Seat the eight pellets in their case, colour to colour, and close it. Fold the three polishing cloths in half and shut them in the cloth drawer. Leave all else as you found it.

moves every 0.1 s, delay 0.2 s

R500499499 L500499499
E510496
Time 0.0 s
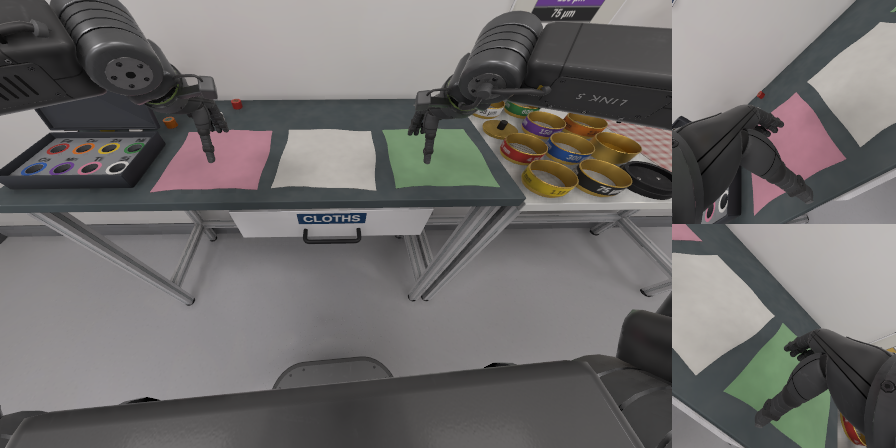C553 R543565357500600500492500600081t513490603i518589604m503590605r489590602l476588586e607520289 L441560350500600500509500400081t513510603i518411604m503410605r489410602l476412586e388515273 E495553

E534486
E568472
E601459
E623451
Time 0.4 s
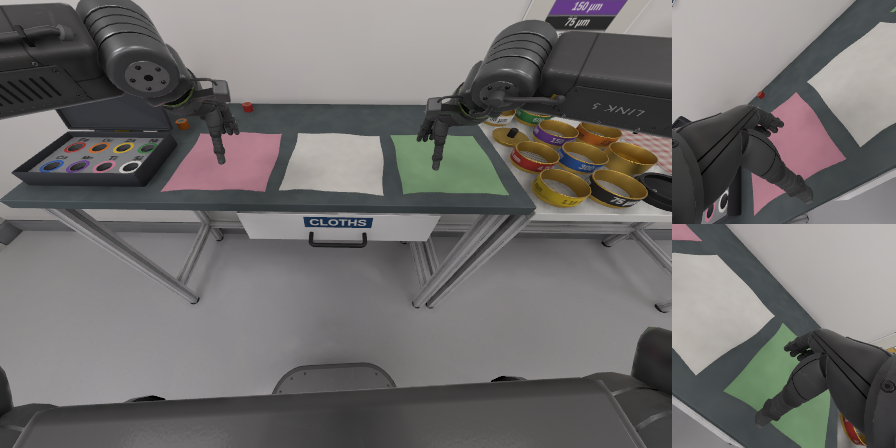C552 R551566353500600500498500600081t513490603i518589604m503590605r489590602l476588586e610521281 L449560353500600500502500400081t513510603i518411604m503410605r489410602l476412586e391516280 E499552

E627449
E614454
E584466
hold
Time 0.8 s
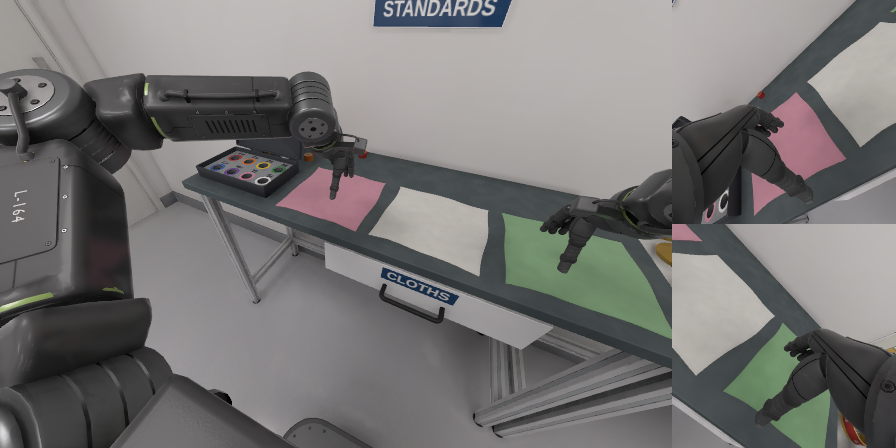C539 R605569305500600500550500586081t513490603i518589604m503590605r489590602l476588586e619525213 L518564359500600500450500414081t513510603i518411604m503410605r489410602l476412586e431520326 E530539

hold
hold
hold
hold
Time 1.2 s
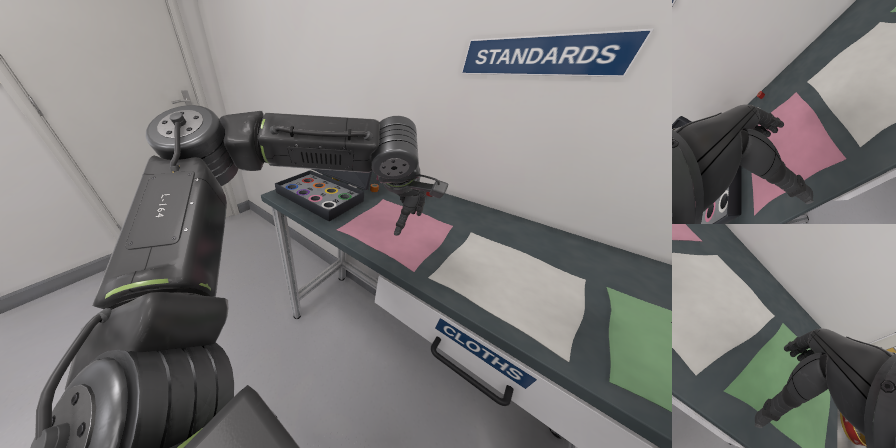C535 R616571286500600500564500577081t513490603i518589604m503590605r489590602l476588586e614526193 L539565353500600500436500423081t513510603i518411604m503410605r489410602l476412586e447521335 E540535

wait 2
R499498499 L499499499
R499495499e500495501 L499495499e501495500
R499488499e500489501 L499488499e501489500
R499480499e500481501 L499480499e501481500
R499473499e500476501 L499472499e501476500
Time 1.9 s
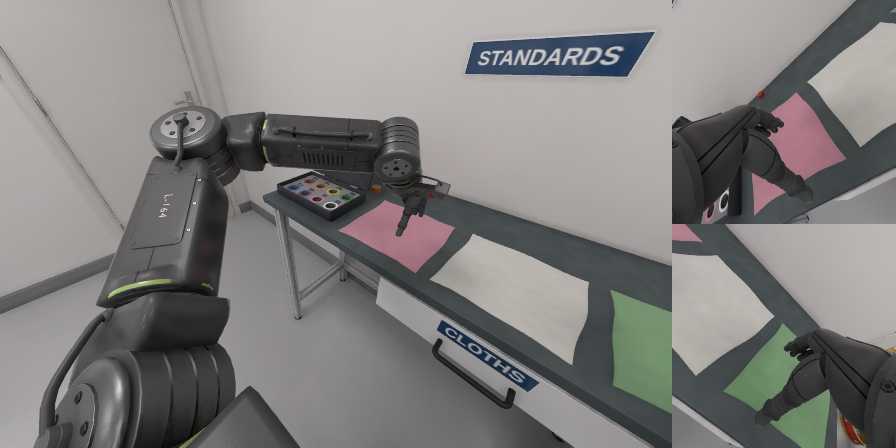C535 R616571286500600500564500577081t513490603i518589604m503590605r489590602l476588586e614526192 L539565353500600500436500423081t513510603i518411604m503410605r489410602l476412586e448521335 E540535

R500467499e500472501 L499467499e501472500
R500466500e500470501 L500466499e501471500
R500468500e500470501 L500468499e502471500
R499470499e500471502 L500470499e502471500
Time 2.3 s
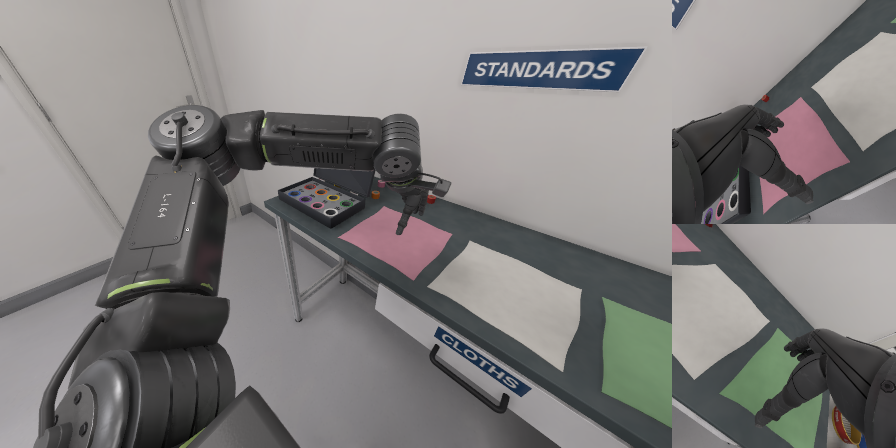C535 R616569286500600500564500577081t513490603i518589604m503590605r489590602l476588586e614526192 L539564353500600500436500423081t513510603i518411604m503410605r489410602l476412586e448521335 E540535

R499471499e500472501 L499471500e501472500
R499472499e500473501 L499472500e501472500
R499473499e500473501 L499473499e501473501
R499473499e500472501 L499473499e501473501
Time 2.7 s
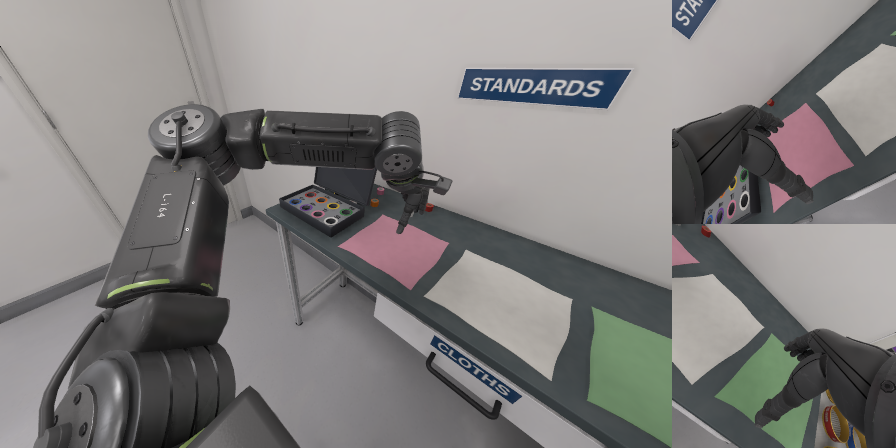C535 R616569286500600500564500577081t513490603i518589604m503590605r489590602l476588586e614526192 L539563353500600500436500423081t513510603i518411604m503410605r489410602l476412586e448520335 E540535

R499472499e500472501 L499472499e501472501
R499470499e500471501 L499471499e501472500
R499471499e500472501 L499471499e501472500
R499471499e500473501 L499471499e501473500
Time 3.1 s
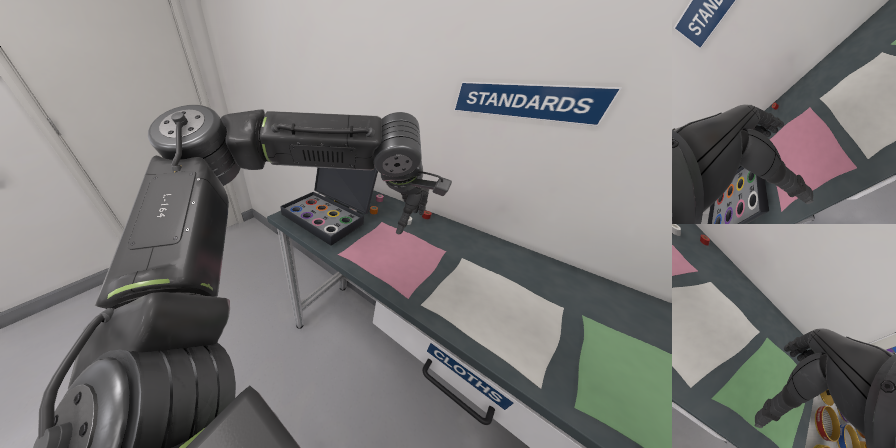C535 R616569286500600500564500577081t513490603i518589604m503590605r489590602l476588586e614526192 L539564353500600500436500423081t513510603i518411604m503410605r489410602l476412586e448521335 E540535

R500473499e500474502 L500473499e502473501
R500472500e500473502 L500472499e502473501
R500474500e501473502 L500474499e502473501
R499478499e501474502 L499478499e501474501
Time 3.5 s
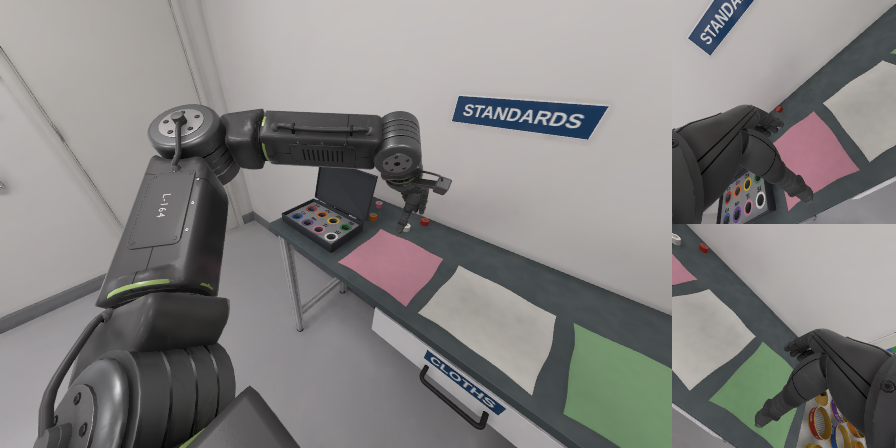C535 R616569286500600500564500577081t513490603i518589604m503590605r489590602l476588586e614527192 L539564353500600500436500423081t513510603i518411604m503410605r489410602l476412586e448522335 E540535

R499485499e501481501 L499485499e501481501
hold
hold
hold
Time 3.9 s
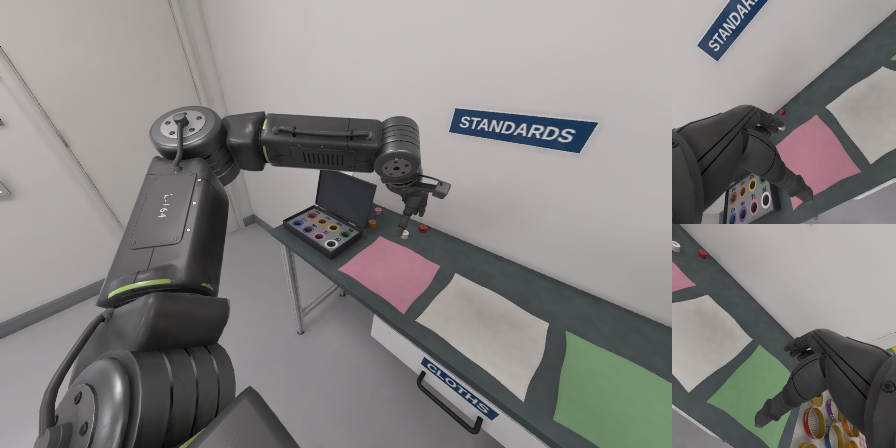C535 R616571286500600500564500577081t513490603i518589604m503590605r489590602l476588586e614526192 L539566353500600500436500423081t513510603i518411604m503410605r489410602l476412586e448521335 E540535

hold
R498499500501500501500
R493501502502501505500
R483503505505503513500
R470504511510505523500
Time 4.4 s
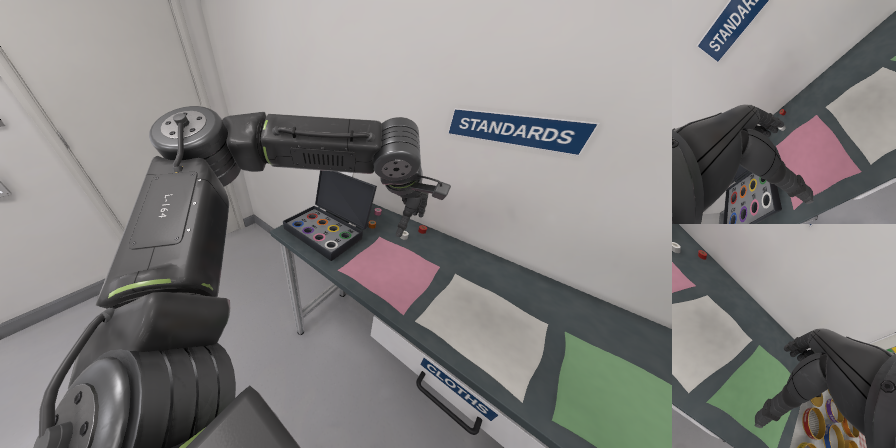C535 R616571286499600500564500577081t513490603i518589604m503590605r489590602l476588586e614526192 L539565353500600500436500423081t513510603i518411604m503410605r489410602l476412586e448521335 E540535

R457503516514509536500
R445498520517513549500
R436488523519518563500
R434473524518524576500
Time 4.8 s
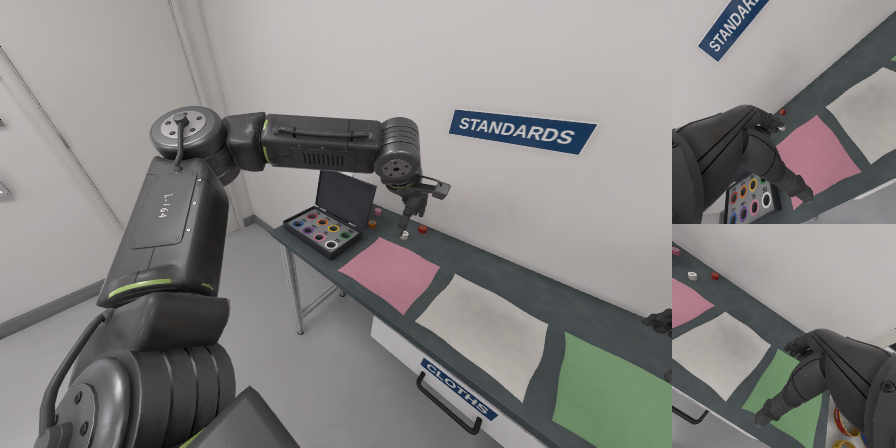C535 R603572291468594514568513572081t513490603i518589604m503590605r489590602l476588586e615530192 L539565353500600500436500423081t513510603i518411604m503410605r489410602l476412586e448521335 E540535

R440456524516530589500e507533495
R455439522512534600500e506536493
R478427519506537611500e505539490
R508422514501538620500e503540487
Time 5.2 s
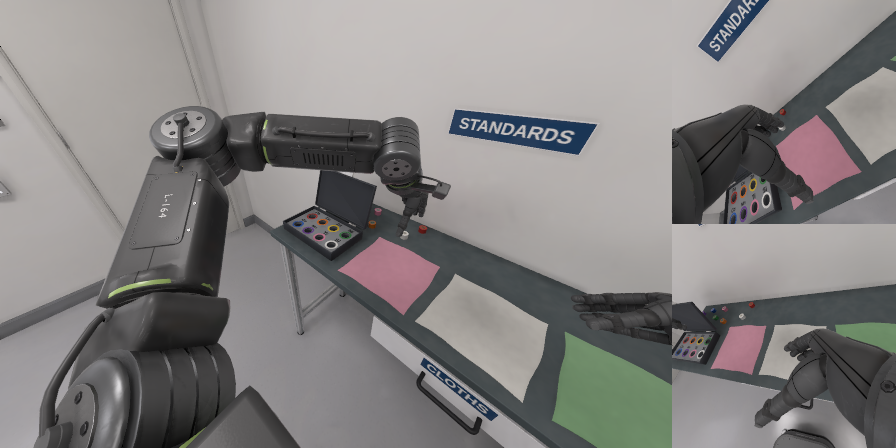C535 R582560300417534545556558559081t513490603i518589604m503590605r489590602l476588586e617539191 L539565353500600500436500423081t513510603i518411604m503410605r489410602l476412586e448521335 E540535

R541428508496538629500e501540483
R572444501493536634500e498539479
R596468492492534638500
R610497483492533638500
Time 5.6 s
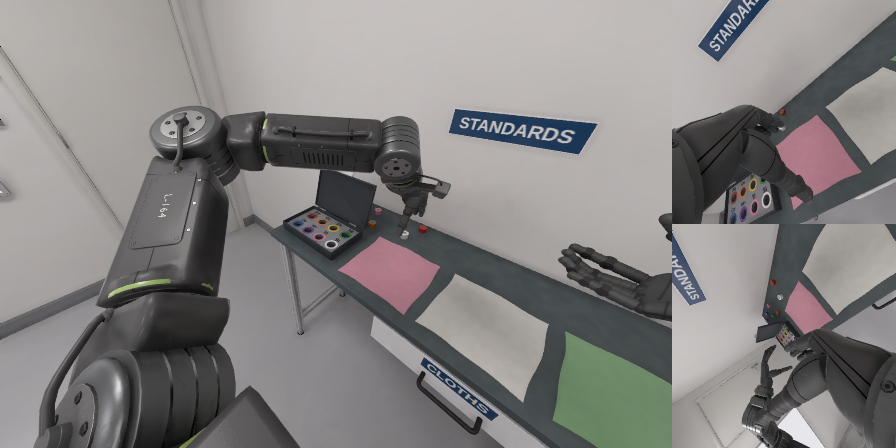C535 R587536305452450572486585550081t513490603i518589604m503590605r489590602l476588586e618547188 L539565353500600500436500423081t513510603i518411604m503410605r489410602l476412586e448521335 E540535

R613528472494533636500
R605555462497535631500
R590575451498539624500
R570587442497543615500e489517473
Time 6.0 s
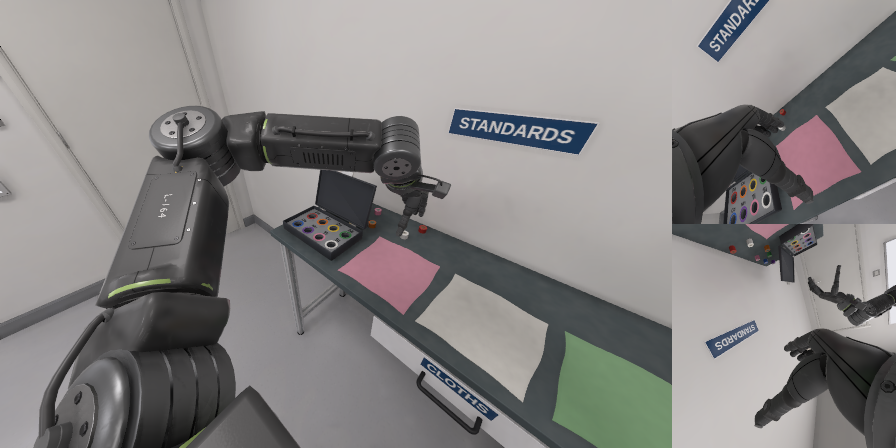C535 R623535300559468574424509565081t513490603i518589604m503590605r489590602l476588586e617557181 L539565353500600500436500423081t513510603i518411604m503410605r489410602l476412586e448521335 E540535

R548591435494545603500e490511477
R526587432491544590500e490510479
R508577433487541575500e491508481
R494563437485536562500e493504486
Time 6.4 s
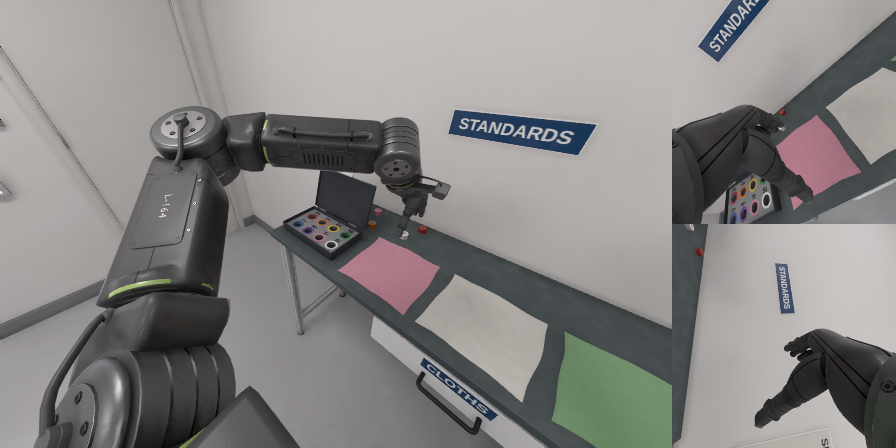C535 R647564282568561541492451587081t513490603i518589604m503590605r489590602l476588586e613563172 L539566353500600500436500423081t513510603i518411604m503410605r489410602l476412586e448521336 E540535

R486549445485530550500e494503488
R483536454486524540500e496503493
R484524464488518529500e497503495
R487515475491512520500e499502499
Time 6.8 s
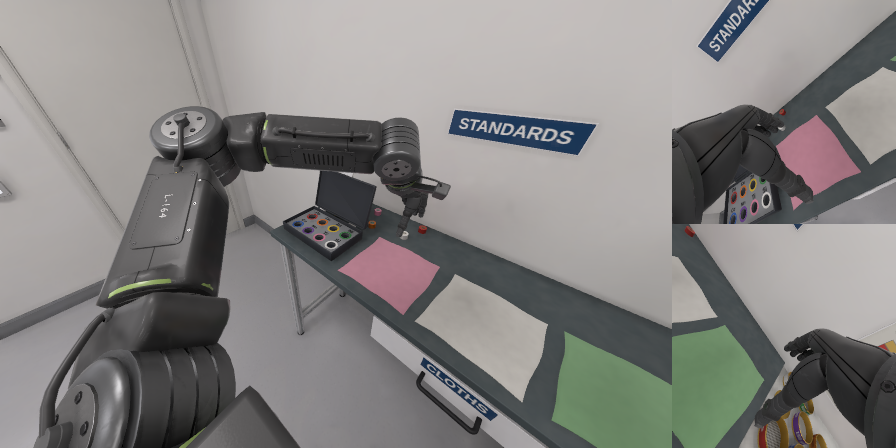C535 R645585263522597511551479584081t513490603i518589604m503590605r489590602l476588586e610565166 L539566353500600500436500423081t513510603i518411604m503410605r489410602l476412586e448521336 E540535

R492508485494507511500e500502501
Re500502500
hold
hold
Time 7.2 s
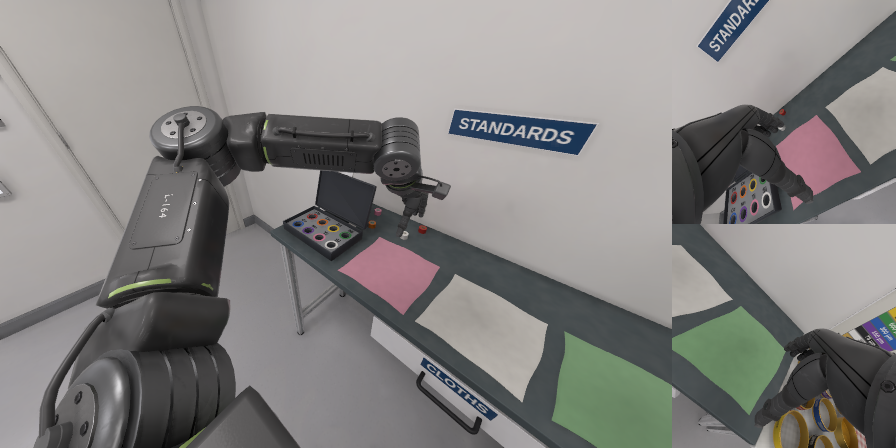C535 R640591254501600501564499577081t513490603i518589604m503590605r489590602l476588586e610565164 L539565353500600500436500423081t513510603i518411604m503410605r489410602l476412586e448521336 E540535

hold
hold
hold
R498498499
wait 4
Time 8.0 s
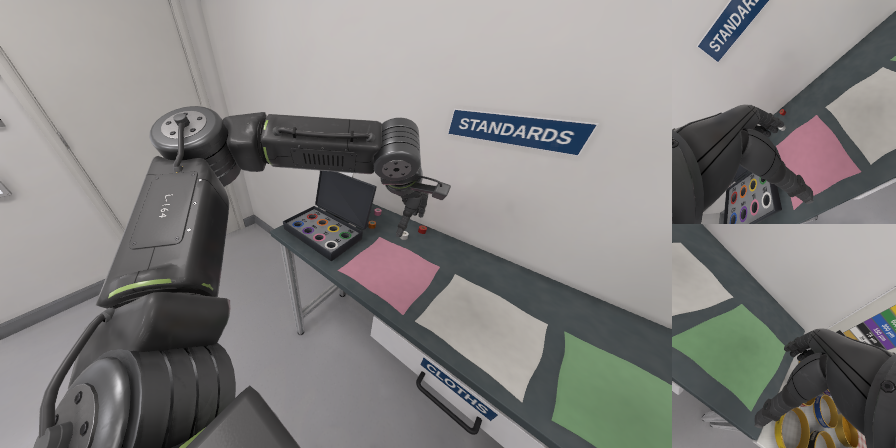C535 R640591254500600500564500577081t513490603i518589604m503590605r489590602l476588586e610565164 L539566353500600500436500423081t513510603i518411604m503410605r489410602l476412586e448521336 E540535

hold
Ri501500500r500489501l500497502
Ri502500500m501500500r500467495l501480506
Rm502500500r501449473l505453495
Rr502459457l506449470
Rr502479464l504469461
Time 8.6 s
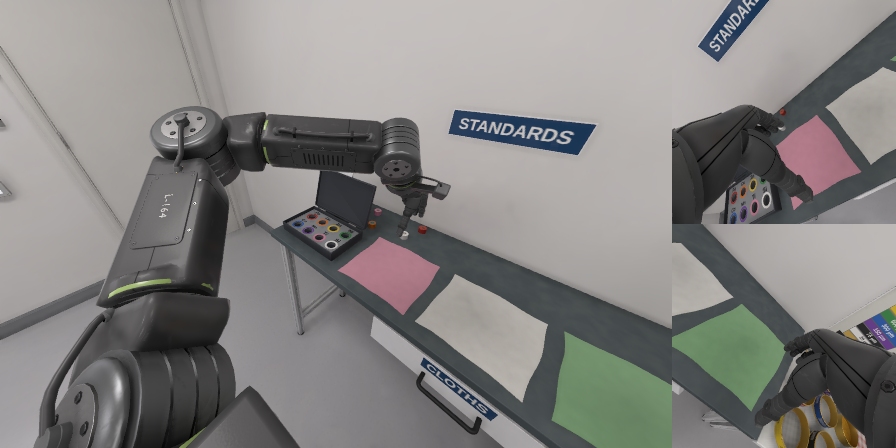C535 R640591254500600500564500577081t513490603i519589604m504590605r489575603l477581589e610565164 L539566353500600500436500423081t513510603i518411604m503410605r489410602l476412586e448521336 E540535

Rr501496483l501493471
Rl500500490
Rr500500496l500501496
Rr500500496 B503502503
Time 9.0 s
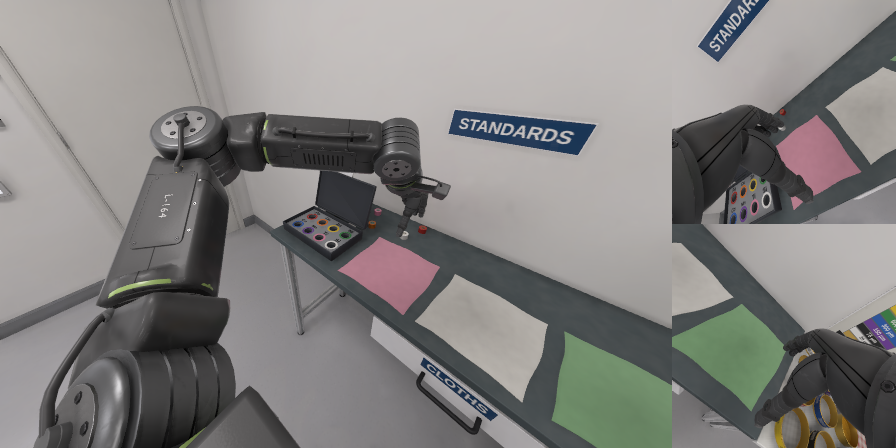C535 R640591254500600500564500577081t513489603i520589604m505590605r492533560l482532554e610565164 L539566353500600500436500423081t513510603i518411604m503410605r489410602l476412586e448521336 E540535

B509507511
B517514521
B526521532
B534527541
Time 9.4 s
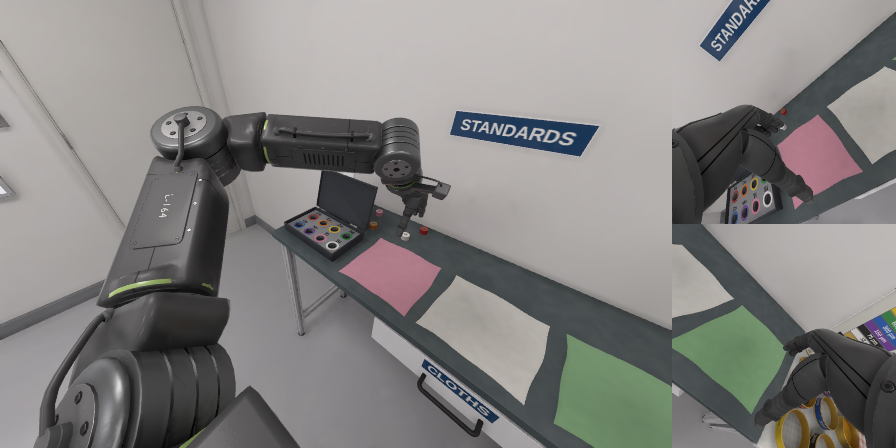C535 R640591255500600500564500577081t513489603i520589604m505590605r492534556l482533550e610565169 L540565353500600500436500423081t513510603i518411604m503410605r489410602l476412586e447521338 E540535

B540532549
B545537556
B549541562
R497498499500500500500 B552544565
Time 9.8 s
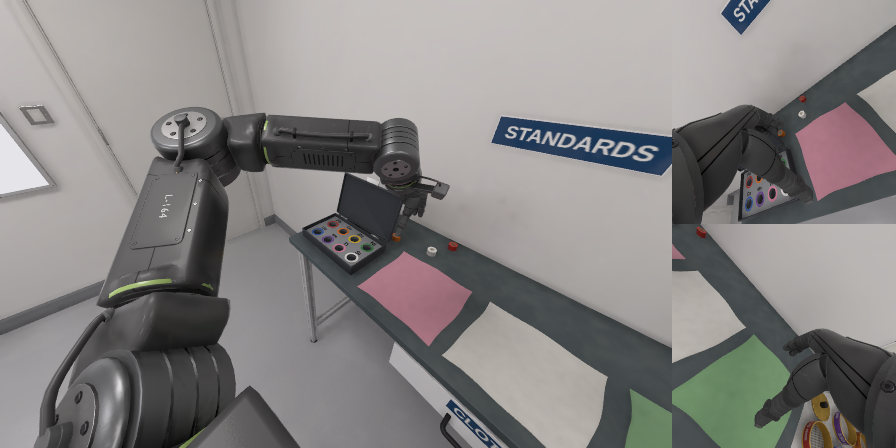C535 R640591255500600500564500577081t513489603i520589604m505590605r492534556l482533550e611565171 L539566353500600500436500423081t513510603i518411604m503410605r489410602l476412586e445521338 E540535

B554546567
B554547568
B553546568
B551544565
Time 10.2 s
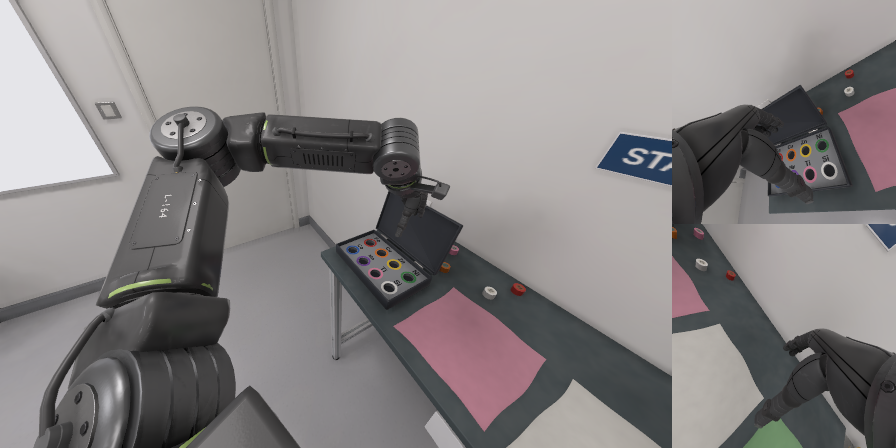C535 R640591254500600500564500577081t513489603i520589604m505590605r492534556l482533550e609565165 L539566353500600500436500423081t513510603i518411604m503410605r489410602l476412586e447521336 E540535

B548540560
B543536554
B537530546
B531525538
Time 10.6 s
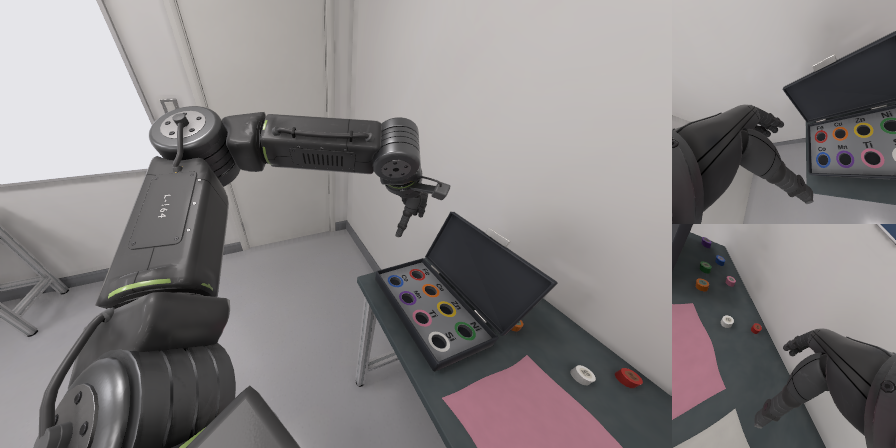C535 R640591254500600500564500577081t513489603i520589604m505590605r492534556l482533550e610564168 L539566352500600500436500423081t513510603i518411604m503410605r489410602l476412586e445521337 E540535

B523518528
B515512518
hold
hold
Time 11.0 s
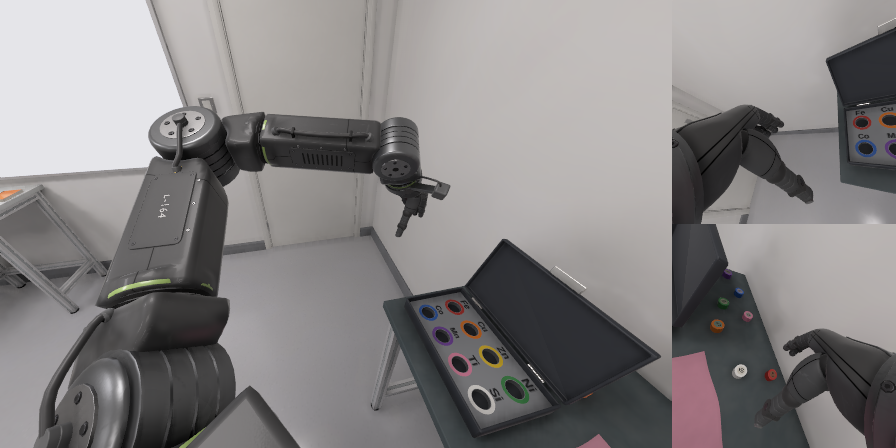C535 R640590253500600500564500577081t513489603i520589604m505590605r492534556l482533550e610564163 L539566352500600499436500423081t513510603i518411604m503410605r489410602l476412586e447521335 E540535

hold
hold
hold
hold
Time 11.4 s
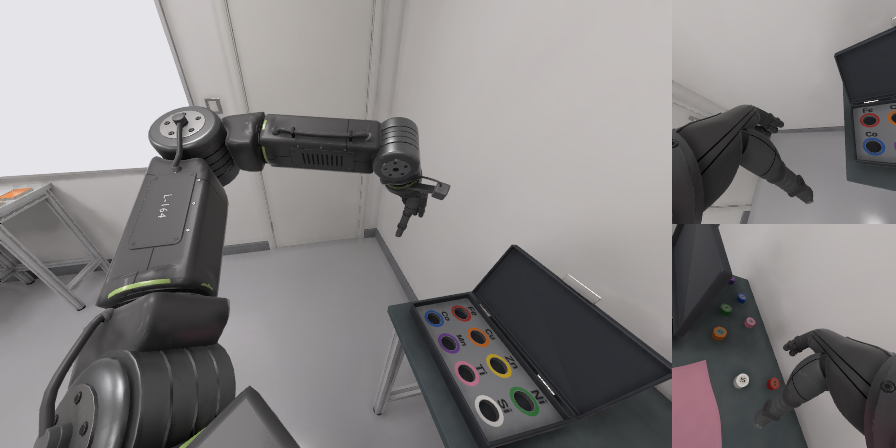C535 R640591254500600500564500577081t513489603i520589604m505590605r492534556l482533550e609564165 L539565353500600500436500423081t513510603i518411604m503410605r489410602l476412586e448521336 E540535

hold
L498499499
hold
hold
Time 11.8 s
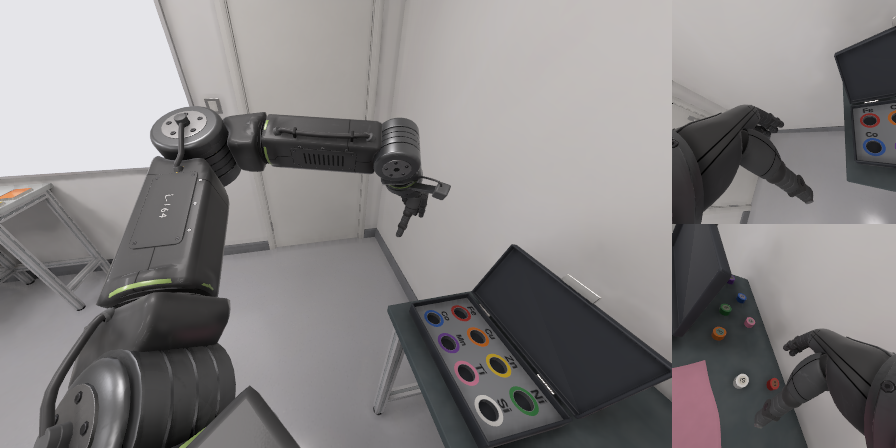C535 R640591254500600500564500577081t513489603i520589604m505590605r492534556l482533550e609565164 L539566353500600500436500423081t513510603i518411604m503410605r489410602l476412586e448521335 E540535

hold
E498500
E482503
E454509
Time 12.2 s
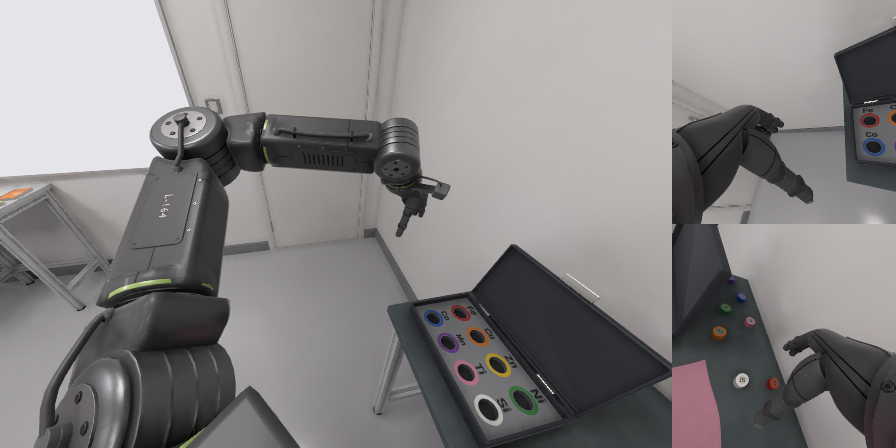C535 R640591254500600500564500577081t513489603i520589604m505590605r492534556l482533550e610565164 L539566353500600500436500423081t513510603i518411604m503410605r489410602l476412586e448521336 E540535

E418517
E387523
E368526
E366527
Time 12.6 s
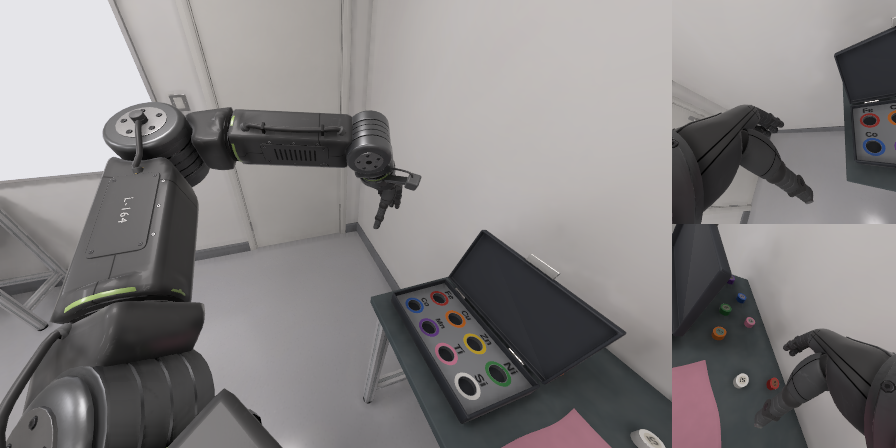C538 R632590282500600500548500588081t513489603i520589604m505590605r492534556l482533550e620564188 L514565359500600500453500412081t513510603i518411604m503410605r489410602l476412586e427520324 E528537

E380524
E409518
hold
hold
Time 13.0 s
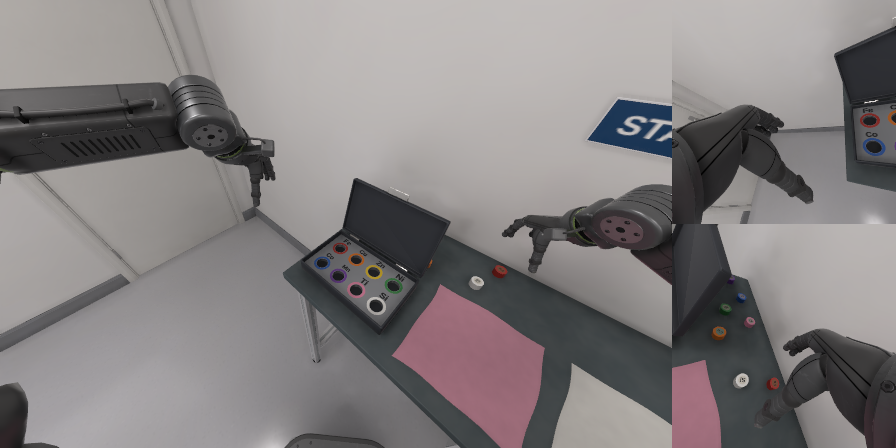C544 R587588345500600500496500600081t513489603i520589604m505590605r492534556l482533550e625562258 L446563350500600500504500400081t513510603i518411604m503410605r489410602l476412586e390518275 E498543

hold
hold
hold
hold
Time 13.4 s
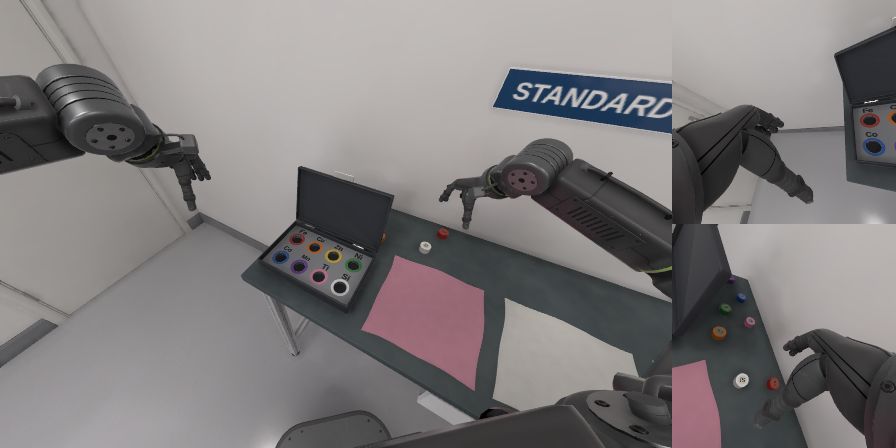C545 R571587356500600500483500598081t513489603i520589604m505590605r492534556l482533550e620561274 L431562342500600500518500402081t513510603i518411604m503410605r489410602l476412586e385518261 E490545

hold
R499505500t500504501i500493501m500496500
R498512502t500509501i500488501m500490500
R497522504t500511501i500486501m500488500
R497530506t500512500i500495500m500488500
R496539508500499500500t500505500i500496500m500495500
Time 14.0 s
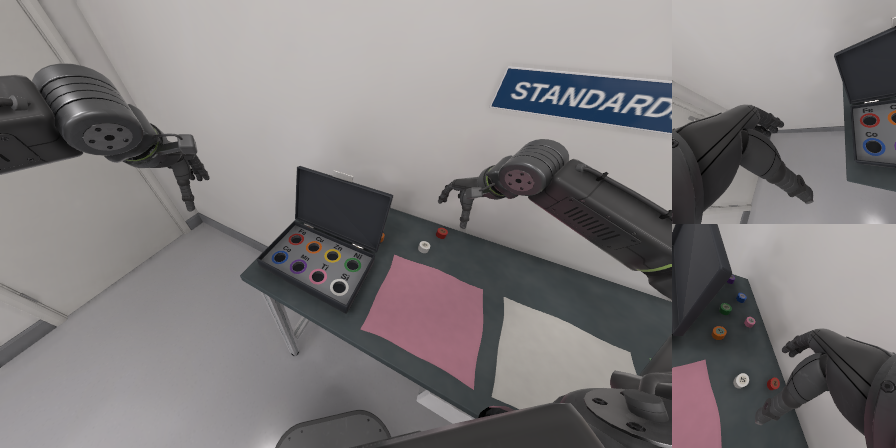C545 R571589356500600500483500598073t513496604i520579605m505583605r492534556l482533550e620562275 L430562342500600500518500402081t513510603i518411604m503410605r489410602l476412586e385518261 E490545

R496545510t500505500m500496500
R495548511t500510500i500495500m500495500r500500499l500500499
R495547510t500502500i500499500m500498500l501500500
R495542509t500510500i500495500m500495500l501500499
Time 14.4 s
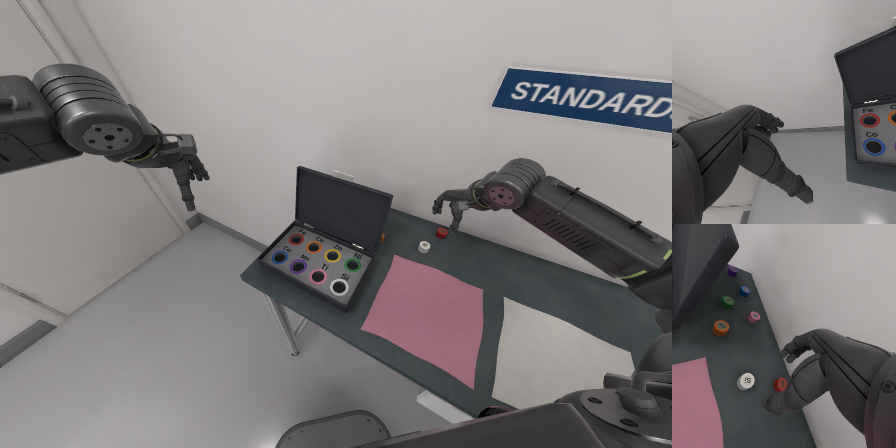C545 R570600359500600500482500598058t513504605i520574605m505575605r492534556l482533550e619566276 L430562342500600500518500402081t513510603i518411604m503410605r489410602l476412586e385518261 E490545

R495535507501499500500t500497500i500501500m500501500l500500501
R497527505
R498519503r500500501
R499511502t500497500
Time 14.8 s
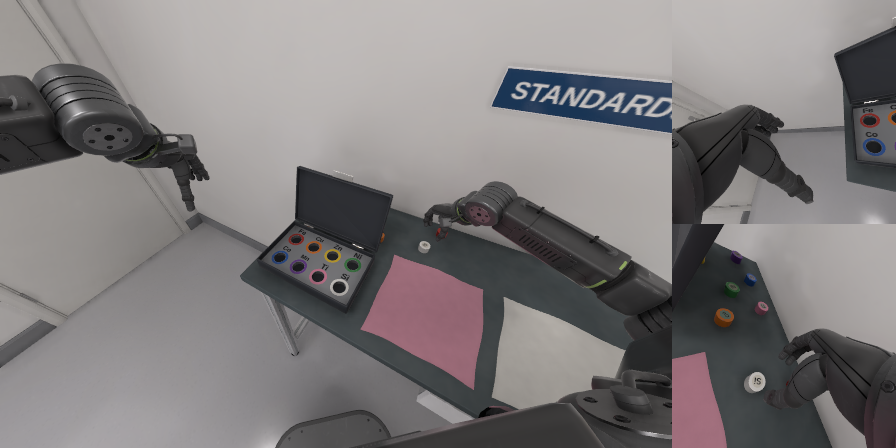C545 R568614362500600500481500598046t513512605i520570606m505570605r492533555l482533550e616573277 L430562342500600500518500402081t513510603i518411604m503410605r489410602l476412586e385518261 E490545

R499505500
hold
hold
hold
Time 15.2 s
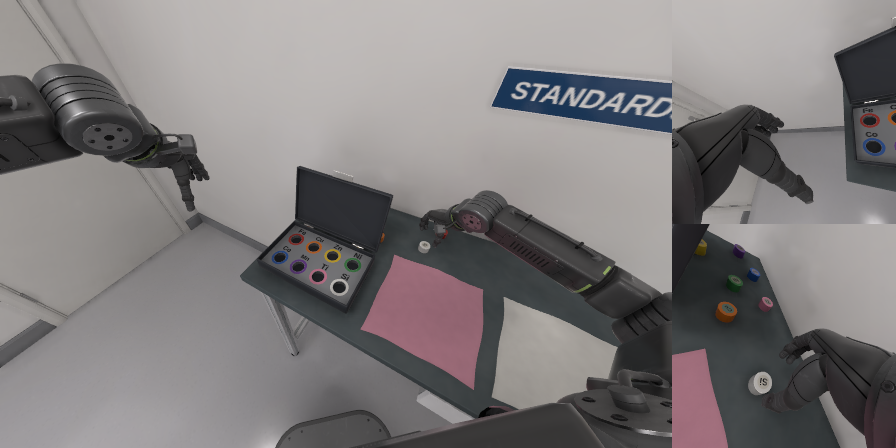C545 R568619363500600500481500598054t513506605i520573606m505573605r492533556l482533551e615576278 L430562342500600500518500402081t513510603i518411604m503410605r489410602l476412586e385518261 E490545

R500502499
R500506499
R500511499
R499514499
R499518499
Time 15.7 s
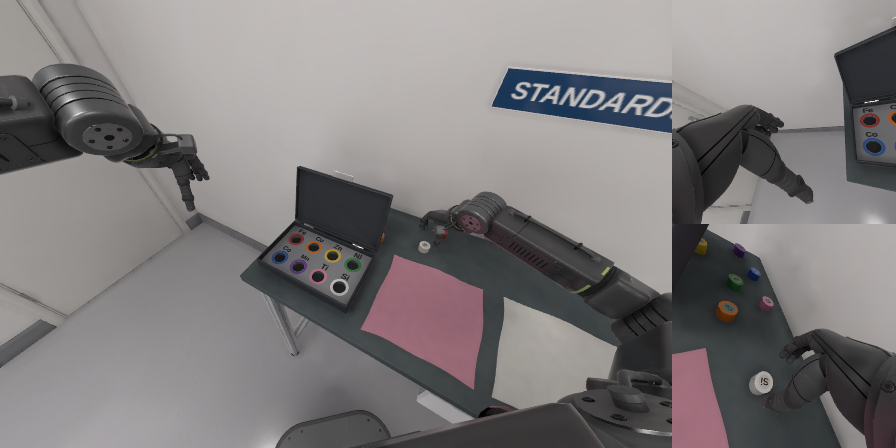C545 R568620363500600500481500598054t513506605i520573606m505573605r492533556l482533551e614577277 L430562342500600500518500402081t513510603i518411604m503410605r489410602l476412586e385518261 E490545

R499520499
R500519499
R500517499
R500513499
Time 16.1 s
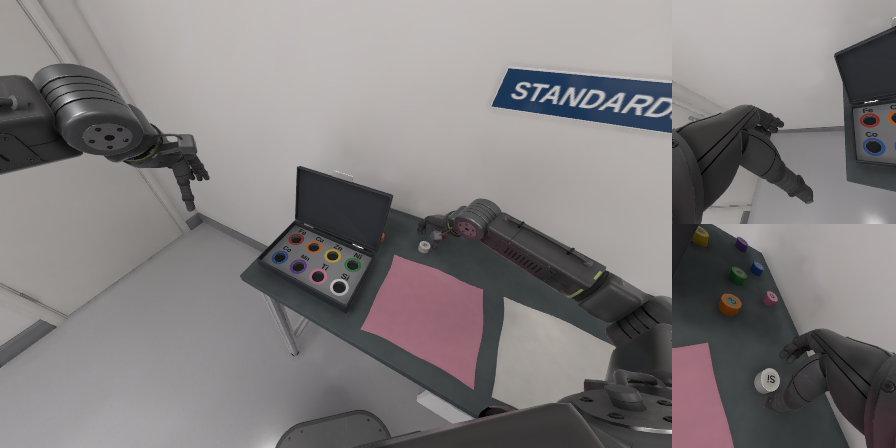C545 R568626363500600500481500598054t513506605i520573606m505573605r492533556l482533551e614579277 L430562342500600500518500402081t513510603i518411604m503410605r489410602l476412586e385518261 E490545

R500509499
R500505499
hold
hold
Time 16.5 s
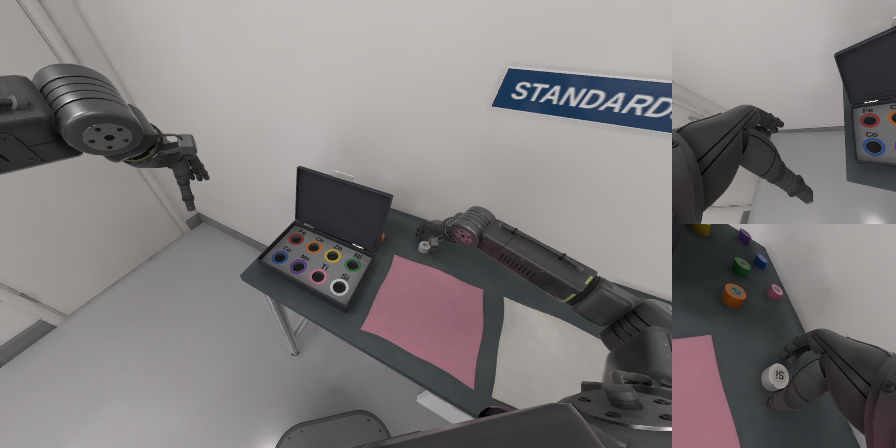C545 R568630363500600500481500598054t513506605i520573606m505573605r492533556l482533551e613580277 L430562342500600500518500402081t513510603i518411604m503410605r489410602l476412586e385518261 E490545

hold
Rt500502500i500498500m500497500
Rt500504500i500496500m500495500
Rt500504500i500496500m500495500
Rt500504500i500496500m500495500
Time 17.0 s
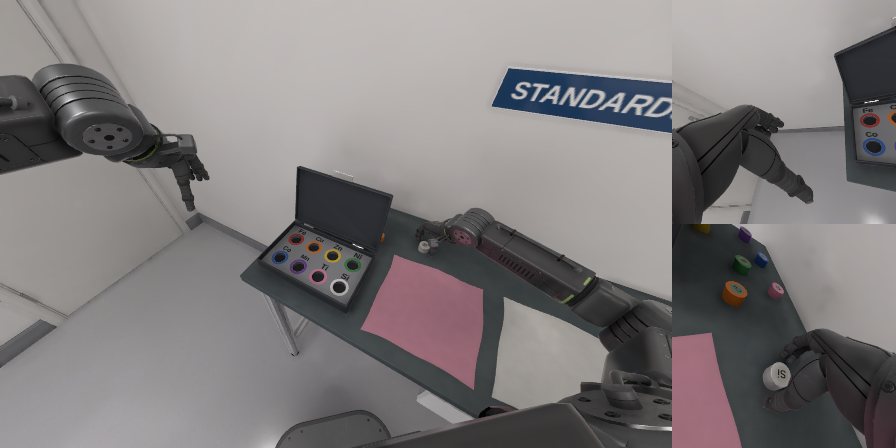C545 R568630363500600500481500598052t513507605i520572606m505571605r492533556l482533551e613581277 L430562342500600500518500402081t513510603i518411604m503410605r489410602l476412586e385518261 E490545

Rt500504500i500495500m500495500
Rt500504500i500495500m500495500
Rt500504500i500495500m500495500
Rt500504500i500495500m500495500
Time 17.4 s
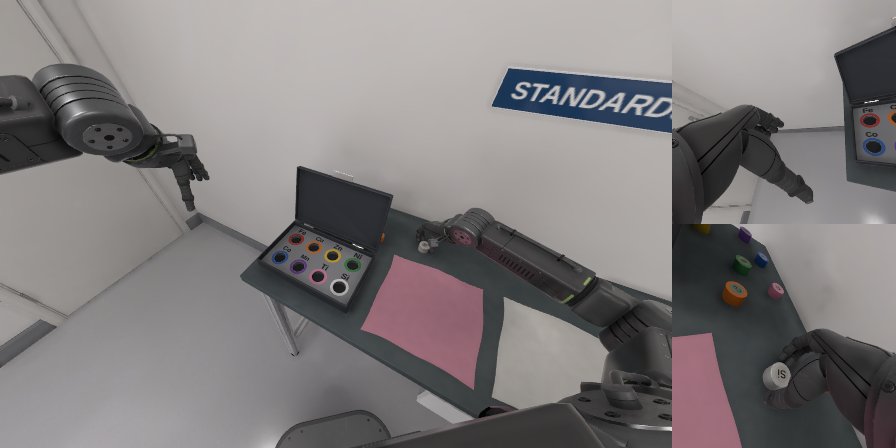C545 R568630363500600500481500598042t513511605i520567606m505565605r492533556l482533551e613581277 L430562342500600500518500402081t513510603i518411604m503410605r489410602l476412586e385518261 E490545

Rt500504500i500494500m500495500
Rt500505500i500494500m500495500
Rt500505500i500494500m500495500
Rt500501500i500498500m500499500
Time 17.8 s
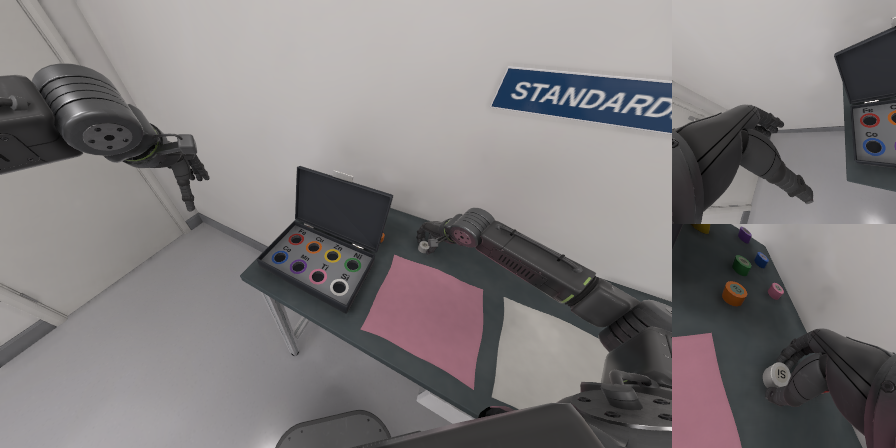C545 R568630363500600500481500598030t513516605i520559606m505559605r492533556l482533551e613581277 L430562342500600500518500402081t513510603i518411604m503410605r489410602l476412586e385518261 E490545

Rt500508499i500496499m500497499r500500499l501500499
Rt501515496i499493498m500494497r500500497l501500498
Rt501520494i499491497m500491496
Rr500500497l501500498
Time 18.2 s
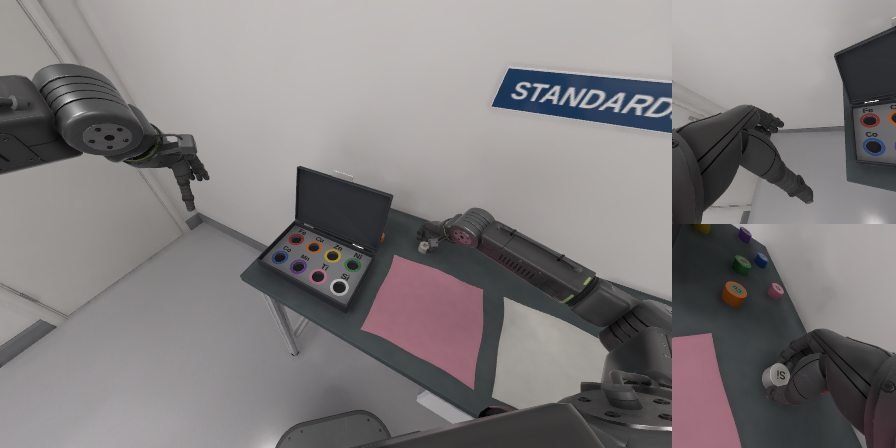C545 R568630363500600500481500598027t513518605i520557606m505557606r492533555l482533550e613581277 L430562342500600500518500402081t513510603i518411604m503410605r489410602l476412586e385518261 E490545

Rt502519495i499489497m500490497l500500498
Rr500500498l500500498
Rr500500498l500500498
hold
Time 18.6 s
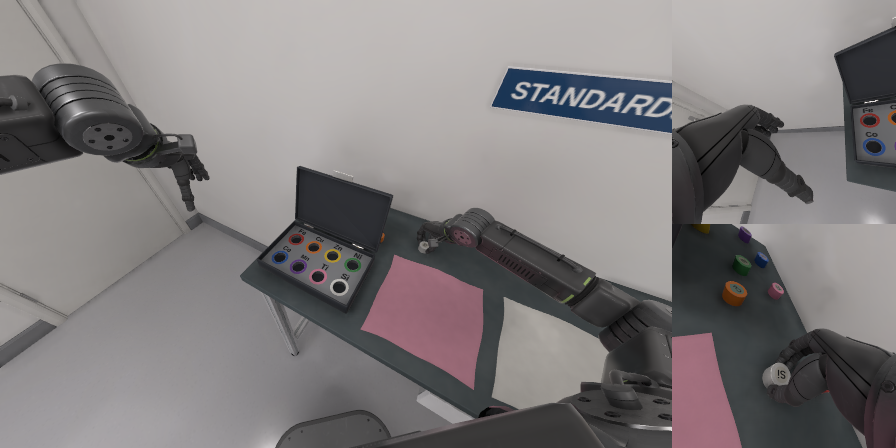C545 R568630363500600500481500598025t513519604i520556605m506556605r492533552l482533547e613581277 L430562342500600500518500402081t513510603i518411604m503410605r489410602l476412586e385518261 E490545

Ri498490497r500500498l500500498
R499498499
R499493499
R499486498r500501498l500501498
R498476496
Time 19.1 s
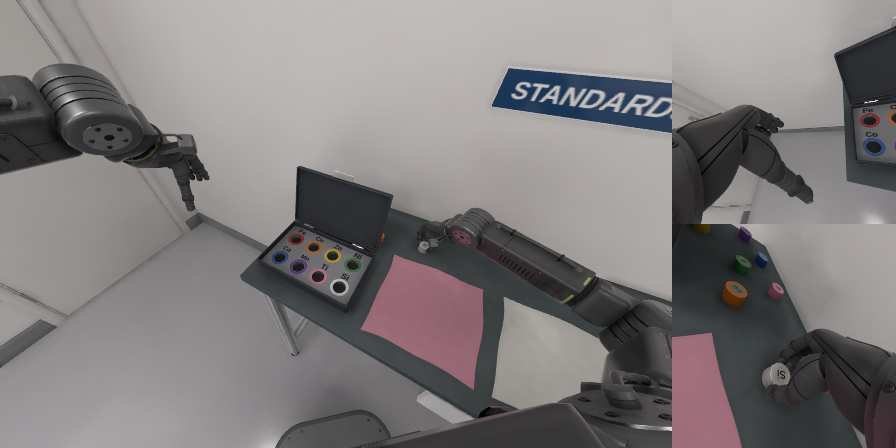C545 R568630363500600500481500598025t513519604i520556605m506556605r492533549l482533545e613581277 L430562342500600500518500402081t513510603i518411604m503410605r489410602l476412586e385518261 E490545

R495468491
R489464482500498499500
R482464471499497499500r499501500l500501500
R474470463499496500500
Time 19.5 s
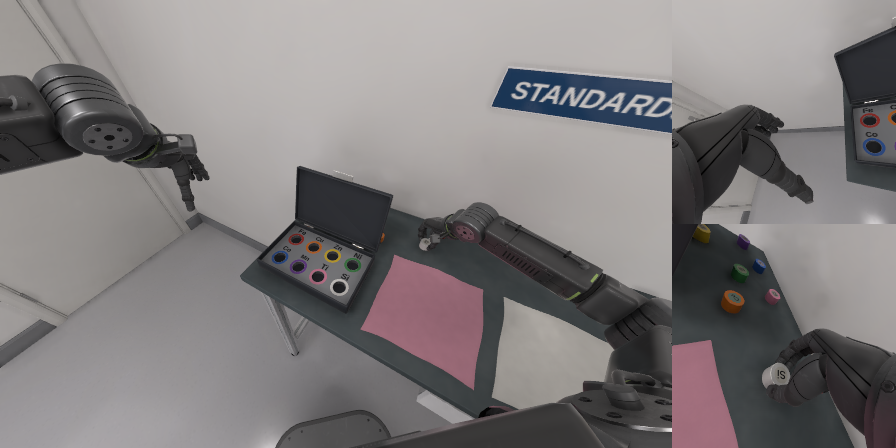C545 R567623362500600500481500598025t513519604i520556605m506556605r492534548l482534543e615577276 L430562342500600500518500402081t513510603i518411604m503410605r489410602l476412586e385518261 E490545

R467478458499496500500
R463487457500495500500r500501499
R460493456500495500500
R459496456499495500500
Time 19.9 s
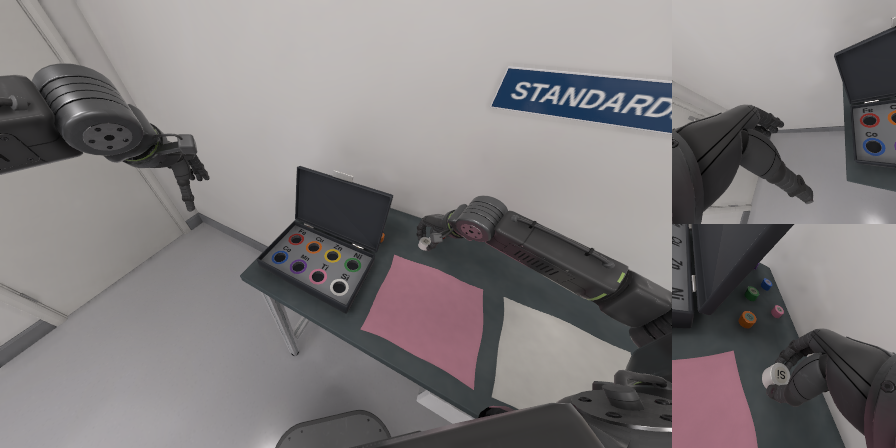C545 R559614351501600500477500597025t513519604i520556605m506556605r491535548l482535543e617573274 L430562342500600500518500402081t513510603i518411604m503410605r489410602l476412586e385518261 E490545

R458497456499495501500e494510505
R458497457499495501500e492509509
R457497459500495501500e490508514
R453498465500495500500e482515523
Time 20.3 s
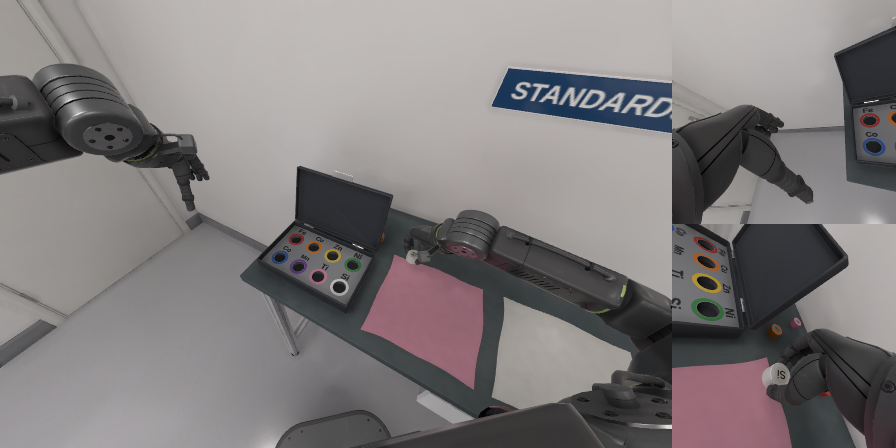C545 R548613340501600500473500596025t513519604i520556605m506556605r491535547l482535543e617574274 L430562342500600500518500402081t513510603i518411604m503410605r489410602l476412586e385518261 E490545

R449499473499495500500e475508537
R444500484499496500500e469494553
R442501492499496500500e464477563
R442501498500496500500e458467565
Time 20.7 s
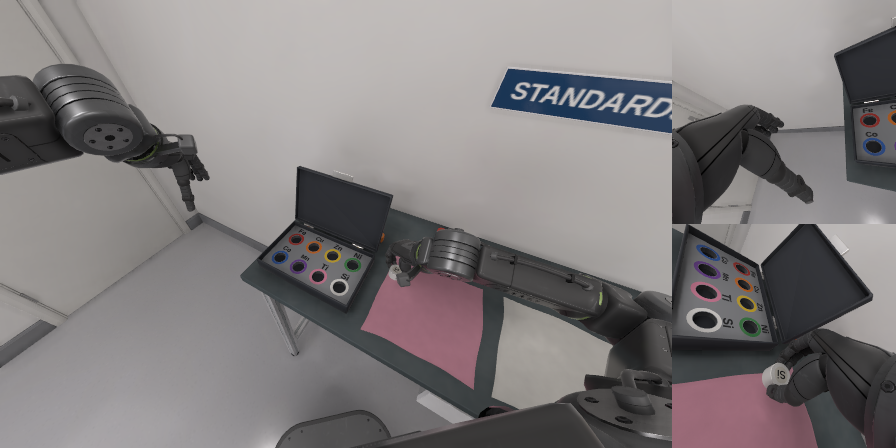C545 R531613328501600500467500595025t513519604i520556605m506556605r491535547l482535543e610578285 L430562342500600500518500402081t513510603i518411604m503410605r489410602l476412586e385518261 E490545

R443501500500496500500e454467560
R447503501500497500500e451473551
R451507500500497500500e454484540
R463514500e462491528
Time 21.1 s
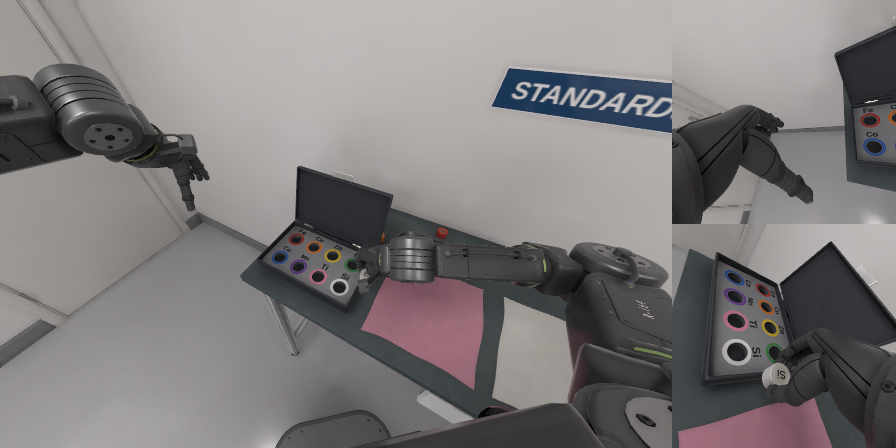C545 R513613327500600500464500593025t513519604i520556605m506556605r491536547l482535543e596569304 L430562342500600500518500402081t513510603i518411604m503410605r489410602l476412586e385518261 E490545

R476520499e474496517
R488521499e486498509
R495518499e492498505
R499512499e496499502
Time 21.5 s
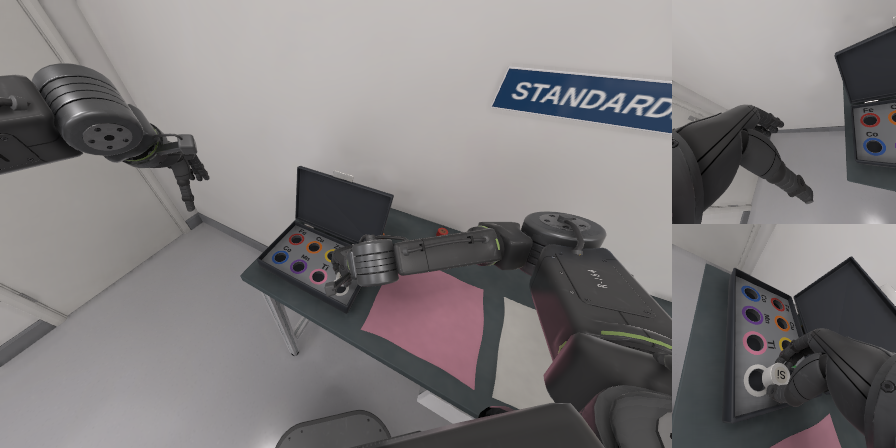C545 R502618327501600500462501592025t513519604i520556605m506556605r491536547l482535543e586566311 L431562342500600500518500402081t513510603i518411604m503410605r489410602l476412586e385518260 E490545

Re499498501
hold
R500500499
hold
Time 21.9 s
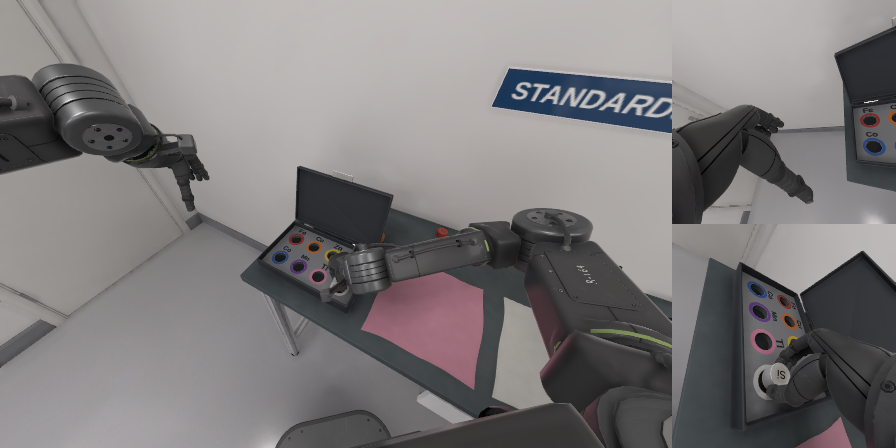C545 R501622327500600500462501592025t513519604i520556605m506556605r491536547l482535543e585566312 L431562342500600500518500402081t513510603i518411604m503410605r489410602l476412586e385518261 E490545

Rt503520495m499490496r500501500
hold
R501500499
R501501499e499495502
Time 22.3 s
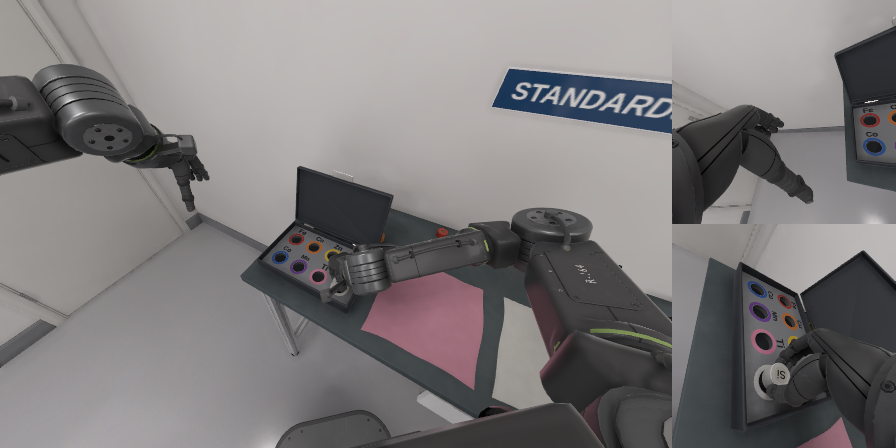C545 R501622327500600500462501592025t514518605i520556605m505556605r492536547l482535543e585566312 L430562342500600500518500402081t513510603i518411604m503410605r489410602l476412586e385518261 E490545

R501502499e499492503
R501503499e499492503
R501504499e499495502
R501505499
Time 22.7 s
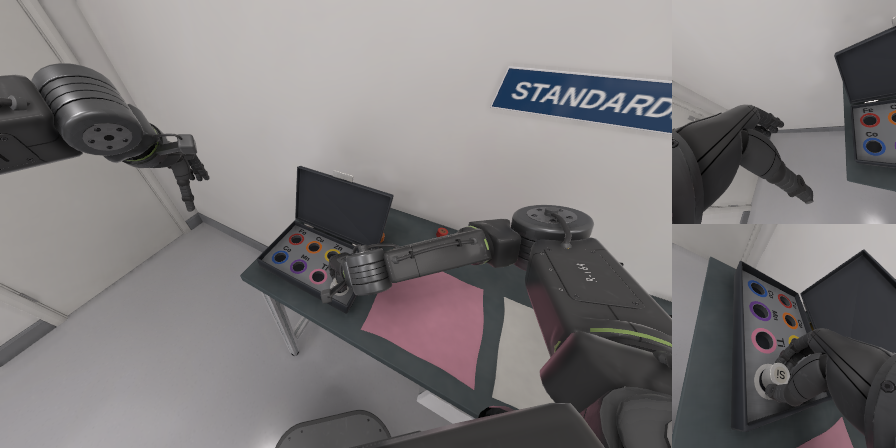C545 R501623327500600500462501592025t515518605i520556605m505556605r492536547l482535543e585564312 L430562342500600500518500402081t513510603i518411604m503410605r489410602l476412586e385518261 E490545

R501506499t500520495
R501505500
R501505500
R501504499
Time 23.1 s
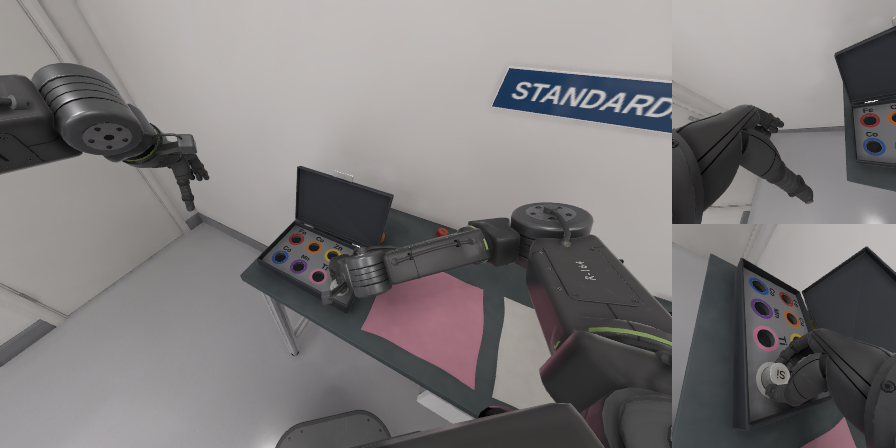C545 R501625327500600500462501592025t514518605i520556605m505556605r492536547l482535543e584564313 L431562342500600500518500402081t513510603i518411604m503410605r489410602l476412586e385518261 E490545

R500503499
R500502499
hold
hold
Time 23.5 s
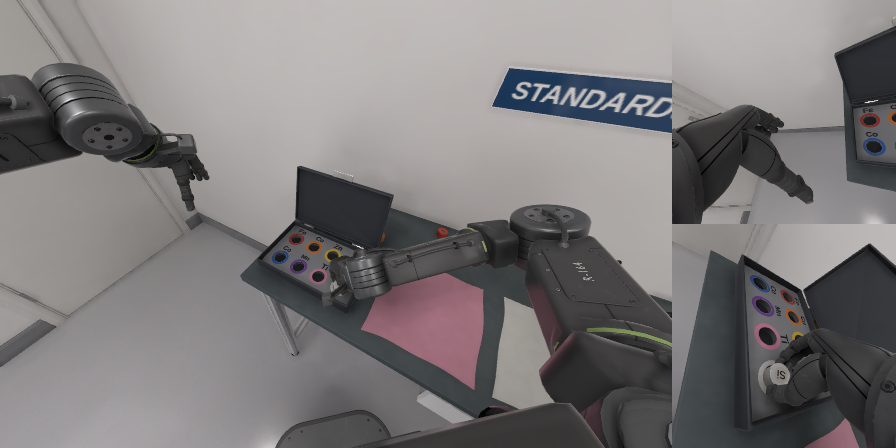C545 R501626327500600500462501592025t514518605i520556605m505556605r492536547l482535543e584565312 L431562342500600500518500402081t513510603i518411604m503410605r489410602l476412586e385518260 E490545

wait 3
Rt500510498i499495499m500495498
Rt500501500i500499500m500499500
Rt500499500i500501500m500501500
Rt500499500i500502500m500502500
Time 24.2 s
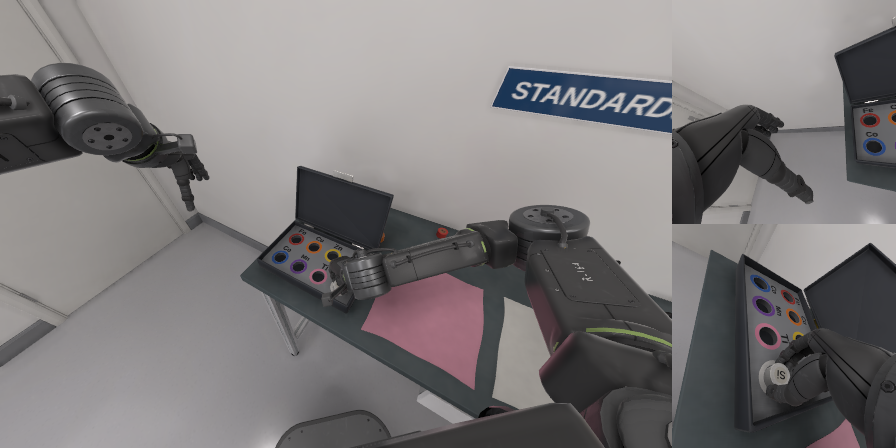C545 R501626327500600500462501592026t514518605i520557605m505556605r492536547l482535543e584565312 L431562342500600500518500402081t513510603i518411604m503410605r489410602l476412586e385518260 E490545

Rt500499500i500502500m500502500
Rt500498500i500503500m500503500
Rt500494500i500508500m500509500r500498502l500499502
Rt499495500m500508500r500498503l501498503
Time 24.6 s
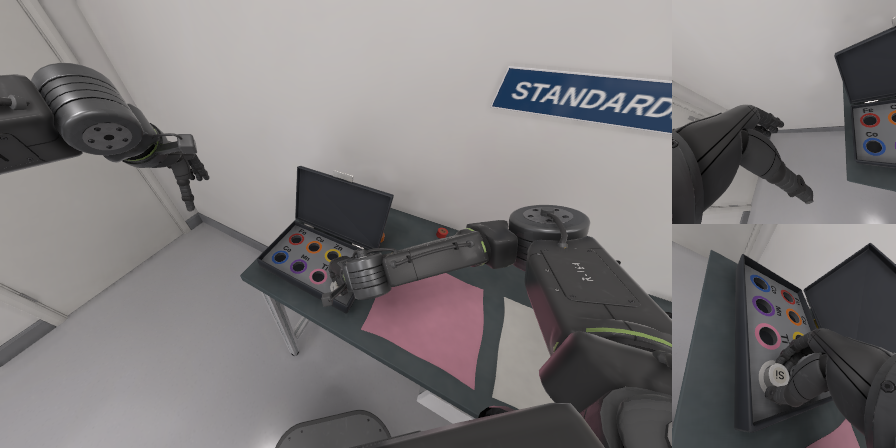C545 R501626327500600500462501592030t513516605i520559606m505558605r492536547l482535543e584565312 L431562342500600500518500402081t513510603i518411604m503410605r489410602l476412586e385518260 E490545

Rt499498500r500498506l501498505
hold
hold
Rr500500502l500500502
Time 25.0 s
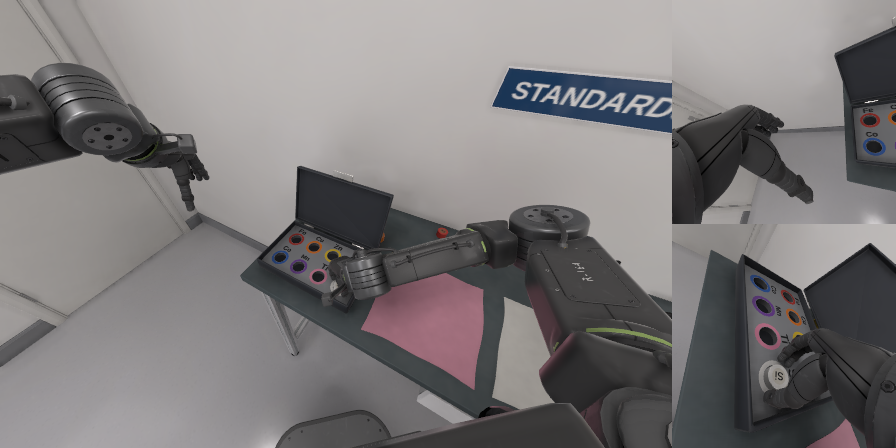C545 R501626327500600500462501592043t513511605i520566606m505567606r492534552l482533547e584565312 L431562342500600500518500402081t513510603i518411604m503410605r489410602l476412586e385518261 E490545

Rr500500502
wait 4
R501500499
hold
hold
R501493499t500498500i500502500m500502500
R501486499
R502475499e502476504
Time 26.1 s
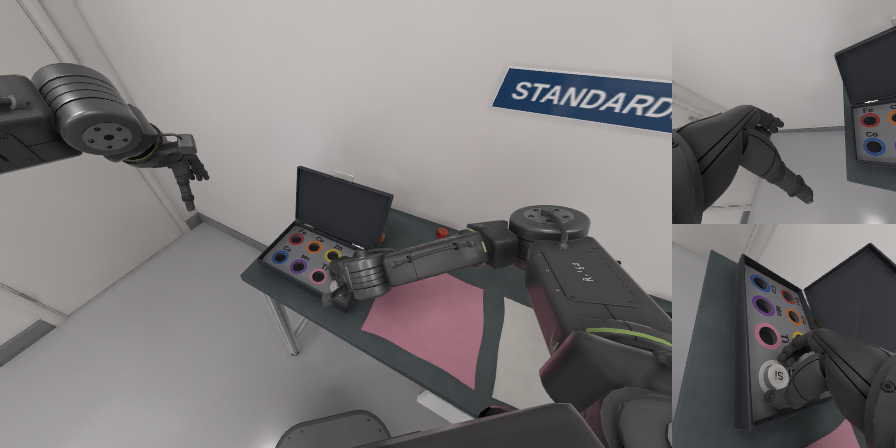C545 R501626327500600500462501592043t513512605i520567606m505567605r492534555l482533550e585565312 L431562342500600500518500402081t513510603i518411604m503410605r489410602l476412586e385518261 E490545

R507469499e502462504
R521471499500503500500e515459497
R538477498500506500500e531470484
R551486497500509500500e544483473
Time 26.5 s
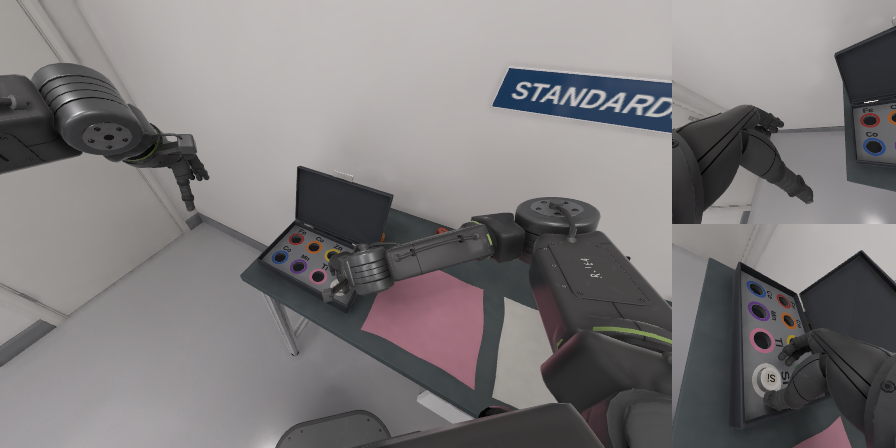C545 R502619327500600500462500592046t512510605i520568606m505569605r492534555l482533550e586556313 L431562342500600500518500402081t513510603i518411604m503410605r489410602l476412586e385518260 E490545

R558492497500510500500e549491465
R560496497500510500500e551494459
R560497498500511500500
R559498503500511500500
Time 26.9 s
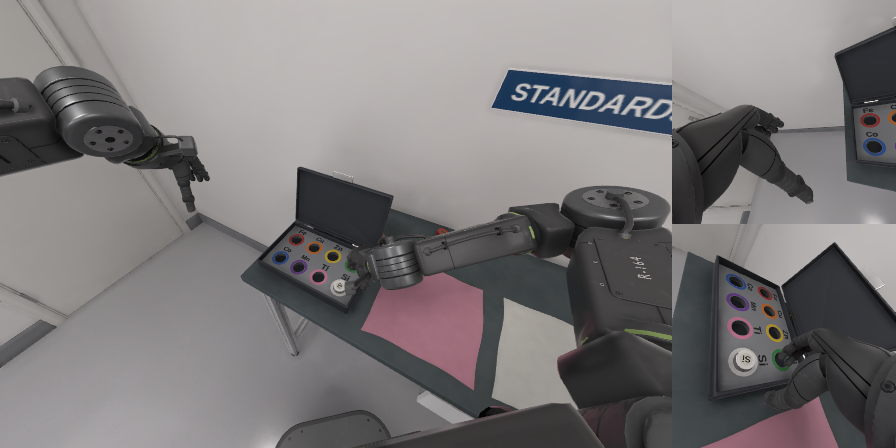C545 R515615327500600500469500595046t512510605i520568606m505569605r492534555l482533550e597553307 L431563342500600500518500402081t513510603i518411604m503410605r489410602l476412586e385518261 E490545

R557498511500512499500
R553499522500512499500
R549500530500513499500
R546501536500513500500
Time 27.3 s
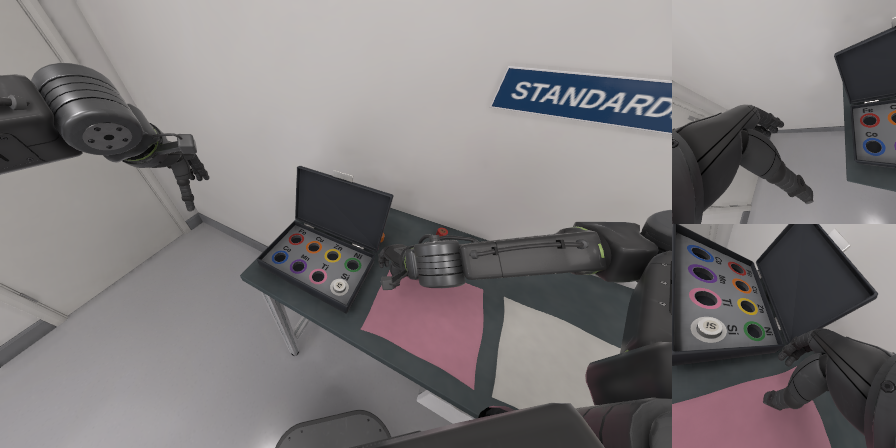C545 R533614328499600500480500598046t512510605i520568606m505569605r492534555l482533550e611551292 L430562342500600500518500402081t513510603i518411604m503410605r489410602l476412586e385518261 E490545

R545501539500513500500
R545501540500513500500
R545501540501513499500
R545500539501513499500
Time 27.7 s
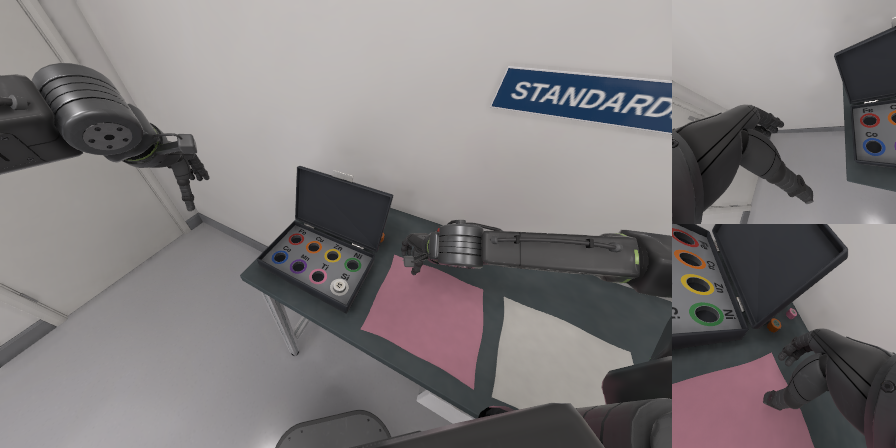C545 R548614338500600500494500600046t512510605i520568606m505569605r492534555l482533550e617551283 L430562342500600500518500402081t513510603i518411604m503410605r489410602l476412586e385518261 E490545

R544500540501513499500
R543501540501512500500
R542503542501511500500
R540504543501511500500
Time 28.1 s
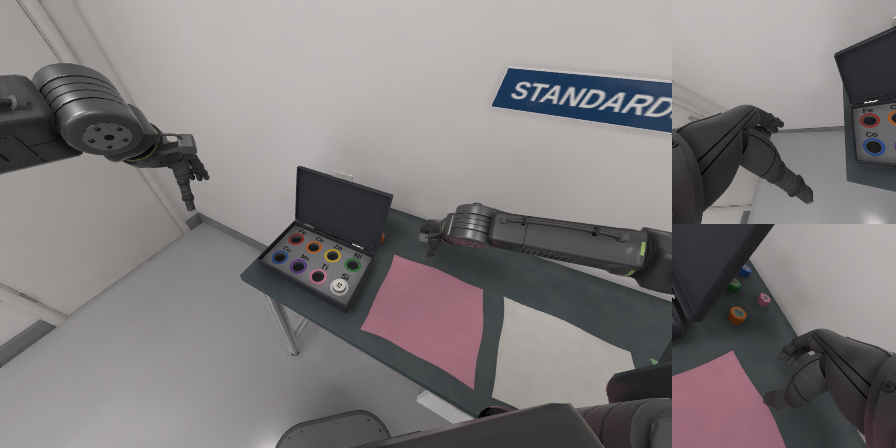C545 R562615351500600500508500600046t512510605i520568606m505569605r492534555l482533550e618551281 L430562342500600500518500402081t513510603i518411604m503410605r489410602l476412586e385518261 E490545

R539505544501510499500e490499518
R538507545501510499500e487498522
R535509543501509499500
R528517535501507499500
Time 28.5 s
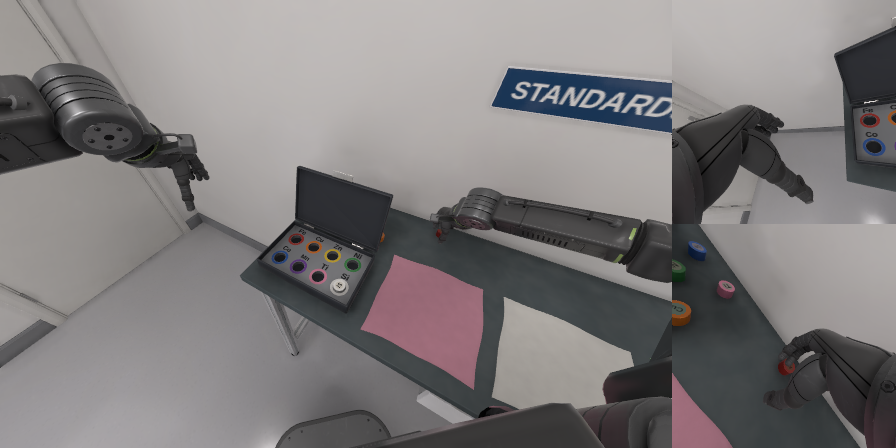C545 R577616367499600500521501598046t512510605i520568606m505569605r492534555l482533550e615551286 L430562342500600500518500402081t513510603i518411604m503410605r489410602l476412586e385518261 E490545

R519526524501505499500
R511530513
R504529505
R500523501
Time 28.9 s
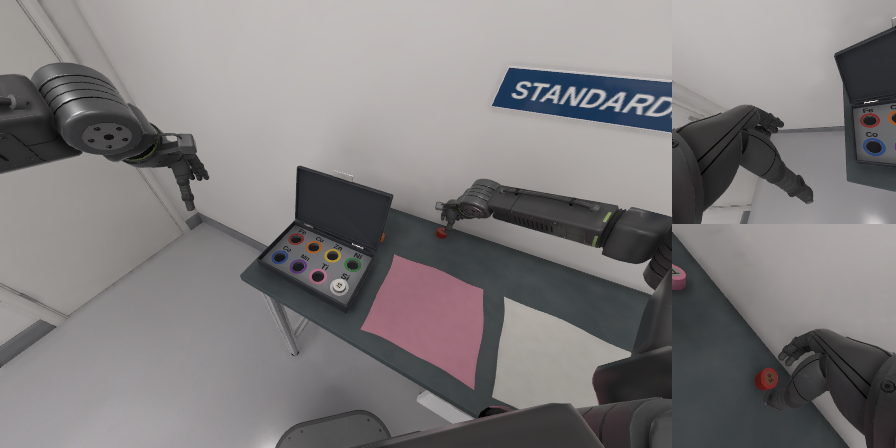C545 R586622377500600500528500596046t512510605i520568606m505569605r492534555l482533550e611553291 L430562342500600500518500402081t513510603i518411604m503410605r489410602l476412586e385518260 E490545

R499516499
R499509499
hold
R499501499
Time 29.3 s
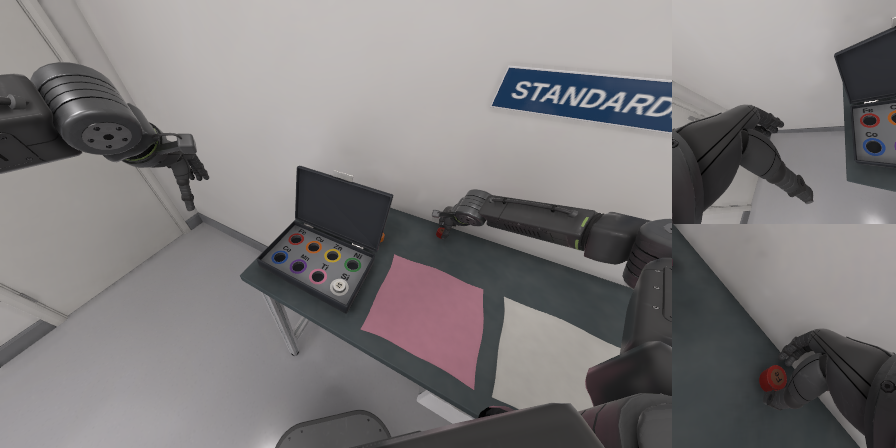C545 R587629378500600500529500596046t512510605i520568606m505569605r492534555l482533550e610555293 L430562342500600500518500402081t513510603i518411604m503410605r489410602l476412586e385518260 E490545

hold
hold
hold
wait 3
R499498499
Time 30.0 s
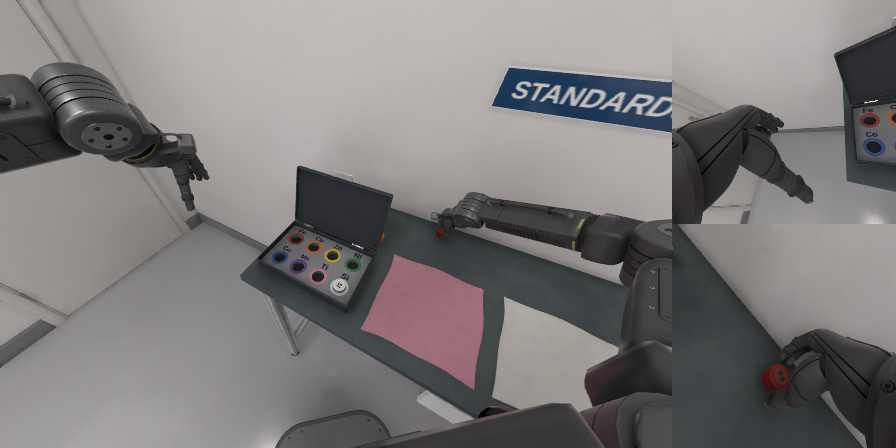C545 R586630378500600500529500596046t512510605i520568606m505569605r492534555l482533550e610555293 L430562342500600500518500402081t513510603i518411604m503410605r489410602l476412586e385518260 E490545

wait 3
Rt500503500i500497500m500497500
Rt500505500i500495500m500495500
Rm500495500
Rt500505500i500494500m500495500
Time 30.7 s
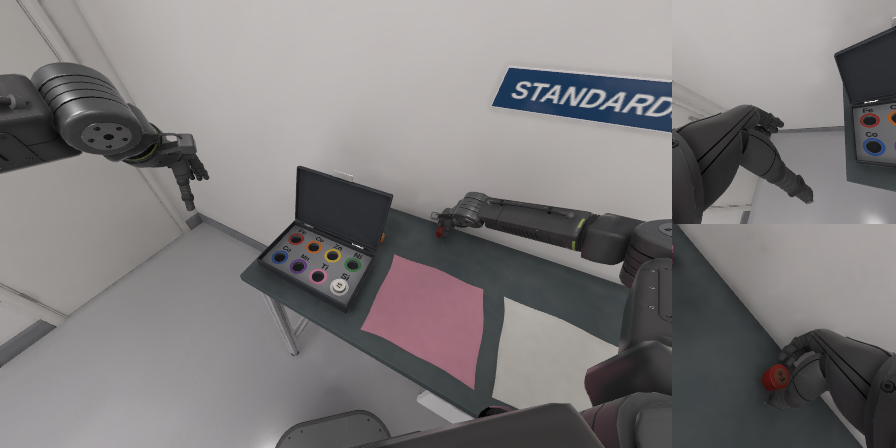C545 R586630378500600500529500596043t513511605i520567606m505567605r492534555l482533550e610555293 L430562342500600500518500402081t513510603i518411604m503410605r489410602l476412586e385518260 E490545

Rt500505500i500494500m500495500
Rt500505500i500494500m500495500
Rt500505500i500494500m500495500
Rt500501500i500494500m500494500
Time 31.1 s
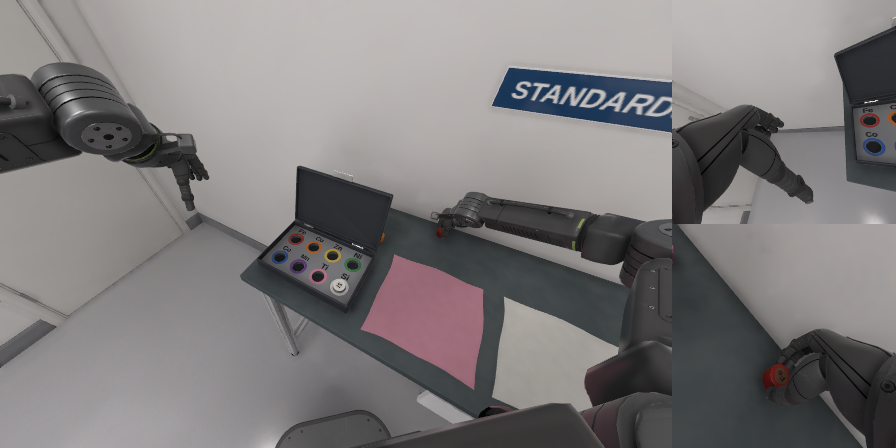C545 R586630378500600500529500596029t513517605i520559606m505560605r492534555l482533550e610555293 L430562342500600500518500402081t513510603i518411604m503410605r489410602l476412586e385518260 E490545

Rt500505499i500497499m500498499
Rt501512497i499496498m500497498r500500499l500500499
Rt502518495i499494497m500495497r500500497l501500498
Rt502518496i499492498m500493498
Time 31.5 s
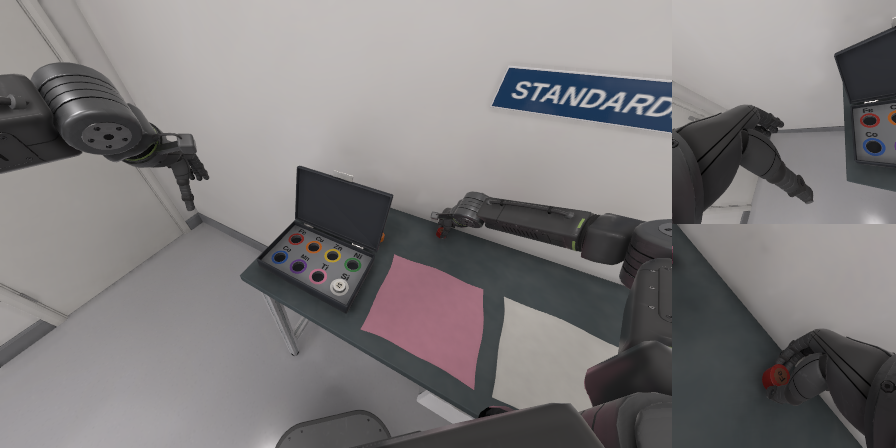C545 R586630378500600500529500596027t512517605i520557606m505558606r492534555l482533550e610555293 L430562342500600500518500402081t513510603i518411604m503410605r489410602l476412586e385518260 E490545

Rt501515496m500493498r500500498l501500498
Rr500500498l501500498
Rr500500498
Rr500500498l500500498
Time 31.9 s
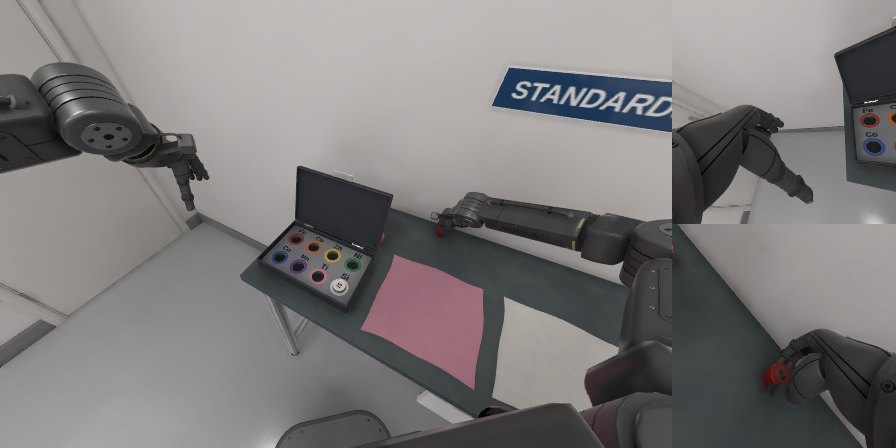C545 R586630378500600500529500596026t513520604i520557605m505558605r492534552l483533547e610555293 L430562342500600500518500402081t513510603i518411604m503410605r489410602l476412586e385518260 E490545

hold
Rr500500498l500500498
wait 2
R499493498
R499486497t502515496r500501499l500501499
R497475495
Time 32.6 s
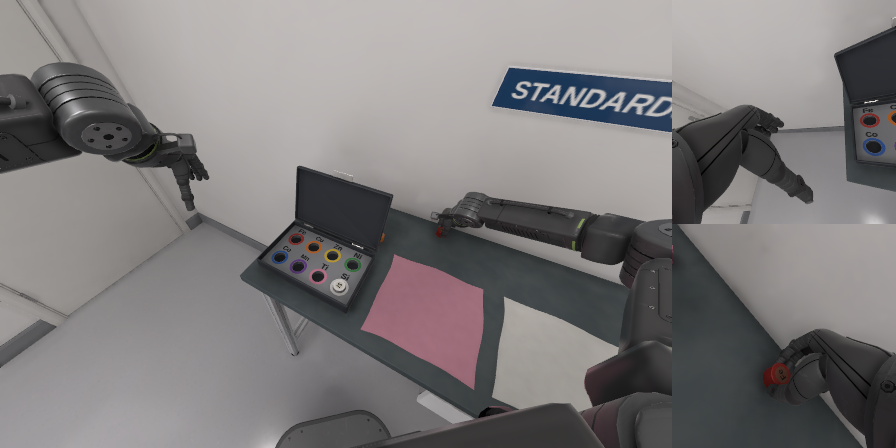C545 R586630378500600500529500596026t513520604i520557605m505558605r492533549l482533544e610555293 L430562342500600500518500402081t513510603i518411604m503410605r489410602l476412586e385518260 E490545

R494468490500499500500
R485468480500495500500
R476473468500491500500r499501499l500501500
R469479459499488500500
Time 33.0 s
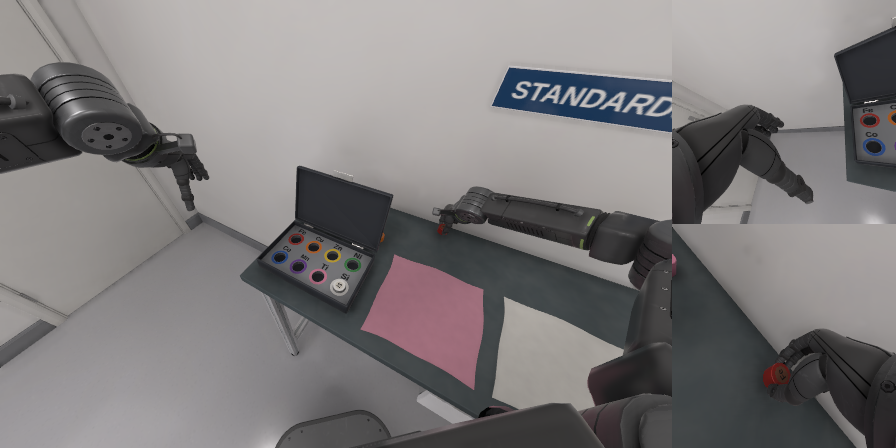C545 R585623377500600500528499596026t513520604i521557606m505558605r492534548l482534543e613553290 L430562342500600500518500402081t513510603i518411604m503410605r489410602l476412586e385518260 E490545

R465482455499487501500
R462485454499487501500
R461487454499486501500
R458491455499486500500e507497489
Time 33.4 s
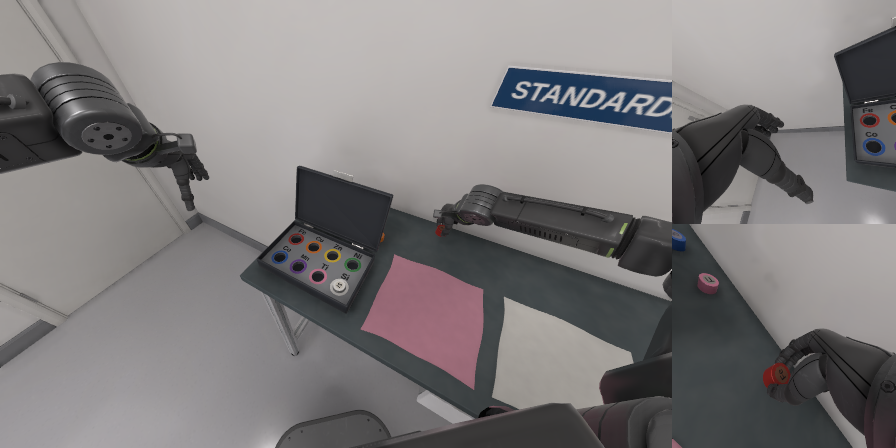C545 R576616365500600500516499599026t513520604i521557606m505558605r491535547l482535543e617551283 L430562342500600500518500402081t513510603i518411604m503410605r489410602l476412586e385518261 E490545

R456493457499485500500e503497495
R454496458500484500500e500497500
R453497459500484501500
R453498459499484501500
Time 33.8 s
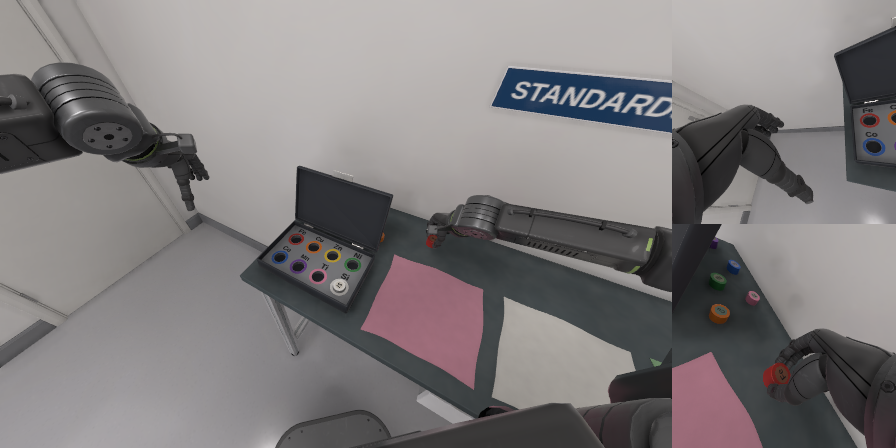C545 R565614353500600500504500600026t513520604i521557606m505558605r491535547l482535543e619551280 L430562342500600500518500402081t513510603i518411604m503410605r489410602l476412586e385518261 E490545

R452498460499484501500
R452498460499484500500
R452498460500484500500
R451498463500484500500
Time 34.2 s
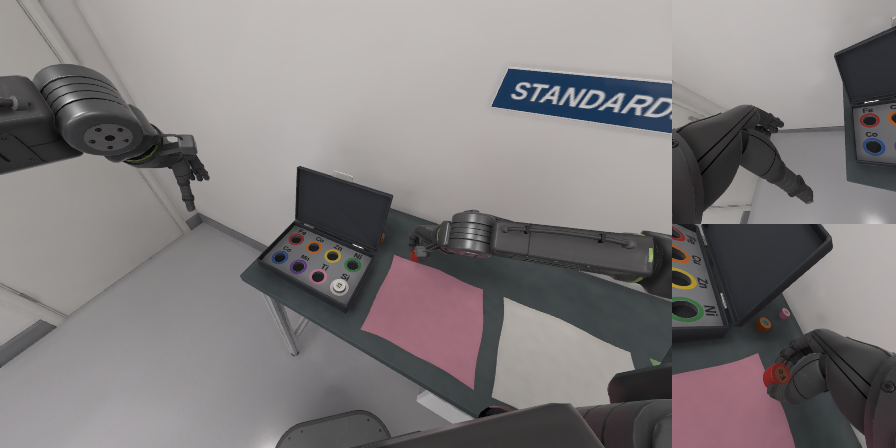C545 R551613341500600500486500599026t513520604i521557606m505558605r491535547l482535543e618551281 L430562342500600500518500402081t513510603i518411604m503410605r489410602l476412586e385518261 E490545

R450498469500484501500e480501530
R448499485499484501500e471498539
R446500502499486500500
R445500516499487500500
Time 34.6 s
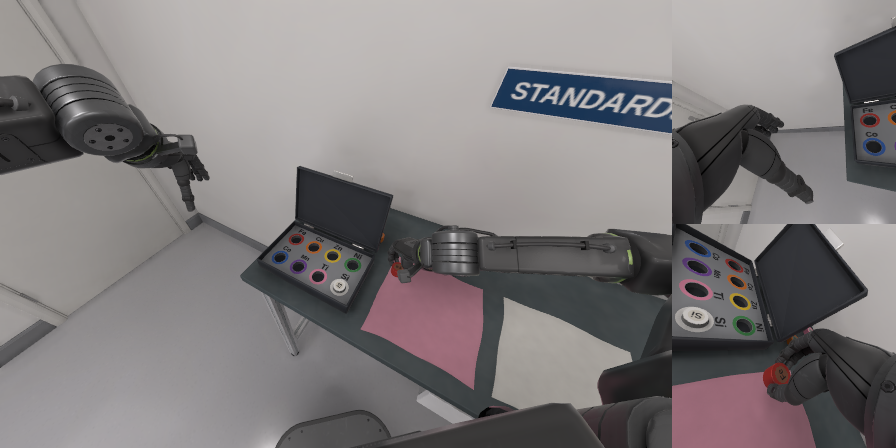C545 R533612329500600501468499595026t513520604i521557606m505558605r491535547l482535543e612552291 L430562342500600500518500402081t513510603i518411604m503410605r489410602l476412586e385518261 E490545

R445500523500488500500
R446500526500488501500
R446500526501488501500e455498535
R447500527501488501500e452496532
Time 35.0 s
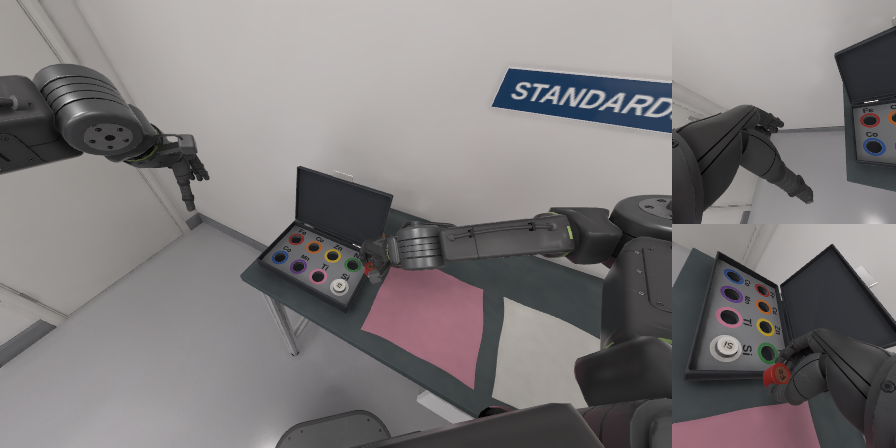C545 R519613332501600499456501590026t513520604i521557606m505558605r491535547l482535543e602551302 L430562342500600500518500402081t513510603i518411604m503410605r489410602l476412586e385518261 E490545

R447500528501488501500e451496529
R447500528501489501500e452499525
R447500529501489501500
R449500531501490501500
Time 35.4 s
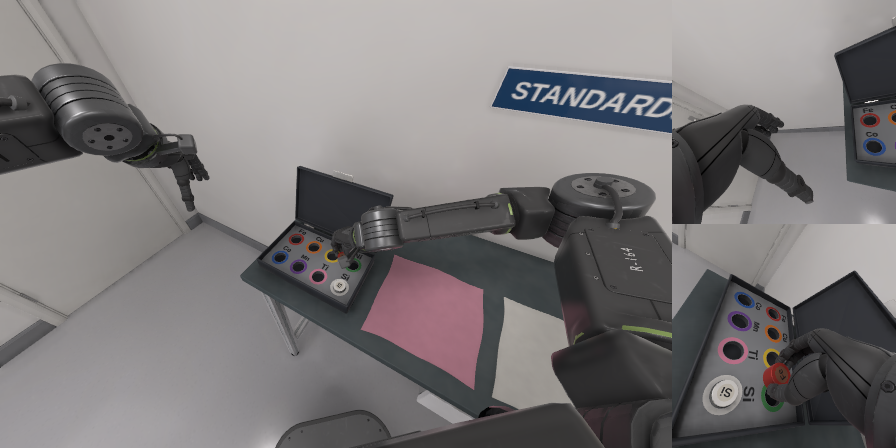C545 R502613341501600499445501583026t513520604i521557606m505558605r491535547l482535543e588550312 L430562342500600500518500402081t513510603i518411604m503410605r489410602l476412586e385518261 E490545

R452501535501491501500
R455501539500492501500
R457501542501493501500
R461502542501494501500
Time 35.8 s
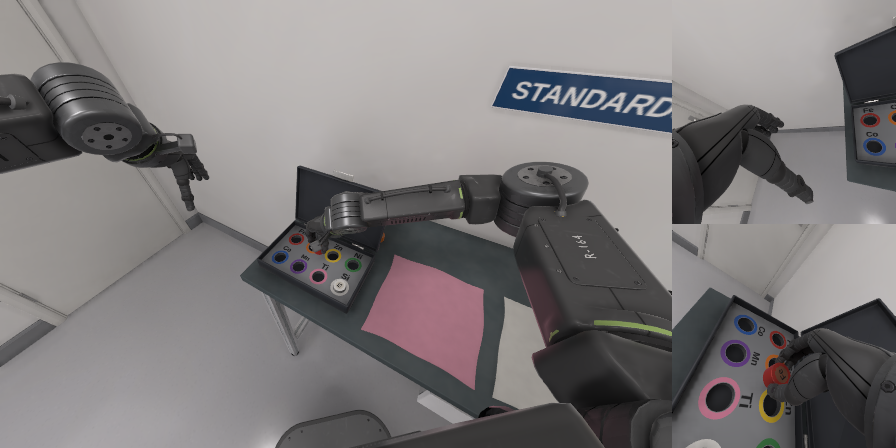C545 R486614350501600499435501576026t513520604i521557606m505558605r491535547l482535543e573550319 L431562342500600500518500402081t513510603i518411604m503410605r489410602l476412586e385518260 E490545

R465504539501495501500e452507506
R473511530
R482516521501498501500
R491519512
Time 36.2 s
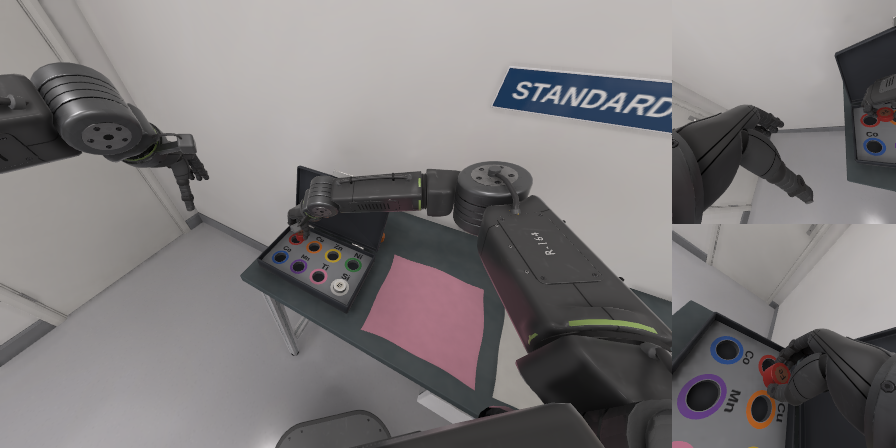C545 R473615363501600499430501571026t513520604i521557606m505558605r491535547l482535543e558552322 L431562342500600500518500402081t513510603i518411604m503410605r489410602l476412586e385518260 E490545

R497518506
hold
Ri498491497m500492497r500501499l500501499
R501502500501500500500
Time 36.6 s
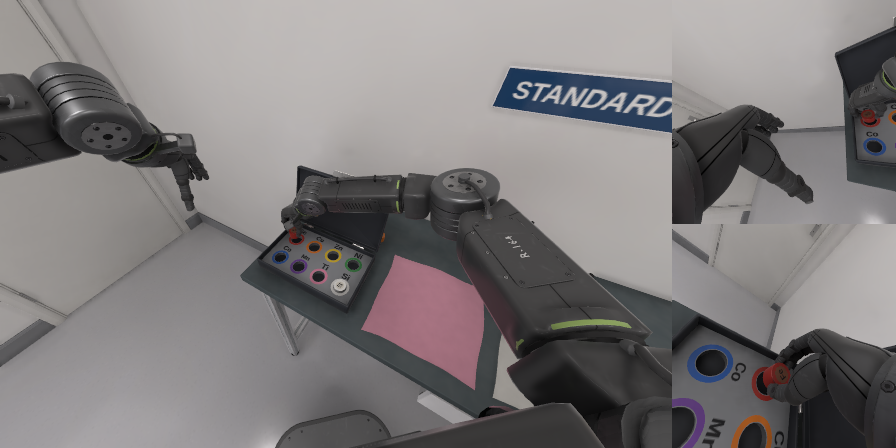C545 R467620368500600499428501570026t513520604i521557606m505558605r491535547l482535543e550556322 L431562342500600500518500402081t513510603i518411604m503410605r489410602l476412586e385518260 E490545

hold
hold
hold
hold
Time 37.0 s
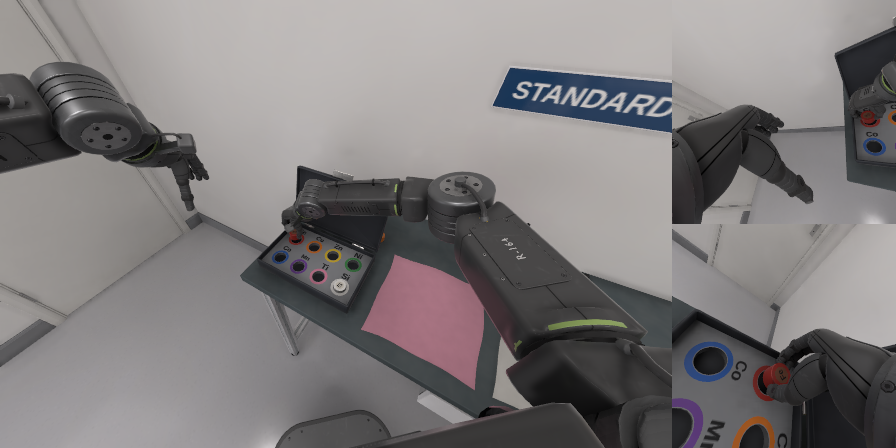C545 R467622369500600500428500570026t513519604i520557605m506558605r491536546l481536542e550557322 L431562342500600500518500402081t513510603i518411604m503410605r489410602l476412586e385518260 E490545

hold
R502499499
R503499499
hold
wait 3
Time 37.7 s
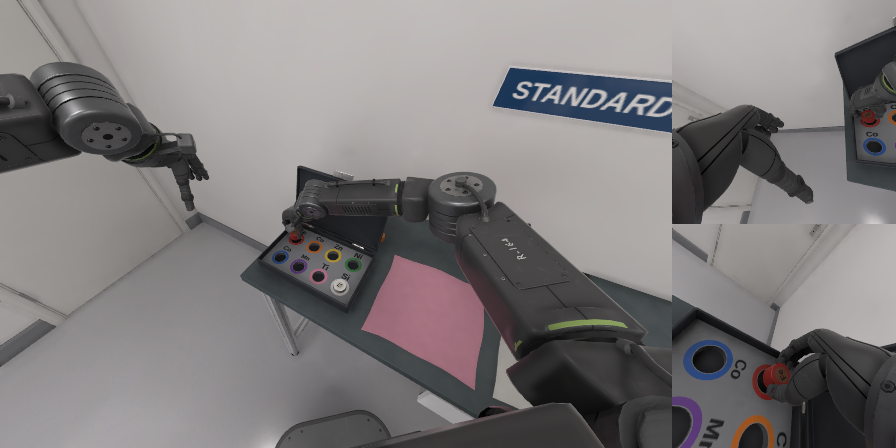C545 R468622369500600500428500570026t513519604i520557605m506558605r491536546l481536542e550557322 L431562342500600500518500402081t513510603i518411604m503410605r489410602l476412586e385518260 E490545

hold
R501500498
R502501498
R502502497
R502504498
R502505498
R501506498
R501506498
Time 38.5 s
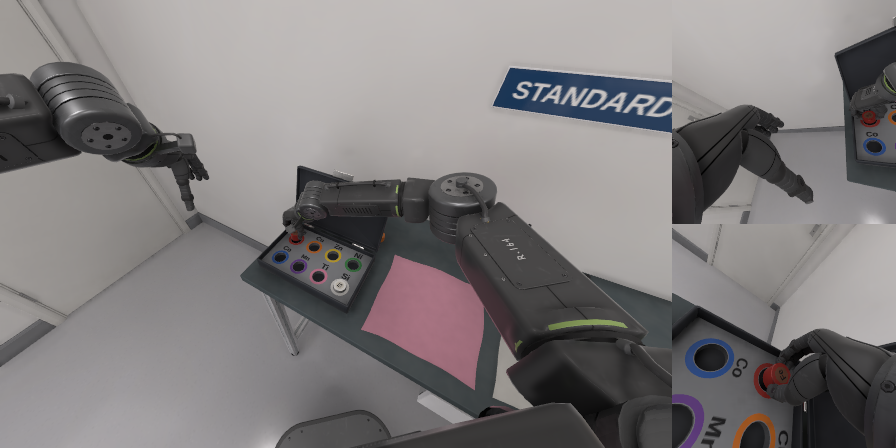C545 R468622368500600500428500570026t513519604i520557605m506558605r491536546l481536542e551557322 L431562342500600500518500402081t513510603i518411604m503410605r489410602l476412586e385518260 E490545

R501506498
R501505499
R501504499
R501502499
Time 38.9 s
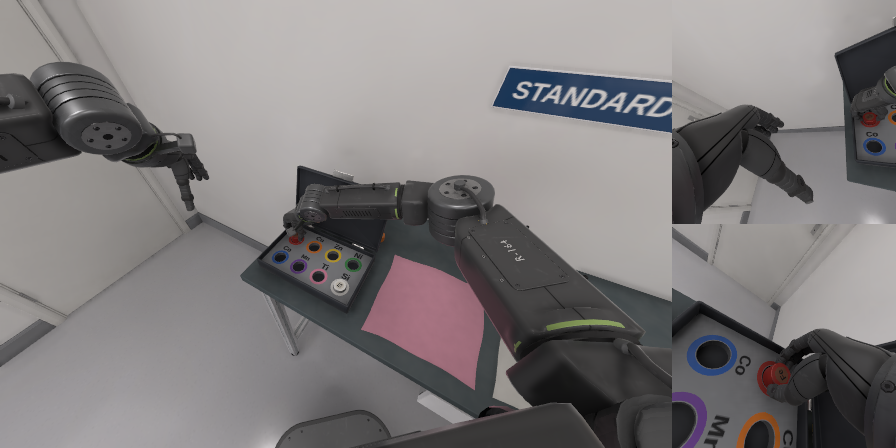C545 R468624368500600500428500570026t513520604i520557605m506558605r491536546l481536542e550558322 L431562342500600500518500402081t513510603i518411604m503410605r489410602l476412586e385518260 E490545

R501501499
hold
hold
hold
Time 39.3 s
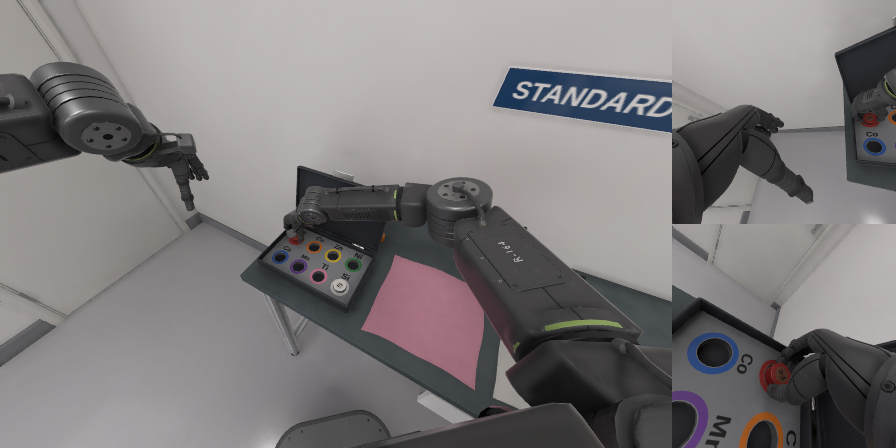C545 R468626368500600500428500570026t513519604i520557605m506558605r491536546l481536542e550559321 L431562342500600500518500402081t513510603i518411604m503410605r489410602l476412586e385518260 E490545

Rt500512498i499494499m499495498
Rt500504500i500498500m500498500
Rt500499500i500501500m500501500
Rt500499500i500501500
Rt500498500i500502500m500502500
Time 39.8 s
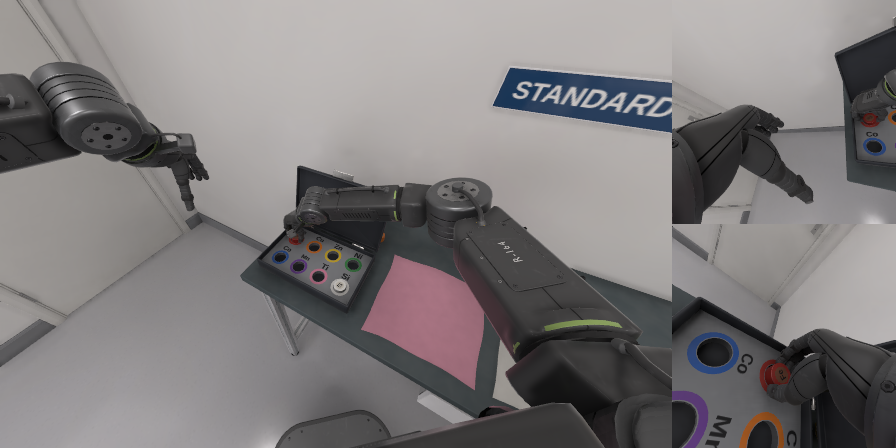C545 R468626368500600500428500570027t513519605i520558605m505558605r491536546l481536542e550559321 L431562342500600500518500402081t513510603i518411604m503410605r489410602l476412586e385518260 E490545

Rt500498500i500502500m500502500
Rt500495500i500506500m500506500r500499501l500499501
Ri500506500m500506500r500499503l501497502
Ri500505500r500499506l500499503
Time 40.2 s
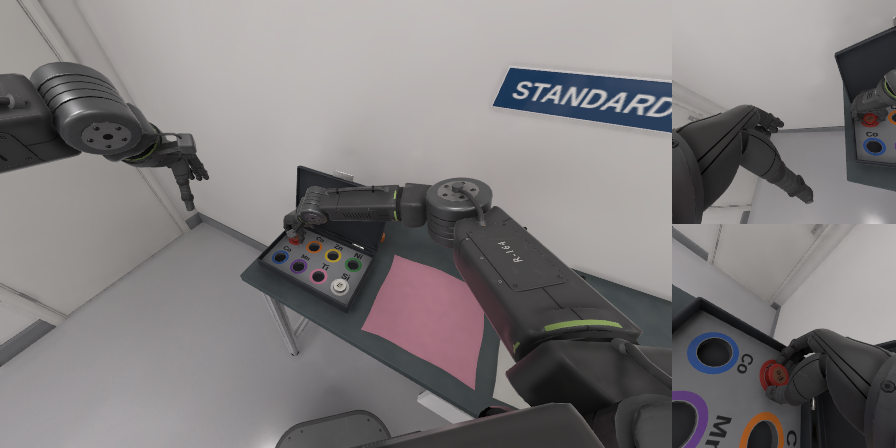C545 R468626368500600500428500570032t513516605i520560605m505561605r491536546l481536542e550559321 L431562342500600500518500402081t513510603i518411604m503410605r489410602l476412586e385518260 E490545

Rm500502500r500499505l501499505
hold
Rr500500502l500500503
Rr500500502
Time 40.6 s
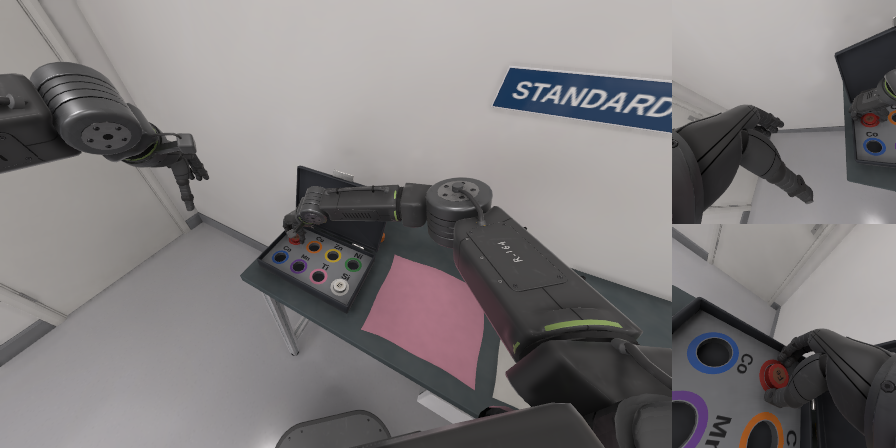C545 R468626368500600500428500570041t513512605i520566605m505566605r491534552l482533547e550559321 L431562342500600500518500402081t513510603i518411604m503410605r489410602l476412586e385518260 E490545

Rl500500501
Rr500500502
hold
Rl501500501
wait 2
R501493499t500497500i500503500m500503500
R502486498
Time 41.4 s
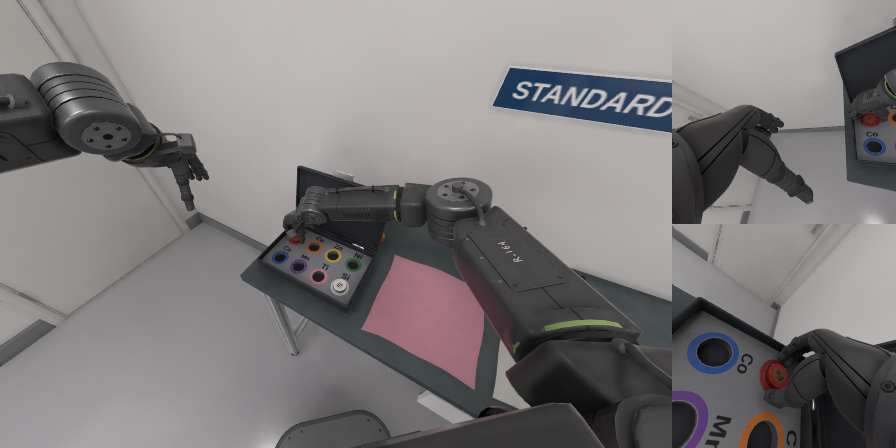C545 R468626368500600500428500570042t513512605i520566605m505566605r492534556l482533550e550559321 L431562342500600500518500402081t513510603i518411604m503410605r489410602l476412586e385518260 E490545

R504475496
R508470491e514482501
R518472480e526480500
R528478468e537481498
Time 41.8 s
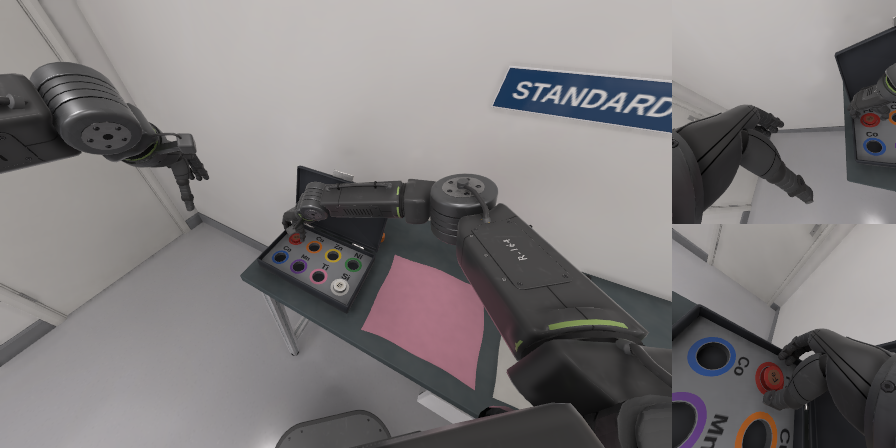C545 R469620367500600500429500570047t513510605i520569605m506569605r492534556l482533550e552556322 L431562342500600500518500402081t513510603i518411604m503410605r489410602l476412586e385518260 E490545

R536485460e545484495
R541490456499499500500
R545493458499499500500
R548496461499498500500
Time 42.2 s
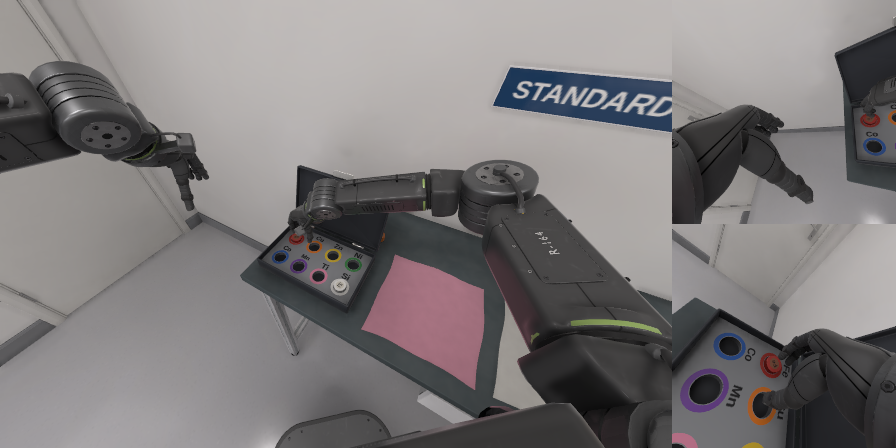C545 R478614357500600501428499570047t513509605i520569605m506569605r492534556l482533550e565550321 L431562342500600500518500402081t513510603i518411604m503410605r489410602l476412586e385518260 E490545

R551498465499498500500
R553499468499497500500
R555499469
R555499470499497500500e553497470
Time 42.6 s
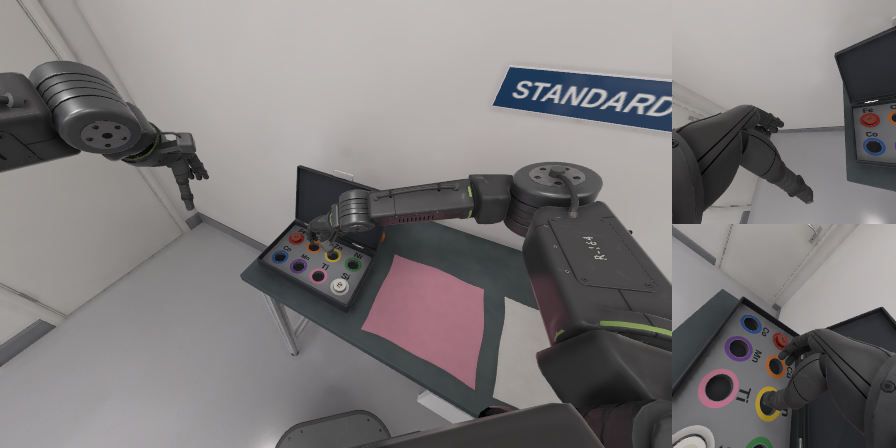C545 R491613347499600501427499569047t513509605i520569605m506569605r492534556l482533550e578549317 L431562342500600500518500402081t513510603i518411604m503410605r489410602l476412586e385518260 E490545

R555499471e552496466
R555499471499497499500e550496463
R555500471499497499500e548498458
R555499471e547499453
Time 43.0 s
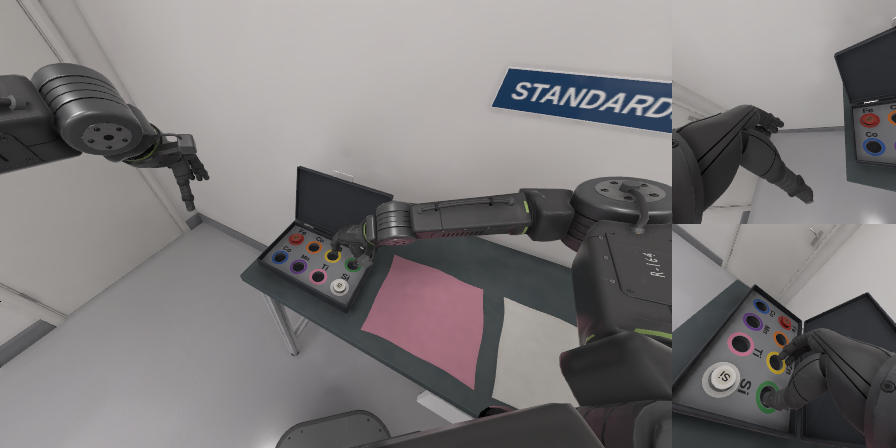C545 R510613338499600501425499567047t513509605i520569605m506569605r492534556l482533550e599549305 L431563342500600500518500402081t513510603i518411604m503410605r489410602l476412586e385518260 E490545

R555499471499497499500
R554499474499497500500
R553500485499496500500
R550502501500495500500
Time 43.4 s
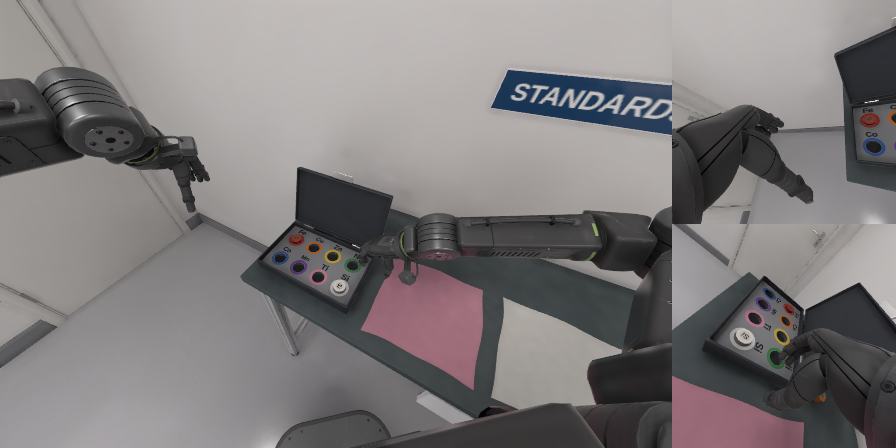C545 R525613330500600501424499565047t513509605i520569605m506569605r492534556l482533550e610550294 L430563342500600500518500402081t513510603i518411604m503410605r489410602l476412586e385518261 E490545

R544503521500494499500
R538505537500494499500
R533505547500493499500
R531504551500493500500
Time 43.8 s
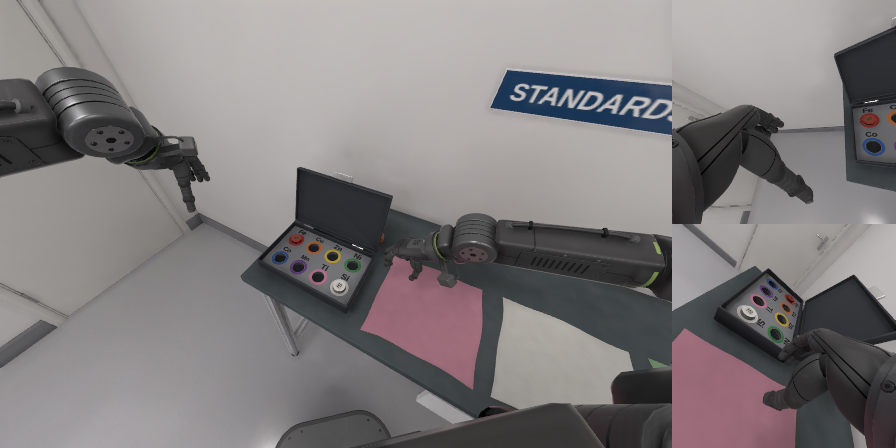C545 R540614331500600500420499560047t513509605i520569605m506569605r492534556l482533550e619550279 L430563342500600500518500402081t513510603i518411604m503410605r489410602l476412586e385518261 E490545

R530504552500493500500
R528504552501493500500
R521504552501494500500
R509505551501494500500e477502536
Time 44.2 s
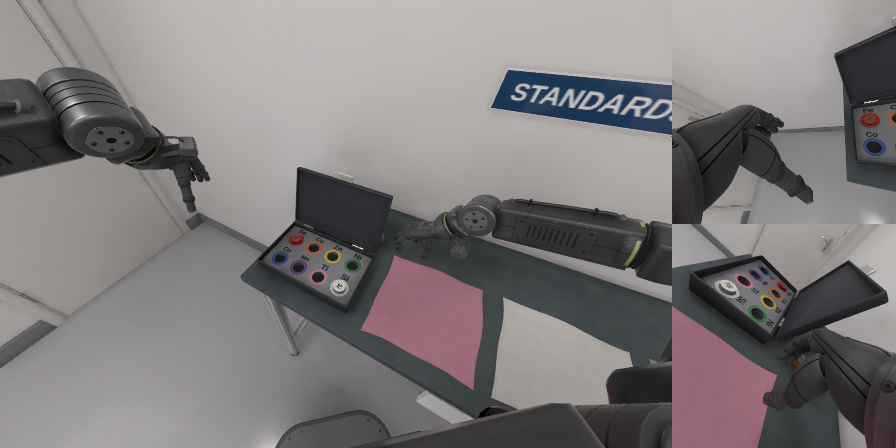C545 R551616349500600499415500553047t513509605i520569605m506569605r492534556l482533550e617550284 L430563342500600500518500402081t513510603i518411604m503410605r489410602l476412586e385518261 E490545

R489506546e470501541
R470506539
R456506534
R451508529
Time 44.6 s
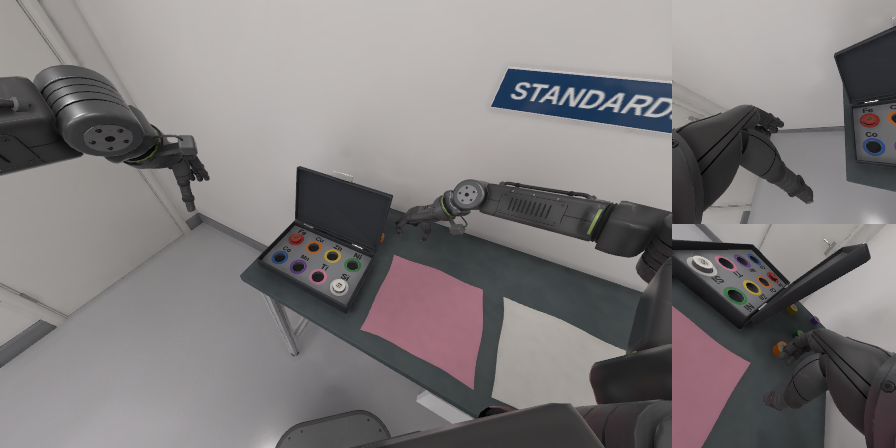C545 R551618364499600499413500549047t513509605i520569605m506569605r492534556l482533550e608550295 L430562342500600500518500402081t513510603i518411604m503410605r489410602l476412586e385518260 E490545

R456515523
R465523517
R478527509
R488528503
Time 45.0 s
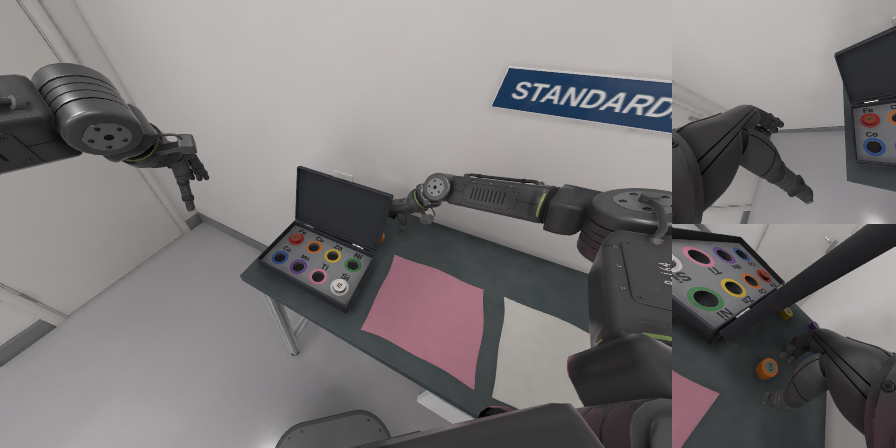C545 R538621373500600499413500549047t513509605i520569605m506569605r492534556l482533550e598552306 L431562342500600500518500402081t513510603i518411604m503410605r489410602l476412586e385518260 E490545

R495522500
R498515499
R499508499
hold
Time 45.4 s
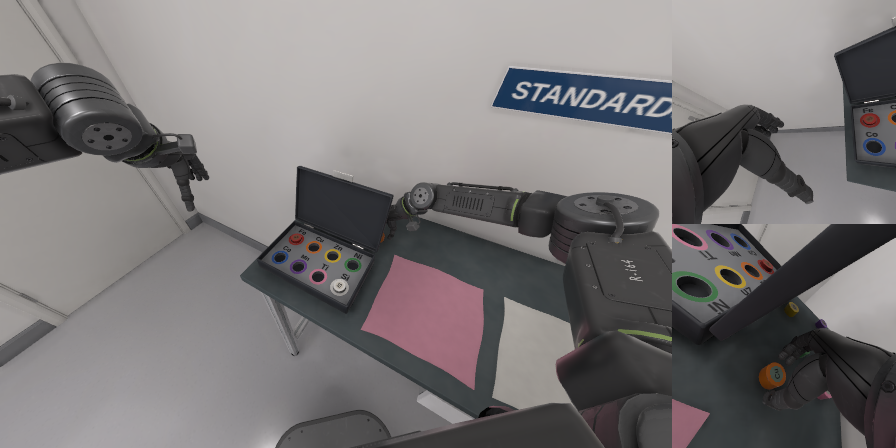C545 R535629374500600500413500549047t513509605i520569605m506569605r492534556l482533550e594556308 L430562342500600500518500402081t513510603i518411604m503410605r489410602l476412586e385518260 E490545

hold
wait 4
R499499499
hold
hold
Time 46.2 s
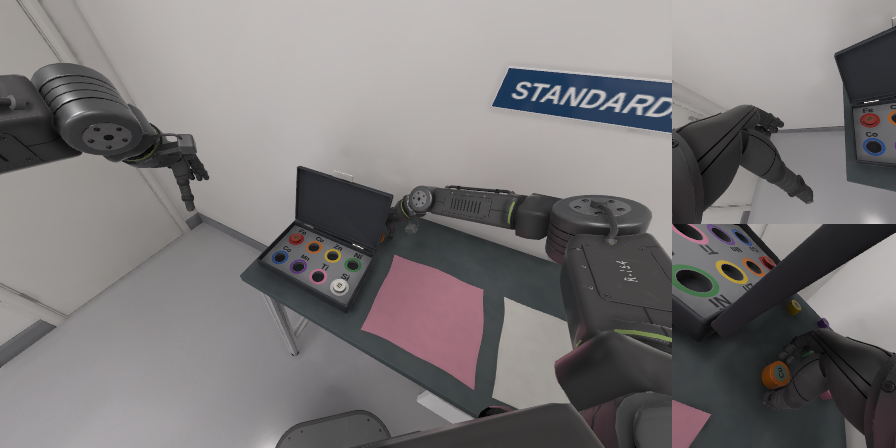C545 R534630374500600500413500549047t513509605i520569605m506569605r492534556l482533550e594557308 L430562342500600500518500402081t513510603i518411604m503410605r489410602l476412586e385518260 E490545

hold
Rt500503500i500497500m500497500
Rt500505500i500495500m500495500
Ri500495500m500495500
Rt500505500i500495500m500495500
Rt500504500i500495500m500495500
Rt500505500i500495500m500495500
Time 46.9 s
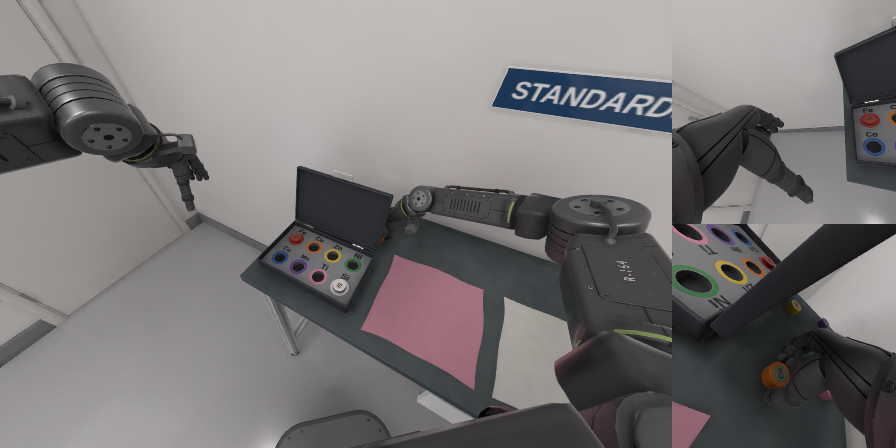C545 R534630374500600500413500549039t513513605i520565605m505565605r492534556l482533550e594557308 L430562342500600500518500402081t513510603i518411604m503410605r489410602l476412586e385518260 E490545

Rt500505500i500495500m500495500
Rt500505500i500495500m500495500
Rt500500499i500499500m500495500
Rt500505499i499497499m500499499
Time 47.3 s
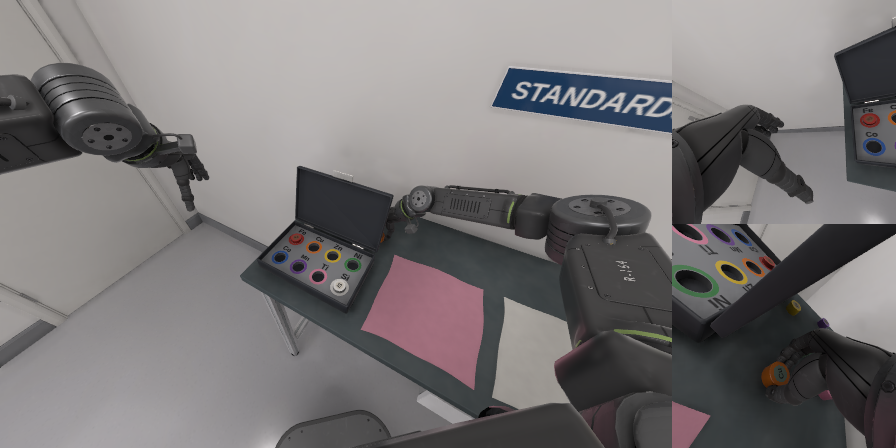C545 R534630374500600500413500549028t513518605i520559606m505558605r492534556l482533550e594557308 L430562342500600500518500402081t513510603i518411604m503410605r489410602l476412586e385518260 E490545

Rt500512497i499495498m500497498r500500498l500500499
Rt501517496i499493498m500495497l500500498
Rr500500497
Rl500500498
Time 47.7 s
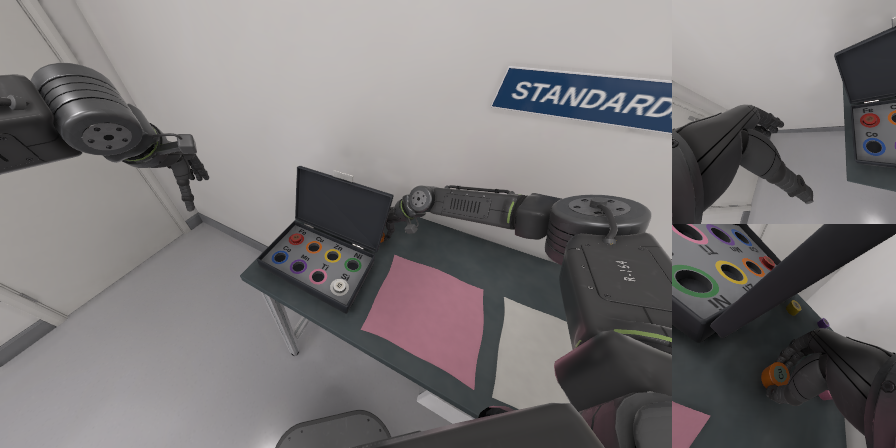C545 R534630374500600500413500549027t513518605i520558605m505557605r492534555l482533550e594557308 L430562342500600500518500402081t513510603i518411604m503410605r489410602l476412586e385518260 E490545

Rr500500498l501500498
Rr500500498
Ri499492498m499494498r500500498l500500498
Rr500500498
Rt502515496r500500498l500500498
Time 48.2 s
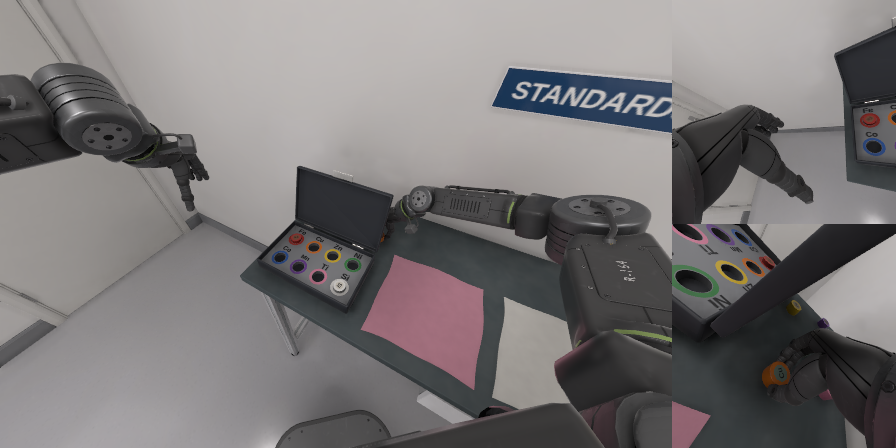C545 R534630374500600500413500549026t513520604i520558605m505557605r492534551l482533546e594557308 L430562342500600500518500402081t513510603i518411604m503410605r489410602l476412586e385518260 E490545

R500498498t502516496m500493498r500500498
R500493498e500494500
R501485498e501491501
R505476496i499491498m500494498r500501499l500501499e507485496
R512470492
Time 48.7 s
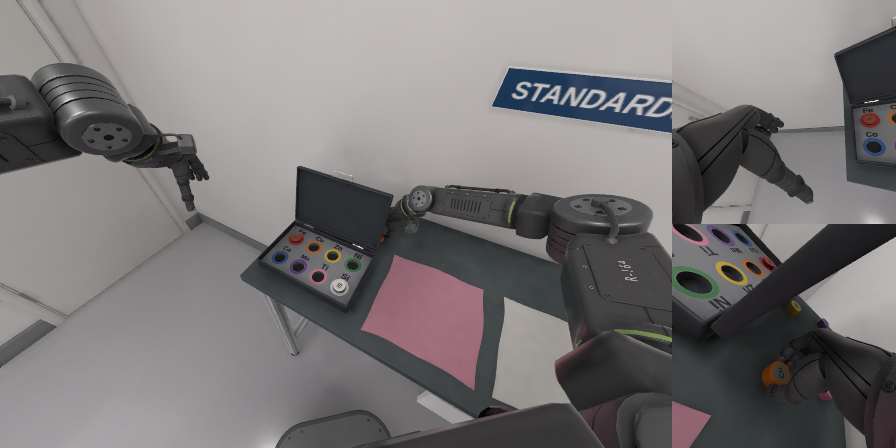C545 R534629374500600500413500549025t513520604i520558605m505557605r492534549l482533544e594556308 L430562342500600500518500402081t513510603i518411604m503410605r489410602l476412586e385518260 E490545

R525470484
R538475477500501500500
R548480471500502500500r500501499l500501499
R549482468500503500500
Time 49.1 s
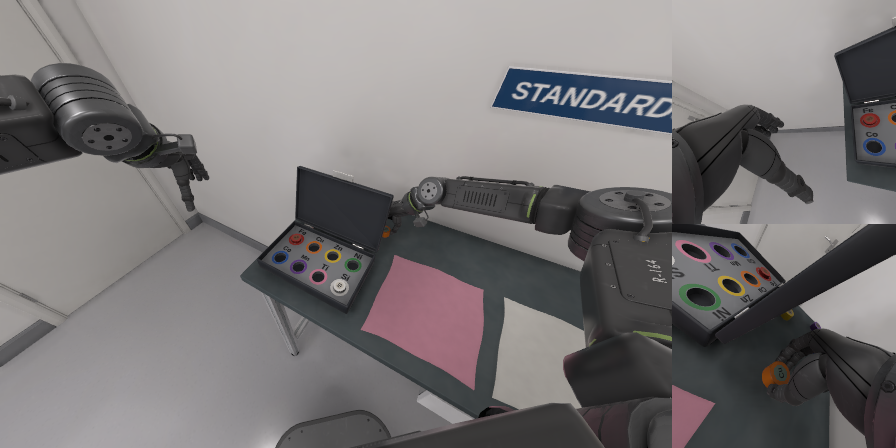C545 R539621371500600500413500549025t513520604i520558605m505557605r492535548l482534543e598552305 L431562342500600500518500402081t513510603i518411604m503410605r489410602l476412586e385518260 E490545

R538485460500504500500
R521487454499504499500
R500491448499506499500e524494465 Le501501502
R484493445499506500500e518495471
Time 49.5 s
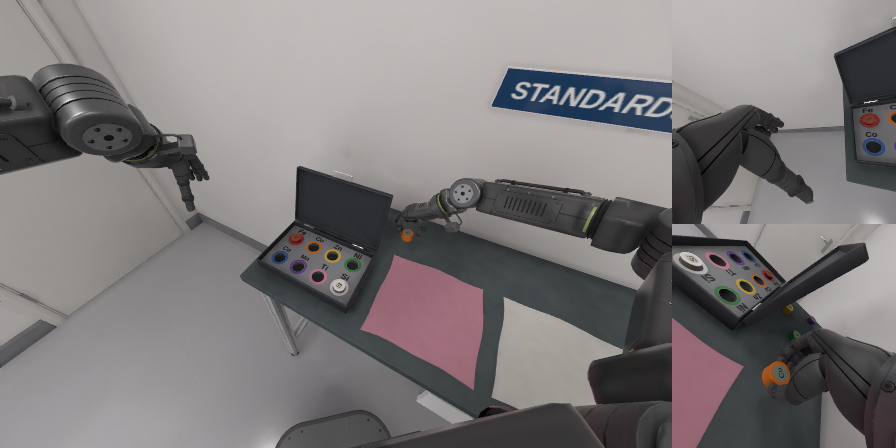C545 R553616360500600501415499552025t513520604i520558605m505557605r492535547l482535542e613549290 L430562342500600500518500402081t513510603i518411604m503410605r489410602l476412586e385518260 E490545

R474495443499507500500
R470495442499507500500
R468495442500507500500
R467496445500507501500
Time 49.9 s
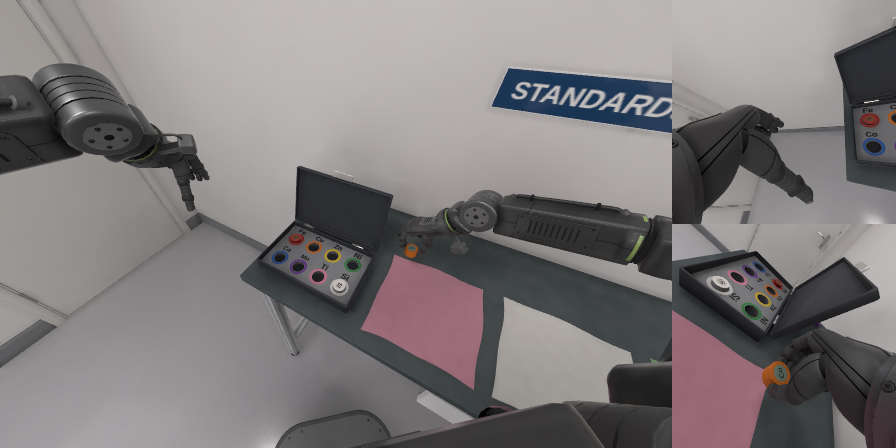C545 R548614343501600500419500558025t513520604i520558605m505557605r492535547l482535542e618548281 L430562342500600500518500402081t513510603i518411604m503410605r489410602l476412586e385518261 E490545

R461496456500507501500
R455497471500506501500
R448498492500505501500
R444500509e461493557
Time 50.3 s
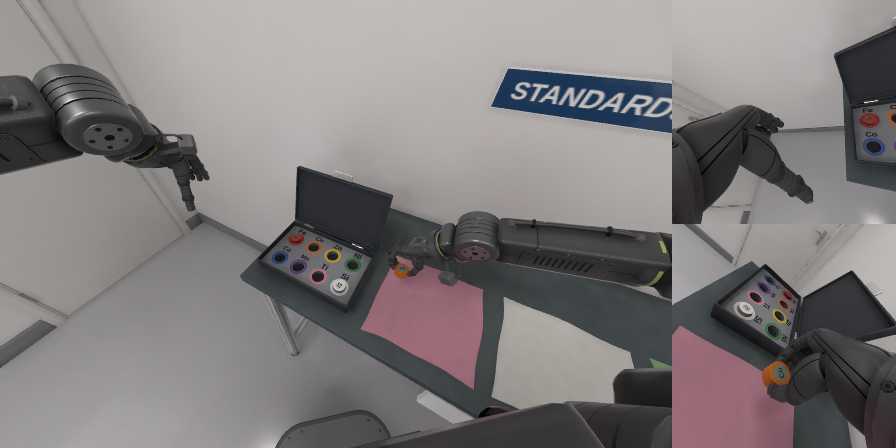C545 R538613329501600501423500564025t513520604i520558605m505557605r492535547l482535542e619549279 L430562342500600500518500402081t513510603i518411604m503410605r489410602l476412586e385518261 E490545

R442501520499503501500
R442501524
R442501526500502500500
R443501526501502500500
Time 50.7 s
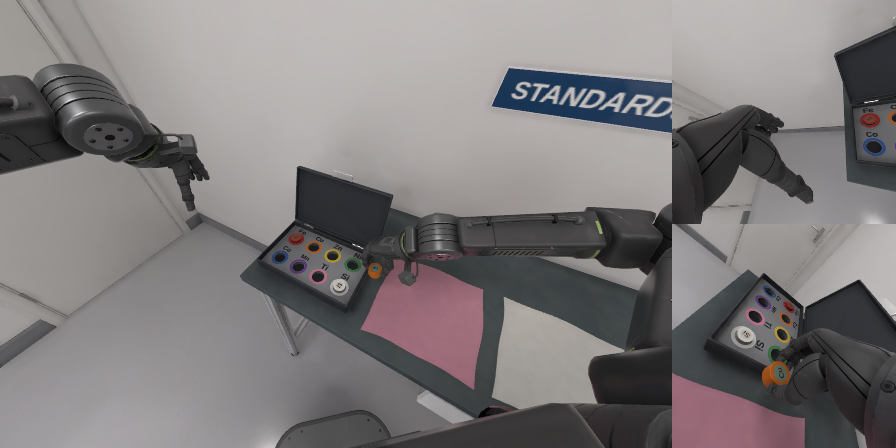C545 R521613331500600500426500567025t513520604i521558605m505557605r492535547l482535542e610547294 L430562342500600500518500402081t513510603i518411604m503410605r489410602l476412586e385518261 E490545

R443500528501502501500
R444501530501502501500
R448501536e445500530
R453502540
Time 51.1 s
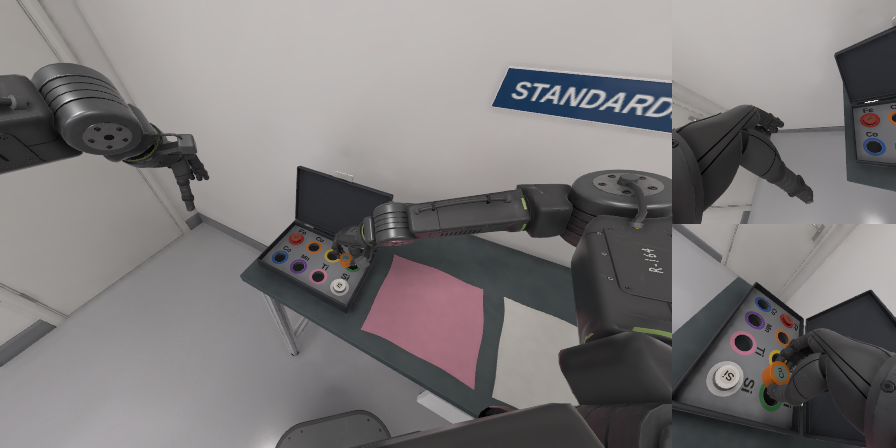C545 R504614340501600500427501568025t513520604i521558605m505557605r492535547l482535542e594547309 L430562342500600500518500402081t513510603i518411604m503410605r489410602l476412586e385518261 E490545

R459502543
R464504541
R473510533
R482517524
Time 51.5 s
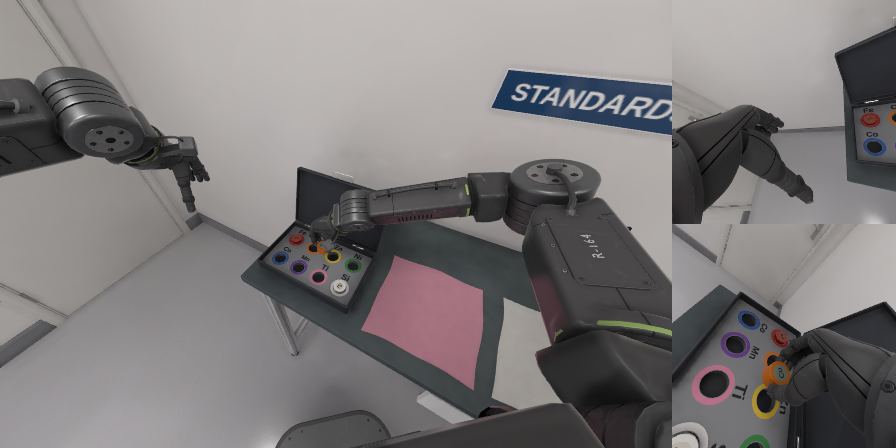C545 R489615352501600499428501569025t513520604i521558605m505557605r492535547l482535542e577548317 L431563342500600500518500402081t513510603i518411604m503410605r489410602l476412586e385518260 E490545

R491520513
R497518507
R500513502
hold
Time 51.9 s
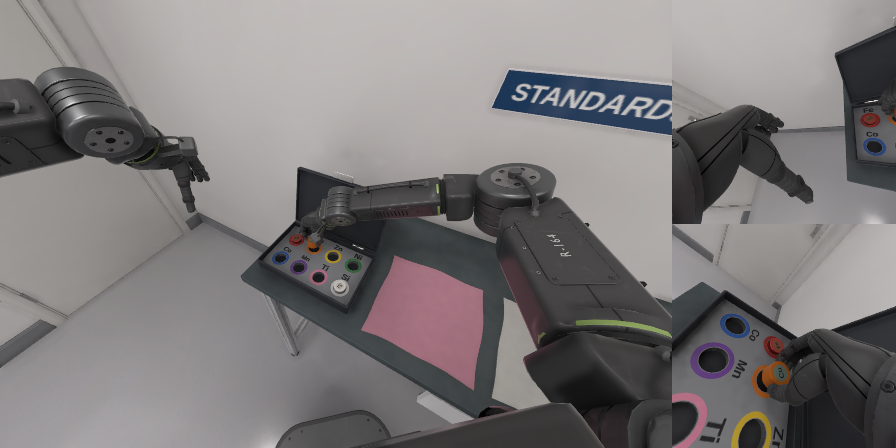C545 R482620359500600500428501569025t513520604i521558605m505557605r492535547l482535542e567552320 L431563342500600500518500402081t513510603i518411604m503410605r489410602l476412586e385518260 E490545

hold
hold
hold
hold
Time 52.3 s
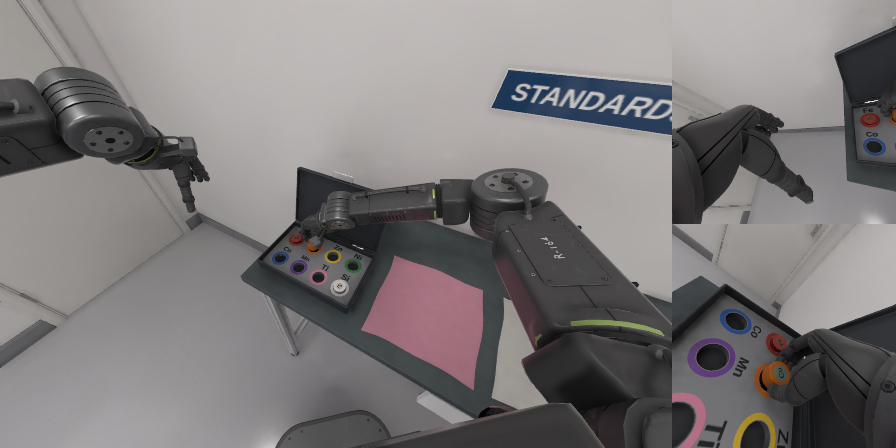C545 R482623360500600500428500569025t513520604i521558605m505557605r492535547l482535542e567554320 L431563342500600500518500402081t513510603i518411604m503410605r489410602l476412586e385518260 E490545

hold
hold
R501499500
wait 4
R501500499
R501501499
R502503500
R502504500
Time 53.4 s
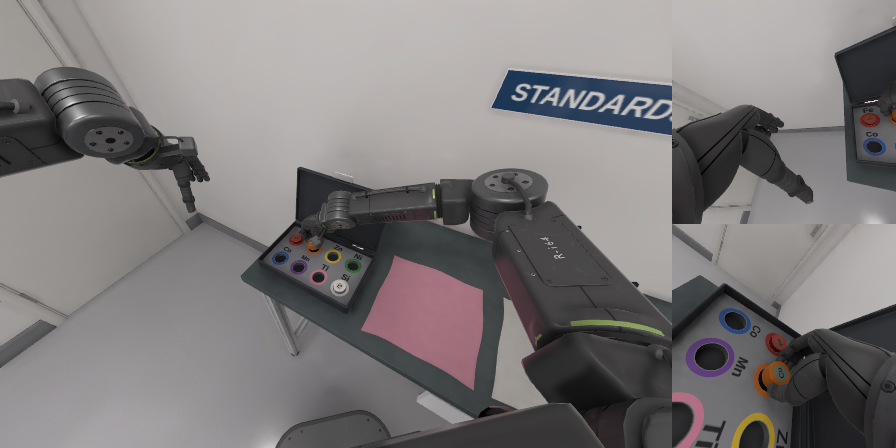C545 R482623360500600500428500569025t513520604i521558605m505557605r492535547l482535542e567554320 L431563342500600500518500402081t513510603i518411604m503410605r489410602l476412586e385518260 E490545

R501505500
R501506499t503515496i498490497r499501500
R501506499e496501501
R501505499
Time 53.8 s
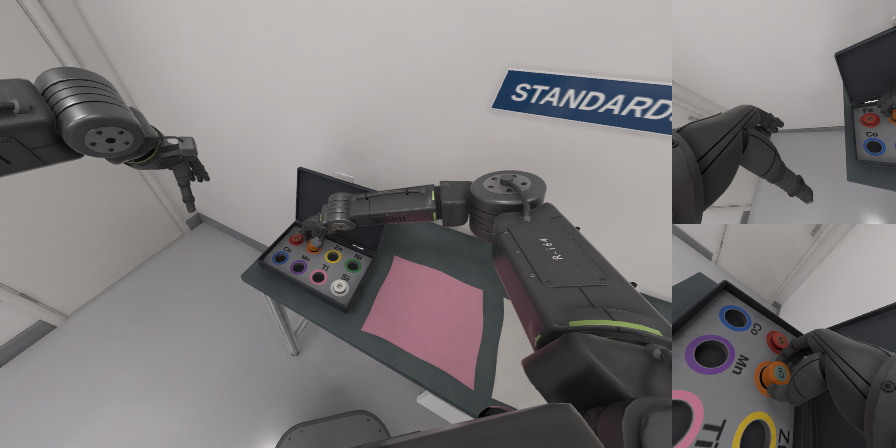C545 R483625361500600500428500569025t513520604i520558605m505557605r492536547l482535542e566555320 L431563342500600500518500402081t513510603i518411604m503410605r489410602l476412586e385518260 E490545

R501504499
hold
R500501499
Rt501516496
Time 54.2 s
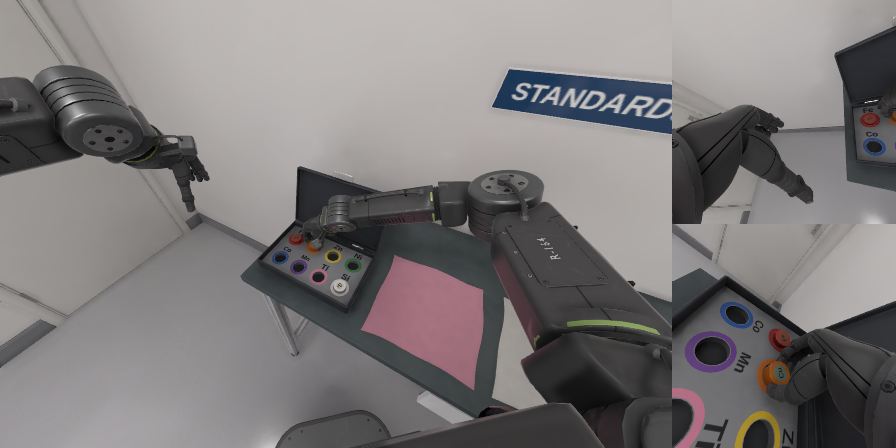C545 R483626361500600500428500569025t514520604i520558605m505556605r491536547l482535542e566555320 L431563342500600500518500402081t513510603i518411604m503410605r489410602l476412586e385518260 E490545

R500500499
hold
hold
Rt500508498i499495499m500497499
Rt501500500i500500501m500499500
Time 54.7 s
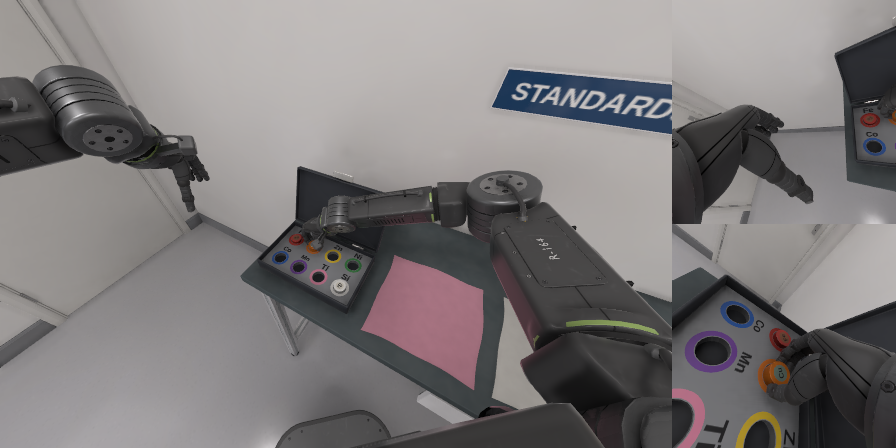C545 R483627361500600500428500569025t514520604i520558605m505557605r491536547l482535542e566555320 L431563342500600500518500402081t513510603i518411604m503410605r489410602l476412586e385518260 E490545

Rt500499500i500501500m500501500
Rt500499500i500501500m500502500
Rt500499500i500502500m500503500
Rt500498500i500503500m500503500
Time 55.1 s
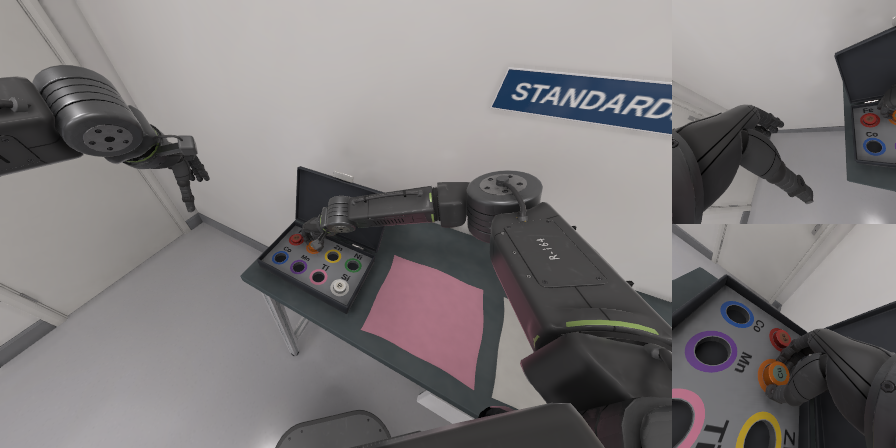C545 R483627361500600500428500569029t514517605i520559606m505558605r491536547l482535542e566555320 L431563342500600500518500402081t513510603i518411604m503410605r489410602l476412586e385518260 E490545

Rt499494500i500506500m500507500r500498502l500499503
Rt499495500r500499502
Rm500505500r500498505l501498505
Rr500500504l500499502
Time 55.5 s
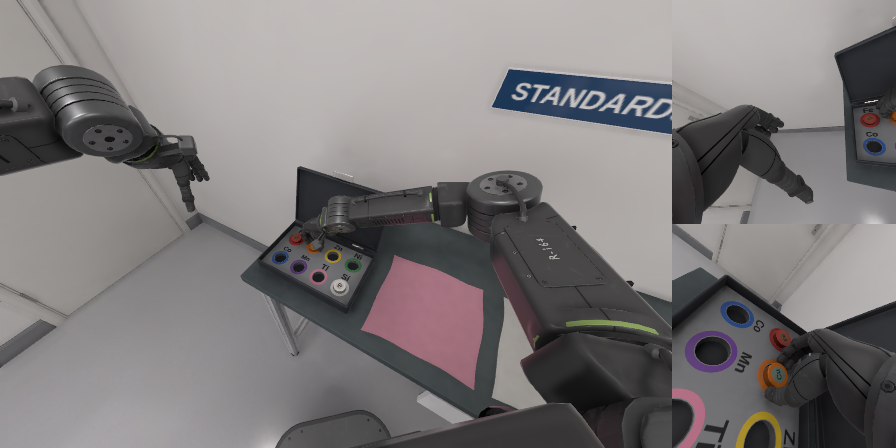C545 R483627361500600500428500569040t513513605i520565606m505564605r491535549l481534544e566555320 L431563342500600500518500402081t513510603i518411604m503410605r489410602l476412586e385518260 E490545

Rr500500502l500500501
Rr500500502l500500501
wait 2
R501493499t500497500i500503500m500503500r500500502l501500501
R501485498l501500501
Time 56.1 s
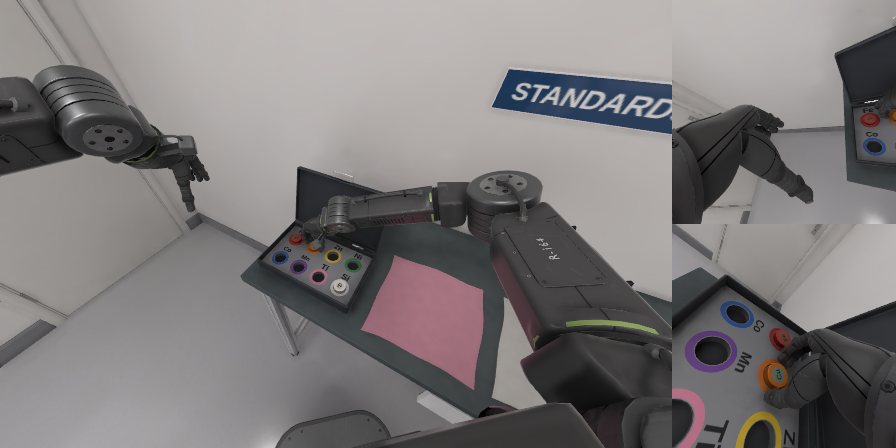C545 R483627361500600500428500569042t513512605i520566606m505567605r491534553l481533548e566555320 L431563342500600500518500402081t513510603i518411604m503410605r489410602l476412586e385518260 E490545

R503475495i500503500l500500501
R507470490l500500501
R517472479
R527478468500501500500
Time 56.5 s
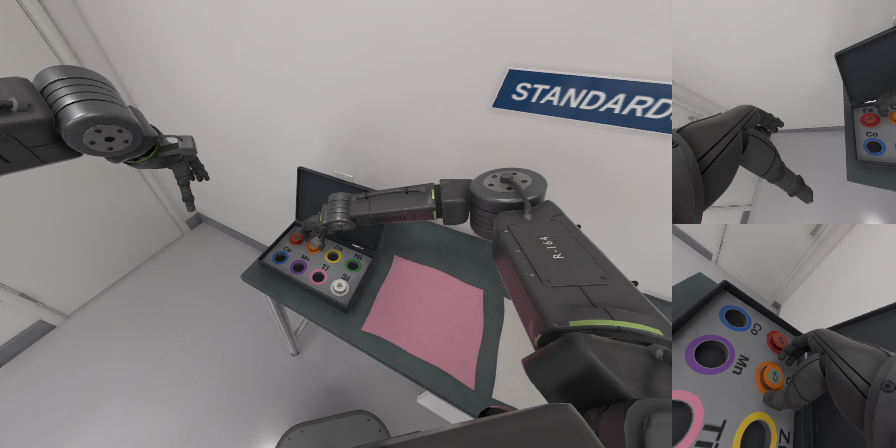C545 R483622360500600500428500569048t513509605i520569606m505569605r491534555l482533549e568552320 L431563342500600500518500402081t513510603i518411604m503410605r489410602l476412586e385518260 E490545

R534485459e541489486
R539490455
R544493457
R548495461
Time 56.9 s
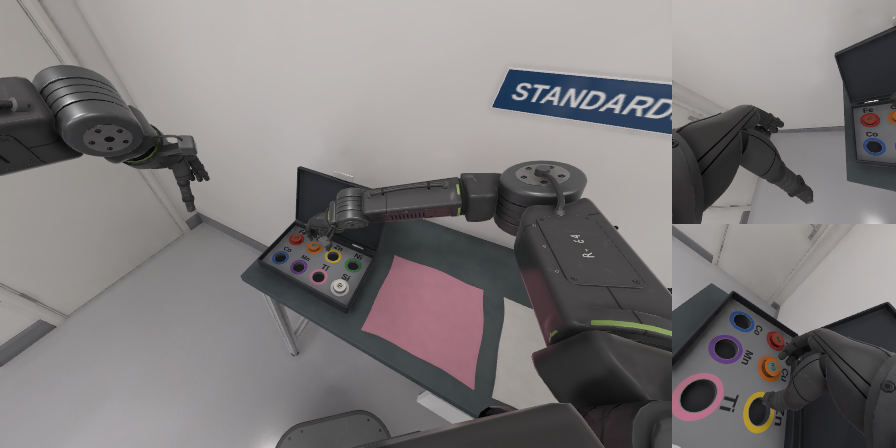C545 R491615351500600501428499570048t513509605i520570606m505569605r491534555l482533549e580548316 L431563342500600500518500402081t513510603i518411604m503410605r489410602l476412586e385518260 E490545

R552497466
R554498469498499499500
R555498470
R555498471e548497456
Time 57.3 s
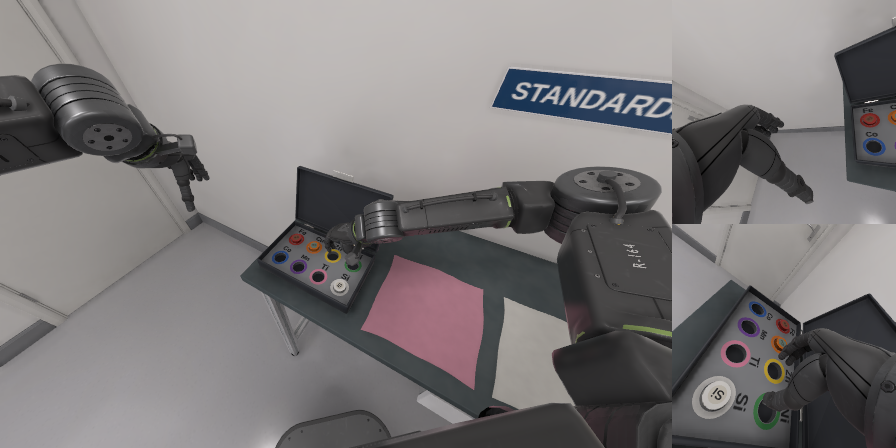C545 R503613341500600501428499570048t513509605i520570606m505569605r491534555l482533549e592548310 L431562342500600500518500402081t513510603i518411604m503410605r489410602l476412586e385518260 E490545

R555498471499499500500
R555499473
R555499480
R554500490
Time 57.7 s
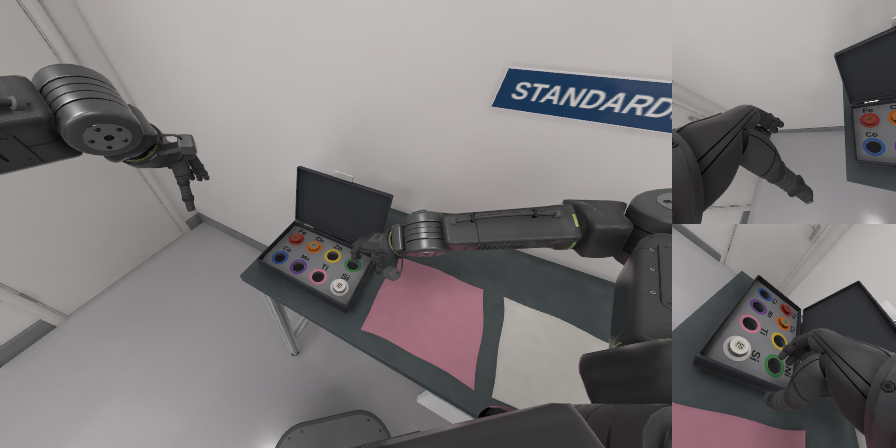C545 R522612331500600500428500569048t513509605i520570606m505569605r491534555l482533549e611548292 L430562342500600500518500402081t513510603i518411604m503410605r489410602l476412586e385518261 E490545

R548500511500499499500
R541502529
R535502543500499499500
R532502550500499500500
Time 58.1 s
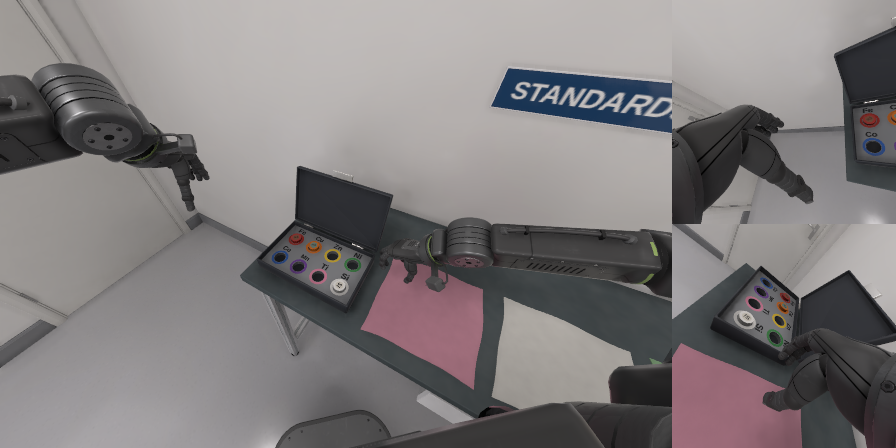C545 R538612330500600500427500568048t513509605i520570606m505569605r491534555l482533549e619549279 L430562342500600500518500402081t513510603i518411604m503410605r489410602l476412586e385518261 E490545

R531502552500499500500
R530502552e489494518
R530501552501499500500
R530501553
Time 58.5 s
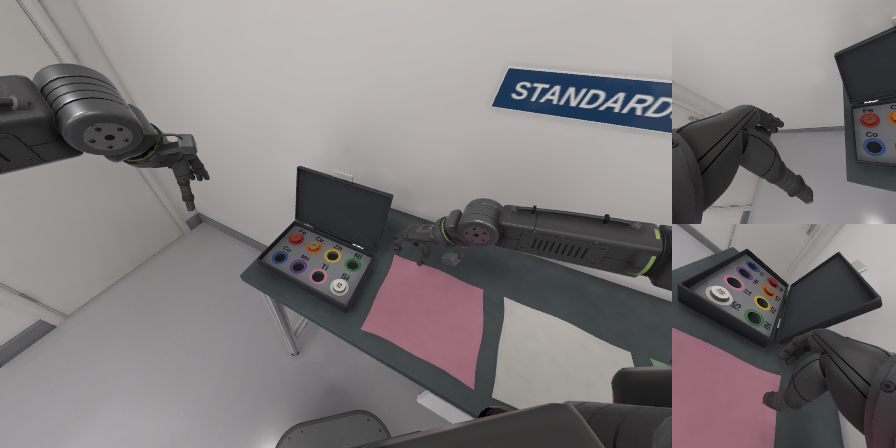C545 R549614345500600499426500567048t513509605i520570606m505569605r491534555l482533549e618548281 L430562342500600500518500402081t513510603i518411604m503410605r489410602l476412586e385518261 E490545

R530501553501499500500
R527502553501499499500
R516503553
R501504553
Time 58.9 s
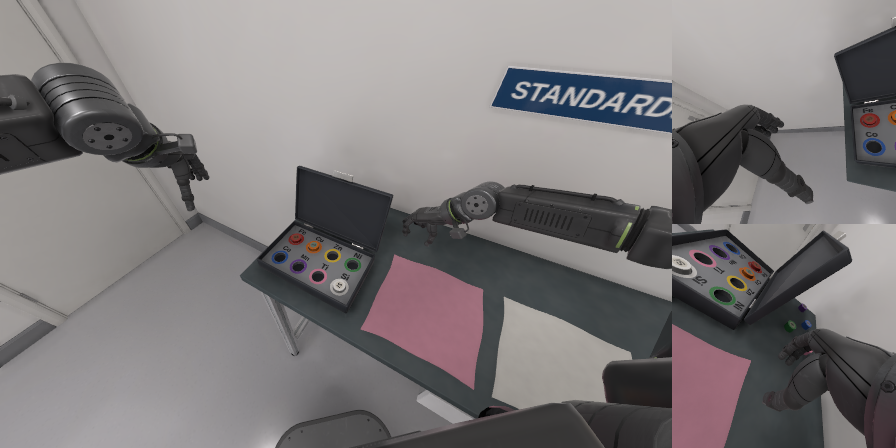C545 R558614361500600499425500566048t513509605i520570606m505569605r491534555l482533549e613548289 L430562342500600500518500402081t513510603i518411604m503410605r489410602l476412586e385518261 E490545

R484505550502500499500
R470506547503500498500e457505544
R462507544
R458506543503500498500
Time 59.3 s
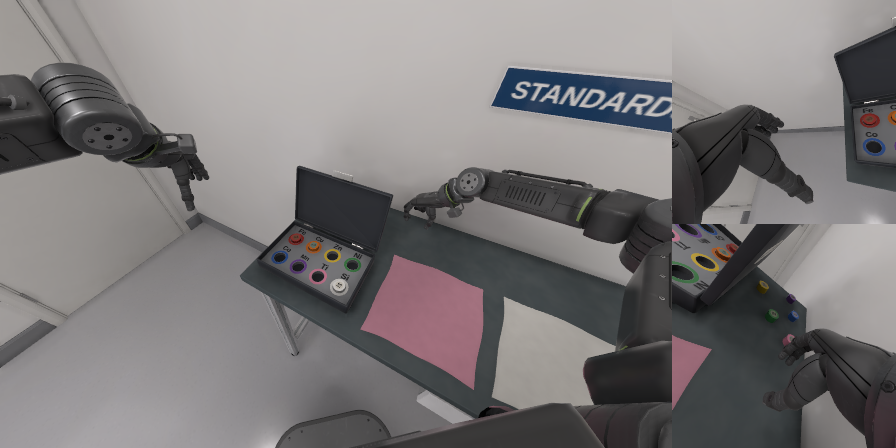C545 R560615376500600499425500566048t513509605i520570606m505569605r491534555l482533549e606549297 L430562342500600500518500402081t513510603i518411604m503410605r489410602l476412586e385518261 E490545

R457507543503500498500
R458509541503500498500
R464516534
R472523526
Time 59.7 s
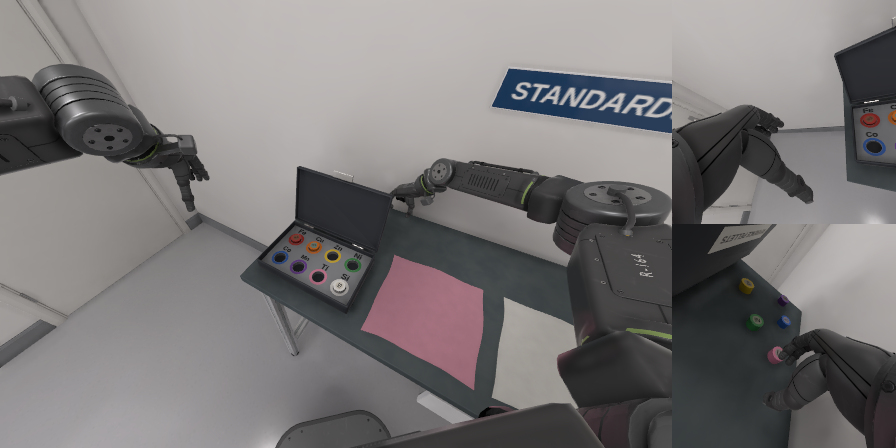C545 R548618391502600502425500566048t513509605i520570606m505569605r491534555l482533549e592552310 L430562342500600500518500402081t513510603i518411604m503410605r489410602l476412586e385518260 E490545

R483528515
R491528507501501499500
R496523501
R498516499
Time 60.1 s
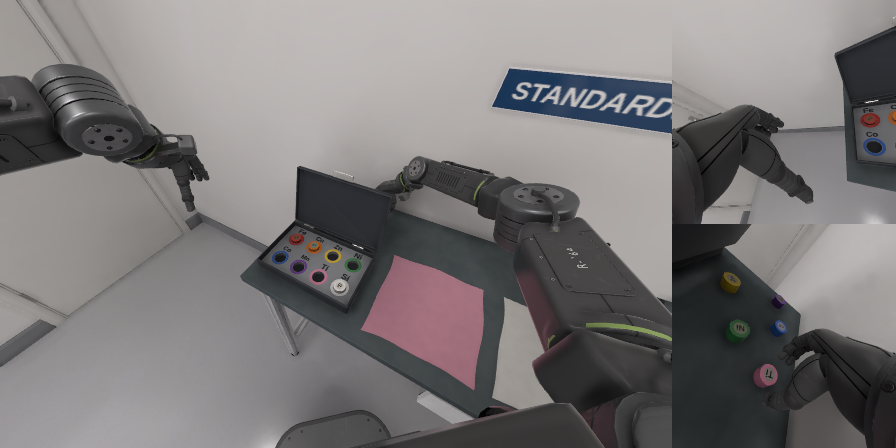C545 R539623401503600503424500566048t513509605i520570606m505569605r491534555l482533549e576559317 L431562342500600500518500402081t513510603i518411604m503410605r489410602l476412586e385518260 E490545

R499509498
hold
hold
hold
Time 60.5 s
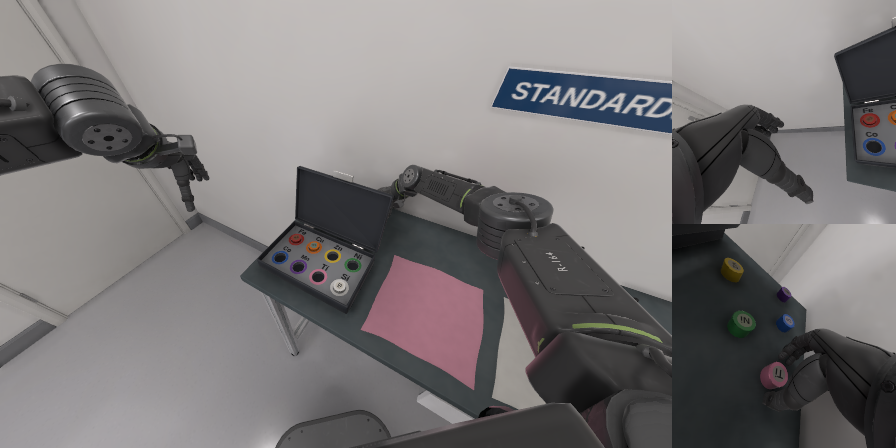C545 R538630401503600503425500566048t513509605i520570606m505569605r491534555l482533549e572564317 L431562342500600500518500402081t513510603i518411604m503410605r489410602l476412586e385518260 E490545

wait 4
R500499497
hold
hold
hold
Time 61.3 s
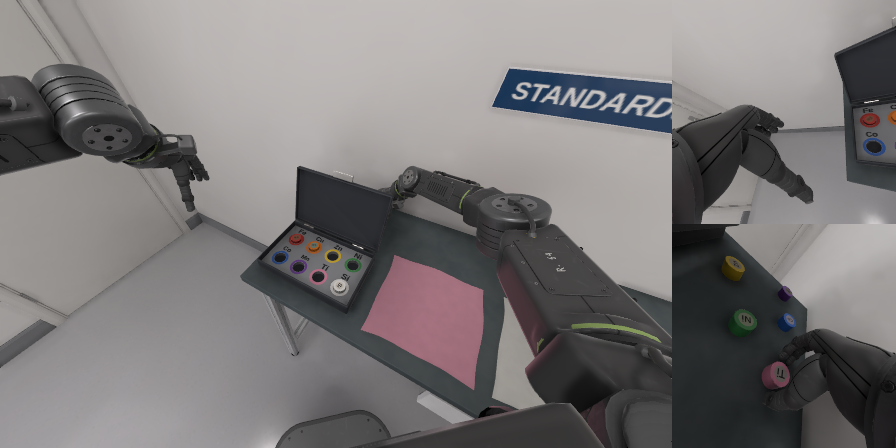C545 R538630401504600504425500566048t513509605i520570606m505569605r491534555l482533549e572564317 L431562342500600500518500402081t513510603i518411604m503410605r489410602l476412586e385518260 E490545

hold
Rt500505500i500495500m500495500
hold
Rt500505500i500495500m500495500
Rt500504500i500494500m500495500
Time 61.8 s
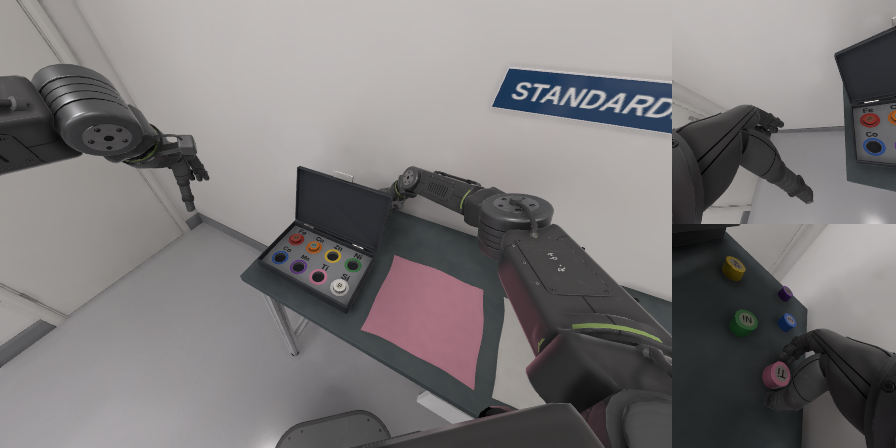C545 R538630401504600504425500566044t513511605i520567606m505567605r491534555l482533549e573563317 L431562342500600500518500402081t513510603i518411604m503410605r489410602l476412586e385518260 E490545

Rt500504500i500494500m500495500
Rt499504500i500494500m500495500
Rt499504500i500494500m500495500
Rt500504500i500494500m500495500
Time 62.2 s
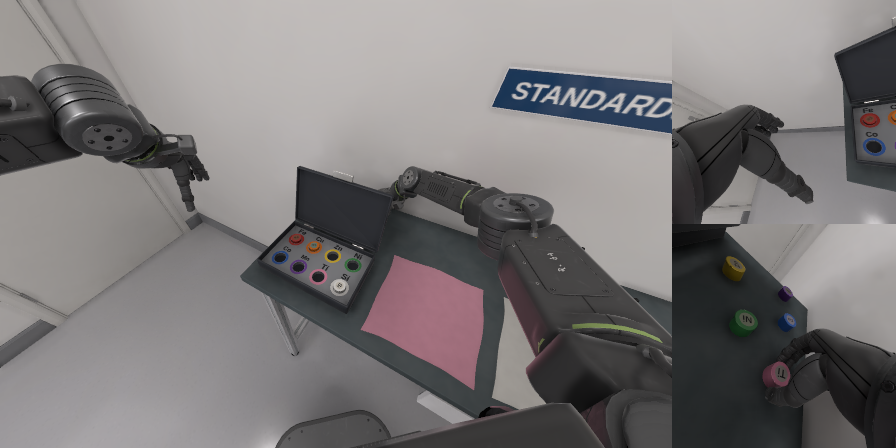C545 R538630401504600504425500566032t513516605i520560606m505561605r491534555l482533549e573563317 L431562342500600500518500402081t513510603i518411604m503410605r489410602l476412586e385518260 E490545

Rt500500499i500499500m500495500
Rt501505499i499497499m500499499
Rt501512497i499494498m500498498r500500498l501500499
Rt501516497i499493498m500496498l501500498
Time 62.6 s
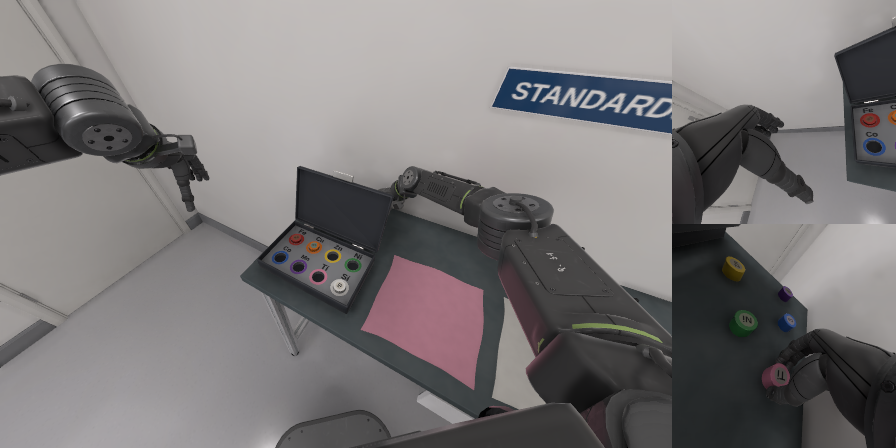C545 R538630401504600504425500566028t512516605i520557606m505557606r491534555l482533549e573563317 L431562342500600500518500402081t513510603i518411604m503410605r489410602l476412586e385518260 E490545

Rr500500498
Ri499492498r500500498l501500498
Rm500494498r500500498l500500498
Rr500500498
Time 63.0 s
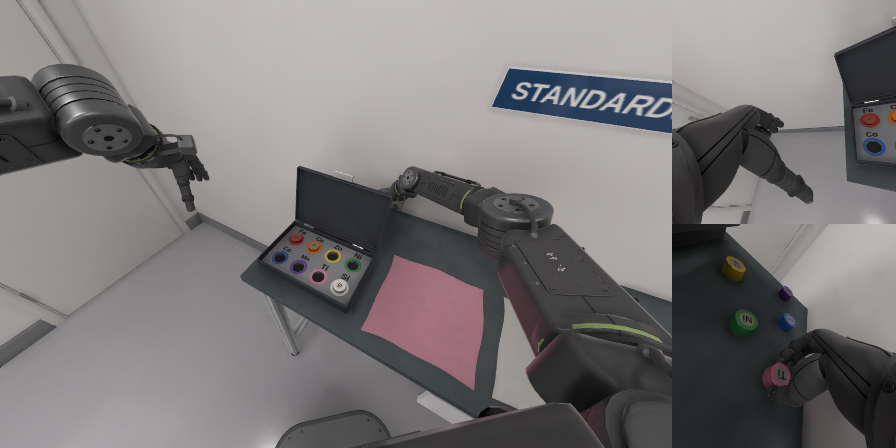C545 R538630401504600504425500566026t512519604i520557606m505557605r491534552l482533547e573563317 L431562342500600500518500402081t513510603i518411604m503410605r489410602l476412586e385518260 E490545

Rr500500498l500500498
Rt502514497r500500498
Ri499491498r500500498l500501498
R500495498t502515497r500501498
R500489498
R502479495e510484499
R505470491r500501498l500501499e518476498
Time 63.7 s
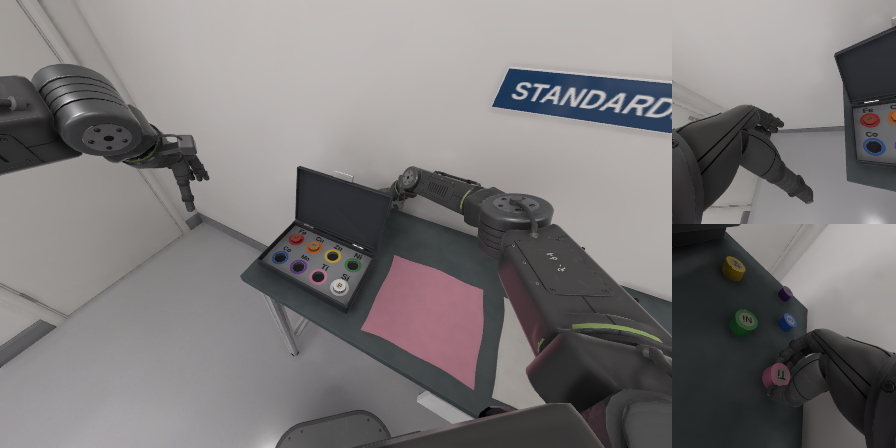C545 R538630401504600504425500566026t512519604i521557606m505557605r492534549l482534544e573563317 L431562342500600500518500402081t513510603i518411604m503410605r489410602l476412586e385518260 E490545

R513467483
R523472471500501500500
R533479460
R539484453500502500500
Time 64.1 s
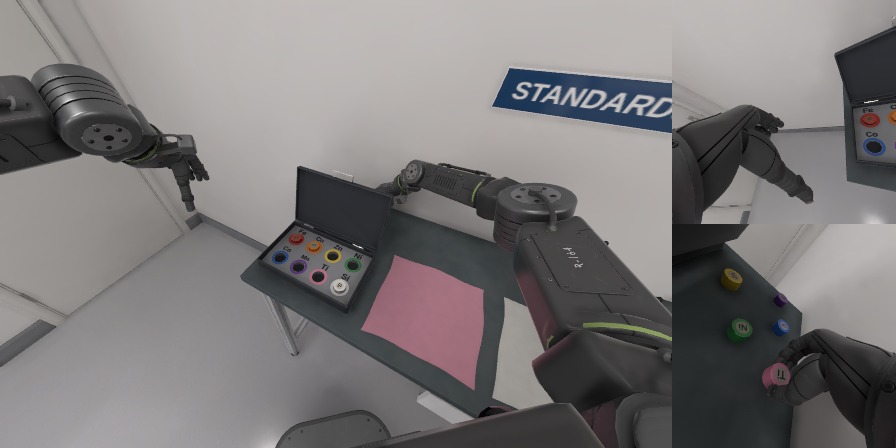C545 R539623399504600504425500566026t512519604i521557606m505557605r492536547l482535543e579557316 L431562342500600500518500402081t513510603i518411604m503410605r489410602l476412586e385518260 E490545

R540487450500502501500
R540488449e550484459
R537489448499502501500e546488457
R530490446499502500500e541489456
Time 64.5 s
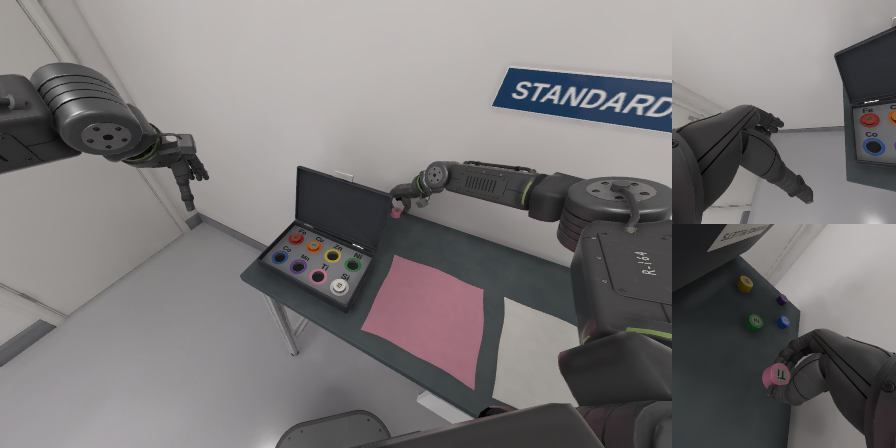C545 R551616385504600505427499568026t512519604i521557606m505557605r492536547l481535543e600548303 L430562342500600500518500402081t513510603i518411604m503410605r489410602l476412586e385518260 E490545

R516492444499503500500
R498494443499504500500
R482496442499504500500
R473497443499504500500e517508475
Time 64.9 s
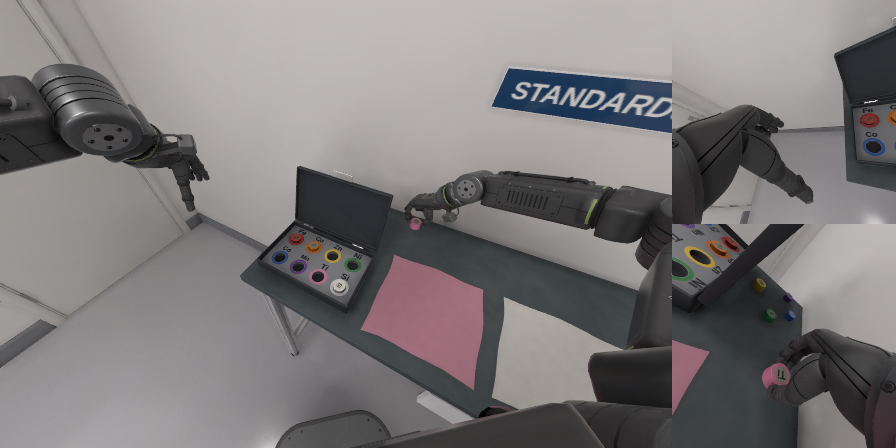C545 R560614369504600505428499570026t512519604i521557606m505557605r492536547l481535543e613545290 L430562342500600500518500402081t513510603i518411604m503410605r489410602l476412586e385518260 E490545

R469498443499504500500e513509479
R469498443499504500500e512509481
R469498443500504500500e508505485
R469497443500504501500
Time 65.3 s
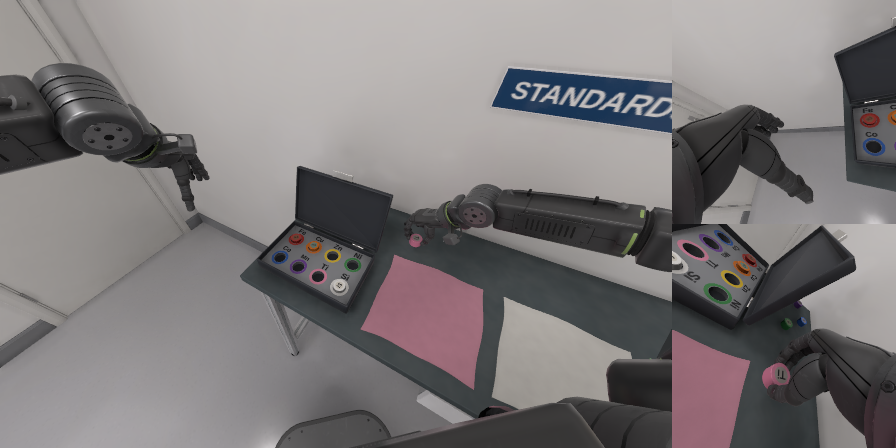C545 R553613353504600504431500573026t512519604i521557606m505557605r492536547l481535543e617547283 L430562342500600500518500402081t513510603i518411604m503410605r489410602l476412586e385518261 E490545

R468498444500504501500
R467498445500504501500
R461499455500503500500
R452499472500503500500
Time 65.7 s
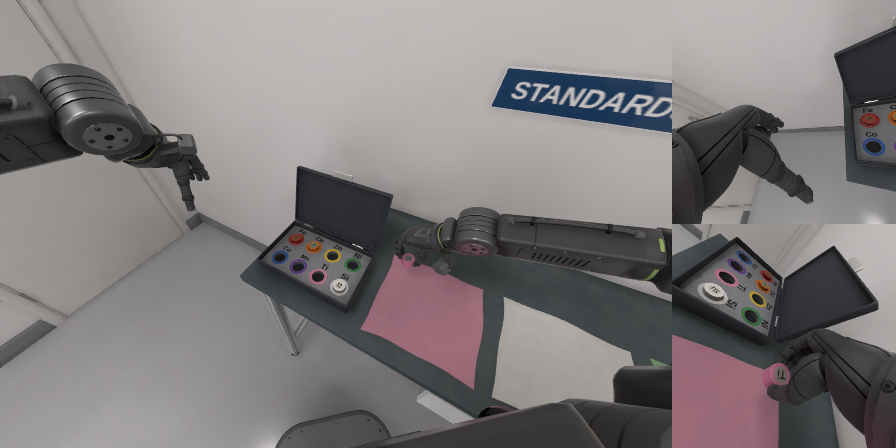C545 R543613334504600504435500576026t512519604i521557606m505557605r492536547l481535543e619549279 L430562342500600500518500402081t513510603i518411604m503410605r489410602l476412586e385518261 E490545

R445501490
R440502503499502501500e451495564
R438502510499502501500e443494563
R437501513e441498557
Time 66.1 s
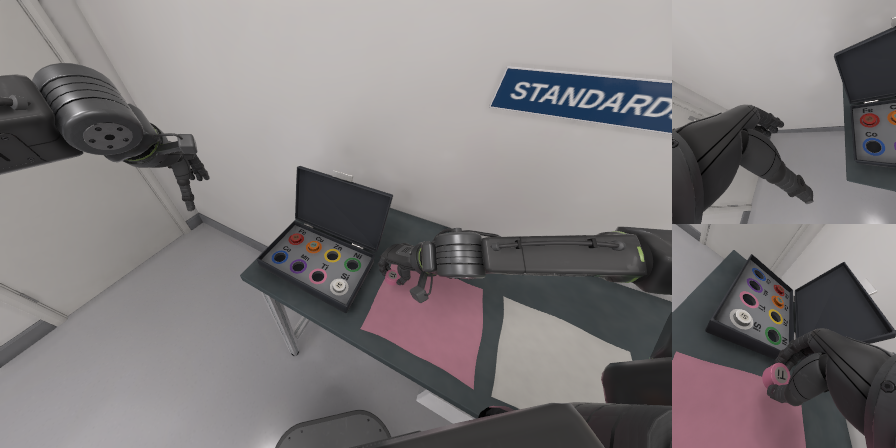C545 R530613325505600504437500578026t512519604i521557606m505557605r492536547l481535543e614549288 L430562342500600500518500402081t513510603i518411604m503410605r489410602l476412586e385518261 E490545

R437501514500502501500e439501550
R438501514t503515496i498491497r500501500e436502543
R440502513501502500500
R442502513
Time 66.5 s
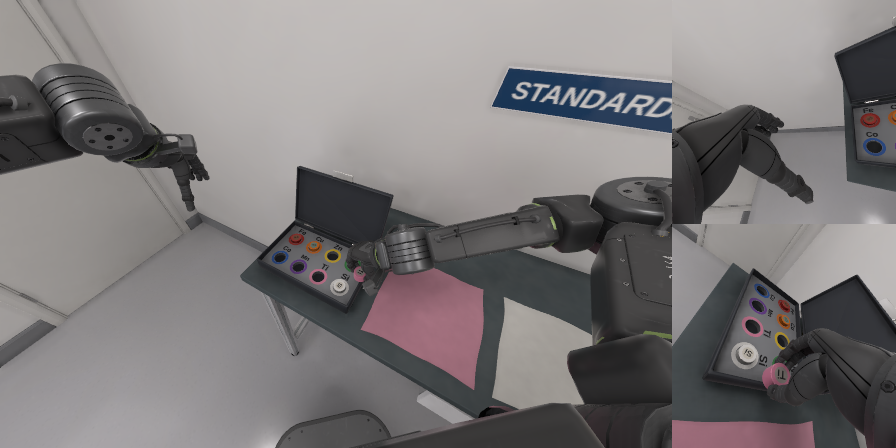C545 R511614329504600503439501579026t512519604i521557606m505557605r492536547l481535543e597547307 L430562342500600500518500402081t513510603i518411604m503410605r489410602l476412586e385518261 E490545

R451507511
R464515508501501501500
R478519505
R490520502
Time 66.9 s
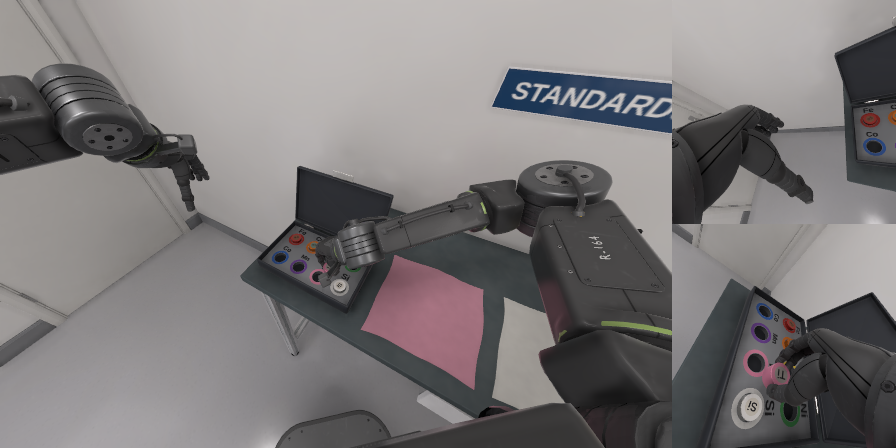C545 R491615334505600503440501580026t514519604i520557605m505557605r492536547l482535543e575550318 L431562342500600500518500402081t513510603i518411604m503410605r489410602l476412586e385518260 E490545

R496515501
R500509500
R501504500500500500500
Rt501514496
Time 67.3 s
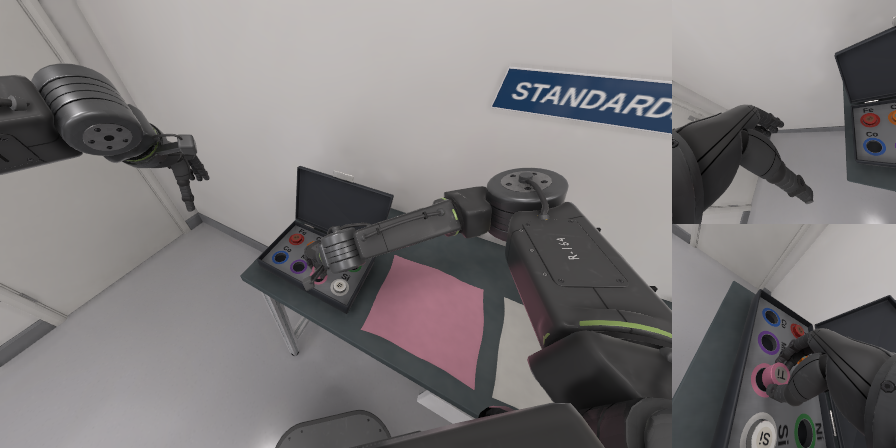C545 R487621335504600503441500581026t514519604i520557605m505557605r492536547l482535543e571554319 L431562342500600500518500402081t513510603i518411604m503410605r489410602l476412586e385518260 E490545

hold
hold
hold
hold
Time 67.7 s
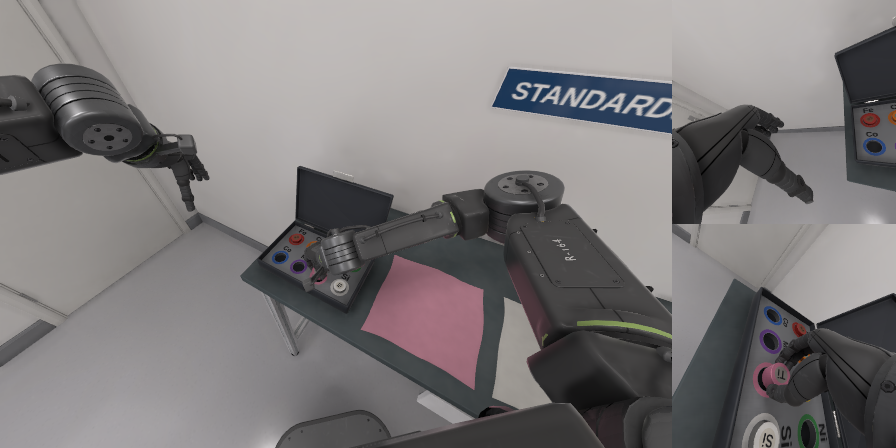C545 R487622335504600503441500581026t513519604i520557605m505557605r492536547l482535543e572554319 L431562342500600500518500402081t513510603i518411604m503410605r489410602l476412586e385518260 E490545

R501500500
hold
Rt500515497
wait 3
R500500499
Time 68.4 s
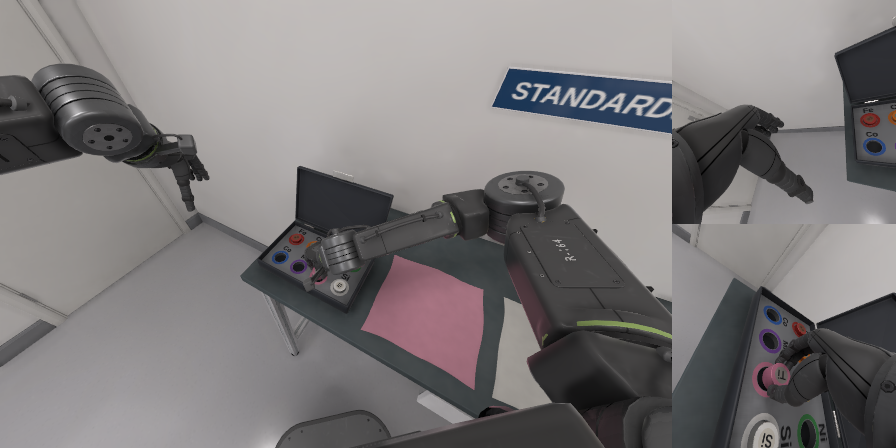C545 R487622335504600503441500581026t512519604i520557605m505557605r492536547l482535543e572554319 L431562342500600500518500402081t513510603i518411604m503410605r489410602l476412586e385518260 E490545

R500501499
R500503499
R500504499e497499501
R500505499
R500505499
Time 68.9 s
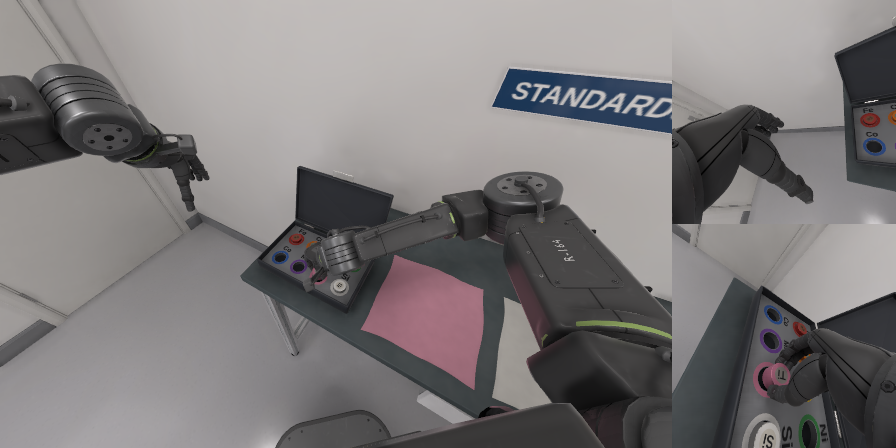C545 R487623335504600503441500581026t512519604i520557605m505557605r492536547l482535543e571555319 L431562342500600500518500402081t513510603i518411604m503410605r489410602l476412586e385518260 E490545

R500505499
R500505499
R500505499
R501504499
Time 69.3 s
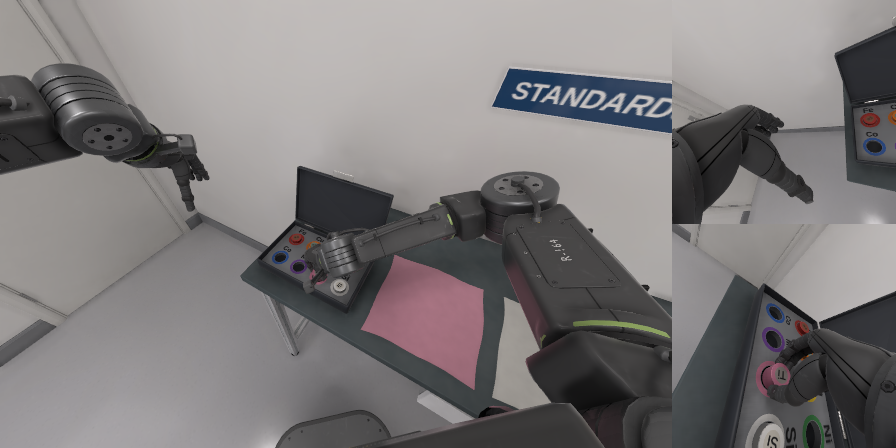C545 R487625335504600503441500581026t512519604i520557605m505557605r492536547l482535543e571555319 L431562342500600500518500402081t513510603i518411604m503410605r489410602l476412586e385518260 E490545

R501503499
hold
hold
hold
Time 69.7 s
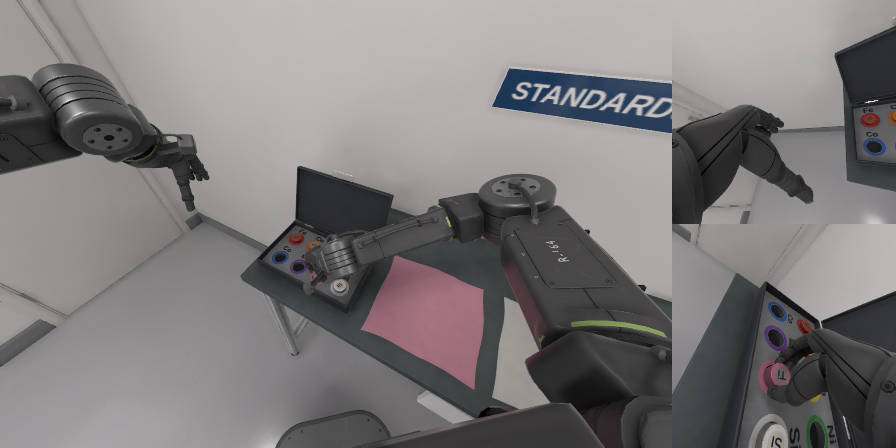C545 R487626335504600503441500581026t512519604i520557605m505557605r492536547l482535543e570556319 L431562342500600500518500402081t513510603i518411604m503410605r489410602l476412586e385518260 E490545

Rt502511498i499493499m500496499
Rt501504500i500498500m500498500
Rt500499500i500501500m500501500
Rm500501500
Rt500499500i500502500m500502500
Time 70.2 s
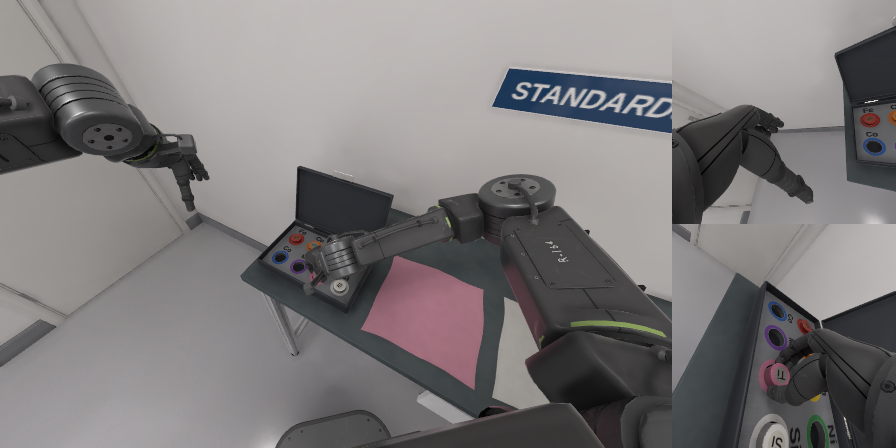C545 R487626335504600503441500581028t512517605i521558606m505558605r492536547l482535543e571556319 L431562342500600500518500402081t513510603i518411604m503410605r489410602l476412586e385518260 E490545

Rt500498500i500502500m500503500
Rt500495500i500507500m500506500r500499501l500500501
Ri500507500m500506500r500500503
Rm500505500r500499504l501498504
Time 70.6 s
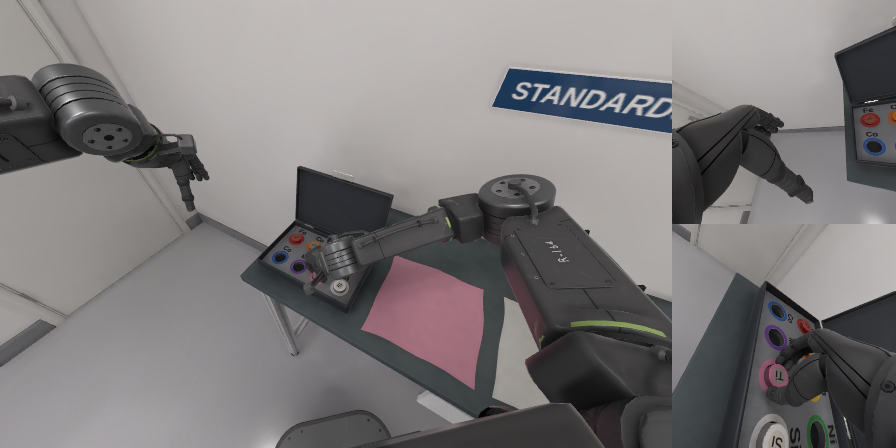C545 R487626335504600503441500581034t512515605i521561606m505562605r492536547l481535543e571556319 L431562342500600500518500402081t513510603i518411604m503410605r489410602l476412586e385518260 E490545

Ri499502500l501497504
Rr500498504l501499504
Rr500499504l500500503
Rr500499503
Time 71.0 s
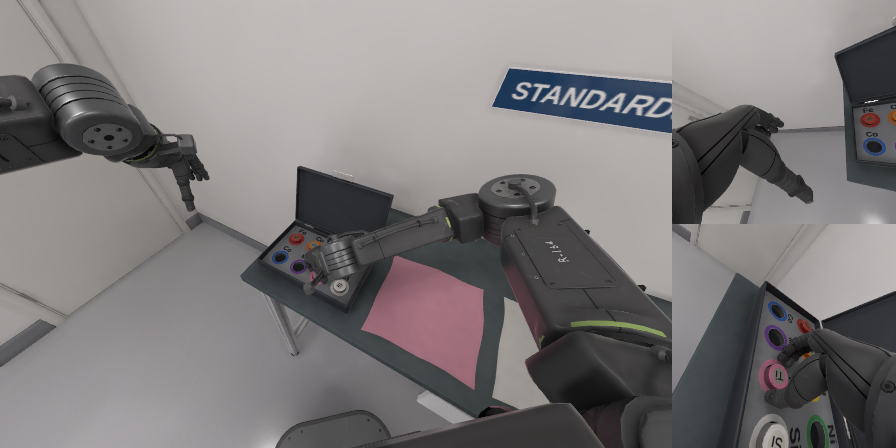C545 R487626335504600503441500581042t512512605i520566606m505566605r492535552l482533547e571556319 L431562342500600500518500402081t513510603i518411604m503410605r489410602l476412586e385518260 E490545

hold
Rr500500501l500500501
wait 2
R500493499t500497500i500503500m500503500
R501485499
R503474498
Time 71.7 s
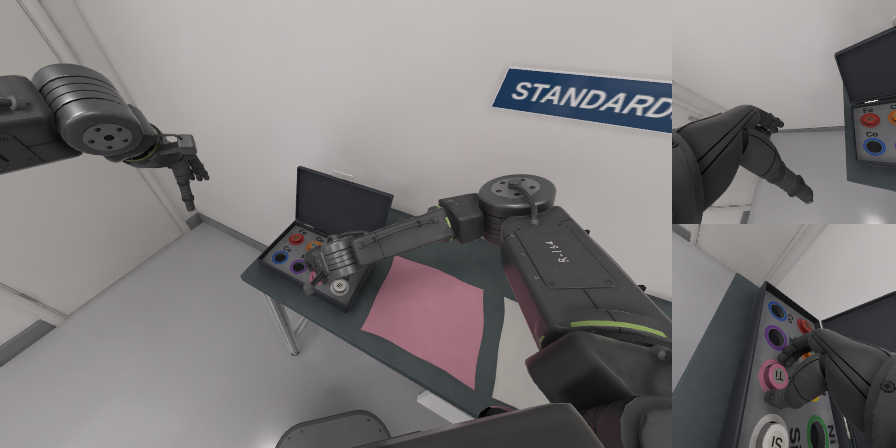C545 R487626335504600503441500581042t512512605i520566606m505566605r492534555l482533550e571556319 L431562342500600500518500402081t513510603i518411604m503410605r489410602l476412586e385518260 E490545

R509468497500499500500
R524470493500497500500
R540478489500495500500e543482484 Le501499501
R553486485500494500500e553485476
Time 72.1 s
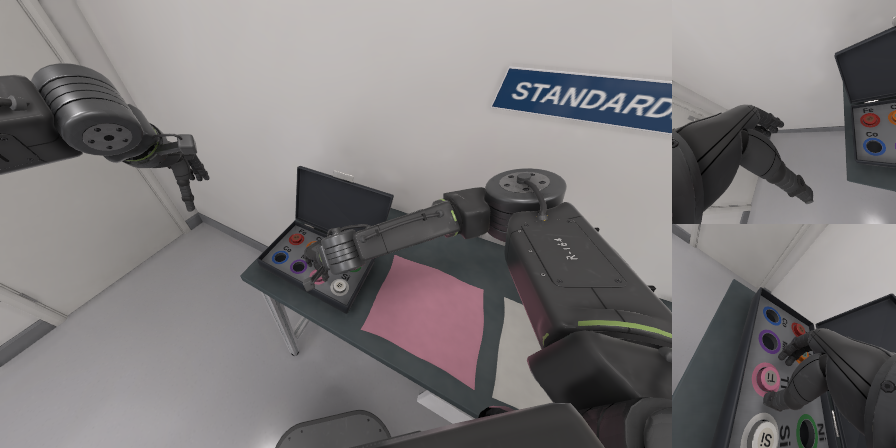C545 R488620335504600503441500581048t512509605i520569606m505569605r492534555l482533550e572553319 L431562342500600500518500402081t513510603i518411604m503410605r489410602l476412586e385518260 E490545

R559492484500493500500e561490468
R561495483500492499500e561494462
R561497483500492499500e562498455
R561497483500492499500e559497449
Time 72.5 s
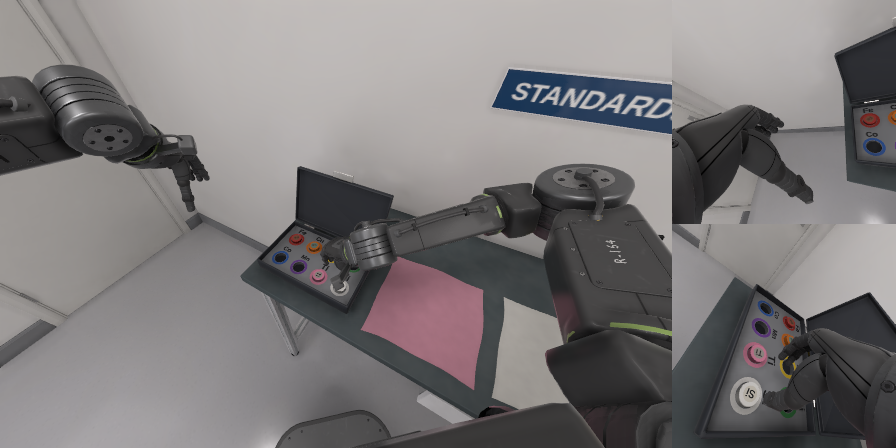C545 R504614331504600504435499576048t512509605i520569606m505569605r492534555l482533550e592548310 L431563342500600500518500402081t513510603i518411604m503410605r489410602l476412586e385518260 E490545

R561497483500492499500
R562498486500492499500
R560498492500491499500
R554499509500488499500
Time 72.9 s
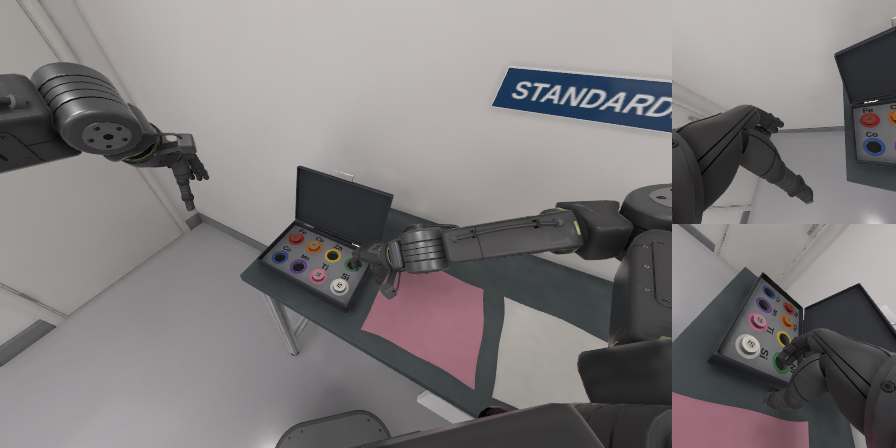C545 R520613327504600505430499571048t512509605i520569606m505569605r492534555l482533550e607547298 L430562342500600500518500402081t513510603i518411604m503410605r489410602l476412586e385518260 E490545

R545501527501486499500
R537501543502484499500
R532502552502484499500
R529502555502484499500
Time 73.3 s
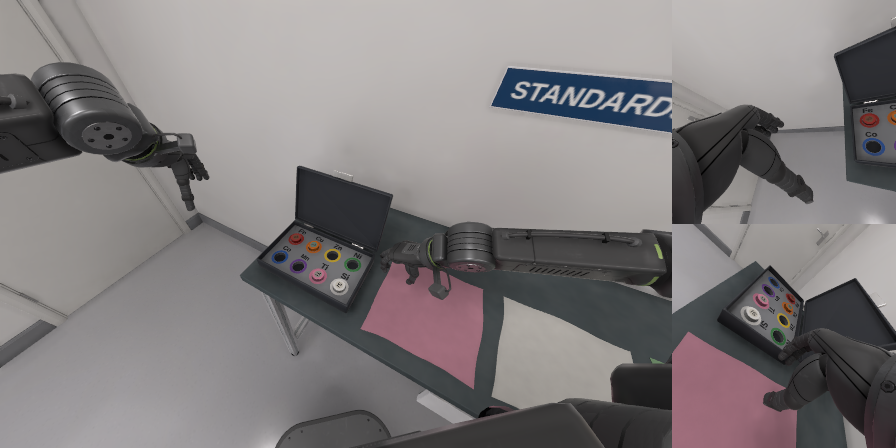C545 R537613328505600506422500562048t512509605i520569606m505569605r492534555l482533550e619548280 L430562342500600500518500402081t513510603i518411604m503410605r489410602l476412586e385518261 E490545

R528501555502484499500
R528501555503483499500
R528501555503483499500
R525502556503483500500
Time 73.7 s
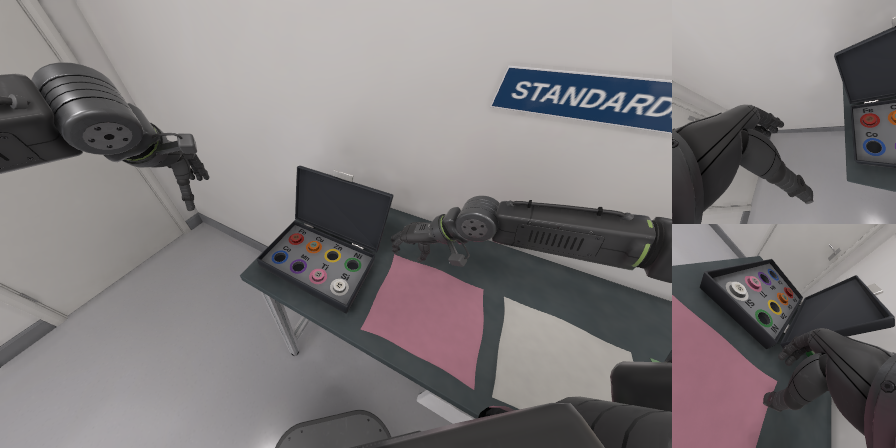C545 R548614347504600508411500546048t512509605i520569606m505569605r492534555l482533550e616547284 L430562342500600500518500402081t513510603i518411604m503410605r489410602l476412586e385518261 E490545

R518502555503483500500
R499503551502484500500
R478504545502485500500
R460505539501487500500
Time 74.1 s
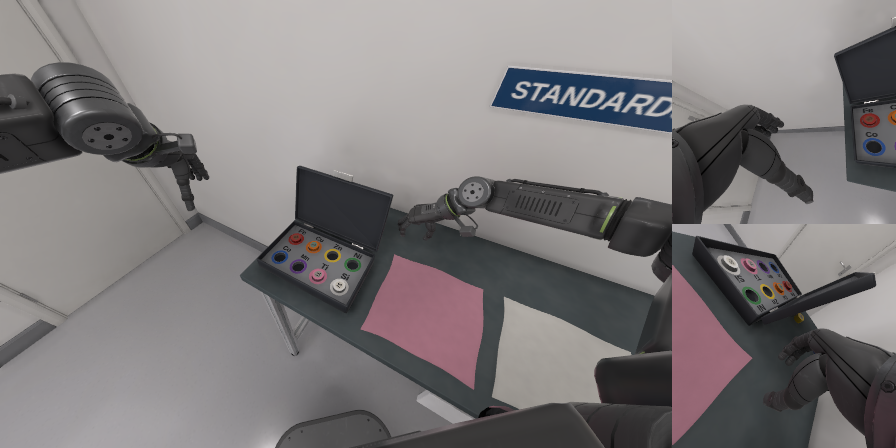C545 R556615362503599510405500531048t512509605i520569606m505569605r492534555l482533550e611548292 L430562342500600500518500402081t513510603i518411604m503410605r489410602l476412586e385518261 E490545

R450506535501488499500
R446506532501490499500e445510540
R444507530501493499500e443510535
R444507528501496500500e441511532
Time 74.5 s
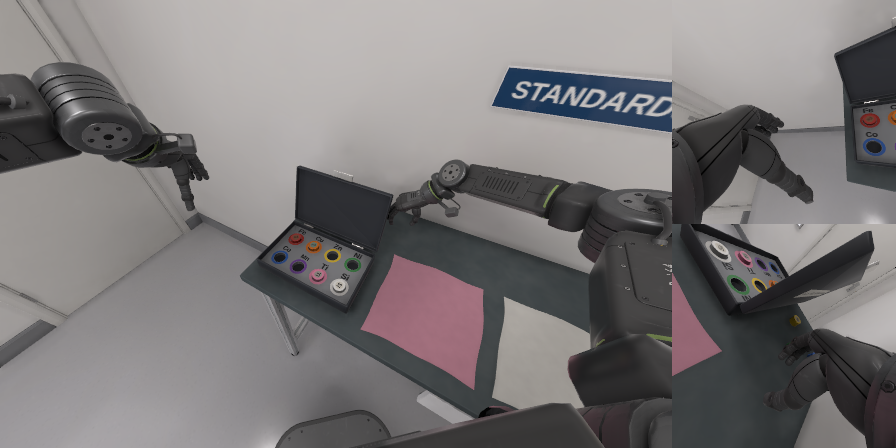C545 R545617378501599511401500514048t512509605i520569606m505569605r492534555l482533550e594552308 L430562342500600500518500402081t513510603i518411604m503410605r489410602l476412586e385517260 E490545

R445509526501498500500e439513528
R451514522
R459520517
R473524511
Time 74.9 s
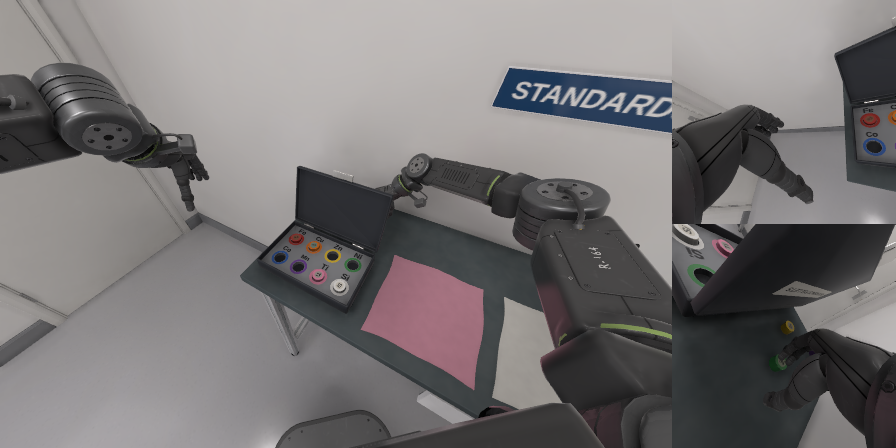C545 R528619387500599511400499509048t512509605i520569606m505569605r492534555l482533550e576556317 L431562342500600500518500402081t513510603i518411604m503410605r489410602l476412586e385518260 E490545

R485526505
R494522501
R498516499
hold
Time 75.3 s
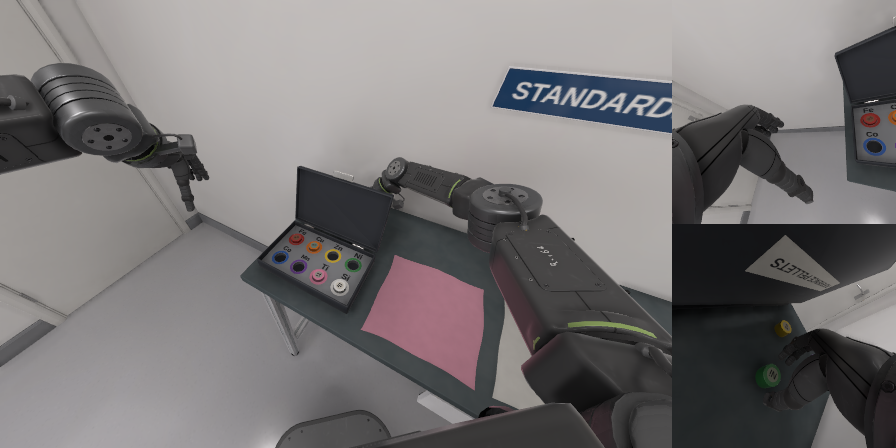C545 R520627391500599512400499509048t512509605i520569606m505569605r492534555l482533550e566562319 L431562342500600500518500402081t513510603i518411604m503410605r489410602l476412586e385518260 E490545

R500504498
hold
hold
hold
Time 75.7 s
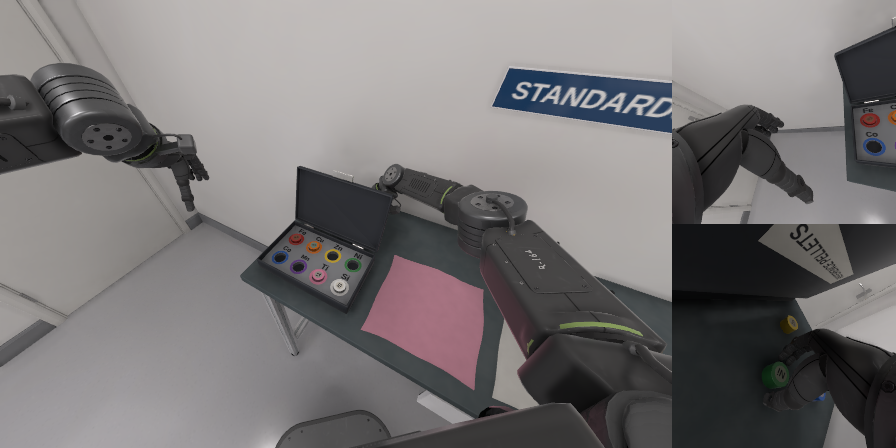C545 R519630391501599512400500509048t512509605i520569606m505569605r492534555l482533550e565564319 L431562342500600500518500402081t513510603i518411604m503410605r489410602l476412586e385518260 E490545

hold
hold
hold
R500498497
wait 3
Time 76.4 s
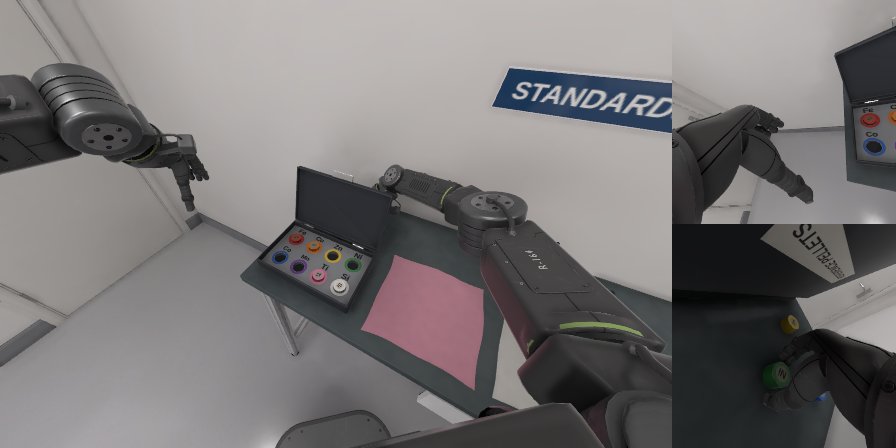C545 R519630391501599512400500509048t512509605i520569606m505569605r492534555l482533550e565564319 L431562342500600500518500402081t513510603i518411604m503410605r489410602l476412586e385518260 E490545

hold
Rt500506500i500495500m500495500
hold
Ri500495500m500495500
Rt500504500i500494500m500495500
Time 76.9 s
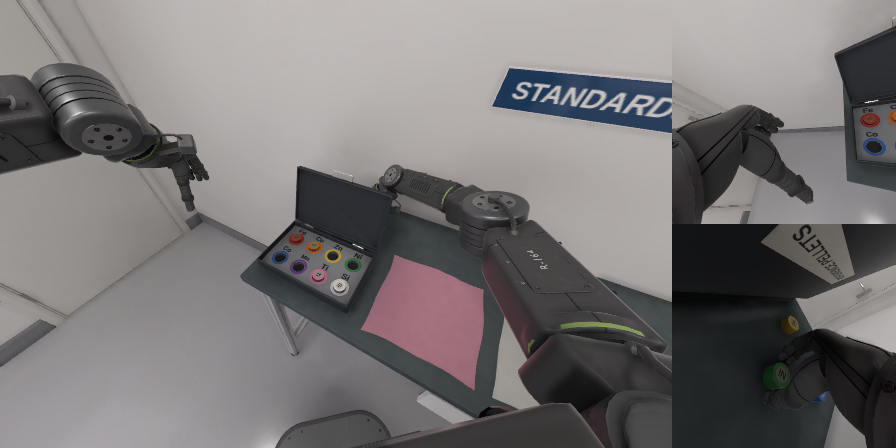C545 R519630391501599512400500509040t512513605i520565606m505566605r492534555l482533550e565564319 L431562342500600500518500402081t513510603i518411604m503410605r489410602l476412586e385518260 E490545

Rt500504500i500494500m500495500
Rt500504500i500494500m500495500
Rt500505500i500494500m500495500
Rt500505500i500498500m500495500
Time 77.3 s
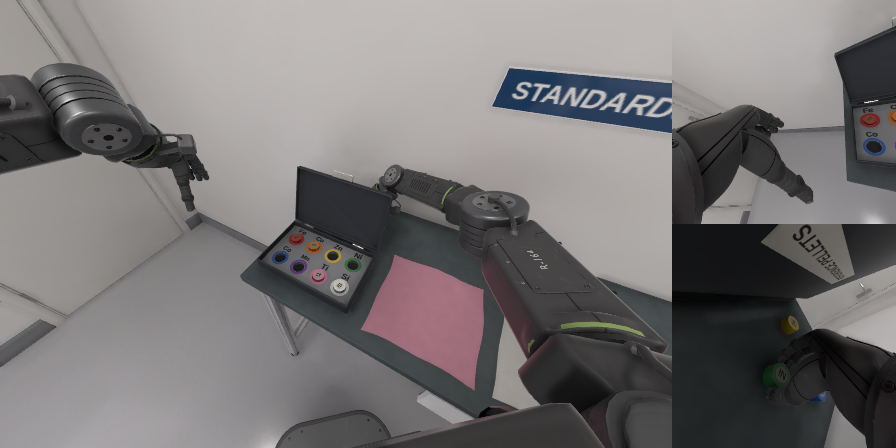C545 R519630391501599512400500509031t512517605i520560606m505560605r492534555l482533550e565564319 L431562342500600500518500402081t513510603i518411604m503410605r489410602l476412586e385518260 E490545

Rt500503499i500497499m500499499
Rt501509498i499494498m500497498r500500499l500500499
Rt501514497i499492498m500495498r500500497l501500498
Rt502516496i499492498m500494498
Rt502516496i499491498m500493498l501500498
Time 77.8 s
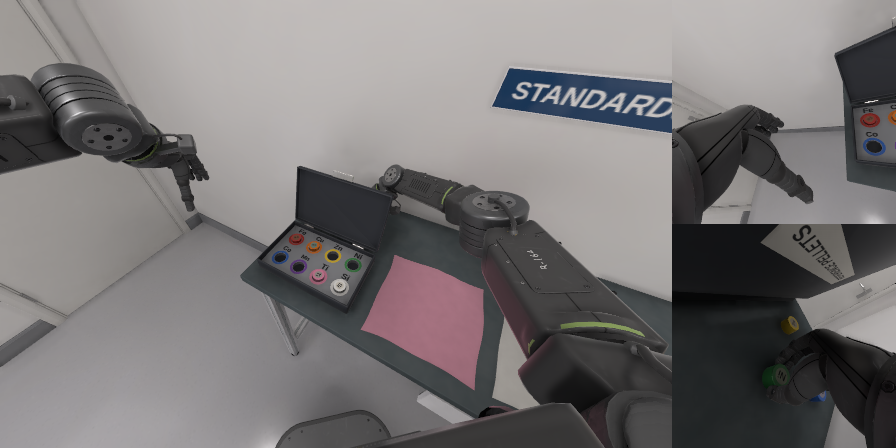C545 R519630391501599512400500509027t512518605i520557606m505558605r492534555l482533550e565564319 L431562342500600500518500402081t513510603i518411604m503410605r489410602l476412586e385518260 E490545

Rr500500498l500500498
Rr500500498
Rr500500498l500500498
hold
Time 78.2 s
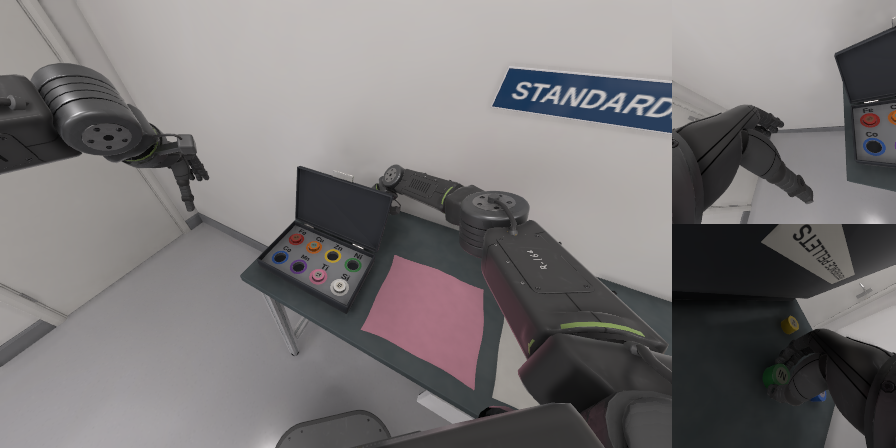C545 R519630391501599512400500509026t513519604i520557606m505558605r492534551l482533546e565564319 L431562342500600500518500402081t513510603i518411604m503410605r489410602l476412586e385518260 E490545

Rr500500498l500501498
hold
R501496499
R502489499r500501498l500501499
R505480497
R510472495
R521469489
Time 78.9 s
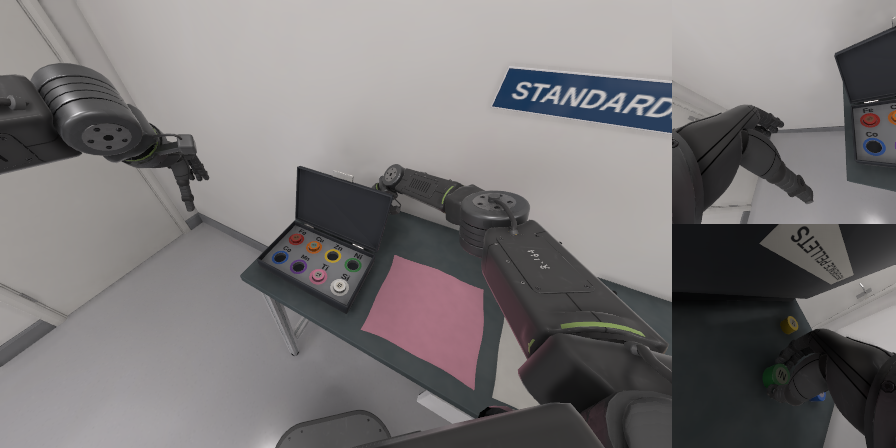C545 R519629391501599512400500509026t513519604i520557606m505558605r492534549l482534544e566563319 L431562342500600500518500402081t513510603i518411604m503410605r489410602l476412586e385518260 E490545

R534472482r499501499l500500499e543478489
R546477475e553479481
R552482470500501500500e556480476
R554486467500504500500
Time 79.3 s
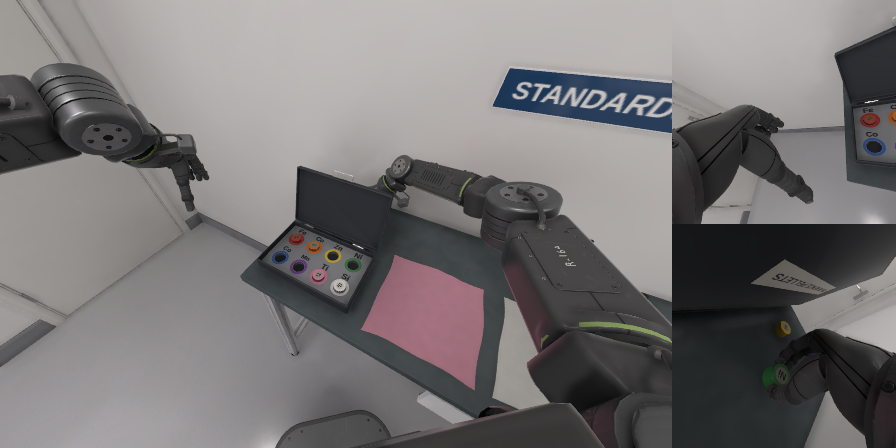C545 R526620388501599513400500509026t513519604i520557606m505558605r492535547l482535543e579555316 L431562342500600500518500402081t513510603i518411604m503410605r489410602l476412586e385518260 E490545

R554489465499507500500
R553491464499510500500
R553493463499512500500
R546493460499514500500
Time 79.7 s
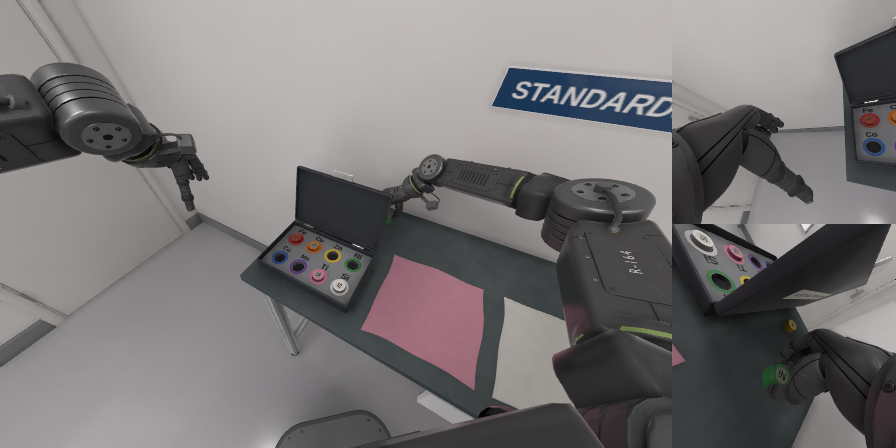C545 R543616378502599513401500514026t513519604i520557606m505558605r491536547l482535542e597550306 L430562342500600500518500402081t513510603i518411604m503410605r489410602l476412586e385518260 E490545

R533494454499515500500
R514495448499516500500e535491456
R494496445499516500500e527492462
R479497443500516501500e521493467
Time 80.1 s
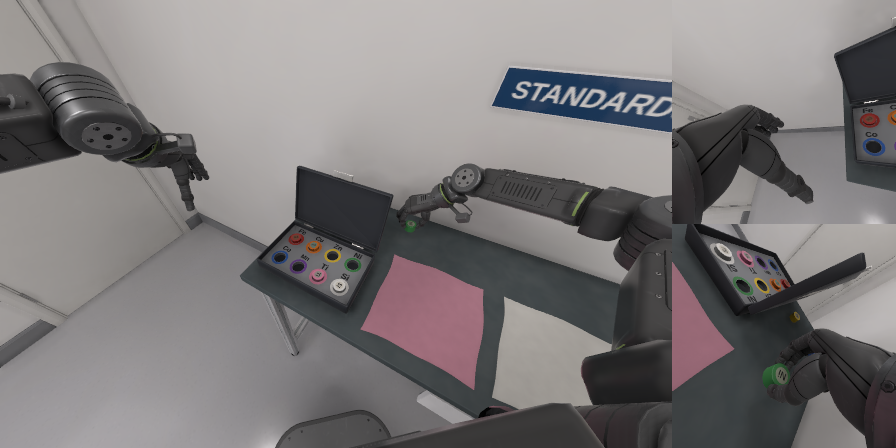C545 R556614366504599512404500529026t513519604i520557606m505558605r491536547l482535542e611548291 L430562342500600500518500402081t513510603i518411604m503410605r489410602l476412586e385517260 E490545

R470497443500515501500
R468497443500515501500
R467497443499515501500
R466498445499515501500
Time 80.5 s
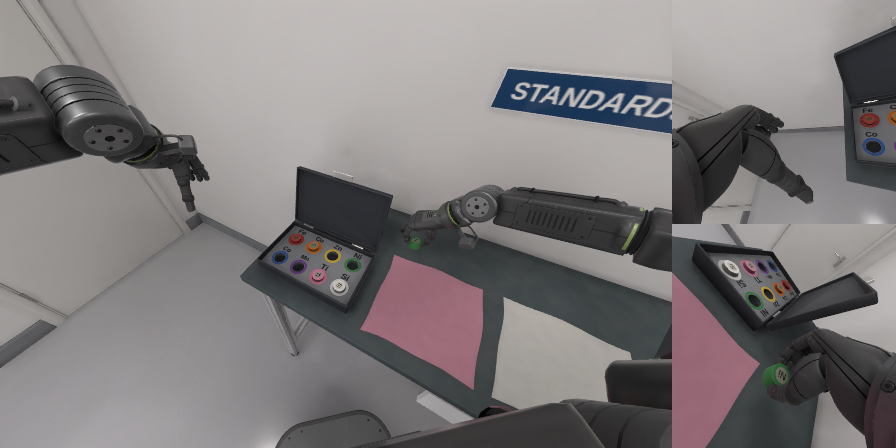C545 R553614351506599512410501543026t513519604i520557606m505558605r491536547l482535542e617547284 L430562342500600500518500402081t513510603i518411604m503410605r489410602l476412586e385518261 E490545

R464498448500515501500
R459499464500514501500
R453500489500511501500
R449501513500508501500
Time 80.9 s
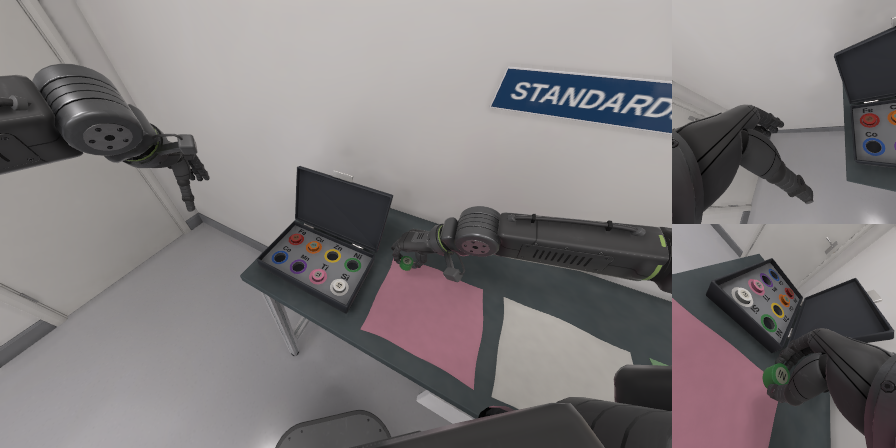C545 R542613334508599510418501557026t513519604i520557606m505558605r491536547l482535542e619548279 L430562342500600500518500402081t513510603i518411604m503410605r489410602l476412586e385518261 E490545

R447503527500506501500e453492561
R447504532500505501500
R450504531500505501500
R458508527
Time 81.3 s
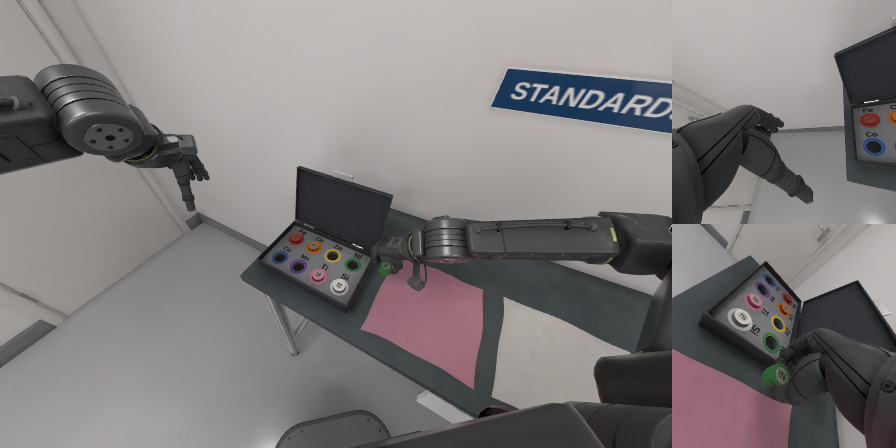C545 R526614335508599509425501566026t513519604i520557606m505558605r491536547l482535542e606546298 L430562342500600500518500402081t513510603i518411604m503410605r489410602l476412586e385518261 E490545

R469514520501503500500
R481519513501502500500
R490520507
R497516503
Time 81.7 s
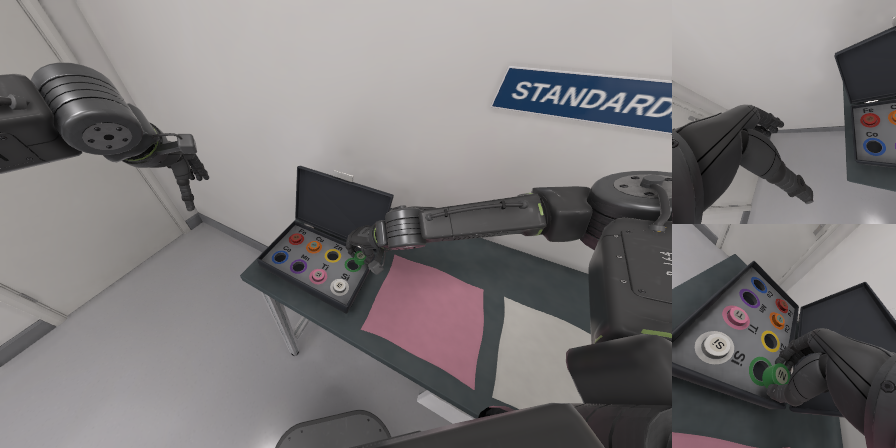C545 R514616342509599508427501568026t513519604i520557606m505558605r491536547l482535542e596546307 L431562342500600500518500402081t513510603i518411604m503410605r489410602l476412586e385518260 E490545

hold
hold
hold
R500500499
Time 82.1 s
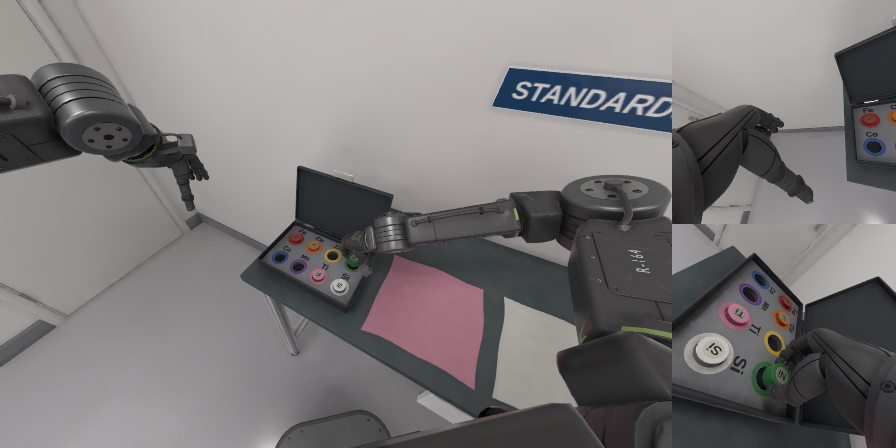C545 R511622344509599509428500569026t513519604i520557606m505558605r491536547l482535542e593550309 L431562342500600500518500402081t513510603i518411604m503410605r489410602l476412586e385518260 E490545

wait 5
R500499500
hold
hold
hold
hold
R500500499
R499501498
R499502498
R498503498
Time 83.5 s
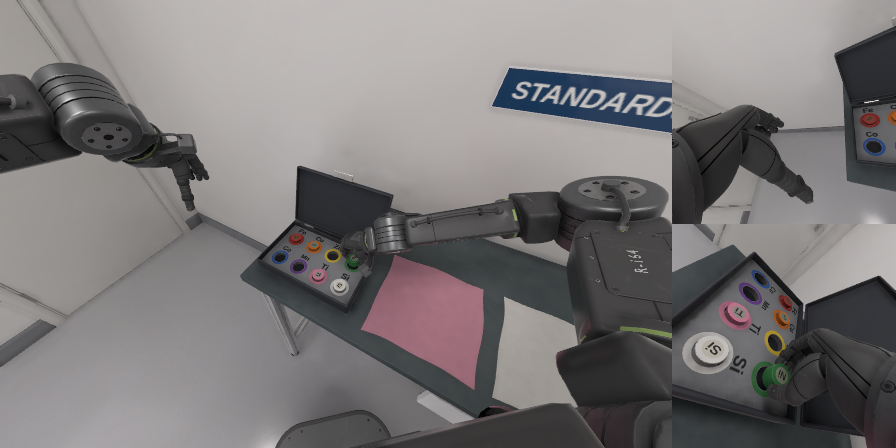C545 R511622345509599509428500569026t513519604i520557606m505558605r491536547l482535542e593550309 L430562342500600500518500402081t513510603i518411604m503410605r489410602l476412586e385518260 E490545

R499505498
R499506499
R500506499
R500505499
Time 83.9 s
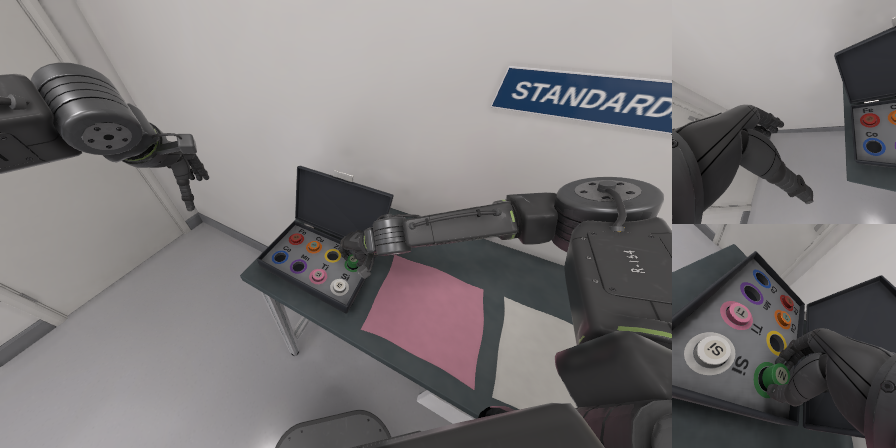C545 R511623344509599509428500569026t513519604i520557606m505558605r491536547l482535542e592551310 L430562342500600500518500402081t513510603i518411604m503410605r489410602l476412586e385518260 E490545

R500505499
R500504499
R500503499
hold
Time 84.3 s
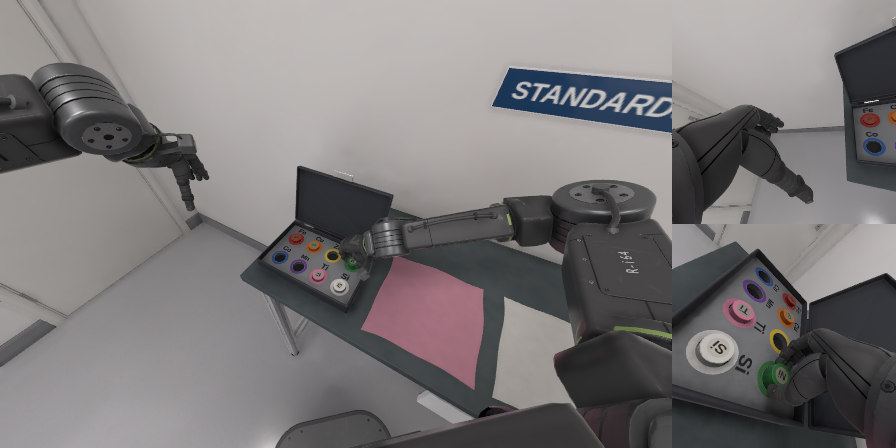C545 R510625344509599509428500569026t513519604i520557606m505558605r491536547l482535542e592552310 L430562342500600500518500402081t513510603i518411604m503410605r489410602l476412586e385518260 E490545

R501501499
hold
hold
Rt500512498i499492498m500495499
Rt500504499i500497499m500498499
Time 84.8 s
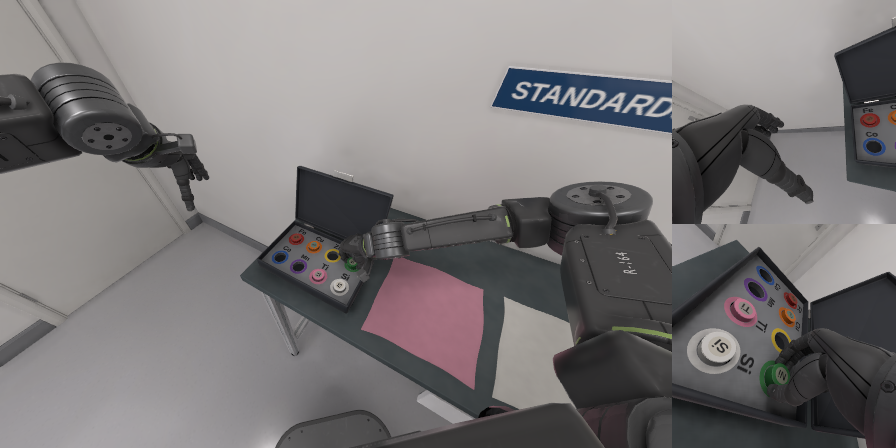C545 R510626344509599509428500569026t513519604i520557606m505558605r491536547l482535542e592553310 L431562342500600500518500402081t513510603i518411604m503410605r489410602l476412586e385518260 E490545

Rt500499500i500501500m500501500
Ri500502500
R500500499t501499500i500502500m500502500
Rt500498500i500503500m500503500
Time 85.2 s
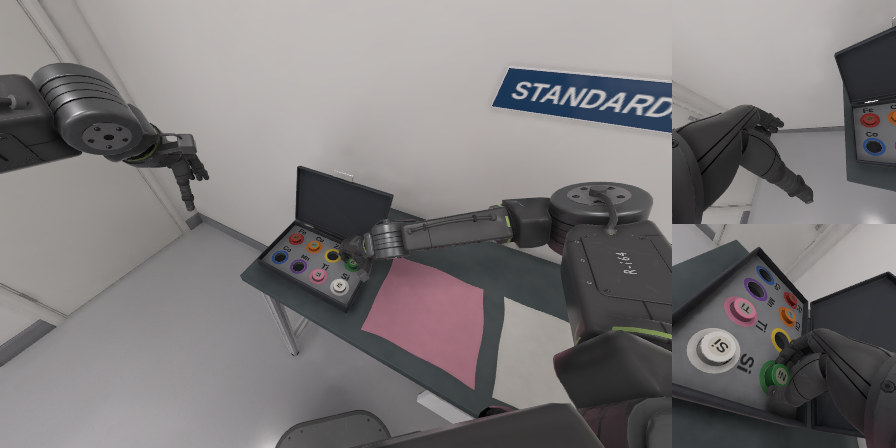C545 R511626344509599509428500569028t512517605i521557605m505559605r491536547l482535542e592553310 L430562342500600500518500402081t513510603i518411604m503410605r489410602l476412586e385518260 E490545

Rt500495500i500508500m500506500r500499501l500500501
Rt500494500i499512500m500506500r500498503
Rt500497500i499511500r500499505l500499503
Ri499508500l501498505
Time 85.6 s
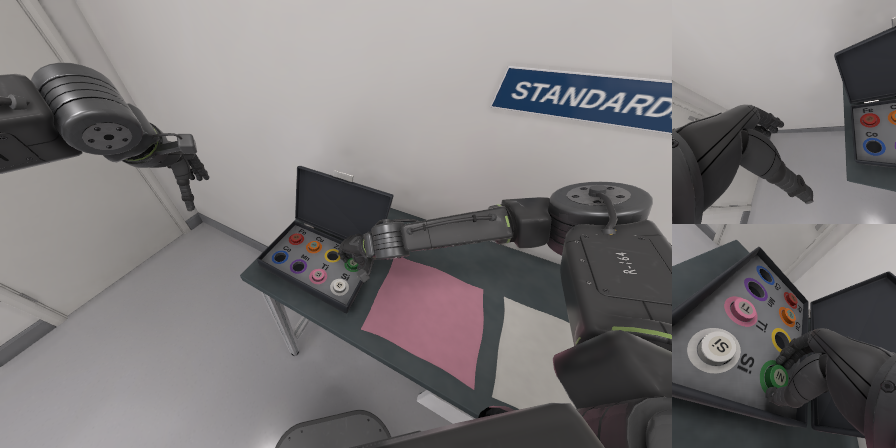C545 R510626344509599509428500569036t512514605i520562605m505563605r491535547l481535543e592553310 L430562342500600500518500402081t513510603i518411604m503410605r489410602l476412586e385518261 E490545

Rr500500502
Ri500502500r500500502l500500503
Ri501500500l500500501
Ri501499500r500500502l500500501
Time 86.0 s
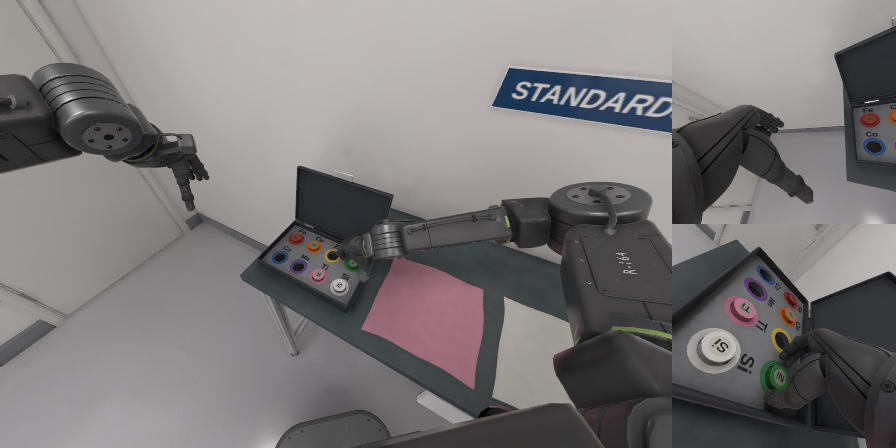C545 R510626344509599509428500569044t512512605i520571605m505566605r491534553l482533549e592553310 L430562342500600500518500402081t513510603i518411604m503410605r489410602l476412586e385518260 E490545

Ri501498500r500500502l501500501
Ri500497500
Ri500496500r500500502l501500501
R500499499r500500501l500500501
R500494499i500497500
R501487499e501490500
R501477499e503486499
R503469498500501500500e506481496
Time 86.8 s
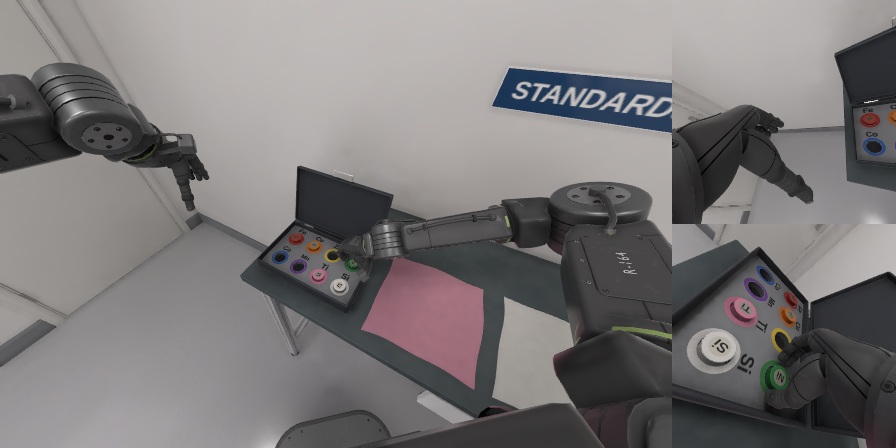C545 R510626344509599509428500569042t512512605i520567605m505566605r491534555l482533550e592553310 L430562342500600500518500402081t513510603i518411604m503410605r489410602l476412586e385518260 E490545

R509462496499504501500e513479491
R517458493499507502500i500501500e519480485
R526458489498510503500e526482478
R533460486498513504500e533485471
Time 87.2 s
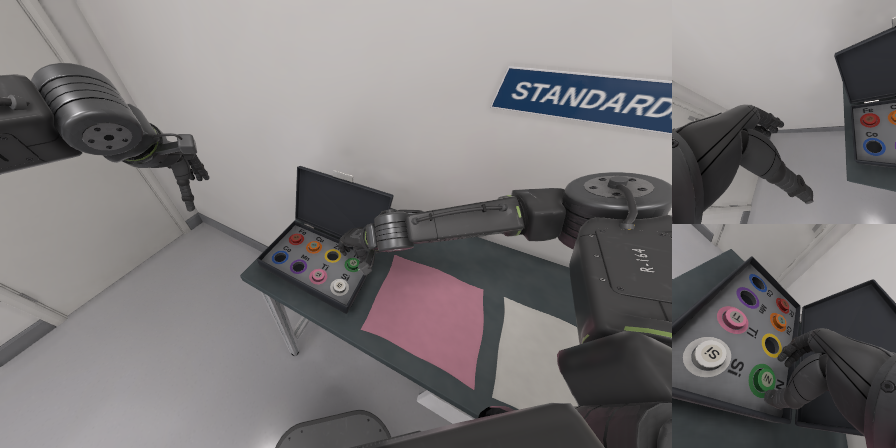C545 R512616344508599508429500571042t512512605i520566605m505566605r491534555l482533550e595546307 L431562342500600500518500402081t513510603i518411604m503410605r489410602l476412586e385518260 E490545

R538463485497514504500
R540465485497515504500
R538467485496515504500
R536469486497514504500
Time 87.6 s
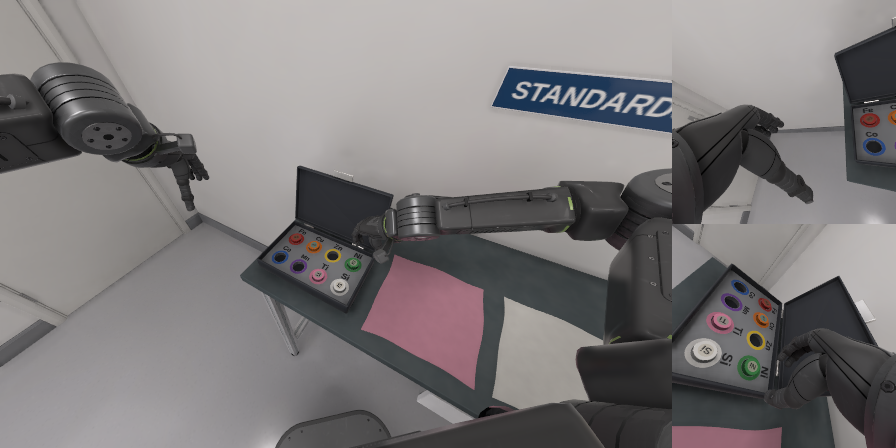C545 R522604340505600506439499580042t512512605i520567605m505566605r491534555l482533550e606542298 L430562342500600500518500402081t513510603i518411604m503410605r489410602l476412586e385518260 E490545

R531472487497512503500
R526476489497510502500
R520482491498508502500
R515487494498506501500
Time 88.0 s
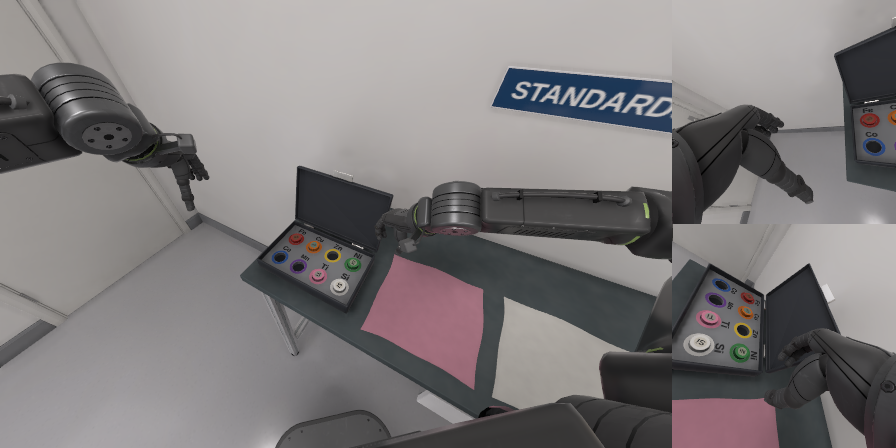C545 R532594336501600502452499588042t512512605i520567605m505566605r491534555l482533550e614542287 L430562342500600500518500402081t513510603i518411604m503410605r489410602l476412586e385518261 E490545

R509492495499504501500
hold
R502498498
hold
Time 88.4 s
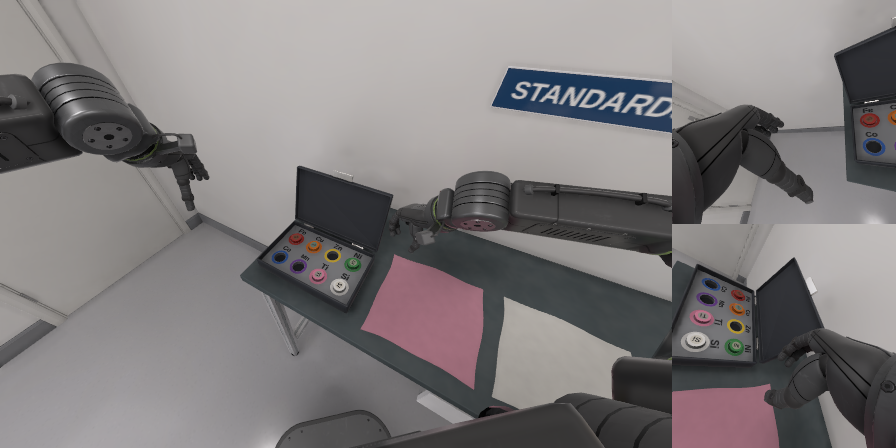C545 R537590334500600500457500590042t512512605i520567605m505566605r491534555l482533550e617542283 L430562342500600500518500402081t513510603i518411604m503410605r489410602l476412586e385518261 E490545

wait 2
R500497499e499495502 L500497499e500498501
R500490499e499488502 L500490499e500492501
R500481499e499480502 L500481499e500483501
R500473499e499474502 L500473498e500475501
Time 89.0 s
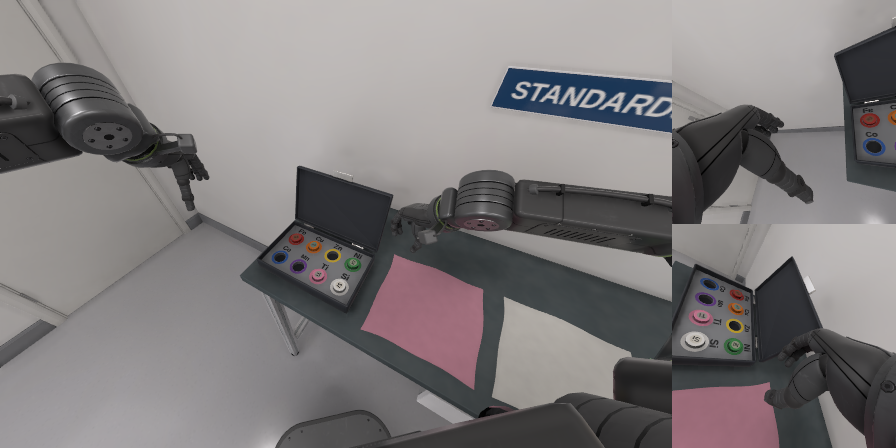C545 R537590334499600500458500591042t512512605i520567605m505566605r491534555l482533550e617542282 L430562342500600500518500402081t513510603i518411604m503410605r489410602l476412586e385517261 E490545

R500469499e499470502 L500469498e500471501
R500471499e499470502 L500471498e500470501
R500478499e499476502 L500478499e501476501
L500487499
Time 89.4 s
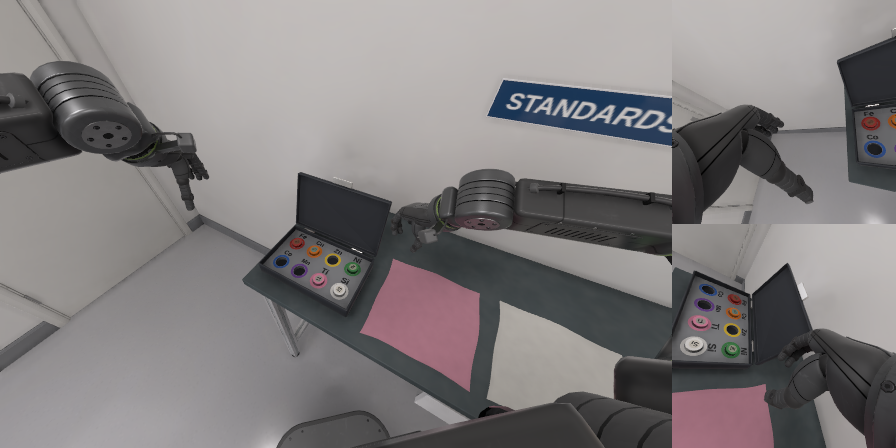C545 R537590334500600500458500591042t512512605i520567605m505566605r491534555l482533550e617541282 L430562342500600500518500402081t513510603i518411604m503410605r489410602l476412586e385517261 E490545

hold
hold
hold
hold
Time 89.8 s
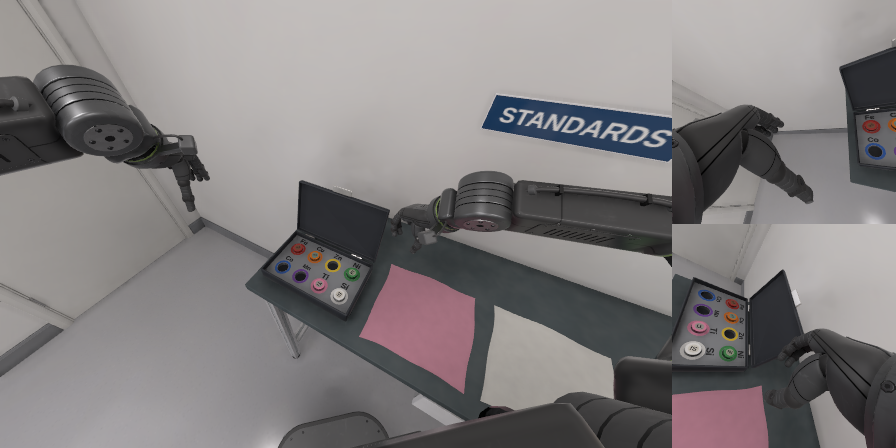C545 R537590334500600500458500591042t512512605i520567605m505566605r491534555l482533550e617542282 L431562342500600500518500402081t513510603i518411604m503410605r489410602l476412586e385518261 E490545

hold
B500504496
B500509491
B500514485
R497498498 B500519480
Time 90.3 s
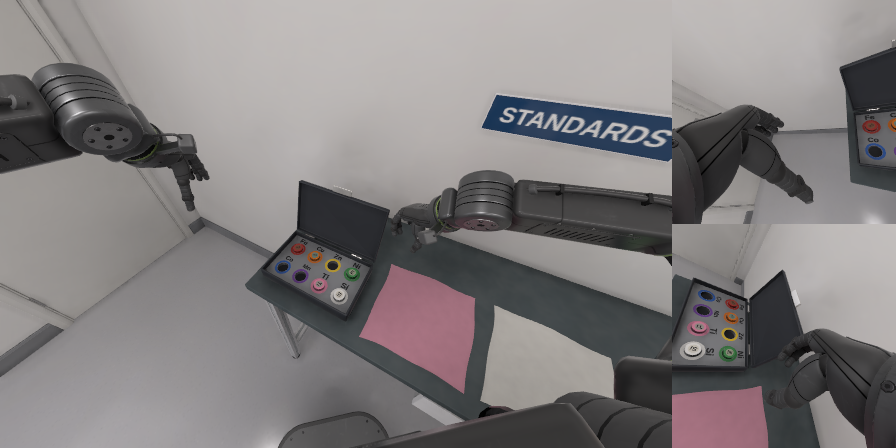C545 R537590334499600500458500591042t512512605i520567605m505566605r491534555l482533550e617542282 L430562342500600500518500402081t513510603i518411604m503410605r489410602l476412586e385518261 E490545

B500525474
B501530469
B501534464
B501539459
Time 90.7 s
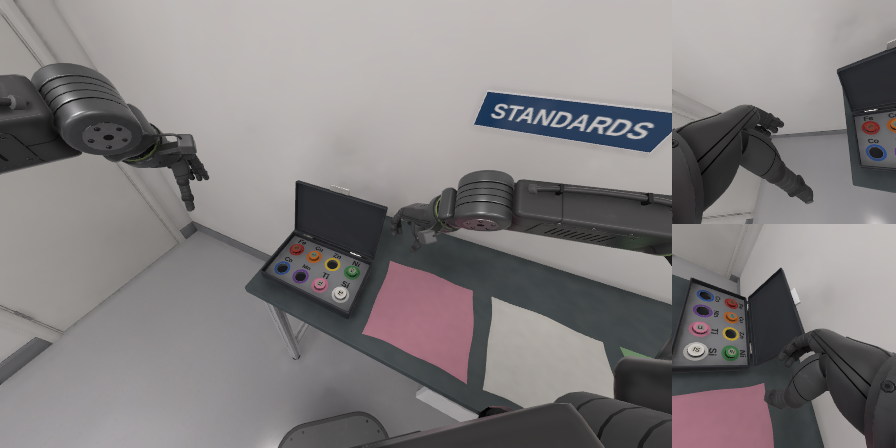C545 R537590334499600500458500591042t512512605i520567605m505566605r491534555l482533550e616542282 L430562342500600500518500402081t513510603i518411604m503410605r489410602l476412586e384518260 E490545

B501543454
B502548449
B502552445
B503556441
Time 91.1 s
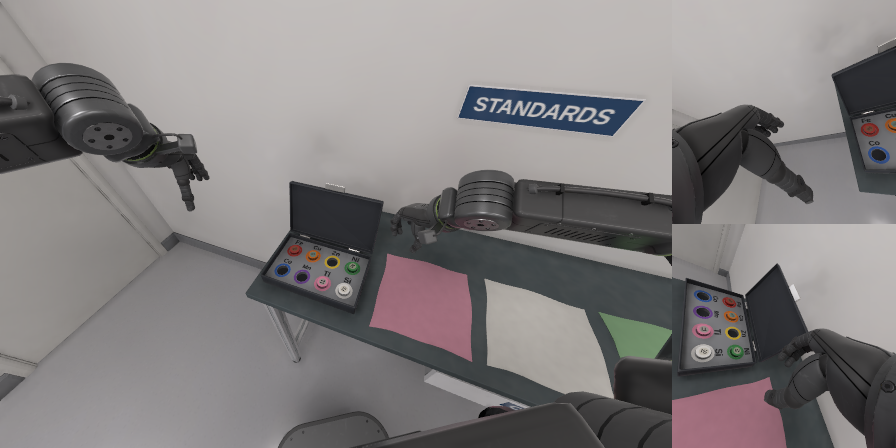C545 R537590334499600500458500591042t512512605i520567605m505566605r491534555l482533550e617542282 L430562342500600500518500402081t513510603i518411604m503410605r489410602l476412586e384518261 E490545

B503559437
B503563434
B503566431
B504568428
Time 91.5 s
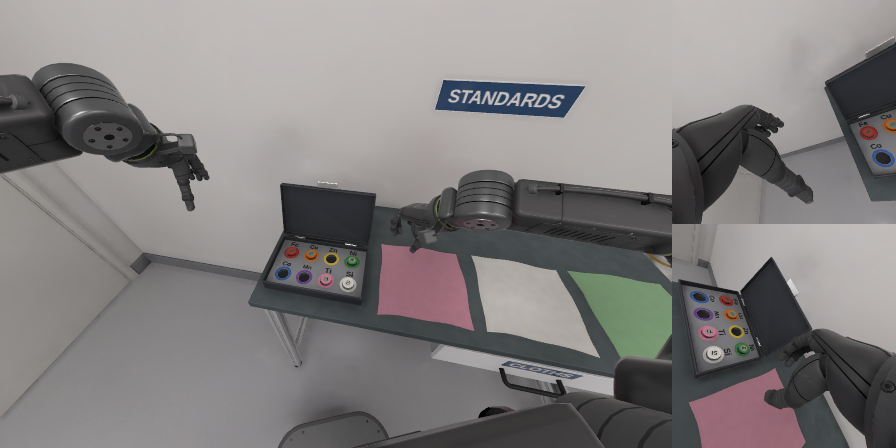C545 R537590334499600500458500591042t512512605i520567605m505566605r491534555l482533550e617542283 L430562342500600500518500402081t513510603i518411604m503410605r489410602l476412586e385518261 E490545

B504570425
B504572423
B505574422
B505576421
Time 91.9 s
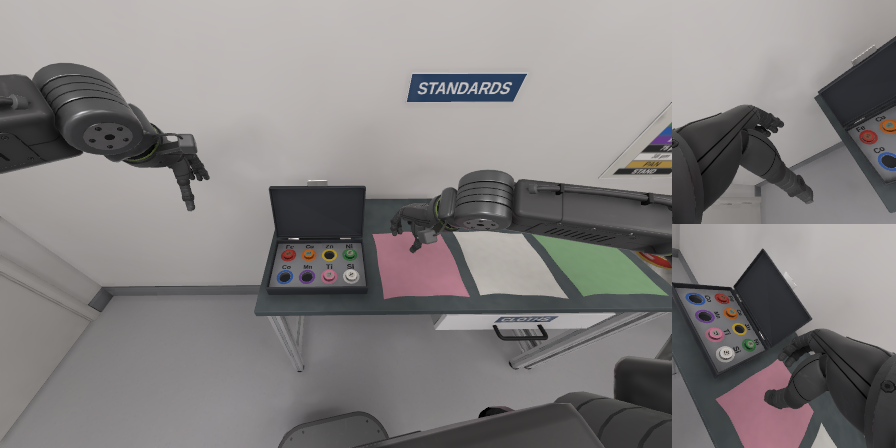C545 R537590334499600500458500591042t512512605i520567605m505566605r491534555l482533550e617542283 L430562342500600500518500402081t513510603i518411604m503410605r489410602l476412586e385518261 E490545

B505577419
B505577418
B505577418
B505576419
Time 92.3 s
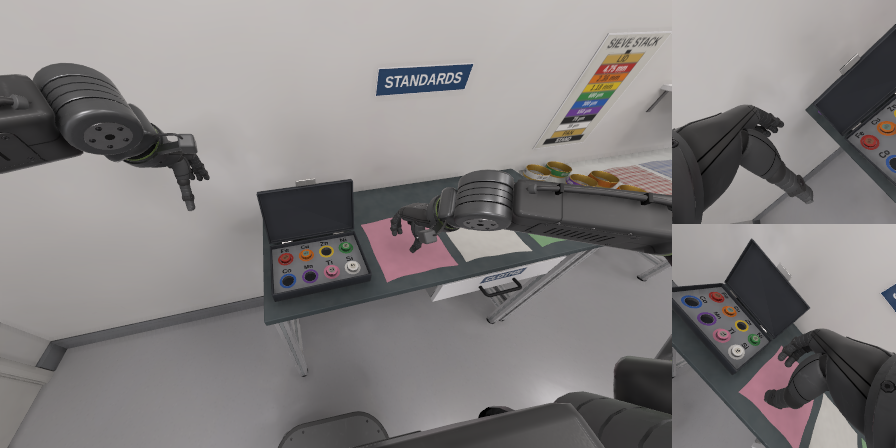C545 R537590334499600500458500591042t512512605i520567605m505566605r491534555l482533550e617542283 L430562342500600500518500402081t513510603i518411604m503410605r489410602l476412586e385518261 E490545

B505576420
B505575421
B505574422
B504572424
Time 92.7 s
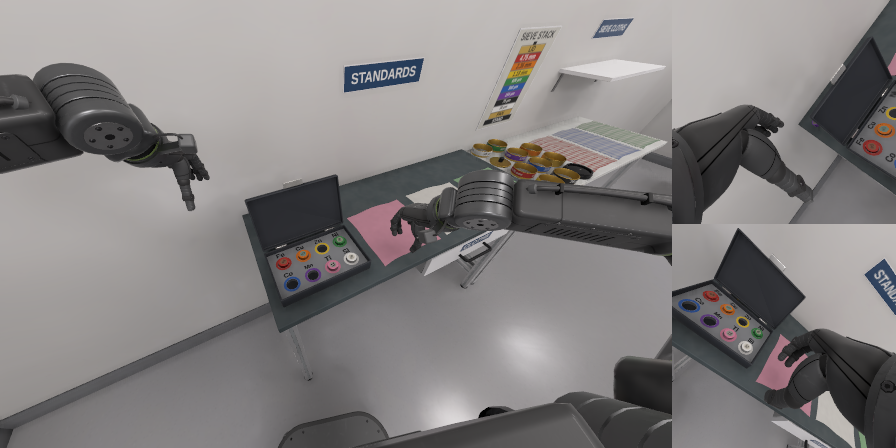C545 R537590334499600500458500591042t512512605i520567605m505566605r491534555l482533550e617542283 L430562342500600500518500402081t513510603i518411604m503410605r489410602l476412586e385518261 E490545

B504570426
B504568428
B504565431
B503562434
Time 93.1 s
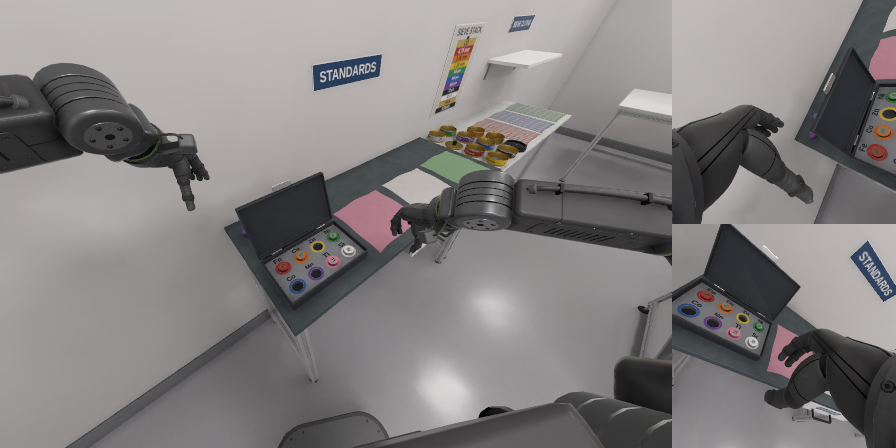C545 R537590334500600500458500591042t512512605i520567605m505566605r491534555l482533550e615542279 L431562342500600500518500402081t513510603i518411604m503410605r489410602l476412586e383518264 E490545

B503559438
B502555442
B502551446
B502547450
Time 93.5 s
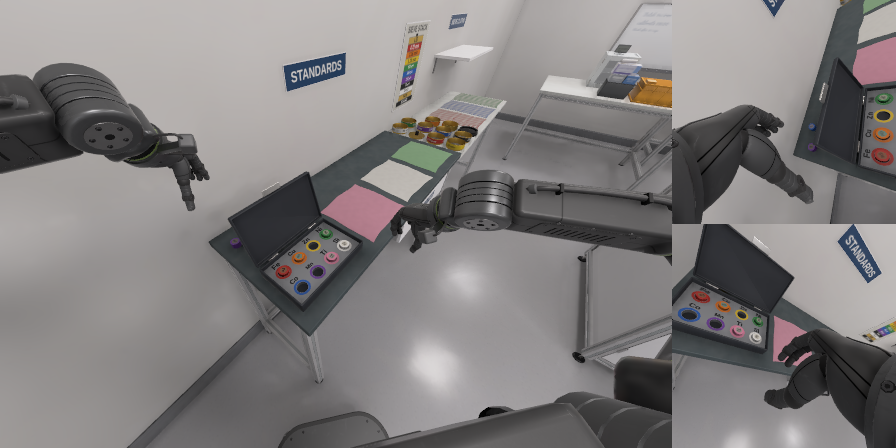C545 R537590334500600500458500591042t512512605i520567605m505566605r491534555l482533550e616542280 L431562342500600500518500402081t513510603i518411604m503410605r489410602l476412586e383518263 E490545

B502543454
B501538459
B500534465
B500529470
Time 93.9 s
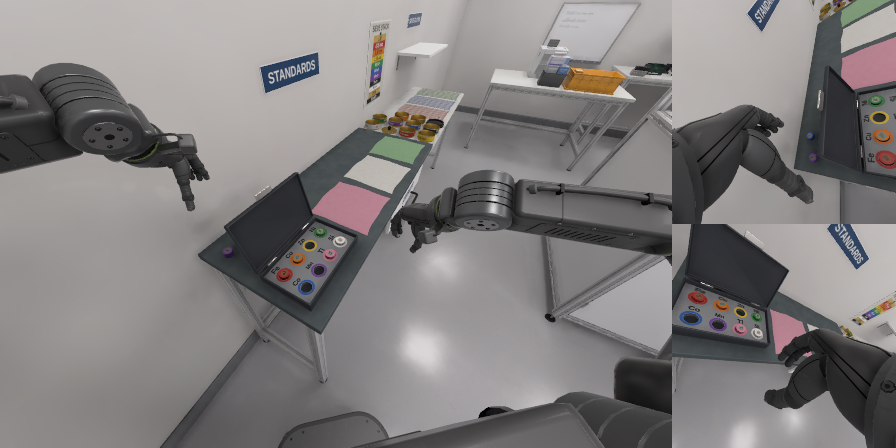C545 R537590334500600500458500591042t512512605i520567605m505566605r491534555l482533550e617542283 L431562342500600500518500402081t513510603i518411604m503410605r489410602l476412586e385518261 E490545

B500524475
B501518480
B500513486
B500508492
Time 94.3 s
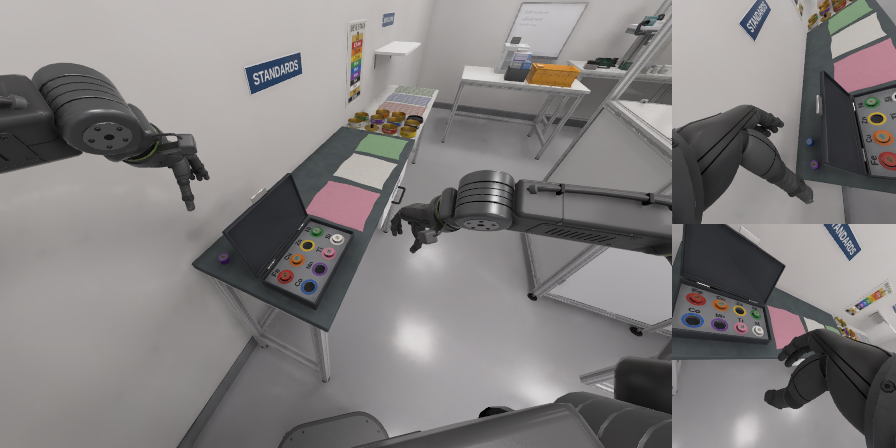C545 R537590334500600500458500591042t512512605i520567605m505566605r491534555l482533550e618542283 L431562342500600500518500402081t513510603i518411604m503410605r489410602l476412586e386518261 E490545

hold
hold
hold
hold
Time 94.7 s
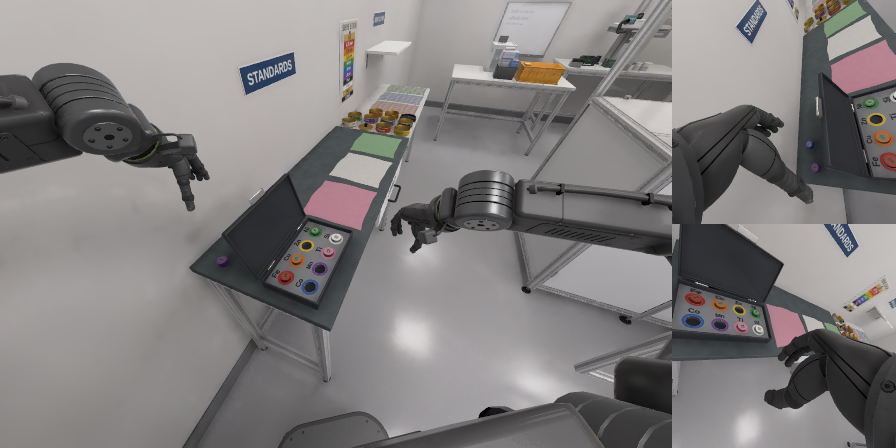C545 R537590334500600500458500591042t512512605i520567605m505566605r491534555l482533550e617542282 L431562342500600500518500402081t513510603i518411604m503410605r489410602l476412586e385518261 E490545

hold
hold
hold
Lr500503501
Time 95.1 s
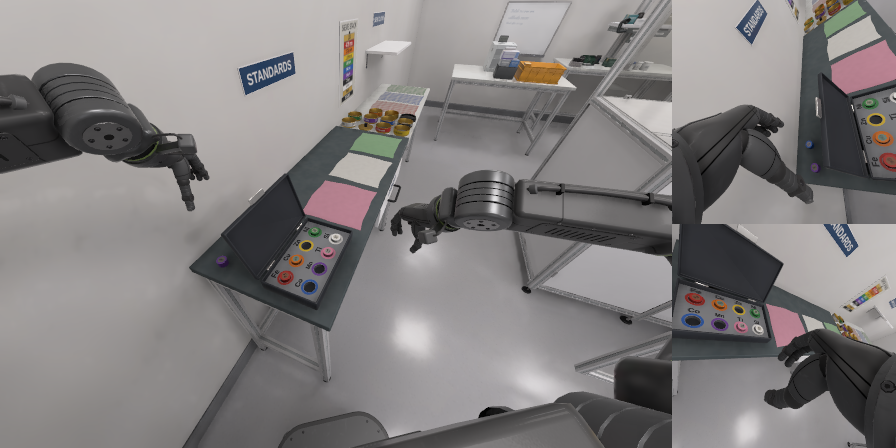C545 R537590334499600500458500591042t512512605i520567605m505566605r491534555l482533550e617542282 L430562342500600500518500402081t513510603i518411604m503410605r489410602l476412586e385518261 E490545

Li501500500m501500500r500520500l501510505
Li502500500r501549484l504536503
Lm502500500r502550462l506553484
Lr502531458l504541461
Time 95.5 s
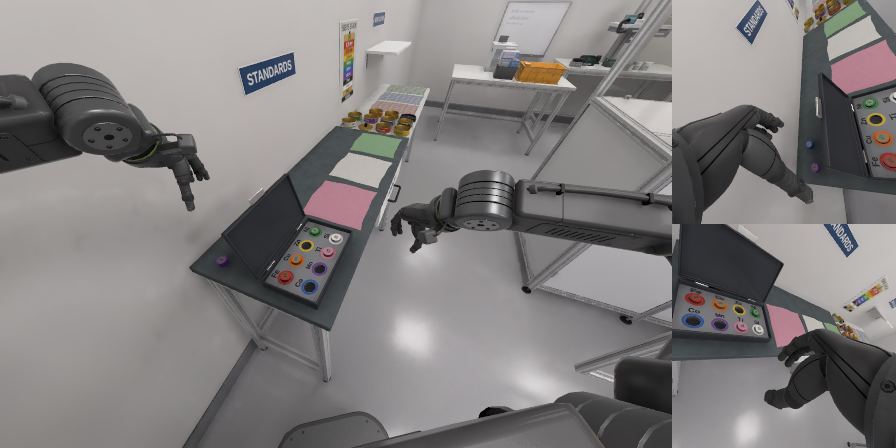C545 R537590334499600500458500591042t512512605i520567605m505566605r491534555l482533550e617542282 L431562342500600500518500402081t513510603i518411604m504410605r489424603l477419589e385518261 E490545

Ll502517464
Ll500501480
Lr500500495l501499494
Ll500500497 E504502
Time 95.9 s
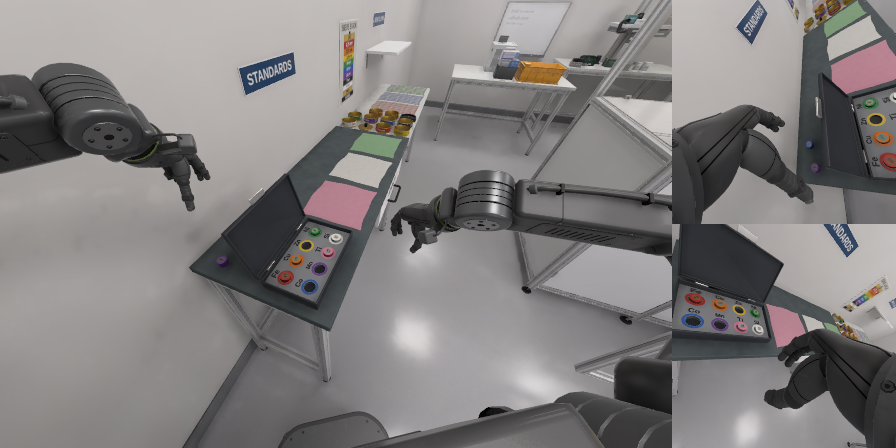C545 R537590334500600500458500591042t512512605i520567605m505566605r491534555l482533550e617542282 L431562342500600500518500402081t513510603i520411604m505410605r492467560l482468554e385518261 E490545

Ll500500499 E522507
E548514
E568519
E568519
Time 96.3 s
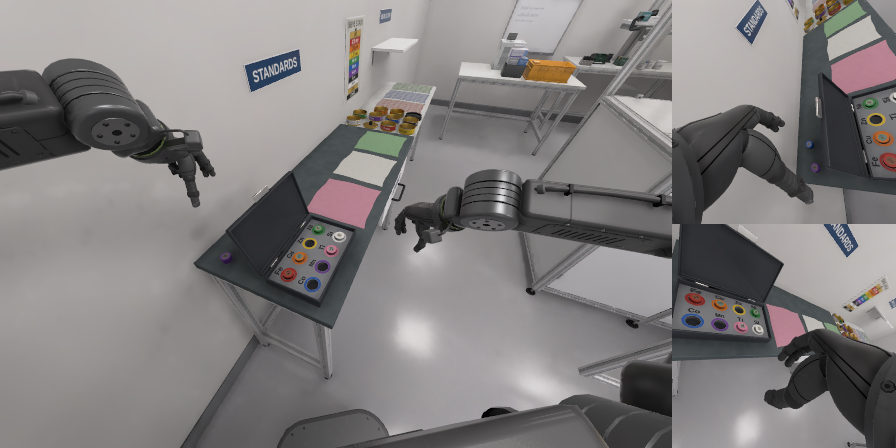C546 R544590332500600500464500593042t512512605i520567605m505566605r491534555l482533550e620541274 L438562347500600500511500401081t513511603i520411604m505410605r492467556l482467550e387517269 E494546

E548513
hold
hold
hold
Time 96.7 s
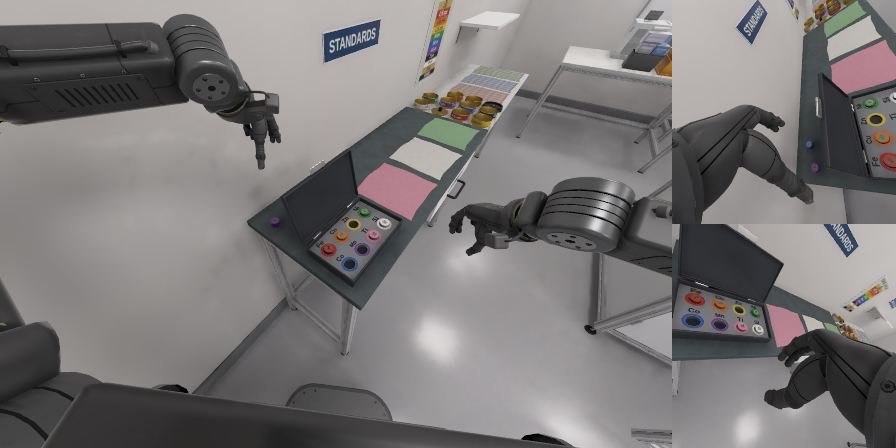C550 R565589320500600500486500599042t512512605i520567605m505566605r491534555l482533550e627540248 L465561358500600500488500401081t513511603i520411604m505410605r492467556l482467550e398516294 E507550

hold
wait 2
L495503502500502500500t500497501i500506501m500503500
L489507505500505500500t500491501i500512501m500509500
L481514510500508500500t500488501i500514501m500512500
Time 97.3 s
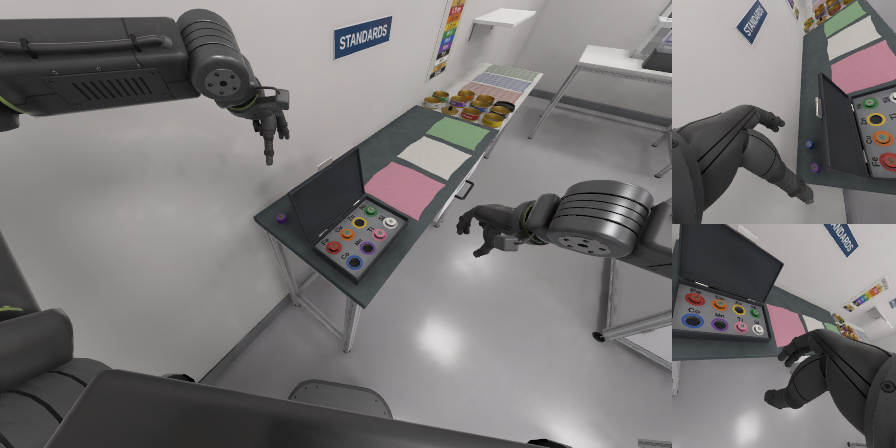C550 R567588319500600500488500599042t512512605i520567605m505566605r491534555l482533550e627540245 L468561359500600500486500401081t513511603i520411604m505411605r492467556l482467550e399516296 E508550

L473519514500511500500t500488500i500512500m500512500
L465526519500514500500t500489500i500504500m500512500
L460530522501517500500t500495500i500504500m500505500
L461537524501518500500i500499500m500501500
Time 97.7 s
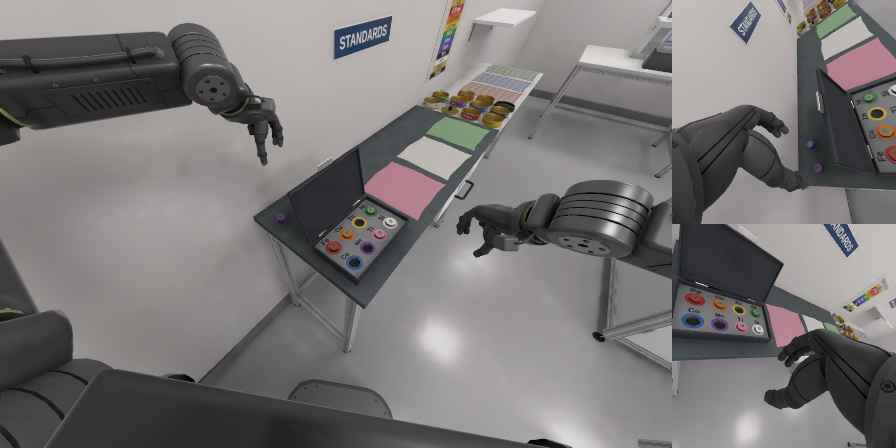C550 R567588319499600500488500599042t512512605i520567605m505566605r491534555l482533550e627540245 L462565363500600499478499403058t513497605i520428606m505424605r492467556l482467550e396520295 E508550

L465542523501517500500t500489499i500505499m500503499r500499498l500500499e489525498
L477549520501514500500t500498500i500501500m500502500r500500499l501500500e496522504
L488555516501510500500t500490499i500505499m500506499r500500499l501500499e502519509
L498559513501508500500t500503500i500499500m500500501r500500501l500500501
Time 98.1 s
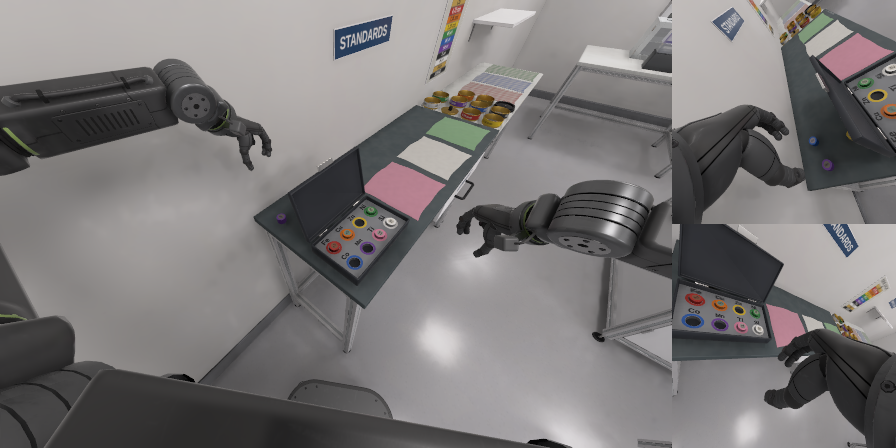C550 R567588319500600500488500599042t512512605i520567605m505566605r491534555l482533550e627540245 L450579371500600499458499409044t513488604i520431605m505430605r492466555l482467550e391530293 E508550

L503561511501506500500
L505561511501506500500
L505561511500505500500
L505562510500505500500e517522519
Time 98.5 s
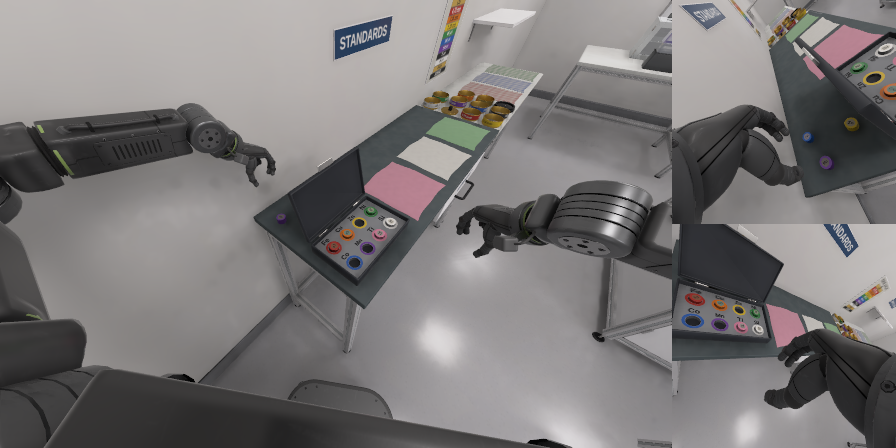C550 R567589319500600500488500599042t512512605i520567605m505566605r491534555l482533550e627540245 L449595375500600500451500413046t513489604i520431605m505431606r492466556l482467550e392535296 E508550

L504562510t500501500
L504562510
L503561509501501500500
L502557507
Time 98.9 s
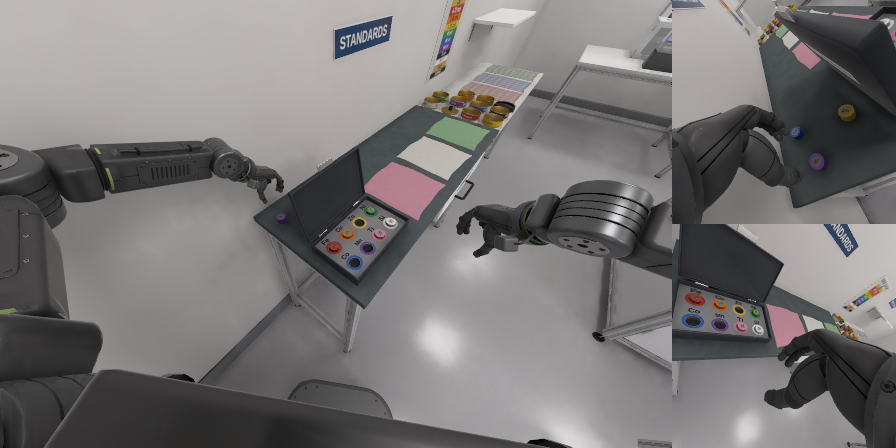C550 R567588319500600500488500599042t512512605i520567605m505566605r491534555l482533550e627540245 L450614379500600499447499415048t513491604i520430605m505430606r492466556l482467551e397542302 E508550

L502552505
L501543502e516522510
L501535500
L501525499
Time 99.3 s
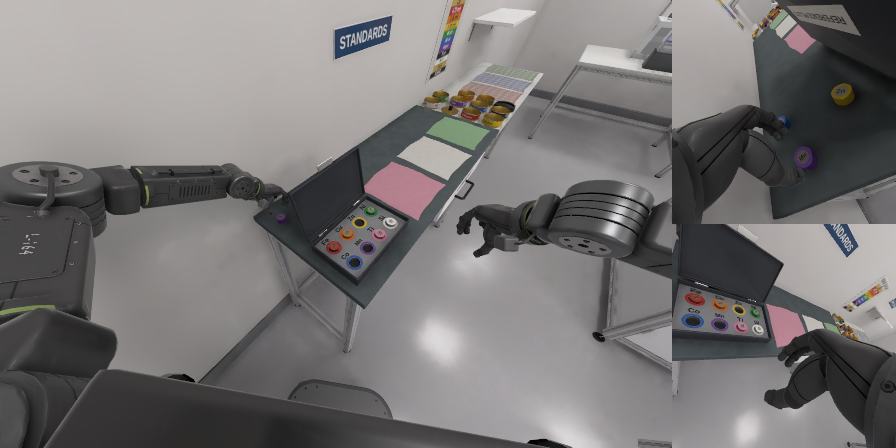C550 R567588319500600500488500599042t512512605i520567605m505566605r491534555l482533550e627540245 L451634381500600500446499416048t513491604i520430605m505430606r492466556l482467551e403553307 E508550

L501517499
hold
hold
hold
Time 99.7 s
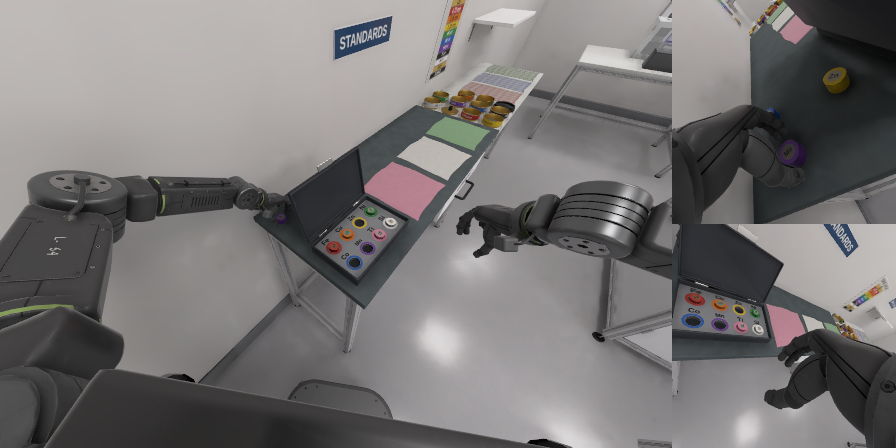C550 R567589319500600500488500599042t512512605i520567605m505566605r491534555l482533550e627540245 L451641381500600500447500415048t513491604i520430605m505430606r492466556l482467551e405556308 E508550

hold
hold
hold
L500499498
hold
hold
L500499498
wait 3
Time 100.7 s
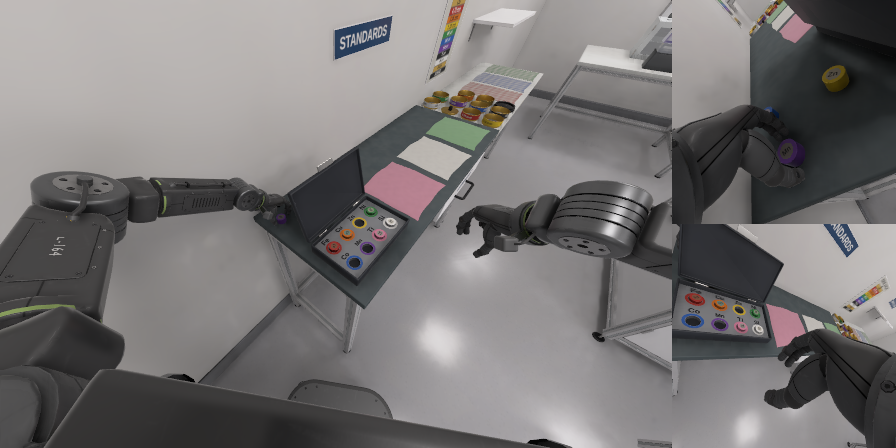C550 R567589319500600500488500599042t512512605i520567605m505566605r491534555l482533550e627540245 L451641381500600500447500415048t513491604i520430605m505430606r492466556l482467551e406557309 E508550

Lt500495500i500505500m500506499
hold
Lt500495500i500505500m500505500
Lt500496500i500505500m500505500
Lt500496500m500505500
Lt500496500i500504500m500505500
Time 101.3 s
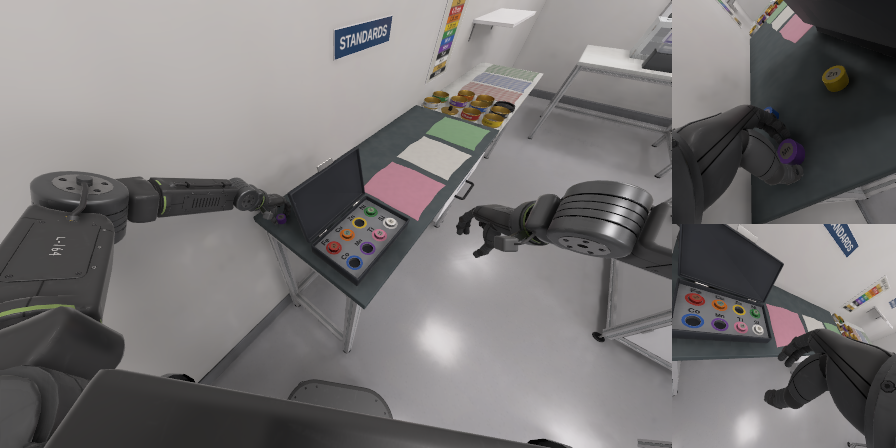C550 R567589319500600500488500599042t512512605i520567605m505566605r491534555l482533550e627540245 L451641381500600500447500415038t513486604i520435605m505436605r492466556l482467551e406557309 E508550

Lt500496500i500504500m500505500
Lt500496500i500504500m500505500
Lt500501500i500504500m500500499
Li500502500m500499500
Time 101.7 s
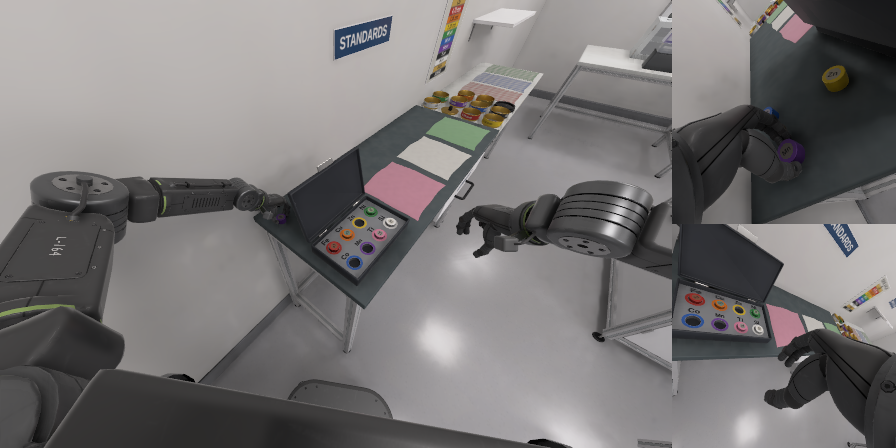C550 R567589319500600500488500599042t512512605i520567605m505566605r491534555l482533550e627540245 L451641381500600500447500415029t513482604i520440605m505441605r492466556l482467551e406557309 E508550

Lt500494499m500504499r500500499l501500499
Lt501487497i500503499m500507498r500500497l501500498
Lt501490498i500502499m500505498
Lt501490498i500503499m500505498l501500498
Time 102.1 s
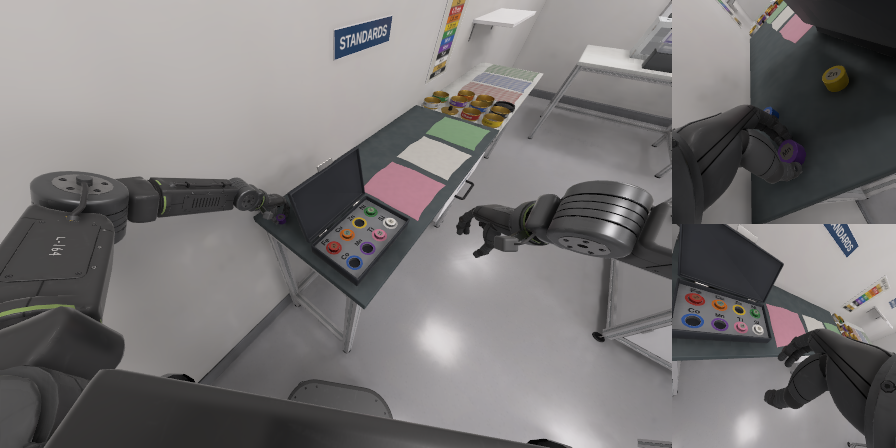C550 R567589319500600500488500599042t512512605i520567605m505566605r491534555l482533550e627540245 L451641381500600500447500415028t513483604i520442605m505442605r492466556l482467550e406557309 E508550

Lt500490498i499504499r500500498l501500498
Lr500500498
Lt500489498m499506498r500500498l500500498
Lr500500498l500500498
hold
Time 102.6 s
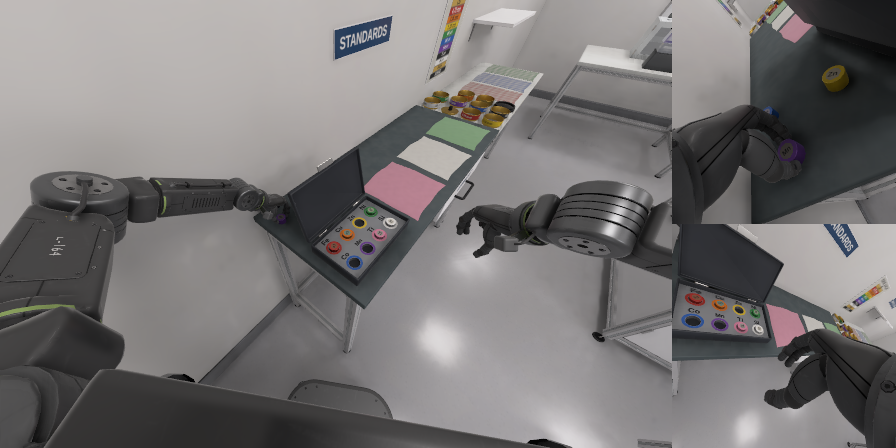C550 R567589319500600500488500599042t512512605i520567605m505566605r491534555l482533550e627540245 L451641381500600500447500415026t513481604i520442605m506442605r492466552l483467547e406557309 E508550

Li500505499r500500498l500500498
hold
L500495498
L500489498r500499498l500499499
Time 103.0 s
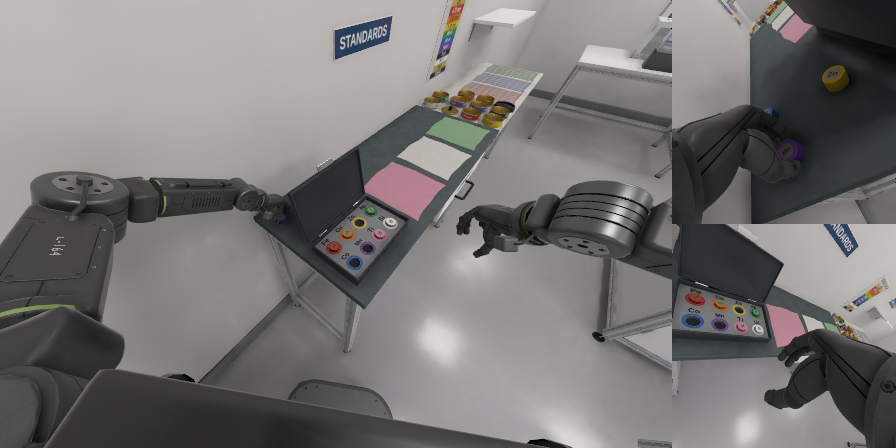C550 R567589319500600500488500599042t512512605i520567605m505566605r491534555l482533550e627540245 L451641381500600500447500415026t513481604i520442605m505442605r492467550l482467545e406557309 E508550

L499480496
L497471494500501500500
L493465485500503499500
L487465473500505499500
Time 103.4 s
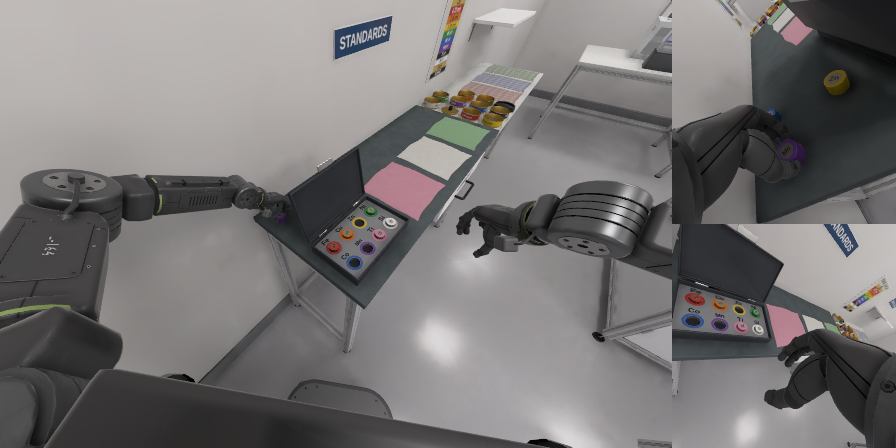C550 R567589319500600500488500599042t512512605i520567605m505566605r491534555l482533550e627540245 L451638381500600500447500415026t513481604i520442605m505442605r492466548l482466543e405555308 E508550

L481468461500507499500t501488497i499505499m500507498r500499499l500499499e463481470
L477471454500509500500t501486497i499506499m500508498
L483475450499509500500
L495479448499507500500r499499500
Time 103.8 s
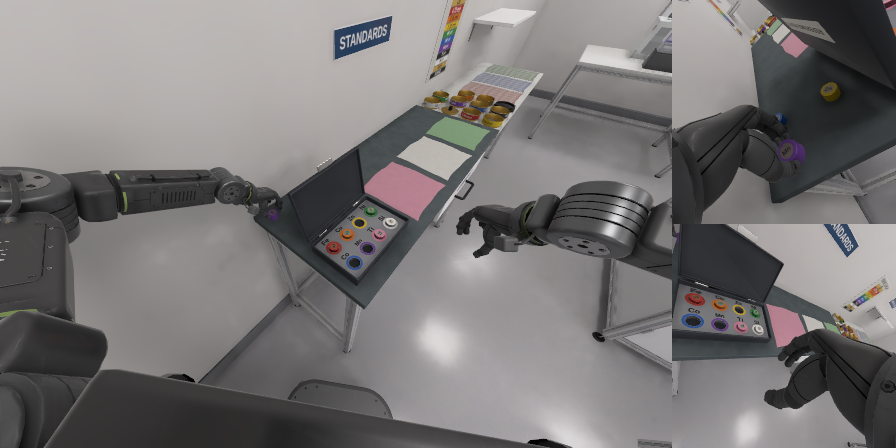C550 R567589319499600500488500599042t512512605i520567605m505566605r491534555l482533550e627540245 L447628373500600501442501418026t513481604i520442605m505442605r492465547l482466543e396550302 E508550

L511485449499505500500
L526491452
L537496455
L544498457499500499500
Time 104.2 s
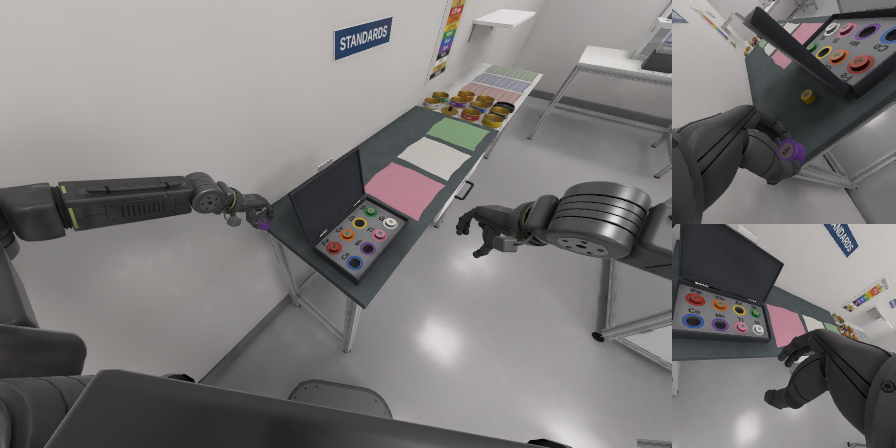C550 R567589319500600500488500599042t512512605i520567605m505566605r491534555l482533550e627540245 L447621356500600501436500423026t513481604i520442605m505443605r491464547l482465542e385547289 E508550

L546499458500499499500
L546499458e509506512
L546499458500499499500e513505516
L546499458e515506519
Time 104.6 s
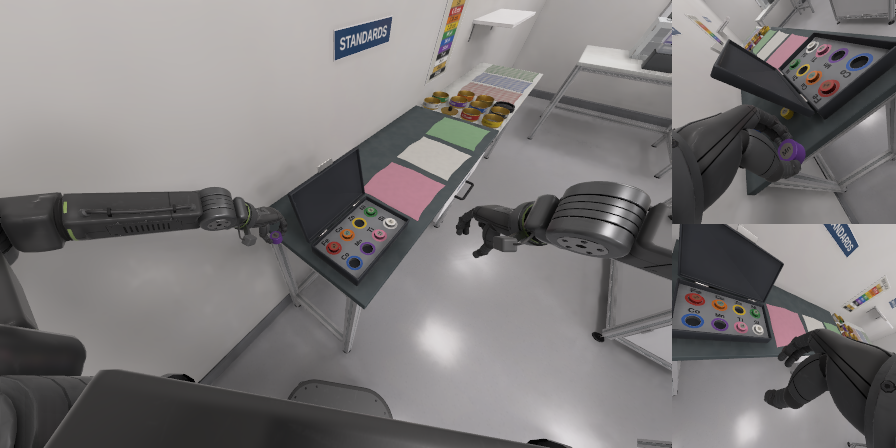C550 R567589319500600500488500599042t512512605i520567605m505566605r491534555l482533550e627540245 L460621343500600500437500422026t513481604i520442605m505443605r491464547l482465542e385549290 E508550

L546499459500499500500
L547499460500499500500
L548500471500498499500
L551502489500497499500
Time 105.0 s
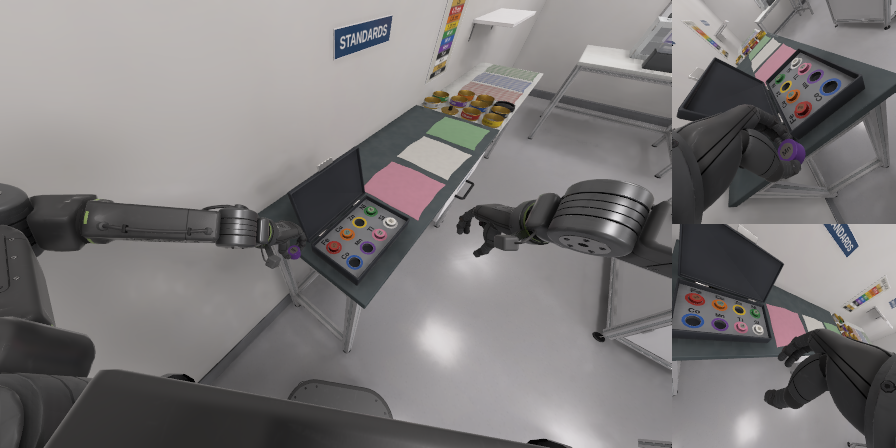C550 R567588319500600500488500599042t512512605i520567605m505566605r491534555l482533550e627540245 L475620331500600500438500422026t513481604i520442605m505443605r491464547l482465542e391550297 E508550

L552504507499496499500
L553504519500496500500e554506538
L553505526500495500500
L552505528500495500500
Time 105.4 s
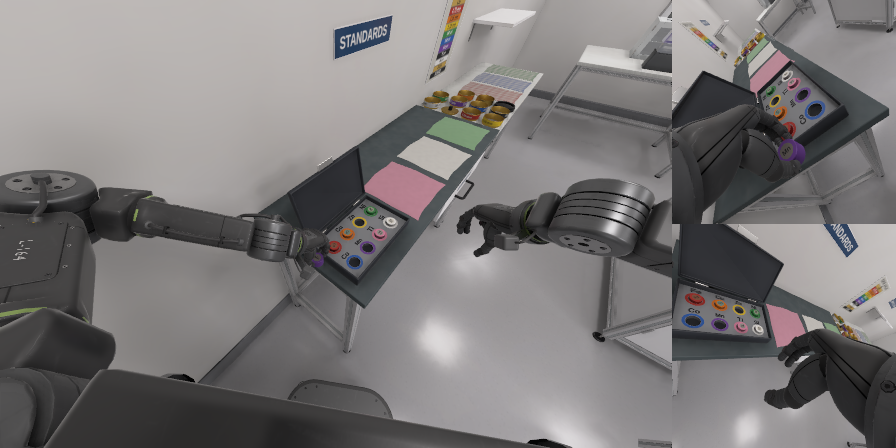C550 R567588319500600500488500599042t512512605i520567605m505566605r491534555l482533550e627540245 L489621329500600500440500420026t513481604i520442605m505443605r491464547l482465542e400553305 E508550

L552505529500495499500
L552504530501495499500
L550505529501495499500e553508516
L547506528501495499500e554506513
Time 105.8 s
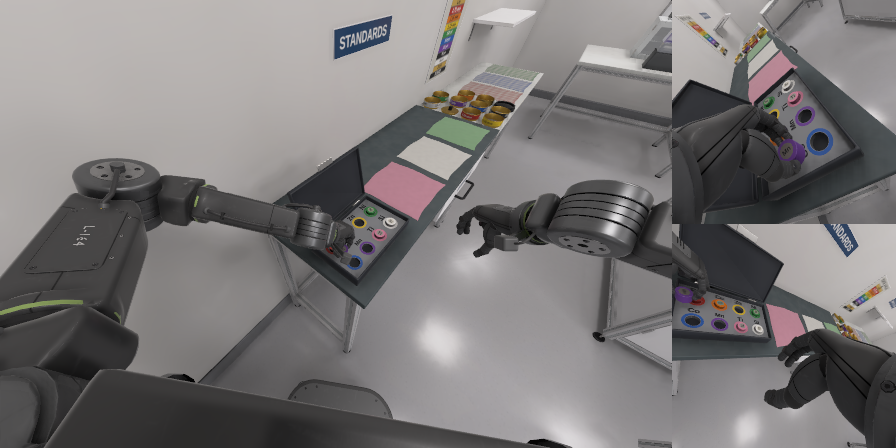C550 R567588319500600500488500599042t512512605i520567605m505566605r491534555l482533550e627540245 L505623338500600499444499417026t513481604i520442605m505443605r491464547l482465542e417556315 E508550

L540510524e545509508
L529515518501497499500e534512504
L517519511e523514501
L508519506
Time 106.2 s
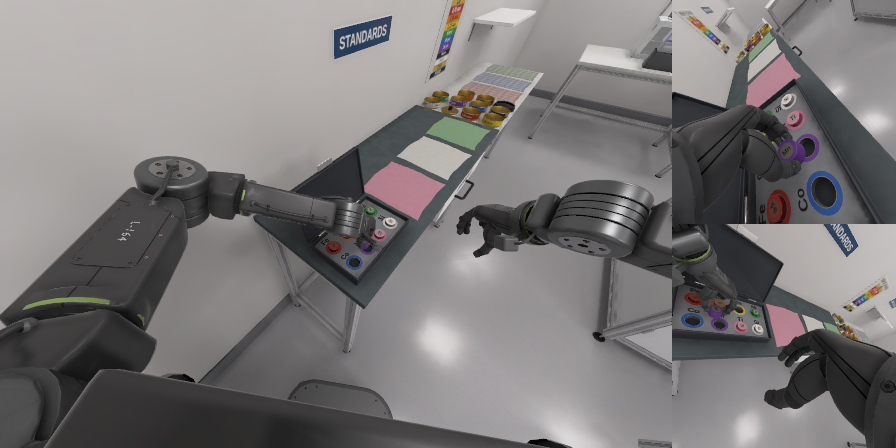C550 R567589319500600500488500599042t512512605i520567605m505566605r491534555l482533550e626540245 L520626346500600499449499414026t513481604i520442605m505443605r491464547l482465542e433558320 E508550

L502515503t500486497i499507498m500508497
hold
hold
hold
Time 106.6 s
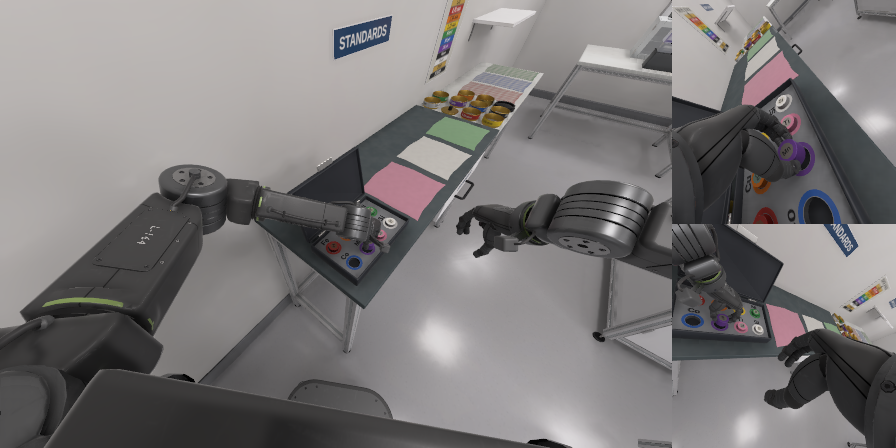C550 R567589319500600500488500599042t512512605i520567605m505566605r491534555l482533550e627540245 L523632349501600500450500414026t513481604i520443605m505443605r491464547l482465542e439562320 E508550

hold
hold
hold
L498499499
L497499500
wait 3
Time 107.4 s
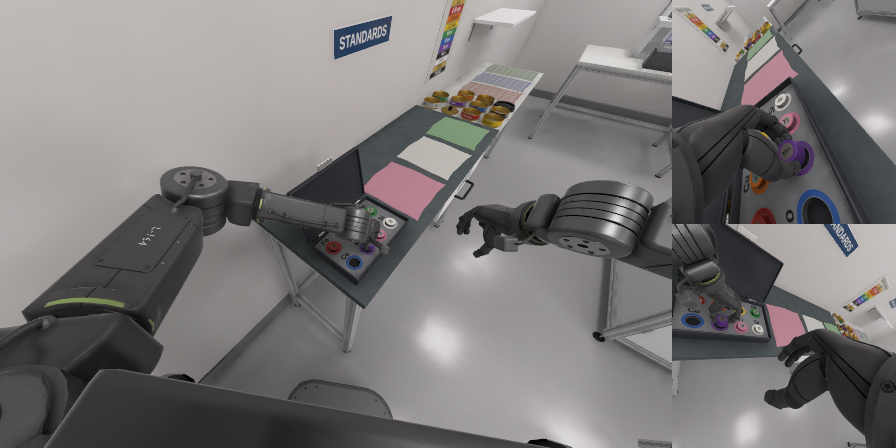C550 R567589319499600500488500599042t512512605i520567605m505566605r491534555l482533550e627540245 L523633349501600500450500414026t512481604i520443605m505443605r491464547l482465542e439563320 E508550

hold
L499500499
L499501499
L499502500
L499503500
L498504500
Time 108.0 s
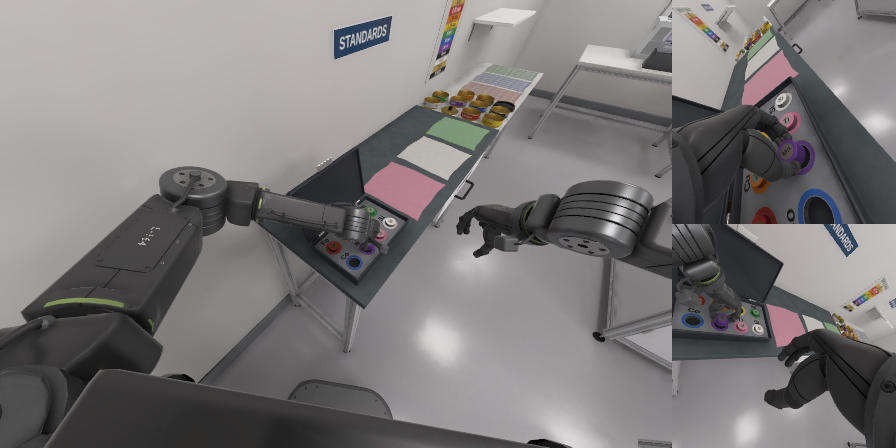C550 R567589319499600500488500599042t512512605i520567605m505566605r491534555l482533550e627540245 L523633349501600500450500414026t512481604i520443605m505443605r491464547l482465542e439563320 E508550

L498506500
L498507500
L499507499
L499506499
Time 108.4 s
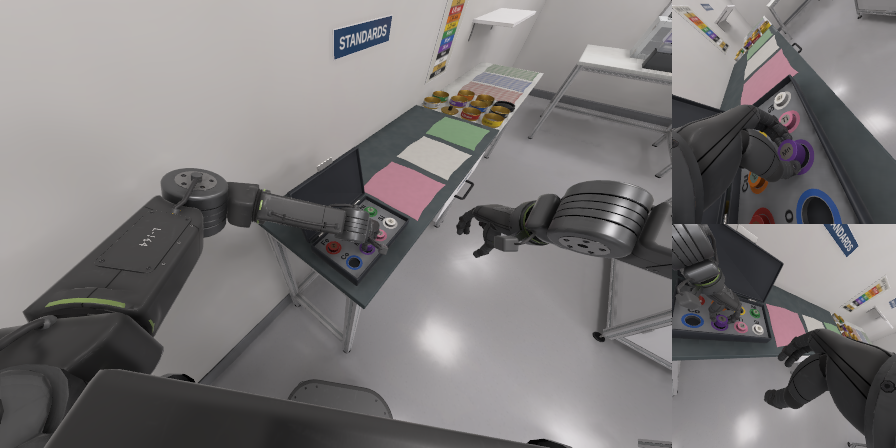C550 R567589319499600500488500599042t512512605i520567605m505566605r491534555l482533550e627540245 L523634349501600500450500414026t512481604i520443605m505443605r491464547l482465542e439564320 E508550

L499505499
L499505499
L499499500
hold
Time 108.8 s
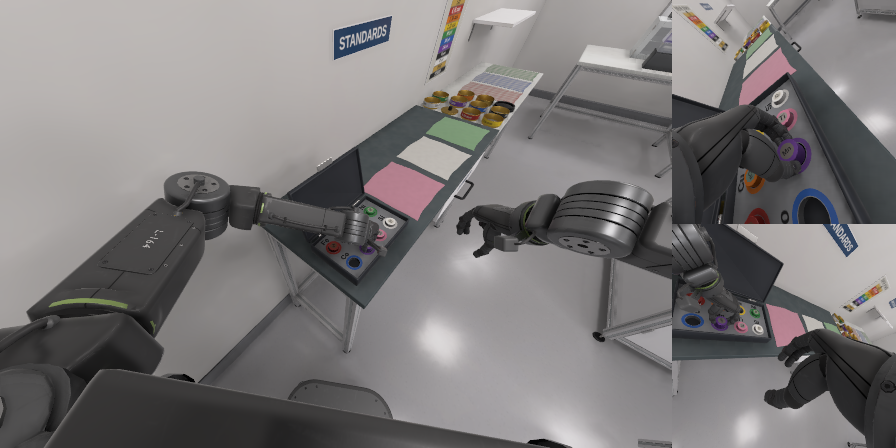C550 R567589319499600500488500599042t512512605i520567605m505566605r491534555l482533550e627540245 L523636349501600500450501414025t513481604i520443605m505443605r491464547l482465542e440565320 E508550

L499495499
hold
hold
hold
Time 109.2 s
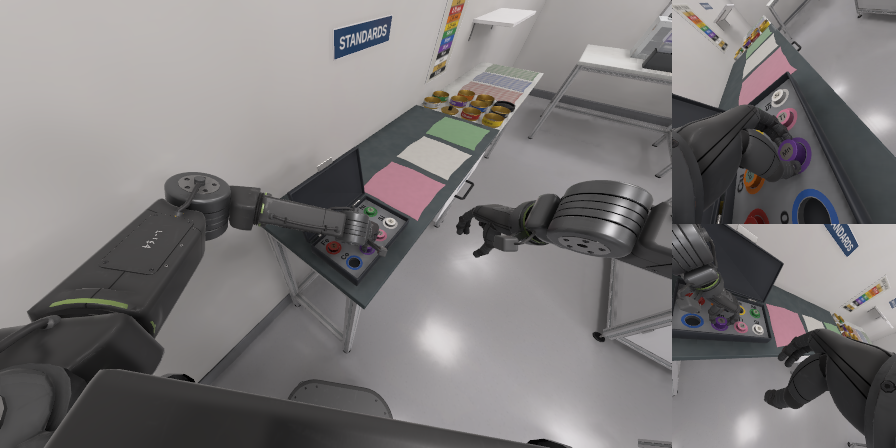C550 R567589319499600500488500599042t512512605i520567605m505566605r491534555l482533550e627540245 L523636349501600500450500414026t513481604i520443605m505443605r491464547l482465542e440565319 E508550

hold
hold
L499500499
hold
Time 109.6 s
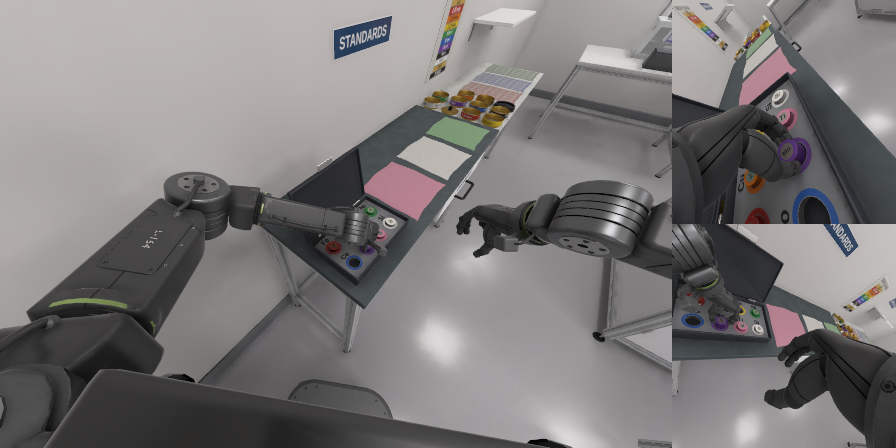C550 R567589319499600500488500599042t512512605i520567605m505566605r491534555l482533550e627540245 L523636349501600500450500414026t513481604i520443605m505443605r491464547l482465542e440565319 E508550

L499501499
L499502499
L499502499
L499502499
L499502499
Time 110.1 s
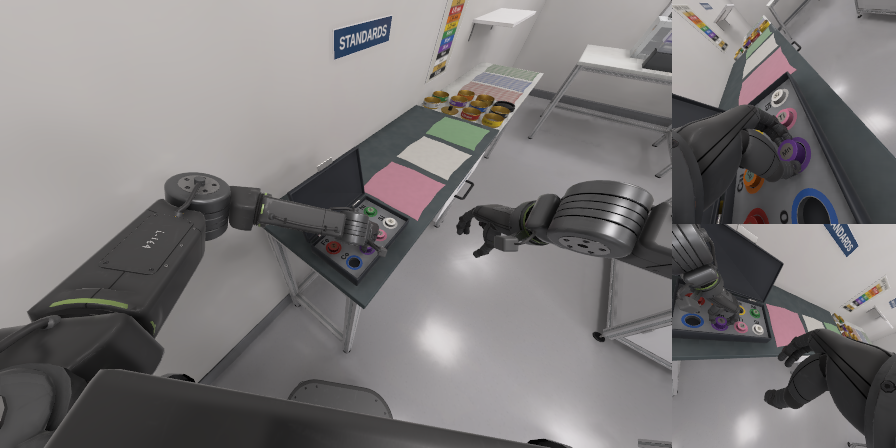C550 R567589319499600500488500599042t512512605i520567605m505566605r491534555l482533550e627540245 L523636349501600500450500414026t513481604i520443605m505443605r491464547l482465542e440565319 E508550

hold
hold
L499500499
hold
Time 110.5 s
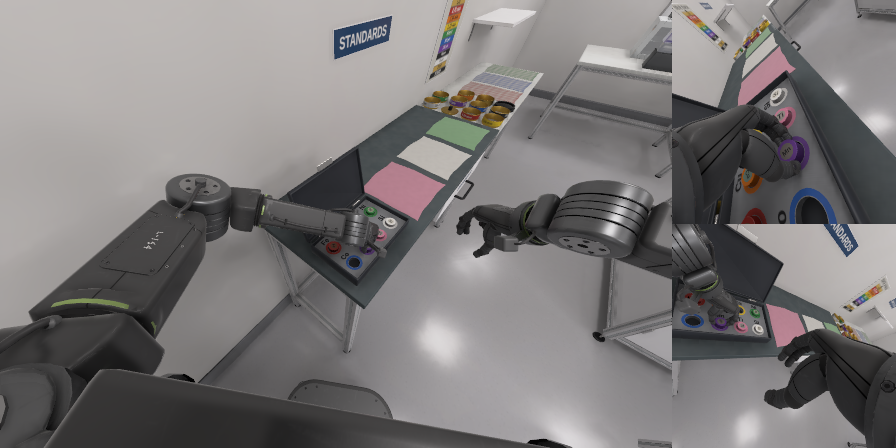C550 R567589319499600500488500599042t512512605i520567605m505566605r491534555l482533550e627540245 L523637349501600500450500414026t513481604i520443605m505443605r491464547l482465542e440566319 E508550

hold
Lt500489497i499504499m500505498
Lt500497500i500501500m500502500
Lt500501500i500499500m500499500
Lt500501500i500499500m500499500
Lt500501500i500498500m500498500
Lt500502500i500497500m500498500
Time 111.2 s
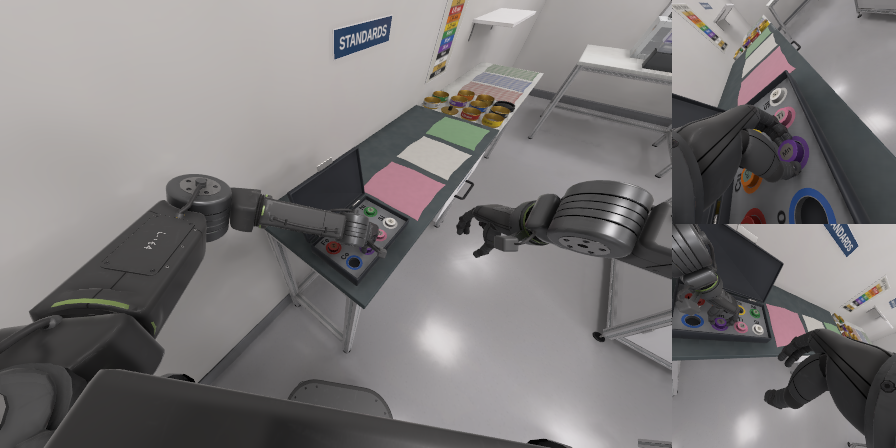C550 R567589319499600500488500599042t512512605i520567605m505566605r491534555l482533550e627540245 L523637349501600500450500414028t512483605i520442605m505442605r491464547l482465542e440566319 E508550

Lt500506500i500494500m500493500r500500501l500500501
Lt500505500i500494500m500493500r500500503l500501504
Lt500503500r500501503l500501503
Li500498500r500502505l501501505
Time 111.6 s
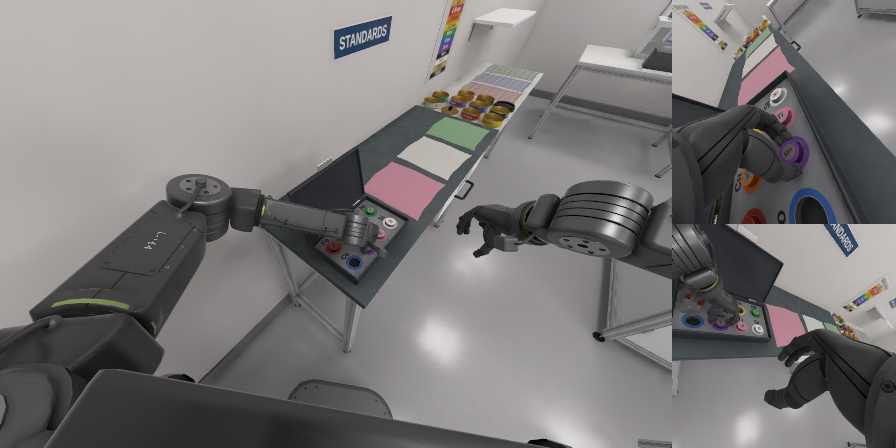C550 R567589319499600500488500599042t512512605i520567605m505566605r491534555l482533550e627540245 L523637349501600500450500414037t512487605i520437605m505437605r491464548l481465543e440566319 E508550

Li500499500r500501503
Lr500499503l501501503
Lr500500502
Ll500500501
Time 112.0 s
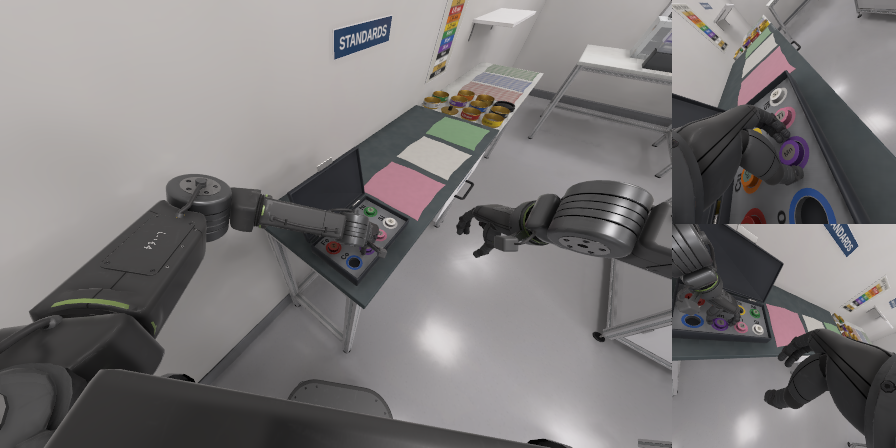C550 R567589319499600500488500599042t512512605i520567605m505566605r491534555l482533550e627540245 L523637349501600500450500414042t512488605i520434605m505433605r491466553l482467548e440566319 E508550

Ll500500501
Lr500500501
hold
L499498499t500502500i500496500m500497500
L499492499
L499484499t500502500
L498473498
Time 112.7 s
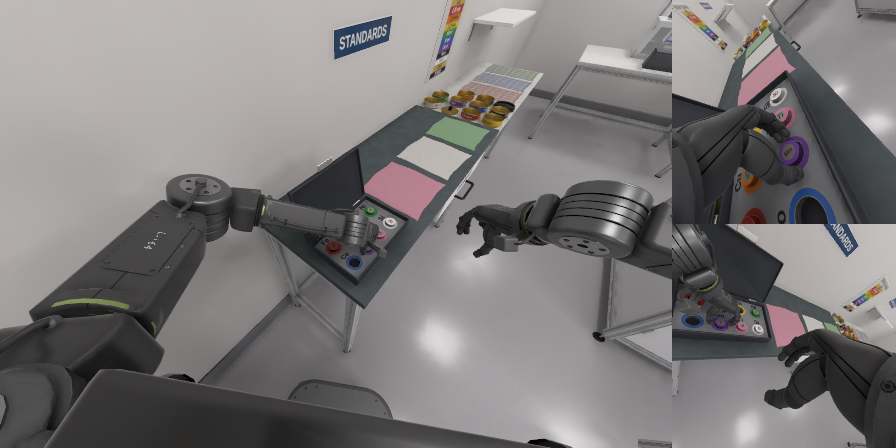C550 R567589319499600500488500599042t512512605i520567605m505566605r491534555l482533550e627540245 L523637349501600500450500414045t512489605i520432605m505432605r491466555l482467550e440566319 E508550

L493466496
L481466488500502501500e478477501
L467472480500503501500e464479497
L455480472500504501500e453483492
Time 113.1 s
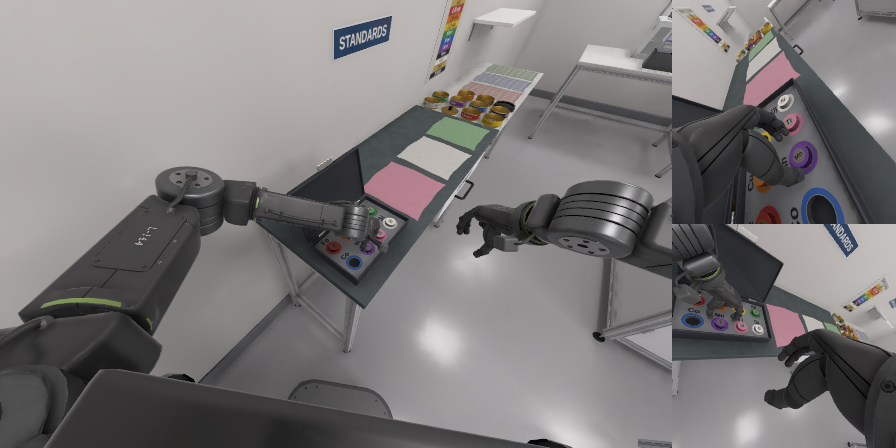C550 R567589319499600500488500599042t512512605i520567605m505566605r491534555l482533550e626540245 L521628348501600500449501414047t512490605i520430605m505431605r491466555l482467550e436561320 E508550

L449487469500505501500e448486488
L446491467499505501500
L446493466499505501500
L446493466499505501500
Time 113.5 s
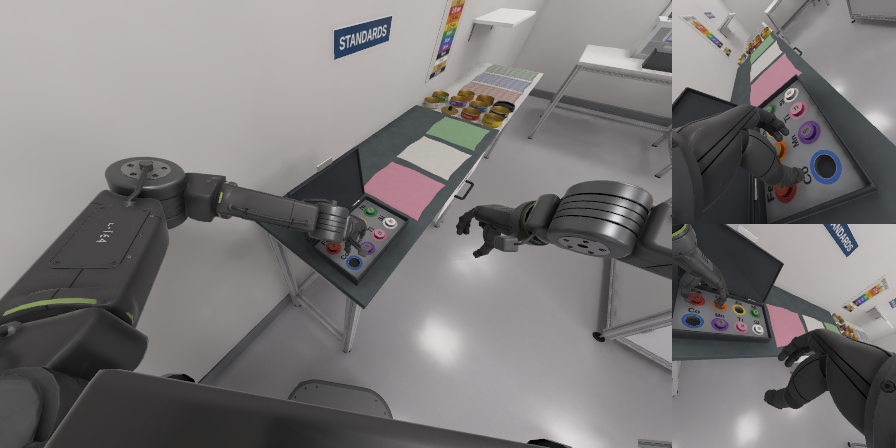C550 R567588319499600500488500599042t512512605i520567605m505566605r491534555l482533550e627540245 L507622340500600501445501416048t512491605i520430605m505431605r491466555l482467550e421556317 E508550

L445493466499505501500
L444493469499505501500e445490465
L444495475499505501500e445491460
L445497493e452489460
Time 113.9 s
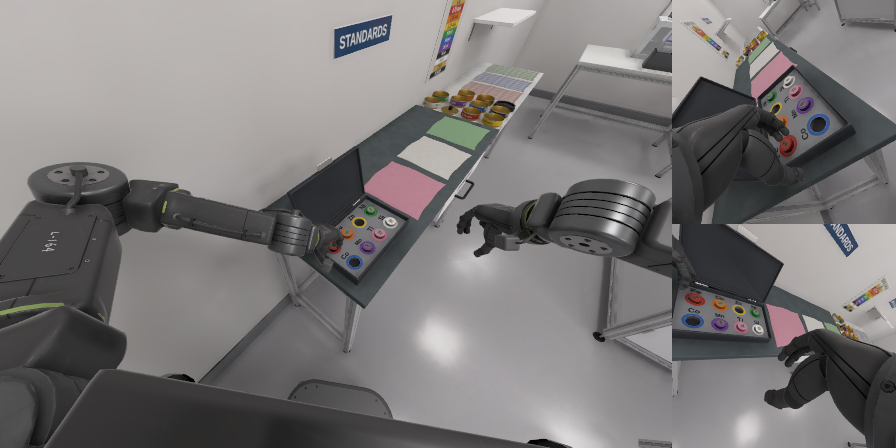C550 R567588319499600500488500599042t512512605i520567605m505566605r491534555l482533550e627540245 L490620329500600501441500419048t512491605i520430605m505431605r491466555l482467550e404554308 E508550

L447500512e460489463
L449501528500500500500e469488468
L452501537e475489473
L452501540500499500500
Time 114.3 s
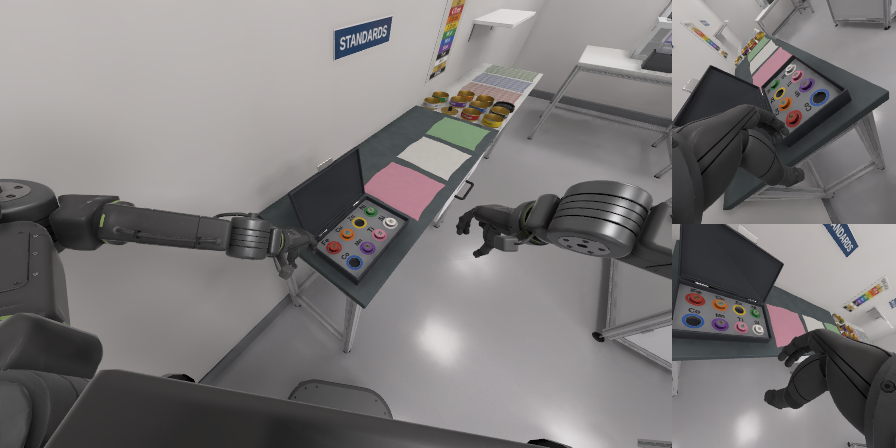C550 R567589319499600500488500599042t512512605i520567605m505566605r491534555l482533550e627540245 L474620331499600500438500421048t512491605i520430605m505431605r491466555l482467550e390550296 E508550

L453501542500498500500
L453502542
L453502542
L453501542
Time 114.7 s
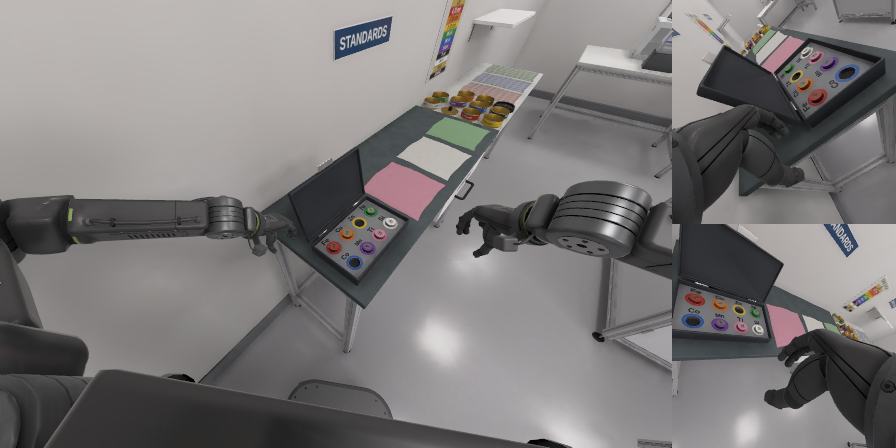C550 R567589319500600500488500599042t512512605i520567605m505566605r491534555l482533550e627540245 L459621343500600499440499420048t512491605i520430605m505431605r491466555l482467550e385548290 E508550

L454501542501498500500
L459502545
L469504548501497501500e514498518
L489506551501496501500e524497530
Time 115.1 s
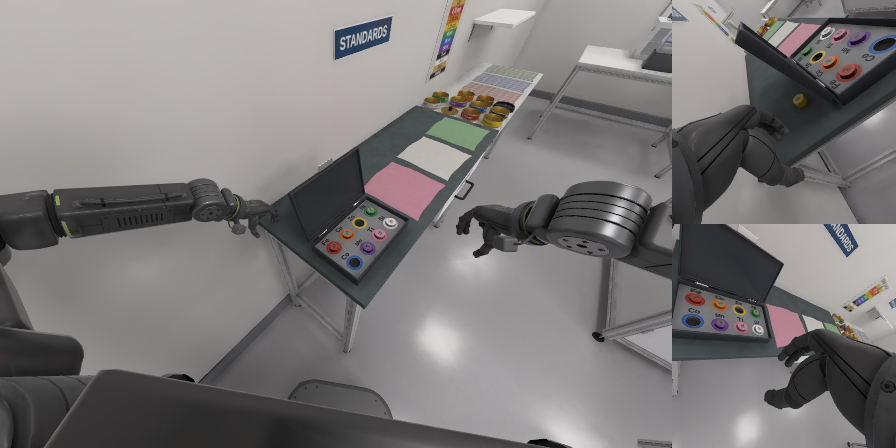C550 R567589319500600500488500599042t512512605i520567605m505566605r491534555l482533550e627540245 L446622355500600499440500420048t512491605i520430605m505431605r491466555l482467550e384547288 E508550

L508508552501494501500
L523509553501494501500
L530510552501493500500
L532510552501493500500
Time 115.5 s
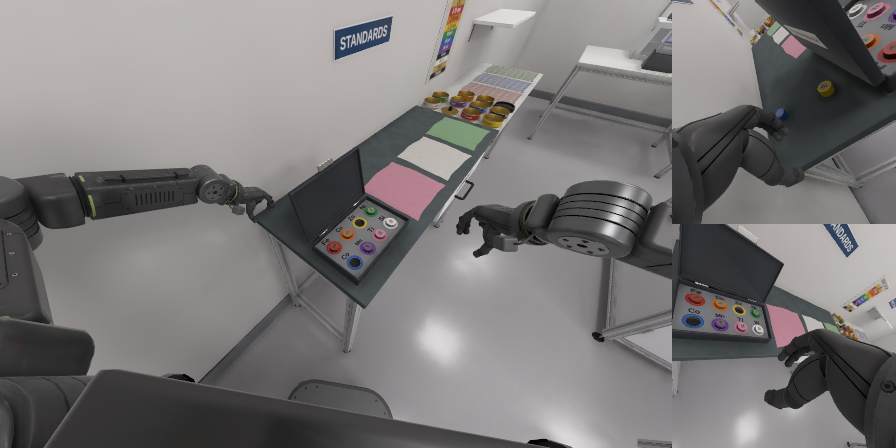C550 R567589319500600500488500599042t512512605i520567605m505566605r491534555l482533550e627540245 L444624373499600499445499417048t512491605i520430605m505431605r491466555l482467550e393547299 E508550

L533511551501493500500
L533511552501493500500
L533513550501493500500
L528520541
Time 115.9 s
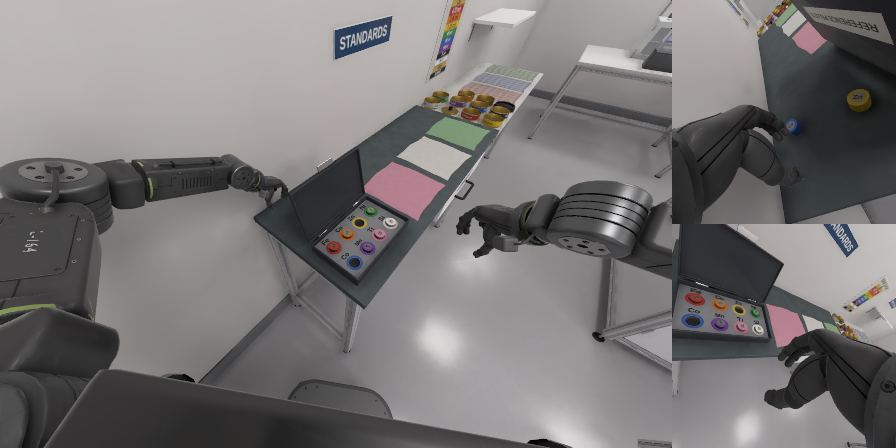C550 R567589319500600500488500599042t512512605i520567605m505566605r491534555l482533550e627540245 L452627388500600499450499413048t512491605i520430605m505431605r491466555l482467550e404551308 E508550

L522526530501496500500
L513530517
L507529507
L503524501
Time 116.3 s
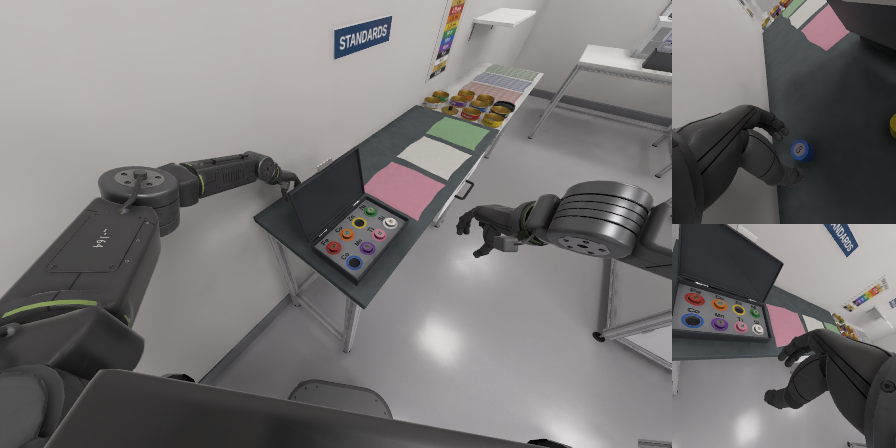C550 R567589319500600500488500599042t512512605i520567605m505566605r491534555l482533550e627540245 L460633401500600499455499411048t512491605i520430605m505431605r491466555l482467550e421560316 E508550

L502517499
hold
hold
hold
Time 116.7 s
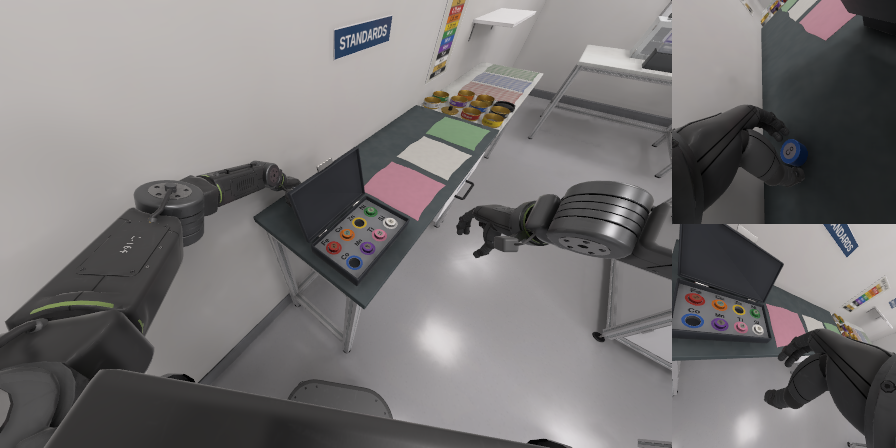C550 R567589319500600500488500599042t512512605i520567605m505566605r491534555l482533550e627540245 L461641402500600500455500410048t512491605i520430605m505431605r491466555l482467550e429568317 E508550

hold
hold
L499499498
hold
L500499497
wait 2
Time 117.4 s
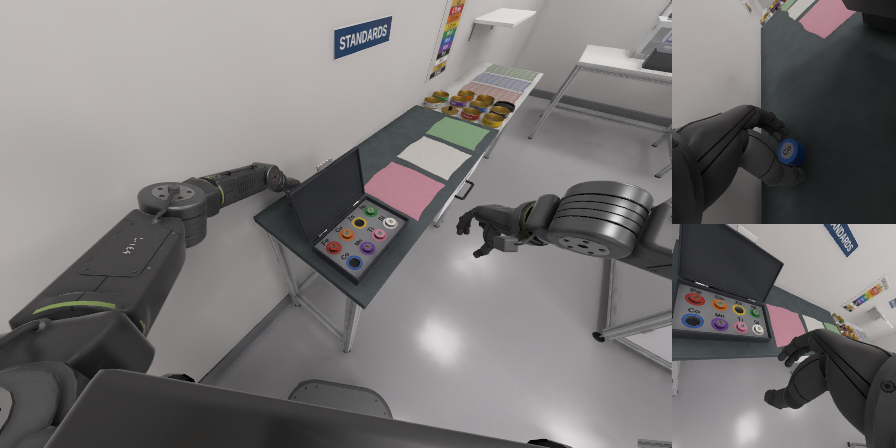C550 R567589319500600500488500599042t512512605i520567605m505566605r491534555l482533550e627540245 L461641402500600500456500410048t512491605i520430605m505431605r491466555l482467550e429568317 E508550

hold
Lt500499500i500501500m500501500
Lt500495500i500505500m500505500
hold
Lt500495500i500505500m500505500
Lt500496500i500505500m500505500
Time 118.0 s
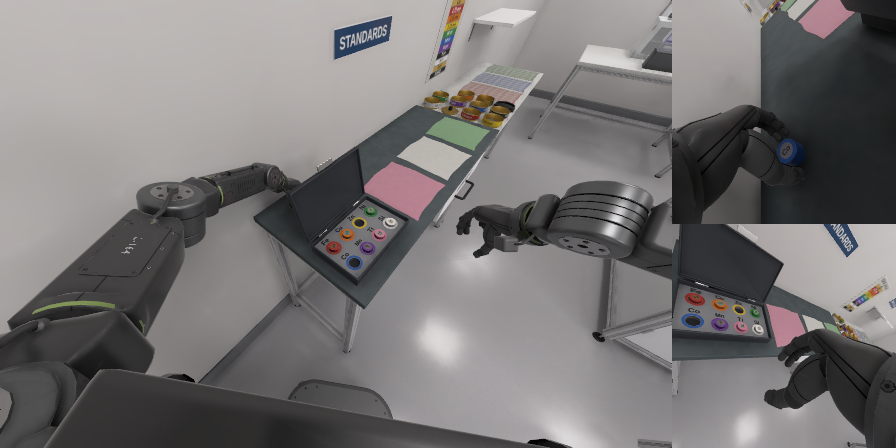C550 R567589319500600500488500599042t512512605i520567605m505566605r491534555l482533550e627540245 L461641402500600500455500410045t512489605i520432605m505432605r491466555l482467550e429568317 E508550

Lt500496500i500505500m500505500
Lt500496500i500505500m500505500
Lt500495500i500504500m500506500
Lt500495500i500504500m500506500
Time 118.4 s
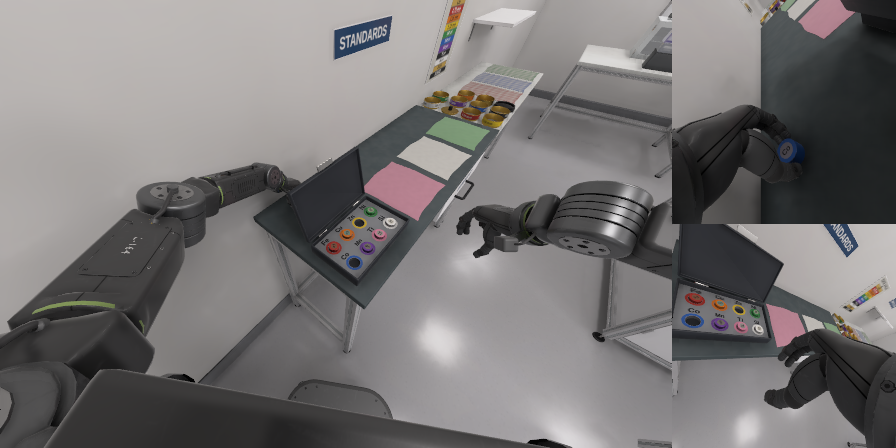C550 R567589319500600500488500599042t512512605i520567605m505566605r491534555l482533550e627540245 L461641402500600500455500410031t512483605i520439605m505439606r491466555l482467550e429568317 E508550

Lt500500499i500502500m500500499
Lt501493498m500503498
Lt501487497i500504499m500506498r500500498l500500498
Lt501483496i499506498m500508497l501500498
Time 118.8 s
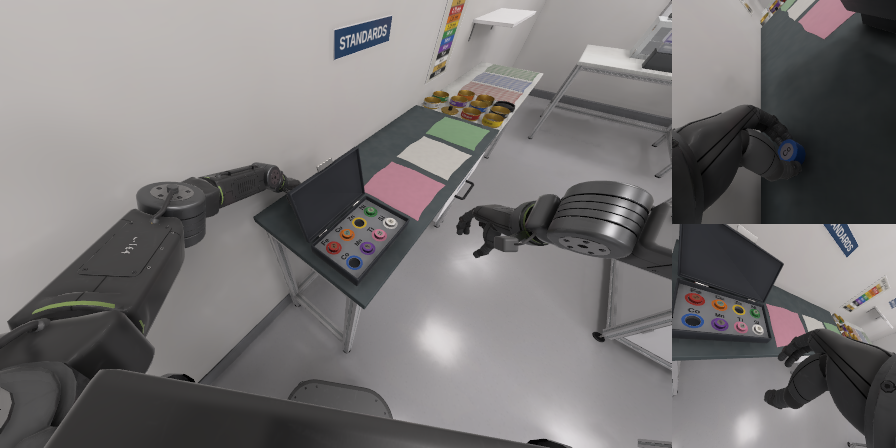C550 R567589319500600500488500599042t512512605i520567605m505566605r491534555l482533550e627540245 L461641402500600500455500410028t512482605i520442605m505442606r491466555l482467550e429568317 E508550

Li499507498r500500498
Lt501487497i499506498r500500498l501499498
Lt501490498i499504499m500506498r500500498
Lr500500498l500500498
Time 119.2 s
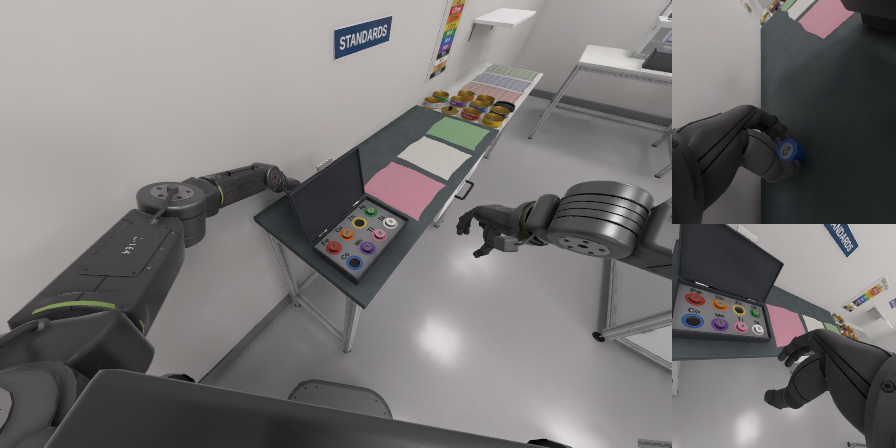C550 R567589319500600500488500599042t512512605i520567605m505566605r491534555l482533550e627540245 L461641402500600500455500410026t513480604i520442605m505442605r491466553l482467548e429568317 E508550

Lr500500498l500500498
Lt500489498r500500498
hold
L499494498r500499498l500499498e500493502
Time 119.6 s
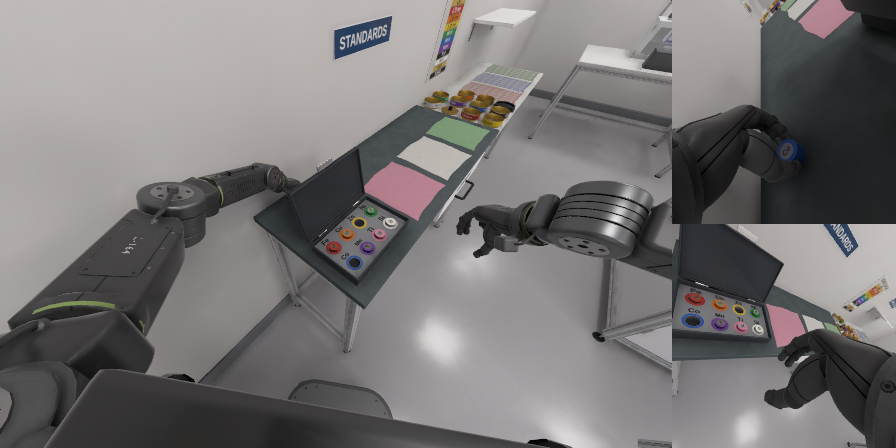C550 R567589319500600500488500599042t512512605i520567605m505566605r491534555l482533550e627540245 L461641402500600500455500410026t513481604i520442605m505442605r492466550l482467546e429568317 E508550

L499488497e496488503
L497478495e487480501
L496470492
L489468482500501500500r500499499l500499499
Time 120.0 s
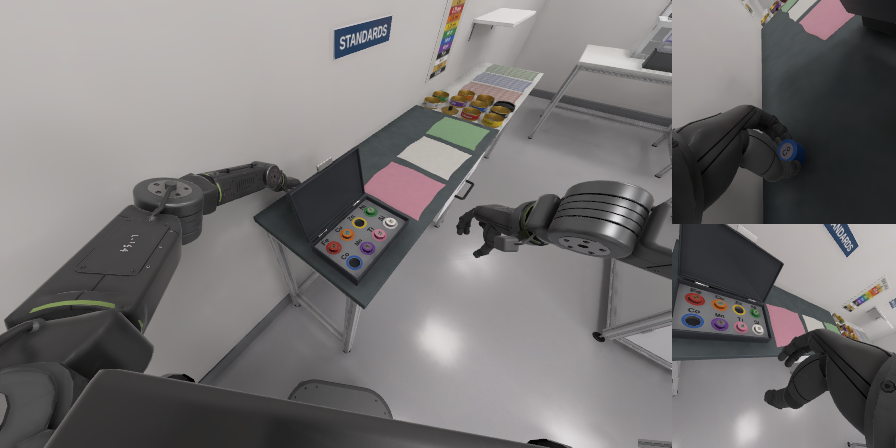C550 R567589319500600500488500599042t512512605i520567605m505566605r491534555l482533550e627540245 L461639402500600500456500410026t513481605i520442605m505442605r492465548l482466544e428566317 E508550

L482471469500503500500t501487497i500505499
L475477457500505500500t501486497i500506499m500507498
L471481450499506500500t501484496i499507499m500508498e445473474
L470484446499507500500e446477469
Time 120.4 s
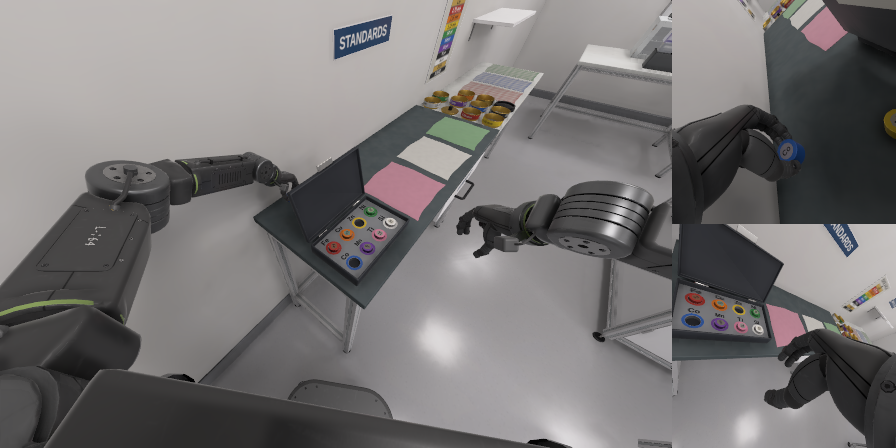C550 R567589319499600500488500599042t512512605i520567605m505566605r491534555l482533550e627540245 L456630395499600501454500411026t513480605i520442605m506442605r492464547l482465543e414554314 E508550

L470485445499507499500e449482466
Re500498501 L470486445499507499500e452486462
L470486446499507499500e455488459
L476487446499506500500e459494458
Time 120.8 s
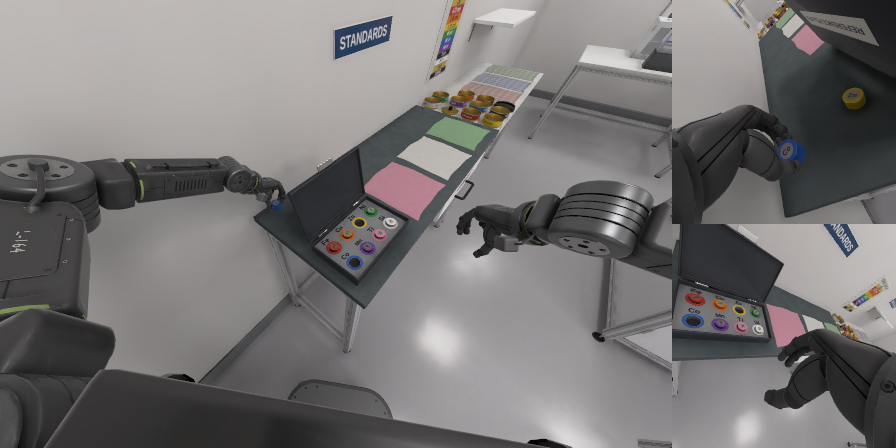C550 R567589319499600500488500599042t512512605i520567605m505566605r491534555l482533550e627540245 L447625379499600501447501415026t513480604i520442605m506442606r492464547l482465543e398547303 E508550

L487489445499505500500e464502460
L504492447e473505467
L522494451
L535497455499500500500
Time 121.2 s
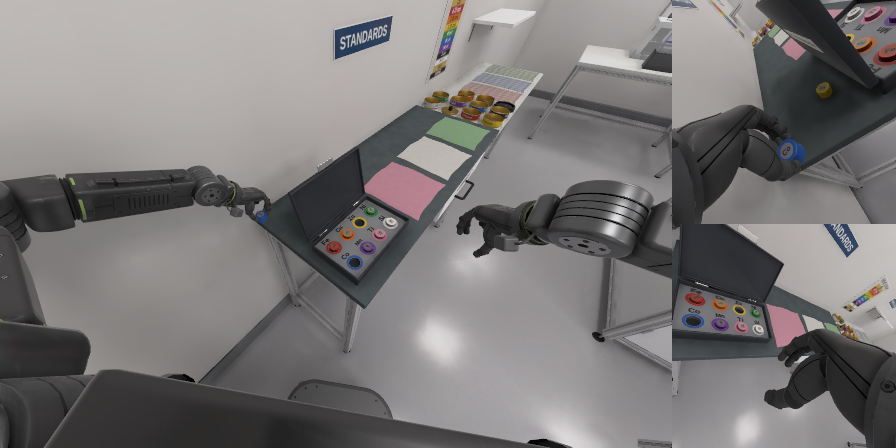C550 R567589319500600500488500599042t512512605i520567605m505566605r491534555l482533550e627540245 L442621363500600501443501418026t513480604i520442605m506442606r492464547l482465543e386547291 E508550

L543499457499499500500
L546499458
L546499458500498499500
L546499459500498499500
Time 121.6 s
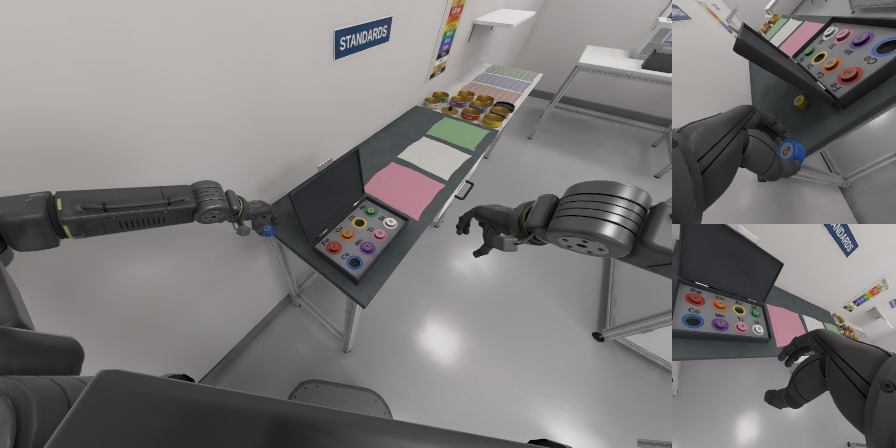C550 R567589319500600500488500599042t512512605i520567605m505566605r491534555l482533550e627540245 L454621349499600500443500418026t513480604i520442605m506442606r492464547l482465543e384548289 E508550

L546499458
L547500458500498500500e520508524
L547499459500498500500e524509527
L548500462500497500500e531510532
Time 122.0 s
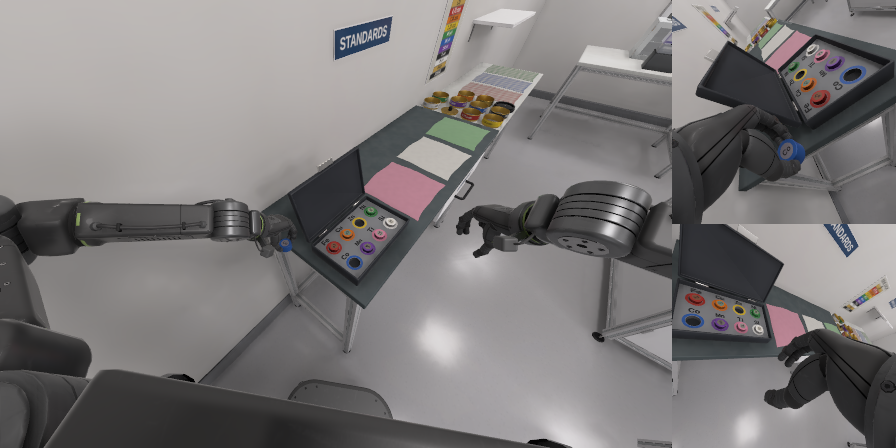C550 R567589319500600500488500599042t512512605i520567605m505566605r491534555l482533550e627540245 L468621336499600500445500416026t513480604i520442605m506442606r492464547l482465543e388551293 E508550

L549500466500496499500e538514534
L551502479500492499500e550511540
L553505496500488499500e559512541
L554507511500484499500e567510540
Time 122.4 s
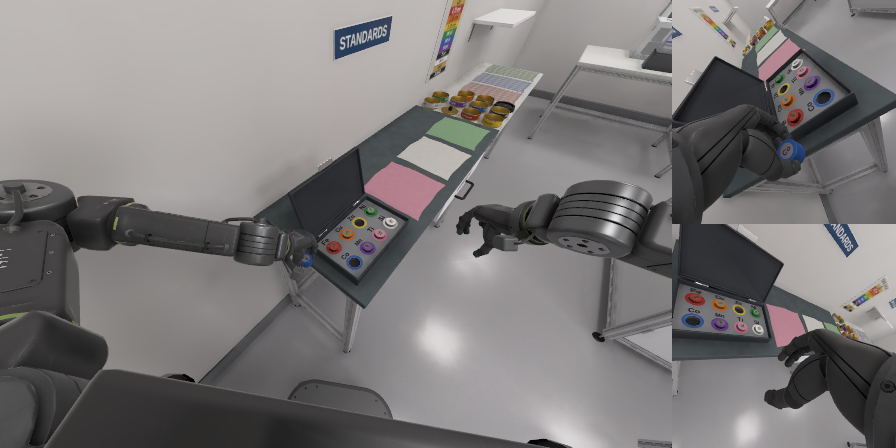C550 R567589319500600500488500599042t512512605i520567605m505566605r491534555l482533550e627540245 L483621326499600500449500414025t513480604i520442605m506442606r492464547l482465543e399555304 E508550

L555508520500483500500e570510535
L554508522500482500500e571503530
L551509522500483500500e571493525
L542513518500485499500e563490518
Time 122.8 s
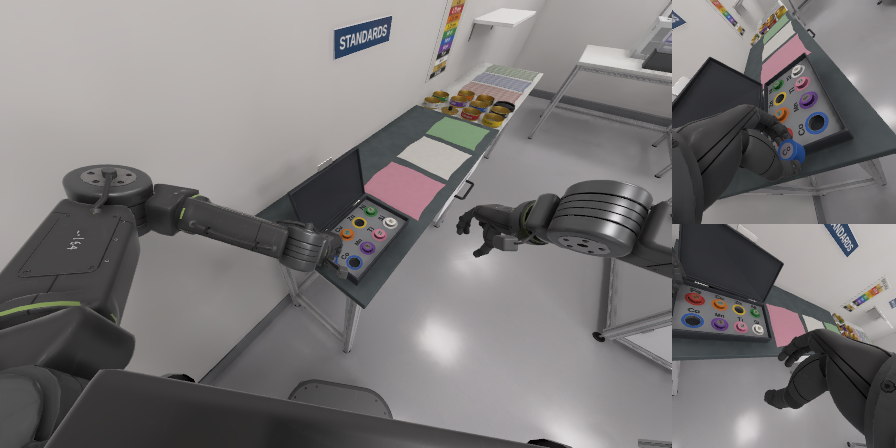C550 R567588319500600500488500599042t512512605i520567605m505566605r491534555l482533550e627540245 L500624330499600499465499406026t513480604i520442605m506442606r492464547l482465543e419557316 E508550

L530518514501489499500e548495511
L517520509
L508519505501497500500
L502514502
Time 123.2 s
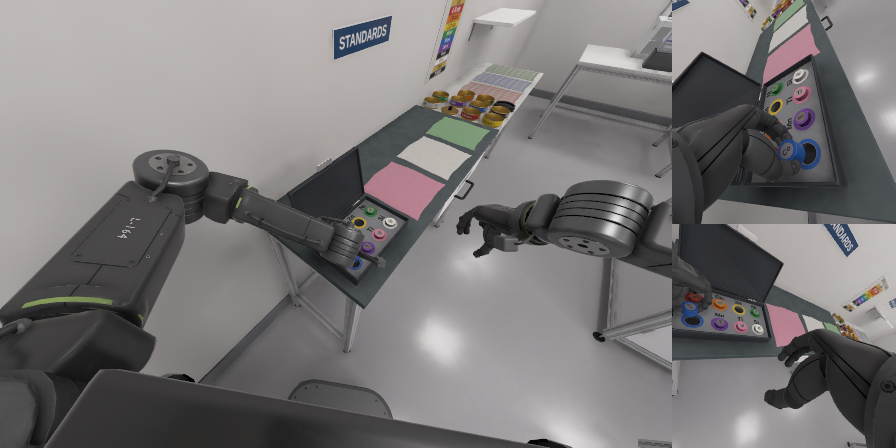C550 R567589319500600500488500599042t512512605i520567605m505566605r491534555l482533550e626540245 L511628335500600499477499403026t513480604i520442605m506442606r492464547l482465543e434555320 E508550

hold
Lt500490498i500505499m499506498
hold
hold
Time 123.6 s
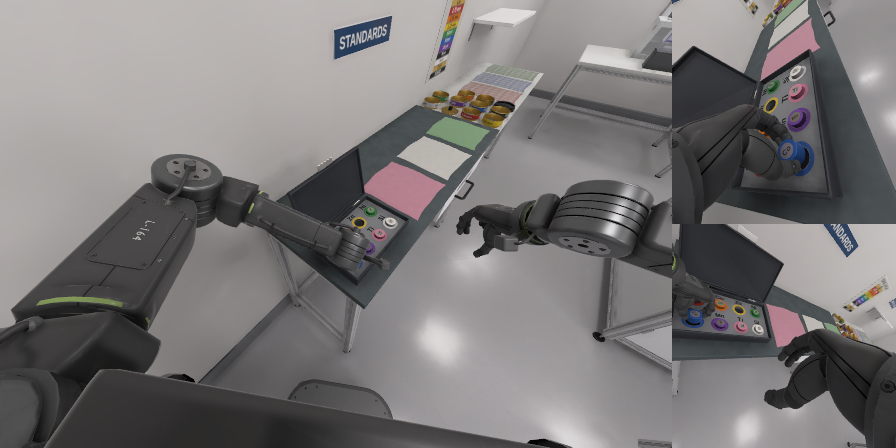C550 R567588319500600500488500599042t512512605i520567605m505566605r491534555l482533550e627540245 L513632336500600500479500402026t513480604i520442605m506442606r492464547l482465543e438558320 E508550

hold
hold
hold
L499500500
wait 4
L498500499
L498501499
L498502499
L498504499
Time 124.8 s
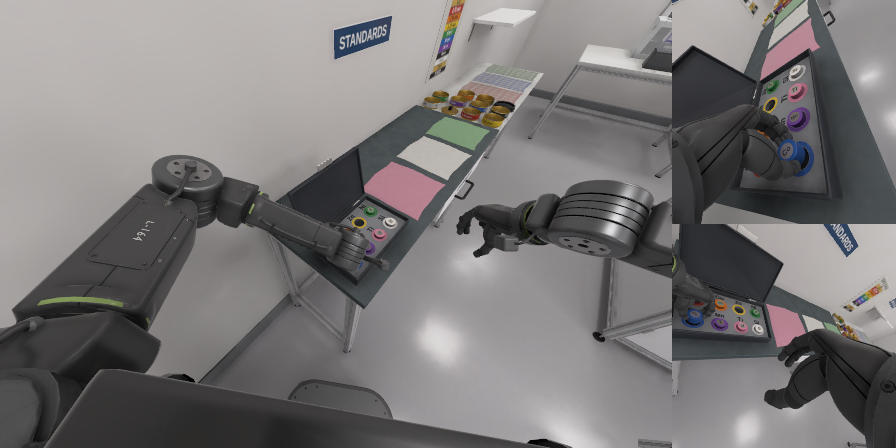C550 R567588319499600500488500599042t512512605i520567605m505566605r491534555l482533550e627540245 L512633336500600500479500402026t512480605i520442605m505442606r492464547l482465543e438558320 E508550

L498505500
L498506500
L499506499
L499506499
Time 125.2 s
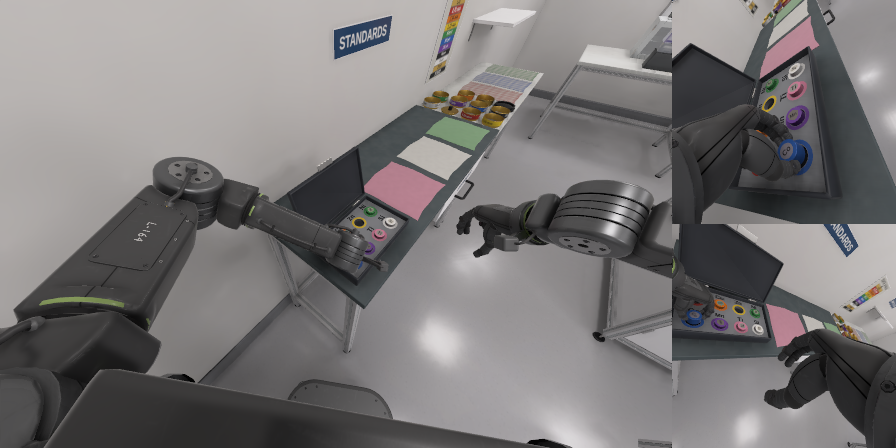C550 R567588319499600500488500599042t512512605i520567605m505566605r491534555l482533550e627540245 L512634337500600500479500402026t512480605i520442605m505442606r492464547l482465543e438559320 E508550

L499506499
L499505499
L499504499
hold
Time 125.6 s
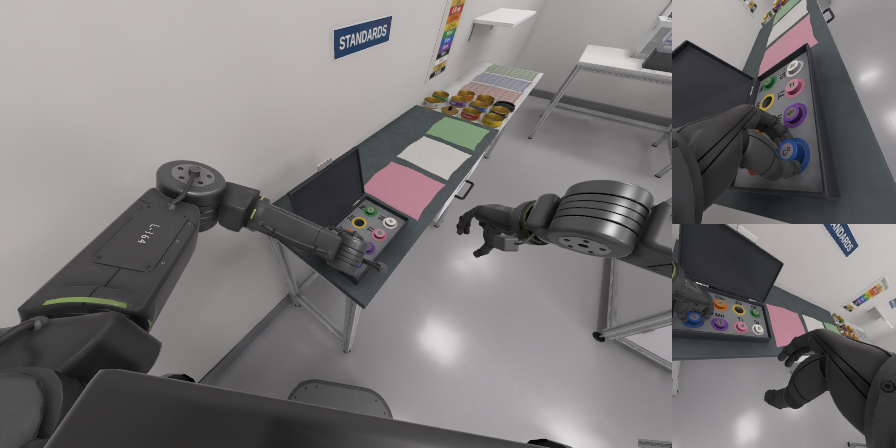C550 R567588319499600500488500599042t512512605i520567605m505566605r491534555l482533550e627540245 L512637337500600500479500402026t512481605i520442605m505442605r492464547l482465543e438561320 E508550

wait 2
Lt501490498i499505499
Lt500495499i499502499m500503499
Lt500501500i500499500m500499500
hold
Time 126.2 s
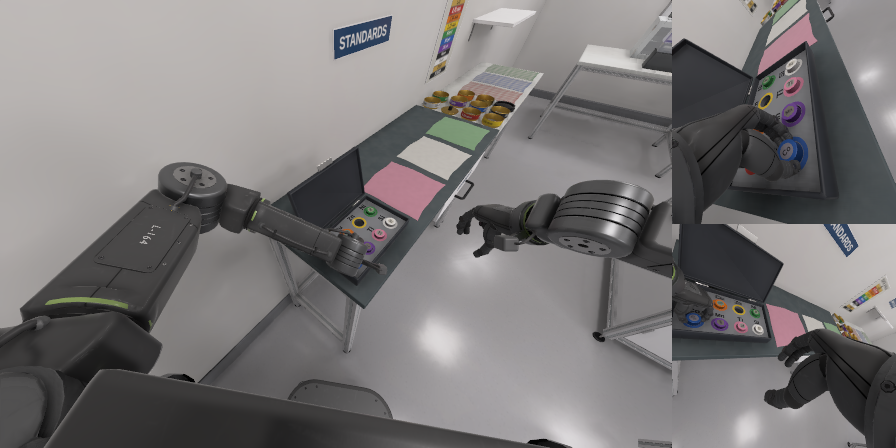C550 R567588319499600500488500599042t512512605i520567605m505566605r491534555l482533550e627540245 L512637336500600500479500402026t513481605i520442605m505442605r492464547l482465543e438561320 E508550

Lt500501500i500498500m500498500
Lt500502500i500498500m500498500
Lt500503500i500497500m500496500
Lt500506500i500493500m500493500r500501503l500501501
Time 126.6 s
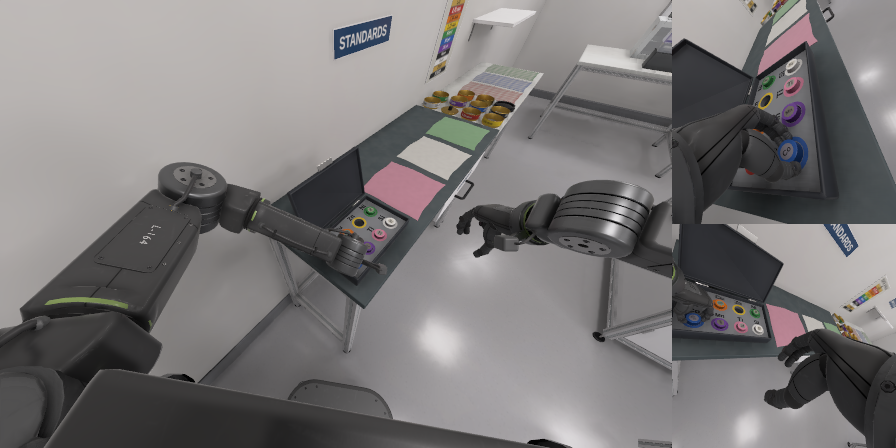C550 R567588319499600500488500599042t512512605i520567605m505566605r491534555l482533550e627540245 L512637336500600500479500402030t512483605i520440605m505440606r492464547l482465543e438561320 E508550

Lm500495500l500502504
Lt500503500l500501503
Lr500502503l501501505
Lr500502503
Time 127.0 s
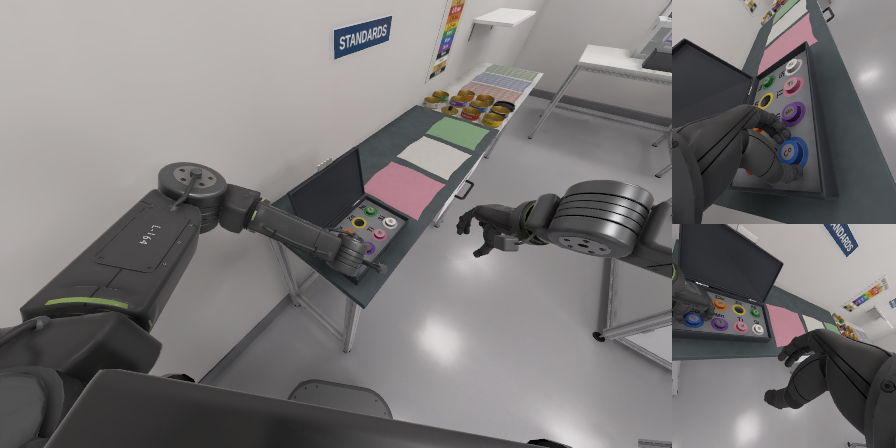C550 R567588319499600500488500599042t512512605i520567605m505566605r491534555l482533550e627540245 L512637337500600500479500402041t512487605i520434605m505434606r492465549l481466544e438561320 E508550

Lr500502503l501501503
Lr500500502
Ll500500501
Lr500499501
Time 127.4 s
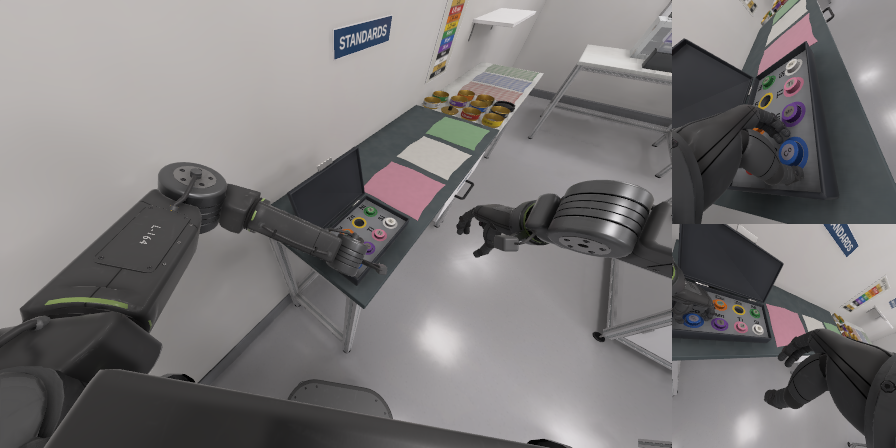C550 R567588319499600500488500599042t512512605i520567605m505566605r491534555l482533550e627540245 L512637337500600500479500402042t512489605i520433605m505434606r492467554l482467549e438561320 E508550

hold
Lm500499500r500499501
L499496499t500501500i500498500m500498500r500500501
L499489499
L498479499e497485502
L498469499e497475503
L489466494500503500500e487470501
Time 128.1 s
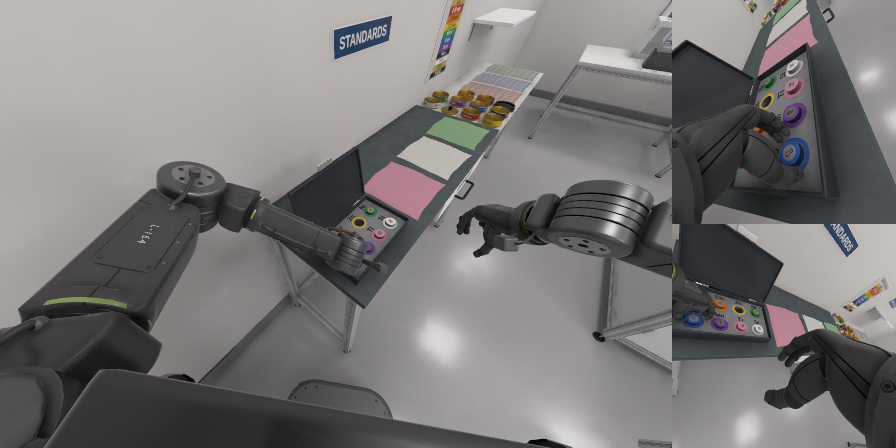C550 R567589319499600500488500599042t512512605i520567605m505566605r491534555l482533550e627540245 L512635336500600500479500402045t512489605i520431605m505432606r492466555l482467550e438560320 E508550

Re500501501 L476468487500509500500e471469497
L462475480500514500500e454473492
L452482476500518500500e442478485
L447486473500520500500e436481479
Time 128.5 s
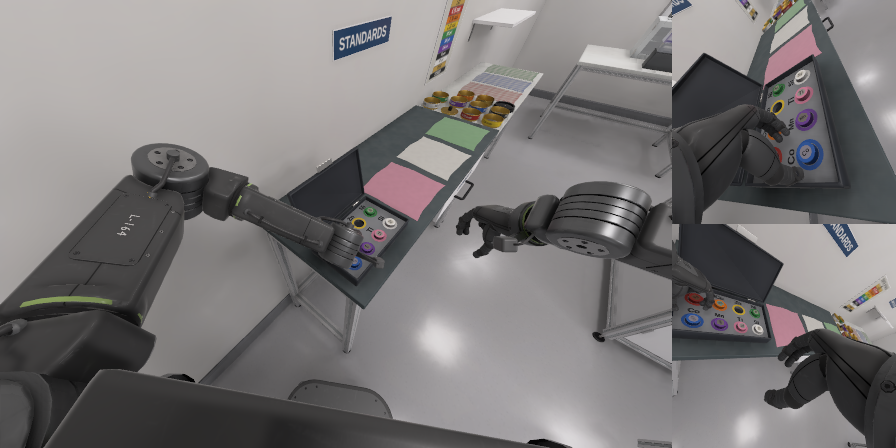C550 R567589319499600500488500599042t512512605i520567605m505566605r491534555l482533550e626540245 L507625334500600500472500404045t512489605i520431605m505432606r492466555l482467550e431551320 E508550

L445489472500521500500
L445492477499521500500
L445494486499522500500e429494456
L447496501498522499500e434499451
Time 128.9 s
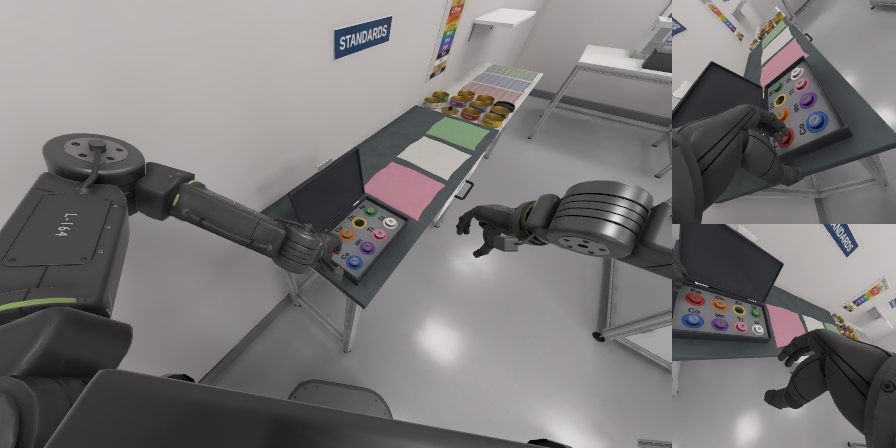C550 R567589319499600500488500599042t512512605i520567605m505566605r491534555l482533550e627540245 L491621326500600501452501412045t512489605i520431605m505432606r492466555l482467550e411545312 E508550

L450499518498521499500e441505451
L452501530498520498500e456506457
L454502538498520498500e467505465
L454502541498520498500e480503475
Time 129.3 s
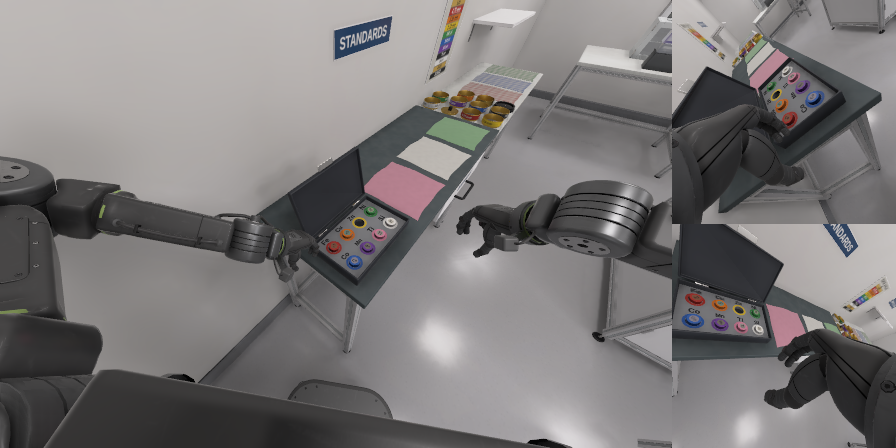C550 R567588319499600500488500599042t512512605i520567605m505566605r491534555l482533550e627540245 L477621328500600499435499424045t512489605i520431605m505432606r492466555l482467550e395545301 E508550

L455502542499520498500e489500485
L455502543499520498500
L456501543499520498500
L468503544499519497500
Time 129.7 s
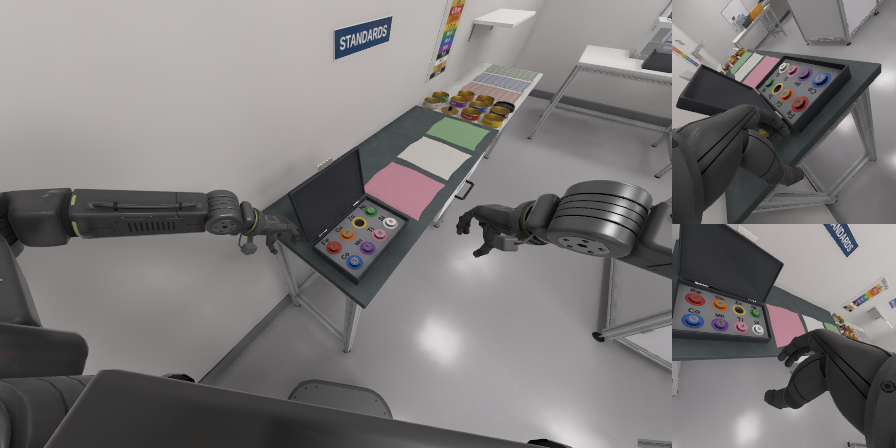C550 R567589319500600500488500599042t512512605i520567605m505566605r491534555l482533550e627540245 L461622342501600495419498442045t512489605i520431605m505432606r492466555l482467550e386546291 E508550

L486506545498518497500
L509509544498517497500
L527511543498515498500
L539513540498514498500
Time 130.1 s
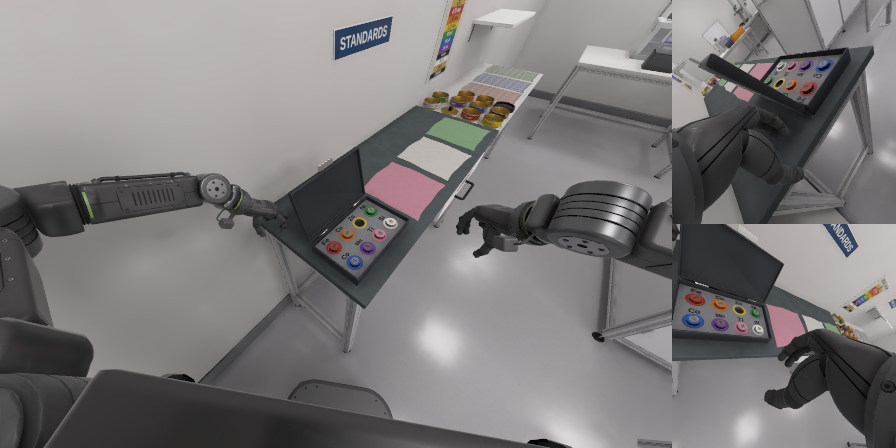C550 R567589319500600500488500599042t512512605i520567605m505566605r491534555l482533550e627540245 L454624356503600492409499459045t512489605i520431605m505432606r492466555l482467550e391551297 E508550

L544514539498512499500
L546515536499511499500e563522538
L548517533499508500500e567520533
L546520526500506500500
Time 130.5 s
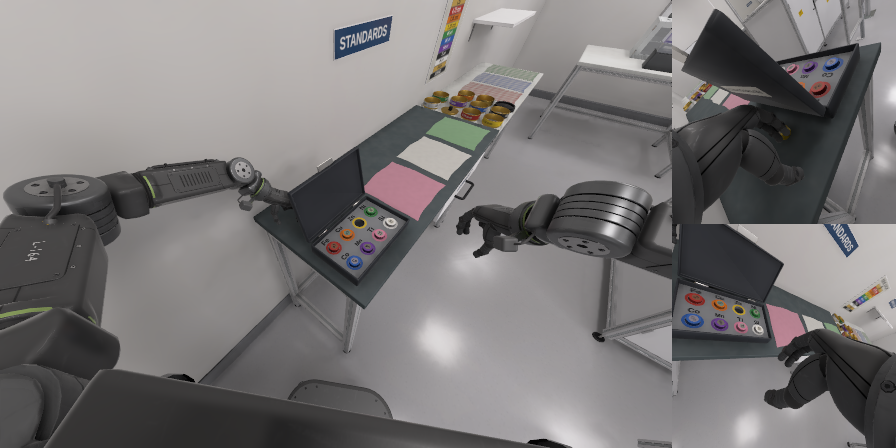C550 R567589319500600500488500599042t512512605i520567605m505566605r491534555l482533550e627540245 L465628369503599489404500472045t512489605i520431605m505432606r492466555l482467550e407558309 E508550

L542523518
L532524510
L520525503
L510522499
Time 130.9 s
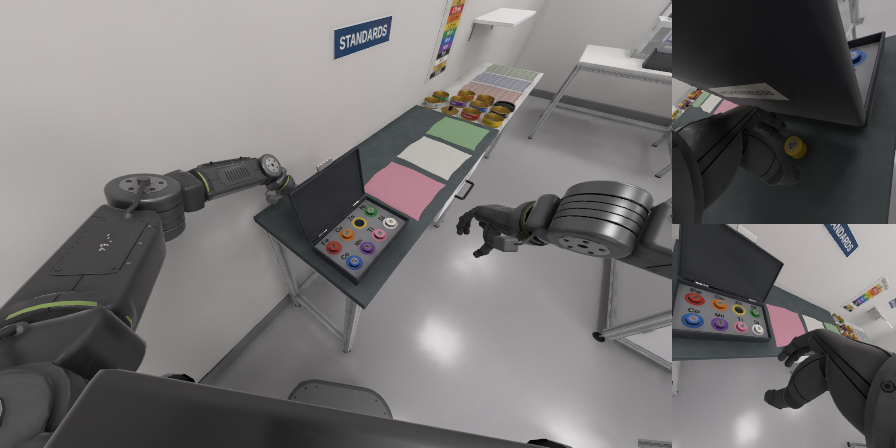C550 R567589319500600500488500599042t512512605i520567605m505566605r491534555l482533550e627540245 L477634376503599487403500477045t512489605i520431605m505432606r492466555l482467550e422563316 E508550

L504516498
L501510498
hold
hold
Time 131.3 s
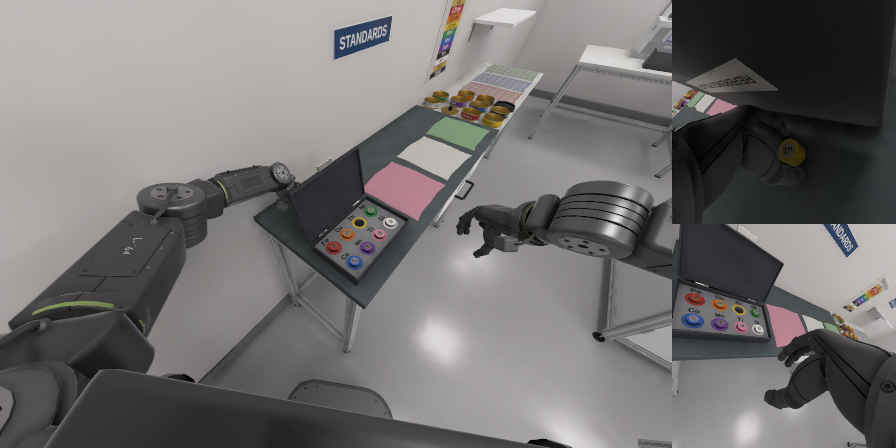C550 R567589319500600500488500599042t512512605i520567605m505566605r491534555l482533550e627540245 L481641377503599488403500477045t512489605i520431605m505432606r492466555l482467550e430569317 E508550

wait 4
L500499498
hold
hold
hold
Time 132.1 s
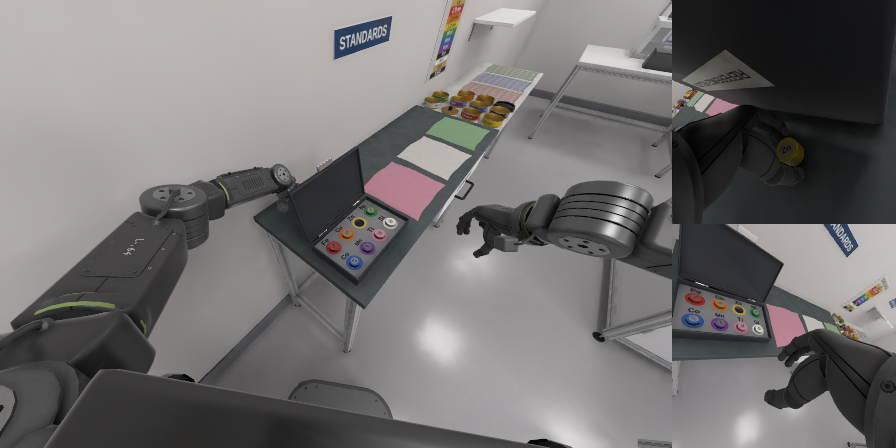C550 R567589319500600500488500599042t512512605i520567605m505566605r491534555l482533550e627540245 L481641376503599488403500477045t512489605i520431605m505432606r492466555l482467550e430569316 E508550

Lt500497500i500503500m500504500
Lt500495500i500505500m500505500
Lt500495500i500505500m500506500
Lt500495500i500505500m501506500
Lt500496500i500505500m501506500
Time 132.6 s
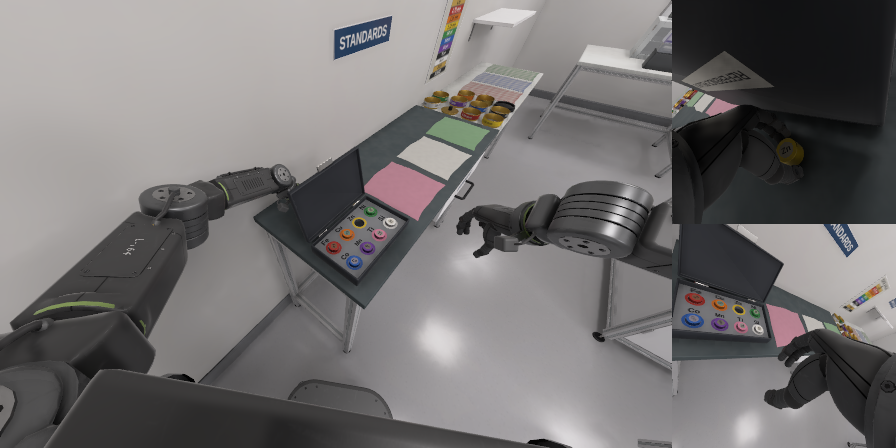C550 R567589319500600500488500599042t512512605i520567605m505566605r491534555l482533550e627540245 L481641376503599488403500477038t512486605i520435605m505436606r492466555l482467550e430569316 E508550

Lt500495500i500505500m500506500
Lt500495500i500505500m500506500
Lt500500499i500505500m500501499
Lt500498500i500501500m500503499
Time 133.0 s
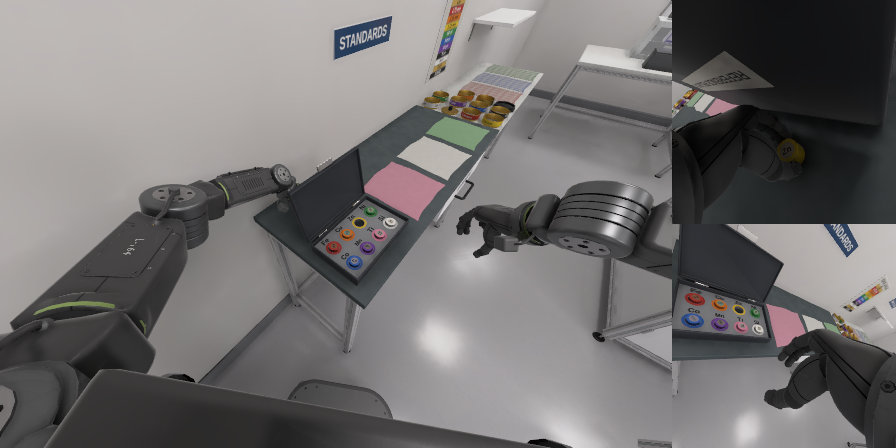C550 R567589319500600500488500599042t512512605i520567605m505566605r491534555l482533550e627540245 L481641376503599488403500477028t512482605i520441605m505441606r492466555l482467550e430569316 E508550

Lt501491498i499502499m500505498r500500499
Lt501485497i499504499m500507498r500500498l500500498
Lr500500497l501500498
Ll501500498
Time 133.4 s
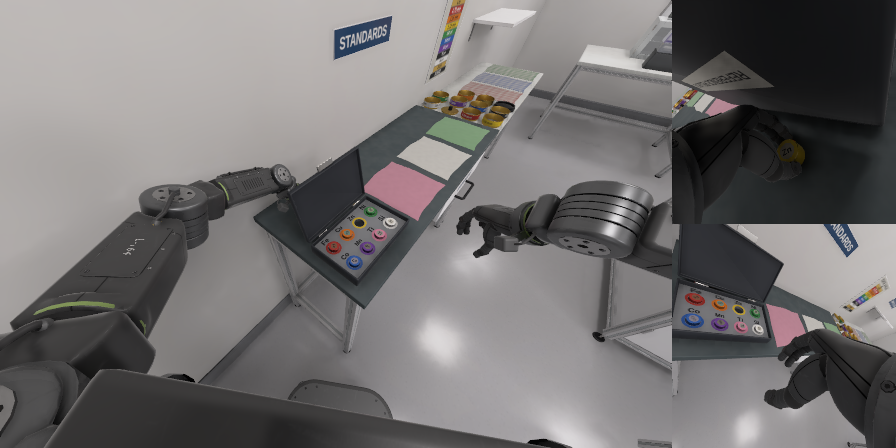C550 R567589319500600500488500599042t512512605i520567605m505566605r491534555l482533550e627540245 L481641376503599488403500477027t512482605i520442605m506443606r492466555l482467550e430569316 E508550

Lt501488498i499505499m499507498r500500498l501500498
Lr500500498l500500498
Lr500500498l500500498
hold
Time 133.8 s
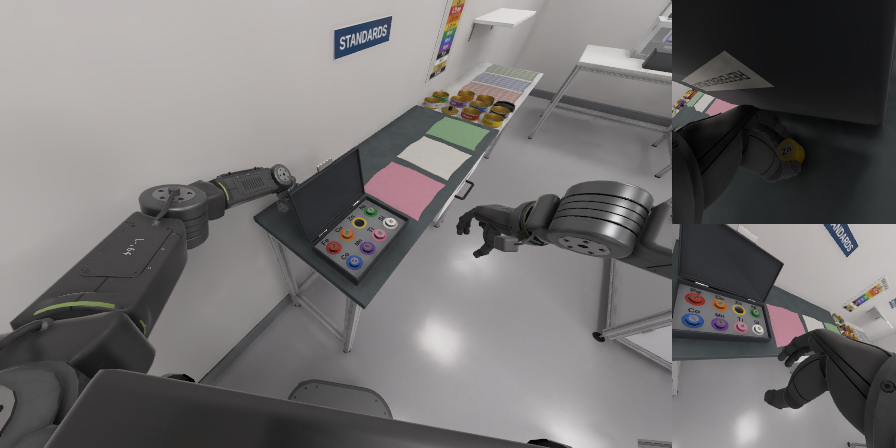C550 R567589319500600500488500599042t512512605i520567605m505566605r491534555l482533550e627540245 L481641376503599488403500477026t513481605i520442605m505443606r492467552l483467547e430569316 E508550

Lr500500498l500500498
hold
L499498499
L497493500t500488497r499499499l500499499
L493486500
L485479498
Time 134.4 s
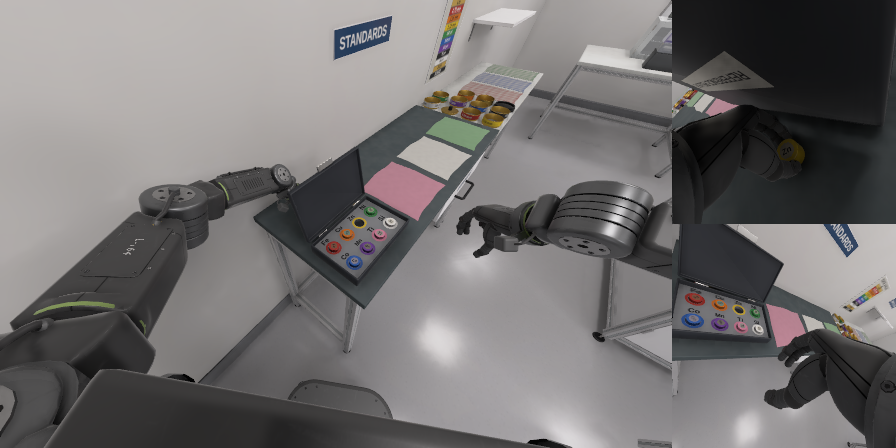C550 R567589319500600500488500599042t512512605i520567605m505566605r491534555l482533550e627540245 L481641376503599488403500477026t513481605i520442605m505443606r492467549l482467544e429569316 E508550

L477473494r500499499l500499499
L466470487500499500500e459477491
L459470479500498500500e450474485
L455473470499495499500t501486496i499506498m500508497r500499499e442472476
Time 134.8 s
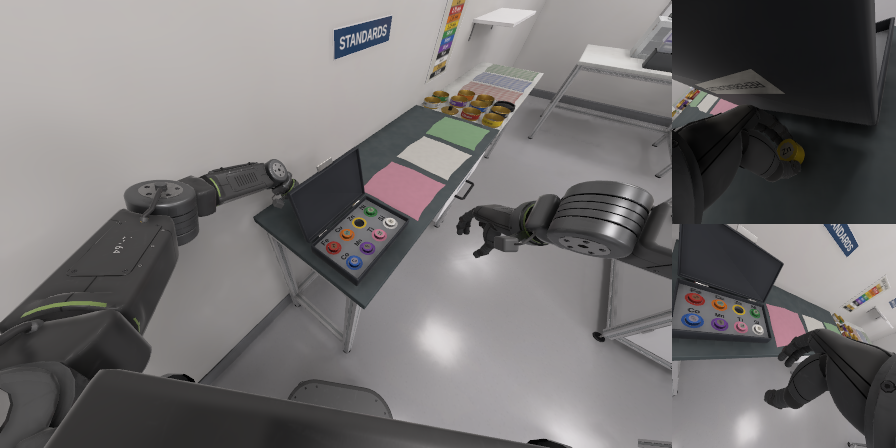C550 R567589319499600500488500599042t512512605i520567605m505566605r491534555l482533550e627540245 L478636376503599489403500477026t512481605i520442605m505442606r491466548l482466544e425566316 E508550

L455477463499491499500t501484496i499507498e441475471
L456480459499489499500m500509497r500499499
L459481457499488500500
L465482454499487500500
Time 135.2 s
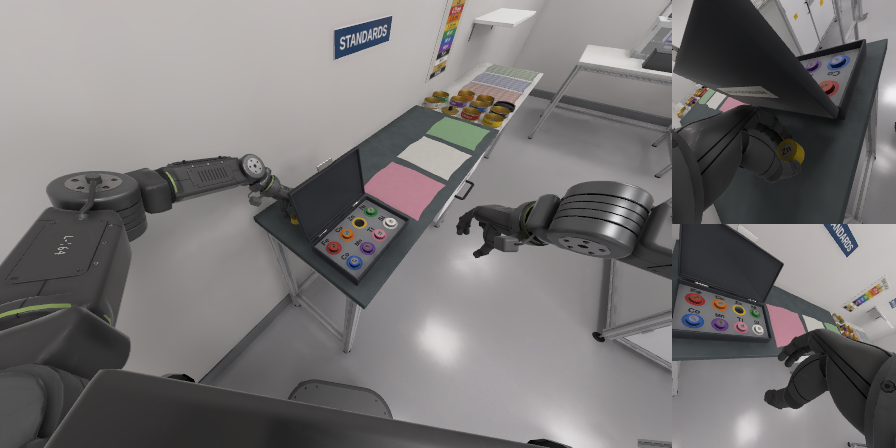C550 R567589319499600500488500599042t512512605i520567605m505566605r491534555l482533550e627540245 L465628369503599489404500473025t512481604i520443605m505443606r492465547l482465543e407557310 E508550

L477484452499485500500
L499488452500484500500
L521492453500483500500
L536495454500483500500
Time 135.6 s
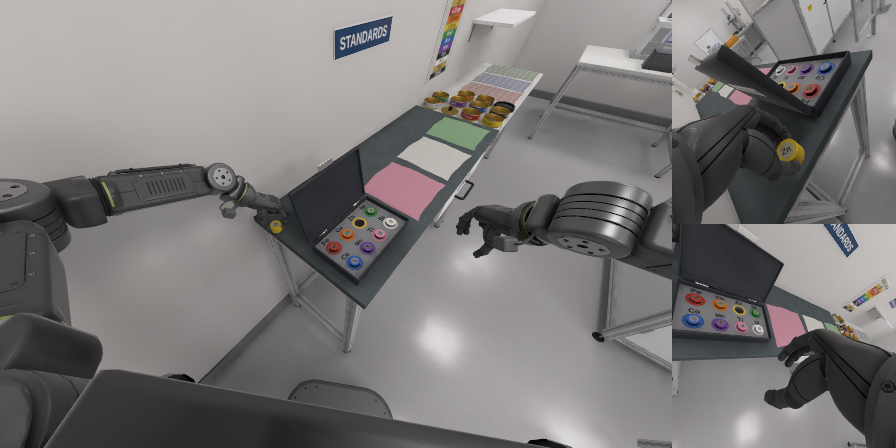C550 R567589319500600500488500599042t512512605i520567605m505566605r491534555l482533550e627540245 L453622354505599490409500457025t512481604i520443605m505443606r492464547l482465543e388550294 E508550

L544496455500483499500e500493500
L546497454500483499500e502502504
L546497455500483499500e505509508
L546497456500482499500
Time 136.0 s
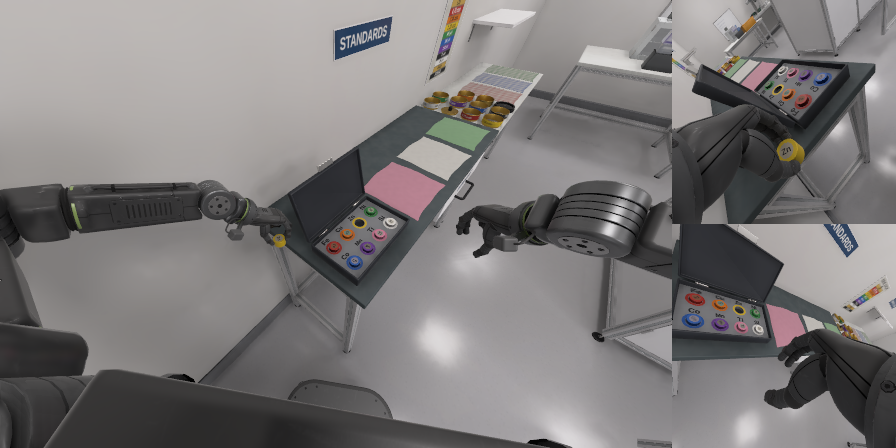C550 R567589319500600500488500599042t512512605i520567605m505566605r491534555l482533550e627540245 L463621340505599491419499441025t512481604i520443605m505443606r492464547l482465543e386547292 E508550

L546496461501482499500
L548497475501483498500
L549498492501486498500
L547501513501489498500
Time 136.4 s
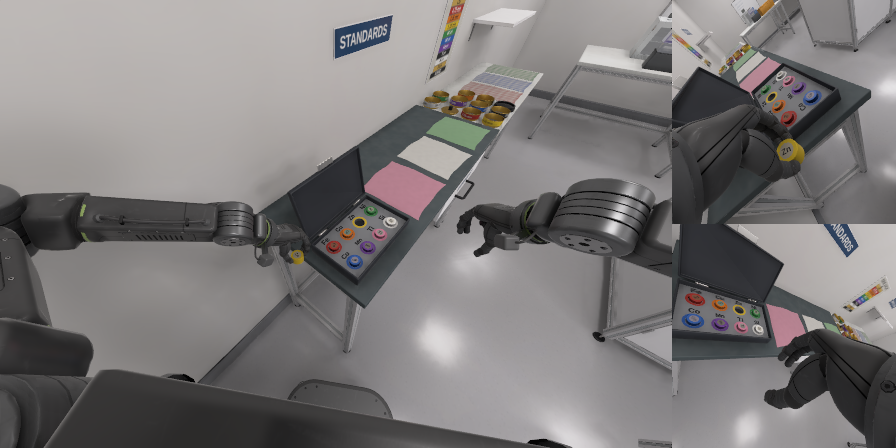C550 R567588319500600500488500599042t512512605i520567605m505566605r491534555l482533550e627540245 L478620327506599492431499428025t512481604i520443605m505443606r492464547l482465543e391551297 E508550

L544503529500493499500
L541504540500495499500e545502532
L540504545500495500500
L539503546
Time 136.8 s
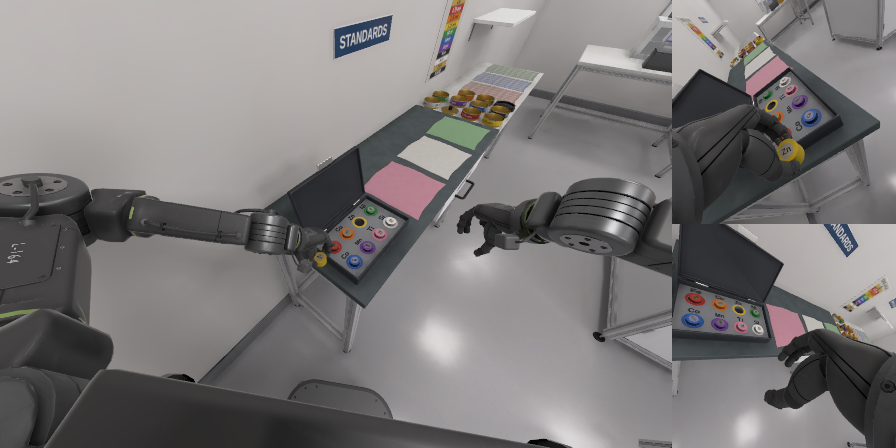C550 R567588319500600500488500599042t512512605i520567605m505566605r491534555l482533550e627540245 L490620329509599493439500420025t512481604i520443605m505443606r492464547l482465543e400554305 E508550

L539503547501496500500
L539503547501496499500
L537504548501496499500t500484496e547503517
L532504551e548503515
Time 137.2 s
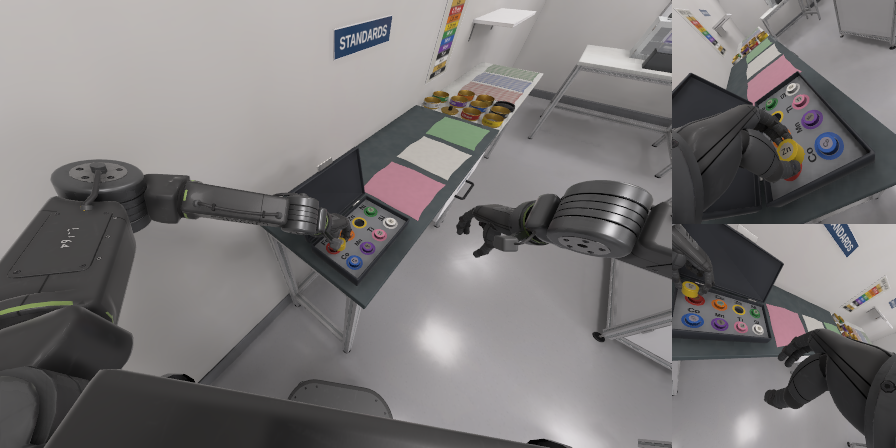C550 R567589319500600500488500599042t512512605i520567605m505566605r491534555l482533550e627540245 L505622345509599493443499418025t512481604i520443605m505443606r492464547l482465543e418555316 E508550

L526505553e545502512
L519506554
L514508550
L508514540
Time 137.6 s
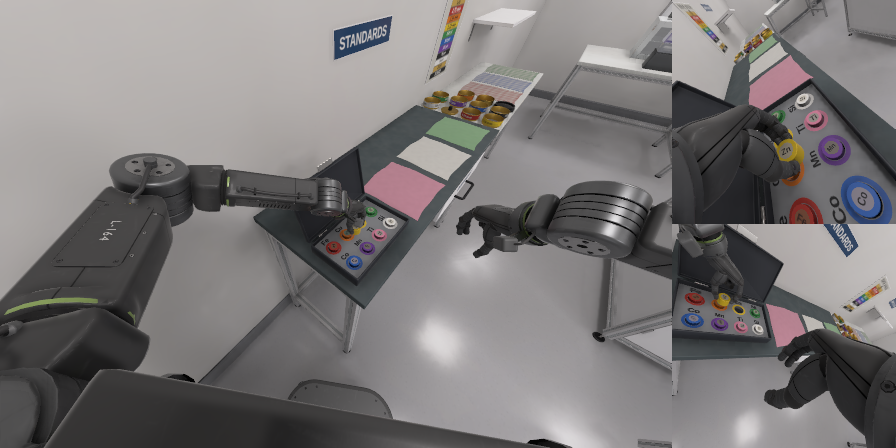C550 R567589319500600500488500599042t512512605i520567605m505566605r491534555l482533550e627540245 L514624359509599493445499416025t511481604i520443605m505442606r492464547l482465543e429556319 E508550

L504520527
L500521516501501500500
L499518508
hold
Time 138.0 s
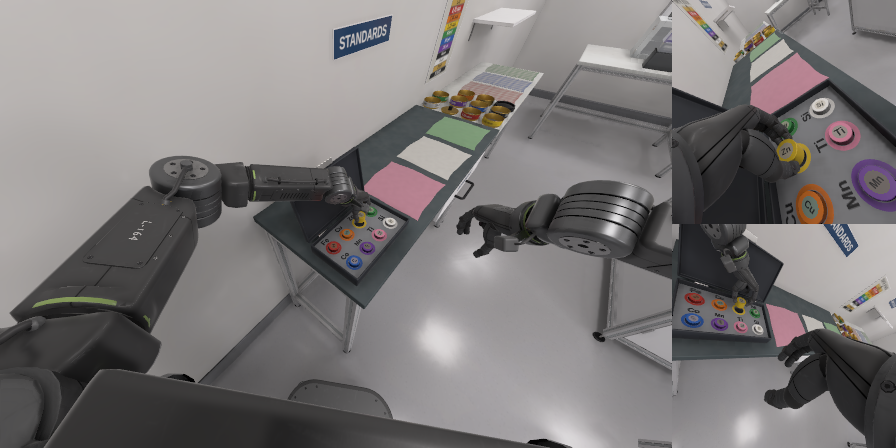C550 R567589319500600500488500599042t512512605i520567605m505566605r491534555l482533550e627540245 L518629372509599493445499416025t511481604i520443605m505442606r492464547l482465543e440560320 E508550

L498505501
hold
L498500499501499500500
hold
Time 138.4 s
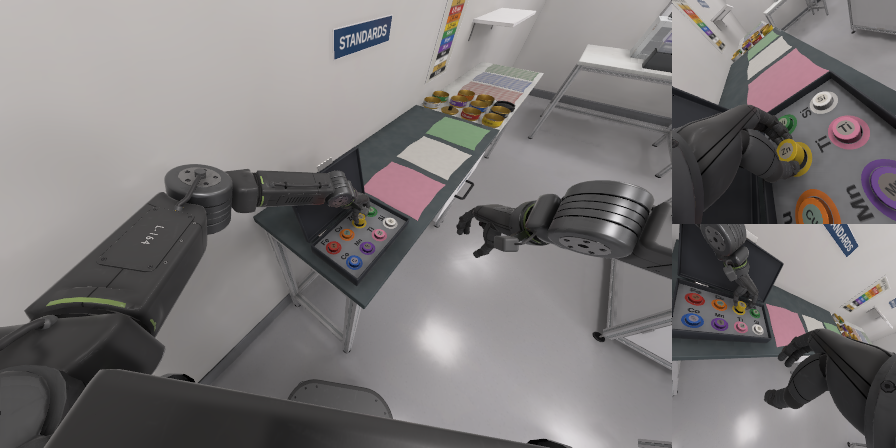C550 R567589319499600500488500599042t512512605i520567605m505566605r491534555l482533550e627540245 L518633374509599493445499417025t511481604i520443605m505442606r492464547l482465543e442562320 E508550

hold
hold
hold
hold
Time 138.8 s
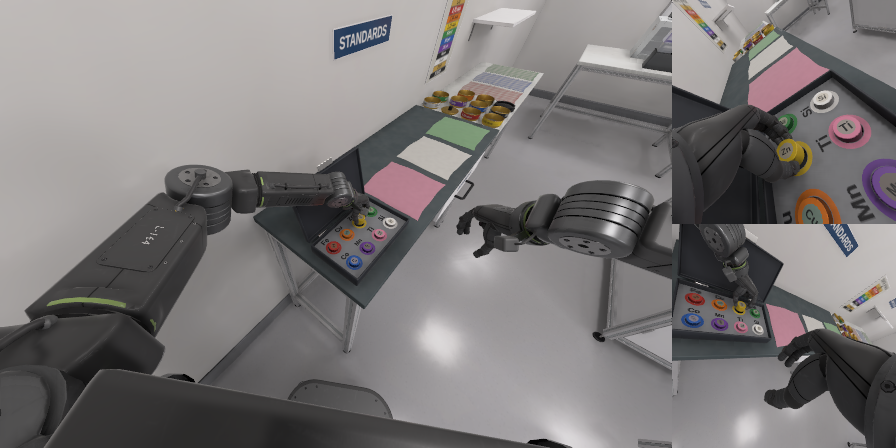C550 R567589319499600500488500599042t512512605i520567605m505566605r491534555l482533550e627540245 L518633374509599494445500416025t511481604i520443605m505442606r492464547l482465543e442562320 E508550

L499500499
L499501499
L499503500
L499504500
L499505499
L499506499
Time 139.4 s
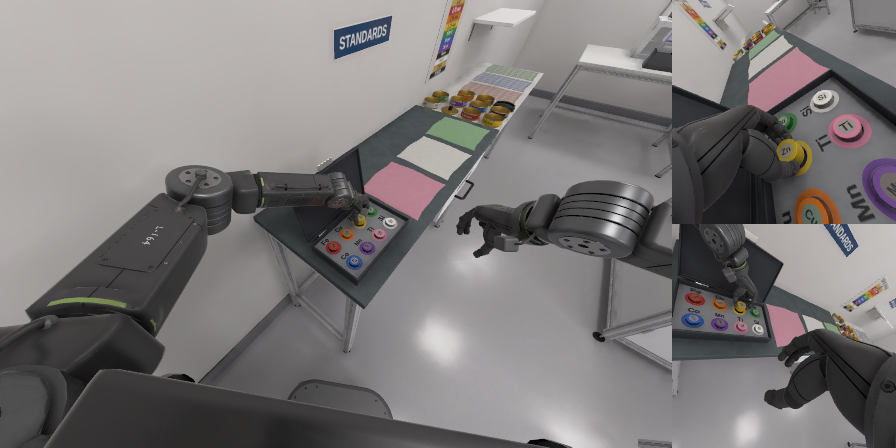C550 R567589319499600500488500599042t512512605i520567605m505566605r491534555l482533550e627540245 L518634374509599494445500416025t511481604i520443605m505442606r492464547l482465543e442562320 E508550

L499506499
L499505499
L499504498
hold
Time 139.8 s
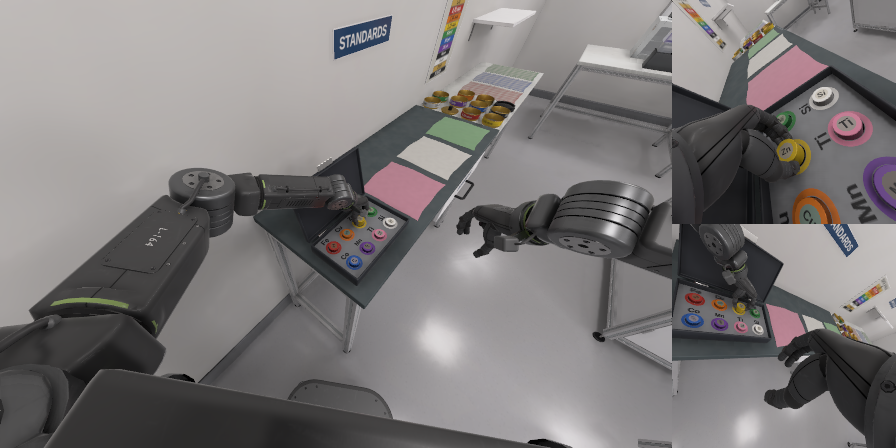C550 R567589319499600500488500599042t512512605i520567605m505566605r491534555l482533550e627540245 L518636374509599494445500416025t511481604i520443605m505442606r492464547l482465543e442564320 E508550

L499501499
hold
Lt502484496
hold
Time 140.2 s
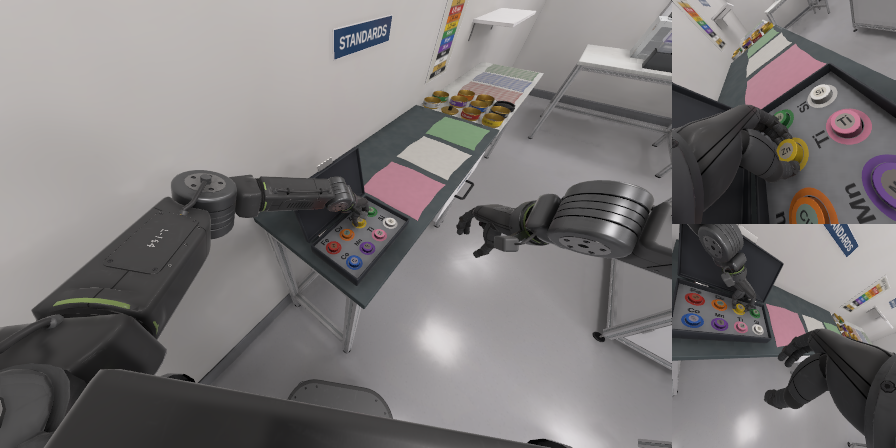C550 R567589319499600500488500599042t512512605i520567605m505566605r491534555l482533550e627540245 L518637374509599494445500416025t511481604i520443605m505442606r492464547l482465543e443565320 E508550

hold
Lt501489498i500505499m500506498
Lt500497500i500502500m500502500
Lt500501500i500499500m500499500
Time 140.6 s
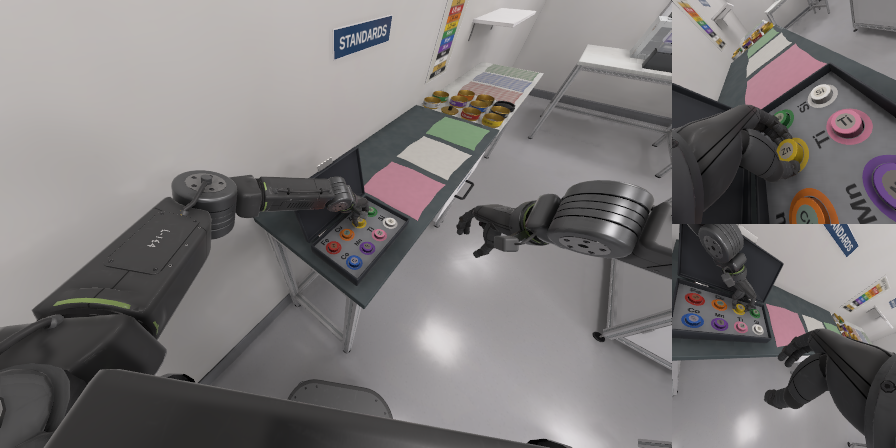C550 R567589319499600500488500599042t512512605i520567605m505566605r491534555l482533550e627540245 L518637374509599494445500416025t512481604i520443605m505443606r492464547l482465543e443565320 E508550

Lt500501500i500498500m500498500
Lt500501500i500497500m500497500
Lt500502500i500497500m500497500
Lt500505500i500494500m500492500r500500501l500500501
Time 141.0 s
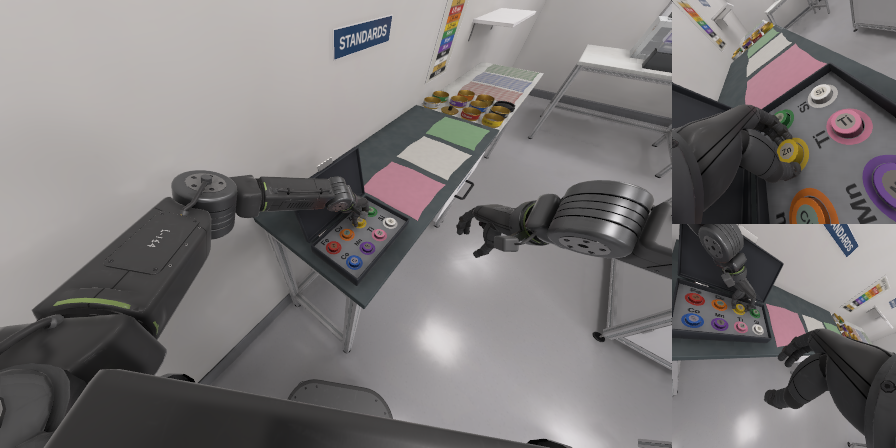C550 R567589319499600500488500599042t512512605i520567605m505566605r491534555l482533550e627540245 L518637375509599494445500416030t512483605i520440605m505441606r492464547l482465543e443565320 E508550

Li500494500m500491500r500501503l500501503
Lt501503500m500492499
Lm500495499r500501505l501501504
Lm500500499l500500503
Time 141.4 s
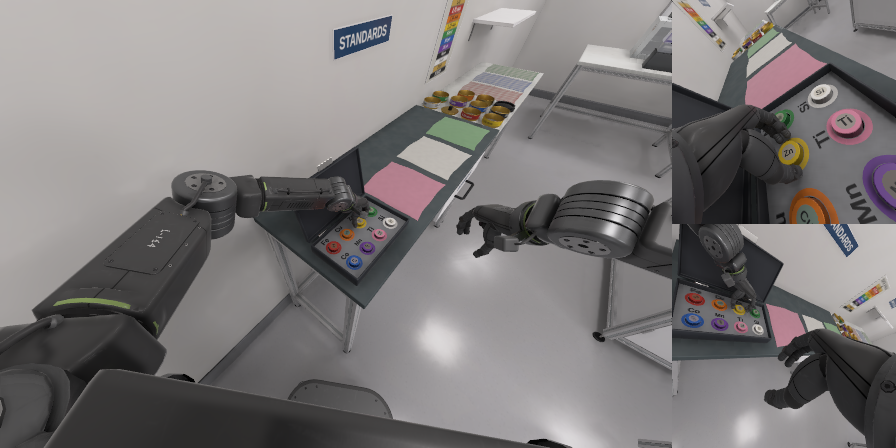C550 R567589319499600500488500599042t512512605i520567605m505566605r491534555l482533550e627540245 L518637374509599494445500416042t512488605i520434605m505432606r492465549l482466545e443565320 E508550

Lm500502500r500500503
Lm500503501r500500502l500500501
Lr500500502l500500501
Lm500501500
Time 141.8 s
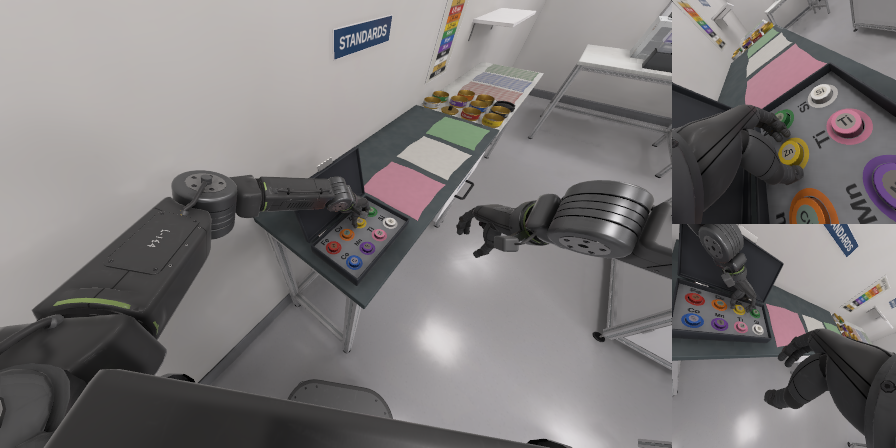C550 R567589319499600500488500599042t512512605i520567605m505566605r491534555l482533550e627540245 L518637374509599494445500416042t512488605i520434605m505432605r492465553l482466548e443565320 E508550

hold
Lr500501501l501500501
L499498498l501501501
L499492498
L499484498e498489502
L500474497e494482502
L499465493500499500500t500497500i500503500m500503500
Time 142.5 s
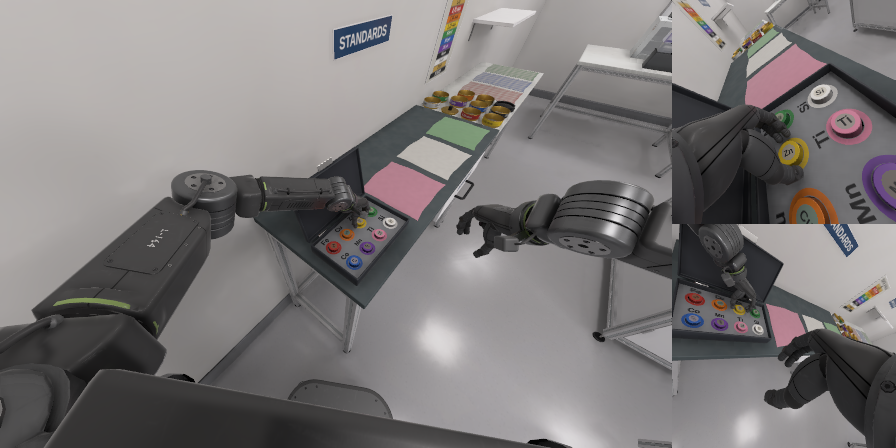C550 R567589319499600500488500599042t512512605i520567605m505566605r491534555l482533550e627540245 L518636374509599494445500416042t512488605i520434605m505433605r492466556l482467550e442563320 E508550

L496457485501497501500t500496500i500502500m500502500
L491453476501495502500t501490498i499505499m500504499r500500498l500500498
L487453467502494503500t500498500i500501500m500501500r500499500l500500501
L484454462502492503500t500502500l500500501e474469498
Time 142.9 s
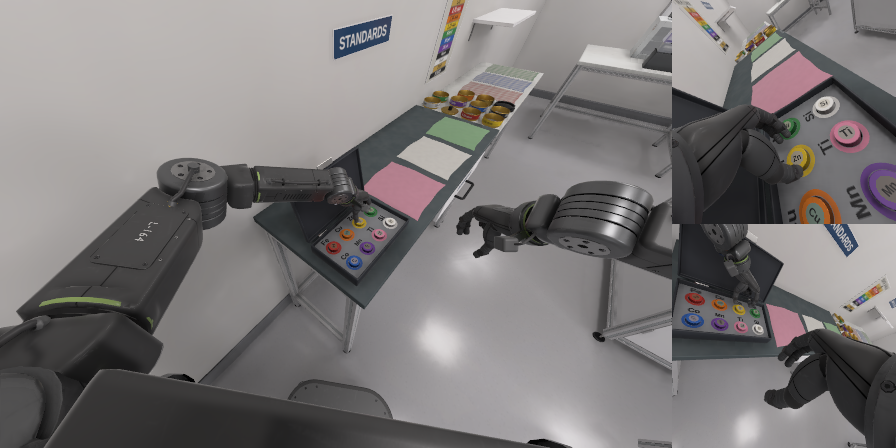C550 R567589319499600500488500599042t512512605i520567605m505566605r491534555l482533550e627540245 L518626372508600495447500415037t513485605i520436605m505435605r492467556l482467550e437556320 E508550

L482455459502491504500r500500501l500500501
L479455460501491504500
L474455465501490504500
L468455471500490503500
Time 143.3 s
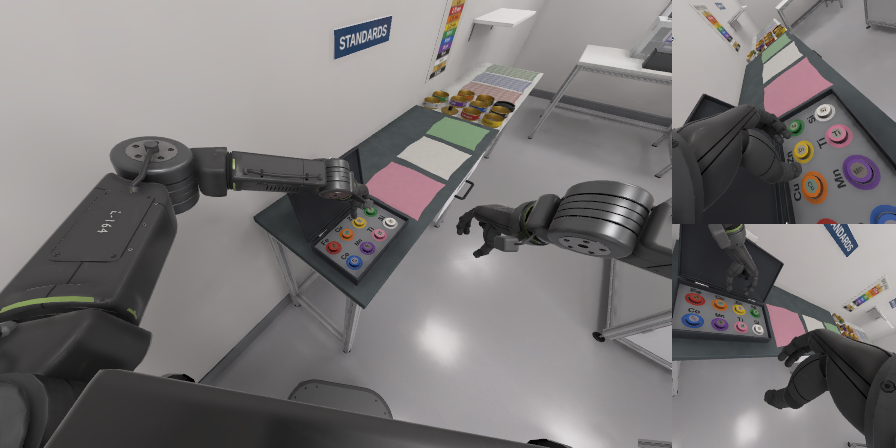C550 R567589319499600500488500599042t512512605i520567605m505566605r491534555l482533550e627540245 L514613363506600498453501412035t513484604i520437605m505436605r492466556l482467550e431549320 E508550

L464455475500490503500
L462455478500490502500e469472485
L463457480500490502500e471473484
L465460482500491502500e476470483
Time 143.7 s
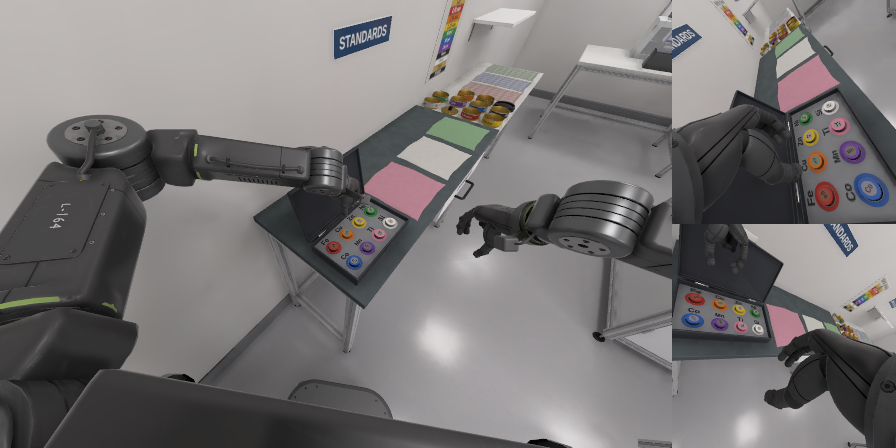C550 R567589319499600500488500599042t512512605i520567605m505566605r491534555l482533550e627540245 L506599353503600500463501407036t513485604i520437605m505436605r492466556l482467550e422540317 E508550

L470465484500492502500e481469483
L475470486499493502500e484467483
L480477489499494501500e488472485
L485483492499496501500e493479489
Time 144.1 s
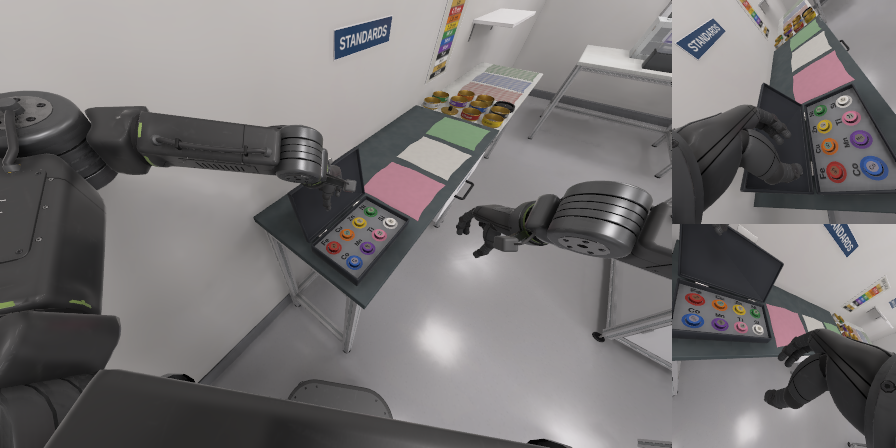C550 R567589319499600500488500599042t512512605i520567605m505566605r491534555l482533550e627540245 L494585347501600501473501404036t513485604i520437605m505436605r492466556l482467550e412529310 E508550

Le496487493
hold
hold
hold
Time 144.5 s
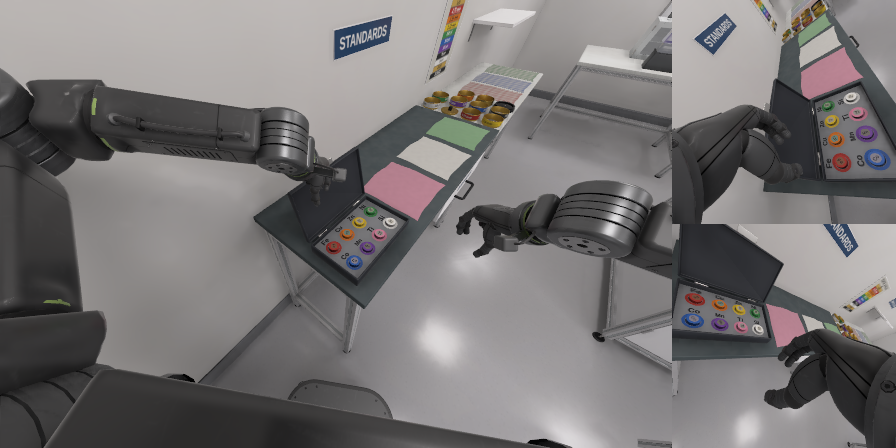C550 R567589319499600500488500599042t512512605i520567605m505566605r491534555l482533550e627540245 L490580345501600500477501403036t513485604i520437605m505436605r492466556l482467550e410524308 E508550

hold
B500499501
B501495504
B502489508
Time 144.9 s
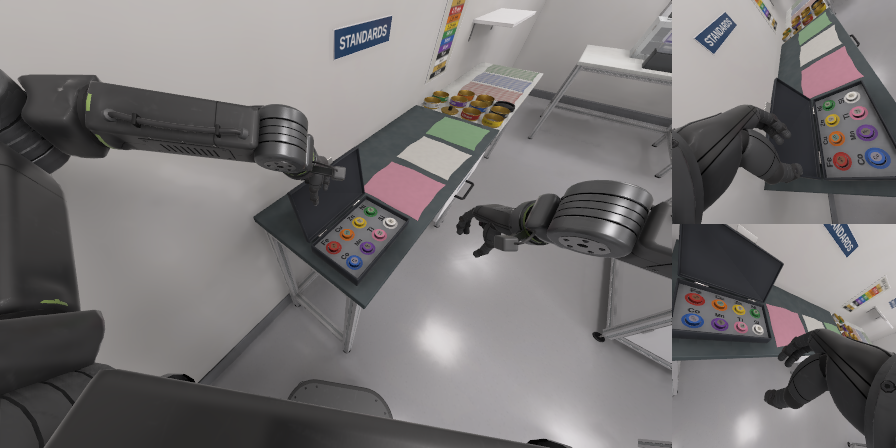C550 R567589319500600500488500599042t512512605i520567605m505566605r491534555l482533550e627540245 L489580345500600500477500403036t513485604i520437605m505436605r492466556l482467550e410523307 E508550

B503483512
B504478516
B506473520
B507468524
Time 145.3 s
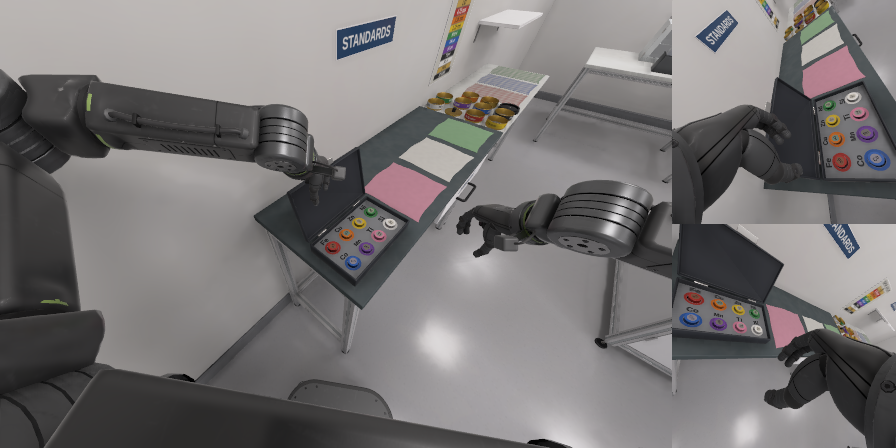C550 R567588319500600500488500599042t512512605i520567605m505566605r491534555l482533550e626540244 L490580345500600500477500403036t513485604i520437605m505436605r492466556l482467550e410523308 E508550

B508463528
B509459531
B510454535
B511450538
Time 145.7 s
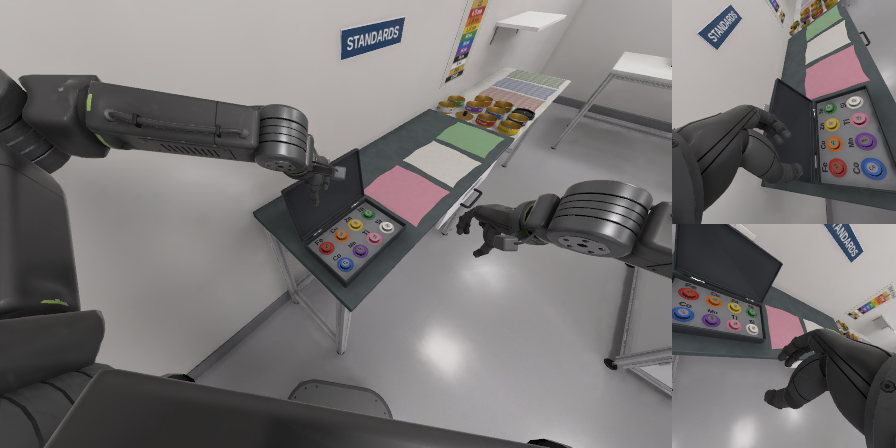C550 R567588319500600500488500599042t512512605i520567605m505566605r491534555l482533550e627540245 L490580345500600500477500403036t513485604i520437605m505436605r492466556l482467550e410523307 E508550

B512446541
B513442543
B514439545
B515436548
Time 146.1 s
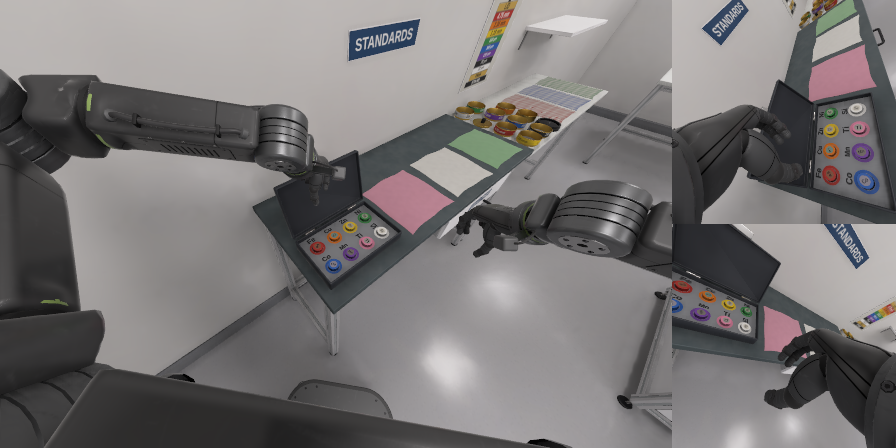C550 R567588319500600500488500599042t512512605i520567605m505566605r491534555l482533550e624540243 L490580345500600500477500403036t513485604i520437605m505436605r492466556l482467550e408523309 E508550

L500499499 B516434550
B516432551
B516431552
B517429554
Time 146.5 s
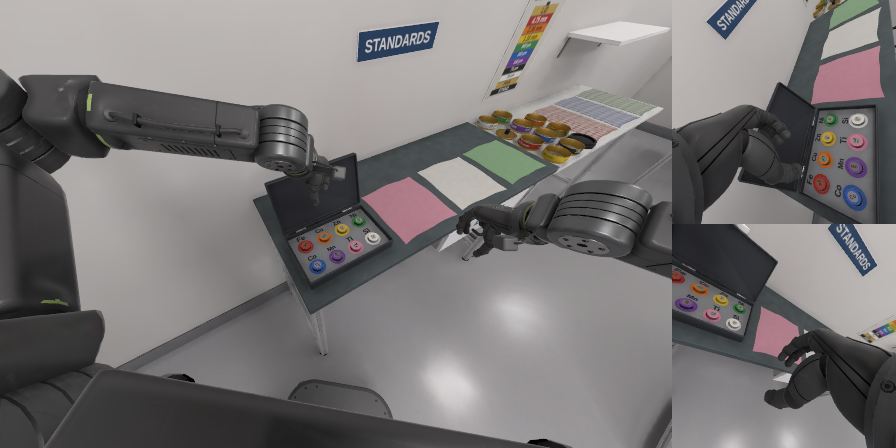C550 R567589319500600500488500599042t512512605i520567605m505566605r491534555l482533550e627540245 L489580345500600500477500403036t513485604i520437605m505436605r492466556l482467550e410523307 E508550

B517428555
B517428554
B517428554
B517428554
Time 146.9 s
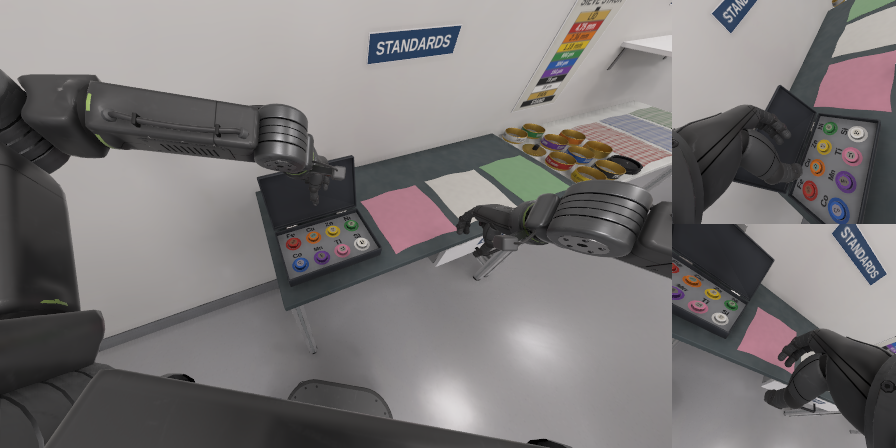C550 R567589319500600500488500599042t512512605i520567605m505566605r491534555l482533550e623540243 L489580345500600500477500403036t513485604i520437605m505436605r492466556l482467550e408523309 E508550

B517429554
B517431552
B516433551
B515435549
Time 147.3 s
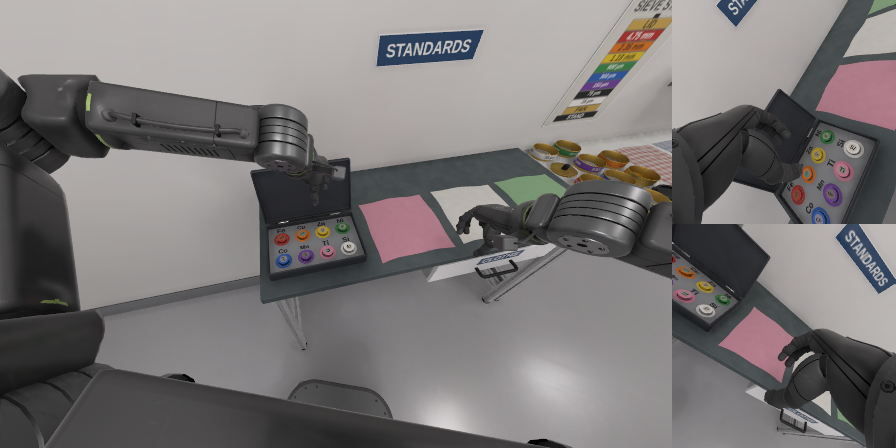C550 R567589319499600500488500599042t512512605i520567605m505566605r491534555l482533550e626540246 L489580345500600500477500403036t513485604i520437605m505436605r492466556l482467550e409523308 E508550

B515437548
B514439545
B513443543
B512447540
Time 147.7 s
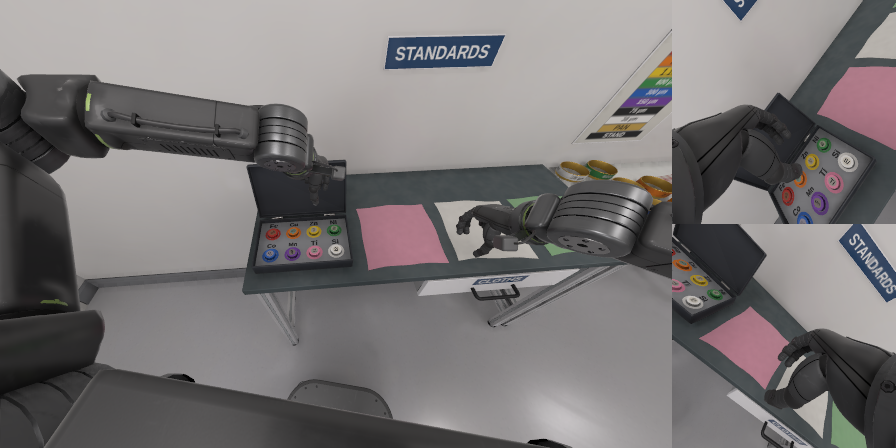C550 R567589319499600500488500599042t512512605i520567605m505566605r491534555l482533550e624540243 L489580345500600500477500403036t513485604i520437605m505436605r492466556l482467550e408523309 E508550

B511451538
B510454534
B509459531
B508464527
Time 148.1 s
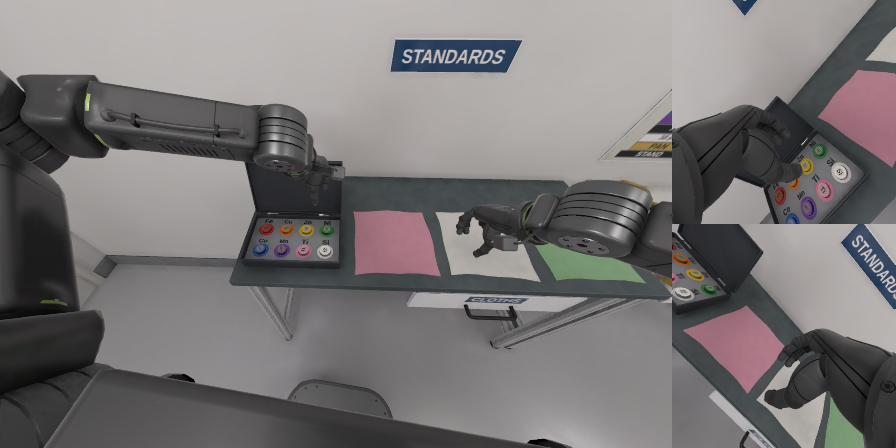C550 R567589319499600500488500599042t512512605i520567605m505566605r491534555l482533550e624540244 L489580345500600500477500403036t513485604i520437605m505436605r492466556l482467550e408523308 E508550

B506469523
B505474519
B504479516
B503484512
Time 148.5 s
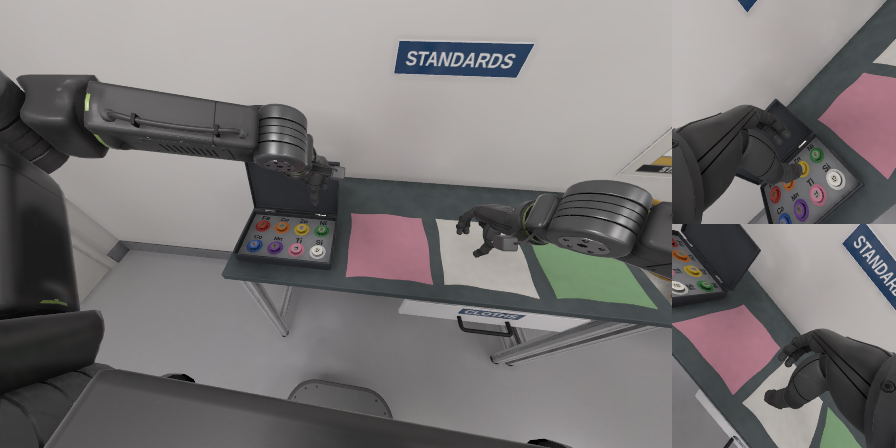C550 R567589319499600500488500599042t512512605i520567605m505566605r491534555l482533550e625540244 L489580345500600500477500403036t513485604i520437605m505436605r492466556l482467550e408523307 E508550

B502490508
hold
hold
hold
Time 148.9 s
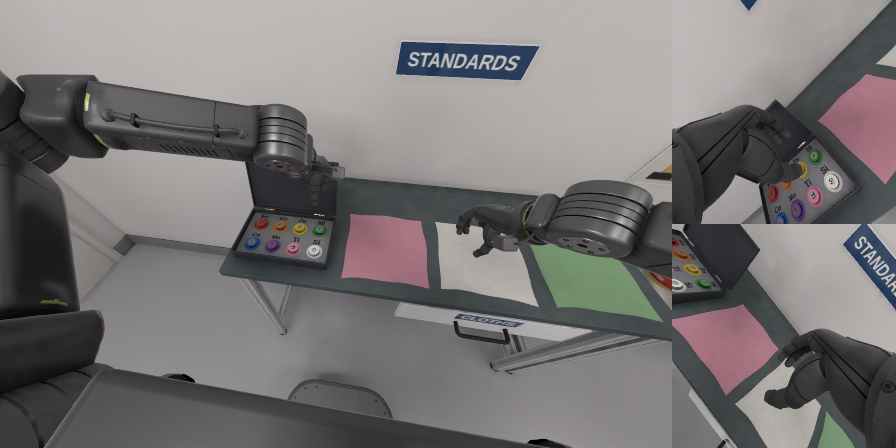C550 R567589319499600500488500599042t512512605i520567605m505566605r491534555l482533550e626540245 L489580345500600500477500403036t513485604i520437605m505436605r492466556l482467550e409523307 E508550

hold
hold
hold
L497499505t500495500i500505500m500505500
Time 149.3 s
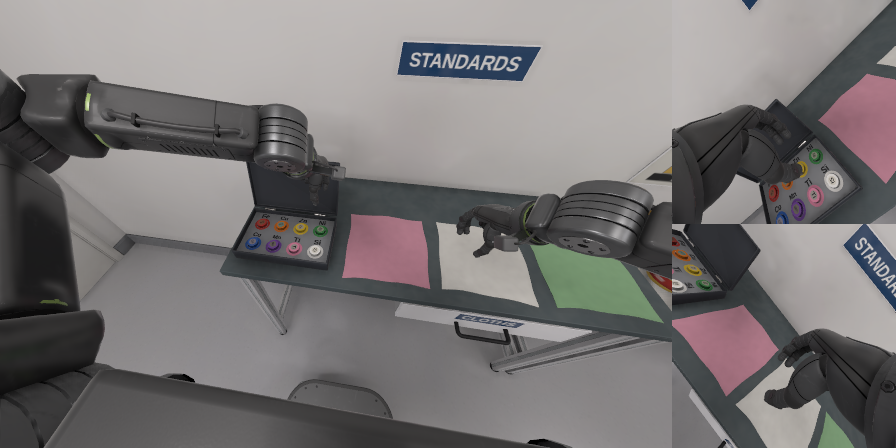C550 R567588319500600500488500599042t512512605i520567605m505566605r491534555l482533550e627540245 L489580345500600500477500403036t513485604i520437605m505436605r492466556l482467550e410523307 E508550

L492498511499499500500
L487497520t500495500i500505500m500505500
L482496528498498500500t500496500i500505500m500505500
L478496536498498500500t500496500m500504500
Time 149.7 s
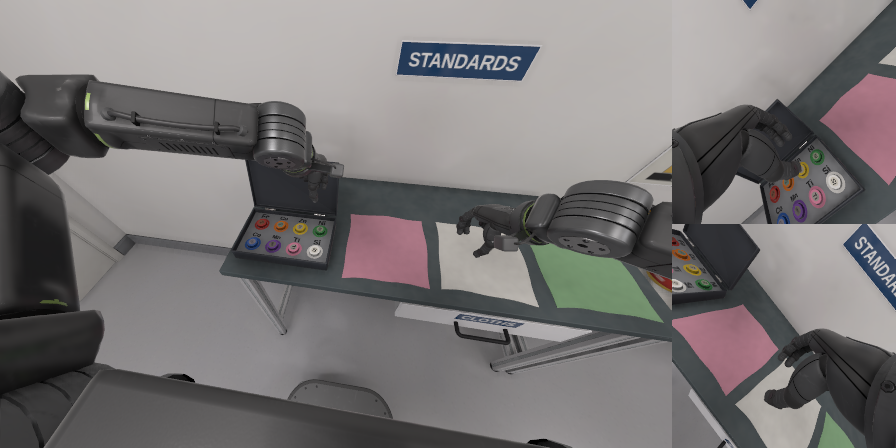C550 R567589319499600500488500599042t512512605i520567605m505566605r491534555l482533550e627540245 L488580347500600500478500403028t513481604i520441605m505440605r492466556l482467550e409523307 E508550

L474495543497497501500t500501500i500501500m501500500
L472494548497497501500t500495499i499503499m500502499r500500499l500500499
L471494550497497501500t500499500i500501500m500501500r499500500l501500500e503503503
L471494550497497501500t500497500i500502500m500502500l501500500e506503505
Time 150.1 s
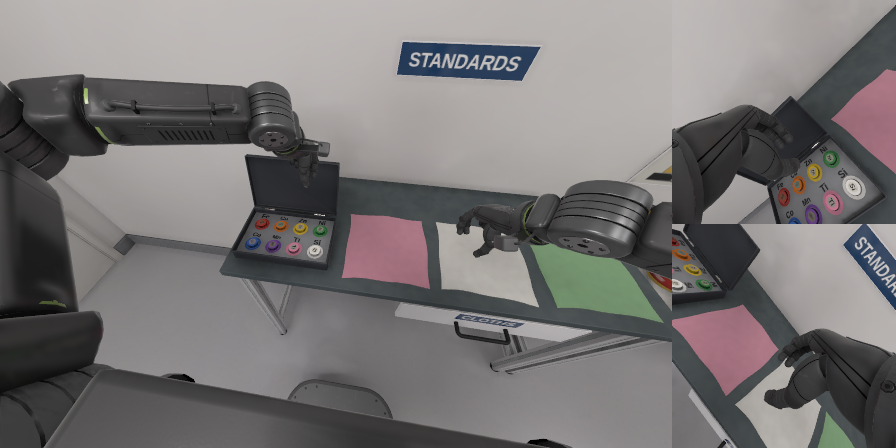C550 R567589319500600500488500599042t512512605i520567605m505566605r491534555l482533550e627540245 L481578360499600496480496402021t513478604i520445605m505444605r492466555l482467550e407525307 E508550

L471495550497497501500t501492498i500504499m500504499r500500498l500500499e509502506
L474498551497497501500t500499500i500499500m500500501r501500500l499500500
L477502553497498501500t500502501m500499501l500500501
L483508552496498501500r500500501
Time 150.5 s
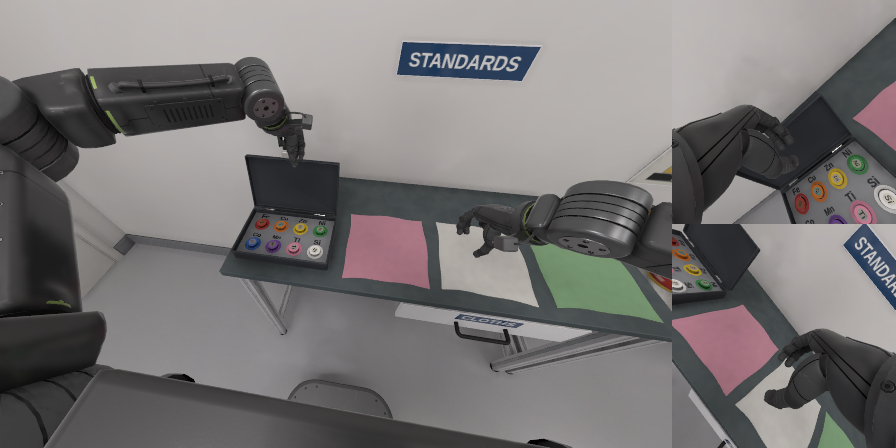C550 R567589319500600500488500599042t512512605i520567605m505566605r491534555l482533550e627540245 L473577374499600492483492402012t513472603i520448605m505447604r491466555l482467549e409526307 E508550

L489512549496499501500
L493513542496499501500
L496513535496500501500
L497510527
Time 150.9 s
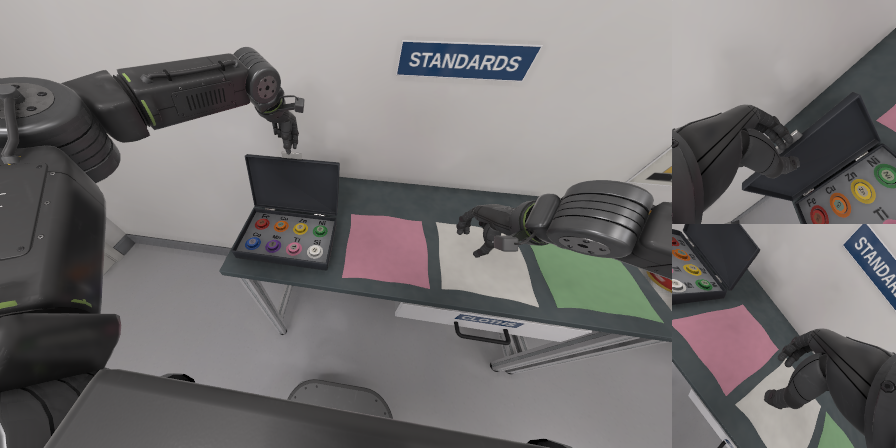C550 R567589319500600500488500599042t512512605i520567605m505566605r491534555l482533550e627540245 L467580392498599486485486402018t513476605i520445605m505445606r492466555l482467551e419531314 E508550

L498507519
L499504511500500500500
hold
hold
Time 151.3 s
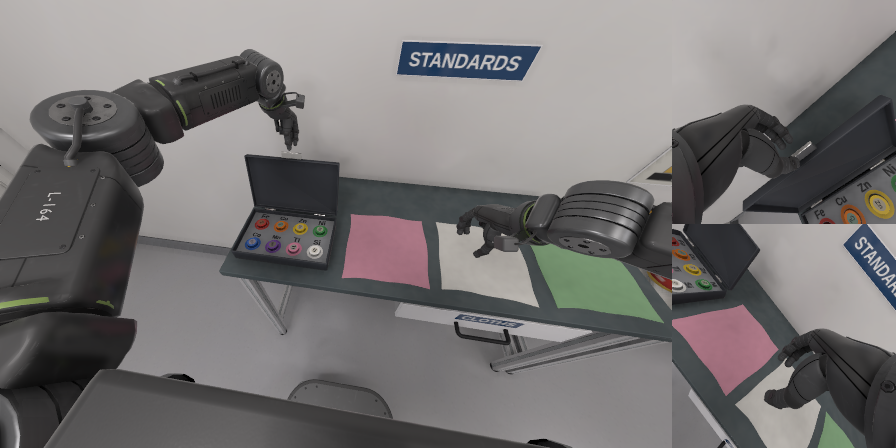C550 R567589319500600500488500599042t512512605i520567605m505566605r491534555l482533550e627540245 L466583399498598483485483403018t513476605i520445605m505445606r492466555l482467551e427535318 E508550

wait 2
L499501498
L499503498
L498506497
L498508497
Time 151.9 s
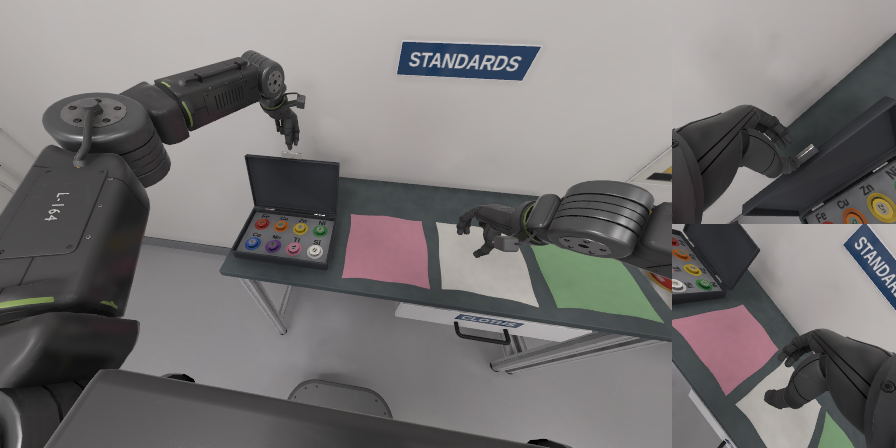C550 R567589319500600500488500599042t512512605i520567605m505566605r491534555l482533550e627540245 L467583400498599483485483403018t513476605i520445605m505445606r492466555l482467551e427535318 E508550

L498510496
L498511496
L499511496500500501500
L499509496
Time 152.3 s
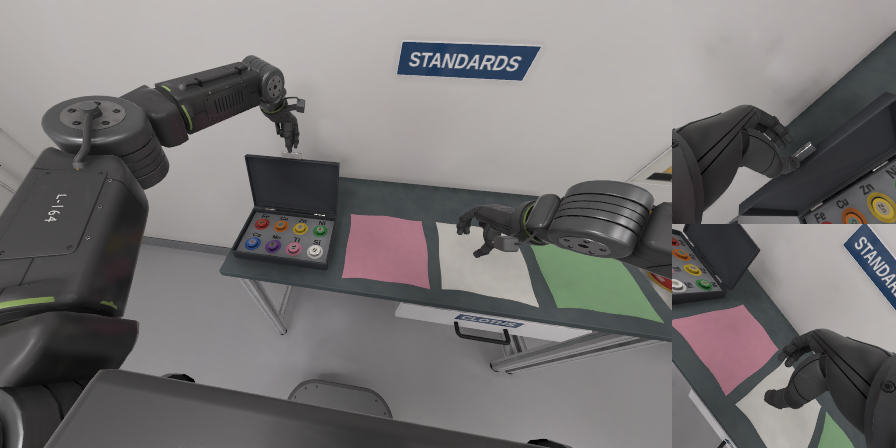C550 R567589319500600500488500599042t512512605i520567605m505566605r491534555l482533550e627540245 L466585399498599483485483403018t513476605i520445605m505445606r492466555l482467551e427536318 E508550

L499507496
L499505497
hold
hold
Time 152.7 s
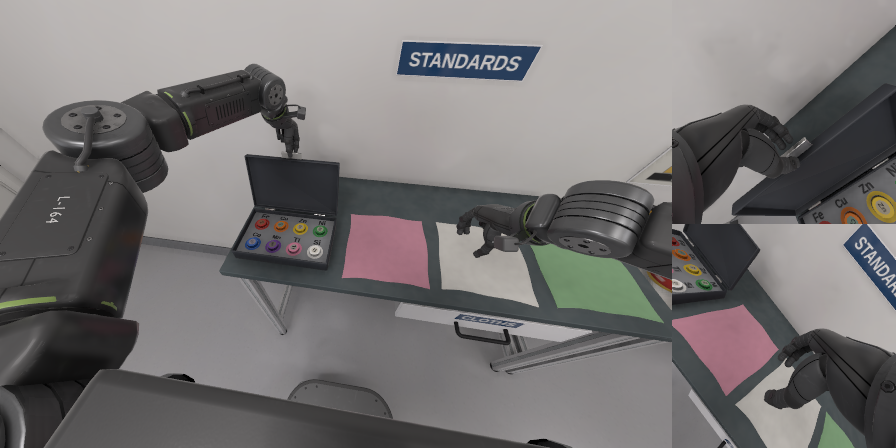C550 R567589319500600500488500599042t512512605i520567605m505566605r491534555l482533550e627540245 L466589398497599483485483403018t513476605i520445605m505445606r492466555l482467551e425537318 E508550

hold
hold
L498499495501499499500t500497499m500502499e496496498
L498498491503499499500t500492498i500502499m500504498r500500499l500500499
L497496486505499498500t500498500i500502500m500502500r499500500
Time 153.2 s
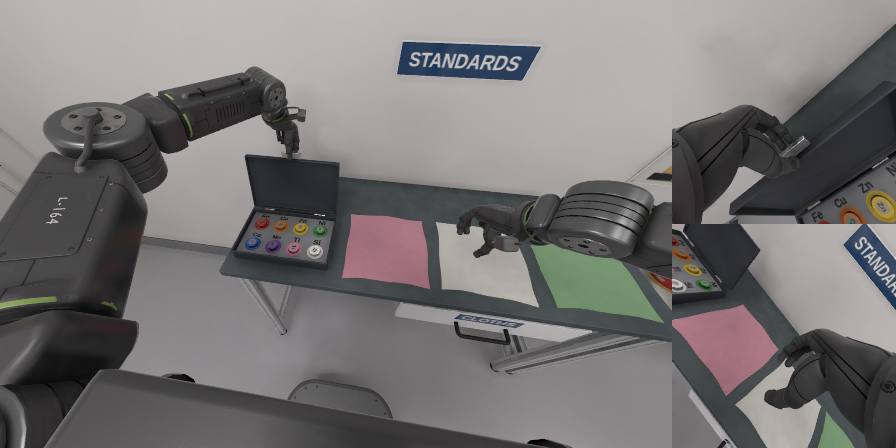C550 R567589319500600500488500599042t512512605i520567605m505566605r491534555l482533550e627540245 L466589398497598483485483403018t513476605i520445605m505445606r492466555l482467551e425538318 E508550

L496495481507500498500t500498500i500501500m500501500r500499500
L495494476509500498500t500494498i499503499m500503499r500500499l500500499
L495494471510500498500t501488496i499505498m500506497r500500497l501500498
L495495468511500498500t500503501i500501501m500500501r500500501l500500501
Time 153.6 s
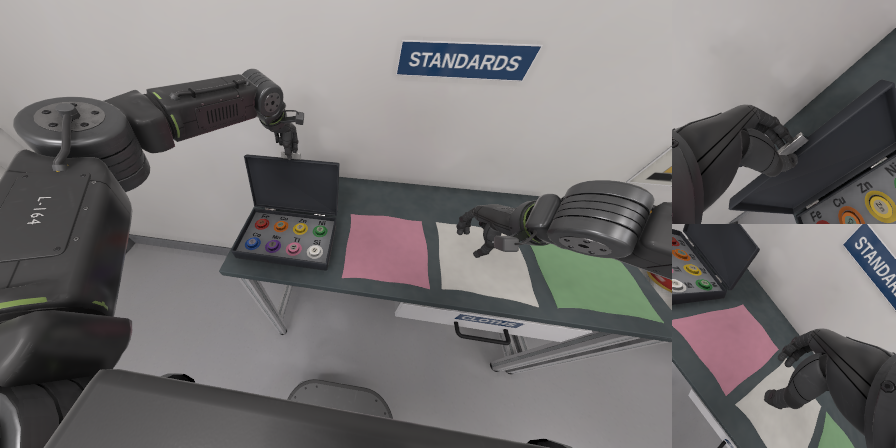C550 R567589319499600500488500599042t512512605i520567605m505566605r491534555l482533550e627540245 L465589395498599488486487402013t513472604i520447605m505447605r491466555l482467550e420535315 E508550

L495496467511500498500l500500501
L495498466511500498500t499509502i501498501r500500502e469496480
L495500467511500498500t499504501m500499500
L495502467510501498500t500501500
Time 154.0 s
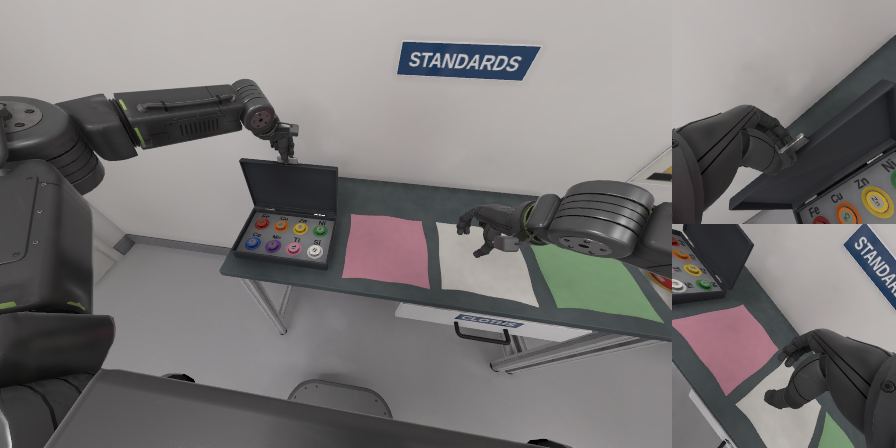C550 R567588319499600500488500599042t512512605i520567605m505566605r491534555l482533550e627540245 L464587387500600500486500401010t513470604i520448605m505448605r492466555l482467550e408533309 E508550

L495503467510501498500
L495505467510500498500i500501500m500501500
L495506468510500498500
L496508468510500498500
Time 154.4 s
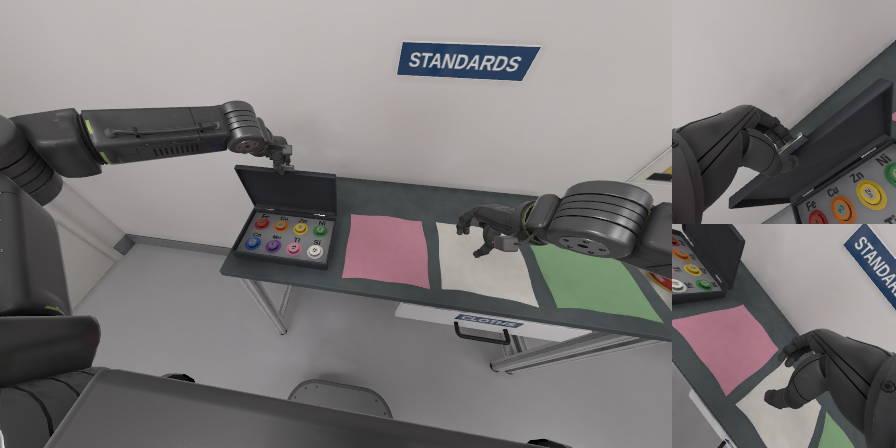C550 R567589319499600500488500599042t512512605i520567605m505566605r491534555l482533550e627540245 L463588378502599512486512402014t513474604i520447605m505447606r492466556l482467550e399533303 E508550

L496509469510500498500
L496510469511500498500e483512484
L495512470511500498500
L495513470511500498500
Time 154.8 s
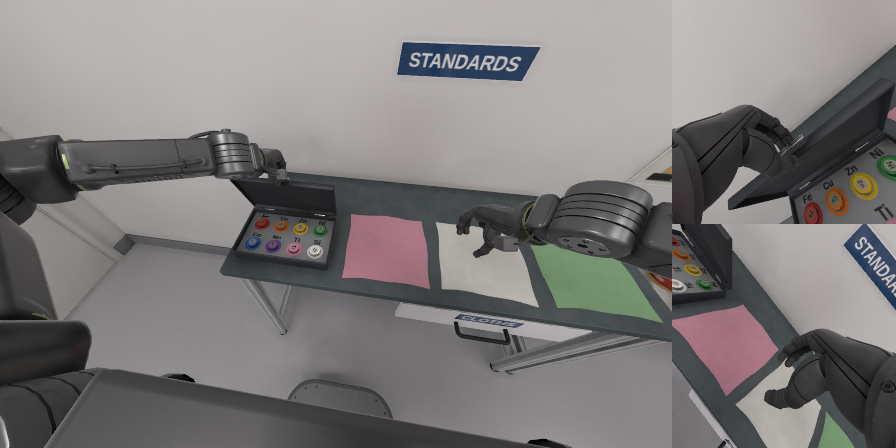C550 R567589319499600500488500599042t512512605i520567605m505566605r491534555l482533550e627540245 L461590368504597523486523404013t513474604i520448605m505448606r492466556l482467550e392537297 E508550

L496515471511500498500
L496516472512500498500
L496517473512500498500
L496518473512500498500t500499500
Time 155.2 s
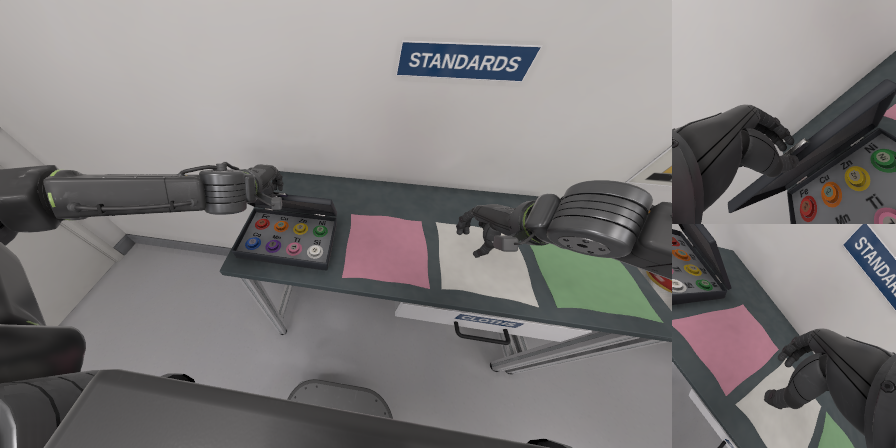C550 R567589319500600500488500599042t512512605i520567605m505566605r491534555l482533550e627540245 L460594360505594535487535407013t513474604i520448605m505448606r492466556l482467550e387542292 E508550

L497520474512500498500
L497521475512500498500
L497522477512501498500
L497523478512501498500t500498500
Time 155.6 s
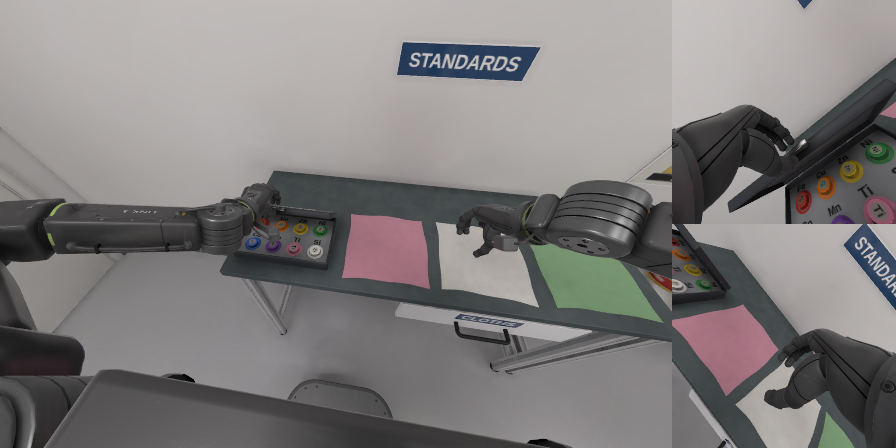C550 R567589319500600500488500599042t512512605i520567605m505566605r491534555l482533550e627540245 L459600351507587548488549414014t513474605i520448605m505448606r492466556l482467550e384550288 E508550

L497525479512500498500
L497525480512500498500e501527495
L497526481512500498500e502530494
L497527483513500498500t500498499e503532494
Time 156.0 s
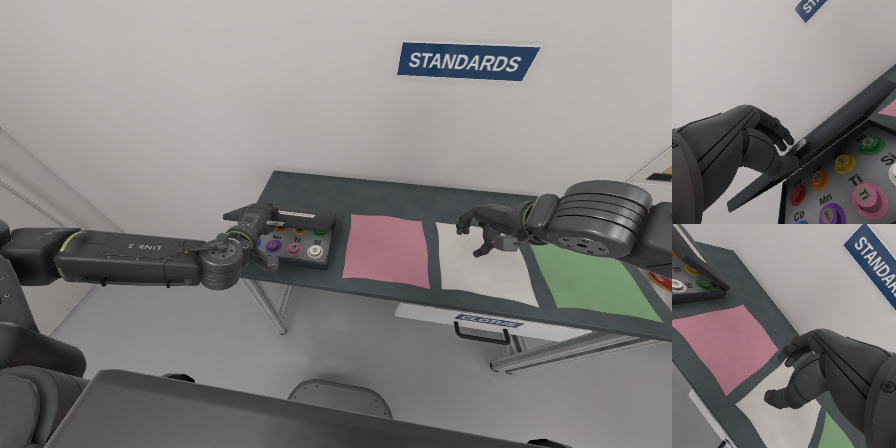C550 R567589319500600500488500599042t512512605i520567605m505566605r491534555l482533550e627540245 L458607345509580559489560421013t513474605i520448605m505448606r492466556l482467550e383557286 E508550

L498528484513500498500e503531495
L498527486512500498500e507531496
L499526488511500498500e506529495
L499523490509500499500e505525495
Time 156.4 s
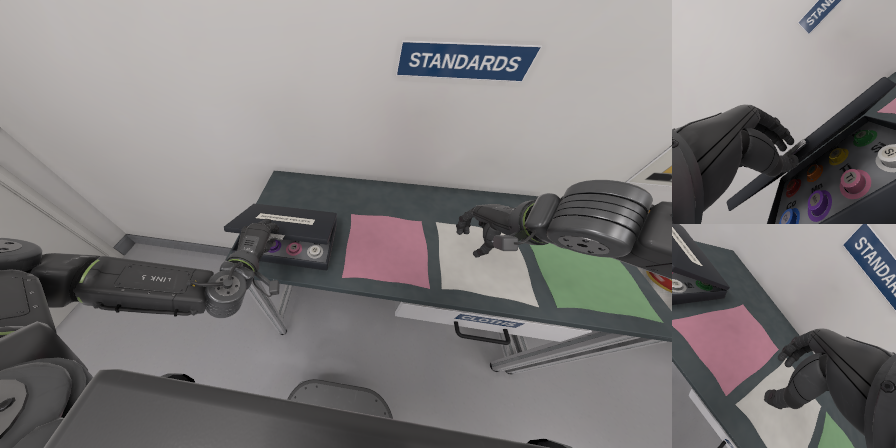C550 R567589319500600500488500599042t512512605i520567605m505566605r491534555l482533550e627540245 L457614341510572568490569428013t513474604i520448605m505448606r492466556l482467550e384564285 E508550

L499520492508500499500e506523495
L499515494506500499500e504518495
L499511495505500499500e503514495
hold
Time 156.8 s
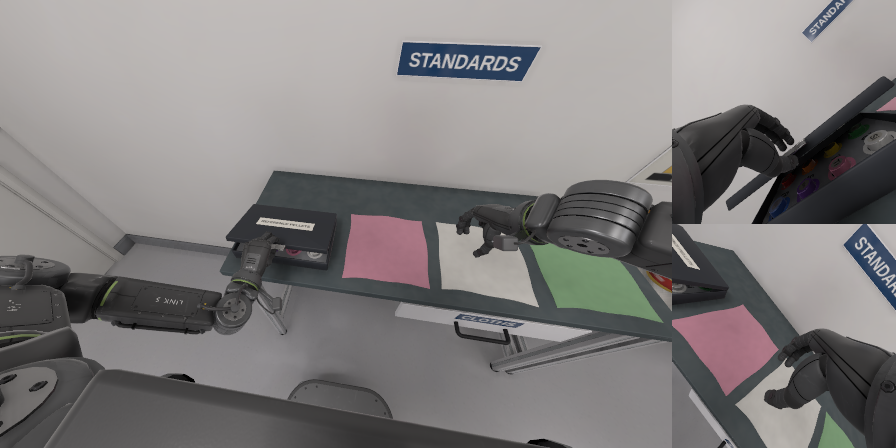C550 R567589319500600500488500599042t512512605i520567605m505566605r491534555l482533550e627540245 L457623337511564576491577437013t512474604i520448605m505448606r492466556l482467550e386574283 E508550

hold
hold
hold
hold
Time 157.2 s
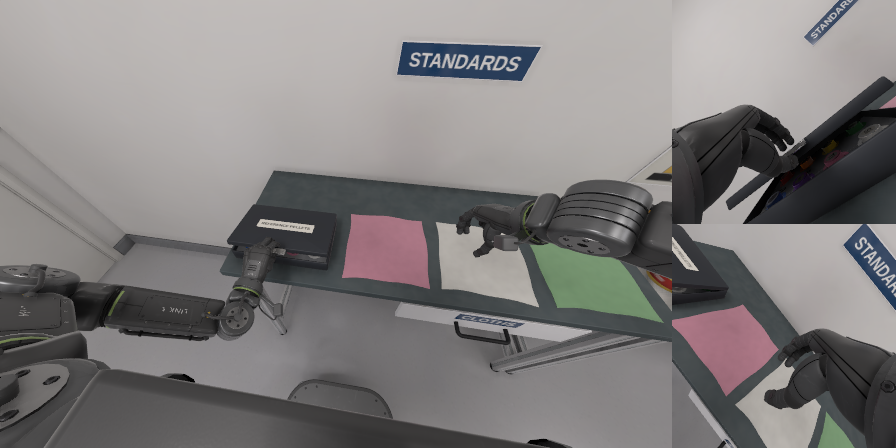C550 R567589319500600500488500599042t512512605i520567605m505566605r491534555l482533550e627540245 L457625337512561578492579440013t512474604i520448605m505448606r492466556l482467550e386576282 E508550

L500500499
hold
L500502499e499504496
L500503499t501498500e499505495
L500504499e499506494
L500505498501501500500e500506495
L500506498e500506495
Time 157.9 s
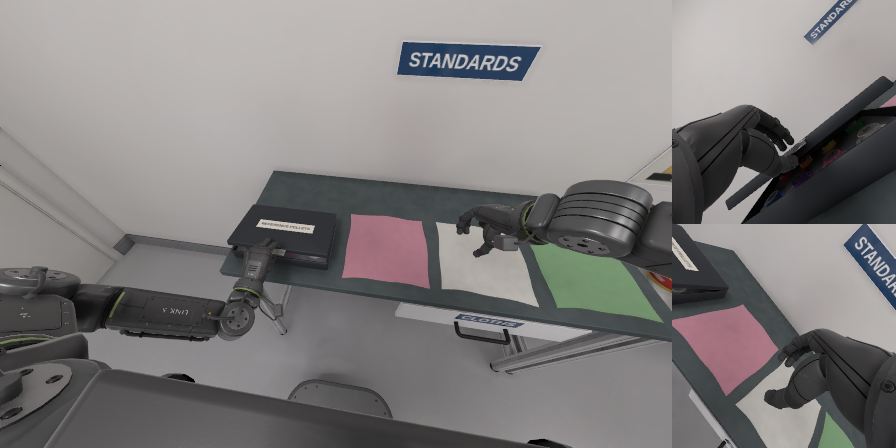C550 R567588319500600500488500599042t512512605i520567605m505566605r491534555l482533550e627540245 L457626337512561578491579440013t512474604i520448605m505448606r492466556l482467550e386577281 E508550

L500506499e500507494
L499507499e501507495
L500506499e501507495
L500506498e502507496
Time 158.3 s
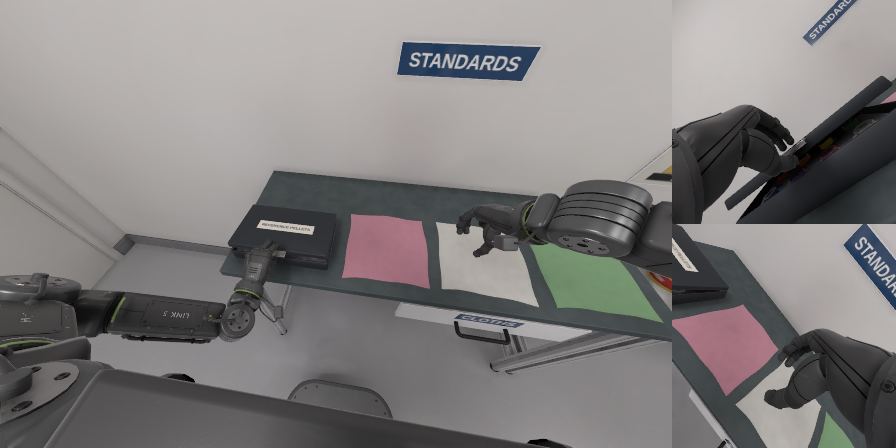C550 R567589319500600500488500599042t512512605i520567605m505566605r491534555l482533550e627540245 L457628337512560579491580440013t513474605i520448605m505448606r492466556l482467550e386580279 E508550

L500507499e501507495
L500507499t500498500e501507495
L500507499e501507495
L500506499e501507495
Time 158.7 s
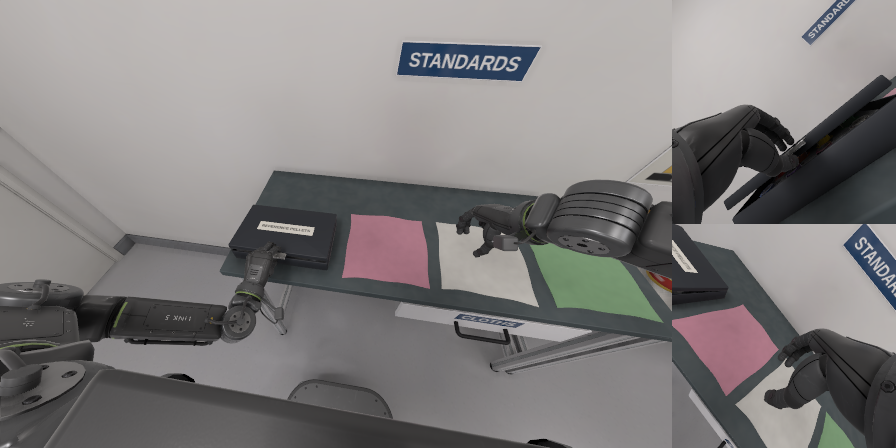C550 R567589319500600500488500599042t512512605i520567605m505566605r491534555l482533550e627540245 L457630336512560579491580440013t513474605i520448605m505448606r492466556l482467550e386582277 E508550

L499506499e501506495
L499507499e502507495
L500506499t500497499e501506495
L500506499e501506495
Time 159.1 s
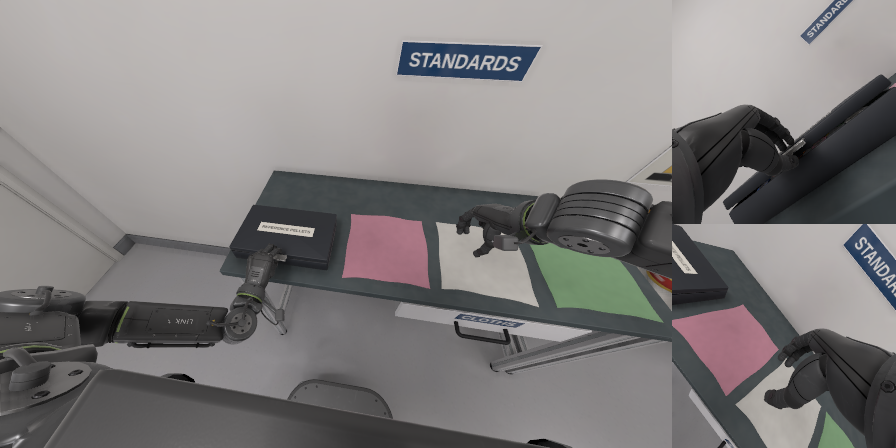C550 R567588319500600500488500599042t512512605i520567605m505566605r491534555l482533550e627540245 L457632336512560579491580440013t513474605i520448605m505448606r492466556l482467550e387584276 E508550

L500506499e501506495
L500500500500500500500t500499499m500502499e500500501
hold
Lt500501500i499502499m500504498
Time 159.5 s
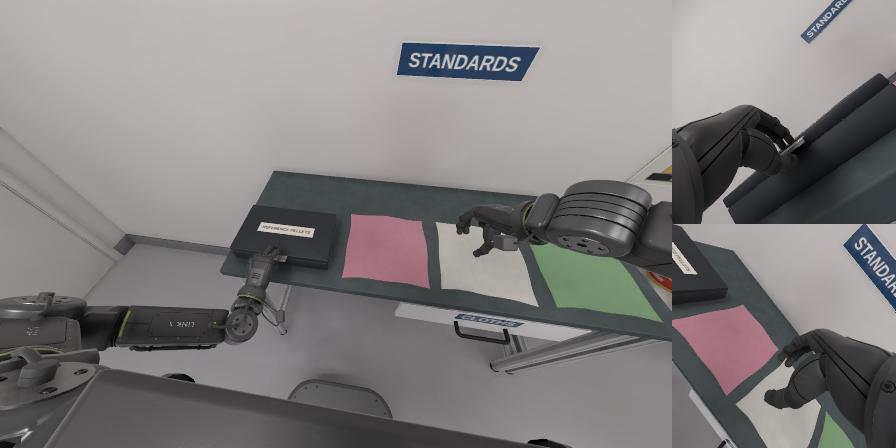C550 R567589319500600500488500599042t512512605i520567605m505566605r491534555l482533550e627540246 L457633337513560579491580441013t513472604i520447606m506445606r492466556l482467550e387585275 E508550

Lt500501501
Lt500501501i499501500m500503499
Li500501500
Lt500502500i500499500m499501500
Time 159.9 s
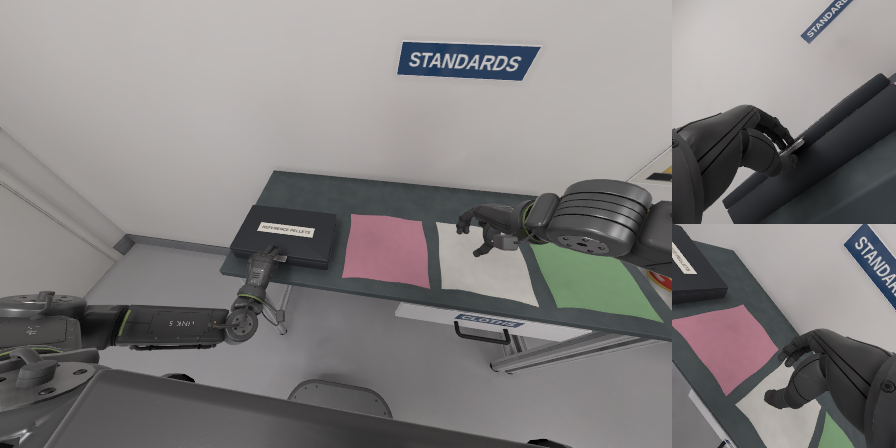C550 R567588319500600500488500599042t512512605i520567605m505566605r491534555l482533550e627540245 L457633336513560579491580441013t513473604i520448605m506447605r492466556l482467550e387585275 E508550

L499499496t500503500i500497500m499499500
L498498493499500501500i500497500
L497495486498500501500m500499500e494498488
L496492479496500501500m500498500e491496483
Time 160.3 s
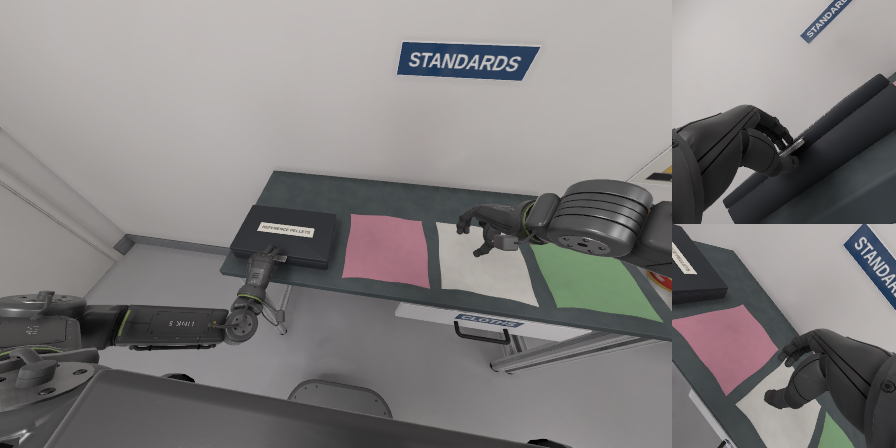C550 R567588319500600500488500599042t512512605i520567605m505566605r491534555l482533550e627540245 L457633336512560579491580441018t512476605i520445605m505446605r492466556l482467550e387584275 E508550

L497485480492500501500e487490481
L498478487488500502500
L500471500484500503500
L502467512481500503500
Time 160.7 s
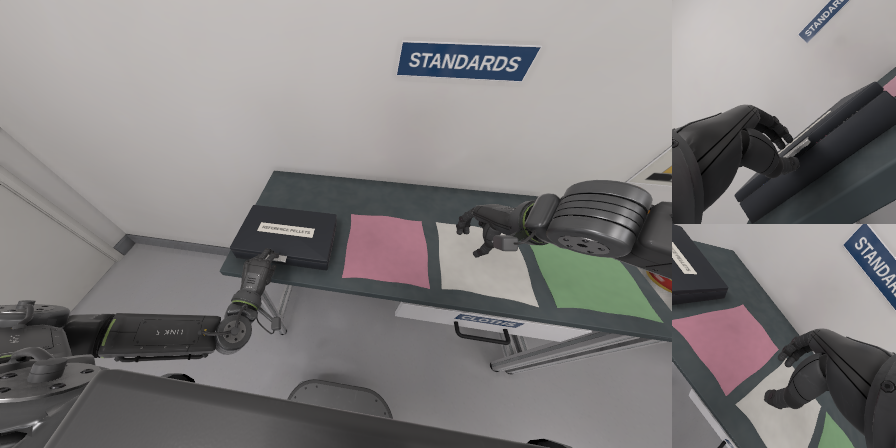C550 R567589319500600500488500599042t512512605i520567605m505566605r491534555l482533550e627540245 L456630331511565575490576436019t512476605i520444605m505444605r492466556l482467550e384583271 E508550

L504468523479500503500
L506470532479500503500
L507473538479501503500
L507475540479501503500
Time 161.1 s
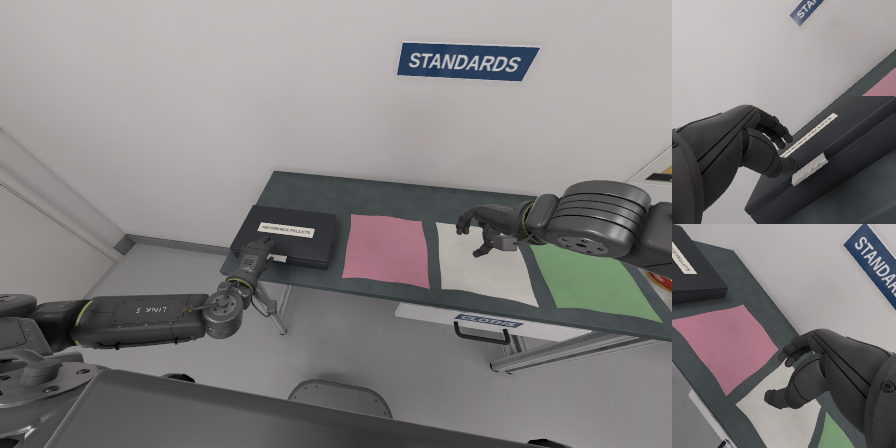C550 R567589319500600500488500599042t512512605i520567605m505566605r491534555l482533550e627540246 L456622334509579561488561422020t512477605i520444605m505444605r492466556l482467550e381576271 E508550

L509472538478500503500
L512469533478500503500
L515463526478500503500e518484538
L518459520478500503500e520481540
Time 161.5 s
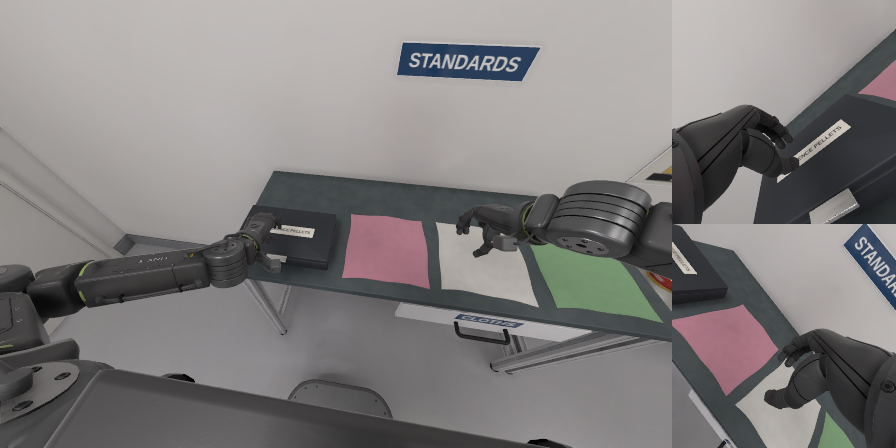C550 R567589319500600500488500599042t512512605i520567605m505566605r491534555l482533550e627540245 L459613348505592538486539409020t512477605i520444605m505444605r492466556l482467550e383570281 E508550

L518458515479500503500
L518459512480500503500e523479537
L516464510482500502500e521477532
L514469508485500502500e520475528
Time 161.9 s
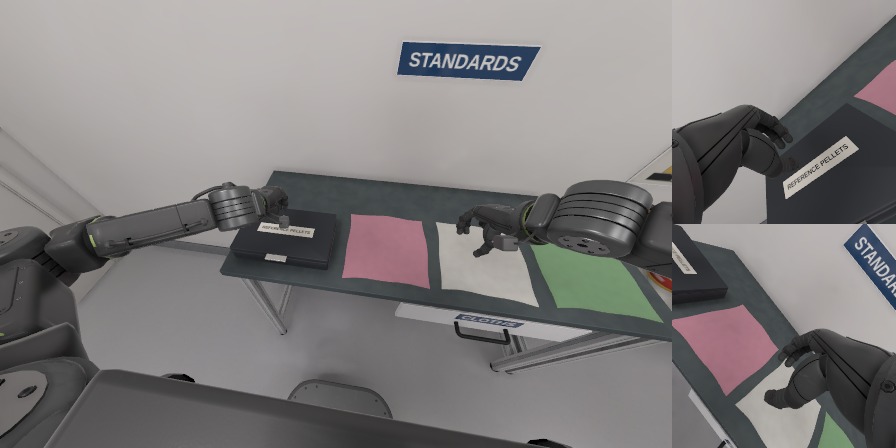C550 R567588319500600500488500599042t512512605i520567605m505566605r491534555l482533550e627540245 L464601353502599516486516402020t512477605i520444605m505444605r492466556l482467550e389565293 E508550

L510476506488500502500e517477522
L507481504492500501500e512482515
L504488503495500501500e508486510
L502493501e504493505
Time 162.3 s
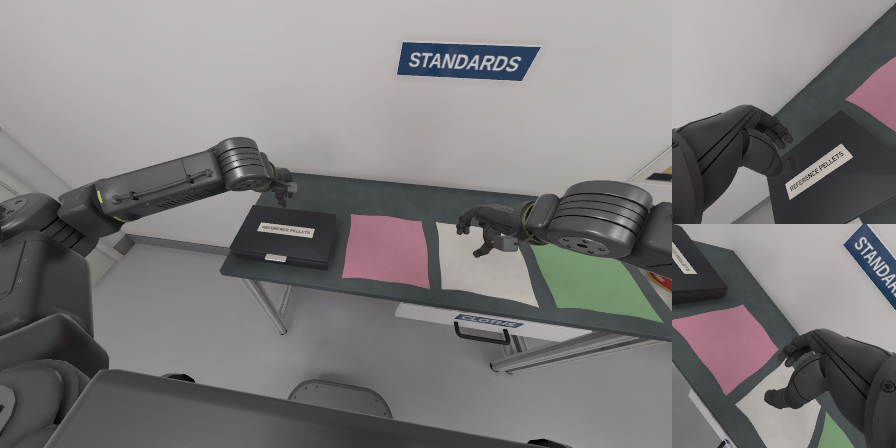C550 R567589319500600500488500599042t512512605i520567605m505566605r491534555l482533550e627540245 L468593355500600502486502401020t512477605i520444605m505444605r492466556l482467550e395557300 E508550

hold
hold
hold
hold
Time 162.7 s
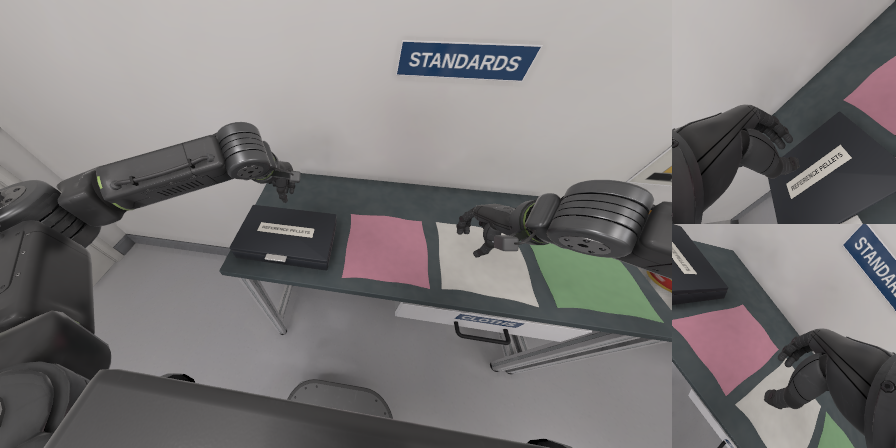C550 R567589319500600500488500599042t512512605i520567605m505566605r491534555l482533550e627540245 L468591356499600500485499401020t512477605i520444605m505444605r492466556l482467550e396556301 E508550

hold
hold
L500500499500499500500
hold
L500500500
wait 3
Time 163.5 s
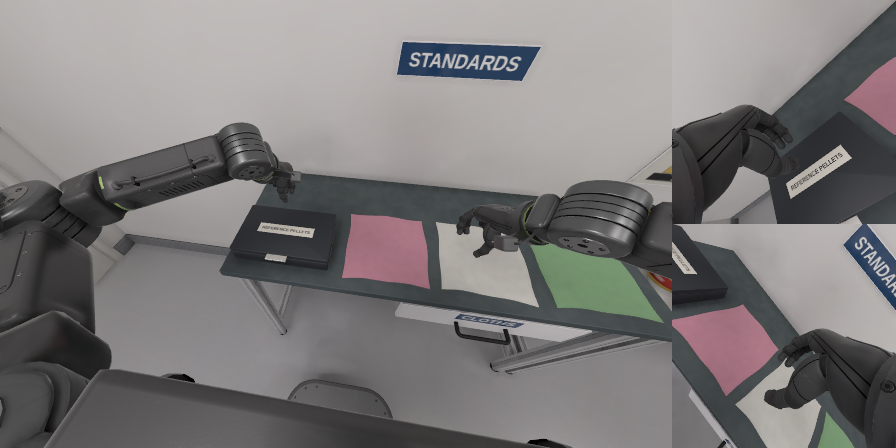C550 R567589319500600500488500599042t512512605i520567605m505566605r491534555l482533550e627540245 L468591356499600499486499401020t512477605i520444605m505444605r492466556l482467550e396556301 E508550

hold
B494498500
B483493499
B469488499
L501496493 B457483499
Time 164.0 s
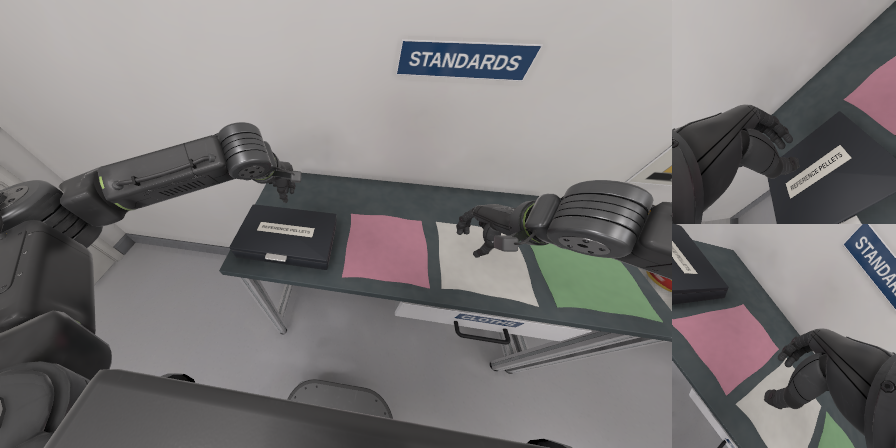C551 R567589318500600500488500599042t512512605i520567605m505566605r491534555l482533550e627540243 L468592355499600499486499401020t512477605i520444605m505444605r492466556l482467550e397555299 E508550

B447479498
B443477498
B443478498
B448480498
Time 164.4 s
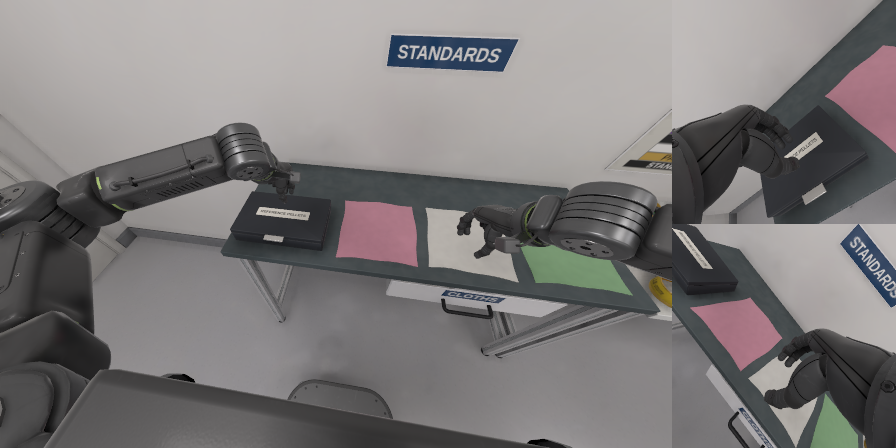C550 R567588318500600500488500599042t512512605i520567605m505566605r491534555l482533550e626540247 L468591355499600500486500401020t512477605i520444605m505444605r492466556l482467550e395555304 E508550

B457483498
B469488499
B483493500
hold
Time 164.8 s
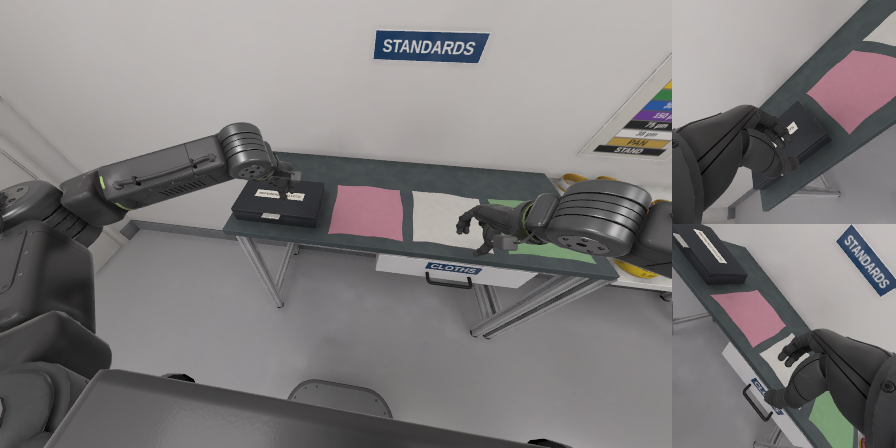C550 R567588320499600501488499599042t512512605i520567605m505566605r491534555l482533550e626540247 L468591357499600500486500401020t512477605i520444605m505444605r492466556l482467550e396556303 E508550

hold
hold
hold
hold
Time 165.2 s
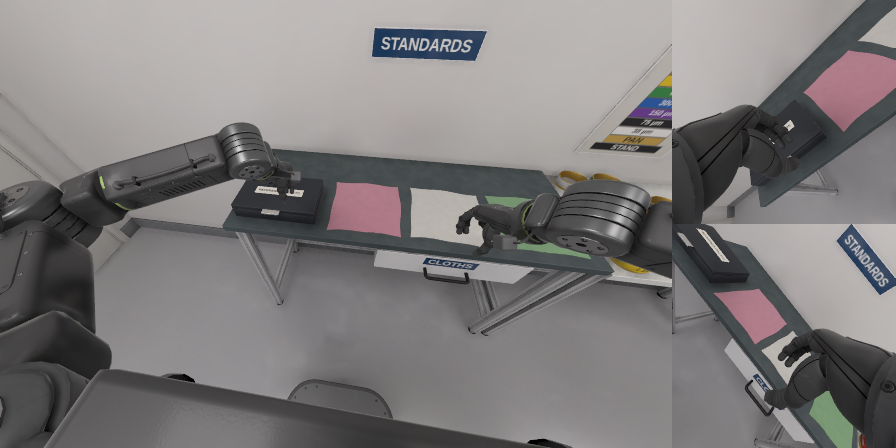C550 R567589319500600500488500599042t512512605i520567605m505566605r491534555l482533550e627540245 L468592356499600499486499401020t512477605i520444605m505444605r492466556l482467550e396556301 E508550

hold
hold
hold
hold
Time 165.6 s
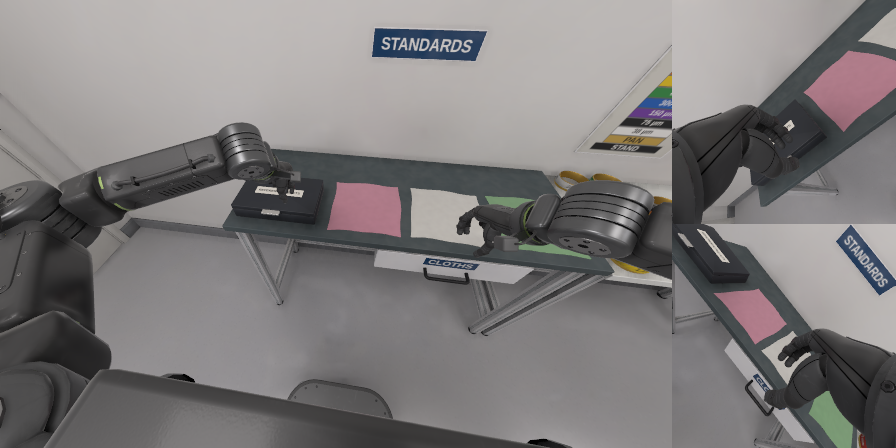C550 R567588319500600500488500599042t512512605i520567605m505566605r491534555l482533550e627540245 L468591356499600500486500401020t512477605i520444605m505444605r492466556l482467550e396556302 E508550

R499504499e500504501 L499504499e500505500
R500511498e500512501 L499511498e500512500
R500520498e500519501 L500520498e500520500
R500527499e500524501 L500527499e501525500
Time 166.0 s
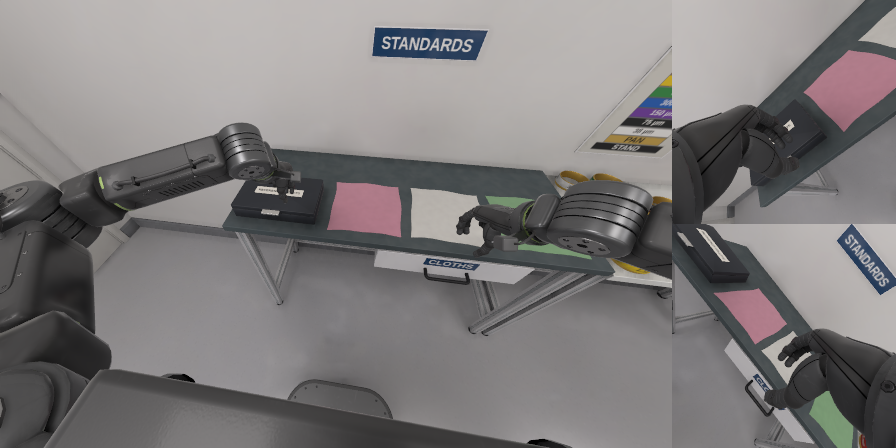C550 R567589319500600500488500599042t512512605i520567605m505566605r491534555l482533550e627540245 L468591356499600499486499401020t512477605i520444605m505444605r492466556l482467550e396556301 E508550

R500528500e500525501 L500529499e501526500
R499526499e500525501 L499527499e500525500
R499526499e500526501 L499526499e500527500
R499526498e500527501 L499526499e501527501
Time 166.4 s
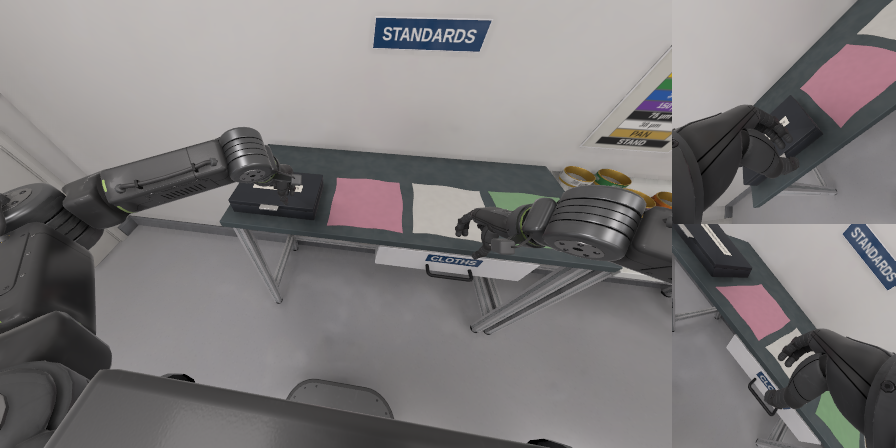C550 R567591319500600500488500599042t512512605i520567605m505566605r491534555l482533550e627540245 L468593356499600499486499401020t512477605i520444605m505444605r492466556l482467550e396556301 E508550

R500527499e500527501 L500526499e501528501
R500527499e500527501 L500527499e501527501
R500526499e500526501 L500526499e501527501
R500525499e500526501 L500525499e501526501
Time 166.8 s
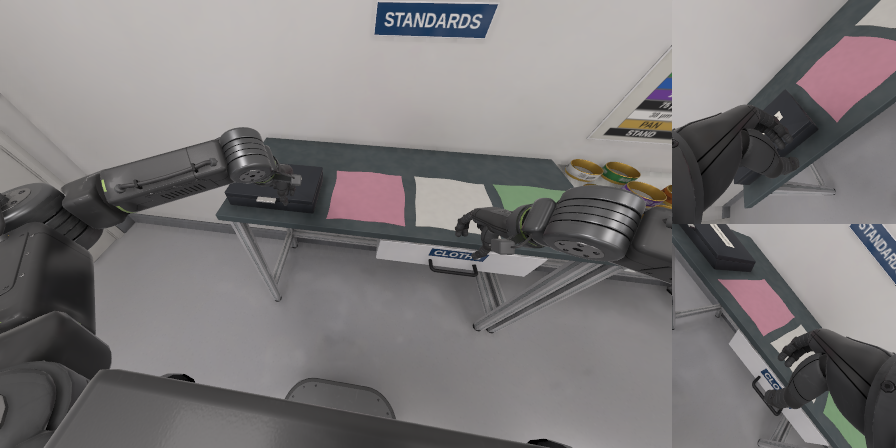C550 R567590319500600500488500599042t512512605i520567605m505566605r491534555l482533550e627540245 L468593356499600499486499401020t512477605i520444605m505444605r492466556l482467550e396555301 E508550

R499523499e500525501 L500523499e501526501
R499519499e500524500 L500519499e501524501
R499512499
hold
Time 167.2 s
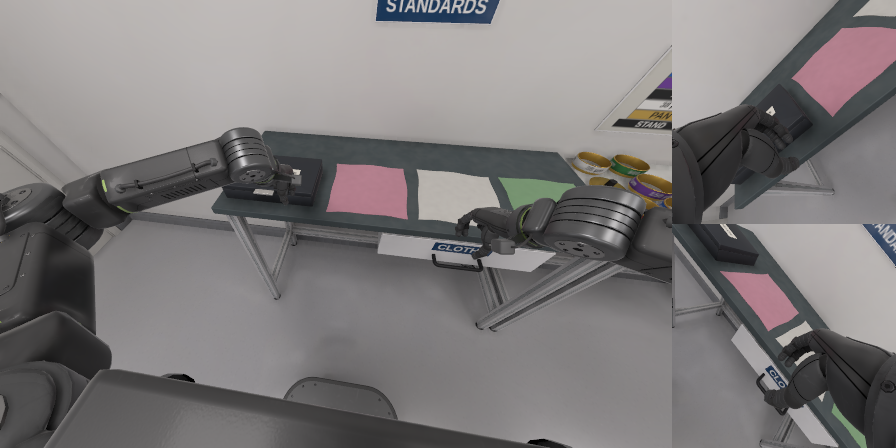C550 R567590319500600500488500599042t512512605i520567605m505566605r491534555l482533550e627541245 L468593356499600499486499401020t512477605i520444605m505444605r492466556l482467550e396556301 E508550

R500501499
hold
hold
Rt500499500i500501500
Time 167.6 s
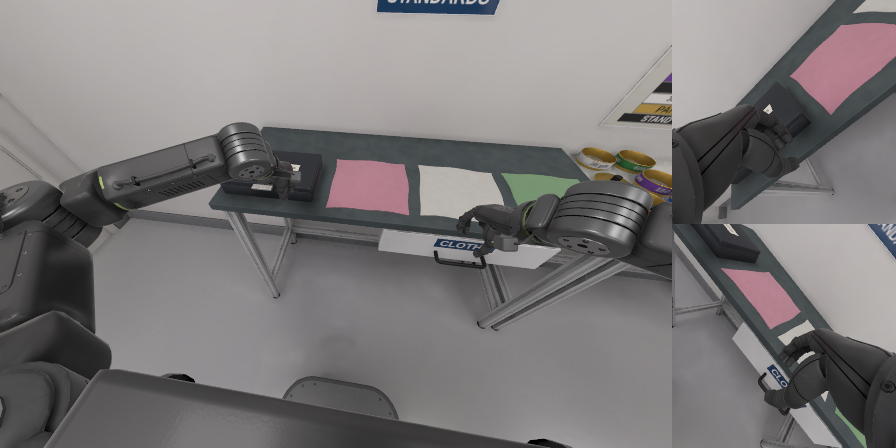C550 R567589319500600500488500599042t512512605i520567605m505566605r491534555l482533550e627540245 L468591356499600500486499401020t512477605i520444605m505444605r492466556l482467550e396556302 E508550

Rt500495501i500506502m500504501r500499504l501499501
Rt500487501i499514501m499511501r500501522l501497511 L499500499
Rt500481499i498516499m499518500r498523542l499508531
Rt500483497i498515497m498518499r497551540l494535538
Rt500490498m499512499r497550522l493553524
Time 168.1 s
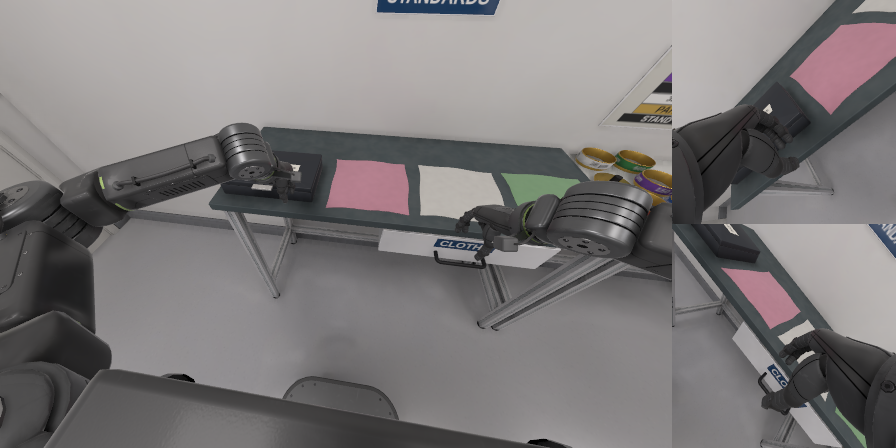C550 R567589319500600500488500599067t512499606i519580606m505577606r491536580l483530565e627540245 L468591356499600499486499401020t512477605i520444605m505444605r492466556l482467550e396556301 E508550

Rr501529505l495543505
Rm500502500r501512499l499521496
Rr501507499l501508496
Rl500505497 Lt500501500i500498501
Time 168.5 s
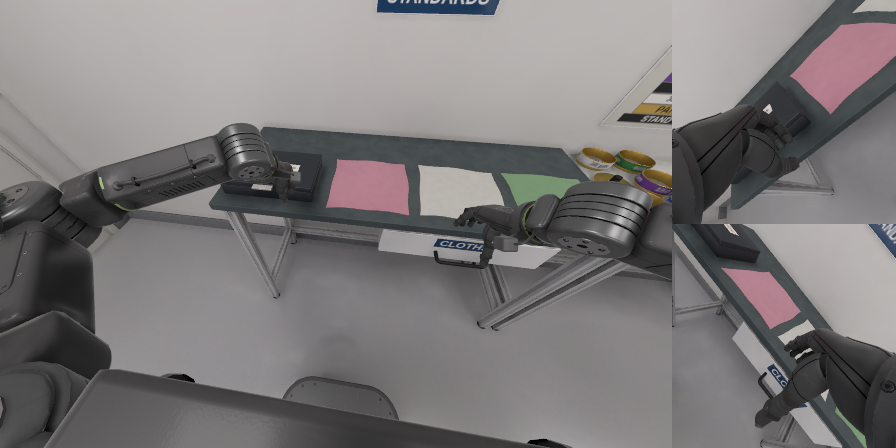C550 R567589319500600500488500599081t512490603i518589604m504589605r490585603l476583588e627540245 L468591356499600499486499401020t512477605i520444605m505444605r492466556l482467550e396556301 E508550

Lt500508501i500490502m501495501r500501504l501500501
Lt500520501i499479501m500484502r499499521l501502512
Lt500528499i498475499m499476501r497477542l499492532
Lt500526497i498478497m498474499r498449540l495465539
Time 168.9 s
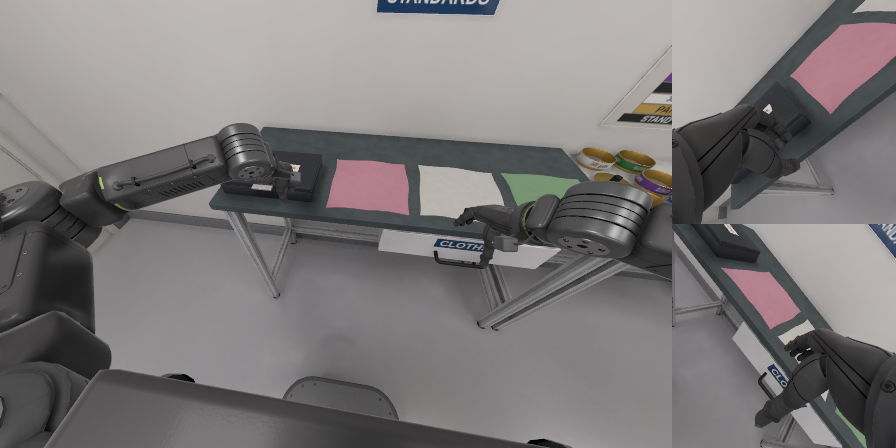C550 R567589319500600500488500599081t512489603i518589604m504590605r490590602l477586587e627540245 L468591356499600499486499401036t512485606i520434607m505438606r491468563l483469553e396556301 E508550

Li499487497m499481498r499449523l493448523
Lr500470505l495458504
Lr500487498l499479495
Li500499500r500494498l501492497
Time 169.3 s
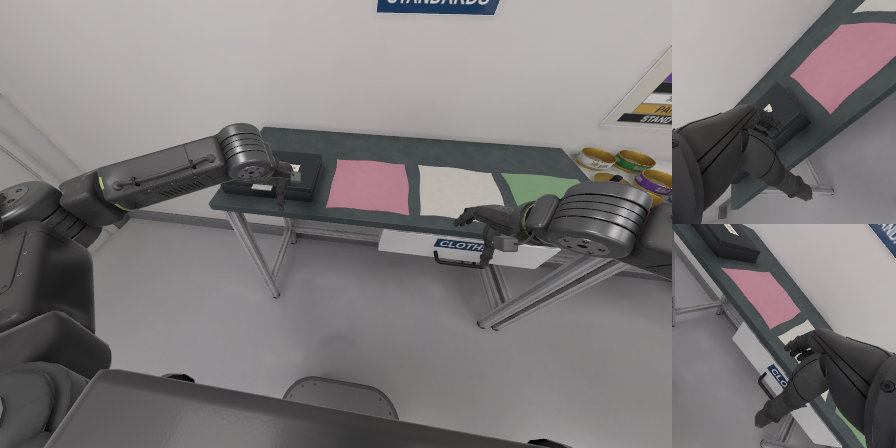C550 R567589319500600500488500599081t512489603i518589604m504590605r490590602l477586587e627540245 L468591356499600499486499401081t512510603i518412604m504411605r490416604l476422590e396556301 E508550

hold
Lr500498500l500497499 E499500
Ll499498499 E485498
E461495
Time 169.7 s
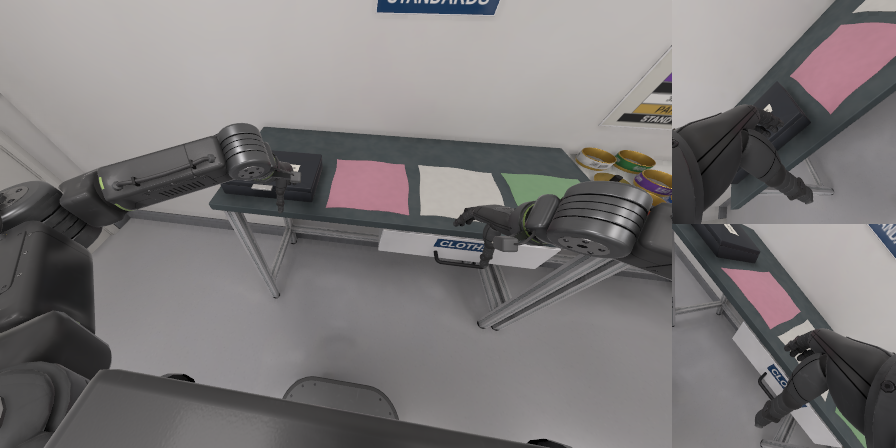C550 R567589319500600500488500599081t512489603i518589604m504590605r490590602l477586587e627540245 L468591356499600499486499401081t512511603i518411604m504410605r489410602l477414587e396556301 E508550

E440492
E436492
E453494
hold
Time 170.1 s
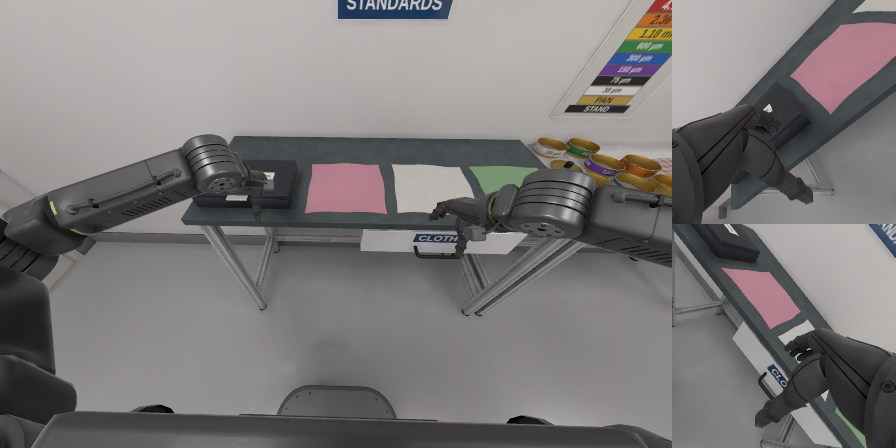C549 R553589328500600500473500596081t512489603i518589604m504590605r490590602l477586587e624541264 L450592349499600499502499400081t512511603i518411604m504410605r489410602l476412586e387556284 E499549

hold
hold
hold
hold
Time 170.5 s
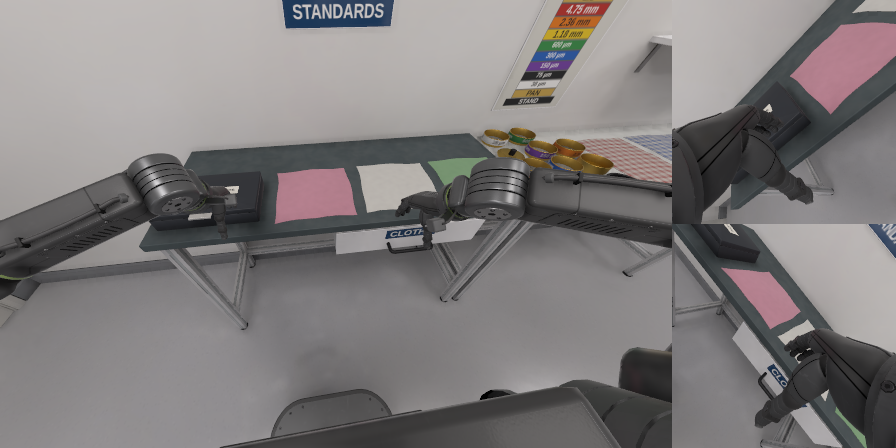C548 R541589334500600500461500592081t512489603i518589604m504590605r490590602l477586587e619541279 L436592342499600499514499401081t512511603i518411604m504410605r489410602l476412586e381556270 E492548

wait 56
R502503500502501500500t500507501i500493501m500497500r500498500l500497502
R504507500504501501500t500513501i500487501m500492500r500492500l500492504
R507513501506503502500t500515501i500485501m500488500r500489500l500490504
R510518502508504503500t500513500i500487500m500488500r500489500l500490503
R514524504511505503500t500513500i500487500m500488500r500489500l500490501
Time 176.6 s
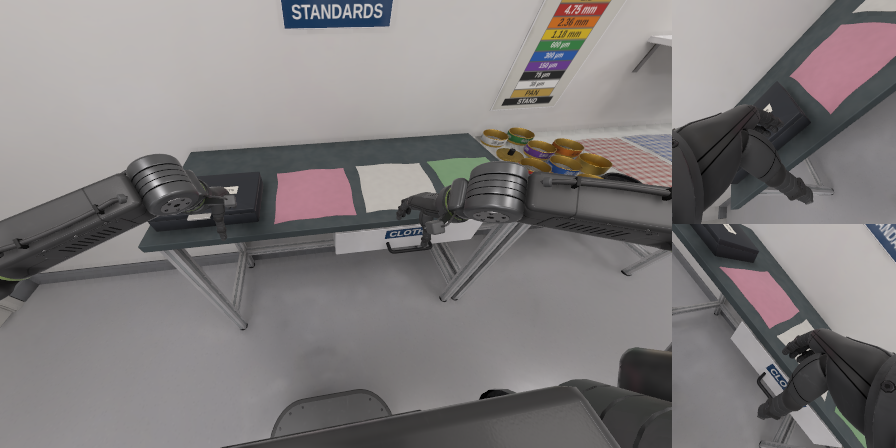C548 R542591334499600503462497592065t512501604i518577605m504582605r490582602l476578590e620542278 L435592342500600499514499401081t512511603i518411604m504410605r489410602l476412586e381556270 E492548

R516528505513506503500t500512500i500489500m500488500r500489500l500489500
R518531505515506503500t500507500i500495500m500488500r500489500l500495500
R518532505515506504500t500504500i500497500m500495500r500493500l500496500
R518533504515506504500t500499500i500499500m500498500r500495500
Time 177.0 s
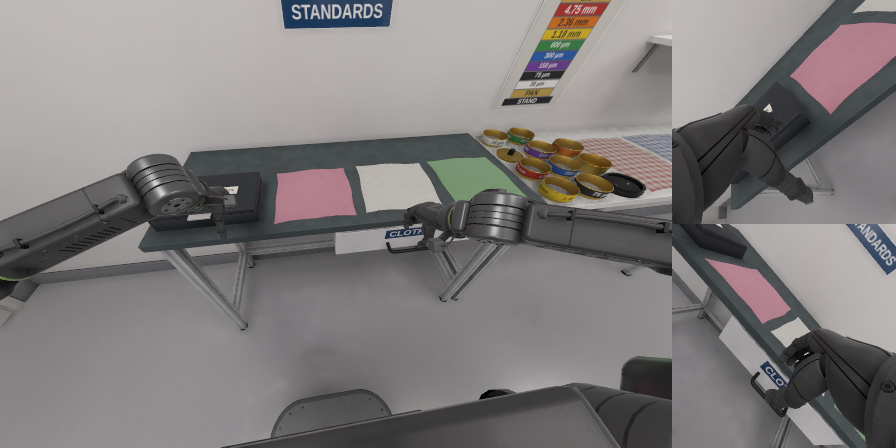C548 R546599336496599516468484593037t512515604i518563605m504566605r490568602l477566592e622547273 L435592342500600499514499401081t512511603i518411604m504410605r489410602l476412586e381556270 E492548

R518532504515507504500t500504500i500497500r500496500
R518533504516507504500t500501500i500499500m500497500r500498500
R517533505516507504500t500504500i500498500m500498500r500499500
R517533505516506504500t500499500i500501500m500498500
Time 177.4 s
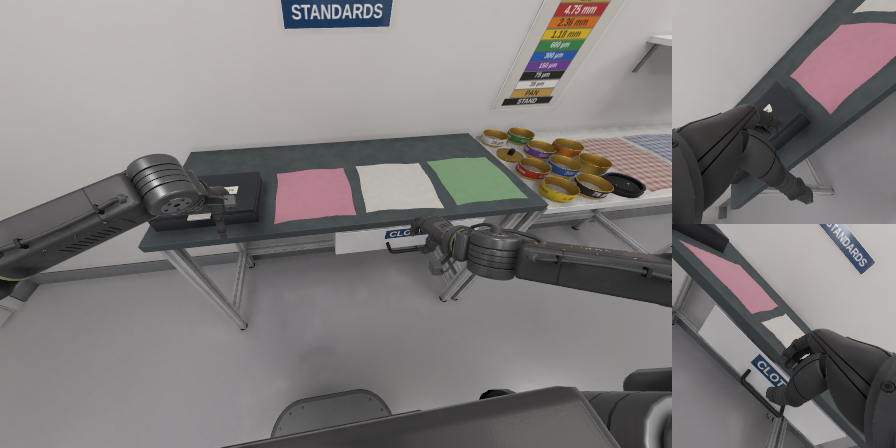C548 R551608339494595530475470592033t512517605i518561605m504564605r490563602l477564592e623551269 L435592342500600499514499401081t512511603i518411604m504410605r489410602l476412586e381556270 E492548

R517533505515506504500t500499500
R517533505515506504500i500501500
R515533506514506504500
R510532510511504503500
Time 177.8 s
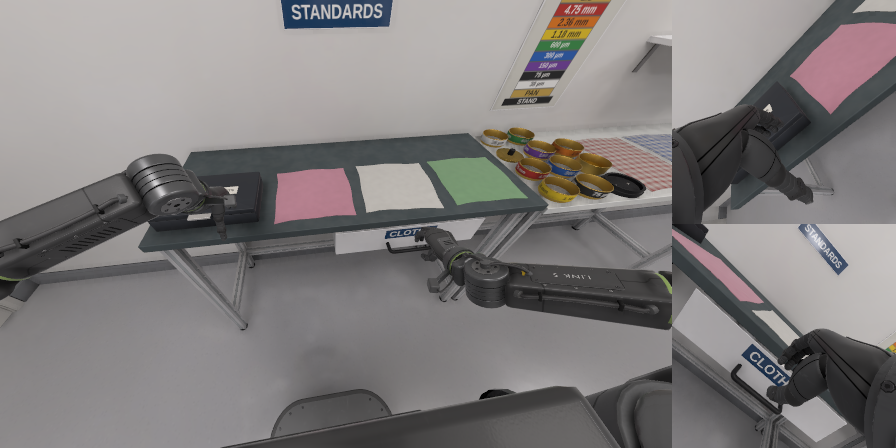C548 R557620341492588547484452586032t512517605i518562605m504562605r490562602l477564592e623555270 L435592342499600499514499401081t512511603i518411604m504410605r489410602l476412586e381556270 E492548

R505530515508502502500
R501529520
R498529522502501500500
R497528524
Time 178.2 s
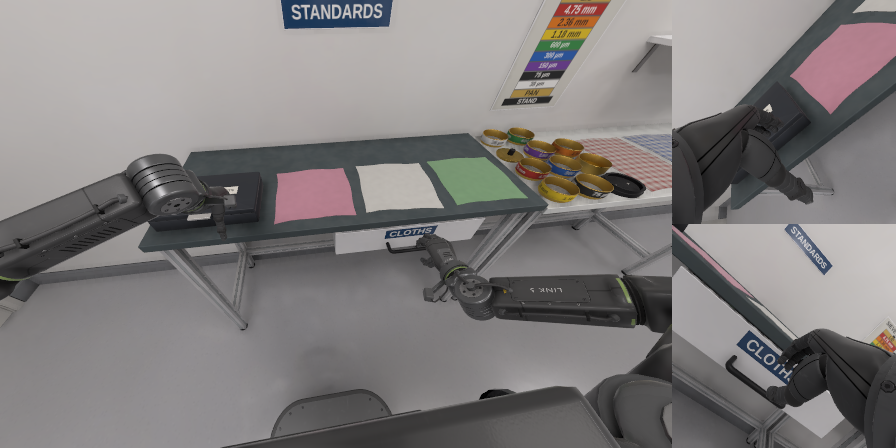C548 R560630346492582556488443581032t512517605i518562605m504562605r490562602l477564592e619560277 L435592342499600499514499401081t512511603i518411604m504410605r489410602l476412586e381556270 E492548

R497527523
R497526522
R497524519
R497521516e484512519
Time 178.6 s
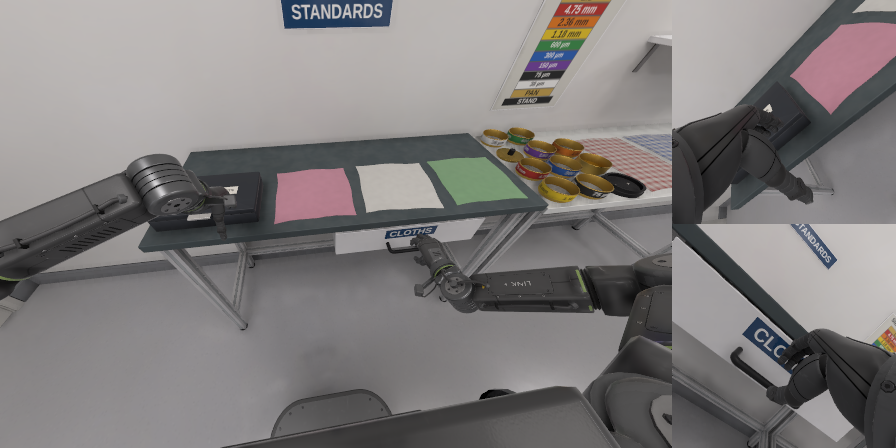C548 R559638353492582557489443581032t512517605i518562605m504562605r490562602l477564592e615564283 L435592342499600499514499401081t512511603i518411604m504410605r489410602l476412586e381556270 E492548

R497517513
R498513509
R499509506
hold
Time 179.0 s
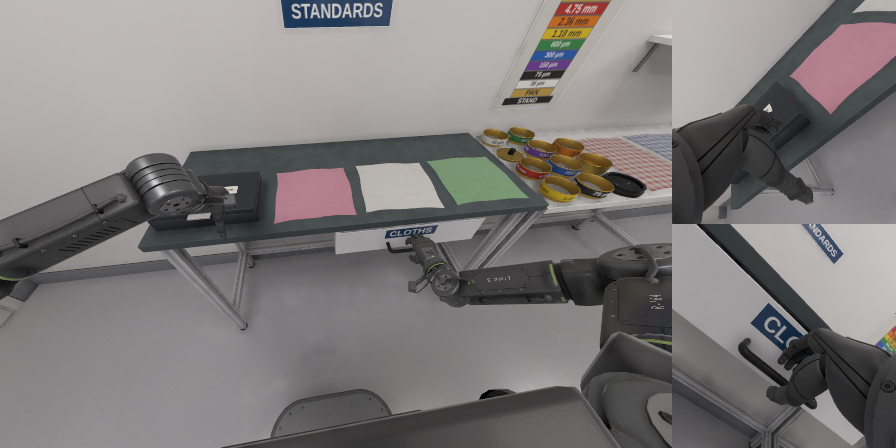C548 R558645358492582557489443581032t512517605i518562605m504562605r490562602l477564592e610568290 L435592342499600499514499401081t512511603i518411604m504410605r489410602l476412586e381556269 E492548

R500502501
hold
hold
hold
hold
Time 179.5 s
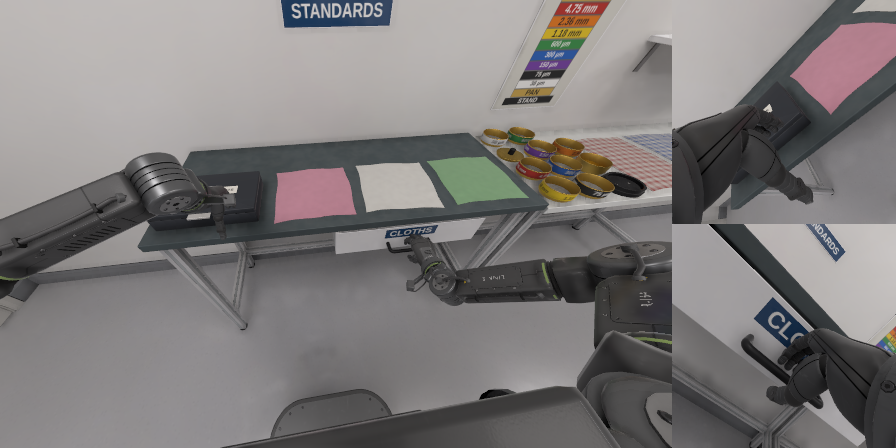C548 R558646359492582557489443581032t512517605i518562605m504562605r490562602l477564592e609569291 L435592342499600499514499401081t512511603i518411604m504410605r489410602l476412586e381556270 E492548

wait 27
Rt500505500i500495500m500495500r500494500l500495500
hold
Rt500505500i500495500m500495500r500494500l500495500
Rt500505500i500495500m500495500r500494500l500495500
Rt500504500i500495500m500495500r500494500l501495500
Rt500504500i500495500m500495500r500494500l501495500
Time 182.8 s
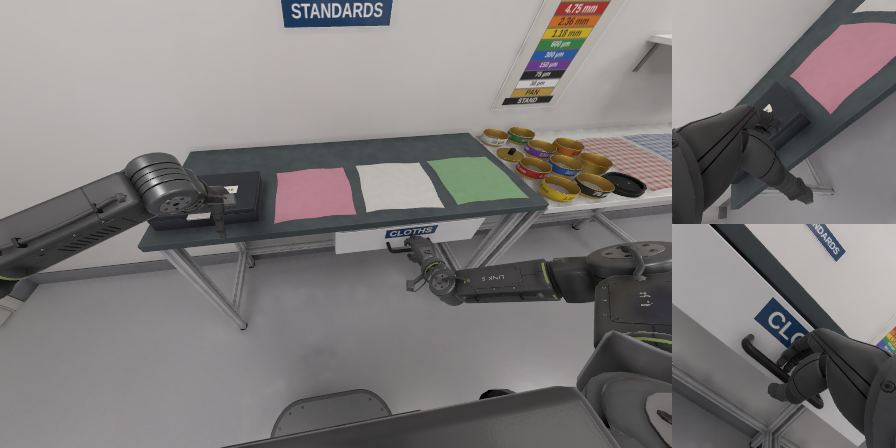C548 R558646359492582557489443581023t512522605i518557605m504557605r490557603l476559592e609569291 L435592342499600499514499401081t512511603i518411604m504410605r489410602l476412586e381556270 E492548

Rt500505500i500495500m500495500r500494500l500495500
Rt500505500i500495500m500495500r500494500l500495500
Rt500505500i500495500m500494500r500499499l500495500
Rt500505500i500494500m500494500l500495500
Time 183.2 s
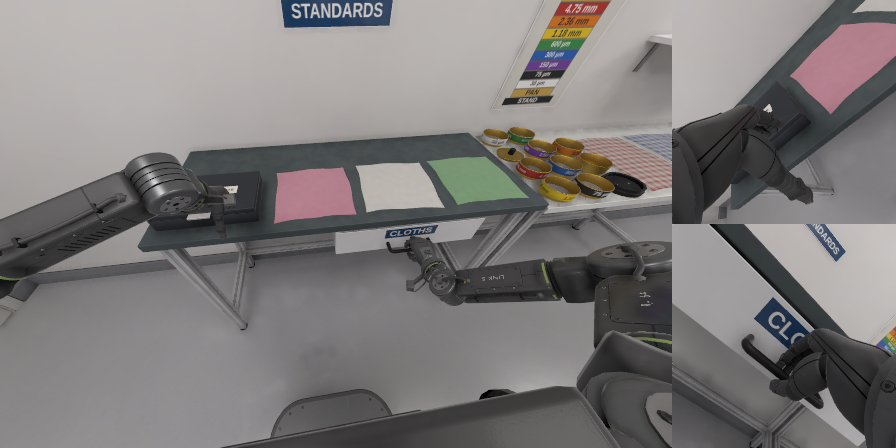C548 R558646359492582557489443581012t513527605i518551605m504551606r490550603l477553592e609569291 L435592342499600499514499401081t512511603i518411604m504410605r489410602l476412586e381556270 E492548

Rt500500499m500499500l500495500
Rt501510497i499495498m500497498r500497499l500495500
Rt502520492i499490495m500495497l501499500
Rt503527487i499486493m500493496r500496499l501498499
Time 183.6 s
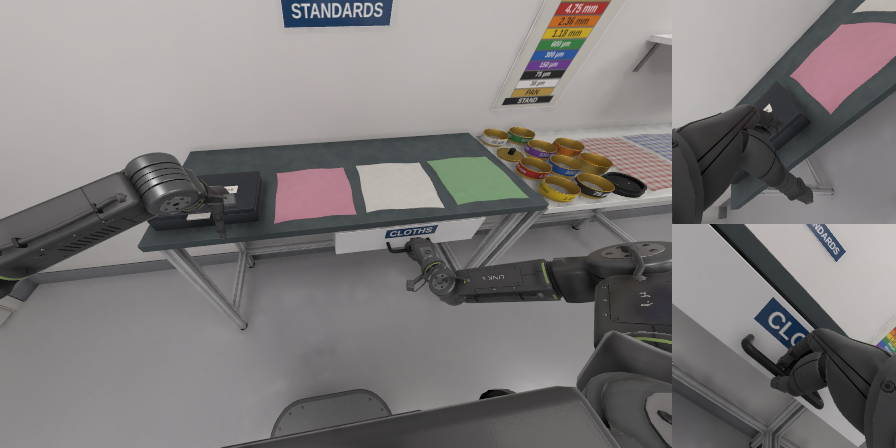C548 R558646359492582557489443581005t513529605i518547606m504547606r490549602l476546592e609569291 L435592342499600499514499401081t512511603i518411604m504410605r489410602l476412586e381556269 E492548

Ri499487494m500493496l501497499
Rt503526488i498487494m500492496r501496498l501497499
Rt503525488
hold
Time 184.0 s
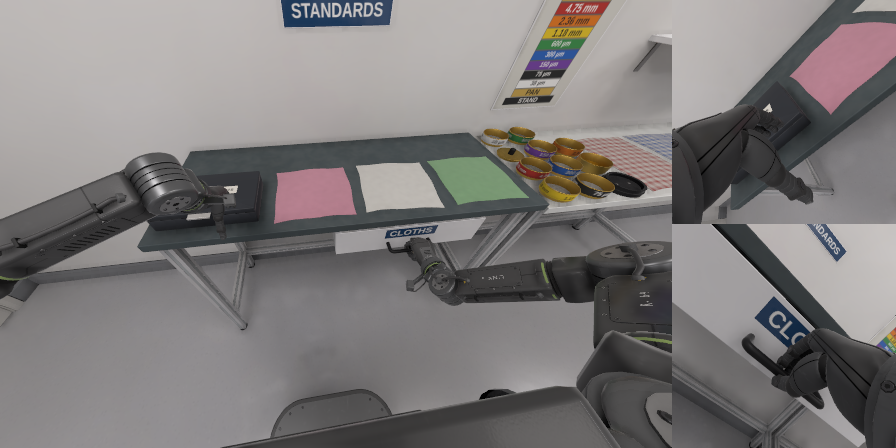C548 R558647359493582557489443581001t513532604i519545605m503546605r489548602l477546592e609569290 L435592342499600499514499401081t512511603i518411604m504410605r489410602l476412586e381556269 E492548

Rr500497499
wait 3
R501498498
R501498496
R501498495
R502498493
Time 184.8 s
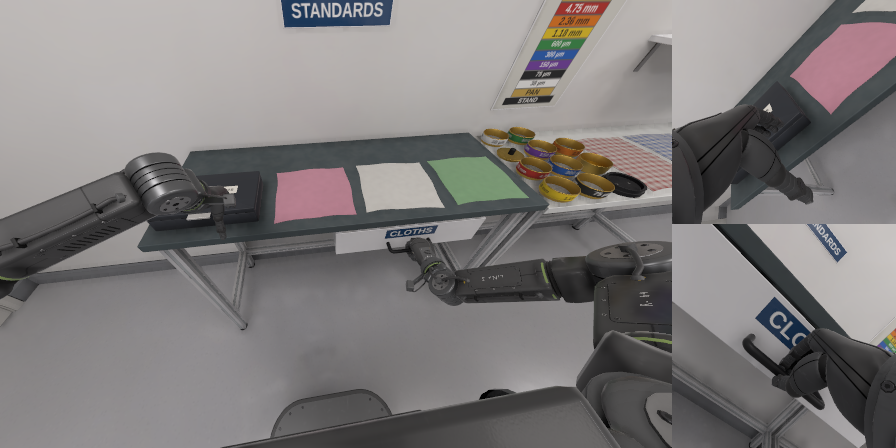C548 R558647359493582557488443581001t512532604i515545605m502545605r489548602l476546592e609569291 L435592342500600499514499401081t512511603i518411604m504410605r489410602l476412586e381556269 E492548

R502498492
R502498492
R502498492
R502498492
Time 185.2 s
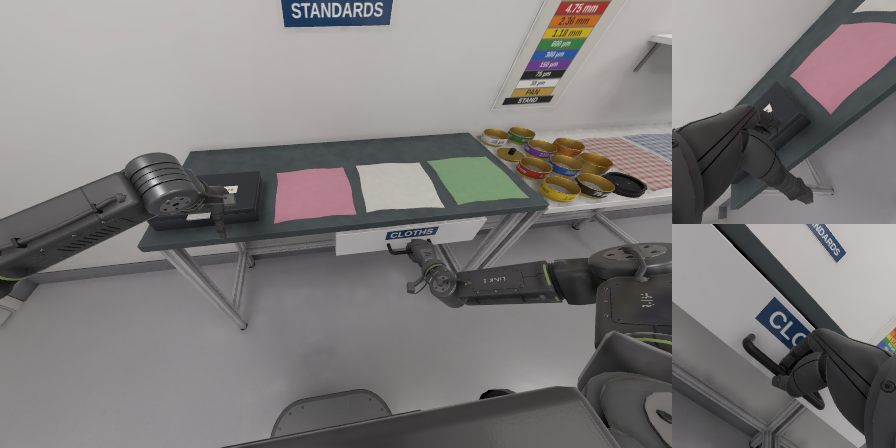C548 R558647357493582557488443581001t512532604i515545605m502545605r489548602l476546592e609569290 L435592342500600499514499401081t512511603i518411604m504410605r489410602l476412586e381556269 E492548

R502498492
R502498492
R502498493t502525488l500497499
R501498494
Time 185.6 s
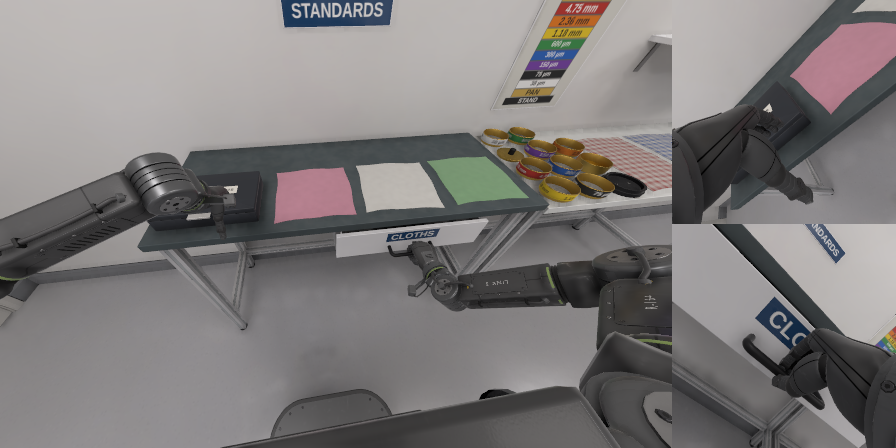C548 R559647355493582557488443581001t512532604i515545605m502545605r489548602l476546592e610569289 L435592342500600499514499401081t512511603i518411604m504410605r489410602l476412586e381556269 E492548

hold
hold
hold
hold
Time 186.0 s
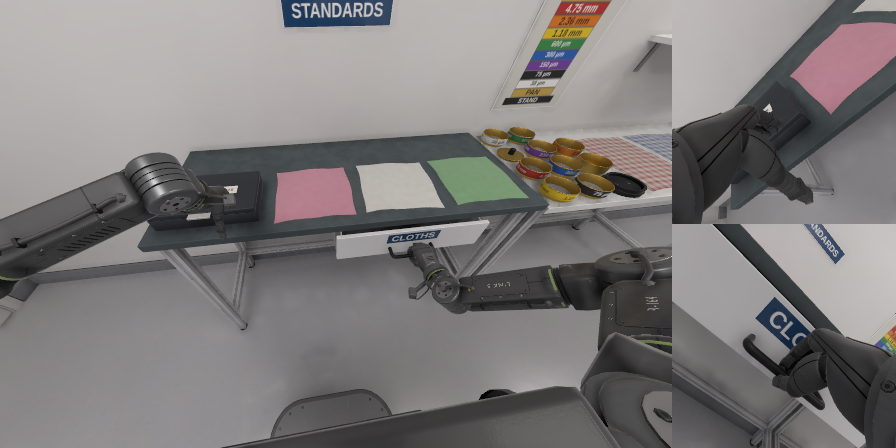C548 R559647354493582557488443581001t512532604i515545605m502545605r489548602l475546592e610569288 L435592342500600499514499401081t512511603i518411604m504410605r489410602l476412586e381556269 E492548

hold
Rt504526488l502497499
R502498496
R502498492
R503498486
R503498481
R504498477
R504498474
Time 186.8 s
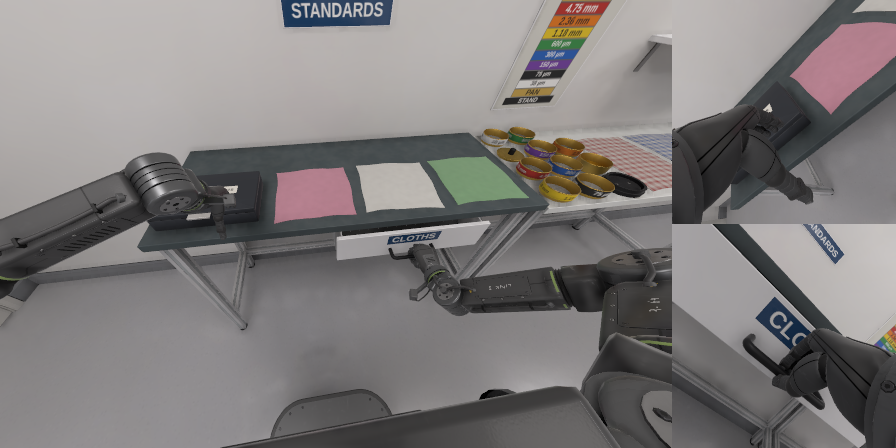C548 R559647353493582557488443581001t512532604i515545605m502545605r489548602l476547592e611569287 L435592342500600499514499401081t512511603i518411604m504410605r489410602l476412586e381556269 E492548

R504498471
R505498470
R504498470
R504499470
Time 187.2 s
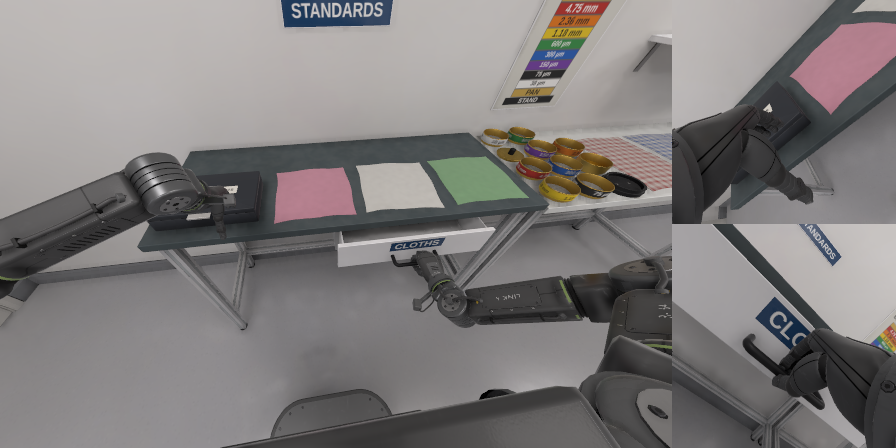C548 R560647346493582557488443581001t512532604i515545605m502545605r489548602l476547592e613569284 L435592342500600499514499401081t512511603i518411604m504410605r489410602l476412586e381556269 E492548

R504499470
R504499470
R504499470
R504499470
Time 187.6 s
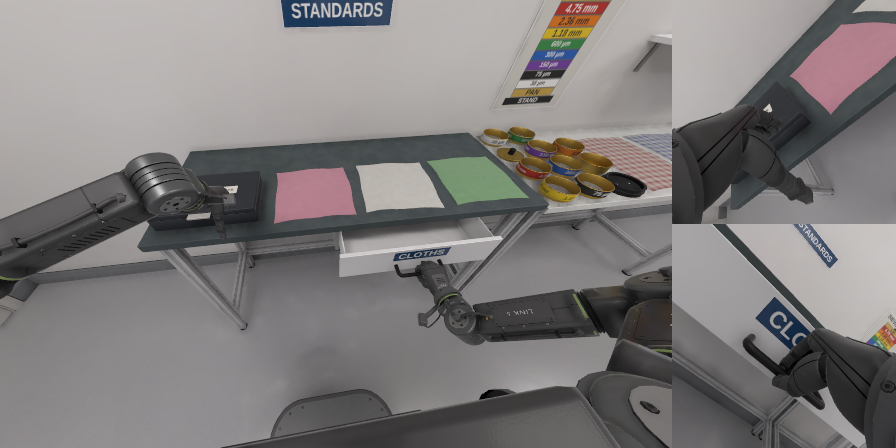C548 R561647337493582557488443581001t512532604i515545605m502545605r489548602l476546592e616568280 L435592342500600499514499401081t512511603i518411604m504410605r489410602l476412586e381556269 E492548

R504499469
R504499470
R504499470
R504499470
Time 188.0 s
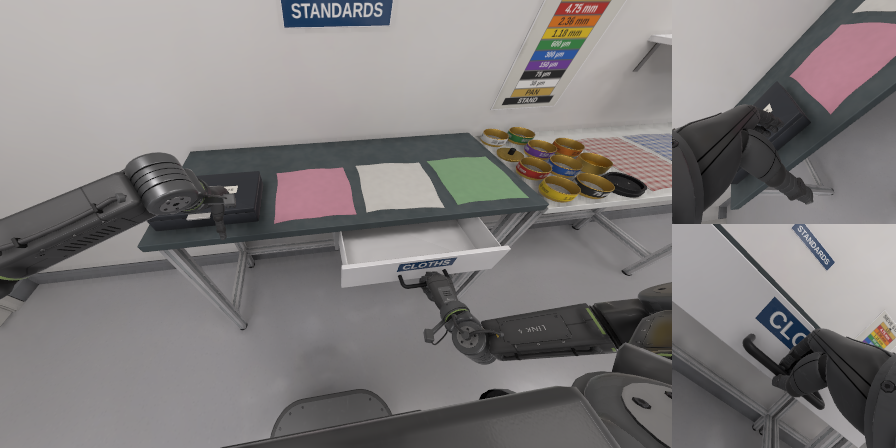C548 R563647328493582557488443581001t512532604i515545605m502545605r489548602l476547592e618568276 L435592342500600499514499401081t512511603i518411604m504410605r489410602l476412586e381556269 E492548

R504499470
R504499472
R503499475
R503499478
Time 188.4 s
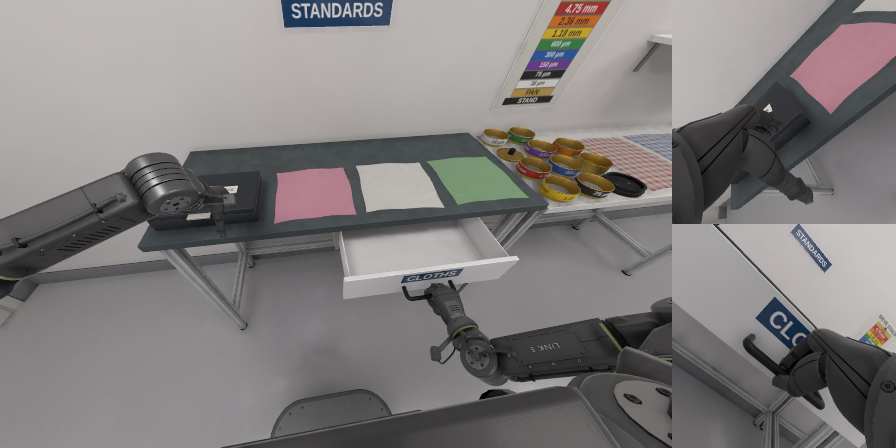C548 R564647319493582557488443581001t512532604i515545605m502545605r489548602l476547592e619568272 L435592342500600499514499401081t512511603i518411604m504410605r489410602l476412586e381556269 E492548

R502499482
R502499486
R501499491
hold
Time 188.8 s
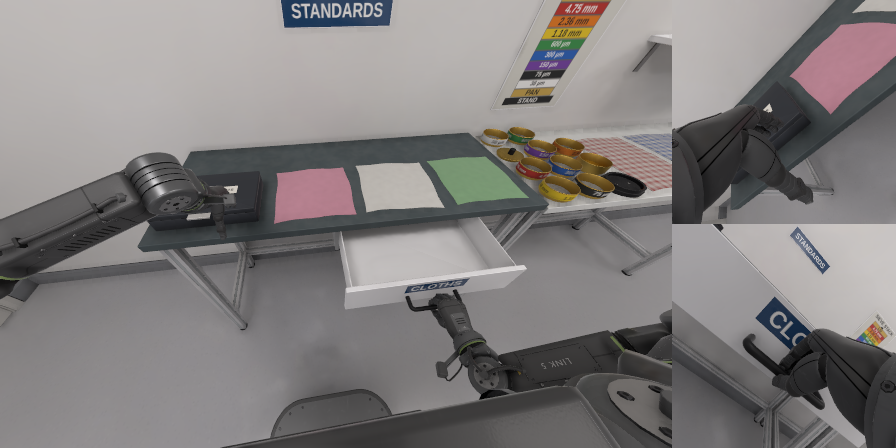C548 R565647312493582557488443581001t512532604i515545605m502545605r489548602l476547592e620568270 L435592342500600499514499401081t512511603i518411604m504410605r489410602l476412586e381556270 E492548

R500499497
hold
hold
hold
hold
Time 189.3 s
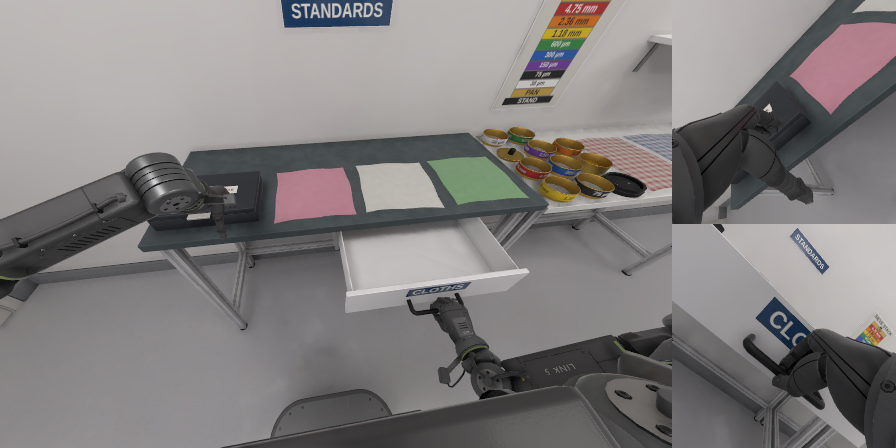C548 R565647310493582557488443581001t512532604i515545605m502545605r489548602l476547592e621568269 L435592342499600499514499401081t512511603i518411604m504410605r489410602l476412586e381556270 E492548

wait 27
R500499497
R500499495
R501499493
R501499491
R501499491
R501499491
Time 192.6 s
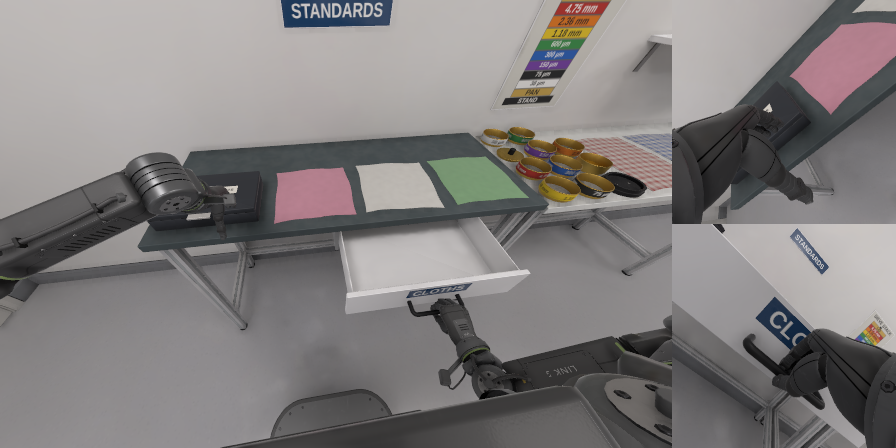C548 R565647309493582557488443581001t512532604i515545605m502545605r489548602l476547592e621568269 L435592342499600499514499401081t512511603i518411604m504410605r489410602l476412586e381556270 E492548

R501499491
R501499490
R501499490e502501492
R501499490
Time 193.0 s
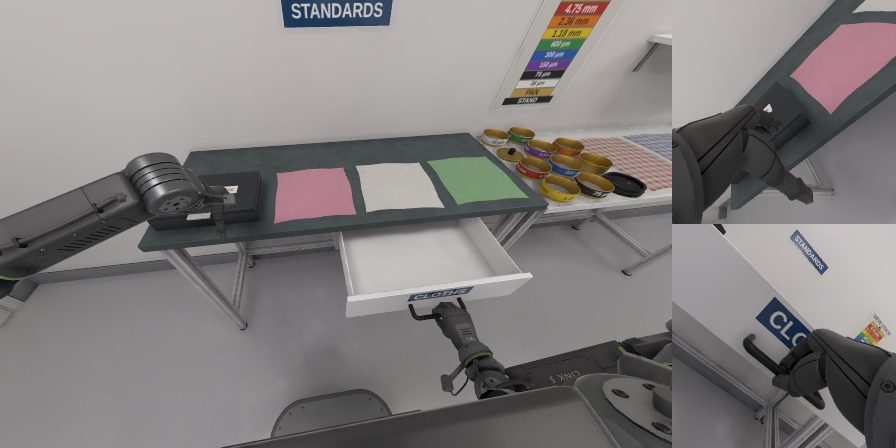C548 R565647307493582557488443581001t512532604i515545605m502545605r489548602l476547592e621568269 L435592342499600499514499401081t512511603i518411604m504410605r489410602l476412586e381556270 E492548

R501499491
R501499491
R501499491
R501499490
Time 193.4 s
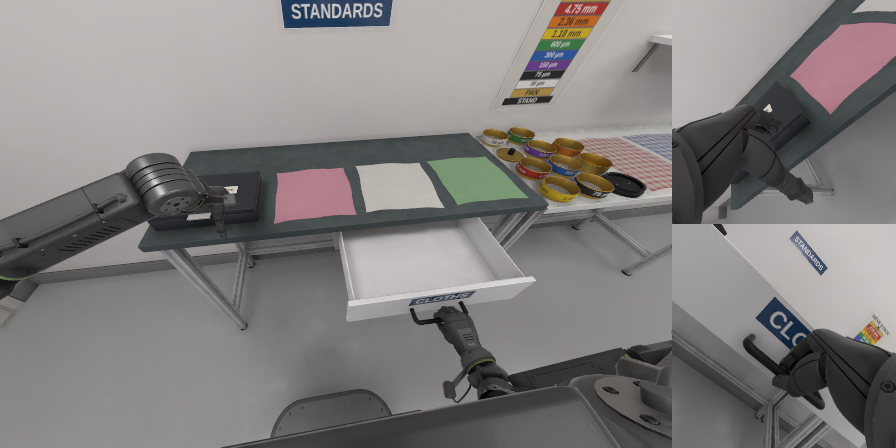C548 R566647304493582557488443581001t512532604i515545605m502545605r489548602l476547592e621569267 L435592342499600499514499401081t512511603i518411604m504410605r489410602l476412586e381556270 E492548

R501499490
R501499490
R501499491
R501499491
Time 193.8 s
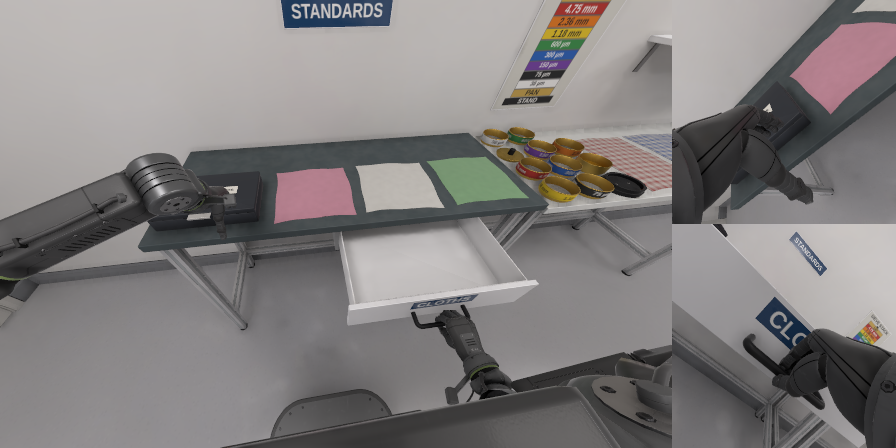C548 R566647302493582557488443581001t512532604i515545605m502545605r489548602l476547592e622569266 L435592342499600499514499401081t512511603i518411604m504410605r489410602l476412586e381556270 E492548

R501499491e502500493
R501499490e502501491
R501499490e502501491
R501499490e502500493
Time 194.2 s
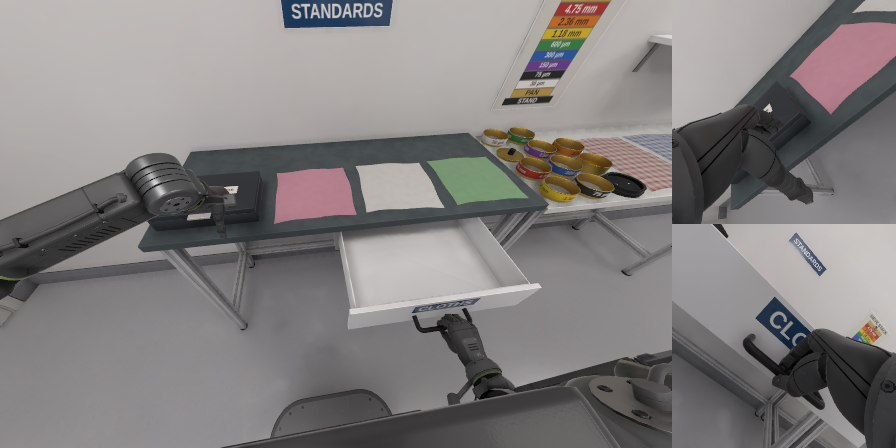C548 R567647299493582557488443581001t512532604i515545605m502545605r489548602l476547592e622569264 L435592342499600499514499401081t512511603i518411604m504410605r489410602l476412586e381556270 E492548

R501499491e502500493
R501499491e502500492
R501499491e502500492
R501499490e502500492
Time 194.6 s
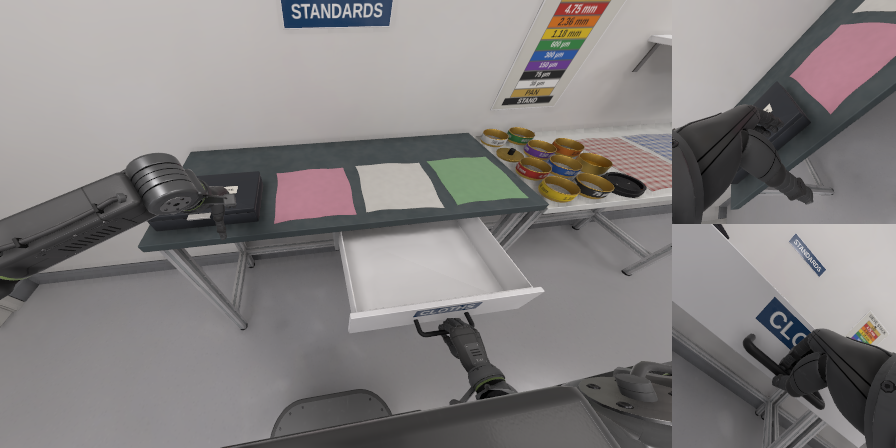C548 R567647296493582557488443581001t512532604i515545605m502545605r489548602l476547592e623569262 L435592342499600499514499401081t512511603i518411604m504410605r489410602l476412586e381556270 E492548

R501499490e501500494
R501499490e501500493
R501499491e501500492
R501499491e501501491
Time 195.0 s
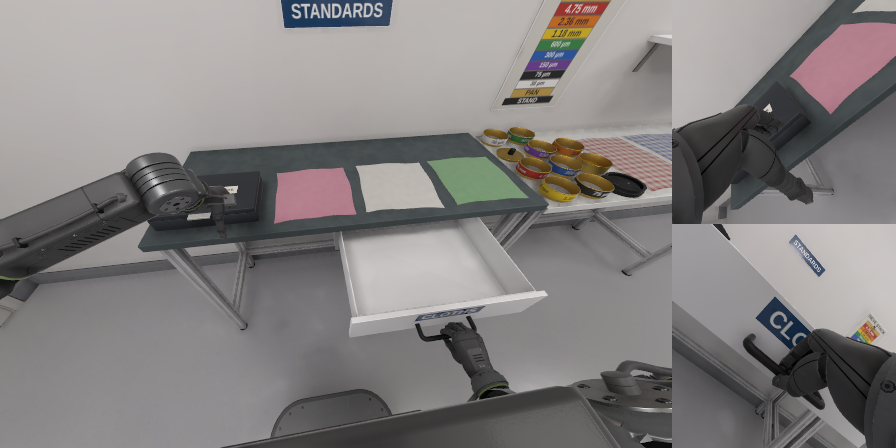C548 R567647294493582557488443581001t512532604i515545605m502545605r489548602l476547592e623569260 L435592342499600499514499401081t512511603i518411604m504410605r489410602l476412586e381556270 E492548

R501499491e501501492
R501499490e501501492
R501499490e501500493
R501499490e501500493
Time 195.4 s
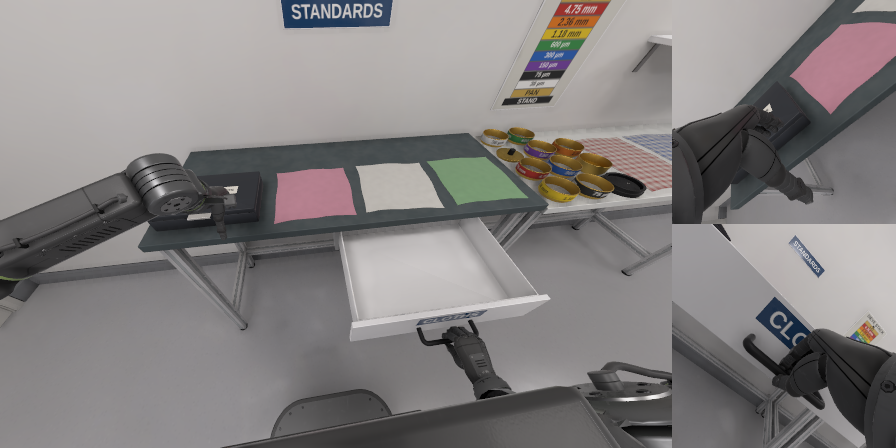C548 R568647292493582557488443581001t512532604i515545605m502545605r489548602l476547592e623569257 L435592342499600499514499401081t512511603i518411604m504410605r489410602l476412586e381556270 E492548

R501499490e501500493
R501499491e501500493
R501499492e500501494
R500499494
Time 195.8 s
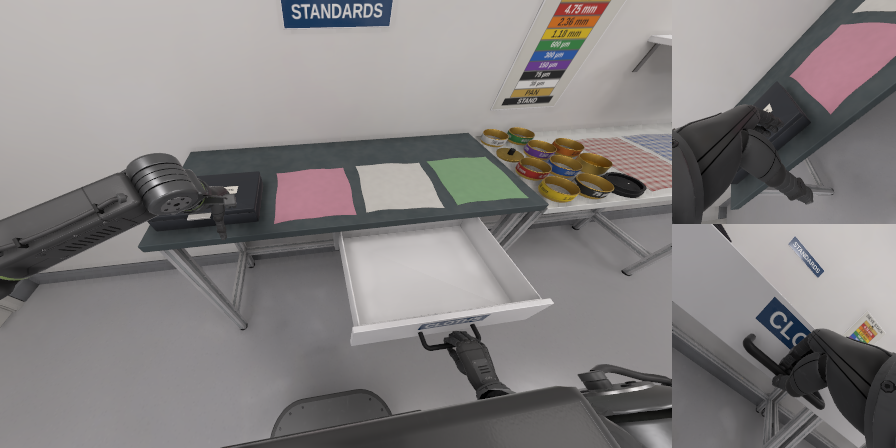C548 R568647289493582557488443581001t512532604i515545605m502545605r489548602l476547592e624570255 L435592342499600499514499401081t512511603i518411604m504410605r489410602l476412586e381556270 E492548

hold
hold
hold
hold
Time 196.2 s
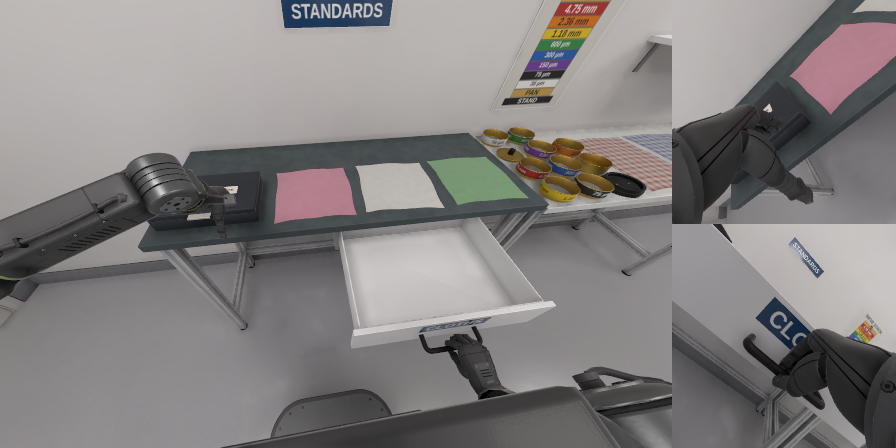C548 R568647288493582557488443581001t512532604i515545605m502545605r489549602l476547592e624570254 L435592342499600499514499401081t512511603i518411604m504410605r489410602l476412586e381556270 E492548

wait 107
Rt504525488i501486494l503497499
hold
hold
Rl502498499
hold
hold
hold
hold
Rl501499500
hold
hold
hold
hold
hold
hold
hold
hold
hold
hold
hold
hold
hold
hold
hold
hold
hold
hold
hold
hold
Rt504524489i502485493l501498499
hold
Ri499486494
Ri493489495l500499500
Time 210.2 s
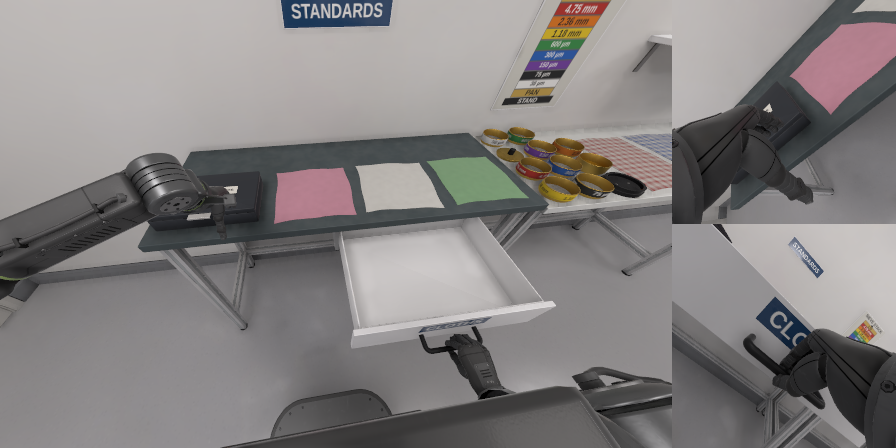C548 R568647288493582557489443581000t512532604i517546605m502545605r489549602l476548592e624570254 L435592342499600499514499401081t512511603i518411604m504410605r489410602l476412586e381556270 E492548

Ri495487494
hold
hold
hold
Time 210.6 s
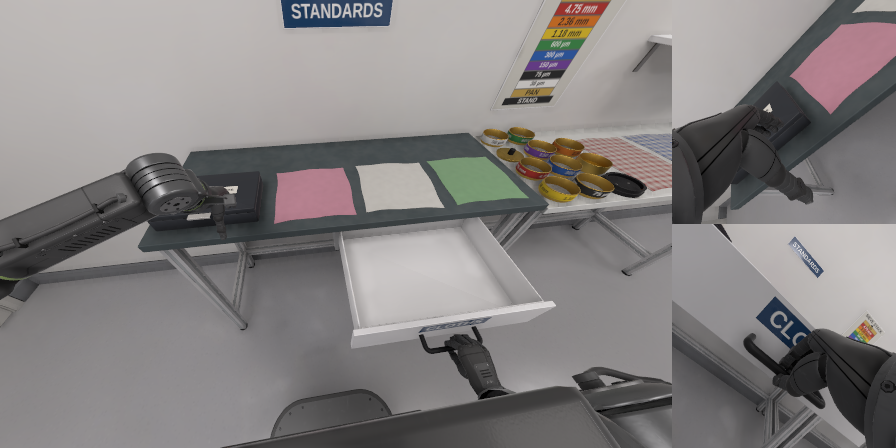C548 R568647288493582557489443581000t512533604i517546605m502545605r489549602l476548592e624570254 L435592342499600499514499401081t512511603i518411604m504410605r489410602l476412586e381556270 E492548

hold
hold
Rt504523489i499486493r501496498l502497499
hold
hold
Rl501499500
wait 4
Rt504523489i497485493
hold
hold
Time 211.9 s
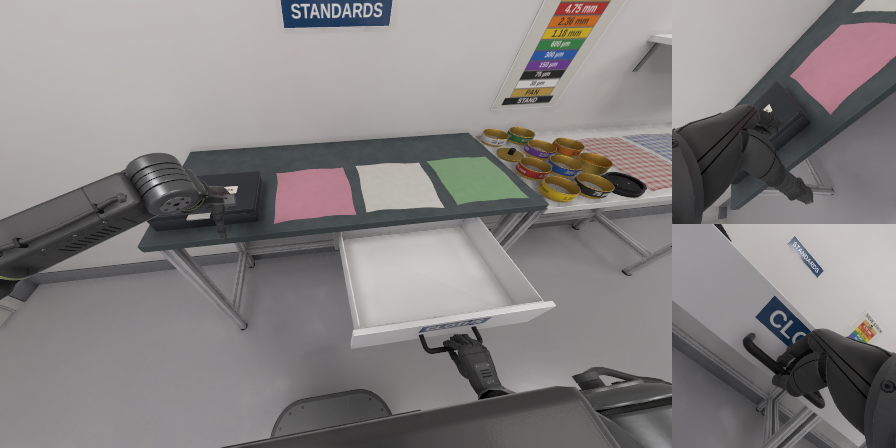C548 R568647288493582557489443581000t513533604i518545605m502545605r490549602l477548592e624570254 L435592342499600499514499401081t512511603i518411604m504410605r489410602l476412586e381556270 E492548

Ri502486494l501498499
R500499499500500500500
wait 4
R500499499500500500500
hold
hold
hold
Rt503514495i502491497m501496498r500498499l500499500
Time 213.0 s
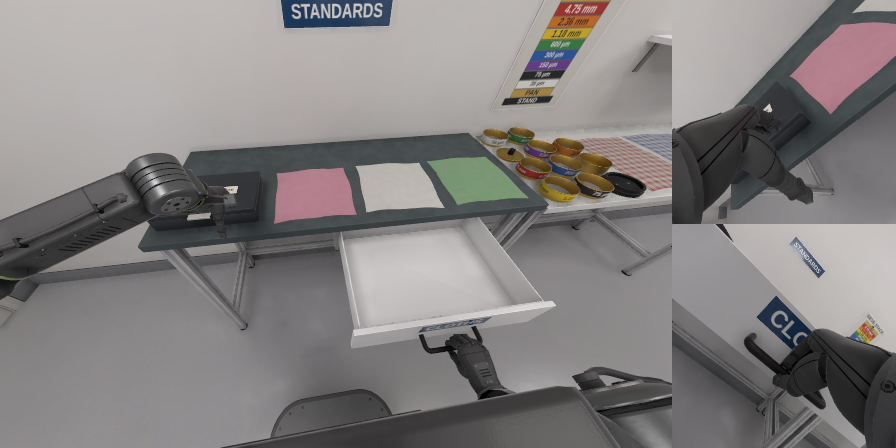C548 R568647288493582556488443581000t512533604i515546605m503544605r490549602l476548591e624570254 L435592342499600499514499401081t512511603i518411604m504410605r489410602l476412586e381556270 E492548

Rt500502500i501499500m500499500r500499500l500499500
Rt500499500i499501500m500501500r500501500l500501500
Rt500499500i499501500m500502500r500502500l500502500
Rt500499499i499502499m500502499r500502500l500503500
Rt500498499i499502499m500502499r500503500l500503500
Rt500492500i500508500m500509500r500507500l500507500
Rt500487500i501514500m500515499r500512500l500511500
Rt500489501i503511501m500511500l500510500
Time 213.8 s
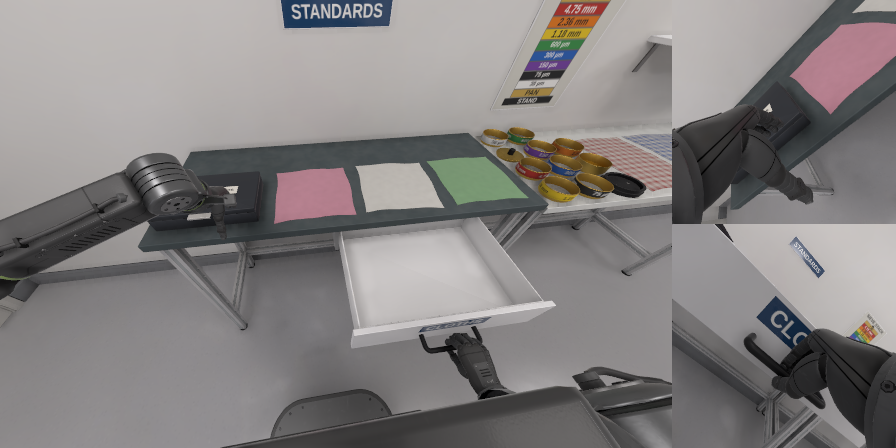C548 R568647288493582556488443581005t512530604i514549605m503548605r490551602l476551591e624570254 L435592342499600499514499401081t512511603i518411604m504410605r489410602l476412586e381556270 E492548

Rm501507500r500505500l501507500
Ri503502501
Ri502500500
hold
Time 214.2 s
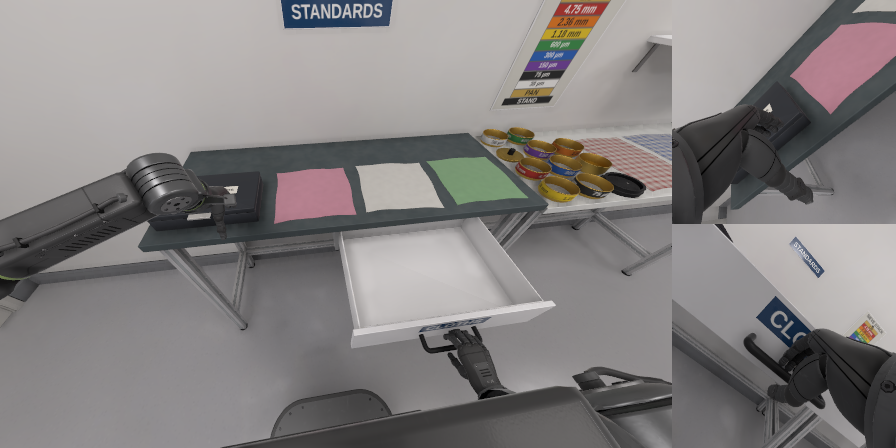C548 R568647288493582556488443581030t512518604i516561605m503561605r490563602l476563592e624569254 L435592342499600499514499401081t512511603i518411604m504410605r489410602l476412586e381556270 E492548

hold
Rt501500500
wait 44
R500493495501500501500 L501500501t500496501i500503501m500501500r500501500l500501500
R502486490e504489494 L501500504t500488501i500510501m500507500r500507500l501505503e502496504
R505476487502497501500e506477494 L502500509t500483501i500515501m500512500r500512500l501508504e503494508
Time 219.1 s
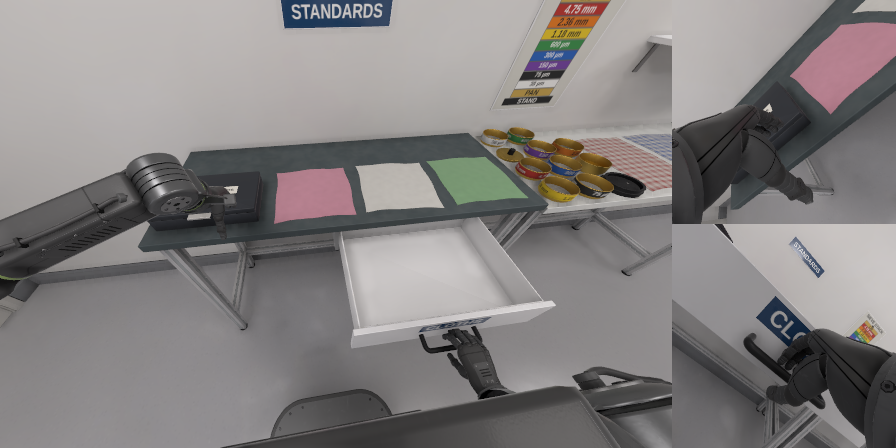C548 R568647288493582557488443581032t513517605i518561605m503562605r490563602l477564592e624569254 L435592342499600499514499401081t512510603i518411604m504410605r489410602l476413586e381556270 E492548

R509470486502493501500e507466498 L503500513t500486501i500512500m500512500r500511500e505492510
R513465489504487501500 L505501516t500494500i500504500m500512500r500511500l500508503e508490513
R517462493505482502500 L505502520t500497500i500504500m500505500r500505500l500505502e509489514
R520461498506479502500 L505502521m500505500r500505500e510487515
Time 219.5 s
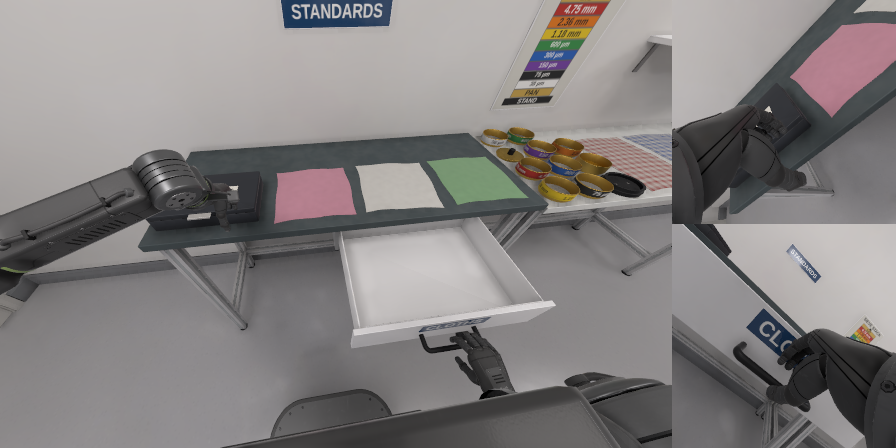C548 R570640285490581557486442580032t513517605i518561605m503562605r490563602l477564592e625564253 L436592345500600499514499401057t512494605i518426605m504423605r489422602l477420590e382555272 E492548

R520460502507477503500t500497500i500503500m500502501r500502500l500503500 L505502522t500495500m499500500l500503501e511485516
R518458513507478503500t500492500i500509500m500508501r500508500l500508500 L505501522t500499500m500502500e511485516
R513456525508480504500t500491500i500509500m500508500r500508500l500506500e492445509 L505501523m500501500l500502500e513485516
R507457537507484504500e491450504 L505501523e513489516
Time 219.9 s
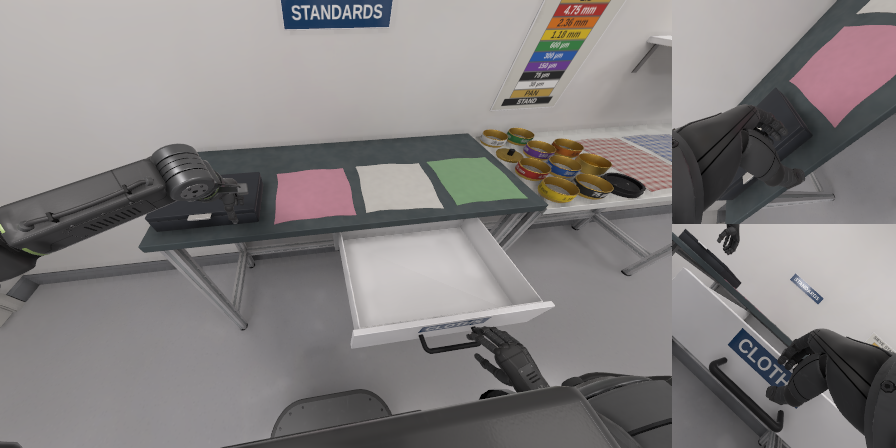C548 R576626285473576559469436570038t513514605i518565605m503565606r490565602l477568592e626543259 L438593353499600499514499401049t512490604i518429605m503428605r490429602l477426592e386550278 E492548

R499461544506487503500l500502500 L505501523
R488470547502492501500l500502500 L505501522
R476478550499495498500 L505502522
R468485551496498497500 L505502522
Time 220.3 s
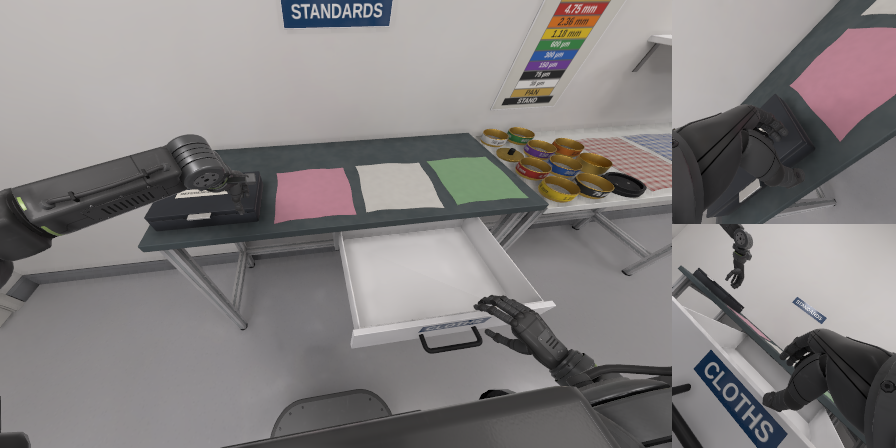C548 R577615296462572558461431561050t513508605i518571605m503570605r490571602l477572592e624531260 L440594359499600499514499401050t512492604i518429605m504429605r490429602l477427592e389547281 E492548

R464488551495499496500 L505502522501499500500
R463490550494500496500 L505502522
R463490550494501496500 L505502522
R462490550494501496500 L505502523
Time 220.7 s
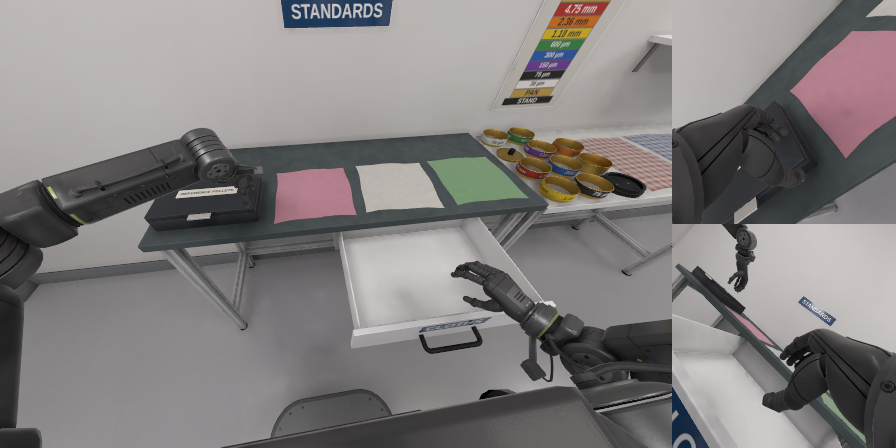C548 R566610314463576553457435563050t513508605i518571605m503570605r490571602l477573592e623527260 L441594368499600499515499401050t512492604i518429605m504429605r490429602l477427592e395548287 E492548

R462490550495500496500 L505502522
R463491548495500496500 L505501521
R465491545495500496500 L505501520
R469491540495501497500 L505501518
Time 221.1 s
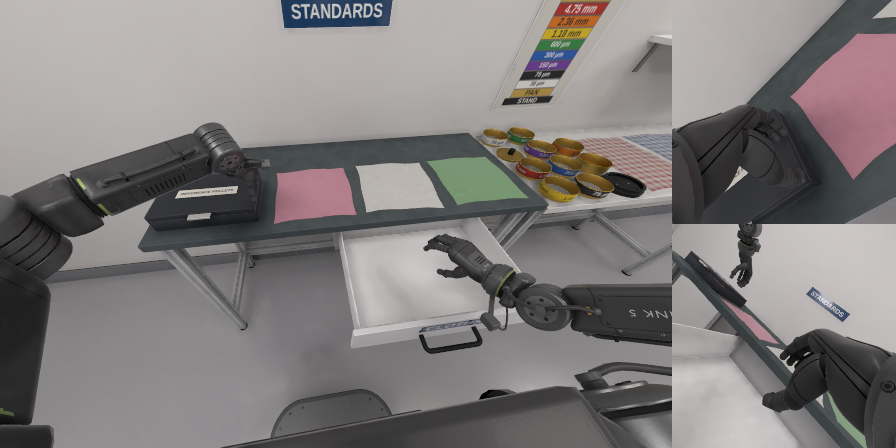C548 R556609328467581549455441567050t513508605i518571605m503570605r490571602l477573592e624533260 L443595374499600499515499401050t512492604i518429605m504429605r490429602l477427592e399549290 E492548

R473491534495501498500 L504501515
R476492530496501499500 L503500513
R475493529495502499500 L503500513
R471495535493504498500 L503501515501500499500
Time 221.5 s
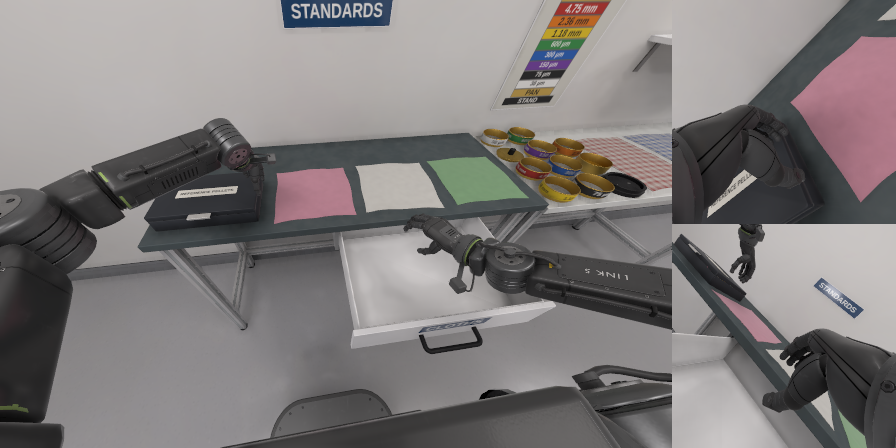C548 R547606342471585544454447571050t513508605i518571605m503570605r490571602l477573592e625556262 L445596380500600499515499401050t512492604i518429605m504429605r490429602l477427592e405550294 E492548

R465496542490506496500 L504502519
R461496548488508495500 L504503521
R459496550487509495500 L505503522
R459495550487510495500 L506504521
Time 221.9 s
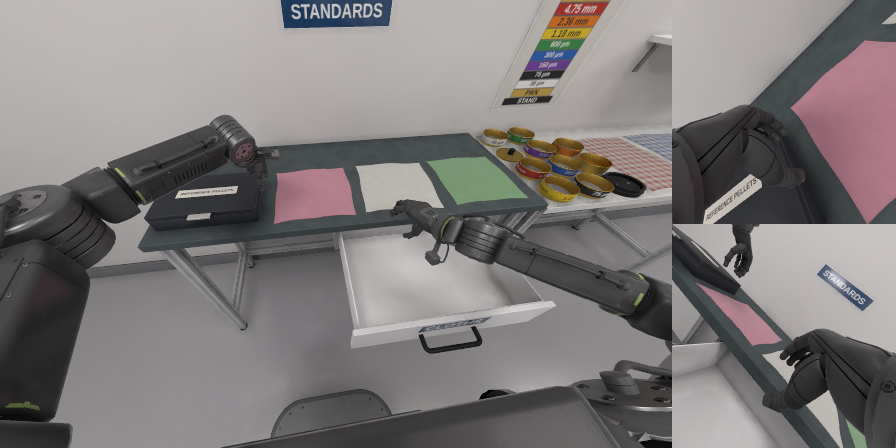C548 R540605353475589539457454577050t513508605i518571605m503570605r490571602l477573592e620569268 L446596385500600499515499401050t512492604i518429605m504429605r490429602l477427592e409550297 E492548

R459495551487510494500 L507506519
R460494551487511494500e436512563 L507511515
R460495552487511494500 L508515510
R460495552487511494500 L509519506
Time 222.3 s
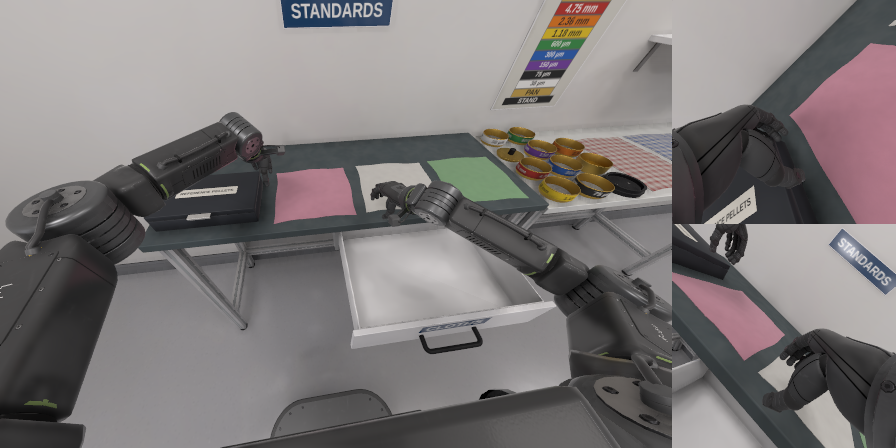C548 R528604368484595528463468587050t513508605i518571605m503570605r490571602l477573592e605582287 L448598392501600499515499401050t512492604i518429605m504429605r490429602l477427592e417551300 E492548

R460495552487511494500 L509520503
R461495552487512494500 L510521501
R462496551487512494500 L509521500
R465501547489511495500 L509521499
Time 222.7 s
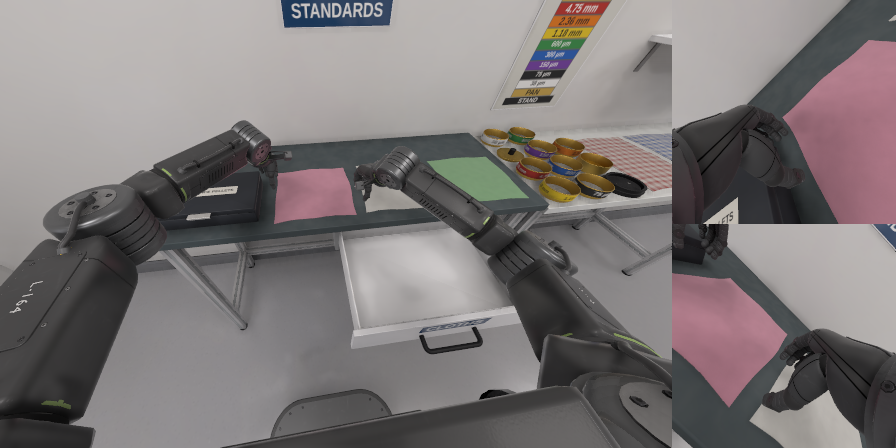C548 R515603387493599513474485595050t513508605i518571605m503570605r490571602l477573592e578580308 L451605395500600500515500401050t512492604i518429605m504429605r490429602l477427592e423555302 E492548

R469509541490509495500 L509519499
R478519527 L507516499
R488525514497504498500 L507514499
R495526504 L506510499
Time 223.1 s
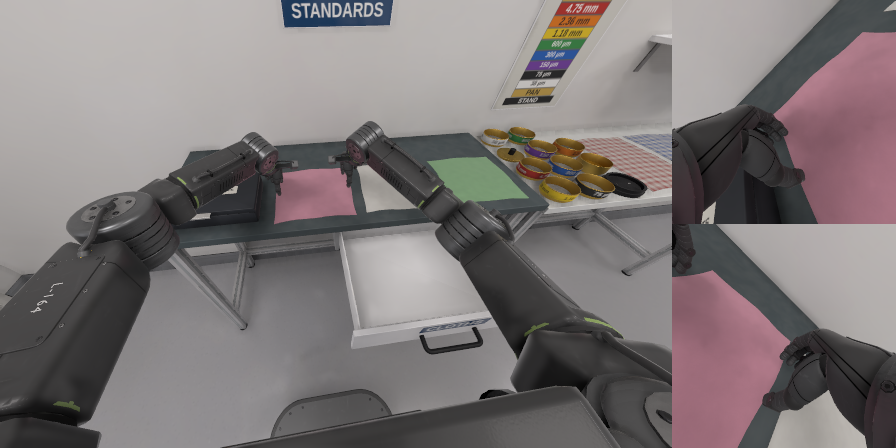C548 R505605401498600501483499599050t513508605i518571605m503570605r490571602l477573592e555572317 L454611395500600500515500401050t512492604i518429605m504429605r490429602l477427592e426559302 E492548

R499523500 L504507499
L502504498
R500507499
hold
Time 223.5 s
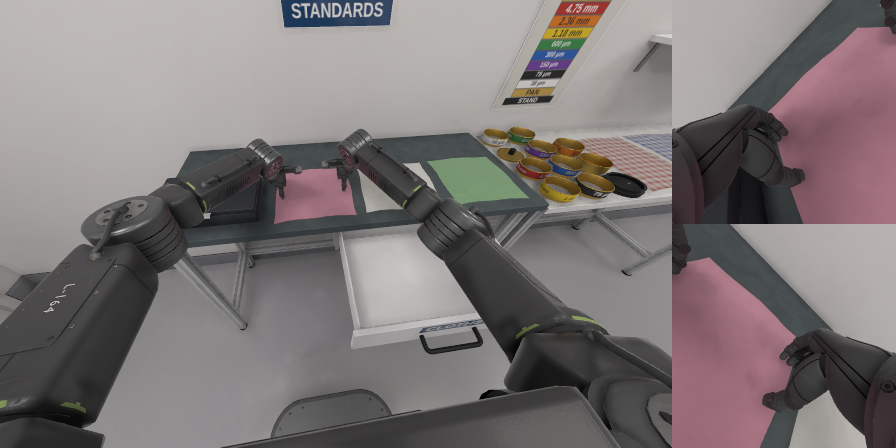C548 R504612402499600500485500599050t513508605i518571605m503570605r490571602l477573592e552573317 L455614395500600500515500401050t512492604i518429605m504429605r490429602l477427592e428560303 E492548

hold
hold
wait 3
L501498498
hold
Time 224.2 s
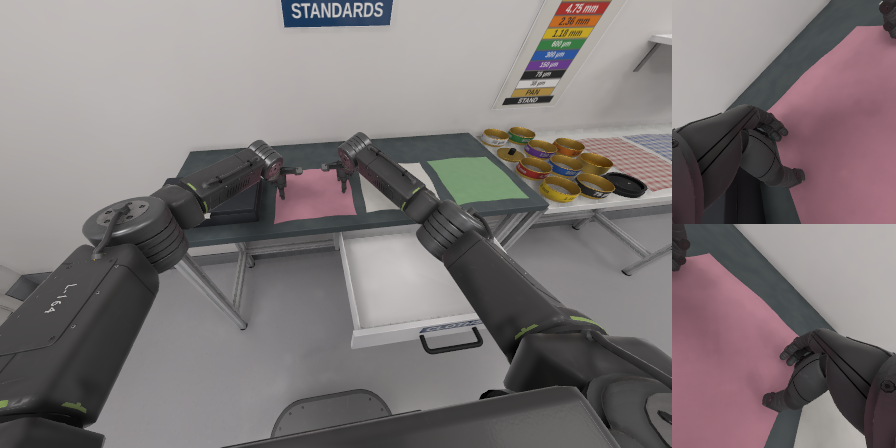C548 R504613402499600501485499599050t513508605i518571605m503570605r490571602l477573592e551574317 L455614395500600500515500401050t512492604i518429605m504429605r490429602l477427592e428560303 E492548

hold
L500499498
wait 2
R499503499500500499500 L500501498
R499506499 L499503498
R498508499 L499504498501499501500
R499507499 L499504498
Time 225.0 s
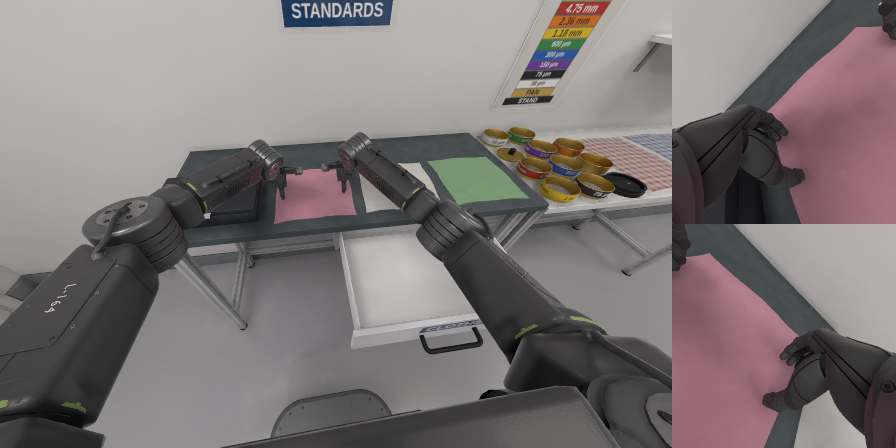C548 R504613402499600501485499599050t513508605i518571605m503570605r490571602l477573592e551574317 L456614395500600500515500401050t512492604i518429605m504429605r490429602l477427592e428560303 E492548

R499505498
L500501498500500500500
hold
hold
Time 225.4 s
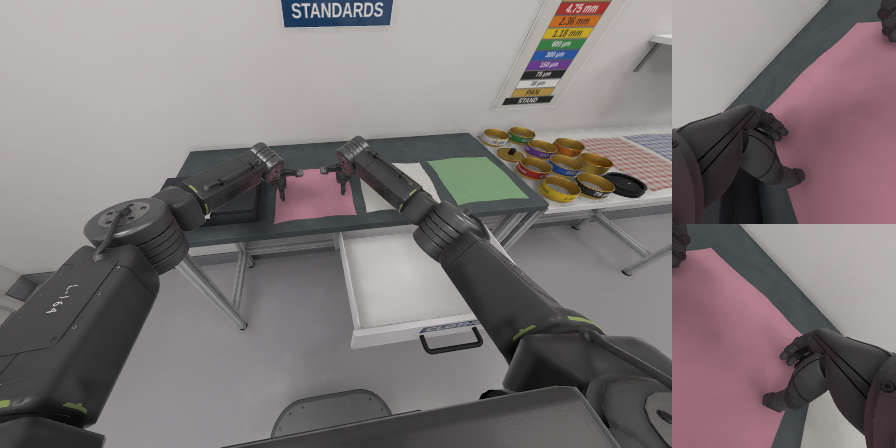C548 R503616402500600500485500599050t513508605i518571605m503570605r490571602l477573592e550575316 L455616395500600500516501401050t512492604i518429605m504429605r490429602l477427592e428561303 E492548

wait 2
R500500499 L500500498
R500501499 L500501498
R500503499 L500502498
R500503498 L500503499
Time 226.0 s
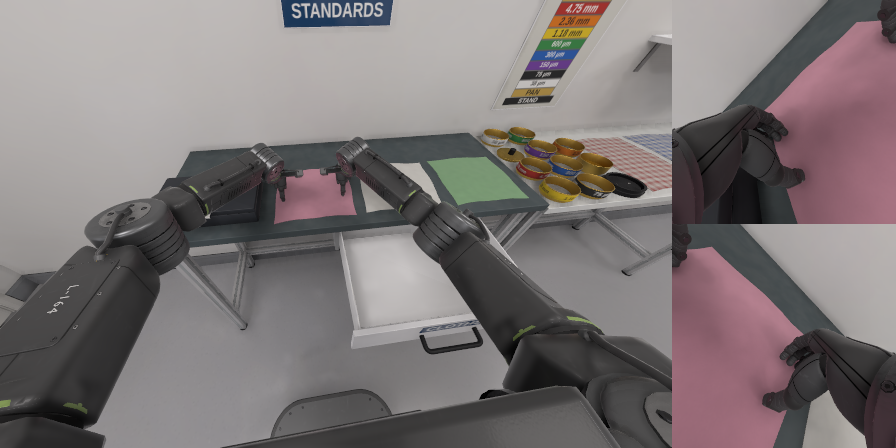C548 R503616402500600500485500599050t513508605i518571605m503570605r490571602l477573592e550575316 L455616395500600500516500401050t512492604i518429605m504429605r490429602l477427592e428561303 E492548

R501504498 L500504499
hold
hold
R500503499 L500503499
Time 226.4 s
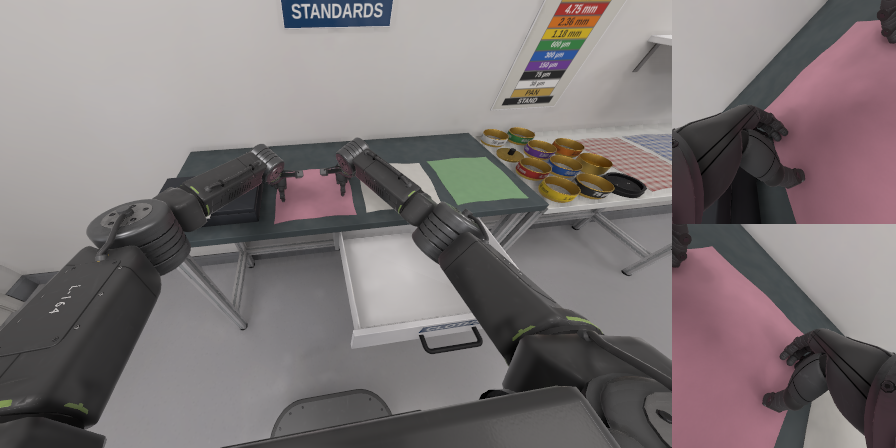C548 R503616403500600501485499599050t513508605i518571605m503571605r490571602l477573592e549575317 L455617395500600501515501401050t512492604i518429605m504429605r490429602l477427592e429562303 E492548

hold
Ri500499500 Lm499501501
Rm500500501
Lt501500500
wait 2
Rt500504500i500498500m500499500r500496500l500496500 Lt501495500i500502500m500501500r500505500l500505500
Rt501515498i500493499m500496499r500494500l500494500 Lt502484499i500508500m501504500r500506500l500506500
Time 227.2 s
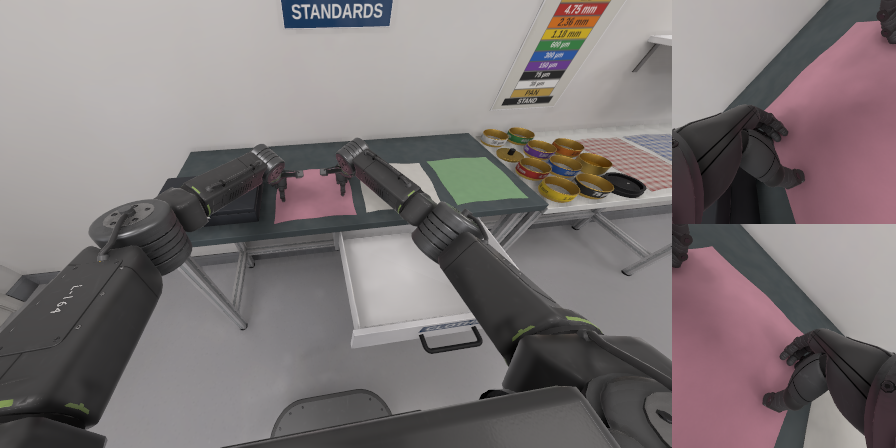C548 R503616403500600501485499599050t513508605i518571605m503571605r490571602l477573592e549575317 L455616396500600501515501401050t512492604i518429605m503429605r490429602l477427592e429562303 E492548

Rt502525496i499487499m500493499 Lt502474496i500513499m501507499
Rt502528494i499487498m500491499r500496500l500497500 Lt502472494i499513498m500509499r500503500l500503500
Rt502523494i500489498m500491499r500495500l500495500 Li499511498m500511499r500506500l500506500
Rt500507499i500492499m500492500r500493500l500493500 Lt499516503i500495501m500503501r500499500l500499500
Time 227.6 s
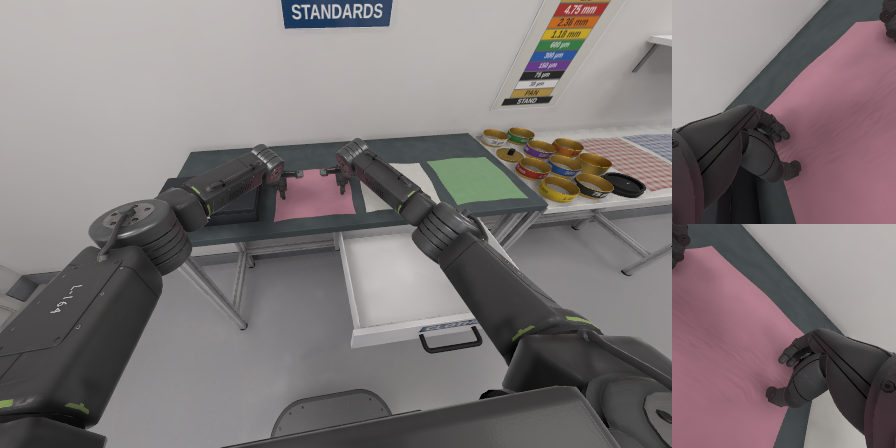C548 R503617403500600501485499599024t514527602i517561605m503566604r490565602l477567592e549575317 L455617396500600501515501401022t513470601i518439605m503432605r490435602l477433592e429562303 E492548

Rt499496502i500496500r500492500l500492500 Lt499523505i501490501m500501501
R500499498500500500500t499493503m500493500r500494500l500494500 L500499498500500500500l500496500
Rt499496502i500499501m500493500r500495500l500496500 Li500494501
Ri500499500m500493499l500497500 Lt500507500i500499500m500502500
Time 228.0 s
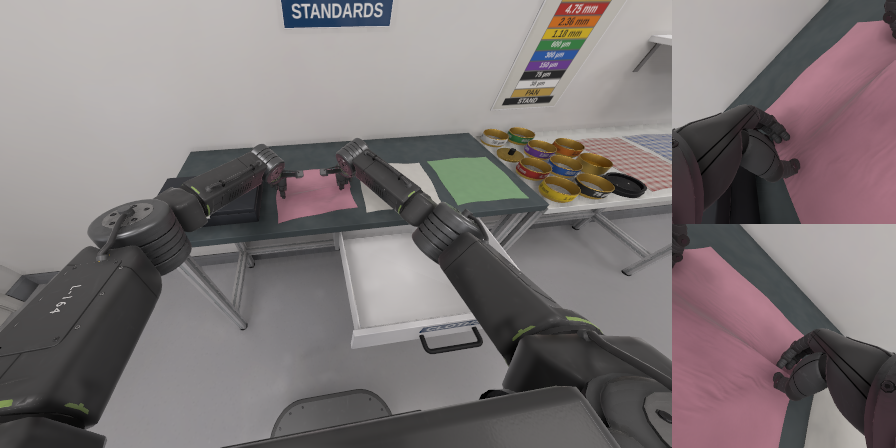C548 R503616403500600501485499599014t514532601i517554604m503562605r490556602l477558592e549575317 L455616396500600501515501401036t513482604i518435605m503432605r490434602l477433592e429561303 E492548

Rt500502500i500498500r500498500 Lt500506500m500502500
Rt500503499i500498499m500494499r500498500l500497500 Lt500506501
Rt500501500i500499500m500497500r500498500
Rt500497501i500501500r500498500l500498500
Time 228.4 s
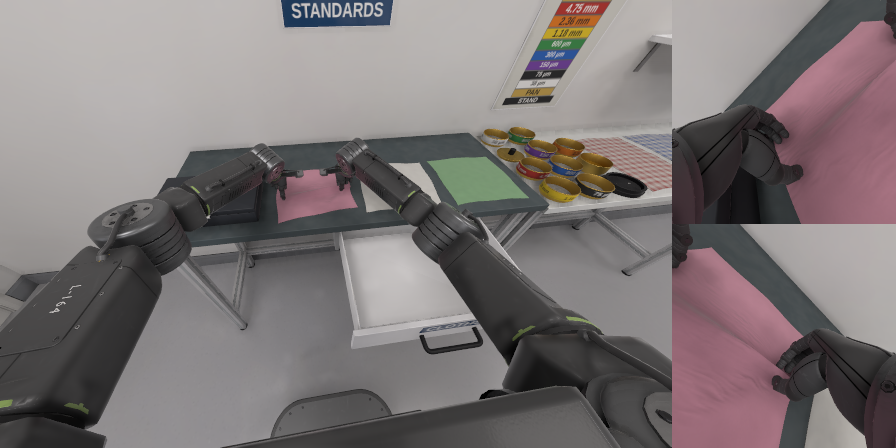C548 R503617403500600501485499599010t513532602i517552604m503556604r490553602l477555592e550575316 L455616396500600501515501401042t513488604i518434605m503434605r490434602l477432592e429561303 E492548

Ri500501501
Rt500496501i500501501r500499500l500499500
Rt500497501i500501501r500499500
Rt499497501
Rr500499500l500499500 Lm500499500
Lt499503499
hold
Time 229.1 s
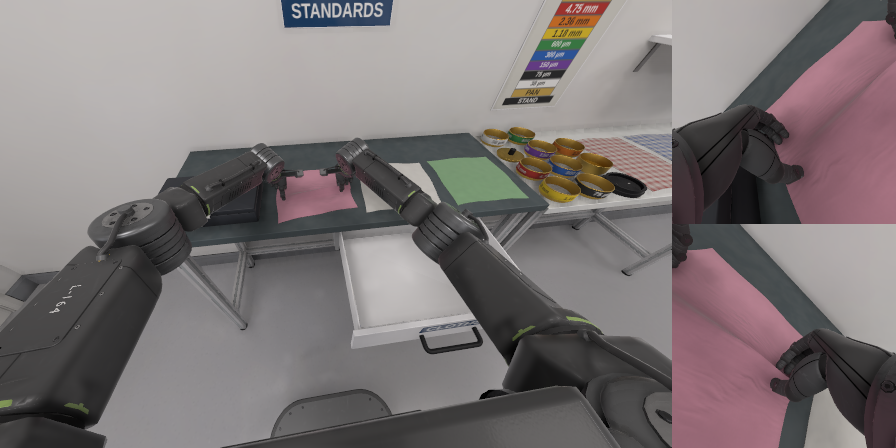C548 R503616403500600501485499599014t513527604i517553605m503555605r490550602l477552592e550575316 L455616396500600501515501401041t513488605i518434605m503434605r490434602l477432592e429561303 E492548

Rt500498501m500500501
hold
R501501499m500499500r500499500 L500501499
R501502499t500499500l500499500 L500502499
Lt500499500
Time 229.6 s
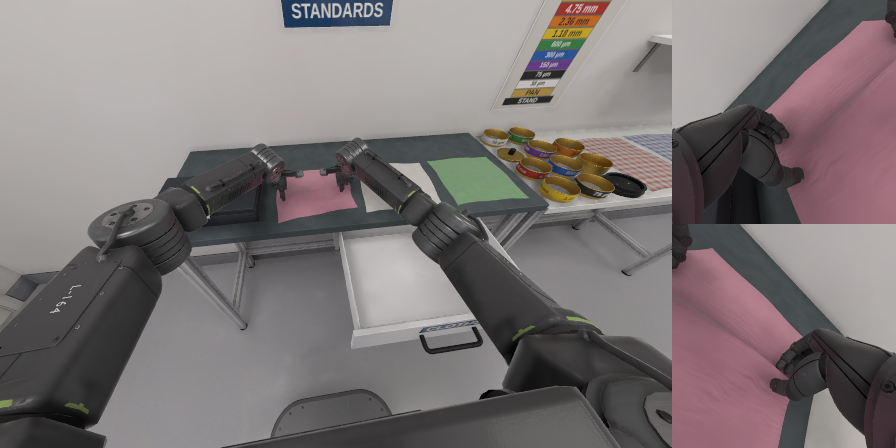C548 R503616403500600501485499599015t513527604i517553605m503555605r490550602l477551592e549575316 L455616396500600501515501401043t512490604i518434605m503434605r490434602l477432592e429561303 E492548

Lt500499501
Rm500499500 Lt500498501i500501501m500501501r500502500l500501500
R500502499t500507498i500496499m500497499 Lt500494500i500505500m500505500r500505500l500504500
Rt501516495i500491498m501495499 Lr500505500
Rt502524490i500487496m501493498 L500503498i500506500m500505500r500505500l500505500
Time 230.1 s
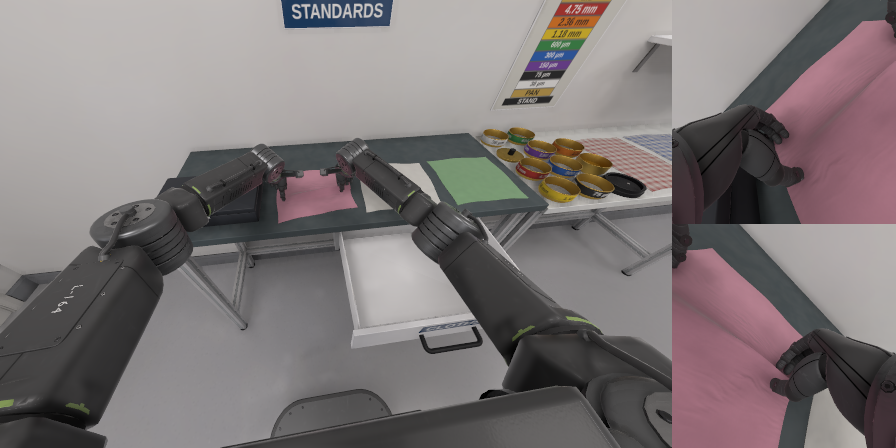C548 R503616403500600501485499599014t513527604i517553605m503554605r490549602l477550592e549575317 L455616396500600501515501401043t512490605i518434605m503434605r490434602l477432592e429562303 E492548

R500503498i500487495m500494498r500499500l500499500 Lt501499500i500505500m500505500r500506500l500505500
R500502498i499488495m500495498r500498500l500498500 L500502498i500505500m500501500r500506500l500505500
Ri499488496 Li500505500r500506500l500505500
Rm500496499r500498500 Li500505500r500506500l500505500
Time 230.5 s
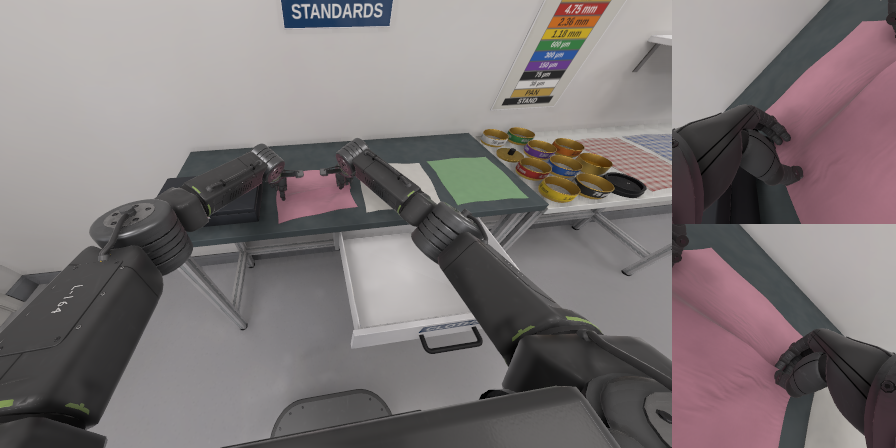C548 R503617403500600501485499599000t514538600i518550604m503549603r490548602l476550592e549575317 L455616396500600501515501401037t512488604i518442605m503435606r490442602l476439592e429562303 E492548

Rt502514494l500499500 Li500505500m500501500r500506500l501505500
Rt502515493i499487495m500496499r500498500l500498500 L500503499i500506500r500506500l501506500
Rm500496499 Li500506500r500506500l500506500
Ri499486495m500495499 Li500507500r500506500l500505500
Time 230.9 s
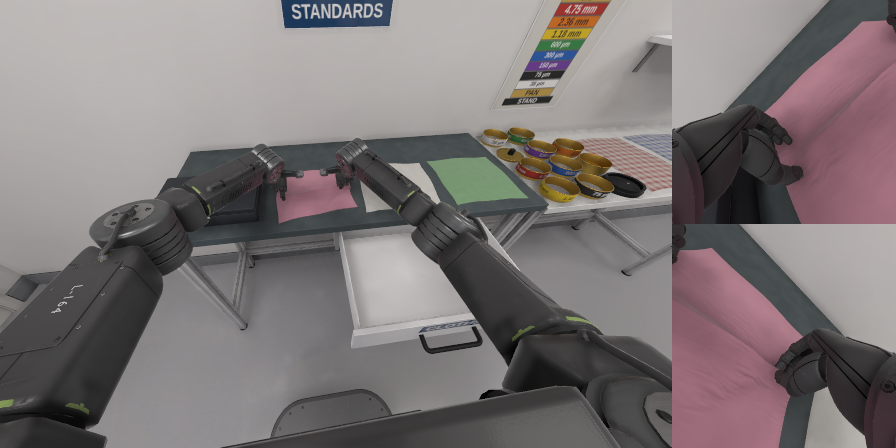C548 R503616403500600501485499599000t514539601i518550605m503548604r490546602l476548592e549575317 L455616396500600501515501401034t512488604i518447606m503435605r490450603l477446592e429562303 E492548

Rm501495498r500499500 L500503498t500494500i500505499m500502500r500496500l500498500
Rt502516493l500499500 L500503498t501483497i499510496m500505499r500495499l500498500
Ri499485495r500499500 Lt502473493i499516493m500508498r500496500l500499500
Rt502516492m500495498 L500502498t502473492i499518493m501509498r500501500l500502500
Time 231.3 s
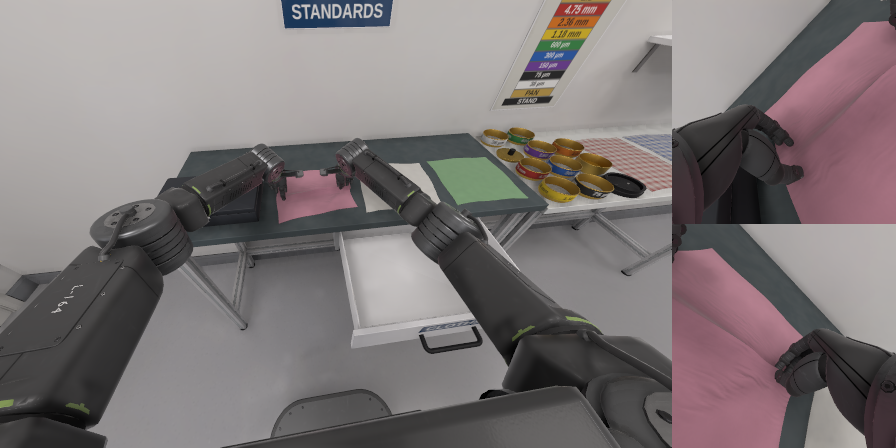C548 R503616403500600501485499599000t514539601i518550605m504547604r490545602l476546592e549575317 L455616396500600502515502401030t513485605i518448607m503437605r489452603l477449592e429562303 E492548

R501502499t502517492i499485494m500494498r500499500l501499500 L500501498r500503500l500503500
Rt502517491r500499500 L500501498i499510497m500507499r500504500l500504500
Ri499484493m500494497r500499500l500499500 Lt502489495i498512496m500506499r500504500l500504500
R500500499i499484494r500499500l500499500 L500499499t500507504i499498502m500500502r500503500l500504500
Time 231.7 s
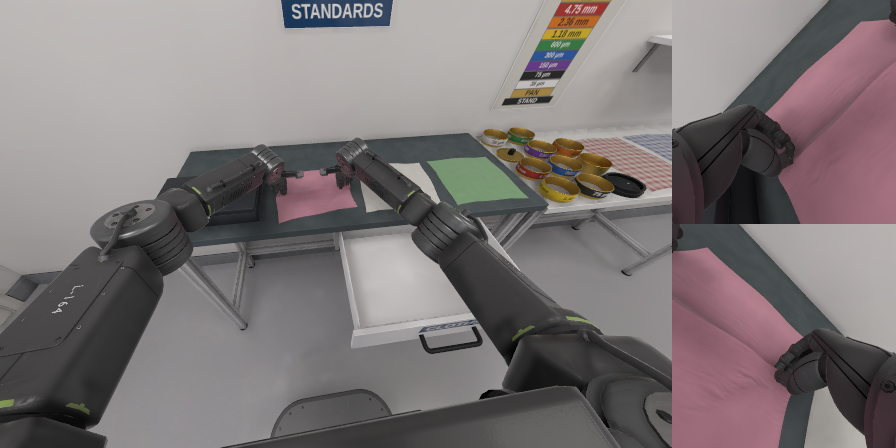C548 R503616403500600501485499599000t514539602i518550606m504547605r490544602l477546592e549575317 L455617396500600501515501401001t513465600i518459603m504444604r489452602l477450592e429562303 E492548

L501500499t500505504i499501500m500501502r500506500l500506500
Lt501503504i499502500m500502502l500506500
R500500499t502518491 Lt501498502m500504501r500506500
Rm500494497 Lt501496500m500505500
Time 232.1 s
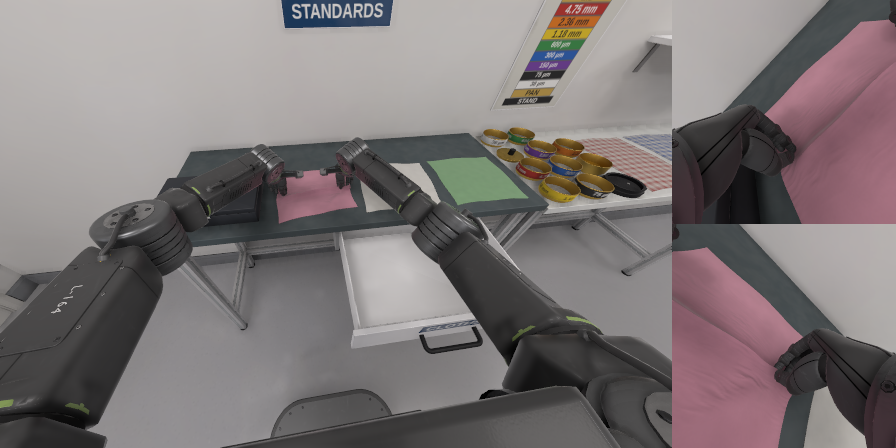C548 R503616403500600501485499599000t514539602i518549606m503547604r490543602l477544592e549575317 L455617396500600501515501401002t511468604i518460605m504448605r489458603l476457592e429562303 E492548

Lt501500500i500497501m500502500r500495500l500497500
Rr500499500l500499500 Lt501509499i500488500m500496499r500486500l500484500
R500499499i498484493 L500500499t502516499i500482500m500488499r499478501l499480500
R501497499 L500499499t502524498i499480500m500480499r500480500l501483500
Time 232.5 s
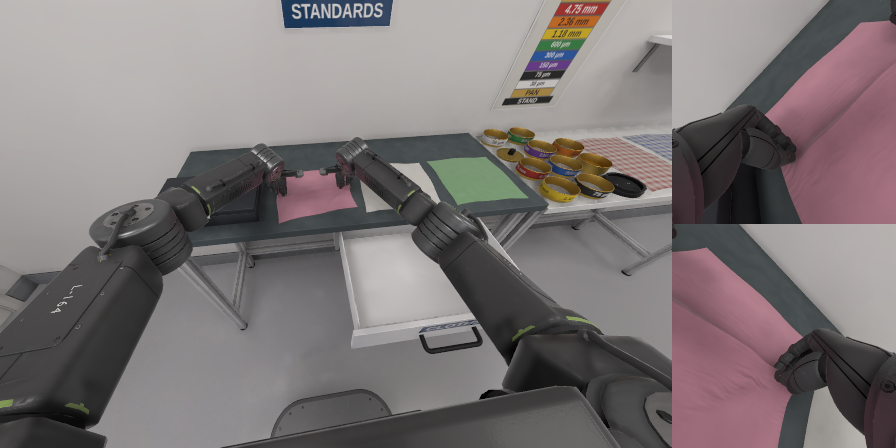C548 R503616403500600501485499599000t513539602i518549606m503547604r490543602l477544592e549575317 L455616396500600501515501401000t511468605i518459605m503451606r489461603l476459592e429562303 E492548

R501496499 L500497499t502530498i499473500m500475499r501481499l501484500
R501494499 L500495498t501530496i499471497m500477498r501488500l500484499
R500493499 L500494498t500513499i499475496m500491500r500488499l501488499
R500492499 L501493498t499498502i500494500m500500502
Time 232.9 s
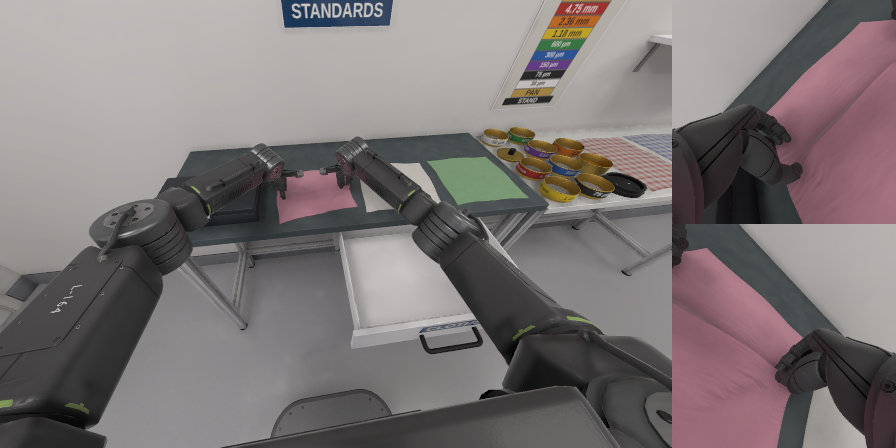C548 R503616403500600501485499599000t512539602i516550606m503546604r490542602l477543592e549575316 L455616396500600501515501401043t514490603i517438605m503431604r489436603l476437593e429561303 E492548

R500492498 L501493498499500500500t499491503i501505502m500504502
R500492498 L502493499i501508503l500498499
R500492498 L503494499t500497501
R500492499 L504495498i500502500
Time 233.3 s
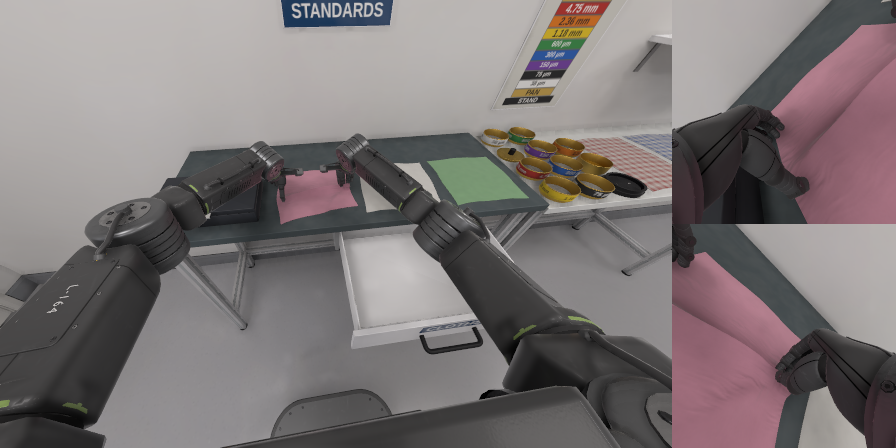C548 R503613403500600501485499599000t512539602i516550606m503546604r490542602l477543592e550574317 L455614395500600501515501401063t513498604i517421605m503424605r489424602l477424591e429560303 E492548

R500492499 L505496498
R500492499499500500500 L505496498
R500492498 L505496498
R501493498 L504497498
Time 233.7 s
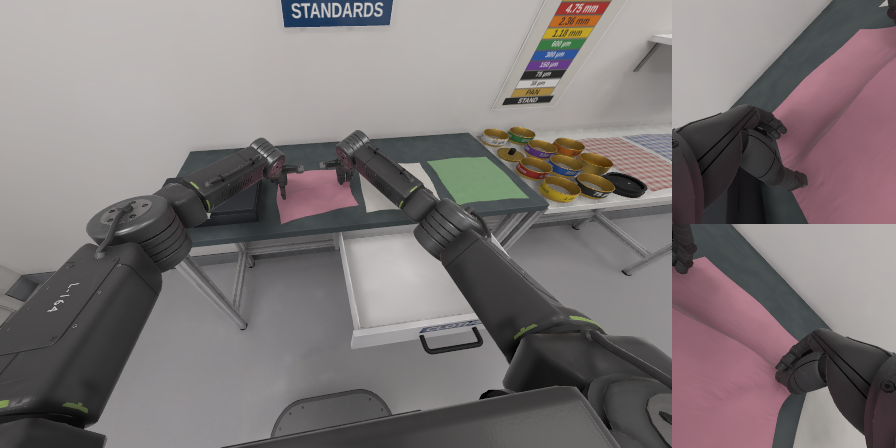C548 R503611403500600501485499599000t512539602i516550606m503546604r490542602l477543592e550573317 L457613396500600500515500401060t513497605i518424605m503424605r489424602l477425592e430560303 E492548

R501494498 L503497498
Ri501483493 L503498498
R500497499 L502498498
hold
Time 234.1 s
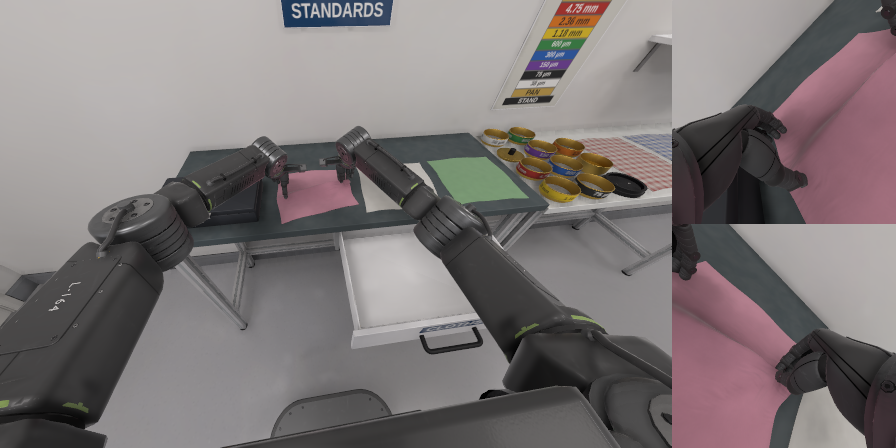C548 R503609402500600500485500599000t512539602i516550606m503546604r490542602l477543592e550572317 L458612395500600500515500401060t513497605i518424605m503424605r489424602l477425592e430560303 E492548

hold
Rm501493498
hold
Rt503518491
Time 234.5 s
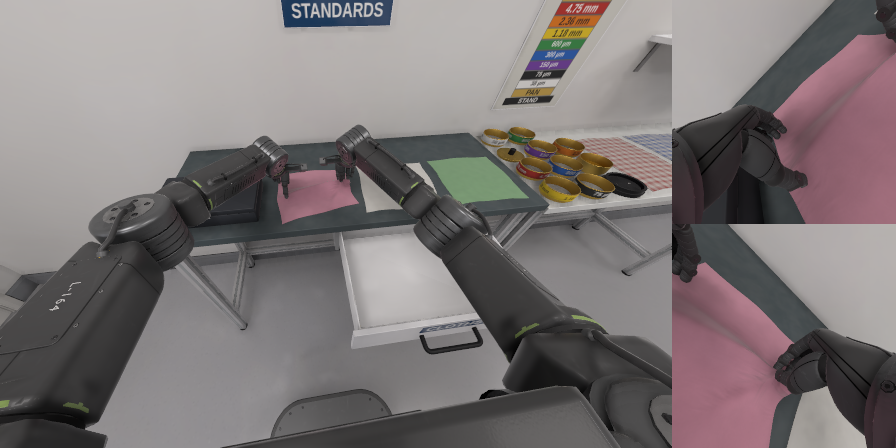C548 R503609403500600500485500599000t513540602i519548606m503546604r490542602l477543592e550572317 L458612395500600500515500401060t513497605i518424605m503424605r489424602l477425592e430559303 E492548

Rm501493497r500499500
Rl500499500
hold
L500500498
L500501496
L500503495
L499505493500500499500
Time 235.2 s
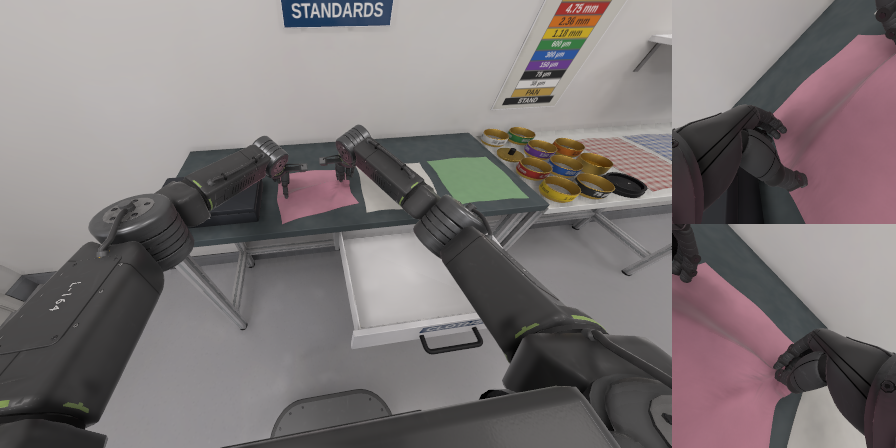C548 R503609403500600500485500599000t513540602i519548606m504546605r490541602l477542592e550572317 L458612395500600500515500401060t513497605i518424605m503424605r489424602l477425592e430560303 E492548

L499506493
L499506494
L500505496
L500504497
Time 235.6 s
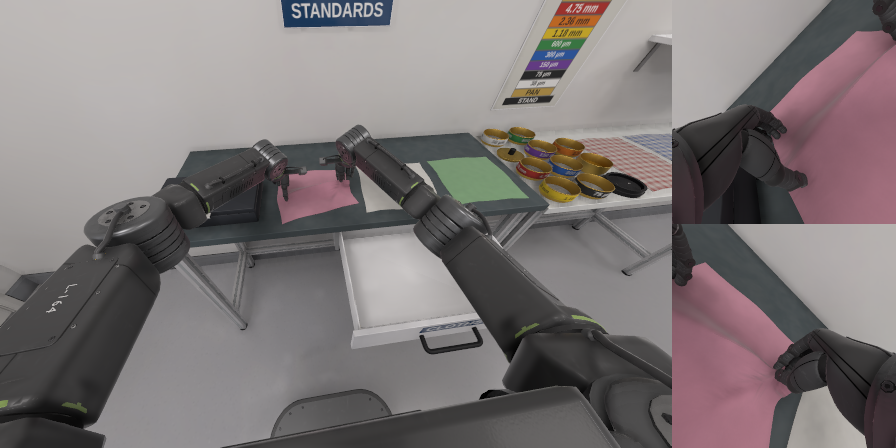C548 R503609403500600500485500599000t513540602i519548606m504546605r490541602l477542592e550572317 L458614394500600500515500401060t513497605i518424605m503424605r489424602l477425592e428561303 E492548

hold
L500501498
hold
hold
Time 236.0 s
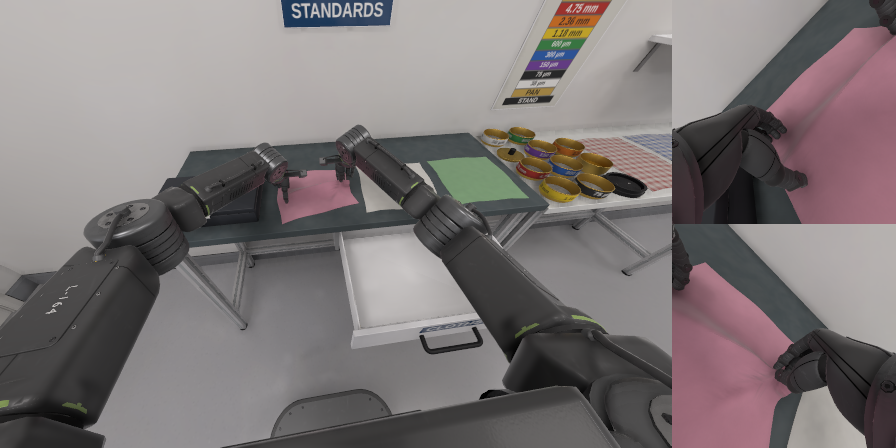C548 R503609403500600500485500599000t513540602i519548606m504546605r490541602l477542592e550572317 L458616393501600500515500401060t513497605i518424605m503424605r489424602l477425592e428561302 E492548

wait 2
L500501499
L500503499
L500504498
L501504498
L501505498
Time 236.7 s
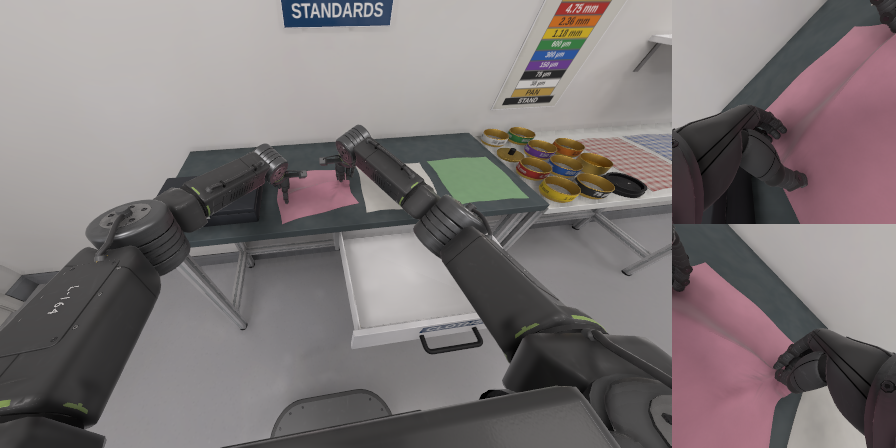C548 R503609403500600500485500599000t513540602i519548606m504546605r490541602l477542592e550572317 L458616394501600500515500401060t513497605i518424605m503424605r489424602l477425592e428562303 E492548

hold
L500504498
L500503498
R500499499
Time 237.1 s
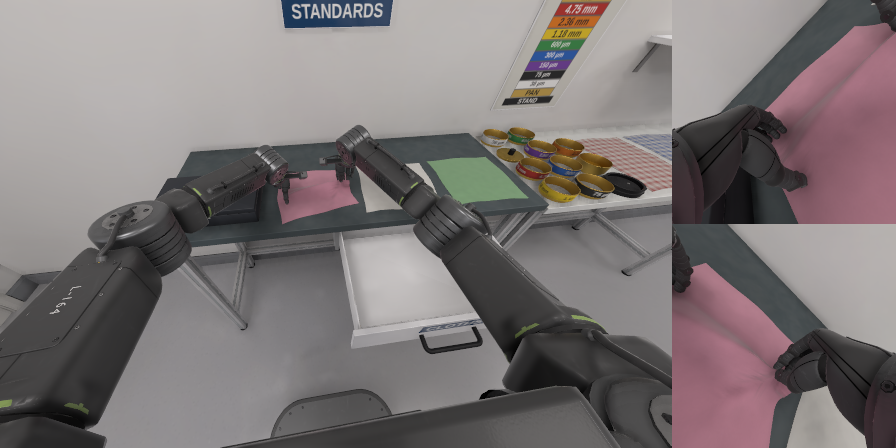C548 R503609403500600500485500599000t513540602i519548606m504546605r490541602l477542592e550572318 L458617394500600500515500401060t513497605i518424605m503424605r489424602l477425592e428562303 E492548

Lt500501499
hold
hold
Lm501501501
hold
Lt500500501
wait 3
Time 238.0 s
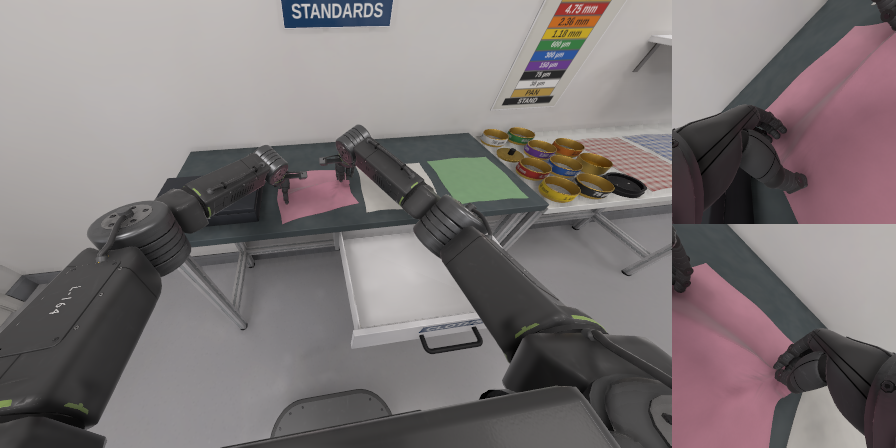C548 R503609403500600500485500599000t513540602i519548606m504546605r490541602l477542592e550572318 L458616394500600501516501401060t513497605i518424605m503424605r489424602l477425592e428562303 E492548

Lt500496500i500506501m500505501r500506500l500504500
Li500506500m500505500l500504500
Li500505500r500506500l499503500
Lt500496500i500504500m500505500r500505500l499499499
Li500505500m500501500r500505500l499498498
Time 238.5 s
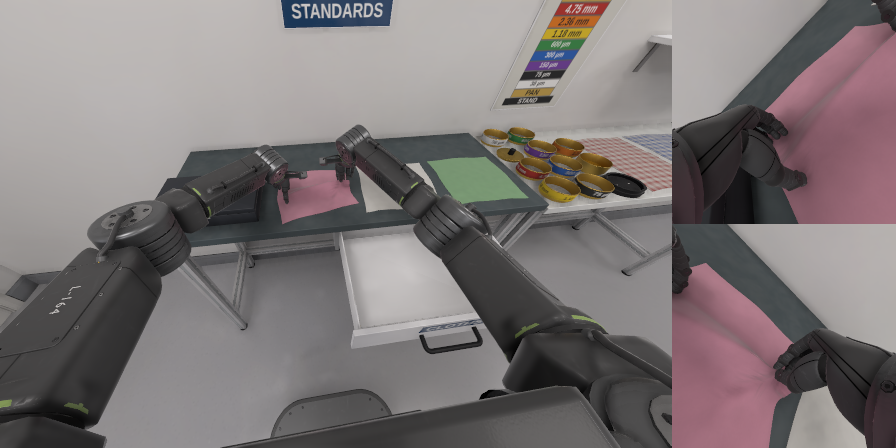C548 R503609403500600500485500599000t513540602i519548606m504546605r490541602l477542592e550572318 L458616394500600501515501401056t513496605i518429605m503425605r489429602l478431593e428562303 E492548

Li500505500r500505500
Lt500495500i500505500r500505500l500494498
Li500505500m500500501r500505500
L500504498t500495500r500505500l500496500
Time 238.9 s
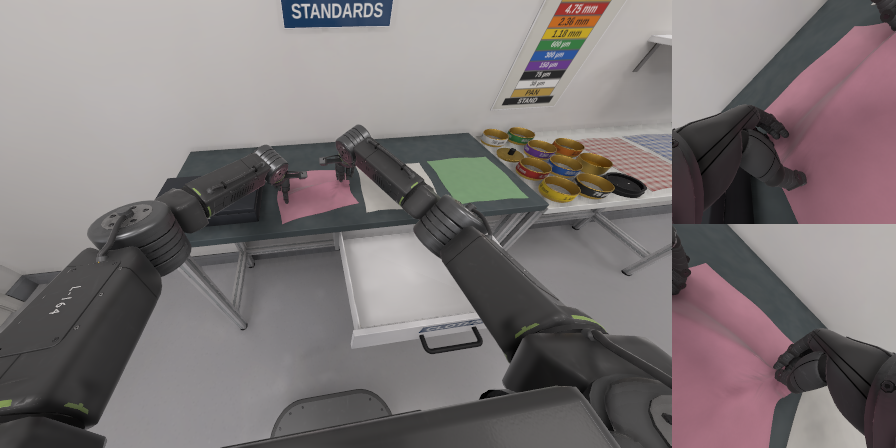C548 R503609403500600500485500599000t513540602i519548606m504546605r490541602l477542592e550572318 L458616394500600500515500401054t513495605i518433605m503424605r489435602l477430592e428562303 E492548

Lt500495500i500505500r500504500
L500503498t500495500i500506500r500504500
Lr500504500
Lt500495500i500506500r500504500
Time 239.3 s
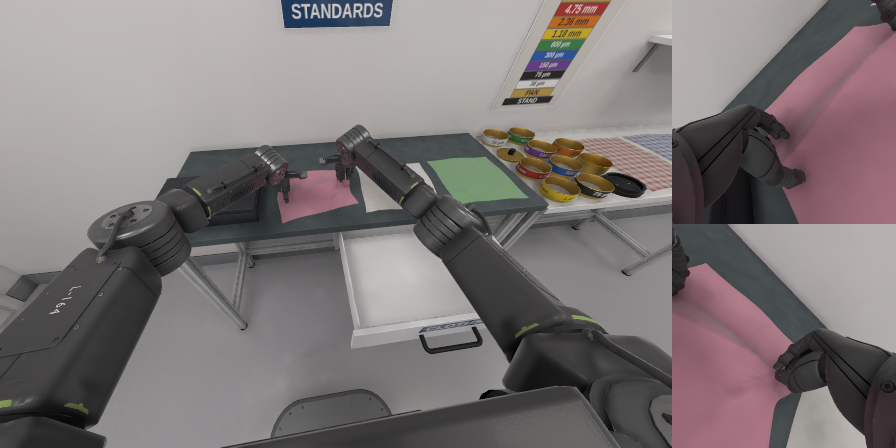C548 R503609403500600500485500599000t513540602i519548606m504546605r490541602l477542592e550572318 L458616394501600501515501401050t512493605i518435606m503424605r489441602l477424592e428562303 E492548

L500504498t500495500i500507500r500504500
Lt500495500i500508499r500504500
L500504497t500495500i500503499r500504500
L500503497t500495500r500504500
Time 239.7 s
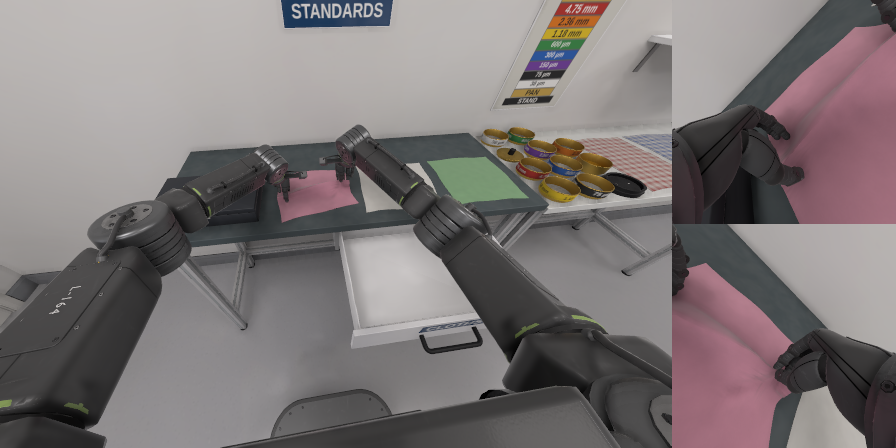C548 R503609403500600500485500599000t513540602i519548606m504546605r490541602l477542592e550572318 L458616394501600501516501401045t512489605i518437606m503425605r489446602l477425592e428562303 E492548

Lr500504500
L500503498t500495500r500504500
Lt500495500r500505500
L500504498t500494500r500505500
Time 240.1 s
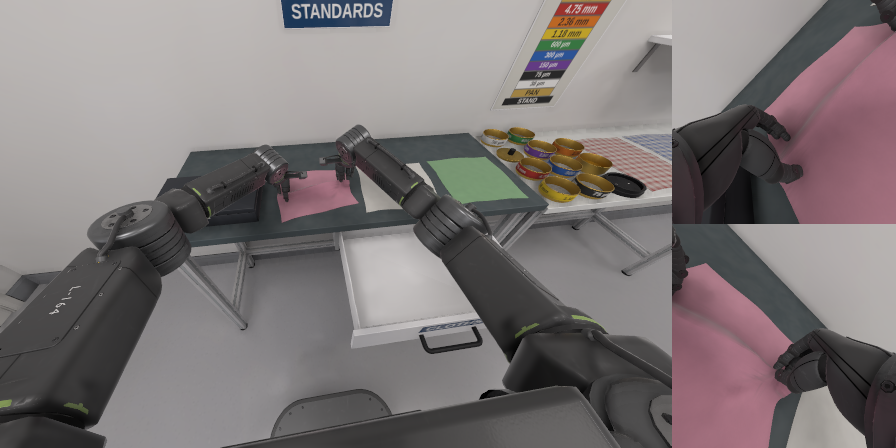C548 R503609403500600500485500599000t513540602i519548606m504546605r490541602l477542592e550572318 L458616394501600500515500401042t512486605i518439605m503424605r489451602l477425592e428562303 E492548

Lr500505500
L500503499t500493499r500505500
Lt501493499i500502500m501502500r499488501
Lt502481495i500508498m501505499r500480500
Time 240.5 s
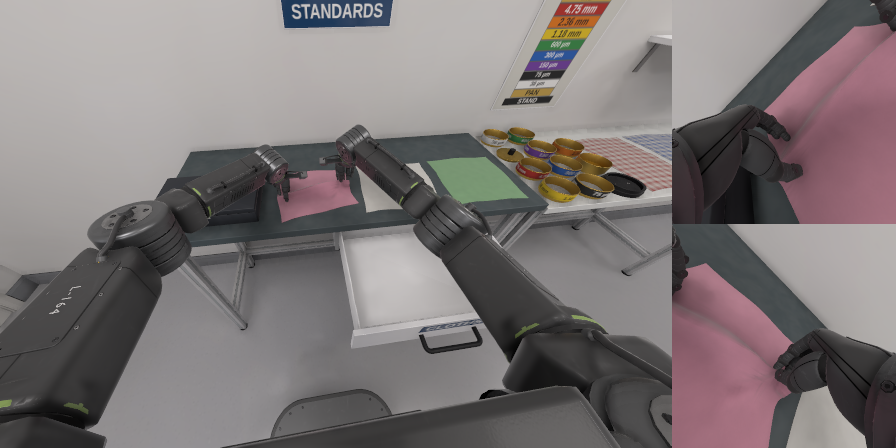C548 R503609403500600500485500599000t513540602i519548606m504546605r490541602l477542592e550572318 L458616394501600500515500401041t512485605i518439605m503423605r489457602l476425592e428562303 E492548

L500503498500501500500t503472491i500514496m501509499l501501500
L500503498t503472490i500514496m500510499r501492499
Li499510497m500511499r501500500l500501500
L501503497t501490496i499508498r500503500l500501500
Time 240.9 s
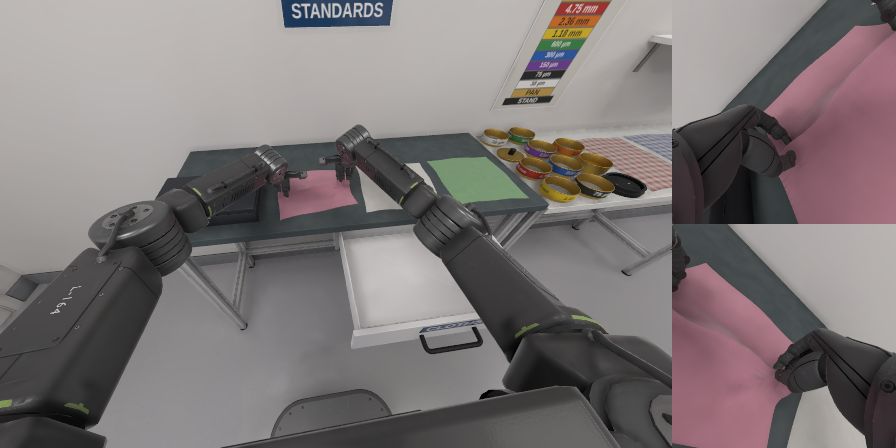C548 R503609403500600500485500599000t513540602i519548606m504546605r490541602l477542592e550572317 L458617394500600501515500401013t514464599i518450602m503426604r489439602l477426592e429562303 E492548

Li499510498m500510500r500503500
L500503497t501490495i500511497m500508500r500503500l500501500
Lt501488495m501509500r500503500l500501500
Li500512495m501509499r500503500
Ll500501500
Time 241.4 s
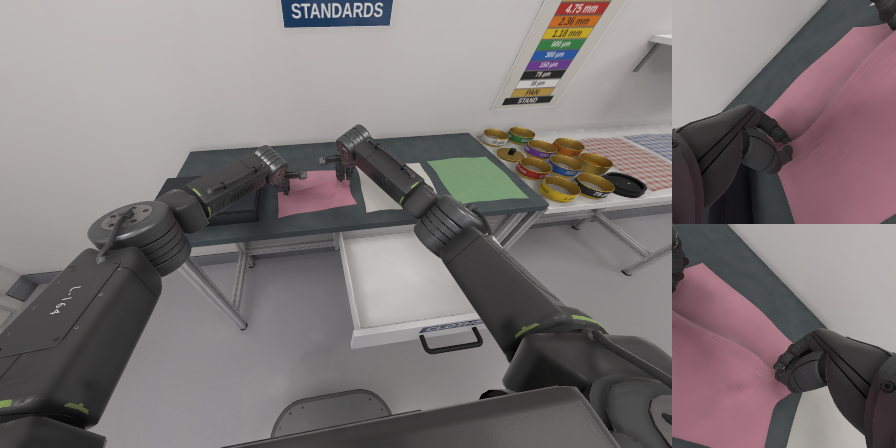C548 R503609403500600500485500599000t513540602i519548606m504546605r490541602l477542592e550572317 L458617394500600501515501401008t514461599i517451604m503431604r490442602l477427592e428562303 E492548

Lt501488493i499513495m500509499r500502500
Lt501487493m500507499l500501500
Li499515495m500504500r500502500
Lt502487493l500501500
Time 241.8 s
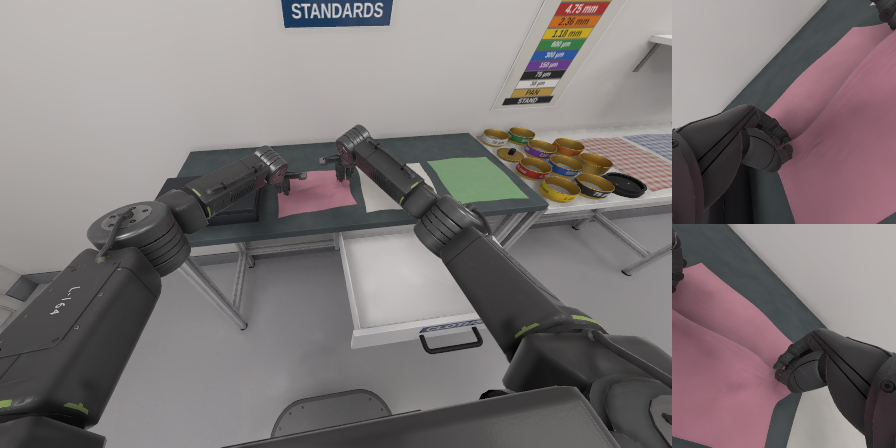C548 R503609403500600500485500599000t513540602i519548606m504546605r490541602l477542592e550572318 L458617394501600501515501401003t514460600i517450604m504439603r490445602l477429592e428562303 E492548

Lt502486493r500502500
Li500516494m500501500
Lt502485492m500502500r500502500l500501500
R500498499 L500502498i499517494
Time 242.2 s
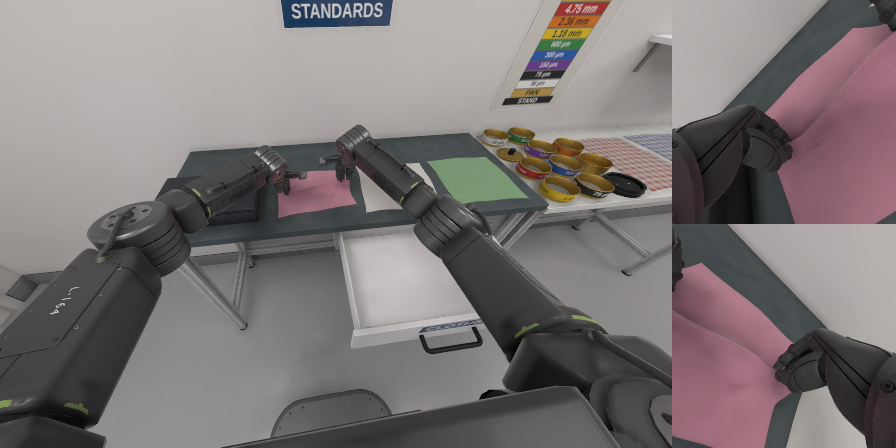C548 R503609403500600500485500599000t513540602i519548606m504546605r490541602l477542592e550572318 L458617394501600501515501401001t514460600i517450605m504442603r490447602l477430592e428562303 E492548

R501496499 L501499498
R501492499 L500495498t502484492m500501500r500501500
R500488498 L498490498499500501500i500518493r500501500l500501500
R500484497500501499500 L498483498t503483491m500501500r500502500
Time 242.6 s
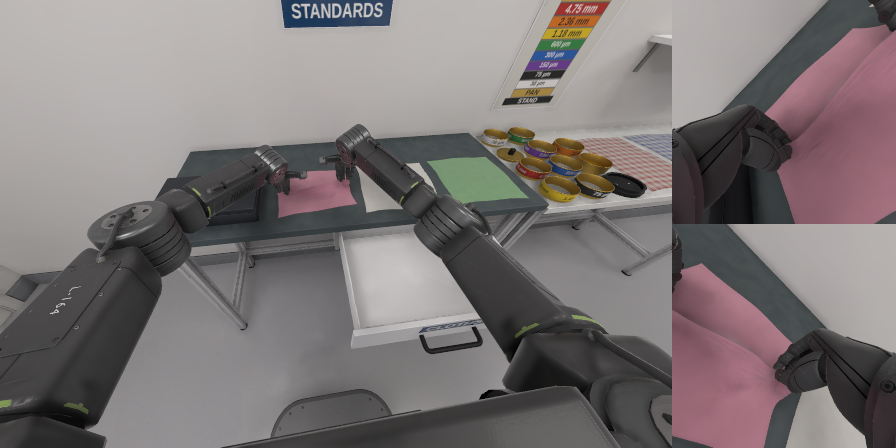C548 R503608403500600500485500599000t513540602i519548606m504546605r490541602l477542592e550572317 L458616394501600501515500401000t513460600i516450605m504444603r490449602l477431592e428562303 E492548

R500482496 L498478498t504483491i502519493m500501500
R501480496 L499476498500501501500m500502500
R501480496 L499476499i501520492r500501500
R501480496 L499476499t503484491r500502500l500501500
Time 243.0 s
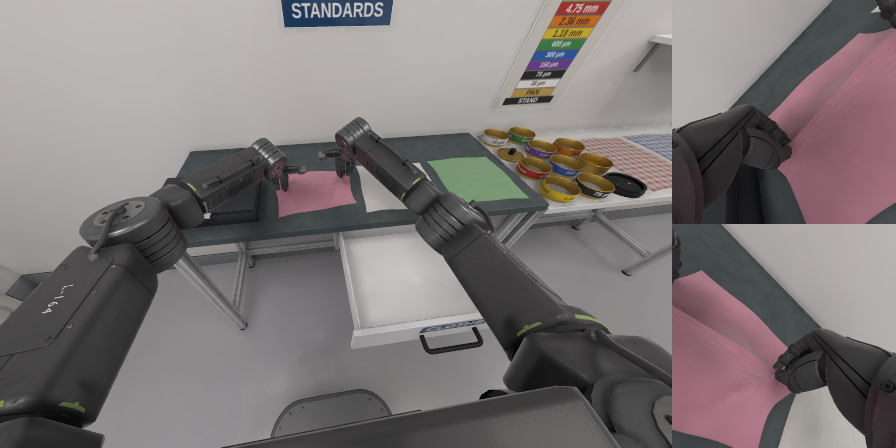C548 R503604402500600500486500599000t513540602i519548606m504546605r490541602l477542592e550570318 L458612394500600500515500401000t513458601i519450606m504445603r490451602l477432592e427560303 E492548

R501480496 L498475498m500502499
R501480496 L498475498i500519492
R501480495 L498476497
R501480494e504491501 L499476497
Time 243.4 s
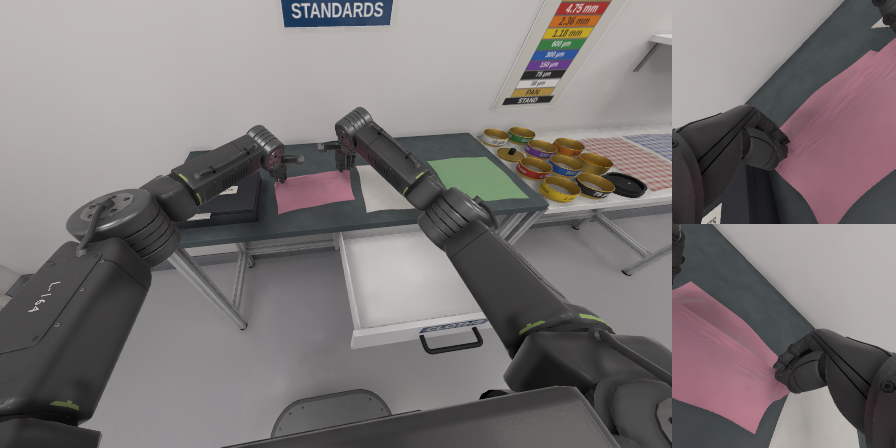C548 R503597401500600500486500599000t513540602i519549606m504546605r490541602l477542592e551568318 L458603394500600500514500401000t509456599i517451606m503444604r490452602l477433592e426556303 E492548

R502481492e507490502 L499475497m500503499
R502483489e510490502 L500476495l500501500
R503484487e513491501 L500476493i494515493
R502486485e513493500 L500478489
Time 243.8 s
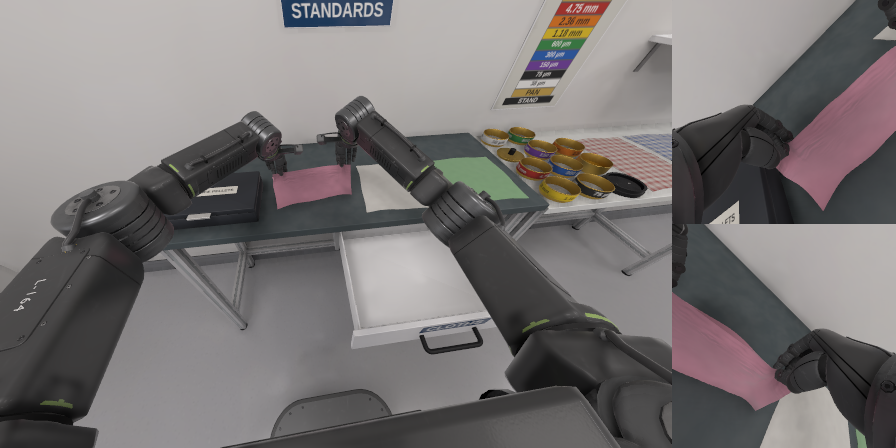C548 R503591399500600500486500599000t513540602i519549606m504546605r490541602l477542592e554565319 L458596393500600500514500401000t511455599i522454605m503444604r490453602l477433592e425552303 E492548

R503486485e514494499 L501480486m500504499l500501500
R502487484e513493500 L501482483
R503487484e514491500 L502483482i493512494e488490496
R502487484e514488500 L502484482499500500500r500501500l500501500
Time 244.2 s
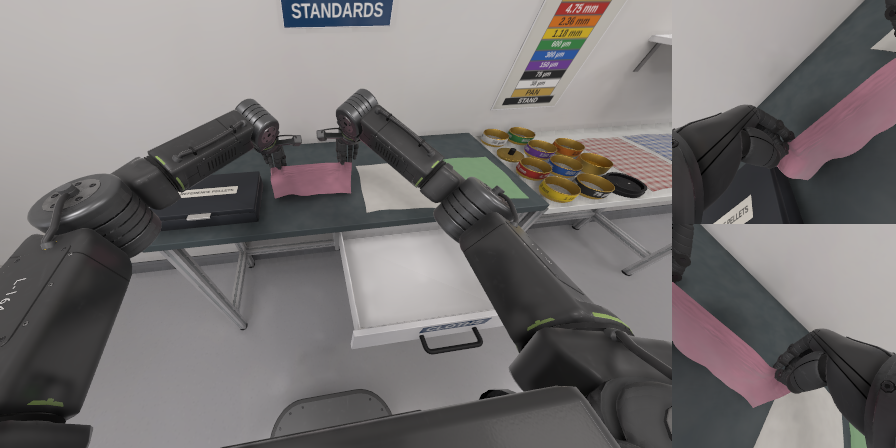C548 R504588396500600500486500599000t513540602i519549606m504546605r490541602l477542592e557564319 L458590390499600500514500401000t512453599i524457605m503444604r490453602l477434592e422550302 E492548

R503488485e514486500 L502485482
R502489487e512485500 L502487484
R502491489e510488500 L501489486l500501500e492491498
R502493491e508489500 L501491489e495490498
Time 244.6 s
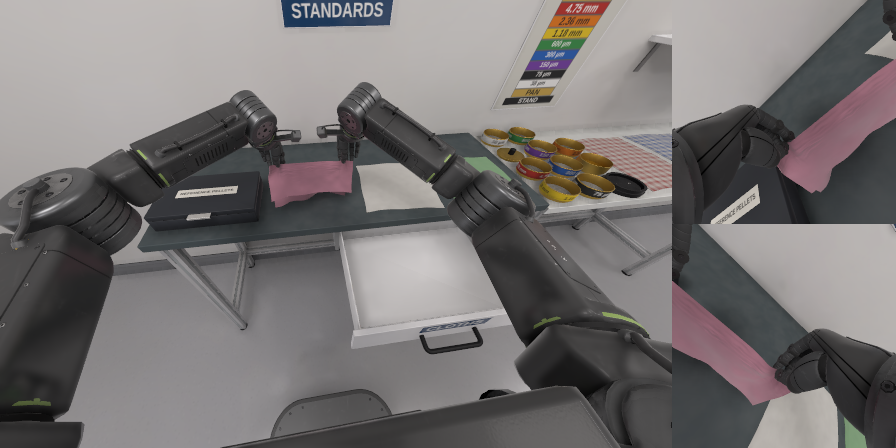C548 R504583391501600500486500599000t513540602i519548606m504546605r490541602l477542592e563559319 L459585385499600500514500401000t512453598i524457605m503444604r490453602l477435592e417546300 E492548

R502495493e506491500 L500493492e497491499
Ll500501500e499493499
hold
Li493513494
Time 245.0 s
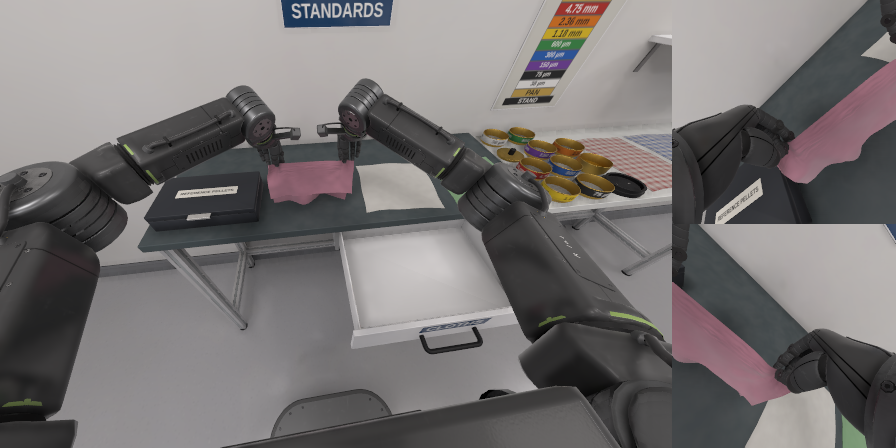C548 R505582389501600500486500599000t513540602i519548606m504546605r490541602l477542592e566556319 L459583382499600499514499401000t512453598i524457605m503444604r490453602l477436592e415544299 E492548

Ll500501500
Li495515493
Li501517493m501505498
Ll500501500
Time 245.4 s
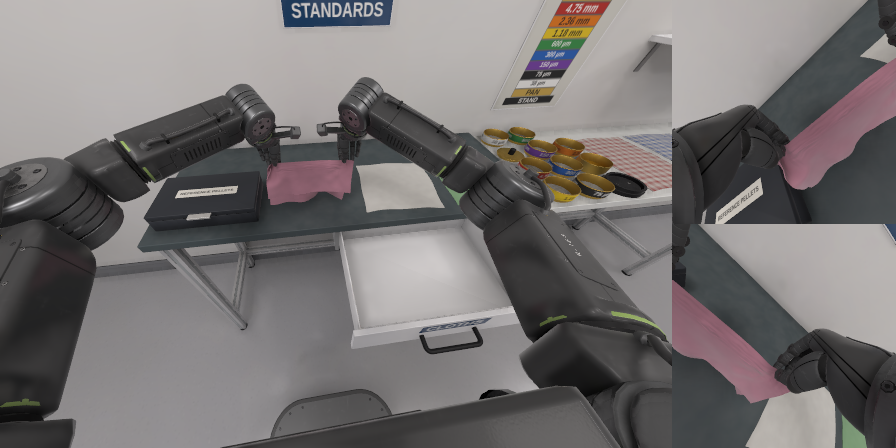C548 R504581388500600500486500599000t513540602i519549606m504546605r490541602l477542592e566556319 L459582382500600499514499401000t506453598i515455605m503443605r490453602l477437592e415543299 E492548

hold
Lt508487493m500505498l500501500
Ll500501500
hold
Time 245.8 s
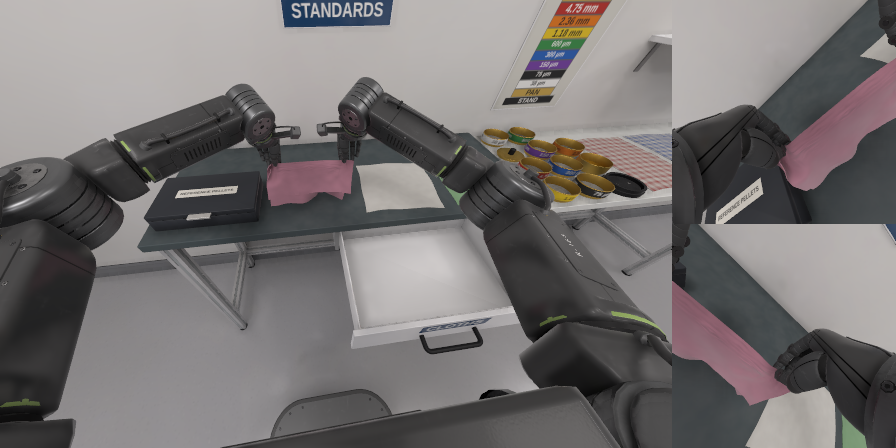C548 R504581388500600500486500599000t513540602i519549606m504546605r490541602l477542592e566556319 L459582382500600499514499401000t507453598i517455606m503444605r490453602l476438592e415543299 E492548

Li500517492r500501500l501501500
Lm501506498l501502500
hold
hold
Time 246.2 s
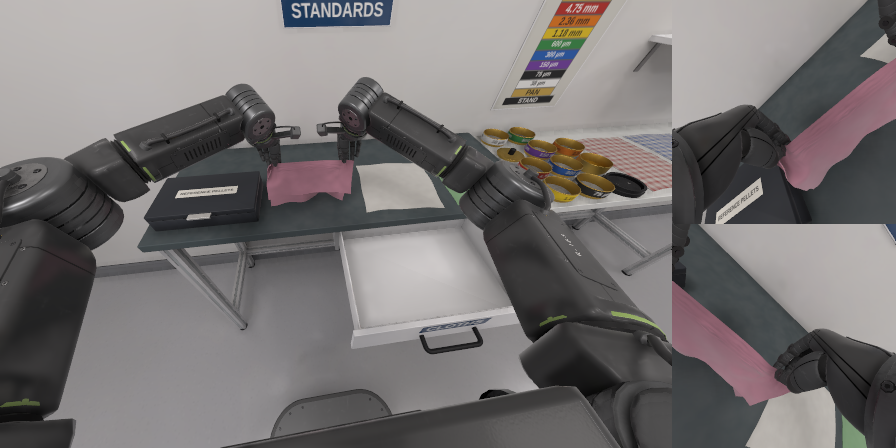C548 R504581388500600500486500599000t513540602i519549606m504546605r490541602l477542592e566556319 L459582382500600499514499401000t507453598i517455606m503444605r490454602l477439592e415543299 E492548

Ll500501500
hold
Lt508486493
Ll500501500
R502499498 L499499498
R502499495 L499499494l500502500
R502499490e507496499 L500499489t508486492i499518492e494495497
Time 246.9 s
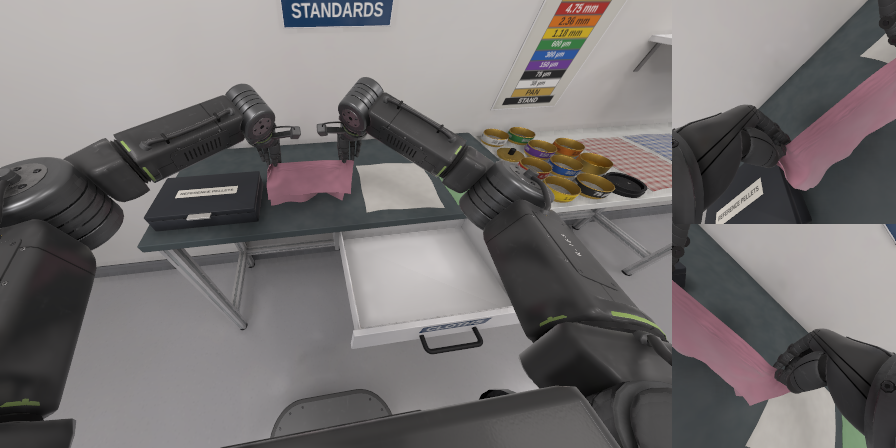C548 R505581388500600500486500599000t513540602i519549606m504546605r490541602l477542592e566556319 L459582382500600499514499401000t507453599i517455606m503443605r490454602l477441592e415543299 E492548

R503499483e513491498 L500499482499500500500e490490494
R503499476499500500500e518486497 L501499475m500507497r500501500l500502500e487484492
R504499468498500500500e521482495 L502499468498500499500e485478489
R504500462497500500500e523480494 L503499462e483476487
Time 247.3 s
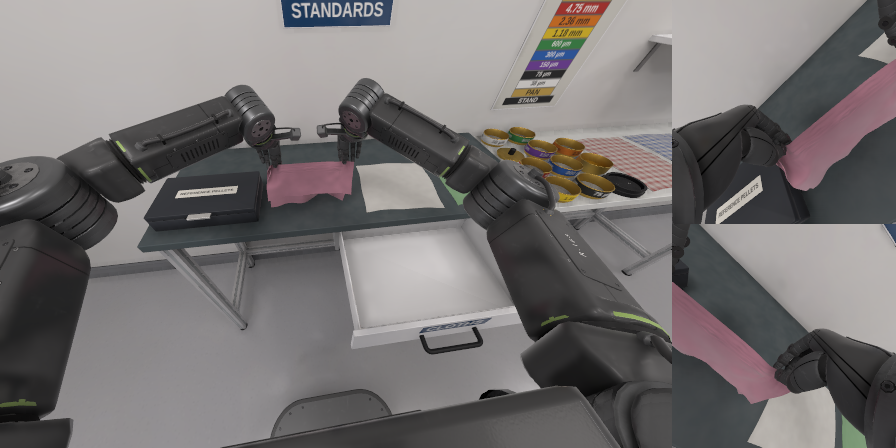C548 R505581385500600500486500599000t513540602i519549606m504546605r490541602l477542592e569554318 L460582379500600499514499401000t508453599i518455606m503443605r490454602l477442592e412540297 E492548

R504500459497500500500e523478493 L503499459497500499500l500502500e484475486
R505500457496501500500e521477492 L503498457497500500500e486475486
R505500457m500493496e519477492 L503499456496500500500l500502499e488475486
R505499457496500499500e517477492 L503499456l500502499e490474485
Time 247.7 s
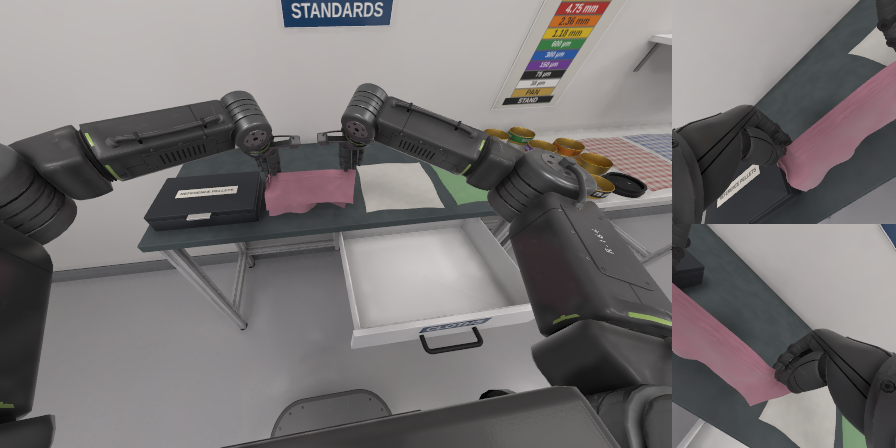C548 R505581376500600499486501599000t513540602i519549606m504546605r490541602l477542592e575549317 L461582370500600498514498401000t508453599i518456606m503443605r490455602l477444592e408534294 E492548

R504499457e515478492 L504499456497500499500e490479486
R504499457496500499500e514478492 L504498457497499499500e492479486
R504499456e512475491 L504499457496499499500e493479486
R504499457497500500500e511472490 L504499457e494481487
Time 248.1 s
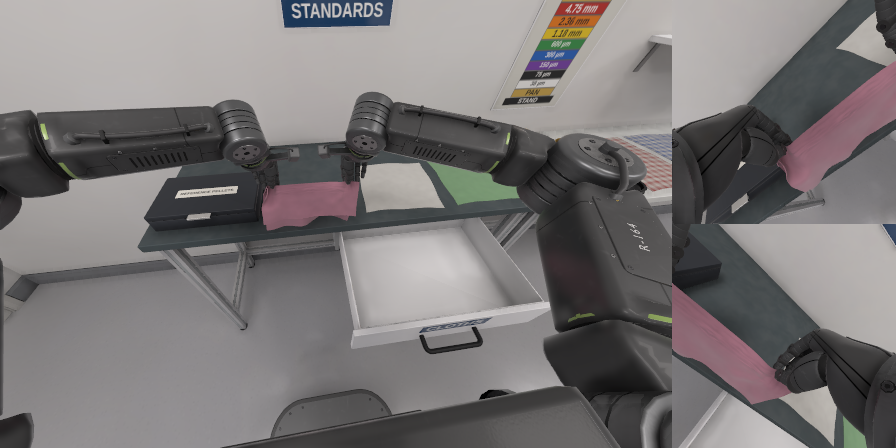C548 R507581363501600496486504599000t513540602i519549606m503546605r490541602l477542592e581542315 L462582357500600496514496401000t508453599i518456606m503443605r490455602l477447591e404526289 E492548

R504499459497500500500e509472490 L504499458497500500500e495481487
R504500461496500500500e507474491 L504498461497500500500e497480487
R503500466e504476492 L503499466e498483489
R503500471e502478492 L503499471497500500500
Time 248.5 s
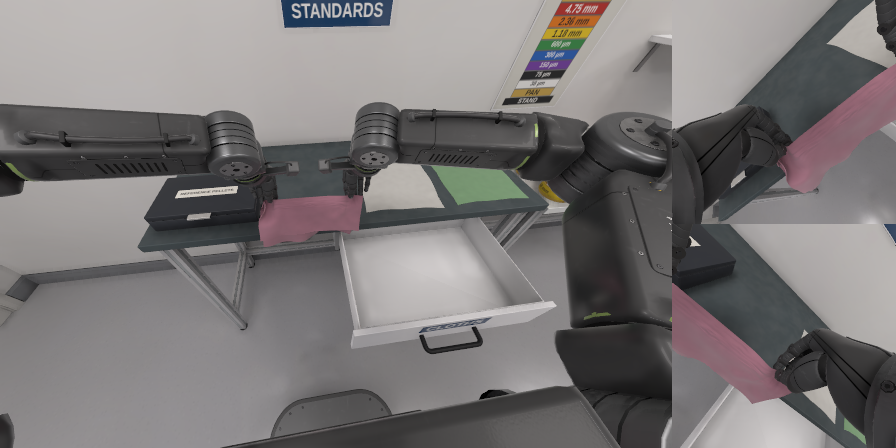C548 R508581350501600494486506599000t513540602i519549606m503546605r490541602l477542592e585534312 L463581344501600493514493401000t508453599i518456606m503443605r490455602l477447591e402520285 E492548

R502500477498500499500e501482494 L502499477
R501499483e500485495 L501499483
R501499489e499491497 L501499490
Re500494498
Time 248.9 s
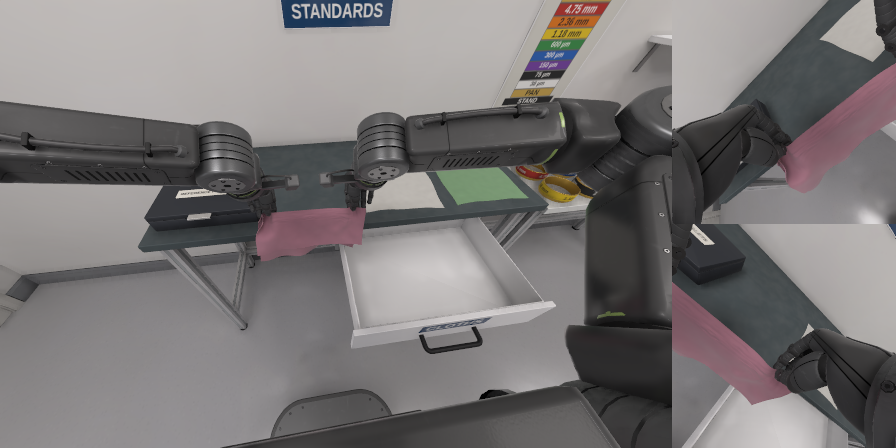C548 R509581340501600491486509599000t513540602i519549606m503546605r490541602l477542592e586526309 L464581333501600490514490402000t508453599i518456606m503443605r490455602l477447591e401515282 E492548

L500500497
hold
hold
hold
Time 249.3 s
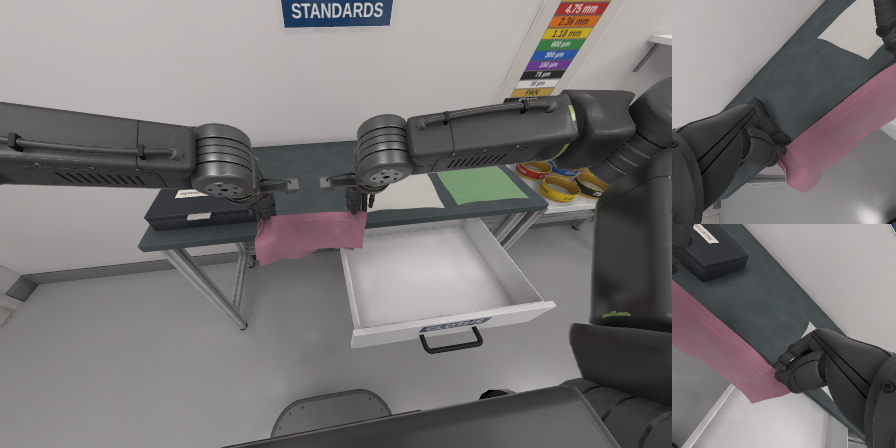C548 R509581338502600490486510599000t513540602i519549606m503546605r490541602l477542592e586524308 L465581332501599490514490402000t508453599i518456606m503443605r490455602l477447591e401515281 E492548

L500499499
hold
R500498499 L500497499
R500492499e500494501 L500492499e500493500
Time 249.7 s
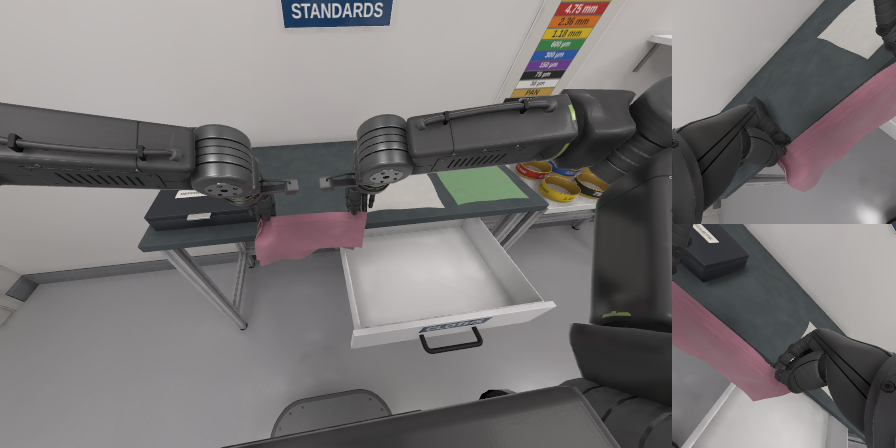C548 R509581338502599490486510599000t513540602i519549606m503546605r490541602l477542592e586524308 L465581332501599490514490402000t508453599i518456606m503443605r490455602l477447591e401515281 E492548

R500483499e500485501 L500483499e500485500
R500474499e500477500 L500474499e499476500
R500467499e500471499 L500466498e499472499
R500467499e500471500 L500467499e499472499
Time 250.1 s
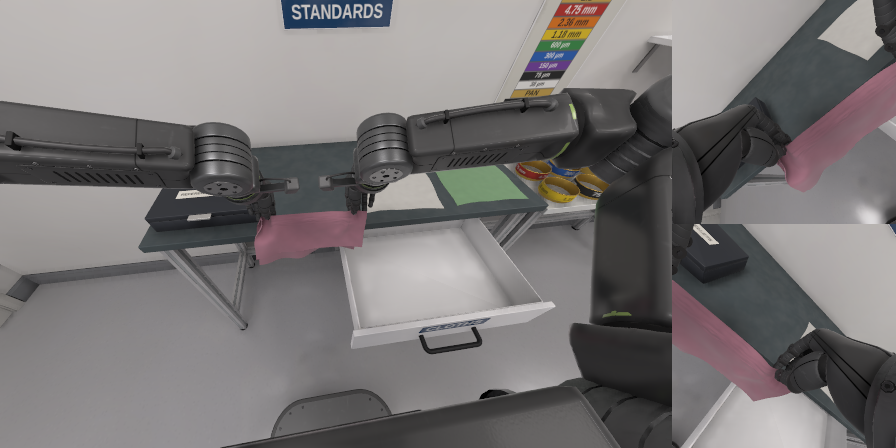C548 R509581338502599490486510599000t513540602i519549606m503546605r490541602l477542592e586524308 L465581332501599490514490402000t508453599i518456606m503443605r490455602l477447591e401515281 E492548

R500469499e500472500 L500469499e499472500
R501471499e500473500 L499471499e500472500
R501473499e500473501 L500473499e500473500
R501476499e500475501 L500477499e500475501
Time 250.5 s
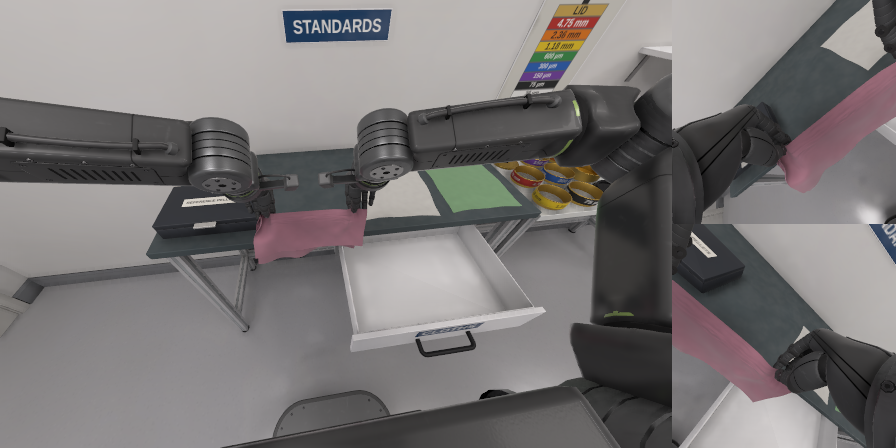C548 R509579338502599490486510599000t513540602i519549606m503546605r490541602l477542592e586523308 L465579332501599490514490402000t508453599i518456606m503443605r490455602l477447591e400513281 E492548

R500484499e499481502 L500484499e500481502
hold
hold
hold
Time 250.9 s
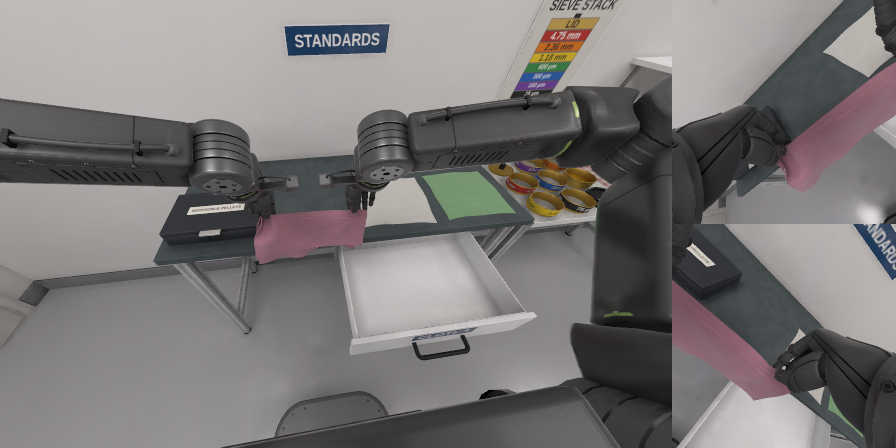C548 R509580338502599490486510599000t513540602i519549606m503546605r490541602l477542592e586524308 L465580332501599490514490402000t508453599i518456606m503443605r490455602l477447591e400514281 E492548

hold
hold
hold
B500499500
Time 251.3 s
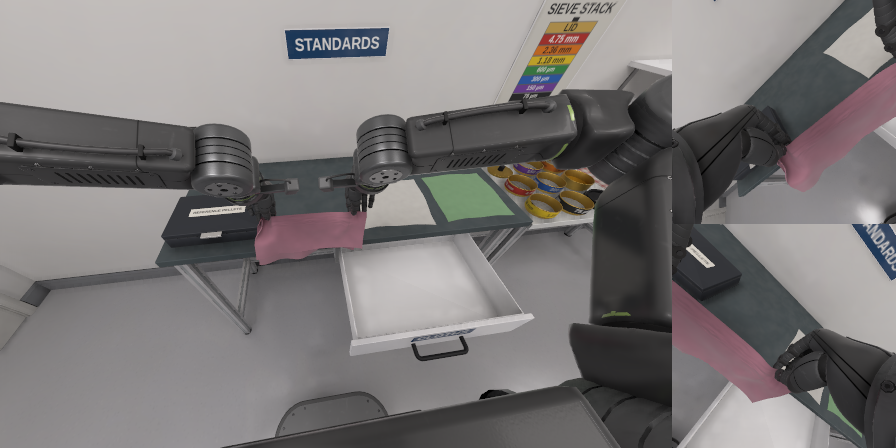C548 R509581338502599490486510599000t513540602i519549606m503546605r490541602l477542592e586524308 L465581332501599490514490402000t508453599i518456606m503443605r490455602l477447591e401515281 E492548

B500493500
B500482500
B501470500
B501460499
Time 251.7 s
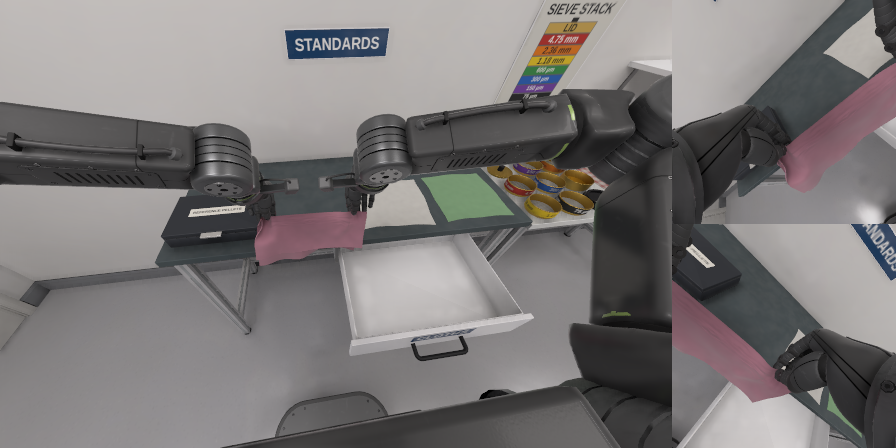C548 R509581338502599490486510599000t513540602i519549606m503546605r490541602l477542592e587524308 L465581332502599490514490402000t508453599i518456606m503443605r490455602l477447591e401515281 E492548

B501450499
B501443499
B501438499
B501435499
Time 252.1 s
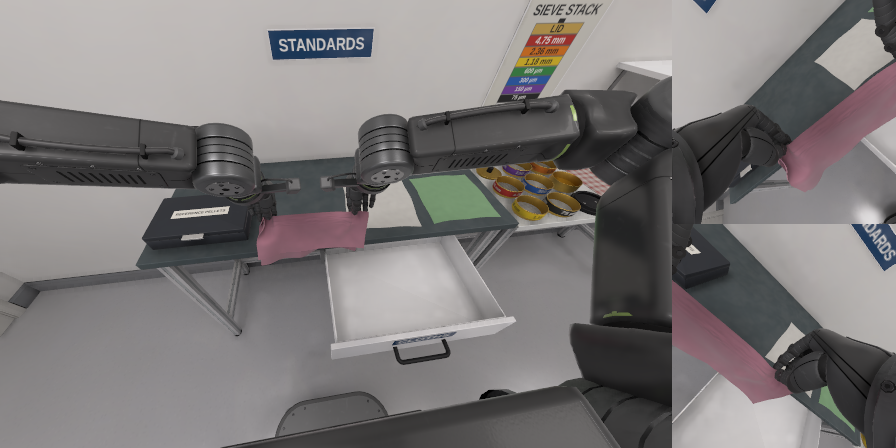C548 R509581338502599490486510599000t513540602i519549606m503546605r490541602l477542592e587524308 L465581332501599490514490402000t508453599i518456606m503443605r490455602l477447591e402515282 E492548

B501433499
B501434499
B501437499
B501443499
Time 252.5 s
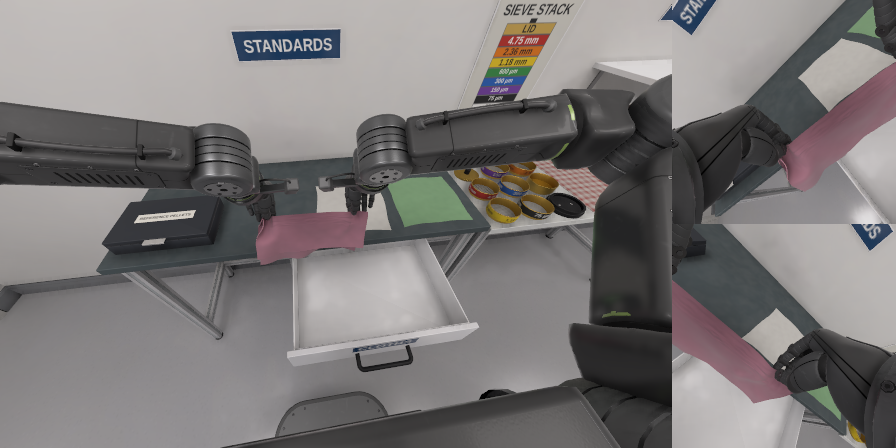C548 R509581338502599490486510599000t513540602i519549606m503546605r490541602l477542592e586524308 L465581332501599490514490402000t508453599i518456606m503443605r490455602l477447591e401515281 E492548

B501450499
B501459499
B501470499
B500481500
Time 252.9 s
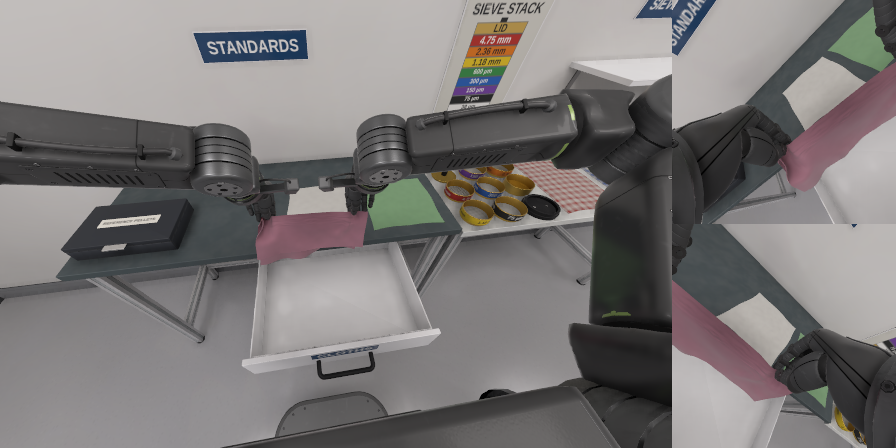C548 R508581338501599490486510599000t513540602i519549606m503546605r490541602l477542592e587524308 L464581332501599490514490402000t508453599i518456606m503443605r490455602l477447591e401515281 E492548

hold
hold
hold
hold
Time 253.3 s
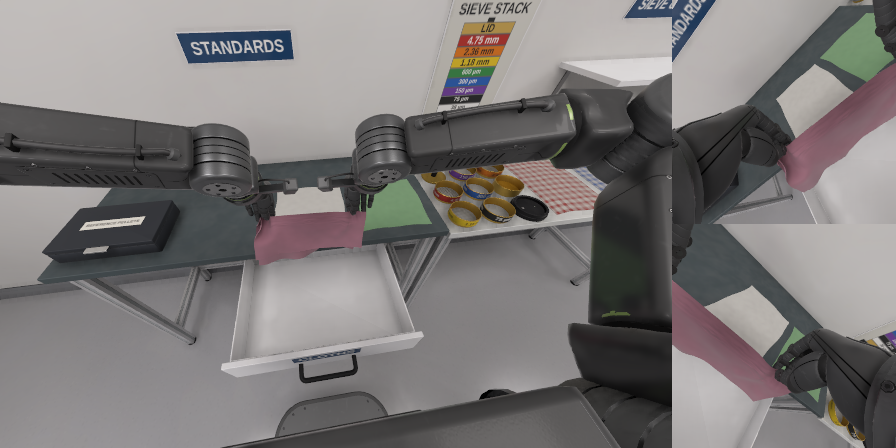C548 R508581338501599490486510599000t513540602i519549606m503546605r490541602l477542592e585524308 L464581332501599490514490402000t508453599i518456606m503443605r490455602l477447591e399515281 E492548

hold
hold
hold
hold
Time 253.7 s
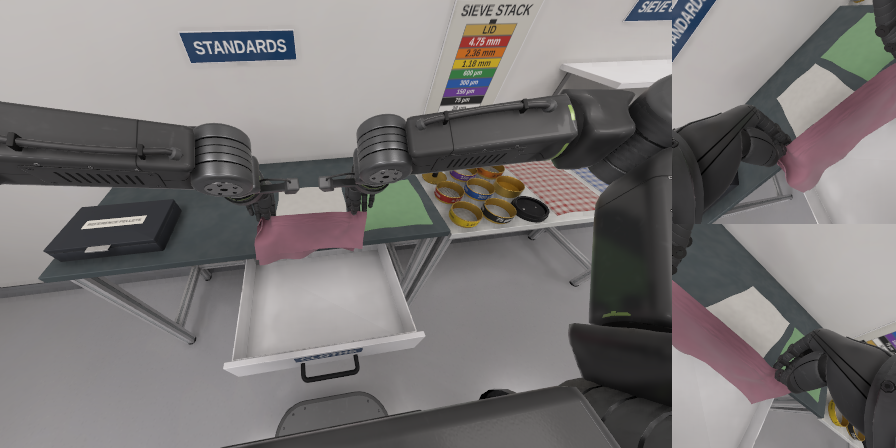C548 R509581338502599490486510599000t513540602i519549606m503546605r490541602l477542592e586524308 L465581332501599490514490402000t508453599i518456606m503443605r490455602l477447591e401515281 E492548

hold
hold
hold
hold
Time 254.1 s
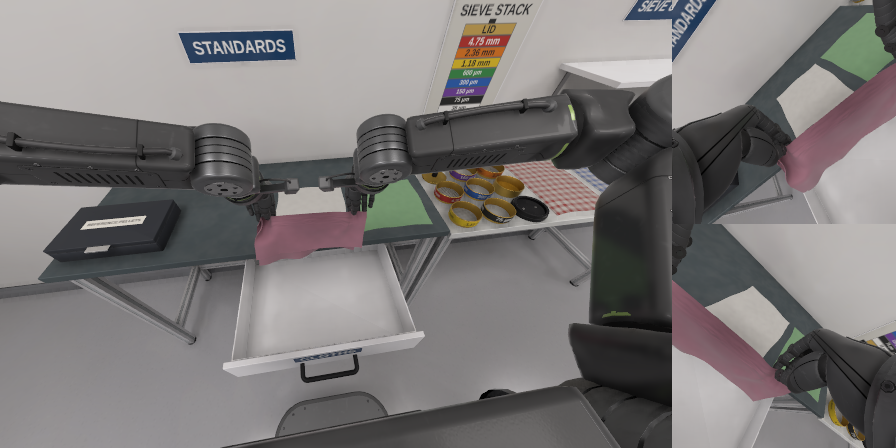C548 R509581338502599490486510599000t513540602i519549606m503546605r490541602l477542592e586524308 L465581332501599490514490402000t508453599i518456606m503443605r490455602l477447591e401515281 E492548

hold
hold
hold
hold
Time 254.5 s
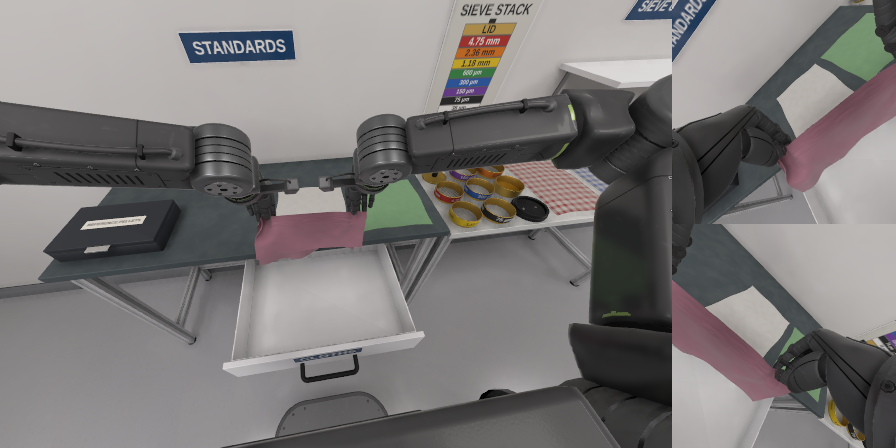C548 R509581338502599490486510599000t513540602i519549606m503546605r490541602l477542592e586524308 L465581332501599490514490402000t508453599i518456606m503443605r490455602l477447591e400515281 E492548

hold
R501503496 L501503496
R501506492499500500500e499496499 L501506492499500500500
R502511486498500500500e499491497 L502512486498500500500
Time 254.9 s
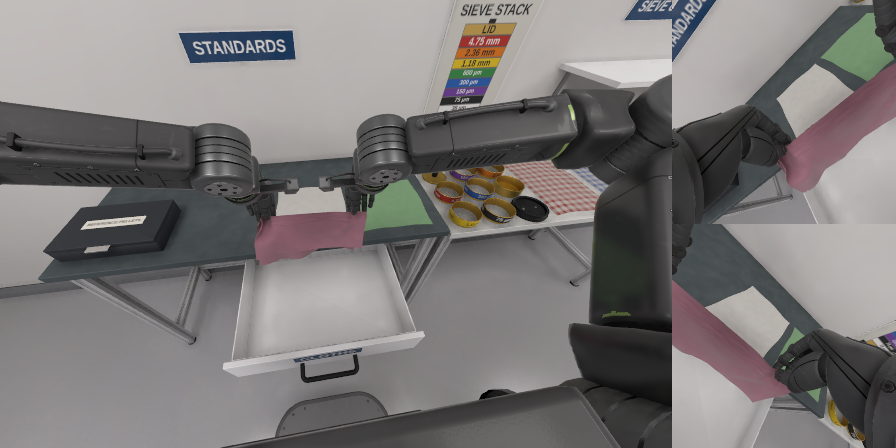C548 R509581338502599490486510599000t513540602i519549606m503546605r490541602l477542592e586524308 L465581332501599490514490402000t508453599i518456606m503443605r490455602l477447591e401515281 E492548

R503515481497500499500e497488497 L503516481497500500500
R503521475496500499500e495486497 L503521475496500499500
R504525471495499499500e494485497 L504524471496500499500
R505527469495499499500e494491499 L504527469495500499500
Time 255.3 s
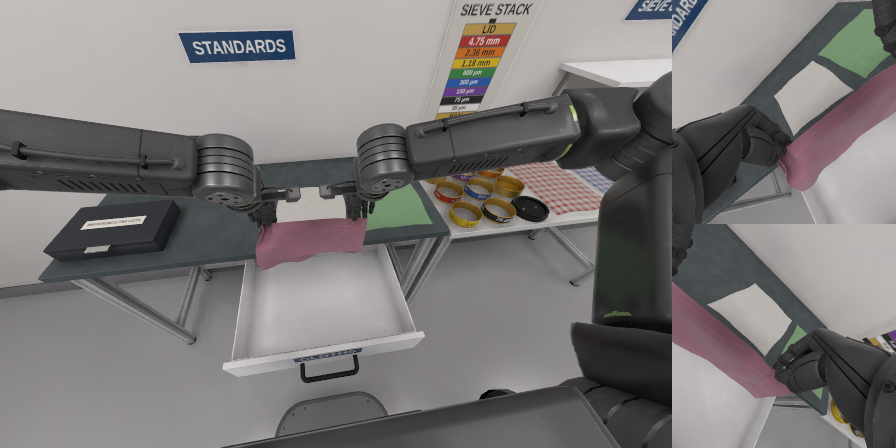C548 R509584335502599489486512598000t513540602i519549606m503546605r490541602l477542592e586522307 L465584329501599488514488402000t508453599i518456606m503443605r490455602l477447591e400516282 E492548

R505528468495500499500e496499502 L505528468495500499500
R505528468495500499500e497507505 L505529468495500499500
R505529468494500500500e497511506 L505529468495500499500
R505529469494500500500 L505529468495500499500
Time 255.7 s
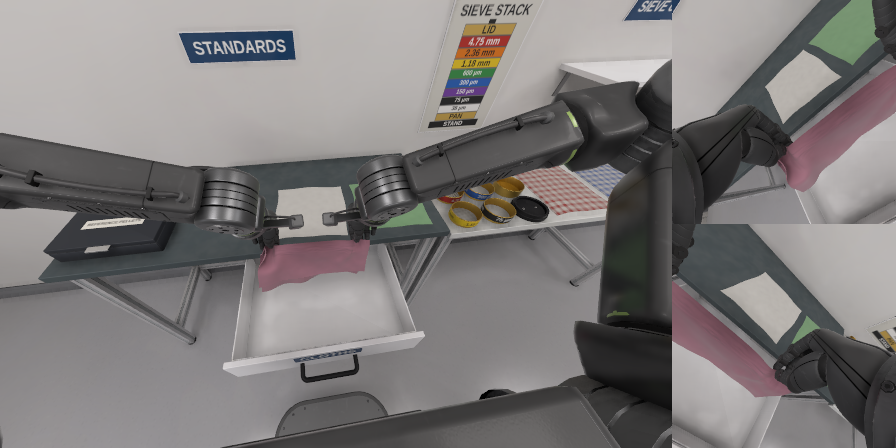C548 R511593325503599483486517598000t513540602i519549606m503546605r490541602l477542592e584520307 L467593318503598483514483403000t508453599i518457606m503443605r490455602l477447591e400519284 E492548

R504530469495500500500 L505530469495500499500
R504532472496500499500 L504532471
R504535474 L503535474497500500500
R504536477 L503536476498500500500e508523514
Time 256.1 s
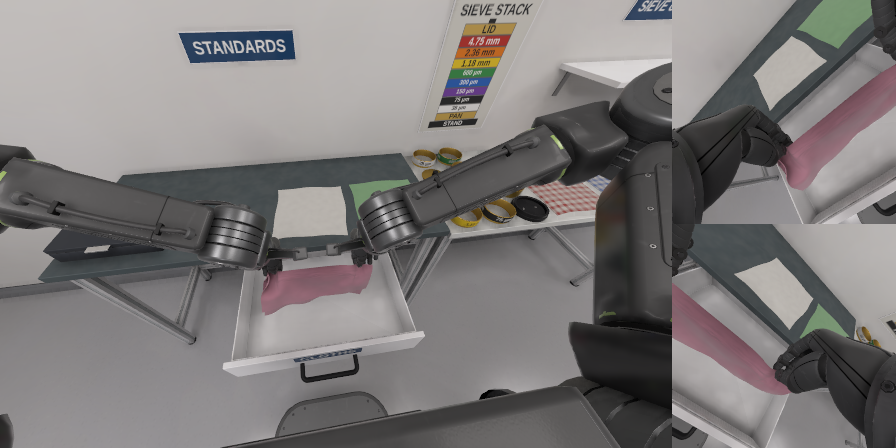C548 R512601316503598478486522597000t513540602i519549606m503546605r490541602l477542592e583523309 L468601310503598478514478403000t507453599i518457605m503443605r490455602l477447591e401523286 E492548

R503537478499500500500 L503537478498500500500e511524515
R503538478499499500500 L503537479
R503538480 L503538480
R503537483499500500500 L502537483
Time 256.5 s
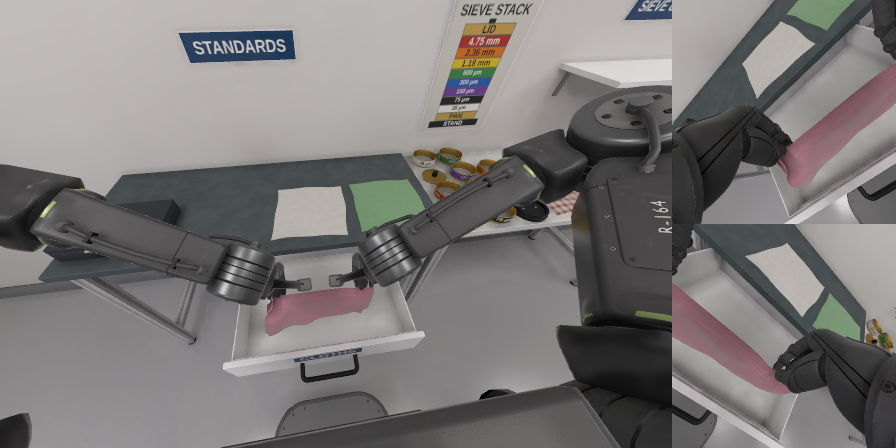C548 R513612309504597476486524596000t513540602i519549606m503546605r490541602l477542592e580530313 L469612302503597476514475404000t507453599i518457605m503443605r490455602l477447591e403530290 E492548

R502535488e490528507 L502535487
R501530492e492522506 L501531492499500500500
R500525496 L500526496
R500519498 L500519498
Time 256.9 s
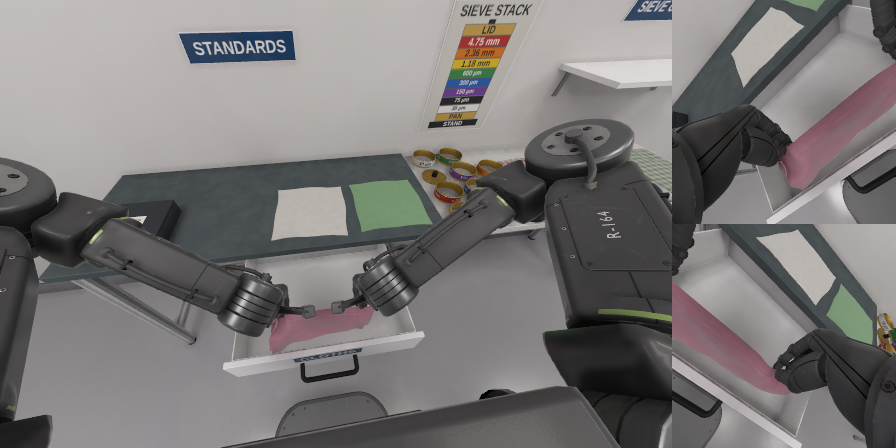C548 R514626303504597475486526596000t513540602i519549606m503546605r490541602l477542592e576542317 L470626297504597475514475404000t507453599i518457605m503443605r490455602l477447591e407542295 E492548

R500514498 L500513498
L500507499
hold
hold
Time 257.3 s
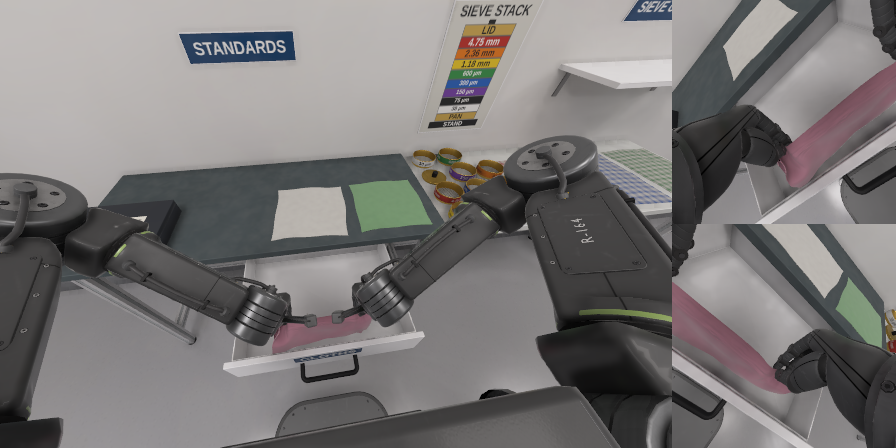C548 R514632303504597475486526596000t513540602i519549606m503546605r490541602l477542592e575545317 L470632296503596474514474405000t507453599i518457605m503443605r490455602l477447591e408546296 E492548

hold
hold
hold
L500500499
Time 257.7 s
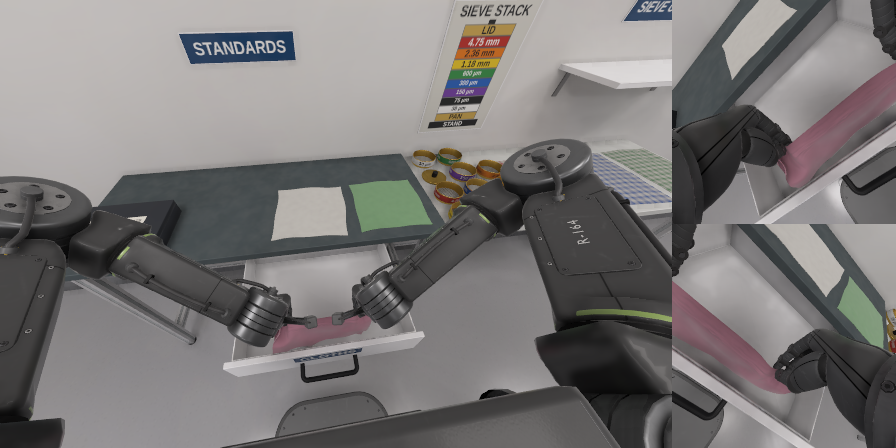C548 R514633302504597475486526596000t513540602i519549606m503546605r490541602l477542592e575546317 L470633296503597474514474405000t507453599i518457605m503443605r490455602l477447591e408547296 E492548

hold
L500500500
hold
hold
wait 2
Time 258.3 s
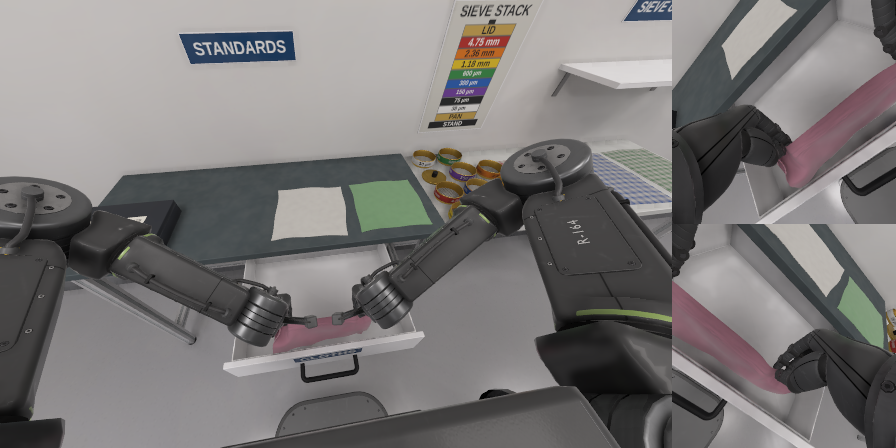C548 R514633302504597475486526596000t513540602i519549606m503546605r490541602l477542592e575546317 L470633296503597474514474405000t507453599i518457605m503443605r490455602l477447591e408547296 E492548

hold
R500502503 L499502503
R499505508 L499505507
R499509513 L499509512501500500500e501502501
R498511517 L499511516e502504501
R497512519 L498512519e501503501
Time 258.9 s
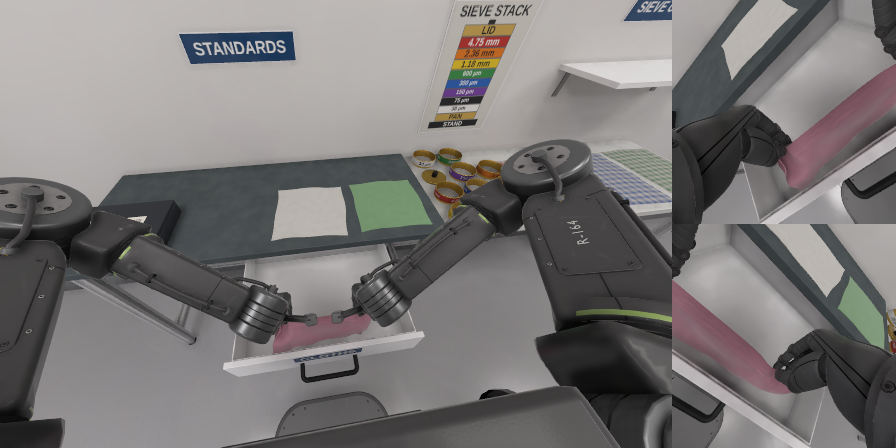C548 R513634305504597475486526596000t513540602i519549606m503546605r490541602l477542592e575547317 L470634298504597474514474405000t507453599i518457605m503443605r490455602l477447591e408547296 E492548

R497512521 L498512520502499499500e501503501
R497512521501499501500e502509499 L497512521e501505501
R497513521502500501500e504515498 L497512521502500500500
R497513521503500501500e503517498 L497513521502500500500
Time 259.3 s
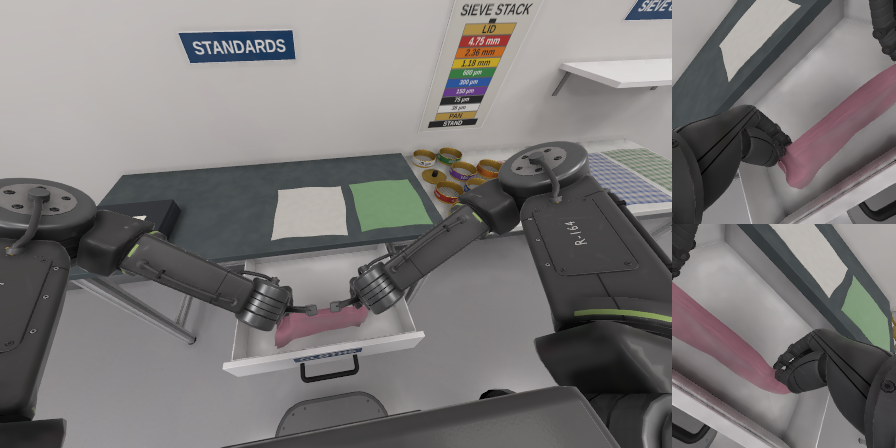C548 R513638311504597474486526596000t513540602i519549606m503546605r490541602l477542592e575548317 L470638305504597475514475404000t507453599i518458605m503443605r490455602l477447591e408548296 E492548

R497514521e501515499 L497513520502500500500e499512499
R497513520503500500500e502516499 L497513519503500500500e496519496
R497513518e503519497 L497513518e496519497
R498512515503500500500 L497512516503500501500
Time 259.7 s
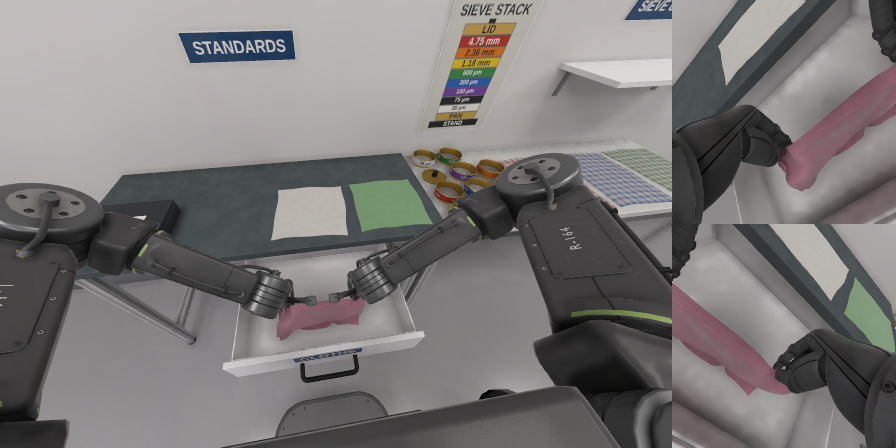C548 R512642317503597476486524596000t513540602i519549606m503546605r490541602l477542592e576552317 L469642311504597477514476404000t507453599i518458605m503443605r490455602l477447591e408549296 E492548

R498510513 L497510513
R499507509 L498507508
hold
R500501501
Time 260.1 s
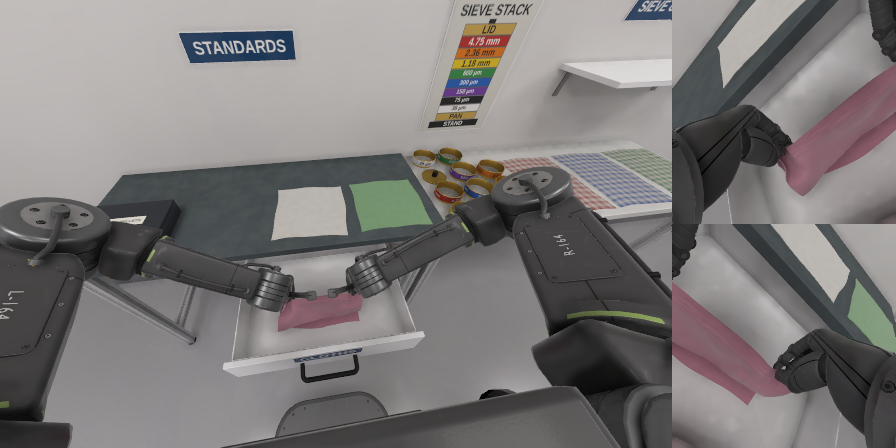C548 R511646322503598479486522597000t513540602i519549606m503546605r490541602l477542592e576557316 L468646316503598479515479403000t507453599i518458605m503443605r490455602l477447591e408555295 E492548

hold
hold
hold
hold
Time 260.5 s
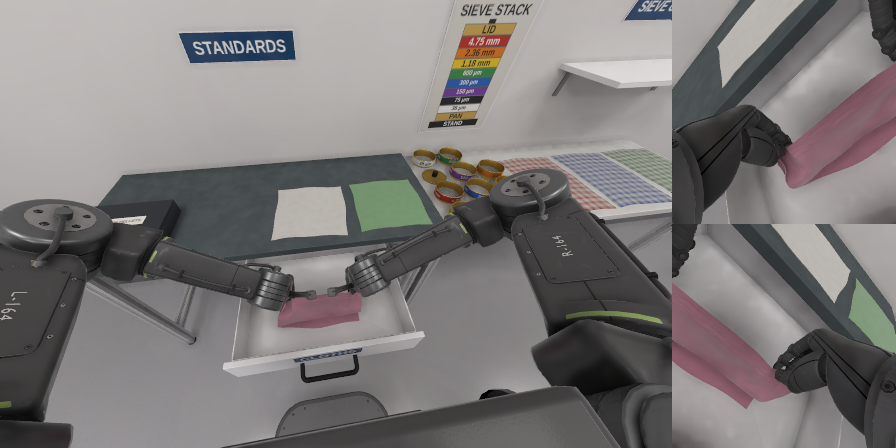C548 R511646323503598479486521597000t513540602i519549606m503546605r490541602l477542592e576557316 L468646316503598479515479403000t507453599i518458605m503443605r490455602l477447591e408555296 E492548

hold
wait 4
R499501504501500500500 L500500504501500500500
R499502509502500501500 L499502509502500500500e498507498
R498504515 L498503515e496512496
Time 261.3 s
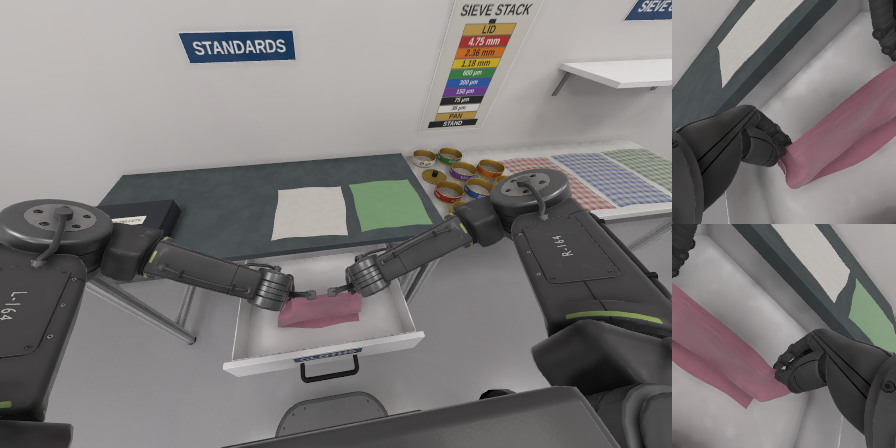C548 R511646323503598479486521597000t513540602i519549606m503546605r490541602l477542592e576557316 L468646317503598480515479403000t507453599i518458605m503443605r490455602l477447591e408555296 E492548

R497505519503500501500 L497505519503500500500
R496506521503500501500 L497506522503500500500
R496508522504500500500 L497508523504500500500
R497510522504500500500 L497510523
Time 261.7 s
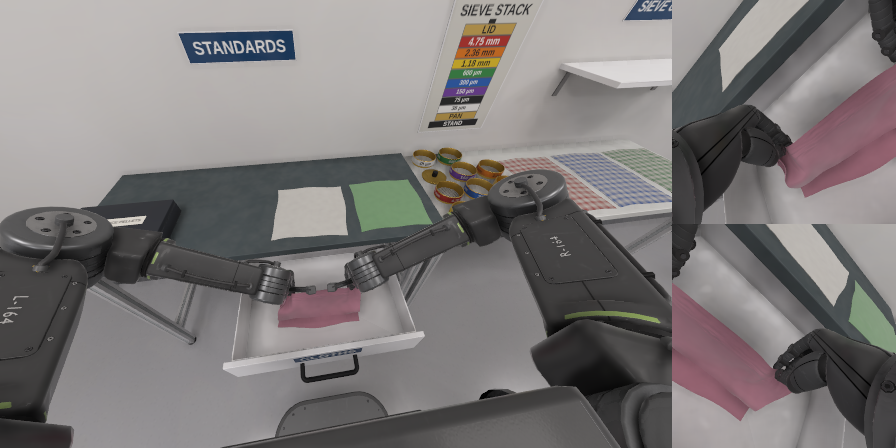C548 R510648329502598482485518597000t513540602i519549606m503546605r490541602l477542592e575558316 L467648322503598482515482403000t507453599i518458605m503443605r490455602l477447591e407558295 E492548

R497512521504500500500 L497512521504500501500
R497514520504500501500 L497515520504500501500
R497516518504500501500 L497516518504500501500
R498517515504500501500e495518498 L498517515504500500500
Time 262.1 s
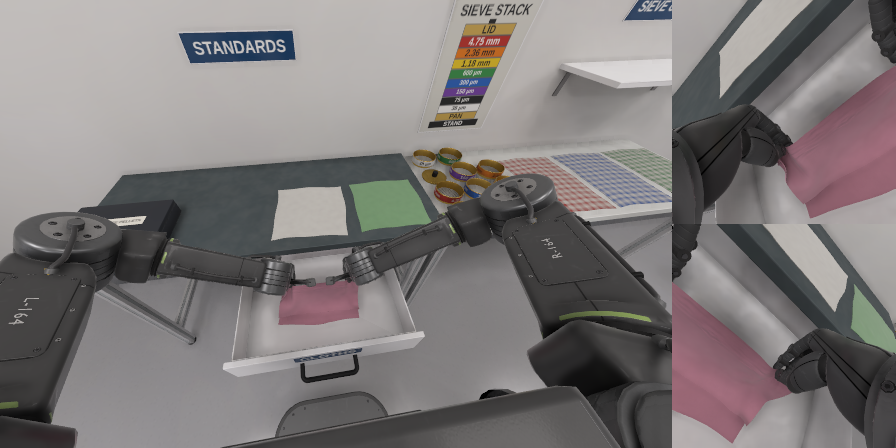C548 R509652336502599485485515598000t513540602i519549606m503546605r490541602l477542592e573561317 L466652330502599485515485402000t507453599i518458605m503443605r490455602l477447591e409561295 E492548

R498516511e497518497 L498516512
R499513508503500501500e498516497 L499513508503500500500
R500510506e497512498 L499511506
R500507504e497508499
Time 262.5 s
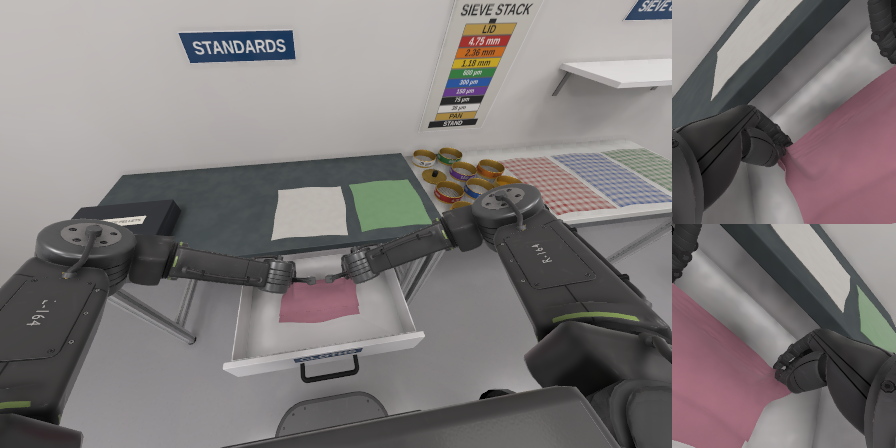C548 R508657340502599488485512598000t513540602i519549606m503546605r490541602l477542592e572566316 L465657334502599488514488402000t507453599i518458605m503443605r490455602l477447591e411565295 E492548

Re499505499
R500501500501500500500 L500501500501500500500
hold
hold
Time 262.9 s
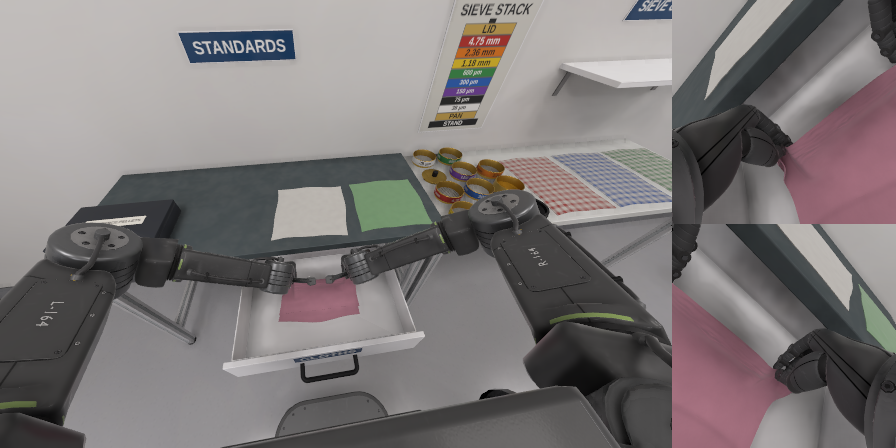C548 R508659342501599490485510598000t513540602i519549606m503546605r490541602l477542592e572568316 L465659335502599490515489402000t507453599i518458605m503443605r490455602l477447591e411566295 E492548

hold
R500496495 L500496495
R501492491499500500500 L501492490499500500500
R502487485498500500500 L502487485e490499495
R503484480497500499500 L502484480498500500500e489499494
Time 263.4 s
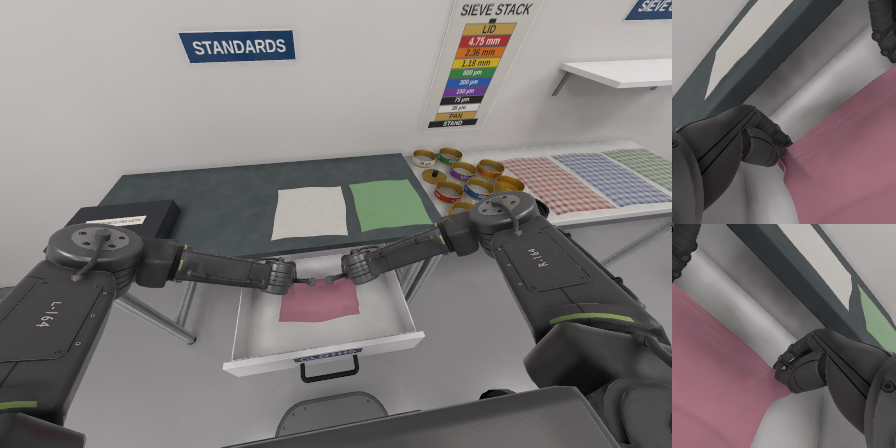C548 R508658341501600490485510598000t513540602i519549606m503546605r490541602l477542592e572568315 L465658335502599490515490402000t507453599i518458605m503443605r490455602l477447591e411566295 E492548

R503481476497500499500 L503481476497500500500
R503479474497500499500 L503480474496500500500
R503479473496500499500 L504479473496500500500
R504480472496500499500e508487500 L504480472496500500500
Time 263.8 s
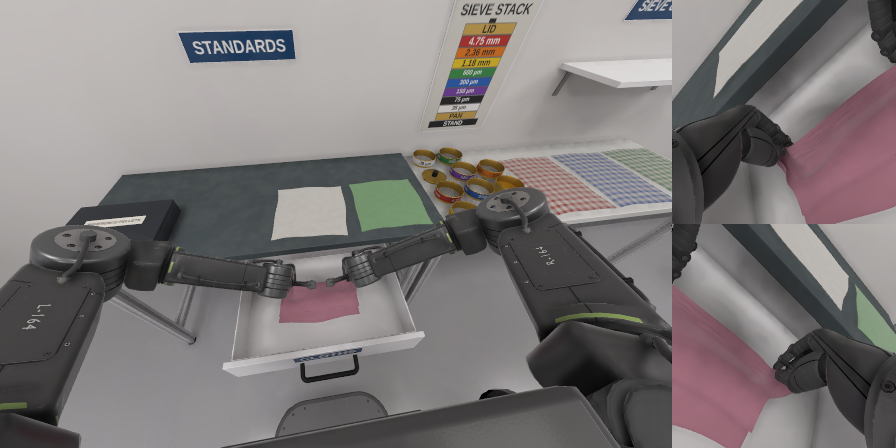C548 R509654336502599488485512598000t513540602i519549606m503546605r490541602l477542592e575565315 L466654330502599488515488402000t507453599i518458605m503443605r490455602l477447591e408565294 E492548

R505481471496500499500e507487500 L504481471496500500500
R505482470496500499500 L504482470496500500500
R504484472496500499500 L504484471496500499500e498487501
R503486475 L503486475e499486502
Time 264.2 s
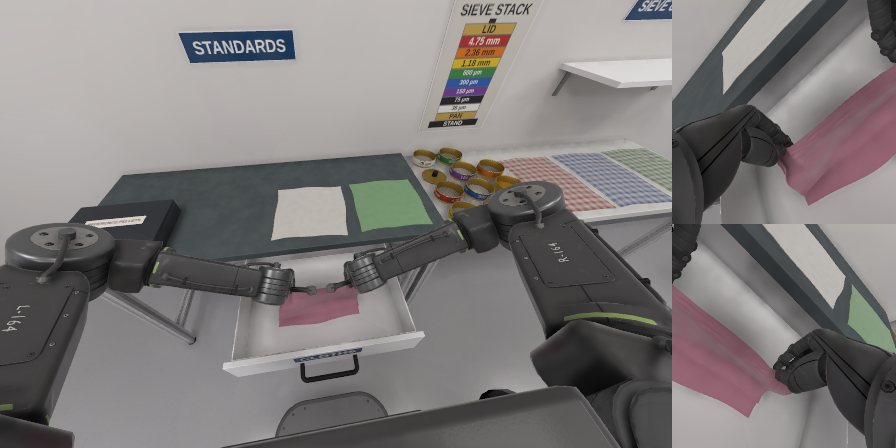C548 R510648328502599484485516598000t513540602i519549606m503546605r490541602l477542592e577562315 L467648322502599485515484402000t507453599i518458605m503443605r490455602l477447591e405563293 E492548

R503489480497500500500 L502489480497500500500
R502492484 L502492484
R502495490498500500500 L502495489498500500500
R501497494
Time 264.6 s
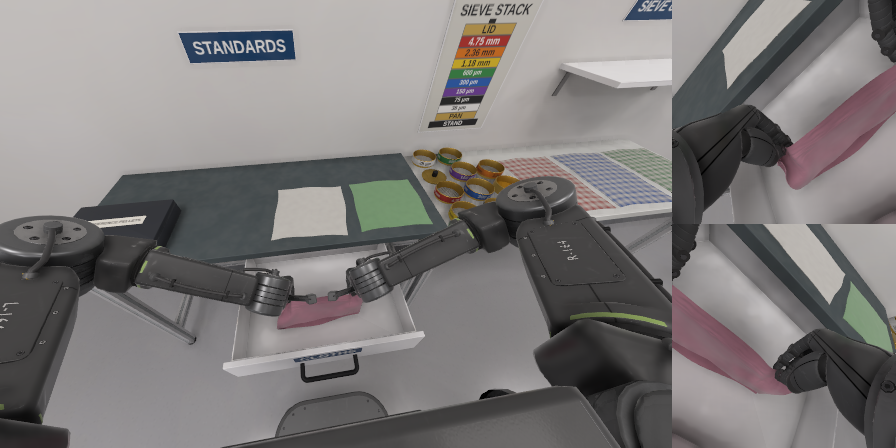C548 R511643319503598481486520597000t513540602i519549606m503546605r490541602l477542592e580560315 L468643313503598481515481403000t507453599i518458605m503443605r490455602l477447591e404559293 E492548

hold
hold
hold
hold
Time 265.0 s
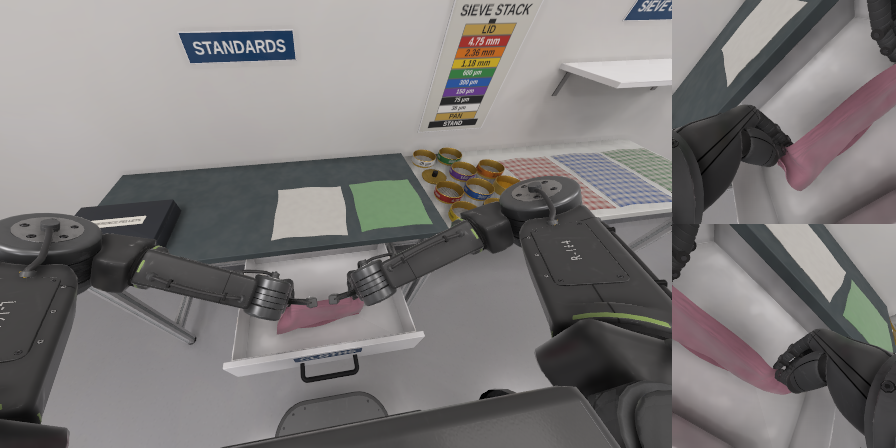C548 R511642317503598479486521597000t513540602i519549606m503546605r490541602l477542592e580559315 L469642311503598480515480403000t507453599i518458605m503443605r490455602l477447591e404558293 E492548

hold
hold
hold
hold
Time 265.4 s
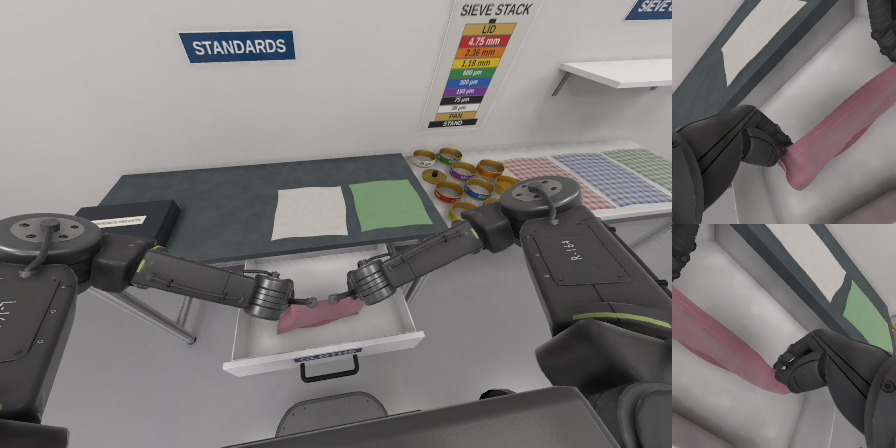C548 R511642317503598479486521597000t513540602i519549606m503546605r490541602l477542592e580559315 L469642311503598480515479403000t507453599i518458605m503443605r490455602l477447591e404558293 E492548

hold
hold
hold
R499502502 L499502502
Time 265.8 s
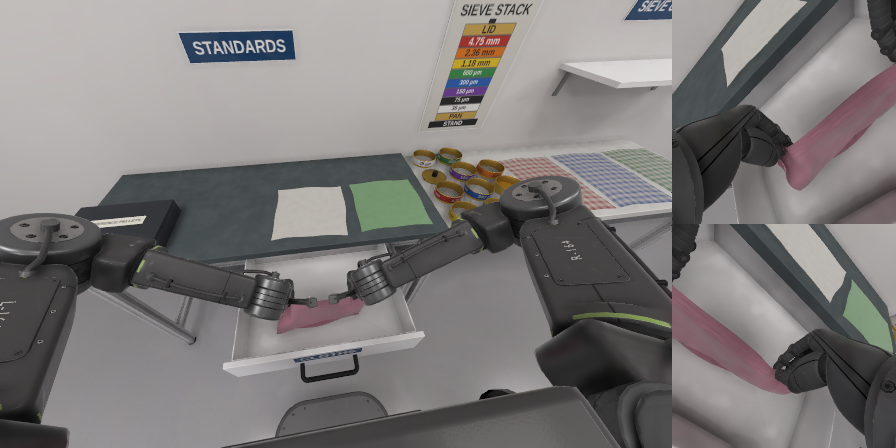C548 R511642317503598479486521597000t513540602i519549606m503546605r490541602l477542592e580559315 L469642311503598480515479403000t507453599i518458605m503443605r490455602l477447591e404558293 E492548

R499505506501500500500 L498505506501500500500
R498509511 L498508511
R498511514502500500500 L498511515502500500500
R498513517502500500500 L497513518
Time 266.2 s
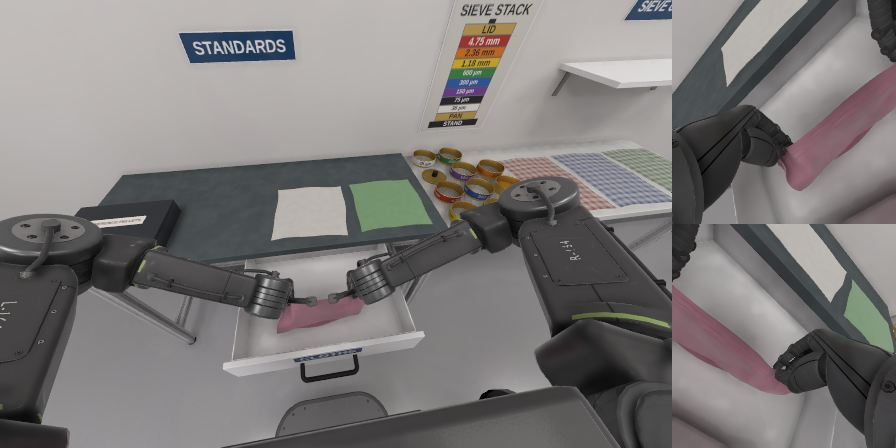C548 R511643319503598480486521597000t513540602i519549606m503546605r490541602l477542592e580560315 L468644313503598480515480403000t507453599i518458605m503443605r490455602l477447591e404559293 E492548

R498514519503500500500 L497514520502500501500
R497515521503500500500 L497515520503500501500
R497516521503500501500e491507502 L497515521
R497517521503500501500 L497516520504500500500
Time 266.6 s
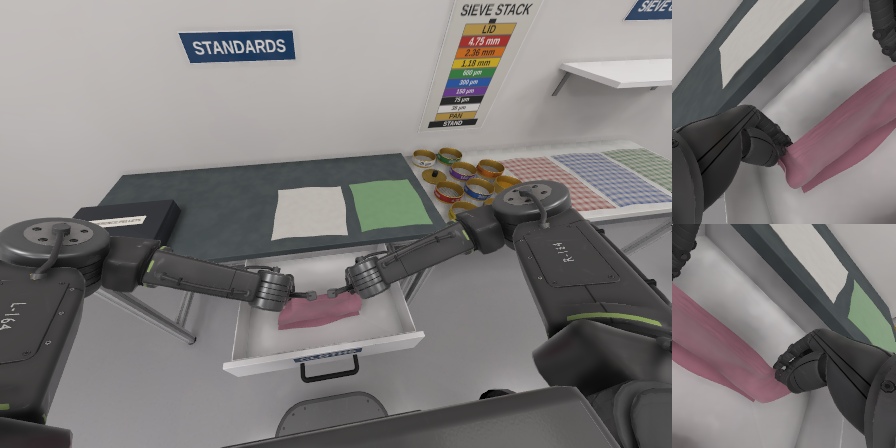C548 R510647324503598482486519597000t513540602i519549606m503546605r490541602l477542592e579562315 L468647318502598481515481403000t507453599i518458605m503443605r490455602l477447591e405561293 E492548

R498517520504500501500 L496517520504500500500e508508503
R497517519504500501500 L497518519504500500500
R498517518504500500500 L497518518504500501500
R498517516504501500500 L497517517
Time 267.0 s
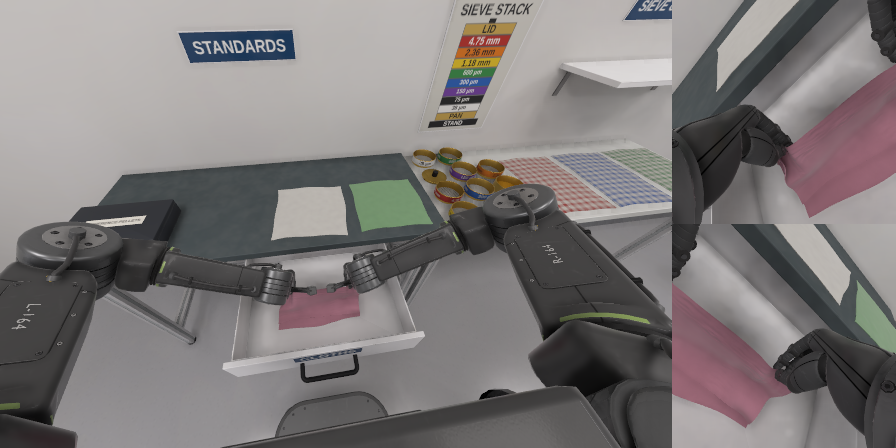C548 R509653331502599485485516598000t513540602i519549606m503546605r490541602l477542592e576564315 L467653325502599485515485402000t507453599i518458605m503443605r490455602l477447591e407564294 E492548

R498516514 L497515514503500500500
R498513511503500501500 L498513511503500500500
R499510509 L499509508
L499506505
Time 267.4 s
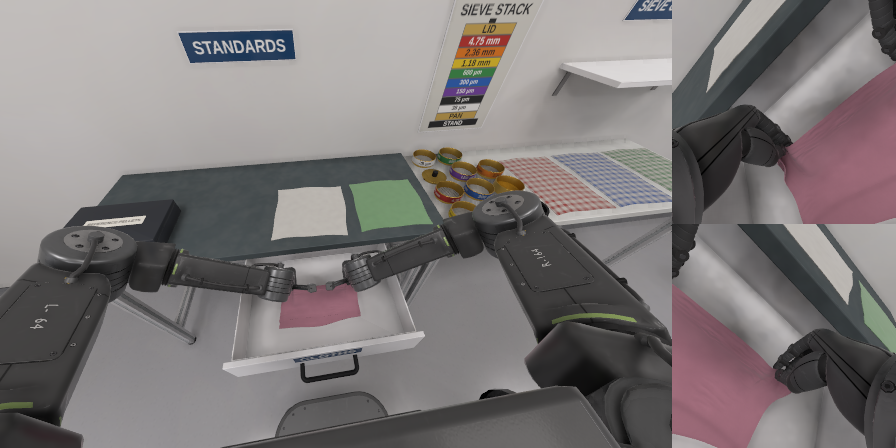C548 R509659337502599488486512598000t513540602i519549606m503546605r490541602l477542592e573568315 L466659330502599488515488402000t507453599i518458605m503443605r490455602l477447591e410567294 E492548

R500503502501500500500
hold
hold
hold
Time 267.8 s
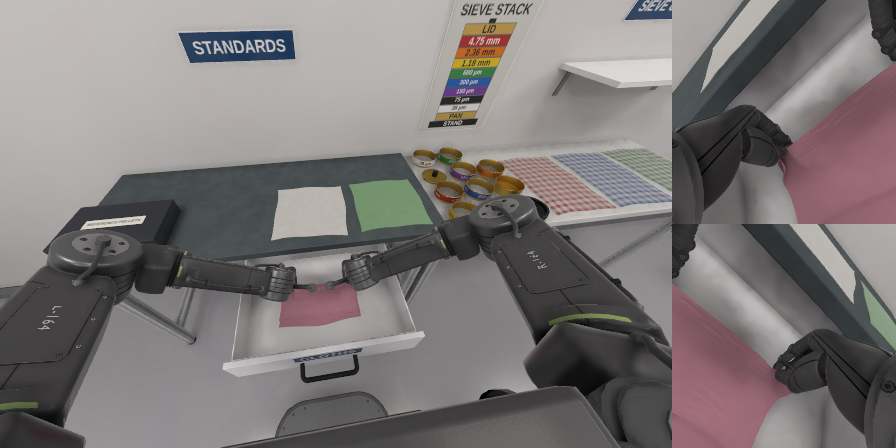C548 R508660338502599489486511598000t513540602i519549606m503546605r490541602l477542592e572569315 L465660332502599489515489402000t507453599i518458605m503443605r490455602l477447591e410569294 E492548

R500503500501500500500 L500504500501500500500
R500508501 L500508501502500500500
R500510501502500501500 L500511501
R500510501 L500510501502500500500
R500507501e496504500 L500507500
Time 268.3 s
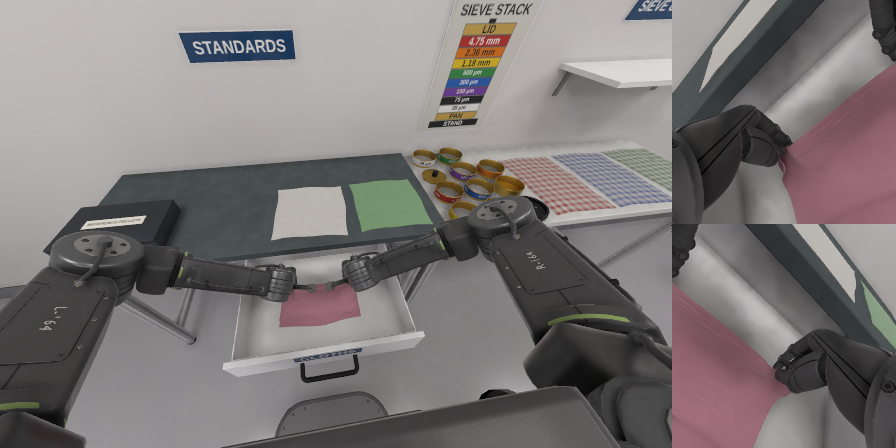C548 R508662339502599490486510598000t513540602i519549606m503546605r490541602l477542592e572571315 L465662332501600490515490402000t507453599i518458605m503443605r490455602l477447591e411570294 E492548

R500504500
hold
hold
hold
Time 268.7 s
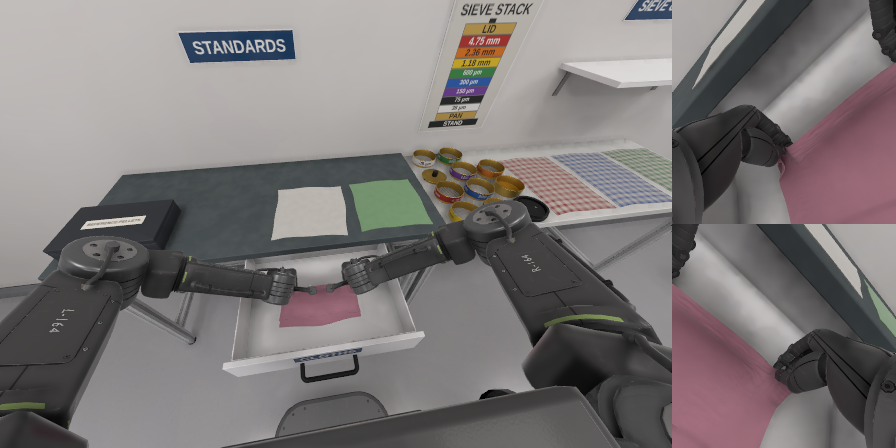C548 R508664339501600491486509599000t513540602i519549606m503546605r490541602l477542592e571572315 L465664333501600492515491401000t507453599i518458605m503443605r490455602l477447591e411572294 E492548

Rt502515492i498486494m501495497r500502500l499502500 Lt508489494i499512494m501506497r500499500l500499501
Rt501500499i498498498m500504499r499511501l498510501 Lt506506502i500499499m500501499r499492501l500494501
Rt500482502i499510499m500513500r499520501l499517501 Lt506525506i501482502m500495500r500488500l500490501
Rt499475503i499514500m500516501r500520500l501519500 Lt507532506i502480501m500493500r500485500l500490500
Rt499476502i499514500m500513500 Lt508533505i501478500l500493499
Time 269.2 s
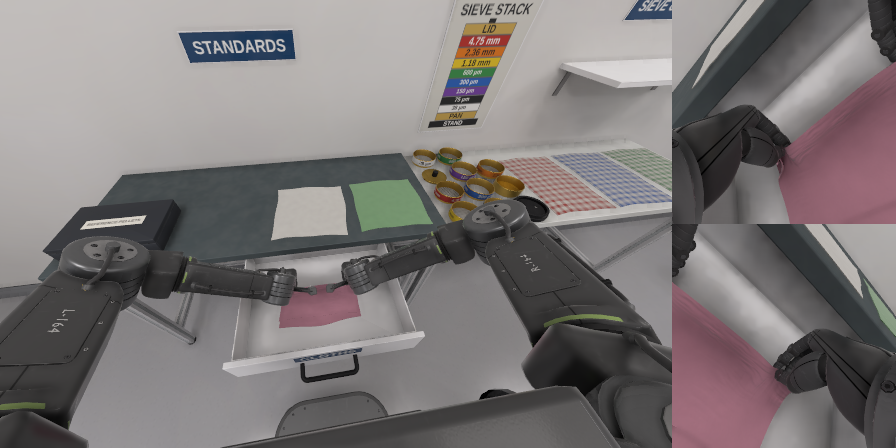C548 R508664339501600491486509599000t513540602i519549606m503547605r489544602l476545592e571572315 L465664333501600492515491401000t506453598i516458605m503443605r489453603l476445592e411572294 E492548

Rt500488501i499507500m500507500l501507499 Lt502516501i500490499r500493500
Rt500496500m500502500 Lt500504500i500497500
hold
Rl500501500
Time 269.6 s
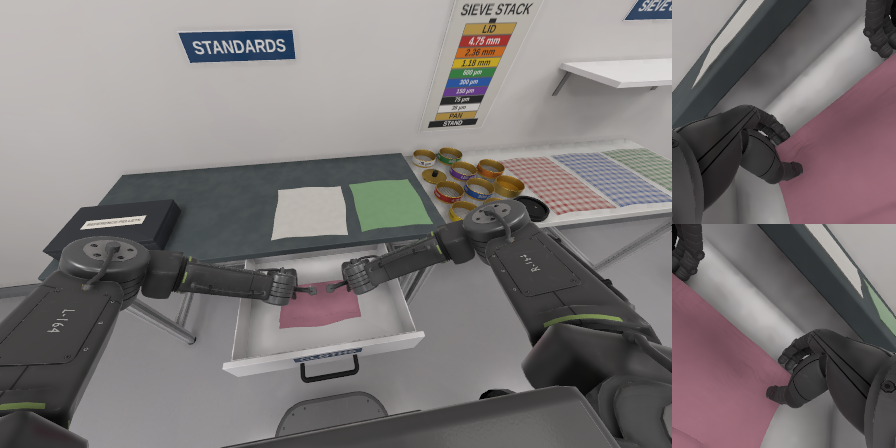C548 R508664339501600491486509599037t513515605i517564605m503564605r489564602l477565592e571572315 L465664333501600492515491401039t513487605i518435605m503436605r489437603l476435591e411572294 E492548

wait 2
R500493500t500495500i500506500m500506500r500506500l500505500 L500493500t500505500i500495500m500495500r500494500l501495500
R500485500t500489500i500511500m500511500r500511500l500511499 L500485501t500510500i500490500m500490500r500489500l501492501e499488503
R500474501i500511500m500511500r500511500 L500474502t500511500i500489500m500490500r500489499l501492500
R499465501501500500500t500493500 L500464502
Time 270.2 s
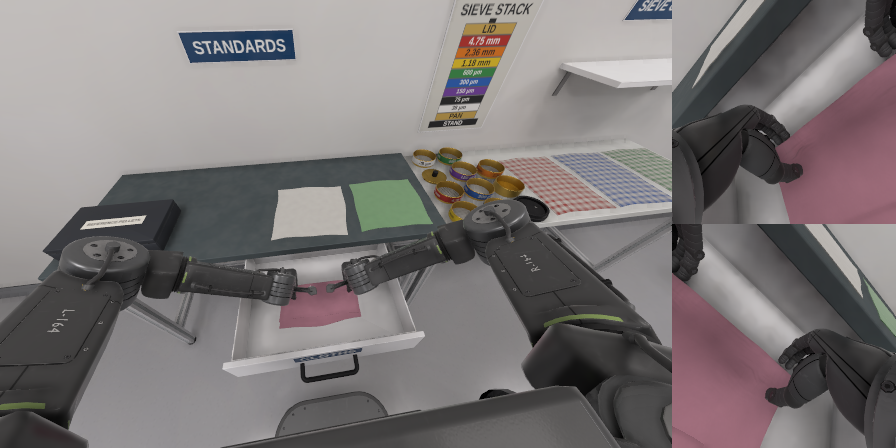C548 R508664339501600491486509599039t513514604i517565605m503565605r489565602l477567592e571572315 L465664333501600492515491401039t513486605i518435606m503435605r489435603l477433591e411572294 E492548

R499455502e510472504 L500454501l500497499
R499447501l500501500e511466504 L500446502501500501500t500501500r500499500
R499442503501500500500e512463503 L499441504
R499441507502499500500e509463502 L498440508502500501500
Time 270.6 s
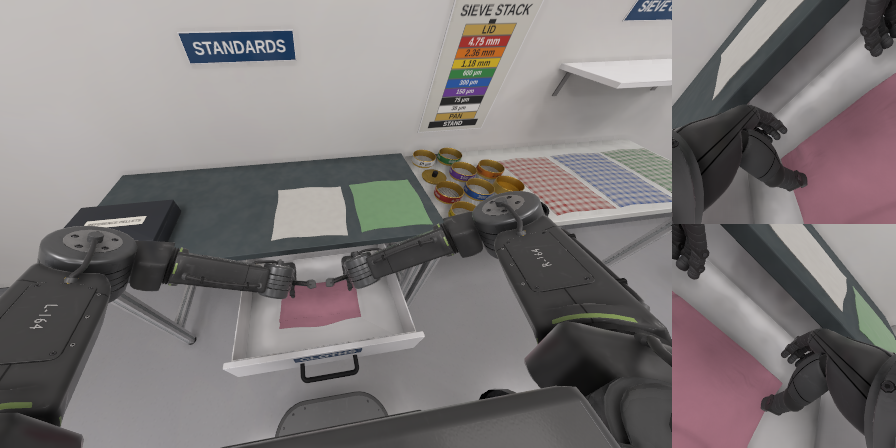C548 R508655340501600492486508599060t512503605i517576605m503576605r489576603l477577591e574566315 L465655333502600492515492401059t513497605i518424606m503425605r489424602l478427592e409565294 E492548

R497445517e505464502 L495444518
R495450527502500500500 L492450529503500500500
R493458538502500500500e497480502 L489458540503501500500e499472500
R492465546503501500500e491481504 L487467547e502478501
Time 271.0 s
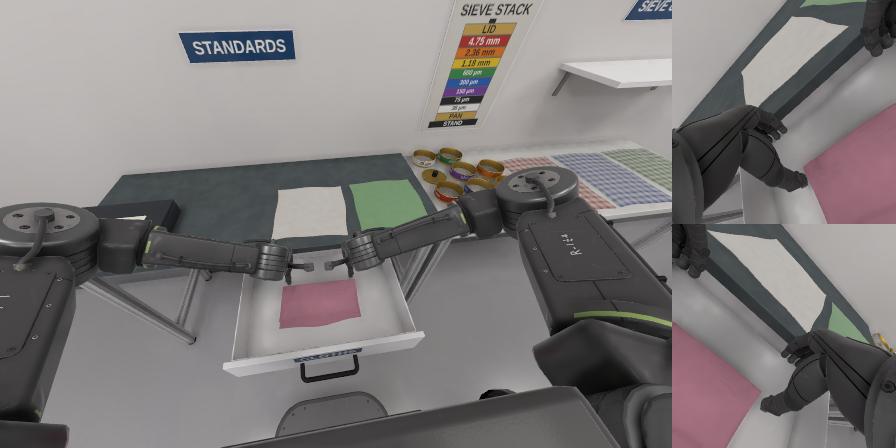C548 R508637342501600494485506599061t512503605i517576605m503576605r489576602l476577591e577555316 L465637336501600494515494401060t513497605i518424606m503425605r489424602l477423591e405554294 E492548

R491475551503501500500e485487505 L487478553503501501500e508487505
R491485555503502500500e479493507 L488487557503502501500e515496509
R490493557503502500500e474501508 L488495559e519502511
R490499558503502501500e470507508 L488499560503502500500e521508512
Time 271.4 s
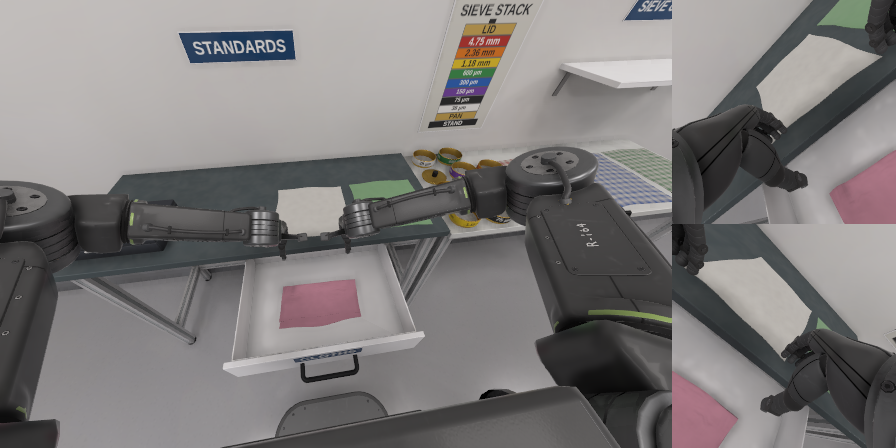C548 R505625357501600496486504599061t512503605i517576605m503576605r489576602l476577591e574547318 L461625352500600496514496401060t513497605i518424606m503425605r489424602l477423591e406546295 E492548

R491503559503502501500e468511507 L488502560503502500500e525511514
R491505558503503501500e463515507 L488505559503503500500
R492510554 L489510555
R492515549 L490514550
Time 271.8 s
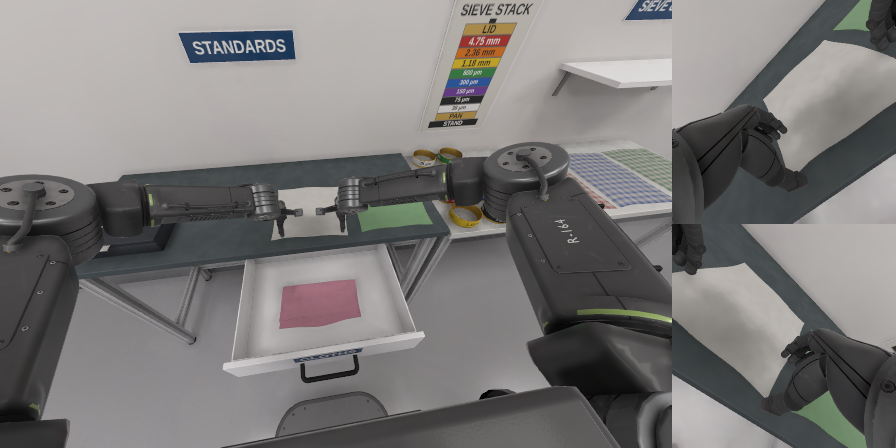C548 R502625376500600498488502599061t512503605i517576605m503576605r489576602l476577591e564550320 L457625371500600498511498401060t513497605i518424606m503425605r489424602l477423591e414548299 E492548

R494518540502501500500 L493518542
R495520532 L495520533
R497517523 L496518524
R498514516 L497515516
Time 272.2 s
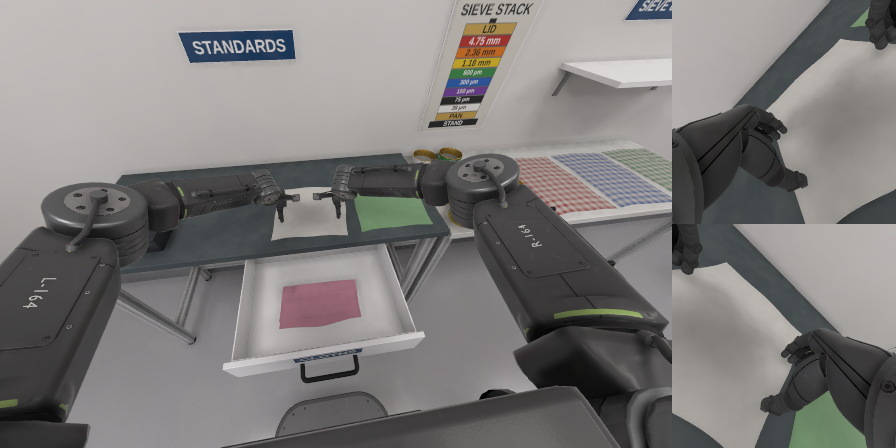C548 R499629391500600499490501599061t512503605i517576605m503576605r489576602l476577591e553557320 L454629387500600499510499400060t513497605i518424606m503425605r489424602l477423591e425557302 E492548

R499509509
hold
hold
hold
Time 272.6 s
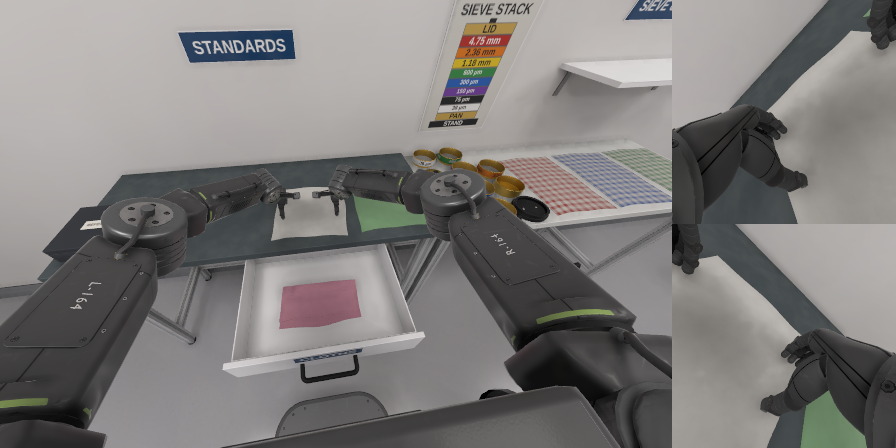C548 R499633397500600499490501600061t512503605i517576605m503576605r489576602l476577591e547562320 L453633393500600499510499400060t513497605i518424606m503425605r489424602l477423591e431562303 E492548

L500500498
hold
hold
hold
hold
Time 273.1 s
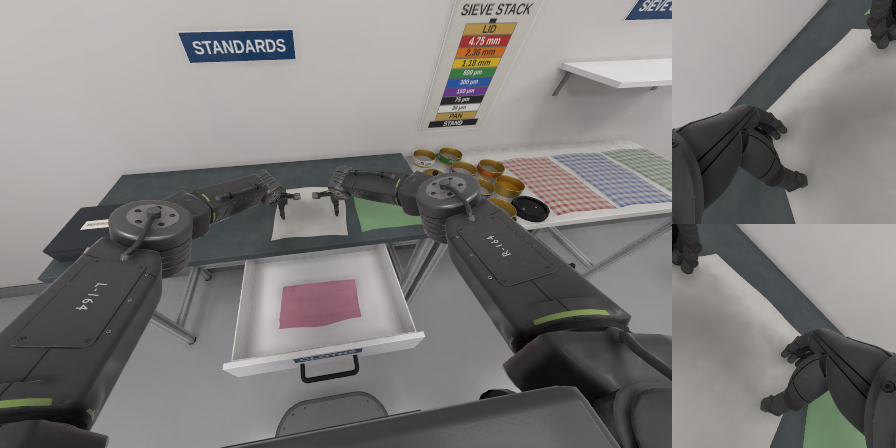C548 R498634397500600500490500600061t512503605i517576605m503576605r489576602l476577591e547562320 L453634393500600500510500400060t513497605i518424606m503425605r489424602l477423591e431562303 E492548

R501499497 L500499497
R501498497 L501499496
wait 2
L500498497
hold
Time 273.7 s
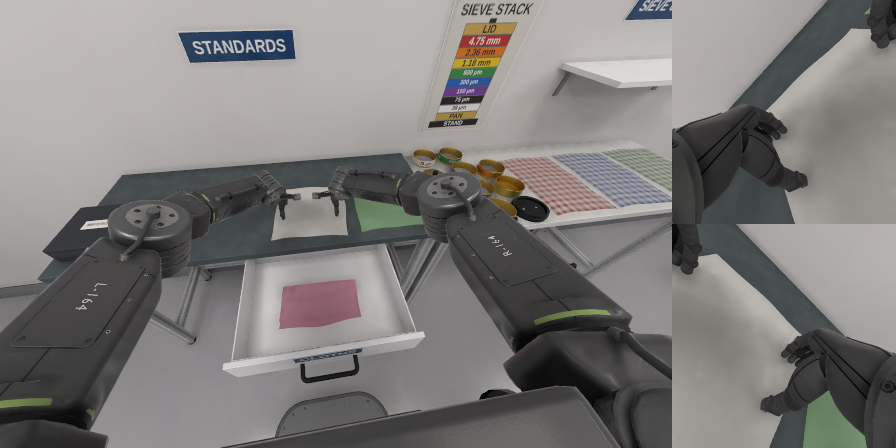C548 R499633397500600500490500600061t512503605i517576605m503576605r489576602l476577591e547562320 L453634393500600500510500400060t513497605i518424606m503425605r489424602l477423591e431562303 E492548

hold
hold
R500504498 L500502498
R501507498 L501505499
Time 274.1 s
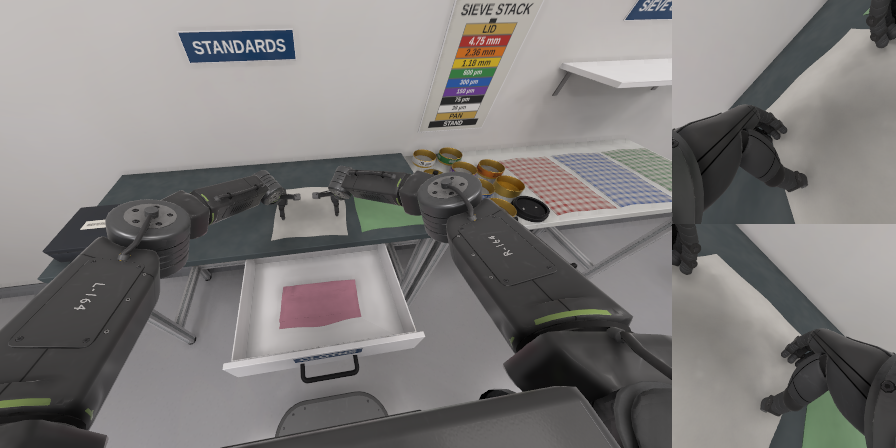C548 R499633397500600500490500600061t512503605i517576605m503576605r489576602l476577591e547562320 L453634393500600500510500400060t513497605i518424606m503425605r489424602l477423591e430562303 E492548

R501507498 L501506498501501500500
R501504498
hold
L500499498500500500500
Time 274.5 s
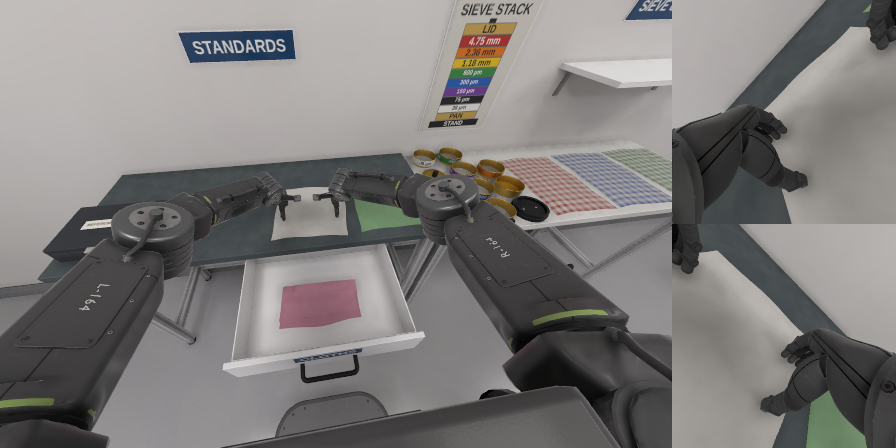C548 R499635397500600500490500600061t512503605i517576605m503576605r489576602l476577591e546563319 L453636393500600500509500400060t513497605i518424606m503425605r489424602l477423591e431563303 E492548

hold
hold
hold
hold
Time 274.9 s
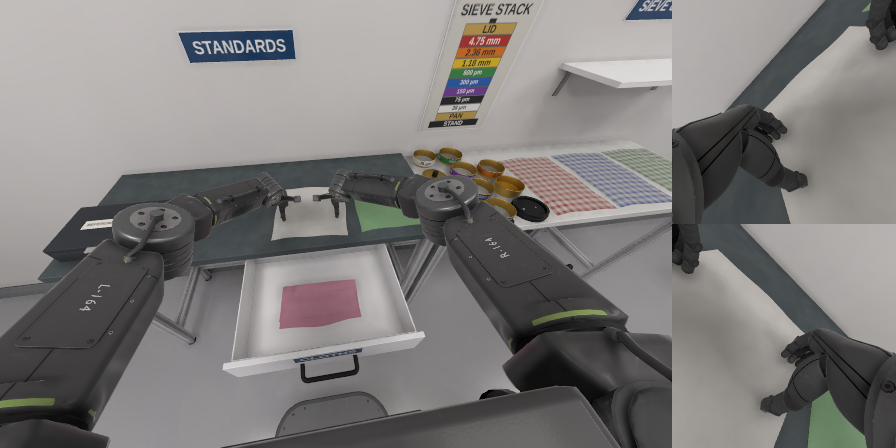C548 R499636397500600500490500600061t512503605i517576605m503576605r489576602l476577591e546563319 L453636393500600500509500400060t513497605i518424606m503425605r489424602l477423591e432564303 E492548

R500500498 L500500497
R500502498 L500502497
R500503498 L500503497
R500504498 L500504498
L500504498
hold
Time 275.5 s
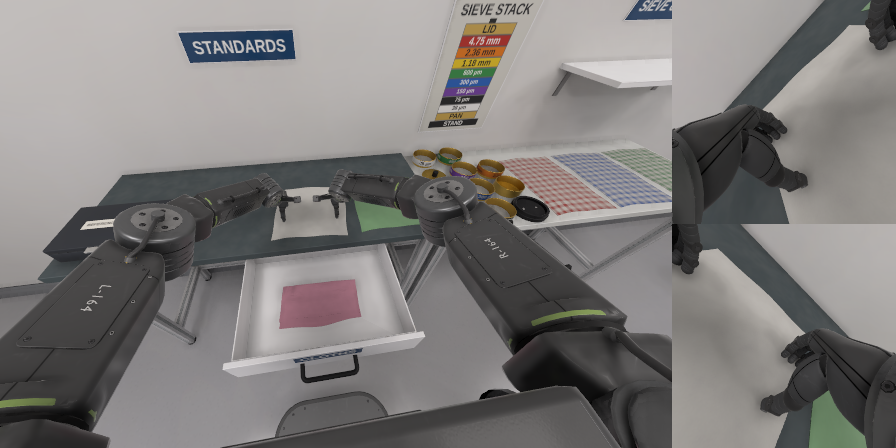C548 R499636397500600500490500600061t512503605i517576605m503576605r489576602l476577591e546564319 L453636393500600500509500400060t513497605i518424606m503425605r489424602l477423591e432564303 E492548

hold
Lm500499501
hold
Rm501499501
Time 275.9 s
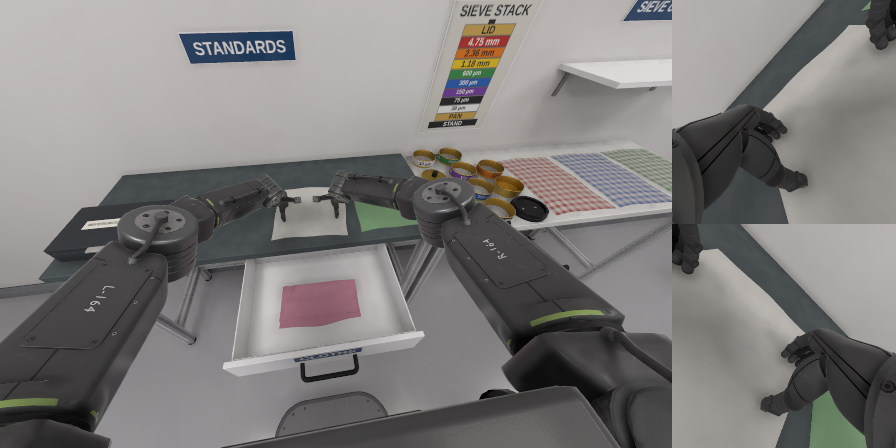C548 R498636398500600501490499600060t512503605i517576605m503576605r489576602l476577591e545564320 L453636393500600501509501400060t513497605i518424606m503425605r489424602l477423591e432565304 E492548

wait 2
Rt500505500i500494500m500495500r500496500l500495501 Lt500495500i500503500m500505501r500505500l500505501
Lm500505500
Ri500494500r500496500l500494500 Li500503500r500505500l500506500
Ri500495500m500499500r500495500l500496500 Lt500495500i500503500m500505500r500505500l500504500
Ri500495500l500496500 Li500503500m500501500r500505500l500504500
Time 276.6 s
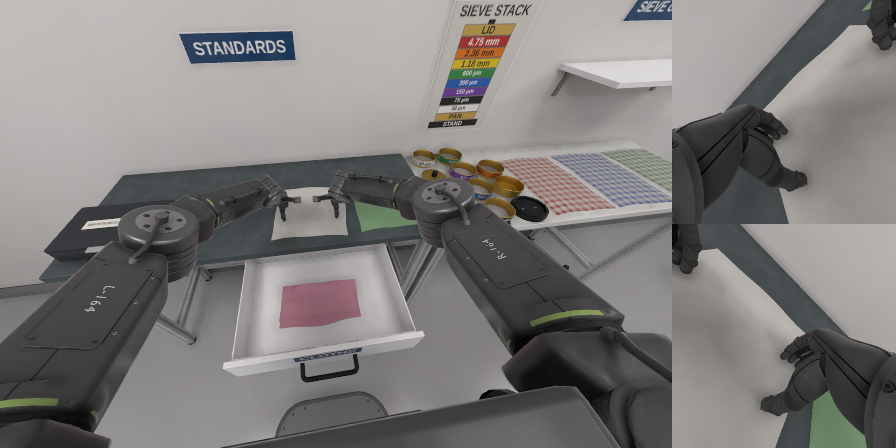C548 R498636398500600501490499600057t512503604i517570605m503576605r489572602l477571592e545564320 L453636394500600501509501400058t513496604i518427606m503426605r489429602l477429592e432565304 E492548

Rt500506500i500495500r500495500l500495500 Li500503500r500505500l500505500
Rr500495500 Lt500495500i500504500r500505500
Rr500495500l500495500 Lt500494500m500501500r500505500l500504500
Rt500506500i500495500r500494500l500495500 L500503498r500505500l500505500
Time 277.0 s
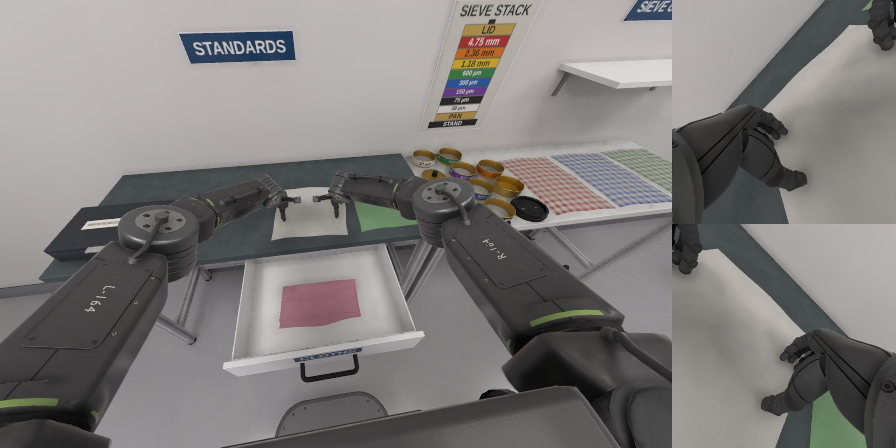C548 R498636398500600501490499600056t512504604i517569605m503576605r489566603l477566592e545564320 L453636394500600501509501400056t513495604i518427606m503425605r489435602l477434592e432565304 E492548

Rr500494500l500495500 Lr500505500l500505500
Rt500506500r500494500l500495500 Lt500494500r500505500l500505500
Rt500506500i501500500r500494500l500495500 Lt500494500r500505500l500505500
Rt500506500r500494500l500495500 L500504498m500500501r500505500l500505500
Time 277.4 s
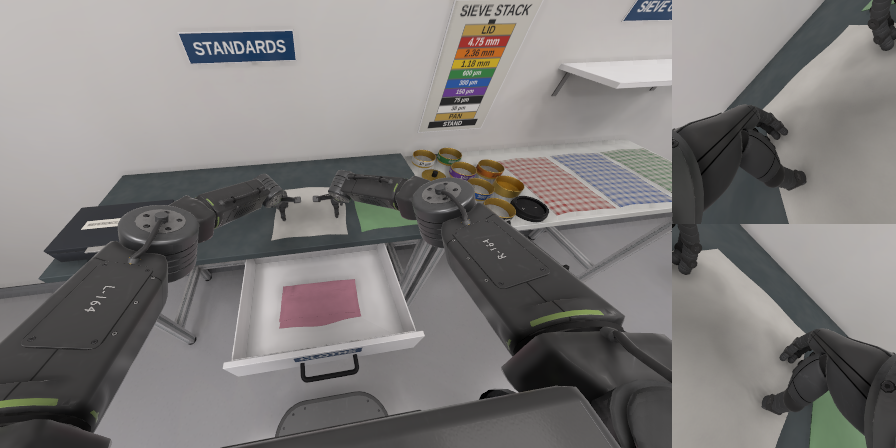C548 R498636398500600501490499600054t512506604i517569605m503576605r489559603l477560592e545564320 L453636394500600501509501400055t513494604i518428606m503425605r489441602l477440592e432565304 E492548

Rr500494500l500495500 Lt500494500r500505500l500505500
Rt500506500m500499500r500494500l500494500 L500503498t500494500i500500499r500505500l500505500
R500502499t500507500m500499500r500494500l500494500 Lt500494500i500499500r500505500l500505500
R500503499t500502500l500497500 L500504498t500494500r500505500l500505500
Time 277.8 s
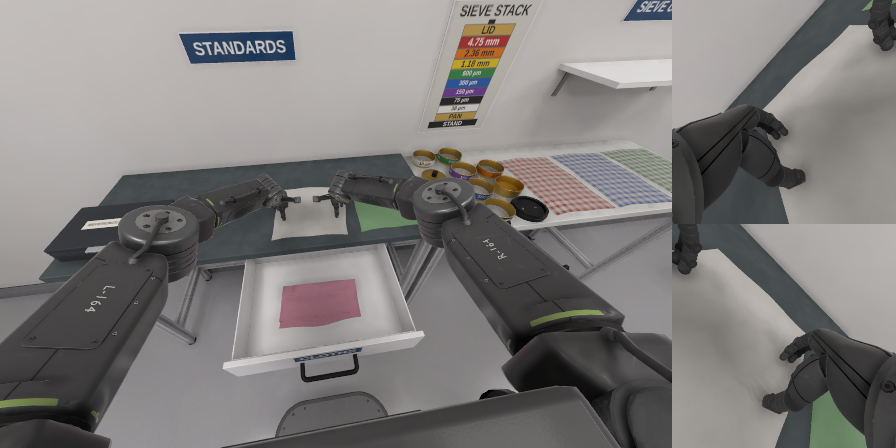C548 R498636398500600501490499600054t512506604i518570605m503576605r489553603l476554592e545564320 L453636394500600501509501400053t512492604i518429606m503425605r489447602l477446592e432565304 E492548

Rt501513499i500494499m500496500r500518499l501518500 Lt500494500r500505500l500505500
Rt502525496i500487499m500493500r500519499 Lr500505500l500505500
Rt503534493i499483498m500490500r500514499l501514499 L500503498t500493500r500505500l500506500
Rt502530492i499485498m500488499r500501500l500501499 Lr500505500l500506500
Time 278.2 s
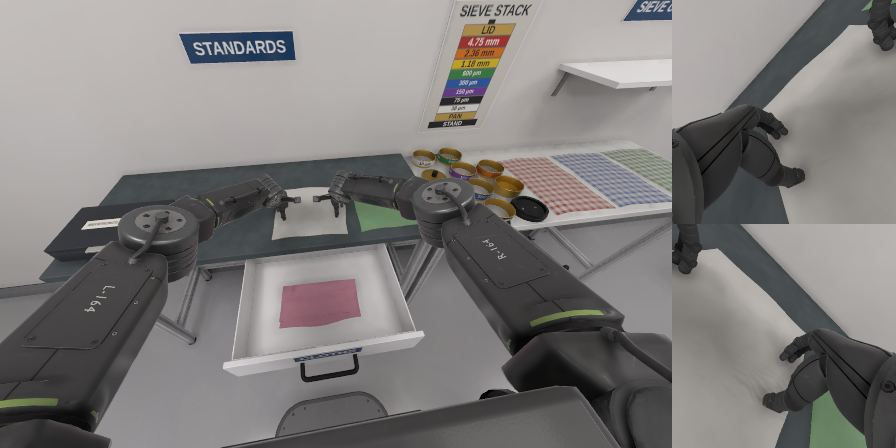C548 R498636398500600500490500600050t512509604i518567605m503576605r489558603l476560593e545564320 L453636394500600501509501400053t512491604i518428606m503425605r489453602l477452592e432565304 E492548

Rt501518493i500488497m500485498r500494500l500494500 Lt500492500i500502500m500502500r499488501l498492502
Rt500508497i500491498m500484499r500492500l500492500 Lt501480497i500509500m500505500r500475500l501473500
Rt500506498i500491498m500486499r500493500l500493500 Lt502469492i499515498m500509499
R500503498t501507497i500490497m500490499r500494500l500495500 Lt503468491i499517498m500511499r501489499l503486498
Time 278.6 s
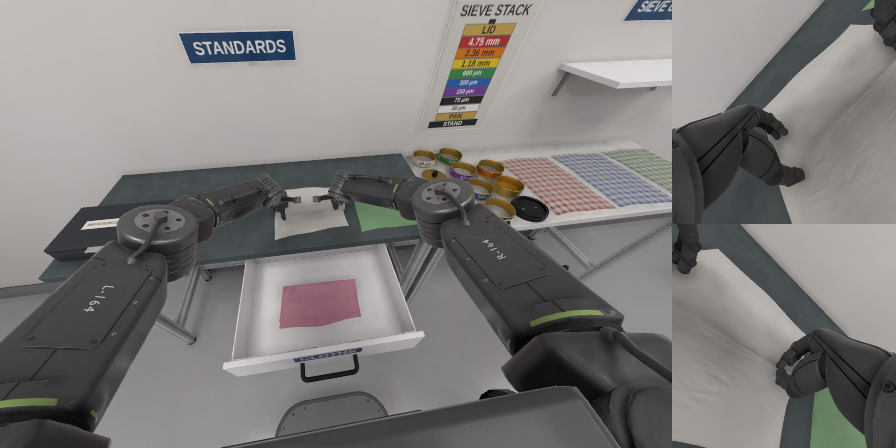C548 R498637398500600501490499600006t515541597i517552603m503567604r489562602l477563592e545564320 L453636393500600500509500400051t512490605i518428606m503425605r489450603l475452593e432565303 E492548

Rt501508497i500490497m501490499l500496500 Lt502479492i500517497m500513499r501502499l501501499
R501503496t501510496i500489496m501490499r500496500l500496500 Lt501489496i500513497m500513498r500506500l500506499
Lt500494499i500510498m500513499r500508500l500507500
R500499499500500500500t501511495i499488496m500490498r500497500l500498500 L500499498500500500500t498519509i500495502m500498501r500501500l500500499
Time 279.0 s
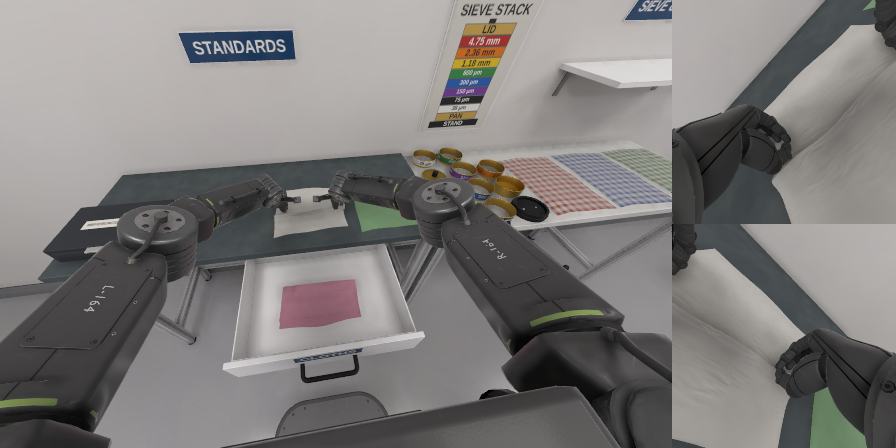C548 R499636398500600501490499600004t515540599i518551604m504562604r489554602l477556592e545564319 L453637393500600501509501400002t515455596i517448603m503434604r490437602l477436592e432565303 E492548

Ri499487496m500490498l500498500 Lt498515509i500498503r500505500l500503500
R500500499t501511494m500490498r500498500l500498500 Li500500501r500505500l500505500
Rt501512494i499486495m500492498r500498500l500498500 Lt499501502i500502501
Rt501513494m500492498l500498500 Lt499497500i500504500r500505500l500505500
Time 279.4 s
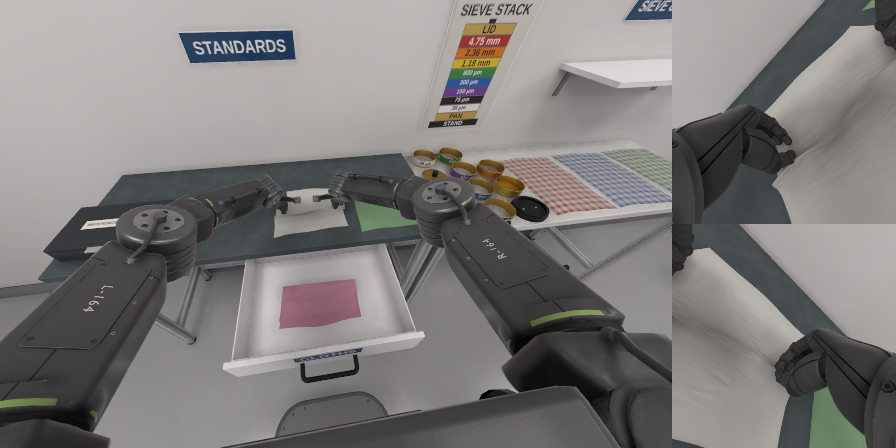C548 R498636398500600501490499599001t515541599i518550605m504558604r489551602l477553592e546564320 L453636393500600501509501400014t513468604i517447605m503435605r489442602l477439592e432565303 E492548

Rr500499500l500498500 Lt499498500i500502500m500502500r500503500
R501501496t501513493i499485494m500492498r500499500l500498500 Lt499516499i500491500m500507500r500494500l500494500
R501501494t501513493m500491498 Lt500526498i500484500m500501500r500487500l500489500
R502501491t501513493r500499501l500499500 Lt500534497i500481500m500493500r500483500l499484500
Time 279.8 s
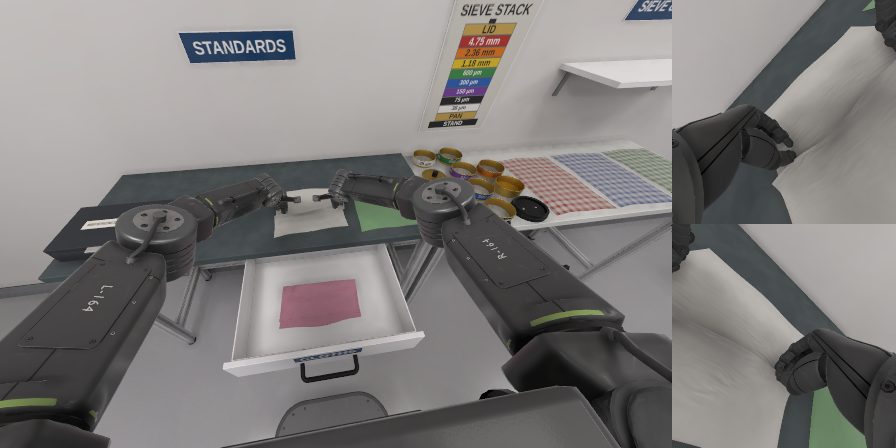C548 R498636398500600501490499599000t515542599i518550605m504557605r489548602l477551592e546564320 L453636393500600501509501400015t513469604i517448605m503435605r489446602l477443592e432564303 E492548

R502501488i498485494l500499500 L501500496t500530497i500483500m500490500l500488500
R503501485i498487495m500493498r500499500l500498500 Lt500523497i500488499m500491500r500493500
R502499484t503511494i498487495m500496499r500498500l500498500 L501500496t500508499m500493500
R503499484t504512494l500498500 L500500496t500490503i500506500m500502500r500504500l501505500
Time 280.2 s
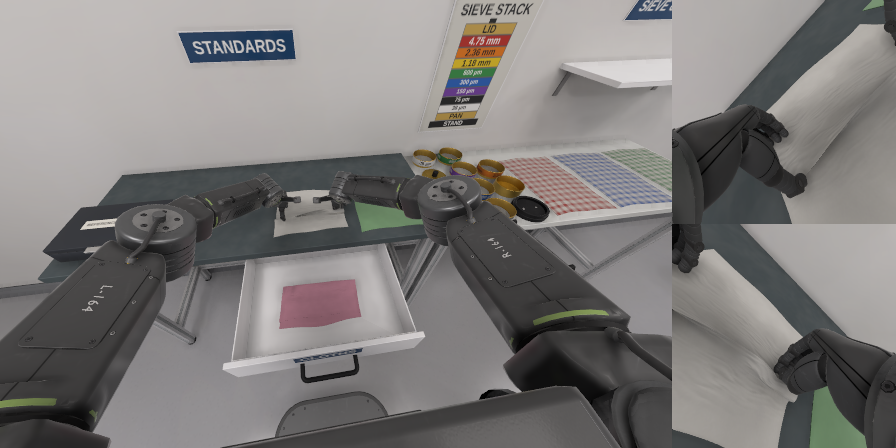C548 R499636395500600501490499600000t512545598i518546604m504550604r489547602l476549592e549563320 L453636393500600501509501400063t513505601i517428605m503429605r489429602l476426592e431564303 E492548

R502499487t502491506i501498501m500498501r500495500l500495500 Lt500493504i500503501m500500501r500501500l500505500
R502499491r500495500l500494500 Lt500491503r500499500l500498500
Rt503494505i502495500m500496501r500495500l501494500
R501500497t502499502i501493499m500501500r500496500l501496500 Lt500497500
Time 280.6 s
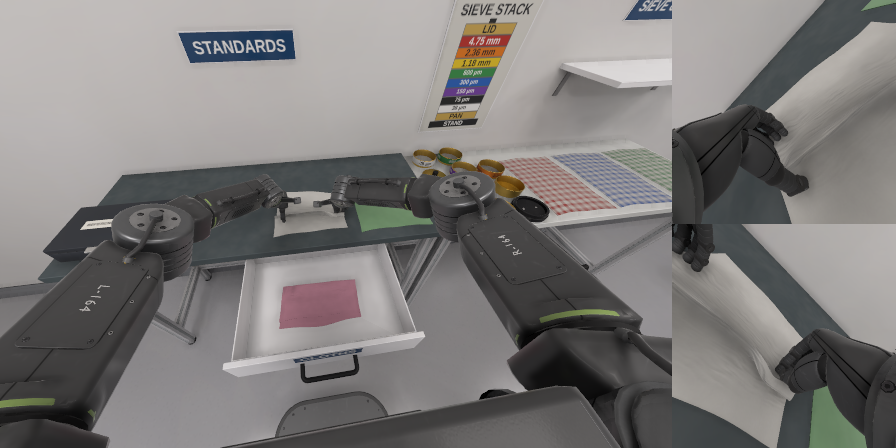C548 R499636391500600501490499599000t511540602i517546606m503551605r489542602l476544592e553561320 L453636393500600501509501400058t513499605i517429606m503428605r489430602l477429592e431564303 E492548

Rt502501501i500493498m500501500
R500499499500500500500t502505499m500497499r501500500l500500499 L500499498t500497500
R500499499t503515493i498489496m500493498r500501500 Lt500496500
Rt505525486i497484492m500490496 Lt500499500r500501500l500501500
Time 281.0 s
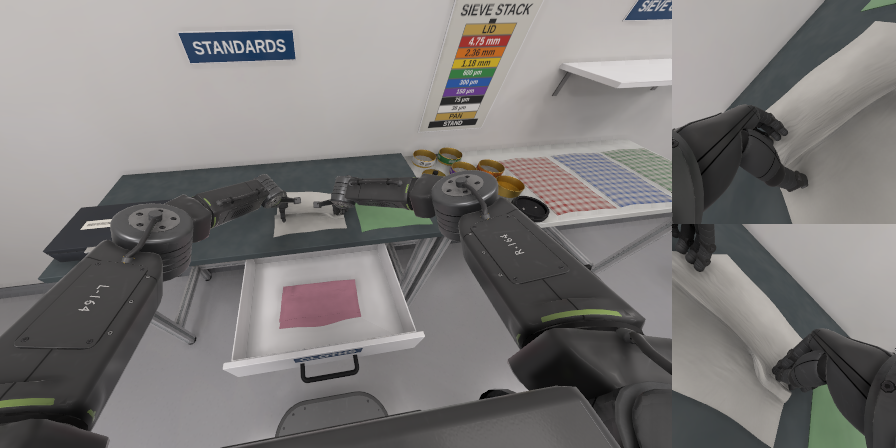C548 R499636391500600501490499599000t511540604i519543606m503550605r489539602l477540592e553561320 L453636392500600501509501400056t513497605i517428606m503427605r489428602l477426592e431564303 E492548

Rt506526485i497483492m500491496r500499500l500500501 Lt500488500i500507500m500504500r500505500l500506500
Lt501476497i500513499m500508499
Rt506521488r500499500l500499500 Lt502471495i500515498m500510498r500505500l500505499
Rt506521488 Lt501480496i500512498m500511499r500508500l500507499
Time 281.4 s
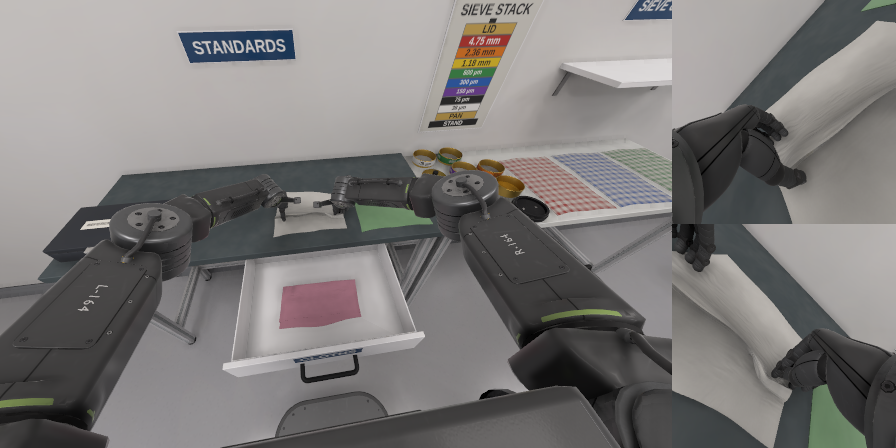C548 R499636391500600501490499599000t510546601i518539604m502547605r490539602l477541592e553561320 L453636392500600501509501400041t513486605i517435605m503431605r489432602l477431592e430564303 E492548

Rt505519490i498489494m501493497r500501500l500501500 Lt499510502i500496501m500501501r500506500l500504500
Rt504503498i499499499m501500499r499508501l497508501 Lt498522503i500486501m500492501r500494500l501496500
Rt503481502i500515501m501509500r499518502l498518501 Lt499522502i500485501m500489501r500490500l501492500
Rt503473503i501524501m501514500r500524501l500522500 Lt500514500i500490500m500490500
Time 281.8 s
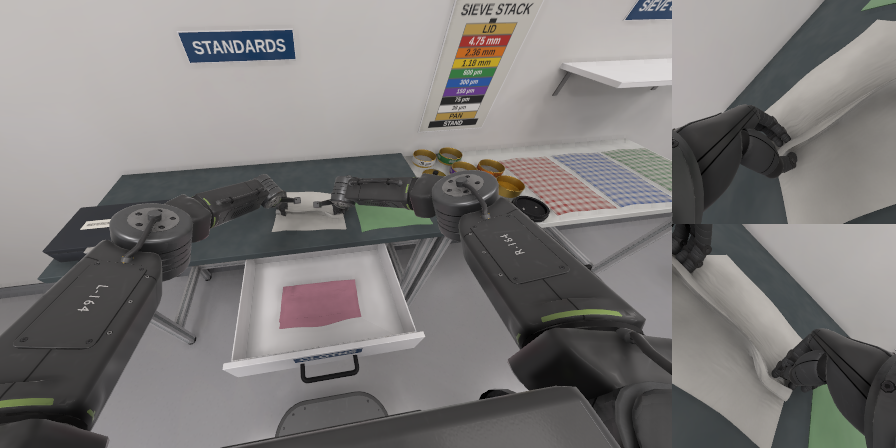C548 R499636391500600501490499599000t510546602i518539604m502547605r489539602l477541592e553561320 L453636392500600501509501400024t513476604i517441605m503438605r489439603l477436592e431564303 E492548

Rt503473503i500522501r500517500l502516499 Lt500507500i500496500m500496500l500497500
Rt501481502m501509501r501509498 Lt500502500l500498500
Rt501486501m501506501r501504498l501503499
Rt500489500m500502500 Ll499498500
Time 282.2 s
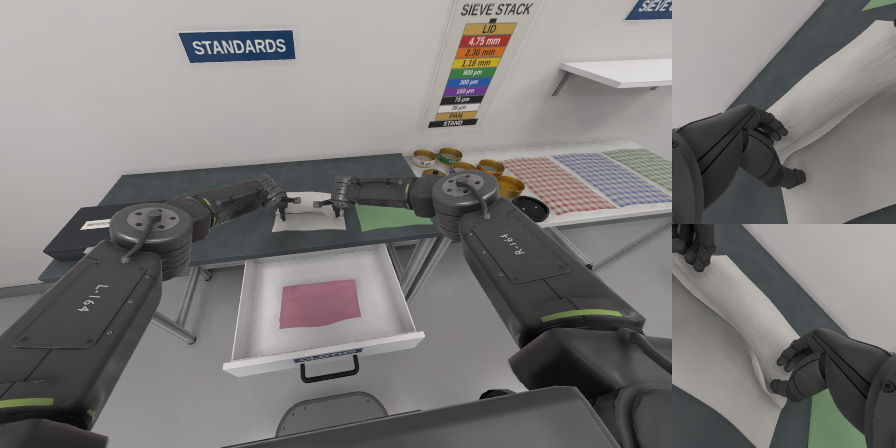C548 R499636391500600501490499599025t513523604i518561605m503560605r489562603l476563592e553561320 L453636392500600501509501400053t513494604i517428605m503428605r489429603l478429592e431564303 E492548

R500499498t500492500i500499500m500499500r500499500l501500500
R500496499t500488500i500505501m500504500r500504500l500504500 L500497498
R500492500t501484499i500509500m500508500r500508500l501507501 L500495499
R500488506499500500500t501485499r500508500 L500491500
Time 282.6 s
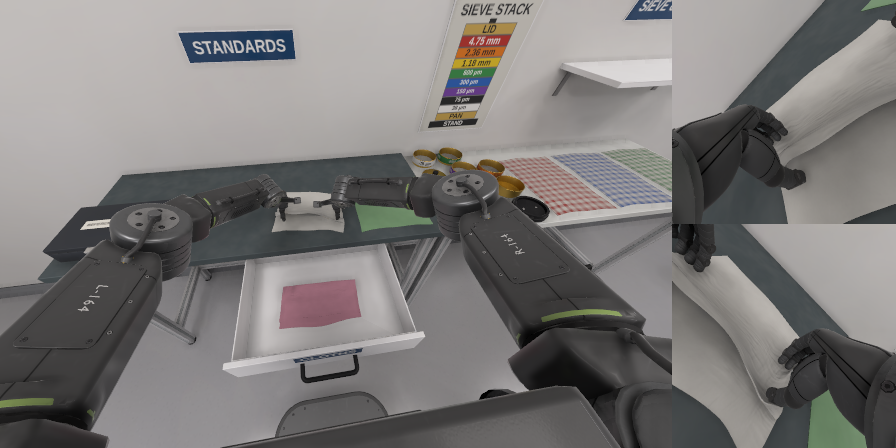C548 R499636391500600501490499599036t512515604i518562605m503563605r490563602l477565592e553561320 L453636392500600501509501400053t513493604i517428605m503428605r489429603l477426592e431564303 E492548

R499488513t500497500l500503500 L500489502499500500500
R498490518t499504501l500502499 L499489504
R497494520t499506501 L499491506
R497497517t500504500 L499494505
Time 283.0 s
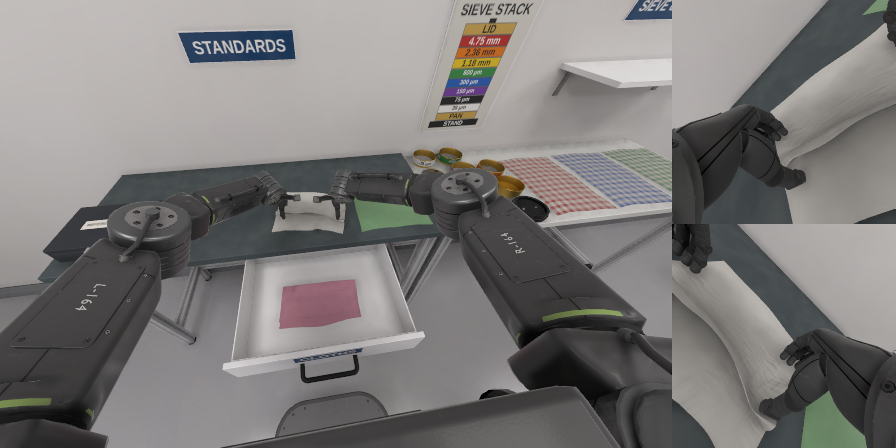C548 R499632395500600500490500599056t513503604i518571605m503571605r490572602l477572592e551560320 L453633393500600500509500400052t513493604i517428605m503428605r489429603l476426592e431563303 E492548

R498499513 L500495504
R499499508
hold
R500499500
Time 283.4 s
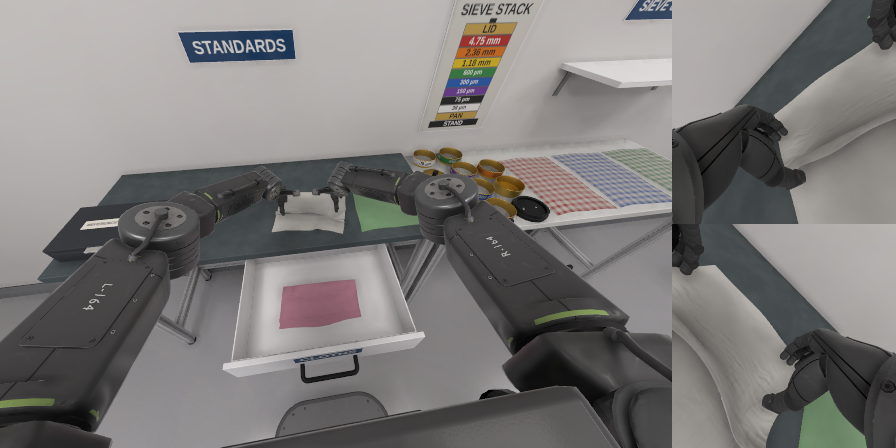C548 R498632400500600500490500599052t513507604i518571605m503571605r490572602l477574591e545563319 L453632395500600500509500400052t513493604i517428605m503428605r489429603l476426592e434564303 E492548

hold
hold
R499498495500502500500t500499500i500502500m500502500r500502500l500502500 L500499497
R498497492500504500500t500498500 L500498495500501500500
R496496487500507500500m500502500l500501500 L501498494500502500500
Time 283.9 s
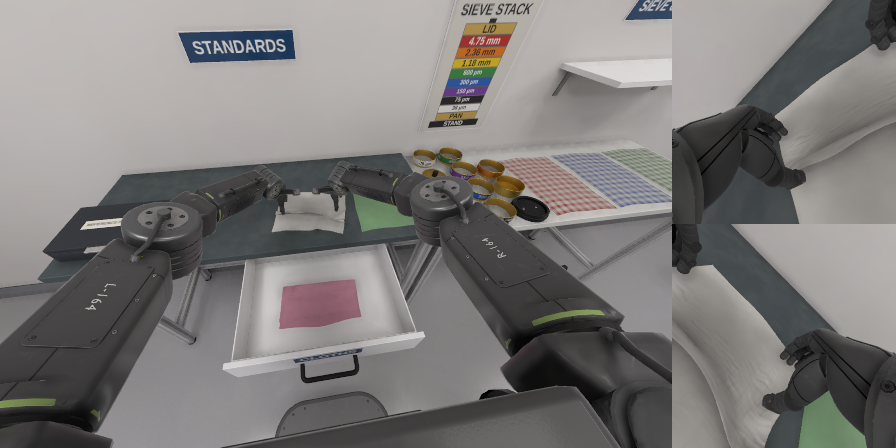C548 R498632400500600500490500599052t513507604i518572605m503571605r490572602l477574591e544563319 L453632396500600500509500400052t513493604i517428605m503428605r489429603l476426592e435564303 E492548

R495495483500509500500 L501497492500504500500
R494495478500511500500 L502498490501505500500
R494495474500511500500e504488503 L503498489501506500500
R497497472500508500500 L503500490500505499500
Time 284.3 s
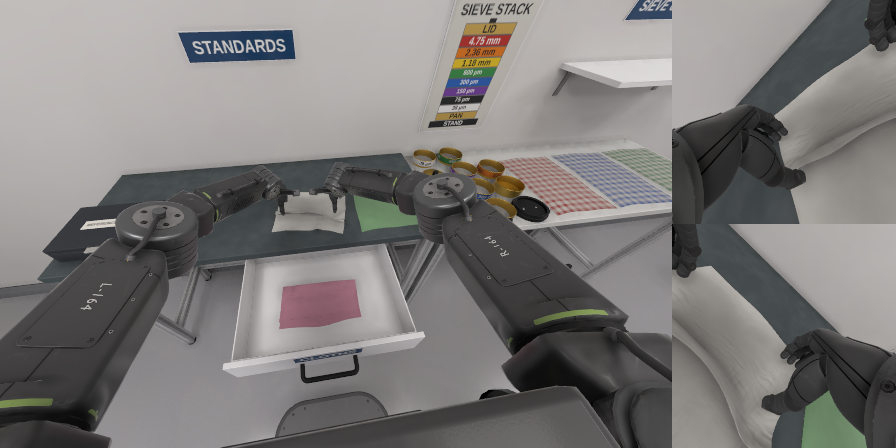C548 R497631398500600500496500600056t513505604i518573605m503573605r490574602l477575591e545562320 L453632395500600500507500400052t513493604i517428605m503428605r489429603l476426592e433563303 E492548

R500500471500505500500 L503502491500505499500
R502503472 L502505493
R504506474 L501506494500502500500
R503509481 L501506496
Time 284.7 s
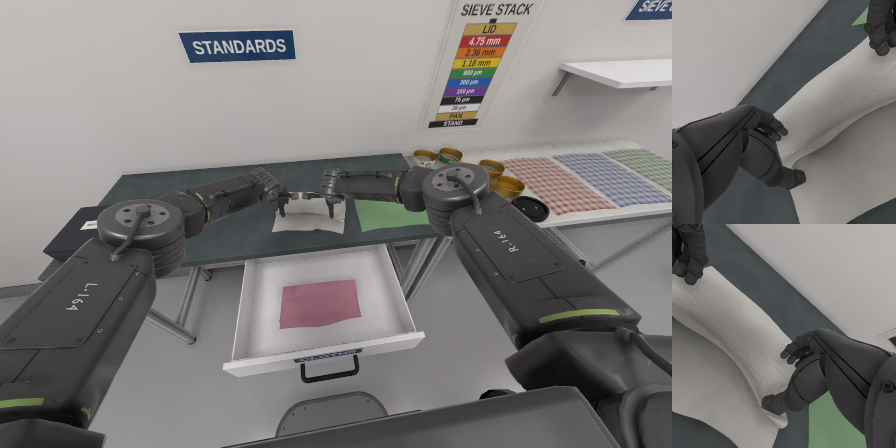C548 R496631389500600501506499600056t513505604i518573605m503574605r490574602l477575591e550557320 L454632392500600500501500400052t513493604i517428605m503428605r489429603l476426592e428562302 E492548

R502511487 L500505497
R501511493 L500504498
R500509496 L500503498
hold
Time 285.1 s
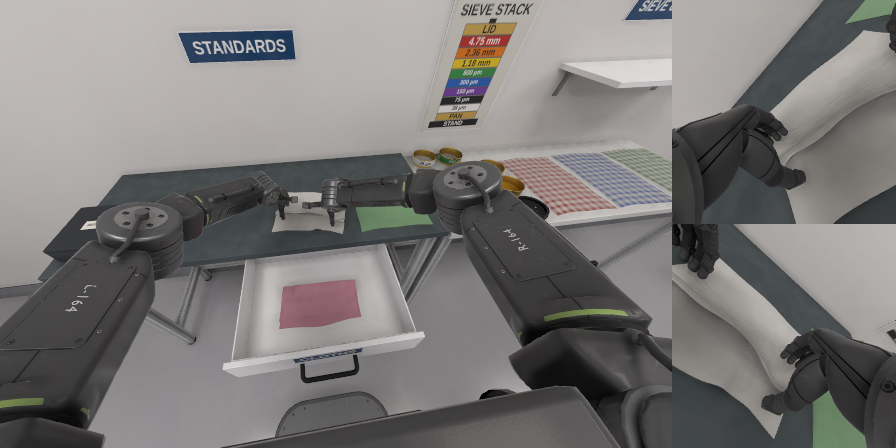C548 R497634383500600500507500600056t513505604i518573605m503574605r490574602l477575591e553558320 L454634392500600500500500400052t513493604i517428605m503428605r489429603l476426592e428563302 E492548

R500503498
hold
hold
hold
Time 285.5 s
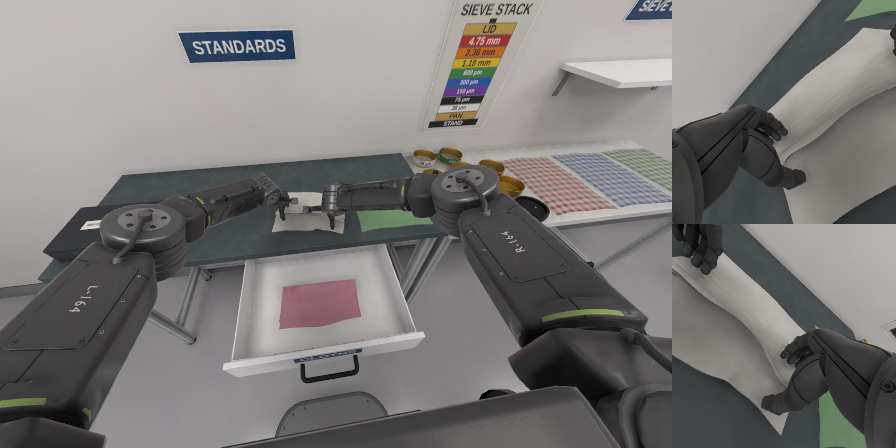C548 R497635383500600500507500600056t513505604i518573605m503574605r490574602l477575591e552559320 L454635392500600500500500400052t513493604i517428605m503428605r489429603l476426592e428564302 E492548

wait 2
Lt500494500i500505500m500505500r500505500l500505500
hold
Lt500495500i500505500m500505500r500505500l500505500
Lt500496500i500505500m500505500r500505500l500505500
Lt500496500i500505500m500505500r500505500l500505500
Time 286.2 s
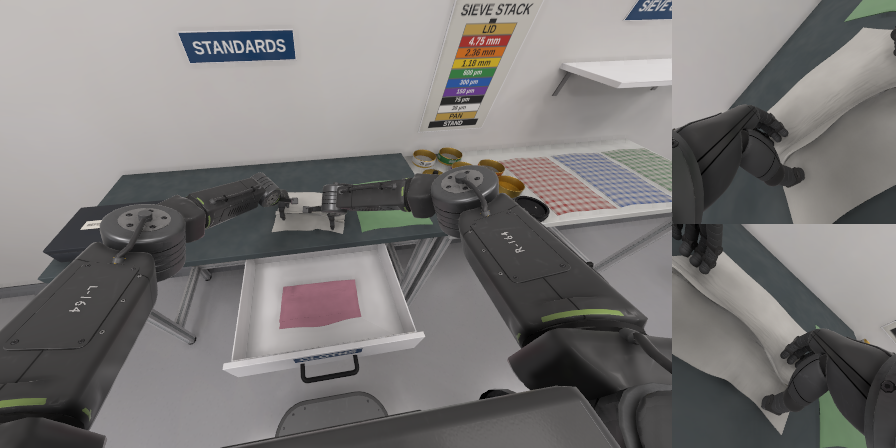C548 R497636383500600500506500600056t513505604i518573605m503574605r490574602l477575591e552559320 L454635392500600500500500400045t513489604i517432605m503432605r489432603l477431592e428564302 E492548

Lt500496500i500505500m500505500r500506500l500505500
Lt500496500i500505500m500505500r500506500l500505500
Lt500496500i500505500m500505500r500506500l500505500
Lt500496500i500505500m500505500r500506500l501505500
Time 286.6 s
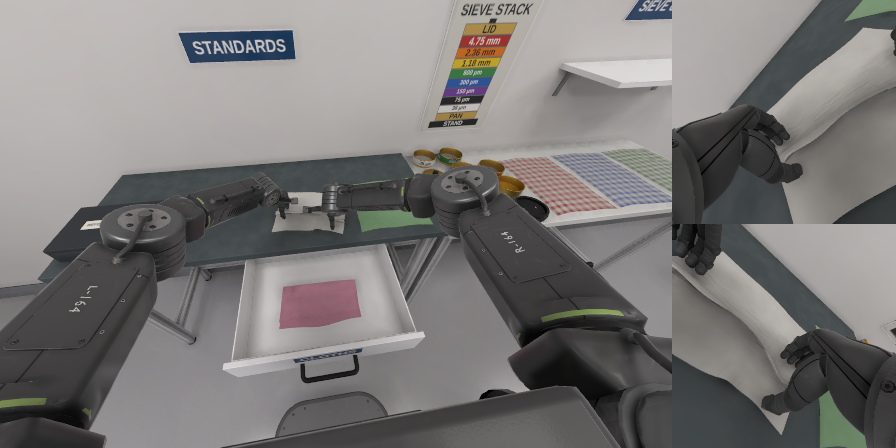C548 R497636383500600500506500600056t513505604i518573605m503574605r490574602l477575591e552559320 L454635392500600500500500400034t513485604i517438605m503437605r489438603l476436592e428564302 E492548

Lt500496500i500505500m500505500r500506500l501505500
Lt500496500i500505500m500505500r500506499l500505500
Lt500496500i500505500m500505500r500506499l500505500
Lt500495500i500505500m500505500r500506500l500505500
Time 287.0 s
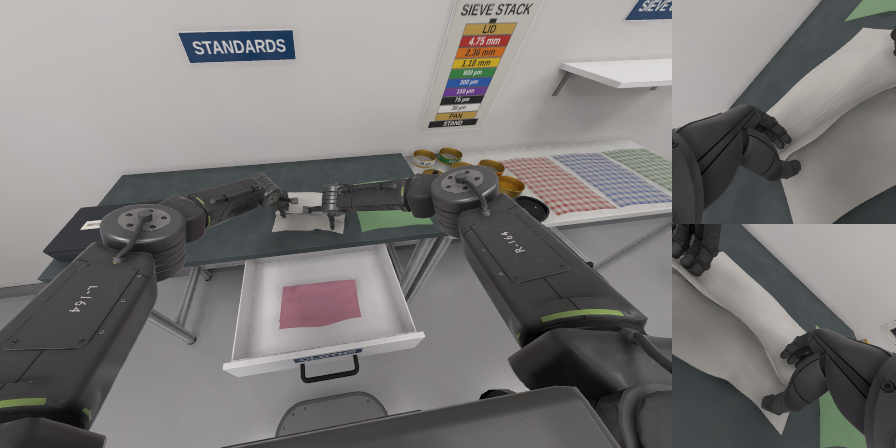C548 R497636383500600500506500600056t513505604i518573605m503574605r490574602l477575591e552559320 L454635392500600500500500400024t513480604i517444605m504444605r489446603l477443592e428564302 E492548

Lt500495500i500505500m500505500l500505500
Lt500495500i500506500m500505500r500505500l500505500
Lt500495500i500506500m500505500r500506500l500505500
Lt500495500i500506500m500505500r500506500l500505500
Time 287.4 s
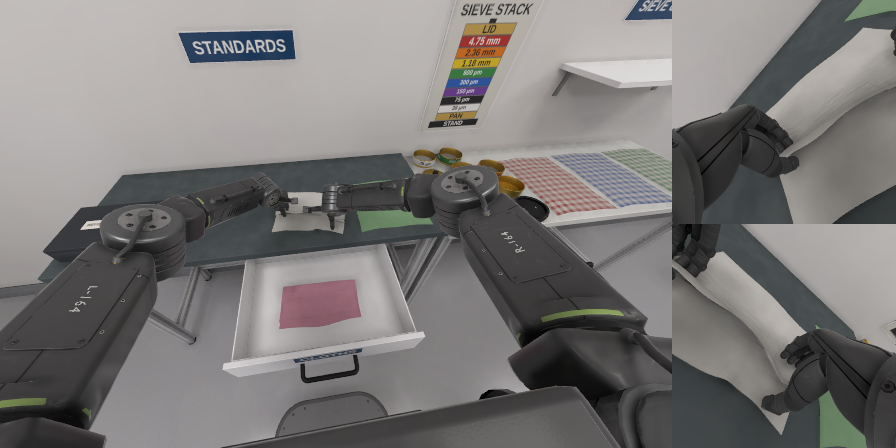C548 R497636383500600500506500600056t513505604i518573605m503574605r490574602l477575591e552559320 L454635392500600500500500400011t513474605i517451606m504451605r489454602l477450592e428564302 E492548

Lt499495500i500506499m500505500r500506500l500506500
Lt499495500i500507498m500505500l500506500
Lt500494500m500506500
hold
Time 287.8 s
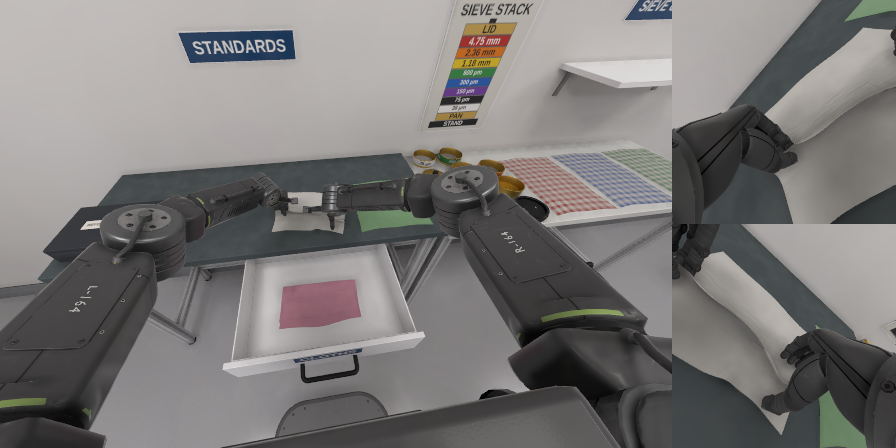C548 R497636383500600500506500600056t513505604i518573605m503574605r490574602l477575591e552559320 L454635392500600500500500400001t513470605i517456606m504456606r489460603l476456592e428564302 E492548

Lt501485495i499508497m500505497
Lt502473488i498515493m501508495
Lt504466482i498519491m501510494
Lm501509495
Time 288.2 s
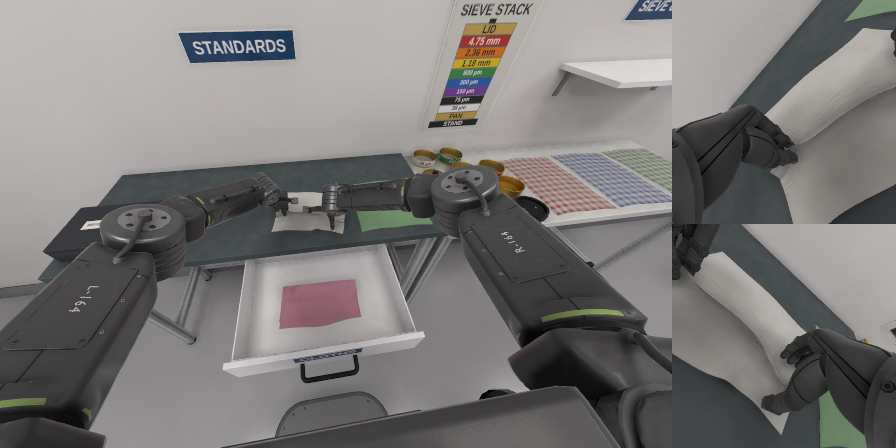C548 R497636383500600500506500600056t513505604i518573605m503574605r490574602l477575591e552559320 L454635392500600500500500400000t513469606i518457606m503460606r489462602l476460592e428564302 E492548

Lt503467483i497519491
hold
hold
hold
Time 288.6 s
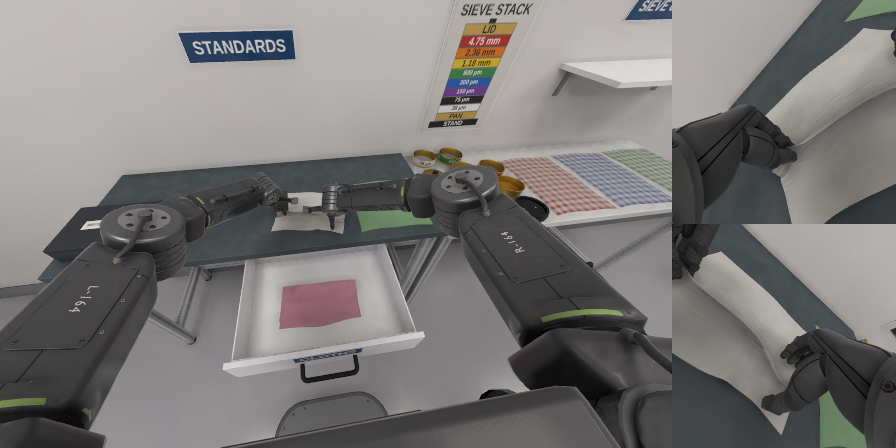C548 R497636383500600500506500600056t513505604i518573605m503574605r490574602l477575591e552559320 L454635392500600500500500400000t514468605i518458606m502461605r489462602l476460592e428563302 E492548

hold
R500500499
R500502499
hold
R500502499
R501502498
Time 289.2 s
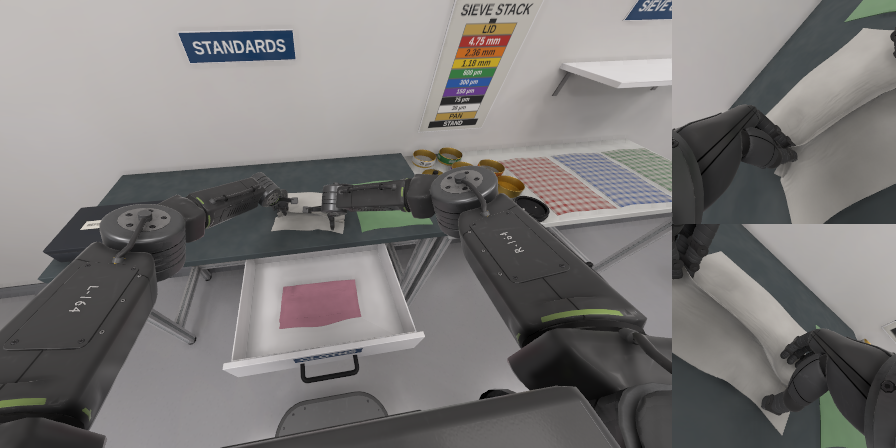C548 R496636383500600500506500600056t513505604i518573605m503574605r490574602l477575591e552559320 L454635392500600500500500400000t514468605i518458606m502462605r489462602l476460592e428563302 E492548

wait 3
R500502498t500495500i500505500m500505500r500505500l500504499
R500501496t500488500i500511500m500512500r500511500l499508497
R500501494t500480497i500512500m500520500r500514500l500510495
R500501493t500479495m500521499r500509500l500508496
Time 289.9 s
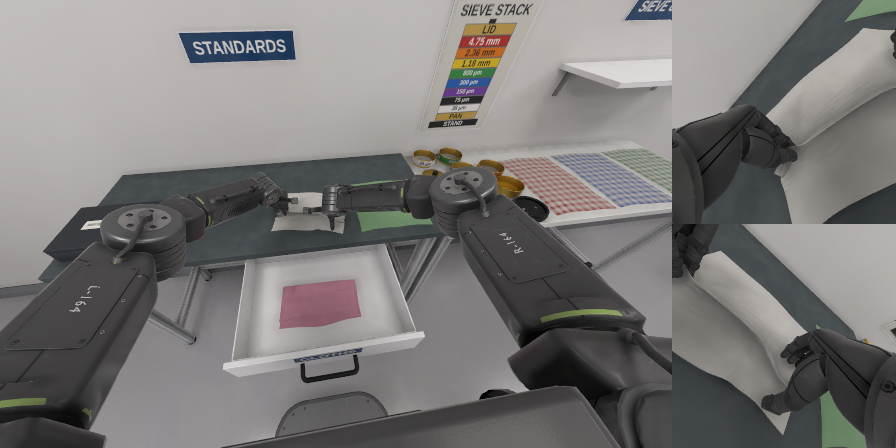C548 R496636383500600500506500600062t513504605i518579605m503577605r490579602l477579590e552559320 L454635392500600500500500400000t514468605i518458606m502462605r489462602l476460592e428564302 E492548

R500501494t501486495i500505499m500519498r500506500l500505497
R500501494t500499500m500513497
R500500494t500505502m500506498
R500500493t500506503m500496501
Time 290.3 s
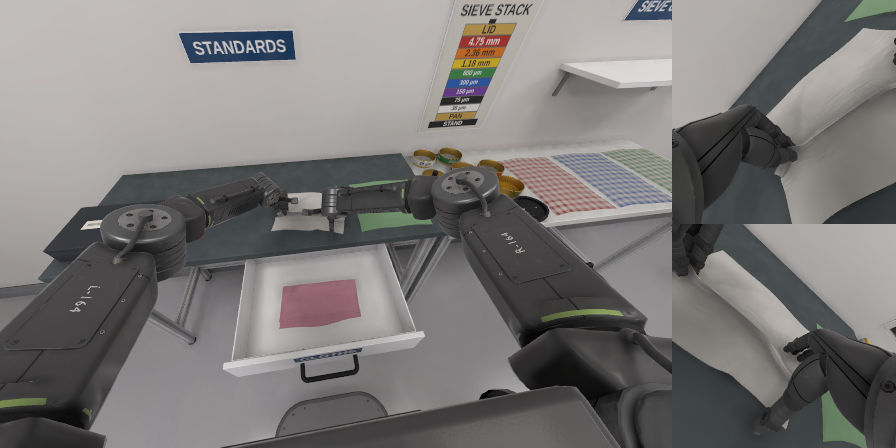C548 R496637381500600500507500600081t513483600i518588605m503596604r490589602l477586587e553559320 L454635392500600500500500400000t514467605i518458606m502462605r489462602l476460592e428564302 E492548

R500500493m500491502
R500500492m500491502
R500501493m500493501
R500501492m500493501
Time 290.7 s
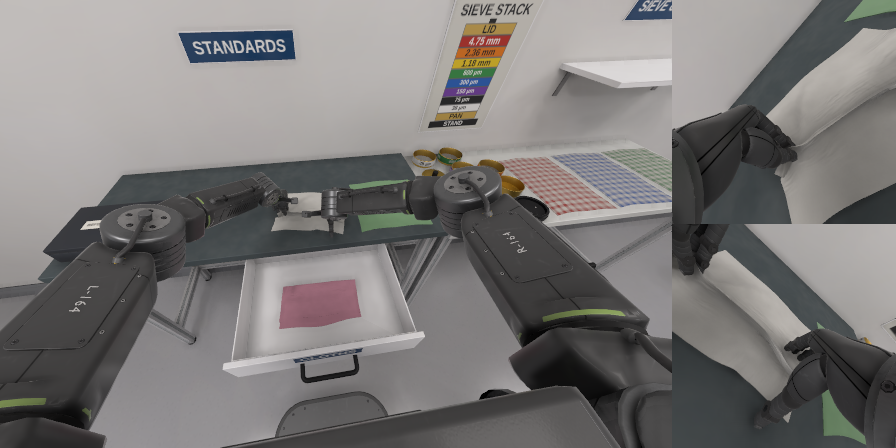C548 R496637379500600500507500600081t513489603i518590604m503595604r490590602l477585587e554559320 L454635392500600500500500400000t514467605i518458606m502462605r489462602l476460592e428564302 E492548

R500501492m500493501
R500501492m500492502
R500502493m500492502
Rm500491502
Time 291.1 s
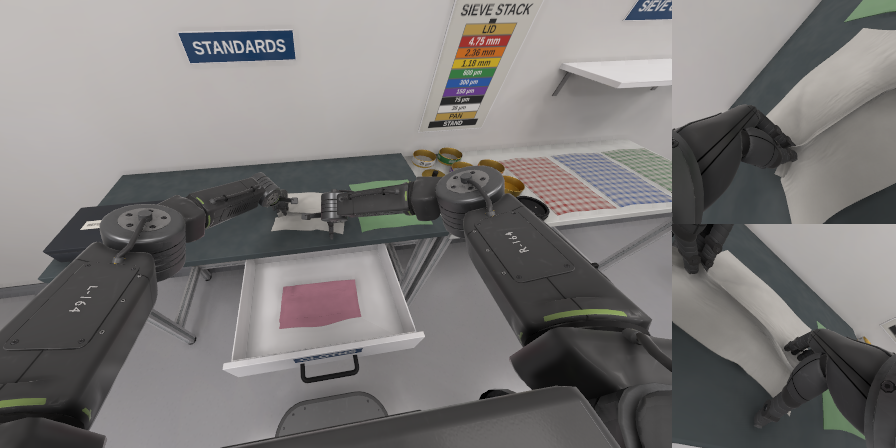C548 R496637378500600501506499600081t513489603i518590604m503593604r490590602l477585587e555559320 L454635392500600500500500400000t514467605i518458606m502462605r489462602l476460592e428564302 E492548

hold
Rm500490502
Rm500489502
Rm500488503
Rm500487503
R500501498498500500500
R500501498495500500500m500486502
R500500498493500500500m500486502
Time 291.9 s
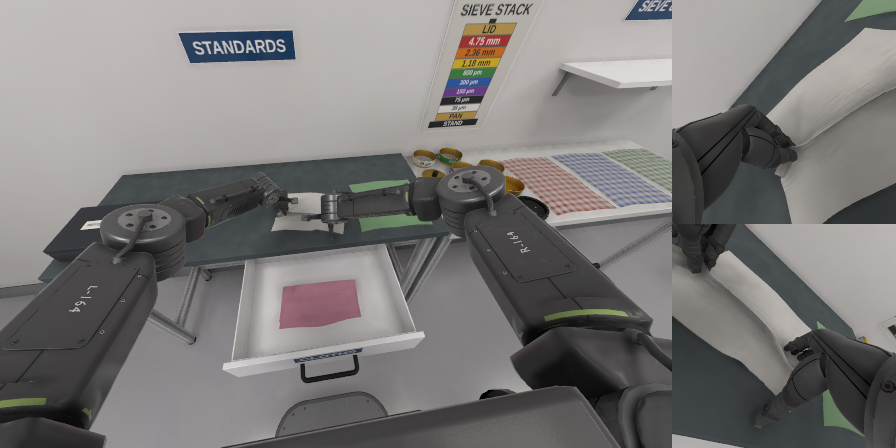C548 R496637377500600501506499600081t513489603i518589604m503593605r490590602l477586587e555559320 L454635392500600500500500400000t514467605i518458606m502462605r489462602l476460592e428564302 E492548

R500500499492500501500m500486502
R500501500493500501500m500486502
R500502504m500485502
R499503507
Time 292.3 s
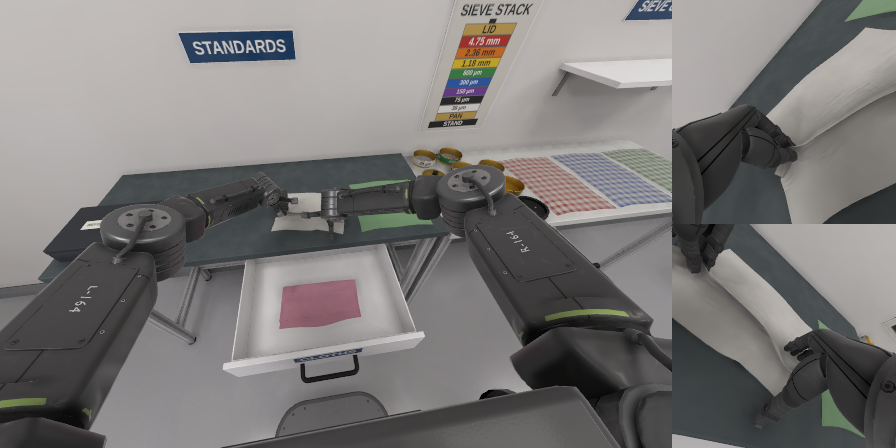C548 R496636377500600497506503600081t513489603i518589604m504592605r490590602l477586587e555559320 L454635392500600500500500400000t514467605i519458606m502462605r489462602l476460592e428564302 E492548

R499504508497500500500
R499504510
R499503510m500493502
R499503511m501497502
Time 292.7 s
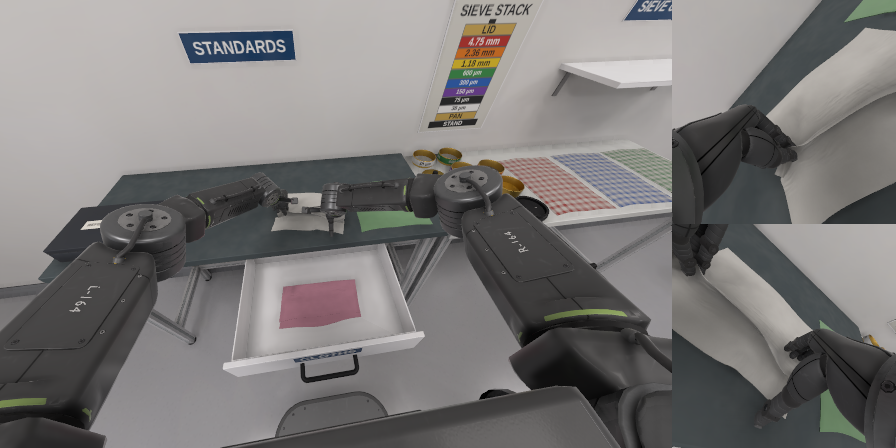C548 R496636380500600494506506600081t513489603i518589604m503583605r490590602l477587586e552559321 L454635392500600500500500400000t514467605i519458606m502462605r489462602l476460592e428564303 E492548

R499503511m501502501
R499503511m502508501
R499503512m502514500
R499502512m502519500
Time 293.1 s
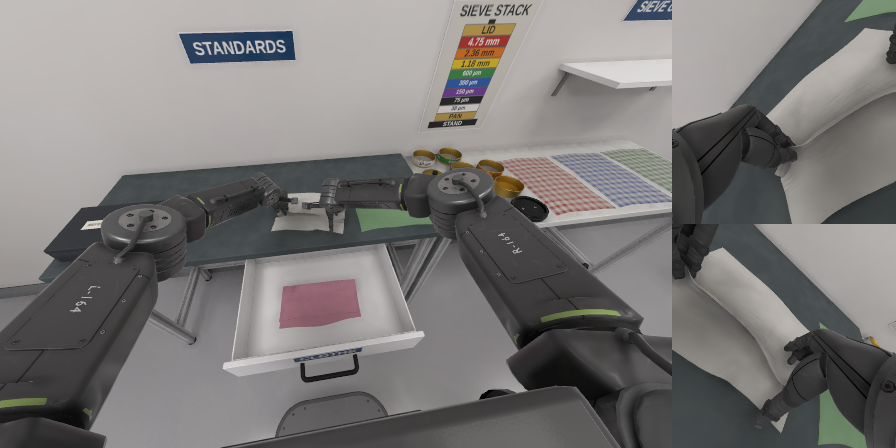C548 R496636384500600493507507600079t513489603i518589604m502572606r490590602l477587586e550561321 L454635392500600500500500400000t514467605i519458606m502462605r489462602l476460592e428564303 E492548

R500502513m502523499
R500503513m502525498
R500503513m501525497
R500503511m500524496
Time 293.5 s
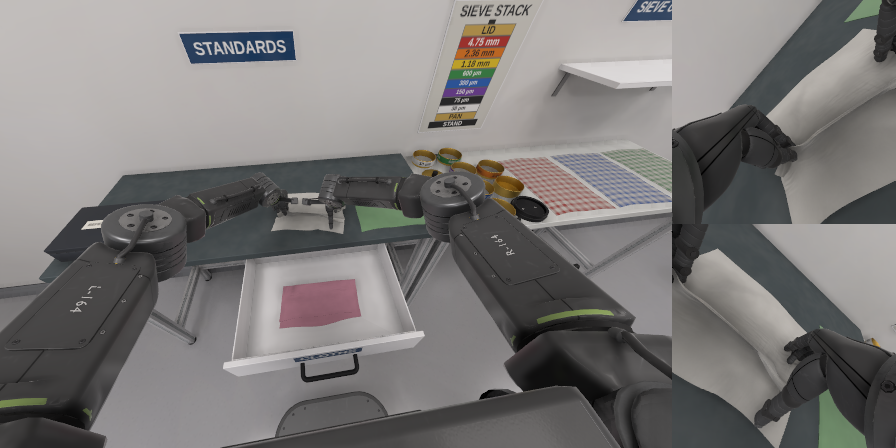C548 R496635388500600493507507600081t513489603i518589604m504578606r490590602l477587586e547562321 L454635392500600500500500400000t514467605i519458606m502462605r489462602l476460592e429564303 E492548

Rm500522495
Rm500518495
hold
Rm500509497
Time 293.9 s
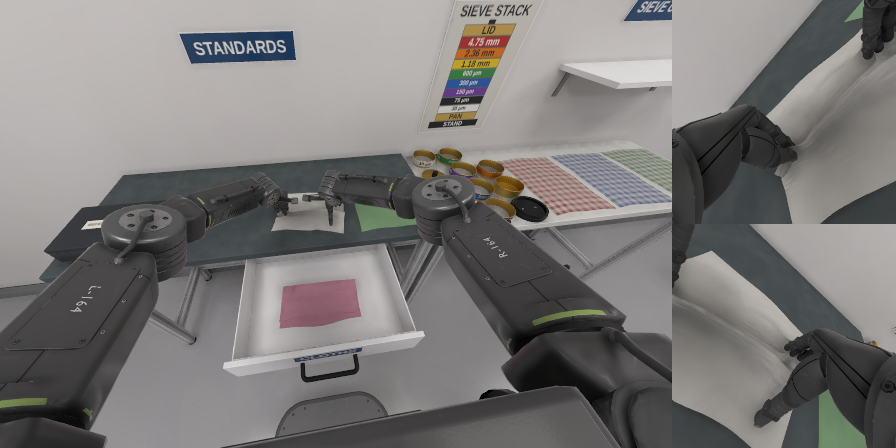C548 R496635391500600493506507600081t513489603i518590604m504591605r490590602l477587586e545563320 L454635392500600500500500400000t514467605i519458606m502462605r489462602l476460592e429564303 E492548

Ri499498501m500504499
Rm500502499
R501501500t500505502i499493502m500489502r500494500l500495502
R502501501t500511501i500488501m500481502r500489500l500491504
R502501501499499500500t500512501i500487501m499481502r500488500l500489504
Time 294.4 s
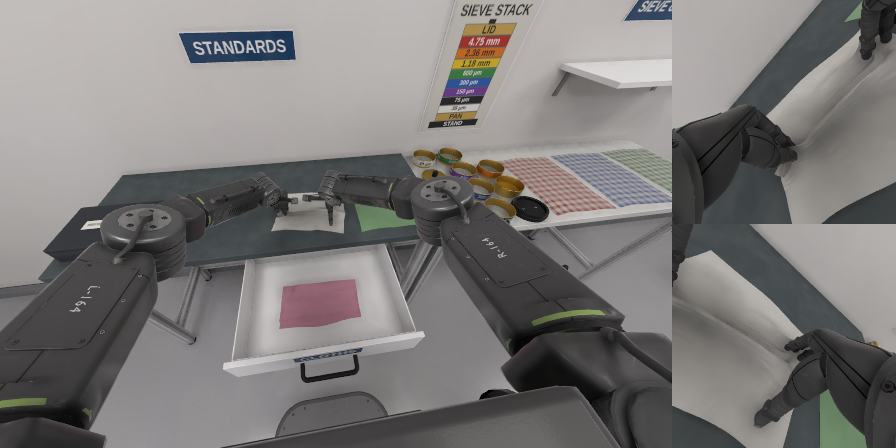C548 R495636391500600493506507600081t513489603i518590604m504599603r490590602l477587586e544563320 L454635392500600500500500400000t514467605i519458606m502462605r489462602l476460592e429564303 E492548

R502501500t499512500i500486500r500488500l500489502
R502501500499498500500t499511500i500487500m500499501r500488500l499490500
R502501501t500511500i500487500m500501501r500488500
R502502501499498500500t500510500i500494500r500495500l499498499
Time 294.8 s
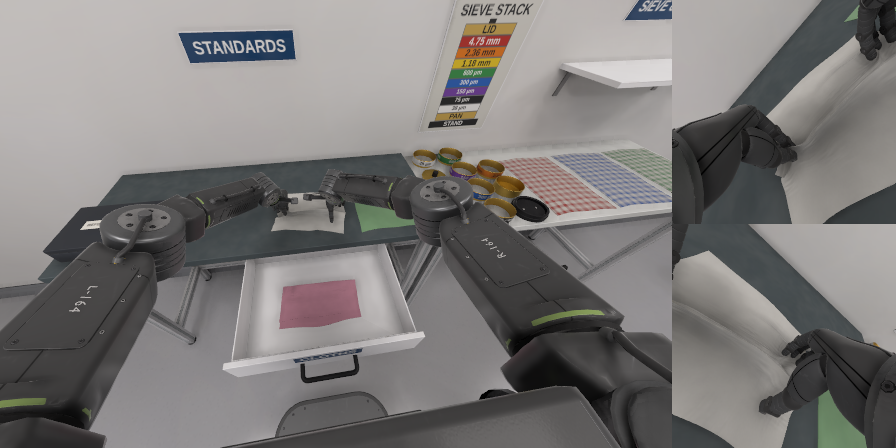C548 R496636392500600493505507600064t513504605i518575605m503586604r490574602l478570593e544563319 L454635392500600500500500400000t514467605i519458606m502462605r489462602l476460592e428564302 E492548

R502502502t500503500i500495501r500495500l500499500
R502501502t500502500i499495500
R502501502499499501500i499498500m500498500r500504500l500506500
R503501503499498501500t501511498i499494499m500496500r500505500l500506500
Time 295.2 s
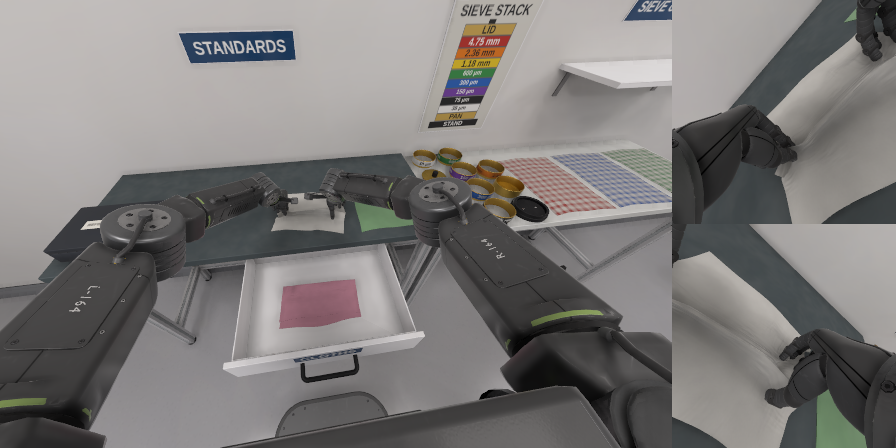C548 R496636393500600493504507600050t512514605i518568605m504584605r490566602l477566591e544564320 L454635392500600500500500400000t514467605i519458606m502462605r489462602l476460592e428564303 E492548

R503501503t500502500i500497500m500496500r500498500l500499500
R503501502499498500500m500492500
R502501501m499488500
R502501501m499488501
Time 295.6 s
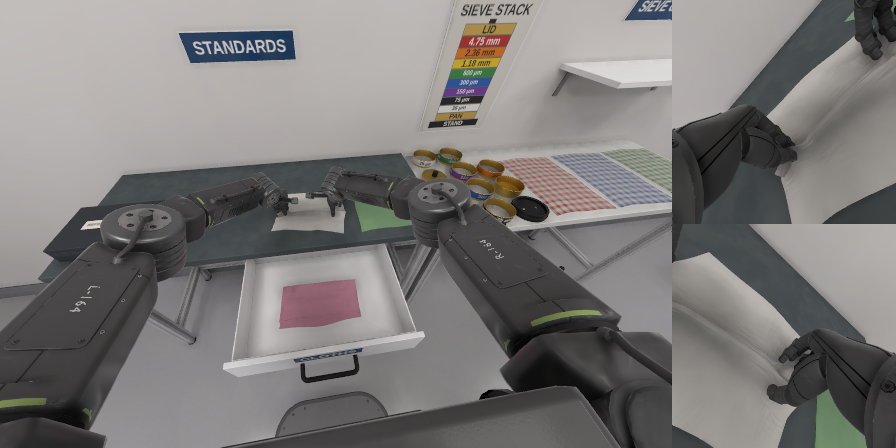C548 R497636394500600492502508600040t513518604i518563605m504578605r490566602l477568592e543564319 L454635392500600500500500400000t514467605i519458606m502462605r489462602l476460592e428564302 E492548

R502501501500498500500t500501500i500499500m500495501l500499500
R502501501t501514497i500492499m500499500r500498500l500498500
R502501501500498500500t502525493i499486497m500497499l500497500
R501501502t502522493i499487497m500496499r500497500l500497500
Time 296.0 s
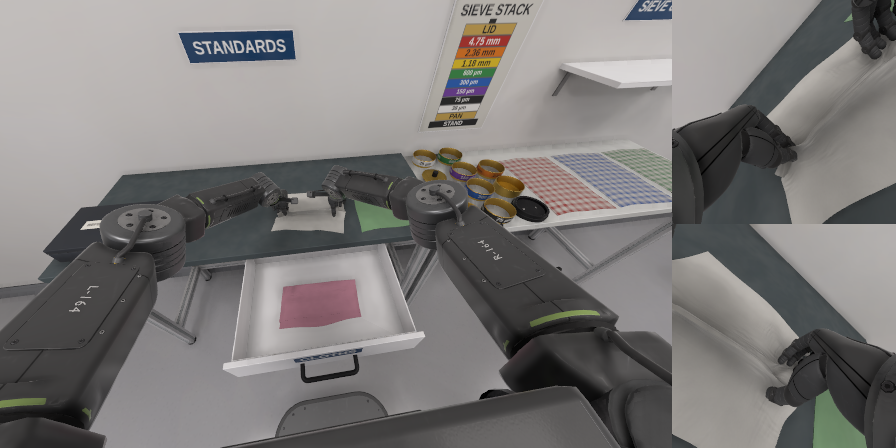C548 R497636395500600492500508600037t513516605i518562605m503569605r490563602l477566592e542565319 L454635392500600500500500400000t514467605i519458606m502462605r489462602l476460592e428564302 E492548

R501501502500499500500t501509498i500492499r500496500l500496500
R501501500502499500500t500498502i500497500r500496500l500496500
R501501499504499500500t499494503m500501501r500496500l500496500
R501501498505500500500t499494503m500501501r500496500l500496500
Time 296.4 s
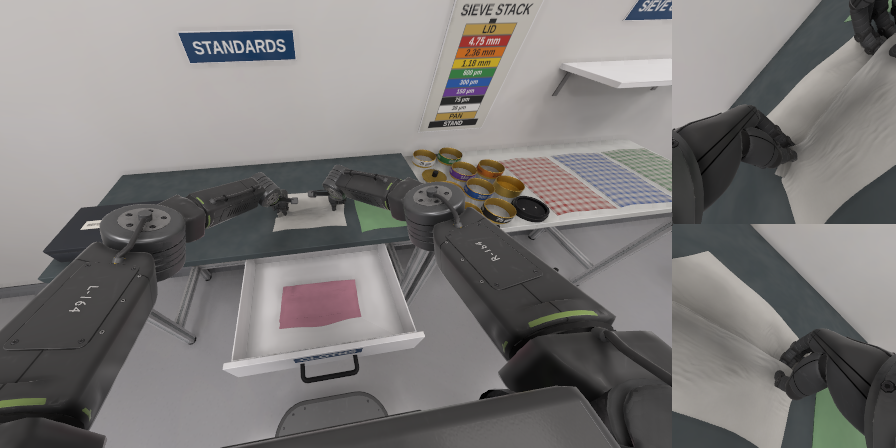C548 R497636396500600492499508600008t514538599i517552604m504564604r490560602l477562592e541566318 L454635392500600500500500400000t514467605i519458606m502462605r489462602l476460592e428564302 E492548

R501501497506500501500t499495502i500500501
Rt500496502i500501501
R501500497503500500500t500497501r500499500l500498500
Rr500499500
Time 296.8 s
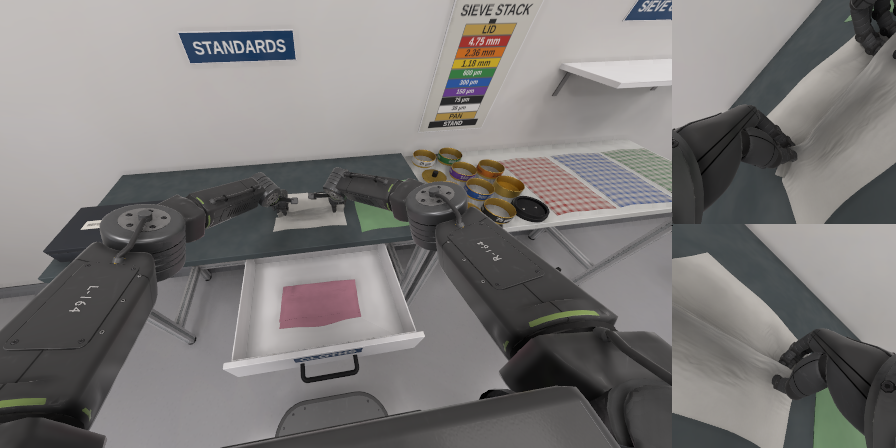C548 R497636397500600498498502600014t513531603i517550604m504563604r490555602l477557592e544565319 L454635392500600500500500400000t514467605i519458606m502462605r489462602l476460592e428564302 E492548

hold
Rt500499500r500499500
hold
Rt500499500
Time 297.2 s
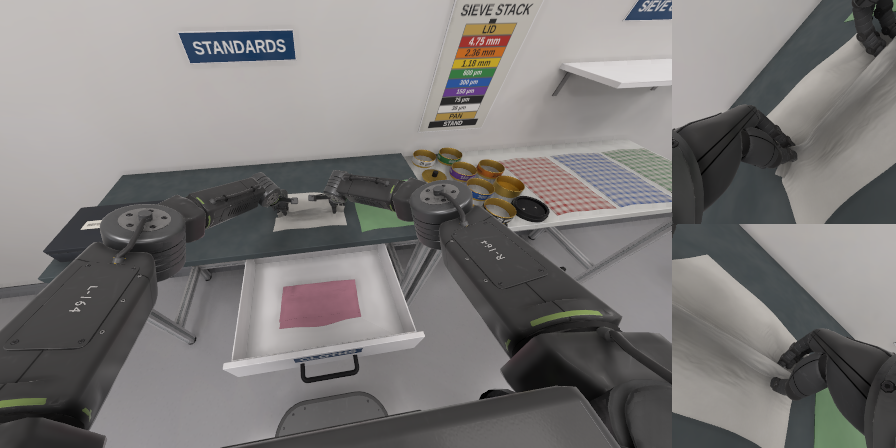C548 R497636396500600499498501600017t513528604i517551605m504564605r490554602l477555592e544565319 L454635392500600500500500400000t514467605i519458606m502462605r489462602l476460592e428564302 E492548

Rt500499500
R501499499
R501498500
R501497500t500506499i500498500m500498500
Rt501515495i500493498m500496500
Rt503524490i500488496m500493499
Rt503522489i499488495m500493498r500499500l500499500
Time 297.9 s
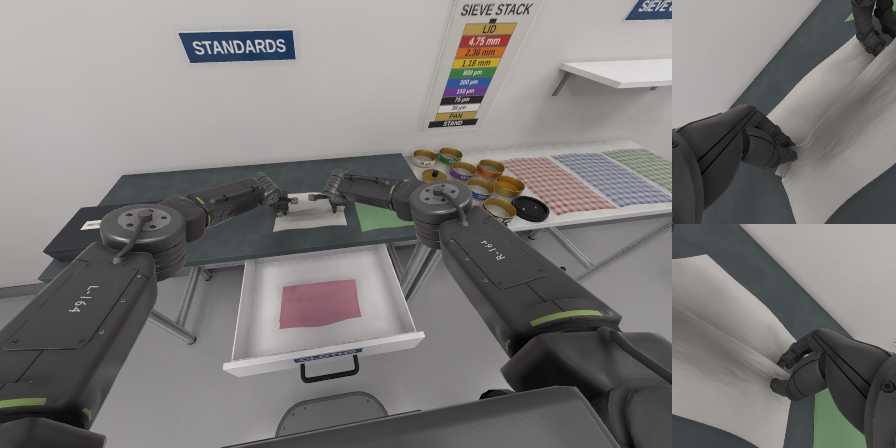C548 R498636397500600499498501600014t513530603i517550605m504563605r490553602l477555592e544565319 L454635392500600500500500400000t514467605i519458606m502462605r489462602l476460592e428563302 E492548

Rt503518491i499488495m500494498r500498500l500498500
Rr500498500l500498500
Rt504517491i500486494m500498500r500498500l500498500
Ri500485494r500498500l500498500
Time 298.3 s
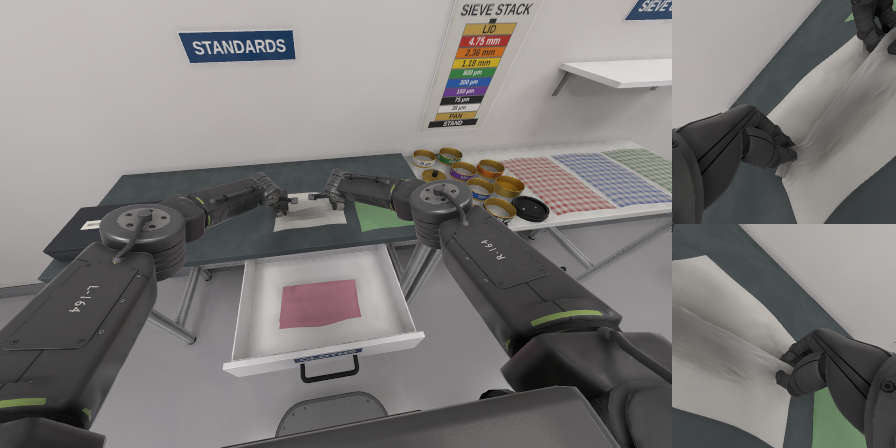C548 R497636397500600499498501600001t512539601i517549604m504556603r490552602l476554592e544565319 L454635392500600500500500400000t514467605i519458606m502462605r489462602l476460592e428563302 E492548

Ri499485494m500498500
hold
Rt503516492i497485494r500499500l500499500
Ri498484494m500498500
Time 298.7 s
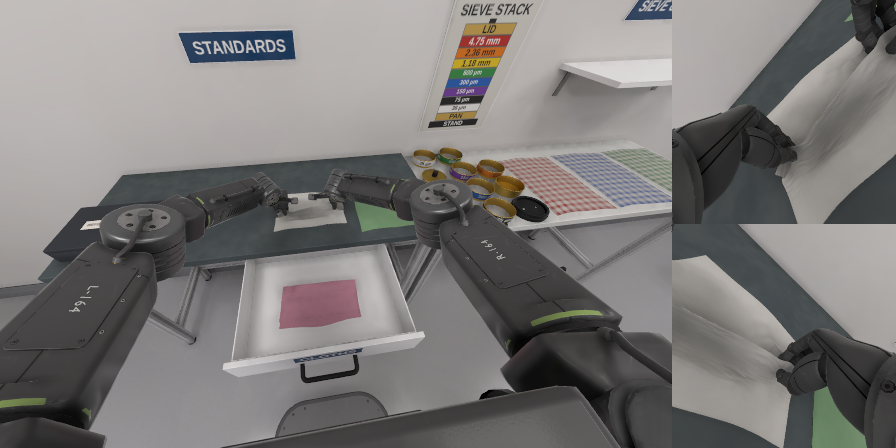C548 R497636397500600499498501600000t512541600i518549605m504554603r490550602l476552592e544565319 L454635392500600500500500400000t514467605i519458606m502462605r489462602l476460592e428564302 E492548

Rr500499500l500499500
Rt505517491i499482493m500497500r500498500l501498500
Rm500497499
hold
Rt506518490r500499500l500499500
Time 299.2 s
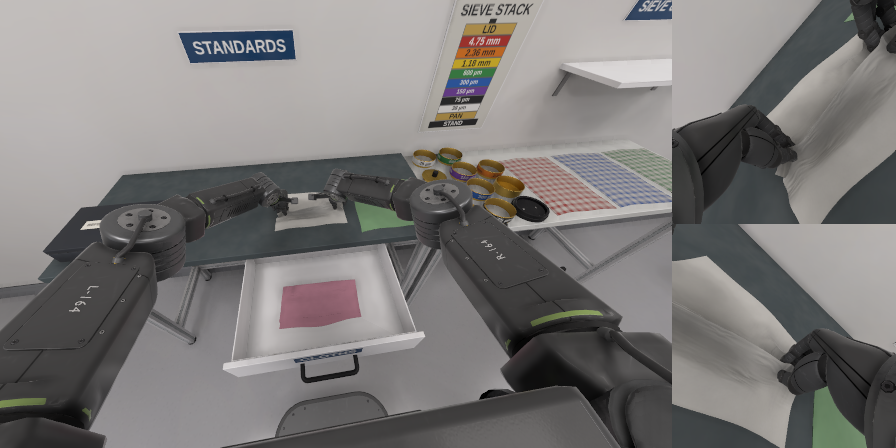C548 R497636397500600499498501600000t510541601i515549605m503554604r490548602l477550592e544565319 L454635392500600500500500400000t514467605i519458606m502462605r489462602l476460592e428564302 E492548

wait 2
R501496499 L501496498
R501493499500499500500 L501493498
R501486499501498500500 L501486497500499500500
R501479498 L501479497500498500500
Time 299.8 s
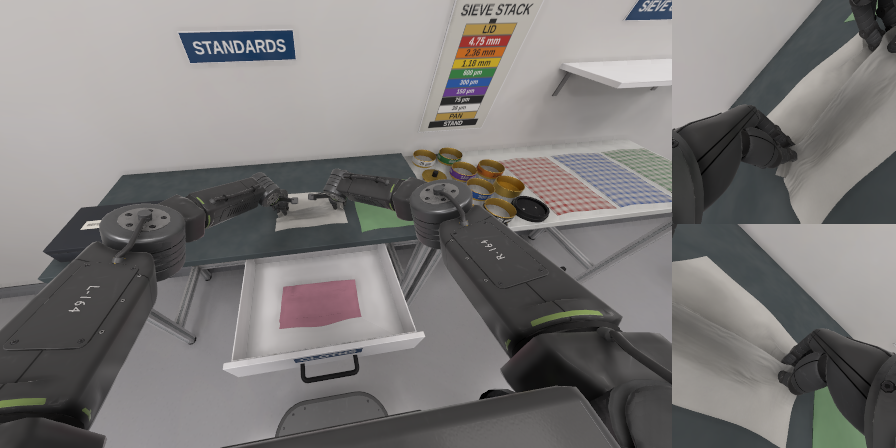C548 R497635397500600499498501600000t509541601i514549606m503554604r490547602l477549592e544565319 L454635392500600500500500400000t514467605i519457606m502462605r489462602l476460592e428563302 E492548

R501470498501497501500i502481492 L502471495500497500500
R501464497500496501500 L501464495500497501500
R501459496500496501500m500496499 L502460493500496500500
R501457494500496500500 L502457492500496500500
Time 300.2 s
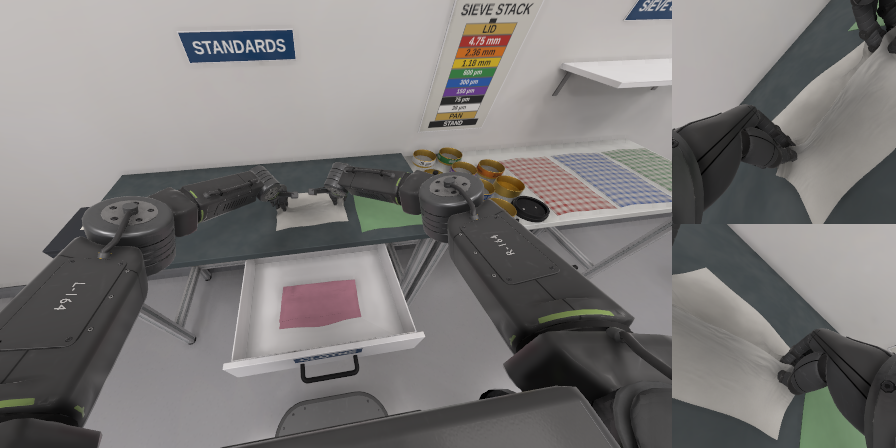C548 R497628397500600500495500600000t511542600i520547605m503554604r490547602l477548592e549560320 L454627391500600500503500400000t514467605i519457606m502461605r489462602l476460592e425558302 E492548

R502456492500496500500t506516491i496485493r500499500l500499500e516473502 L502457489500496500500e489471497
R503457488500496500500 L503458486500496500500
R504460482500496500500 L503461480500496500500
R504463475 L504464475499496500500
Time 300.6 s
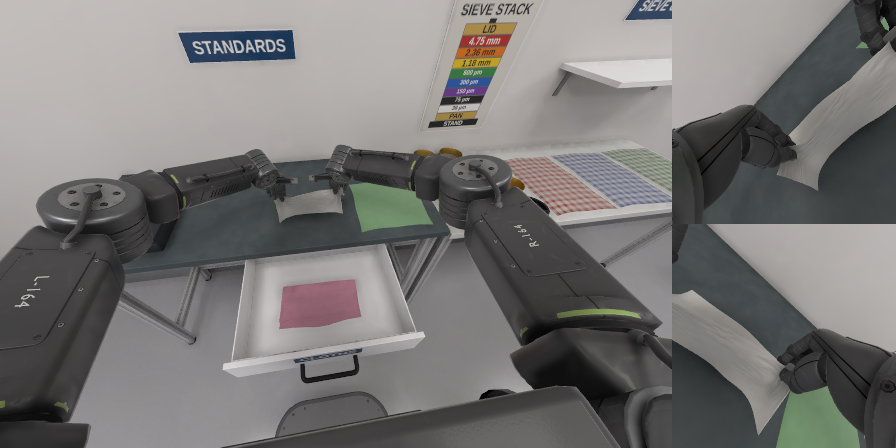C548 R498614395499600500490499600000t509544599i519545605m503554604r490546602l477548592e555552321 L455614389500600501507501400000t514466605i519456606m502461605r489462602l476460592e420549301 E492548

R505468470i498485493m501495498 L504468469499496500500
R506471466499498500500 L505472466499497500500
R506474466499498500500 L505475465
R506476466 L505477466499498500500e485479489
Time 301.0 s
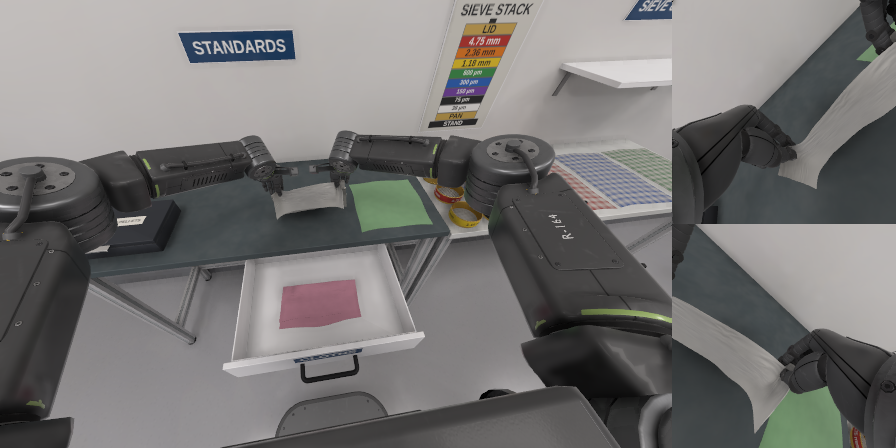C548 R499604387499600501488499599000t509544599i519545605m503554604r490546602l477548592e563544320 L456603381500600501511501401000t514466605i519456606m502461605r489462602l476460592e414541298 E492548

R505480470499498500500e518483494 L504480470499498500500
R504483474e514487495 L503483475
R503487480 L503487480
R502490485 L502490485500499500500
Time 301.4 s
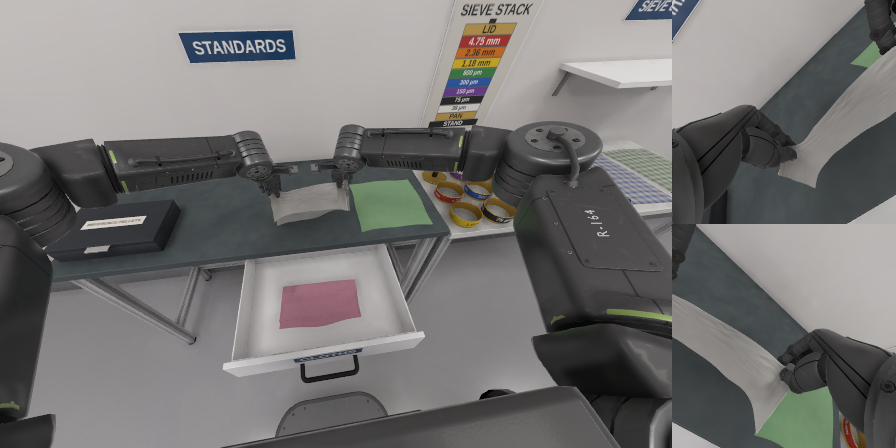C548 R501597378499600501486499599000t509544599i520545605m503554604r490546602l477548592e570539318 L458597371500600500513500401000t514466605i519456606m502461605r489462602l476460592e409534295 E492548

hold
R501496495
hold
L500499498
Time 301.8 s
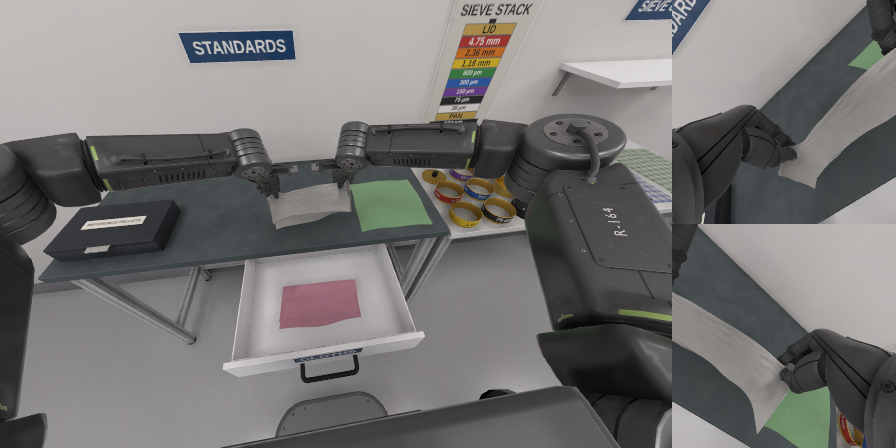C548 R501594374499600500485500599000t509544599i520545605m503554604r490546602l477548592e572538317 L458594368500600501514501401000t514466605i519456606m502461605r489462602l476460592e407532293 E492548

hold
hold
hold
hold
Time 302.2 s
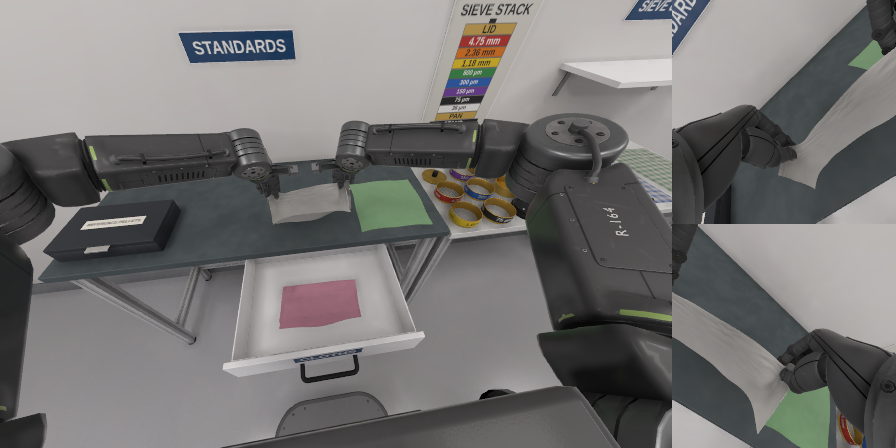C548 R501594374499600500485500599000t509544599i520545605m503554604r490546602l477548592e572537317 L458594368500600500514500401000t514466605i519456606m502461605r489462602l476460592e407532293 E492548

hold
R500500499 L500500500
hold
hold
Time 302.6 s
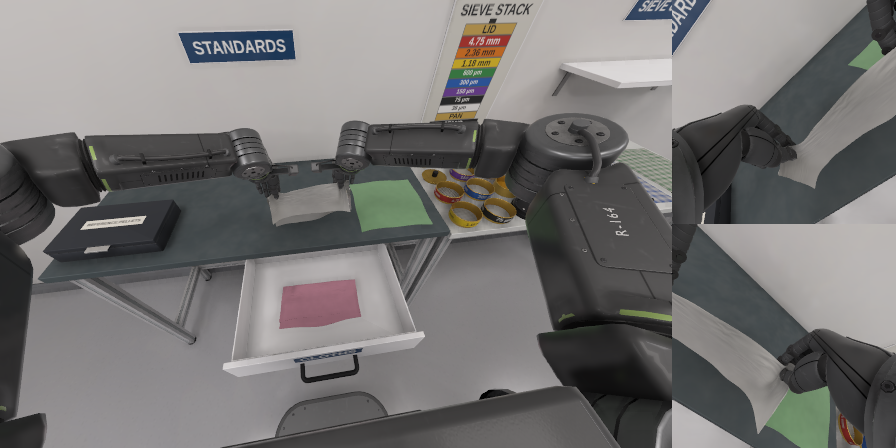C548 R501594374499600500485500599000t509544599i520545605m503554604r490546602l477548592e572537317 L458594368500600500514500401000t514466605i519456606m502461605r489462602l476460592e407532293 E492548

hold
hold
hold
hold
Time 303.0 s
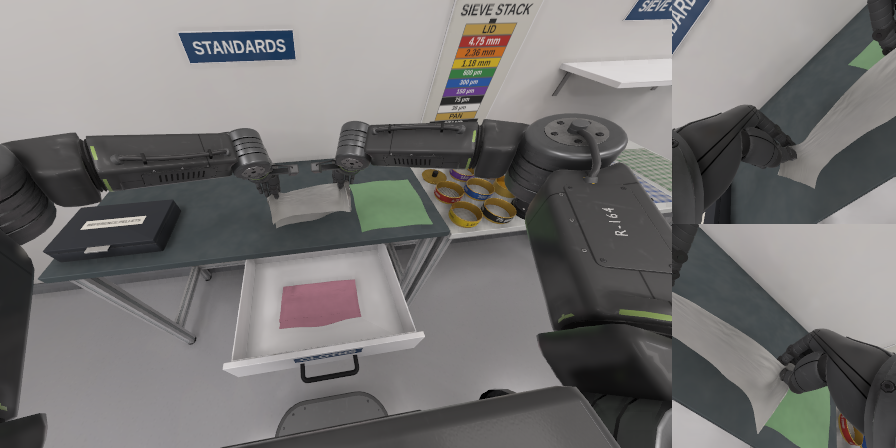C548 R501595374499600500485500599000t509544599i520545605m503554604r490546602l477548592e572538317 L458595368500600500514500401000t514466605i519456606m502461605r489462602l476460592e407532293 E492548

hold
hold
hold
hold
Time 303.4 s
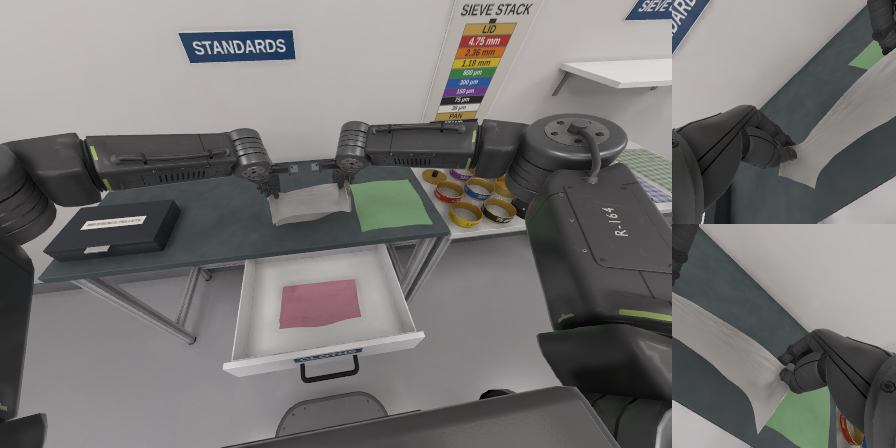C548 R501595374499600500485500599000t509544599i520545605m503554604r490546602l477548592e572538317 L458595368500600500514500401000t514466605i519456606m502461605r489462602l476460592e407533293 E492548

hold
hold
hold
hold
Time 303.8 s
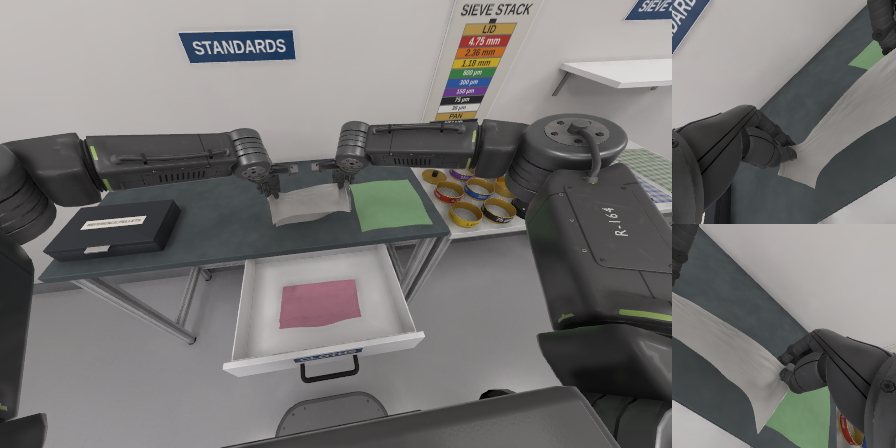C548 R501595374499600500485500599000t509544599i520545605m503554604r490546602l477548592e572538317 L458595368500600500514500401000t514466605i519456606m502461605r489462602l476460592e407533293 E492548

R501506492 L501501492
R502512486 L503502485
R502517482 L503504481
R502518482 L503504481
R501519484500500499500 L503506485499500500500
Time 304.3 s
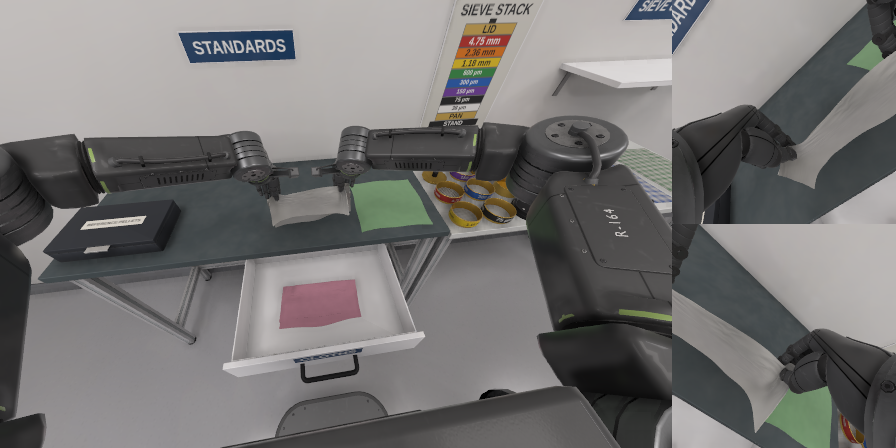C548 R501597372499600500485500599000t509544599i520545605m503554604r490546602l477548592e573538317 L459595366500600500514500401000t514466605i519456606m502461605r489462602l476460592e407532293 E492548

R501519488 L503507488
R501518491 L502508492
R501516493 L501508494
R500516495e498505501 L500508495
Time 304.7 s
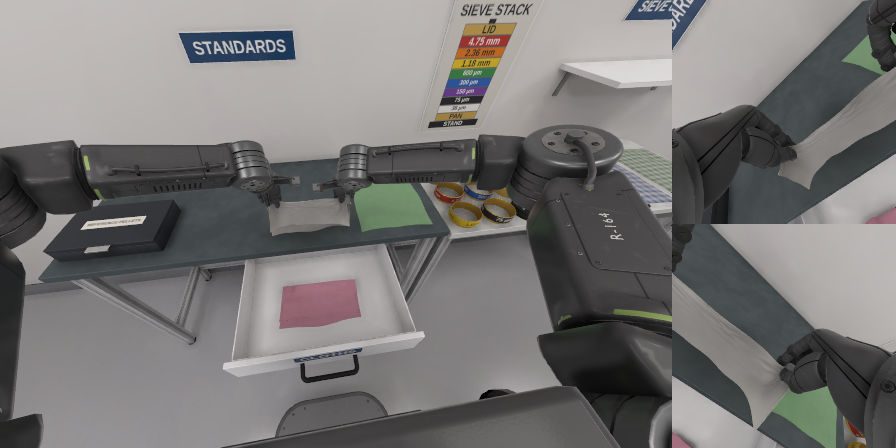C548 R502603368500600500485500599000t509544599i520544605m503554604r490546602l477548592e574541317 L460597361500600500514500401000t514466605i519456606m502461605r489462602l476460592e405533292 E492548

R500515497 L500508497
R499514502 L499509502
R499513506 L499509507
R498513512 L498510514
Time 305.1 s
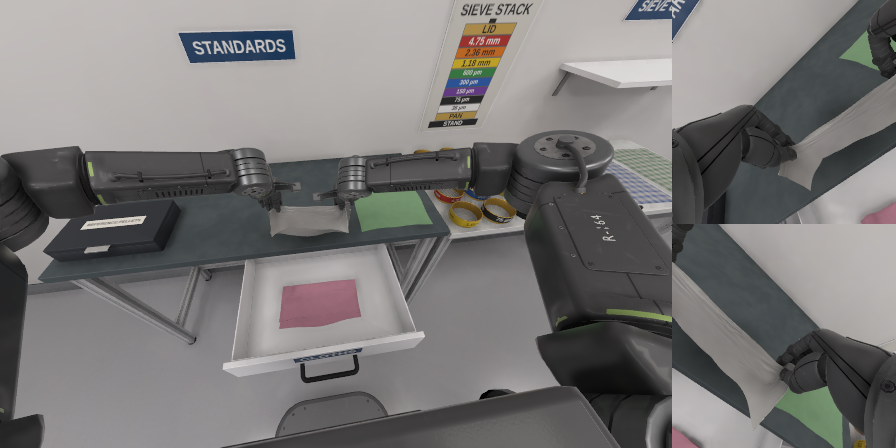C548 R502608367500600500485500599000t509544599i520544605m503554604r490546602l477548592e574543317 L460600360500600500514500401000t514466605i519456606m502461605r489462602l476460592e405534292 E492548

R498513517 L498511519
R497512519 L497513521e512509509
R498511519501500500500 L497513519
R498512515 L497514514
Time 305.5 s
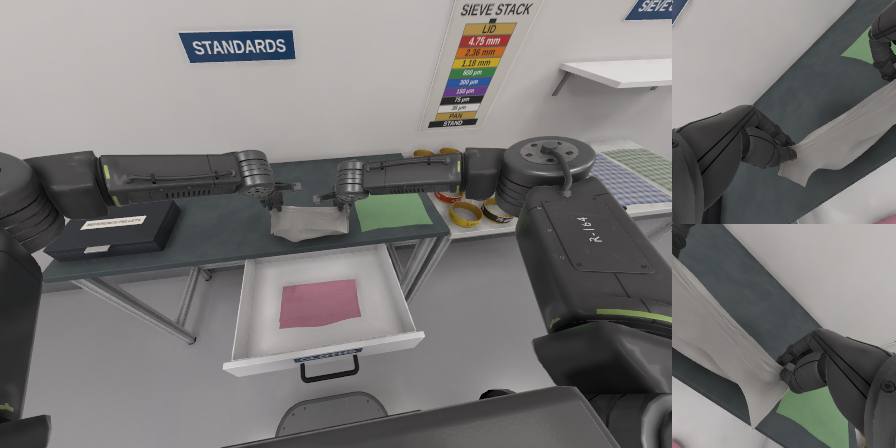C548 R501613371500600500485501599000t509544599i520544605m503554604r490546602l477548592e571546318 L459604366500600499514499401000t514466605i519456606m502461605r489462602l476460592e407537294 E492548

R499512512 L498515509
R499512508 L499516505
R499512506 L499516502
R500509504 L500511501
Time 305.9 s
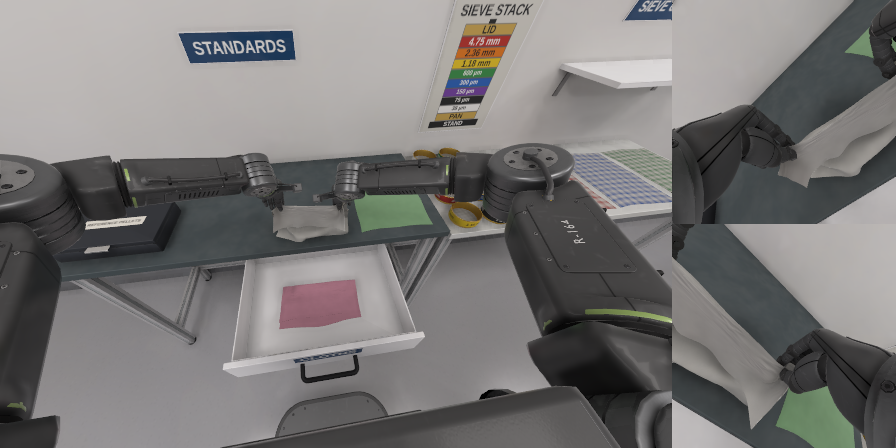C548 R500617376500600500485500599000t509544599i520544605m503554604r490546602l477548592e568549319 L458609370500600499514499401000t514466605i519456606m502461605r489462602l476460592e410540296 E492548

L500506500
hold
hold
hold
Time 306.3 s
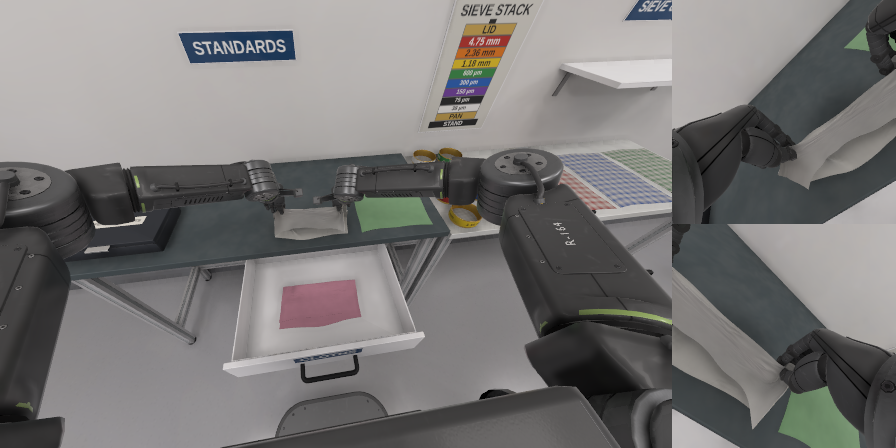C548 R500619377500600500485500599000t509544599i520544605m503554604r490546602l477548592e567551319 L458612370500600499514499401000t514466605i519456606m502461605r489462602l476460592e410542296 E492548

hold
hold
hold
hold
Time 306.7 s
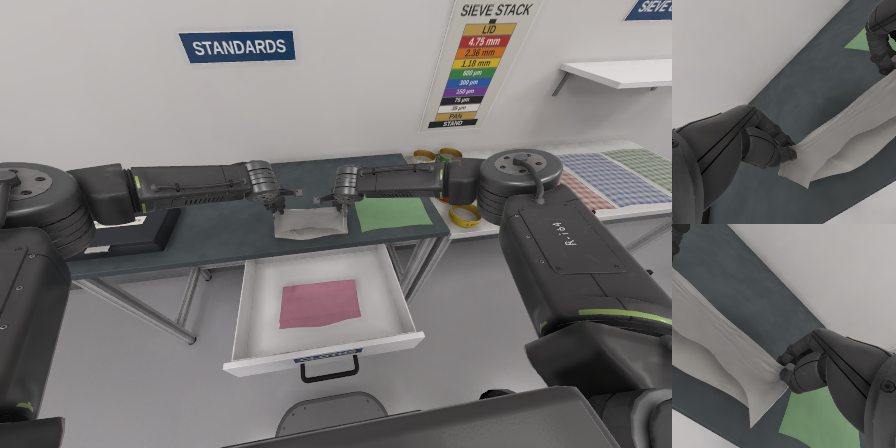C548 R500619377500600500485500599000t509544599i520544605m503554604r490546602l477548592e567551319 L458612370500600500514500401000t514466605i519456606m502461605r489462602l476460592e410542297 E492548

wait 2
R501502494 L500502495
R501504489 L501506492
R501507488 L501509491501499500500
R501508490 L501511493
R501509496 L500512498
R500509501 L499513503
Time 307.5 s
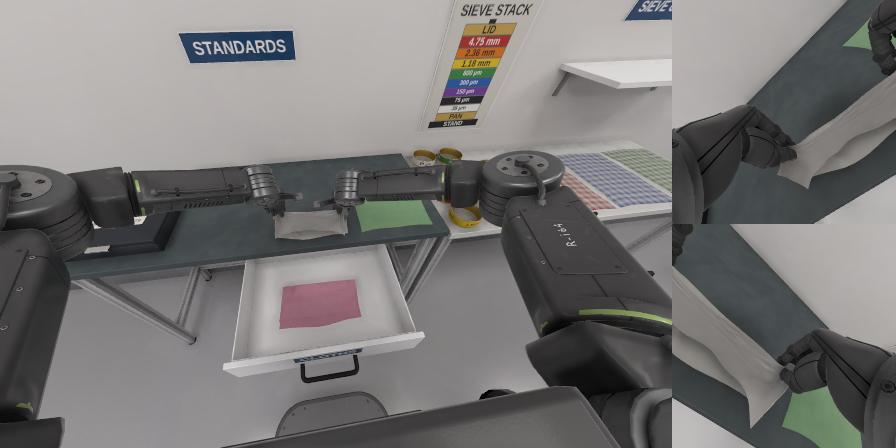C548 R501621375500600500485500599000t509544599i520544605m503554604r490546602l477548592e568551319 L459614369500600500515500401000t514466605i519456606m502461605r489462602l476460592e409543296 E492548

R499509506 L498513509
R499509508 L498513513
R499509509 L497514515e513511507
R499508510e489505502 L497515516e514509508
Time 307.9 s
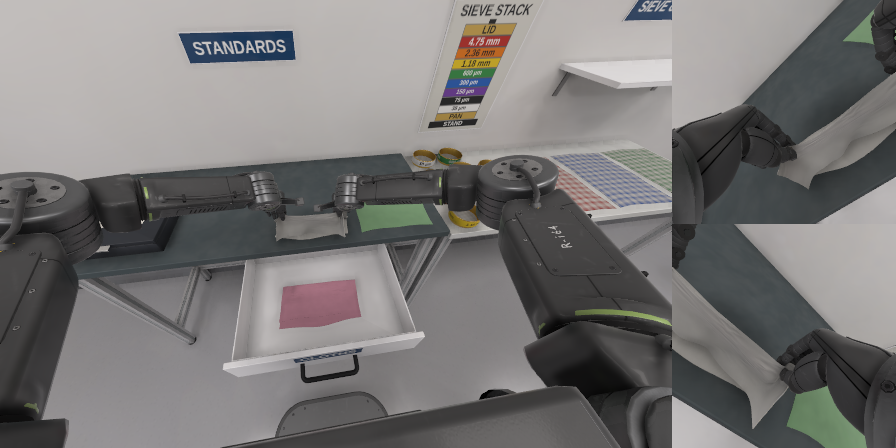C548 R500624375500600500485500599000t509544599i520544605m503554604r490546602l477548592e568553319 L458618370500600500515500401000t514466605i519456606m502461605r489462602l476460592e410546297 E492548

R499508510e489504502 L497515515e516510507
R499508509 L497514514e513513506
R499508508 L498514513e513513505
R499508507 L498513511e512515505
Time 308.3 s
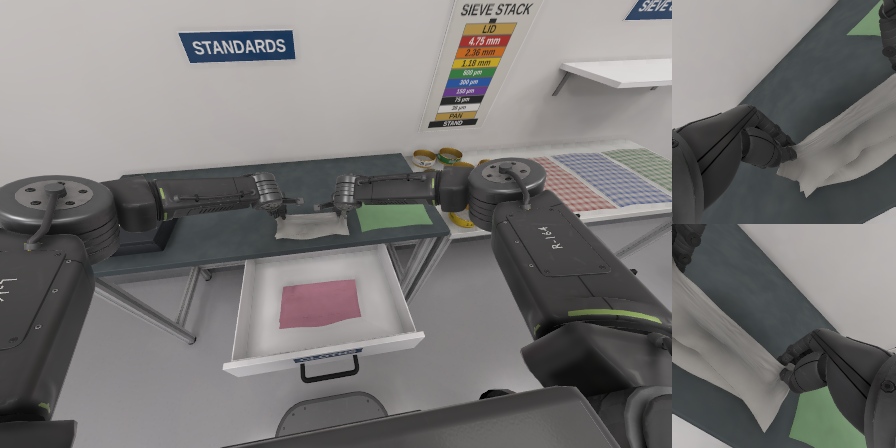C548 R500627379500600500485500599000t509544599i520544605m503554604r490546602l477548592e565554319 L457623375500600500515500401000t514466605i519456606m502461605r489462602l476460592e414548299 E492548

R499507506 L499512510e512511504
R499507505 L499512508e511513504
R500505505 L499510507
R499505504 L499509506
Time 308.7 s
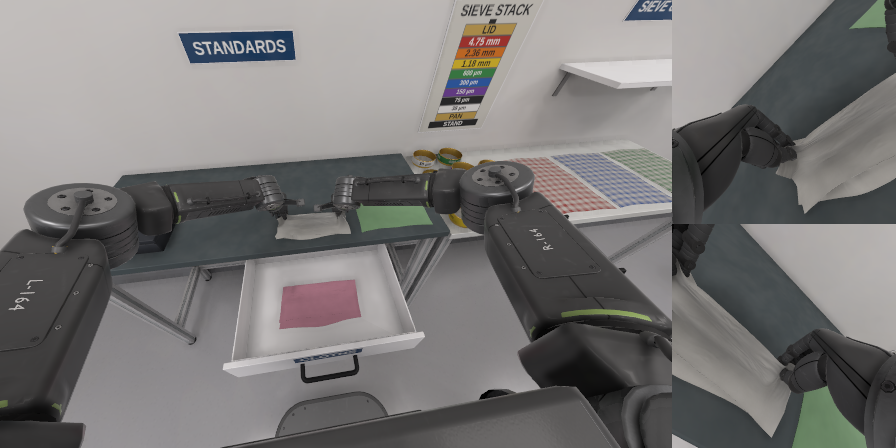C548 R500630382500600500485500599000t509544599i520544605m503554604r490546602l477548592e562557320 L457628380500600500515500401000t514466605i519456606m502461605r489462602l476460592e418553300 E492548

L499506504
hold
hold
hold
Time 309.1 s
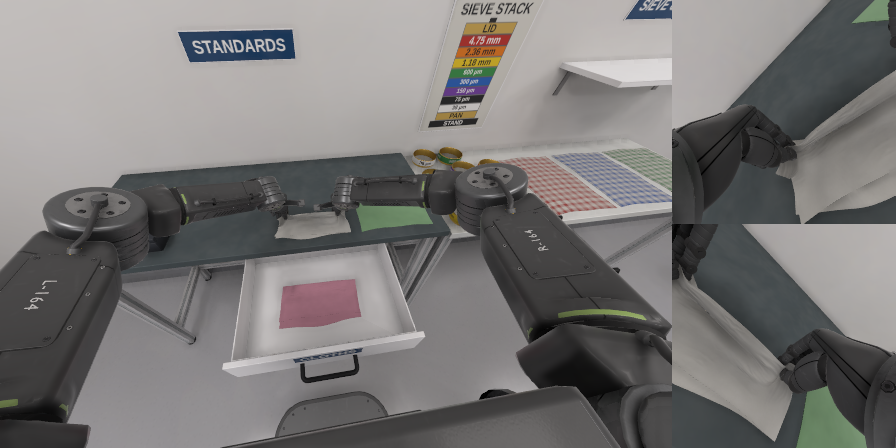C548 R499631383500600500485500599000t509544599i520544605m503554604r490546602l477548592e561557320 L456630381500600500515500401000t514466605i519456606m502461605r489462602l476460592e420555301 E492548

hold
R500499501t506511494i497489495m500497499r500502500l499502501 L500500500t502473486i497516492m502504497r500497500l499498501
R500499503t504493502i498503499m500505500r499510501l498511502 L500500502t500493496i499500499m501491501r499488502l497489502
R500499505t504472505i500519501m500513501r500519500l499518501 L499499503t499517500i500481500m499474501r499473501l499475501
R500499505t504464505i499522501m500515501r500520500l501519499 L499499504t498527500i499472500m500470501r499472500l501474500
R499499505t503467503i499523500m500511501l501514498 L499499504t499528500i499477499m500479499r501481498
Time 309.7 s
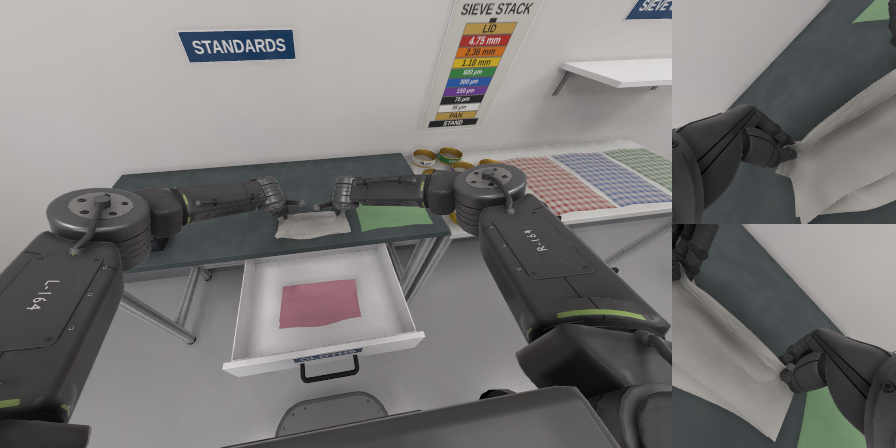C548 R499631384500600500485500599000t508543599i518547604m503557604r489552603l475554593e560558320 L456630382500600500515500401000t514465604i519454606m503456605r489454604l474453594e420555301 E492548

R499499505t501484500i499511499r500508499l501508499 L500499504t499515499m501490498r501491498l501492498
R499499505t500495500 L499499504t500505499i499498499m500497499r501496499l502495498
R499499505t500501500 L499499504m500499500
R499499505t500501500 L499499504
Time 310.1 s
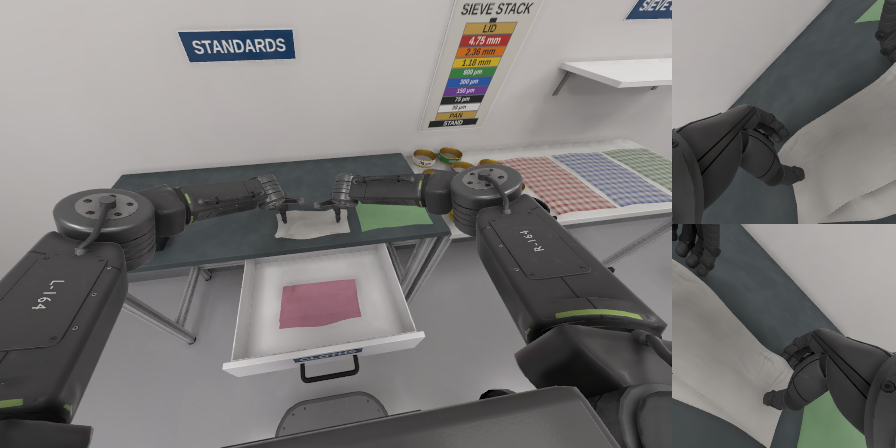C548 R499631386500600500485500599051t513507604i518571605m503570606r489570602l476572592e559558320 L456630384500600500515500401050t513492604i518429605m503430605r489430602l476430593e422556301 E492548

R499498505 L499499504l500499500
R500498505 L500499504
R499498505 L499499504
R499499505 L500499504
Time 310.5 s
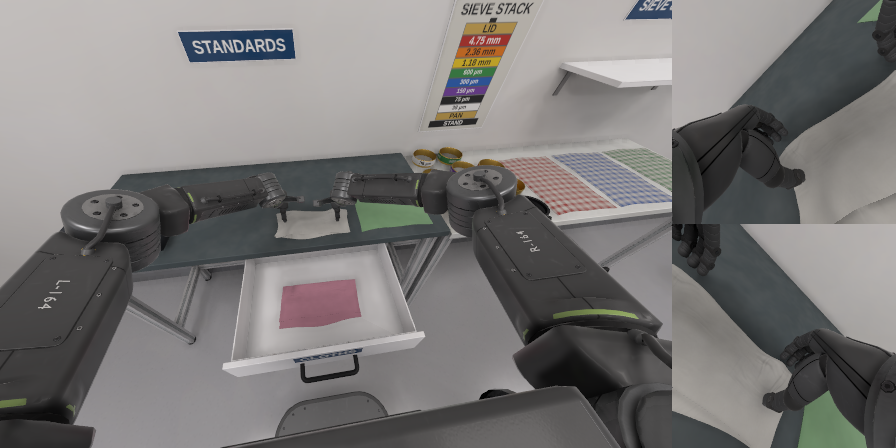C548 R499631387500600500485500599050t513508604i518571605m503570606r489571602l477573592e558558320 L456630385500600500515500401050t513492604i517429605m503429605r489429602l477427592e423556302 E492548

R499499505 L499499504
R499499505 L499499504
R500499504 L499499504
R500499503
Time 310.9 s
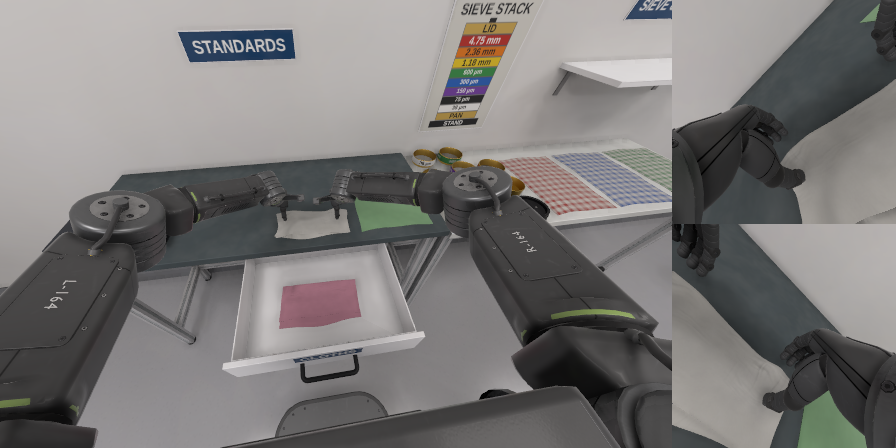C548 R498630390500600500485500599050t513508604i518571605m503570606r489571602l477573592e556559320 L456630387500600500515500401051t513492604i517429605m503429605r489429602l477427592e425557302 E492548

hold
hold
hold
R500499498
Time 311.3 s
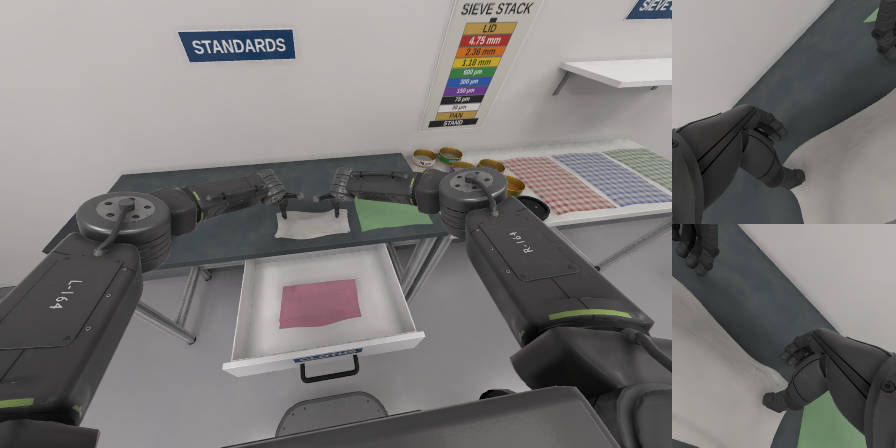C548 R498630391500600500485500599050t513508604i518571605m503570606r489571602l477573592e555559320 L455630388500600500515500401051t513492604i517429605m503429605r489429602l477427592e425558302 E492548

hold
R500498498t500503500i500496500m500497499r500497500l500499500 L500498498t500496501i500503500m500503500r500503500l500503500
R500495497t500506500i500494500m500495499r500495500l500497500 L500494497t500494501i500505500m500505500r500505500l500505500
R501491496m500495500r500495500 L500489496i500505500m500505500r500505500l500505500
R501490494t500505500i500496500m500496500r500495500l500497499 L501487493t500496500i500505500m500504500r500504500l500504500
R502491492t500507499i500497500m500499500r500494500l500493499 L501488491t500494499
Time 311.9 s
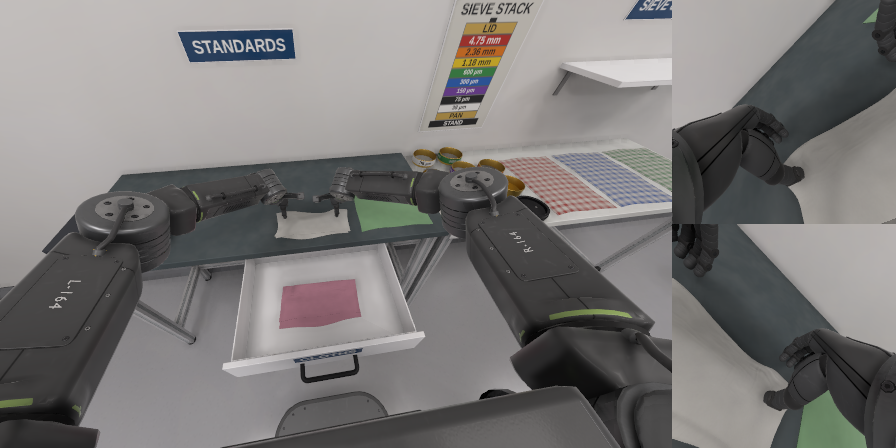C548 R498630391500600500485500599041t513513604i518566605m503566605r489567602l477570592e555559320 L455629388500600500515500401041t513488605i517433605m503434605r489433602l477432592e425557302 E492548

R502494488500501501500t500501500i500499500m500499500r500498500l500500499e507493500 L502492487501501500500t500499500m500502500
R502497484501502501500t500507499i500496500m500498500r500496500l500497500 L502497483501502501500t500493499i500505500m500503500r500501500
R502499481502503501500t500498500i500500501m500499500r500501500l500501500 L503500477502503500500t500501500i501500500m500501500
R502501478502503500500l500499500 L503501474502503500500i500499500e483491494
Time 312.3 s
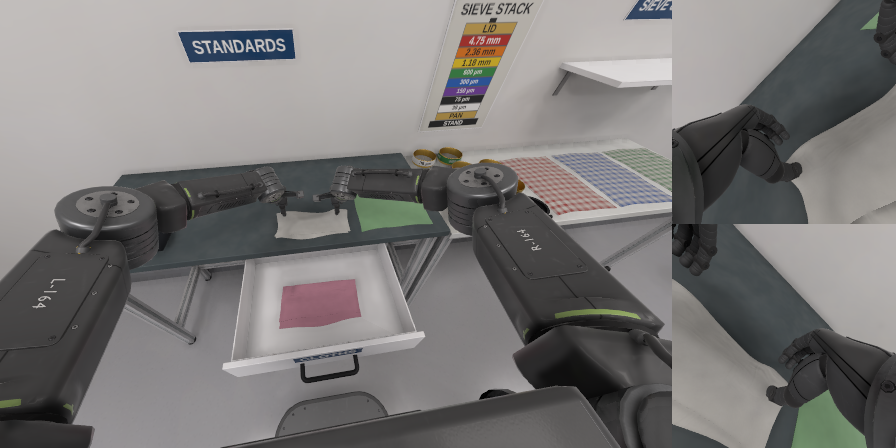C548 R499628388500600501486499599034t513517604i518563605m503564605r489562602l477566591e558557320 L456627385500600501514501401034t513483604i517438605m503437605r489435602l477434592e421555301 E492548

R501501479502503500500t500496501i500502500 L504502474502504500500m500499500e484493494
R502502481502503500500r500501500 L503504477502504501500
R502504486 L502506483
R501506490 L502507488
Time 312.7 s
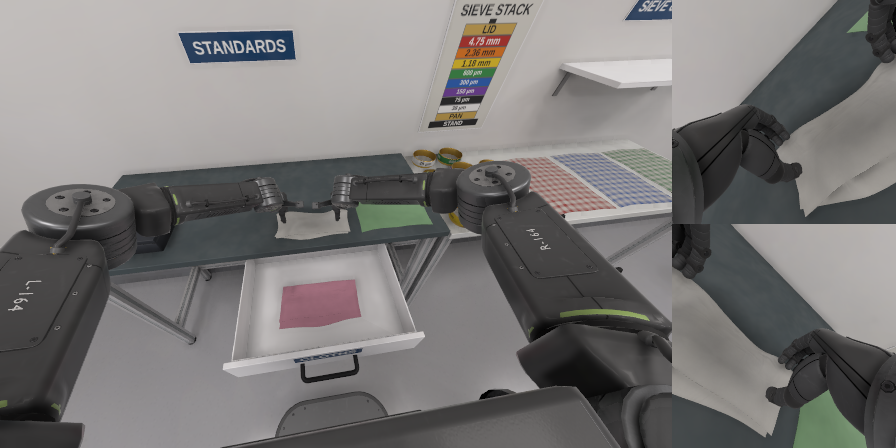C548 R499628383500600503489497599036t513515604i518564605m503563605r489563602l477565591e561556320 L457627379499600504511504401035t513484604i517437605m503437605r489436602l477434592e417553300 E492548

R501509493 L501510492
R501511495 L501512494
R501513496 L501515496
R501514496 L501516497
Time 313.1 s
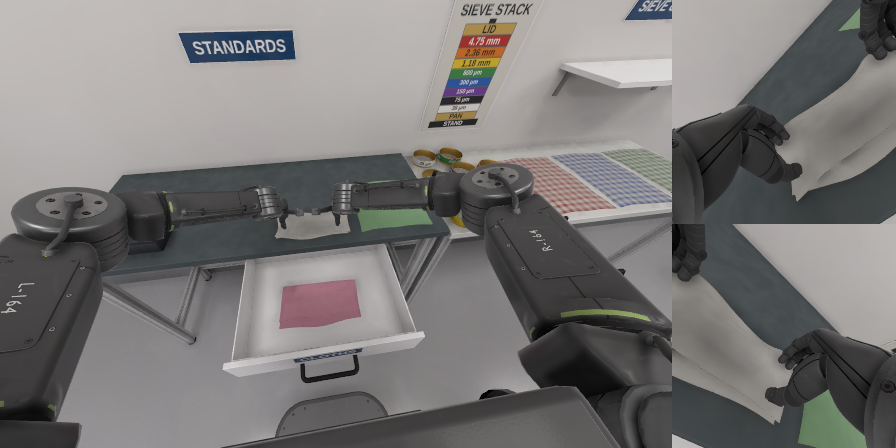C548 R500630380500600504490496599036t513515605i518564605m503563605r489564602l477565591e563557320 L457630375499600504509504401035t513485604i517437605m503437605r489436602l477434592e414553299 E492548

R500511497 L500513498
L500507498
hold
hold
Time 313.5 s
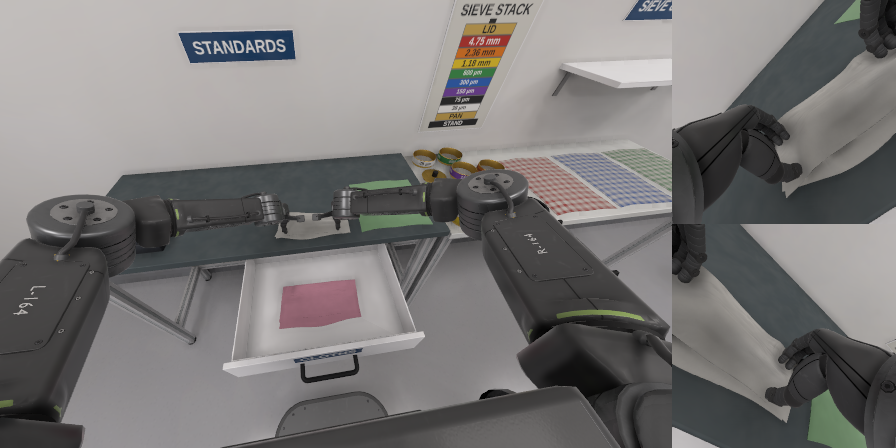C548 R500635379500600504490496599036t513515605i518564605m503563605r489564602l477565591e563560319 L457635375499600504509504401035t513485604i517437605m503437605r489436602l477434592e415556299 E492548

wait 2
R500501499m501501501 L500501499
R500503499 L500503499
R500504499 L500505499
R500504499i500499500 L500506499
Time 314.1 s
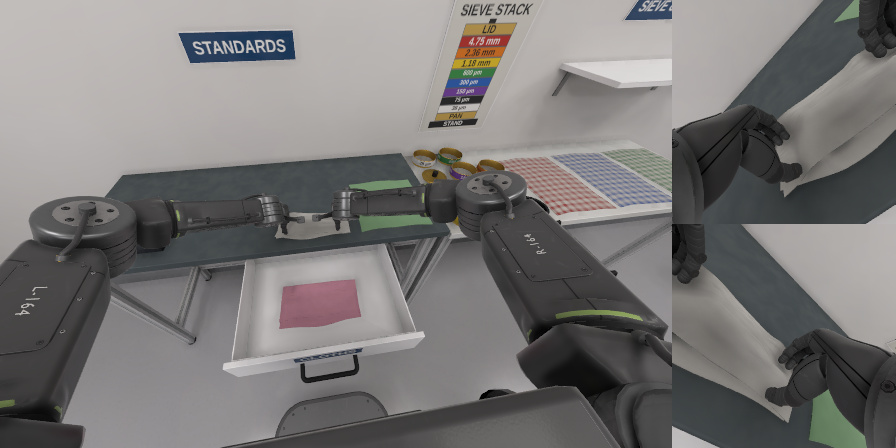C548 R500635379500600504490496599037t513515605i518564605m504564605r489564602l477565591e562560319 L457635375499600504509504401035t513485604i517437605m503437605r489436602l477434592e415557299 E492548

L500505499
hold
Rm499500500
Rt499500500
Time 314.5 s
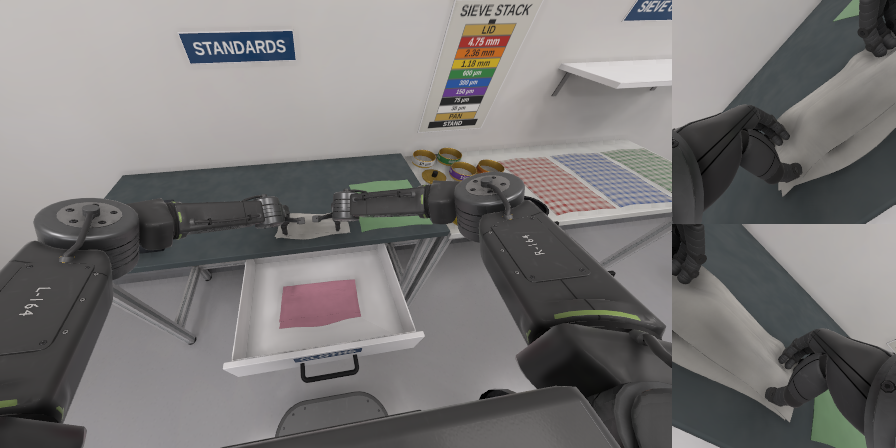C548 R500636380499600504490496599036t513515605i518563605m504564606r489564602l477565591e562561320 L457636375499600504509504401035t512484604i517437605m503437605r489436602l477434592e415558300 E492548

R500503500 L499503500t500501501
hold
Ri500500501 Lt500502501
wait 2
Ri500501500 L500504499
hold
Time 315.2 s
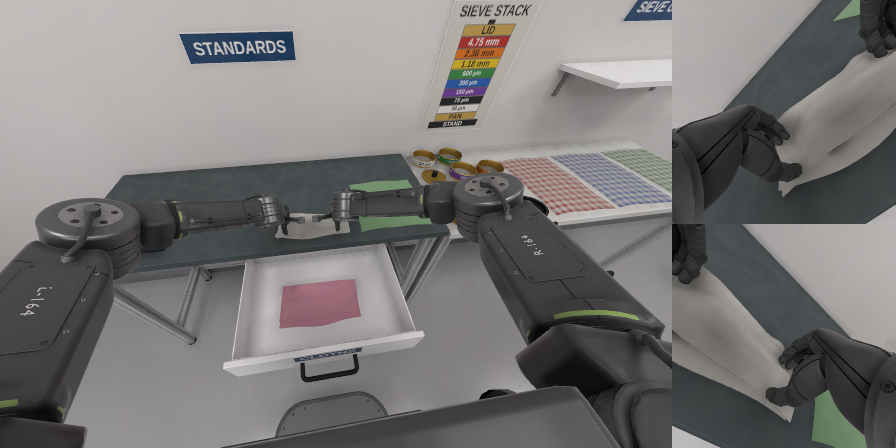C548 R499636380499600504490496599036t512515605i517563606m503563605r489564602l477565591e562561320 L457636375499600504509504401035t512484605i517437605m503437605r489436602l477434592e416558300 E492548

Lt500502500
hold
Rt500505500i500494500m500495500r500495500l500494500 Lt500495500i500505500m500505500r500505500l500505500
L499503500
R501503501t500505500i500493500m500495500r500495500l500494500 L499503501i500505500m500505500r500505500l500505500
R500502502t500506500i500492500m500495500r500495500l500495500 L499503502t501495500i500505500m500505500r500505500l500505500
R500502503i500493500m500495500r500495500l500495500 L499503503t500494500i500505500m500505500r500505500l500505500
R500503503t500507500i500492500m500495500r500495500l500495500 L499503503t500498500i500505500m500505500r500505500l500505500
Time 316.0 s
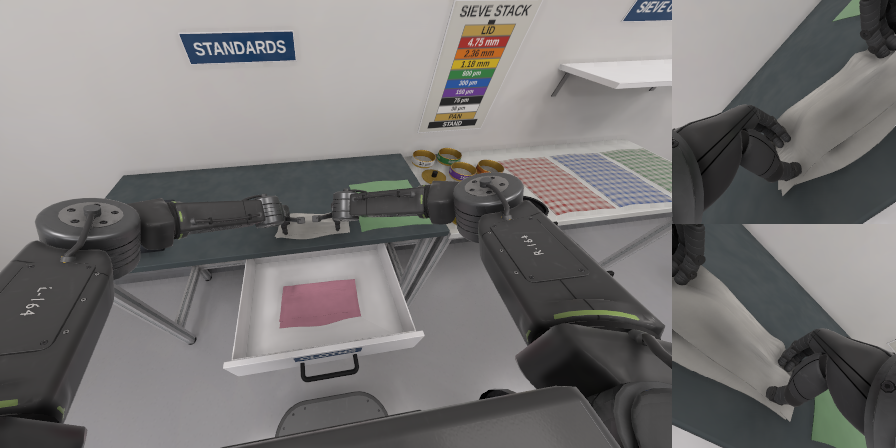C548 R499636380499600504490496599030t512516605i517558606m503559605r489559602l477560591e562561320 L457636375499600504509504401029t512483605i517441605m503441605r489441602l477439592e416558300 E492548

R500503503t500508499i500492499m500495500r500495500l500495500 L499504503t500498499i500506500m500505500r500505500l500505500
Rt500504499i500492499m500495500r500495500l500495500 L499503503i500506500m500505500r500505500l500505500
R500503502i500493499m500495500r500495500l500495500 Li500506500m500505500r500505500l500505500
R500502503i500495500m500495500r500495500l500495500 L499503502i500506500m500505500r500505500l500505500
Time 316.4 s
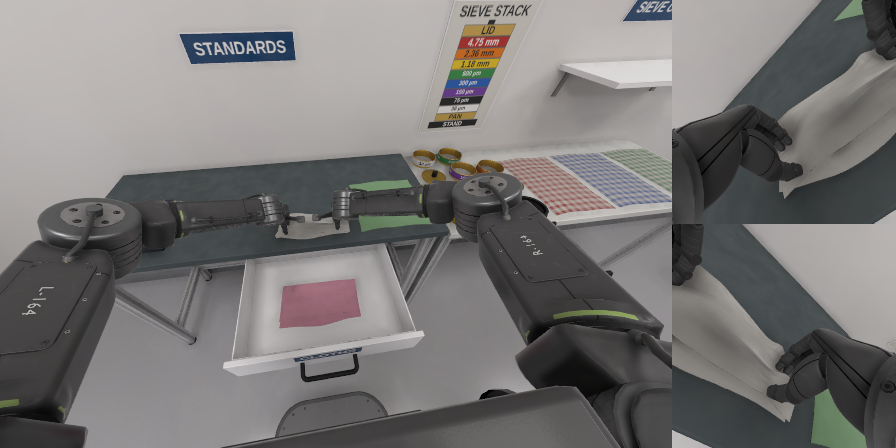C548 R499636381499600504490496599018t512519605i517547606m503552605r489552602l476552591e561561320 L457636376499600504509504401025t512486605i517449606m503448605r489448602l477446592e416558300 E492548

Ri500495499m500495500r500495500l500495500 L499503502t500496500i500506500m500505500r500505500l500506500
R500502503i500495499m500495500r500495500l501495500 L500503502i500507499m500506500r500505500l500506500
R500503502m500495500r500495500l501495500 L500503502i500507498m500506500r500505500l501506500
Rm500495500r500495500l500495500 Li500506498m500506500r500505500l501506500
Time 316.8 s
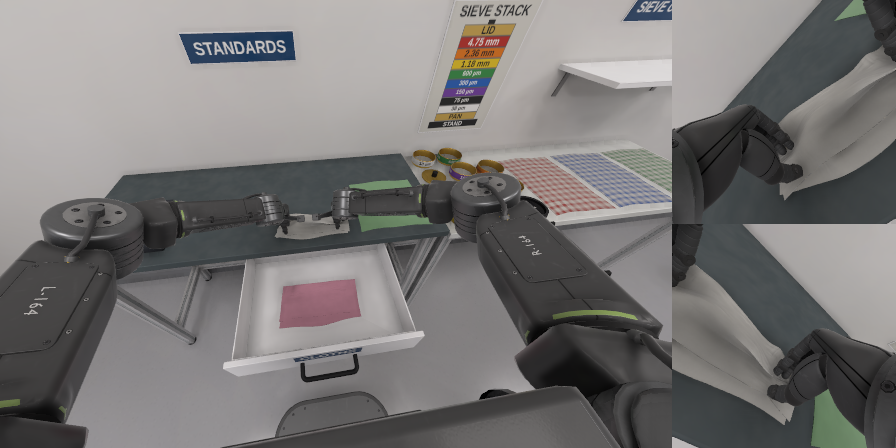C548 R499636381500600504490496599012t512519605i517541605m503546605r489546602l476546592e561561320 L457636377499600504509504401020t512487605i517455606m503454606r489454602l476453592e417558300 E492548

Rm500494500r500495500l500496500 Lt501489499i500503499m500502499r500506500
R501502500t501510499i500499500m500499499 L499504500t502476495i499507497m501503497
Rt502522495i499493497m501497498 Lt503466490i498513494m501507496
Rt504532489i498488494m501494496 Lt503468488i498514492m501507496
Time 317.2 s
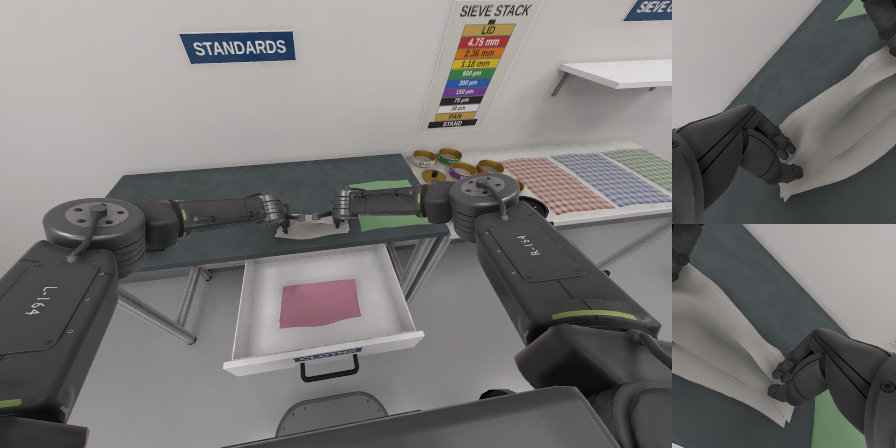C548 R499636382500600504490496599007t512519605i517537604m503540606r489540602l476541592e560562320 L457636377499600504509504401013t512487605i517461604m503460605r489460602l477459592e417558300 E492548

Rt504531487i499486492m501493496 Lm500506497
Rt504530486m501492495 Lt503473489m500506498
Rt504530486m500491495
Rt503530487i498486492 Lt503473489m499507497
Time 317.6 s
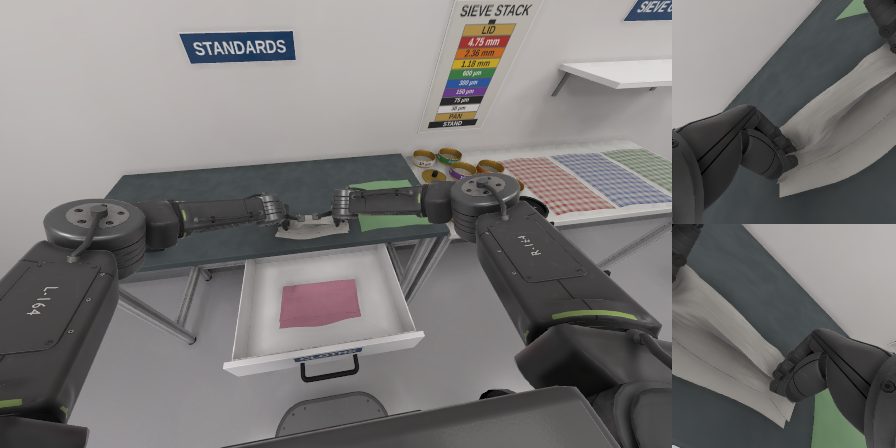C548 R499636382500600504490496599001t512525604i517537604m504541605r489538602l477540592e561561320 L457636377499600504509504401000t513474603i518463604m505463603r489462602l477460592e417558300 E492548

Lt503473488
hold
R500502499t503529487 L500501500t503473488
R501500499 L500499500
R501496499 L500495499
R501491499 L500490499
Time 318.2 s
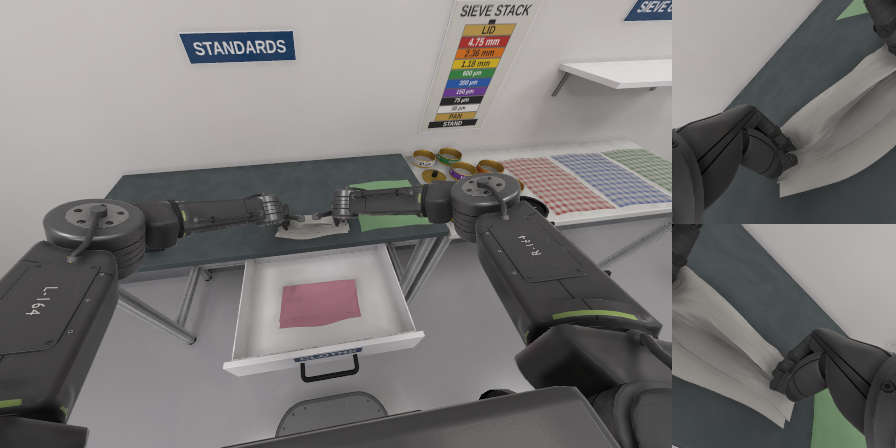C548 R499636382500600504490496599000t513526604i518538604m507541605r489538602l477540592e561561320 L457636377499600504509504401000t513473603i518462604m504463604r489462602l477460592e417558300 E492548

R501485499 L500484499t503473488
R500480498 L500480498
R500475498 L500475498500499499500t503473488
R500471499499499500500 L500470497499499499500
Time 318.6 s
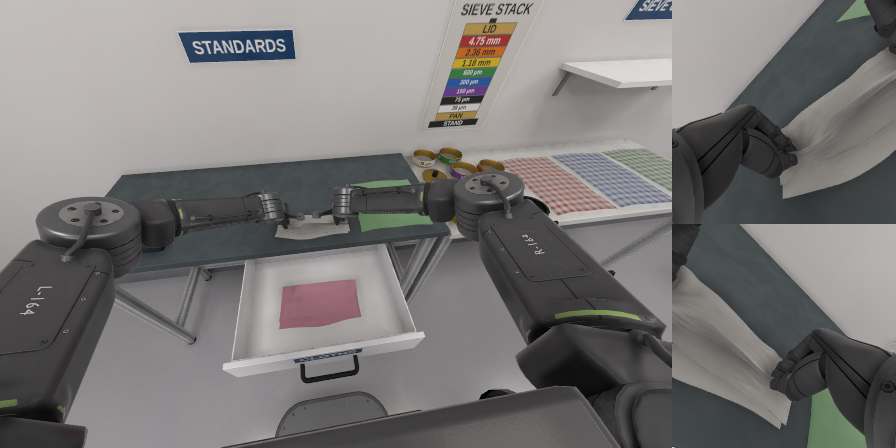C548 R500633381500600504490496599000t513527604i518538604m507541605r489538602l477540592e562559319 L457633377499600504509504401000t513473603i518462604m504463605r489462602l477460592e415556299 E492548

R501465499498498500500 L500464497498498499500e495478499
R501458499497497500500e506475501 L501457495497497499500e496473499
R500452498497497500500e507472500 L501451494497497500500
R501449497497497500500 L500448492497496500500
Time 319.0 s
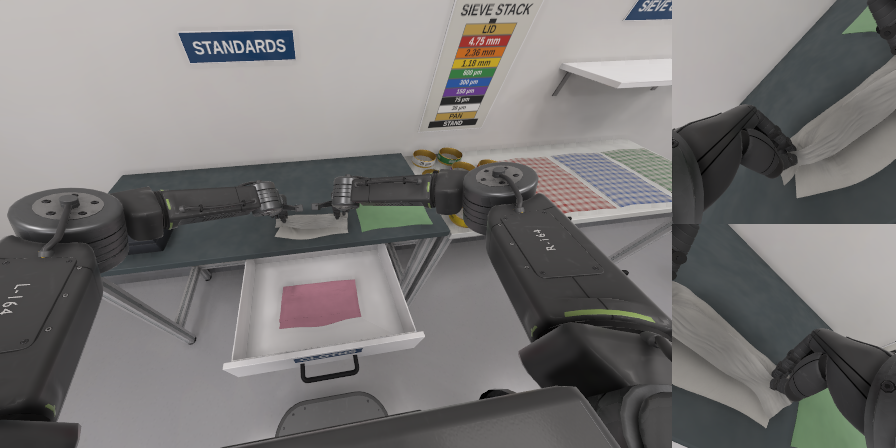C548 R500625381500600503490497599000t513527604i518538604m507541605r489538602l477540592e564556319 L457625376500600504510504401000t513472603i518462604m504463605r489462602l477460592e414552298 E492548

R501447495 L500446491497497500500
R501446493497498499500 L501445489497498499500
R502444489497499499500e507469496 L502443487497499499500
R503443485496500499500 L502442484497500499500
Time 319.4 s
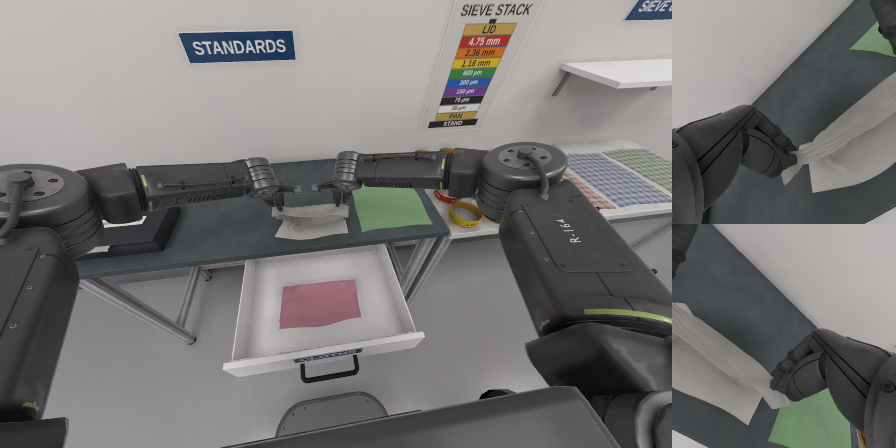C548 R500611381499600500487499599000t513527604i518538604m507541605r489538602l477540592e567547319 L457610374500600501514501401000t513472603i518462604m504463605r489462602l477460592e411542297 E492548

R503445480 L503445481496500500500e494470490
R503451478496500499500 L503451479496500500500e495472490
R504460476 L503460477496500500500
R504469475496500499500 L504469475496500500500
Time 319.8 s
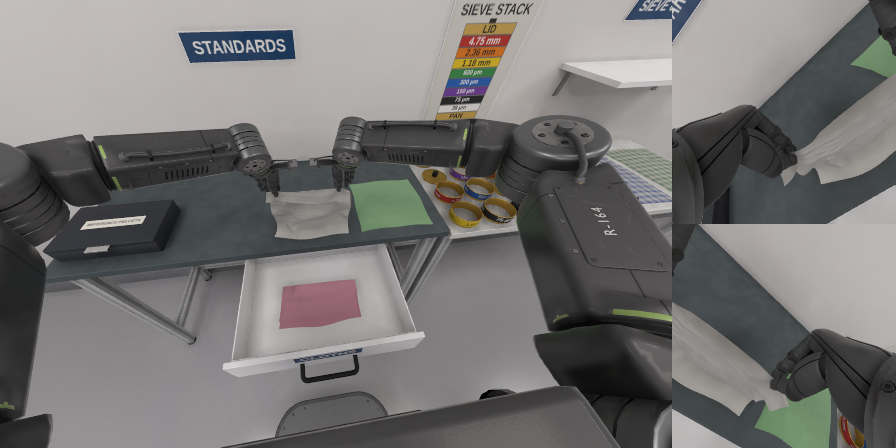C548 R501591376500600497486503599000t513527604i518538604m507541605r489538602l477540592e571535317 L458591369501600497515497401000t513472603i518462604m504463605r489462602l477460592e408531293 E492548

R503476473e508479492 L504476473
R504482471496500500500e507475491 L504482471496500499500
R504486468496500499500e507472489 L504486468
R505489465496500499500e508476489 L505489465496500499500e492488490
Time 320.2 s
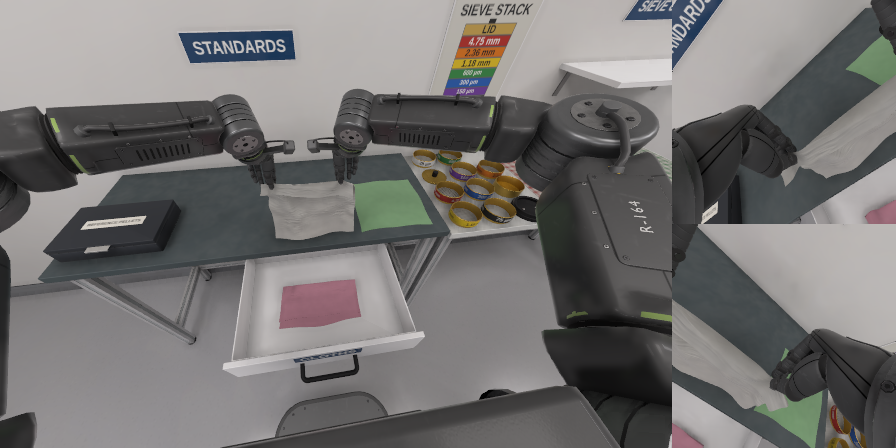C548 R501582369501600494486506599000t513527604i518538604m507541605r489538602l477540592e573531315 L459582363501600494515494401000t513472603i518462604m504463605r489462602l477460592e406526291 E492548

R505493470e507484492 L505493470e494488491
R504496480e505492495 L503496480e498491495
R502499490498500500500e502497498
hold
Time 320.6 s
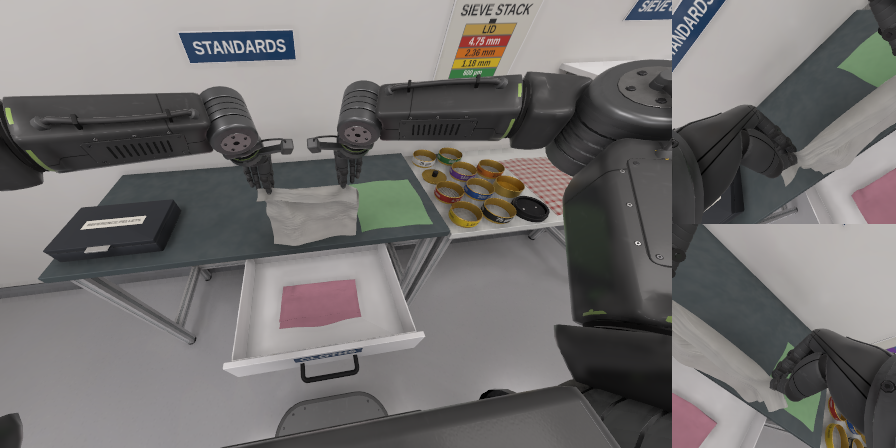C548 R503578359501600491486509599000t513527604i518538604m507541605r489538602l477540592e577522312 L461578352502600491515491402000t513472603i518462604m504463605r489462602l477460592e403522287 E492548

L500500499499500500500
hold
L500499498
hold
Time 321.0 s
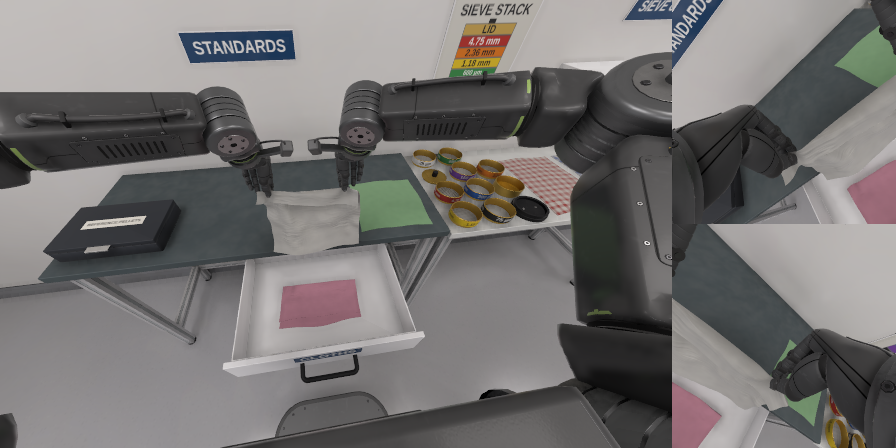C548 R503578357501599489486511598000t513527604i518538604m507541605r489538602l477540592e577522311 L461578351502599490515490402000t513472603i518462604m504463605r489462602l477460592e403521286 E492548

hold
hold
hold
hold
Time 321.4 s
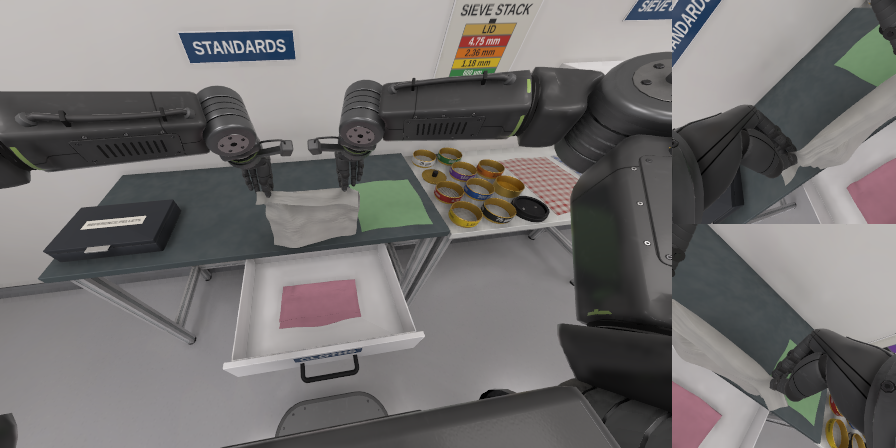C548 R503578357501599489486511598000t513527604i518538604m507541605r489538602l477540592e577522311 L461577351502599489515489402000t513472603i518462604m504463605r489462602l477460592e403521286 E492548

hold
hold
hold
hold
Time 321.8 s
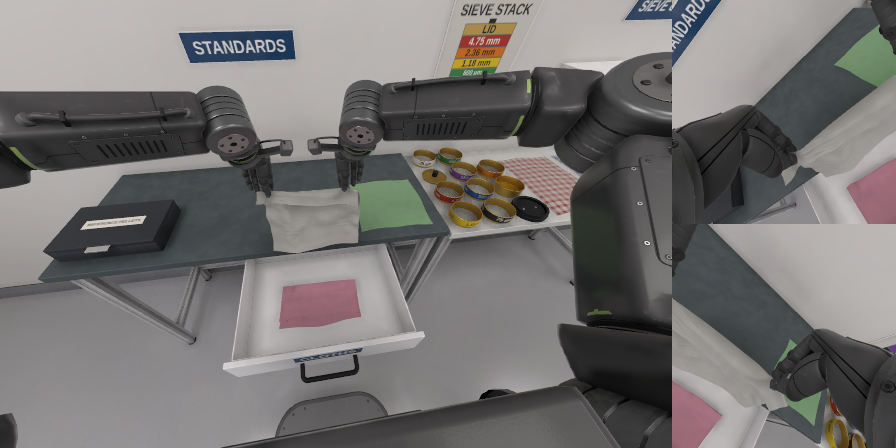C548 R503578357501599489486511598000t513527604i518538604m507541605r489538602l477540592e577522311 L461577351502599489515489402000t513472603i518462604m504463605r489462602l477460592e403521286 E492548

hold
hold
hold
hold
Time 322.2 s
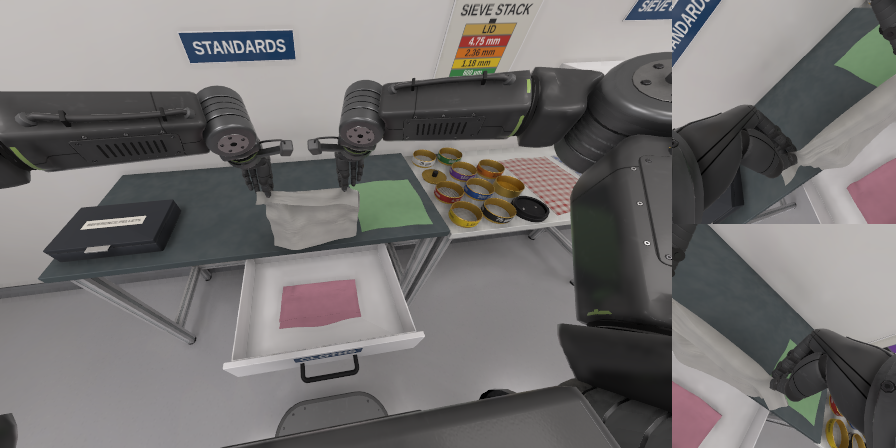C548 R503578357501599489486511598000t513527604i518538604m507541605r489538602l477540592e577522311 L461577351502599489515489402000t513472603i518462604m504463605r489462602l477460592e403521286 E492548

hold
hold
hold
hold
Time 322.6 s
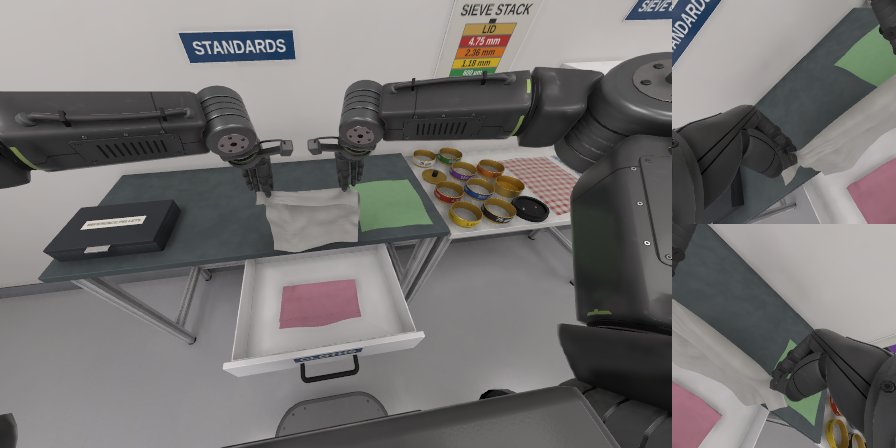C548 R503578357501599489486511598000t513527604i518538604m507541605r489538602l477540592e577522311 L461577351502599489515489402000t513472603i518462604m504463605r489462602l477460592e403521286 E492548

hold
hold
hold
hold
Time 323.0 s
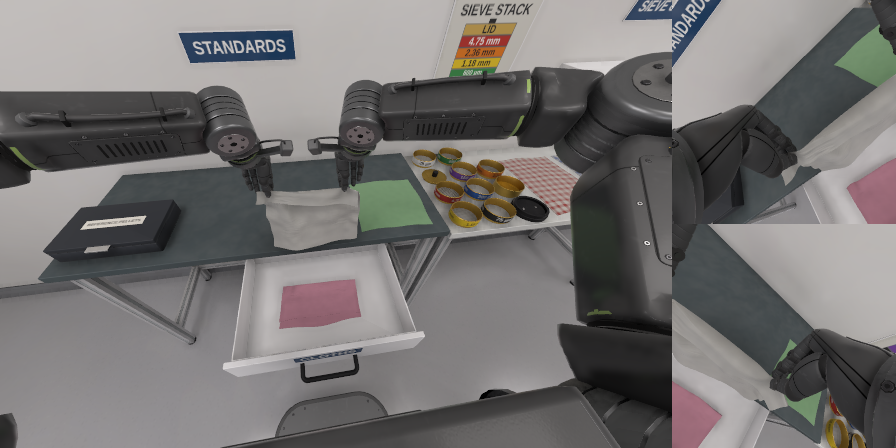C548 R503578357501599489486511598000t513527604i518538604m507541605r489538602l477540592e577522311 L461577351502599489515489402000t513472603i518462604m504463605r489462602l477460592e403521286 E492548

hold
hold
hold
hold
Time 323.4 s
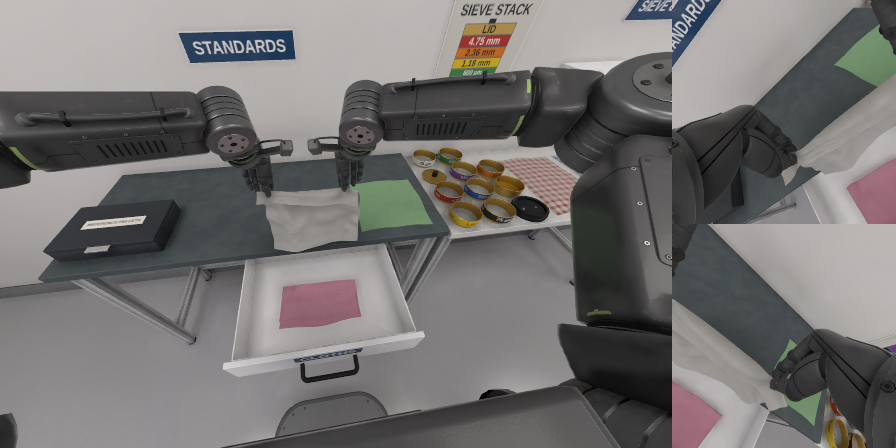C548 R503578357501599489486511598000t513527604i518538604m507541605r489538602l477540592e577522311 L461577351502599489515489402000t513472603i518462604m504463605r489462602l477460592e403521286 E492548

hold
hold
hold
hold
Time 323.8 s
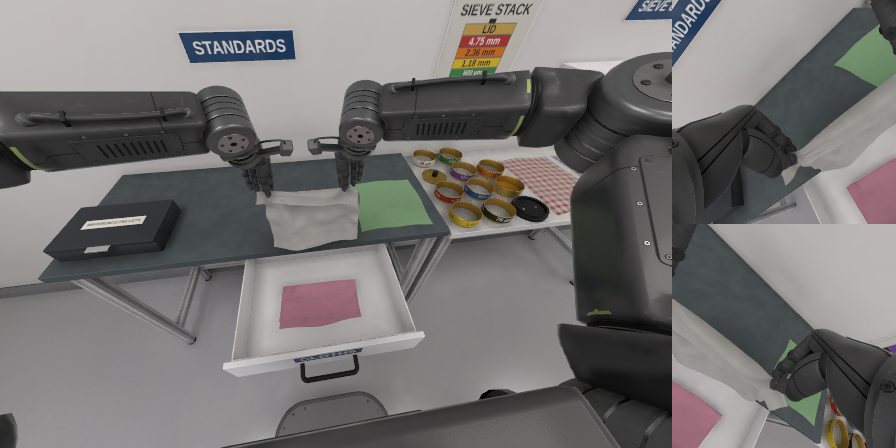C548 R503578357501599489486511598000t513527604i518538604m507541605r489538602l477540592e577522311 L461577351502599489515489402000t513472603i518462604m504463605r489462602l477460592e403521286 E492548

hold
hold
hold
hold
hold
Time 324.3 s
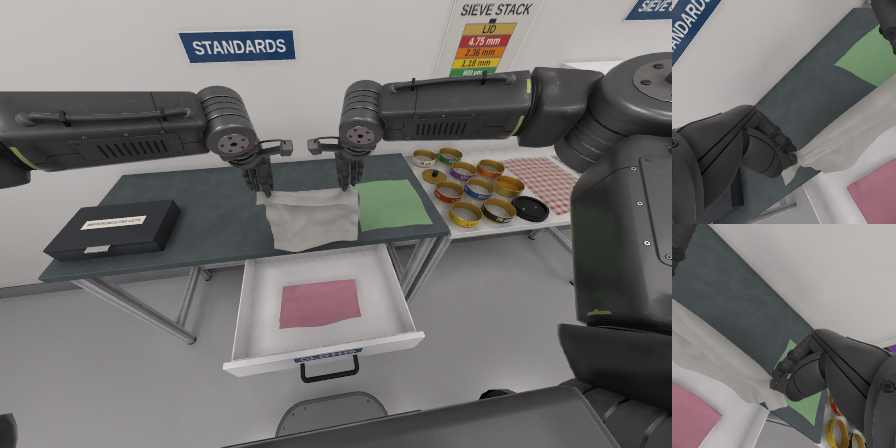C548 R503578357501599489486511598000t513527604i518538604m507541605r489538602l477540592e577522311 L461577351502599489515489402000t513472603i518462604m504463605r489462602l477460592e403521286 E492548

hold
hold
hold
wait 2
R501500485499500500500e501491496 L502500485499500500500e500490495
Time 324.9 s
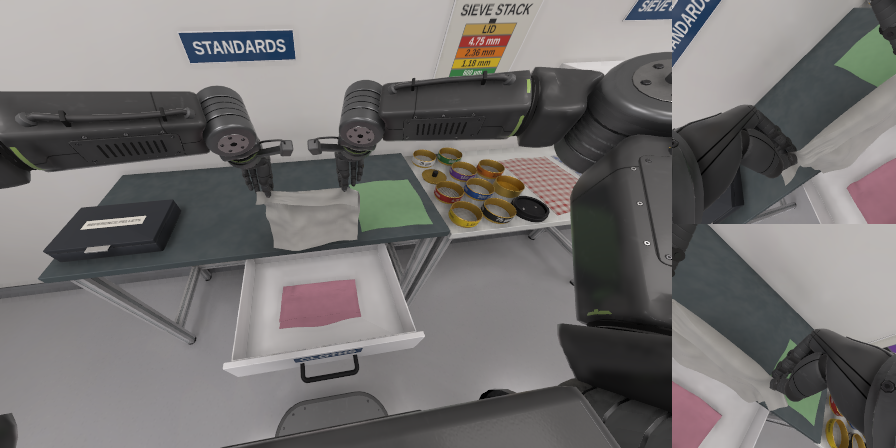C548 R503578357501599489486511598000t513527604i518538604m507541605r489538602l477540592e577522311 L461577351502599489515489402000t513472603i518462604m504463605r489462602l477460592e403521286 E492548

R502502471498500500500e504486493 L503502472498500500500e497486491
R504503459497500499500e507486491 L504504460497500500500e494486488
R505505455497500499500e508490492 L505505455496500500500e492492489
R505508455496500499500e506487491 L505508455496500500500e493492489
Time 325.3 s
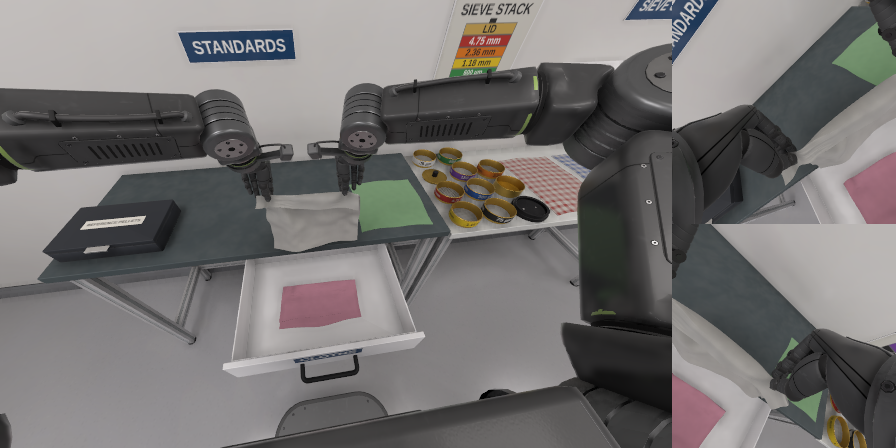C548 R504578352501599488486512598000t513527604i518538604m507541605r489538602l477540592e578520310 L461578346502599488515488402000t513472603i518462604m504463605r489462602l477460592e402519285 E492548

R505511456495500499500e504487491 L505510456495501500500e496488489
R505512457495500499500e503489493 L505513456495501500500e497488490
R505514456495499499500e504495496 L505515455495500500500e497492492
R506519454e503500499 L506520454496500499500e496499496
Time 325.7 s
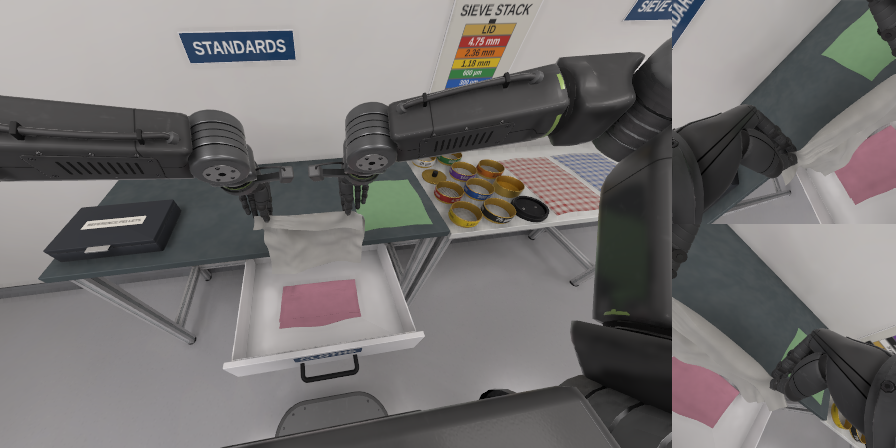C548 R505581337502599484486516598000t513527604i518538604m507541605r489538602l477540592e580515307 L463581331502599484514484402000t513472603i518462604m504463605r489462602l477460592e400515280 E492548

R506525453496500499500e502504502 L506525453496500499500e497504500
R507534452496500500500e499509505 L507534452496500499500
R507540453496500500500 L506540453496500500500
R506543458496500500500 L506542458496500500500
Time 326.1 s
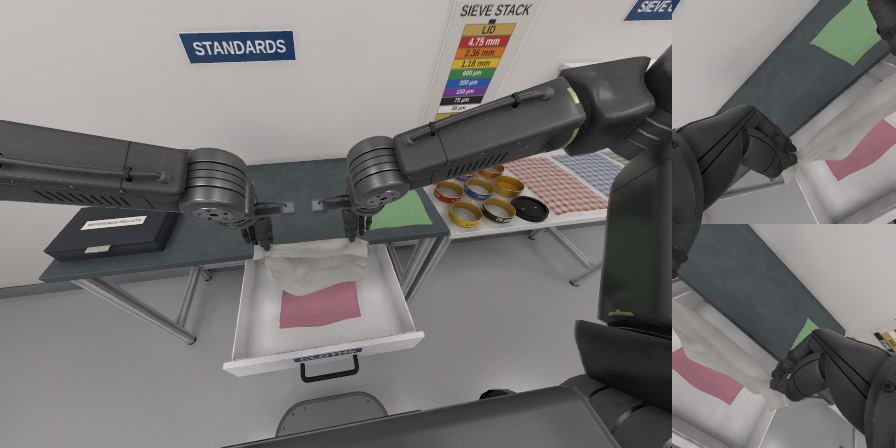C548 R507589323503598480486520597000t513527604i518538604m507541605r489538602l477540592e581515307 L465589317503598480514480403000t513472603i518462604m504463605r489462602l477460592e399515280 E492548

R505541465496500499500 L505541465496500500500
R504536475 L504536475
R502531482 L502531483
R502526488499500500500 L502526489
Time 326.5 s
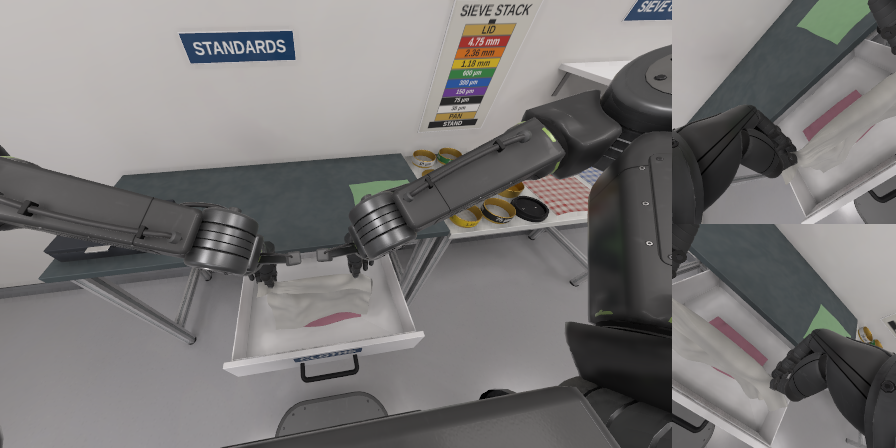C548 R509602312504597477486524596000t513527604i518538604m507541605r489538602l477540592e578521311 L466602305503597476514476404000t513472603i518462604m504463605r489462602l477460592e400521284 E492548

R501523491 L501523491499500500500e506514510
R501521493499500500500 L501521493e505512509
R501520494 L501519494499500499500
R501517496 L501517496
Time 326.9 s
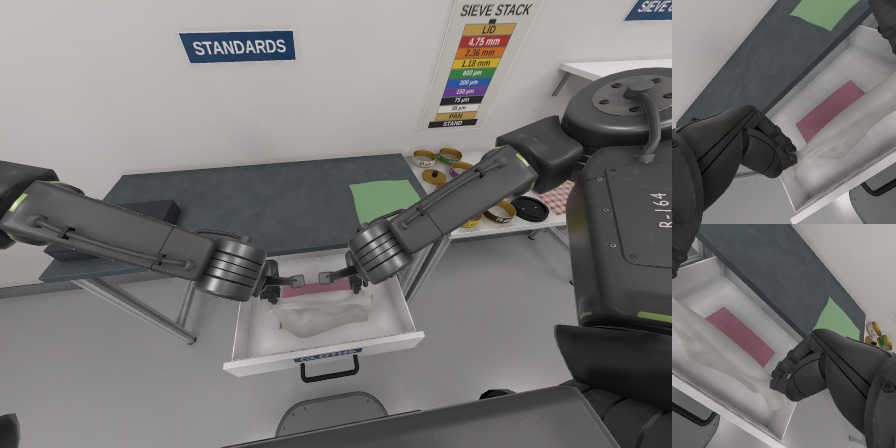C548 R509609309504597476486525596000t513527604i518538604m507541605r489538602l477540592e577525313 L467609302503597476514475404000t513472603i518462604m504463605r489462602l477460592e401525287 E492548

R500516498499500500500 L500516497
R500514501e496508503 L500514500
R499512504500500500500 L499512504
R499510510501500500500 L498510510
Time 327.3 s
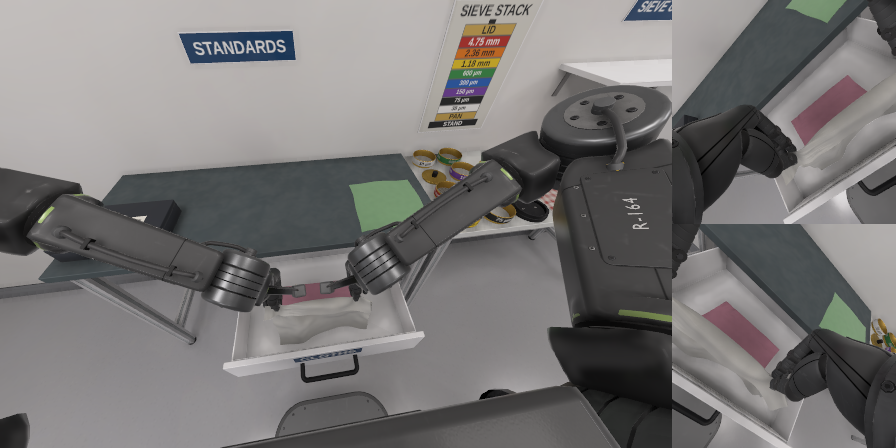C548 R509615308504597475486526596000t513527604i518538604m507541605r489538602l477540592e575530315 L467614301504597475514474404000t513472603i518462604m504463605r489462602l477460592e402529289 E492548

R498509514e502511502 L498509515501500500500
R497509519502500501500 L497509519e498510501
R497509522 L497510521502500501500e498512502
R497511523502500501500 L497511523e500511503
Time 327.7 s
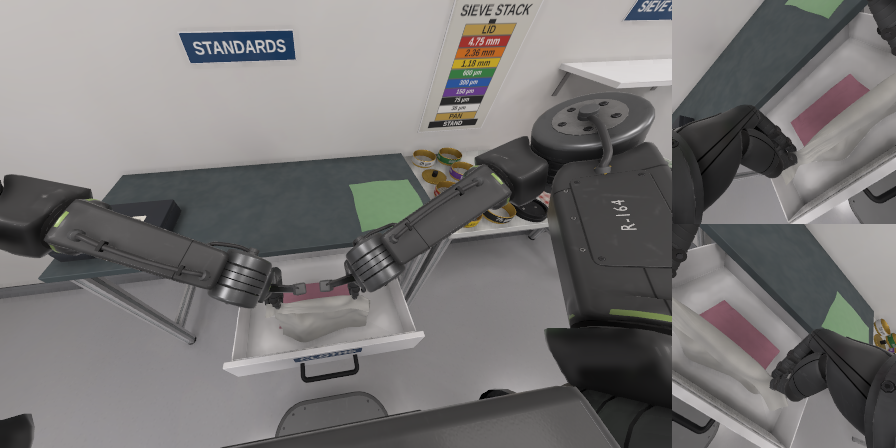C548 R509618312504597475486525596000t513527604i518538604m507540605r489538602l477540592e575533316 L466618306504597475514475404000t513472603i518462604m504463605r489462602l477460592e402532290 E492548

R497513524503500500500 L496513524503500501500e503511504
R496516526 L496516526503500500500e502511504
R496518527504500500500 L496518527504500500500e504513505
R496521528504500501500 L496521528504500500500
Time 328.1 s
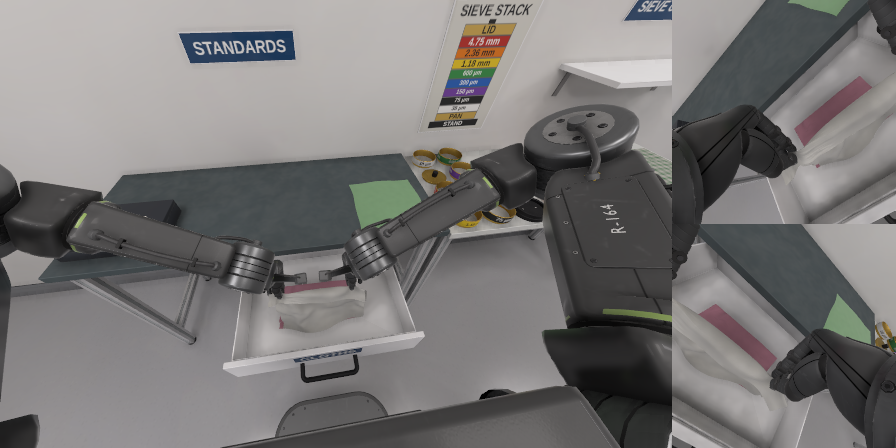C548 R508622320503597477486523596000t513527604i518538604m507540605r489538602l477540592e574536317 L465622313503597477514477404000t513472603i518462604m504463605r489462602l477460592e402536291 E492548

R496522528504500501500e498523504 L496522528504500500500e502522504
R497524527504500501500e500529503 L496524527504500501500e500529503
R497524525e499528502 L496524525e502528504
R497523523503500501500 L496523523504500501500e503522504
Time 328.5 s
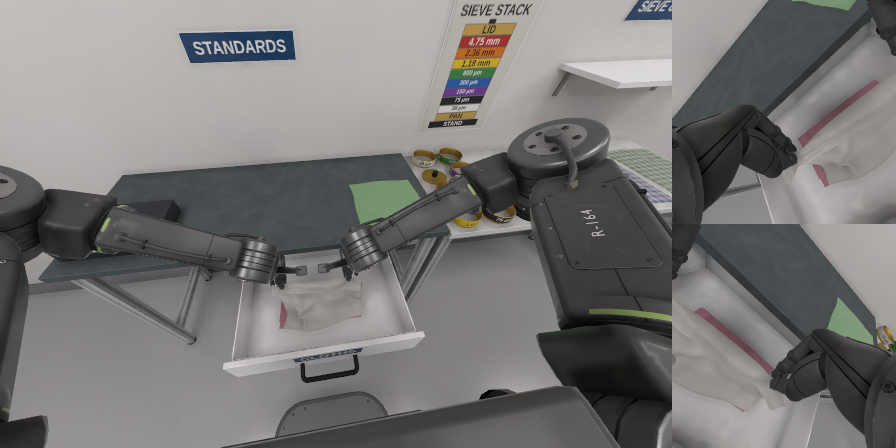C548 R506629329503598481486520597000t513527604i518538604m507541605r489538602l477540592e573542318 L464629322503598480514480403000t513472603i518462604m504463605r489462602l477460592e403541293 E492548

R497521520503500501500 L497521520
R498519517503500501500 L497519517503500500500
R498518515503500500500 L498518515503500500500
R498516513503500500500 L498516513503500500500
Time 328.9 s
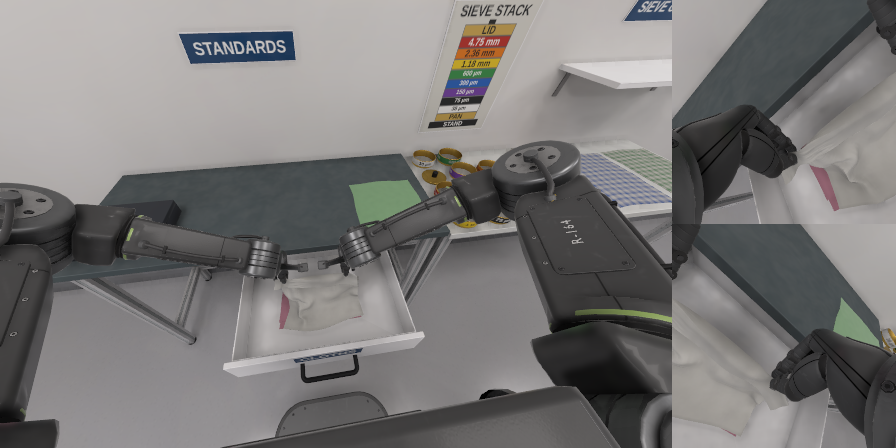C548 R505636335502598483486517597000t513527604i518538604m507541605r489538602l477540592e572547318 L463636329502598483514483403000t513472603i518462604m504463605r489462602l477460592e404547293 E492548

R498514511 L498514511503500500500
R499509507502500501500 L499509507
R500505504
L500501501
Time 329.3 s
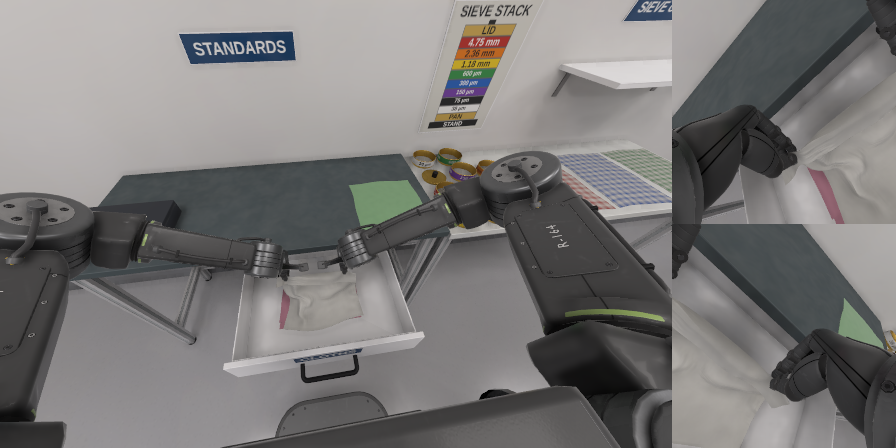C548 R505642340502599486486515598000t513527604i518538604m507541605r489538602l477540592e570552319 L462642334502599486514485402000t513472603i518462604m504463605r489462602l477460592e406552294 E492548

R500500499501500500500
hold
hold
hold
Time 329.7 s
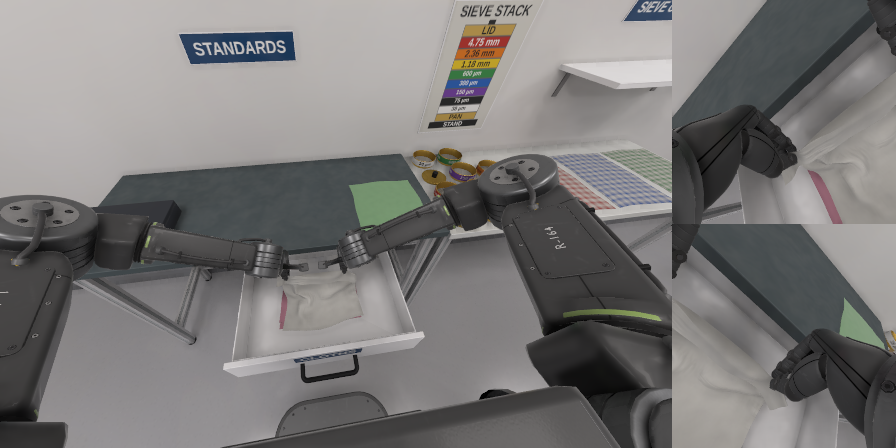C548 R505643340502599486486514598000t513527604i518538604m507541605r489538602l477540592e570553319 L462642334502599486514486402000t513472603i518462604m504463605r489462602l477460592e406552295 E492548

R501504503 L500504502
R502508506e501509499 L501508505e502511501
R503510507e503514498 L501511506e501514500
R503510505499500500500e504515498 L501510505e501516499
R503507499498500500500 L501508499499500500500
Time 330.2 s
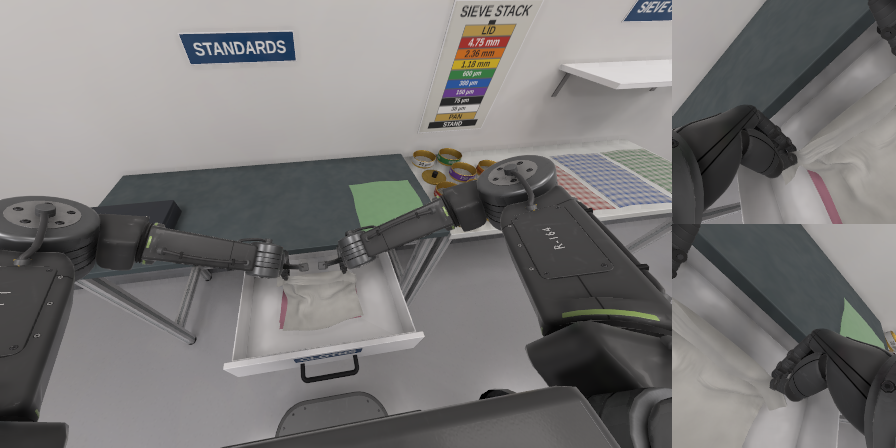C548 R505644342502599487485514598000t513527604i518538604m507541605r489538602l477540592e570555319 L462644335502599486514486402000t513472603i518462604m504463605r489462602l477460592e407554295 E492548

R503505493497500500500 L502506493498500499500
R503504486497500500500 L503504485497500499500
R504503480496500499500 L504503479496500499500
R505503475496500499500 L504503475496500500500
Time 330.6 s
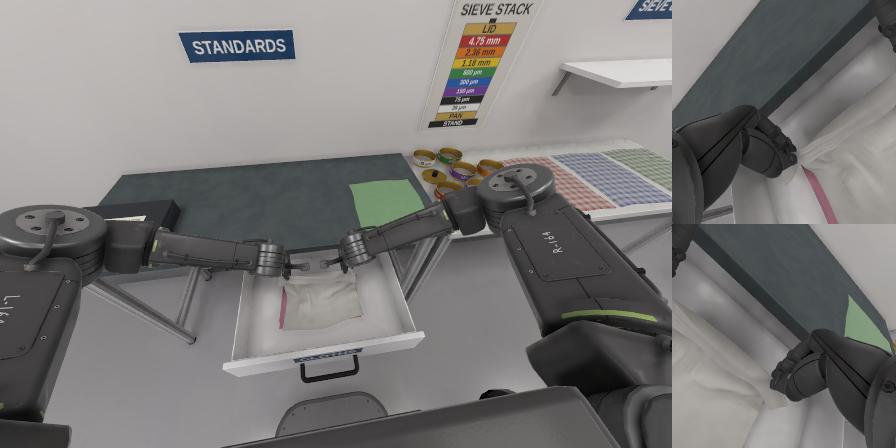C548 R506646341502599484485516598000t513527604i518538604m507541605r489538602l477540592e571557318 L463646335502599485514485402000t513472603i518462604m504463605r489462602l477460592e406557294 E492548

R505503473496500499500 L505504473496500500500
R506506472495500499500 L505506472495500499500
R506509472494500499500 L505509472494500499500e500505499
R506512472494500499500 L505511472494500499500e502506500
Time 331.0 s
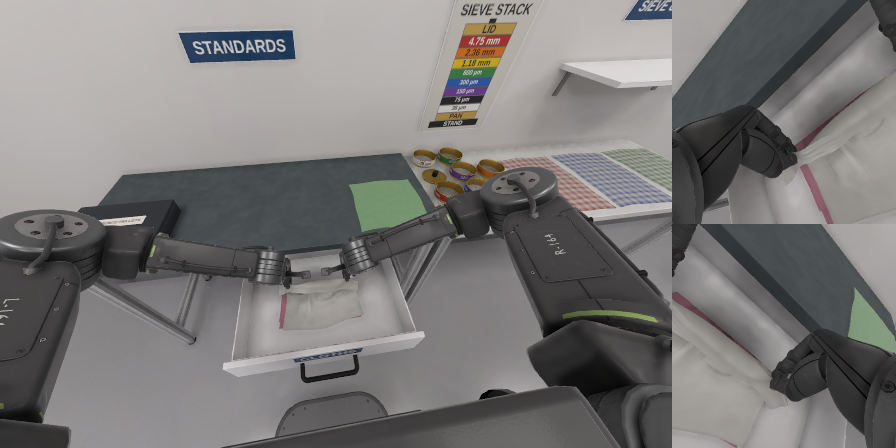C548 R507647334503598480486520597000t513527604i518538604m507541605r489538602l477540592e573558317 L464647328503598481514480403000t513472603i518462604m504463605r489462602l477460592e405558293 E492548

R506513473494500499500 L505513473494500499500
R505513476495500499500 L505512476495500499500
R504511480496500500500e500506499 L504511480496500499500
R503510483497500500500 L503510483497500500500
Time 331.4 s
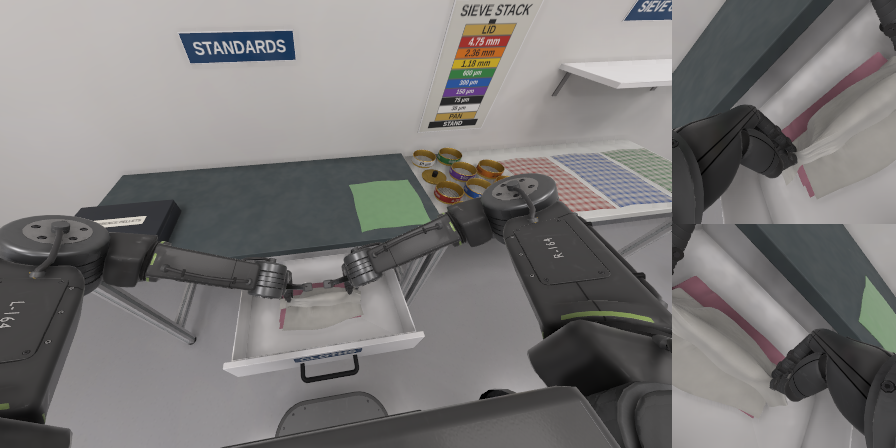C548 R509651326504597474486526596000t513527604i518538604m507540605r489538602l477540592e574561316 L466651319504597475514474404000t513472603i518462604m504463605r489462602l477460592e405561293 E492548

R502508485497500500500 L502509486497500500500
R502508488 L501508488
R501507491498500499500 L501507491498500500500
R501505494 L500505494
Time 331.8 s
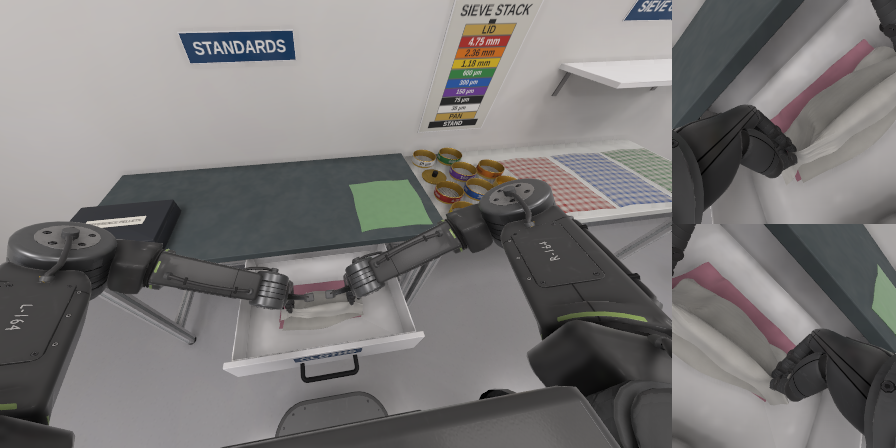C548 R510654320504596471486530595000t513527604i518538604m507540605r489538602l477540592e574563316 L467654314504596471514471405000t513472603i518462604m504463605r489462602l477460592e406563293 E492548

L500502497499500500500
hold
hold
hold
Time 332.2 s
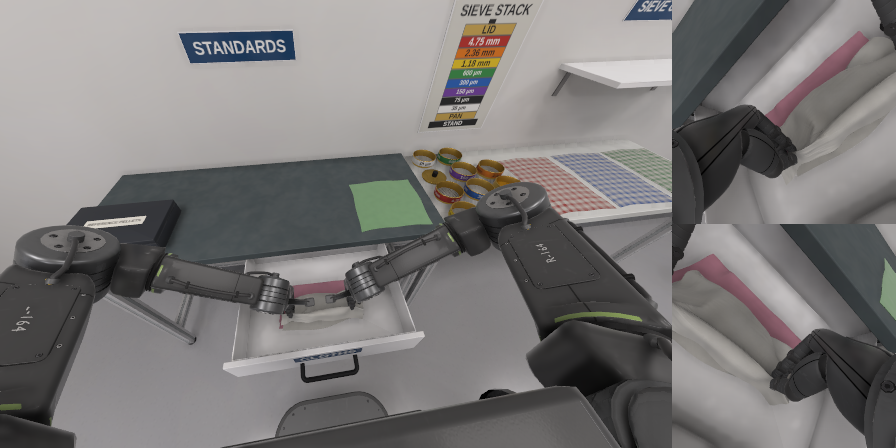C548 R510656319505595469486531594000t513527604i518538604m507540605r489538602l477540592e574564316 L467656312504595470514469406000t513472603i518462604m504463605r489462602l477460592e406564293 E492548

hold
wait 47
R500504500 L500505500
R499509501501500501500 L500510501501500500500
R499513502 L500513502
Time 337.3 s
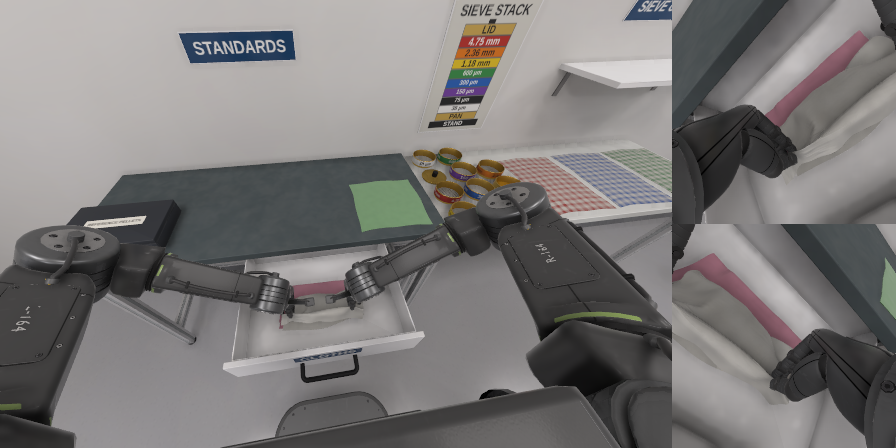C548 R510656319505595469486531594000t513527604i518538604m507540605r489538602l477540592e574564316 L467656312504595469514469406000t513472603i518462604m504463605r489462602l477460592e406565293 E492548

R499514503502500501500 L500513503502500500500
R499513503503500501500 L500512503503500500500
R499511503504500501500 L500511503504500500500
R499509503504500501500e501513496 L500510503504500500500
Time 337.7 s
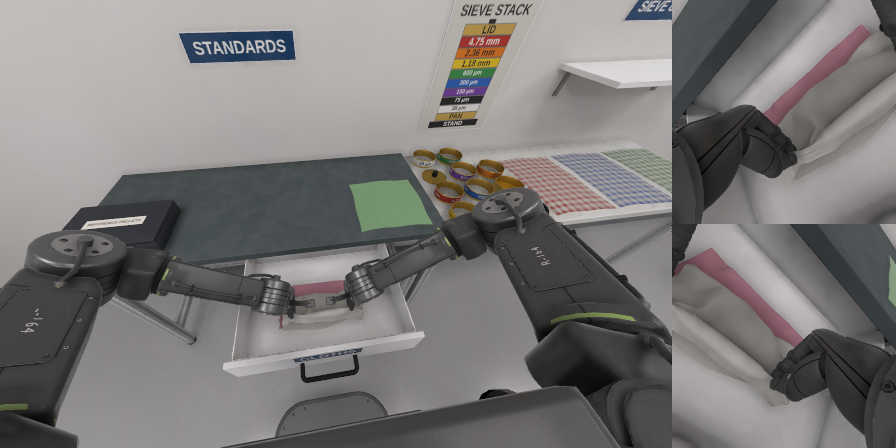C548 R510660320504596471486529595000t513527604i518538604m507540605r489538602l477540592e573567316 L467660313504596471514471405000t513472603i518462604m504463605r489462602l477460592e407568292 E492548

R499508503504500501500e503516494 L499509504504500501500
R500507504504500500500 L499508504505500501500
R500507504504500500500 L499506504
L500504502504500500500
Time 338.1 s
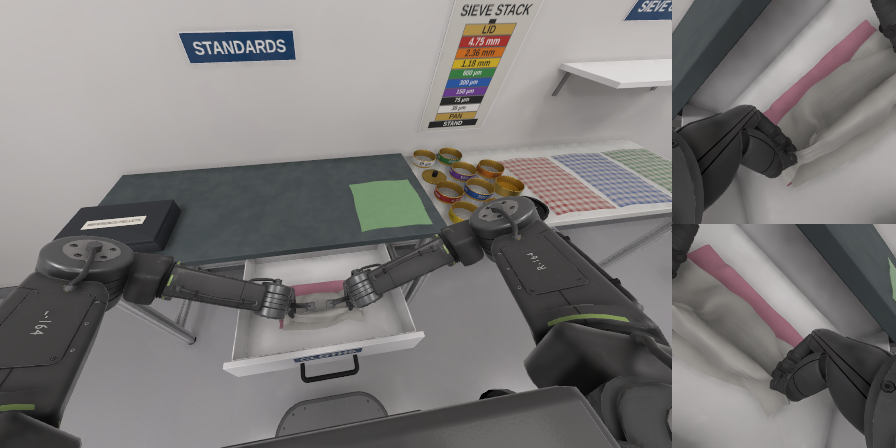C548 R509663321503597474486526596000t513527604i518538604m507540605r489538602l477540592e573570315 L467663315504597474514474404000t513472603i518462604m504463605r489462602l477460592e407570292 E492548

hold
hold
R500499500501500501500
hold
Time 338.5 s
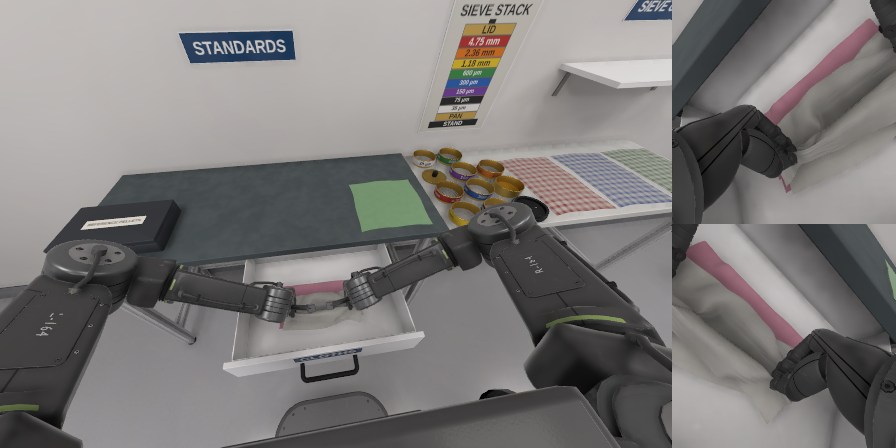C548 R509664322503597477486523596000t513527604i518538604m507540605r489538602l477540592e573573314 L466664316504597478514478404000t513472603i518462604m504463605r489462602l477460592e408571292 E492548

hold
hold
R500500499t503528488m498492496 Lt503474489i497515492r500499500
R500500499501500499500t502518493i499496497m497499498r499507501l497507502 Lt502483494i499505497m499498499r499492501l498494501
Rt500499499i500515502m497514501r498517502l497519502 L499499500501500501500t500502500i500486502m499483501r498481502l497483502
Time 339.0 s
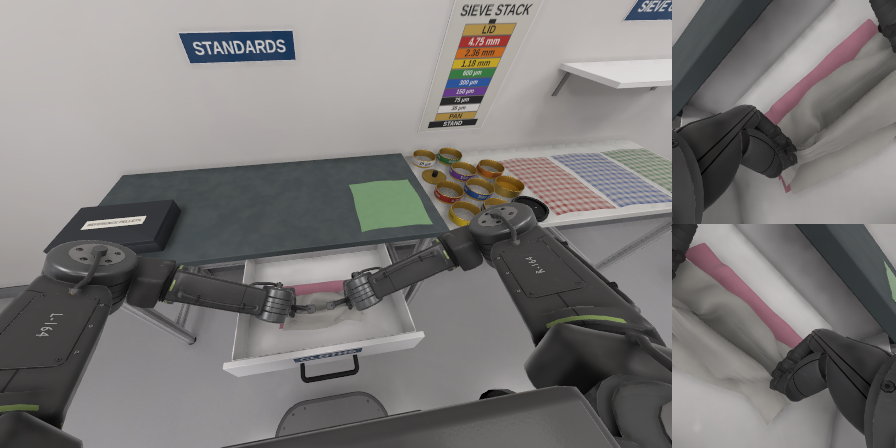C548 R509664322503597478485522596000t513527604i518538604m507540605r489538602l477540592e574573314 L466664316504598478514478403000t513472603i518462604m504463605r489462602l477460592e408572292 E492548

R500499499502500500500t500485501i500526502m497525501r499524501l500525500 Lt500516501i500476502m499470502r498472501l500473500
R500499499502500500500t500480501i500527501m499524500r500520500l503522498 Lt500521501i500476500m500476500r501478499
Rr502510498 L500499499502500500500t500516501i499482499m500486499r502489498
R500499499502500500500t500494500r502508498l501506499 Lm500495499r502495499l501494499
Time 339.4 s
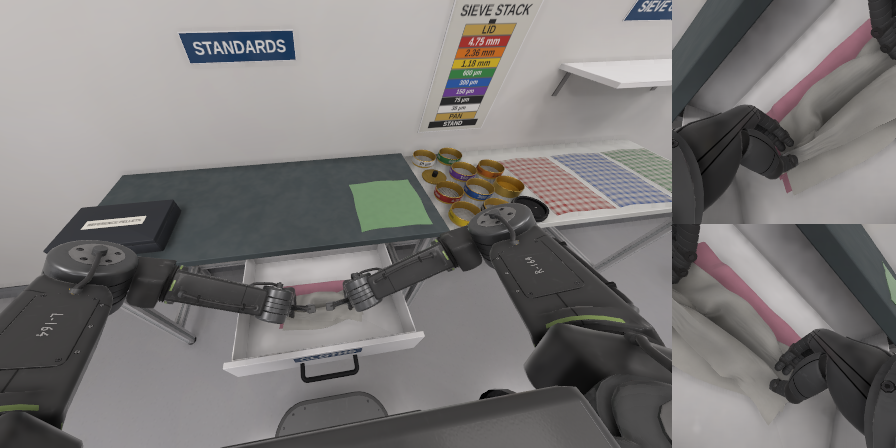C548 R509664322503598479486521597024t513521604i518556606m504558606r488558604l475561593e574573314 L466664316503598479514479403024t513479604i518444606m503441607r487439604l475439594e408572292 E492548

R500499500r501505499 L500499500502499501500
R500498500503500500500l500501500 L500498500502499501500i500499500r500499500
R501498500504500500500 L500497500503500501500
R501497500504500501500 L500496500504500501500
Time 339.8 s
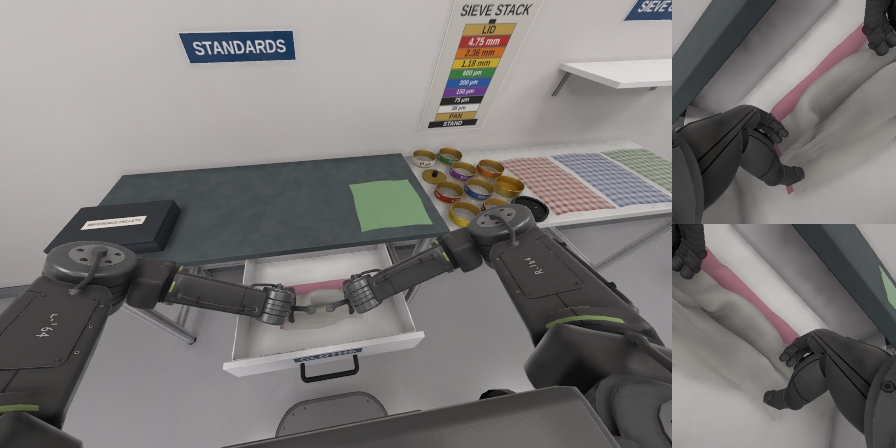C548 R509664322503598481486519597045t513510605i517568605m504568605r490568602l477570592e574573313 L466664316503598480514480403045t513490605i517432605m503432605r490431603l477430592e408572292 E492548

R500496500504500501500 L500495500505500500500
R500493501504500501500 L500493501504500500500
R499490501 L500490502504500500500
R499485502503500500500 L499486503
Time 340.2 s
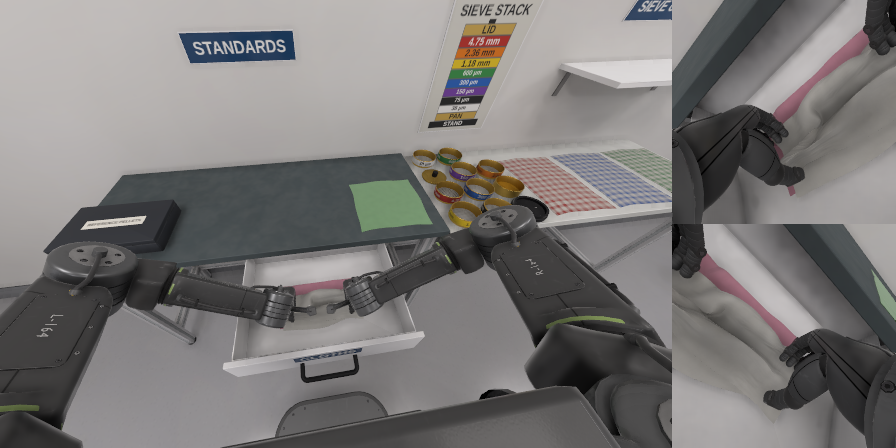C548 R509663323502599485485515598045t513511605i517568605m504568605r490568602l477570592e574574313 L466663317502599485515485402045t513490605i518432605m503432605r489432602l477430592e407572291 E492548

R499481503 L499481503502500501500
R499476504502500500500e503485504 L499476504502500501500
R500474504502500500500e504483504 L499474504502500501500
R500480503 L500480503502500500500
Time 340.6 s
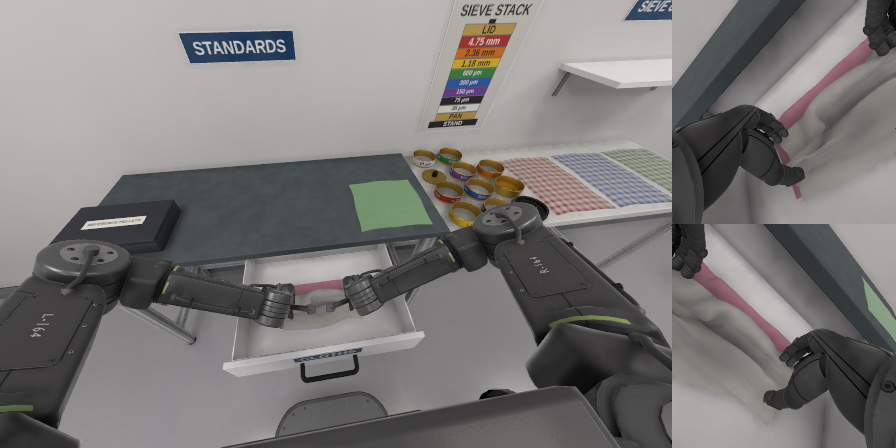C548 R509659324502599488485512598045t513511605i517568605m504568605r490568602l477570592e575572313 L466659318502599487515487402045t513490605i518432605m503432605r489432602l477430592e406571291 E492548

hold
R500495500 L500495500
hold
hold
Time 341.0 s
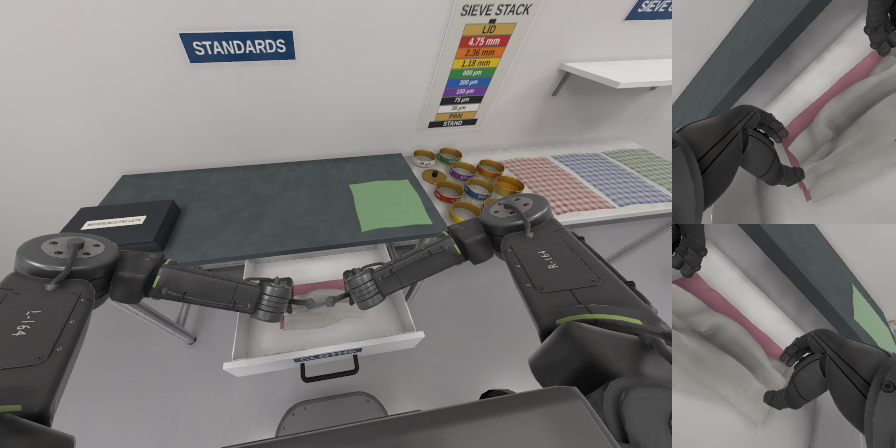C548 R509653325502599489485511598045t513511605i517568605m504568605r490568602l477570592e576568314 L466653319501599489515489402045t513490605i518432605m503432605r489432602l477430592e405567291 E492548

hold
R500506494505500501500t500503500i500497500m500498500r500497500l500497500 L503506496503500500500t500497500i500503500m500503500r500503500l500501500
R500512489509500502500i500498500m499500500r500496500l500495500 L506513493506500501500t500496500i500502500m500501500r500504500l500505500
R500517486512500502500t500513498i500494499m500497500r500496500l500496500 L507518491508500501500t500487498i500506499m500504499
R500518487513500502500t500501500i500499500m500499501 L506519491509500501500t500497500i500503500m500503500l500502500
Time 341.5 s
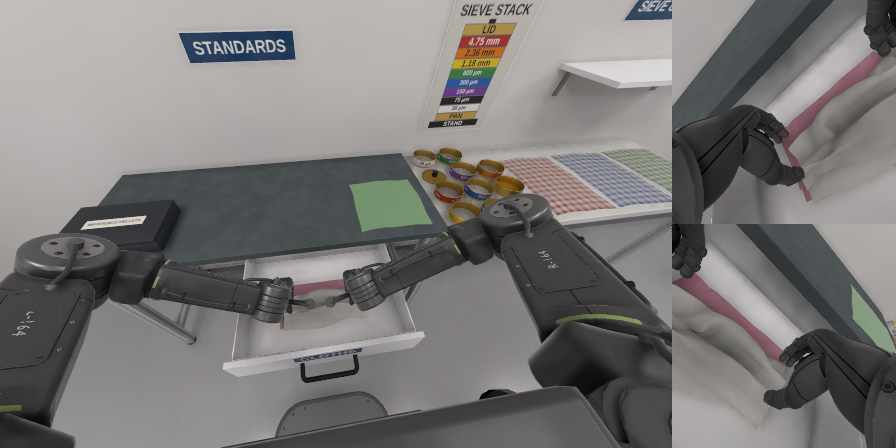C548 R509654324501600493485507599042t513512605i517566605m503567605r490566602l477567592e576570314 L466654318501600491515491401042t513488605i518433605m503434605r489434602l477431592e405568291 E492548

R500518491510500502500t500511498i500494499m500496499 L504518494t500491499i500506500m500504500l500501500
R500517494t500496500i500500501m500498500e494515496 L502518496t500504501i500500501m500501501e507513499
R500516497 L501517498502501500500
R500515498t500494501 L500516499i500498500m500499500
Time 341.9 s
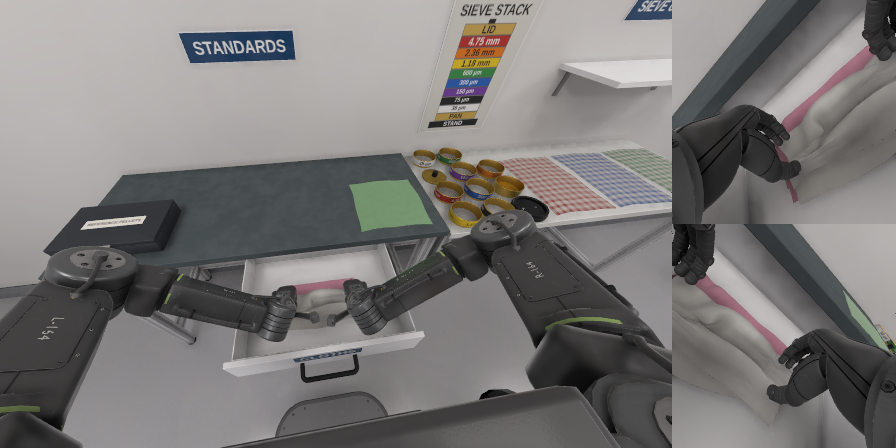C548 R509660322499600504485496599030t513521604i517562605m503564605r490564602l477566592e575577312 L468660317500600499515499401029t513480604i517439605m503437605r489435602l477434592e408575291 E492548

R500514499 L500514499t500502500
R500513499 L500512499
L500508499
hold
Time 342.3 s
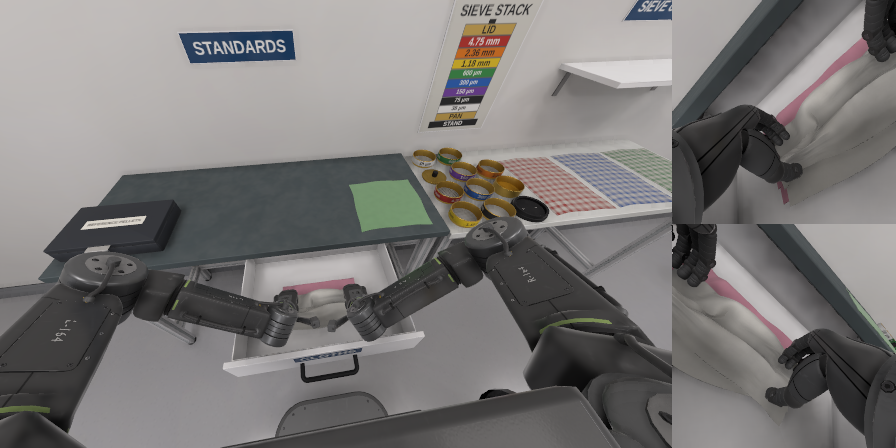C548 R509664321499600505485495599037t513515604i517564606m503564605r490564602l477566592e574579311 L468665317500600500514500401036t513485605i518437605m503436606r489435602l477434592e409577290 E492548

R500501499
L500500499
hold
hold
Lt500495500i500505500m500506500r500506500l500504500
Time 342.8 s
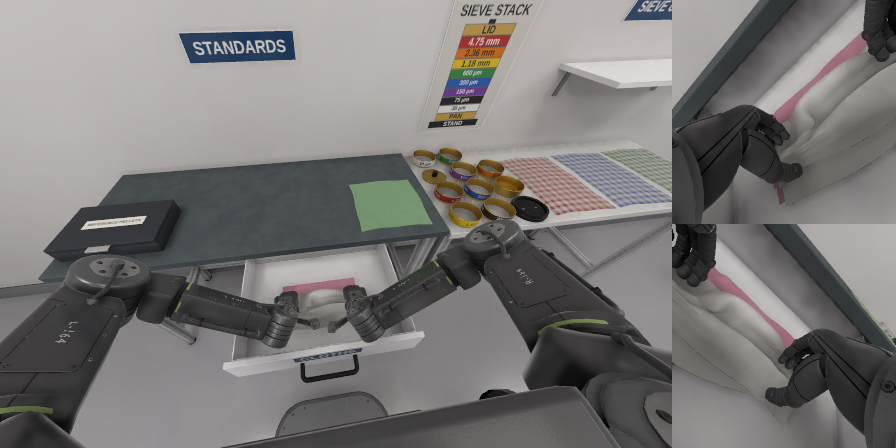C548 R509666321499600505485495599037t513515604i517564606m503564605r490564602l477566592e573580311 L468666317500600500514500401036t513485605i518437605m503436605r489435602l477434592e409578290 E492548

hold
Lt500495500i500505500m500506500r500506500l500504500
Lt500495500i500505500m500506500r500506500l500504500
Lt500496500i500505500m500506500r500506500l500504500
Lt500495500i500505500m500506500r500506500l500505500
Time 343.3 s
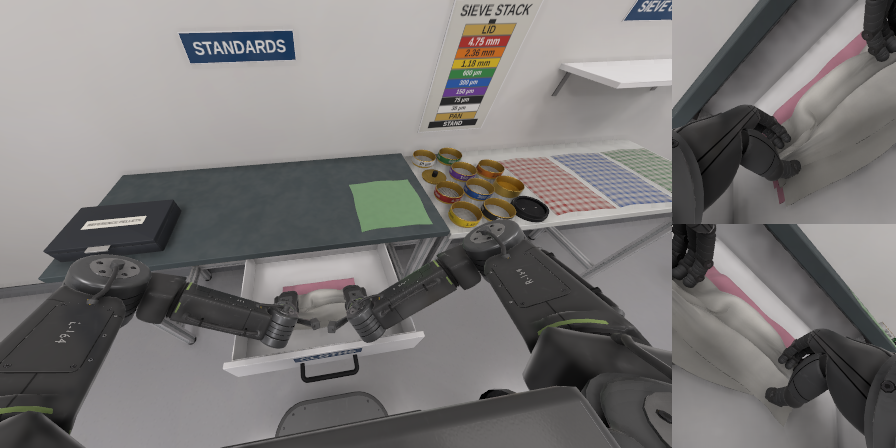C548 R509666321499600505485495599037t513515604i517564606m503564605r490564602l477566592e573580311 L468666317500600500514500401023t513479605i517443605m503444606r489443603l476440592e409578290 E492548

Lt500495500i500505500m500506500r500506500l500506500
Lt500495500i500505500m500506500r500506500l501506500
Lt500495500i500505500m500506500r500506500l501506500
Lt500495500i500505500m500506500r500506499l500506500
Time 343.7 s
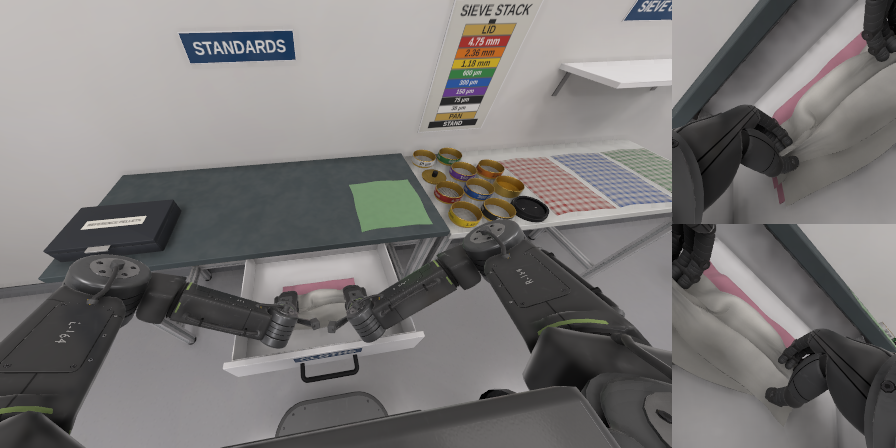C548 R509666321499600505485495599037t513515604i517564606m503564605r490564602l477566592e573580311 L468666317500600500514500401012t513474605i517448605m503451606r489450603l476446592e409578290 E492548

Lt500495500i500505500m500506500r500506499l500506500
Lt500494500i500506500m500506500r500506500l500506500
Lt500493499i500506499m500506499r500505500l500506500
Lt499492499i500508498l500506499
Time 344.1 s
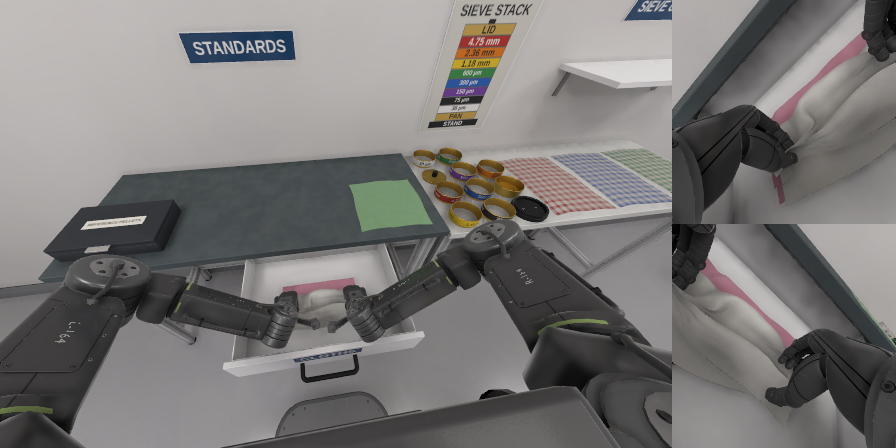C548 R509666321499600505485495599037t513515604i517564606m503564605r490564602l477566592e573580311 L468666317500600500514500401001t513470605i518454606m503458607r489458602l477454592e409578290 E492548

Lt500491497i500506498
Lt501479492i499512496m501508496
Lt503468485i498517492m502511494
Lt504465482i497518491m502512493
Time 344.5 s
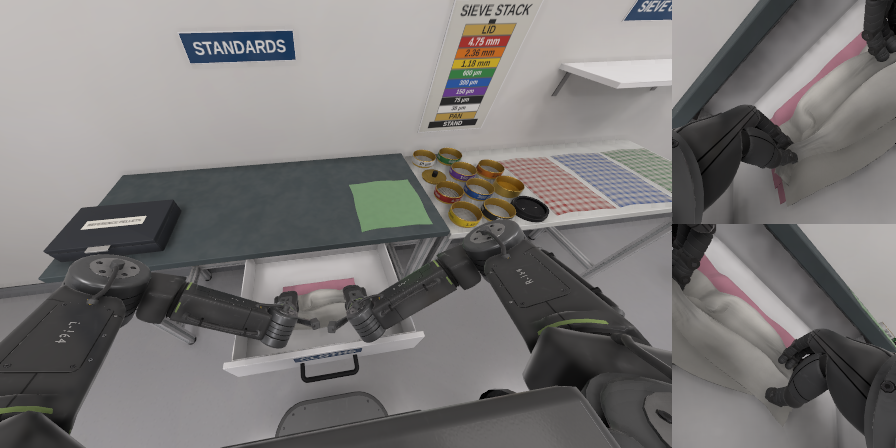C548 R509666321499600505485495599037t513515604i517564606m503564605r490564602l477566592e573580311 L468666317500600500514500401000t513470606i518457606m502459607r489461602l476460591e409578290 E492548

hold
hold
hold
R500501499
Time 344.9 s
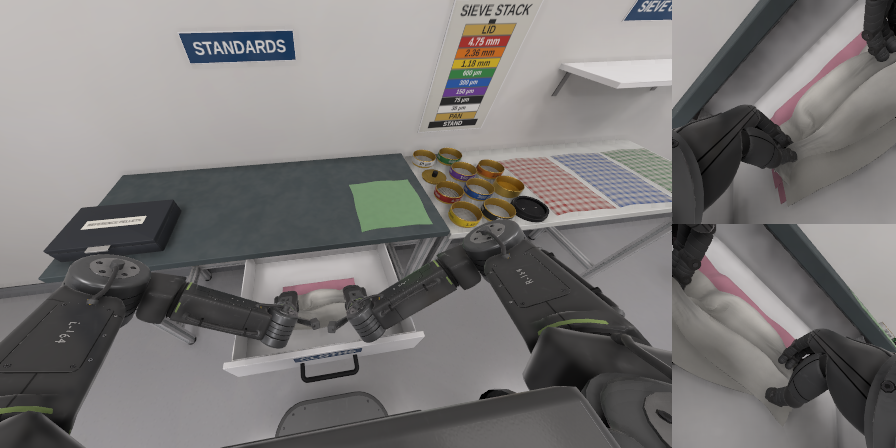C548 R509666321499600505485495599037t513515604i517564606m503564605r490564602l477566592e573580311 L468666317500600500514500401000t514468605i519456606m504459607r489461602l476460591e409578290 E492548

R500503499
R500504499
R500504500
R500503500
hold
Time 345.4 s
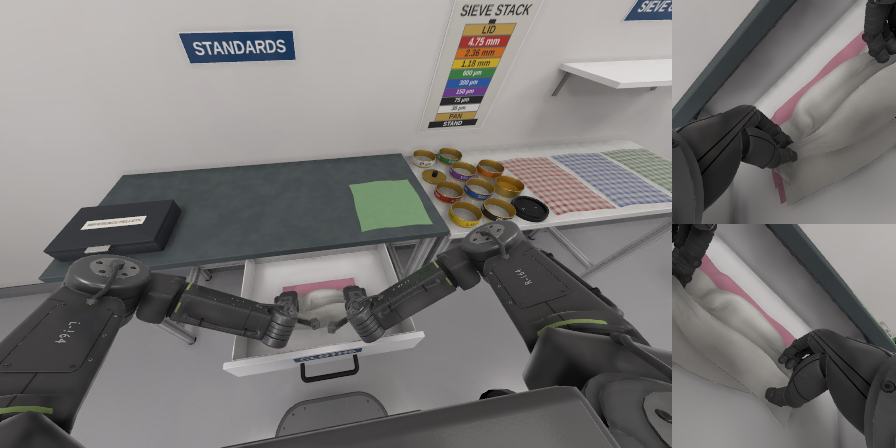C548 R509667321499600505485495599037t513515604i517564606m503564605r490564602l477566592e573581310 L468666317500600500514500401000t514468605i519456606m504459607r489461602l476460591e409578290 E492548

R500502499
R500502499
hold
hold
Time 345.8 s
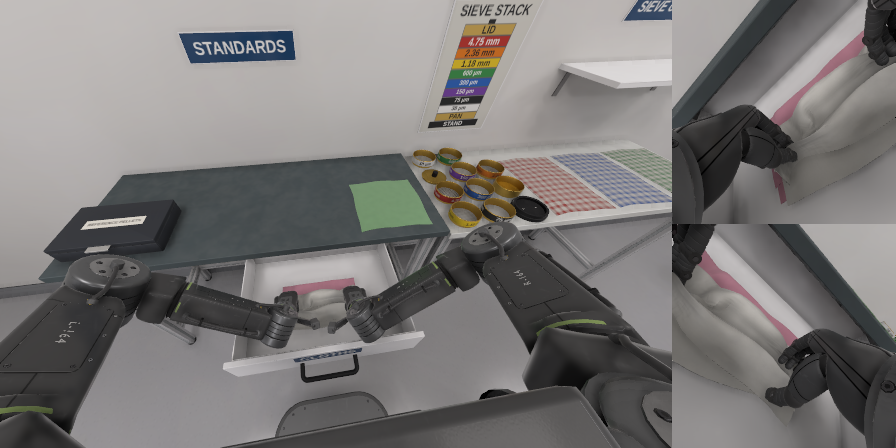C548 R509668322499600505485495599037t513515604i517564606m503564605r490564602l477566592e573581310 L468666317500600500514500401000t514468605i519456606m504459607r489461602l476460591e409578290 E492548

Rt500503500i500496499m500498500r500497500l500497500
Rt500505500i500493499m500495500r500495500l500495500
Rr500495500l500495500
Rt500505500i500496500m500495500r500495500l500495500
Rt500504500i500496500m500495500r500495500l500495500
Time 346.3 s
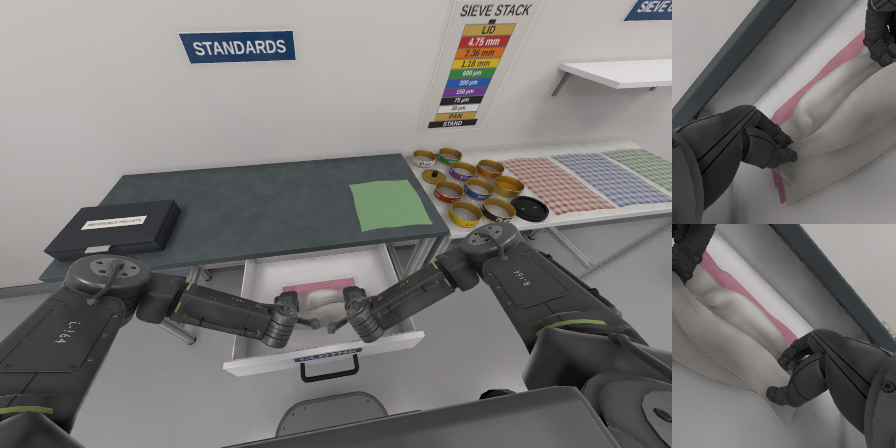C548 R509668322499600505485495599030t512517604i517559605m503561605r490561602l477562592e573581310 L468666317500600500514500401000t514468605i519456606m504459607r489461602l476460591e409578290 E492548

Rt500504500m500495500r500495500l500495500
Rt500505500i500496500m500495500r500495500l500495500
Rt500505500i500496500m500495500r500495500l500495500
Rt500505500i500496500m500495500r500495500l500495500
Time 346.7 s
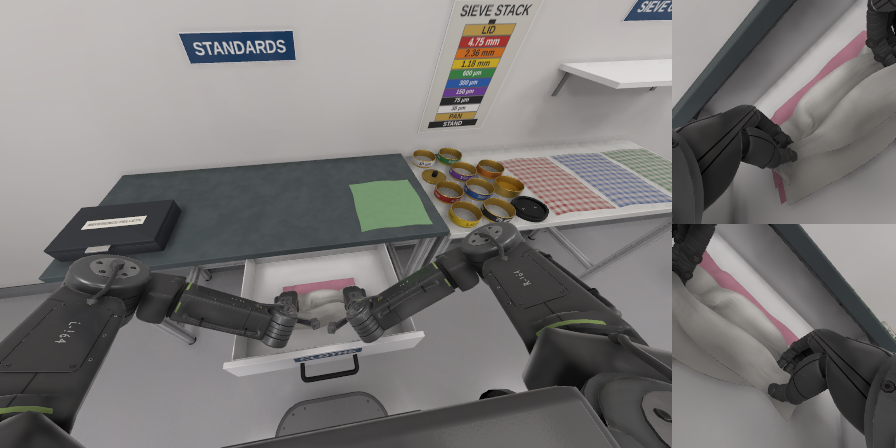C548 R509668322499600505485495599021t512521605i517554605m503555605r490554602l477556592e573581310 L468666317500600500514500401000t514468605i519456606m504459607r489461602l476460591e409578290 E492548

Rt500505500i500496500m500495500r500495500l500495500
Rt501506500i500496500m500495500r500495500l500495500
Rt501506500i500496500m500495500r500495500l500495500
Rt501507499i500495500m500494499r500495500l500495500
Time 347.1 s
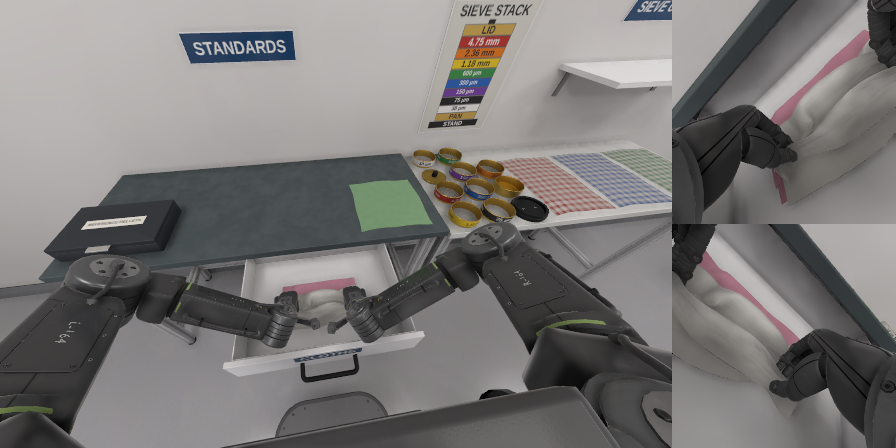C548 R509668322499600505485495599011t512526605i517549605m503549606r490547602l476549592e573581310 L468666317500600500514500401000t514468605i519456606m504459607r489461602l476460591e409578290 E492548

Rt500508499i500495500m500494499r500495500l501494500
Rt500505500i500494500m500494500r500495500l501494500
Rt500503499i500493499m500495500r500495500
Ri500492498m500494500
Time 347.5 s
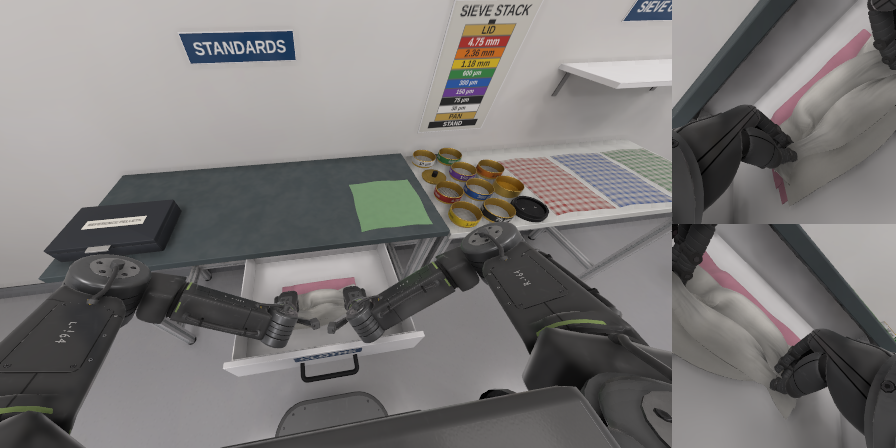C548 R509668322499600505485495599005t512527606i517546606m503544606r489541602l477542592e573581310 L468666317500600500514500401000t514468605i519456606m504459607r489461602l476460591e409578290 E492548

R501501499t501514497i500494498m500497498
Rt502526492i499490496m501495497
Rt504536485i498485493m501492495
Rt504535483i498484492m501490494
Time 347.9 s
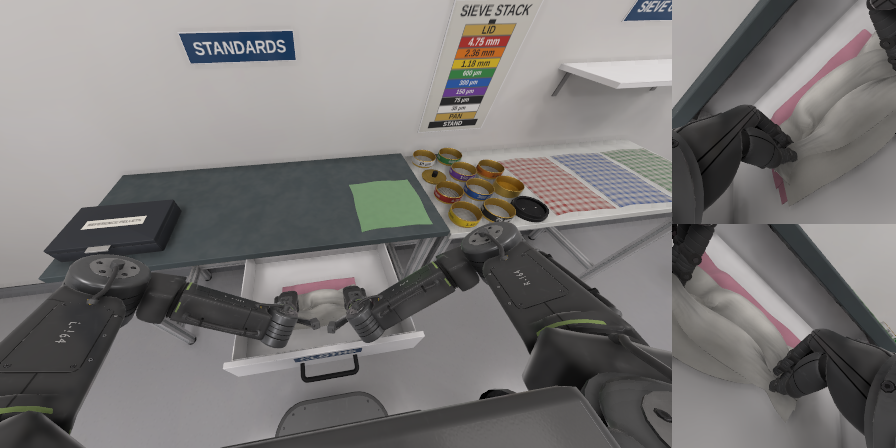C548 R509667322499600505485495599000t513530606i518542605m503542606r489538602l477540592e573581310 L468666317500600500514500401000t514468605i519456606m504459607r489461602l476460591e409578290 E492548

Rm501489494
hold
hold
hold
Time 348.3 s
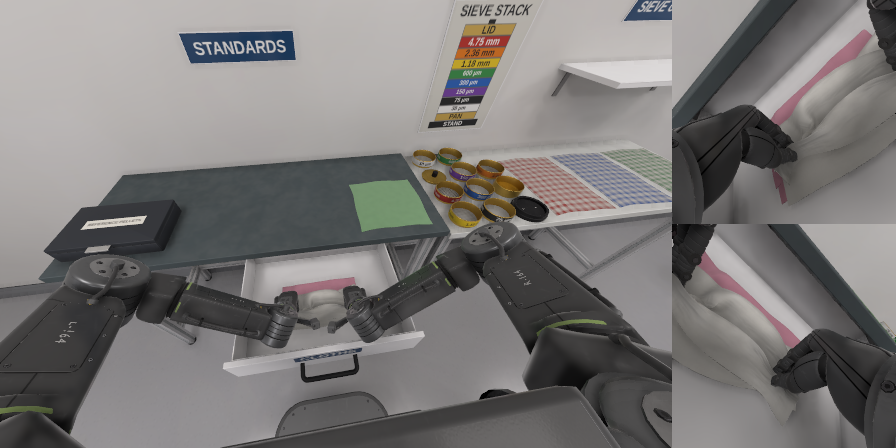C548 R509667322499600505485495599000t513532605i518543606m501542606r489538602l477540592e573581310 L468666317500600500514500401000t514468605i519456606m504459607r489461602l476460591e409578290 E492548

hold
Ri498482491
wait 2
R500499499499500500500 L500498499
R500497499498500500500 L500496499
R500493499497500499500 L500493500
R500489500497500499500 L500490500
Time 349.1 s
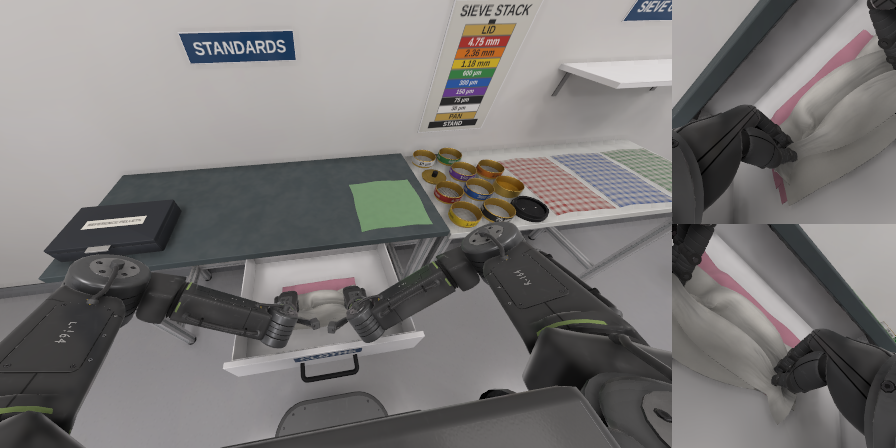C548 R509667322499600504485496599000t513533605i517543606m501541606r489538602l477540592e573581310 L468666317500600500514500401000t514468605i519456606m504459607r489461602l476460591e409578290 E492548

R500484500497500499500 L500487500
R500482500497501499500 L500484499e498490503
R500478501496500499500 L500480500499499500500e497486504
R500475504496500499500 L499477502497499500500e495481505
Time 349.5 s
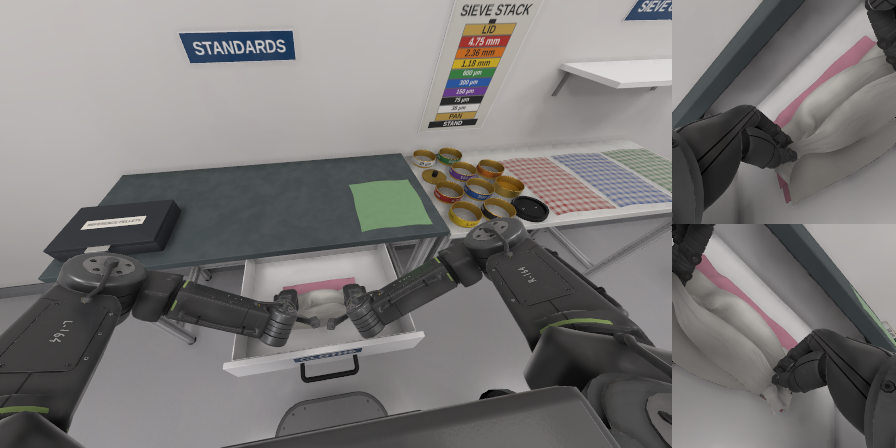C548 R509663321500600501486499599000t513534605i517543606m502540605r489538602l477540592e574578311 L468662317500600500514500401000t514468605i519456606m504459607r489461602l476460591e408576290 E492548

R500470506495500500500 L499471504495499500500e494477505
R500466508495500499500 L499467505495500500500e492474504
R500462509495500499500 L499462506495500499500e491471503
R500459507495500499500 L499459505495500499500e490469502
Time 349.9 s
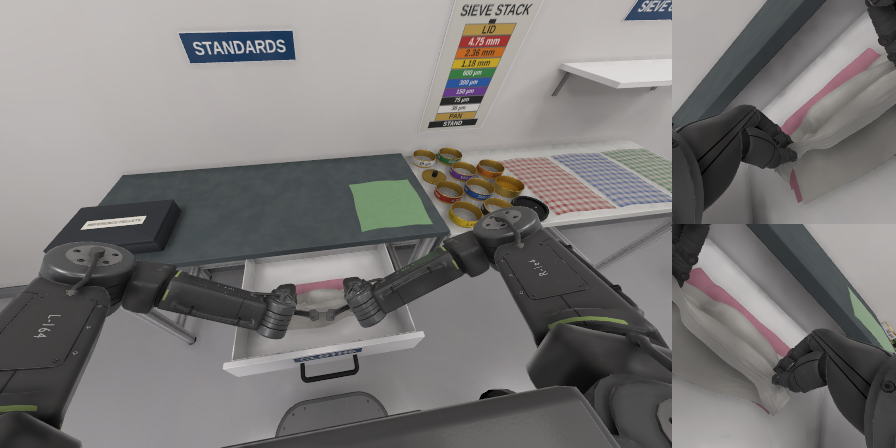C548 R509656323501600497486504599000t513534605i517543606m502540605r489538602l477540592e576574312 L468656317500600497515497401000t514468605i519456606m504459607r489461602l476460591e407572291 E492548

R500456505495500499500 L500456503495500499500e489468501
R499454502495500499500 L500454501495500500500e491467501
R499451500495500499500 L500451499495500500500e491468499
R500449498496500500500e505459503 L501449498495500500500e494460500
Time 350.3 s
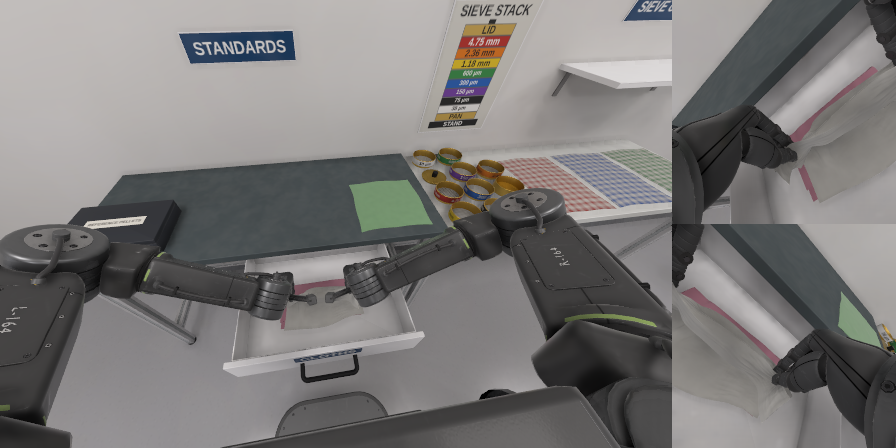C548 R509644325501600491486509599000t513534605i517543606m502540605r489538602l477540592e579565314 L467643319501600492515491401000t514468605i519456606m504459607r489461602l476460591e404563292 E492548

R501446497496500499500 L501446497496500499500
R501446496496500499500e501447501 L501446496496500499500e499446499
R500459496e499458500 L501459496e500455499
R500476497 L500476497e503470500
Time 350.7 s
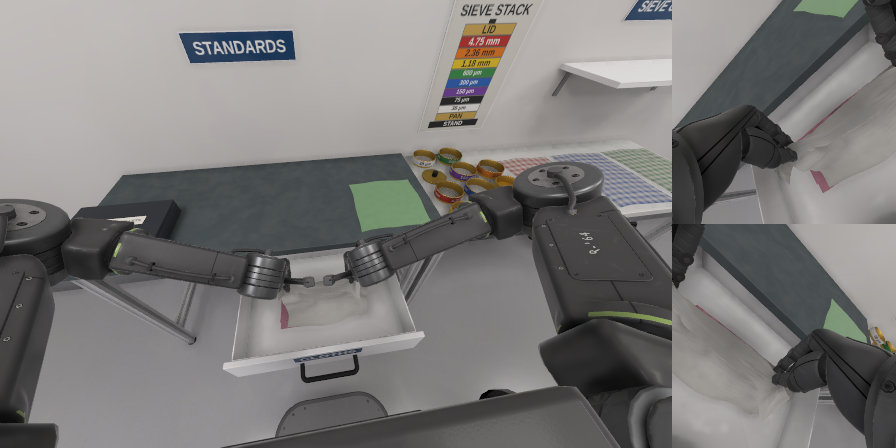C548 R509628324502599487486513598000t513534605i517544606m502540605r489538602l477540592e581553315 L467627319502599487515487402000t514468605i519456606m504459607r489461602l476460591e401551292 E492548

hold
hold
hold
hold
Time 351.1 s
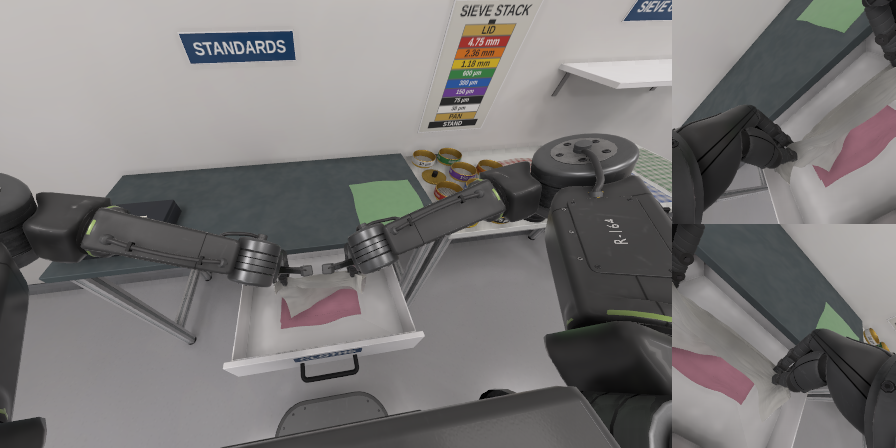C548 R509620324503599485486516598000t513534605i517544606m502540605r489538602l477540592e581543315 L468619318502599485515485402000t514468605i519456606m504459607r489461602l476460591e402540291 E492548

hold
hold
hold
hold
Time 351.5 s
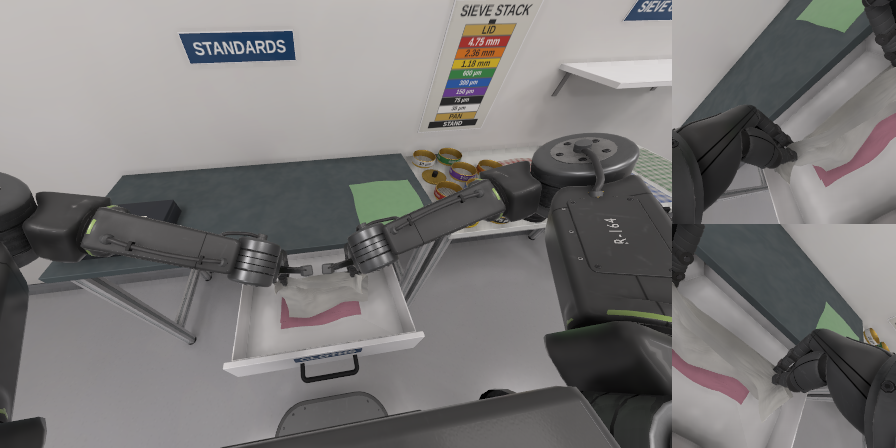C548 R509620324503599484486516598000t513534605i517544606m502540605r489538602l477540592e581543315 L468619318502599485515485402000t514468605i519456606m504459607r489461602l476460591e402540291 E492548

hold
hold
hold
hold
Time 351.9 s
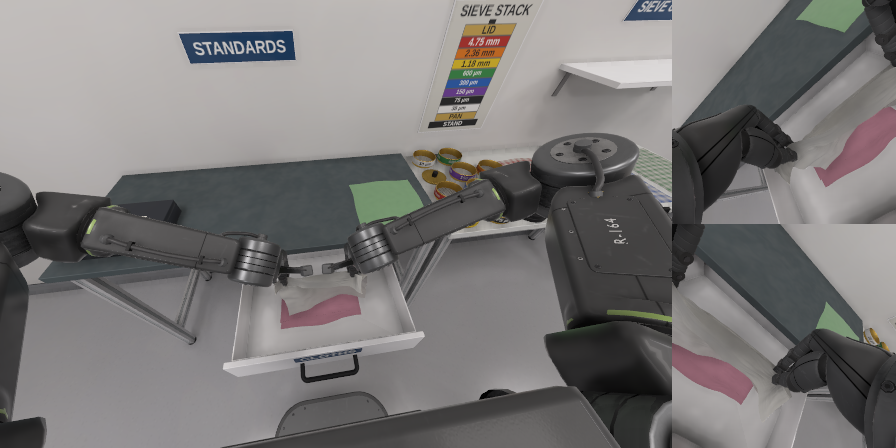C548 R509620324503599484486516598000t513534605i517544606m502540605r489538602l477540592e581543315 L468619318502599485515485402000t514468605i519456606m504459607r489461602l476460591e402540291 E492548

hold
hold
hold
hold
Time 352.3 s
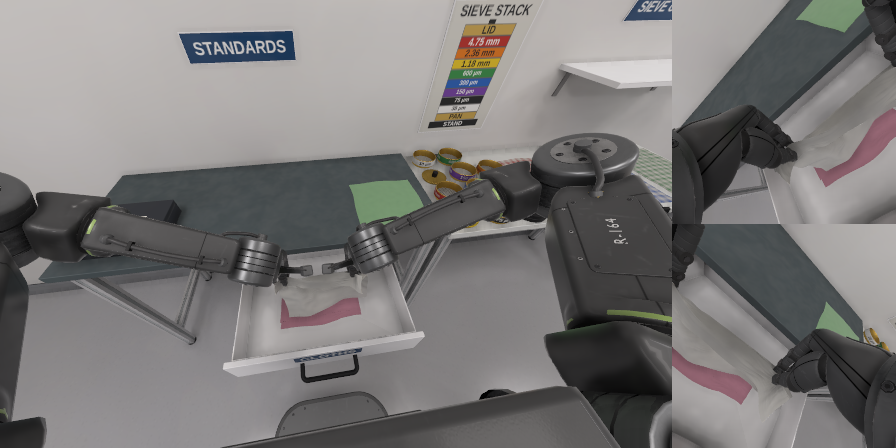C548 R509620324503599484486516598000t513534605i517544606m502540605r489538602l477540592e581543315 L468619318502599485515485402000t514468605i519456606m504459607r489461602l476460591e402540291 E492548

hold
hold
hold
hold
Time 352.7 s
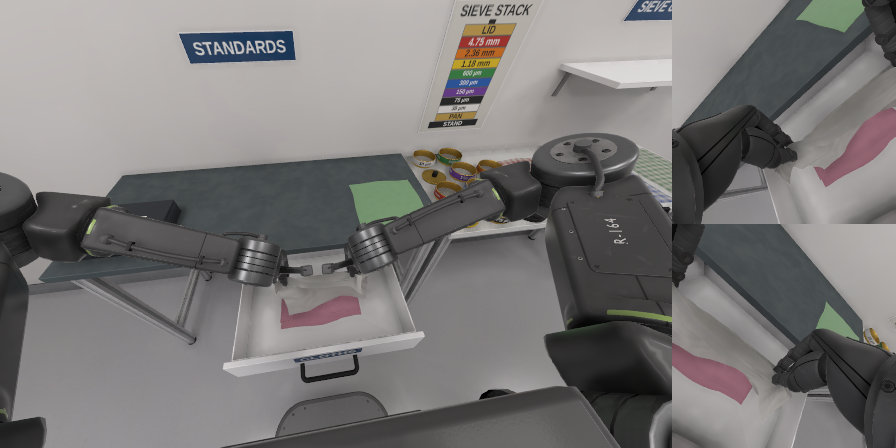C548 R509620324503599484486516598000t513534605i517544606m502540605r489538602l477540592e581543315 L468619318502599485515485402000t514468605i519456606m504459607r489461602l476460591e402540291 E492548

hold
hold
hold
R500481501e502485497 L500480500e500481497
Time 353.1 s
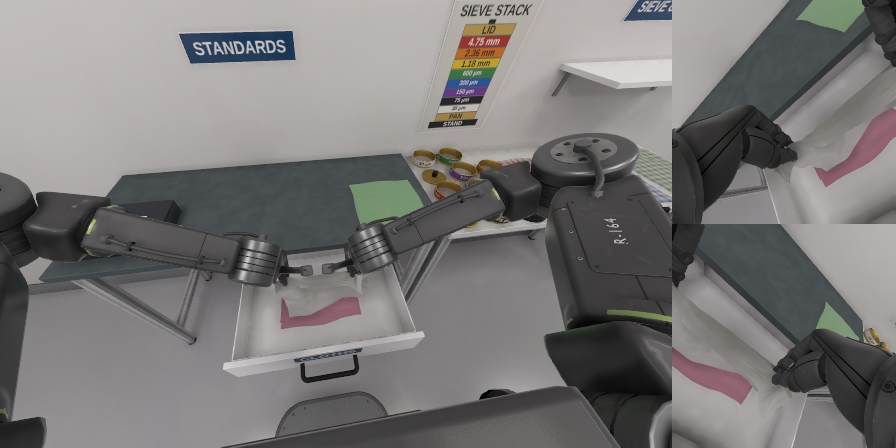C548 R509620324503599484486516598000t513534605i517544606m502540605r489538602l477540592e581543315 L468619318502599485515485402000t514468605i519456606m504459607r489461602l476460591e402540291 E492548

R500464502e502467494 L500461502e501463493
R499451505e503458491 L499447505e500455489
R499448507e504460490 L499444507e497459486
R498452510e506472490 L498448510499500500500e496467486
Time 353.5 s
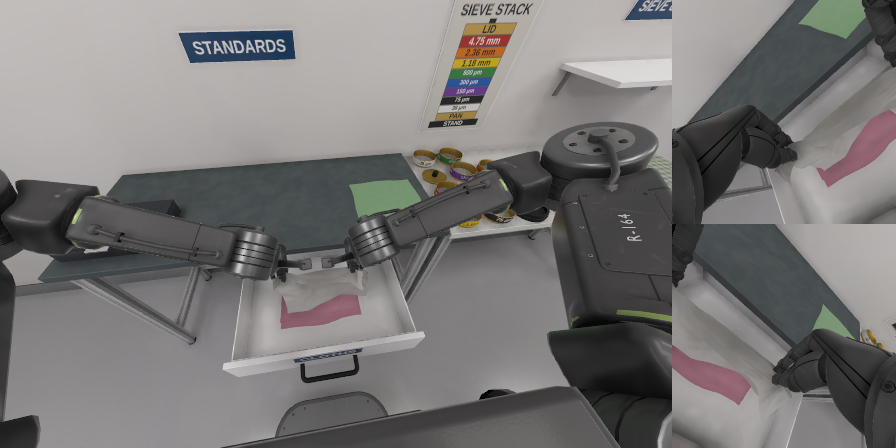C548 R509613324502599485486516598000t513534605i517544606m502540605r489538602l477540592e581539314 L468613318502599485515485402000t514468605i519456606m504459607r489461602l476460591e402536290 E492548

R497456514e507481491 L498452514e499467486
R497461519501500501500e505486493 L497457519500501500500e503467487
R496464525502500501500 L497459525502501500500e505471489
R495467532 L496462532503500501500
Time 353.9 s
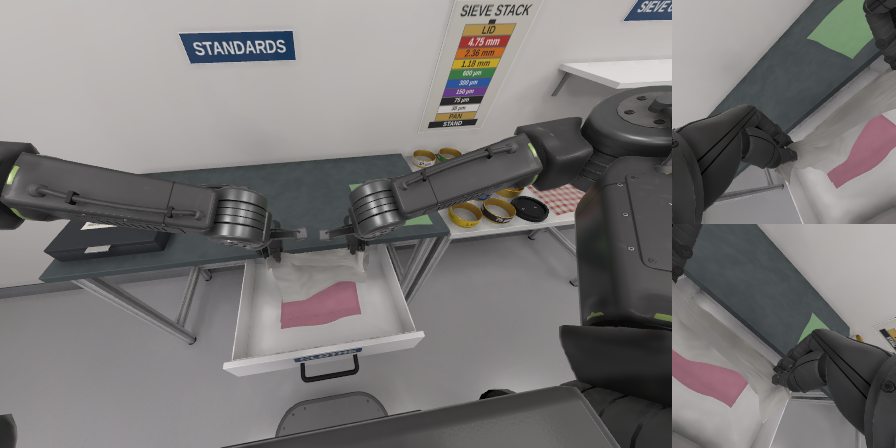C548 R508597329502599485486515598000t513534605i517544606m502540605r489538602l477540592e583527311 L467595323502599484515484402000t514468605i519456606m504459607r489461602l476460591e401521285 E492548

R494470538503500500500 L495465538503500501500
R493476540503500500500 L494472541503500501500
R494482540504500500500 L494480540503500500500
R495490536504500501500 L495488536504500500500
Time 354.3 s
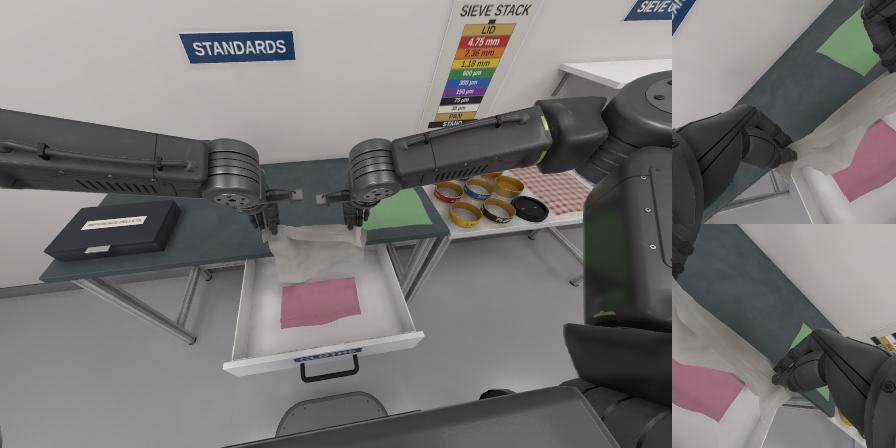C548 R506589339502599487486514598000t513534605i517544606m502540605r489538602l477540592e583525310 L465585332502599487515486402000t514468605i519456606m504459607r489461602l476460591e402516283 E492548

R496496532 L495495531
R496502527503500501500 L496500527504500501500
R496505525503500501500e489505506 L496503525
R496508523503500500500 L496506524503500501500
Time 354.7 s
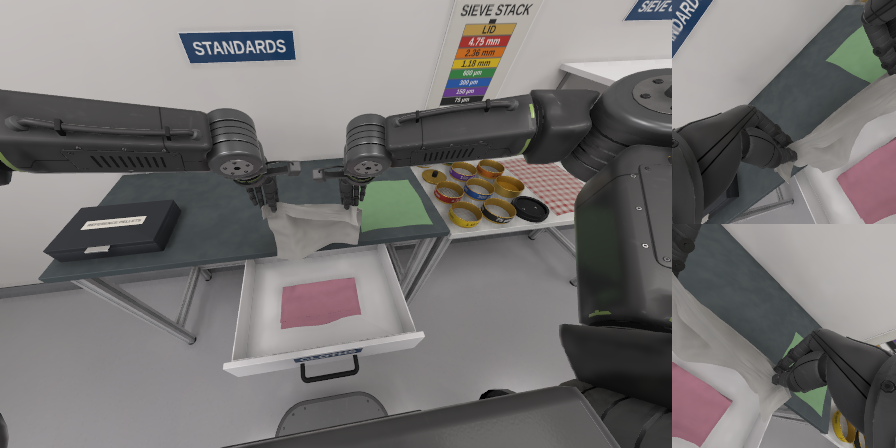C548 R505586350501599489486511598000t513534605i517544606m502540605r489538602l477540592e580525311 L464581344501599489514489402000t514467605i519456606m504459607r489461602l476460591e404516285 E492548

R497509522503500500500 L496507522503500500500
R497510521503500500500 L497508521503500500500
R497510520503500501500 L497508520503500500500
R497510519504500501500 L497509519503500500500
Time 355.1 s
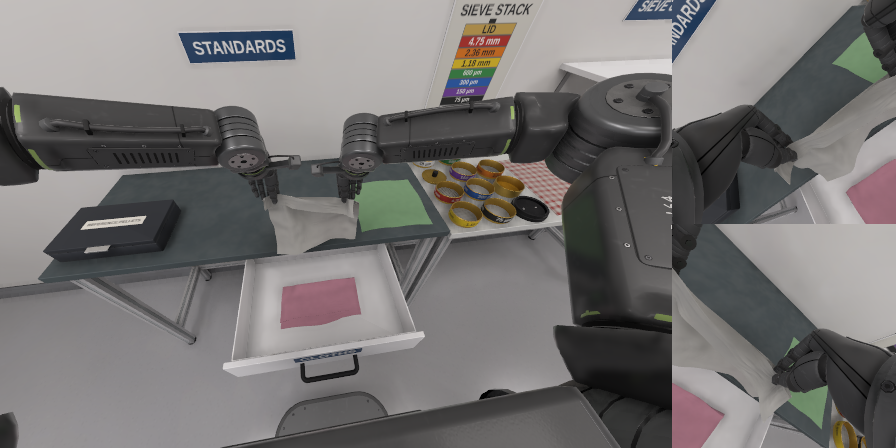C548 R503588359501600492486508599000t513534605i517544606m502540605r489538602l477540592e577527313 L462583353501600492514492401000t514467605i519456606m504459607r489461602l476460591e406519288 E492548

R498511517504500501500 L498509518504500500500
R498511516504500501500 L498510517504500500500
R498512515504500500500 L497511516504500501500
R498514516504500500500 L497514516504500501500
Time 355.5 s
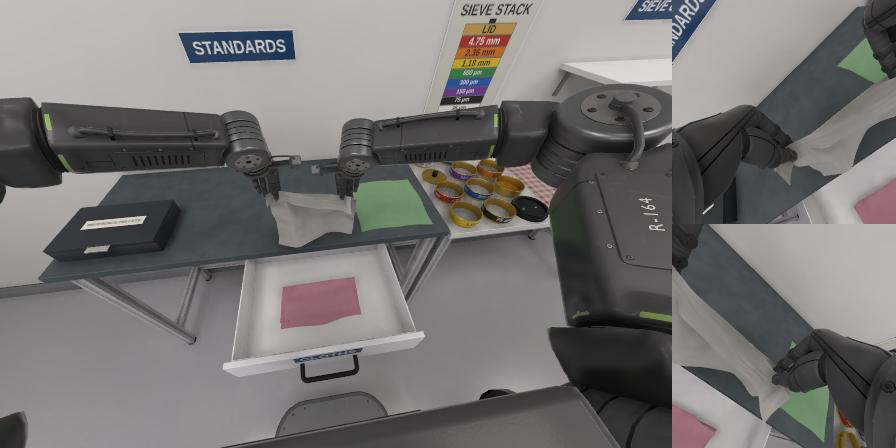C548 R503591364500600495485505599000t513534605i517544606m502540605r489538602l477540592e575529314 L462586358501600495514495401000t514467605i519456606m504459607r489461602l476460591e407522290 E492548

R497515517504500500500 L497516518
R497518521503500501500e488511506 L497519523504500500500
R496521526503500501500 L496523528504500500500
R496524530504500501500 L495527532504500500500
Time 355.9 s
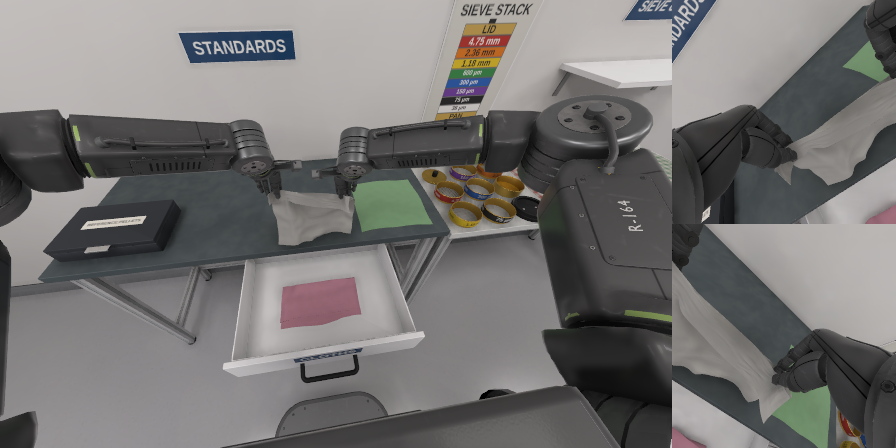C548 R502597371500600499485501599000t513534605i517544606m502540605r489538602l477540592e572533316 L461591365500600499514499401000t514467605i519456606m504459607r489461602l476460591e410526293 E492548

R495528533504500501500 L494530535504500501500
R495530534505500501500 L494534537504500501500e521528516
R495532535505500501500 L494536537505500501500e524531517
R495534534506500501500 L494538537505500500500e525532515
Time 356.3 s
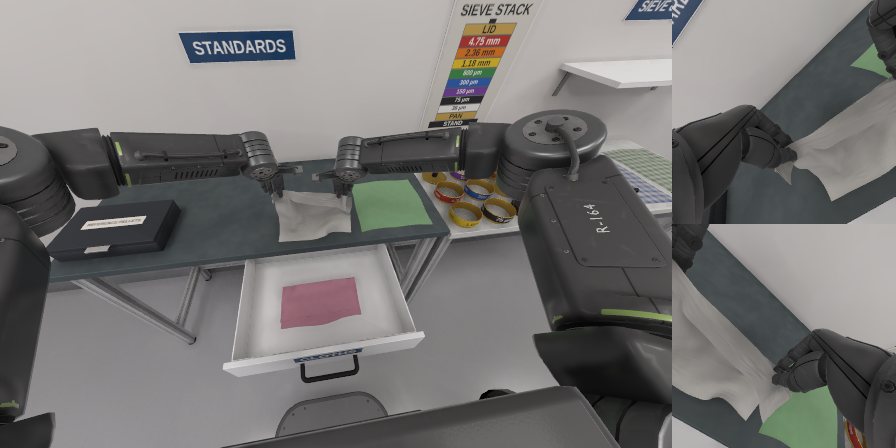C548 R500604380499600502485498599000t513534605i517544606m502540605r489538602l477540592e568537318 L459599375499600502514502401000t514467605i519456606m504459607r489461602l476460591e413532296 E492548

R496535533506500501500 L494539536506500500500
R496535532506500501500 L494540536506500501500
R496535530506500501500 L495540535506500501500e530549509
R496533527506500501500 L495539532506499501500
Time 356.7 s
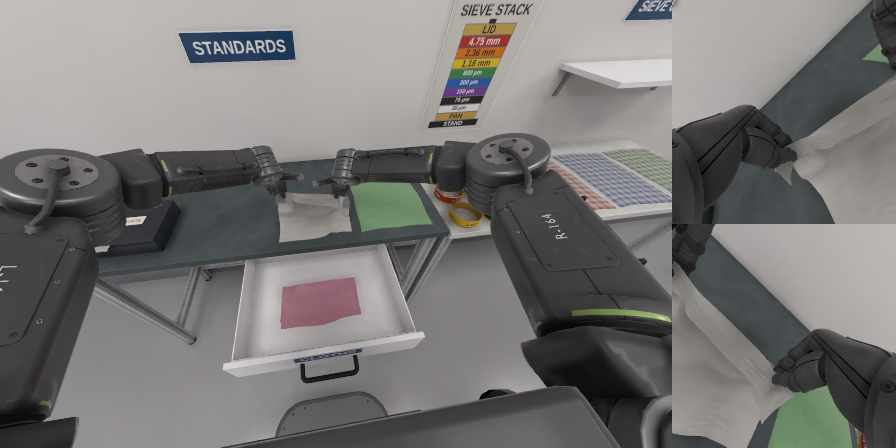C548 R499615391499600507485493599000t513534605i517544606m502540605r489538602l477540592e561546320 L457611387499600506514506401000t514467605i519456606m504459607r489461602l476460591e420541301 E492548

R496530524505500501500 L495536528506499501500
R497525520504500500500 L496532523
R498521515 L497526518
R498516511 L498520514
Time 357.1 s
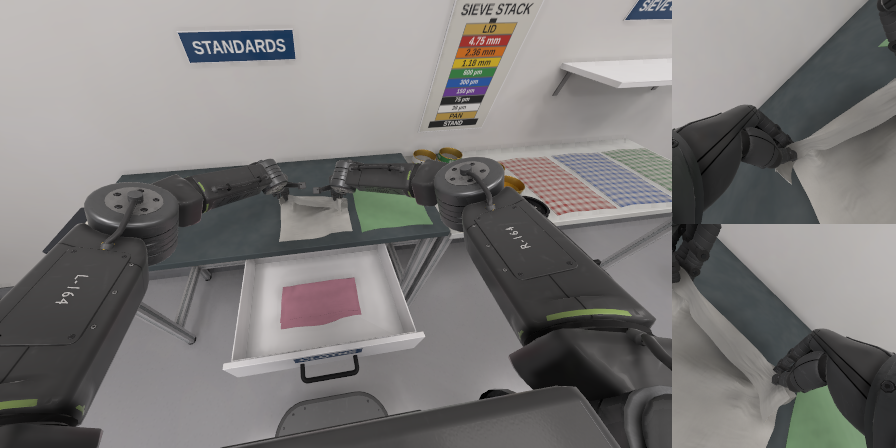C548 R497626400498599512485488598000t513534605i517544606m502540605r489538602l477540592e550558320 L456624398498599512514512402000t514467605i519456606m504459607r489461602l476460591e432558304 E492548

R499513507 L498516508
L499511503
hold
L500502497501500500500
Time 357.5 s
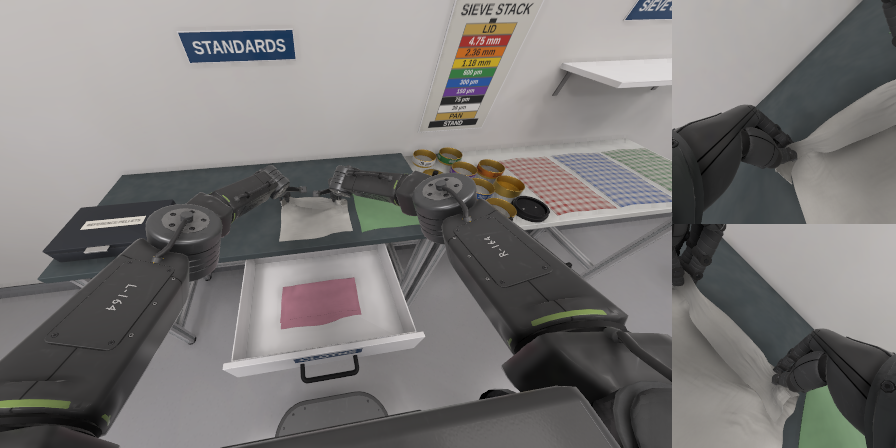C548 R497631404498599513485487598000t513534605i517544606m502540605r489538602l477540592e544563319 L455631403498599513514513402000t514467605i519456606m504459607r489461602l476460591e443567303 E492548

L500499497
hold
hold
hold
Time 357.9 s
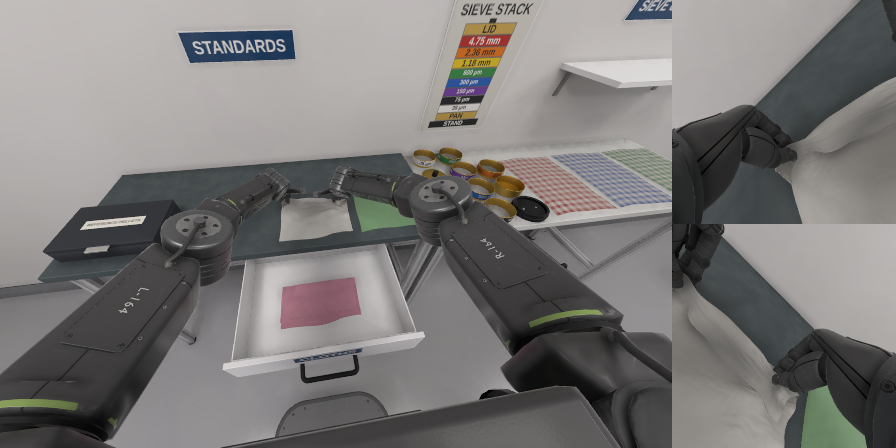C548 R497631404498599513485487598000t513534605i517544606m502540605r489538602l477540592e544563319 L455631403498599513514513402000t514467605i519456606m504459607r489461602l476460591e445568303 E492548

hold
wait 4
R500499497502500501500t503529485i499482492m502493496r500501500l499501500 L500498496502500500500t502469484i497518492m501510494
R500499497503500501500t502517491i500492496m501500498r499507501l498506501 L500498496503500500500t501481491i498509496m500502497r500494501l499494501
R500499498504500501500t500498498i500506499m501512500r499515501l498514501 L500498497504500500500t499501498i499494499m500491498r499485501l499486501
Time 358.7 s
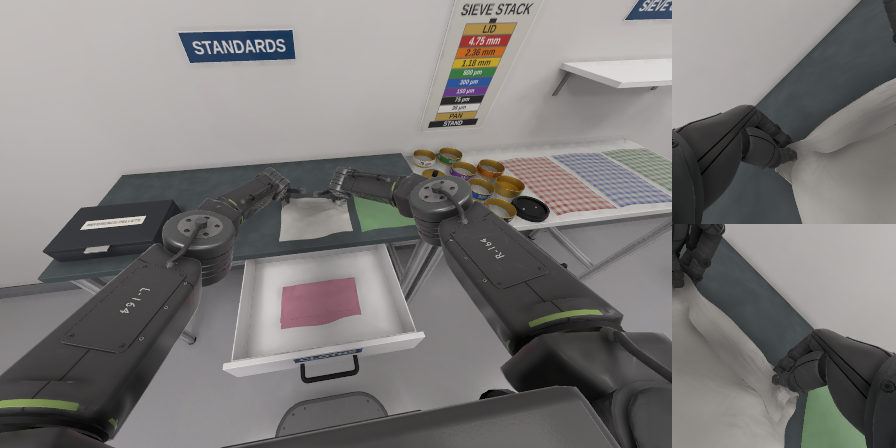C548 R497631404498599513485486598000t513534605i517544606m502540605r489538602l477540592e544563319 L455631403498599513514513402000t514467605i519456606m504460607r489461602l476460591e446568303 E492548

R500500499504500501500t500486500i500514500m501517501r500517501l500519500 L500499497504500501500t499513499i499487499m501486499r499479501l500482500
R500500500505501501500t500484500i499515499m501515500r501511499 L500499497504500501500t499516500i500484499m501484499r500486500
R501500501505501501500t500487501i500511500m501510500r501507499l501507499 L500499498505500501500i500490500r501493499
R501500502506500501500t500495500i500503500m501504500r500504499l501503499 L500499498506500500500t500505500i500497500m500494500l501497500
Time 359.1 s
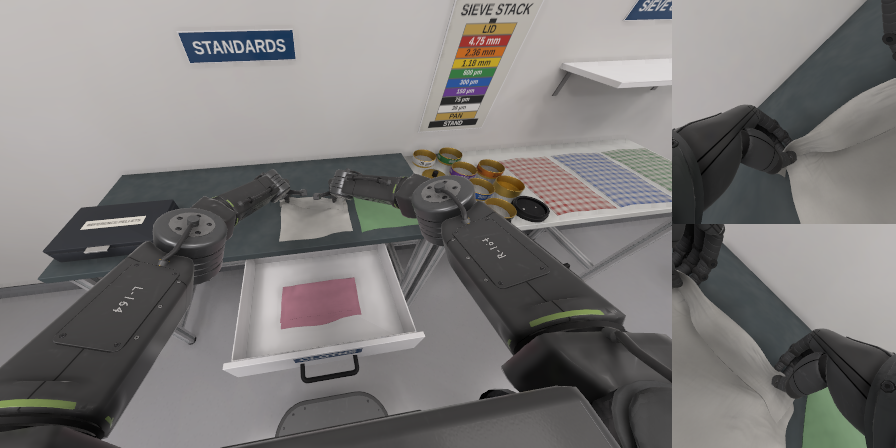C548 R497632405497598518486482597019t513524604i517556605m503555605r489555603l476558592e545563319 L455631403497598518514518403018t513476604i518444605m503447605r488442603l476443592e442567303 E492548

R501500503507500501500t500499500r500503500e495503500 L499499499507500501500i500501500l501498500
R500501505508500501500 L499499500507500501500t500499500m500500501
R499501506508500501500 L500499501507500501500i500501500
R499501508508500501500 L500500501508500501500
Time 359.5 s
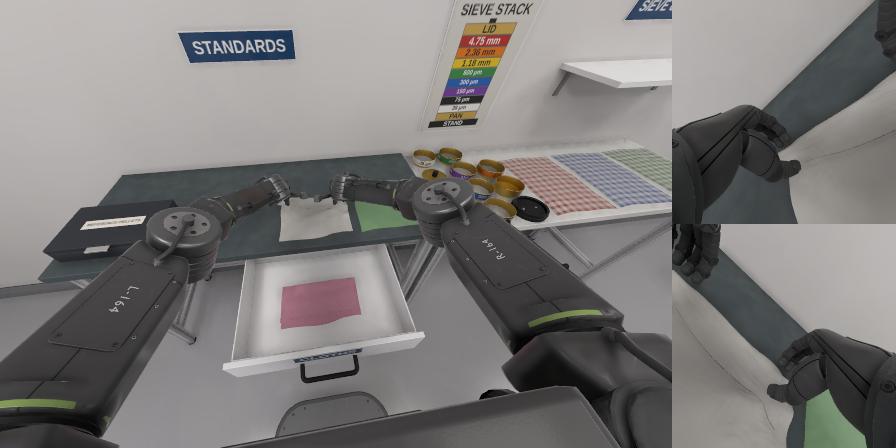C548 R497632407496597525486475596027t513519604i517559605m504559605r489559602l477561591e545564319 L455631404496597524514525404027t513481604i518441605m503441605r489441602l477440592e440567303 E492548

R499501510508500501500 L501500502508500501500
R500501512509500501500 L501501502508500501500
R499502513509500501500 L501501503508500501500
R499502515509500501500 L500501504508500501500
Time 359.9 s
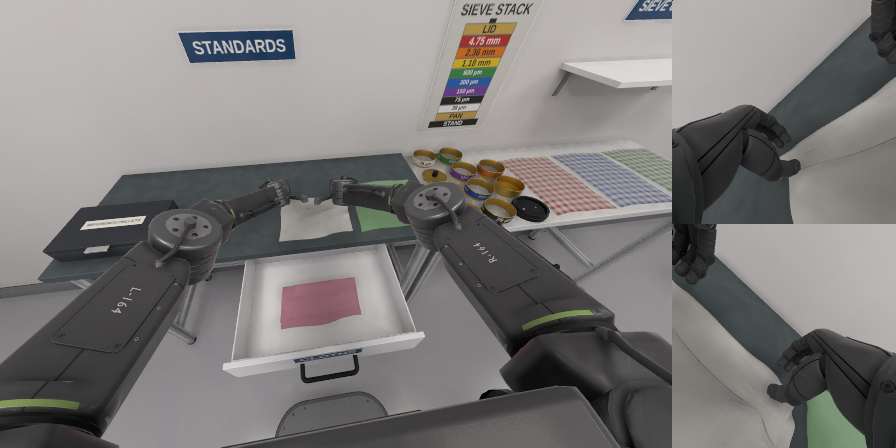C548 R496633410495594533487467593027t513520604i517559605m504559605r489559602l477561591e542567318 L455632406495595532514533406026t513480604i518442605m503441606r489441602l477439592e440568303 E492548

R499502514508500501500 L500501504507500501500
R500500509506500501500
L500500499503500500500
hold
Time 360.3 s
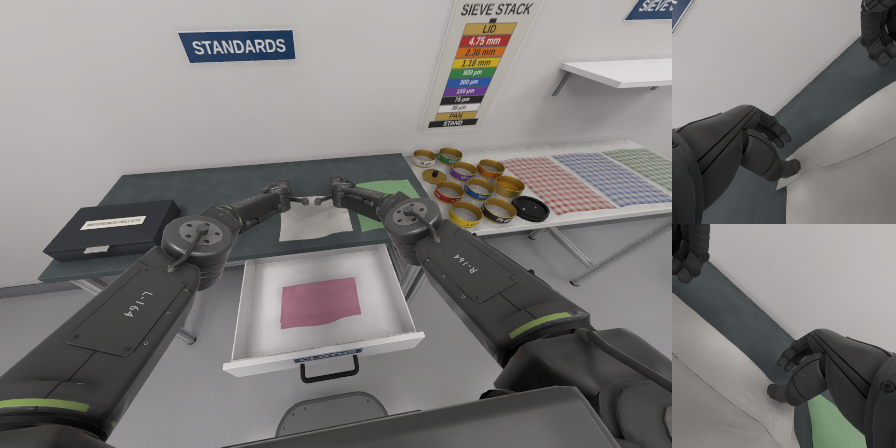C548 R496634416494591540487459590027t513520604i517559605m504559605r489559602l477561591e532574314 L455632408494592539514539409026t513480604i518442605m503441606r489441602l477439592e444571302 E492548

hold
hold
hold
hold
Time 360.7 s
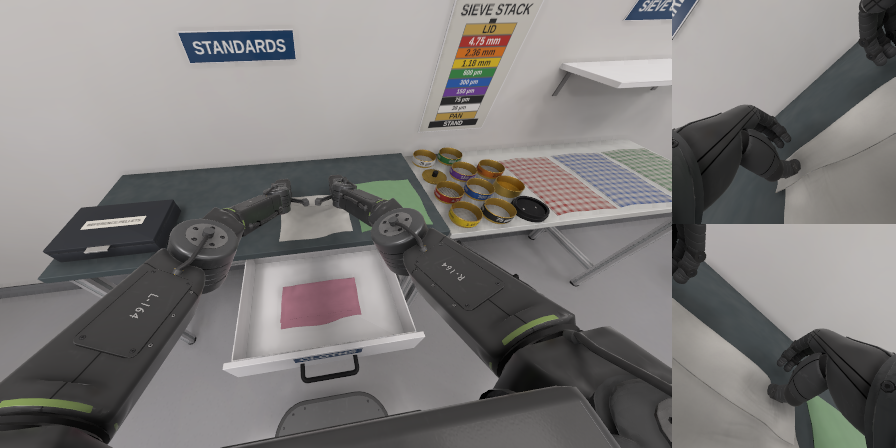C548 R496634417493591542487458590027t513520604i517559605m504559605r489559602l477561591e529576313 L455632409494591540514541410026t513480604i518442605m503441606r489441602l477439592e445572302 E492548

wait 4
R501489495498500499500t500496500i500504500m500504500r500504500l500504500 L500490496498500500500t500504500i500496500m500496500r500496500l500496500
R502480494496500499500 L500482495497500500500
R503475492494501499500t500497500 L500478493495500500500
R503477490492500499500 L501480491494500500500
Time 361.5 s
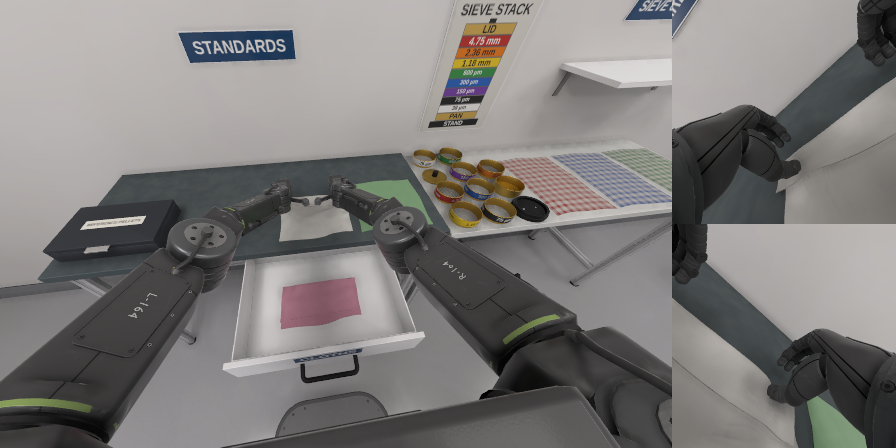C548 R496632416494591541487459590031t513518604i517561605m504561605r489561602l477563591e530575313 L455632409494592539514540409029t513482604i518440605m503439606r489439602l477437592e444572302 E492548

R504484488490500498500 L501486489492500499500
R504490486489499498500 L501491488490500498500
R505494485488499498500 L501496486488499498500
R505496482487499498500 L503498484487499498500
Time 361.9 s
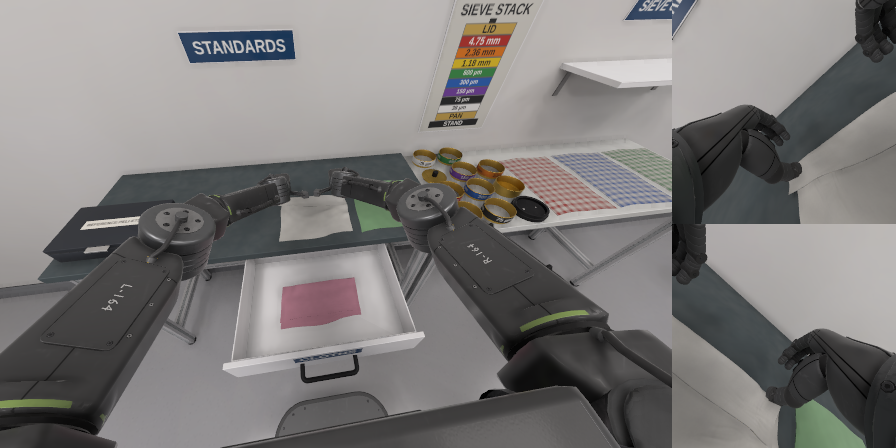C548 R496626414496594533487466593034t513516604i517562605m504563605r489563602l477565591e539566318 L455626407494594533514534407033t513484604i518438605m503437606r489437602l477435592e438565304 E492548

R506497480487499498500 L505499481487500498500
R506498477487499498500 L505498479487500498500
R507498475487499498500 L505498477487499498500
R507498475488499498500 L505498476488499498500
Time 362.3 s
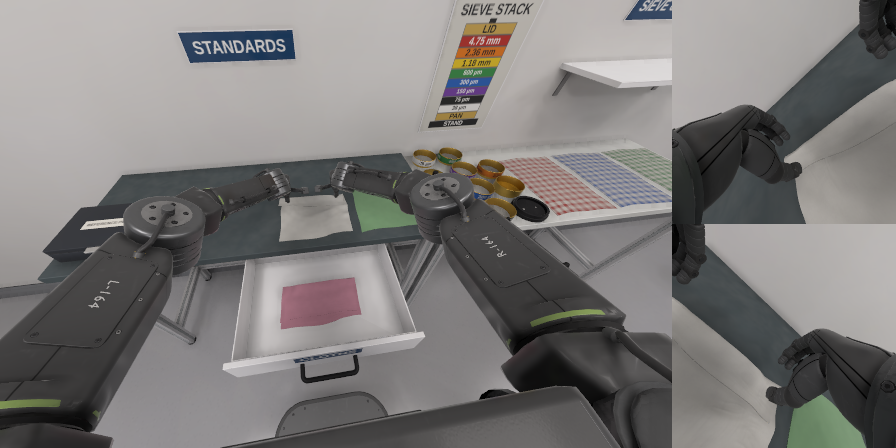C548 R498626409497598521485479597034t513516604i517563605m504563605r489563602l477565591e544562319 L456626402496598520515521403033t513484604i518438605m503437606r489437602l477435592e436562304 E492548

R506498480491499499500 L503498481491499499500
hold
R502499494497500500500 L501499494
hold
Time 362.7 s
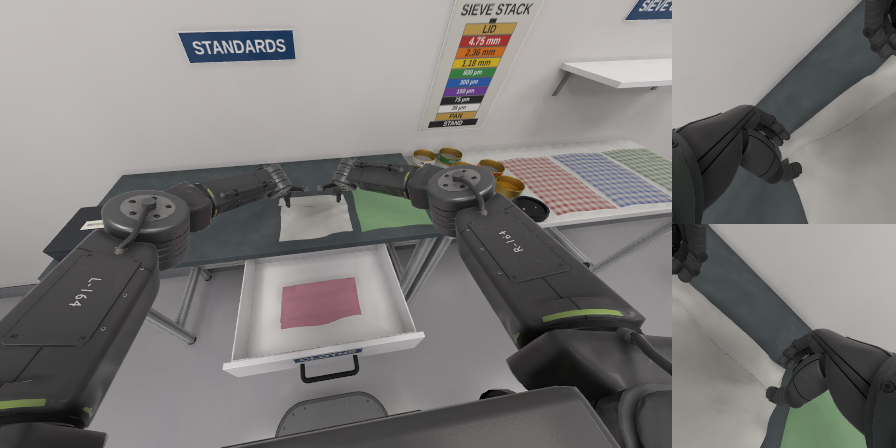C548 R500625402499600509484491598034t513516604i517563605m504563605r489563602l477565591e550559320 L458626396498600509516509402033t513484604i518438605m503437606r489437602l477435592e432558304 E492548

hold
hold
hold
hold
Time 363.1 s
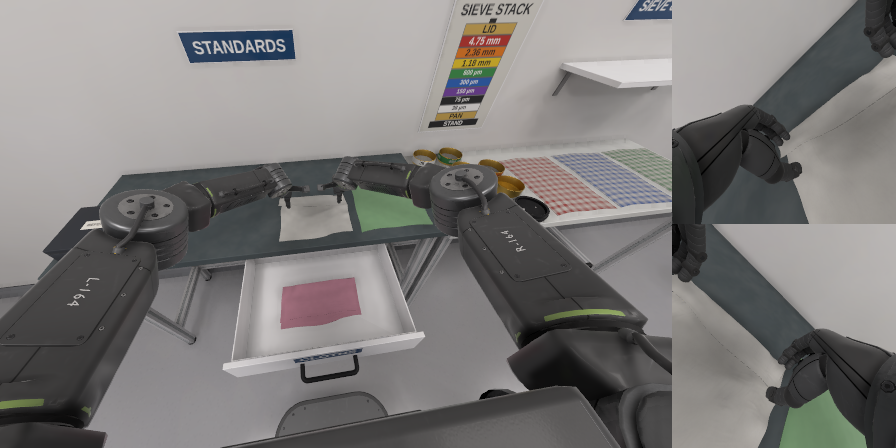C548 R500626402499600507484493598034t513516604i517563605m504563605r489563602l477565591e551558320 L458626395498600507517508402033t513484604i518438605m503437606r489437602l477435592e431558304 E492548

R500499499
R500500499
hold
R500500499
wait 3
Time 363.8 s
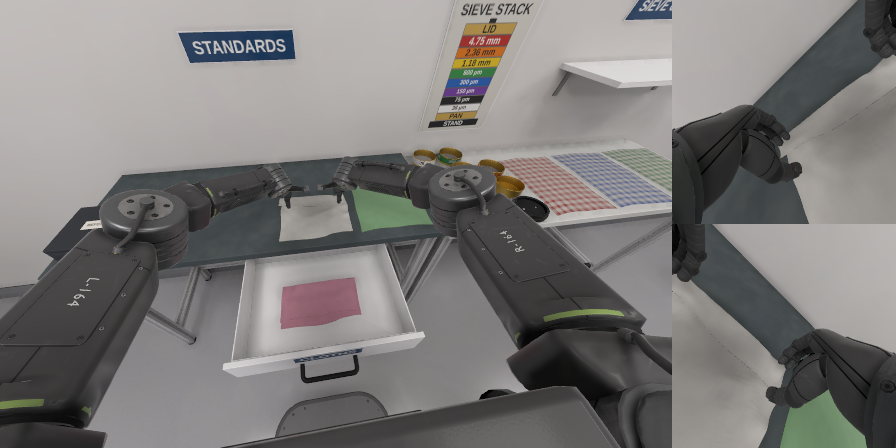C548 R500626402499600507484493598034t513516604i517563605m504563605r489563602l477565591e550559320 L458626395498600507517508402033t513484604i518438605m503437606r489437602l477435592e431558304 E492548

R500501503504500501500t500502500i500497500m500497500r500497500l500496500 L499502496499500499500
R500503507509500501500t500505500i500495500m500495500r500495500l500495500 L499505495
R500506510512501501500r500496500 L499508494498500499500
R499507511514501502500t500507499i500496499m500499499 L500509494
R499508509514501502500t500500501i500499500m500499500 L500509495498501499500
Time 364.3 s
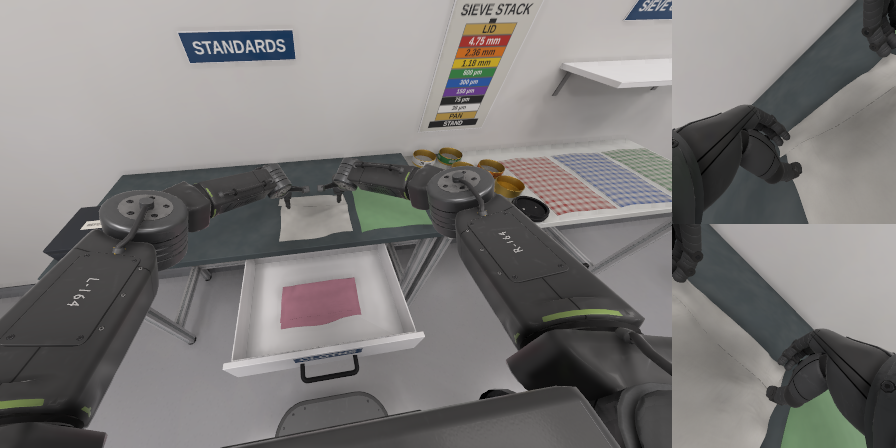C548 R500626403498599510484490598030t513518604i517560606m504560605r489560602l477561591e550559320 L458626395499600507517507402033t513484604i518438605m503437606r489437602l477435592e431558304 E492548

R499509507513501502500t500505499i500496499m500498500 L500509495
R499509505512500502500t501514496i500492498m500495499 L500510496
R500511503510500502500t500499500i500501500m499500500 L500510497499500500500
R500511502509500502500e494514496 L500511498
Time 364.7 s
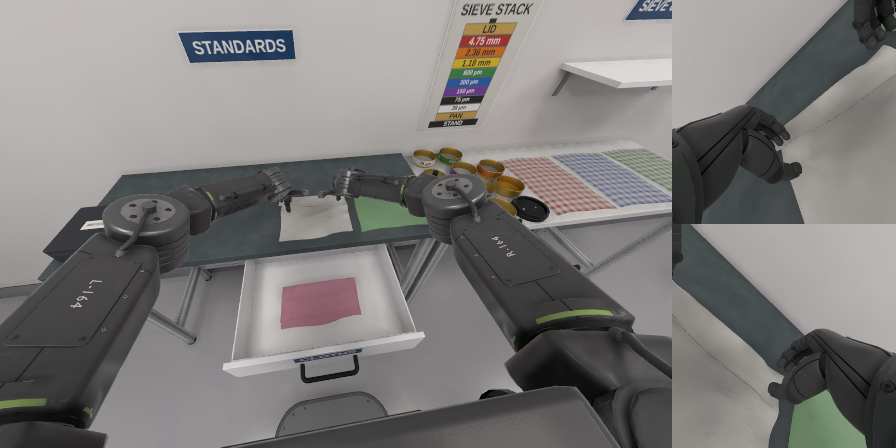C548 R500629407497597525486475596023t513522604i517556605m504558605r489558602l477560591e549563319 L458629393500600505516505401033t513484604i518438605m503437606r489437602l477435592e431560303 E492548

R500512500508500501500m500502501e493514496 L500510498
R500508499506500501500
L500504498
hold
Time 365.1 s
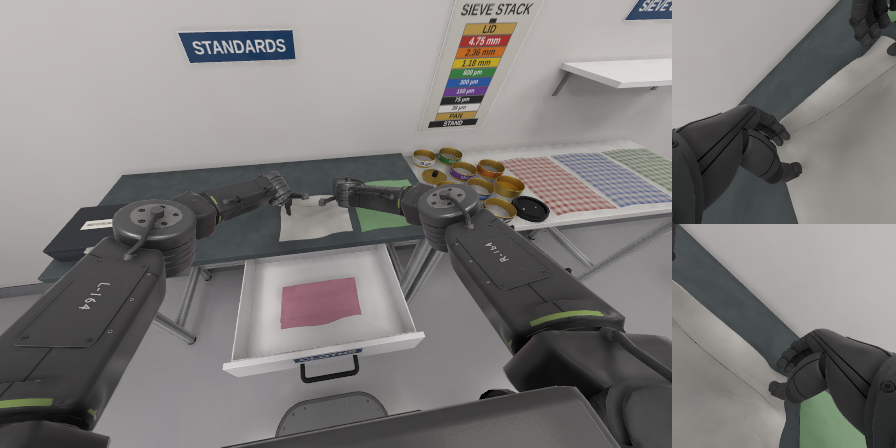C548 R500632409495594534486465593022t513522604i517557605m503558605r489558602l477560591e548567319 L458633393500600504516504401033t513484604i518438605m503437606r489437602l477435592e433563303 E492548

hold
hold
hold
hold
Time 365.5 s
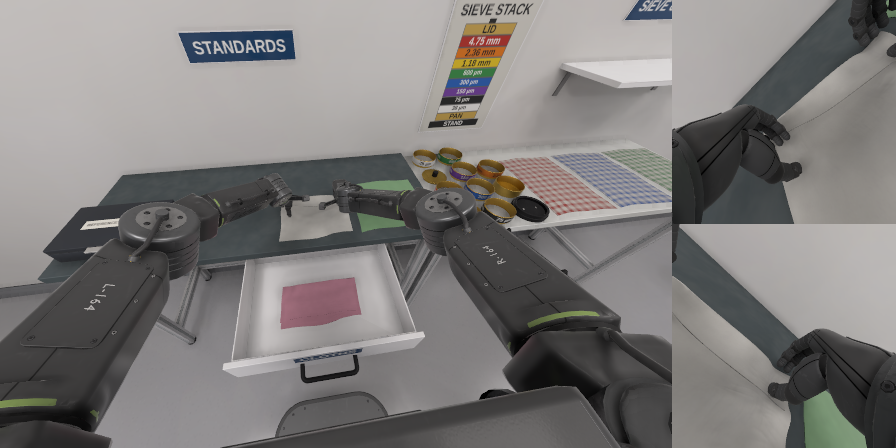C548 R500634409495593537486463592024t513521604i517557605m503558605r489558602l477560591e548569318 L458634393500600504516504401033t513484604i518438605m503437606r489437602l477435592e433564303 E492548

hold
R500500498
hold
hold
hold
R500499499
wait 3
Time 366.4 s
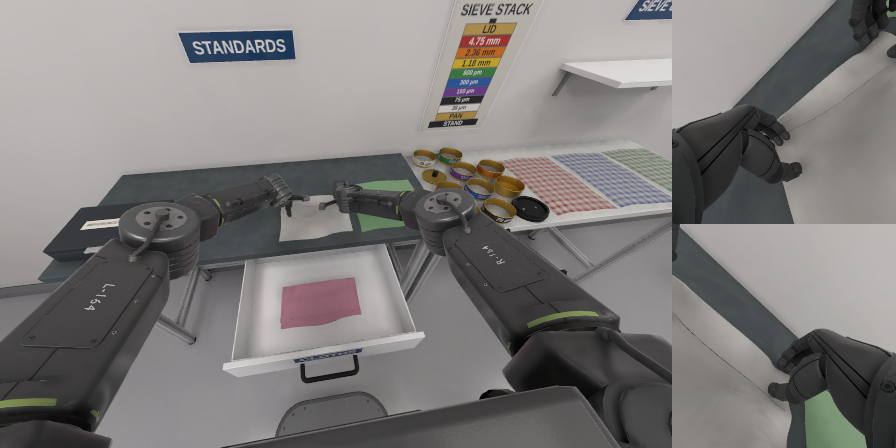C548 R500634409495593537486463592024t513521604i517557605m503558605r489558602l477560591e548569318 L458634393500600504516504401033t513484604i518438605m503437606r489437602l477435592e433564303 E492548

hold
R500500501501500500500
R500500504
R499500506502500500500
R499499507502500500500
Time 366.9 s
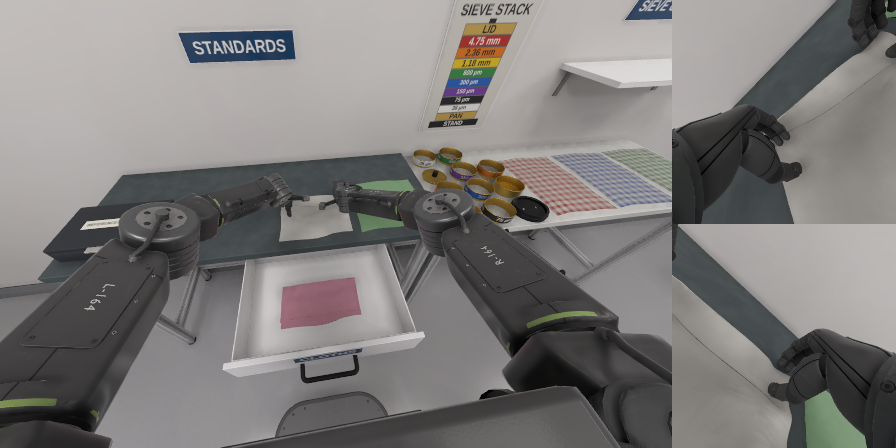C548 R499634410494593537486462592024t513521604i517557605m503558605r489558602l477560591e547569318 L458634393500600504516504401033t513484604i518438605m503437606r489437602l477435592e433564303 E492548

R499500508503500500500
R499500508
R499499508
R499497507502500500500
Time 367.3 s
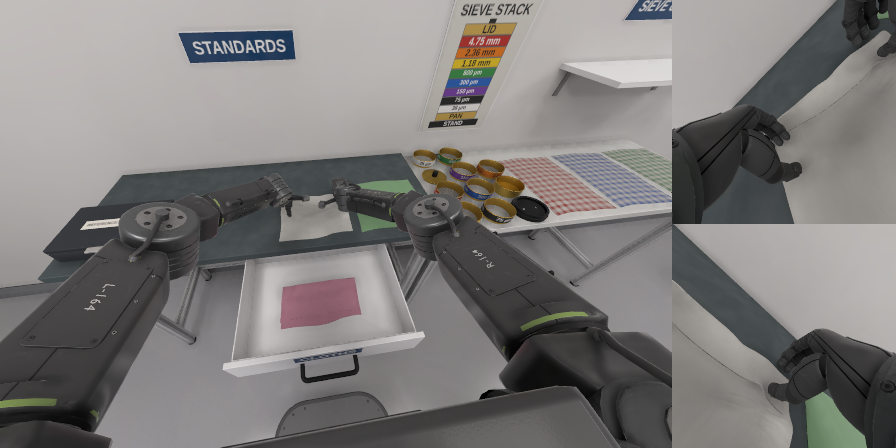C548 R499634413494592539486461591024t513521604i517557605m503558605r489558602l477560591e543571317 L458634393500600504516504401033t513484604i518438605m503437606r489437602l477435592e433564303 E492548

R499497506
R500497505503500500500
R500497503
hold
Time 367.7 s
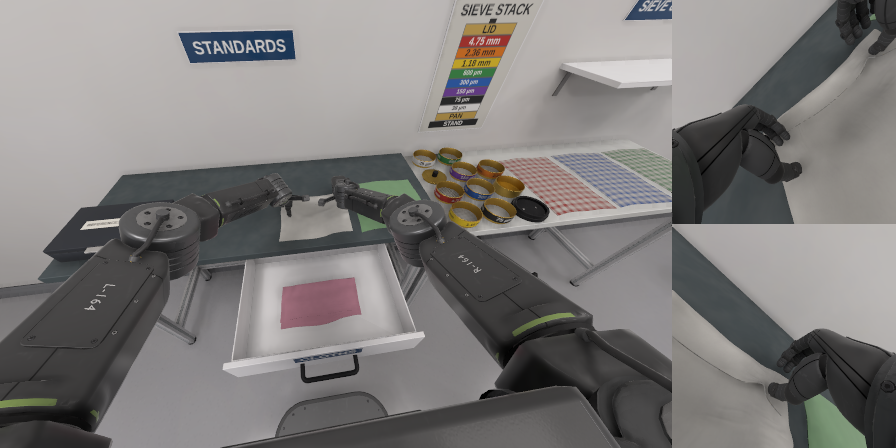C548 R499634416494591541486459590024t513521604i517557605m503558605r489558602l477560591e535574315 L458635393500600504516504401033t513484604i518438605m503437606r489437602l477435592e434564303 E492548

hold
hold
hold
hold
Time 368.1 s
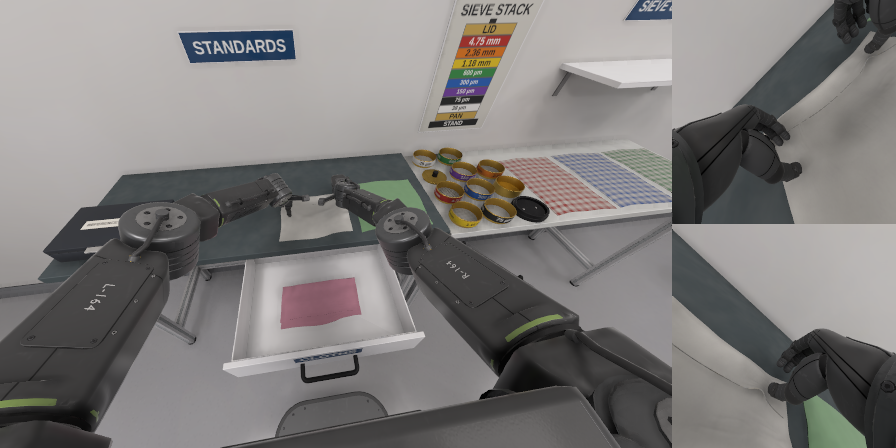C548 R498634417494591542486458590024t513521604i517557605m503558605r489558602l477560591e531576313 L458634393500600504516504401033t513484604i518438605m503437606r489437602l477435592e434564303 E492548

R501495496499500500500t500494500i500506500m500506500r500506500l500505500
R501491494497500500500
R502486491493501500500r500504500
R504484487489501500500l500502500
R505486481485500499500
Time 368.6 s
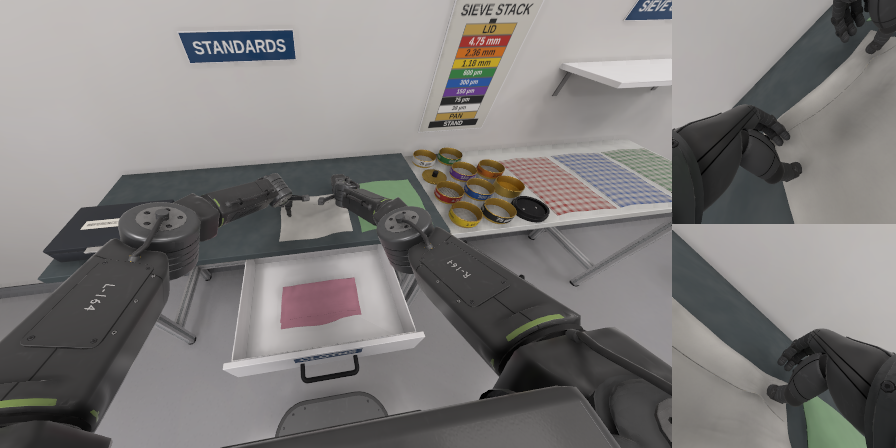C548 R498633417494591541486459590034t513517604i517562605m503563605r489563602l477564591e535573315 L458634393500600504516504401033t513484604i518438605m503437606r489437602l477435592e434564303 E492548

R505491475482499498500
R505495472480498497500
R505499471480498497500
R504502475482498497500
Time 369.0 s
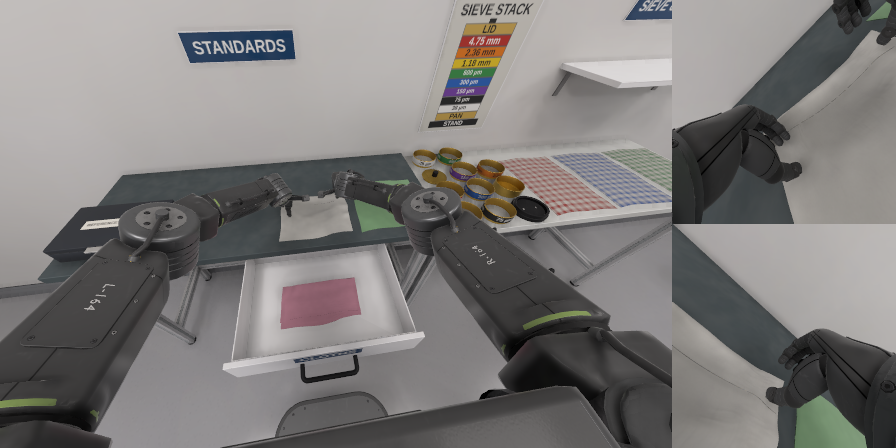C548 R499630413495596529487471595035t513515604i517563605m503564605r489563602l477565592e542567318 L458634393500600504516504401033t513484604i518438605m503437606r489437602l477435592e433564303 E492548

R503506479486499498500
R502506485490499499500
R501506489493499499500
R501504493
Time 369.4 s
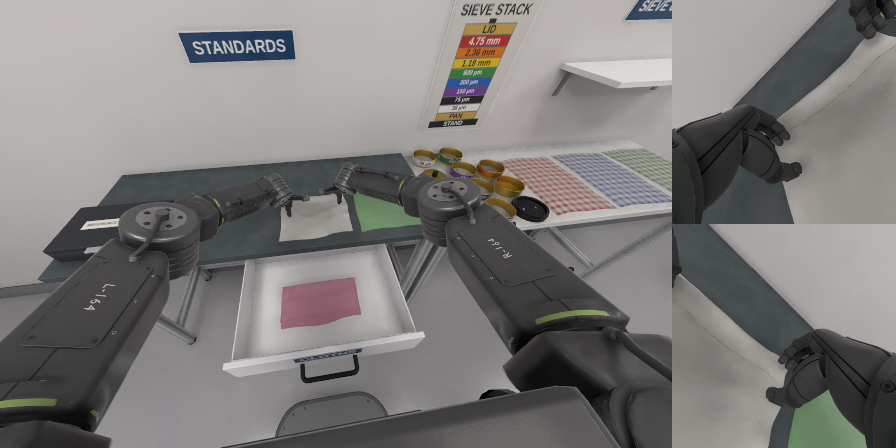C548 R501630405498599510484490598036t513515604i517563605m503564605r489563602l477565592e547564319 L458634393500600504516504401033t513484604i518438605m503437606r489437602l477435592e433564303 E492548

R500502495498500500500
hold
hold
hold
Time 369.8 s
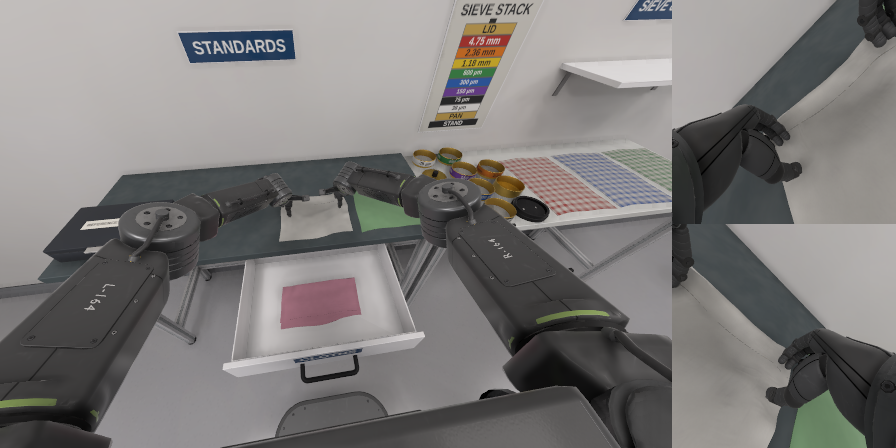C548 R501632403499600504484496599036t513515604i517563605m503564605r489563602l477565592e547564319 L458634393500600504516504401033t513484604i518438605m503437606r489437602l477435592e433564303 E492548

R501501497t500502500i500498500m500498500r500498500l500498500 L500499497m500501500r500502500l500502500
R501503496500499499500t500507500i500497500 L500500496501499500500t500494499i500503499m500502499
R501505495t500502500i500499500m500498500 L501501496t500499500i500502500m500502500l500501500
R501505494t500508499i500496500m500497500 L501501496t500493499i500504499m500502499
R501506494501499500500t500498500i500500501m500499500 L501501496500499500500t500502500i500500501m500500501
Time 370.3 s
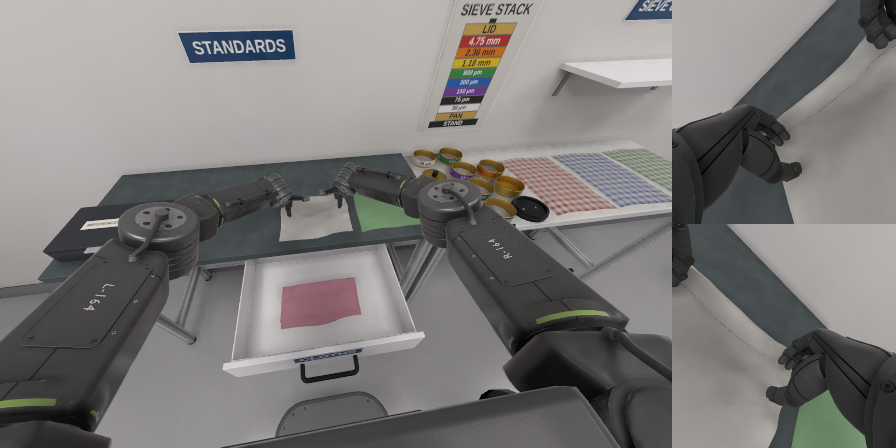C548 R501633402499600504484496599030t513519604i517561605m503562605r489562602l477564592e547565319 L458635393500600504517504401029t513481604i518439605m503439605r489438602l477437592e433564303 E492548

R501505494501499500500i500501500 L501501496i500499500m500499500
R501504495m500501500 L500500496500499500500t500503501m500499500
R501501496500499500500 L500500497
hold
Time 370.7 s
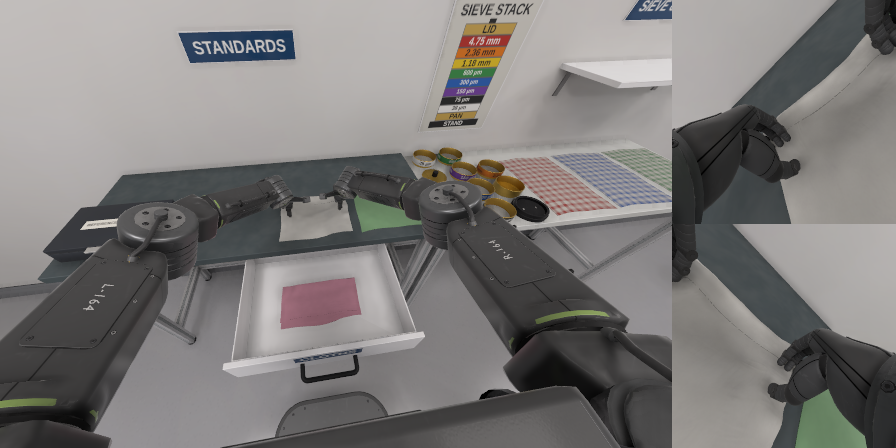C548 R501635401499600504483496598028t513520604i517560606m503560605r489562602l477564592e548565319 L458635393500600504517504402029t513481604i518440605m503439606r489439602l477437592e433564303 E492548

hold
R500499498
hold
hold
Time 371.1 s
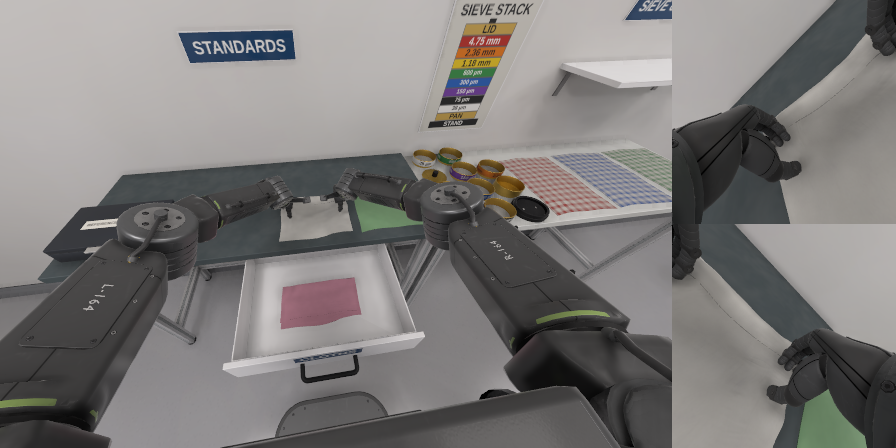C548 R501636401499600504482496598031t513518604i517561605m503561605r489562602l477564592e549566319 L458635392500600504518504402030t513482605i518439605m503439605r489439602l477437592e433564303 E492548

hold
hold
hold
L500498497
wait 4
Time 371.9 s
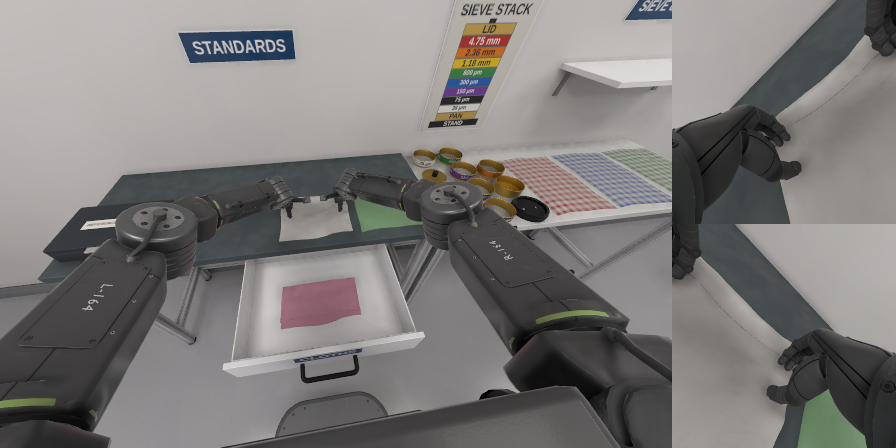C548 R501636401499600504482496598031t513518604i517561605m503561605r489562602l477564592e549566319 L458635392500600504518504402030t513482605i518439605m503439605r489439602l477437592e432564303 E492548

L500500498
R500501498 L500501498
R500502498 L500503498
R500503498 L500504498
R501503498 L500504498
R501504498 L500504498
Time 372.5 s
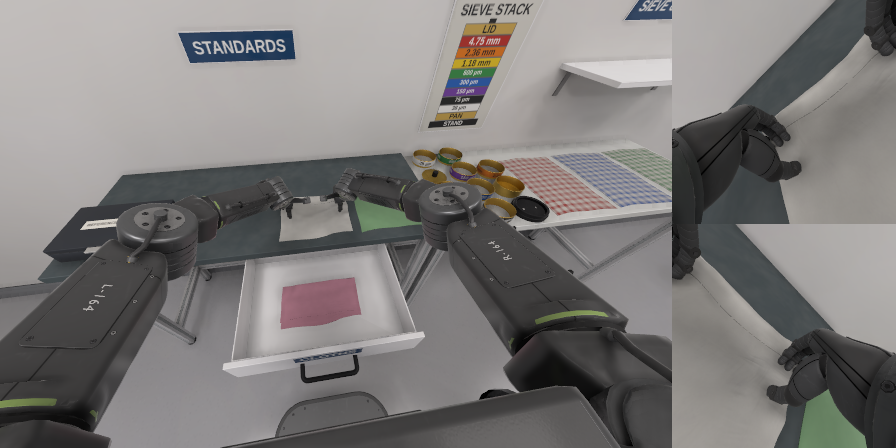C548 R501636401499600504482496598031t513518604i517561605m503561605r489562602l477564592e548566319 L458636392500600504518504402030t513482605i518439605m503439605r489439602l477437592e433564303 E492548

L500504499
R500503499 Lt500501500
Rt500498501
R500503499
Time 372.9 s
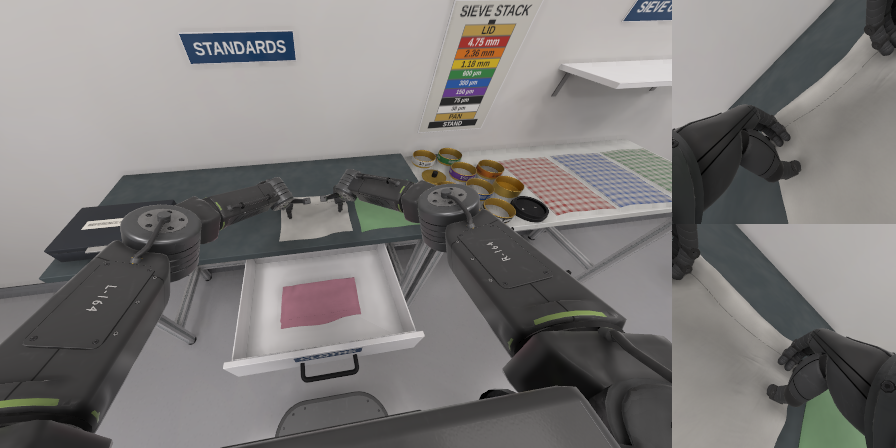C548 R501636401499600504482496598030t513519604i517561605m503561605r489562602l477564592e547567320 L458636393500600504518504402030t513481604i518439605m503439605r489439602l477437592e434565304 E492548

Rt499498501 Lt500501500
hold
Lt500502501
hold
Rt500497500
Rt500504500i500496500m500495500r500494500l500494500 Lt500496500i500504500m500505500r500505500l500505500
Rt500505500
R500503500i500496500m500495500r500494500l500495500 L499503500t500496500i500504500m500505500r500505500l500505500
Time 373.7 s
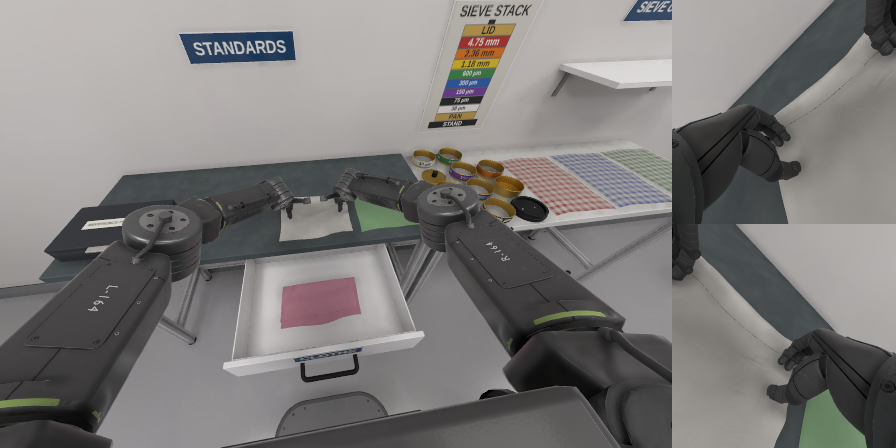C548 R501636401499600504482496598029t513519604i517561605m503560605r489560602l477562592e547567320 L458636393500600504518504402029t512482604i518440605m503440605r489440602l477438592e434565304 E492548

R500504501t500505500i500496500m500495500r500494500l500495500 L499503501t500495500i500504500m500505500r500505500l500505500
R499504502t500506500i500496500m500495500r500494500l500495500 L499503502i500504500m500505500r500505500l500505500
R499504502t500502499i500496500m500495500r500494500l500495500 L499504502t500499500i500504500m500505500r500505500l500505500
R500504502i500496500m500494500r500494500l500495500 L499504502i500504500m500505500r500505500l500505500
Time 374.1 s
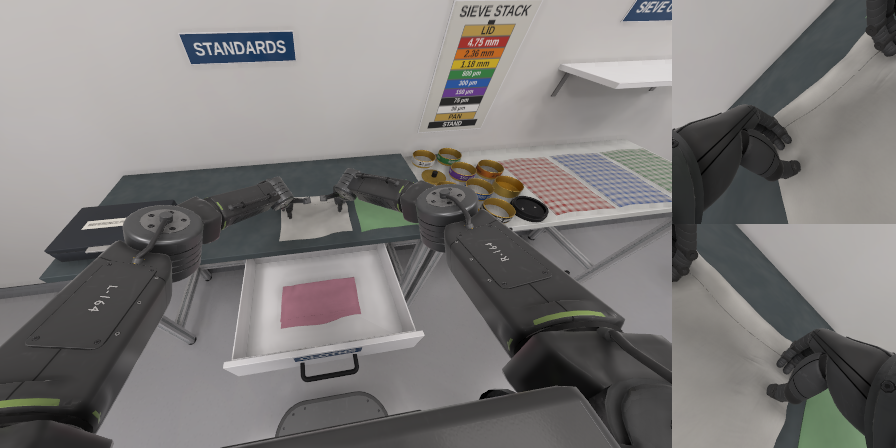C548 R501636402499600504482496598023t513519605i517555605m503553605r489552603l476555592e547567320 L458636393500600504518504402022t512481605i518446605m504447605r489447602l477445592e434565304 E492548

R500504502i500496500m500494500r500494500l500495500 L499504502i500504500m500505500r500505500l500505500
R500503502i500496500m500494499r500494499l500495500 L499504502i500504500m500505500r500505500l500505500
R500503502t500503500i500495500m500494500r500494499l501495500 L499503502i500504500m500505500r500505500l500505500
Ri500495500m500494500r500494500l501495500 Li500504500m500505500r500505500l500505500
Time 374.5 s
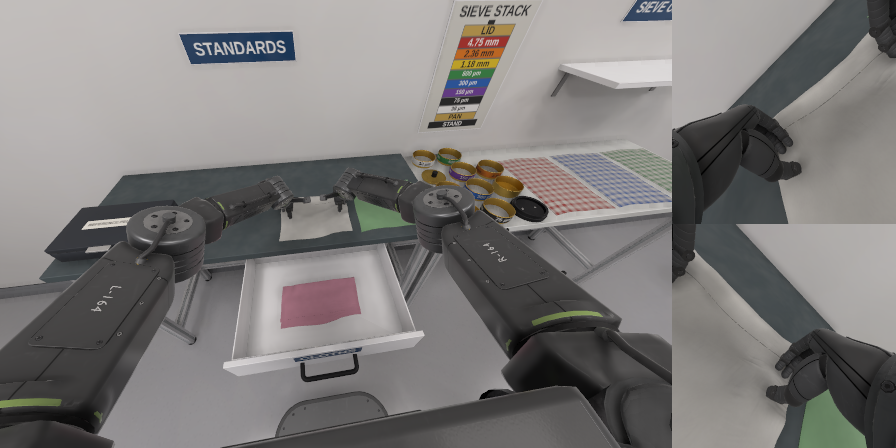C548 R501636402499600504482496598019t513517605i517550605m503547606r489544602l476548592e545567320 L458636394500600504518504402019t512483605i518450605m504453605r489453602l476451592e435566304 E492548

Ri500495500m500495500l500495500 Li500504500m500505500r500505500l501505500
R500504500i500495500m500494499l500495500 L499504501i500505500m500505500r500506500l501506500
Ri500495499l500496500 Li500505500m500505500
Ri500494499 Li500505499
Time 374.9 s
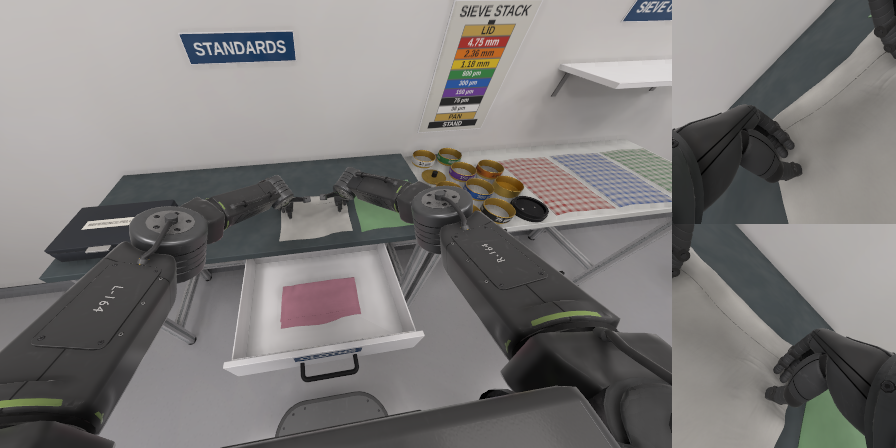C548 R501636403499600504482496598015t513515605i517544606m503540606r489539602l477542592e545568319 L458636394500600504518504402015t512485605i518455605m503459606r489459603l477458592e436566304 E492548

R500503500t500508499i500497499 Li500505498
Rt501519496i500496498m500498498 Lt502481497i499505498m500503498
Rt502530492i499491496m501495497 Lt503470492i499508496m501505496
Rt503534487i499488494m501493496 Lt504462486i498512494m501507495
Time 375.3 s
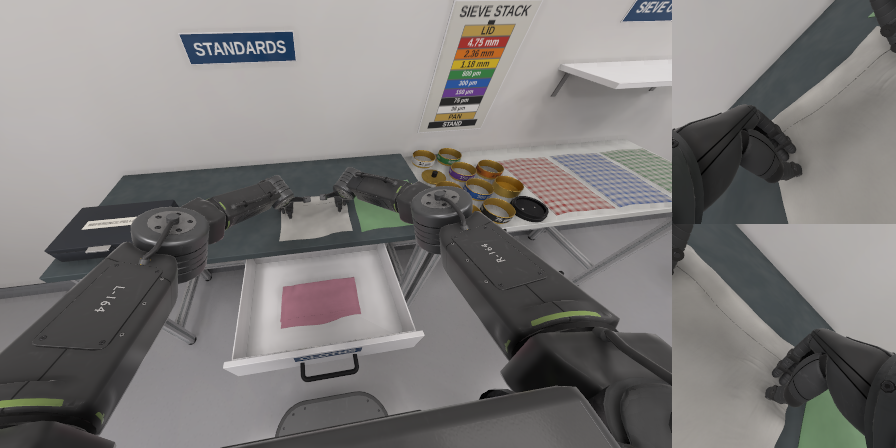C548 R501636403499600504482496598010t513516605i517539604m503537605r489539602l477540592e545568320 L458636394500600504518504402010t512485605i518461604m503462606r489462602l477460592e436566304 E492548

R499501500
Ri498488494 Lt504476489
Rt504521490i499487493 Li498511494
Lt504478490i498512494
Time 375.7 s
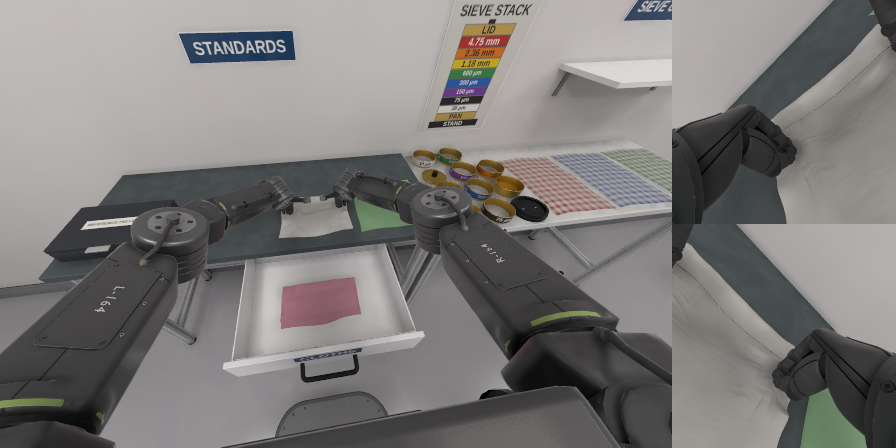C548 R501637403499600504482496598000t512533602i517538604m504534603r489538602l477540592e545568319 L458637394500600504518504402000t512467602i518463603m504465603r489462602l477460592e436566304 E492548

hold
Rt504521490 L498500499i498513493
R500497498 L499497498t504479490
R500495498 L499495498
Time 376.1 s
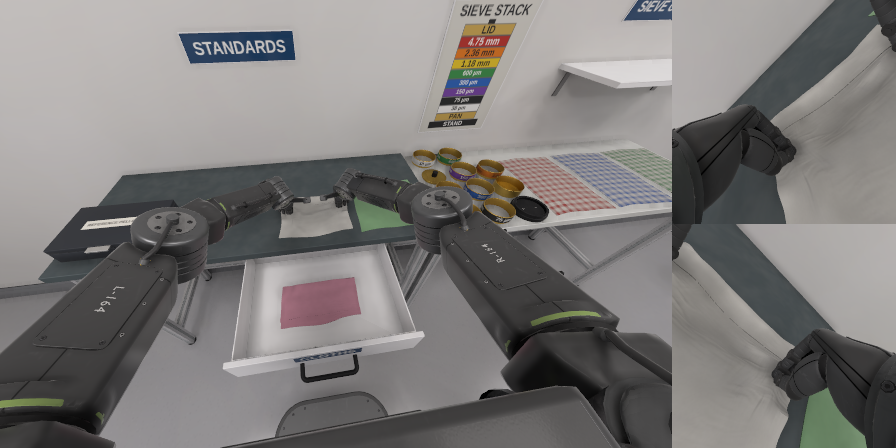C548 R501637403499600504482496598000t512534602i518538604m504534603r489538602l477540592e545568319 L458637394500600504518504402000t511466602i517463604m504465603r489462602l477460592e436566304 E492548

Ri498486493 Lt504479489i498514492
R500496498 L500496498
hold
Rt504521490i498484492
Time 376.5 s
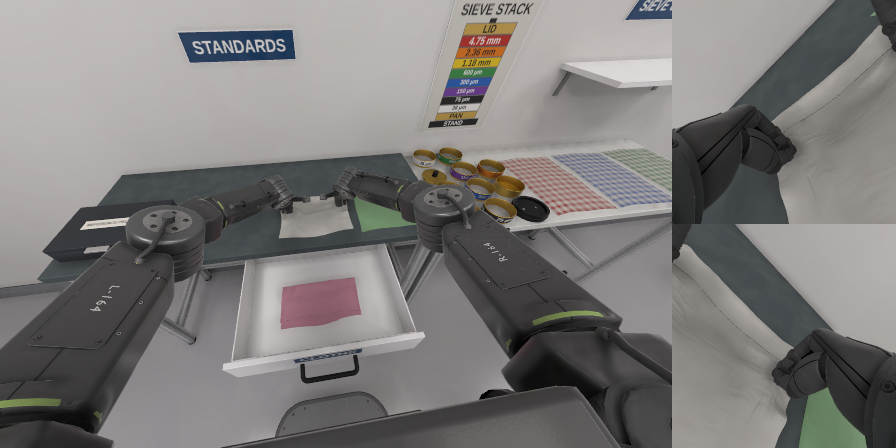C548 R501636402499600504482496598000t512535602i518539604m504535603r489538602l477540592e546567318 L458636394499600504518504402000t512465602i518462604m504464603r489462602l477460592e435565303 E492548

hold
Ri498485492 L500499498t504480490m501505497
R500496497499500500500t503513494i499494497m500503500r499506501l498505501 L500495498499500500500t503488495i499507497m500498500r499494501l498495501
R500492497498500500500t501494501i501511502m499516503r499515502l497517502 L500492497498500500500t502506501i501486503m499484503r498480503l497484502
R501489497497500499500t500479502i501523501m499526502r499524500l499523501 L500489497497500500500t501522503i501474502m499471503r500474500l499474500
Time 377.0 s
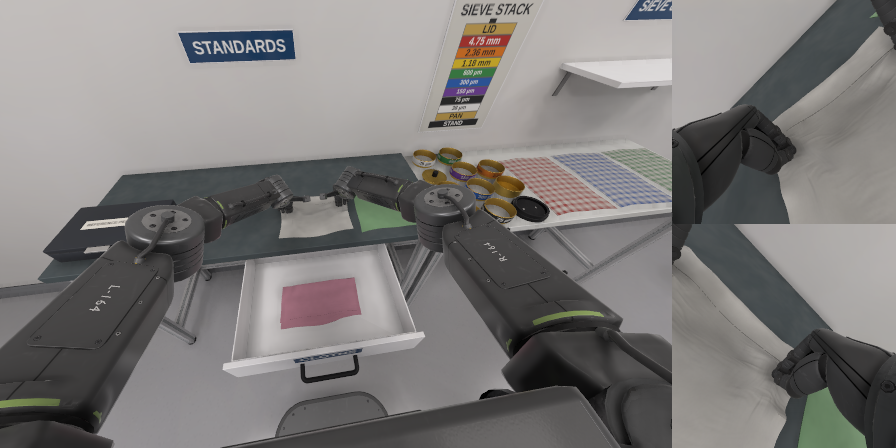C548 R501636402499600504482496598000t512535602i517540605m504536604r489540603l476541592e546567318 L458636394500600504518504402000t512464602i518461604m503464604r489461603l477459592e435565303 E492548

R501488497497500499500t500476503i501523500m499525501r501522499l502521499 L500489497497500500500t500524502m500476501r501479499l501480499
R500490497497500499500i500518499m500515499r501513498 L500490498496500499500i500483498
R500492497497500499500m501508499r501506499l502507498 L500492498t500507500i499492498m501493499r501495499l502494499
R500495498497500500500l501503499 L500495498497500499500
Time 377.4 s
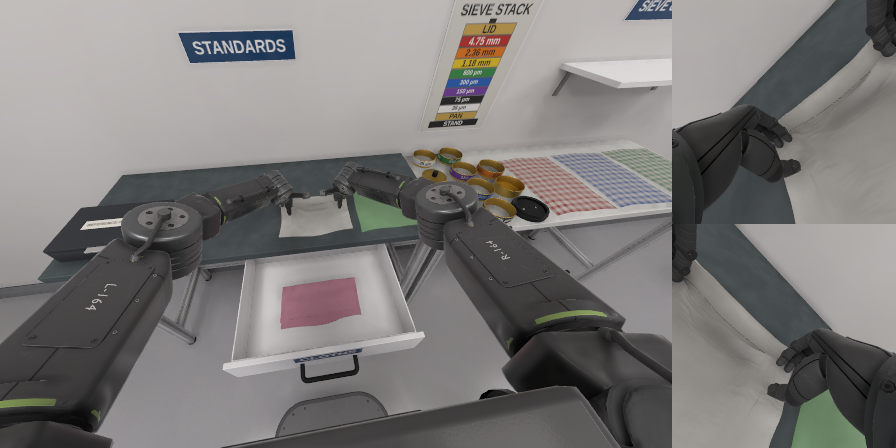C548 R501633402500600501482499598033t512516604i518561606m503561606r489563603l476564593e546565319 L458633393500600501518501402033t512484604i519439607m503438606r489436603l476436593e435564303 E492548

Rm500502500 Lm500498500
Rr500501500
hold
R500499497
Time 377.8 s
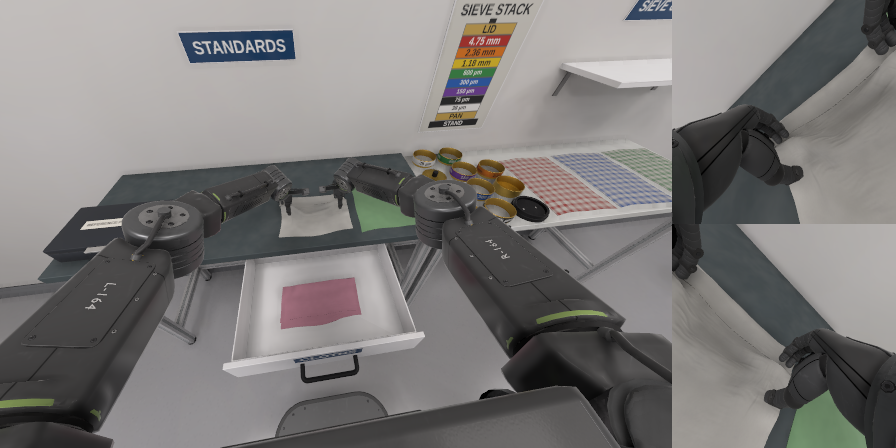C548 R501632402500600498482502598043t512512605i518567605m503566605r489567602l477568591e545565319 L458632393501600498518498402042t512488604i518433605m503433605r490433602l477432592e435563304 E492548

R500500497
L500500498
hold
R500502498 L500502497
R501504498 L500504497
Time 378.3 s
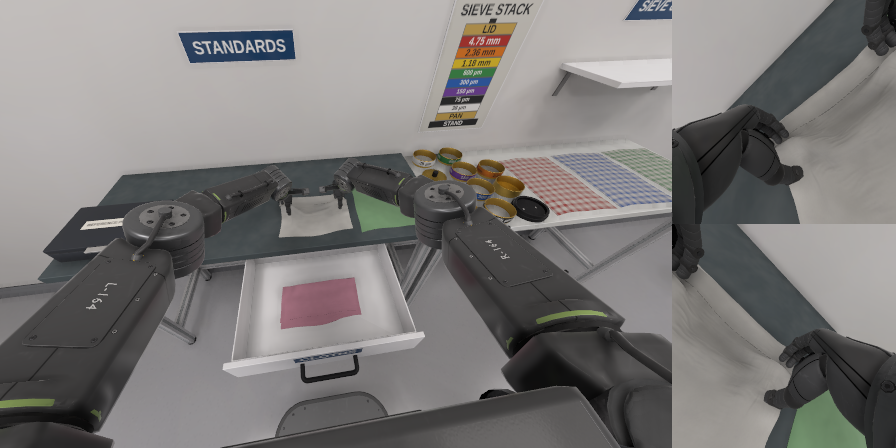C548 R501632402500600498482502598043t512512605i518567605m503566605r489567602l477568591e545565319 L458632393501600498518498402042t512488604i518433605m503433605r490433602l477432592e436563304 E492548

R500508497 L500508497
R501510497 L500510498
R501508497 L500509498
hold
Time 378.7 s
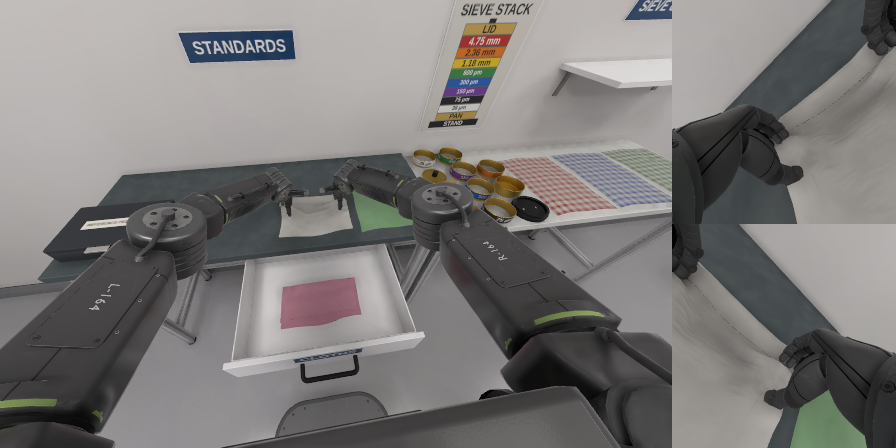C548 R501634402500600498482502598043t512512605i518567605m503566605r489567602l477568591e544566318 L458634393501600498518498402042t512488604i518433605m503434605r490433602l477432592e437565303 E492548

R501501498
hold
hold
hold
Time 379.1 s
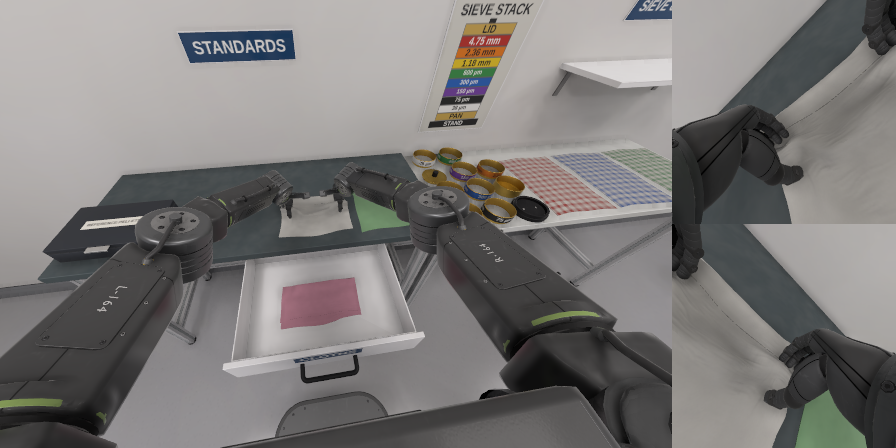C548 R501636402500600498482502598043t512512605i518567605m503566605r489567602l477568591e543567318 L458636394501600498518498402042t512488604i518433605m503434605r490433602l477432592e438566303 E492548

hold
R500499497 L500499497
R500500497 L500500497
L500501497
R500500497
R500500497 L500501497
L500502497
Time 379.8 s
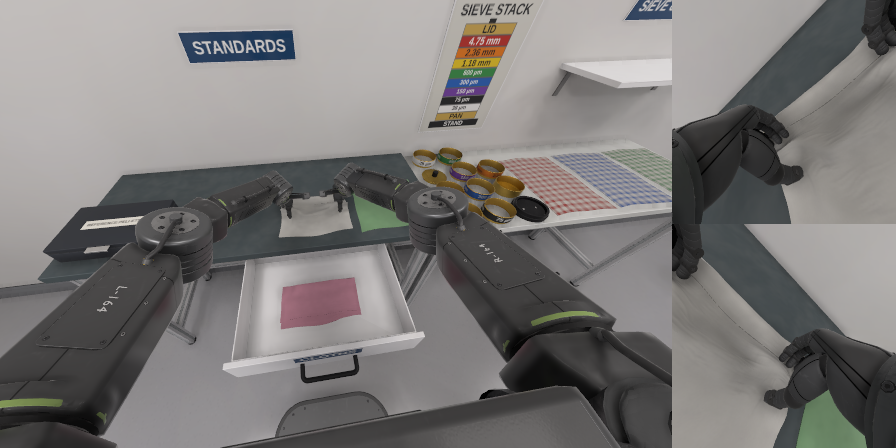C548 R501636402500600498482502598043t512512605i518567605m503566605r489567602l477568591e543568318 L458636393501600498518498402042t512488604i518433605m503434605r490433602l477432592e438566303 E492548

R501501498
hold
Rm501500501 Lm501499500
R500500497
hold
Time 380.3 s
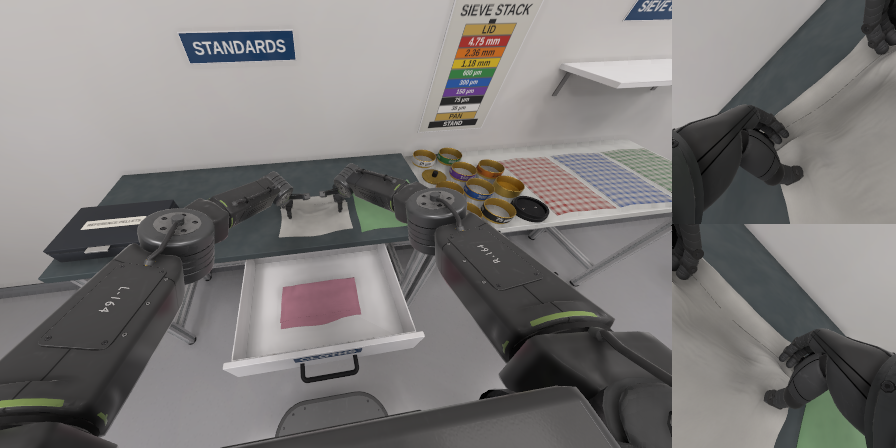C548 R501636402500600499482501598043t512512605i518567605m503566605r489567602l477568591e542568318 L458636394501600499518498402042t512488604i518433605m503434605r490433602l477432592e438567304 E492548

Rm500501501 Lm500499501
hold
hold
R500501498t500505500i500495500m500495500r500495500l500494500 L500501498t500495500i500505500m500504500r500505500l500504500
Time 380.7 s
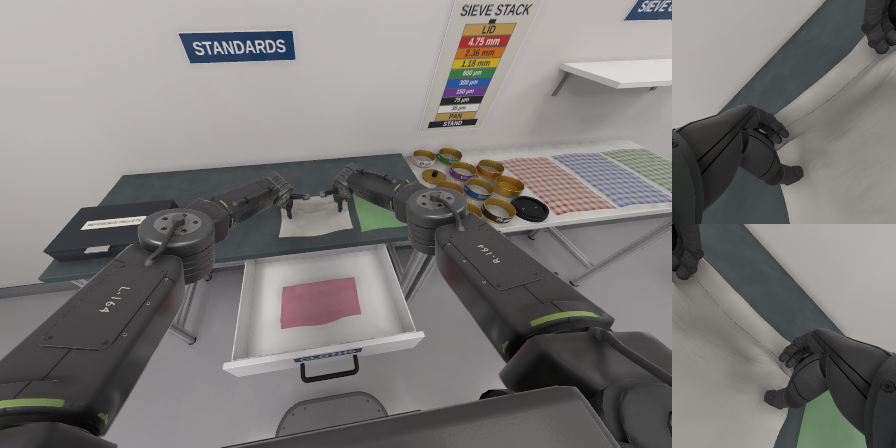C548 R501636402500600499482501598043t512512605i518567605m503567605r489567602l477568591e542568318 L458636394500600499518499402042t512488604i518433605m503433605r490433602l477432592e438567304 E492548

R500501499t500511500i500490501m500489500r500489500l500489500 L500501499t500489500i500510500m500510500r500511500l500510500
R500501500t500512500i500488501m500488500r500488500l500488500 L499501500t500488500i500512500m500511500r500512500l500511500
R500500500t500504500i500496500m500496500r500495500l500496500 L499502500t500491500i500511500m500509500r500506500l500509500
R500500500t501512497i499494498m500495499r500495500l500496500 L499502499t501495498i500503499m500503499r500503500l500503500
R500500500t502522492i499489496m500493498r500495500l500496500 L500501499t502484495i500507498m500507498r500503500l500503500
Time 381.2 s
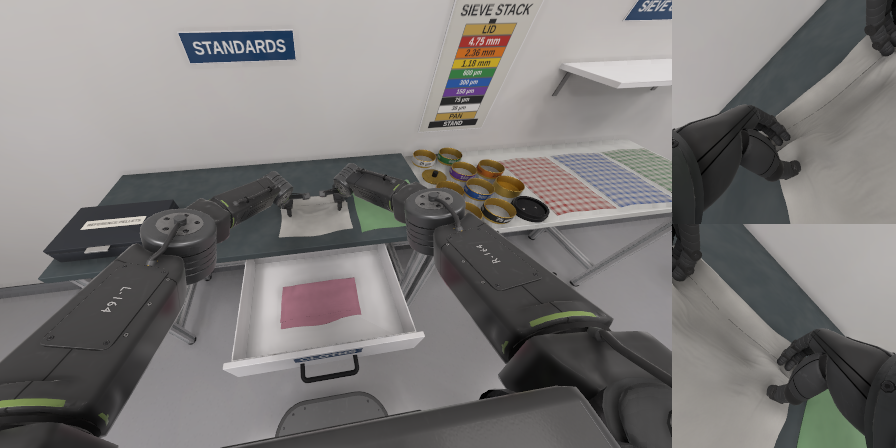C548 R501636403500600499482501598026t512520605i518558606m503559606r489558602l477558592e541568318 L458636394500600499518499402027t512479604i518441605m503438605r490442602l477440592e439567303 E492548

R500500500t503528488i499485495m500491497 L500501500t503475490i499512496m500510498r500504500
R500500500t502520491r500497500l500497500 L499500500t502478490i499512496m500510498
R500500500i500490497m500495499r500497500l500497500 L499500500t501486494i500509497m500508499r500503500l500502500
R500500500t502512495i500490497 L499500499t502487494i500510497m500505499r500503500l500503500
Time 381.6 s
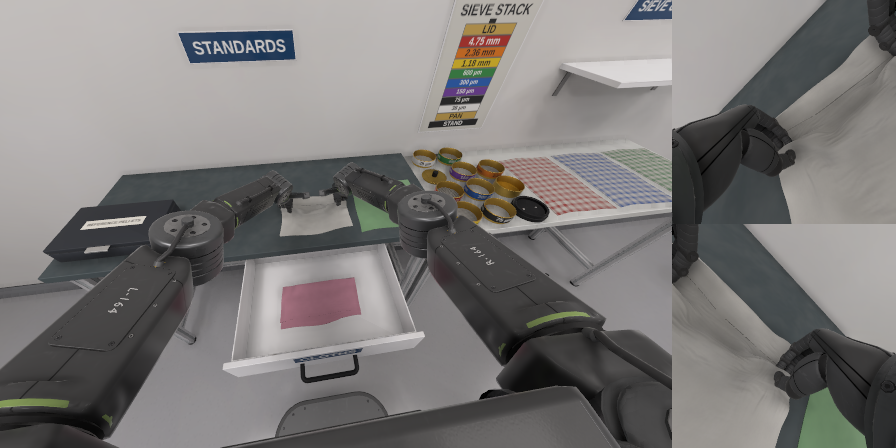C548 R501636403500600498482502598000t514539600i517549603m503550603r489551602l477553592e537569317 L458637395500600498518498402001t514461600i517451604m503446604r490447602l477446592e443569303 E492548

R501501499t501509496i500491497r500497500l500497500 L499500499t502488495l500503500
Rt501504499i500493498m500499500r500497500l500497500 Lt501492497i500508498r500503500l500503500
Rt500500501i500495499m500500501l500497500 Lt500497500i500506499m500501501l500503500
Rt500497502i500497500 Lt499500501i500504499m500500501r500503500
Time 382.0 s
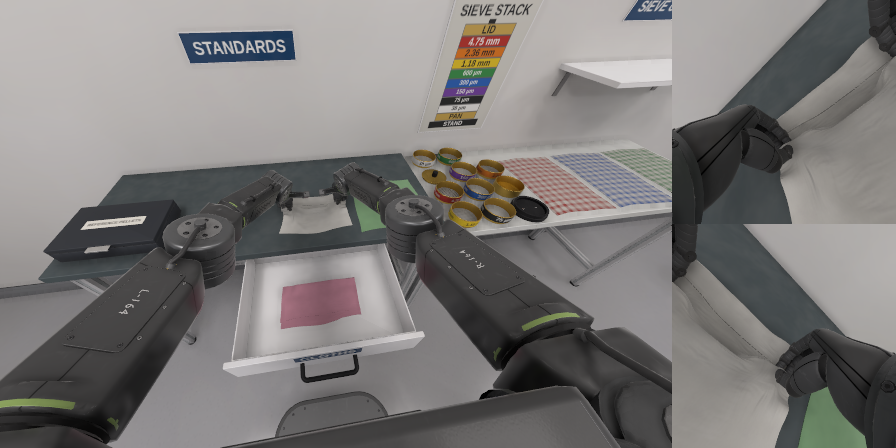C548 R500636405500600498482502598000t514539600i518550604m503548603r489548602l477550592e532570316 L457637396501600498518498402000t514460600i517450604m503450603r490450602l477448592e447570303 E492548

Rt499496502m500501501r500499500 L500501498t499502502i500503500l500502500
Rt500496502i500498500r500498500l500499500 Lt499503501i500502499l500502500
Rt500496501i500499500 Lt499503501i500501500r500501500
Rt500497501m500502501l500499500 Lt500503501m500500501r500502500
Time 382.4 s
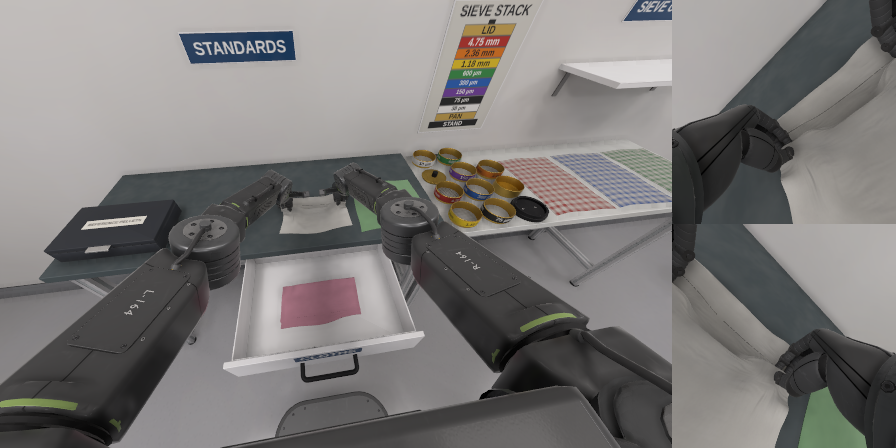C548 R500636405500600498482501598000t513536602i518548605m503548604r489546602l477547592e530571315 L457636397501600498518498402000t513464602i518452605m503451604r490454603l477452592e449570303 E492548

Ri500501500 Li500499501m500499501l500501500
Rt500498501 Lt500502501
Lt500502501
Rt500498501i500501501
hold
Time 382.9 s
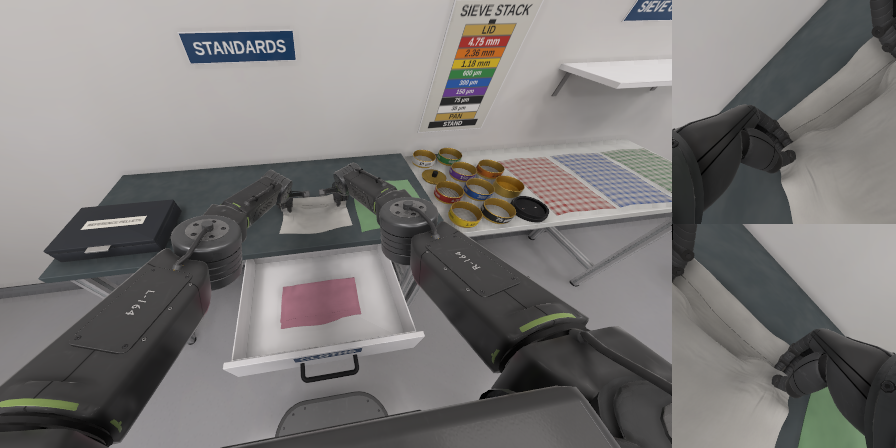C548 R500636405500600499482501598003t513532604i518548604m503548604r489544602l477546592e530571315 L457636397501600498518498402003t513467604i518453605m503451604r490456603l477454592e449570303 E492548

R501500497 L500500496l500501500
R501499497t500501500i499500500m500501501l500499500e507499502 L500499496t500499500i499500500m500500501
Rt501509497i499495499m500498501r500499500e508499502 Lt501491497i500504499m500502500
Rt502519492i499490496m500495499 Lt502481492i499510496m501505498r500501500
R501499496t503525487i500486494m501493498l500499500 Lt503475487i499514494m501507497
Rr500499500
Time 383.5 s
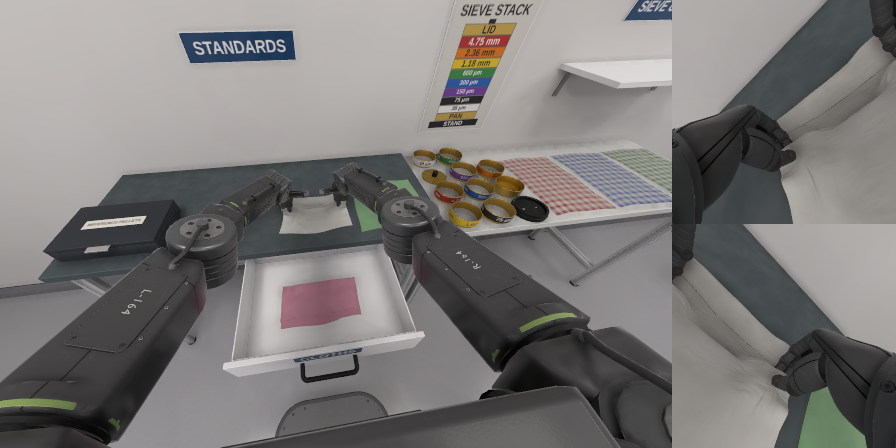C548 R500636405500600498482502598001t513534604i517547605m503547604r489544602l477546592e532570316 L457636397501600498518498402001t513466604i517453605m503451605r490455603l476454592e447569303 E492548

Ri499486494r500499500l500499500 Lm500506497l500501500
Rt502523488l500499500 Li501515494r500501500
Rm500495497r500499500
Rr500499500l500499500
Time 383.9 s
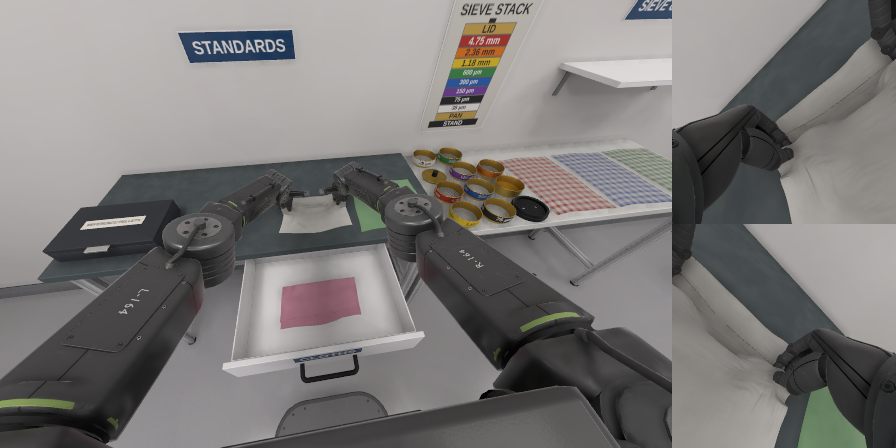C548 R500636405500600498482502598000t514537603i520546605m504545604r489543602l477544592e533570316 L457636396501600498518498402000t512463603i515453605m504453604r490456603l476455592e446569303 E492548

Lt504477487
Rm500494498r500499500 Lm500507497
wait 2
R500497497t503523487m500494497l500499500 L500497496i500515493l501501500
R501494496i496485494 L500494496
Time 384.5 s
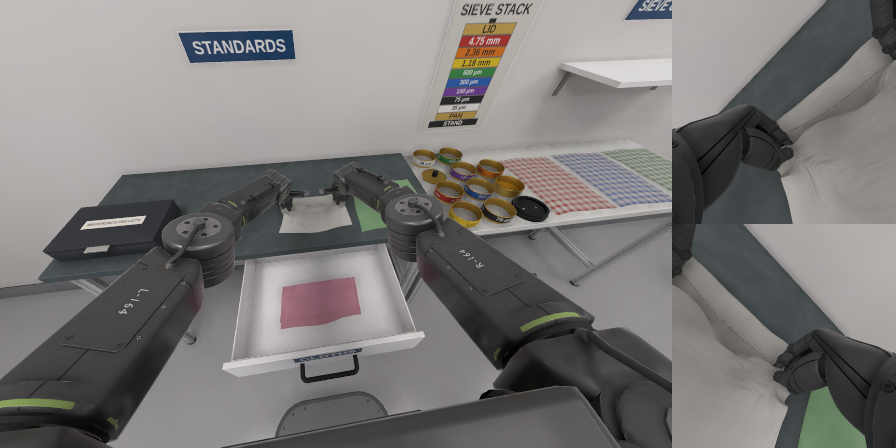C548 R500636405500600498482502598000t514537603i520546605m504545604r489542602l477543592e533570316 L457636396501600498518498402000t512462602i517453605m503453604r490457603l476455592e446569303 E492548

R501490496 L500490496
R502486495 L500486495t503478488i496514494r500501500
R502482493t504523488i503484493 L500482494
R502479493 L501479493
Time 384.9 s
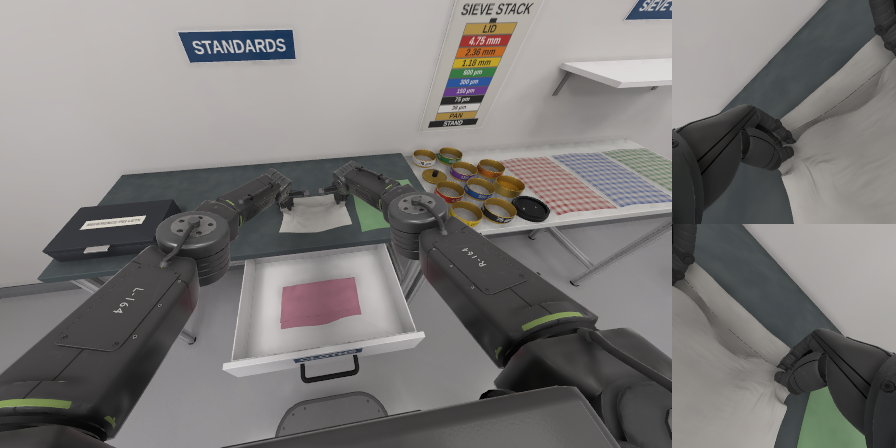C548 R500635404500600498482502598000t512537602i513547605m503545604r489541602l477542592e537568317 L457635396501600498518498402000t513462602i522454605m503454604r490457603l477456592e442567303 E492548

R501474492500501500500r500499500 L501475492
R501469490501501500500 L501469491501501500500
R501462486501502500500 L501462489501502501500
R502457482501502500500t504523487 L502457486
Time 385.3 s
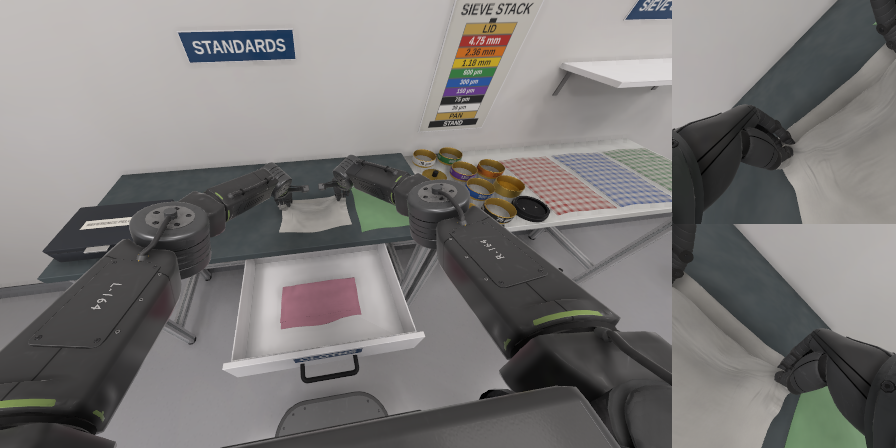C548 R500628403500600499482502598000t512538603i514547605m503545604r489541602l477542592e545562319 L458629395500600498518498402000t513461602i520454605m503454604r490458603l477456592e435561304 E492548

R502455479501502500500 L503455484501502500500
R502457477500502500500 L503457482501502500500
R502462475 L503462480
R502468474 L503468478499501500500
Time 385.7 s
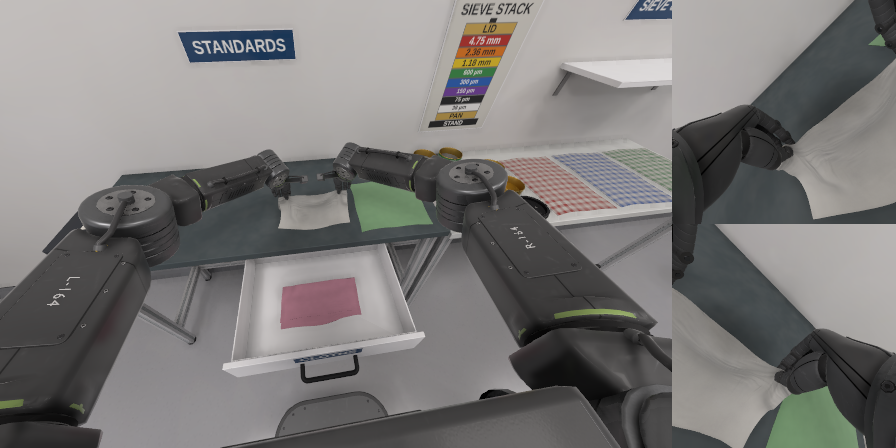C548 R501616398501600500484500599000t512538603i514547605m503545604r489540602l477542592e556552321 L458616391500600500516500401000t513461602i520454605m503454604r490458603l477456592e425552303 E492548

R502472472498500500500 L503472475
R503475470 L503475471498501499500
R503478467498500500500 L503477467498500499500e480480491
R503480465498500500500 L503480464e480481490
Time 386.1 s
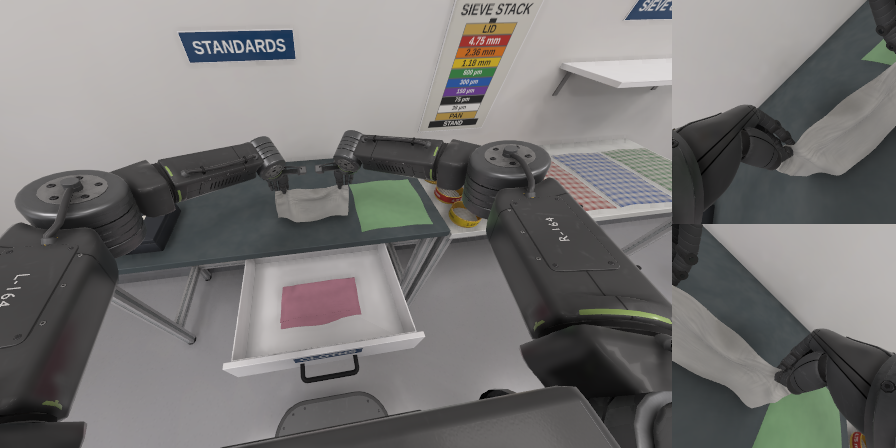C548 R502606390500600500485500599000t512538603i514547605m503545604r489540602l477542592e564546320 L459606385499600500515500401000t513461602i520454605m503454604r490458603l477456592e418546300 E492548

R503483462 L504484461497500500500
R504486461497500500500e519487494 L504487460
R503491469e512490496 L503491468
hold
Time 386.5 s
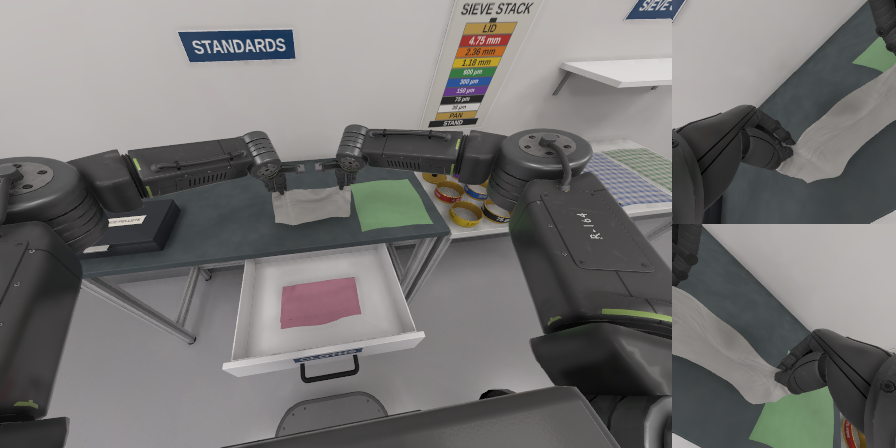C548 R502600381500600499486501599000t512538603i514547605m503545604r489540602l477542592e570542318 L460600375500600499515499401000t513461602i520454605m503454604r490458603l477456592e412541297 E492548

hold
hold
hold
hold
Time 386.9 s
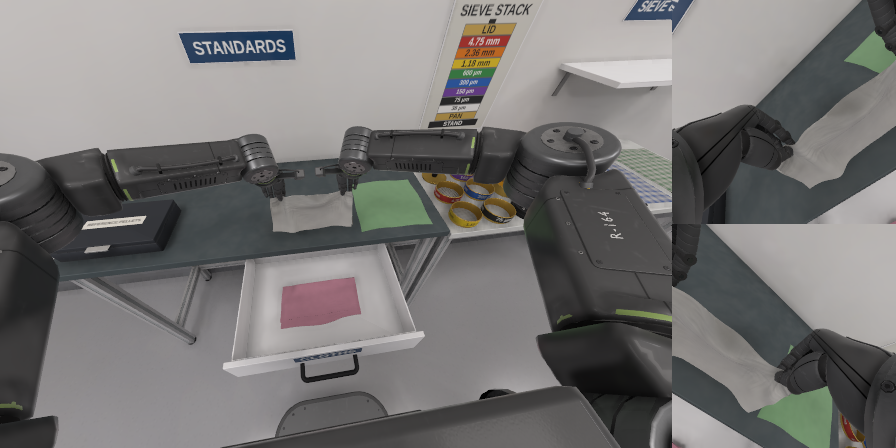C548 R503598374500600497486503599000t512538603i514547605m503545604r489540602l477542592e573540317 L461598368500600498515498401000t513461602i520454605m503454604r490458603l477456592e408539295 E492548

L500499498
hold
hold
hold
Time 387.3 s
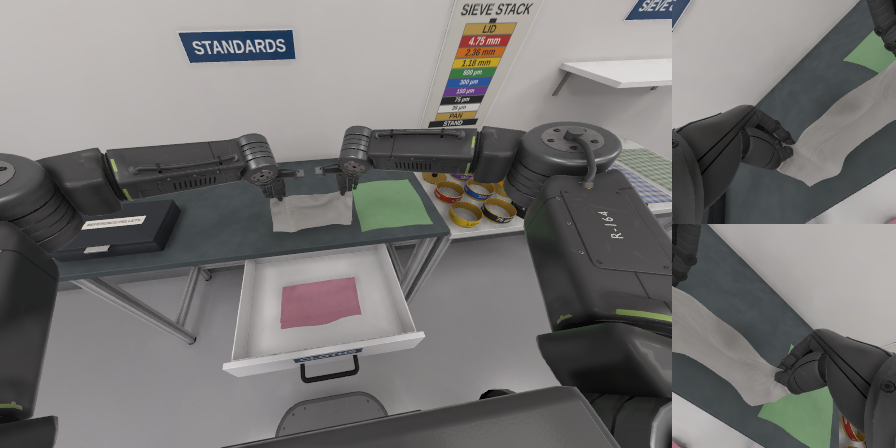C548 R503598374500600497486504599000t512538603i514547605m503545604r489540602l477542592e573540317 L461598368500600497515497401000t513461602i520454605m503454604r490458603l477456592e408539295 E492548

hold
hold
hold
hold
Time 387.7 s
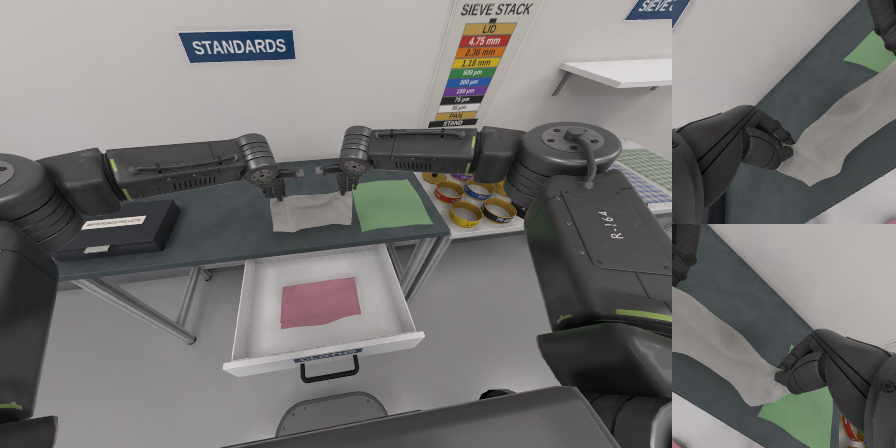C548 R503598374500600496486504599000t512538603i514547605m503545604r489540602l477542592e573540317 L461598368500600497515497401000t513461602i520454605m503454604r490458603l477456592e408539295 E492548

hold
hold
hold
hold
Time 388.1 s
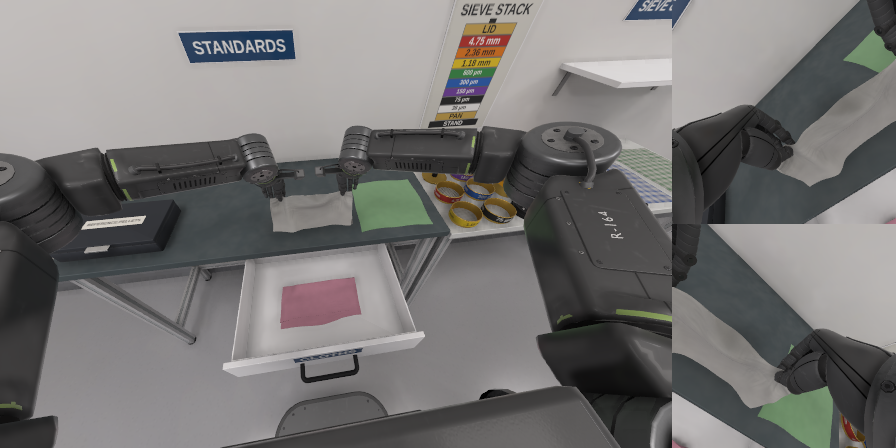C548 R503598374500600496486504599000t512538603i514547605m503545604r489540602l477542592e573540317 L461598368500600497515497401000t513461602i520454605m503454604r490458603l477456592e408539295 E492548

hold
R502499483499500499500 L502499483498500499500
R504500467497500499500 L504500467497500499500
R506501454496500499500 L505500454496500499500
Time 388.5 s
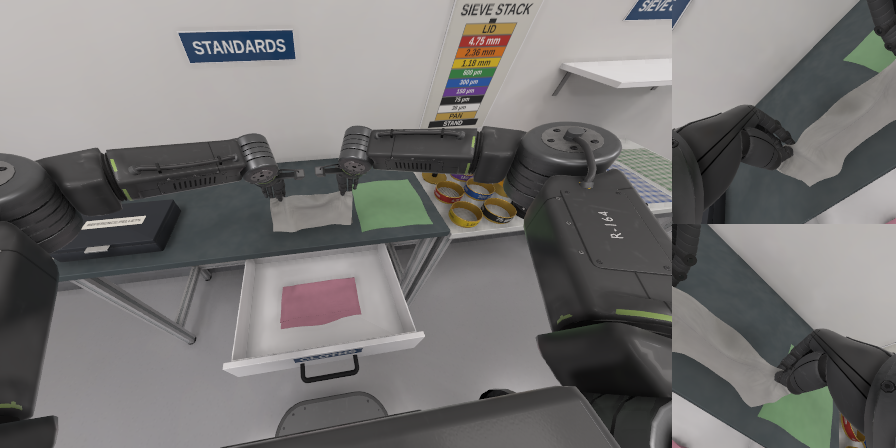C548 R503598374500600496486504599000t512538603i514547605m503545604r489540602l477542592e573540317 L461598368500600497515497401000t513461602i520454605m503454604r490458603l477456592e408539295 E492548

R507502449495500499500 L506501449495500499500
R507503448495500499500e516493493 L506502448495500499500e487494490
R507504449495500499500e512486493 L506503449494500499500e491486491
R507505450495500499500e509481493 L505504450494500499500e493481491
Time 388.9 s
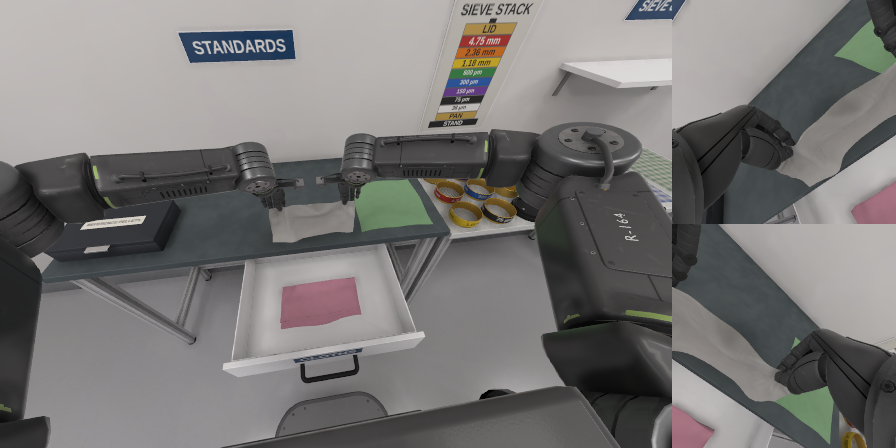C548 R505599361501600493486507599000t512538603i514547605m503545604r489540602l477542592e579539315 L462599354501600493515493401000t513461602i520454605m503454604r490458603l477456592e403538292 E492548

R507506449494500499500e506479493 L506505450494500499500e495478492
R507508448494500499500e506484494 L505507449494500499500i497515493e496485493
R507510448494500499500e505490496 L505510448494500499500e495489493
R507515447494500499500e502491497 L506514446494500499500t503478488e499490496
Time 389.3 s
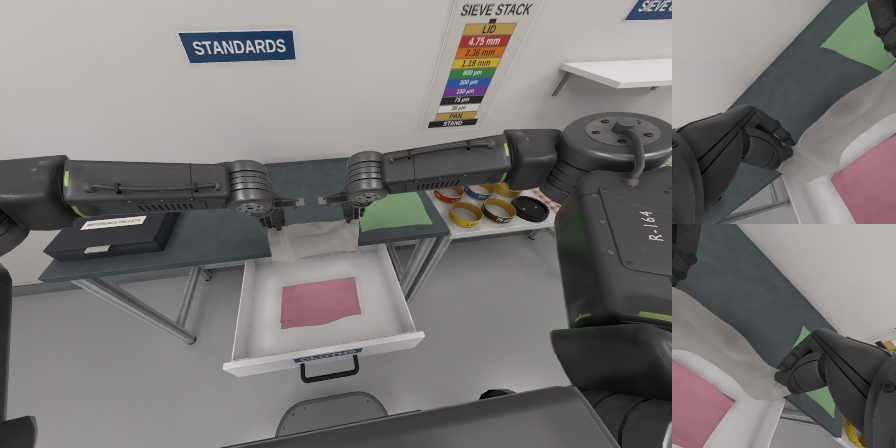C548 R507600347502599489485511598000t512538603i514547605m503545604r489540602l477542592e582535313 L464600341502599488514488402000t513461602i520454605m503454604r490458603l477456592e401534289 E492548

R506519446494500499500e499494499 L506518446494500499500i493513494e501492498
R506523447494500499500e497499501 L506522447495500500500m501507497e502498502
R506525450495500499500 L506525450495500500500e501507504
R506526457495500499500 L505526456495500500500i500516493e503513506
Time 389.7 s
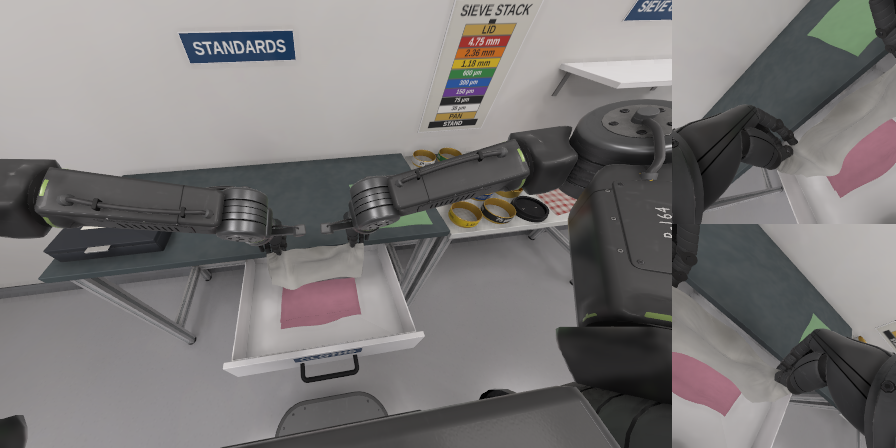C548 R509605329503598483486517597000t512538603i514547605m503545604r489540602l477542592e583531312 L466605323503598482514482403000t511459602i519454605m502453604r490458603l477456592e400530288 E492548

R505527464495500499500 L505527464494500499500e504516507
R504527472 L504527472
R503528477497500500500 L503528478
R502530482498500500500 L502529482
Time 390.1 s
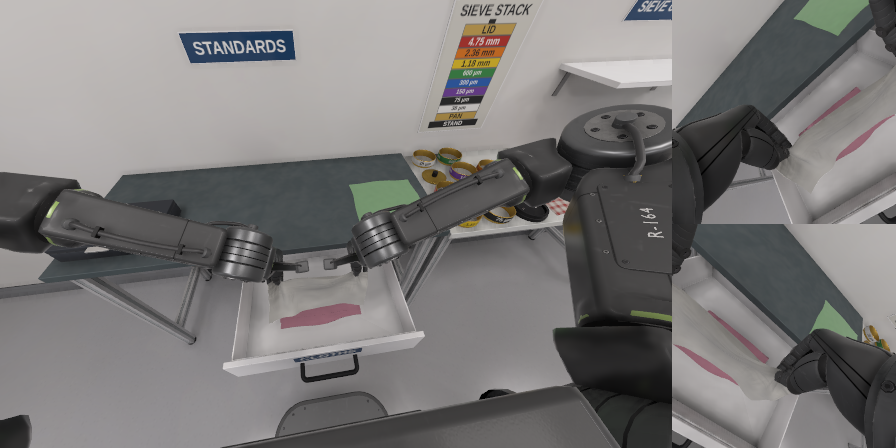C548 R510612317504598479486522597000t512538603i514547605m503545604r489540602l477542592e582534313 L468612311504597478514478404000t508459601i514453605m502450606r489458603l477456592e400533289 E492548

R502531484 L502531484499500500500
R502532486 L502532485
R502532487499500500500e492523504 L502532487e506524507
R502531489 L502531489499500500500e506523506
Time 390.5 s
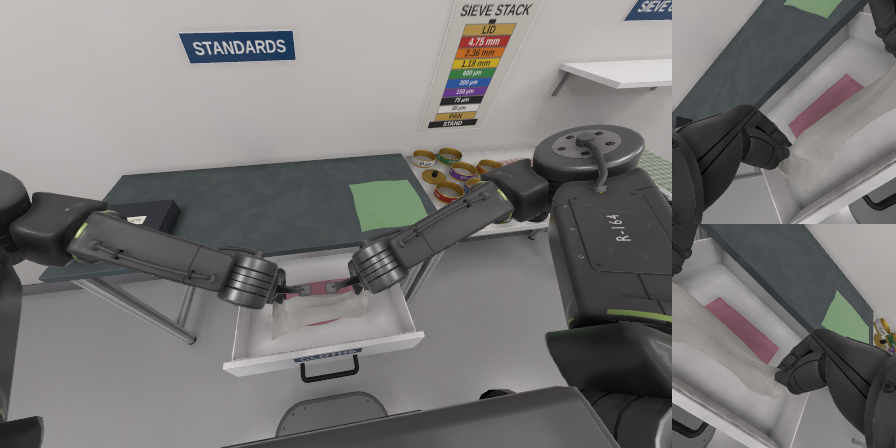C548 R511622311504597476486524596000t512538603i514547605m503545604r489540602l477542592e580541315 L468621304504597475514475404000t508459601i514453605m502450606r489458603l477456592e402540291 E492548

R501530491 L501530491
R501527493 L501527493
R501523495 L500523495
R500518499 L500519499
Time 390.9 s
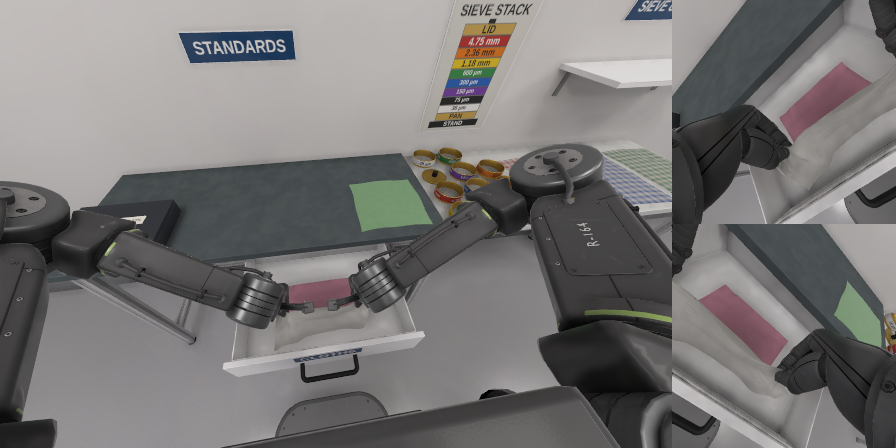C548 R512633307504597475486525596000t512538603i514548605m503545604r489540602l477542592e577550317 L469632301504597474514474405000t508459601i514453605m502450606r489458603l477456592e404549294 E492548

R499515504 L500515503
R498512510 L499512510501500500500
R498510515501500500500 L498510514
R498509518 L497509518
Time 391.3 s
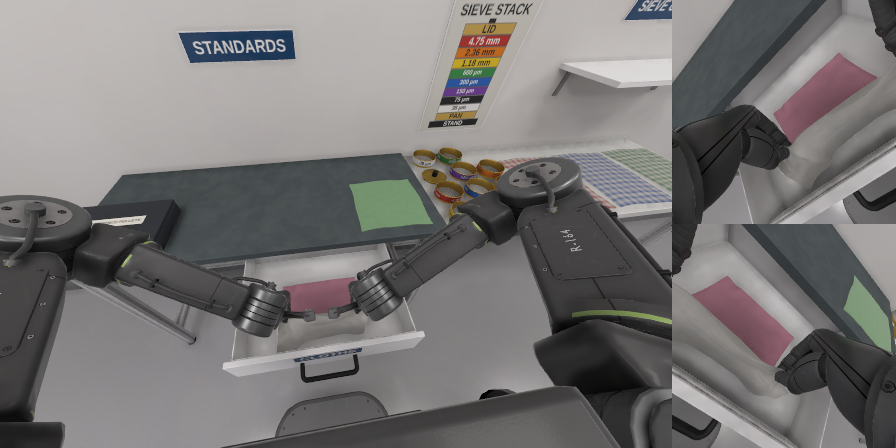C548 R512638307504597475486525596000t512538603i514548605m503545604r489540602l477542592e576553317 L469638300504597474514474405000t508459601i514453605m502450606r489458603l477456592e405552294 E492548

R498509519 L497509519501500500500
R497510519502500500500 L497510519502500500500
R497511518503500501500 L497511519503500500500
R497512518504500501500 L497512518504500500500
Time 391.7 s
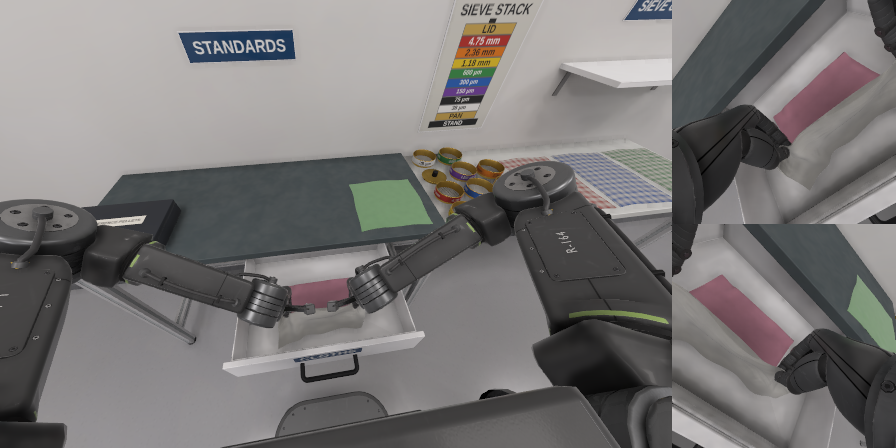C548 R511642313504597475486525596000t512538603i514548605m503545604r489540602l477542592e576555317 L468642306504597475514474404000t508459601i514453605m502450606r489458603l477456592e405554294 E492548

R498513518504500501500 L497513517504500500500
R498514517 L497514517504500501500
R498514517503500500500 L497514517504500501500
R498515516504500500500 L498515516
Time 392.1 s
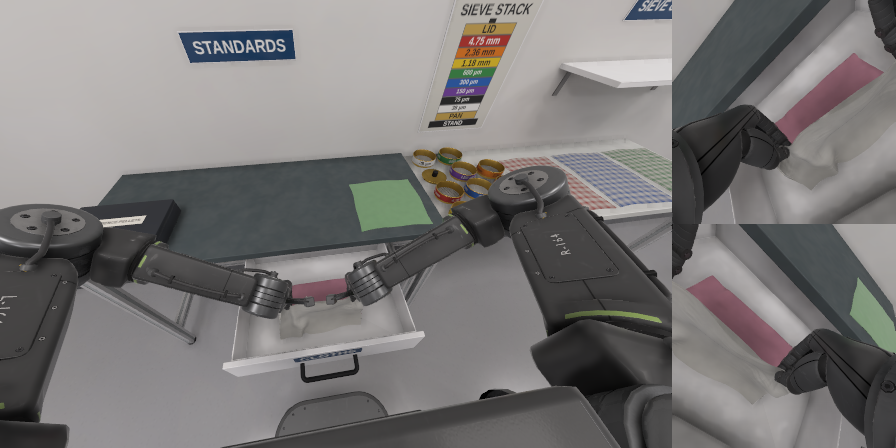C548 R510645318503598478486522597000t512538603i514548605m503545604r489540602l477542592e575557317 L468645312504597477514477404000t508459601i514453605m502450606r489458603l477456592e405556294 E492548

R497515516504500501500e498515498 L498515516503500500500e502516498
R498516515504500501500e501520496 L498516515504500500500e500519496
R498516515504500501500e501519496 L498516515504500500500e501519496
R498516515e498517497 L498516515504500500500
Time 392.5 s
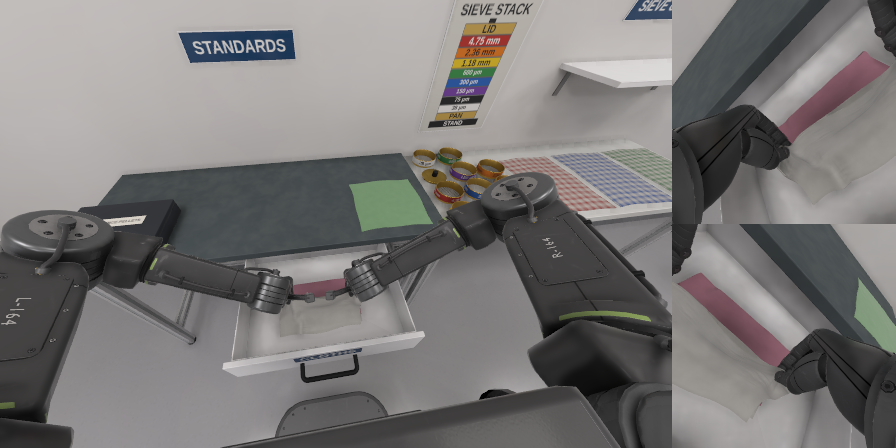C548 R509651324503598482486518597000t512538603i514547605m503545604r489540602l477542592e574562316 L467651318503598481514481403000t508459601i514453605m502450606r489458603l477456592e406561294 E492548

R498516514503500501500e495514498 L498516514504500501500
R498515514504500501500 L498516513504500501500
R499514512 L498515512
R499513511504500500500 L498514511504500500500
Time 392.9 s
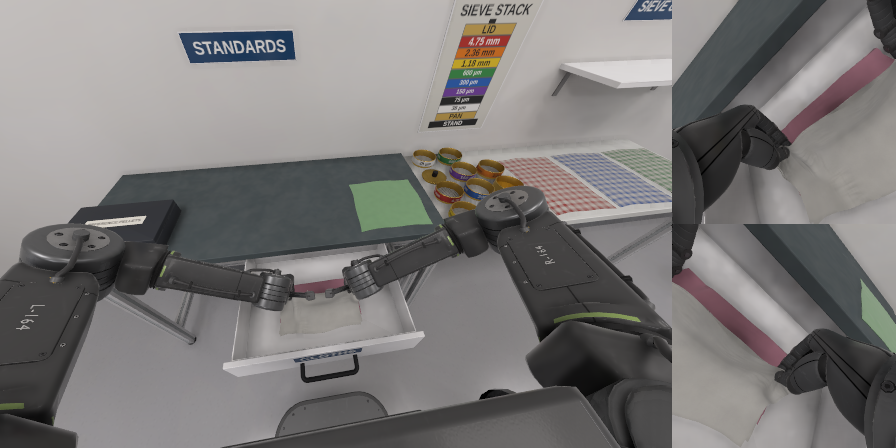C548 R509656329503599485485516598000t512538603i514547605m503545604r489540602l477542592e574566316 L466655322503599484514484402000t508459601i514453605m502450606r489458603l477456592e407565293 E492548

R499513509503500500500 L498512510
R499509506503500500500 L498509506503500500500m501511495
R499505503
L500501501
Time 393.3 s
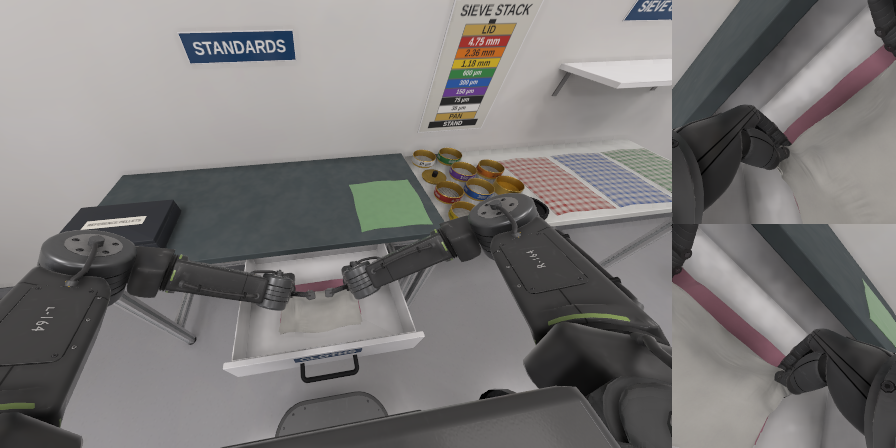C548 R508661333502599489485512598000t512538603i514547605m503545604r489540602l477542592e572570315 L465661327502599488514488402000t508459601i514453605m502450606r489458603l477456592e409569293 E492548

Ll500501500
hold
hold
hold
hold
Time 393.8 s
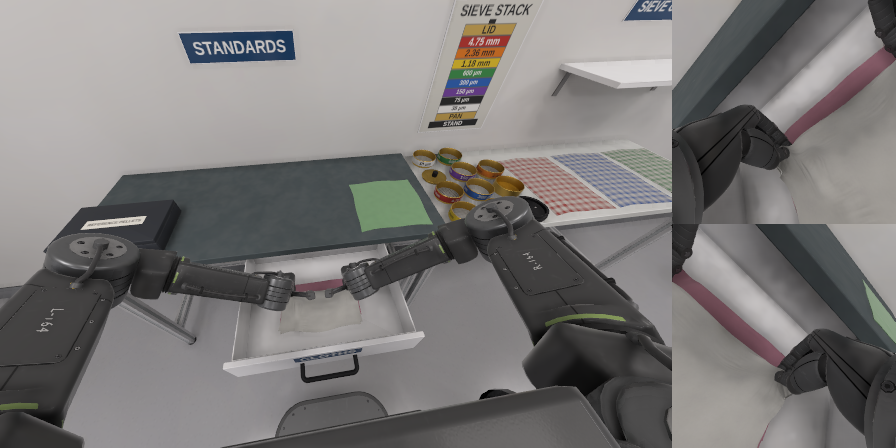C548 R508662334502599490486511598000t512538603i514547605m503545604r489540602l477542592e572571315 L465662327502599489514489402000t508459601i514453605m502450606r489458603l477457592e409569293 E492548

R500499500 L500500499
R500500501 L500500500
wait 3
R500499499
hold
hold
R500500500501500501500 L500501500501500500500
R500502501 L500503501
R499503501502500501500 L499504502502499501500
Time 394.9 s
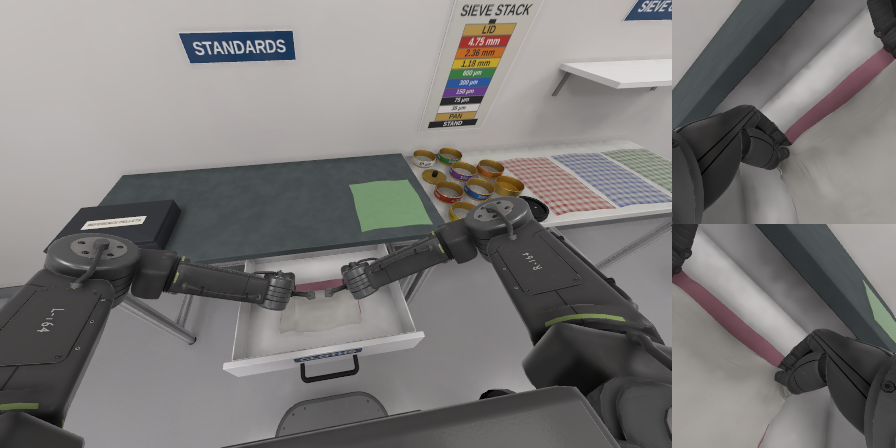C548 R508662334502599490486511598000t512538603i514547605m503545604r489540602l477542592e571571315 L465662328502599489514489402000t508459601i514453605m502450606r489458603l477457592e409570293 E492548

R499503501 L499504503
R499502500 L499503502
hold
L500500500501500500500
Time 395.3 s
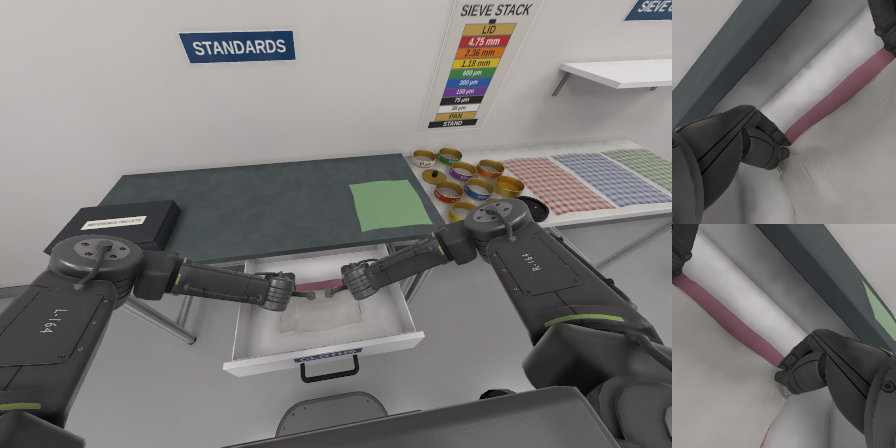C548 R508663335501600491485509599000t512538603i514547605m503545604r489540602l477542592e571571315 L465663328502600490515490402000t508459601i514453605m502450606r489458603l477457592e410571293 E492548

hold
hold
hold
Rt504522488 Li502516493m502510495l500499500
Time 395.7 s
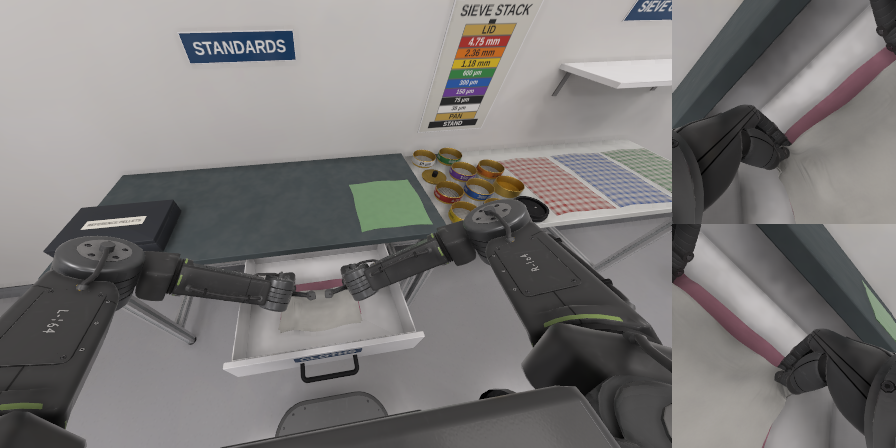C548 R508663335501600491485509599000t512538603i514547605m503545604r489540602l477542592e571572315 L465663329501600491515491402000t508459601i514453605m502450606r489458603l477457592e410571293 E492548

Rt503513494i503489496m500499499r500506501l499505501 Lt507490495i502510496m502505497r500495500l499495501
Rt501494500i502502499m500509501r500512501l498513501 Lt505509501i502495499m501495499r500490500l498489501
Rt500480502i502514500m500516501r499521501l500520500 Lt505523503i502486500m501488499r500482500l499483500
Rt499477502i501516500r500514499 Lt504525503i502484500m500487499r500487500l500487499
Rm500509500 Lm500492501r500491499
Rt500493500i501504500r501504499l501504499 Lt500507500i501496500m500497500r500495499l501494499
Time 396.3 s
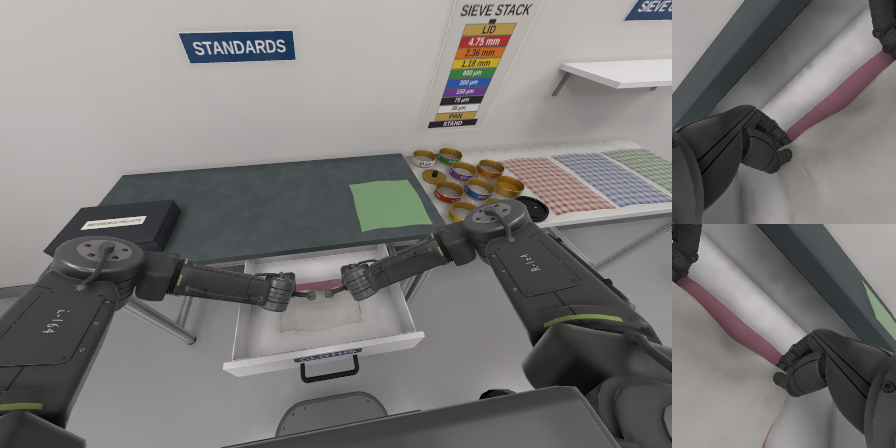C548 R508663335501600491485509599008t513532603i517551605m503553605r489553603l475555593e571572315 L465663329501600491515491402008t512468603i516448605m503445605r489448603l476447593e410571293 E492548

Rl501502500
Ri500499500 Lr500498500
Rr500501500
hold
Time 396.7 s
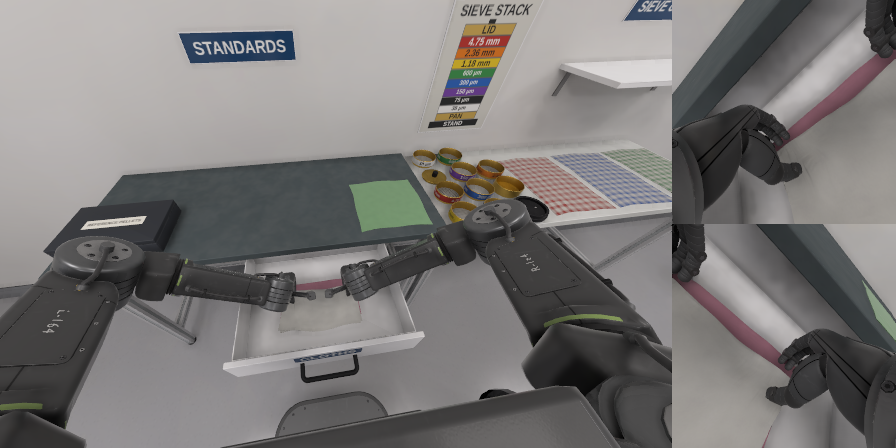C548 R508663335501600491485509599035t513516604i518563606m503562605r490562602l477564592e571572315 L465663329501600491515491402035t513484604i518437605m503437605r489438602l477437592e410571293 E492548

hold
R500494501t500495500i500506500m500506500r500506500l500506500 L500494500t500506500i500494500m500494500r500494500l501496500
R500488502 L499487501
R500479503m500505500r500505500e503484504 L499479502500501500500r500495500l500496500
R500472503t500498500 L499471503l499497500e494479503
R500460503501500500500 L500460503501501500500e492472503
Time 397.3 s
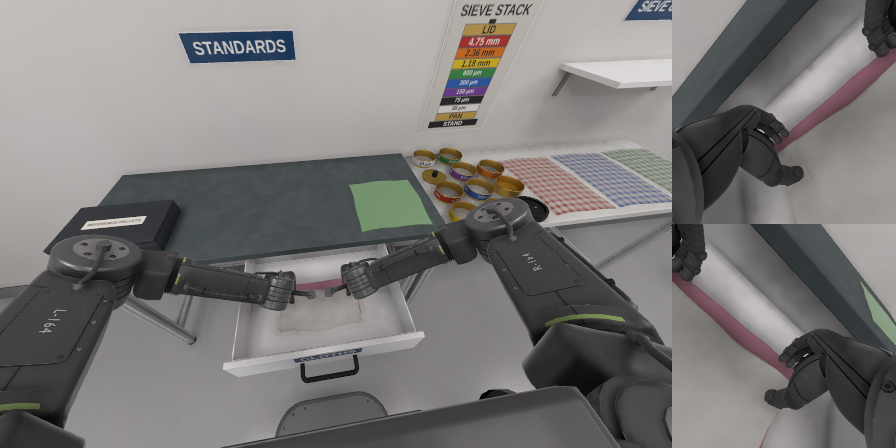C548 R508661336501600491485509599044t513512604i518568606m503568605r490568602l477570592e572571315 L465661329501600491515491402045t513489604i518432605m503432605r489432602l478432591e410570293 E492548

R499449503502500500500 L499449503502500501500e490466502
R499441503503500500500 L500441503503500501500l500499500e488461500
R499438504503500500500 L500438504503500501500
R499443507 L498443506
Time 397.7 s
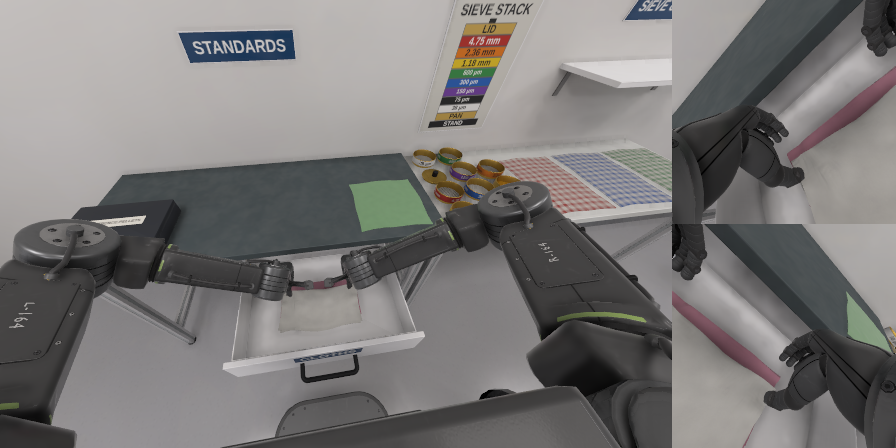C548 R507649337501600493486507599046t512510604i518568605m503569605r490569602l477571592e574563316 L465649330501600493514493401046t513490604i518431605m503431605r489431602l476430592e407562294 E492548

R498451510502500500500 L497451510502500500500
R497459515502500500500e503474500 L494459515502500500500e494482496
R496465520502500500500e501477501 L492465520502500500500e495477496
R494471525502500500500e497479501 L490471525502500501500e497478498
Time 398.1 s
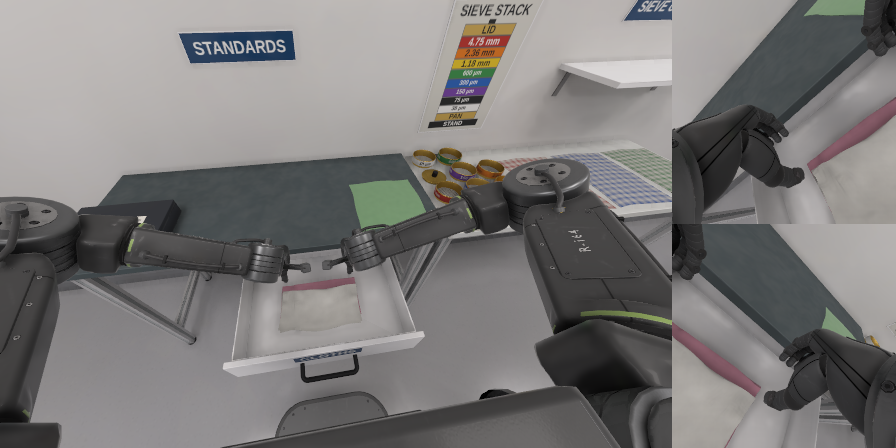C548 R507632340501600496486504599046t512510604i518568605m503569605r490569602l477571592e578553316 L464632333501600496514496401047t513490604i518431605m503431605r489431602l476429592e403551293 E492548

R494476528502500500500 L488476527502500501500
R496484522 L491484520
L495491512501500500500
L498496504
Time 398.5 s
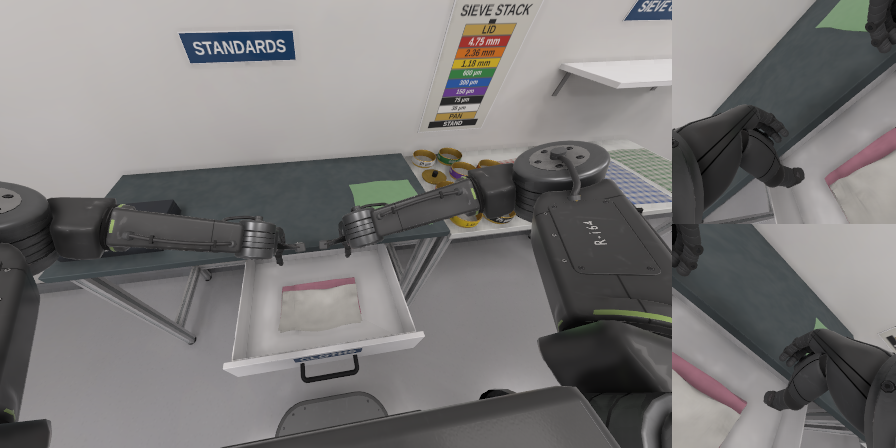C548 R505623347501600498486502599046t512510604i518568605m503569605r490569602l477571592e577546316 L461623341500600498514498401047t513490604i518431605m503431605r489431602l476429592e401545292 E492548

hold
hold
hold
R500500499 B500497500
B501489500
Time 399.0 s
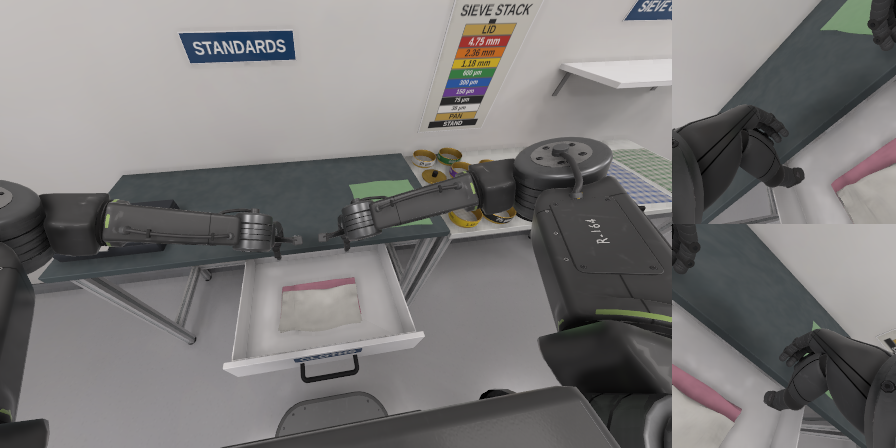C548 R505621350500600498486502599046t512510604i518568605m503569605r490569602l477571592e577545317 L460621343500600498514498401047t513490604i518431605m503431605r489431602l476429592e401543291 E492548

B502478501
B503466501
R505500500500500501500 B503455500
B503445500
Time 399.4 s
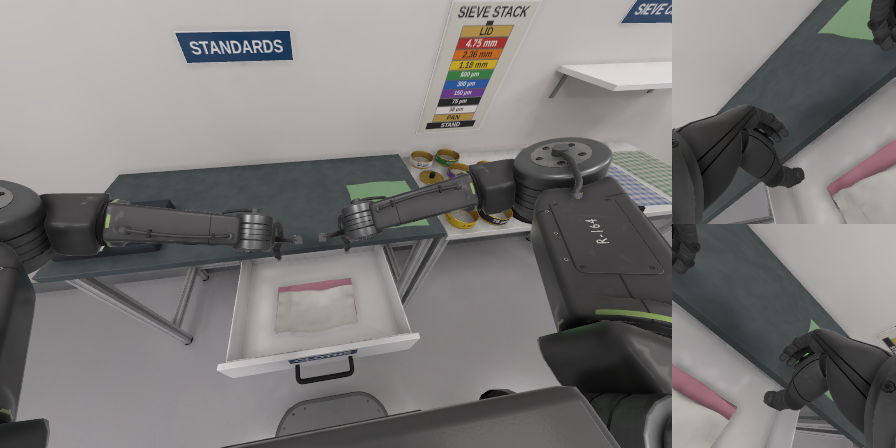C548 R506621350501600498486502599046t512510604i518568605m503569605r490569602l477571592e579545317 L461621343501600498514498401047t513490604i518431605m503431605r489431602l476429592e403544292 E492548

B504439501
B505435502
B505433501
B505434501
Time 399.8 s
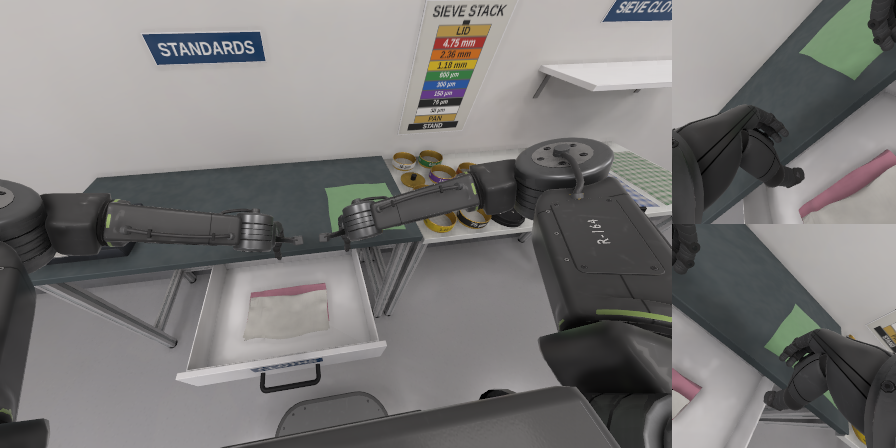C548 R505621350500600498486502599046t512510604i518568605m503569605r490569602l477571592e577545317 L460621343500600498514498401047t513490604i518431605m503431605r489431602l476429592e401543291 E492548

B504437501
B504442501
B503449500
B503459500
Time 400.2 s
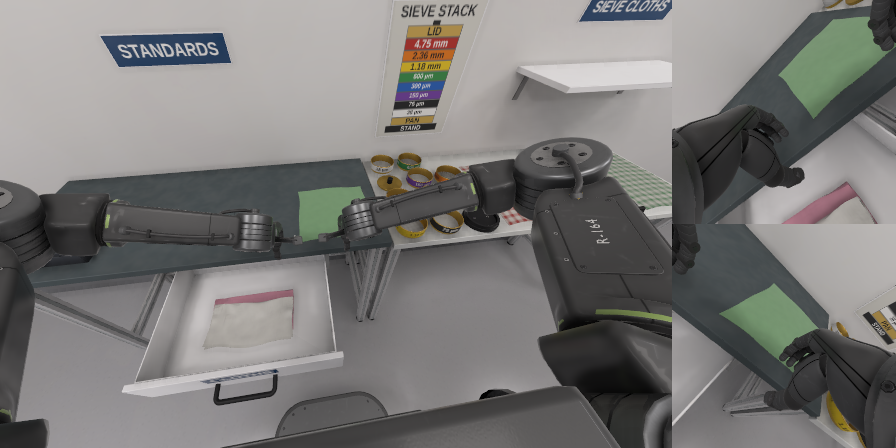C548 R505621349500600498486502599046t512510604i518568605m503569605r490569602l477571592e573545316 L460621343500600498514498401047t513490604i518431605m503431605r489431602l476429592e397543290 E492548

B502471501
B502483501
hold
hold
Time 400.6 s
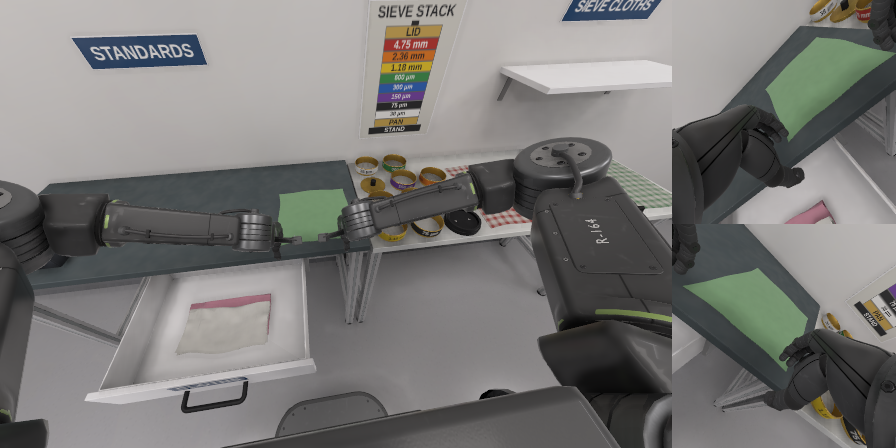C548 R504621349500600498485502599046t512510604i518568605m503569605r490569602l477571592e575545316 L459621343500600498514498401047t513490604i518431605m503431605r489431602l476429592e399543291 E492548

hold
hold
hold
hold
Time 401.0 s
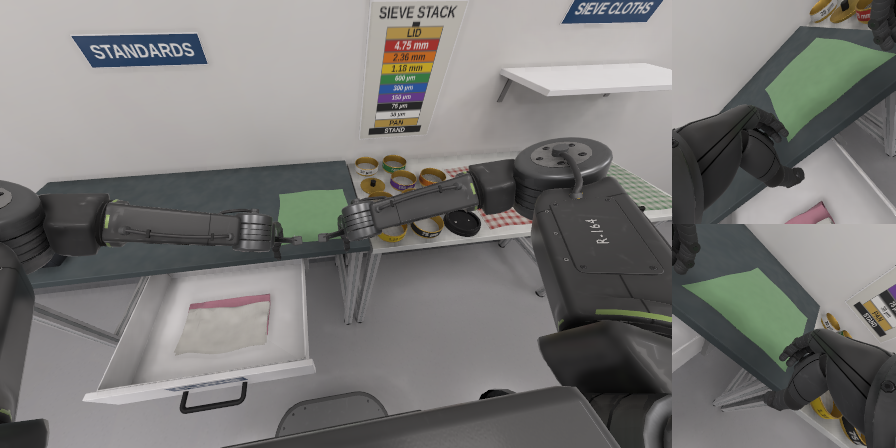C548 R505621350500600498486502599046t512510604i518568605m503569605r490569602l477571592e577545317 L460621343500600498514498401047t513490604i518431605m503431605r489431602l476429592e402543291 E492548

hold
hold
R500500511t500499500i500501500m500501500r500501500l500501500 L500500511t500501500i500499500m500499500r500498500l500499500
R500500523t500496500i500504500m500504500r500504500l500502500 L500500523t500504500i500496500m500496500r500496500l501497500
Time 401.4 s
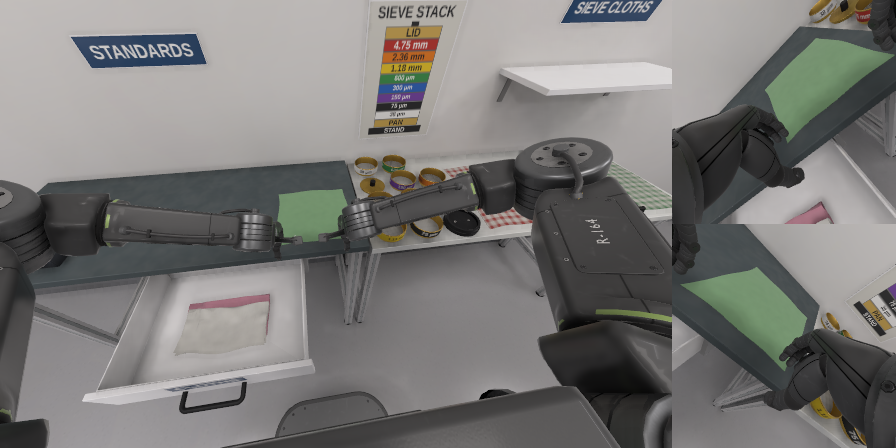C548 R505621350500600498486502599046t512510604i518568605m503569605r490569602l477571592e577545316 L460621343500600498514498401047t513490604i518431605m503431605r489431602l476429592e401543291 E492548

R500501533t500496500 L500501534
R500502537l500502500 L499502538
R499503538l500502500e487502504 L498504539e517503511
R499504538 L498505538l500499500
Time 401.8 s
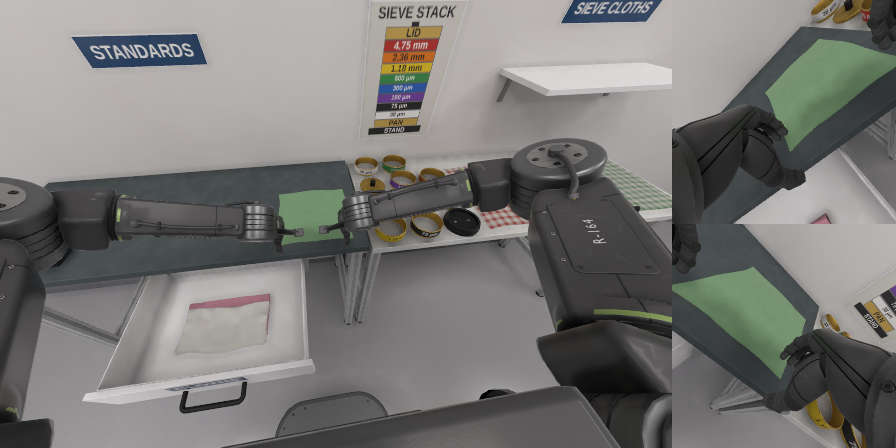C548 R505622358500600498486502599053t512507604i518572606m503572605r490573602l477573592e575546317 L460622352500600498514498401054t513494604i518428605m503428605r489427602l477426591e404545293 E492548

R498505537501501500500 L497505538501501500500
R498506537 L497506538
R497507539 L496507540
R496510541 L495509541
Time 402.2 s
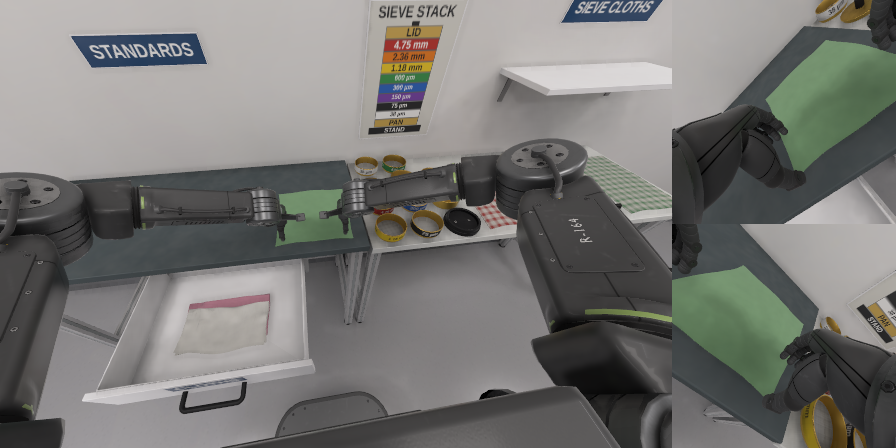C548 R504623370500600498486502599054t512506604i518572605m503572605r490573602l477575592e570547319 L459624364500600498514498401054t513494604i518427605m503427605r489427602l477425591e410546297 E492548

R494512542e470515505 L494512542
R494514542e467518504 L494514542
R495514537e468520503 L494515537
R496514531e469520502 L495515530
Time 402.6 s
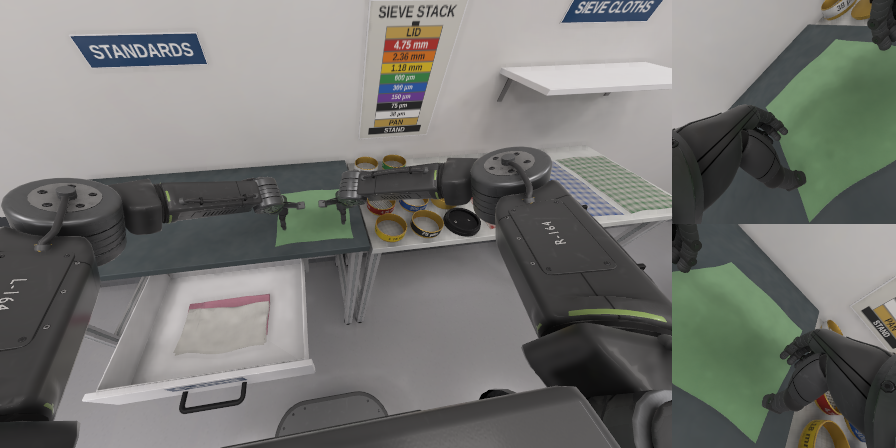C548 R503627382500600497486503599054t512506604i518572605m503572605r490573602l477575592e565551320 L458627375500600497513497401054t513494604i518427605m503427605r489427602l477425591e415550299 E492548

R497513522 L496513522
R498511514 L498511514
R498510508 L499510508
R499508505 L499508505
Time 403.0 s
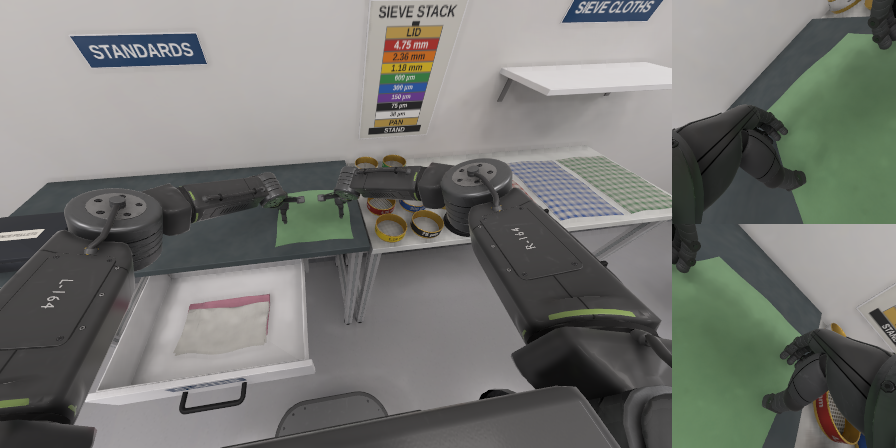C548 R502632392500600498486502599054t512506604i518572605m503572605r490573602l477575592e554557320 L456632386500600498513498401054t513494604i518427605m503427605r489427602l477425591e425557302 E492548

L500506502
hold
hold
hold
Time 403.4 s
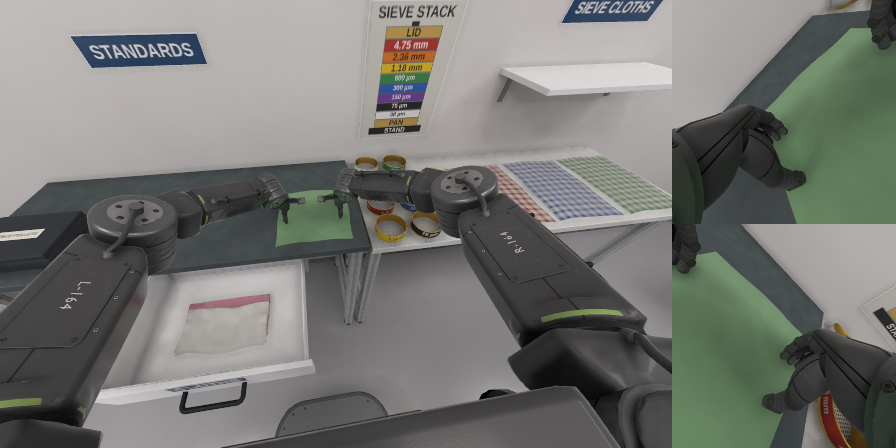C548 R501634394500600498486502599054t512506604i518572605m503572605r490573602l477575592e552559320 L456634387500600498514498401054t513494604i518427605m503427605r489427602l477425591e427560302 E492548

hold
hold
hold
R500499498
R500499497
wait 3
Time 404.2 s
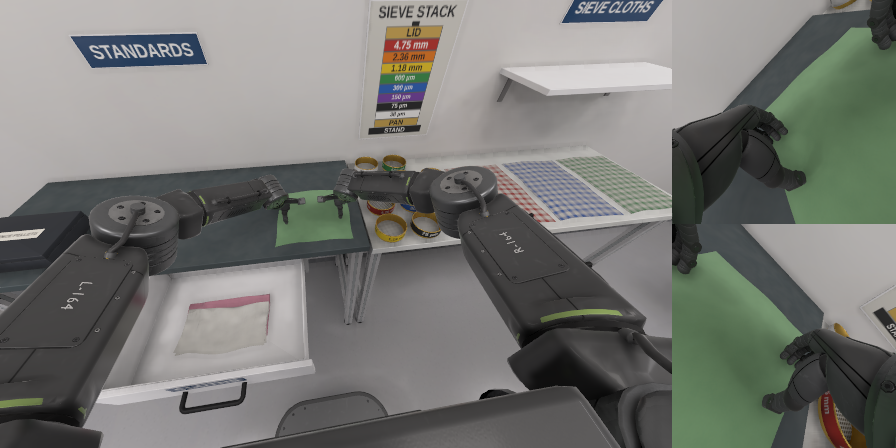C548 R501634394500600498486502599054t512506604i518572605m503572605r490573602l477575592e552559320 L456634387500600498514498401054t513494604i518427605m503427605r489427602l477425591e427560302 E492548

R501502500 L501501498
R501504501 L501503499
hold
hold
hold
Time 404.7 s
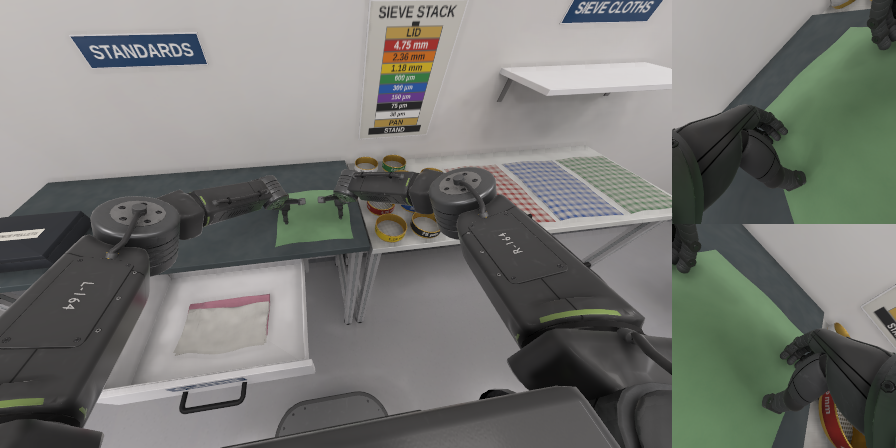C548 R502635394500600498486502599054t512506604i518572605m503572605r490573602l477575592e552560320 L456635388500600498513498401054t513494604i518427605m503427605r489427602l477425591e427560303 E492548

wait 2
R500500498 L500500498
L500501498
R500501498
R501501498 L500501498
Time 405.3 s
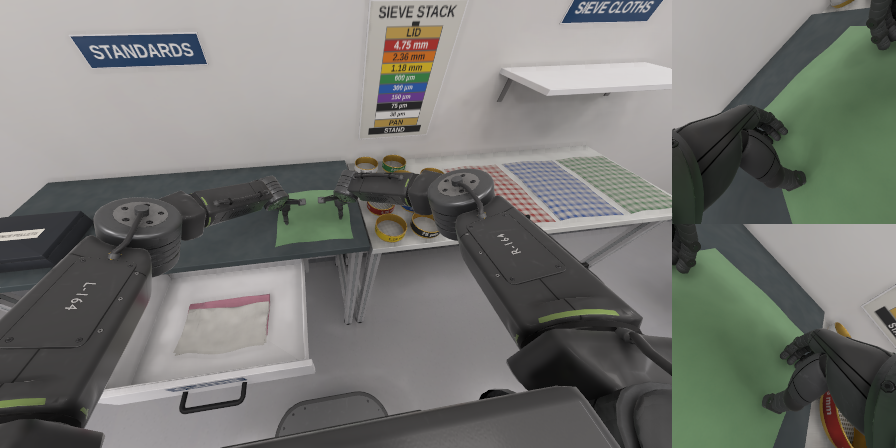C548 R501636394500600498486502599054t512506604i518572605m503572605r490573602l477575592e551560320 L456636388500600498513498401054t513494604i518427605m503427605r489427602l477425591e428561303 E492548

L500501498
L500502498
L500502499
R500500499 L500502499
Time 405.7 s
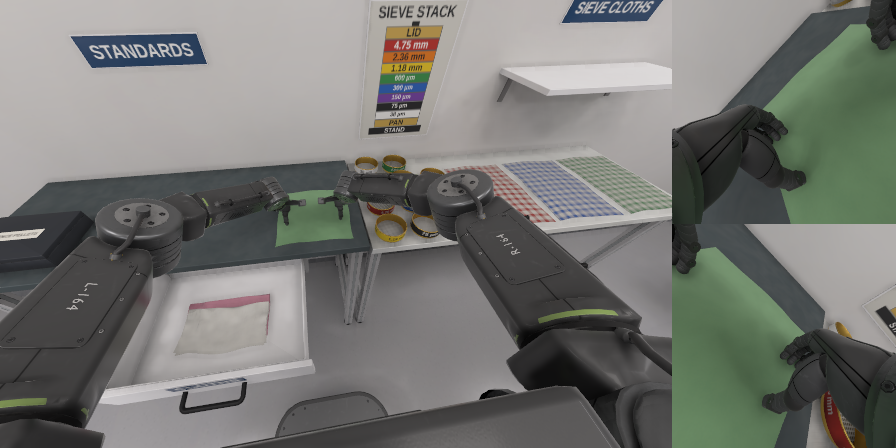C548 R502636394500600498486502599054t512506604i518572605m503573605r490573602l477575592e551561320 L456636388500600498514498401054t513494604i518427605m503427605r489427602l477425591e428561303 E492548

R500501499 L500502498m500500501
L500502498
hold
hold
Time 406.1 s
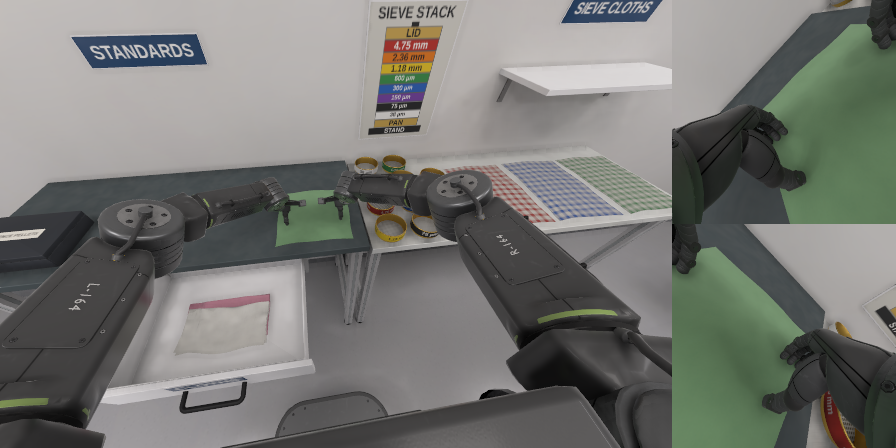C548 R502636394500600498486502599054t512506604i518572605m503572605r490573602l477575592e551561320 L456636388500600499514499401054t513494604i518428605m503428605r489427602l477425591e428562303 E492548

R500500499t500506500i500495500m500494500r500494500l500496500 L500502499t500493500i500506500m500505500r500506500l500506500
R500500500t500512500i500489500m500489500r500489500l500490500 L500502500t500487500i500512500m500511500r500511500l500512500
R500500501t500512500i500489500m500488500r500488500l500490499 L500501500t500487500i500512500m500512500r500512500l500512500
R500500501t500511500i500488500m500488500r500488500l500491499 L500501500t500489500i500512500m500506500r500512500l500511500
R500500500t500510500i500487500m500489500r500495500l500490500 L500502499t500491500i500512500m500497500r500505500l500505500
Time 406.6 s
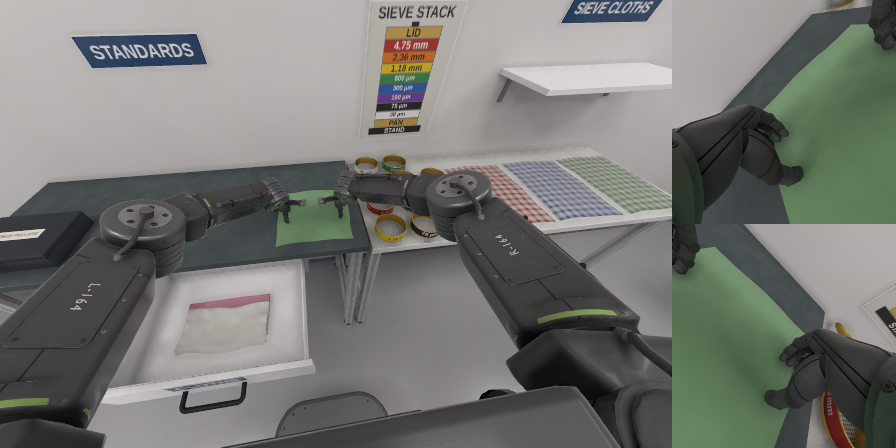C548 R502636395500600499486501599037t512516604i518566606m503564605r490563602l477565592e551561320 L456636389500600499513499401038t513484604i518435605m503432605r489437602l477436592e429562303 E492548

R500501500t501505499i500494499m500498500r500496500l500495500 L500501499t500496499i500504499m500502499r500501500l500501500
R499501500t500499500m500499500r500498500l500499500 L500502500t500502500i500502499m500502500r500502500l500502500
R499501501t500501500i500496499m500499500r500496500l500498500 L500501500t500498500m500509500r500504500l500504500
R499500501t501510497i499489498m500496499r500494500l500494500 L500501501t500499501i499500500m500511501
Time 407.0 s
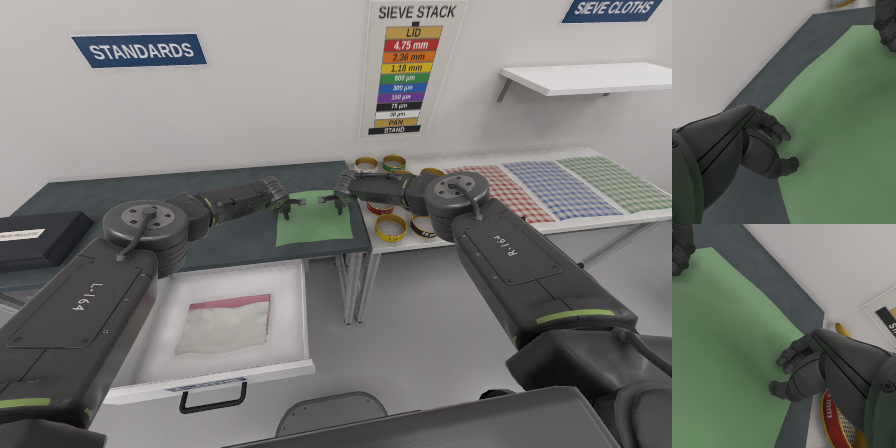C548 R502636396500600499486501599022t513523604i518559605m503556605r490556602l477558592e550562320 L456636389500600499514499401028t513477604i518438605m503435605r489442602l477441592e430562303 E492548

R499500501t500501500i500498500m500498500r500499500l500498500 Lt500497500i500499500m500511500l500502500
R500500501t500499500i500499500r500499500l500499500 L500501500t500496499i500503500m501501499r500498500l500498500
R500500501t500508498i500496499m500497499r500498500l500498500 L500502500t501485495i500511498m501504498r500499500l500499500
R500500501t500499501i500500501m500500501r500501500l500501500 L500501500t500500501i500504500m500501499r500501500l500501500
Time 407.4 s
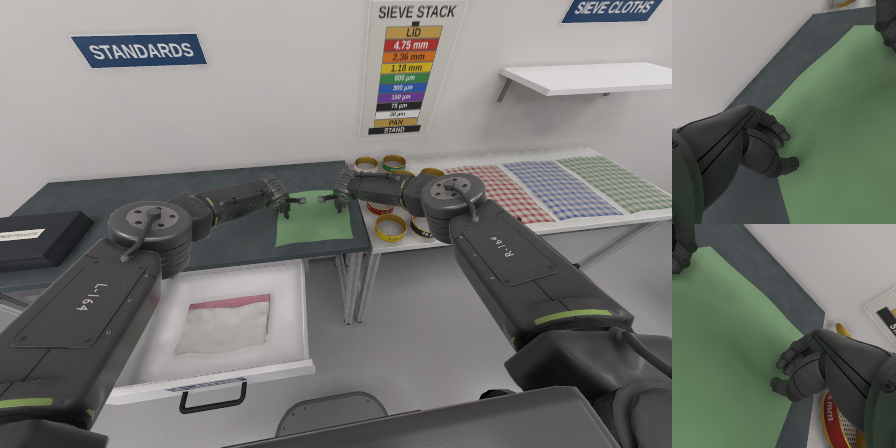C548 R501636397500600498486502599015t513526604i518554605m503553605r490553602l477554592e549562320 L456636390500600499513499401023t513475604i518439605m503440606r489446602l477444592e431563303 E492548

R499500502t500504499i500498500m500499500r500498500l500498500 L500500501i500504501m500499501l500501500
Rt501512496i500493498m500496499r500496500l500496500 L500500500i500502501m500498501l500501500
R500501500t500497501i500502501m500502501r500501500l500502500 Lt501493498i500503499m500502500r500502500l500501500
Rr500503500 Lt502480493i500508497m500507499r500502500l500502500
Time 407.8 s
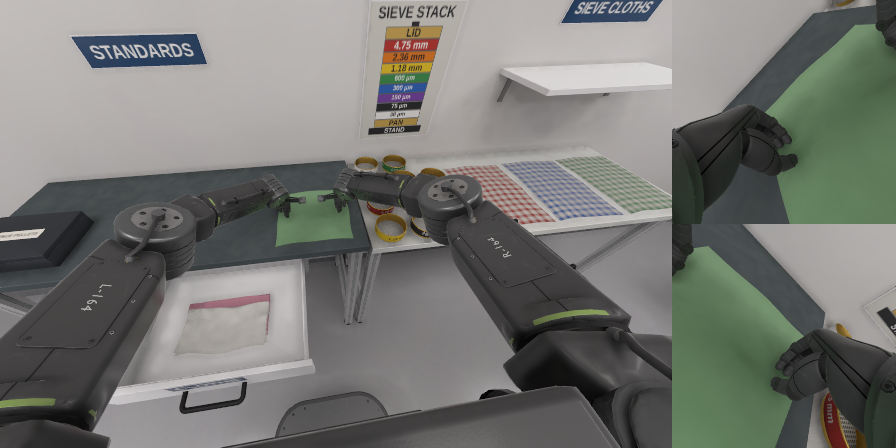C548 R501636397500600498486502599009t513530603i518551605m503551604r490551602l477553592e548563320 L456636391500600499514499401017t513473604i518445605m503441605r489446602l477445592e432564303 E492548

Rt499490503l500504500 Lt503476490i499511496m500508498r500502500l500502500
Ri500505501m500504501 Lt501485493i499508497m500506498
Rt499496501i500506501m500504501 Lt499516505i500496502m500501501r500498500l500498500
R500499498m500504501 Ll500498500
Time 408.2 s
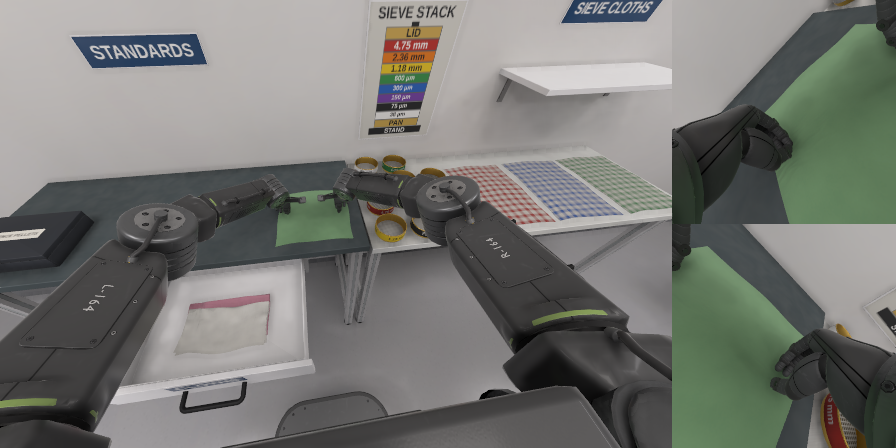C548 R501636398500600498486502599010t513528604i517550605m503551605r490553602l477555592e547563320 L456637391500600498513498401000t514457599i517451603m503447604r489448602l477447592e433564303 E492548

Rt500496500i500505501 Li501495502
Rt500496500i500504501m500503501
R500500499t500499500 Li501496501m500498501
Rt500501500m500502501 Lt499503500i500496501
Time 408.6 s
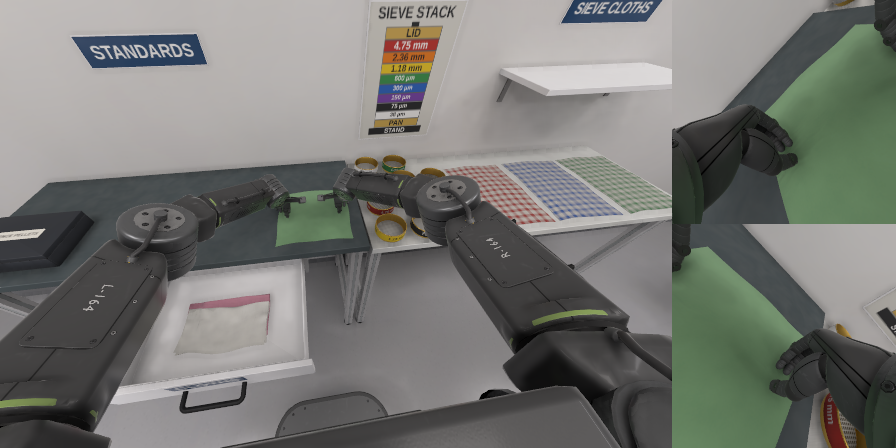C548 R501636398500600498486502599017t513524604i517554605m503554605r490553602l477555592e547563320 L456636391500600498514498401011t513472604i518449605m503448605r489446602l477445592e433564303 E492548

R501499499t500496500i501508501m500507501r500506500l500505500 L500499498t499507500i500492501m500495501r500497500l500497500
R501496497502500500500t500490500i501515500m500514500r500509500l500511500 L500496497502500500500t499513500i500485501m500488501r500491500l500491500
R501493496503500500500t500485500i501522499m500521499r500514500l500514500 L500493497503500500500t500517500i500478500m501480500r500487500l500488500
R501492495504500501500t500486500i500519499m500519499r500512500l501512500 L500491496504500500500t500516500i500475498m501476499r500486500l500486500
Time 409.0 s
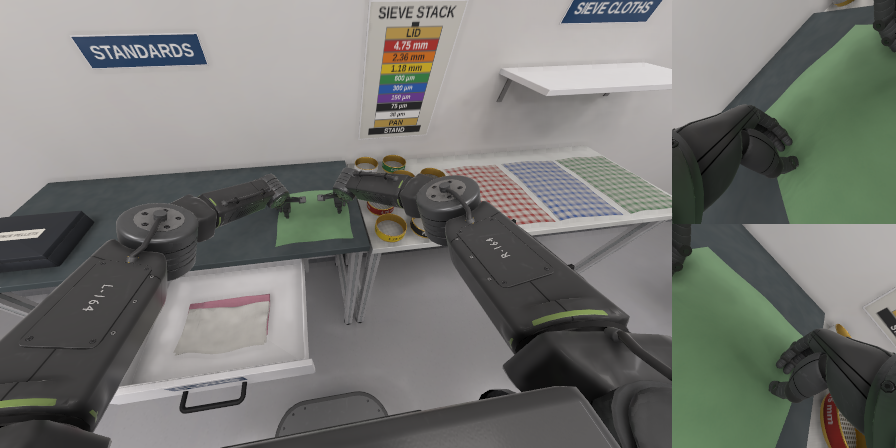C548 R501636398500600498486502599023t512522604i518557606m503557606r490556603l477558592e547563320 L456636391500600498514498401019t512477604i518445605m503446605r489445602l477443592e432564303 E492548

R501492494i499506500m500507500r500511500 L500491494t501510500i500490499m500488499r500489500l501491500
R501494494502500501500i499498500m500499500l501502500 L500494493502500500500i500501500m499498500
R501497494l500502500 L500496494t500501500m499504501l500498500
R501498495 L500499495l500498500
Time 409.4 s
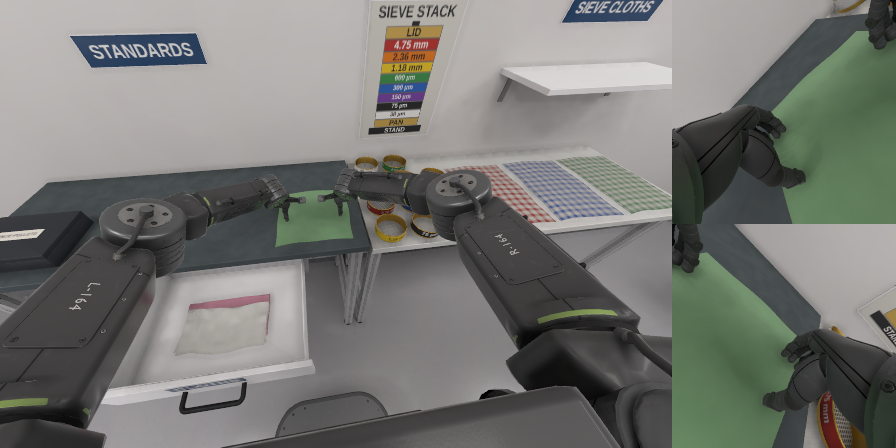C548 R501634396499600502486498599056t512507605i518575605m503575605r489572603l477572592e551560320 L456634390500600502514502401057t513494605i518424605m504424605r489428602l477428592e428561303 E492548

R501499495i500499500m500499500 L501499495
R500499495 L501500494
R500499495
R500499495 L500500495
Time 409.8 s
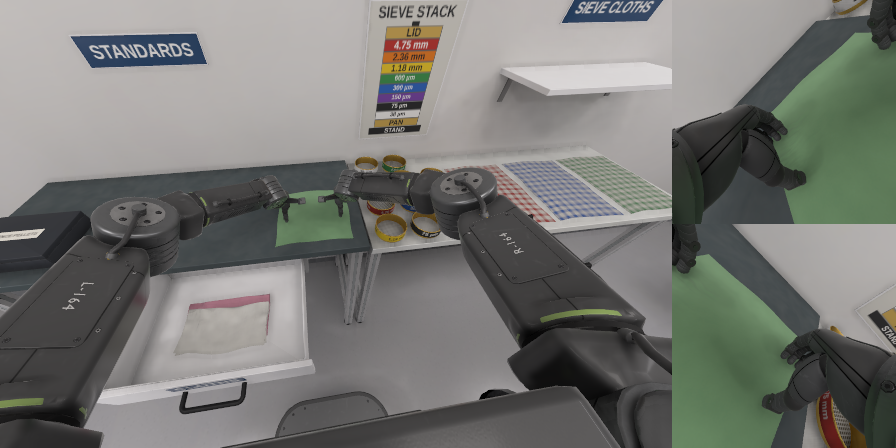C548 R501634395499600502486498599055t512506604i517573605m503573605r489573603l477574592e552560320 L456634389500600502514502401055t512494605i518427605m503427606r489427602l477425592e427560302 E492548

R501500496
R501501497 L500501497
R501503498 L500502498
R500504498 L500504498
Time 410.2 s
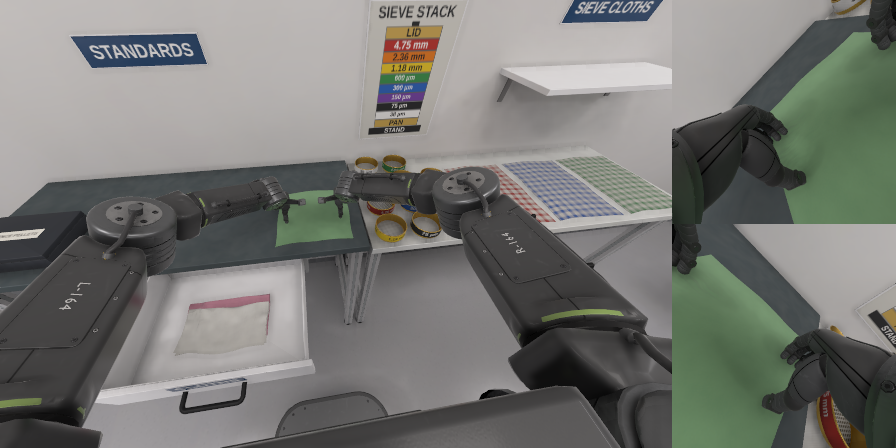C548 R502634395499600502486497599054t512506604i517573605m503573605r489573603l477574592e553560320 L456634388500600502514502401054t512494605i518427605m503427606r489427602l477426592e426560302 E492548

R500505498 L500504498
L500503498
hold
hold
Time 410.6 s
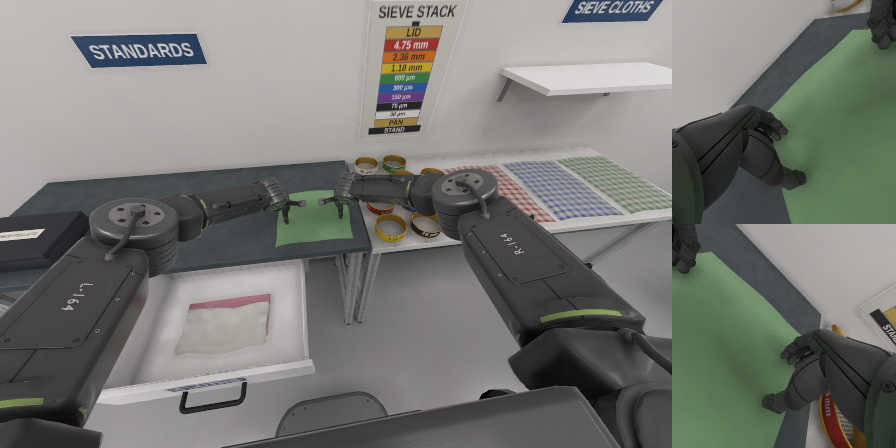C548 R502635395499600502486498599054t512506604i517573605m503573605r489573603l477574592e553560320 L456635388500600502514502401054t512494605i518427605m503427606r489427602l477426592e427561302 E492548

hold
L500500498
R500501498 L500501498
R500502499 L500503498
R500503499 L500504499
R500504499 L500504499
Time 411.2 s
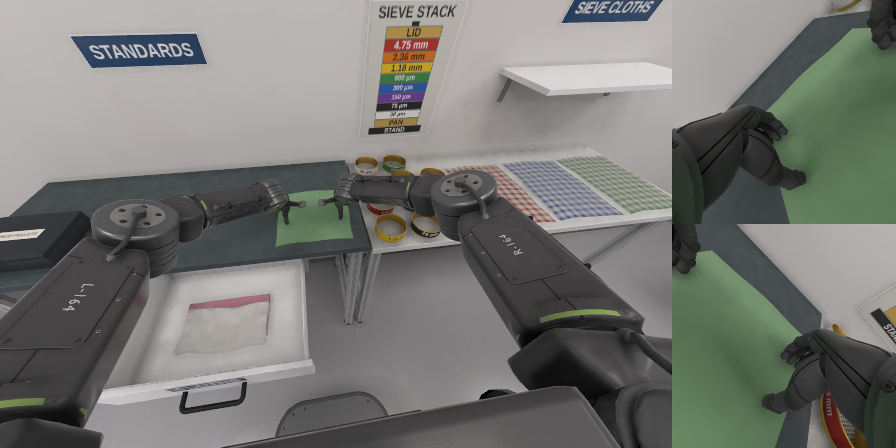C548 R502636394499600502486498599054t512506604i517573605m503573605r489573603l477574592e553561320 L456636388500600502514502401054t512494605i518427605m503427606r489427602l477426592e427562302 E492548

R500505499 L500505499
hold
R500504499 L500504499m500500499
hold
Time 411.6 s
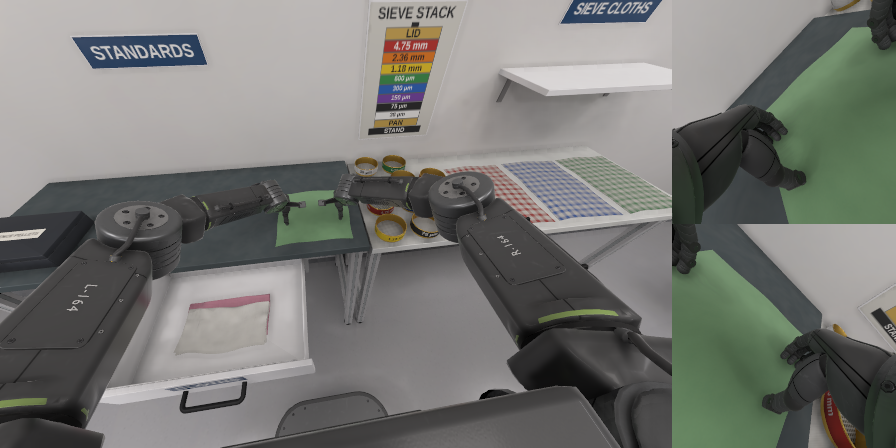C548 R501636395499600502486498599054t512506604i517573605m503573605r489573603l477574592e552562321 L456636389500600502514502401054t512494604i518427605m503427606r489427602l477426592e428562303 E492548

Rt501499500
hold
Lt501500500
hold
Rt502499501
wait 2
Rt502498500
Rt501502500i500495500m500496500r500497500l500497500 Lt500495500i500504500m500504500r500504500l500503500
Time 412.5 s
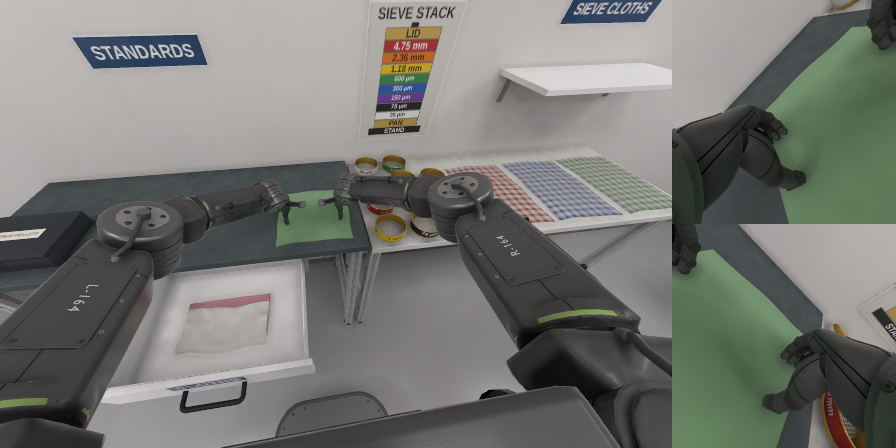C548 R501636395499600502486498599054t512507605i517573605m503573605r489573603l477574592e552562321 L456636389500600502514502401054t512494604i518427605m503427605r489427602l477426592e428562303 E492548

R500504500t501508500i500490500m500491500r500491500l500492500 L500504500t500489500i500510500m500509500r500509500l500508500
R500503501t501512500i500488500m500488500r500489500l500490500 L500504501t500487500i500512500m500512500r500512500l500510500
R500503503i500488500m500488500r500488499l500490499 L500504502t500495500i500512500m500512500r500512500l500510499
R500503504t501499500i500489500m500488500r500488499l500490500 L500504504t500499500i500511500m500511500r500511500l500510500
R500503505t501509499i500498499m500500499r500495500l500495500 L499504504t501490500i500502500m501500500r500504500l500504500
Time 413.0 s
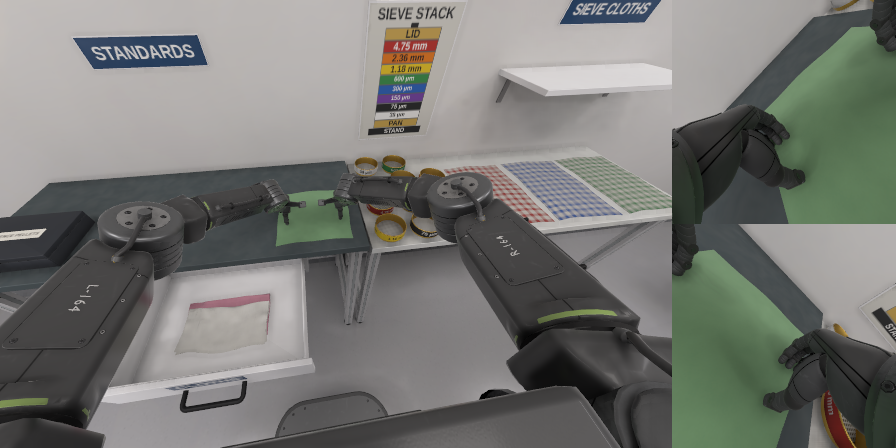C548 R501636396499600502486498599040t512508605i517560605m503561605r489562602l477563592e551562321 L456636389500600502514502401041t512493604i518439605m503439605r489439602l477437592e428563304 E492548

R500503505t502524496i500494498m500499499r500497500l500497500 L499504504t502475497i500507498m500501499r500502500l500503500
R500503504t503537492i500490496m500497498 L499504503t503463492i499511496m500503498
R500503505t503535491i500489496m500494498r500498500l500498500 L499504504t503463491m500505498
Rt500495502i500506502m500502501r500497500l500497500 L499503505t503472491i500510497m500508499r500505500l500505500
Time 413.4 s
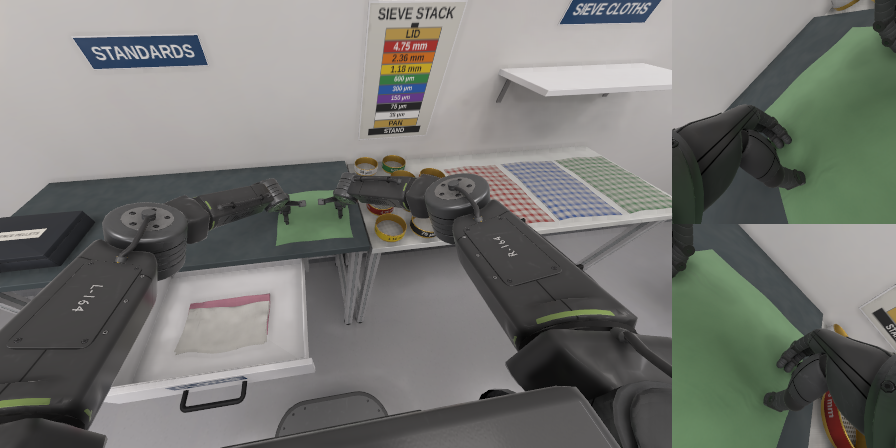C548 R501636396499600502486498599028t512515604i517553604m503557604r489556602l477557592e551562321 L456636390500600502514502401032t512490604i518447604m503442604r489444602l477442592e429563304 E492548

R500500502t499486505m500500502r500499500l500498500 Li500508498m500507500r500507500l500507500
R500501501t500498502i500503502m500502502r500498500l500497500 L500501501t501488496i500509498m500505500r500505500l500507500
R500502502t501514495i500493498m500497499r500497500 L500502501t502487495i499510497m500505499r500505500l500506500
R500503502t502523490i500487496m500495498l500497500 L500503502t501488496m500504500r500504500l500505500
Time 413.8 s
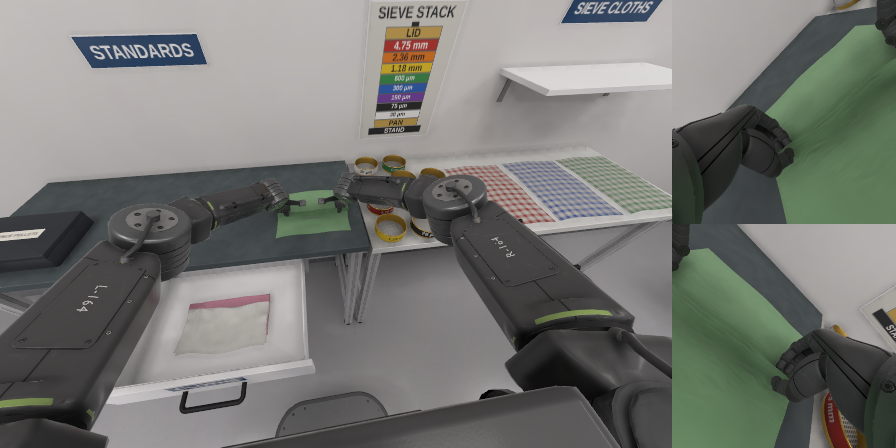C548 R501637397499600502486498599012t514529603i517552604m504553604r489553602l477554592e550563320 L456637391500600502514502401000t514465600i517454603m503452603r489451602l477449592e430564303 E492548

Rm500495498r500498500 L500503502t501493498i500508498m500502501r500504500l500504500
R500503501t501512494i499491497r500498500l500498500 L499503501t501497500i501506499m500500501r500503500l500503500
Rt501510496m500498500r500498500l500498500 Lt500500501i501504500m500500501r500503500l500502500
Rt500505499i499494499m500500501r500498500l500498500 Lt499501501i500503500r500503500l500502500
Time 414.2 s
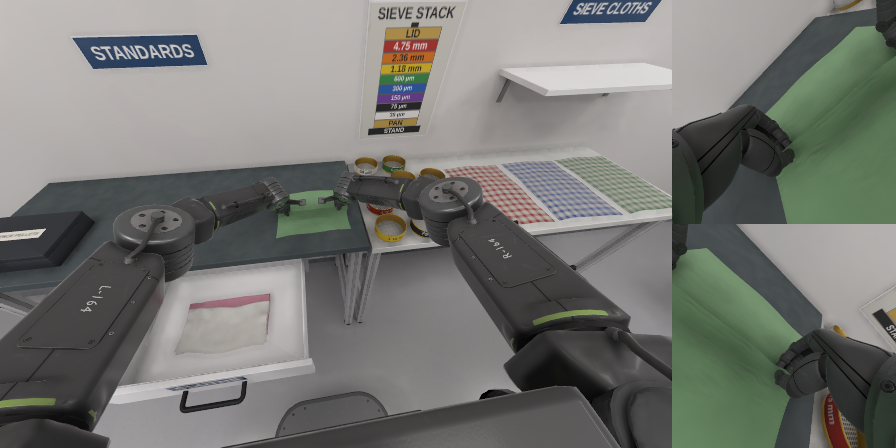C548 R501637399499600503486497599000t514538600i518549603m503549602r489550602l477551592e548564320 L456637392500600503514503401000t514466601i517455604m503455603r489456602l477454592e431565304 E492548

Rt500501501i500496500m500501502l500498500 Lt499502501i500502500l500502500
Rt500498501i500498500r500498500 Lt499502501i500501500m500499501r500502500l500502500
Rt500497502r500498500l500498500 Lt500502501
Rt500496502i501500500m500501501 Lt500503501i500499501
Rt500496502i500501501
Rt500496501i500502501m500502501
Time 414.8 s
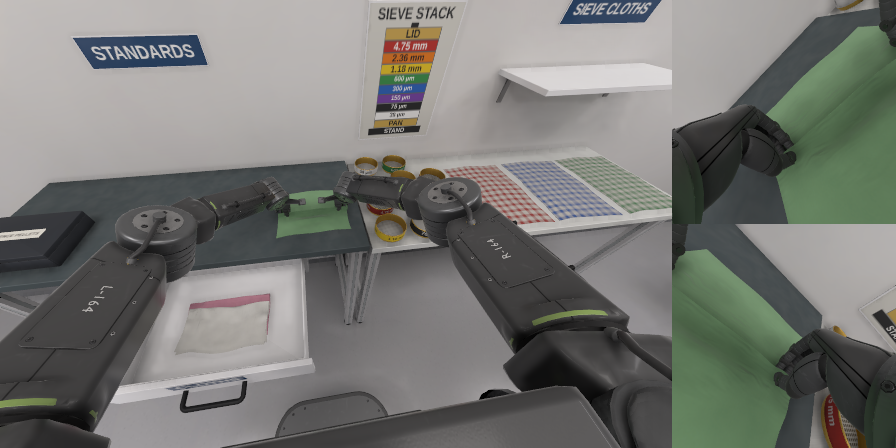C548 R501637399499600503486497599001t513534602i517547604m503549604r489546602l477548592e548564320 L456637393500600503514503401001t513469603i518456604m503455604r489459602l476457592e432565304 E492548

R500503499t499496502r500499500 L501503499t500503501
R500502499t500500501i500500501m500501500 Lt500499501i500501500m500500501
Rt501509497i500495499m500498500 Lt501490497i500505498m500502499
Rt502519491i500490496m500495498r500499500l500499500 Lt502480492i499511495m500505498r500501500l500501500
Rt503523488i500487494m500493498l500498500 L500503499t503475488i499514493m501507497l500502500
Rr500499500
R500502499r500499500 Li500515493r500501500
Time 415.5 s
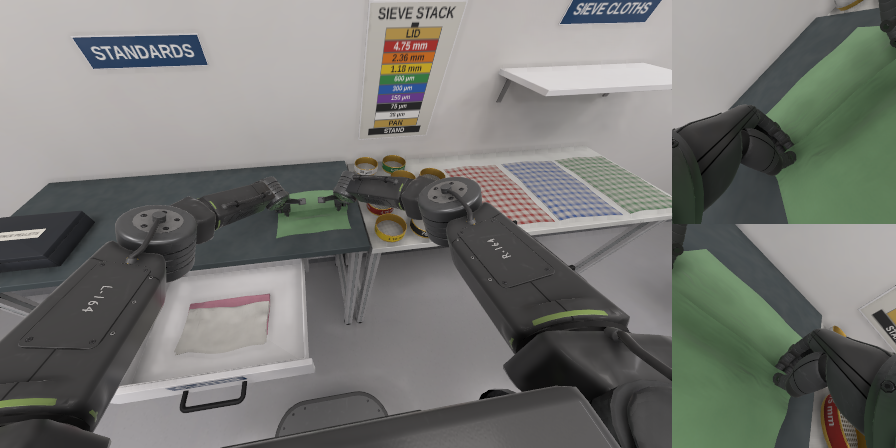C548 R501637399499600503486497599000t513536602i518547604m503546603r490545602l477547592e548564320 L456637392500600503514503401000t513468603i517457605m503458603r489460602l476458592e432565304 E492548

Ri497487494m500496498r500499500l500499500 Lt504476488m500505498r500501500
Rt502522488i497486494m500495498r500499500l500499500
Rr500499500 Lt504475488i500516493r500501500
Lm500506497
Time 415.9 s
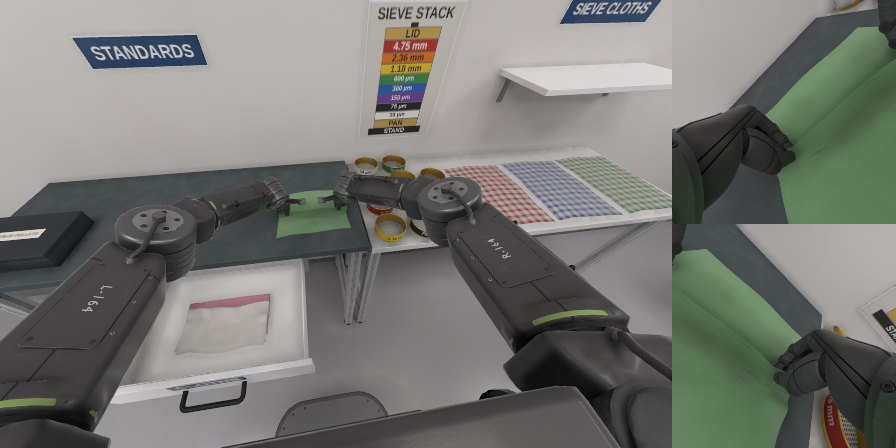C548 R501637399499600503486497599000t513537602i517547604m503545603r490544602l477545592e548564320 L456637392500600503514503401000t512468603i516457605m504458604r489461602l476460592e432565304 E492548

Rr500499500l500499500 L500503499
Li498517492m500506497
Lt503474487
R500501499 L501502499
R500499499 L501500499
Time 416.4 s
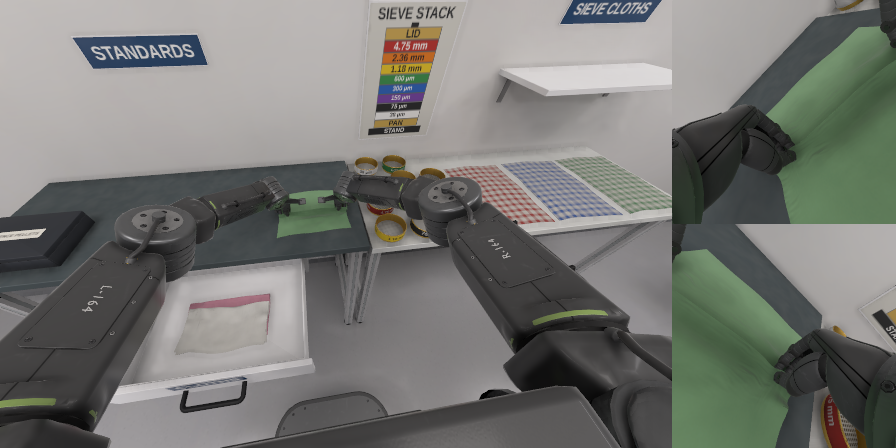C548 R501637399499600503486497599000t513537602i518546605m503545604r490542602l477544592e548564320 L456636392500600503514503401000t513468603i518457605m503459604r489462602l476460592e432565304 E492548

R500496499 L501496498
R500491498 L501492498i498517492m501506497
R500485497 L501486497
R500480495i498485494 L501481496
R500475494 L501475494t503474487
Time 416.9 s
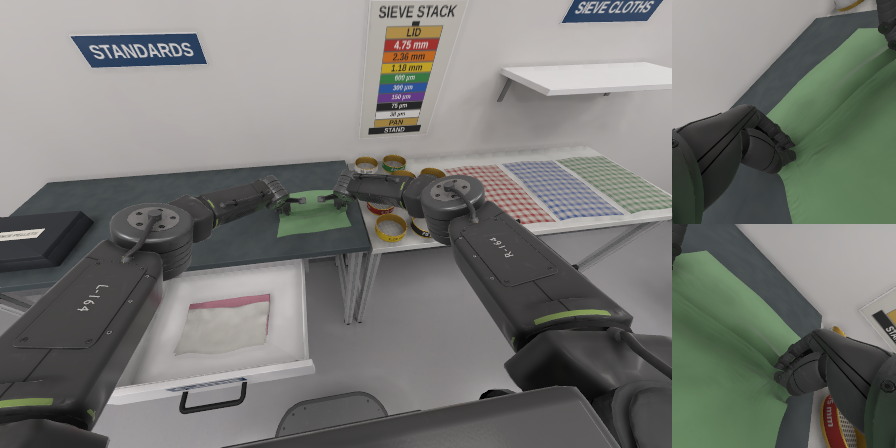C548 R501635398499600502486498599000t513537602i518547605m503545604r490542602l477544592e550562319 L456635391500600502514502401000t513467603i518457606m505459604r489462602l476460592e430563302 E492548

R500470493t504522489m501495498 L501470493
R500464492499500499500r500499500 L501464491499500500500
R500457490i502484493l500499500e512472502 L502458490m499507497e486472499
R501454487498500499500t504522488 L502454487498500500500
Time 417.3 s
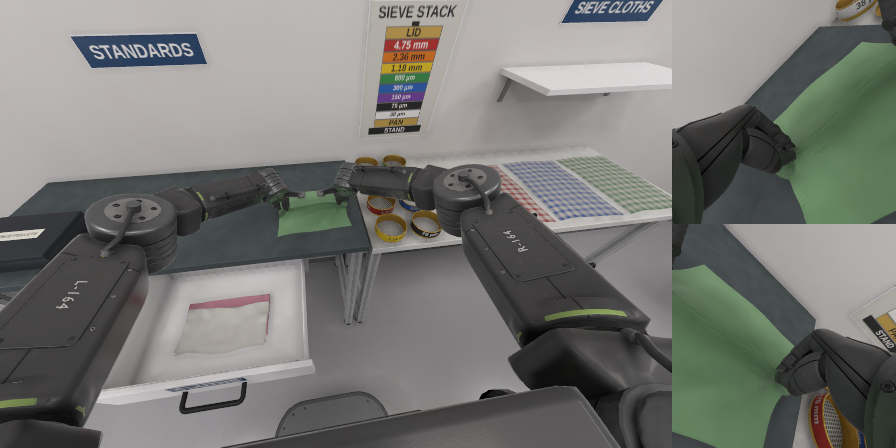C548 R501628397499600503486497599000t512538602i514547605m503545604r490542602l477544592e553558320 L456628391500600503514503401000t513467603i518457606m505459604r489462602l476460592e427559303 E492548

R501453484i502483493m501494497r500499500 L502453484
R502456480498500500500 L503455480498500500500t503474487i498519491
R502459475497500500500 L503459475497500500500m501507496
R503463468m500493497l500499500 L504464468
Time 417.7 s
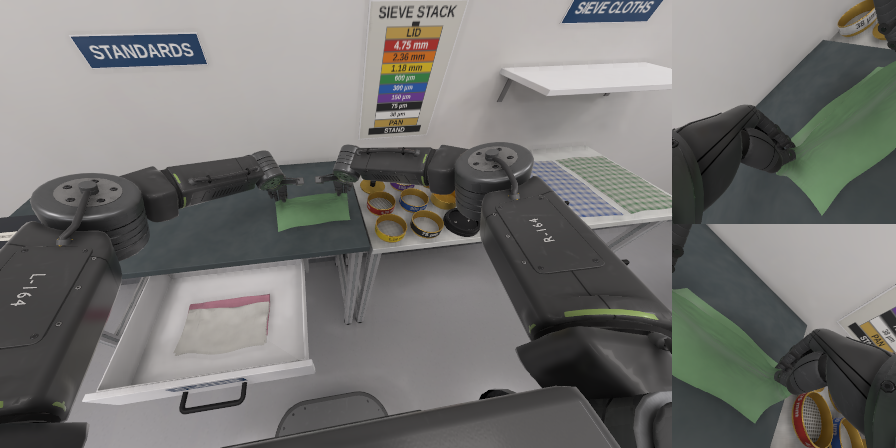C548 R501613392500600501486499599000t514539602i520547606m503545604r489541602l477543592e559547320 L457613386500600501514501401000t513466603i518456606m503459605r489462602l476460592e420547301 E492548

R503467461497500499500e523473493 L504467461497500500500m501508496e477474487
R504471456e523475492 L504471456497500500500t503474486e477474486
R504477452497500499500t502522488e523478491 L505477452e478477485
R505484451497500500500r500499500e522484491 L505484451497500500500e478482485
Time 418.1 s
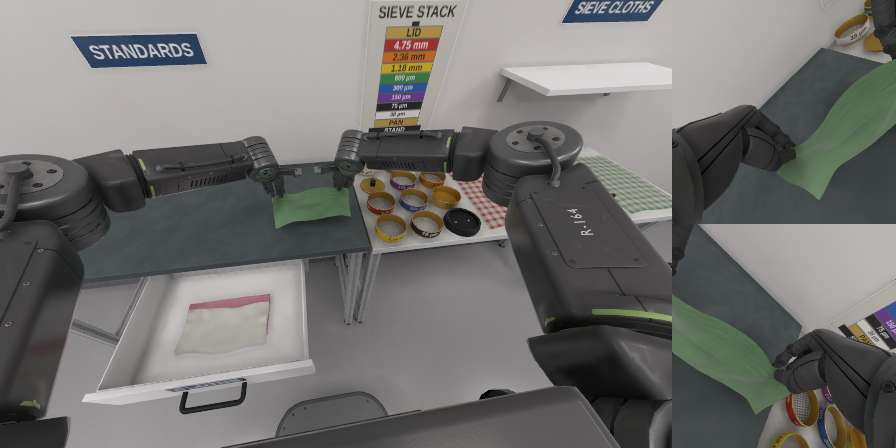C548 R502602382501600499487501599000t514539602i522546606m502544604r490541602l477542592e567538318 L458602376500600499514499401000t514466604i518456606m507459605r489462602l476460592e412539297 E492548

R506491452496500500500e520488492 L505491452496500499500e482487487
R506496453495500499500 L505495453495500499500
R506498454495500499500 L506498453495500499500
R506499453495500499500 L506499452495500500500
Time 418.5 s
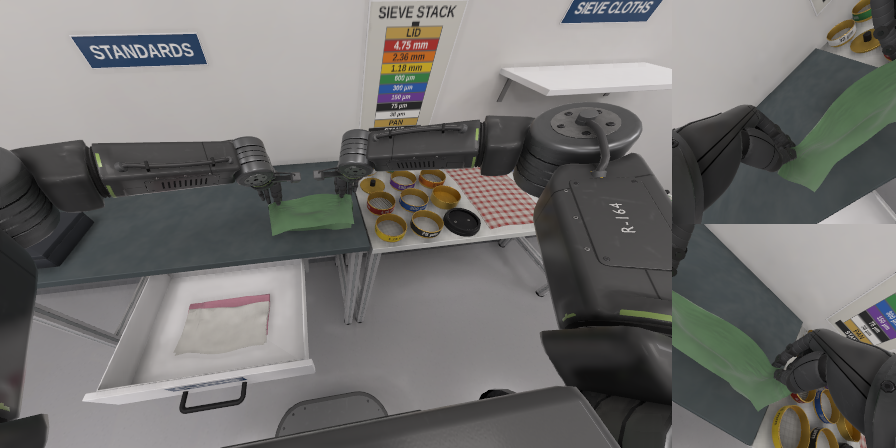C548 R503598369501600497487503599000t514539602i522547606m502544604r489540602l477542592e573534317 L460598363500600497514497401000t514466604i518456606m507459605r489462602l476460592e407534294 E492548

R506499452495500499500 L506500452495500500500
R507499451495500499500e514494493 L507500451495500500500
R507500450495500499500e514494493 L507500450495500499500
R507500458e511495494 L506500458495500499500
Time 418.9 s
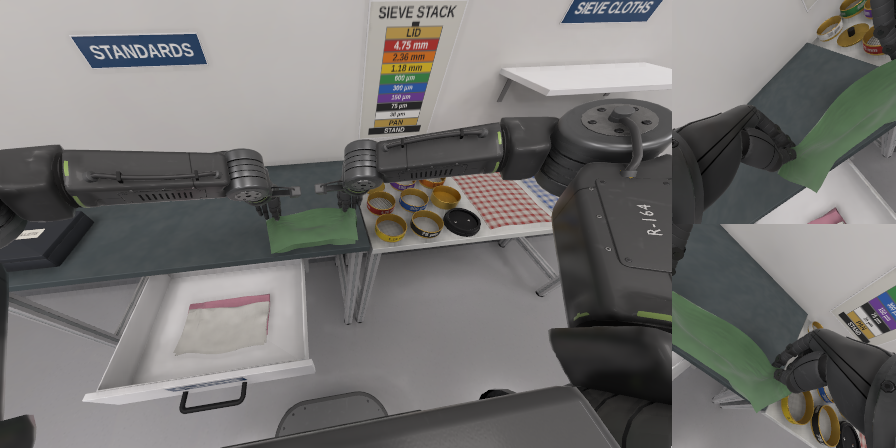C548 R505597355501600493487508599000t514540602i522547606m502544604r490540602l477542592e578532314 L461597348501600493514493401000t514466604i518456606m507459605r489462602l476460592e402532290 E492548

R504500472497500500500 L504500472
hold
hold
R500500498 L500500498
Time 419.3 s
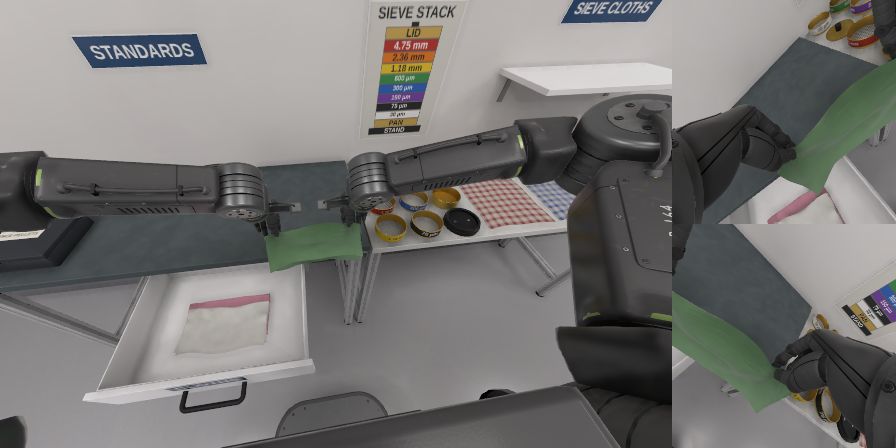C548 R507597343502599489487511599000t514540602i522547606m502544604r490540602l477542592e582531312 L463597337502599489514489402000t514466604i518456606m507459605r489462602l476460592e399531287 E492548

hold
hold
hold
hold
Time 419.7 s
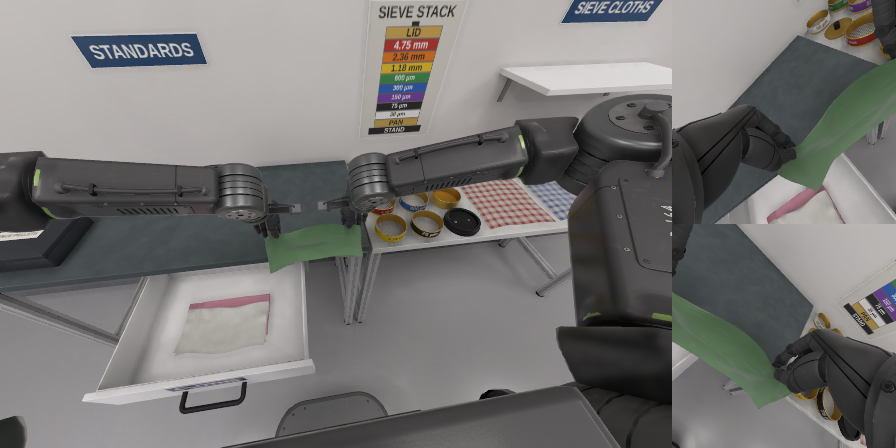C548 R507597342502599488487512598000t515540602i522547606m502544604r490540602l477542592e582531312 L463597336502599488514488402000t514466604i518456606m507459605r489462602l476460592e399531287 E492548

hold
hold
hold
hold
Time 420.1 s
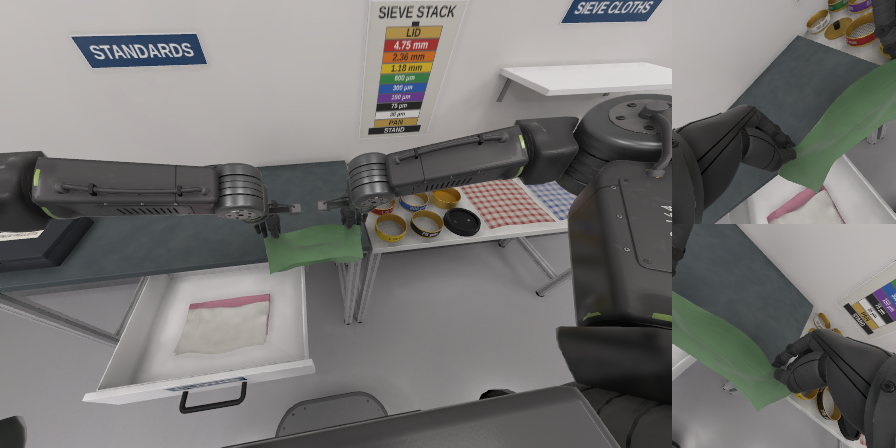C548 R507597342502599488487512598000t515540602i522547606m502544604r490540602l477542592e582531312 L463597336502599488514488402000t514466604i518456606m507459605r489462602l476460592e399531287 E492548

hold
hold
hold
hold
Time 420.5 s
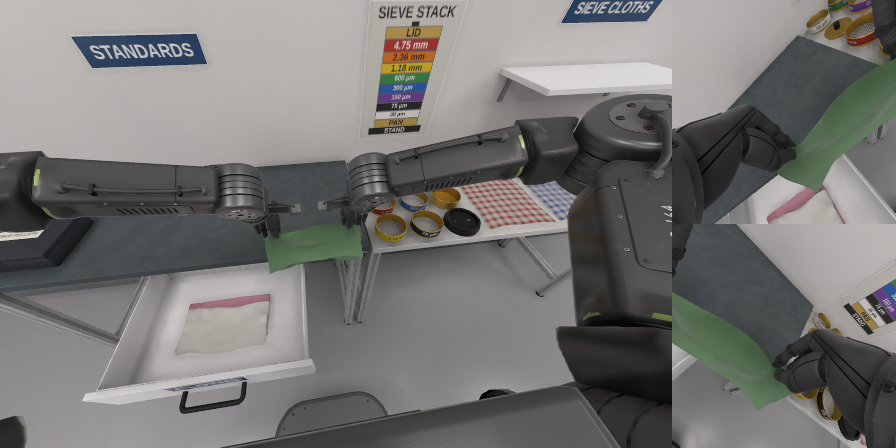C548 R507597342502599488487512598000t515540602i522547606m502544604r490540602l477542592e582531312 L463597336502599488514488402000t514466604i518456606m507459605r489462602l476460592e399531287 E492548

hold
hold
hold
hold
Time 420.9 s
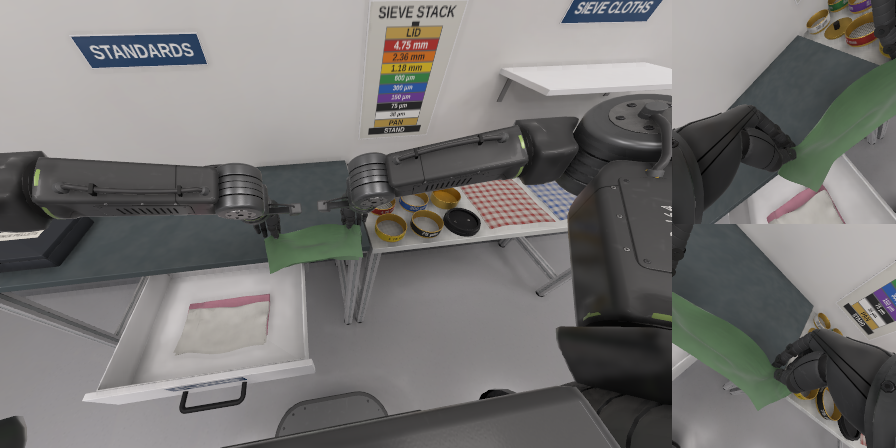C548 R507597342502599488487512598000t514540602i522547606m502544604r490540602l477542592e582531312 L463597336502599488514488402000t514466604i518456606m507459605r489462602l476460592e399531287 E492548

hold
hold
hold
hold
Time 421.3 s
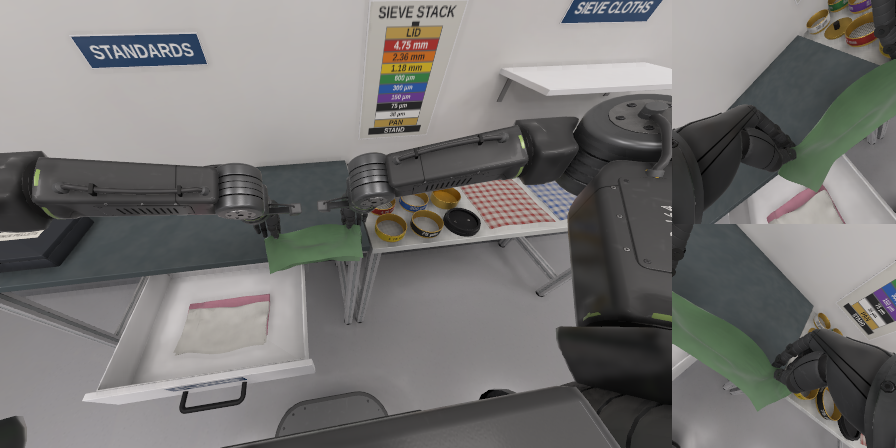C548 R507597342502599488487512598000t515540602i522547606m502544604r490540602l477542592e582531312 L463597336502599488514488402000t514466604i518456606m507459605r489462602l476460592e399531287 E492548

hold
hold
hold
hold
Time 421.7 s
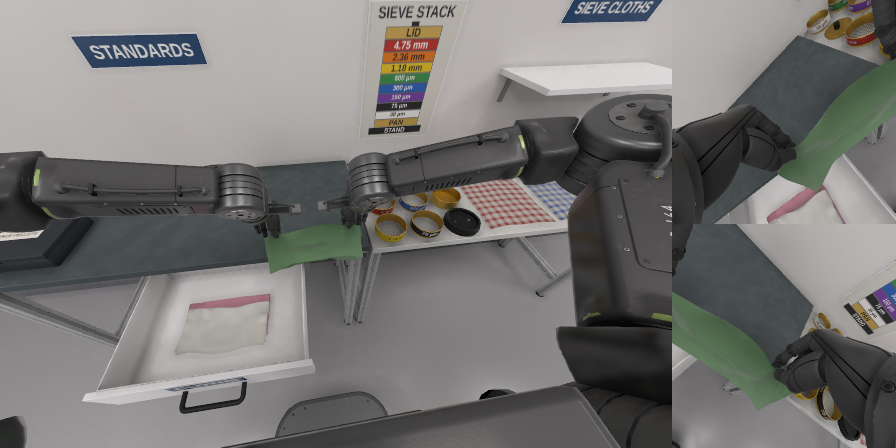C548 R507597342502599488487512598000t514540602i522547606m502544604r490540602l477542592e582531312 L463597336502599488514488402000t514466604i518456606m507459605r489462602l476460592e399531287 E492548

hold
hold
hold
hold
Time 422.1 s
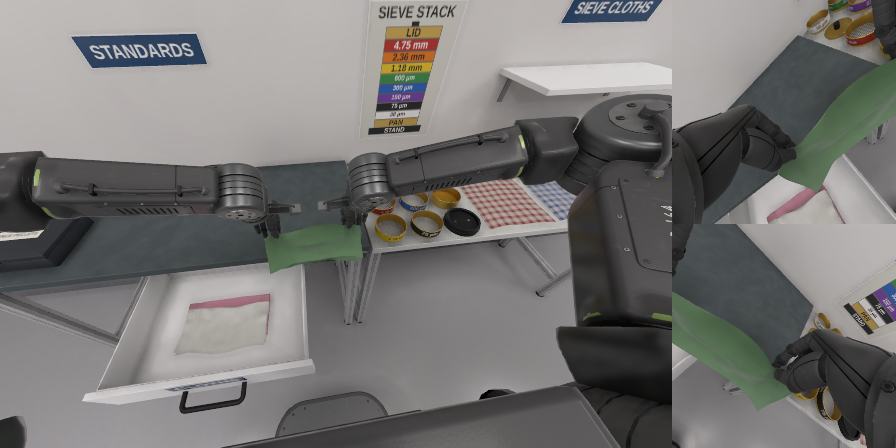C548 R507597342502599488487512598000t515540602i522547606m502544604r490540602l477542592e582531312 L463597336502599488514488402000t514466604i518456606m507459605r489462602l476460592e399531287 E492548

B500503500
B499511500
B499523500
B499535499
B498546499
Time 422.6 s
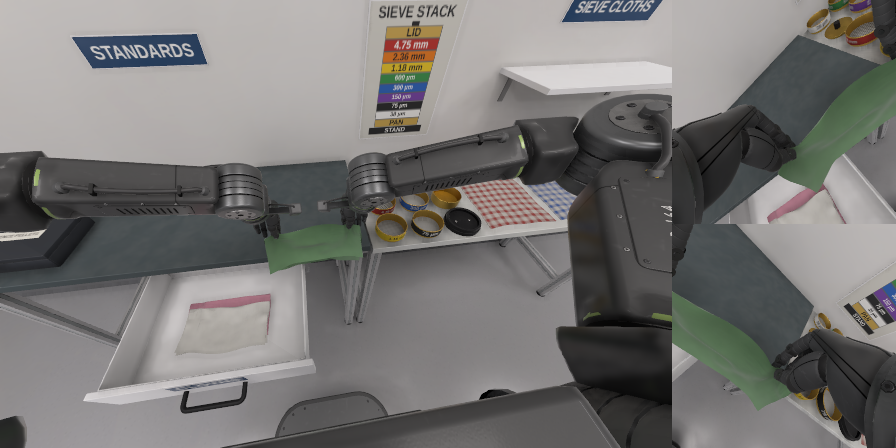C548 R507597342501599488487512598000t514540602i522547606m502544604r490540602l477542592e579531311 L463597336501599488514488402000t514466604i518456606m507459605r489462602l476460592e395531286 E492548

R496499499500500499500 B497555499
B497561499
B498565499
R501500499 B498566499
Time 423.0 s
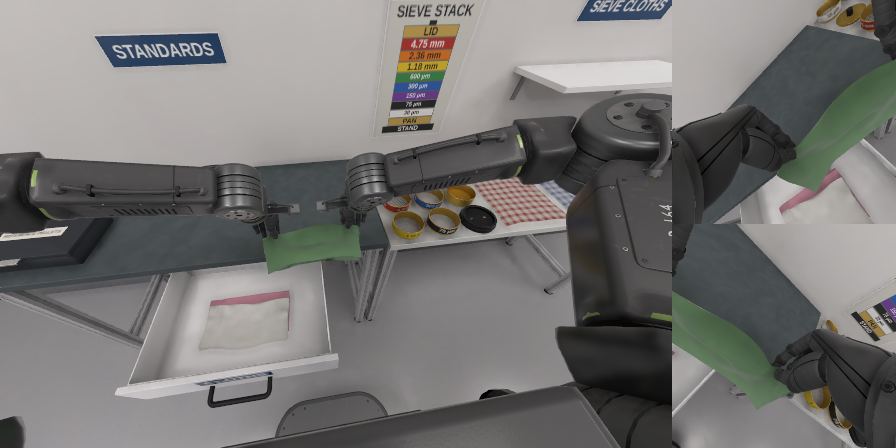C548 R507597342502599488487512598000t515540602i522547606m502544604r490540602l477542592e578530311 L463597336502599488514488402000t514466604i518456606m507459605r489462602l476460592e395531286 E492548

B497565499
B497561499
B498555499
B498546500
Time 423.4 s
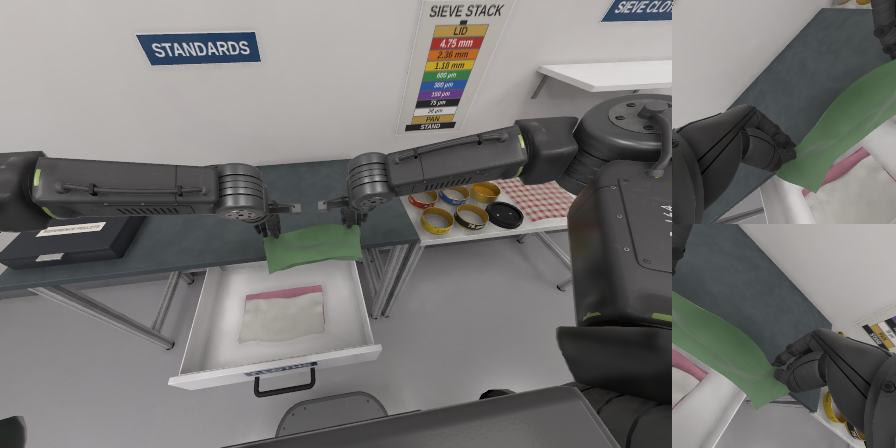C548 R507597342502599488487512598000t515540602i522547606m502544604r490540602l477542592e582531312 L463597336502599488514488402000t514466604i518456606m507459605r489462602l476460592e399531287 E492548

B498536500
B499524500
B500512499
hold
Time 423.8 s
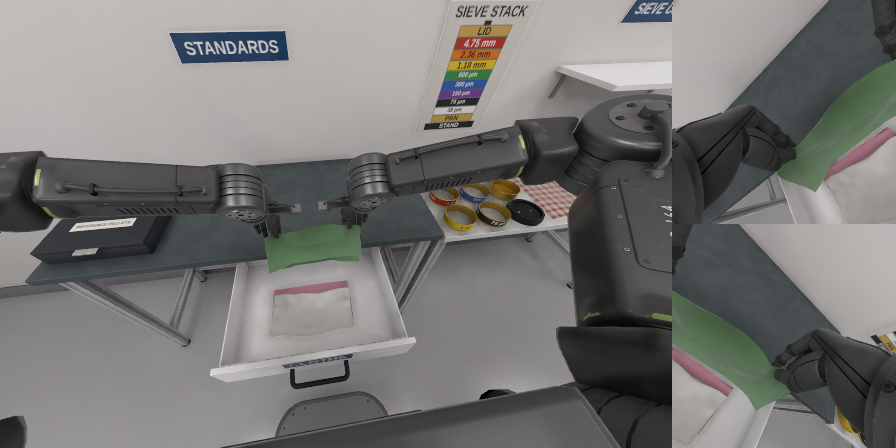C548 R508597342502599488487512598000t515540602i522547606m502544604r490540602l477542592e584531312 L464597336502599488514488402000t514466604i518456606m507459605r489462602l476460592e400531287 E492548

hold
hold
hold
hold
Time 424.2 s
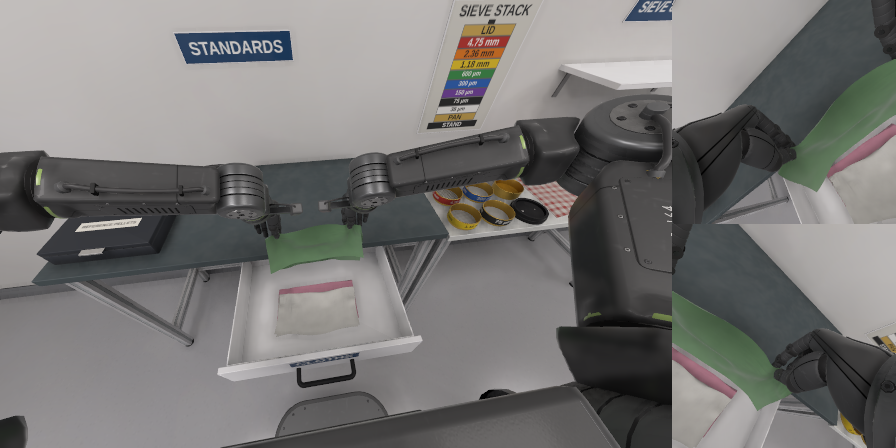C548 R507597342502599488487512598000t515540602i522547606m502544604r490540602l477542592e582531312 L463597336501599488514488402000t514466604i518456606m507459605r489462602l476460592e398531287 E492548

hold
hold
hold
hold
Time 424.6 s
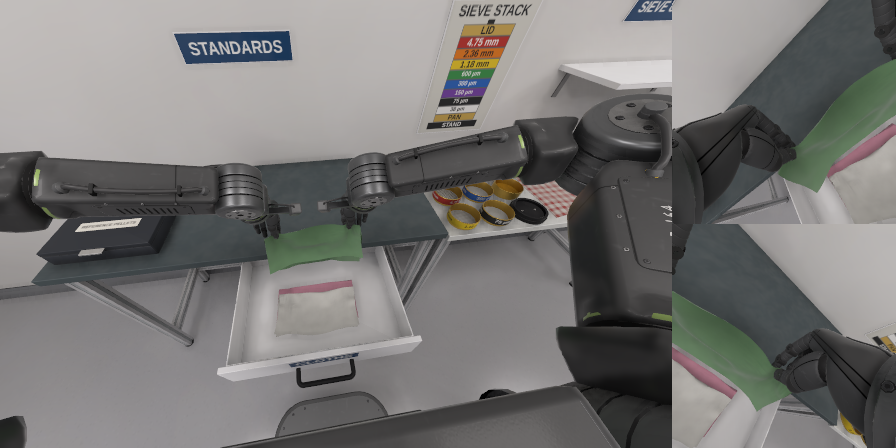C548 R507597342502599488487512598000t515540602i522547606m502544604r490540602l477542592e582531312 L463597336502599488514488402000t514466604i518456606m507459605r489462602l476460592e399531287 E492548

hold
hold
hold
R500503485499500500500e497492499 L500503485499500500500e500492497
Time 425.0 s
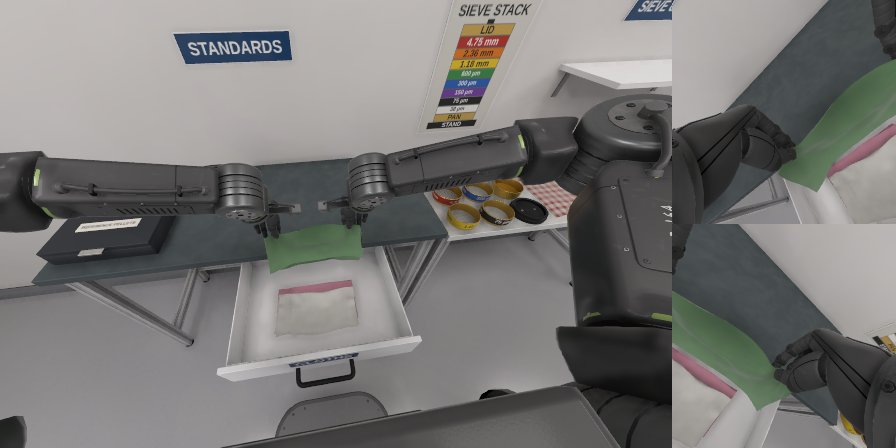C548 R507597342502599488487512598000t515540602i522547606m502544604r490540602l477542592e582531312 L463597336502599488514488402000t514466604i518456606m507459605r489462602l476460592e399531287 E492548

R499508472497500500500e496490499 L499507472497500500500e497490495
R499512461496499500500e495492500 L499511461496500499500e495493493
R499514458495499499500e495498502 L498513457495500499500e493499493
R499515459495499499500e493497502 L499515459495500499500e493503495
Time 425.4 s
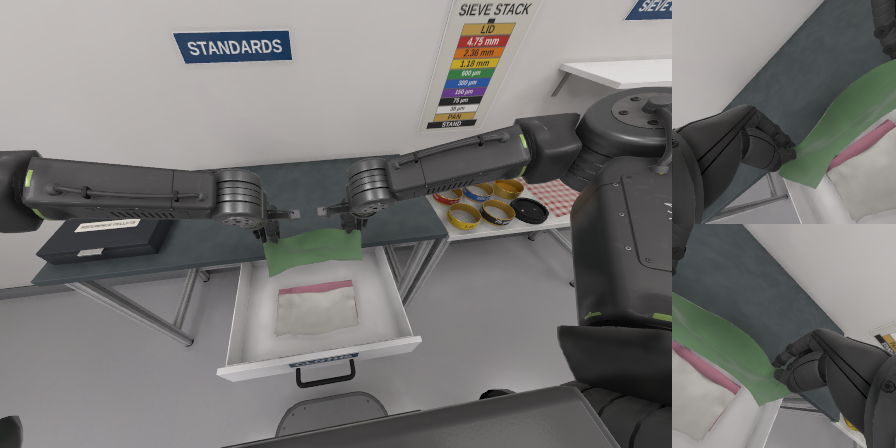C548 R507599336502599486486514598000t515540602i522547606m502544604r490540602l477542592e581528312 L463599330502599486514486402000t514466604i518456606m507459605r489462602l476460592e398529285 E492548

R499516462495500499500e490495503 L499517462495499500500e497501498
R500517466495500499500e490496503 L500518466495499500500e502497501
R501518470495500499500e492502504 L501519469495500500500e501498502
R502520473e493508505 L502520472496500499500e502503503
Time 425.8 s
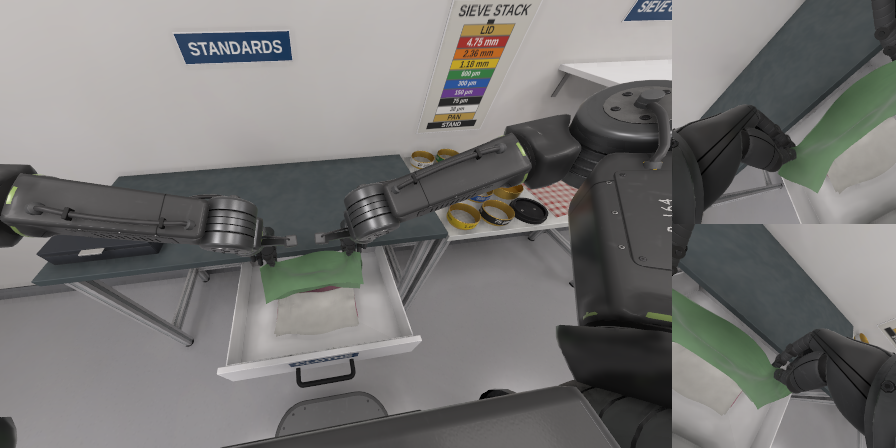C548 R507604325503598482486518597000t515540602i522547606m502544604r490540602l477542592e580528312 L463603319503598482514482403000t514466604i518456606m507459605r489462602l476460592e396529284 E492548

R502522475497500500500e494512506 L502521475
R502525477498500500500 L502524477498500500500
R502527477498500500500 L502526478498500500500
R502529478 L502529479
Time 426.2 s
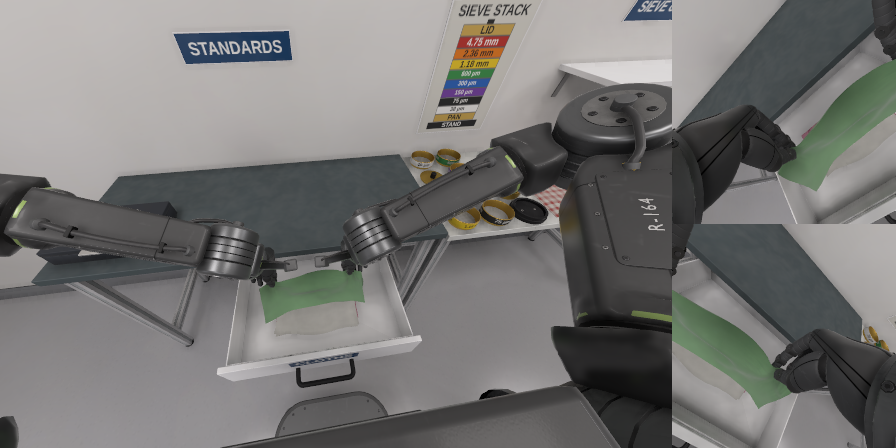C548 R507611316503597478486523596000t515540602i522547606m502544604r490540602l477542592e577530314 L463611310503597478514478404000t514466604i518456606m507459605r489462602l476460592e397531286 E492548

R502530479 L502530479
R503531481499500500500 L502531481499500500500
R502530483e490524506 L502531482
R502530485498500500500e491522505 L502530485499500500500
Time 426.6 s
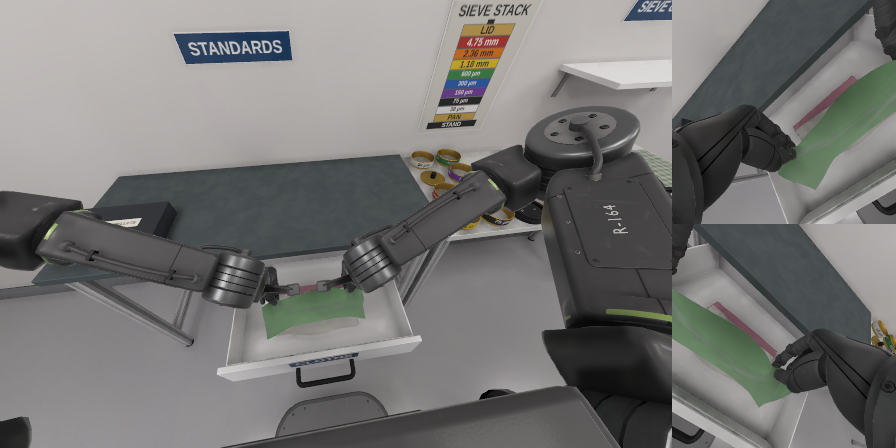C548 R508620310503597477486524596000t515540602i522547606m502544604r490540602l477542592e574537317 L464620303503597476514476404000t514466604i518456606m507459605r489462602l476460592e398538288 E492548

R502528487 L502528487
R502525490 L502525490499500499500
R501522494 L501522494e505515504
R500519500 L500518500e503512503
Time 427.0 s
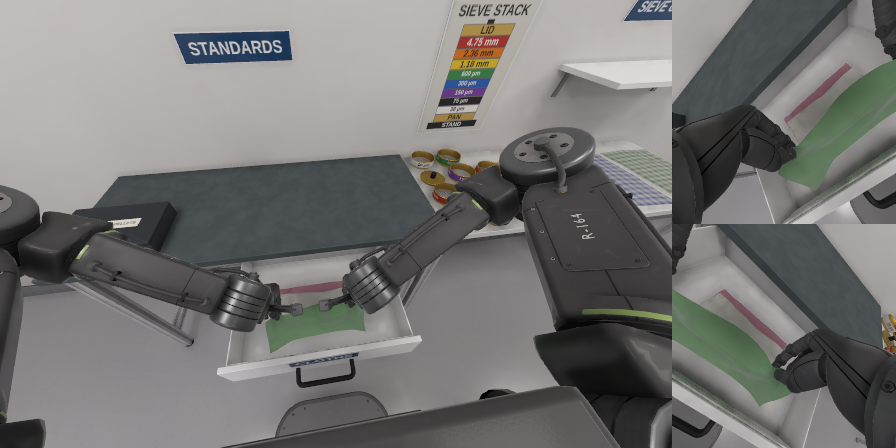C548 R508629306504597475486525596000t515540602i522547606m502544604r490540602l477542592e572543318 L465628300503597476514475404000t514466604i518456606m507459605r489462602l476460592e399544290 E492548

R499516507 L499515507500500500500e500511500
R498513515e502510499 L497513515e499510499
R497511520501500500500e502509499 L497512520
R497510520 L497511521501500500500
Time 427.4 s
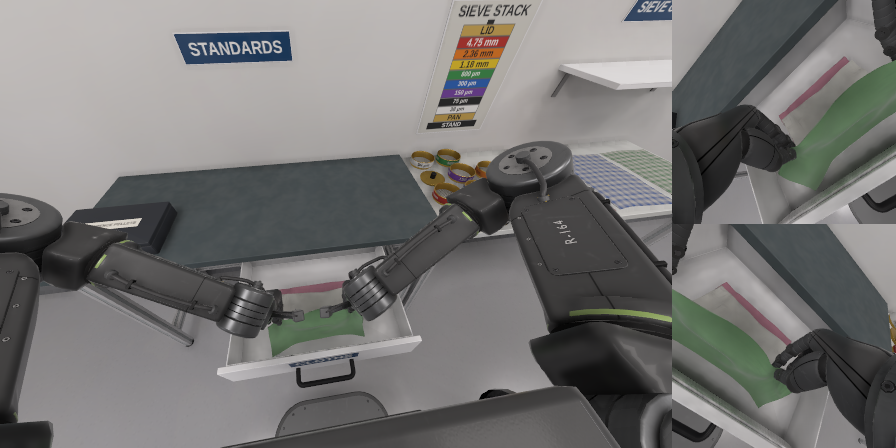C548 R508635306504597475486526596000t515540602i522547606m502544604r490540602l477542592e571548319 L464635300504597475514475404000t514466604i518456606m507459605r489462602l476460592e400548291 E492548

R498510517502500500500 L497510517502500500500
R499511510 L498511510
R500512504502500501500 L499511503502500500500
R500512500 L500512499502500500500
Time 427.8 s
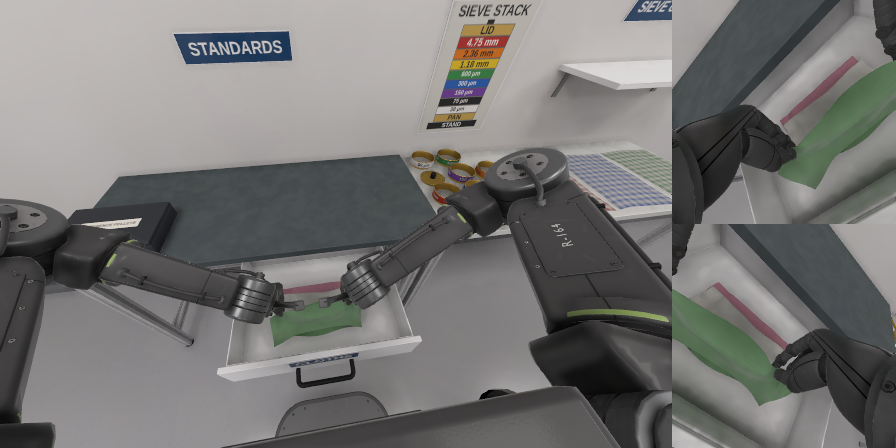C548 R507638312504597475486525596000t515540602i522547606m502544604r490540602l477542592e571550318 L463638306504597475514475404000t514466604i518456606m507459605r489462602l476460592e400550291 E492548

R500513498502500501500 L501513498
R500513500502500500500 L501513500502500501500
R500513503502500500500 L500513503502500501500
R499513507502500500500 L499514507
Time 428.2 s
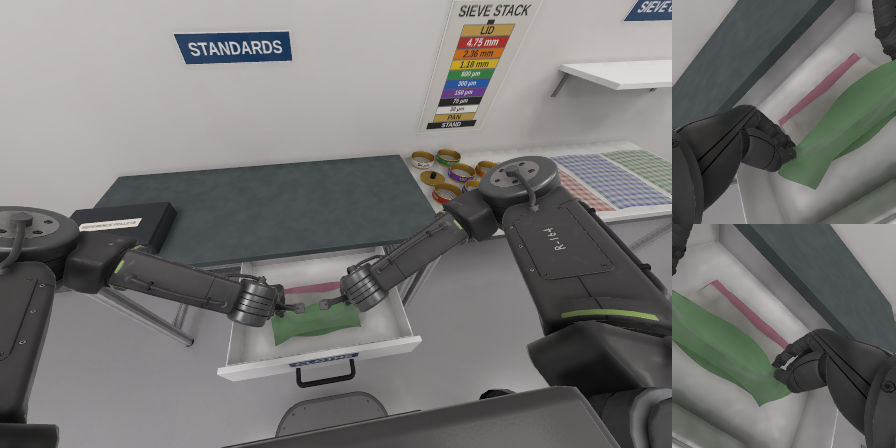C548 R507643313503597477486523596000t515540602i522547606m502544604r490540602l477542592e571554318 L463643307503597477514477404000t514466604i518456606m507459605r489462602l476460592e401555291 E492548

R499514510502500500500 L498514510502500500500
R498514514503500501500 L498514514503500500500
R498515516504500501500 L498515516504500500500
R497515518505500501500 L497515518505500501500e500517497
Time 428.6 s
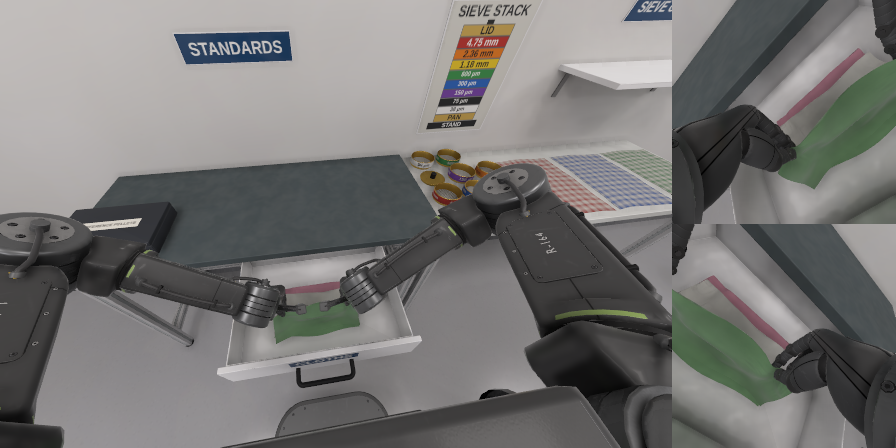C548 R507647316503598479486521597000t515540602i522547606m502544604r490540602l477542592e570558318 L463648310503598479514479403000t514466604i518456606m507459605r489462602l476460592e402558291 E492548

R498515518505500501500e501517497 L497515519505500501500e500517497
R498515517504500501500e500517497 L497514517505500501500
R498514515503500500500e501516497 L498514515
R498513513503500500500e500515497 L499513513503500500500
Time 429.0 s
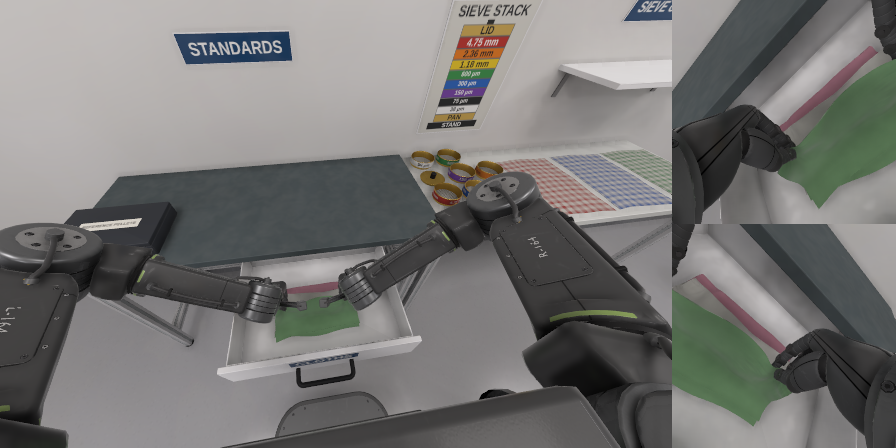C548 R506652322502599484486516598000t515540602i522547606m502544604r490540602l477542592e570562318 L462652316502599484514484402000t514466604i518456606m507459605r489462602l476460592e403562291 E492548

R498512512503500500500e500515497 L498513512503500500500e501513497
R499512510503500501500 L498512510e501513497
R499511509 L498510508503500500500
L499507505
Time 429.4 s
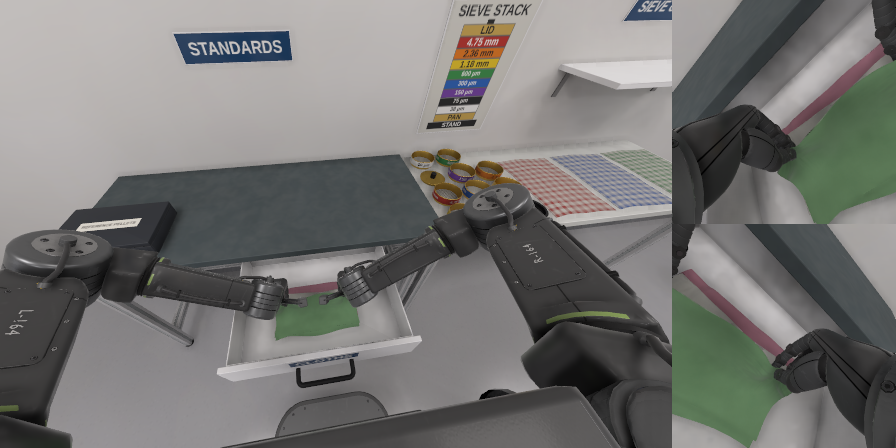C548 R505656326502599486485514598000t515540602i522547606m502544604r490540602l477542592e569565317 L462656320502599486514486402000t514466604i518456606m507459605r489462602l476460592e403565291 E492548

hold
R500501500501500500500
hold
hold
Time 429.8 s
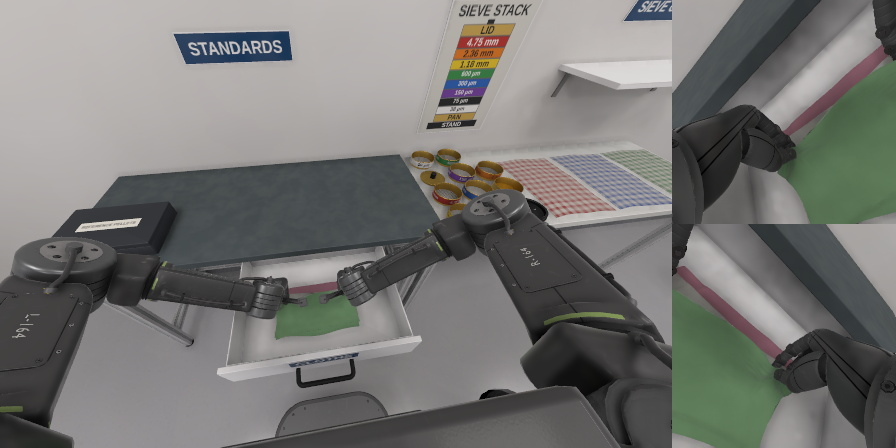C548 R505659328502599488485513598000t515540602i522547606m502544604r490540602l477542592e569568316 L461659322502599488514488402000t514466604i518456606m507459605r489462602l476460592e404568290 E492548

hold
hold
hold
R500500500 L500500500
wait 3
R500502500501500500500 L500502502
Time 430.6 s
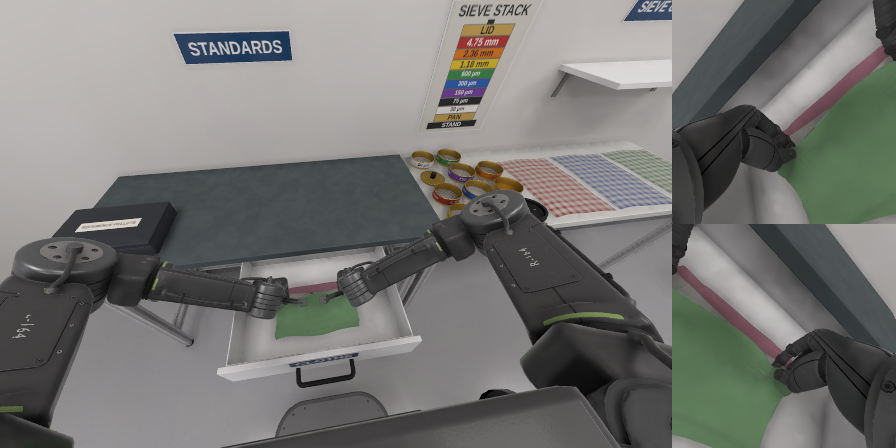C548 R505659328502599488485512598000t515540602i522547606m502544604r490540602l477542592e569568316 L461659322502599488514488402000t514466604i518456606m507459605r489462602l476460592e404568290 E492548

R500505500502500500500 L500505504501500501500
R500508500503500500500 L499508505502500501500
R500508500503500501500 L499508505503500501500
R500506500 L499506503
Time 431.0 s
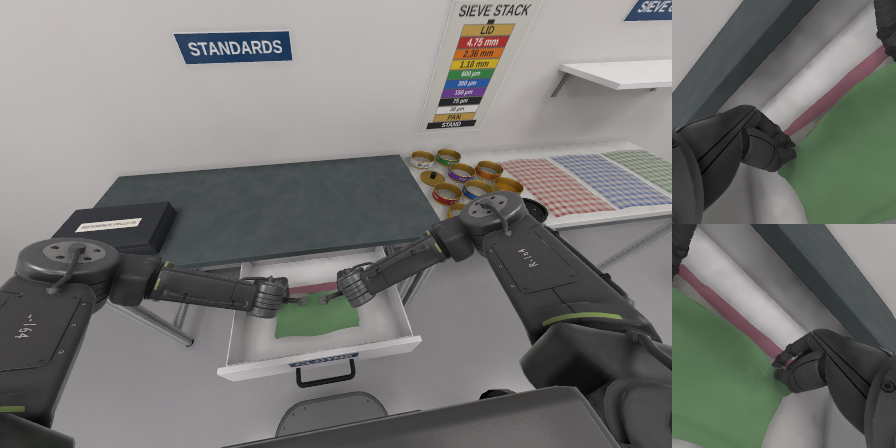C548 R505660328502599489485511598000t515540602i522547606m502544604r490540602l477542592e569569316 L461660323501599489514489402000t514466604i518456606m507459605r489462602l476460592e404569290 E492548

R500503500
R500501500501500500500
hold
hold
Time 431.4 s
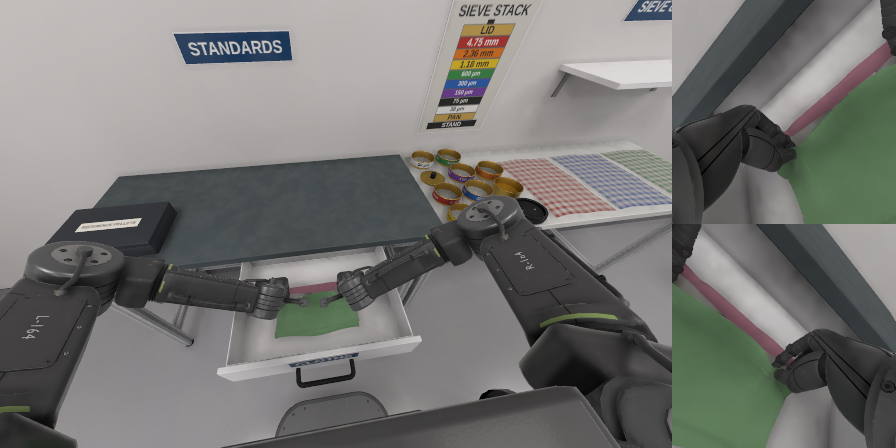C548 R505662329501600491485509598000t514540602i522547606m502544604r490540602l477542592e569571316 L461662324501600491515491401000t514466604i518456606m507459605r489462602l476460592e405570290 E492548

hold
Rt501518490i494486494m501496498r500502501l500502500 L500499501t502478489i498516493m498506497r500498500l500498500
R500499500t499501498i496497497m501506500r500508501l498508501 Lt500494497i499499500m497495500r499490501l498492501
R500499501t499481502i498512500m501513501r499522501l499518501 L500499502t498514501i500485500m498483501r499480501l499479501
R500499502t500473503i500517500m501516501r500523500l500519500 L500499502t498521501i500480499m499478501r500479500l500478500
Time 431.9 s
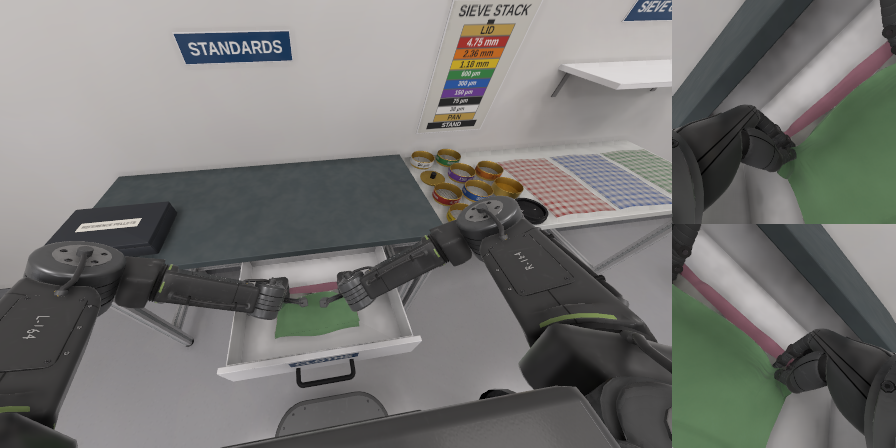C548 R505662329501600492485509599000t512540602i518548606m502546604r489542603l476545592e568571316 L461662324501600491515491401000t514466604i518455606m505458605r489459603l476457592e405570290 E492548

R500500502t500474503i499518500m500516501l501514499 L500499502t499522501i500481498m499484499
R499500502t500487500i499509499m500510500r501508499l501508499 L500500502t500512500i500490499m499490499r501491499l501492499
R499500502t500496500m500504500l501506499 L500500502t500504500r501494499l501495499
R500499502 L500500502
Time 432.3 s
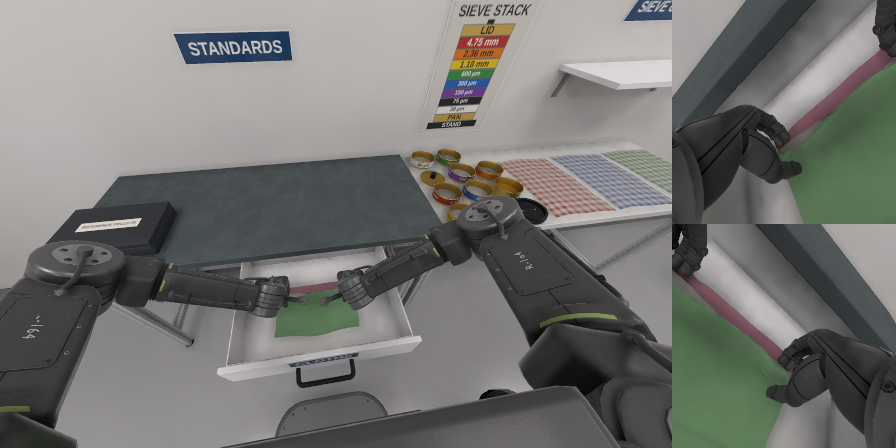C548 R505662330501600491485509599040t512513605i518566605m503565605r489565603l476564592e568571316 L461662325501600491514491401038t513486604i518435605m504437605r489438603l476435592e405570290 E492548

R500499502 L500499502
R500499502 L500499502
R500499502 L500499502
R500500502i500500501
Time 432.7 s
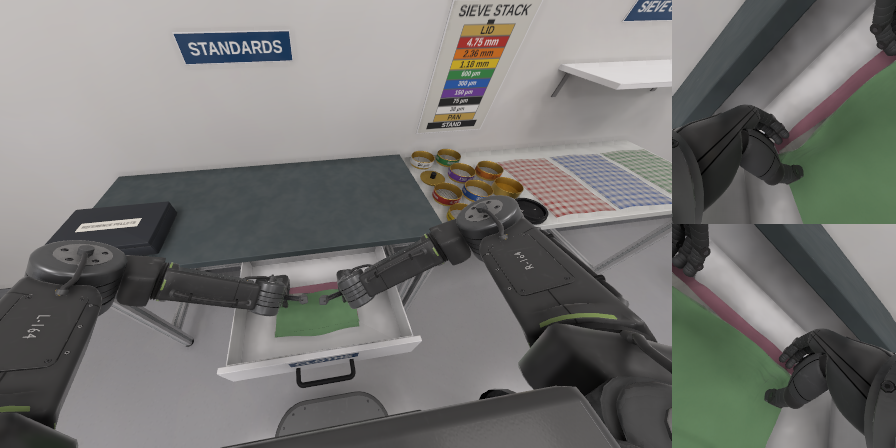C548 R504662330501600491485509599041t513513605i518566605m503566605r490566602l477568591e568571316 L461662326501600491515491401040t513487604i518434605m503434605r490434602l477432592e405570290 E492548

L499499501
hold
hold
R500499499
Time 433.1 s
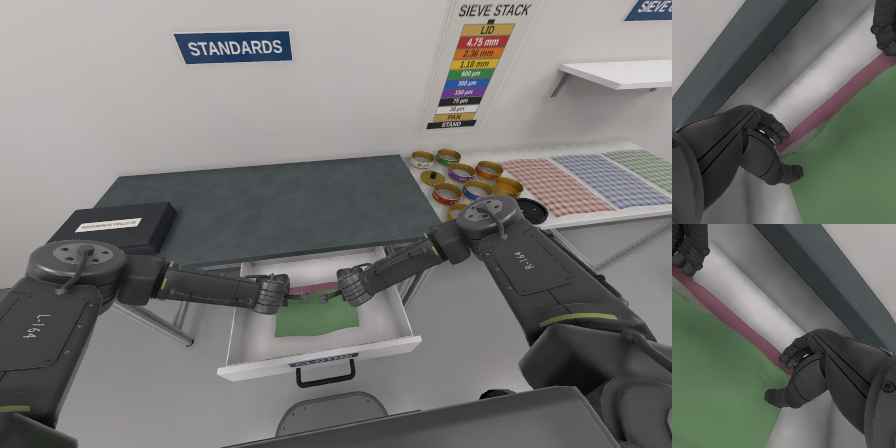C548 R504662331501600492485509599041t513513605i517566606m503566605r490566602l477568591e568571316 L460662327501600491515491401040t513487605i518434605m503434605r490434602l477432592e405570291 E492548

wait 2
R500491500 L501493500
R500483501e501488503 L500486500
R500476501e503483504 L500477500
R501472500e506479504 L499470499
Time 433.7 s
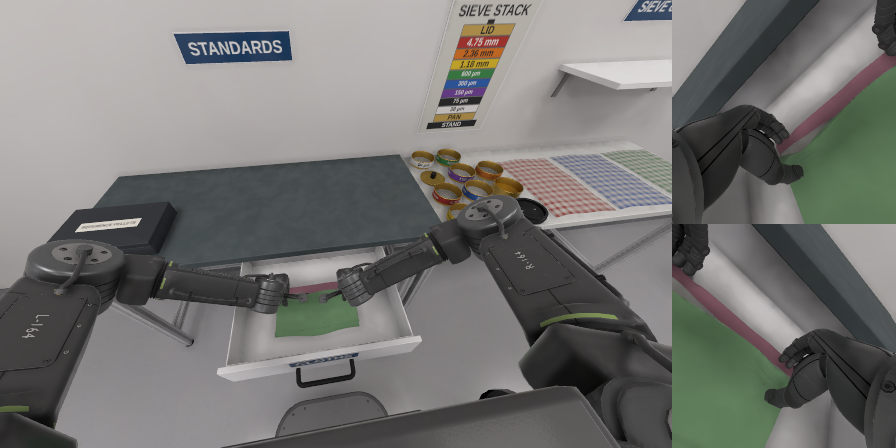C548 R504660331501600492485508599041t513513605i517566606m503566605r490566602l477568591e568570316 L460660327501600491514491401040t513487605i518434605m503434605r490434602l477432592e405569291 E492548

R506468494499498500500 L497460495499500499500e488471499
R513464488498495500500 L495451490
R520462481497492499500 L490444485498500499500
R525463477497491499500 L487441481497500499500
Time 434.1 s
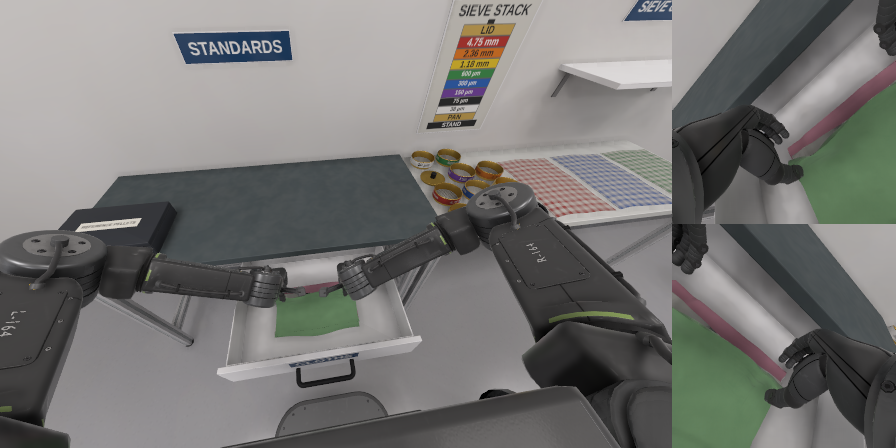C548 R506651330501600491484509598041t513513605i517566606m503566605r490566602l477568591e572562317 L460649326501600491514491401040t513487605i518434605m503434605r490434602l477432592e401561290 E492548

R526468476497491499500 L483445481496501500500e473462480
R524473477497492499500e536486485 L482451482496503500500e476464477
R521478480498492499500e533491484 L480458485496505500500e476468474
R520482482498492499500 L479463487496505500500e475473472
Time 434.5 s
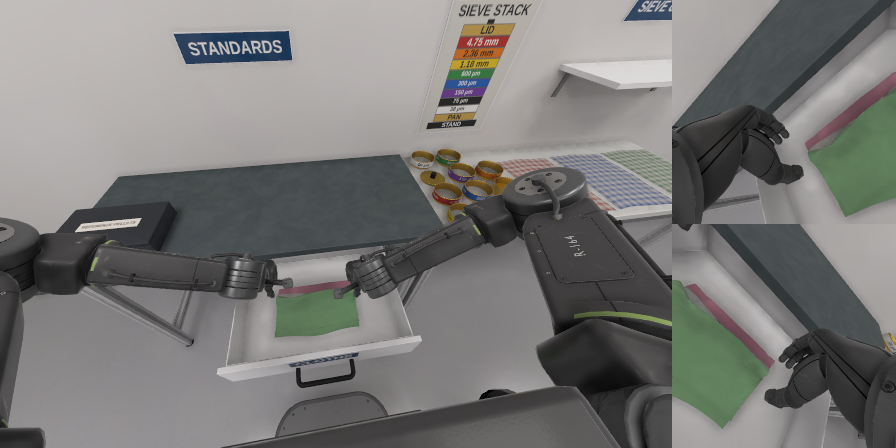C548 R512641325503599489476511596041t513513605i517566606m503566605r490566602l477568591e580556315 L456634321502599488514488402040t513487605i518434605m503434605r490434602l477432592e394553286 E492548

R518486483499492500500e528496484 L477468488496506500500e476477470
R516489485499493500500e527500483 L477474489497505500500e477486469
R511493489499495500500e519503487 L483483492498504500500
Re512503492
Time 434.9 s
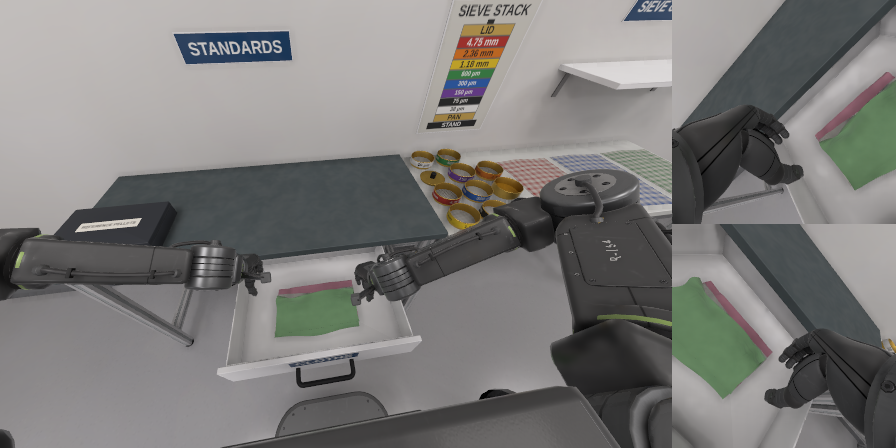C548 R519635318504599487467513593041t513513605i517566606m503566605r490566602l477568591e592553309 L448621317501599484508484402040t513487605i518434605m503434605r490434602l477432592e385542275 E492548

R503499497 L496496498499501500500
hold
hold
hold
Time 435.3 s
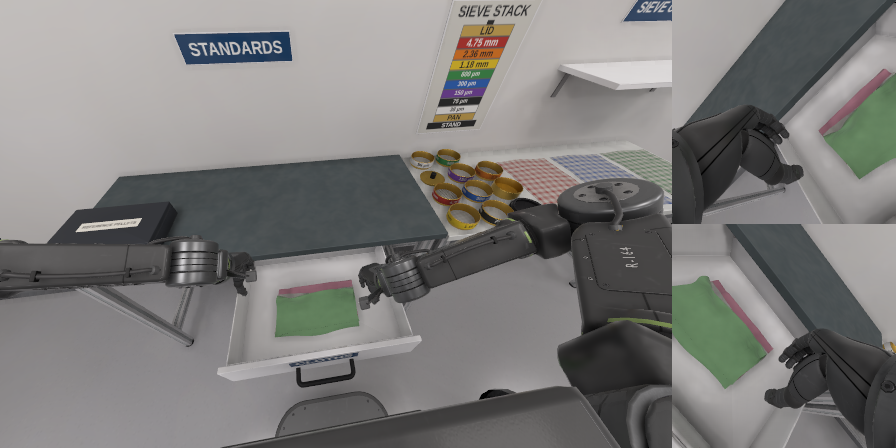C548 R521634317505599487464514592041t513513605i517566606m503566605r490566602l477568591e595554307 L446619316501599483506483402040t513487605i518434605m503434605r490434602l477432592e382542272 E492548

B499500500
B491500500
B476500500
B460500500
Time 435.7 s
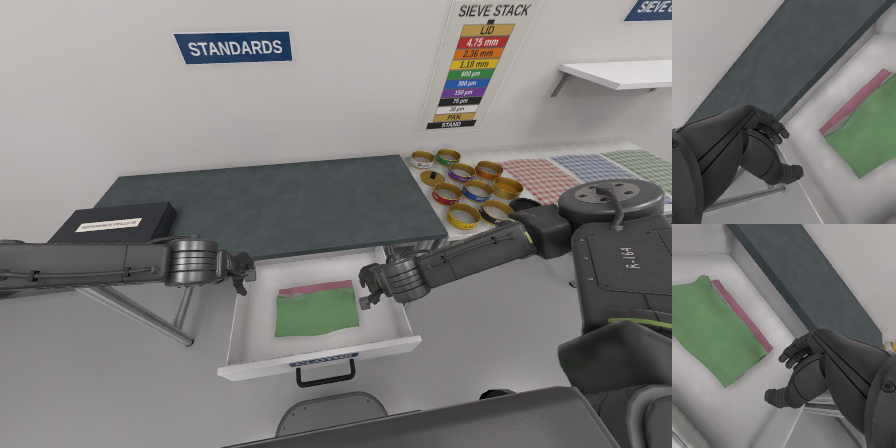C548 R521635317505599486464514592041t513513605i517566606m503566605r490566602l477568591e596554306 L445619316501598483506483402040t513487605i518434605m503434605r490434602l477432592e382541270 E492548

B451500500
B451500501
B459500501
B474500500
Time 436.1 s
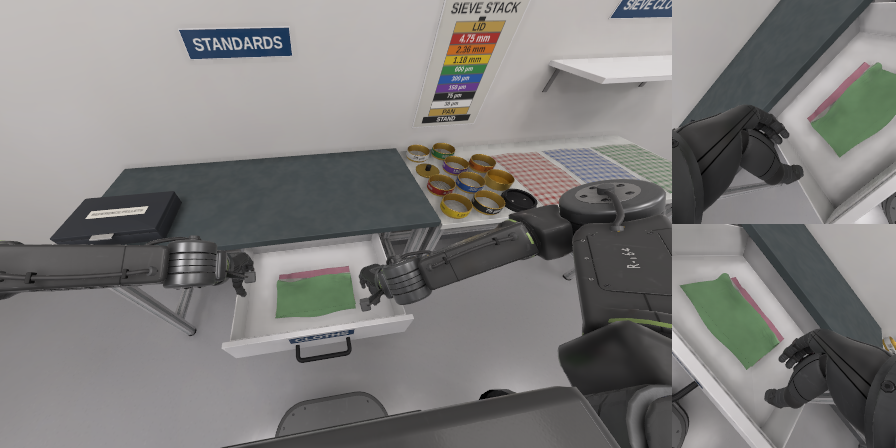C548 R521634317505599487464514592041t513513605i517566606m503566605r490566602l477568591e595555308 L445618316501599484506483402040t513487605i518434605m503434605r490434602l477432592e382542272 E492548

hold
hold
hold
hold
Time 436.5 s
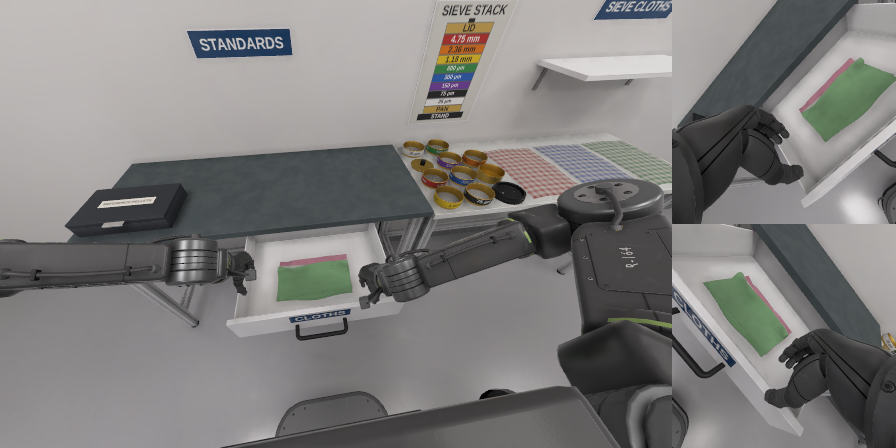C548 R521634318505599487464514592041t513513605i517566606m503566605r490566602l477568591e595555308 L445619317501599483506483402040t513487605i518434605m503434605r490434602l477432592e382542273 E492548

hold
hold
hold
hold
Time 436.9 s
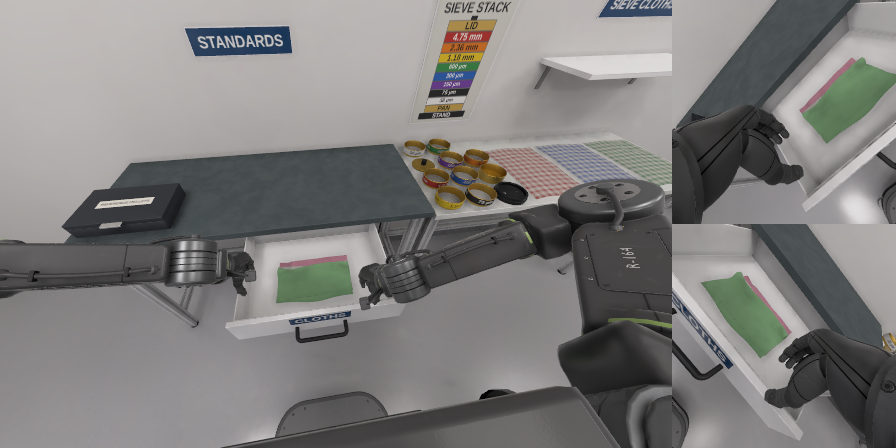C548 R521634317505599487464514592041t513513605i517566606m503566605r490566602l477568591e595554307 L445619316501599483506483402040t513487605i518434605m503434605r490434602l477432592e382542272 E492548

hold
R500499499
hold
hold
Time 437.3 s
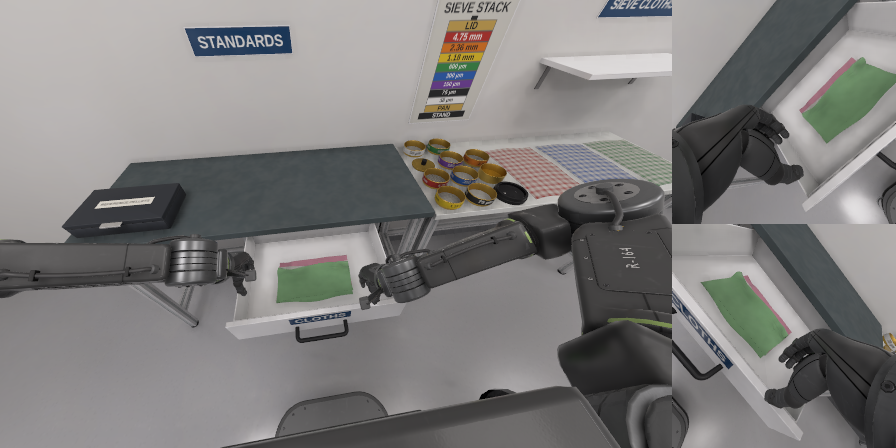C548 R521634317505599487464514592041t513513605i517566606m503566605r490566602l477568591e595554306 L445619316501599483506483402040t513487605i518434605m503434605r490434602l477432592e382542271 E492548

hold
R507500489502497501500
R513501478505494502500
R518503469507492504500e531518471
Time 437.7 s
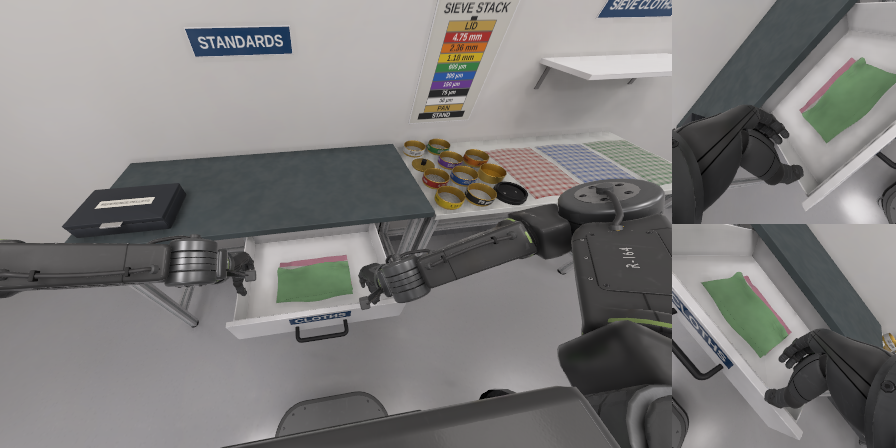C548 R521634317505599487464514592041t513513605i517566606m503566605r490566602l477568591e596554306 L445619316501599483506483402040t513487605i518434605m503434605r490434602l477432592e382542271 E492548

R519505467508491504500e534524464
R518507469508491504500e534524461
R515508474508490504500e530521461
R512510478508490504500e526517464
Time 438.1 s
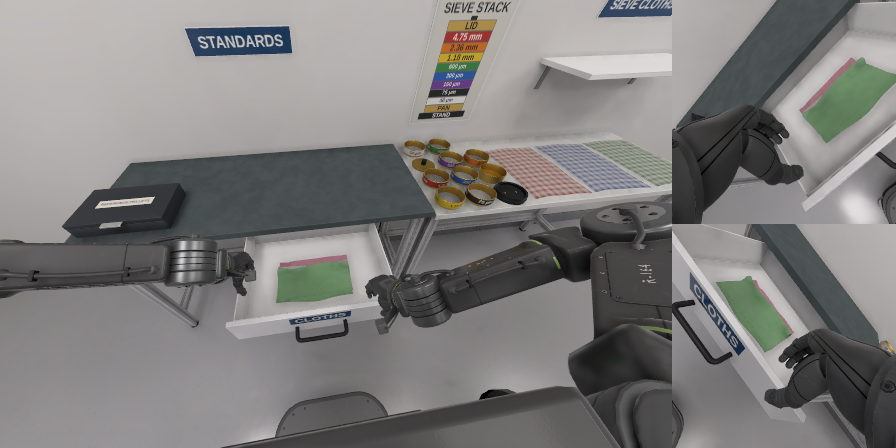C548 R526635309502600494456506590041t513513605i517566606m503565605r490567602l477568591e603559300 L445619316501599483506483402040t513487605i518434605m503434605r490434602l477432592e382542271 E492548

R509512481508491504500
R507515483510493505500
R505518486512496507500
R504525487513499509500
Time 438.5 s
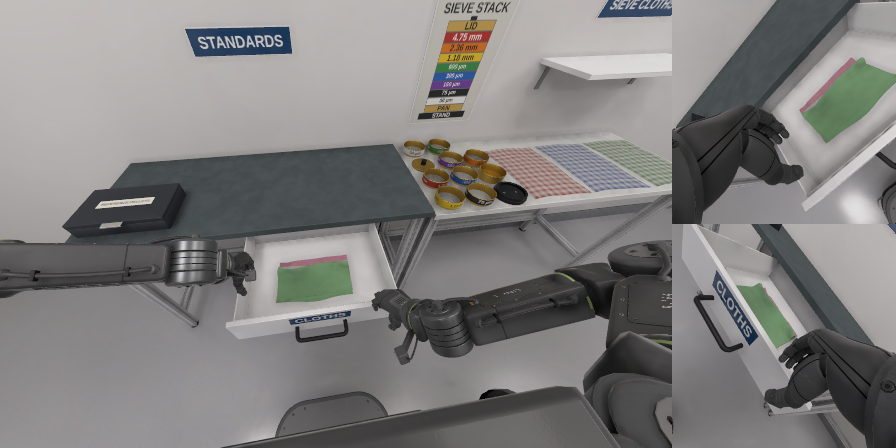C548 R529639303498600503447496585041t513513605i517566606m503565605r490567602l477568591e611565289 L445619316501599483506483402040t513487605i518434605m503434605r490434602l477432592e382542272 E492548

R503529489514500509500
R502531490514500510500
R501530492514500509500
R501526496514500509500
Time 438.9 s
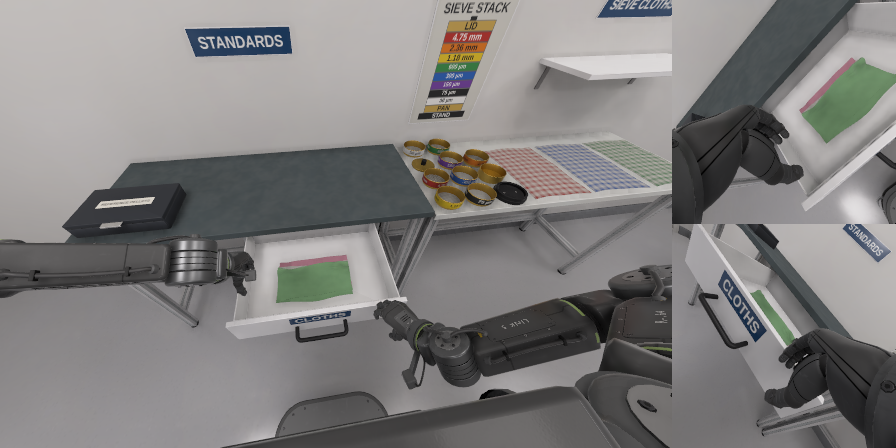C548 R530648299488598519447478582041t513513605i517566606m503565605r490567602l477568591e613573282 L445619316501599483506483402040t513487605i518434605m503434605r490434602l477432592e382542272 E492548

R500522500514500509500
R499518506514501509500e491519500
R499515509513501509500e489517503
R499510508510501507500e492512503
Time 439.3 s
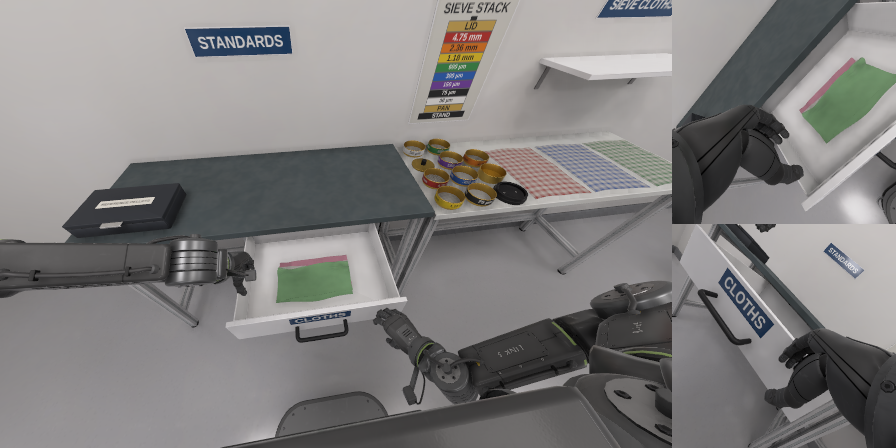C548 R530654299480593531450463578041t513513605i517566606m503565605r490567602l477568591e612578280 L445619316501599483506483402040t513487605i518434605m503434605r490434602l477432592e382542272 E492548

hold
hold
hold
hold
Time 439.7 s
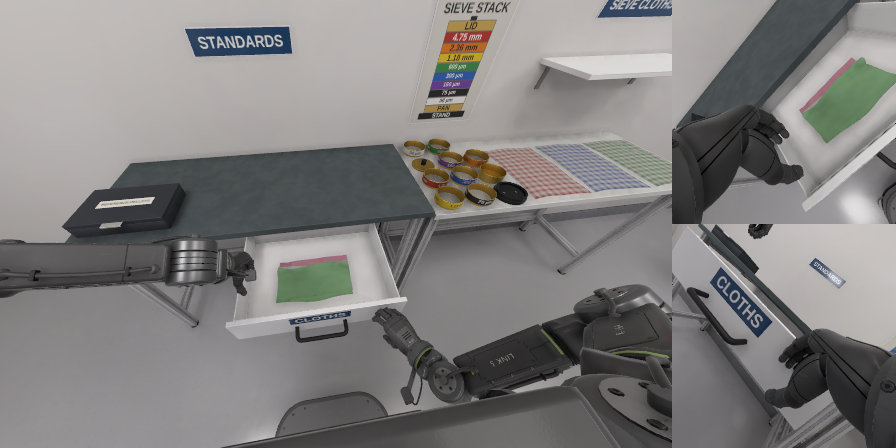C548 R530658302474587541453451574041t513513605i517566606m503565605r490567602l477568591e609583280 L445619316501599483506483402040t513487605i518434605m503434605r490434602l477432592e382542272 E492548

hold
R499500500
R499500502501501500500
R499501505502502501500
R499501508503502501500
R498501511503502501500
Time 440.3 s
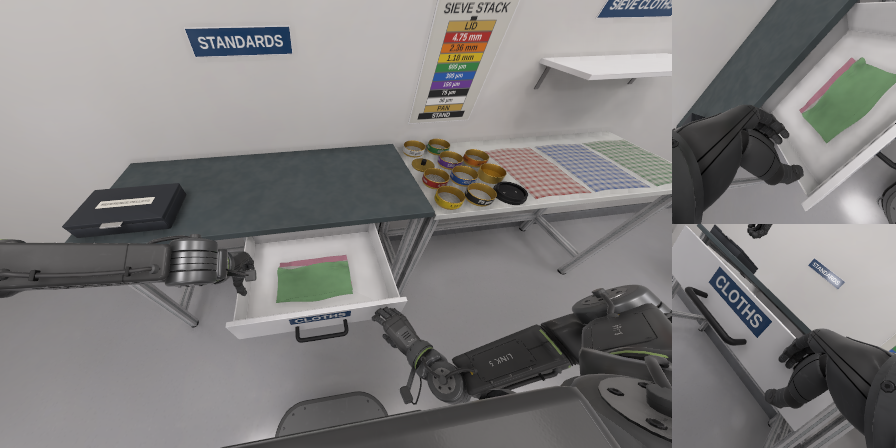C548 R530658303474587542454451574041t513513605i517566606m503565605r490567602l477568591e609583280 L445619316501599483506483402040t513487605i518434605m503434605r490434602l477432592e382542272 E492548

R497501513503502501500
R497501518504503502500r499501500
R497501522505504503500r499502500
R496501528506505503500
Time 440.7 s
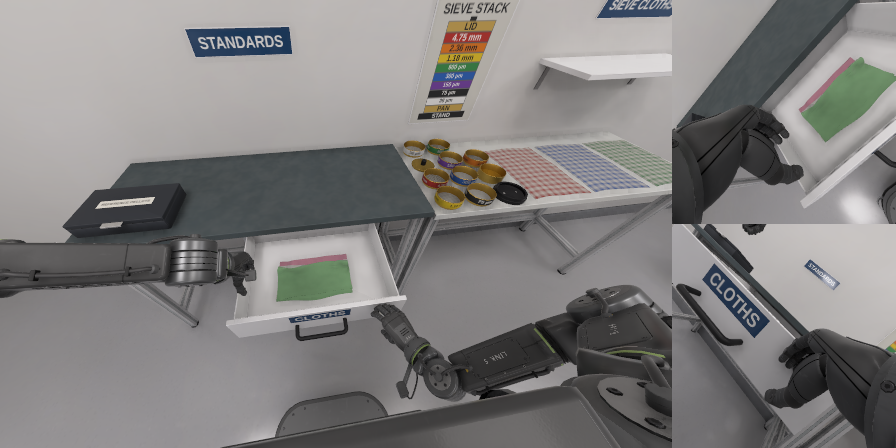C548 R529658307474585546457447573041t513513605i517566606m503565605r490564602l477568591e607585282 L445619316501599483506483402040t513487605i518434605m503434605r490434602l477432592e382542272 E492548

R495501532506505503500
R495501538506506503500r499503500e486506513
R494501541506505503500m500501500r498504500e485506514
R494500544506506503500e484505515
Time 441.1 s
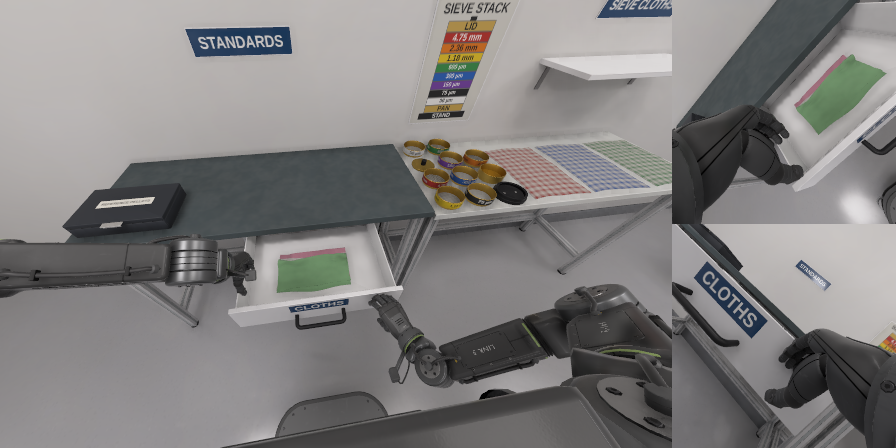C548 R527659316473581552462441572040t513513605i517566606m503565605r490564602l477568591e604587284 L445619316501599483506483402040t513487605i518434605m503434605r490434602l477432592e382542272 E492548

R494500545507505503500e484506514
R494500544507505503500r499504500e483507513
R494500543506505503500e483507513
R494500541505506502500m500502500e482507512
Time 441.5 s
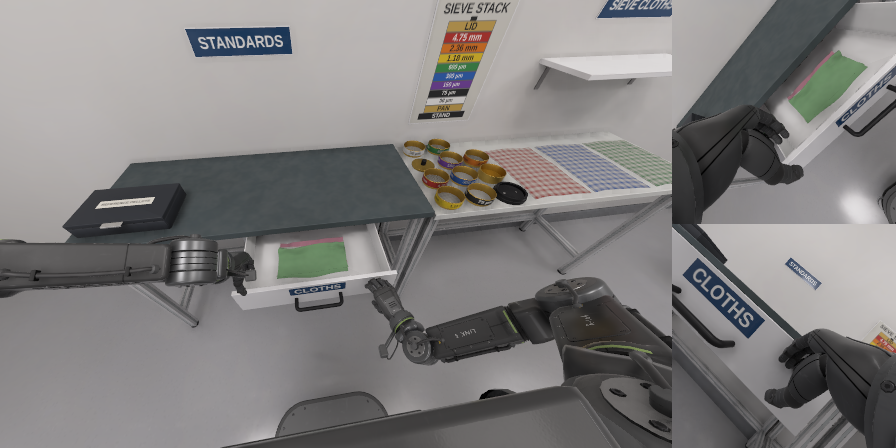C548 R526659330474576559468435569040t513513605i517566606m504565605r489566602l477568591e599589288 L445619316501599483506483402040t513487605i518434605m503434605r490434602l477432592e382542272 E492548

R494499540504506502500r500503501e482506512
R494499540504506501500r500503501e482505512
R494499540503506501500e481505512
R494499540503506501500e480505512
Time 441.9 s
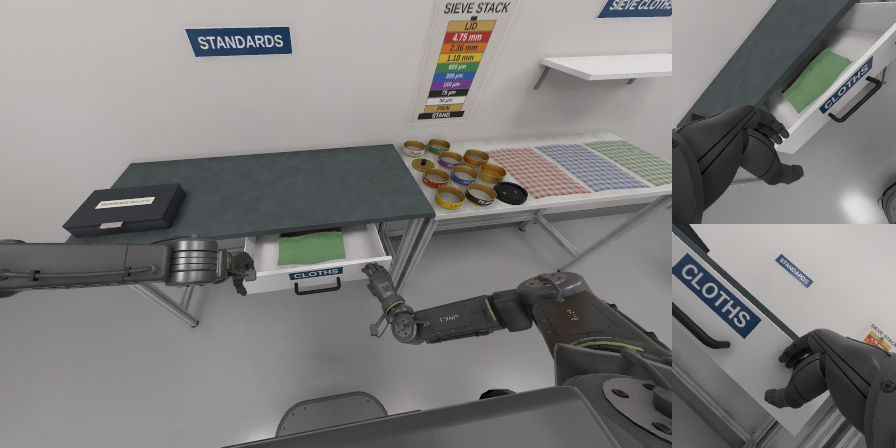C548 R524659342476573564473431568040t513513605i517566606m504565605r489566602l477568591e595591291 L445619316501599483506483402040t513487605i518434605m503434605r490434602l477432592e382542272 E492548

R494499539503506501500e480505511
R494500537503506501500e479506511
R495500535503506501500m499502501r500502500
R495499532503506501500
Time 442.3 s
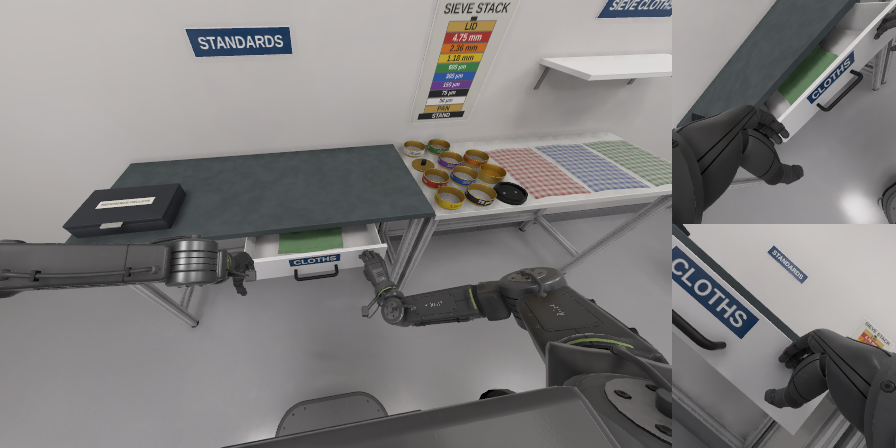C548 R522659355479570568479429567040t513513605i517566606m504565605r489567602l477568591e589593294 L445619316501599483506483402040t513487605i518434605m503434605r490434602l477432592e382542272 E492548

R496499529503505501500
R496499525502504500500r501500500
R497499522501504500500m499503500
R497499519r500499500
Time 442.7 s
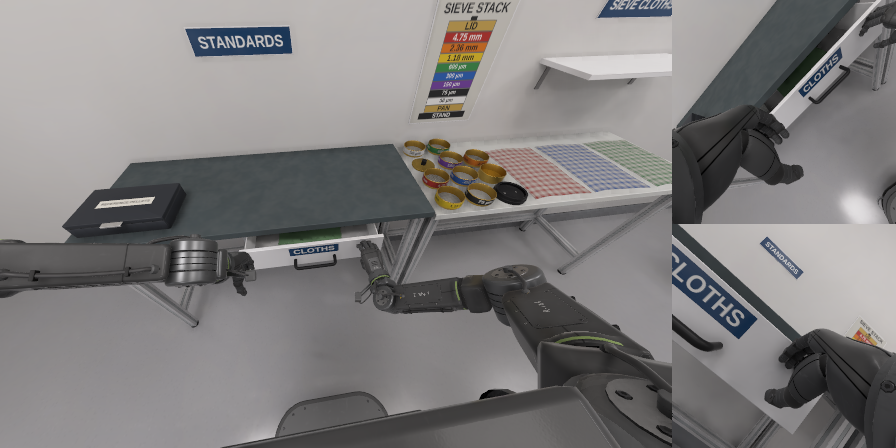C548 R521659365482568572483426565040t513513605i517566606m503565606r489568602l477568591e583595297 L445619316501599483506483402040t513487605i518434605m503434605r490434602l477432592e382542272 E492548

R498499518500503500500r500498500
R498499516m500504500
R498500513500502500500
hold
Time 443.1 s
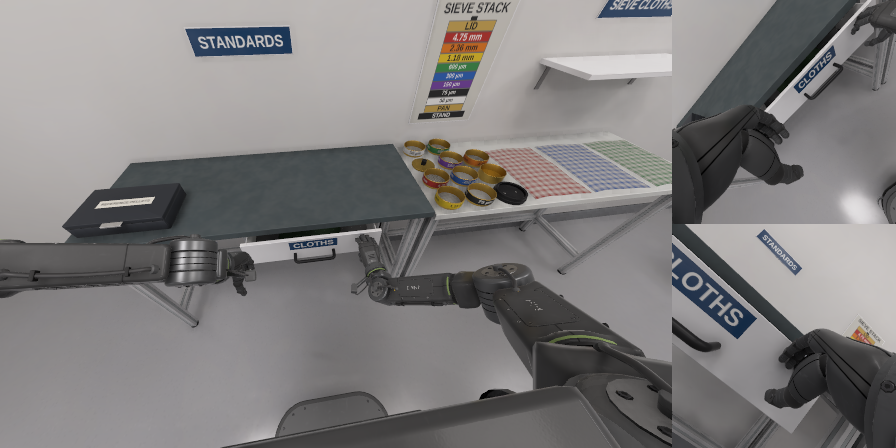C548 R520659372485567573486426566040t513513605i517566606m503565605r490566602l477568591e578596299 L445619316501599483506483402040t513487605i518434605m503434605r490434602l477432592e382542271 E492548

R499499504
Rm500504501
hold
hold
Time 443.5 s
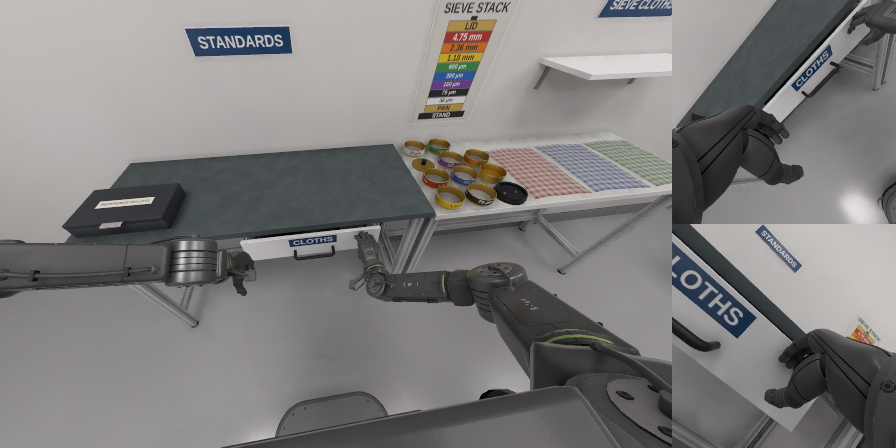C548 R519659374486567573486426566041t513513605i517566606m503566605r490566602l477568591e577596299 L445619316501599483506483402040t513487605i518434605m503434605r490434602l477432592e382542271 E492548

R500499501
R500499503
R500499505
R499499506
R499499506m501504501
R499499506m501504501e493498505
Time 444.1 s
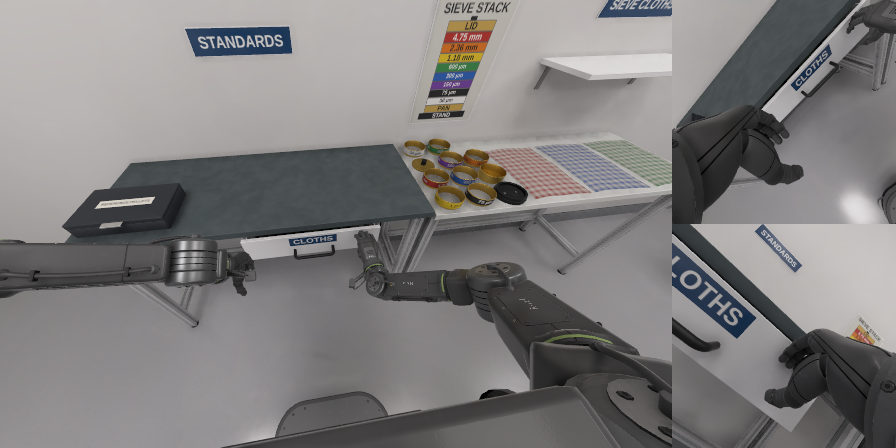C548 R519659375486567573486426566041t513513605i517566606m503566605r490566602l477568591e576596299 L445619316501599483506483402040t513487605i518434605m503434605r490434602l477432592e382542271 E492548

R499499506m501503500
R499500506m500503500
R499500506
R499500506
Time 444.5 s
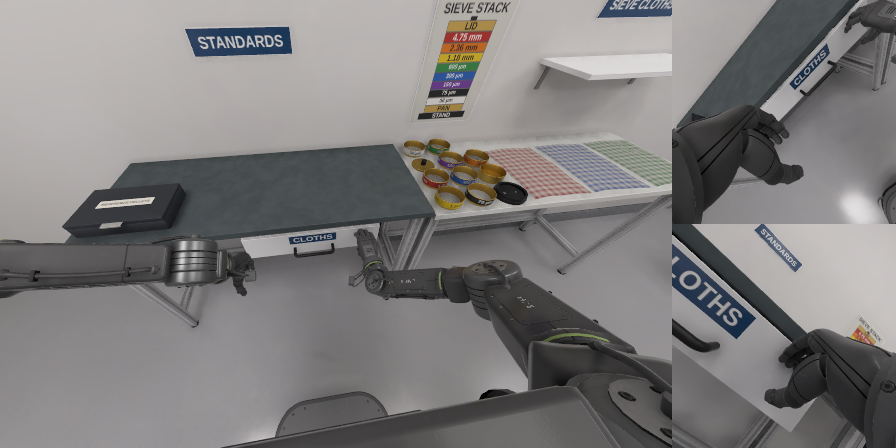C548 R519659377486567573487426566041t513513605i517566606m504566605r490566602l477568591e574596301 L445619316501599483506483402040t513487605i518434605m503434605r490434602l477432592e382542271 E492548

R499500506
R499500506m500502500
R500500499
hold
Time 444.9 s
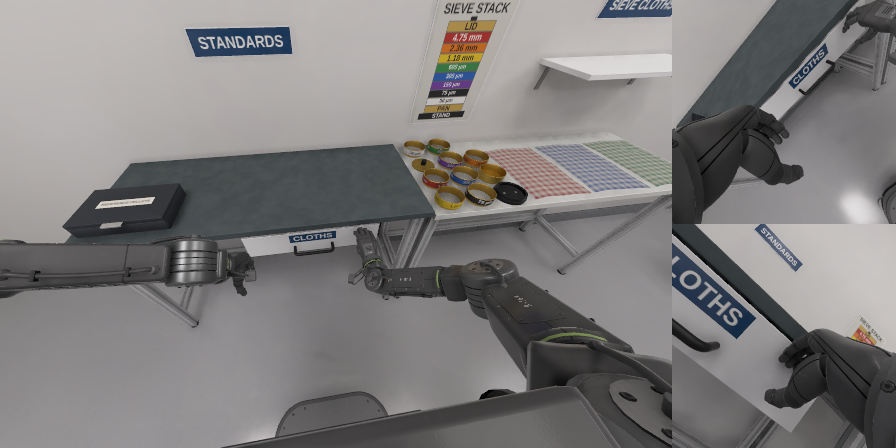C548 R518659379486567573486425565040t513513605i517566606m504565605r490566602l477568591e573596301 L445619316501599483506483402040t513487605i518434605m503434605r490434602l477432592e382542272 E492548

hold
hold
hold
hold
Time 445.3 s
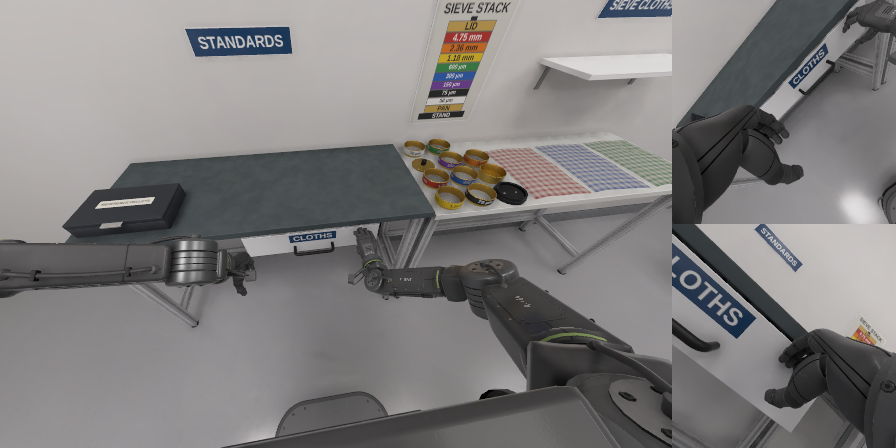C548 R519659378486567573486426565041t513513605i517566606m504566605r490566602l477568591e574596301 L445619316501599483506483402040t513487605i518434605m503434605r490434602l477432592e382542271 E492548

R501499494t500498500i500502500m499505501r500503500l500502500 Lt500502500i500498500m500498500r500498500l500498500
R502499489t500492500i500508500m499512500r500508500l500508500 Lt500508500i500492500m500492500r500492500l500492500
R503499483t500487500i500513500m499519499r500513500l500512498 Lt500513500i500487500m500487500r500487500l500489498
R504500479t500483500i500516500m500516499r500516500l500513496 Lt500516500i500484500m500484500r500487500l500488496
R505499476499499500500t500484498i500513499m501512500r500516500l500511495 Lt500516499i500488500m500484500r500484500l500489495
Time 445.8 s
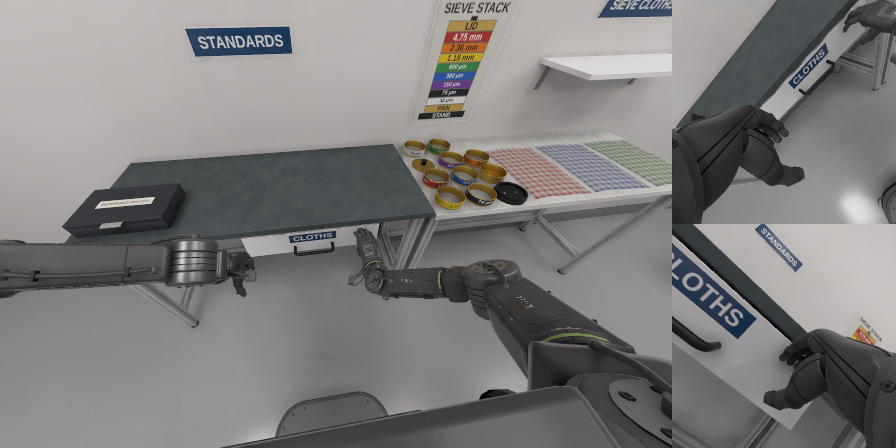C548 R519659376486567573486426566058t512506605i518574606m503578605r490574603l477577591e576596300 L445619316501599483506483402055t513494605i518426605m503427605r490426602l476423591e382542271 E492548

R506498475498498500500i500509498 Li500493499m500489500
R508496473497497499500r500505499 Li500495499
R509495471496496499500e523490495
R509494469496496499500 Lt500501500
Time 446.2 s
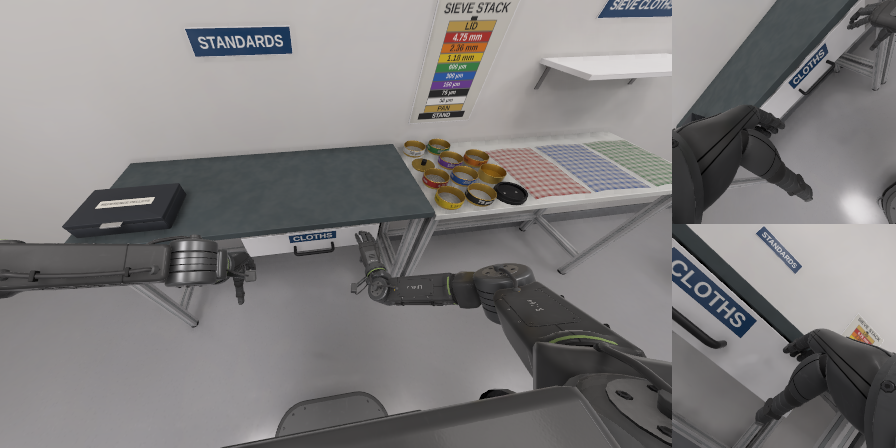C548 R520659369485568572486427567081t513491604i518586605m503590605r490589603l477587586e579596298 L445619316501599483506483402081t513509604i518414605m503411605r490411602l476414587e382542271 E492548

R510493468496496500500
R510492468496496500500
R510492469496496500500
R509491471495495499500
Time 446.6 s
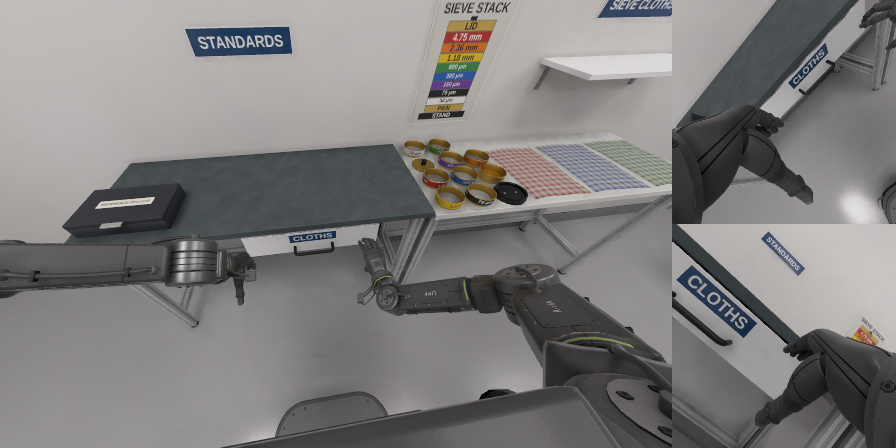C548 R523657360483571568482430569081t512490603i517586605m504590605r490590602l477587586e587593296 L445619316501599483506483402081t512511603i518411604m503411605r490410602l476413586e382542271 E492548

R508491472494495498500
R507490473494495498500e520484495
R507489474493496498500
R506487475493496498500
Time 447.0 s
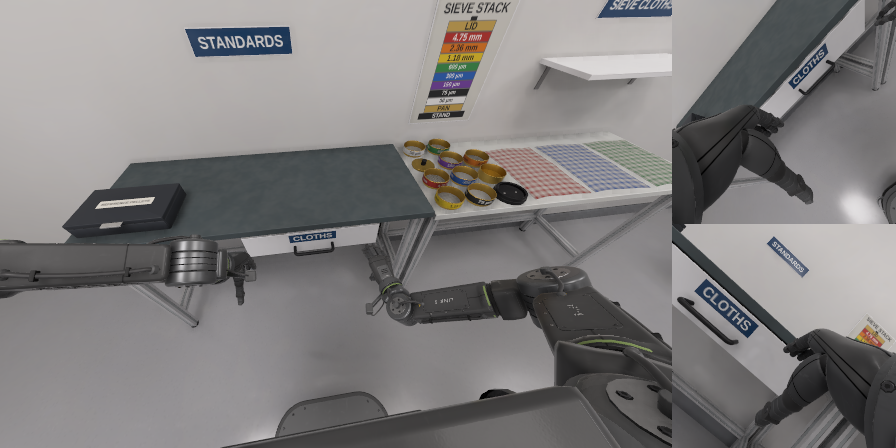C548 R526654350481576562477435572081t512490603i517586605m504590605r490590602l477587586e596588292 L445619316501599483506483402081t512510603i518411604m503411605r490410602l476413586e382542271 E492548

R506488476493496498500
R504490482
hold
hold
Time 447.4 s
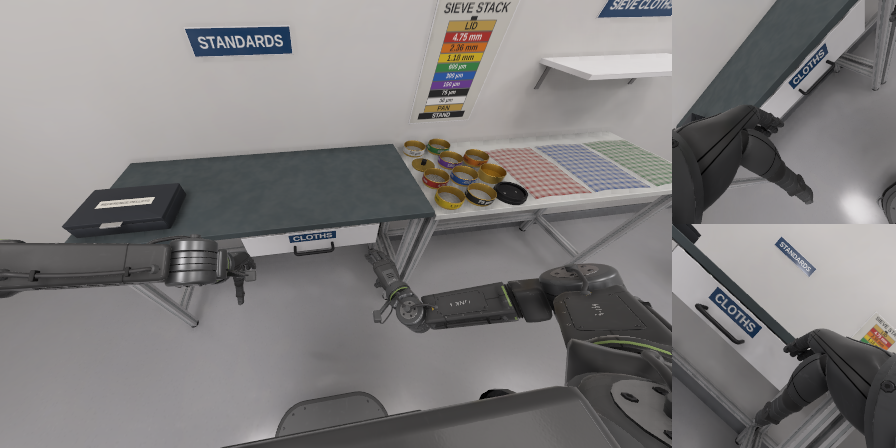C548 R528651343480580556473440576081t512490603i517587605m504590605r490590602l477587586e601584291 L445619316501599483506483402081t512510603i518411604m503411605r490410602l476413586e382542271 E492548

hold
hold
hold
hold
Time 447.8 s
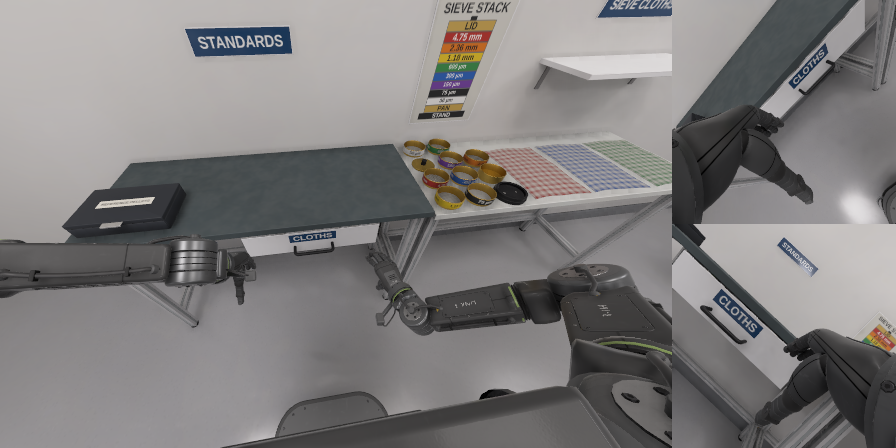C548 R528650341480581555472441576081t512490603i518587605m504590605r490590602l477587586e603582290 L445619316501599483506483402081t512510603i518411604m503411605r490410602l476413586e382542271 E492548

hold
hold
hold
hold
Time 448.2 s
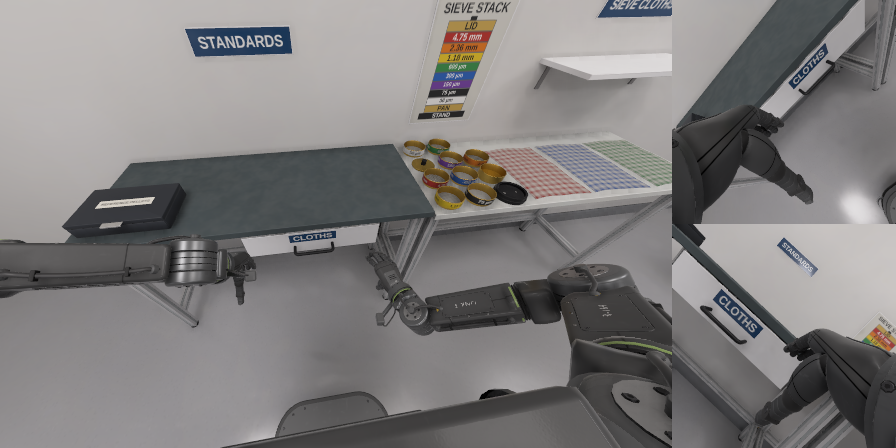C548 R528650341480581555472441576081t512490603i518587605m504590605r490590602l477587586e603582290 L445619316501599483506483402081t512510603i518411604m503411605r490410602l476413586e382542271 E492548

hold
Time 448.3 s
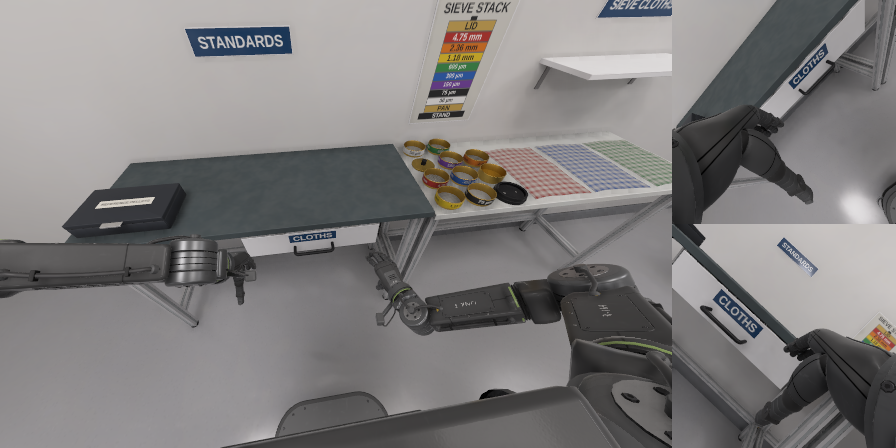C548 R528650341480581555472441576081t512490603i518587605m504590605r490590602l477587586e603582290 L445619316501599483506483402081t512510603i518411604m503411605r490410602l476413586e382542271 E492548

hold
hold
hold
hold
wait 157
done
